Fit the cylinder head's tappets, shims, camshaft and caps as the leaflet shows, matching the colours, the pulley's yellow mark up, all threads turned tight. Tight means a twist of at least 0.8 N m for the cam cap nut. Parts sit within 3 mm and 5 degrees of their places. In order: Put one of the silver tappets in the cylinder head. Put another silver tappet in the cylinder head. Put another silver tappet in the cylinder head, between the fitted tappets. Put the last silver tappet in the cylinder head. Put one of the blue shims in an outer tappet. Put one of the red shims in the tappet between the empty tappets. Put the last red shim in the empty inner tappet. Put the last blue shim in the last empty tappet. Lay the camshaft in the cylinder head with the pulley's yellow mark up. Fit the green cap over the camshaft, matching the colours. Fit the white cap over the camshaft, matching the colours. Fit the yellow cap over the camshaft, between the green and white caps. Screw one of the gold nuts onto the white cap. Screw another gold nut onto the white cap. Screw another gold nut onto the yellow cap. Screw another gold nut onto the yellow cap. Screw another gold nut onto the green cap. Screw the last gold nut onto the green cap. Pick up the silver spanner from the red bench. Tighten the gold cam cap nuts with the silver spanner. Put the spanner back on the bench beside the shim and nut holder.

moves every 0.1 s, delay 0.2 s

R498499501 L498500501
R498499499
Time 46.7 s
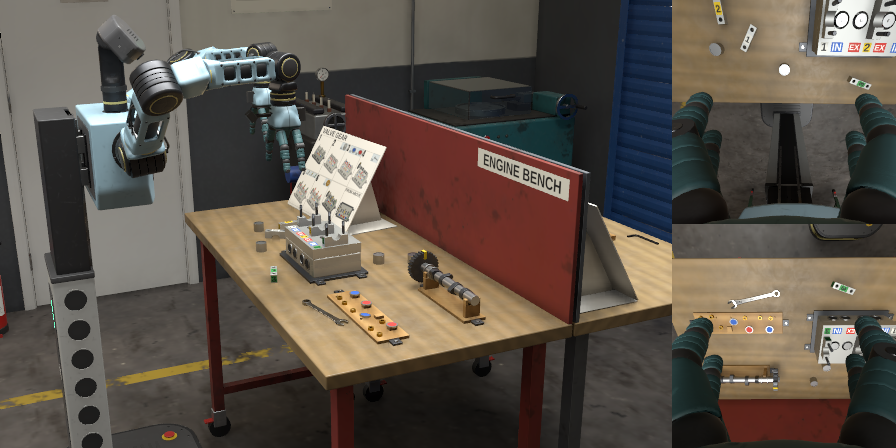C517 R469611734500600500461500592111t519434631i519566631m481566631r481434631e404561693 L448615838500600500539500408112t519566631i519434631m481434631r481566631e386573881

R499499494501501499500
R500499485502503499500
R501500473503506498500
R502503462505508498500
R502508454506509497500e488529473
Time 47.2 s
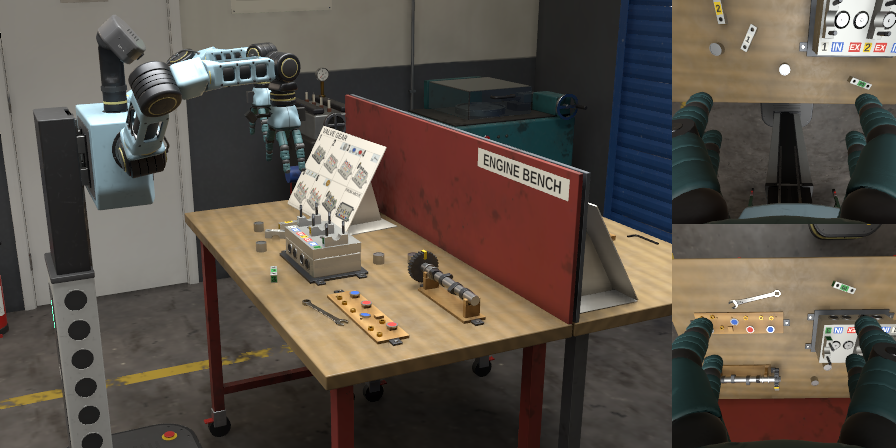C517 R469611732500600502462499593111t519434631i519566631m481566631r481434631e403563690 L448615838500600500539500408112t519566631i519434631m481434631r481566631e386573881

R502515451508508498500e489538470
R501523452509507499500e492546470 L499499500
R502533458509505501500e498552473
R504541469508502502500e506555478
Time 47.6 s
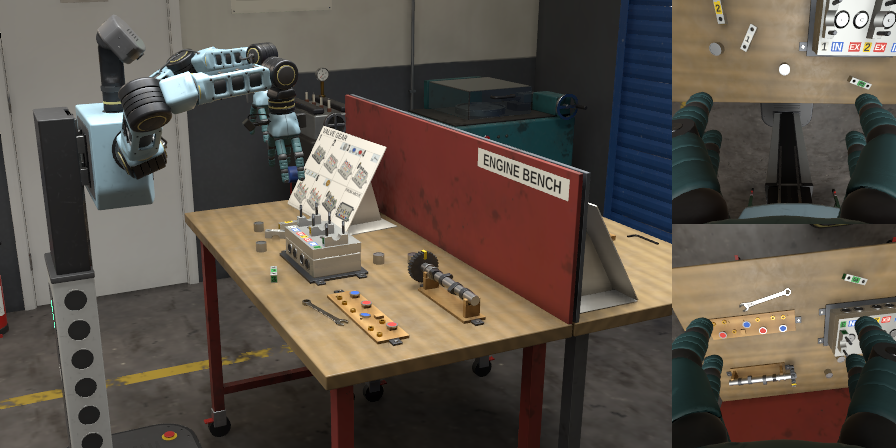C517 R470614717504599510471491595111t519434631i519566631m481566631r481434631e398574680 L448615838500600500539500408112t519566631i519434631m481434631r481566631e386573881

R508546483507499504500e515558484
R512547498505494504500e523557491
R516544512502490504500e533552499
R520538524499487502500e538542506
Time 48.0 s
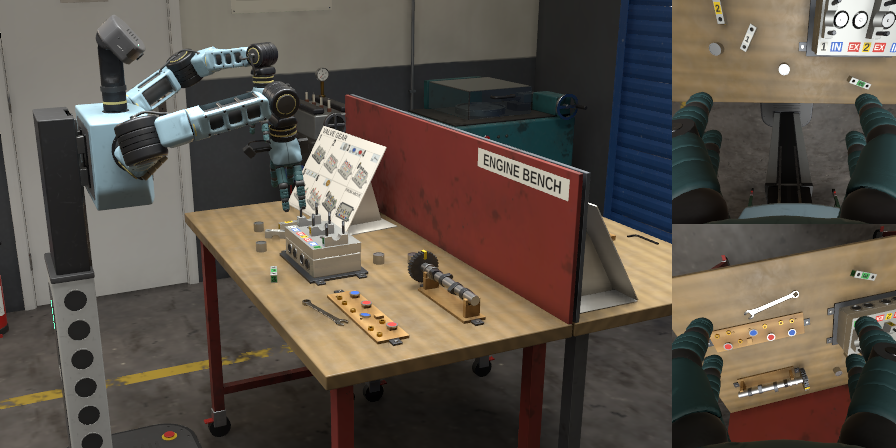C517 R473629707501598522473479594111t519434631i519566631m481566631r481434631e401593674 L448615837500600500539500408112t519566631i519434631m481434631r481566631e386573881

R522528532496485501500e542531513
R522518535493484499500e542523518
R522509534490484497500e540513520 Le501501499
R520502531489485496500e535505522
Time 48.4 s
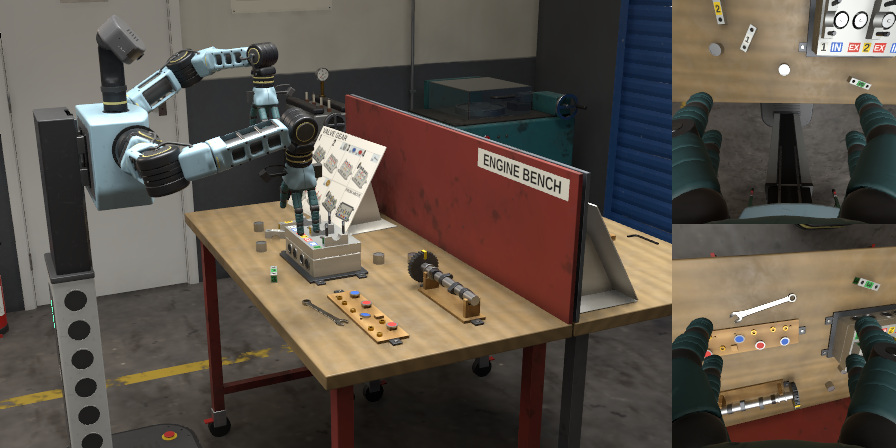C517 R480640715495598519459481589111t519434631i519566631m481566631r481434631e414605677 L448615838500600500539500408112t519566631i519434631m481434631r481566631e386573881

R518495526488487495500e531496520 Le501501499
R515491521489489495500e525493518
R511491515491492496500e517492514
R507493509494495497500
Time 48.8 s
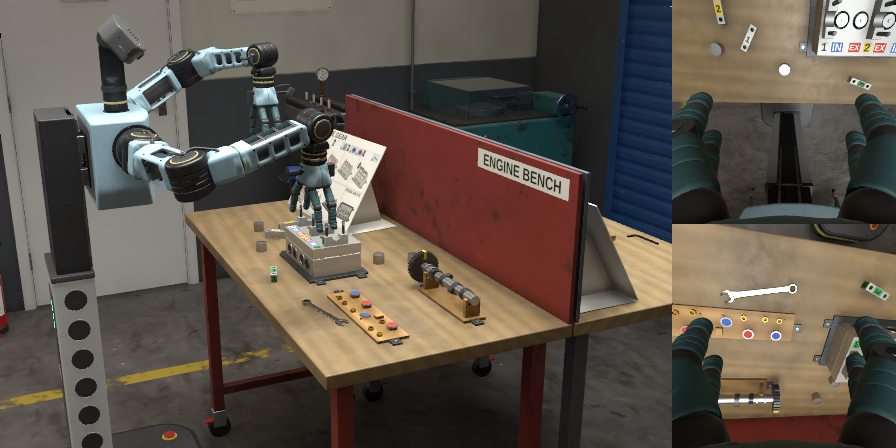C517 R486641724496600507446492584111t519434631i519566631m481566631r481434631e424605684 L448615838500600500539500408112t519566631i519434631m481434631r481566631e386573881

R503495505
hold
R499498501499500499500
hold
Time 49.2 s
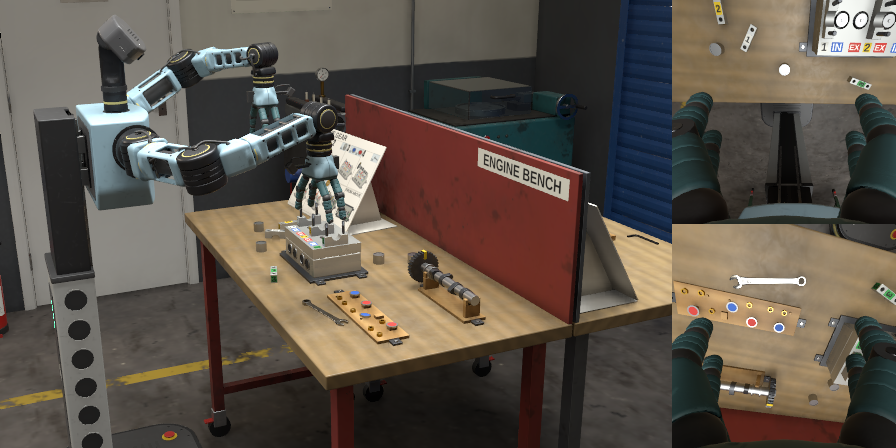C517 R489639726499600500441499581111t519434631i519566631m481566631r481434631e427604686 L448615838500600500539500408112t519566631i519434631m481434631r481566631e386573881

hold
hold
hold
hold
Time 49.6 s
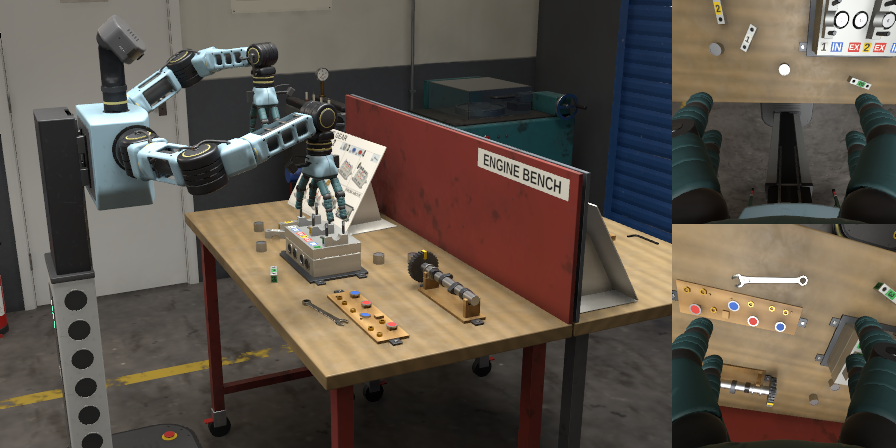C517 R489639726500600500441500581111t519434631i519566631m481566631r481434631e427604686 L448615838500600500539500408112t519566631i519434631m481434631r481566631e386573881

R497499501
hold
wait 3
B503497500
B509490500
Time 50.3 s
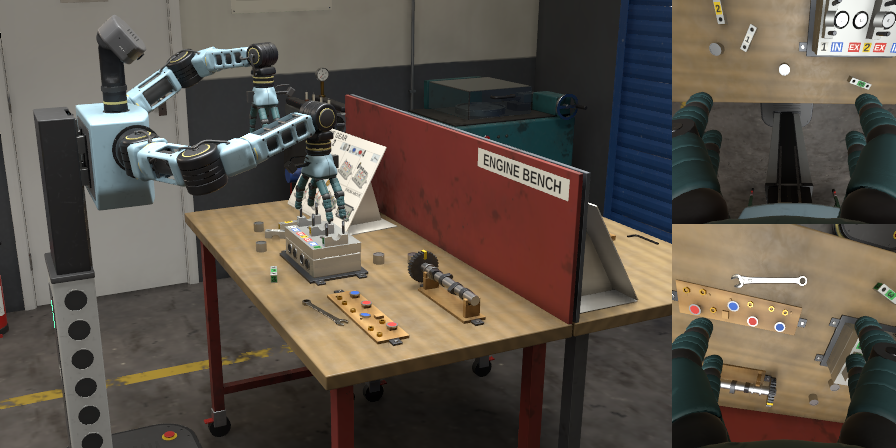C517 R489639726500600500441500581111t519434631i519566631m481566631r481434631e427604686 L448615838500600500539500408112t519566631i519434631m481434631r481566631e386573881

B517481500
B525473500
R503502497 B532465500
B538458500
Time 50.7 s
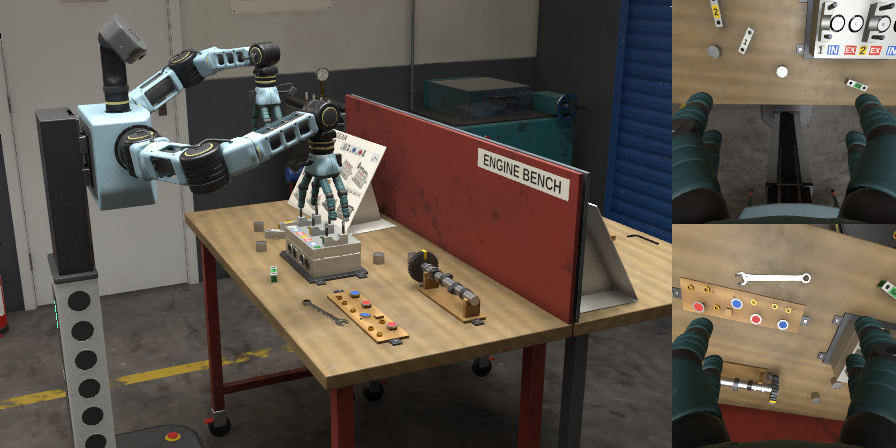C517 R494638724500600500441501581111t519434631i519566631m481566631r481434631e435604683 L453615835500600500539500408112t519566631i519434631m481434631r481566631e394574877

B542453501
L498499499 B545450501
B546449500
B546449500
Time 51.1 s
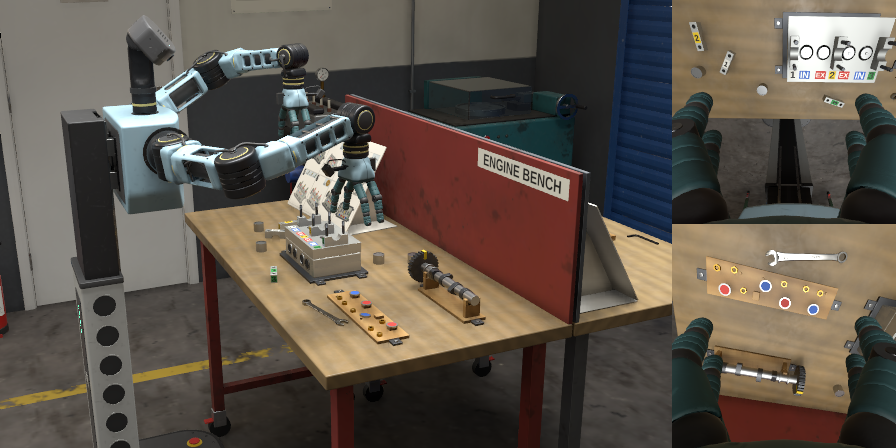C517 R517639714500600500441500581111t519434631i519566631m481566631r481434631e458604672 L476615825500600500539500408112t519566631i519434631m481434631r481566631e416573866

B544451500
B541455500
B536461500
B529468500
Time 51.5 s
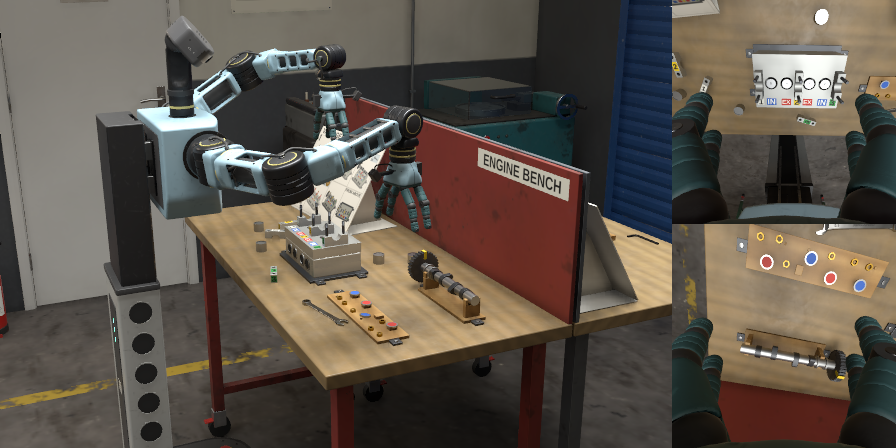C517 R542639702500600500441500581111t519434631i519566631m481566631r481434631e482604661 L501615813500600500539500408112t519566631i519434631m481434631r481566631e441573855

B521476500
B513485500
B506494500
hold
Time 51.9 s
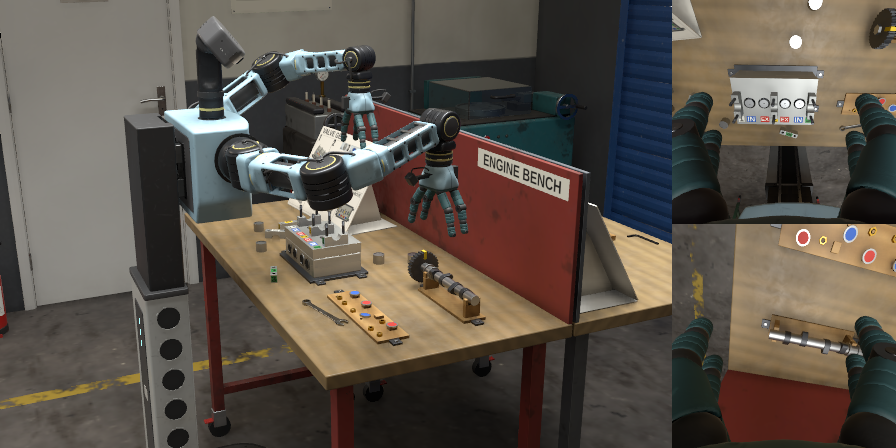C517 R558639695500600500441500581111t519434631i519566631m481566631r481434631e495604654 L517615806500600500539500408112t519566631i519434631m481434631r481566631e453573850

hold
hold
hold
hold
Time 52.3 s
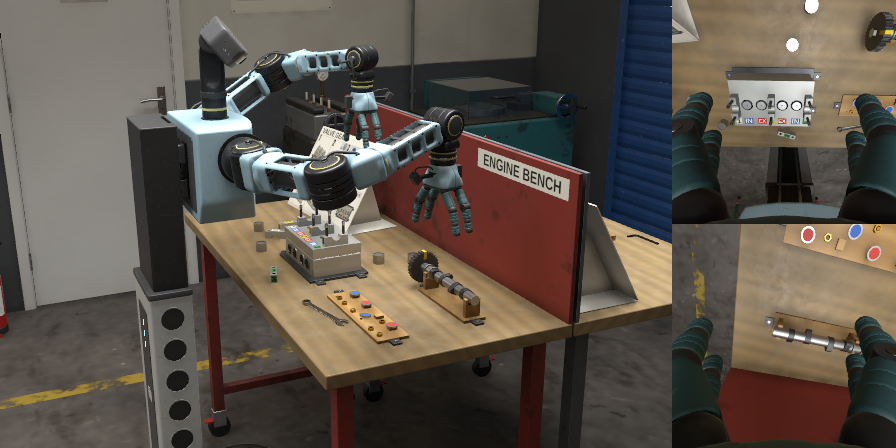C517 R557638696500600500441500580111t519434631i519566631m481566631r481434631e496604655 L516615807500600500539500408112t519566631i519434631m481434631r481566631e454573849

hold
hold
Rt500501500i500499500m500499500r500501500 L499500501500501500500t500499500i500501500m500501500r500499500
Rt500512500i500488500m500488500r500512500 L507503497499509501500t500488500i500512500m500512500r500488500
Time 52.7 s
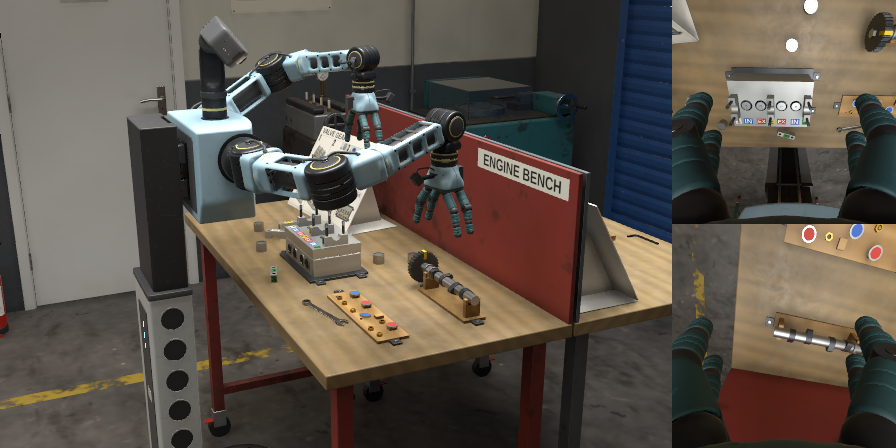C517 R558639695500600500441500581111t519434631i519566631m481566631r481434631e496604655 L517615806500600500539500408112t519566631i519434631m481434631r481566631e454573849

L516509493499518503500
Rt500511500i500489500m500489500r500511500 L516521494499525504500t500489500i500511500m500511500r500489500
Rt500510499i500490499m500490499r500510499 L510533498499527504500t500489500i500511500m500511500r500489500
Rt500511500i500489500m500489500r500511500 L502541503499527504500t500489500i500511500m500511500r500489500
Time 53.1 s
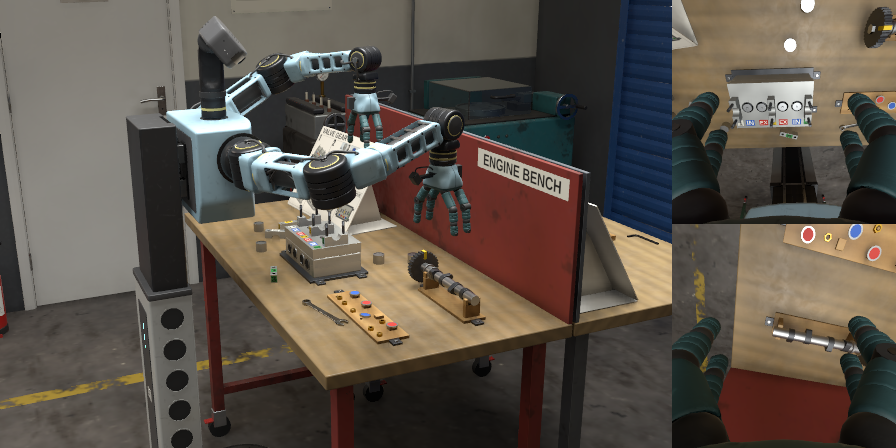C517 R558639695500600500441500581093t519446631i519555632m481555632r481445632e496604655 L521618805497600499525500403093t519554631i519445631m481445631r481555631e458576845

Rt500511500i500489500m500489500r500511500 L499544505500527504500t500489500i500511500m500511500r500489500
Rt500512500i500488500m500488500r500511500 L498544506500527504500t500489500i500511500m500511500r500489500
Rt500512500i500489500m500489500r500511500 L499544504501527504500t500489500i500511500m500511500r500489500
Rt500511500i500489500m500489500r500511500 L500544503501527504500t500489500i500511500m500511500r500489500
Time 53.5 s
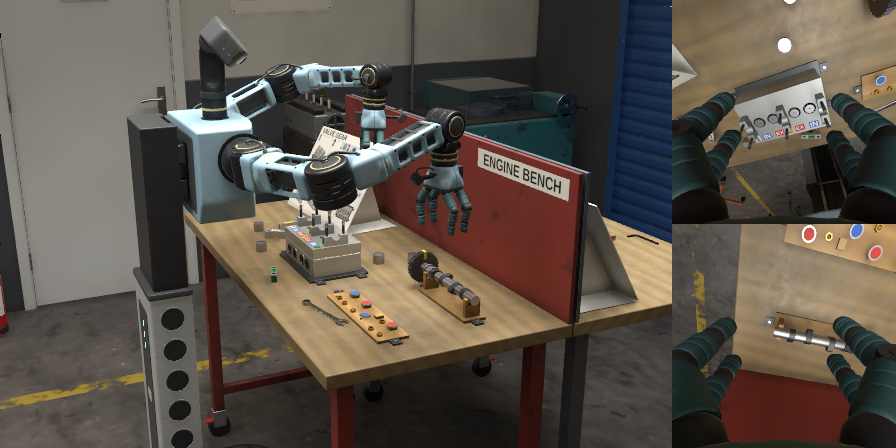C517 R557639695500600500441500581068t519458631i519543631m481543631r481457631e496604655 L522632806492600501494500400069t519542631i519456631m481456631r481544631e461583846

Rt500505500i500496500m500496500r500505500 L501544503501527504500t500495500i500509500m500509500r500490500
Rt500503500i500495500m500495500r500505500 L501544504501527504500t500496500i500505500m500505500r500495500
Rt500503499i500495499m500495499r500505499 L501545505501527504500t500497499i500504499m500504499r500496499
Rt500512497i500482496m500482496r500518496 L501544504502527504500t500488498i500516497m500516497r500485497
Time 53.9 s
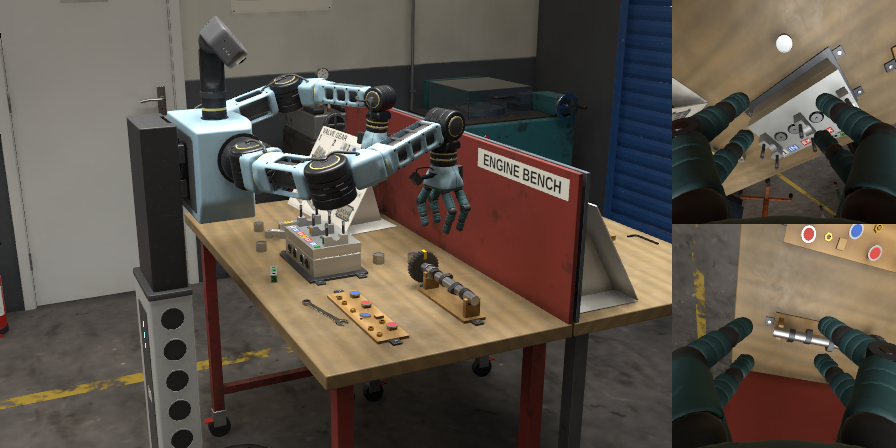C517 R558639695500600500441500581051t519468631i519535631m481535631r481465631e496604655 L522645806488599505467500406050t519533631i519466632m481466632r481534632e464591846

Rt500505499i500493499m500493499r500507499 L501544503503527503500t500499500i500502500m500502500r500499500
Rt500498500i500501500m500501500r500499500 L502544502503527503500t500502500i500499500m500499500
Rt500493502 L501544502503528503500t500506501r500506501
Ri500506501m500506501r500494501 L502544502503527503500
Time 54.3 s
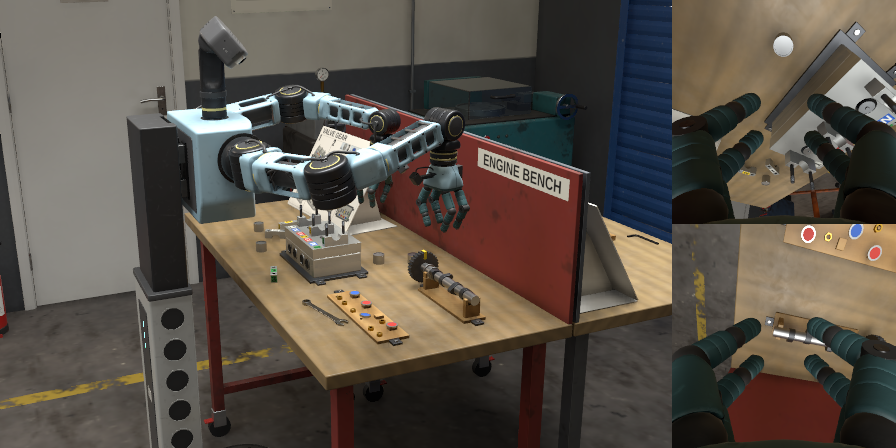C517 R558639695500600500441500581034t519474630i519525630m481525630r481475630e496604655 L523662808485598512436500423039t519528631i519473631m481473631r481528631e467598843

L502544502504527502500e507519486
L502544502504527502500e506517485
L502542501504526501500
L501530501502519501500
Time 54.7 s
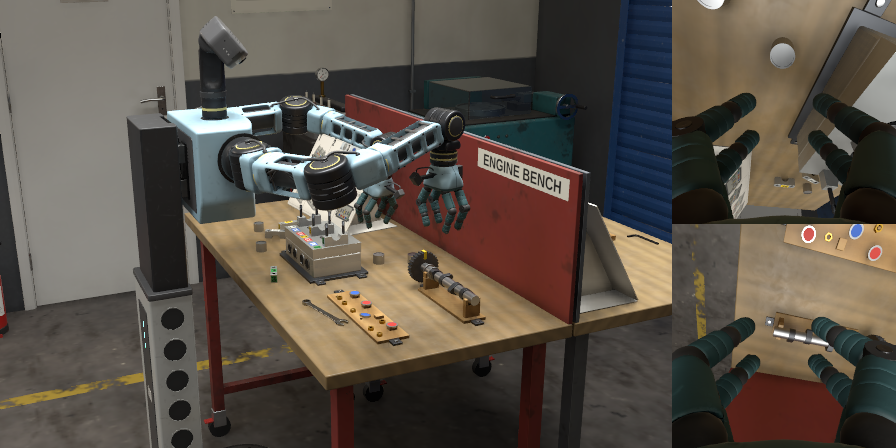C517 R558639695500600500441500581045t519469631i519531631m481531631r481469631e496603654 L524676809486597521416499446045t519531631i519469631m481469631r481531631e470605839

L500515501
hold
hold
hold
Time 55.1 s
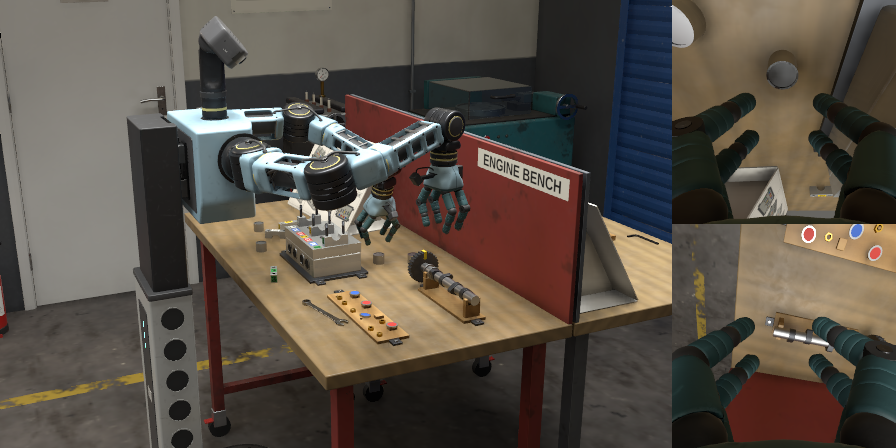C517 R558639695500600500441500581046t519469631i519531631m481531631r481469631e496604655 L525684809489596524408499461046t519531631i519469631m481469631r481531631e470608837

hold
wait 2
L497499501
hold
hold
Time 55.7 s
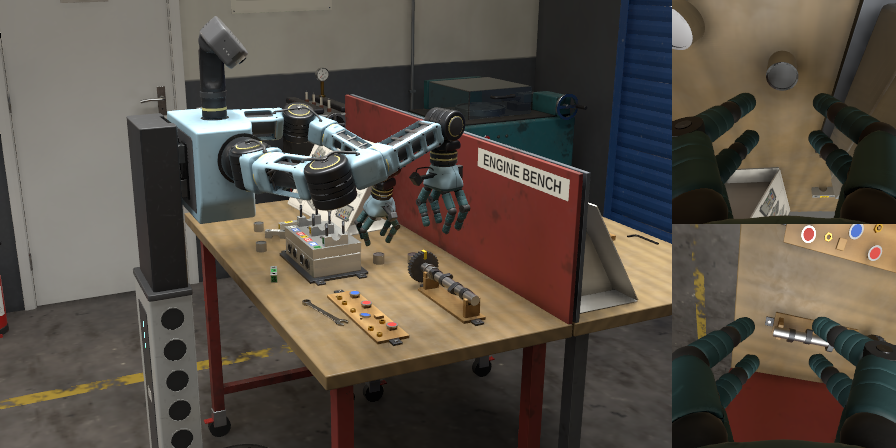C517 R558639695500600500441500581046t519469631i519531631m481531631r481469631e496604655 L525684809489596524408499461046t519531631i519469631m481469631r481531631e470608837

hold
hold
L500512501
L501523501
L501530501
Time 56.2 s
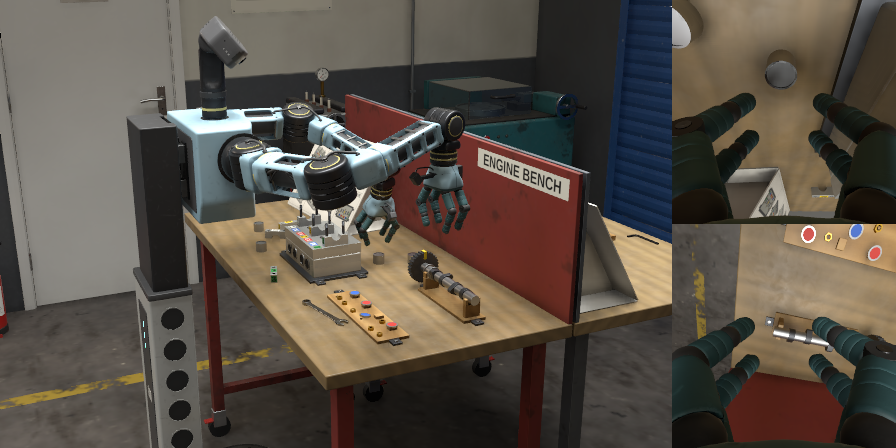C517 R558639695500600500441500581046t519469631i519531631m481531631r481469631e496604655 L525685809489596524408499461046t519531631i519469631m481469631r481531631e470608837

L500526500
L499517500
hold
hold
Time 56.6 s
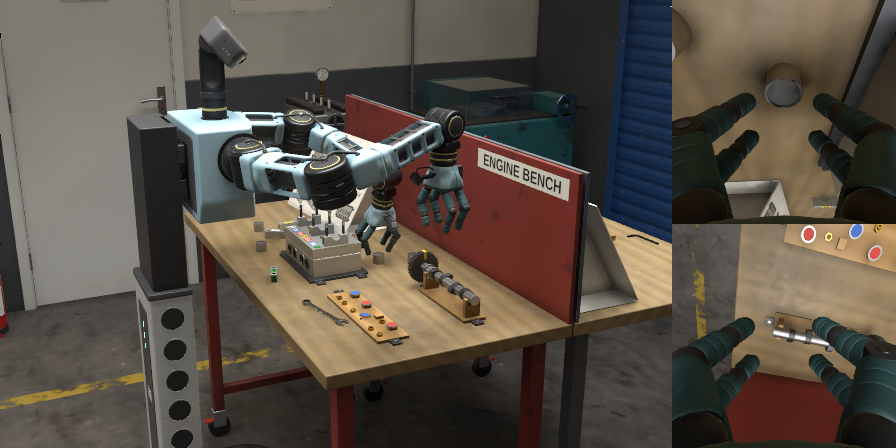C517 R558639695500600500441500581046t519469631i519531631m481531631r481469631e496604655 L525694809489596524408499461046t519531631i519469631m481469631r481531631e471613834

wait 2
L499500501
Lt500494500i500506500m500506500r500494500
Lt500488500i500512500m500512500r500488500
L499499500t500488500r500488500
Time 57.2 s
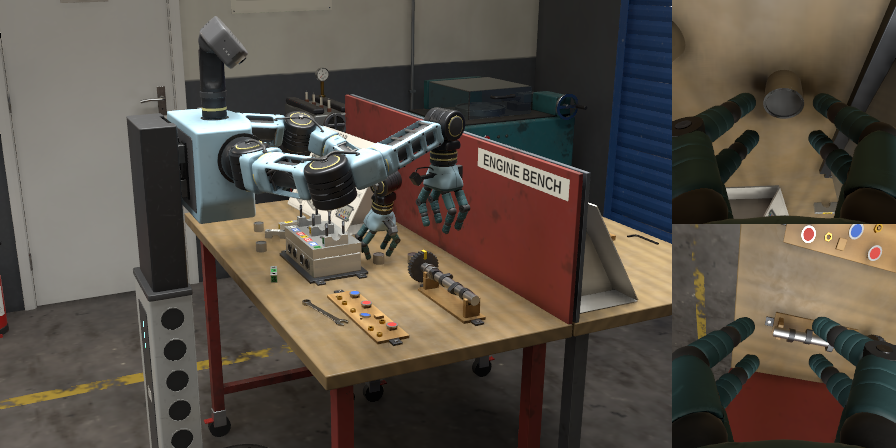C517 R558639695500600500441500581046t519469631i519531631m481531631r481469631e496604655 L525694809489596524408499461044t519530631i519470631m481470631r481530631e471614834

Lt500497499i500504499m500504499r500496499
Lt500495498i500508498m500507498r500492498
Lt500494498i500510497m500508498r500492497
Lt500493498m500508498
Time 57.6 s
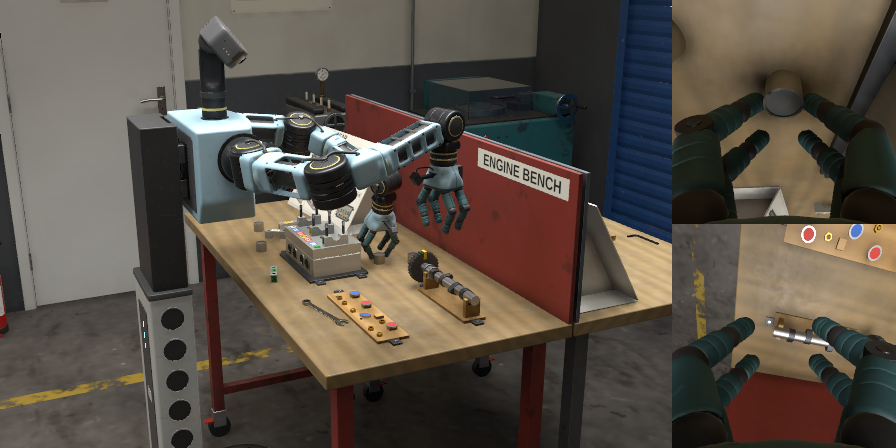C517 R558639695500600500441500581046t519469631i519531631m481531631r481469631e496604655 L526694809489596524408499461029t519522631i519477631m481479631r481521631e471614834

L498493501i500510497r500494498
L498487501t500493498m500503499
L498477501
L498472500i500511497
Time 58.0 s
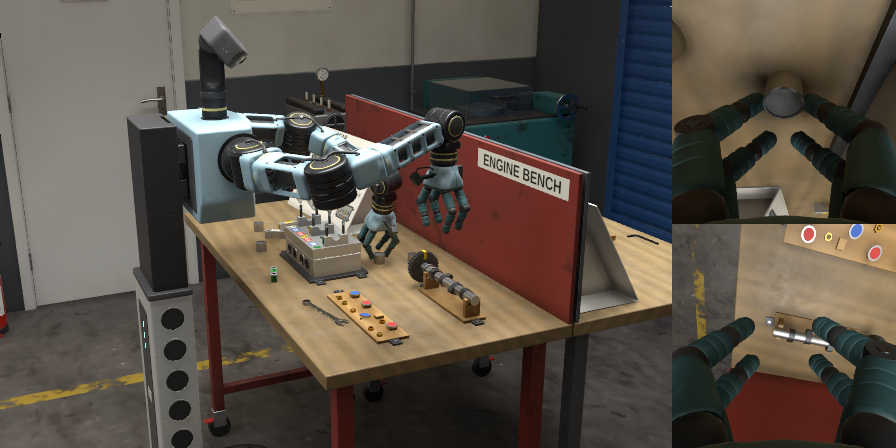C517 R558639695500600500441500581046t519469631i519531631m481531631r481469631e496604655 L525694809489596524408499461027t519521631i519478631m481487629r481513628e471613835

L499477501
L499486500
hold
hold
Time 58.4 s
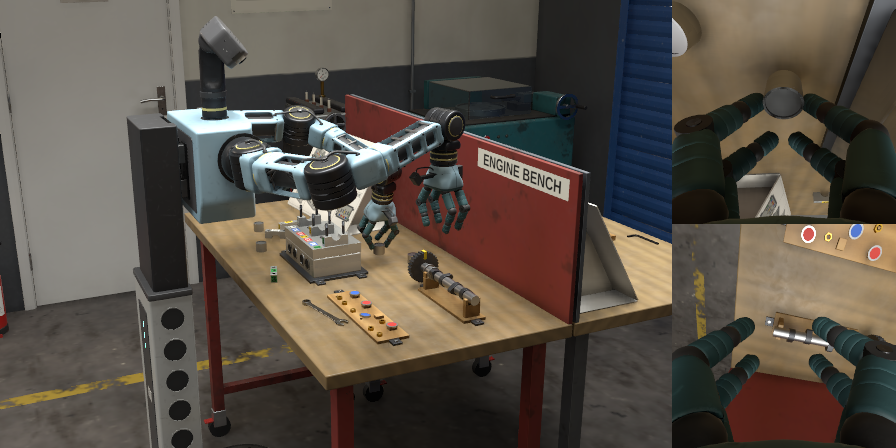C517 R558639695500600500441500581046t519469631i519531631m481531631r481469631e496604655 L525686809489596524408500461027t519521631i519478631m481488628r481512628e470609836

hold
L484482494
L470464487500500499500
L459449481
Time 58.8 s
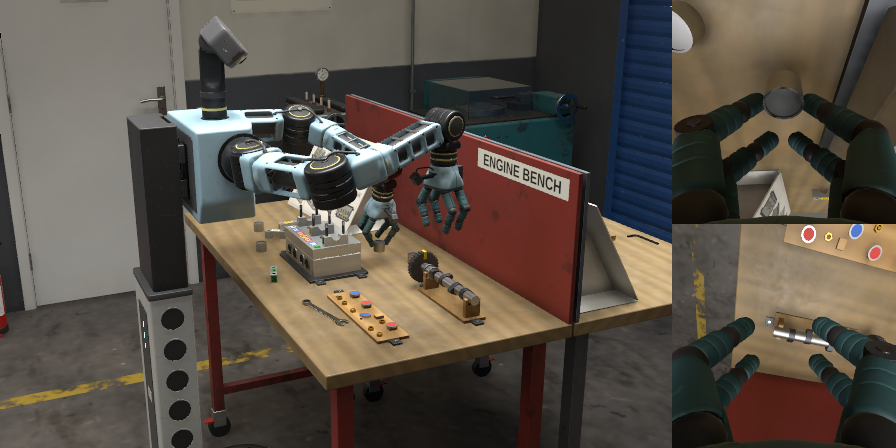C517 R558639695500600500441500581046t519469631i519531631m481531631r481469631e496604655 L524683808489596524408499461027t519521631i519478631m481488628r481512628e470608837

L455444479
L454443478500500500500
L453445477
L450453476
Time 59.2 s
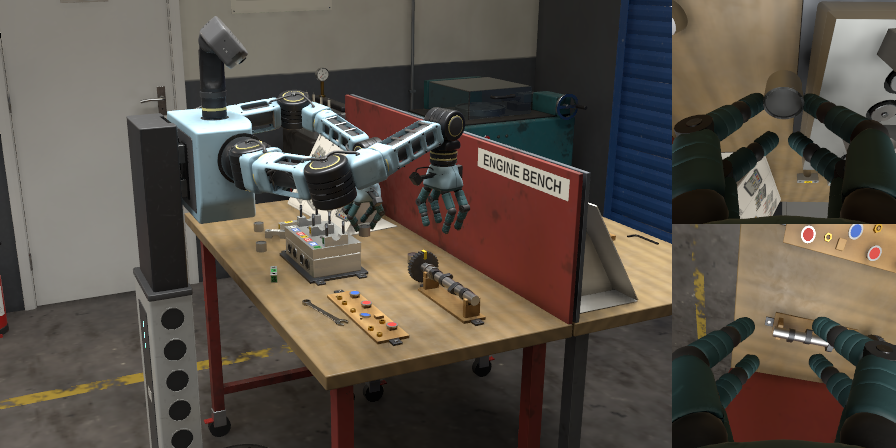C517 R557639695500600500441500581046t519469631i519531631m481531631r481469631e496604655 L510665801491597524408502462027t519521631i519478631m481488628r481512628e467597844

L448466475500499500500
L456492479
L468518485e502503498
L482539492e506514496
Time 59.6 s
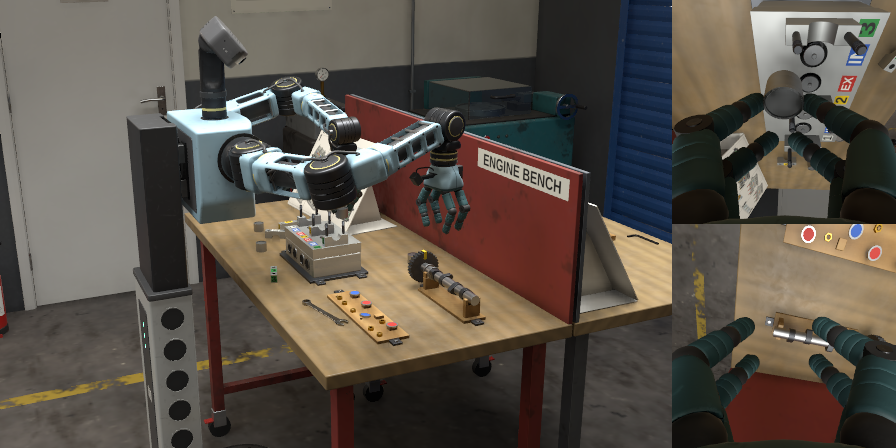C517 R558639695500600500441500581046t519469631i519531631m481531631r481469631e496604655 L496655793493597525408503461027t519521631i519478631m481488628r481512628e464589846

L491545497
L496534500
hold
hold
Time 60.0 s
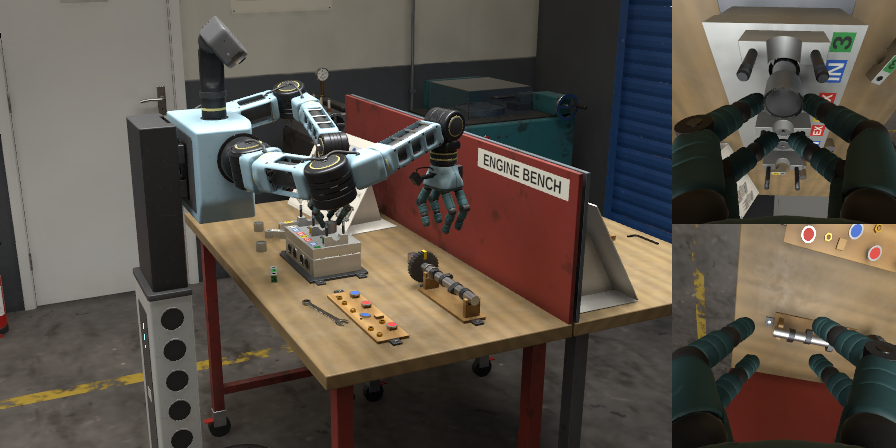C517 R558639695500600500441500581046t519469631i519531631m481531631r481469631e496604655 L492668791491596525408502461027t519521631i519478631m481488628r481512628e466594845

hold
hold
hold
L501502500503500501500t500490497i500517494m500506498r500494498
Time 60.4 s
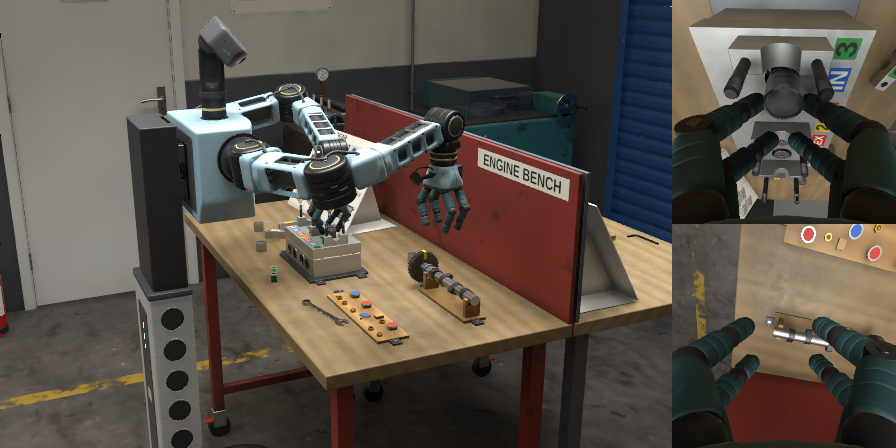C517 R557639695500600500441500581046t519469631i519531631m481531631r481469631e496604655 L492670791491597524408502461027t519521631i519478631m481488628r481512628e466595845

L501505500506500503500t500486496i500523491m500512495r500488495
L501506499t500486495i500524491m500512495
L500505499t500484495i500525491m500510496r500491496
L499503499501501500500m500508497
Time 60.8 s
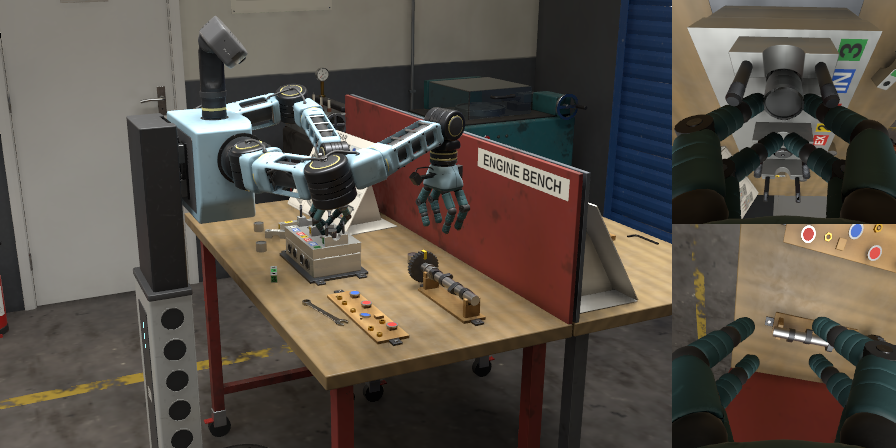C517 R558639695500600500441500581046t519469631i519531631m481531631r481469631e496604655 L492671791489595529408501461025t519520630i519479631m481494626r481506626e467596842

L499502500i500524490
L500501499
hold
L499500499
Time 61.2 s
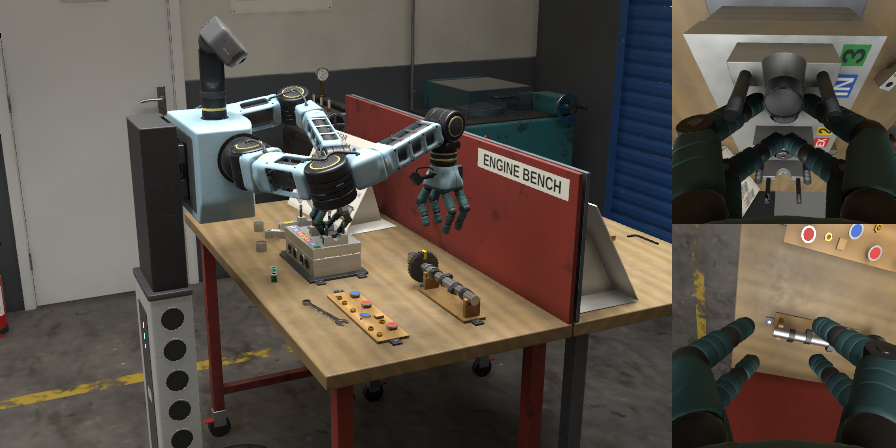C517 R558639695500600500441500581046t519469631i519531631m481531631r481469631e496604655 L493672791489595530408501461025t519520631i519479631m481494627r481506626e468596841

L497500499
L498501500
L499501501
L499501501499500499500
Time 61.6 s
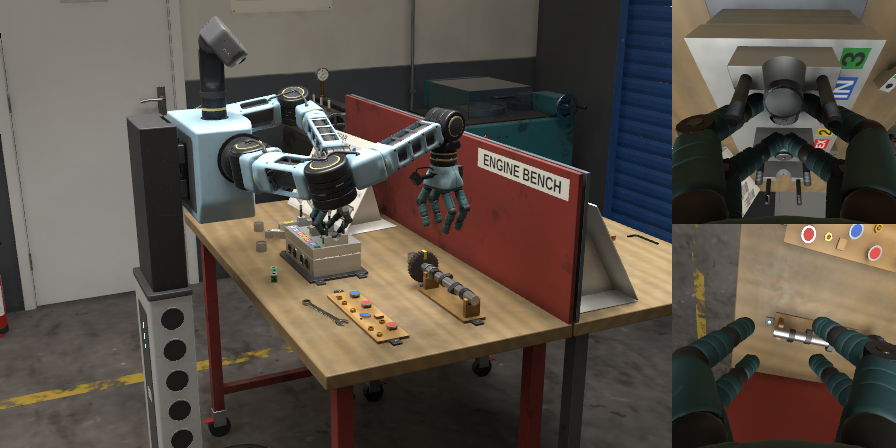C517 R558639695500600500441500581046t519469631i519531631m481531631r481469631e496604655 L493672790489595530408501462025t519520631i519479631m481494627r481506626e468596840

L498501501498500499500
L497502502496500498500
L497503503494500498500
L498503504493499497500
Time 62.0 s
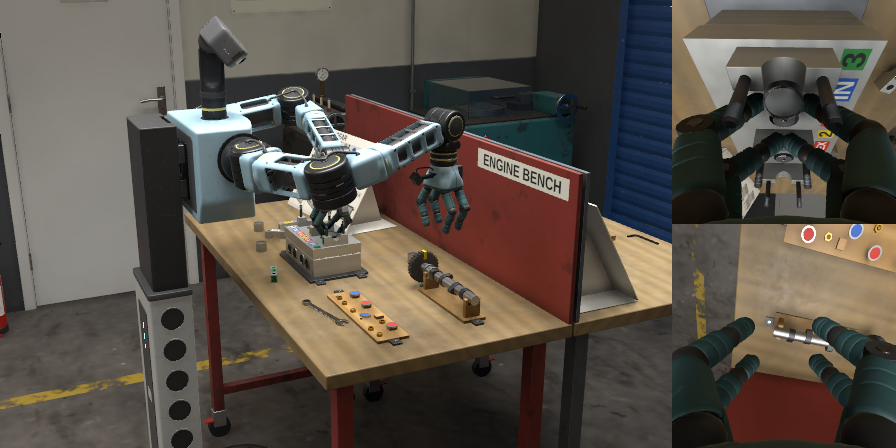C517 R558639695500600500441500581046t519469631i519531631m481531631r481469631e496604655 L492673791490596527408502462025t519520631i519479631m481494627r481506626e468596841

L498504504493500497500
L498504503
L498503502497500499500
L498502501
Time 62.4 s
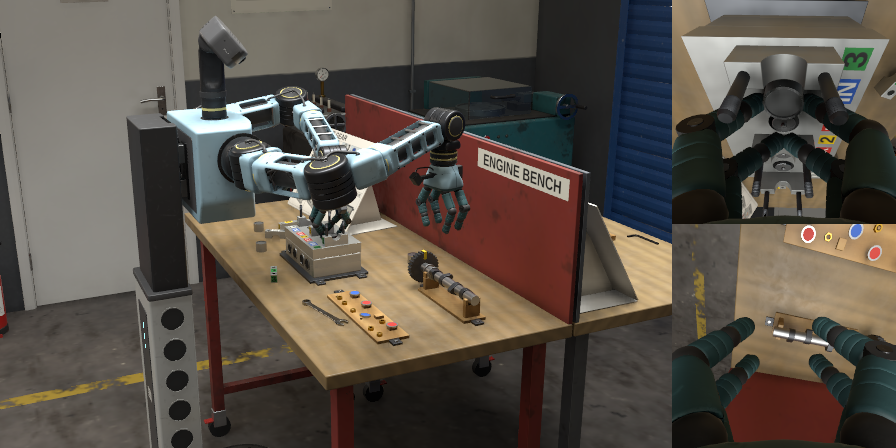C517 R558639695500600500441500581046t519469631i519531631m481531631r481469631e496604655 L492674791493597521408502461025t519520631i519479631m481494627r481506626e466597846

hold
L499500500
hold
hold
hold
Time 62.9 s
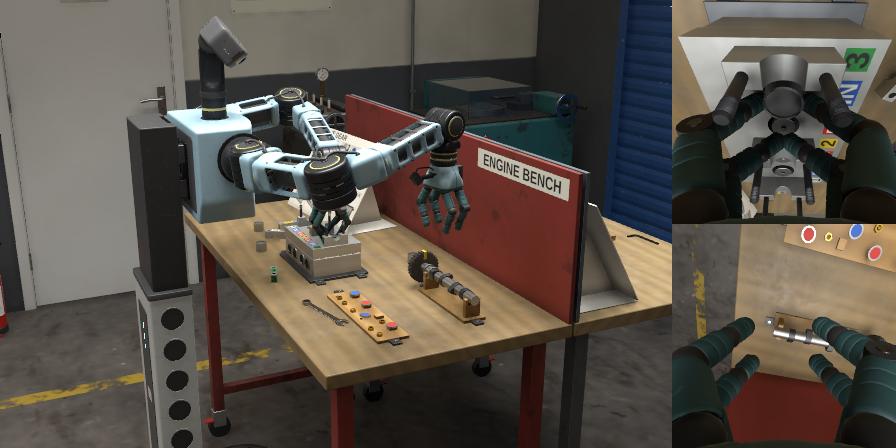C517 R558639695500600500441500581046t519469631i519531631m481531631r481469631e496604655 L492675791493598520408501461025t519520631i519479631m481494627r481506626e465598847

Lt500492498i500513496m500504498r500496498
Lt500499500i500499500m500499500r500499500
Lt500502500i500498500m500498500r500502500
Lt500504500i500496500m500496500r500504500
Lt500510500i500492500m500485502r500514502
Lt500510500i500492500m500483503r500517504
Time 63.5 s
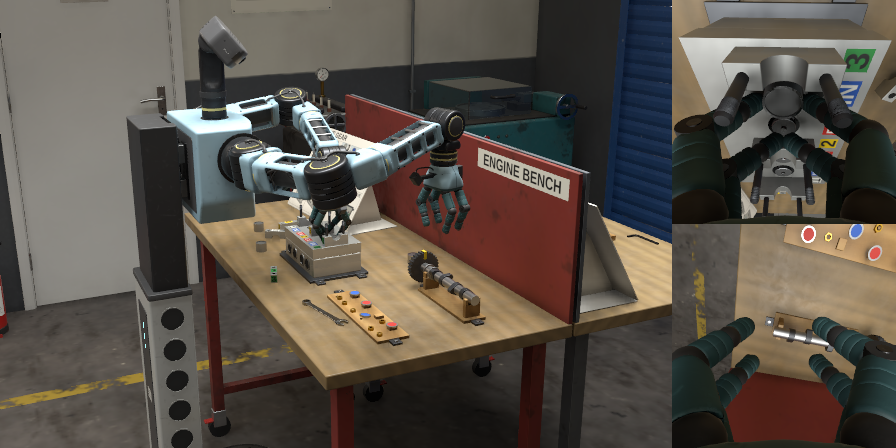C517 R558639695500600500441500581046t519469631i519531631m481531631r481469631e496604655 L492675791493598520408501461030t519522631i519476631m481492627r481507627e465598847

Lt500504500i500496500m500484503r500516504
Lm500489502r500512503
Li500501500
Lm500496501r500504501
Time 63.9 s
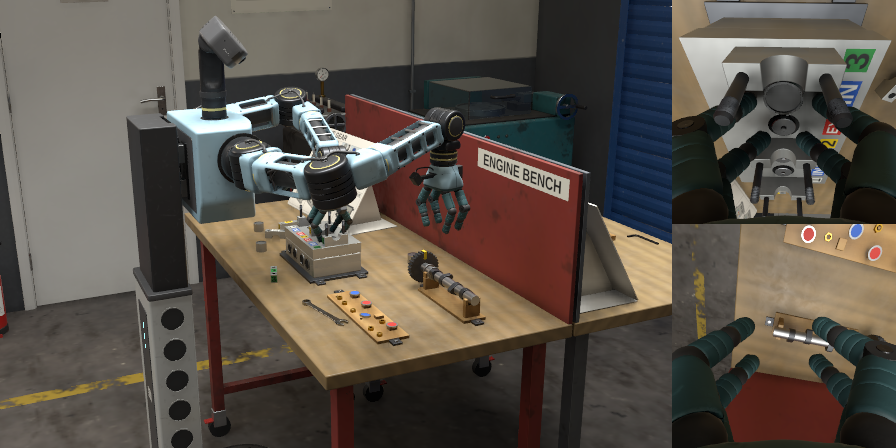C517 R558639695500600500441500581046t519469631i519531631m481531631r481469631e496604655 L492675791493598520408501461044t519530631i519470631m481475630r481524630e465598847

L498491501
L498477501r500502500
L498471501
L499477501
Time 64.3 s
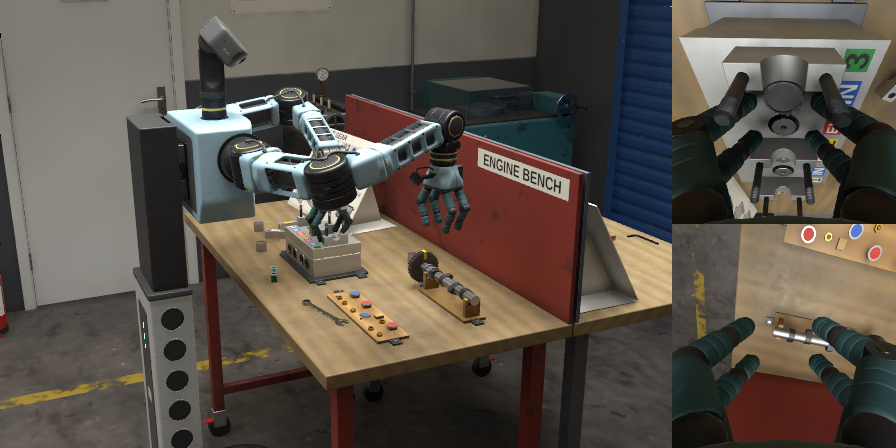C517 R558639695500600500441500581046t519469631i519531631m481531631r481469631e496604655 L492673791493598520408501461043t519529631i519470631m481472631r481528631e465596847

L499489500m500499500
hold
hold
hold
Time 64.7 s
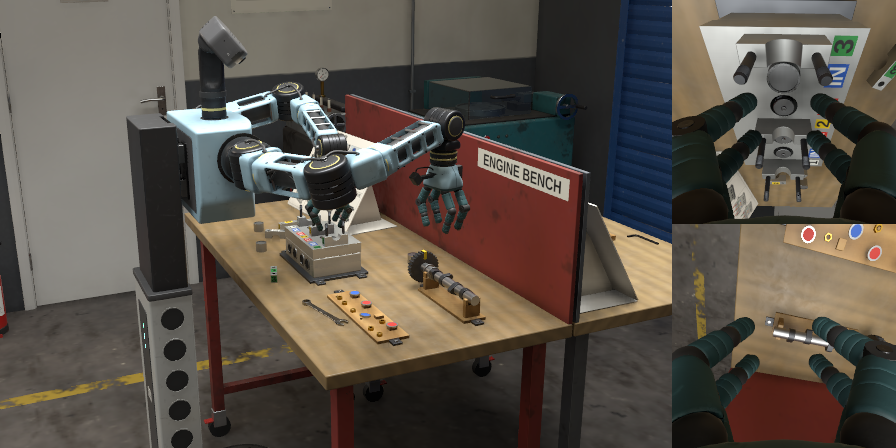C517 R558639695500600500441500581046t519469631i519531631m481531631r481469631e496604655 L492667791493598520408501461042t519529631i519470631m481471631r481529631e464594848

L498483502
L497469506500498500500
L495464523499492499500
L492471543498485499500
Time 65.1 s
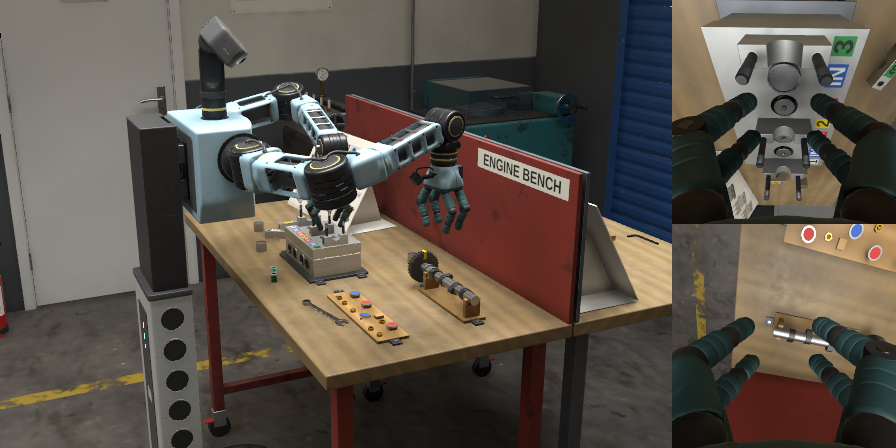C517 R558639695500600500441500581046t519469631i519531631m481531631r481469631e496604655 L492663792493598520408501461042t519529631i519470631m481471631r481529631e463592848

L489481560497479499500e461491548
L487487568497477499500
L486490571497476499500
L486490570498475498500
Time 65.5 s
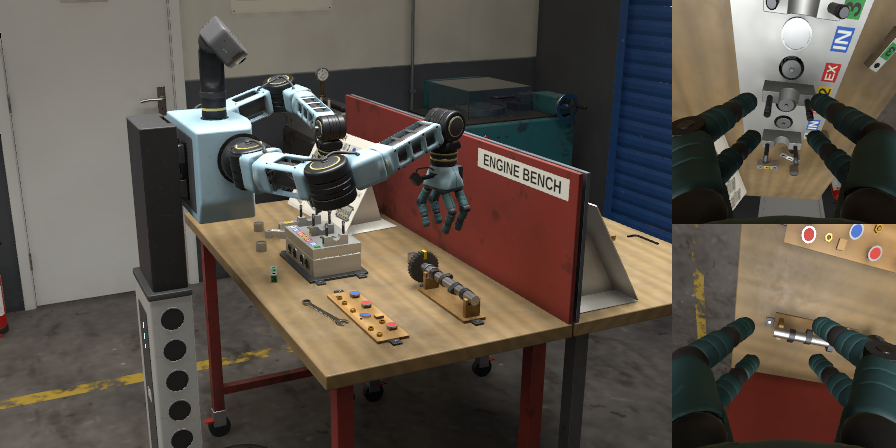C517 R558639695500600500441500581046t519469631i519531631m481531631r481469631e496604655 L490655805491598516416501446042t519529631i519470631m481471631r481529631e452589862

L487491570498475498500
L487491570498475498500
L487491571498475498500
L486491572498475498500e446509521
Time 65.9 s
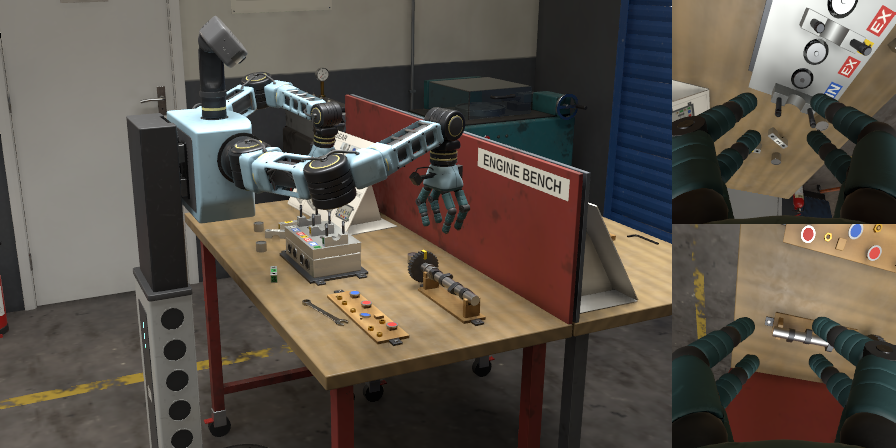C517 R558639695500600500441500581046t519469631i519531631m481531631r481469631e496604655 L485652830490599509436501423042t519529631i519470631m481471631r481529631e433591876

L486491572499475497500e449509516
L486491571499475497500e452510512
L486491570500475497500e459510508
L486492570500475497500
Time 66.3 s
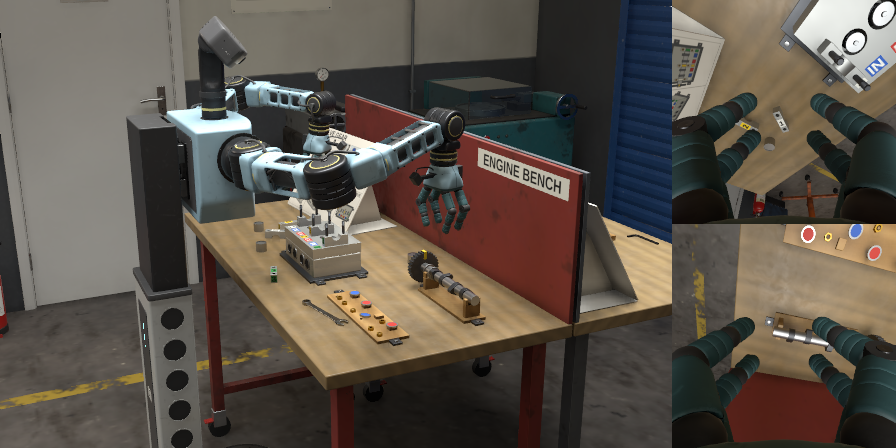C517 R558639695500600500441500581046t519469631i519531631m481531631r481469631e496604655 L481649853492600503460500408042t519529631i519470631m481471631r481529631e415594882

L486492571500475497500
L486492571500475497500
L486491571500475497500
L486491570501475497500
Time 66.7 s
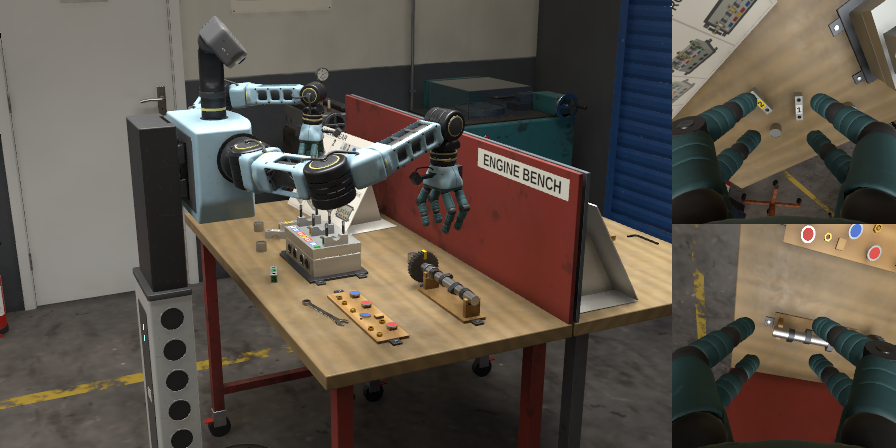C517 R558639695500600500441500581046t519469631i519531631m481531631r481469631e496604655 L477646873495600500484499401042t519529631i519470631m481471631r481529631e403598884

L486491570501475496500
L486492566501477497500
L489494548501483498500
L493497526
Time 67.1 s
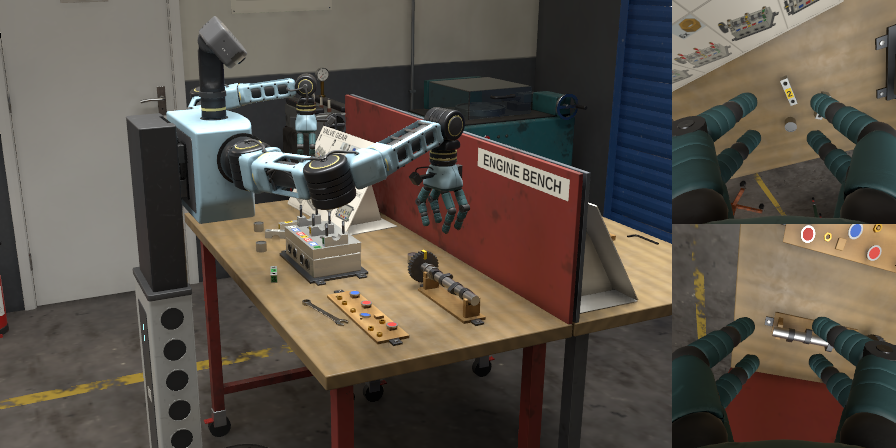C517 R557639695500600500441500581046t519469631i519531631m481531631r481469631e496604655 L473643896499600499513499401042t519529631i519470631m481471631r481529631e399600884

hold
hold
hold
hold
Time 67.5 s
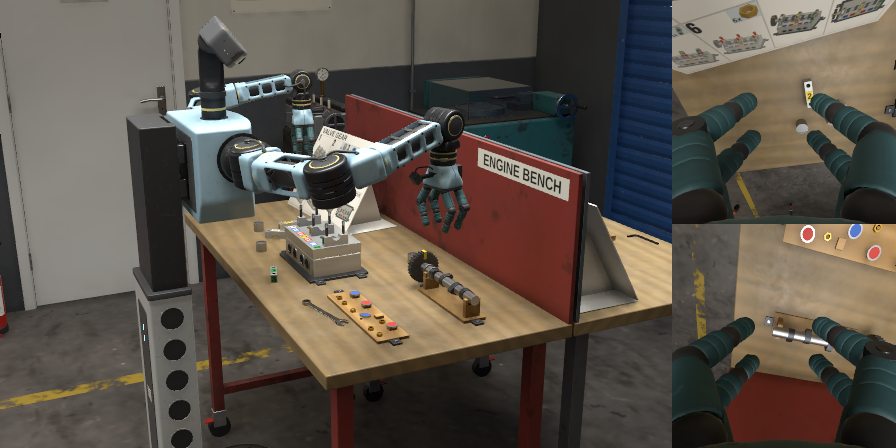C517 R557639695500600500441500581046t519469631i519531631m481531631r481469631e496604655 L471642906500600499524499403042t519529631i519470631m481471631r481529631e399600884

hold
hold
L500500499
hold
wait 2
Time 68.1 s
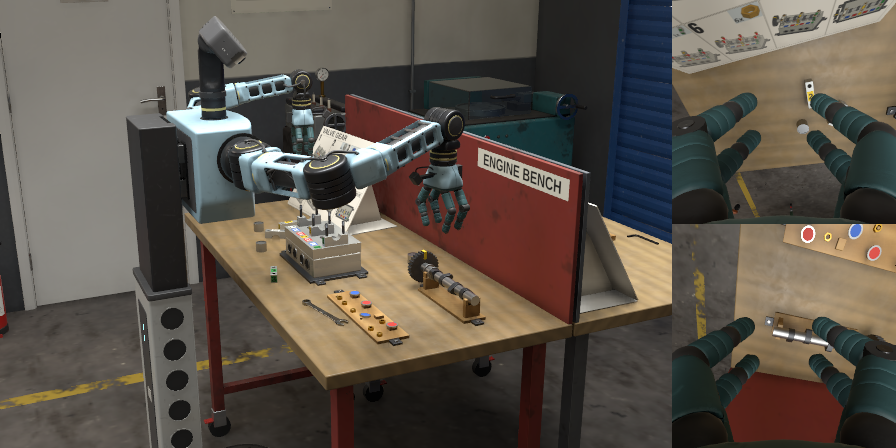C517 R557639695500600500441500581046t519469631i519531631m481531631r481469631e496604655 L471642906500600499524499403042t519529631i519470631m481471631r481529631e399600884

hold
B501504500
B502515500
B505531500
L497502505500500499500 B507544500
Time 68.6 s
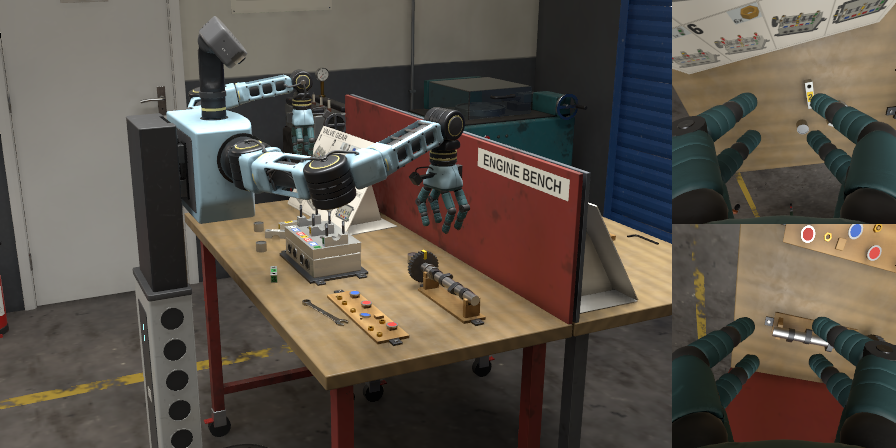C517 R557639696500600500441500581046t519469631i519531631m481531631r481469631e495604657 L471642906500600500524500403042t519529631i519470631m481471631r481529631e398600886

B508549500
B507547500
B506539500
B504524500
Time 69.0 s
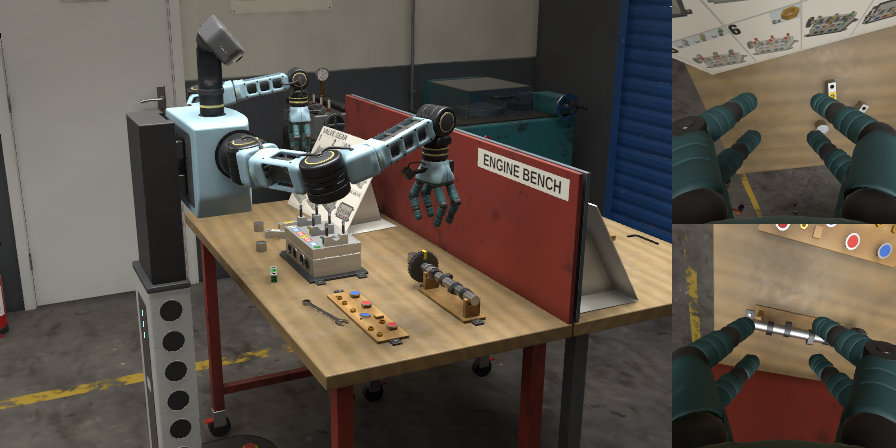C517 R553638715500600499441501580046t519469631i519531631m481531631r481469631e491604675 L466643925500600499524499403042t519529631i519470631m481471631r481529631e393600904

hold
hold
L501497495
hold
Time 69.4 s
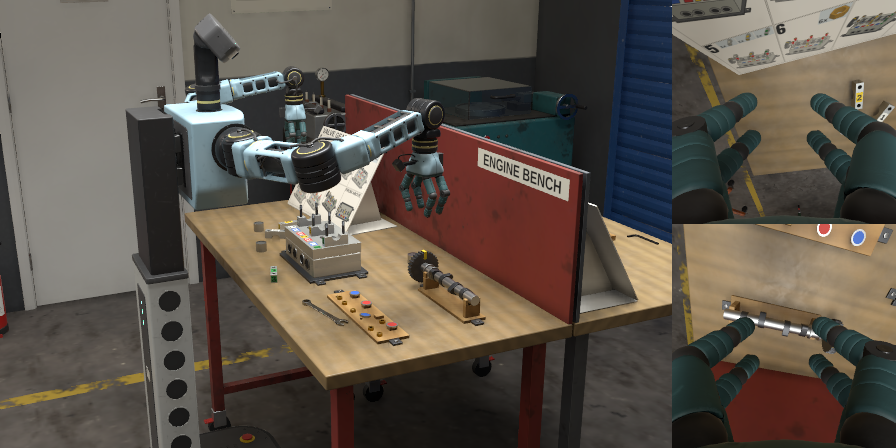C517 R551639721500600500441500581046t519469631i519531631m481531631r481469631e489604681 L464642932501600500524500403042t519529631i519470631m481471631r481529631e392600910

hold
hold
hold
hold
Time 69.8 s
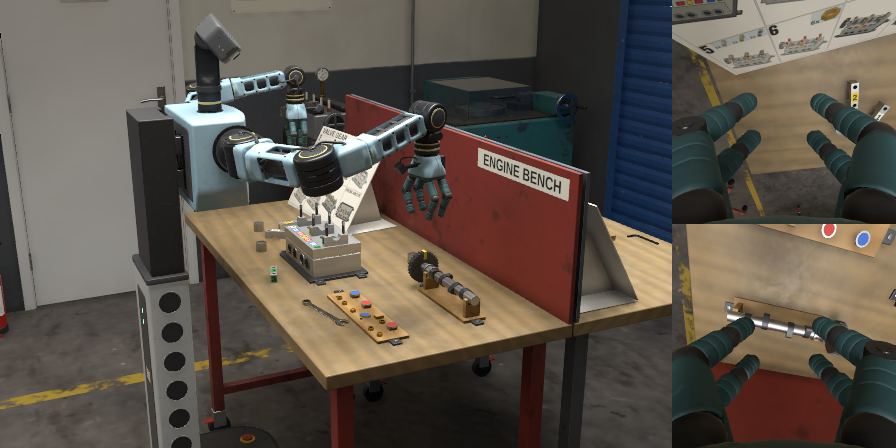C517 R551639722500600500441500581046t519469631i519531631m481531631r481469631e489604681 L465642932500600500524500403042t519529631i519470631m481471631r481529631e392600910

hold
hold
hold
hold
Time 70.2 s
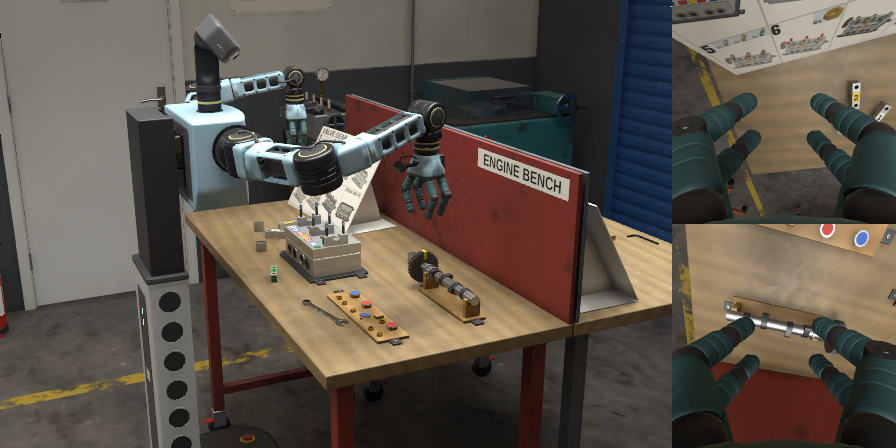C517 R551639721500600500441500581046t519469631i519531631m481531631r481469631e489604681 L465642932500600500524500403042t519529631i519470631m481471631r481529631e392600910

R499510521501491498500
R499521541503482497500
R499531559504474496500
R499534565505472496500
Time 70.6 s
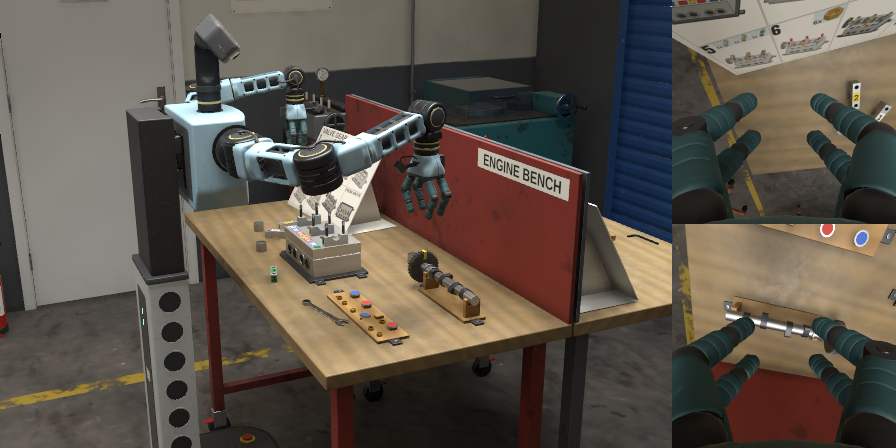C517 R551641727501600501435500576046t519469631i519531631m481531631r481469631e490604682 L464642932501600500524500403042t519529631i519470631m481471631r481529631e392600910

R499534566505471496500
R499534565506471497500
R498534565506471497500
R498535565507471497500
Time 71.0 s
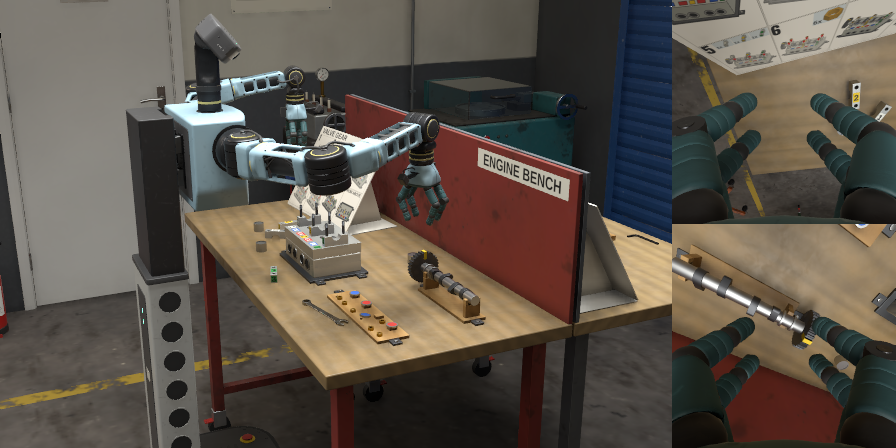C517 R551651745504600505416500555046t519469631i519531631m481531631r481469631e497606689 L465643932500600500524500403042t519529631i519470631m481471631r481529631e392600910

R498535565507471497500e523509533
R499535564507470498500
R499535564507470499500
R499535564507470499500
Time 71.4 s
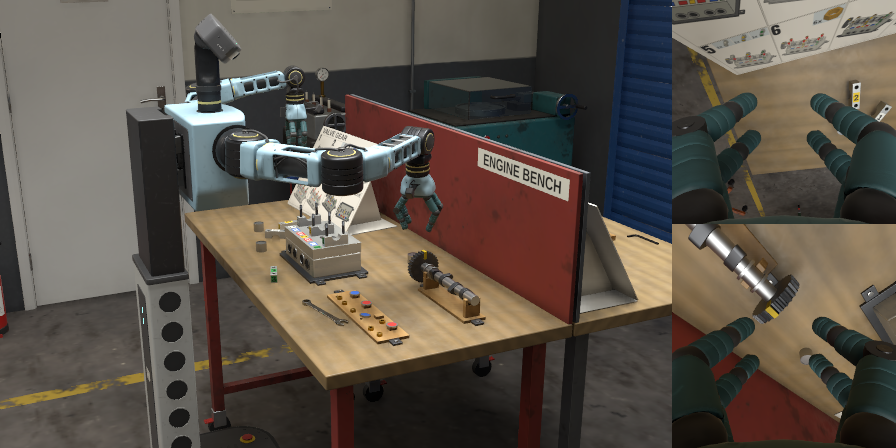C517 R551663767503599513403500525046t519469631i519531631m481531631r481469631e505610699 L465642932500600500524500403042t519529631i519470631m481471631r481529631e392600910

R499535564507471499500
R499535563507471499500
R499535563507471500500
R499533559507472500500
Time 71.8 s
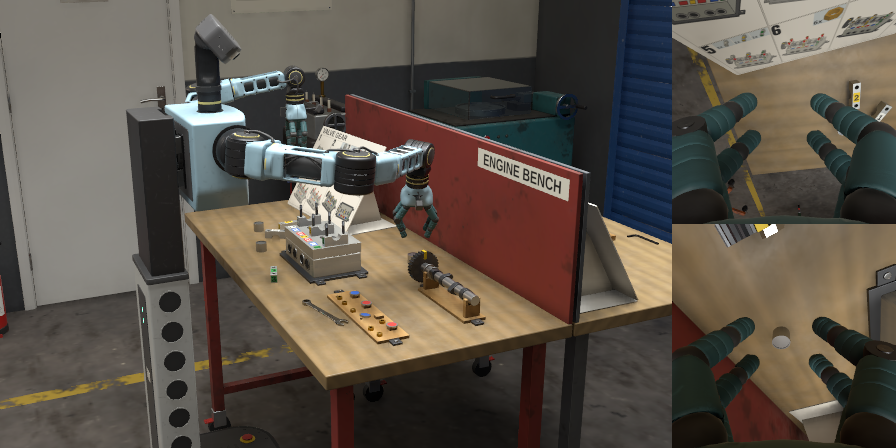C517 R550674789497598520400499491046t519469631i519531631m481531631r481469631e511615715 L465642932501600500524500403042t519529631i519470631m481471631r481529631e392600910

R499524542505480500500
R499513523
hold
hold
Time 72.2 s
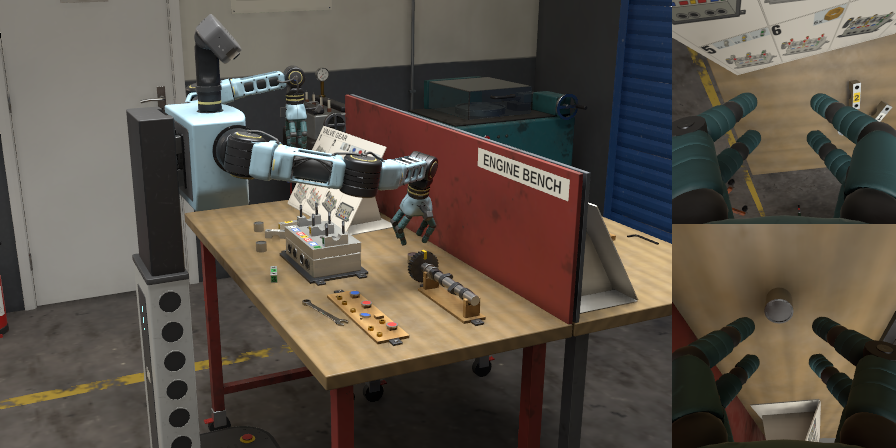C517 R550684807489596524407499463046t519469631i519531631m481531631r481469631e512621731 L465643932500600500524500403042t519529631i519470631m481471631r481529631e392600910

hold
R499500498501500500500
hold
hold
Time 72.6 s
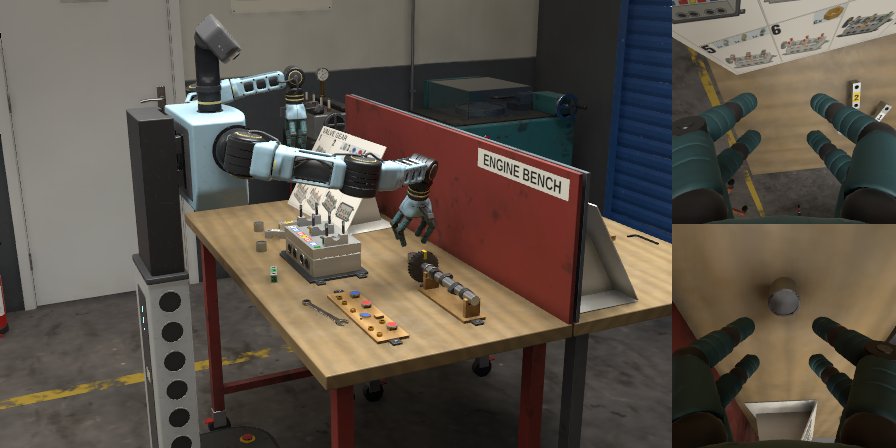C517 R550685807490596525408500461046t519469631i519531631m481531631r481469631e512621731 L464642932501600500524500403042t519529631i519470631m481471631r481529631e392600910

hold
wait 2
R500499497
R501499497
hold
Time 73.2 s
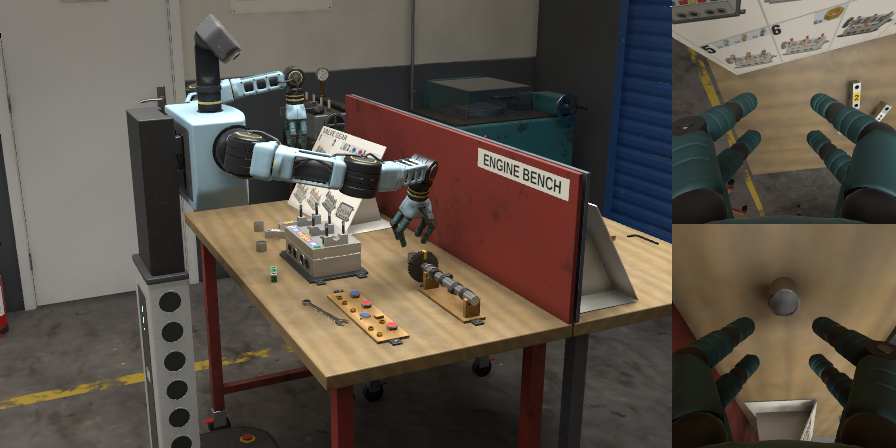C517 R550685807489596525408500461046t519469631i519531631m481531631r481469631e512621731 L464643932501600500524500403042t519529631i519470631m481471631r481529631e392600910

hold
hold
R498512500
R497523501
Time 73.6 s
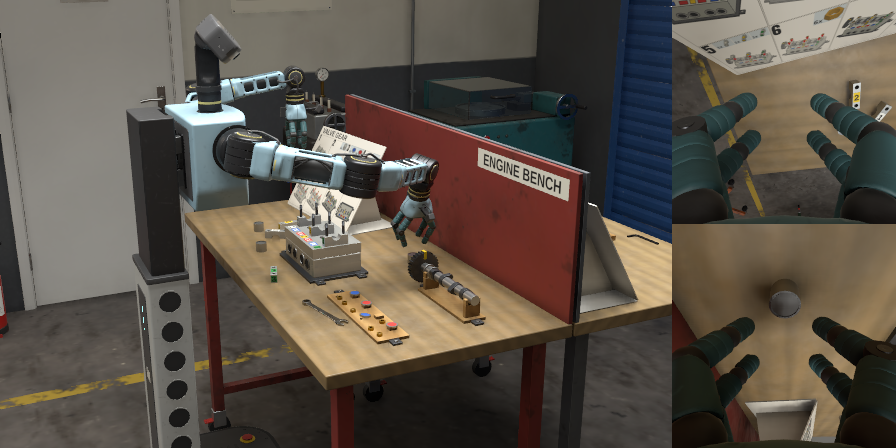C517 R550685807489596525408500461046t519469631i519531631m481531631r481469631e512621730 L464643932501600500524500403042t519529631i519470631m481471631r481529631e392600910

R497529501
R499525501
R499516499
hold
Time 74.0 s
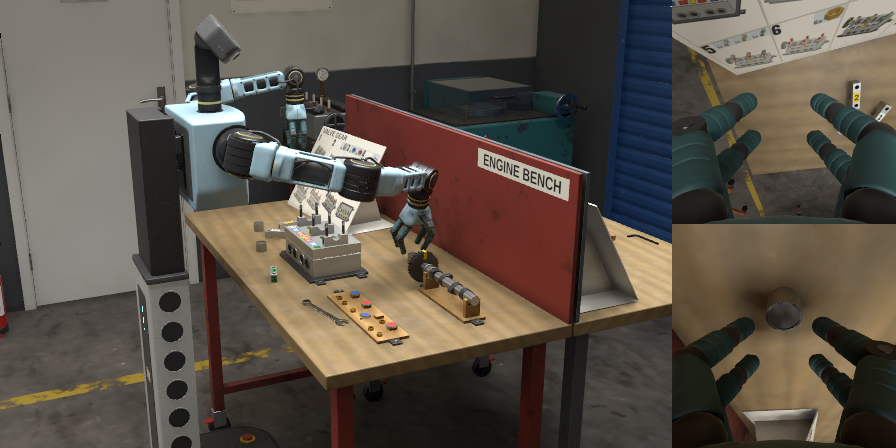C517 R550693808489596525408500461046t519469631i519531631m481531631r481469631e512624732 L465643932501600500524500403042t519529631i519470631m481471631r481529631e392600910

hold
hold
hold
hold
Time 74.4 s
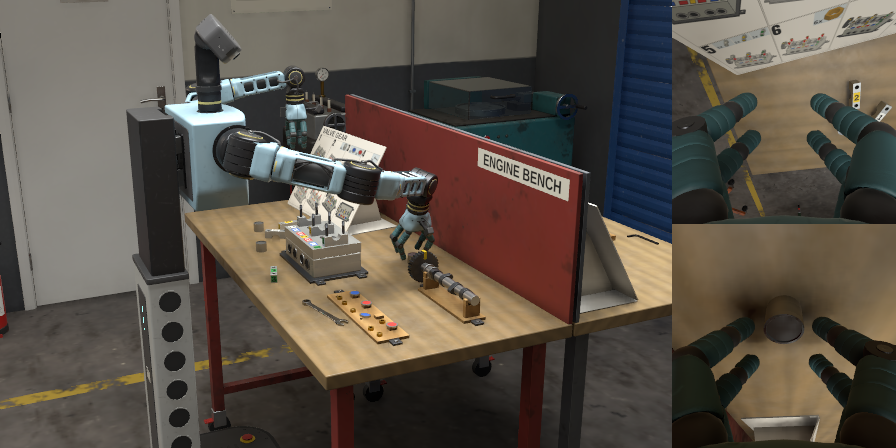C517 R550694808489596525408500461046t519469631i519531631m481531631r481469631e511625733 L464643932501600500524500403042t519529631i519470631m481471631r481529631e392600910

R499499500t500506500i500494500m500494500r500506500
Rt500512500i500488500m500488500r500512500
Rt500512499
Rt500503499i500496499m500496499r500504499
Rt500505498i500492498m500493498r500507498
Rt500506498i500490497m500492498r500508498
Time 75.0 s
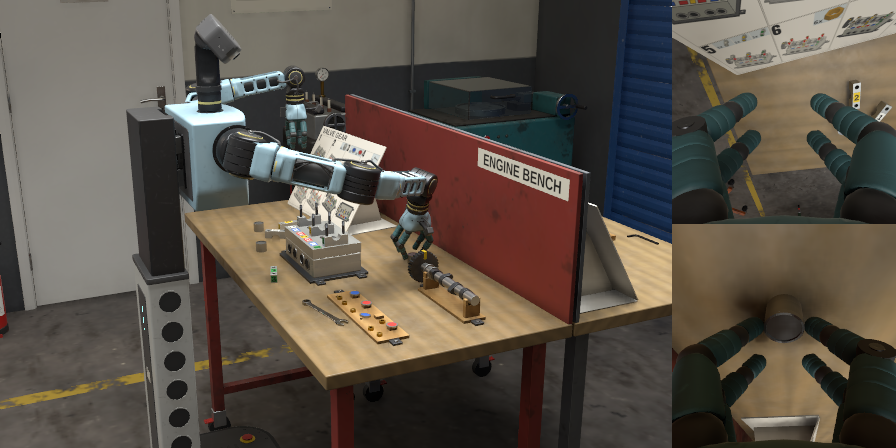C517 R550694808489596525408500461028t519478631i519523631m481521631r481479631e511625733 L464643932501600500524500403042t519529631i519470631m481471631r481529631e392600910

Rm500492498r500508498
R499494498t500507499i500490498
R499487498m500497499r500503499
R500477499
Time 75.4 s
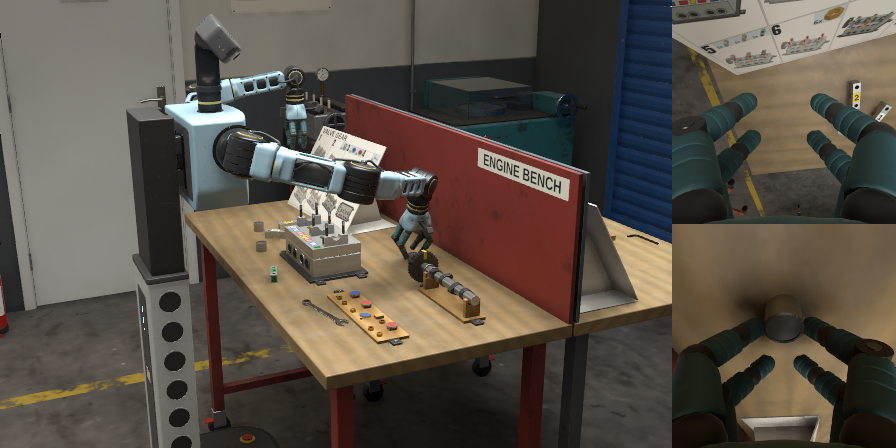C517 R550694808489596525408500461027t519479631i519522631m481514629r481486629e511625733 L465643932501600500524500403042t519529631i519470631m481471631r481529631e392600910

R500472499i500489497
R500476499
hold
hold
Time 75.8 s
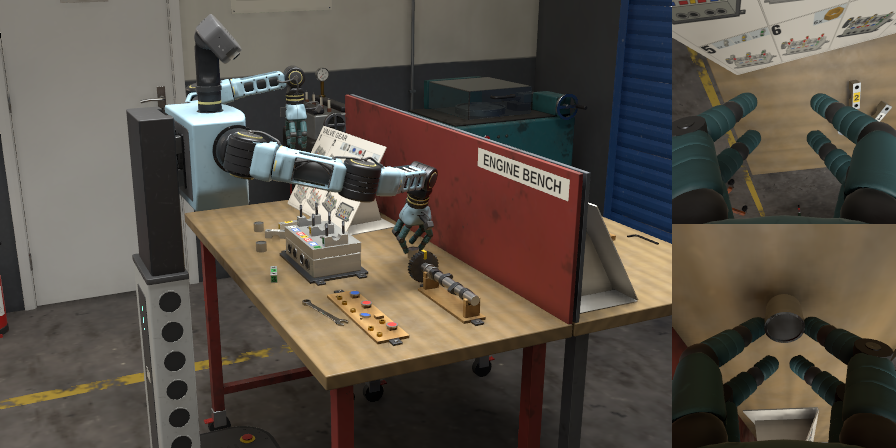C517 R550687808490596525408500461027t519479631i519522631m481513628r481487628e512622731 L464643932501600500524500403042t519529631i519470631m481471631r481529631e392600910

hold
hold
R481488500
R463477502
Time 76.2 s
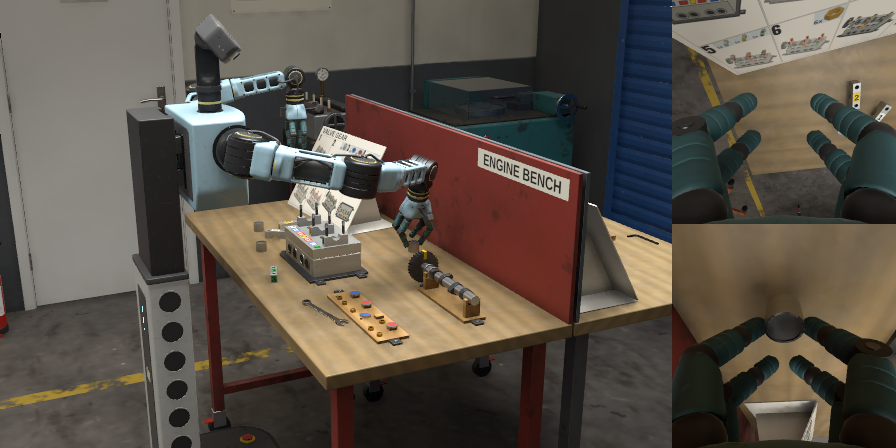C517 R550685808489596525408500461027t519479631i519522631m481512628r481488628e512621731 L465643932500600500524500403042t519529631i519470631m481471631r481529631e392600910

R448467503500500501500
R443465504
R442464504
R442464504501499502500
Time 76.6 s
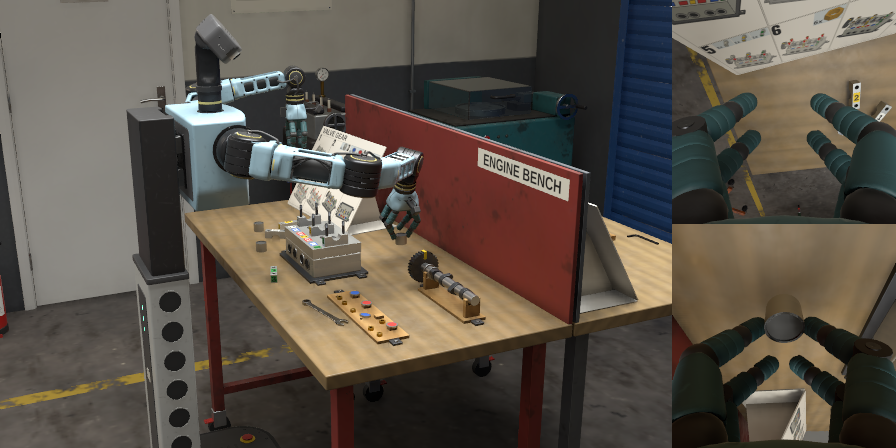C517 R536677809490596525408500462027t519479631i519522631m481512628r481488628e512618724 L464642932501600500524500403042t519529631i519470631m481471631r481529631e392600910

R443464504e500484491
R443464504
R442464504500500502500
R442464504500500502500
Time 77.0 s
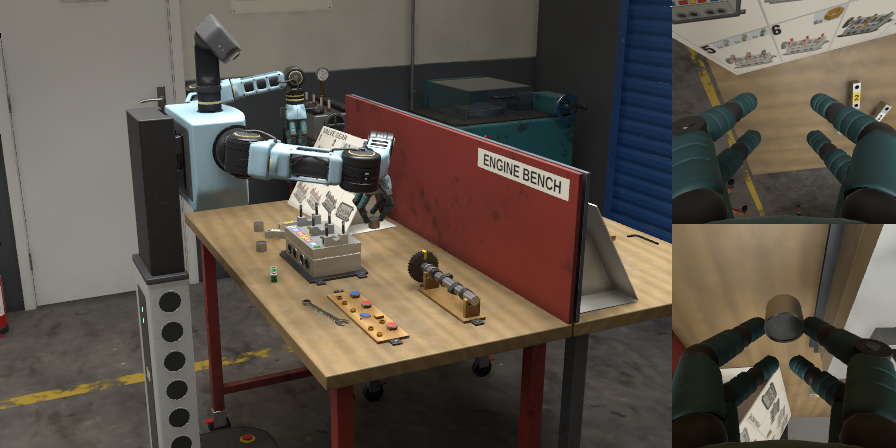C517 R515664811489596526408500461027t519479631i519522631m481512628r481488628e512613720 L465643932500600500524500403042t519529631i519470631m481471631r481529631e392600910

R442465504
R442468504500499502500
R440481505501499502500
R442496504
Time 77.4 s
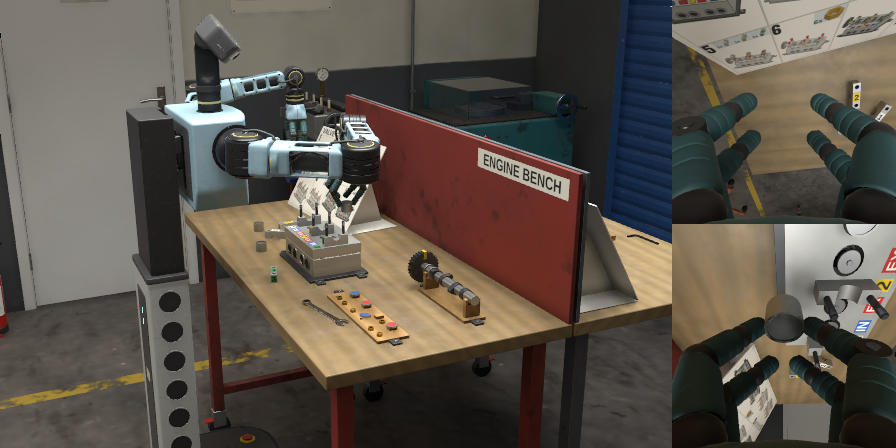C517 R496653812488596526408499462027t519479631i519522631m481512628r481488628e513608722 L464643932500600500524500403042t519529631i519470631m481471631r481529631e392600910

R457503503500500502500
R476503500500500502500
R491501499
hold
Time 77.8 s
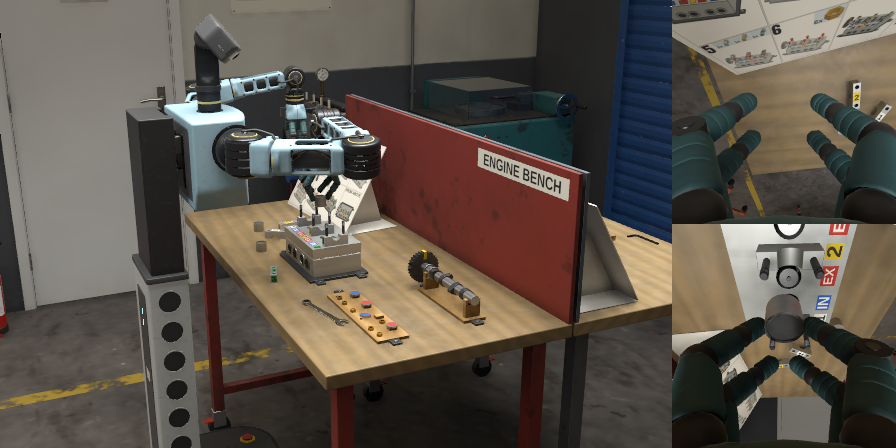C517 R483653814487595527408498462027t519479631i519522631m481512628r481488628e513608726 L464643932501600500524500403042t519529631i519470631m481471631r481529631e392600910

hold
hold
R500515500
R500531500
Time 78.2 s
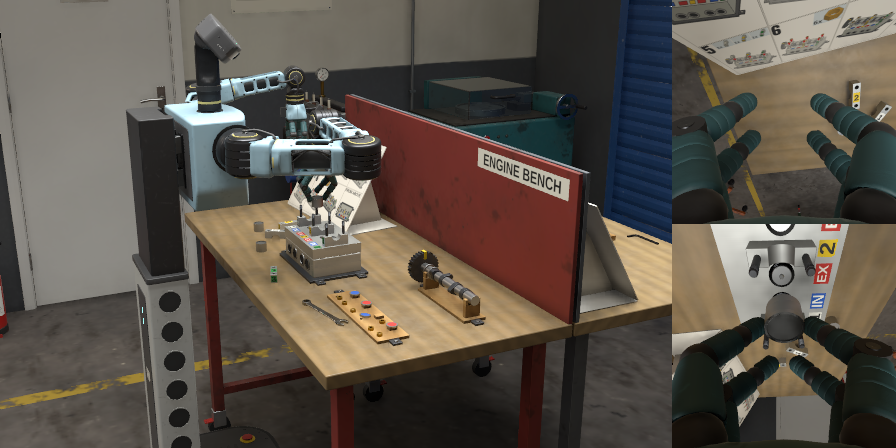C517 R483653813486595527408497461027t519479631i519522631m481512628r481488628e513608726 L465643932501600500524500403042t519529631i519470631m481471631r481529631e392600910

R500545499
R499546498
R499533498
hold
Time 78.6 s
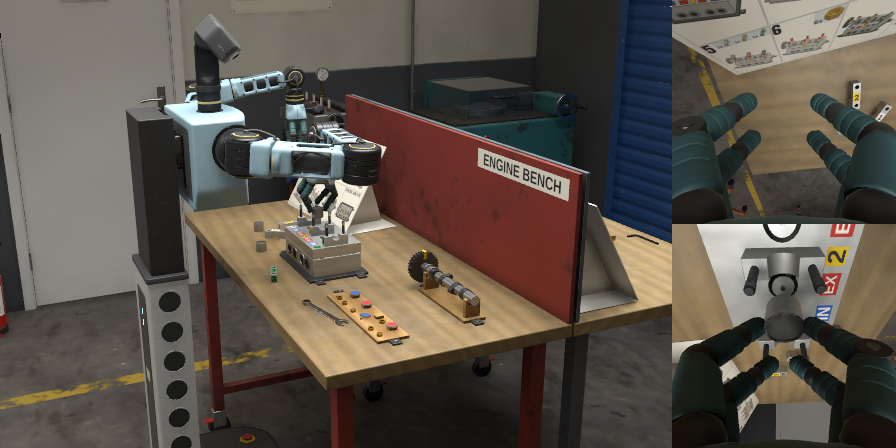C517 R483665814485595526408497461027t519479631i519522631m481512628r481488628e513614726 L465643932501600500524500403042t519529631i519470631m481471631r481529631e392600910

hold
hold
hold
R500502498504500501500t500510497i500483494m500494498r500506498
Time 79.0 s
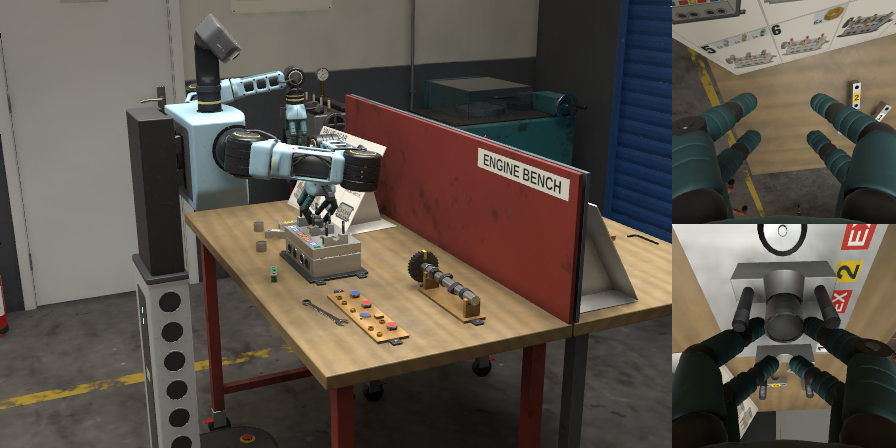C517 R483670814486595527408497461027t519479631i519522631m481512628r481488628e513616725 L464643932501600500524500403042t519529631i519470631m481471631r481529631e392600910

R500504497507500503500t500514495i500476490m500488495r500512495
R500505497507500503500
R500505497t500516495i500474490m500490496r500510496
hold
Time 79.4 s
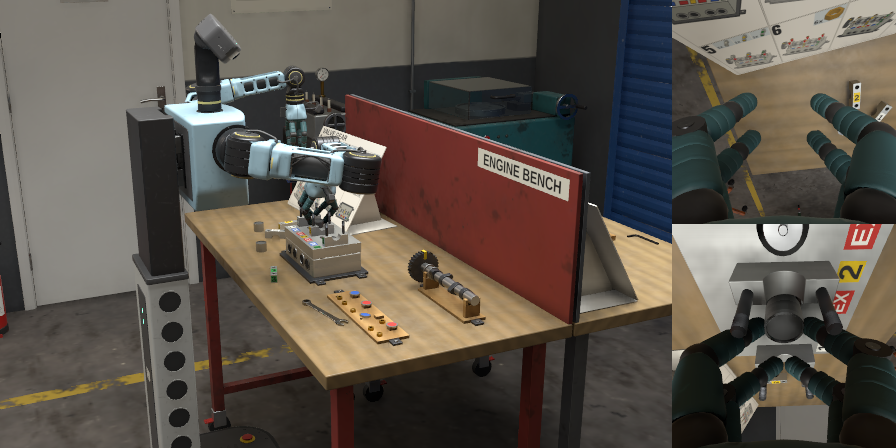C517 R483671814483593532408497461025t519479631i519521631m481506626r481494626e512618722 L464643932501600500524500403042t519529631i519470631m481471631r481529631e392600910

R500502497
R501501497
Ri500476490m500493497r500507497
R500500497t500514495i500477491m500495497r500505497
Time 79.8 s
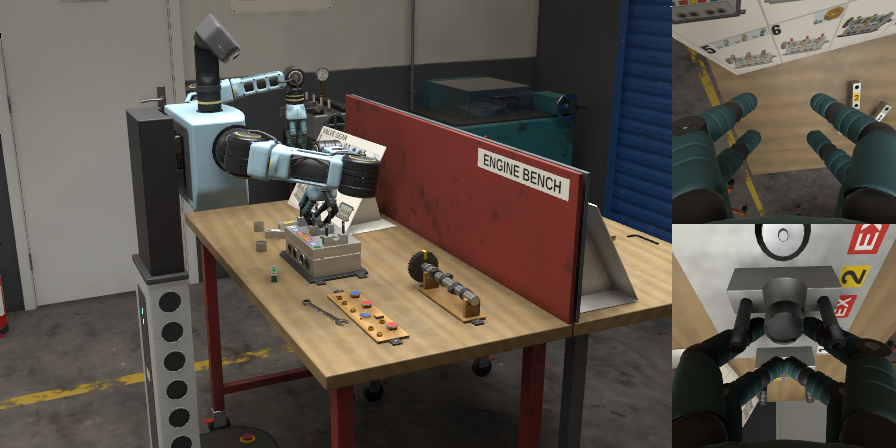C517 R483672813483593533408497461025t519480631i519521631m481506626r481494626e512618721 L464643932501600500524500403042t519529631i519470631m481471631r481529631e392600910

R498500497t500513496i500479492m500496498r500504498
R499501498i500480493m500497499r500503499
R500501499t500512497m500498499r500502499
R500501500499500499500e501497505
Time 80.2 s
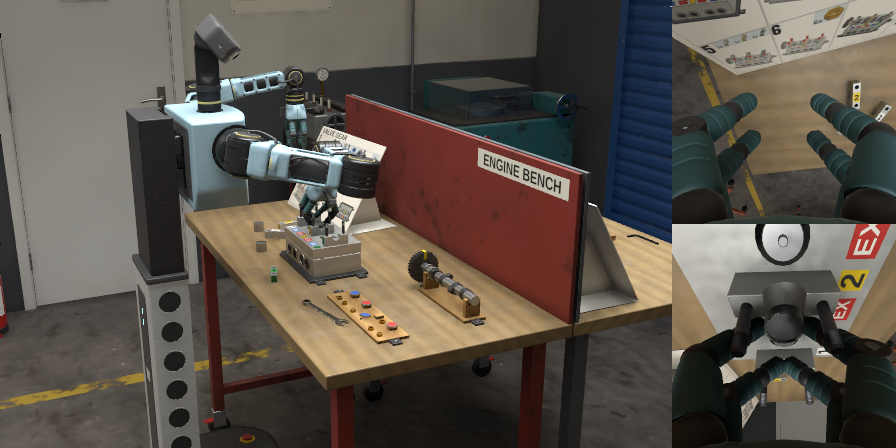C517 R483672813483593533408497461025t519480631i519521631m481506627r481494627e512618720 L465643932501600500524500403042t519529631i519470631m481471631r481529631e392600910

R498501500498500499500i500481493e502496507
R498502501496500498500t500511496i500482493m500499499r500501499
R498503501494500497500t500510497i500484494m500501500r500499500
R499503502493500497500t500509497i500485495m500502501r500498501
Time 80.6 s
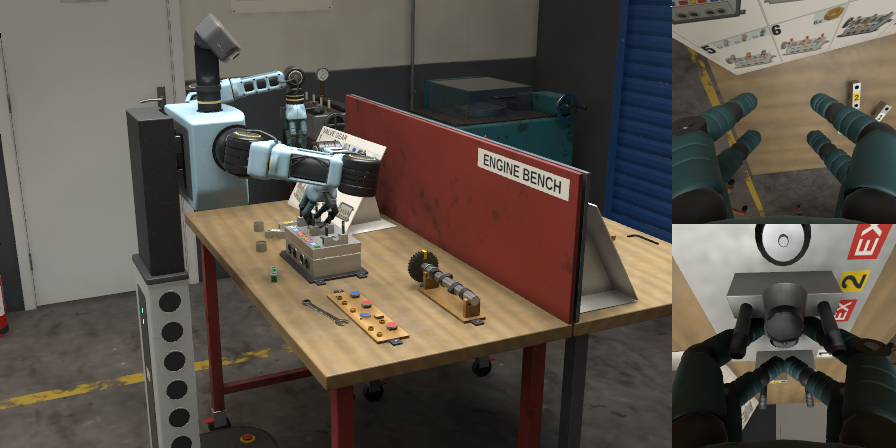C517 R483673813484594530408497461026t519479631i519522631m481507627r481493627e512618722 L464643932501600500524500403042t519529631i519470631m481471631r481529631e392600910

R498504502493500497500t500510497i500484494m500500501r500500501
R498504501t500511497i500482494m500498500r500502500
R499503500i500481493m500497498r500503498
R500502499i500482494m500498499r500502499
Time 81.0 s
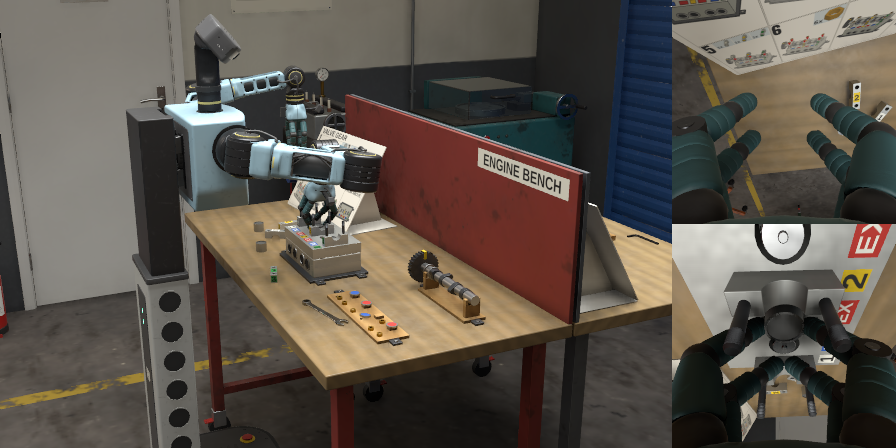C517 R483674814487596524408497461026t519479631i519522631m481508628r481492628e513617728 L464643932501600500524500403042t519529631i519470631m481471631r481529631e392600910

Rt500510497i500484494m500500499r500500499
Ri500484495m500501501r500499501
Rt500509498
Rt500510497i500483494m500499500r500501500
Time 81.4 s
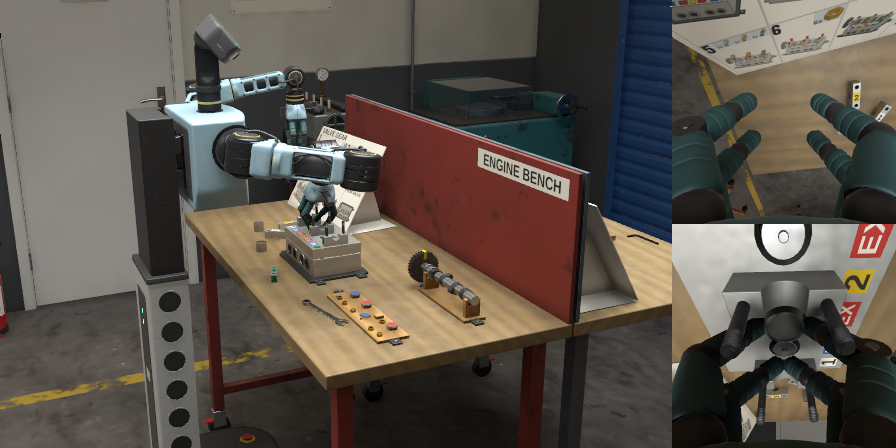C517 R483675814487596524408497461026t519479631i519522631m481508627r481492627e513617728 L464642932501600500524500403042t519529631i519470631m481471631r481529631e392600910

hold
Rt500505499i500491498m500499500r500501500
Rt500499500i500500501m500501500r500499500
Rt500498500i500502500m500503500r500497500
Rt500495500i500504499m500505500r500495500
Rt500490500i500509499m500515502r500485502
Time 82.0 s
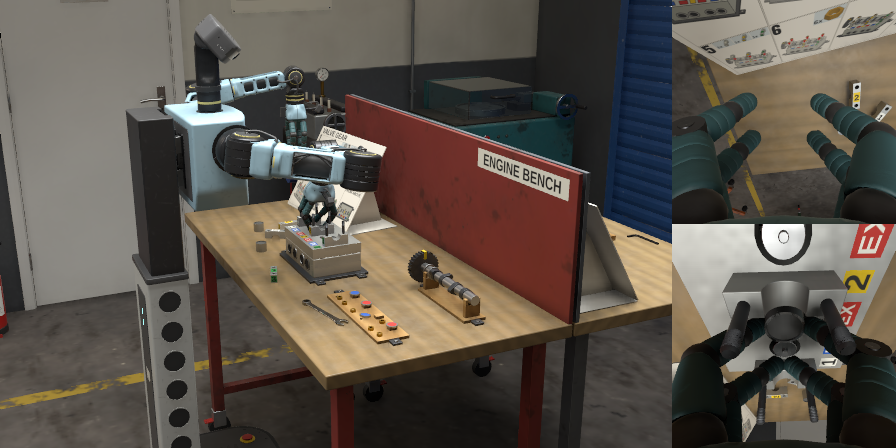C517 R483675814487596523408497461029t519478631i519524632m481508628r481492628e513617728 L464643932501600500524500403042t519529631i519470631m481471631r481529631e392600910

Rt500489500i500509499m500516503r500484503
Rt500491500i500503500m500515503r500485503
Rt500494499m500510502r500490502
hold
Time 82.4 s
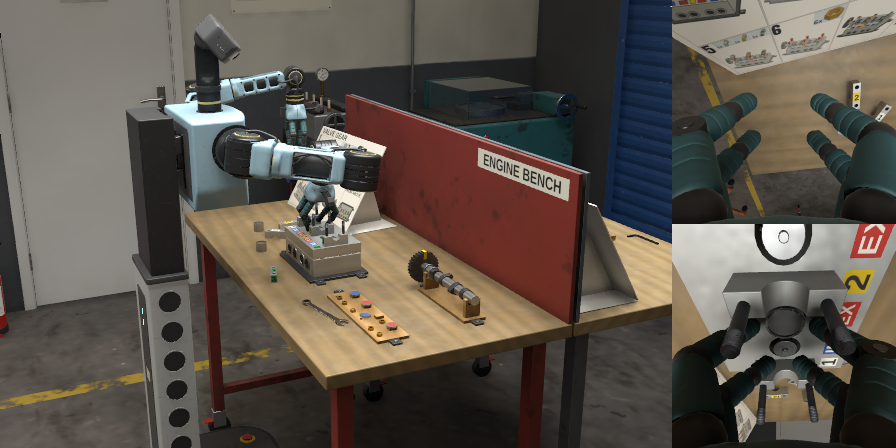C517 R483675814487596523408497461045t519470631i519531631m481521630r481479630e513617728 L464643932501600500524500403042t519529631i519470631m481471631r481529631e392600910

Rt500499500
R499491498t500504500m500502500r500498500
R499476498t500505500
R499470499
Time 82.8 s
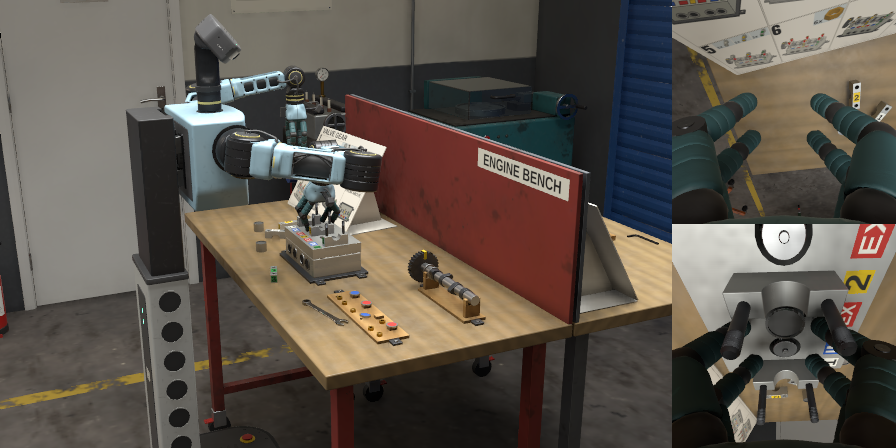C517 R483674814487596523408497461047t519466631i519529631m481528631r481472631e513617728 L465643932501600500524500403042t519529631i519470631m481471631r481529631e392600910

R499478499
hold
hold
hold
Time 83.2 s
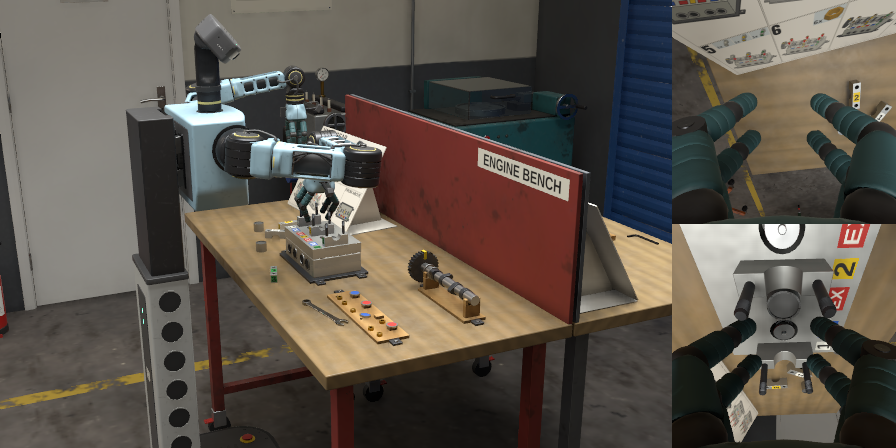C517 R483667814487596524408497461043t519470631i519529631m481529631r481471631e513614728 L464643932501600500524500403042t519529631i519470631m481471631r481529631e392600910

hold
R500482497
R503466494500502500500
R514462479499509499500
R525471463497516499500
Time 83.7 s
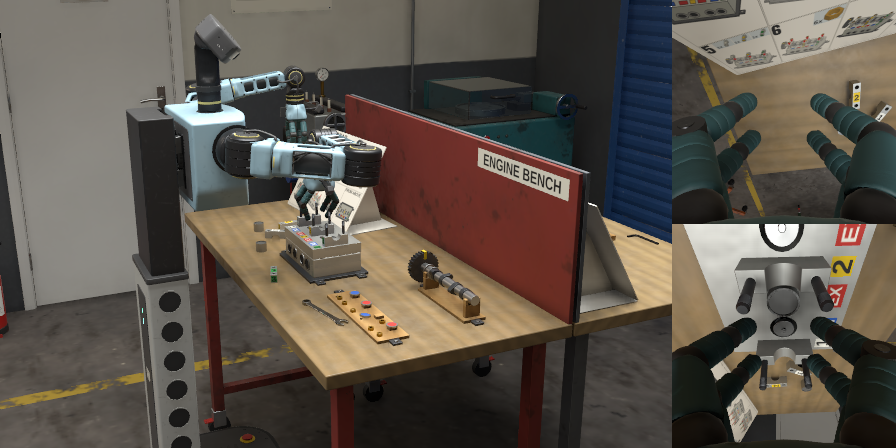C517 R483664814487596524408497461042t519470631i519529631m481529631r481471631e513612727 L465643932500600500524500403042t519529631i519470631m481471631r481529631e392600910

R535482448496522499500
R540488442495524499500
R542490440495525499500e479492444
R542491440494526499500e475492447 Le502496500
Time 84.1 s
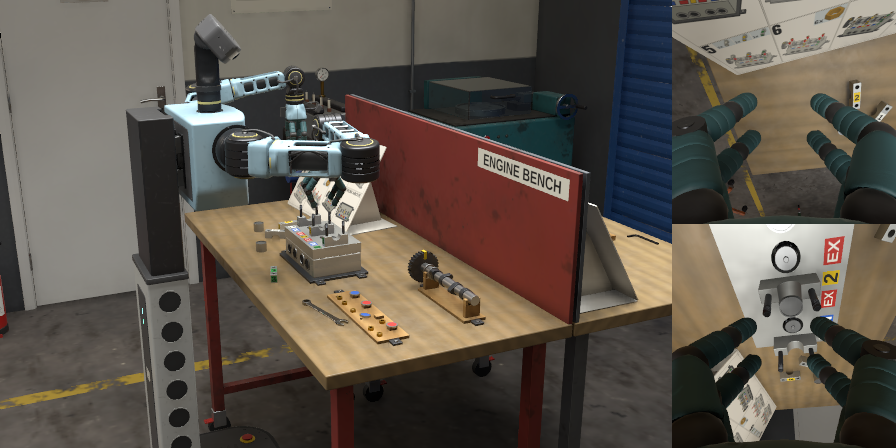C517 R494654800493597523402498482042t519470631i519529631m481529631r481471631e510608712 L464642932501600500524500403042t519529631i519470631m481471631r481529631e392600910

R542491440494526499500e473492451
R542492440494526500500
R543491440495526500500
R543491440495526501500
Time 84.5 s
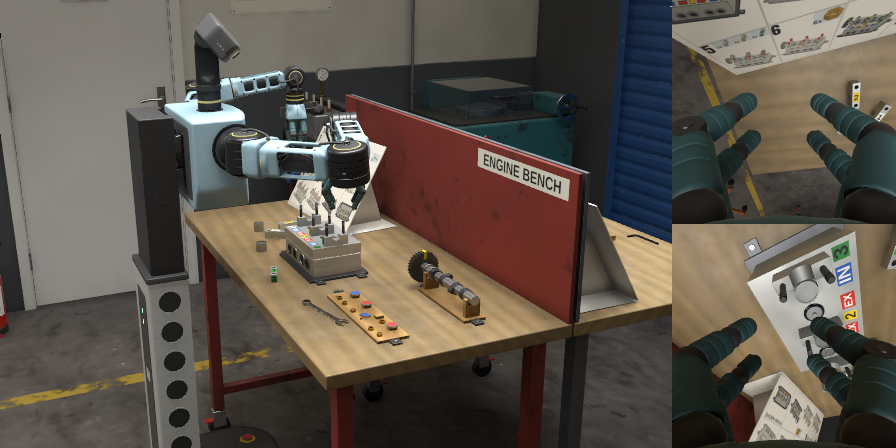C517 R508651781500598518401498511042t519470631i519529631m481529631r481471631e502605695 L464642932501600500524500403042t519529631i519470631m481471631r481529631e392599910

R543491440494527501500
R542492440494527501500
R542492440494526501500
R543492440495526501500
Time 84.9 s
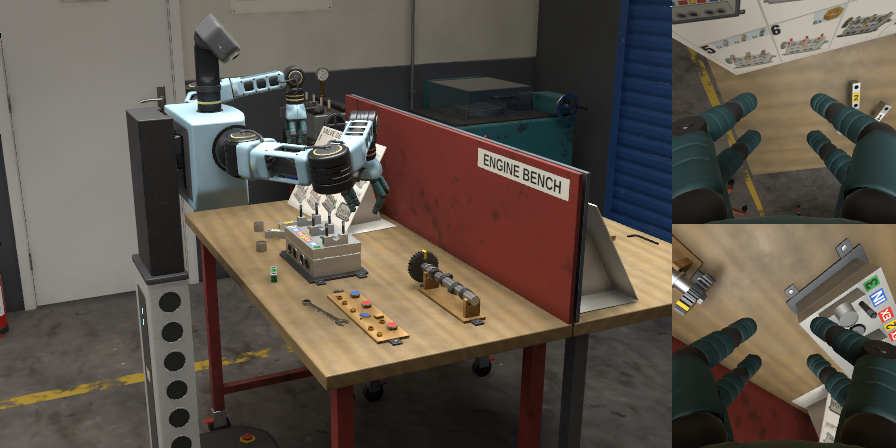C517 R521649764503599514407498536042t519470631i519529631m481529631r481471631e493605684 L465642932501600500524500403042t519529631i519470631m481471631r481529631e392599910

R543491440495526502500
R543491440495526502500
R543491440495526502500
R543492440495527503500
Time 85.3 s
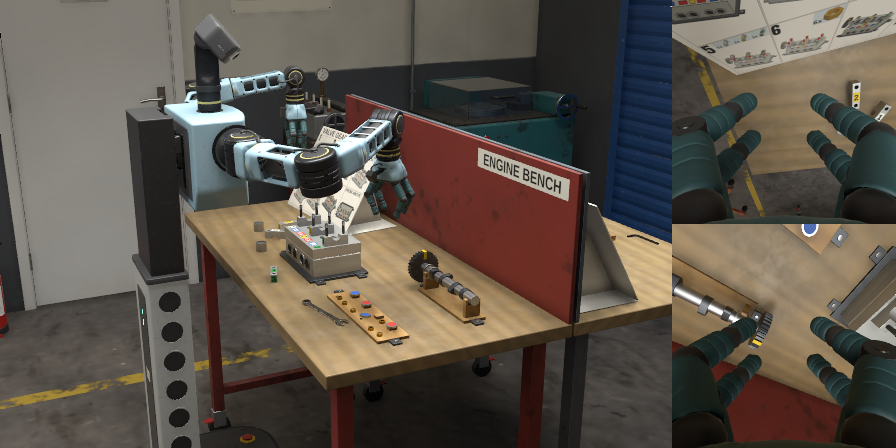C517 R535646745504600508421498562042t519470631i519529631m481529631r481471631e488606680 L465642932501600500524500403042t519529631i519470631m481471631r481529631e392599910

R542492440495527503500
R540493443496525503500
R528495459497518502500
R515497477
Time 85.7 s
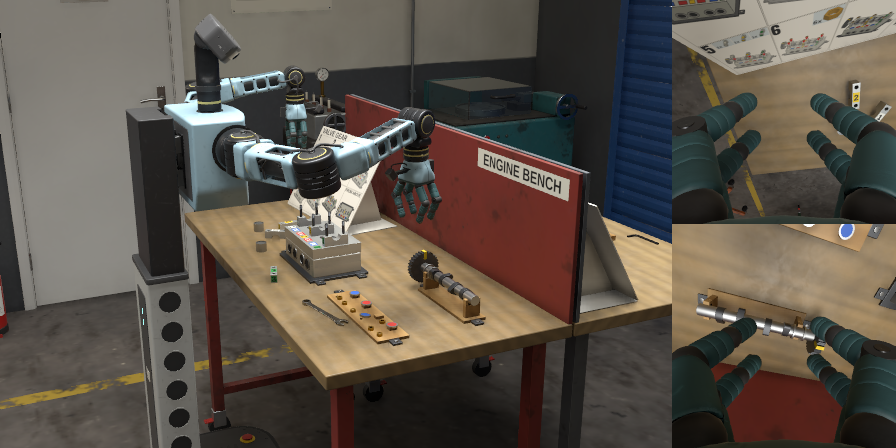C517 R552643724500600502446498584042t519470631i519529631m481529631r481471631e489605681 L465642932501600500524500403042t519529631i519470631m481471631r481529631e392599910

hold
hold
hold
hold
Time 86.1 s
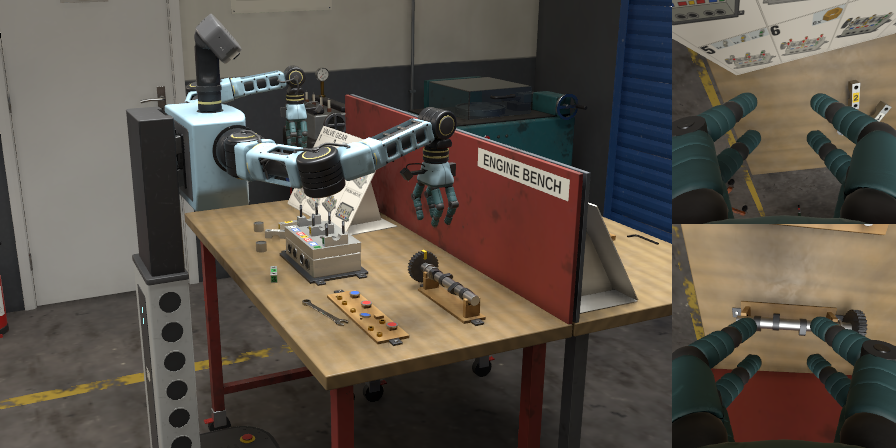C517 R556642718499600501454499589042t519470631i519529631m481529631r481471631e490605682 L465642932500600500524500403042t519529631i519470631m481471631r481529631e392599910

R499500499
hold
R499500500
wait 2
B496500500
B485500500
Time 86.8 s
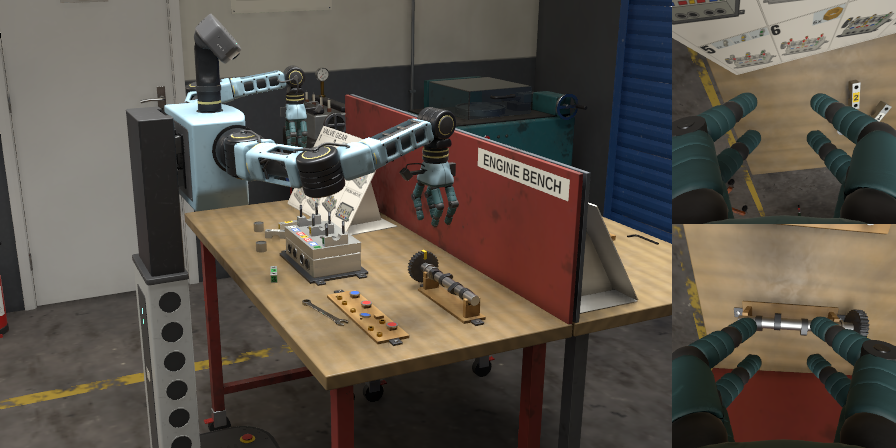C517 R556642718500600500454500589042t519470631i519529631m481529631r481471631e490605682 L465642932500600500524500403042t519529631i519470631m481471631r481529631e392599910

B469499500
R494497498500500499500 B455499500
B445499500
R495498497 B441499500
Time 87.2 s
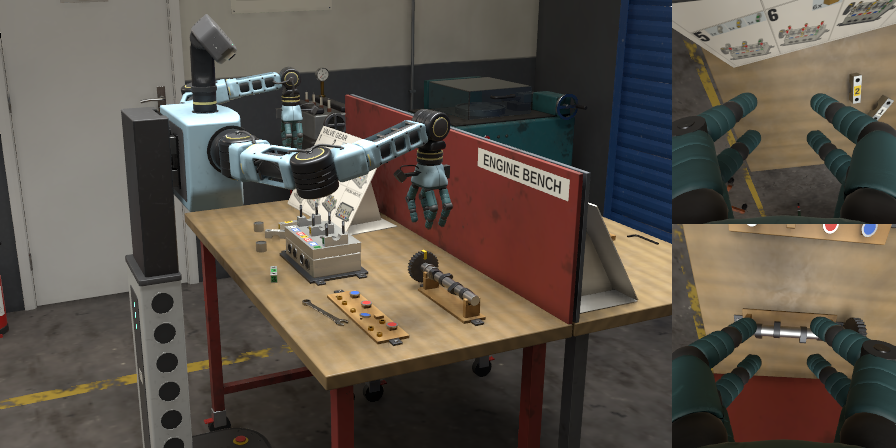C517 R544642713500600500454500589042t519470631i519529631m481529631r481471631e480605677 L452643926500600500524500403042t519529631i519470631m481471631r481529631e381600905

B444498500
B452498500
B464499500
B480500500
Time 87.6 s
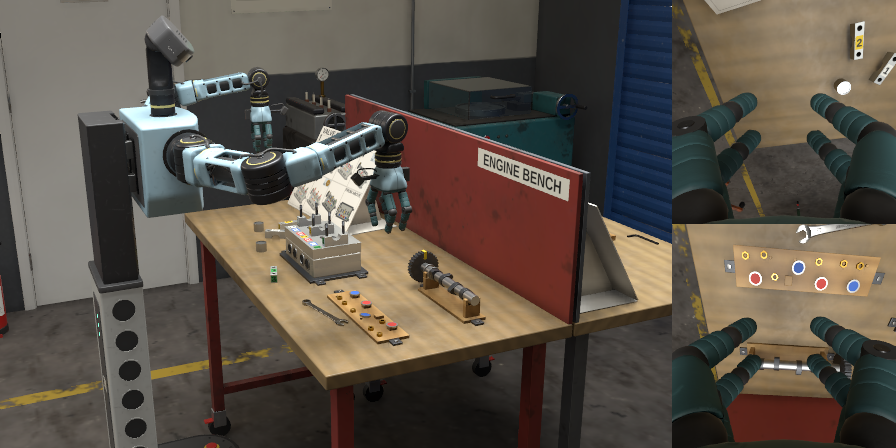C517 R524642704500600500454500589042t519470631i519529631m481529631r481471631e460605668 L433642917501600500524500403042t519529631i519470631m481471631r481529631e362599896

hold
hold
hold
hold
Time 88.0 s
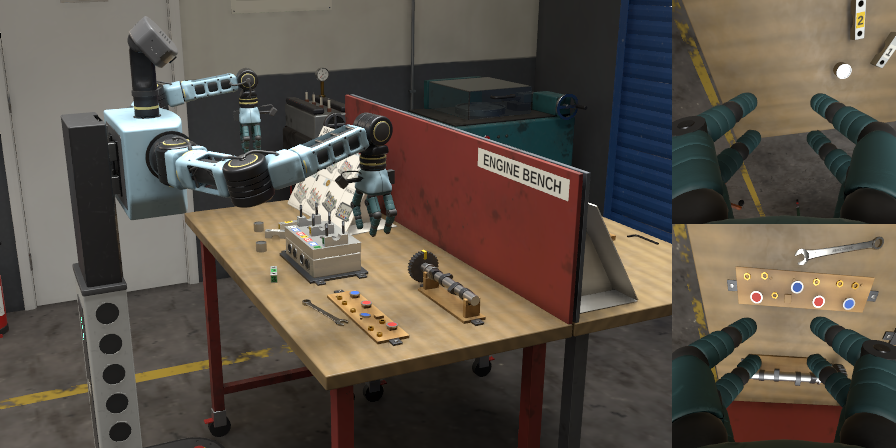C517 R521642702500600500454500589042t519470631i519529631m481529631r481471631e456605666 L429642916501600500524500403042t519529631i519470631m481471631r481529631e357599894

hold
hold
hold
hold
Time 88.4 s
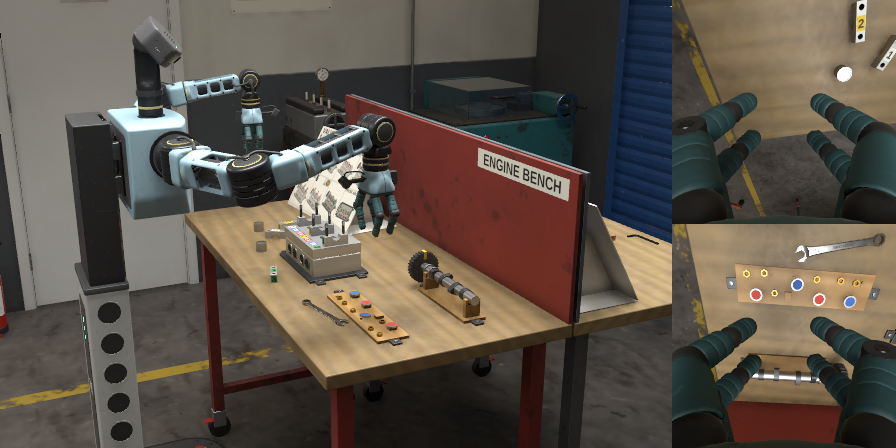C517 R521642702500600500454500589042t519470631i519529631m481529631r481471631e455605666 L429642916501600500524500403042t519529631i519470631m481471631r481529631e357599894

L501502498500498500500t500501500i500499500m500499500r500501500
L500513487499486502500t500502500m500498500r500502500
L500526474498473505500
L501536465497463507500i500499500
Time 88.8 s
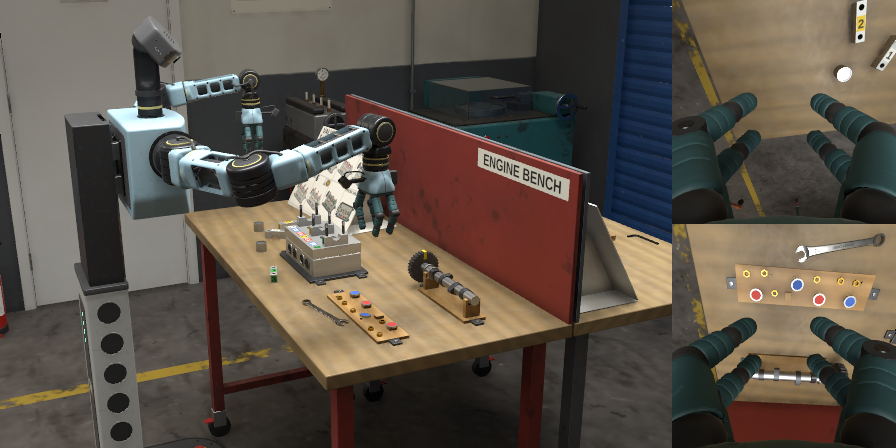C517 R521642702500600500454500589042t519470631i519529631m481529631r481471631e456605666 L430645914499600499531500405044t519530631i519470631m481470631r481530631e357600894

L503540461496459507500
L505542461495458506500
L505542462494457505500
L505542463493457505500
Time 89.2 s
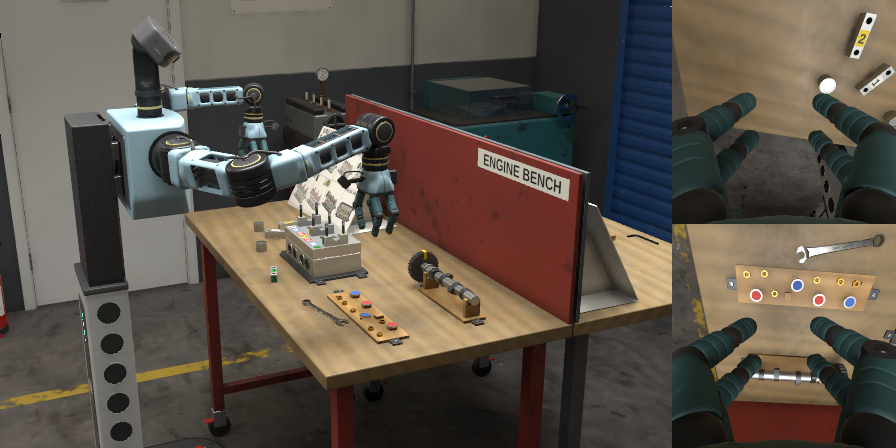C517 R521642702500600500454500589042t519470631i519529631m481529631r481471631e456605666 L431656903493600494566500425045t519531631i519469631m481469631r481531631e359602894

L504541463493457504500
L504542464492458503500e506505500
L505542465492458502500
L505542466492457501500
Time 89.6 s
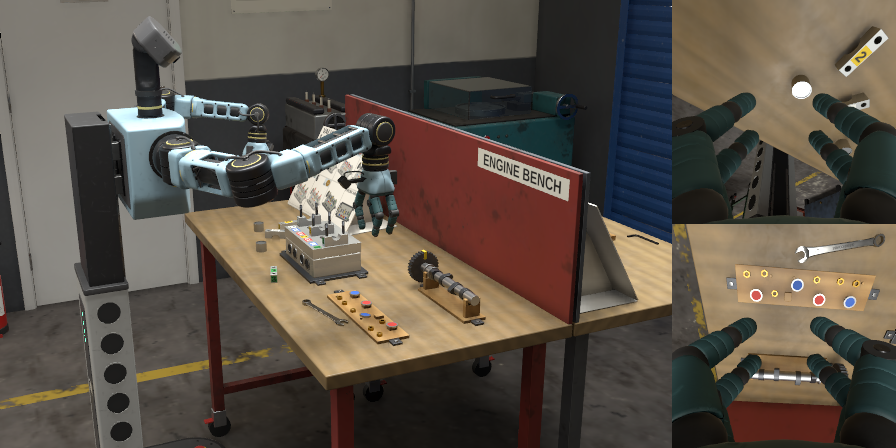C517 R521642702500600500454500589042t519470631i519529631m481529631r481471631e456605666 L433670891493598484593500464045t519531631i519469631m481469631r481531631e361604894

L505539468492459500500
L503527477494470499500
L501514488
hold
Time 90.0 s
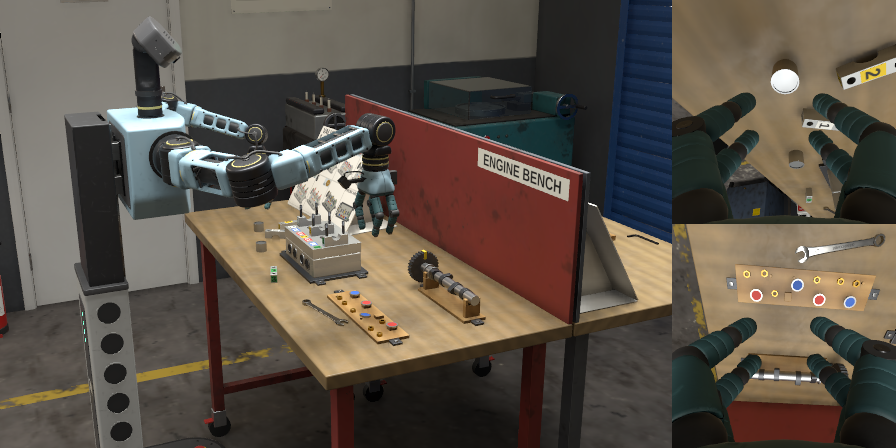C517 R521642702500600500454500589042t519470631i519529631m481529631r481471631e456605666 L435683880502597474600501509045t519531631i519469631m481469631r481531631e361606894

hold
L499500500
hold
L499506500
L499518500
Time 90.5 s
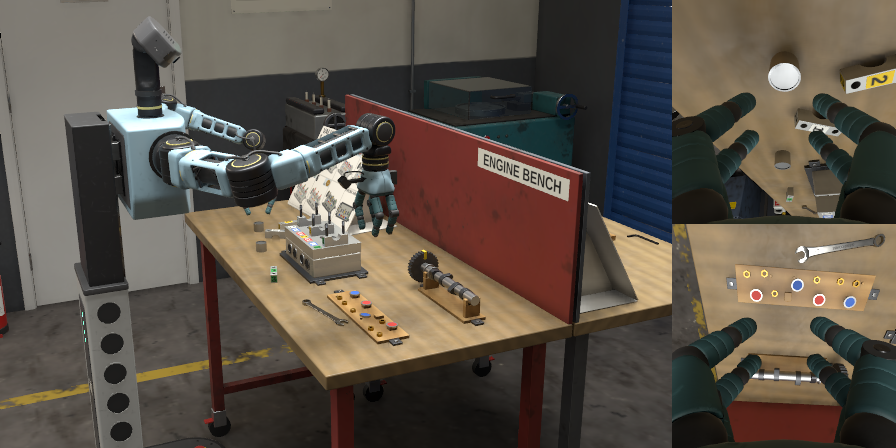C517 R521642702500600500454500589042t519470631i519529631m481529631r481471631e456605666 L436684879504596473599500514045t519531631i519469631m481469631r481531631e361607894

L499527500
L500528500
L500521500
L499512500
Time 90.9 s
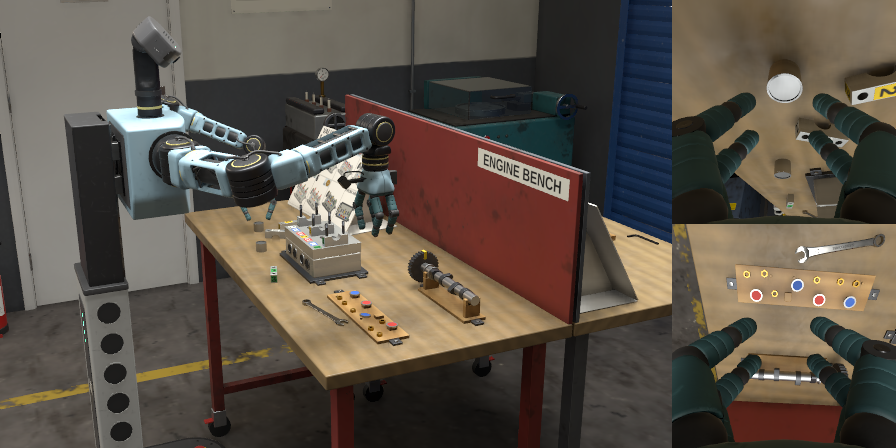C517 R521642702500600500454500589042t519470631i519529631m481529631r481471631e456605666 L436693879503596473599500514045t519531631i519469631m481469631r481531631e363608895

hold
hold
hold
hold
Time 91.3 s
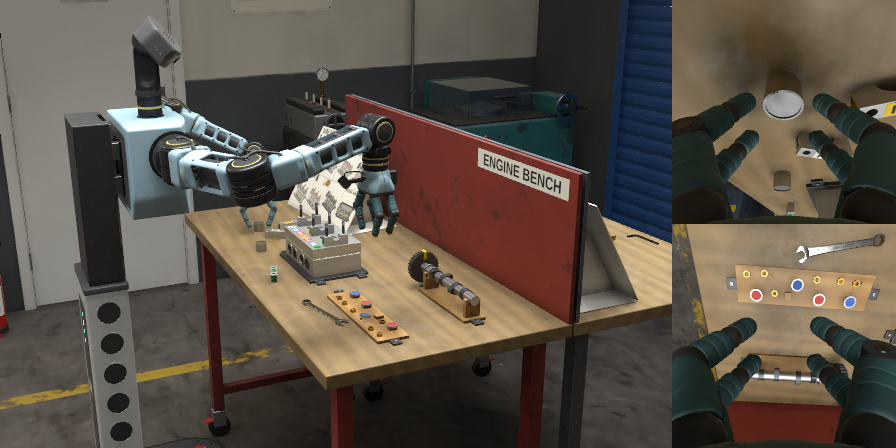C517 R521642702500600500454500589042t519470631i519529631m481529631r481471631e455605666 L436695879504596473599500514045t519531631i519469631m481469631r481531631e364609895

Lt500494500i500506500m500506500r500494500
Lt500488500i500512500m500512500r500488500
Lt500488500i500512500r500488500
Lt500498499i500504499m500504499r500496499
Lt500496498i500508497m500507498r500493498
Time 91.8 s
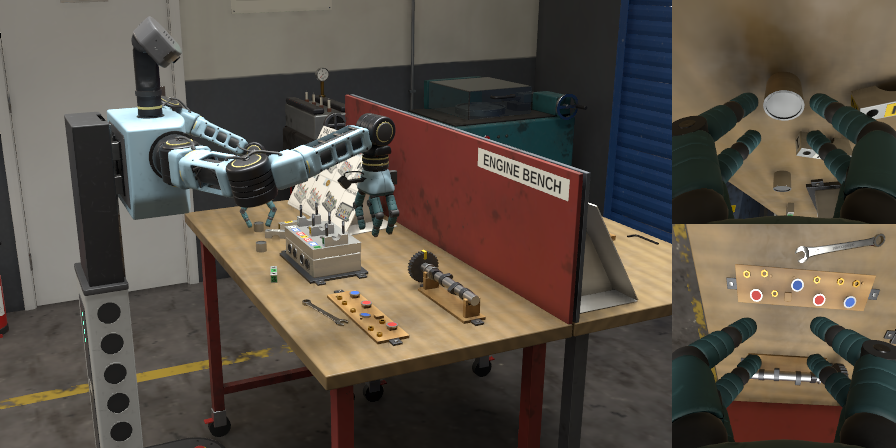C517 R521642702500600500454500589042t519470631i519529631m481529631r481471631e456605666 L436695879504596473599500514032t519524631i519476631m481475631r481525631e364609895

Lt500495498i500510497m500507498r500493498
L499498500t500493499i500510497m500508498r500492498
L499493500
L499487500
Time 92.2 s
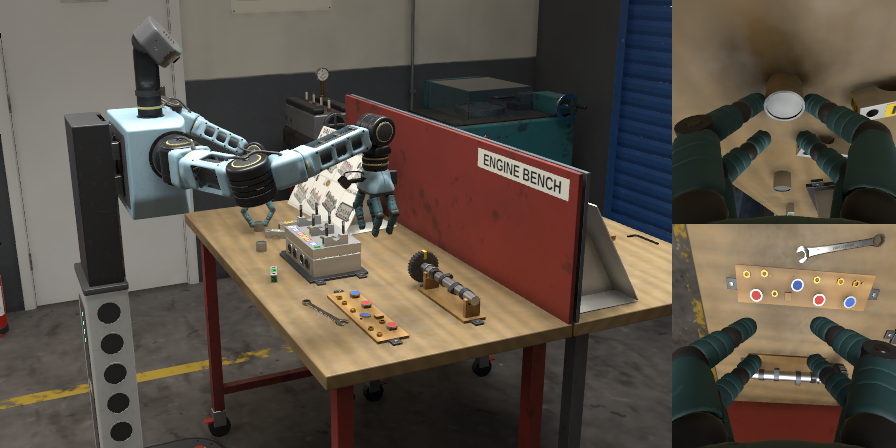C517 R521642702500600500454500589042t519470631i519529631m481529631r481471631e456605666 L436695879504596473599500514027t519522630i519479631m481484629r481516629e364609895

L499478500i500510497
L499472499
L499477500
L499487499
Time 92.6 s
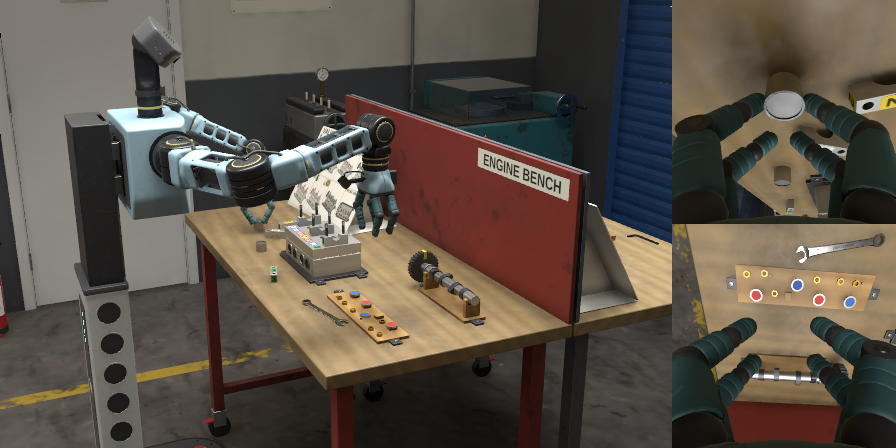C517 R521642702500600500454500589042t519470631i519529631m481529631r481471631e456605666 L436690879504596473599500514027t519522631i519479631m481487628r481513629e362608895

hold
hold
hold
hold
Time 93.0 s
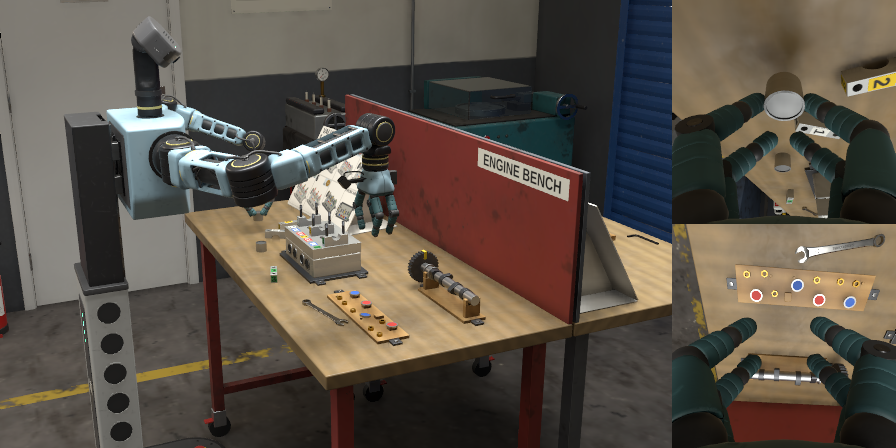C517 R521642702500600500454500589042t519470631i519529631m481529631r481471631e456605666 L436686879504596473599500514027t519522631i519479631m481487628r481513629e361608895

L508486485500499500500
L518473470499497500500e518490499
L526463457499496500500
L528460453499495500500
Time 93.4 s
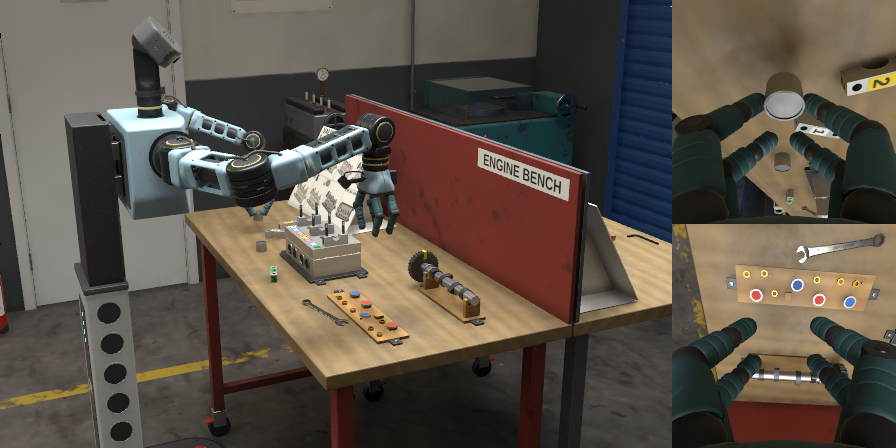C517 R521642702500600500454500589042t519470631i519529631m481529631r481471631e456605666 L437684877504596473599500514027t519522631i519479631m481487628r481513629e363607895

L529459452499496500500
L528459453499496499500
L528459453499496499500
L528460453499495499500
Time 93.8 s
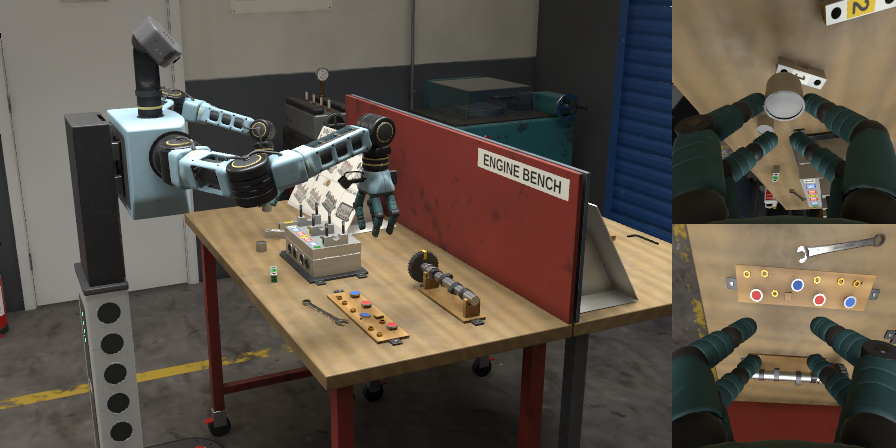C517 R521642702500600500454500589042t519470631i519529631m481529631r481471631e456605666 L448669860505596473598500520027t519522631i519479631m481487628r481513629e372602894

L529462451499495499500e538479487
L530464450499495499500e541478483
L531470448499496500500e544480479
L532476446499496500500e545484476
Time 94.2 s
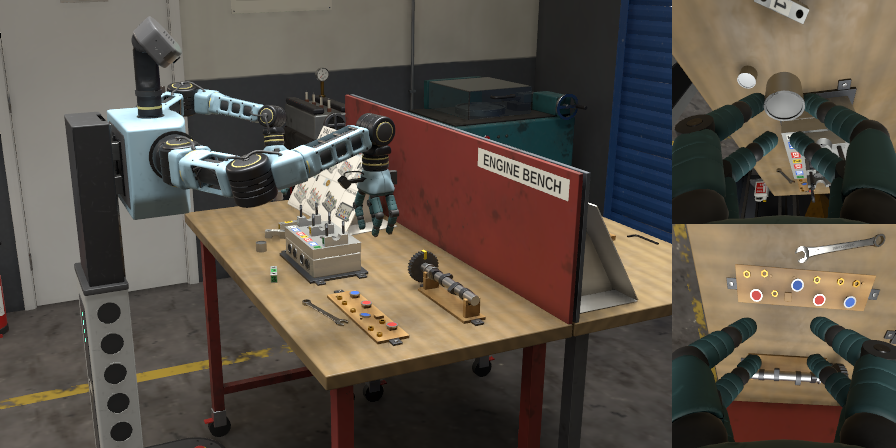C517 R521642702500600500454500589042t519470631i519529631m481529631r481471631e455605666 L458657844508596473597499525027t519522631i519479631m481487628r481513629e384595890

L533485444499496499500e547489472
L534492443499495499500e547491468
L534499443498495499500e547496464
L534503443499495499500e545497460
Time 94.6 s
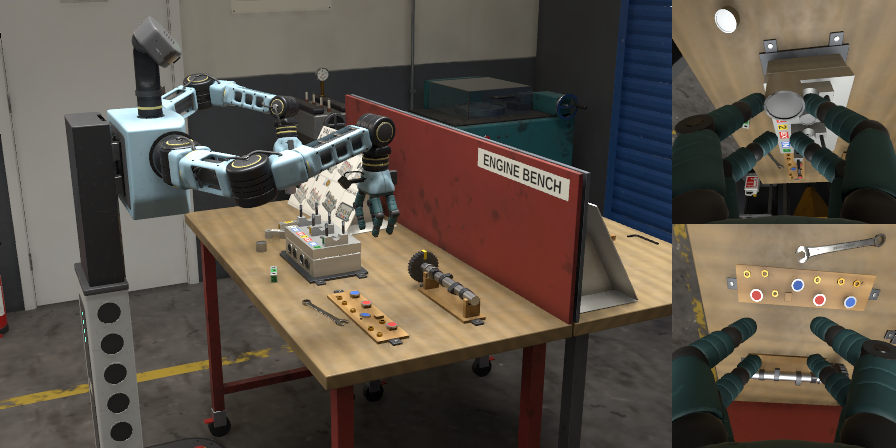C517 R521642702500600500454500589042t519470631i519529631m481529631r481471631e455605666 L470650826509596473595500530027t519522631i519479631m481487628r481513629e400590881

L534505443499495498500
L534506443499495498500
L535506442499495498500
L533506446499496498500
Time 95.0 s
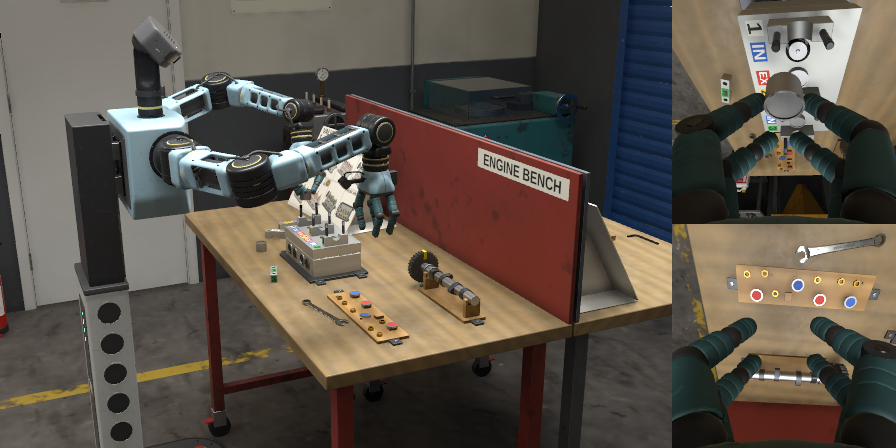C517 R521643702500600500454500589042t519470631i519529631m481529631r481471631e455605666 L481651809510596473594500534027t519522631i519479631m481487628r481513629e415590868

L523504461499497498500t500493498i500509498
hold
hold
L499500501
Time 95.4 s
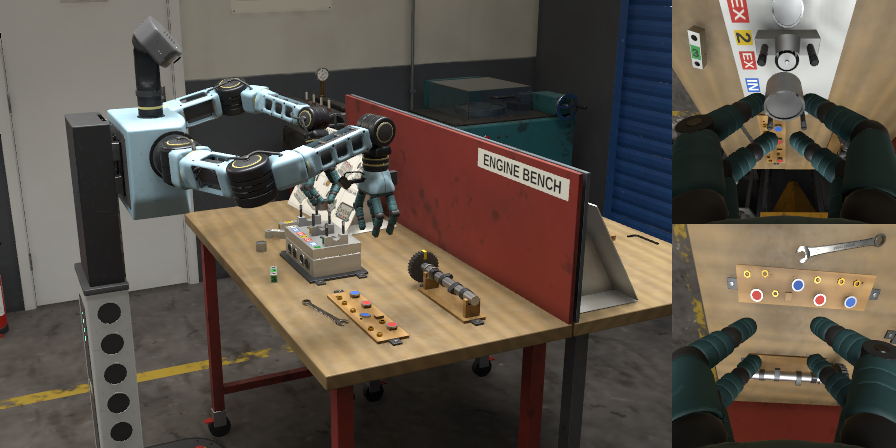C517 R521643702500600500454500589042t519470631i519529631m481529631r481471631e455605666 L491653792512595472592500539027t519521631i519478631m481487628r481513629e424592854

hold
hold
L500516501
L500531502
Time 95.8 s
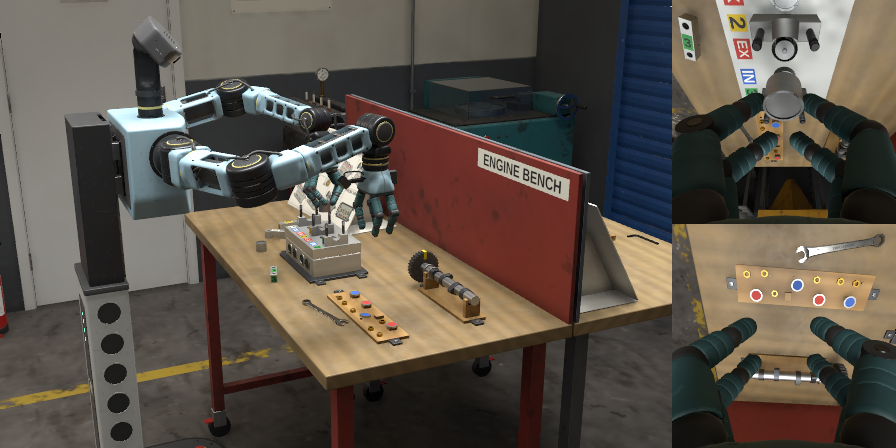C517 R521642702500600500454500589042t519470631i519529631m481529631r481471631e455605666 L492653792513595472592499539027t519521631i519478631m481487628r481513629e424592854

L499545503
L499546502
L498534502
hold
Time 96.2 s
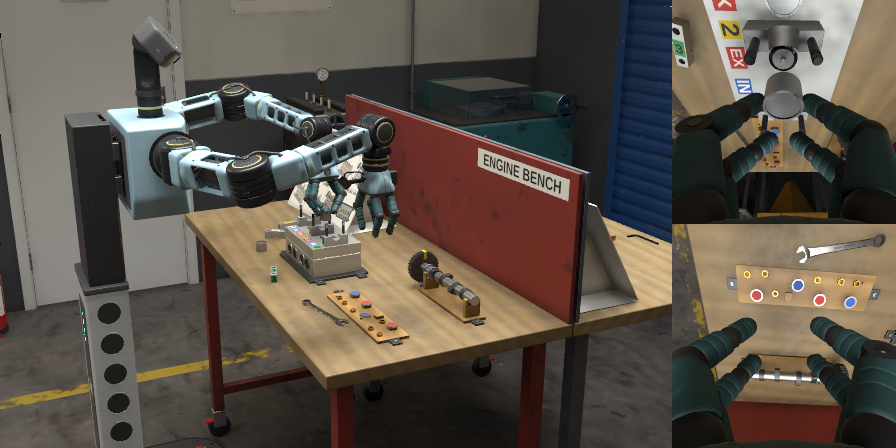C517 R521642702500600500454500589042t519470631i519529631m481529631r481471631e455605666 L492665793513595472592499539027t519521631i519478631m481487628r481513629e425598854

hold
hold
hold
hold
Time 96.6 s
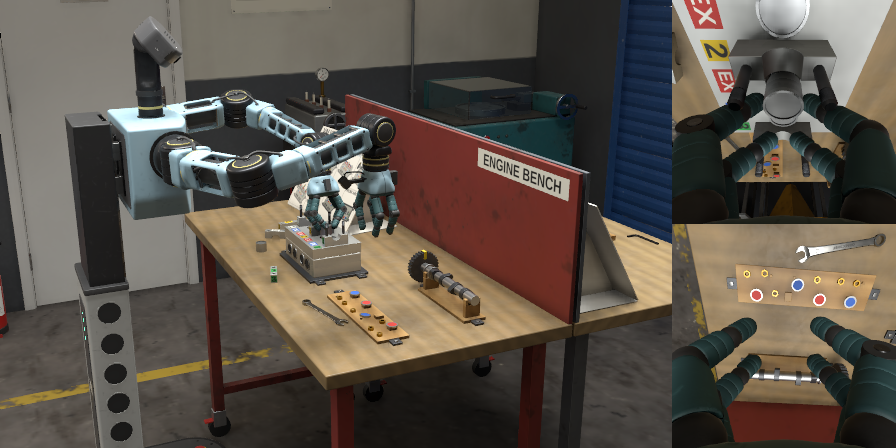C517 R521642702500600500454500589042t519470631i519529631m481529631r481471631e455605666 L492670793513595472592499539027t519521631i519478631m481487628r481513629e426600854

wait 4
L498501501496500499500t500490497i500517495m500506498r500494498
L498503502493500498500t500486495i500523492m500512495r500488495
L498505502493500497500i500523491m500512495r500488495
L498505502t500483494i500525490m500510495r500489495
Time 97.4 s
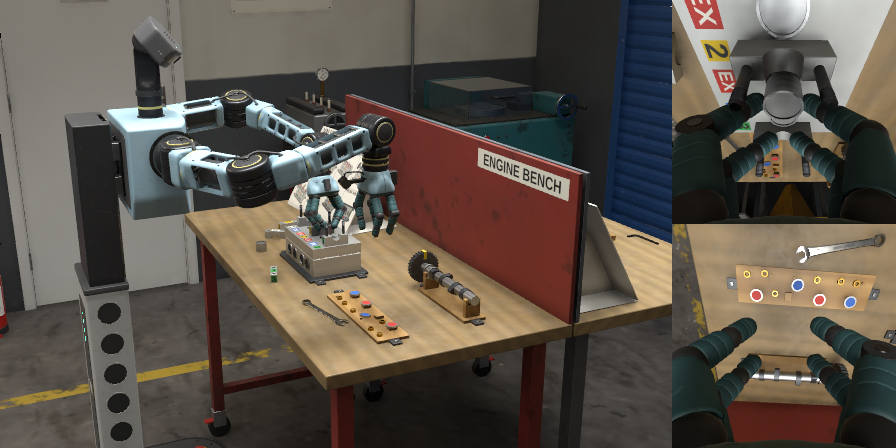C517 R521643702500600500454500589042t519470631i519529631m481529631r481471631e455605666 L492670793514594469592499539026t519521631i519479631m481491627r481509627e425601856

L498503501m500507497r500492497
L498501502
L498500503
L498500503
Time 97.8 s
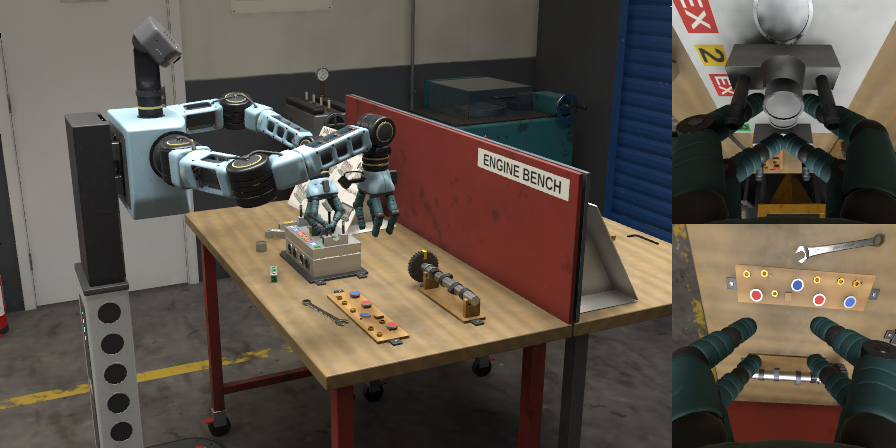C517 R521642702500600500454500589042t519470631i519529631m481529631r481471631e455605666 L492672793515593466592499539025t519520630i519479631m481494626r481506626e424602858

L497500502
L496500501
L498501501
hold
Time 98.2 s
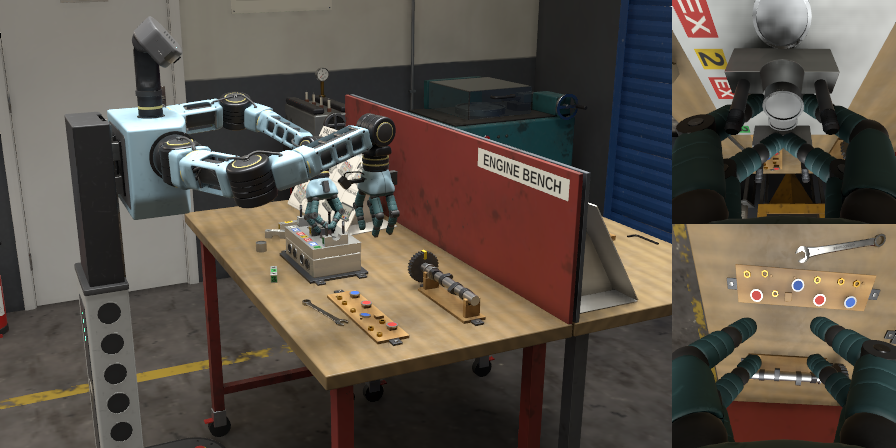C517 R521642702500600500454500589042t519470631i519529631m481529631r481471631e455605666 L492672794516593466592499539025t519520630i519479631m481494626r481505626e424602858

L500501500501500501500
L498501499502500501500
L499502498505500502500
L499502498506500502500
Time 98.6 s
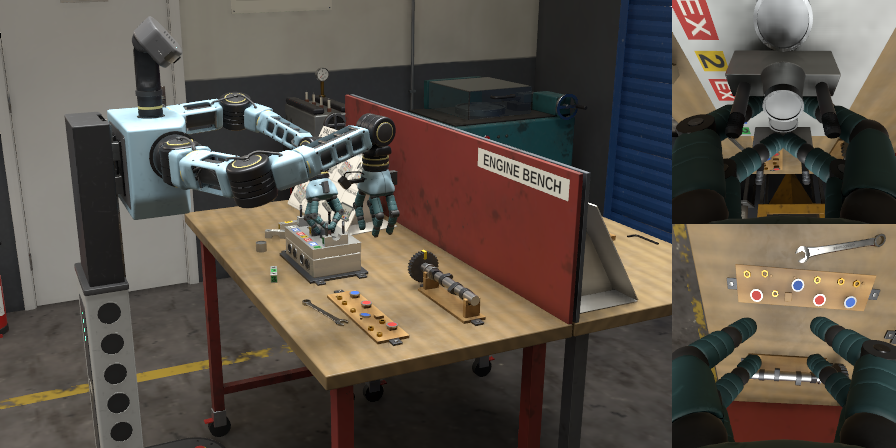C517 R521642702500600500454500589042t519470631i519529631m481529631r481471631e455605666 L492673794515593466592499539025t519520630i519479631m481494626r481505626e424602858

L500503498507500503500
L500503498507500502500
L500503498
L499503499
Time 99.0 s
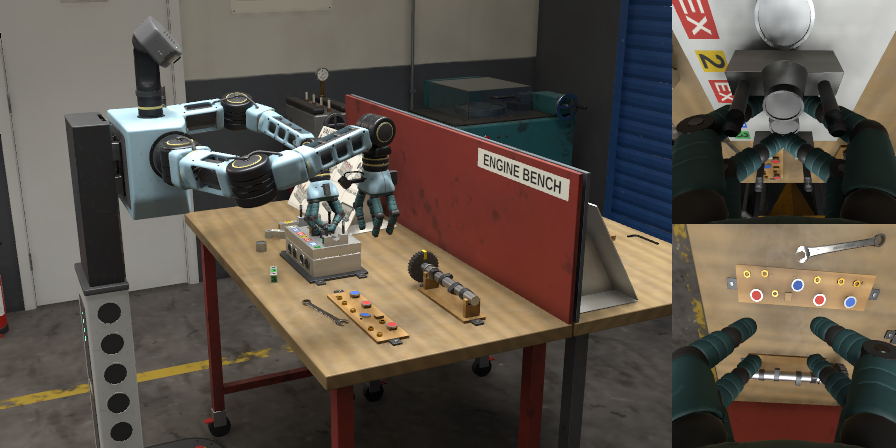C517 R521643702500600500454500589042t519470631i519529631m481529631r481471631e455605666 L492674793512596473592500539025t519520630i519479631m481494626r481505626e426602853

hold
hold
hold
Lt500492497i500513496m500504498r500497498
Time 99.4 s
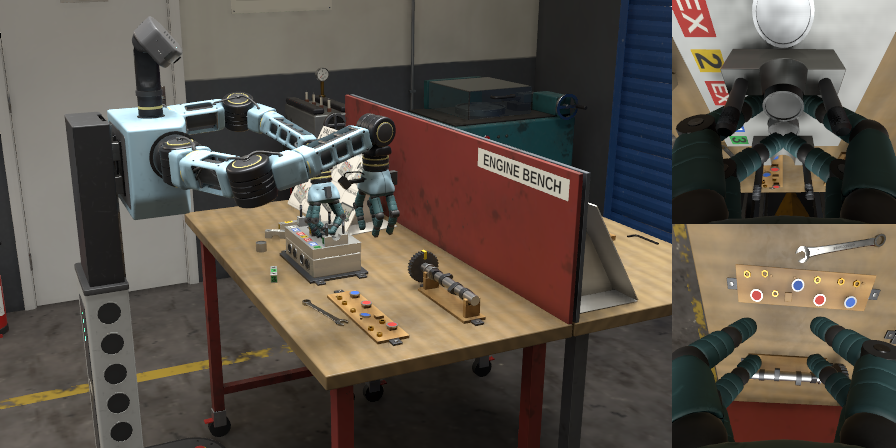C517 R521642702500600500454500589042t519470631i519529631m481529631r481471631e455605666 L492675793512596475592499539025t519520630i519479631m481494626r481505626e427601852

Lt500501500i500501500m500499500r500499500
Lt500502500i500498500m500498500r500502500
L499500501500500500500t500504500i500495500m500496500r500504500
Lt500508500i500490500m500486502r500515502
Lt500509500i500490500m500484503r500518503
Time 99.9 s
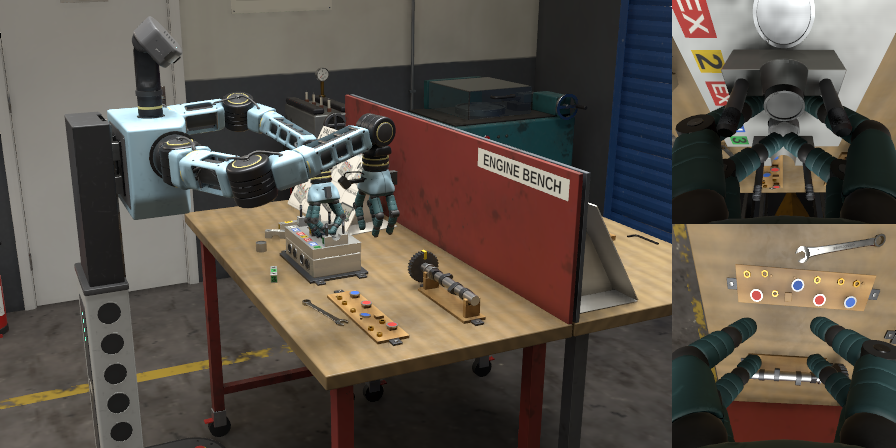C517 R521642702500600500454500589042t519470631i519529631m481529631r481471631e455605666 L492675793511596475592499539030t519523631i519477631m481491626r481507627e427602852

Lt500505501i500490500m500484504r500517504
Lt500500501i500492500m500489503r500512503
L498491500t500498500i500494500m500493502
L498477500
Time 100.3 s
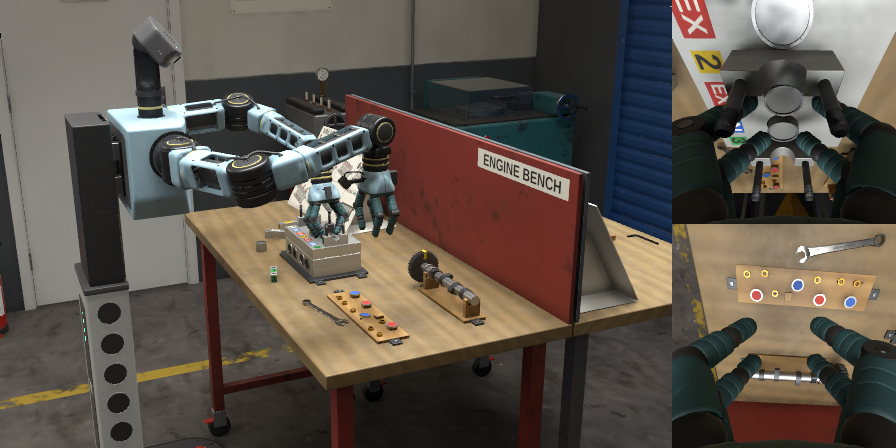C517 R521643702500600500454500589042t519470631i519529631m481529631r481471631e455605666 L492675793511596475592499539046t519531631i519469631m481477630r481523630e427602852

L498470501i500503500r500502500
L498477501i500505500
Li500506500m500499500
hold
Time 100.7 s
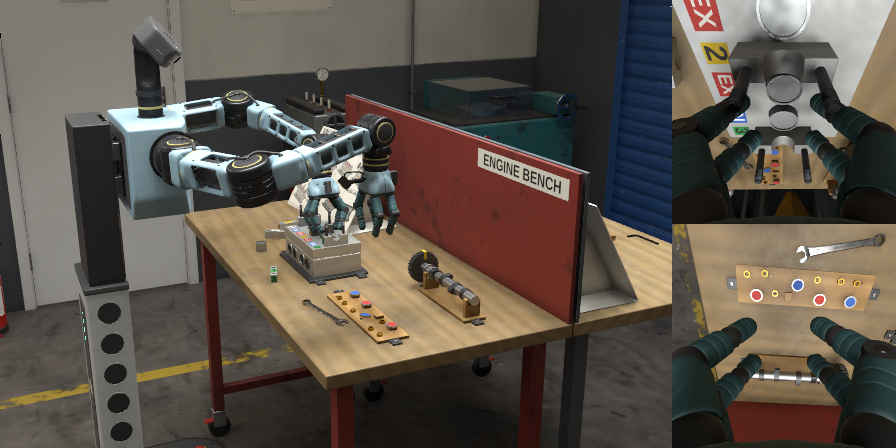C517 R521643702500600500454500589042t519470631i519529631m481529631r481471631e455605666 L492668793512596475592499539047t519529631i519466631m481472631r481528631e426598853

L499499500
hold
hold
Rt500495502i500505501m500506502r500494502
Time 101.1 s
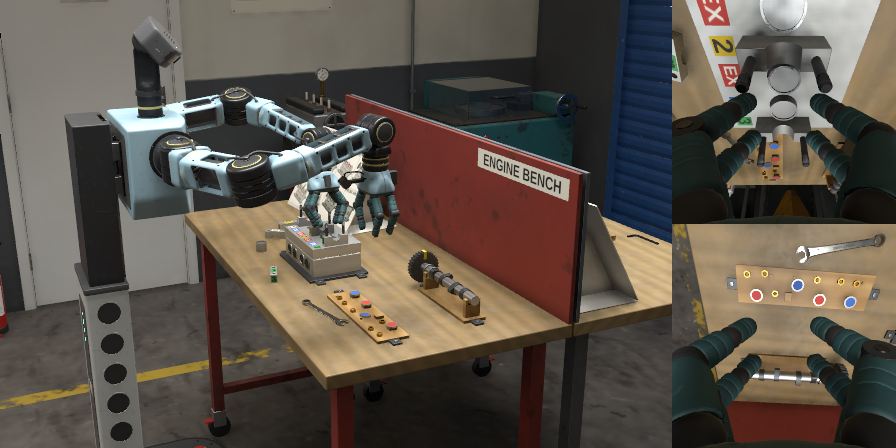C517 R521643702500600500454500589042t519470631i519529631m481529631r481471631e455605666 L492667793511596475592499539042t519529631i519471631m481471631r481529631e426598852

Rt500483503i500517503m500518503r500482503
Rt500474503i500529502m500530502r500470502
Rt500469499i500532499m500532499r500468499
Ri500524497
Rt500488497m500513497r500487497
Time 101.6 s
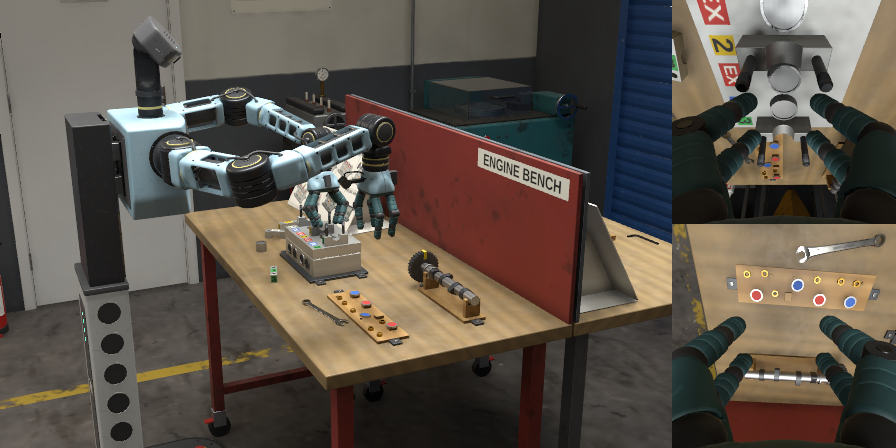C517 R521642702500600500454500589080t519451634i519547634m481548634r481452634e455605666 L492667793511596475592499539042t519529631i519471631m481471631r481529631e426598852

hold
hold
Rt500505500i500495500m500495500r500505500 L498483501
Rt500512500i500488500m500488500r500512500 L494469502t500502500i500498500m500498500r500503500
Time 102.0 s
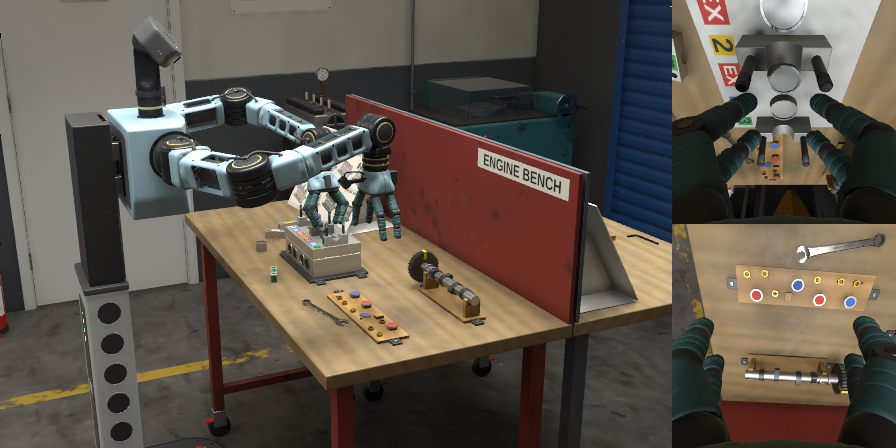C517 R521642702500600500454500589111t518434631i519565631m481566631r481434631e455605666 L492667793511596475592499539042t519529631i519471631m481471631r481529631e426598852

Rt500512500 L479466507
Rt500511499i500489499m500490499r500510499 L460475513t500502500r500502500
Rt500511499i500490499m500490499r500510499 L445487518e473479538
Rt500512495i500489497m500489498r500511498 L437494521e468481540
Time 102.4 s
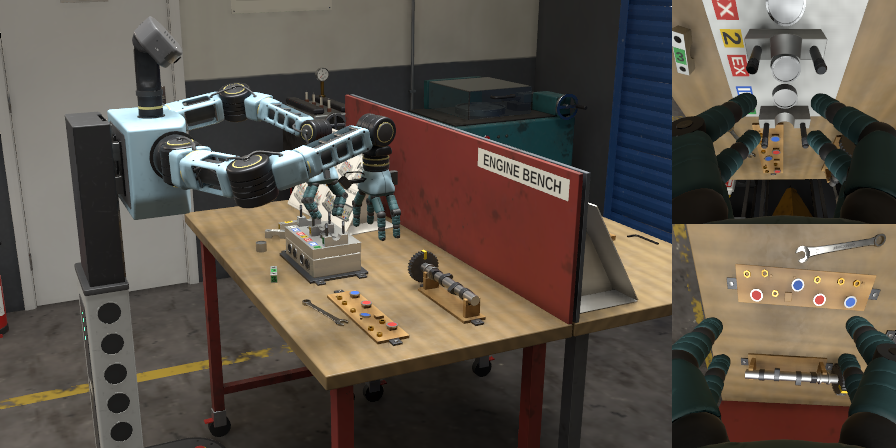C517 R521643702500600500454500589090t519447631i519554631m481554631r481446631e455605666 L487658794512596476592498539045t519530631i519469631m481470631r481531631e423592857

Rt500513488i500488491m500488492r500512492 L434500522e465484539
Rt500517482i500485485m500486486r500514486 L435503523500500502500
Rt500514485i500484483m500484483r500516483 L439510527
Rt500511489i500487486m500487485r500514485 L444518532
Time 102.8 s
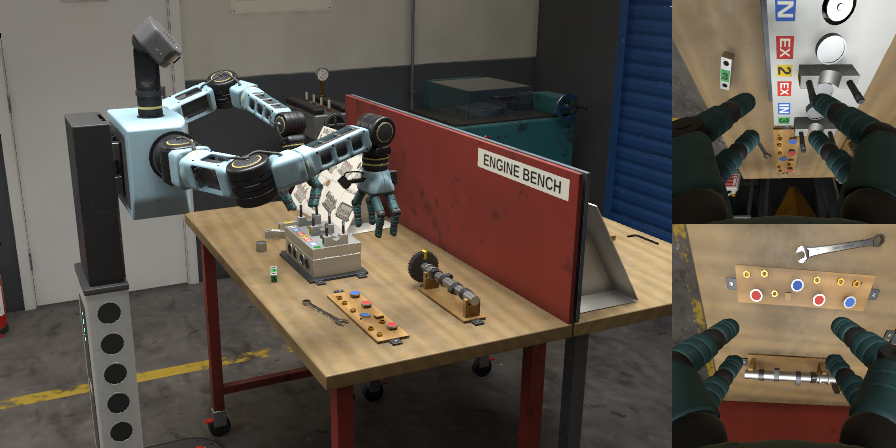C517 R521642702500600500454500589065t519461624i519542627m481543628r481457628e455605666 L469657800513596475592498539046t519531631i519469631m481470631r481531631e411586871

Rt500504496i500491491m500490490r500510490 L453528538
Rt500502498i500496496m500496496r500504496 L462536542
Ri500498498m500497498r500502498 L471543544
Rt500504497i500495498m500495498r500505498 L478546545
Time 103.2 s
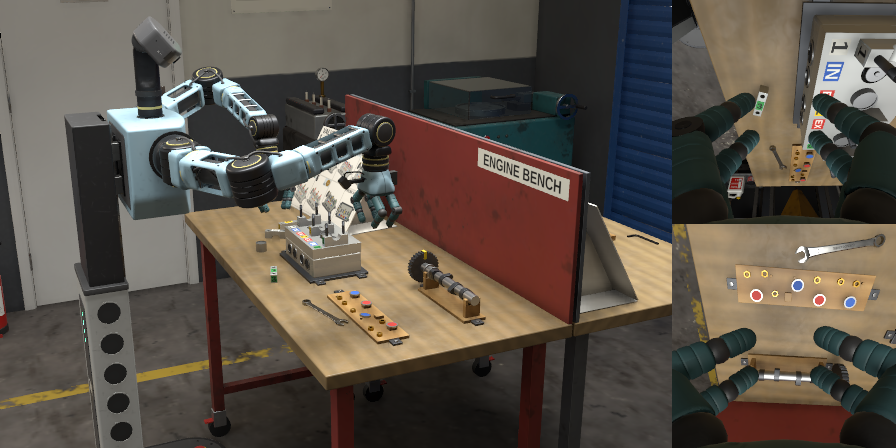C517 R521642702500600500454500589037t519474611i519527611m481527612r481473612e456605666 L452663810512596475592498539046t519531631i519469631m481470631r481531631e398589882

Rt500501500i500499500m500499500r500501500 L481548545500500501500
Rt500504498i500493497m500494497r500506497 L484545543500500501500
Rt500498501i500502500m500501500r500498500 L488532531
Ri500502500 L493517517
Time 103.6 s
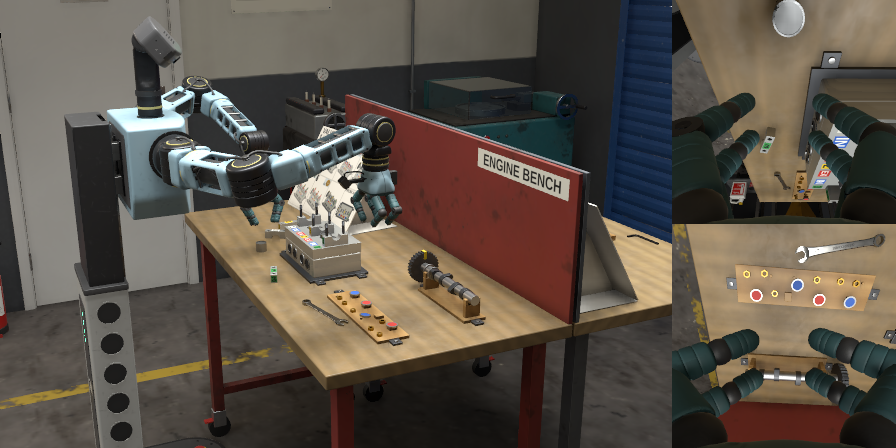C517 R521643702500600500454500589032t519476609i519524610m481524610r481476610e456605666 L445678825511596475592500539046t519531631i519469631m481470631r481531631e387597890

hold
Rm500502500 L499501501
hold
Rm500501500
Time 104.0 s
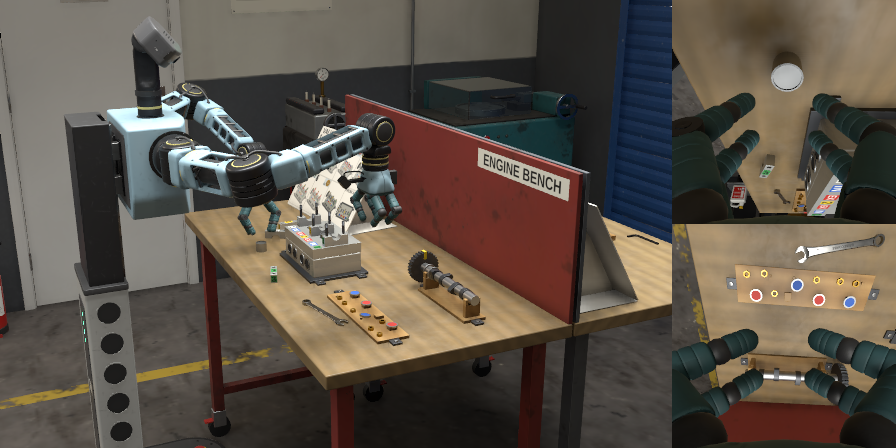C517 R521642702500600500454500589034t519474610i519525610m481525610r481475610e455605666 L442684831511596475592500539046t519531631i519469631m481470631r481531631e384599891

hold
hold
R497498502
hold
hold
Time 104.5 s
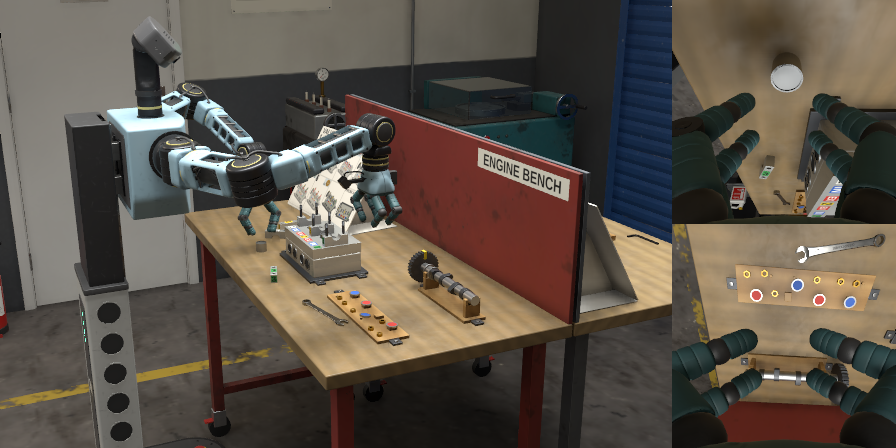C517 R521642702500600500454500589035t519474610i519525610m481525610r481474610e456605666 L443684831511596475592500539046t519531631i519469631m481470631r481531631e385599891

hold
hold
L500512501
L501523501
L501529501e510516498
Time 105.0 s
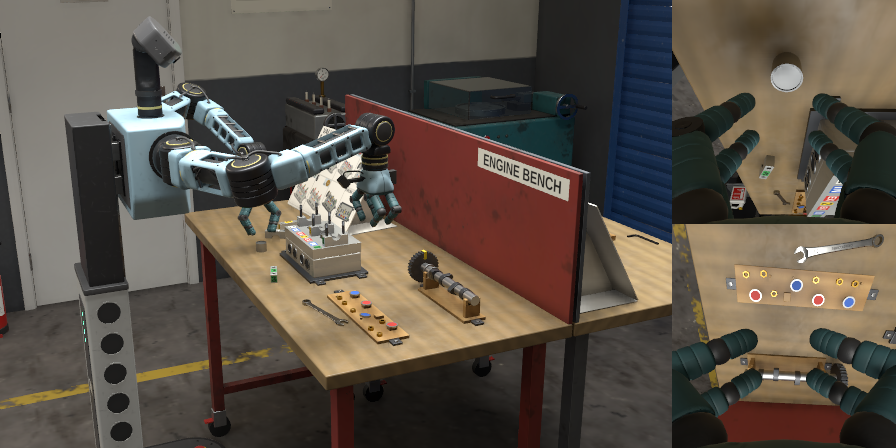C517 R520642702500600500454500589035t519474610i519525610m481526610r481474610e455605666 L443686831511596475592500539046t519531631i519469631m481470631r481531631e385600891

L500526500e505520500
L499516500
L498508500
hold
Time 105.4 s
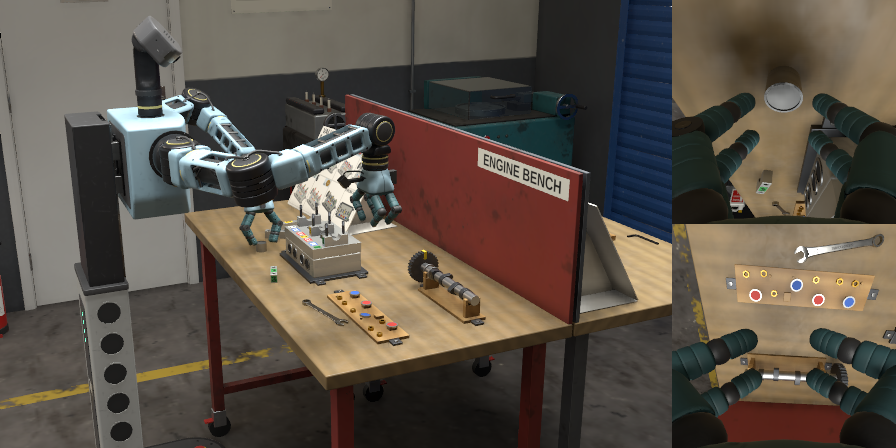C517 R521642702500600500454500589035t519474610i519525610m481526610r481474610e455605666 L443694831510596475592500539046t519531631i519469631m481470631r481531631e387605890

hold
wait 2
Lt500494500i500506500m500506500r500494500
Lt500488500i500512500m500512500r500488500
Lt500488500m500512500r500488500
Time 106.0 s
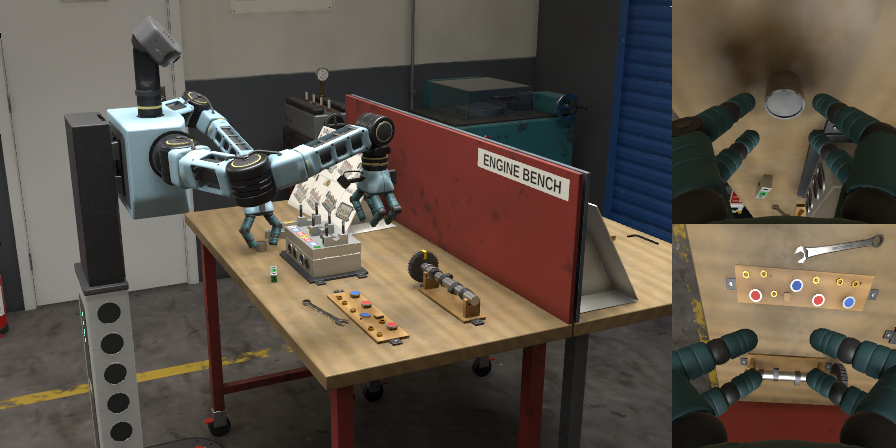C517 R521642702500600500454500589035t519474610i519525610m481526610r481474610e455605666 L443694831510596475592500539045t519531631i519469631m481470631r481531631e387606890

Lt500498500i500503500m500503500r500497500
Lt500496499i500508498m500507498r500493498
Lt500495498i500510497m500508497r500492497
L500499500
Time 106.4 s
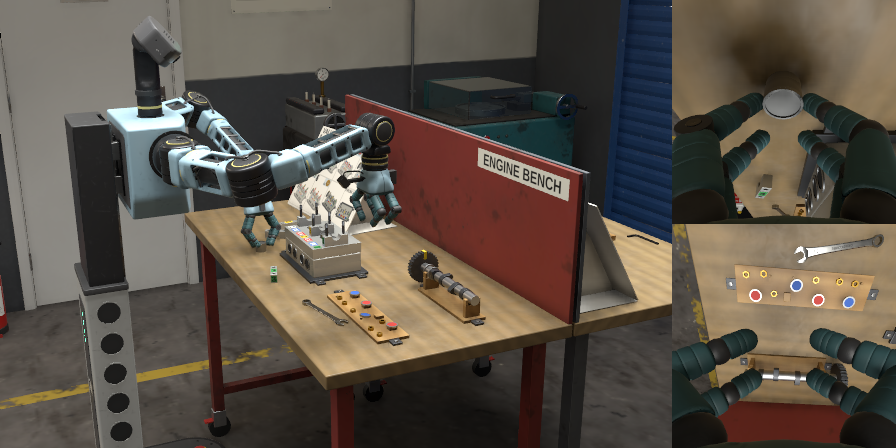C517 R521642702500600500454500589035t519474610i519525610m481526610r481474610e455605666 L443694831510596475592500539029t519522631i519477631m481479631r481521631e387606890

L500494500t500493498i500510497m500507498r500493498
L499487500t500493498
L499477501m500502500r500498500
L498472500i500511497
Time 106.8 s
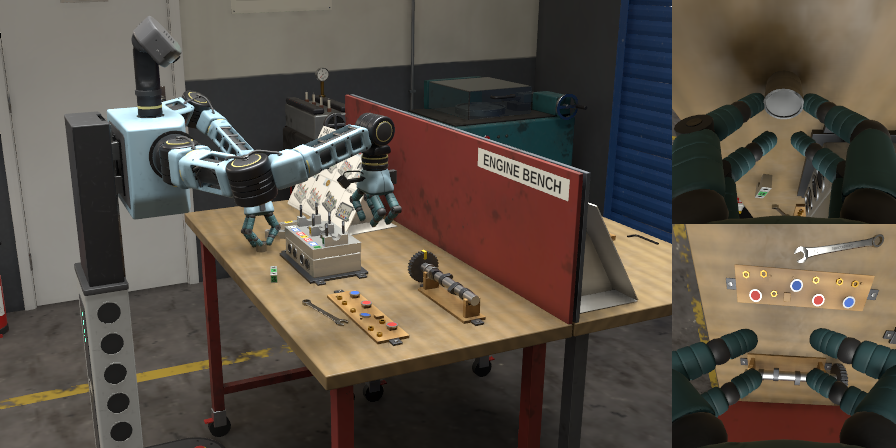C517 R521642702500600500454500589035t519474610i519525610m481526610r481474610e455605666 L443694831510596475592500539027t519521631i519478631m481487628r481513628e387605890

L498477500
hold
hold
hold
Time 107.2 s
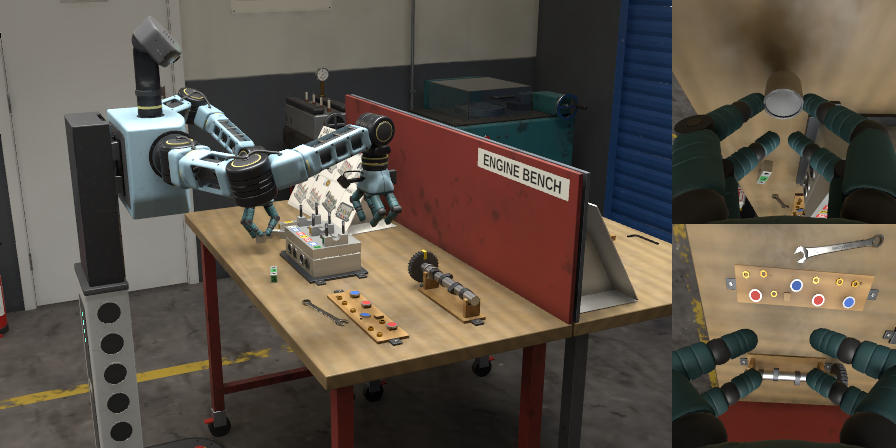C517 R520642702500600500454500589035t519474610i519525610m481526610r481474610e455605666 L443686831511596475592500539027t519521631i519478631m481489628r481512628e384603891

hold
hold
hold
L499500500
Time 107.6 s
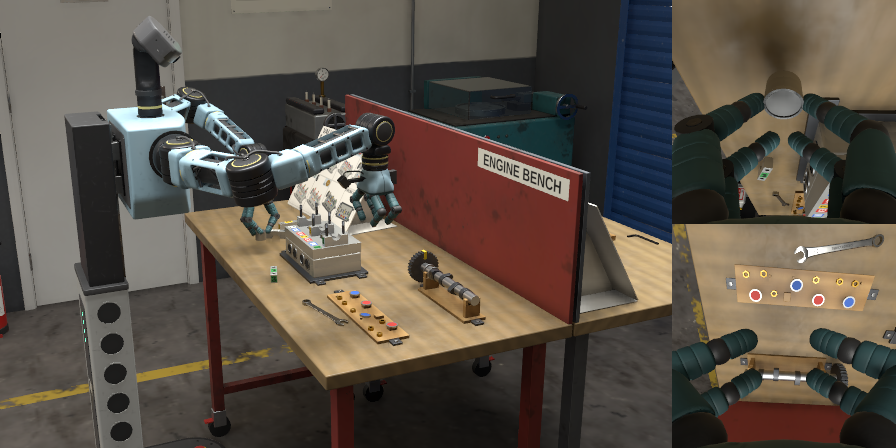C517 R521642702500600500454500589035t519474610i519525610m481526610r481474610e455605666 L443685831511596475592500539027t519521631i519478631m481489628r481512628e384603891

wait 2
L509482489
L519465478499500500500
R499499500 L527451468
L529448465
L530447465499500499500e532477479
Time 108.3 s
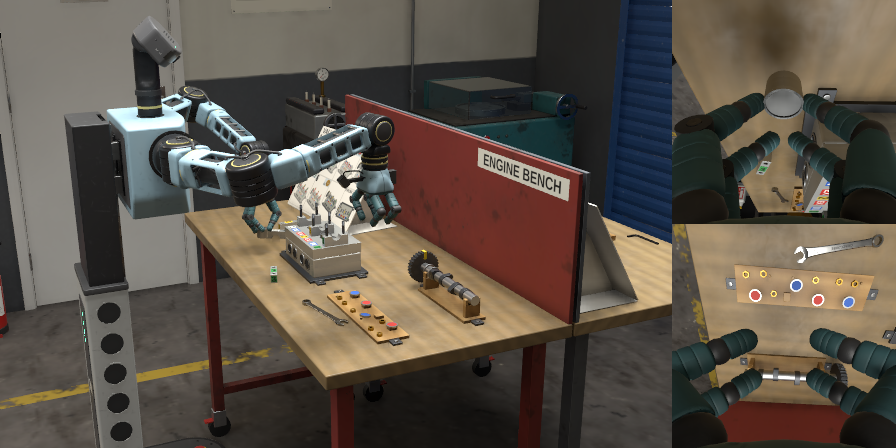C517 R520642702500600500454500589035t519474610i519525610m481526610r481474610e455605666 L448677825510596474592500539027t519521631i519478631m481489628r481512628e389600889

L531447467498500499500e530476477
L538452473
L547460481498500499500
L556475494498500499500
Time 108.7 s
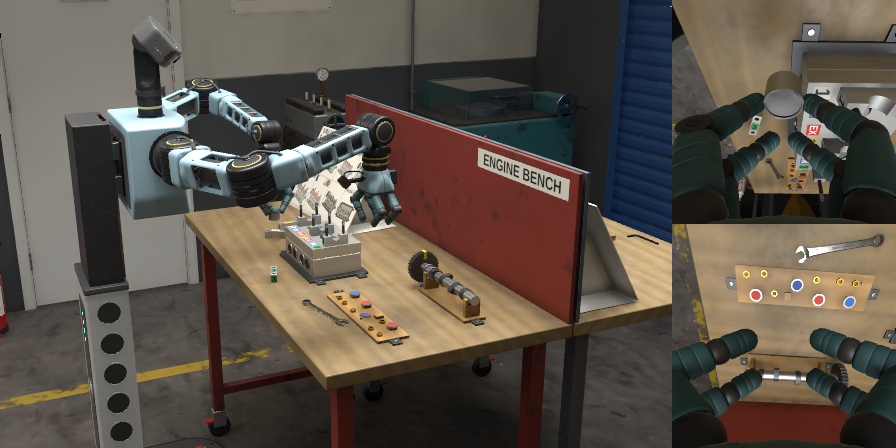C517 R521642702500600500454500589035t519474610i519525610m481526610r481474610e455605666 L459660814511596474592501539027t519521631i519478631m481489628r481512628e400592882

L559491504498500499500
L548512509
L533529509
L515542506
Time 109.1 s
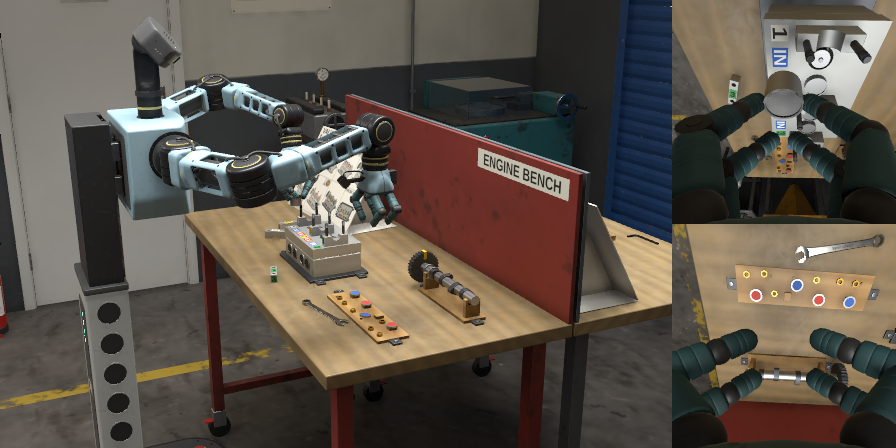C517 R521642702500600500454500589035t519474610i519525610m481526610r481474610e456605666 L478655813510595472592502539027t519521631i519478631m481489628r481512628e410593874

L505545504
L499534502
L498519502
hold
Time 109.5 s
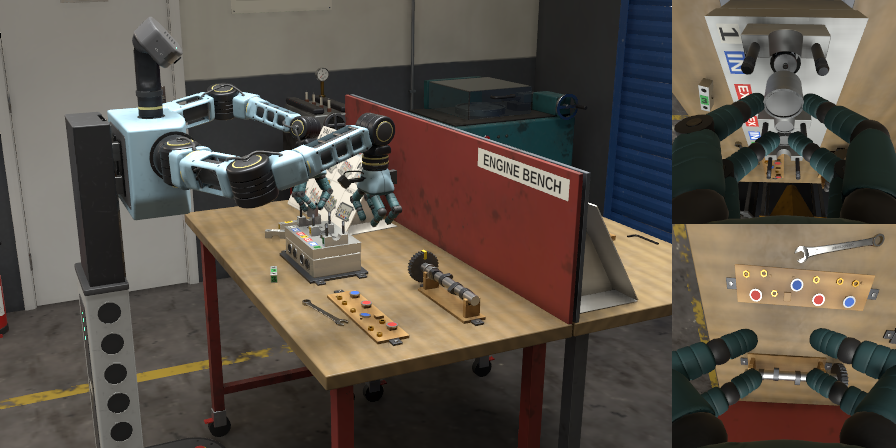C517 R521642702500600500454500589035t519474610i519525610m481526610r481474610e455605666 L483668815511595471592501539027t519521631i519478631m481489628r481512628e414599872

hold
hold
hold
hold
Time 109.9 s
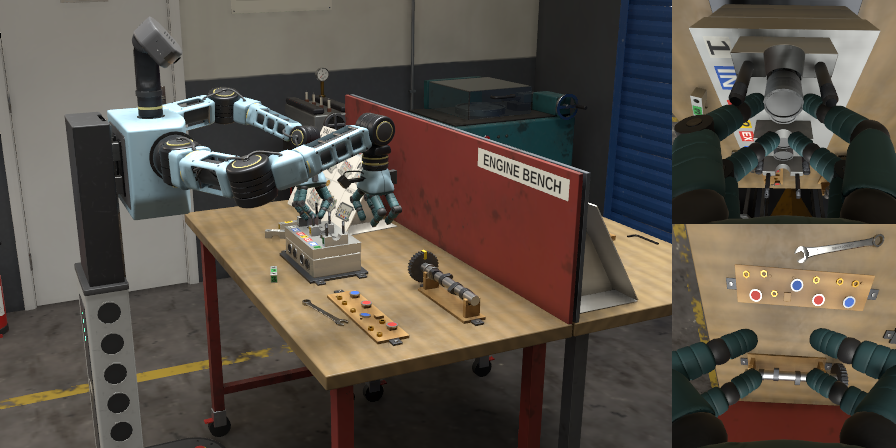C517 R521642702500600500454500589035t519474610i519525610m481526610r481474610e455605666 L482670815511595472592501539027t519521631i519478631m481489628r481512628e414600872

L498501502496500498500t500489497i500517495m500506498r500494498
L498504502493500497500t500485495i500523491m500512494r500488494
L498505503493500497500
L498505502t500484494i500525490m500509495r500490495
L498503502t500484495m500508497r500492497
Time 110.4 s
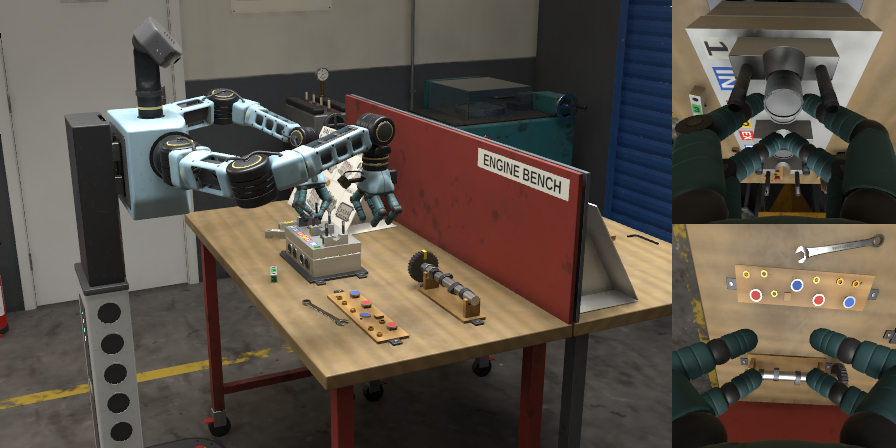C517 R521642702500600500454500589035t519474610i519525610m481526610r481474610e455605666 L482671815514593466592501539026t519520630i519478631m481494626r481506626e412602874

L498502502
L498501503
hold
L498500502
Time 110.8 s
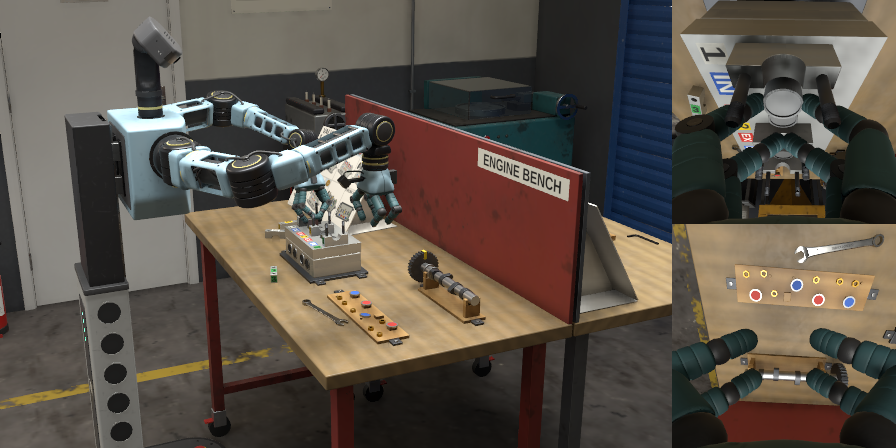C517 R521642702500600500454500589035t519474610i519525610m481526610r481474610e455605666 L482672816514593465592501539025t519520631i519478631m481494627r481506627e411603875

L497500501t500486495i500523491m500506497r500494497
Lm500505497r500495497
L499501501t500487496i500522493r500495498
L499501500501500500500i500521493m500504498r500496498
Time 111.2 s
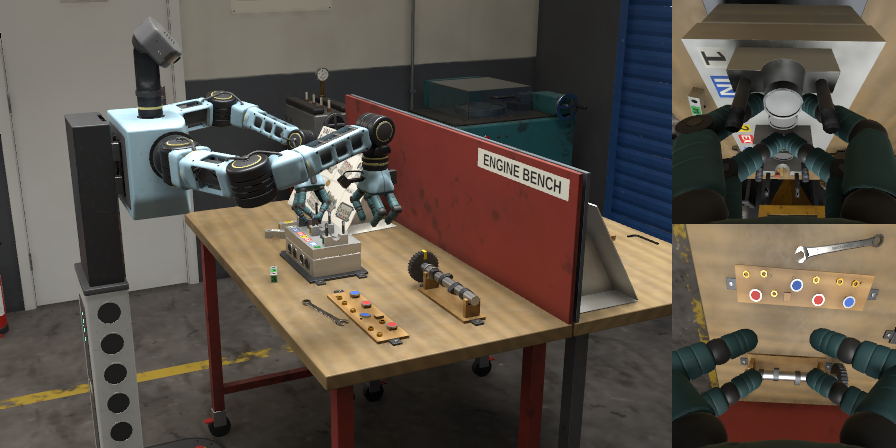C517 R521642702500600500454500589035t519474610i519525610m481526610r481474610e455605666 L482672816514593465592501539026t519520631i519478631m481494627r481506627e411603875

L499502499502500501500i500522492m500505498r500495498
L499502498504500502500
L500502498506500502500
L500503497507500502500t500488496i500521492m500504498r500496498
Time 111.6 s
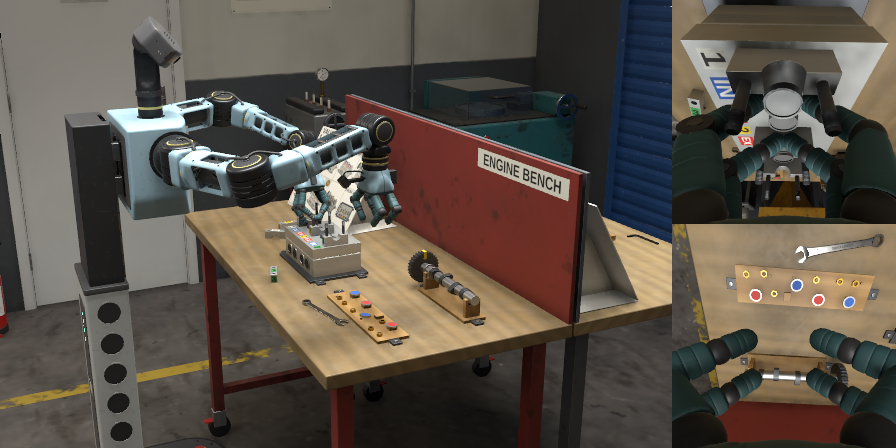C517 R521642702500600500454500589035t519474610i519525610m481526610r481474610e455605666 L482673816513593467592501539026t519520631i519478631m481494627r481506627e412603874

L500503497507500502500m500503498r500497498
L499504498505500502500i500520493
L499503500
Li500521492m500504498r500496498
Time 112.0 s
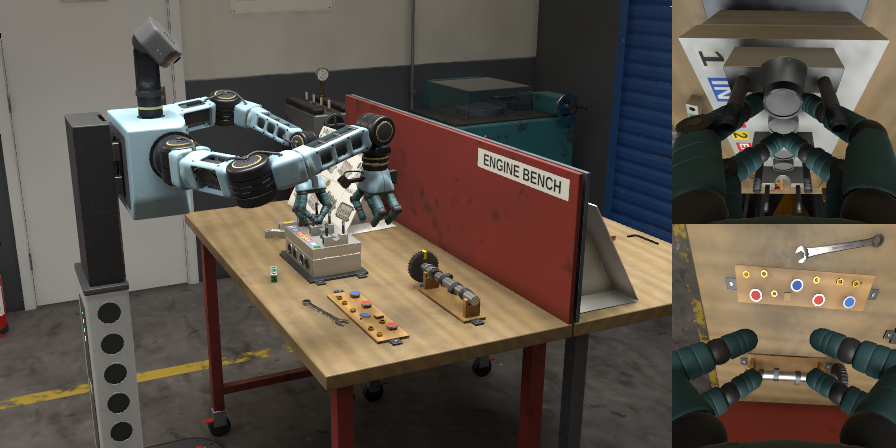C517 R521642702500600500454500589035t519474610i519525610m481526610r481474610e455605666 L482674815511596474592500539026t519520631i519478631m481494627r481507627e415602871

Lt500486495i500523491m500506497r500494497
Li500524490m500507497r500493497
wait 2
Lt500493498i500513496m500503498r500497498
Lt500499500i500499500m500500499r500500499
Lt500502500i500498500m500498500r500502500
Lt500504500i500496500m500496501r500504501
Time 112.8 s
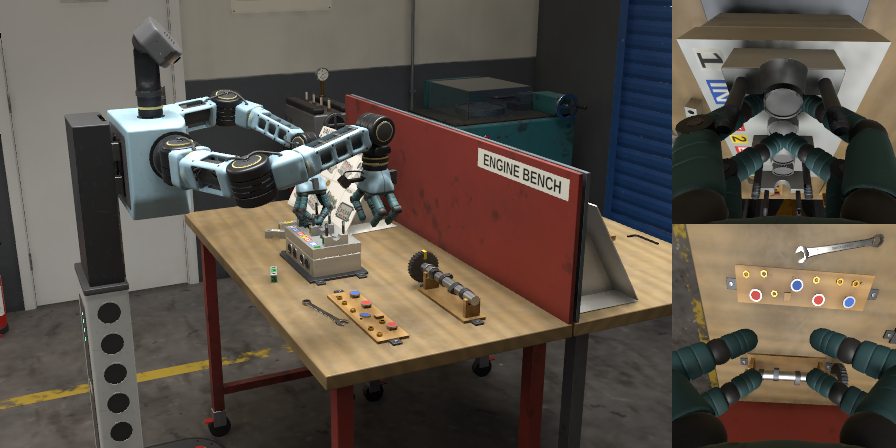C517 R521642702500600500454500589035t519474610i519525610m481526610r481474610e455605666 L482675815510596475592501539027t519521631i519478631m481494626r481507626e415602871

Lt500510500i500492500m500486503r500514503
Lm500483504r500517504
Lt500505500i500497500m500483503r500516503
Lr500511502
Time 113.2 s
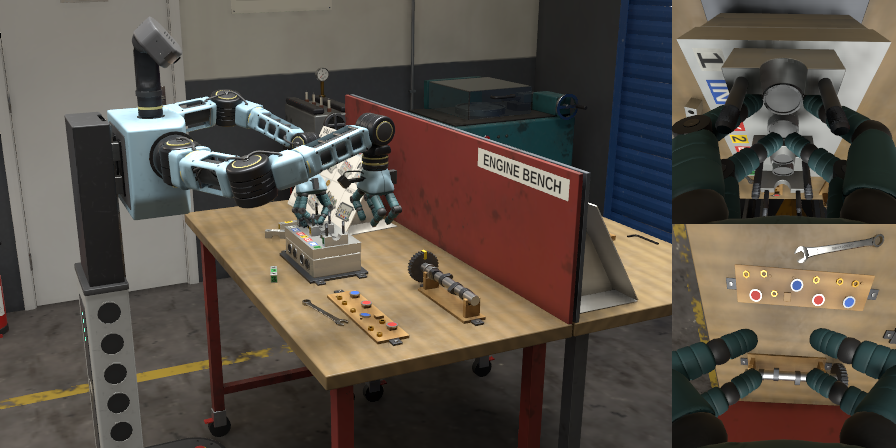C517 R521642702500600500454500589035t519474610i519525610m481526610r481474610e455605666 L482675815510596475592501539041t519529631i519471631m481484629r481517629e415602871

Lt500499500m500493501r500507501
Lm500496501
L499492500
L499477500
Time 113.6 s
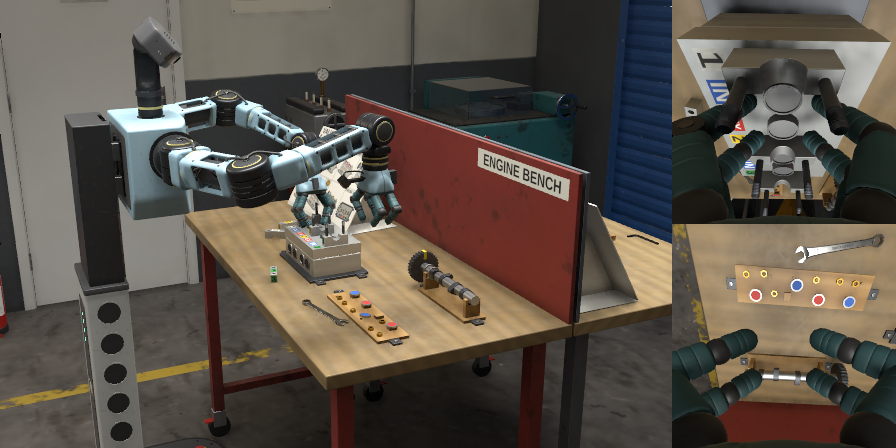C517 R521642702500600500454500589035t519474610i519525610m481526610r481474610e455605666 L482675815510596475592501539043t519530631i519470631m481473630r481527631e415602871

L498471500m500499500r500501500
L498477500
hold
L499496501
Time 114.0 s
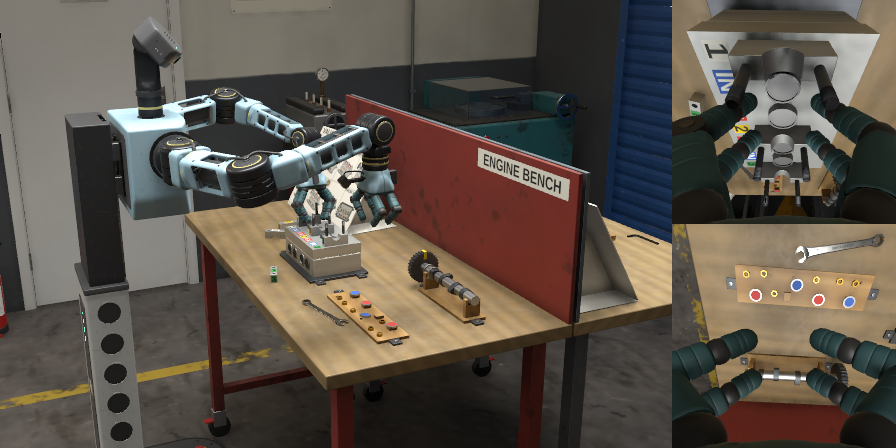C517 R521642702500600500454500589035t519474610i519525610m481526610r481474610e455605666 L482668815510596475592500539042t519529631i519471631m481472631r481528631e414599871

hold
hold
hold
hold
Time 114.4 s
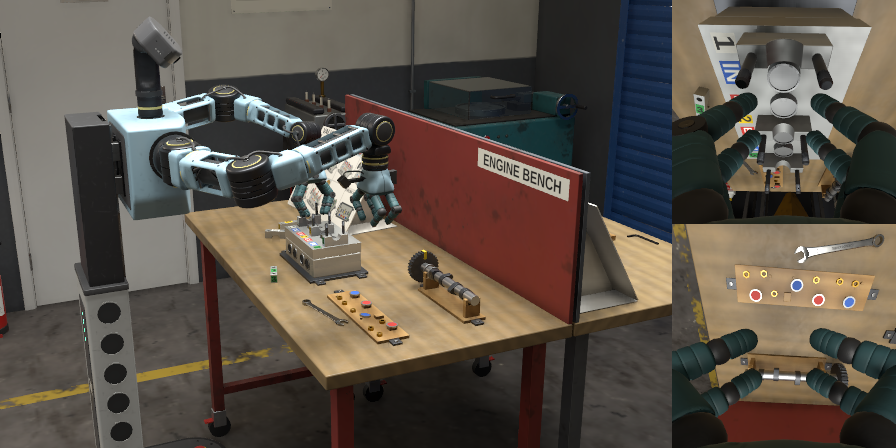C517 R521642702500600500454500589035t519474610i519525610m481526610r481474610e455605666 L483667815510596475592501539042t519529631i519471631m481471631r481529631e414598871

R496508504501483499500 L498483501e499490499
R495518508502467499500 L496469505500499500500
R492526510503453499500 L488464521501495500500
R491528510503449499500 L479471538503490501500
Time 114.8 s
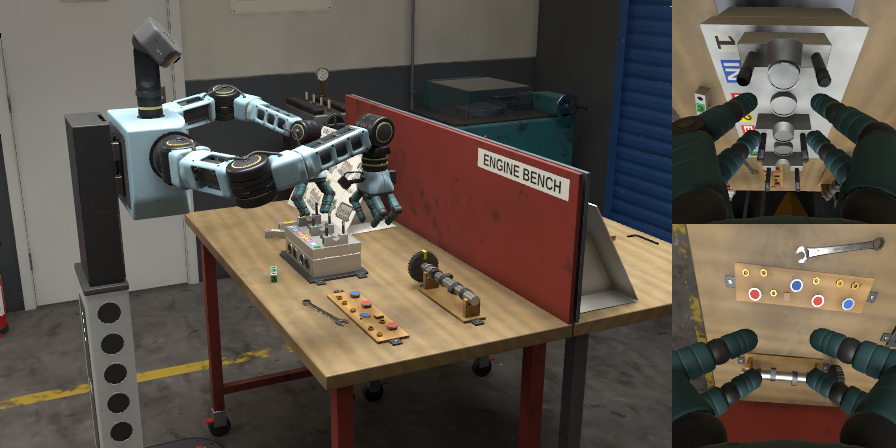C517 R520645703500600501441500581035t519474610i519525610m481526610r481474610e455606665 L482663815510596475592500539042t519529631i519471631m481471631r481529631e414596871

R490528510503448499500 L472481553504486502500
R490527509504448500500 L468487560504483503500
R489528508504448501500 L467490562504483503500
R490528506504448501500 L466491563504483504500
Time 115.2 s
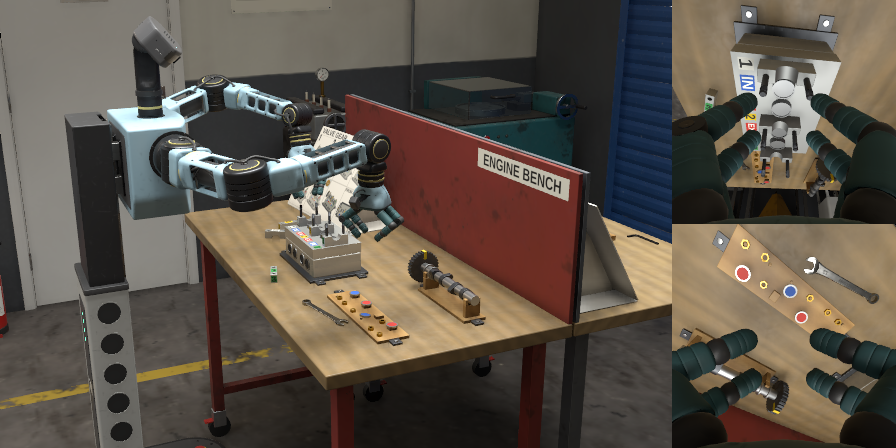C517 R518654706499600504406498534035t519474610i519525610m481526610r481474610e453608664 L475655830513597480586500551042t519529631i519471631m481471631r481529631e402591880

R490529504503448501500 L467492563504483504500e456497522
R490528503503448501500 L466492563504483504500
R490528502502448502500 L467491563504482504500
R490528501502448502500 L466491563504482504500
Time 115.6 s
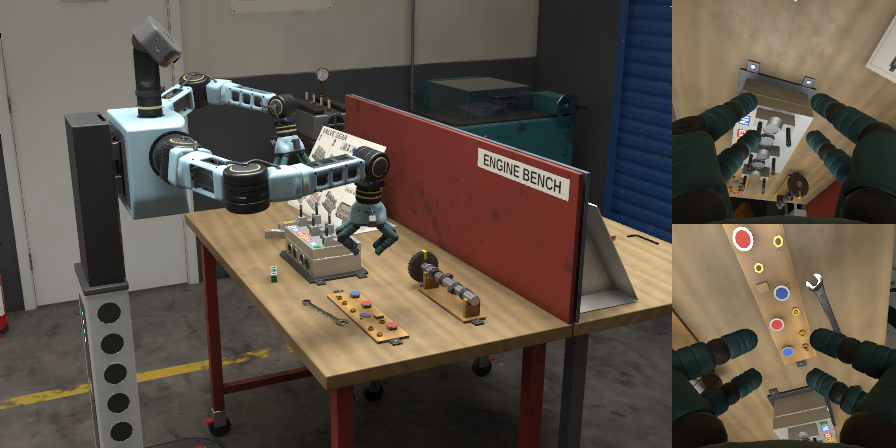C517 R515664708494600506403496475035t519474610i519525610m481526610r481474610e453609664 L464652850513598486574500567042t519529631i519471631m481471631r481529631e387590888

R491528500502448503500 L466492563504482505500
R491528499501448503500 L467492563504483505500
R492528498500447503500 L467491563503483505500
R494528498500447503500 L467491563503483505500
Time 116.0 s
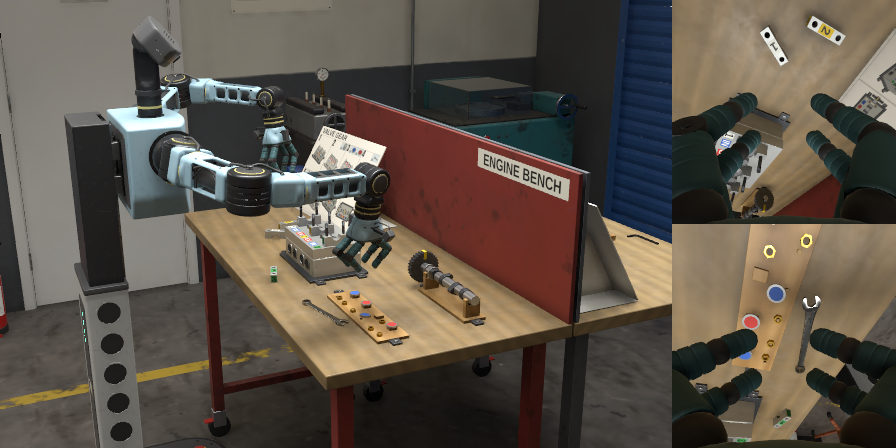C517 R511675708487599502440493420035t519474610i519525610m481526610r481474610e454611665 L452648873511599493557500582042t519529631i519471631m481471631r481529631e372593892

R495528497500448503500e509505508 L467491563503482505500
R496529497499448503500e510504509 L467492563503482505500
R497529496499448502500 L467492563503482506500e480503500
R499527496499450502500 L467492563503483506500
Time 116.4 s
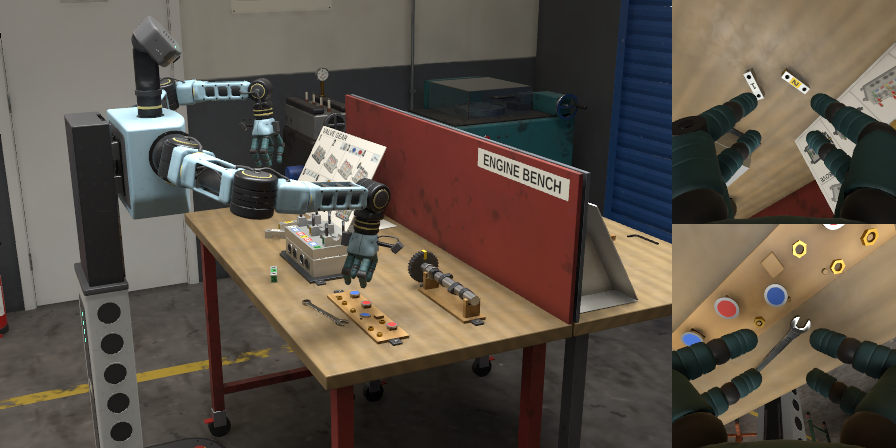C517 R510684707485599492496492400035t519474610i519525610m481526610r481474610e457613667 L441645894507600496540501592042t519529631i519471631m481471631r481529631e362596894

R499518497499464501500 L467491563503483506500
L468492559502484505500
L476494543502488504500
R499500500
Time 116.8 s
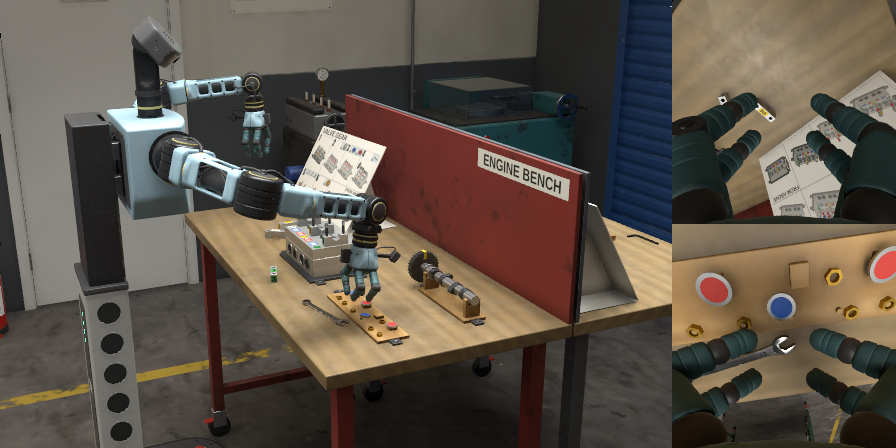C517 R510690706487598486534491407035t519474610i519525610m481526610r481474610e458614669 L431643914502600499522501598042t519529631i519471631m481471631r481529631e357597893

R499500499500500500500
L498499501501499501500
hold
hold
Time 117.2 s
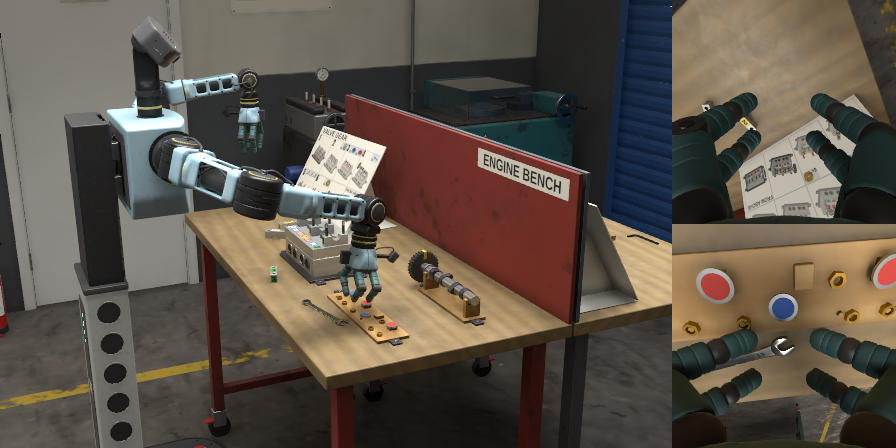C517 R510691706487598486535491407035t519474610i519525610m481526610r481474610e458615669 L429642918500600500519500598042t519529631i519471631m481471631r481529631e356598893

hold
hold
R500500499
hold
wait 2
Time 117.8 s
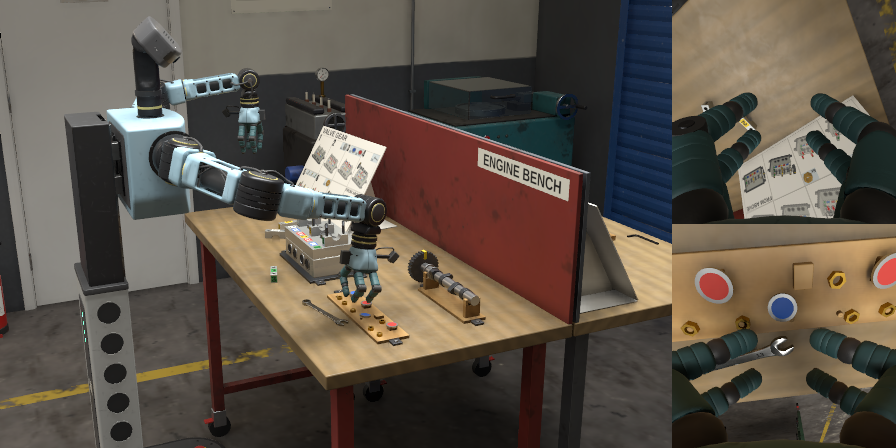C517 R510691706487598486535491407035t519474610i519525610m481526610r481474610e458615669 L429642918500600500518500598042t519529631i519471631m481471631r481529631e357598893

R499511499501500501500
R499522498502500502500
R499528498
R500525499
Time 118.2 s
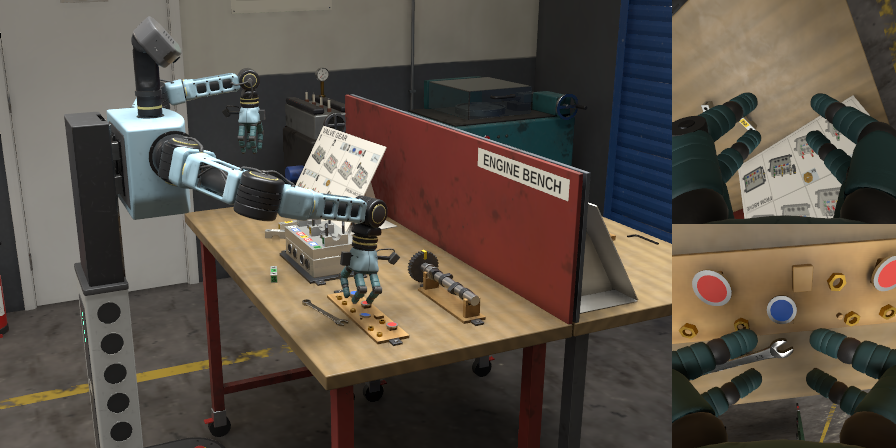C517 R510694706486598486535492407035t519474610i519525610m481526610r481474610e459615670 L429642918500600500518500598042t519529631i519471631m481471631r481529631e357598893

R500516500
R499508500
hold
hold
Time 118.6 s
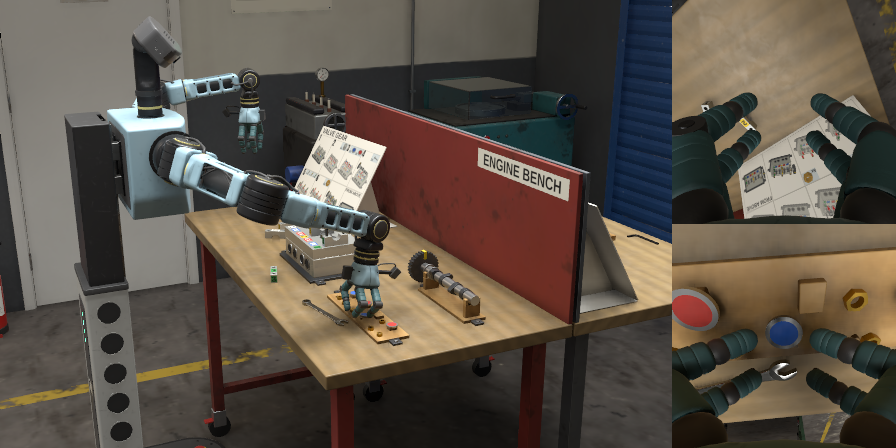C517 R510700705485598487535493407035t519474610i519525610m481526610r481474610e460618671 L429642918500600500518500598042t519529631i519471631m481471631r481529631e357598893

hold
hold
R500499499t500504499i500496499m500496499r500504499
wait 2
Rt500505500i500495500m500495500r500506500
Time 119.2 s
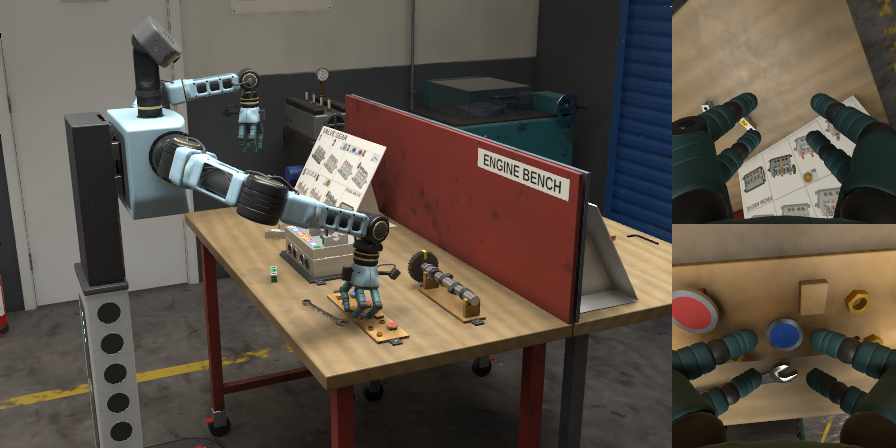C517 R510700705485598487535493407032t519476610i519524610m481524610r481475610e460618671 L429642918500600500518500598042t519529631i519471631m481471631r481529631e357598893

Rt500505500i500495500m500495500r500505500
Rt500505500i500495500m500495500r500505500
Rt500505500i500495500m500495500r500505500
Rt500505500i500495500m500495500r500505500
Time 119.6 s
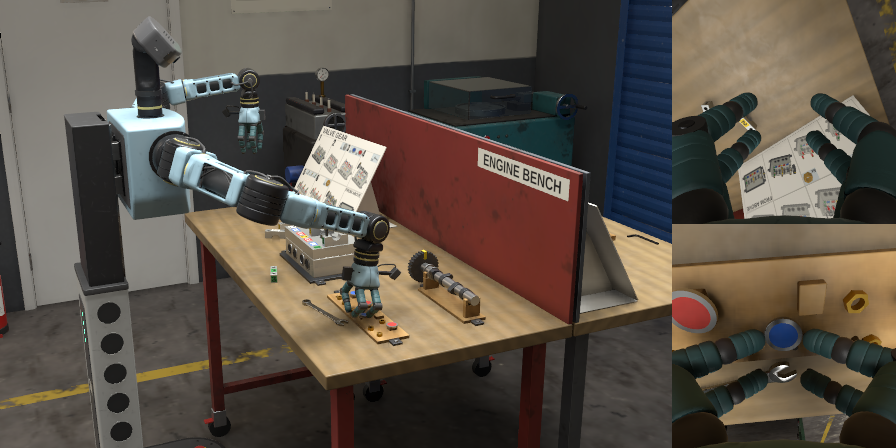C517 R510700705486598487535493407021t519482609i519519609m481519609r481481609e460618671 L429642918500600500518500598042t519529631i519471631m481471631r481529631e357598893

Rt500505500i500495500m500495500r500505500
Rt500500499i500500499m500495500r500505500
Rt500501498i500497498m500499499r500501499
Rt500503498i500494496m500498498r500502498
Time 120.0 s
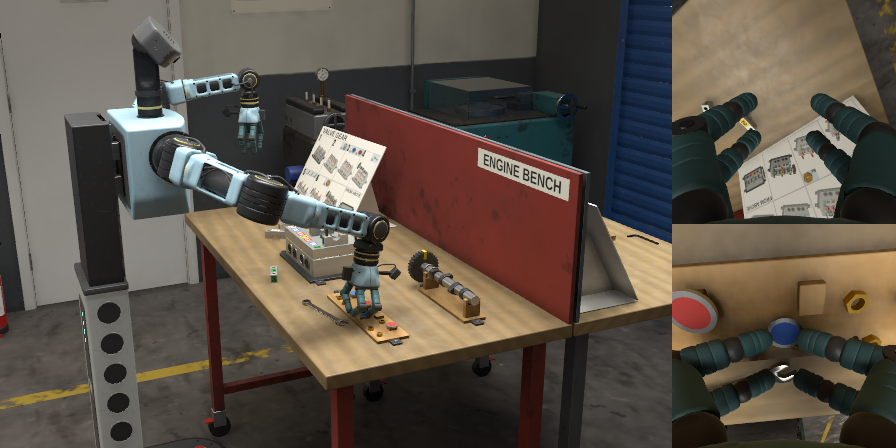C517 R510700705486598487535493407015t519485610i519517611m481514609r481486609e460618671 L429642918500600500518500598042t519529631i519471631m481471631r481529631e357598893

R499499499t500504498i500493496m500497497r500503497
R499496499
R499491499
R499482499
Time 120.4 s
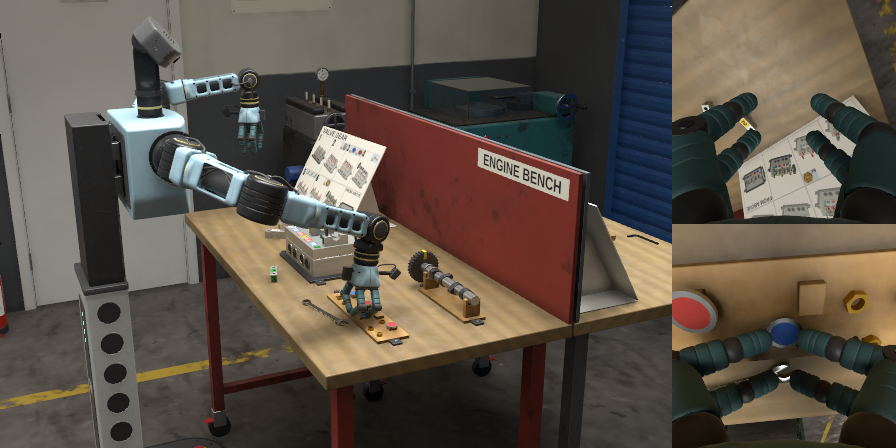C517 R510700705485598487535493407015t519485610i519516610m481511607r481489607e460617671 L429642918500600500518500598042t519529631i519471631m481471631r481529631e357598893

R499476499
R499479500
hold
R499495500
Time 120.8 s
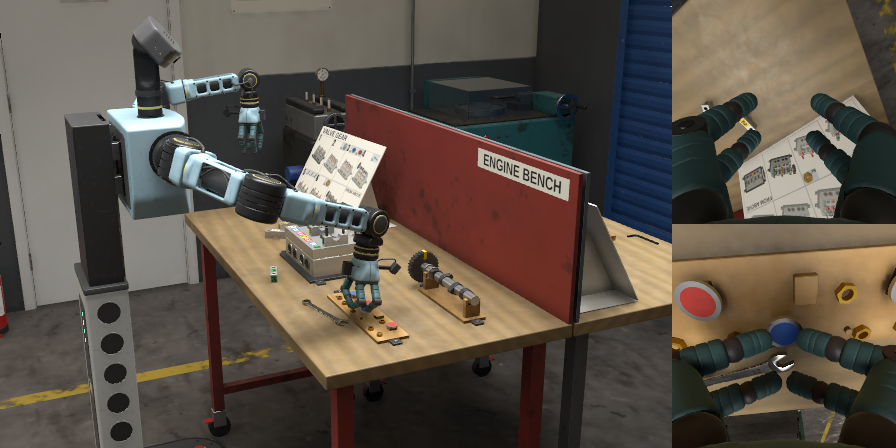C517 R510694705486598487535493407015t519485610i519516610m481509606r481491606e459616670 L429642918500600500518500598042t519529631i519471631m481471631r481529631e357598893

hold
hold
hold
R494487517500492501500t500505497i500492495r500501499
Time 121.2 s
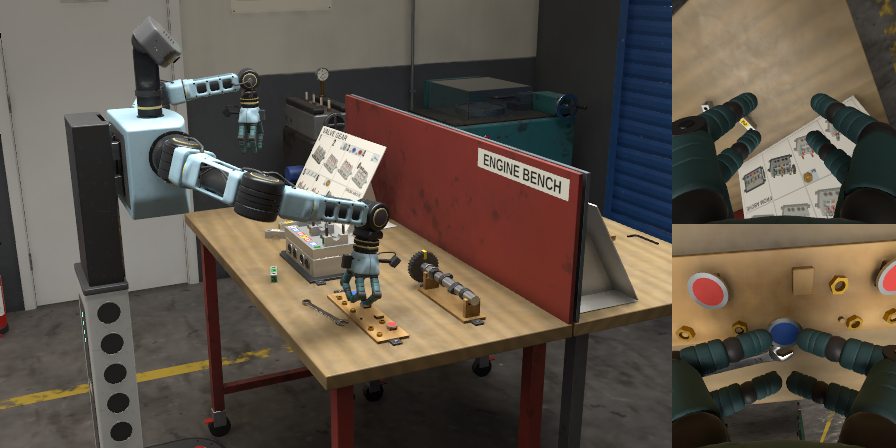C517 R510693705486598487535493407015t519485610i519516610m481509606r481491606e459615669 L429642918500600500518500598042t519529631i519471631m481471631r481529631e357598893

R489474535500483502500m500499499
R485463551500476502500t500506497
R484460556500474502500
R484459557500474503500 L499500500
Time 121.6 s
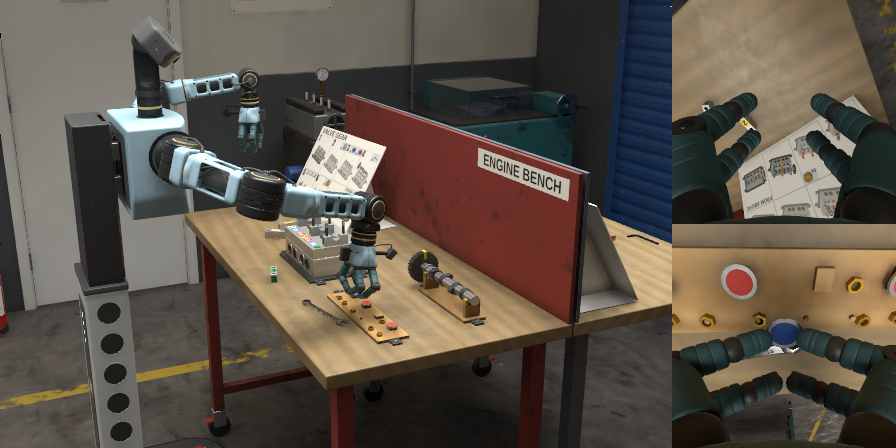C517 R508686714486598485548494412015t519485609i519516610m481509606r481491606e460615671 L429642917500600500518500598042t519529631i519471631m481471631r481529631e357598893

R484459557499473503500
R484459556499473503500
R484460556499473503500e523490534
R485461557499473502500
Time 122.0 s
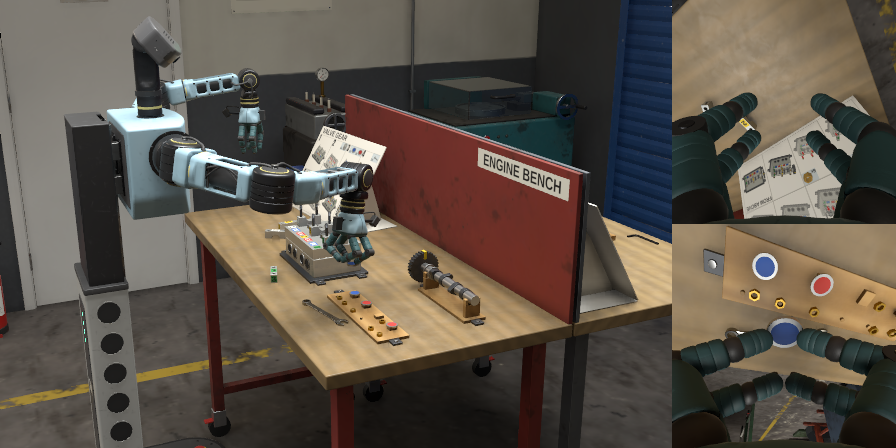C517 R502671735490597480575495434015t519485610i519517610m481509605r481491606e467613679 L429642918500600500518500598042t519529631i519471631m481471631r481529631e357598893

R484463558499473502500
R484468561499473502500e522480550 Le502499500
R484474563499473502500e519474555
R483483565499473502500e516474561
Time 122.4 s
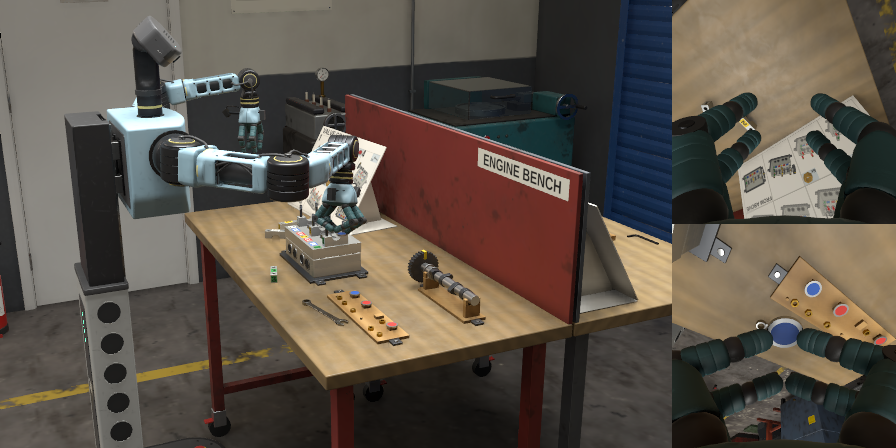C517 R498661752494597477590495457015t519485610i519517610m481509605r481491606e474609693 L429642918500600500518500598042t519529631i519471631m481471631r481529631e356597893

R483490567499473502500e511476565
R483497568499473502500e506483567
R483502568499473501500e501490569
R483505569499473500500
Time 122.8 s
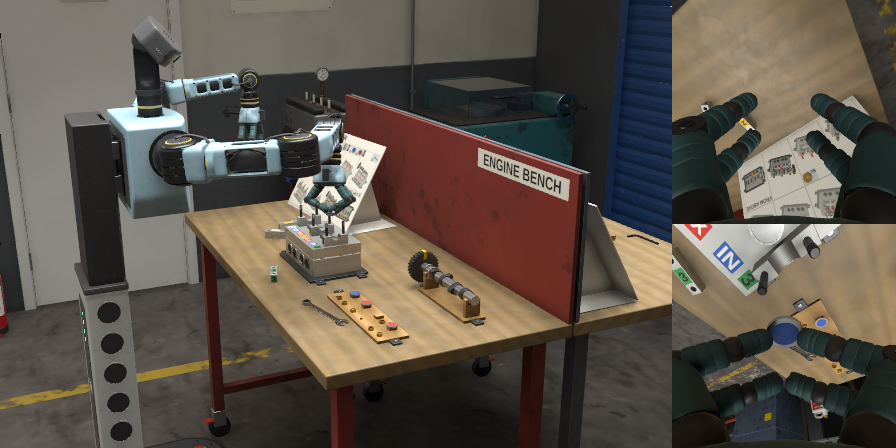C517 R492656774499596473599497487015t519485610i519517610m481509605r481491606e478601714 L429642918500600500518500598042t519529631i519471631m481471631r481529631e356597893

R482506569499473500500
R482506570499473500500
R483508567499474500500
R485518556500478500500
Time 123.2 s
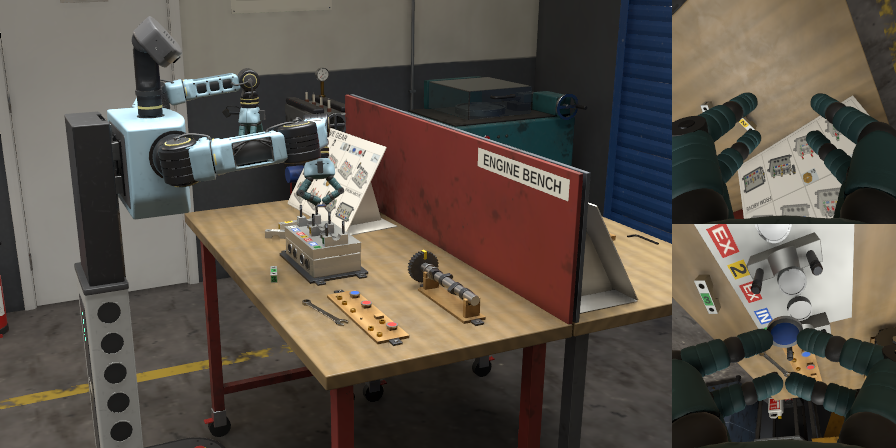C517 R487658797507596471598498518015t519485610i519517610m481509605r481491606e476600737 L429642918500600500518500598042t519529631i519471631m481471631r481529631e356597893

R489530542500484500500
R494542524501491500500
R498545510
R499535501
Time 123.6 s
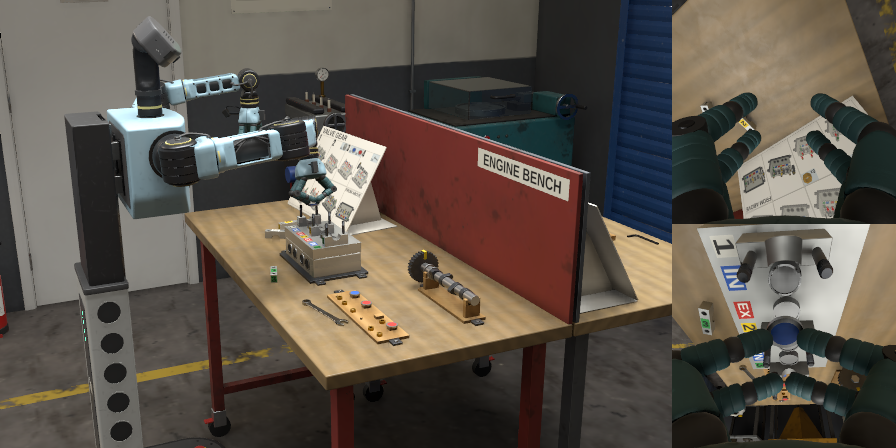C517 R482668815512595471592500538015t519485610i519517610m481509605r481491606e469605753 L429642918500600500518500598042t519529631i519471631m481471631r481529631e356597893

hold
hold
hold
hold
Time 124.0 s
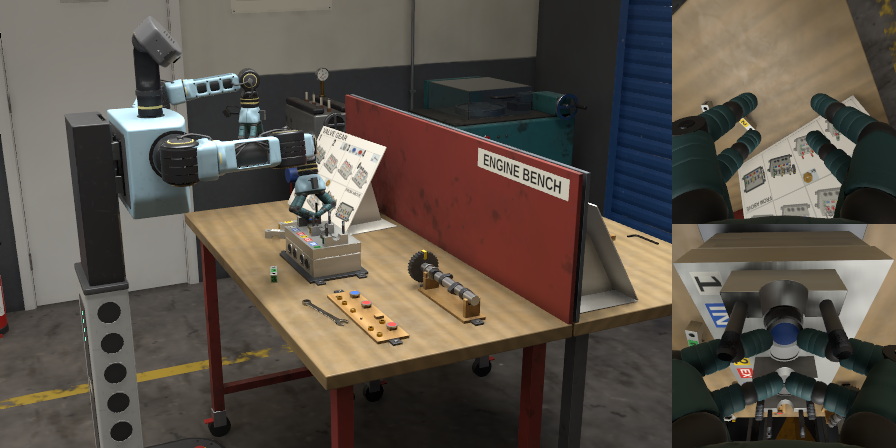C517 R482675815512595472592499539015t519485610i519517610m481509605r481491606e468609754 L429642918500600500518500598042t519529631i519471631m481471631r481529631e356597893

hold
hold
R500500498
R501500497
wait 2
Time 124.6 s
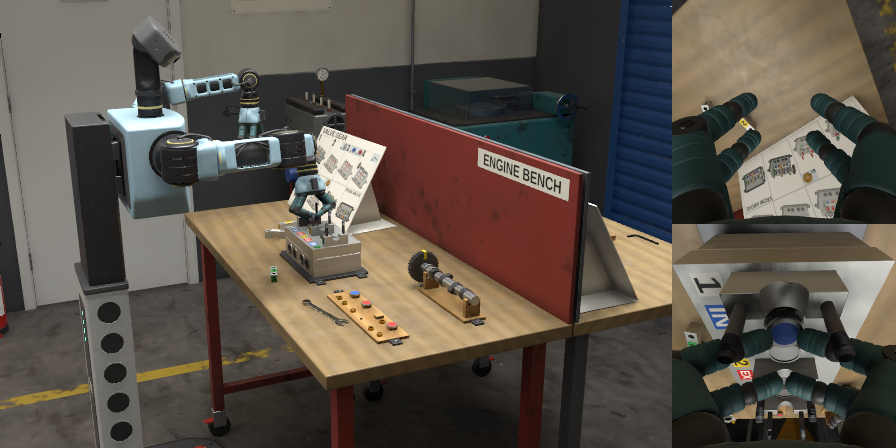C517 R482675815512595473592499539015t519485610i519517610m481509605r481491606e468609754 L429642918500600500518500598042t519529631i519471631m481471631r481529631e356597893

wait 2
R499502498499499499500
R499504497
R498505497
R499504498
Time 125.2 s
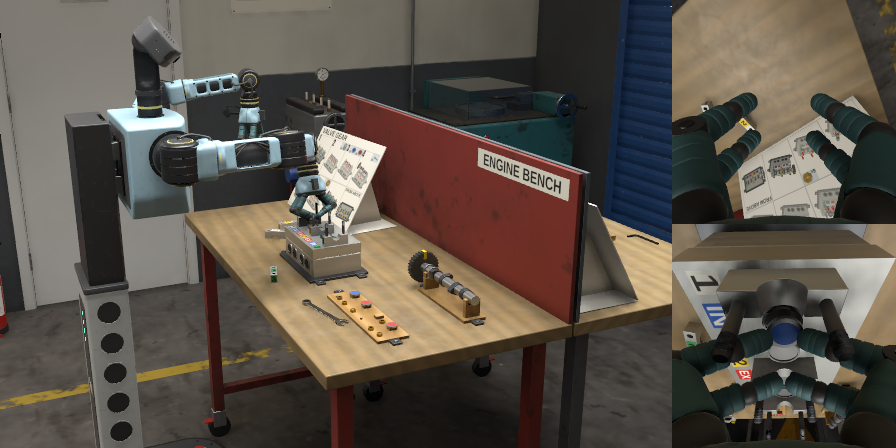C517 R483676814513595472592499539015t519485610i519517610m481509605r481491606e468609754 L429642918500600500518500598042t519529631i519471631m481471631r481529631e356597893

hold
R499501499
R499500500501500500500
R498501500503500501500
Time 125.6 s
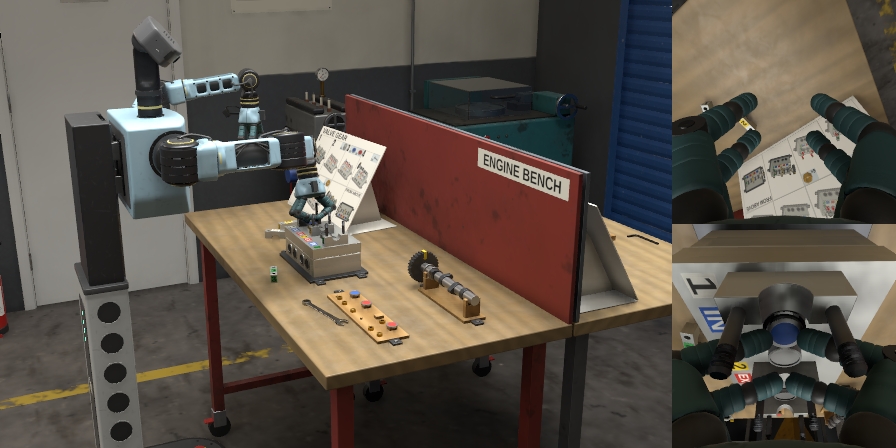C517 R483677814513595472592499539015t519485610i519517610m481509605r481491606e468610754 L429642918500600500518500598042t519529631i519471631m481471631r481529631e356597893

R499502499508500503500
R500503497512500505500
R500503497511500504500
R500501497507500503500
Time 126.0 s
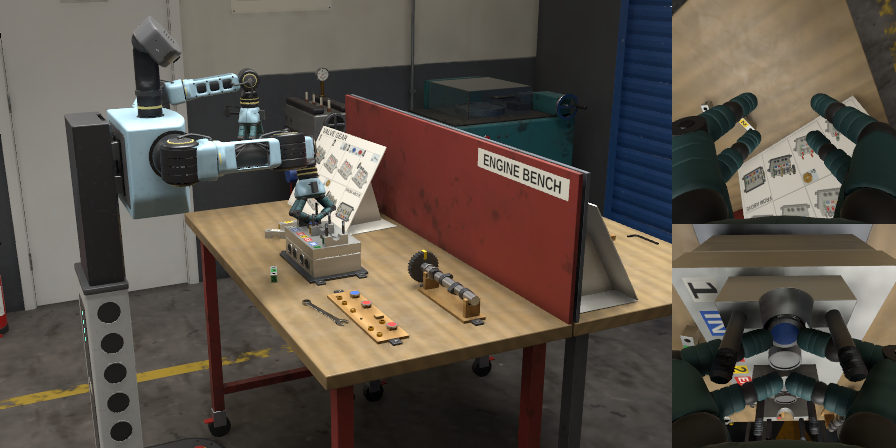C517 R482678814511597478592498539015t519485610i519517610m481509605r481491606e470610751 L429642918500600500518500598042t519529631i519471631m481471631r481529631e356597893

hold
hold
hold
hold
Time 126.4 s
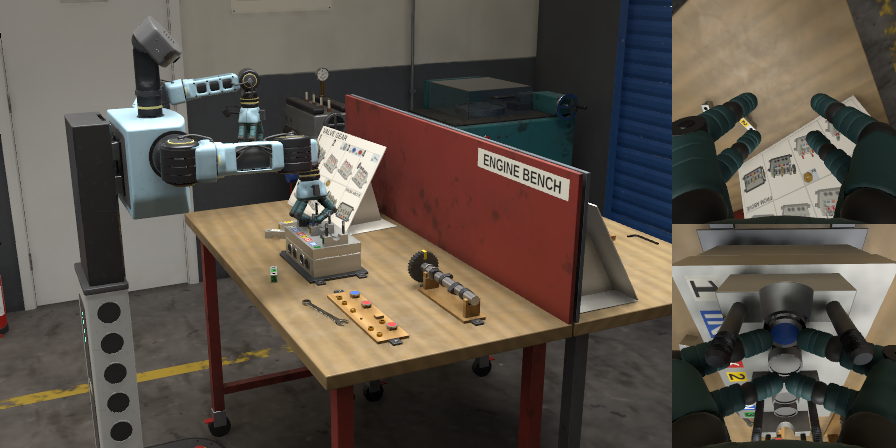C517 R482678814508598484592499539015t519485610i519517610m481509605r481491606e472611747 L429642918500600500518500598042t519529631i519471631m481471631r481529631e356597893

Rt500503498i500495497
Rt500500499i500500501
Rt500498500i500502500m500502500r500498500
Rt500495500i500505500m500505500r500495500
Rt500490501i500510500m500513502r500487502
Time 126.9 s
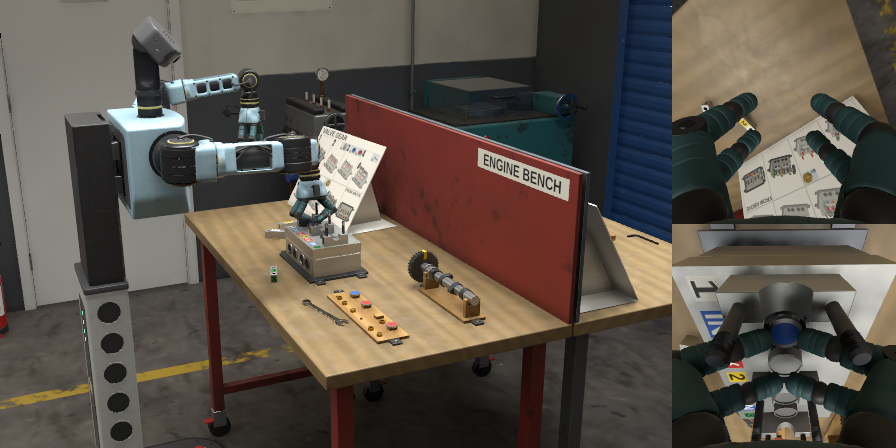C517 R482678814508598484592499539015t519485609i519517610m481509605r481491606e472611747 L429642918500600500518500598042t519529631i519471631m481471631r481529631e356597893

Rm500514503r500486503
Rt500494500i500505500m500512503r500488503
Rm500507503
hold
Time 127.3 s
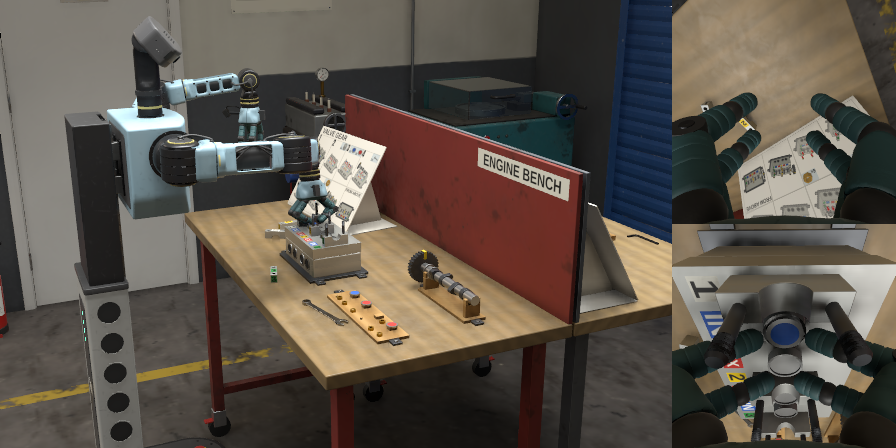C517 R482678814508598484592499539033t519476610i519525610m481520607r481480608e472611747 L429642918500600500518500598042t519529631i519471631m481471631r481529631e356597893

Rm500502501r500498501
R499494498
R499482498
R499478498
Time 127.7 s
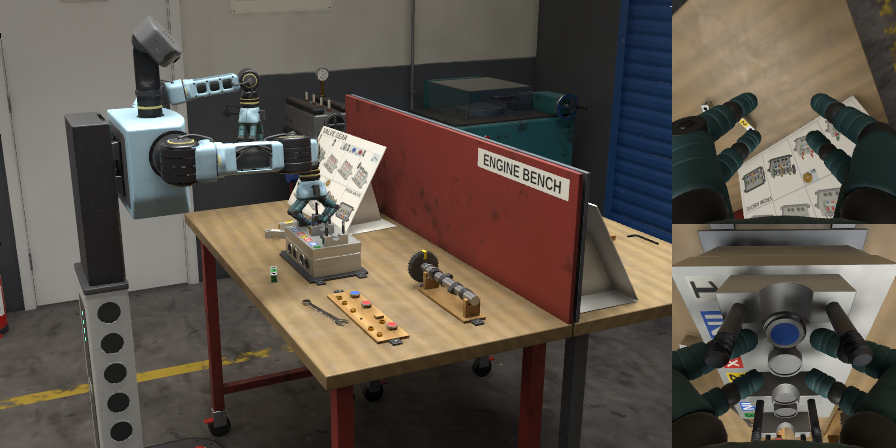C517 R482677814508598484592499539035t519474610i519526610m481525609r481475609e472611747 L429642918500600500518500598042t519529631i519471631m481471631r481529631e356597893

R499482499
R499492499
hold
hold
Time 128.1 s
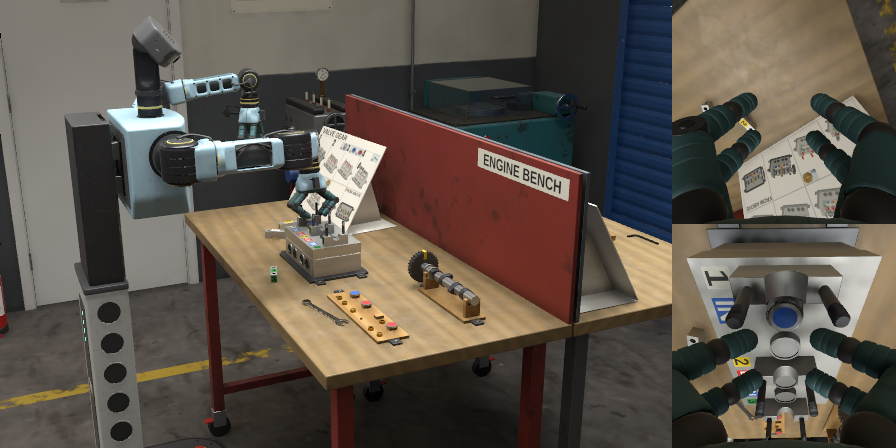C517 R482672814508598484592499539035t519474610i519526610m481525610r481475609e472608747 L429642918500600500518500598042t519529631i519471631m481471631r481529631e356597893

R500483497500501500500 Li500501499
R501467493500502500500 Lt500492499i500513497m500512498r500488498
R507462476501507500500 Lt500497500i500503500m500503500r500497500
R513470456501512500500 Lt500488497i500518495m500518495r500482495
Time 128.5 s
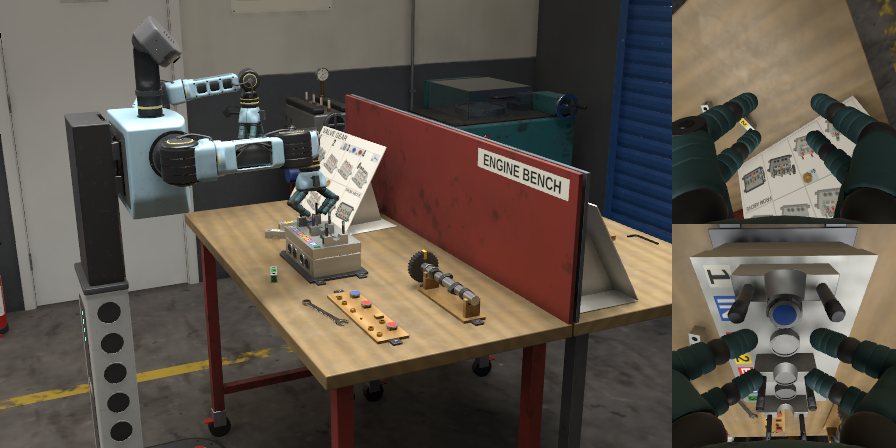C517 R483666813508598484592498538035t519474610i519526610m481525610r481475609e472606746 L429642918500600500518500598034t519526631i519475630m481475630r481525630e356597893

R518481440501516501500 Lt500501501i500497501m500497501r500503501
R521488432501518501500 Lt500502501
R521493430501519501500
R521497431501519501500
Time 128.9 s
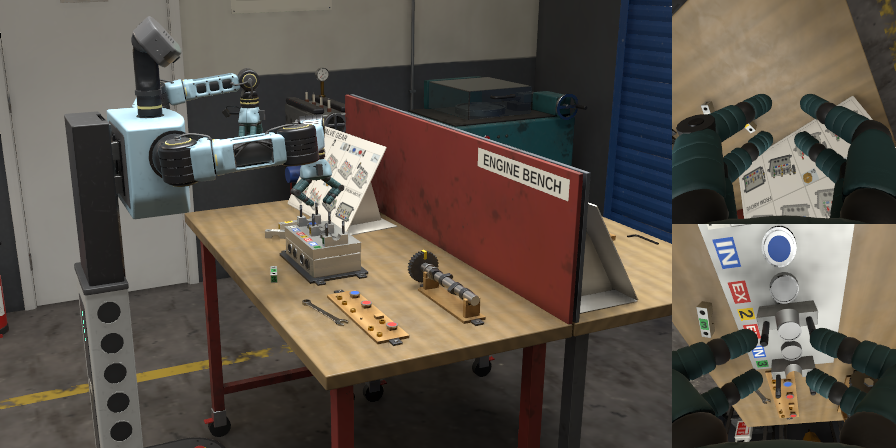C517 R488660798506599485597498524035t519475610i519526610m481525610r481475609e477602730 L429642918500600500518500598028t519523631i519479630m481479630r481521630e356597893

R520503431500520501500 Lt500501500
R520508431500520501500
R520514431500520501500
R520518432501520501500
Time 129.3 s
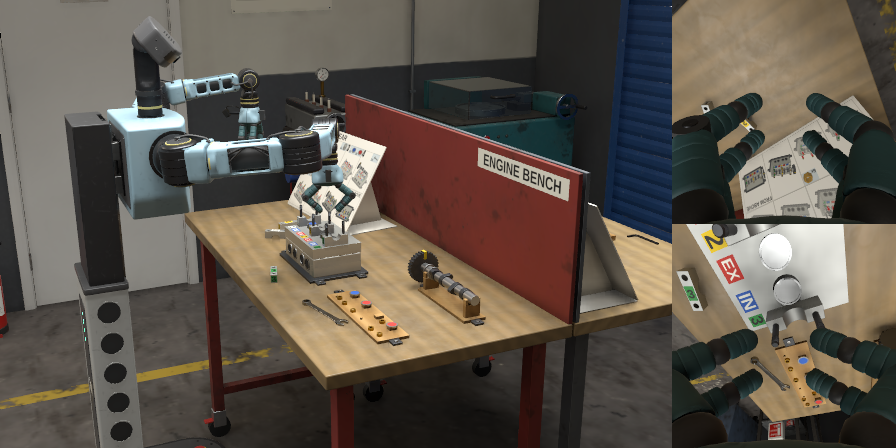C517 R496660773502599486600498500035t519474610i519526610m481525610r481475609e478602709 L429642918500600500518500598035t519526631i519475631m481474631r481526631e356597893

R520520433501519501500e484508449
R520521433501519500500e482505454
R520521434501519500500
R520521435501519500500
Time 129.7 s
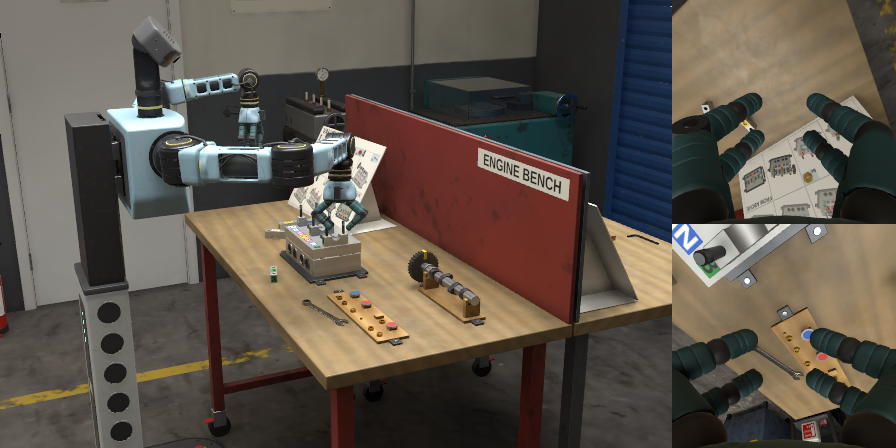C517 R502666754498599488598500480035t519475610i519526610m481525610r481475609e473605691 L429642918500600500518500598035t519526631i519475631m481474631r481526631e356597893

R520520435501519500500
R520521435500519499500
R520521435500519499500
R520521436500519499500
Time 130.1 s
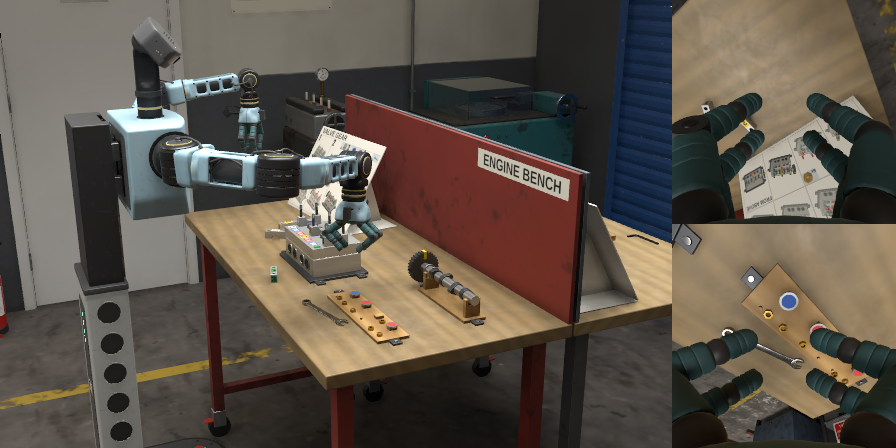C517 R510674730495599490590500457035t519474610i519526610m481525610r481475609e466608678 L429642918500600500518500598035t519526631i519475631m481474631r481526631e357598893

R519521436501519499500
R520521436501518499500
R520521436501518499500
R520520437501518498500
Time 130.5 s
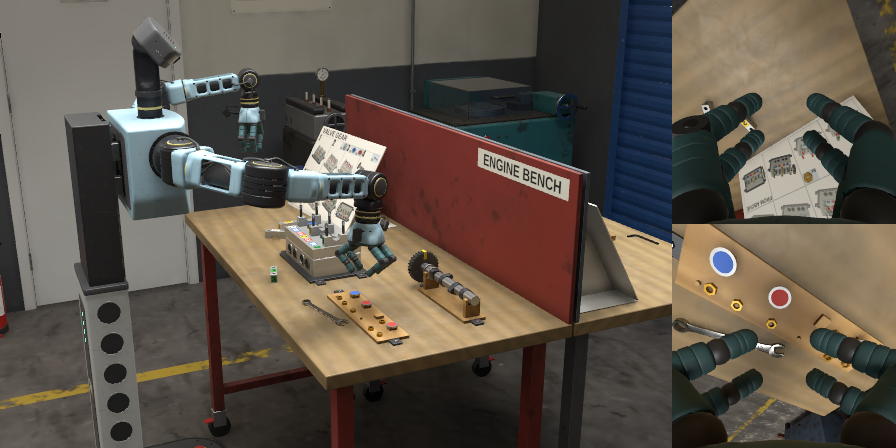C517 R517681710493600492579501439035t519475610i519526610m481525610r481475609e460610671 L429642918500600500518500598035t519526631i519475631m481474631r481526631e357598893

R520520437500519498500
R519519441500518498500
R514513457500513499500e503501503
hold
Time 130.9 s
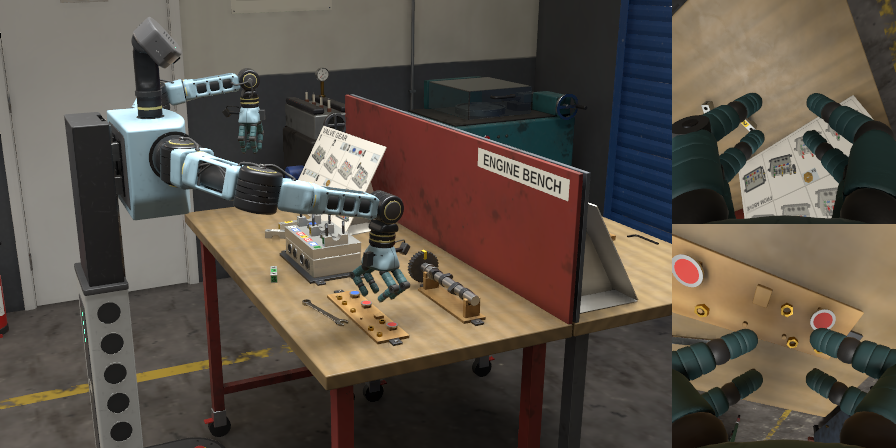C517 R524688689493600495564501423035t519475610i519526610m481525610r481475609e458612668 L429642918500600500518500598035t519526631i519475631m481474631r481526631e357598893

R502501493
hold
hold
R499500500
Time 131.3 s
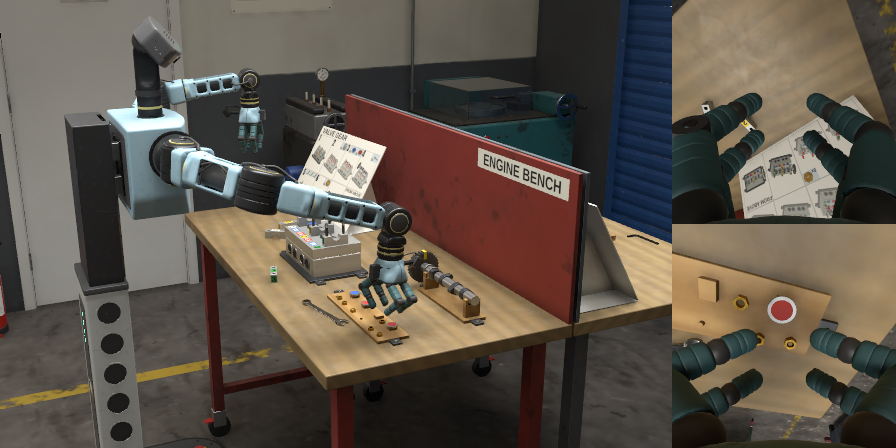C517 R526689686493600495561501421035t519474610i519526610m481525610r481475609e459612669 L429642918500600500518500598035t519526631i519475631m481474631r481526631e357597893

R500507500
R500518501
R500526502
R499527501
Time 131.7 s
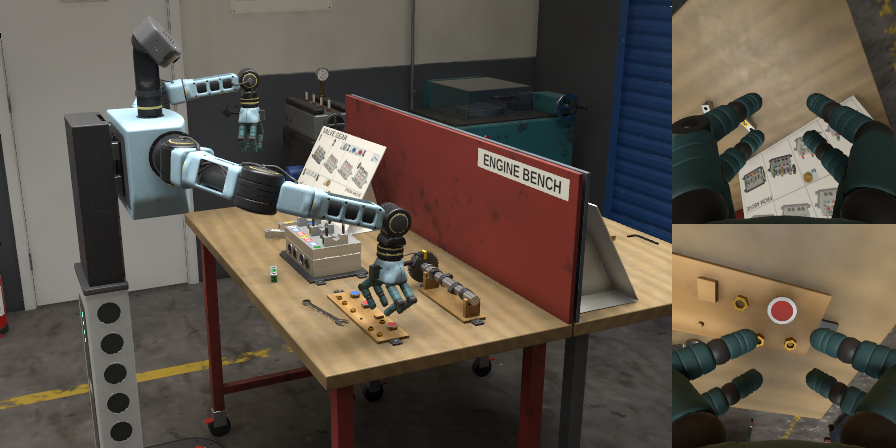C517 R526692686493600495561500421035t519474610i519526610m481525610r481475609e459612670 L429642918500600500518500598035t519526631i519475631m481474631r481526631e357597893

R499521501500500499500
R498512500
hold
hold
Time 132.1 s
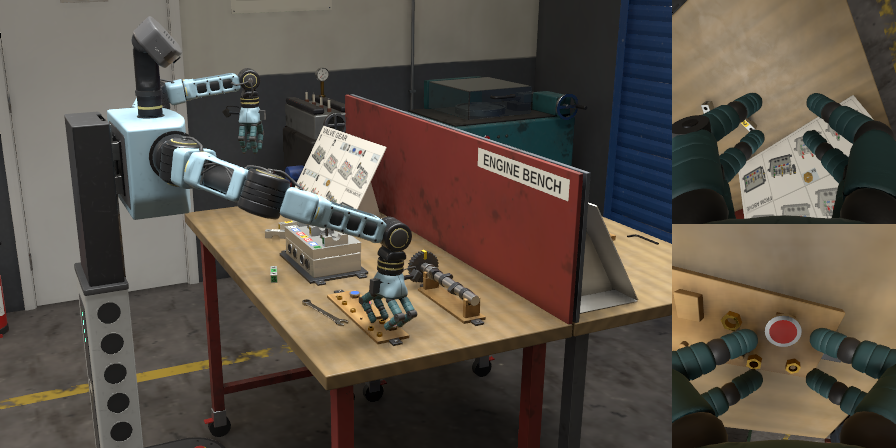C517 R526699686493600495561500421035t519474610i519526610m481525610r481475609e461615672 L429642918500600500518500598035t519526631i519475631m481474631r481526631e357597893

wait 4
R499499501
hold
hold
hold
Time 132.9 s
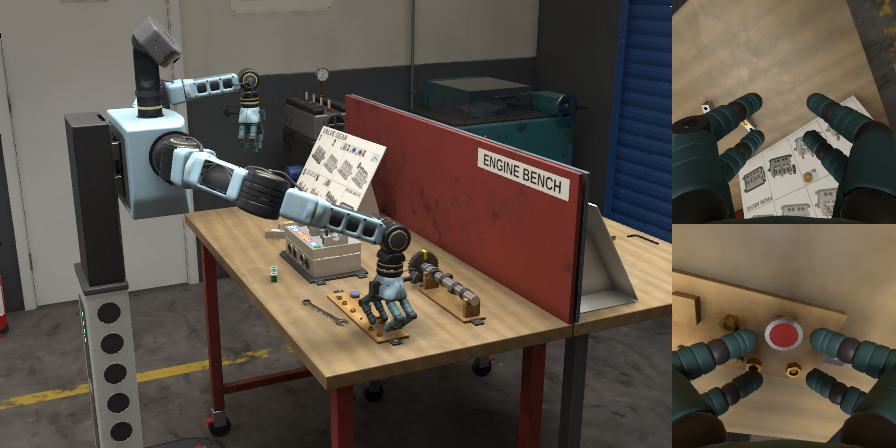C517 R526699687494600495561500421035t519474610i519526610m481525610r481475609e461615671 L429642918500600500518500598035t519526631i519475631m481474631r481526631e357597893

hold
Rt500504500i500497499m500495500r500505500
R499499499
Ri500497499
Rt500506499i500494499m500495499r500505499
Rm500495500r500505500
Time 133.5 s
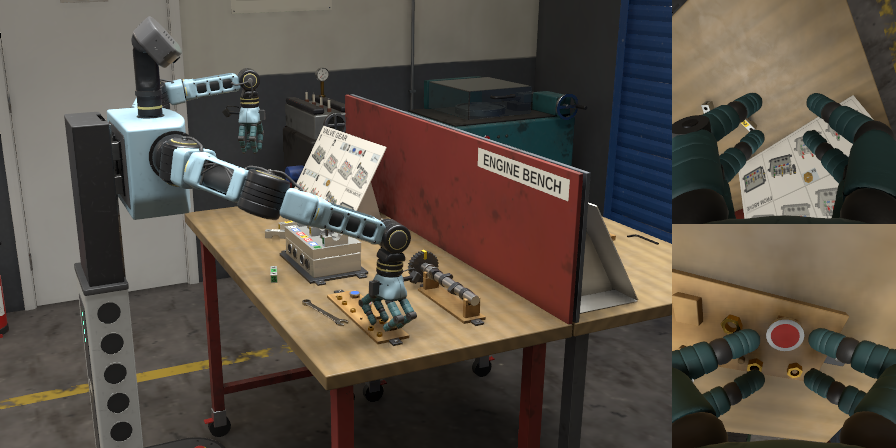C517 R526699687494600495561500421029t519478610i519524610m481522609r481479609e461615671 L429642918500600500518500598035t519526631i519475631m481474631r481526631e357597893

Rt500506500i500495500m500495500r500505500
Rt500505500i500495500m500495500r500505500
Rt500505500i500495500m500495500r500505500
Rt500505500i500495500m500495500r500505500
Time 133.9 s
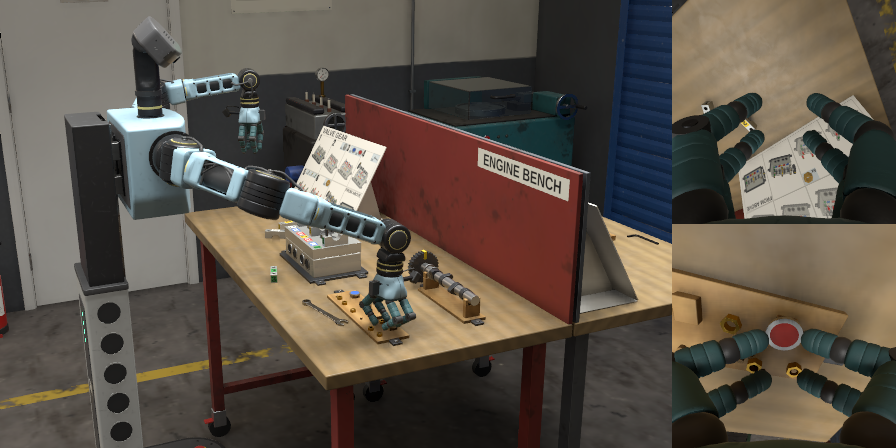C517 R526699687494600495561500421018t519484609i519518609m481517609r481484609e461615671 L429642918500600500518500598035t519526631i519475631m481474631r481526631e357597893

Rt500501499i500499499m500499499r500501499
Rt500502498i500496497m500498498r500502498
Rt500503496i500494495m500497497r500503497
hold
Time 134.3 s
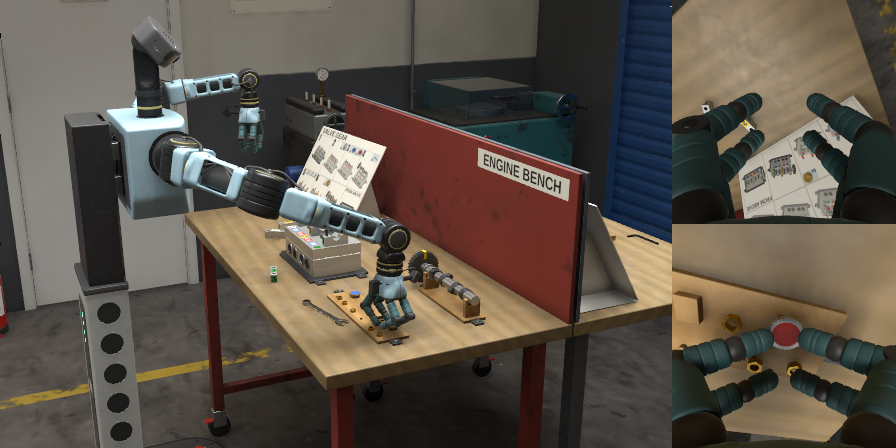C517 R526699687494600495561500421015t519486610i519518610m481512609r481488609e461615671 L429642918500600500518500598035t519526631i519475631m481474631r481526631e357597893

R499497500t500505497i500493496
R499492500
R499482500
R499475500
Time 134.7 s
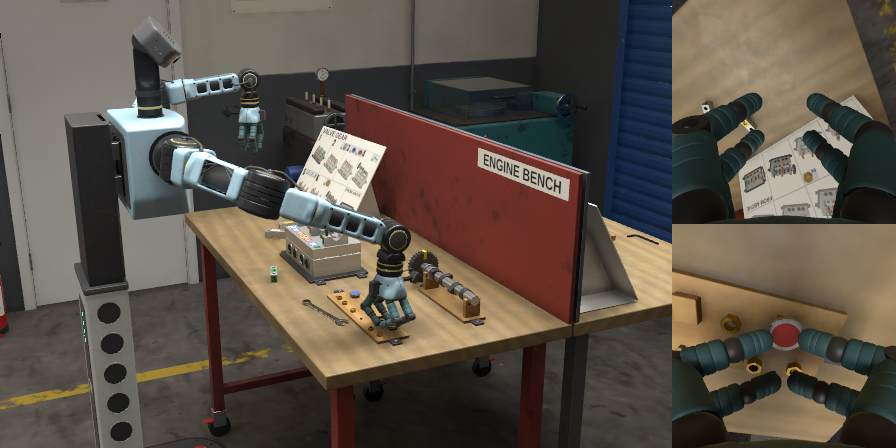C517 R526699687494600495561500421016t519485609i519517609m481510606r481490606e461614671 L429642918500600500518500598035t519526631i519475631m481474631r481526631e357597893

R499478499
hold
R499495499
hold
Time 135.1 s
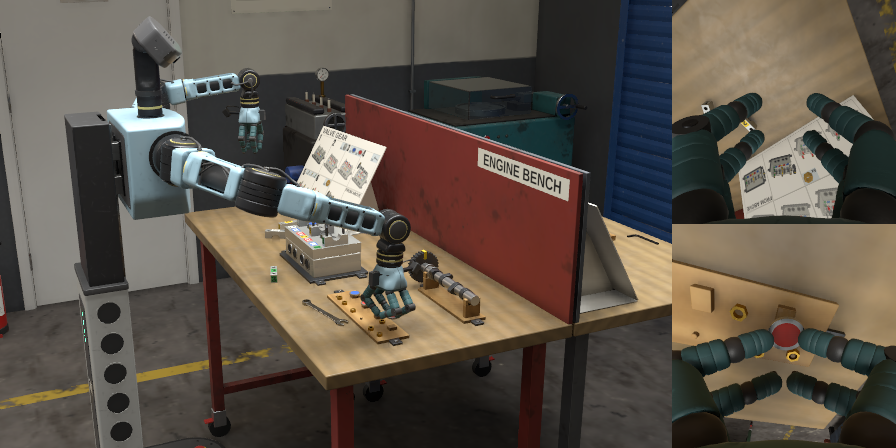C517 R526692686494600495561500421015t519486609i519518610m481510606r481491606e459613669 L429642918500600500518500598035t519526631i519475631m481474631r481526631e357597893

hold
hold
R492492519500493500500i500491494m500498499r500502499
R486484538499486501500
R481477554498480501500
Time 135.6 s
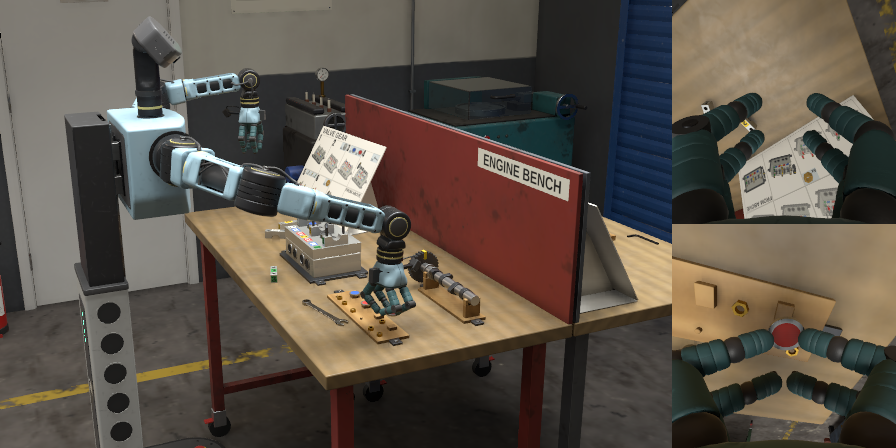C517 R526692687494600495562500421015t519486609i519518610m481510606r481491606e459612669 L429642918500600500518500598035t519526631i519475631m481474631r481526631e357597893

R480475559498479501500
R479475561498478501500
R479475561499478502500
R480475560498478502500e516491516
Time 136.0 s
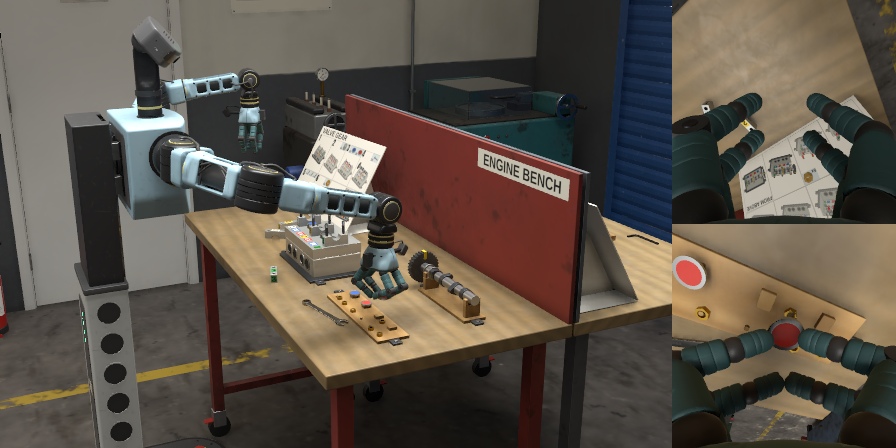C517 R520685703495600492577499436015t519485609i519517610m481508606r481492605e459611670 L429642918500600500518500598035t519526631i519475631m481474631r481526631e357597893

R480476560498478502500
R480475560498478501500
R479476561498478501500
R480475561499478501500
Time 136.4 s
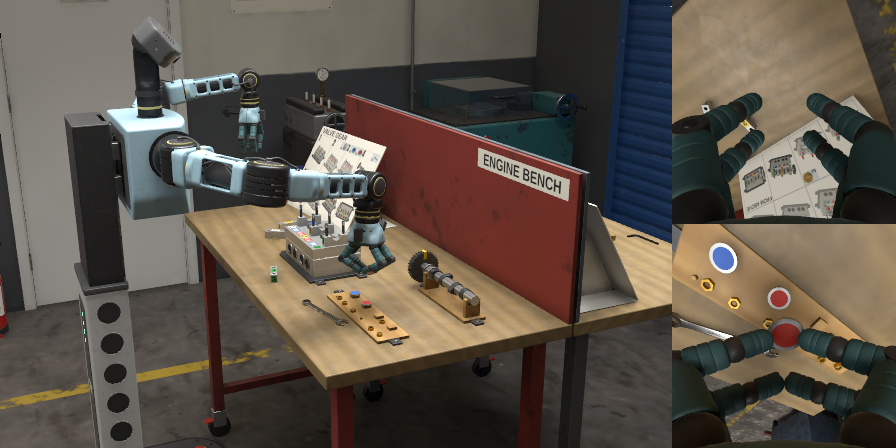C517 R514677723496599488590498457015t519485609i519517609m481508606r481492605e465608676 L429642918500600500518500598035t519526631i519475631m481474631r481526631e357597893

R480476561499478501500
R481475560499478500500
R480476560498478500500
R480478561498478500500
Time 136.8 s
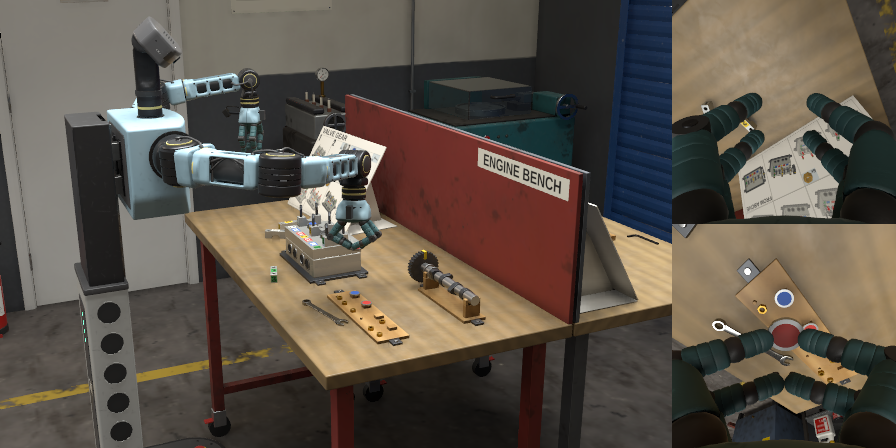C517 R506668746499599485599498484015t519485609i519517609m481508606r481492605e471606686 L429642918500600500518500598035t519526631i519475631m481474631r481526631e357597893

R479481562498478500500e517489551
R479486564498478500500
R479490564499478500500
R479495565499478499500
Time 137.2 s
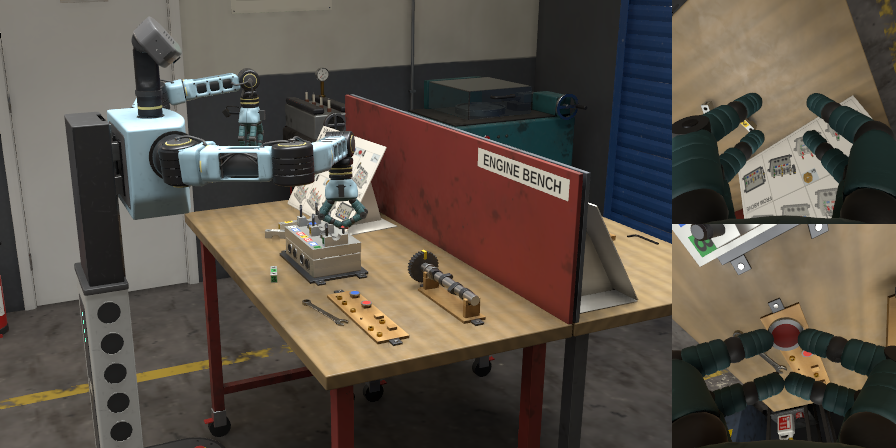C517 R500661766504598482599498510015t519485609i519517609m481508606r481492605e477602702 L429642918500600500518500598035t519526631i519475631m481474631r481526631e356597893

R480500562499479499500
R483513551499483499500
R488527536500487499500
R493539519
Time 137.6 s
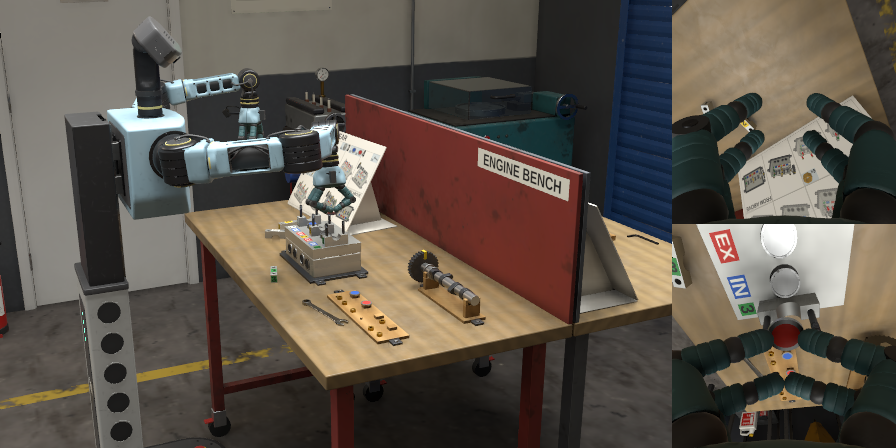C517 R494661785508598481595498531015t519485609i519517609m481508606r481492605e478602721 L429642918500600500518500598035t519526631i519475631m481474631r481526631e356597893

R497543507
R499533500
hold
hold
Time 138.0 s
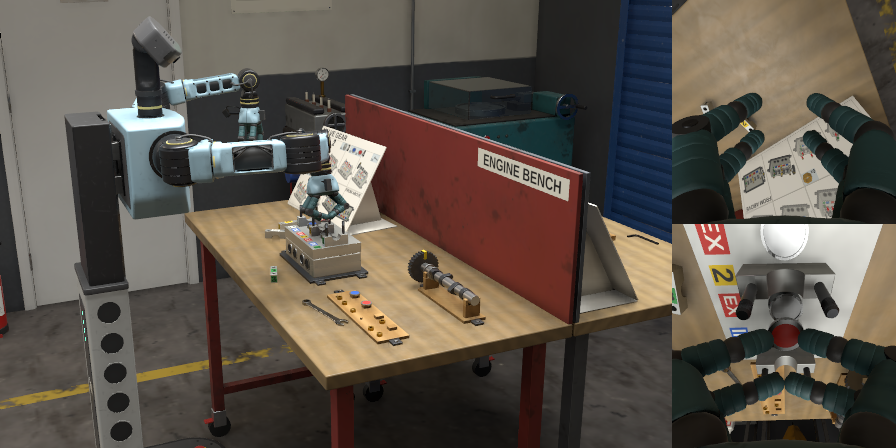C517 R491674792510598482592498539015t519485609i519517609m481508606r481492605e478608727 L429642918500600500518500598035t519526631i519475631m481474631r481526631e356597893

hold
hold
hold
hold
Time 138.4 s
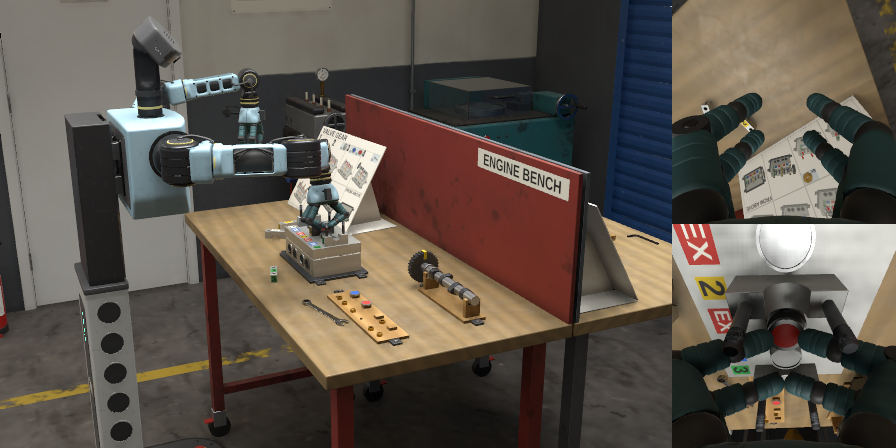C517 R491675792511598482592497539015t519485609i519517609m481508606r481492605e478608727 L429642918500600500518500598035t519526631i519475631m481474631r481526631e356597893

hold
R500500498
R500500497
hold
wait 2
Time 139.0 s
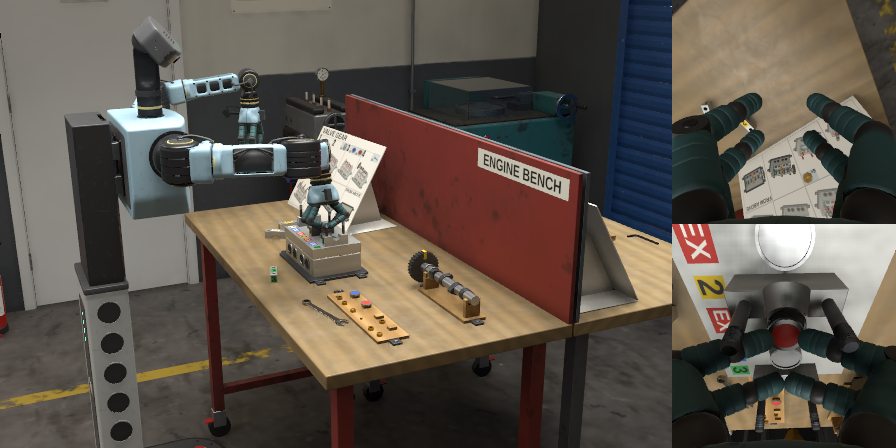C517 R492675792511598482592497539015t519485609i519517609m481508606r481492605e478609726 L429642918500600500518500598035t519526631i519475631m481474631r481526631e356597893

hold
R500502499
R500505499
R500506499
R500505499
R500503499500500500500
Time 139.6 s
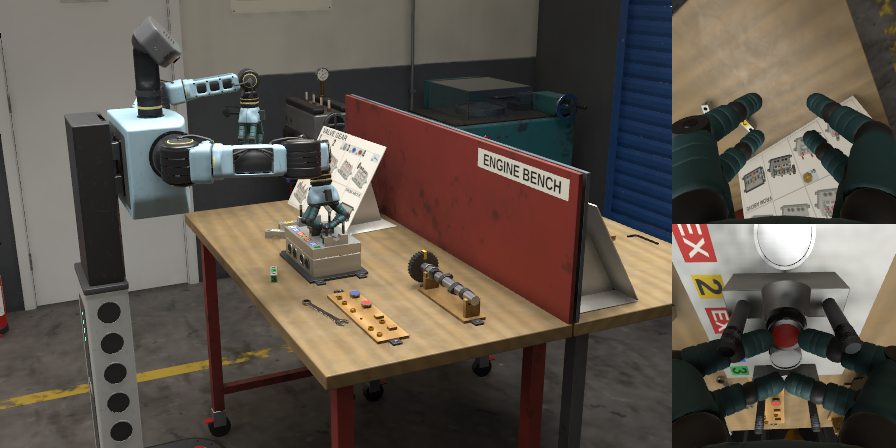C517 R492677792511598482592497539015t519485609i519517609m481508606r481492605e478609726 L429642918500600500518500598035t519526631i519475631m481474631r481526631e356597893

hold
R499500500501500501500
R499500499503500501500
R499501499508500503500
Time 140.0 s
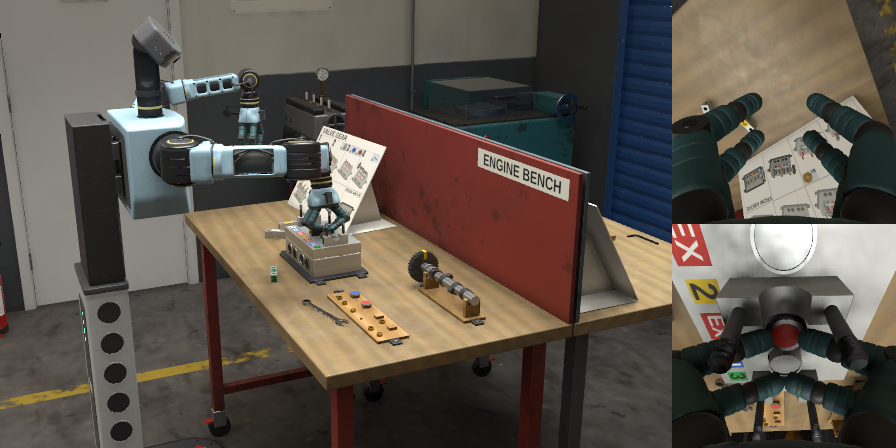C517 R492678792510598482592498539015t519485609i519517609m481508606r481492605e478610727 L429642918500600500518500598035t519526631i519475631m481474631r481526631e356597893

R500503498512500505500
R500502498511500504500
R500502497507500503500
hold
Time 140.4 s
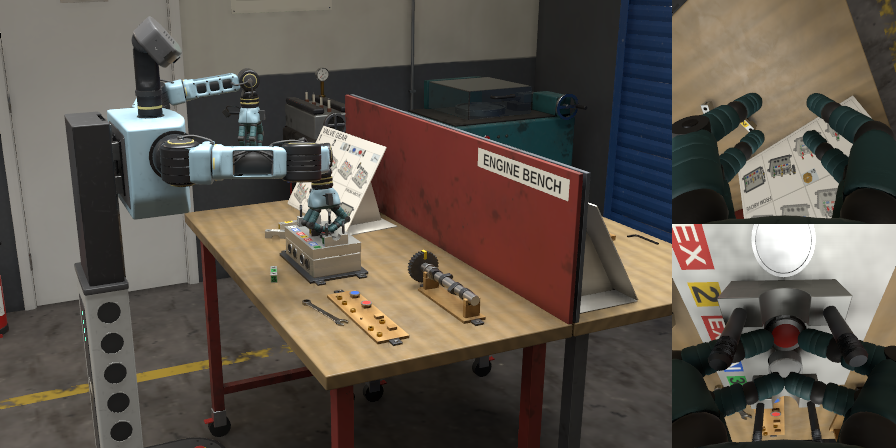C517 R492678793507599491592498539015t519485609i519517609m481508606r481492605e479611722 L429642918500600500518500598035t519526631i519475631m481474631r481526631e356597893

hold
hold
R499499499
hold
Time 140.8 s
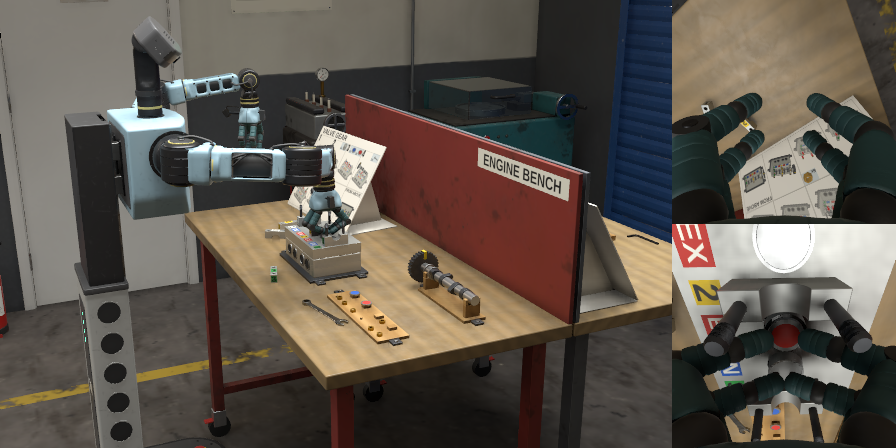C517 R492679792505600494592498539015t519485609i519517609m481508606r481492605e479611720 L429642918500600500518500598035t519526631i519475631m481474631r481526631e356597893

Rt500503499i500493496
Rt500501500i500497499
Rt500499500i500501500m500501500r500499500
Rt500497499i500504500m500503500r500497500
Rt500494499i500506500m500506500r500494500
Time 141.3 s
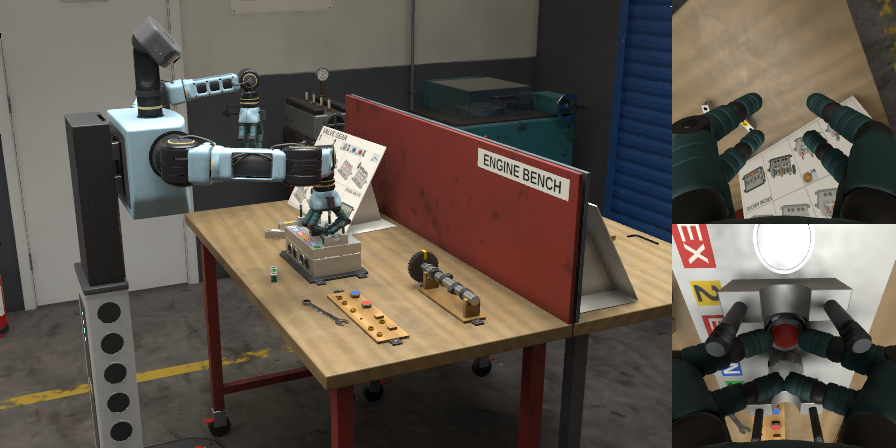C517 R492679792505600494592498539016t519485610i519517609m481508606r481492605e479611720 L429642918500600500518500598035t519526631i519475631m481474631r481526631e356597893

Rt500490501i500509502m500515503r500485503
Ri500506500m500514503r500486503
Rt500495500m500512503r500488503
Rt500498500
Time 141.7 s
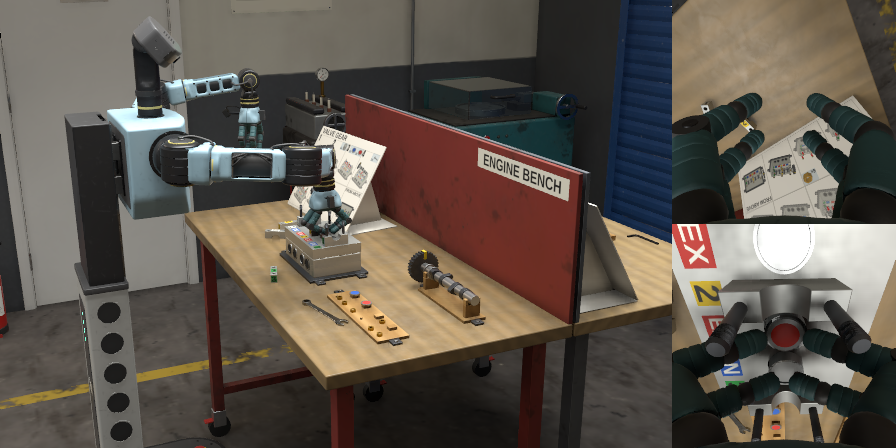C517 R492679792505600494592498539031t519476610i519524610m481519608r481481607e479611720 L429642918500600500518500598035t519526631i519475631m481474631r481526631e356597893

hold
R500498499r500498501
R500488499m500501501
R499479499
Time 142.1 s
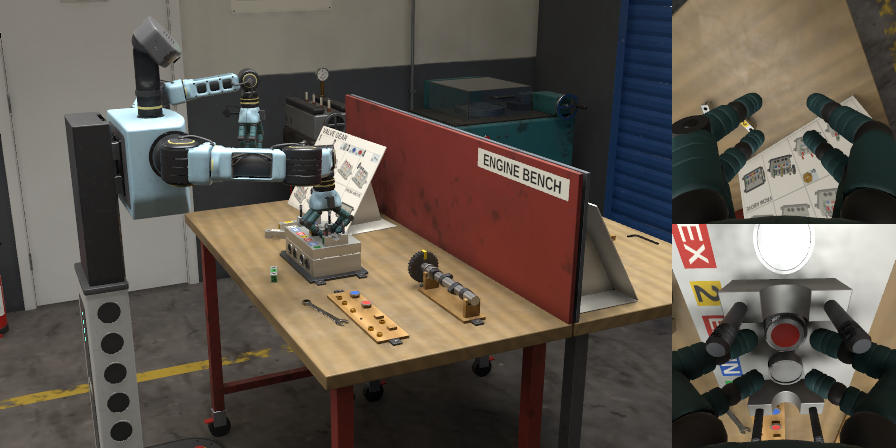C517 R492679792505600494592498539034t519475610i519525610m481525609r481475609e479611720 L429642918500600500518500598035t519526631i519475631m481474631r481526631e356597893

R499480498
R499488498
hold
hold
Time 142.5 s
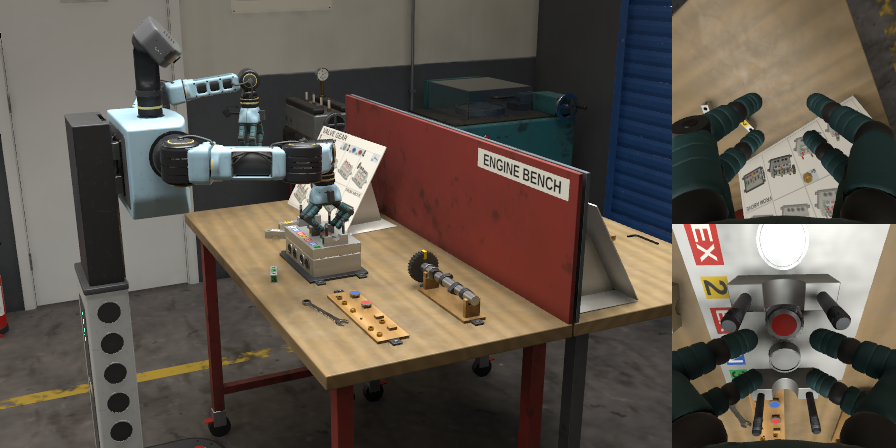C517 R492673792505600495592497539034t519475610i519525610m481525610r481475609e479609720 L429642918500600500518500598035t519526631i519475631m481474631r481526631e356597893

hold
R499483498
R500468495500502500500
R504461481500510500500
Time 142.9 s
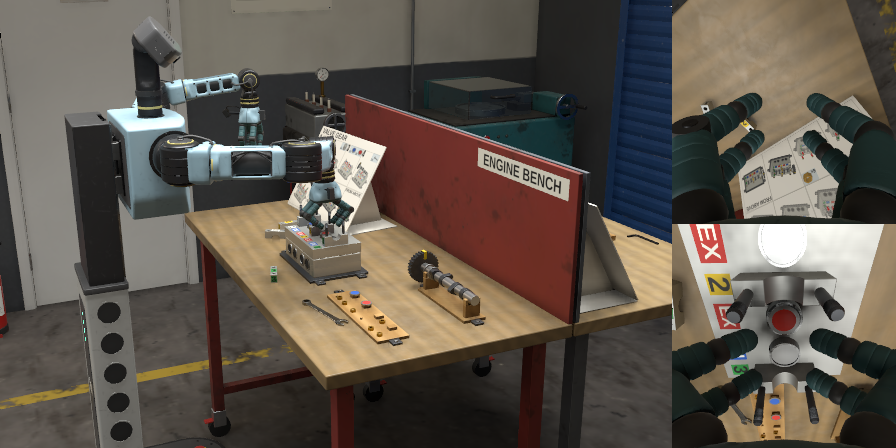C517 R492671792505600495592498539034t519475610i519525610m481525610r481475609e479608720 L429642918500600500518500598035t519526631i519475631m481474631r481526631e356597893

R508466463500519500500
R512478448500528501500e496490458
R514488439500533501500e493492453
R514502437499535501500
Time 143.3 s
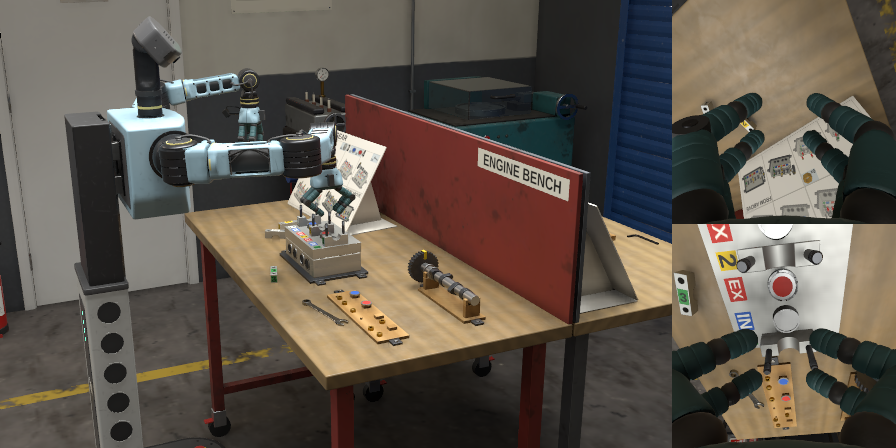C517 R494661784504600494597497523034t519475610i519525610m481525610r481475609e478604711 L429642918500600500518500598035t519526631i519475631m481474631r481526631e356597893

R514513438499536501500
R513523441499536501500
R513528442499535501500
R513530444499534501500
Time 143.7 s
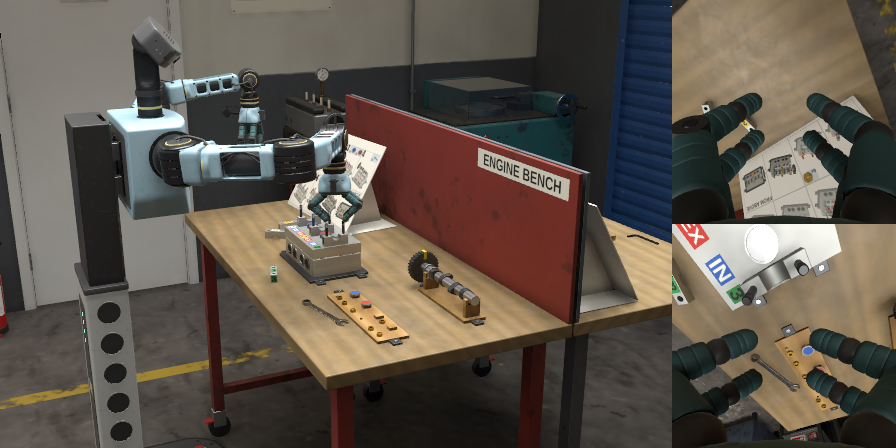C517 R499663764500600493598498483034t519475610i519525610m481525610r481475609e475604694 L429642918500600500518500598035t519526631i519475631m481474631r481526631e356597893

R513531444499534501500
R513531445500534501500
R513531446500534500500
R513531447500534500500
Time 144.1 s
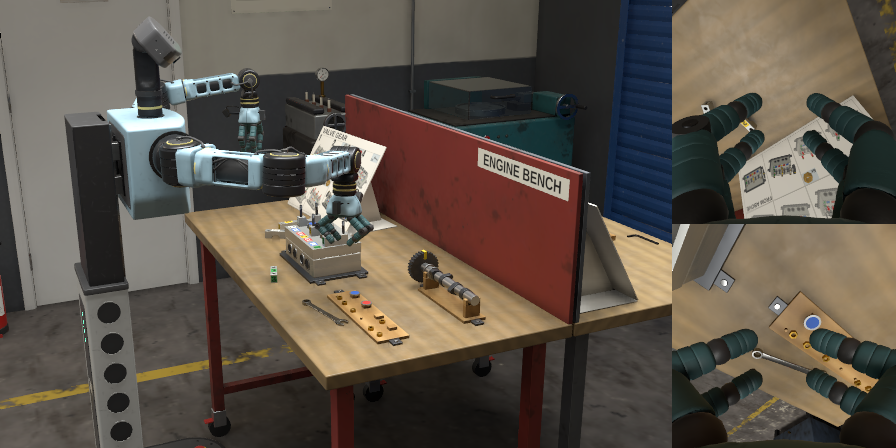C517 R504675743496600494581500442034t519475610i519525610m481525610r481475609e469608682 L429642918500600500518500598035t519526631i519475631m481474631r481526631e356597893

R514530447499534500500
R514530447499534500500
R514529450500532500500
R510521464500523500500
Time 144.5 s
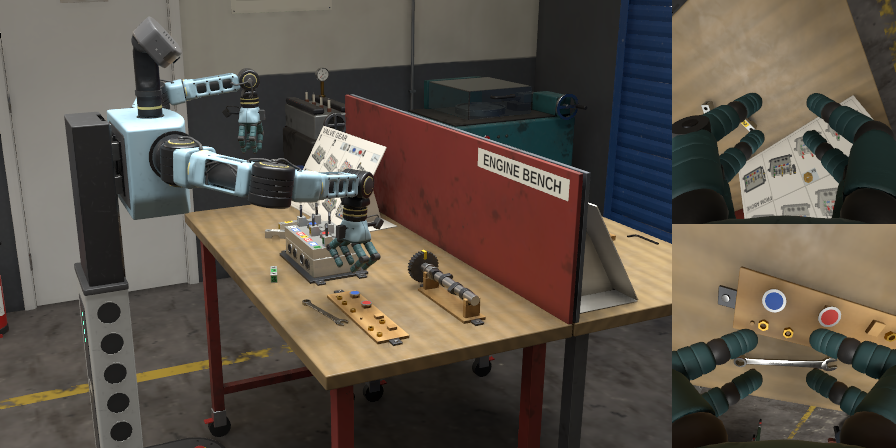C517 R509684728493600495557500418034t519475610i519525610m481525610r481475609e464611674 L429642918500600500518500598035t519526631i519475631m481474631r481526631e357597893

hold
hold
R499500499500501499500
hold
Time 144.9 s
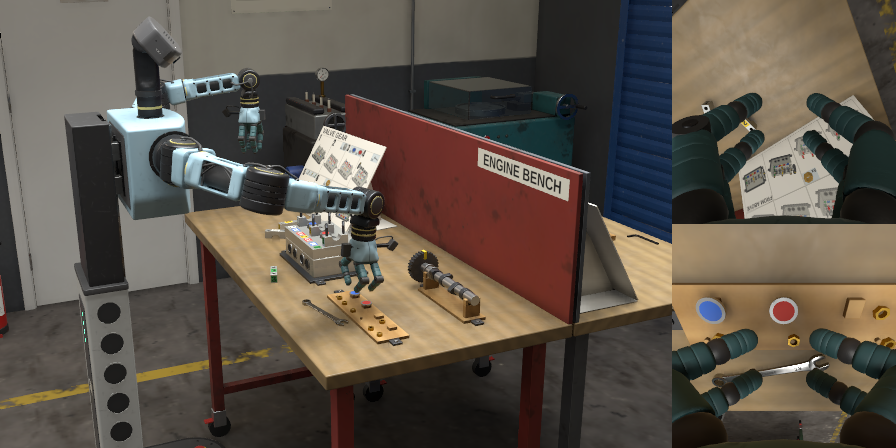C517 R512689719492600497539500408034t519475610i519525610m481525610r481475609e461613672 L429642918500600500518500598035t519526631i519475631m481474631r481526631e357597893

hold
hold
hold
hold
R499499501
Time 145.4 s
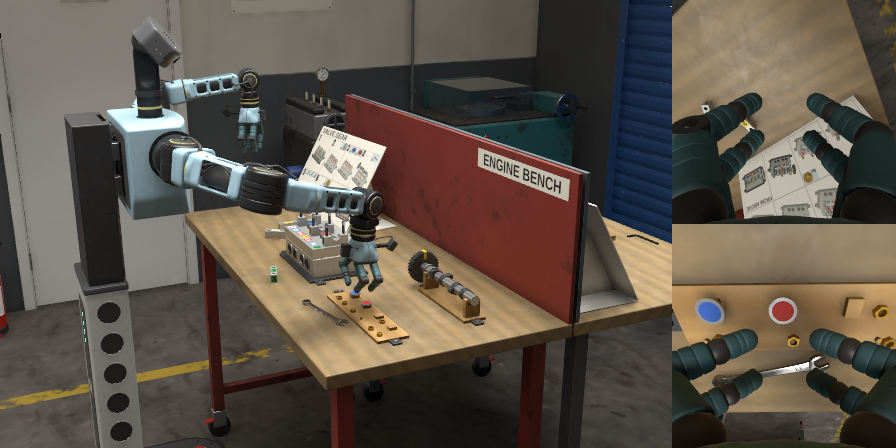C517 R512689719493600497539500408034t519475610i519525610m481525610r481475609e461613671 L429642918500600500518500598035t519526631i519475631m481474631r481526631e357597893

hold
hold
hold
hold
R499512500
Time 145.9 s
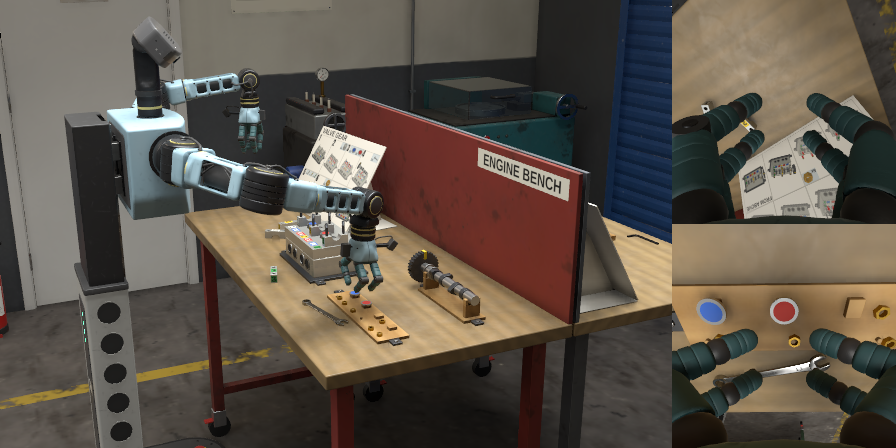C517 R512689720493600497539500408034t519475610i519525610m481525610r481475609e461613672 L429642918500600500518500598035t519526631i519475631m481474631r481526631e357597893

R499524499
R499530499e507504508
R499527499e506506508
R500516499e505502506
R499508500e502502503
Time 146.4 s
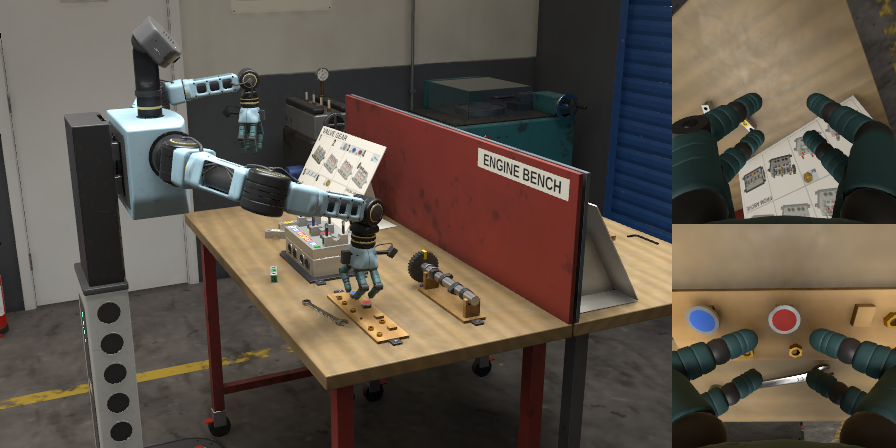C517 R512697720492600497539500408034t519475610i519525610m481525610r481475609e463614673 L429642918500600500518500598035t519526631i519475631m481474631r481526631e357598893

hold
hold
hold
R499499499
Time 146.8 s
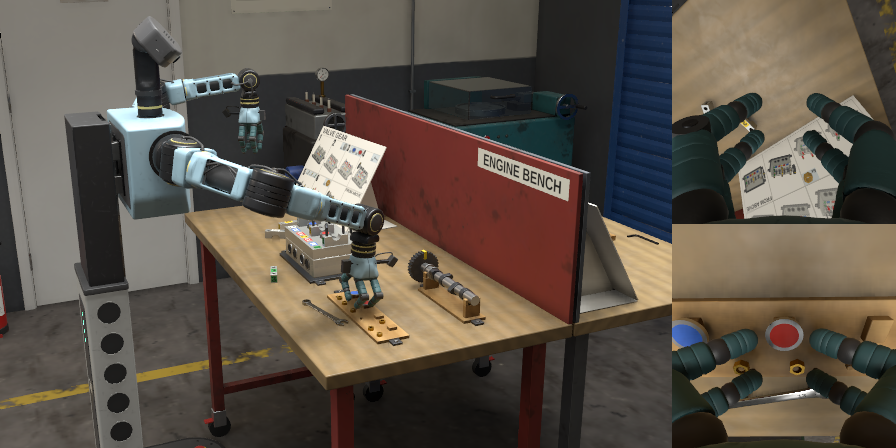C517 R512699720493600497539500408034t519475610i519525610m481525610r481475609e463615674 L429642918500600500518500598035t519526631i519475631m481474631r481526631e356597893

Rt500504499i500495499m500496499r500505499
R499499498
R500499499m500496499
Rt500505500i500495500m500495500r500505500
Rt500505500i500495500m500495500r500505500
Rt500505500i500495500m500495500
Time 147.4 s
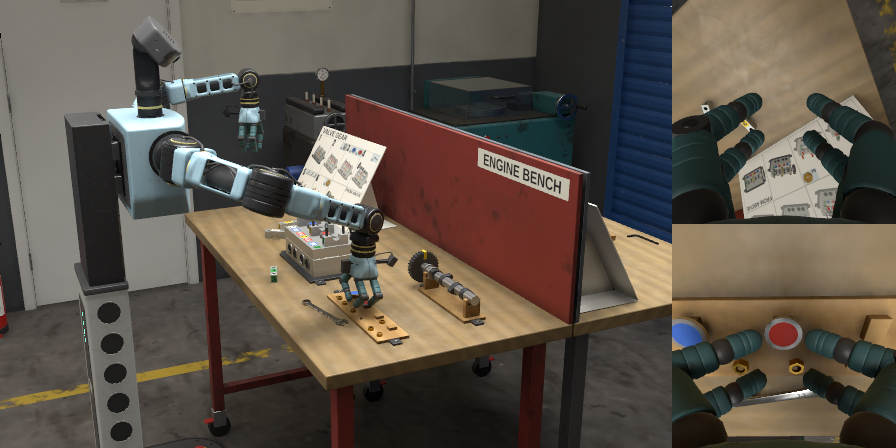C517 R512699720493600497539500408026t519478609i519521609m481522609r481479609e463615674 L429642918500600500518500598035t519526631i519475631m481474631r481526631e357597893

Rt500505500i500495500m500495500r500505500
Rt500505500i500495500m500495500r500505500
Rt500503500i500495500m500495500r500505500
Rt500500499i500500499m500495500r500505500
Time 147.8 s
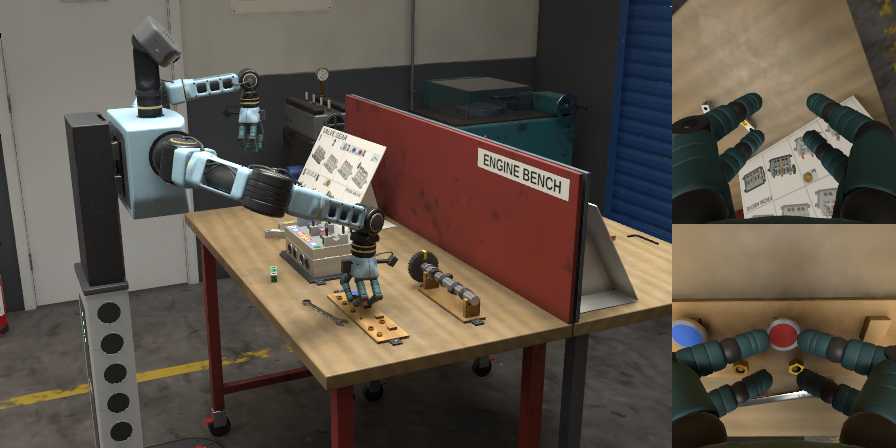C517 R512699720493600497539500408016t519484609i519516609m481516609r481484609e463615674 L429642918500600500518500598035t519526631i519475631m481474631r481526631e357597893

R499500499t500502498i500498498m500499499r500500499
Rt500504497i500495496m500498498r500502498
R499499499i500494496m500498497r500502497
R499496499
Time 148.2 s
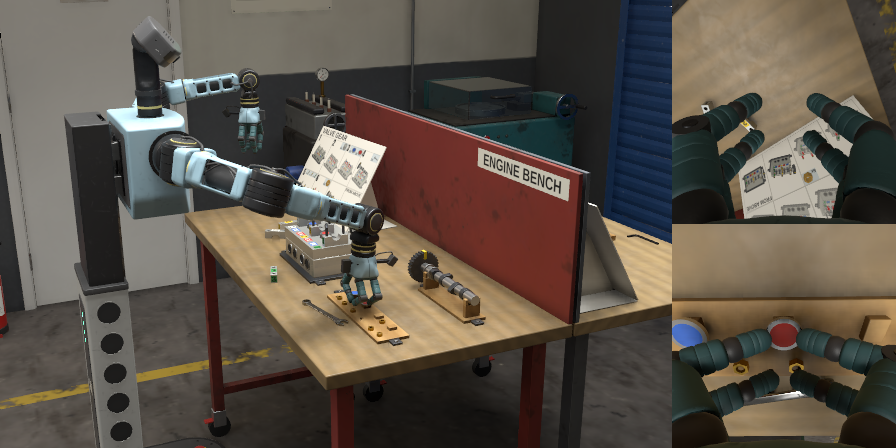C517 R512699720493600497539500408016t519484609i519516610m481512608r481488608e463615674 L429642918500600500518500598035t519526631i519475631m481474631r481526631e357597893

R499491499r500502499
R499482500
R499476500
R499479500
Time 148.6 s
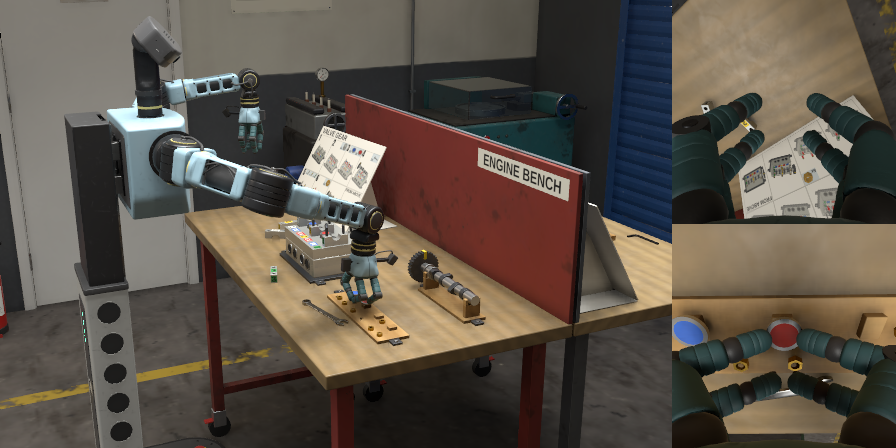C517 R512697719493600497539500408016t519484609i519516610m481510606r481491606e462614673 L429642918500600500518500598035t519526631i519475631m481474631r481526631e357597893

hold
hold
hold
hold
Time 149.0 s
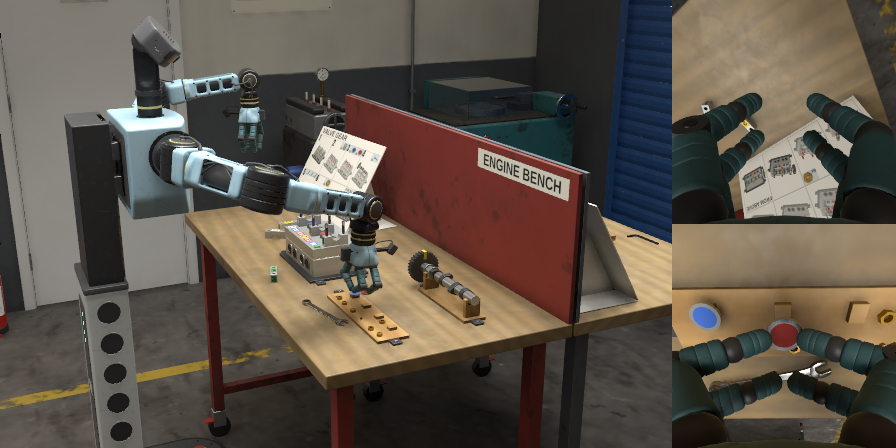C517 R512692720493600497539500408016t519484609i519516610m481510606r481491606e462613672 L429642918500600500518500598035t519526631i519475631m481474631r481526631e357597893

R493487517499509501500t500505497i500492495m500498499r500501499
R487473535499518501500
R483462550499525502500
R482459554500528502500m500499500
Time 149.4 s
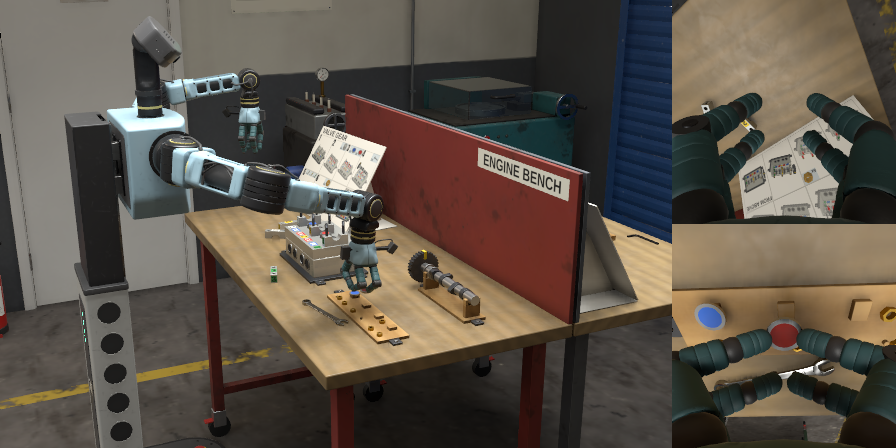C517 R510688724492600497532500405016t519484609i519516610m481509606r481491606e463612673 L429642917500600500518500598035t519526631i519475631m481474631r481526631e357597893

R482459554500528503500r500501500
R482458554500529503500
R483459553500529503500e518488526
R483459554500529502500e517486529
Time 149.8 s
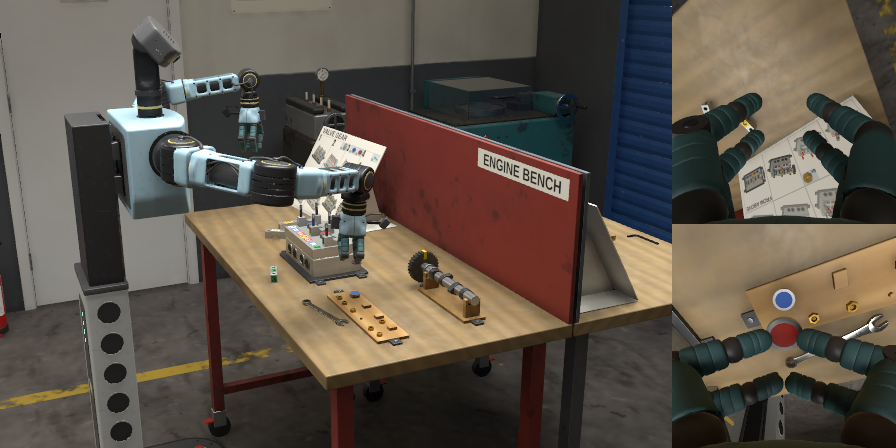C517 R504675742489599500500500400015t519484609i519516610m481508605r481492605e467610679 L429642918500600500518500598035t519526631i519475631m481474631r481526631e357597893

R483462556501529502500e517487531
R482466558501529503500e517487536
R481473561501530503500
R481480563501530503500
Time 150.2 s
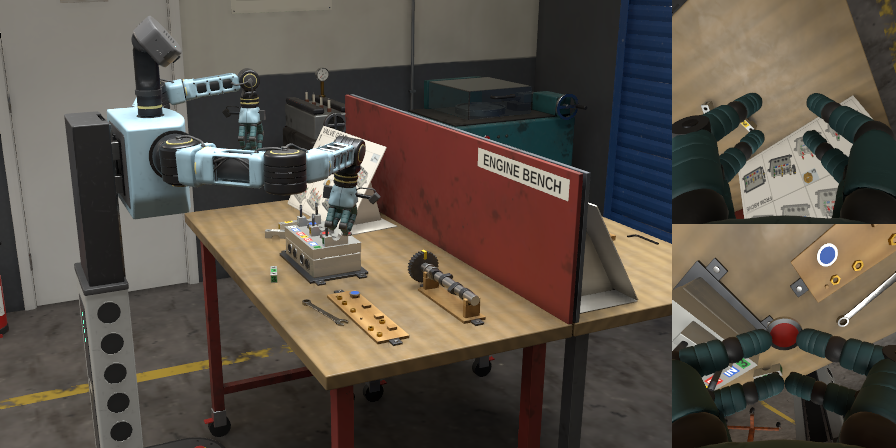C517 R499662760488599504467499406016t519484609i519516610m481508606r481492605e473605689 L429642918500600500518500598035t519526631i519475631m481474631r481526631e356597893

R481488565502530502500
R480496566502530502500
R480502566503530502500
R480505566503530502500
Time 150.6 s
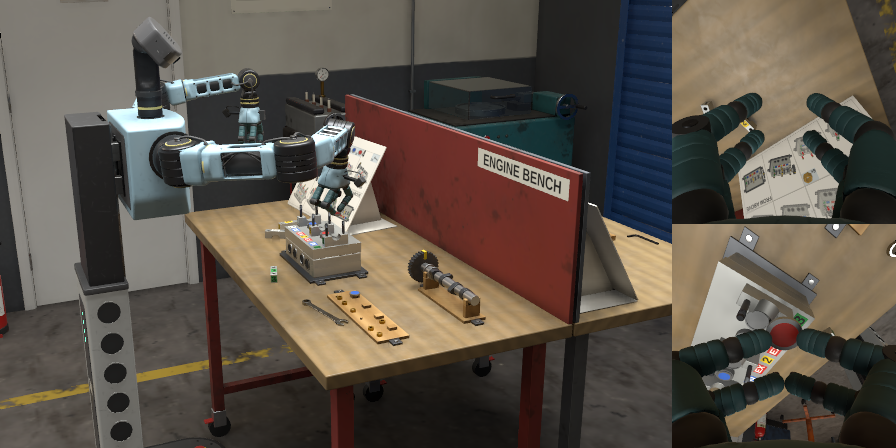C517 R491657785487599509434498425016t519484609i519516610m481508606r481492605e477603704 L429642918500600500518500598035t519526631i519475631m481474631r481526631e357598893

R481507566503530501500
R482510564503528501500
R485520552503523500500
R489531536502517500500
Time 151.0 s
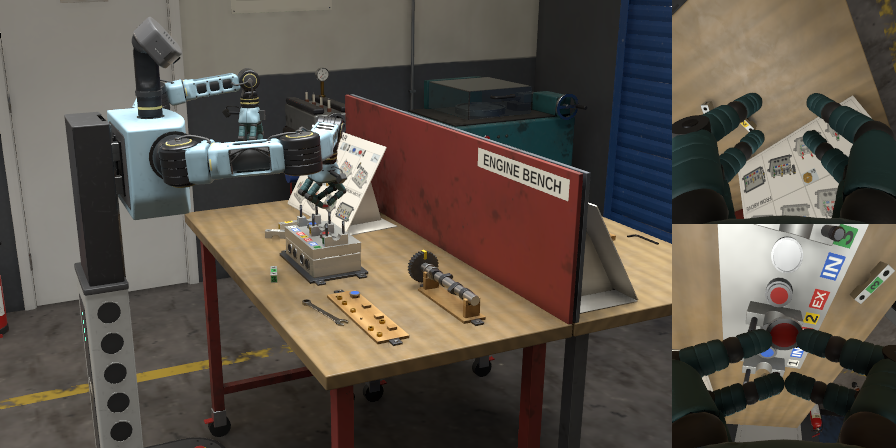C517 R486659804489598514415498447016t519484609i519516610m481508606r481492605e479603721 L429642918500600500518500598035t519526631i519475631m481474631r481526631e356598893

R494541519
R498544507
R500533500
R500519498
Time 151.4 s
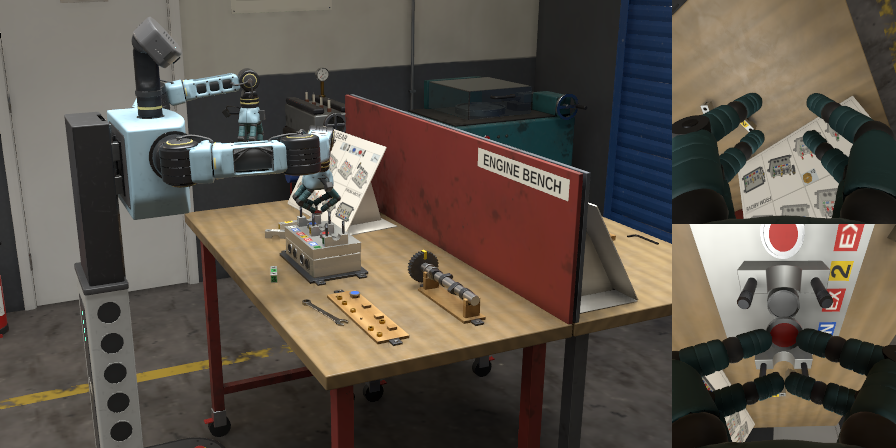C517 R483671815491598517408498461016t519484609i519516610m481508606r481492605e478608729 L429642918500600500518500598035t519526631i519475631m481474631r481526631e356598893

hold
hold
hold
hold
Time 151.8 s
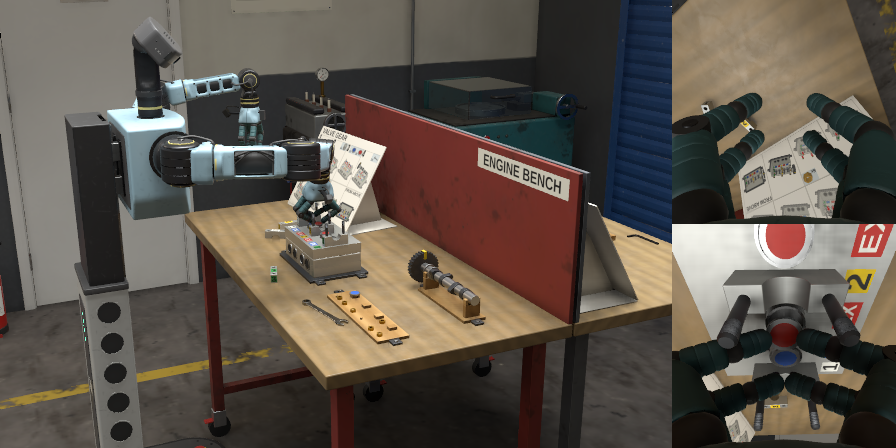C517 R483675815491598517408499461016t519484609i519516610m481508606r481492605e478611729 L429642918500600500518500598035t519526631i519475631m481474631r481526631e356598893

hold
R500499498
R500499497
hold
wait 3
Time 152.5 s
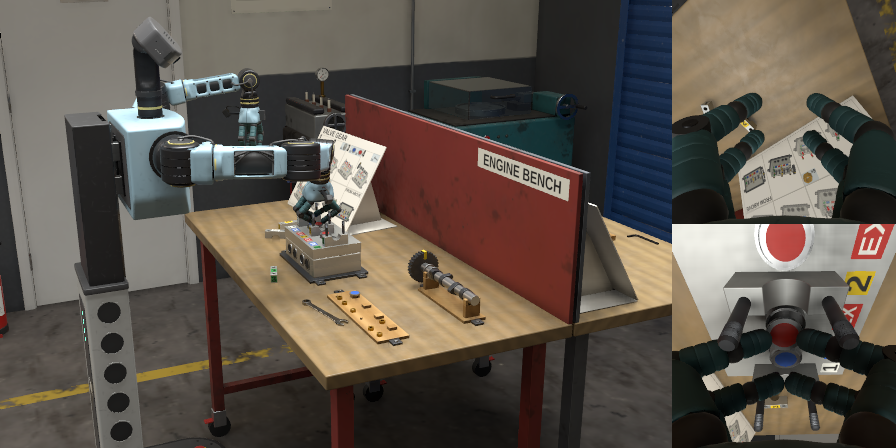C517 R483675814491598517408499461016t519484609i519516610m481508606r481492605e478611729 L429642918500600500518500598035t519526631i519475631m481474631r481526631e356598893

R499503499
R498505500499500500500
R498507500
R498505499
R499503498
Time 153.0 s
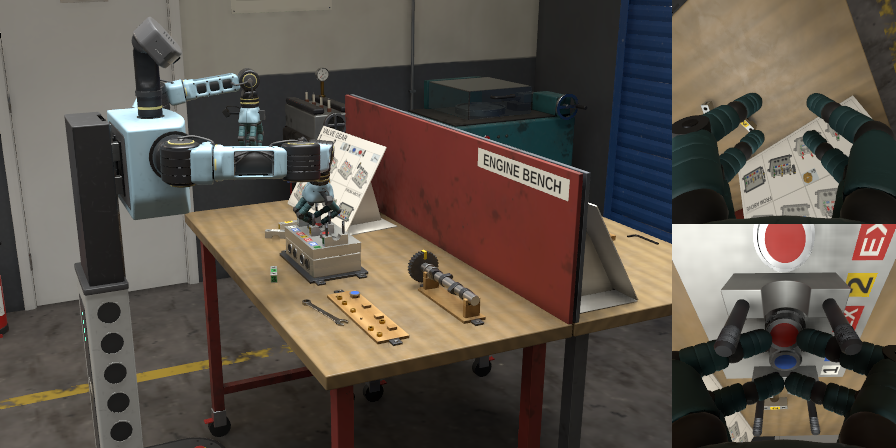C517 R483677814491598517408498461016t519484609i519516610m481508606r481492605e478611730 L429642918500600500518500598035t519526631i519475631m481474631r481526631e356598893

R500501497
R500500497499500499500
R500500497497500498500t500505498i500491494
R499502499492500496500
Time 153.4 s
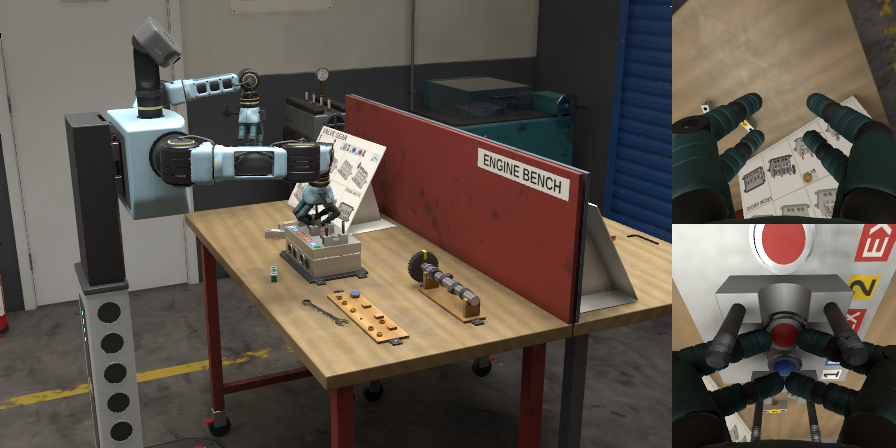C517 R483678814491598516408498461016t519484609i519516610m481508606r481492605e478612730 L429642918500600500518500598035t519526631i519475631m481474631r481526631e356598893

R499503500488500495500
R499503500489500496500
R499501500
hold
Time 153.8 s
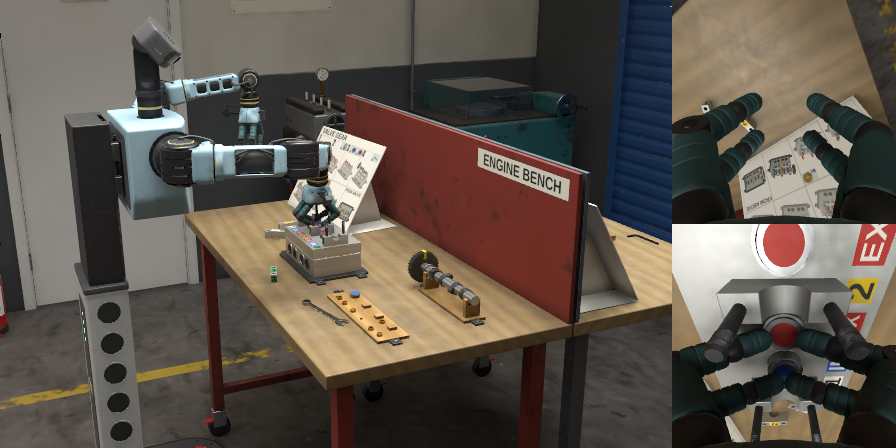C517 R483679814496600506408498461015t519484610i519516609m481508606r481492605e476610735 L429642918500600500518500598035t519526631i519475631m481474631r481526631e356598893

hold
hold
hold
Rt500503498i500496497
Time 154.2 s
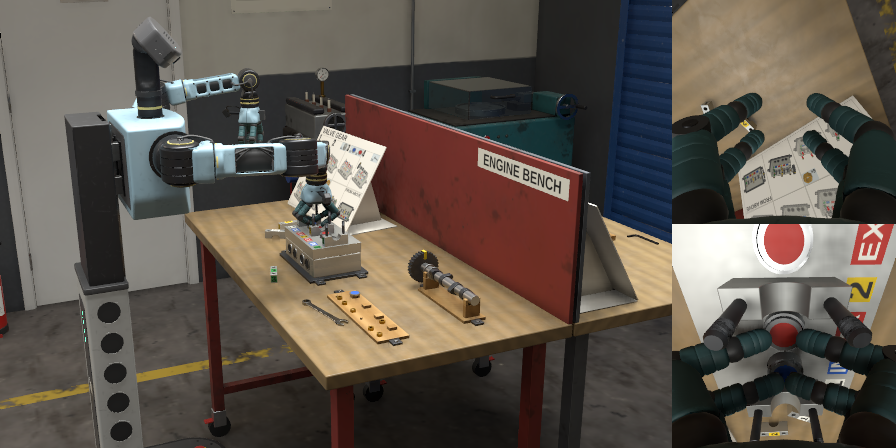C517 R483679814496600504408498461015t519484610i519516609m481508606r481492605e476610737 L429642918500600500518500598035t519526631i519475631m481474631r481526631e357598893

Rt500500499i500501500
Rt500498500i500502500m500502500r500498500
Rt500495500i500504500m500505500r500495500
Rt500490501i500509501m500513502r500486502
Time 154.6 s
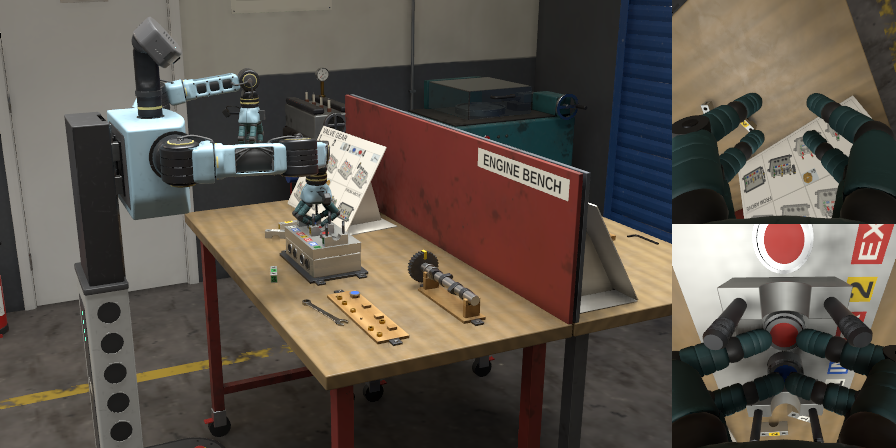C517 R483679814496600504408498461016t519484609i519517609m481508606r481492605e476610737 L429642918500600500518500598035t519526631i519475631m481474631r481526631e356598893

Rm500514503r500485503
Rt500495500i500506500m500512503
Rr500493503
Rm500504502r500496502
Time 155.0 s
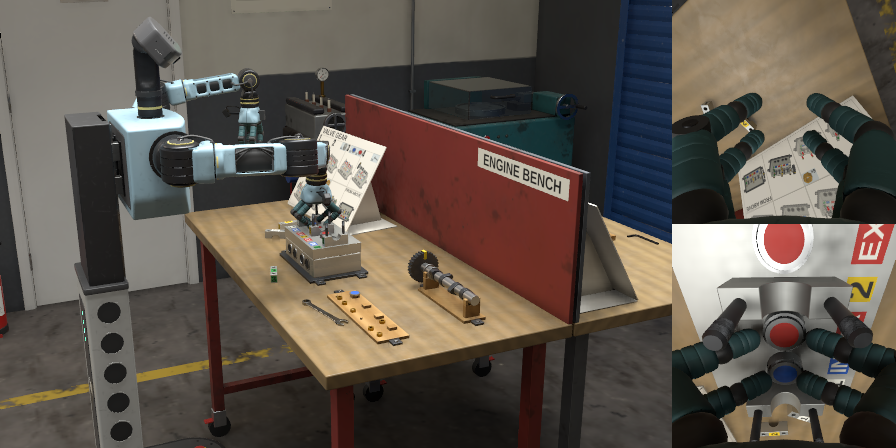C517 R483679814496600504408498461033t519475610i519525610m481521608r481479608e476610737 L429642918500600500518500598035t519526631i519475631m481474631r481526631e356598893

hold
R499493498
R499482498
R499477498
hold
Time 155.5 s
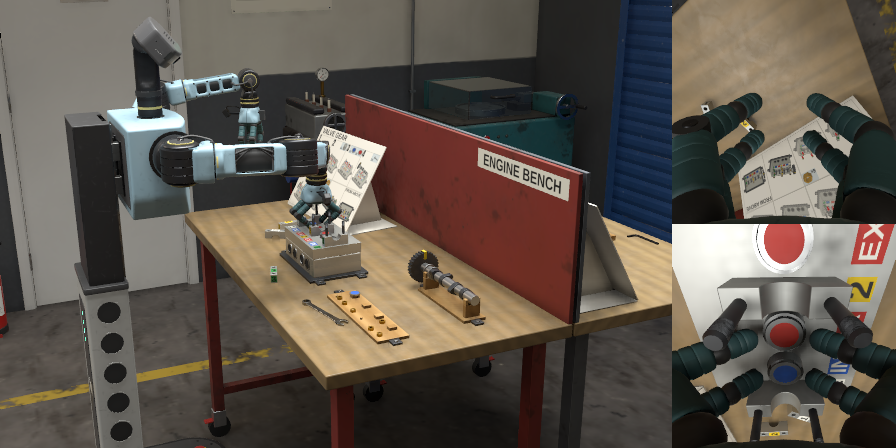C517 R483678814496600504408498461034t519475610i519525610m481525610r481475610e476609736 L429642918500600500518500598035t519526631i519475631m481474631r481526631e356598893

hold
R500497499
R500499499
hold
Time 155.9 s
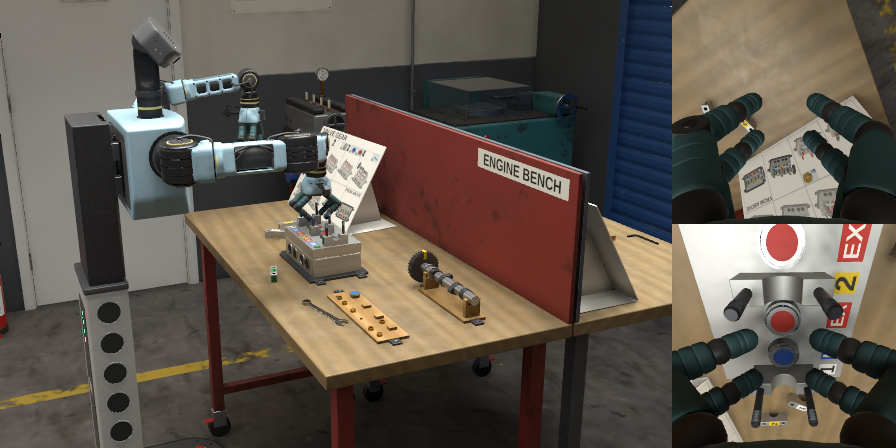C517 R483673814496600504408498461034t519475610i519525610m481525610r481475610e476607736 L429642918500600500518500598035t519526631i519475631m481474631r481526631e356598893

R499497498
R500482497
R501467493m500501500r500499500
R507463475e504480476
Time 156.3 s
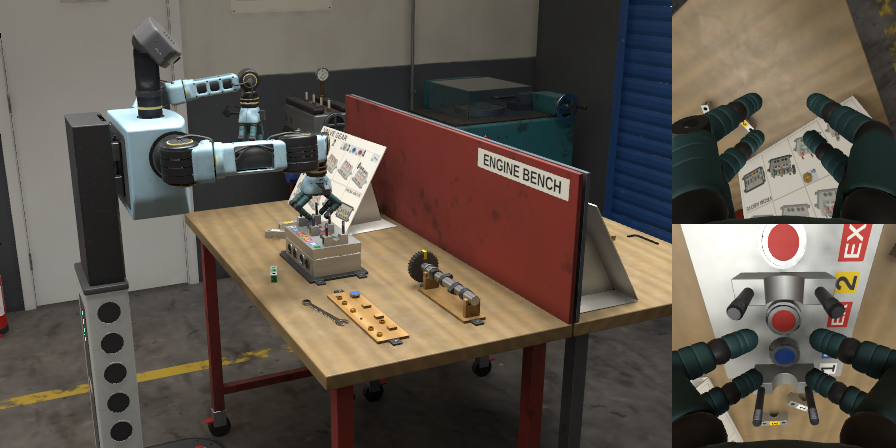C517 R483672814496600504408498461034t519475610i519525610m481525610r481475610e476607736 L429642918500600500518500598035t519526631i519475631m481474631r481526631e356598893

R513470455e506483458
R519481438501500500500e506489443
R521488430e502494435
R523495428
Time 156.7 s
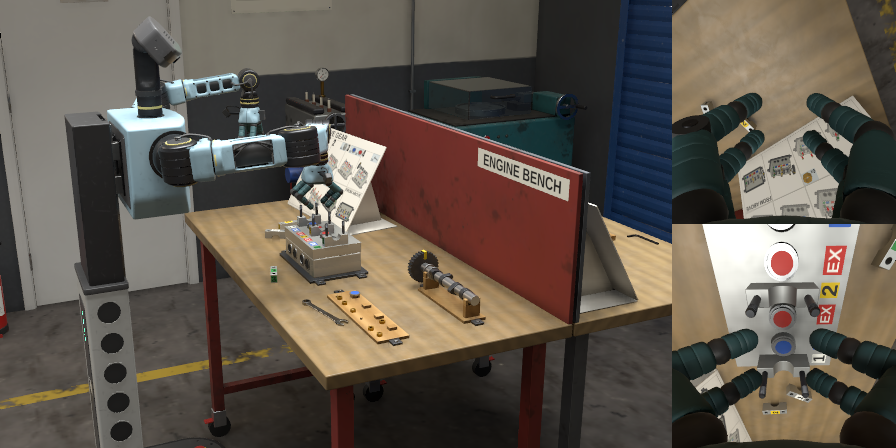C517 R487661803497600505408499461034t519475610i519525610m481526610r481474610e478601724 L429642918500600500518500598035t519526631i519475631m481474631r481526631e356597893

R522503429500500500500
R521514431
R520524433
R519534436500500501500
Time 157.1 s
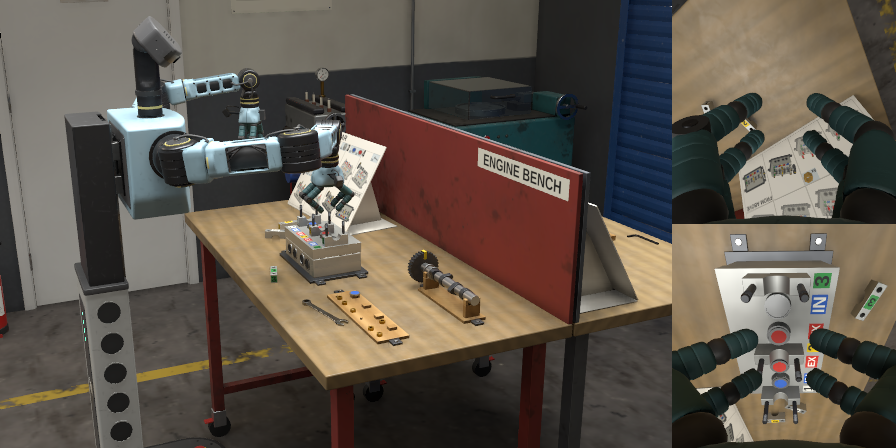C517 R494660783497600506408500461034t519475610i519525610m481526610r481474610e477601702 L429642918500600500518500598035t519526631i519475631m481474631r481526631e356597893

R518540439
R517545442
R517546444500500500500
R517547445
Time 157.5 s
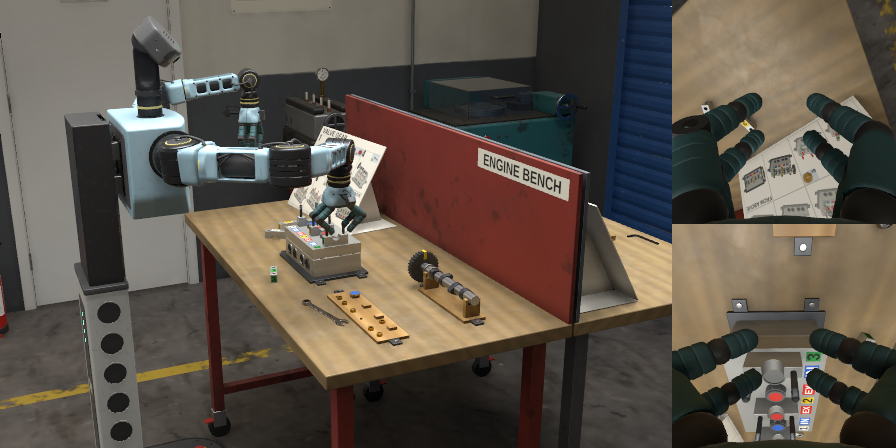C517 R500671762496600507408499461034t519475610i519525610m481526610r481474610e472607687 L429642918500600500518500598035t519526631i519475631m481474631r481526631e356597893

R515544448
R511531462500500499500
R505517479
hold
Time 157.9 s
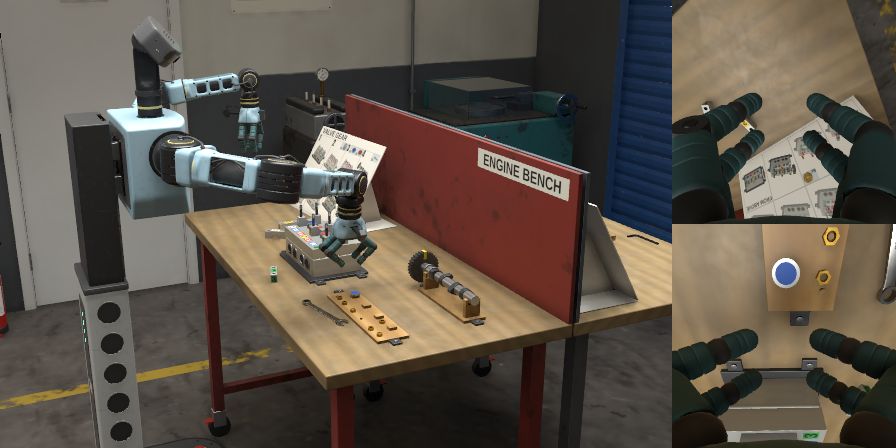C517 R507688744496600507408499461034t519475610i519525610m481526610r481474610e467612679 L429642918500600500518500598035t519526631i519475631m481474631r481526631e356597893

hold
hold
hold
R499499499
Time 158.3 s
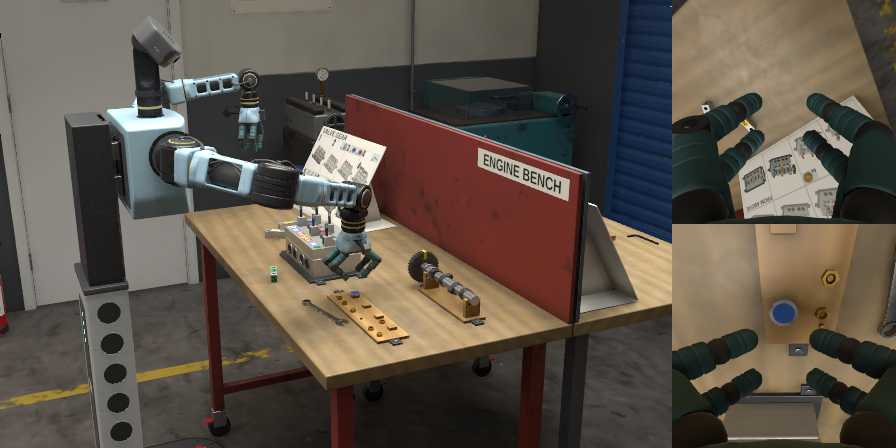C517 R507689742497600507408500461034t519475610i519525610m481526610r481474610e466612678 L429642918500600500518500598035t519526631i519475631m481474631r481526631e357597893

R499501499
R499511499e503499504
R499522500e504503506
R499527500
R499525500
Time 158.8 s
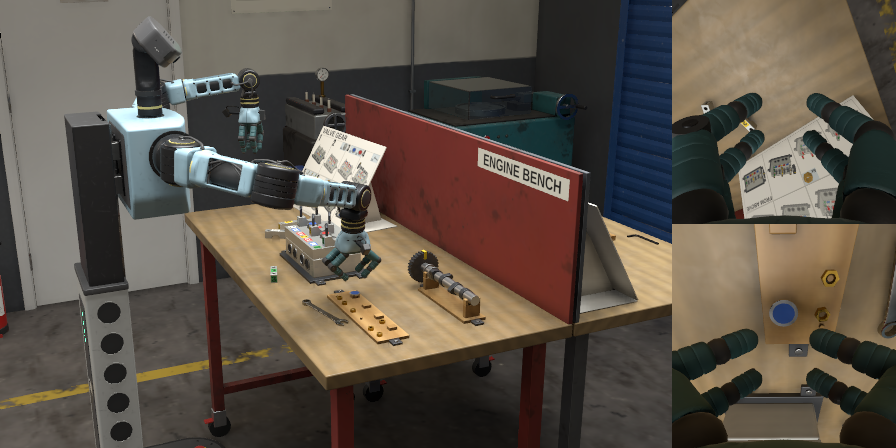C517 R507692742497600507408500461034t519475610i519525610m481526610r481474610e467612679 L429642918500600500518500598035t519526631i519475631m481474631r481526631e357597893

R499516499
R499508499
hold
hold
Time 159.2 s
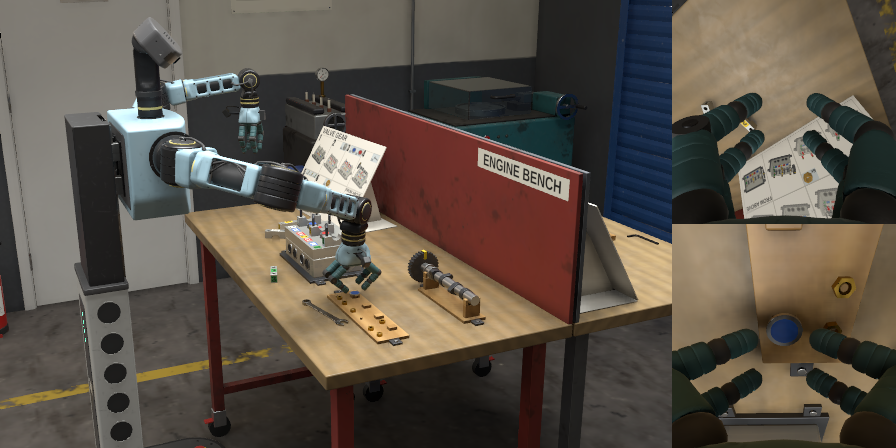C517 R507699742497600507408500461034t519475610i519525610m481526610r481474610e468614681 L429642918500600500518500598035t519526631i519475631m481474631r481526631e357598893

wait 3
R499499500
hold
hold
R499500500
Rt500504499i500495499m500496499r500504499
hold
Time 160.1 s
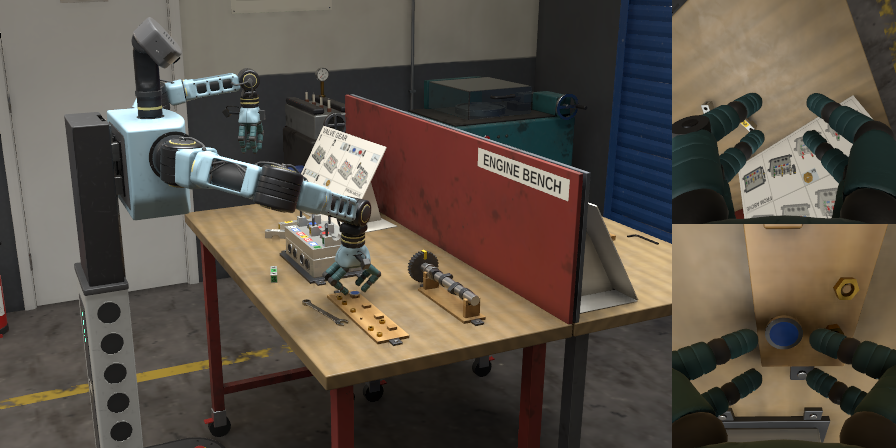C517 R507699742497600507408500461034t519475610i519525610m481526610r481474610e468614681 L429642918500600500518500598035t519526631i519475631m481474631r481526631e357598893

R498500499r500504499
Rt500505500i500495500m500495500r500505500
Rt500505500i500495500m500495500r500505500
Rt500505500m500495500r500505500
Rt500505500i500495500m500495500r500505500
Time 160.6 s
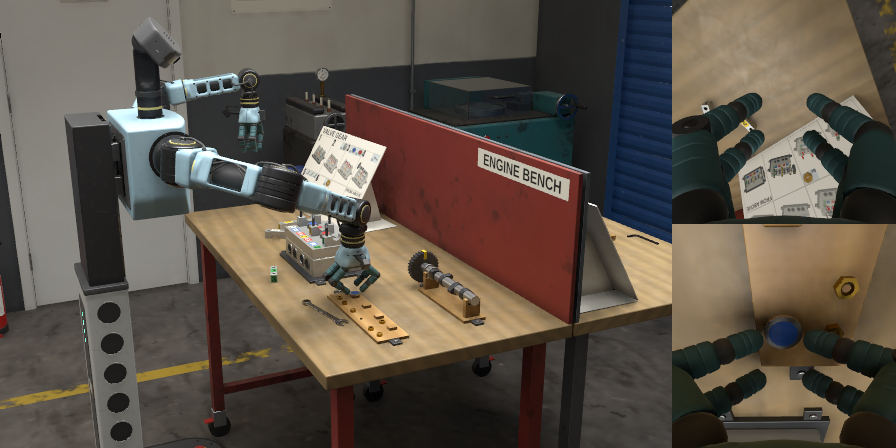C517 R507699742497600507408500461023t519480609i519520609m481521609r481479609e468614681 L429642918500600500518500598035t519526631i519475631m481474631r481526631e357598893

Rt500505500i500495500m500495500r500505500
Rt500505500i500500501m500495500r500505500
Rt500500499m500495500r500505500
Rt500502498i500498498m500499499r500501499
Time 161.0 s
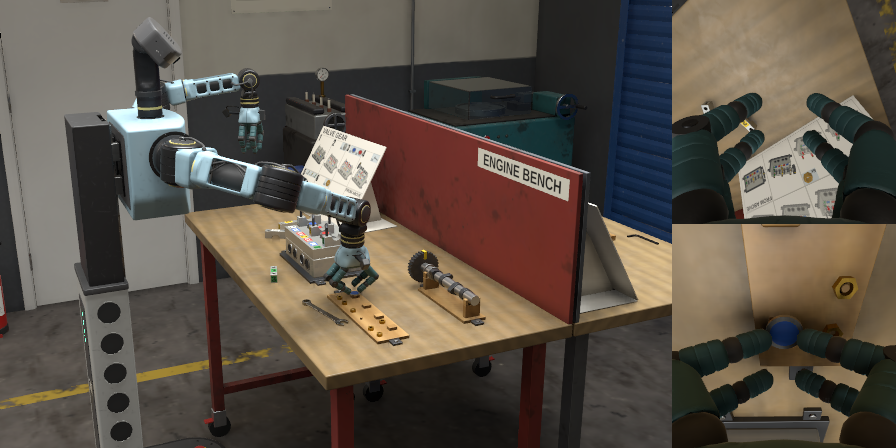C517 R507699742497600507408500461016t519485610i519517610m481515609r481485609e468614681 L429642918500600500518500598035t519526631i519475631m481474631r481526631e357598893

Rt500502498i500494497m500498498r500502498
Rt500504498i500493496m500497497r500503497
R500497500
R500492500
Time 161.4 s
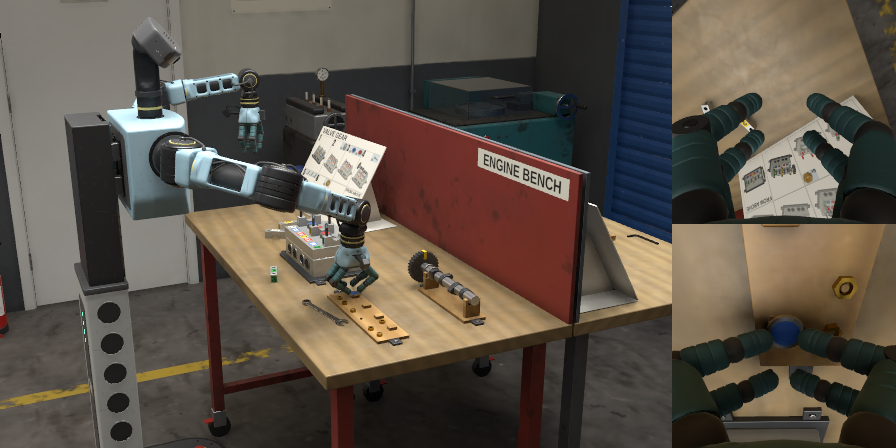C517 R507699742497600507408500461016t519485609i519517610m481512608r481489607e468614681 L429642918500600500518500598035t519526631i519475631m481474631r481526631e357598893

R500482500
R499475499
R499479499
R499487499
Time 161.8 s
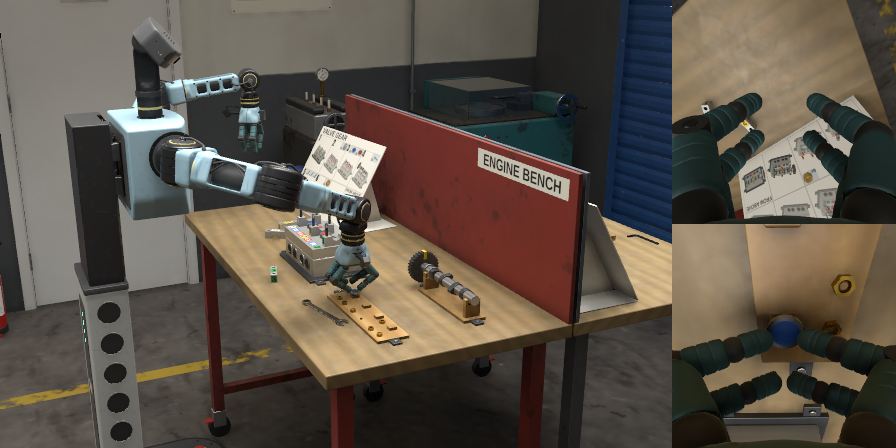C517 R507696742497600507408500461016t519485609i519517610m481510606r481491606e467613680 L429642918500600500518500598035t519526631i519475631m481474631r481526631e357598893

hold
hold
hold
hold
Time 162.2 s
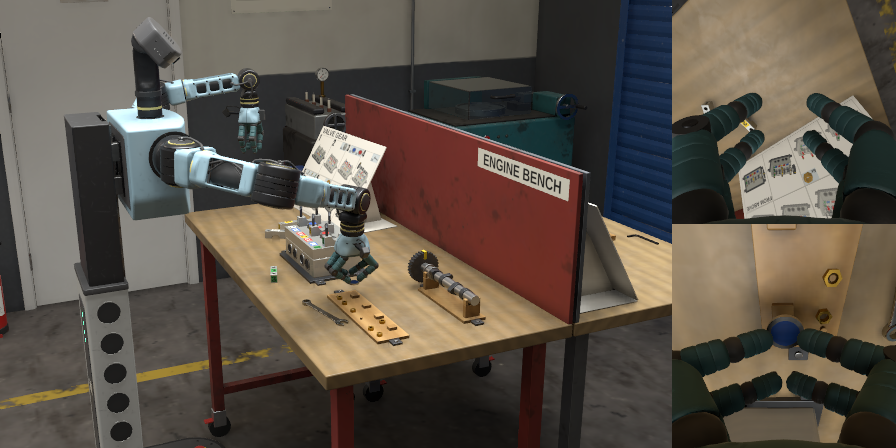C517 R507692742497600507408500461016t519485609i519517610m481509606r481491606e467612679 L429642918500600500518500598035t519526631i519475631m481474631r481526631e357598893

R495482513501500501500t500505497i500491495m500499499
R491464528503500501500r500501499
R488448540503500501500m500498499
R487444544504500502500
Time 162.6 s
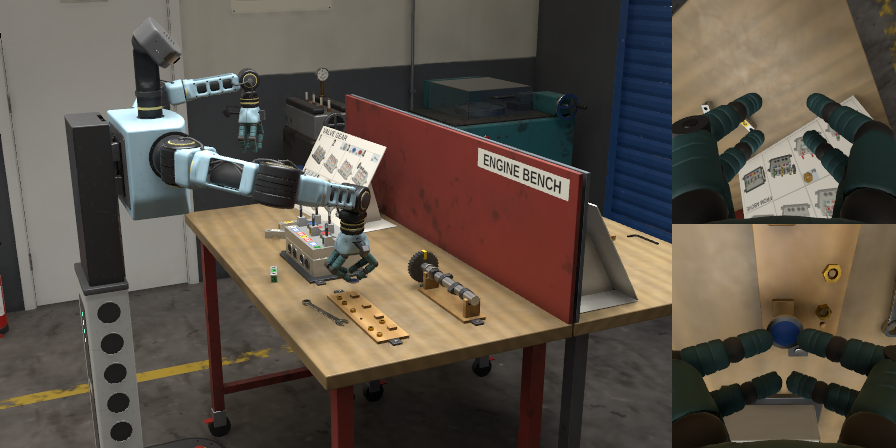C517 R506685747496600509408500461015t519485609i519517610m481509606r481491606e467611680 L429642918500600500518500598035t519526631i519475631m481474631r481526631e357598893

R487445545503500502500m500499500r500501500
R486448547504500502500e514483526
R484456552504500502500e516482534
R483466558504500503500e517487540
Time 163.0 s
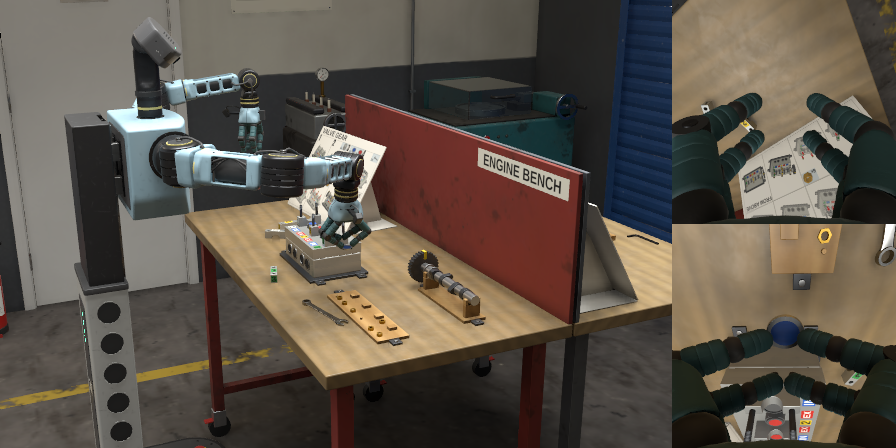C517 R502669761495599512408500461015t519485609i519517610m481508605r481492605e471606686 L429642918500600500518500598035t519526631i519475631m481474631r481526631e357598893

R481479564504500503500e517493546
R481490565504500502500e515497548
R483509555504500501500
R487525541503500501500
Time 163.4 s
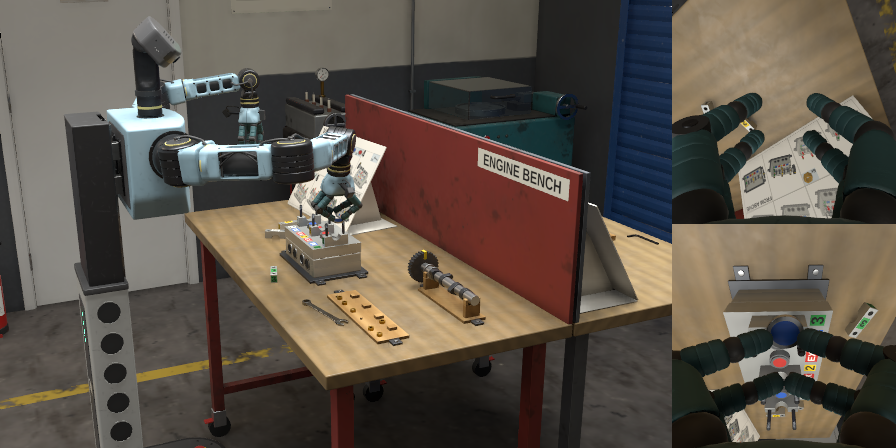C517 R496661781492599515408498461015t519485609i519517610m481508605r481492606e476602700 L429642918500600500518500598035t519526631i519475631m481474631r481526631e357597893

R492539523
R496543509
R499534501
hold
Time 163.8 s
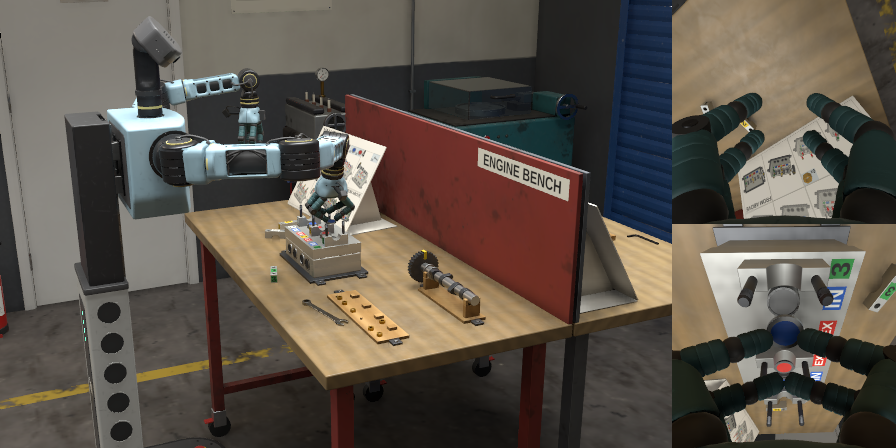C517 R492672792490598517408498461015t519485609i519517610m481508605r481492606e478607709 L429642918500600500518500598035t519526631i519475631m481474631r481526631e356597893

hold
hold
R499500498
hold
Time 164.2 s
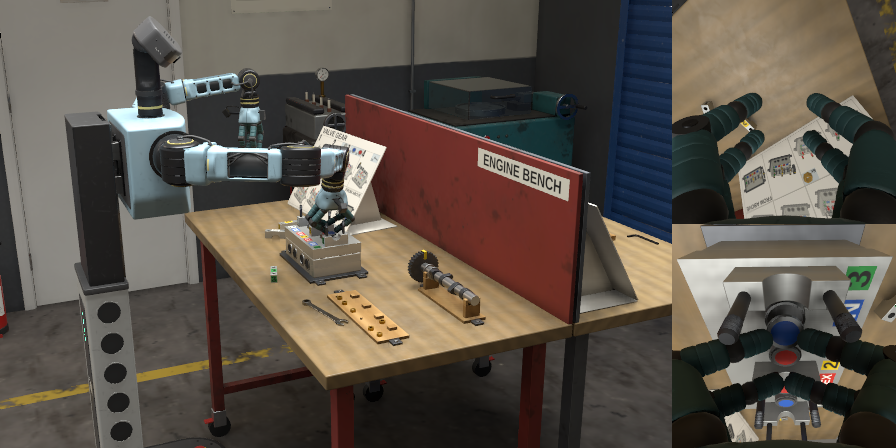C517 R492675792491598518408498461015t519485609i519517610m481508605r481492606e478609709 L429642918500600500518500598035t519526631i519475631m481474631r481526631e356597893

hold
hold
R500500498
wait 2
R499503498
R499505498
R499506498499500500500
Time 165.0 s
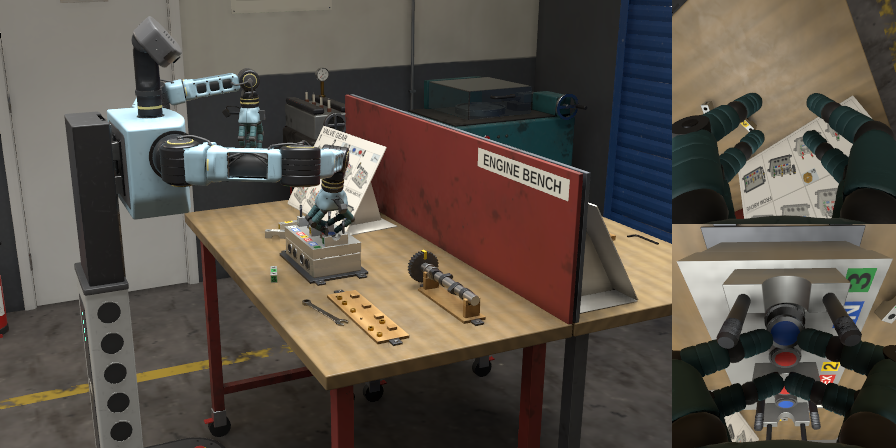C517 R492676792491598518408498461015t519485609i519517610m481508605r481492606e478609709 L429642918500600500518500598035t519526631i519475631m481474631r481526631e356597893

R500505498
R500503498
hold
R500500497499500499500
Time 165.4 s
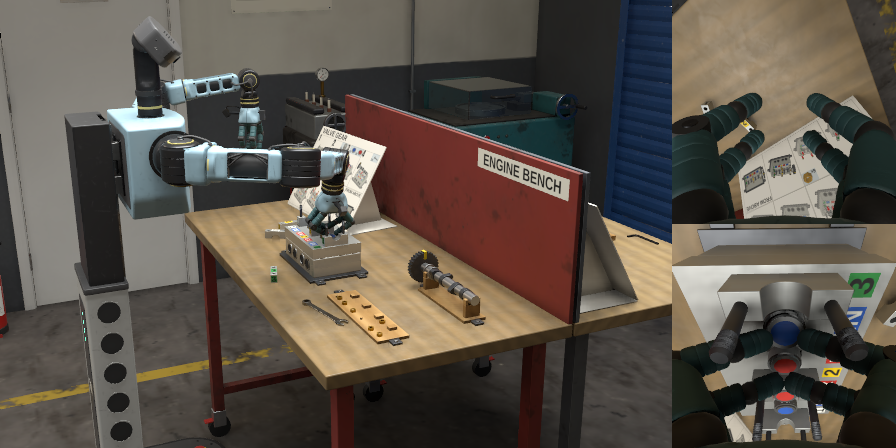C517 R492678792491598517408498461015t519485609i519517610m481508605r481492606e478610709 L429642918500600500518500598035t519526631i519475631m481474631r481526631e356597893

R500500497498500498500
R499502498492500496500
R499503500488500495500
R499503500489500495500
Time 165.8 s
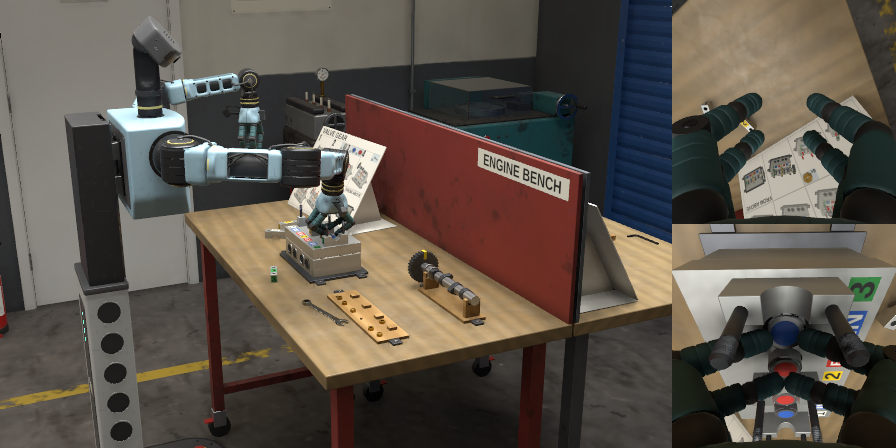C517 R493678791493599512408499461015t519485609i519517610m481508605r481492606e478609710 L429642918500600500518500598035t519526631i519475631m481474631r481526631e356597893

hold
hold
Ri500490494
R500500498500500500500
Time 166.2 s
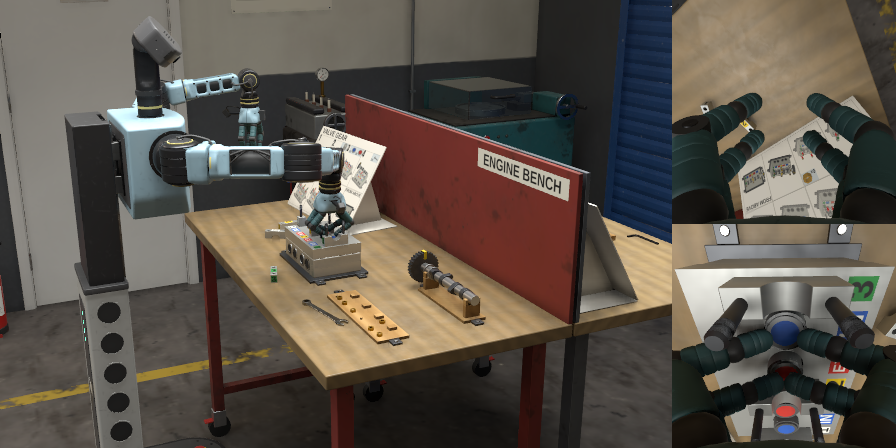C517 R493679792497600504408499461015t519485609i519517610m481508605r481492606e479608715 L429642918500600500518500598035t519526631i519475631m481474631r481526631e356597893

hold
hold
Rt500504498i500493496
Rt500501500i500498499
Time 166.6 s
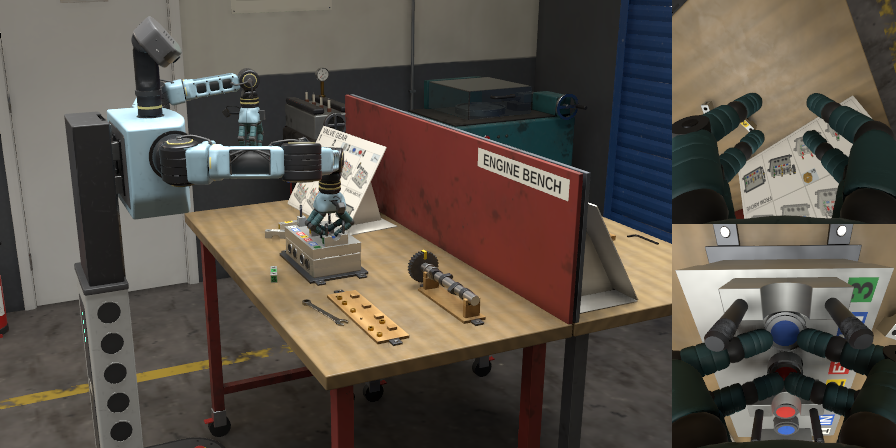C517 R493679791497600504408499461015t519485609i519517610m481508605r481492606e479608715 L429642918500600500518500598035t519526631i519475631m481474631r481526631e356597893

Rt500499500i500501500m500501500r500499500
Rt500496500i500504500m500504500r500496500
Rt500494500i500506500m500507501r500493501
Rt500490501i500510502m500515503r500485503
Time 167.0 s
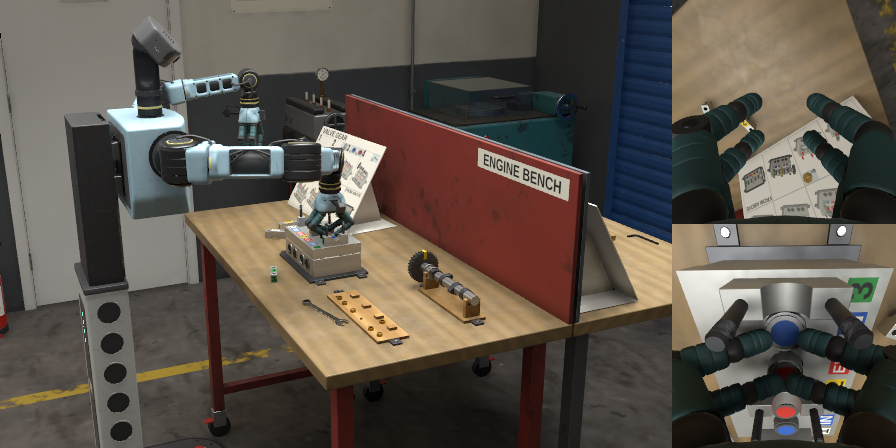C517 R493679791497600504408499461017t519484609i519518610m481509605r481491606e479608715 L429642918500600500518500598035t519526631i519475631m481474631r481526631e356597893

R499499499t500493500i500507501m500514503
Ri500504500m500511503r500489503
hold
hold
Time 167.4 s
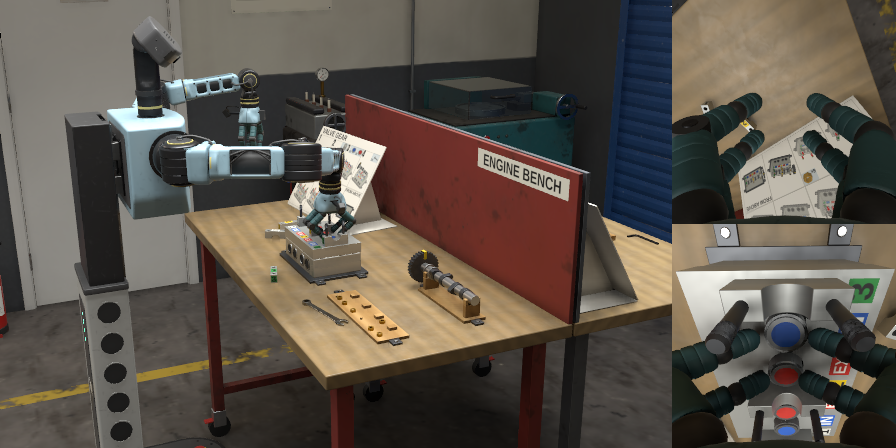C517 R493679791497600504408499461034t519475610i519526611m481522608r481478608e479608715 L429642918500600500518500598035t519526631i519475631m481474631r481526631e356597893

R499497499
R499487499
R499478499
R499480498
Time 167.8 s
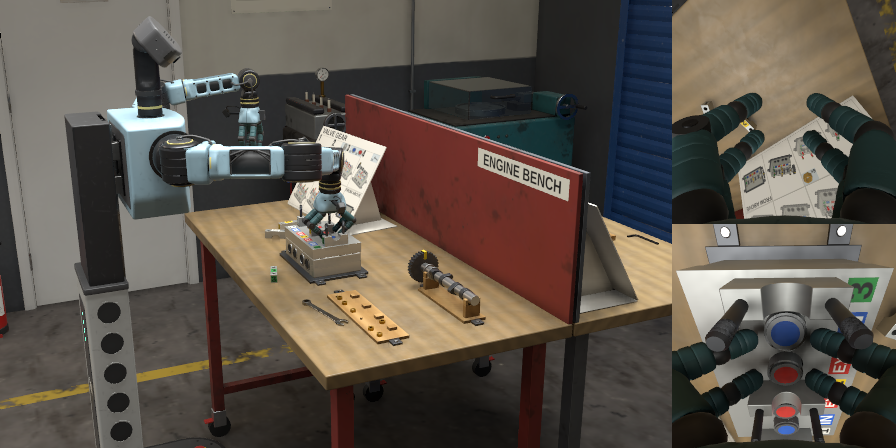C517 R493677792497600504408499461034t519475610i519526610m481525609r481475609e479608715 L429642918500600500518500598035t519526631i519475631m481474631r481526631e356597893

R499488498
hold
hold
hold
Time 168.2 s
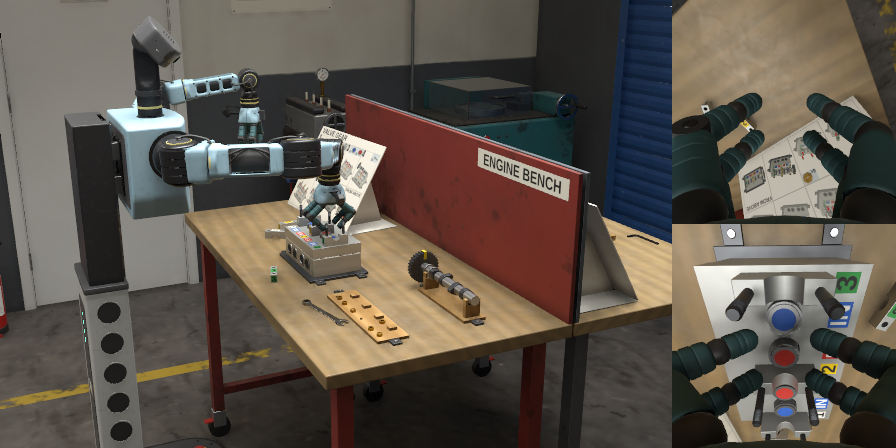C517 R493673791497600504408499461035t519475610i519526610m481525609r481475609e479605715 L429642918500600500518500598035t519526631i519475631m481474631r481526631e356597893

R499497499
R499485499
R499470499
R500458498
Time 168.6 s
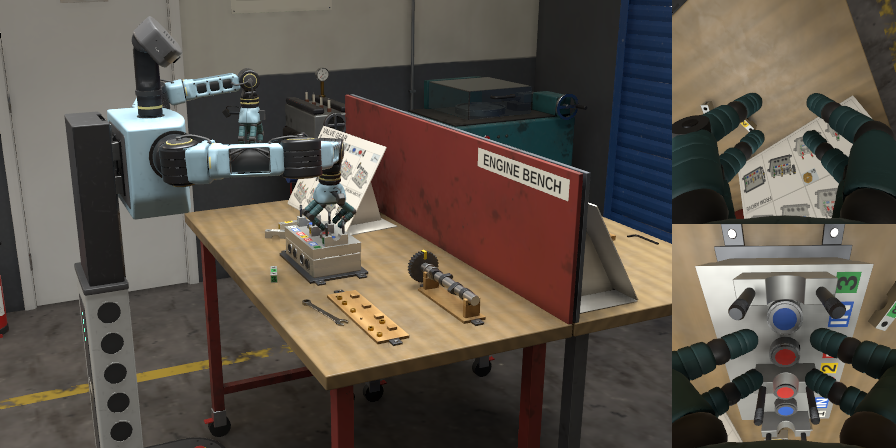C517 R493672792497600504408499461035t519475610i519526610m481525609r481475609e479605715 L429642918500600500518500598035t519526631i519475631m481474631r481526631e356597893

R499456498
R499468498
R499482499
hold
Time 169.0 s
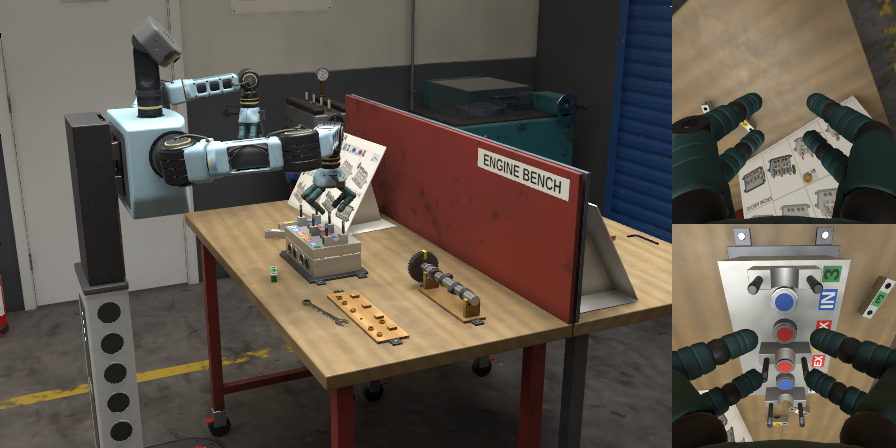C517 R493658791497600505408499461035t519475610i519526610m481525609r481475609e478600714 L429642918500600500518500598035t519526631i519475631m481474631r481526631e356597893

hold
hold
hold
Rt500498503i500501502m500502503r500498503
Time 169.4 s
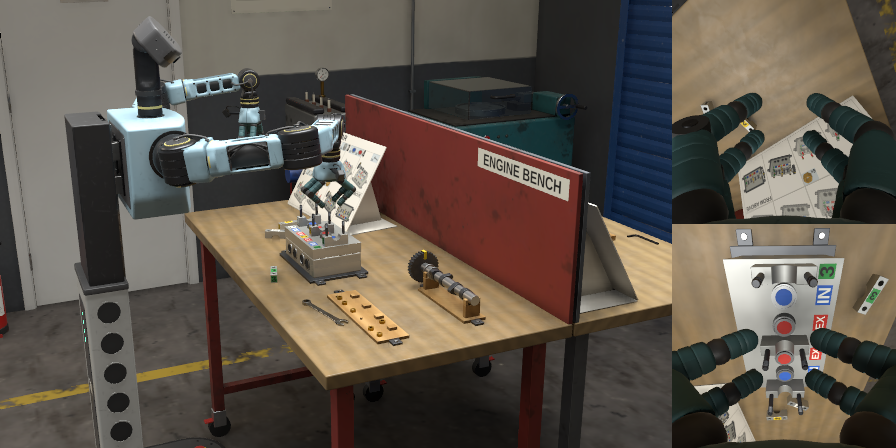C517 R493657791497600504408499461035t519474610i519526610m481525610r481475610e478599714 L429642918500600500518500598035t519526631i519475631m481474631r481526631e356597893

Rt500489512i500510511m500511512r500489512
Rt500476519i500525519m500526520r500474520
Rt500468518i500535519m500535519r500465519
Rt500470510i500531512m500531512r500469512
Ri500517504m500518504r500483504
Ri500509500m500510500r500491500
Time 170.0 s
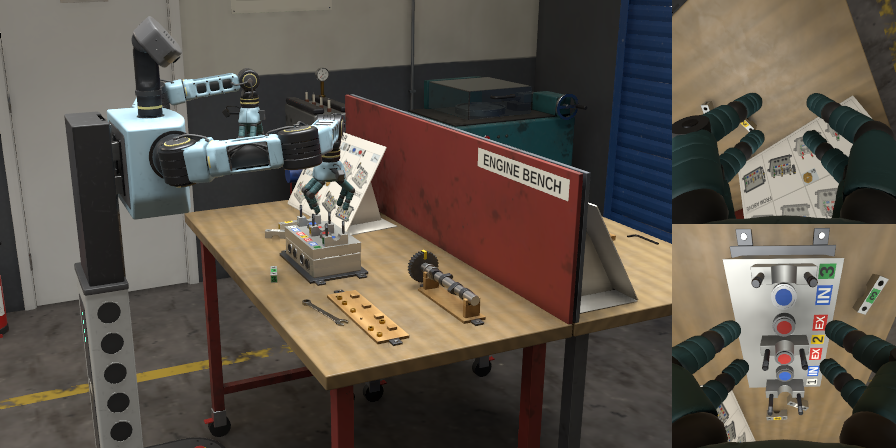C517 R493657791497600504408499461098t519443631i519557631m481556631r481443631e478599714 L429642918500600500518500598035t519526631i519475631m481474631r481526631e356597893

hold
Rt500499500i500503500r500497500
R500495498
R500485498
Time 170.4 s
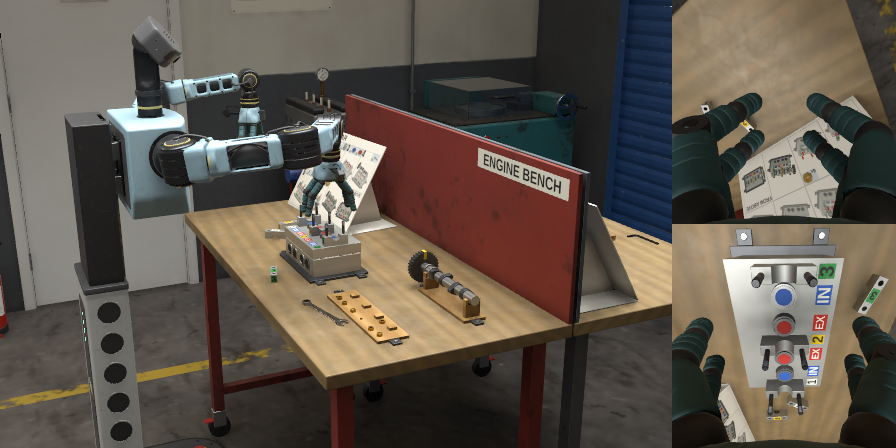C517 R493657791497600504408499461111t519434631i519566631m481566631r481435631e478599714 L429642918500600500518500598035t519526631i519475631m481474631r481526631e356597893

R499481499
R499485499
hold
hold
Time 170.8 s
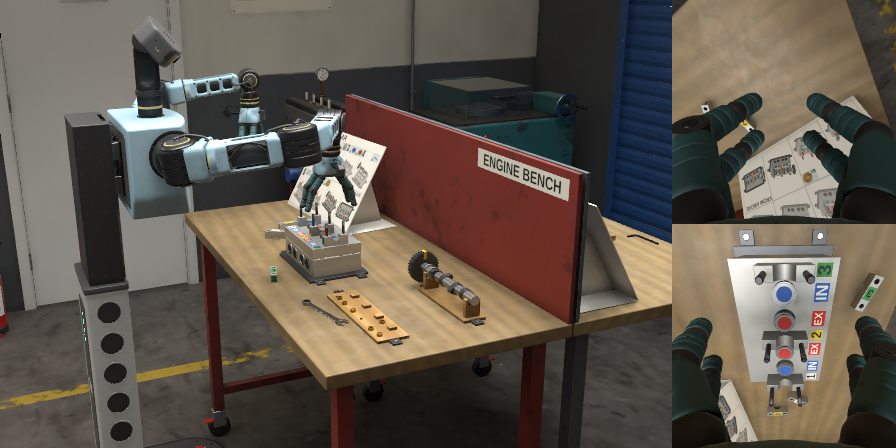C517 R493652791497600504408499461111t519434631i519566631m481566631r481434631e478598714 L429642918500600500518500598035t519526631i519475631m481474631r481526631e356597893

hold
hold
B503498500
B512492500
B525484500
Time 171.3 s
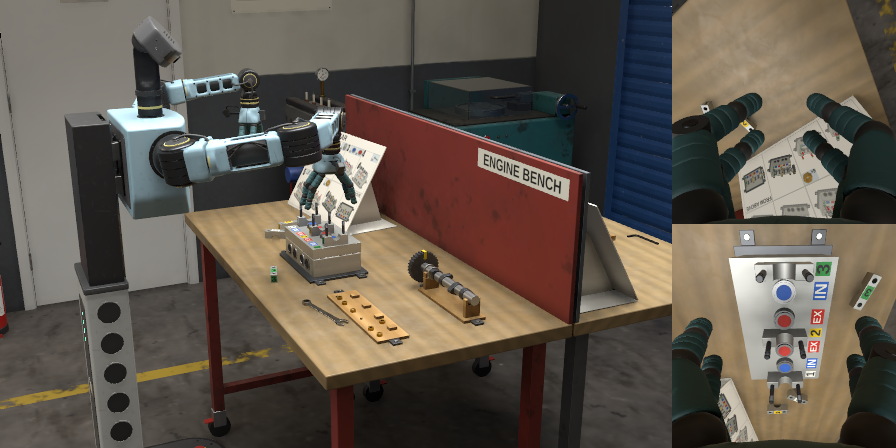C517 R493652791497600504408499461111t519434631i519566631m481566631r481434631e478597714 L429642918500600500518500598035t519526631i519475631m481474631r481526631e357597893

B537477500
B543473500
B544473501
B540475501
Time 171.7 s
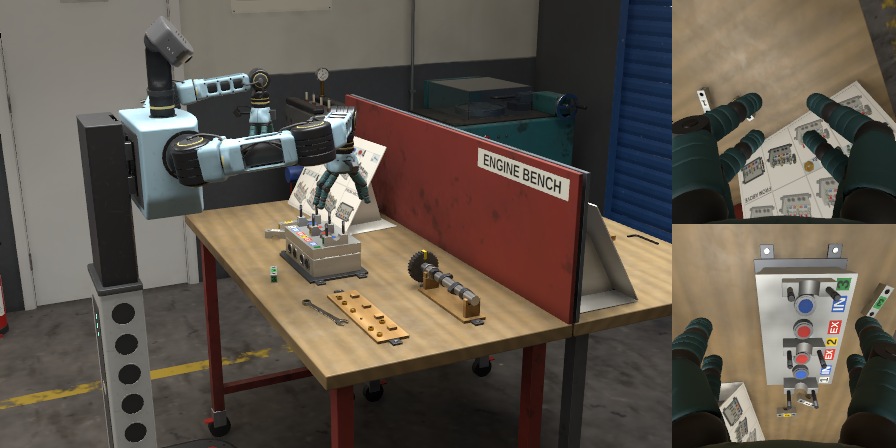C517 R508652789497600504408499461111t519434631i519566631m481566631r481434631e494598711 L444642915500600500518500598035t519526631i519475631m481474631r481526631e373597891

B531481500
B518489500
hold
R495498500
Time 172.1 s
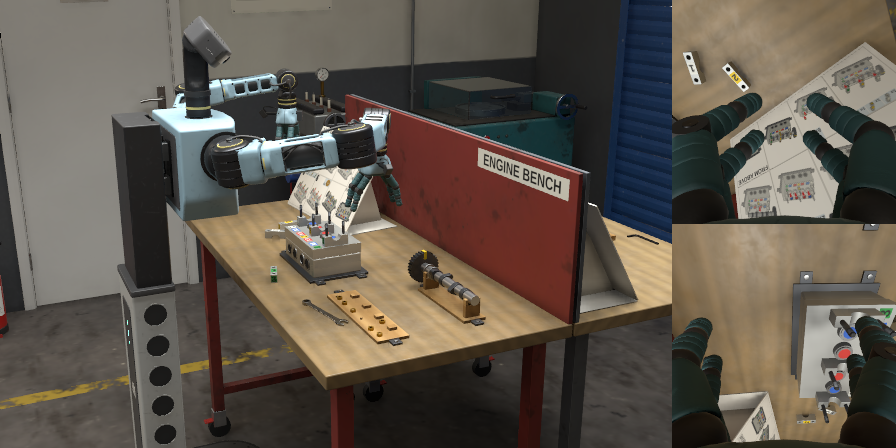C517 R525653787496600504408498461111t519434631i519566631m481566631r481434631e509597709 L460642913499600500518500598035t519526631i519475631m481474631r481526631e387598889

hold
hold
hold
hold
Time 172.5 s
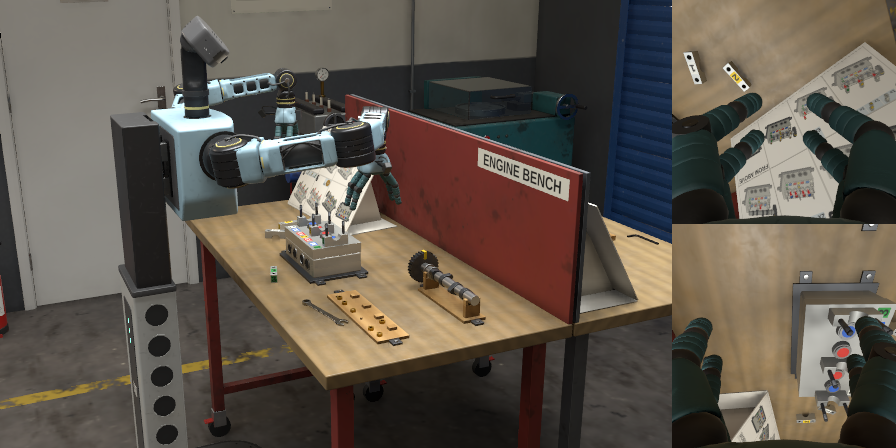C517 R523652787497600504408499461111t519434631i519566631m481566631r481434631e509597709 L458642913500600500518500598035t519526631i519475631m481474631r481526631e387597889

hold
hold
hold
hold
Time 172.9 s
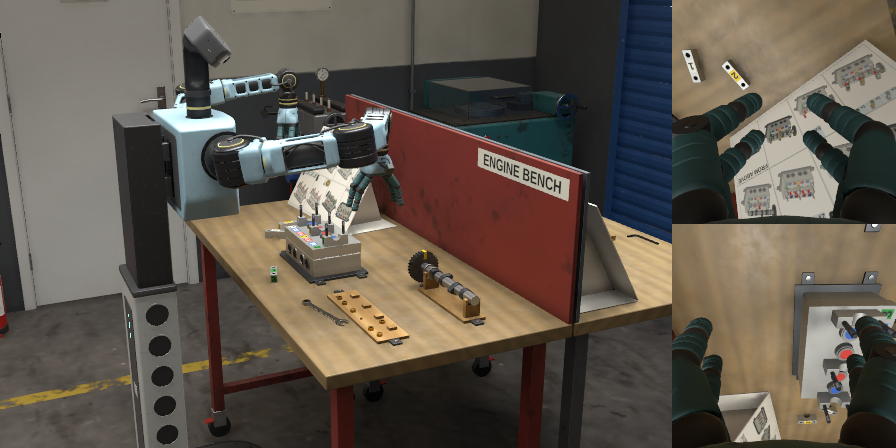C517 R524652787497600504408499461111t519434631i519566631m481566631r481434631e509597709 L459642913500600500518500598035t519526631i519475631m481474631r481526631e387597889

hold
R510505487t500506500i500494500m500493500r500506500
R519510475t500513500i500488500m500487500r500512500
R526515465499500499500
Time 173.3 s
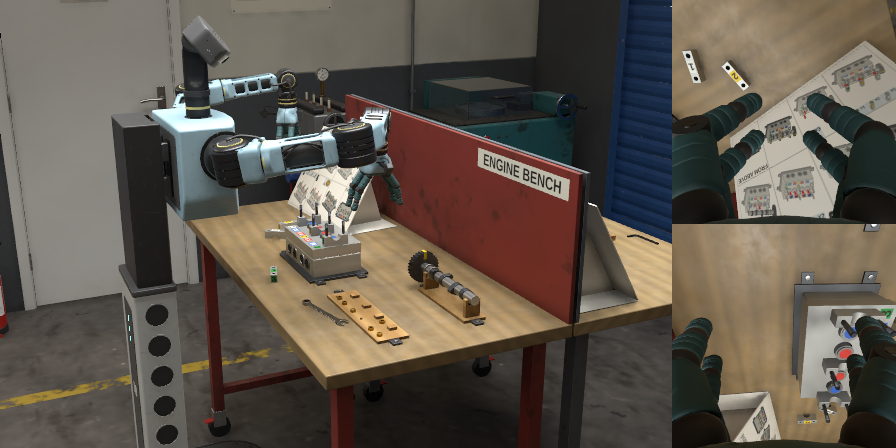C517 R525653786497600504408499461110t519437631i519564631m481564631r481436632e509598709 L459642913500600500518500598035t519526631i519475631m481474631r481526631e387597889

R529517462t500512500i500489500m500488500r500510500
R529517461t500512500i500489499m500488500r500510499
R530517462499500499500t500512500i500489500m500488500r500510500
R530517462t500512500i500489500m500488500r500511500
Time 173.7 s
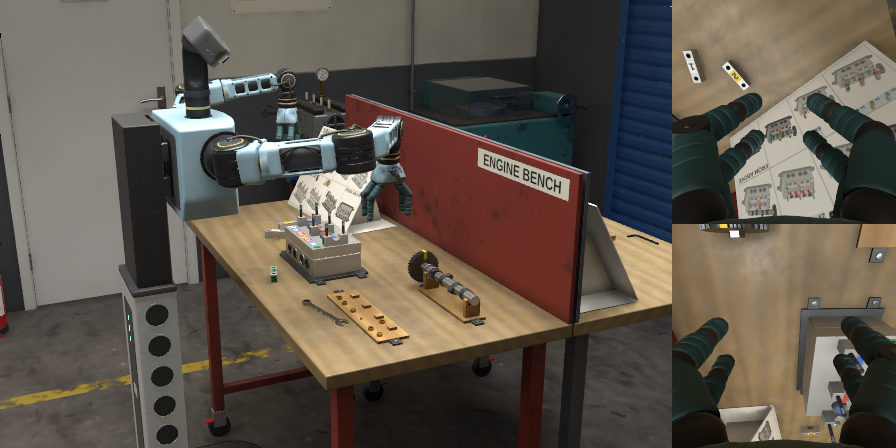C517 R533658775497600504408499461085t519450631i519552631m481551631r481448632e508600701 L459642913500600500518500598035t519526631i519475631m481474631r481526631e387597889

R529517462499500499500t500505500i500489500m500495500r500511500
R529517462499500499500t500505500i500495500m500495500r500509500
R529516462i500495500m500496500r500504500
R530517462498500499500t500501500i500499500m500498500
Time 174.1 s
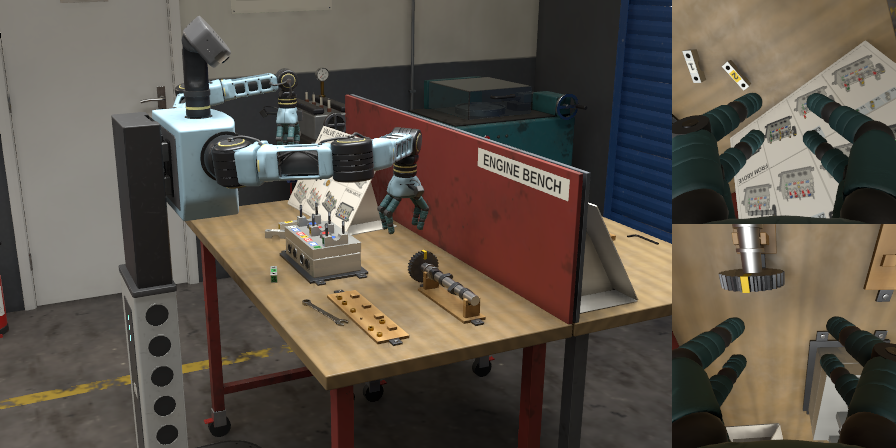C517 R545664762498600503408499461062t519461631i519540631m481541631r481461631e507603695 L459642913500600500518500598035t519526631i519475631m481474631r481526631e387597889

R529516463t500508499i500487499m500487499r500512499
R529517463t500501500i500499500m500499500r500501500
R529517463499499498500t500508499i500488498m500487498r500512498
R529517462t500497500i500504500m500504500r500496500
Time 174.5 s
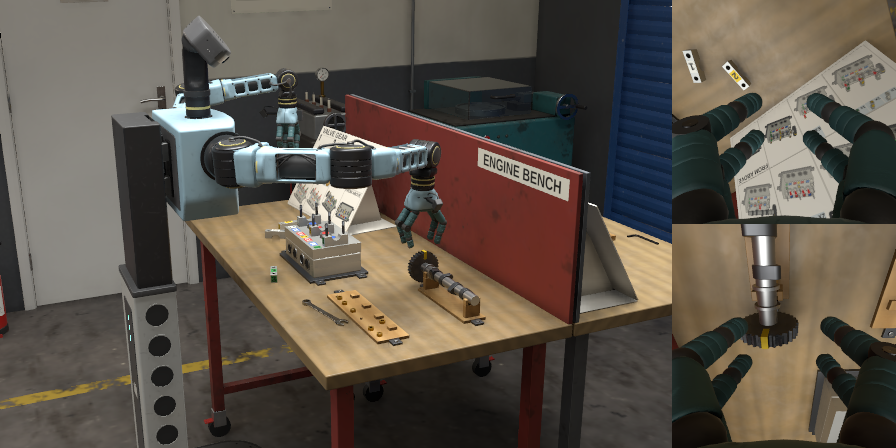C517 R554669751498600501408499461051t519466631i519533631m481534631r481467631e506606691 L459642913500600500518500598035t519526631i519475631m481474631r481526631e387597889

R528515464499500498500
R519511474m500506501
R510505486r500497500
hold
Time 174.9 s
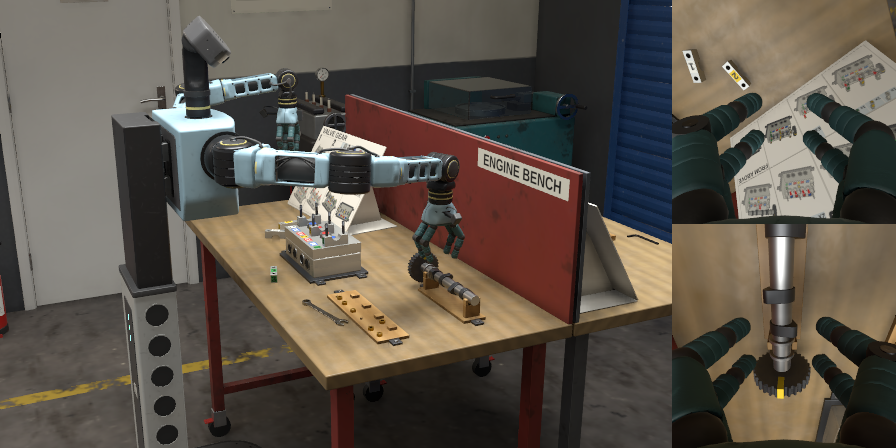C517 R563674740499600501408499460055t519464631i519536631m481536631r481464631e506609690 L459642913500600500518500598035t519526631i519475631m481474631r481526631e387597889

hold
hold
hold
hold
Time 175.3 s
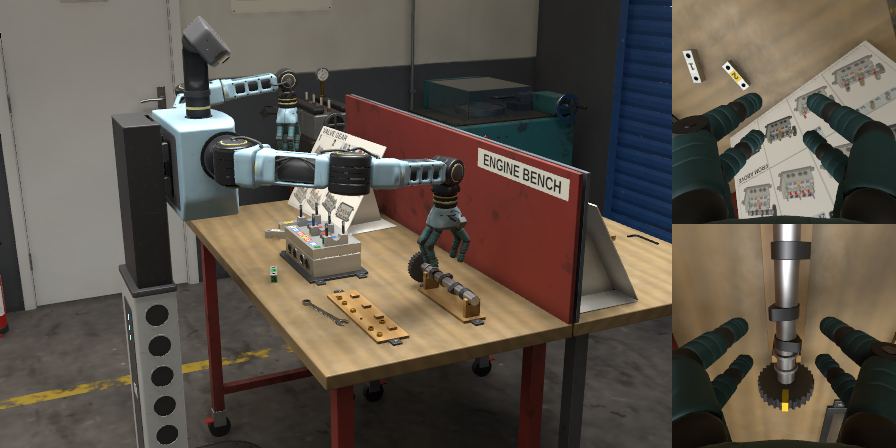C517 R564675739500600500408500460057t519463631i519537631m481537631r481463631e506609690 L459642913500600500518500598035t519526631i519475631m481474631r481526631e387597889

hold
R499500501
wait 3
R499499499
hold
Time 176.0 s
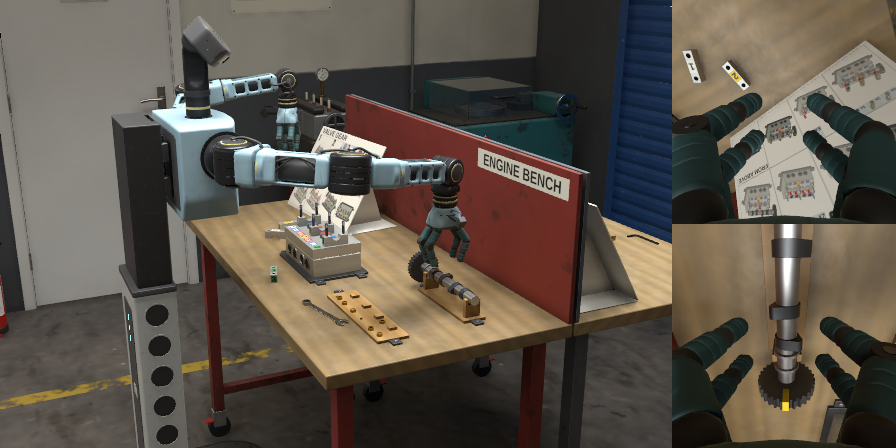C517 R564675739500600500408500460057t519463631i519537631m481537631r481463631e506609690 L459642913500600500518500598035t519526631i519475631m481474631r481526631e387597889

hold
R497510500
R495520501500501500500e501505503
R495529501e502508506
R497530500
R498527499
R498523499
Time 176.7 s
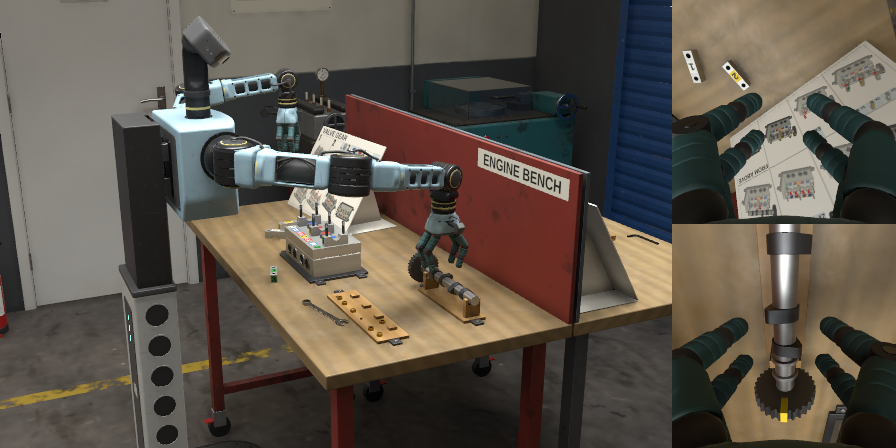C517 R563683740499600500408500461057t519463631i519537631m481537631r481463631e506611691 L459642913500600500518500598035t519526631i519475631m481474631r481526631e387597889

hold
R499506499
hold
R499500499
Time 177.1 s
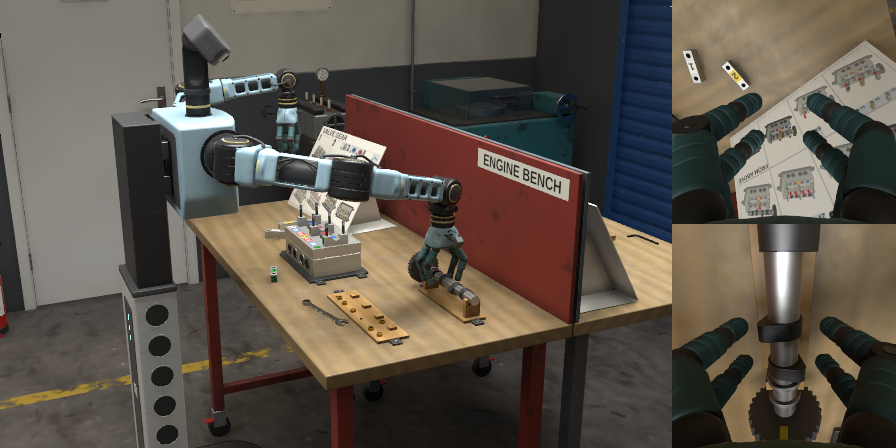C517 R563688740500600500408500461057t519463631i519537631m481537631r481463631e506613692 L459642913500600500518500598035t519526631i519475631m481474631r481526631e387597889

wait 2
Rt500512500i500488500m500488500r500512500
hold
Rt500512500i500488500m500488500r500512500
Rt500512500i500488500m500487500r500512500
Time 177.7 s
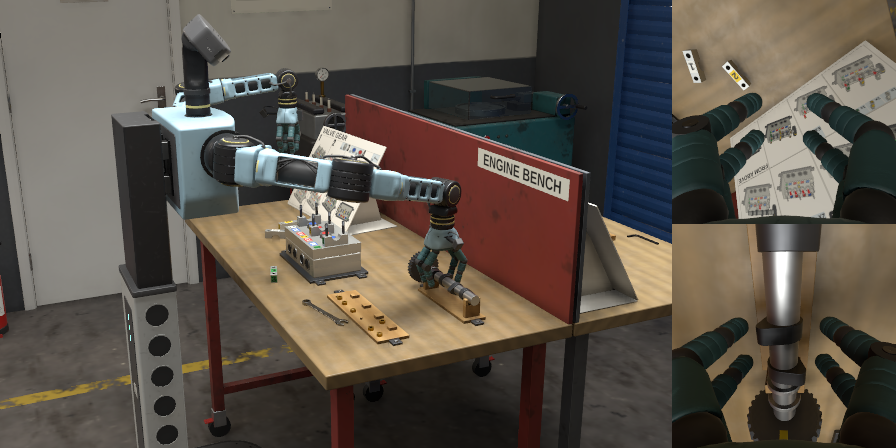C517 R563689740500600500408500461048t519468631i519533631m481533631r481467631e506613692 L459642913500600500518500598035t519526631i519475631m481474631r481526631e387597889

Rt500511500i500488500m500487500r500512500
Ri500488500m500487500r500512500
Rt500505498i500492498m500491497r500507498
Rt500517493i500475488m500473487r500524489
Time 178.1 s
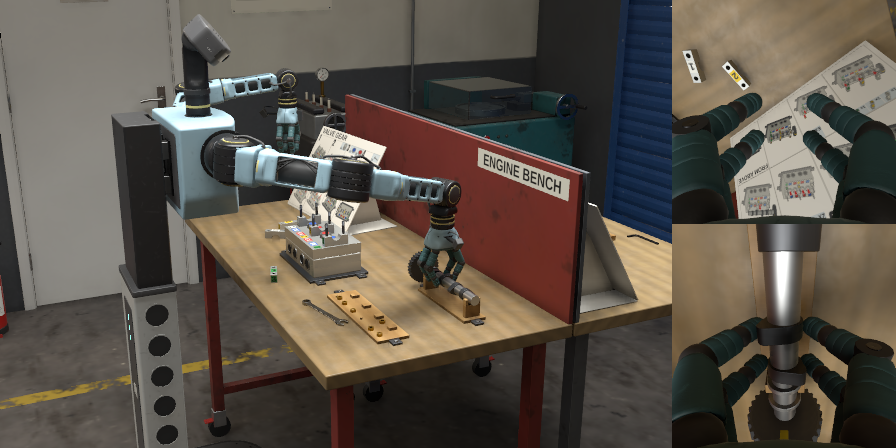C517 R563689740500600500408500461026t519479632i519521632m481521632r481479632e506613692 L459642913500600500518500598035t519526631i519475631m481474631r481526631e387597889

Rt500527485i500461475m500459473r500539475
Rt500531483i500457471m500456470r500543471
R499495500
R499489499t500529485r500541472
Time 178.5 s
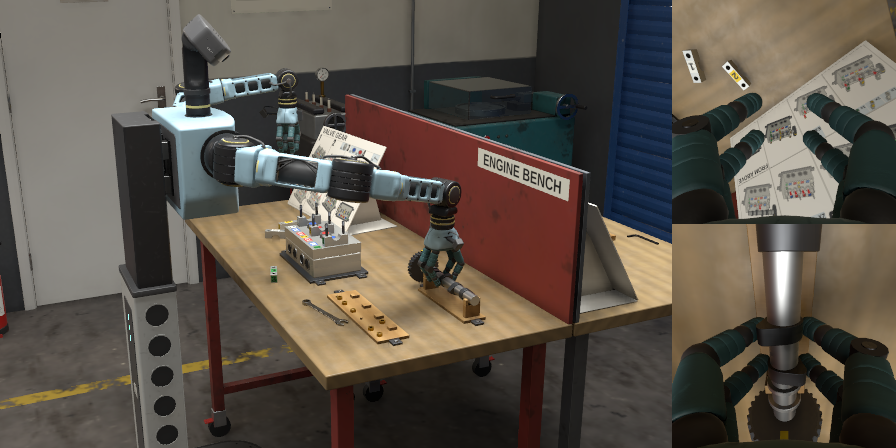C517 R563689740500600500408500461022t519481630i519519631m481519631r481481631e506613692 L459642913500600500518500598035t519526631i519475631m481474631r481526631e387597889

R499480500
R499469500
R498460500
R497456500
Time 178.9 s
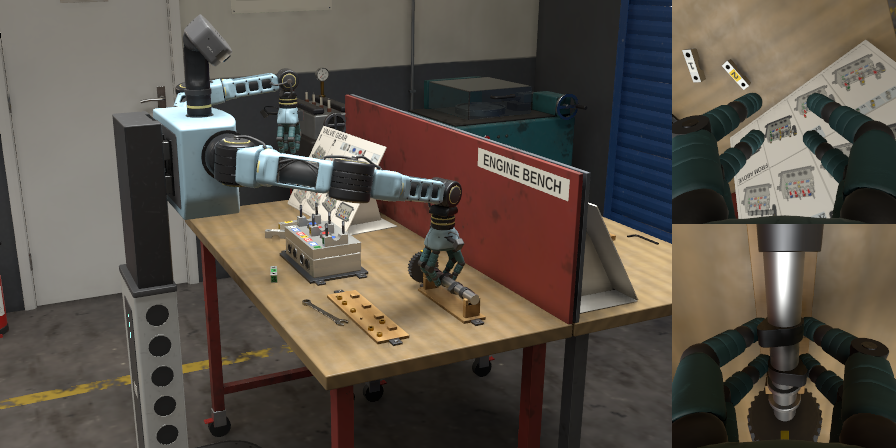C517 R564687740499600500408499461022t519481630i519519631m481520632r481481631e506612691 L460642913499600500518500598035t519526631i519475631m481474631r481526631e387597889

R497456500
R498468501
hold
hold
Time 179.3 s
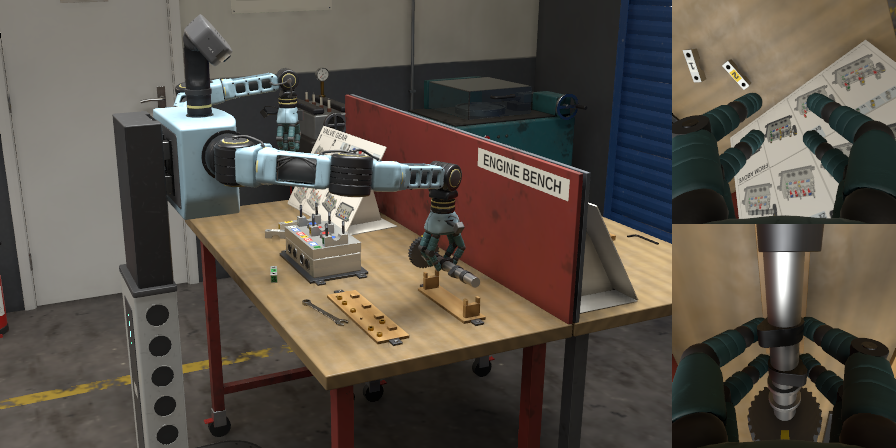C517 R563675740500600500408500461022t519481630i519519631m481519632r481481631e506608689 L460642913500600500518500598035t519526631i519475631m481474631r481526631e387597889

hold
R498493500
R495492502
R482486515
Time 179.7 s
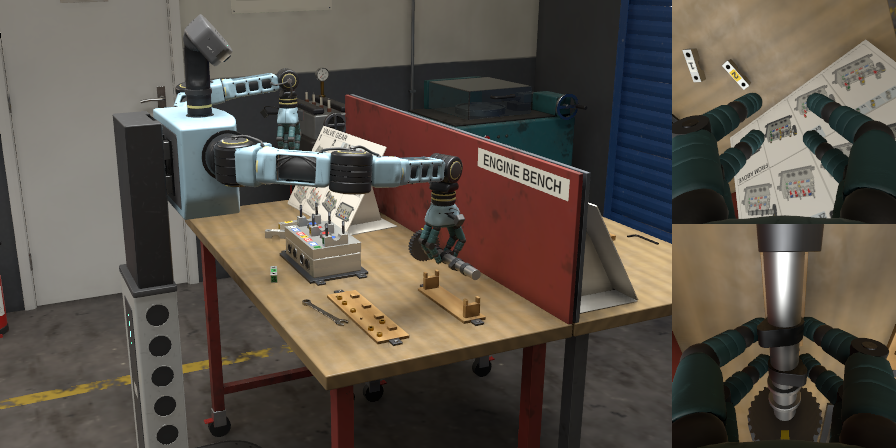C517 R564674740500600500408500461022t519481630i519519631m481519632r481481631e506607689 L460642913500600500518500598035t519526631i519475631m481474631r481526631e387597889

R467480529
R455474541
R450472545e501489505
R448472547501500500500e503489510
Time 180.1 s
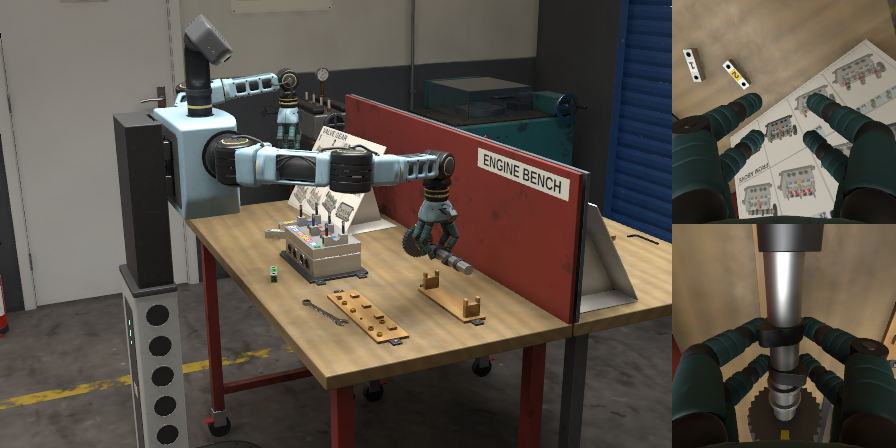C517 R554670749500600500408500461022t519481630i519519631m481519632r481481631e505606689 L460642913500600500518500598035t519526631i519475631m481474631r481526631e387597889

R449472547e504489514
R449473546e506490520
R449473546e506488523
R449473546e506488526
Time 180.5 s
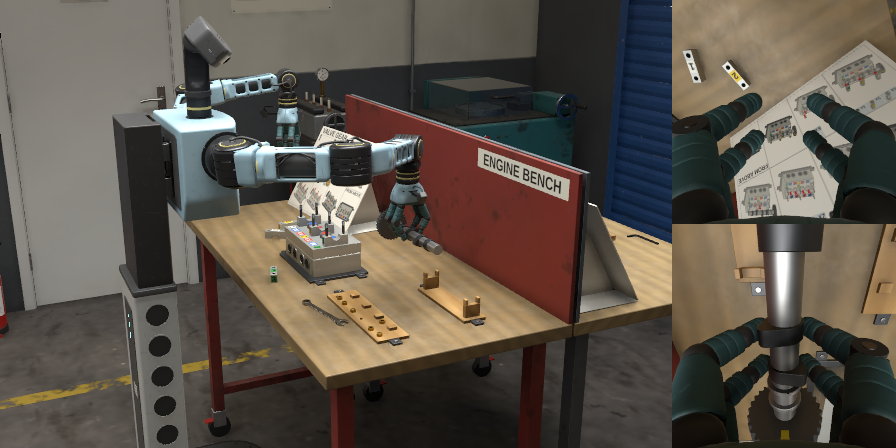C517 R538662764501600500408501461022t519481630i519519631m481519632r481481631e506603692 L460642913500600500518500598035t519526631i519475631m481474631r481526631e387598889

R449472545e506488531
R449473545e505487534
R449473546e504487537
R449474546e502486540
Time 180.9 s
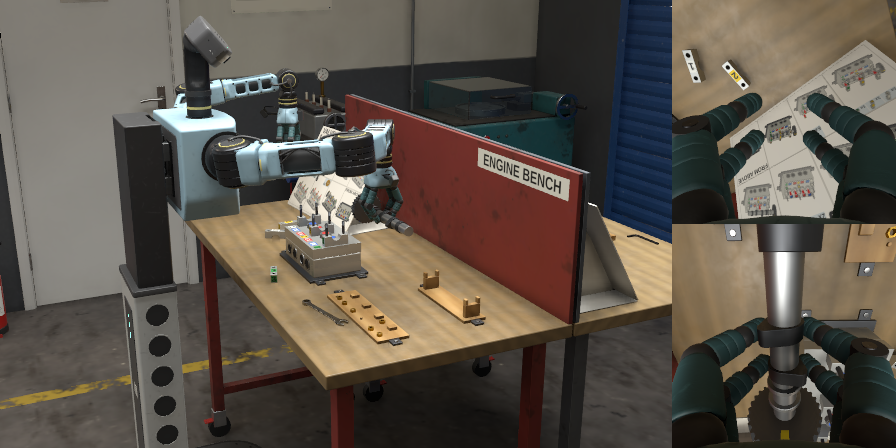C517 R523656777501600500408501461022t519481630i519519631m481519632r481481631e508599701 L460642913500600500518500598035t519526631i519475631m481474631r481526631e387597889

R449475546502500500500e500487543
R449478546e498489544
R448481546e495490548
R448485546e492491550
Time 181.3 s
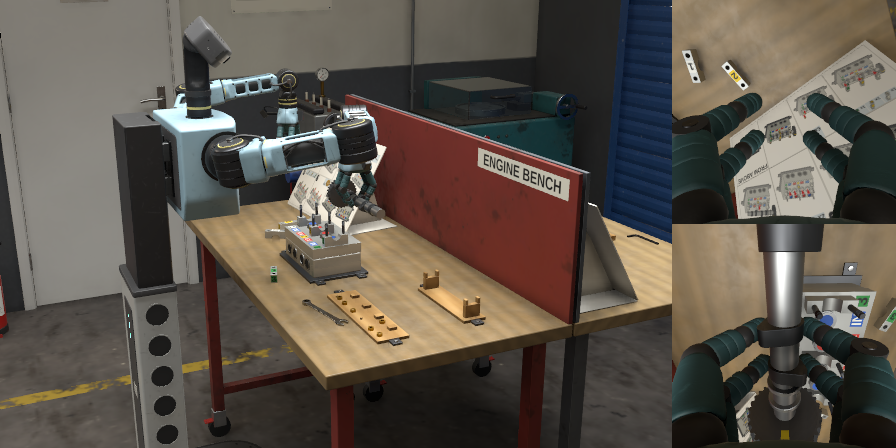C517 R507650793501600500408501461022t519481630i519519631m481519632r481481631e508595715 L459643913500600500518500598035t519526631i519475631m481474631r481526631e387598889

R448491545e489494551
R452500542e488499548
R458510537e488504542
R471523524e492510529
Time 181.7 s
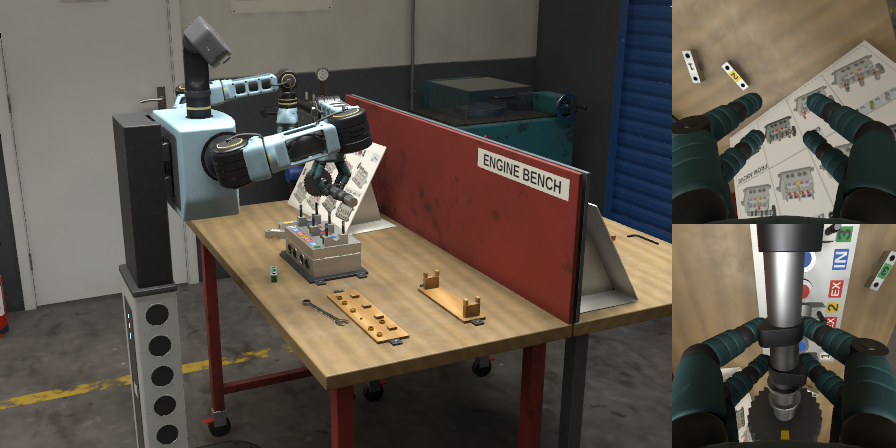C517 R490648808501600500408501461021t519481630i519519631m481519632r481481631e505593732 L459643913500600500518500598035t519526631i519475631m481474631r481526631e387598889

R484534512e496515518
R494541502e501520506
R499541498e502521503
R500528497e501515503
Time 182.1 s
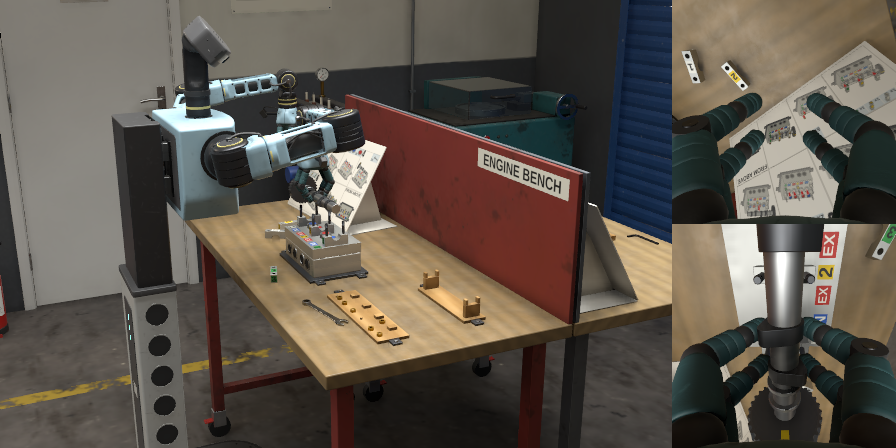C517 R482661815501600500408501461022t519481630i519519631m481519632r481481631e503597740 L459642913500600500518500598035t519526631i519475631m481474631r481526631e387597889

R499513498e500506502
Re500500500
hold
hold
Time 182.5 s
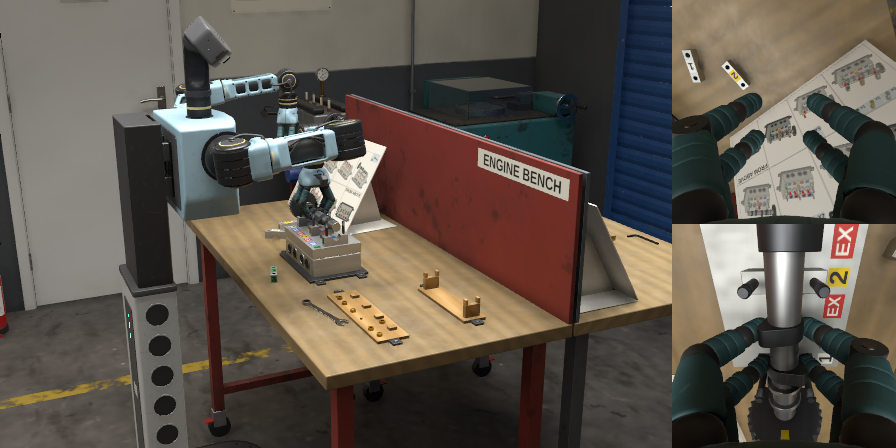C517 R483668815501600501408501461022t519481630i519519631m481519632r481481631e503601741 L459643913500600500518500598035t519526631i519475631m481474631r481526631e387597889

hold
R501498496
R501502495501499500500
R501503495
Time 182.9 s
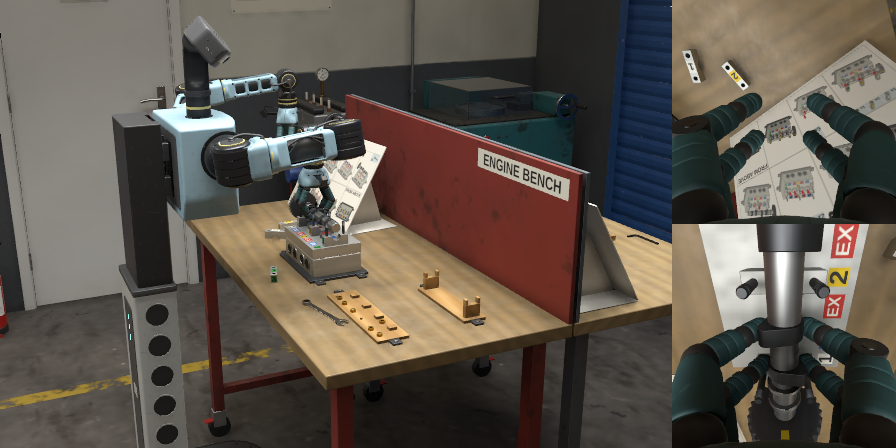C517 R483668814501600501408501461021t519481630i519519631m481519632r481481631e503601741 L459642913500600500518500598035t519526631i519475631m481474631r481526631e387597889

R500501497
hold
R499496499
R499496499
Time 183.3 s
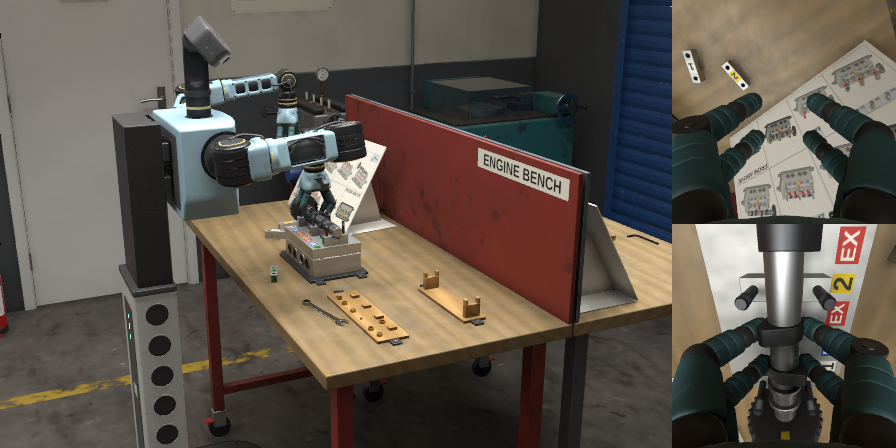C517 R483670814501600501408501460022t519481630i519519631m481519632r481481631e504602740 L459642913500600500518500598035t519526631i519475631m481474631r481526631e387597889

R498496500
hold
R498496500
R498496500
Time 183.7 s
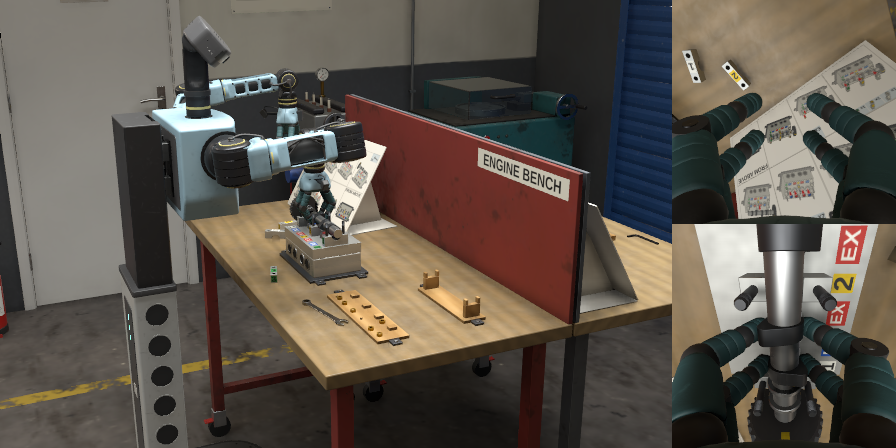C517 R483670814501600502408501460022t519481630i519519631m481519632r481481631e504602740 L459642913500600500518500598035t519526631i519475631m481474631r481526631e387597889

hold
R499497499
R499496498
hold
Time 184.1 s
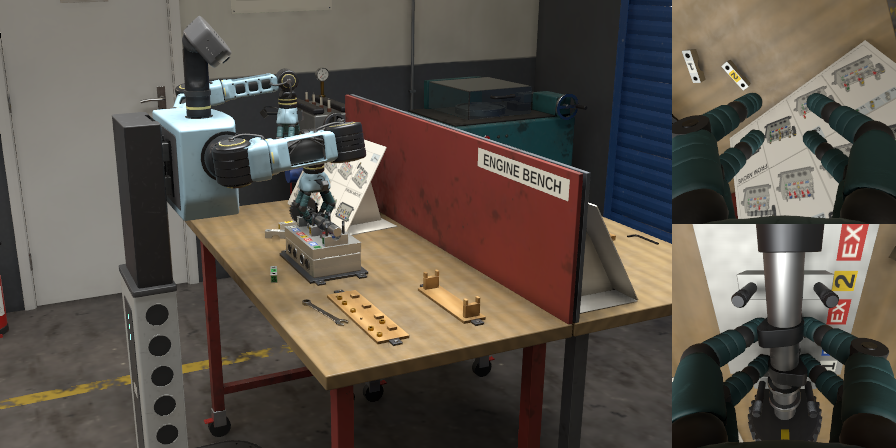C517 R483671814501600501408501460022t519481630i519519631m481519632r481481631e503602741 L459643914500600500518500598035t519526631i519475631m481474631r481526631e387597889

hold
hold
R499494498
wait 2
R499495498
R499497498
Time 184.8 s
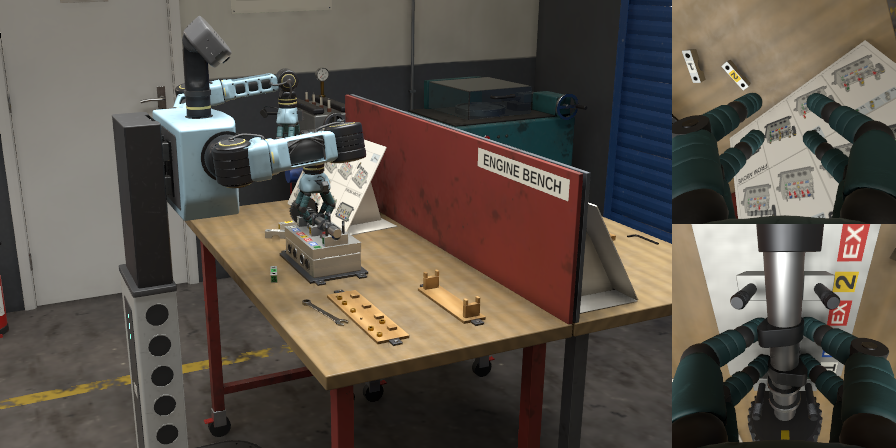C517 R483671814501600501408501460021t519481630i519519631m481519632r481481631e504602741 L459643913500600500518500598035t519526631i519475631m481474631r481526631e387597889

R499499498
R499500498
hold
hold
R500495498
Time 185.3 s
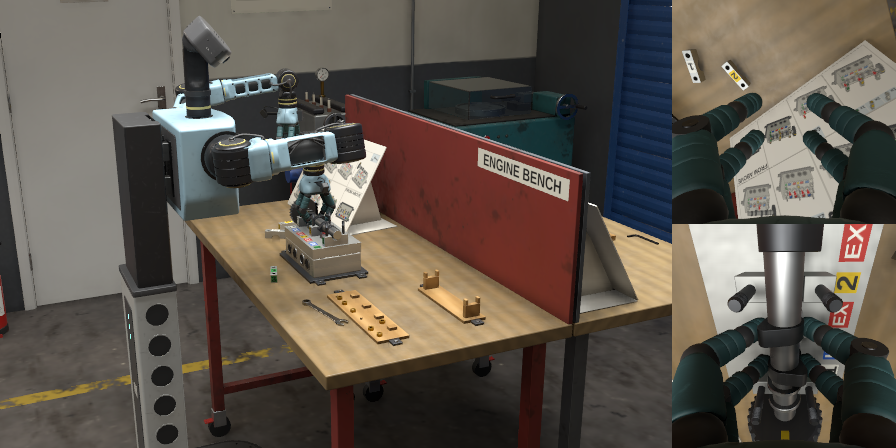C517 R483673814501600501408501461022t519481630i519519631m481519632r481481631e504603741 L459642913500600500518500598035t519526631i519475631m481474631r481526631e387597889

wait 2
R500500498t500515494i500476489m500475489r500524489
Rt500499500i500499500m500499500r500499500
Rt500498500i500502500m500502500r500498500
Rt500496500i500504500m500504500r500496500
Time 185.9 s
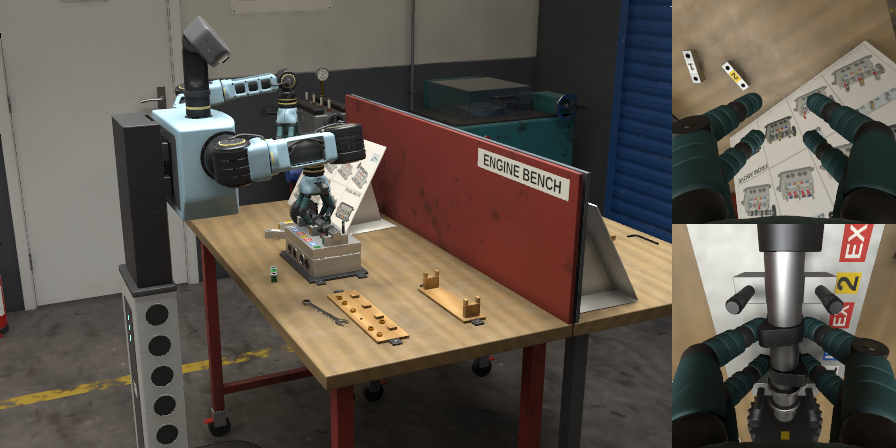C517 R483673814501600502408501461023t519481630i519520631m481520632r481481631e504603741 L459642913500600500518500598035t519526631i519475631m481474631r481526631e387597889

Rt500490500i500510500m500511499r500490500
Rt500485500i500513499m500514498r500486499
Rt500490501i500510500m500510499r500490500
Rt500496501i500505500m500505500
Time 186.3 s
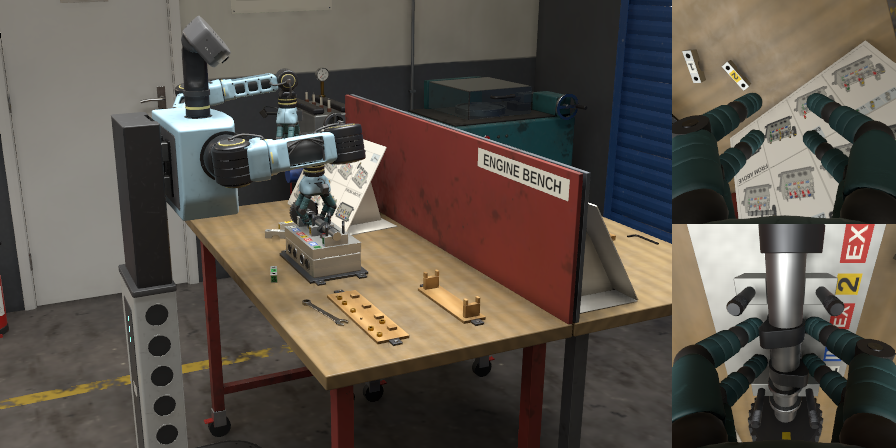C517 R483673814501600502408501461041t519471630i519528631m481529631r481472631e504603741 L459642913500600500518500598035t519526631i519475631m481474631r481526631e387597889

Ri500501500m500501500
Rm500499500
R499493499
R499480499
R499469499
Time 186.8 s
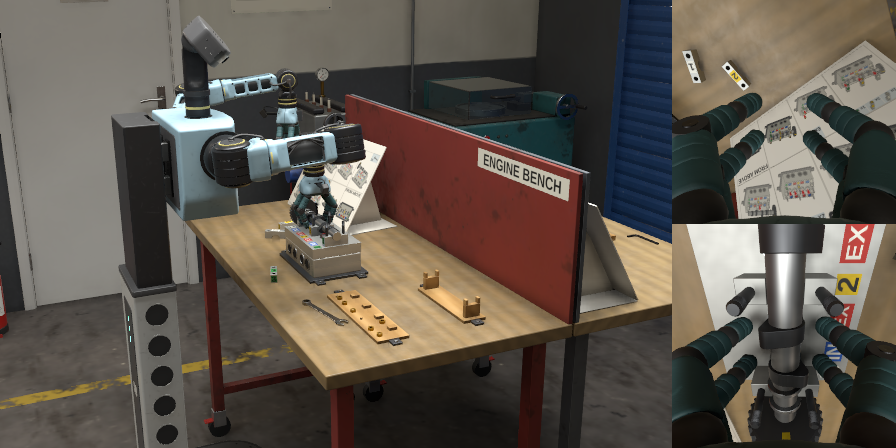C517 R483673814501600502408501461050t519467631i519533631m481534631r481467631e504603741 L459642913500600500518500598035t519526631i519475631m481474631r481526631e387597889

R499462498
R499467498
R499479498
hold
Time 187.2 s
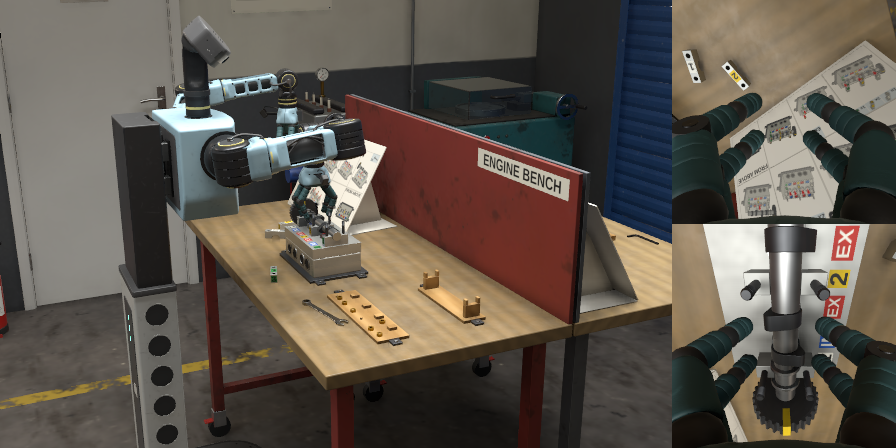C517 R483662814501600502408502461050t519467631i519533631m481533631r481467631e504598740 L459642913500600500518500598035t519526631i519475631m481474631r481526631e387597889

hold
hold
R504494491500503500500
R509489482500506500500
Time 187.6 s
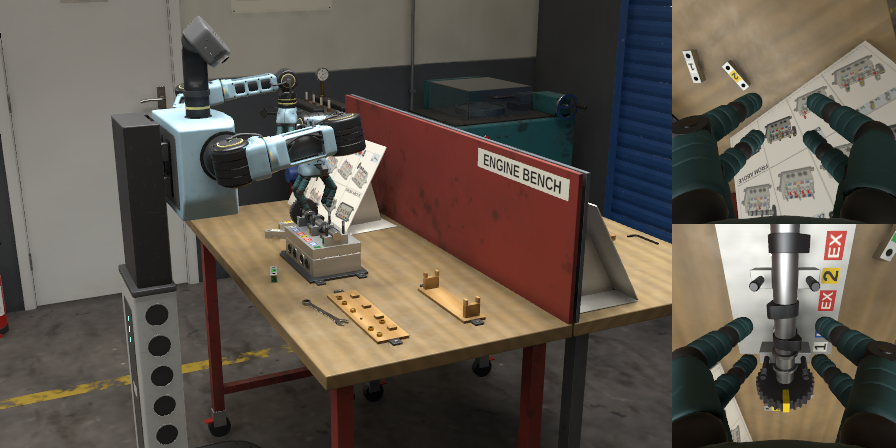C517 R483660814501600502408501461050t519467631i519533631m481533631r481467631e503597740 L459642913500600500518500598035t519526631i519475631m481474631r481526631e387597889

R519486465500511500500
R527488451500516500500
R533490441500519501500
R535491437500520501500
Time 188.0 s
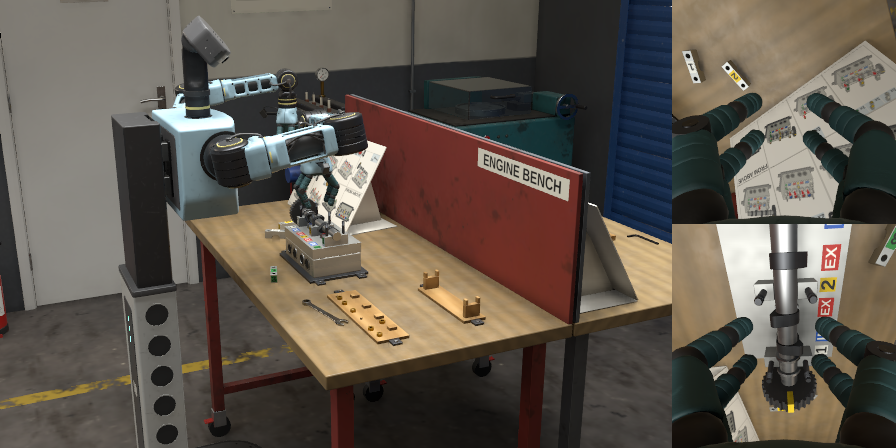C517 R487657808501600502405502468050t519467631i519533631m481533631r481467631e506595730 L459642913500600500518500598035t519526631i519475631m481474631r481526631e387597889

R535492436499521501500
R535491436499521500500
R535492436498521500500e492497439
R535491437498521500500
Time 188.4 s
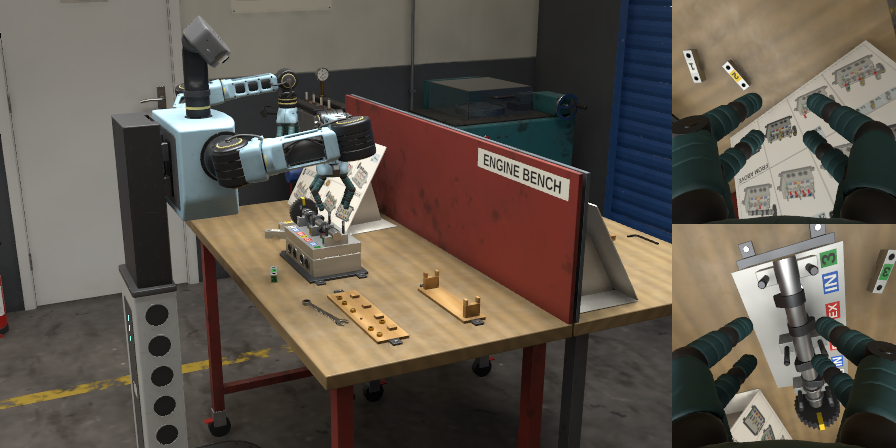C517 R500654785501600502400501493050t519467631i519533631m481533631r481467631e508595708 L459642913500600500518500598035t519526631i519475631m481474631r481526631e387597889

R535492436499521501500
R536492436499521501500
R536492436499521500500
R536491436498521500500
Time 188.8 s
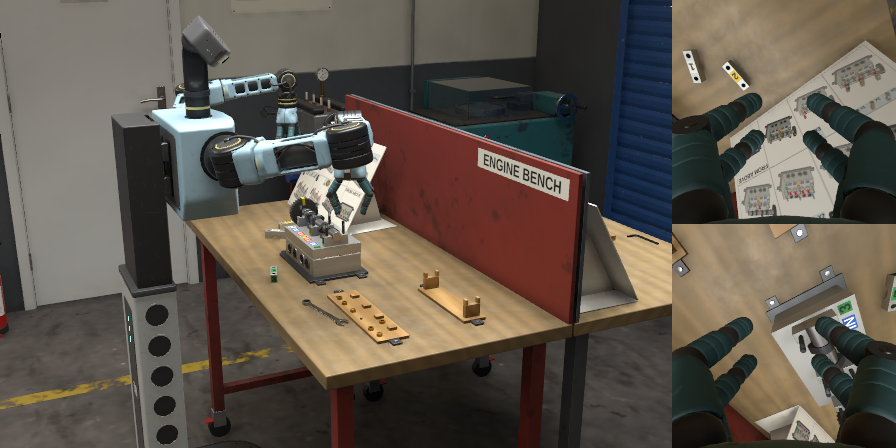C517 R512651765500600502401500517050t519467631i519533631m481533631r481467631e504595688 L459642913500600500518500598035t519526631i519475631m481474631r481526631e387597889

R535491436498521500500
R535491436499521500500
R536492436499521500500
R536492436499521500500
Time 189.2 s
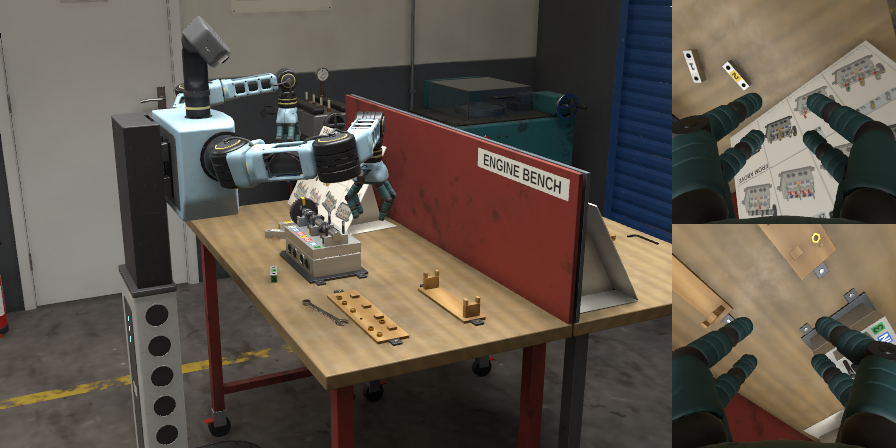C517 R523649747500600501407500537050t519467631i519533631m481533631r481467631e496598673 L459642913500600500518500598035t519526631i519475631m481474631r481526631e387597889

R536492436499521500500
R535491437499521500500
R535491437499521500500e486500487
R535491437499521500500
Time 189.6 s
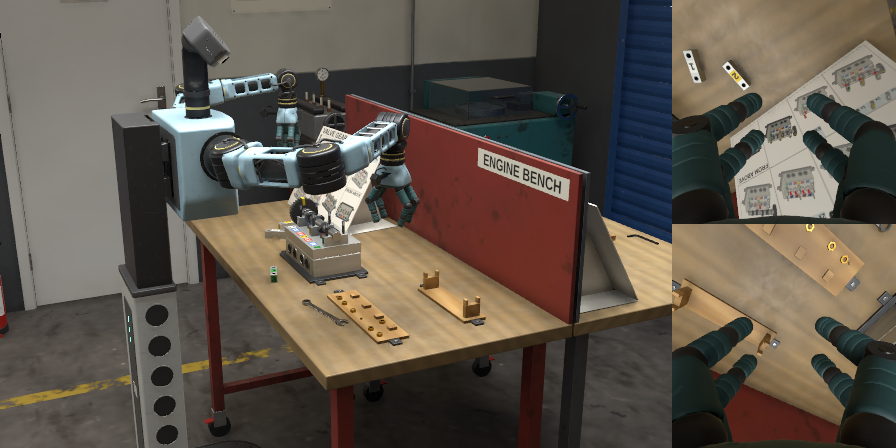C517 R535646727500600501418499558050t519467631i519533631m481533631r481467631e489601664 L459642913500600500518500598035t519526631i519475631m481474631r481526631e387597889

R536491436499521500500
R533492440499520500500
R523495456499514500500
R512497475498508499500
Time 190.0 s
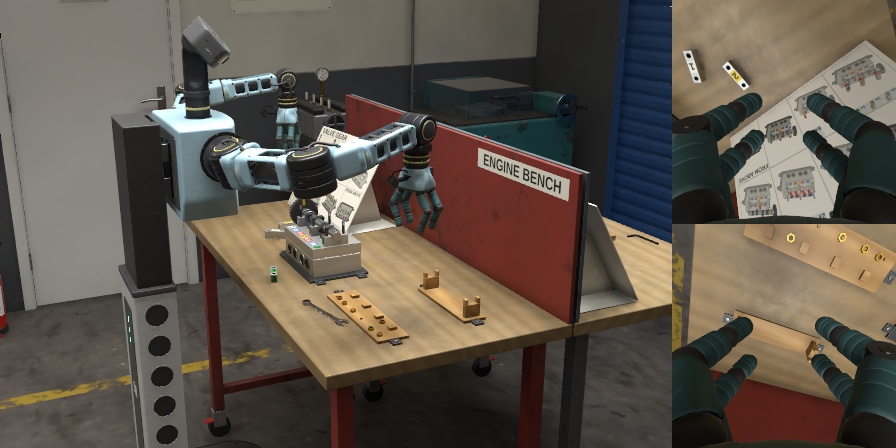C517 R547643707500600501434499575050t519467631i519533631m481533631r481467631e486601661 L459642913500600500518500598035t519526631i519475631m481474631r481526631e387598889

R504499491
hold
hold
R499499500500500500500
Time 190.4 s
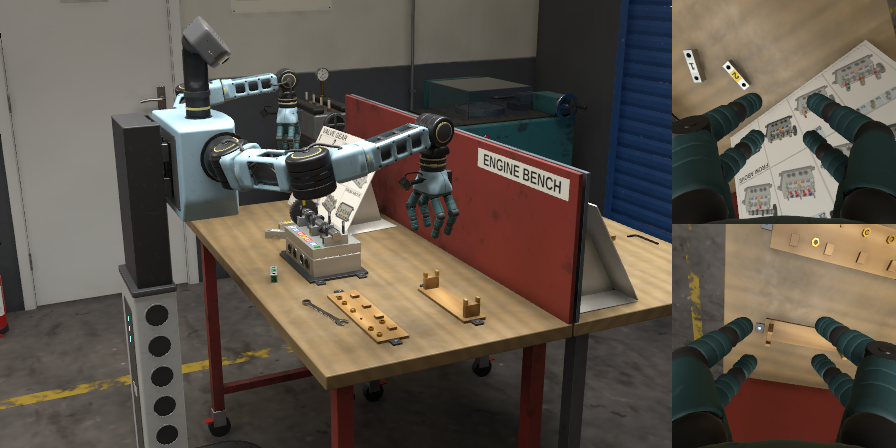C517 R552642698500600500442500581050t519467631i519533631m481533631r481467631e486601661 L459642913500600500518500598035t519526631i519475631m481474631r481526631e387598889

hold
hold
B496500500
B484498500
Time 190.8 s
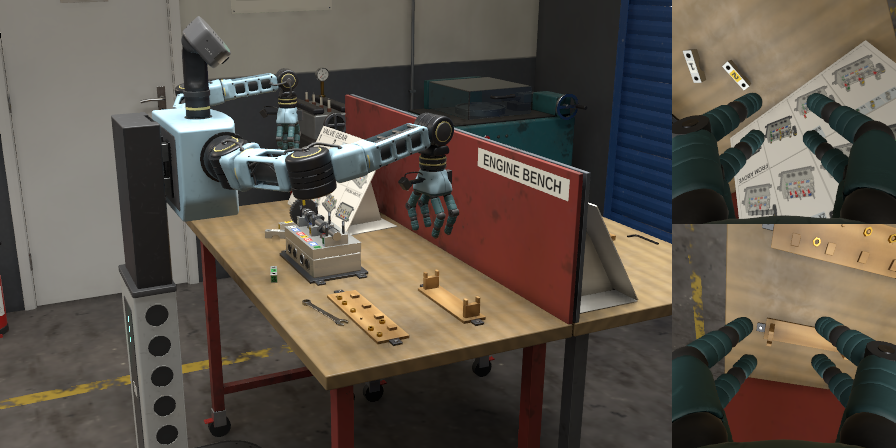C517 R552642698500600500442500581050t519467631i519533631m481533631r481467631e486601661 L459642913500600500518500598035t519526631i519475631m481474631r481526631e387598889

B468496500
B454495500
B446494500
B444494499
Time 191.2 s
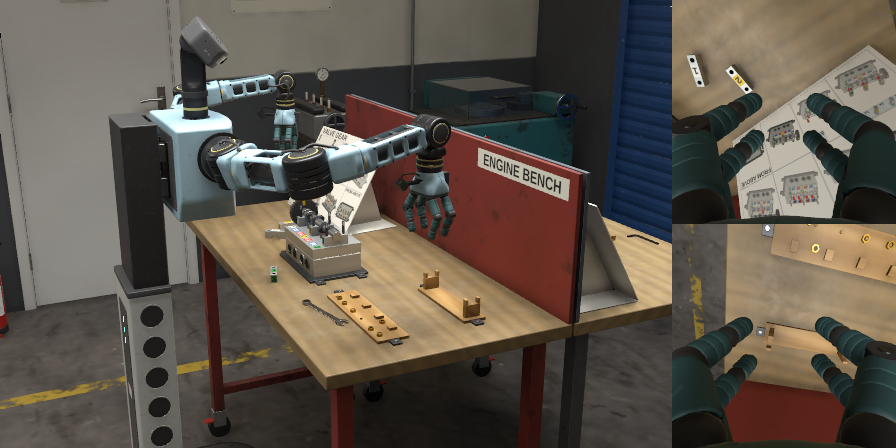C517 R546642695499600500442500581050t519467631i519533631m481533631r481467631e476601655 L453643910499600500518501598035t519526631i519475631m481474631r481526631e377598883

B449494499
B460496500
B476498500
hold
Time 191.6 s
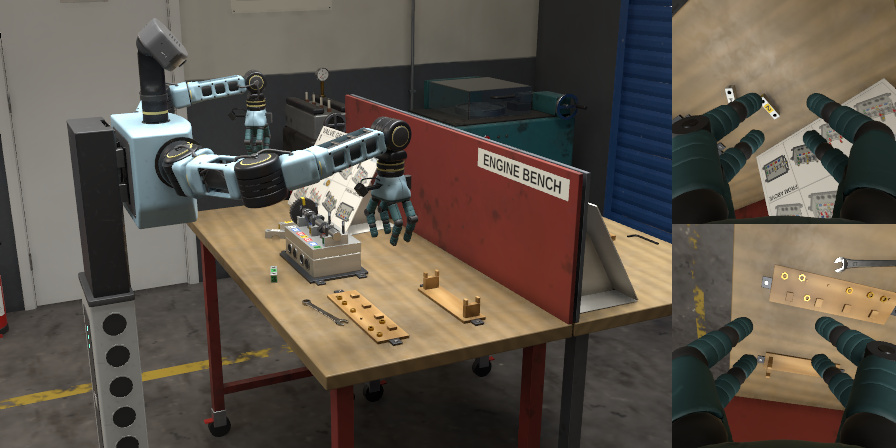C517 R523641682500600500442500582050t519467631i519533631m481533631r481467631e459601646 L431642896500600500518500598035t519526631i519475631m481474631r481526631e360597873

hold
hold
hold
hold
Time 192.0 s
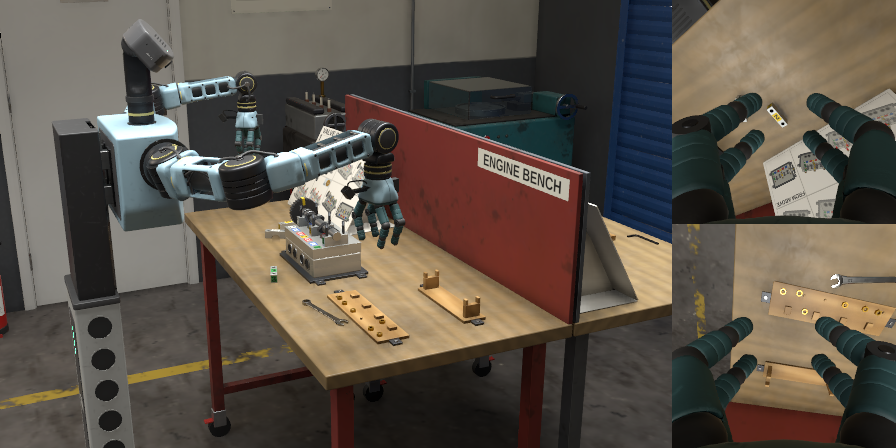C517 R523642682500600500442500582050t519467631i519533631m481533631r481467631e456601645 L431643897500600500518500598035t519526631i519475631m481474631r481526631e358597872

hold
hold
hold
hold
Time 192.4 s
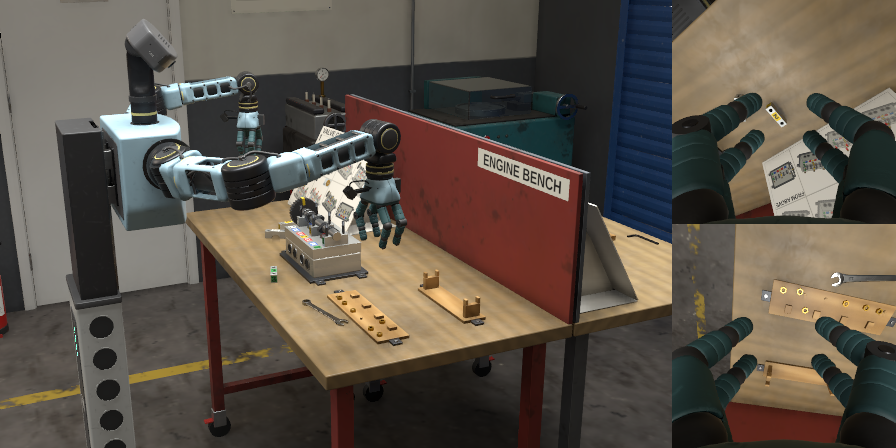C517 R522642681500600500442500582050t519467631i519533631m481533631r481467631e456601644 L429642896500600500518500598035t519526631i519475631m481474631r481526631e358598872

hold
hold
L502507478500507500500
L507515457500513500500
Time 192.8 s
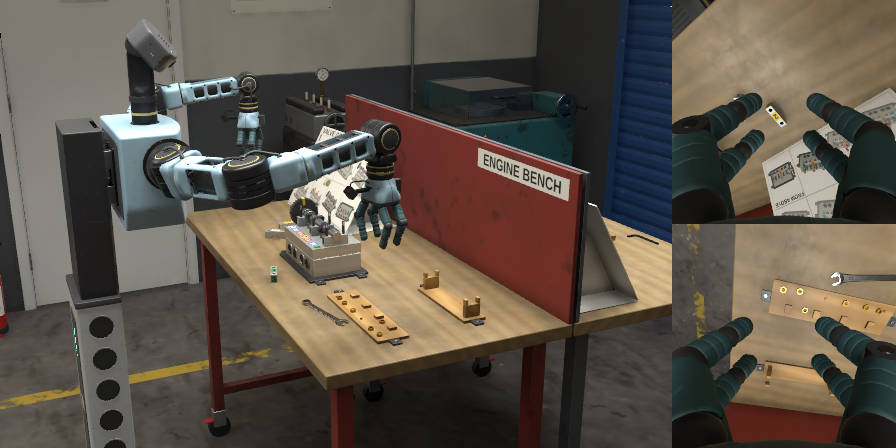C517 R522642681500600500442500582050t519467631i519533631m481533631r481467631e456601644 L430642896500600500518500598035t519526631i519475631m481474631r481526631e358598872

L511522440500519500500
L512523434500520500500
L512523433499521500500
L511523433499521499500
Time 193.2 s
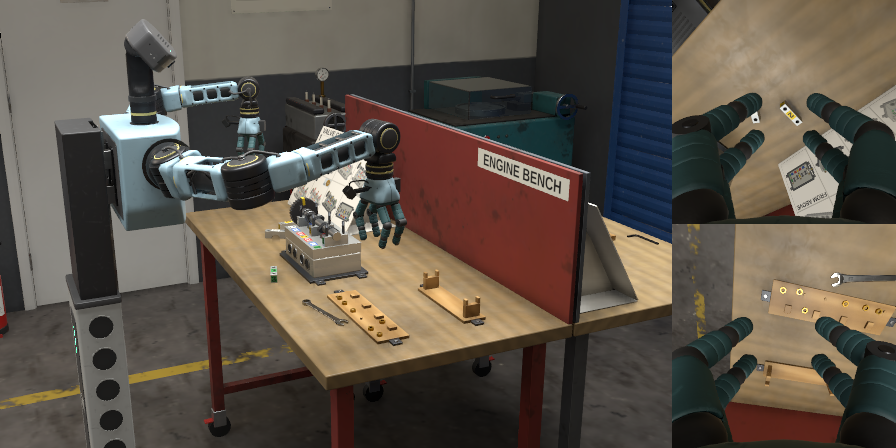C517 R522642681500600500442500582050t519467631i519533631m481533631r481467631e456601645 L433647883499600501532499595035t519526631i519475631m481474631r481526631e357599872

L511523433499521499500e518494500
L511523433499521499500e524491499
L512524433499521500500
L512524433498521500500
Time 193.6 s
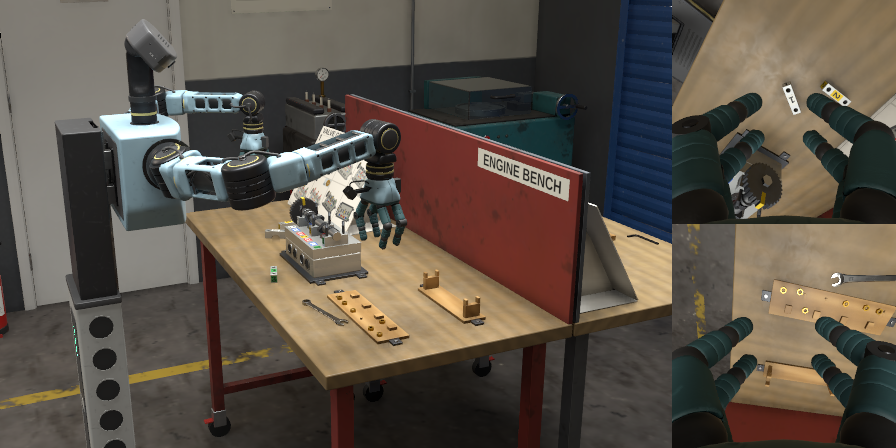C517 R522642681500600500442500582050t519467631i519533631m481533631r481467631e456601645 L437655862500600501553499585035t519526631i519475631m481474631r481526631e363597872

L512524433498521500500
L511524433498521499500
L511523433499521499500e549493488
L511523433499521499500e554495483
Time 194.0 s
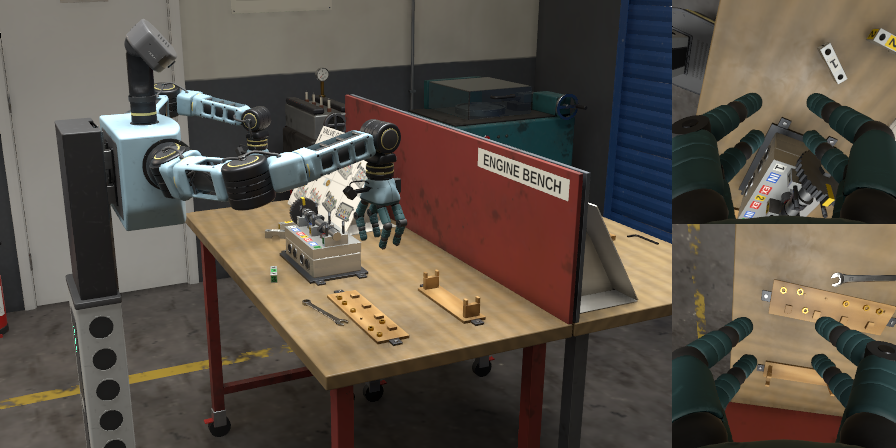C517 R522642681500600500442500582050t519467631i519533631m481533631r481467631e456601645 L442664837499600501574500567035t519526631i519475631m481474631r481526631e376595871

L512523433499521499500e557497478
L512524433499521499500e558500473
L512524433498521499500
L512524433498521499500
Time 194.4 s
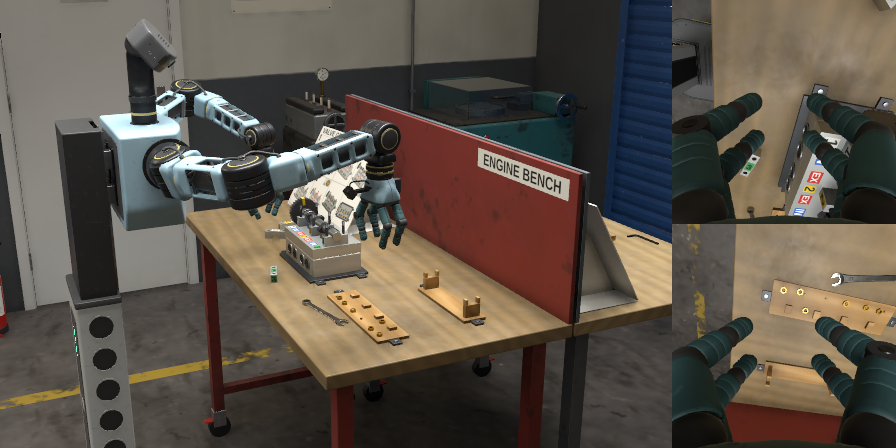C517 R522642681500600500442500582050t519467631i519533631m481533631r481467631e456601644 L446671818499600501586500551035t519526631i519475631m481474631r481526631e394593865

L511524433498521500500
L511523433499521499500
L512524433499521499500
L511522436499520499500
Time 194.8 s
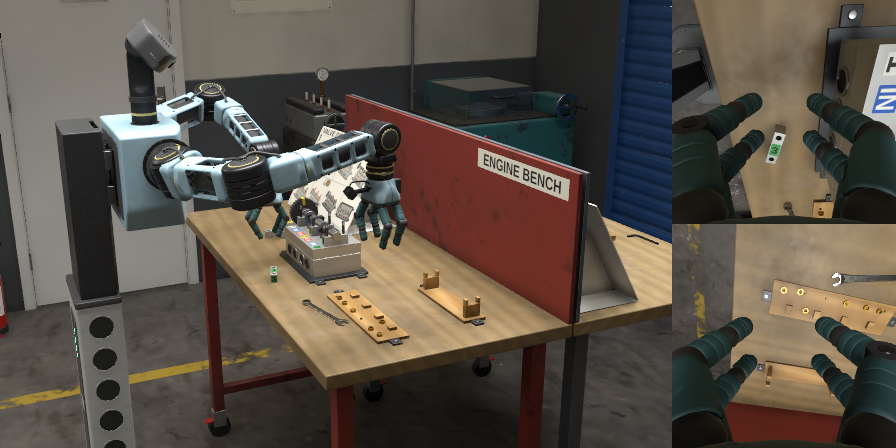C517 R522642681500600500442500582050t519467631i519533631m481533631r481467631e456601644 L451679796499600501596501529035t519526631i519475631m481474631r481526631e412597853

L507516454499514499500
L503508475
hold
L499500499499501499500
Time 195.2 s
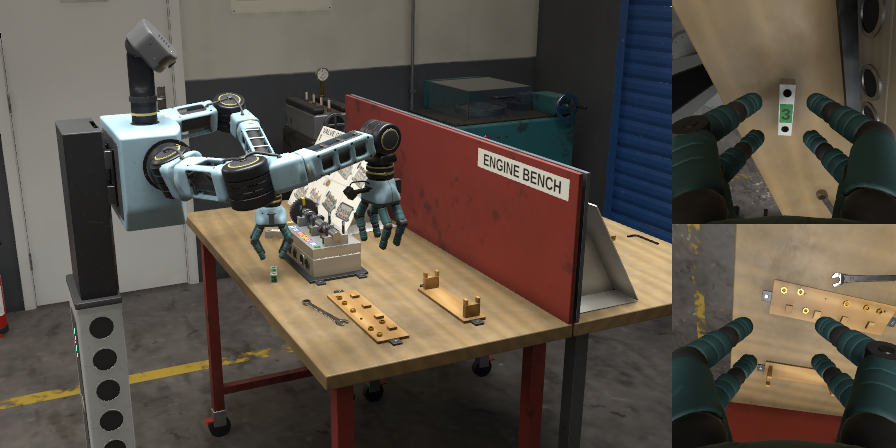C517 R523642681500600500442500582050t519467631i519533631m481533631r481467631e456601644 L455686777499600501600501509035t519526631i519475631m481474631r481526631e423602840

hold
hold
hold
L500512501
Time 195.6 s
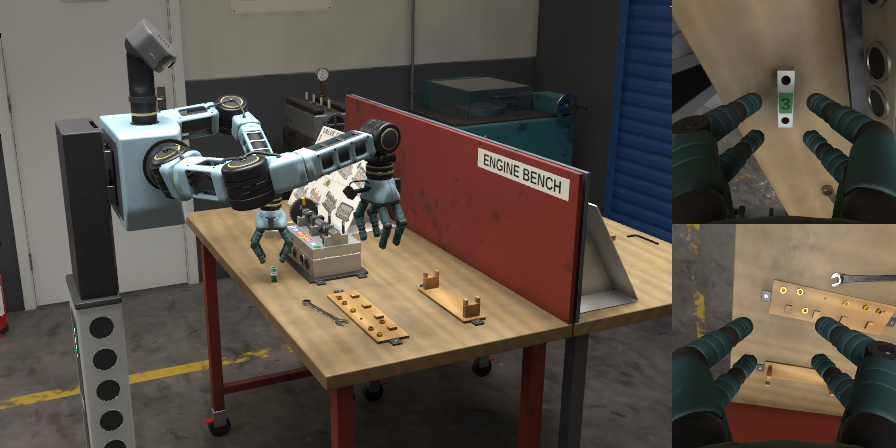C517 R522642681500600500442500582050t519467631i519533631m481533631r481467631e456601645 L455686777500600500600500508035t519526631i519475631m481474631r481526631e423602840

L500524502
L500530503
L499527502
L499517501
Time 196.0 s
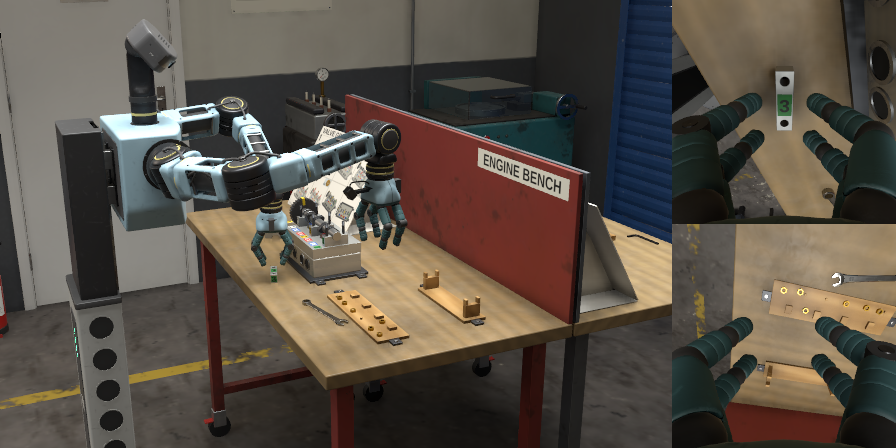C517 R522642681500600500442500582050t519467631i519533631m481533631r481467631e456601644 L455692777500600500600500508035t519526631i519475631m481474631r481526631e424605839

hold
hold
hold
hold
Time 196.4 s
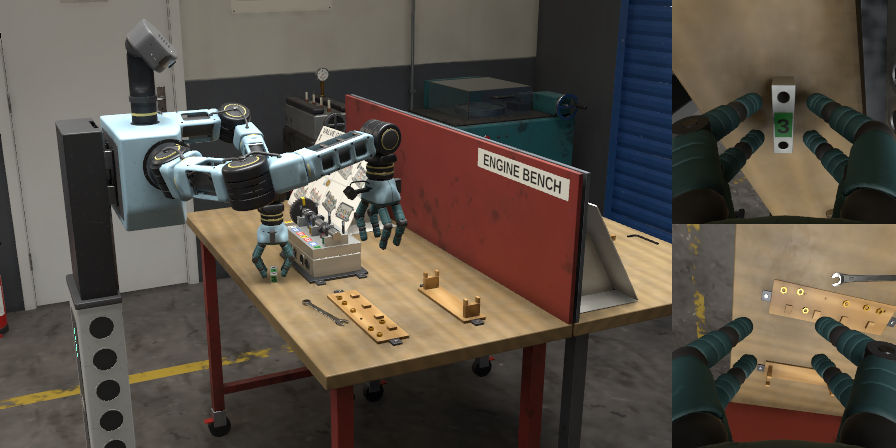C517 R522642681500600500442500582050t519467631i519533631m481533631r481467631e456601644 L455696777500600500600500508035t519526631i519475631m481474631r481526631e424607838

L498500501t500494500i500506500m500506500r500494500
Lt500488500i500512500m500512500r500488500
Lt500488500m500512500r500488500
L499499501t500491500i500509500m500509500
Lt500491497i500512496m500513496r500488496
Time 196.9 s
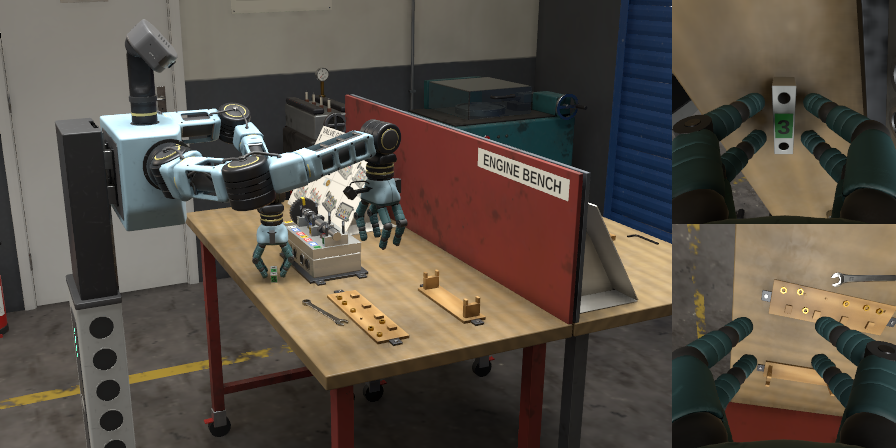C517 R522642681500600500442500582050t519467631i519533631m481533631r481467631e456601644 L455696777500600500600500508022t519519631i519481631m481480631r481519631e424607838

Lt500482490i500528485m500527485r500473485
Lt500473483i500540472m500540472r500460472
Lt500472482i500541469m500541469r500460470
Lt500473484i500541470m500540470r500461471
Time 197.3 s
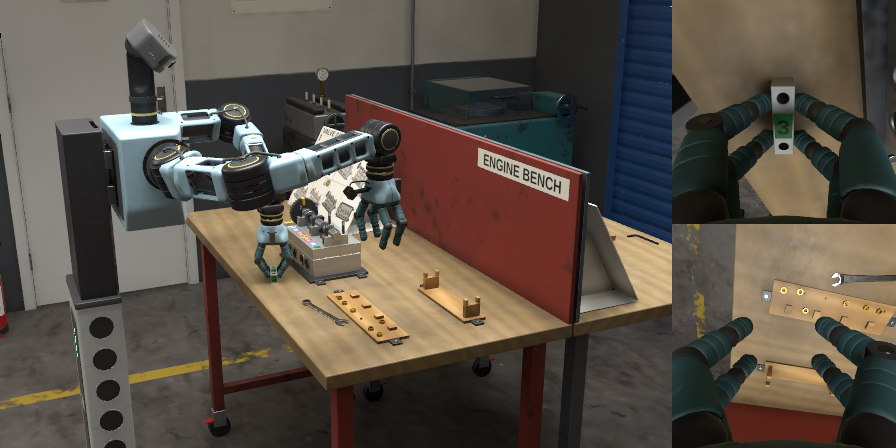C517 R522642681500600500442500582050t519467631i519533631m481533631r481467631e456601644 L455696777500600500600500508011t519513630i519485631m481486631r481514630e424607838

L498494500t500474485r500461472
L498487500e499489501
L499477501
L499472501
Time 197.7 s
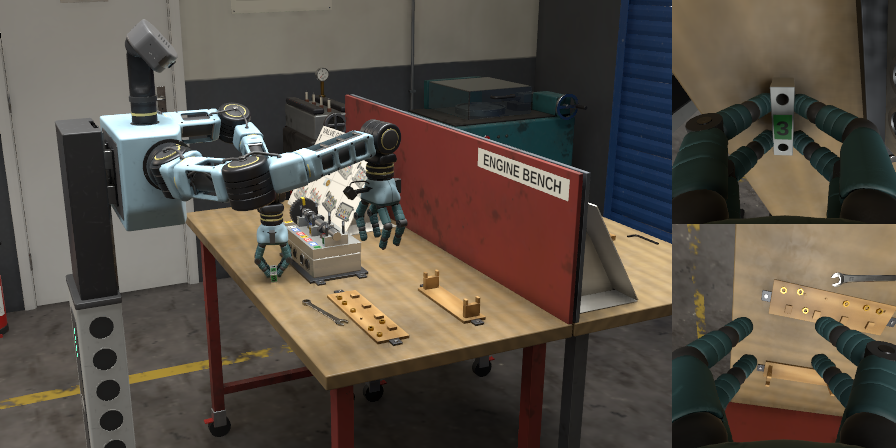C517 R522642681500600500442500582050t519467631i519533631m481533631r481467631e456601644 L455695777500600500600500508011t519513630i519485631m481486631r481513630e424606839

L499477501
L498487500
hold
L499498500
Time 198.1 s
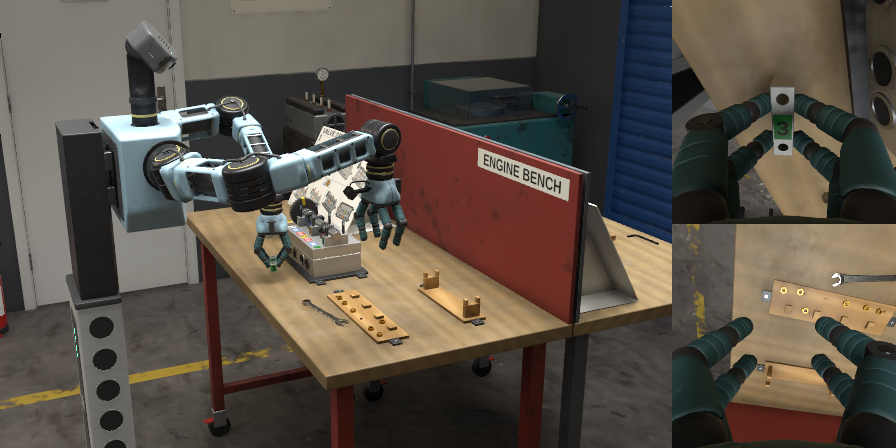C517 R522642681500600500442500582050t519467631i519533631m481533631r481467631e456602645 L455688777500600500600500508011t519512630i519485631m481486631r481513630e423602840

hold
hold
hold
L512483504500513500500
L526466508500526500500
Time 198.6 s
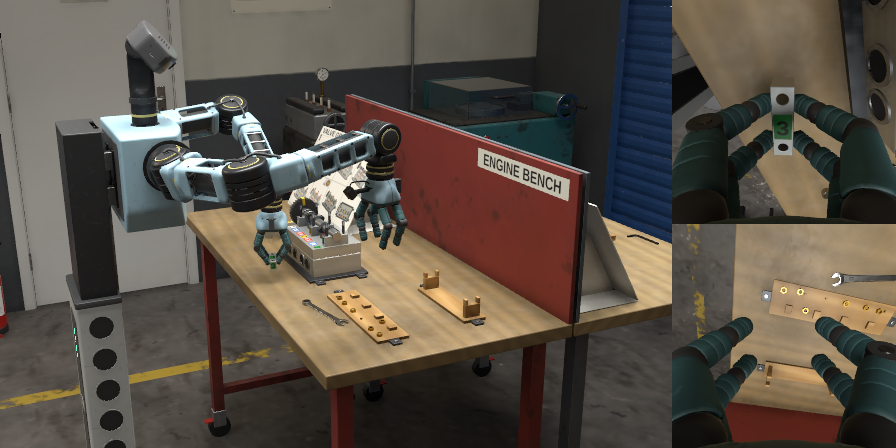C517 R522642681500600500442500582050t519467631i519533631m481533631r481467631e456602645 L455687777500600500600500508011t519512630i519485631m481486631r481513630e423602840

L537451511500537500500
L540448511500541501500
L540447511500542501500
L541447511500542501500
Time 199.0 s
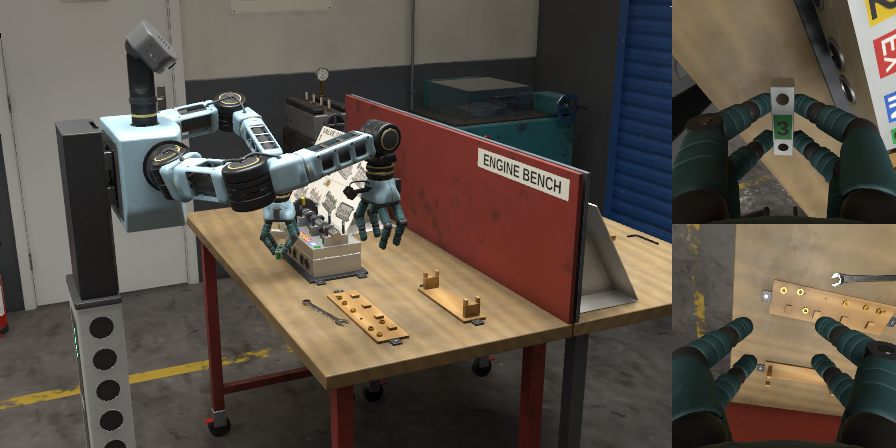C517 R522642681500600500442500582050t519467631i519533631m481533631r481467631e456602645 L465675780499600500597501474011t519512629i519485631m481486631r481513630e423598840

L543450509500543500500
L547456505500544500500
L554469497500545500500
L556483491500542500500t500475486i500541469m500540469
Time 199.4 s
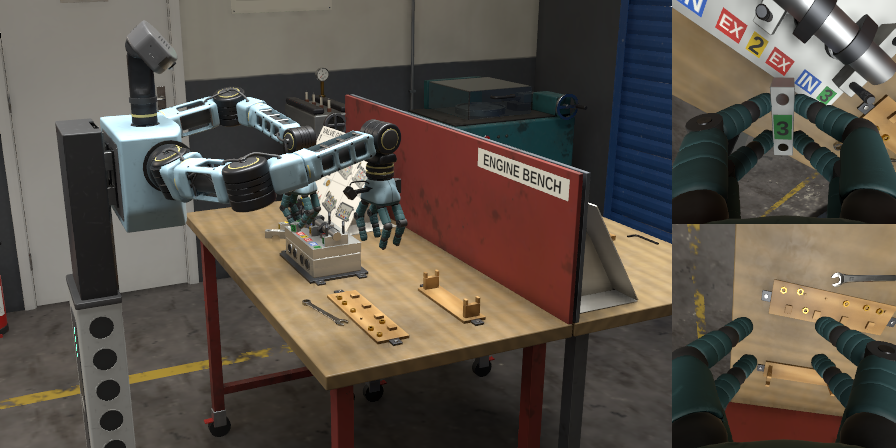C517 R522642681500600500442500582050t519467631i519533631m481533631r481467631e456602645 L478660783498600500577502436011t519512629i519485631m481486631r481513630e425595835

L544499489500532499500
L527508492501520498500
L512510496501510498500
hold
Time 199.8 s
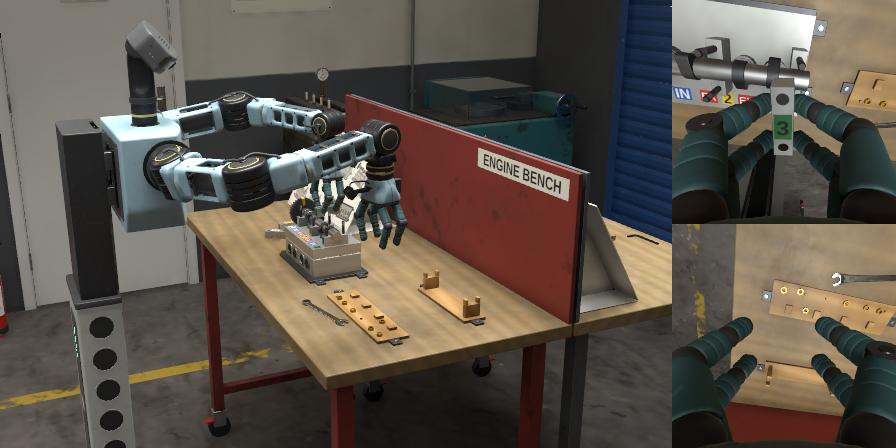C517 R523642681500600500442500582050t519467631i519533631m481533631r481467631e456602645 L496655780497600501540502409011t519513630i519486631m481486631r481513630e431598819

hold
hold
hold
L497502501
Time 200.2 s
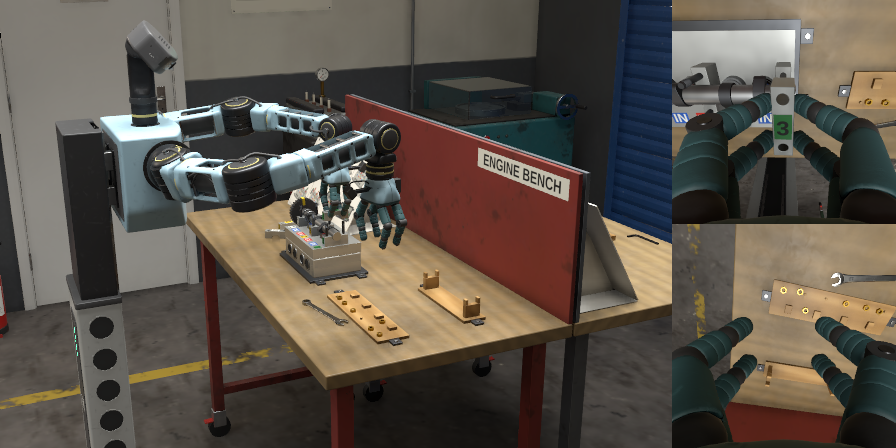C517 R522642681500600500442500582050t519467631i519533631m481533631r481467631e456602645 L497656780498600502537502407011t519513630i519486631m481486631r481513630e431599817

L497504501
L497505502
L498504501
L498502502
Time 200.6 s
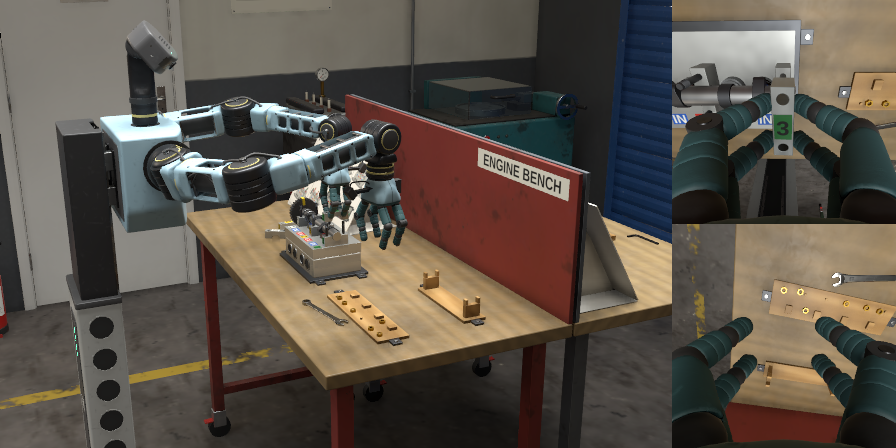C517 R522642681500600500442500582050t519467631i519533631m481533631r481467631e456602645 L497657780499600502537502407011t519513630i519486631m481486631r481513630e431599818

L498501501
L497501501
L496501500
L497501499
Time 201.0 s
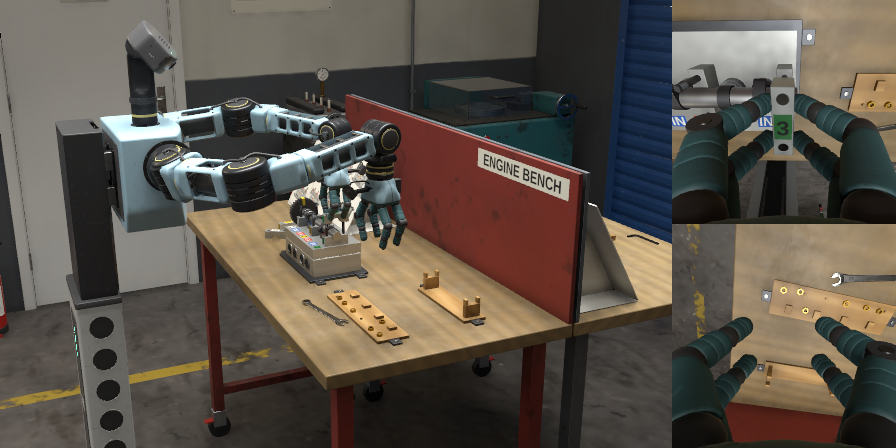C517 R522642681500600500442500582050t519467631i519533631m481533631r481467631e456602645 L497659780499600502537502407011t519513630i519486631m481486631r481513630e431600818

hold
L499501499
L500501500
L500502501
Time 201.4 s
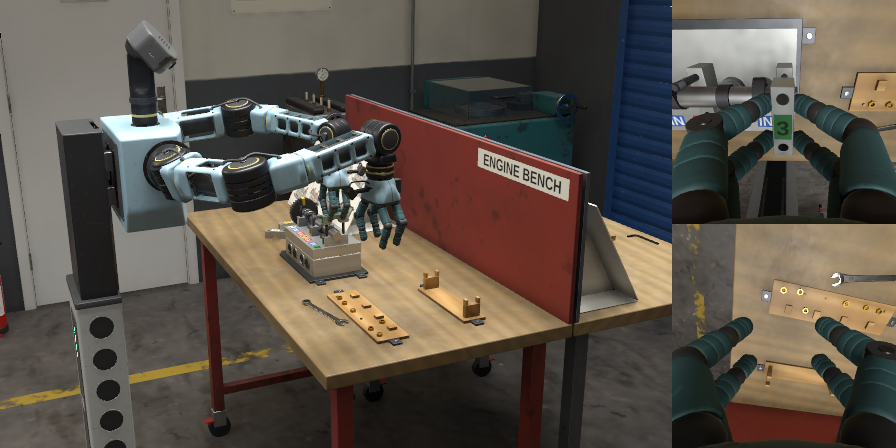C517 R522642681500600500442500582050t519467631i519533631m481533631r481467631e456602645 L497659780499600502537502407011t519513630i519486631m481486631r481513630e431600818

L499503501
L498504501t500476487i500541468
L498505501
L498504500
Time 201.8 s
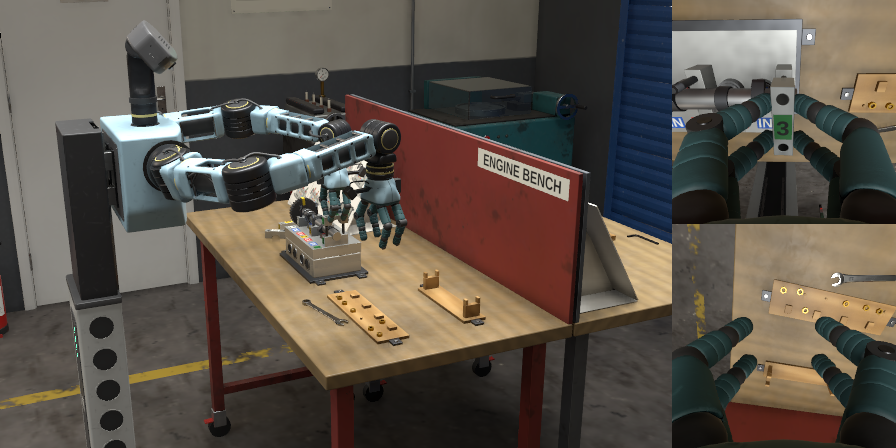C517 R522642681500600500442500582050t519467631i519533631m481533631r481467631e456602645 L497660780499600502537502407011t519513630i519486631m481486631r481513630e431601818

hold
hold
hold
L498508500
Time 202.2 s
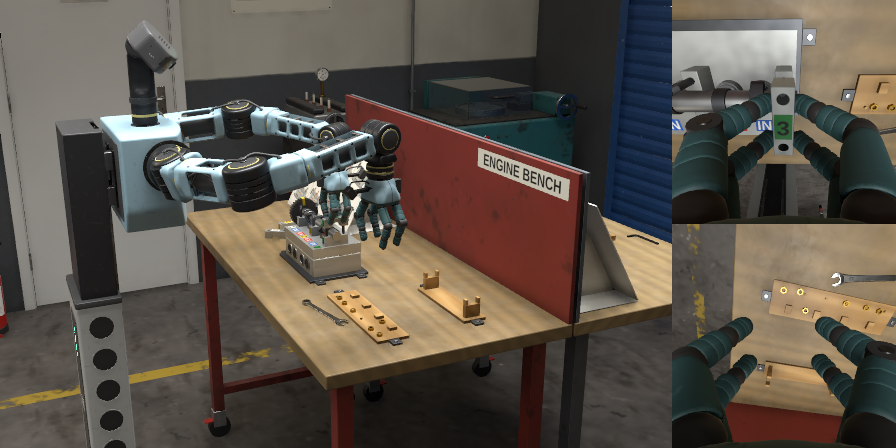C517 R522642681500600500442500582050t519467631i519533631m481533631r481467631e456602645 L497661780499600502537502407011t519513630i519486630m481486631r481513630e431601818

L498516501
L498519501
L498515501
L498508500
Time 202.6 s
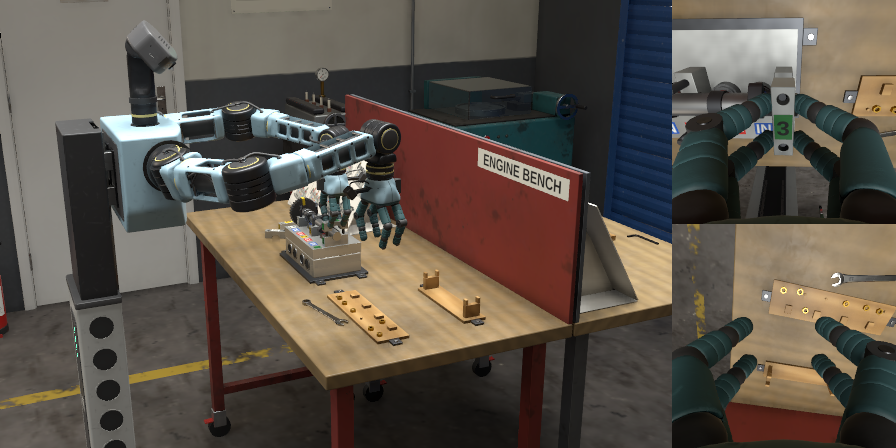C517 R522642681500600500442500582050t519467631i519533631m481533631r481467631e456602645 L497666780499600502537502407011t519513630i519486630m481486631r481513630e432603818

hold
hold
Lt500481491i500533478m500533479r500469481
Lt500493498i500513495m500512495r500488496
Lt500501500i500499500m500499500r500501500
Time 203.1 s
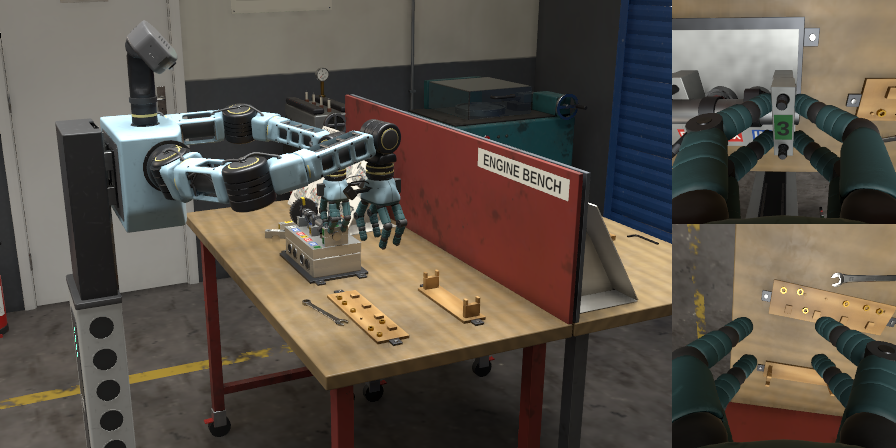C517 R522642681500600500442500582050t519467631i519533631m481533631r481467631e456602645 L497667780499600502537502407012t519513630i519486630m481486631r481514630e432604818

Lt500503500i500497500m500497500r500503500
Lt500503500i500497500m500497500r500503500
hold
Lt500501500
hold
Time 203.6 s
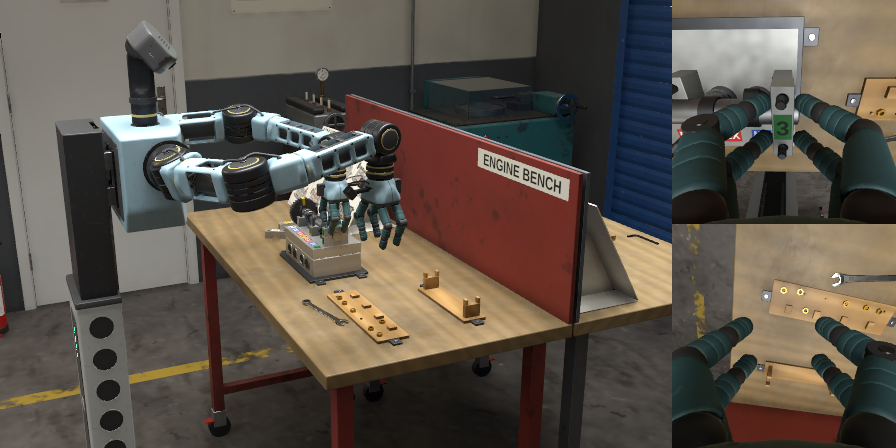C517 R522642681500600500442500582050t519467631i519533631m481533631r481467631e456602645 L497668780499600502537502407019t519517630i519482631m481482631r481517631e432604818

L498498501t500502500i500499500m500498500r500502500
L498490501
L498481501t500502500i500499500r500502500
L499474501t500502501i500499500
L498473501r500501500
L499480501
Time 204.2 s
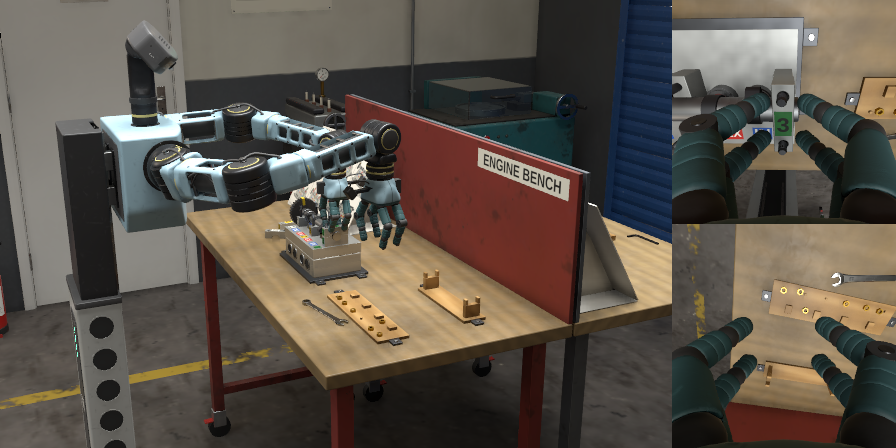C517 R522642681500600500442500582050t519467631i519533631m481533631r481467631e456602645 L497664780499600502537502407022t519519630i519481631m481481631r481519631e431602819

hold
hold
hold
hold
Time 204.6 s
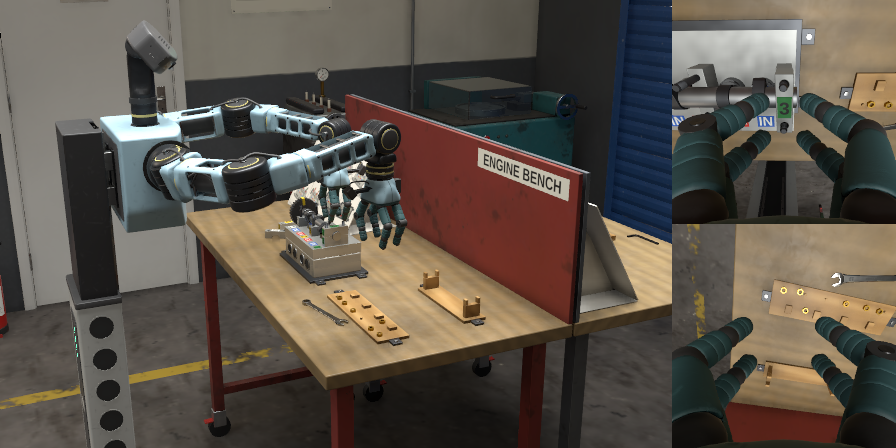C517 R522642681500600500442500582050t519467631i519533631m481533631r481467631e456602645 L497658780499600502537502407023t519520631i519480631m481480631r481519631e431600818

L498490500
L497481500
L497481500
L497489501
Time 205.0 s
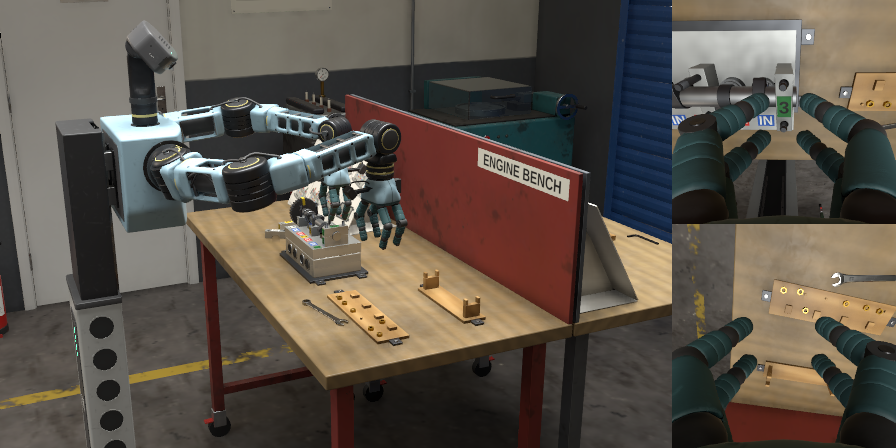C517 R522642681500600500442500582050t519467631i519533631m481533631r481467631e456602645 L497656780499600502537502407024t519520631i519480631m481480631r481520631e431599818

hold
hold
hold
hold
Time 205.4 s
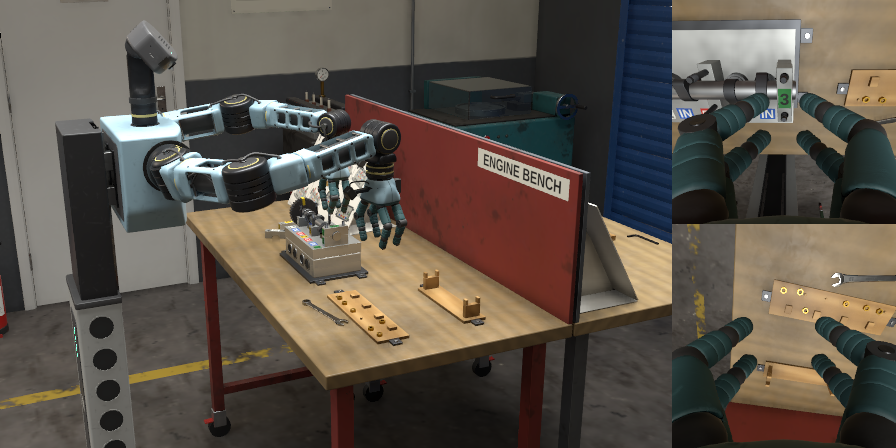C517 R522642681500600500442500582050t519467631i519533631m481533631r481467631e456602645 L497653780499600502537502407024t519520631i519480631m481480631r481520631e431597818

hold
hold
L498499501
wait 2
B502504500
B506515500
B512530500
B517543500
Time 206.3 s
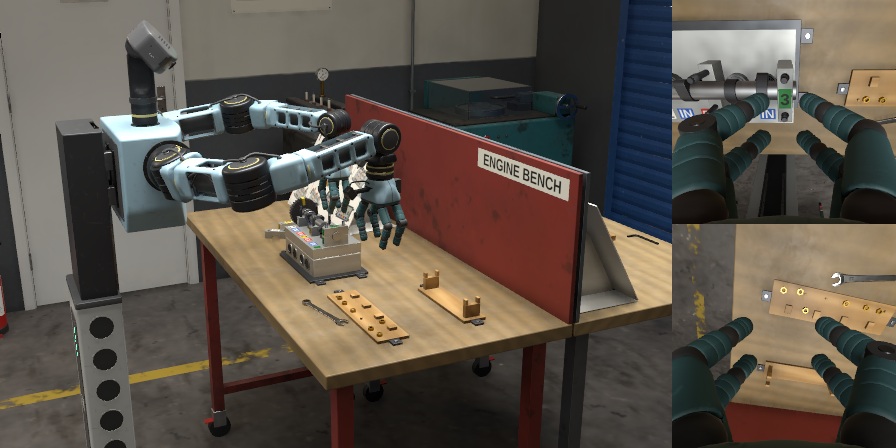C517 R522642682500600501442499582050t519467631i519533631m481533631r481467631e456602647 L497653781499600502537503407024t519520631i519480631m481480631r481520631e431597821

B520551500
B520552500
B518545500
B514533500
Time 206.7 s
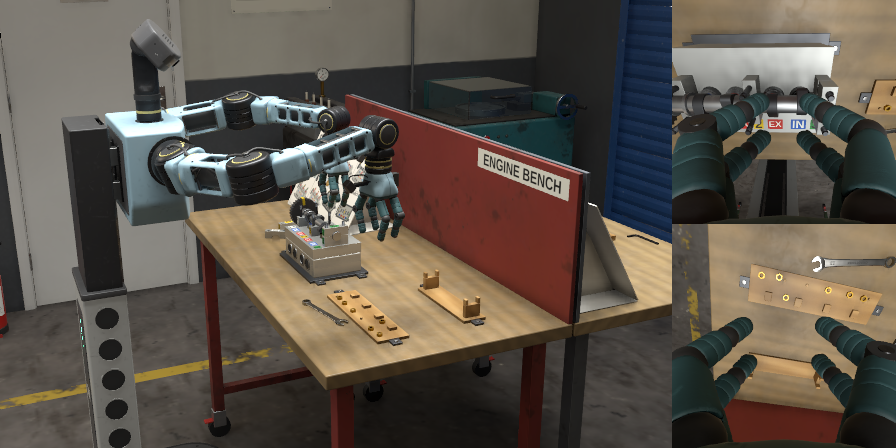C517 R522642702500600500442500582050t519467631i519533631m481533631r481467631e456601668 L496653801499600502537502407024t519520631i519480631m481480631r481520631e430597842

B507518500
hold
hold
hold
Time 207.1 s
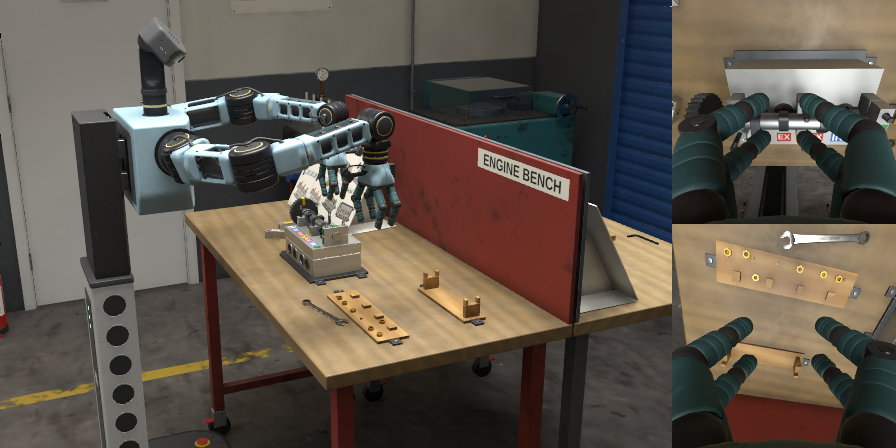C517 R521642715500600500442500582050t519467631i519533631m481533631r481467631e455602677 L496653814499600501537502407024t519520631i519480631m481480631r481520631e430597851

hold
hold
hold
hold
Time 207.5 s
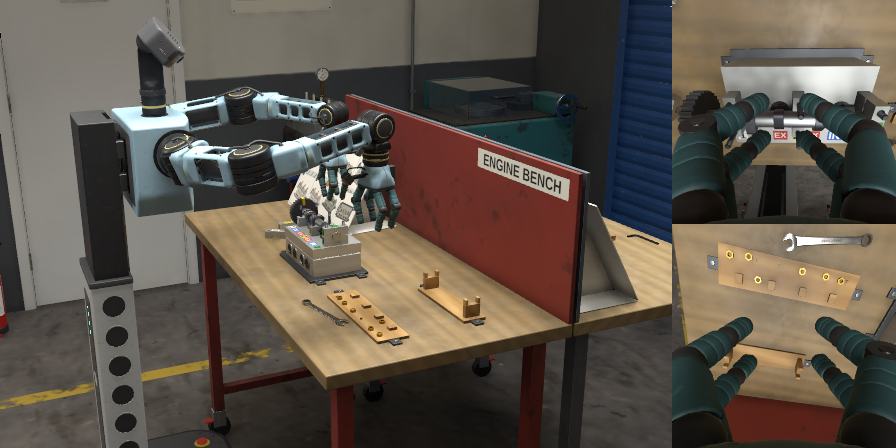C517 R522642713500600500442500582050t519467631i519533631m481533631r481467631e455602677 L496653813499600502537502407024t519520631i519480631m481480631r481520631e430597851

hold
hold
hold
hold
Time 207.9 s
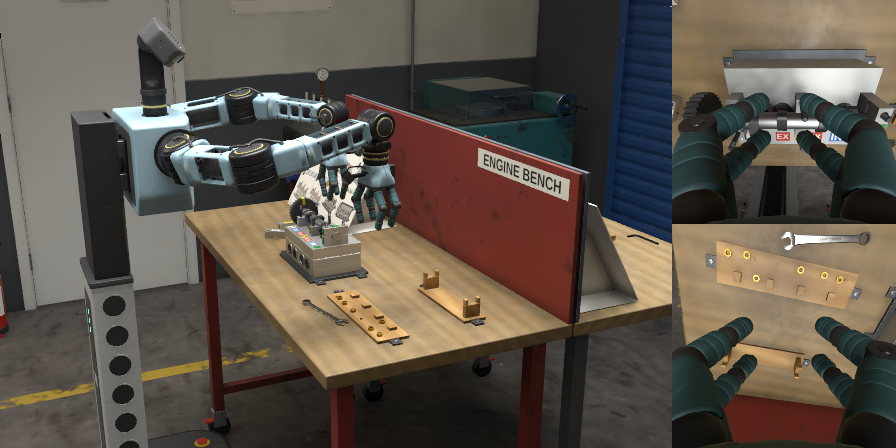C517 R521642713500600500442500582050t519467631i519533631m481533631r481467631e455602677 L496653813499600502537502407024t519520631i519480631m481480631r481520631e430597851

hold
L483499519500504500500t500502500i500497500m500497500r500503500
L467499536500508500500t500506500i500494500m500494500r500506500
L455499553499511500500i500494500m500494500
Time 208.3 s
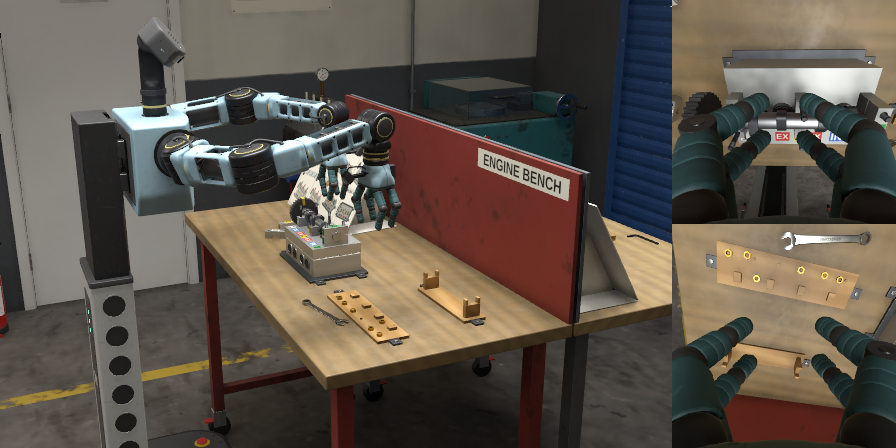C517 R522642714500600500442500582050t519467631i519533631m481533631r481467631e455602677 L496653813499600502537502407024t519520631i519480631m481480631r481520631e430597852

L450499558499512500500
L449500559499512500500
L450501557499513501500
L451506555500513501500
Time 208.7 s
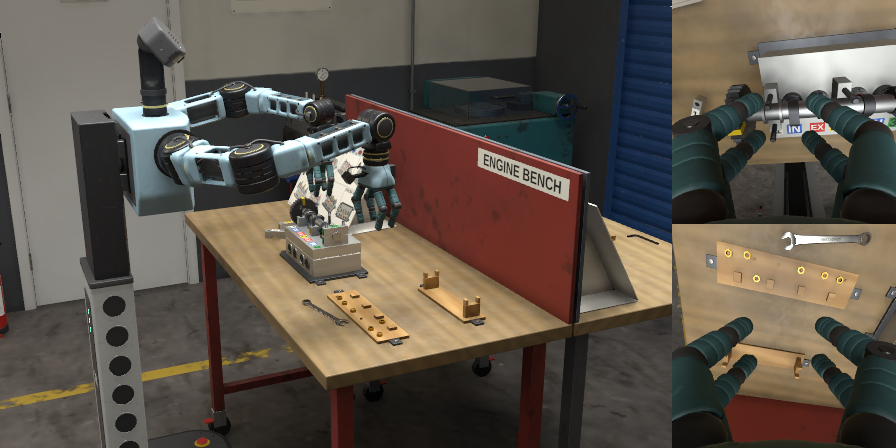C517 R521642714500600500442500582050t519467631i519533631m481533631r481467631e455602677 L482653829500600502526501403035t519526631i519475631m481475631r481525631e418595876

L452514554500513501500
L455527551500514501500
L459539547499514502500e456517533
L465551540499514502500e463519525
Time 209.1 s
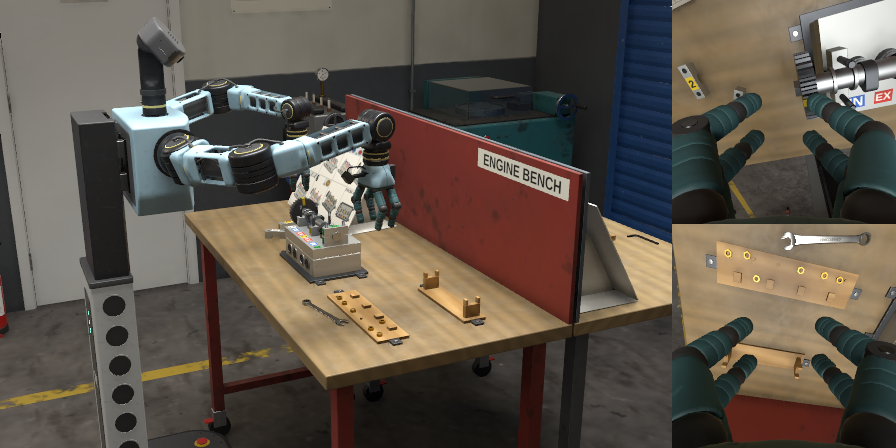C517 R521642713500600500442500582050t519467631i519533631m481533631r481467631e455602677 L467656846501600501511501401036t519526631i519474631m481474631r481525631e402597893

L470558534500513501500
L473562529500513501500
L476561526500512500500
L483544518
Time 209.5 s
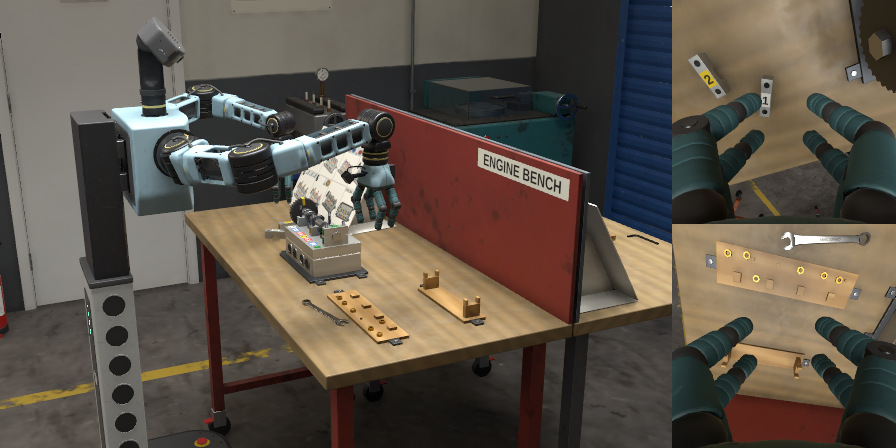C517 R521642714500600500442500582050t519467631i519533631m481533631r481467631e455602677 L455675861500600500494500400036t519526631i519474631m481474631r481525631e391604900

hold
L496507503
L498500500500501500500
hold
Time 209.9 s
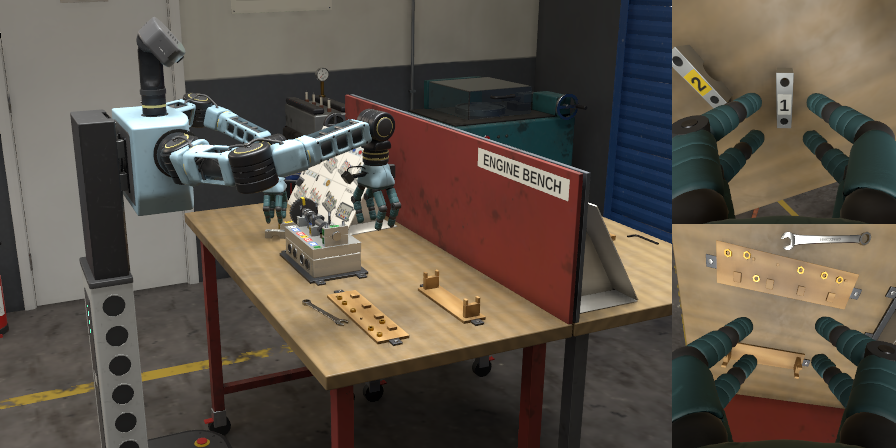C517 R521642714500600500442500582050t519467631i519533631m481533631r481467631e455602677 L450686865500600500487500401036t519526631i519474631m481474631r481525631e387609902

L499499500
hold
hold
hold
hold
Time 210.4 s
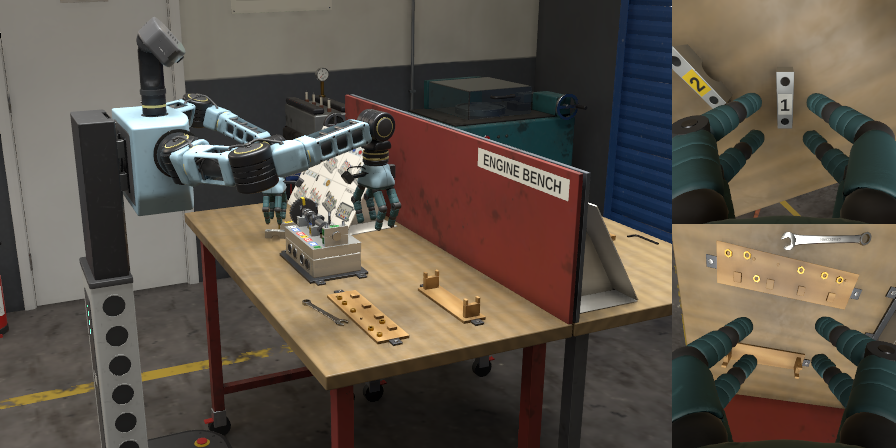C517 R521642714500600500442500582050t519467631i519533631m481533631r481467631e455602677 L450686865500600500486500401036t519526631i519474631m481474631r481525631e387609902

L500500500
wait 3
L498512500500499500500
L498524499
L498530499
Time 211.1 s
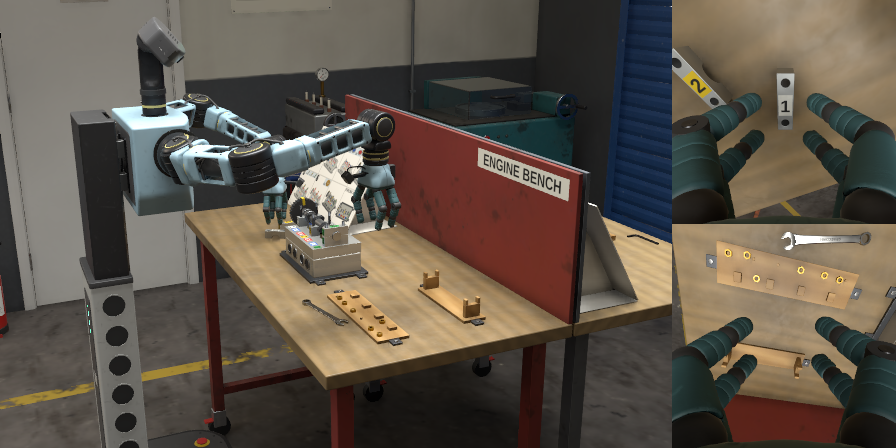C517 R521642714500600500442500582050t519467631i519533631m481533631r481467631e455602677 L451687865500600500486500401036t519526631i519474631m481474631r481525631e387609902

L499527499
L498517500
hold
hold
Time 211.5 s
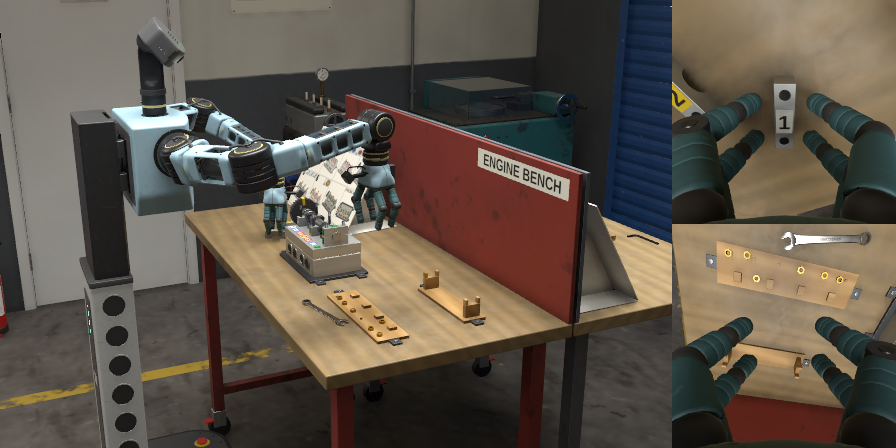C517 R522642714500600500442500582050t519467631i519533631m481533631r481467631e455602677 L451696865499600500487500401036t519526631i519474631m481474631r481525631e389613901

L499500500
hold
hold
Lt500488500i500512500m500512500r500489500
hold
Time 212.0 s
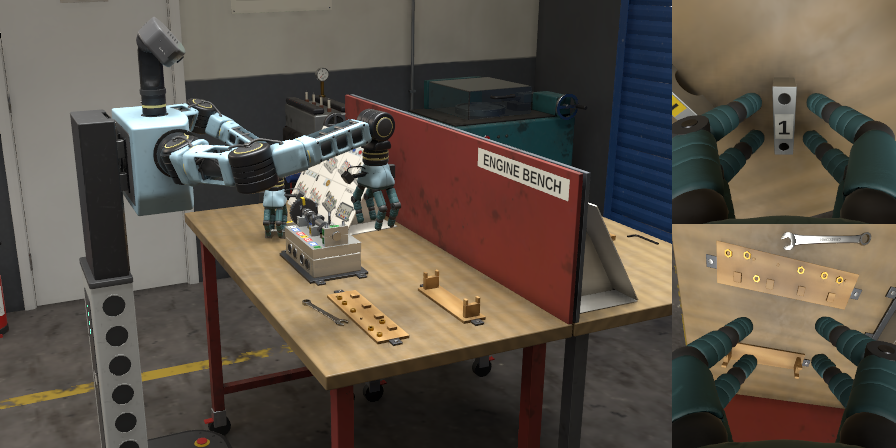C517 R521642714500600500442500582050t519467631i519533631m481533631r481467631e455602677 L451696865500600500487500401035t519526631i519474631m481474631r481525631e389613901

Lt500487500i500512500m500512500r500489500
Lt500494500i500505500m500505500r500496500
Lt500500499i500500499m500501500
Lt500488494i500518492m500517492r500484493
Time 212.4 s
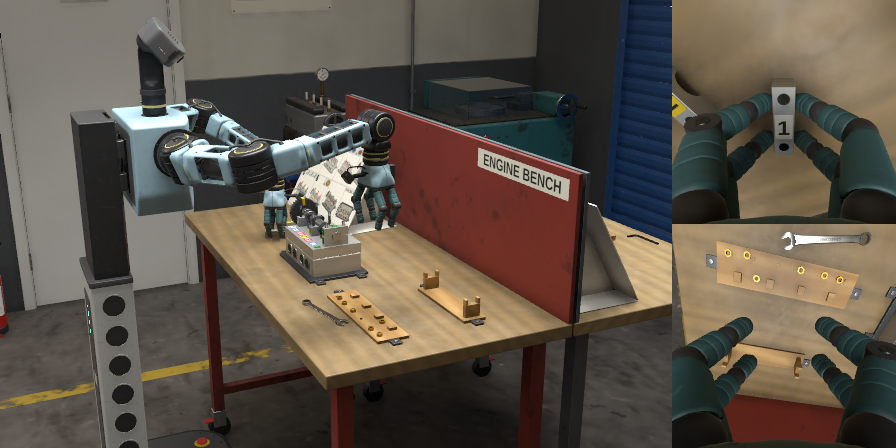C517 R521642714500600500442500582050t519467631i519533631m481533631r481467631e455602677 L451696865500600500487500401015t519515632i519484632m481484632r481516631e389613901

Lt500477488i500534481m500533481r500468482
Lt500470482i500543469m500542469r500459470
L499496500r500460471
L499490500i500541470m500540470
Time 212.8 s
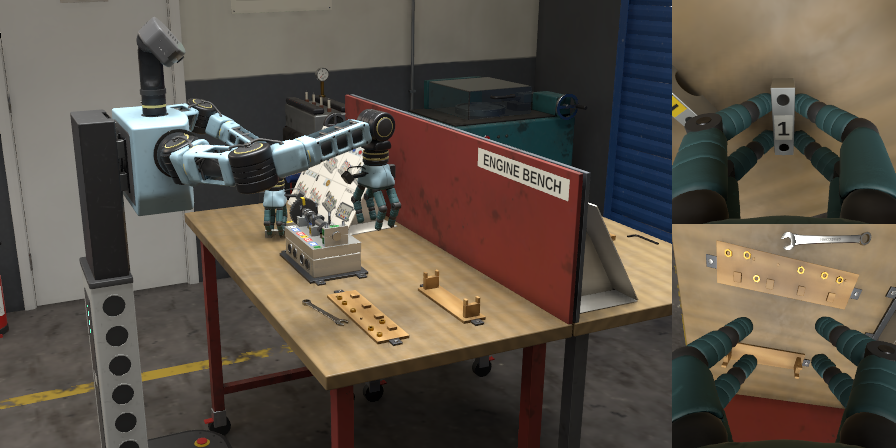C517 R521642714500600500442500582050t519467631i519533631m481533631r481467631e455602677 L451696865500600500487500401011t519513630i519486631m481486631r481514630e389613901

L499482500
L499474500t500472484
L498474501
L498482501
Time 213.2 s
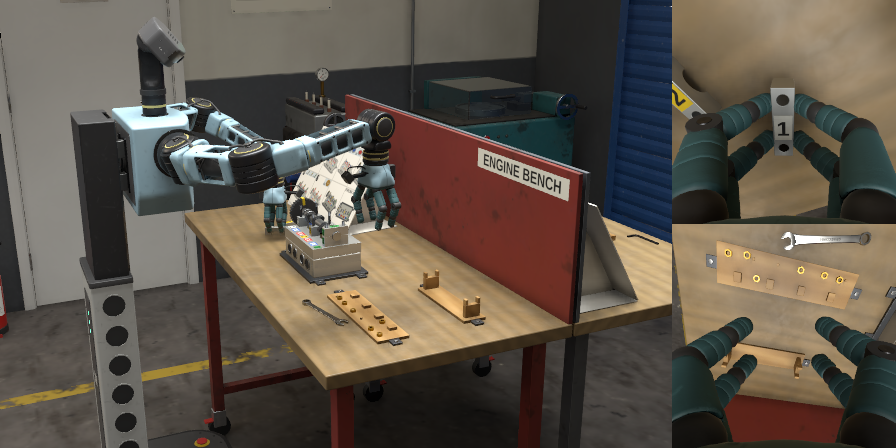C517 R521642714500600500442500582050t519467631i519533631m481533631r481467631e455602677 L451691864500600500487500401011t519513630i519486630m481486630r481514630e388611901

hold
hold
hold
Re501499501 L506481491500496500500e509490496
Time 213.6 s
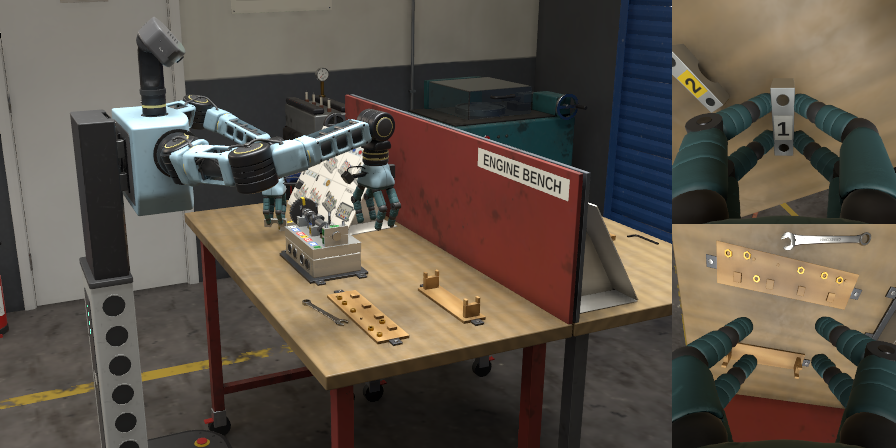C517 R521642714500600500442500582050t519467631i519533631m481533631r481467631e455602677 L450687865500600500487500401011t519513630i519486630m481486630r481514630e387610902

L512463482500491500500
L517448474501488500500
L518444471501486500500
L519443471500486500500
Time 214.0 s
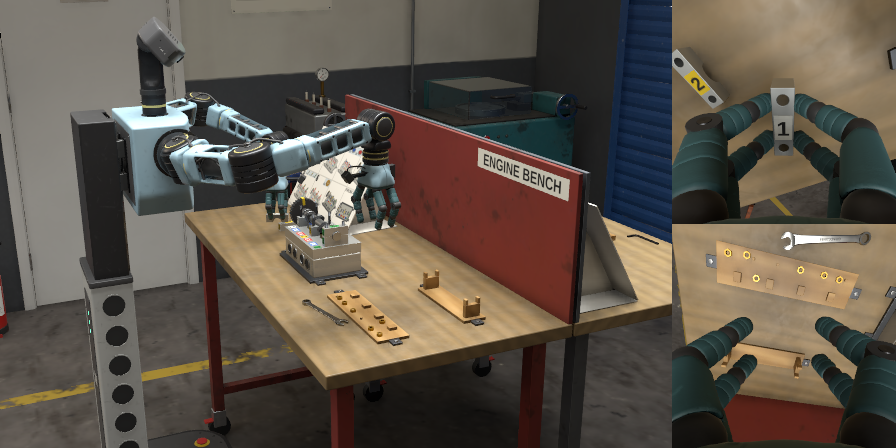C517 R521642714500600500442500582050t519467631i519533631m481533631r481467631e455601677 L454678860500600500494500400011t519513630i519486630m481486630r481514630e391606900

L519443471500486500500
L521447469500486500500
L523452465500485500500
L528466458500485500500e538482467
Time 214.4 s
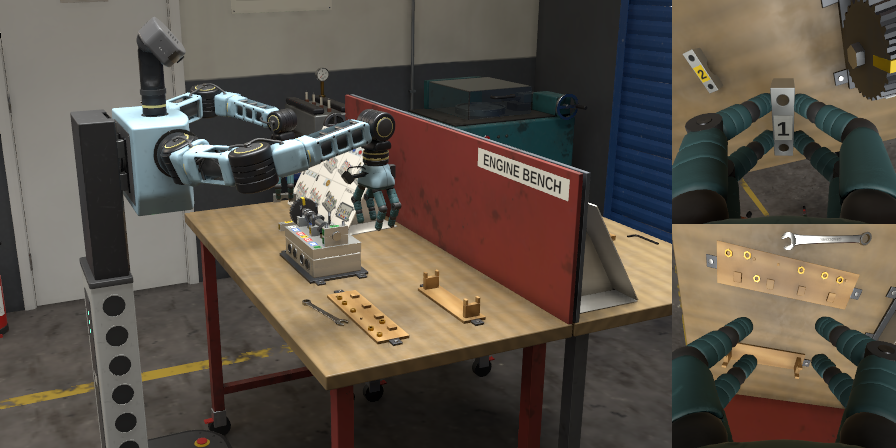C517 R521642714500600500442500582050t519467631i519533631m481533631r481467631e455601677 L461660851500600501511501401011t519513630i519486630m481486630r481514630e399599895

L532480452500484500500e541487461
L534496448500485500500e543493455
L533506449500486500500
L524513462500490499500
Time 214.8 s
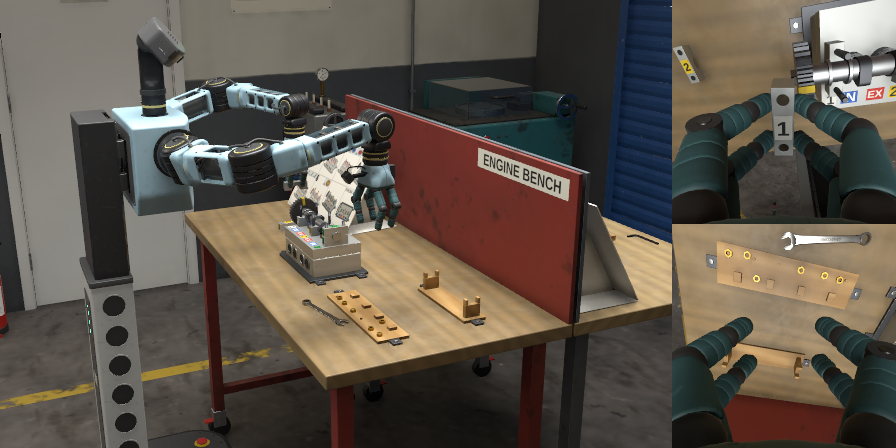C517 R521642714500600500442500582050t519467631i519533631m481533631r481467631e455602677 L471651836499600501528501404011t519513630i519486630m481486630r481514630e412594883

L514516477
L505513492
L500508499500499499500
hold
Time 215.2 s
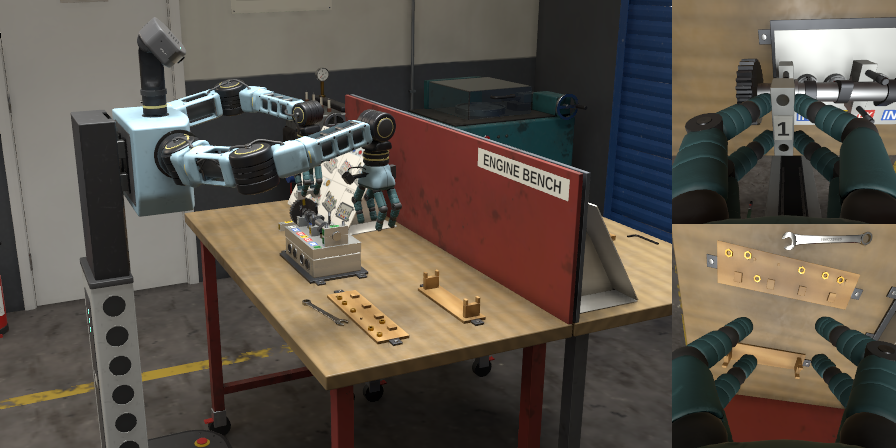C517 R522642713500600500442500582050t519467631i519533631m481533631r481467631e455602677 L478656826499600501537501407011t519513630i519486630m481486630r481514630e420595874

hold
hold
L499502500
L498503500
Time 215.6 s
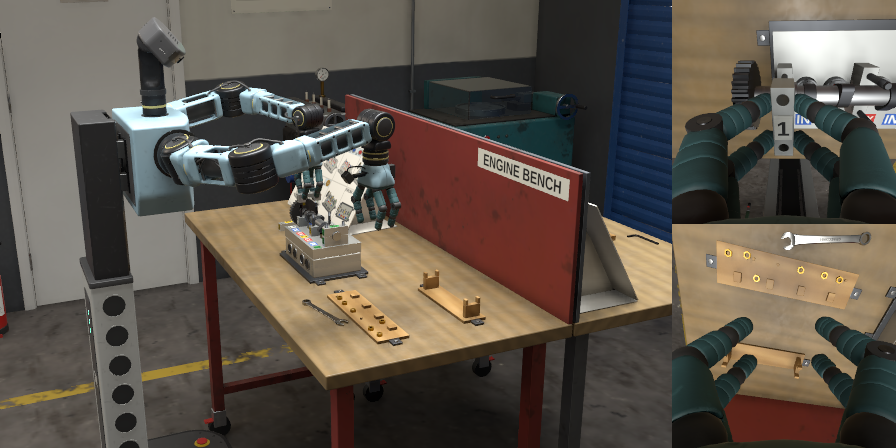C517 R522642713500600500442500582050t519467631i519533631m481533631r481467631e455602677 L478656826499600501537502407011t519513630i519486630m481486630r481514630e420596874

L499504500
L499503501t500473484i500541469
L499503501
L498502502
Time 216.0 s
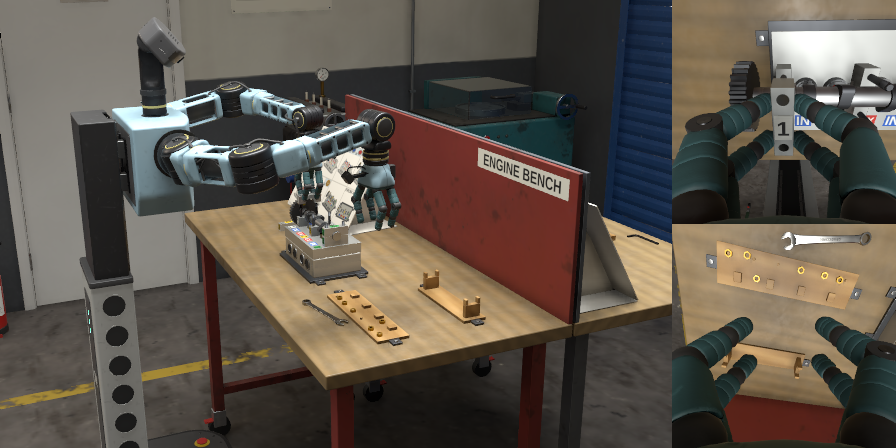C517 R521642714500600500442500582050t519467631i519533631m481533631r481467631e455602677 L478658825499600501537502407011t519513630i519486630m481486630r481514630e420596874

L497501501
L496501500
L497501499
L498501498
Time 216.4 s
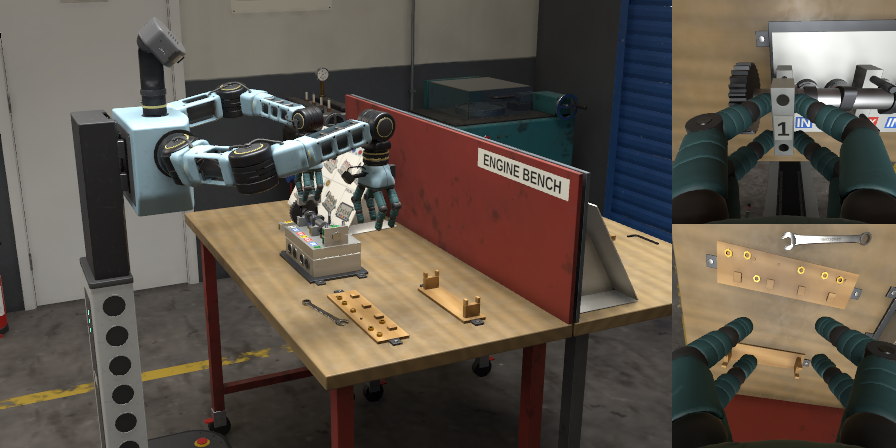C517 R521642714500600500442500582050t519467631i519533631m481533631r481467631e455602677 L478658826499600501537501407011t519513630i519486630m481486630r481514630e420597874

L500501499
hold
L500502501
L500503501
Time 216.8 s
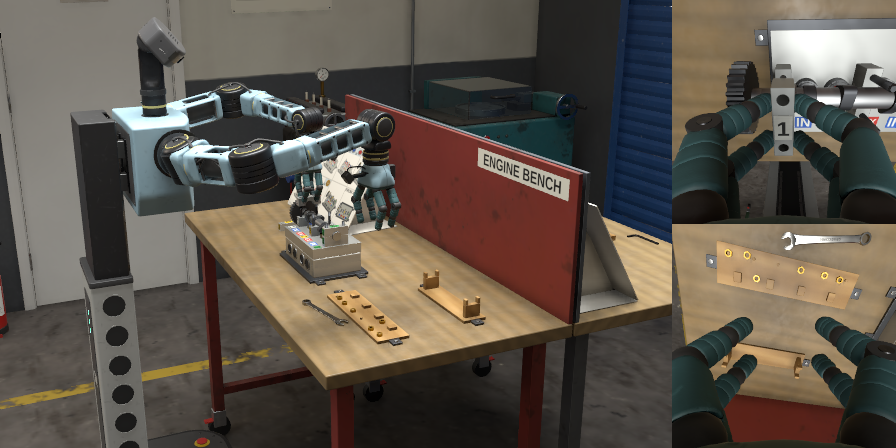C517 R521642714500600500442500582050t519467631i519533631m481533631r481467631e455602677 L478659825499600501537502407011t519513630i519486630m481486630r481513630e420597874

L499505501
L499506501
hold
hold
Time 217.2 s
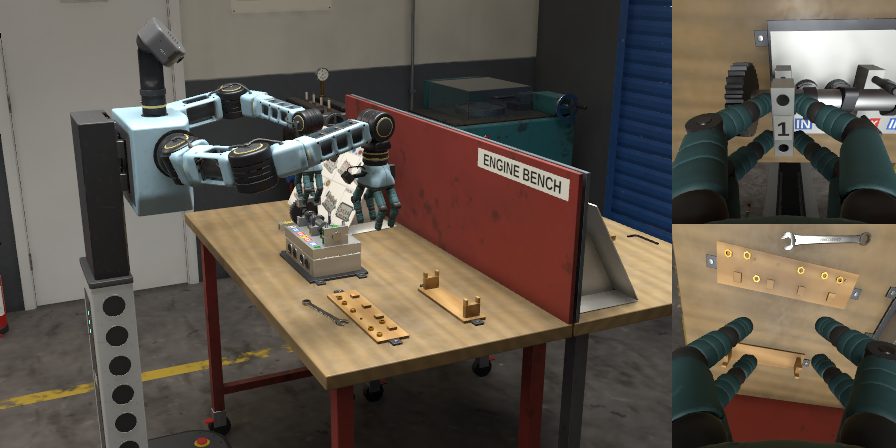C517 R521642714500600500442500582050t519467631i519533631m481533631r481467631e455602677 L478660825499600501537502407011t519513630i519486630m481486630r481513630e420597874

Lt500473485m500541469
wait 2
L499509500
L499516500
L499519500
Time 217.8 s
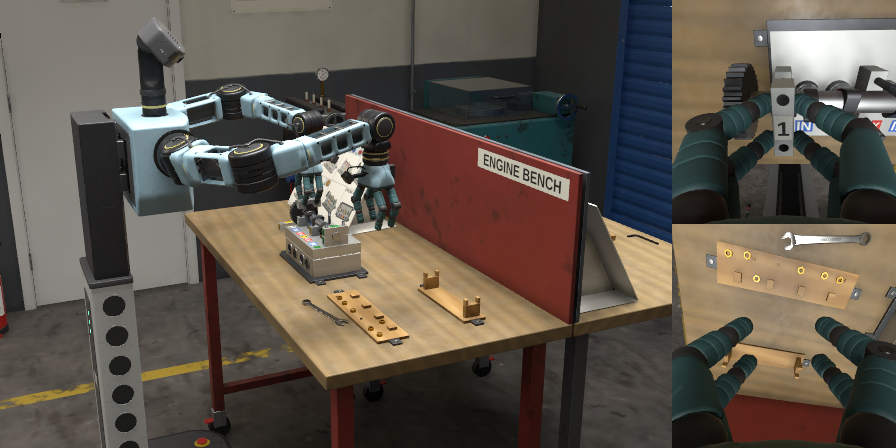C517 R521642714500600500442500582050t519467631i519533631m481533631r481467631e455602677 L478661825499600501537502407011t519513630i519486630m481486630r481513630e420598874

L499515501
hold
hold
hold
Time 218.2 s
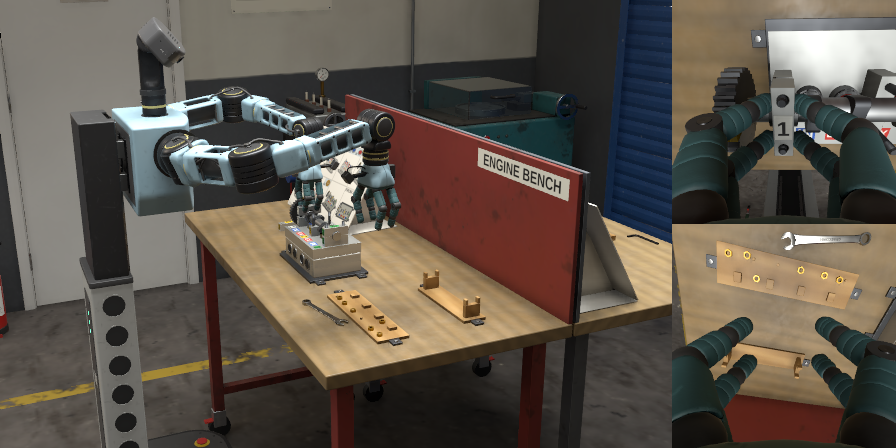C517 R521642714500600500442500582050t519467631i519533631m481533631r481467631e455602677 L478667825499600501537502407011t519513630i519486630m481486630r481513630e421601874

hold
L499500501t500486494i500524488m500524488r500477489
Lt500499500i500499500m500499500r500499500
Lt500502500i500498500m500498500r500502500
Lt500504500i500496500m500496500r500504500
L498501501
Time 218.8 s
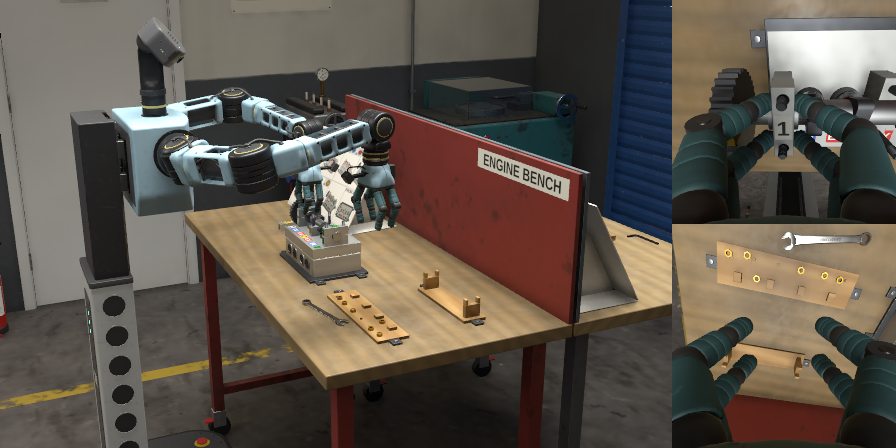C517 R521642713500600500442500582050t519467631i519533631m481533631r481467631e455602677 L478667825499600501537502407015t519514631i519483631m481485631r481514630e421601874

hold
Lm500497500
Lr500505501
L499495501m500496500r500506501
L499487501i500498500
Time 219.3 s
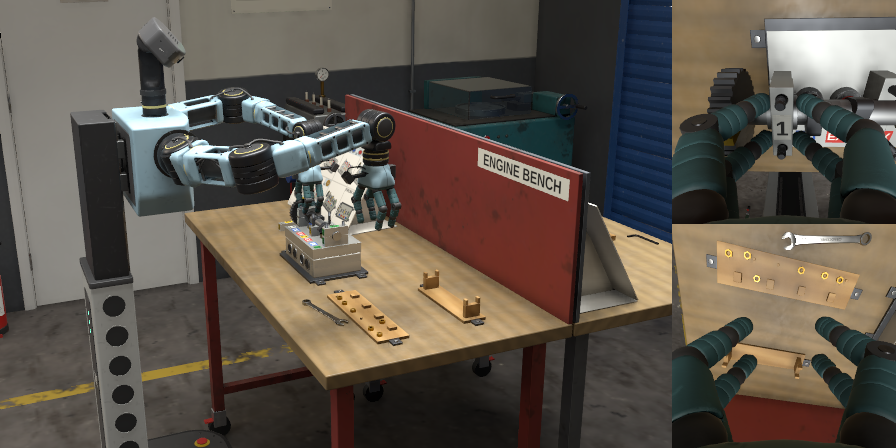C517 R521642713500600500442500582050t519467631i519533631m481533631r481467631e455602677 L478667825499600502537502407019t519517630i519482630m481484630r481515629e421600874

L499478501r500507501
L498472501i500499500r500503501
L498476500t500501500r500500501
L498484500t500502500
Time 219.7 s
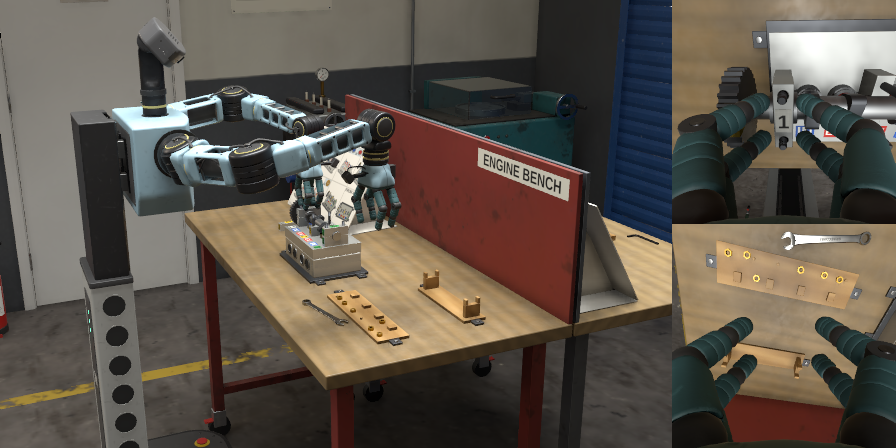C517 R521642714500600500442500582050t519467631i519533631m481533631r481467631e455602677 L478660826499600501537501407021t519517630i519480631m481480630r481520631e420598874

Lr500499500
Lt500502501
Lm500500501
Lr500501500
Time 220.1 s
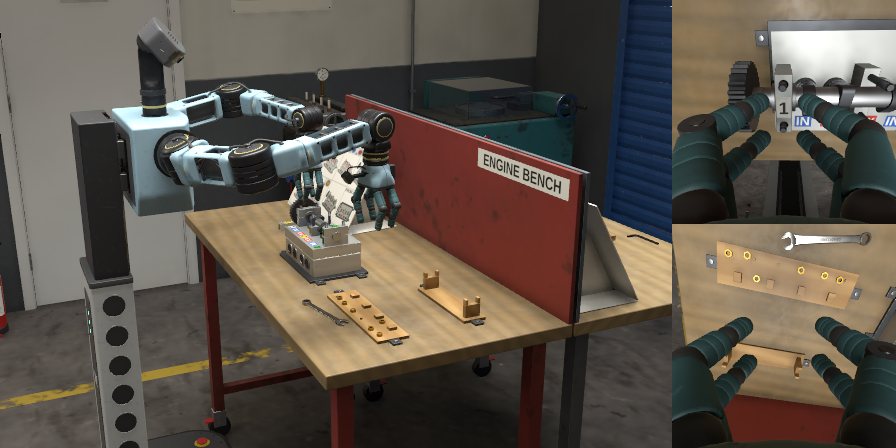C517 R522642714500600500442500582050t519467631i519533631m481533631r481467631e455602677 L478658825499600501537502407023t519520631i519480631m481480631r481519631e420597874

hold
Rt500495501i500505501m500505501r500495501
Rt500484502i500515502m500515502r500484502
Rt500474501i500526501m500526501r500474501
Rt500473499i500528499m500529499r500472499
Rt500481498i500521498r500479498
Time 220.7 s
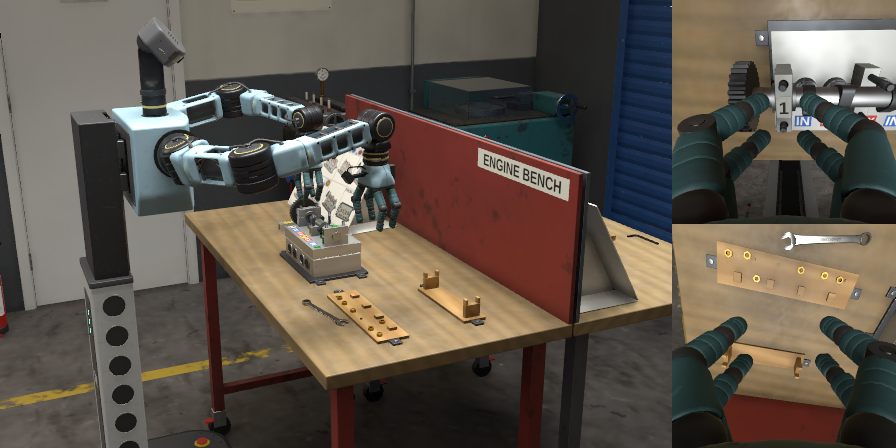C517 R521642714500600500442500582075t519453633i519545633m481545633r481455633e455602677 L478658825499600501537502407024t519520631i519480631m481480631r481520631e420597874

Rt500490498i500512498
hold
hold
Rt500505500i500494500m500494500r500506500 L493496520500499500500t500506500i500494501m500494500r500506501
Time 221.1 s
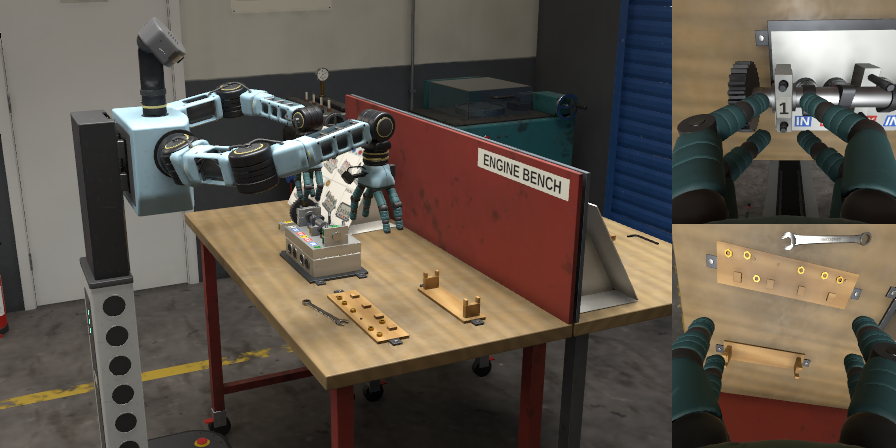C517 R521642714500600500442500582111t519434631i519565631m481565631r481435631e455602677 L478658825499600501537502407024t519520631i519480631m481480631r481520631e420597874

Rt500512500i500488500m500488500r500512500 L487493540r500506501
Rm500488500 L482491557499498499500r500505500
Rt500510500i500490500m500489500r500511500 L479492563i500497500
Rt500511500i500490500m500489500r500511500 L479498563500498500500
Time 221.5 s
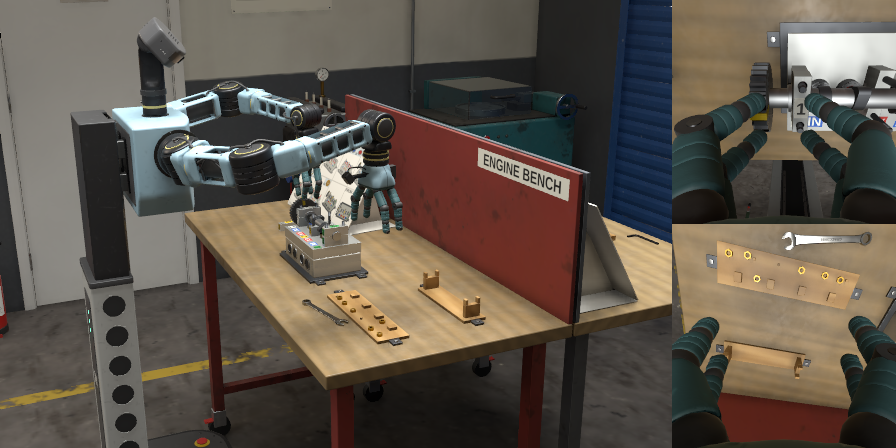C517 R522642713500600500442500582096t519444632i519556632m481556631r481444632e455602677 L475656835500600501538501408034t519526631i519476631m481475632r481525632e415596881

Rt500511498i500489499m500489497r500511498 L480506562500498501500
Rt500510493i500489494m500489492r500511493 L481517559500498501500e467507527
Rt500512486i500489488m500487486r500512487 L482527556500498500500
Rt500515483i500484482m500484483r500516483 L483535551500498500500
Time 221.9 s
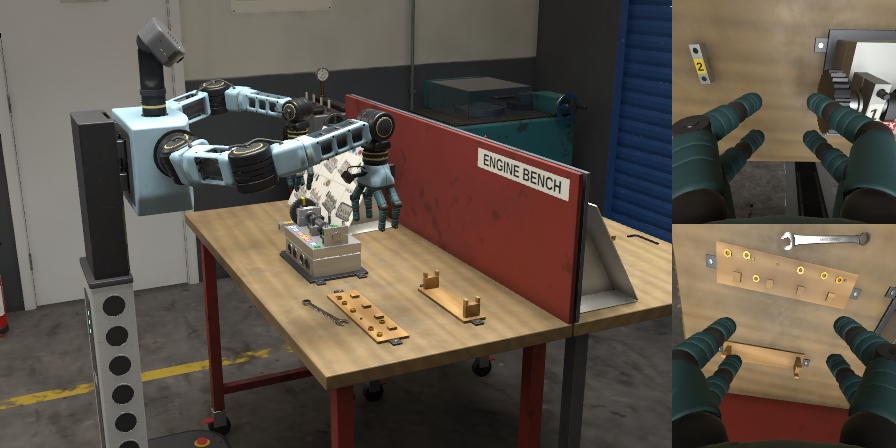C517 R521642714500600500442500582069t519458628i519543629m481542627r481457628e455602677 L468659857500600500540500408036t519526631i519474631m481474631r481526631e402598893

Rt500513486i500486484m500487486r500514485 L484542548501498500500
Rt500510490i500489488m500490490r500510489 L485545545500498500500
Rt500509495i500491493m500491494r500508493 L485546544500498500500
Rt500509497i500492496m500492496r500508496 L485547543500498500500
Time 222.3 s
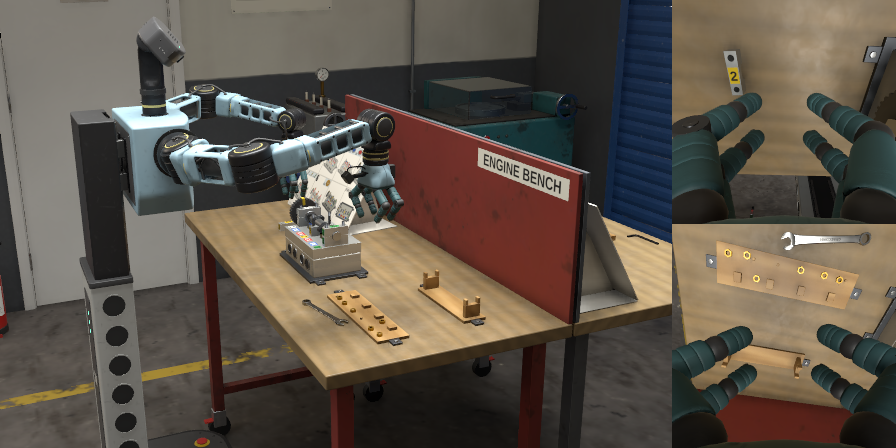C517 R521642714500600500442500582040t519473612i519529613m481528613r481472613e455601677 L464670871500600500542500409036t519526631i519474631m481474631r481526631e393603899

Rt500509499i500491498m500491498r500509498 L486545541
Ri500492499r500508499 L489532530
Rm500495499 L494517516501499499500
Rt500502498i500497498m500497498r500503498 L497505505
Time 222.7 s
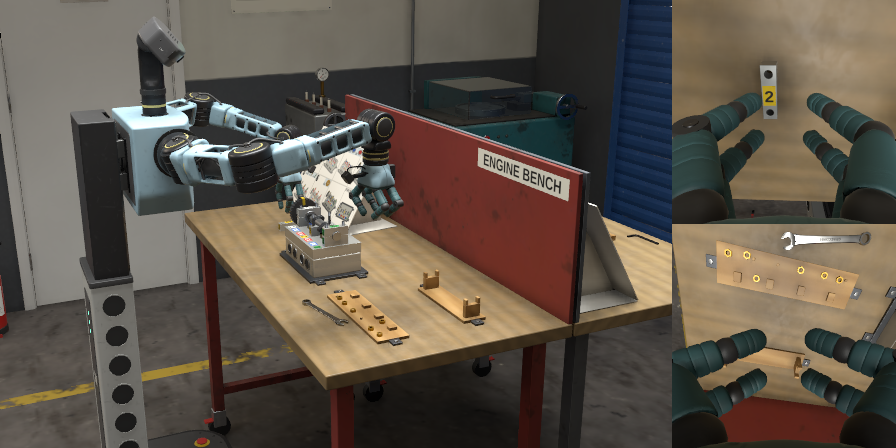C517 R521642714500600500442500582020t519483609i519520610m481519609r481481609e455601677 L460685885499600499544500410036t519526631i519474631m481474631r481526631e388609901

Rt500505497i500493496m500492496r500507496
Rt500501500i500499500m500499500r500501500
Rt500499501 L499499500
hold
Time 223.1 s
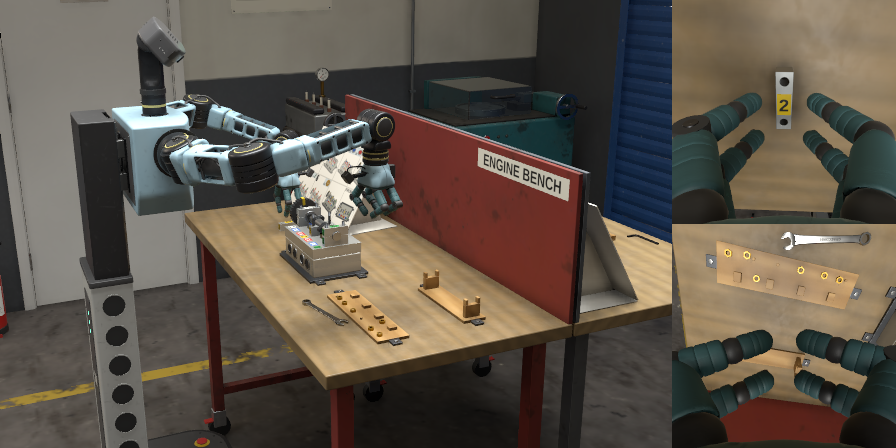C517 R521642714500600500442500582011t519486607i519514607m481513607r481486607e455601677 L459686886500600500544500410036t519526631i519474631m481474631r481526631e387609902

hold
R498499501
hold
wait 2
L499512500
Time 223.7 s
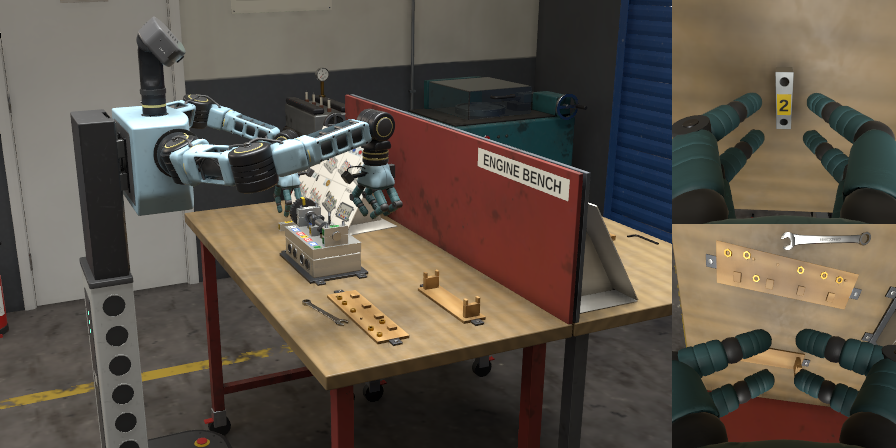C517 R521642714500600500442500582015t519484609i519516609m481516609r481484609e455601677 L459686886500600500544500410036t519526631i519474631m481474631r481526631e387609902

L499523500500501500500
L499529501
L499526501
L499516500
L499508500
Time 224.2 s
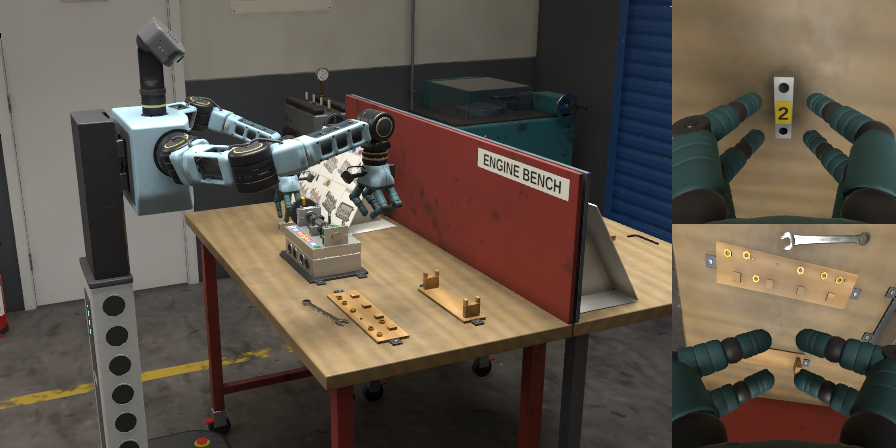C517 R521642714500600500442500582015t519484609i519516609m481516609r481484609e455601677 L459693886500600500544500410036t519526631i519474631m481474631r481526631e389612901

hold
hold
hold
Lt500487500i500512500m500513500r500488500
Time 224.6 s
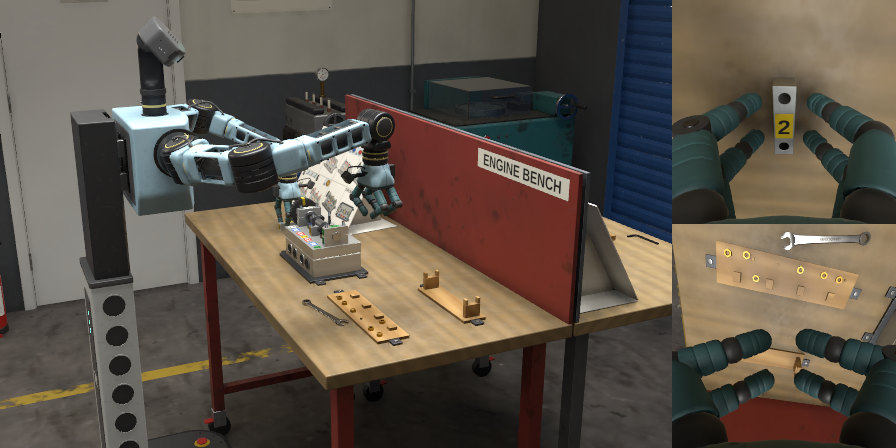C517 R521642714500600500442500582015t519484609i519516609m481516609r481484609e455601677 L459696886500600500543500410036t519526631i519474631m481474631r481526631e389613901

hold
Lt500487500i500513500m500513500r500488500
Lt500495498i500507498m500507498r500494498
Lt500487494i500520491m500520490r500480491
Lt500477487i500535478m500535478r500466479
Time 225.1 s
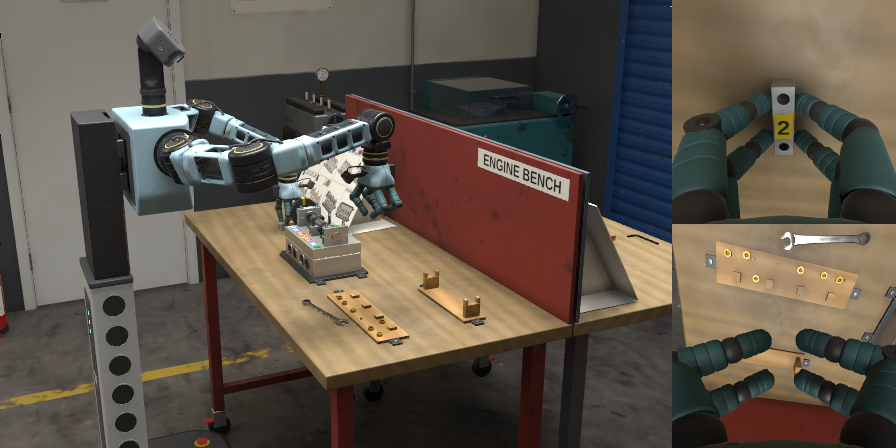C517 R521642714500600500442500582015t519484609i519516609m481516609r481484609e455601677 L459696886500600500543500410015t519515632i519484632m481485632r481516632e389613901

Lt500471482i500541469m500541469r500459470
Lt500472483i500541470m500540470r500460471
L499496500
L499491500
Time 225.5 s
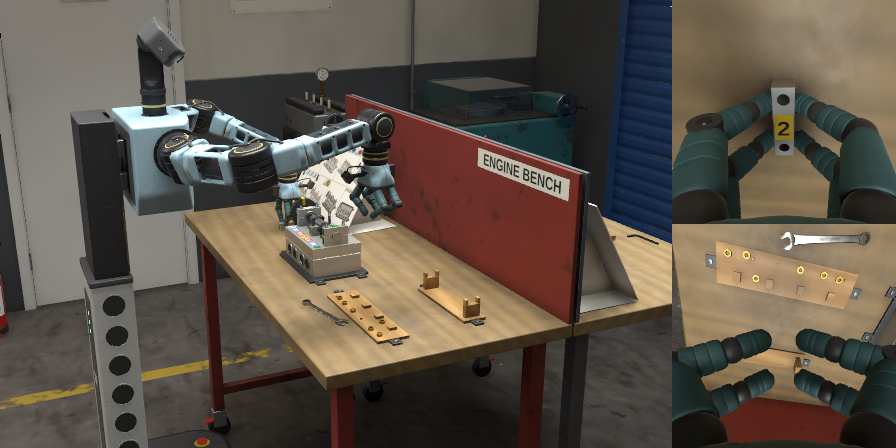C517 R521642714500600500442500582015t519484609i519516609m481516609r481484609e455601677 L459696886500600500543500410011t519513630i519486631m481487631r481514630e389613901

L499482500
L499474500e497487502
L498473500
L498482500
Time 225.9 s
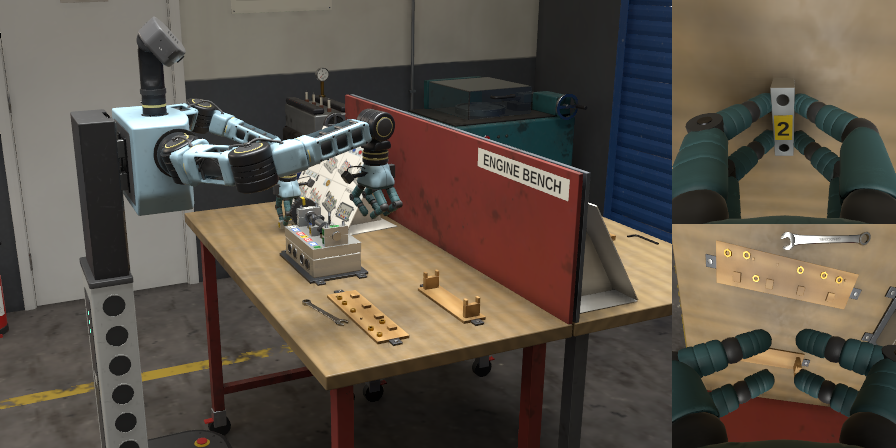C517 R521642714500600500442500582015t519484609i519516609m481516609r481484609e455601677 L459692886500600500543500410011t519513630i519486631m481487631r481514630e388611901

hold
hold
L499499500
hold
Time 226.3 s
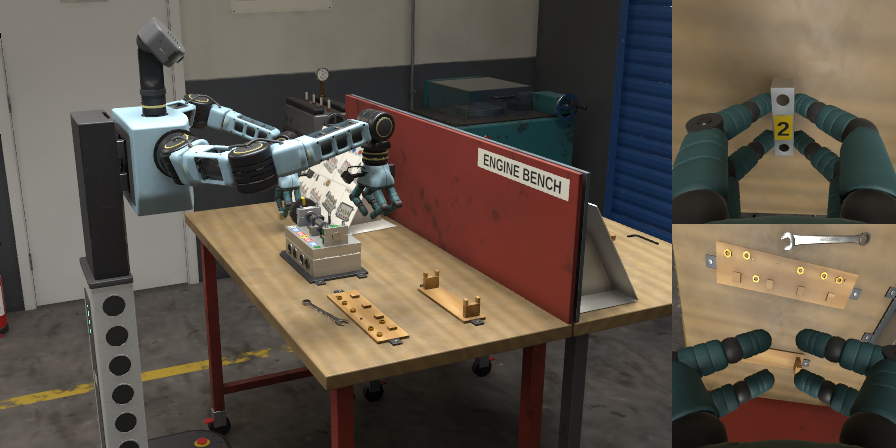C517 R521642714500600500442500582015t519484609i519516609m481516609r481484609e455601677 L459687886500600500543500410011t519513630i519486631m481487631r481514630e387609901

L500497497
L504485485
L509471470
L513460458500501500500
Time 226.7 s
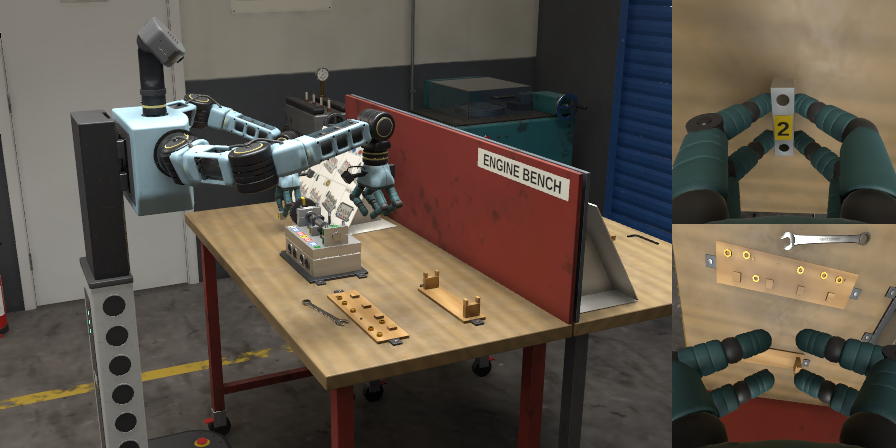C517 R521642714500600500442500582015t519484609i519516609m481516609r481484609e455601677 L460686885500600500543500410011t519513630i519486631m481487631r481514630e388609901

L514456453
L514455452500502500500
L514455453
L514455453500502500500
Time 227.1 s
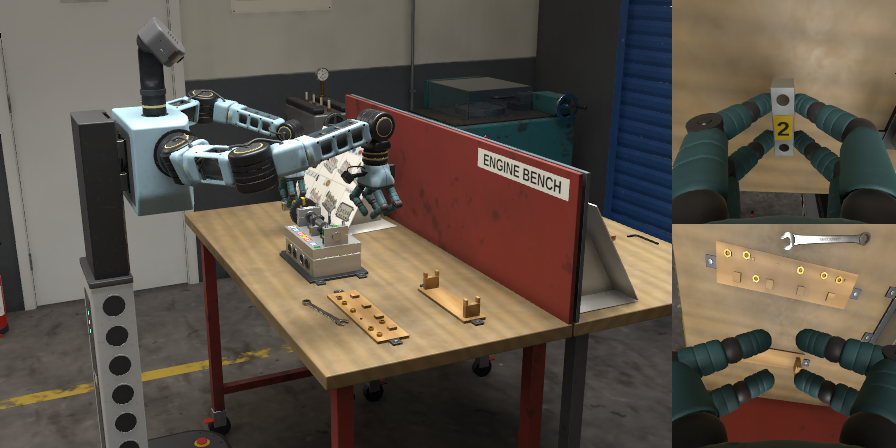C517 R521642714500600500442500582015t519484609i519516609m481516609r481484609e455601677 L465673871500600500543500409011t519513630i519486631m481487631r481514630e394604898

L514457453
L515460450t500474485e530480475
L516464447500501500500
L517471444500502500500
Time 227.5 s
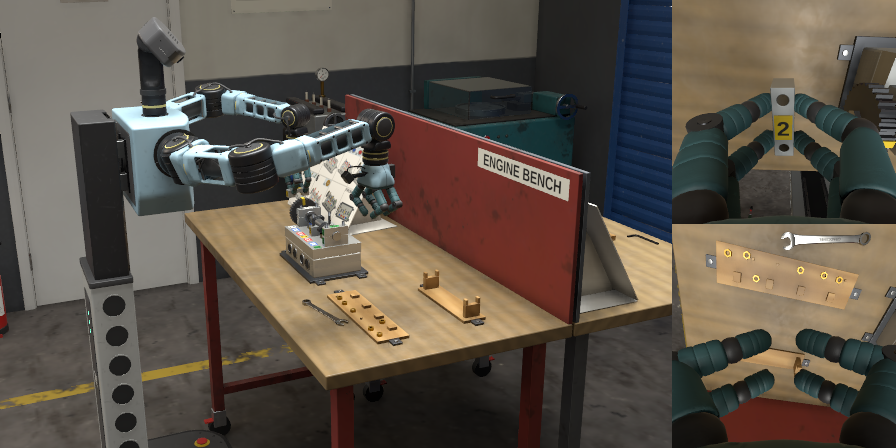C517 R521642714500600500442500582015t519484609i519516609m481516609r481484609e455601677 L471657853500600501541501409011t519513630i519486631m481487631r481514630e403598892

L517479441
L518488439
L519496438499502499500
L519502438
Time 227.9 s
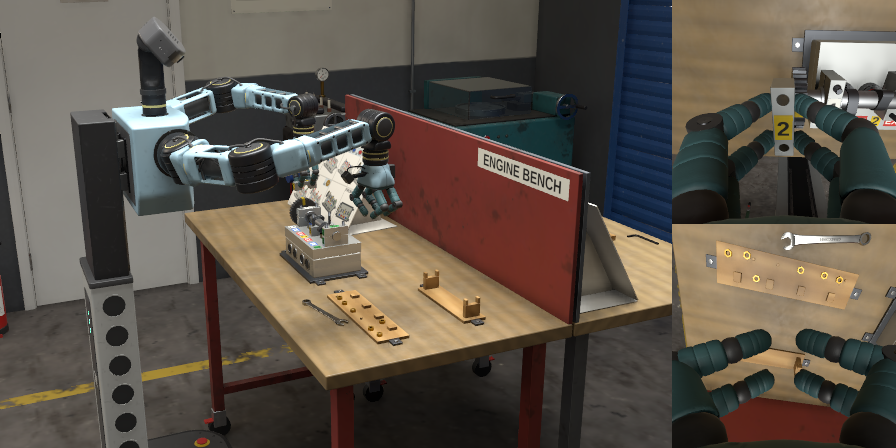C517 R521642714500600500442500582015t519484609i519516609m481516609r481484609e455601677 L477650833499600501539501408011t519513630i519486631m481487631r481514630e415594880

L519505438500502499500
L518507438
L517508440500501499500
L513511455
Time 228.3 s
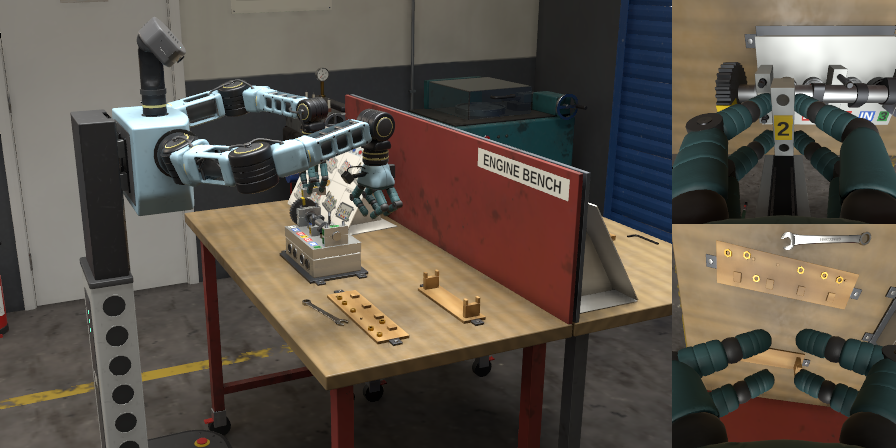C517 R521642714500600500442500582015t519484609i519516609m481516609r481484609e455601677 L485652813499600502537502407011t519513630i519486631m481487631r481514630e425595864

L507514473
L503512489
hold
hold
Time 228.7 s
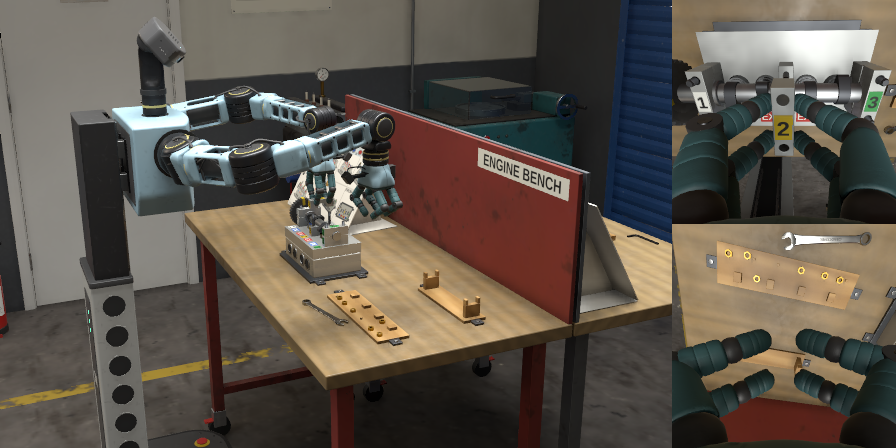C517 R521642714500600500442500582015t519484609i519516609m481516609r481484609e455601677 L488656803499600501537501407011t519513630i519486631m481487631r481514630e430598853

hold
L498499501
L498499501i500541469
hold
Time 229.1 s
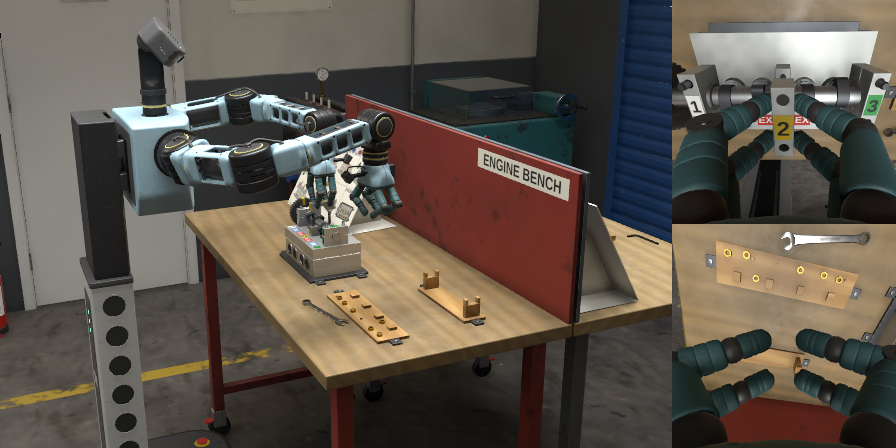C517 R521642714500600500442500582015t519484609i519516609m481516609r481484609e455601677 L488656803500600501537501407011t519513630i519486631m481487631r481514630e430598853

L498501501
L498503501
L498504501
L499504501
L499503501
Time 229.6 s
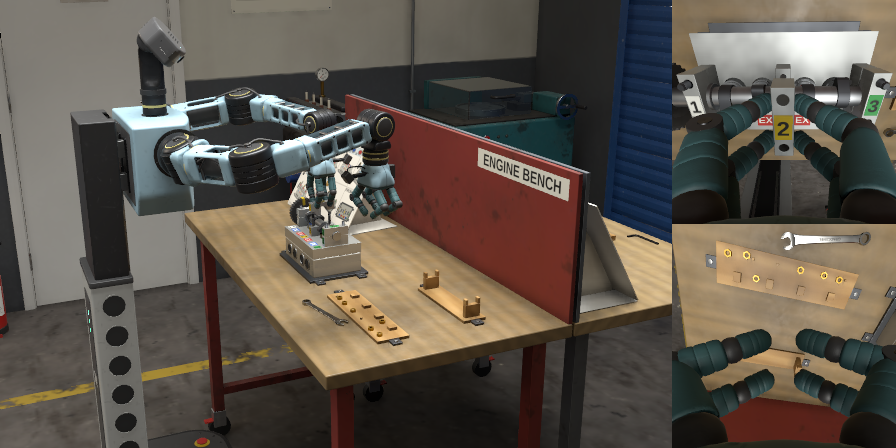C517 R521642714500600500442500582015t519484609i519516609m481516609r481484609e455601677 L488657803500600501537501407011t519513630i519486631m481487631r481514630e430598853

L498502502
L497501502
L496501501
L497501499
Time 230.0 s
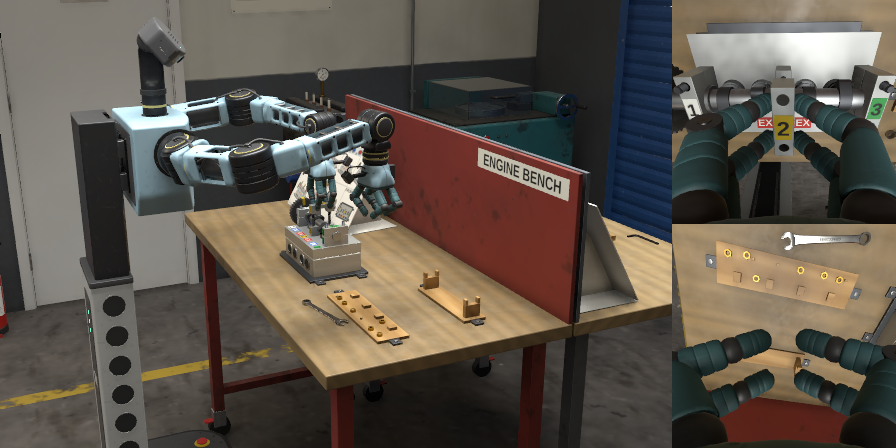C517 R521642714500600500442500582015t519484609i519516609m481516609r481484609e455601677 L488658803500600501537501407011t519513630i519486631m481487631r481514630e430599853

hold
L499501498
L500501499
L500502500
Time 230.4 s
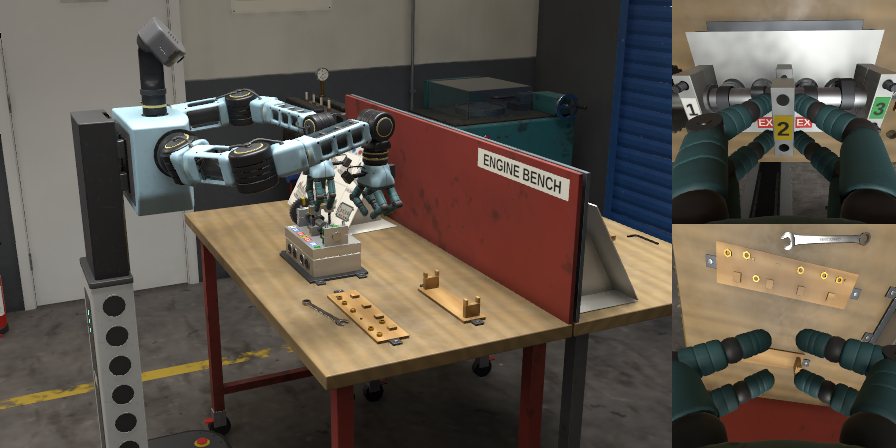C517 R521642714500600500442500582015t519484609i519516609m481516609r481484609e455601677 L487659803500600501537501407011t519513630i519486631m481487631r481514630e430599853

L500502501
L499504501
L498505501
L498505501
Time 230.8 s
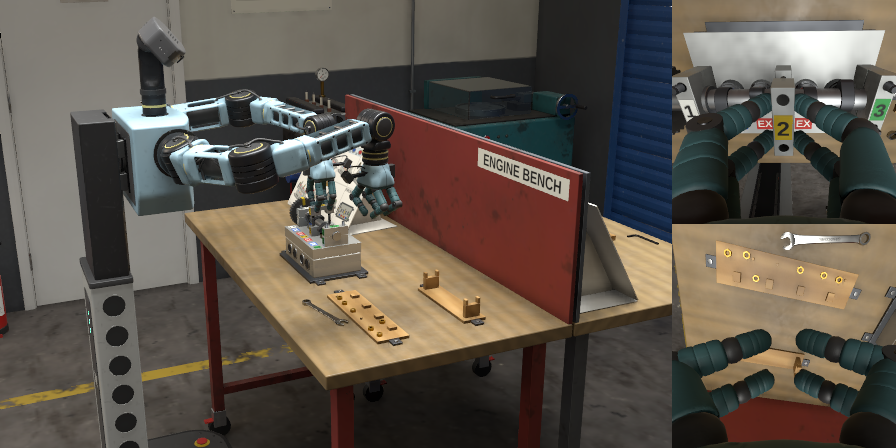C517 R521642714500600500442500582015t519484609i519516609m481516609r481484609e455601677 L488660803500600501537501407011t519513630i519486631m481486631r481514630e430599853

Lt500475486i500541468m500541469
hold
hold
hold
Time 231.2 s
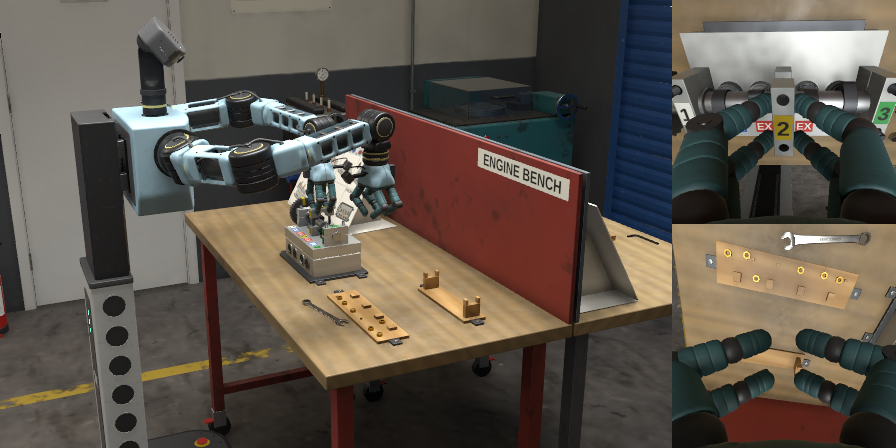C517 R521642714500600500442500582015t519484609i519516609m481516609r481484609e455601677 L488661803500600501537501407011t519513630i519486630m481487631r481514630e430600853

hold
hold
L498499501
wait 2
L498508501
L498516501
L498519501
L498515500
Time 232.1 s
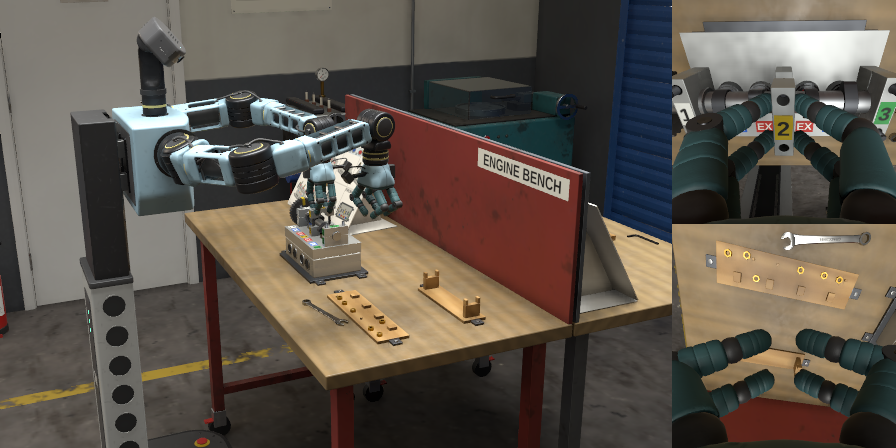C517 R521642714500600500442500582015t519484609i519516609m481516609r481484609e455601677 L488662803500600501537501407011t519513630i519486630m481487631r481514630e430601853

hold
L498503500
hold
hold
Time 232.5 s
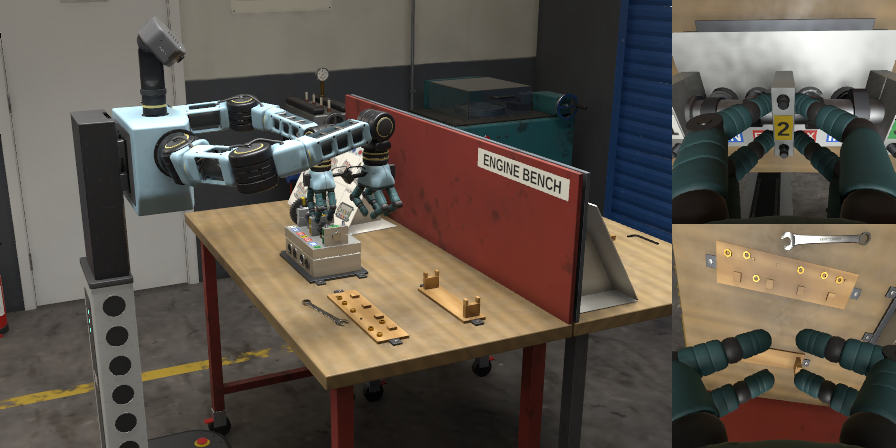C517 R521642714500600500442500582015t519484609i519516609m481516609r481484609e455601677 L487667803500600501537501407011t519513630i519486630m481487631r481514630e430603853

Lt500486495i500524488m500524488r500478489
Lt499500500i500501500m500499500r500499500
Lt500502500i500498500m500498500r500502500
Lt500503499i500496500m500496500r500503500
hold
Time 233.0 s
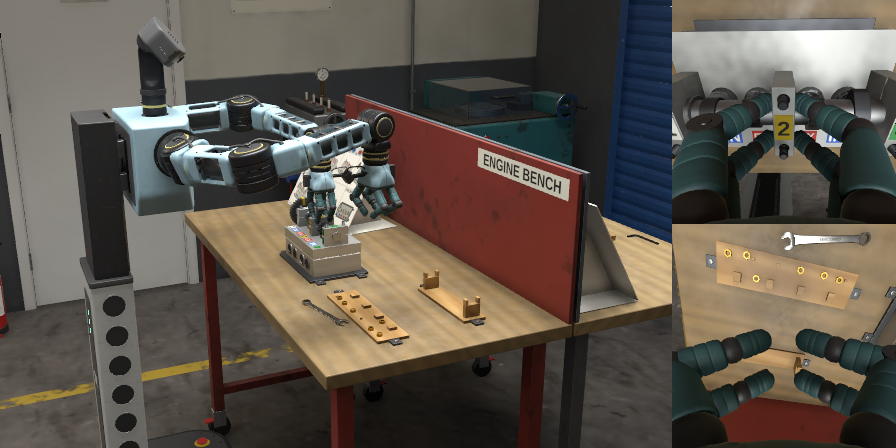C517 R521642714500600500442500582015t519484609i519516609m481516609r481484609e455601677 L488667803500600501537501407013t519515631i519485631m481485631r481515631e430603853

hold
Lt500501500i500497500r500501500
Li500496501
L498494501
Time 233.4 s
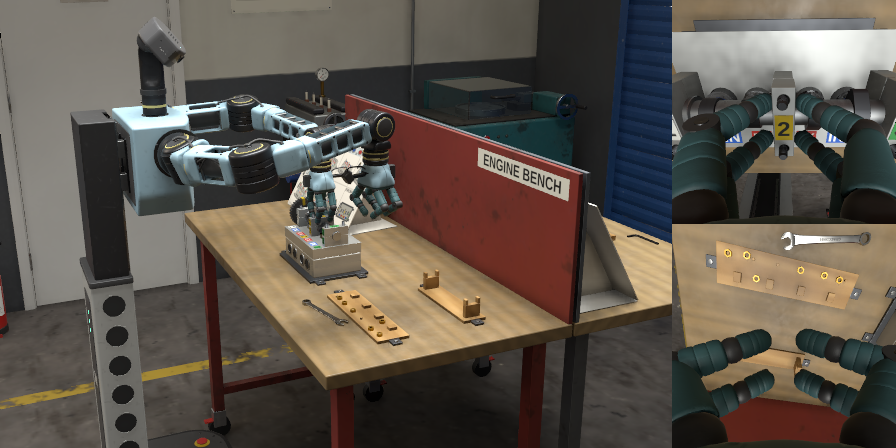C517 R521642714500600500442500582015t519484609i519516609m481516609r481484609e455601677 L488667803500600501537501407017t519517630i519484630m481482631r481518630e430603853

L498486501i500495501
L498477501i500495501
L498472501m500498500
L498476501t500501501i500499500r500501500
L499485501t500502501
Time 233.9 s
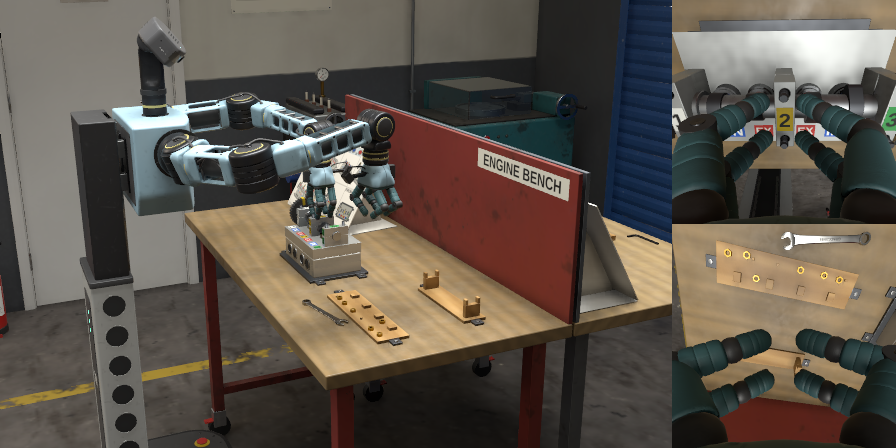C517 R521642714500600500442500582015t519484609i519516609m481516609r481484609e455601677 L487662803500600501537501407021t519517630i519480631m481482631r481518630e430600854

L499493500t500502501r500502500
hold
hold
Lt500501500
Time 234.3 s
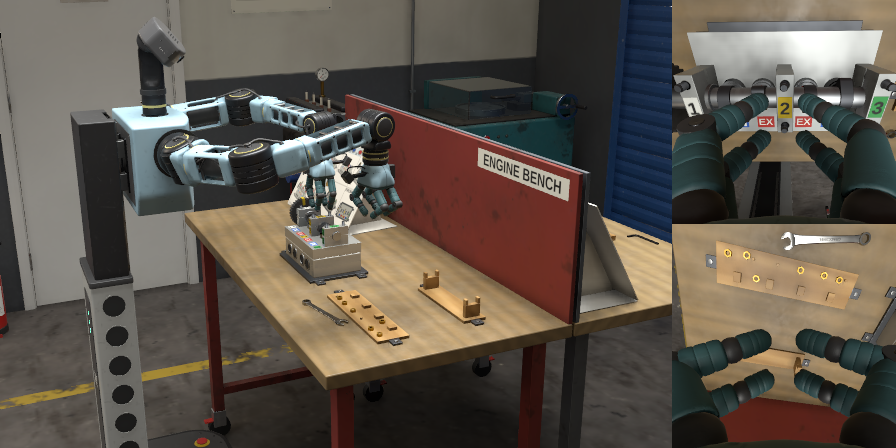C517 R521642714500600500442500582015t519484609i519516609m481516609r481484609e455601677 L488658803500600501537501407023t519519631i519480631m481480631r481520631e430599853

R497500502500498500500 L497499504
R492510508501486498500 L489497521500496500500e494494519
R487522516503472497500 L481494540500491500500e486491539
R482531521504461496500 L474492556500487500500e477489554
R479533523505457496500 L470491563499485500500e472491557
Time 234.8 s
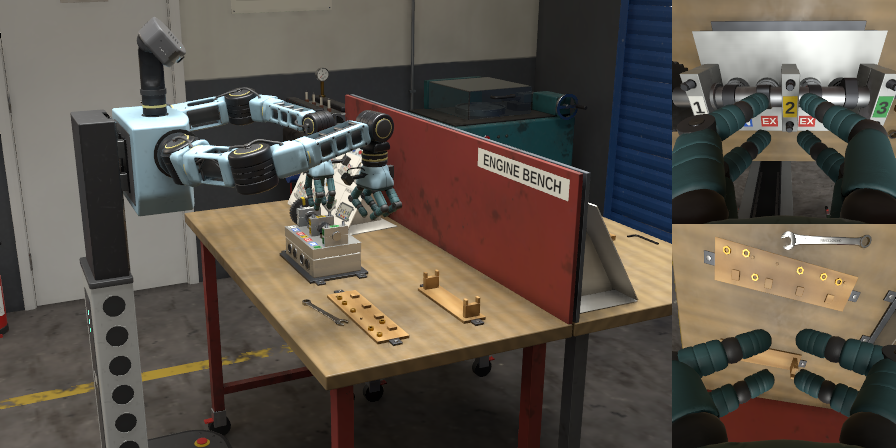C517 R519647716502600502428500570015t519484609i519516609m481516609r481484609e454603676 L484657810500600501542501409024t519520631i519480631m481480631r481520631e428597859

R478534522506456496500 L469491565500485501500e468492554
R478535521507455497500 L470491564500484501500e464495551
R479535519507455498500 L470492563500485501500e462495546
R479535519507455499500 L470492563500485501500
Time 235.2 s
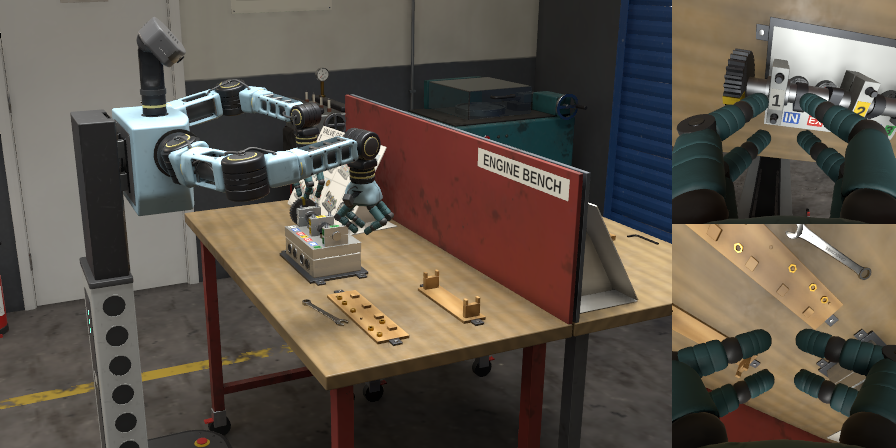C517 R513658724503600509403500526015t519484609i519516609m481516609r481484609e450606673 L474654831501600500557500418024t519520631i519480631m481480631r481520631e417594878

R479535519507456500500 L470492564500485501500
R478535518507456501500 L470492565500484501500
R478535517507456502500 L470492565500484501500
R479534516507456502500 L470492565500485501500
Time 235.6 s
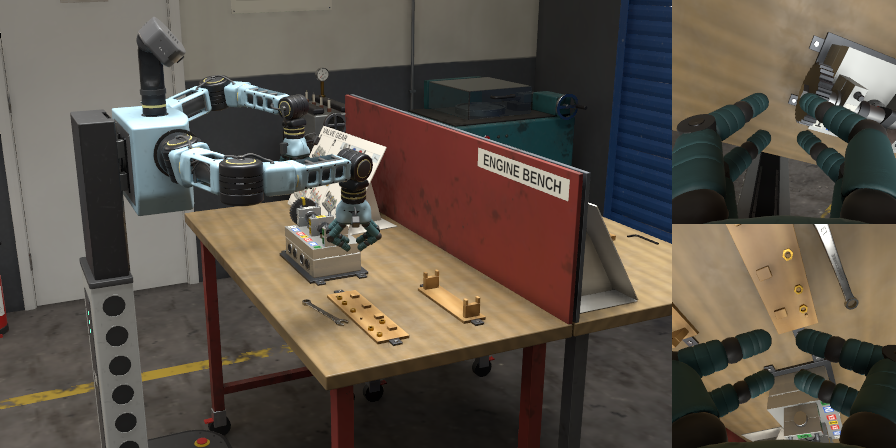C517 R506670730495599516403499475015t519484609i519516609m481516609r481484609e449608672 L465652851501600500571499429024t519520631i519480631m481480631r481520631e402593892

R480535514506456503500 L469492564501485501500
R481535514506456503500 L470491564501485501500
R481535513505455504500 L470491564501485501500
R482533513505458504500 L470492564500485501500e455505513
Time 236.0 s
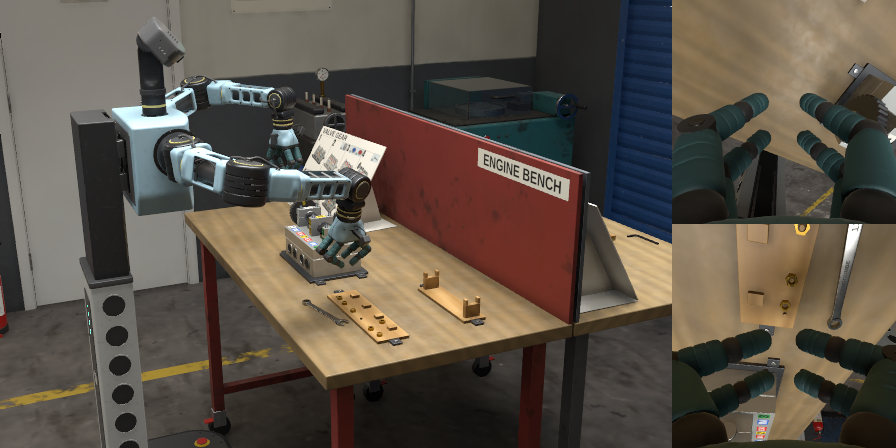C517 R499682735482597518428499431015t519484609i519516609m481516609r481484609e453609675 L455649872500600500582500442024t519520631i519480631m481480631r481520631e386595901

R487523509503470503500 L470492564500484501500
R492512505502484502500 L470492564500484500500
L469491564501484500500
L469491563501485500500
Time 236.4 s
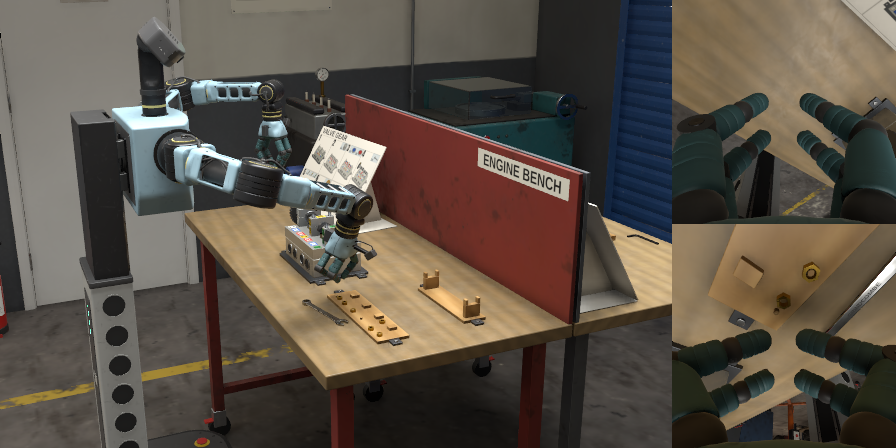C517 R495689738474596514453500412015t519484609i519516609m481516609r481484609e458611679 L447647890500600499590500455024t519520631i519480631m481480631r481520631e371597904

L469491563501485501500
L470492563501485501500
L471492564501485501500
L472493561501485500500
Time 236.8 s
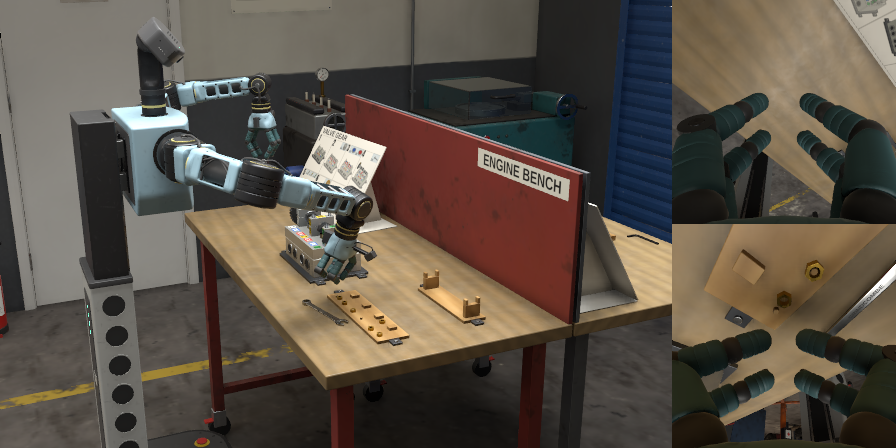C517 R495689738473595514454500411015t519484609i519516609m481516609r481484609e458611679 L437644911500600499596499471024t519520631i519480631m481480631r481520631e361600905

L479494544
L487497524501494500500
hold
L498499501
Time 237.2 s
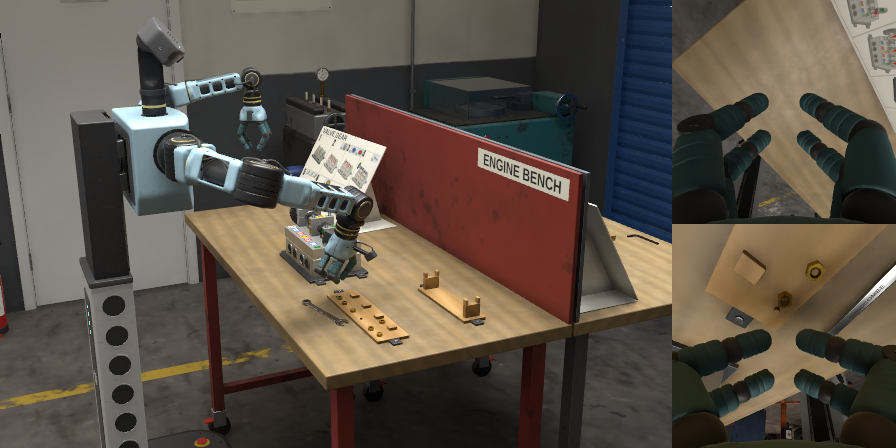C517 R495689738473595514454500411015t519484609i519516609m481516609r481484609e458611679 L429642927501600499599499484024t519520631i519480631m481480631r481520631e357602905

hold
hold
hold
hold
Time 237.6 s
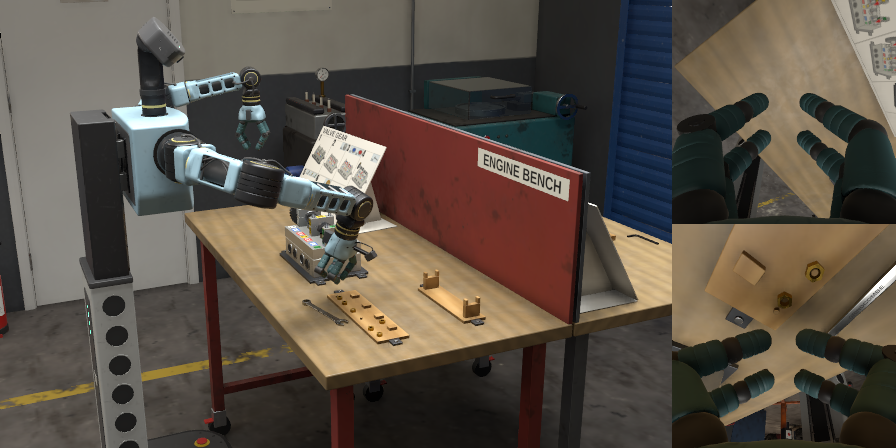C517 R495689738473595514454500411015t519484609i519516609m481516609r481484609e458611679 L429642927500600500599500485024t519520631i519480631m481480631r481520631e357602905

R500500499 L500499498
R500500498
hold
hold
hold
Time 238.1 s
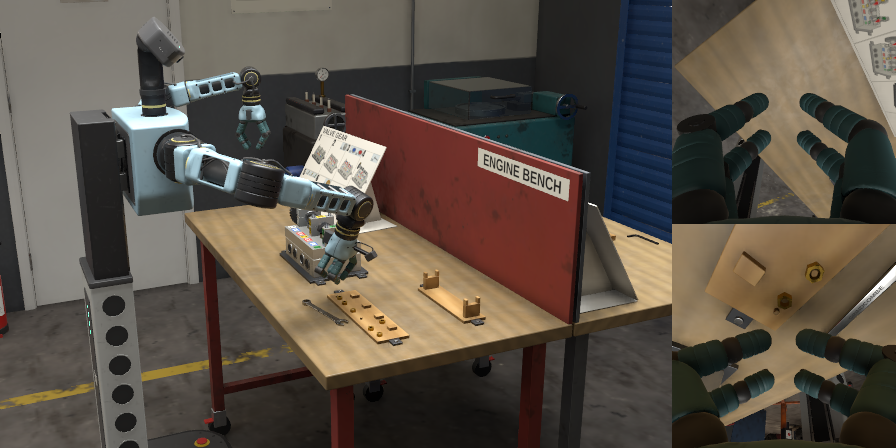C517 R495690737473595514454500411015t519484609i519516609m481516609r481484609e458611679 L429642927500600500599500485024t519520631i519480631m481480631r481520631e357602905

hold
R499511500
R499523500
R499529499e508505508
R499526499e508502508
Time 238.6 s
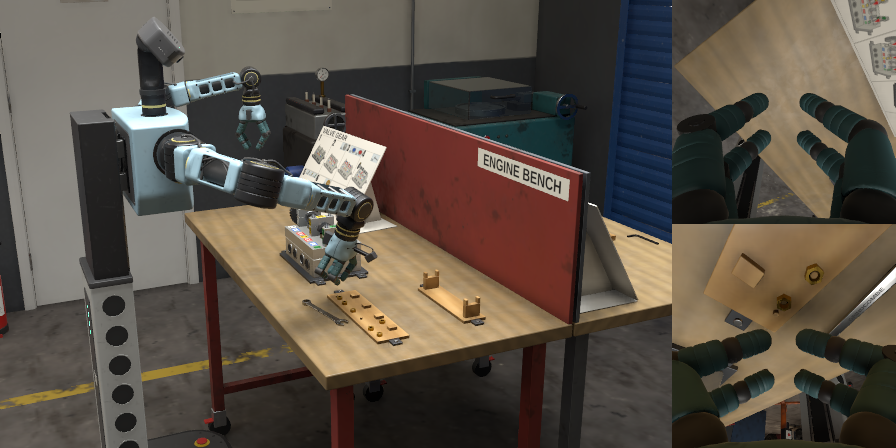C517 R495692737473595514454500411015t519484609i519516609m481516609r481484609e459612680 L429642927500600500599500485024t519520631i519480631m481480631r481520631e357602905

R499517499e505500505
Re503501503 Le502496500
hold
hold
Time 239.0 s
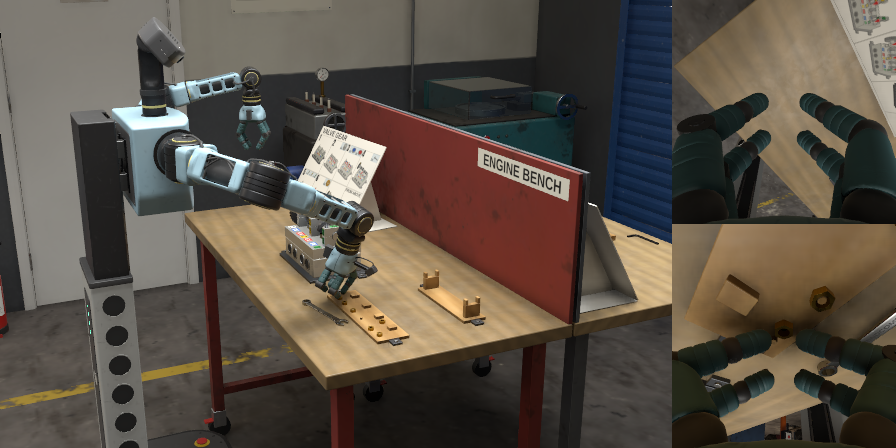C517 R495699737473595514454500411015t519484609i519516609m481516609r481484609e460613682 L429642927500600500599500485024t519520631i519480631m481480631r481520631e357602905

hold
hold
R500499499500497500500
R500499499500494500500t500505500i500495500m500495500r500505500
hold
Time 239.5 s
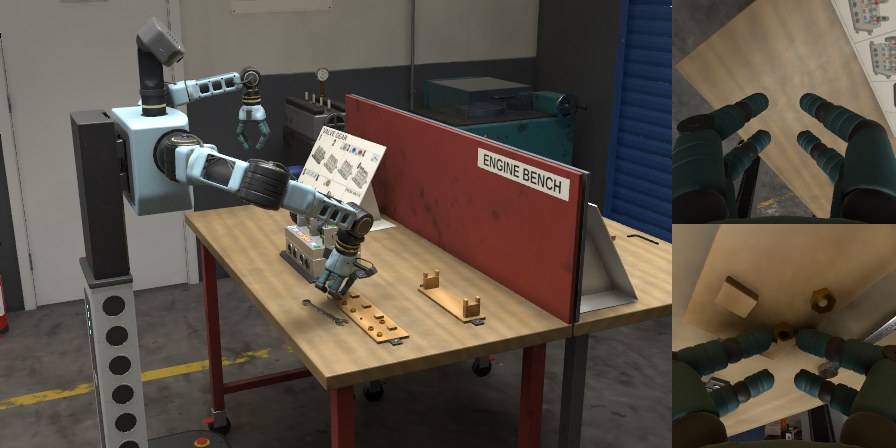C517 R495700737473595514454500411015t519484609i519516609m481516609r481484609e460613682 L429642927500600500599500485024t519520631i519480631m481480631r481520631e357601905

Rt500505500i500495500r500505500
Rt500505500i500495500m500495500r500505500
Rt500505500i500495500m500495500r500505500
Rt500505500i500495500r500505500
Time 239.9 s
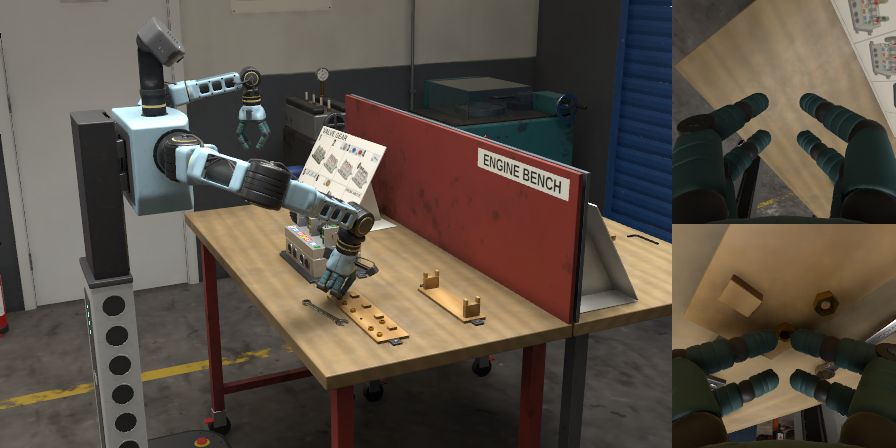C517 R495699737473595512459500409005t519490609i519511609m481511609r481490609e461613682 L429642927500600500599500485024t519520631i519480631m481480631r481520631e357601905

Rt500500499i500500499m500495501r500505500
R499497499t500501498i500497497m500500499r500501499
R499494499t500503497i500495496m500498498r500502497
R499491499m500498497r500502497
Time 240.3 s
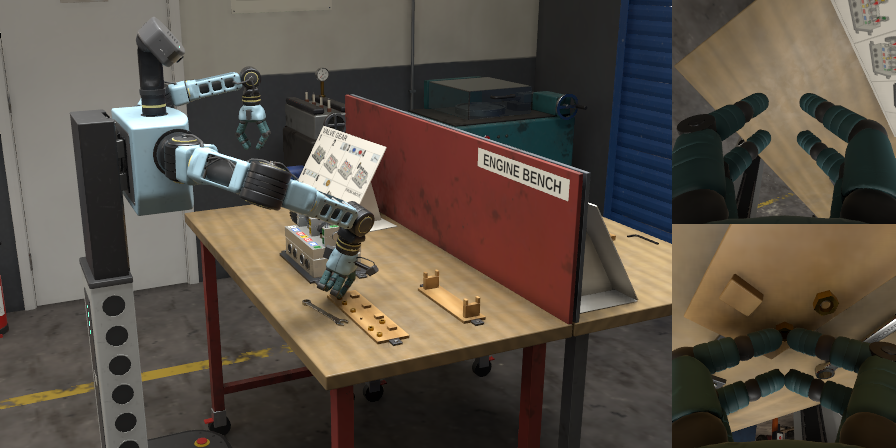C517 R495699737473595512459500409003t519491610i519510610m481507609r481494609e461613682 L429642927500600500599500485024t519520631i519480631m481480631r481520631e357601905

R499488499
R499482500
R499476500
R499480500
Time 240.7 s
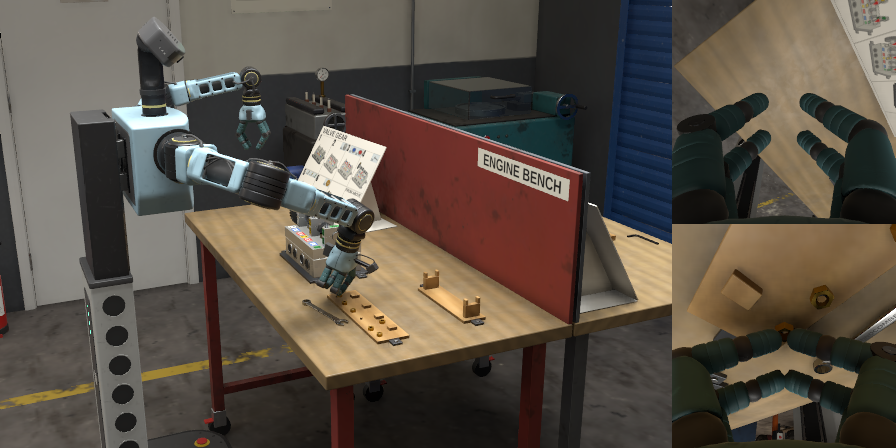C517 R495696737473595512459500409003t519491609i519510610m481507608r481494608e460612681 L429642927500600500599500485024t519520631i519480631m481480631r481520631e357601905

R499488499
hold
hold
hold
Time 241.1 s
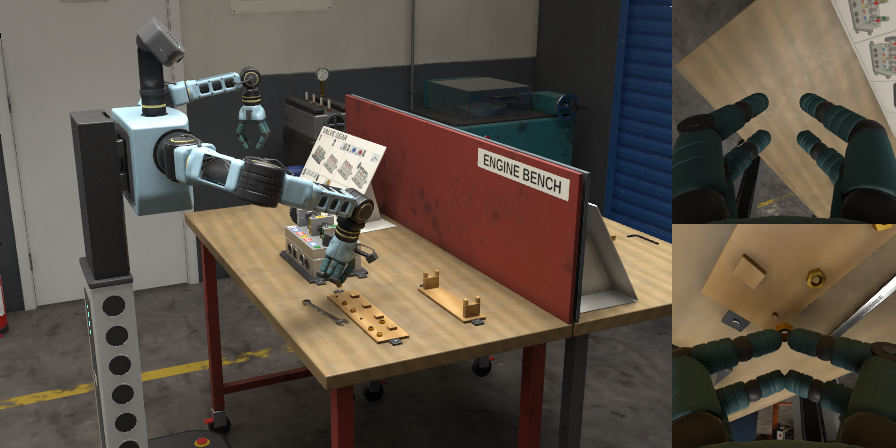C517 R495691737473595512459500409003t519491609i519510610m481507608r481494608e459611680 L429642927500600500599500485024t519520631i519480631m481480631r481520631e357601905

hold
R489486515500487500500t500504498i500493495m500497498r500503498
R479473529500474500500
R471462541500463500500m500496498 L499500500
R468460544500460500500
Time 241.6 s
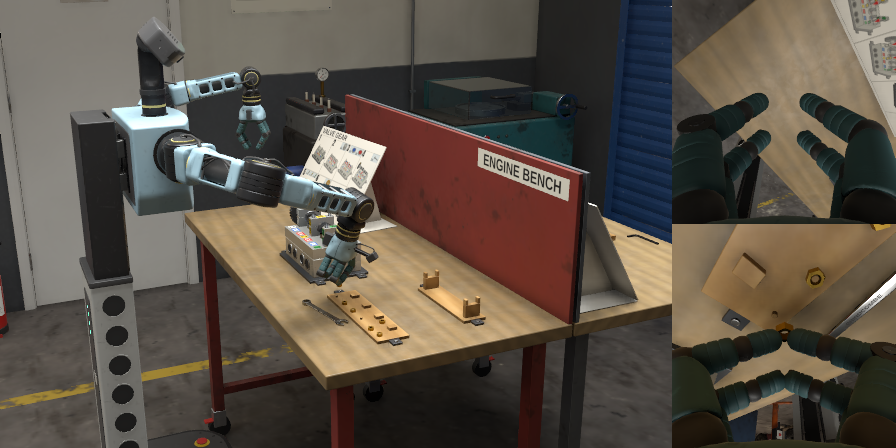C517 R494689739472595511464500407003t519491609i519510610m481507608r481494608e460610681 L429642927500600500599500485024t519520631i519480631m481480631r481520631e357601905

R468459546500460500500e523486529
R469459545500460501500e525483535
R471460546500459501500
R473462547500458501500
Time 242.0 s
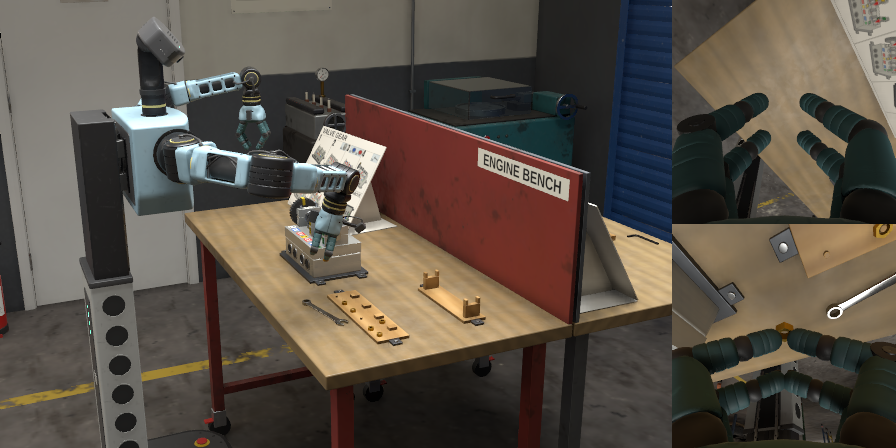C517 R484676753471596497508500400003t519491610i519510610m481506608r481494608e466606689 L429642927500600500599500485024t519520631i519480631m481480631r481520631e357601905

R478466551500458501500
R484471556501457501500
R493478560501457501500
R500486564501457500500
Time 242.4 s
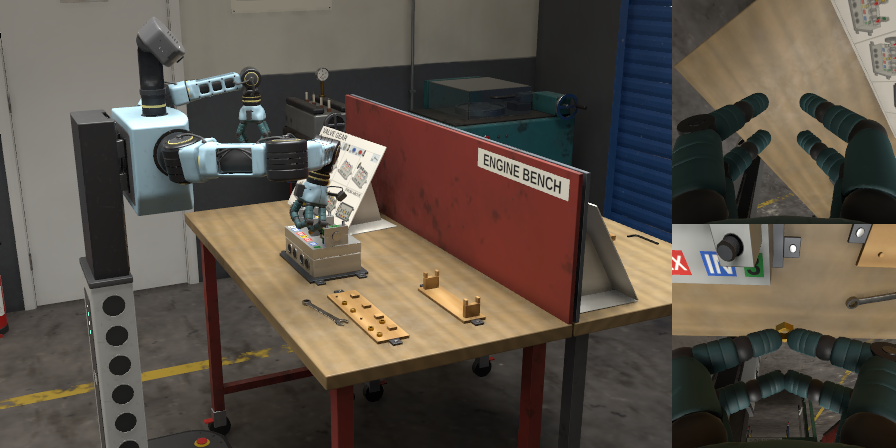C517 R475663769475595484554499416003t519491610i519510610m481506608r481494608e475601706 L429642927500600500599500485024t519520631i519480631m481480631r481520631e357601905

R507492565501459500500e508494578
R512497566501459500500e501496578
R515499567501460500500
R516500567501460499500
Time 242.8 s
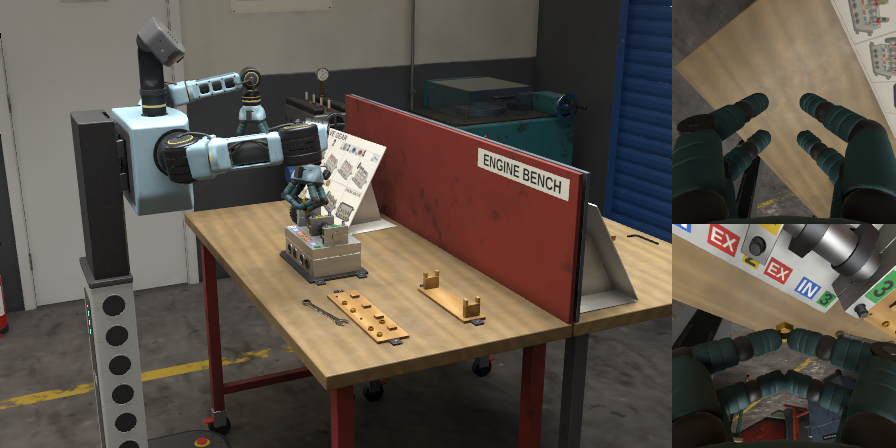C517 R476659790485595474587500451003t519491610i519510610m481506608r481494608e478598732 L429642927500600500599500485024t519520631i519480631m481480631r481520631e357601905

R516500568501460499500
R516501564501462499500
R512506548502471499500
R508511529502482498500
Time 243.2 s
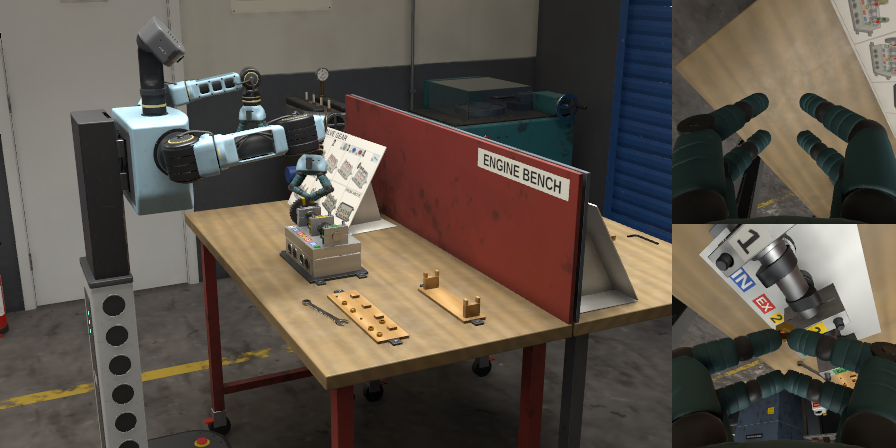C517 R482659816498595469600502500003t519491610i519510610m481506608r481494608e472600757 L429642927500600500599500485024t519520631i519480631m481480631r481520631e357601905

R504511511
hold
hold
hold
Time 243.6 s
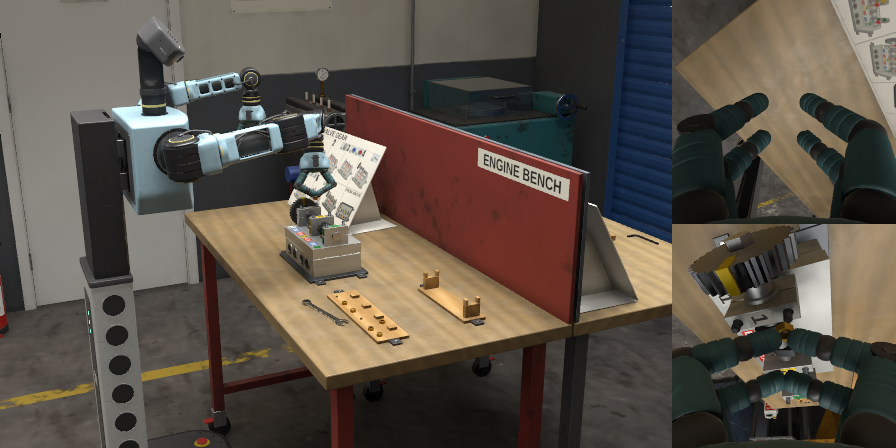C517 R483661824504595470599501516003t519491610i519510610m481506608r481494608e469602764 L429642928500600500599500485024t519520631i519480631m481480631r481520631e357601905

R500500499
hold
hold
R500502497
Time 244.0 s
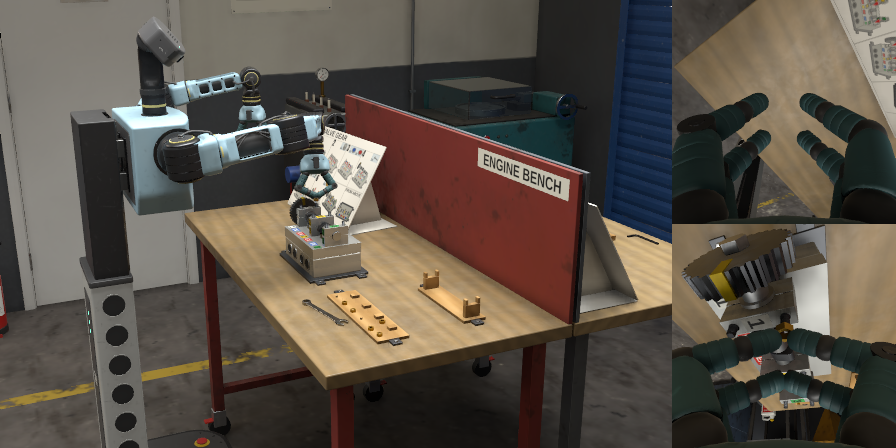C517 R484662824505595471599500516003t519491610i519510610m481506608r481494608e469602764 L429642927500600500599500485024t519520631i519480631m481480631r481520631e357601905

R500504497
R500504497
R500503498
R500502499
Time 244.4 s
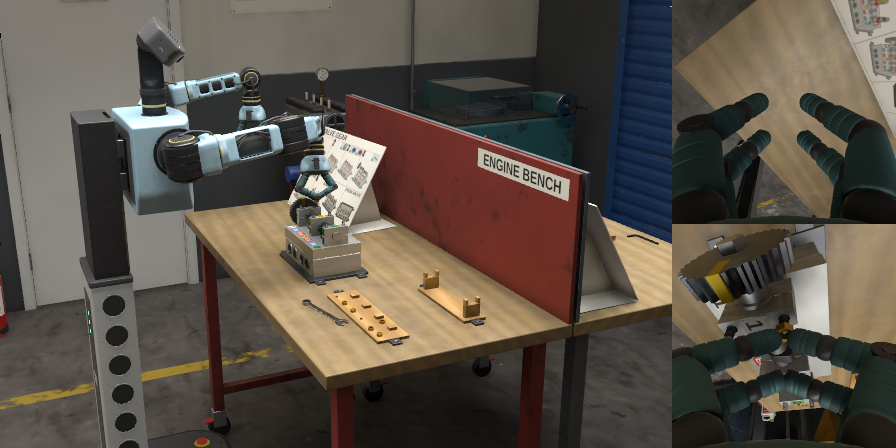C517 R484663823505596471599500516003t519491610i519510610m481506608r481494608e469602764 L429642927500600500599500485024t519520631i519480631m481480631r481520631e357601905

R499501499
R498501499
R497501498
R498500497
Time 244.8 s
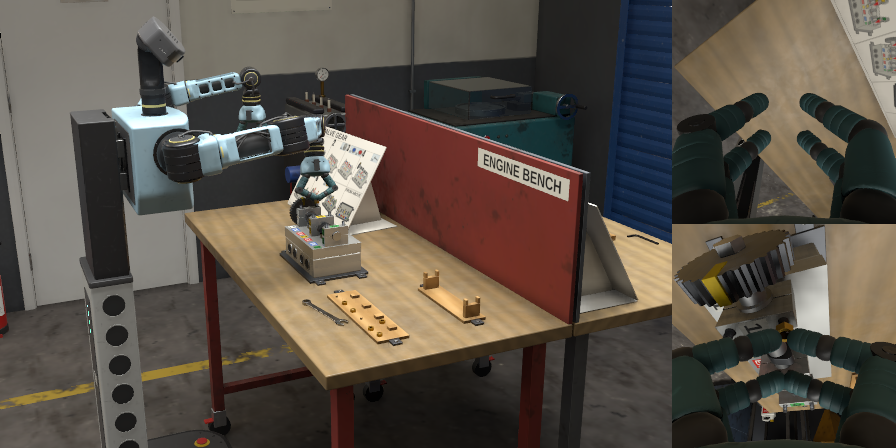C517 R484664823505596471599500516003t519491610i519510610m481506608r481494608e469602764 L429642927500600500599500485024t519520631i519480631m481480631r481520631e357601905

hold
R501499497
hold
R502500499
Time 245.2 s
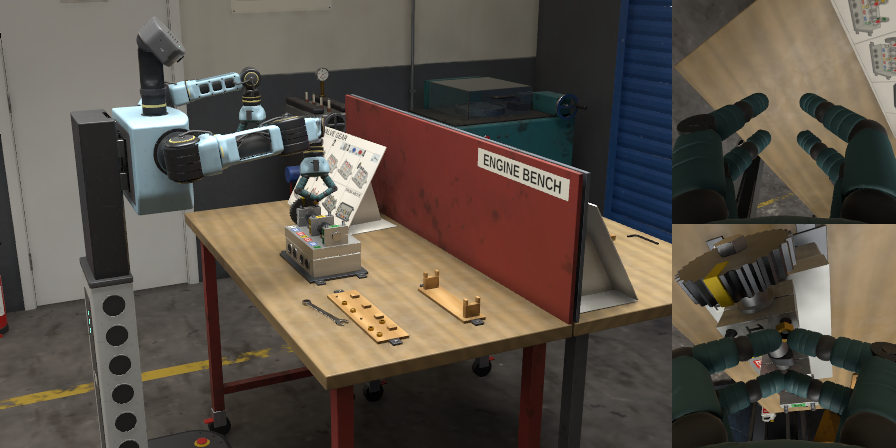C517 R484664823505596471599500516003t519491610i519510610m481506608r481494608e469602763 L429642927500600500599500485024t519520631i519480631m481480631r481520631e357601905

hold
R500500500
R499500500
R498500499
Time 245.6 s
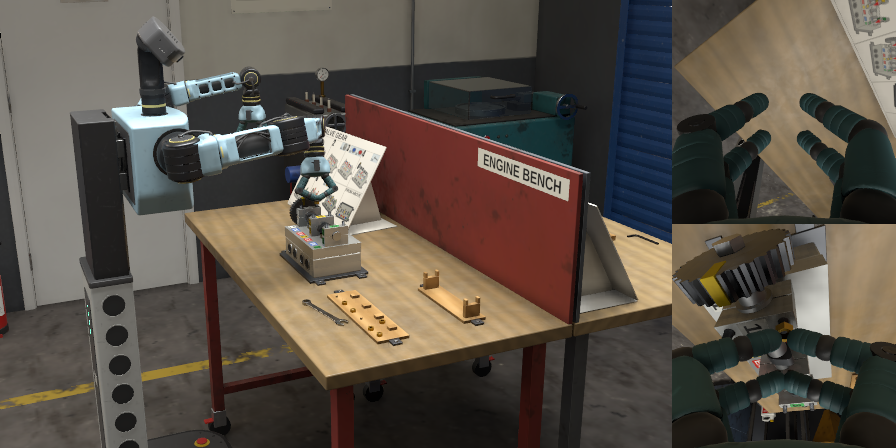C517 R484664823505596471599500516003t519491610i519510610m481506608r481494608e469603764 L429642927500600500599500485024t519520631i519480631m481480631r481520631e357601905

R498501498
hold
R499501498
hold
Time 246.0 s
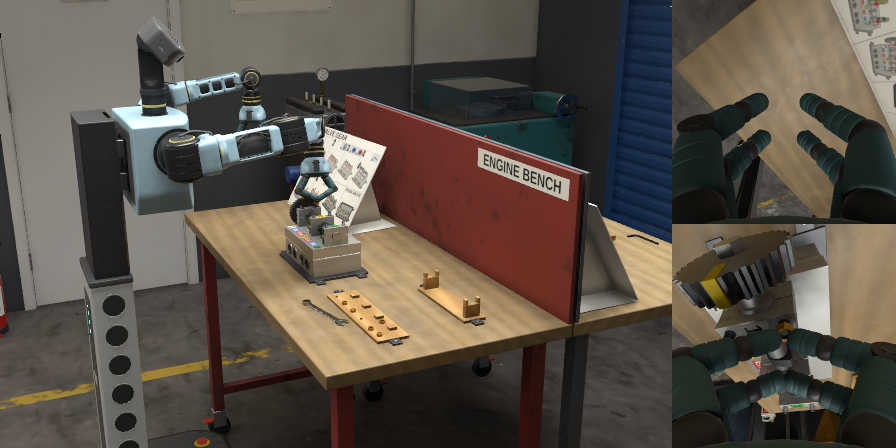C517 R484664823505596471599500516003t519491610i519510610m481506608r481494608e469603764 L429642927500600500599500485024t519520631i519480631m481480631r481520631e357601905

R500500498
hold
hold
hold
hold
R500500497
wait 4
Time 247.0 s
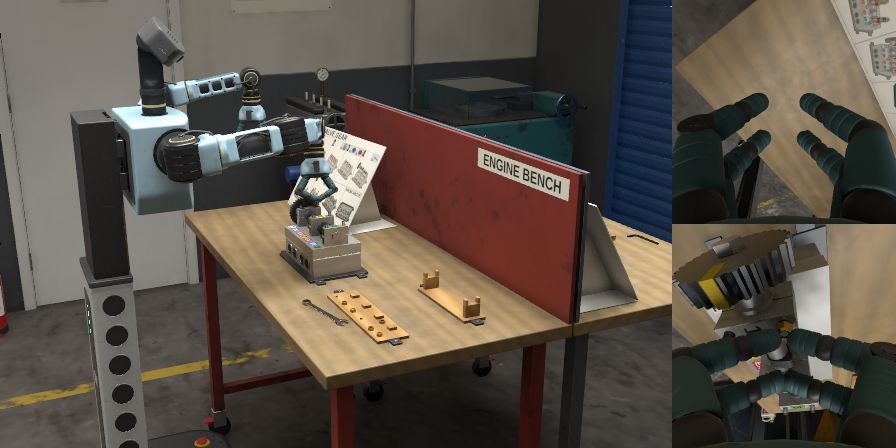C517 R484665823505596471599500516002t519491610i519510610m481506608r481494608e469603763 L429642928500600500599500485024t519520631i519480631m481480631r481520631e357601905

R500500497t500506496i500491494m500495496r500506496
R499501498500504500500t500507495i500490493m500494495r500506495
R496502498500524500500
R493502499499547500500
R491502500499565501500
R491501502499572501500
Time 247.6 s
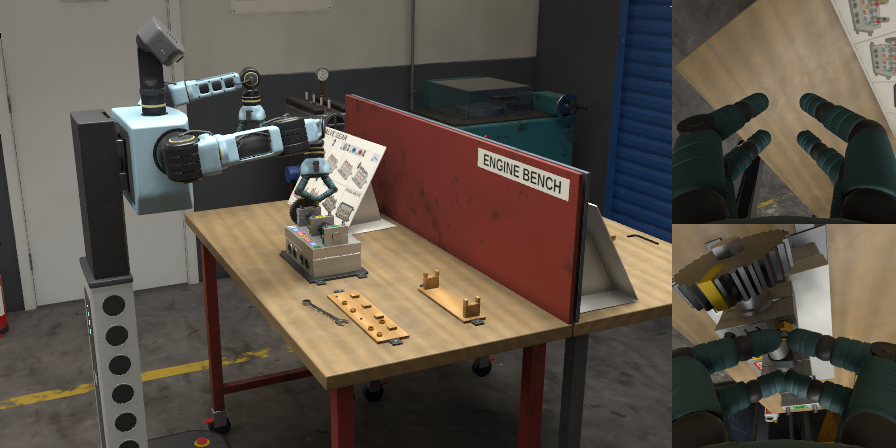C517 R483665823501596471600500503002t519491610i519510610m481506607r481495607e469604764 L429642927500600500599500485024t519520631i519480631m481480631r481520631e357601905

R492501504499575501500
R493501505499575501500
R495501507499576501500
R497501508499576501500e512501473
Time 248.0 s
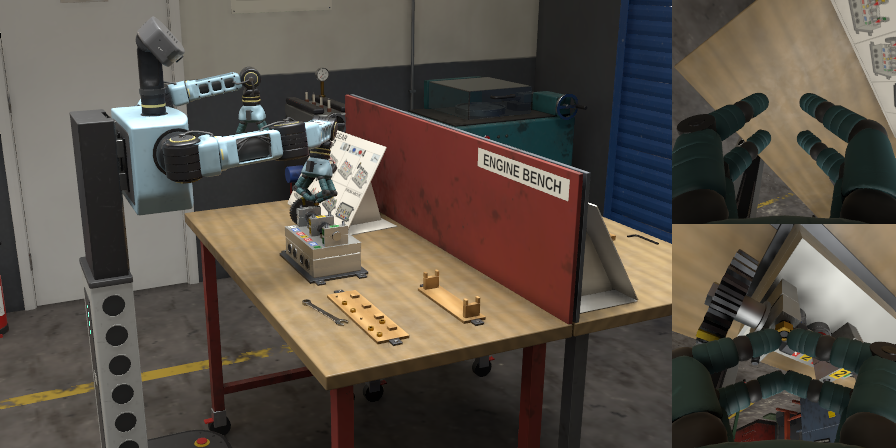C517 R480665825476595481564500423002t519491610i519510610m481506607r481495607e470607762 L429642927500600500599500485024t519520631i519480631m481480631r481520631e357601905

R500501508500576502500e513498467
R502501508500576502500
R504501507501576502500
R506501506501576502500
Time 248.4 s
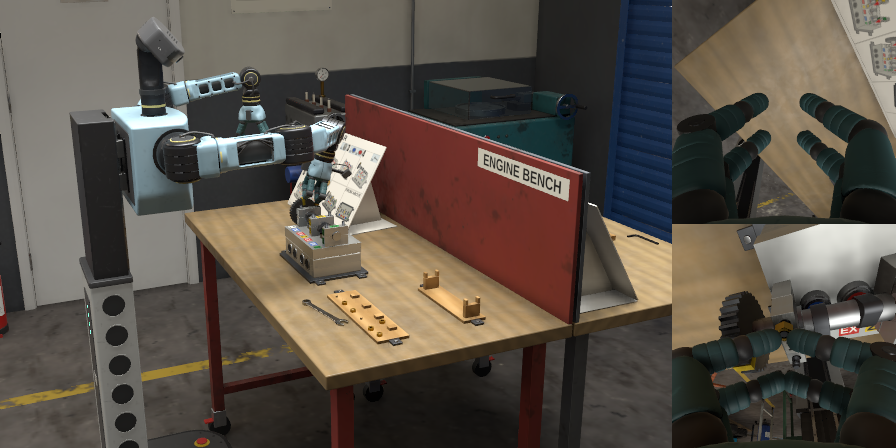C517 R479665829469595505484500401002t519491610i519510610m481506607r481495607e475606752 L429642927500600500599500485024t519520631i519480631m481480631r481520631e357601905

R508501505502576502500
R509501503502575502500
R510500501502575501500
R510500499502575501500
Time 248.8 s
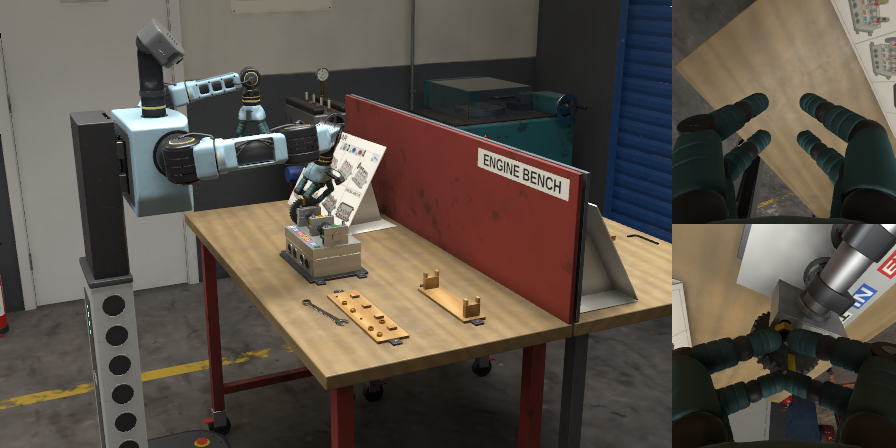C517 R480665832481595526421501439002t519491610i519510610m481506607r481495607e477602741 L429642927500600500599500485024t519520631i519480631m481480631r481520631e357602905

R510500496502575501500
R510500494502575500500
R509500492502575500500
R508500491501572499500
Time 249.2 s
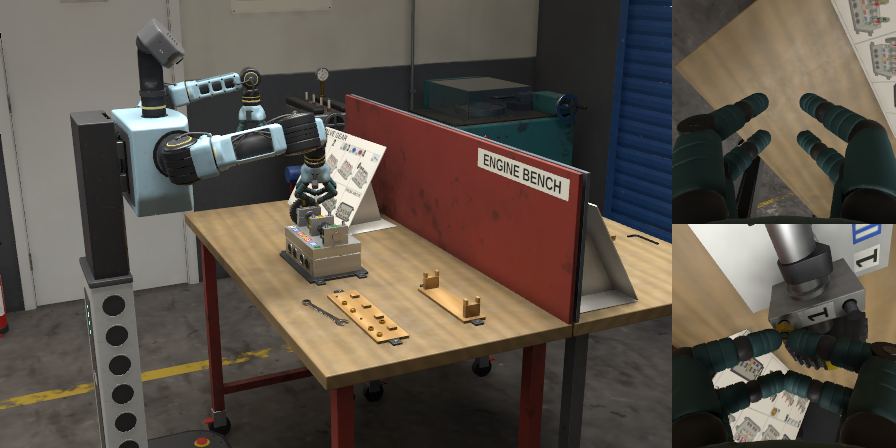C517 R484665833507594533402500520002t519491610i519510610m481506607r481495607e476593740 L429642928500600500599500485024t519520631i519480631m481480631r481520631e357602905

R505500492501552499500
R503500494501529499500
R501500496
hold
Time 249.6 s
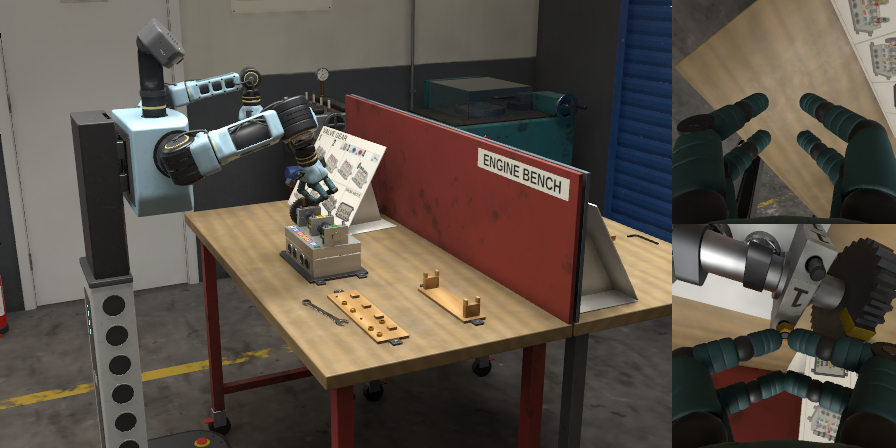C517 R487665831528594521440500580003t519491610i519510610m481506607r481495607e473588747 L429642928500600500599500485024t519520631i519480631m481480631r481520631e357602905

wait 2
Rt500503498i500495497m500497498r500503498
Rt500499500i500499500m500501500r500501500
Rt500498500i500502500m500502500r500498500
Rt500495500i500505500m500504500r500496500
Rt500494500i500506500m500506500r500493500
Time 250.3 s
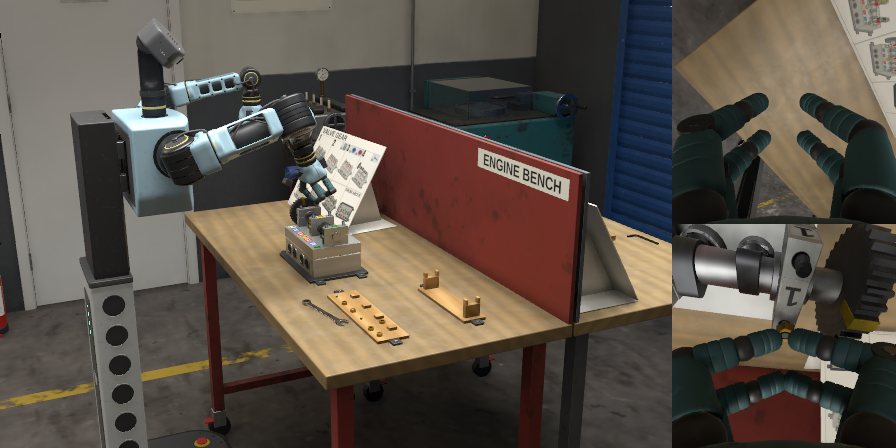C517 R487665830529594520444500583003t519491609i519511610m481507608r481494608e473587747 L429642927500600500599500485024t519520631i519480631m481480631r481520631e357602905

Ri500506500m500506501r500493501
Ri500504499
Ri500499499
R498500500500487500500
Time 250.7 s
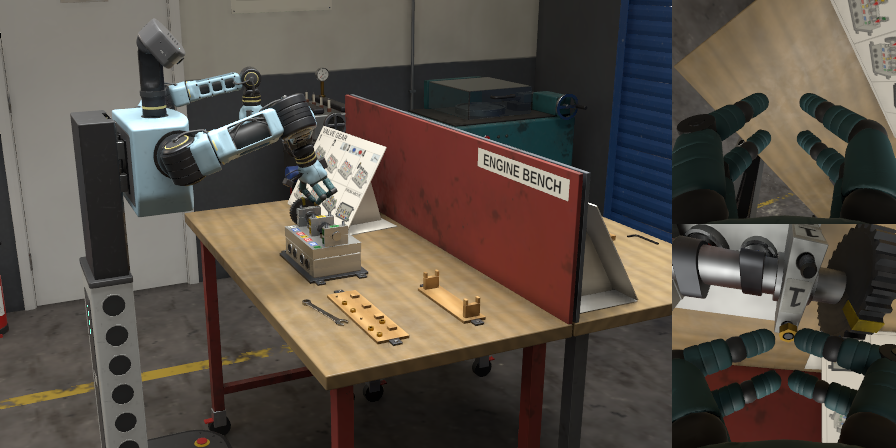C517 R488665830529594520444500583014t519485609i519516610m481512608r481488608e473587747 L429642927500600500599500485024t519520631i519480631m481480631r481520631e357602905

R495500502500464500500
R493500504500442500500
R491500503500429500500
R491500502501425500500
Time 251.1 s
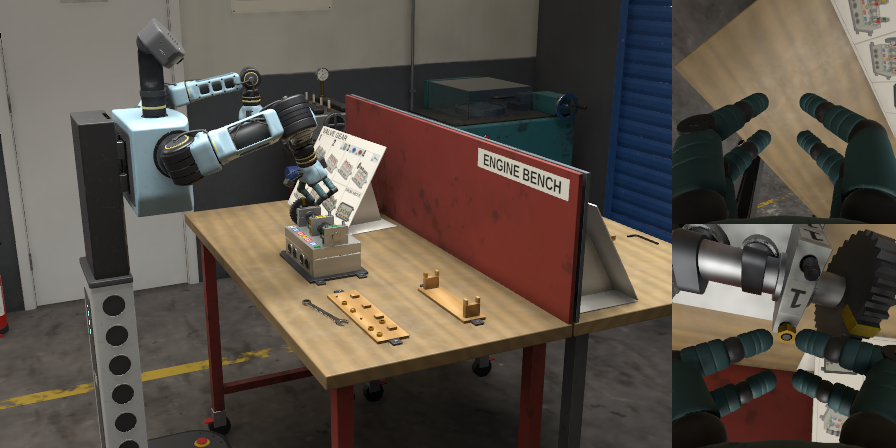C517 R486665831522594527421500562014t519485609i519515609m481514609r481486609e474590743 L429642928500600500599500485024t519520631i519480631m481480631r481520631e357602905

R490500500501424500500
R490500498501424500500
R489500496501423500500
R490500494501423500500
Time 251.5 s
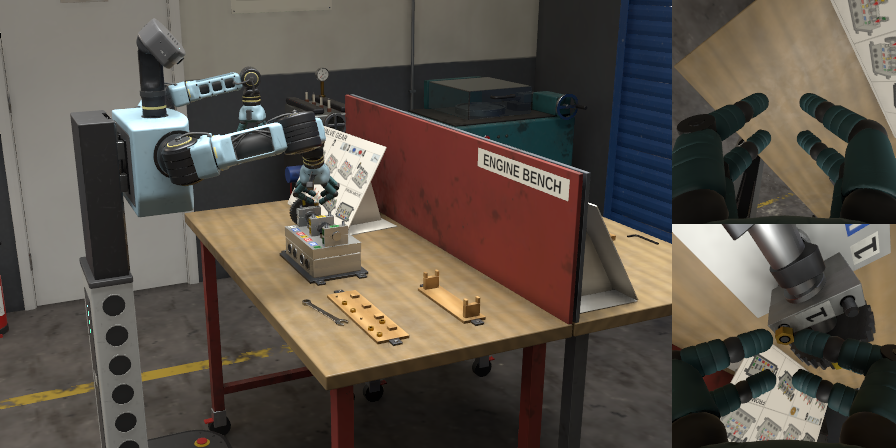C517 R483665832497594534400500492013t519485609i519515609m481514609r481486609e477600738 L429642927500600500599500485024t519520631i519480631m481480631r481520631e357602905

R491500492501423501500e495517531
R493499491501423501500
R495499490500423500500
R496500489500424500500
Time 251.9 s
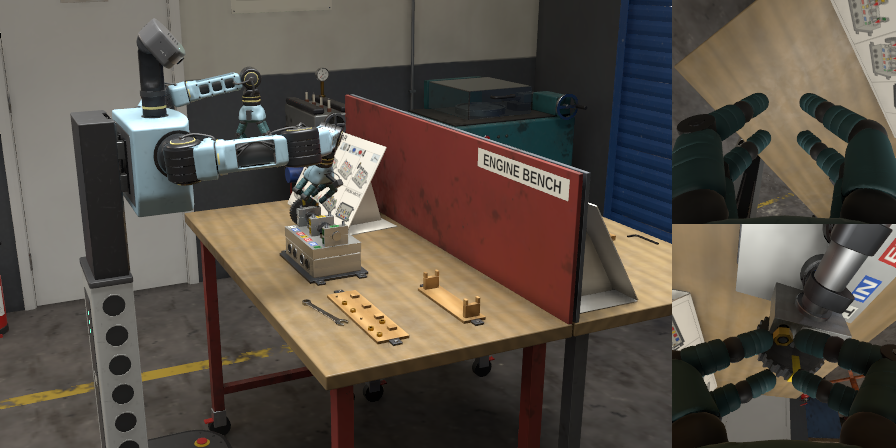C517 R480665830471594520442500418013t519485609i519515609m481514609r481486609e476606746 L429642927500600500599500485024t519520631i519480631m481480631r481520631e357601905

R499500488500424500500
R501500488500424500500
R504499489500423499500
R506499490500423499500
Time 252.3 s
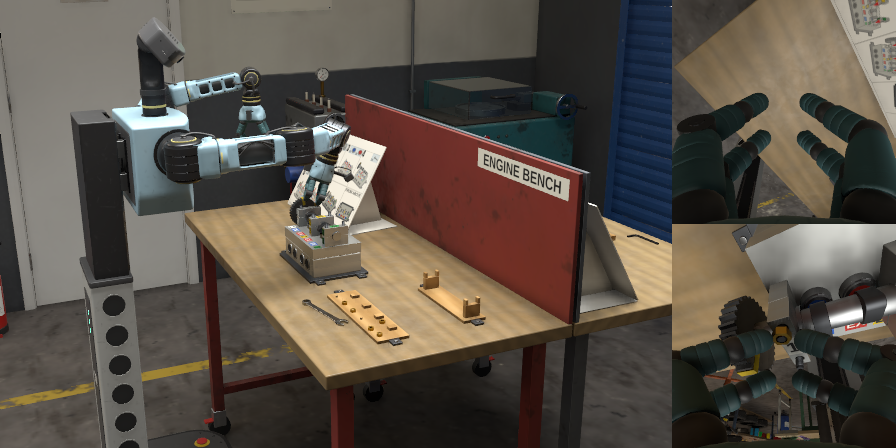C517 R479665826466593488536501407013t519485609i519515609m481514609r481486609e471608760 L429642928500600500599500485024t519520631i519480631m481480631r481520631e357601905

R508499492500423499500
R509499494500424499500
R510500496500424499500
R510500498500424499500
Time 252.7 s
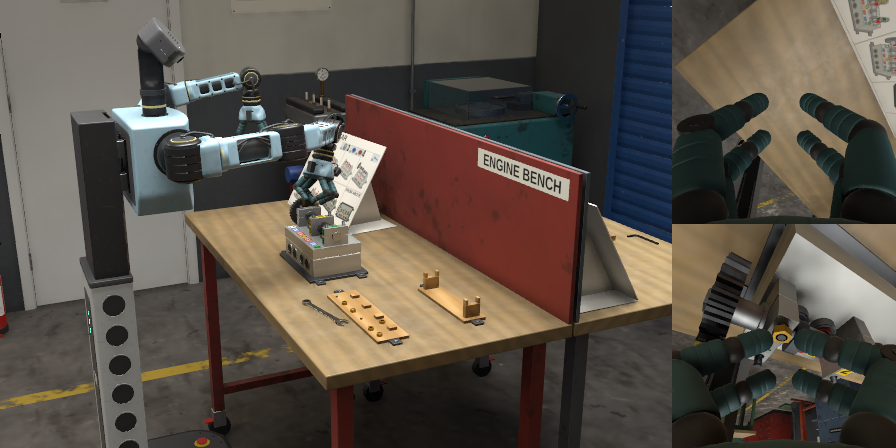C517 R481665823484594469591501458013t519485609i519515609m481514609r481486609e467606767 L429642927500600500599500485024t519520631i519480631m481480631r481520631e357601905

R510500500500423499500
R509499503500424499500
R508499505500424500500e510485480
R505499505500437500500t500505499i500495500m500496500r500505500e509487480
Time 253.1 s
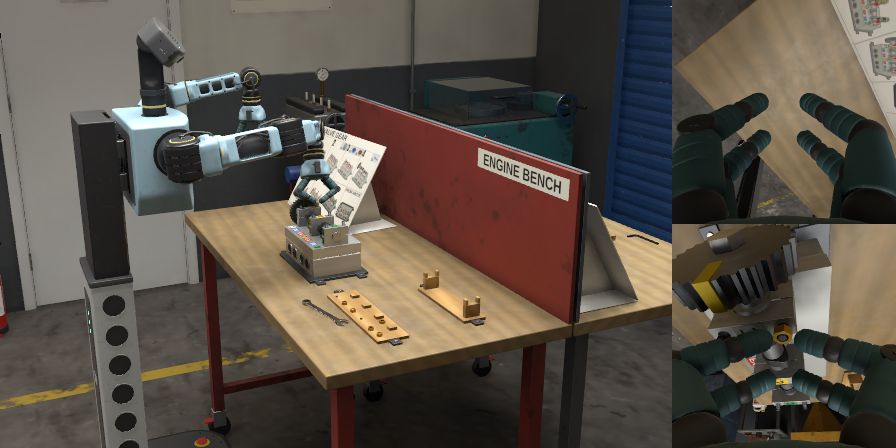C517 R486666823515594468591500542013t519485609i519515609m481514609r481486609e469602764 L429642927500600500599500485024t519520631i519480631m481480631r481520631e357601905

R503499503499460500500
Rt500505499m500495500
R500500499500495500500t500503500i500501500m500495500r500505500
R499500499t500499500i500501500m500496500r500505500
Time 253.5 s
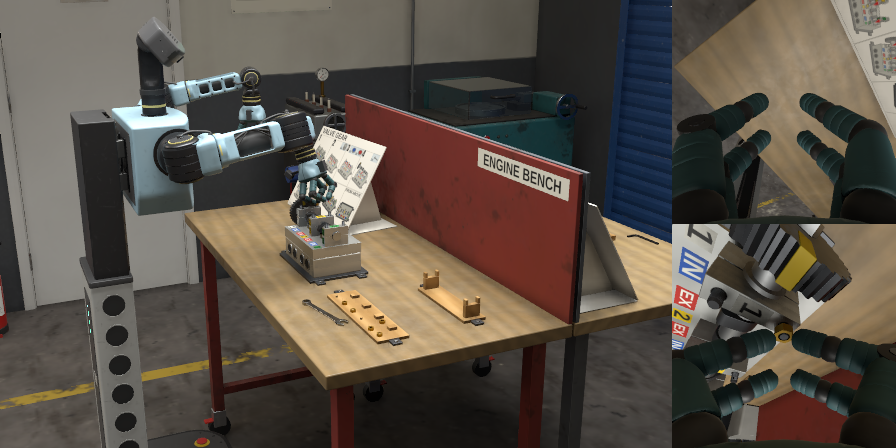C517 R488665825532593484545500589007t519489609i519512609m481511609r481489609e471599759 L429642927500600500599500485024t519520631i519480631m481480631r481520631e357601905

Rm500495501
Rt500501500i500498499m500499500r500500499
Rt500503498i500495497m500497497r500502497
R498500497500513500500
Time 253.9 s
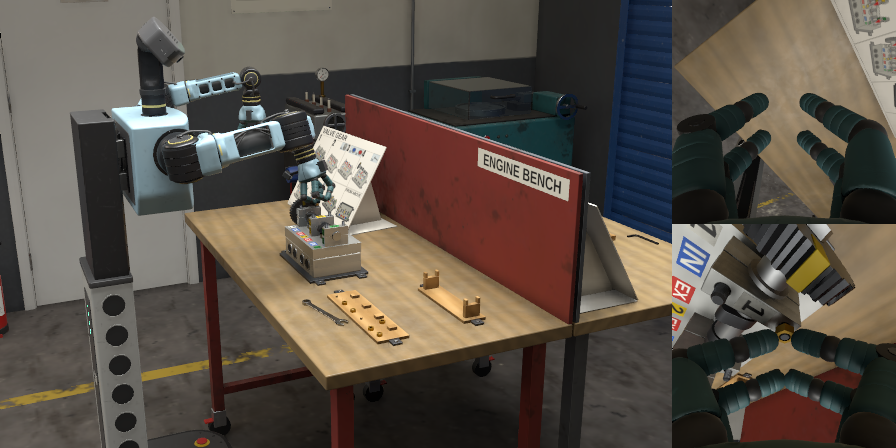C517 R488665826532594485544500590007t519489609i519513609m481507610r481493609e471599759 L429642927500600500599500485024t519520631i519480631m481480631r481520631e357601905

R496500494500537500500t500503499
R494500493500559500500i500497499
R492500493500571500500t500502499i500496498r500503498
R491501494500575500500t500503499m500497498r500504498
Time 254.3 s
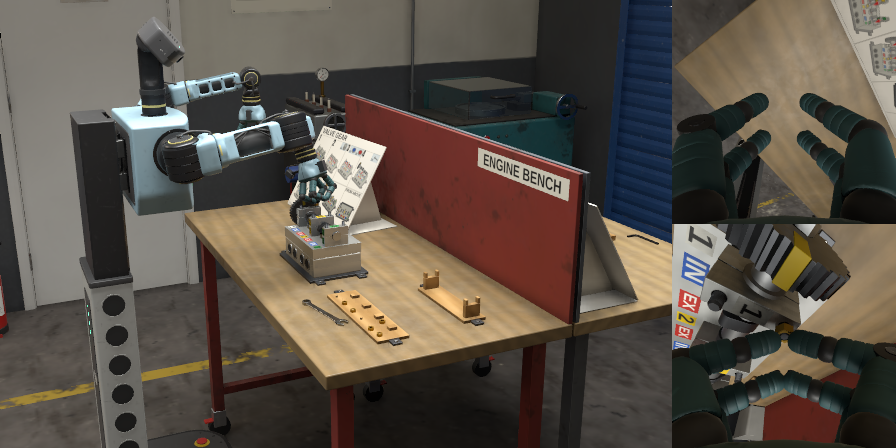C517 R487665824522594473576500565003t519490608i519510608m481506607r481493607e470600762 L429642927500600500599500485024t519520631i519480631m481480631r481520631e357601905

R490501496500576499500t500504498i500495498m500496498
R489501498499577499500t500505497i500495497m500496497r500505497
R490501500499577500500m500495497
R490501502499577500500i500494496m500494496r500506496
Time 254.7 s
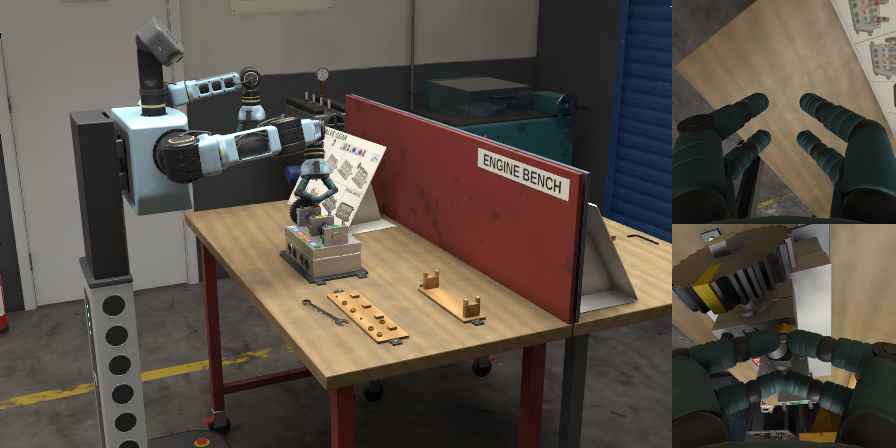C517 R483665823494594466599500484003t519490609i519510608m481506608r481494607e467605768 L429642927500600500599500485024t519520631i519480631m481480631r481520631e357601905

R492501504500577500500t500506496i500493495
R494501506500577500500
R496501507500577500500r500506496
R498501508500577501500e518501464
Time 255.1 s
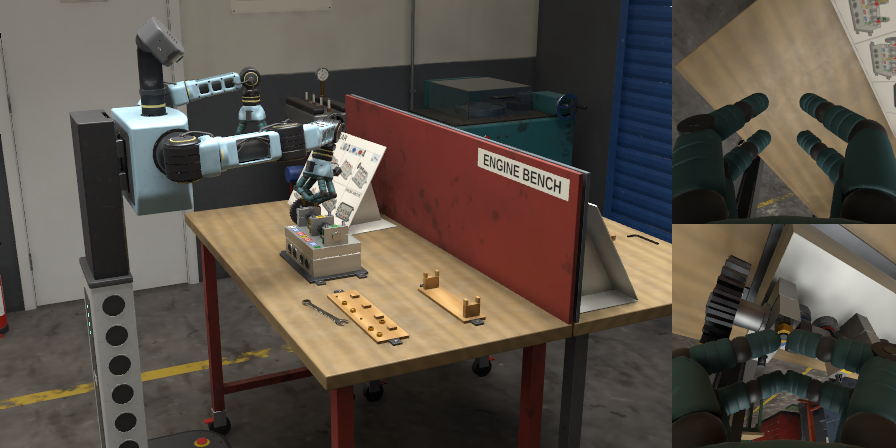C517 R479665825472594479560500420003t519490608i519510608m481506607r481494607e469608764 L429642927500600500599500485024t519520631i519480631m481480631r481520631e357601905

R500501508500577501500e517498460 Le502497500
R502501508500578501500e515494457
R505501507500578501500
R507501506501577501500
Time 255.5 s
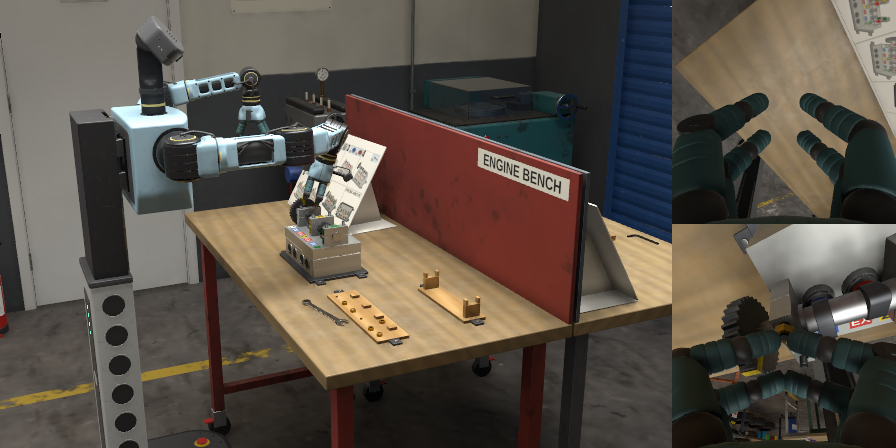C517 R478665829467594508478500402003t519491608i519510608m481506607r481494607e475607751 L429642927500600500599500485024t519520631i519480631m481480631r481520631e357600905

R508501504501577501500
R509501502501577501500
R510501500501577501500
R510501498501577501500
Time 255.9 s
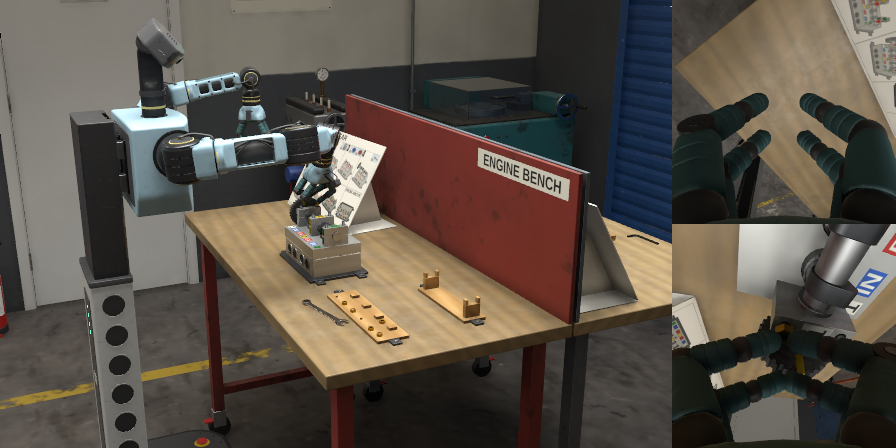C517 R481665832485594530411501455003t519491608i519510608m481506607r481494607e477602740 L429642928500600500599500485024t519520631i519480631m481480631r481520631e357601905

R510501496501576500500
R509501494501576500500
R509501492501576500500
R507501492501564499500
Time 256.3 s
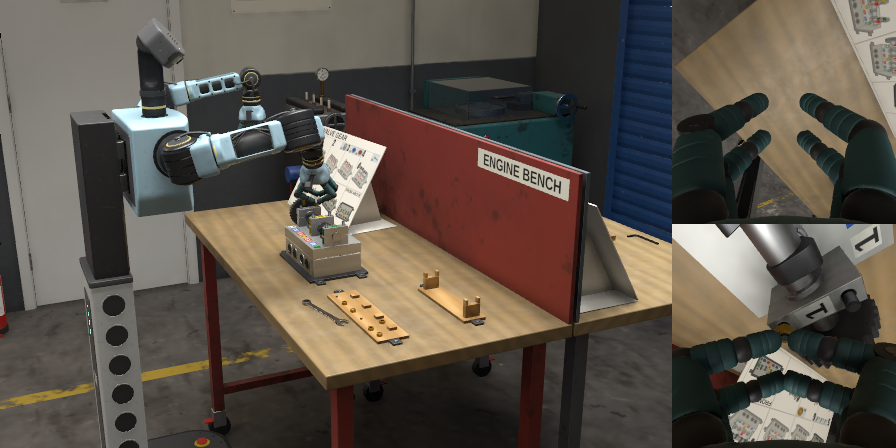C517 R485665832514594531408500539003t519491608i519510608m481506607r481494607e476592741 L429642927500600500599500485024t519520631i519480631m481480631r481520631e357601905

R504501494501541499500
hold
hold
hold
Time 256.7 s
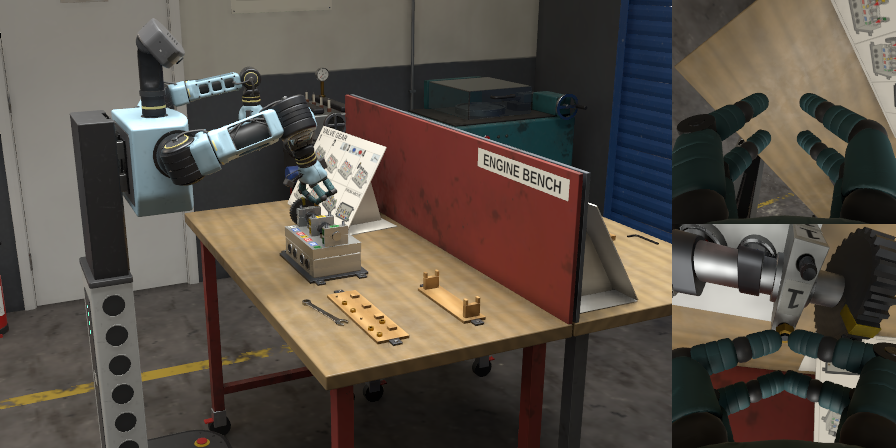C517 R487665831529594520443500582003t519491608i519510608m481506607r481494607e473588747 L429642927500600500599500485024t519520631i519480631m481480631r481520631e357601905

R500501498
Rt500504498i500494497m500495497r500505497
Rt500501499i500498499m500498499r500502499
Rt500499500i500501500m500501500r500499500
Rt500497500i500504500m500503500r500497500
Rt500495500i500505500m500504499r500496499
hold
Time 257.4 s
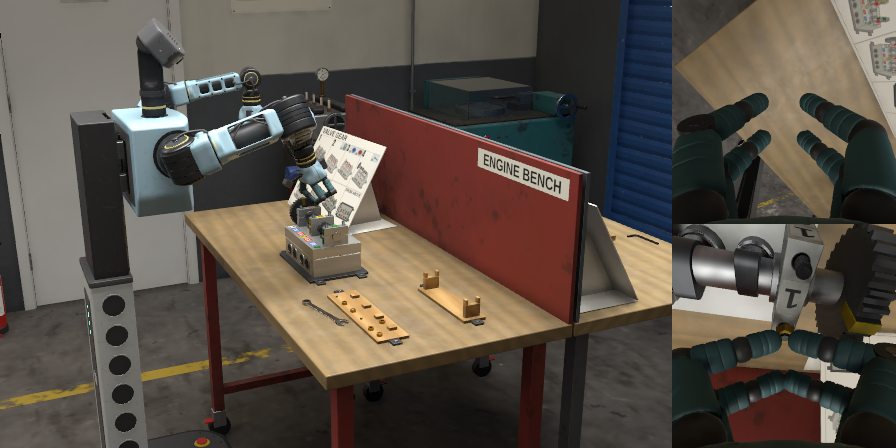C517 R488666831529594519444500583004t519490608i519511607m481507608r481493608e473588747 L429642927500600500599500485024t519520631i519480631m481480631r481520631e357601905

Rt500498500
Ri500500501m500504500r500496500
R499499499500496500500t500500501m500504501r500496501
R497499501500476500500t500499501
R494500503500453500500r500497502
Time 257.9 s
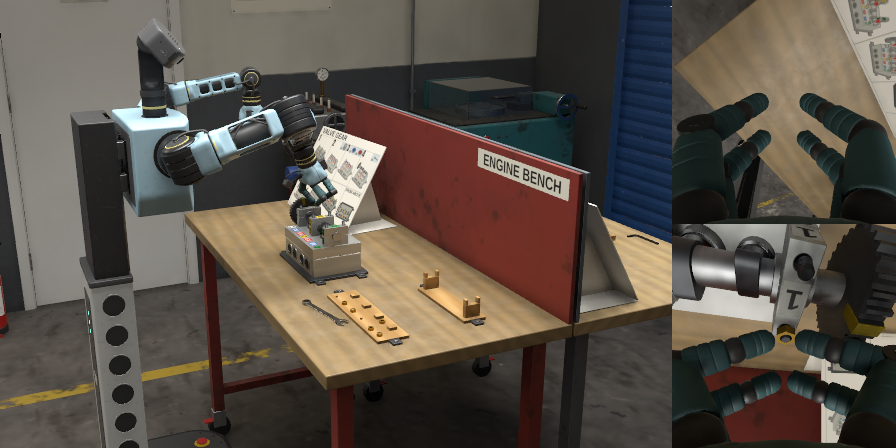C517 R488666831529594520443500582012t519486608i519515608m481512607r481488607e473588747 L429642927500600500599500485024t519520631i519480631m481480631r481520631e357601905

R492500503500434500500m500501501
R491500502501427500500m500501501r500499501
R490499501501424500500
R489500499501424500500
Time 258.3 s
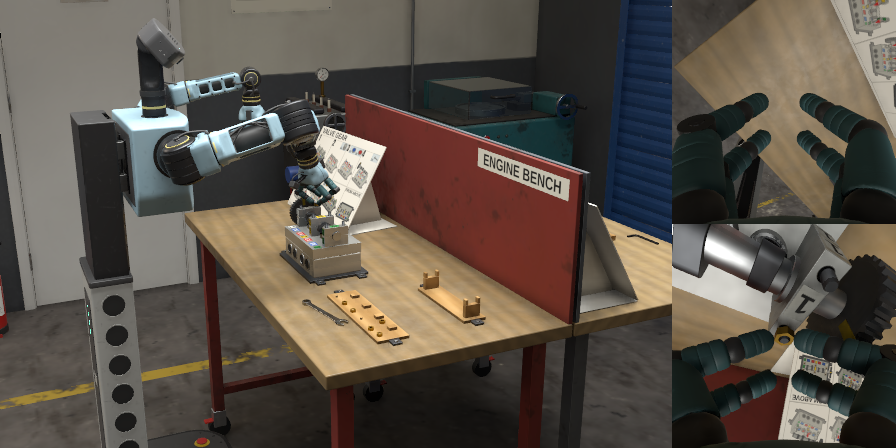C517 R485666832515594531410500544012t519486609i519514609m481514608r481486609e476594740 L429642927500600500599500485024t519520631i519480631m481480631r481520631e357601905

R489500497501423500500
R490500495501423500500
R491500493501423501500
R492499491501423501500e493514535
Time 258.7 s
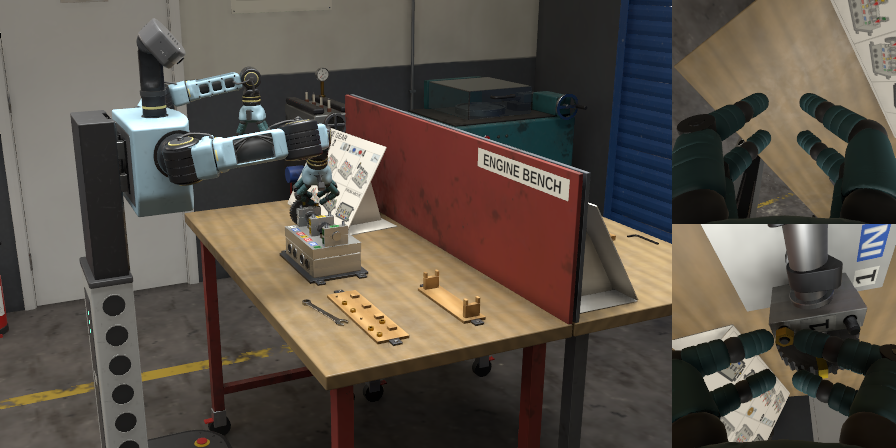C517 R481666832483594530413500450012t519486609i519514609m481514609r481486609e478603740 L429642927500600500599500485024t519520631i519480631m481480631r481520631e357601905

R493499490500423501500
R495499489501423500500
R497500488500424500500
R500500488500424500500
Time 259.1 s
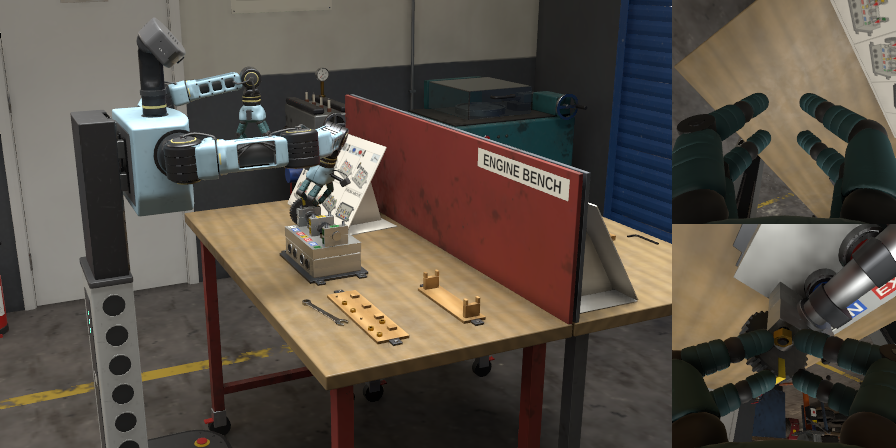C517 R479666829466594510472500404012t519485609i519514609m481514609r481486609e475607752 L429642927500600500599500485024t519520631i519480631m481480631r481520631e357600905

R503499489500424499500
R505499490500423499500
R507499491500423499500
R508499492500423499500
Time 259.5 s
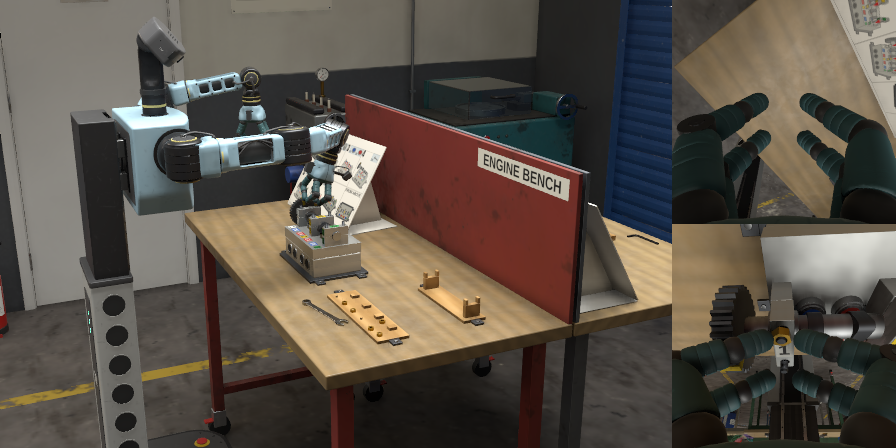C517 R480666825472593478564501423012t519485609i519514609m481514609r481486609e469608764 L429642928500600500599500485024t519520631i519480631m481480631r481520631e357600905

R509499495500424499500
R510499497500424499500
R510499500500424499500
R510499501500424499500
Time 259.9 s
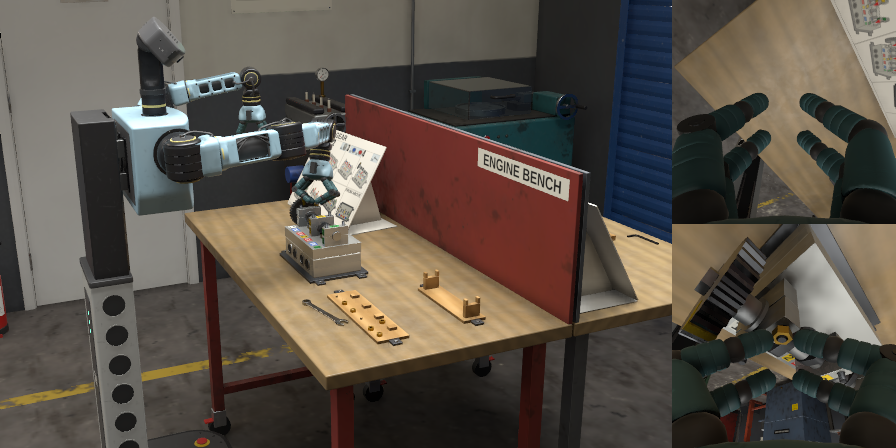C517 R483666823495594465599501489012t519485609i519514609m481514609r481486609e467605767 L429642927500600500599500485024t519520631i519480631m481480631r481520631e357600905

R509499504500424500500
R507499505500428500500t500505500i500495500m500495500r500505500
R504499504500448500500
R501499501500471500500t500505500r500505500
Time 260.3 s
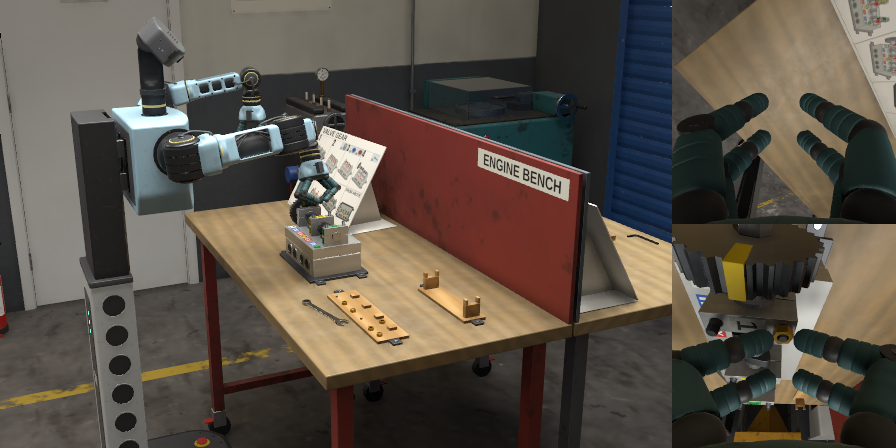C517 R487666825527594477565500576011t519486609i519514609m481514609r481486609e470601761 L429642927500600500599500485024t519520631i519480631m481480631r481520631e357600905

Rt500498500i500501500m500495500r500505500
Ri500501500m500495500r500505500
Rt500497500m500495500r500505500
Rt500502499i500498499m500500499r500501499
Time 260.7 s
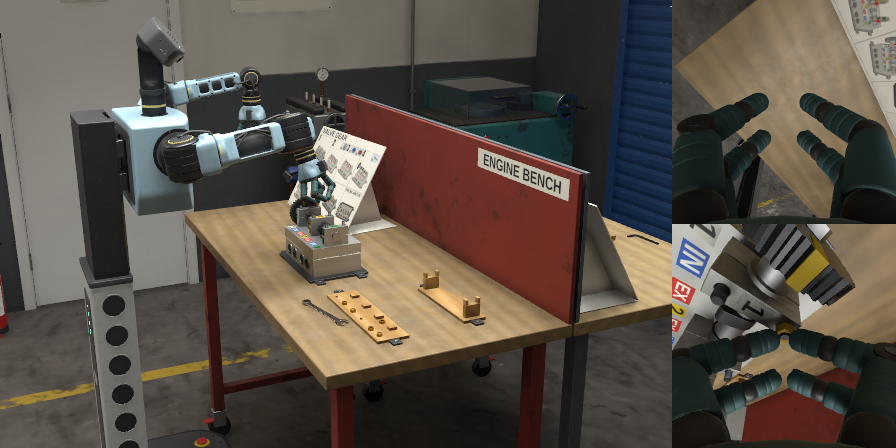C517 R488666826532594485543500590008t519488609i519512609m481508609r481492609e471600758 L429642927500600500599500485024t519520631i519480631m481480631r481520631e357600905

Rt500505498i500495497m500498497r500502497
hold
R499500499i500496498
R499500498500504500500
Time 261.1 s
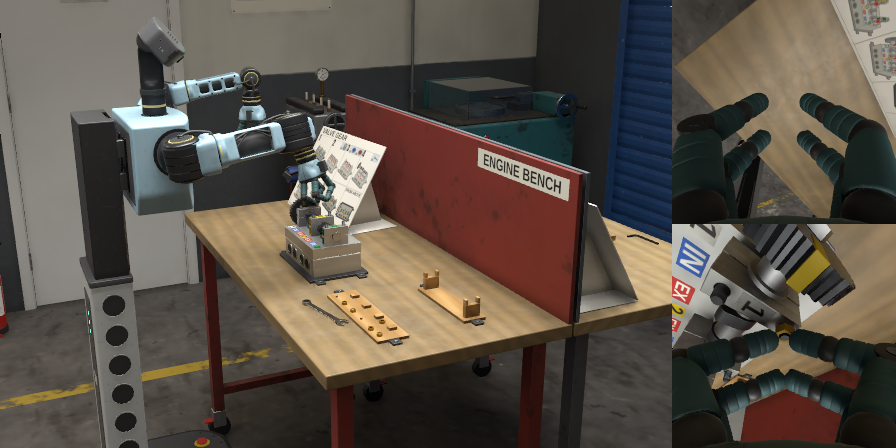C517 R488666826531594485544500590003t519490608i519510608m481507608r481494608e471600758 L429642927500600500599500485024t519520631i519480631m481480631r481520631e357600905

R497501496500524500500t500502499i500496498m500497498r500503498
R495501493500548500500i500495498
R493501493500566499500t500503499i500494497m500496497r500504497
R491501493500574499500
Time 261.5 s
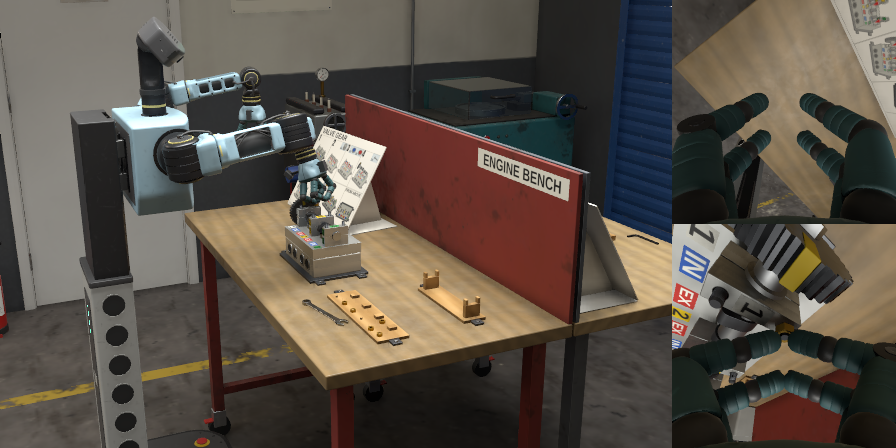C517 R487666825527594478562500579003t519491608i519510608m481506607r481494608e470601761 L429642927500600500599500485024t519520631i519480631m481480631r481520631e357600905

R490501495499576499500t500504498i500494496m500495497r500505497
R489501497499577500500
R490501499499577500500t500505497i500492495m500494496r500506496
R490501502500577500500
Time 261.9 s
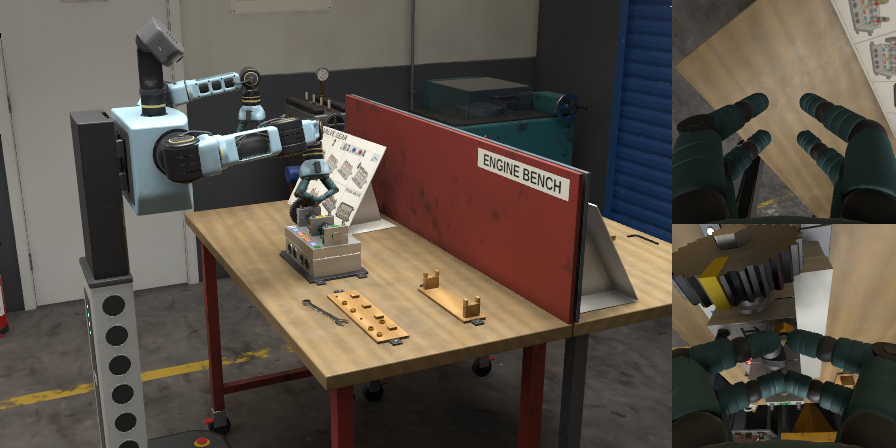C517 R483665823498594465600501495003t519490608i519510608m481506607r481494608e467605767 L429642927500600500599500485024t519520631i519480631m481480631r481520631e357600905

R491501504500577499500e505506492 Le501499500
R493501505499577500500e510504484
R495501507499577500500
R497502508500578501500
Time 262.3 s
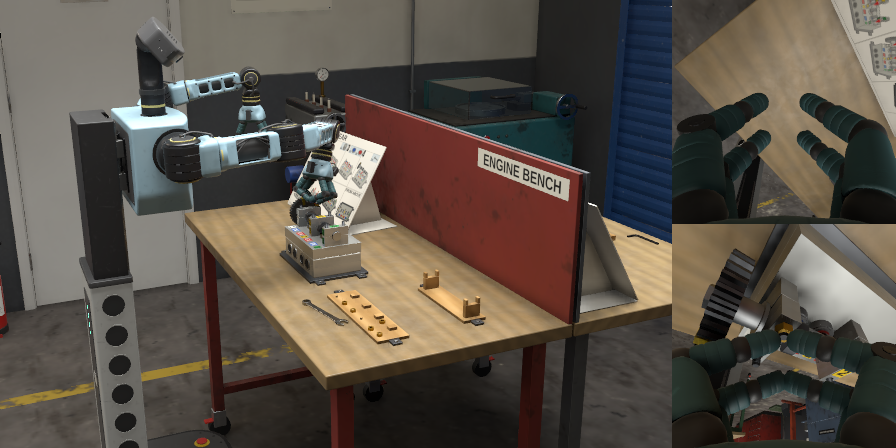C517 R480665824475594476569500428003t519490608i519510609m481506607r481494607e468607765 L429642927500600500599500485024t519520631i519480631m481480631r481520631e357600905

R500502508500578500500
R502501508500578501500
R504501508500577501500
R506501507501577501500e511491460
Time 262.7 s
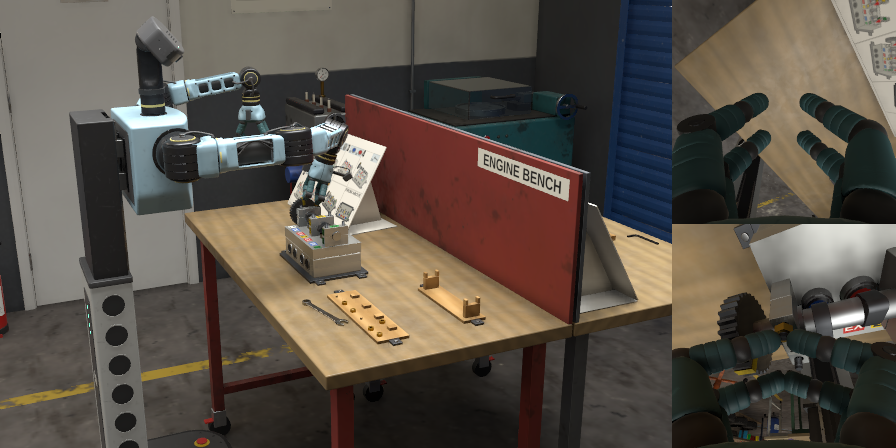C517 R478666829466594504489500401003t519490608i519510609m481506607r481494607e474608753 L429642927500600500599500485024t519520631i519480631m481480631r481520631e357600905

R508501505501577501500e508486466
R510501504501578501500e504480472 Le500502500
R511501501501578501500e501476481
R511501499502577501500e498473491
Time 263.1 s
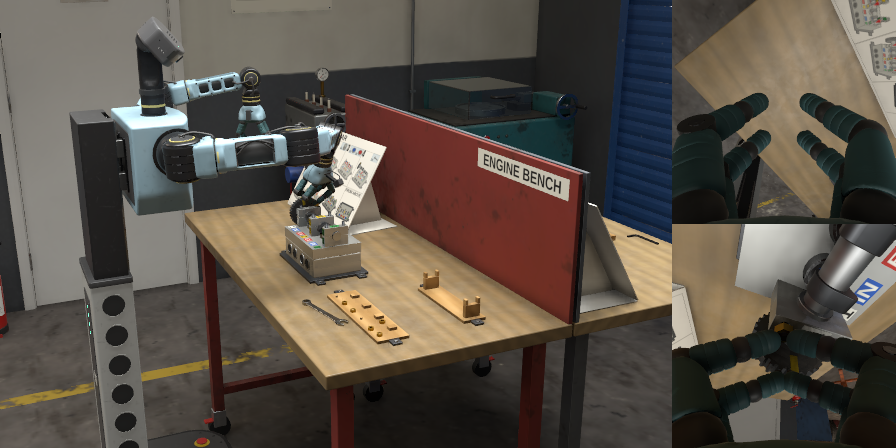C517 R481666832482594528416501445003t519490608i519510608m481506607r481494607e478603741 L429642928500600500599500485024t519520631i519480631m481480631r481520631e357600905

R511501497502577501500e495471501
R510502495502576500500e492471512
R509502492501576500500e489473523
R508502491501573500500e488478528
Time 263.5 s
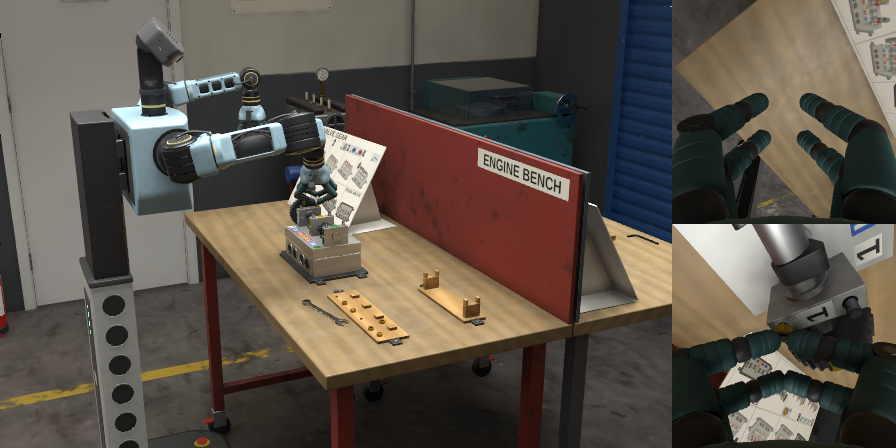C517 R485666833514594532408500539003t519490608i519510608m481506607r481494607e476594740 L429642928500600500599500485024t519520631i519480631m481480631r481520631e357600905

R505501492501553500500
R503501494
R501501496501511499500
hold
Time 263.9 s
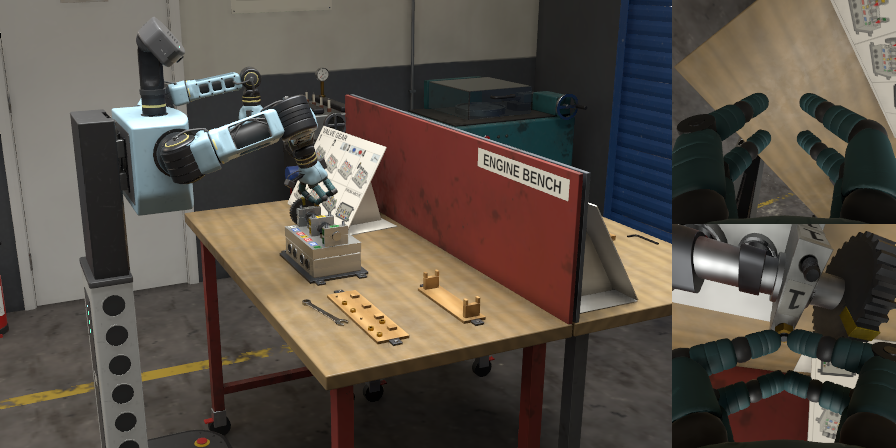C517 R487666831528594520442500581003t519490608i519510608m481506607r481494607e473588747 L429642928500600500599500485024t519520631i519480631m481480631r481520631e357600905

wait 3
Rt500503498i500496497m500497498r500503498
Rt500501500i500501500m500501500r500501500
Rt500498500i500502500m500502500r500498500
Rt500495500i500504500m500504500r500496500
Ri500504500r500496499
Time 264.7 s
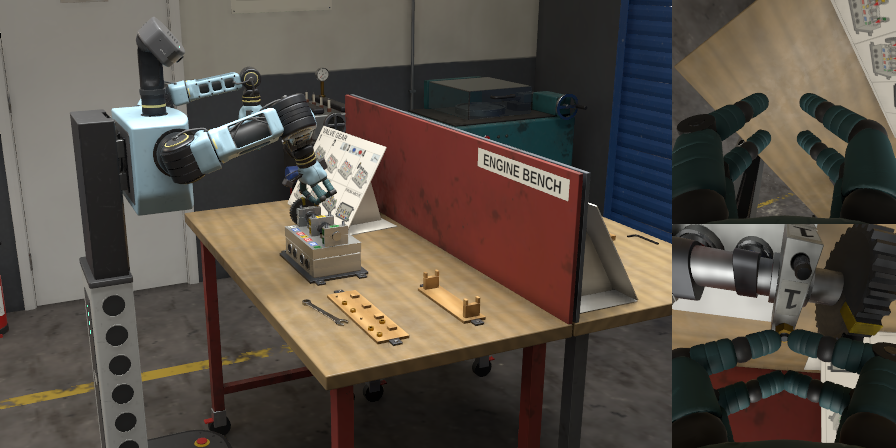C517 R488666831529594520444500583003t519491608i519511608m481507608r481494608e473588747 L429642927500600500599500485024t519520631i519480631m481480631r481520631e357600905

Rt500497500i500504501m500503500
Rr500498500
hold
R498500500500487500500i500499500m500503500r500496500
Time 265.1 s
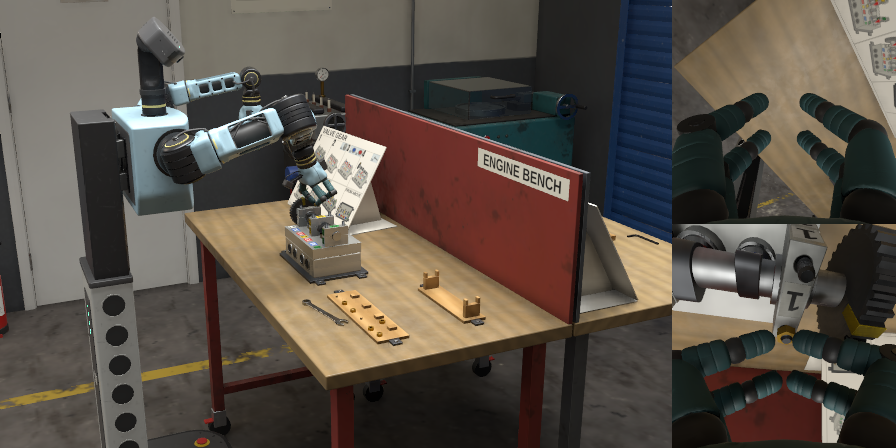C517 R488666830529594520444500583012t519486608i519515608m481510608r481490607e473588747 L429642927500600500599500485024t519520631i519480631m481480631r481520631e357600905

R495500502500464500500t500500501i500499501m500503501r500496501
R493500503500442500500m500503501
R491499503500429500500t500499501r500498501
R491499502500425500500r500499501
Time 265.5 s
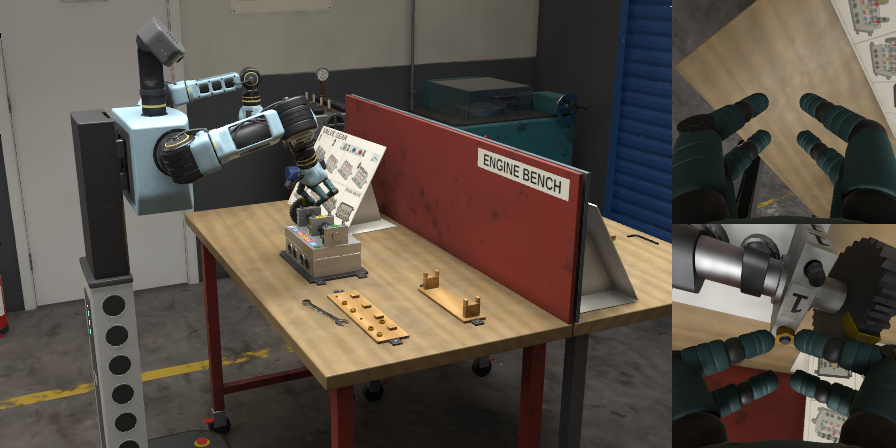C517 R486666831522594527421500562012t519486609i519514609m481513608r481487608e475590743 L429642928500600500599500485024t519520631i519480631m481480631r481520631e357600905

R490499501501424500500
R489500499501423500500
R489500496501423501500
R490500493501423500500
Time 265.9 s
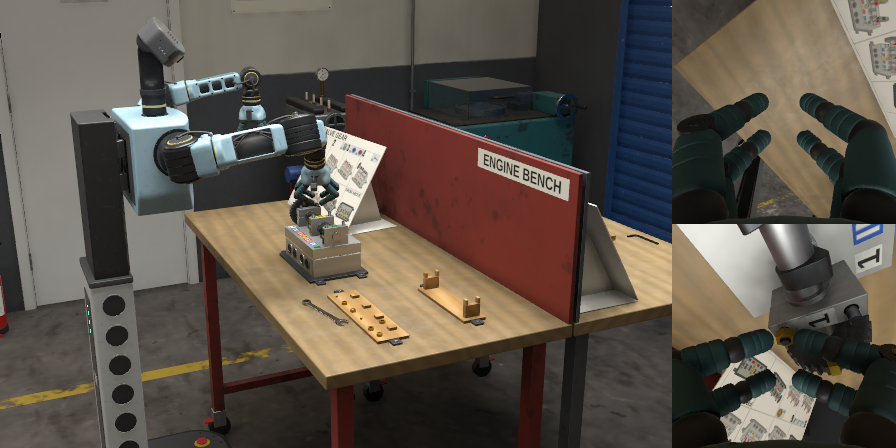C517 R482666832490594533404500470012t519485609i519514609m481514609r481486609e478600739 L429642927500600500599500485024t519520631i519480631m481480631r481520631e357600905

R491499492501423501500
R493500490501423500500
R495500489500423500500
R497500489500424500500
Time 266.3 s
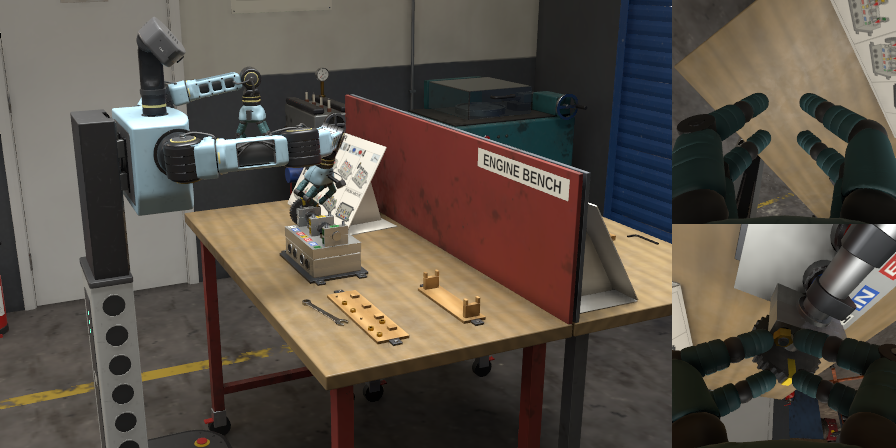C517 R480666830469594517452500412012t519485609i519514609m481514609r481486609e476607747 L429642927500600500599500485024t519520631i519480631m481480631r481520631e357600905

R499499488500424500500
R501499489500424500500
R503499489500423500500
R506499490500423499500
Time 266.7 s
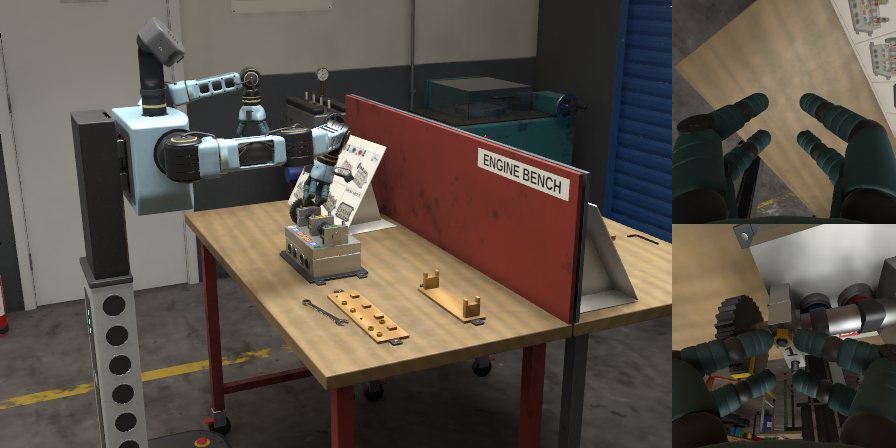C517 R479666826468593484546501411012t519485609i519514609m481514609r481486609e471609760 L429642928500600500599500485024t519520631i519480631m481480631r481520631e357600905

R508499492500423499500
R510499493500424498500
R510499496500424499500
R510499498500424499500e502485496
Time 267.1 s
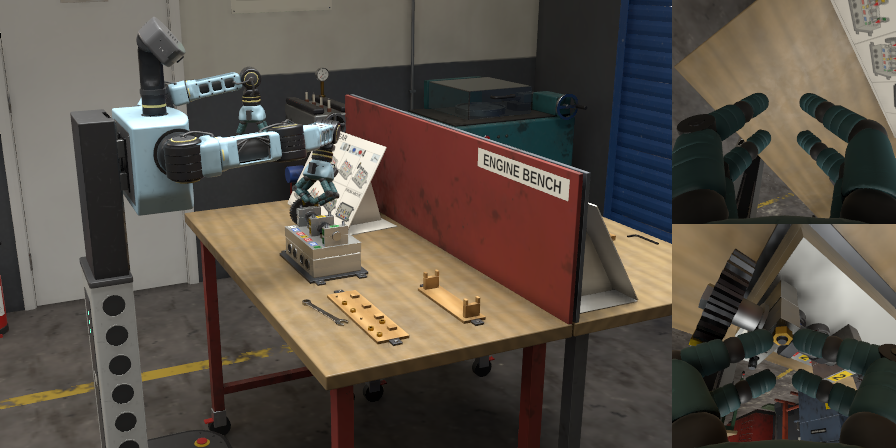C517 R482666823488594467595501468012t519485609i519514609m481514609r481486609e467607768 L429642927500600500599500485024t519520631i519480631m481480631r481520631e357600905

R510499501500423499500
R509499503500424499500
R507499505500424500500
R505499504499437500500t500505500i500495500m500495500r500505500
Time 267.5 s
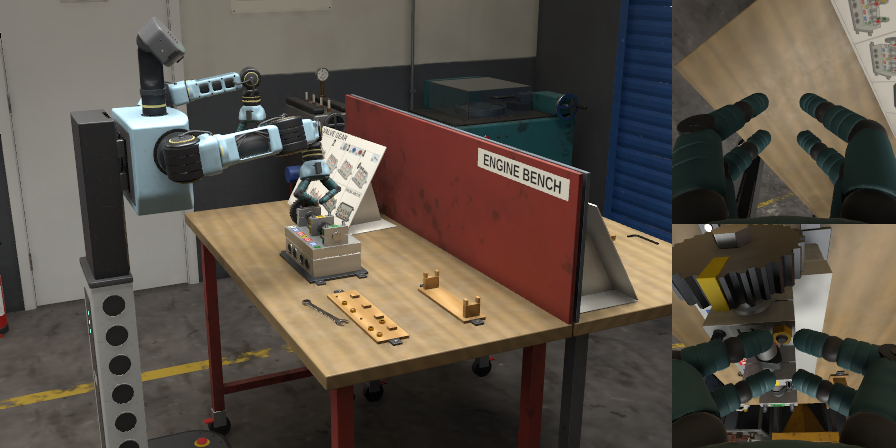C517 R486666824518594470585500552012t519485609i519514609m481514609r481486609e468602764 L429642927500600500599500485024t519520631i519480631m481480631r481520631e357600905

R502499502499460500500
Rt500505500i500495500r500505500
Rt500499500i500500499m500495500r500505500
Rt500499500i500500499m500495500r500505500
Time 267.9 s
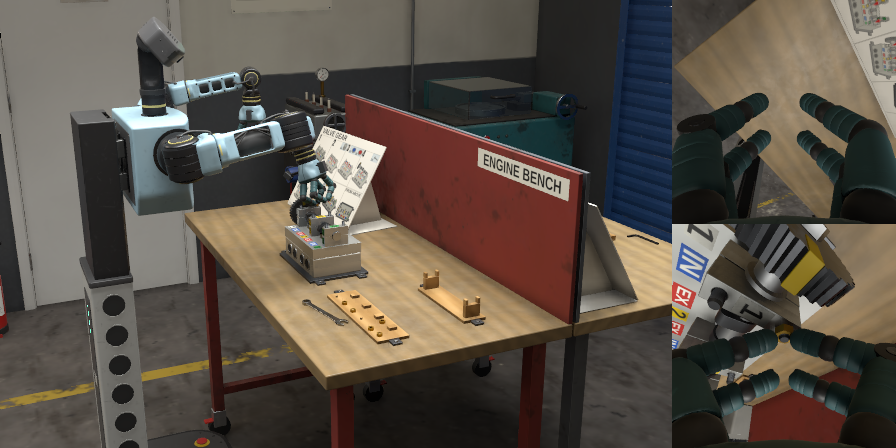C517 R488666825532593484544500590006t519489609i519512610m481510609r481490609e471599759 L429642927500600500599500485024t519520631i519480631m481480631r481520631e357600905

Rr500505500
R500500498t500502499i500497498m500499499r500501499
Rt500504498i500494497m500498497r500502497
R499500497501513500500
R496500495501536500500
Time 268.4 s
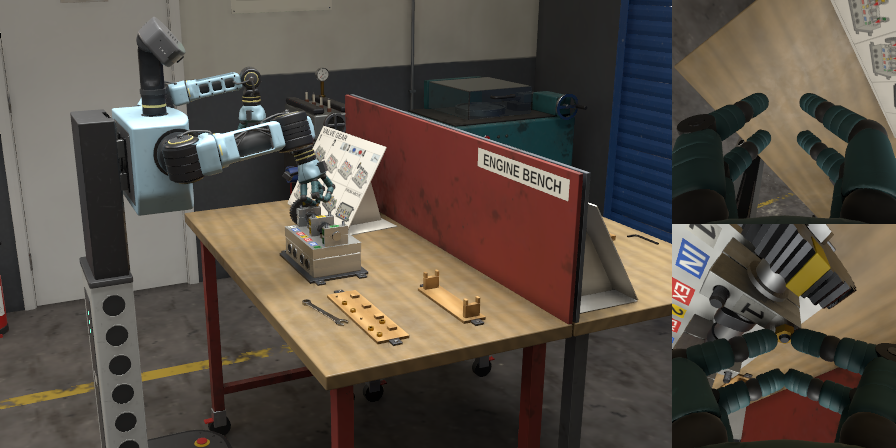C517 R488666825532593484544500590006t519489609i519512609m481507609r481493609e471599759 L429642927500600500599500485024t519520631i519480631m481480631r481520631e357600905

R494501493500558500500t500502499r500502498
R491501493500571500500i500495498m500497498r500503498
R490501494499576500500t500503498i500495497
R489501496500577499500t500504498i500495497m500496498r500504498
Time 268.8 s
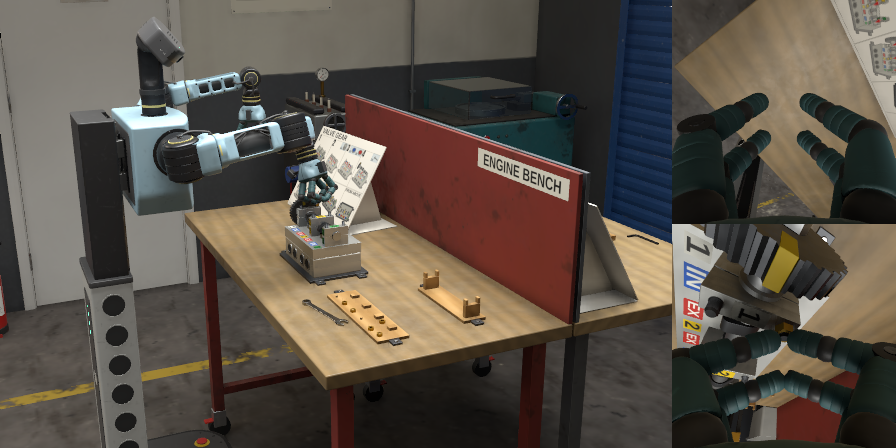C517 R487666824522594473576500565003t519490608i519510608m481506607r481494608e469602764 L429642927500600500599500485024t519520631i519480631m481480631r481520631e357600905

R489501498499577500500i500494496m500496497r500505497
R489501500499577500500t500505497m500495497
R490501503499577500500i500493495m500495496r500506496
R492501505499577500500t500506497m500494496
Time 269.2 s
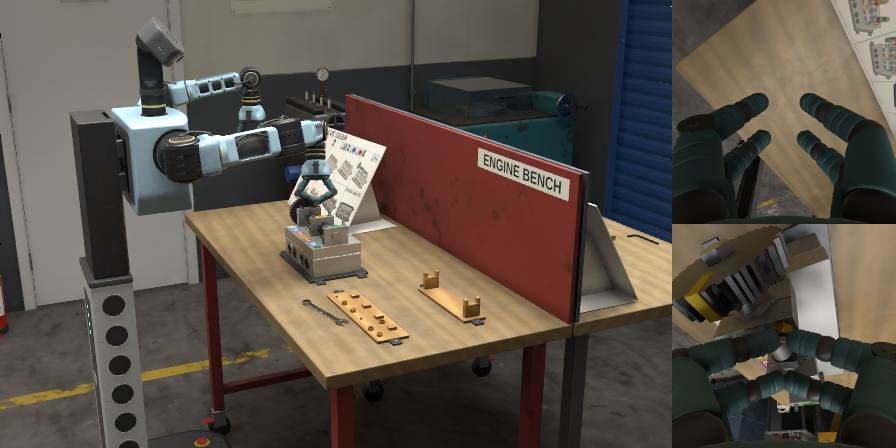C517 R483666823494594466599501484003t519490608i519509608m481506607r481494608e466606768 L429642927500600500599500485024t519520631i519480631m481480631r481520631e357600905

R494501507500577500500
R496502508500578500500
R498502508500578500500e518500463 Le501499500
R500502508500578501500
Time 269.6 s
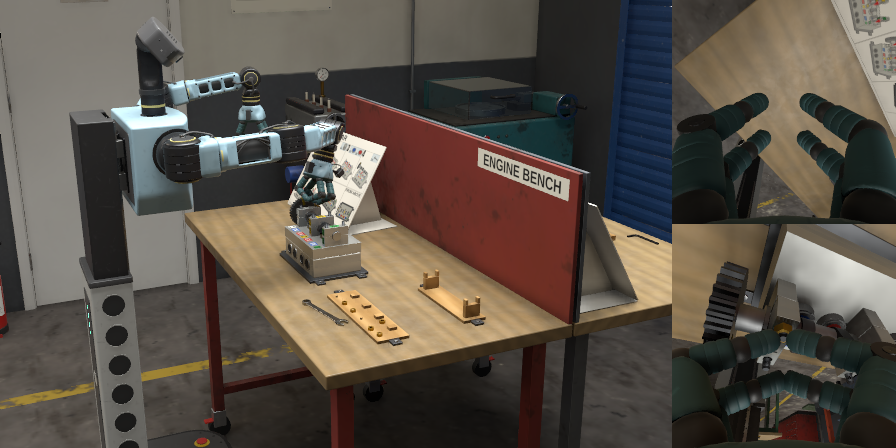C517 R479666826469594486542500409003t519490609i519510609m481506607r481494607e471608761 L429642927500600500599500485024t519520631i519480631m481480631r481520631e357600905

R503501508500577501500t500506496i500491494r500506495
R505501507500577502500
R507501506501577502500
R509501504501578502500
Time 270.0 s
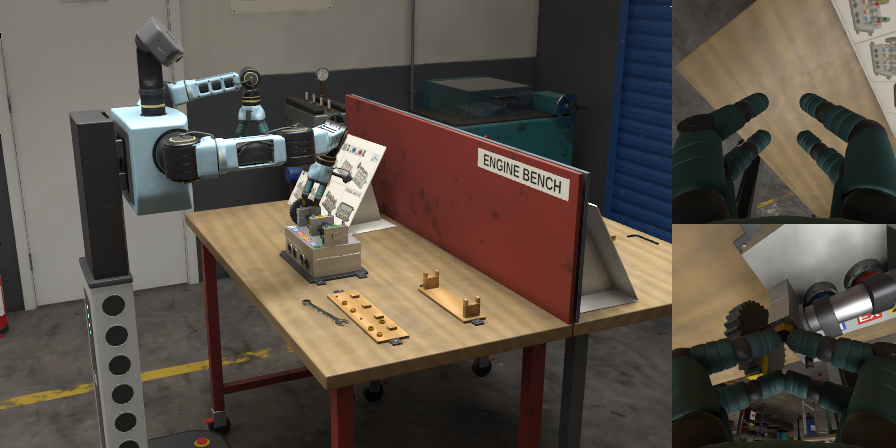C517 R479666830468594511468501405003t519491608i519510608m481506607r481494607e476607748 L429642928500600500599500485024t519520631i519480631m481480631r481520631e357600905

R510501502501578501500
R511502500501577501500e499472487
R511502498501577501500
R510502496501577501500
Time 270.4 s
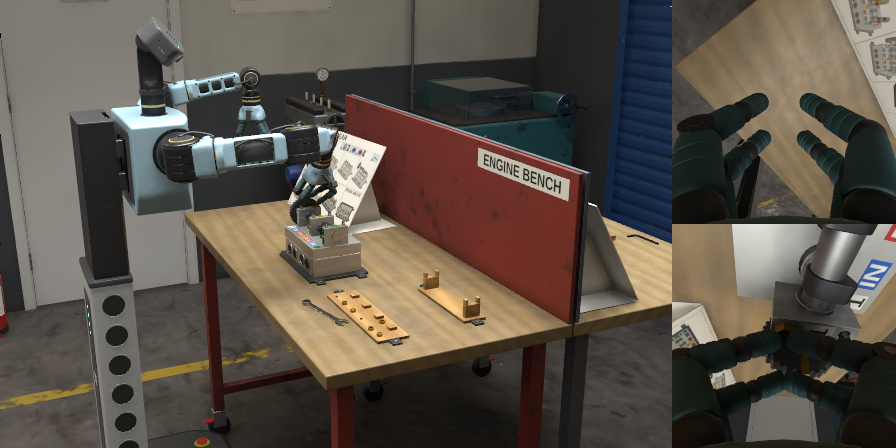C517 R482666833492594533403501475003t519491608i519510608m481506607r481495607e478601739 L429642928500600500599500485024t519520631i519480631m481480631r481520631e357600905

R510502494501577501500
R509502492501577500500
R507501491501564499500
R504501493501541499500
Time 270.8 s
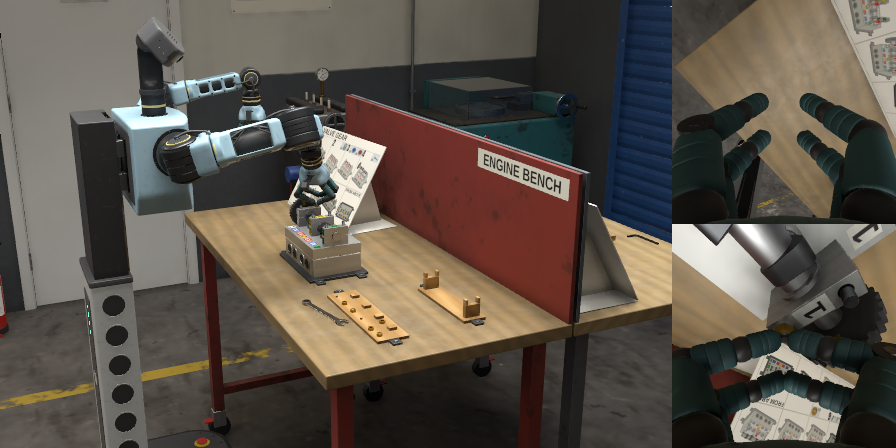C517 R486666832517594530413500549003t519491608i519510608m481506607r481495607e475590743 L429642927500600500599500485024t519520631i519480631m481480631r481520631e357600905

hold
hold
hold
hold
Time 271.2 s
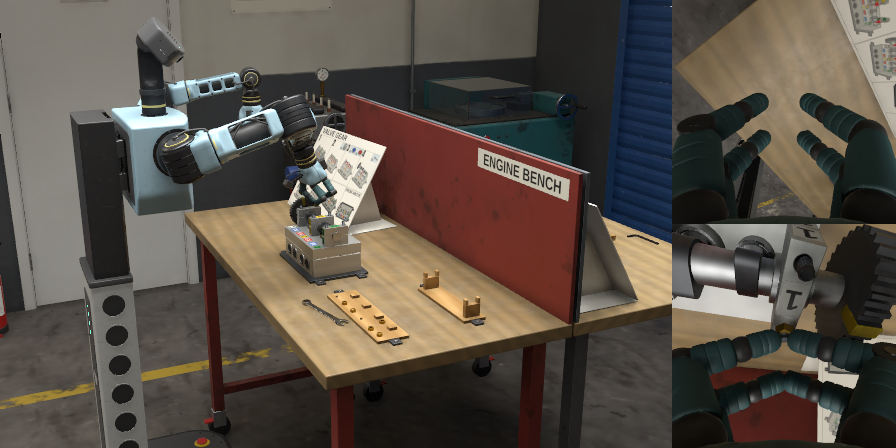C517 R488666831529594520444500583003t519491608i519510608m481506607r481495607e473588747 L429642928500600500599500485024t519520631i519480631m481480631r481520631e357600905

Rt500504498i500493496m500495497r500505497
Rt500501499i500498499m500498499r500502499
Rt500499500i500501500m500501500r500499500
Rt500496500i500503500m500503500r500497500
Rt500495500i500505500m500505499r500495499
hold
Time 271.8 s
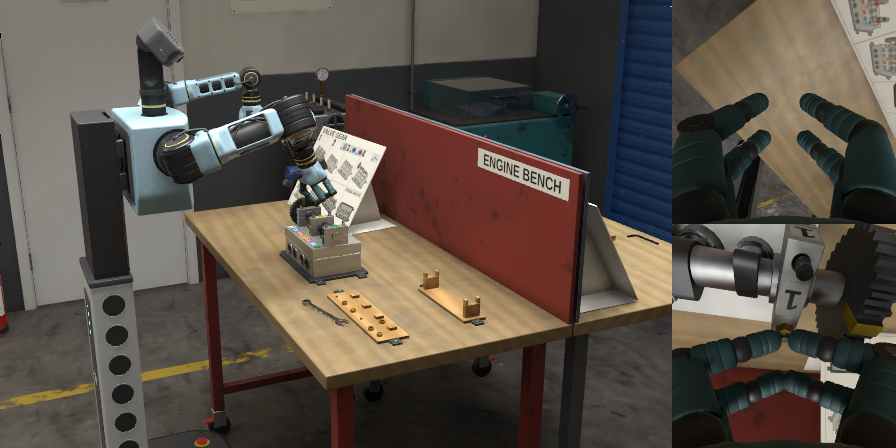C517 R488666831529594520444500583004t519490608i519511608m481507608r481493608e473588747 L429642927500600500599500485024t519520631i519480631m481480631r481520631e357600905

Ri500504501
R499500499i500503501m500501500r500499500
R498500499500496500500i500501500
R496500501500476500500i500499500m500503501r500497501
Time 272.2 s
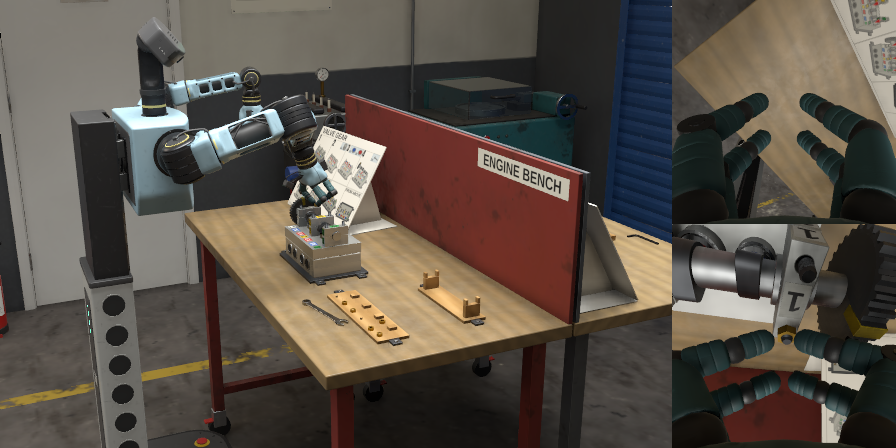C517 R488666830529594520444500583013t519486608i519516609m481511607r481489607e473588747 L429642927500600500599500485024t519520631i519480631m481480631r481520631e357600905

R494500503500453500500
R492500503500434500500t500500501m500503502r500497502
R492499502501427500500i500499501
R491499501501424500500
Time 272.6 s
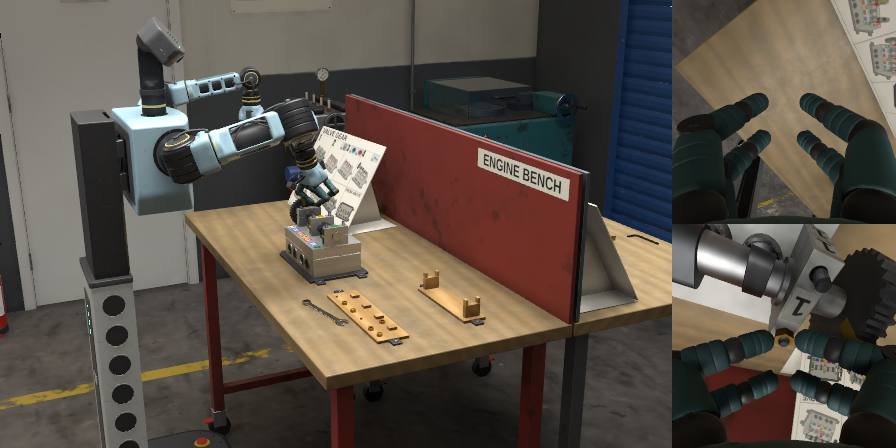C517 R486667832519594529415500553012t519486608i519515608m481513608r481487608e475591742 L429642927500600500599500485024t519520631i519480631m481480631r481520631e357600905

R490499500501424500500
R489500498501423500500r500499500
R489500495501423500500
R490500493501423500500
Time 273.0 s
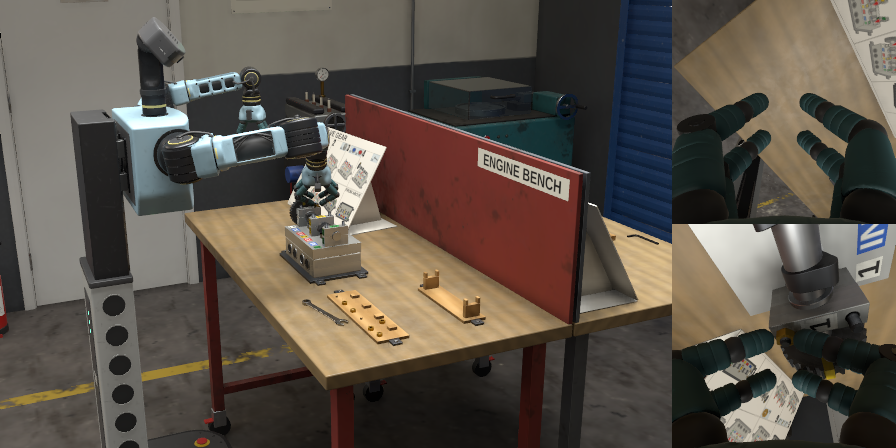C517 R482666832486594531408500460012t519486609i519514609m481514609r481486609e478601739 L429642927500600500599500485024t519520631i519480631m481480631r481520631e357600905

R492499491501423500500
R494499490501423501500
R496499489500423501500
R498500488500424500500
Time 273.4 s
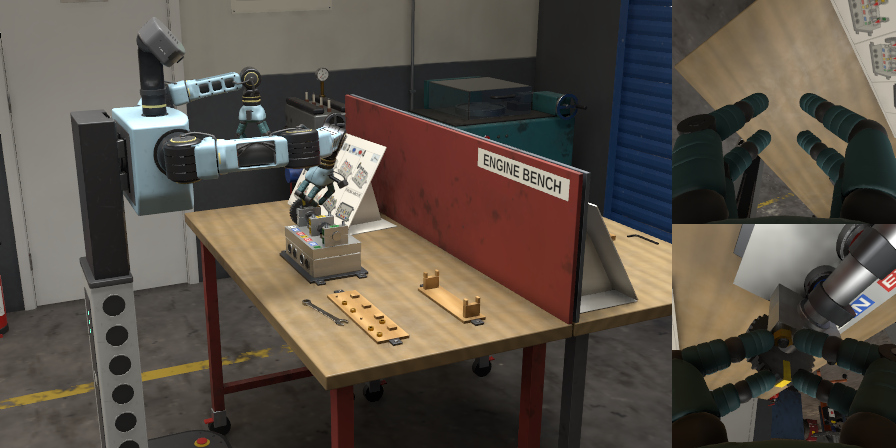C517 R479666829468594513462500408012t519486609i519514609m481514609r481485609e476608748 L429642927500600500599500485024t519520631i519480631m481480631r481520631e357600905

R500499488500424499500
R502499488500424499500
R504499489500423499500
R507499491500423499500
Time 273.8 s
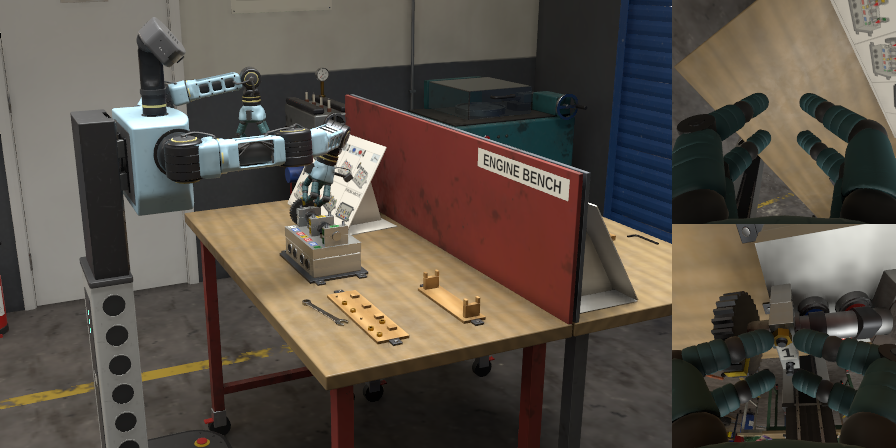C517 R479666826468593484546501411012t519486609i519514609m481514609r481485609e470609762 L429642928500600500599500485024t519520631i519480631m481480631r481520631e357600905

R509499493500423499500
R510499495500424499500
R510500497499424499500e498485500
R510499499500424499500e504484493
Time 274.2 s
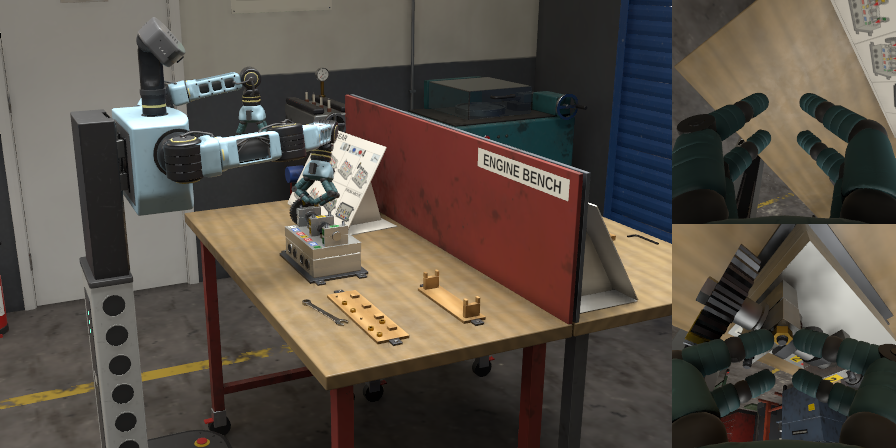C517 R483666823492594466598501478012t519486609i519514609m481514609r481485609e467607768 L429642927500600500599500485024t519520631i519480631m481480631r481520631e357600905

R509499501499424499500
R508499503500424500500
R507499505500428500500t500505500i500495500m500495500r500505500
R504499504500448500500
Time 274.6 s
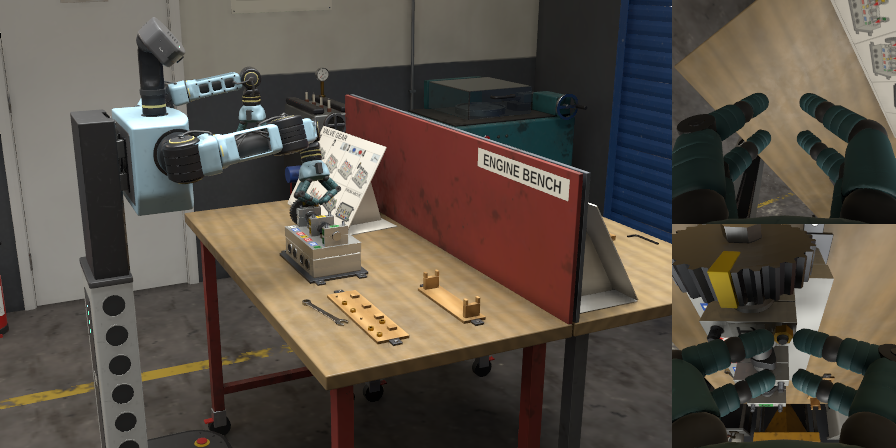C517 R487666824524594475572500569012t519486609i519514609m481514609r481485609e469601763 L429642927500600500599500485024t519520631i519480631m481480631r481520631e357600905

R502499502500472500500t500505500i500495500m500495500r500505500
R500500500500490500500t500499499i500501499m500495500r500505500
Rm500495500r500505500
Rm500495500r500505500
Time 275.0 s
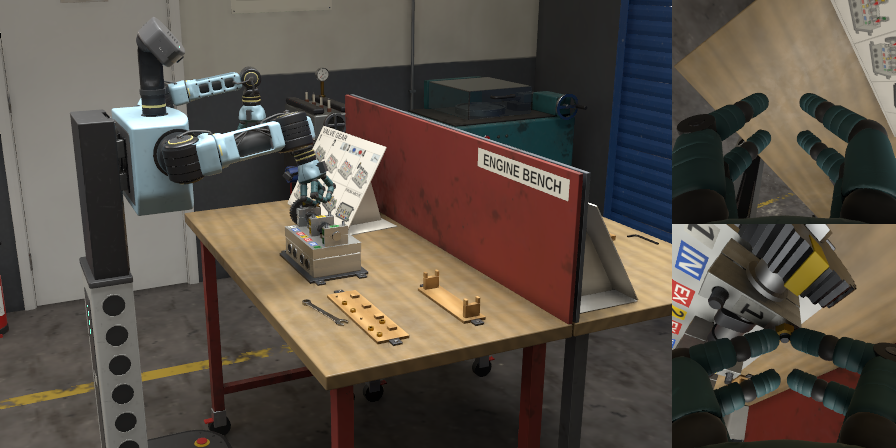C517 R488666826532594484544500590006t519489610i519512611m481509609r481490609e471599759 L429642927500600500599500485024t519520631i519480631m481480631r481520631e357600905

Rt500502499i500497498m500499499r500501499
Rt500504499i500494497m500498497r500502497
R499499498500504500500
R497500496500525500500
R495500494500548500500t500502499i500497499m500498498r500502498
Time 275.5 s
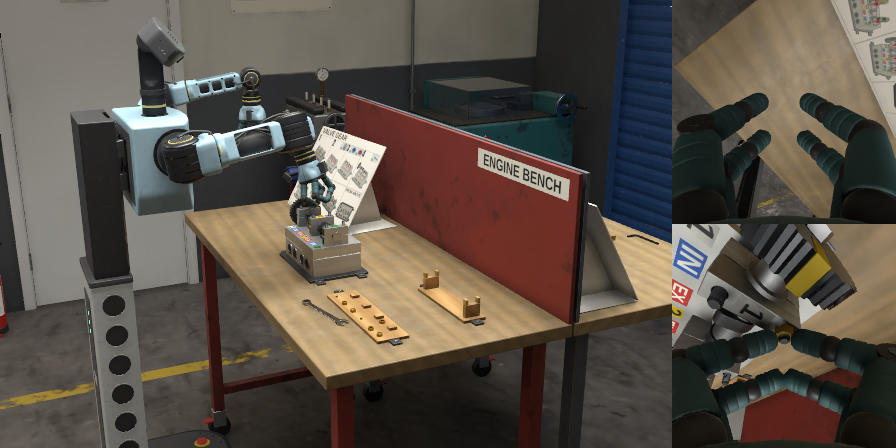C517 R488666825532594484544500590004t519490608i519510608m481506608r481493608e471599759 L429642927500600500599500485024t519520631i519480631m481480631r481520631e357600905

R492501493500566500500t500502499i500496498m500497498r500503498
R491501493500574500500
R490501495500576500500t500503499i500495498m500496498r500504498
R489501497500577500500t500504498i500495497m500496497r500504497
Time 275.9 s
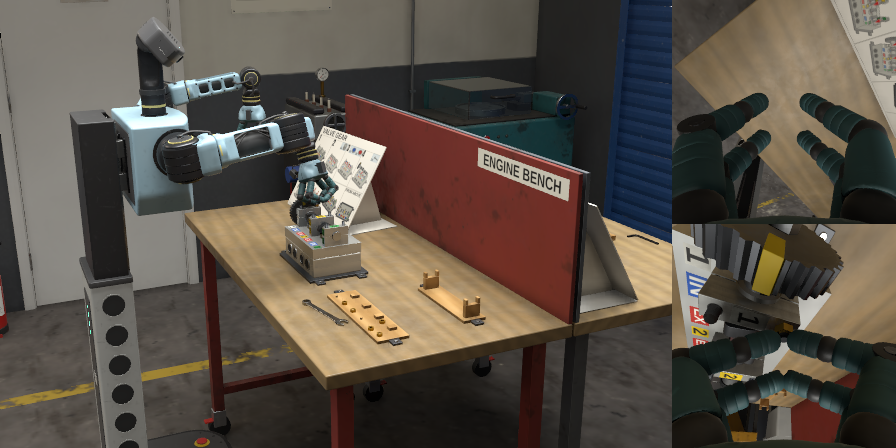C517 R486666824519594471582500557003t519490608i519510608m481506608r481493608e468602765 L429642927500600500599500485024t519520631i519480631m481480631r481520631e357600905

R489501499499577500500i500494497m500495497r500505497
R490501501499577500500t500505497i500494496m500495496
R491502504499577500500m500494496r500506496
R492502506499577500500t500506496i500493494
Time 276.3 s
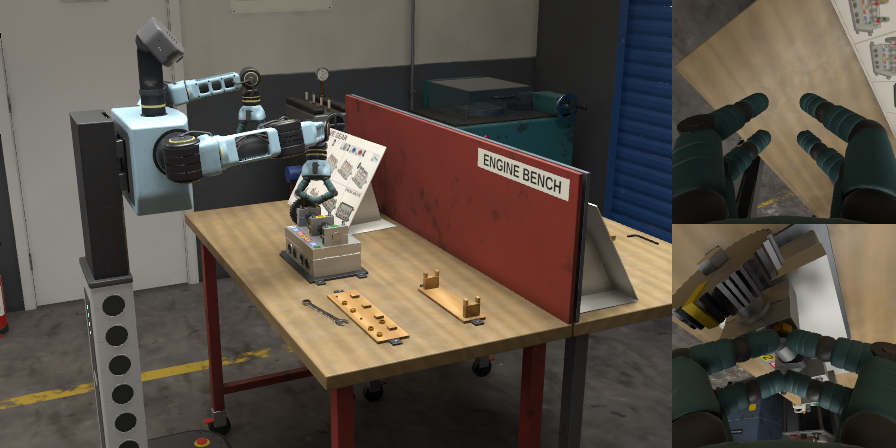C517 R482666823487594468593501463003t519490608i519509608m481505607r481494608e467607768 L429642927500600500599500485024t519520631i519480631m481480631r481520631e357600905

R494502507499578500500i500492495
R497502508499578500500e518502466
R499501508500578501500e519500460
R502501508500577501500e517496458 Le501500500
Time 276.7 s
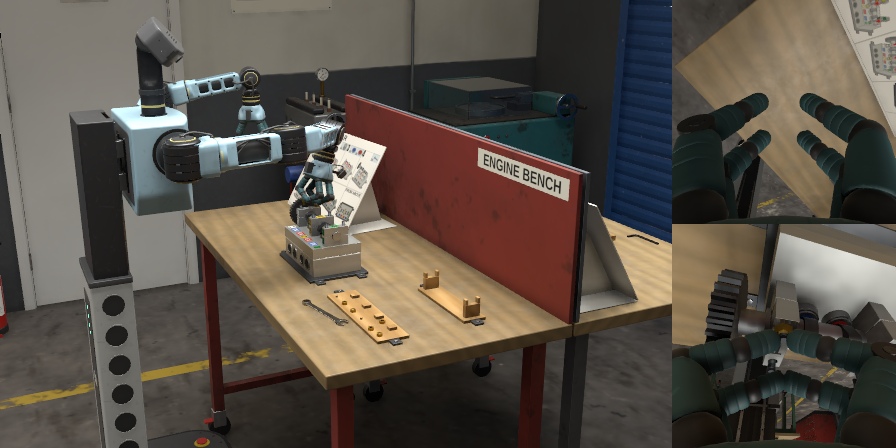C517 R479666826469594486542500409003t519490608i519510608m481505607r481494607e471609760 L429642927500600500599500485024t519520631i519480631m481480631r481520631e357600905

R504501508501577501500
R506501507501578501500
R508502506501578501500
R509501504501578502500
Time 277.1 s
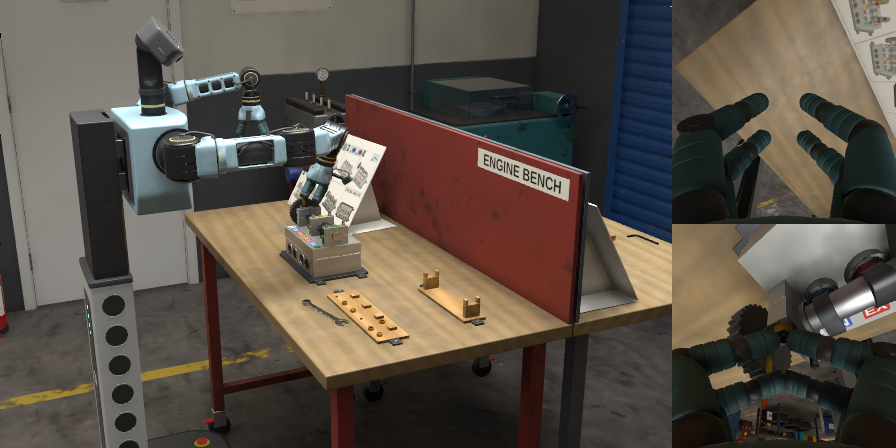C517 R479666831472594518448501415003t519490608i519510608m481505607r481494607e477606746 L429642927500600500599500485024t519520631i519480631m481480631r481520631e357600905

R510502502501577502500
R511502499501577501500
R511502497501577501500
R510502495501577500500e491468515
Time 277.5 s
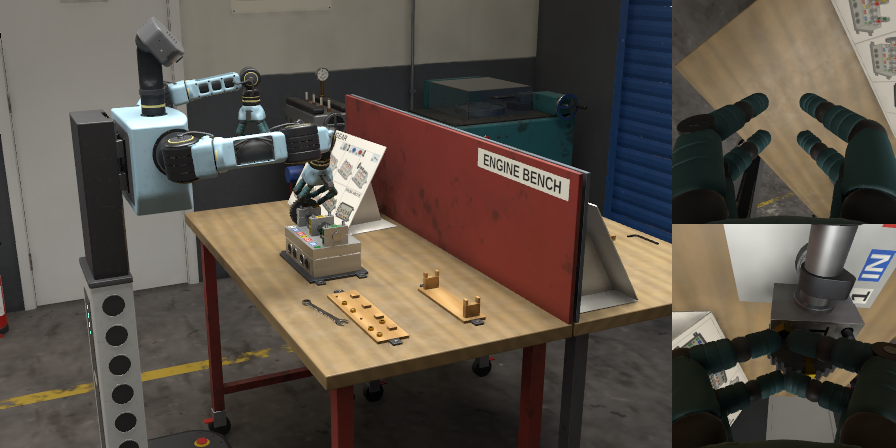C517 R483666833496594534401501486003t519490608i519510608m481505607r481494607e477599739 L429642928500600500599500485024t519520631i519480631m481480631r481520631e357600905

R509502493501576500500
R508502491501573500500t500504498i500494496m500495497r500505497
R506501492501553499500t500502499i500498499m500498499r500502499
R504501495501530499500t500499500i500501500m500501500r500499500
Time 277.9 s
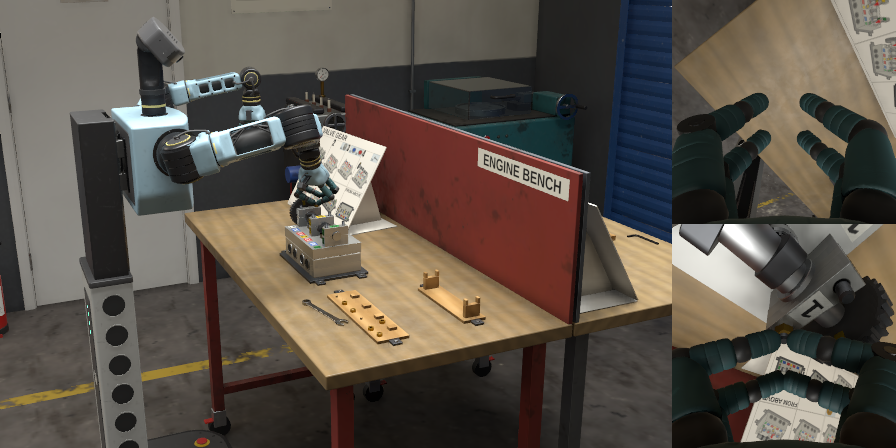C517 R486666831523594526425500566004t519490609i519510608m481505607r481494607e474590744 L429642927500600500599500485024t519520631i519480631m481480631r481520631e357600905

Rt500497499i500503500m500503500r500497500
Rt500495499i500505500m500505499r500495499
Rt500494500i500506500m500508500r500492500
Rt500497501i500506502m500508501r500493501
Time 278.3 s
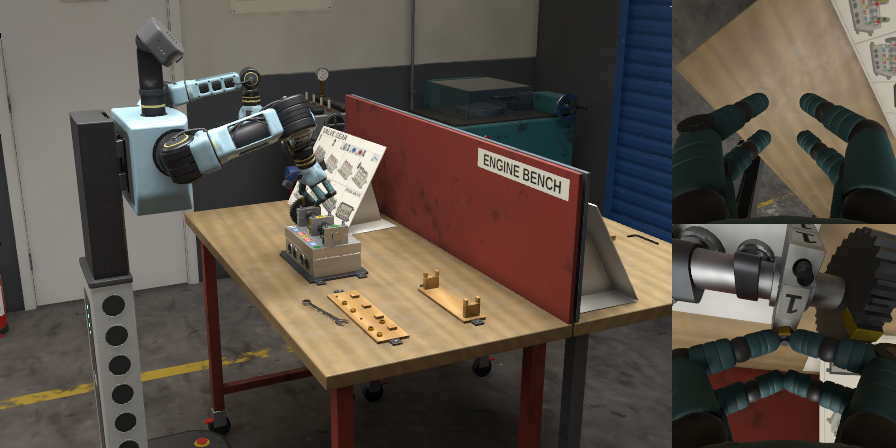C517 R488666830529594519444500583009t519487608i519513608m481508608r481491608e473588747 L429642927500600500599500485024t519520631i519480631m481480631r481520631e357600905

Ri500505501
R499498500t500500501i500500501
R499489499
R499481499
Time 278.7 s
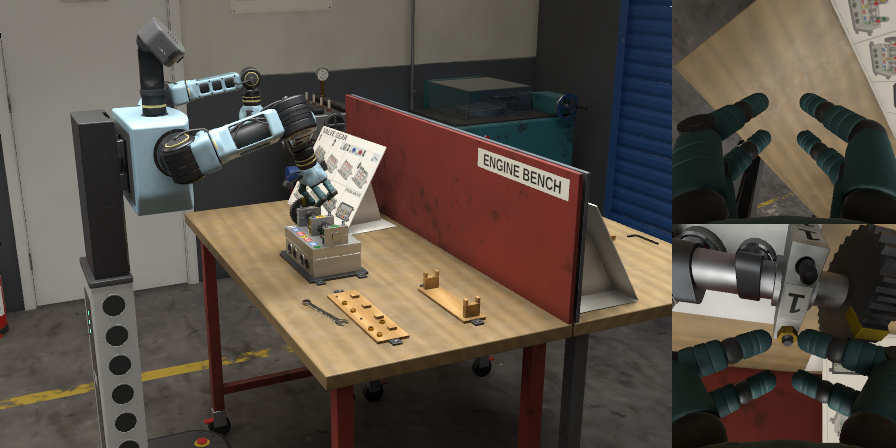C517 R488667830530594519444500583017t519484609i519518609m481515608r481485609e473588747 L429642927500600500599500485024t519520631i519480631m481480631r481520631e357600905

R499481498
hold
hold
hold
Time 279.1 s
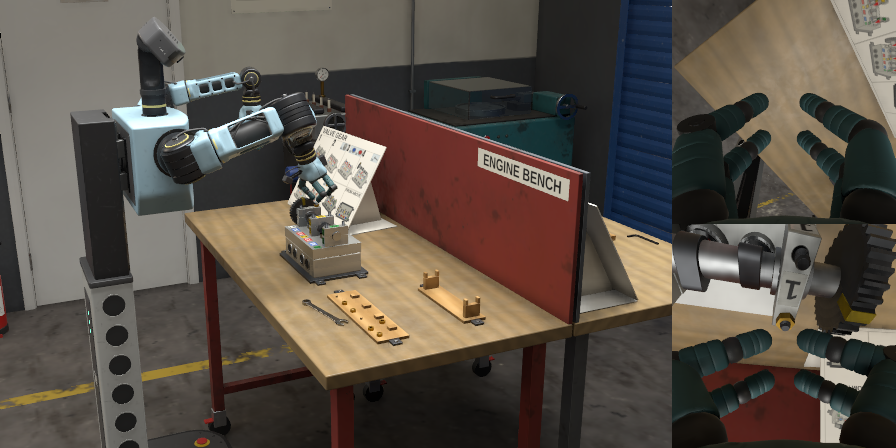C517 R488662830530594519444500583016t519484609i519516609m481516609r481485609e473586746 L429642927500600500599500485024t519520631i519480631m481480631r481520631e357600905

hold
R502498479500489500500
R505495458500479501500
R508493441500470501500
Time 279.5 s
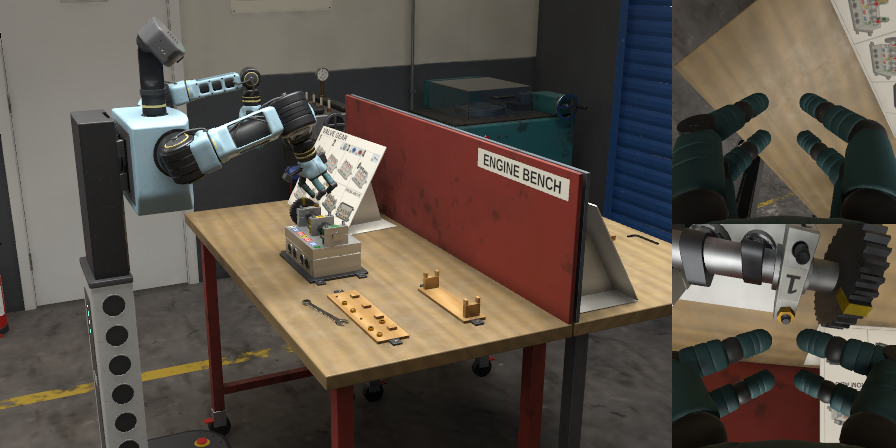C517 R488661830529594520443500582016t519484609i519516609m481516609r481485609e473586745 L429642928500600500599500485024t519520631i519480631m481480631r481520631e357600905

R508493434499468501500e502502424
R508493433499467501500
R507494434498467501500
R507496435498466501500
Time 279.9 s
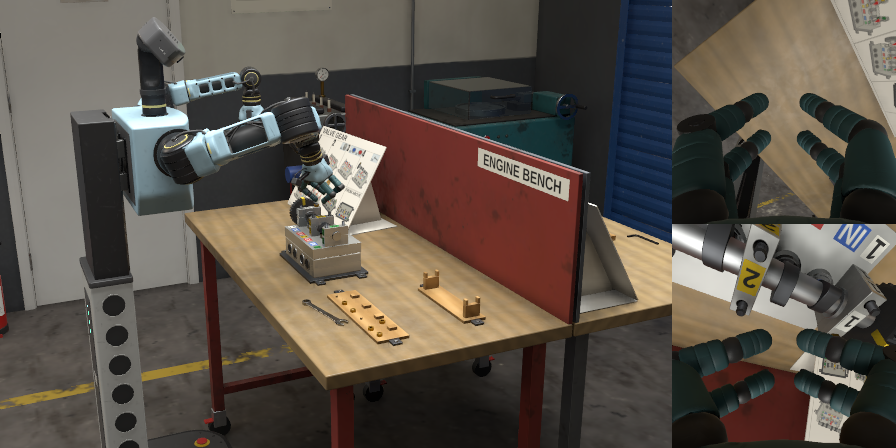C517 R491659807519594529415500553016t519484609i519516609m481516609r481485609e475586721 L429642927500600500599500485024t519520631i519480631m481480631r481520631e357600905

R506499434498466501500
R506505433498465501500
R506511433499465500500
R505519435499465500500
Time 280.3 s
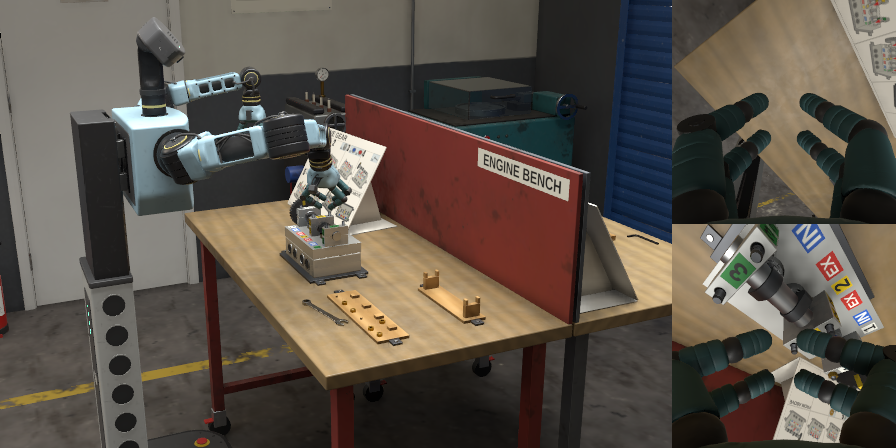C517 R493658789508594532403500522016t519484609i519516609m481516609r481485609e470593698 L429642927500600500599500485024t519520631i519480631m481480631r481520631e357600905

R505526437498465500500
R505531439498466500500e480517472
R505534440498466500500
R504536441498467500500
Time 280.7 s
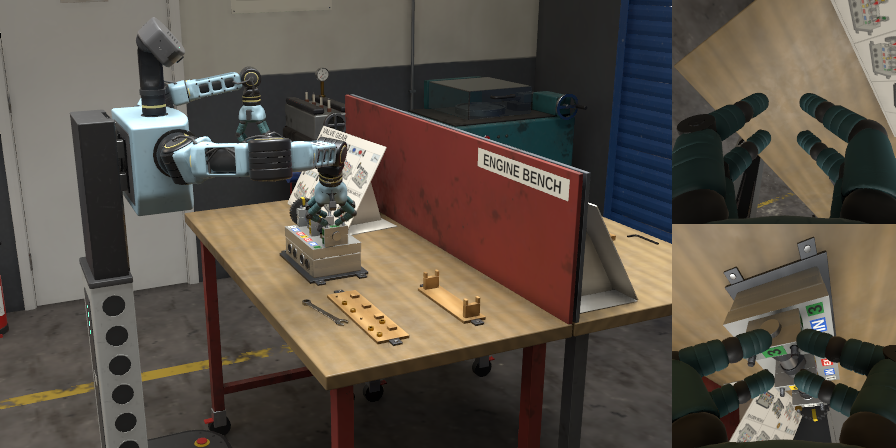C517 R495666768495595532402501483016t519484609i519516609m481516609r481485609e462601684 L429642927500600500599500485024t519520631i519480631m481480631r481520631e357600905

R504536441498468500500
R504536441498468500500
R505536442498468499500
R505536442499468499500
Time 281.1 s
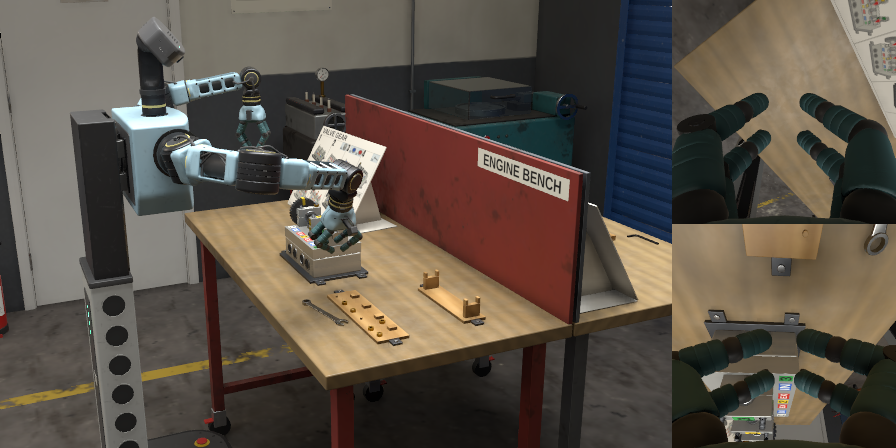C517 R497679747482595526417500444016t519484609i519516609m481516609r481485609e457606678 L429642927500600500599500485024t519520631i519480631m481480631r481520631e357600905

R504533445499470499500
R503523460499478499500
R501512478
hold
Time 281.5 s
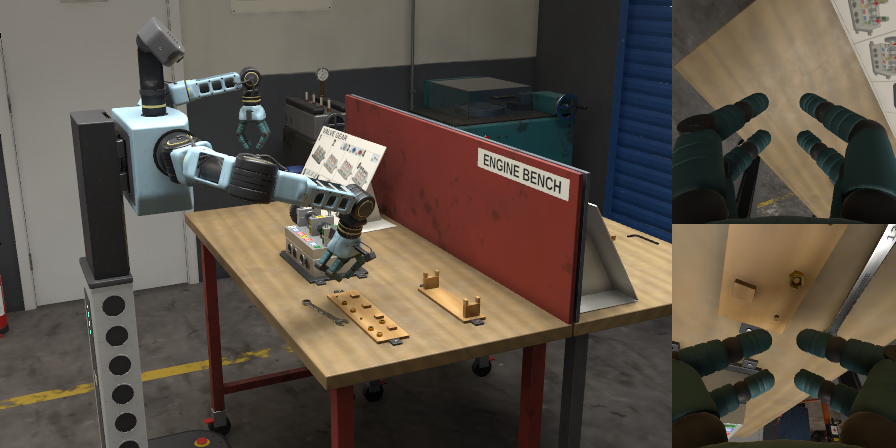C517 R499689731476595520437500422016t519484609i519516609m481516609r481485609e455609676 L429642927500600500599500485024t519520631i519480631m481480631r481520631e357600905

hold
hold
hold
hold
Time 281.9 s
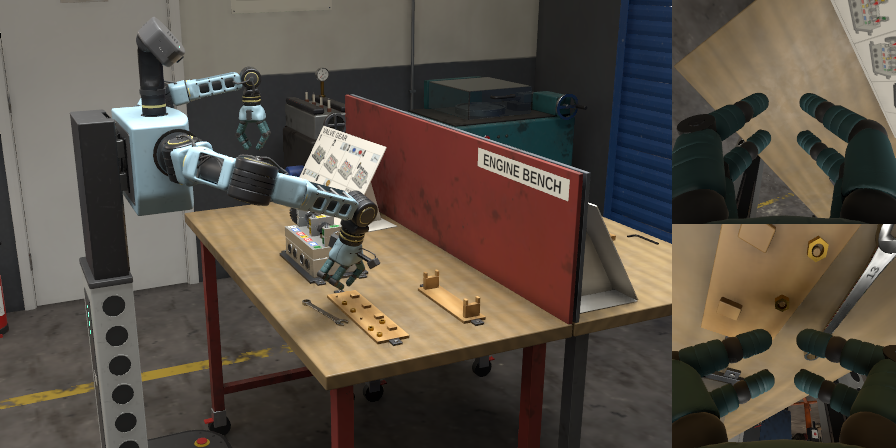C517 R499690729476595518440500420016t519484609i519516609m481516609r481485609e455609676 L429642927500600500599500485024t519520631i519480631m481480631r481520631e357600905

hold
R499500501
hold
R499500501
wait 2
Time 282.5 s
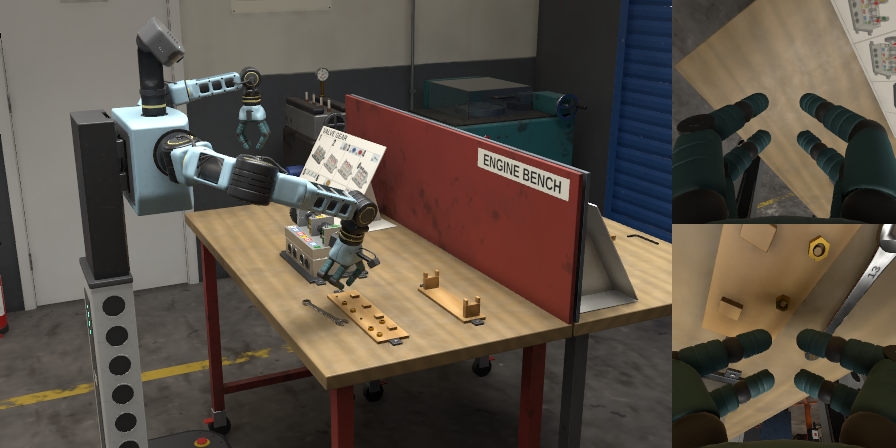C517 R499690730476595518440500420016t519484609i519516609m481516609r481485609e455609676 L429642927500600500599500485024t519520631i519480631m481480631r481520631e357600905

R499511500500499500500
R499522500500498500500
R499528500
R499526499
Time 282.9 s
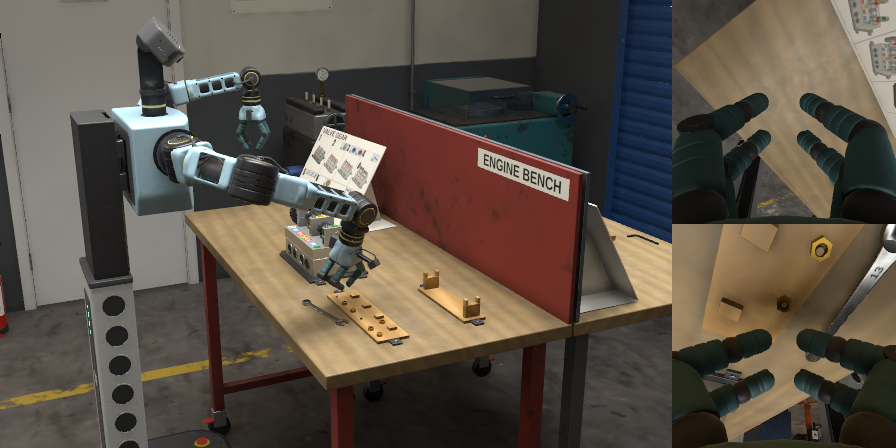C517 R499693730476595518441500420016t519484609i519516609m481516609r481485609e456609677 L429642927500600500599500485024t519520631i519480631m481480631r481520631e357600905

R499517499
hold
hold
hold
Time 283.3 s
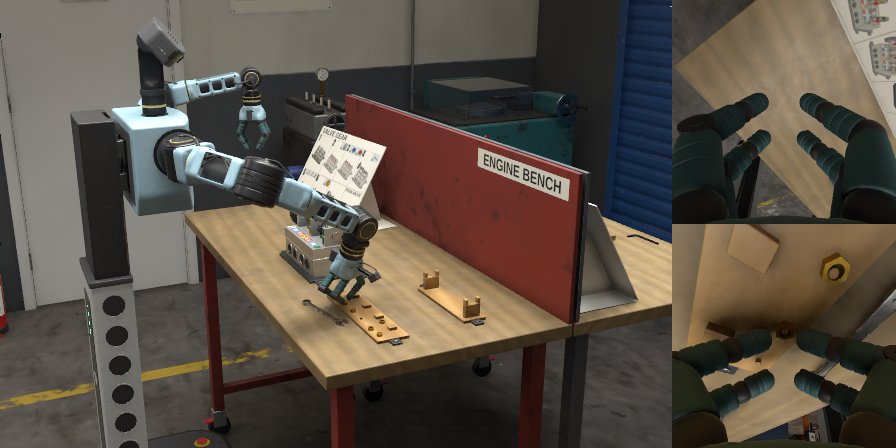C517 R499700730476595517441500419016t519484609i519516609m481516609r481485609e458611679 L430642927500600500599500485024t519520631i519480631m481480631r481520631e357600905

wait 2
R500499500500501500500
R499499500500502500500t500505500i500495500m500495500r500505500
hold
R499500500500502500500t500505500i500495500
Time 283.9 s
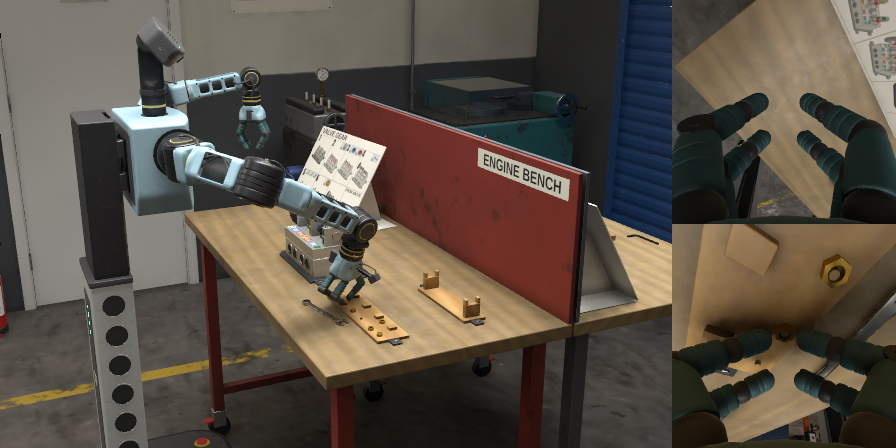C517 R499700730476595517441500419016t519484609i519516609m481516609r481485609e458611679 L429642927500600500599500485024t519520631i519480631m481480631r481520631e357600905

Rt500505500i500495500m500495500r500505500
Rt500505500i500495500m500495500r500505500
Rt500505500i500495500
R499500499t500500499i500500499m500495500r500505500
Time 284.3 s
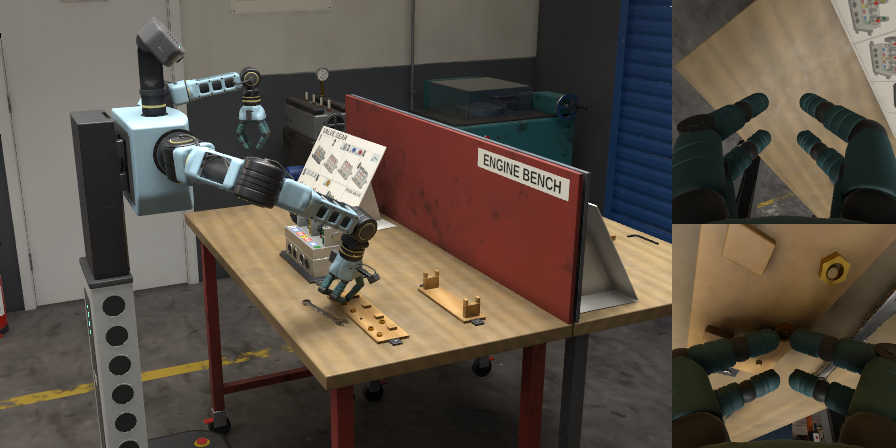C517 R499700730476595518439500421003t519491609i519511609m481510609r481490609e458611679 L429642927500600500599500485024t519520631i519480631m481480631r481520631e357600905

Rt500502498i500498498m500499499r500501499
Rt500503497i500495496m500498498r500502498
Rm500498497r500502497
R499499499
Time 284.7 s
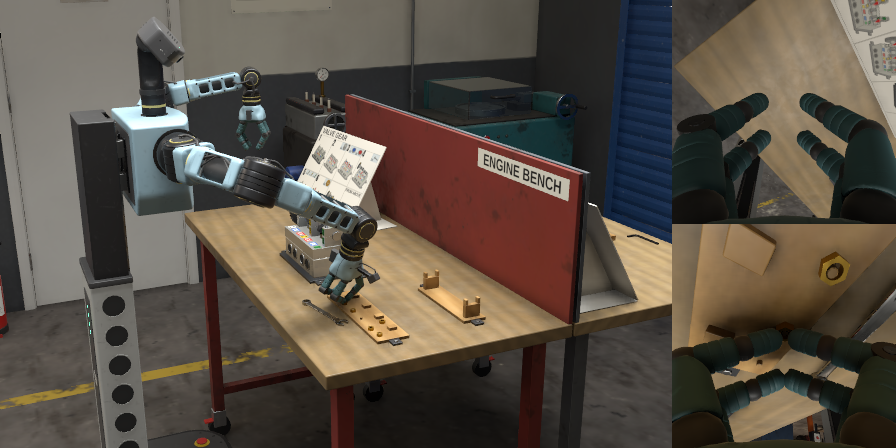C517 R499700730476595518439500421003t519491609i519511609m481507608r481493608e458611679 L429642927500600500599500485024t519520631i519480631m481480631r481520631e357600905

R499496499
R499493500
R499491500i500496498m500499500r500501500
R499488500t500502499
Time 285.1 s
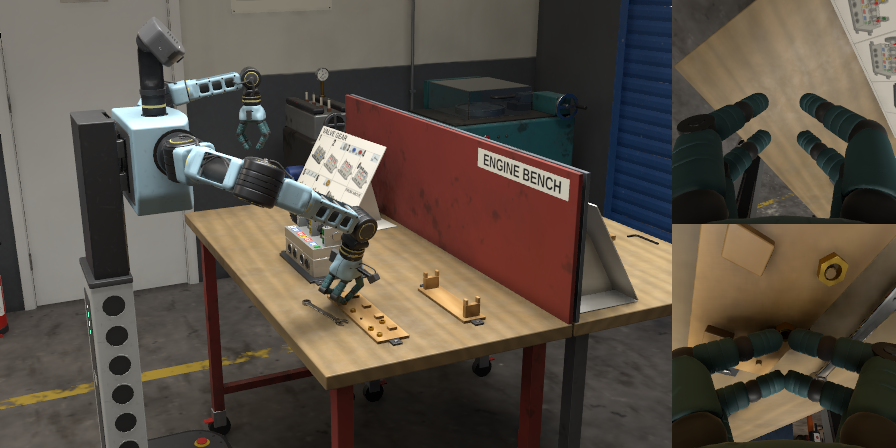C517 R499699730476595518439500421003t519491609i519511609m481507608r481494608e458610679 L429642927500600500599500485024t519520631i519480631m481480631r481520631e357600905

R499482500
R499476500
R499480499m500499499r500501499
R499488499
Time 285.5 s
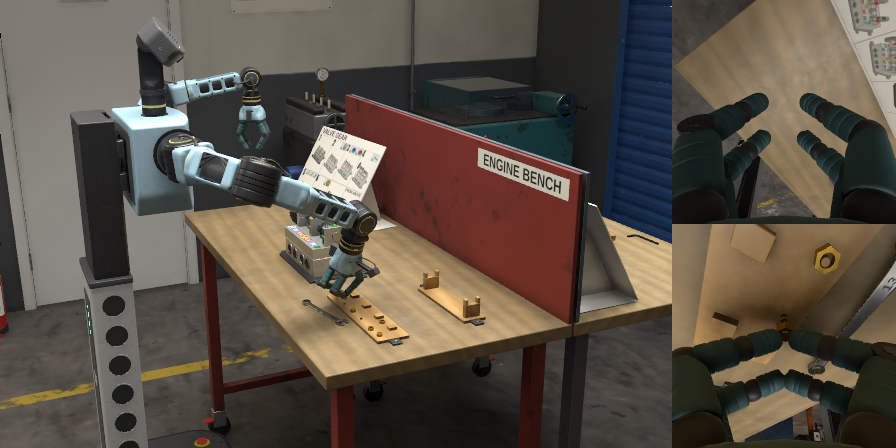C517 R499694730476596518439500421003t519491609i519511610m481507608r481493608e456610677 L429642927500600500599500485024t519520631i519480631m481480631r481520631e357600905

hold
hold
hold
hold
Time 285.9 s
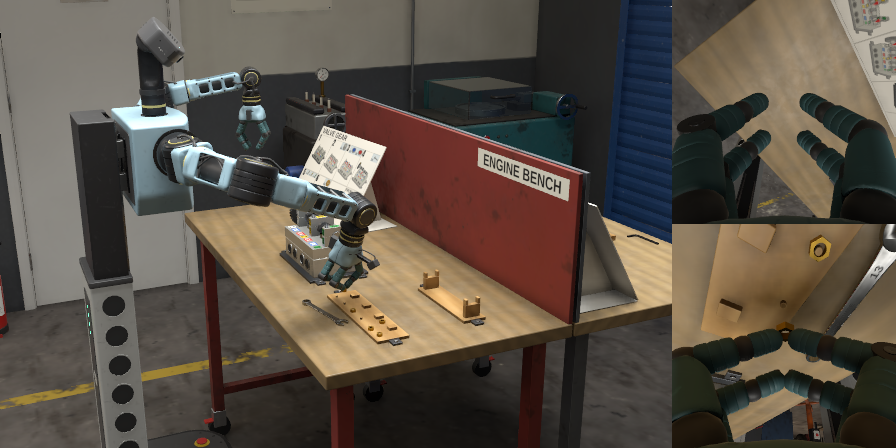C517 R499691730476595518439500421003t519491609i519511610m481507608r481493608e455609677 L429642927500600500599500485024t519520631i519480631m481480631r481520631e357600905

R493486515500484500500
R487474530500468500500
R483463542500455500500
R481461545500452500500t500503498i500495497
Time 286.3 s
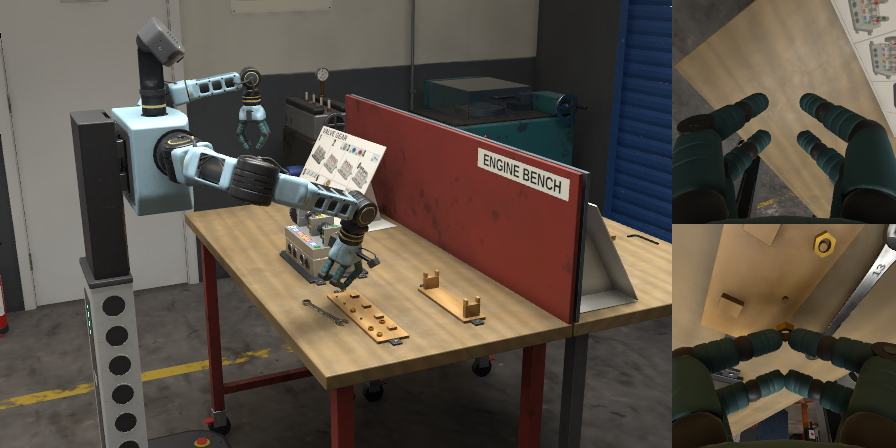C517 R496686735473596513457500410003t519491610i519511610m481507608r481493608e457608678 L429642927500600500599500485024t519520631i519480631m481480631r481520631e357600905

R481460546500451500500m500498498r500502498
R482459545500451500500i500494496m500497498r500503498e526482534
R483460544500451501500t500504498e526479539
R485460545500451501500t500504497i500493495m500497498r500503498
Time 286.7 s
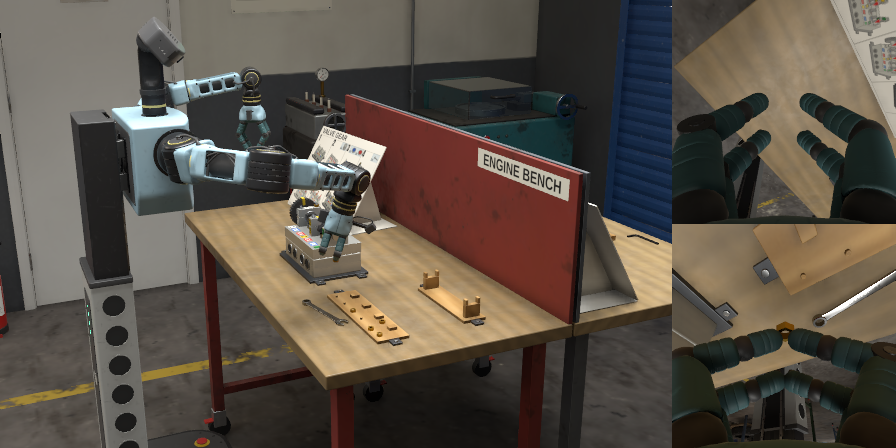C517 R491674748471596498504500400003t519491609i519511610m481507608r481494608e465604687 L429642927500600500599500485024t519520631i519480631m481480631r481520631e357600905

R486462546500451501500m500496498r500504498
R486465548500450501500
R486471550500450501500
R486477552501450501500
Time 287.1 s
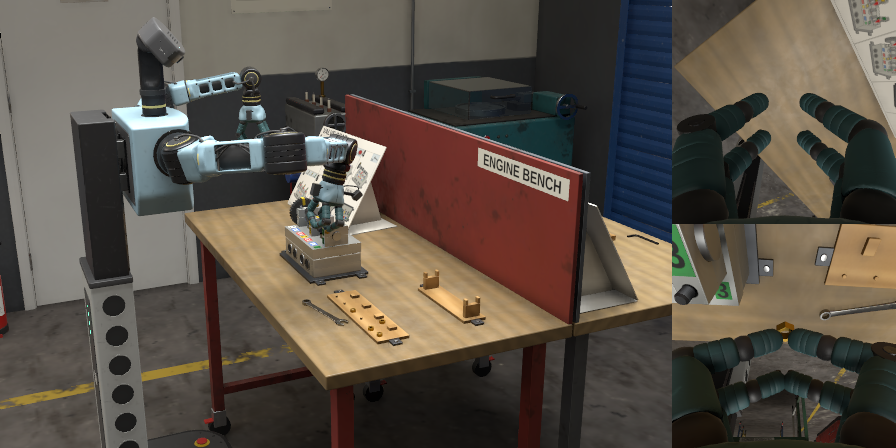C517 R486662763476595482558499418002t519492609i519511610m481506608r481494608e472597702 L429642927500600500599500485024t519520631i519480631m481480631r481520631e357600905

R486485555501450500500e512488560
R487492557501450500500e508490562
R487499560501450500500
R487503561501451500500
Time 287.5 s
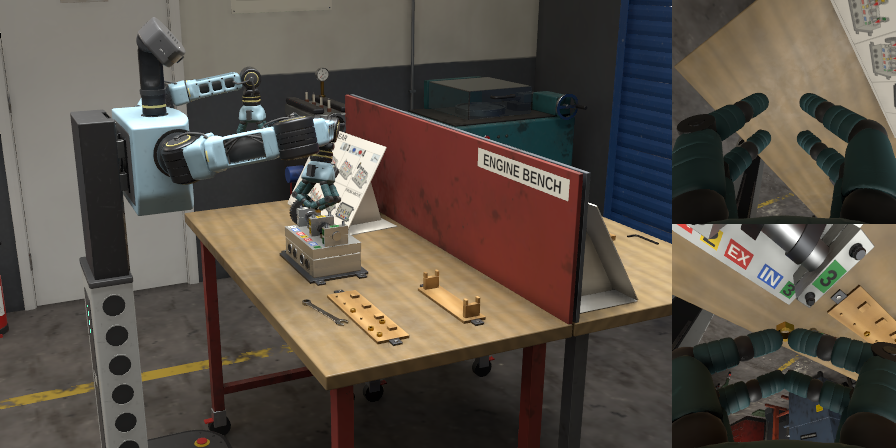C517 R482655783491595471595500470003t519492609i519511610m481506608r481494608e477593721 L429642927500600500599500485024t519520631i519480631m481480631r481520631e357600905

R487506563501451500500
R486507563501451500500
R486507564501451500500
R487507560501454500500
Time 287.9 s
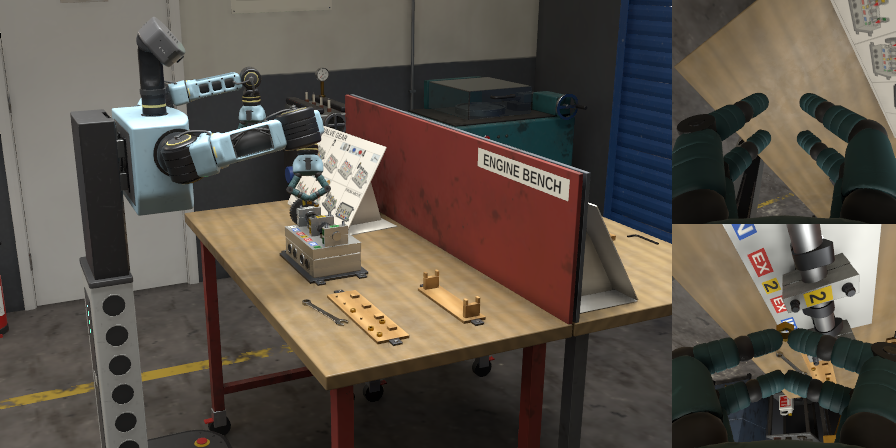C517 R478657802505595470598501519003t519492609i519511610m481506608r481494608e476593742 L429642927500600500599500485024t519520631i519480631m481480631r481520631e357600905

R491511544501466500500
R495514525502480499500
R498512509
hold
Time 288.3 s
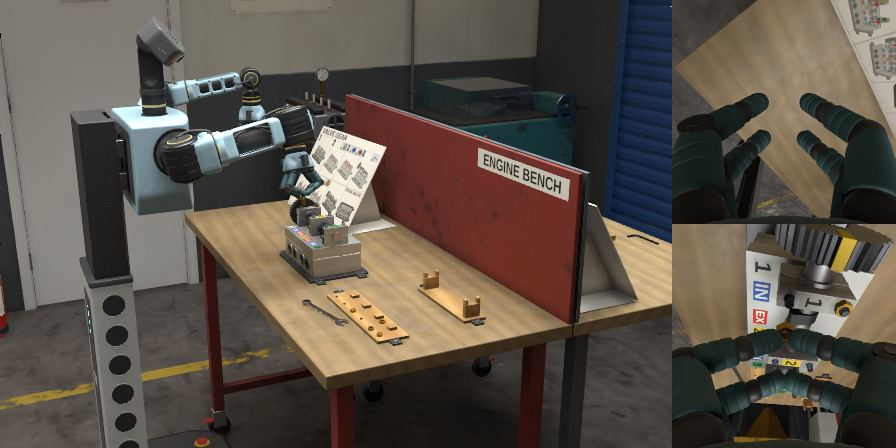C517 R475660819517595474581502559003t519492609i519511610m481506608r481494608e472596757 L429642928500600500599500485024t519520631i519480631m481480631r481520631e357600905

R500502498501500500500t500503499i500494496m500498499r500502499
Rt500502499i500496497m500500499r500500499
hold
hold
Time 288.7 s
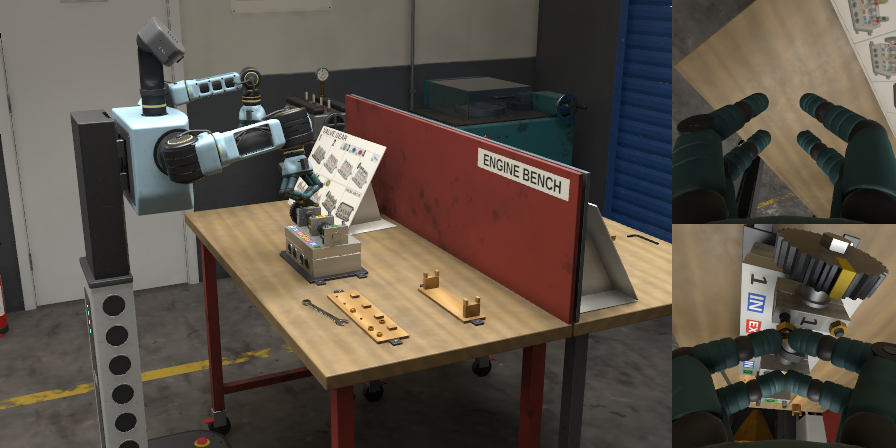C517 R475662819518595476580500560003t519491610i519510610m481506608r481494608e472597757 L429642927500600500599500485024t519520631i519480631m481480631r481520631e357600905

hold
hold
R500500497
hold
hold
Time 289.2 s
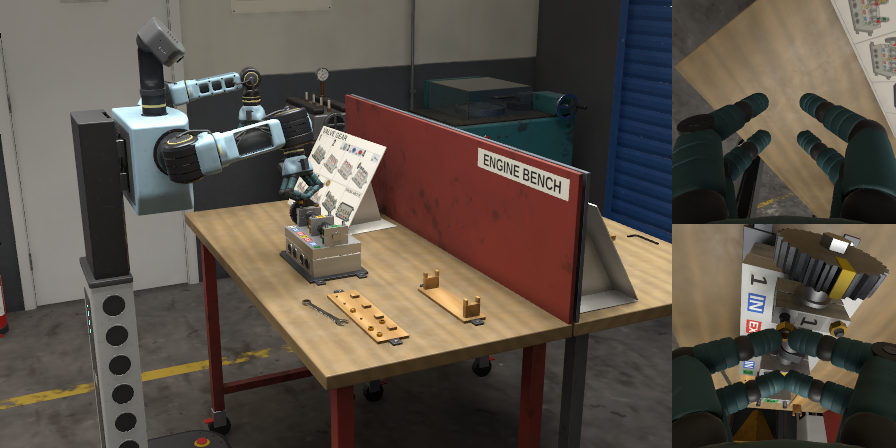C517 R475662819518596476580500560003t519491610i519510610m481507608r481493608e472597757 L429642927500600500599500485024t519520631i519480631m481480631r481520631e357600905

hold
R500501498
R500503498
R500504499
R500503499
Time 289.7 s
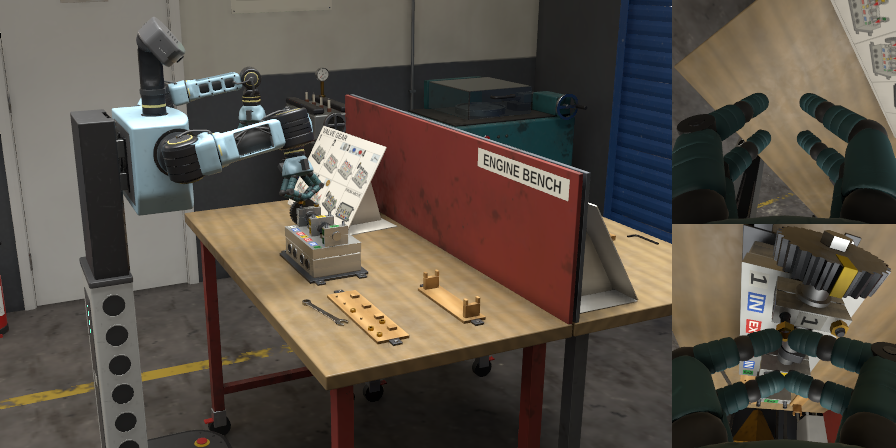C517 R475663819518595476580500560003t519491610i519510610m481507608r481493608e472597757 L429642927500600500599500485024t519520631i519480631m481480631r481520631e357600905

R500502500
R499501500
R498500499
R497500498
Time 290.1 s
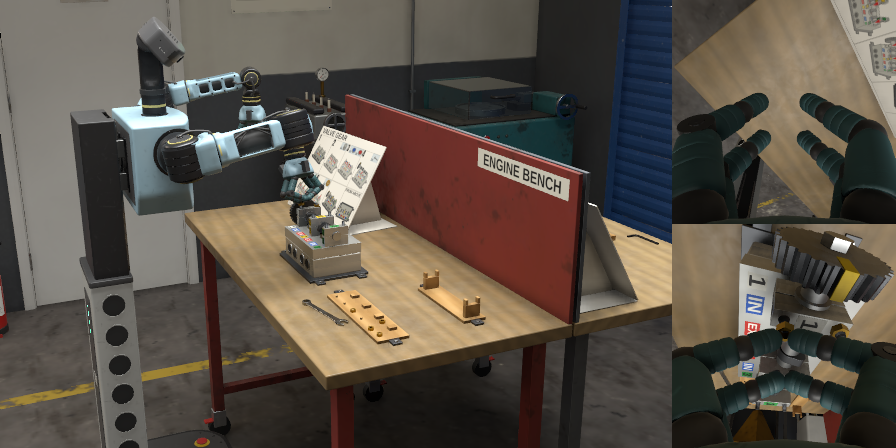C517 R475663819518595476580500560003t519491610i519510610m481507608r481493608e472597757 L429642927500600500599500485024t519520631i519480631m481480631r481520631e357600905

R498500497
R499500496
R500500497
R501500498
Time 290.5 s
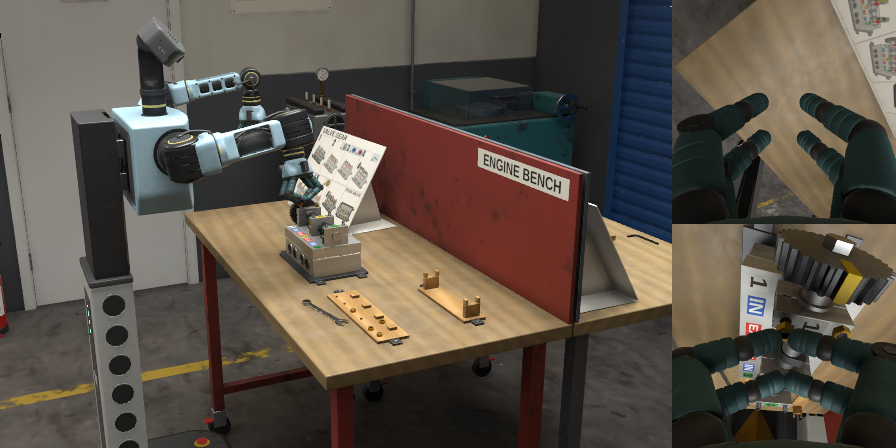C517 R475664819518596476580500560003t519491610i519510609m481507608r481493608e472597757 L429642927500600500599500485024t519520631i519480631m481480631r481520631e357600905

R501500499
R501500500
hold
R499500500
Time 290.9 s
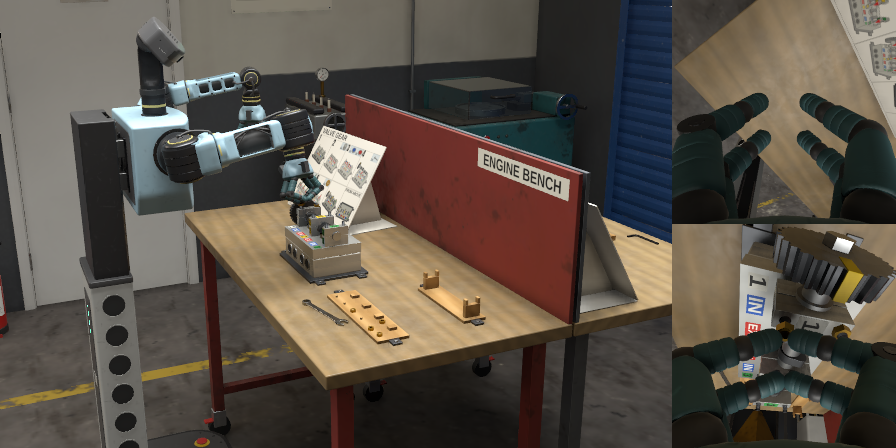C517 R475664819518595476580500560003t519491610i519510609m481507608r481493608e472597757 L429642927500600500599500485024t519520631i519480631m481480631r481520631e357600905

hold
R498500498
R499500498
R499501498
hold
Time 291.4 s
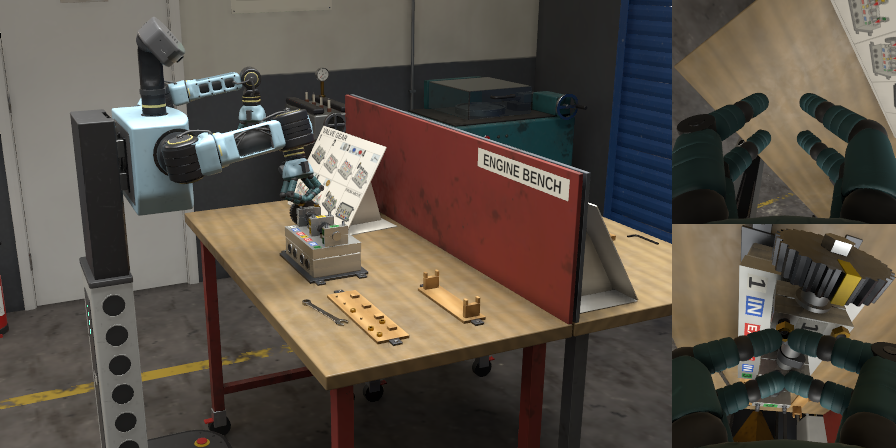C517 R475664819518595476580500560003t519491610i519510609m481507608r481493608e472598757 L429642927500600500599500485024t519520631i519480631m481480631r481520631e357600905

hold
hold
R500501498t500503497m500498499r500502499
R499502498500504500500t500504497i500495497
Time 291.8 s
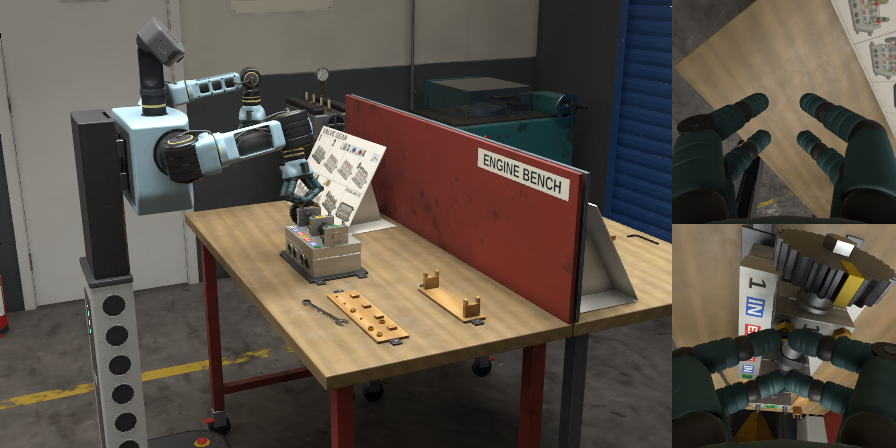C517 R475664819518595476580500560003t519491610i519510609m481507608r481493608e472598757 L429642927500600500599500485024t519520631i519480631m481480631r481520631e357600905

R497502497500523500500
R493500496500545500500m500498499r500502499
R491500497499562499500i500494496m500497498r500503498e496506509
R490500498499570500500t500505497i500493496m500496498r500504498e498506507
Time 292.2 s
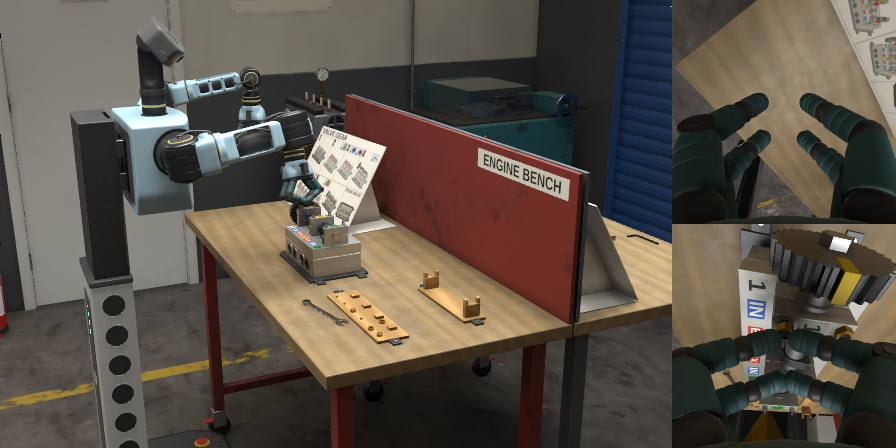C517 R474665819512596473590500543003t519491609i519511609m481507608r481494608e472599758 L429642927500600500599500485024t519520631i519480631m481480631r481520631e357600905

R489500500499572500500t500505496i500492495m500495497r500505497
R490500502499572500500t500506496
R491500504499572500500t500506495i500490493m500494496r500506496
R492500506499572501500t500507495
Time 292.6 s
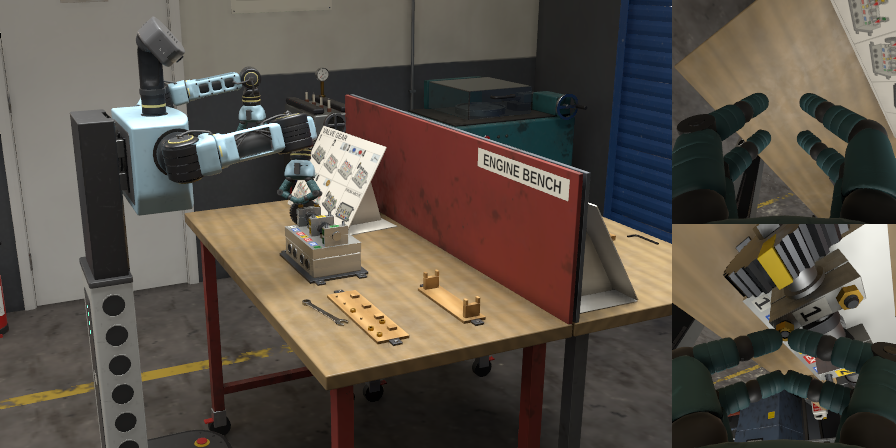C517 R470665819489595472593500464003t519491610i519510609m481506607r481494608e472601758 L429642927500600500599500485024t519520631i519480631m481480631r481520631e357600905

R494500507499572501500
R496500508500572501500e509501477
R498500508500572501500e509497474
R500500508500572501500e508493470
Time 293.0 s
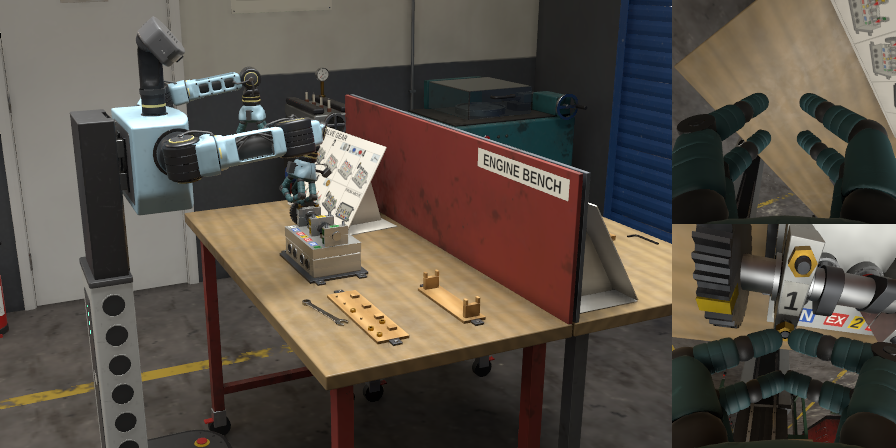C517 R467665822470595491528500404003t519491609i519511610m481506607r481494607e474602753 L429642927500600500599500485024t519520631i519480631m481480631r481520631e357600905

R503500508501572502500e507491469
R504500507501572502500e505488470
R506500506501572501500e502482473
R508500505501572501500e499478479
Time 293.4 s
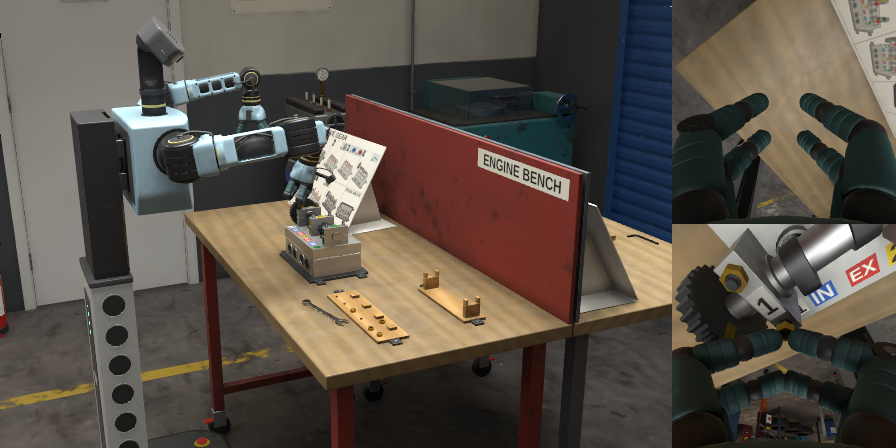C517 R468665826471595514458500409003t519492609i519511610m481506607r481494607e477599743 L429642927500600500599500485024t519520631i519480631m481480631r481520631e357600905

R509500503502572501500e495470487
R509500501502572500500e491465494
R510500499502572500500e487460504
R509500497502572500500
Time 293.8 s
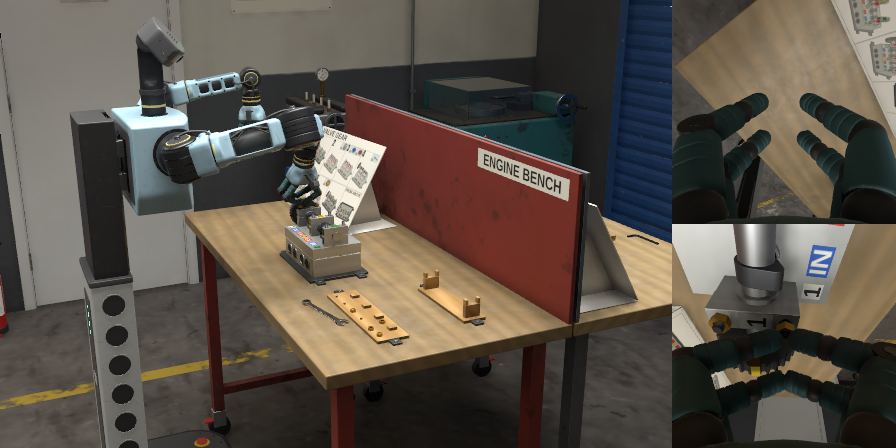C517 R472665828494594533402500480003t519492609i519511609m481506607r481494607e476590737 L429642927500600500599500485024t519520631i519480631m481480631r481520631e357600905

R509500495502572500500
R508500493501568500500
R505499494501549500500
hold
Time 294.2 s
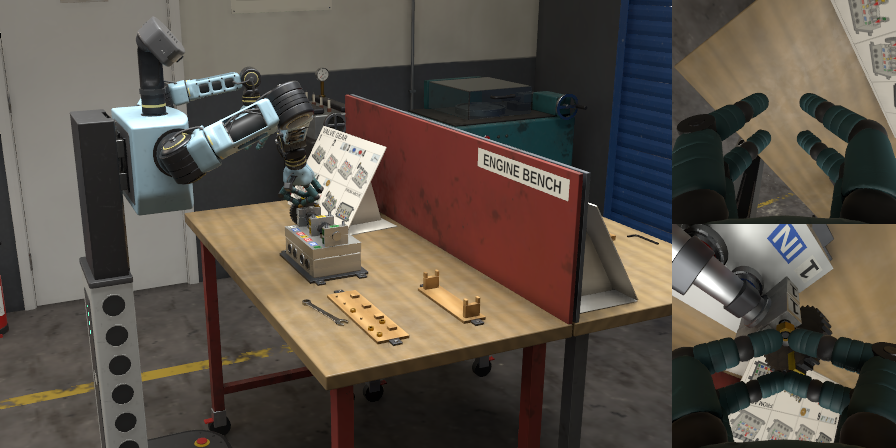C517 R475665827517594530413500549003t519492609i519511610m481506607r481494607e469577743 L429642927500600500599500485024t519520631i519480631m481480631r481520631e357600905

hold
R500500498500502499500t500506496i500491494m500495497r500505497
Rt500504498i500494496m500498499r500502499
Rt500503498m500499499r500501499
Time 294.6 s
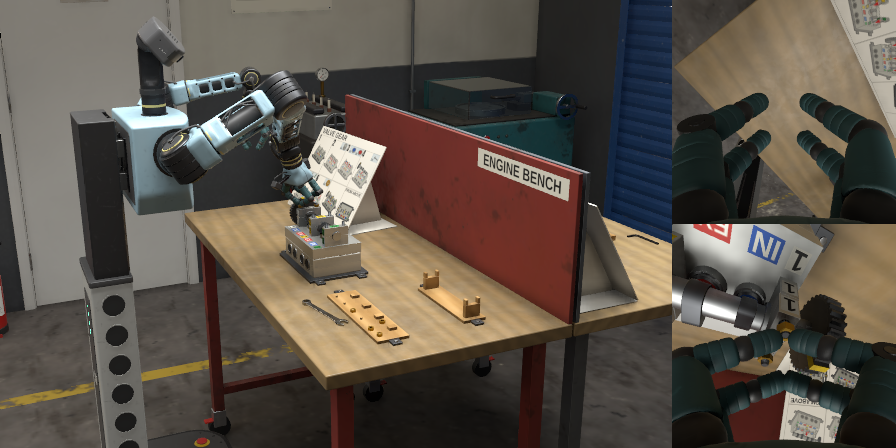C517 R476665827524594526427500568003t519492609i519511610m481506608r481494608e467574746 L429642927500600500599500485024t519520631i519480631m481480631r481520631e357600905

Rt500504497m500498498r500502498
Rt500502499i500497498m500499499r500501499
Rt500500499i500500501m500499500r500501500
Rt500498500i500502500m500502500r500498500
Rt500495500i500505500m500504500r500496500
Rt500494500i500507500m500507500r500493500
hold
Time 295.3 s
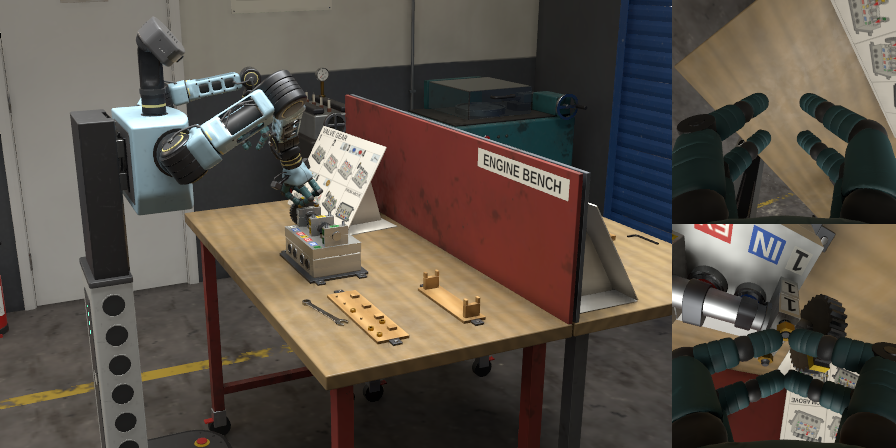C517 R476665827524594526427500568004t519491609i519511610m481507608r481493608e467574746 L429642927500600500599500485024t519520631i519480631m481480631r481520631e357600905

R499499499i500501500r500495501
Rm500502501
R497499500500487500500m500501501
R494499501500464500500i500498500
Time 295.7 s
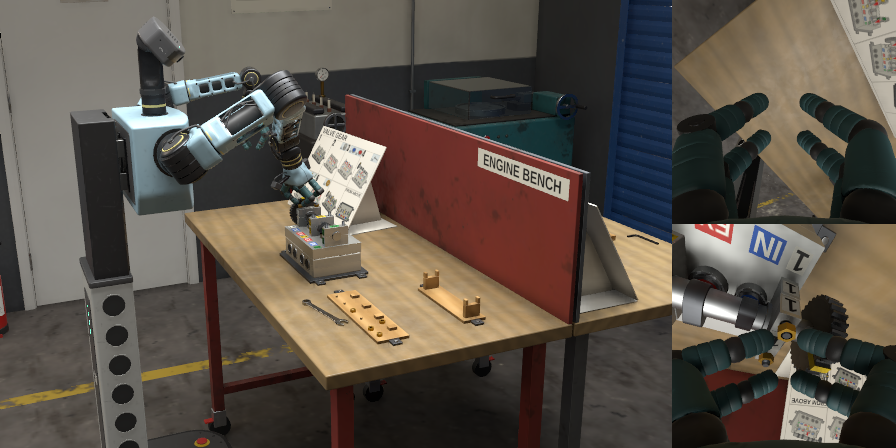C517 R476665827524594526427500568015t519486609i519517610m481513608r481487609e467574746 L429642927500600500599500485024t519520631i519480631m481480631r481520631e357600905

R492500502500442501500
R490500501500429501500
R491500499501425500500
R490500498501424500500
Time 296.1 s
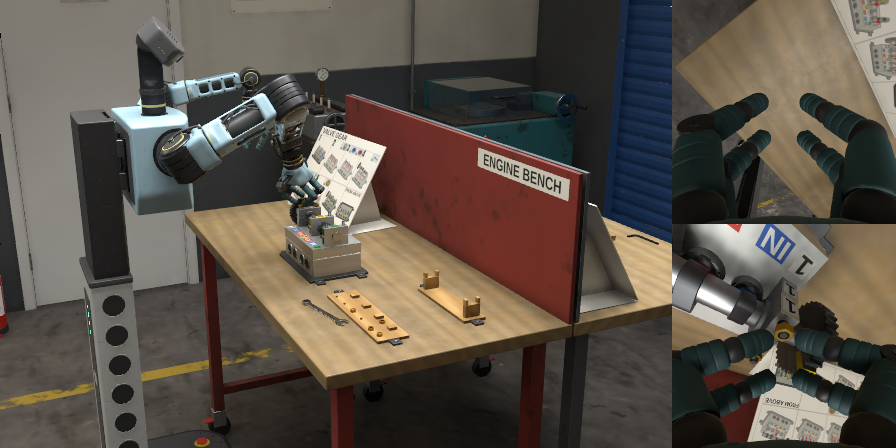C517 R474665828511594532405500533013t519485609i519515610m481514609r481486609e472581739 L429642927500600500599500485024t519520631i519480631m481480631r481520631e357600905

R490500496501424500500
R490500494501423501500
R491500492501423501500
R493500490501423501500
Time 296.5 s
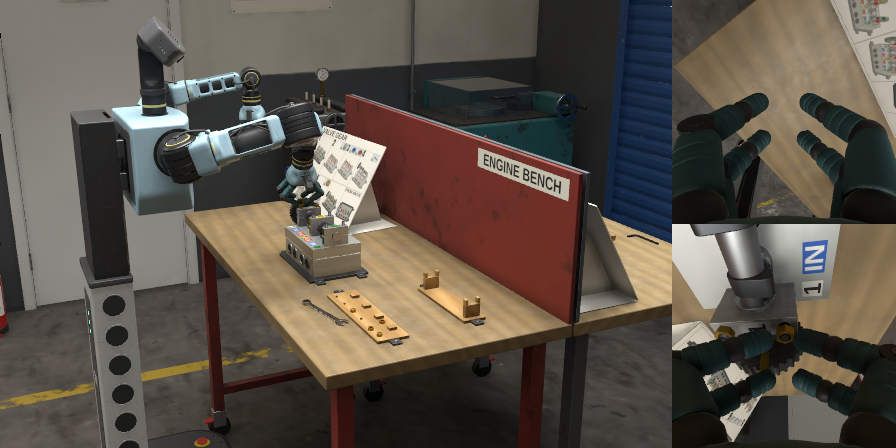C517 R470665827483594529414500449012t519485609i519514610m481514609r481486609e477595737 L429642927500600500599500485024t519520631i519480631m481480631r481520631e357600905

R495500489501423501500
R497500488501423500500
R499500488500424500500e489506541
R501500489500424500500e486500539
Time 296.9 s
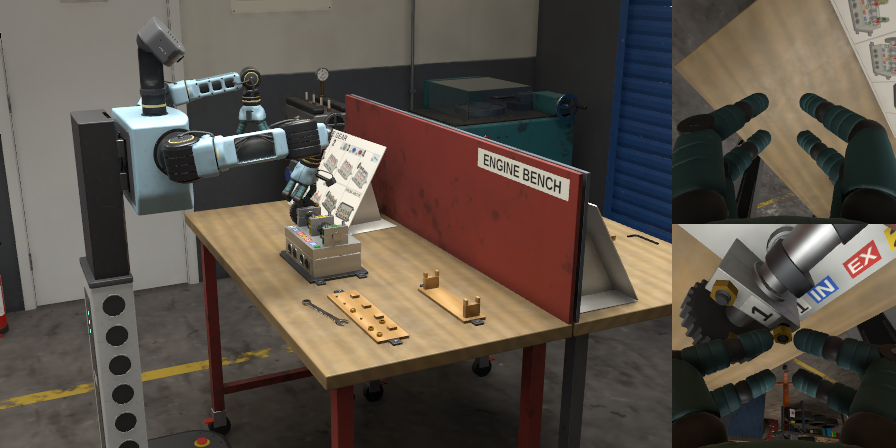C517 R468665823465594502495500400012t519485609i519514610m481514609r481486609e476602747 L429642927500600500599500485024t519520631i519480631m481480631r481520631e357600905

R503500490500424499500
R506500491500423499500
R508499492500423499500
R509500494500424499500
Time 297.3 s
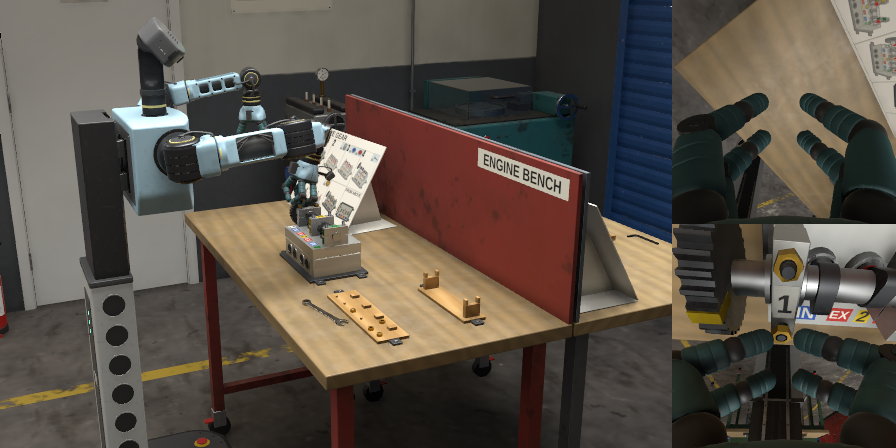C517 R469665820473594478565501424012t519485609i519514610m481514609r481486609e472602758 L429642928500600500599500485024t519520631i519480631m481480631r481520631e357601905

R510499496500424499500
R510499499500424499500
R510499501500424500500
R509500503499424500500
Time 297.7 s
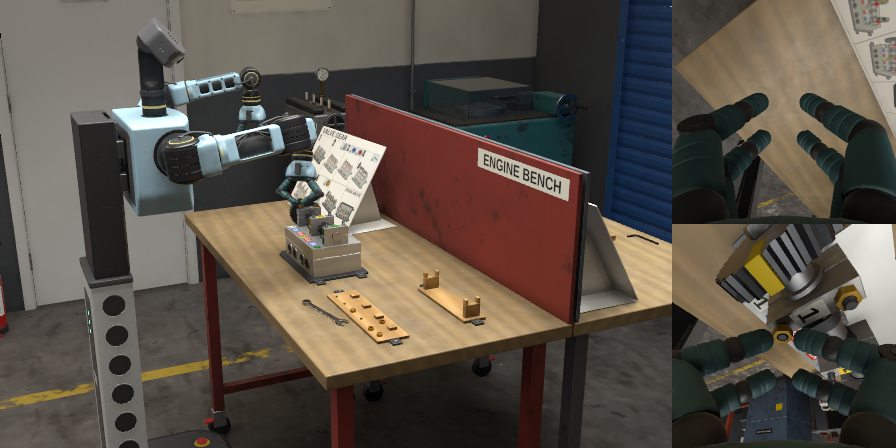C517 R473665818504594466599500512012t519485609i519514610m481514609r481486609e470600761 L429642927500600500599500485024t519520631i519480631m481480631r481520631e357601905

R507500505499424500500e505487485
R506500507500424499500e507487480
R504499506500437500500t500505500i500495500m500495500r500505500
R501499504500460500500
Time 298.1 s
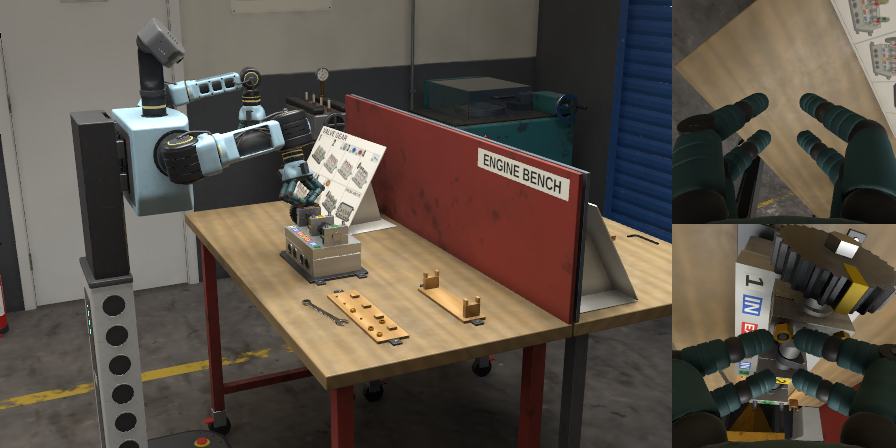C517 R476665820527594478563500577012t519485609i519514610m481514609r481486609e471596757 L429642927500600500599500485024t519520631i519480631m481480631r481520631e357600905

Rt500505500i500494500m500495500r500505500
R499500500500495500500t500503500i500500499m500495500r500505500
Rt500499500m500495500r500505500
Rt500499500m500495500r500505500
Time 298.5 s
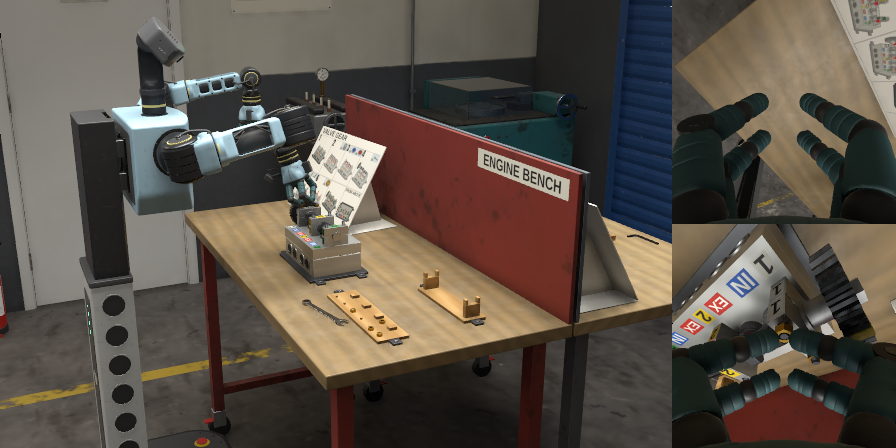C517 R477665822534594492522500598004t519490609i519511610m481509609r481491609e473595753 L429642927500600500599500485024t519520631i519480631m481480631r481520631e357600905

Rt500502498i500496498m500499498r500501498
Rt500504498i500494497m500498497r500502497
R499500497500513500500
R498500493500536500500
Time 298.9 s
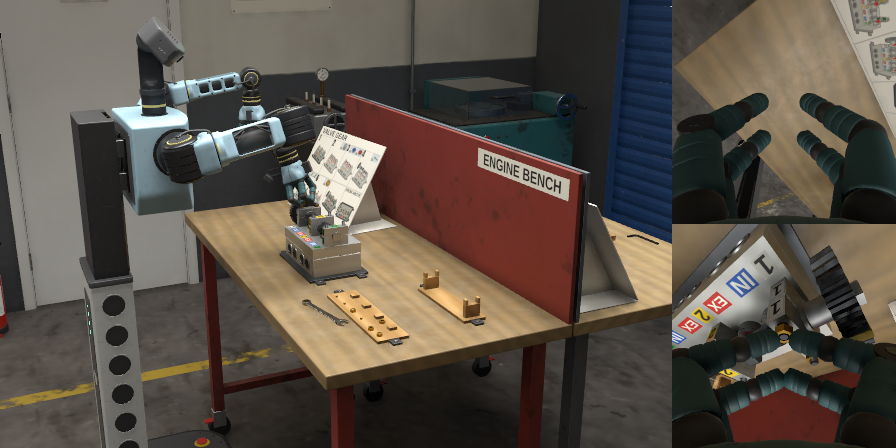C517 R477665822534594492522500598003t519490608i519510608m481507608r481493608e473595753 L429642927500600500599500485024t519520631i519480631m481480631r481520631e357600905

R496501491500559500500i500495497m500497498r500503498
R493501491500572500500t500504498i500494497
R492501492500576499500i500493496m500496497r500504497
R490501494500576499500
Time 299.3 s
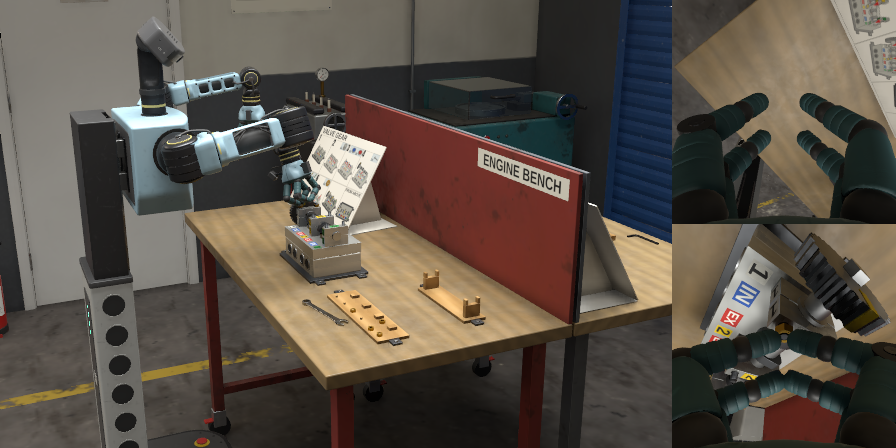C517 R475665820523594474575501566003t519491609i519510609m481506608r481494608e471597758 L429642927500600500599500485024t519520631i519480631m481480631r481520631e357600905

R490501496499577499500t500505497i500492495m500495496r500505496
R489501498500577500500
R490501500500577500500t500506496i500491494m500494496r500506496e503508497
R490501502500577500500
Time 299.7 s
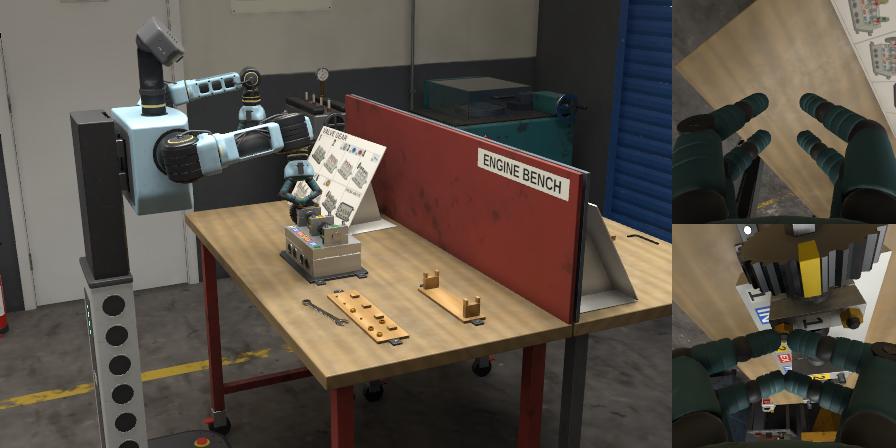C517 R471665818495594466599500485003t519491609i519510609m481506607r481494607e470601762 L429642927500600500599500485024t519520631i519480631m481480631r481520631e357600905

R491501504499577500500
R493501506499577500500
R495501507499577501500
R497501508500577501500
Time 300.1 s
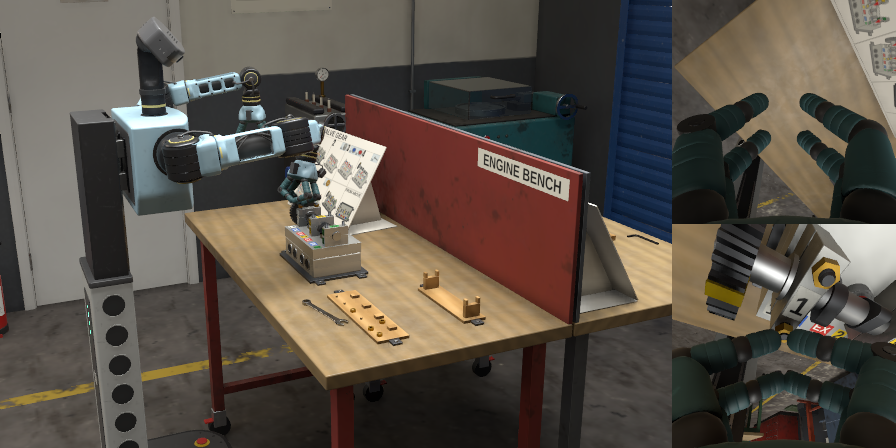C517 R468665820473594479561500421003t519491609i519510609m481506607r481494607e473603756 L429642927500600500599500485024t519520631i519480631m481480631r481520631e357600905

R499501508500577501500
R501501508500577501500e508489462
R504501508500578501500
R506501507501578501500
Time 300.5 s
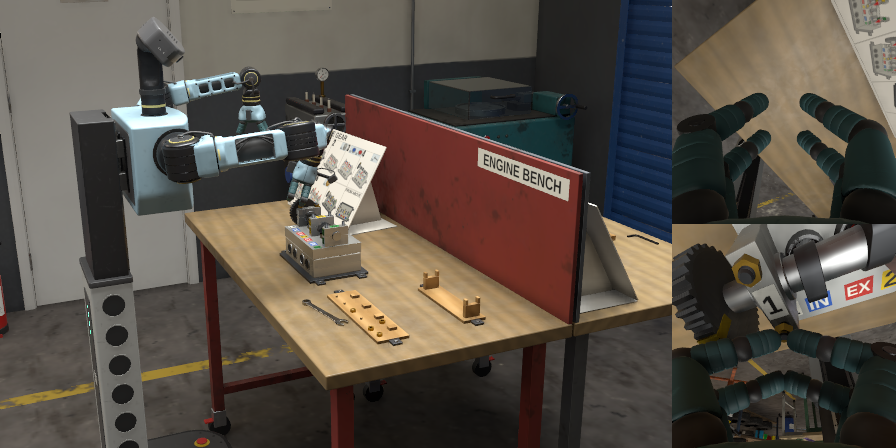C517 R468665825468594511469500405003t519491609i519510609m481506607r481494607e477602745 L429642927500600500599500485024t519520631i519480631m481480631r481520631e357600905

R507501505501577501500
R509501504501577501500
R510501502501577501500
R510501499501577501500
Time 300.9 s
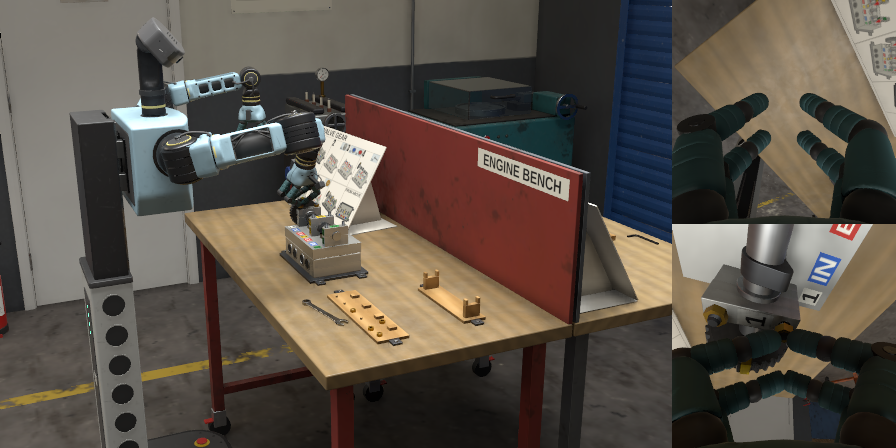C517 R470665828485594531412501453003t519491609i519510609m481506607r481494607e477593737 L429642927500600500599500485024t519520631i519480631m481480631r481520631e357600905

R510501497501577501500
R509501495501577500500
R507501494501564500500e479469530
R504501495501541499500
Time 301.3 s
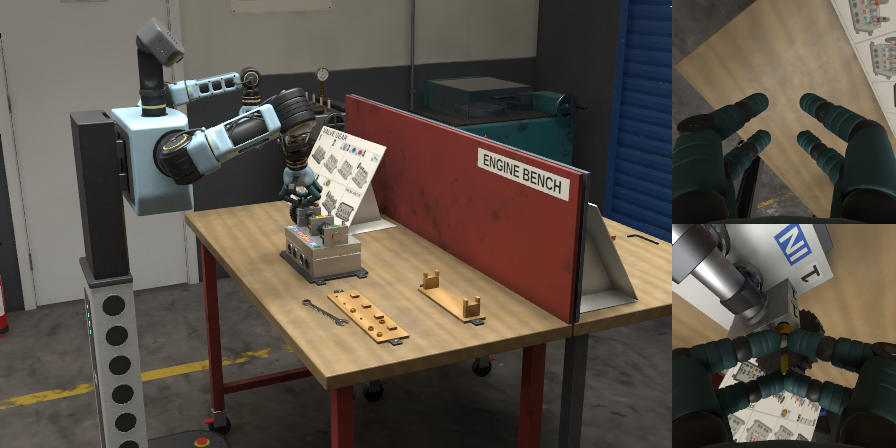C517 R475665828516594530412500548003t519491609i519510609m481506607r481494607e471580741 L429642927500600500599500485024t519520631i519480631m481480631r481520631e357600905

hold
hold
hold
hold
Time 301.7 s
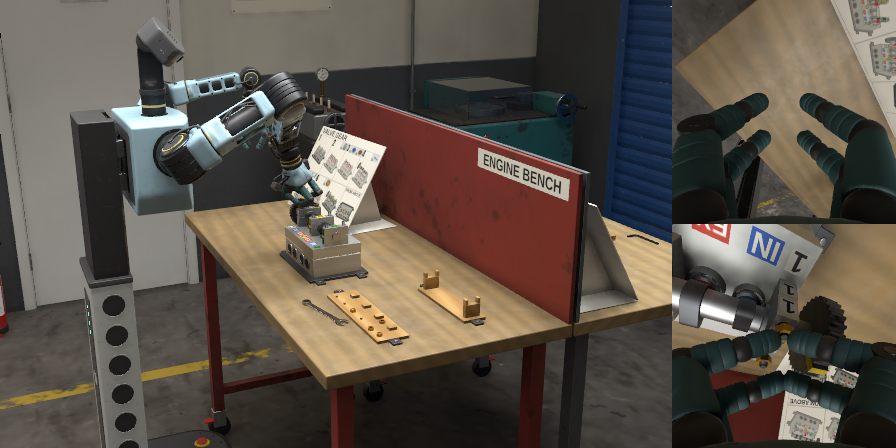C517 R476665827524594526427500568003t519491609i519510609m481506607r481494607e467575746 L429642927500600500599500485024t519520631i519480631m481480631r481520631e357600905

Rt500504497i500493496m500495497r500504497
Rt500502499i500498499m500498499r500501499
Rt500499500i500501500m500501500r500499500
Rt500497500i500504500m500503500r500497500
Rt500495500i500505500m500505500r500496500
hold
Rm500504500r500496500
Ri500501500m500504500r500496500
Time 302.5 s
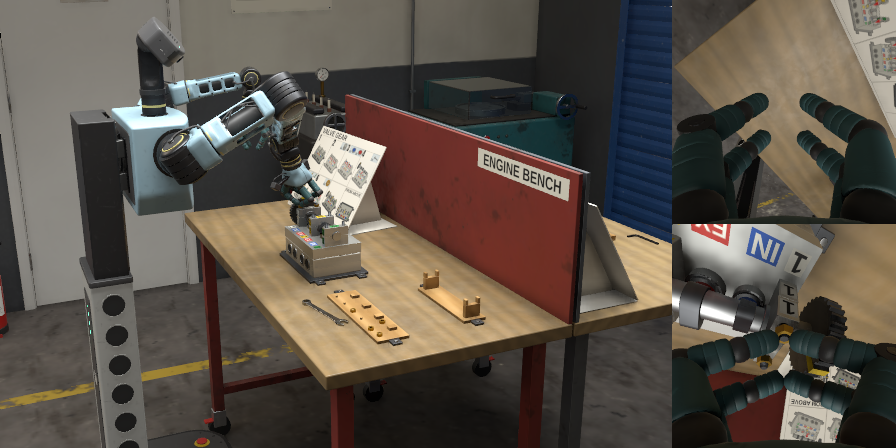C517 R476666827524594526427500568009t519487609i519513608m481509608r481491608e467575747 L429642927500600500599500485024t519520631i519480631m481480631r481520631e357600905

R499499499500496500500m500504501r500496501
R496499500500476500500
R493500502500452501500
R491500502500434501500r500499501
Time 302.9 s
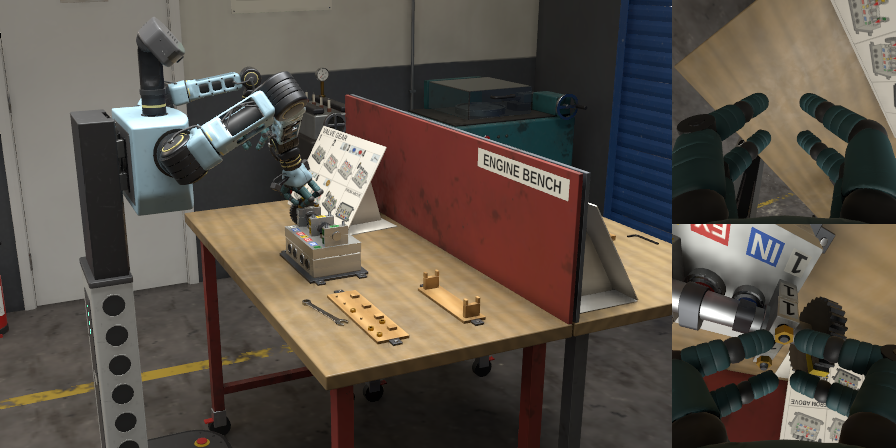C517 R475666827522594527422501563013t519486609i519515609m481514608r481486608e468576746 L429642927500600500599500485024t519520631i519480631m481480631r481520631e357600905

R491500501501426500500
R491500498501424500500
R490500497501424500500
R490500495501423500500
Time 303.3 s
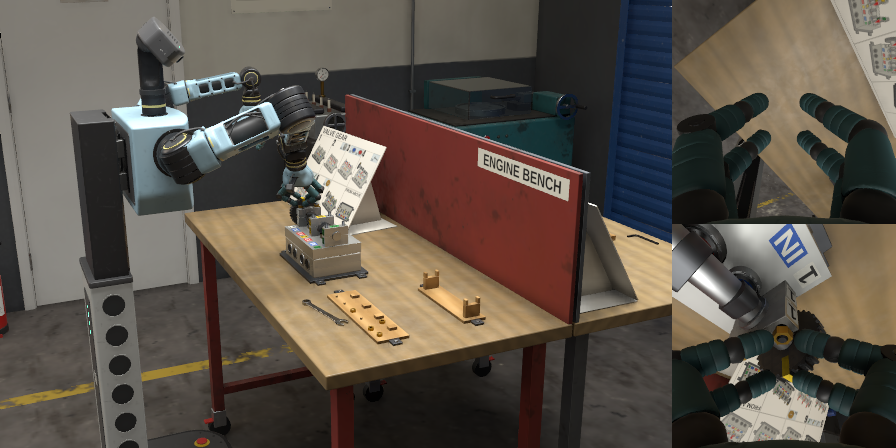C517 R472666828500594534400500501013t519486609i519515609m481514609r481486609e475588737 L429642927500600500599500485024t519520631i519480631m481480631r481520631e357600905

R490499493501423501500
R492499491501423501500
R494500489501423501500
R496500489501423500500
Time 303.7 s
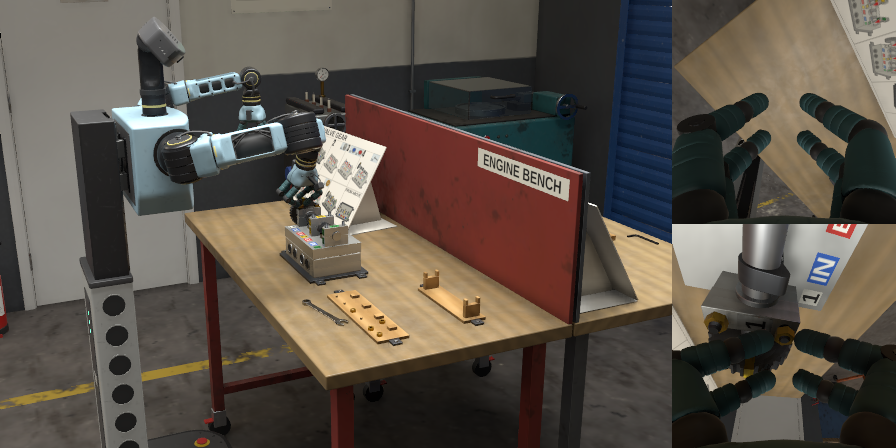C517 R469666826474594522435499424013t519486609i519515609m481514609r481485609e477599740 L429642927500600500599500485024t519520631i519480631m481480631r481520631e357600905

R498500488501424500500
R500499488500424500500e488504539
R502499489500424500500e486498537
R505499490500423499500
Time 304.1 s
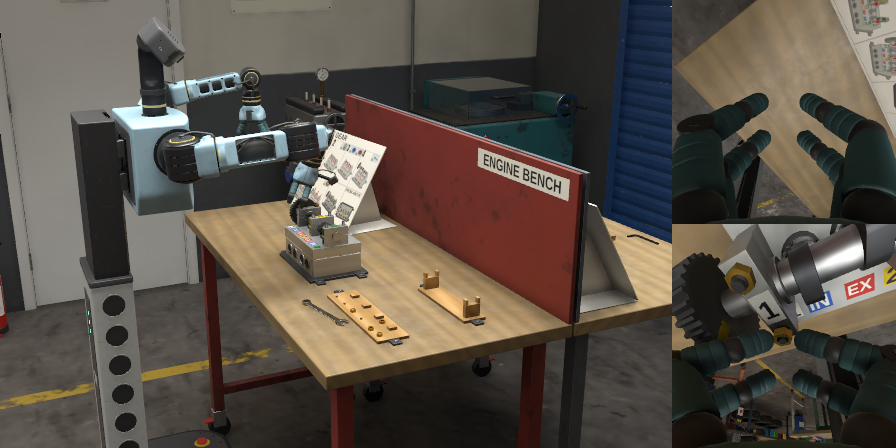C517 R468666822465594495516500401013t519486609i519515609m481514609r481485609e475604751 L429642927500600500599500485024t519520631i519480631m481480631r481520631e357600905

R507500491500423499500
R508499493500423499500
R510499495500424499500
R510499498500424499500
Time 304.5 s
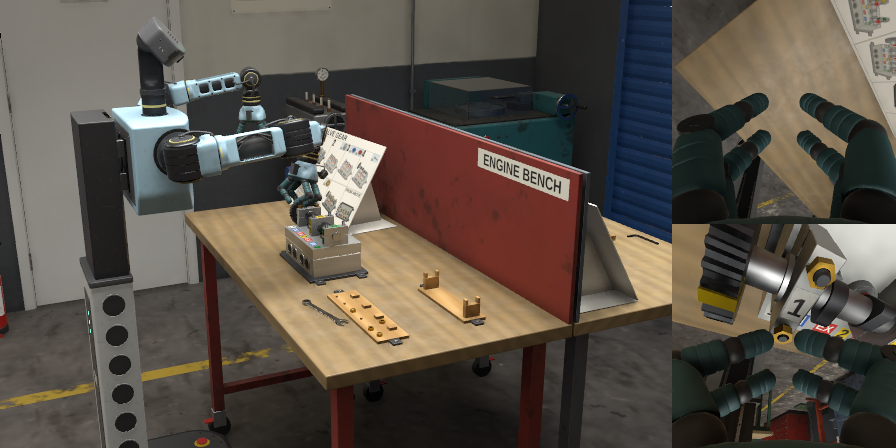C517 R470666819485594468591501459013t519486609i519515609m481514609r481485609e471602760 L429642928500600500599500485024t519520631i519480631m481480631r481520631e357600905

R510500500500424499500
R509500502499424499500
R508499504499424499500
R507499506499424500500
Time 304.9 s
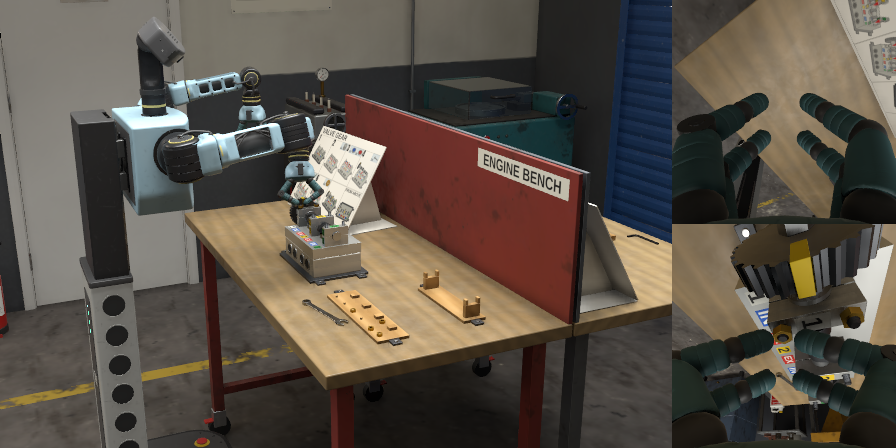C517 R475666819515594469590500544013t519486609i519515609m481514609r481485609e470599760 L429642927500600500599500485024t519520631i519480631m481480631r481520631e357600905

R505499507500428500500t500505500i500496500m500495500r500505500
R503499505500448500500
Ri500496500r500505500
R500499500500490500500t500499500i500496500m500495500r500505500
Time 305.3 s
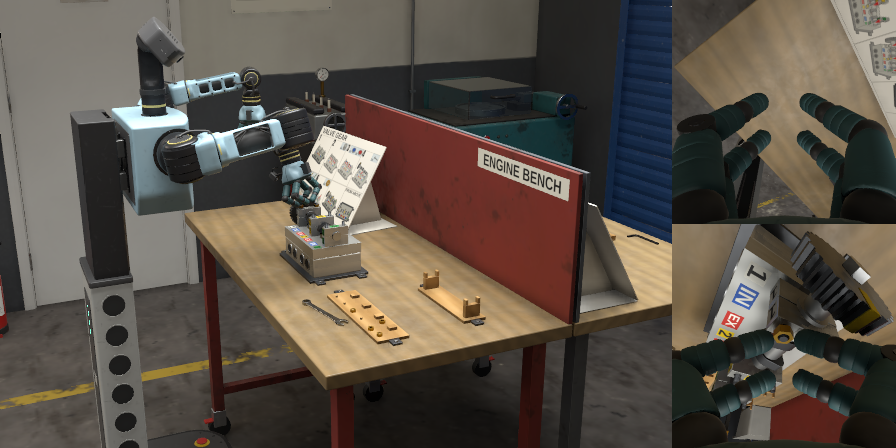C517 R477666822534594489530500595008t519489609i519513609m481512609r481488609e473596754 L429642927500600500599500485024t519520631i519480631m481480631r481520631e357600905

Ri500501500m500495500r500505500
Rr500505500
Rt500501499i500499499m500500499r500501499
Rt500503499i500496498m500498498r500502497
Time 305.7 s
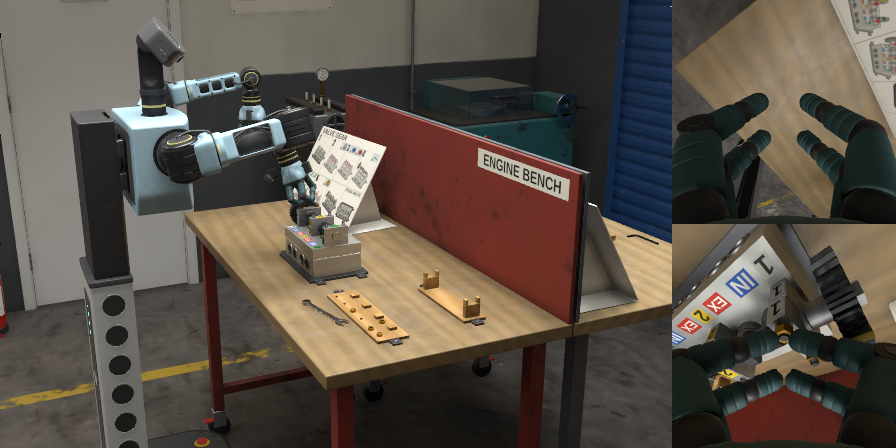C517 R477666822535594492522500598007t519488609i519511609m481507609r481493609e473596753 L429642928500600500599500485024t519520631i519480631m481480631r481520631e357600905

R499500498500504500500i500495498m500498497r500502497
R498500495500525500500e495500512
R496500492500548500500t500502499
R494500491500566500500i500496498m500497498r500503498
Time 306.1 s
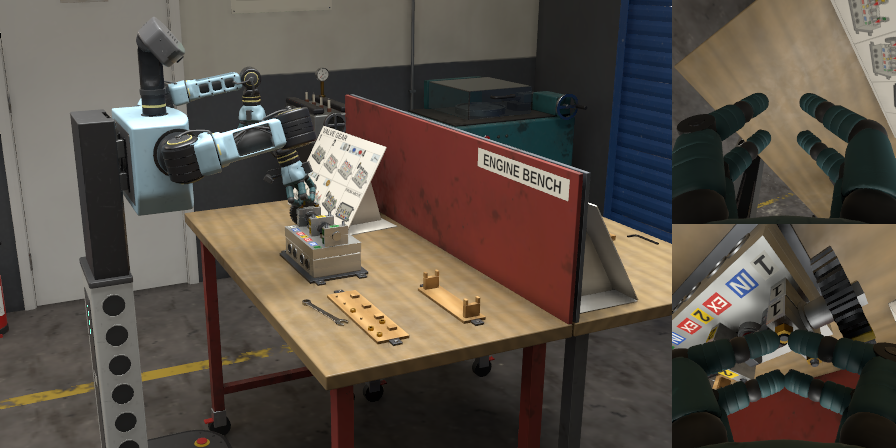C517 R477665822534594491524500597003t519490608i519510608m481507608r481494608e473596754 L429642927500600500599500485024t519520631i519480631m481480631r481520631e357600905

R492501491500574500500t500503499i500495498m500496498
R491501493500576500500i500494497r500504497
R490501494500577499500t500504498m500495497r500505497
R489501497500577499500i500493496
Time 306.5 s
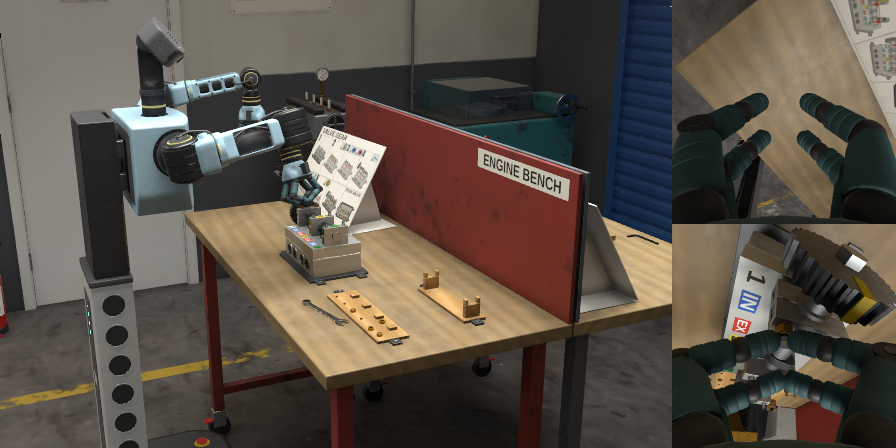C517 R475665819520594471582500558003t519490608i519510608m481506608r481494608e470599760 L429642927500600500599500485024t519520631i519480631m481480631r481520631e357600905

R489501499499577500500t500505497i500493495m500494496r500506496
R490501501500577500500i500492495
R490501503500577500500i500491494m500493495r500507495e508507486
R492501505500577500500e510502479
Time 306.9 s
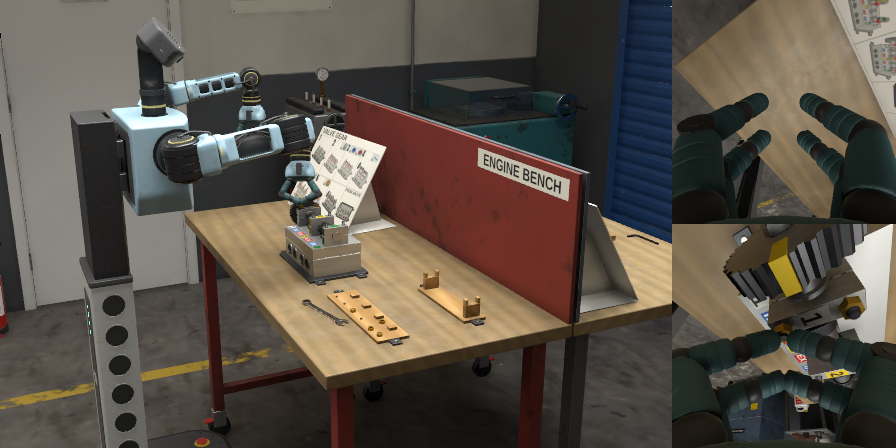C517 R471665819491594466597500474003t519490608i519510608m481506608r481494608e471603761 L429642927500600500599500485024t519520631i519480631m481480631r481520631e357600905

R494501506500577501500
R496501508500577501500
R498501508500577501500
R500501509500577501500
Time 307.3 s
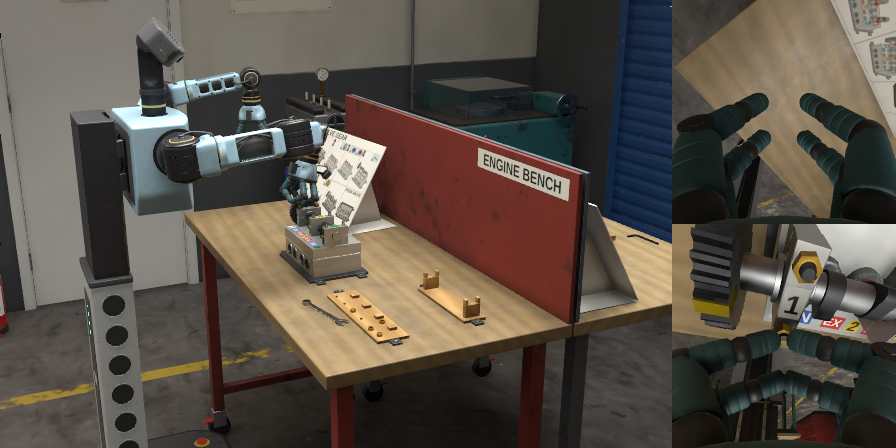C517 R468665821469594486543500410003t519490608i519510608m481506607r481495608e474603752 L429642927500600500599500485024t519520631i519480631m481480631r481520631e357600905

R502501509500577501500
R505501508500577501500
R506501507501577501500e501478474
R508501505501577501500e497470482
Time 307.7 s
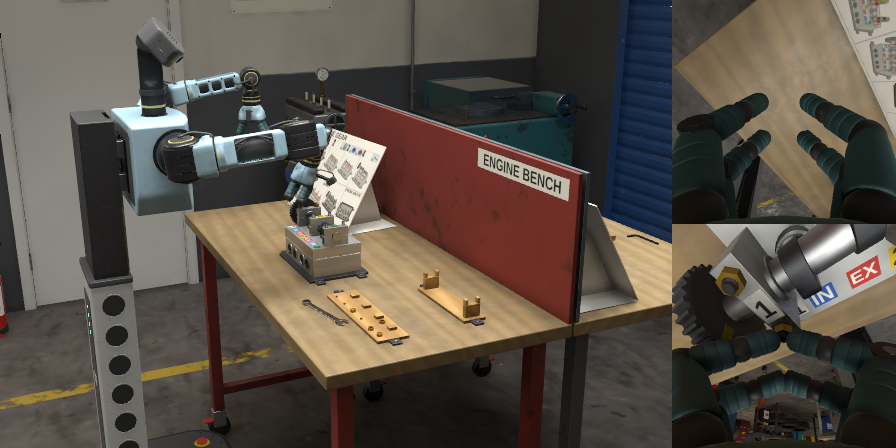C517 R468666825469594514458500409003t519490608i519510608m481506607r481495608e477600741 L429642927500600500599500485024t519520631i519480631m481480631r481520631e357600905

R509501503501577501500e493464491
R510501501501577501500e488459504
R510501498501576501500
R510501496501576500500
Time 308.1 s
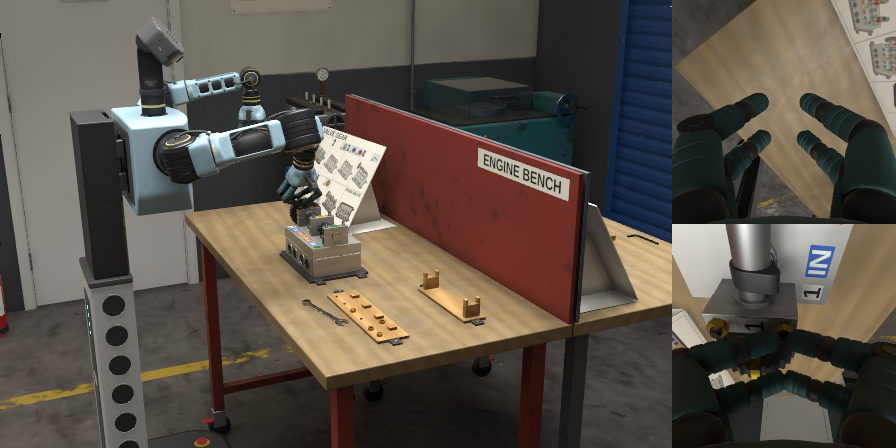C517 R471666828495594534401501485003t519490608i519510608m481506607r481495608e475589737 L429642927500600500599500485024t519520631i519480631m481480631r481520631e357600905

R509501494501572500500
R506501495501552499500
R503501496501529499500
hold
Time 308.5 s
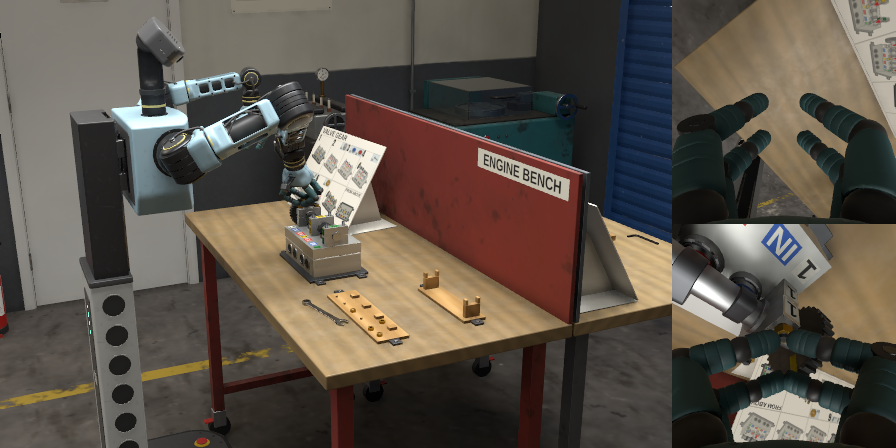C517 R475666827521594527421500561003t519490608i519510608m481506607r481495608e469577745 L429642928500600500599500485024t519520631i519480631m481480631r481520631e357600905

hold
hold
hold
Rt500503498i500496497m500497498r500503498
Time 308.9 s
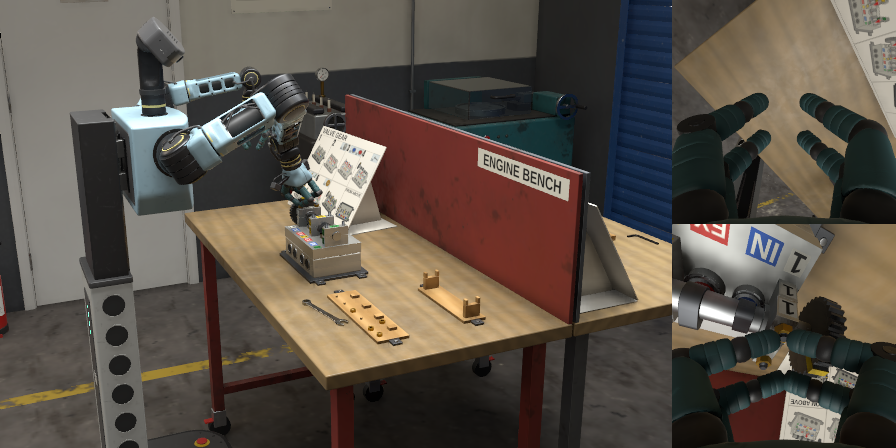C517 R476666827524594525427500568003t519490608i519510608m481506608r481494608e468576746 L429642927500600500599500485024t519520631i519480631m481480631r481520631e357600905

Rt500501500i500501500m500501500r500501500
Rt500498500i500502500m500502500r500498500
Rt500495500i500504500m500504500r500496500
Ri500505500r500496499
Rt500497500
Ri500502500m500504500r500496500
Ri500500501m500504501r500496501
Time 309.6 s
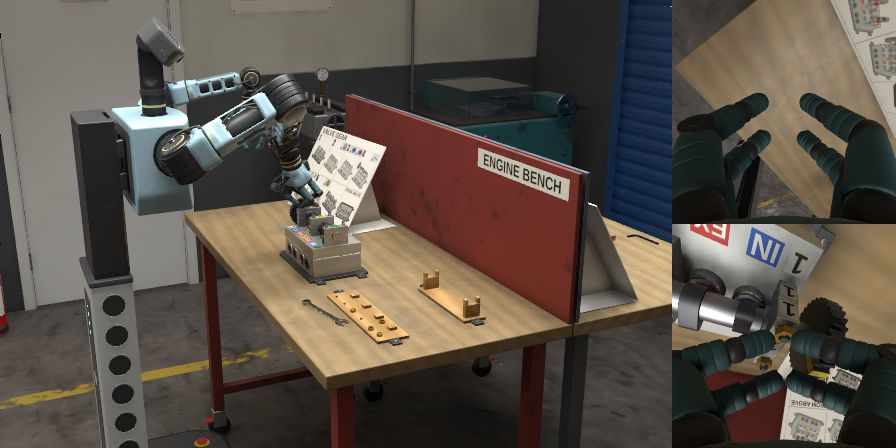C517 R476666827524594526427500568012t519486608i519514608m481510608r481490608e468576746 L429642927500600500599500485024t519520631i519480631m481480631r481520631e357600905

R498499499500487500500t500500501i500500501m500504501r500496501
R495499501500464501500r500497501
R492500502500442501500
R491500501500429500500
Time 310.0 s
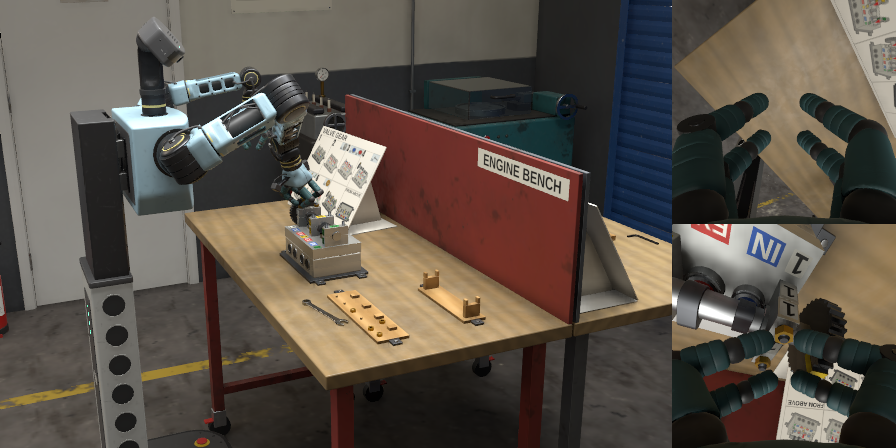C517 R475666827520594528418501558012t519486609i519515609m481514609r481487608e469578744 L429642928500600500599500485024t519520631i519480631m481480631r481520631e357600905

R490500499501425500500
R490500498501424500500
R490500496501424501500
R490500494501423501500
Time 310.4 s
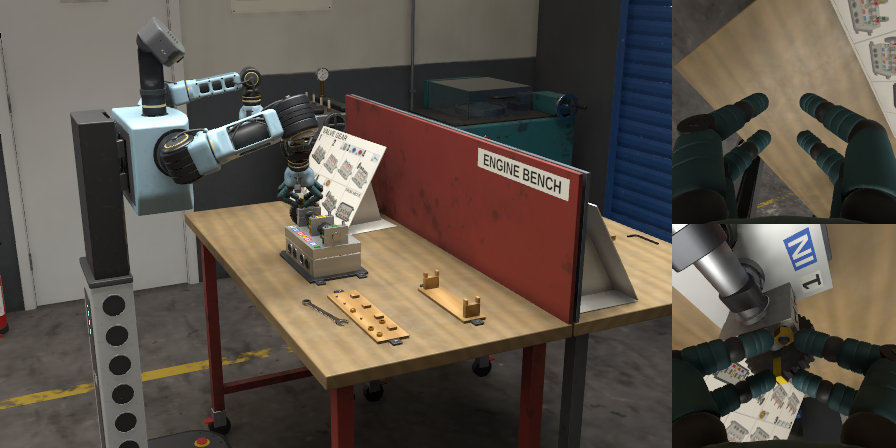C517 R471666828493594533402500480012t519486609i519515609m481514609r481486609e476590736 L429642927500600500599500485024t519520631i519480631m481480631r481520631e357600905

R491500492501423501500
R492499490501423501500
R495499489501423500500
R497499488501423500500e491508538
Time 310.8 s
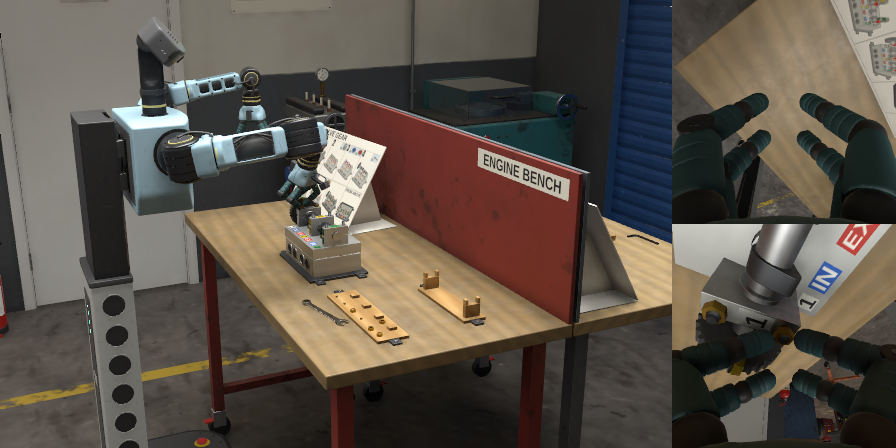C517 R468666825469594516453499412012t519486609i519515609m481514609r481486609e477601741 L429642927500600500599500485024t519520631i519480631m481480631r481520631e357600905

R500500488500423500500
R502500489500424500500
R504499490500424500500
R506499491500424500500
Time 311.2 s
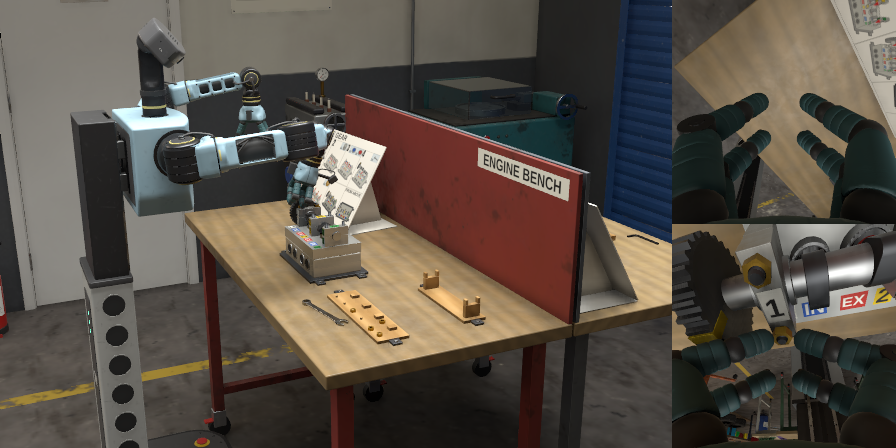C517 R468666821467594487538500407012t519486609i519515609m481514609r481486609e474603753 L429642927500600500599500485024t519520631i519480631m481480631r481520631e357601905

R508499492500424499500
R509499494500424499500
R509499496500423499500
R510500498500423499500e497487504
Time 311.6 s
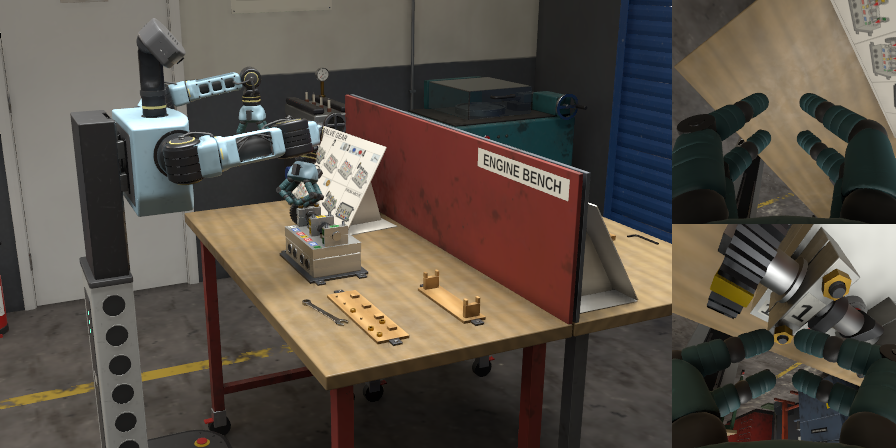C517 R471666818492594466598501479012t519486609i519515609m481514609r481486609e470603761 L429642927500600500599500485024t519520631i519480631m481480631r481520631e357601905

R510500501500423499500
R509499503500424500500
R508499505500424500500
R506499507500424500500
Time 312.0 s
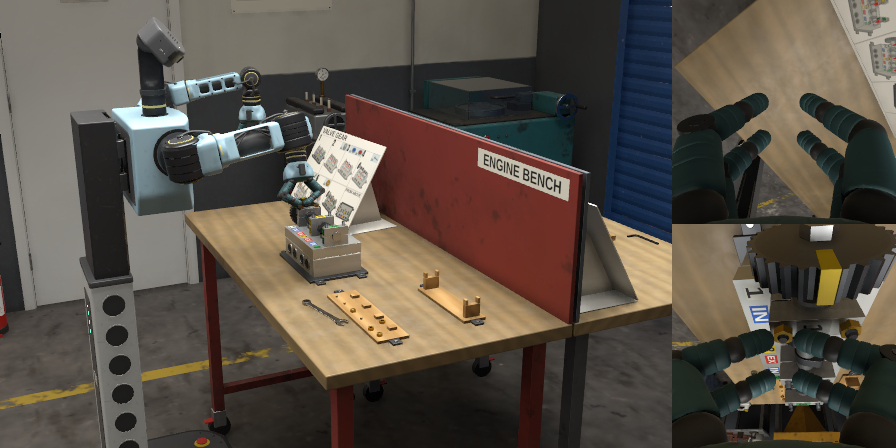C517 R475666819522594473578500562012t519486609i519515609m481514609r481486609e470598760 L429642927500600500599500485024t519520631i519480631m481480631r481520631e357600905

R504499506500437500500t500505500i500495500m500495500r500505500
R501499503500460500500
R500499501t500505500i500495500
Rt500500499i500501500m500495500r500505500
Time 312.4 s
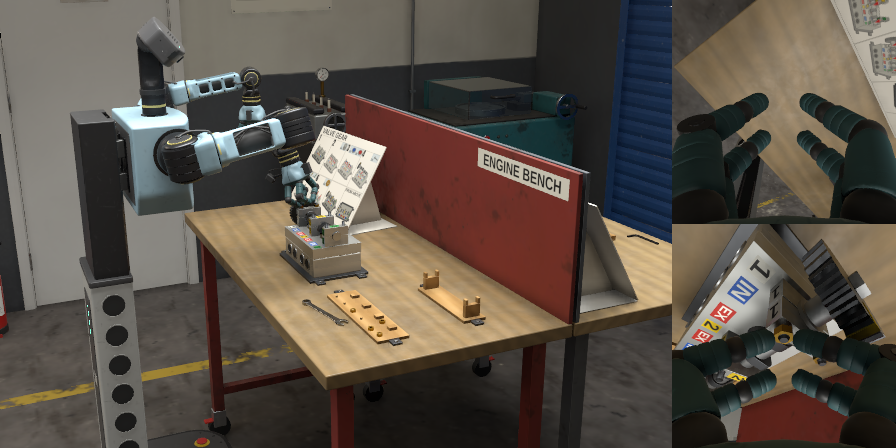C517 R477666822534594492524500597006t519489609i519512609m481511609r481489609e473596754 L429642927500600500599500485024t519520631i519480631m481480631r481520631e357600905

Rt500499500i500501500m500495501r500505501
hold
Rt500501500i500498499m500500499r500500499
Rt500503499i500495498m500498497r500502497
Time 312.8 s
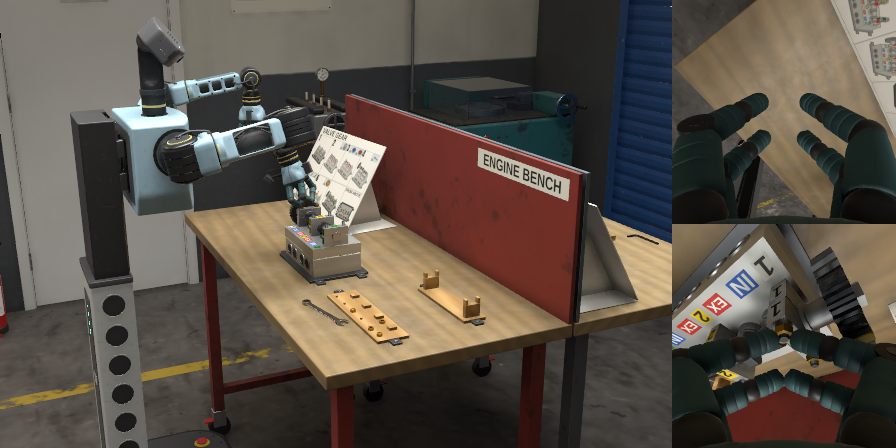C517 R477666822534594492522500598006t519489609i519512609m481507610r481493610e473596753 L429642927500600500599500485024t519520631i519480631m481480631r481520631e357600905

R499500497500513499500t500503498i500495497
R497500494500537499500m500497497r500503497
R495501492500559500500t500503499i500496498m500497498r500503498
R493501491500571500500t500503499i500495498
R491501492500575500500t500503498i500495497m500496497r500504497
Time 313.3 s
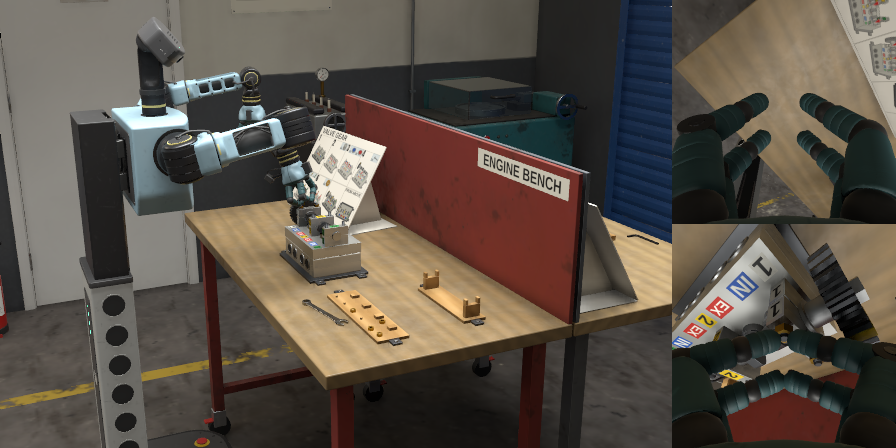C517 R477666821532594485542500591003t519490608i519510608m481506608r481493608e472597757 L429642927500600500599500485024t519520631i519480631m481480631r481520631e357600905

R490501493500576499500t500504497i500494496
R490501496499577499500i500493496m500495497r500505497
R489501498499577500500t500505497m500495496r500505496e499511505
R489501500499577500500i500492495m500494496r500506496e502508497
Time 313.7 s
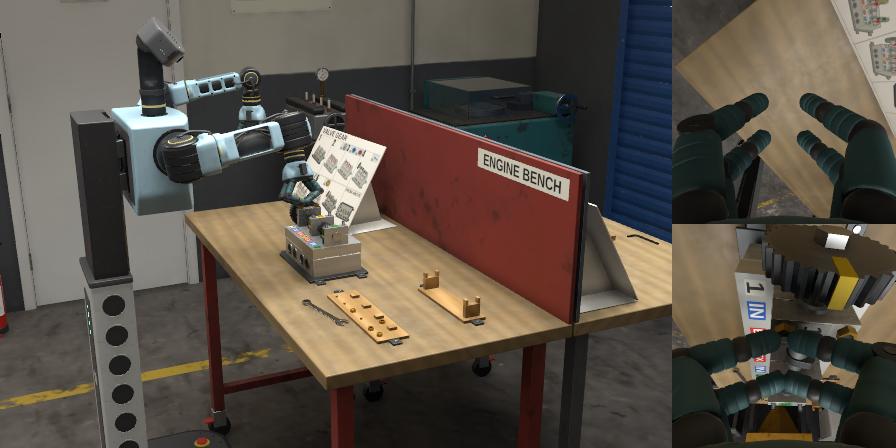C517 R474666818510594467596500528003t519490608i519510608m481506607r481494607e470601761 L429642927500600500599500485024t519520631i519480631m481480631r481520631e357600905

R490501502500577500500
R491501504500577500500
R493501506500577500500
R495501507500577501500
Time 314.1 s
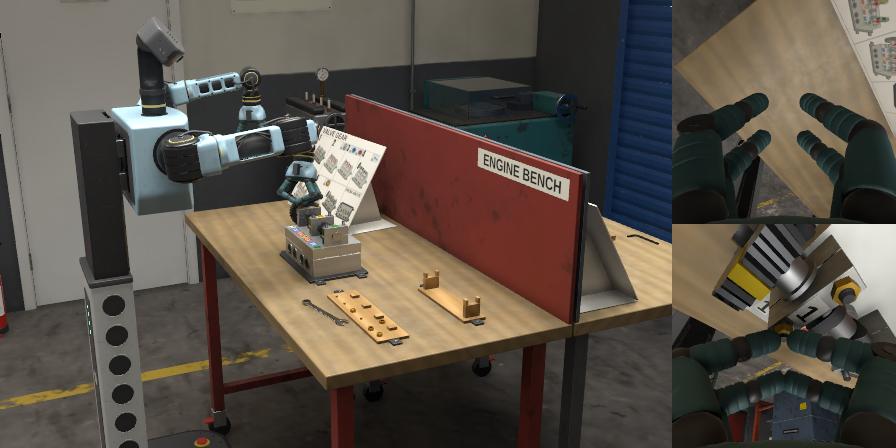C517 R470666819481594471583500445003t519490608i519510608m481506607r481494607e472603758 L429642927500600500599500485024t519520631i519480631m481480631r481520631e357600905

R497501508500577501500
R499501509500577501500e510493465
R501501509500577501500e508490464
R504501508500577501500e505484467
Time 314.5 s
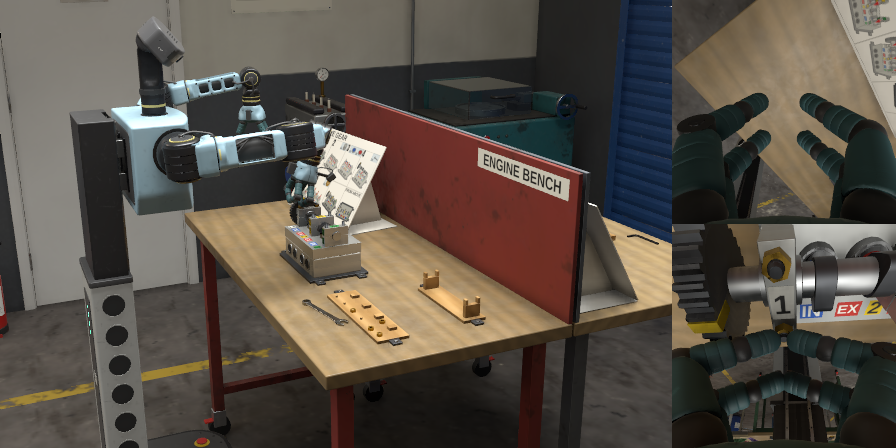C517 R467666823466594500501500400003t519490608i519510608m481506607r481494607e476603748 L429642927500600500599500485024t519520631i519480631m481480631r481520631e357600905

R506501507500577501500
R508501505501577501500
R509501504501577501500
R510501501501577501500
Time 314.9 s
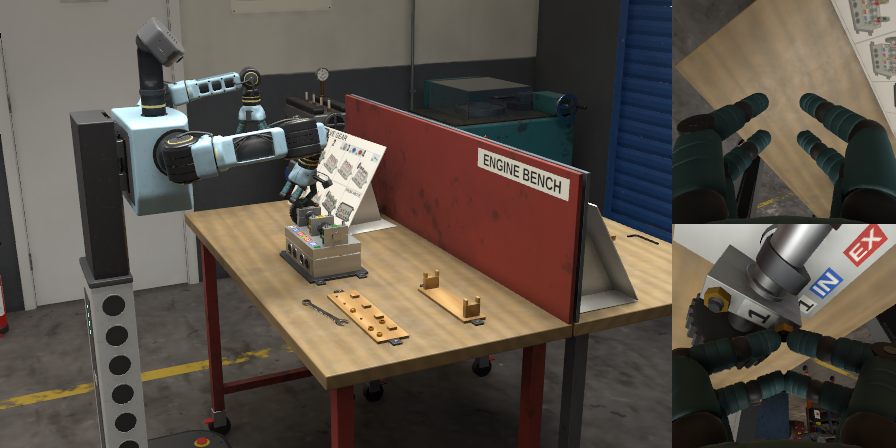C517 R469666827479594526424501435003t519490608i519510608m481506607r481494607e477597738 L429642927500600500599500485024t519520631i519480631m481480631r481520631e357600905

R510501499501577501500
R510501497501577501500
R509501495501577500500
R507501494501564500500
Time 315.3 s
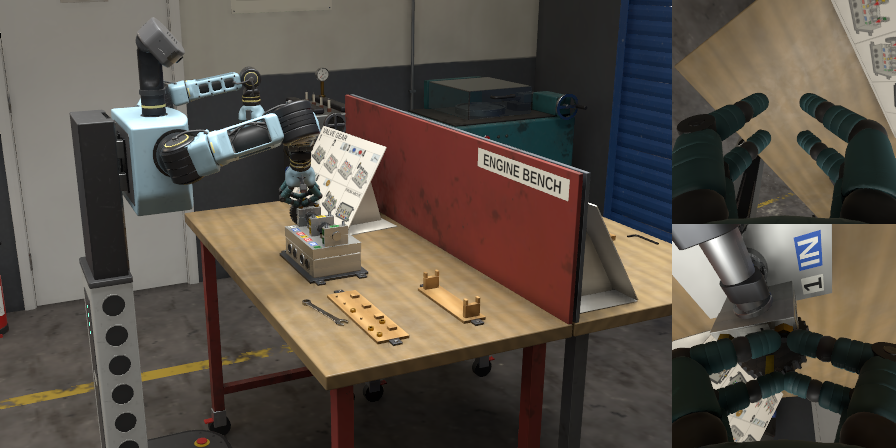C517 R473666828506594534401500517003t519490608i519510608m481506607r481494607e474584739 L429642927500600500599500485024t519520631i519480631m481480631r481520631e357600905

R504501495501540499500
hold
hold
R500501498500502500500
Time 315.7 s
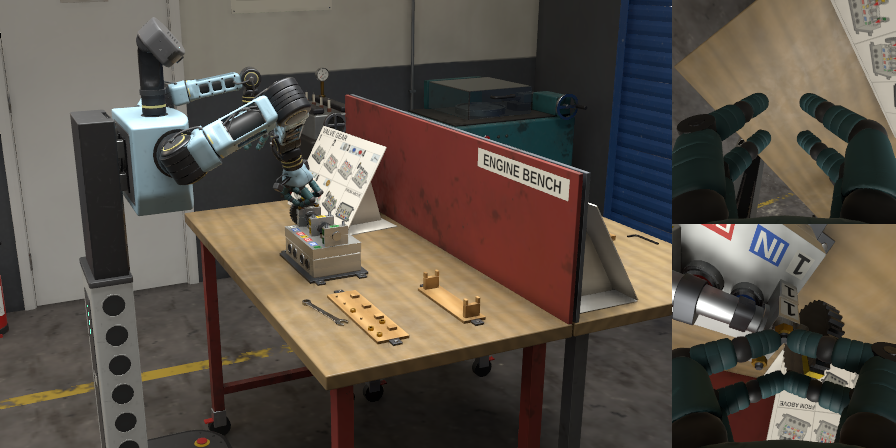C517 R476666827524594526426500567003t519490608i519510608m481506607r481494607e469577745 L429642927500600500599500485024t519520631i519480631m481480631r481520631e357600905

hold
hold
Rt500504497i500494496m500495497r500505497
Rt500501499i500498499m500498499r500502499
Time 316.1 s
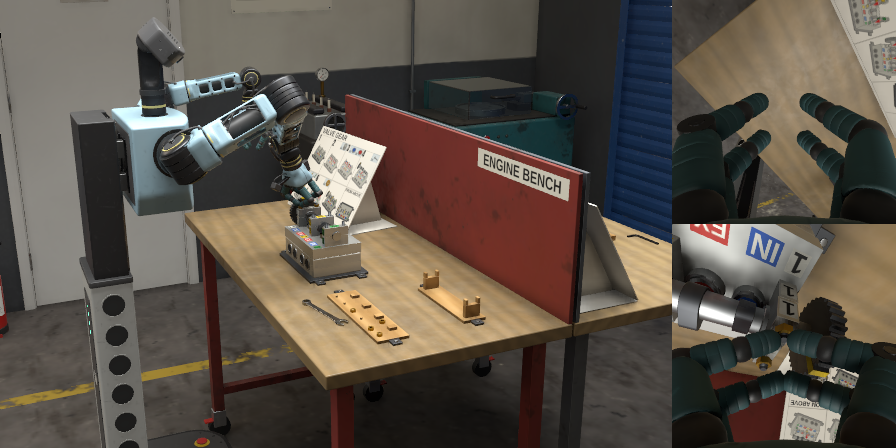C517 R476666827524594525427500568003t519490608i519510608m481506607r481494607e469577746 L429642927500600500599500485024t519520631i519480631m481480631r481520631e357600905

Rt500499500i500501500m500501500r500499500
Rt500496500i500503500m500503500r500497500
Rt500495500i500505500m500504499r500496499
hold
Rt500499501
Ri500501501m500504501r500496501
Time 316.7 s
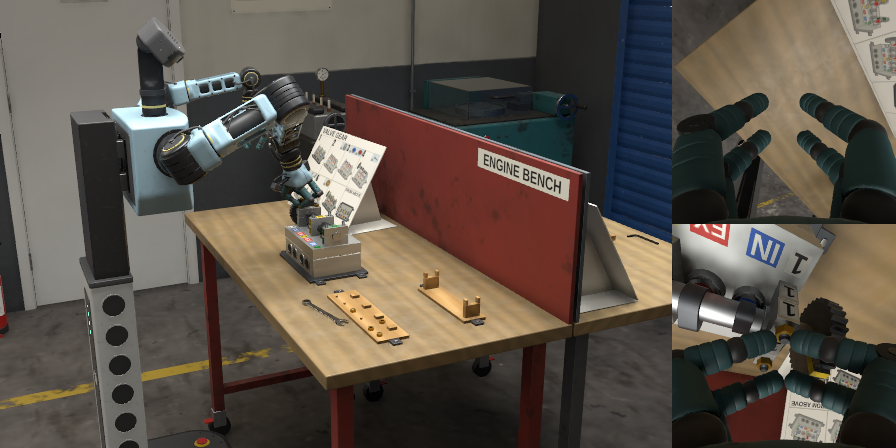C517 R476666827524594525427500568011t519486608i519514608m481509607r481491607e469577746 L429642927500600500599500485024t519520631i519480631m481480631r481520631e357600905

R498499499501496500500t500500501m500504502
R496500500500476500500r500496502
R493500502500452500500m500503501
R491500502500434500500
R491499500501426500500
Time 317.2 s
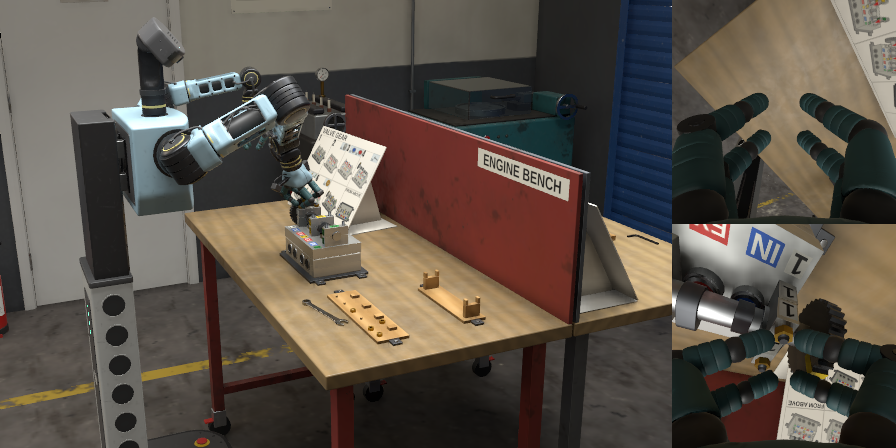C517 R474666827518594529414500551012t519486609i519515609m481513609r481486609e471580743 L429642928500600500599500485024t519520631i519480631m481480631r481520631e357600905

R490499498501424500500
R490500496501423500500
R490500495501423501500
R491500493501423501500
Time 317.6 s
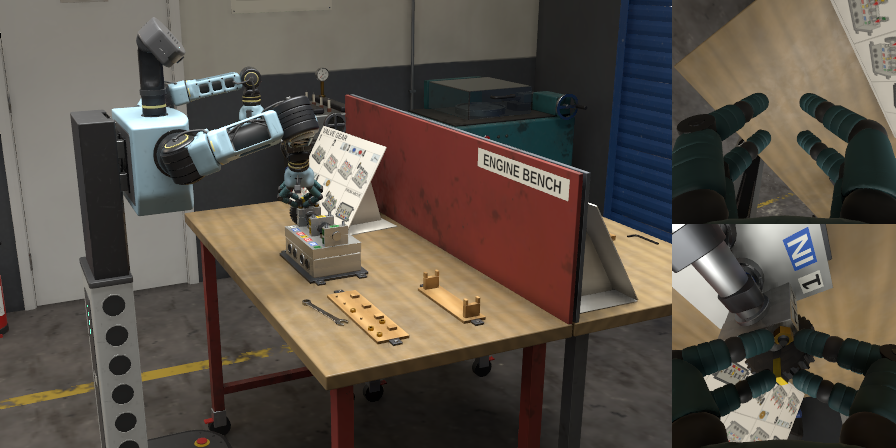C517 R471666828493594533402500480012t519486609i519515609m481515609r481486609e476592736 L429642927500600500599500485024t519520631i519480631m481480631r481520631e357600905

R492500491501423501500
R494500490501424500500e496516532
R496500489501424500500
R498499489500424500500
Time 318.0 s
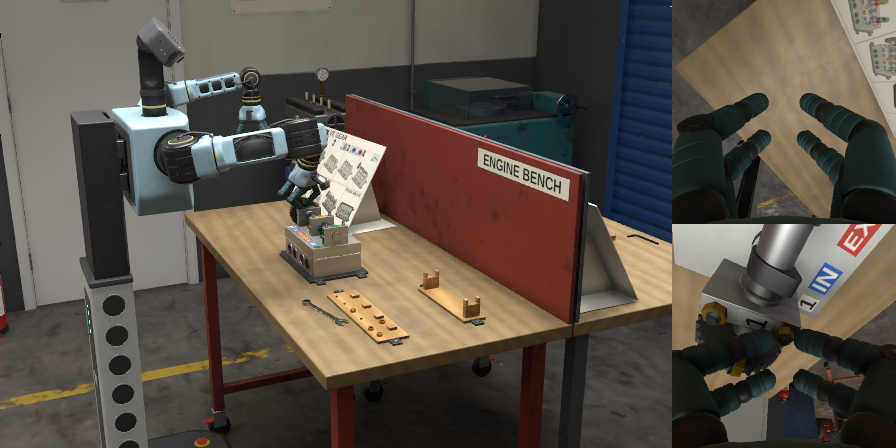C517 R468666825469594516453500412012t519486609i519515609m481515609r481486609e477602742 L429642927500600500599500485024t519520631i519480631m481480631r481520631e357600905

R500499488500423500500
R502499489500423500500
R505500490500423500500
R507500491500424499500
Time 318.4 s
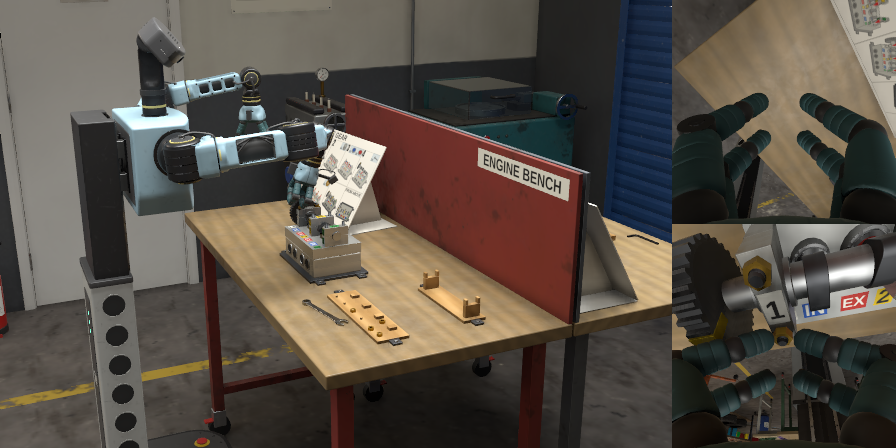C517 R468666821469594484547501412012t519486609i519515609m481515609r481486609e474604754 L429642928500600500599500485024t519520631i519480631m481480631r481520631e357600905

R508499493500424499500
R509499495500424499500e492489514
R510499498500424499500
R510499500500424499500
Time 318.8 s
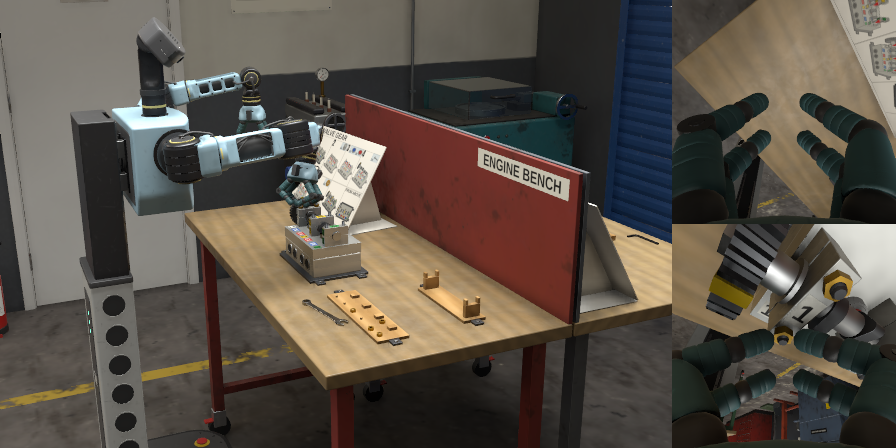C517 R471666818488594467595501469012t519486609i519515609m481515609r481486609e470603761 L429642927500600500599500485024t519520631i519480631m481480631r481520631e357600905

R509499502500424499500
R509499504500424499500
R507500505499424500500
R505499507499428500500t500505500i500495500m500495500r500505500
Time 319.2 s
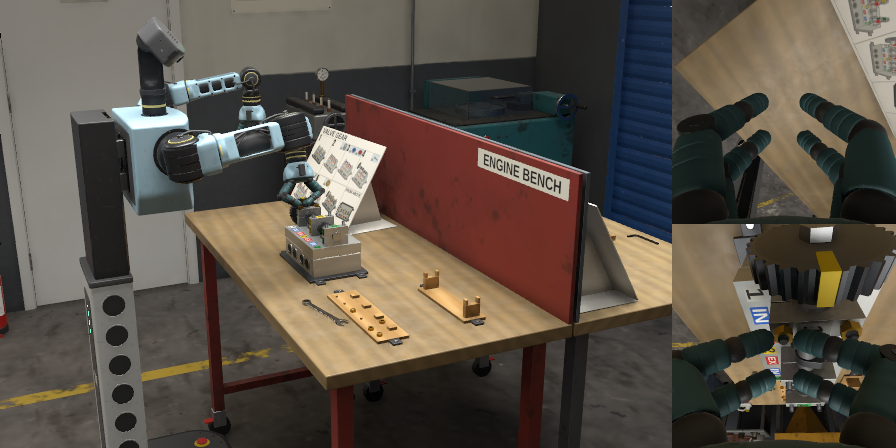C517 R475666819519594471585500553012t519486609i519515609m481515609r481486609e471598759 L429642927500600500599500485024t519520631i519480631m481480631r481520631e357600905

R503499505499448500500
R501499502500471500500t500505500i500495500r500505500
Rt500499499i500501500m500495500r500505500
Rm500495500r500505500
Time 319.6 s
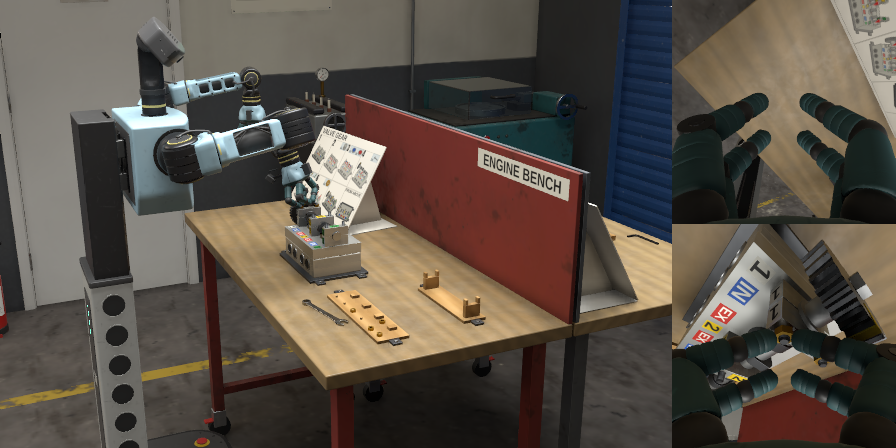C517 R477666822534594490527500596006t519489610i519512609m481511609r481489609e473596754 L429642927500600500599500485024t519520631i519480631m481480631r481520631e357600905

Rm500495500r500505500
Rt500501500i500499500m500500499r500500499
Rt500503499i500496498m500498498r500502498
R499499498500504500500t500504499i500495497m500498497r500502497
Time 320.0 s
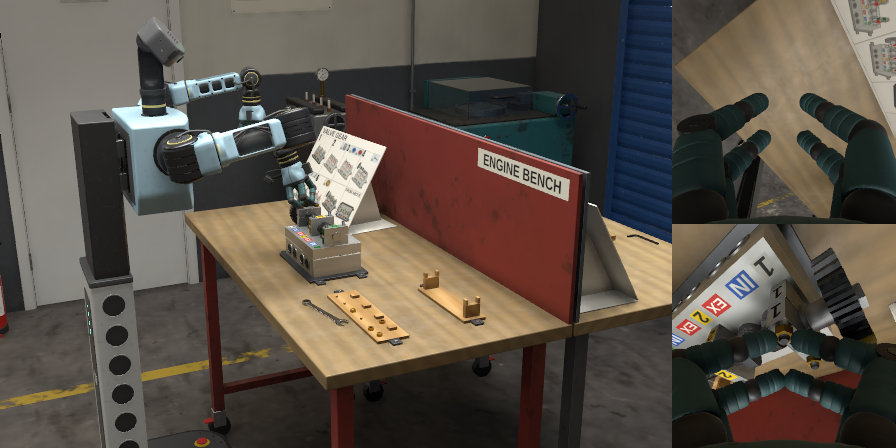C517 R477666822534594492522500598008t519488609i519513609m481507609r481493610e473596753 L429642928500600500599500485024t519520631i519480631m481480631r481520631e357600905

R498500496500523500500
R497500493500546500500i500496498m500497498r500503498
R495501491500563500500t500502499i500496498
R493501492500570499500i500495498m500496498r500504498
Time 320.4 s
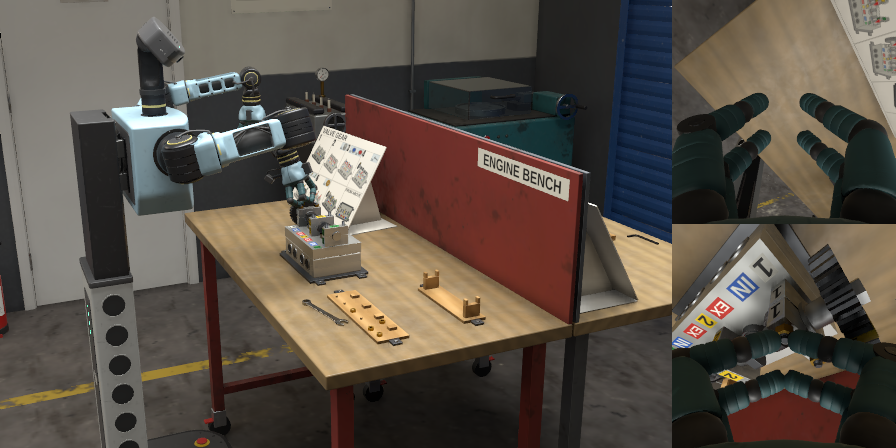C517 R477666821532594485541500591003t519491608i519510608m481507608r481494608e472597756 L429642927500600500599500485024t519520631i519480631m481480631r481520631e357600905

R492501493500572499500t500503498i500495497r500504497
R491501494500573499500i500494497m500495497r500505497
R490501496500574500500i500494496r500505496e497509509
R490501498500574500500t500504498i500493496m500494496r500506496e500508503
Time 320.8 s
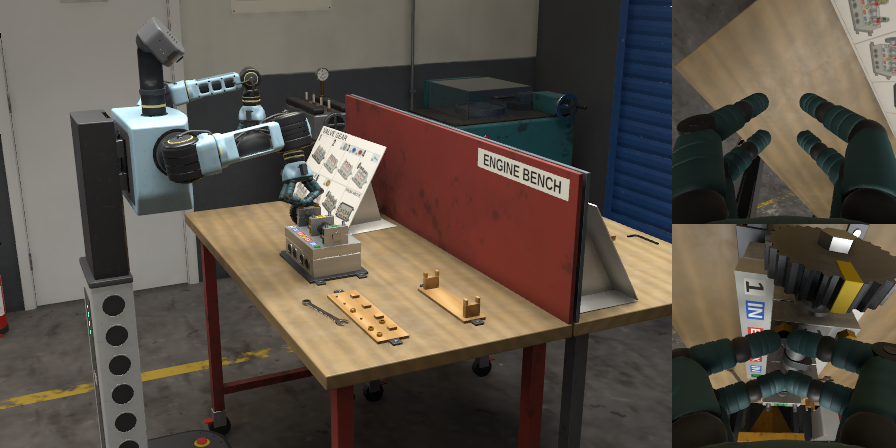C517 R474666819512594467594500534003t519490608i519510608m481506608r481494608e470601761 L429642927500600500599500485024t519520631i519480631m481480631r481520631e357600905

R490501500499573500500t500505497i500493495
R490501502499573500500i500492495m500494495r500507495
R492501504499573500500
R493501506500573500500
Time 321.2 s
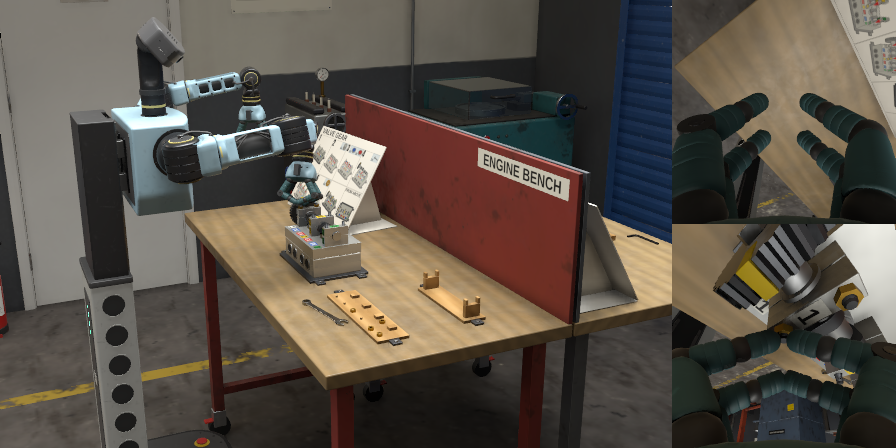C517 R470666819480594471583500444003t519490608i519510608m481506608r481495608e471603760 L429642927500600500599500485024t519520631i519480631m481480631r481520631e357600905

R495501507500573500500
R497501508500574501500
R499501508500574501500
R501501508500574501500e509493466
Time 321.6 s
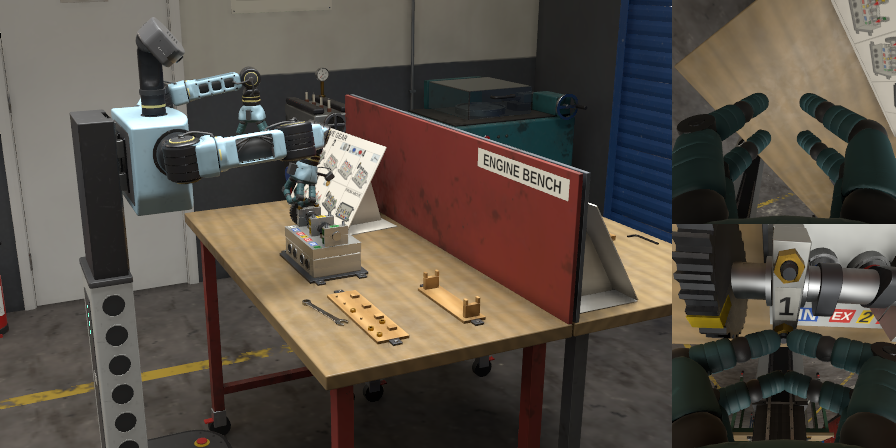C517 R467666823466594495515500401003t519490608i519510608m481506607r481495608e475604751 L429642927500600500599500485024t519520631i519480631m481480631r481520631e357600905

R503501508500573501500e506487466
R505501507501573501500e503481470
R507501506501573501500e501479475
R508501504501574501500e498475482
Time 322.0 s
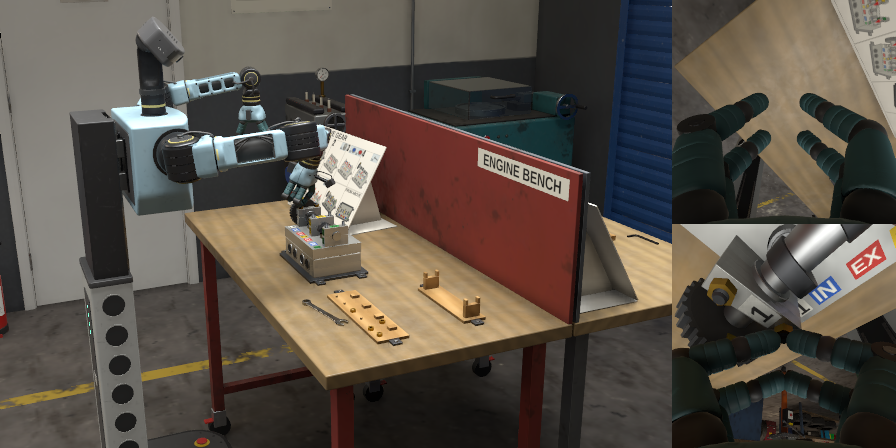C517 R468666826474594522437500422003t519490608i519510608m481506607r481495608e477600740 L429642927500600500599500485024t519520631i519480631m481480631r481520631e357600905

R509501502501574501500e494468492
R510501500501573501500
R510501498501573501500
R509501496501569501500t500504498i500494496m500495497r500505497
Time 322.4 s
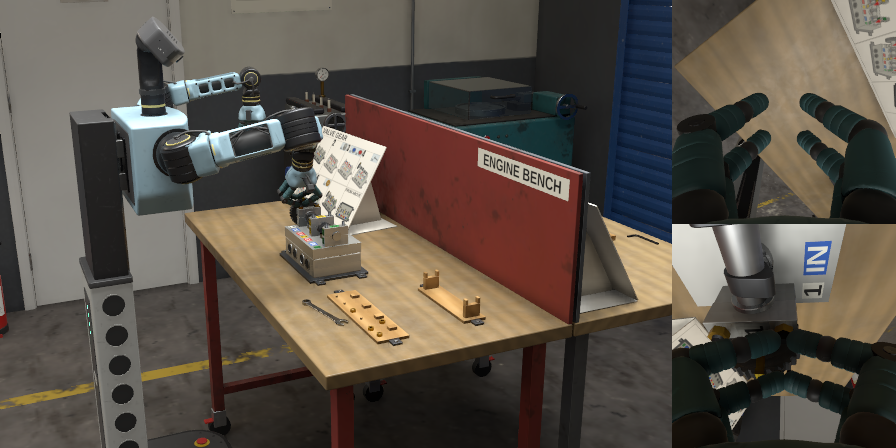C517 R472666828499594534400501494003t519490608i519510608m481506607r481495608e476590736 L429642927500600500599500485024t519520631i519480631m481480631r481520631e357600905

R507501497501550500500t500502499i500498499m500498499r500502499
R504501498t500499499i500501500m500501500r500499500
Rt500497499i500503500m500503500r500497500
Rt500495499i500505500m500505499r500495499
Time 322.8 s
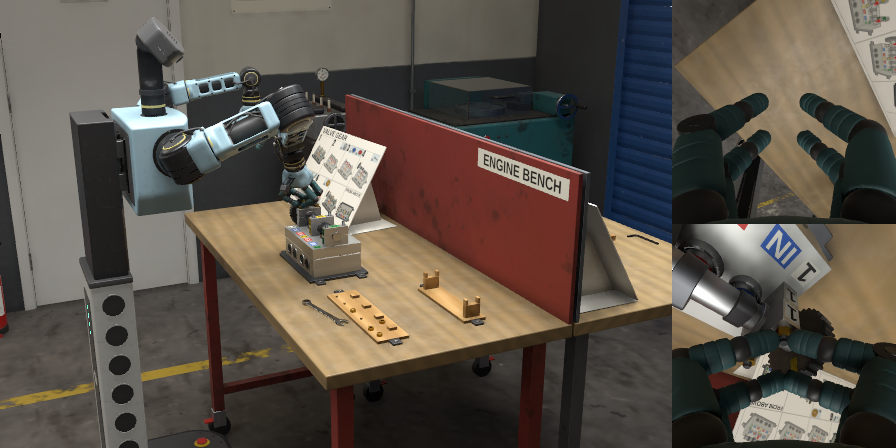C517 R474666827516594531411500545005t519489609i519511608m481507608r481494608e472581741 L429642927500600500599500485024t519520631i519480631m481480631r481520631e357600905

Rt500494501i500507501m500508500r500492500
Rt500497501i500507502m500507501r500492501
Ri500503501
R499498499i500500501m500503501
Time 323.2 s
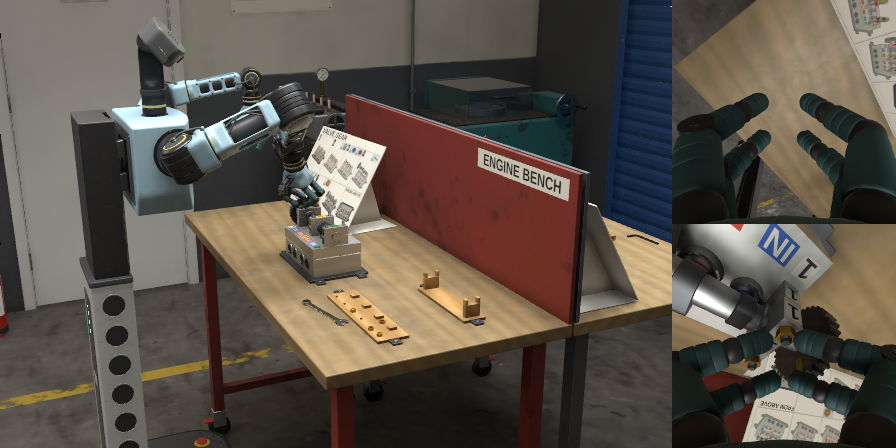C517 R475667827516594531412500547017t519484609i519517609m481514608r481486609e472581742 L429642927500600500599500485024t519520631i519480631m481480631r481520631e357600905

R499489499
R499480499
R499481498i500499500
R499488498
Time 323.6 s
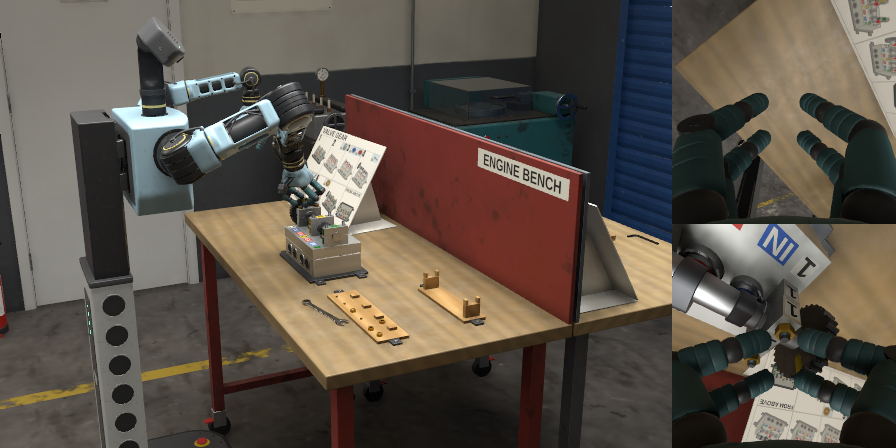C517 R475664828517594531411500546016t519484609i519517609m481516609r481484609e471580741 L429642928500600500599500485024t519520631i519480631m481480631r481520631e357600905

hold
hold
hold
hold
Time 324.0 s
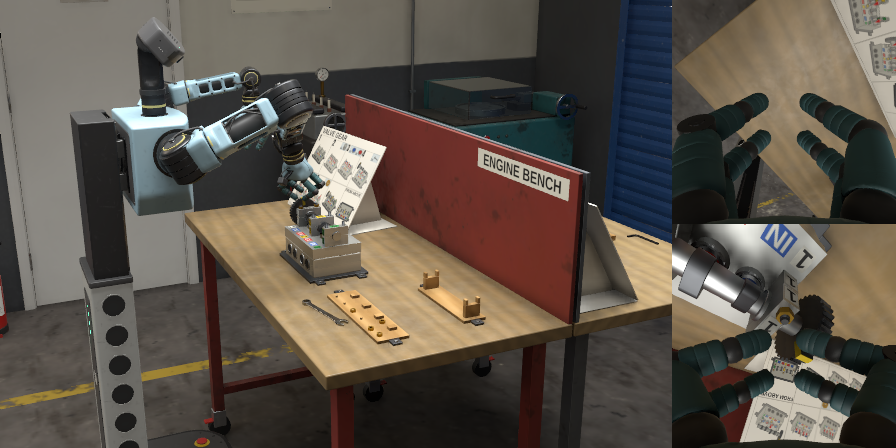C517 R475661827516594531411500547016t519484609i519516609m481516609r481484609e471579740 L429642927500600500599500485024t519520631i519480631m481480631r481520631e357600905

R505498479500494500500
R510496458500487500500
R515494441500481500500e504505436
R516494435499479501500
R516494434498478501500
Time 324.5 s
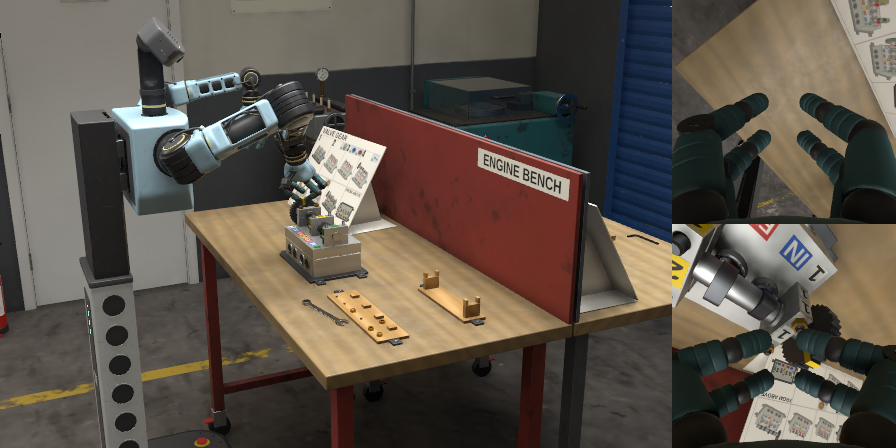C517 R478660815512594533406500533016t519484609i519516609m481516609r481484609e472579728 L429642927500600500599500485024t519520631i519480631m481480631r481520631e357600905

R516495435498478501500
R516495435498478500500
R516496435498478500500
R516499434498478500500
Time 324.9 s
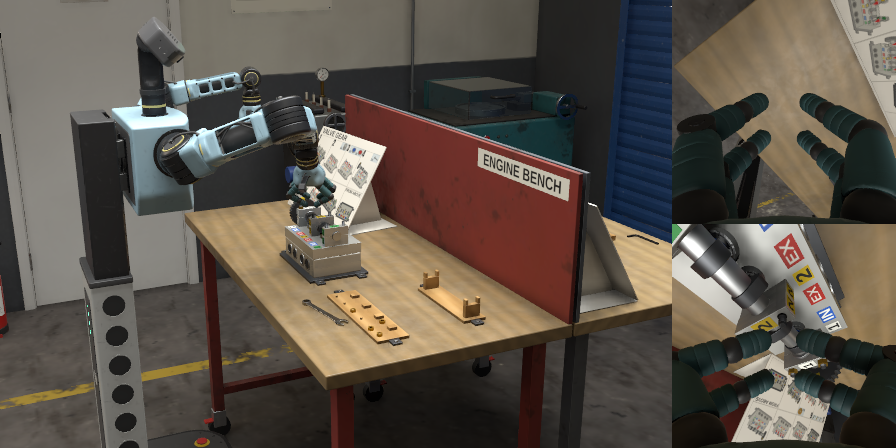C517 R484658794503594534400500509016t519484609i519516609m481516609r481484609e470585705 L429642927500600500599500485024t519520631i519480631m481480631r481520631e357600905

R516504434498477500500
R516511435499477500500
R516516436498477500500
R515523437498478500500
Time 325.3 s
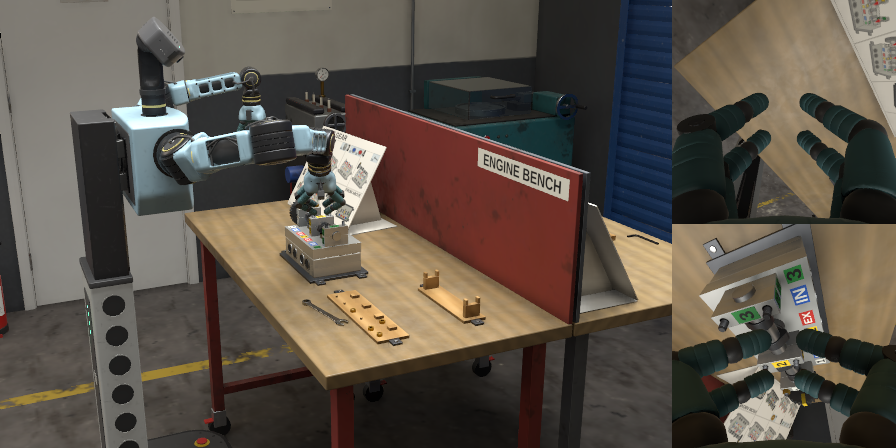C517 R489659773495594533401501483016t519484609i519516609m481516609r481484609e463594687 L429642927500600500599500485024t519520631i519480631m481480631r481520631e357600905

R514528439498478500500
R514532440498478500500
R514534441498478500500
R514534441498478499500
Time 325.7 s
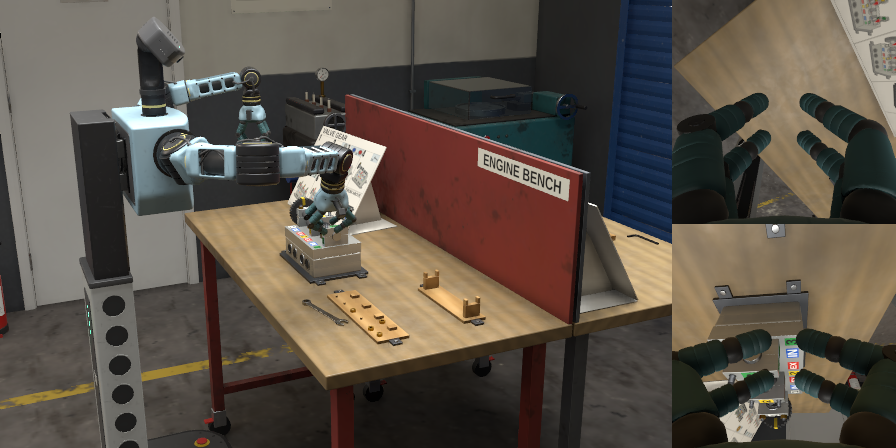C517 R494667756488595530407500462016t519484609i519516609m481516609r481484609e456602678 L429642927500600500599500485024t519520631i519480631m481480631r481520631e357600905

R513534441498478499500
R513534442498479499500
R513534442498479499500
R514534442498479499500
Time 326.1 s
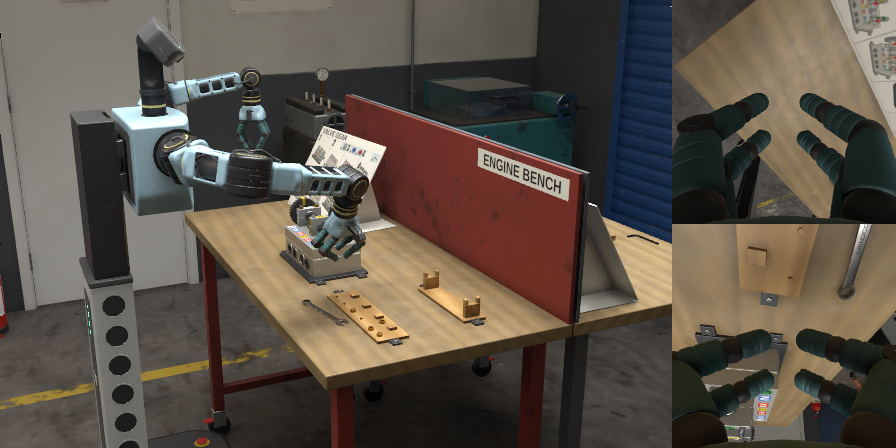C517 R499680735481595525422500438016t519484609i519516609m481516609r481484609e453606675 L429642927500600500599500485024t519520631i519480631m481480631r481520631e357600905

R513532444498480499500
R509523459499485499500
hold
R501504492499497499500
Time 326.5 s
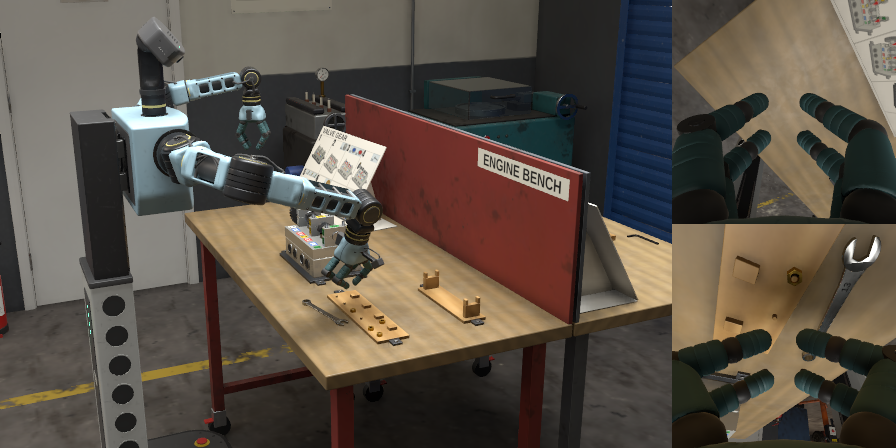C517 R504689719477595520436500423016t519484609i519516609m481516609r481484609e453608675 L430642927500600500599500485024t519520631i519480631m481480631r481520631e357600905

hold
hold
hold
hold
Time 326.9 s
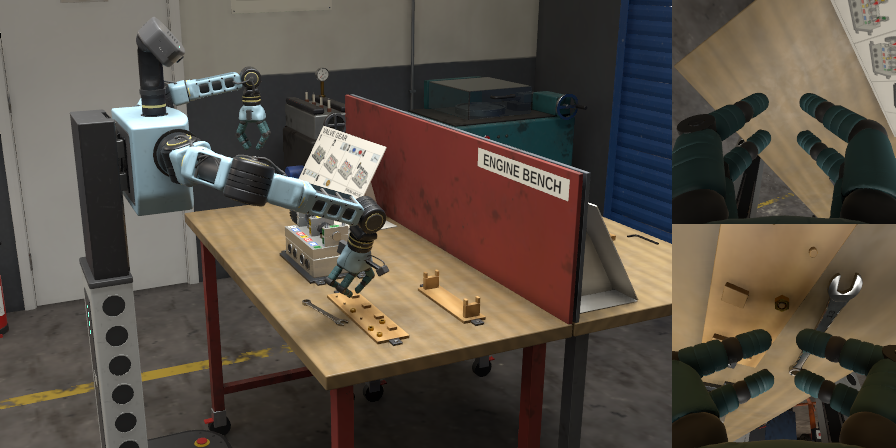C517 R504690718477595519437500422016t519484609i519516609m481516609r481484609e453608675 L429642927500600500599500485024t519520631i519480631m481480631r481520631e357600905

hold
R499499501
hold
hold
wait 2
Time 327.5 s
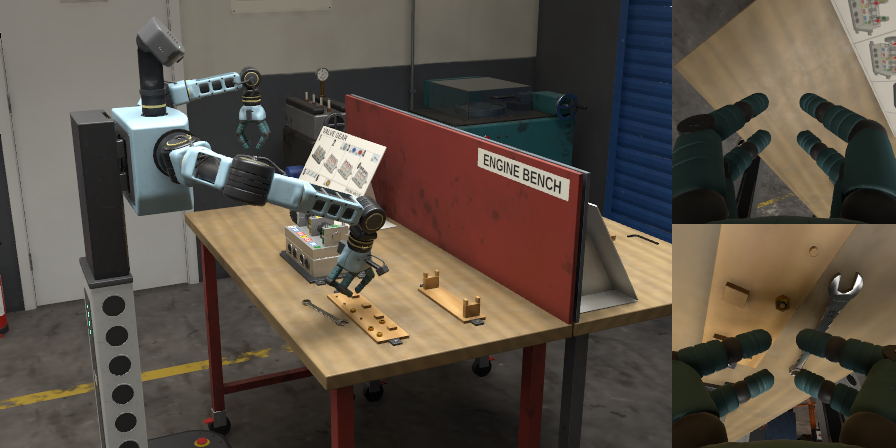C517 R504690718477596519437500422016t519484609i519516609m481516609r481484609e453608675 L429642927500600500599500485024t519520631i519480631m481480631r481520631e357600905

R499512500
R499523500
R499529500500501500500
R499526500
R499516500
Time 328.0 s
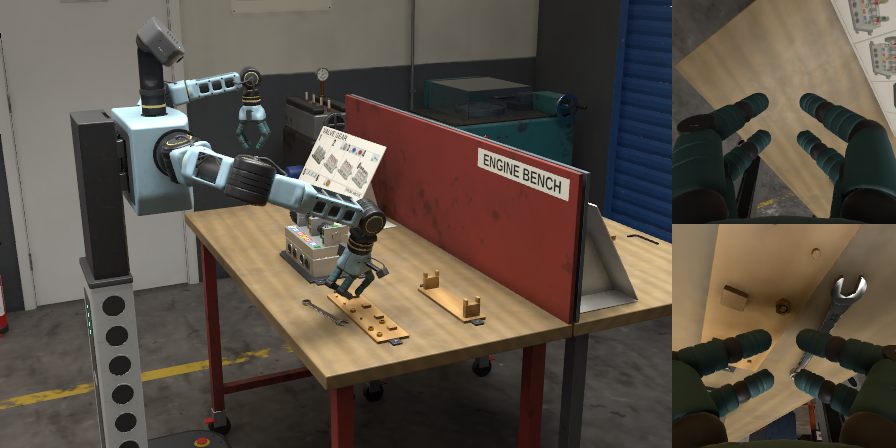C517 R504694718477595519437500422016t519484609i519516609m481516609r481484609e455609677 L429642927500600500599500485024t519520631i519480631m481480631r481520631e357600905

hold
hold
hold
hold
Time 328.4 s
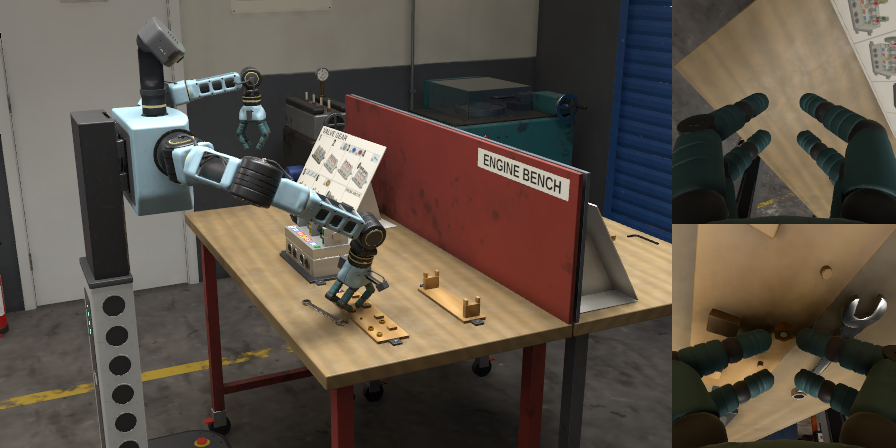C517 R504700718477595519436500423016t519484609i519516609m481516609r481484609e456610678 L429642927500600500599500485024t519520631i519480631m481480631r481520631e357600905

hold
R500500499500499500500
R500500499500498500500t500505500i500495500m500495500r500505500
hold
Rt500505500i500495500r500505500
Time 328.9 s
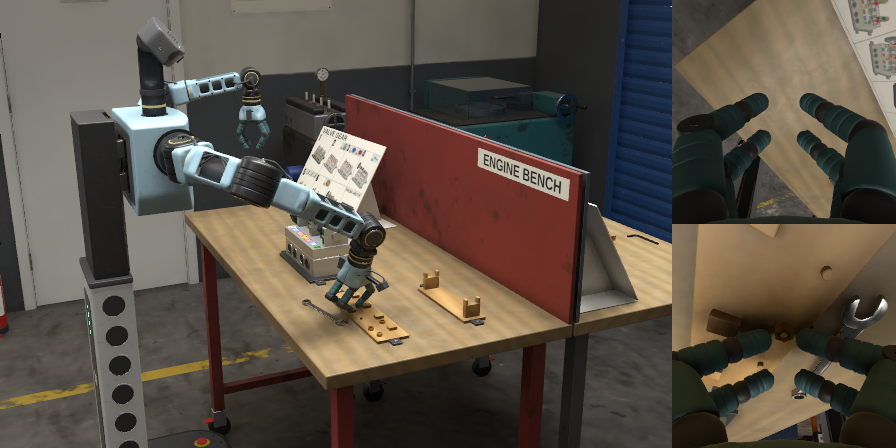C517 R504700718477595519437500422012t519486609i519514609m481514609r481486609e456610678 L429642927500600500599500485024t519520631i519480631m481480631r481520631e357600905

Rt500505500i500495500m500495500r500505500
Rt500505500i500495500m500495500r500505500
Rt500505500i500495500m500495500r500505500
Rt500500499i500500499m500495500r500505500
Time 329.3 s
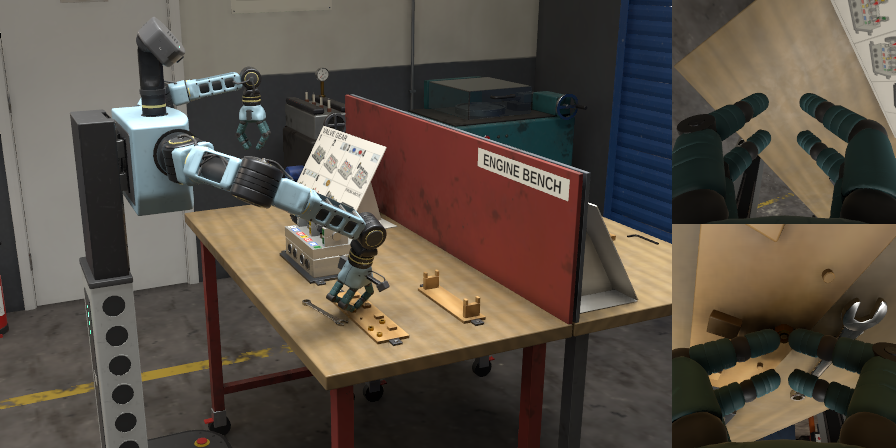C517 R504699718477596518438500422003t519491610i519510610m481509609r481492609e457610678 L429642927500600500599500485024t519520631i519480631m481480631r481520631e357600905

Rt500502498i500497498m500499499r500501499
Rt500503497i500495496m500498497r500502497
Rm500498497r500502497
R499499499
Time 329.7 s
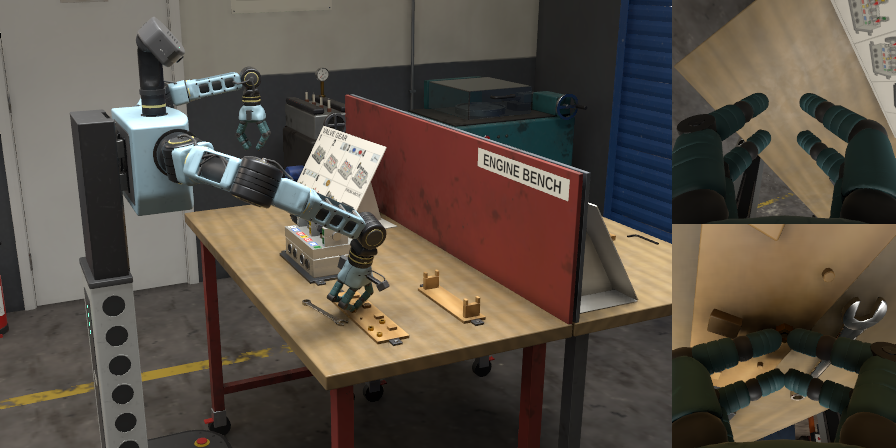C517 R504700718477596518438500422003t519491609i519510610m481507608r481494608e457610678 L429642927500600500599500485024t519520631i519480631m481480631r481520631e357600905

R499497499
R499493500
R499490500
R499488500
R499482499
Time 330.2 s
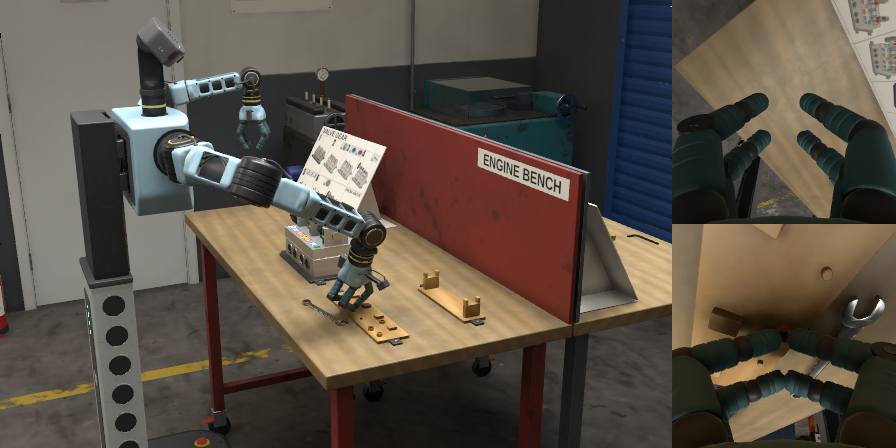C517 R504698718477596518438500422003t519491609i519510610m481507608r481494608e456610677 L429642927500600500599500485024t519520631i519480631m481480631r481520631e357600905

R499477499
R499480500
R499487500
hold
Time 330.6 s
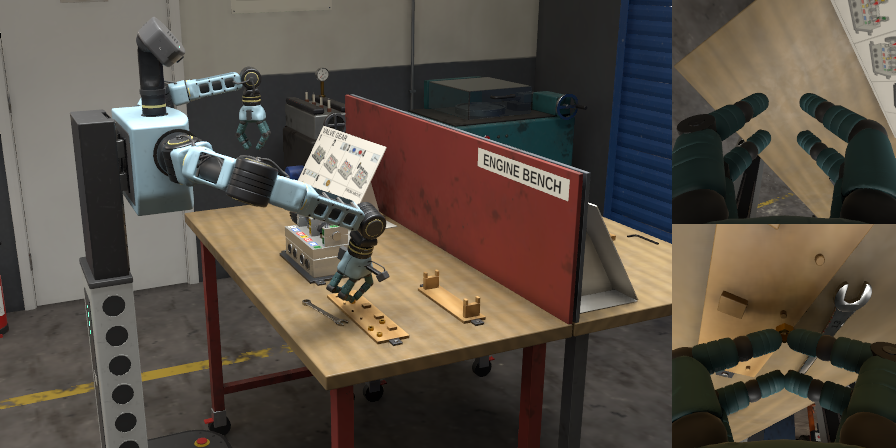C517 R504691718477596518437500422003t519491609i519510610m481507608r481494608e454609675 L429642927500600500599500485024t519520631i519480631m481480631r481520631e357600905

hold
hold
R495490517500485500500t500504498i500494496m500497498r500503498
R491480534500471500500t500505497i500493495r500504497
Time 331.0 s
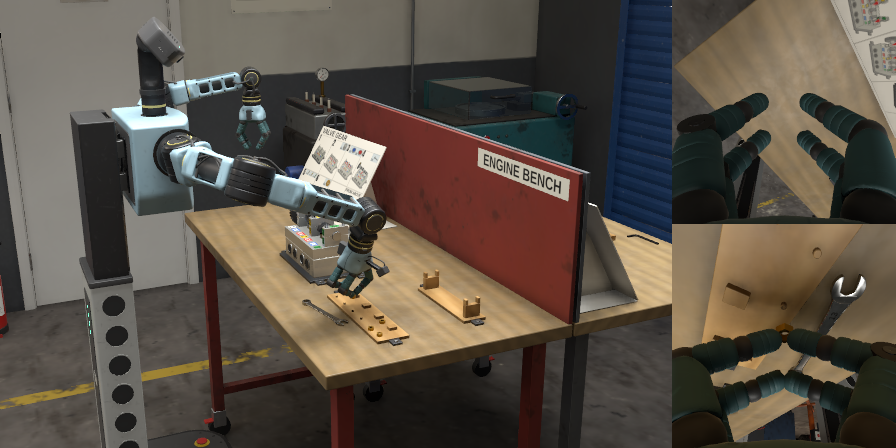C517 R504691718477596518438500422003t519491609i519510610m481507608r481494608e454609675 L429642927500600500599500485024t519520631i519480631m481480631r481520631e357600905

R489471548500459500500
R488468552500455500500m500496498
R488468552500454500500
R489468552500454500500
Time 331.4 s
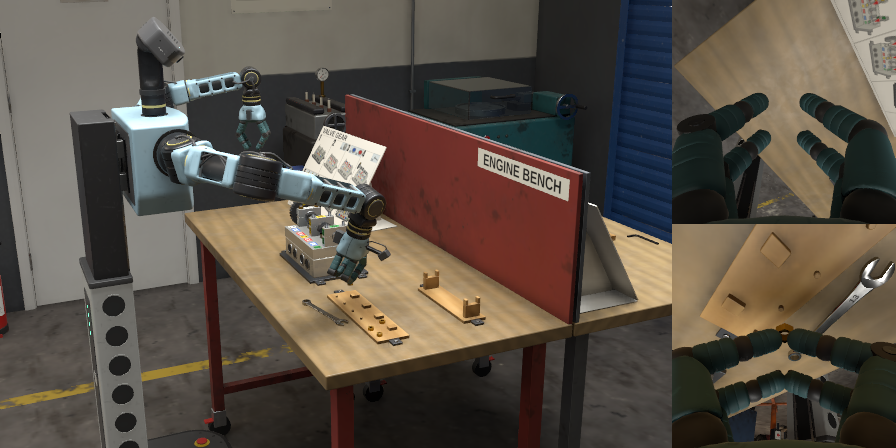C517 R501683731472596508471500404003t519491610i519510610m481506608r481494608e459606681 L429642927500600500599500485024t519520631i519480631m481480631r481520631e357600905

R490468551500455501500
R491468551500455501500
R492468552501455501500
R492468552501454500500
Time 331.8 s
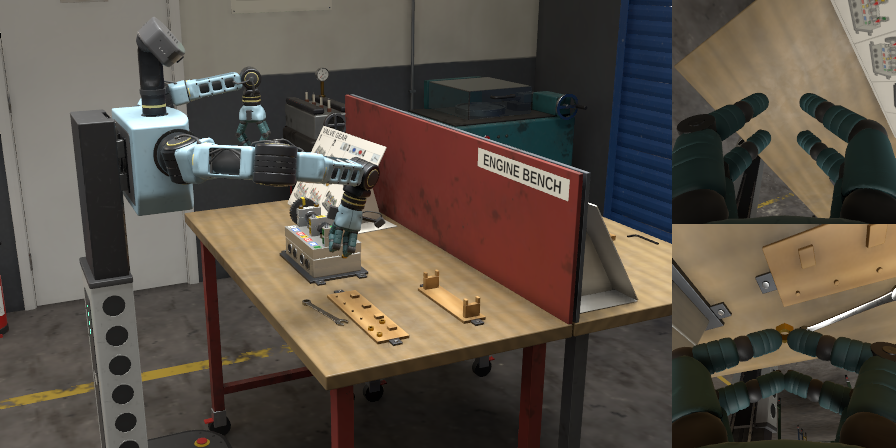C517 R498673747471596493523499403003t519491610i519510610m481506608r481494608e468602692 L429642927500600500599500485024t519520631i519480631m481480631r481520631e357600905

R493468552501454500500
R493469553500455500500e516482552
R495472554500454500500
R495477556500454500500
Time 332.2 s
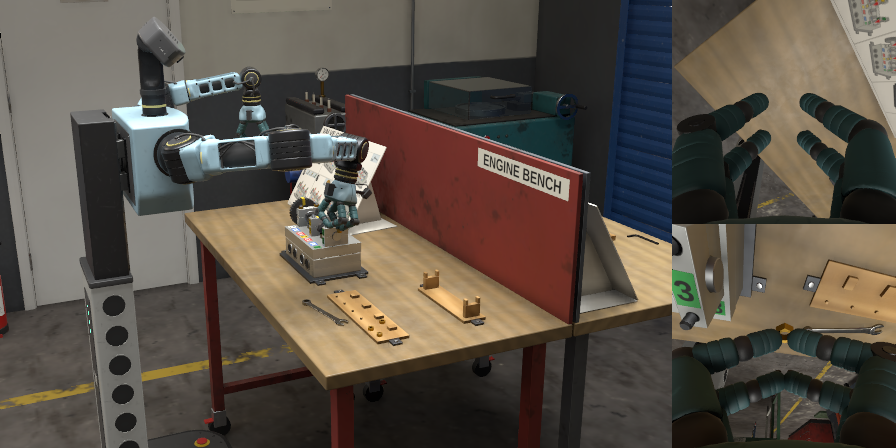C517 R495661767480596478574500432003t519491610i519510610m481506608r481494608e474597707 L429642927500600500599500485024t519520631i519480631m481480631r481520631e357600905

R495486559500453501500
R495495561500453500500
R495504562501453500500
R496510559501456500500
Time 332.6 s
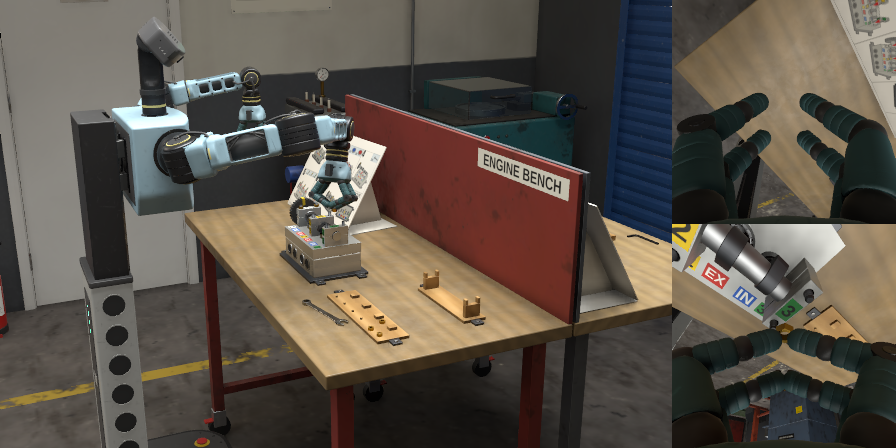C517 R494656784492595471596500474003t519491610i519510610m481506608r481494608e477593727 L429642927500600500599500485024t519520631i519480631m481480631r481520631e357600905

R497515543501468500500
R498517524501482500500
R499513508
hold
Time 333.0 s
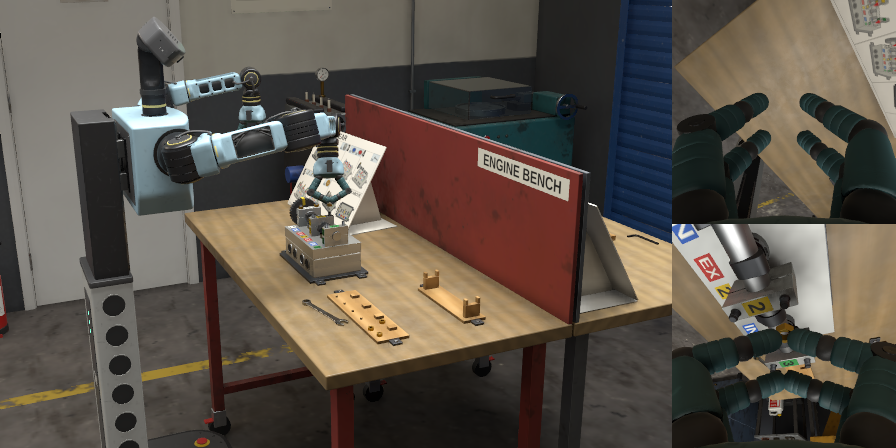C517 R493661801504595470599501515003t519491610i519510610m481506608r481494608e476596742 L429642928500600500599500485024t519520631i519480631m481480631r481520631e357600905

hold
R500500498501500499500
hold
hold
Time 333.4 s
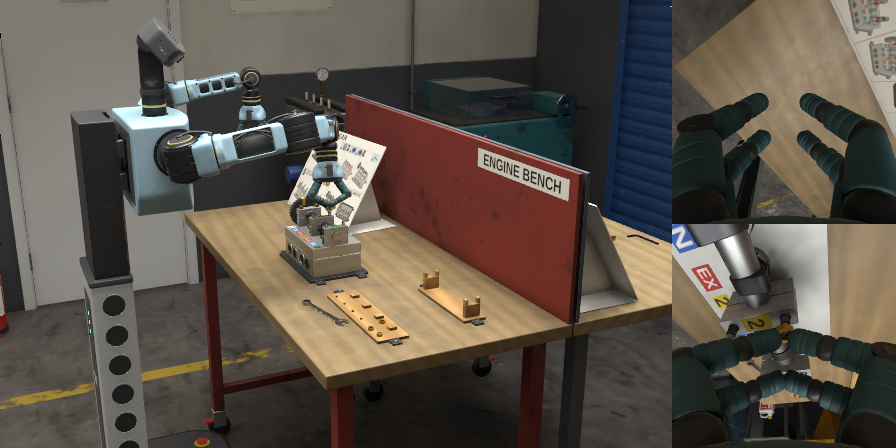C517 R493662801504595470599501516003t519491610i519510610m481506608r481494608e476597743 L429642927500600500599500485024t519520631i519480631m481480631r481520631e357600905

hold
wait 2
R499500497
hold
hold
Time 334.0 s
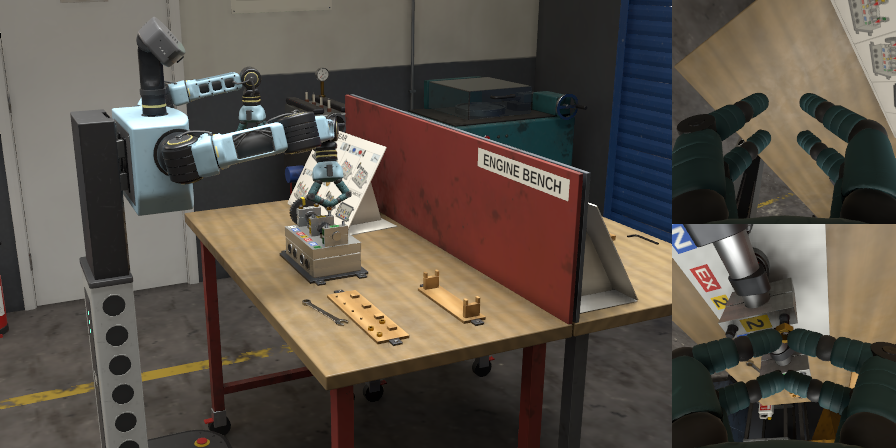C517 R493662801505596471599500516003t519491610i519510610m481506608r481494608e476596742 L429642927500600500599500485024t519520631i519480631m481480631r481520631e357600905

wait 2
R500501498
R500503499
R500504499
hold
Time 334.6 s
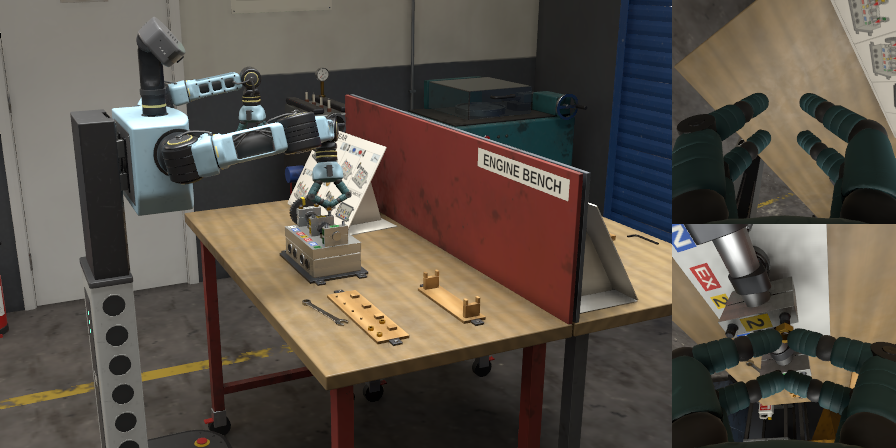C517 R493662800505596471599500516003t519491610i519510610m481506608r481494608e476597742 L429642927500600500599500485024t519520631i519480631m481480631r481520631e357600905

R499502499
hold
R498501499
R497500498
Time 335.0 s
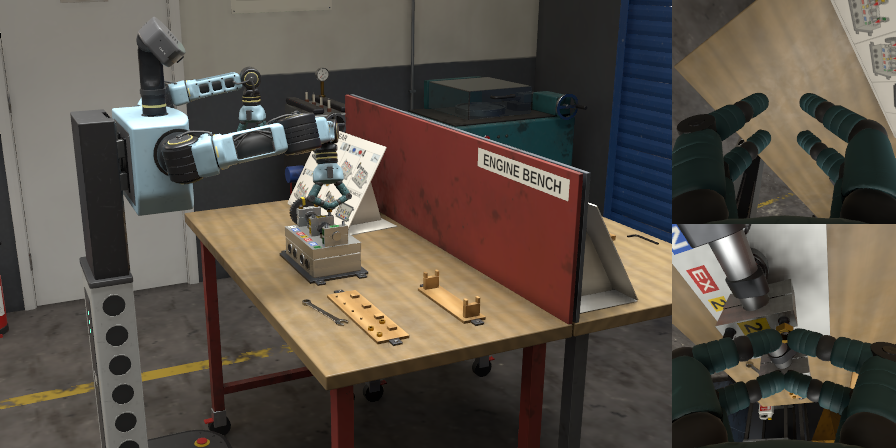C517 R494664801505596471599500516003t519491610i519510610m481506608r481494608e477597742 L429642927500600500599500485024t519520631i519480631m481480631r481520631e357600905

R498500497
hold
R500500497
R501500497
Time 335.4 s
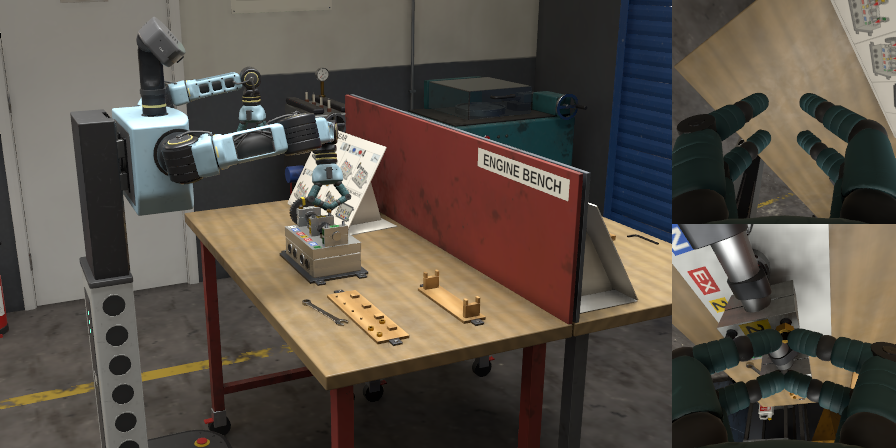C517 R493664801505596471599500516003t519491609i519510610m481506608r481494608e477597742 L429642928500600500599500485024t519520631i519480631m481480631r481520631e357600905

R502500498
hold
R500500500
R499500500
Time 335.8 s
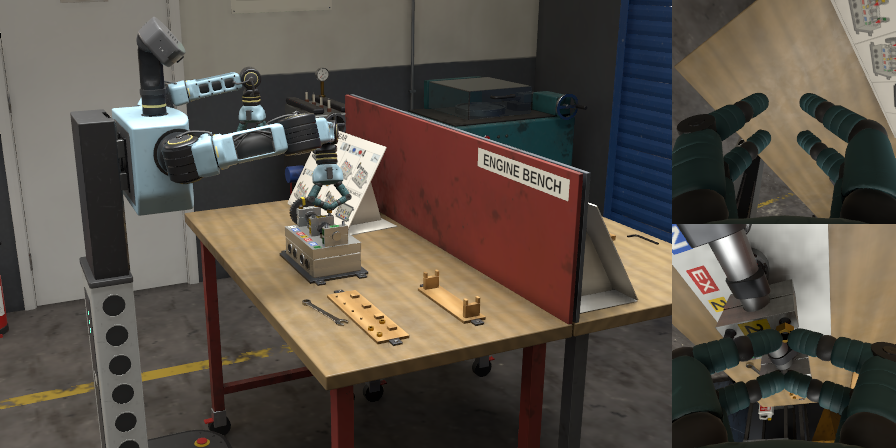C517 R494664800505596471599500516003t519491609i519510610m481506608r481494608e477597742 L429642927500600500599500485024t519520631i519480631m481480631r481520631e357600905

R498500499
hold
R498501498
R499501498
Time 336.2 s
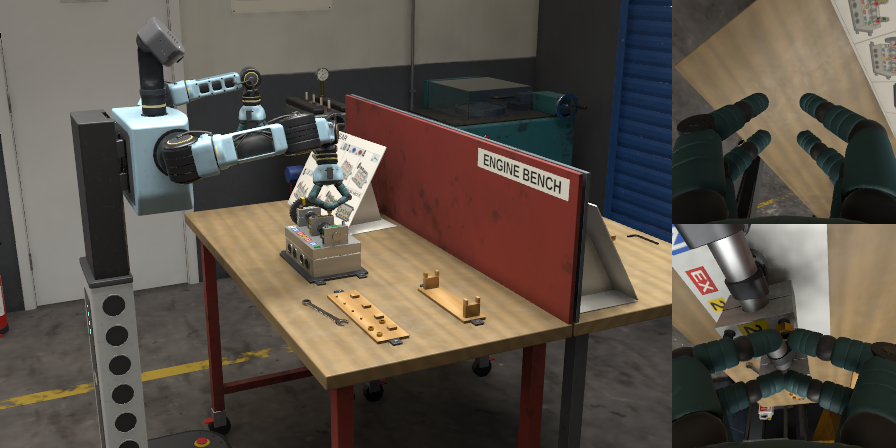C517 R493664801505596471599500516002t519491609i519510610m481506608r481494608e477597742 L429642927500600500599500485024t519520631i519480631m481480631r481520631e357600905

hold
hold
hold
R500501498t500506496i500490493m500495496r500506496
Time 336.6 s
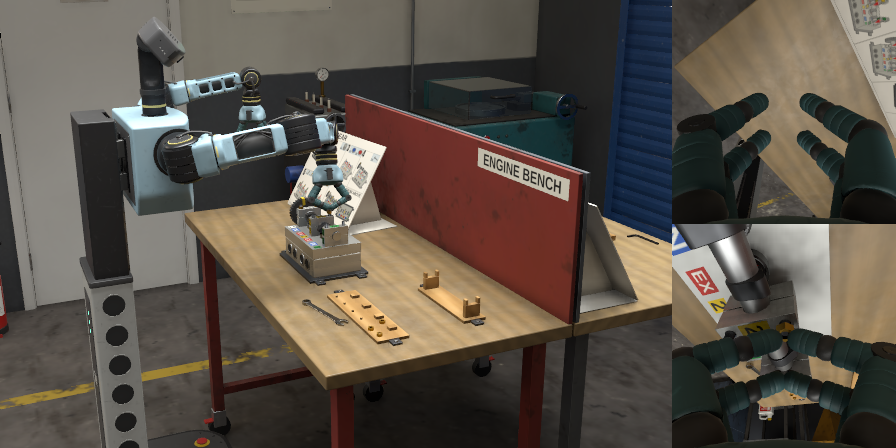C517 R493664801505596471599500516003t519491609i519510610m481506608r481494608e477598742 L429642927500600500599500485024t519520631i519480631m481480631r481520631e357600905

R499502498500504500500m500494495e499498504
R496502499500524500500i500489492
R493501499500547500500
R491501501500565500500
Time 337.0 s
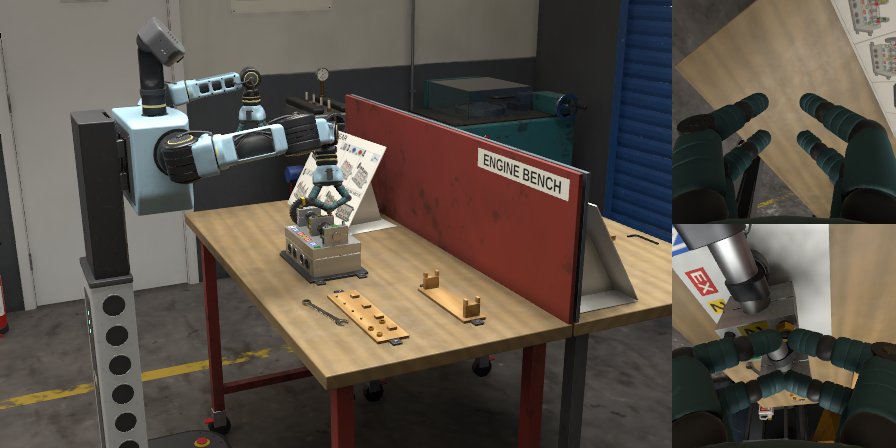C517 R493665801503596471600500509002t519491609i519510610m481506607r481494607e476597743 L429642927500600500599500485024t519520631i519480631m481480631r481520631e357600905

R491501503500573500500
R492501505500576500500
R493501506500577500500
R495501507500577500500e503501481
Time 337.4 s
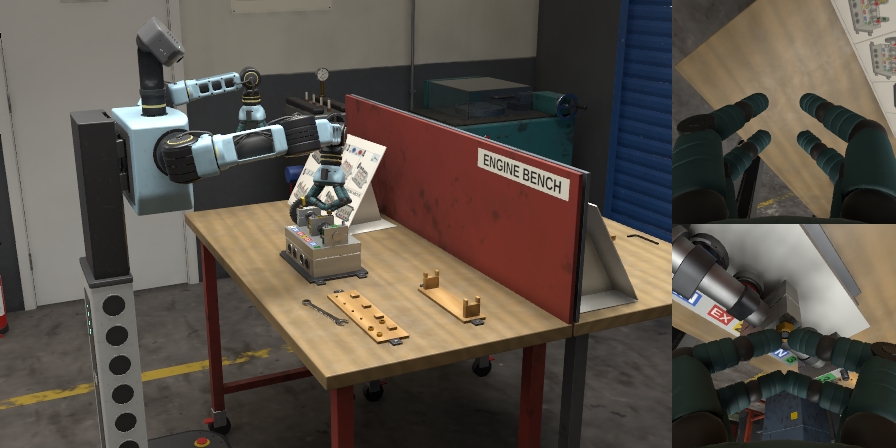C517 R490665801484596475585500447002t519491610i519510610m481506607r481494607e477599742 L429642927500600500599500485024t519520631i519480631m481480631r481520631e357600905

R497501508500576501500e502497476
R499501508500576501500
R501501508500576501500
R504501507500577501500
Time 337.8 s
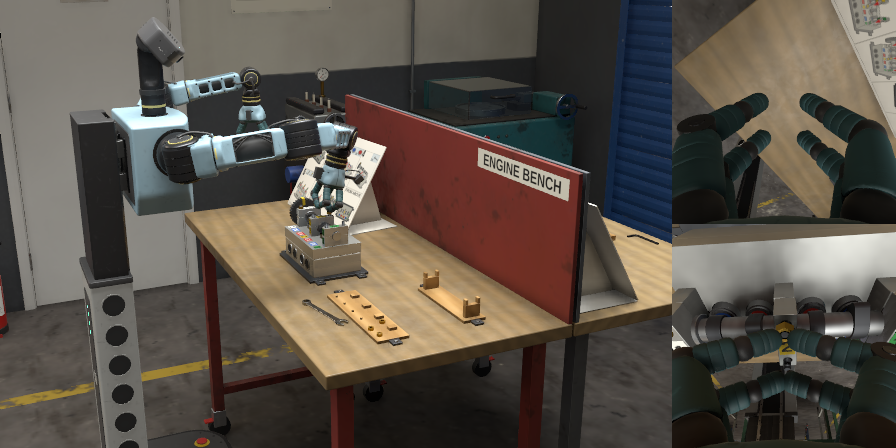C517 R488665805471596496514500401003t519491610i519510610m481506607r481494607e478599735 L429642927500600500599500485024t519520631i519480631m481480631r481520631e357600905

R506501506500577501500
R507501505501577500500e496484477
R509501503501576500500e494478482
R509500501501576500500
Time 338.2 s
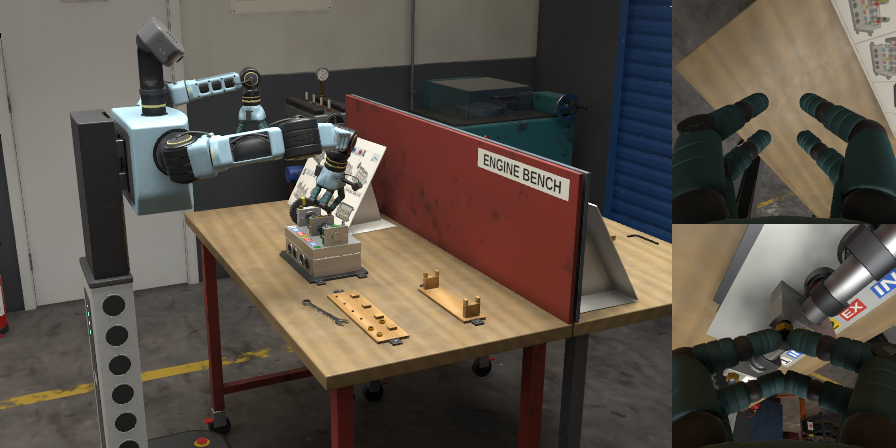C517 R489665809478596519434500425003t519491610i519510609m481506607r481494607e478596726 L429642928500600500599500485024t519520631i519480631m481480631r481520631e357600905

R510500499501576501500
R510500496501576501500
R509500494501576501500
R508500492501576500500e492477519
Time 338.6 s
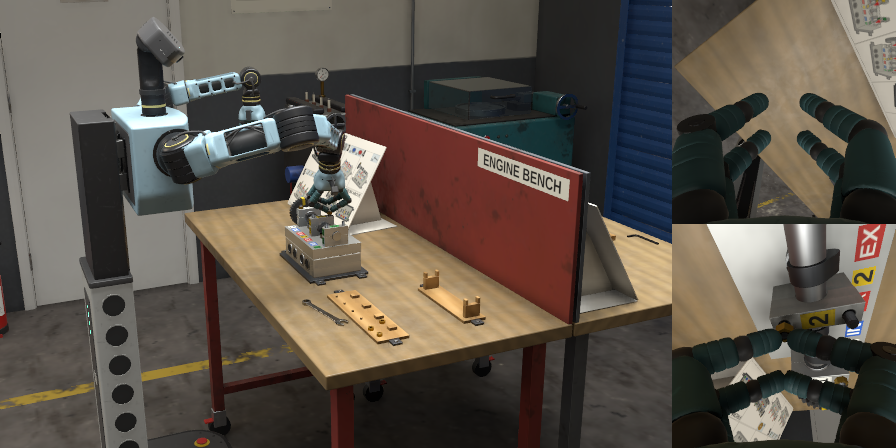C517 R494665810504596529401500513003t519491610i519510609m481506607r481494607e475587723 L429642928500600500599500485024t519520631i519480631m481480631r481520631e357600905

R506500491500572500500e493482523
R504500492500552499500
R502500495500529499500
R500500496
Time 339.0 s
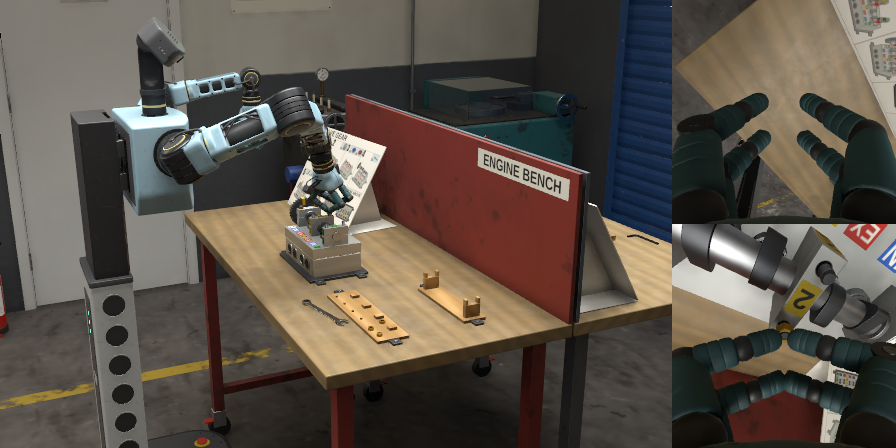C517 R497665808522596519435500576003t519491610i519510610m481506607r481494607e472580729 L429642928500600500599500485024t519520631i519480631m481480631r481520631e357600905

Rt500507495i500490493
hold
hold
Rt500503498i500495497m500497498r500503498
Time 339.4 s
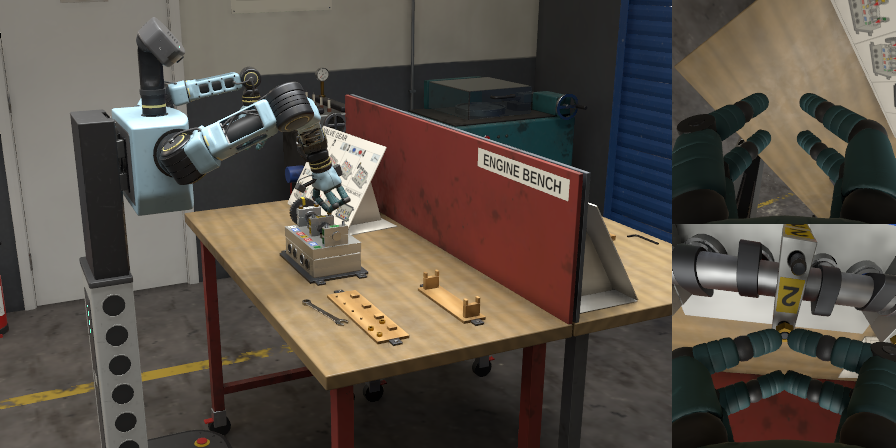C517 R497665808525596515448500585003t519491610i519510610m481506608r481494608e472579731 L429642928500600500599500485024t519520631i519480631m481480631r481520631e357600905

R499500498t500499500i500499500m500501500r500501500
Rt500498500i500502500m500502500r500498500
Rt500495500i500505500m500504500r500496500
Rt500494500i500507500m500506500r500493500
Rm500506501r500493501
Ri500501500
hold
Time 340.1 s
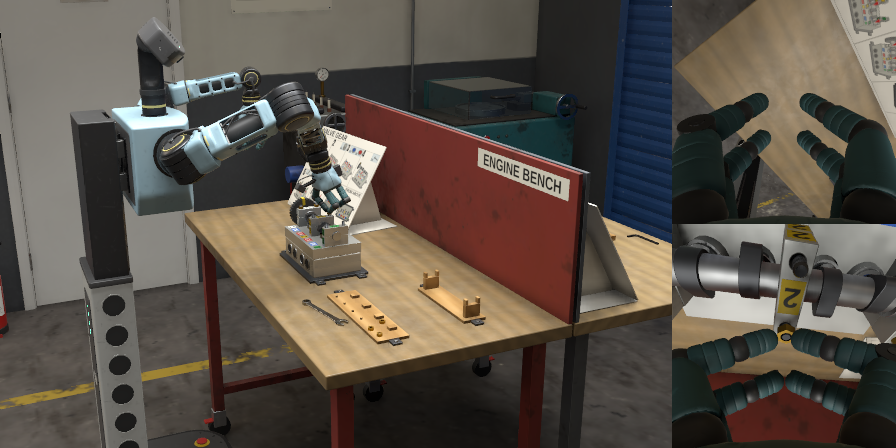C517 R497665807525596515448500585012t519486610i519515610m481511608r481490608e472579731 L429642927500600500599500485024t519520631i519480631m481480631r481520631e357600905

R498500500500487500500t500500499i500498499
R496500502500464500500
R493500504500442501500
R491500504501430501500
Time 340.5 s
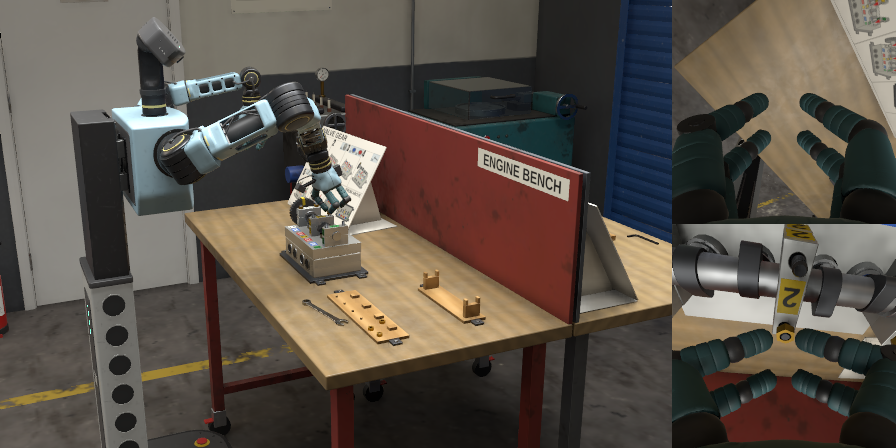C517 R497665808524596516442501582014t519485609i519515609m481514609r481486609e473580729 L429642928500600500599500485024t519520631i519480631m481480631r481520631e357600905

R490500502501425500500
R489500500501424500500
R489499499501423500500
R489500497501423500500
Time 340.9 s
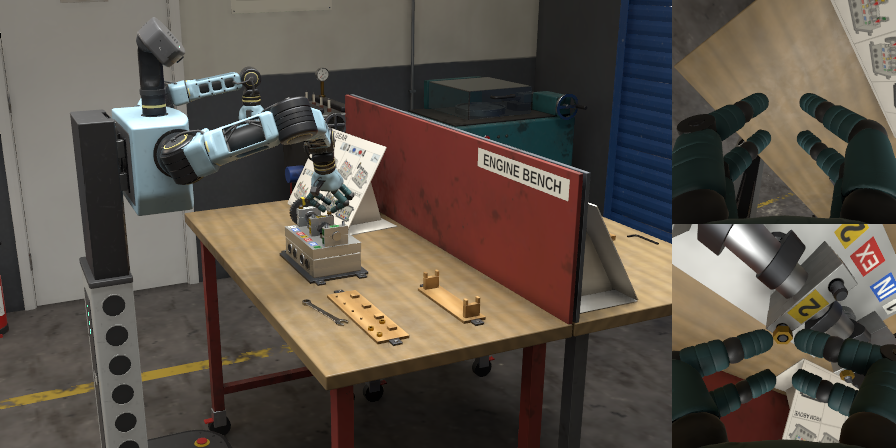C517 R493665810505596528402500518013t519485609i519515609m481514609r481486609e476590722 L429642927500600500599500485024t519520631i519480631m481480631r481520631e357600905

R490500494501423500500
R491500492501424500500e504515521
R492500490501424500500
R494500490500424500500
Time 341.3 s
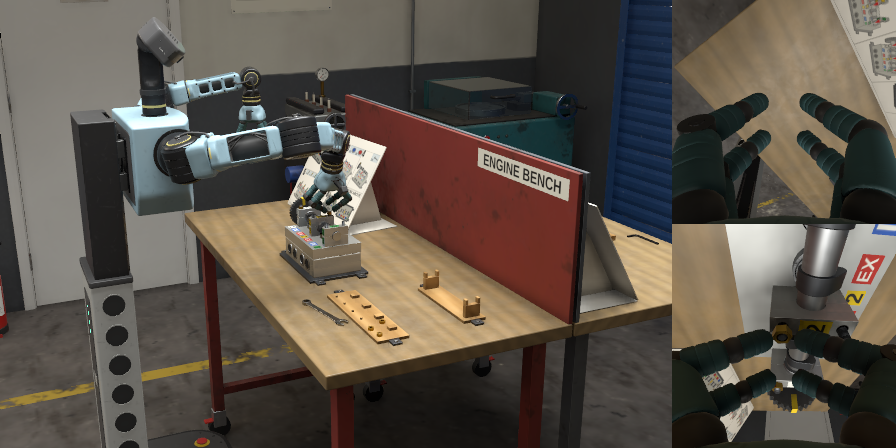C517 R489665808479596520431500428013t519485609i519515609m481514609r481486609e478598725 L429642927500600500599500485024t519520631i519480631m481480631r481520631e357600905

R497499489500423500500
R499500488500423500500
R502500488500424500500
R503500489500424500500
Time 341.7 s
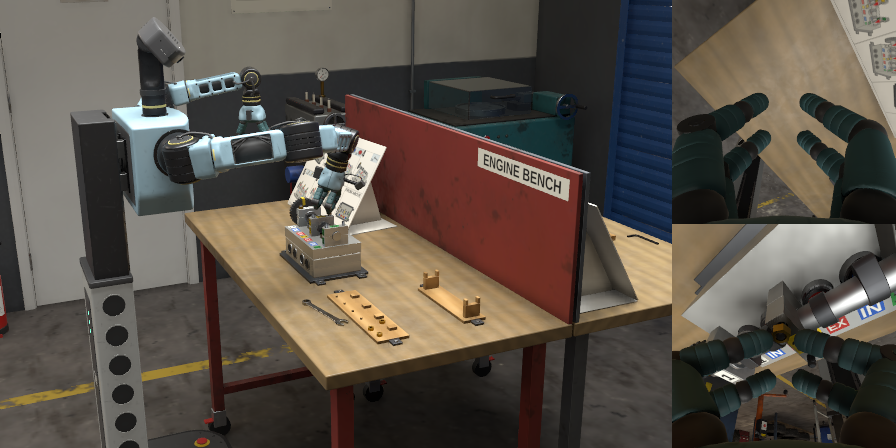C517 R488665805471596500500500400013t519485609i519515609m481514609r481486609e478600735 L429642927500600500599500485024t519520631i519480631m481480631r481520631e357600905

R506499490500424500500e497498523
R507499492500424500500e497495518
R509499494500424500500e497492512
R510500496500424500500
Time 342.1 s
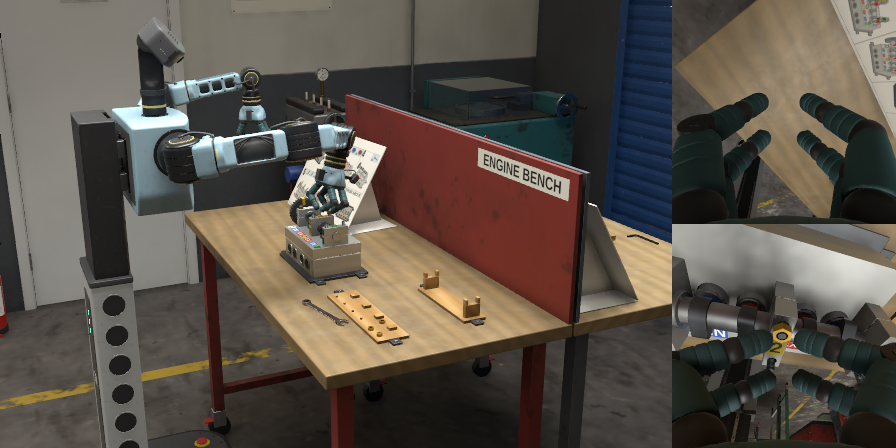C517 R490665801483596476583501444013t519485609i519515609m481514609r481486609e477600741 L429642927500600500599500485024t519520631i519480631m481480631r481520631e357600905

R510500498500424499500
R510500500500424499500
R509499503500424499500
R508499505499424500500
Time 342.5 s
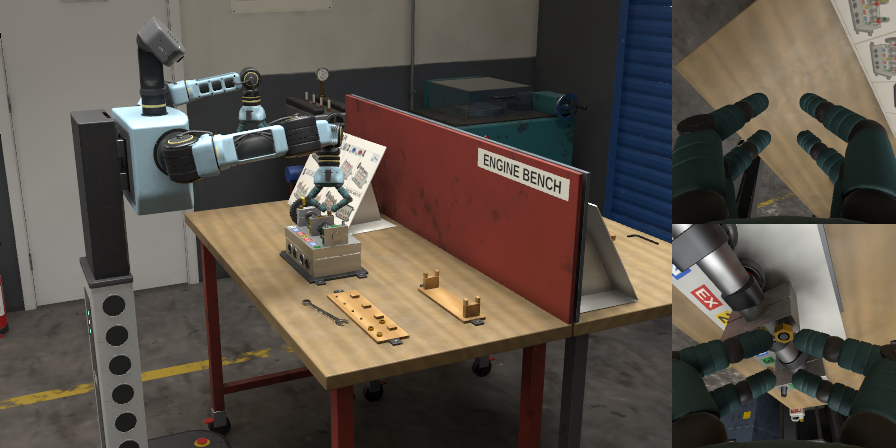C517 R494665801508596472596500528013t519485609i519515609m481514609r481486609e477598741 L429642927500600500599500485024t519520631i519480631m481480631r481520631e357600905

R506499505499437500500t500505500i500495500m500495500r500505500
R503499503500460500500
R501500501500482500500i500495500
Rt500505500i500495500m500495500r500505500
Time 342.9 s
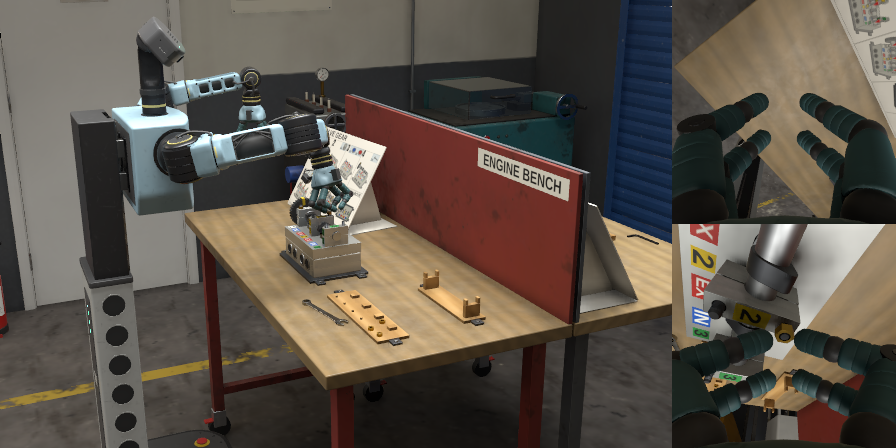C517 R497665803525595484552500585007t519488609i519512609m481511609r481489609e477597736 L429642927500600500599500485024t519520631i519480631m481480631r481520631e357600905

Rt500505500i500501500m500495500r500505500
R499500498i500501500r500505500
Rt500501499i500498498m500499499r500501499
Rt500502497i500493496m500497496r500503496
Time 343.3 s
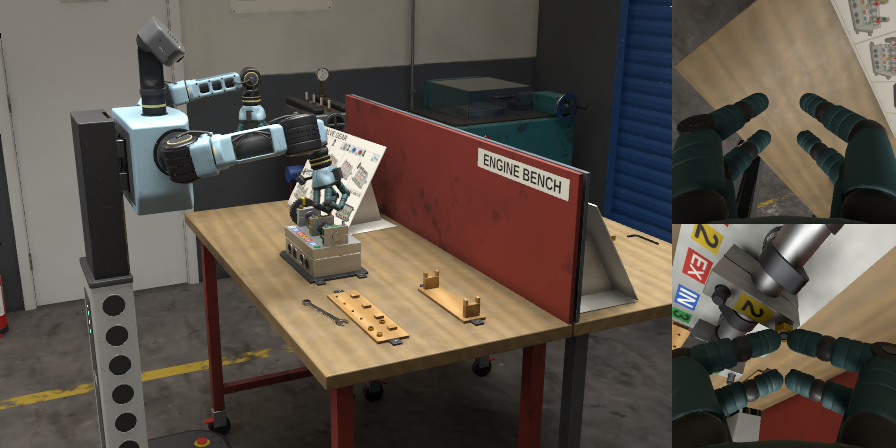C517 R497665803526596486548500588003t519492610i519511609m481507609r481493609e477596736 L429642927500600500599500485024t519520631i519480631m481480631r481520631e357600905

Rt500503496i500490494m500494494r500506494
Rt500505496m500493494r500507494
R498500497500513500500
R496500494500536500500m500494496e498499513
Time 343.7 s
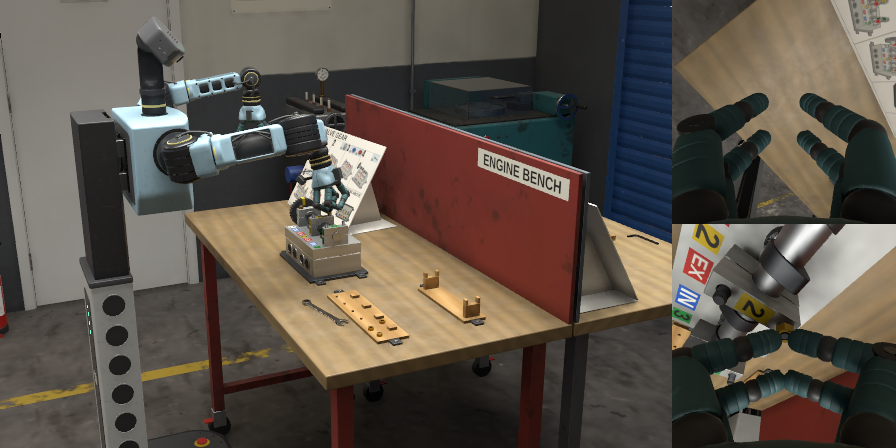C517 R497665803526596486548500588003t519491609i519510609m481506607r481494607e477596736 L429642928500600500599500485024t519520631i519480631m481480631r481520631e357600905

R493500492500558500500t500505497i500492496m500495497r500505497
R491500493500571499500t500506496i500491494r500506496
R490500494500576499500m500494496
R489501496500576500500
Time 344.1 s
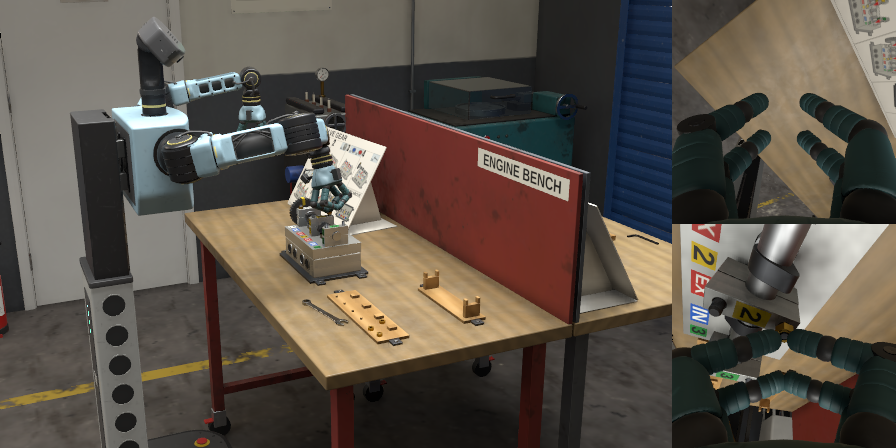C517 R495665801515596475585500552003t519491609i519510609m481506607r481494607e477597740 L429642928500600500599500485024t519520631i519480631m481480631r481520631e357600905

R489501498500576500500
R489501501500576500500
R490501503500576500500
R491501505500577500500e502503489
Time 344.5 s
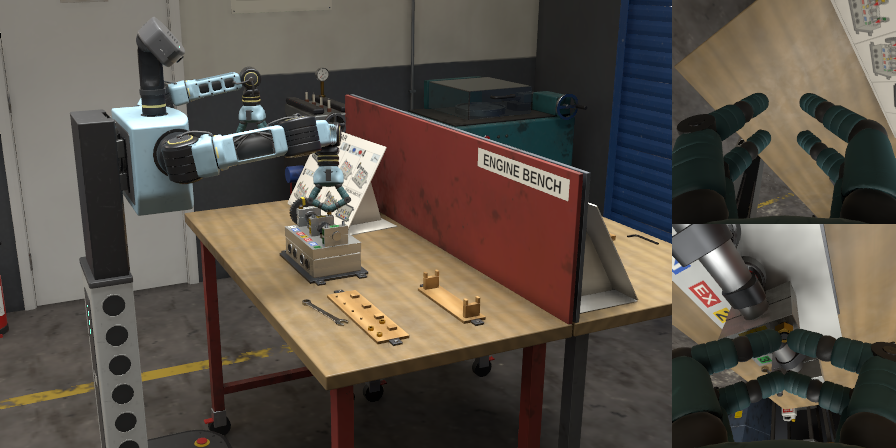C517 R492665801494596472598500479003t519491609i519510609m481506607r481494607e477600742 L429642927500600500599500485024t519520631i519480631m481480631r481520631e357600905

R493501506500576500500
R495501507500577500500
R497501508500576501500
R499501508500577501500
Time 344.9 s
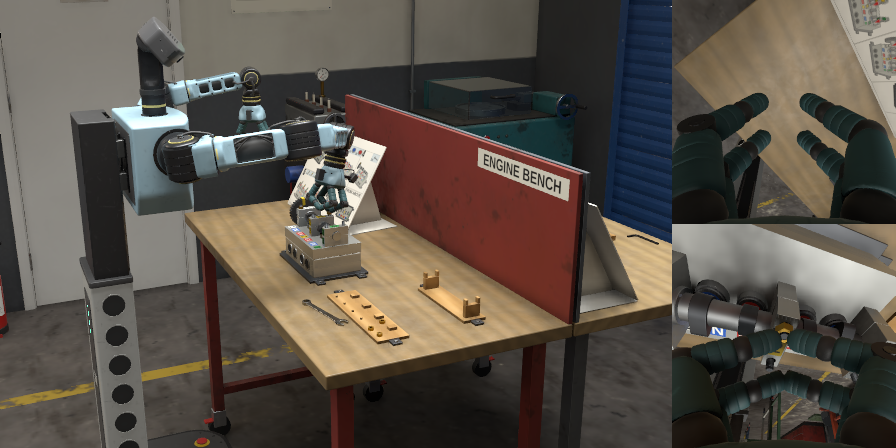C517 R488665803475596486547500412003t519491609i519510609m481506607r481494607e478601738 L429642927500600500599500485024t519520631i519480631m481480631r481520631e357600905

R502501508500576501500
R504501508500577500500e499491474
R506501506501577500500e497485475
R508500505501577500500
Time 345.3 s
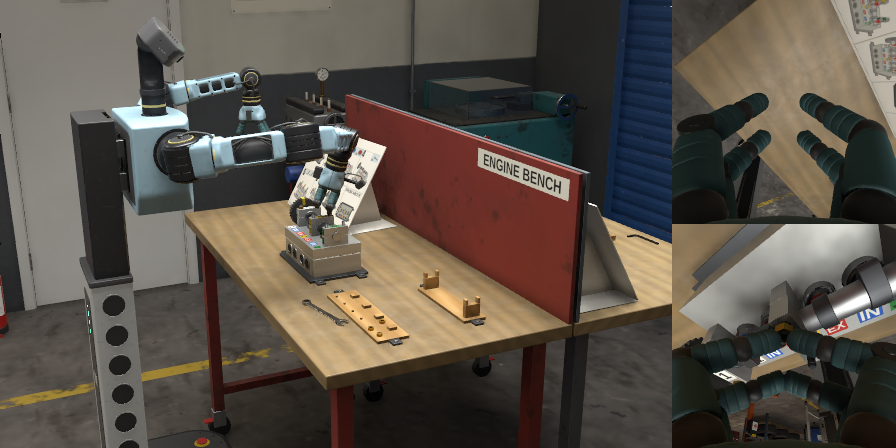C517 R489665808475596513453499412003t519491609i519510609m481506607r481494607e478599729 L429642927500600500599500485024t519520631i519480631m481480631r481520631e357600905

R509500503501576500500
R510500501501576500500
R510500498501576500500
R510500496501576500500
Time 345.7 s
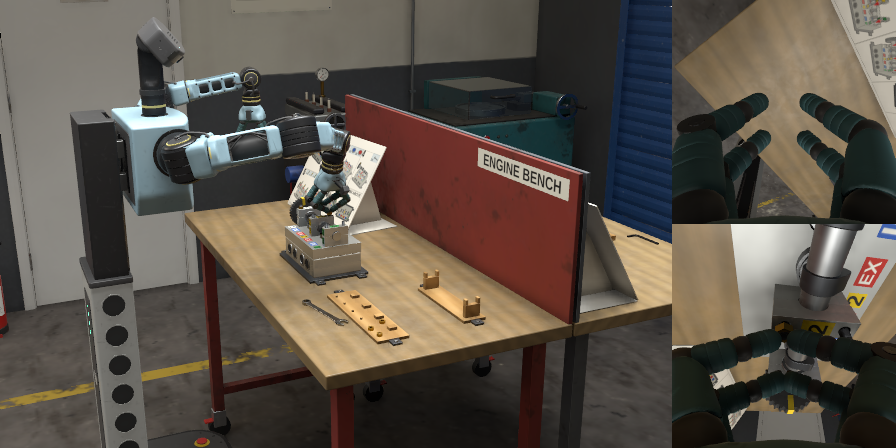C517 R491665810491596527405500469003t519491609i519510609m481506607r481494607e477593723 L429642927500600500599500485024t519520631i519480631m481480631r481520631e357600905

R509501494501576500500e491470517
R508501492501576499500
R506500492501563499500
R503500494501540499500
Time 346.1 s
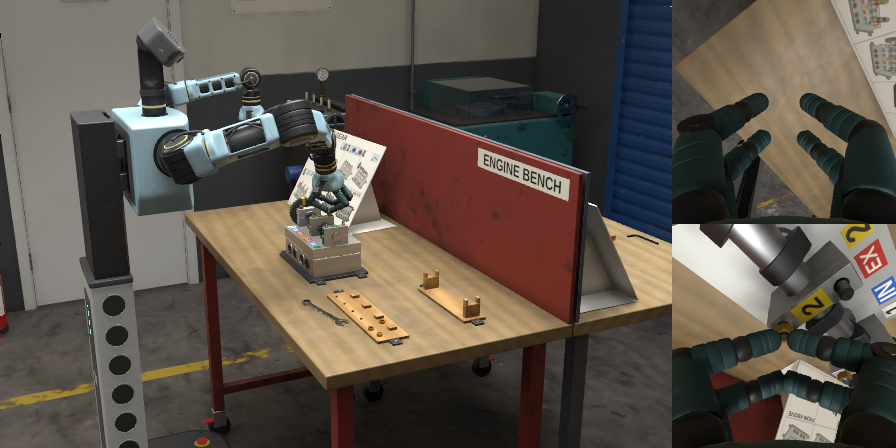C517 R496666809518596523422500562003t519491609i519510609m481506607r481494607e474583727 L429642927500600500599500485024t519520631i519480631m481480631r481520631e357600905

hold
hold
hold
hold
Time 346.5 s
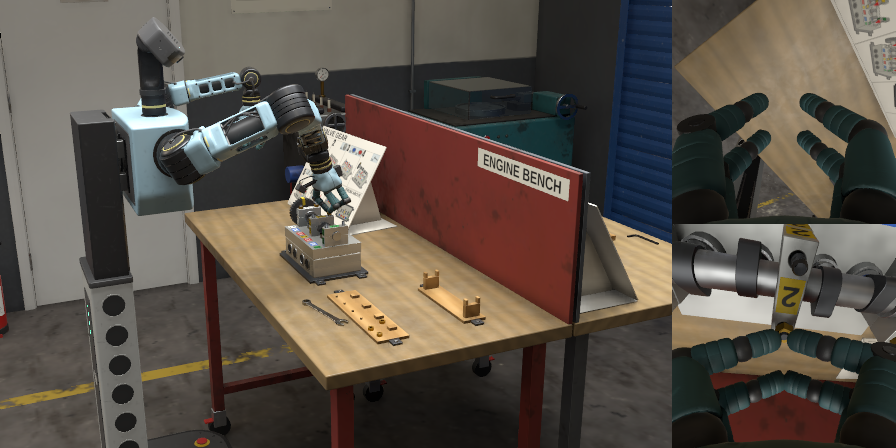C517 R497665808525596516448500585003t519491609i519510609m481506607r481494607e473580730 L429642927500600500599500485024t519520631i519480631m481480631r481520631e357600905

Rt500504497i500493495m500495497r500505497
R499500498500500500500t500501499i500497499m500498499r500502499
Rt500499500i500501500m500501500r500499500
Rt500497500i500504500m500503500r500497500
Rt500495500i500506500m500505499r500495499
Rt500495500
R500500499t500497500i500502500m500505500r500495500
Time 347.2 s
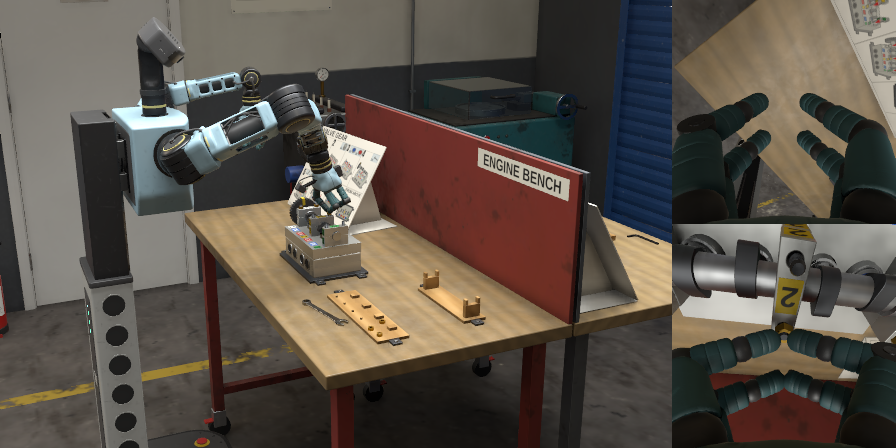C517 R497666808525596515448500585008t519488609i519513609m481508608r481492608e473580730 L429642927500600500599500485024t519520631i519480631m481480631r481520631e357600905

Rm500504501r500496501
R499500500500496500500
R497500501500476500500m500502501r500498501
R494499503500453500500
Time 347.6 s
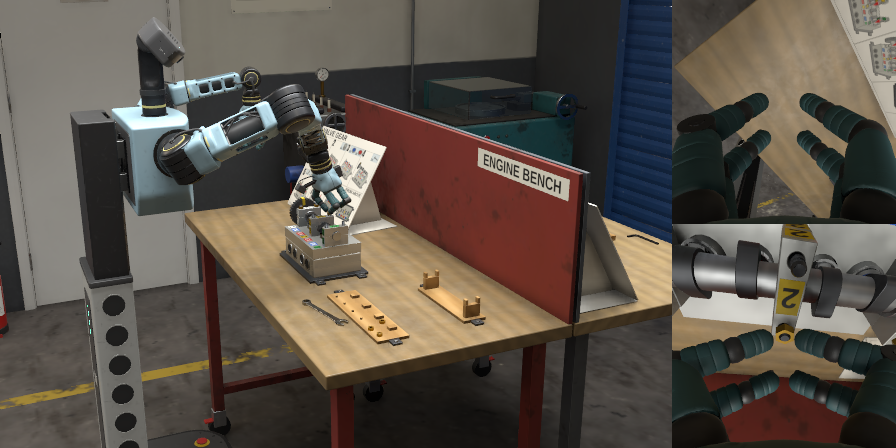C517 R497666808525596515448500585013t519485609i519515609m481513608r481487608e473580731 L429642927500600500599500485024t519520631i519480631m481480631r481520631e357600905

R492499504500434500500m500501501r500499501
R490500503500426500500
R490500501501424500500
R489500500501424500500
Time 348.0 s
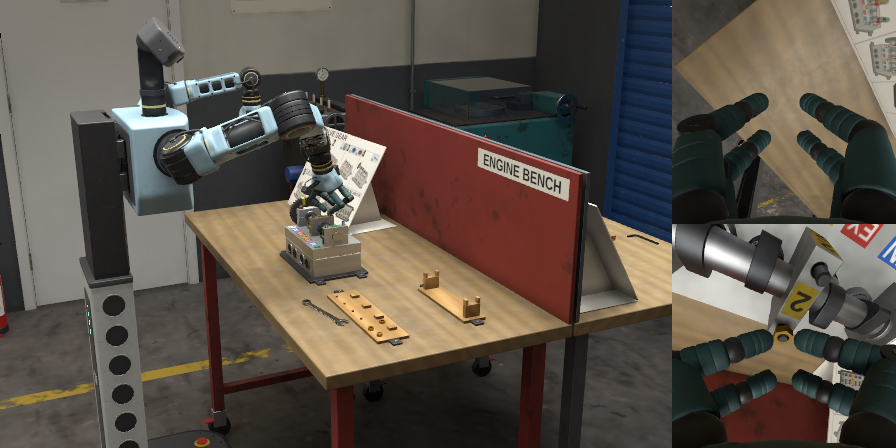C517 R495666809514596525412500548013t519485609i519515609m481514609r481486609e475586724 L429642927500600500599500485024t519520631i519480631m481480631r481520631e357600905

R489500498501424500500
R489500495501423500500e506522512
R490500493501423500500
R491499491501423501500
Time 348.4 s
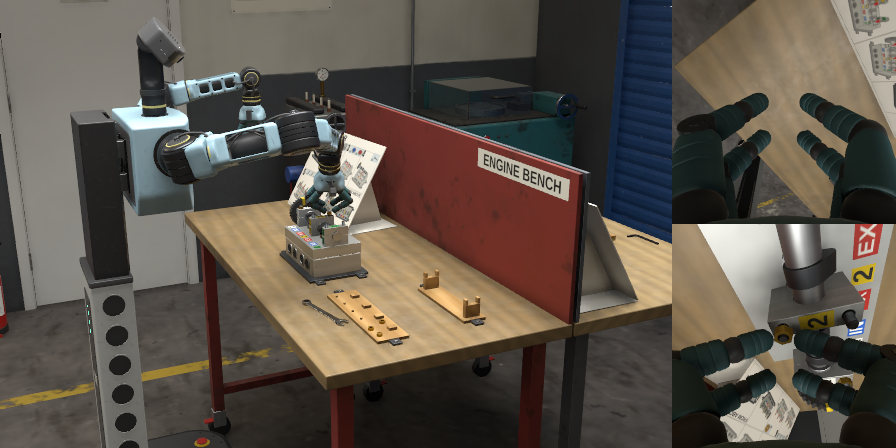C517 R491666810490596527407500464013t519485609i519515609m481514609r481486609e477596723 L429642927500600500599500485024t519520631i519480631m481480631r481520631e357600905

R493499490501424501500
R495499489500424500500
R498500488500424500500
R500500488500423500500e498503532
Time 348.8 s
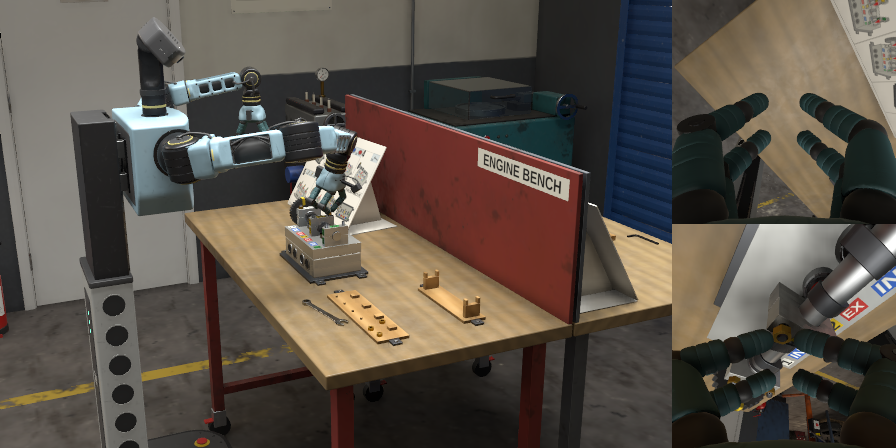C517 R488666806471595506478500402013t519485609i519515609m481514609r481486609e478600731 L429642927500600500599500485024t519520631i519480631m481480631r481520631e357600905

R502500489500423500500e497500530
R504499489500423500500e496496523
R507499491500424500500
R509499492500424500500
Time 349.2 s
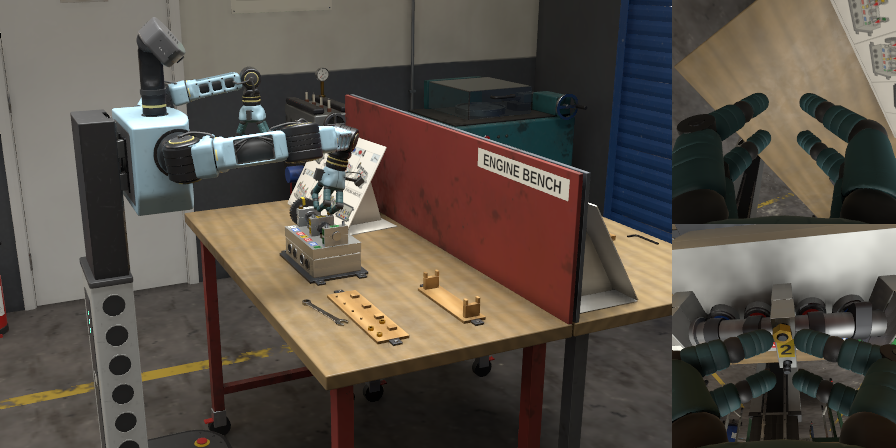C517 R489666803475595485552500415013t519485609i519515609m481514609r481486609e477601740 L429642927500600500599500485024t519520631i519480631m481480631r481520631e357600905

R510500495500424500500
R510500497500424499500
R510499499500424499500
R509499501500424500500e500490491
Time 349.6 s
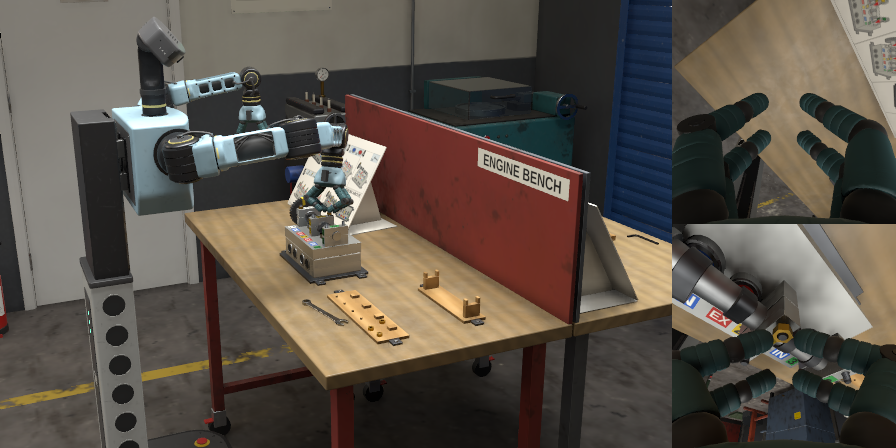C517 R492666800495596471599501485013t519485609i519515609m481514609r481486609e477599743 L429642927500600500599500485024t519520631i519480631m481480631r481520631e357600905

R508499503500424500500
R507499505500428500500t500505500i500495500m500495500r500505500
R505499504500448500500
Rt500505500i500495500m500495500r500505500
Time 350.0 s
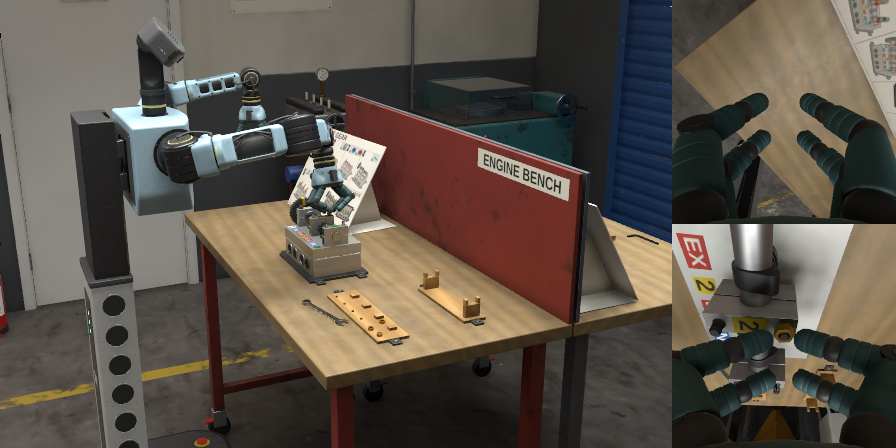C517 R496666802522596480568500573012t519486609i519514609m481514609r481486609e477596738 L429642927500600500599500485024t519520631i519480631m481480631r481520631e357600905

R500500500500490500500t500505500i500495500m500495500r500505500
Rt500505500i500501500m500495500r500505500
Rt500501500i500501500m500495500r500505500
Rt500501499i500497498m500499499r500501499
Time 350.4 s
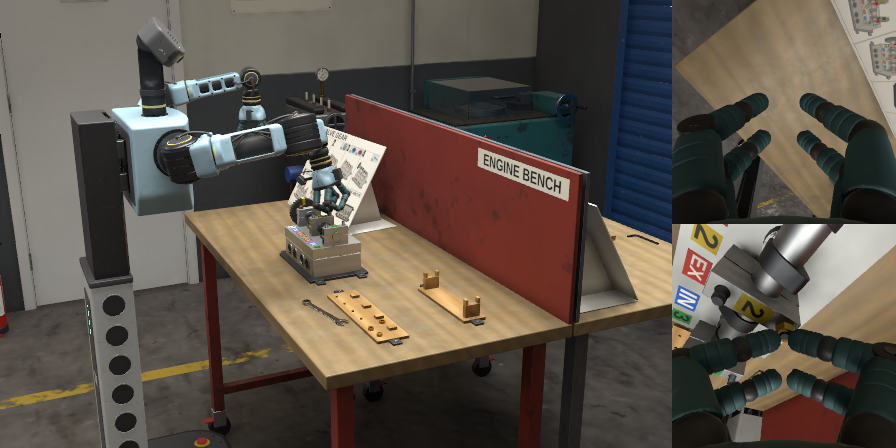C517 R497665803526596486548500588003t519491609i519510609m481508609r481492609e477596736 L429642927500600500599500485024t519520631i519480631m481480631r481520631e357600905

Rt500503497i500493496m500497496r500504496
Rt500505496i500490494m500494493r500507493
Rm500493494
R499501498500505500500i500490494
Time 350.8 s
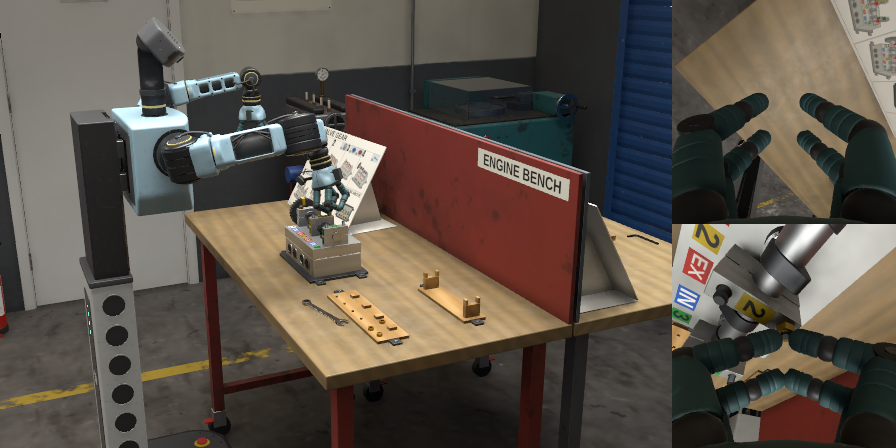C517 R497665803526596486547500588003t519491609i519510609m481506607r481494608e477596736 L429642927500600500599500485024t519520631i519480631m481480631r481520631e357600905

R497501496500525500500
R495501494500548500500
R492501493500566500500
R490501494499574500500
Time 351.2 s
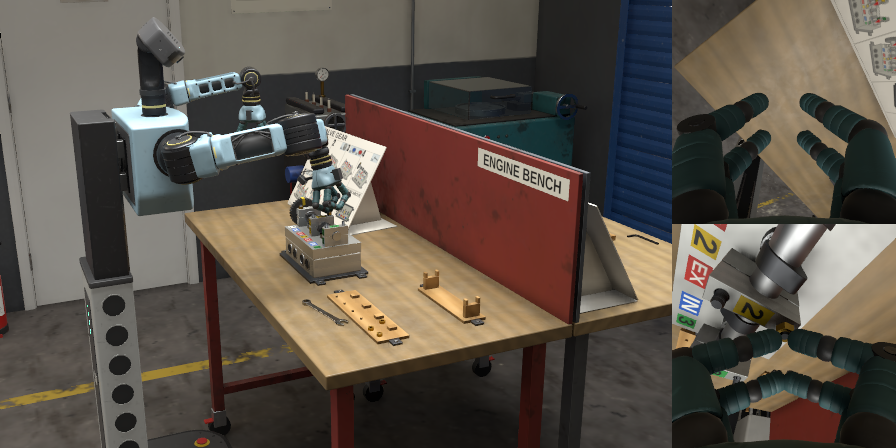C517 R497665802522596481565500576003t519491609i519510609m481506607r481495607e477597738 L429642927500600500599500485024t519520631i519480631m481480631r481520631e357600905

R489501495499577500500
R489501497499577500500e499507511
R489501500499577499500
R489501502499577500500
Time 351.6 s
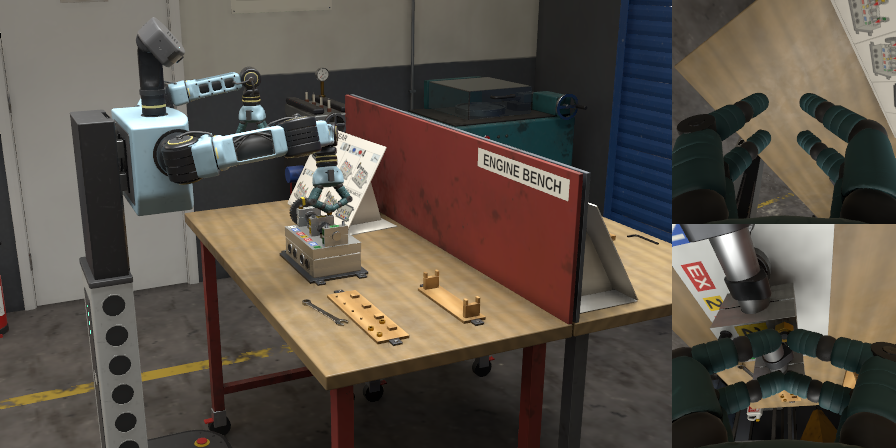C517 R492665800497596471600501491003t519491609i519510609m481506607r481495607e477599742 L429642927500600500599500485024t519520631i519480631m481480631r481520631e357600905

R490501504500578500500
R492501506500578500500
R494501507500578500500
R496501508500577501500e503499479
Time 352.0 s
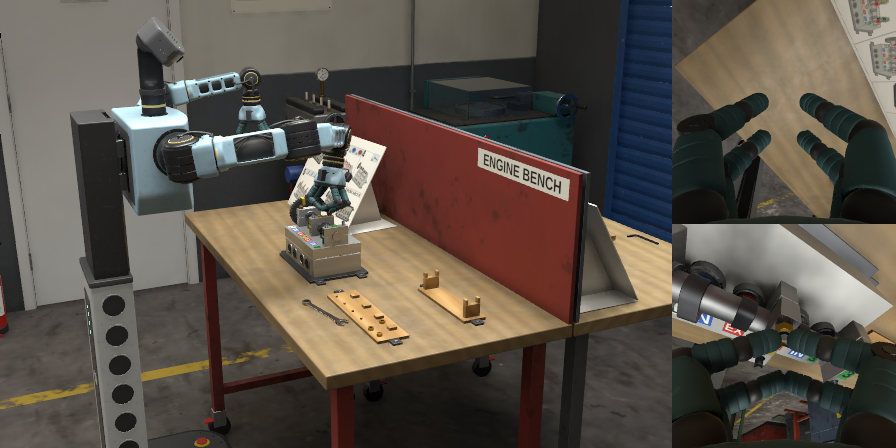C517 R489666802478596481565500424003t519491609i519510609m481506607r481495607e477601740 L429642927500600500599500485024t519520631i519480631m481480631r481520631e357600905

R498501509500577501500
R501501509500577501500
R503501508500578501500
R505501507500578501500
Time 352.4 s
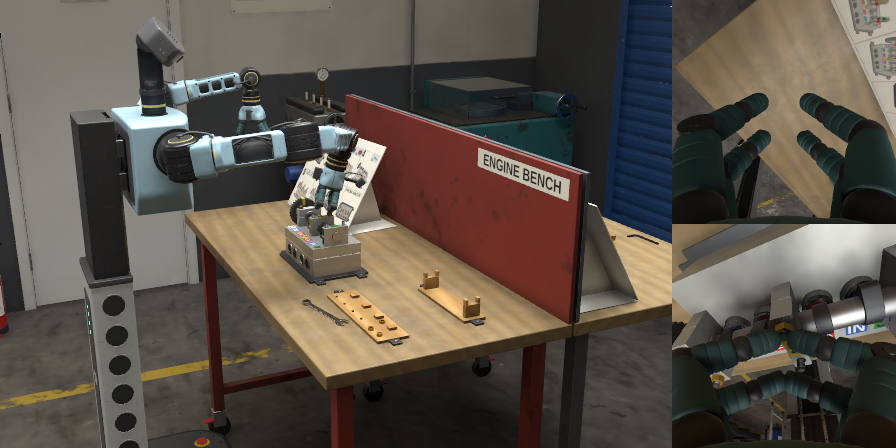C517 R488666806472596505485500401003t519491609i519510609m481506607r481495607e478600732 L429642927500600500599500485024t519520631i519480631m481480631r481520631e357600905

R507501506501578501500
R509501504501577501500e495481481
R510501502501577501500
R510501500501577501500
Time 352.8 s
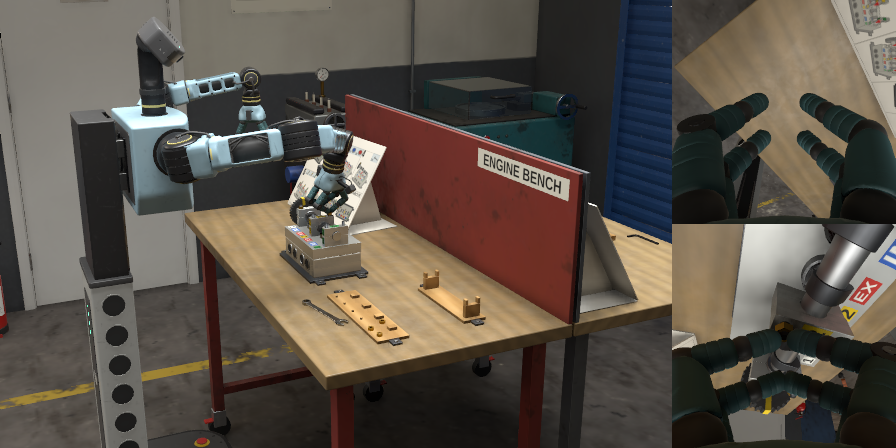C517 R491666810489596526409501458003t519491609i519510609m481506607r481495607e478596724 L429642927500600500599500485024t519520631i519480631m481480631r481520631e357600905

R510501497501578501500
R510501495501577500500
R509501493501577500500
R507501491501573500500
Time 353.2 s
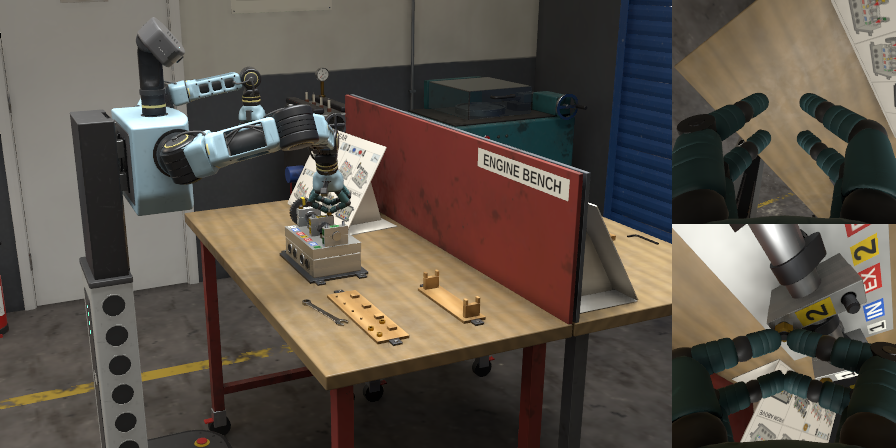C517 R495666810510596527406501533003t519491609i519510609m481506607r481495607e475587724 L429642927500600500599500485024t519520631i519480631m481480631r481520631e357600905

R504501492501553500500
R502501495501530500500
hold
hold
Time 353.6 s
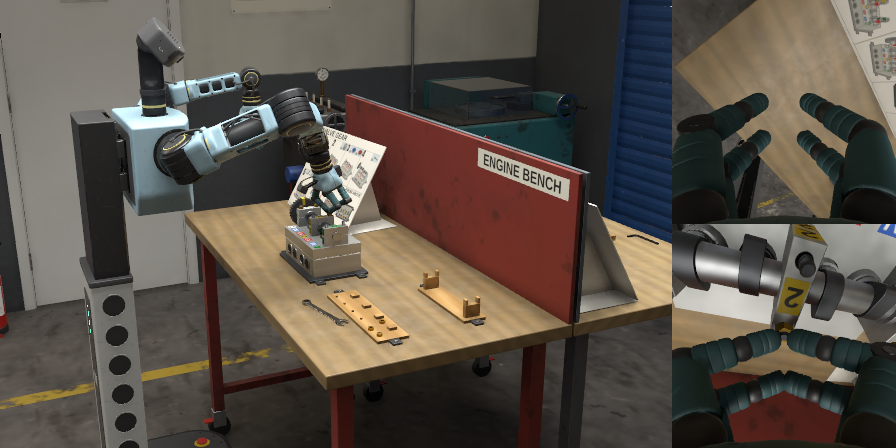C517 R497666808525596516445500584003t519491609i519510609m481506607r481495607e473581730 L429642928500600500599500485024t519520631i519480631m481480631r481520631e357600905

R499501498
hold
Rt500503498i500495497m500497498r500503498
Rt500501500i500501500m500501500r500500499
Rt500498500i500502500m500502500r500498500
Rt500495500i500505500m500504500r500496500
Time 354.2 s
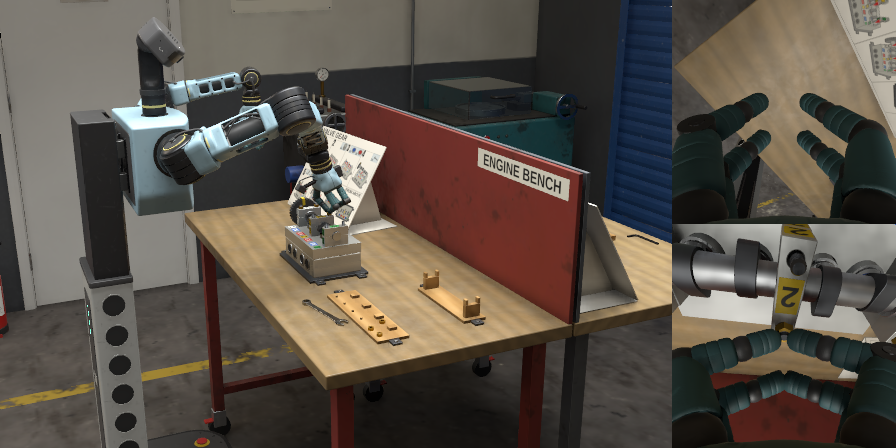C517 R497666808525596516448500585003t519491609i519510609m481507608r481494608e473581730 L429642927500600500599500485024t519520631i519480631m481480631r481520631e357600905

Rt500494500i500505500m500504500r500495500
Rt500496500
Ri500501500m500504500r500496500
Rm500504501r500496501
R498499500500487500500e501501498
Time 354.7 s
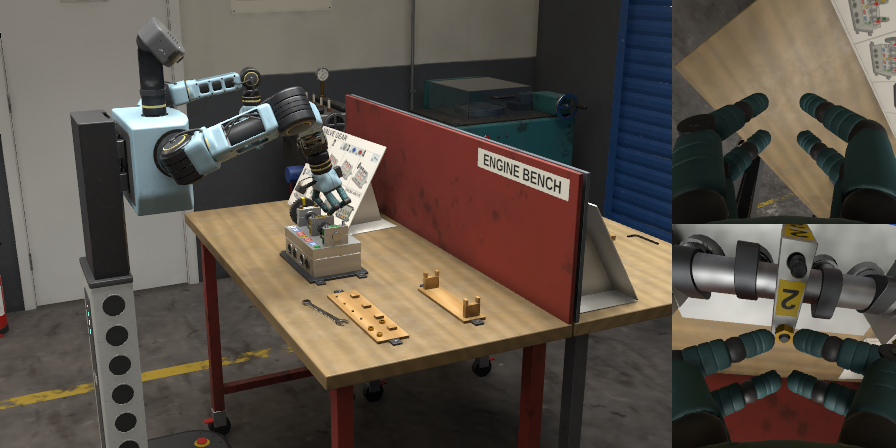C517 R497666808525596516448500585013t519485609i519515609m481511608r481489608e473581730 L429642927500600500599500485024t519520631i519480631m481480631r481520631e357600905

R496499502500464500500
R493500504500442500500m500501501
R491500504500430500500
R490500502500425500500
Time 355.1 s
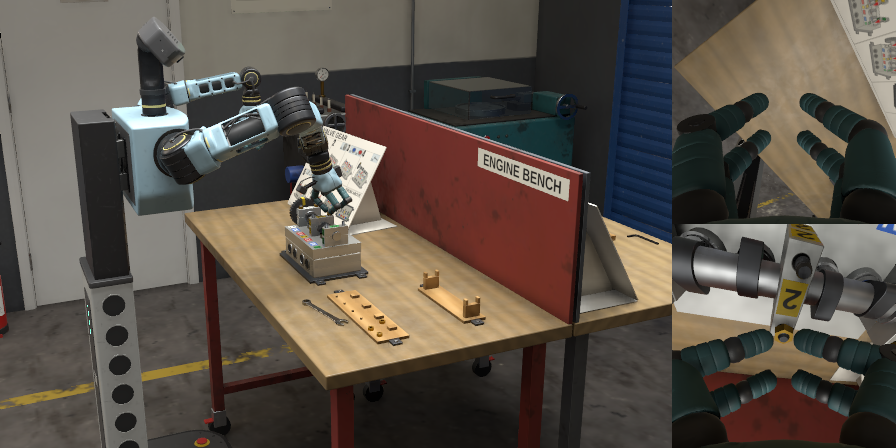C517 R496666809519596522424500565013t519485609i519514609m481514608r481486609e474583727 L429642928500600500599500485024t519520631i519480631m481480631r481520631e357600905

R489499500501424500500
R489500498501423500500
R489499497501423500500
R490500494501423500500
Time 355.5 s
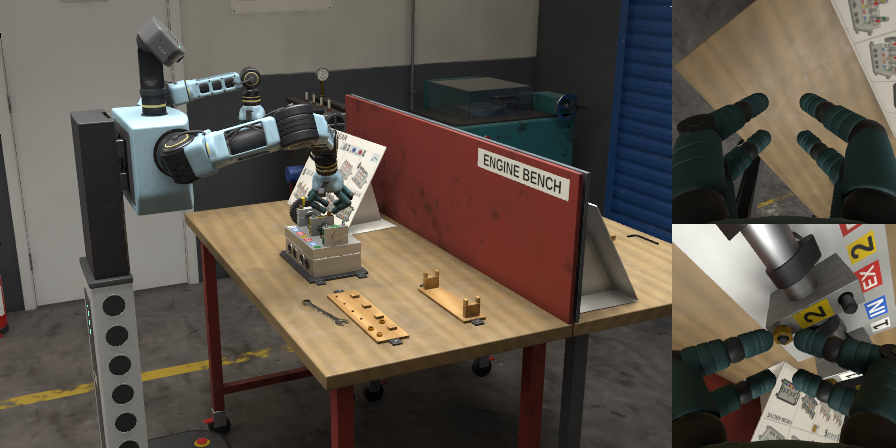C517 R492666810496596528401500485013t519485609i519514609m481514609r481486609e477593722 L429642927500600500599500485024t519520631i519480631m481480631r481520631e357600905

R491500492501424500500
R492500490501424501500e503513527
R494500489500424501500e501508531
R496499489500423500500
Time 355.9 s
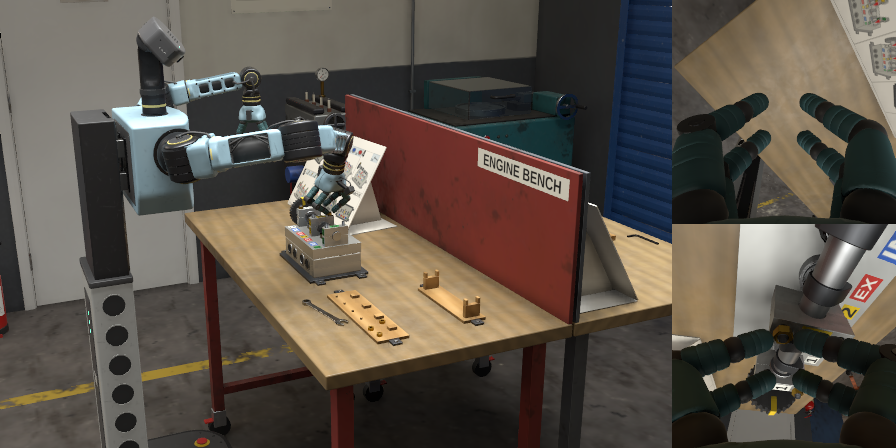C517 R489666808477596518439500421013t519485609i519514609m481514609r481486609e478600727 L429642927500600500599500485024t519520631i519480631m481480631r481520631e357600905

R499499489500423500500
R502499489500424500500
R504499489500424500500
R506500490500424500500
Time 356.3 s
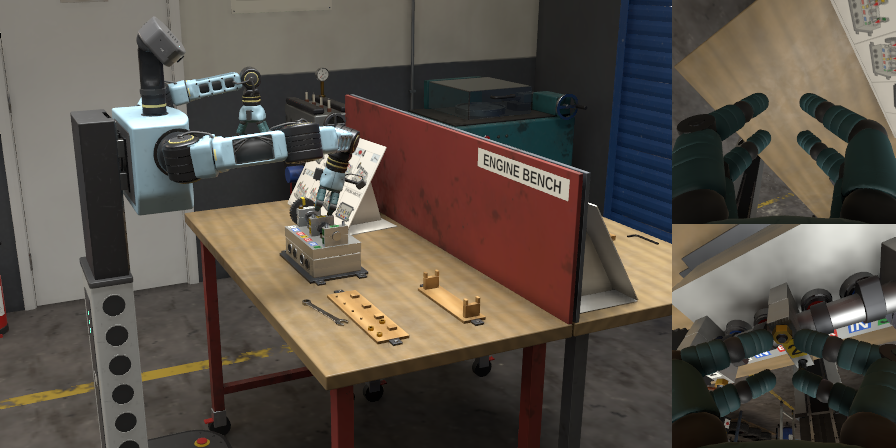C517 R488666804471596494522500402013t519485609i519514609m481514609r481486609e478601737 L429642927500600500599500485024t519520631i519480631m481480631r481520631e357600905

R507500491500424500500
R509500493500424500500e497493510
R510499495500424500500e498491506
R510499498500424500500e499491500
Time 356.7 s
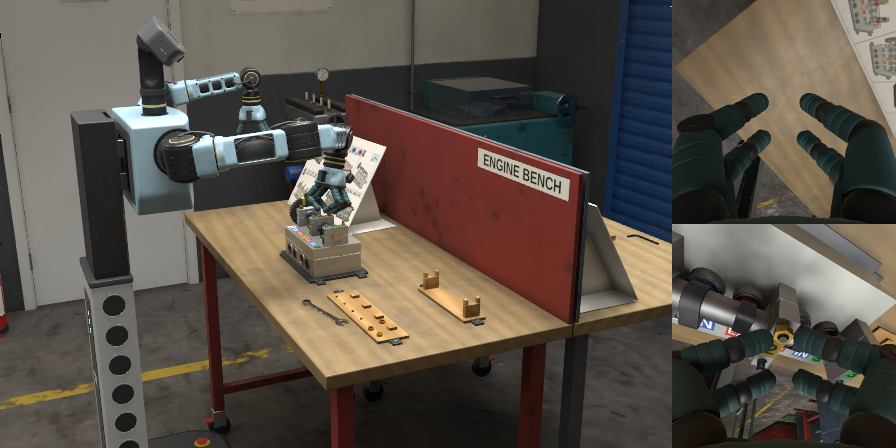C517 R491666801486596474589500454013t519485609i519514609m481514609r481486609e477601742 L429642927500600500599500485024t519520631i519480631m481480631r481520631e357600905

R510499500500424500500e500492493
R509499502500424499500e501492488
R508499505500424499500
R506499505500437500500t500505500i500495500m500495500r500505500
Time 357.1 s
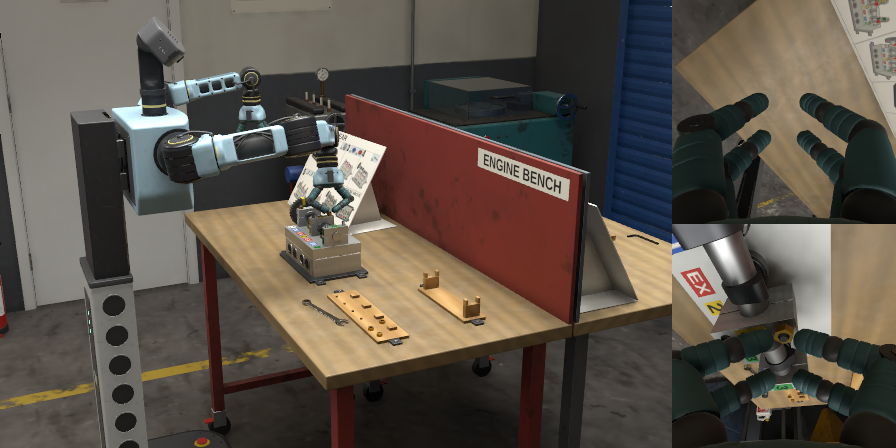C517 R495666801511596473592500538013t519485609i519514609m481514609r481486609e477598740 L429642927500600500599500485024t519520631i519480631m481480631r481520631e357600905

R503499503500460500500
R501500500500482500500t500505500i500495500m500495500
Rt500505500i500495500m500495500r500505500
Rt500505500i500501500m500495500r500505500
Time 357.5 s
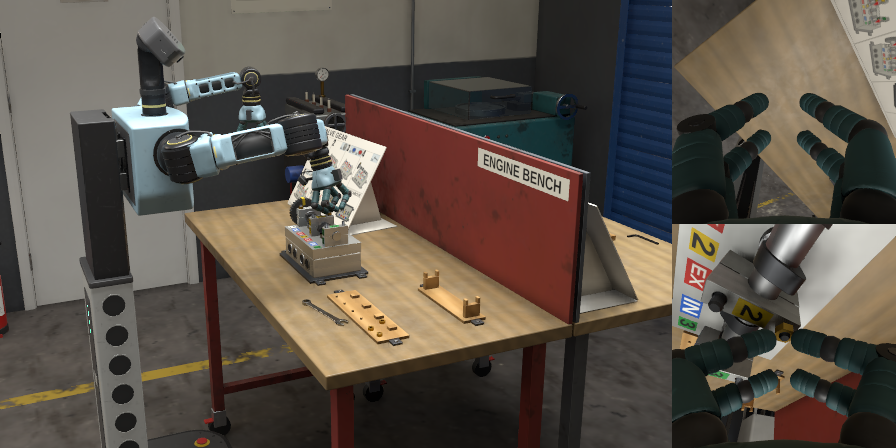C517 R497666803526595485550500587005t519489609i519511609m481511609r481489609e477596736 L429642927500600500599500485024t519520631i519480631m481480631r481520631e357600905

Rt500499500i500501500m500495500
Rt500501498i500497498m500499499r500500499
Rt500504497i500492496m500496496r500504497
Rt500506496i500490494m500493494r500507494
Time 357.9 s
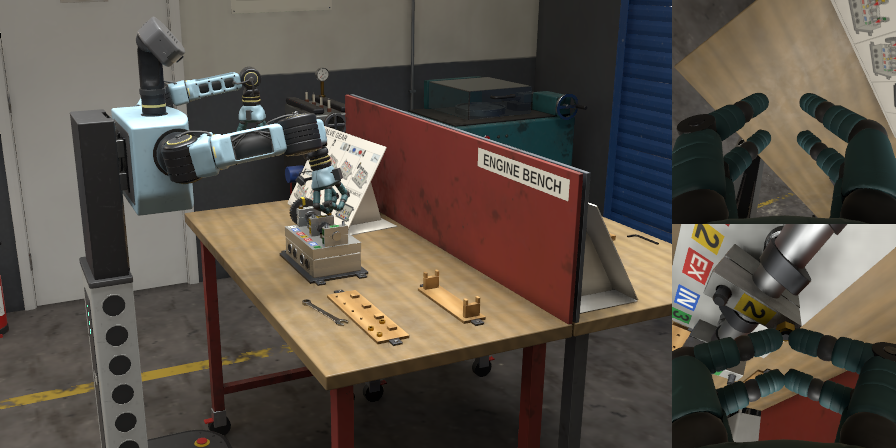C517 R497666803526595486548500588003t519492609i519511609m481506610r481493609e477596736 L429642927500600500599500485024t519520631i519480631m481480631r481520631e357600905

Rt500507496i500489494m500492494r500508494
R498501497500513500500
R496501495500536500500
R493501493500559500500i500489493
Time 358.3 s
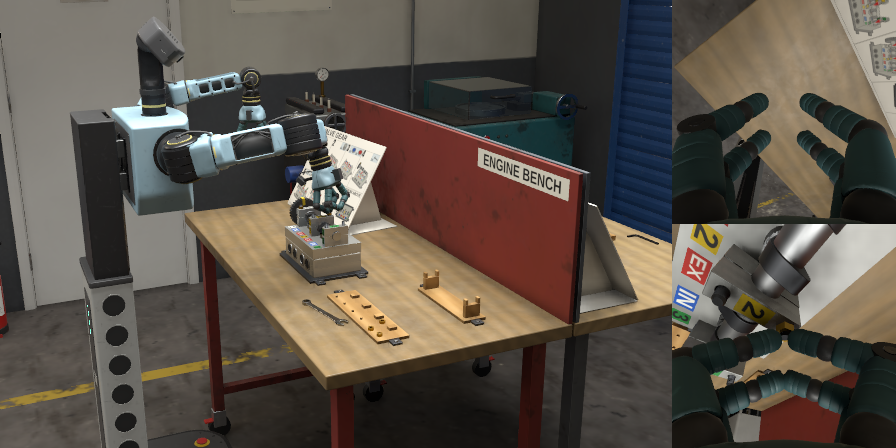C517 R497666803526596486548500588003t519491609i519510609m481505608r481494608e477596736 L429642927500600500599500485024t519520631i519480631m481480631r481520631e357600905

R491501493500572500500
R490501494500576500500
R489501496500577500500e499507513
R489501499499577500500
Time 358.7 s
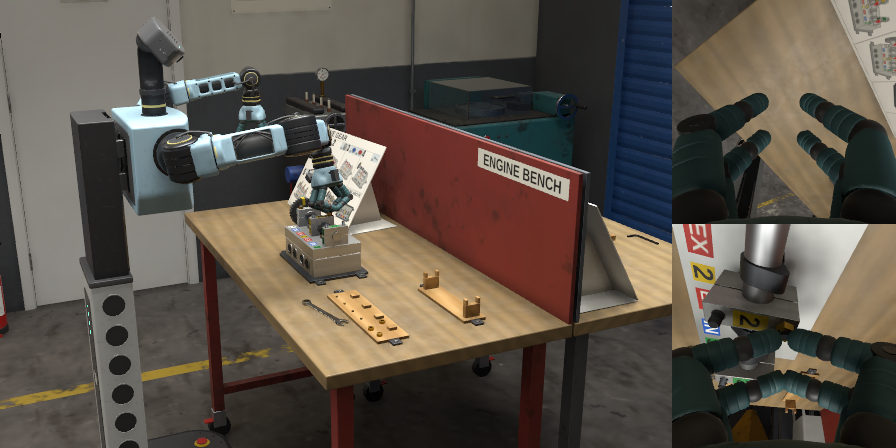C517 R495666801513596474590500543003t519491609i519510610m481505608r481494608e477599741 L429642927500600500599500485024t519520631i519480631m481480631r481520631e357600905

R489501501499577500500
R490501503499577500500
R491501505500578500500
R493501507500578500500
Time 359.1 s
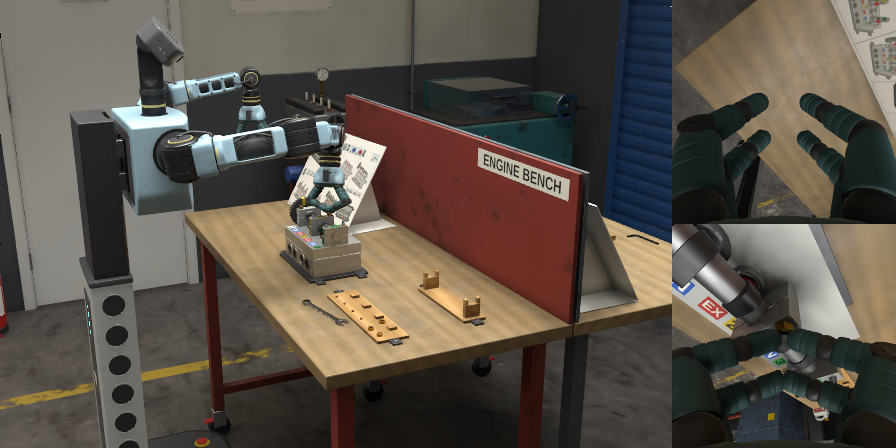C517 R490666801485596475586500450003t519491610i519510610m481505608r481494608e477601742 L429642927500600500599500485024t519520631i519480631m481480631r481520631e357600905

R495501508500578501500e503501480
R497501508500577501500
R500501509500577501500
R502501508500578501500
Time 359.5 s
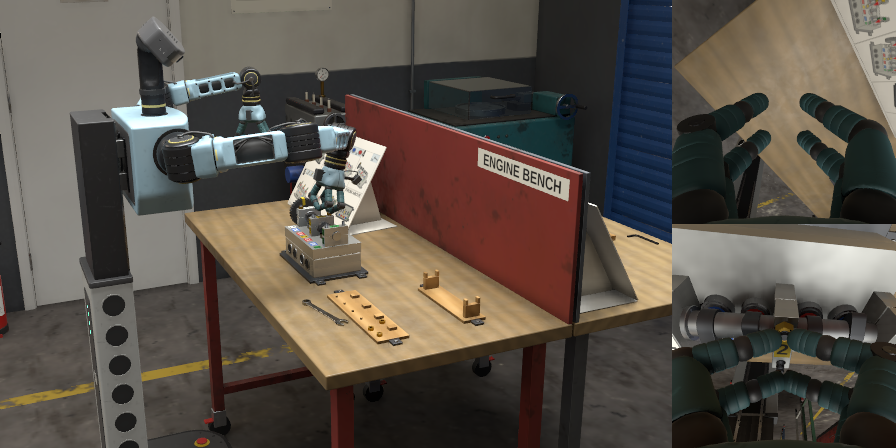C517 R488666804472596492528500404003t519491610i519510610m481505608r481494608e478601735 L429642927500600500599500485024t519520631i519480631m481480631r481520631e357600905

R504501508500578501500
R506501506500578501500e497487474
R508501505501577501500e496483480
R509501503501577501500
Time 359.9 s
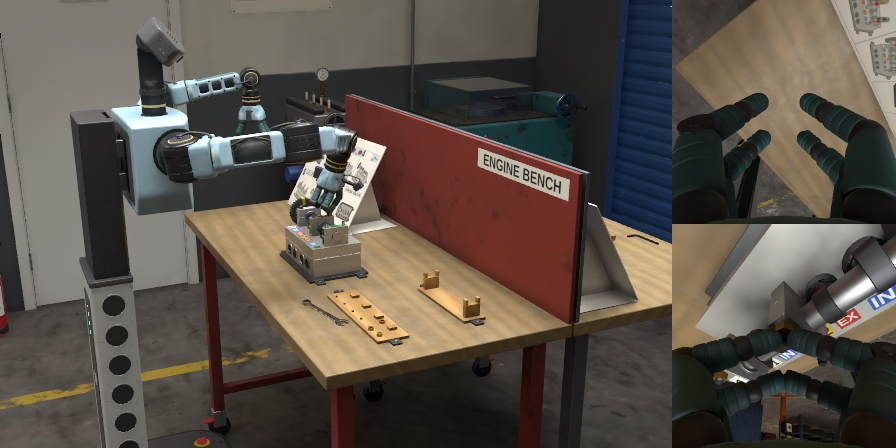C517 R489666808477596516444500417003t519491610i519510610m481505608r481494608e478599726 L429642928500600500599500485024t519520631i519480631m481480631r481520631e357600905

R510501501501577501500
R510501498501578501500
R510501496501578501500
R509502494501578500500
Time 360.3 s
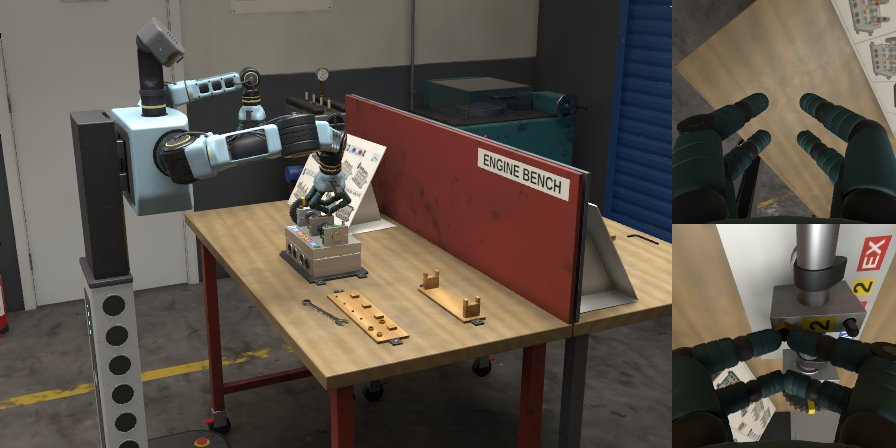C517 R492666810498596529401501489003t519491610i519510610m481505608r481494608e476591722 L429642927500600500599500485024t519520631i519480631m481480631r481520631e357600905

R508502492501577500500e492473525
R506501492501564500500
R503501494501541500500
hold
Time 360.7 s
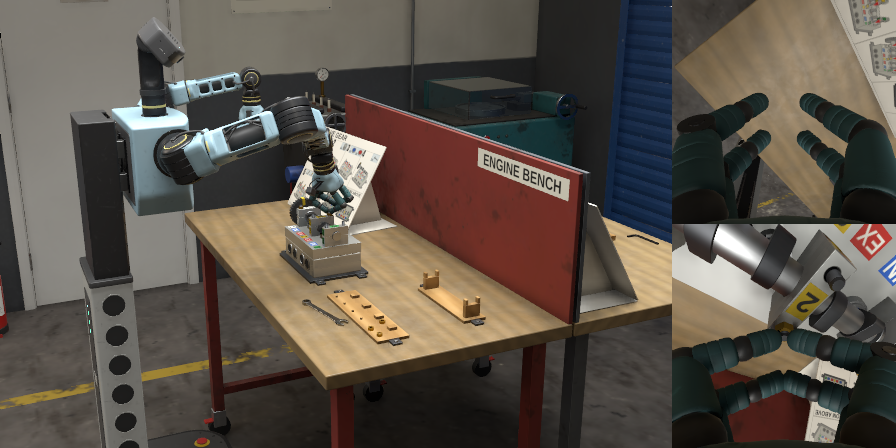C517 R496666809520596521428500569003t519491610i519510610m481505608r481494608e474583728 L429642927500600500599500485024t519520631i519480631m481480631r481520631e357600905

hold
R499501498
hold
Rt500506496i500492494m500495496r500505496
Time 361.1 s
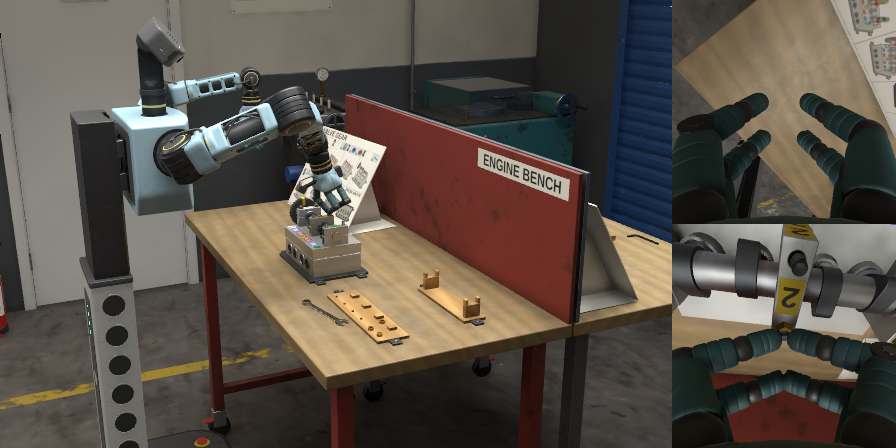C517 R497666808525596516447500585003t519491610i519510610m481505608r481494608e473581730 L429642927500600500599500485024t519520631i519480631m481480631r481520631e357600905

Rt500502499i500497498m500498499r500502499
Rt500499500i500501500m500501500r500499500
Rt500496500i500504500m500503500r500497500
Rt500494500i500506500m500505500r500495500
Rt500493500i500507500m500507500r500494500
Rt500497500i500503500r500494501
Ri500500499
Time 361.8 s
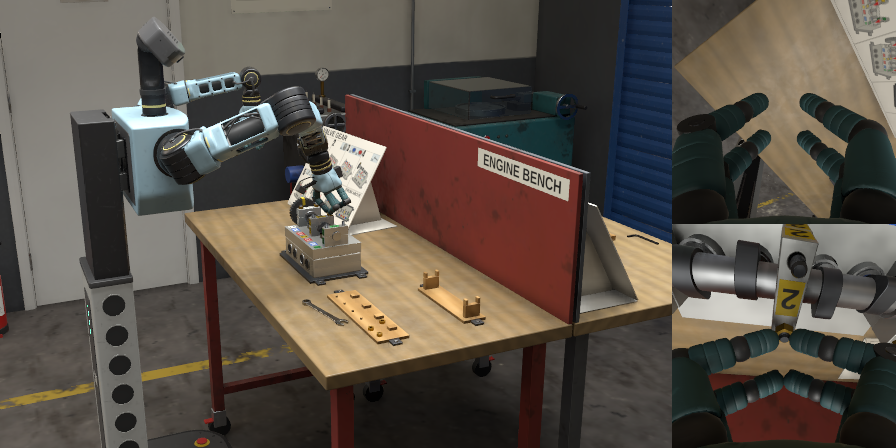C517 R497666808525596516448500585012t519486609i519515609m481510608r481490608e473581730 L429642927500600500599500485024t519520631i519480631m481480631r481520631e357600905

R499500499500496500500i500499500m500502501
R497500501500476500500t500501500
R494500503500453500500i500499500
R492500504500435500500m500501500
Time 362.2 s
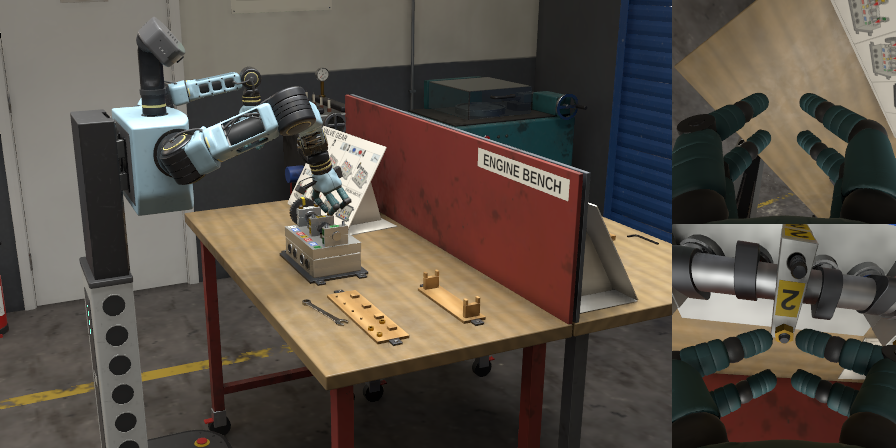C517 R497666808524596517442500582014t519485609i519515609m481514609r481486609e473582729 L429642927500600500599500485024t519520631i519480631m481480631r481520631e357600905

R491499503500427500500
R490499502501424500500
R489499500501423500500
R489500497501423500500
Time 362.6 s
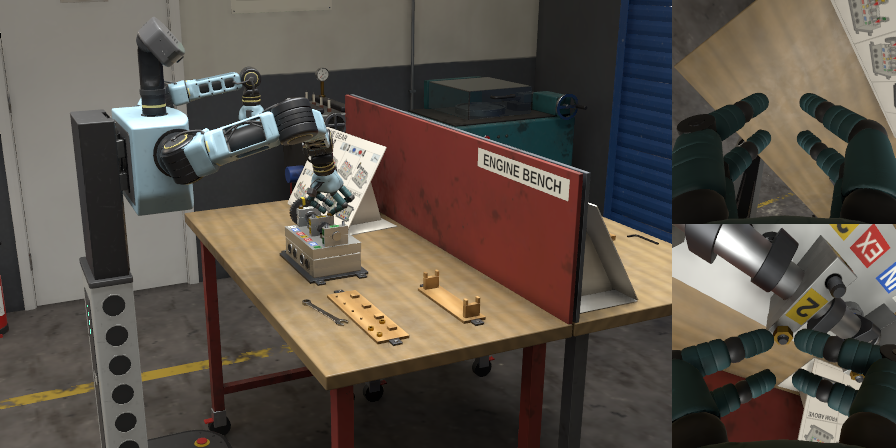C517 R494666810508596527404500529013t519486609i519515609m481514609r481486609e476590723 L429642927500600500599500485024t519520631i519480631m481480631r481520631e357600905

R489500495501423500500
R490500493501424500500e504517517
R491500491501424500500
R493500490501424500500
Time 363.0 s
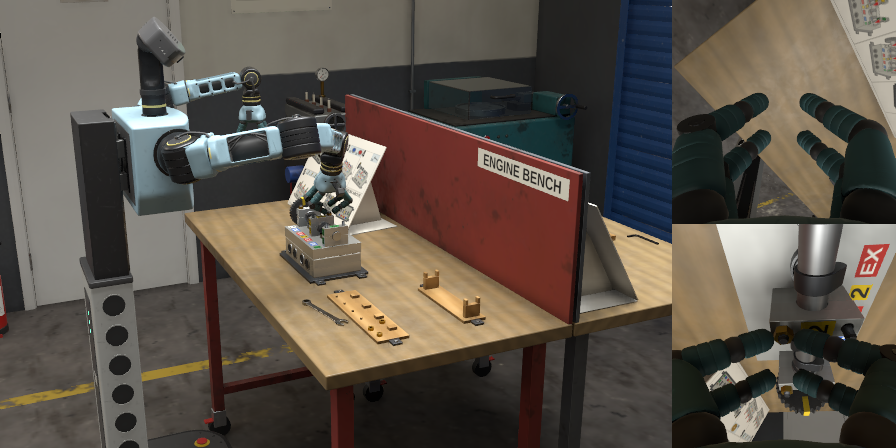C517 R490666809481596522423500436013t519486609i519515609m481515609r481486609e478598725 L429642927500600500599500485024t519520631i519480631m481480631r481520631e357600905

R495500489500423500500
R498499489500423500500
R500500488500423500500
R503499488500424500500e497500528
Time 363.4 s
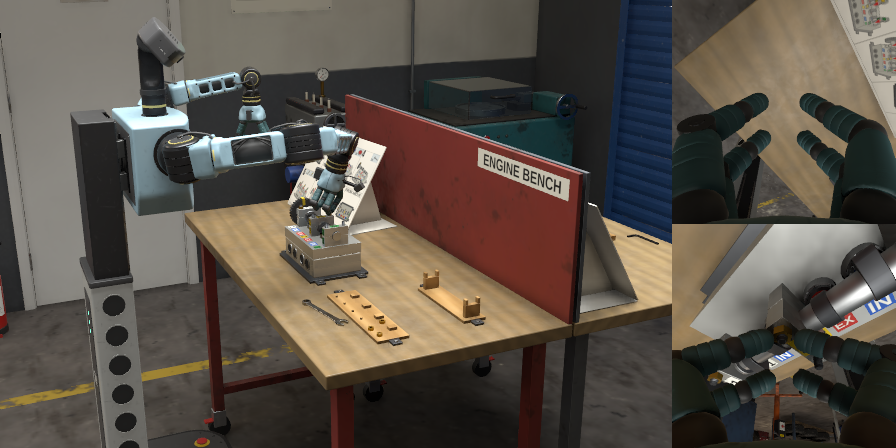C517 R488666805471596500500500400013t519486609i519515609m481515609r481486609e478601733 L429642927500600500599500485024t519520631i519480631m481480631r481520631e357600905

R504500489500424500500e496496524
R506499491500424500500
R508499493499424500500
R510499495499424499500
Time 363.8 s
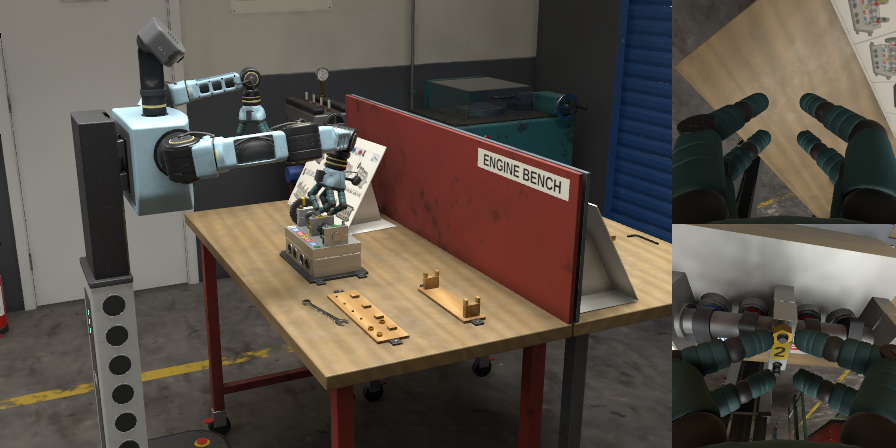C517 R489666802478596480569501428013t519486609i519515609m481515609r481486609e477601741 L429642927500600500599500485024t519520631i519480631m481480631r481520631e357601905

R510500497500424499500
R510500499500424500500
R510499501500424500500
R509499503500424500500e501491486
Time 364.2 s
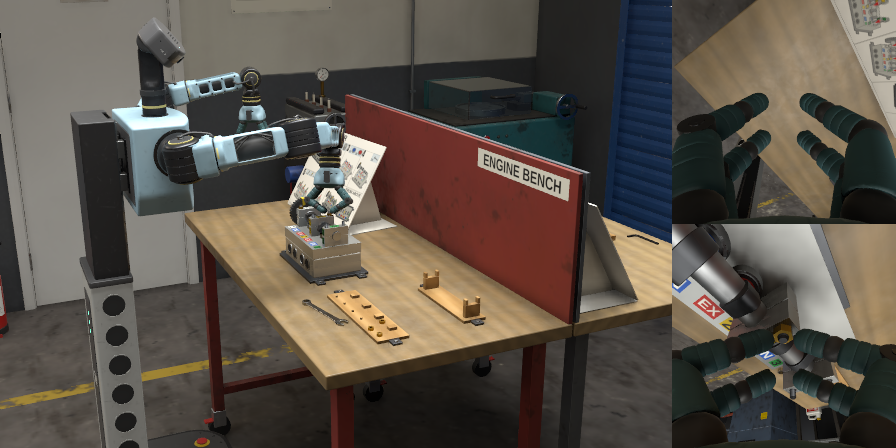C517 R493666801502596471600500506013t519486609i519515609m481515609r481486609e477599742 L429642928500600500599500485024t519520631i519480631m481480631r481520631e357601905

R507499505500428500500t500505500i500495500m500495500r500505500
R504499504499448500500
R502499502500471500500t500505500i500495500m500495500
Rt500505500m500495500r500505500
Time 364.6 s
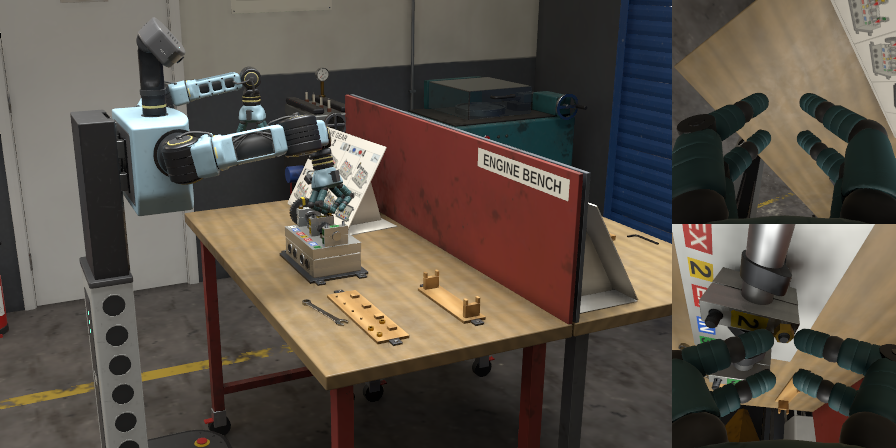C517 R497666802524596484556500583007t519489609i519512609m481512609r481488609e477597737 L429642927500600500599500485024t519520631i519480631m481480631r481520631e357600905

Rt500500499i500501500m500495500r500505500
R499501498500500500500t500499500i500501500m500495500r500505500
Rt500502499i500498499m500499499r500501499
Rt500504498i500494497m500497497r500503497
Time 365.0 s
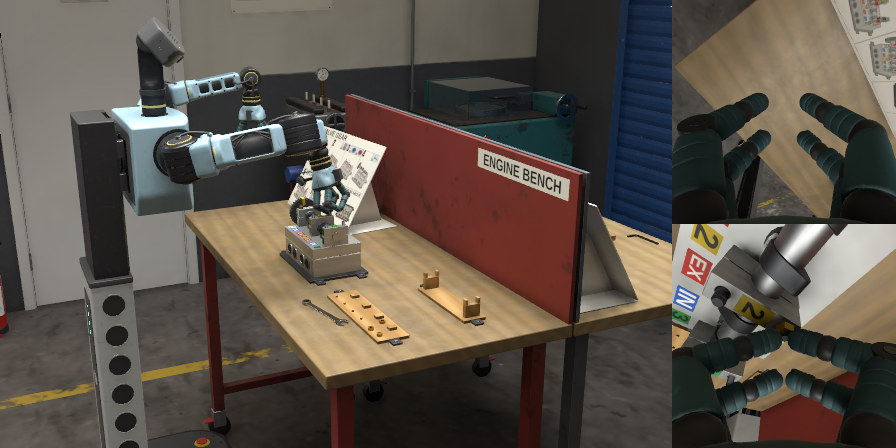C517 R497666803526596486547500588004t519491609i519511609m481507609r481493609e477596736 L429642927500600500599500485024t519520631i519480631m481480631r481520631e357600905

Rt500505497i500493496m500496495r500504495
Rt500505497m500495496r500505496
R499501498500505500500i500492495m500495496
R497501496500525500500t500506496i500491494r500505496
R495501494500548500500m500494496
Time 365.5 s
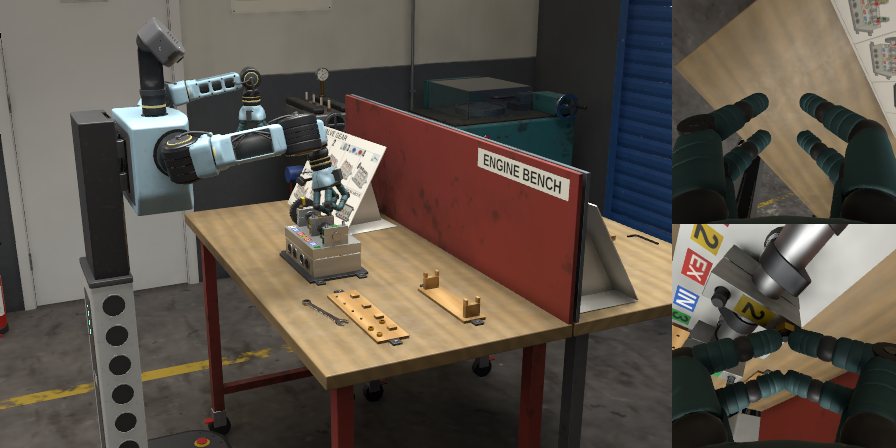C517 R497666803526596486548500588003t519491609i519511609m481506607r481494607e477596736 L429642927500600500599500485024t519520631i519480631m481480631r481520631e357600905

R492501493500566500500
R490501494500573500500
R489501495500576499500
R489501497499576500500
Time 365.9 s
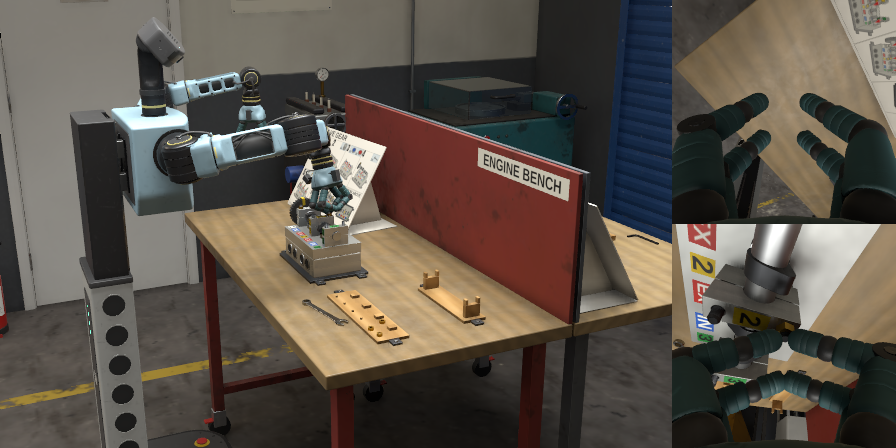C517 R495666801515596475585500553003t519491609i519511609m481506607r481494607e477598741 L429642927500600500599500485024t519520631i519480631m481480631r481520631e357600905

R489501500499577500500e500508506
R490501502499577500500e500504500
R491501504500577500500
R492501505500577500500
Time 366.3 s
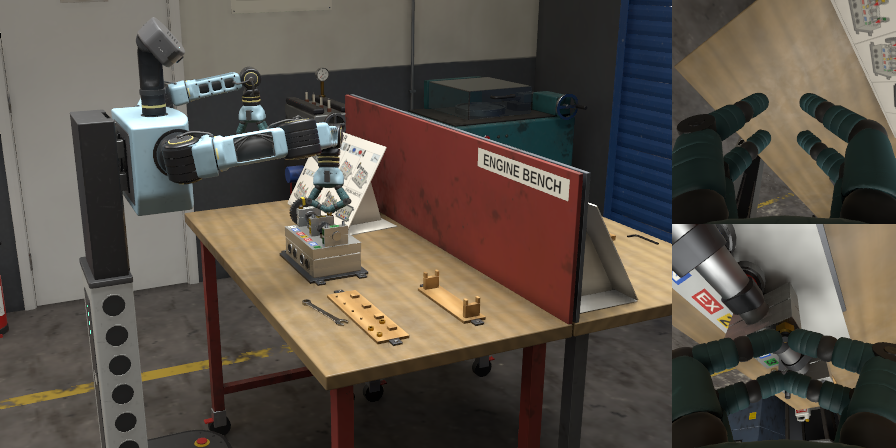C517 R491666801491596472596500471003t519491609i519511609m481506607r481494607e477601742 L429642927500600500599500485024t519520631i519480631m481480631r481520631e357600905

R494501507500577500500
R496501507500577501500
R498501508500577501500
R500501508500577501500
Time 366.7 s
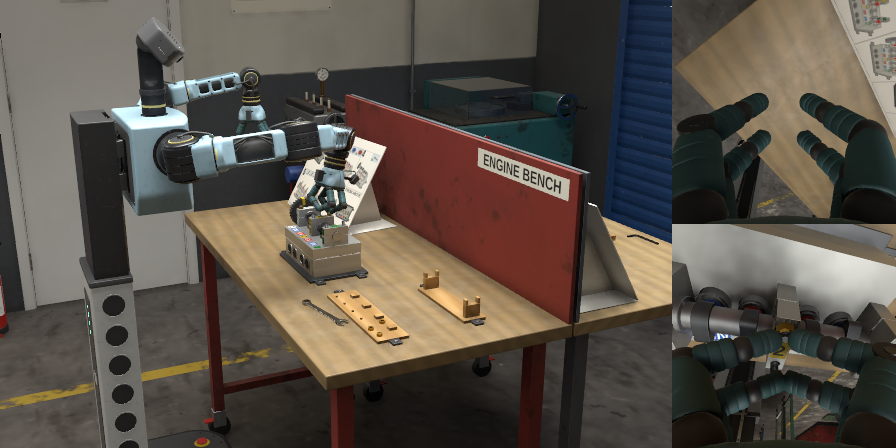C517 R488666804474596489539500408003t519491609i519511609m481506607r481494607e478602737 L429642928500600500599500485024t519520631i519480631m481480631r481520631e357600905

R503501507500577501500e500493473
R505501507500577501500e498488474
R507501505500577501500
R508501504501577501500
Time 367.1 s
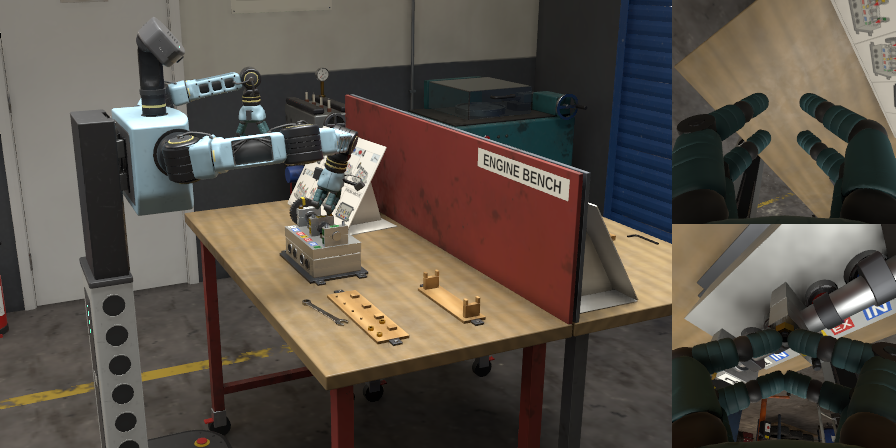C517 R488666808475596513456501410003t519491609i519510609m481506607r481494607e478599727 L429642928500600500599500485024t519520631i519480631m481480631r481520631e357600905

R509501501501577501500
R510501499501576501500
R510501497501576501500e493472503
R509501495501576501500e493471512
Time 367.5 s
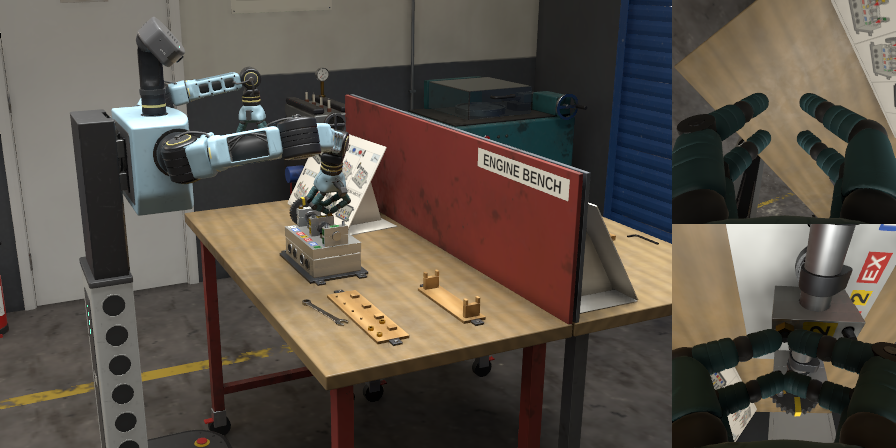C517 R492666810497596528401501486003t519491609i519510609m481506607r481494607e477593722 L429642928500600500599500485024t519520631i519480631m481480631r481520631e357600905

R508501493501577500500
R507501491501573500500t500505497i500493495m500496497r500504497
R504501493501553499500t500502499i500497499m500499499r500501499
R502501496501530499500t500499500i500501500m500501500r500499500
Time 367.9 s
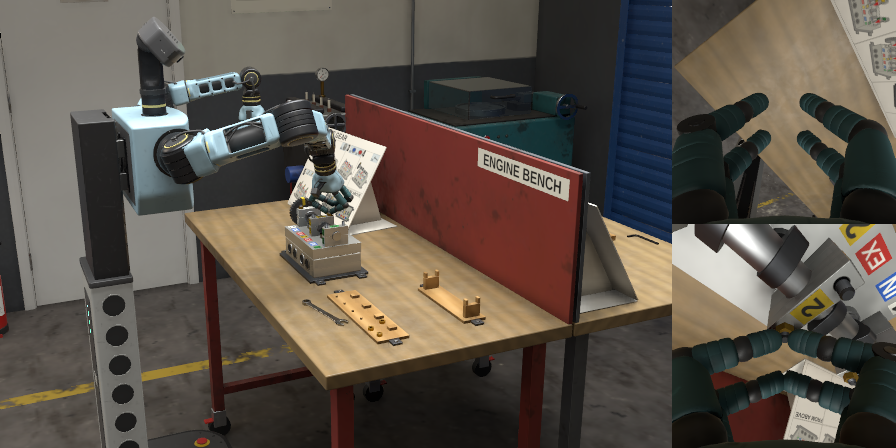C517 R496666809519596522425500566004t519491609i519511609m481506607r481494607e474584727 L429642927500600500599500485024t519520631i519480631m481480631r481520631e357600905

Rt500497499i500503500m500503500r500497500
Rt500495499i500505500m500505500r500495500
Rt500493499i500505500m500508500r500492500
Rt500495500m500507501r500493501
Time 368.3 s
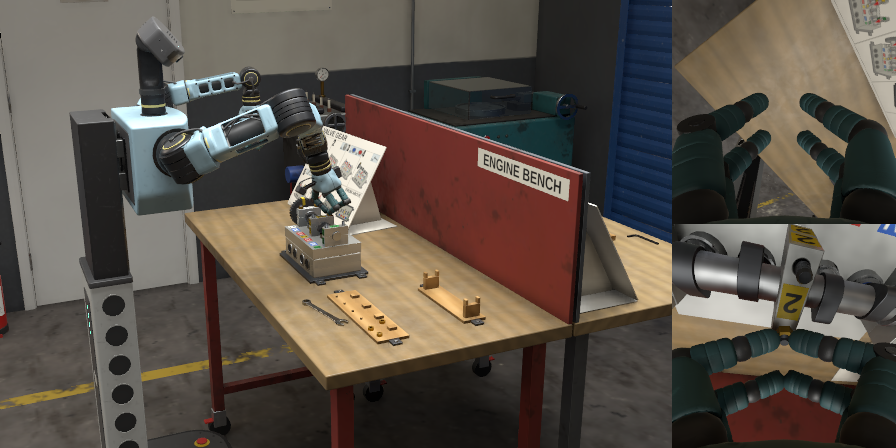C517 R497667808525595517444500583008t519488609i519513609m481508608r481492607e474582729 L429642927500600500599500485024t519520631i519480631m481480631r481520631e357600905

R499499498500500500500t500498500
R499497498m500503501r500497501
R500489499
R500480499r500499501
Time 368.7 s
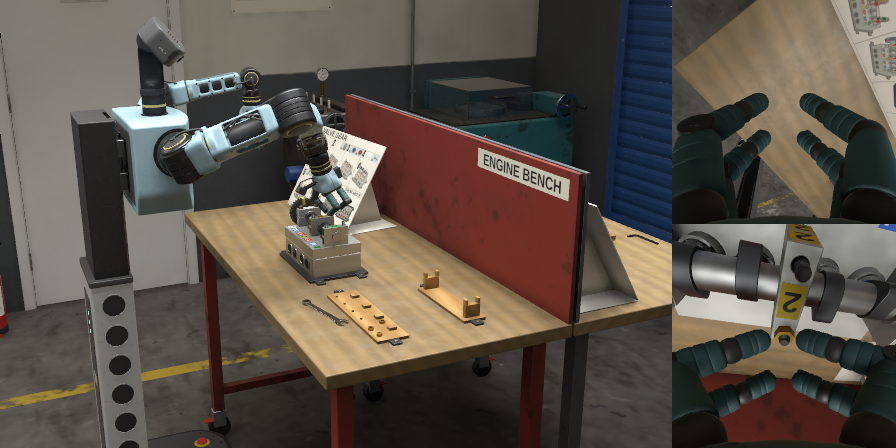C517 R497667808525595516444500583016t519483609i519516609m481515608r481485608e474582729 L429642927500600500599500485024t519520631i519480631m481480631r481520631e357600905

R500481499
hold
hold
hold
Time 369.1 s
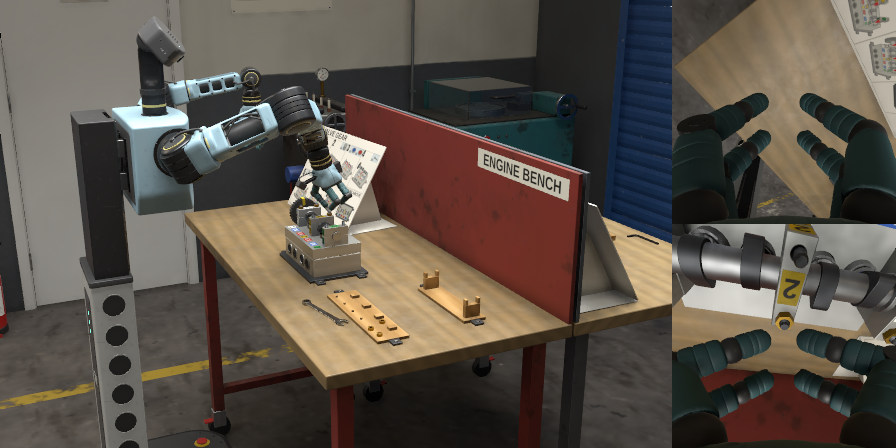C517 R497662808525595516444500583016t519484609i519516609m481516609r481484609e473580728 L429642927500600500599500485024t519520631i519480631m481480631r481520631e357600905

hold
hold
R504494478500486500500
R508489458500473500500
R512492441500462500500
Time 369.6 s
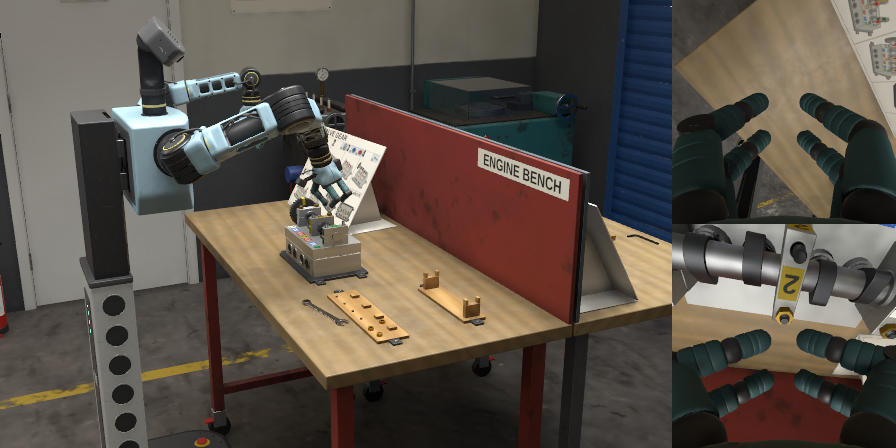C517 R497661807524596517442500581016t519484609i519516609m481516609r481484609e473580727 L429642928500600500599500485024t519520631i519480631m481480631r481520631e357600905

R513502434500459500500
R513513434500458501500
R513519435500458501500
R512522435500459500500 L499500500
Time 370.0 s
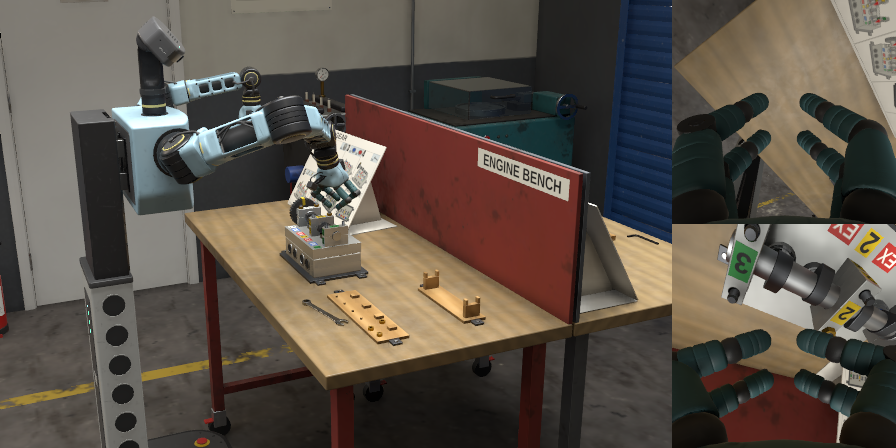C517 R501659790516595525416500554016t519484609i519516609m481516609r481484609e470587703 L429642927500600500599500485024t519520631i519480631m481480631r481520631e357600905

R512523434500459500500
R511523433499459500500
R512523432499459500500
R512523432499460499500
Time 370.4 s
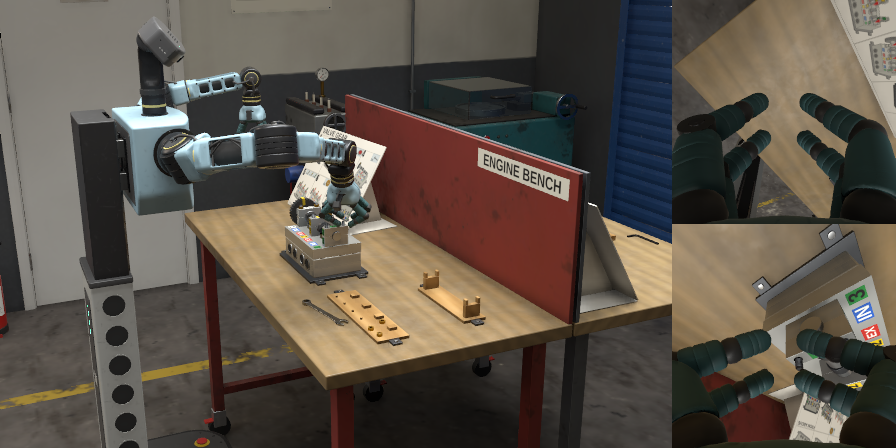C517 R506667766501595530400500503016t519484609i519516609m481516609r481484609e464597687 L429642927500600500599500485024t519520631i519480631m481480631r481520631e357600905

R512523432500460499500
R511522432500460500500
R512522432499460500500
R512521432499460500500
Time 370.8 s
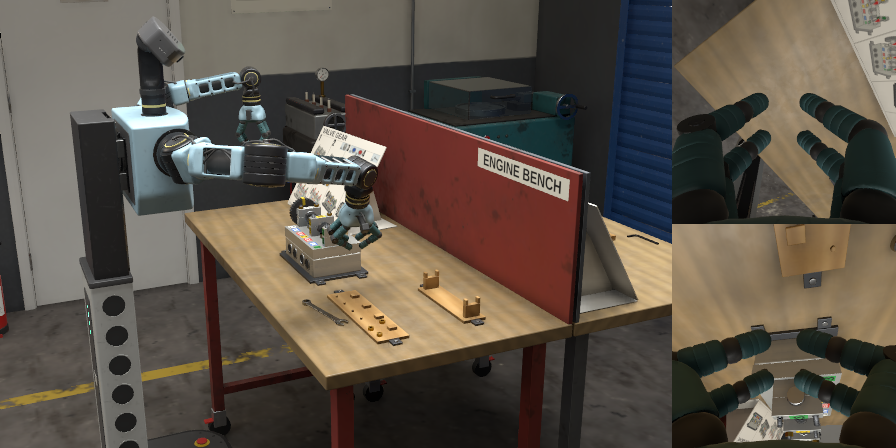C517 R510674747489595528407500464016t519484609i519516609m481516609r481484609e460603681 L429642927500600500599500485024t519520631i519480631m481480631r481520631e357600905

R513521432499460499500
R513521433499461499500
R513521433499461499500
R514521433499462499500
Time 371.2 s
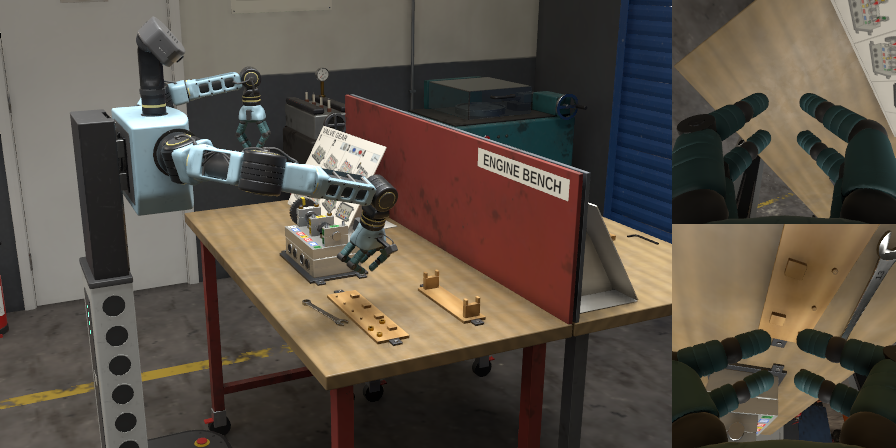C517 R515682721477595520436501423016t519484609i519516609m481516609r481484609e460606681 L429642927500600500599500485024t519520631i519480631m481480631r481520631e357600905

R513520436499464499500
R510514455499474499500
R505507476498485499500
Re506499506
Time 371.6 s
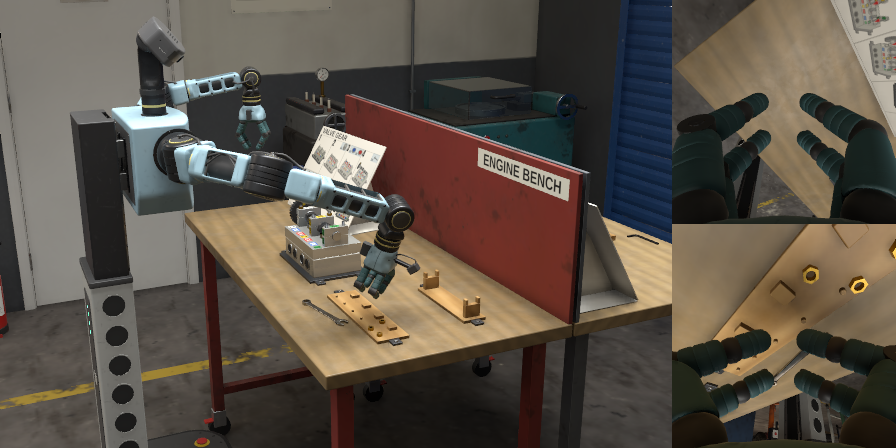C517 R519689702472595511468501405016t519484609i519516609m481516609r481484609e463610685 L429642927500600500599500485024t519520631i519480631m481480631r481520631e357600905

hold
hold
R500499500500500500500
hold
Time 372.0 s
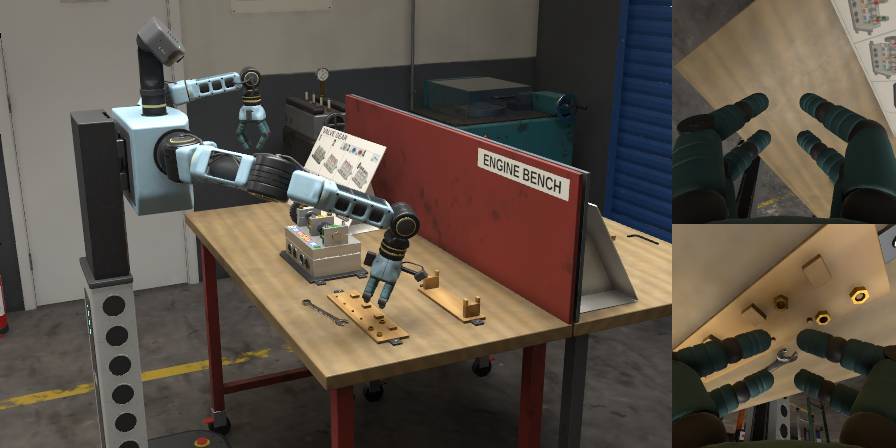C517 R520690699471596507476500403016t519484609i519516609m481516609r481484609e464610686 L429642927500600500599500485024t519520631i519480631m481480631r481520631e357600905

hold
hold
R498511501500499500500
R498523501
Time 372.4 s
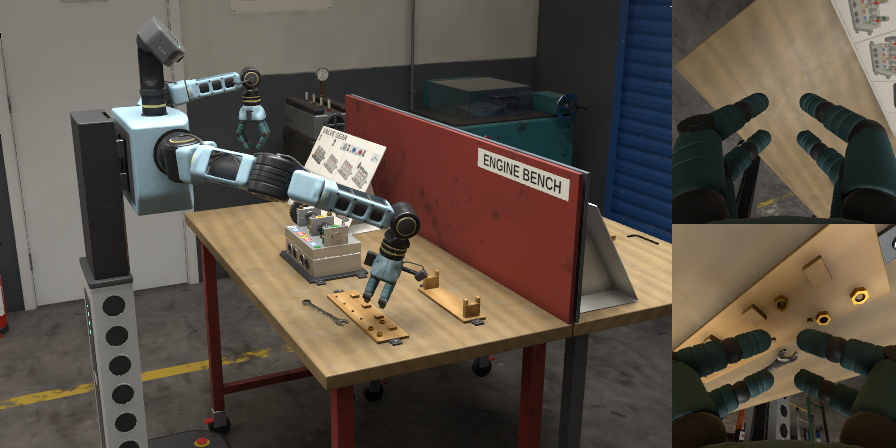C517 R520690699471595507476500403016t519484609i519516609m481516609r481484609e464610686 L429642927500600500599500485024t519520631i519480631m481480631r481520631e357600905

R498529501500498500500
R499525500
R499516500
hold
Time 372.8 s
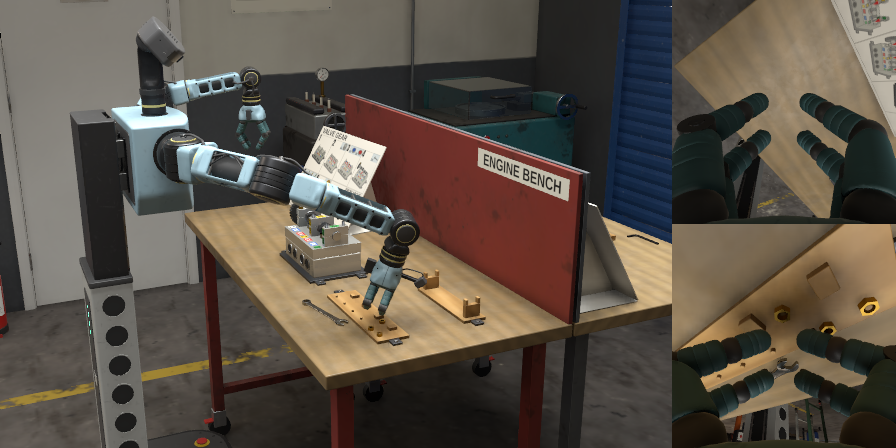C517 R520696699471595507477500403016t519484609i519516609m481516609r481484609e466613689 L429642927500600500599500485024t519520631i519480631m481480631r481520631e357600905

hold
hold
hold
hold
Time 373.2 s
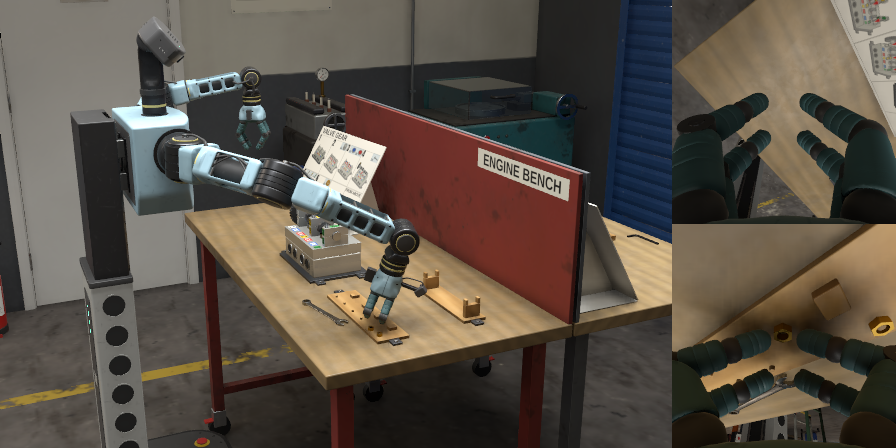C517 R520700699471595507478500402016t519484609i519516609m481516609r481484609e467614690 L429642927500600500599500485024t519520631i519480631m481480631r481520631e357600905

hold
hold
R499499501
hold
hold
R499499501
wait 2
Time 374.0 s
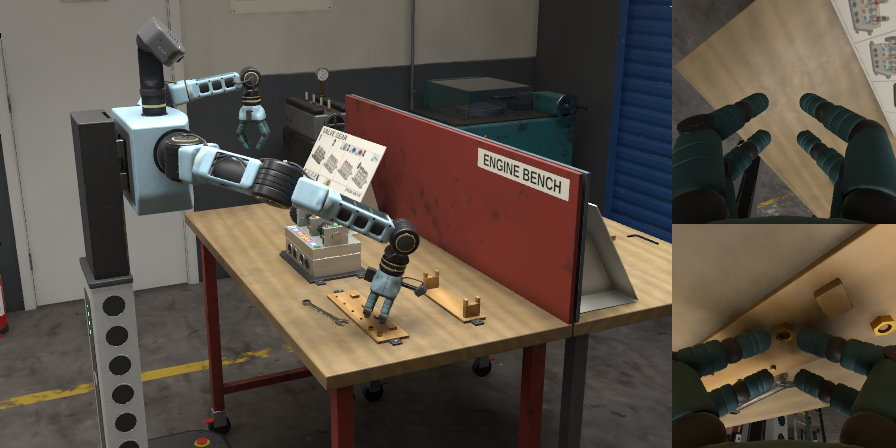C517 R520699699471595507478500402016t519484609i519516609m481516609r481484609e467614690 L429642927500600500599500485024t519520631i519480631m481480631r481520631e357600905

hold
R498499499
R498499498500499500500t500505500i500495500m500495500r500505500
hold
Rr500505500
Rt500505500i500495500m500495500r500505500
Rt500505500i500495500m500495500r500505500
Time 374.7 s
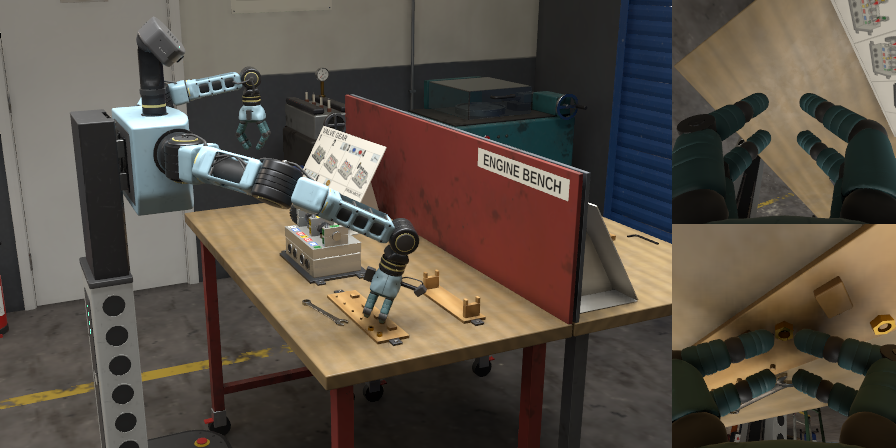C517 R520699699471595507479500402009t519488609i519513609m481512609r481488609e466614689 L429642927500600500599500485024t519520631i519480631m481480631r481520631e357600905

Ri500495500r500505500
Rt500501500i500499500m500495500r500505500
Rt500501499i500498498m500499499r500501499
Rt500503498i500495496m500498498r500502497
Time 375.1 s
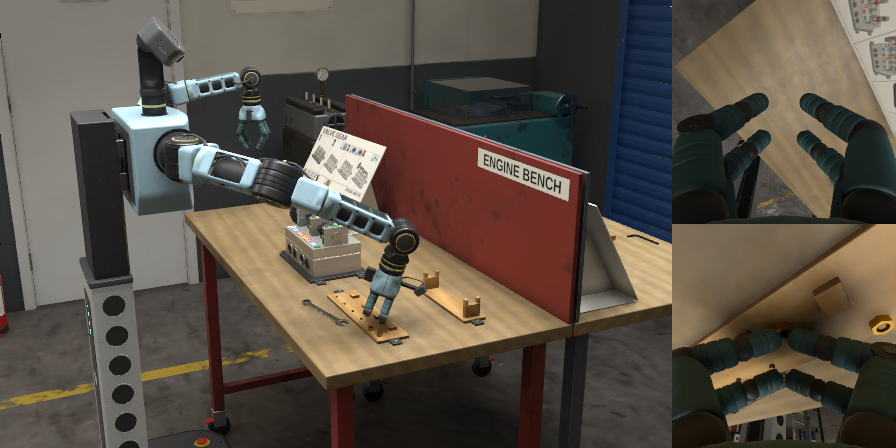C517 R520699699471595506479500402003t519491609i519510610m481507609r481493609e466614689 L429642927500600500599500485024t519520631i519480631m481480631r481520631e357600905

Rm500498497r500502497
Ri500494496m500497498r500503497
R499497500
R499494500
R499491500
R499488500
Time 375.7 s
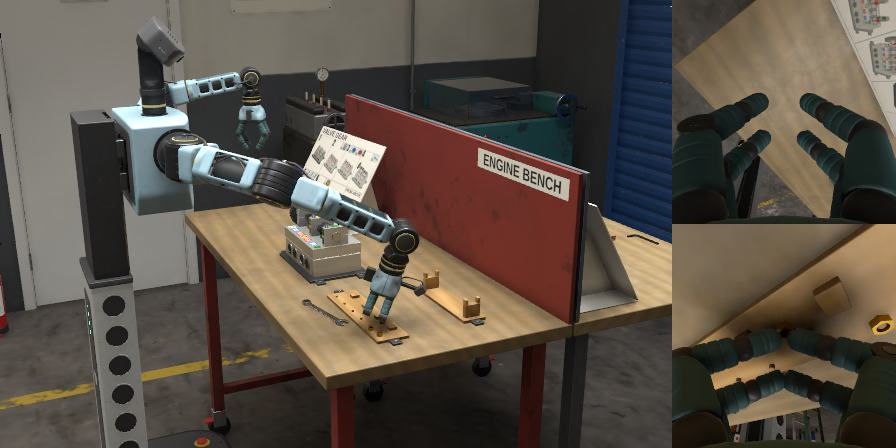C517 R520699699471595506479500402003t519491610i519510610m481506608r481494608e466613689 L429642927500600500599500485024t519520631i519480631m481480631r481520631e357600905

R498481499
R498476500
R499479500
hold
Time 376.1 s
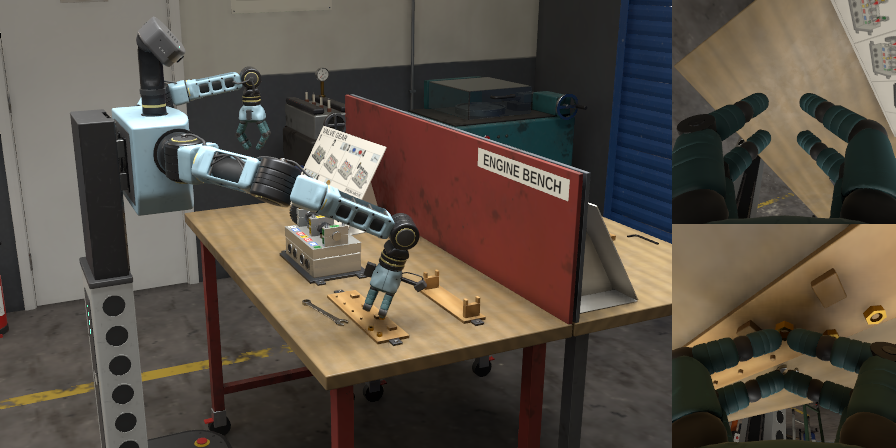C517 R520695699471595506479500402003t519491610i519510610m481506608r481494608e465611687 L429642927500600500599500485024t519520631i519480631m481480631r481520631e357600905

R499495500
hold
hold
hold
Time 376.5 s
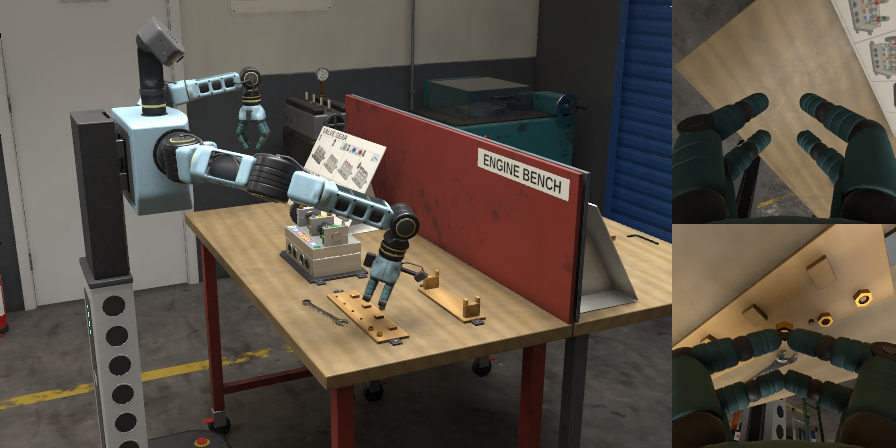C517 R519690699471595506479500402003t519491610i519510610m481506608r481494608e464610686 L429642927500600500599500485024t519520631i519480631m481480631r481520631e357600905

R491490517500487500500t500505497i500493496m500497498r500504498
R483481535500474500500i500493495m500496497
R477473549500463500500r500504497
R475471553500459500500
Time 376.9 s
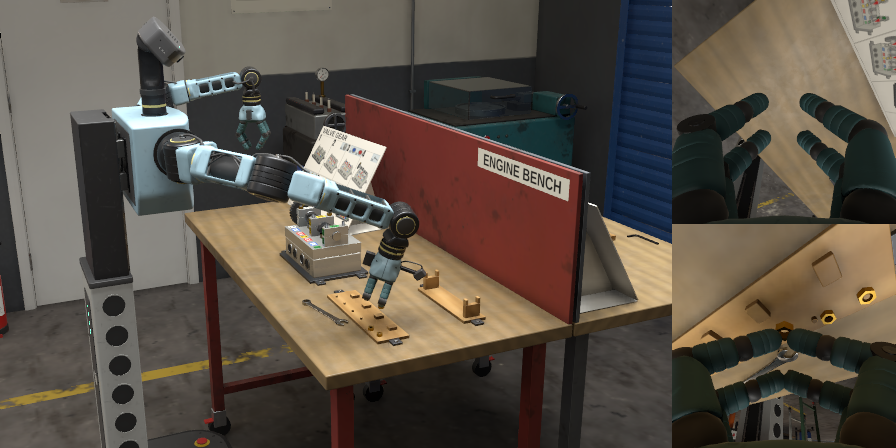C517 R518688703470595503490500401002t519491610i519510610m481506608r481494608e464609685 L429642927500600500599500485024t519520631i519480631m481480631r481520631e357600905

R476470554500458500500
R476471554500458500500
R477471555500458501500
R477471555500458501500
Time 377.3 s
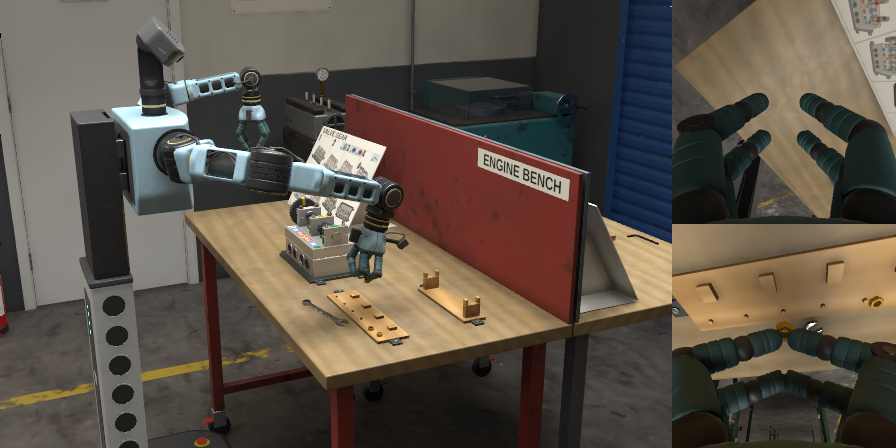C517 R509678723474596487542499409002t519491610i519510610m481506608r481494608e463605685 L429642927500600500599500485024t519520631i519480631m481480631r481520631e357600905

R478471555500458501500e515485523
R479470556501458501500e516482527
R479470556500458501500
R480471557500459501500
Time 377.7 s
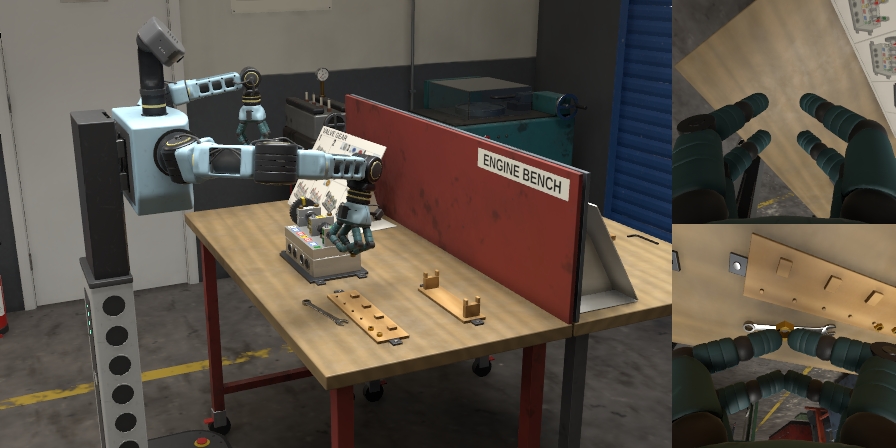C517 R503669739481596477575499434002t519491610i519510610m481506608r481494608e467601691 L429642927500600500599500485024t519520631i519480631m481480631r481520631e357600905

R480472557500459501500
R481473558501459501500
R480477560501458501500
R480483562501457501500e512486548
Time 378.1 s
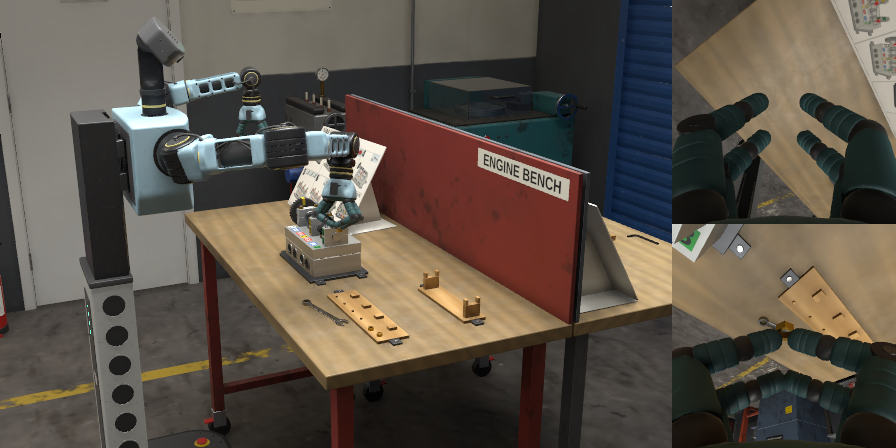C517 R497660758493595471597500476002t519491610i519510610m481506608r481494608e473595703 L429642927500600500599500485024t519520631i519480631m481480631r481520631e357600905

R479492564500457500500e510488551
R480499565501458500500
R479505565501458500500
R480510562501461501500
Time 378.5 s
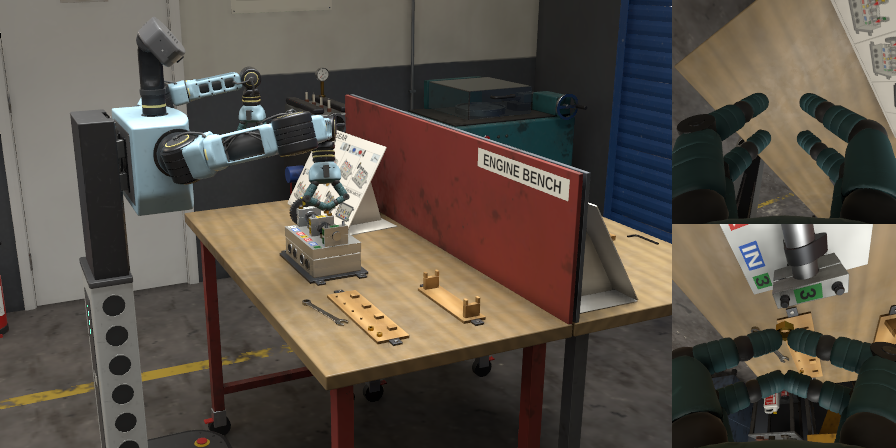C517 R490656779508595471597500525002t519491610i519510610m481506608r481494608e476591720 L429642927500600500599500485024t519520631i519480631m481480631r481520631e357600905

R485514546501470500500
R491517527501482500500
R496513511
R499508502
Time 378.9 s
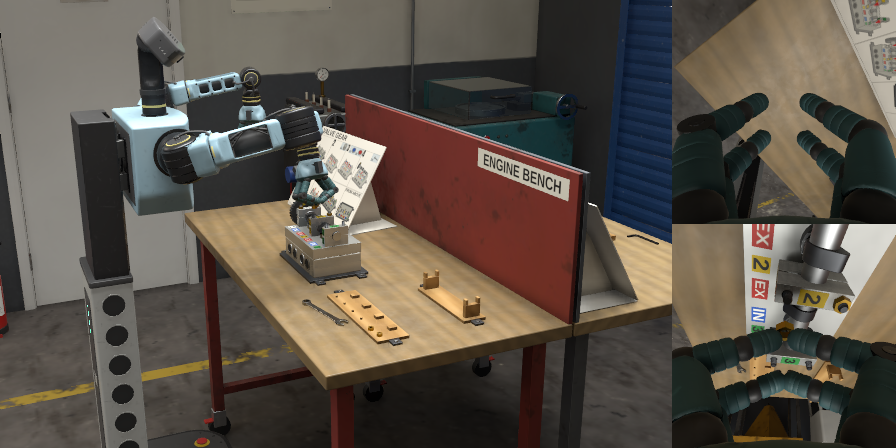C517 R485660796517595475581501559002t519491610i519510610m481506608r481494608e477592734 L429642928500600500599500485024t519520631i519480631m481480631r481520631e357600905

hold
hold
hold
hold
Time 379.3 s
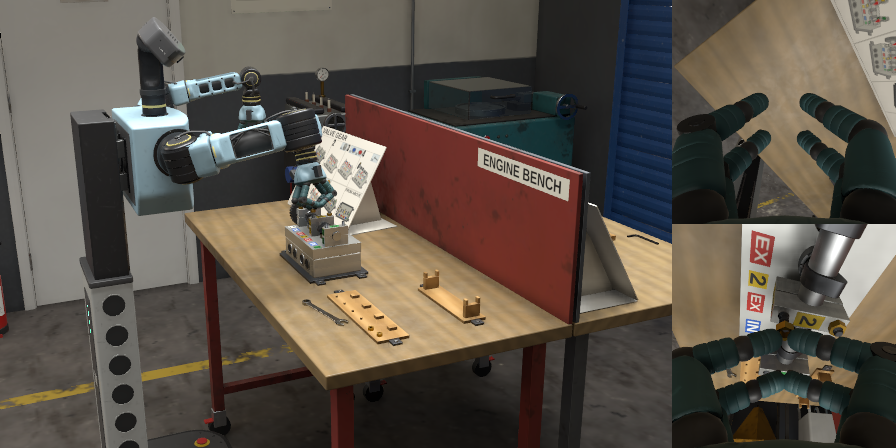C517 R485662797518595476580500560002t519491610i519510610m481506608r481494608e477593735 L429642927500600500599500485024t519520631i519480631m481480631r481520631e357600905

hold
R500500497
hold
hold
hold
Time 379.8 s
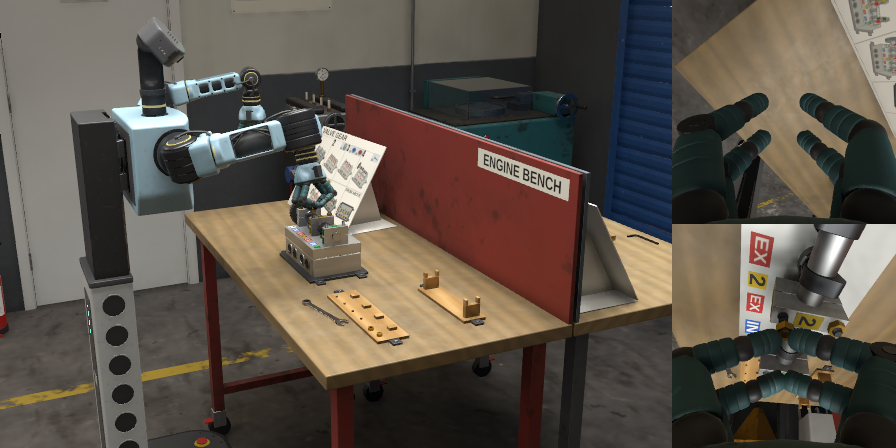C517 R485662797518595476580500560002t519491610i519510610m481506608r481494608e477593735 L429642927500600500599500485024t519520631i519480631m481480631r481520631e357600905

R499499498
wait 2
R499502498
R499504499
R500504499
R500503499
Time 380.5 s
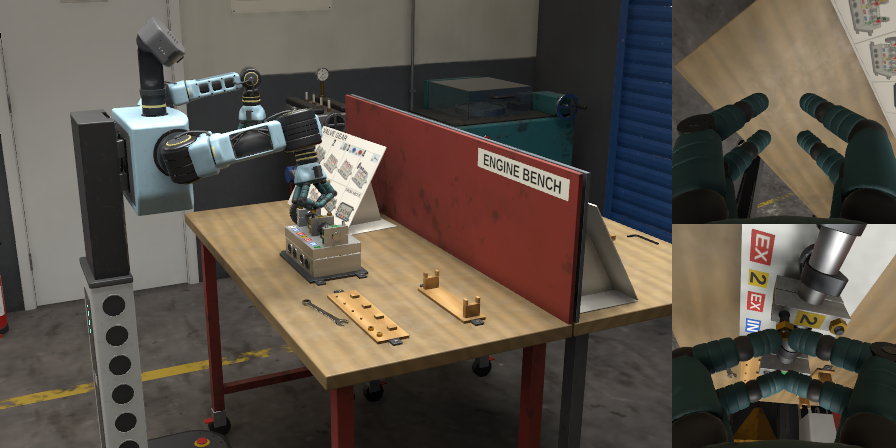C517 R485662797518595476580500560002t519491610i519510610m481506608r481494608e477594734 L429642927500600500599500485024t519520631i519480631m481480631r481520631e357600905

R500502499
hold
R498501499
R498501498
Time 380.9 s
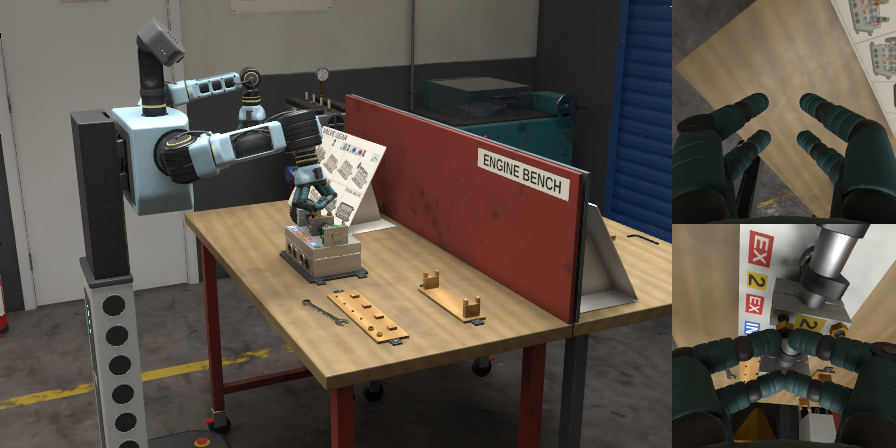C517 R485663797518595476580500560002t519491609i519510610m481506608r481494608e477594735 L429642927500600500599500485024t519520631i519480631m481480631r481520631e357600905

R498500497
hold
R500499497
R501500498
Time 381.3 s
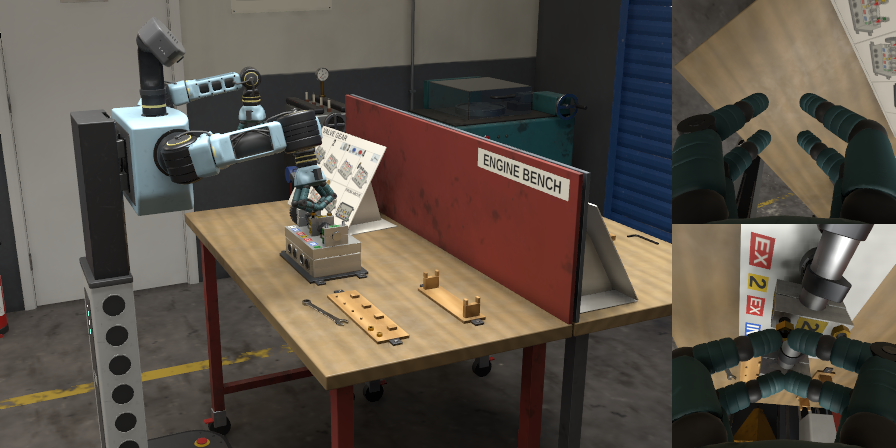C517 R485664796518595476580500560002t519491610i519510610m481506608r481494608e477594734 L429642927500600500599500485024t519520631i519480631m481480631r481520631e357600905

R502500499
R501500500
hold
R499500500
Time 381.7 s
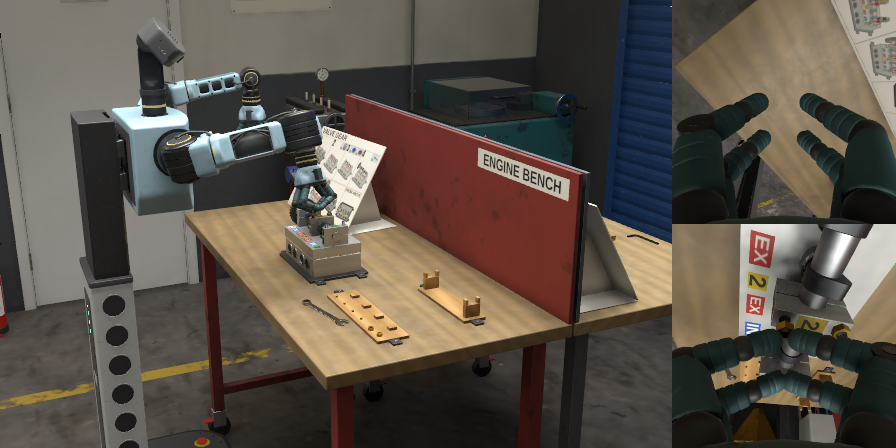C517 R485664796518595476580500560002t519491610i519510610m481506608r481494608e477594735 L429642927500600500599500485024t519520631i519480631m481480631r481520631e357600905

R498500499
hold
R499501498
hold
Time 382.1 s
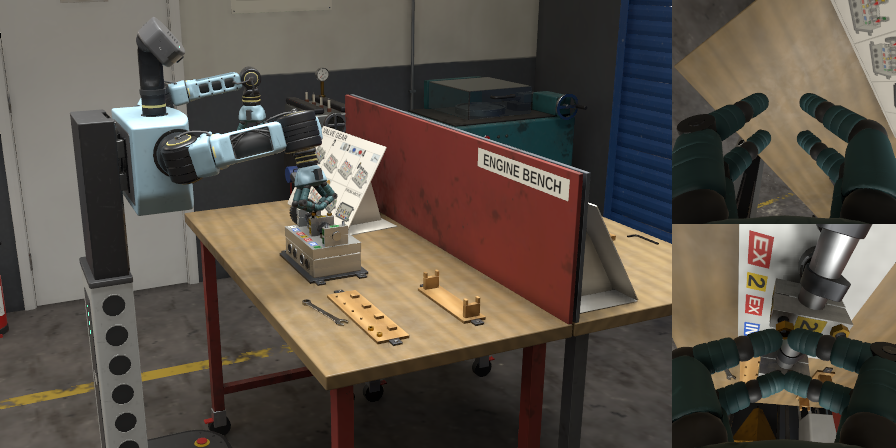C517 R485664797518595476580500560002t519491610i519510610m481506608r481494608e477594735 L429642927500600500599500485024t519520631i519480631m481480631r481520631e357600905

hold
hold
R499502498i500491493m500495497r500505497
R499503498500504500500t500506496i500489491m500494495r500506495
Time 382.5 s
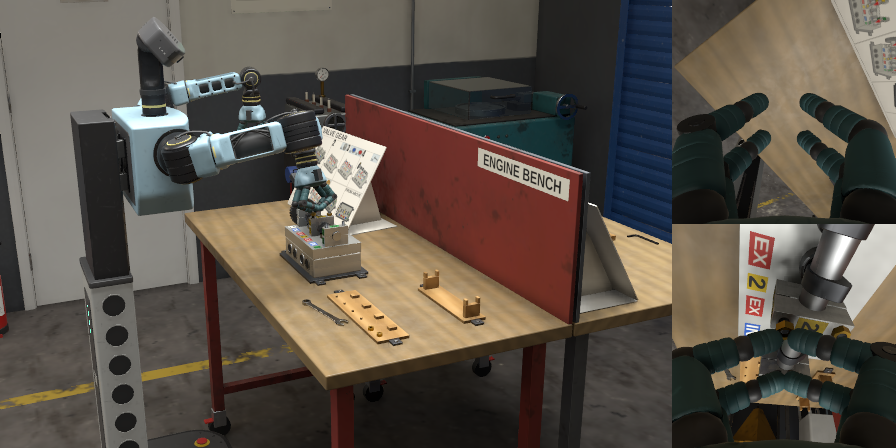C517 R485664797518595476580500560002t519491610i519510610m481506608r481494608e477594735 L429642927500600500599500485024t519520631i519480631m481480631r481520631e357600905

R496503497500523500500
R493501496500546500500e500504509
R490501497500564500500m500494496e500505509
R489501498500572500500e500504506
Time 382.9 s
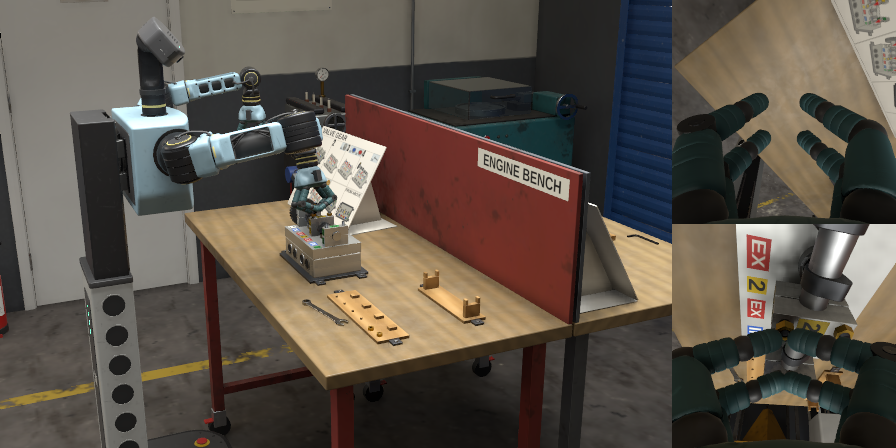C517 R483665796510596472594500534002t519491610i519510610m481506607r481494607e477595736 L429642927500600500599500485024t519520631i519480631m481480631r481520631e357600905

R489501500500574500500
R489501502500575500500
R491501504500575500500
R492501506500575500500
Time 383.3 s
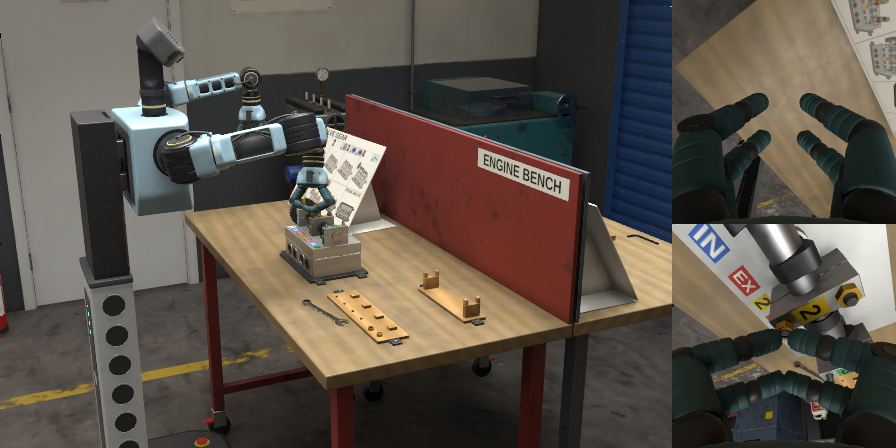C517 R480665796489596473593500463002t519491610i519510610m481506607r481494607e477596736 L429642927500600500599500485024t519520631i519480631m481480631r481520631e357600905

R494501508500575500500e501500483
R496501509500575501500
R498501509500575501500
R500501509500575501500
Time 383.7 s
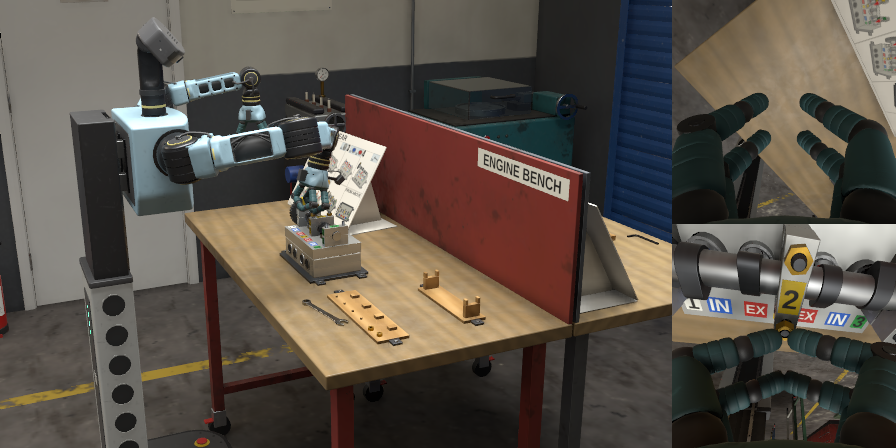C517 R477665799473596490534500406002t519491610i519510610m481506607r481494607e478597730 L429642927500600500599500485024t519520631i519480631m481480631r481520631e357600905

R503501509500575501500
R505500508500575501500e496490476
R507500506501575501500e494484479
R508500505501575501500
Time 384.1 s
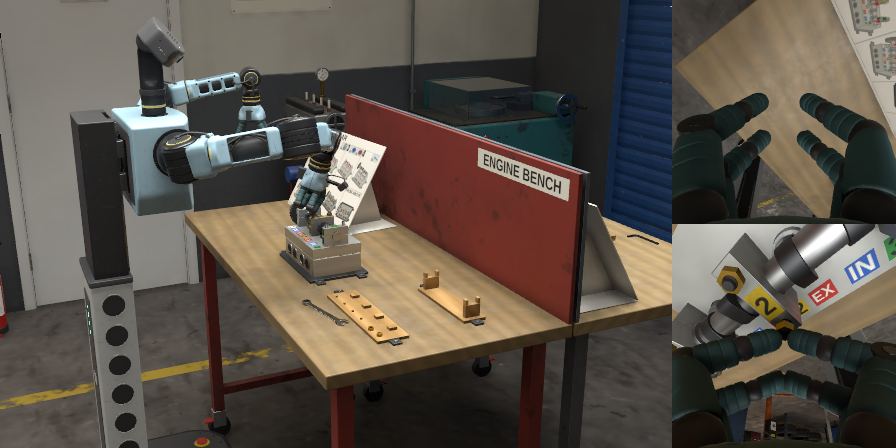C517 R478665803475596514452500412003t519491610i519510610m481506607r481494607e477595722 L429642927500600500599500485024t519520631i519480631m481480631r481520631e357600905

R509500503501575500500
R510500501500575500500
R510500498501575500500
R510500496501574501500
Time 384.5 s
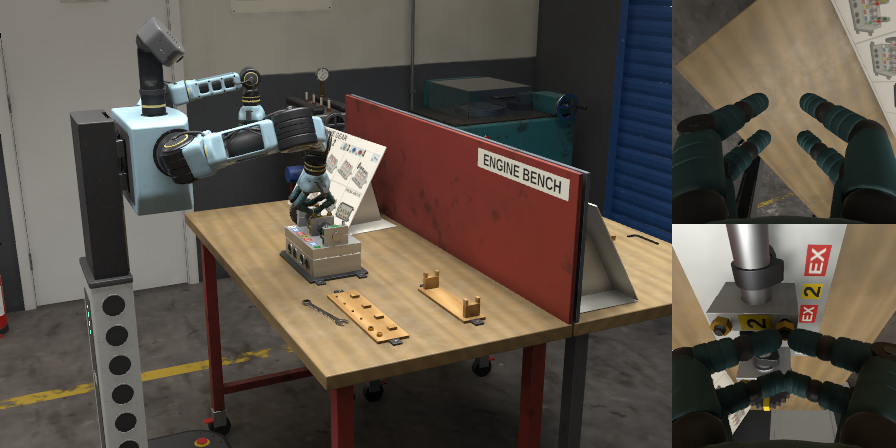C517 R481665806494596528402501479003t519491610i519510609m481506607r481494607e475588718 L429642927500600500599500485024t519520631i519480631m481480631r481520631e357600905

R509500494501574500500e490470521
R508500492501570500500e490472526
R505500493501551500500
R502500495500528500500
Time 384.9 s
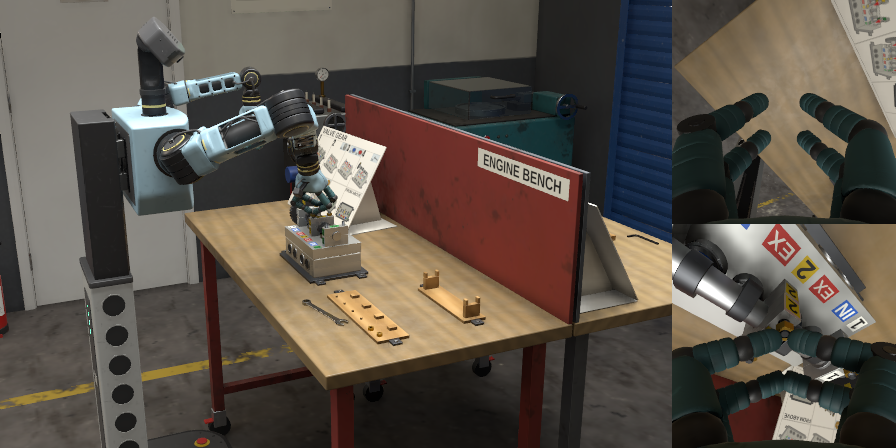C517 R485665805517596524419500559003t519491610i519510609m481506607r481494607e472578723 L429642927500600500599500485024t519520631i519480631m481480631r481520631e357600905

R500500497500511500500i500489492r500506496
hold
hold
hold
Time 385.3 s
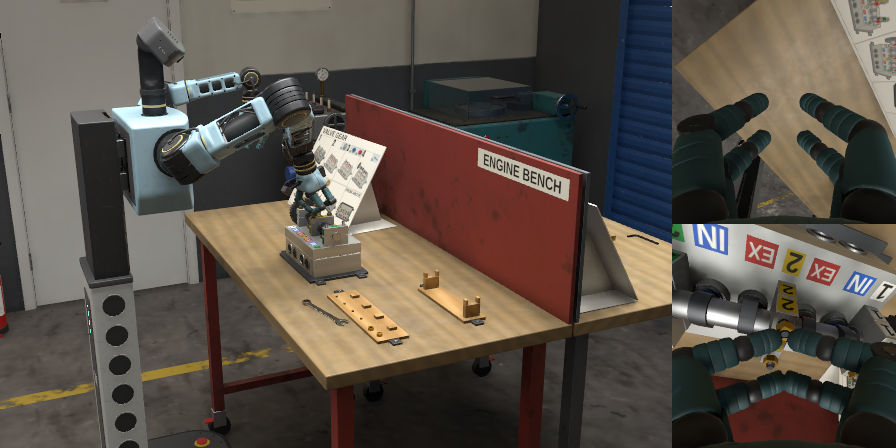C517 R486665804523596519436500577003t519491610i519510609m481506607r481494607e470576726 L429642927500600500599500485024t519520631i519480631m481480631r481520631e357600905

hold
Rt500503498i500494496m500497498r500503498
Rt500501500i500501500m500500499r500500499
Rt500498500i500502500m500502500r500498500
Rt500495500i500505500m500504500r500496500
Rt500493500i500505500m500506500r500494500
Rt500495500i500503500m500506501r500494501
Rt500498499m500505501r500495501
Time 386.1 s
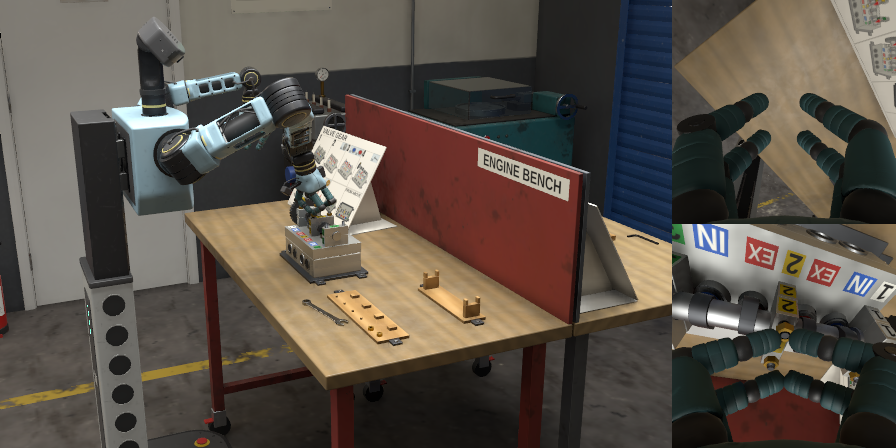C517 R486665804523596519436500577008t519488610i519513610m481508608r481492608e470576726 L429642927500600500599500485024t519520631i519480631m481480631r481520631e357600905

Rm500503501
R498499500500487500500m500502501
R495500502500463500500
R492500503500441500500
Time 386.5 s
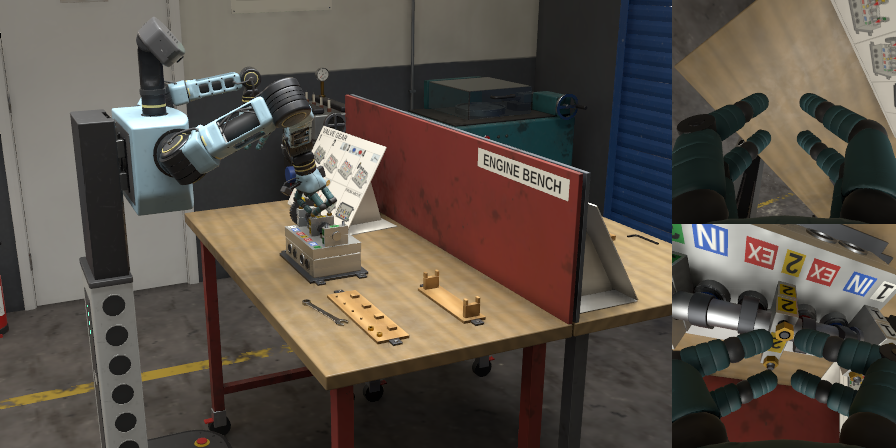C517 R486665804523596519436500577013t519485609i519515610m481514608r481486609e471576726 L429642927500600500599500485024t519520631i519480631m481480631r481520631e357600905

R491500502500429500500
R490500501501425500500
R489500499501424500500
R489500497501424500500
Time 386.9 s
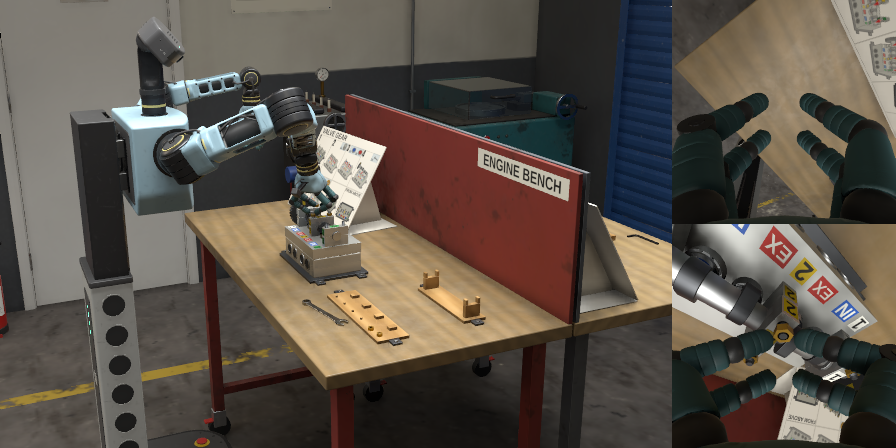C517 R483665805504596528401500514013t519485609i519515610m481514609r481486609e474584718 L429642927500600500599500485024t519520631i519480631m481480631r481520631e357600905

R489500495501423500500
R491500493501423501500e507519514
R492500491501423501500
R494500490500424501500
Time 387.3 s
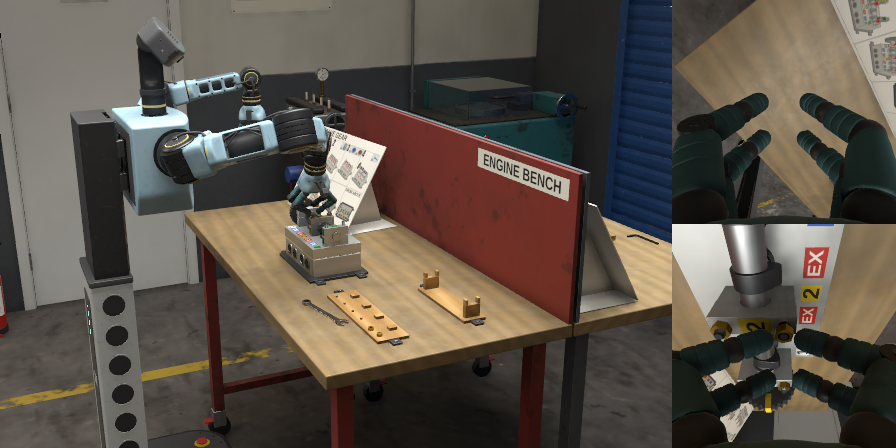C517 R479665804483596523419500441013t519485609i519515610m481514609r481486609e476593719 L429642927500600500599500485024t519520631i519480631m481480631r481520631e357600905

R495500489500424500500
R498500488500424500500
R500500488500423500500
R503500489500423500500e500503527
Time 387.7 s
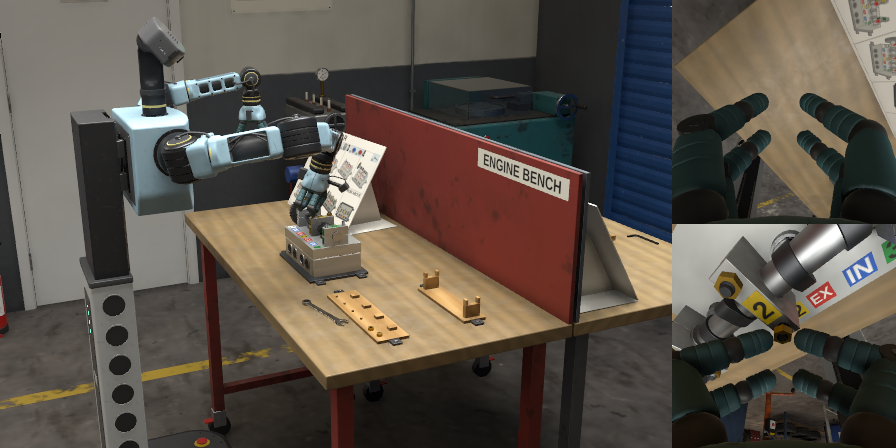C517 R477665800471596499504500400013t519485609i519515610m481514609r481486609e478597727 L429642927500600500599500485024t519520631i519480631m481480631r481520631e357600905

R505500490500424500500e499499525
R507500491500424500500e498496520
R508500493500424500500e498496515
R509499495500424500500e498495510
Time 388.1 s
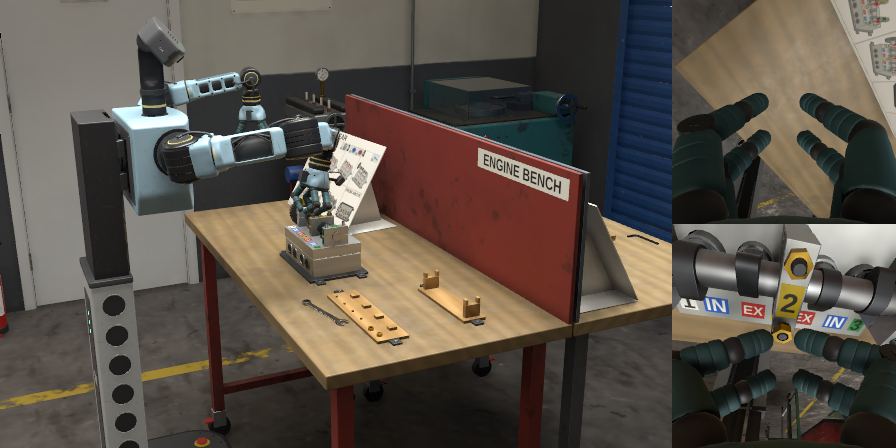C517 R479665797482596477579500439013t519485609i519515610m481514609r481486609e478597735 L429642927500600500599500485024t519520631i519480631m481480631r481520631e357600905

R510499497500424500500e499496504
R510499499500424500500e499494499
R509500502500424500500e499493495
R508500504500424500500
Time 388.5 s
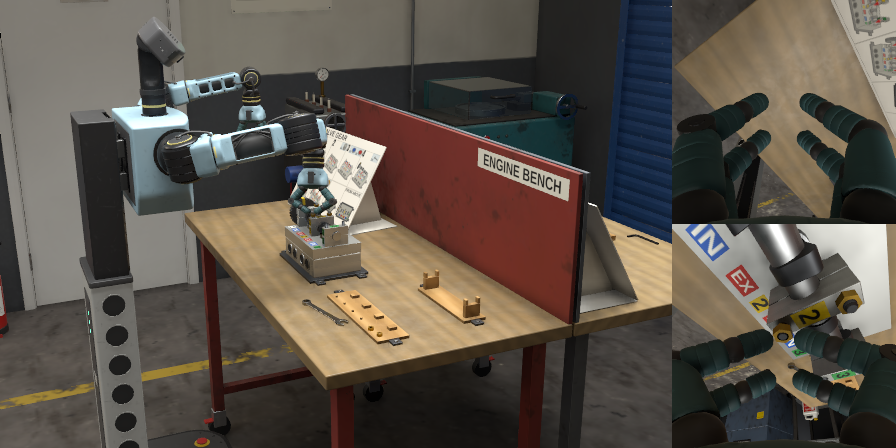C517 R482665796503596471599500511013t519485609i519515610m481514609r481486609e477596736 L429642927500600500599500485024t519520631i519480631m481480631r481520631e357600905

R507500506500424499500
R505500506500437500500t500505500i500494499m500495500r500505500
R503499504500460500500
R501499501m500495500
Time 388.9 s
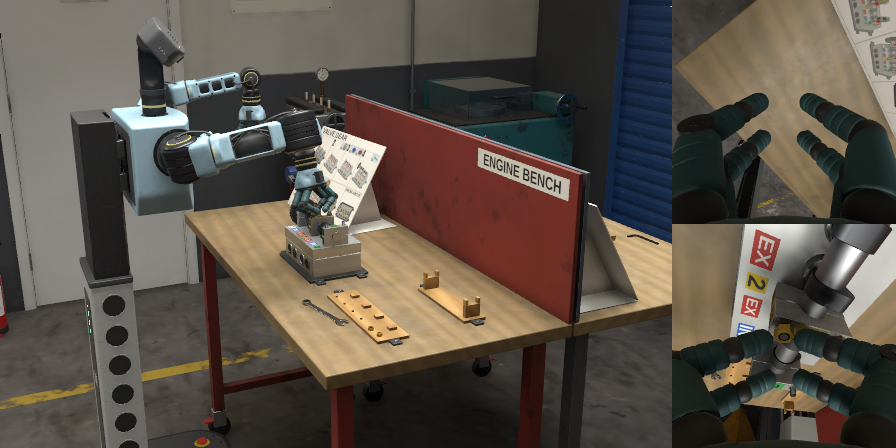C517 R486666798526596486549500587012t519486609i519514609m481514609r481486609e477594732 L429642927500600500599500485024t519520631i519480631m481480631r481520631e357600905

Rt500505500i500501500m500495500r500505500
Rt500499500i500501500m500495500r500505500
Rt500499500m500495500
Rt500501499i500497499m500499499r500501499
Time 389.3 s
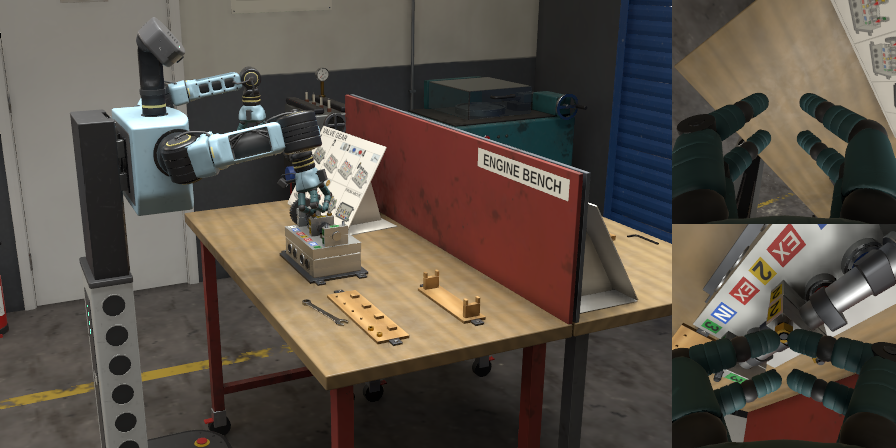C517 R486665799527596490534500594003t519491609i519511609m481508609r481492609e477594730 L429642927500600500599500485024t519520631i519480631m481480631r481520631e357600905

Rt500504498i500495497m500497497r500503497
R499500497500513500500i500495498
R497500494500536500500
R494500492500558500500i500495497m500497497
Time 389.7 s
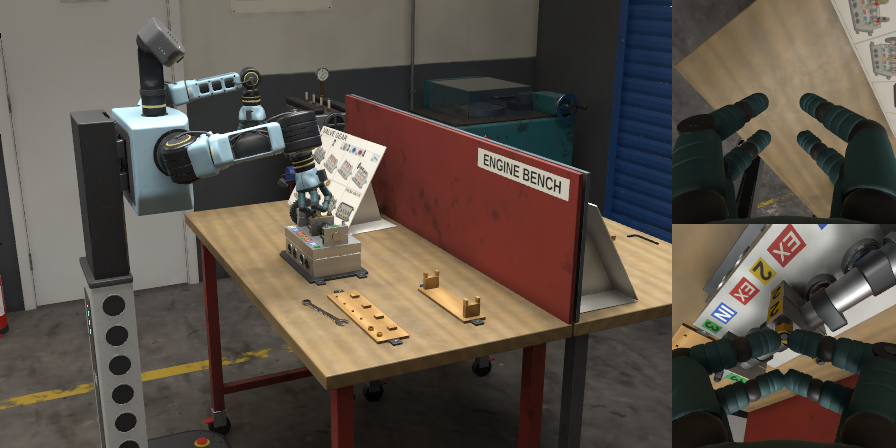C517 R486665799527596489537500593003t519491609i519510608m481506608r481494608e477594730 L429642927500600500599500485024t519520631i519480631m481480631r481520631e357600905

R492501492500571499500t500504498i500494496m500496497r500504497
R491501493499575499500i500493496e500506517
R489501495499576500500t500505497i500493495m500495496r500505496e500506512
R489501497500576500500i500492495e500504506
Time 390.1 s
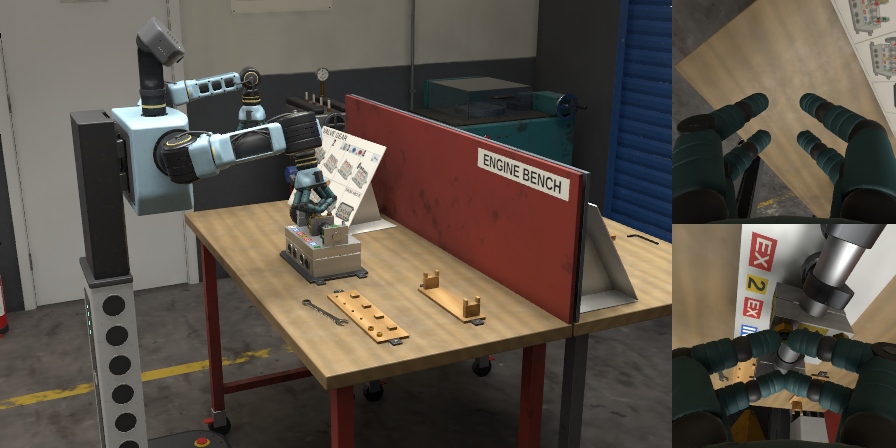C517 R484665796511596473593500537003t519491609i519510609m481506608r481494607e477596736 L429642927500600500599500485024t519520631i519480631m481480631r481520631e357600905

R489501499500577500500
R490501502500577500500t500506496i500491494m500494496r500506496
R490501504499577500500
R492501506500576500500
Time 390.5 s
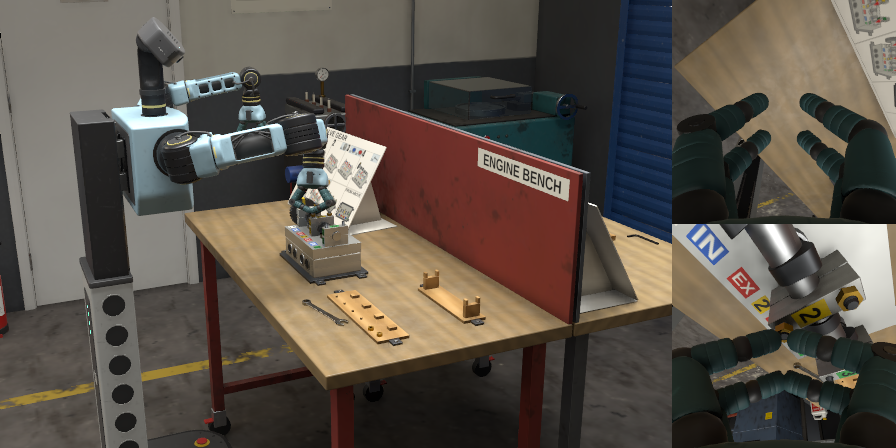C517 R480665796489596473593500462003t519491609i519510609m481506607r481494607e477597736 L429642927500600500599500485024t519520631i519480631m481480631r481520631e357600905

R494501507500576500500e501501480
R496501508500577500500e500497476
R498501509500577501500
R500501509500577501500
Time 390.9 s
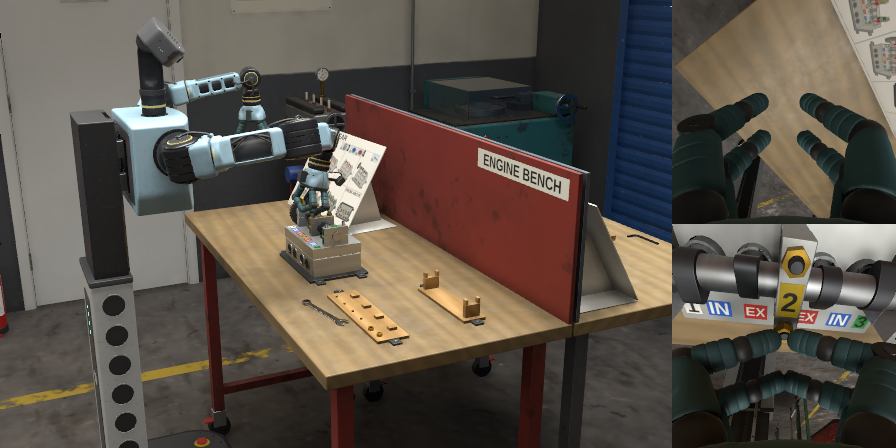C517 R477665799473596491531500405003t519491609i519510609m481506607r481494607e478598730 L429642927500600500599500485024t519520631i519480631m481480631r481520631e357600905

R503501508501577501500
R505501507501576500500
R507501506501576500500e494484479
R508501504501576500500
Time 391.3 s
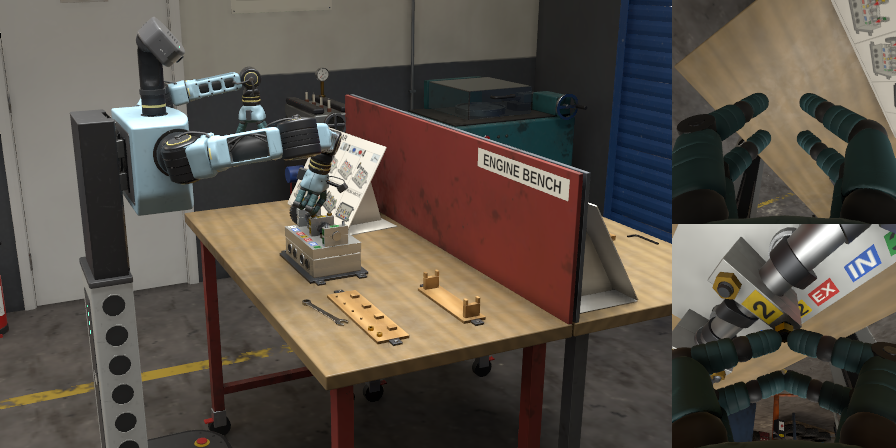C517 R478665803476596515447500415003t519491609i519510609m481506607r481494607e477595721 L429642927500600500599500485024t519520631i519480631m481480631r481520631e357600905

R509501503501577501500
R510501500501577501500
R510501498501577501500
R510501496501576500500e490469517
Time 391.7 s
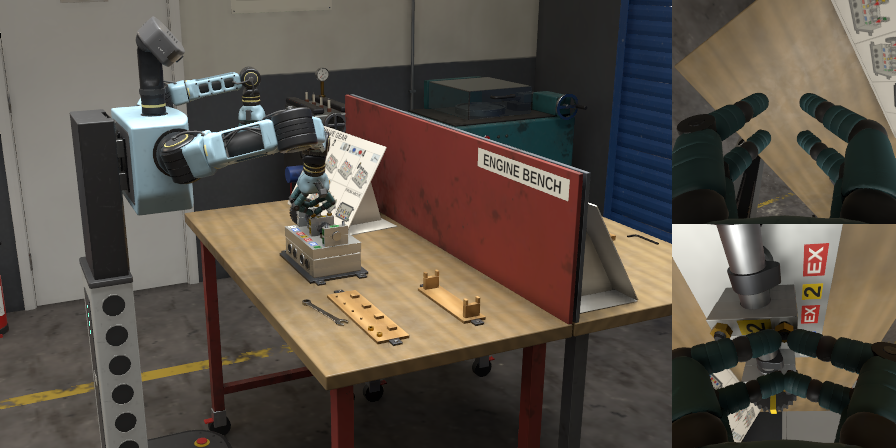C517 R481666806496596529401500487003t519491609i519510609m481506607r481494607e475588718 L429642927500600500599500485024t519520631i519480631m481480631r481520631e357600905

R509501494501576500500e490469525
R507501493501563499500
R504501495501540499500
hold
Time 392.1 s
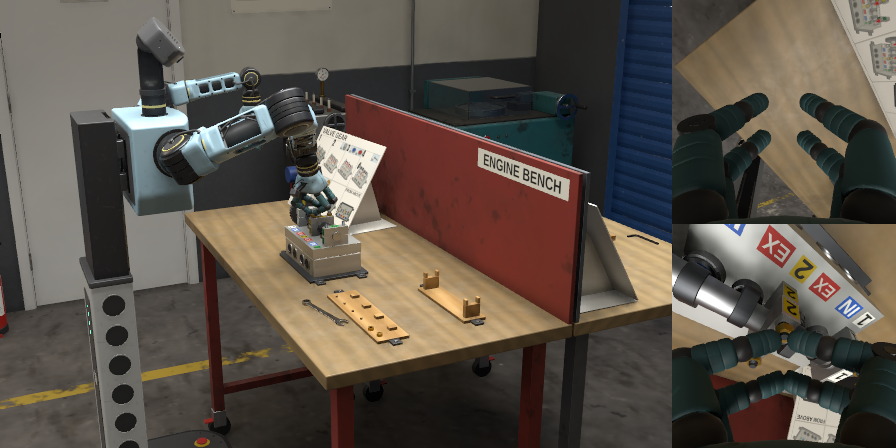C517 R485666804519596522424500565003t519491609i519510609m481506607r481494607e472578724 L429642927500600500599500485024t519520631i519480631m481480631r481520631e357600905

R500501498500506500500
R500501498500501500500
hold
Rt500504497i500493495m500495497r500504497
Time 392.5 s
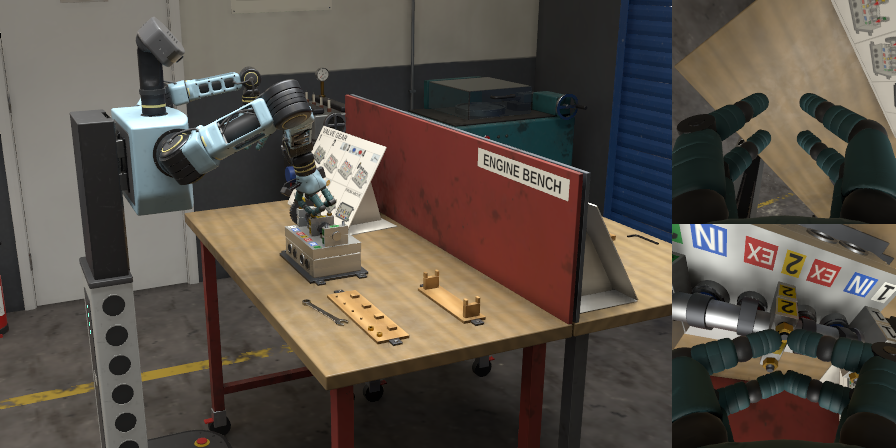C517 R486666804523596519436500577003t519491609i519510609m481506607r481494607e471577726 L429642927500600500599500485024t519520631i519480631m481480631r481520631e357600905

Rt500502499i500498499m500498499r500501499
Rt500499500i500501500m500501500r500499500
R499501499t500496500i500503500m500503500r500497500
Rt500494500i500505500m500505500r500496500
Rt500495500
Rt500498500r500497500
Ri500501500m500504500r500496500
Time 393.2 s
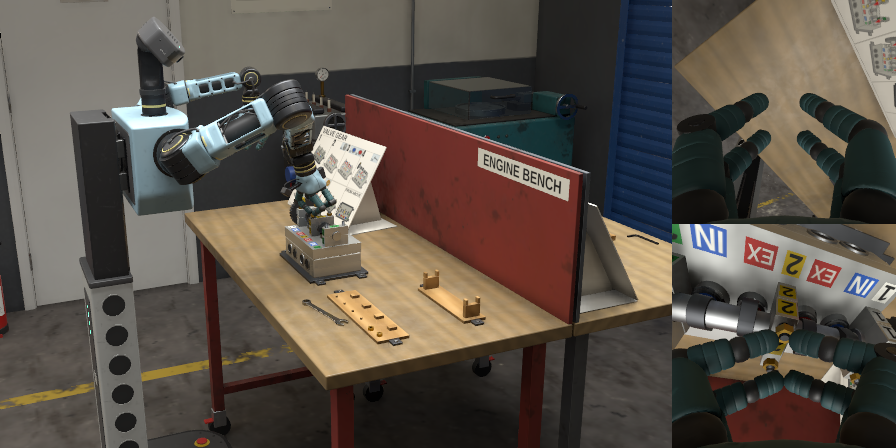C517 R486666804523596519436500577010t519487609i519513609m481509608r481491608e471577726 L429642927500600500599500485024t519520631i519480631m481480631r481520631e357600905

R499499499500496500500m500504501r500496501
R497499501500476500500
R494500503500452500500r500498501
R491500503500434500500
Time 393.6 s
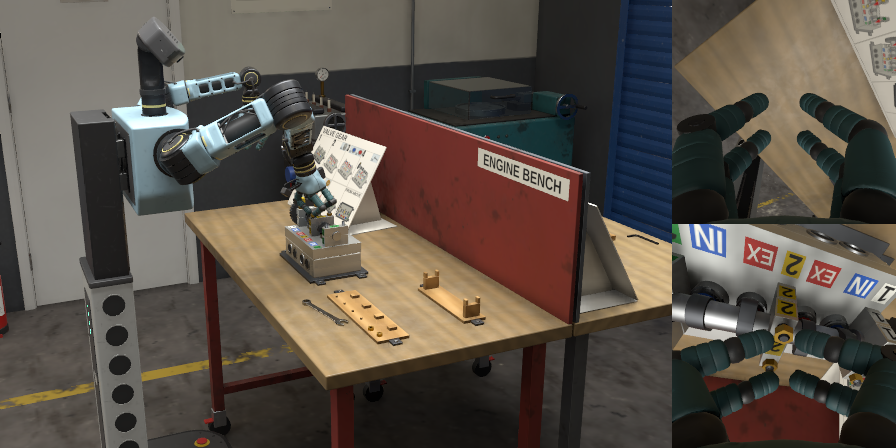C517 R486666804522596519434500575013t519486609i519515609m481513608r481487608e471577725 L429642927500600500599500485024t519520631i519480631m481480631r481520631e357600905

R490500501500426500500
R489499499501424500500
R489500498501424500500
R489500496501424501500
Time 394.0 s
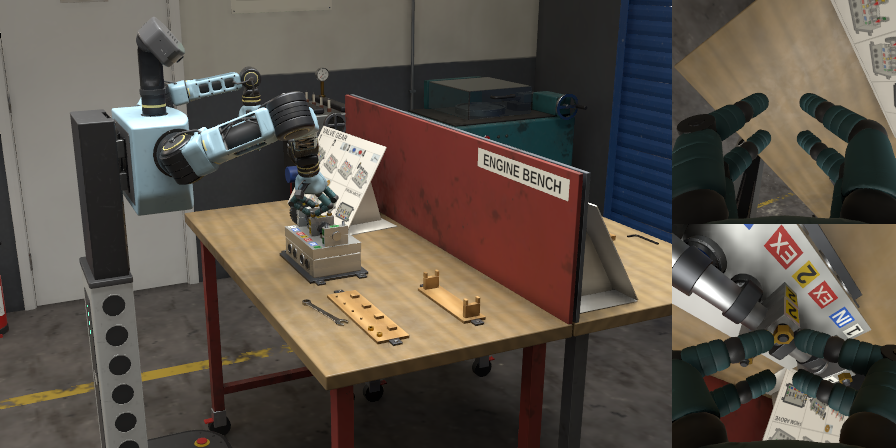C517 R482666805501596528400500503013t519486609i519515609m481514609r481486609e474586718 L429642927500600500599500485024t519520631i519480631m481480631r481520631e357600905

R490500494501423501500
R491500492501423501500e507519519
R493500490501423500500e505512523
R494499489501424500500
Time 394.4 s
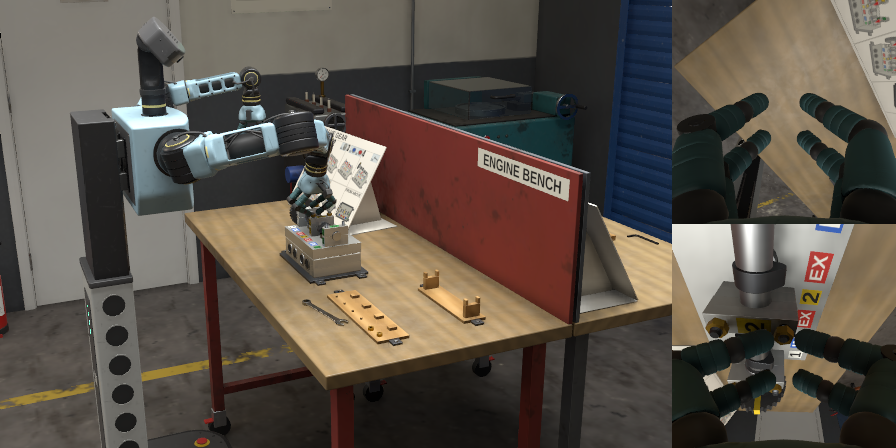C517 R479666804480596521426500433013t519486609i519515609m481514609r481486609e477595720 L429642927500600500599500485024t519520631i519480631m481480631r481520631e357600905

R496499489500424500500
R499499488500424500500
R502500488500423500500
R504500489500424500500e500502527
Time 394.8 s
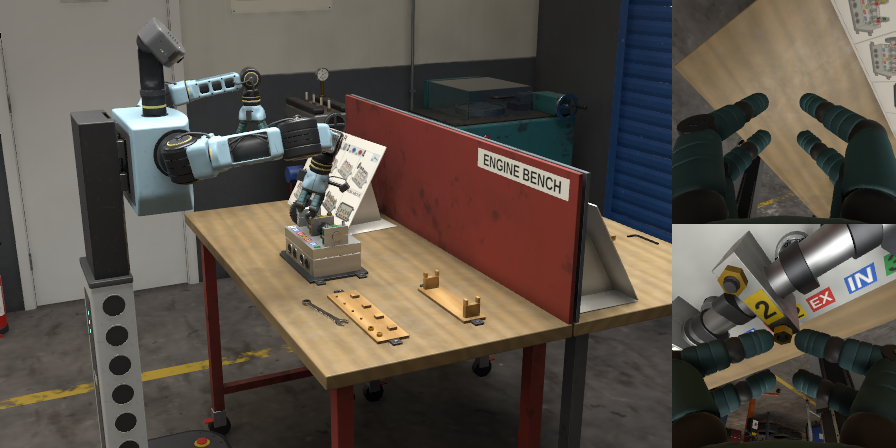C517 R477666800471596499504500400013t519486609i519515609m481514609r481486609e478598728 L429642927500600500599500485024t519520631i519480631m481480631r481520631e357601905

R506500490500424500500e499498524
R508499492500424500500e498495519
R509499494500424500500
R510499497500424500500
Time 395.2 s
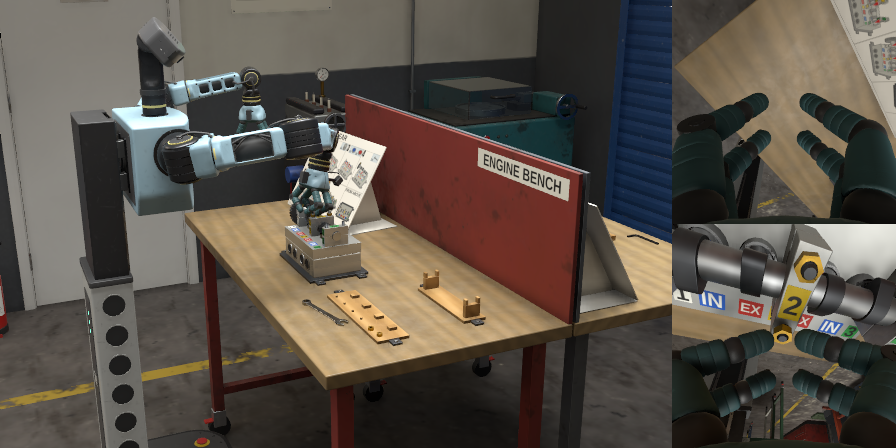C517 R479666797482596477579500439013t519486609i519515609m481514609r481486609e478597735 L429642927500600500599500485024t519520631i519480631m481480631r481520631e357600905

R510499499500424499500
R510500501500424499500
R509500503500424500500e499492492
R508500505500424500500
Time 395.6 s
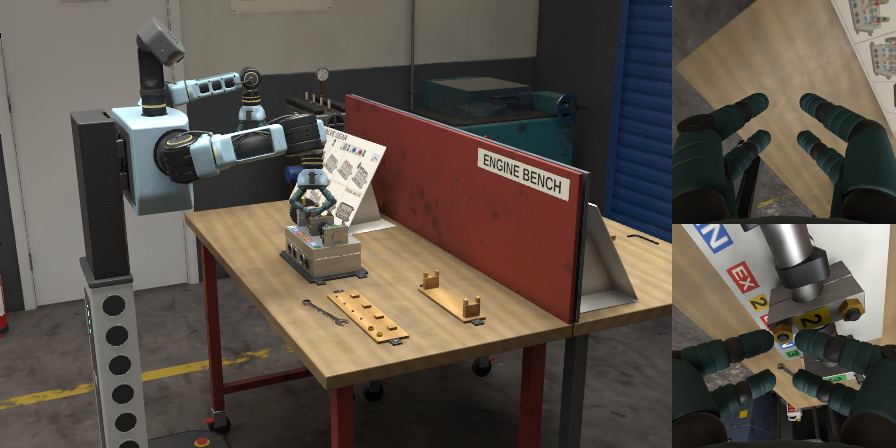C517 R483666796509596472595500532013t519486609i519515609m481514609r481486609e477596736 L429642927500600500599500485024t519520631i519480631m481480631r481520631e357600905

R506499506499428500500t500505500i500495500m500495500r500505500
R504499504500448500500
R502499502500471500500
Rt500499500i500495500m500495500r500505500
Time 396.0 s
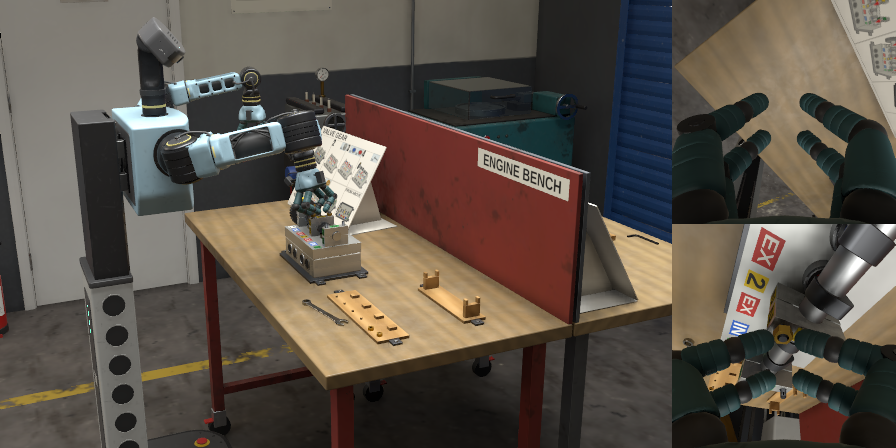C517 R486666799527596487543500591007t519489609i519512609m481512609r481488609e477594731 L429642927500600500599500485024t519520631i519480631m481480631r481520631e357600905

Ri500501500m500495500r500505500
Ri500501500
Rt500501499i500499499m500499499r500500499
Rt500504498i500495497m500498497r500502497
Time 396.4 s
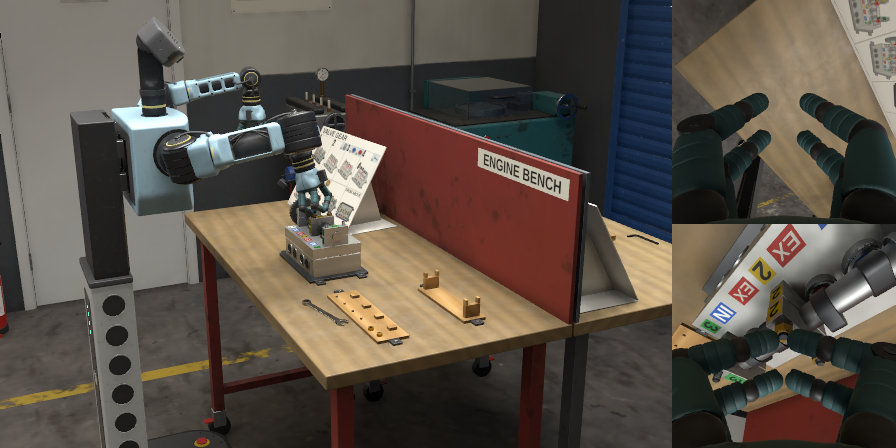C517 R487666799527596490534500594006t519488609i519511609m481507609r481493609e477594730 L429642927500600500599500485024t519520631i519480631m481480631r481520631e357600905

R499500498500504500500i500495498
R497500495500525500500t500502499
R495500493500548500500r500502499
R493500491500566500500t500502499i500495498m500497499r500503499
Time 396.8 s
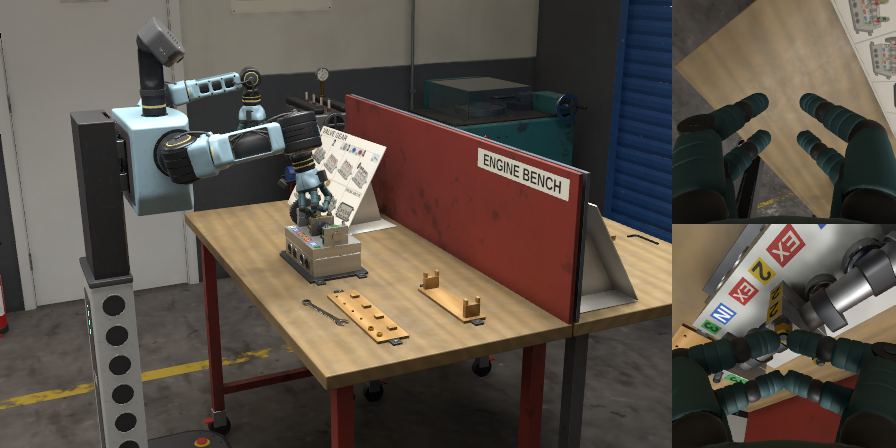C517 R486666798526596486546500589003t519490608i519510608m481506607r481493607e477594731 L429642927500600500599500485024t519520631i519480631m481480631r481520631e357600905

R491500492500573499500t500503499i500495497m500497498r500504498
R489500494500576499500t500504498i500494496m500496497r500504497e500505514
R488501496499576500500i500493496m500495497r500505497e500505509
R488501498500576500500t500505497i500492495m500494496r500505496e501506504
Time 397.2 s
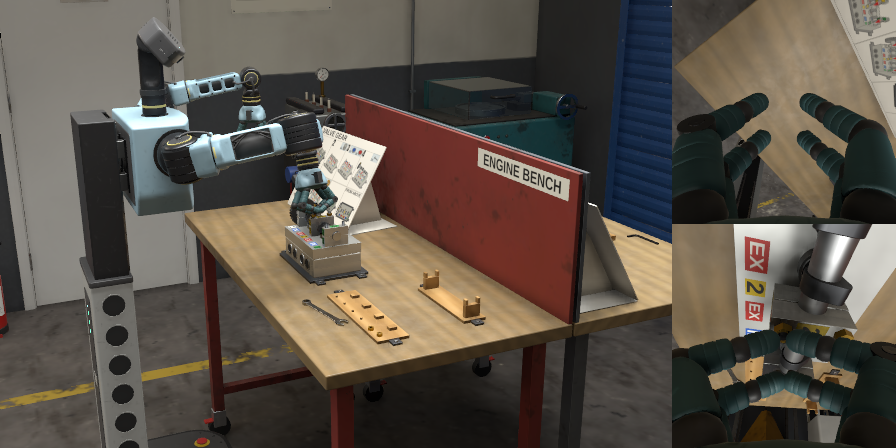C517 R483666796508596472597500526003t519490608i519509609m481506607r481494607e477596736 L429642927500600500599500485024t519520631i519480631m481480631r481520631e357600905

R488501500500576500500i500492494r500506496e501505497
R489501503500576500500i500491494m500494496
R490501505500576500500
R492501507500576500500
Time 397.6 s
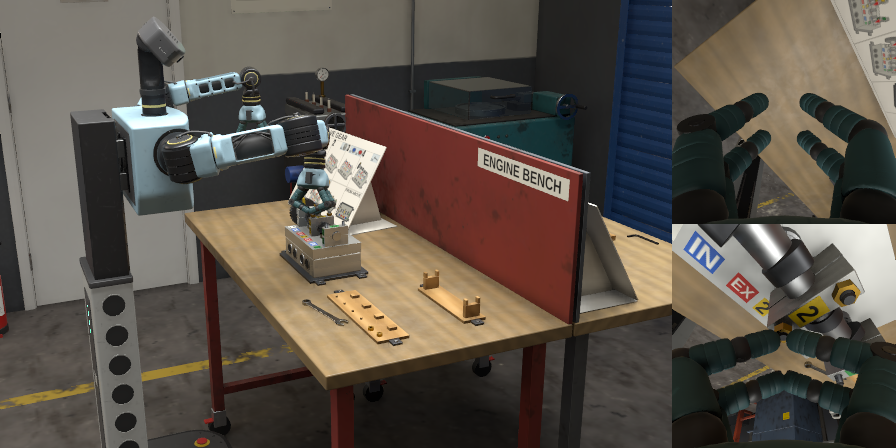C517 R480666796486596475588500452003t519490608i519509609m481506607r481494607e478597736 L429642927500600500599500485024t519520631i519480631m481480631r481520631e357600905

R494501508500576500500
R497501509500576501500e500498476
R499501509500576501500
R502501509500577501500
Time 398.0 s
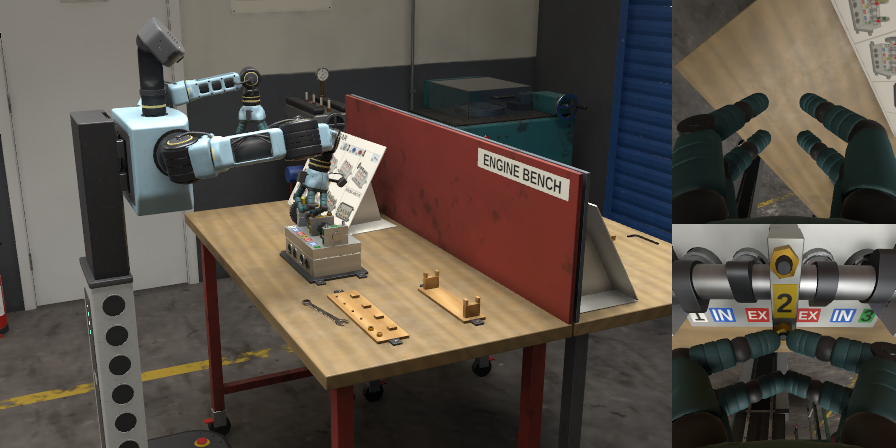C517 R477666800472596494520500402003t519490608i519509609m481506607r481494607e478598729 L429642927500600500599500485024t519520631i519480631m481480631r481520631e357600905

R504501509500577500500
R506501507501577500500
R508501506501576500500e493482480
R509501504501576500500
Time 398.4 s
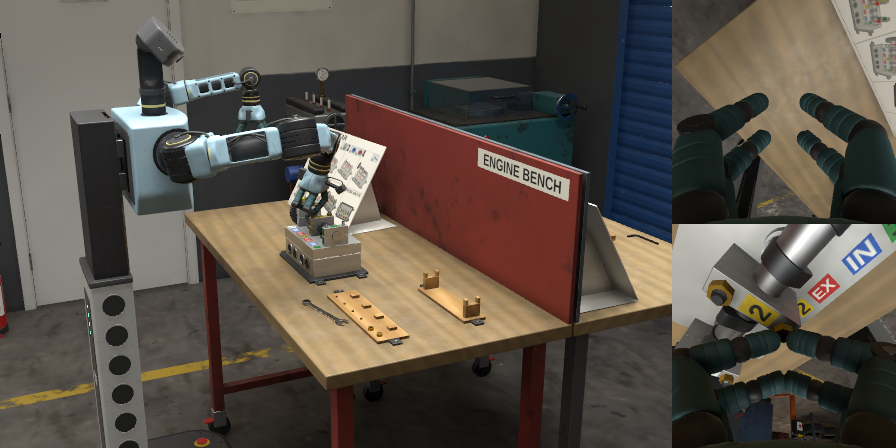C517 R478666804478596517437500422003t519490608i519509609m481506607r481494607e477595721 L429642927500600500599500485024t519520631i519480631m481480631r481520631e357600905

R510501502501576500500
R511501499501576500500
R511501497501576500500
R510501494501576500500e491471520
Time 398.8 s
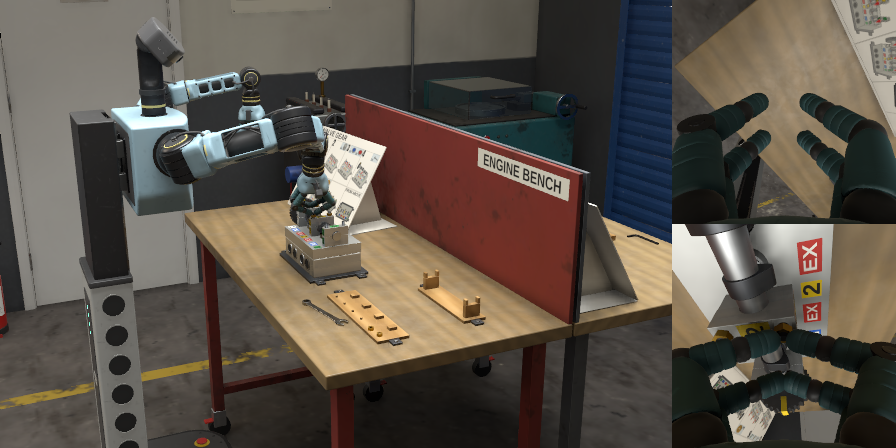C517 R482666806500596528400500498003t519490608i519509609m481506607r481494607e475587718 L429642927500600500599500485024t519520631i519480631m481480631r481520631e357600905

R509501493501572499500
R506501494501552499500
R503500495
hold
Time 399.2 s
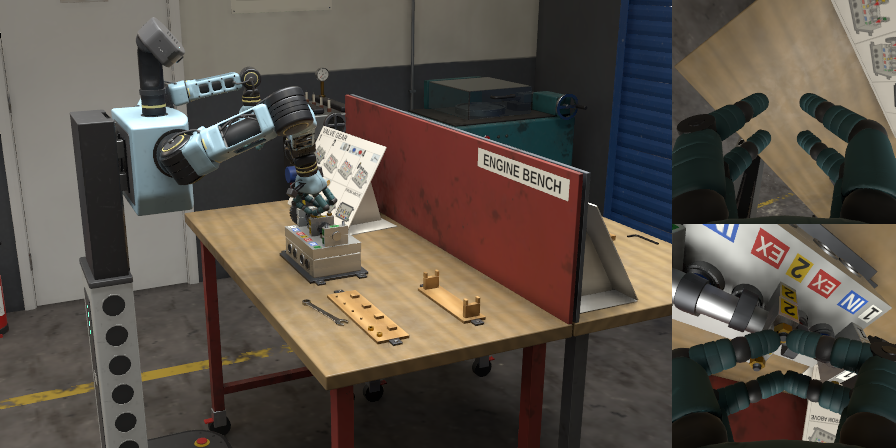C517 R485666804521596520429500571003t519490608i519509609m481506607r481494607e472579724 L429642927500600500599500485024t519520631i519480631m481480631r481520631e357600905

hold
hold
hold
Rt500503498i500495497m500497498r500503498
Rt500500499i500500499m500499500r500499500
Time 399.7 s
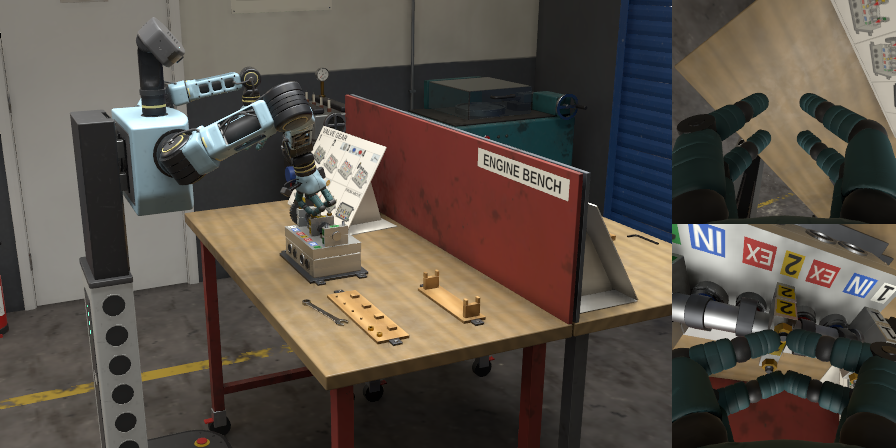C517 R486666804523596519436500577003t519490608i519509609m481506607r481494607e471578725 L429642927500600500599500485024t519520631i519480631m481480631r481520631e357600905

Rt500498500i500502500m500502500r500498500
Rt500495500i500505500m500504500r500496500
Rt500496500m500504499
Rt500498500
Rm500504500r500496500
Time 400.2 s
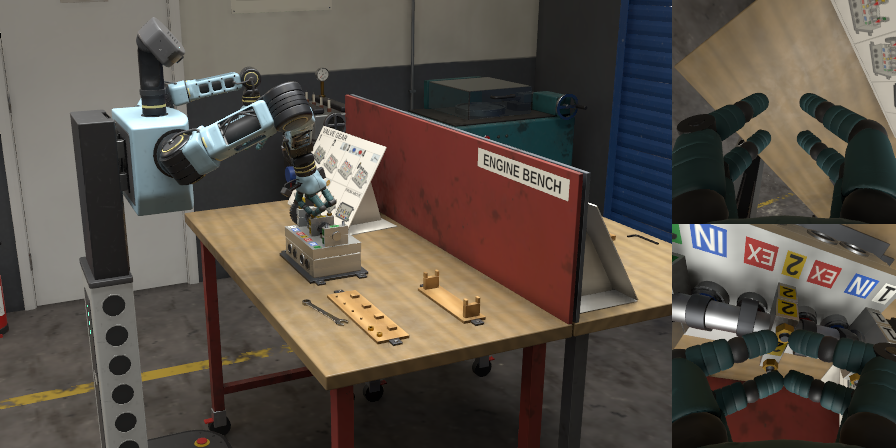C517 R486666804523596519436500577011t519486608i519513609m481509607r481491608e471578725 L429642927500600500599500485024t519520631i519480631m481480631r481520631e357600905

Rt500500501m500504501r500496501
R498500500500487500500r500496501
R495500502500464500500m500503501
R492500503500442500500t500499500m500502501
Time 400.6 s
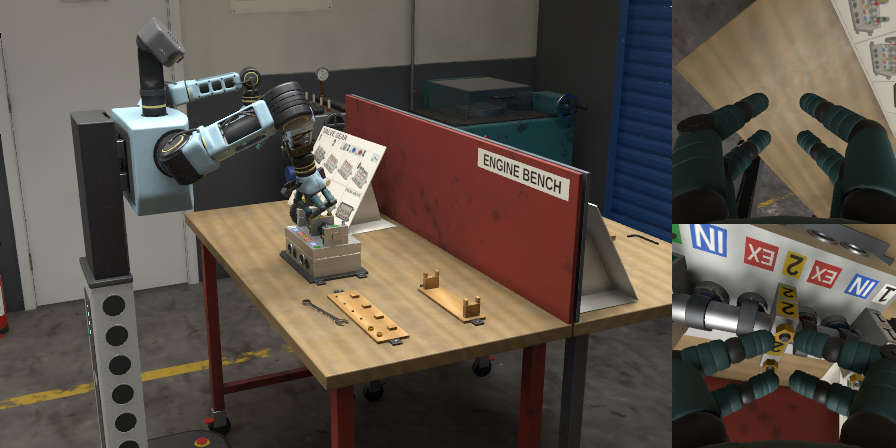C517 R486666804522596519434500575012t519486609i519514609m481513608r481487608e472578725 L429642927500600500599500485024t519520631i519480631m481480631r481520631e357600905

R490500503500430500500r500499501
R490500501501425500500
R489500499501424500500
R489500497501423501500
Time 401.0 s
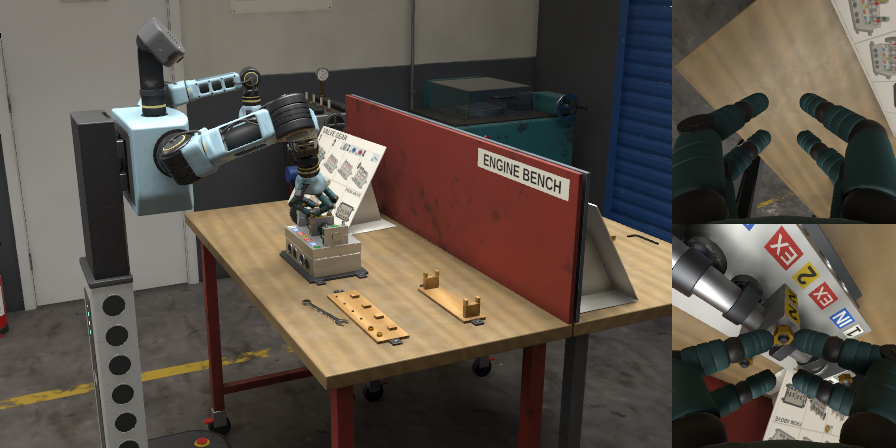C517 R482666805501596529400500503013t519485609i519514609m481514609r481486609e474586718 L429642927500600500599500485024t519520631i519480631m481480631r481520631e357600905

R489499495501423500500e508523509
R490499493501423501500e507518515
R492499491501424500500
R494500489500424500500
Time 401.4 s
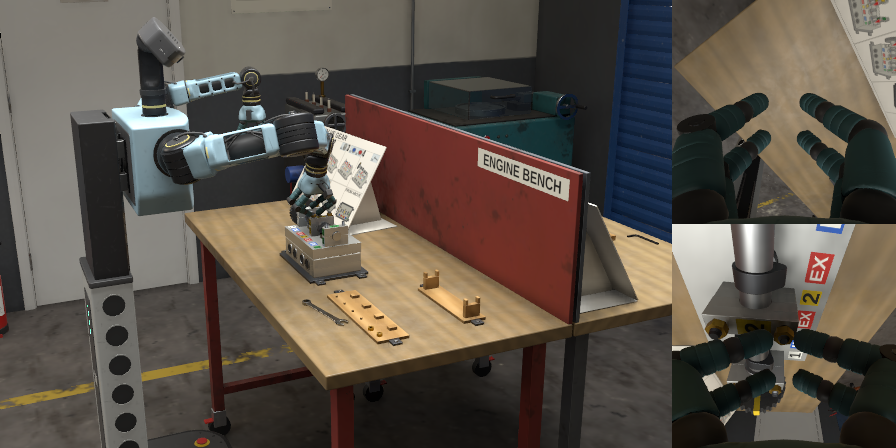C517 R479666804480596521426500433013t519485609i519514609m481514609r481486609e477594719 L429642927500600500599500485024t519520631i519480631m481480631r481520631e357600905

R496500489500424500500
R498500488500423500500
R500500488500423501500e501505529
R503500489500424500500e499500526
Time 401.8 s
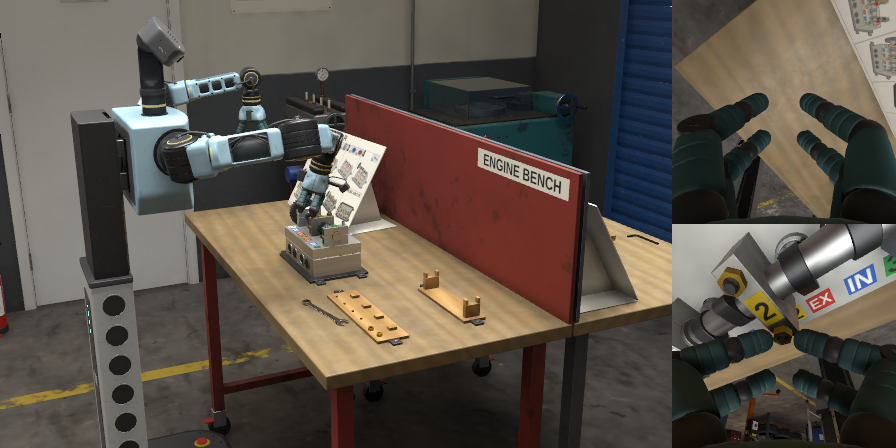C517 R477666800471596496515500401013t519485609i519514609m481514609r481486609e478598727 L429642927500600500599500485024t519520631i519480631m481480631r481520631e357600905

R505500490500424500500e499499526
R507499491500424500500e498497520
R508499493500424500500
R509499495500424500500
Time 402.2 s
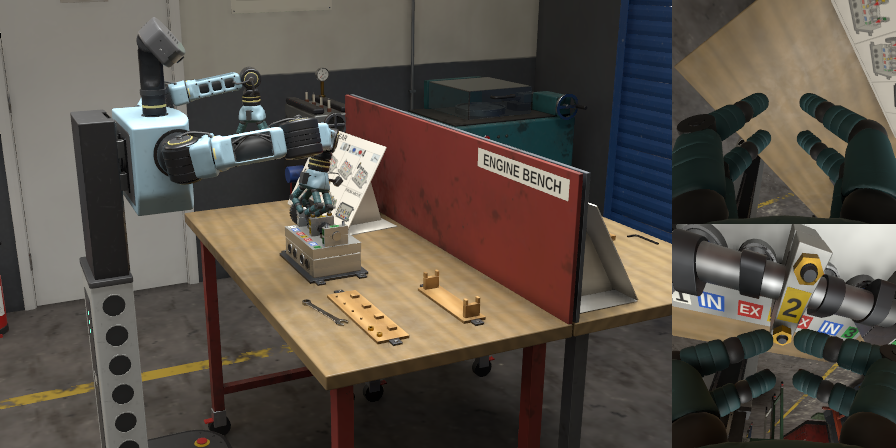C517 R479666797482596477579500439013t519485609i519514609m481514609r481486609e478598735 L429642927500600500599500485024t519520631i519480631m481480631r481520631e357600905

R510499498500424500500
R510499500500424500500
R510500502500424499500e499492494
R509500504500424499500
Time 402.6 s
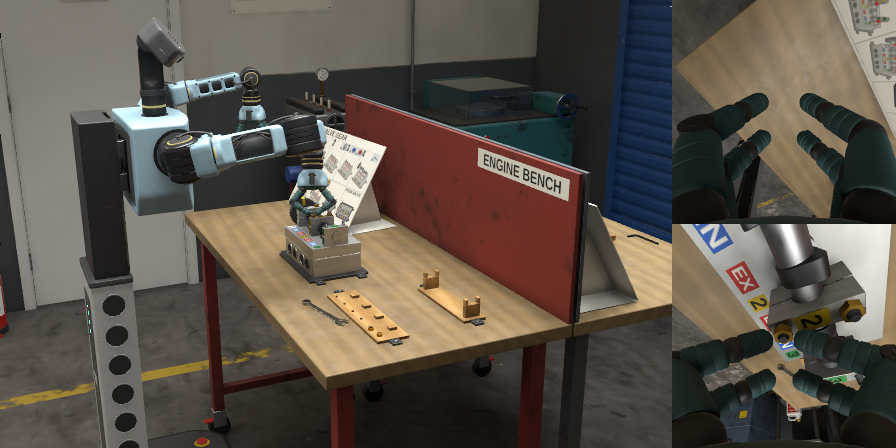C517 R483666796506596471598500521013t519485609i519514609m481514609r481486609e477597737 L429642927500600500599500485024t519520631i519480631m481480631r481520631e357600905

R507500506500424500500
R505499505499437500500t500505500i500495500m500495500r500505500
R502499503499460500500
Rt500505500r500505500
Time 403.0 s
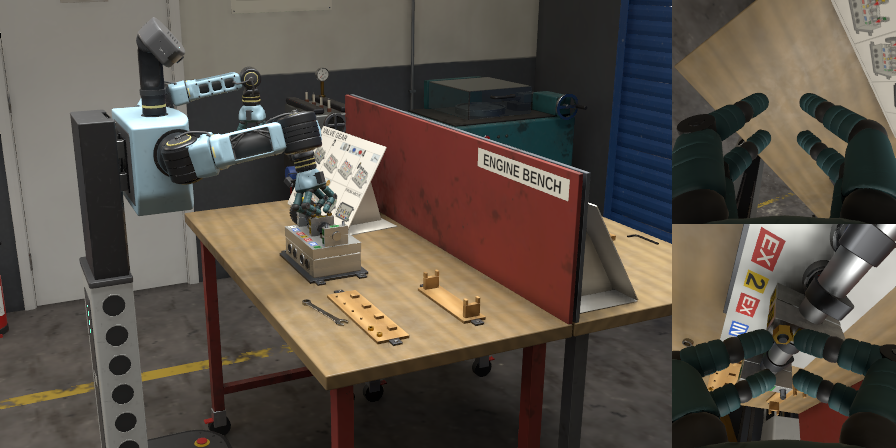C517 R486666798526596486549500587012t519486609i519514609m481514609r481486609e477595732 L429642927500600500599500485024t519520631i519480631m481480631r481520631e357600905

Rt500505500i500500501m500495500r500505500
Rt500499500i500501500m500495500r500505500
Rt500499500r500505500
Rt500501499i500498499m500500499r500501499
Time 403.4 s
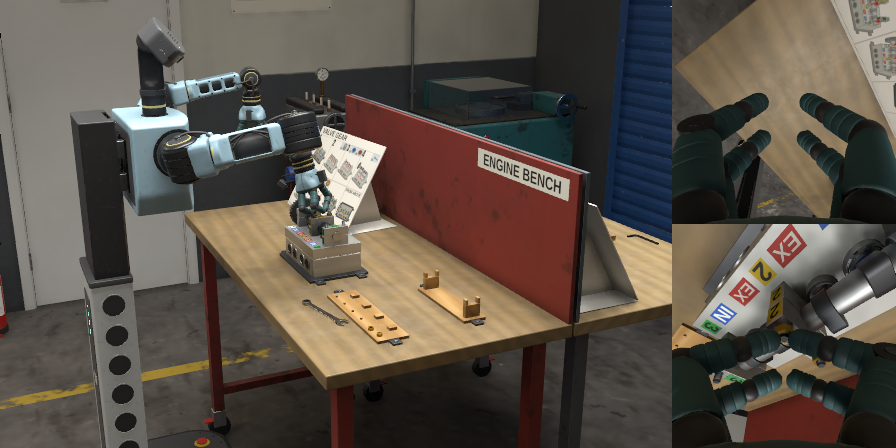C517 R486666799528595489534500594005t519490609i519512609m481507609r481493609e477594731 L429642927500600500599500485024t519520631i519480631m481480631r481520631e357600905

Rt500504498i500495497m500498497r500503496
R499500497501513500500r500503496
R497500494501536500500
R495501492500558500500m500497498
R492501492500571500500i500495497r500503498e500505518
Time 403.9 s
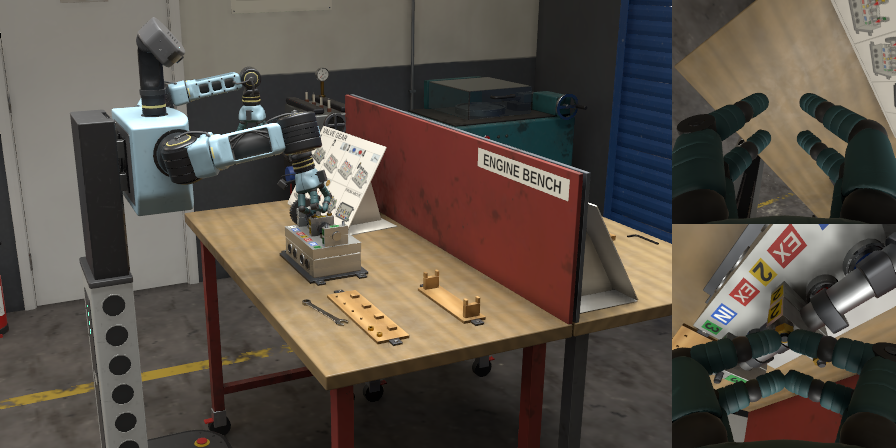C517 R486666799527596488540500591003t519491608i519510608m481507607r481494608e477595732 L429642927500600500599500485024t519520631i519480631m481480631r481520631e357600905

R491501493500575500500t500504498i500494497m500496498e500505517
R490501495500576499500i500494496m500496497r500504497e500505512
R489501497499577500500e500505507
R489501499499577500500t500505496i500492495m500495496r500506496e501507501
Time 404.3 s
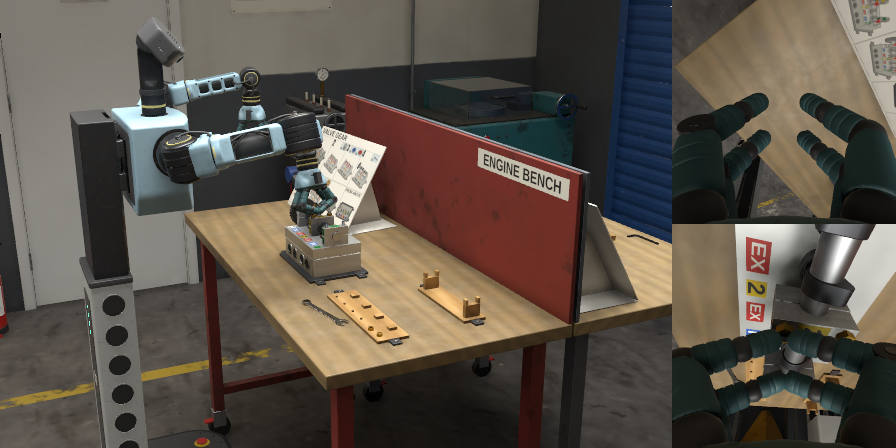C517 R484666796510596473593500537003t519491609i519510608m481506607r481494608e477596736 L429642927500600500599500485024t519520631i519480631m481480631r481520631e357600905

R490501502499577500500e501506495
R491501504500576500500
R492501505500577500500
R493501507500577500500
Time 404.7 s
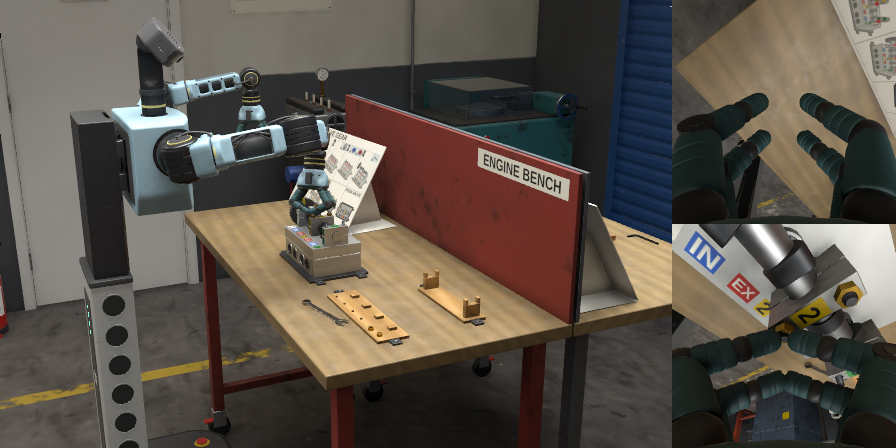C517 R479666797483596476582500443003t519491608i519510608m481506607r481495607e478598735 L429642927500600500599500485024t519520631i519480631m481480631r481520631e357600905

R496501508500577501500
R498501509500577501500e499496474
R500501509500577501500
R503501509500577500500
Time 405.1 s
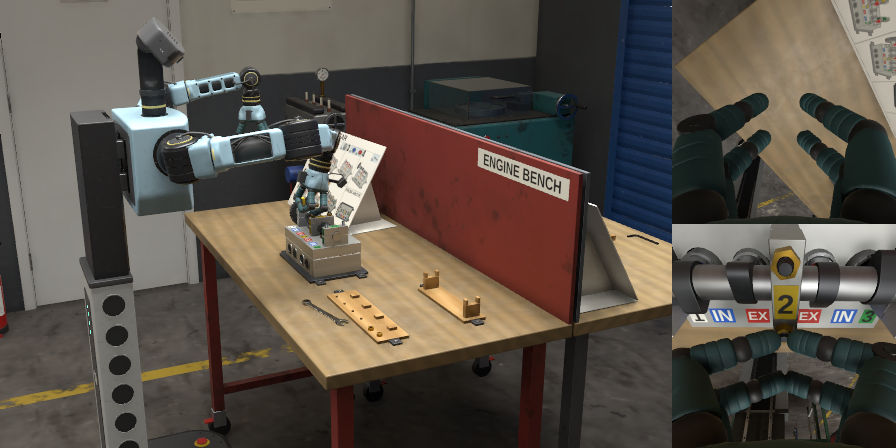C517 R477666800472596494520500402003t519491608i519510608m481506607r481495607e478598728 L429642927500600500599500485024t519520631i519480631m481480631r481520631e357600905

R505501508500577500500
R507501506501577500500
R508501504501576500500
R509500503501576501500e493477491
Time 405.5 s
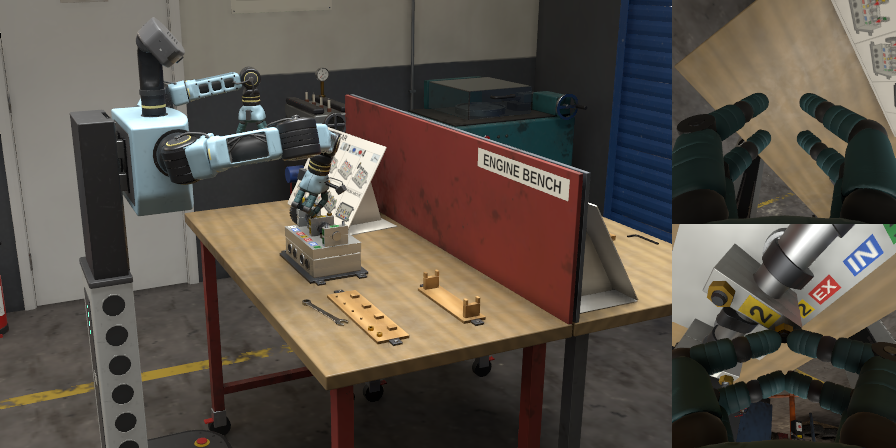C517 R478666804480596520429500429003t519490608i519510608m481506607r481495607e477595720 L429642927500600500599500485024t519520631i519480631m481480631r481520631e357600905

R510500500501576501500
R510500498501577500500
R510501496501577500500
R509501494501576499500
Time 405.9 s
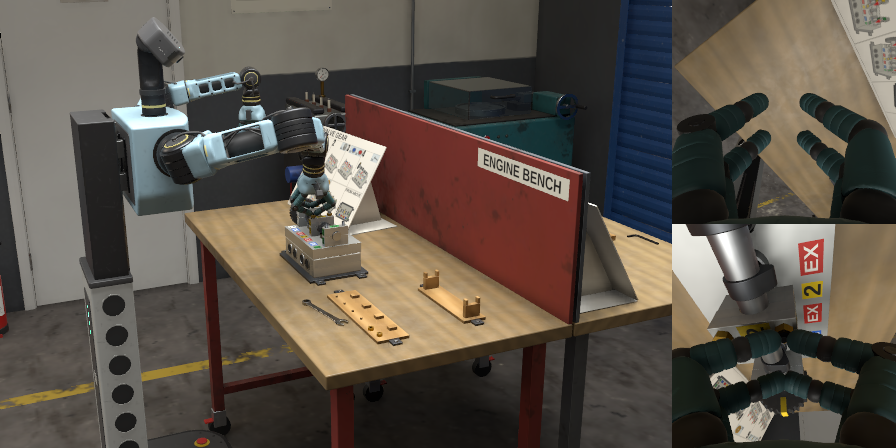C517 R482666806499596528400500497003t519491608i519510608m481506607r481495607e474587718 L429642927500600500599500485024t519520631i519480631m481480631r481520631e357600905

R507500493501563499500e493479523
R504500495501540499500e495486517
hold
hold
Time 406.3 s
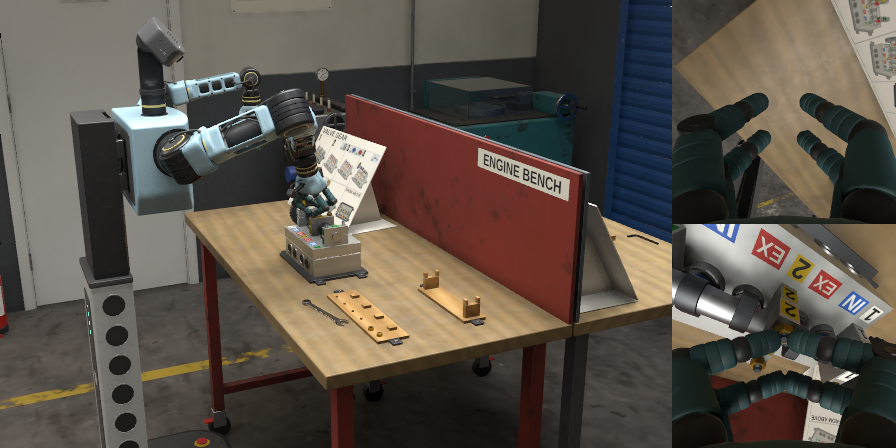C517 R485666804522596520432500574003t519491608i519510608m481506607r481495607e472579724 L429642927500600500599500485024t519520631i519480631m481480631r481520631e357600905

hold
Rt500504498i500494497m500496498r500503498
Ri500495497m500497498
Rt500501499i500498499m500499499r500501499
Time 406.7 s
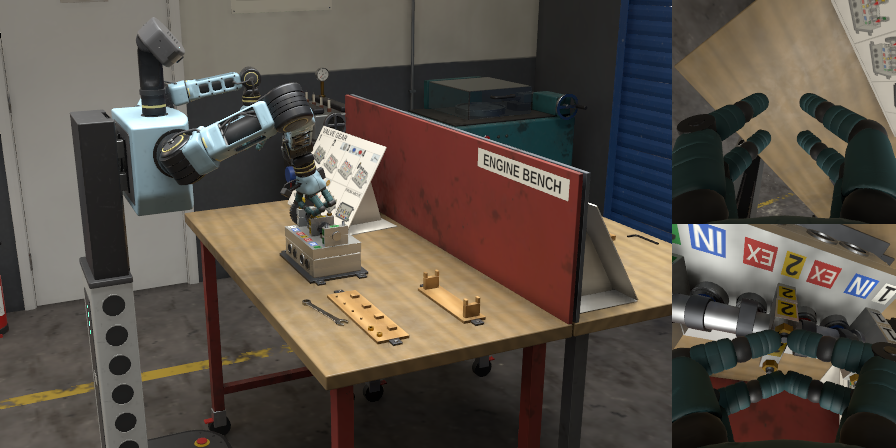C517 R486666804523596519436500577003t519490608i519510608m481507608r481494608e472578725 L429642927500600500599500485024t519520631i519480631m481480631r481520631e357600905

Rt500499500i500501500m500501500r500499500
Rt500496500i500503500m500503500r500497500
Rt500495500i500505500m500504500r500496500
hold
R499500498t500498500i500502500m500504500r500495500
Rm500504501r500495501
R499500499500496500500
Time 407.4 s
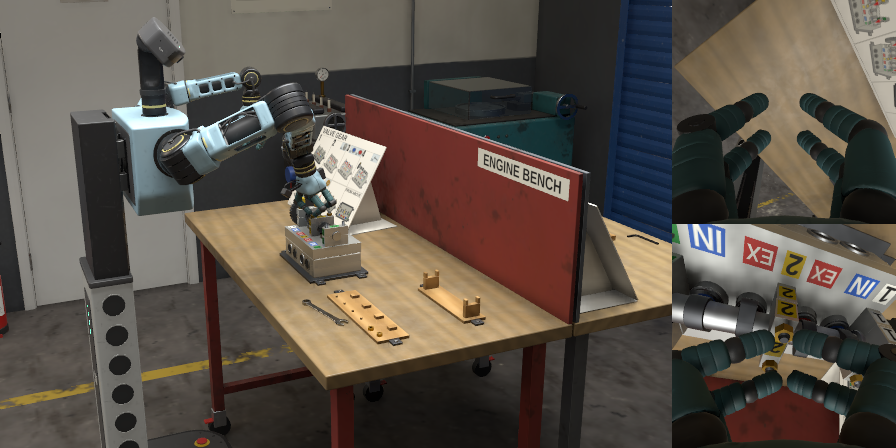C517 R486666804523596519436500577012t519486608i519514608m481511607r481489608e472578725 L429642927500600500599500485024t519520631i519480631m481480631r481520631e357600905

R497500501500476500500t500500501
R494500503500453500500i500500501
R491500503500434500500m500501501
R490499502501426500500
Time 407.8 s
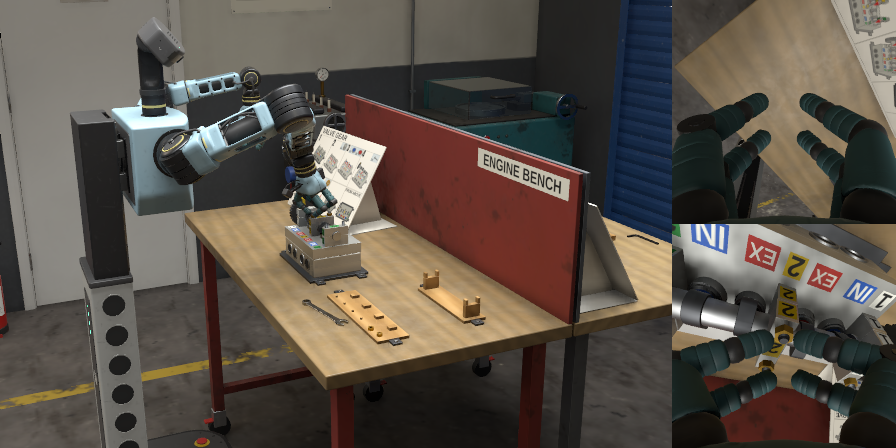C517 R485667805518596523421500561012t519486609i519514609m481514608r481486609e473581723 L429642928500600500599500485024t519520631i519480631m481480631r481520631e357600905

R489499500501424500500
R489499498501424500500
R489500496500424500500
R490500494500423500500e507520512
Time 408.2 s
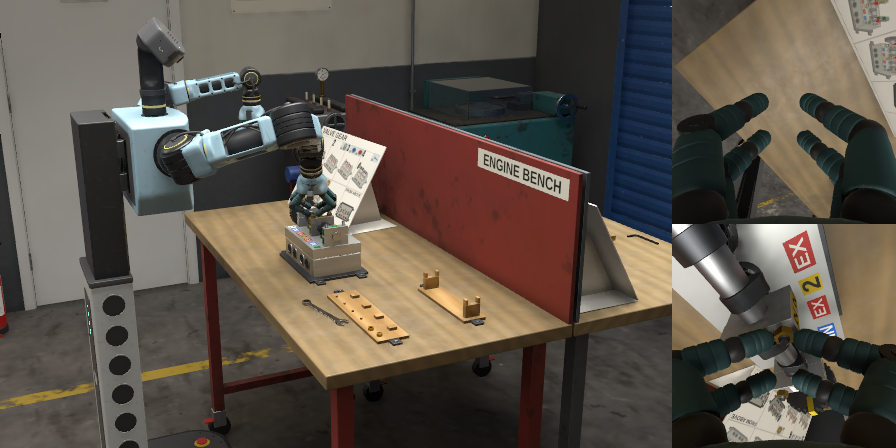C517 R481666805495596528402500481012t519486609i519514609m481514609r481486609e475590717 L429642927500600500599500485024t519520631i519480631m481480631r481520631e357600905

R491500492501423501500e507518520
R492499490501423501500e506514524
R494500489501423501500e505513527
R496500488500424500500e503508529
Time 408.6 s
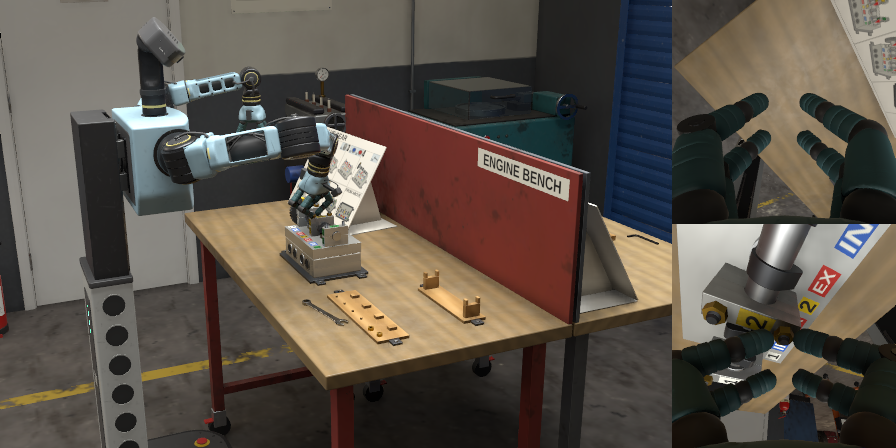C517 R477666802473596511461500408012t519486609i519514609m481514609r481486609e477596722 L429642927500600500599500485024t519520631i519480631m481480631r481520631e357600905

R499500488500424500500e502507530
R502499488500424500500e500502527
R505499489500424500500
R506499490500424500500
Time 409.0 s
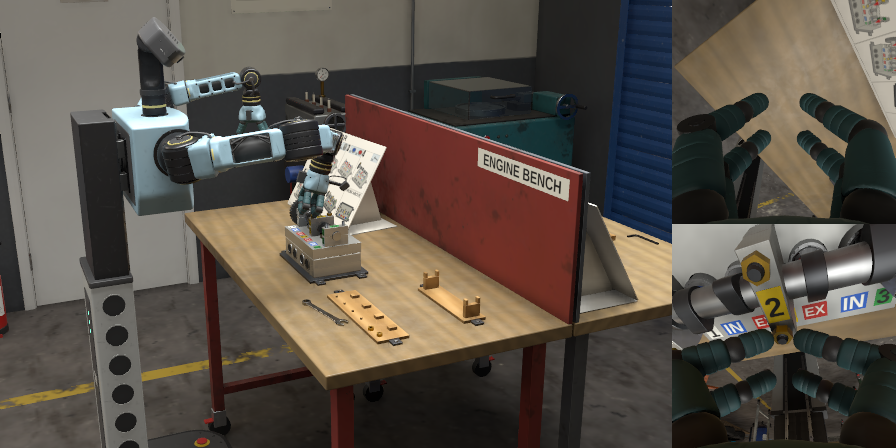C517 R477666799472596489536500407012t519486609i519514609m481514609r481486609e478598731 L429642927500600500599500485024t519520631i519480631m481480631r481520631e357600905

R508500492500424500500
R509500494500424500500
R510500497500424500500e498493508
R510499499500424500500
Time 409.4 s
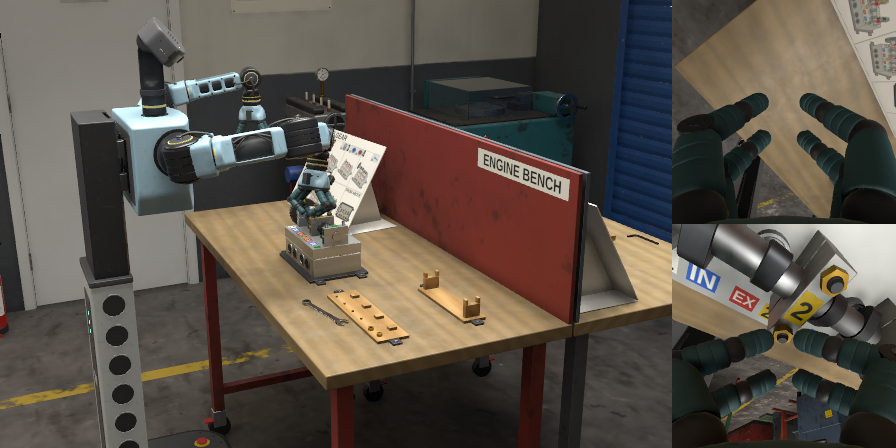C517 R481667796493596472597500478012t519486609i519514609m481514609r481486609e478598736 L429642927500600500599500485024t519520631i519480631m481480631r481520631e357600905

R510499501500423499500
R509499503500423499500
R508500505500424500500
R506499506500428500500t500505500i500495500m500495500r500505500
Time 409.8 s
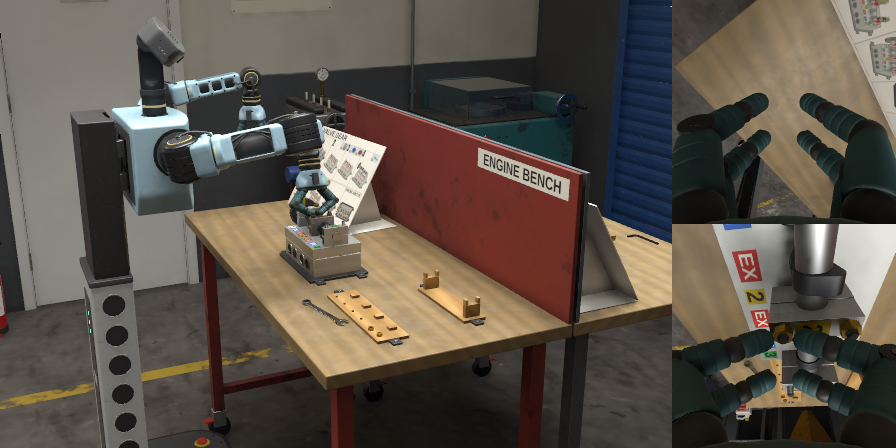C517 R484666797515596475585500552012t519486609i519514609m481514609r481486609e477596735 L429642927500600500599500485024t519520631i519480631m481480631r481520631e357600905

R504499504500449500500
R502499502500472499500t500505500i500495500m500495500
Rt500500499i500500499m500495500r500505500
Rm500495500r500505500
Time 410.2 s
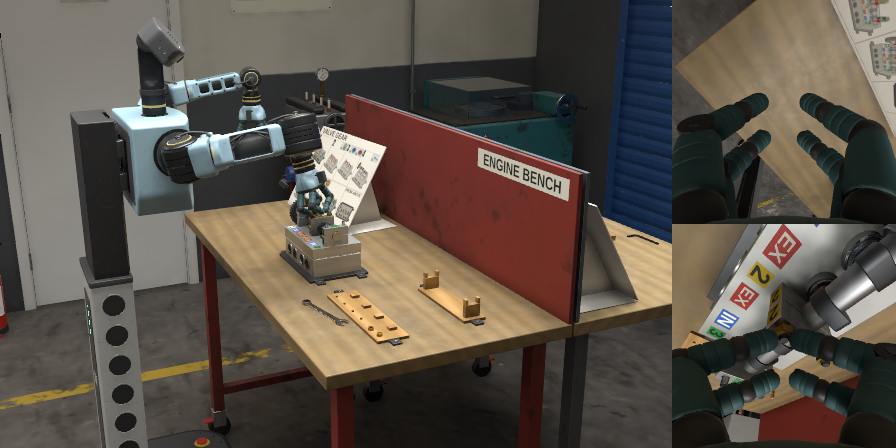C517 R487666799528596490536500593005t519490609i519511610m481510609r481490609e478595730 L429642927500600500599500485024t519520631i519480631m481480631r481520631e357600905

Rt500498500m500495500
Rt500502500i500498499m500499499r500500499
R499500498500500500500t500504499i500495498m500498497r500502497
R499500498500504500500
R497500496500522500500e499498511
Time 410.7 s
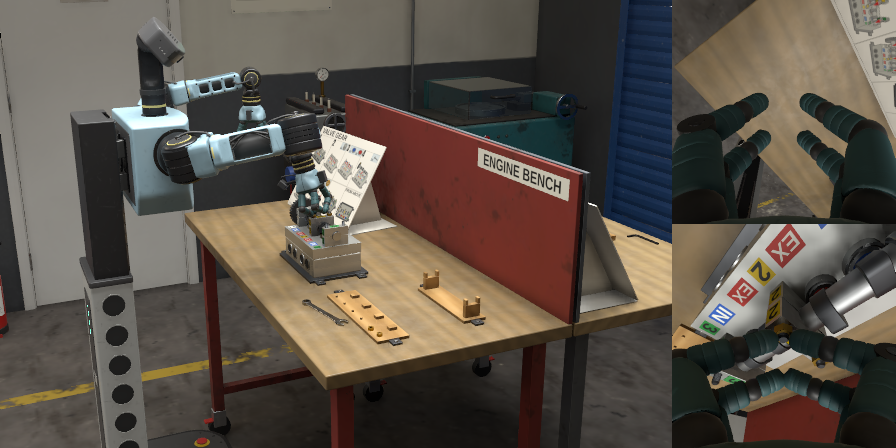C517 R487666799528595490534500594004t519490609i519510608m481507609r481493609e478595730 L429642927500600500599500485024t519520631i519480631m481480631r481520631e357600905

R496501493500544500500t500503498i500495497m500497498r500503498
R493501492500561500500i500494497m500496498
R492501492500569500500m500496497r500504497
R490501494500571500500t500504497i500493496m500496497
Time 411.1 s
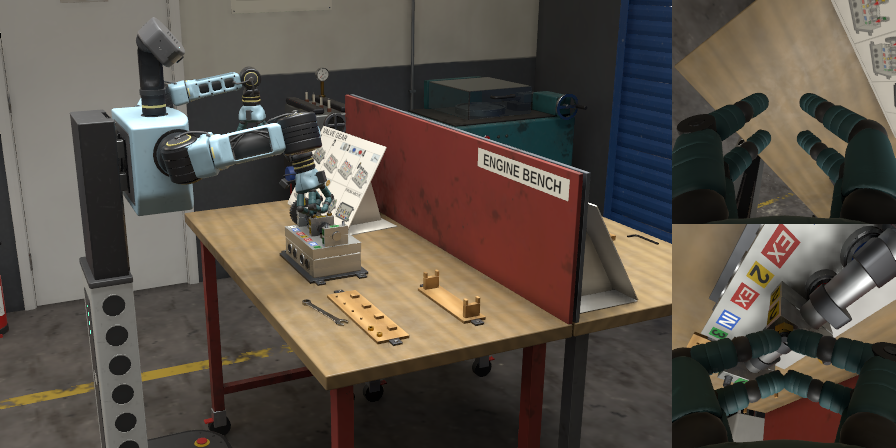C517 R486666798524596483559500581003t519491609i519510608m481506608r481494607e477595734 L429642927500600500599500485024t519520631i519480631m481480631r481520631e357600905

R490501496500572500500t500505497m500495497r500505497
R489501498500571500500i500492495m500495496e501507506
R489501500500571500500t500506496m500494495r500506496e501505501
R490501502499571500500e501504497
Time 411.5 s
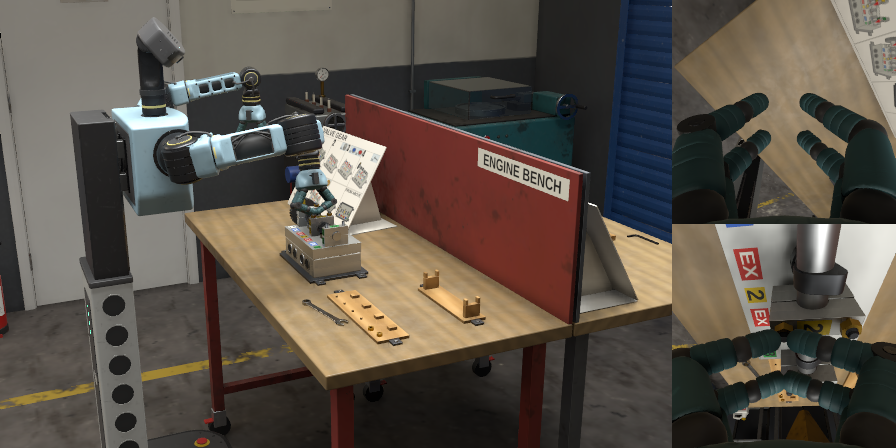C517 R483666796504596471599500514003t519490609i519510609m481506608r481494607e477597737 L429642927500600500599500485024t519520631i519480631m481480631r481520631e357600905

R491501504499572500500i500491494e501504492
R492501505500572500500e502505487
R493501507500572500500e501502481
R495501508500572501500e501502479
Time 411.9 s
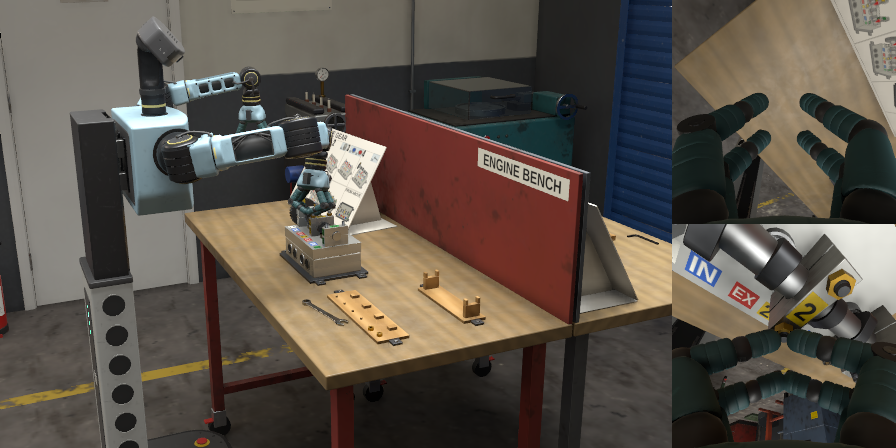C517 R478666797480596479572500430003t519490609i519510609m481505607r481494607e478598734 L429642927500600500599500485024t519520631i519480631m481480631r481520631e357600905

R497501508500571501500e500500477
R500501509500571501500e499498475
R502501508500571501500e498495475
R504501508500572501500e497493477
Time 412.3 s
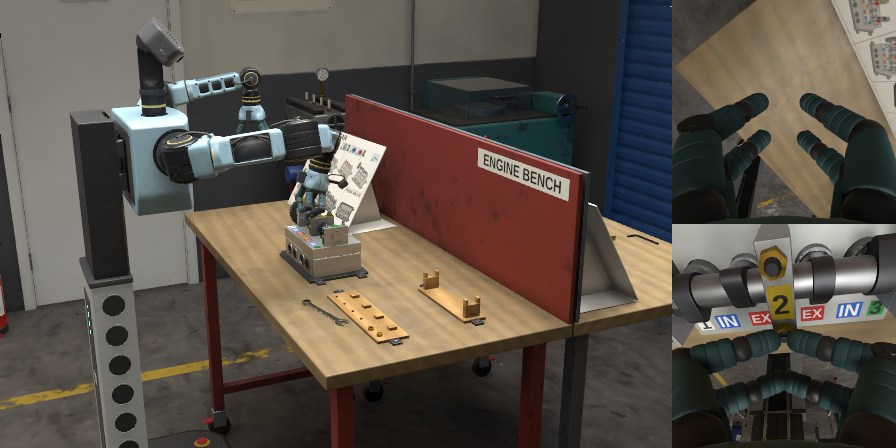C517 R477666800471596497510500400003t519490609i519510609m481505607r481494607e478598727 L429642927500600500599500485024t519520631i519480631m481480631r481520631e357600905

R505501507501572501500e495488477
R507501506501572500500e494485480
R508501504501572500500
R509501502501571501500
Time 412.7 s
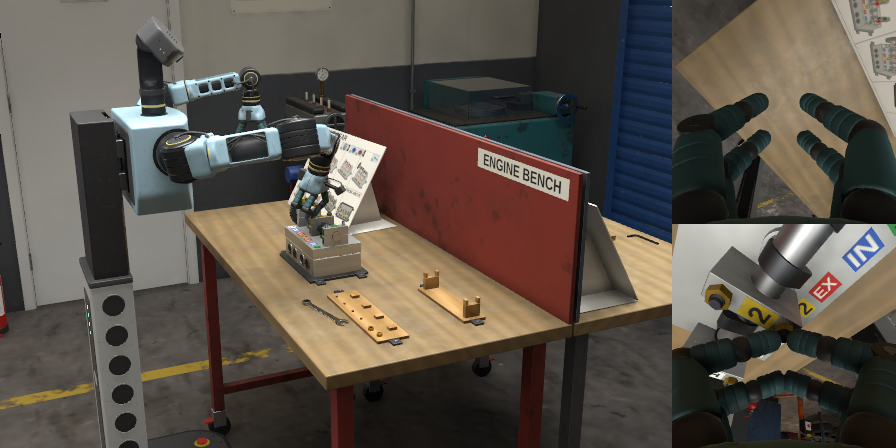C517 R478666804478596519435500424003t519490609i519510609m481505607r481494607e477594719 L429642927500600500599500485024t519520631i519480631m481480631r481520631e357600905

R510501500501571501500
R510501498501571501500
R509501496501568500500t500504497i500493496m500496497r500505497
R506501496501549500500t500502499i500497498m500498499r500502499e495481513
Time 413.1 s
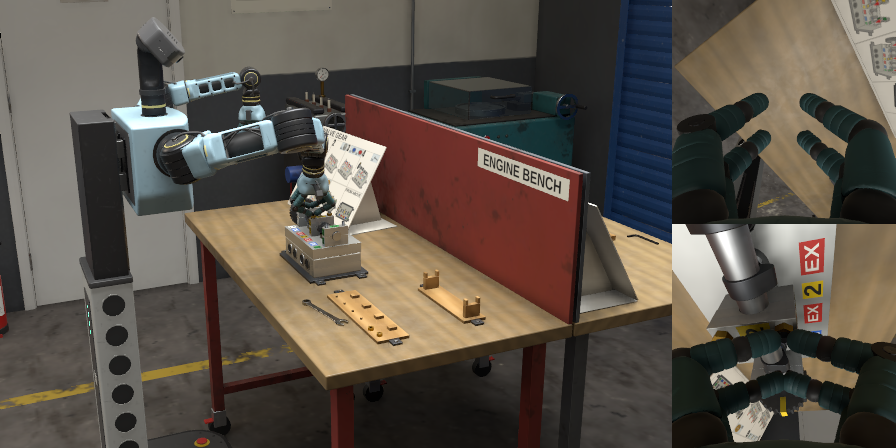C517 R482666806502596529400500505003t519490609i519510609m481505607r481494607e475588718 L429642927500600500599500485024t519520631i519480631m481480631r481520631e357600905

R504501498501528500500t500499500i500501500m500501500r500499500
Rt500497500i500503500m500503500r500497500
Rt500495499i500505500m500505499r500495499
R500500499t500493500i500507500m500508500r500492500
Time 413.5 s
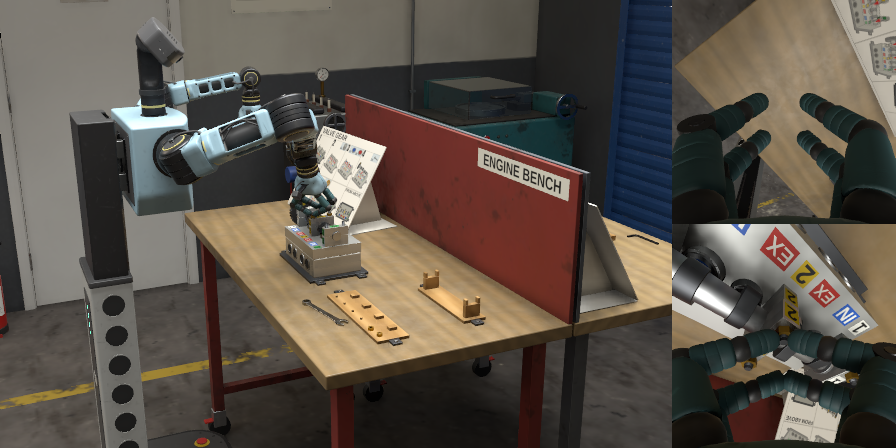C517 R484666805514596526411500546005t519489609i519511608m481507608r481493608e473583721 L429642927500600500599500485024t519520631i519480631m481480631r481520631e357600905

Rt500496500i500507501m500507501r500493501
Ri500503501
R499498498t500501500i500500501m500503501r500497501
R499489499
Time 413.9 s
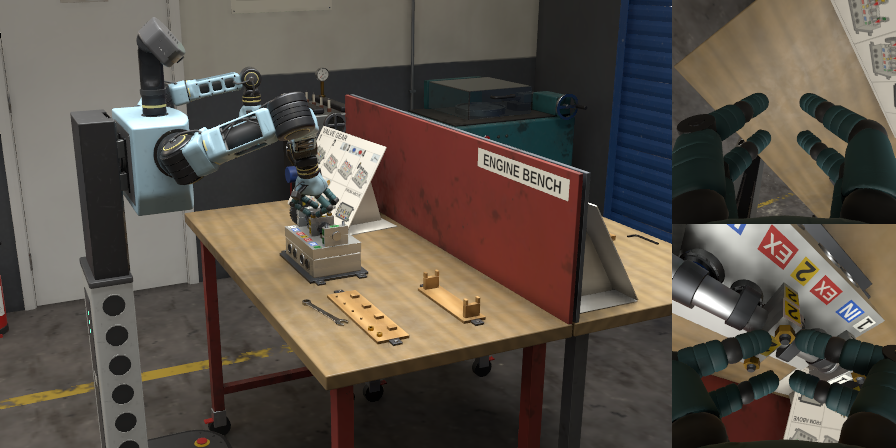C517 R484667805514596526412500547018t519483609i519518609m481514608r481486608e473583721 L429642927500600500599500485024t519520631i519480631m481480631r481520631e357600905

R499480499r500499501
R499481499i500499500
hold
R499496498
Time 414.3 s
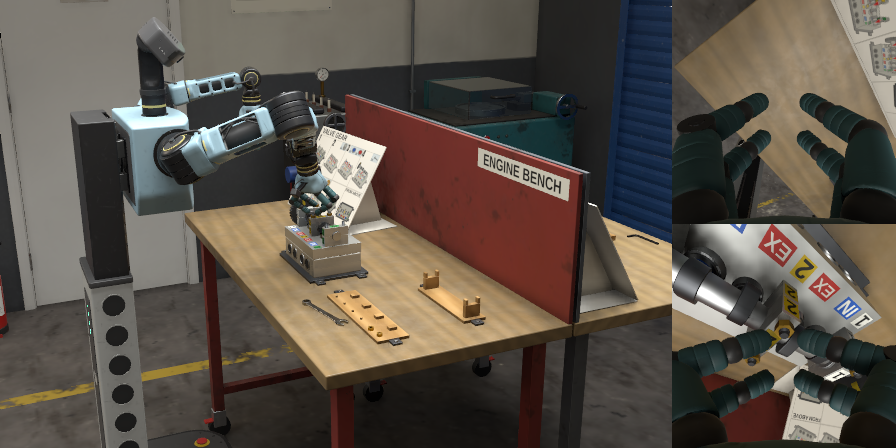C517 R484663805514595526412500547016t519484609i519517609m481515609r481484609e472581719 L429642927500600500599500485024t519520631i519480631m481480631r481520631e357600905

hold
hold
hold
R505494479500492500500
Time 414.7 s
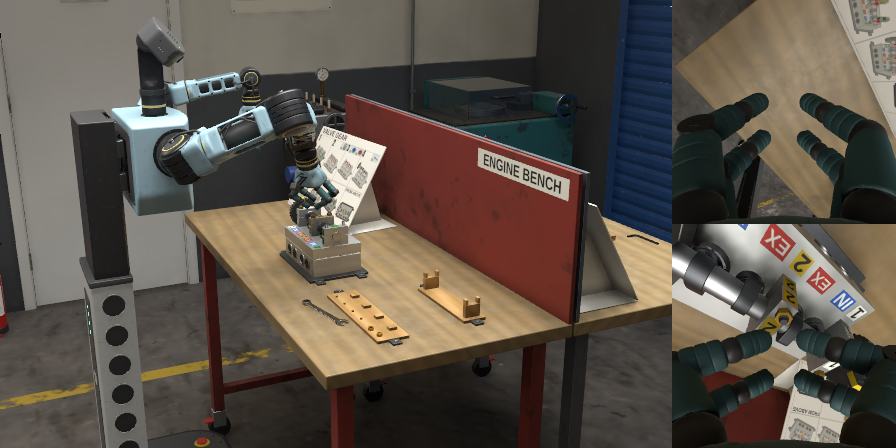C517 R484661805514596526412500547015t519484609i519516609m481516609r481484609e472581719 L429642927500600500599500485024t519520631i519480631m481480631r481520631e357600905

R510490460500485500500
R514491443500479500500
R515499436500477500500
R515509436500477500500
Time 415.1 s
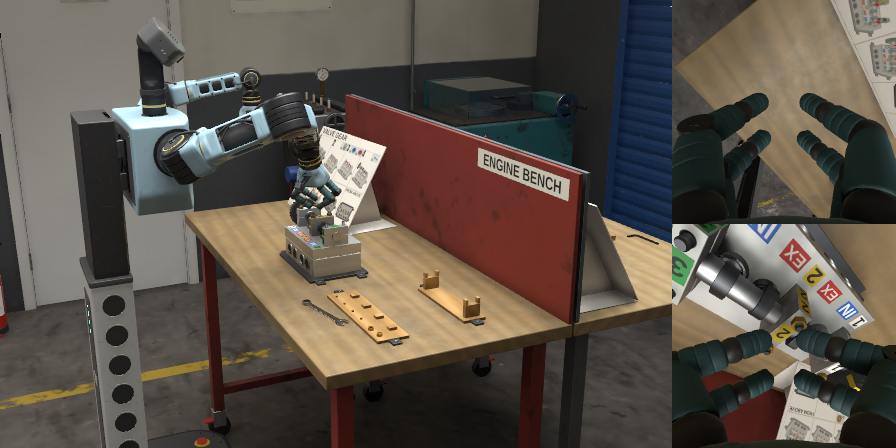C517 R487659796511595528406500535015t519484609i519516609m481516609r481484609e470583707 L429642928500600500599500485024t519520631i519480631m481480631r481520631e357600905

R515516436499477500500e480535447
R515519438499477500500
R515520437499477500500e475536457
R515521436499478500500
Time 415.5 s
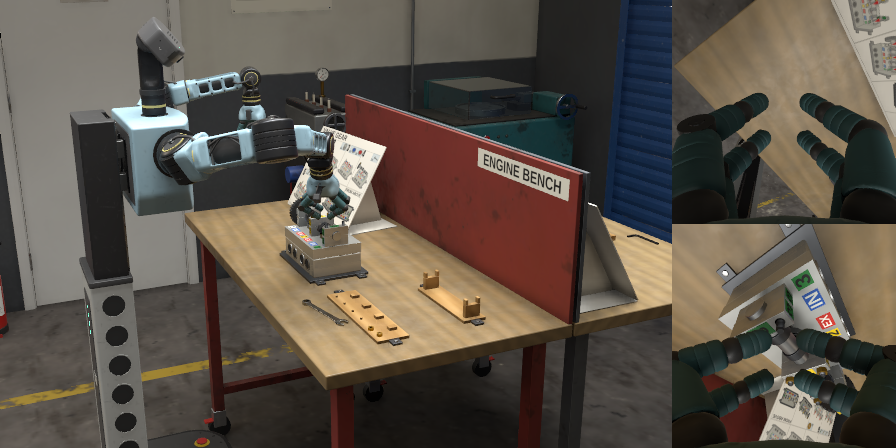C517 R492662775503595530400500510015t519484609i519516609m481516609r481484609e464594688 L429642927500600500599500485024t519520631i519480631m481480631r481520631e357600905

R514522435499478500500
R515521435499478500500
R514521436499478500500
R515521436499477500500
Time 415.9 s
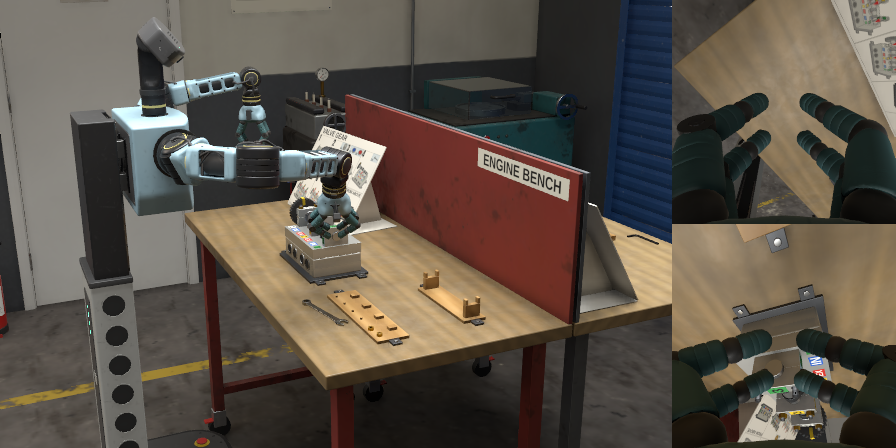C517 R498670752495595530402500481015t519484609i519516609m481516609r481484609e455603677 L429642927500600500599500485024t519520631i519480631m481480631r481520631e357600905

R515521436499477500500
R515521436499477500500
R515521436499478500500
R514521436499478500500
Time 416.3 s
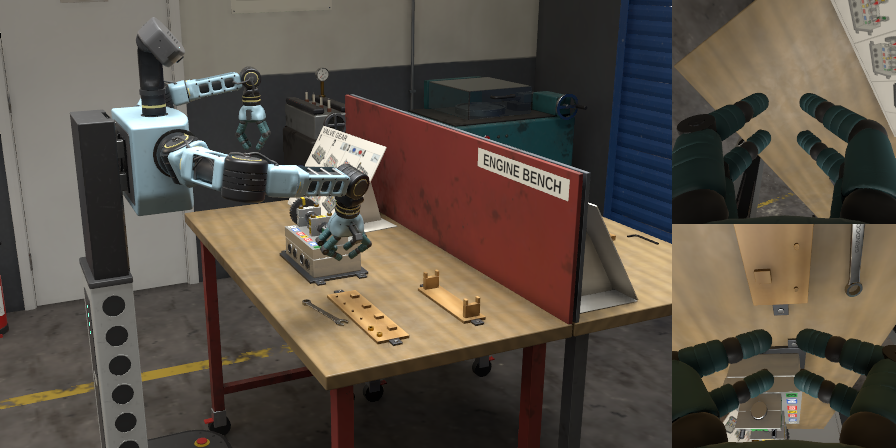C517 R503676734488595528409500459015t519484609i519516609m481516609r481484609e450607673 L429642927500600500599500485024t519520631i519480631m481480631r481520631e357600905

R515520435499478500500
R515520436499478500500
R515520436499478499500
R515520436499478499500
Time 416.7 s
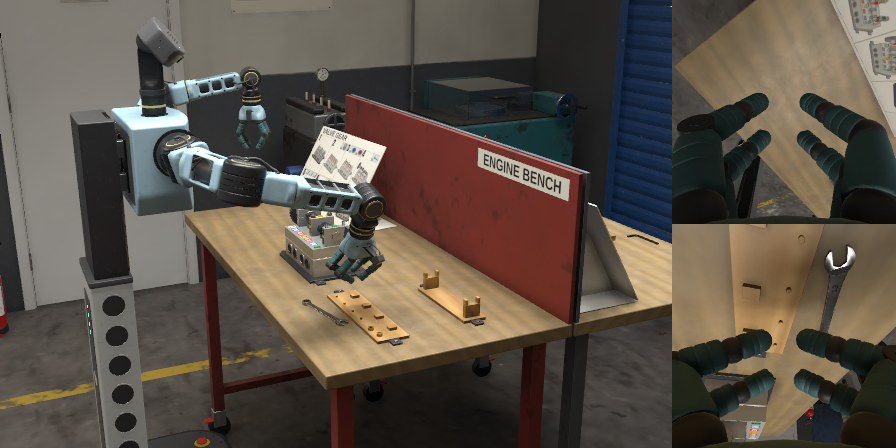C517 R508683713481595524422500438015t519484609i519516609m481516609r481484609e450609673 L429642927500600500599500485024t519520631i519480631m481480631r481520631e357600905

R514518440499479499500
R510513456499485499500
hold
hold
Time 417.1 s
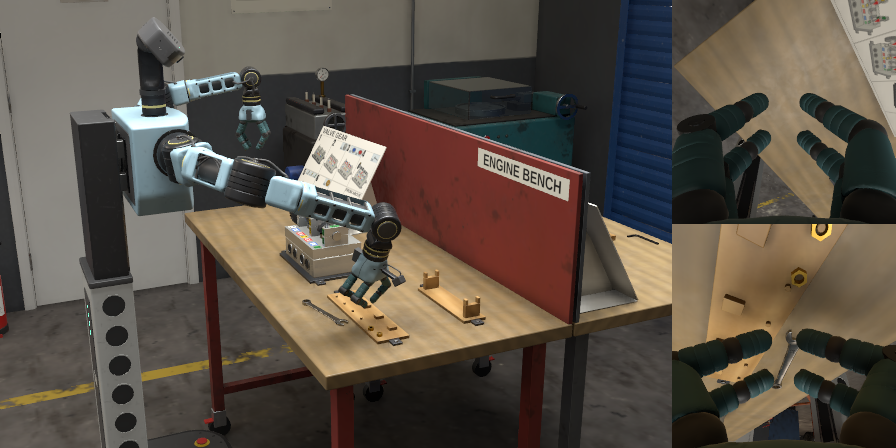C517 R513689694476595520438501421015t519484609i519516609m481516609r481484609e455610676 L429642927500600500599500485024t519520631i519480631m481480631r481520631e357600905

hold
hold
R499499500499500500500
R499506499
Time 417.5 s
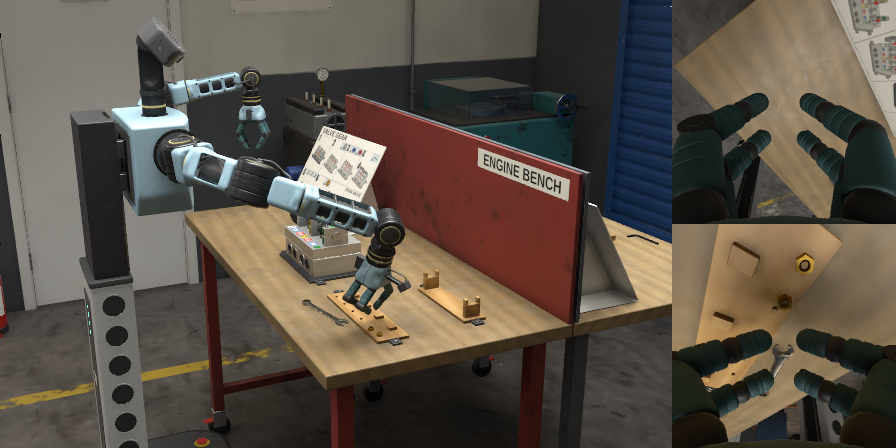C517 R514690692477595518440501420015t519484609i519516609m481516609r481484609e455610676 L429642927500600500599500485024t519520631i519480631m481480631r481520631e357600905

R499518499
R498526499
R499528500
R499521500
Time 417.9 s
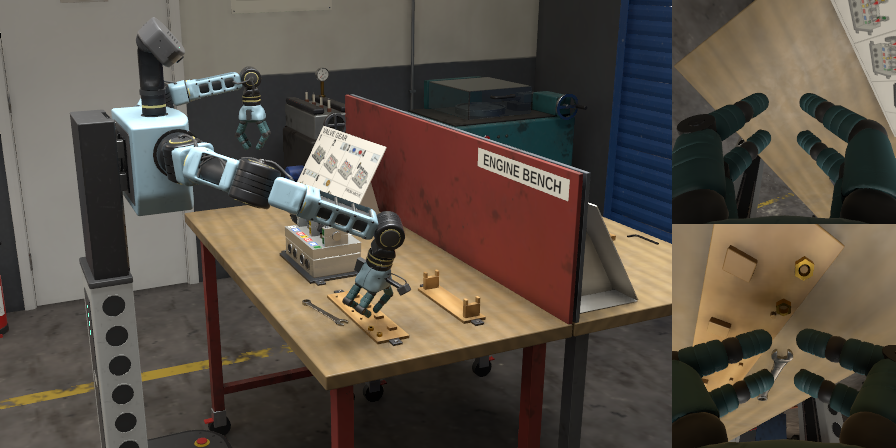C517 R514694692476595518440500420015t519484609i519516609m481516609r481484609e457611678 L429642927500600500599500485024t519520631i519480631m481480631r481520631e357600905

R499512500
hold
hold
hold
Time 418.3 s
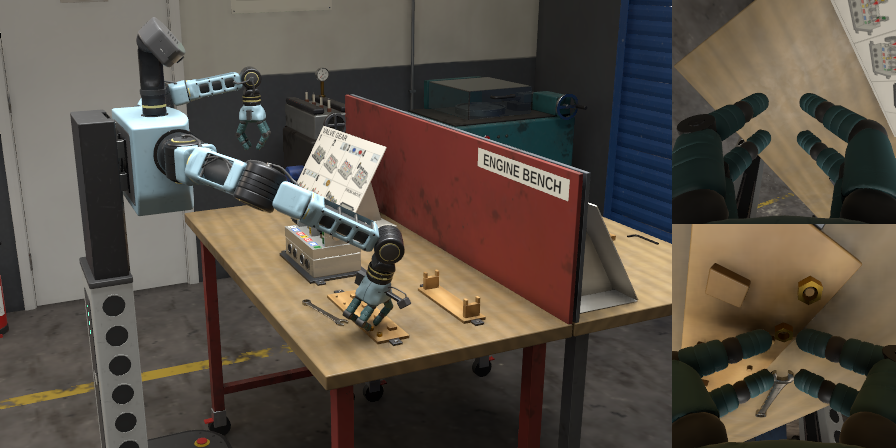C517 R514700692476595518440500420015t519484609i519516609m481516609r481484609e458613679 L429642927500600500599500485024t519520631i519480631m481480631r481520631e357600905

hold
hold
hold
R499499501
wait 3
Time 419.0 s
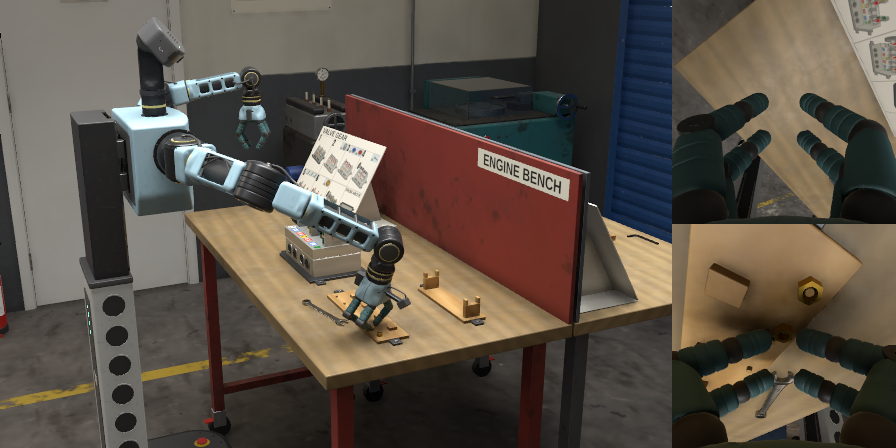C517 R514700692476596518440500420015t519484609i519516609m481516609r481484609e458613679 L429642927500600500599500485024t519520631i519480631m481480631r481520631e357600905

R498499501500501500500
R498499500500503500500t500505501i500495500m500495501r500505500
hold
Rt500505500i500495500m500495500r500505500
Rt500505500i500495500m500495500r500505500
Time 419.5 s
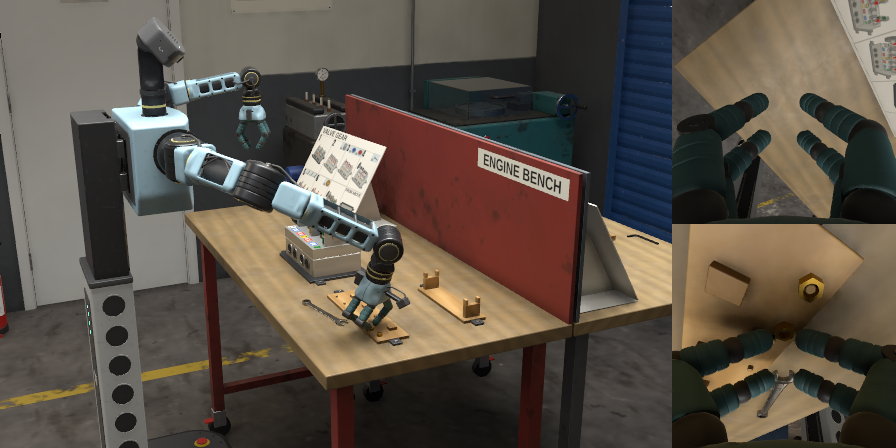C517 R514699692477596518438500421009t519488609i519513609m481513609r481487609e458612679 L429642927500600500599500485024t519520631i519480631m481480631r481520631e357600905

Rt500505500i500495500m500495500r500505500
Rt500505500i500495500m500495500r500505500
R499499500t500500499i500499500m500495500r500505500
R499497500t500502497i500497497m500499498r500501498
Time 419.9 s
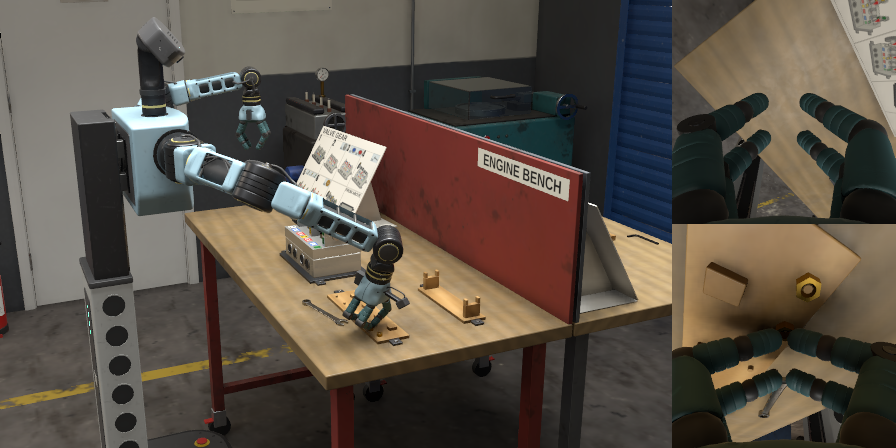C517 R514699692477596518438500422002t519491610i519510610m481508609r481492609e458612679 L429642927500600500599500485024t519520631i519480631m481480631r481520631e357600905

R499494500t500503496i500494495m500497497r500502497
R499491500
R499488500t500504499r500503498
R499481500
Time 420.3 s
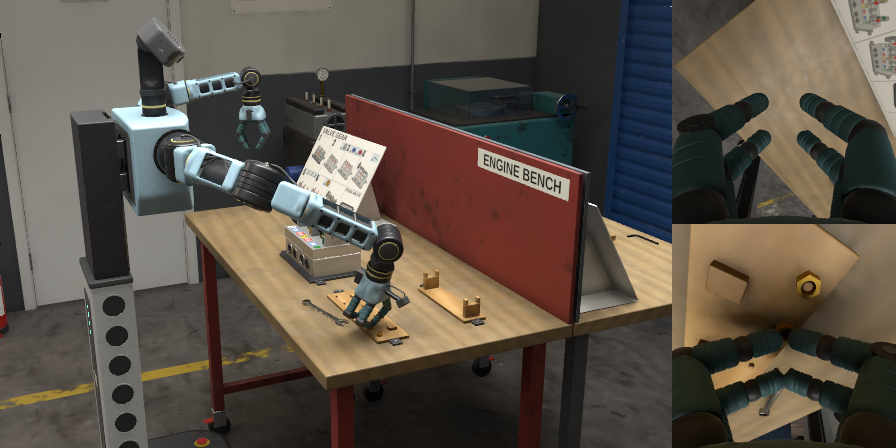C517 R514698692477596518438500422002t519491609i519510610m481506608r481493608e457612678 L429642927500600500599500485024t519520631i519480631m481480631r481520631e357600905

R499476500
R499480500
R499488500
hold
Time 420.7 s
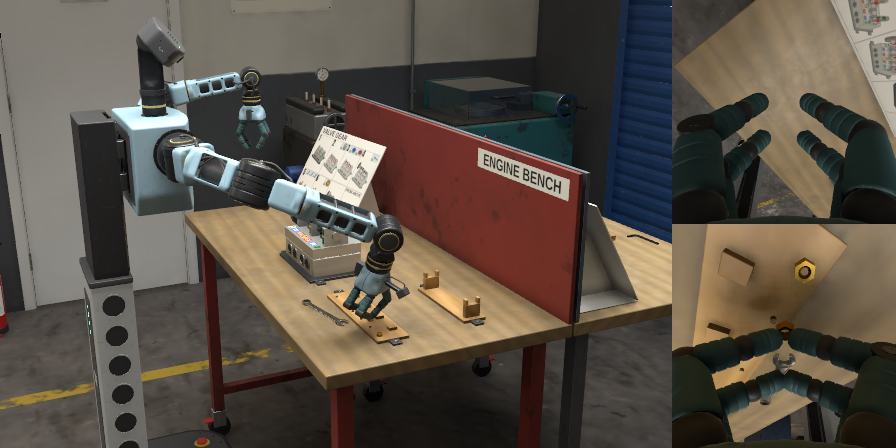C517 R514692692477596518438500422002t519492610i519510610m481506608r481493608e455611676 L429642927500600500599500485024t519520631i519480631m481480631r481520631e357600905

hold
hold
hold
R494492520500484500500t500504496i500492494m500496497r500503497
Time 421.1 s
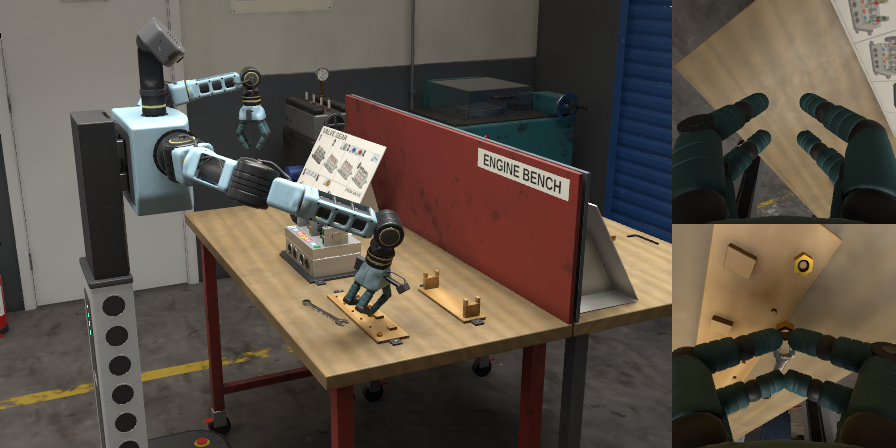C517 R514691692477596518438500422002t519492610i519510610m481506608r481493608e455610676 L429642927500600500599500485024t519520631i519480631m481480631r481520631e357600905

R490484541500468500500t500505496r500504497
R487477557500454500500
R486475562500450500500
R487475563500449500500
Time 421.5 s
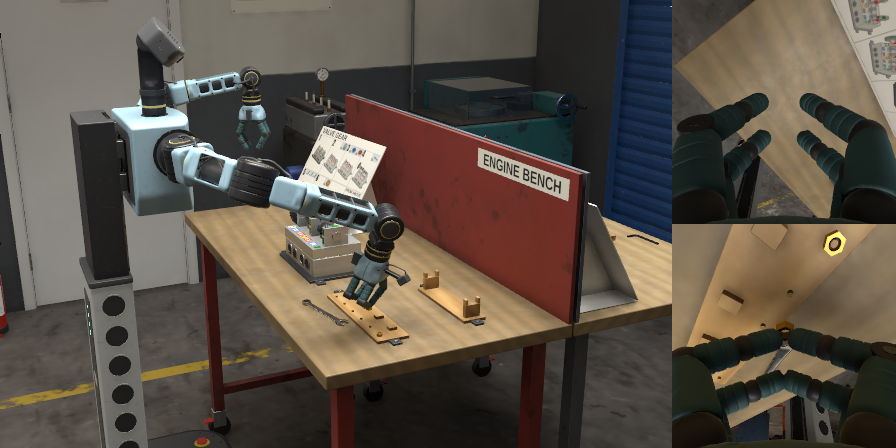C517 R511687702473596511462500408002t519492610i519510610m481506608r481494608e456609677 L429642927500600500599500485024t519520631i519480631m481480631r481520631e357600905

R488476562500449501500
R489476562500449501500e524488527
R490476561500449501500e525484531
R491476562501449501500
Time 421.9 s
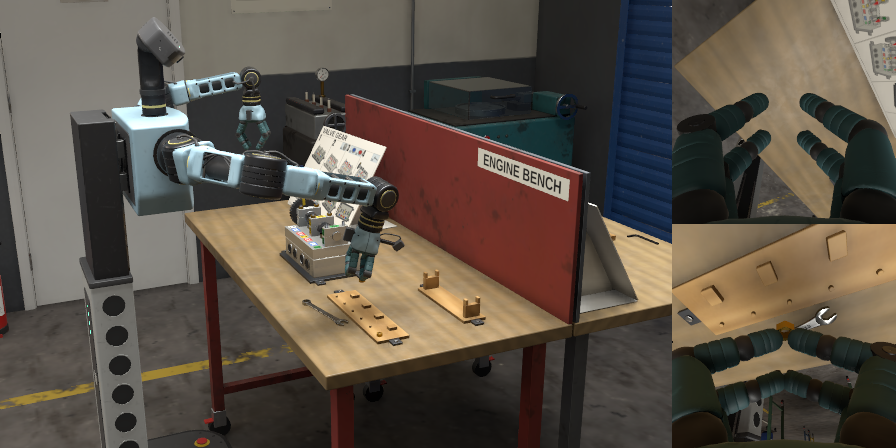C517 R507679722471596494519499402002t519492610i519510610m481506608r481494608e462606683 L429642927500600500599500485024t519520631i519480631m481480631r481520631e357600905

R492476562501449501500
R493476563501450501500
R494476563501450500500
R494476564500450500500
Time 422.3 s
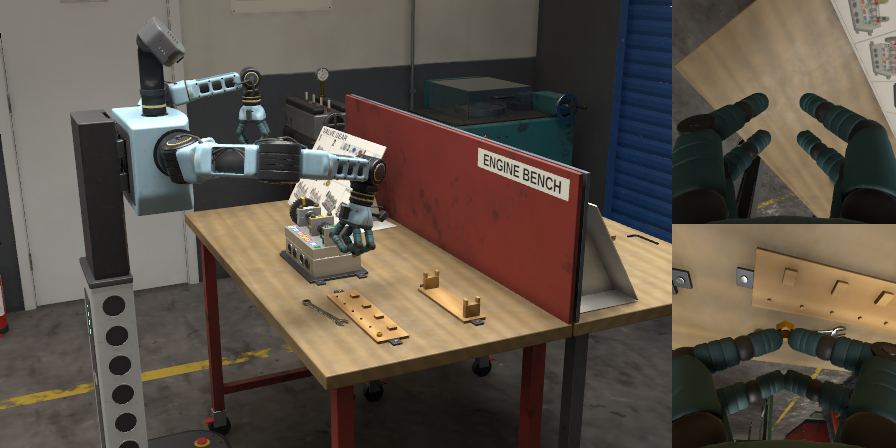C517 R505670745480595477575500434002t519492610i519510610m481506608r481494608e470601695 L429642927500600500599500485024t519520631i519480631m481480631r481520631e357600905

R495476565500450500500
R496476566501450500500e514486552
R496479564501452500500e510486551
R497489549501462500500
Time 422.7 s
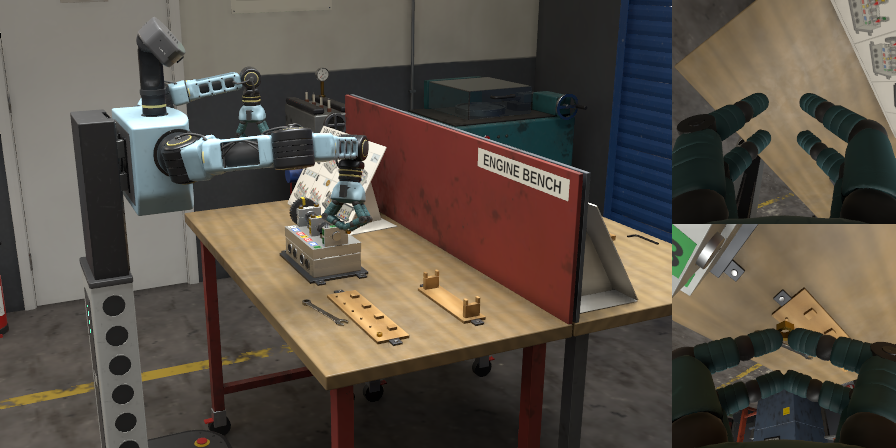C517 R503663764494595470598500479002t519492610i519510610m481506608r481494608e476597711 L429642927500600500599500485024t519520631i519480631m481480631r481520631e357600905

R498500532501475500500
R499505514501488500500
hold
hold
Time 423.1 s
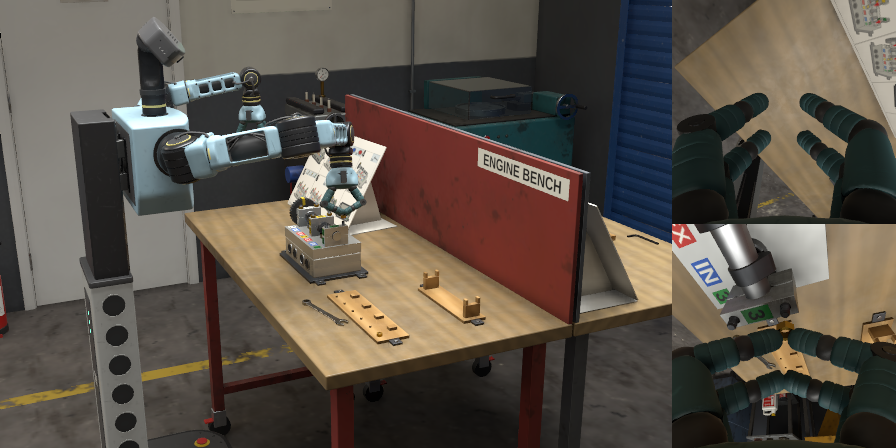C517 R503661778504595470599500515002t519492610i519510610m481506608r481494608e477595722 L429642928500600500599500485024t519520631i519480631m481480631r481520631e357600905

hold
hold
hold
hold
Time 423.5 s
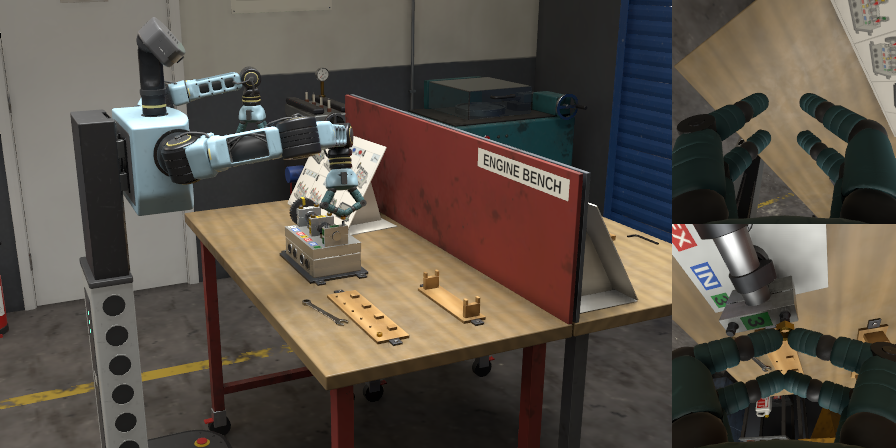C517 R503662778505596471599500516002t519492610i519510610m481506608r481494608e477595722 L429642927500600500599500485024t519520631i519480631m481480631r481520631e357600905

hold
R499500497
hold
hold
hold
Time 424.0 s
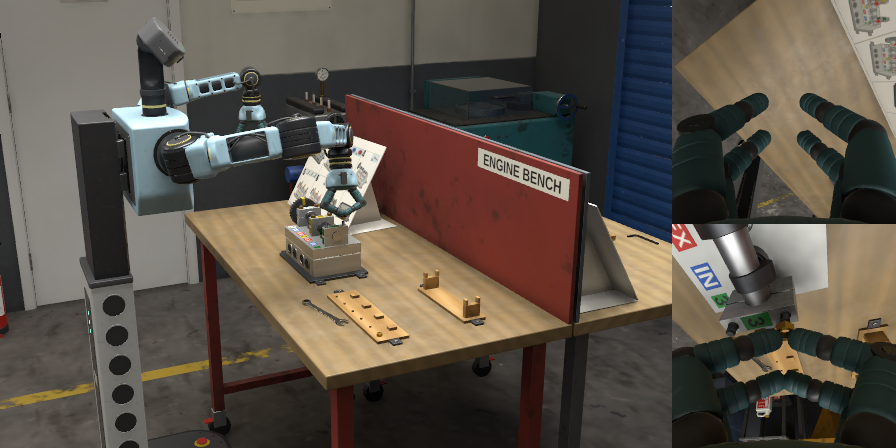C517 R503662778505596471599500516002t519492610i519510610m481506608r481494608e477595722 L429642927500600500599500485024t519520631i519480631m481480631r481520631e357600905

R500502499
R500504499
R500504499
R500503499
R499502499
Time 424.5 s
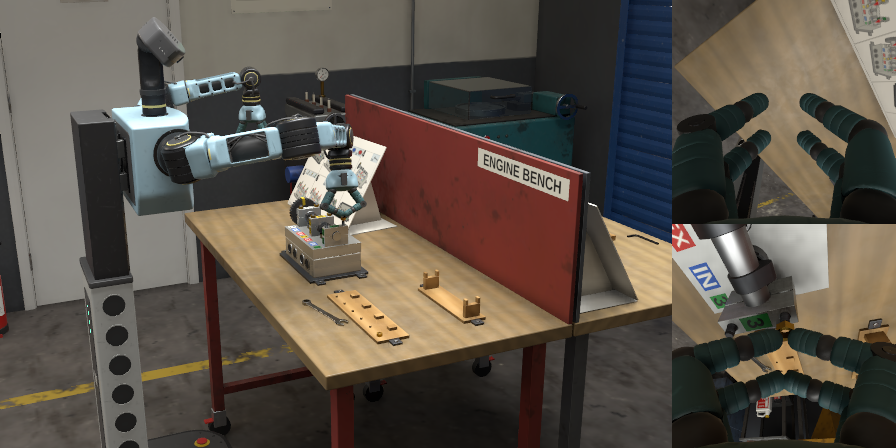C517 R503663778505596471599500516002t519492610i519510610m481506608r481494608e477596722 L429642927500600500599500485024t519520631i519480631m481480631r481520631e357600905

hold
R498501499
R497500498
R498500497
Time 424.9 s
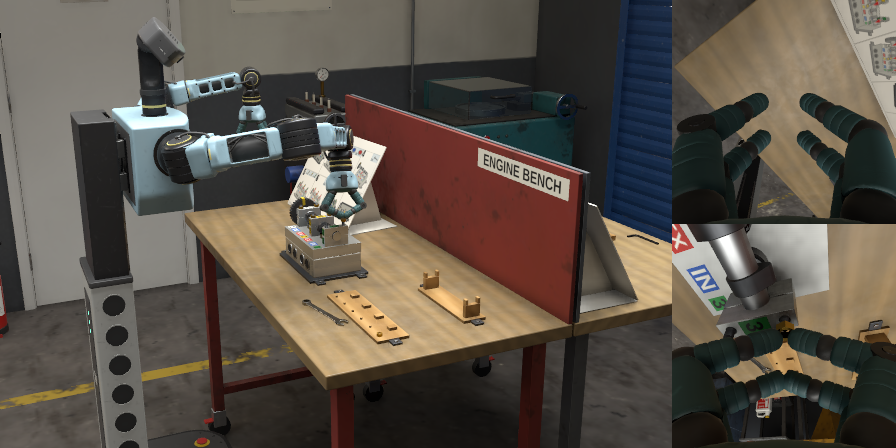C517 R503663778505596471599500516002t519492610i519510610m481506608r481494608e477596722 L429642927500600500599500485024t519520631i519480631m481480631r481520631e357600905

R499500497
R500500497
R501500498
R502500499
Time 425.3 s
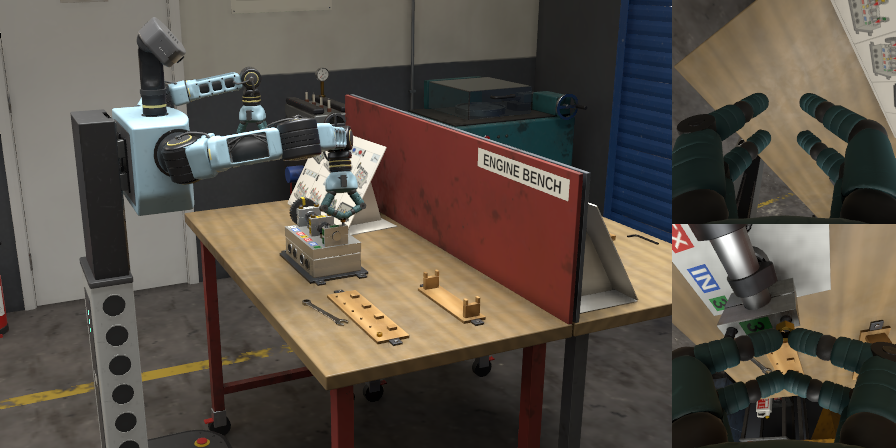C517 R503664778505596471599500516002t519492610i519511610m481506608r481494608e477596722 L429642927500600500599500485024t519520631i519480631m481480631r481520631e357600905

hold
R500500500
R499500500
R498500499
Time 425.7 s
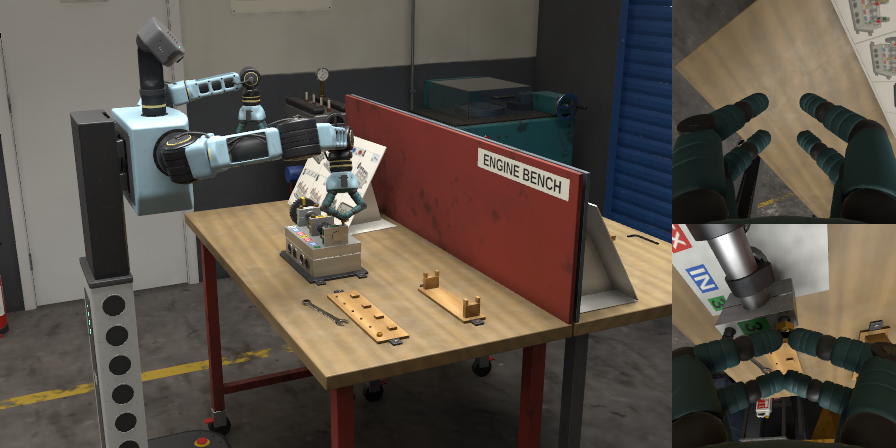C517 R503664778505596471599500516002t519492610i519511610m481506608r481494608e477596722 L429642927500600500599500485024t519520631i519480631m481480631r481520631e357600905

R498501498
hold
R499501498
Rt500504497i500491493
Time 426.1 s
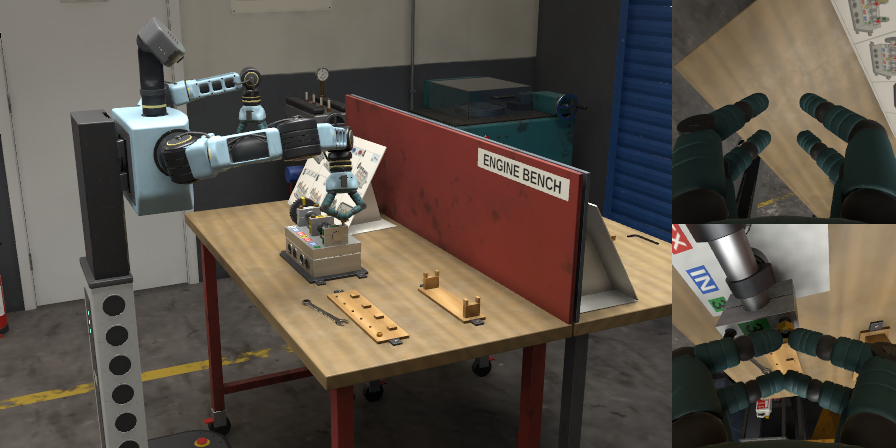C517 R503664778505596471599500516002t519492610i519511610m481506608r481494608e477596722 L429642927500600500599500485024t519520631i519480631m481480631r481520631e357600905

hold
hold
R499501499t500505497m500495497r500505497
R499502499500504500500t500506496i500489492m500494496r500506496
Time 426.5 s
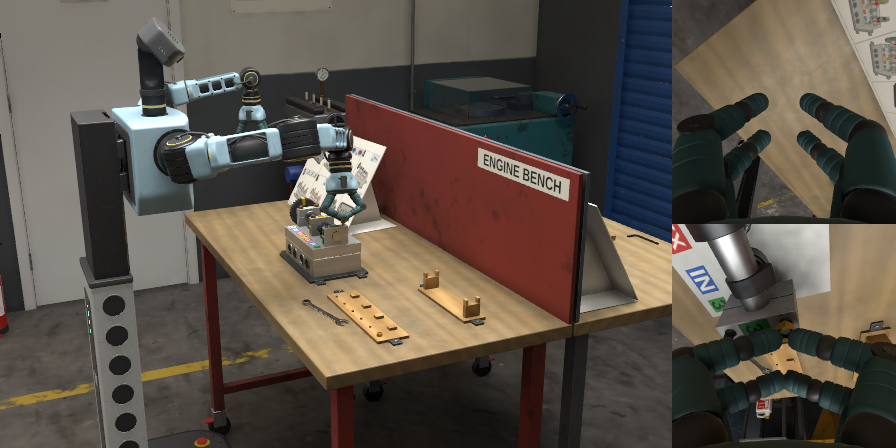C517 R503664778505596471599500516002t519491610i519510610m481506608r481494608e477596722 L429642927500600500599500485024t519520631i519480631m481480631r481520631e357600905

R496502499500522500500i500489491m500494495
R493501499500544500500
R491501501500561500500m500494495
R490501503500569500500e501505502
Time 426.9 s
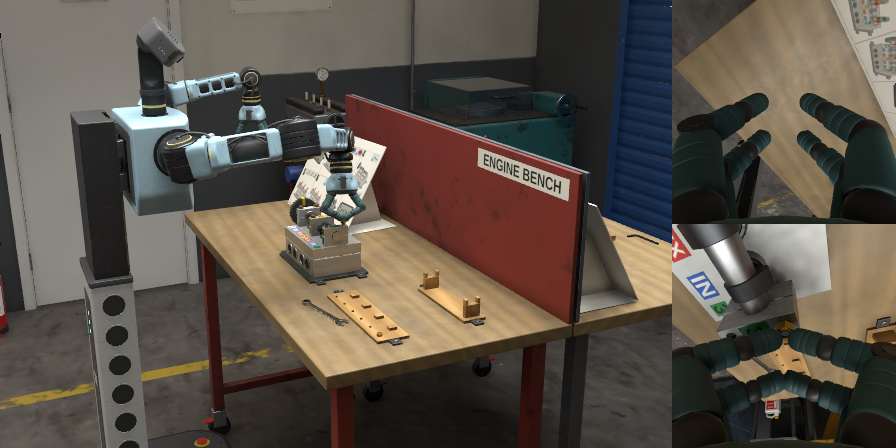C517 R502665778496596471599500487002t519491610i519510610m481505608r481494607e478597723 L429642927500600500599500485024t519520631i519480631m481480631r481520631e357600905

R491501505500571500500e500504497
R492501506500572500500e500504493
R494501508500572500500e499504488
R496501508500572500500e498503483
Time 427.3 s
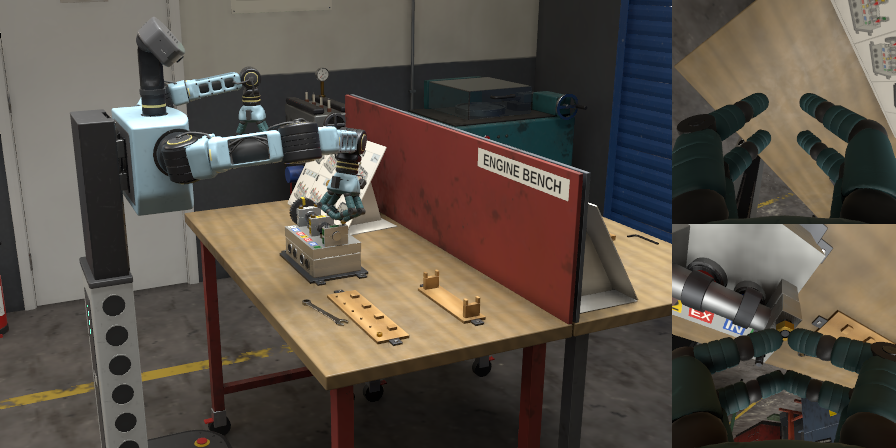C517 R499665780478596480568500426002t519491610i519510610m481505608r481494607e478599722 L429642927500600500599500485024t519520631i519480631m481480631r481520631e357600905

R498500509500572501500e497501481
R500500509500572501500e496501478
R503500509500572501500e494498476
R505500508500572500500
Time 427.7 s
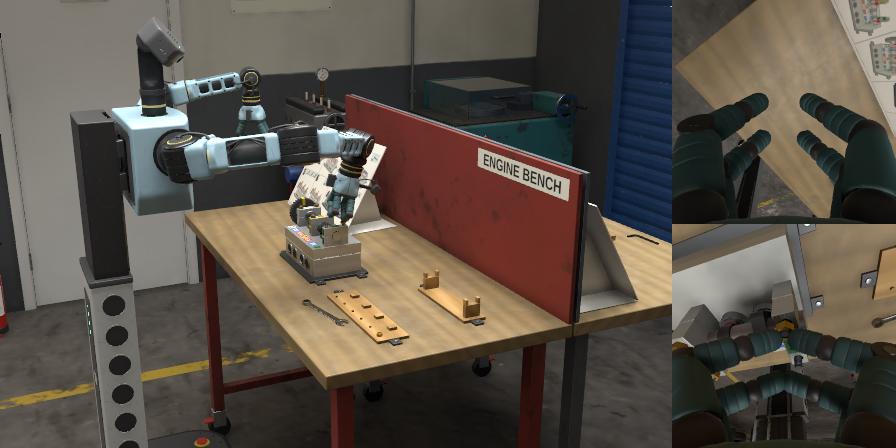C517 R497665783471596502492500400002t519491610i519510610m481505608r481494607e477599716 L429642927500600500599500485024t519520631i519480631m481480631r481520631e357600905

R506500506501572500500
R508500505501572500500
R509500503501572500500
R510500501501571500500e492487485
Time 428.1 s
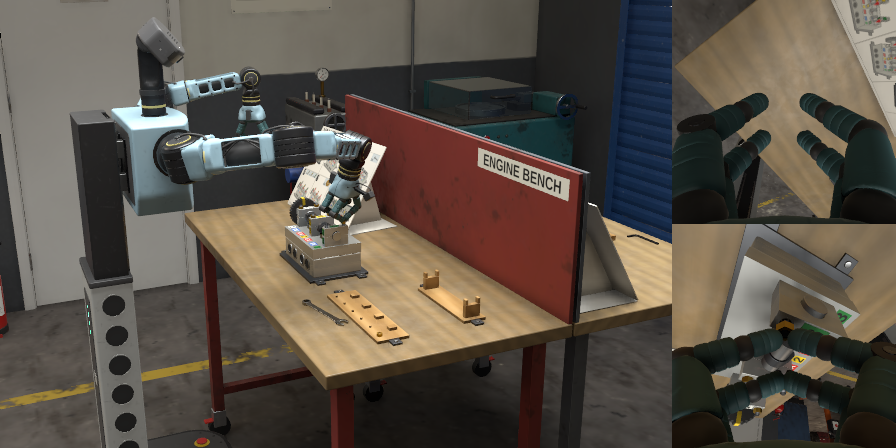C517 R499665787482596523422500437002t519491610i519510610m481505608r481494607e475598707 L429642927500600500599500485024t519520631i519480631m481480631r481520631e357600905

R510500499501571500500e493484491
R510500497501571500500
R509500494501571500500
R508500493501571500500
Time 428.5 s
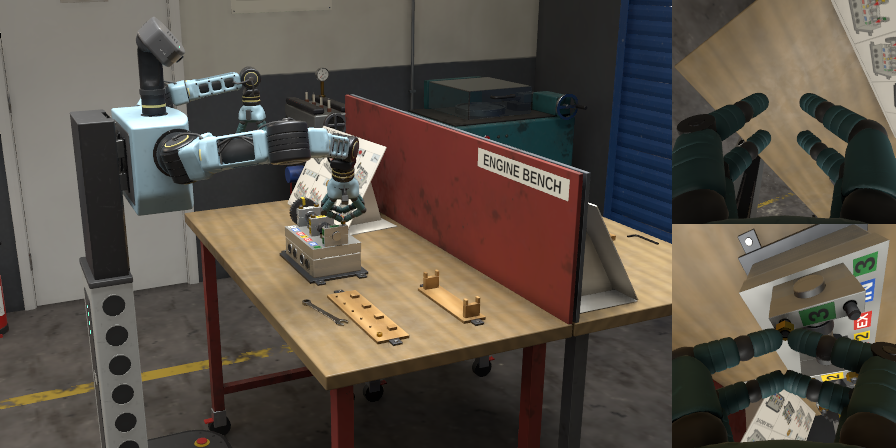C517 R503665788505596529401501514002t519491610i519510610m481505608r481494607e472593703 L429642927500600500599500485024t519520631i519480631m481480631r481520631e357600905

R507500491501571500500e502490512
R506500490501568500500e504494515
R503500492500549500500
R501500494500527500500
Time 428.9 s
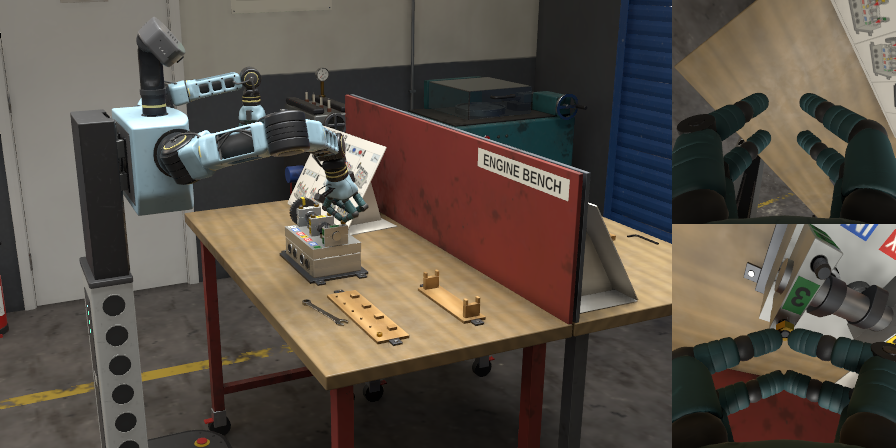C517 R507665785525596515449500586002t519491610i519510610m481505608r481494607e472589706 L429642927500600500599500485024t519520631i519480631m481480631r481520631e357600905

hold
hold
hold
hold
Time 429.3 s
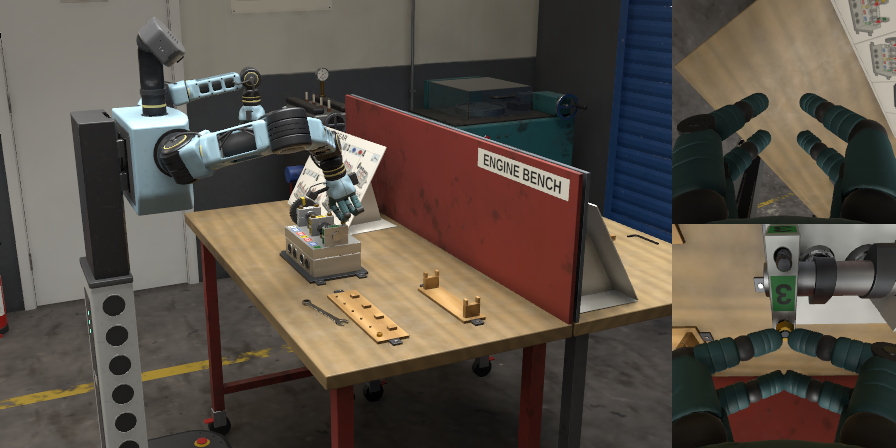C517 R507665785527596511462500593002t519491610i519510610m481505608r481494607e473588708 L429642927500600500599500485024t519520631i519480631m481480631r481520631e357600905

Rt500503498i500494496m500497498r500503498
Rt500501500i500501500m500499500r500499500
Rt500498500i500502500m500502500r500498500
Rt500495500i500505500m500504500r500496500
Rt500493500i500506500m500507500r500494500
Rm500507501
Rt500498499i500501499r500495501
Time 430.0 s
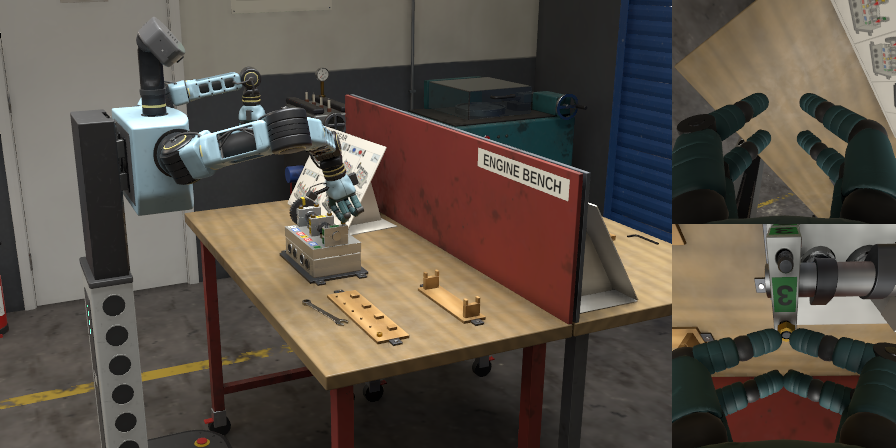C517 R507665784527596511462500593008t519489610i519513610m481508608r481491608e472589708 L429642927500600500599500485024t519520631i519480631m481480631r481520631e357600905

Ri500499499
R498499501500487500500
R496499504500464500500
R494500506500442500500i500499500
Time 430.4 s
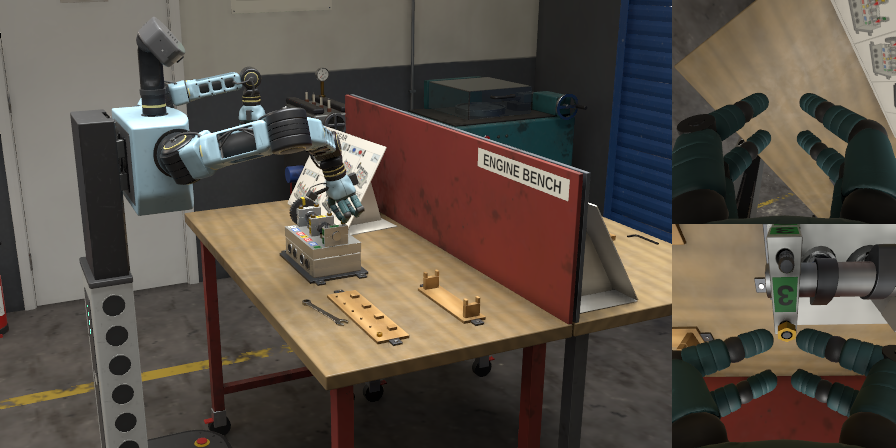C517 R507665784527596512460500592013t519486609i519515609m481514609r481486609e472589707 L429642927500600500599500485024t519520631i519480631m481480631r481520631e357600905

R492500505501430500500
R491500504501425500500
R489500502501424500500e502514497
R489500501501423500500
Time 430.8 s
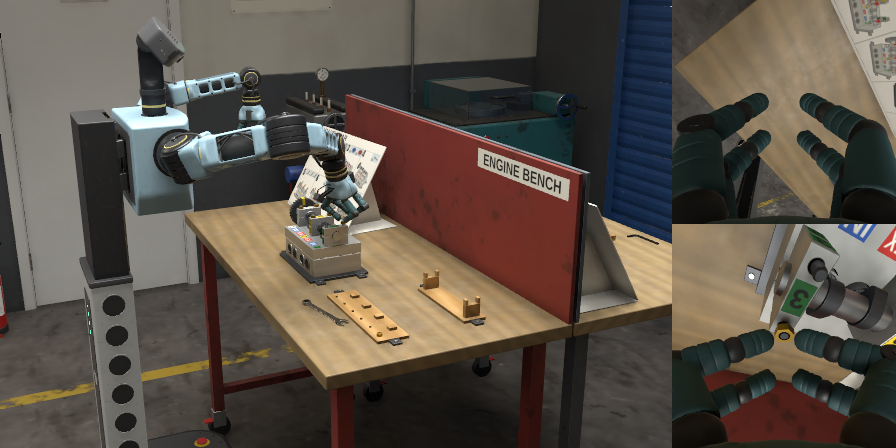C517 R505665787515596524415500553013t519486609i519515609m481514609r481486609e472594703 L429642927500600500599500485024t519520631i519480631m481480631r481520631e357600905

R489500499501423500500
R489500497501423500500
R489500494501424500500
R490500492501424500500
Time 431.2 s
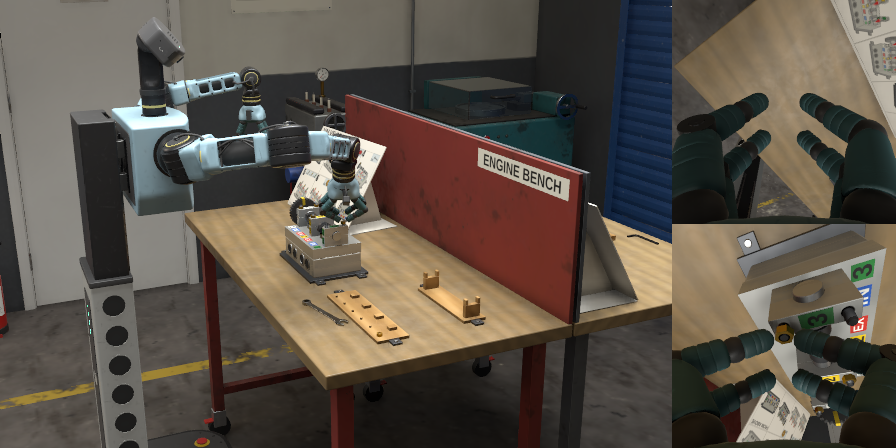C517 R501665787488596526409500459012t519486609i519515609m481514609r481486609e474598705 L429642927500600500599500485024t519520631i519480631m481480631r481520631e357600905

R492500490501424500500e509504528
R495500489500423500500
R497500489500423500500
R500500489500424500500
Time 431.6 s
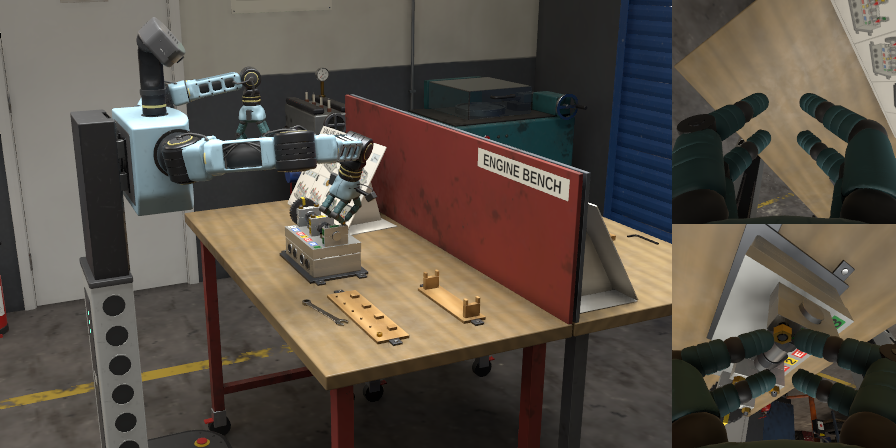C517 R498665784473596511463500407012t519486609i519515609m481514609r481486609e477600713 L429642927500600500599500485024t519520631i519480631m481480631r481520631e357600905

R502500489500424500500
R504499489500424500500e503497522
R506499490500424500500e501494516
R507499492500424500500
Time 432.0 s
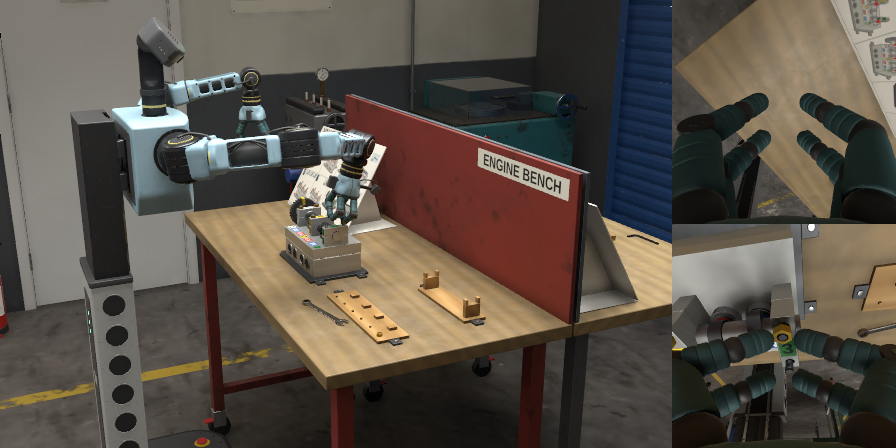C517 R498665780474596487547501412012t519486609i519515609m481514609r481486609e478601721 L429642927500600500599500485024t519520631i519480631m481480631r481520631e357600905

R509500494500424499500
R510500496500424499500
R511500499500424499500
R510500501499424500500e498494490
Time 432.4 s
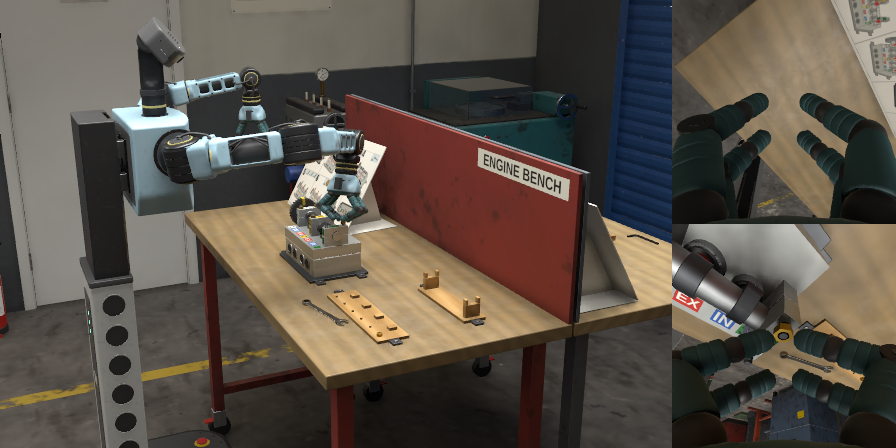C517 R501665778494596472598500480012t519486609i519515609m481514609r481486609e478599722 L429642927500600500599500485024t519520631i519480631m481480631r481520631e357600905

R509500504499424500500e497494485
R506500504499437500500t500505500i500495500m500495500r500505500e497495485
R504499503500460500500
R501499500500482500500t500505500i500495500m500495500
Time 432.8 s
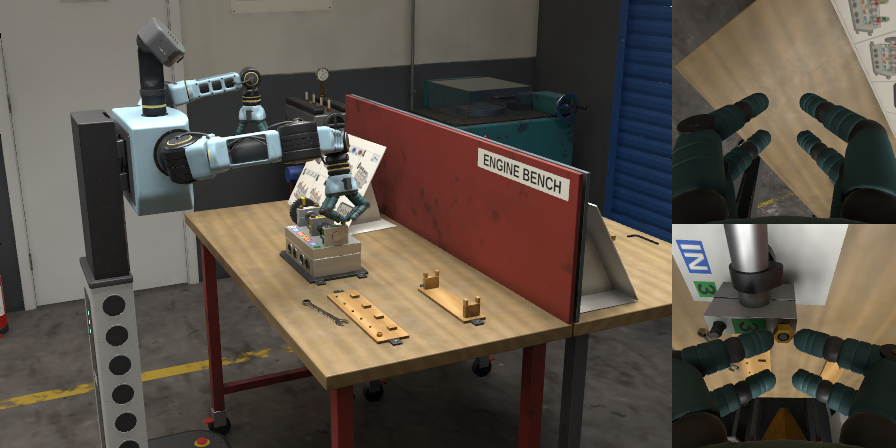C517 R506666779518596477579500562012t519486609i519514609m481514609r481486609e477597718 L429642927500600500599500485024t519520631i519480631m481480631r481520631e357600905

Rt500501500i500495500m500495500r500505500
Rt500499500i500501500m500495500r500505500
Rm500495500
R499501498t500501499i500498499m500499499r500501499
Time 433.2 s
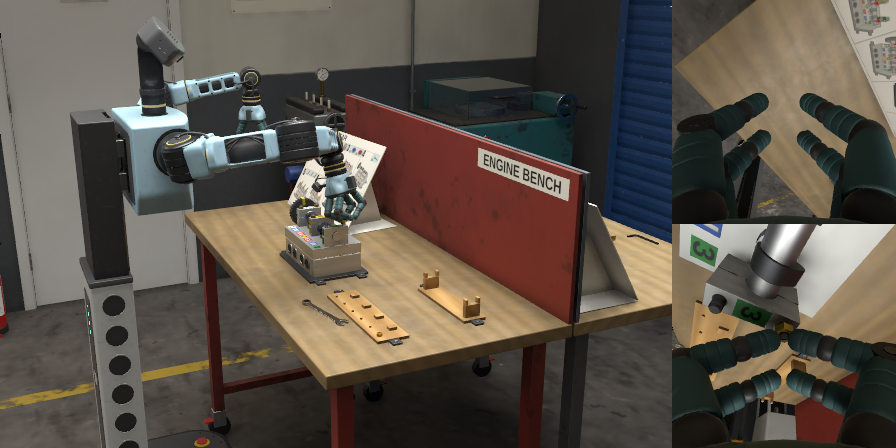C517 R506665780524595482561500579003t519490609i519510609m481508609r481491609e477596717 L429642927500600500599500485024t519520631i519480631m481480631r481520631e357600905

Rt500504498i500495497m500497497r500503497
R498500497500513500500
R495501495500536500500
R492501494500558500500i500494497m500497497
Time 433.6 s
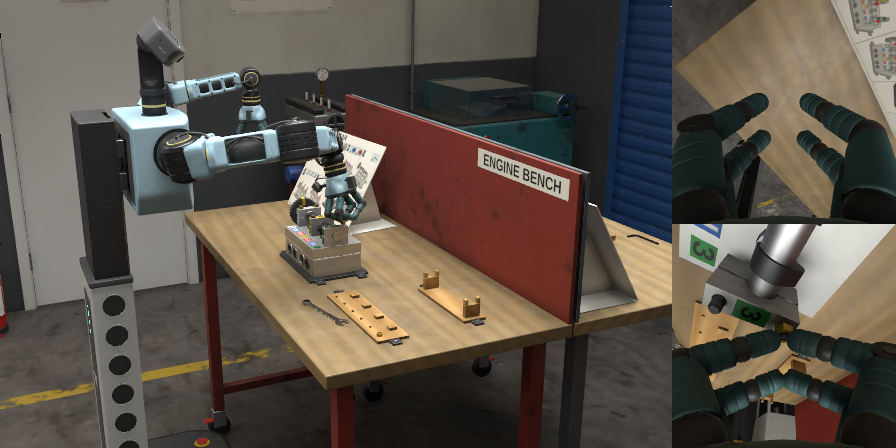C517 R506665780523596481563500578003t519490608i519510609m481506608r481493608e477597717 L429642927500600500599500485024t519520631i519480631m481480631r481520631e357600905

R490501494500571500500i500493496m500496497r500504497
R489501496500575500500t500504498
R488501498500577500500t500504497i500492495m500495496r500505496e502505512
R488501500499577500500
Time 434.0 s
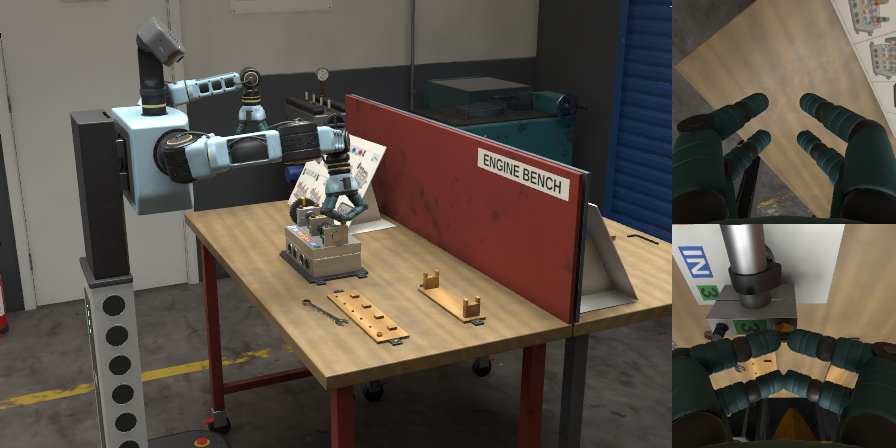C517 R503665778505596471598501518003t519490609i519510609m481506608r481494608e478598722 L429642927500600500599500485024t519520631i519480631m481480631r481520631e357600905

R489501503499577500500t500505497i500491495m500494496r500506496
R490501505499577500500
R492501506500577500500
R494501508500577500500e498502484
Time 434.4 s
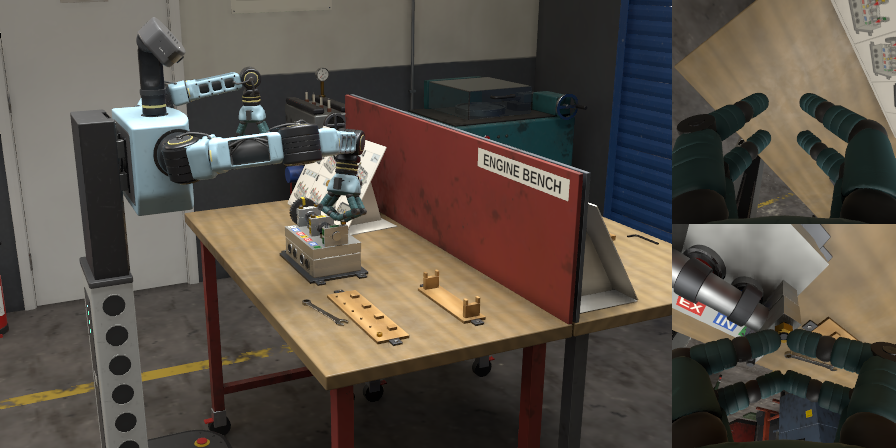C517 R499665779479596480569500428003t519490609i519510609m481505608r481494607e478600722 L429642927500600500599500485024t519520631i519480631m481480631r481520631e357600905

R496501509500577500500
R498501509500577500500
R501501509500577501500
R503501509500577501500
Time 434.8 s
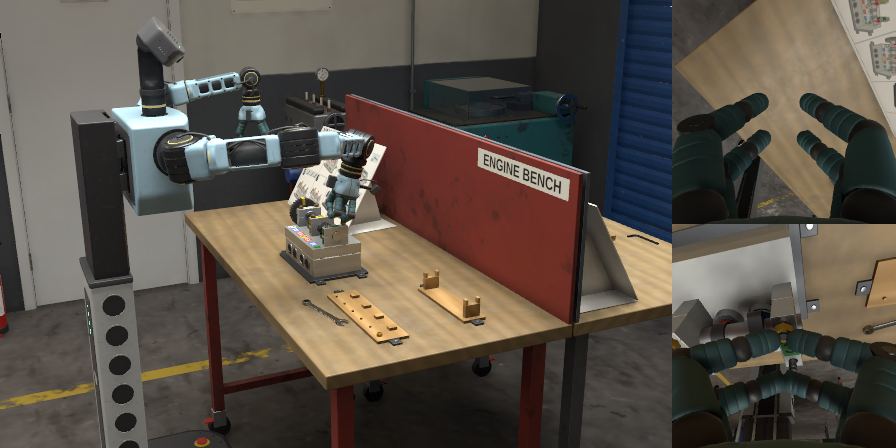C517 R497665783471596500500500400003t519490609i519509609m481505608r481494607e477600716 L429642927500600500599500485024t519520631i519480631m481480631r481520631e357600905

R505501508501577501500e492496474
R507501506501577500500e491492476
R509501504501577500500e491490479
R510501502501577500500e492489484
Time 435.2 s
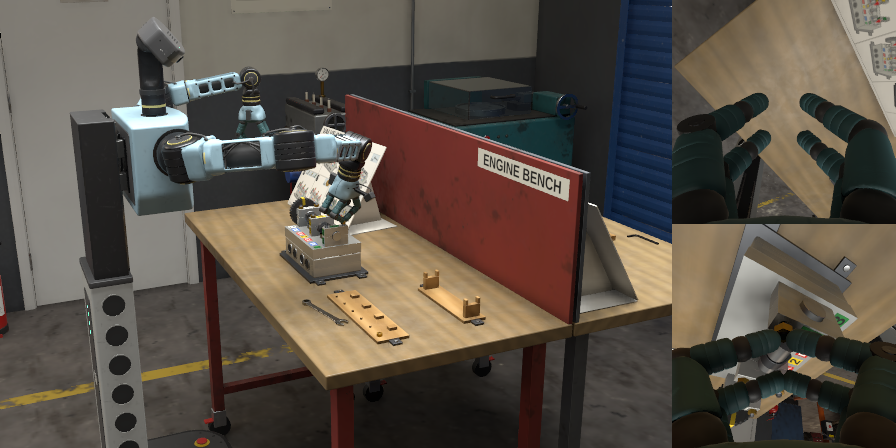C517 R499665787482596522424500435003t519490609i519509609m481505608r481494607e475599707 L429642927500600500599500485024t519520631i519480631m481480631r481520631e357600905

R511501500501577500500e493487489
R511501497502577500500e495486495
R510501495502577500500t500506496i500491494e497484502
R509501493501576500500
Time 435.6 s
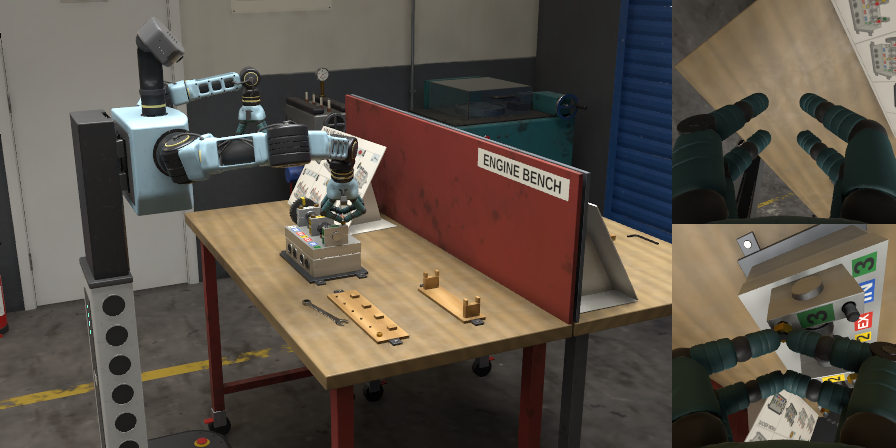C517 R503665788506596528402501517003t519490609i519509609m481505608r481494607e472595703 L429642927500600500599500485024t519520631i519480631m481480631r481520631e357600905

R508501491501576500500
R505501491501563500500
R503501493501541499500
hold
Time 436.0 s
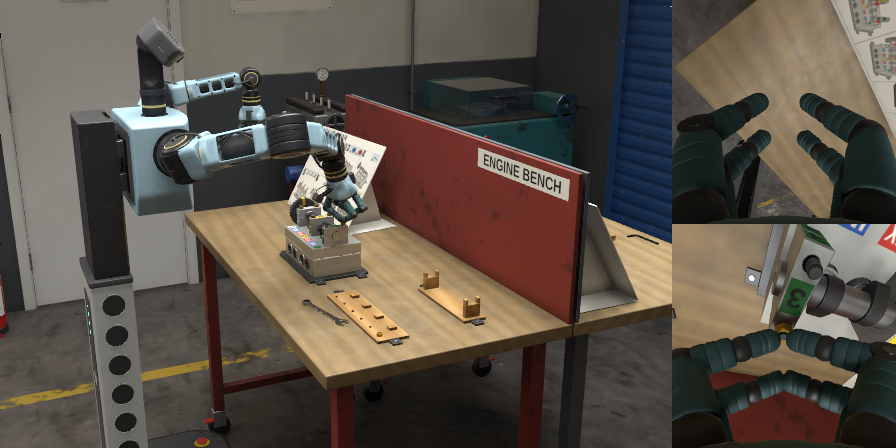C517 R507665786525596515447500585003t519490609i519509609m481505608r481494607e473590707 L429642927500600500599500485024t519520631i519480631m481480631r481520631e357600905

hold
hold
hold
Rt500505497i500493496m500495497r500504497
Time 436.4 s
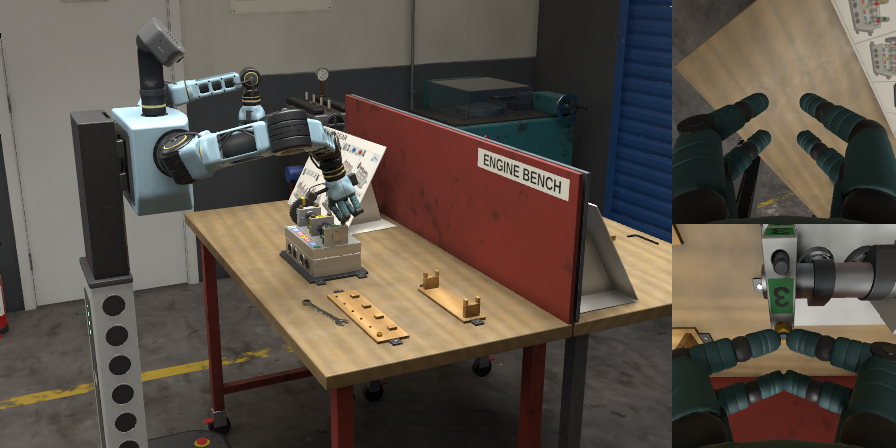C517 R507665785527596511462500593003t519490609i519510609m481506608r481493608e473589708 L429642927500600500599500485024t519520631i519480631m481480631r481520631e357600905

Rt500502499i500498499m500498499r500502499
Rt500499500i500501500m500501500r500499500
Rt500496500i500504500m500503500r500497500
Rt500494500i500505500m500505500r500495500
Rt500495500
Rt500498500i500504501
Ri500501500m500504500r500497500
R499499500500496500500
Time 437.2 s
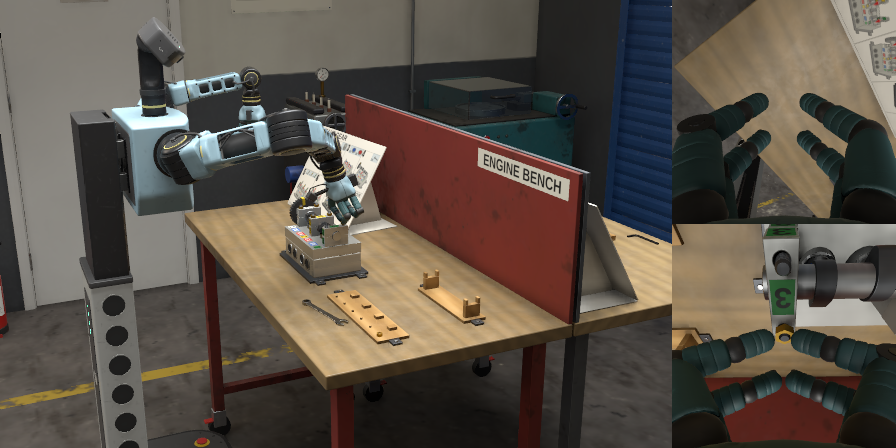C517 R507666785527596511462500593013t519485609i519514609m481510608r481489608e473590708 L429642927500600500599500485024t519520631i519480631m481480631r481520631e357600905

R497499502500476500500m500503501r500497501
R495500504500453500500m500502501e498507489
R493500505500434500500
R492500505501426500500
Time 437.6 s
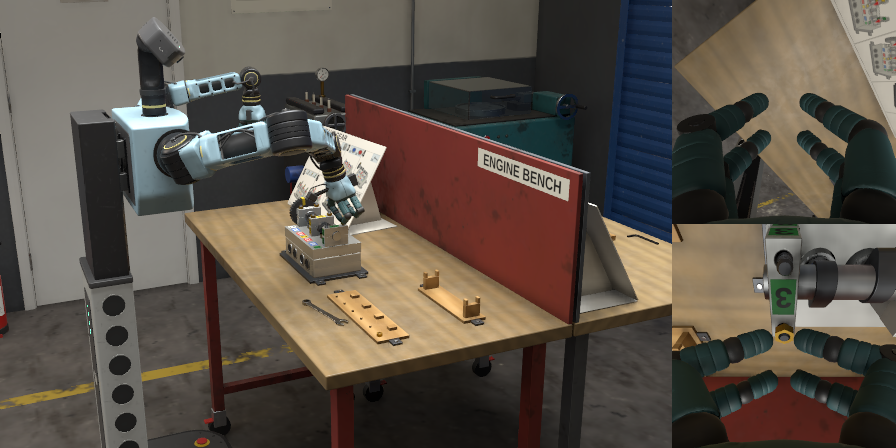C517 R507666785525596514450500587013t519485609i519515609m481513609r481487608e472591706 L429642927500600500599500485024t519520631i519480631m481480631r481520631e357600905

R490499503501424500500
R489500502501424500500
R488499499501424500500
R488500497501423500500
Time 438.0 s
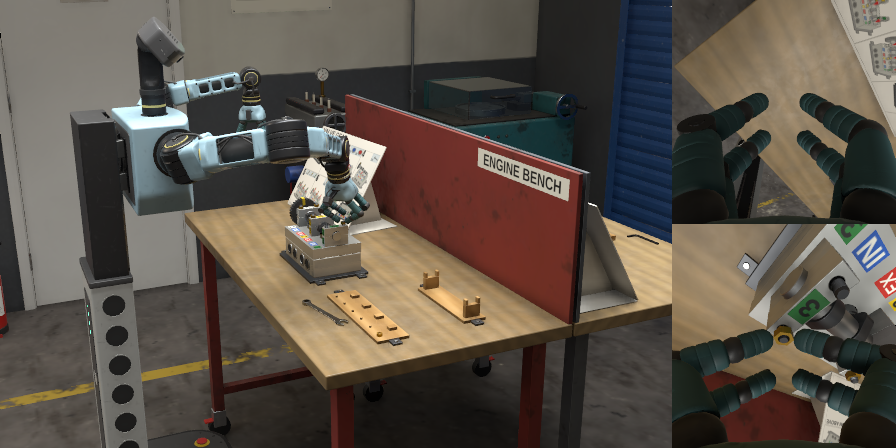C517 R503666787506596528403500523013t519485609i519515609m481514609r481486609e472596702 L429642927500600500599500485024t519520631i519480631m481480631r481520631e357600905

R489499495501423500500e509509520
R490500493501423500500
R492499492500423500500
R494500490500424500500
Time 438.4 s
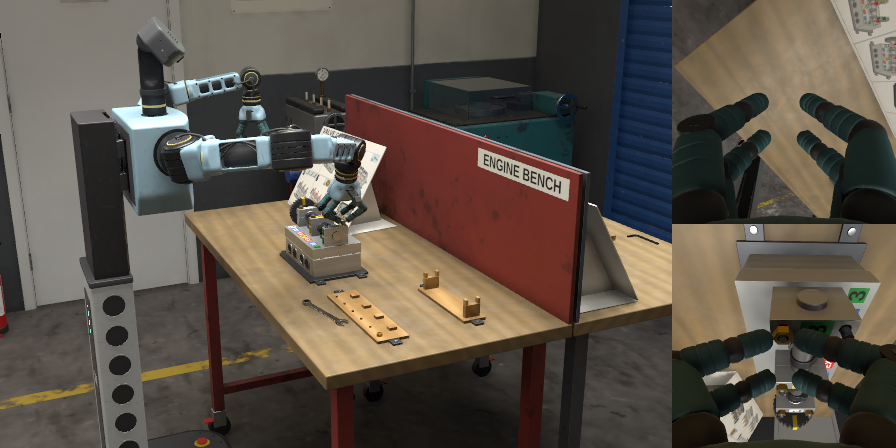C517 R500666786482596523420500440013t519485609i519515609m481514609r481486609e475599707 L429642927500600500599500485024t519520631i519480631m481480631r481520631e357600905

R496499489500424500500
R498500488500424500500e506502528
R500499489500423500500e505499528
R503500489500423500500e503496524
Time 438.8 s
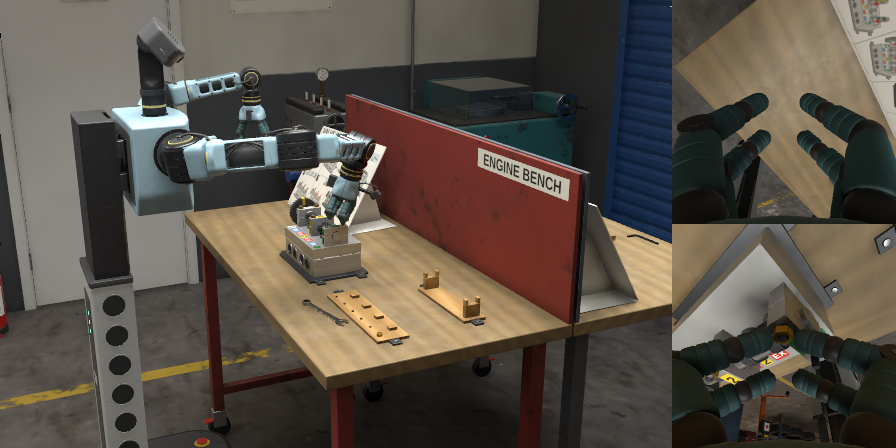C517 R498666782471596499506500400013t519485609i519515609m481514609r481486609e477601716 L429642927500600500599500485024t519520631i519480631m481480631r481520631e357600905

R505499490500424500500e502496519
R507499491500424500500e501495513
R509499493500424500500e500495507
R510500495499424500500e499493502
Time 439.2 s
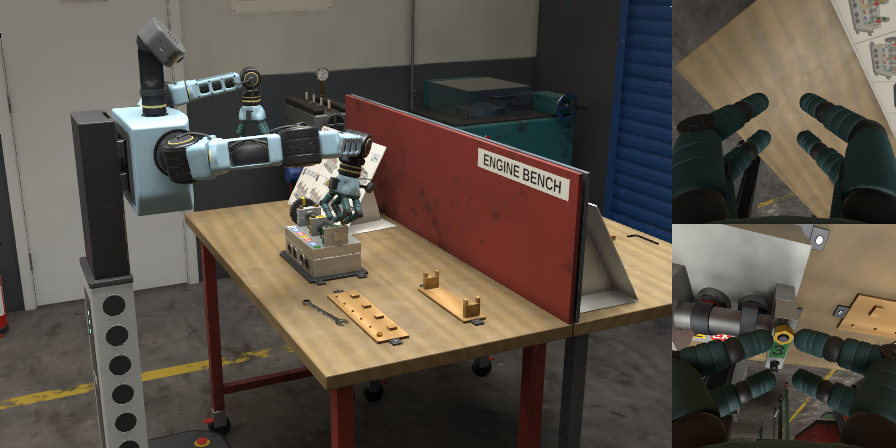C517 R499666779480596479573500432013t519485609i519515609m481514609r481486609e478600722 L429642927500600500599500485024t519520631i519480631m481480631r481520631e357600905

R510500497500424500500
R510500500500424500500
R509499502500424500500
R508500504500428500500t500505500i500495500m500495500r500505500
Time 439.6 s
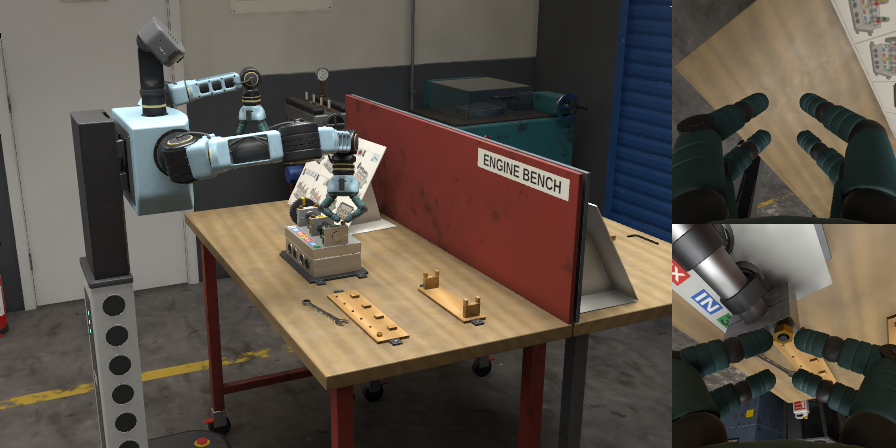C517 R503666778503596471599500512013t519485609i519515609m481514609r481486609e478598722 L429642927500600500599500485024t519520631i519480631m481480631r481520631e357600905

R506499503500448499500
Rt500505500i500495500m500495500
R501499500500490500500t500505500i500500499m500495500r500505500
Rt500499500i500501500m500495500r500505500
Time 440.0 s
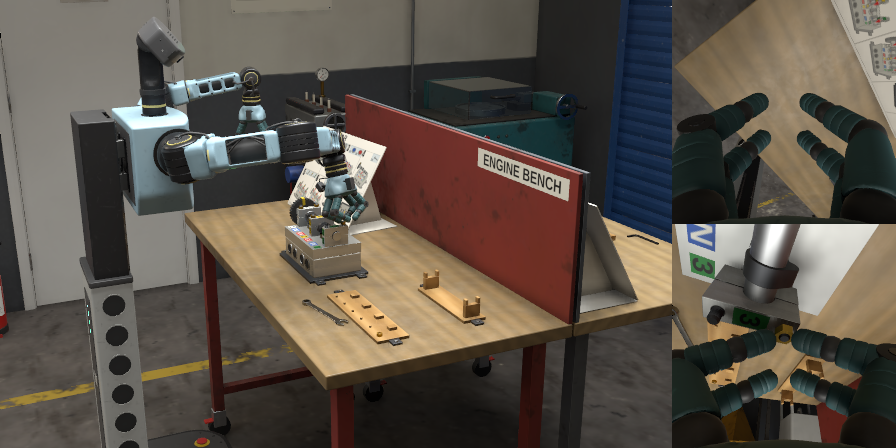C517 R506666780523596482563500578005t519489609i519511609m481510609r481490609e477597716 L429642927500600500599500485024t519520631i519480631m481480631r481520631e357600905

Rm500495500
Rt500501499i500498499m500499499r500501499
Rt500504498i500495497m500497497r500503497
R498500498500504500500
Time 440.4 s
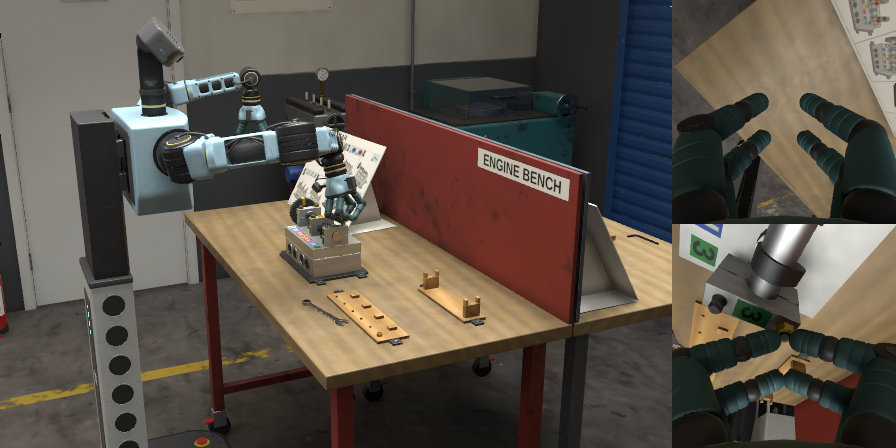C517 R506666780523596482561500579006t519489609i519512609m481506610r481493609e477597716 L429642927500600500599500485024t519520631i519480631m481480631r481520631e357600905

R496500496500525500500
R494501495500548500500i500495497m500497497e503501517
R491501494500566500500e503502519
R489501495500573499500t500504498i500494497m500496497r500504497e503503518
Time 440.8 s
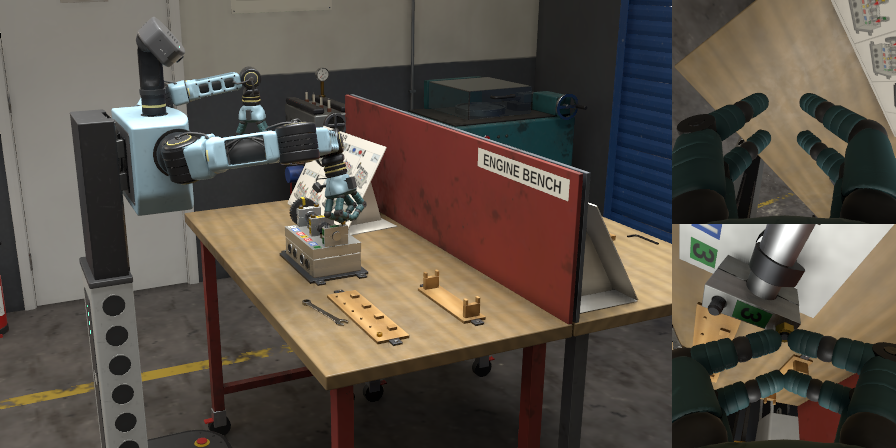C517 R506666779520596479571500570003t519491609i519510608m481506608r481493608e477597718 L429642927500600500599500485024t519520631i519480631m481480631r481520631e357600905

R489501498499576499500i500494496
R489501500499577500500t500505497i500493495m500495496r500505496
R489501502500577500500i500492495m500494496r500506496
R490501504500577500500t500506496i500491494m500494495
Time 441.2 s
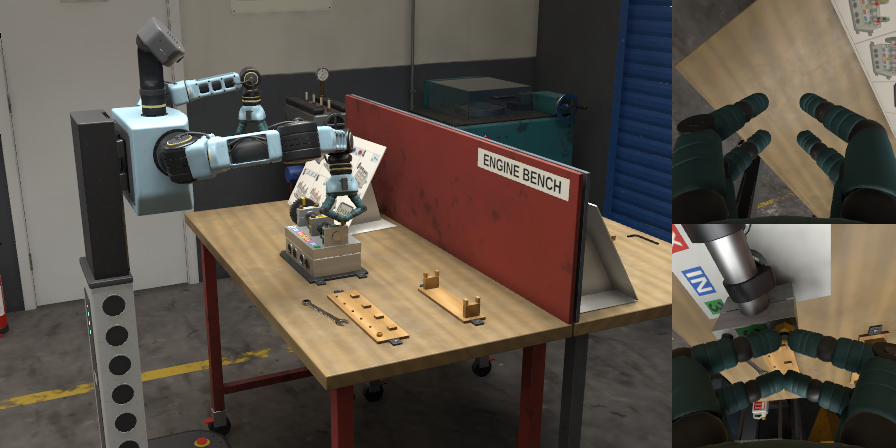C517 R502666778496596471599500485003t519491609i519510608m481506608r481494607e478599723 L429642927500600500599500485024t519520631i519480631m481480631r481520631e357600905

R492501506500577500500r500506496e500504493
R493501507500576500500
R496501508500576500500
R498501509500576500500
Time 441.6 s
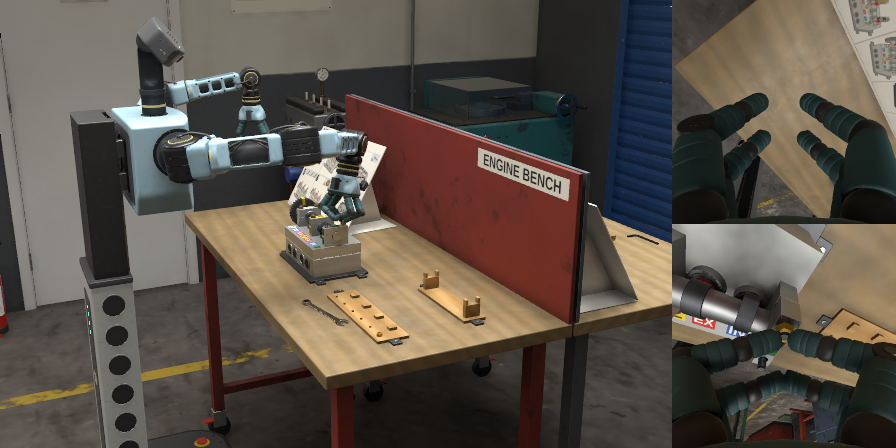C517 R498666780475596485552500415003t519491609i519510608m481505607r481494607e478600721 L429642927500600500599500485024t519520631i519480631m481480631r481520631e357600905

R500501509500577501500
R503501509501577501500e493499472
R505501507501577501500e492494473
R507501506501577500500
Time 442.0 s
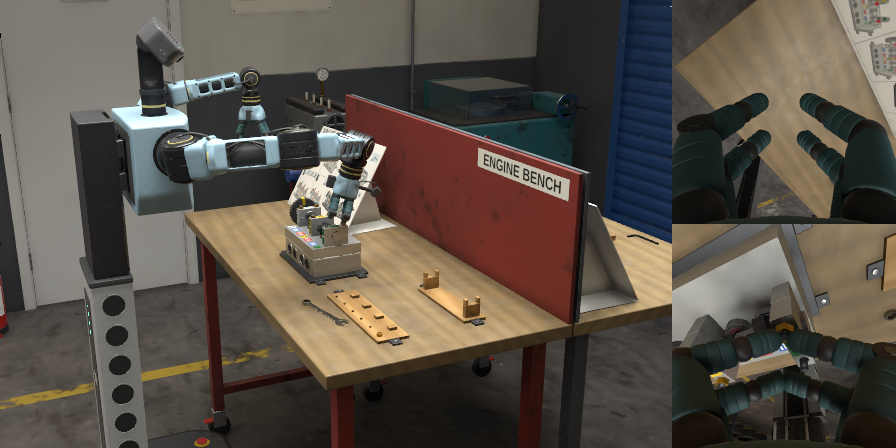C517 R498666784472596506479500402003t519491609i519510609m481505607r481494607e477601713 L429642927500600500599500485024t519520631i519480631m481480631r481520631e357600905

R508501504501577500500
R509501502501577500500
R510501500501577501500
R510501498501577501500
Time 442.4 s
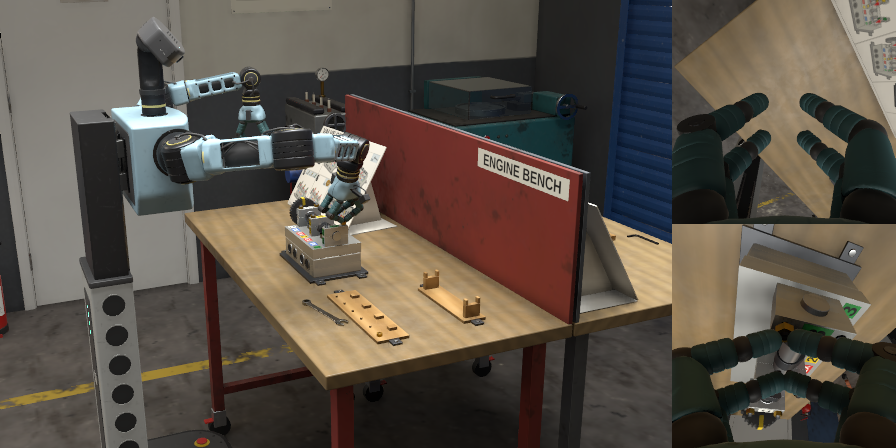C517 R501666788490596527407501464003t519491609i519510608m481505607r481494607e474598705 L429642928500600500599500485024t519520631i519480631m481480631r481520631e357600905

R510501495501576500500e496484499
R509501493501576500500e499483508
R507501491501576500500e501482514
R506501490501573500500
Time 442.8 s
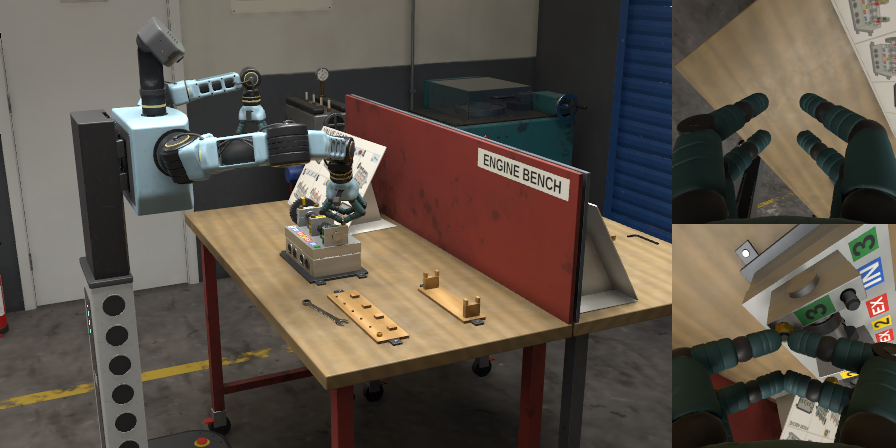C517 R504666787511596526408500538003t519491609i519510609m481505607r481494607e472593703 L429642927500600500599500485024t519520631i519480631m481480631r481520631e357600905

R503501492501553499500
hold
hold
hold
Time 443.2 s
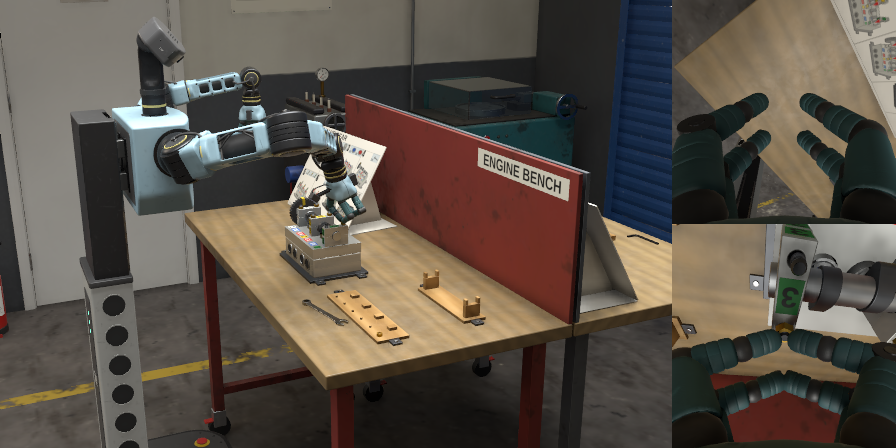C517 R507666785526596512458500591003t519491609i519510609m481505607r481494607e473589708 L429642927500600500599500485024t519520631i519480631m481480631r481520631e357600905

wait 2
Rt500503498i500495497m500497498r500503498
Rt500501500i500501500m500499500r500499500
Rt500498500i500502500m500502500r500498500
Rt500495500i500505500m500504500r500496500
Ri500505500m500505499r500496499
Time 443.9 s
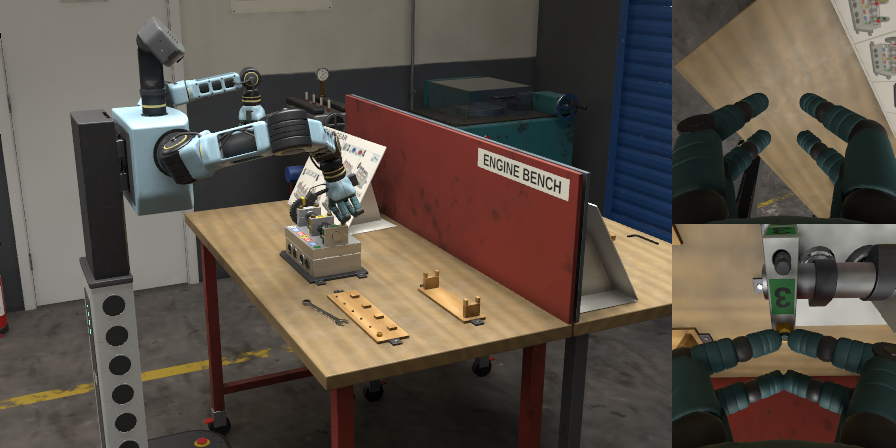C517 R507666785527596511462500593003t519491609i519511608m481506608r481493608e473589708 L429642927500600500599500485024t519520631i519480631m481480631r481520631e357600905

Rt500496500
R500499499500500500500i500501500m500505500r500496500
Rm500504501r500497501
R498499500500487500500r500497502
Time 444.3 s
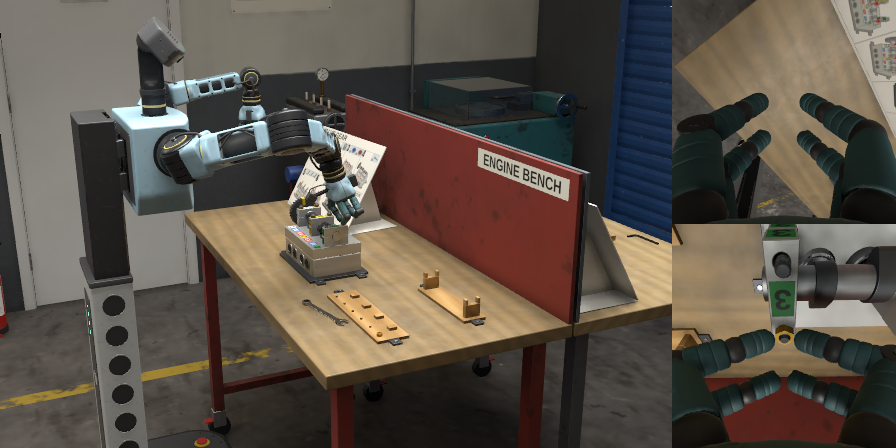C517 R507666785527596511462500592013t519486609i519515609m481512607r481488607e473589708 L429642927500600500599500485024t519520631i519480631m481480631r481520631e357600905

R496500503500464500500m500502501
R493500505500442500500
R492500505500429500500m500501501
R491499504501425500500i500500501e500514492
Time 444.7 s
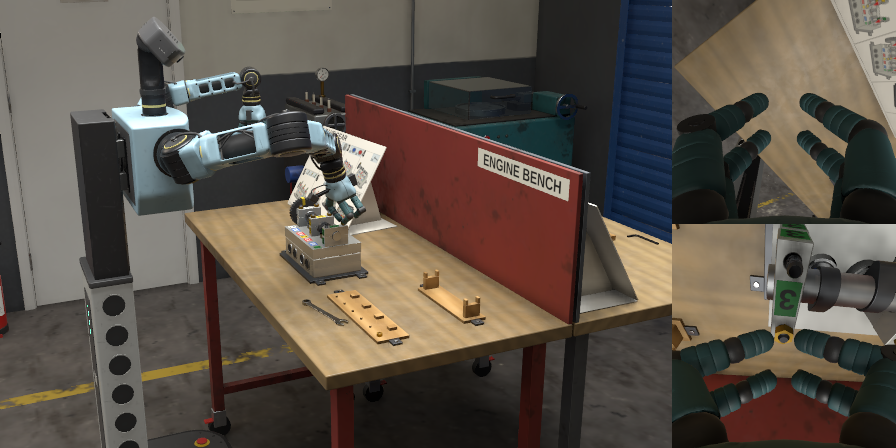C517 R506666786522596518435500576013t519486609i519515608m481514608r481486609e472591705 L429642927500600500599500485024t519520631i519480631m481480631r481520631e357600905

R490500503501424500500
R489500501501424500500
R489499499501423500500
R489499496501423500500
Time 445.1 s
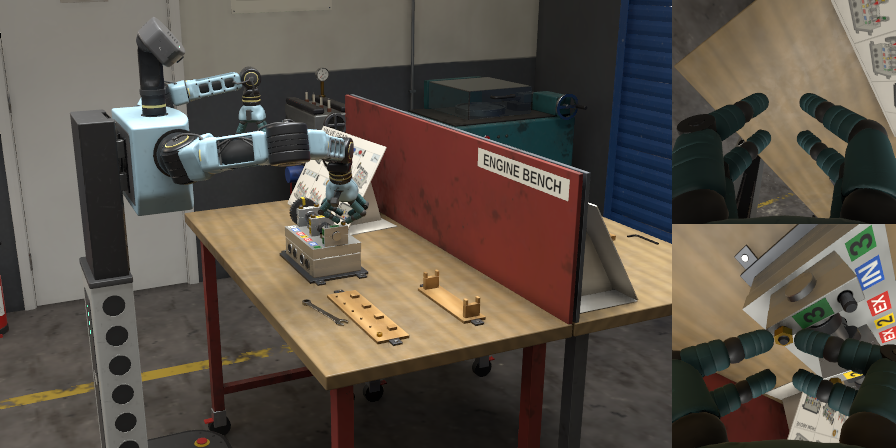C517 R502666787497596529400500490013t519486609i519515609m481514609r481486609e473596703 L429642927500600500599500485024t519520631i519480631m481480631r481520631e357600905

R490499494501423500500
R491500492501424500500e510506527
R492500490501424500500
R495499489500424500500
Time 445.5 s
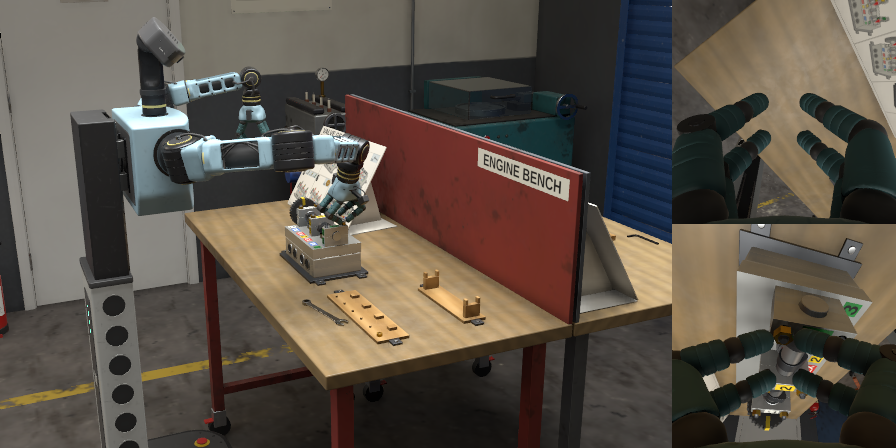C517 R499666786478596519435500424013t519486609i519515609m481514609r481486609e475600709 L429642927500600500599500485024t519520631i519480631m481480631r481520631e357600905

R497499489500423500500
R500500488500424500500
R502500489500424500500
R504500489500424500500e502496520
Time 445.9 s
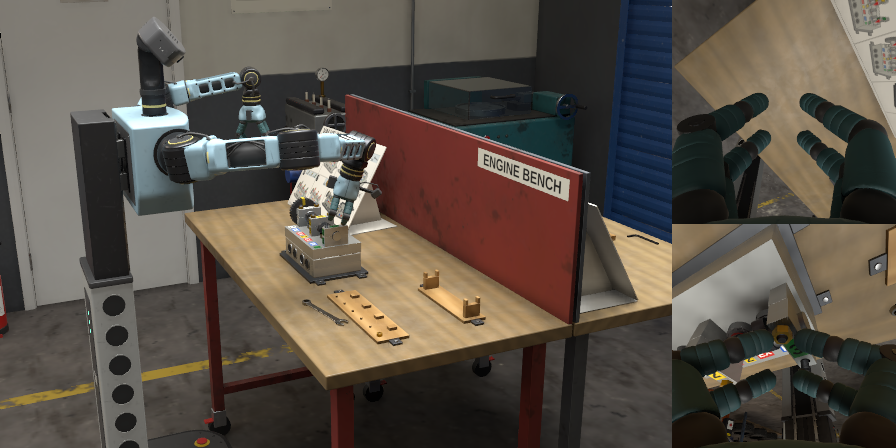C517 R498666781472596492527500404013t519486609i519515609m481514609r481486609e478601718 L429642927500600500599500485024t519520631i519480631m481480631r481520631e357600905

R505500490500424500500e501493516
R507499492500424500500
R509499495500424500500
R510499496499424500500
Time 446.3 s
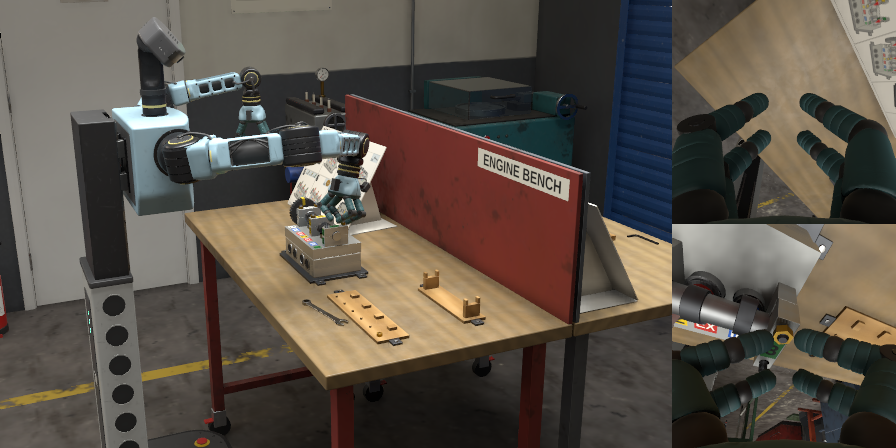C517 R500666778488596474591501459013t519486609i519515609m481514609r481486609e478599723 L429642927500600500599500485024t519520631i519480631m481480631r481520631e357600905

R511500498500424499500
R510499501500424499500
R509499504500424500500e497494485
R507499504500437500500t500504501i500495500m500495500r500505500
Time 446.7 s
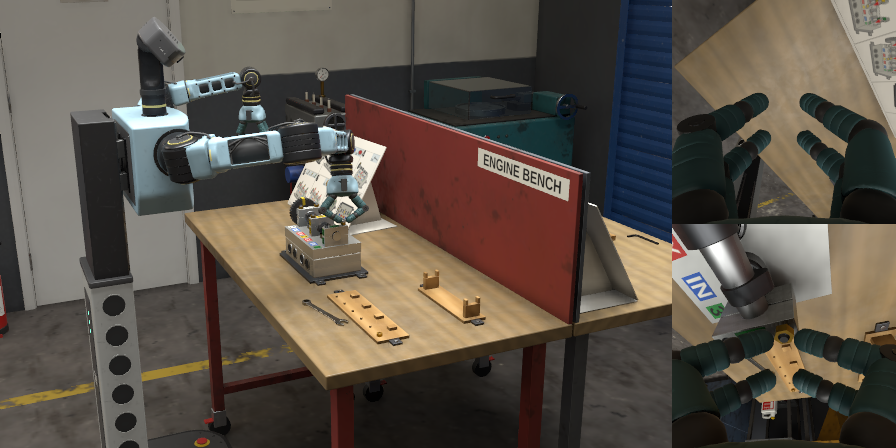C517 R505666778513596474590500543013t519486609i519515609m481514609r481486609e478598721 L429642927500600500599500485024t519520631i519480631m481480631r481520631e357600905

R504500502500460500500
R502500500500482500500t500505500i500495500m500495500r500505500
R500500499t500505500m500495500r500505500
Rt500500499i500500499m500495500r500505500
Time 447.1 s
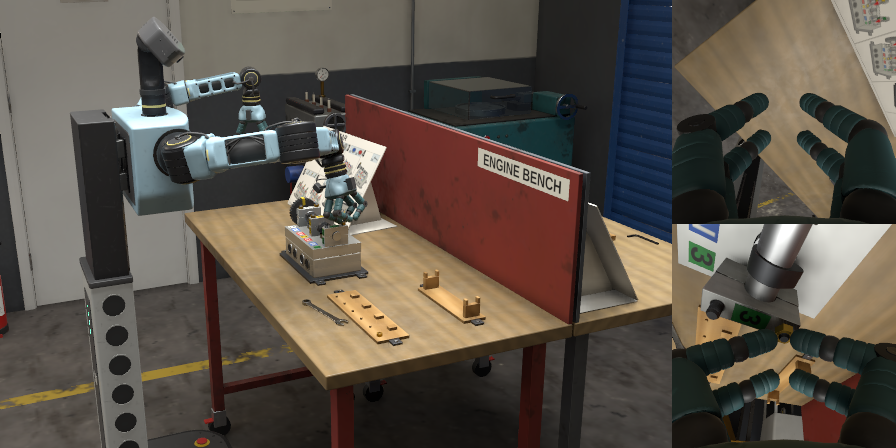C517 R506666780523596482561500579005t519489609i519511610m481510609r481490609e477597717 L429642927500600500599500485024t519520631i519480631m481480631r481520631e357600905

Rt500499500m500495500r500505500
Rt500501499i500497498m500499499r500501499
Rt500503498i500495497m500498497r500502497
R498500497500513500500i500495498
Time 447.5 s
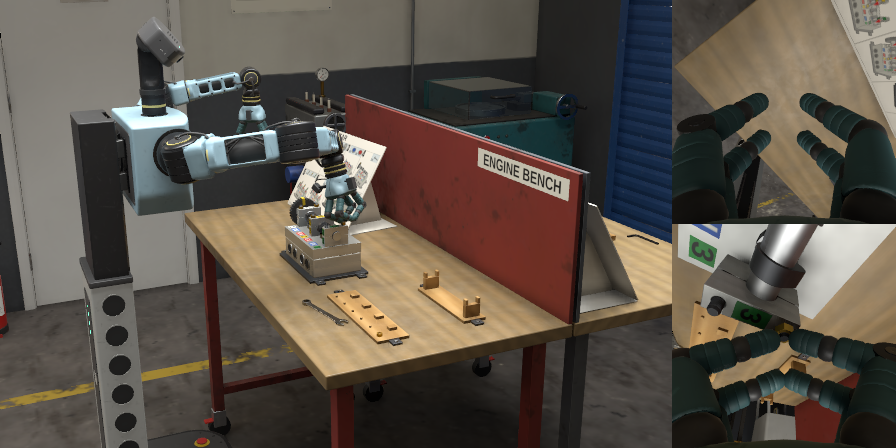C517 R506666780523596482561500579005t519490609i519511609m481507610r481494610e477597716 L429642927500600500599500485024t519520631i519480631m481480631r481520631e357600905

R495500495500536500500t500503499m500497497r500503497
R492500494500558500500t500504498i500495497
R490501495500571500500i500494496m500496497r500503497
R489501496500575500500i500493496r500504497e503505517
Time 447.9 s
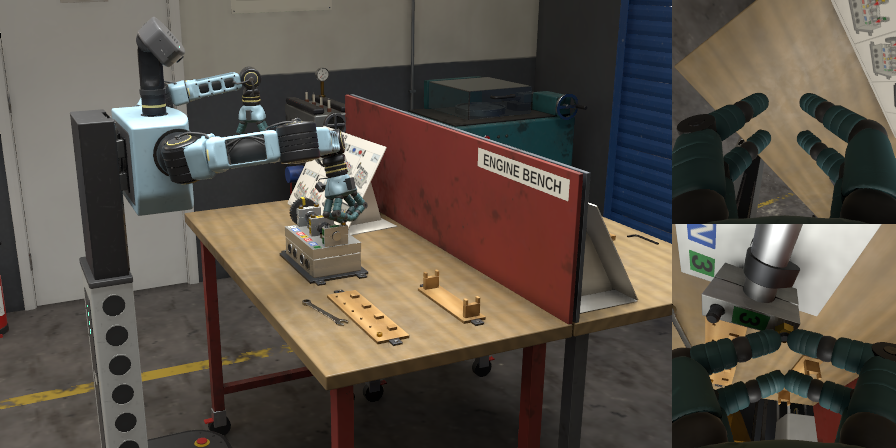C517 R505666779516596476582500557003t519491609i519510609m481506608r481494608e477598719 L429642927500600500599500485024t519520631i519480631m481480631r481520631e357600905

R489501498500576500500
R489501501499577500500t500505497i500492495m500495497r500505497
R489501503499577500500
R491501505499577500500t500506496i500491494m500494496r500506496
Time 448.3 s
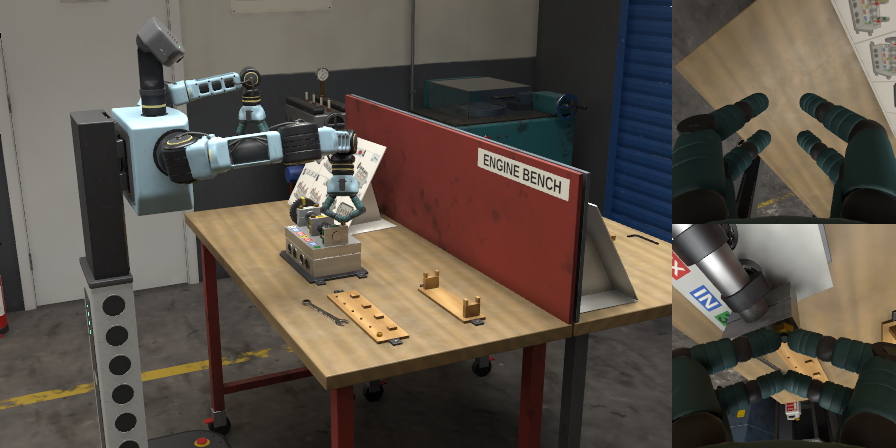C517 R501666778489596473593500464003t519491609i519510609m481506607r481494607e478599723 L429642927500600500599500485024t519520631i519480631m481480631r481520631e357600905

R492501506500577500500e500505490
R494501508500577500500e498502484
R496501509500577500500e497500480
R499501509500577501500e496501477
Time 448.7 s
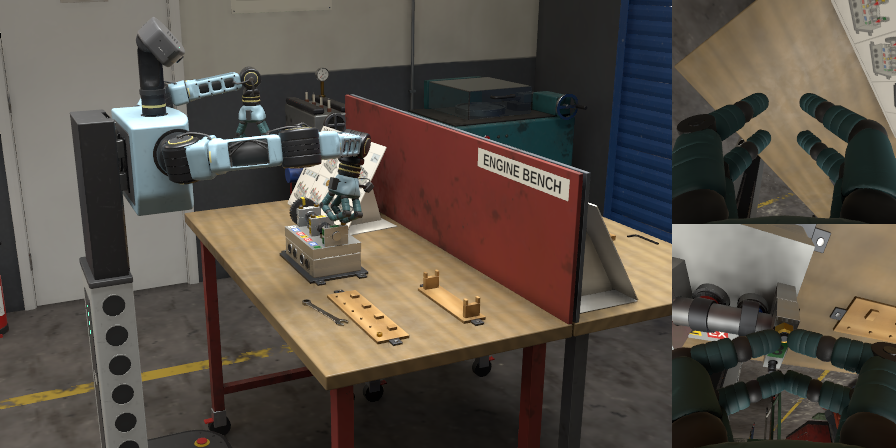C517 R498666781473596491532500405003t519491609i519510609m481506607r481494607e478601720 L429642927500600500599500485024t519520631i519480631m481480631r481520631e357600905

R501501509500577501500e494499474
R504501508500577501500
R506501507500577500500
R507501505501577500500
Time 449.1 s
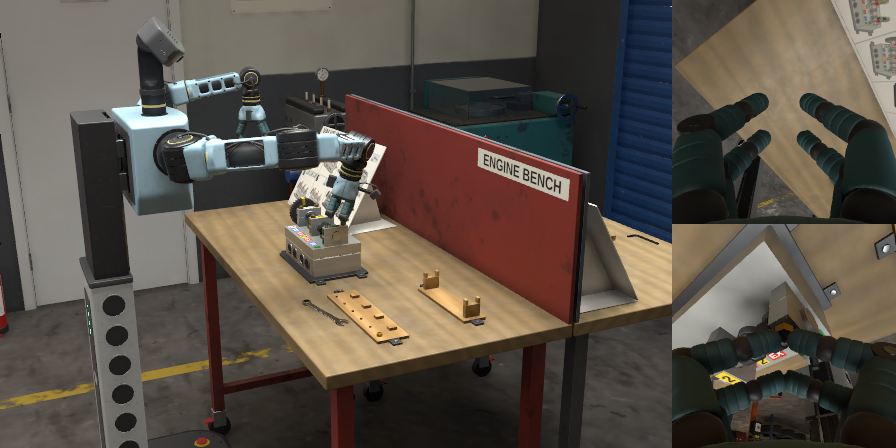C517 R498666786475596515448500414003t519491609i519510609m481506607r481494607e476600712 L429642927500600500599500485024t519520631i519480631m481480631r481520631e357600905

R509501504501577500500
R510501501501576500500e492488484
R510501499501576500500
R510501497501576500500
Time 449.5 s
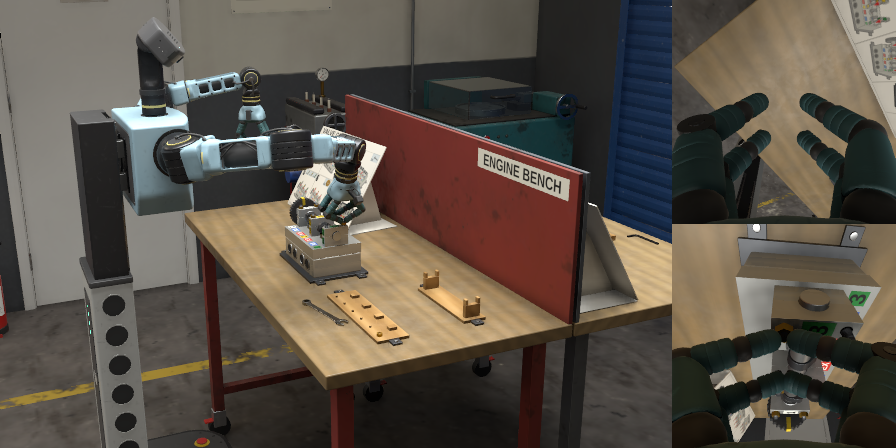C517 R502666788496596528401500484003t519491609i519510609m481506607r481494607e474598704 L429642927500600500599500485024t519520631i519480631m481480631r481520631e357600905

R510501495502577500500
R508501492502577500500
R507501491501577499500e502484516
R505501491501564499500e503486518
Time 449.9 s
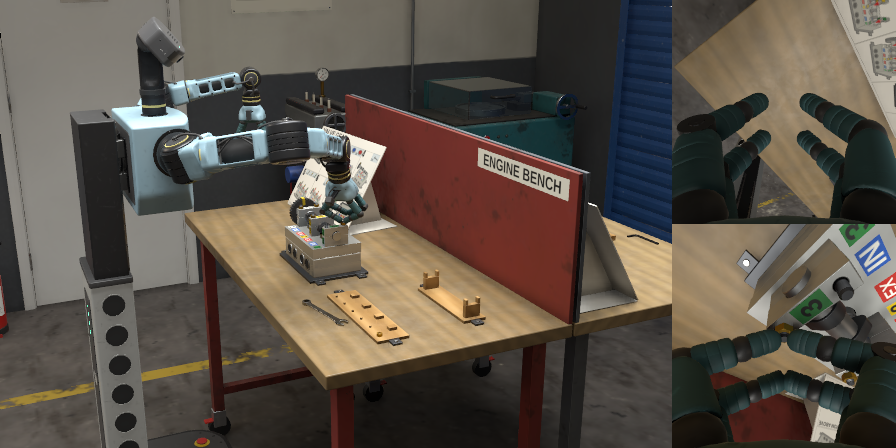C517 R505666787517596523418500557003t519491609i519510609m481506607r481494607e472593704 L429642927500600500599500485024t519520631i519480631m481480631r481520631e357600905

R502501493501540499500
hold
R500501498500506500500
R499501498
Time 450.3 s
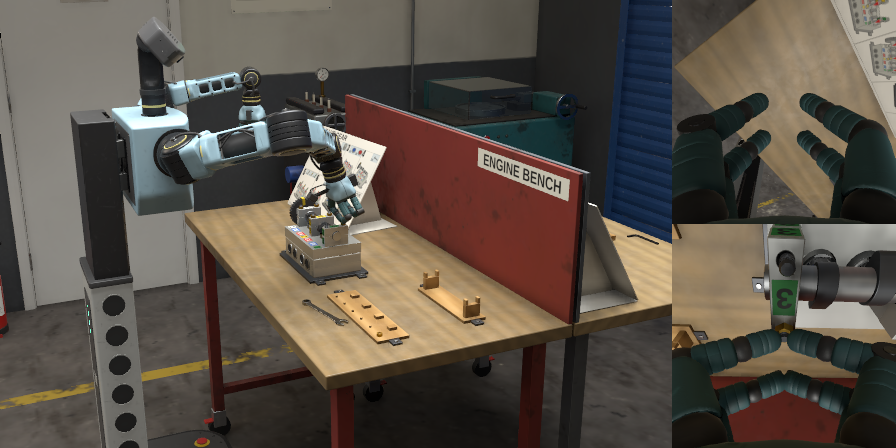C517 R507666785527596512461500592003t519491609i519510609m481506607r481494607e473589708 L429642927500600500599500485024t519520631i519480631m481480631r481520631e357600905

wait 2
Rt500504497i500493495m500496497r500504497
Rt500502499i500498499m500498499r500501499
Rt500499500i500501500m500501500r500499500
Rt500497500i500504500m500503500r500497500
Rt500495500i500505500m500505500r500495500
hold
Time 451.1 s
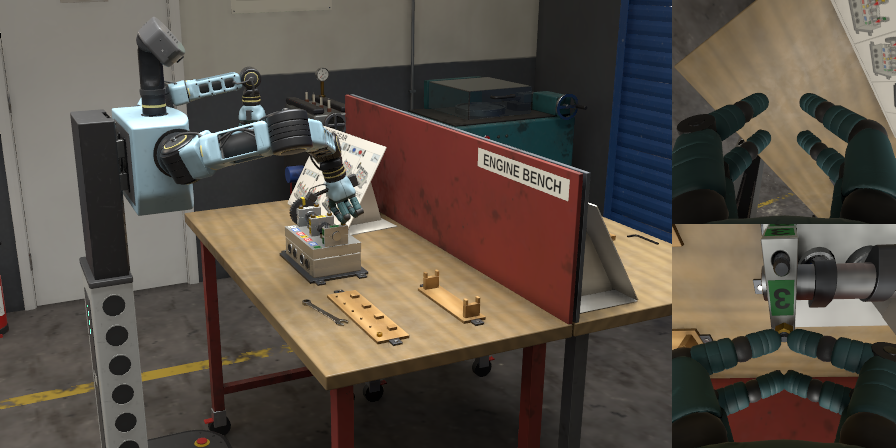C517 R507666785527596511463500593003t519490609i519510608m481507608r481493608e473589708 L429642927500600500599500485024t519520631i519480631m481480631r481520631e357600905

Rm500505500r500495500
Ri500501500
R499499500500496500500m500503501r500497501
R497499502500475500500m500502501
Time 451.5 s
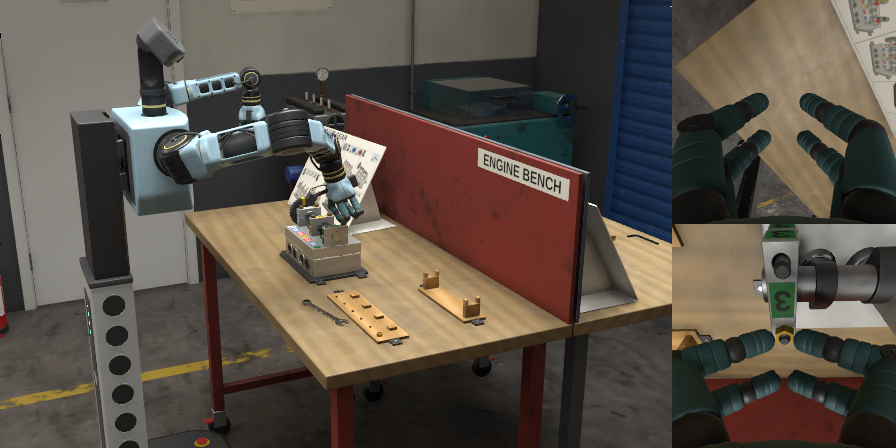C517 R507666785527596511463500593012t519486609i519515609m481512608r481488608e473589708 L429642927500600500599500485024t519520631i519480631m481480631r481520631e357600905

R495500505500452500500
R493500505501434500500r500499501
R492500504501427500500
R491500503501424500500e500514492
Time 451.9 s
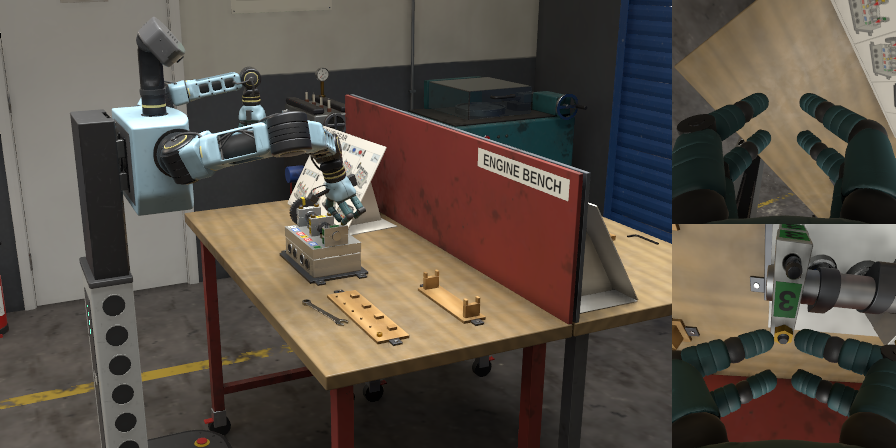C517 R506666786520596520428500569013t519486609i519515609m481514609r481486609e472592705 L429642927500600500599500485024t519520631i519480631m481480631r481520631e357600905

R489499502501423500500
R489499500501423500500
R488499497501423500500
R489500495501424500500
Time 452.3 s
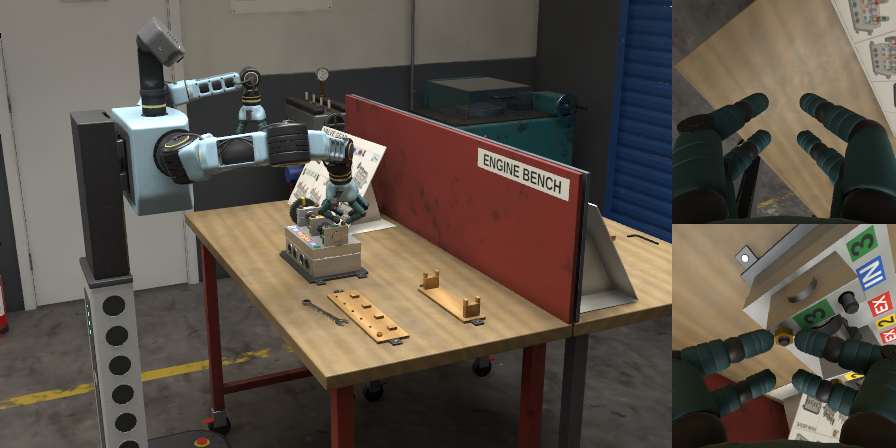C517 R502666787497596529400500490013t519486609i519515609m481514609r481486609e473597703 L429642927500600500599500485024t519520631i519480631m481480631r481520631e357600905

R490500493501424500500
R492500491500424500500e510506529
R493500490500423500500e509503531
R496500489500423500500e508501532
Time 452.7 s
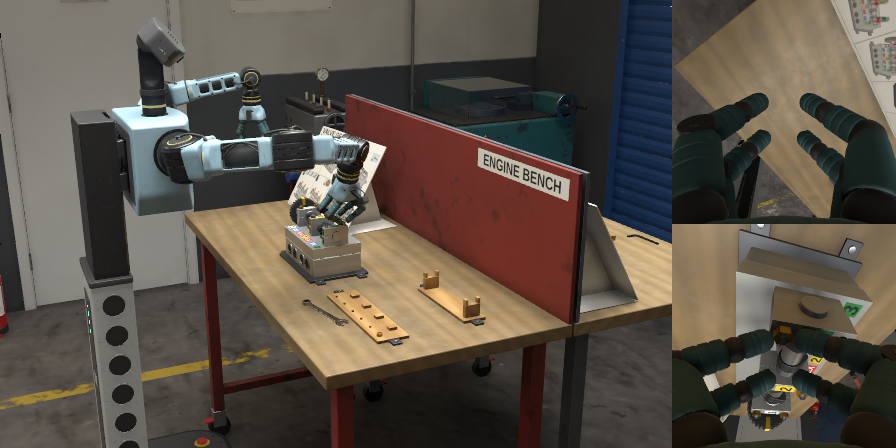C517 R499667786478596519435500424013t519486609i519515609m481514609r481486609e476601710 L429642927500600500599500485024t519520631i519480631m481480631r481520631e357600905

R498499489500423500500e506501529
R501499488500424500500e505500527
R503499489500424500500e503497523
R505500490500424500500
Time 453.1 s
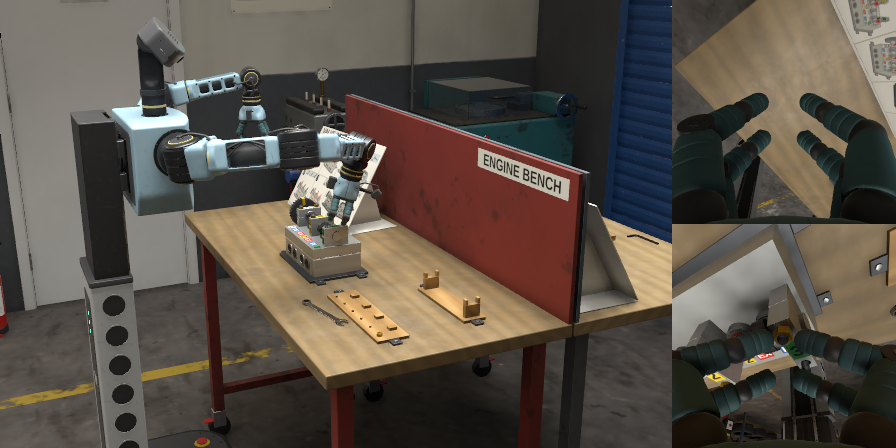C517 R498666782471596495517500401013t519486609i519515609m481514609r481486609e478601719 L429642927500600500599500485024t519520631i519480631m481480631r481520631e357600905

R507499491500424500500
R508500493499424500500
R510499495499424500500
R510500498500424500500
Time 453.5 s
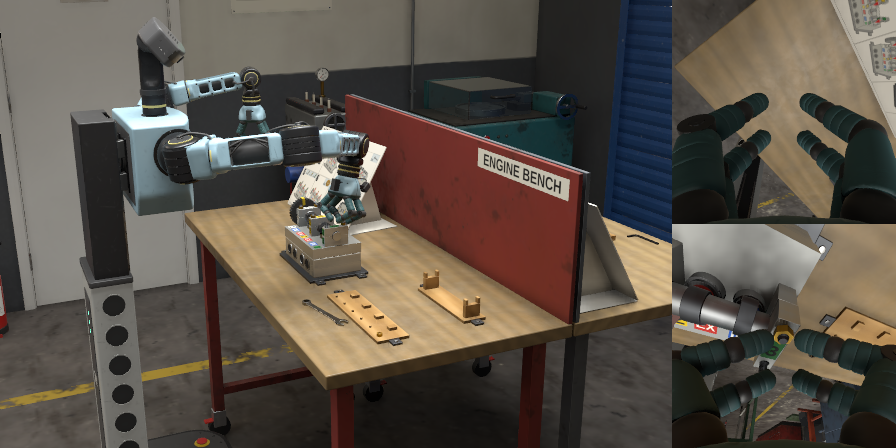C517 R500666779485596475586500449013t519486609i519515609m481514609r481486609e478600723 L429642927500600500599500485024t519520631i519480631m481480631r481520631e357600905

R510499500500424500500e498493491
R509500502500424500500e497493486
R508499503500428500500t500505500i500495500m500495500r500505500e496493482
R505500503500448500500
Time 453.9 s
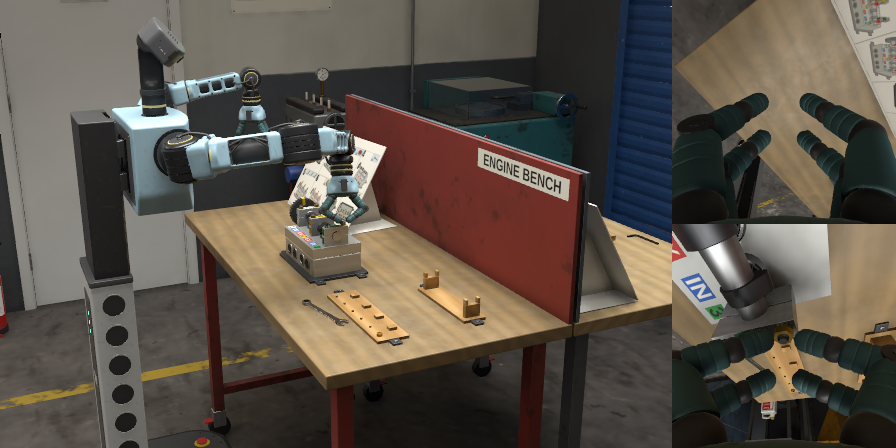C517 R504667778510596472594500534013t519486609i519515609m481514609r481486609e478598720 L429642927500600500599500485024t519520631i519480631m481480631r481520631e357600905

R503499501r500505500
R501500500500490500500t500505500m500495500r500505500
R500500499t500499500i500501500m500495500r500505500
Rr500505500
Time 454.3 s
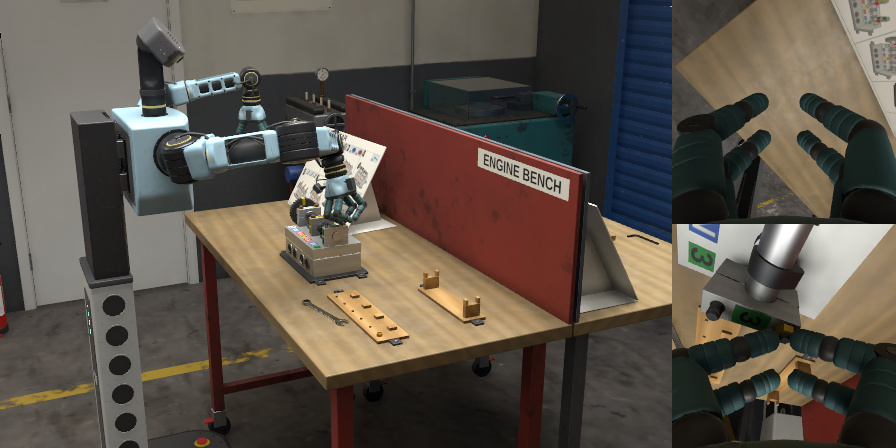C517 R506666780523596482562500579005t519490609i519511609m481510609r481490609e477597717 L429642927500600500599500485024t519520631i519480631m481480631r481520631e357600905

Rt500501499i500498499m500499499r500502499
Rt500504498i500495497m500497497r500503496
R499500498500504500500i500495498r500503497
R497500497500523500500
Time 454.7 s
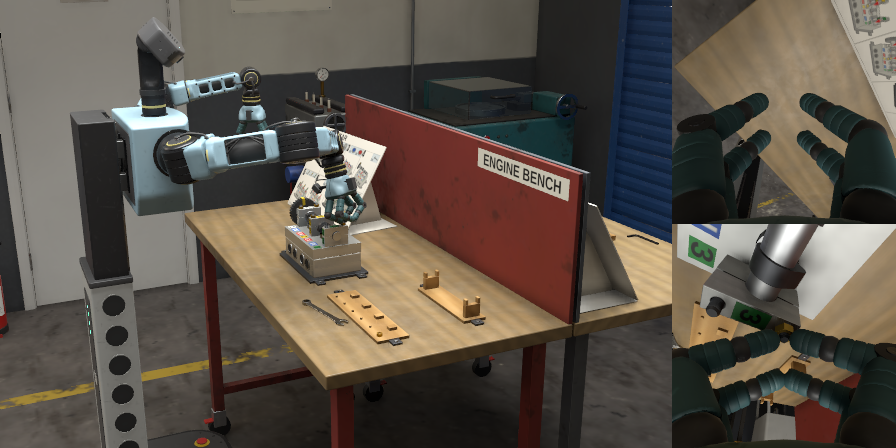C517 R506666780523596482561500579005t519490608i519511609m481507609r481493610e477597717 L429642927500600500599500485024t519520631i519480631m481480631r481520631e357600905

R494501495500546500500i500495498r500503498
R492501494500564500500t500504498i500494497m500496497r500504497
R490501495500571499500
R489501497499573499500t500505497i500493495m500495496r500505496
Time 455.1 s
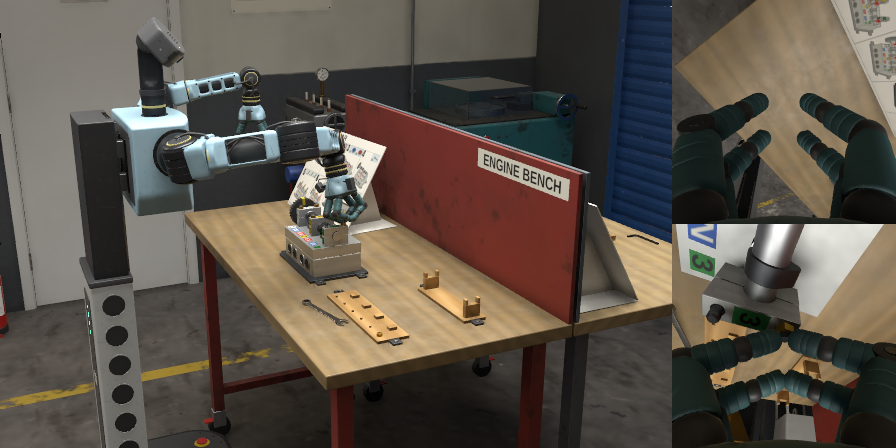C517 R505666778514596475587500549003t519491609i519510609m481506608r481494608e477598720 L429642927500600500599500485024t519520631i519480631m481480631r481520631e357600905

R489501499499574500500e502505511
R490501501499574500500
R490501503500574500500t500506496i500491494m500494495r500506495
R492501505500574500500
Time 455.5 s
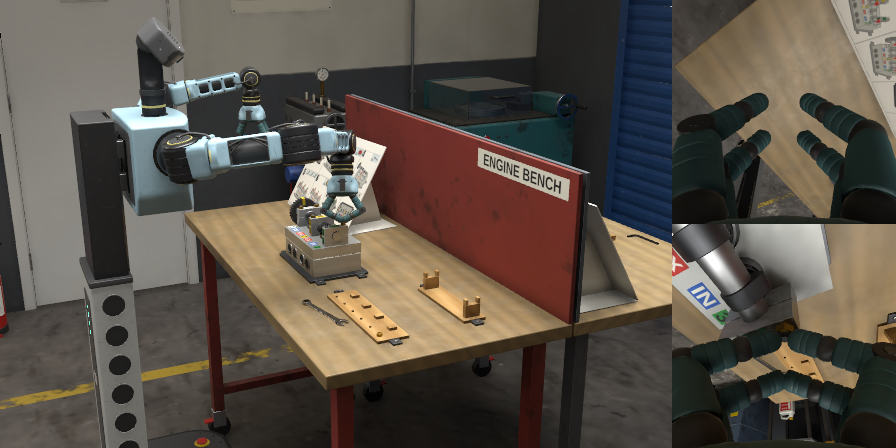C517 R501666778494596471598500479003t519491609i519510609m481506607r481494608e478599723 L429642927500600500599500485024t519520631i519480631m481480631r481520631e357600905

R493501506500574500500
R495501508500574500500e498502485
R497501508500574500500
R499501509500574501500
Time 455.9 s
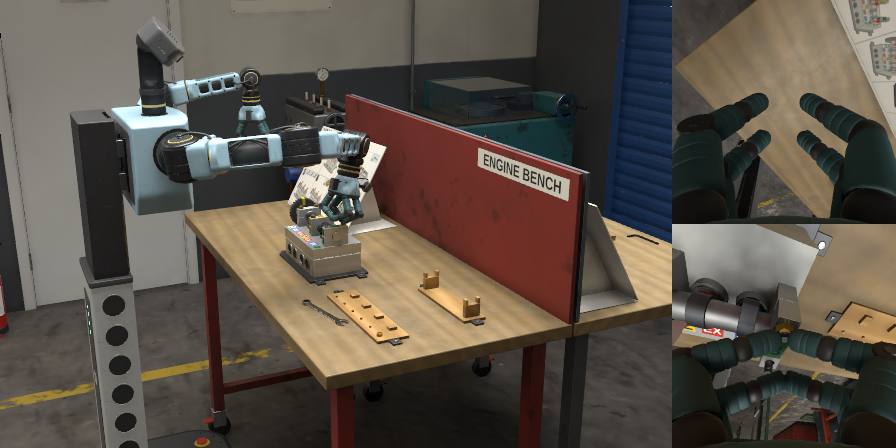C517 R498666780475596486550500413003t519491609i519510609m481506607r481495607e478601720 L429642927500600500599500485024t519520631i519480631m481480631r481520631e357600905

R501501508500574501500
R503501508500574501500
R505501507500575501500e492496474
R507501505501575501500e491493475
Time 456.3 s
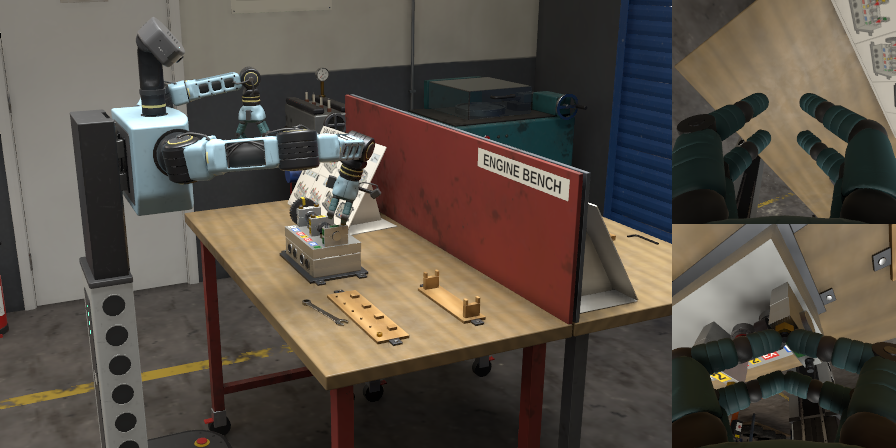C517 R498666785474596512460500409003t519491609i519510609m481506607r481495607e476601712 L429642927500600500599500485024t519520631i519480631m481480631r481520631e357600905

R508501504501574500500e491489479
R509501501501574500500
R510501499501574500500
R510501497501574501500
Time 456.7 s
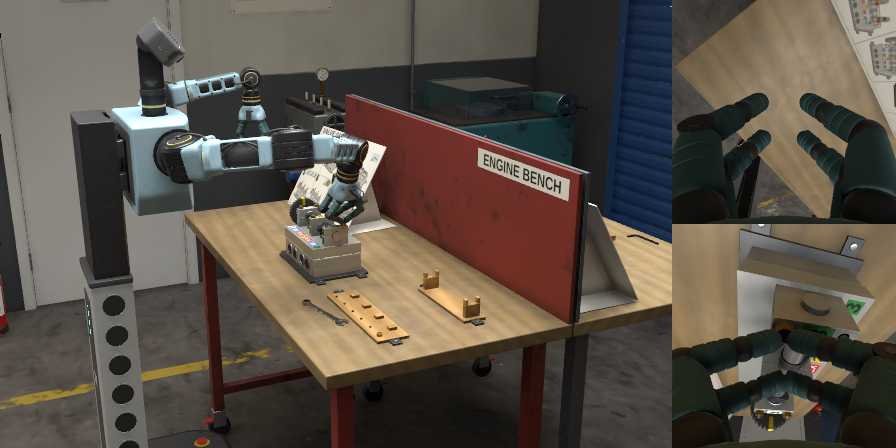C517 R501666788492596527405501469003t519491609i519510609m481506607r481495607e474598704 L429642927500600500599500485024t519520631i519480631m481480631r481520631e357600905

R509501495501574500500
R508501493501574500500
R507501492501570500500t500505497i500493495m500496497r500505497e501484512
R504501494501551500500t500502499i500498499m500498499r500502499
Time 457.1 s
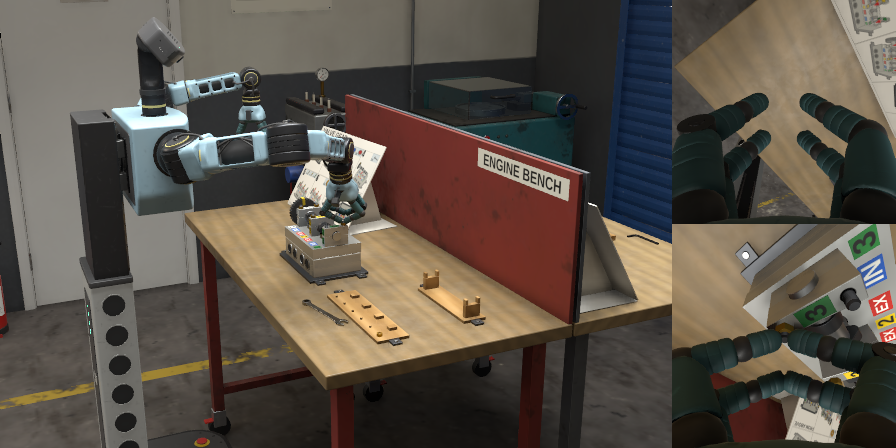C517 R505666787512596526409500541003t519491609i519510609m481506607r481495607e472594703 L429642927500600500599500485024t519520631i519480631m481480631r481520631e357600905

Rt500499500i500501500m500501500r500499500
Rt500497499i500503500m500503500r500497500
R501501499t500495499i500505500m500505499r500495499
R500500499500501499500t500493499m500508500r500492500
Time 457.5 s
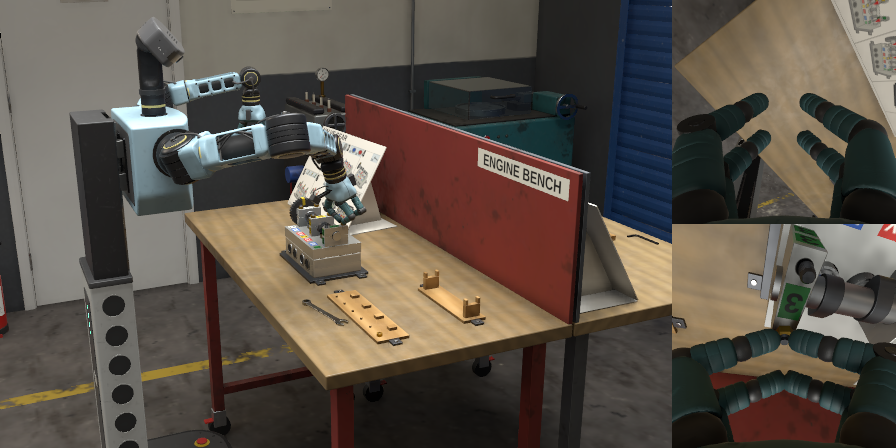C517 R506666785524596517443500582005t519490609i519511609m481507608r481493608e473591706 L429642927500600500599500485024t519520631i519480631m481480631r481520631e357600905

Rt500495500m500507501r500493501
Rt500498501m500505502
R499498498r500497501
R500489498
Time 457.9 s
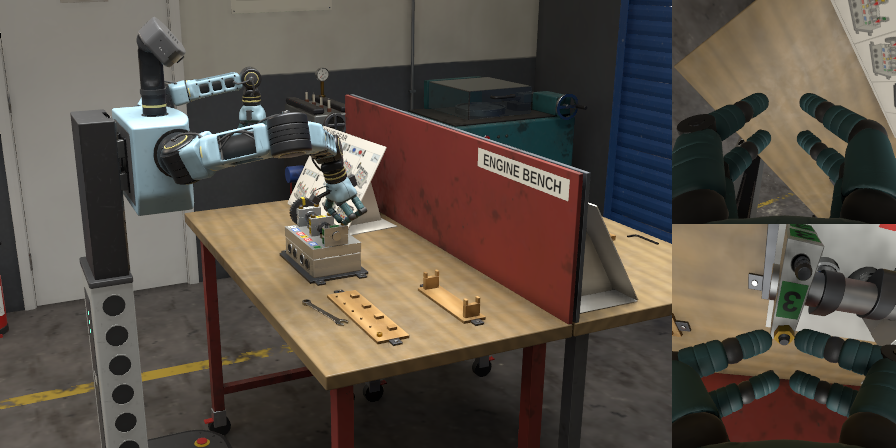C517 R506667786525596516444501583016t519483609i519516609m481514608r481486608e473590706 L429642927500600500599500485024t519520631i519480631m481480631r481520631e357600905

R500481499
R499481499
Rm500501500
hold
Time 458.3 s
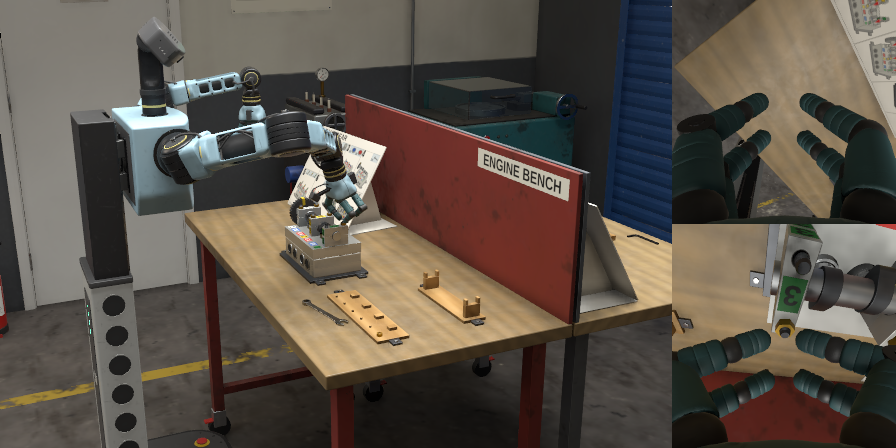C517 R507663785525595516444500583016t519483609i519516609m481515609r481485609e472589705 L429642927500600500599500485024t519520631i519480631m481480631r481520631e357600905

hold
hold
R500490499
R499482499
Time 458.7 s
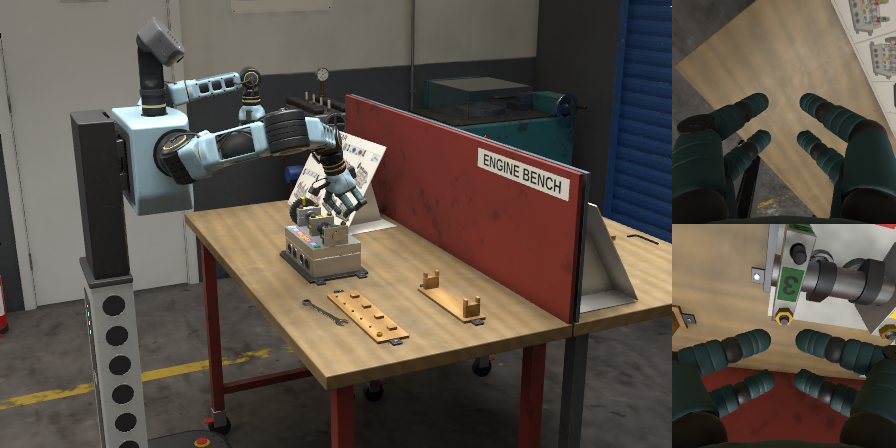C517 R507661785525596516444501583016t519484609i519516609m481516609r481485609e472589705 L429642927500600500599500485024t519520631i519480631m481480631r481520631e357600905

R499481499
hold
hold
hold
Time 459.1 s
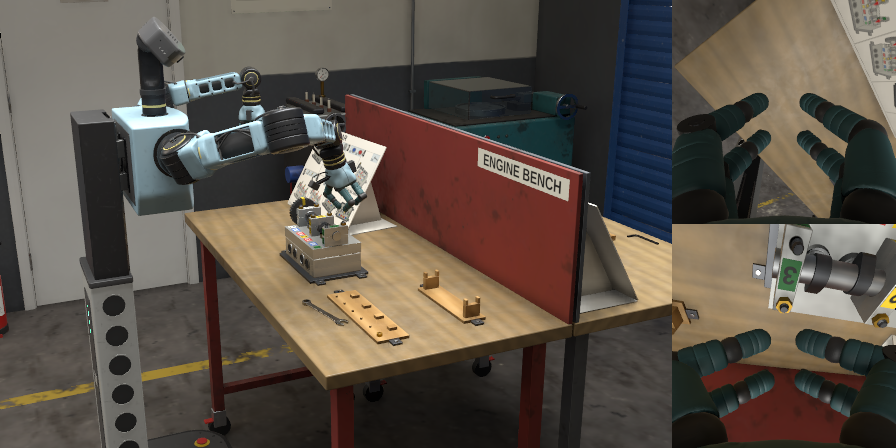C517 R506656786525595516444501583016t519484609i519516609m481516609r481485609e471587705 L429642927500600500599500485024t519520631i519480631m481480631r481520631e357600905

hold
B499497500
B498486500
B495471500
B492457500
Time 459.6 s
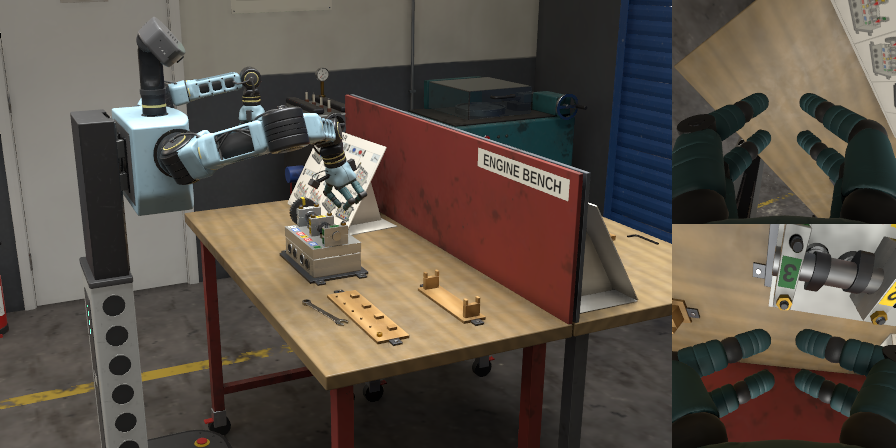C517 R507656785525596516444501583016t519484609i519516609m481516609r481485609e471587703 L429643927500600500599500485024t519520631i519480631m481480631r481520631e357600903

B490447500
R500500494 B490441500
B490439500
B490442500
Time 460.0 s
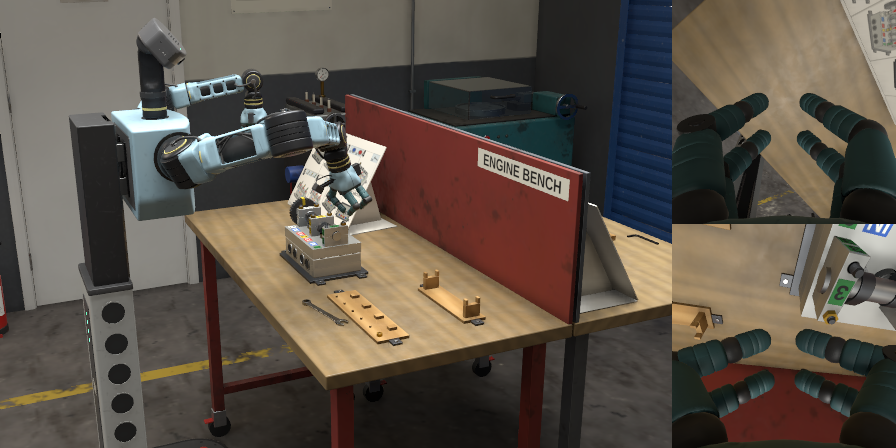C517 R511656766525595516444500583016t519484609i519516609m481516609r481485609e476588682 L434642908500600500599500485024t519520631i519480631m481480631r481520631e362600883

B491450500
B493462500
R498499502500500500500 B496476500
hold
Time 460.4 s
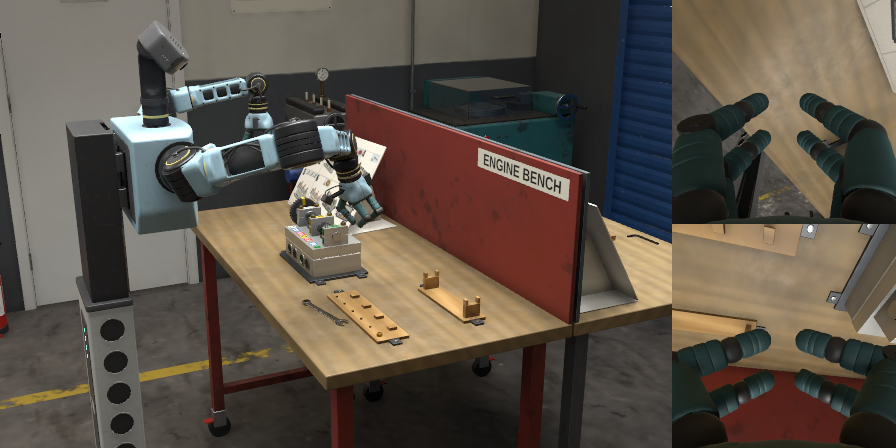C517 R517656742525595517444500583016t519484609i519516609m481516609r481485609e481587662 L440642884500600500599500485024t519520631i519480631m481480631r481520631e367600862

hold
hold
hold
R499499496
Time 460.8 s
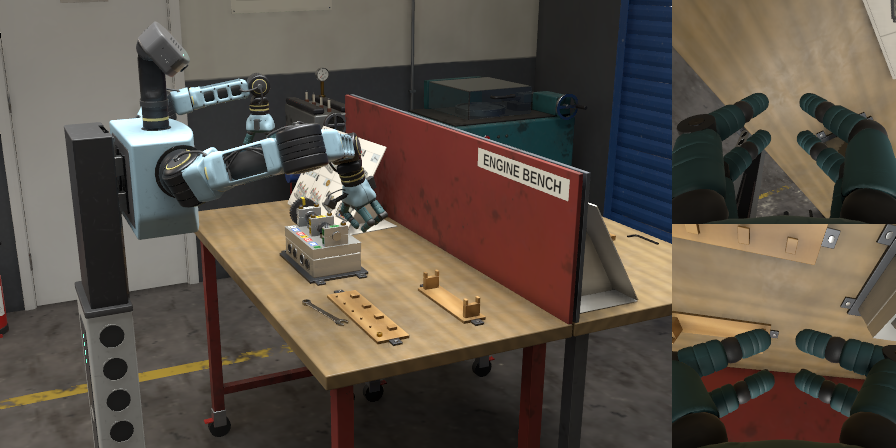C517 R517656741525596516444500583016t519484609i519516609m481516609r481485609e482587660 L440643883500600500599500485024t519520631i519480631m481480631r481520631e367600860

hold
hold
hold
hold
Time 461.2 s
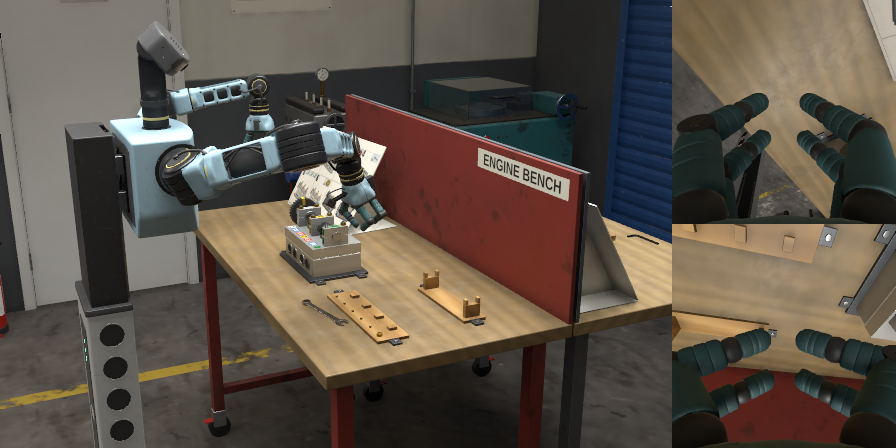C517 R517656740525596516444500583016t519484609i519516609m481516609r481485609e482587660 L440642882500600500599500485024t519520631i519480631m481480631r481520631e367600860

hold
hold
hold
R500510482500482500500
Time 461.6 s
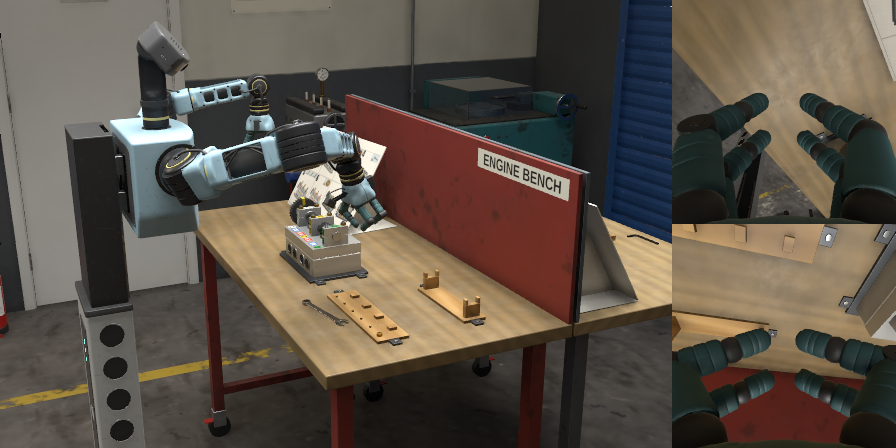C517 R517656741525596516444500583016t519484609i519516609m481516609r481485609e482587660 L440642883500600500599500485024t519520631i519480631m481480631r481520631e367600860

R501521466500465500500
R501531451500451500500
R501533445501446500500
R500534444501445500500
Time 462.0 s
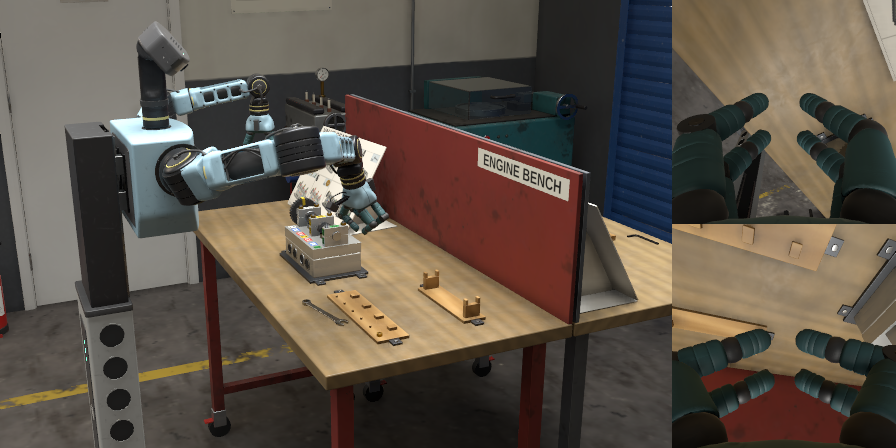C517 R517662733518596523422500562016t519484609i519516609m481516609r481484609e479593651 L440642883500600500599500485024t519520631i519480631m481480631r481520631e367600860

R500534444500445500500
R500534443500445500500
R500533442500444500500e489514486
R499533440500444500500e493512491
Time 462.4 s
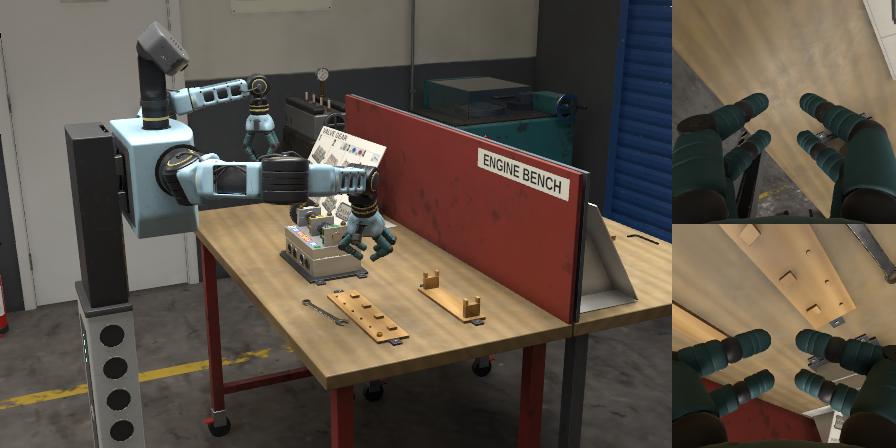C517 R518673715501595530400500505016t519484609i519516609m481516609r481484609e472602639 L440642882500600500599500485024t519520631i519480631m481480631r481520631e367600860

R499533439500444499500e497510496
R500534438500444499500e501508501
R500531440500447499500e504508503
R500522457500462500500
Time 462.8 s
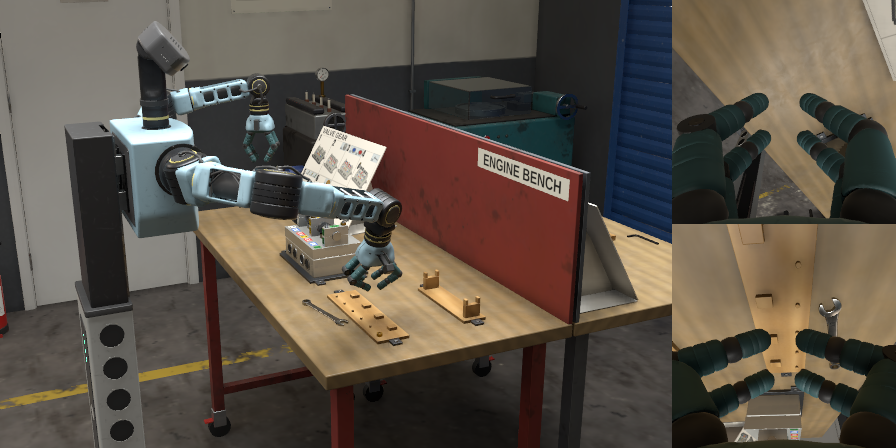C517 R518683697485595526413500451016t519484609i519516609m481516609r481484609e470606636 L440642882500600500599500485024t519520631i519480631m481480631r481520631e367600860

R500511476499479500500
R500503492
hold
hold
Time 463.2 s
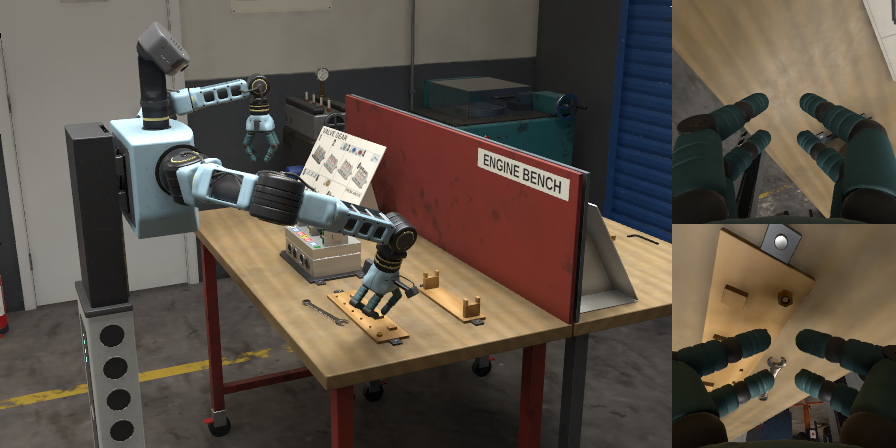C517 R518690684476595519439500420016t519484609i519516609m481516609r481484609e471608637 L440642882500600500599500485024t519520631i519480631m481480631r481520631e367600860

hold
hold
hold
R499499501
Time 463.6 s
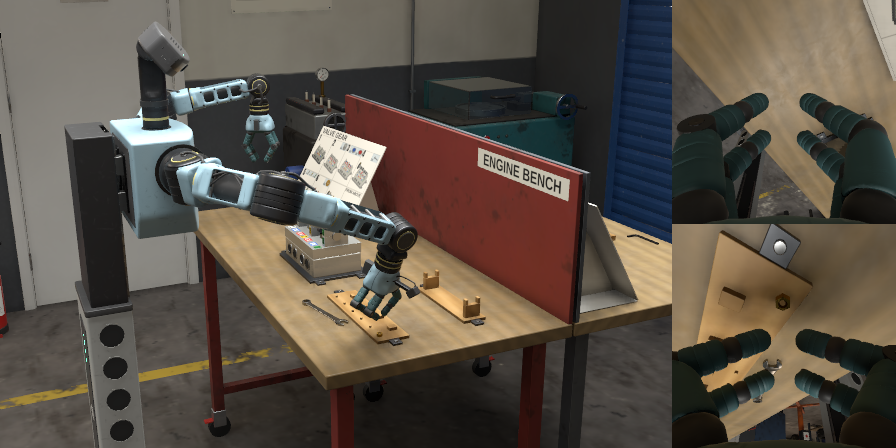C517 R518690684476595518440500420016t519484609i519516609m481516609r481484609e471608637 L440642882500600500599500485024t519520631i519480631m481480631r481520631e367600860

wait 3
R499500500
hold
hold
R500511499500499500500
R500522498
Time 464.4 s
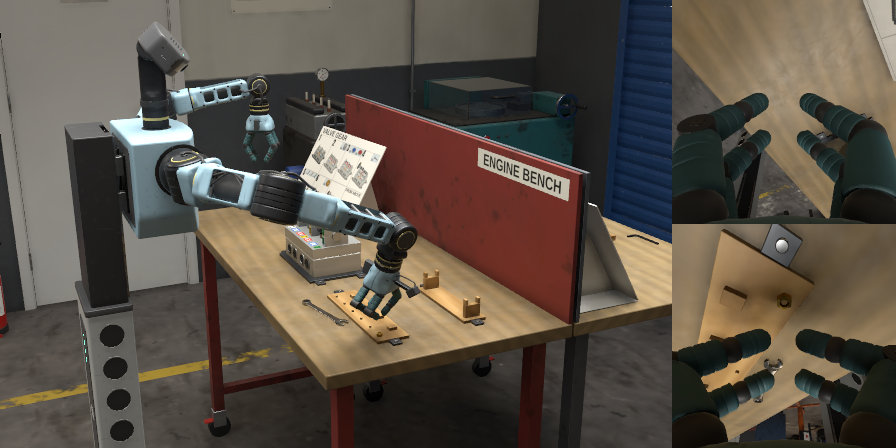C517 R518690684476595518440500420016t519484609i519516609m481516609r481484609e471608637 L440642882500600500599500485024t519520631i519480631m481480631r481520631e367600860

R500528498
R499525498
R499516499
hold
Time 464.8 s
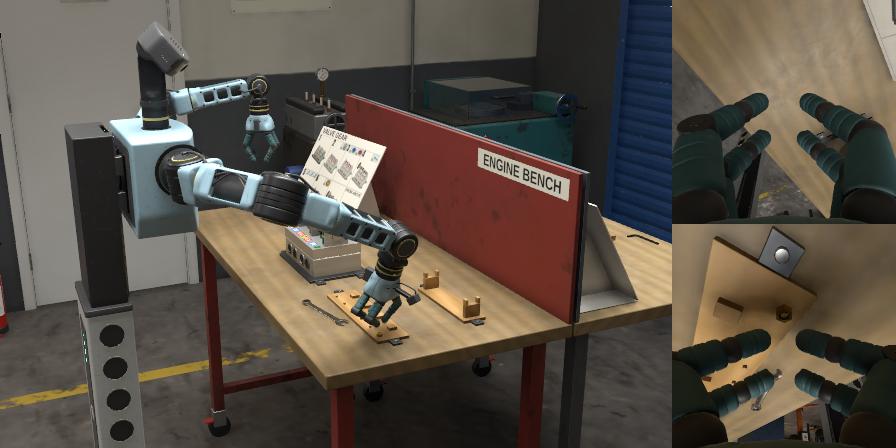C517 R518697684475595517441499419016t519484609i519516609m481516609r481484609e473610639 L440642882500600500599500485024t519520631i519480631m481480631r481520631e367600860

hold
hold
hold
R499499500500501499500
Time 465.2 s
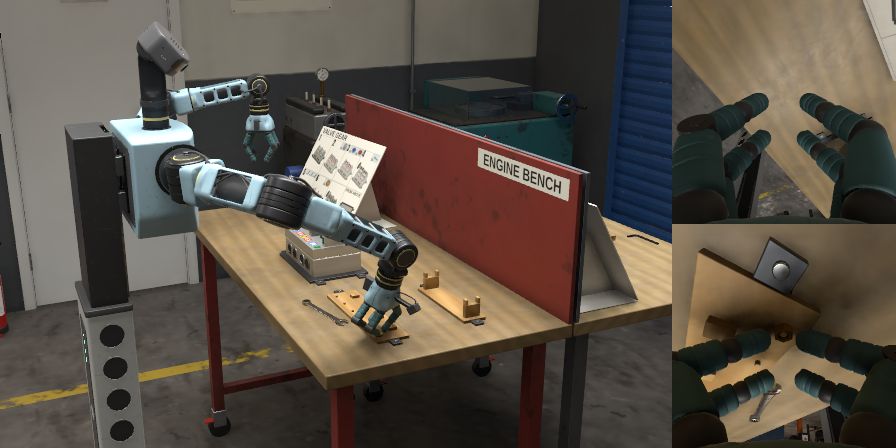C517 R518700684476595517441499419016t519484609i519516609m481516609r481484609e473610640 L440642882500600500599500485024t519520631i519480631m481480631r481520631e367600860

R499499501500502500500t500505499i500496500m500495500r500505500
hold
Rt500505499i500496500
Rt500505500i500496500m500495500r500505500
R499500499i500496500m500495500r500505500
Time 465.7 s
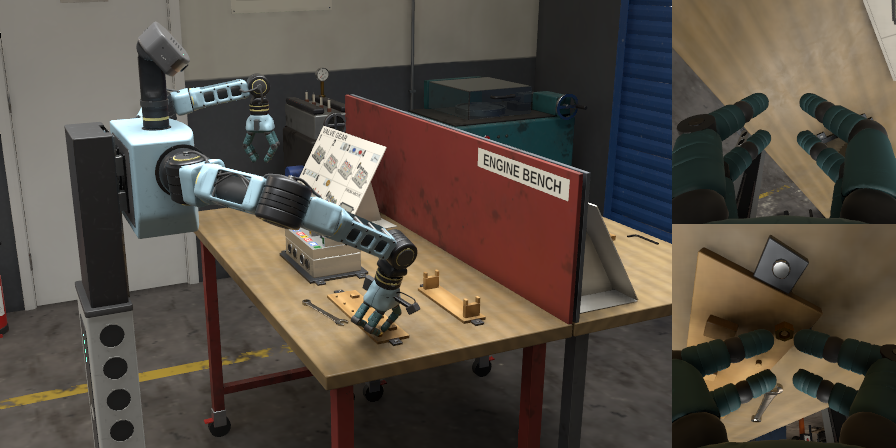C517 R518699684476595518439499420008t519488608i519512609m481512609r481488609e473610640 L440642882500600500599500485024t519520631i519480631m481480631r481520631e367600860

Rt500504500i500496500m500495500
Rt500505500i500496500m500495500r500505500
Rt500501499i500499499m500500499r500500499
Rt500502498i500496497m500498498r500502498
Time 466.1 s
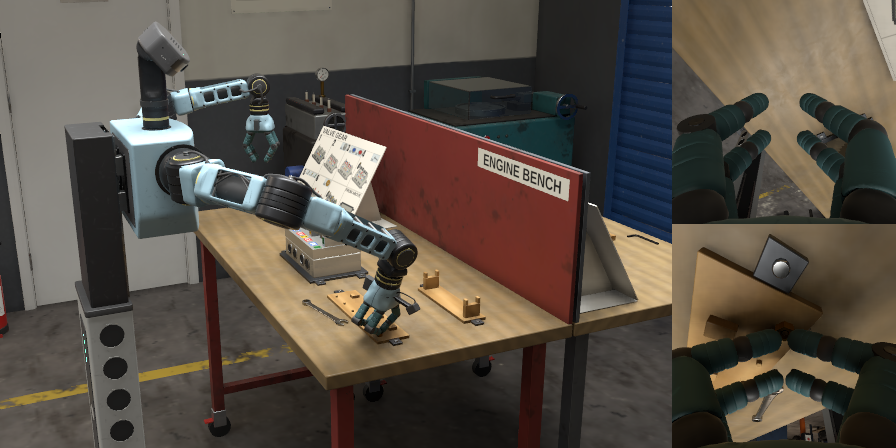C517 R518699684476595518439499421003t519491609i519510609m481508609r481493609e473610640 L440642882500600500599500485024t519520631i519480631m481480631r481520631e367600860

Rt500502497i500495496m500498497r500502497
R499499500t500503498i500494497m500496498r500504498
R499496500
R499493500r500503499
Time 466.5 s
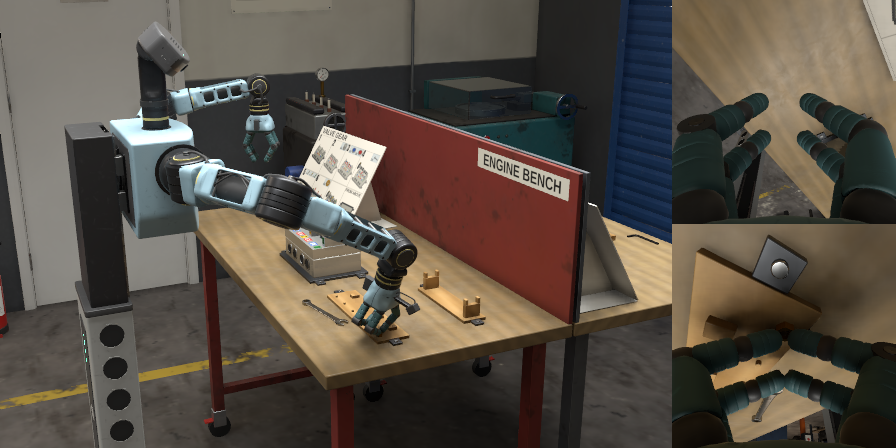C517 R518700684476595518439499421003t519491609i519510609m481507608r481494608e473610640 L440642882500600500599500485024t519520631i519480631m481480631r481520631e367600860

R499491500
R499488500
R499482499
R499476499
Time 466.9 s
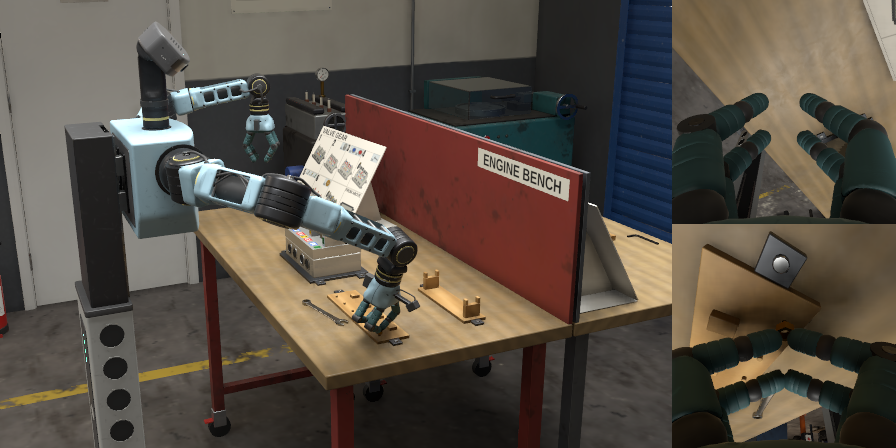C517 R518696684476595518439499421003t519491609i519510610m481506608r481494608e473610639 L440642882500600500599500485024t519520631i519480631m481480631r481520631e367600860

R499479499
R498488500500500500500
hold
R499499500i500494495
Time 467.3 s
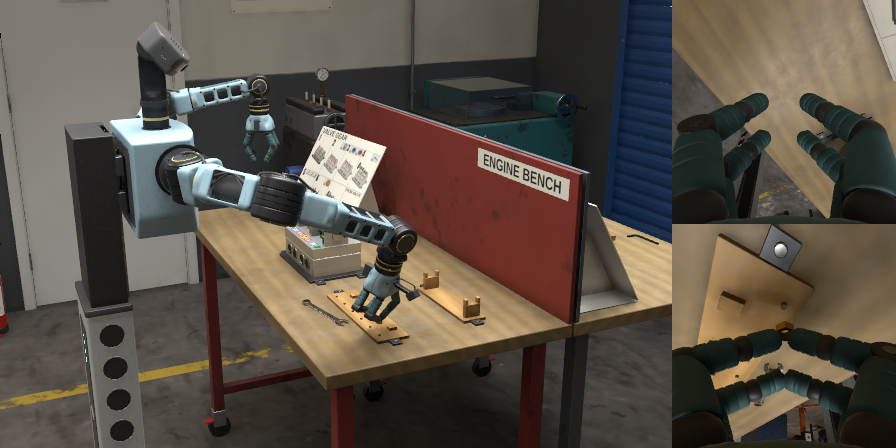C517 R518691684476596518439500421003t519491609i519510610m481506608r481494608e471608637 L440642882500600500599500485024t519520631i519480631m481480631r481520631e367600860

hold
hold
R492493518500483500500t500504498i500493494m500496497r500504497
R484486537500465500500
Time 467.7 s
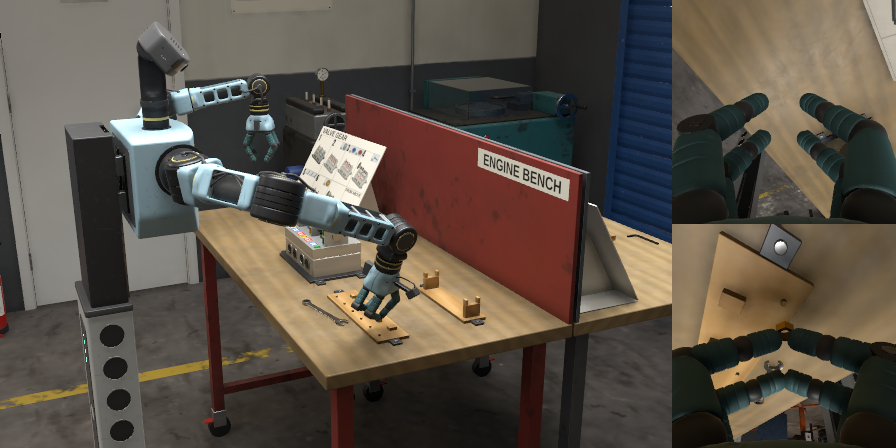C517 R518690684476595518439500420003t519491609i519510610m481506608r481494608e471608637 L440642882500600500599500485024t519520631i519480631m481480631r481520631e367600860

R479480552500451500500e524488530
R478479557500447500500e527486537
R478479557500446500500
R479479556500446501500
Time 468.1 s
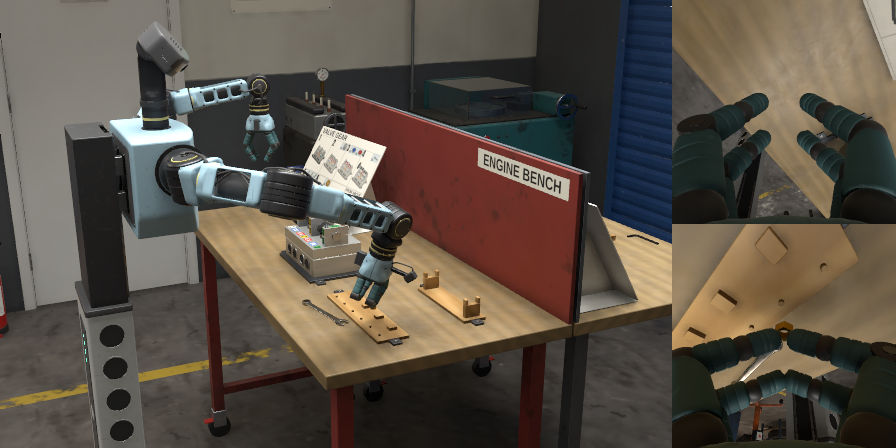C517 R512686697471596505480499402002t519491610i519510609m481506608r481494608e477605644 L440642882500600500599500485024t519520631i519480631m481480631r481520631e367600860

R480478556501446501500
R482478556501446501500
R483479557501446500500
R484479557500446500500e514488557
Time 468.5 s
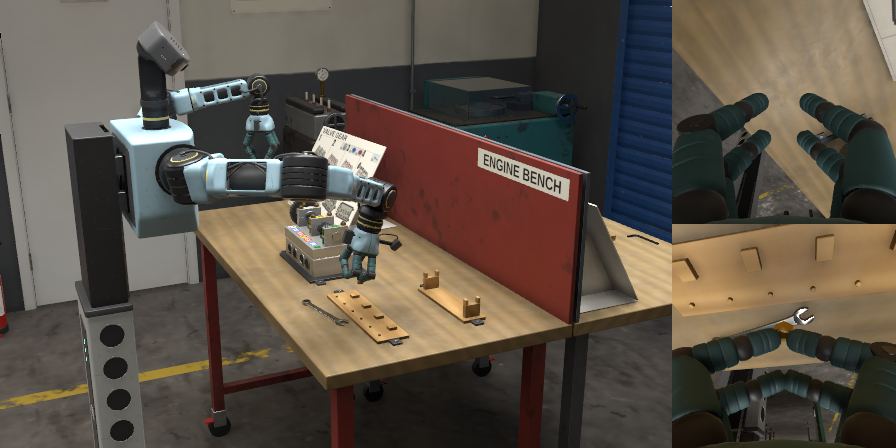C517 R506679716473595487541500409002t519491610i519509609m481506608r481494608e485602660 L440642882500600500599500485024t519520631i519480631m481480631r481520631e367600860

R485479558500446500500e510487559
R486479559500446500500e506489561
R487479560501446500500t500505495i500494496e502491560
R487479560501446500500e497491557
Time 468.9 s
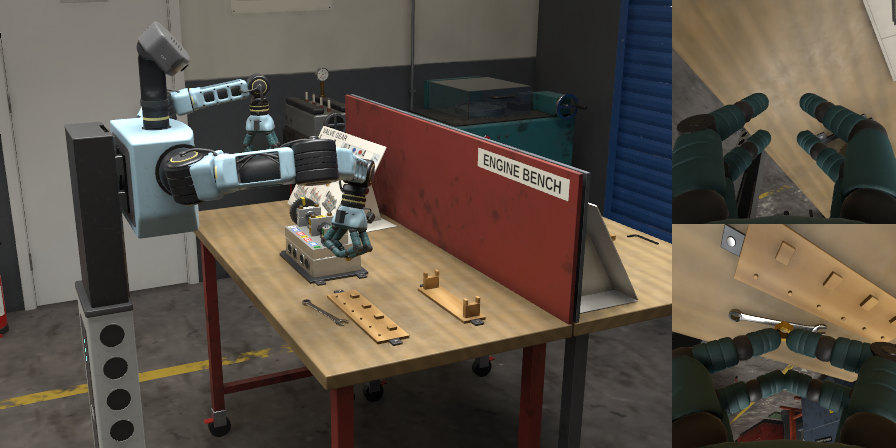C517 R501672735486595473587499451002t519490611i519509609m481506608r481494608e488597679 L440642883500600500599500485024t519520631i519480631m481480631r481520631e367600860

R488479561501446500500
R487479562500446500500
R488478564501446500500
R488481562501448500500
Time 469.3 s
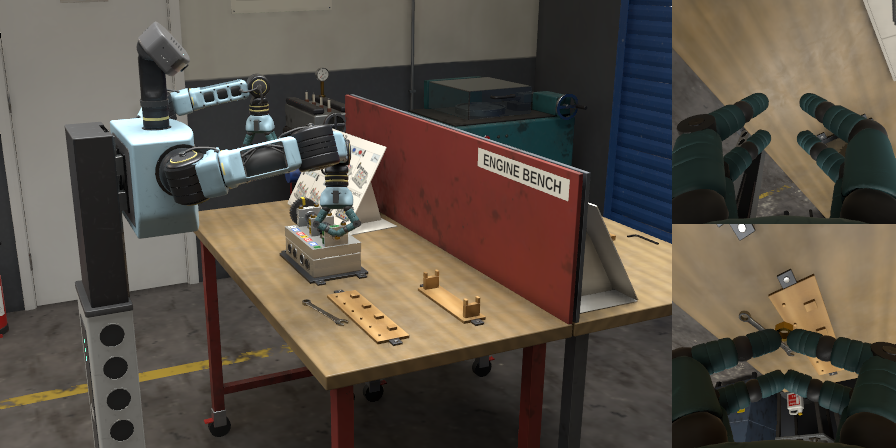C517 R497665756503595470599500511003t519491609i519510609m481506608r481494608e487595698 L440642883500600500599500485024t519520631i519480631m481480631r481520631e367601860

R491491548501460500500
R494502530501475500500
R497506513501488500500
hold
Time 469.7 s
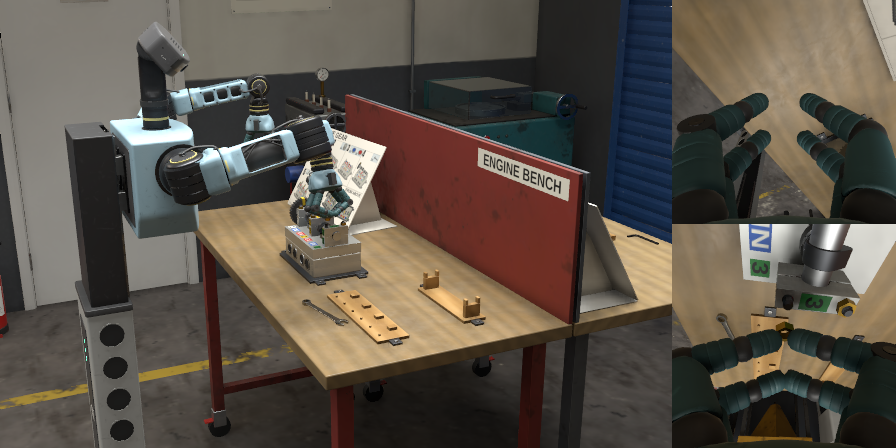C517 R494661774517595475582501557003t519491609i519510610m481506608r481494608e482594711 L440642883500600500599500485024t519520631i519480631m481480631r481520631e367600860

hold
hold
hold
Rt500504498
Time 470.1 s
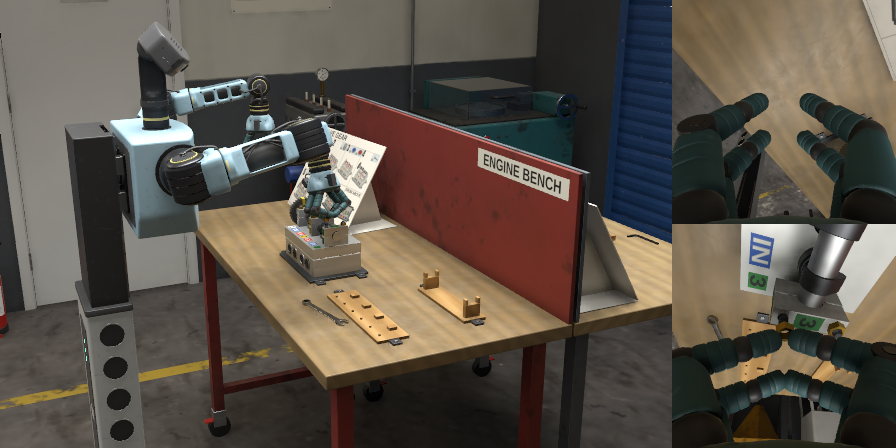C517 R494662775518595476580500560003t519491609i519510610m481506608r481494608e482595712 L440642883500600500599500485024t519520631i519480631m481480631r481520631e367600860

hold
R500500497
hold
hold
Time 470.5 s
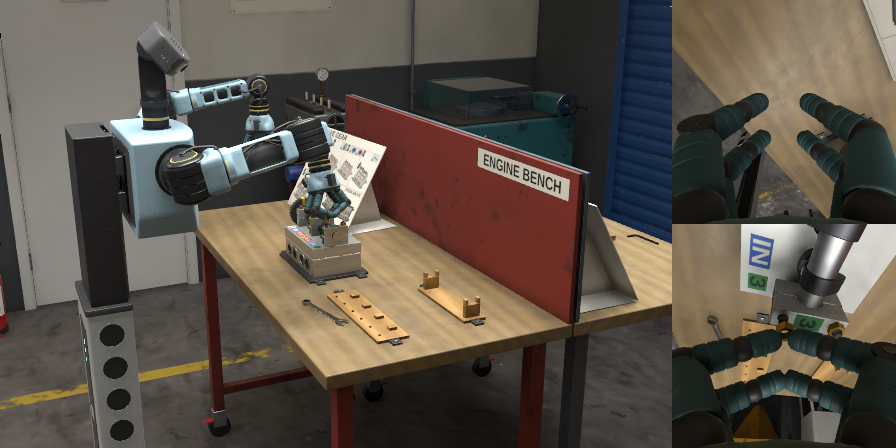C517 R494662775518596476580500560003t519491609i519510610m481506608r481494608e482595712 L440642883500600500599500485024t519520631i519480631m481480631r481520631e367600860

hold
R499499498
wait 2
R500501498
R500503497
R500504497
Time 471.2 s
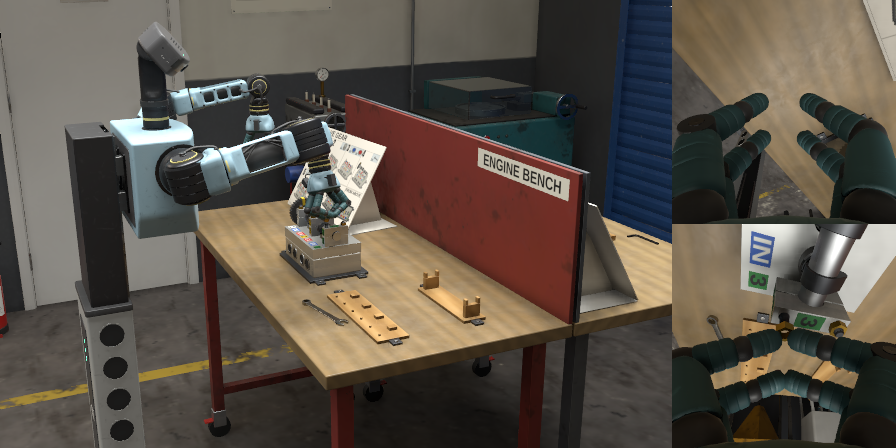C517 R494662774518596476580500560003t519491609i519510610m481506608r481494608e482595712 L440642883500600500599500485024t519520631i519480631m481480631r481520631e367600860

hold
R499502499
hold
R498501499
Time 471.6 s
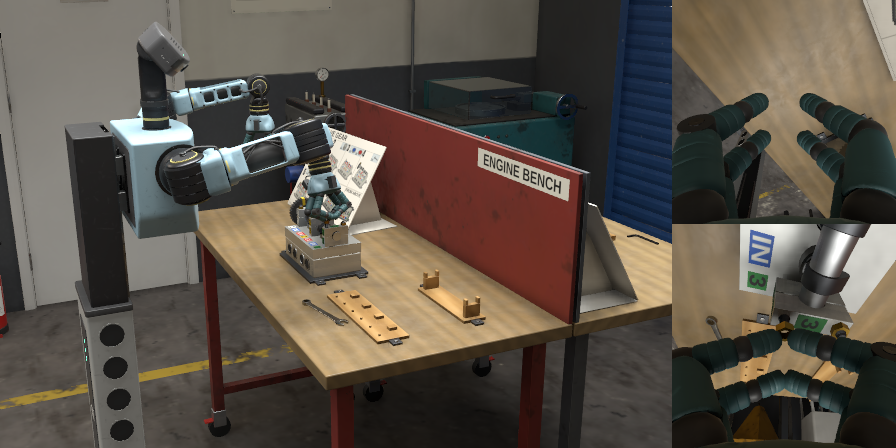C517 R494663774518596476580500560003t519491609i519510610m481506608r481494608e482595711 L440642883500600500599500485024t519520631i519480631m481480631r481520631e367600860

R498500498
R498500497t500504498i500492494
hold
R500499497
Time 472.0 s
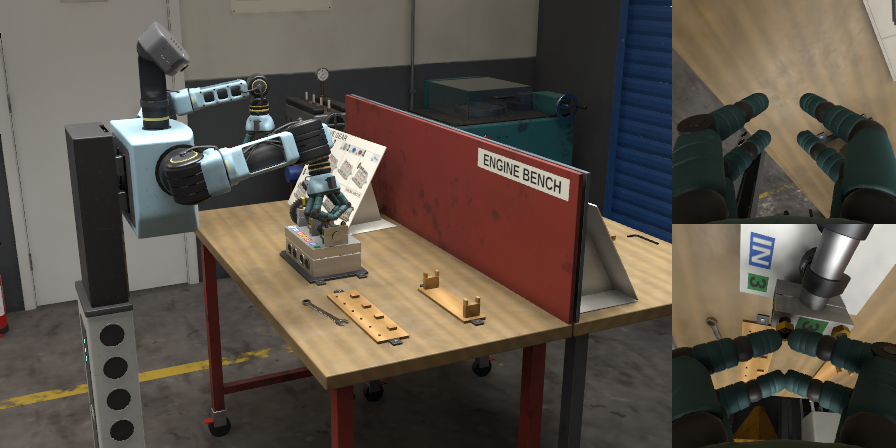C517 R494664774518596476580500560003t519491609i519510610m481506608r481494608e482596712 L440642883500600500599500485024t519520631i519480631m481480631r481520631e367600860

hold
R501499499
R501500500
R500500500
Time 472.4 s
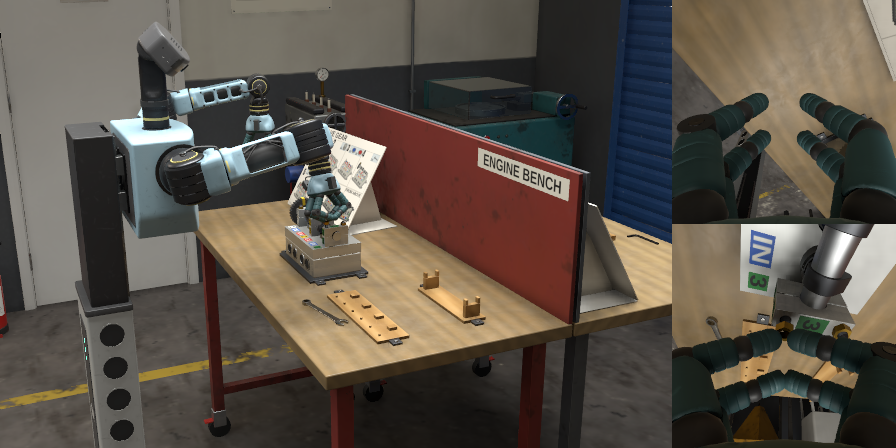C517 R494664774518596476580500560003t519491610i519510609m481506608r481494608e482596711 L440642883500600500599500485024t519520631i519480631m481480631r481520631e367600860

hold
R498500499
R498500498
R498501498
R499501497
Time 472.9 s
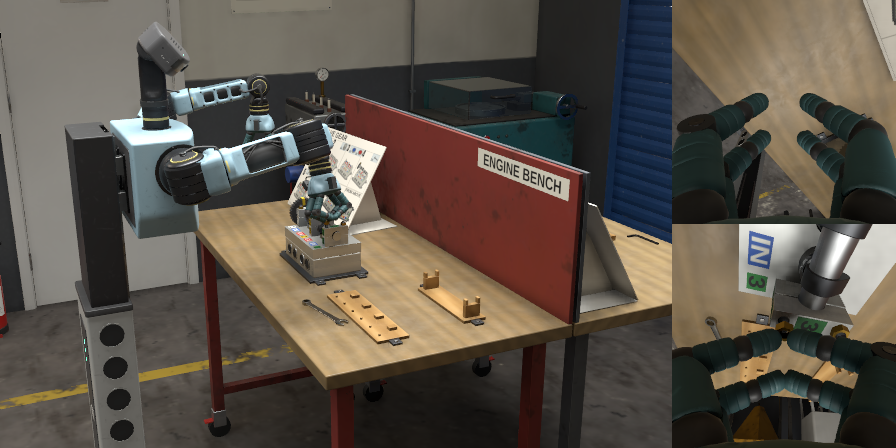C517 R494664774518596476580500560003t519491610i519510609m481506608r481494608e482596712 L440642883500600500599500485024t519520631i519480631m481480631r481520631e367600860

R500501498
hold
hold
hold
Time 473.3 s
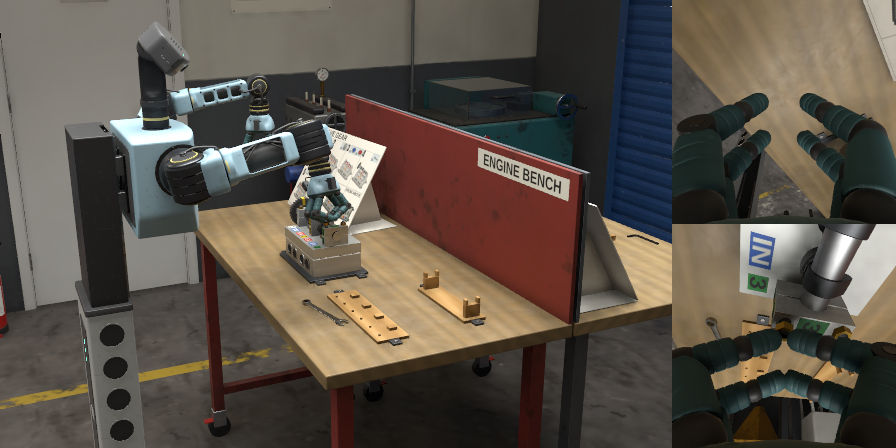C517 R494664774518596476580500560003t519491610i519510609m481506608r481494608e482596712 L440642883500600500599500485024t519520631i519480631m481480631r481520631e367600860

R499501498t500505497i500492494m500495497r500505497
R498502498500504500500t500506495i500490492m500493495r500507495
R496502497500524500500
R493501496500546500500
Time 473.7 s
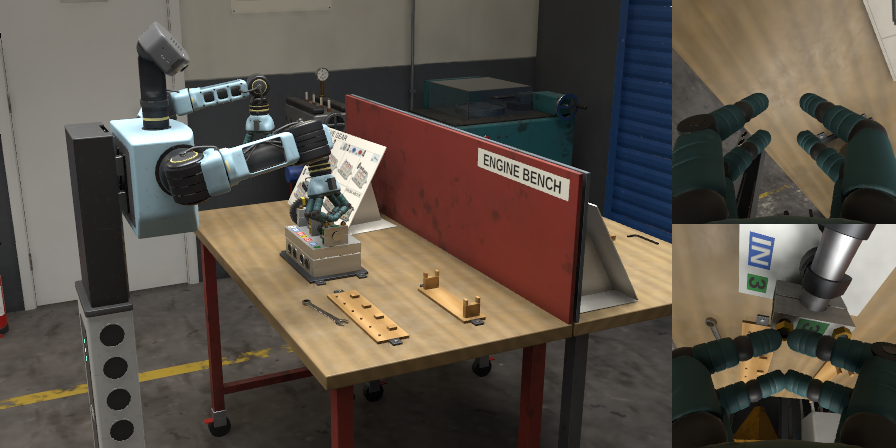C517 R494665774517596476581500559003t519491610i519510609m481506608r481494608e482596712 L440642883500600500599500485024t519520631i519480631m481480631r481520631e367600860

R490500497500564500500t500506496
R489500498500572500500e498508508
R489500500500574500500e500506504
R489500503499575500500
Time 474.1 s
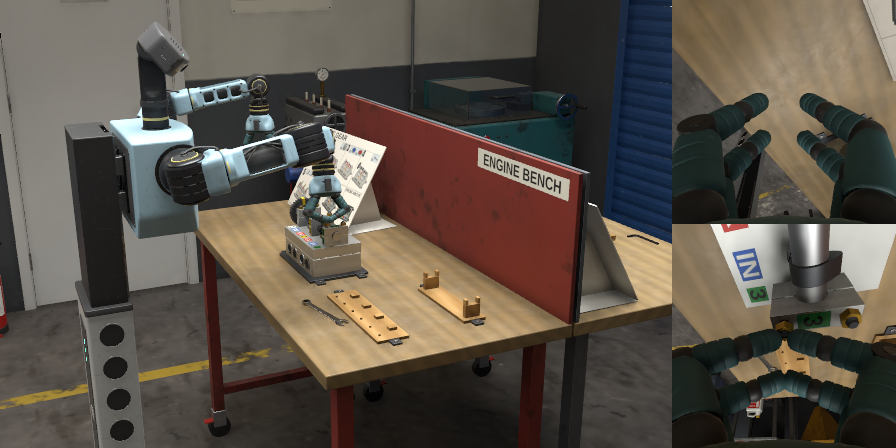C517 R491665773501596471600500503003t519491609i519510609m481506608r481495608e482599714 L440642883500600500599500485024t519520631i519480631m481480631r481520631e367600860

R491500505499574500500
R492500506500574500500
R494500508500574500500
R496500508500575500500
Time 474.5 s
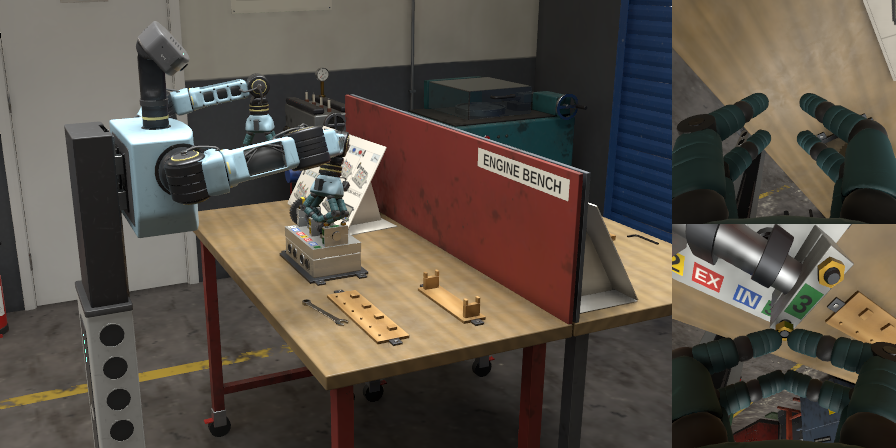C517 R488665775478595480568500427003t519491609i519510609m481506608r481495608e483600712 L440642883500600500599500485024t519520631i519480631m481480631r481520631e367600860

R499500509500575500500e508494475
R501500509500575500500e506488472
R504500508500574500500
R506500507501574500500
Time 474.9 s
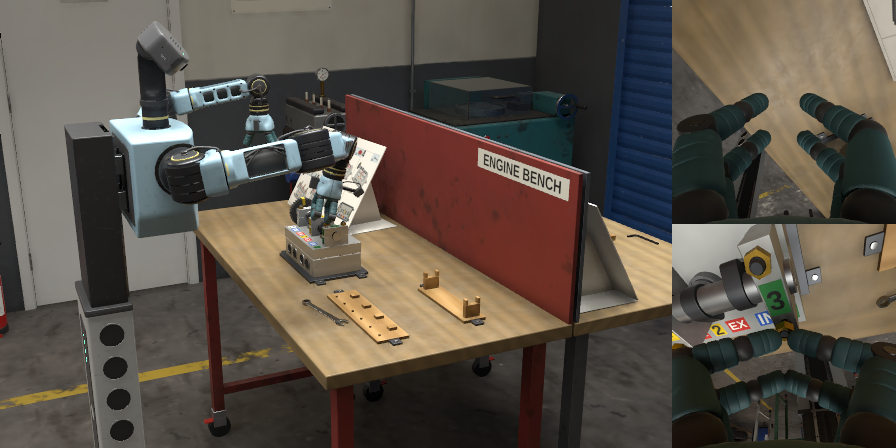C517 R486665779472596506480500402003t519491609i519510609m481506608r481495608e486598703 L440642883500600500599500485024t519520631i519480631m481480631r481520631e367600860

R508500506501574501500
R509500504501575501500
R510500502501575501500
R510500500500575500500e487462503
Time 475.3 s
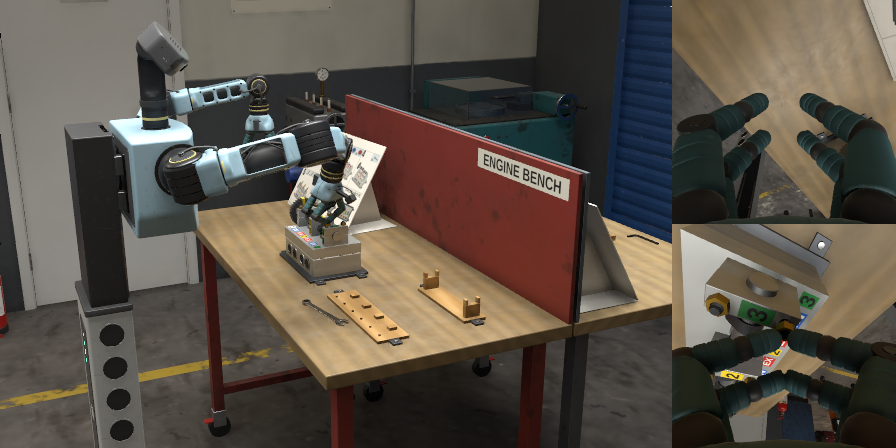C517 R489665783485596525413500451003t519491609i519510609m481506608r481495608e486592696 L440642883500600500599500485024t519520631i519480631m481480631r481520631e367600860

R510500497500574500500e481457513
R510500495500574500500
R509499493500574500500
R508499491500570499500
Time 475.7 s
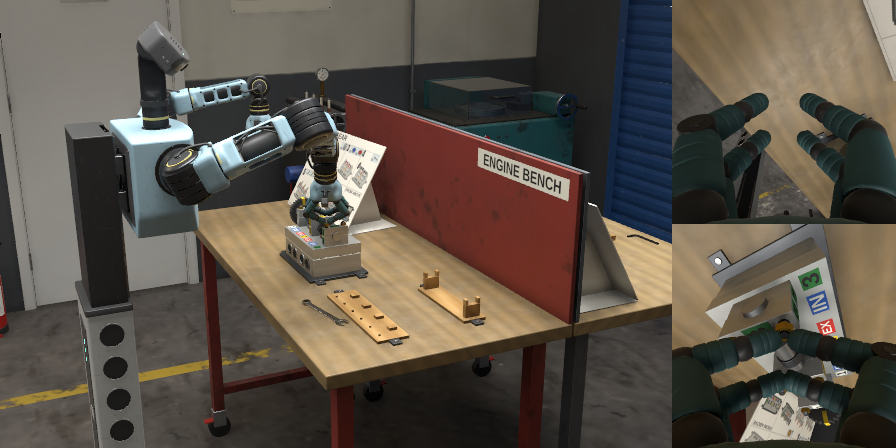C517 R493665783509596528406499533003t519491609i519510609m481506608r481495608e481579698 L440642883500600500599500485024t519520631i519480631m481480631r481520631e367600860

R505499492501551499500
hold
R500499496500510499500
hold
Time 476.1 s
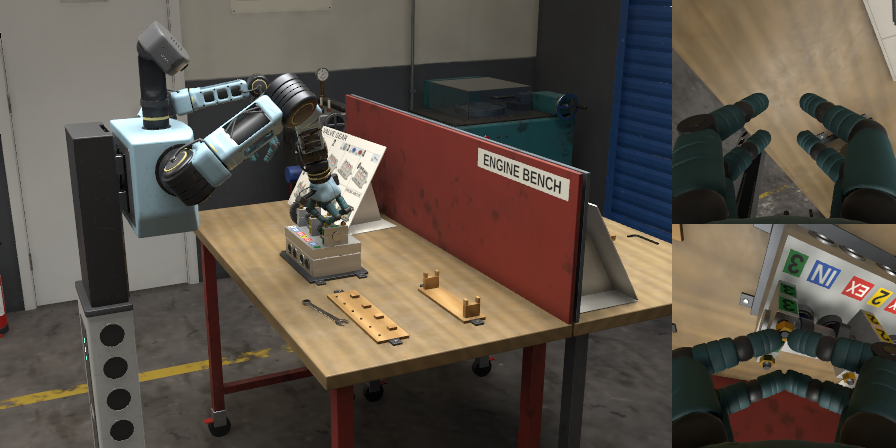C517 R495665781522595520436499576003t519491610i519510609m481506608r481495608e473570706 L440642883500600500599500485024t519520631i519480631m481480631r481520631e367600860

hold
hold
Rt500503498i500495497m500497498r500503498
Rt500500499i500501500m500501500r500501500
Rt500498500i500502500m500502500r500498500
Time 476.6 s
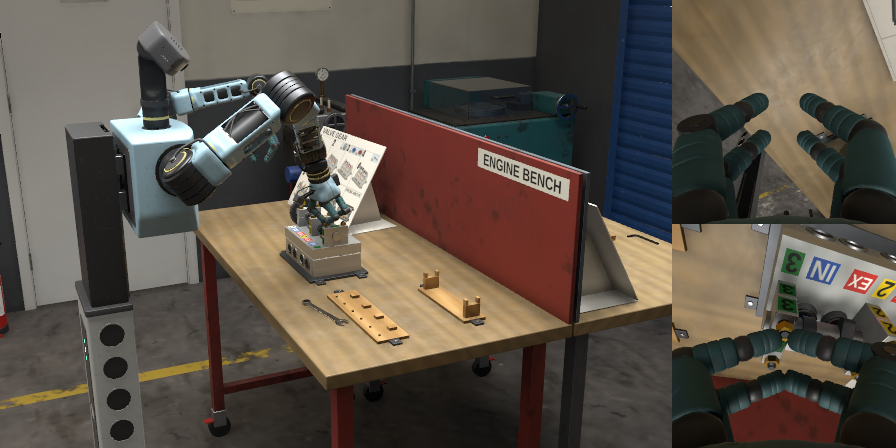C517 R495665781523596519437500578003t519491610i519510609m481506608r481494608e473570707 L440642883500600500599500485024t519520631i519480631m481480631r481520631e367600860

Rt500495500i500505500m500504500r500496500
Rt500494501i500506500m500506500r500492500
Rt500496500i500503500m500506500
hold
hold
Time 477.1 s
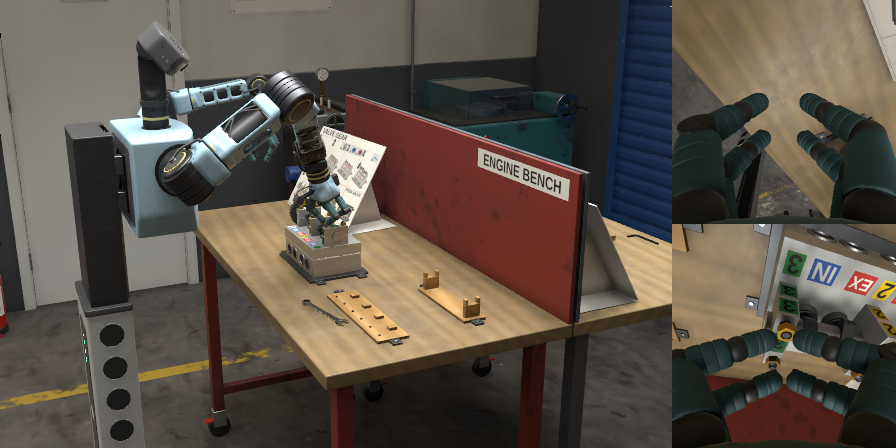C517 R495665781523595519437500578013t519486610i519515610m481513609r481487608e473570707 L440642883500600500599500485024t519520631i519480631m481480631r481520631e367600860

R498500500500487500500
R495500502500464500500
R492500503500442500500
R491500503501429500500r500499501
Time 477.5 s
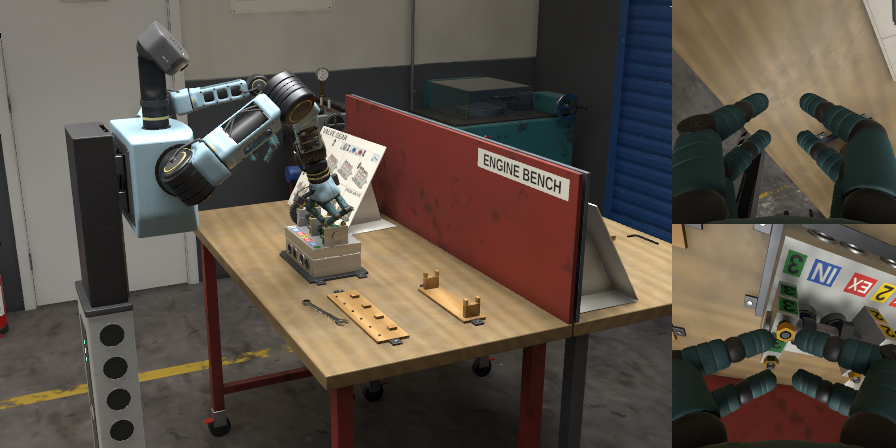C517 R495665782520596521427500569013t519486609i519515609m481514609r481486609e474571705 L440642883500600500599500485024t519520631i519480631m481480631r481520631e367600860

R491500501501425500500
R490500499501424501500
R489500497500424500500
R489500495500424500500
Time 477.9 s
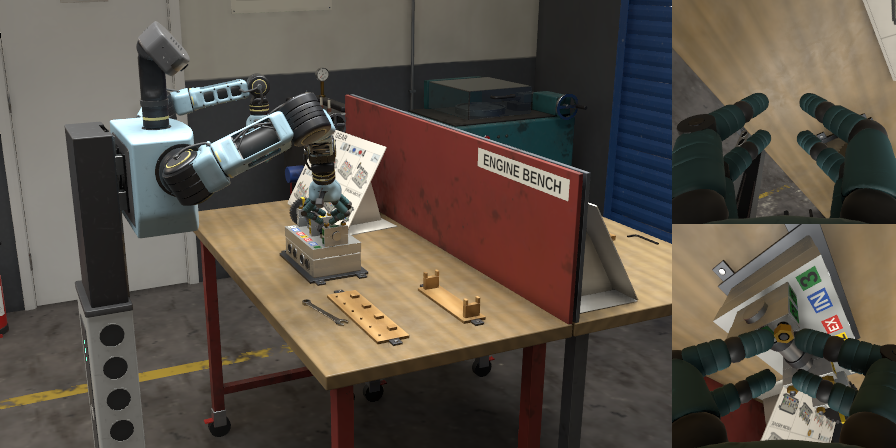C517 R491665783498596529400500493013t519486609i519515609m481514609r481485609e484584696 L440642882500600500599500485024t519520631i519480631m481480631r481520631e367600860

R490500493501423500500
R491500491501423501500
R493500489501423501500
R495500488500424501500e495515531
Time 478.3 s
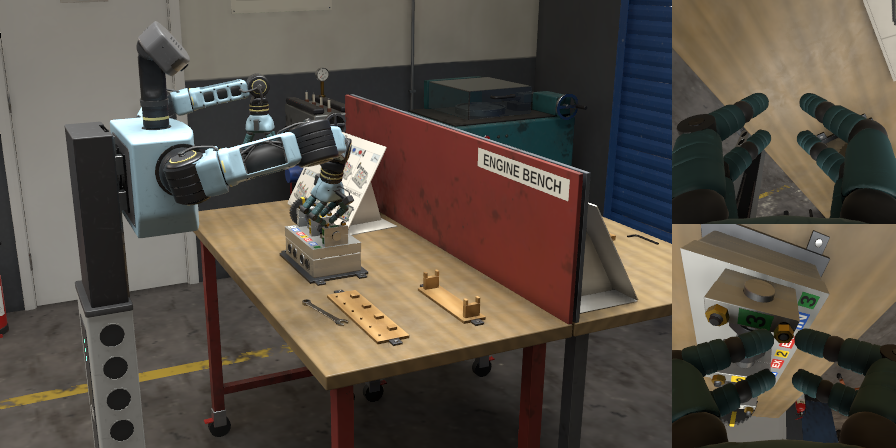C517 R488665781476596517441500419013t519486609i519515609m481514609r481485609e487596697 L440642883500600500599500485024t519520631i519480631m481480631r481520631e367600860

R498500488500424500500e492509532
R500500488500424500500
R502500489500424500500
R505500490500424500500
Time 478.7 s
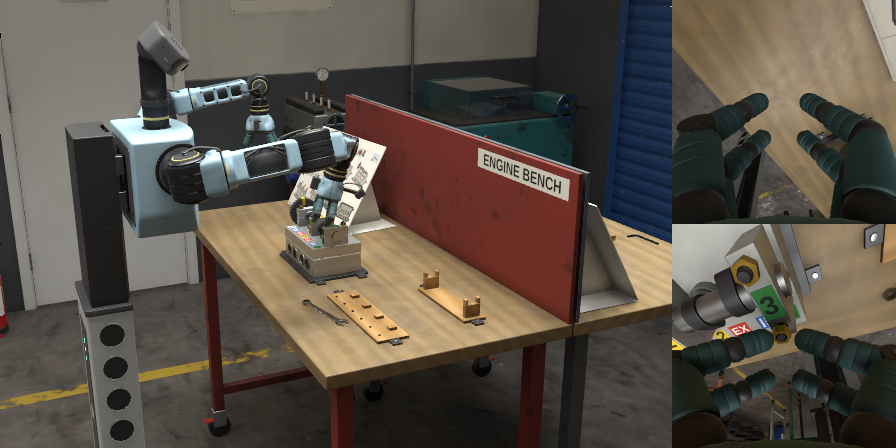C517 R487665776472595490534500406013t519486609i519515609m481514609r481485609e485600707 L440642883500600500599500485024t519520631i519480631m481480631r481520631e367600860

R507500491500424500500
R509499492500423500500
R509499495500423500500
R510499497500423499500e497491504
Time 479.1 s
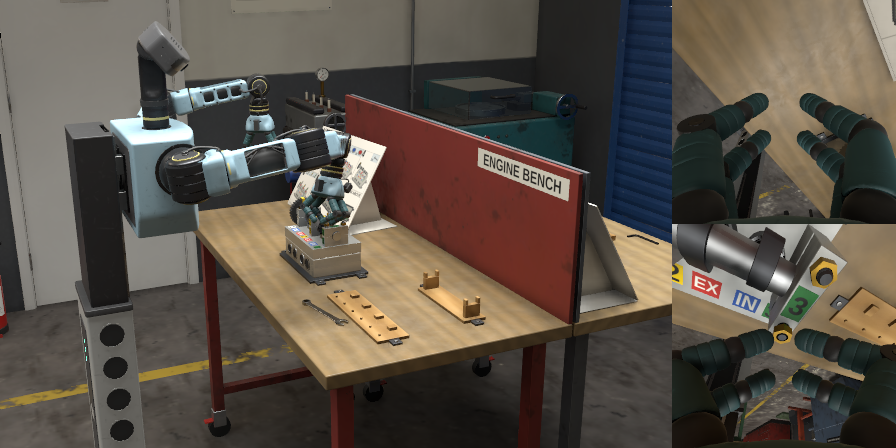C517 R490665773489595472594500466013t519486609i519515609m481514609r481485609e482600713 L440642883500600500599500485024t519520631i519480631m481480631r481520631e367600860

R510500500500424499500e499490499
R510500502500424499500e501488493
R509500504500424500500
R507499506500424500500
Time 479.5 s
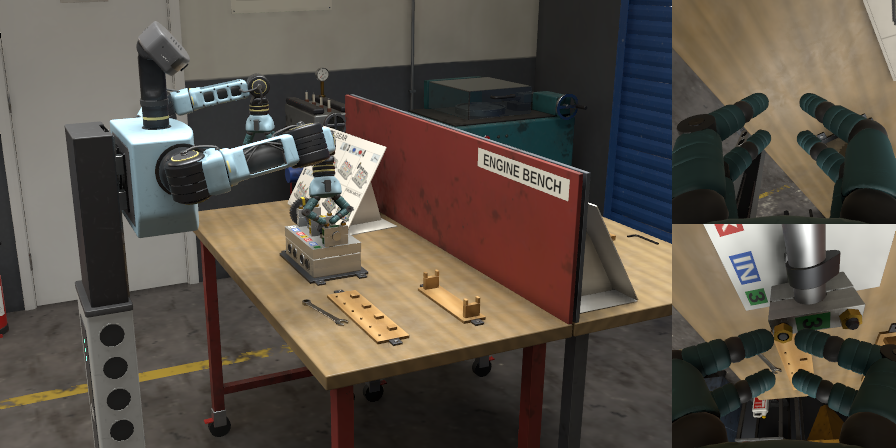C517 R494666774515595475586500550013t519486609i519515609m481514609r481485609e482597713 L440642883500600500599500485024t519520631i519480631m481480631r481520631e367600860

R505499505500437500500t500505500i500495500m500495501r500505500
R502499503500460500500
Rt500505500i500495500r500505500
Rt500503500i500499500m500495500r500505500
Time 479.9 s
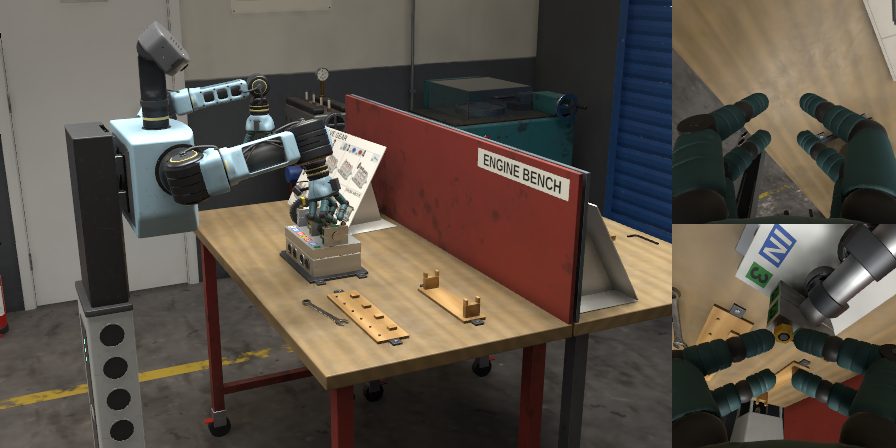C517 R496666776528595489540500592007t519489610i519512610m481511609r481488609e484595708 L440642883500600500599500485024t519520631i519480631m481480631r481520631e367600860

Rt500500499m500495500r500505500
Rm500495499r500505499
Rt500502499i500497498m500498498r500502498
Rt500504499i500495497m500498497r500502497
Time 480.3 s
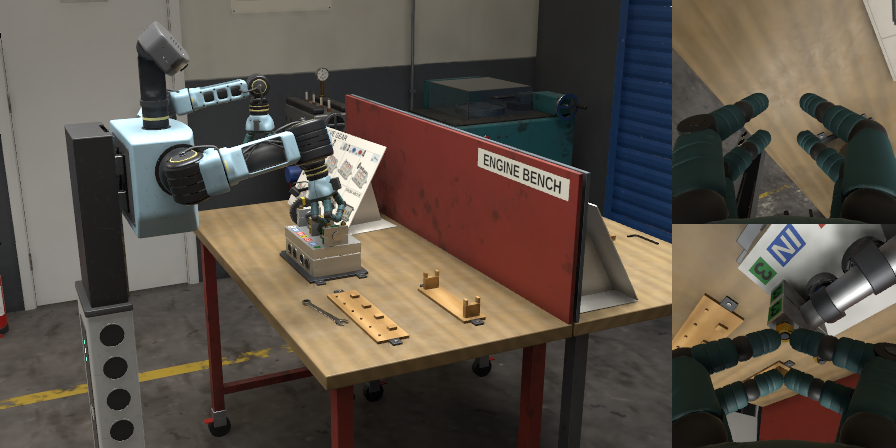C517 R496665776528596490536500593005t519490609i519511609m481506610r481493610e484595707 L440642883500600500599500485024t519520631i519480631m481480631r481520631e367600860

R498500497500513500500t500504499m500498497r500502497
R497501494500536500500t500503498i500495497m500497497r500503497
R494501492500558500500t500504498i500494497
R492501492500571500500t500504497i500493496m500496497r500504497
R490501493500576500500
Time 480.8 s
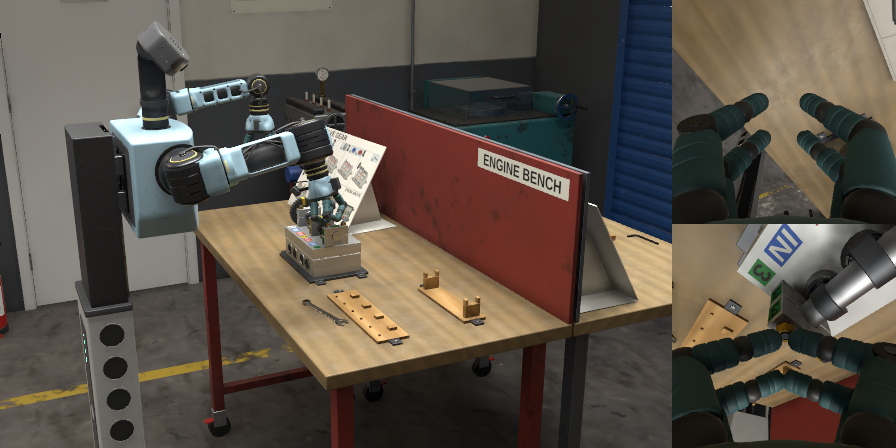C517 R495665775523596482562500578003t519491609i519510609m481506608r481493608e483596710 L440642883500600500599500485024t519520631i519480631m481480631r481520631e367600860

R489501495499577500500
R489501497499577500500t500506496i500492494m500495496r500505496e497509510
R489501500499577500500e499508504
R490501502499577500500i500491494m500494496r500506496e501504497
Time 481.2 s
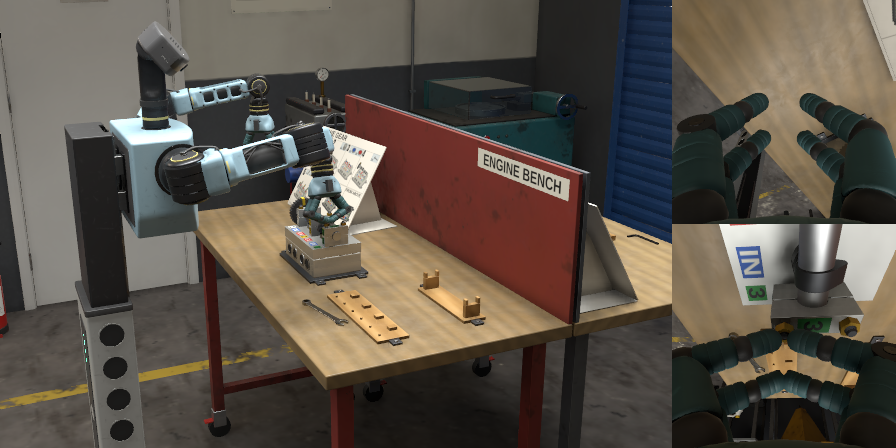C517 R491665773501596471600500504003t519491609i519510609m481506608r481494607e482599714 L440642883500600500599500485024t519520631i519480631m481480631r481520631e367600860

R491501504500577500500e505504492
R492501506500577500500e507502484
R494501507500577500500
R496501508500578501500
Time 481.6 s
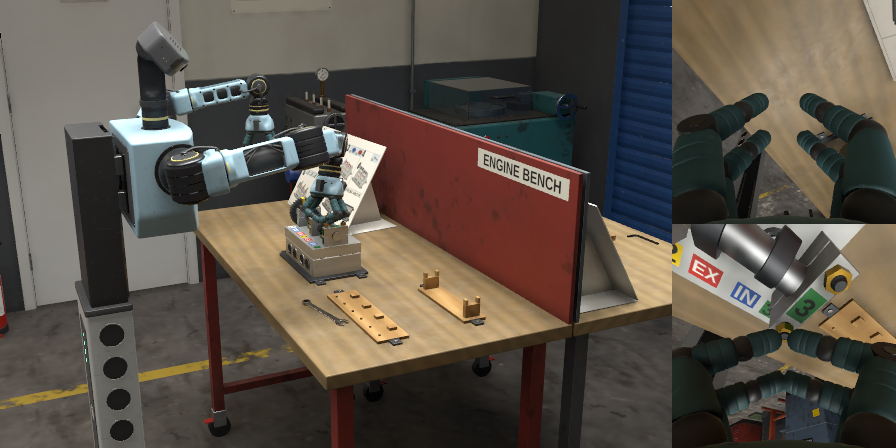C517 R488665775481596478575500434003t519491609i519510609m481505607r481494607e483600712 L440642883500600500599500485024t519520631i519480631m481480631r481520631e367600860

R498501509500578501500
R501501509500578501500
R503501508500577501500
R505501507500577501500
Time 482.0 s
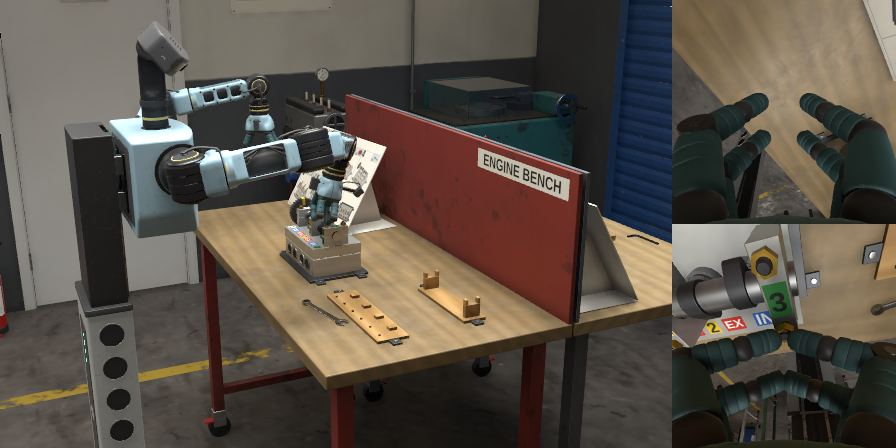C517 R486665779472596504486500401003t519491609i519510609m481505607r481494607e486599703 L440642883500600500599500485024t519520631i519480631m481480631r481520631e367600860

R507501506501577501500e499477481
R508501504501577501500e495470488
R509501502501577501500
R510501499501577501500
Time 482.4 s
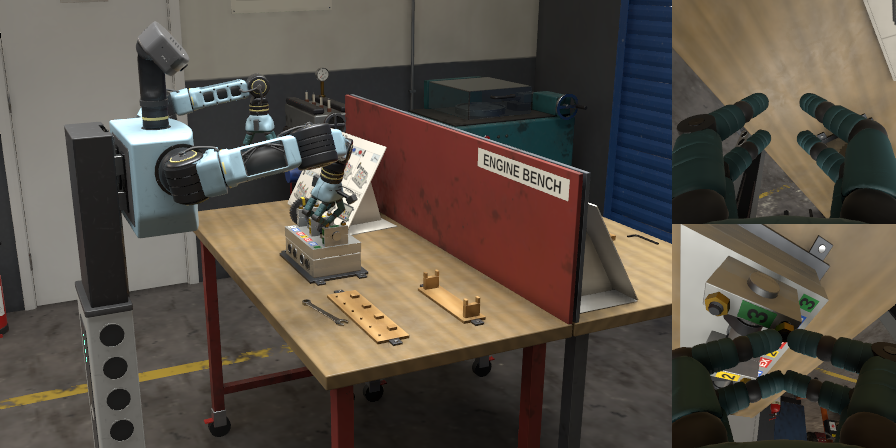C517 R489666783485596525415501447003t519491609i519510609m481505607r481494607e486592696 L440642883500600500599500485024t519520631i519480631m481480631r481520631e367600860

R510501497501577501500
R509501495501577500500
R509501493501577500500
R507501492501564500500
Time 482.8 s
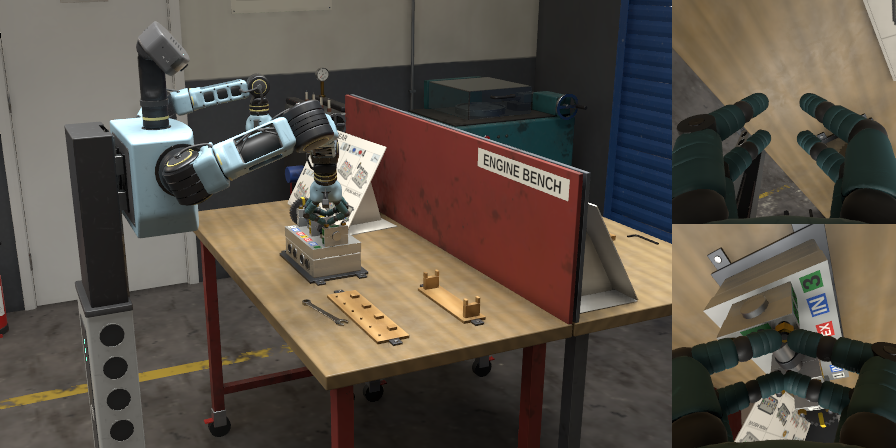C517 R493666783506596529402500520003t519491609i519510609m481505607r481494607e481579699 L440642883500600500599500485024t519520631i519480631m481480631r481520631e367600860

R504501494501541500500
R501501496
hold
hold
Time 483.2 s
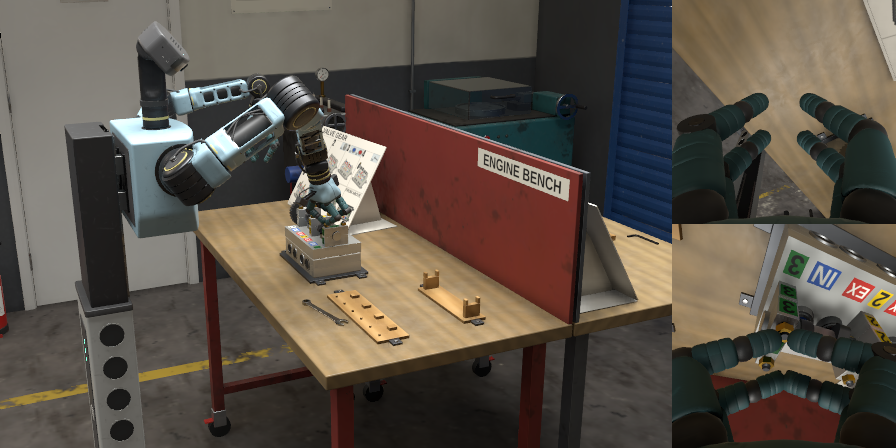C517 R495666781522595520435500576003t519491609i519510609m481505607r481494607e474572706 L440642883500600500599500485024t519520631i519480631m481480631r481520631e367600860

hold
Rt500505497i500493496m500495497r500505497
Rt500502499i500498499m500498499r500502499
Rt500499500i500501500m500501500r500499500
Rt500496500i500504500m500503500r500497500
Rt500494500i500506500m500505500r500495500
hold
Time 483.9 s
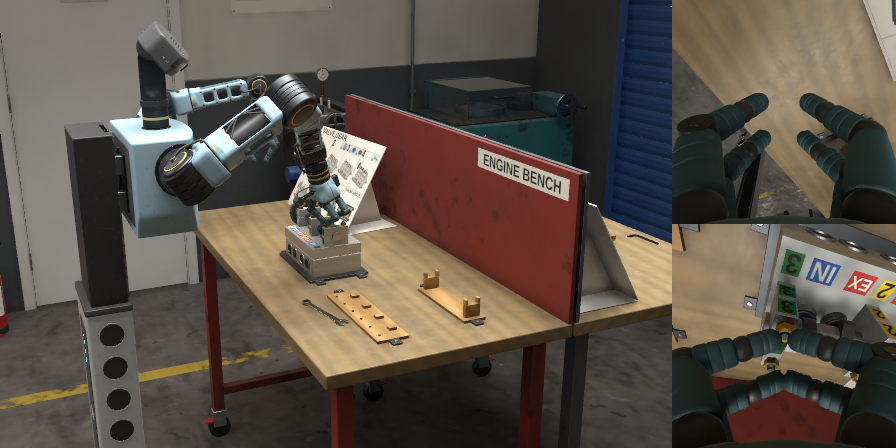C517 R495666781523595519437499578003t519491609i519510609m481506608r481493608e474572706 L440642883500600500599500485024t519520631i519480631m481480631r481520631e367600860

Ri500502500m500505500r500495500
Rm500504500
R499499499500496500500i500499500m500504501r500497501
R496499501500476500500
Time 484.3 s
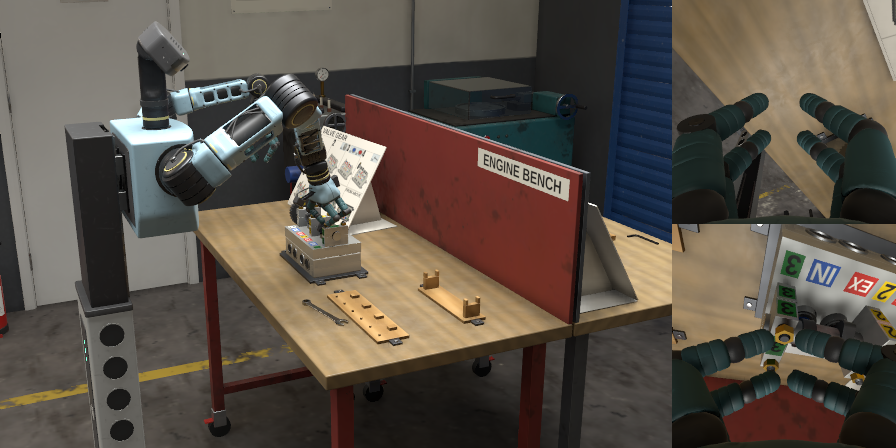C517 R495666781523595519437499578014t519485609i519515609m481511608r481488608e474572706 L440642883500600500599500485024t519520631i519480631m481480631r481520631e367600860

R494500503500453500500
R491500503500434500500
R491500502500426500500
R490500500501424500500
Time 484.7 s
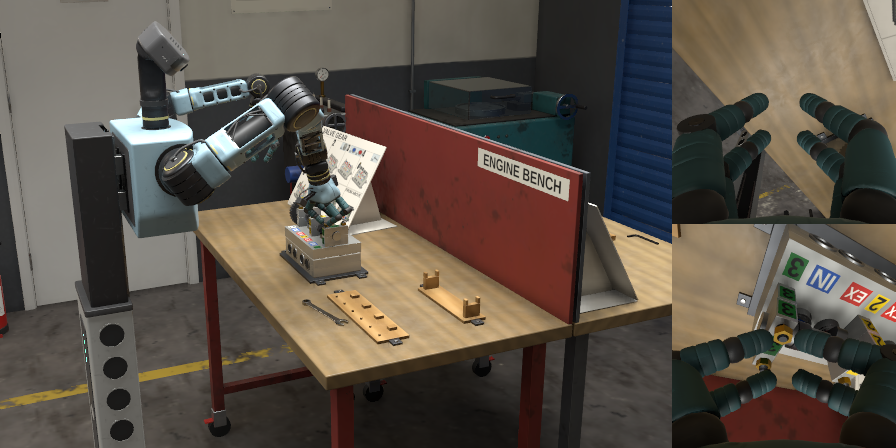C517 R494666782516596525416500555013t519485609i519515609m481514609r481486609e479577700 L440642883500600500599500485024t519520631i519480631m481480631r481520631e367600860

R489500498501424500500
R489500496501424500500
R490499494501424500500
R491500492501423500500e503527516
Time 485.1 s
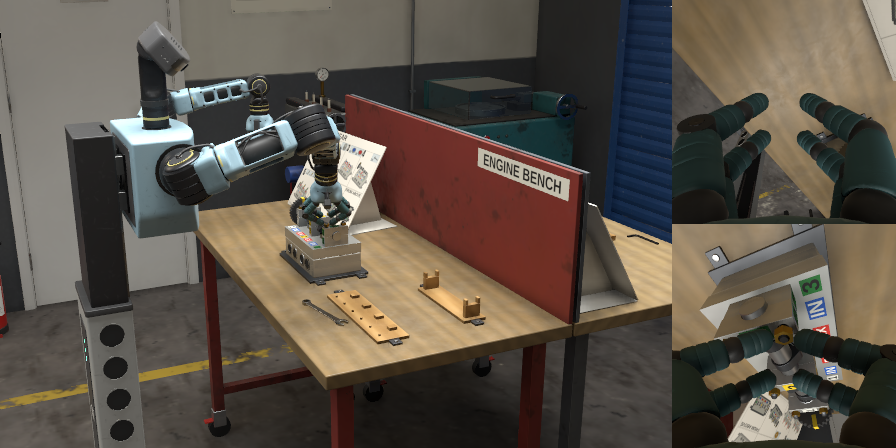C517 R490666782489596527407500462013t519485609i519515609m481514609r481486609e486590695 L440642883500600500599500485024t519520631i519480631m481480631r481520631e367600860

R492500490501423500500e499520523
R494500489500423500500
R496499488500424500500
R499499488500424500500
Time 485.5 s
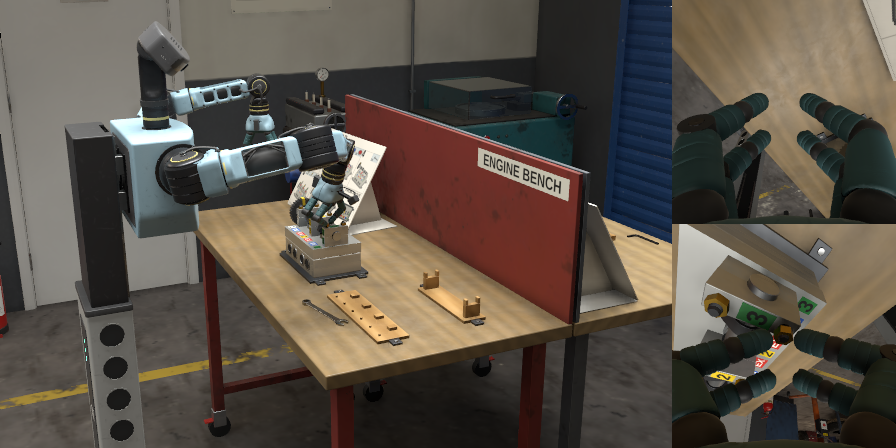C517 R487666779472596509470500405013t519485609i519515609m481514609r481486609e486598701 L440642883500600500599500485024t519520631i519480631m481480631r481520631e367600860

R501499488500424500500
R504500489500424500500
R506500490500423500500
R508500492500423500500e491496520
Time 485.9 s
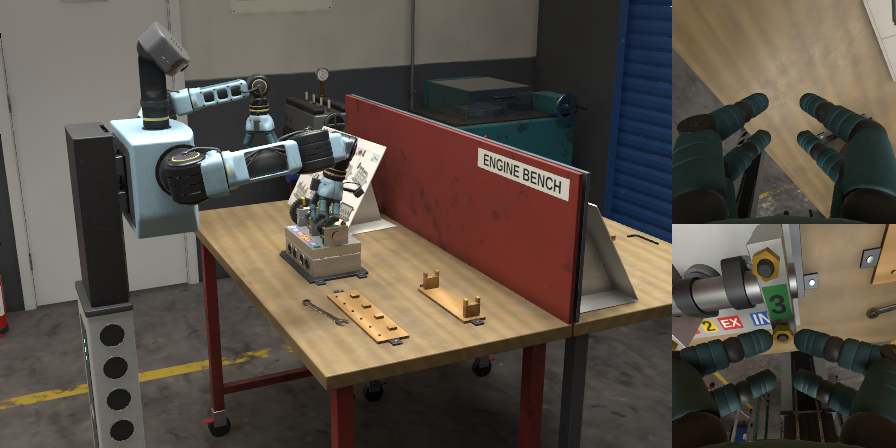C517 R487666776473596487544500410013t519485609i519515609m481514609r481486609e484601710 L440642883500600500599500485024t519520631i519480631m481480631r481520631e367600860

R509499493499423500500
R510499496500424499500
R510499498500424499500
R510500501500424500500
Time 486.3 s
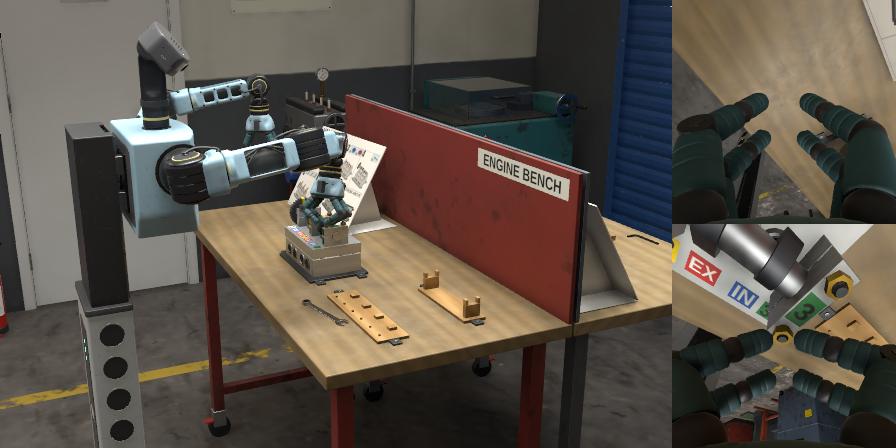C517 R490666773493596471597500477013t519485609i519515609m481514609r481486609e482599714 L440642883500600500599500485024t519520631i519480631m481480631r481520631e367600860

R509499503500424500500
R508499505500424500500
R506499506500428500500t500505500i500495500m500495500r500505500
R504499504500448499500
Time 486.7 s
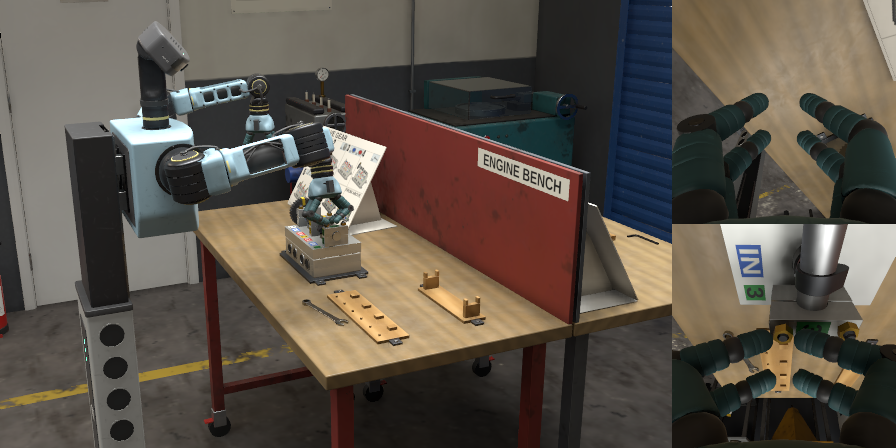C517 R494666774517596476580500559013t519485609i519515609m481514609r481486609e483597711 L440642883500600500599500485024t519520631i519480631m481480631r481520631e367600860

Rt500505500i500495500m500495500
R500500500500490500500t500505500m500495500r500505500
Rt500499500i500501500m500495500r500505500
Rt500499500m500495500r500505500
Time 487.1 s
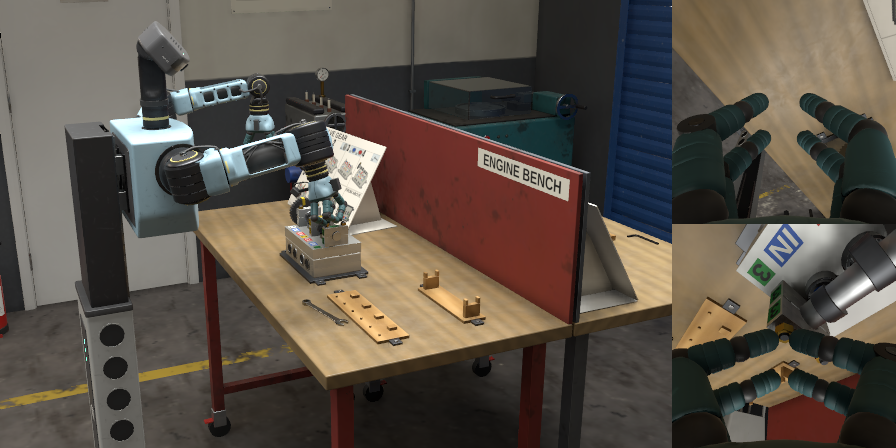C517 R496666776528595489536500593005t519490609i519511609m481510609r481490609e484596707 L440642883500600500599500485024t519520631i519480631m481480631r481520631e367600860

Rt500502499i500497499m500499499r500501499
Rt500504498i500495498m500497497r500502497
R499500498500505500500
R498501495500525500500r500503497
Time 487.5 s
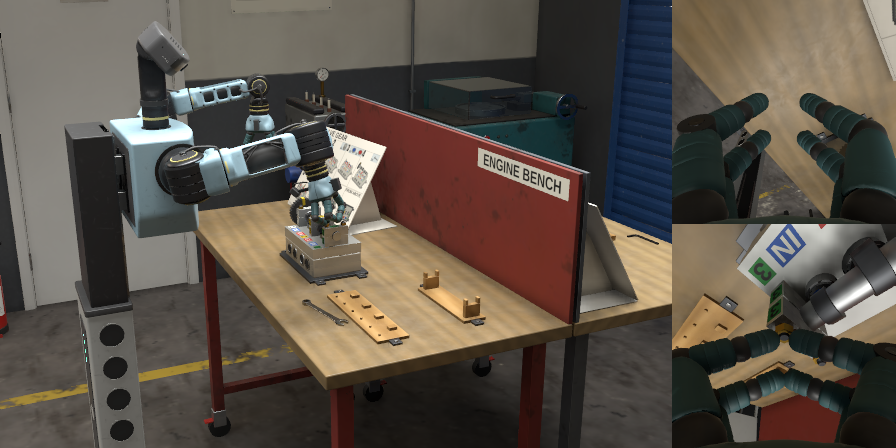C517 R496666776528596490535500594003t519491609i519510609m481507609r481493609e484596707 L440642883500600500599500485024t519520631i519480631m481480631r481520631e367600860

R496501493500548500500t500504498i500495497e494503516
R493501492500566500500i500494496m500496497r500504497e492504522
R491501492500574499500i500493496e493507520
R490501494499577499500t500505497m500495497r500505497
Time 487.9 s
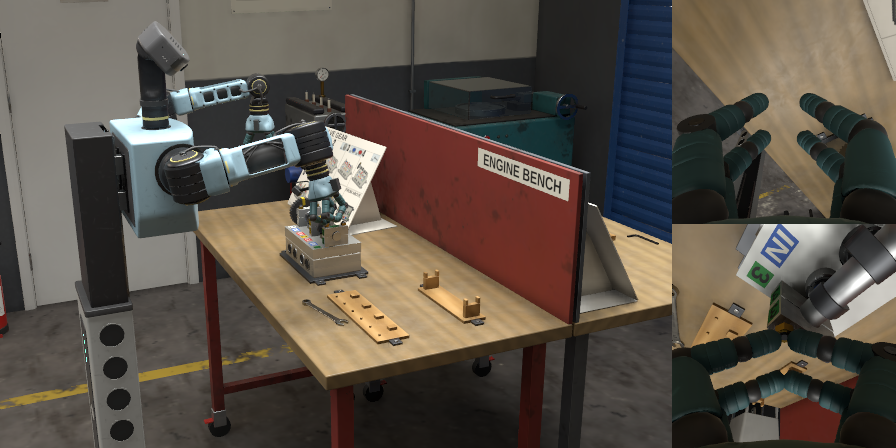C517 R495666775521596480570500572003t519491609i519510609m481506608r481494608e483596711 L440642883500600500599500485024t519520631i519480631m481480631r481520631e367600860

R489501496499578499500i500492495m500495496r500505496
R489501498499578500500
R489501501500577500500t500506496i500491494m500494496r500506496
R490501503500577500500
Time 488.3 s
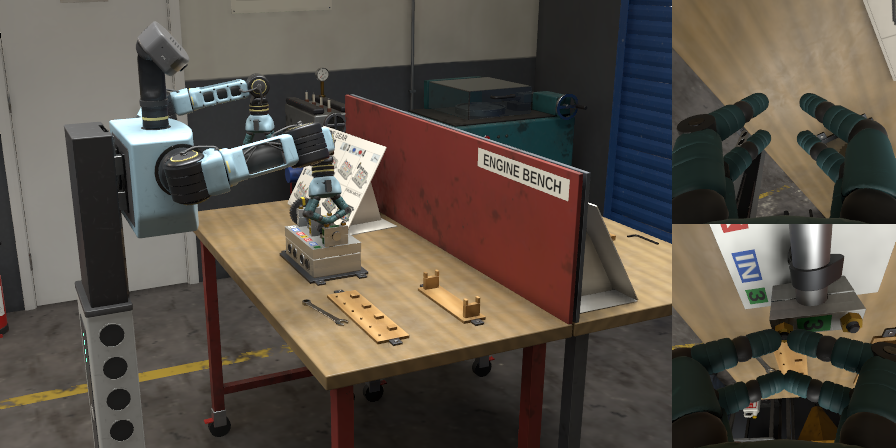C517 R491666773498596471600500493003t519491609i519510609m481506607r481494607e482599714 L440642883500600500599500485024t519520631i519480631m481480631r481520631e367600860

R491501505500577500500e506503488
R493501507499578500500
R495501508499578501500
R497501509500578501500
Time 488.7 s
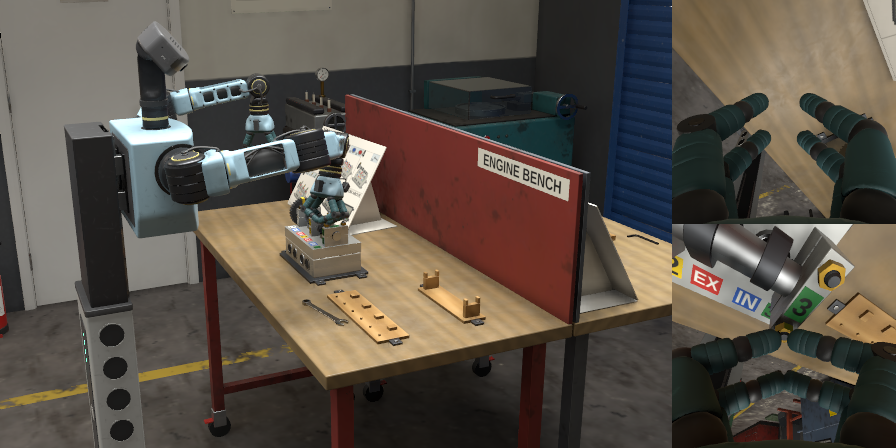C517 R488666775479596480568500426003t519491609i519510609m481506608r481494607e484601711 L440642883500600500599500485024t519520631i519480631m481480631r481520631e367600860

R499501509500578501500
R502501508500578501500
R504501508500578501500e504485475
R506501506500577501500e501479477
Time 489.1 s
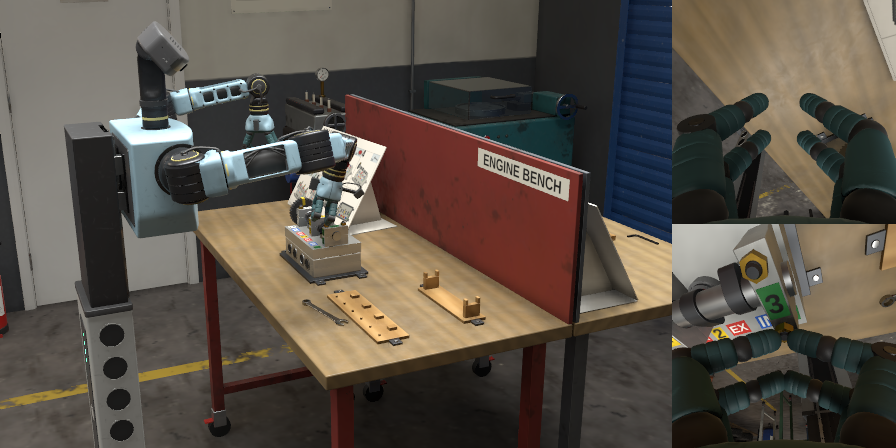C517 R486666779471596504487500401003t519491609i519510609m481506608r481494607e487599701 L440642883500600500599500485024t519520631i519480631m481480631r481520631e367600860

R508501505501577501500e498475483
R509501503501577501500e494470491
R510501501501577501500
R510501498501577501500
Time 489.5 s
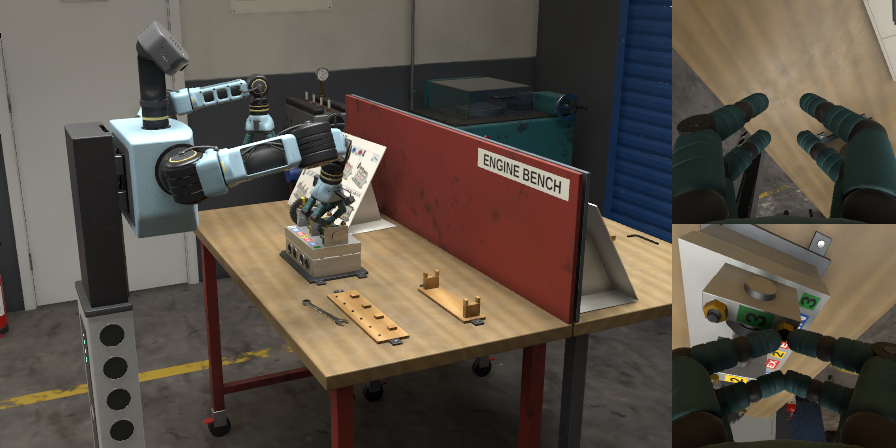C517 R489666782485596525415500447003t519491609i519510609m481506608r481494607e486591695 L440642883500600500599500485024t519520631i519480631m481480631r481520631e367600860

R510501496501577500500
R509501494501578500500
R508501492500574500500
R505501493501554500500
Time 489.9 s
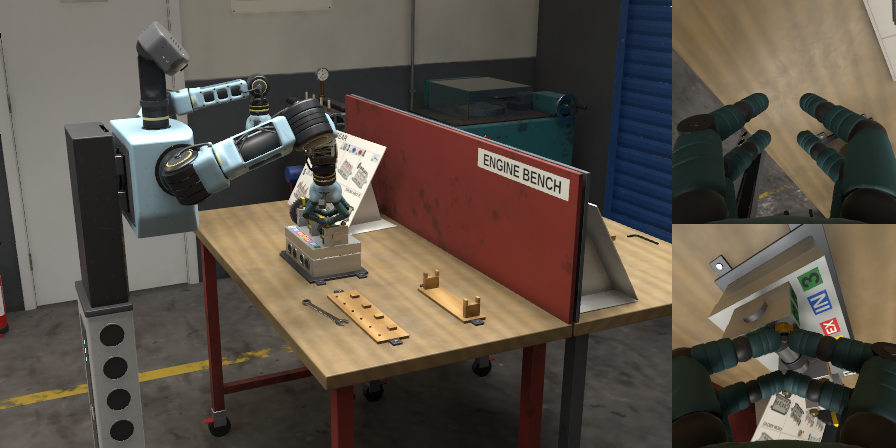C517 R493666783509596528405500530003t519491609i519510609m481506608r481494607e480578700 L440642883500600500599500485024t519520631i519480631m481480631r481520631e367600860

hold
hold
hold
hold
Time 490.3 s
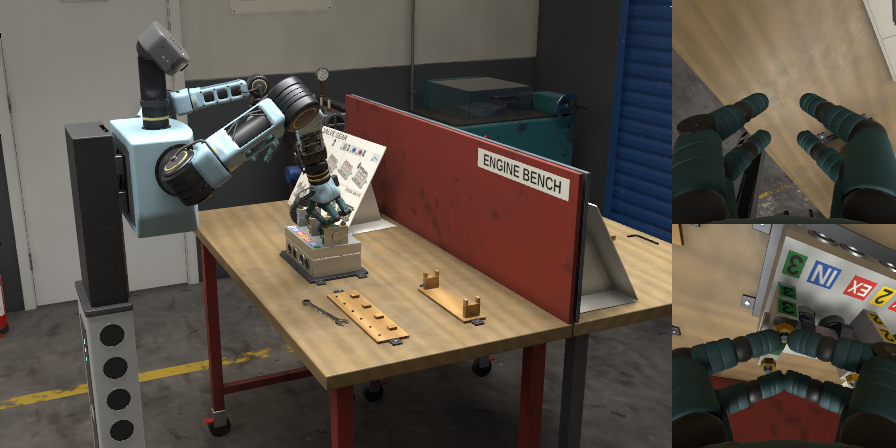C517 R495666781523595519436500577003t519491609i519510609m481506608r481494607e475573705 L440642883500600500599500485024t519520631i519480631m481480631r481520631e367600860

R499501498500501500500
Rt500503498i500495497m500497498r500503498
Rt500501500i500501500m500499500r500499500
Rt500498500i500502500m500502500r500498500
Rt500495500i500505500m500504500r500496500
Rt500494500i500505500m500505499r500496499
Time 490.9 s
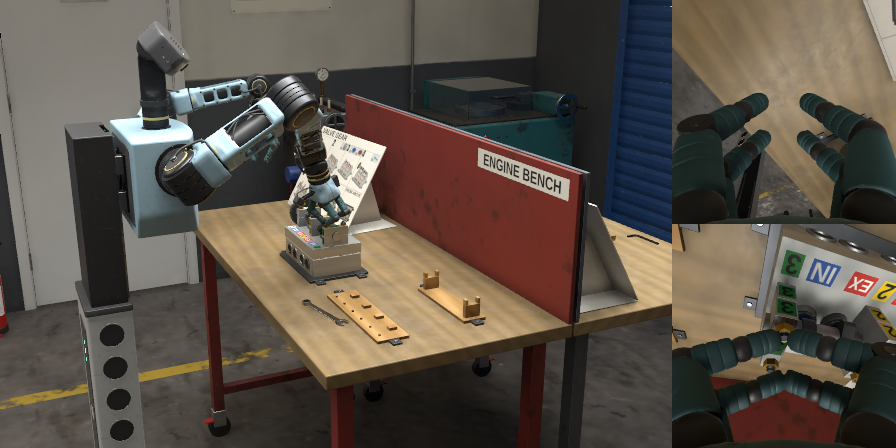C517 R495666781523595519437500578003t519491609i519511609m481506608r481493608e475573706 L440642883500600500599500485024t519520631i519480631m481480631r481520631e367600860

hold
Rt500499500i500501500m500505500r500496500
Rm500504501r500496501
R498499500500487500500
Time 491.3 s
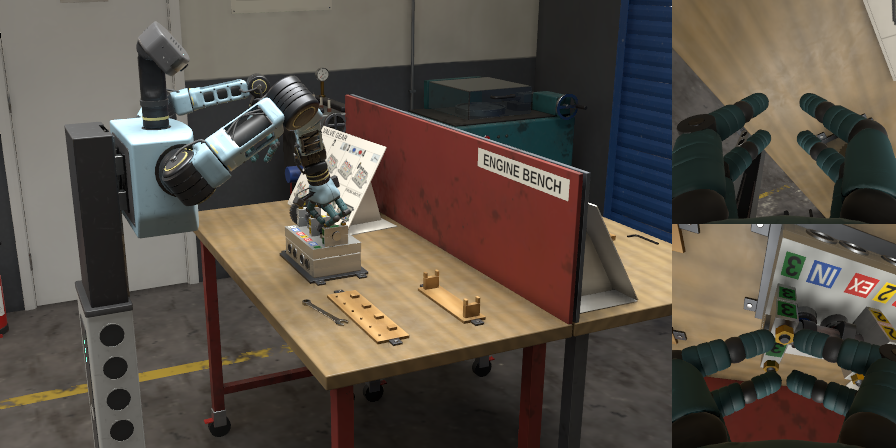C517 R495666781523595519437500578013t519485609i519515609m481511607r481489607e475573706 L440642883500600500599500485024t519520631i519480631m481480631r481520631e367600860

R495499502500464500500m500502501r500498501
R492500503500442500500r500499501
R491500502500429500500
R491500501501425500500
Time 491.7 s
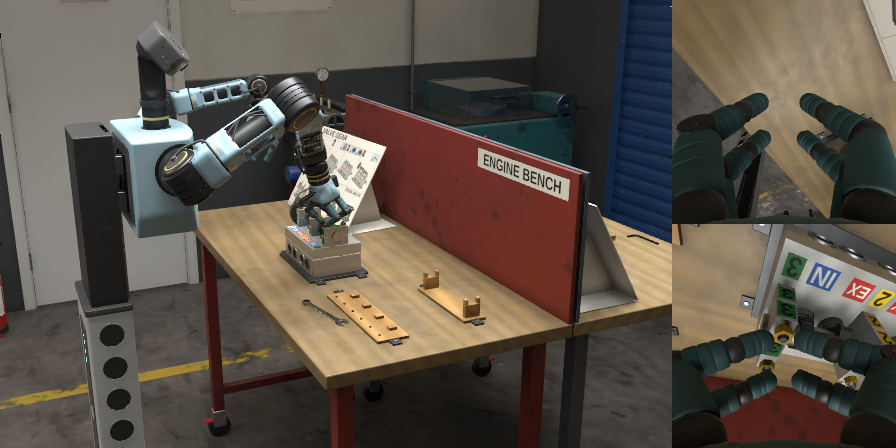C517 R494666782518596523422500562012t519486609i519515609m481514608r481486608e479576702 L440642883500600500599500485024t519520631i519480631m481480631r481520631e367600860

R490500499501424500500
R490500497501424500500
R489500495501423500500
R490500493501423500500
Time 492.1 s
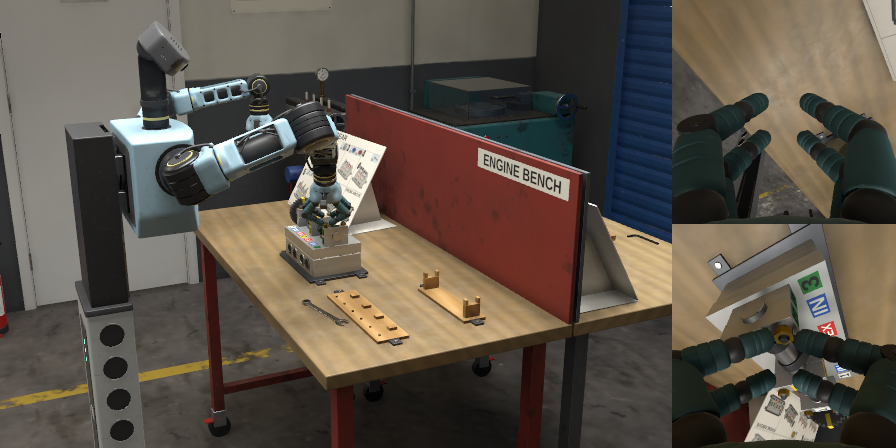C517 R491666783495596529401500483012t519486609i519515609m481514609r481486609e486589695 L440642882500600500599500485024t519520631i519480631m481480631r481520631e367600860

R491500491501423500500
R494500489500424500500e497517527
R495499488500424500500
R498499488500424500500
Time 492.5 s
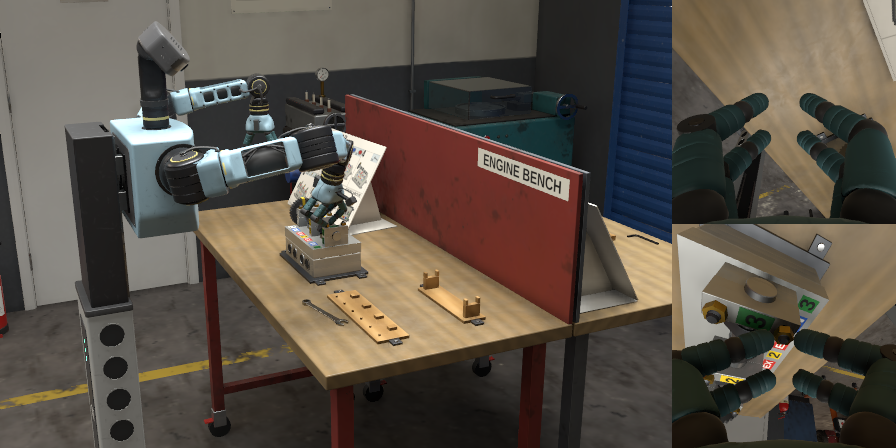C517 R487666780475596515450500413012t519486609i519515609m481514609r481486609e487599699 L440642883500600500599500485024t519520631i519480631m481480631r481520631e367600860

R500499488500423500500
R503500489500423500500
R505500490500424500500
R506500491500424500500
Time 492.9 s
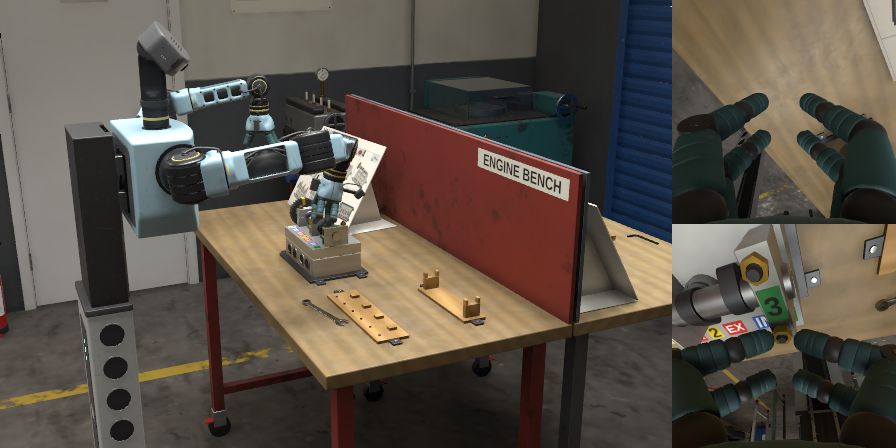C517 R487666776472596490534500406012t519486609i519515609m481514609r481486609e484601709 L440642883500600500599500485024t519520631i519480631m481480631r481520631e367600860

R508500492499424500500e491493516
R509499494500424499500e495493511
R510499497500424499500e497491505
R510499499500424500500e500492497
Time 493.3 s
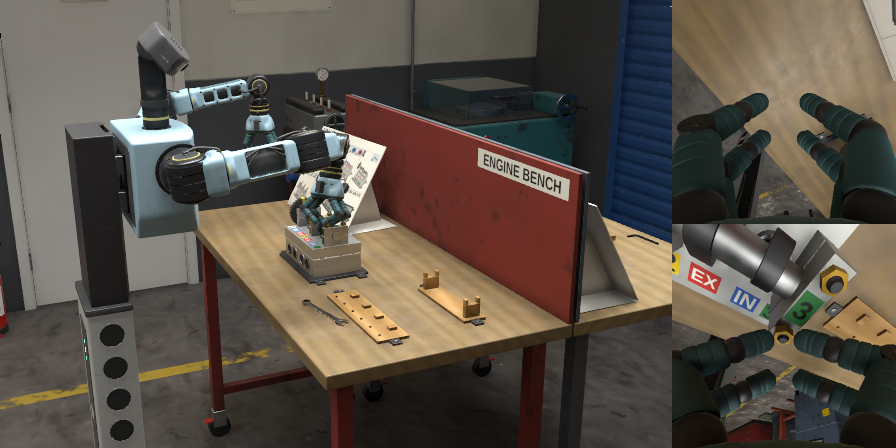C517 R490666773489595472594500466012t519486609i519515609m481514609r481486609e482600714 L440642883500600500599500485024t519520631i519480631m481480631r481520631e367600860

R510499501500424500500e502491493
R509499504500424500500e504492488
R508499506500424500500e505491484
R505499506500437499500t500505500i500496500m500495500r500505500e505494485
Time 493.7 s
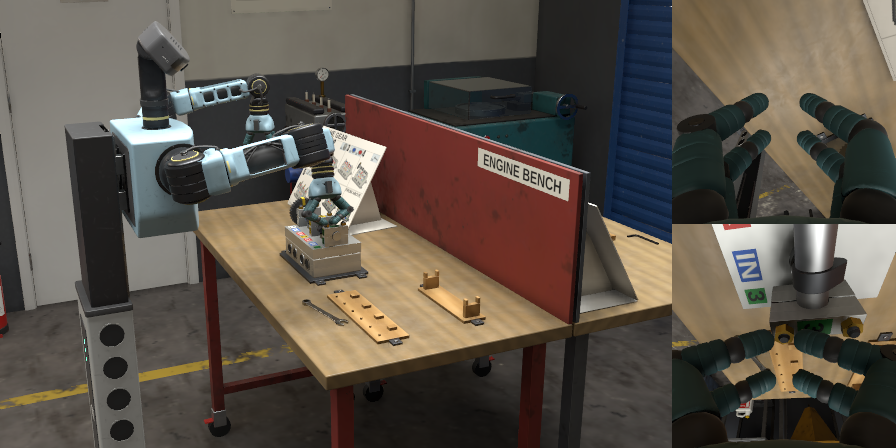C517 R494666774517596476581500559012t519486609i519515609m481514609r481486609e482597712 L440642883500600500599500485024t519520631i519480631m481480631r481520631e367600860

R503499504500460499500
Ri500496500
R500500499500495500500t500499500i500496500m500495500r500505500
Rt500499500i500501500m500495500r500505500
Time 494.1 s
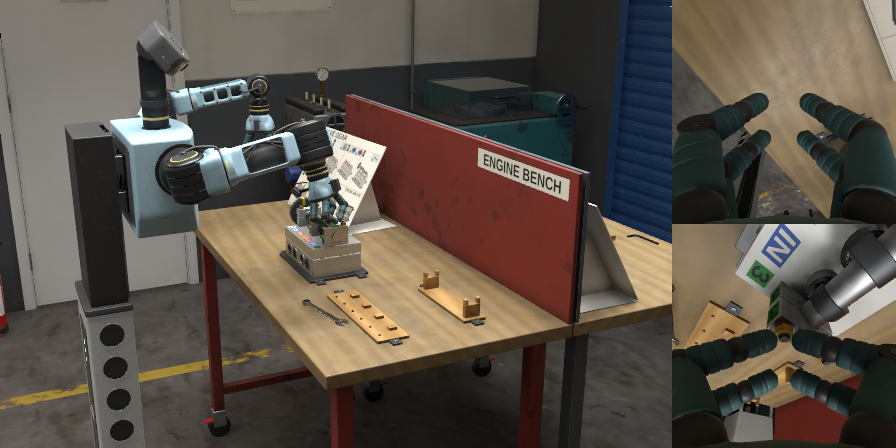C517 R496666776528595489538500593006t519490609i519512609m481511609r481489609e484595707 L440642883500600500599500485024t519520631i519480631m481480631r481520631e367600860

Rr500505500
Rt500501500i500499500m500500499r500500499
Rt500503499i500496498m500498497r500502497
R498500497500513500500i500495498
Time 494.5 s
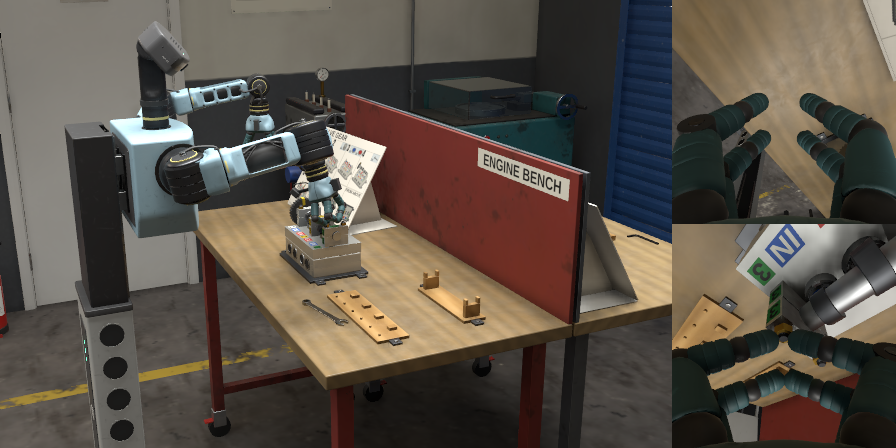C517 R496666776528595489536500593006t519489609i519511608m481507609r481493609e484595707 L440642883500600500599500485024t519520631i519480631m481480631r481520631e367600860

R496500494500536500500m500497498r500503498
R494500492500558500500t500502499i500495498
R492501492500571500500m500497498r500503498
R490501493500576500500t500503498i500494497m500496498r500504498
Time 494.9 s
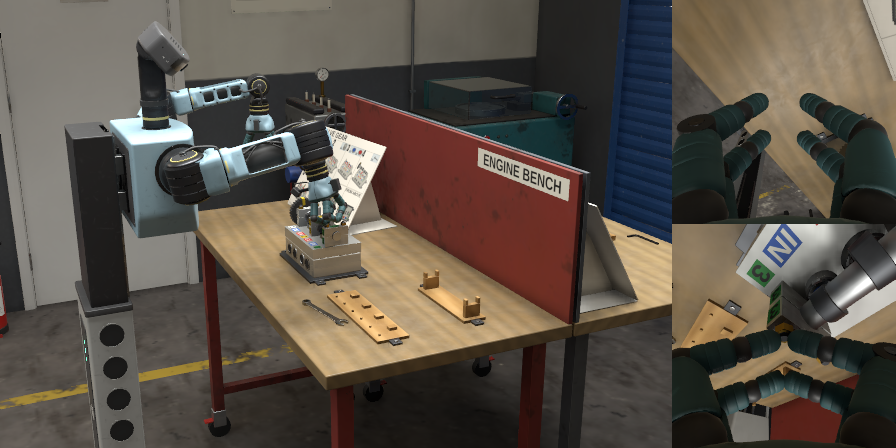C517 R496666775525596484555500584003t519491608i519510608m481507607r481494608e483596710 L440642883500600500599500485024t519520631i519480631m481480631r481520631e367600860

R489501495500577500500i500494496m500495497r500505497
R488501497499577500500
R488501500499577500500t500505497i500493495m500495496r500505496e499507504
R489501502499577500500
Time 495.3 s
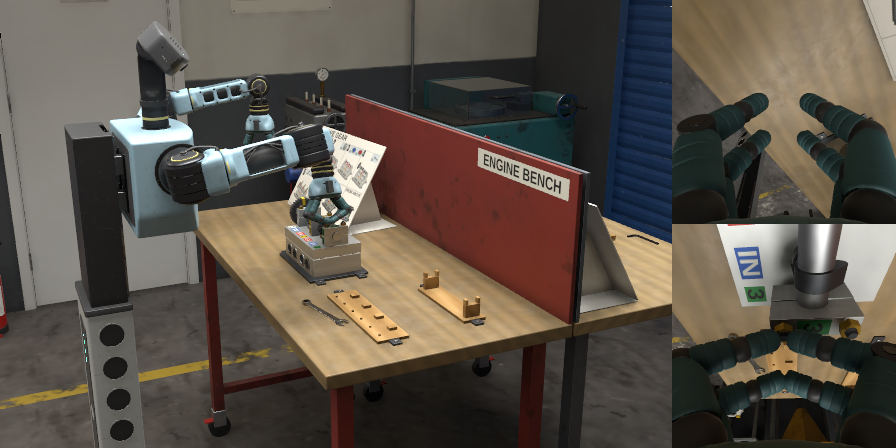C517 R492666773504596471599500514003t519490608i519510608m481506607r481494608e482600714 L440642883500600500599500485024t519520631i519480631m481480631r481520631e367600860

R490501504500577500500i500492494m500494495r500506495
R492501506500577500500
R494501508500577500500
R496501509499577501500
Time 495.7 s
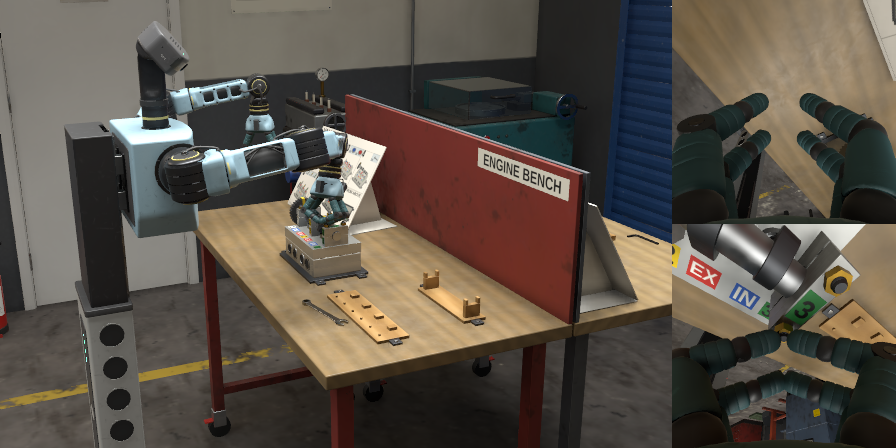C517 R488666774481596478575500434003t519490608i519510608m481506607r481494607e483601711 L440642883500600500599500485024t519520631i519480631m481480631r481520631e367600860

R498501509500577501500
R501501509500577501500e507491472
R503501509500577501500e505486473
R506501507500577501500
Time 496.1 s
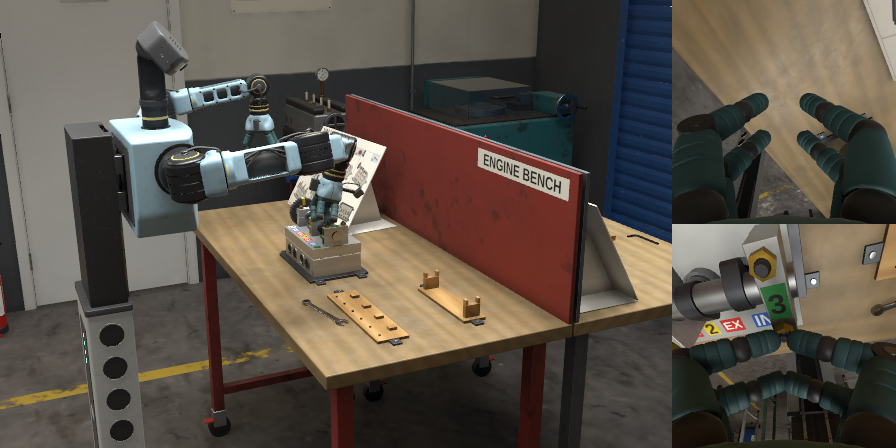C517 R486666779471596504487500401003t519490608i519510608m481506607r481495607e486600702 L440642883500600500599500485024t519520631i519480631m481480631r481520631e367600860

R507501506500577501500
R509501504501577501500
R510501502501578501500
R510500500501577501500e487462505
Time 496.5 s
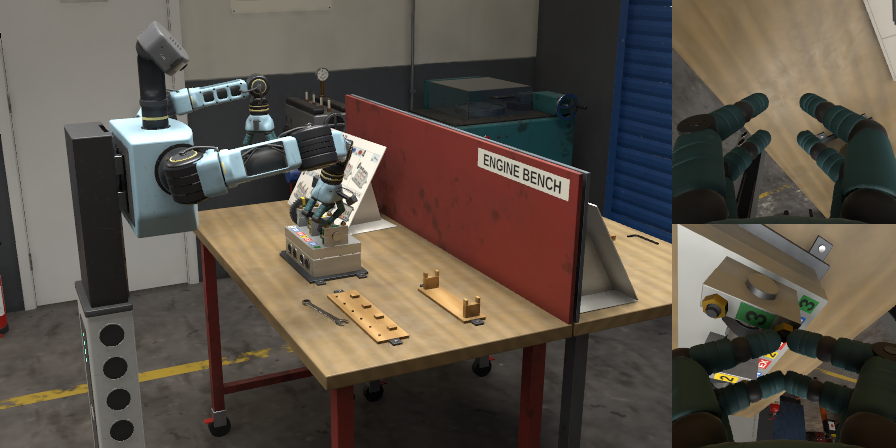C517 R489666782485596524415500447003t519490608i519510608m481506607r481495607e487593695 L440642883500600500599500485024t519520631i519480631m481480631r481520631e367600860

R510501497501577501500e482459516
R510501495501577500500e477459525
R509501492500577500500e474464531
R507500492500564500500
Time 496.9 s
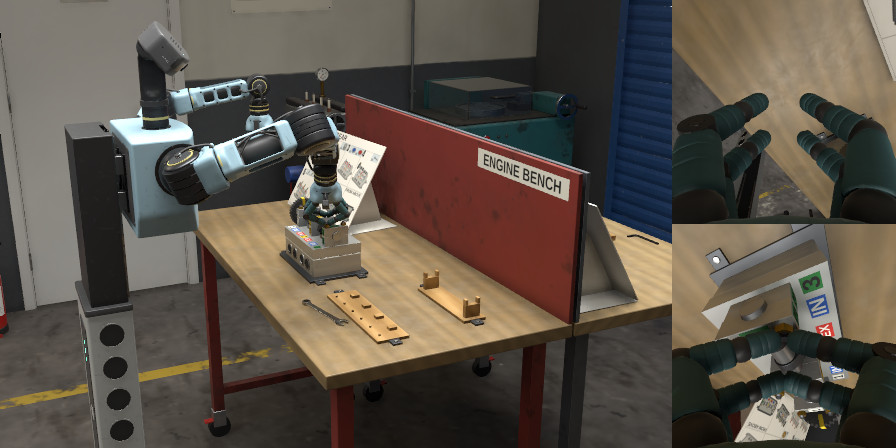C517 R492666783506596529402500520003t519490608i519510608m481506607r481495607e482580698 L440642883500600500599500485024t519520631i519480631m481480631r481520631e367600860

R504500493500541499500
hold
hold
hold
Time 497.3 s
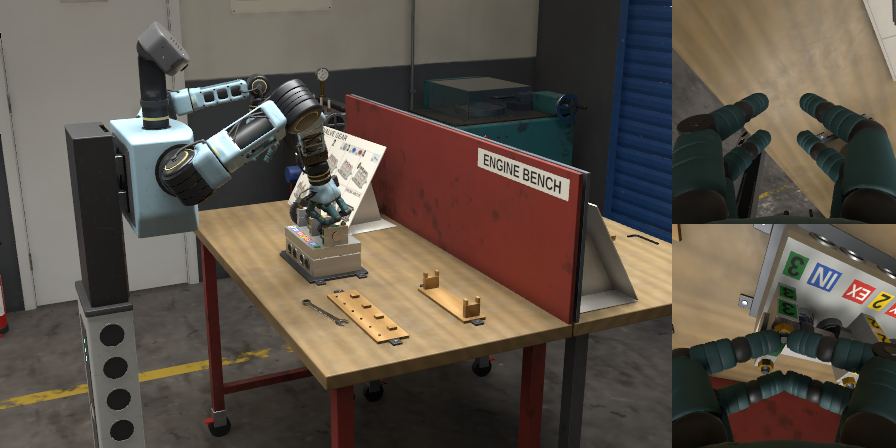C517 R495666781522596519435500576003t519490608i519510608m481506607r481495607e476573705 L440642883500600500599500485024t519520631i519480631m481480631r481520631e367600860

hold
Rt500504497i500493496m500495497r500505497
R499501498501500500500t500501499i500498499m500498499r500502499
Rt500499500i500501500m500501500r500499500
Rt500497500i500504500m500503500r500497500
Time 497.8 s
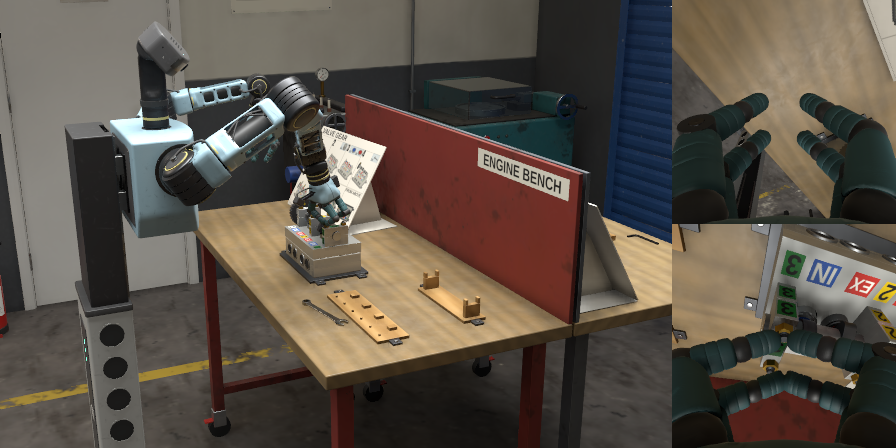C517 R495666781523596519437500578003t519490608i519510608m481506607r481494607e475573706 L440642883500600500599500485024t519520631i519480631m481480631r481520631e367600860

R499501498500500500500t500495500i500505500m500504499r500496499
hold
Rt500498500
Ri500500501m500504501r500496501
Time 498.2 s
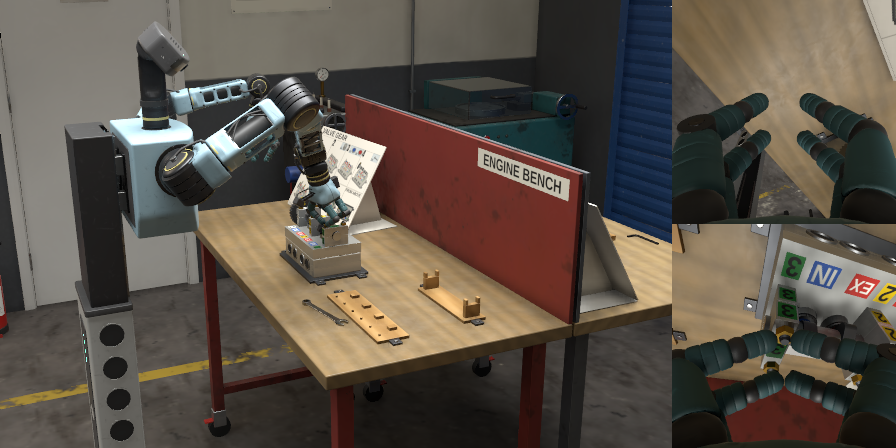C517 R495667781523595519437500578011t519486608i519514608m481509607r481491607e475573706 L440642883500600500599500485024t519520631i519480631m481480631r481520631e367600860

R499499499500496500500t500500501m500504502r500496502
R496499500500476500500i500500501r500496502
R494499502500452500500
R491500503500434500500
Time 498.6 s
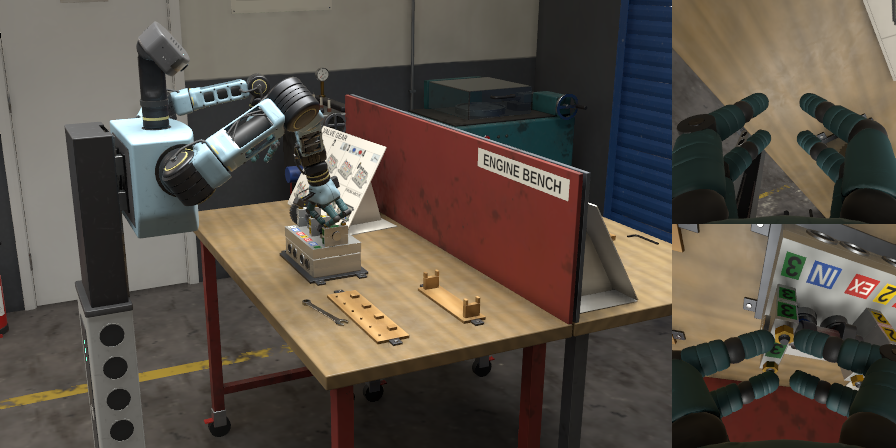C517 R495666781522596520432500573012t519486609i519514609m481513608r481487608e476574705 L440642883500600500599500485024t519520631i519480631m481480631r481520631e367600860

R491500502501427500500
R490500500501425500500
R489499498501424500500
R489499496501423500500
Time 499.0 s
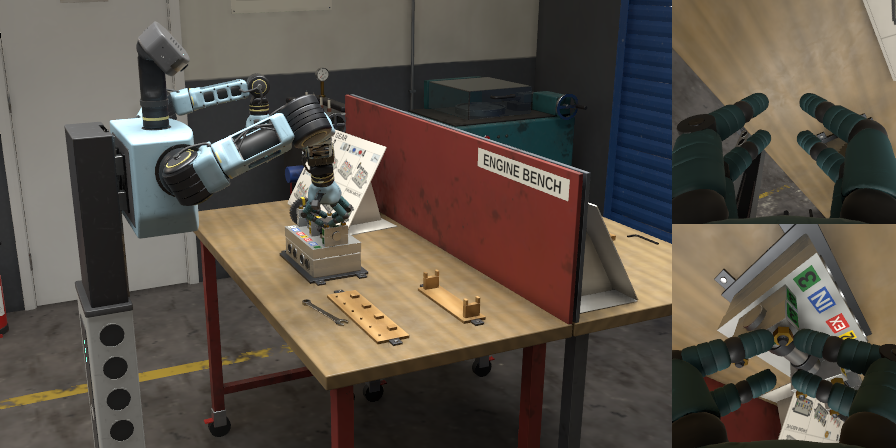C517 R492667783501596529400500505012t519486609i519514609m481514609r481486609e484585696 L440642882500600500599500485024t519520631i519480631m481480631r481520631e367600860

R489500494501423500500
R491500492500423501500
R493500490500423501500
R495500489500424500500
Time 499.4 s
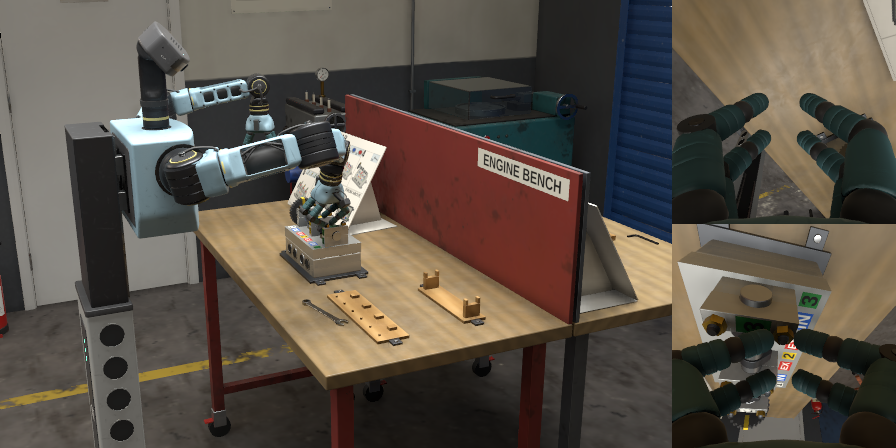C517 R488666781476596517441499419012t519486609i519514609m481514609r481486609e487596696 L440642883500600500599500485024t519520631i519480631m481480631r481520631e367600860

R496500488501424500500e494512531
R499500488501424500500e491505531
R501499488500424500500
R504499489500424500500
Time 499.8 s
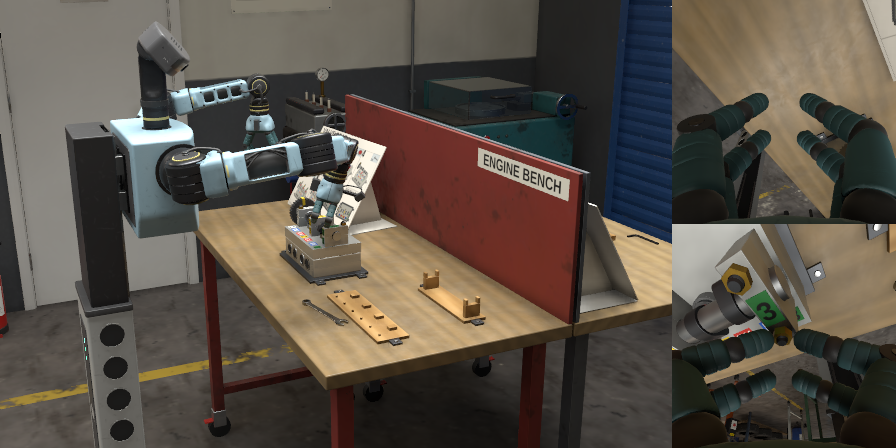C517 R487667777471596496513500401012t519486609i519514609m481514609r481486609e486601705 L440642883500600500599500485024t519520631i519480631m481480631r481520631e367600860

R506499490500423500500
R507500492500423500500
R509500494500423500500
R509499496500424499500
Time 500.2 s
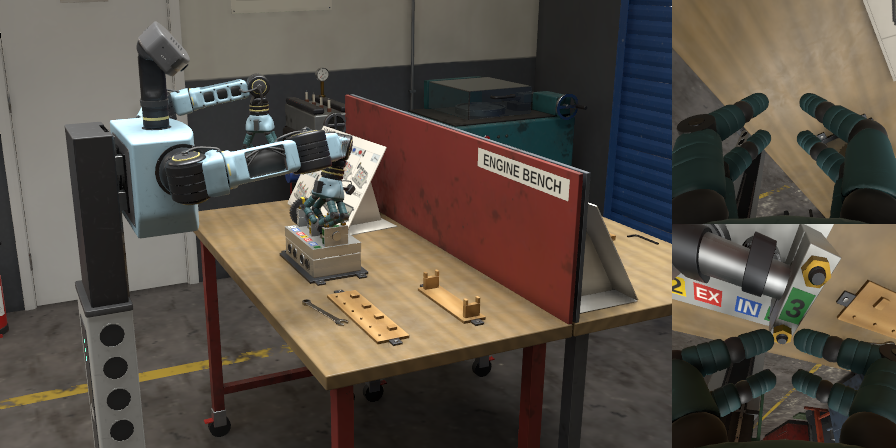C517 R489667774484596475584500447012t519486609i519514609m481514609r481486609e483601713 L440642883500600500599500485024t519520631i519480631m481480631r481520631e367600860

R510499498500424499500
R510499501500424499500
R510500503499424500500e502490491
R508499505500424500500e504489487
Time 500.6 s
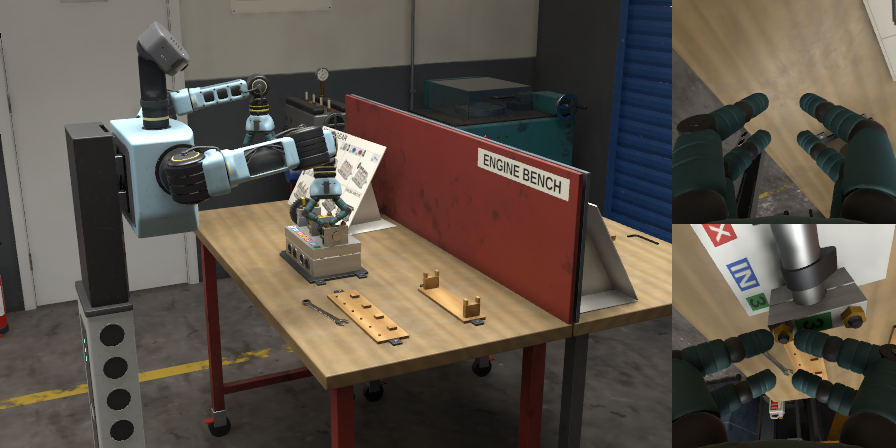C517 R493667774512596473591500541012t519486609i519514609m481514609r481486609e482599713 L440642883500600500599500485024t519520631i519480631m481480631r481520631e367600860

R507499506500428500500t500505500i500495500m500496500r500505500
R504499504500448500500
Rt500505500i500495500m500495500r500505500
Rt500499500i500500499m500495500r500505500
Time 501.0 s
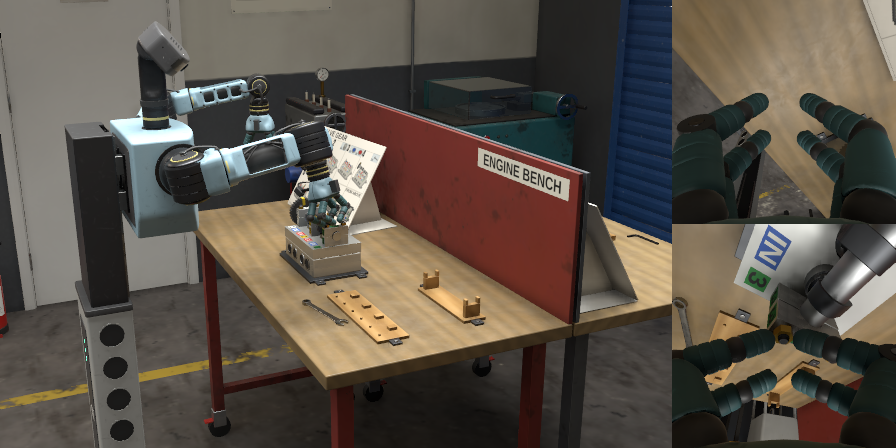C517 R496666776527595487544500590007t519489609i519512609m481512609r481489609e484596708 L440642883500600500599500485024t519520631i519480631m481480631r481520631e367600860

R499500499500498500500i500501500m500496501r500505500
Rm500496501r500505500
Rt500502499i500498499m500500499r500501499
Rt500504498i500495497m500498497r500502497
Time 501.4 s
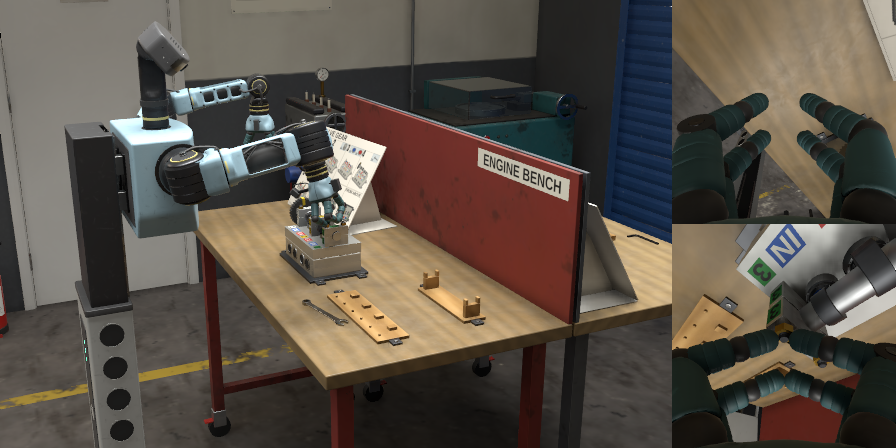C517 R496666776528595489535500594007t519488609i519512609m481507610r481494610e484596707 L440642883500600500599500485024t519520631i519480631m481480631r481520631e367600860

R499500498500504500500
R498500496500525500500i500496498m500497498
R496501493500548500500t500502499i500496498m500497498r500502498
R493501492500567500500t500503499i500495498r500503498
R491501492500574500500i500495497m500496497
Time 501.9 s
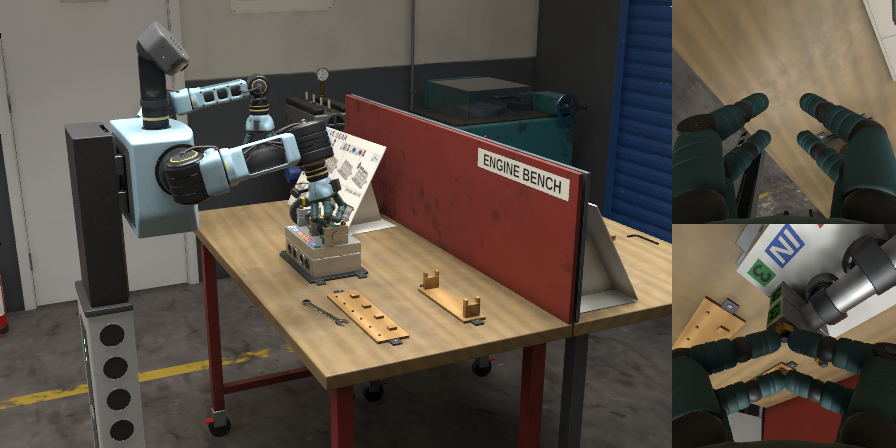C517 R496666776526596486548500588003t519491608i519510608m481507608r481494608e483596709 L440642883500600500599500485024t519520631i519480631m481480631r481520631e367600860

R489501494500577499500t500504498i500494496r500504497
R489501496500577499500i500493496m500495497r500505497
R489501498499578500500t500505497i500493495m500495496r500505496e498507506
R489501501500578500500i500492495m500494496r500506496e501506500
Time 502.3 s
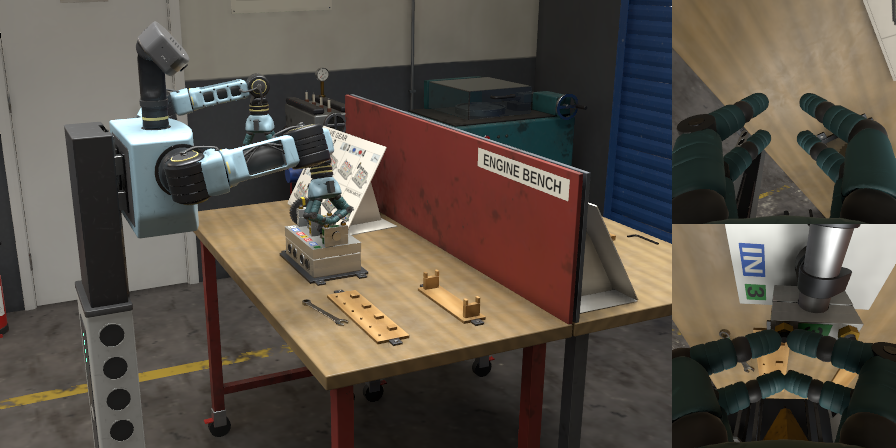C517 R493666773507596472597500524003t519491608i519510608m481506607r481494607e482600714 L440642883500600500599500485024t519520631i519480631m481480631r481520631e367600860

R490501503499578500500
R491501505499577500500
R493501507500577500500
R495501508500578500500
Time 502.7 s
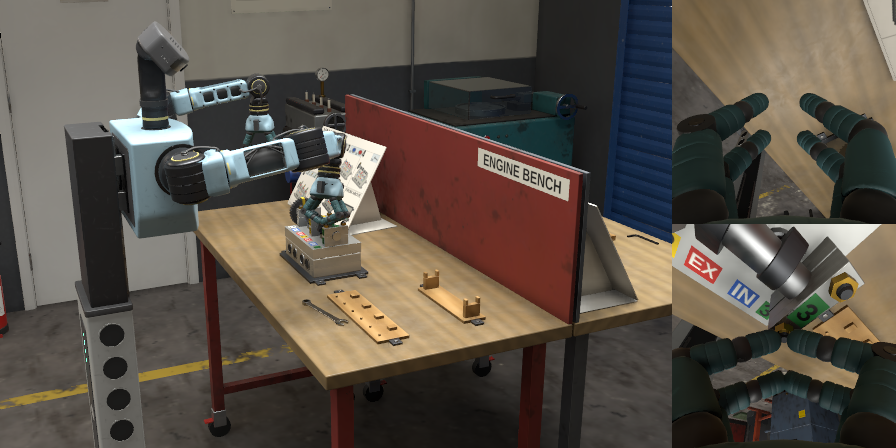C517 R488666775480596478574500432003t519491608i519510609m481506607r481495607e483601712 L440642883500600500599500485024t519520631i519480631m481480631r481520631e367600860

R498501509500578501500
R500501509500578501500e508494472
R502501509500578501500e506489471
R505501508500578501500e504484473
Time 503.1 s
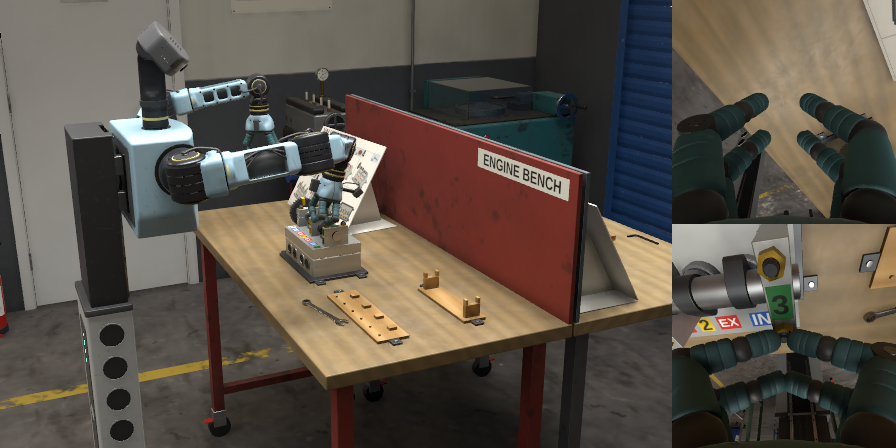C517 R486666778471596498506500400003t519491608i519510609m481506607r481495607e486601704 L440642883500600500599500485024t519520631i519480631m481480631r481520631e367600860

R507501507501578501500e501479477
R508501505501578501500e498475483
R510501503501577500500
R510501501501577500500
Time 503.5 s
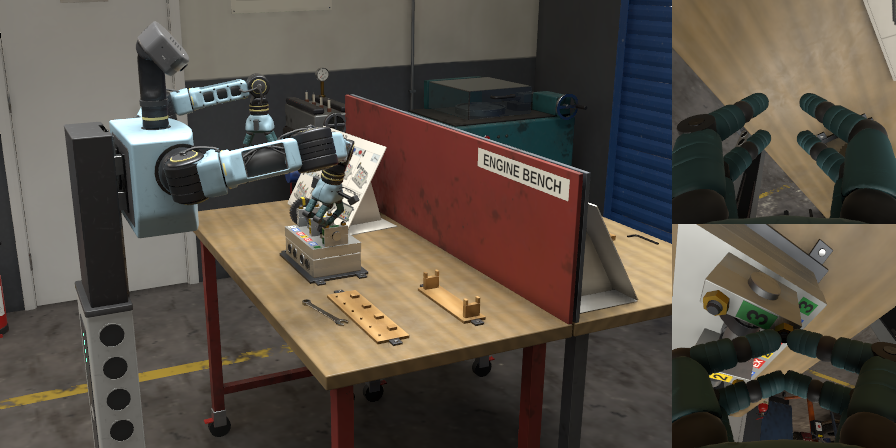C517 R488666782483596523420500441003t519491608i519510608m481506607r481495607e487594696 L440642883500600500599500485024t519520631i519480631m481480631r481520631e367600860

R511501498501577500500
R510501496501573500500t500504497i500494496m500495497r500505497
R507501496501553501500t500502499i500498499m500498499r500502499
R504501497501530500500t500499500i500501500m500501500r500499500
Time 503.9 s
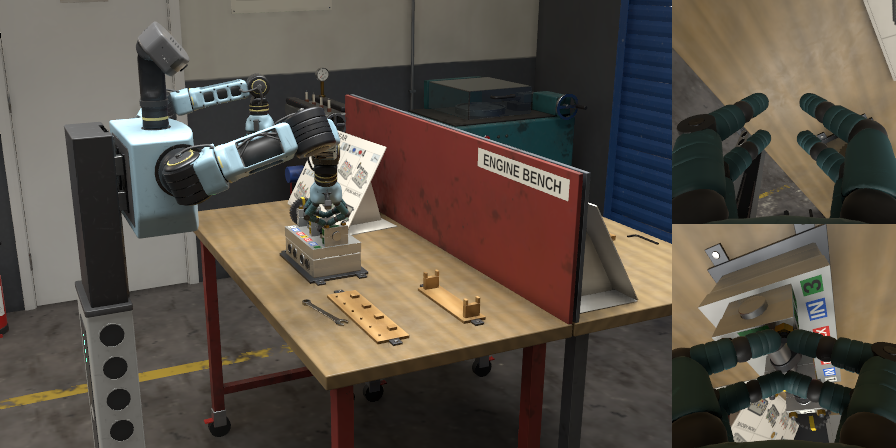C517 R492666783504596529401501513004t519490609i519510609m481506607r481495607e483582697 L440642883500600500599500485024t519520631i519480631m481480631r481520631e368600860

Rt500497500i500503501m500503500r500497500
Rt500495499i500505500m500505499r500495499
R500500499t500493500i500507500m500508500r500492500
Rt500496500i500507501m500507501r500493501
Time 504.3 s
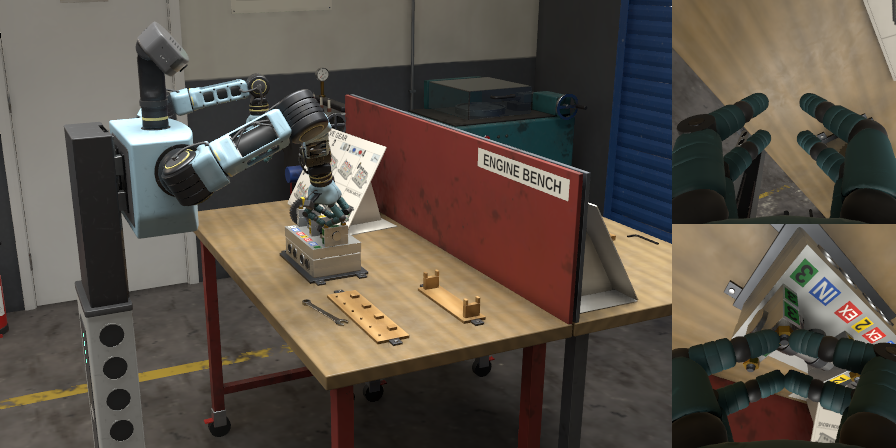C517 R494667782514596526412500548008t519487609i519512608m481509608r481492608e481579700 L440642883500600500599500485024t519520631i519480631m481480631r481520631e368600860

Rt500499501i500503501
R499497499i500500501r500497501
R499489499i500498500
R499480498
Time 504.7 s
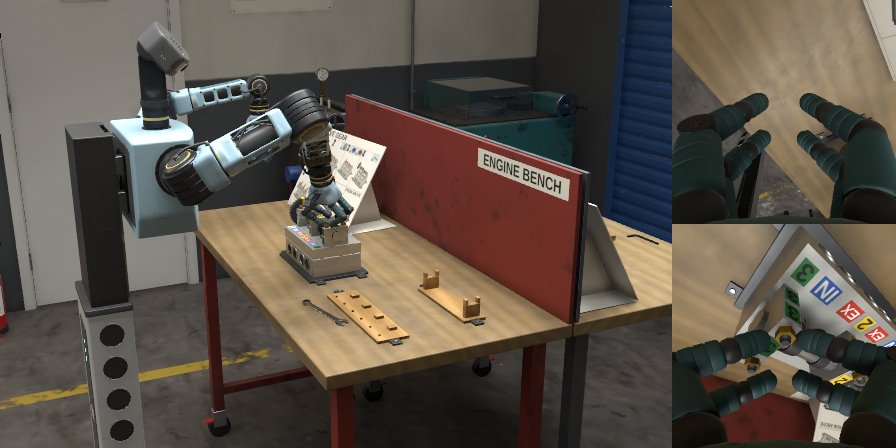C517 R494667782514595526412500547018t519484609i519518609m481515608r481486608e481579700 L440642883500600500599500485024t519520631i519480631m481480631r481520631e367600860

R499481498
R499488498
hold
hold
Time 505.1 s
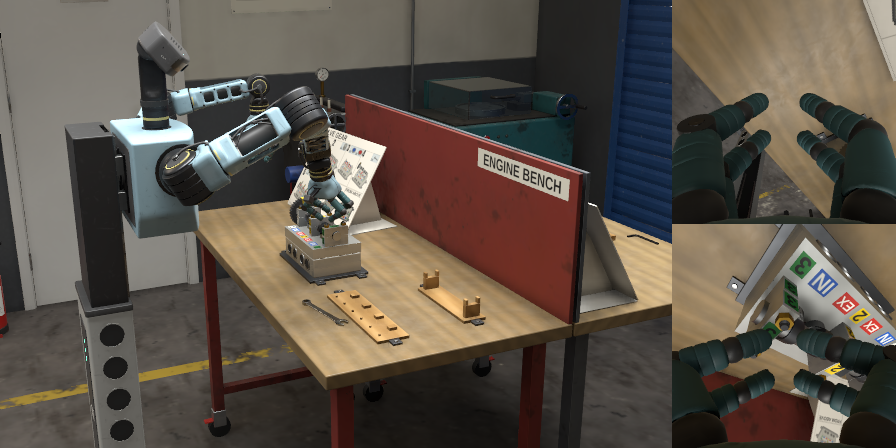C517 R494662782514595526412500547015t519484609i519516609m481515608r481485609e480577698 L440642883500600500599500485024t519520631i519480631m481480631r481520631e367600860

hold
hold
R498500489499484501500t500496500i500504500m500505501r500495501
R497500481498468501500
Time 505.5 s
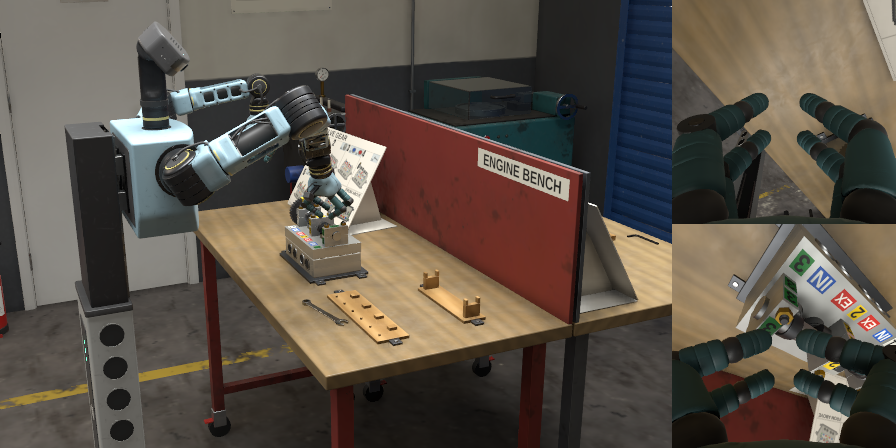C517 R494661782514595526412500547015t519484609i519516609m481515608r481485609e480577698 L440642883500600500599500485024t519520631i519480631m481480631r481520631e367600860

R497501473497456501500r500496500
R497503471497452501500m500502500
R496504471496451500500
R496505473496450500500
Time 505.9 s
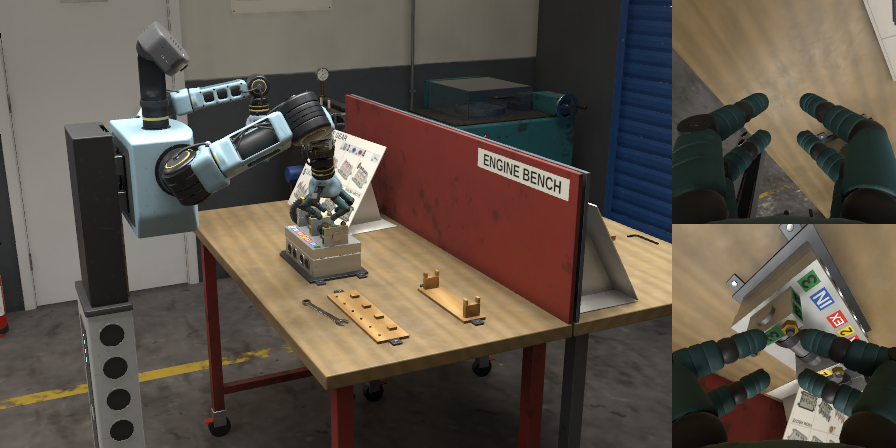C517 R493662776502596527400500508023t519480609i519520609m481520609r481480609e484582689 L440642882500600500599500485024t519520631i519480631m481480631r481520631e367600860

R495506473496450499500
R496508473497450499500
R496510473497450498500e504513492
R496511474497450498500
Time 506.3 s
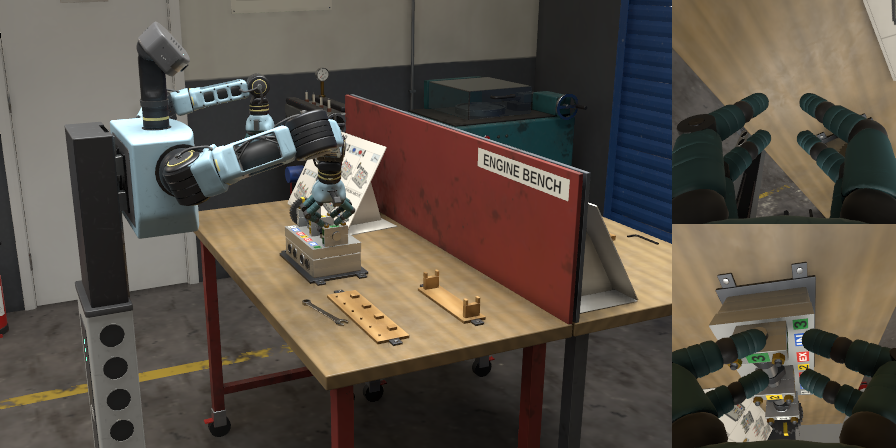C517 R492663768491597521409500460023t519480609i519520609m481520609r481480609e486589682 L440642883500600500599500485024t519520631i519480631m481480631r481520631e367600860

R496512475497450497500
R496513475497451497500
R496514476498451497500
R496515476499451497500
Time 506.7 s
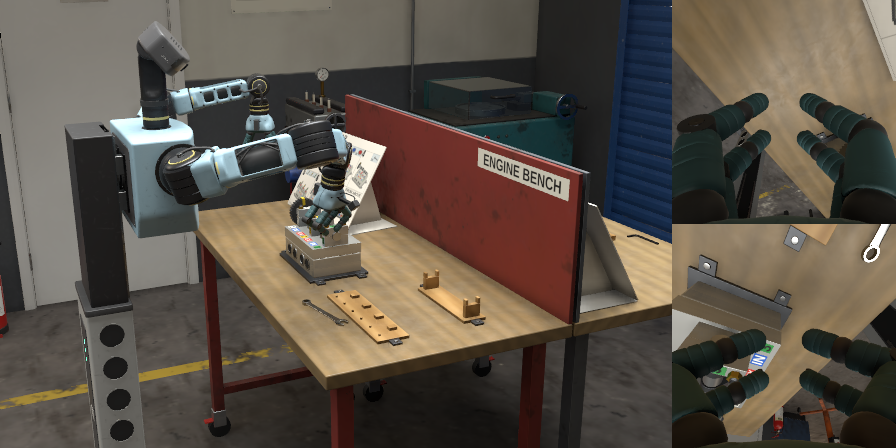C517 R490668758484598509451500413023t519480609i519520609m481520609r481480609e487592680 L440642883500600500599500485024t519520631i519480631m481480631r481520631e367600860

R497516476499450496500
R496516476500450496500e500504495
R496516476500450496500
R496516476501451497500
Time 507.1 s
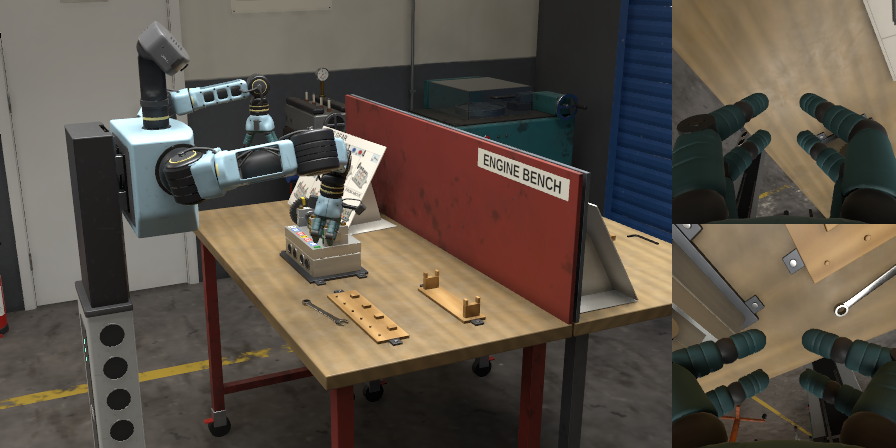C517 R490672752485599500499500400023t519480609i519520609m481520609r481480609e488595678 L440642883500600500599500485024t519520631i519480631m481480631r481520631e367600860

R496516476501451497500
R496516476502451497500
R496516476502451497500
R496516475502451497500
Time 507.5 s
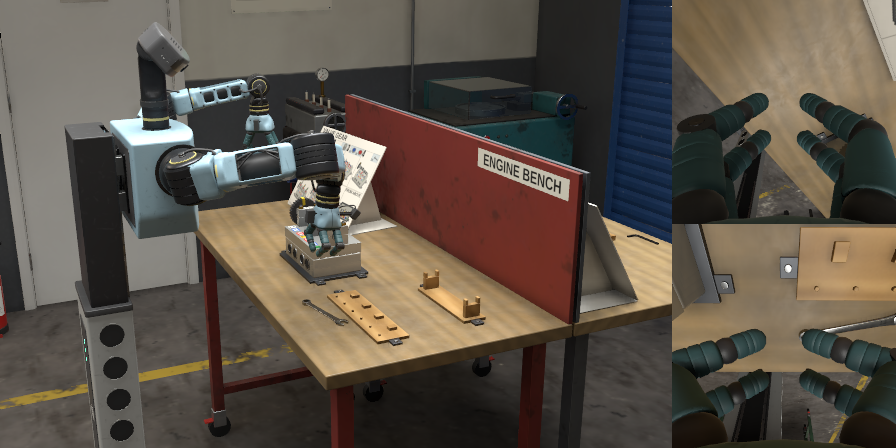C517 R489678744490599494553500415023t519480609i519520609m481520609r481480609e488597674 L440642883500600500599500485024t519520631i519480631m481480631r481520631e367601860

R496516475503451498500e497505483
R496516476503450498500e496503480
R496516476503450499500
R496516476503450499500
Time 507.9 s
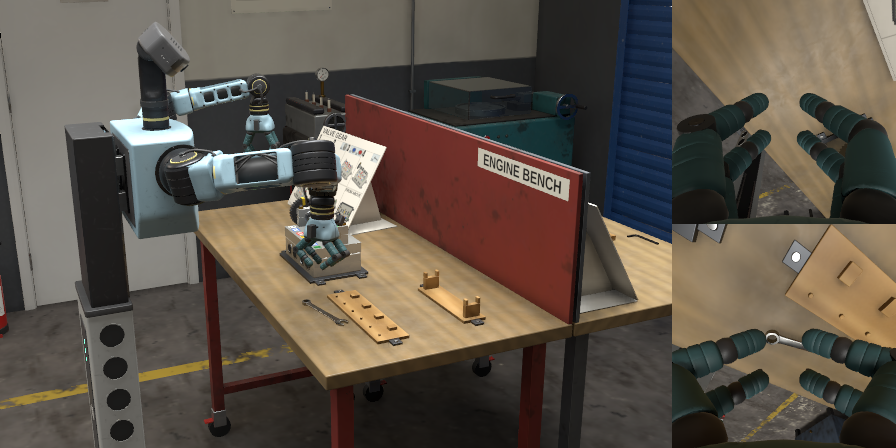C517 R488683736497600494590500457023t519480609i519520609m481520609r481480609e487599668 L440642883500600500599500485024t519520631i519480631m481480631r481520631e367600860

R496516476503451500500
R496516476504451501500
R496516476504451501500
R496515477503453502500e490515475
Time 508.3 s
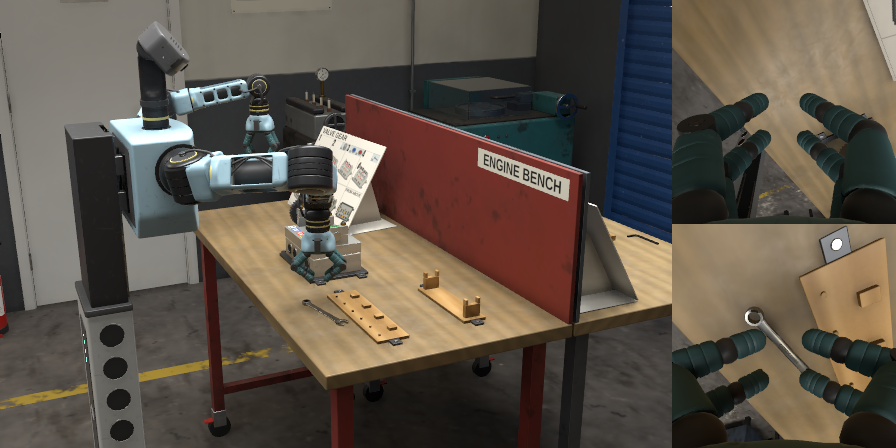C517 R487689728501600498598500519023t519480609i519520609m481520609r481480609e485601660 L440642883500600500599500485024t519520631i519480631m481480631r481520631e367600860

R497510483502466501500e492512481
Re496506491
hold
hold
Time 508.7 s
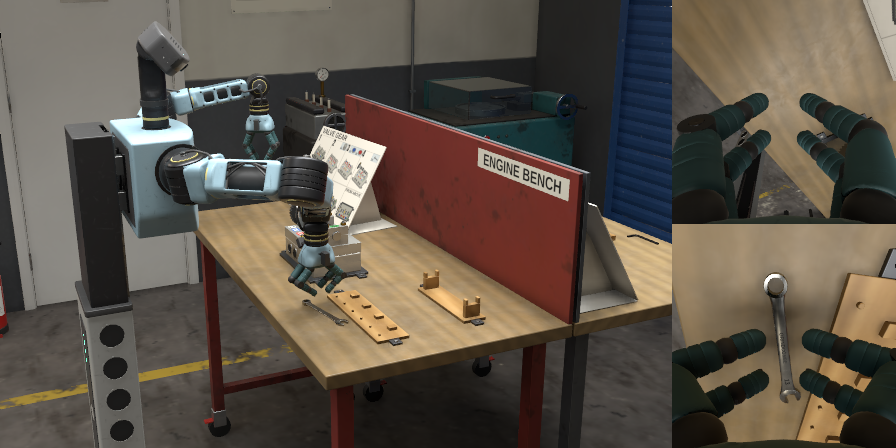C517 R486693722499600501581500558023t519480609i519520609m481520609r481480609e482605653 L440642882500600500599500485024t519520631i519480631m481480631r481520631e367600860

hold
R499500499
R503503493
R510508484
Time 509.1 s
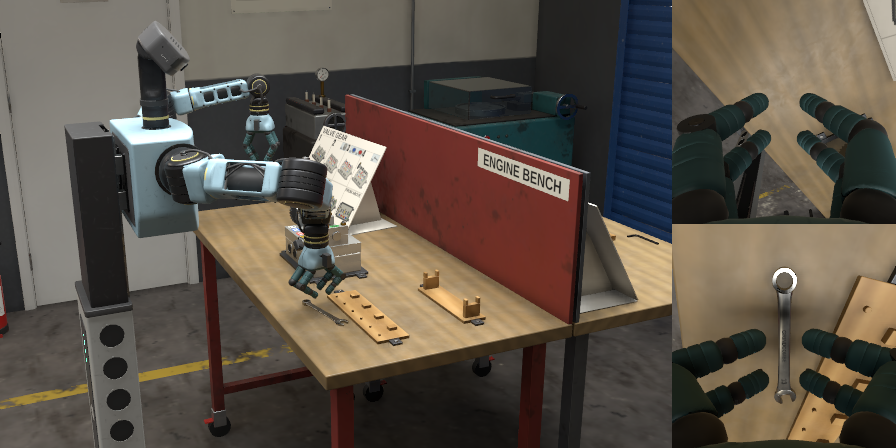C517 R486693722500600501581500559023t519480609i519520609m481520609r481480609e482604653 L440642883500600500599500485024t519520631i519480631m481480631r481520631e367600860

R514516479e493514486
R513525481e494518490
R507528488
R503525494
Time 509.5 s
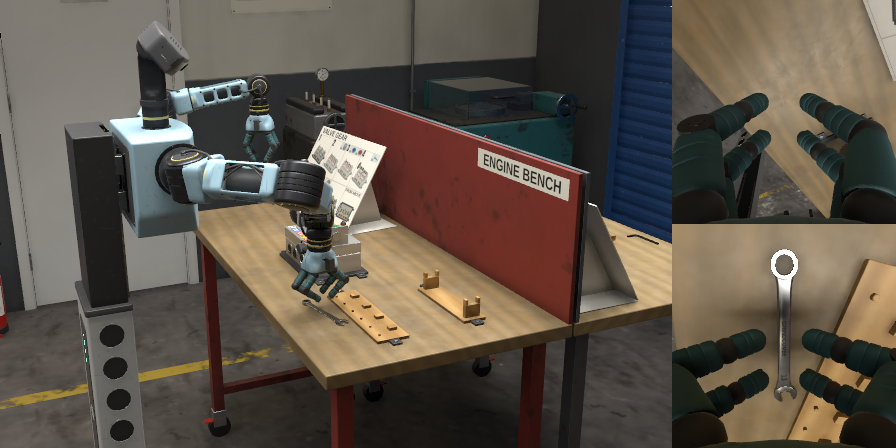C517 R490698717499600501581500559023t519480609i519520609m481520609r481480609e480608649 L440642883500600500599500485024t519520631i519480631m481480631r481520631e367600860

R500516498
R499508499
hold
hold
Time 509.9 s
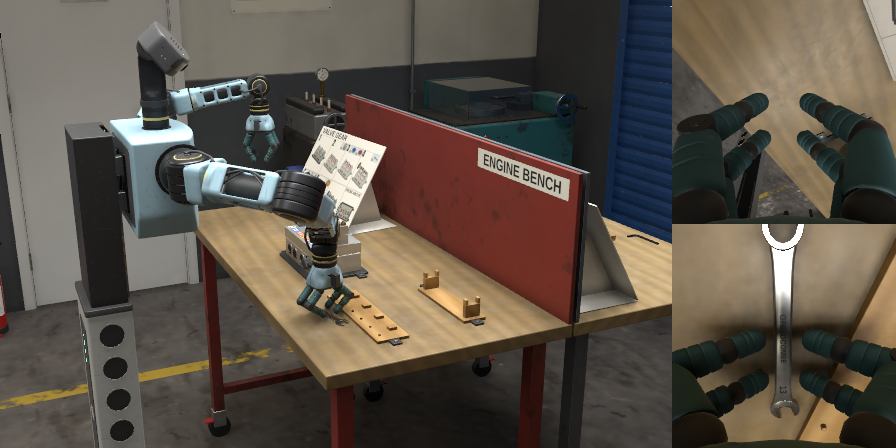C517 R491704716499600501581500559023t519480609i519520609m481520609r481480609e480611650 L440642883500600500599500485024t519520631i519480631m481480631r481520631e367600860

hold
Rt500499500
hold
R499499498r500499501
R500497498t500505500i500495500m500496500r500504500
Rt500505500
Rt500505500i500495500m500495500r500505500
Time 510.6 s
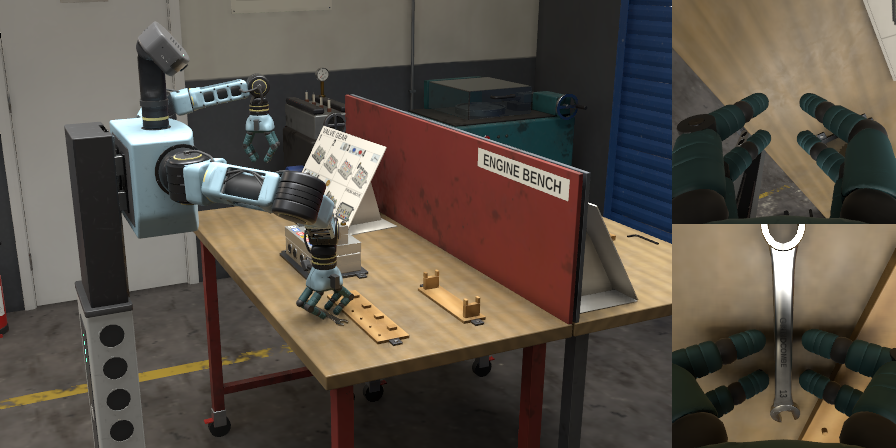C517 R491704716500600501581500559024t519480609i519520609m481520609r481480609e480611649 L440642883500600500599500485024t519520631i519480631m481480631r481520631e367600860

Rt500505500i500495500m500495500r500505500
Rt500505500i500495500m500495500r500505500
Rt500505500i500495500m500495500r500505500
Rt500505500i500495500m500495500r500505500
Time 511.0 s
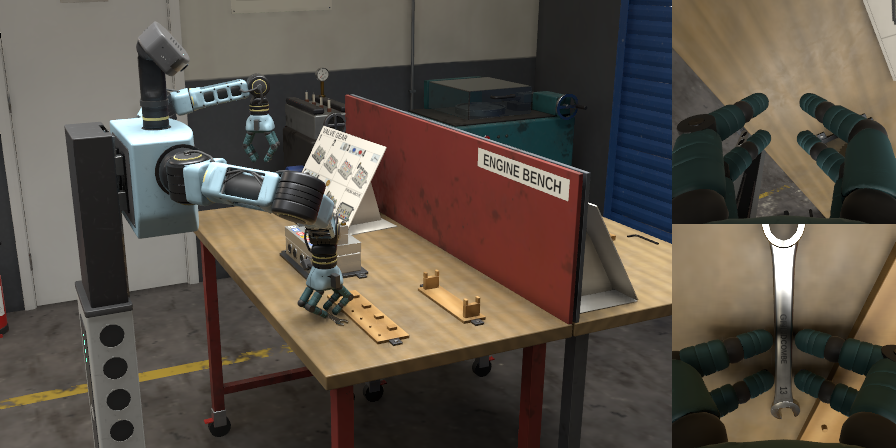C517 R491704715500600501581500559011t519486609i519514609m481514609r481485609e480611649 L440642883500600500599500485024t519520631i519480631m481480631r481520631e367600860

Rt500505500i500495500m500495500r500505500
Rt500499500i500500501m500495500r500505500
Rt500501499i500499499m500499499r500501499
R499500499t500502498i500497497m500498497r500502497
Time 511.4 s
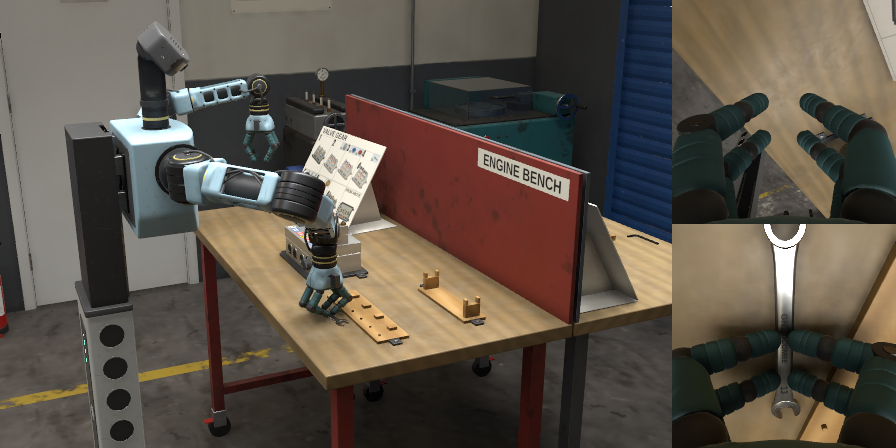C517 R491703715500600501581500559003t519490609i519510610m481510610r481490610e480610649 L440642883500600500599500485024t519520631i519480631m481480631r481520631e367600860

R499498499t500502499i500497498
R499492499m500498498r500502498
R499483499
R499476500r500502499
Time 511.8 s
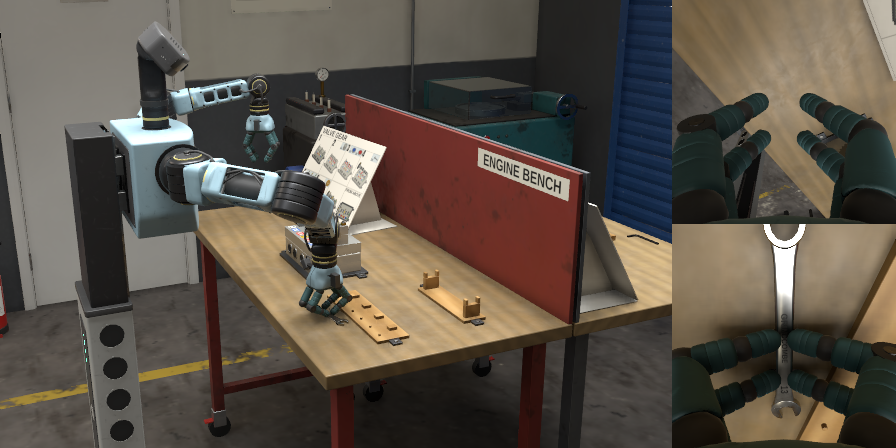C517 R491703715499600501581500559003t519491609i519510609m481510609r481490609e480610649 L440642883500600500599500485024t519520631i519480631m481480631r481520631e367600860

R499479500
hold
R499495499
hold
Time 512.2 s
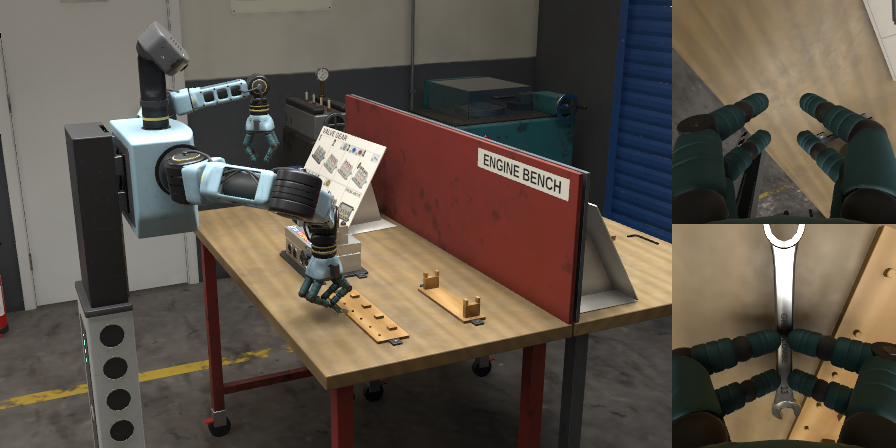C517 R491696715500600501581500559003t519491609i519510609m481510609r481490609e479608647 L440642882500600500599500485024t519520631i519480631m481480631r481520631e367600860

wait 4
R499500500
hold
hold
hold
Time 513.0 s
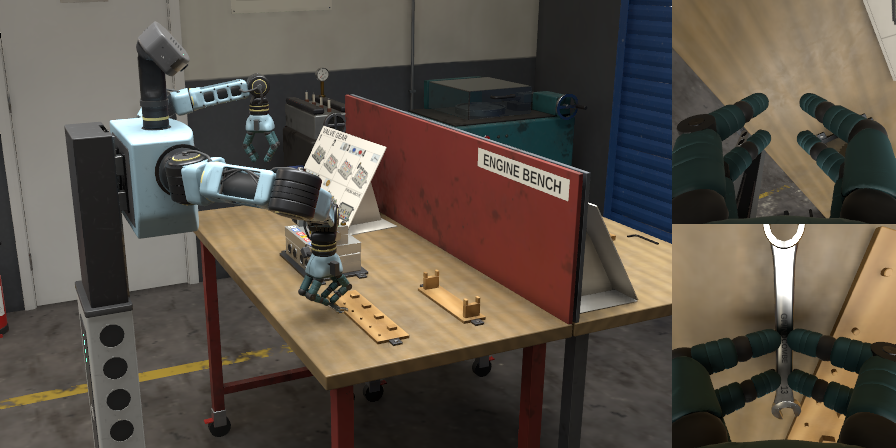C517 R491696716500600501581500559003t519491609i519510609m481510609r481490609e479608647 L440642883500600500599500485024t519520631i519480631m481480631r481520631e367600860

R500495505500508500500
R500491510500515500500
R500488515500521500500
R499487516500523500500t500502498i500497498m500498500r500501500
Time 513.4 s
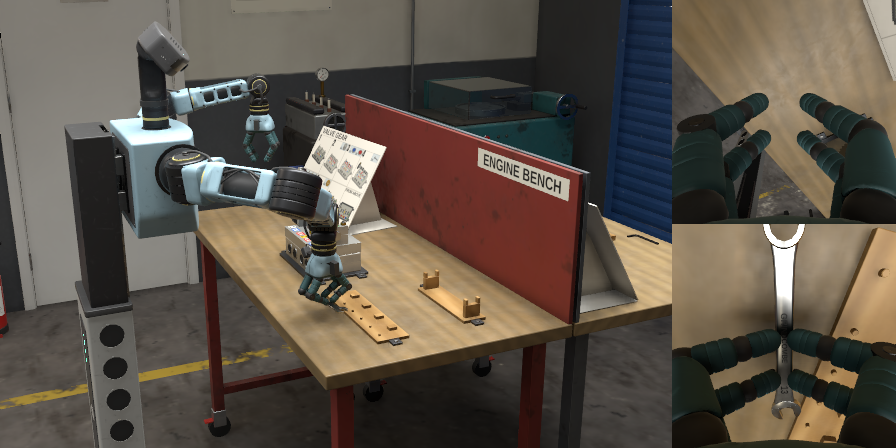C517 R491695718500600501586500551003t519491609i519510609m481510609r481490609e479608648 L440642882500600500599500485024t519520631i519480631m481480631r481520631e367600860

R499487516500523500500
R499487516501523500500
R499487516501523500500
R499487516501523500500e507493515
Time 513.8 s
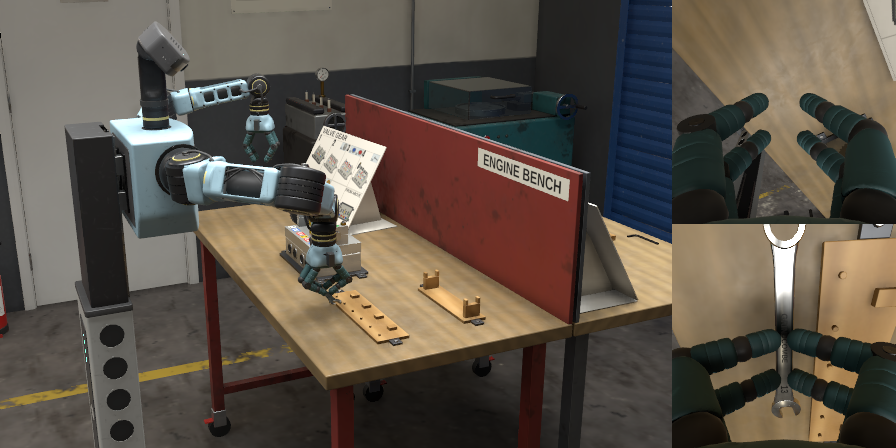C517 R491691723500600501596500530003t519491609i519510609m481510610r481490609e482607652 L440642883500600500599500485024t519520631i519480631m481480631r481520631e367600860

R499487516500523500500e507494515
R499487516500523500500e507492516
R499488516500523500500e506496514
R500487516500523500500
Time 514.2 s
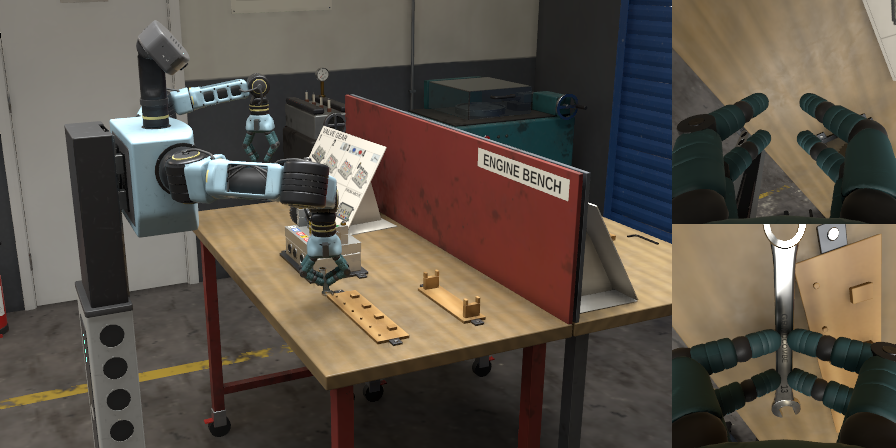C517 R491687728500600501600500503003t519491609i519510609m481510610r481490609e484605656 L440642883500600500599500485024t519520631i519480631m481480631r481520631e367600860

R499487516501523500500
R499486516501524499500
R499487517501524499500
R500487516500523500500
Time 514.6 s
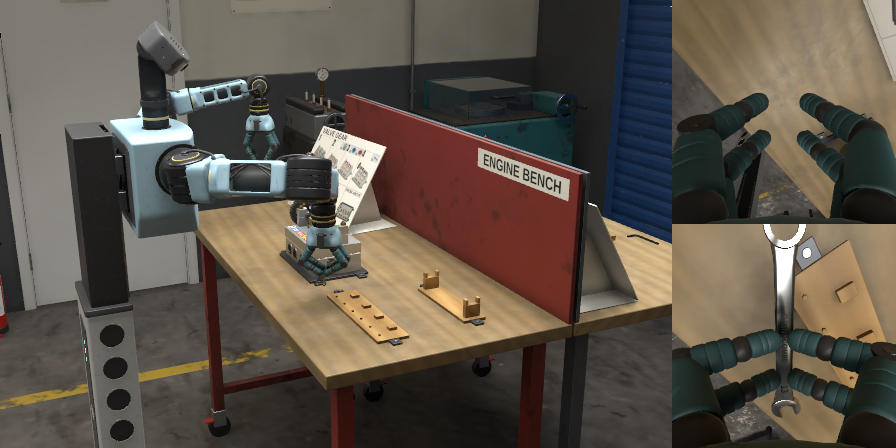C517 R491682735500600501596500473003t519491609i519510609m481510610r481490609e485604660 L440642883500600500599500485024t519520631i519480631m481480631r481520631e367600860

R500487516500523500500
R500487517500523500500
R499487517500523500500
R499487517501523500500
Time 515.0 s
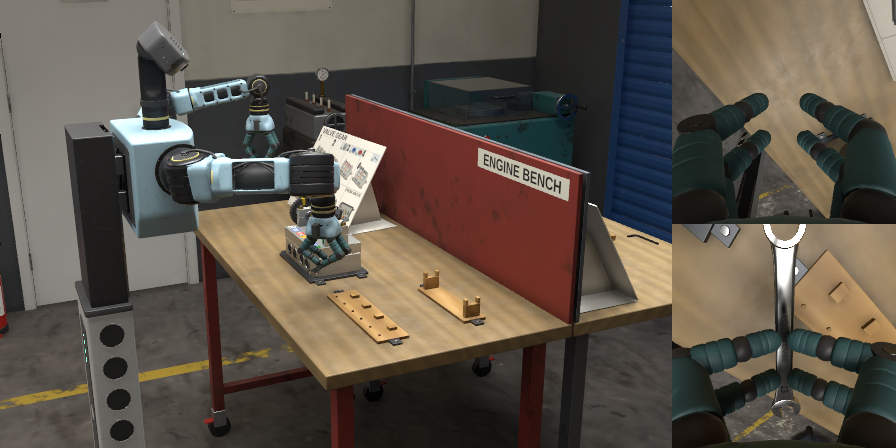C517 R491678741501600501586500448003t519491609i519510609m481510610r481490609e487602665 L440642883500600500599500485024t519520631i519480631m481480631r481520631e367600860

R499487516501523500500
R500487516501523500500e503493518
R500487516500523500500
R500487516500523500500
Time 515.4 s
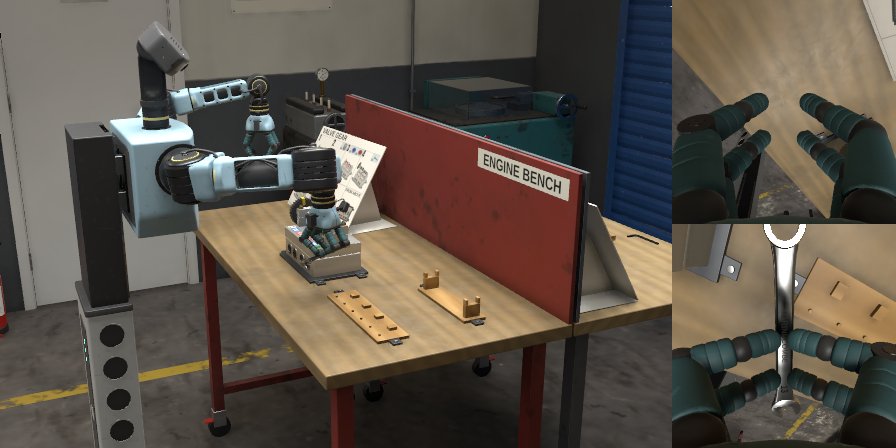C517 R491674746501600501571500430003t519491609i519510609m481510610r481490609e488601671 L440642883500600500599500485024t519520631i519480631m481480631r481520631e367600860

R500487516500524499500
R500487516500523499500
R500487516501523499500
R500487516501523500500
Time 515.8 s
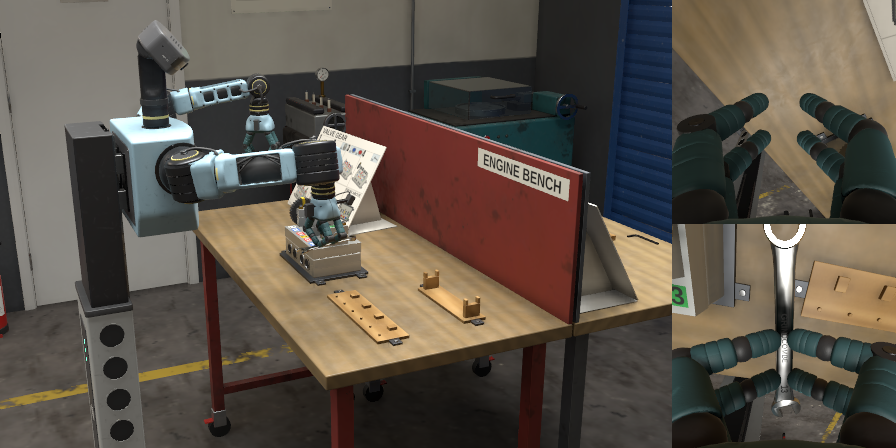C517 R491670752501600500547500412003t519491609i519510609m481510610r481490609e488599676 L440642883500600500599500485024t519520631i519480631m481480631r481520631e367600860

R500487516501523500500
R500487517500524500500
R500486517500523500500
R500486517500523500500
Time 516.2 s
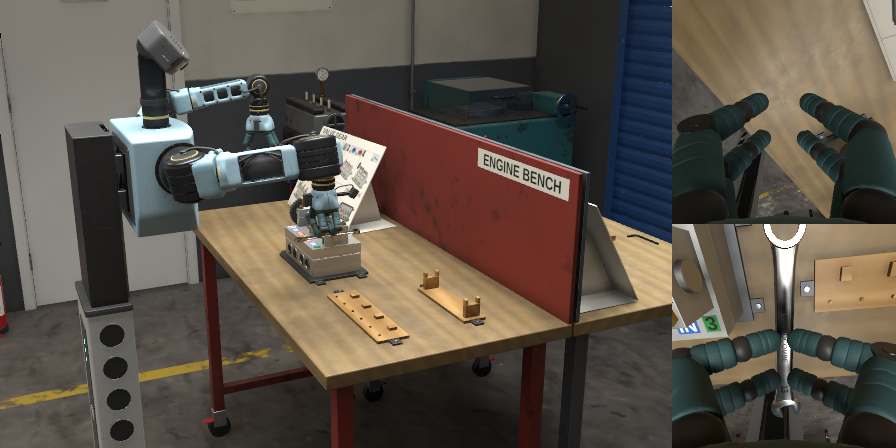C517 R491666757501600500525500403003t519491609i519510609m481510610r481490609e489597682 L440642883500600500599500485024t519520631i519480631m481480631r481520631e367600860

R500487516500523500500e498492518
R501487516501523499500e497491518
R501488516501524499500
R501488516501523499500
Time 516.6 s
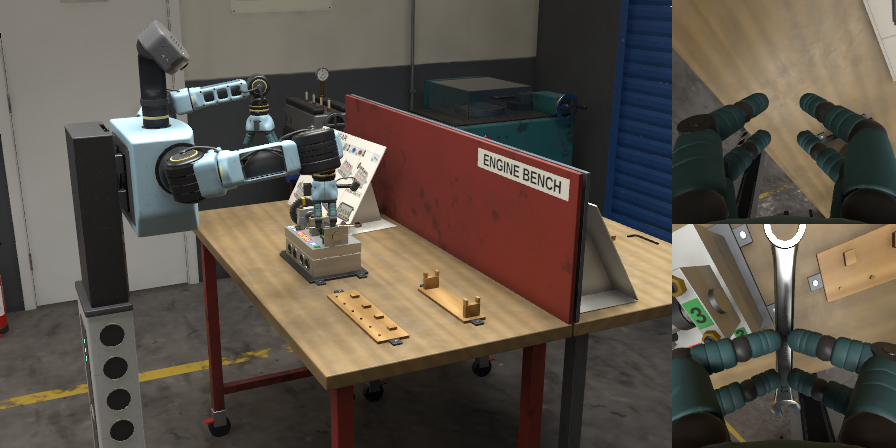C517 R491662764502600500495500400003t519491609i519510609m481510610r481490609e488595688 L440642883500600500599500485024t519520631i519480631m481480631r481520631e367600860

R500490517500523500500
R500491517500523500500
R501493517500524500500
R501494517501524500500
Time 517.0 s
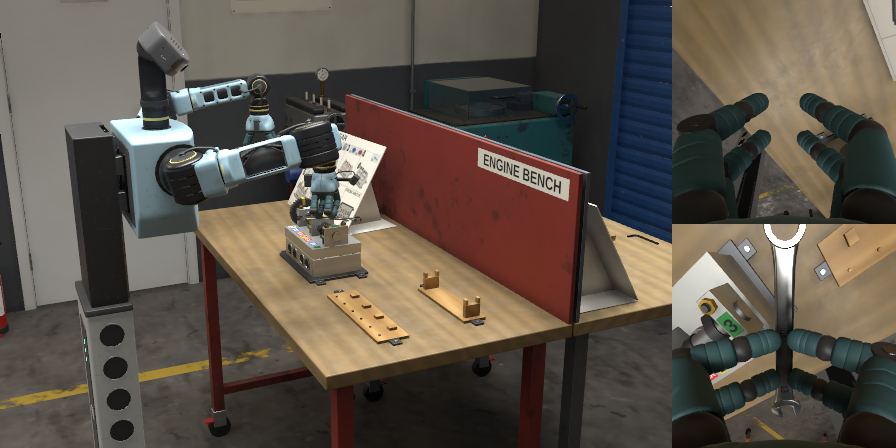C517 R491659769501600499472500404003t519491609i519510609m481510610r481490609e487593694 L440642883500600500599500485024t519520631i519480631m481480631r481520631e367600860

R501496518501523500500
R500497518501523500500
R501499518500523499500i500497497m500498498
R501501518500523499500
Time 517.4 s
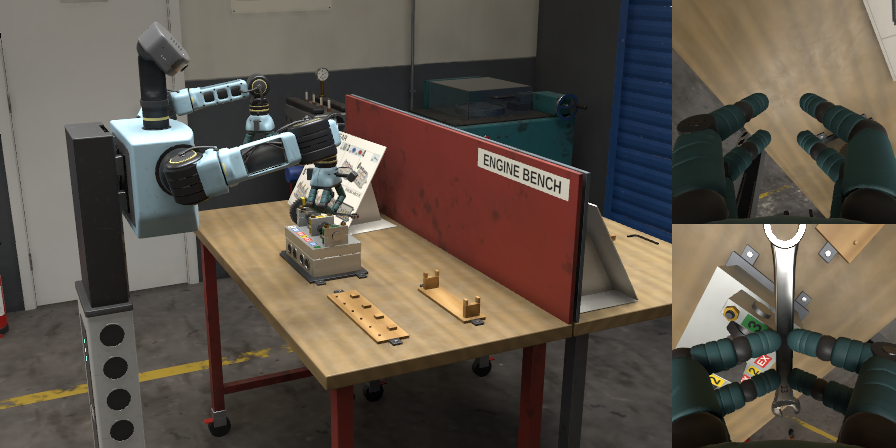C517 R492657776501600499447500415003t519491609i519510609m481510610r481490609e486592700 L440642883500600500599500485024t519520631i519480631m481480631r481520631e367600860

R501503519500523499500
R501504519500523500500
R501505519501523500500
R501505519501523500500
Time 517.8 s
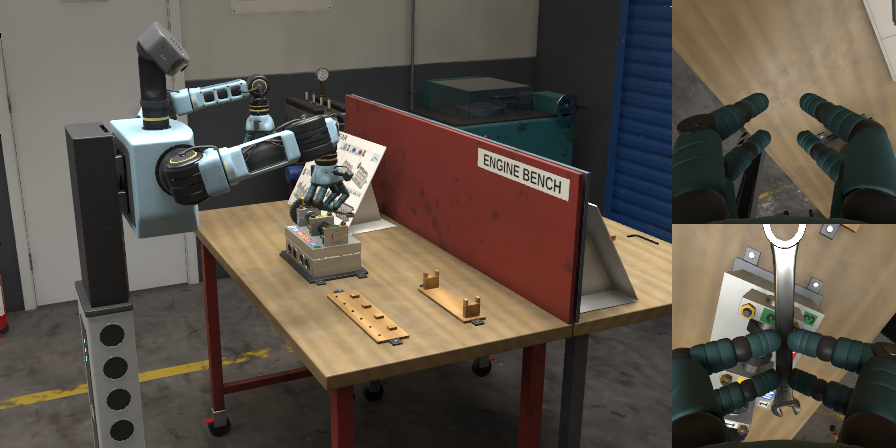C517 R493658783501600498424499435003t519490609i519510609m481510609r481490609e483593707 L440642883500600500599500485024t519520631i519480631m481480631r481520631e367600860

R500506518501523499500
R501507517500522499500
R500511512500516499500
R500514507
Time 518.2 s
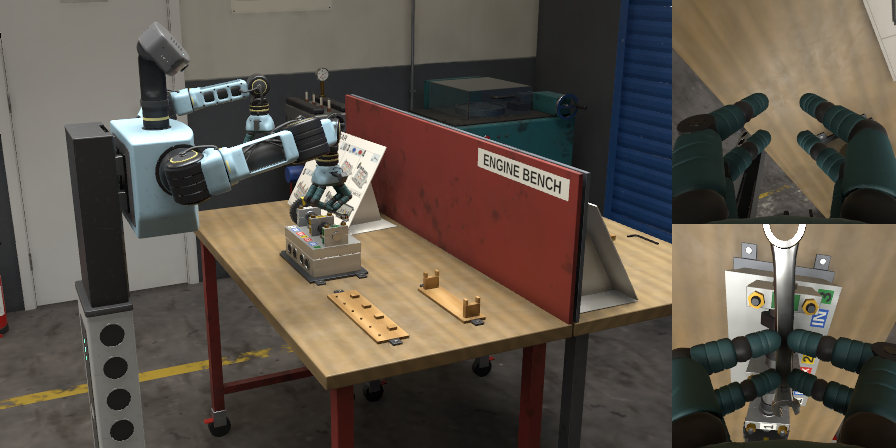C517 R493661790501600498410500457003t519490609i519510609m481510609r481490609e481595714 L440642883500600500599500485024t519520631i519480631m481480631r481520631e367600860

R499512501501503500500
R500506499501501500500
hold
hold
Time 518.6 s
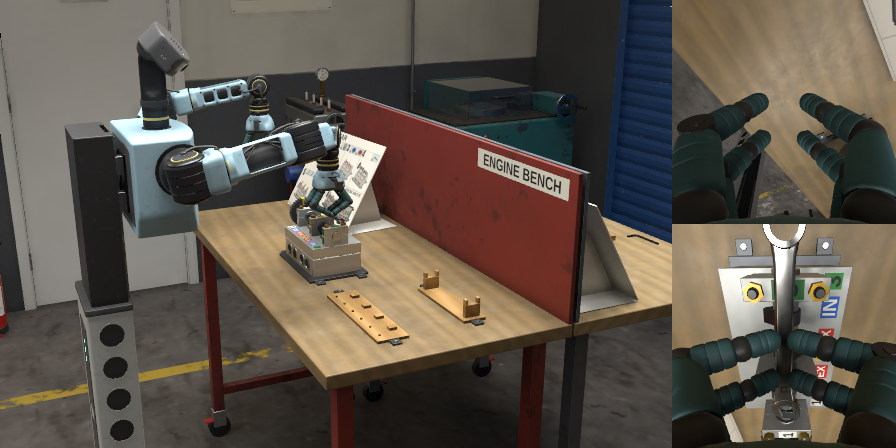C517 R493664791500600498408500461003t519490609i519510609m481510609r481490609e480598717 L440642883500600500599500485024t519520631i519480631m481480631r481520631e367600860

hold
R499505498
R498510498500499500500
R499512498
R499509498
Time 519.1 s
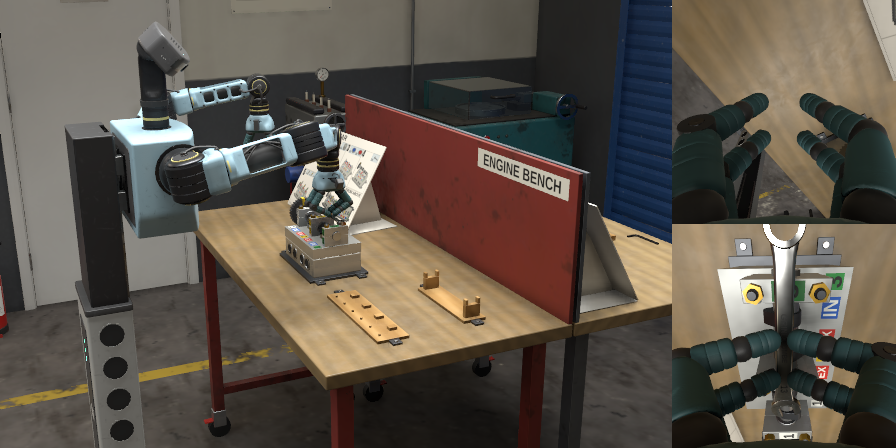C517 R493666791500600498408500461003t519490609i519510609m481510609r481490609e480598717 L440642883500600500599500485024t519520631i519480631m481480631r481520631e367600860

hold
R499502498
hold
Ri500499500r500503498
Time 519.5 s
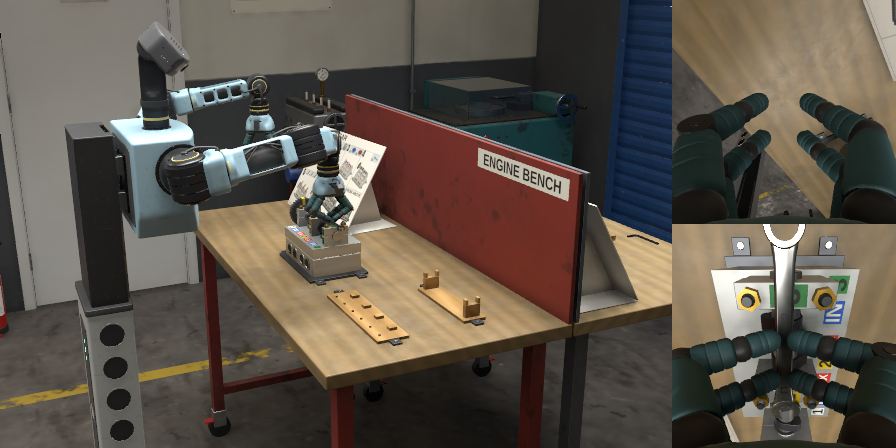C517 R493668791500600498408500461001t519491608i519509608m481510609r481489609e480599717 L440642883500600500599500485024t519520631i519480631m481480631r481520631e367600860

Rt500500501
Ri500500501
Rt500499501i500501501m500499499r500501499
Rt500495501i500505501m500503499r500497499
Rt500490501i500510501m500507500r500493500
Rt500489501i500511501m500509500r500492500
Rt500492501i500508501
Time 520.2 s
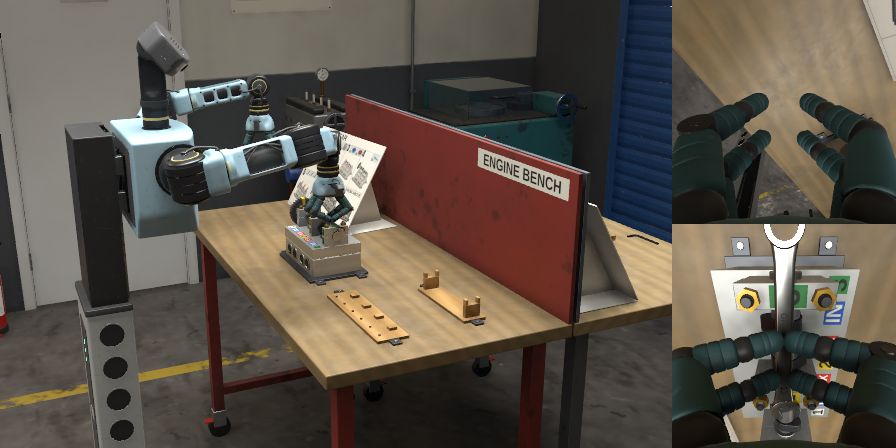C517 R493668791500600498408500461006t519488608i519511608m481512608r481487609e480600717 L440642883500600500599500485024t519520631i519480631m481480631r481520631e367600860

R499499499
Rt500499500
hold
R499495498
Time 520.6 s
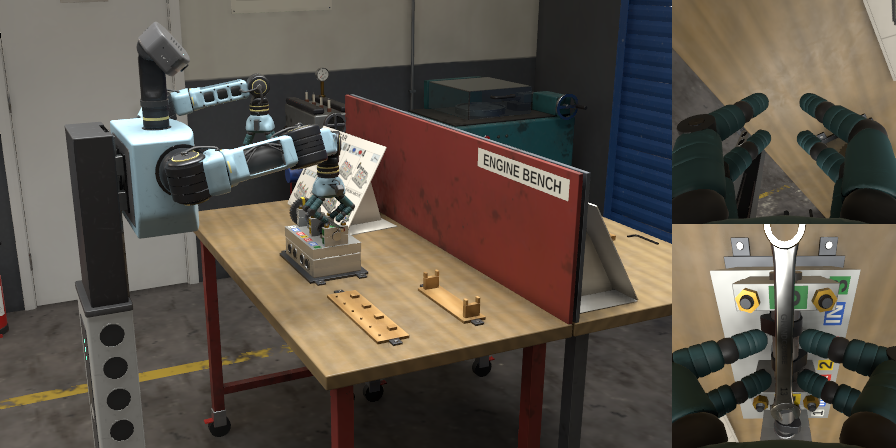C517 R493669791500600498408500461021t519481609i519519609m481519609r481481609e480600717 L440642883500600500599500485024t519520631i519480631m481480631r481520631e367600860

R500489498
R501486493501500500500
R505489484
R508494475
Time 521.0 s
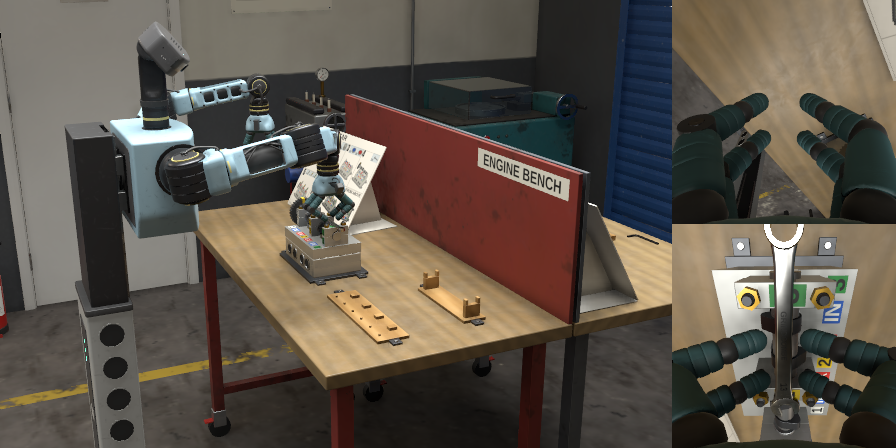C517 R493666791500600498408500461021t519481609i519519609m481519609r481481609e480598716 L440642883500600500599500485024t519520631i519480631m481480631r481520631e367600860

R510498469501500501500
R509500472501500501500
hold
R502500491
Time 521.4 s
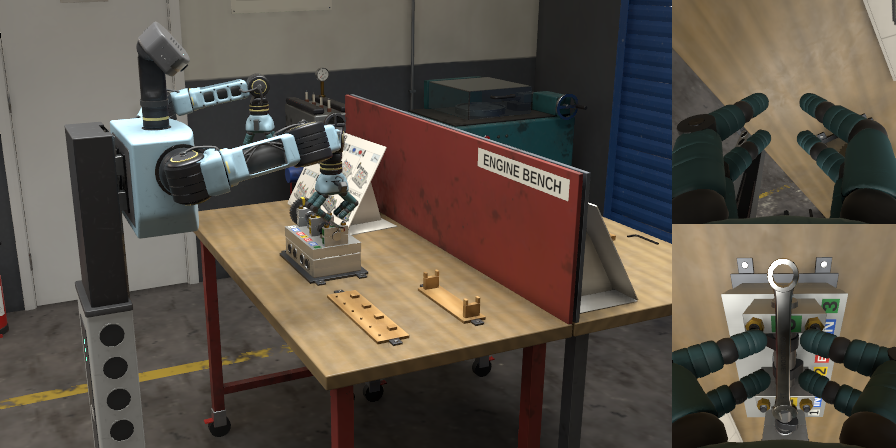C517 R497665781500600500408500461021t519481609i519519609m481519609r481481609e484596707 L440642882500600500599500485024t519520631i519480631m481480631r481520631e367600860

hold
hold
hold
hold
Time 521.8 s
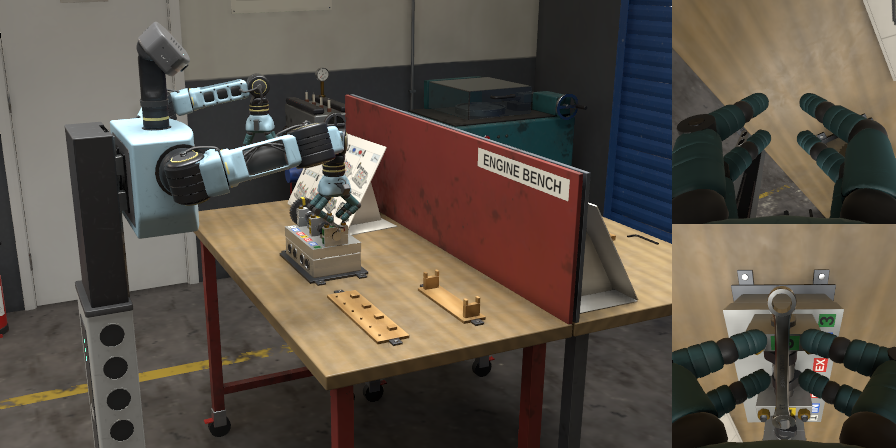C517 R497665781500600500408500461021t519481609i519519609m481519609r481481609e485596706 L440642883500600500599500485024t519520631i519480631m481480631r481520631e367600860

hold
hold
R500499498
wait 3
R499506499
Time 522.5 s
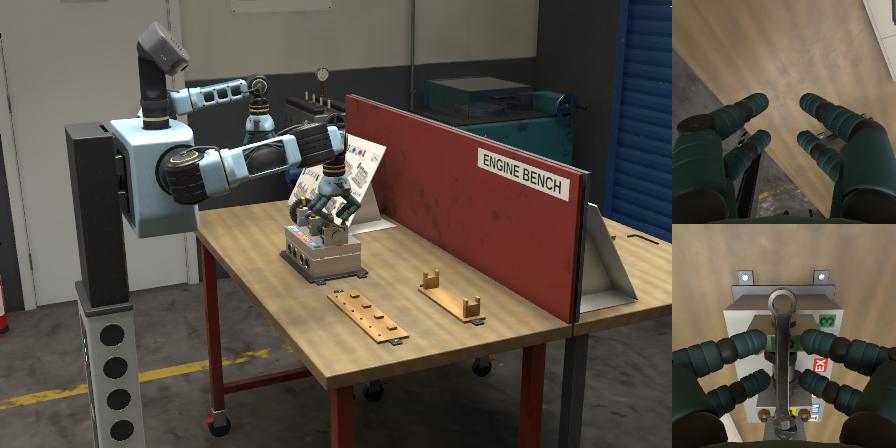C517 R497665780500600500408500461021t519481609i519519609m481519609r481481609e485596705 L440642883500600500599500485024t519520631i519480631m481480631r481520631e367600860

R499512499
R499516499
R500514499
R499510498
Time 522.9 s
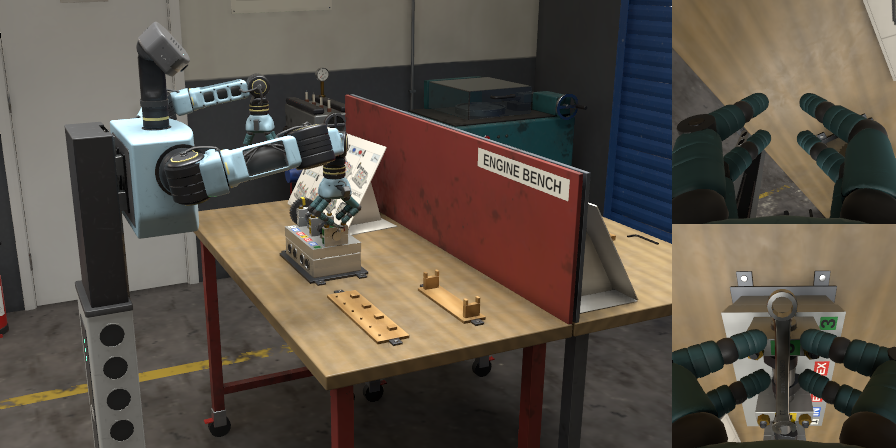C517 R497668780500600500408500461021t519481609i519519609m481519609r481481609e485598706 L440642883500600500599500485024t519520631i519480631m481480631r481520631e367600860

hold
hold
Rt500505500i500495500m500495500r500505500
hold
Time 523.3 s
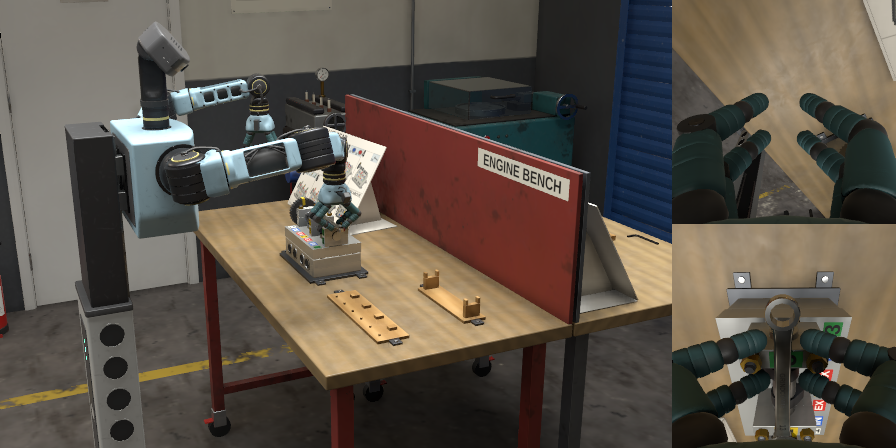C517 R497671780500600500408500461021t519481609i519519609m481519609r481481609e485599706 L440642883500600500599500485024t519520631i519480631m481480631r481520631e367600860

Rt500505500i500495500r500505500
Rt500505500i500495500m500495500r500505500
Rt500505500i500495500m500495500r500505500
Rt500501500i500501500r500499500
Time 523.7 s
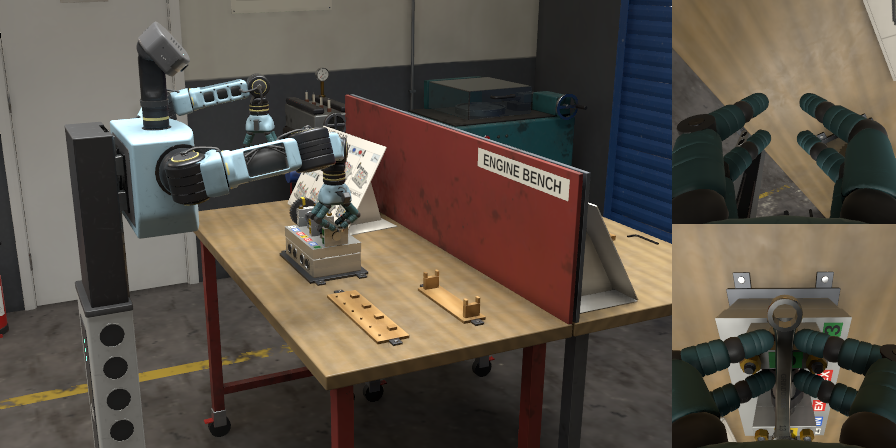C517 R497671780500600500408500461011t519486609i519514609m481514609r481486609e485599706 L440642883500600500599500485024t519520631i519480631m481480631r481520631e367600860

Rt500501499i500497498m500498498r500502498
Rt500503497i500494495m500495496r500506495
Rt500505495i500491493m500493494r500509493
Rt500505496i500492494r500508494
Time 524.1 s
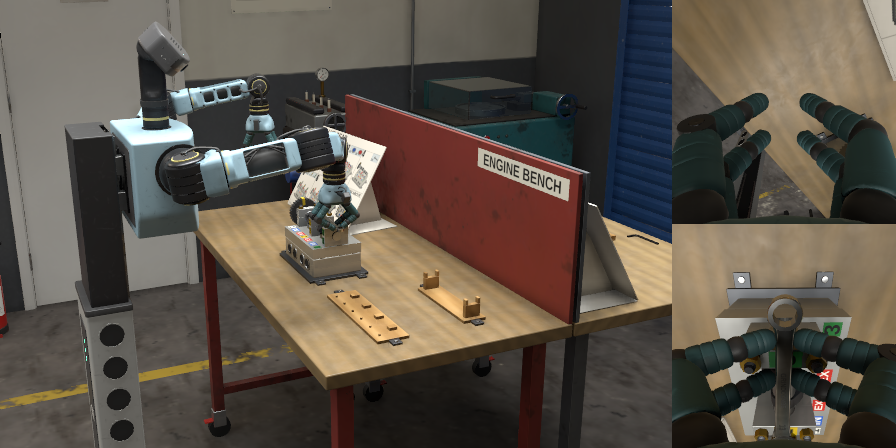C517 R497671780500600500408500461009t519488609i519513609m481512609r481487609e485599706 L440642883500600500599500485024t519520631i519480631m481480631r481520631e367600860

Rt500504497i500493495r500507495
Ri500493496m500494496r500507496
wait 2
R500489499e498492501
R500479499
R499470499
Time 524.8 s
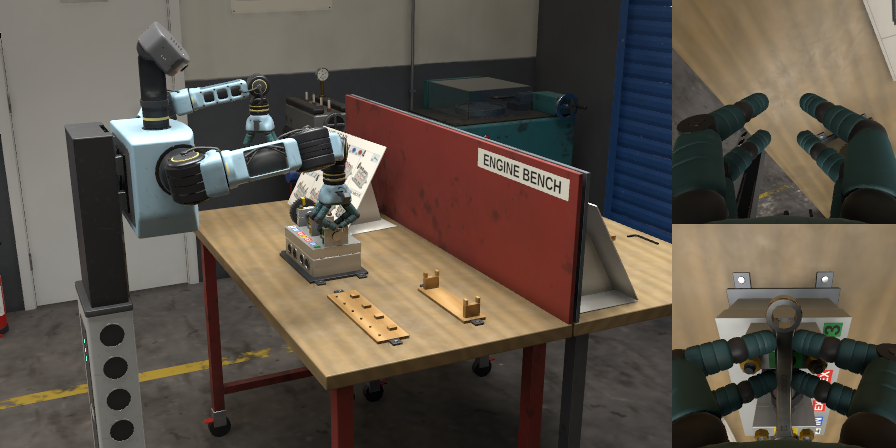C517 R497671780500600500408500461007t519488608i519512608m481512608r481488608e485599706 L440642883500600500599500485024t519520631i519480631m481480631r481520631e367600860

R499468498
R499466498
R500467498
R499476499
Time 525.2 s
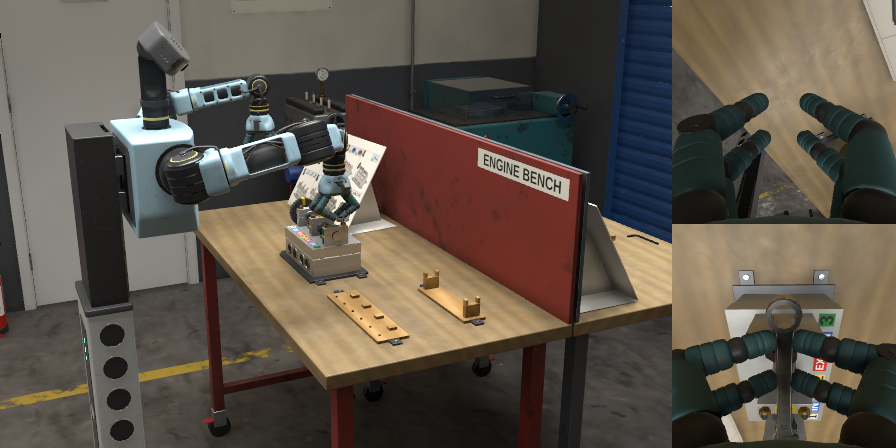C517 R497662780500600500408500461007t519488608i519512608m481512608r481488608e484593705 L440642883500600500599500485024t519520631i519480631m481480631r481520631e367600860

hold
hold
hold
hold
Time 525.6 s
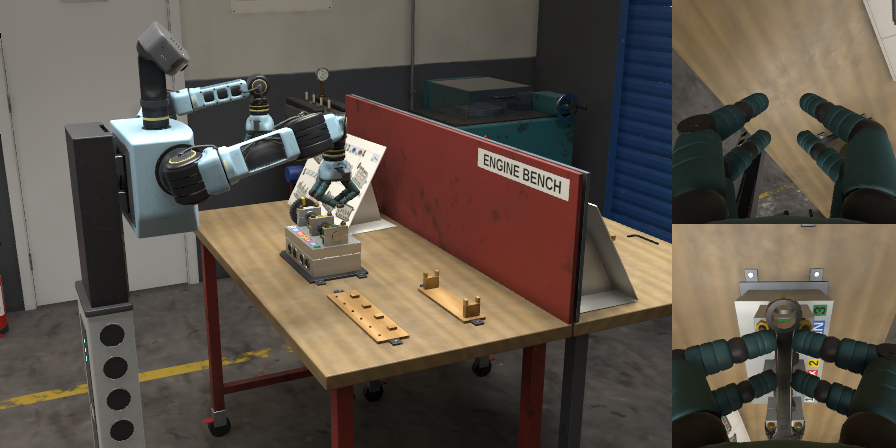C517 R497654780500600500408500461007t519488608i519512608m481512608r481488608e484591705 L440642883500600500599500485024t519520631i519480631m481480631r481520631e367600860

R499499498 B503502500
B512509500
B525518500
B537526500
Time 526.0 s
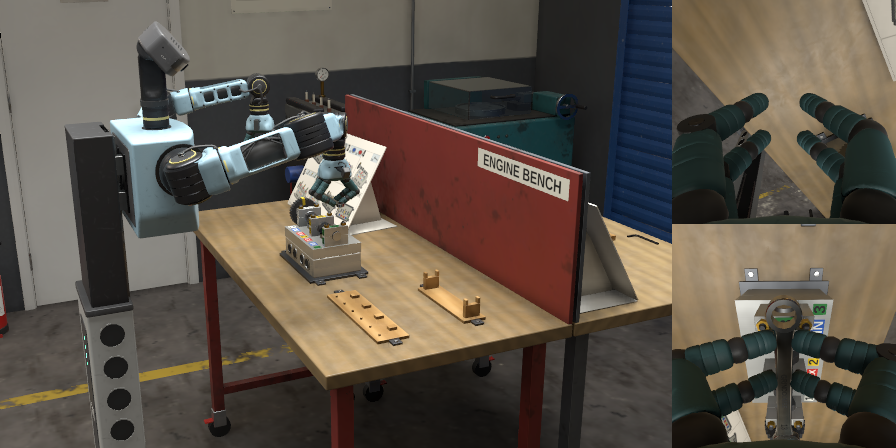C517 R497654781500600500408500461007t519488608i519512608m481512608r481488608e485591707 L440642883500600500599500485024t519520631i519480631m481480631r481520631e368600862

B543530500
B544532500
B540529500
B532523500
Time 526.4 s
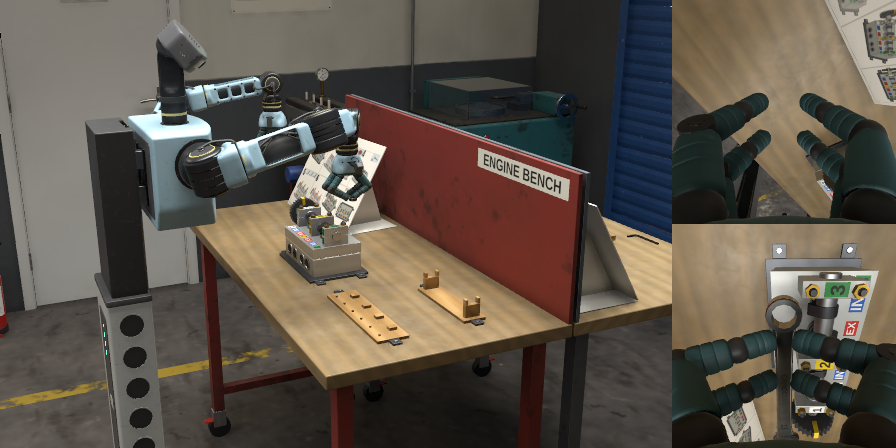C517 R511655803499600499408499461007t519488608i519512608m481512608r481488608e495591724 L454643905500600499599500485024t519520631i519480631m481480631r481520631e379600879

B519513500
hold
hold
R498498496
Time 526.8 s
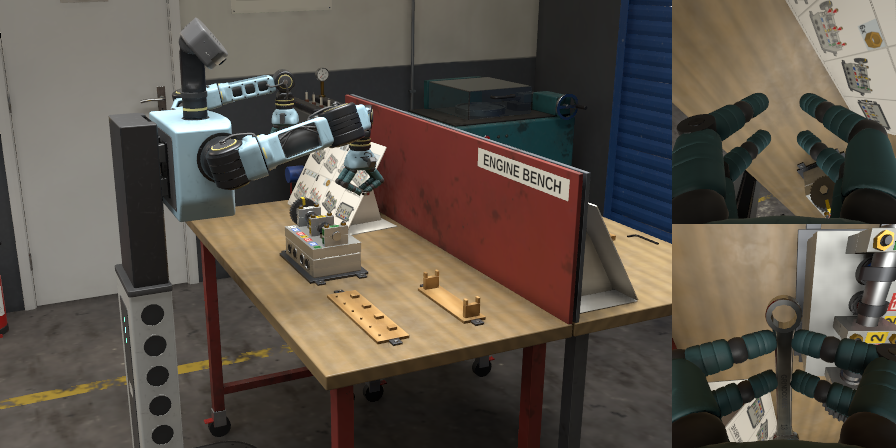C517 R514655809500600499408499461007t519488608i519512608m481512608r481488608e501591732 L457643912500600500599500485024t519520631i519480631m481480631r481520631e384600888

hold
hold
hold
hold
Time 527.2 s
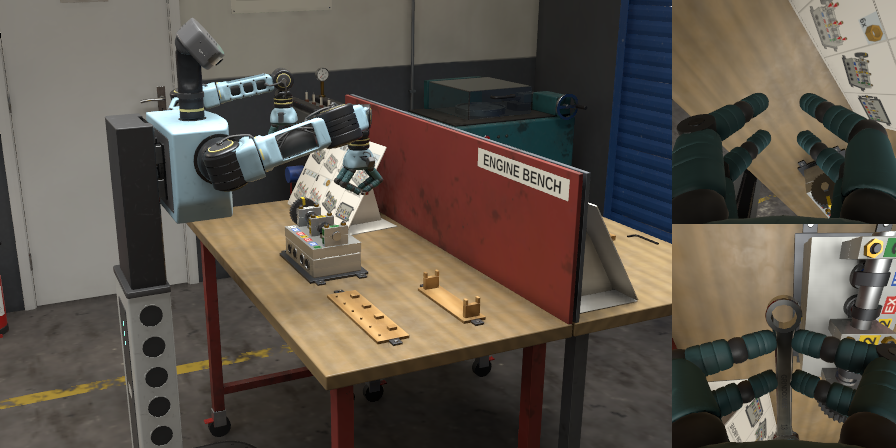C517 R514654809500600500408500461007t519488608i519512608m481512608r481488608e501591733 L457642911500600500599500485024t519520631i519480631m481480631r481520631e384600888

hold
Rt500503499m500493495
hold
hold
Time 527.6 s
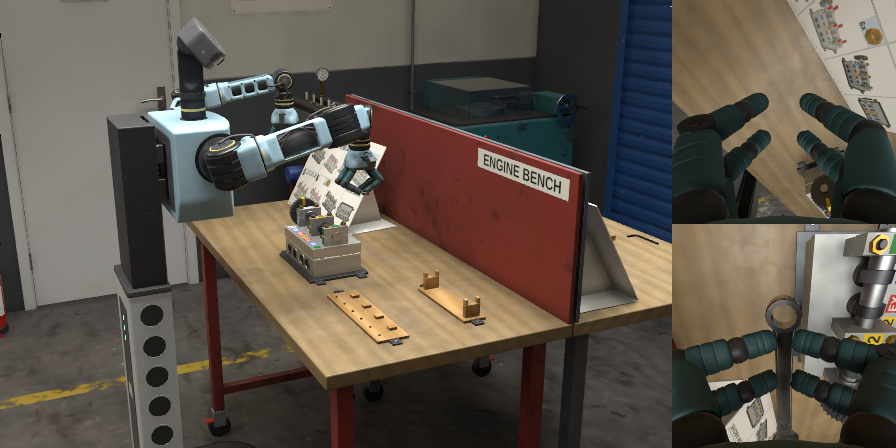C517 R514654808500600500408500461007t519488608i519512608m481512608r481488608e501591733 L457642910500600500599500485024t519520631i519480631m481480631r481520631e384600888

hold
R501500496500498500500t500506496i500490494m500490492r500511492
R510502483500489500500t500508494i500487491m500487489r500514489
R521506470500479500500t500509494
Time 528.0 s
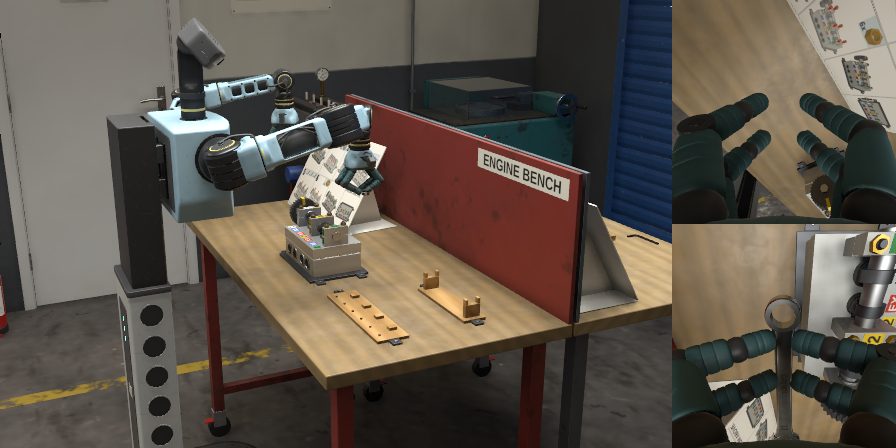C517 R514654808500600500408500460007t519488609i519512608m481512608r481488608e501591733 L457642911500600500599500485024t519520631i519480631m481480631r481520631e384600888

R529509461500471500500
R531510459500467499500
R530510460499467499500
R527510463499466499500
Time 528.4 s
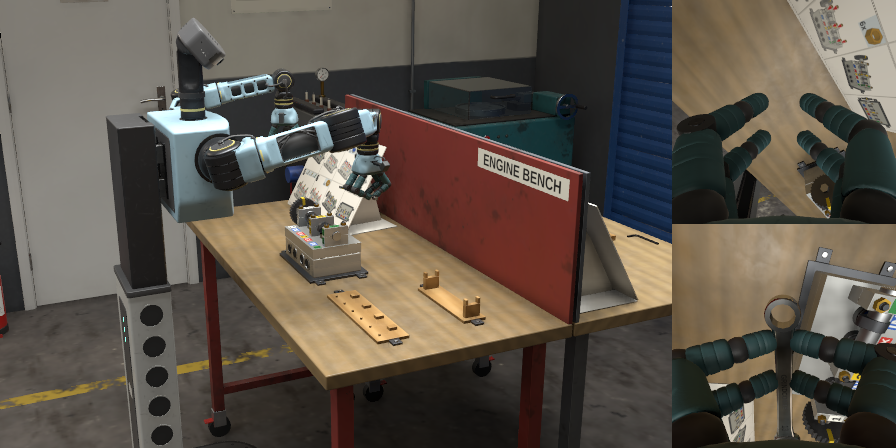C517 R522657798500600500423500437006t519489608i519511608m481512607r481488608e504593724 L457642911500600500599500485024t519520631i519480631m481480631r481520631e384600888

R524510465499467499500
R521510467500466499500
R519510468500466499500
R516511471500468499500
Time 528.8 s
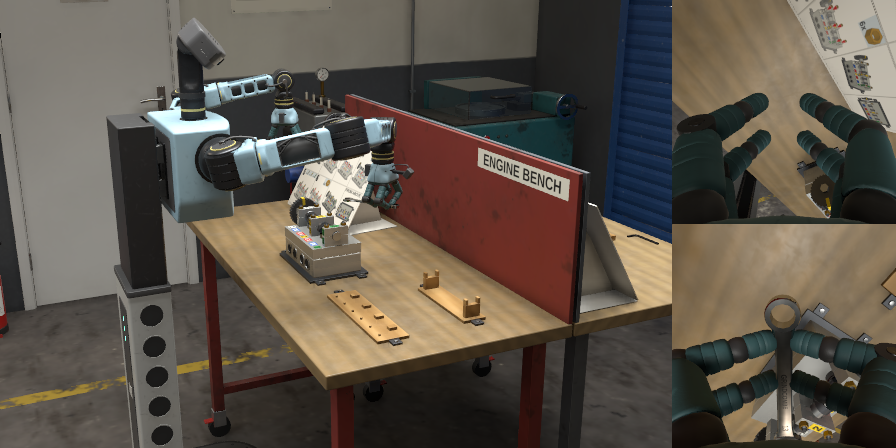C517 R531660787501600499452500412006t519489608i519511608m481512607r481488608e505596715 L457642911500600500599500485024t519520631i519480631m481480631r481520631e384600888

R511513478500476499500
R505515486500485499500
R501511493
R500506497
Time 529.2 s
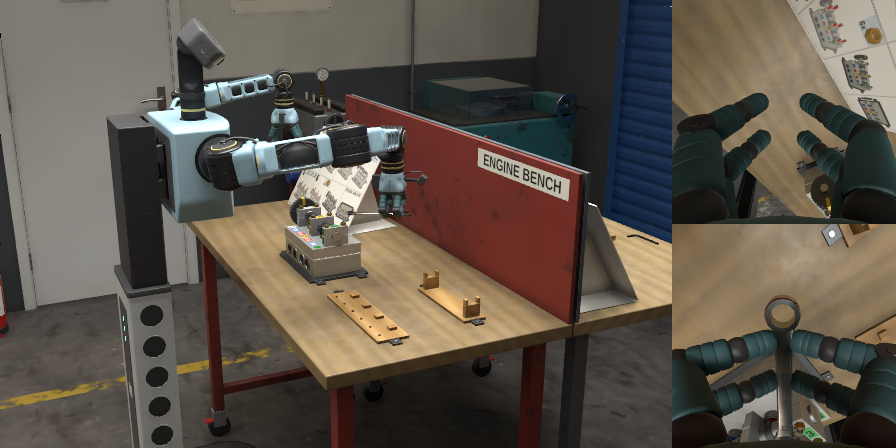C517 R536665779502600500481500402006t519489608i519511608m481512607r481488608e506598709 L457642911500600500599500485024t519520631i519480631m481480631r481520631e384600888

hold
R499500499500500500500
hold
hold
hold
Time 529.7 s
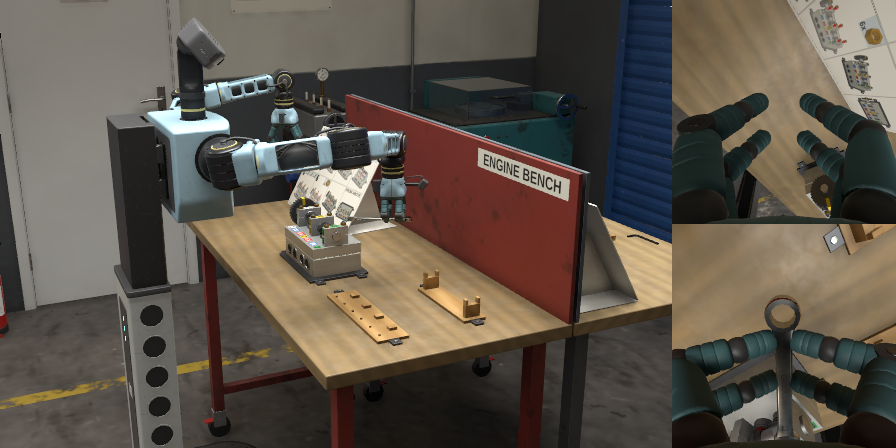C517 R536667779503600500483500401006t519489608i519511608m481512607r481488608e506599709 L457642911500600500599500485024t519520631i519480631m481480631r481520631e384600888

hold
hold
R499499499
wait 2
R497504499
R496509499
R494511498
R493508498
R491504498
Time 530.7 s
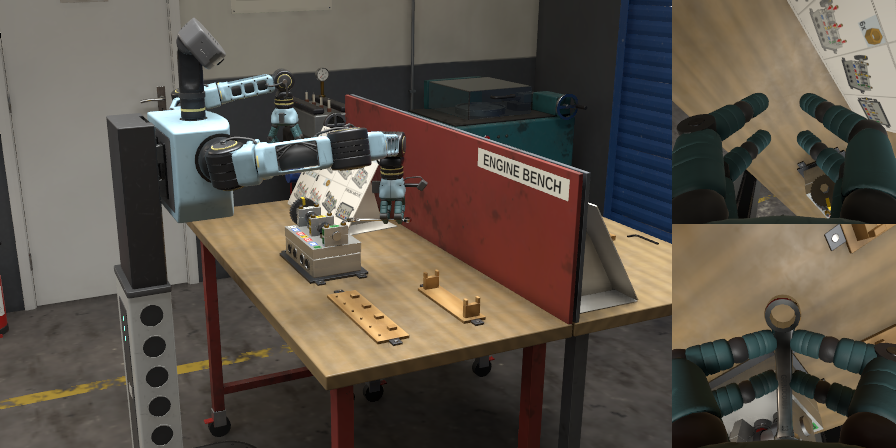C517 R535669779503600500483500401006t519489608i519511608m481512607r481488608e506600709 L457642911500600500599500485024t519520631i519480631m481480631r481520631e384600888

R491501498
R492500498
hold
hold
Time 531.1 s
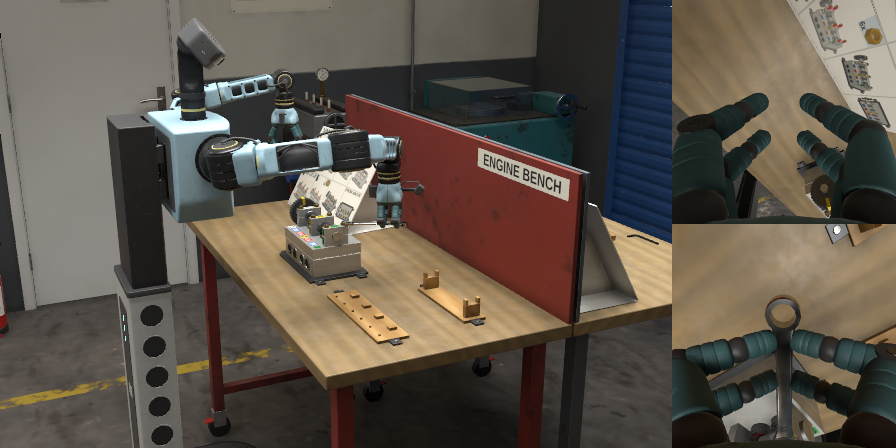C517 R533670779503600500483500401006t519489608i519511608m481512607r481488608e506600708 L457642911500600500599500485024t519520631i519480631m481480631r481520631e384600888

hold
R500499499
hold
R498499498
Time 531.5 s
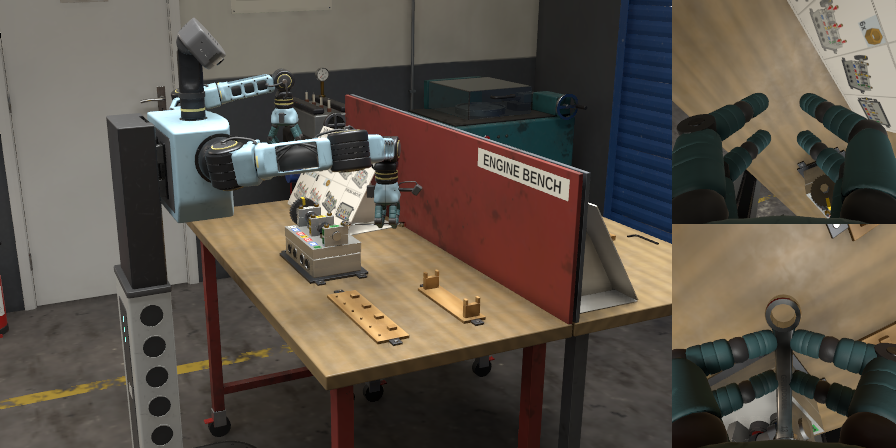C517 R532670779503600500483500401006t519489608i519511608m481512607r481488608e506600707 L457642911500600500599500485024t519520631i519480631m481480631r481520631e384600888

R495499498
R493499495500502500500
R493499491500507500500e499496494
R494500487500511500500e498494490
R495500484500514500500e498495489
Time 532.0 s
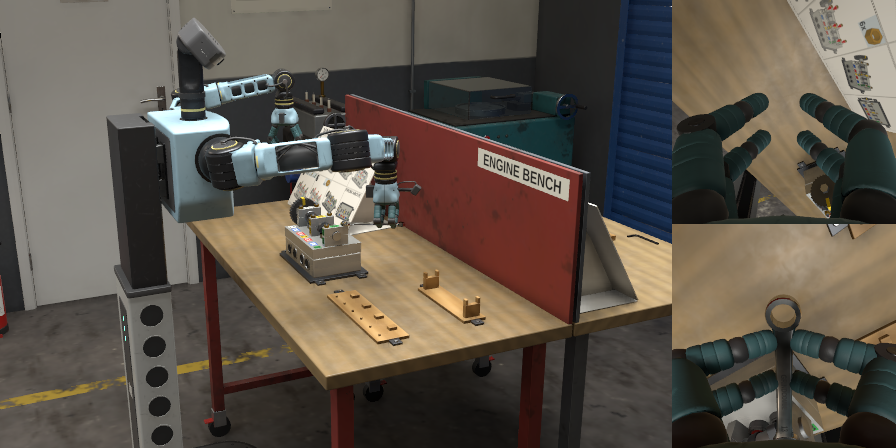C517 R531670778503600500481500402006t519489608i519511608m481511607r481488608e506600706 L457642911500600500599500485024t519520631i519480631m481480631r481520631e384600888

R494500484500515501500
R494499484500515501500
R493499484500515500500
R492499483500515500500
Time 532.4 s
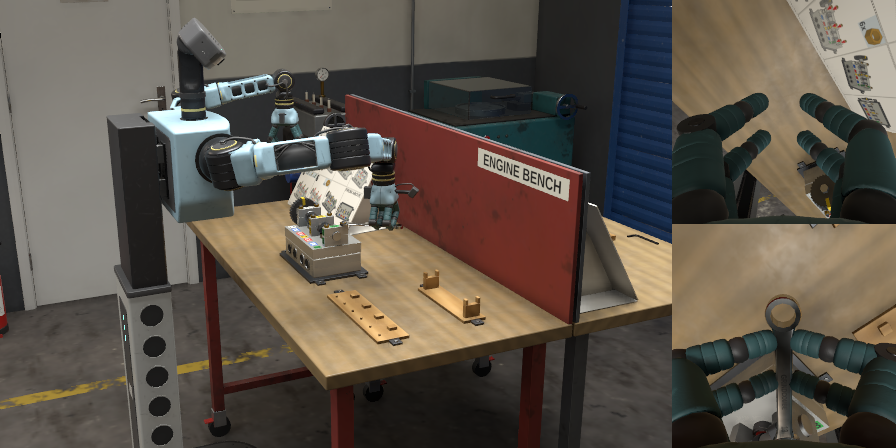C517 R530670774502600499467500406006t519489608i519511608m481512607r481488608e505598702 L457642911500600500599500485024t519520631i519480631m481480631r481520631e384600888

R491499483499515500500
R491499483500515501500
R491499486500513500500
hold
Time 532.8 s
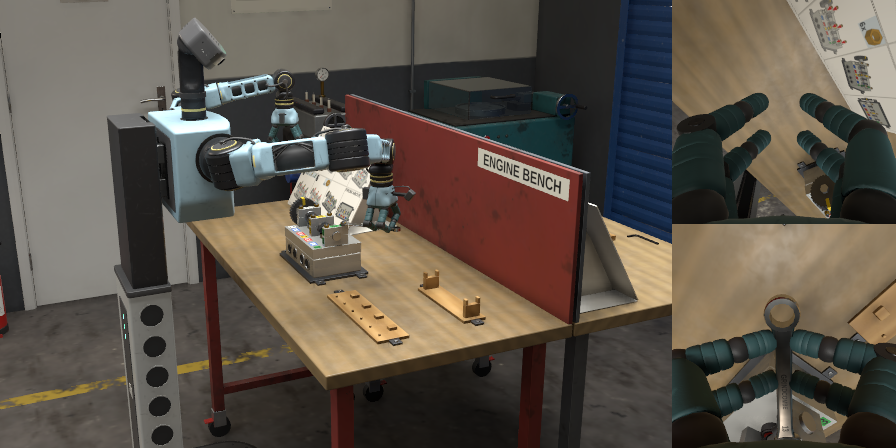C517 R528670770502600499451500413006t519488608i519511608m481512607r481488608e504598698 L457642911500600500599500485024t519520631i519480631m481480631r481520631e384600888

Rt500509493m500488491r500514488
hold
hold
R499499498500497501500
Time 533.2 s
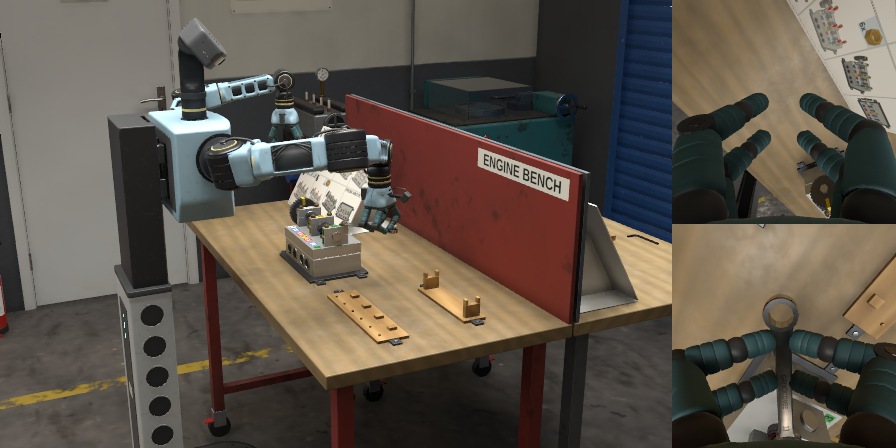C517 R527670768502600499444500417006t519488608i519510608m481512607r481488608e504598696 L457642911500600500599500485024t519520631i519480631m481480631r481520631e384600888

R500499500500494500500
R502499502500492500500
R503499504500492500500
R502499503500494500500
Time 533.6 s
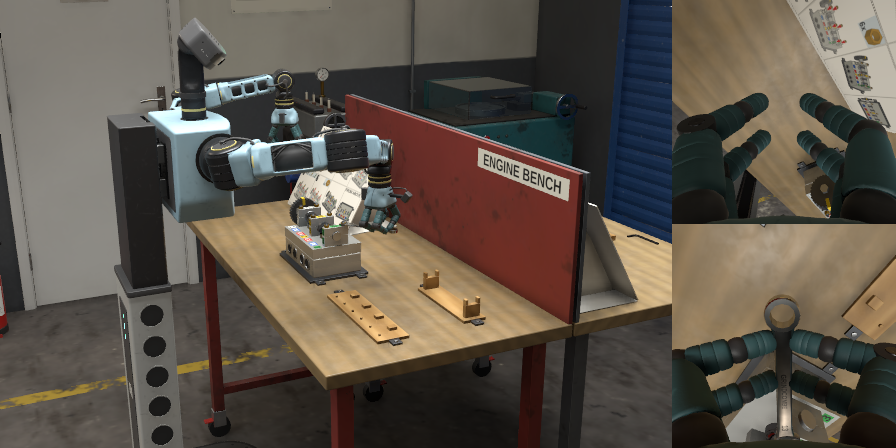C517 R527670768502600498447500415006t519489608i519511608m481511607r481488608e504598697 L457642911500600500599500485024t519520631i519480631m481480631r481520631e384600888

R502499502
R504499499
R506499497
R509498496
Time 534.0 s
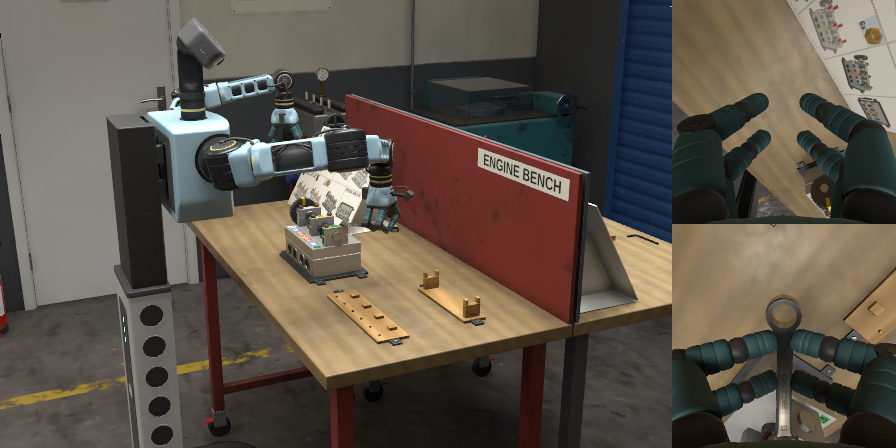C517 R528670769502600498452499413006t519489607i519511608m481511608r481488608e504598698 L457642911500600500599500485024t519520631i519480631m481480631r481520631e384600888

R511497495
R510492496
R507488497
R503488498
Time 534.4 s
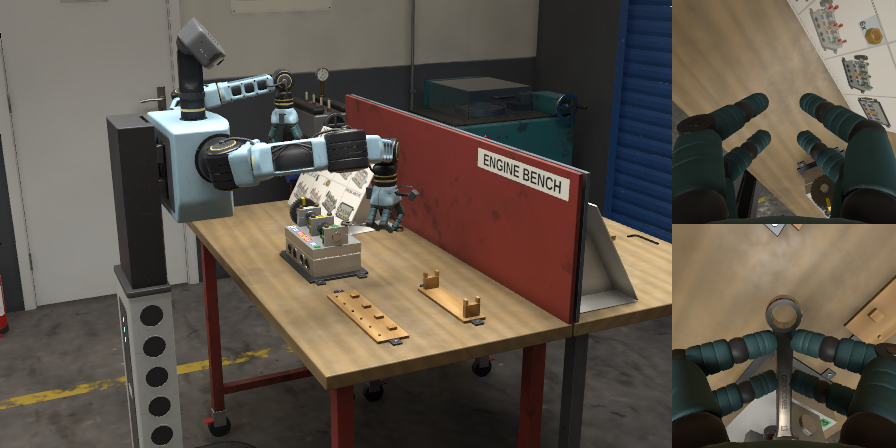C517 R531669768502600498452499412006t519489607i519511608m481512608r481489608e504598699 L457642911500600500599500485024t519520631i519480631m481480631r481520631e384600888

hold
hold
hold
hold
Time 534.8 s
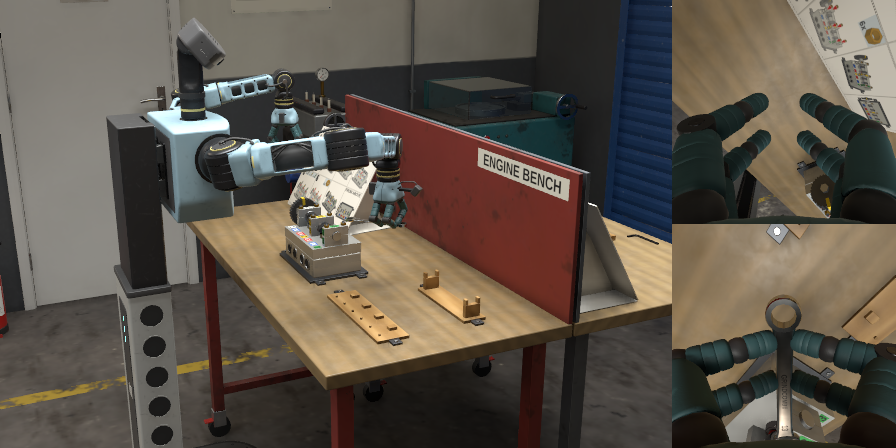C517 R532666768502600498452500412006t519489607i519511608m481512608r481489608e504597698 L457642911500600500599500485024t519520631i519480631m481480631r481520631e384600888

R499494505500498500500
R497490513501496500500
R494489531501491500500
R491494547500486500500
R489498559500482500500
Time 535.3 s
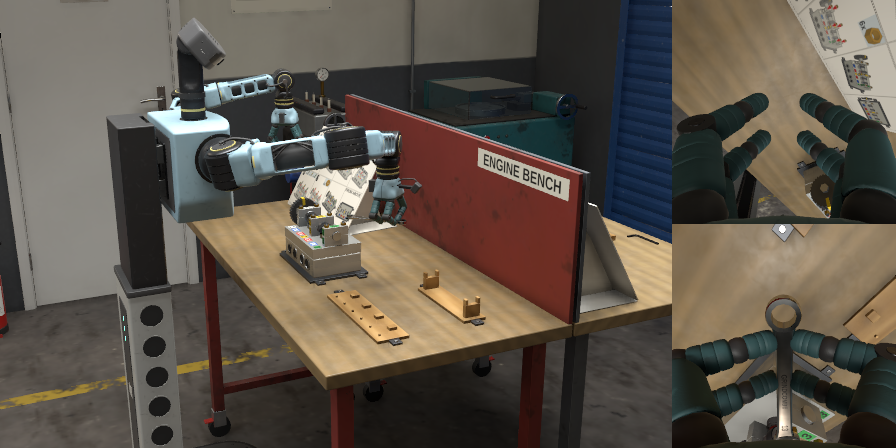C517 R532664772502600499456500410006t519489607i519511608m481512608r481489608e505597701 L457642910500600500599500485024t519520631i519480631m481480631r481520631e384600888

R488499563500481500500
R487501560501482500500
R487504553501485499500
R490510535501490499500
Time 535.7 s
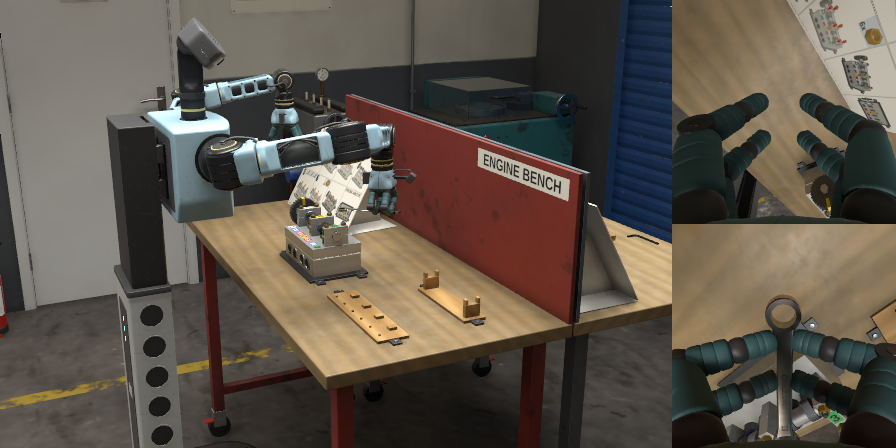C517 R528664795502600498477499403006t519489607i519511608m481512608r481489608e505598720 L457642911500600500599500485024t519520631i519480631m481480631r481520631e384600888

R494515517
R496516504
R495514499501499500500t500507495i500487490r500513489
R493509497e500500500
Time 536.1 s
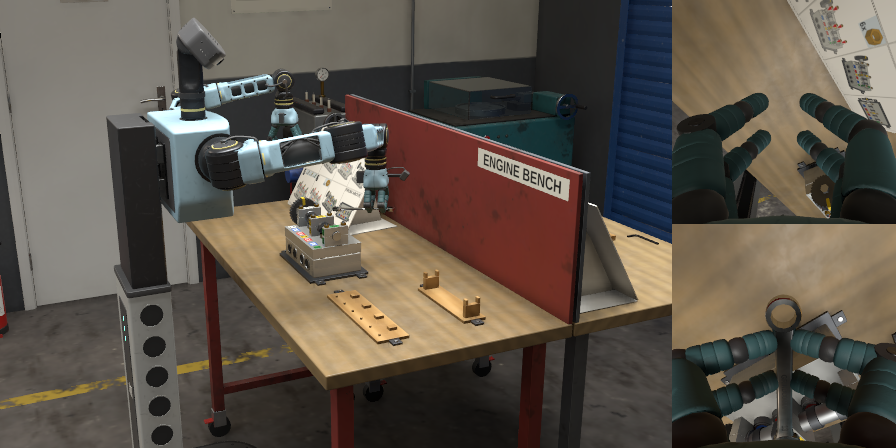C517 R525668801502600499483499401006t519489607i519511608m481512608r481489608e504601729 L457642911500600500599500485024t519520631i519480631m481480631r481520631e384600888

R490504498
R492500498
hold
hold
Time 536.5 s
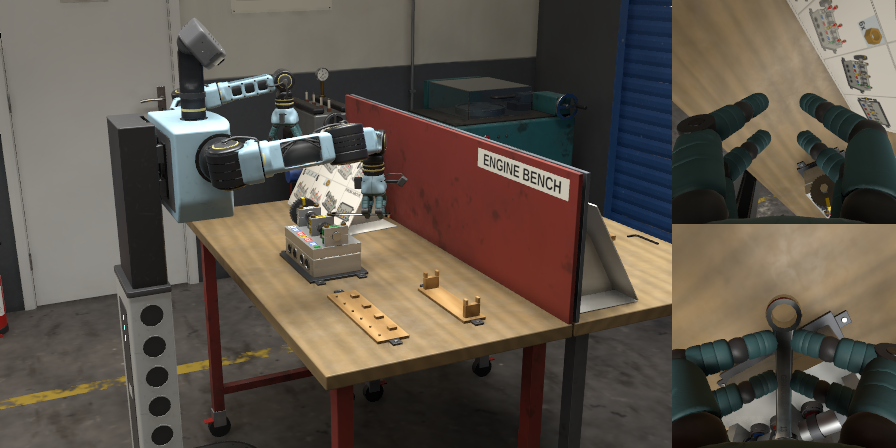C517 R523670801502600499484499401006t519489607i519511608m481511608r481488608e504600728 L457642911500600500599500485024t519520631i519480631m481480631r481520631e384600888

hold
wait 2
R496500498
R493500497
R492500493501504500500
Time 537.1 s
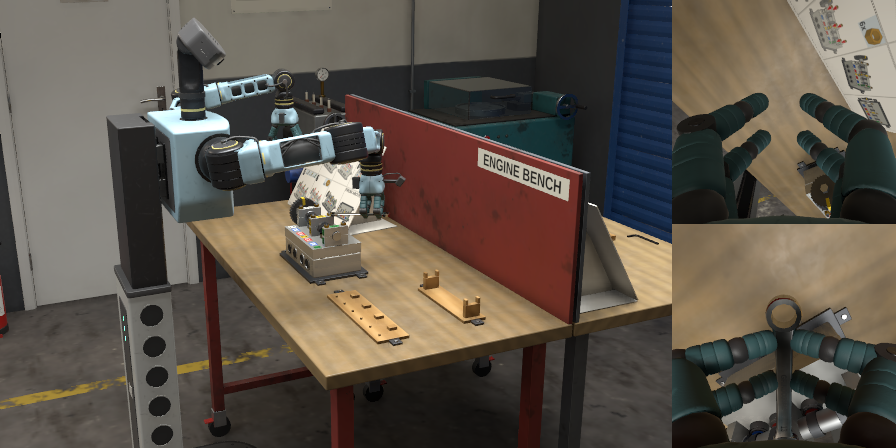C517 R523670801502600499483500401006t519489607i519511608m481511608r481488608e504600728 L457642911500600500599500485024t519520631i519480631m481480631r481520631e384600888

R494499489500509500500
R495499485500513500500
R495499484500515500500
R494499484500515500500
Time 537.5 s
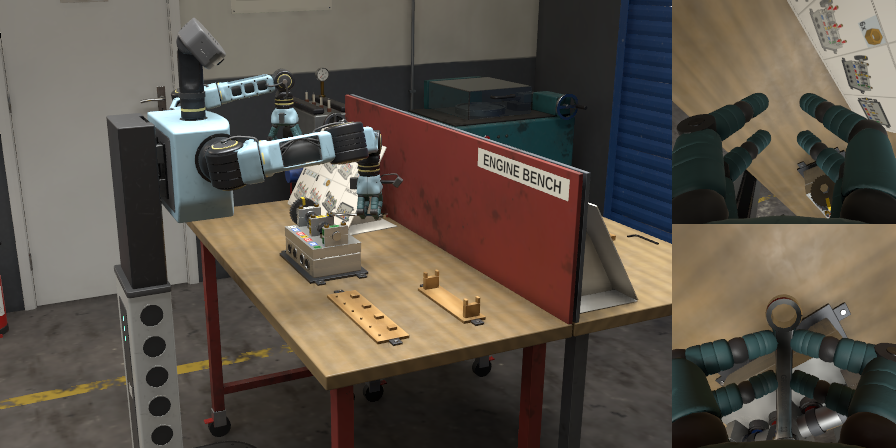C517 R521670799502600499478500403006t519489607i519511608m481511608r481488608e505599725 L457642911500600500599500485024t519520631i519480631m481480631r481520631e384600888

R494499484500515500500
R493499484500515500500
R492499483500515500500
R491500483500515500500
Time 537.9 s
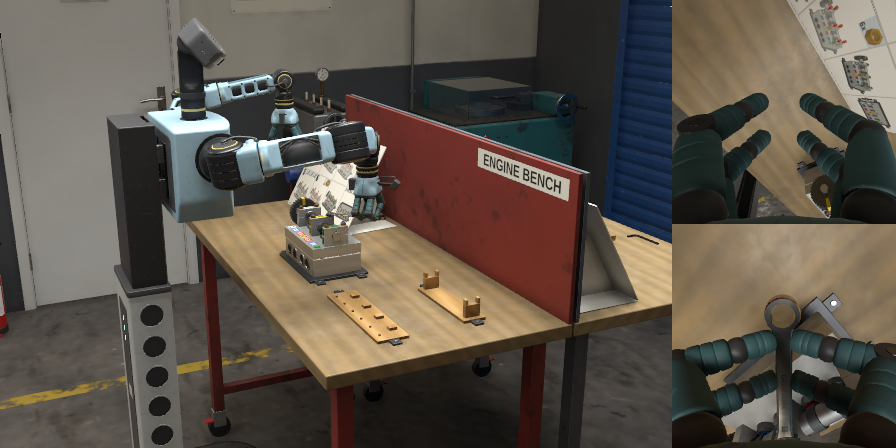C517 R519670795502600499459500409006t519488608i519511608m481511608r481488608e505598721 L457642911500600500599500485024t519520631i519480631m481480631r481520631e384600888

R491500484500514500500
R493500487500510500500
R495499491
hold
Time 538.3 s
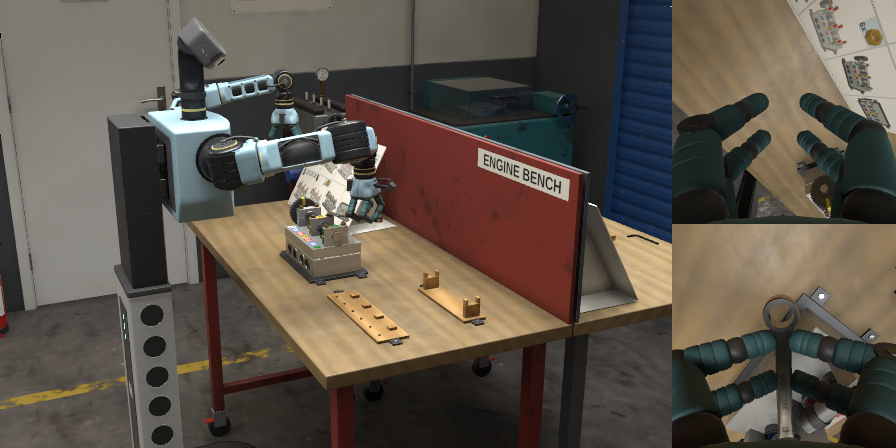C517 R518670791502600499446500416006t519488608i519510608m481511608r481488608e505597717 L457643911500600500599500485024t519520631i519480631m481480631r481520631e384600888

hold
hold
R499499498500497500500
R501499500500495500500
R502499502501493500500
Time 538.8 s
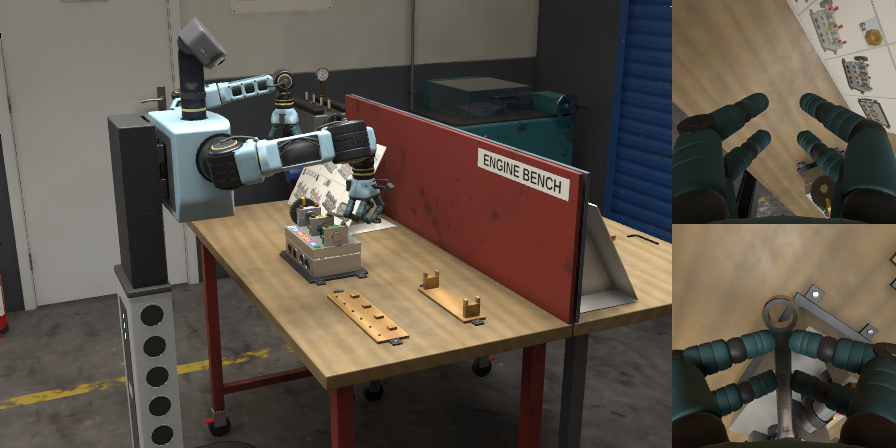C517 R517670790502600498444500417006t519487608i519510608m481511608r481488608e505597716 L457643911500600500599500485024t519520631i519480631m481480631r481520631e384600888

R503499503501492500500
R503499503
R503499501500496500500
R504499499
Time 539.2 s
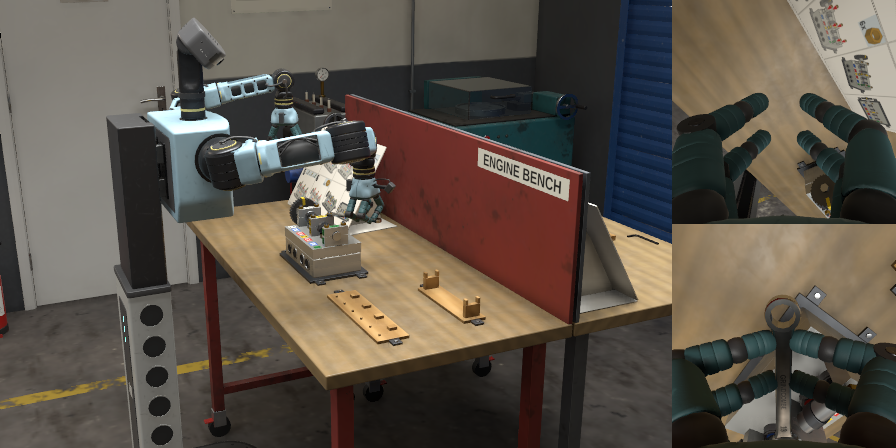C517 R518670791502600499450500413006t519488608i519511608m481511607r481488608e505598718 L457642911500600500599500485024t519520631i519480631m481480631r481520631e384600888

R506498497
R509498496
R511497495
R509492496
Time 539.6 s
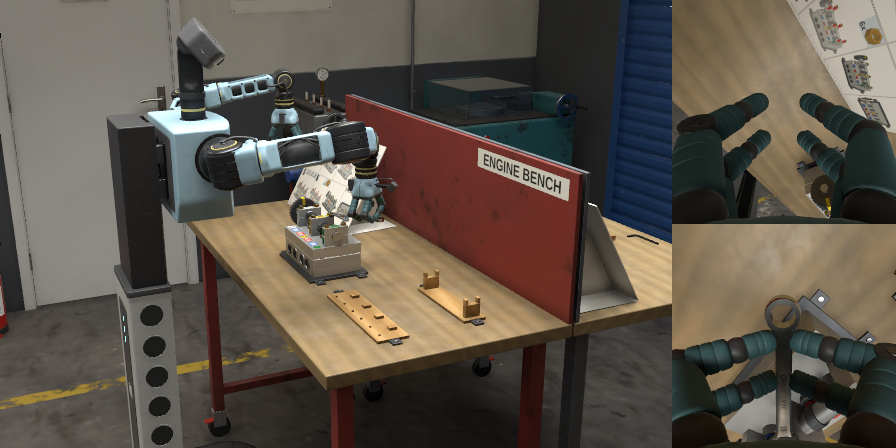C517 R520670791502600498451500413006t519488608i519511608m481511608r481488608e505598718 L457642911500600500599500485024t519520631i519480631m481480631r481520631e384600888

R507488497
R503488498
hold
hold
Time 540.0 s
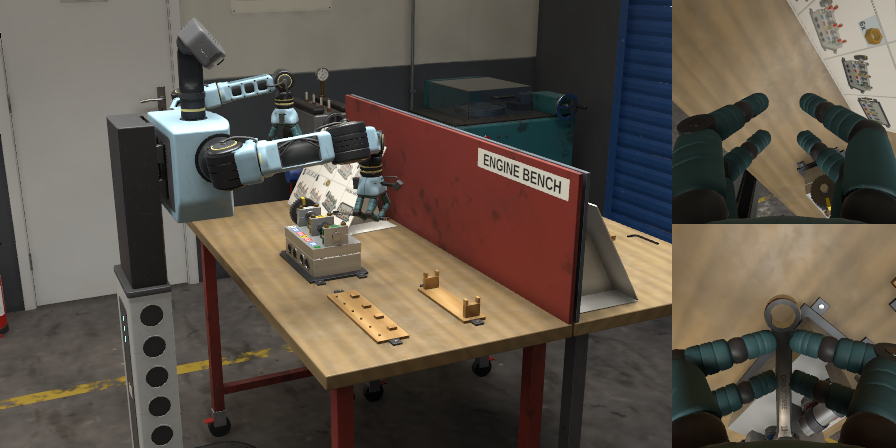C517 R523667791502600498452500412006t519488608i519511608m481511608r481488608e505597718 L457642911500600500599500485024t519520631i519480631m481480631r481520631e384600888

hold
hold
R499494502500499500500
R498489507500497500500
R496489523501493500500
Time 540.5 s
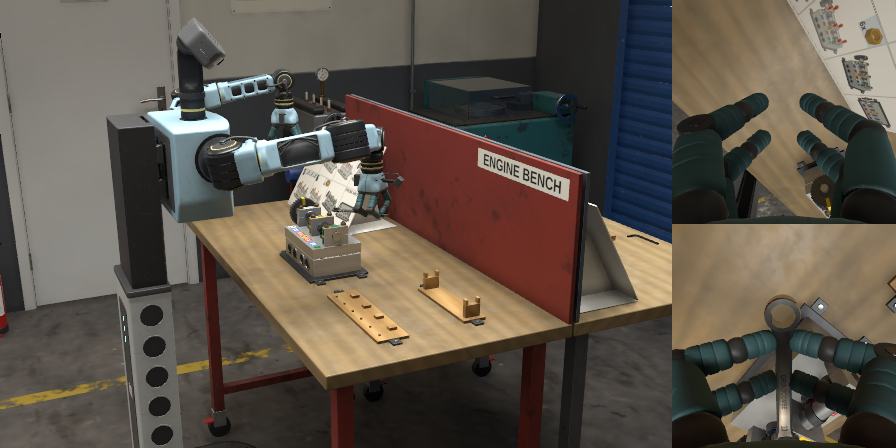C517 R523666791502600498452500412006t519488608i519511608m481511608r481488608e505597718 L457642911500600500599500485024t519520631i519480631m481480631r481520631e384600888

R493493539501488500500
R491498551500485500500
R489499556500483500500
R488499557501483500500
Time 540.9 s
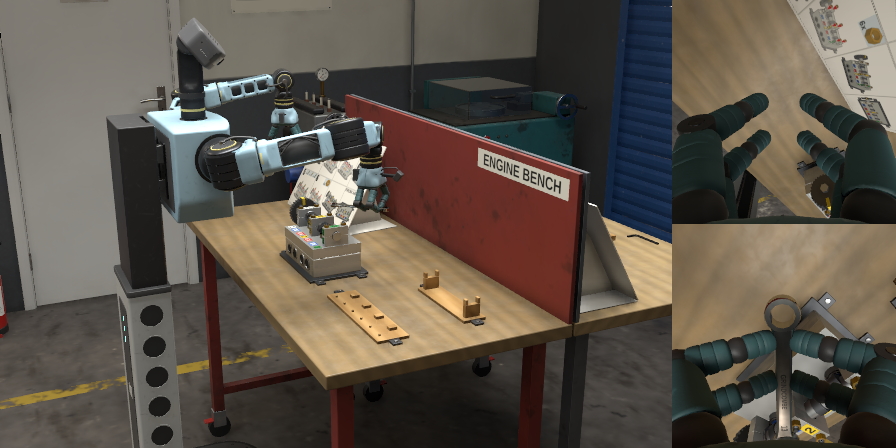C517 R521663801502600499462499408006t519488608i519511608m481511608r481488608e504597728 L457642911500600500599500485024t519520631i519480631m481480631r481520631e384600888

R488500554501483500500
R489503544501487499500
R492508531501490499500
R494513517
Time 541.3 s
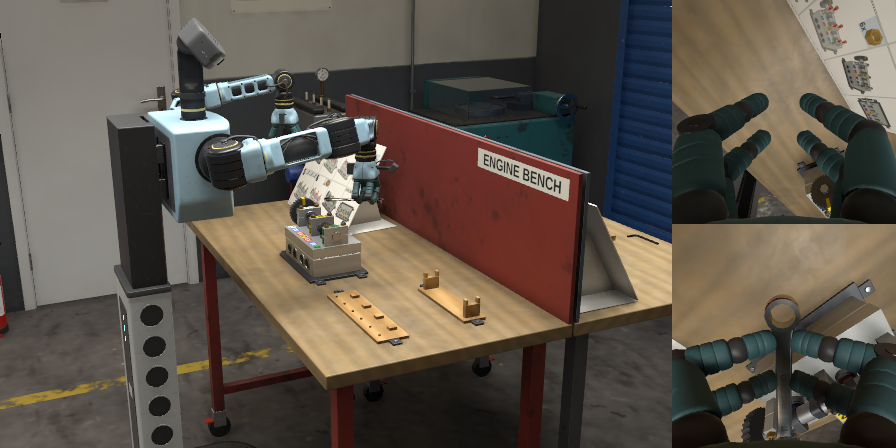C517 R518663818501600498478499402006t519488608i519511608m481511608r481488608e497601746 L457642911500600500599500485024t519520631i519480631m481480631r481520631e384600888

R497516506
R496514500
R494510498
R492505498
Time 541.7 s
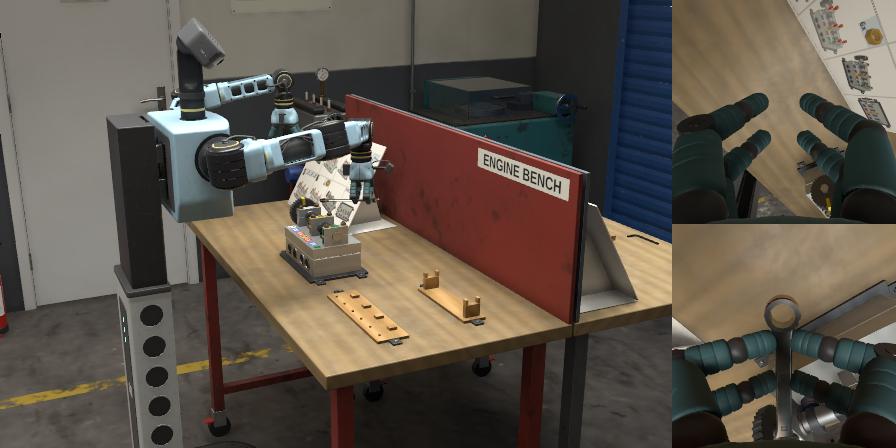C517 R516668824502600499484499401006t519488608i519511608m481511608r481488608e494604751 L457642911500600500599500485024t519520631i519480631m481480631r481520631e384600888

R491502498
R492500498
hold
hold
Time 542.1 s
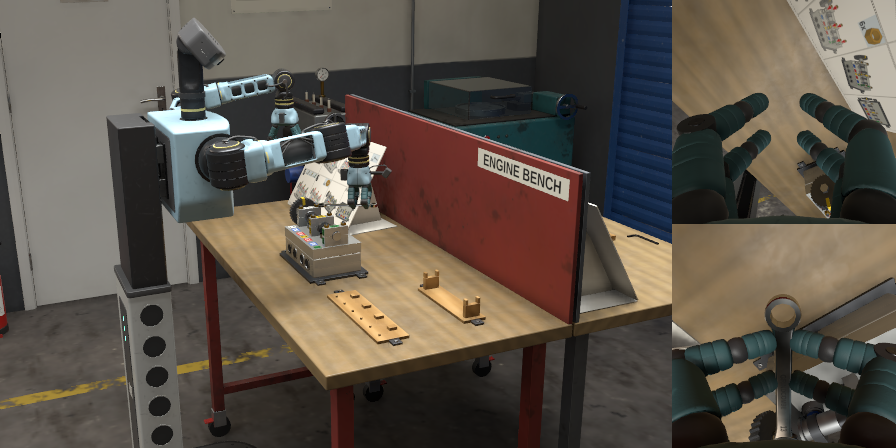C517 R514670824502600499484500401006t519488608i519511608m481511608r481488608e495604750 L457642911500600500599500485024t519520631i519480631m481480631r481520631e384600888

hold
hold
R496499498
R493499497
R493499493500504500500i500487489r500514490
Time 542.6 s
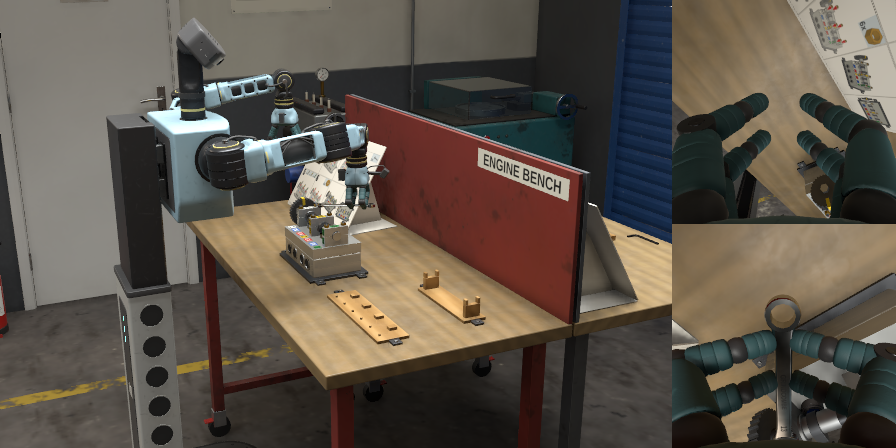C517 R513670824502600499484500401006t519488608i519511608m481511608r481488608e495604750 L457642911500600500599500485024t519520631i519480631m481480631r481520631e384600888

R494499488500509500500
R495499485500513500500
R495499483500515500500
R495500483500515500500
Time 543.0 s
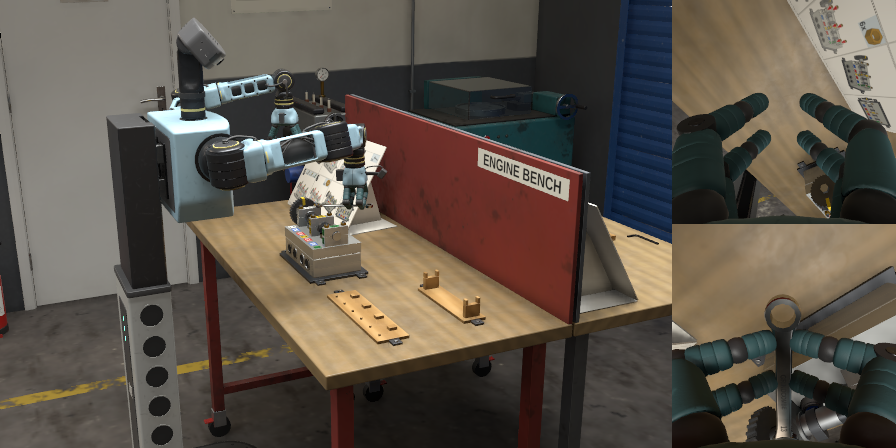C517 R511670822503600499476500403006t519488608i519511608m481511608r481488608e497603747 L457642911500600500599500485024t519520631i519480631m481480631r481520631e384600888

R494499483500515500500
R493499484500515501500e504492489
R492499484500515501500e504493489
R491499483500515501500
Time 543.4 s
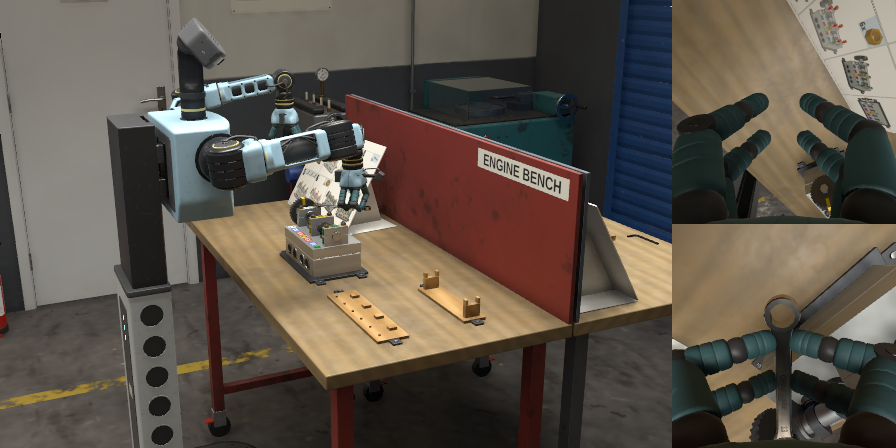C517 R510670817503600499460500408006t519488608i519511608m481511608r481488608e499601742 L457642911500600500599500485024t519520631i519480631m481480631r481520631e384600888

R491499484500514500500
R493500487500510500500
hold
hold
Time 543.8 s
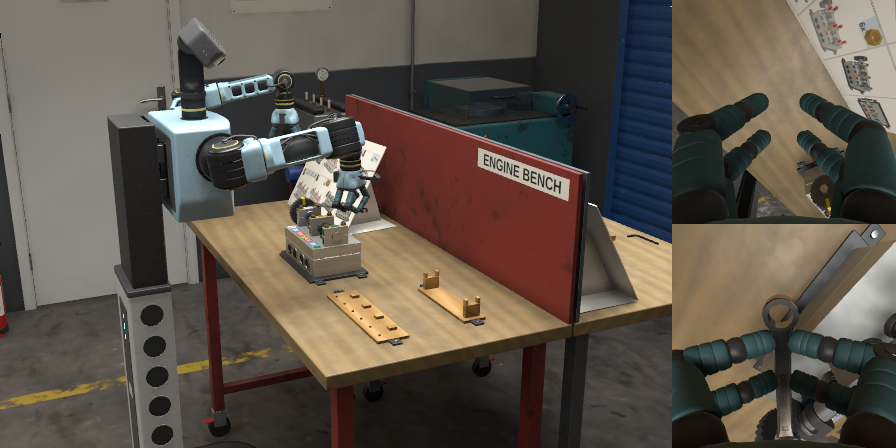C517 R508670814502600499447500415006t519487608i519510607m481511608r481488608e501599738 L457643911500600500599500485024t519520631i519480631m481480631r481520631e384600888

R497499495
Ri500489491
hold
R499499497500499500500
R500499499500496500500
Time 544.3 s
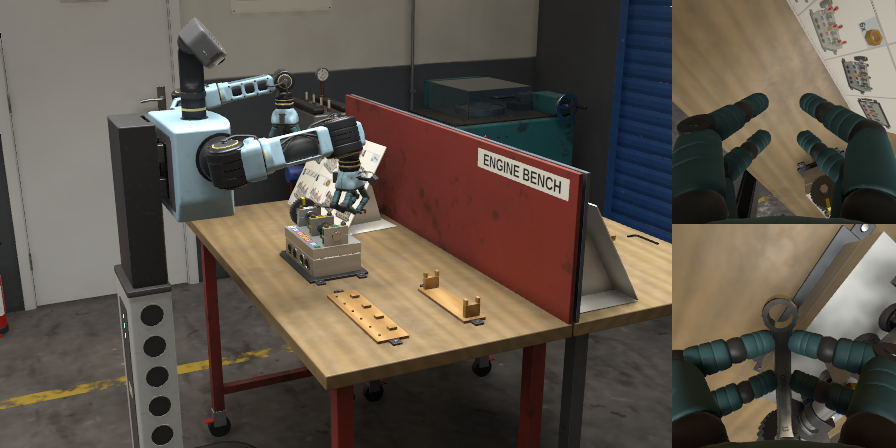C517 R508670813502600498445500417006t519487608i519510607m481511607r481488608e501599738 L457643911500600500599500485024t519520631i519480631m481480631r481520631e384600888

R502499501500494500500
R503498503501492499500
R503499503501493499500
R502499502
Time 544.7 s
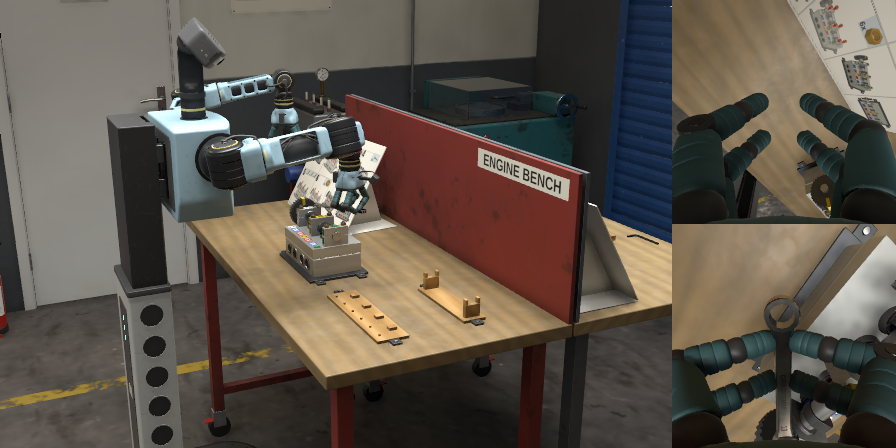C517 R508670813502600498449499414006t519488608i519511608m481511608r481488608e500599739 L457642911500600500599500485024t519520631i519480631m481480631r481520631e384600888

R503500500500497500500
R505499498
R508498497
R511498495
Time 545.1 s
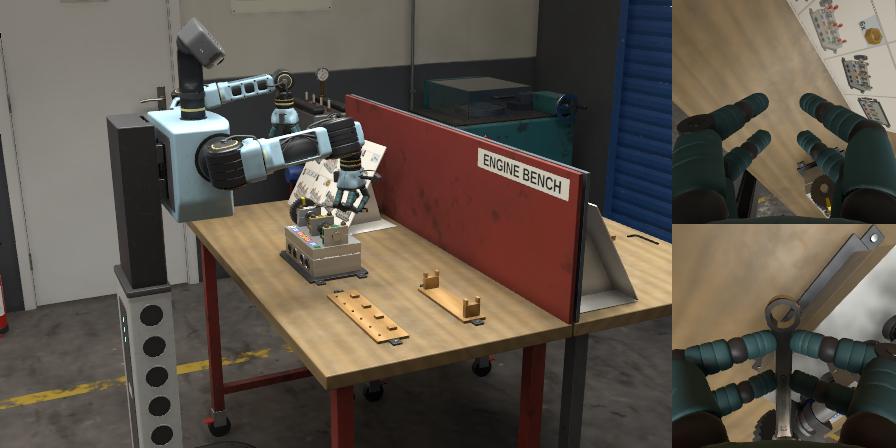C517 R509670814502600498452499412006t519488608i519511608m481511608r481488608e500600740 L457642911500600500599500485024t519520631i519480631m481480631r481520631e384600888

R511495495
R508489496
R505487497
hold
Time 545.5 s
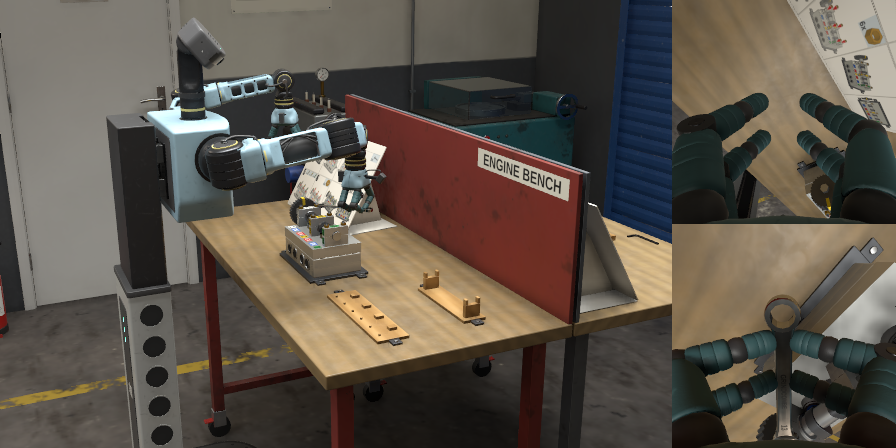C517 R513669813502600498452499412006t519488608i519511608m481511608r481488608e500600739 L457642911500600500599500485024t519520631i519480631m481480631r481520631e384600888

R500495499
hold
hold
hold
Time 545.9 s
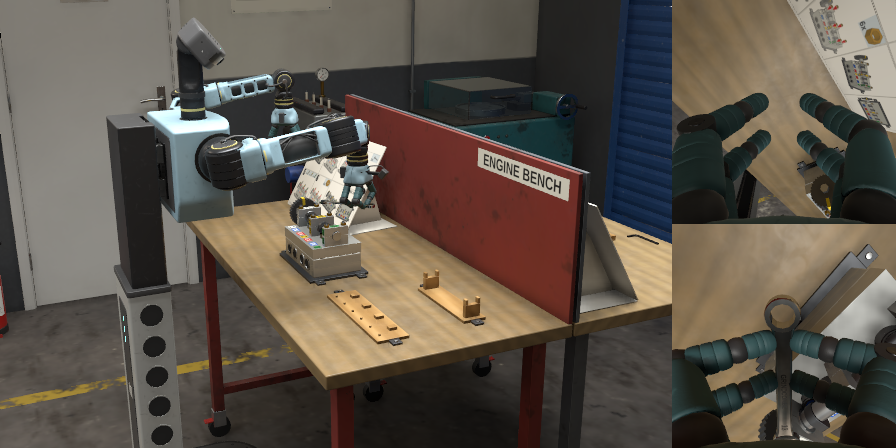C517 R514666813502600498453500412006t519488608i519511608m481511608r481488608e500599739 L457642911500600500599500485024t519520631i519480631m481480631r481520631e384600888

R499479498
R499463498
R499463498
hold
R499492499
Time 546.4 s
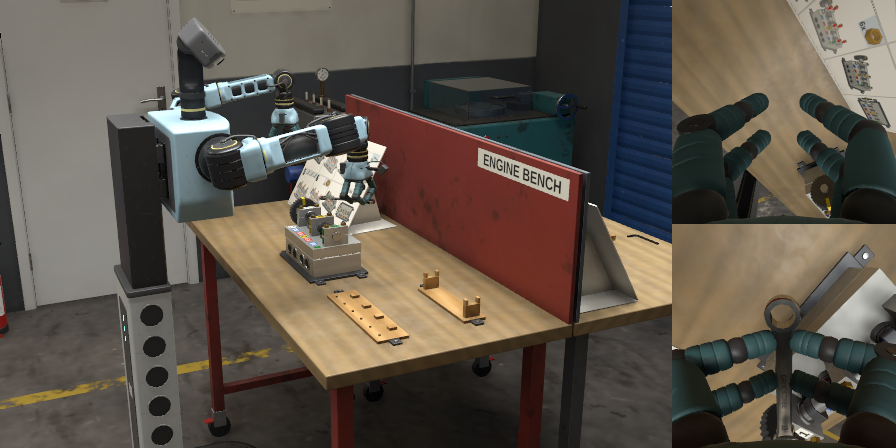C517 R514659813502600499453500412006t519488608i519511608m481511608r481488608e500595738 L457642911500600500599500485024t519520631i519480631m481480631r481520631e384600888

hold
hold
hold
B497498500
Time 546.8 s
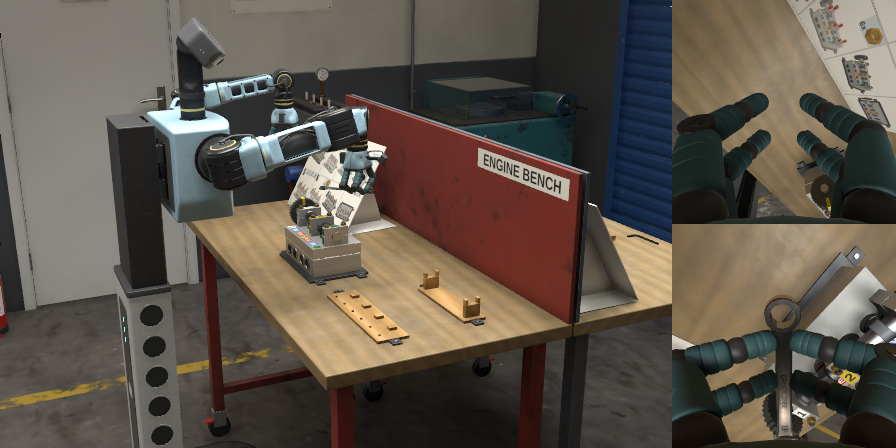C517 R514656813502600498453500412006t519488608i519511608m481511608r481488608e499594739 L457642911500600500599500485024t519520631i519480631m481480631r481520631e384600888

B488492500
B476483500
B464474500
B455468500
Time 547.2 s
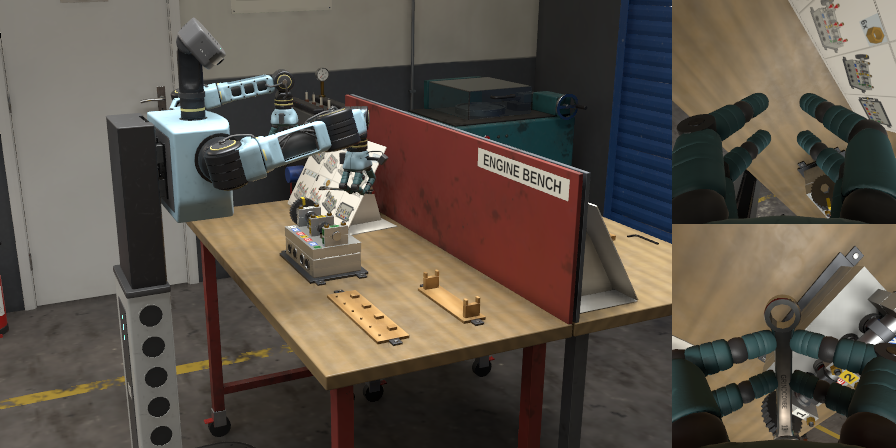C517 R511657810502600498453499412006t519488608i519511608m481511608r481488608e497594733 L455643907500600499599500485024t519520631i519480631m481480631r481520631e381600883

B451465500
B451466501
B456470501
B465476500
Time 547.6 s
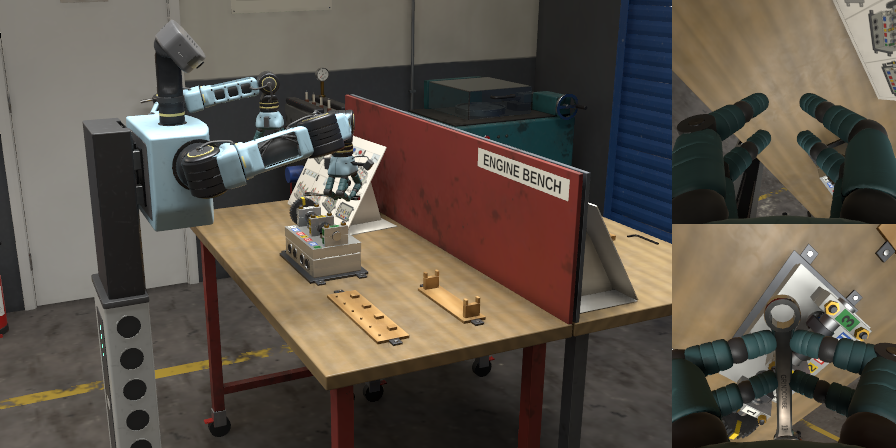C517 R500655790502600499453500412006t519488608i519511608m481511608r481488608e485594714 L443641888500600500599500485024t519520631i519480631m481480631r481520631e369600864

B477483500
B489492500
hold
hold
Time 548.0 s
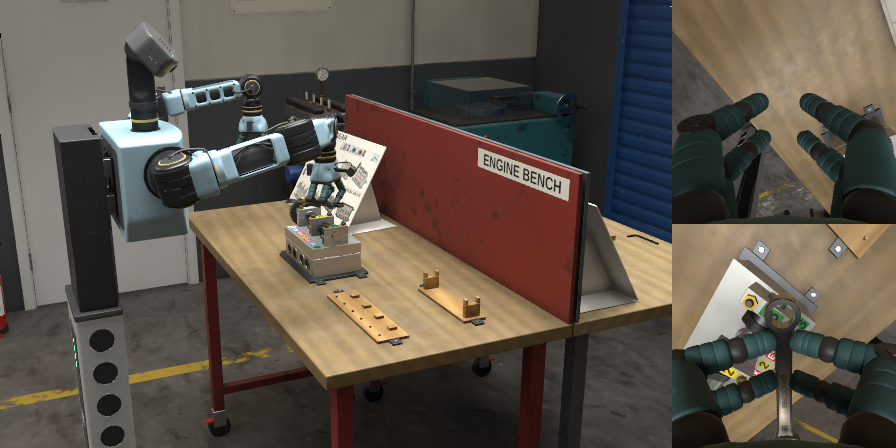C517 R491656777502600499453500412006t519488608i519511608m481511608r481488608e477595703 L434642875500600500599500485024t519520631i519480631m481480631r481520631e363600852

hold
hold
hold
hold
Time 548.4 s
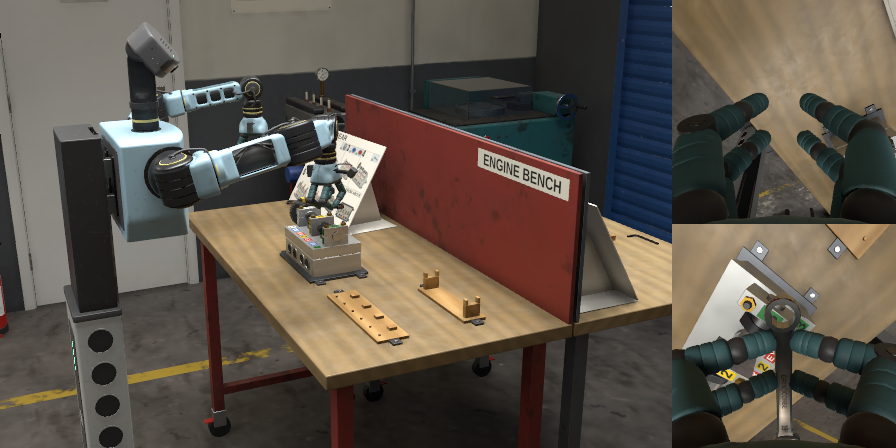C517 R492656779502600498453499412006t519488608i519511608m481511608r481488608e478594703 L435643876500600500599500485024t519520631i519480631m481480631r481520631e362600853

hold
hold
Rm500488490r500514488
hold
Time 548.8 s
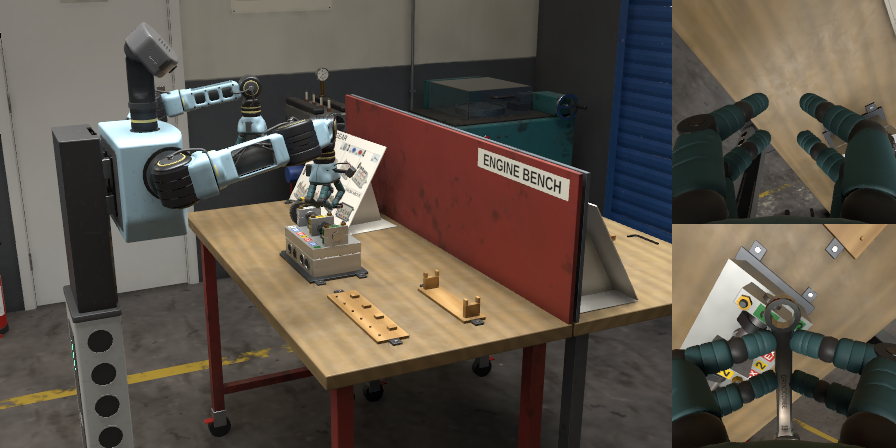C517 R492656778502600498453500412006t519488608i519511608m481511608r481488608e478594703 L435642875500600500599500485024t519520631i519480631m481480631r481520631e362600853

hold
hold
R492503498500517500500
R485506498500534500500
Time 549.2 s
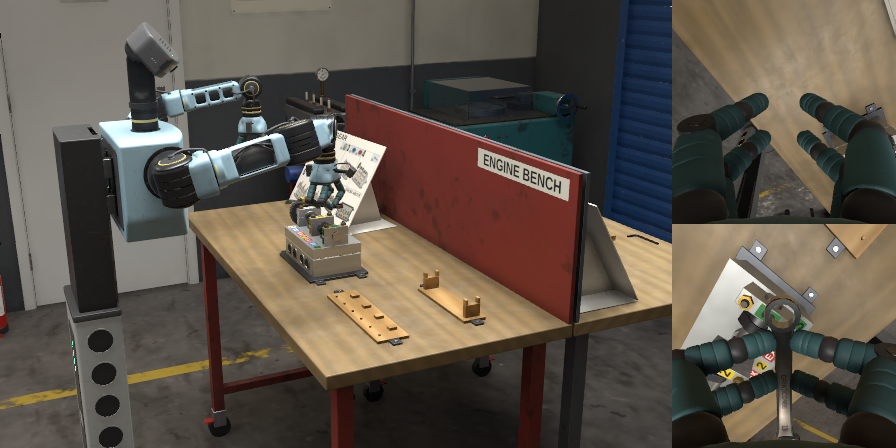C517 R491656778502600498453500412006t519488608i519511608m481511608r481488608e478594703 L435642875500600500599500485024t519520631i519480631m481480631r481520631e362600853

R476509500500547500500
R470509504501552500500
R465509511501553500500
R462510517500553500500
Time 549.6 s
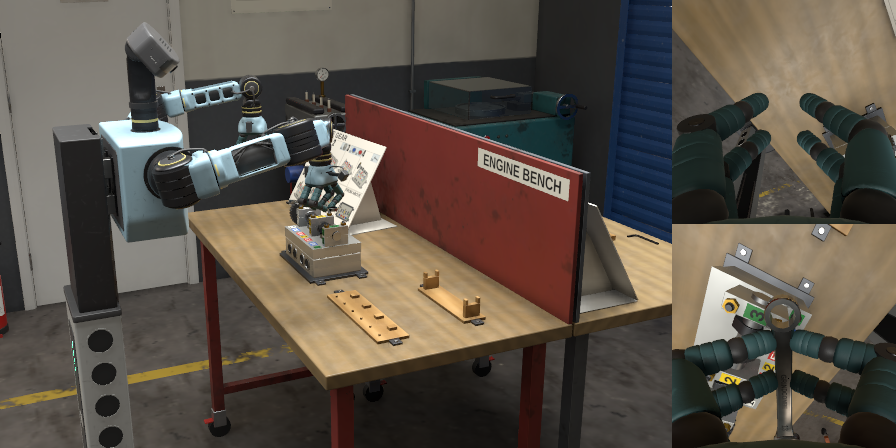C517 R487658778502600498424500434006t519488608i519511608m481511608r481488608e477594703 L435642875500600500599500485024t519520631i519480631m481480631r481520631e362600853

R460510525500553500500
R460510530500551500500
R468512525501539500500
R479514517501525500500
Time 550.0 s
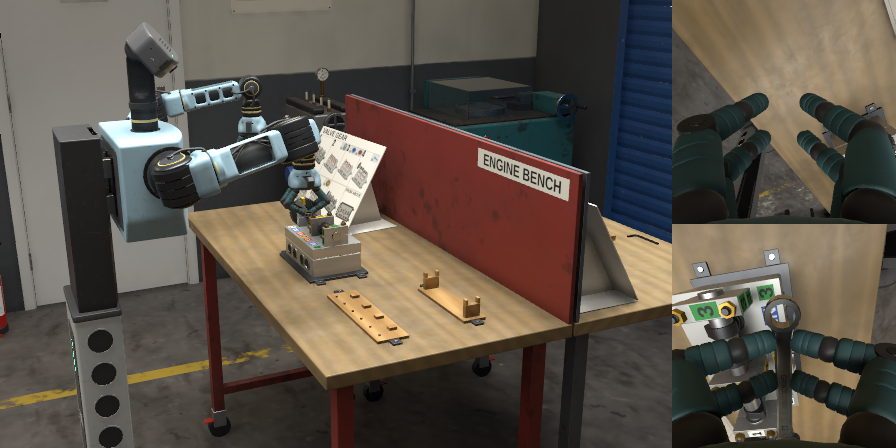C517 R473662786501600497400500497006t519488608i519511608m481511608r481488608e473594712 L435642875500600500599500485024t519520631i519480631m481480631r481520631e362600853

R491512507
hold
hold
hold
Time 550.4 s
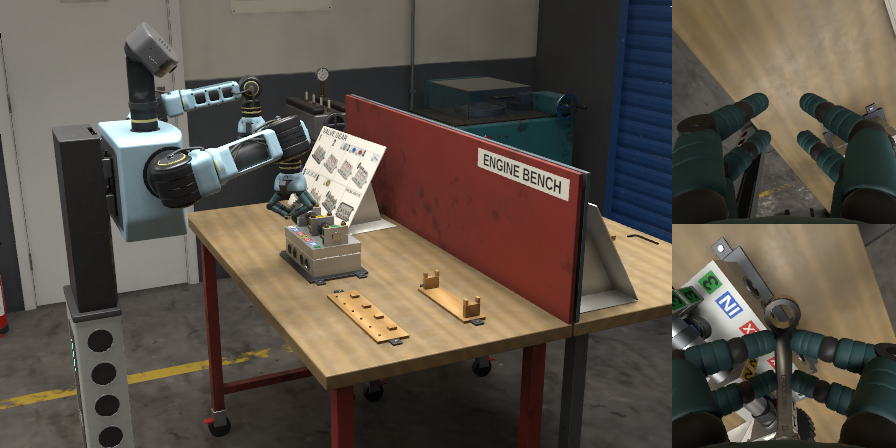C517 R468666790500600497402501519006t519488608i519511608m481511608r481488608e470596717 L435642875500600500599500485024t519520631i519480631m481480631r481520631e362600853

hold
R499504499
R499509500
R499510502
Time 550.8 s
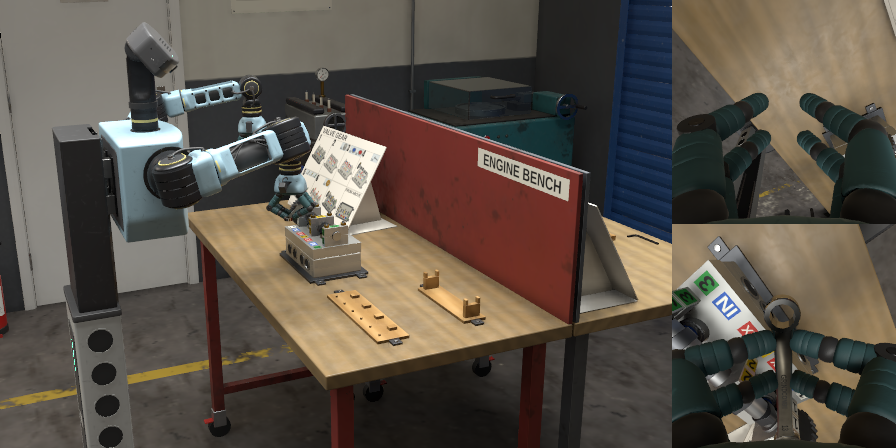C517 R468666790500600497402500519006t519488608i519511608m481511608r481488608e470596717 L435642875500600500599500485024t519520631i519480631m481480631r481520631e362600853

R499508504
R499504506
R499501507501501500500
hold
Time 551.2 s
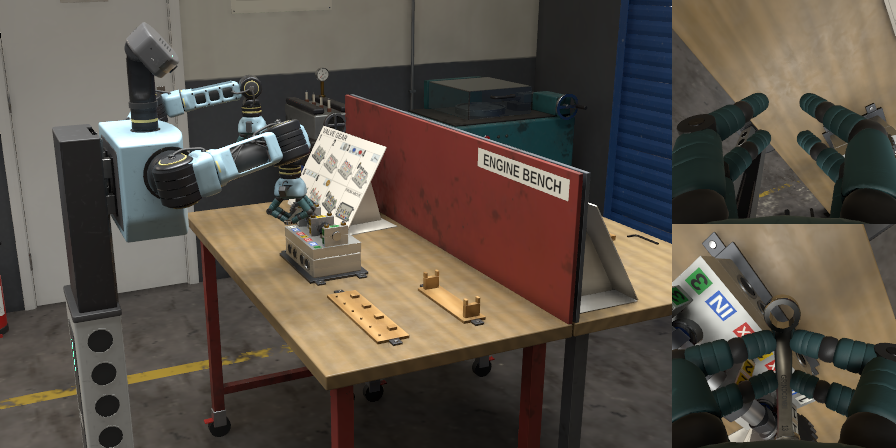C517 R467670792500600497402500519006t519488608i519511608m481511608r481488608e469598718 L435642875500600500599500485024t519520631i519480631m481480631r481520631e362600853

R498499502
hold
hold
hold
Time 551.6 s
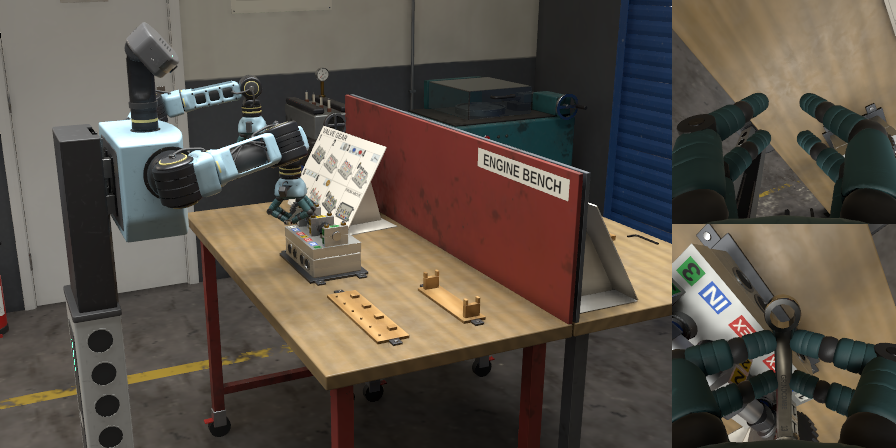C517 R467670794500600498402500520006t519488608i519511608m481511608r481488608e469598719 L435642875500600500599500485024t519520631i519480631m481480631r481520631e362600853

R499499498500499500500
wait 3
R499499502
R498500504500500500500
R494500505500504500500
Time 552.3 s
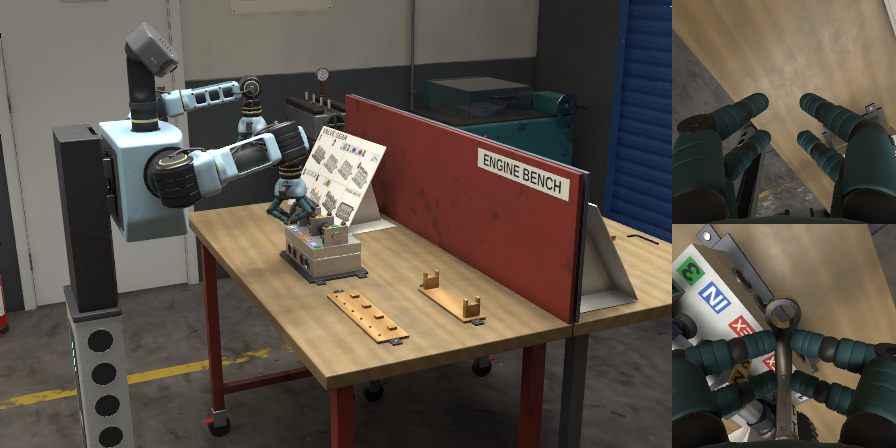C517 R467670794499600498402500519006t519488608i519511608m481511608r481488608e468598720 L435642875500600500599500485024t519520631i519480631m481480631r481520631e362600853

R489499504500509499500
R486499504500513499500
R485499503501514499500
R485499504501515500500
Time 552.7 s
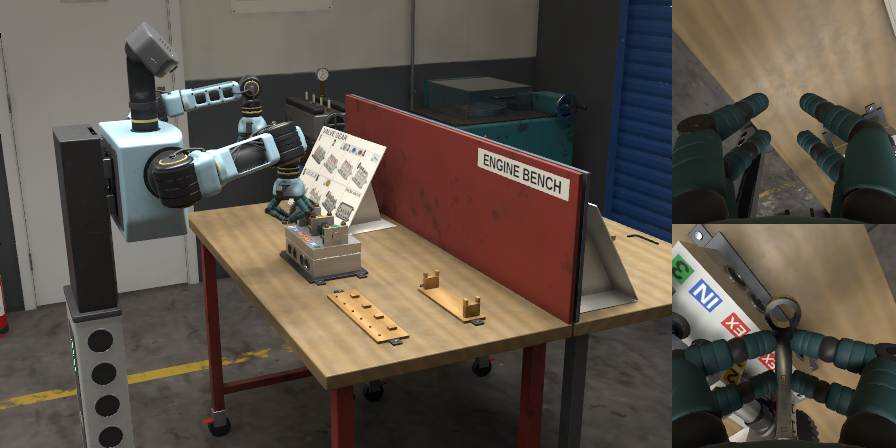C517 R464670796500600497404501529006t519488608i519511608m481511607r481488608e467599722 L435642875500600500599500485024t519520631i519480631m481480631r481520631e362600853

R484499505500515500500
R484499506500515500500
R484499506500515500500
R484499507500515500500
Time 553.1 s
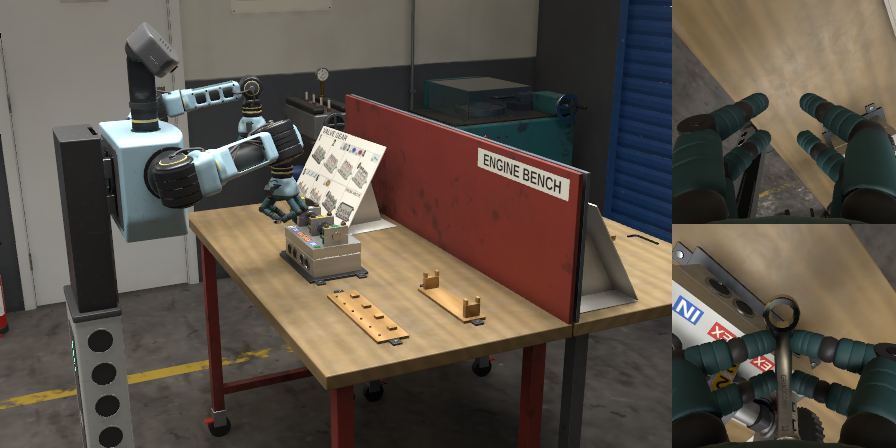C517 R461670797500600498410501543006t519488608i519511608m481511607r481488608e465598723 L435642875500600500599500485024t519520631i519480631m481480631r481520631e362600853

R485499508500514500500
R488499506500510500500
hold
hold
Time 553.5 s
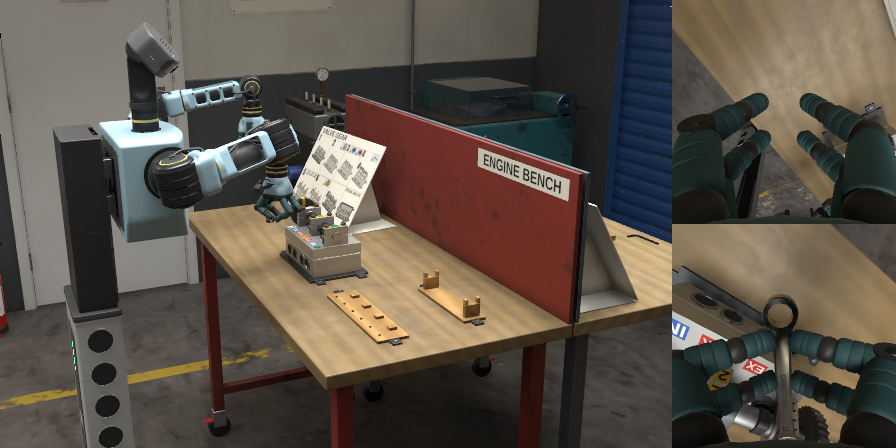C517 R457670799499600498418501558006t519487608i519510608m481511607r481488608e463598726 L435642875500600500599500485024t519520631i519480631m481480631r481520631e362600853

hold
hold
R498499499500498500500
R500498498500495500500
R502498496500492500500
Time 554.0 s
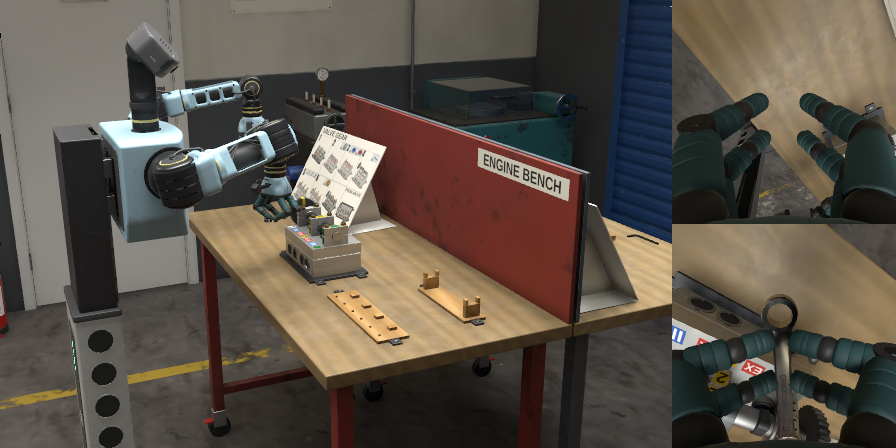C517 R457670799499600498419500558006t519487608i519510608m481511607r481488608e463598726 L435642875500600500599500485024t519520631i519480631m481480631r481520631e362600853

R504498495500492500500
R504498495500494500500
hold
R500499494
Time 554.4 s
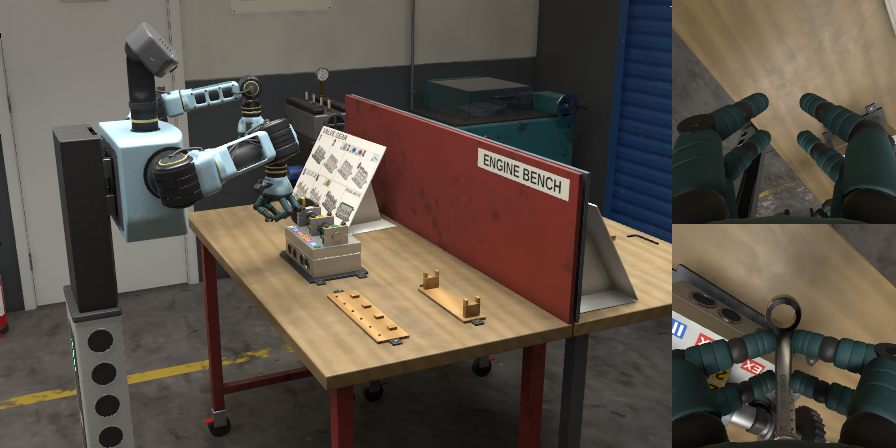C517 R458670798499600498414500551006t519488608i519511608m481511607r481488608e464598725 L435642875500600500599500485024t519520631i519480631m481480631r481520631e362600853

R498499491
R496498488
R496497487
R496492489
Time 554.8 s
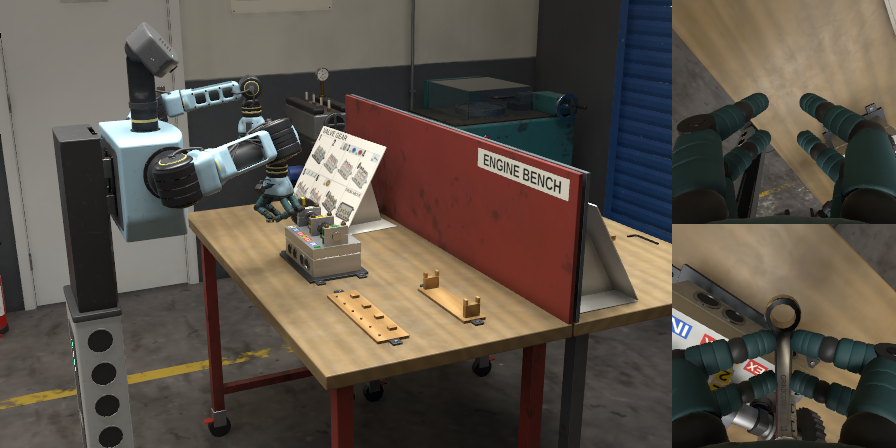C517 R457670796499600498414500551006t519488608i519511608m481511607r481488608e465597723 L435642875500600500599500485024t519520631i519480631m481480631r481520631e362600853

R497487491
R498488494
R499492497
hold
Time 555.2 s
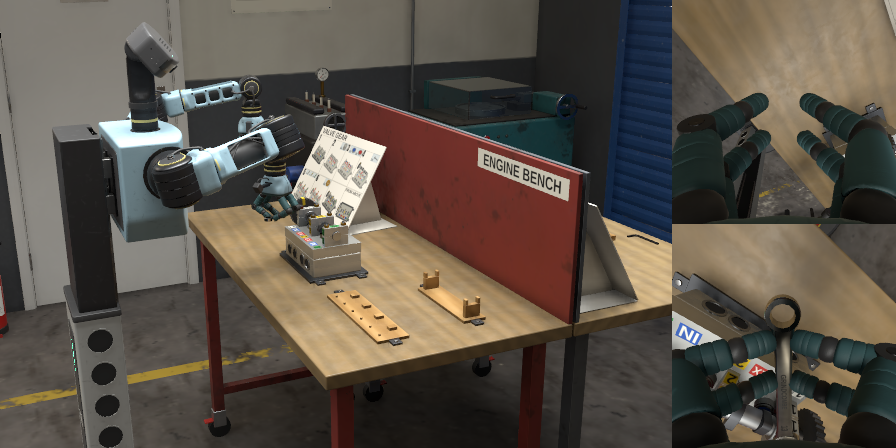C517 R457667794499600498414500550006t519488608i519511608m481511607r481488608e467594720 L435642875500600500599500485024t519520631i519480631m481480631r481520631e362600853

hold
hold
R503494493500498500500
R508489486500496500500
R518489472500491500500
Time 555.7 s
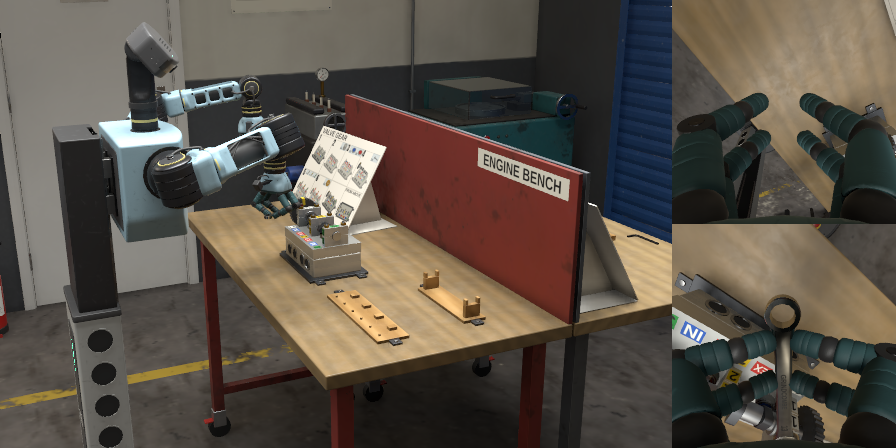C517 R457666793499600497413500550006t519488608i519511608m481511607r481488608e467594720 L435642875500600500599500485024t519520631i519480631m481480631r481520631e362600853

R528493460500486500500
R536497451500483500500e524491456
R538500448500481500500
R536502451500482500500
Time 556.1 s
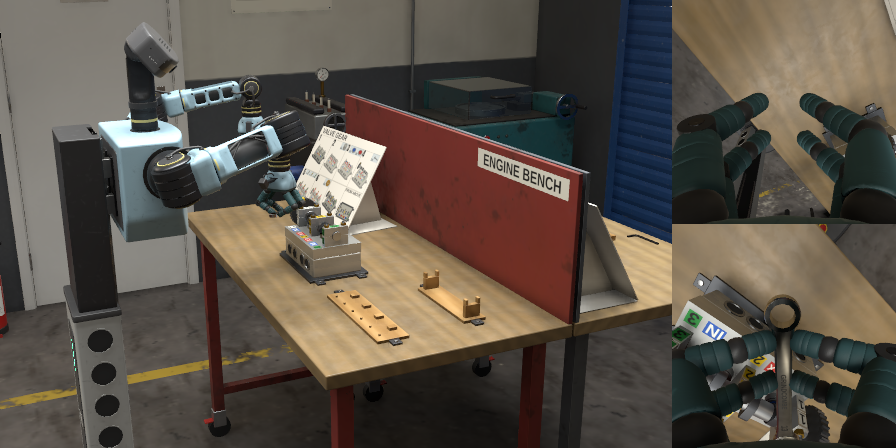C517 R465663783499600498408500538006t519488608i519511608m481511607r481488608e474591709 L435642875500600500599500485024t519520631i519480631m481480631r481520631e362600853

R531505458500485500500
R521510472499490500500
R510515485
R503516496
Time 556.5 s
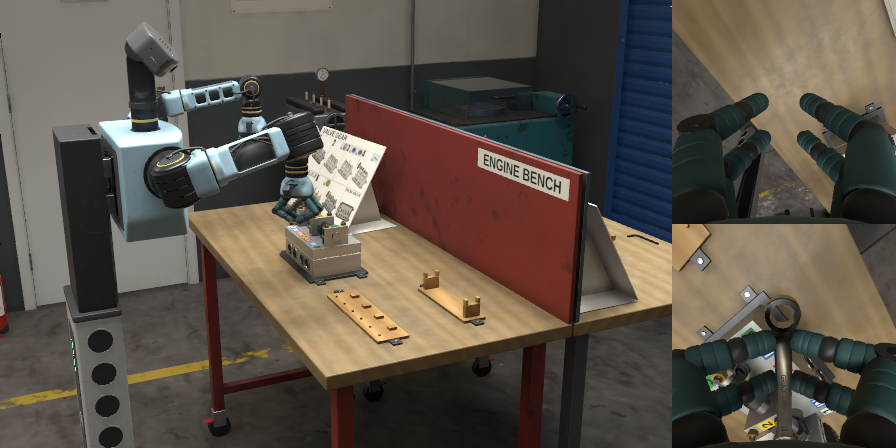C517 R475664770499600498403500522006t519488608i519511608m481511607r481488608e479590696 L435642875500600500599500485024t519520631i519480631m481480631r481520631e362600853

R500514502
R499508506
R499503508
hold
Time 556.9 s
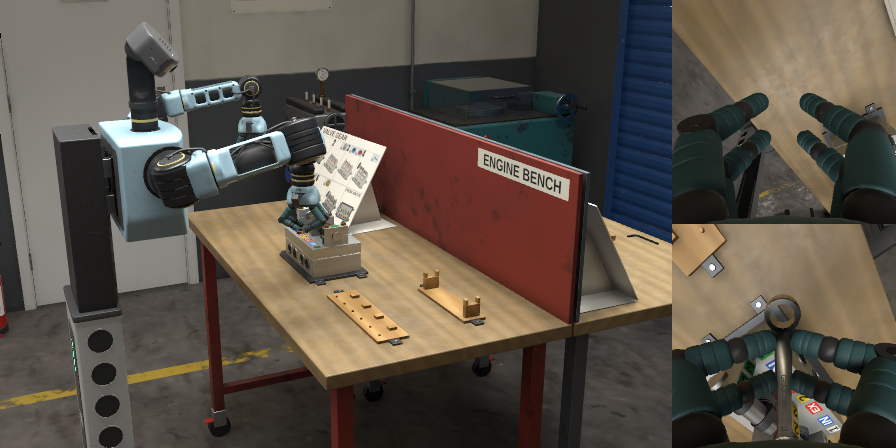C517 R477670769499600497402500520006t519488608i519511608m481511607r481488608e480593697 L435642875500600500599500485024t519520631i519480631m481480631r481520631e362600853

R499500503
hold
hold
hold
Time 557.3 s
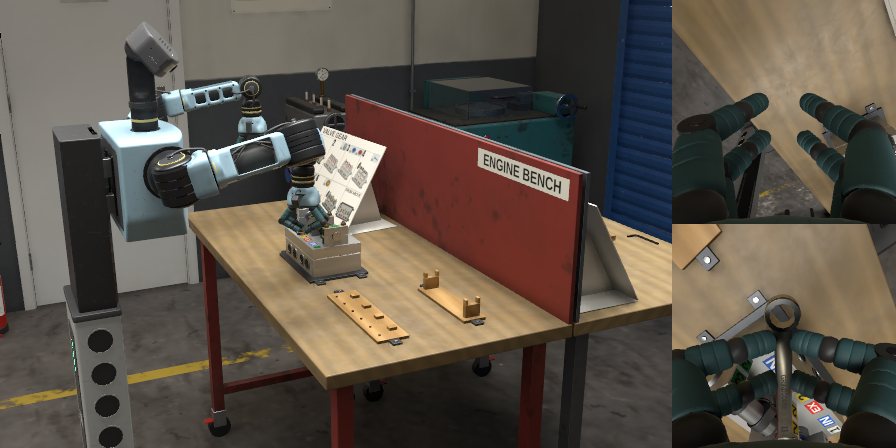C517 R477670771499600497402500520006t519488608i519511608m481511607r481488608e479593699 L435642875500600500599500485024t519520631i519480631m481480631r481520631e362600853

R499499501
R498499504
R494499505500504500500
R489499504500509500500
R486499503501513500500
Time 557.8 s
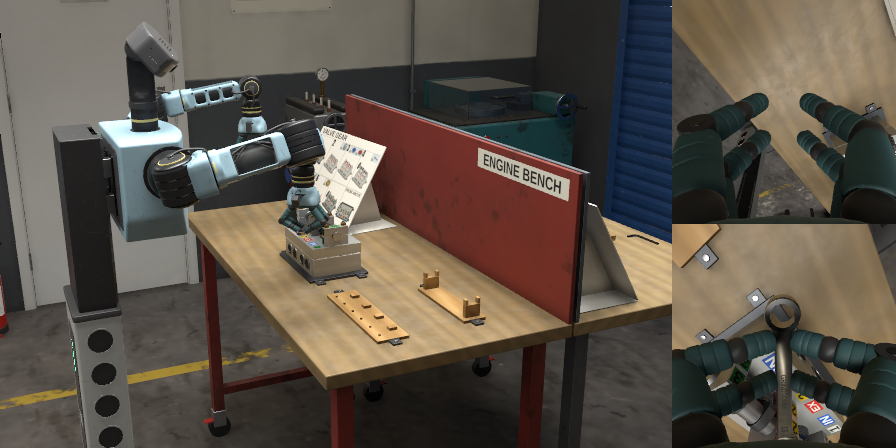C517 R476670772499600497402500521006t519488608i519511608m481511607r481488608e479594700 L435642875500600500599500485024t519520631i519480631m481480631r481520631e362600853

R485499503501515499500
R485499504500515500500
R484499504500515500500
R485499505500515500500
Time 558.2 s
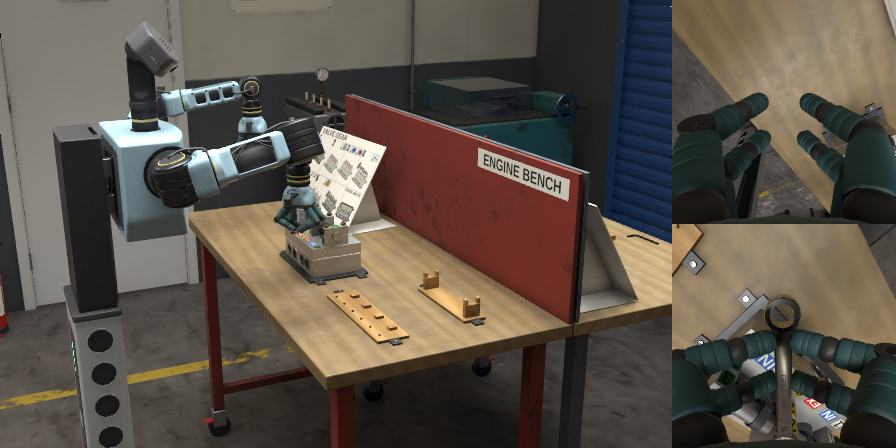C517 R473670774499600498406500534006t519488608i519511608m481511607r481488608e478593702 L435642875500600500599500485024t519520631i519480631m481480631r481520631e362600853

R485499506501515500500
R485499507500515500500
R485499507500514500500
R488499505500511500500
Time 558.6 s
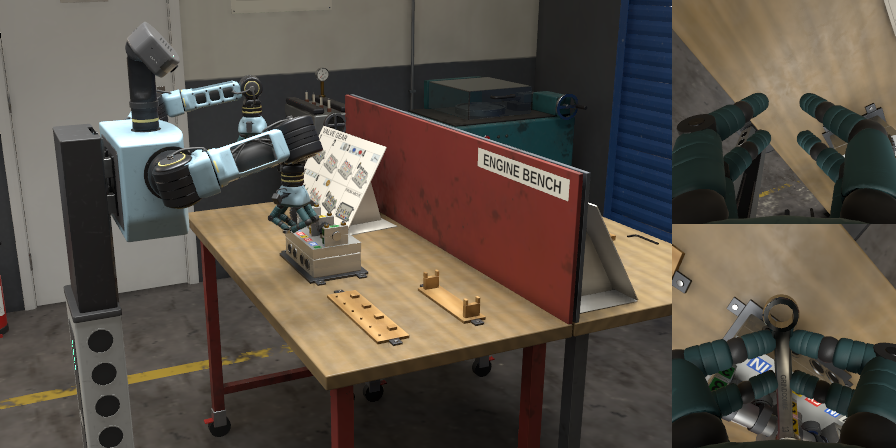C517 R469670775499600498413500549006t519488608i519510608m481511607r481488608e477592704 L435642875500600500599500485024t519520631i519480631m481480631r481520631e362600853

hold
hold
hold
hold
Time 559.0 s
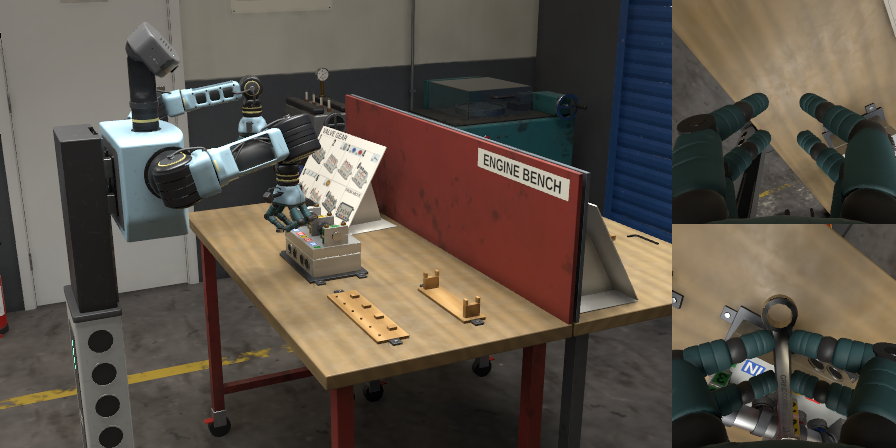C517 R466670777498600498419500559006t519487608i519510607m481511607r481488608e476592706 L435642875500600500599500485024t519520631i519480631m481480631r481520631e362600853

R498498499500497499500
R501498497500495499500
R503498496500492500500
R504498495500492500500
hold
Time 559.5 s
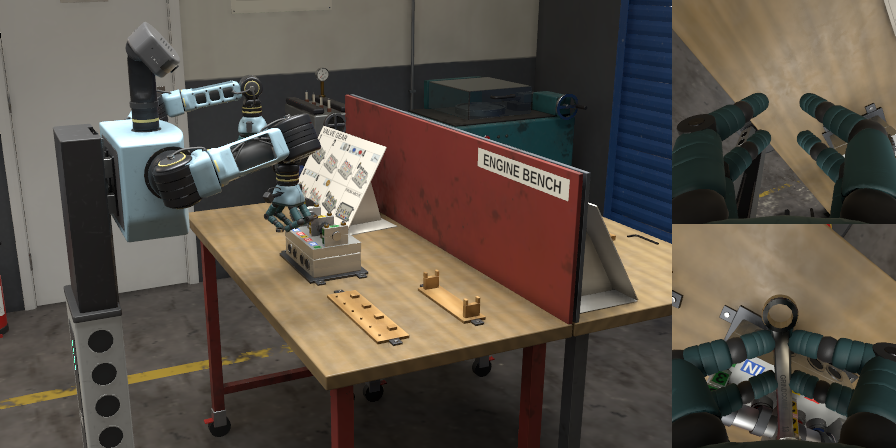C517 R466670777499600498417500556006t519488608i519510608m481511607r481488608e476592705 L435642875500600500599500485024t519520631i519480631m481480631r481520631e362600853

R502499496
R500499494
R498499491
R496498488
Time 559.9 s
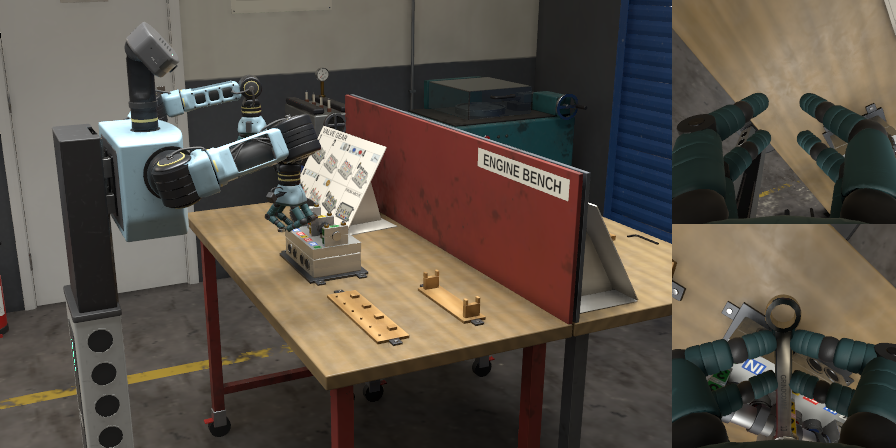C517 R467670776499600497414500552006t519488608i519511608m481511607r481488608e477592704 L435642875500600500599500485024t519520631i519480631m481480631r481520631e362600853

R496497487
R497492489
R498487491500499500500
R498488495
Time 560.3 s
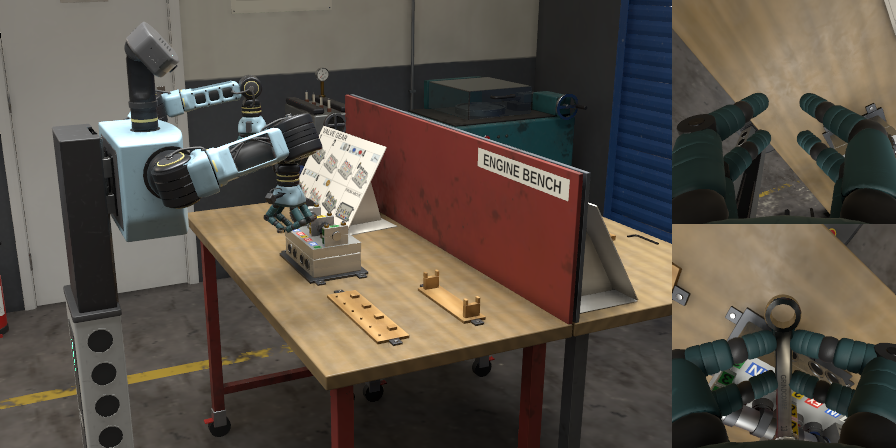C517 R467669773499600498414500551006t519488608i519511608m481511607r481488608e478591701 L435642875500600500599500485024t519520631i519480631m481480631r481520631e362600853

hold
R499497498
hold
hold
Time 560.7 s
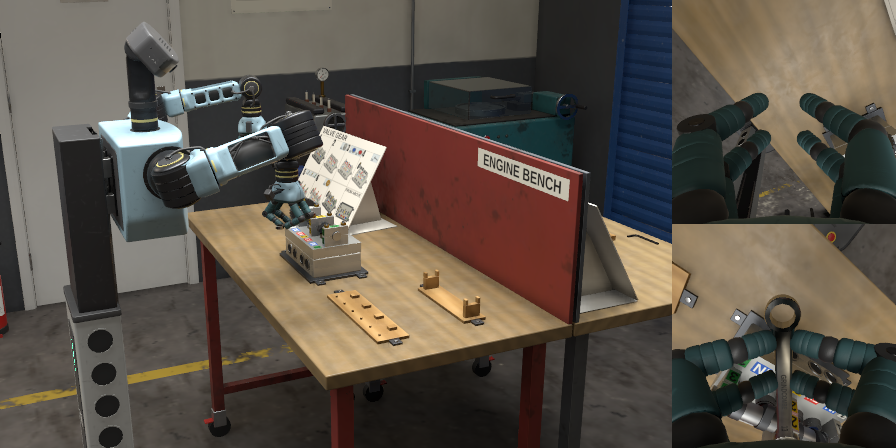C517 R466666771499600498414500551006t519488608i519511608m481511607r481488608e478589700 L435642875500600500599500485024t519520631i519480631m481480631r481520631e362600853

hold
R503494493500499500500
R508490487500496500500
R519490472500491500500
R528494459500486500500
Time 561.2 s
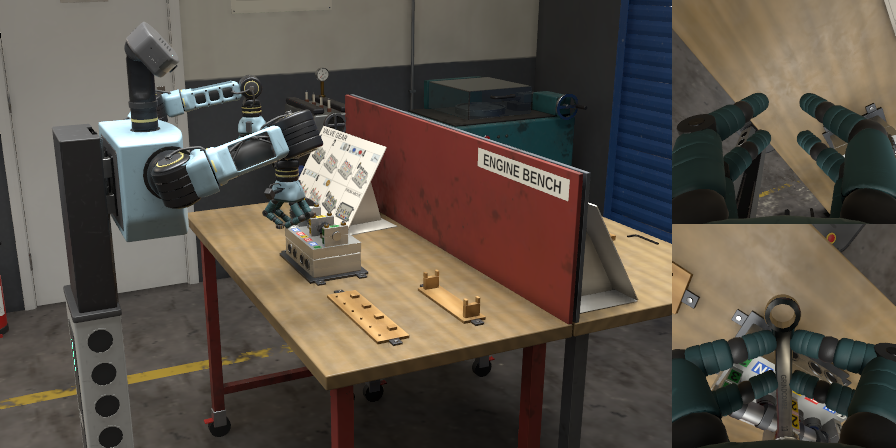C517 R467665770499600497413500550006t519488608i519511608m481511607r481488608e478588698 L435642875500600500599500485024t519520631i519480631m481480631r481520631e362600853

R535497450500482500500
R538499448500481500500
R536502452500482500500
R531505459500484500500e501503463
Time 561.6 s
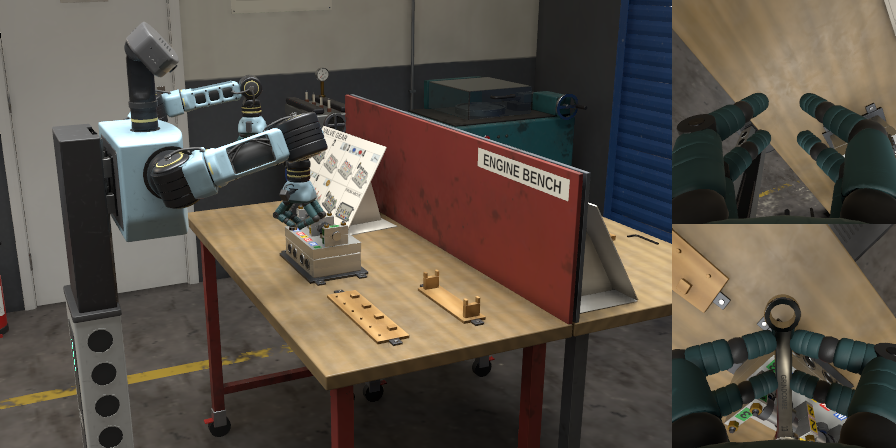C517 R478663756499600498406500533006t519488608i519511608m481511607r481488608e481588683 L435642875500600500599500485024t519520631i519480631m481480631r481520631e362600853

R521511472e501505478
R511515486
R503516497t500508496m500488490r500514490
R500514502
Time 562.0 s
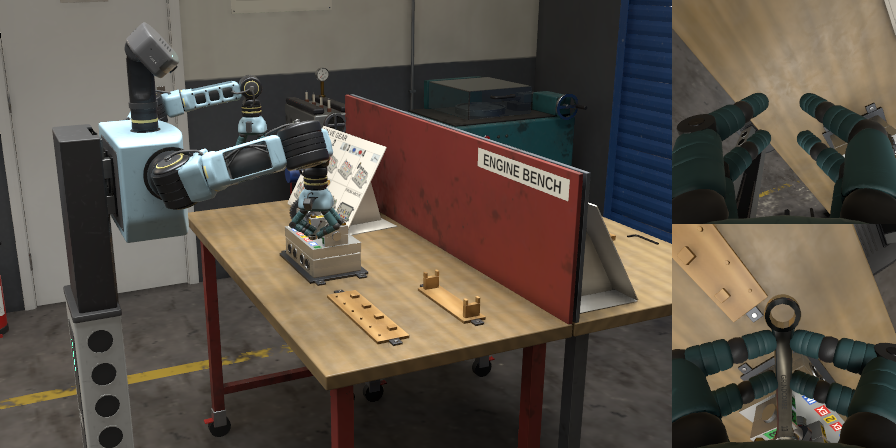C517 R487667746499600498402499520006t519488608i519511608m481511607r481488608e482590673 L435642875500600500599500485024t519520631i519480631m481480631r481520631e362600853

R499508506500499499500
R498503508
hold
hold
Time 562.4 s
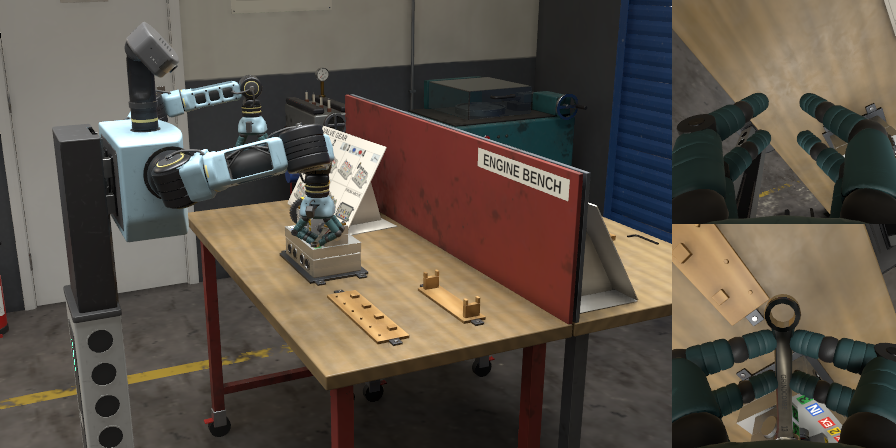C517 R486670748500600498402500519006t519489608i519511608m481511607r481488608e483592675 L435642875500600500599500485024t519520631i519480631m481480631r481520631e362600853

R499500501
hold
hold
hold
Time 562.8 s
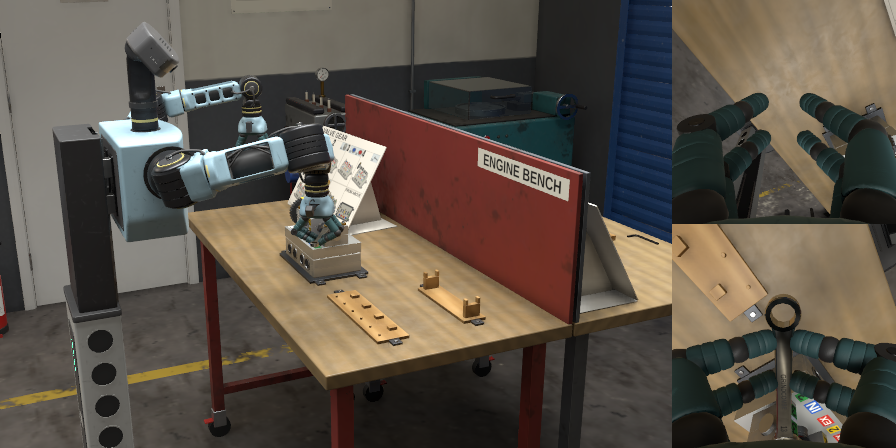C517 R486670749500600497402500519006t519488608i519511608m481511607r481488608e483592677 L435642875500600500599500485024t519520631i519480631m481480631r481520631e362600853

R499499502
R498499505500501500500
R494499506500505500500
R490499505500509500500
R487499504500513500500
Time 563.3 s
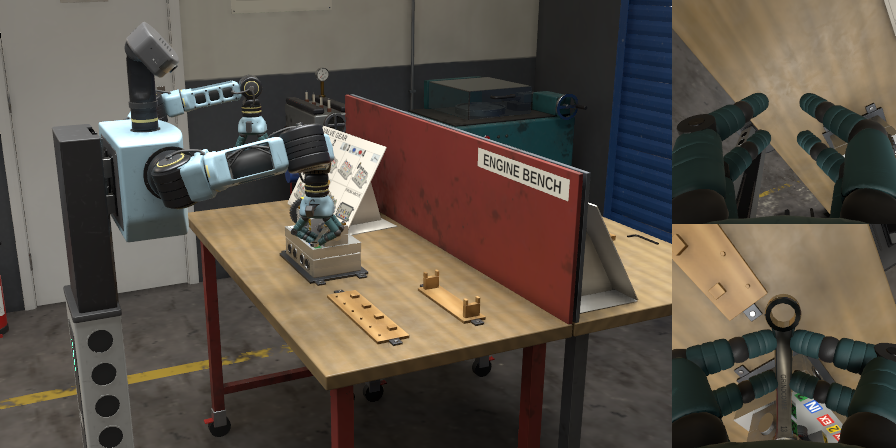C517 R486670750500600497402500521006t519488608i519511608m481511607r481488608e483592678 L435642875500600500599500485024t519520631i519480631m481480631r481520631e362600853

R486499503501514500500t500508494r500514489
R485499504501515500500
R485499505500515500500
R485499506500515500500
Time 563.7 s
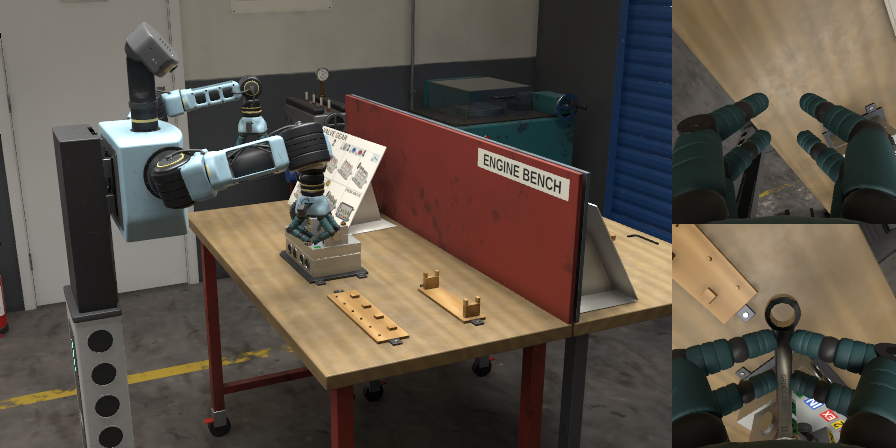C517 R482670751499600498406500534006t519488608i519511608m481511607r481488608e482591680 L435642875500600500599500485024t519520631i519480631m481480631r481520631e362600853

R485499506500515500500
R485499507500515500500
R485499507500515500500
R488499506500511500500
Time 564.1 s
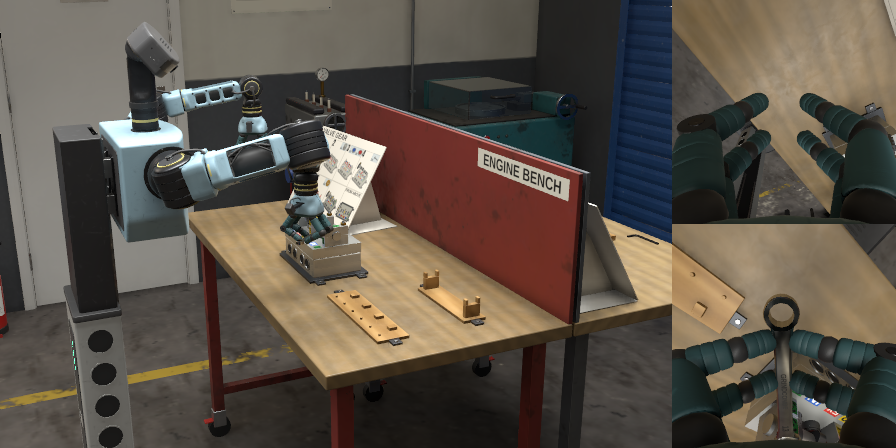C517 R478670753499600498414500551006t519488609i519510608m481511607r481488608e482590682 L435642875500600500599500485024t519520631i519480631m481480631r481520631e362600853

hold
hold
hold
hold
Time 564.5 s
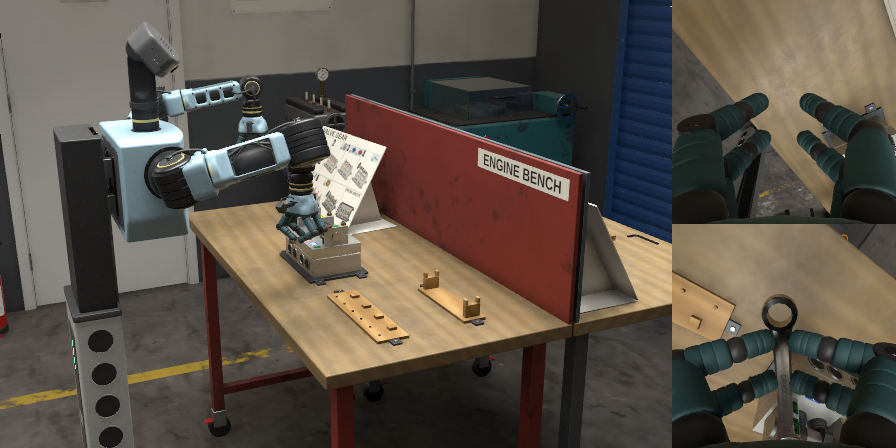C517 R476670754499600498419500559006t519487609i519510608m481511607r481488608e482590683 L435642875500600500599500485024t519520631i519480631m481480631r481520631e362600853

R499499499500498500500t500509493i500489492
R501498498500495500500
R503498496500492500500
R505498495500492499500
R504499496500494499500
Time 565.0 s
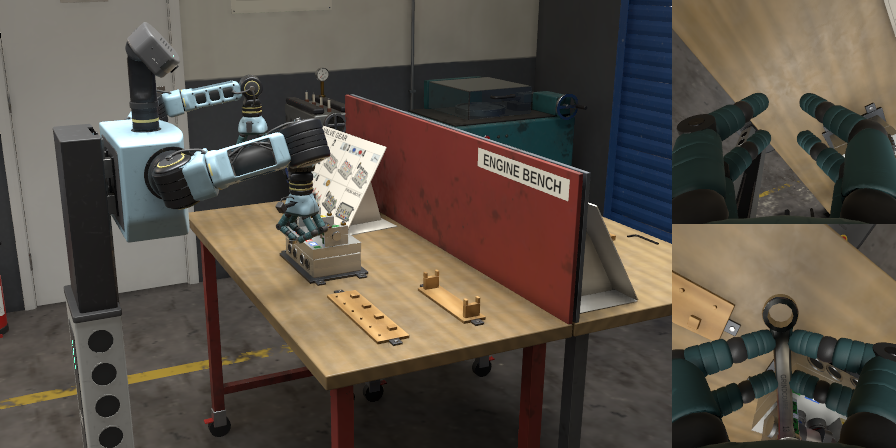C517 R476670754498600498417500556006t519488608i519511608m481511607r481488608e482590683 L435642875500600500599500485024t519520631i519480631m481480631r481520631e362600853

R502499496
R500499494500498500500
R498499492
R497499489
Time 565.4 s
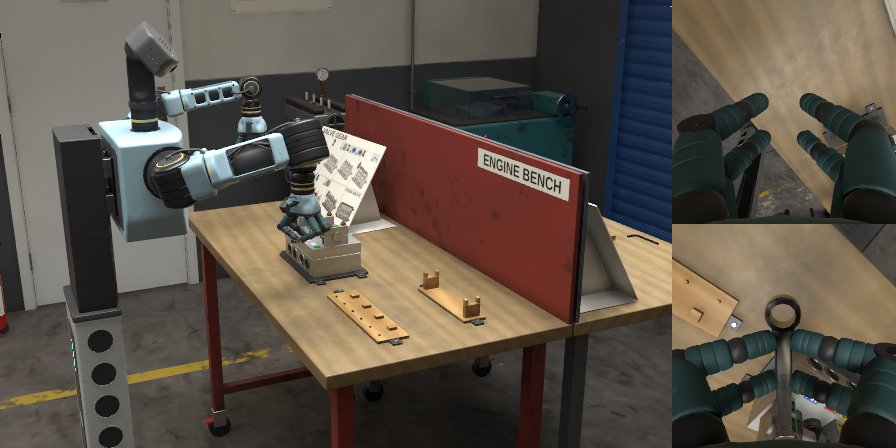C517 R477670753499600498414500551006t519488607i519511608m481511607r481488608e482590682 L435642875500600500599500485024t519520631i519480631m481480631r481520631e362600853

R496497487
R496492488
R497487491
R498488495
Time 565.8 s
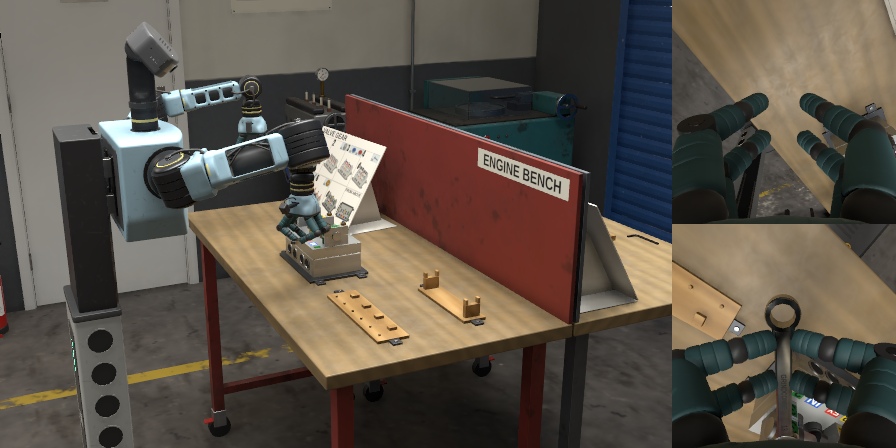C517 R477669750499600498414500551006t519488607i519511608m481511607r481488608e482589678 L435642875500600500599500485024t519520631i519480631m481480631r481520631e362600853

hold
hold
hold
hold
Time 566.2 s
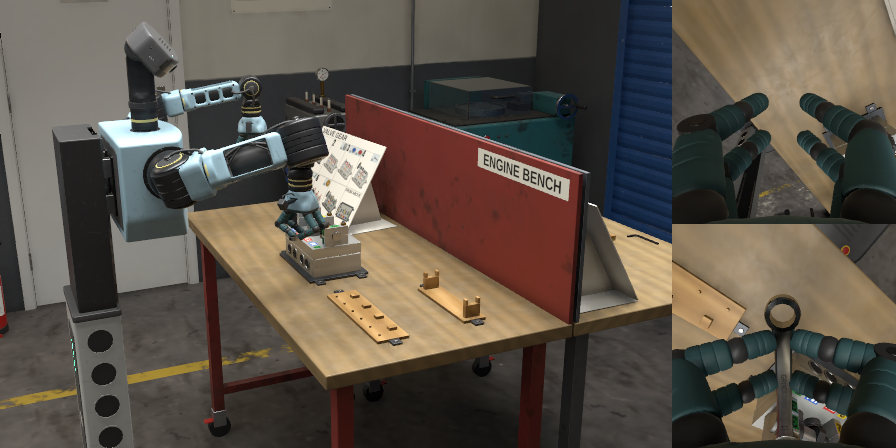C517 R476666749499600498414500550006t519488607i519511608m481511607r481488608e482588677 L435642875500600500599500485024t519520631i519480631m481480631r481520631e362600853

R499493498500499500500
R500488497500495500500
R501491495500481500500
R502500491500465500500t500508495i500488490m500488491r500514488e500502494
R502508489500453500500e501505494
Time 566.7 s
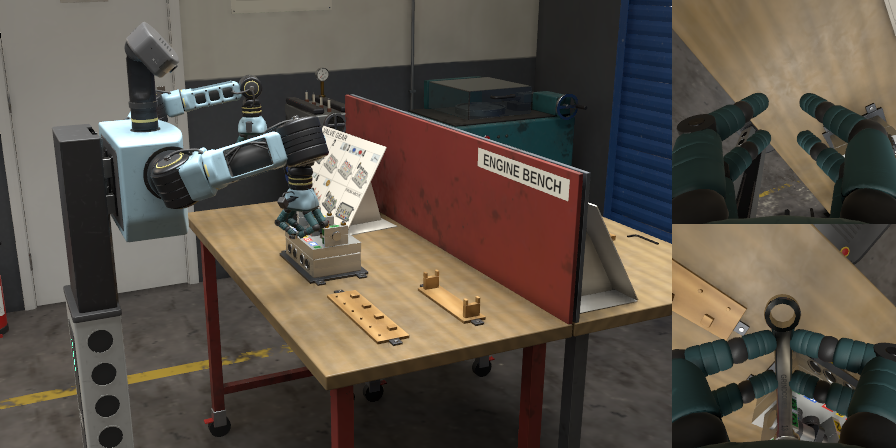C517 R476664748499600498411500545006t519488607i519511608m481511607r481488608e481587676 L435642875500600500599500485024t519520631i519480631m481480631r481520631e362600853

R503512488500449500500
R503512488500448500500
R503513488500447500500
R502513488500447499500
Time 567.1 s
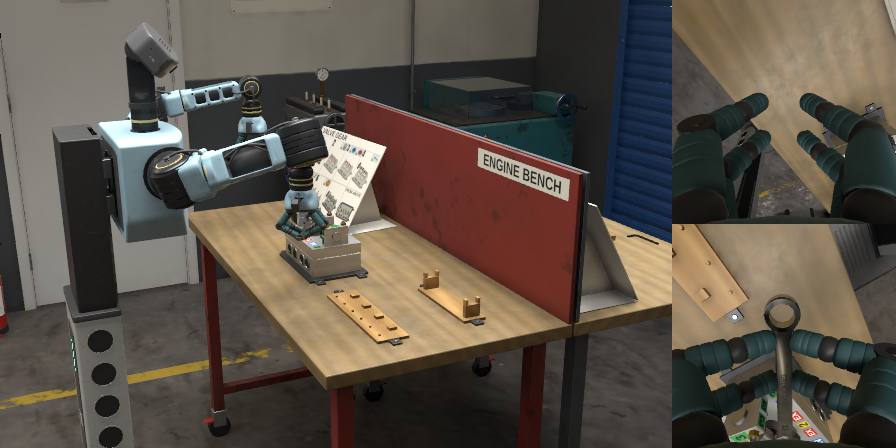C517 R477666746500600497400500499006t519488608i519511608m481511608r481488608e482590673 L435642875500600500599500485024t519520631i519480631m481480631r481520631e362600853

R503513488500447499500
R503513488500448499500
R503513488499448499500
R503513488500447499500e500506491
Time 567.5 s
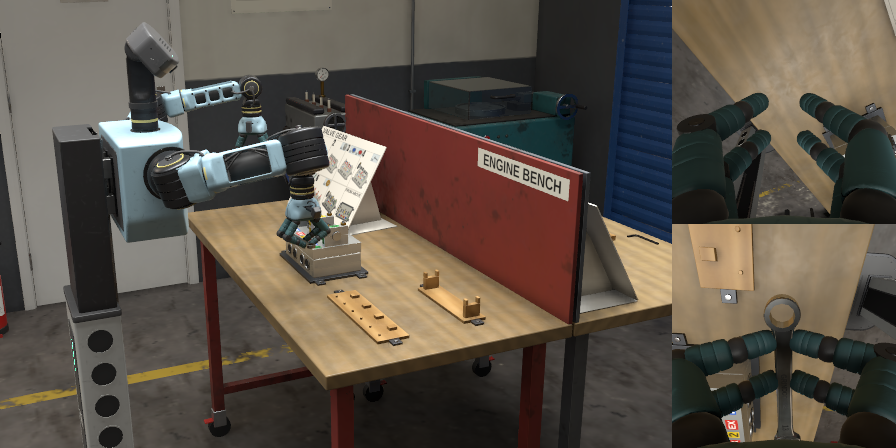C517 R479671742502600498419500442006t519488608i519511608m481511608r481488608e483593670 L435642875500600500599500485024t519520631i519480631m481480631r481520631e362600853

R502513488500447500500e500506490
R503513489500447500500e500507490
R503513488500447500500e499506490
R503513488500447499500
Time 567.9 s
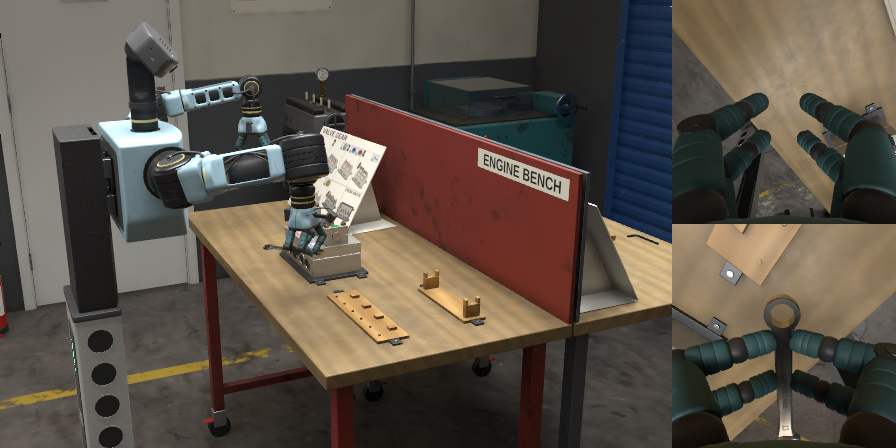C517 R480676738504600499474500404006t519488608i519511608m481511608r481488608e483596666 L435642875500600500599500485024t519520631i519480631m481480631r481520631e362600853

R503513488500447499500
R503513489500447499500
R503513488500448500500
R502513488500448500500
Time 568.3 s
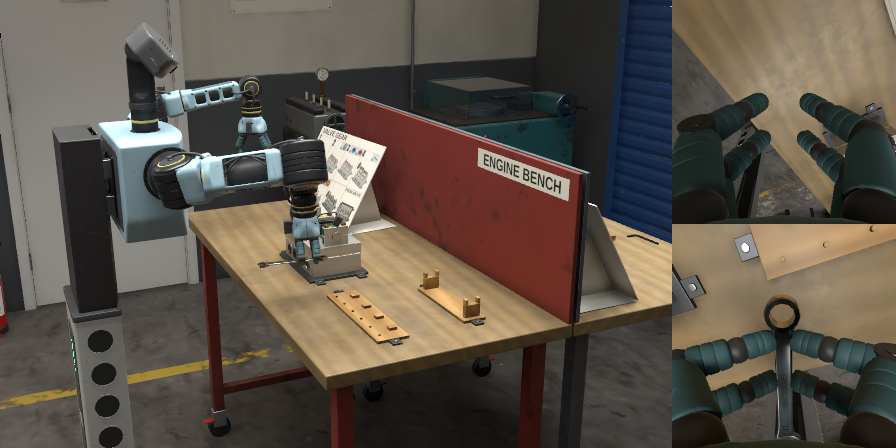C517 R481680735504600501526500404006t519488608i519511608m481512608r481488608e482598663 L435642875500600500599500485024t519520631i519480631m481480631r481520631e362600853

R503513488501447500500e498505489
R503513489501447500500
R503513488500447500500
R502513488500447500500
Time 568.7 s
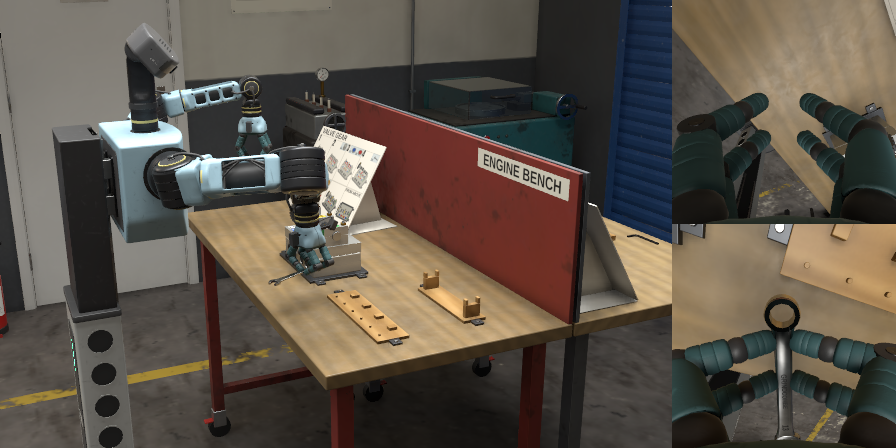C517 R482685731503600504581500442006t519488608i519511608m481512608r481488608e482600659 L435642875500600500599500485024t519520631i519480631m481480631r481520631e362600853

R502513488500447500500
R503513489501447500500
R503513489501447500500e499504497
R503515488500448500500
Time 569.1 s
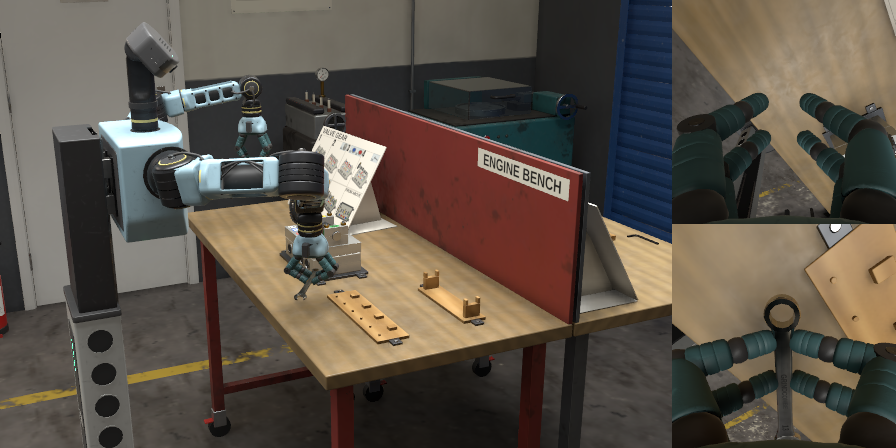C517 R483689728500600505600500491006t519488608i519511608m481512608r481488608e481602656 L435642875500600500599500485024t519520631i519480631m481480631r481520631e362600853

R503517489500451500500
R502522492500464500500
R501526495500479500500
R500523497
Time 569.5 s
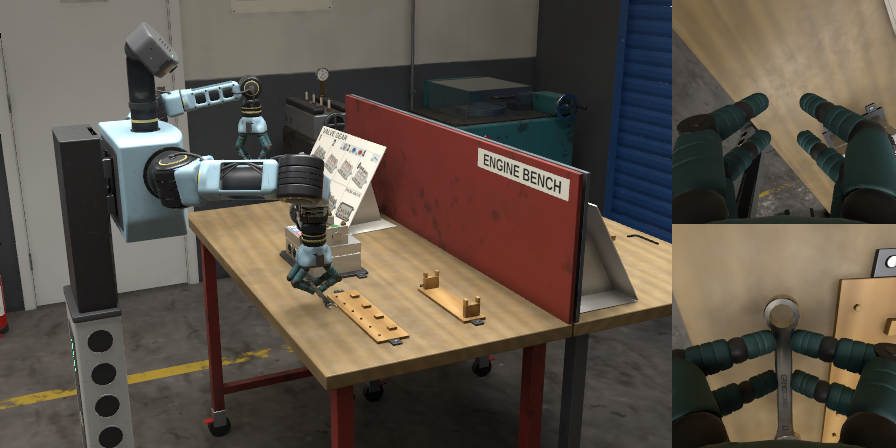C517 R484694725497600504588500548006t519488608i519511608m481512608r481488608e481604655 L435642875500600500599500485024t519520631i519480631m481480631r481520631e362600853

R499517498
R499511499
R499509499
hold
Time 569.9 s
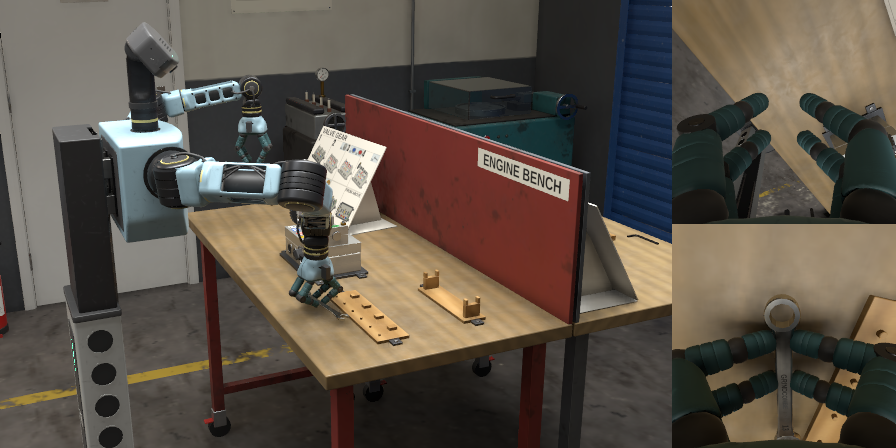C517 R485702724496600504581501558006t519488608i519511608m481512608r481488608e482607657 L435642875500600500599500485024t519520631i519480631m481480631r481520631e362600853

R499503499
hold
hold
hold
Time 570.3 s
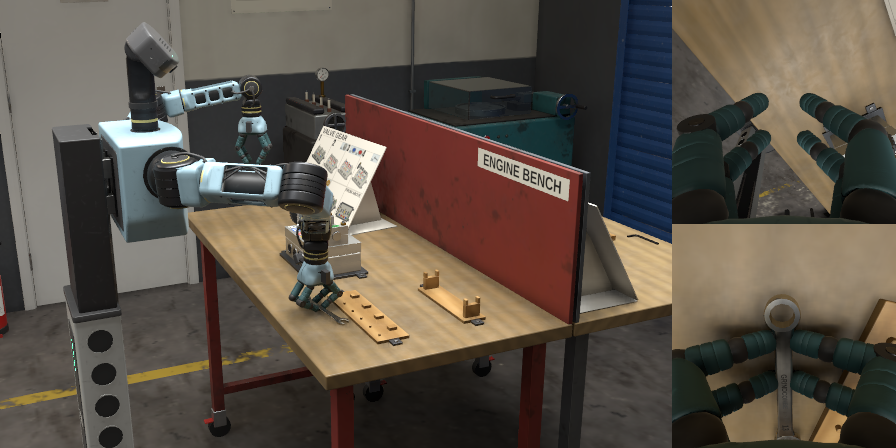C517 R485704724497600504582501558006t519488608i519511608m481512608r481488608e482608657 L435642875500600500599500485024t519520631i519480631m481480631r481520631e362600853

R499499499500499500500t500504497i500494495m500493495r500507495
Rt500501500i500501500m500501500r500501500
Rt500498500i500502500m500502500r500498500
R500500499t500496500i500504500m500504500r500496500
Rt500489500i500510500m500509500r500490500
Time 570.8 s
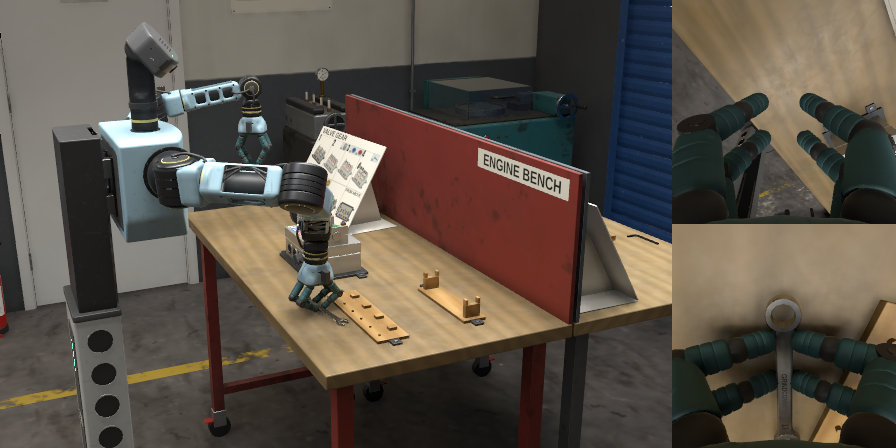C517 R484704724496600504581501558009t519488608i519513609m481514609r481487609e482608657 L435642875500600500599500485024t519520631i519480631m481480631r481520631e362600853

Rt500488500i500511500m500510500r500489500
Rt500493501i500508500m500507500r500492500
Ri500503500
R499494499m500501500r500499500
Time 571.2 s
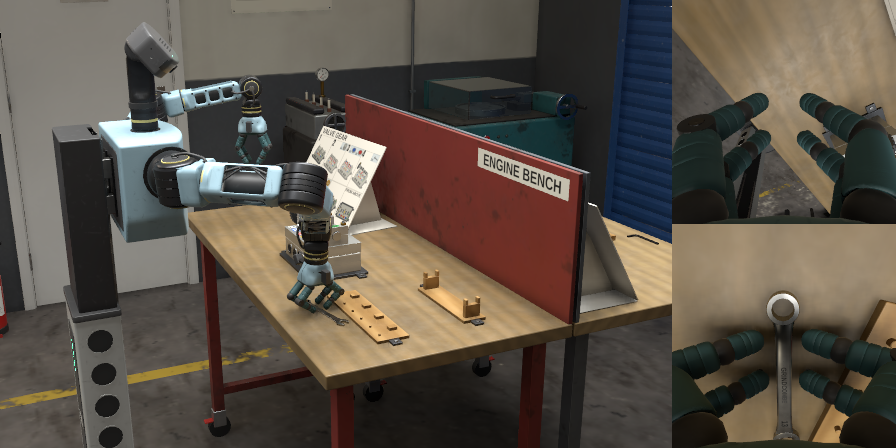C517 R485704724497600504581501559030t519476608i519523609m481522609r481477609e482608657 L435642875500600500599500485024t519520631i519480631m481480631r481520631e362600853

R499483499
R499473499
R499467499
R499472499
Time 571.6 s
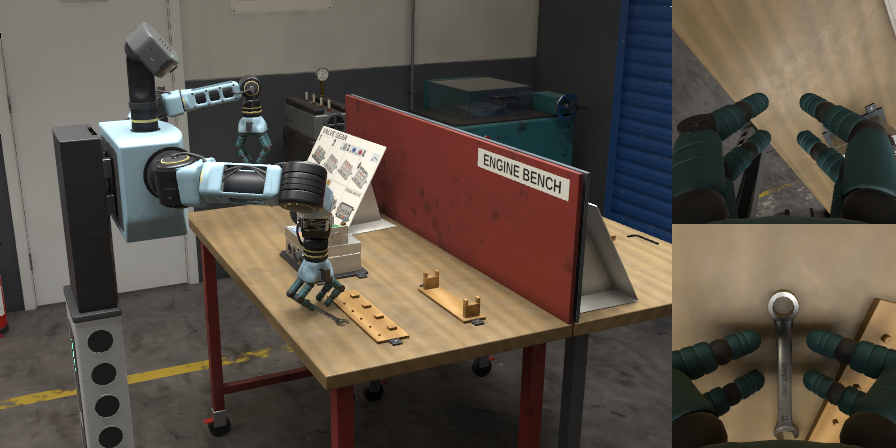C517 R485700724497600504581500558030t519477609i519523609m481523609r481476609e482606656 L435642875500600500599500485024t519520631i519480631m481480631r481520631e362600853

R499482499
R500493499
hold
hold
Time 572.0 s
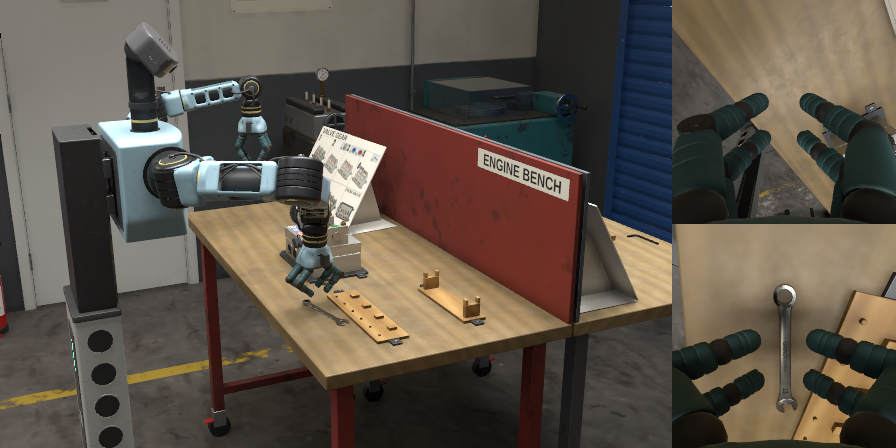C517 R484693724497600504581500559030t519477609i519523609m481523609r481476609e481603654 L435642875500600500599500485024t519520631i519480631m481480631r481520631e362600853

hold
R499478499e497487495
R499457499
R499440499
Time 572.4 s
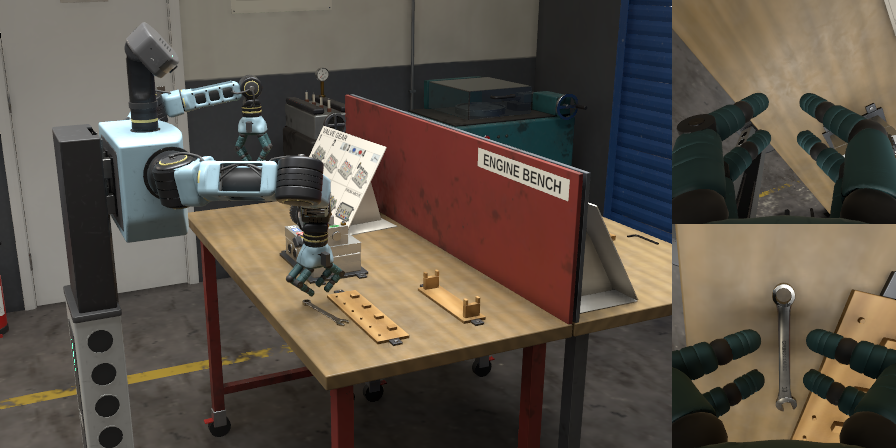C517 R485690724497600504581500558030t519477609i519523609m481523609r481476609e481603654 L435642875500600500599500485024t519520631i519480631m481480631r481520631e362600853

R499436499500500500500
R499435499
R499438499e491477491
R499455499
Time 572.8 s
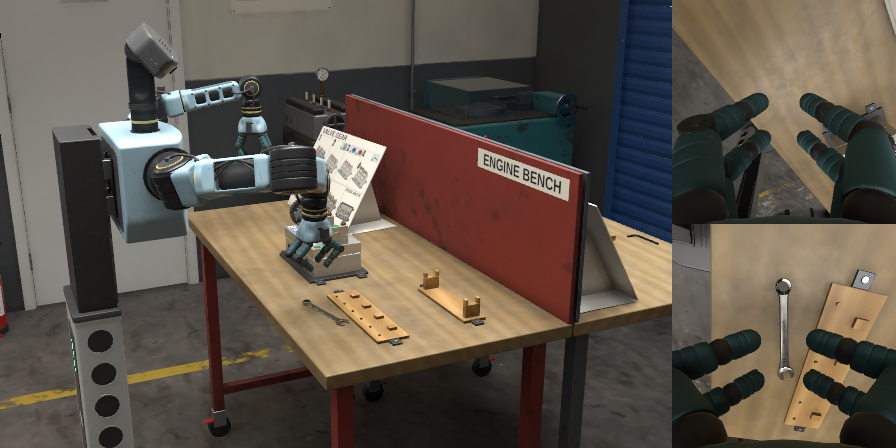C517 R485671724497600505581500558030t519477609i519523609m481523609r481476609e477595649 L435642875500600500599500485024t519520631i519480631m481480631r481520631e362601853

R499475499
hold
hold
hold
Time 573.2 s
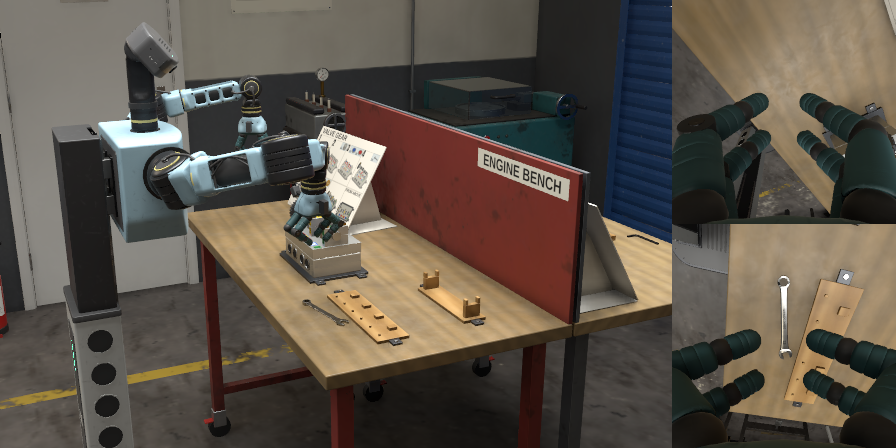C517 R484660724497600504581500558030t519477609i519523609m481523609r481476609e476591647 L435642875500600500599500485024t519520631i519480631m481480631r481520631e362600853

hold
hold
hold
hold
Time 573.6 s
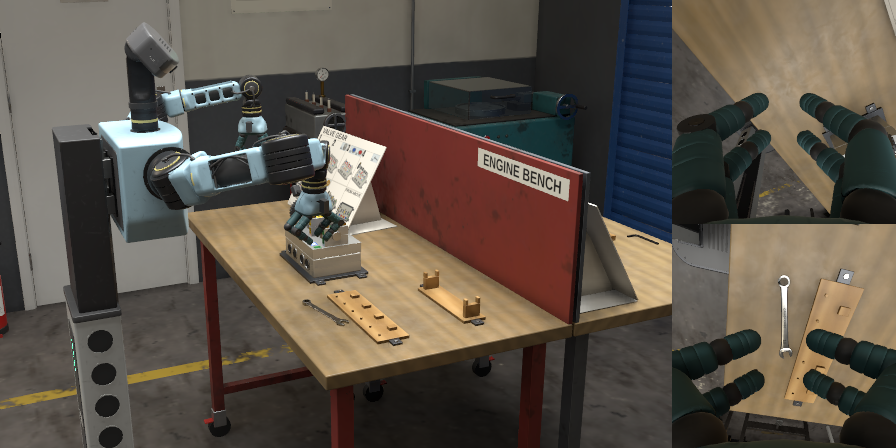C517 R485660724497600504581500558030t519477609i519523609m481523609r481476609e476591647 L435642875500600500599500485024t519520631i519480631m481480631r481520631e362600853

hold
hold
hold
hold
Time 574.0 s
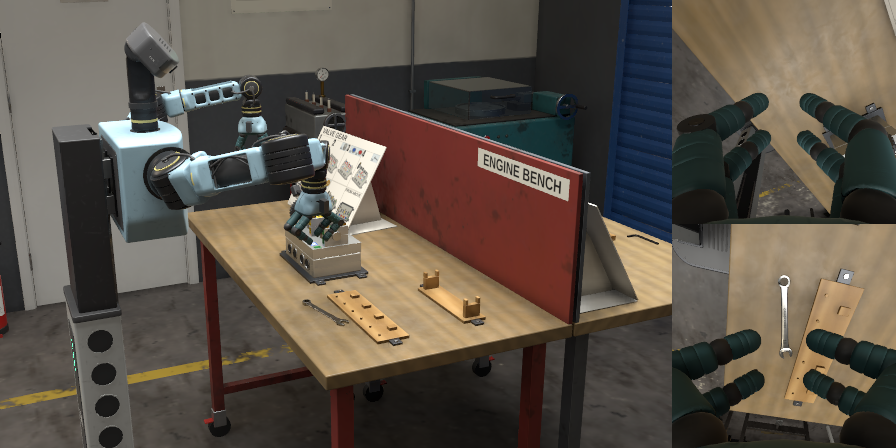C517 R485660724497600504581500558030t519477609i519523609m481523609r481476609e476591647 L435642875500600500599500485024t519520631i519480631m481480631r481520631e362600853

done
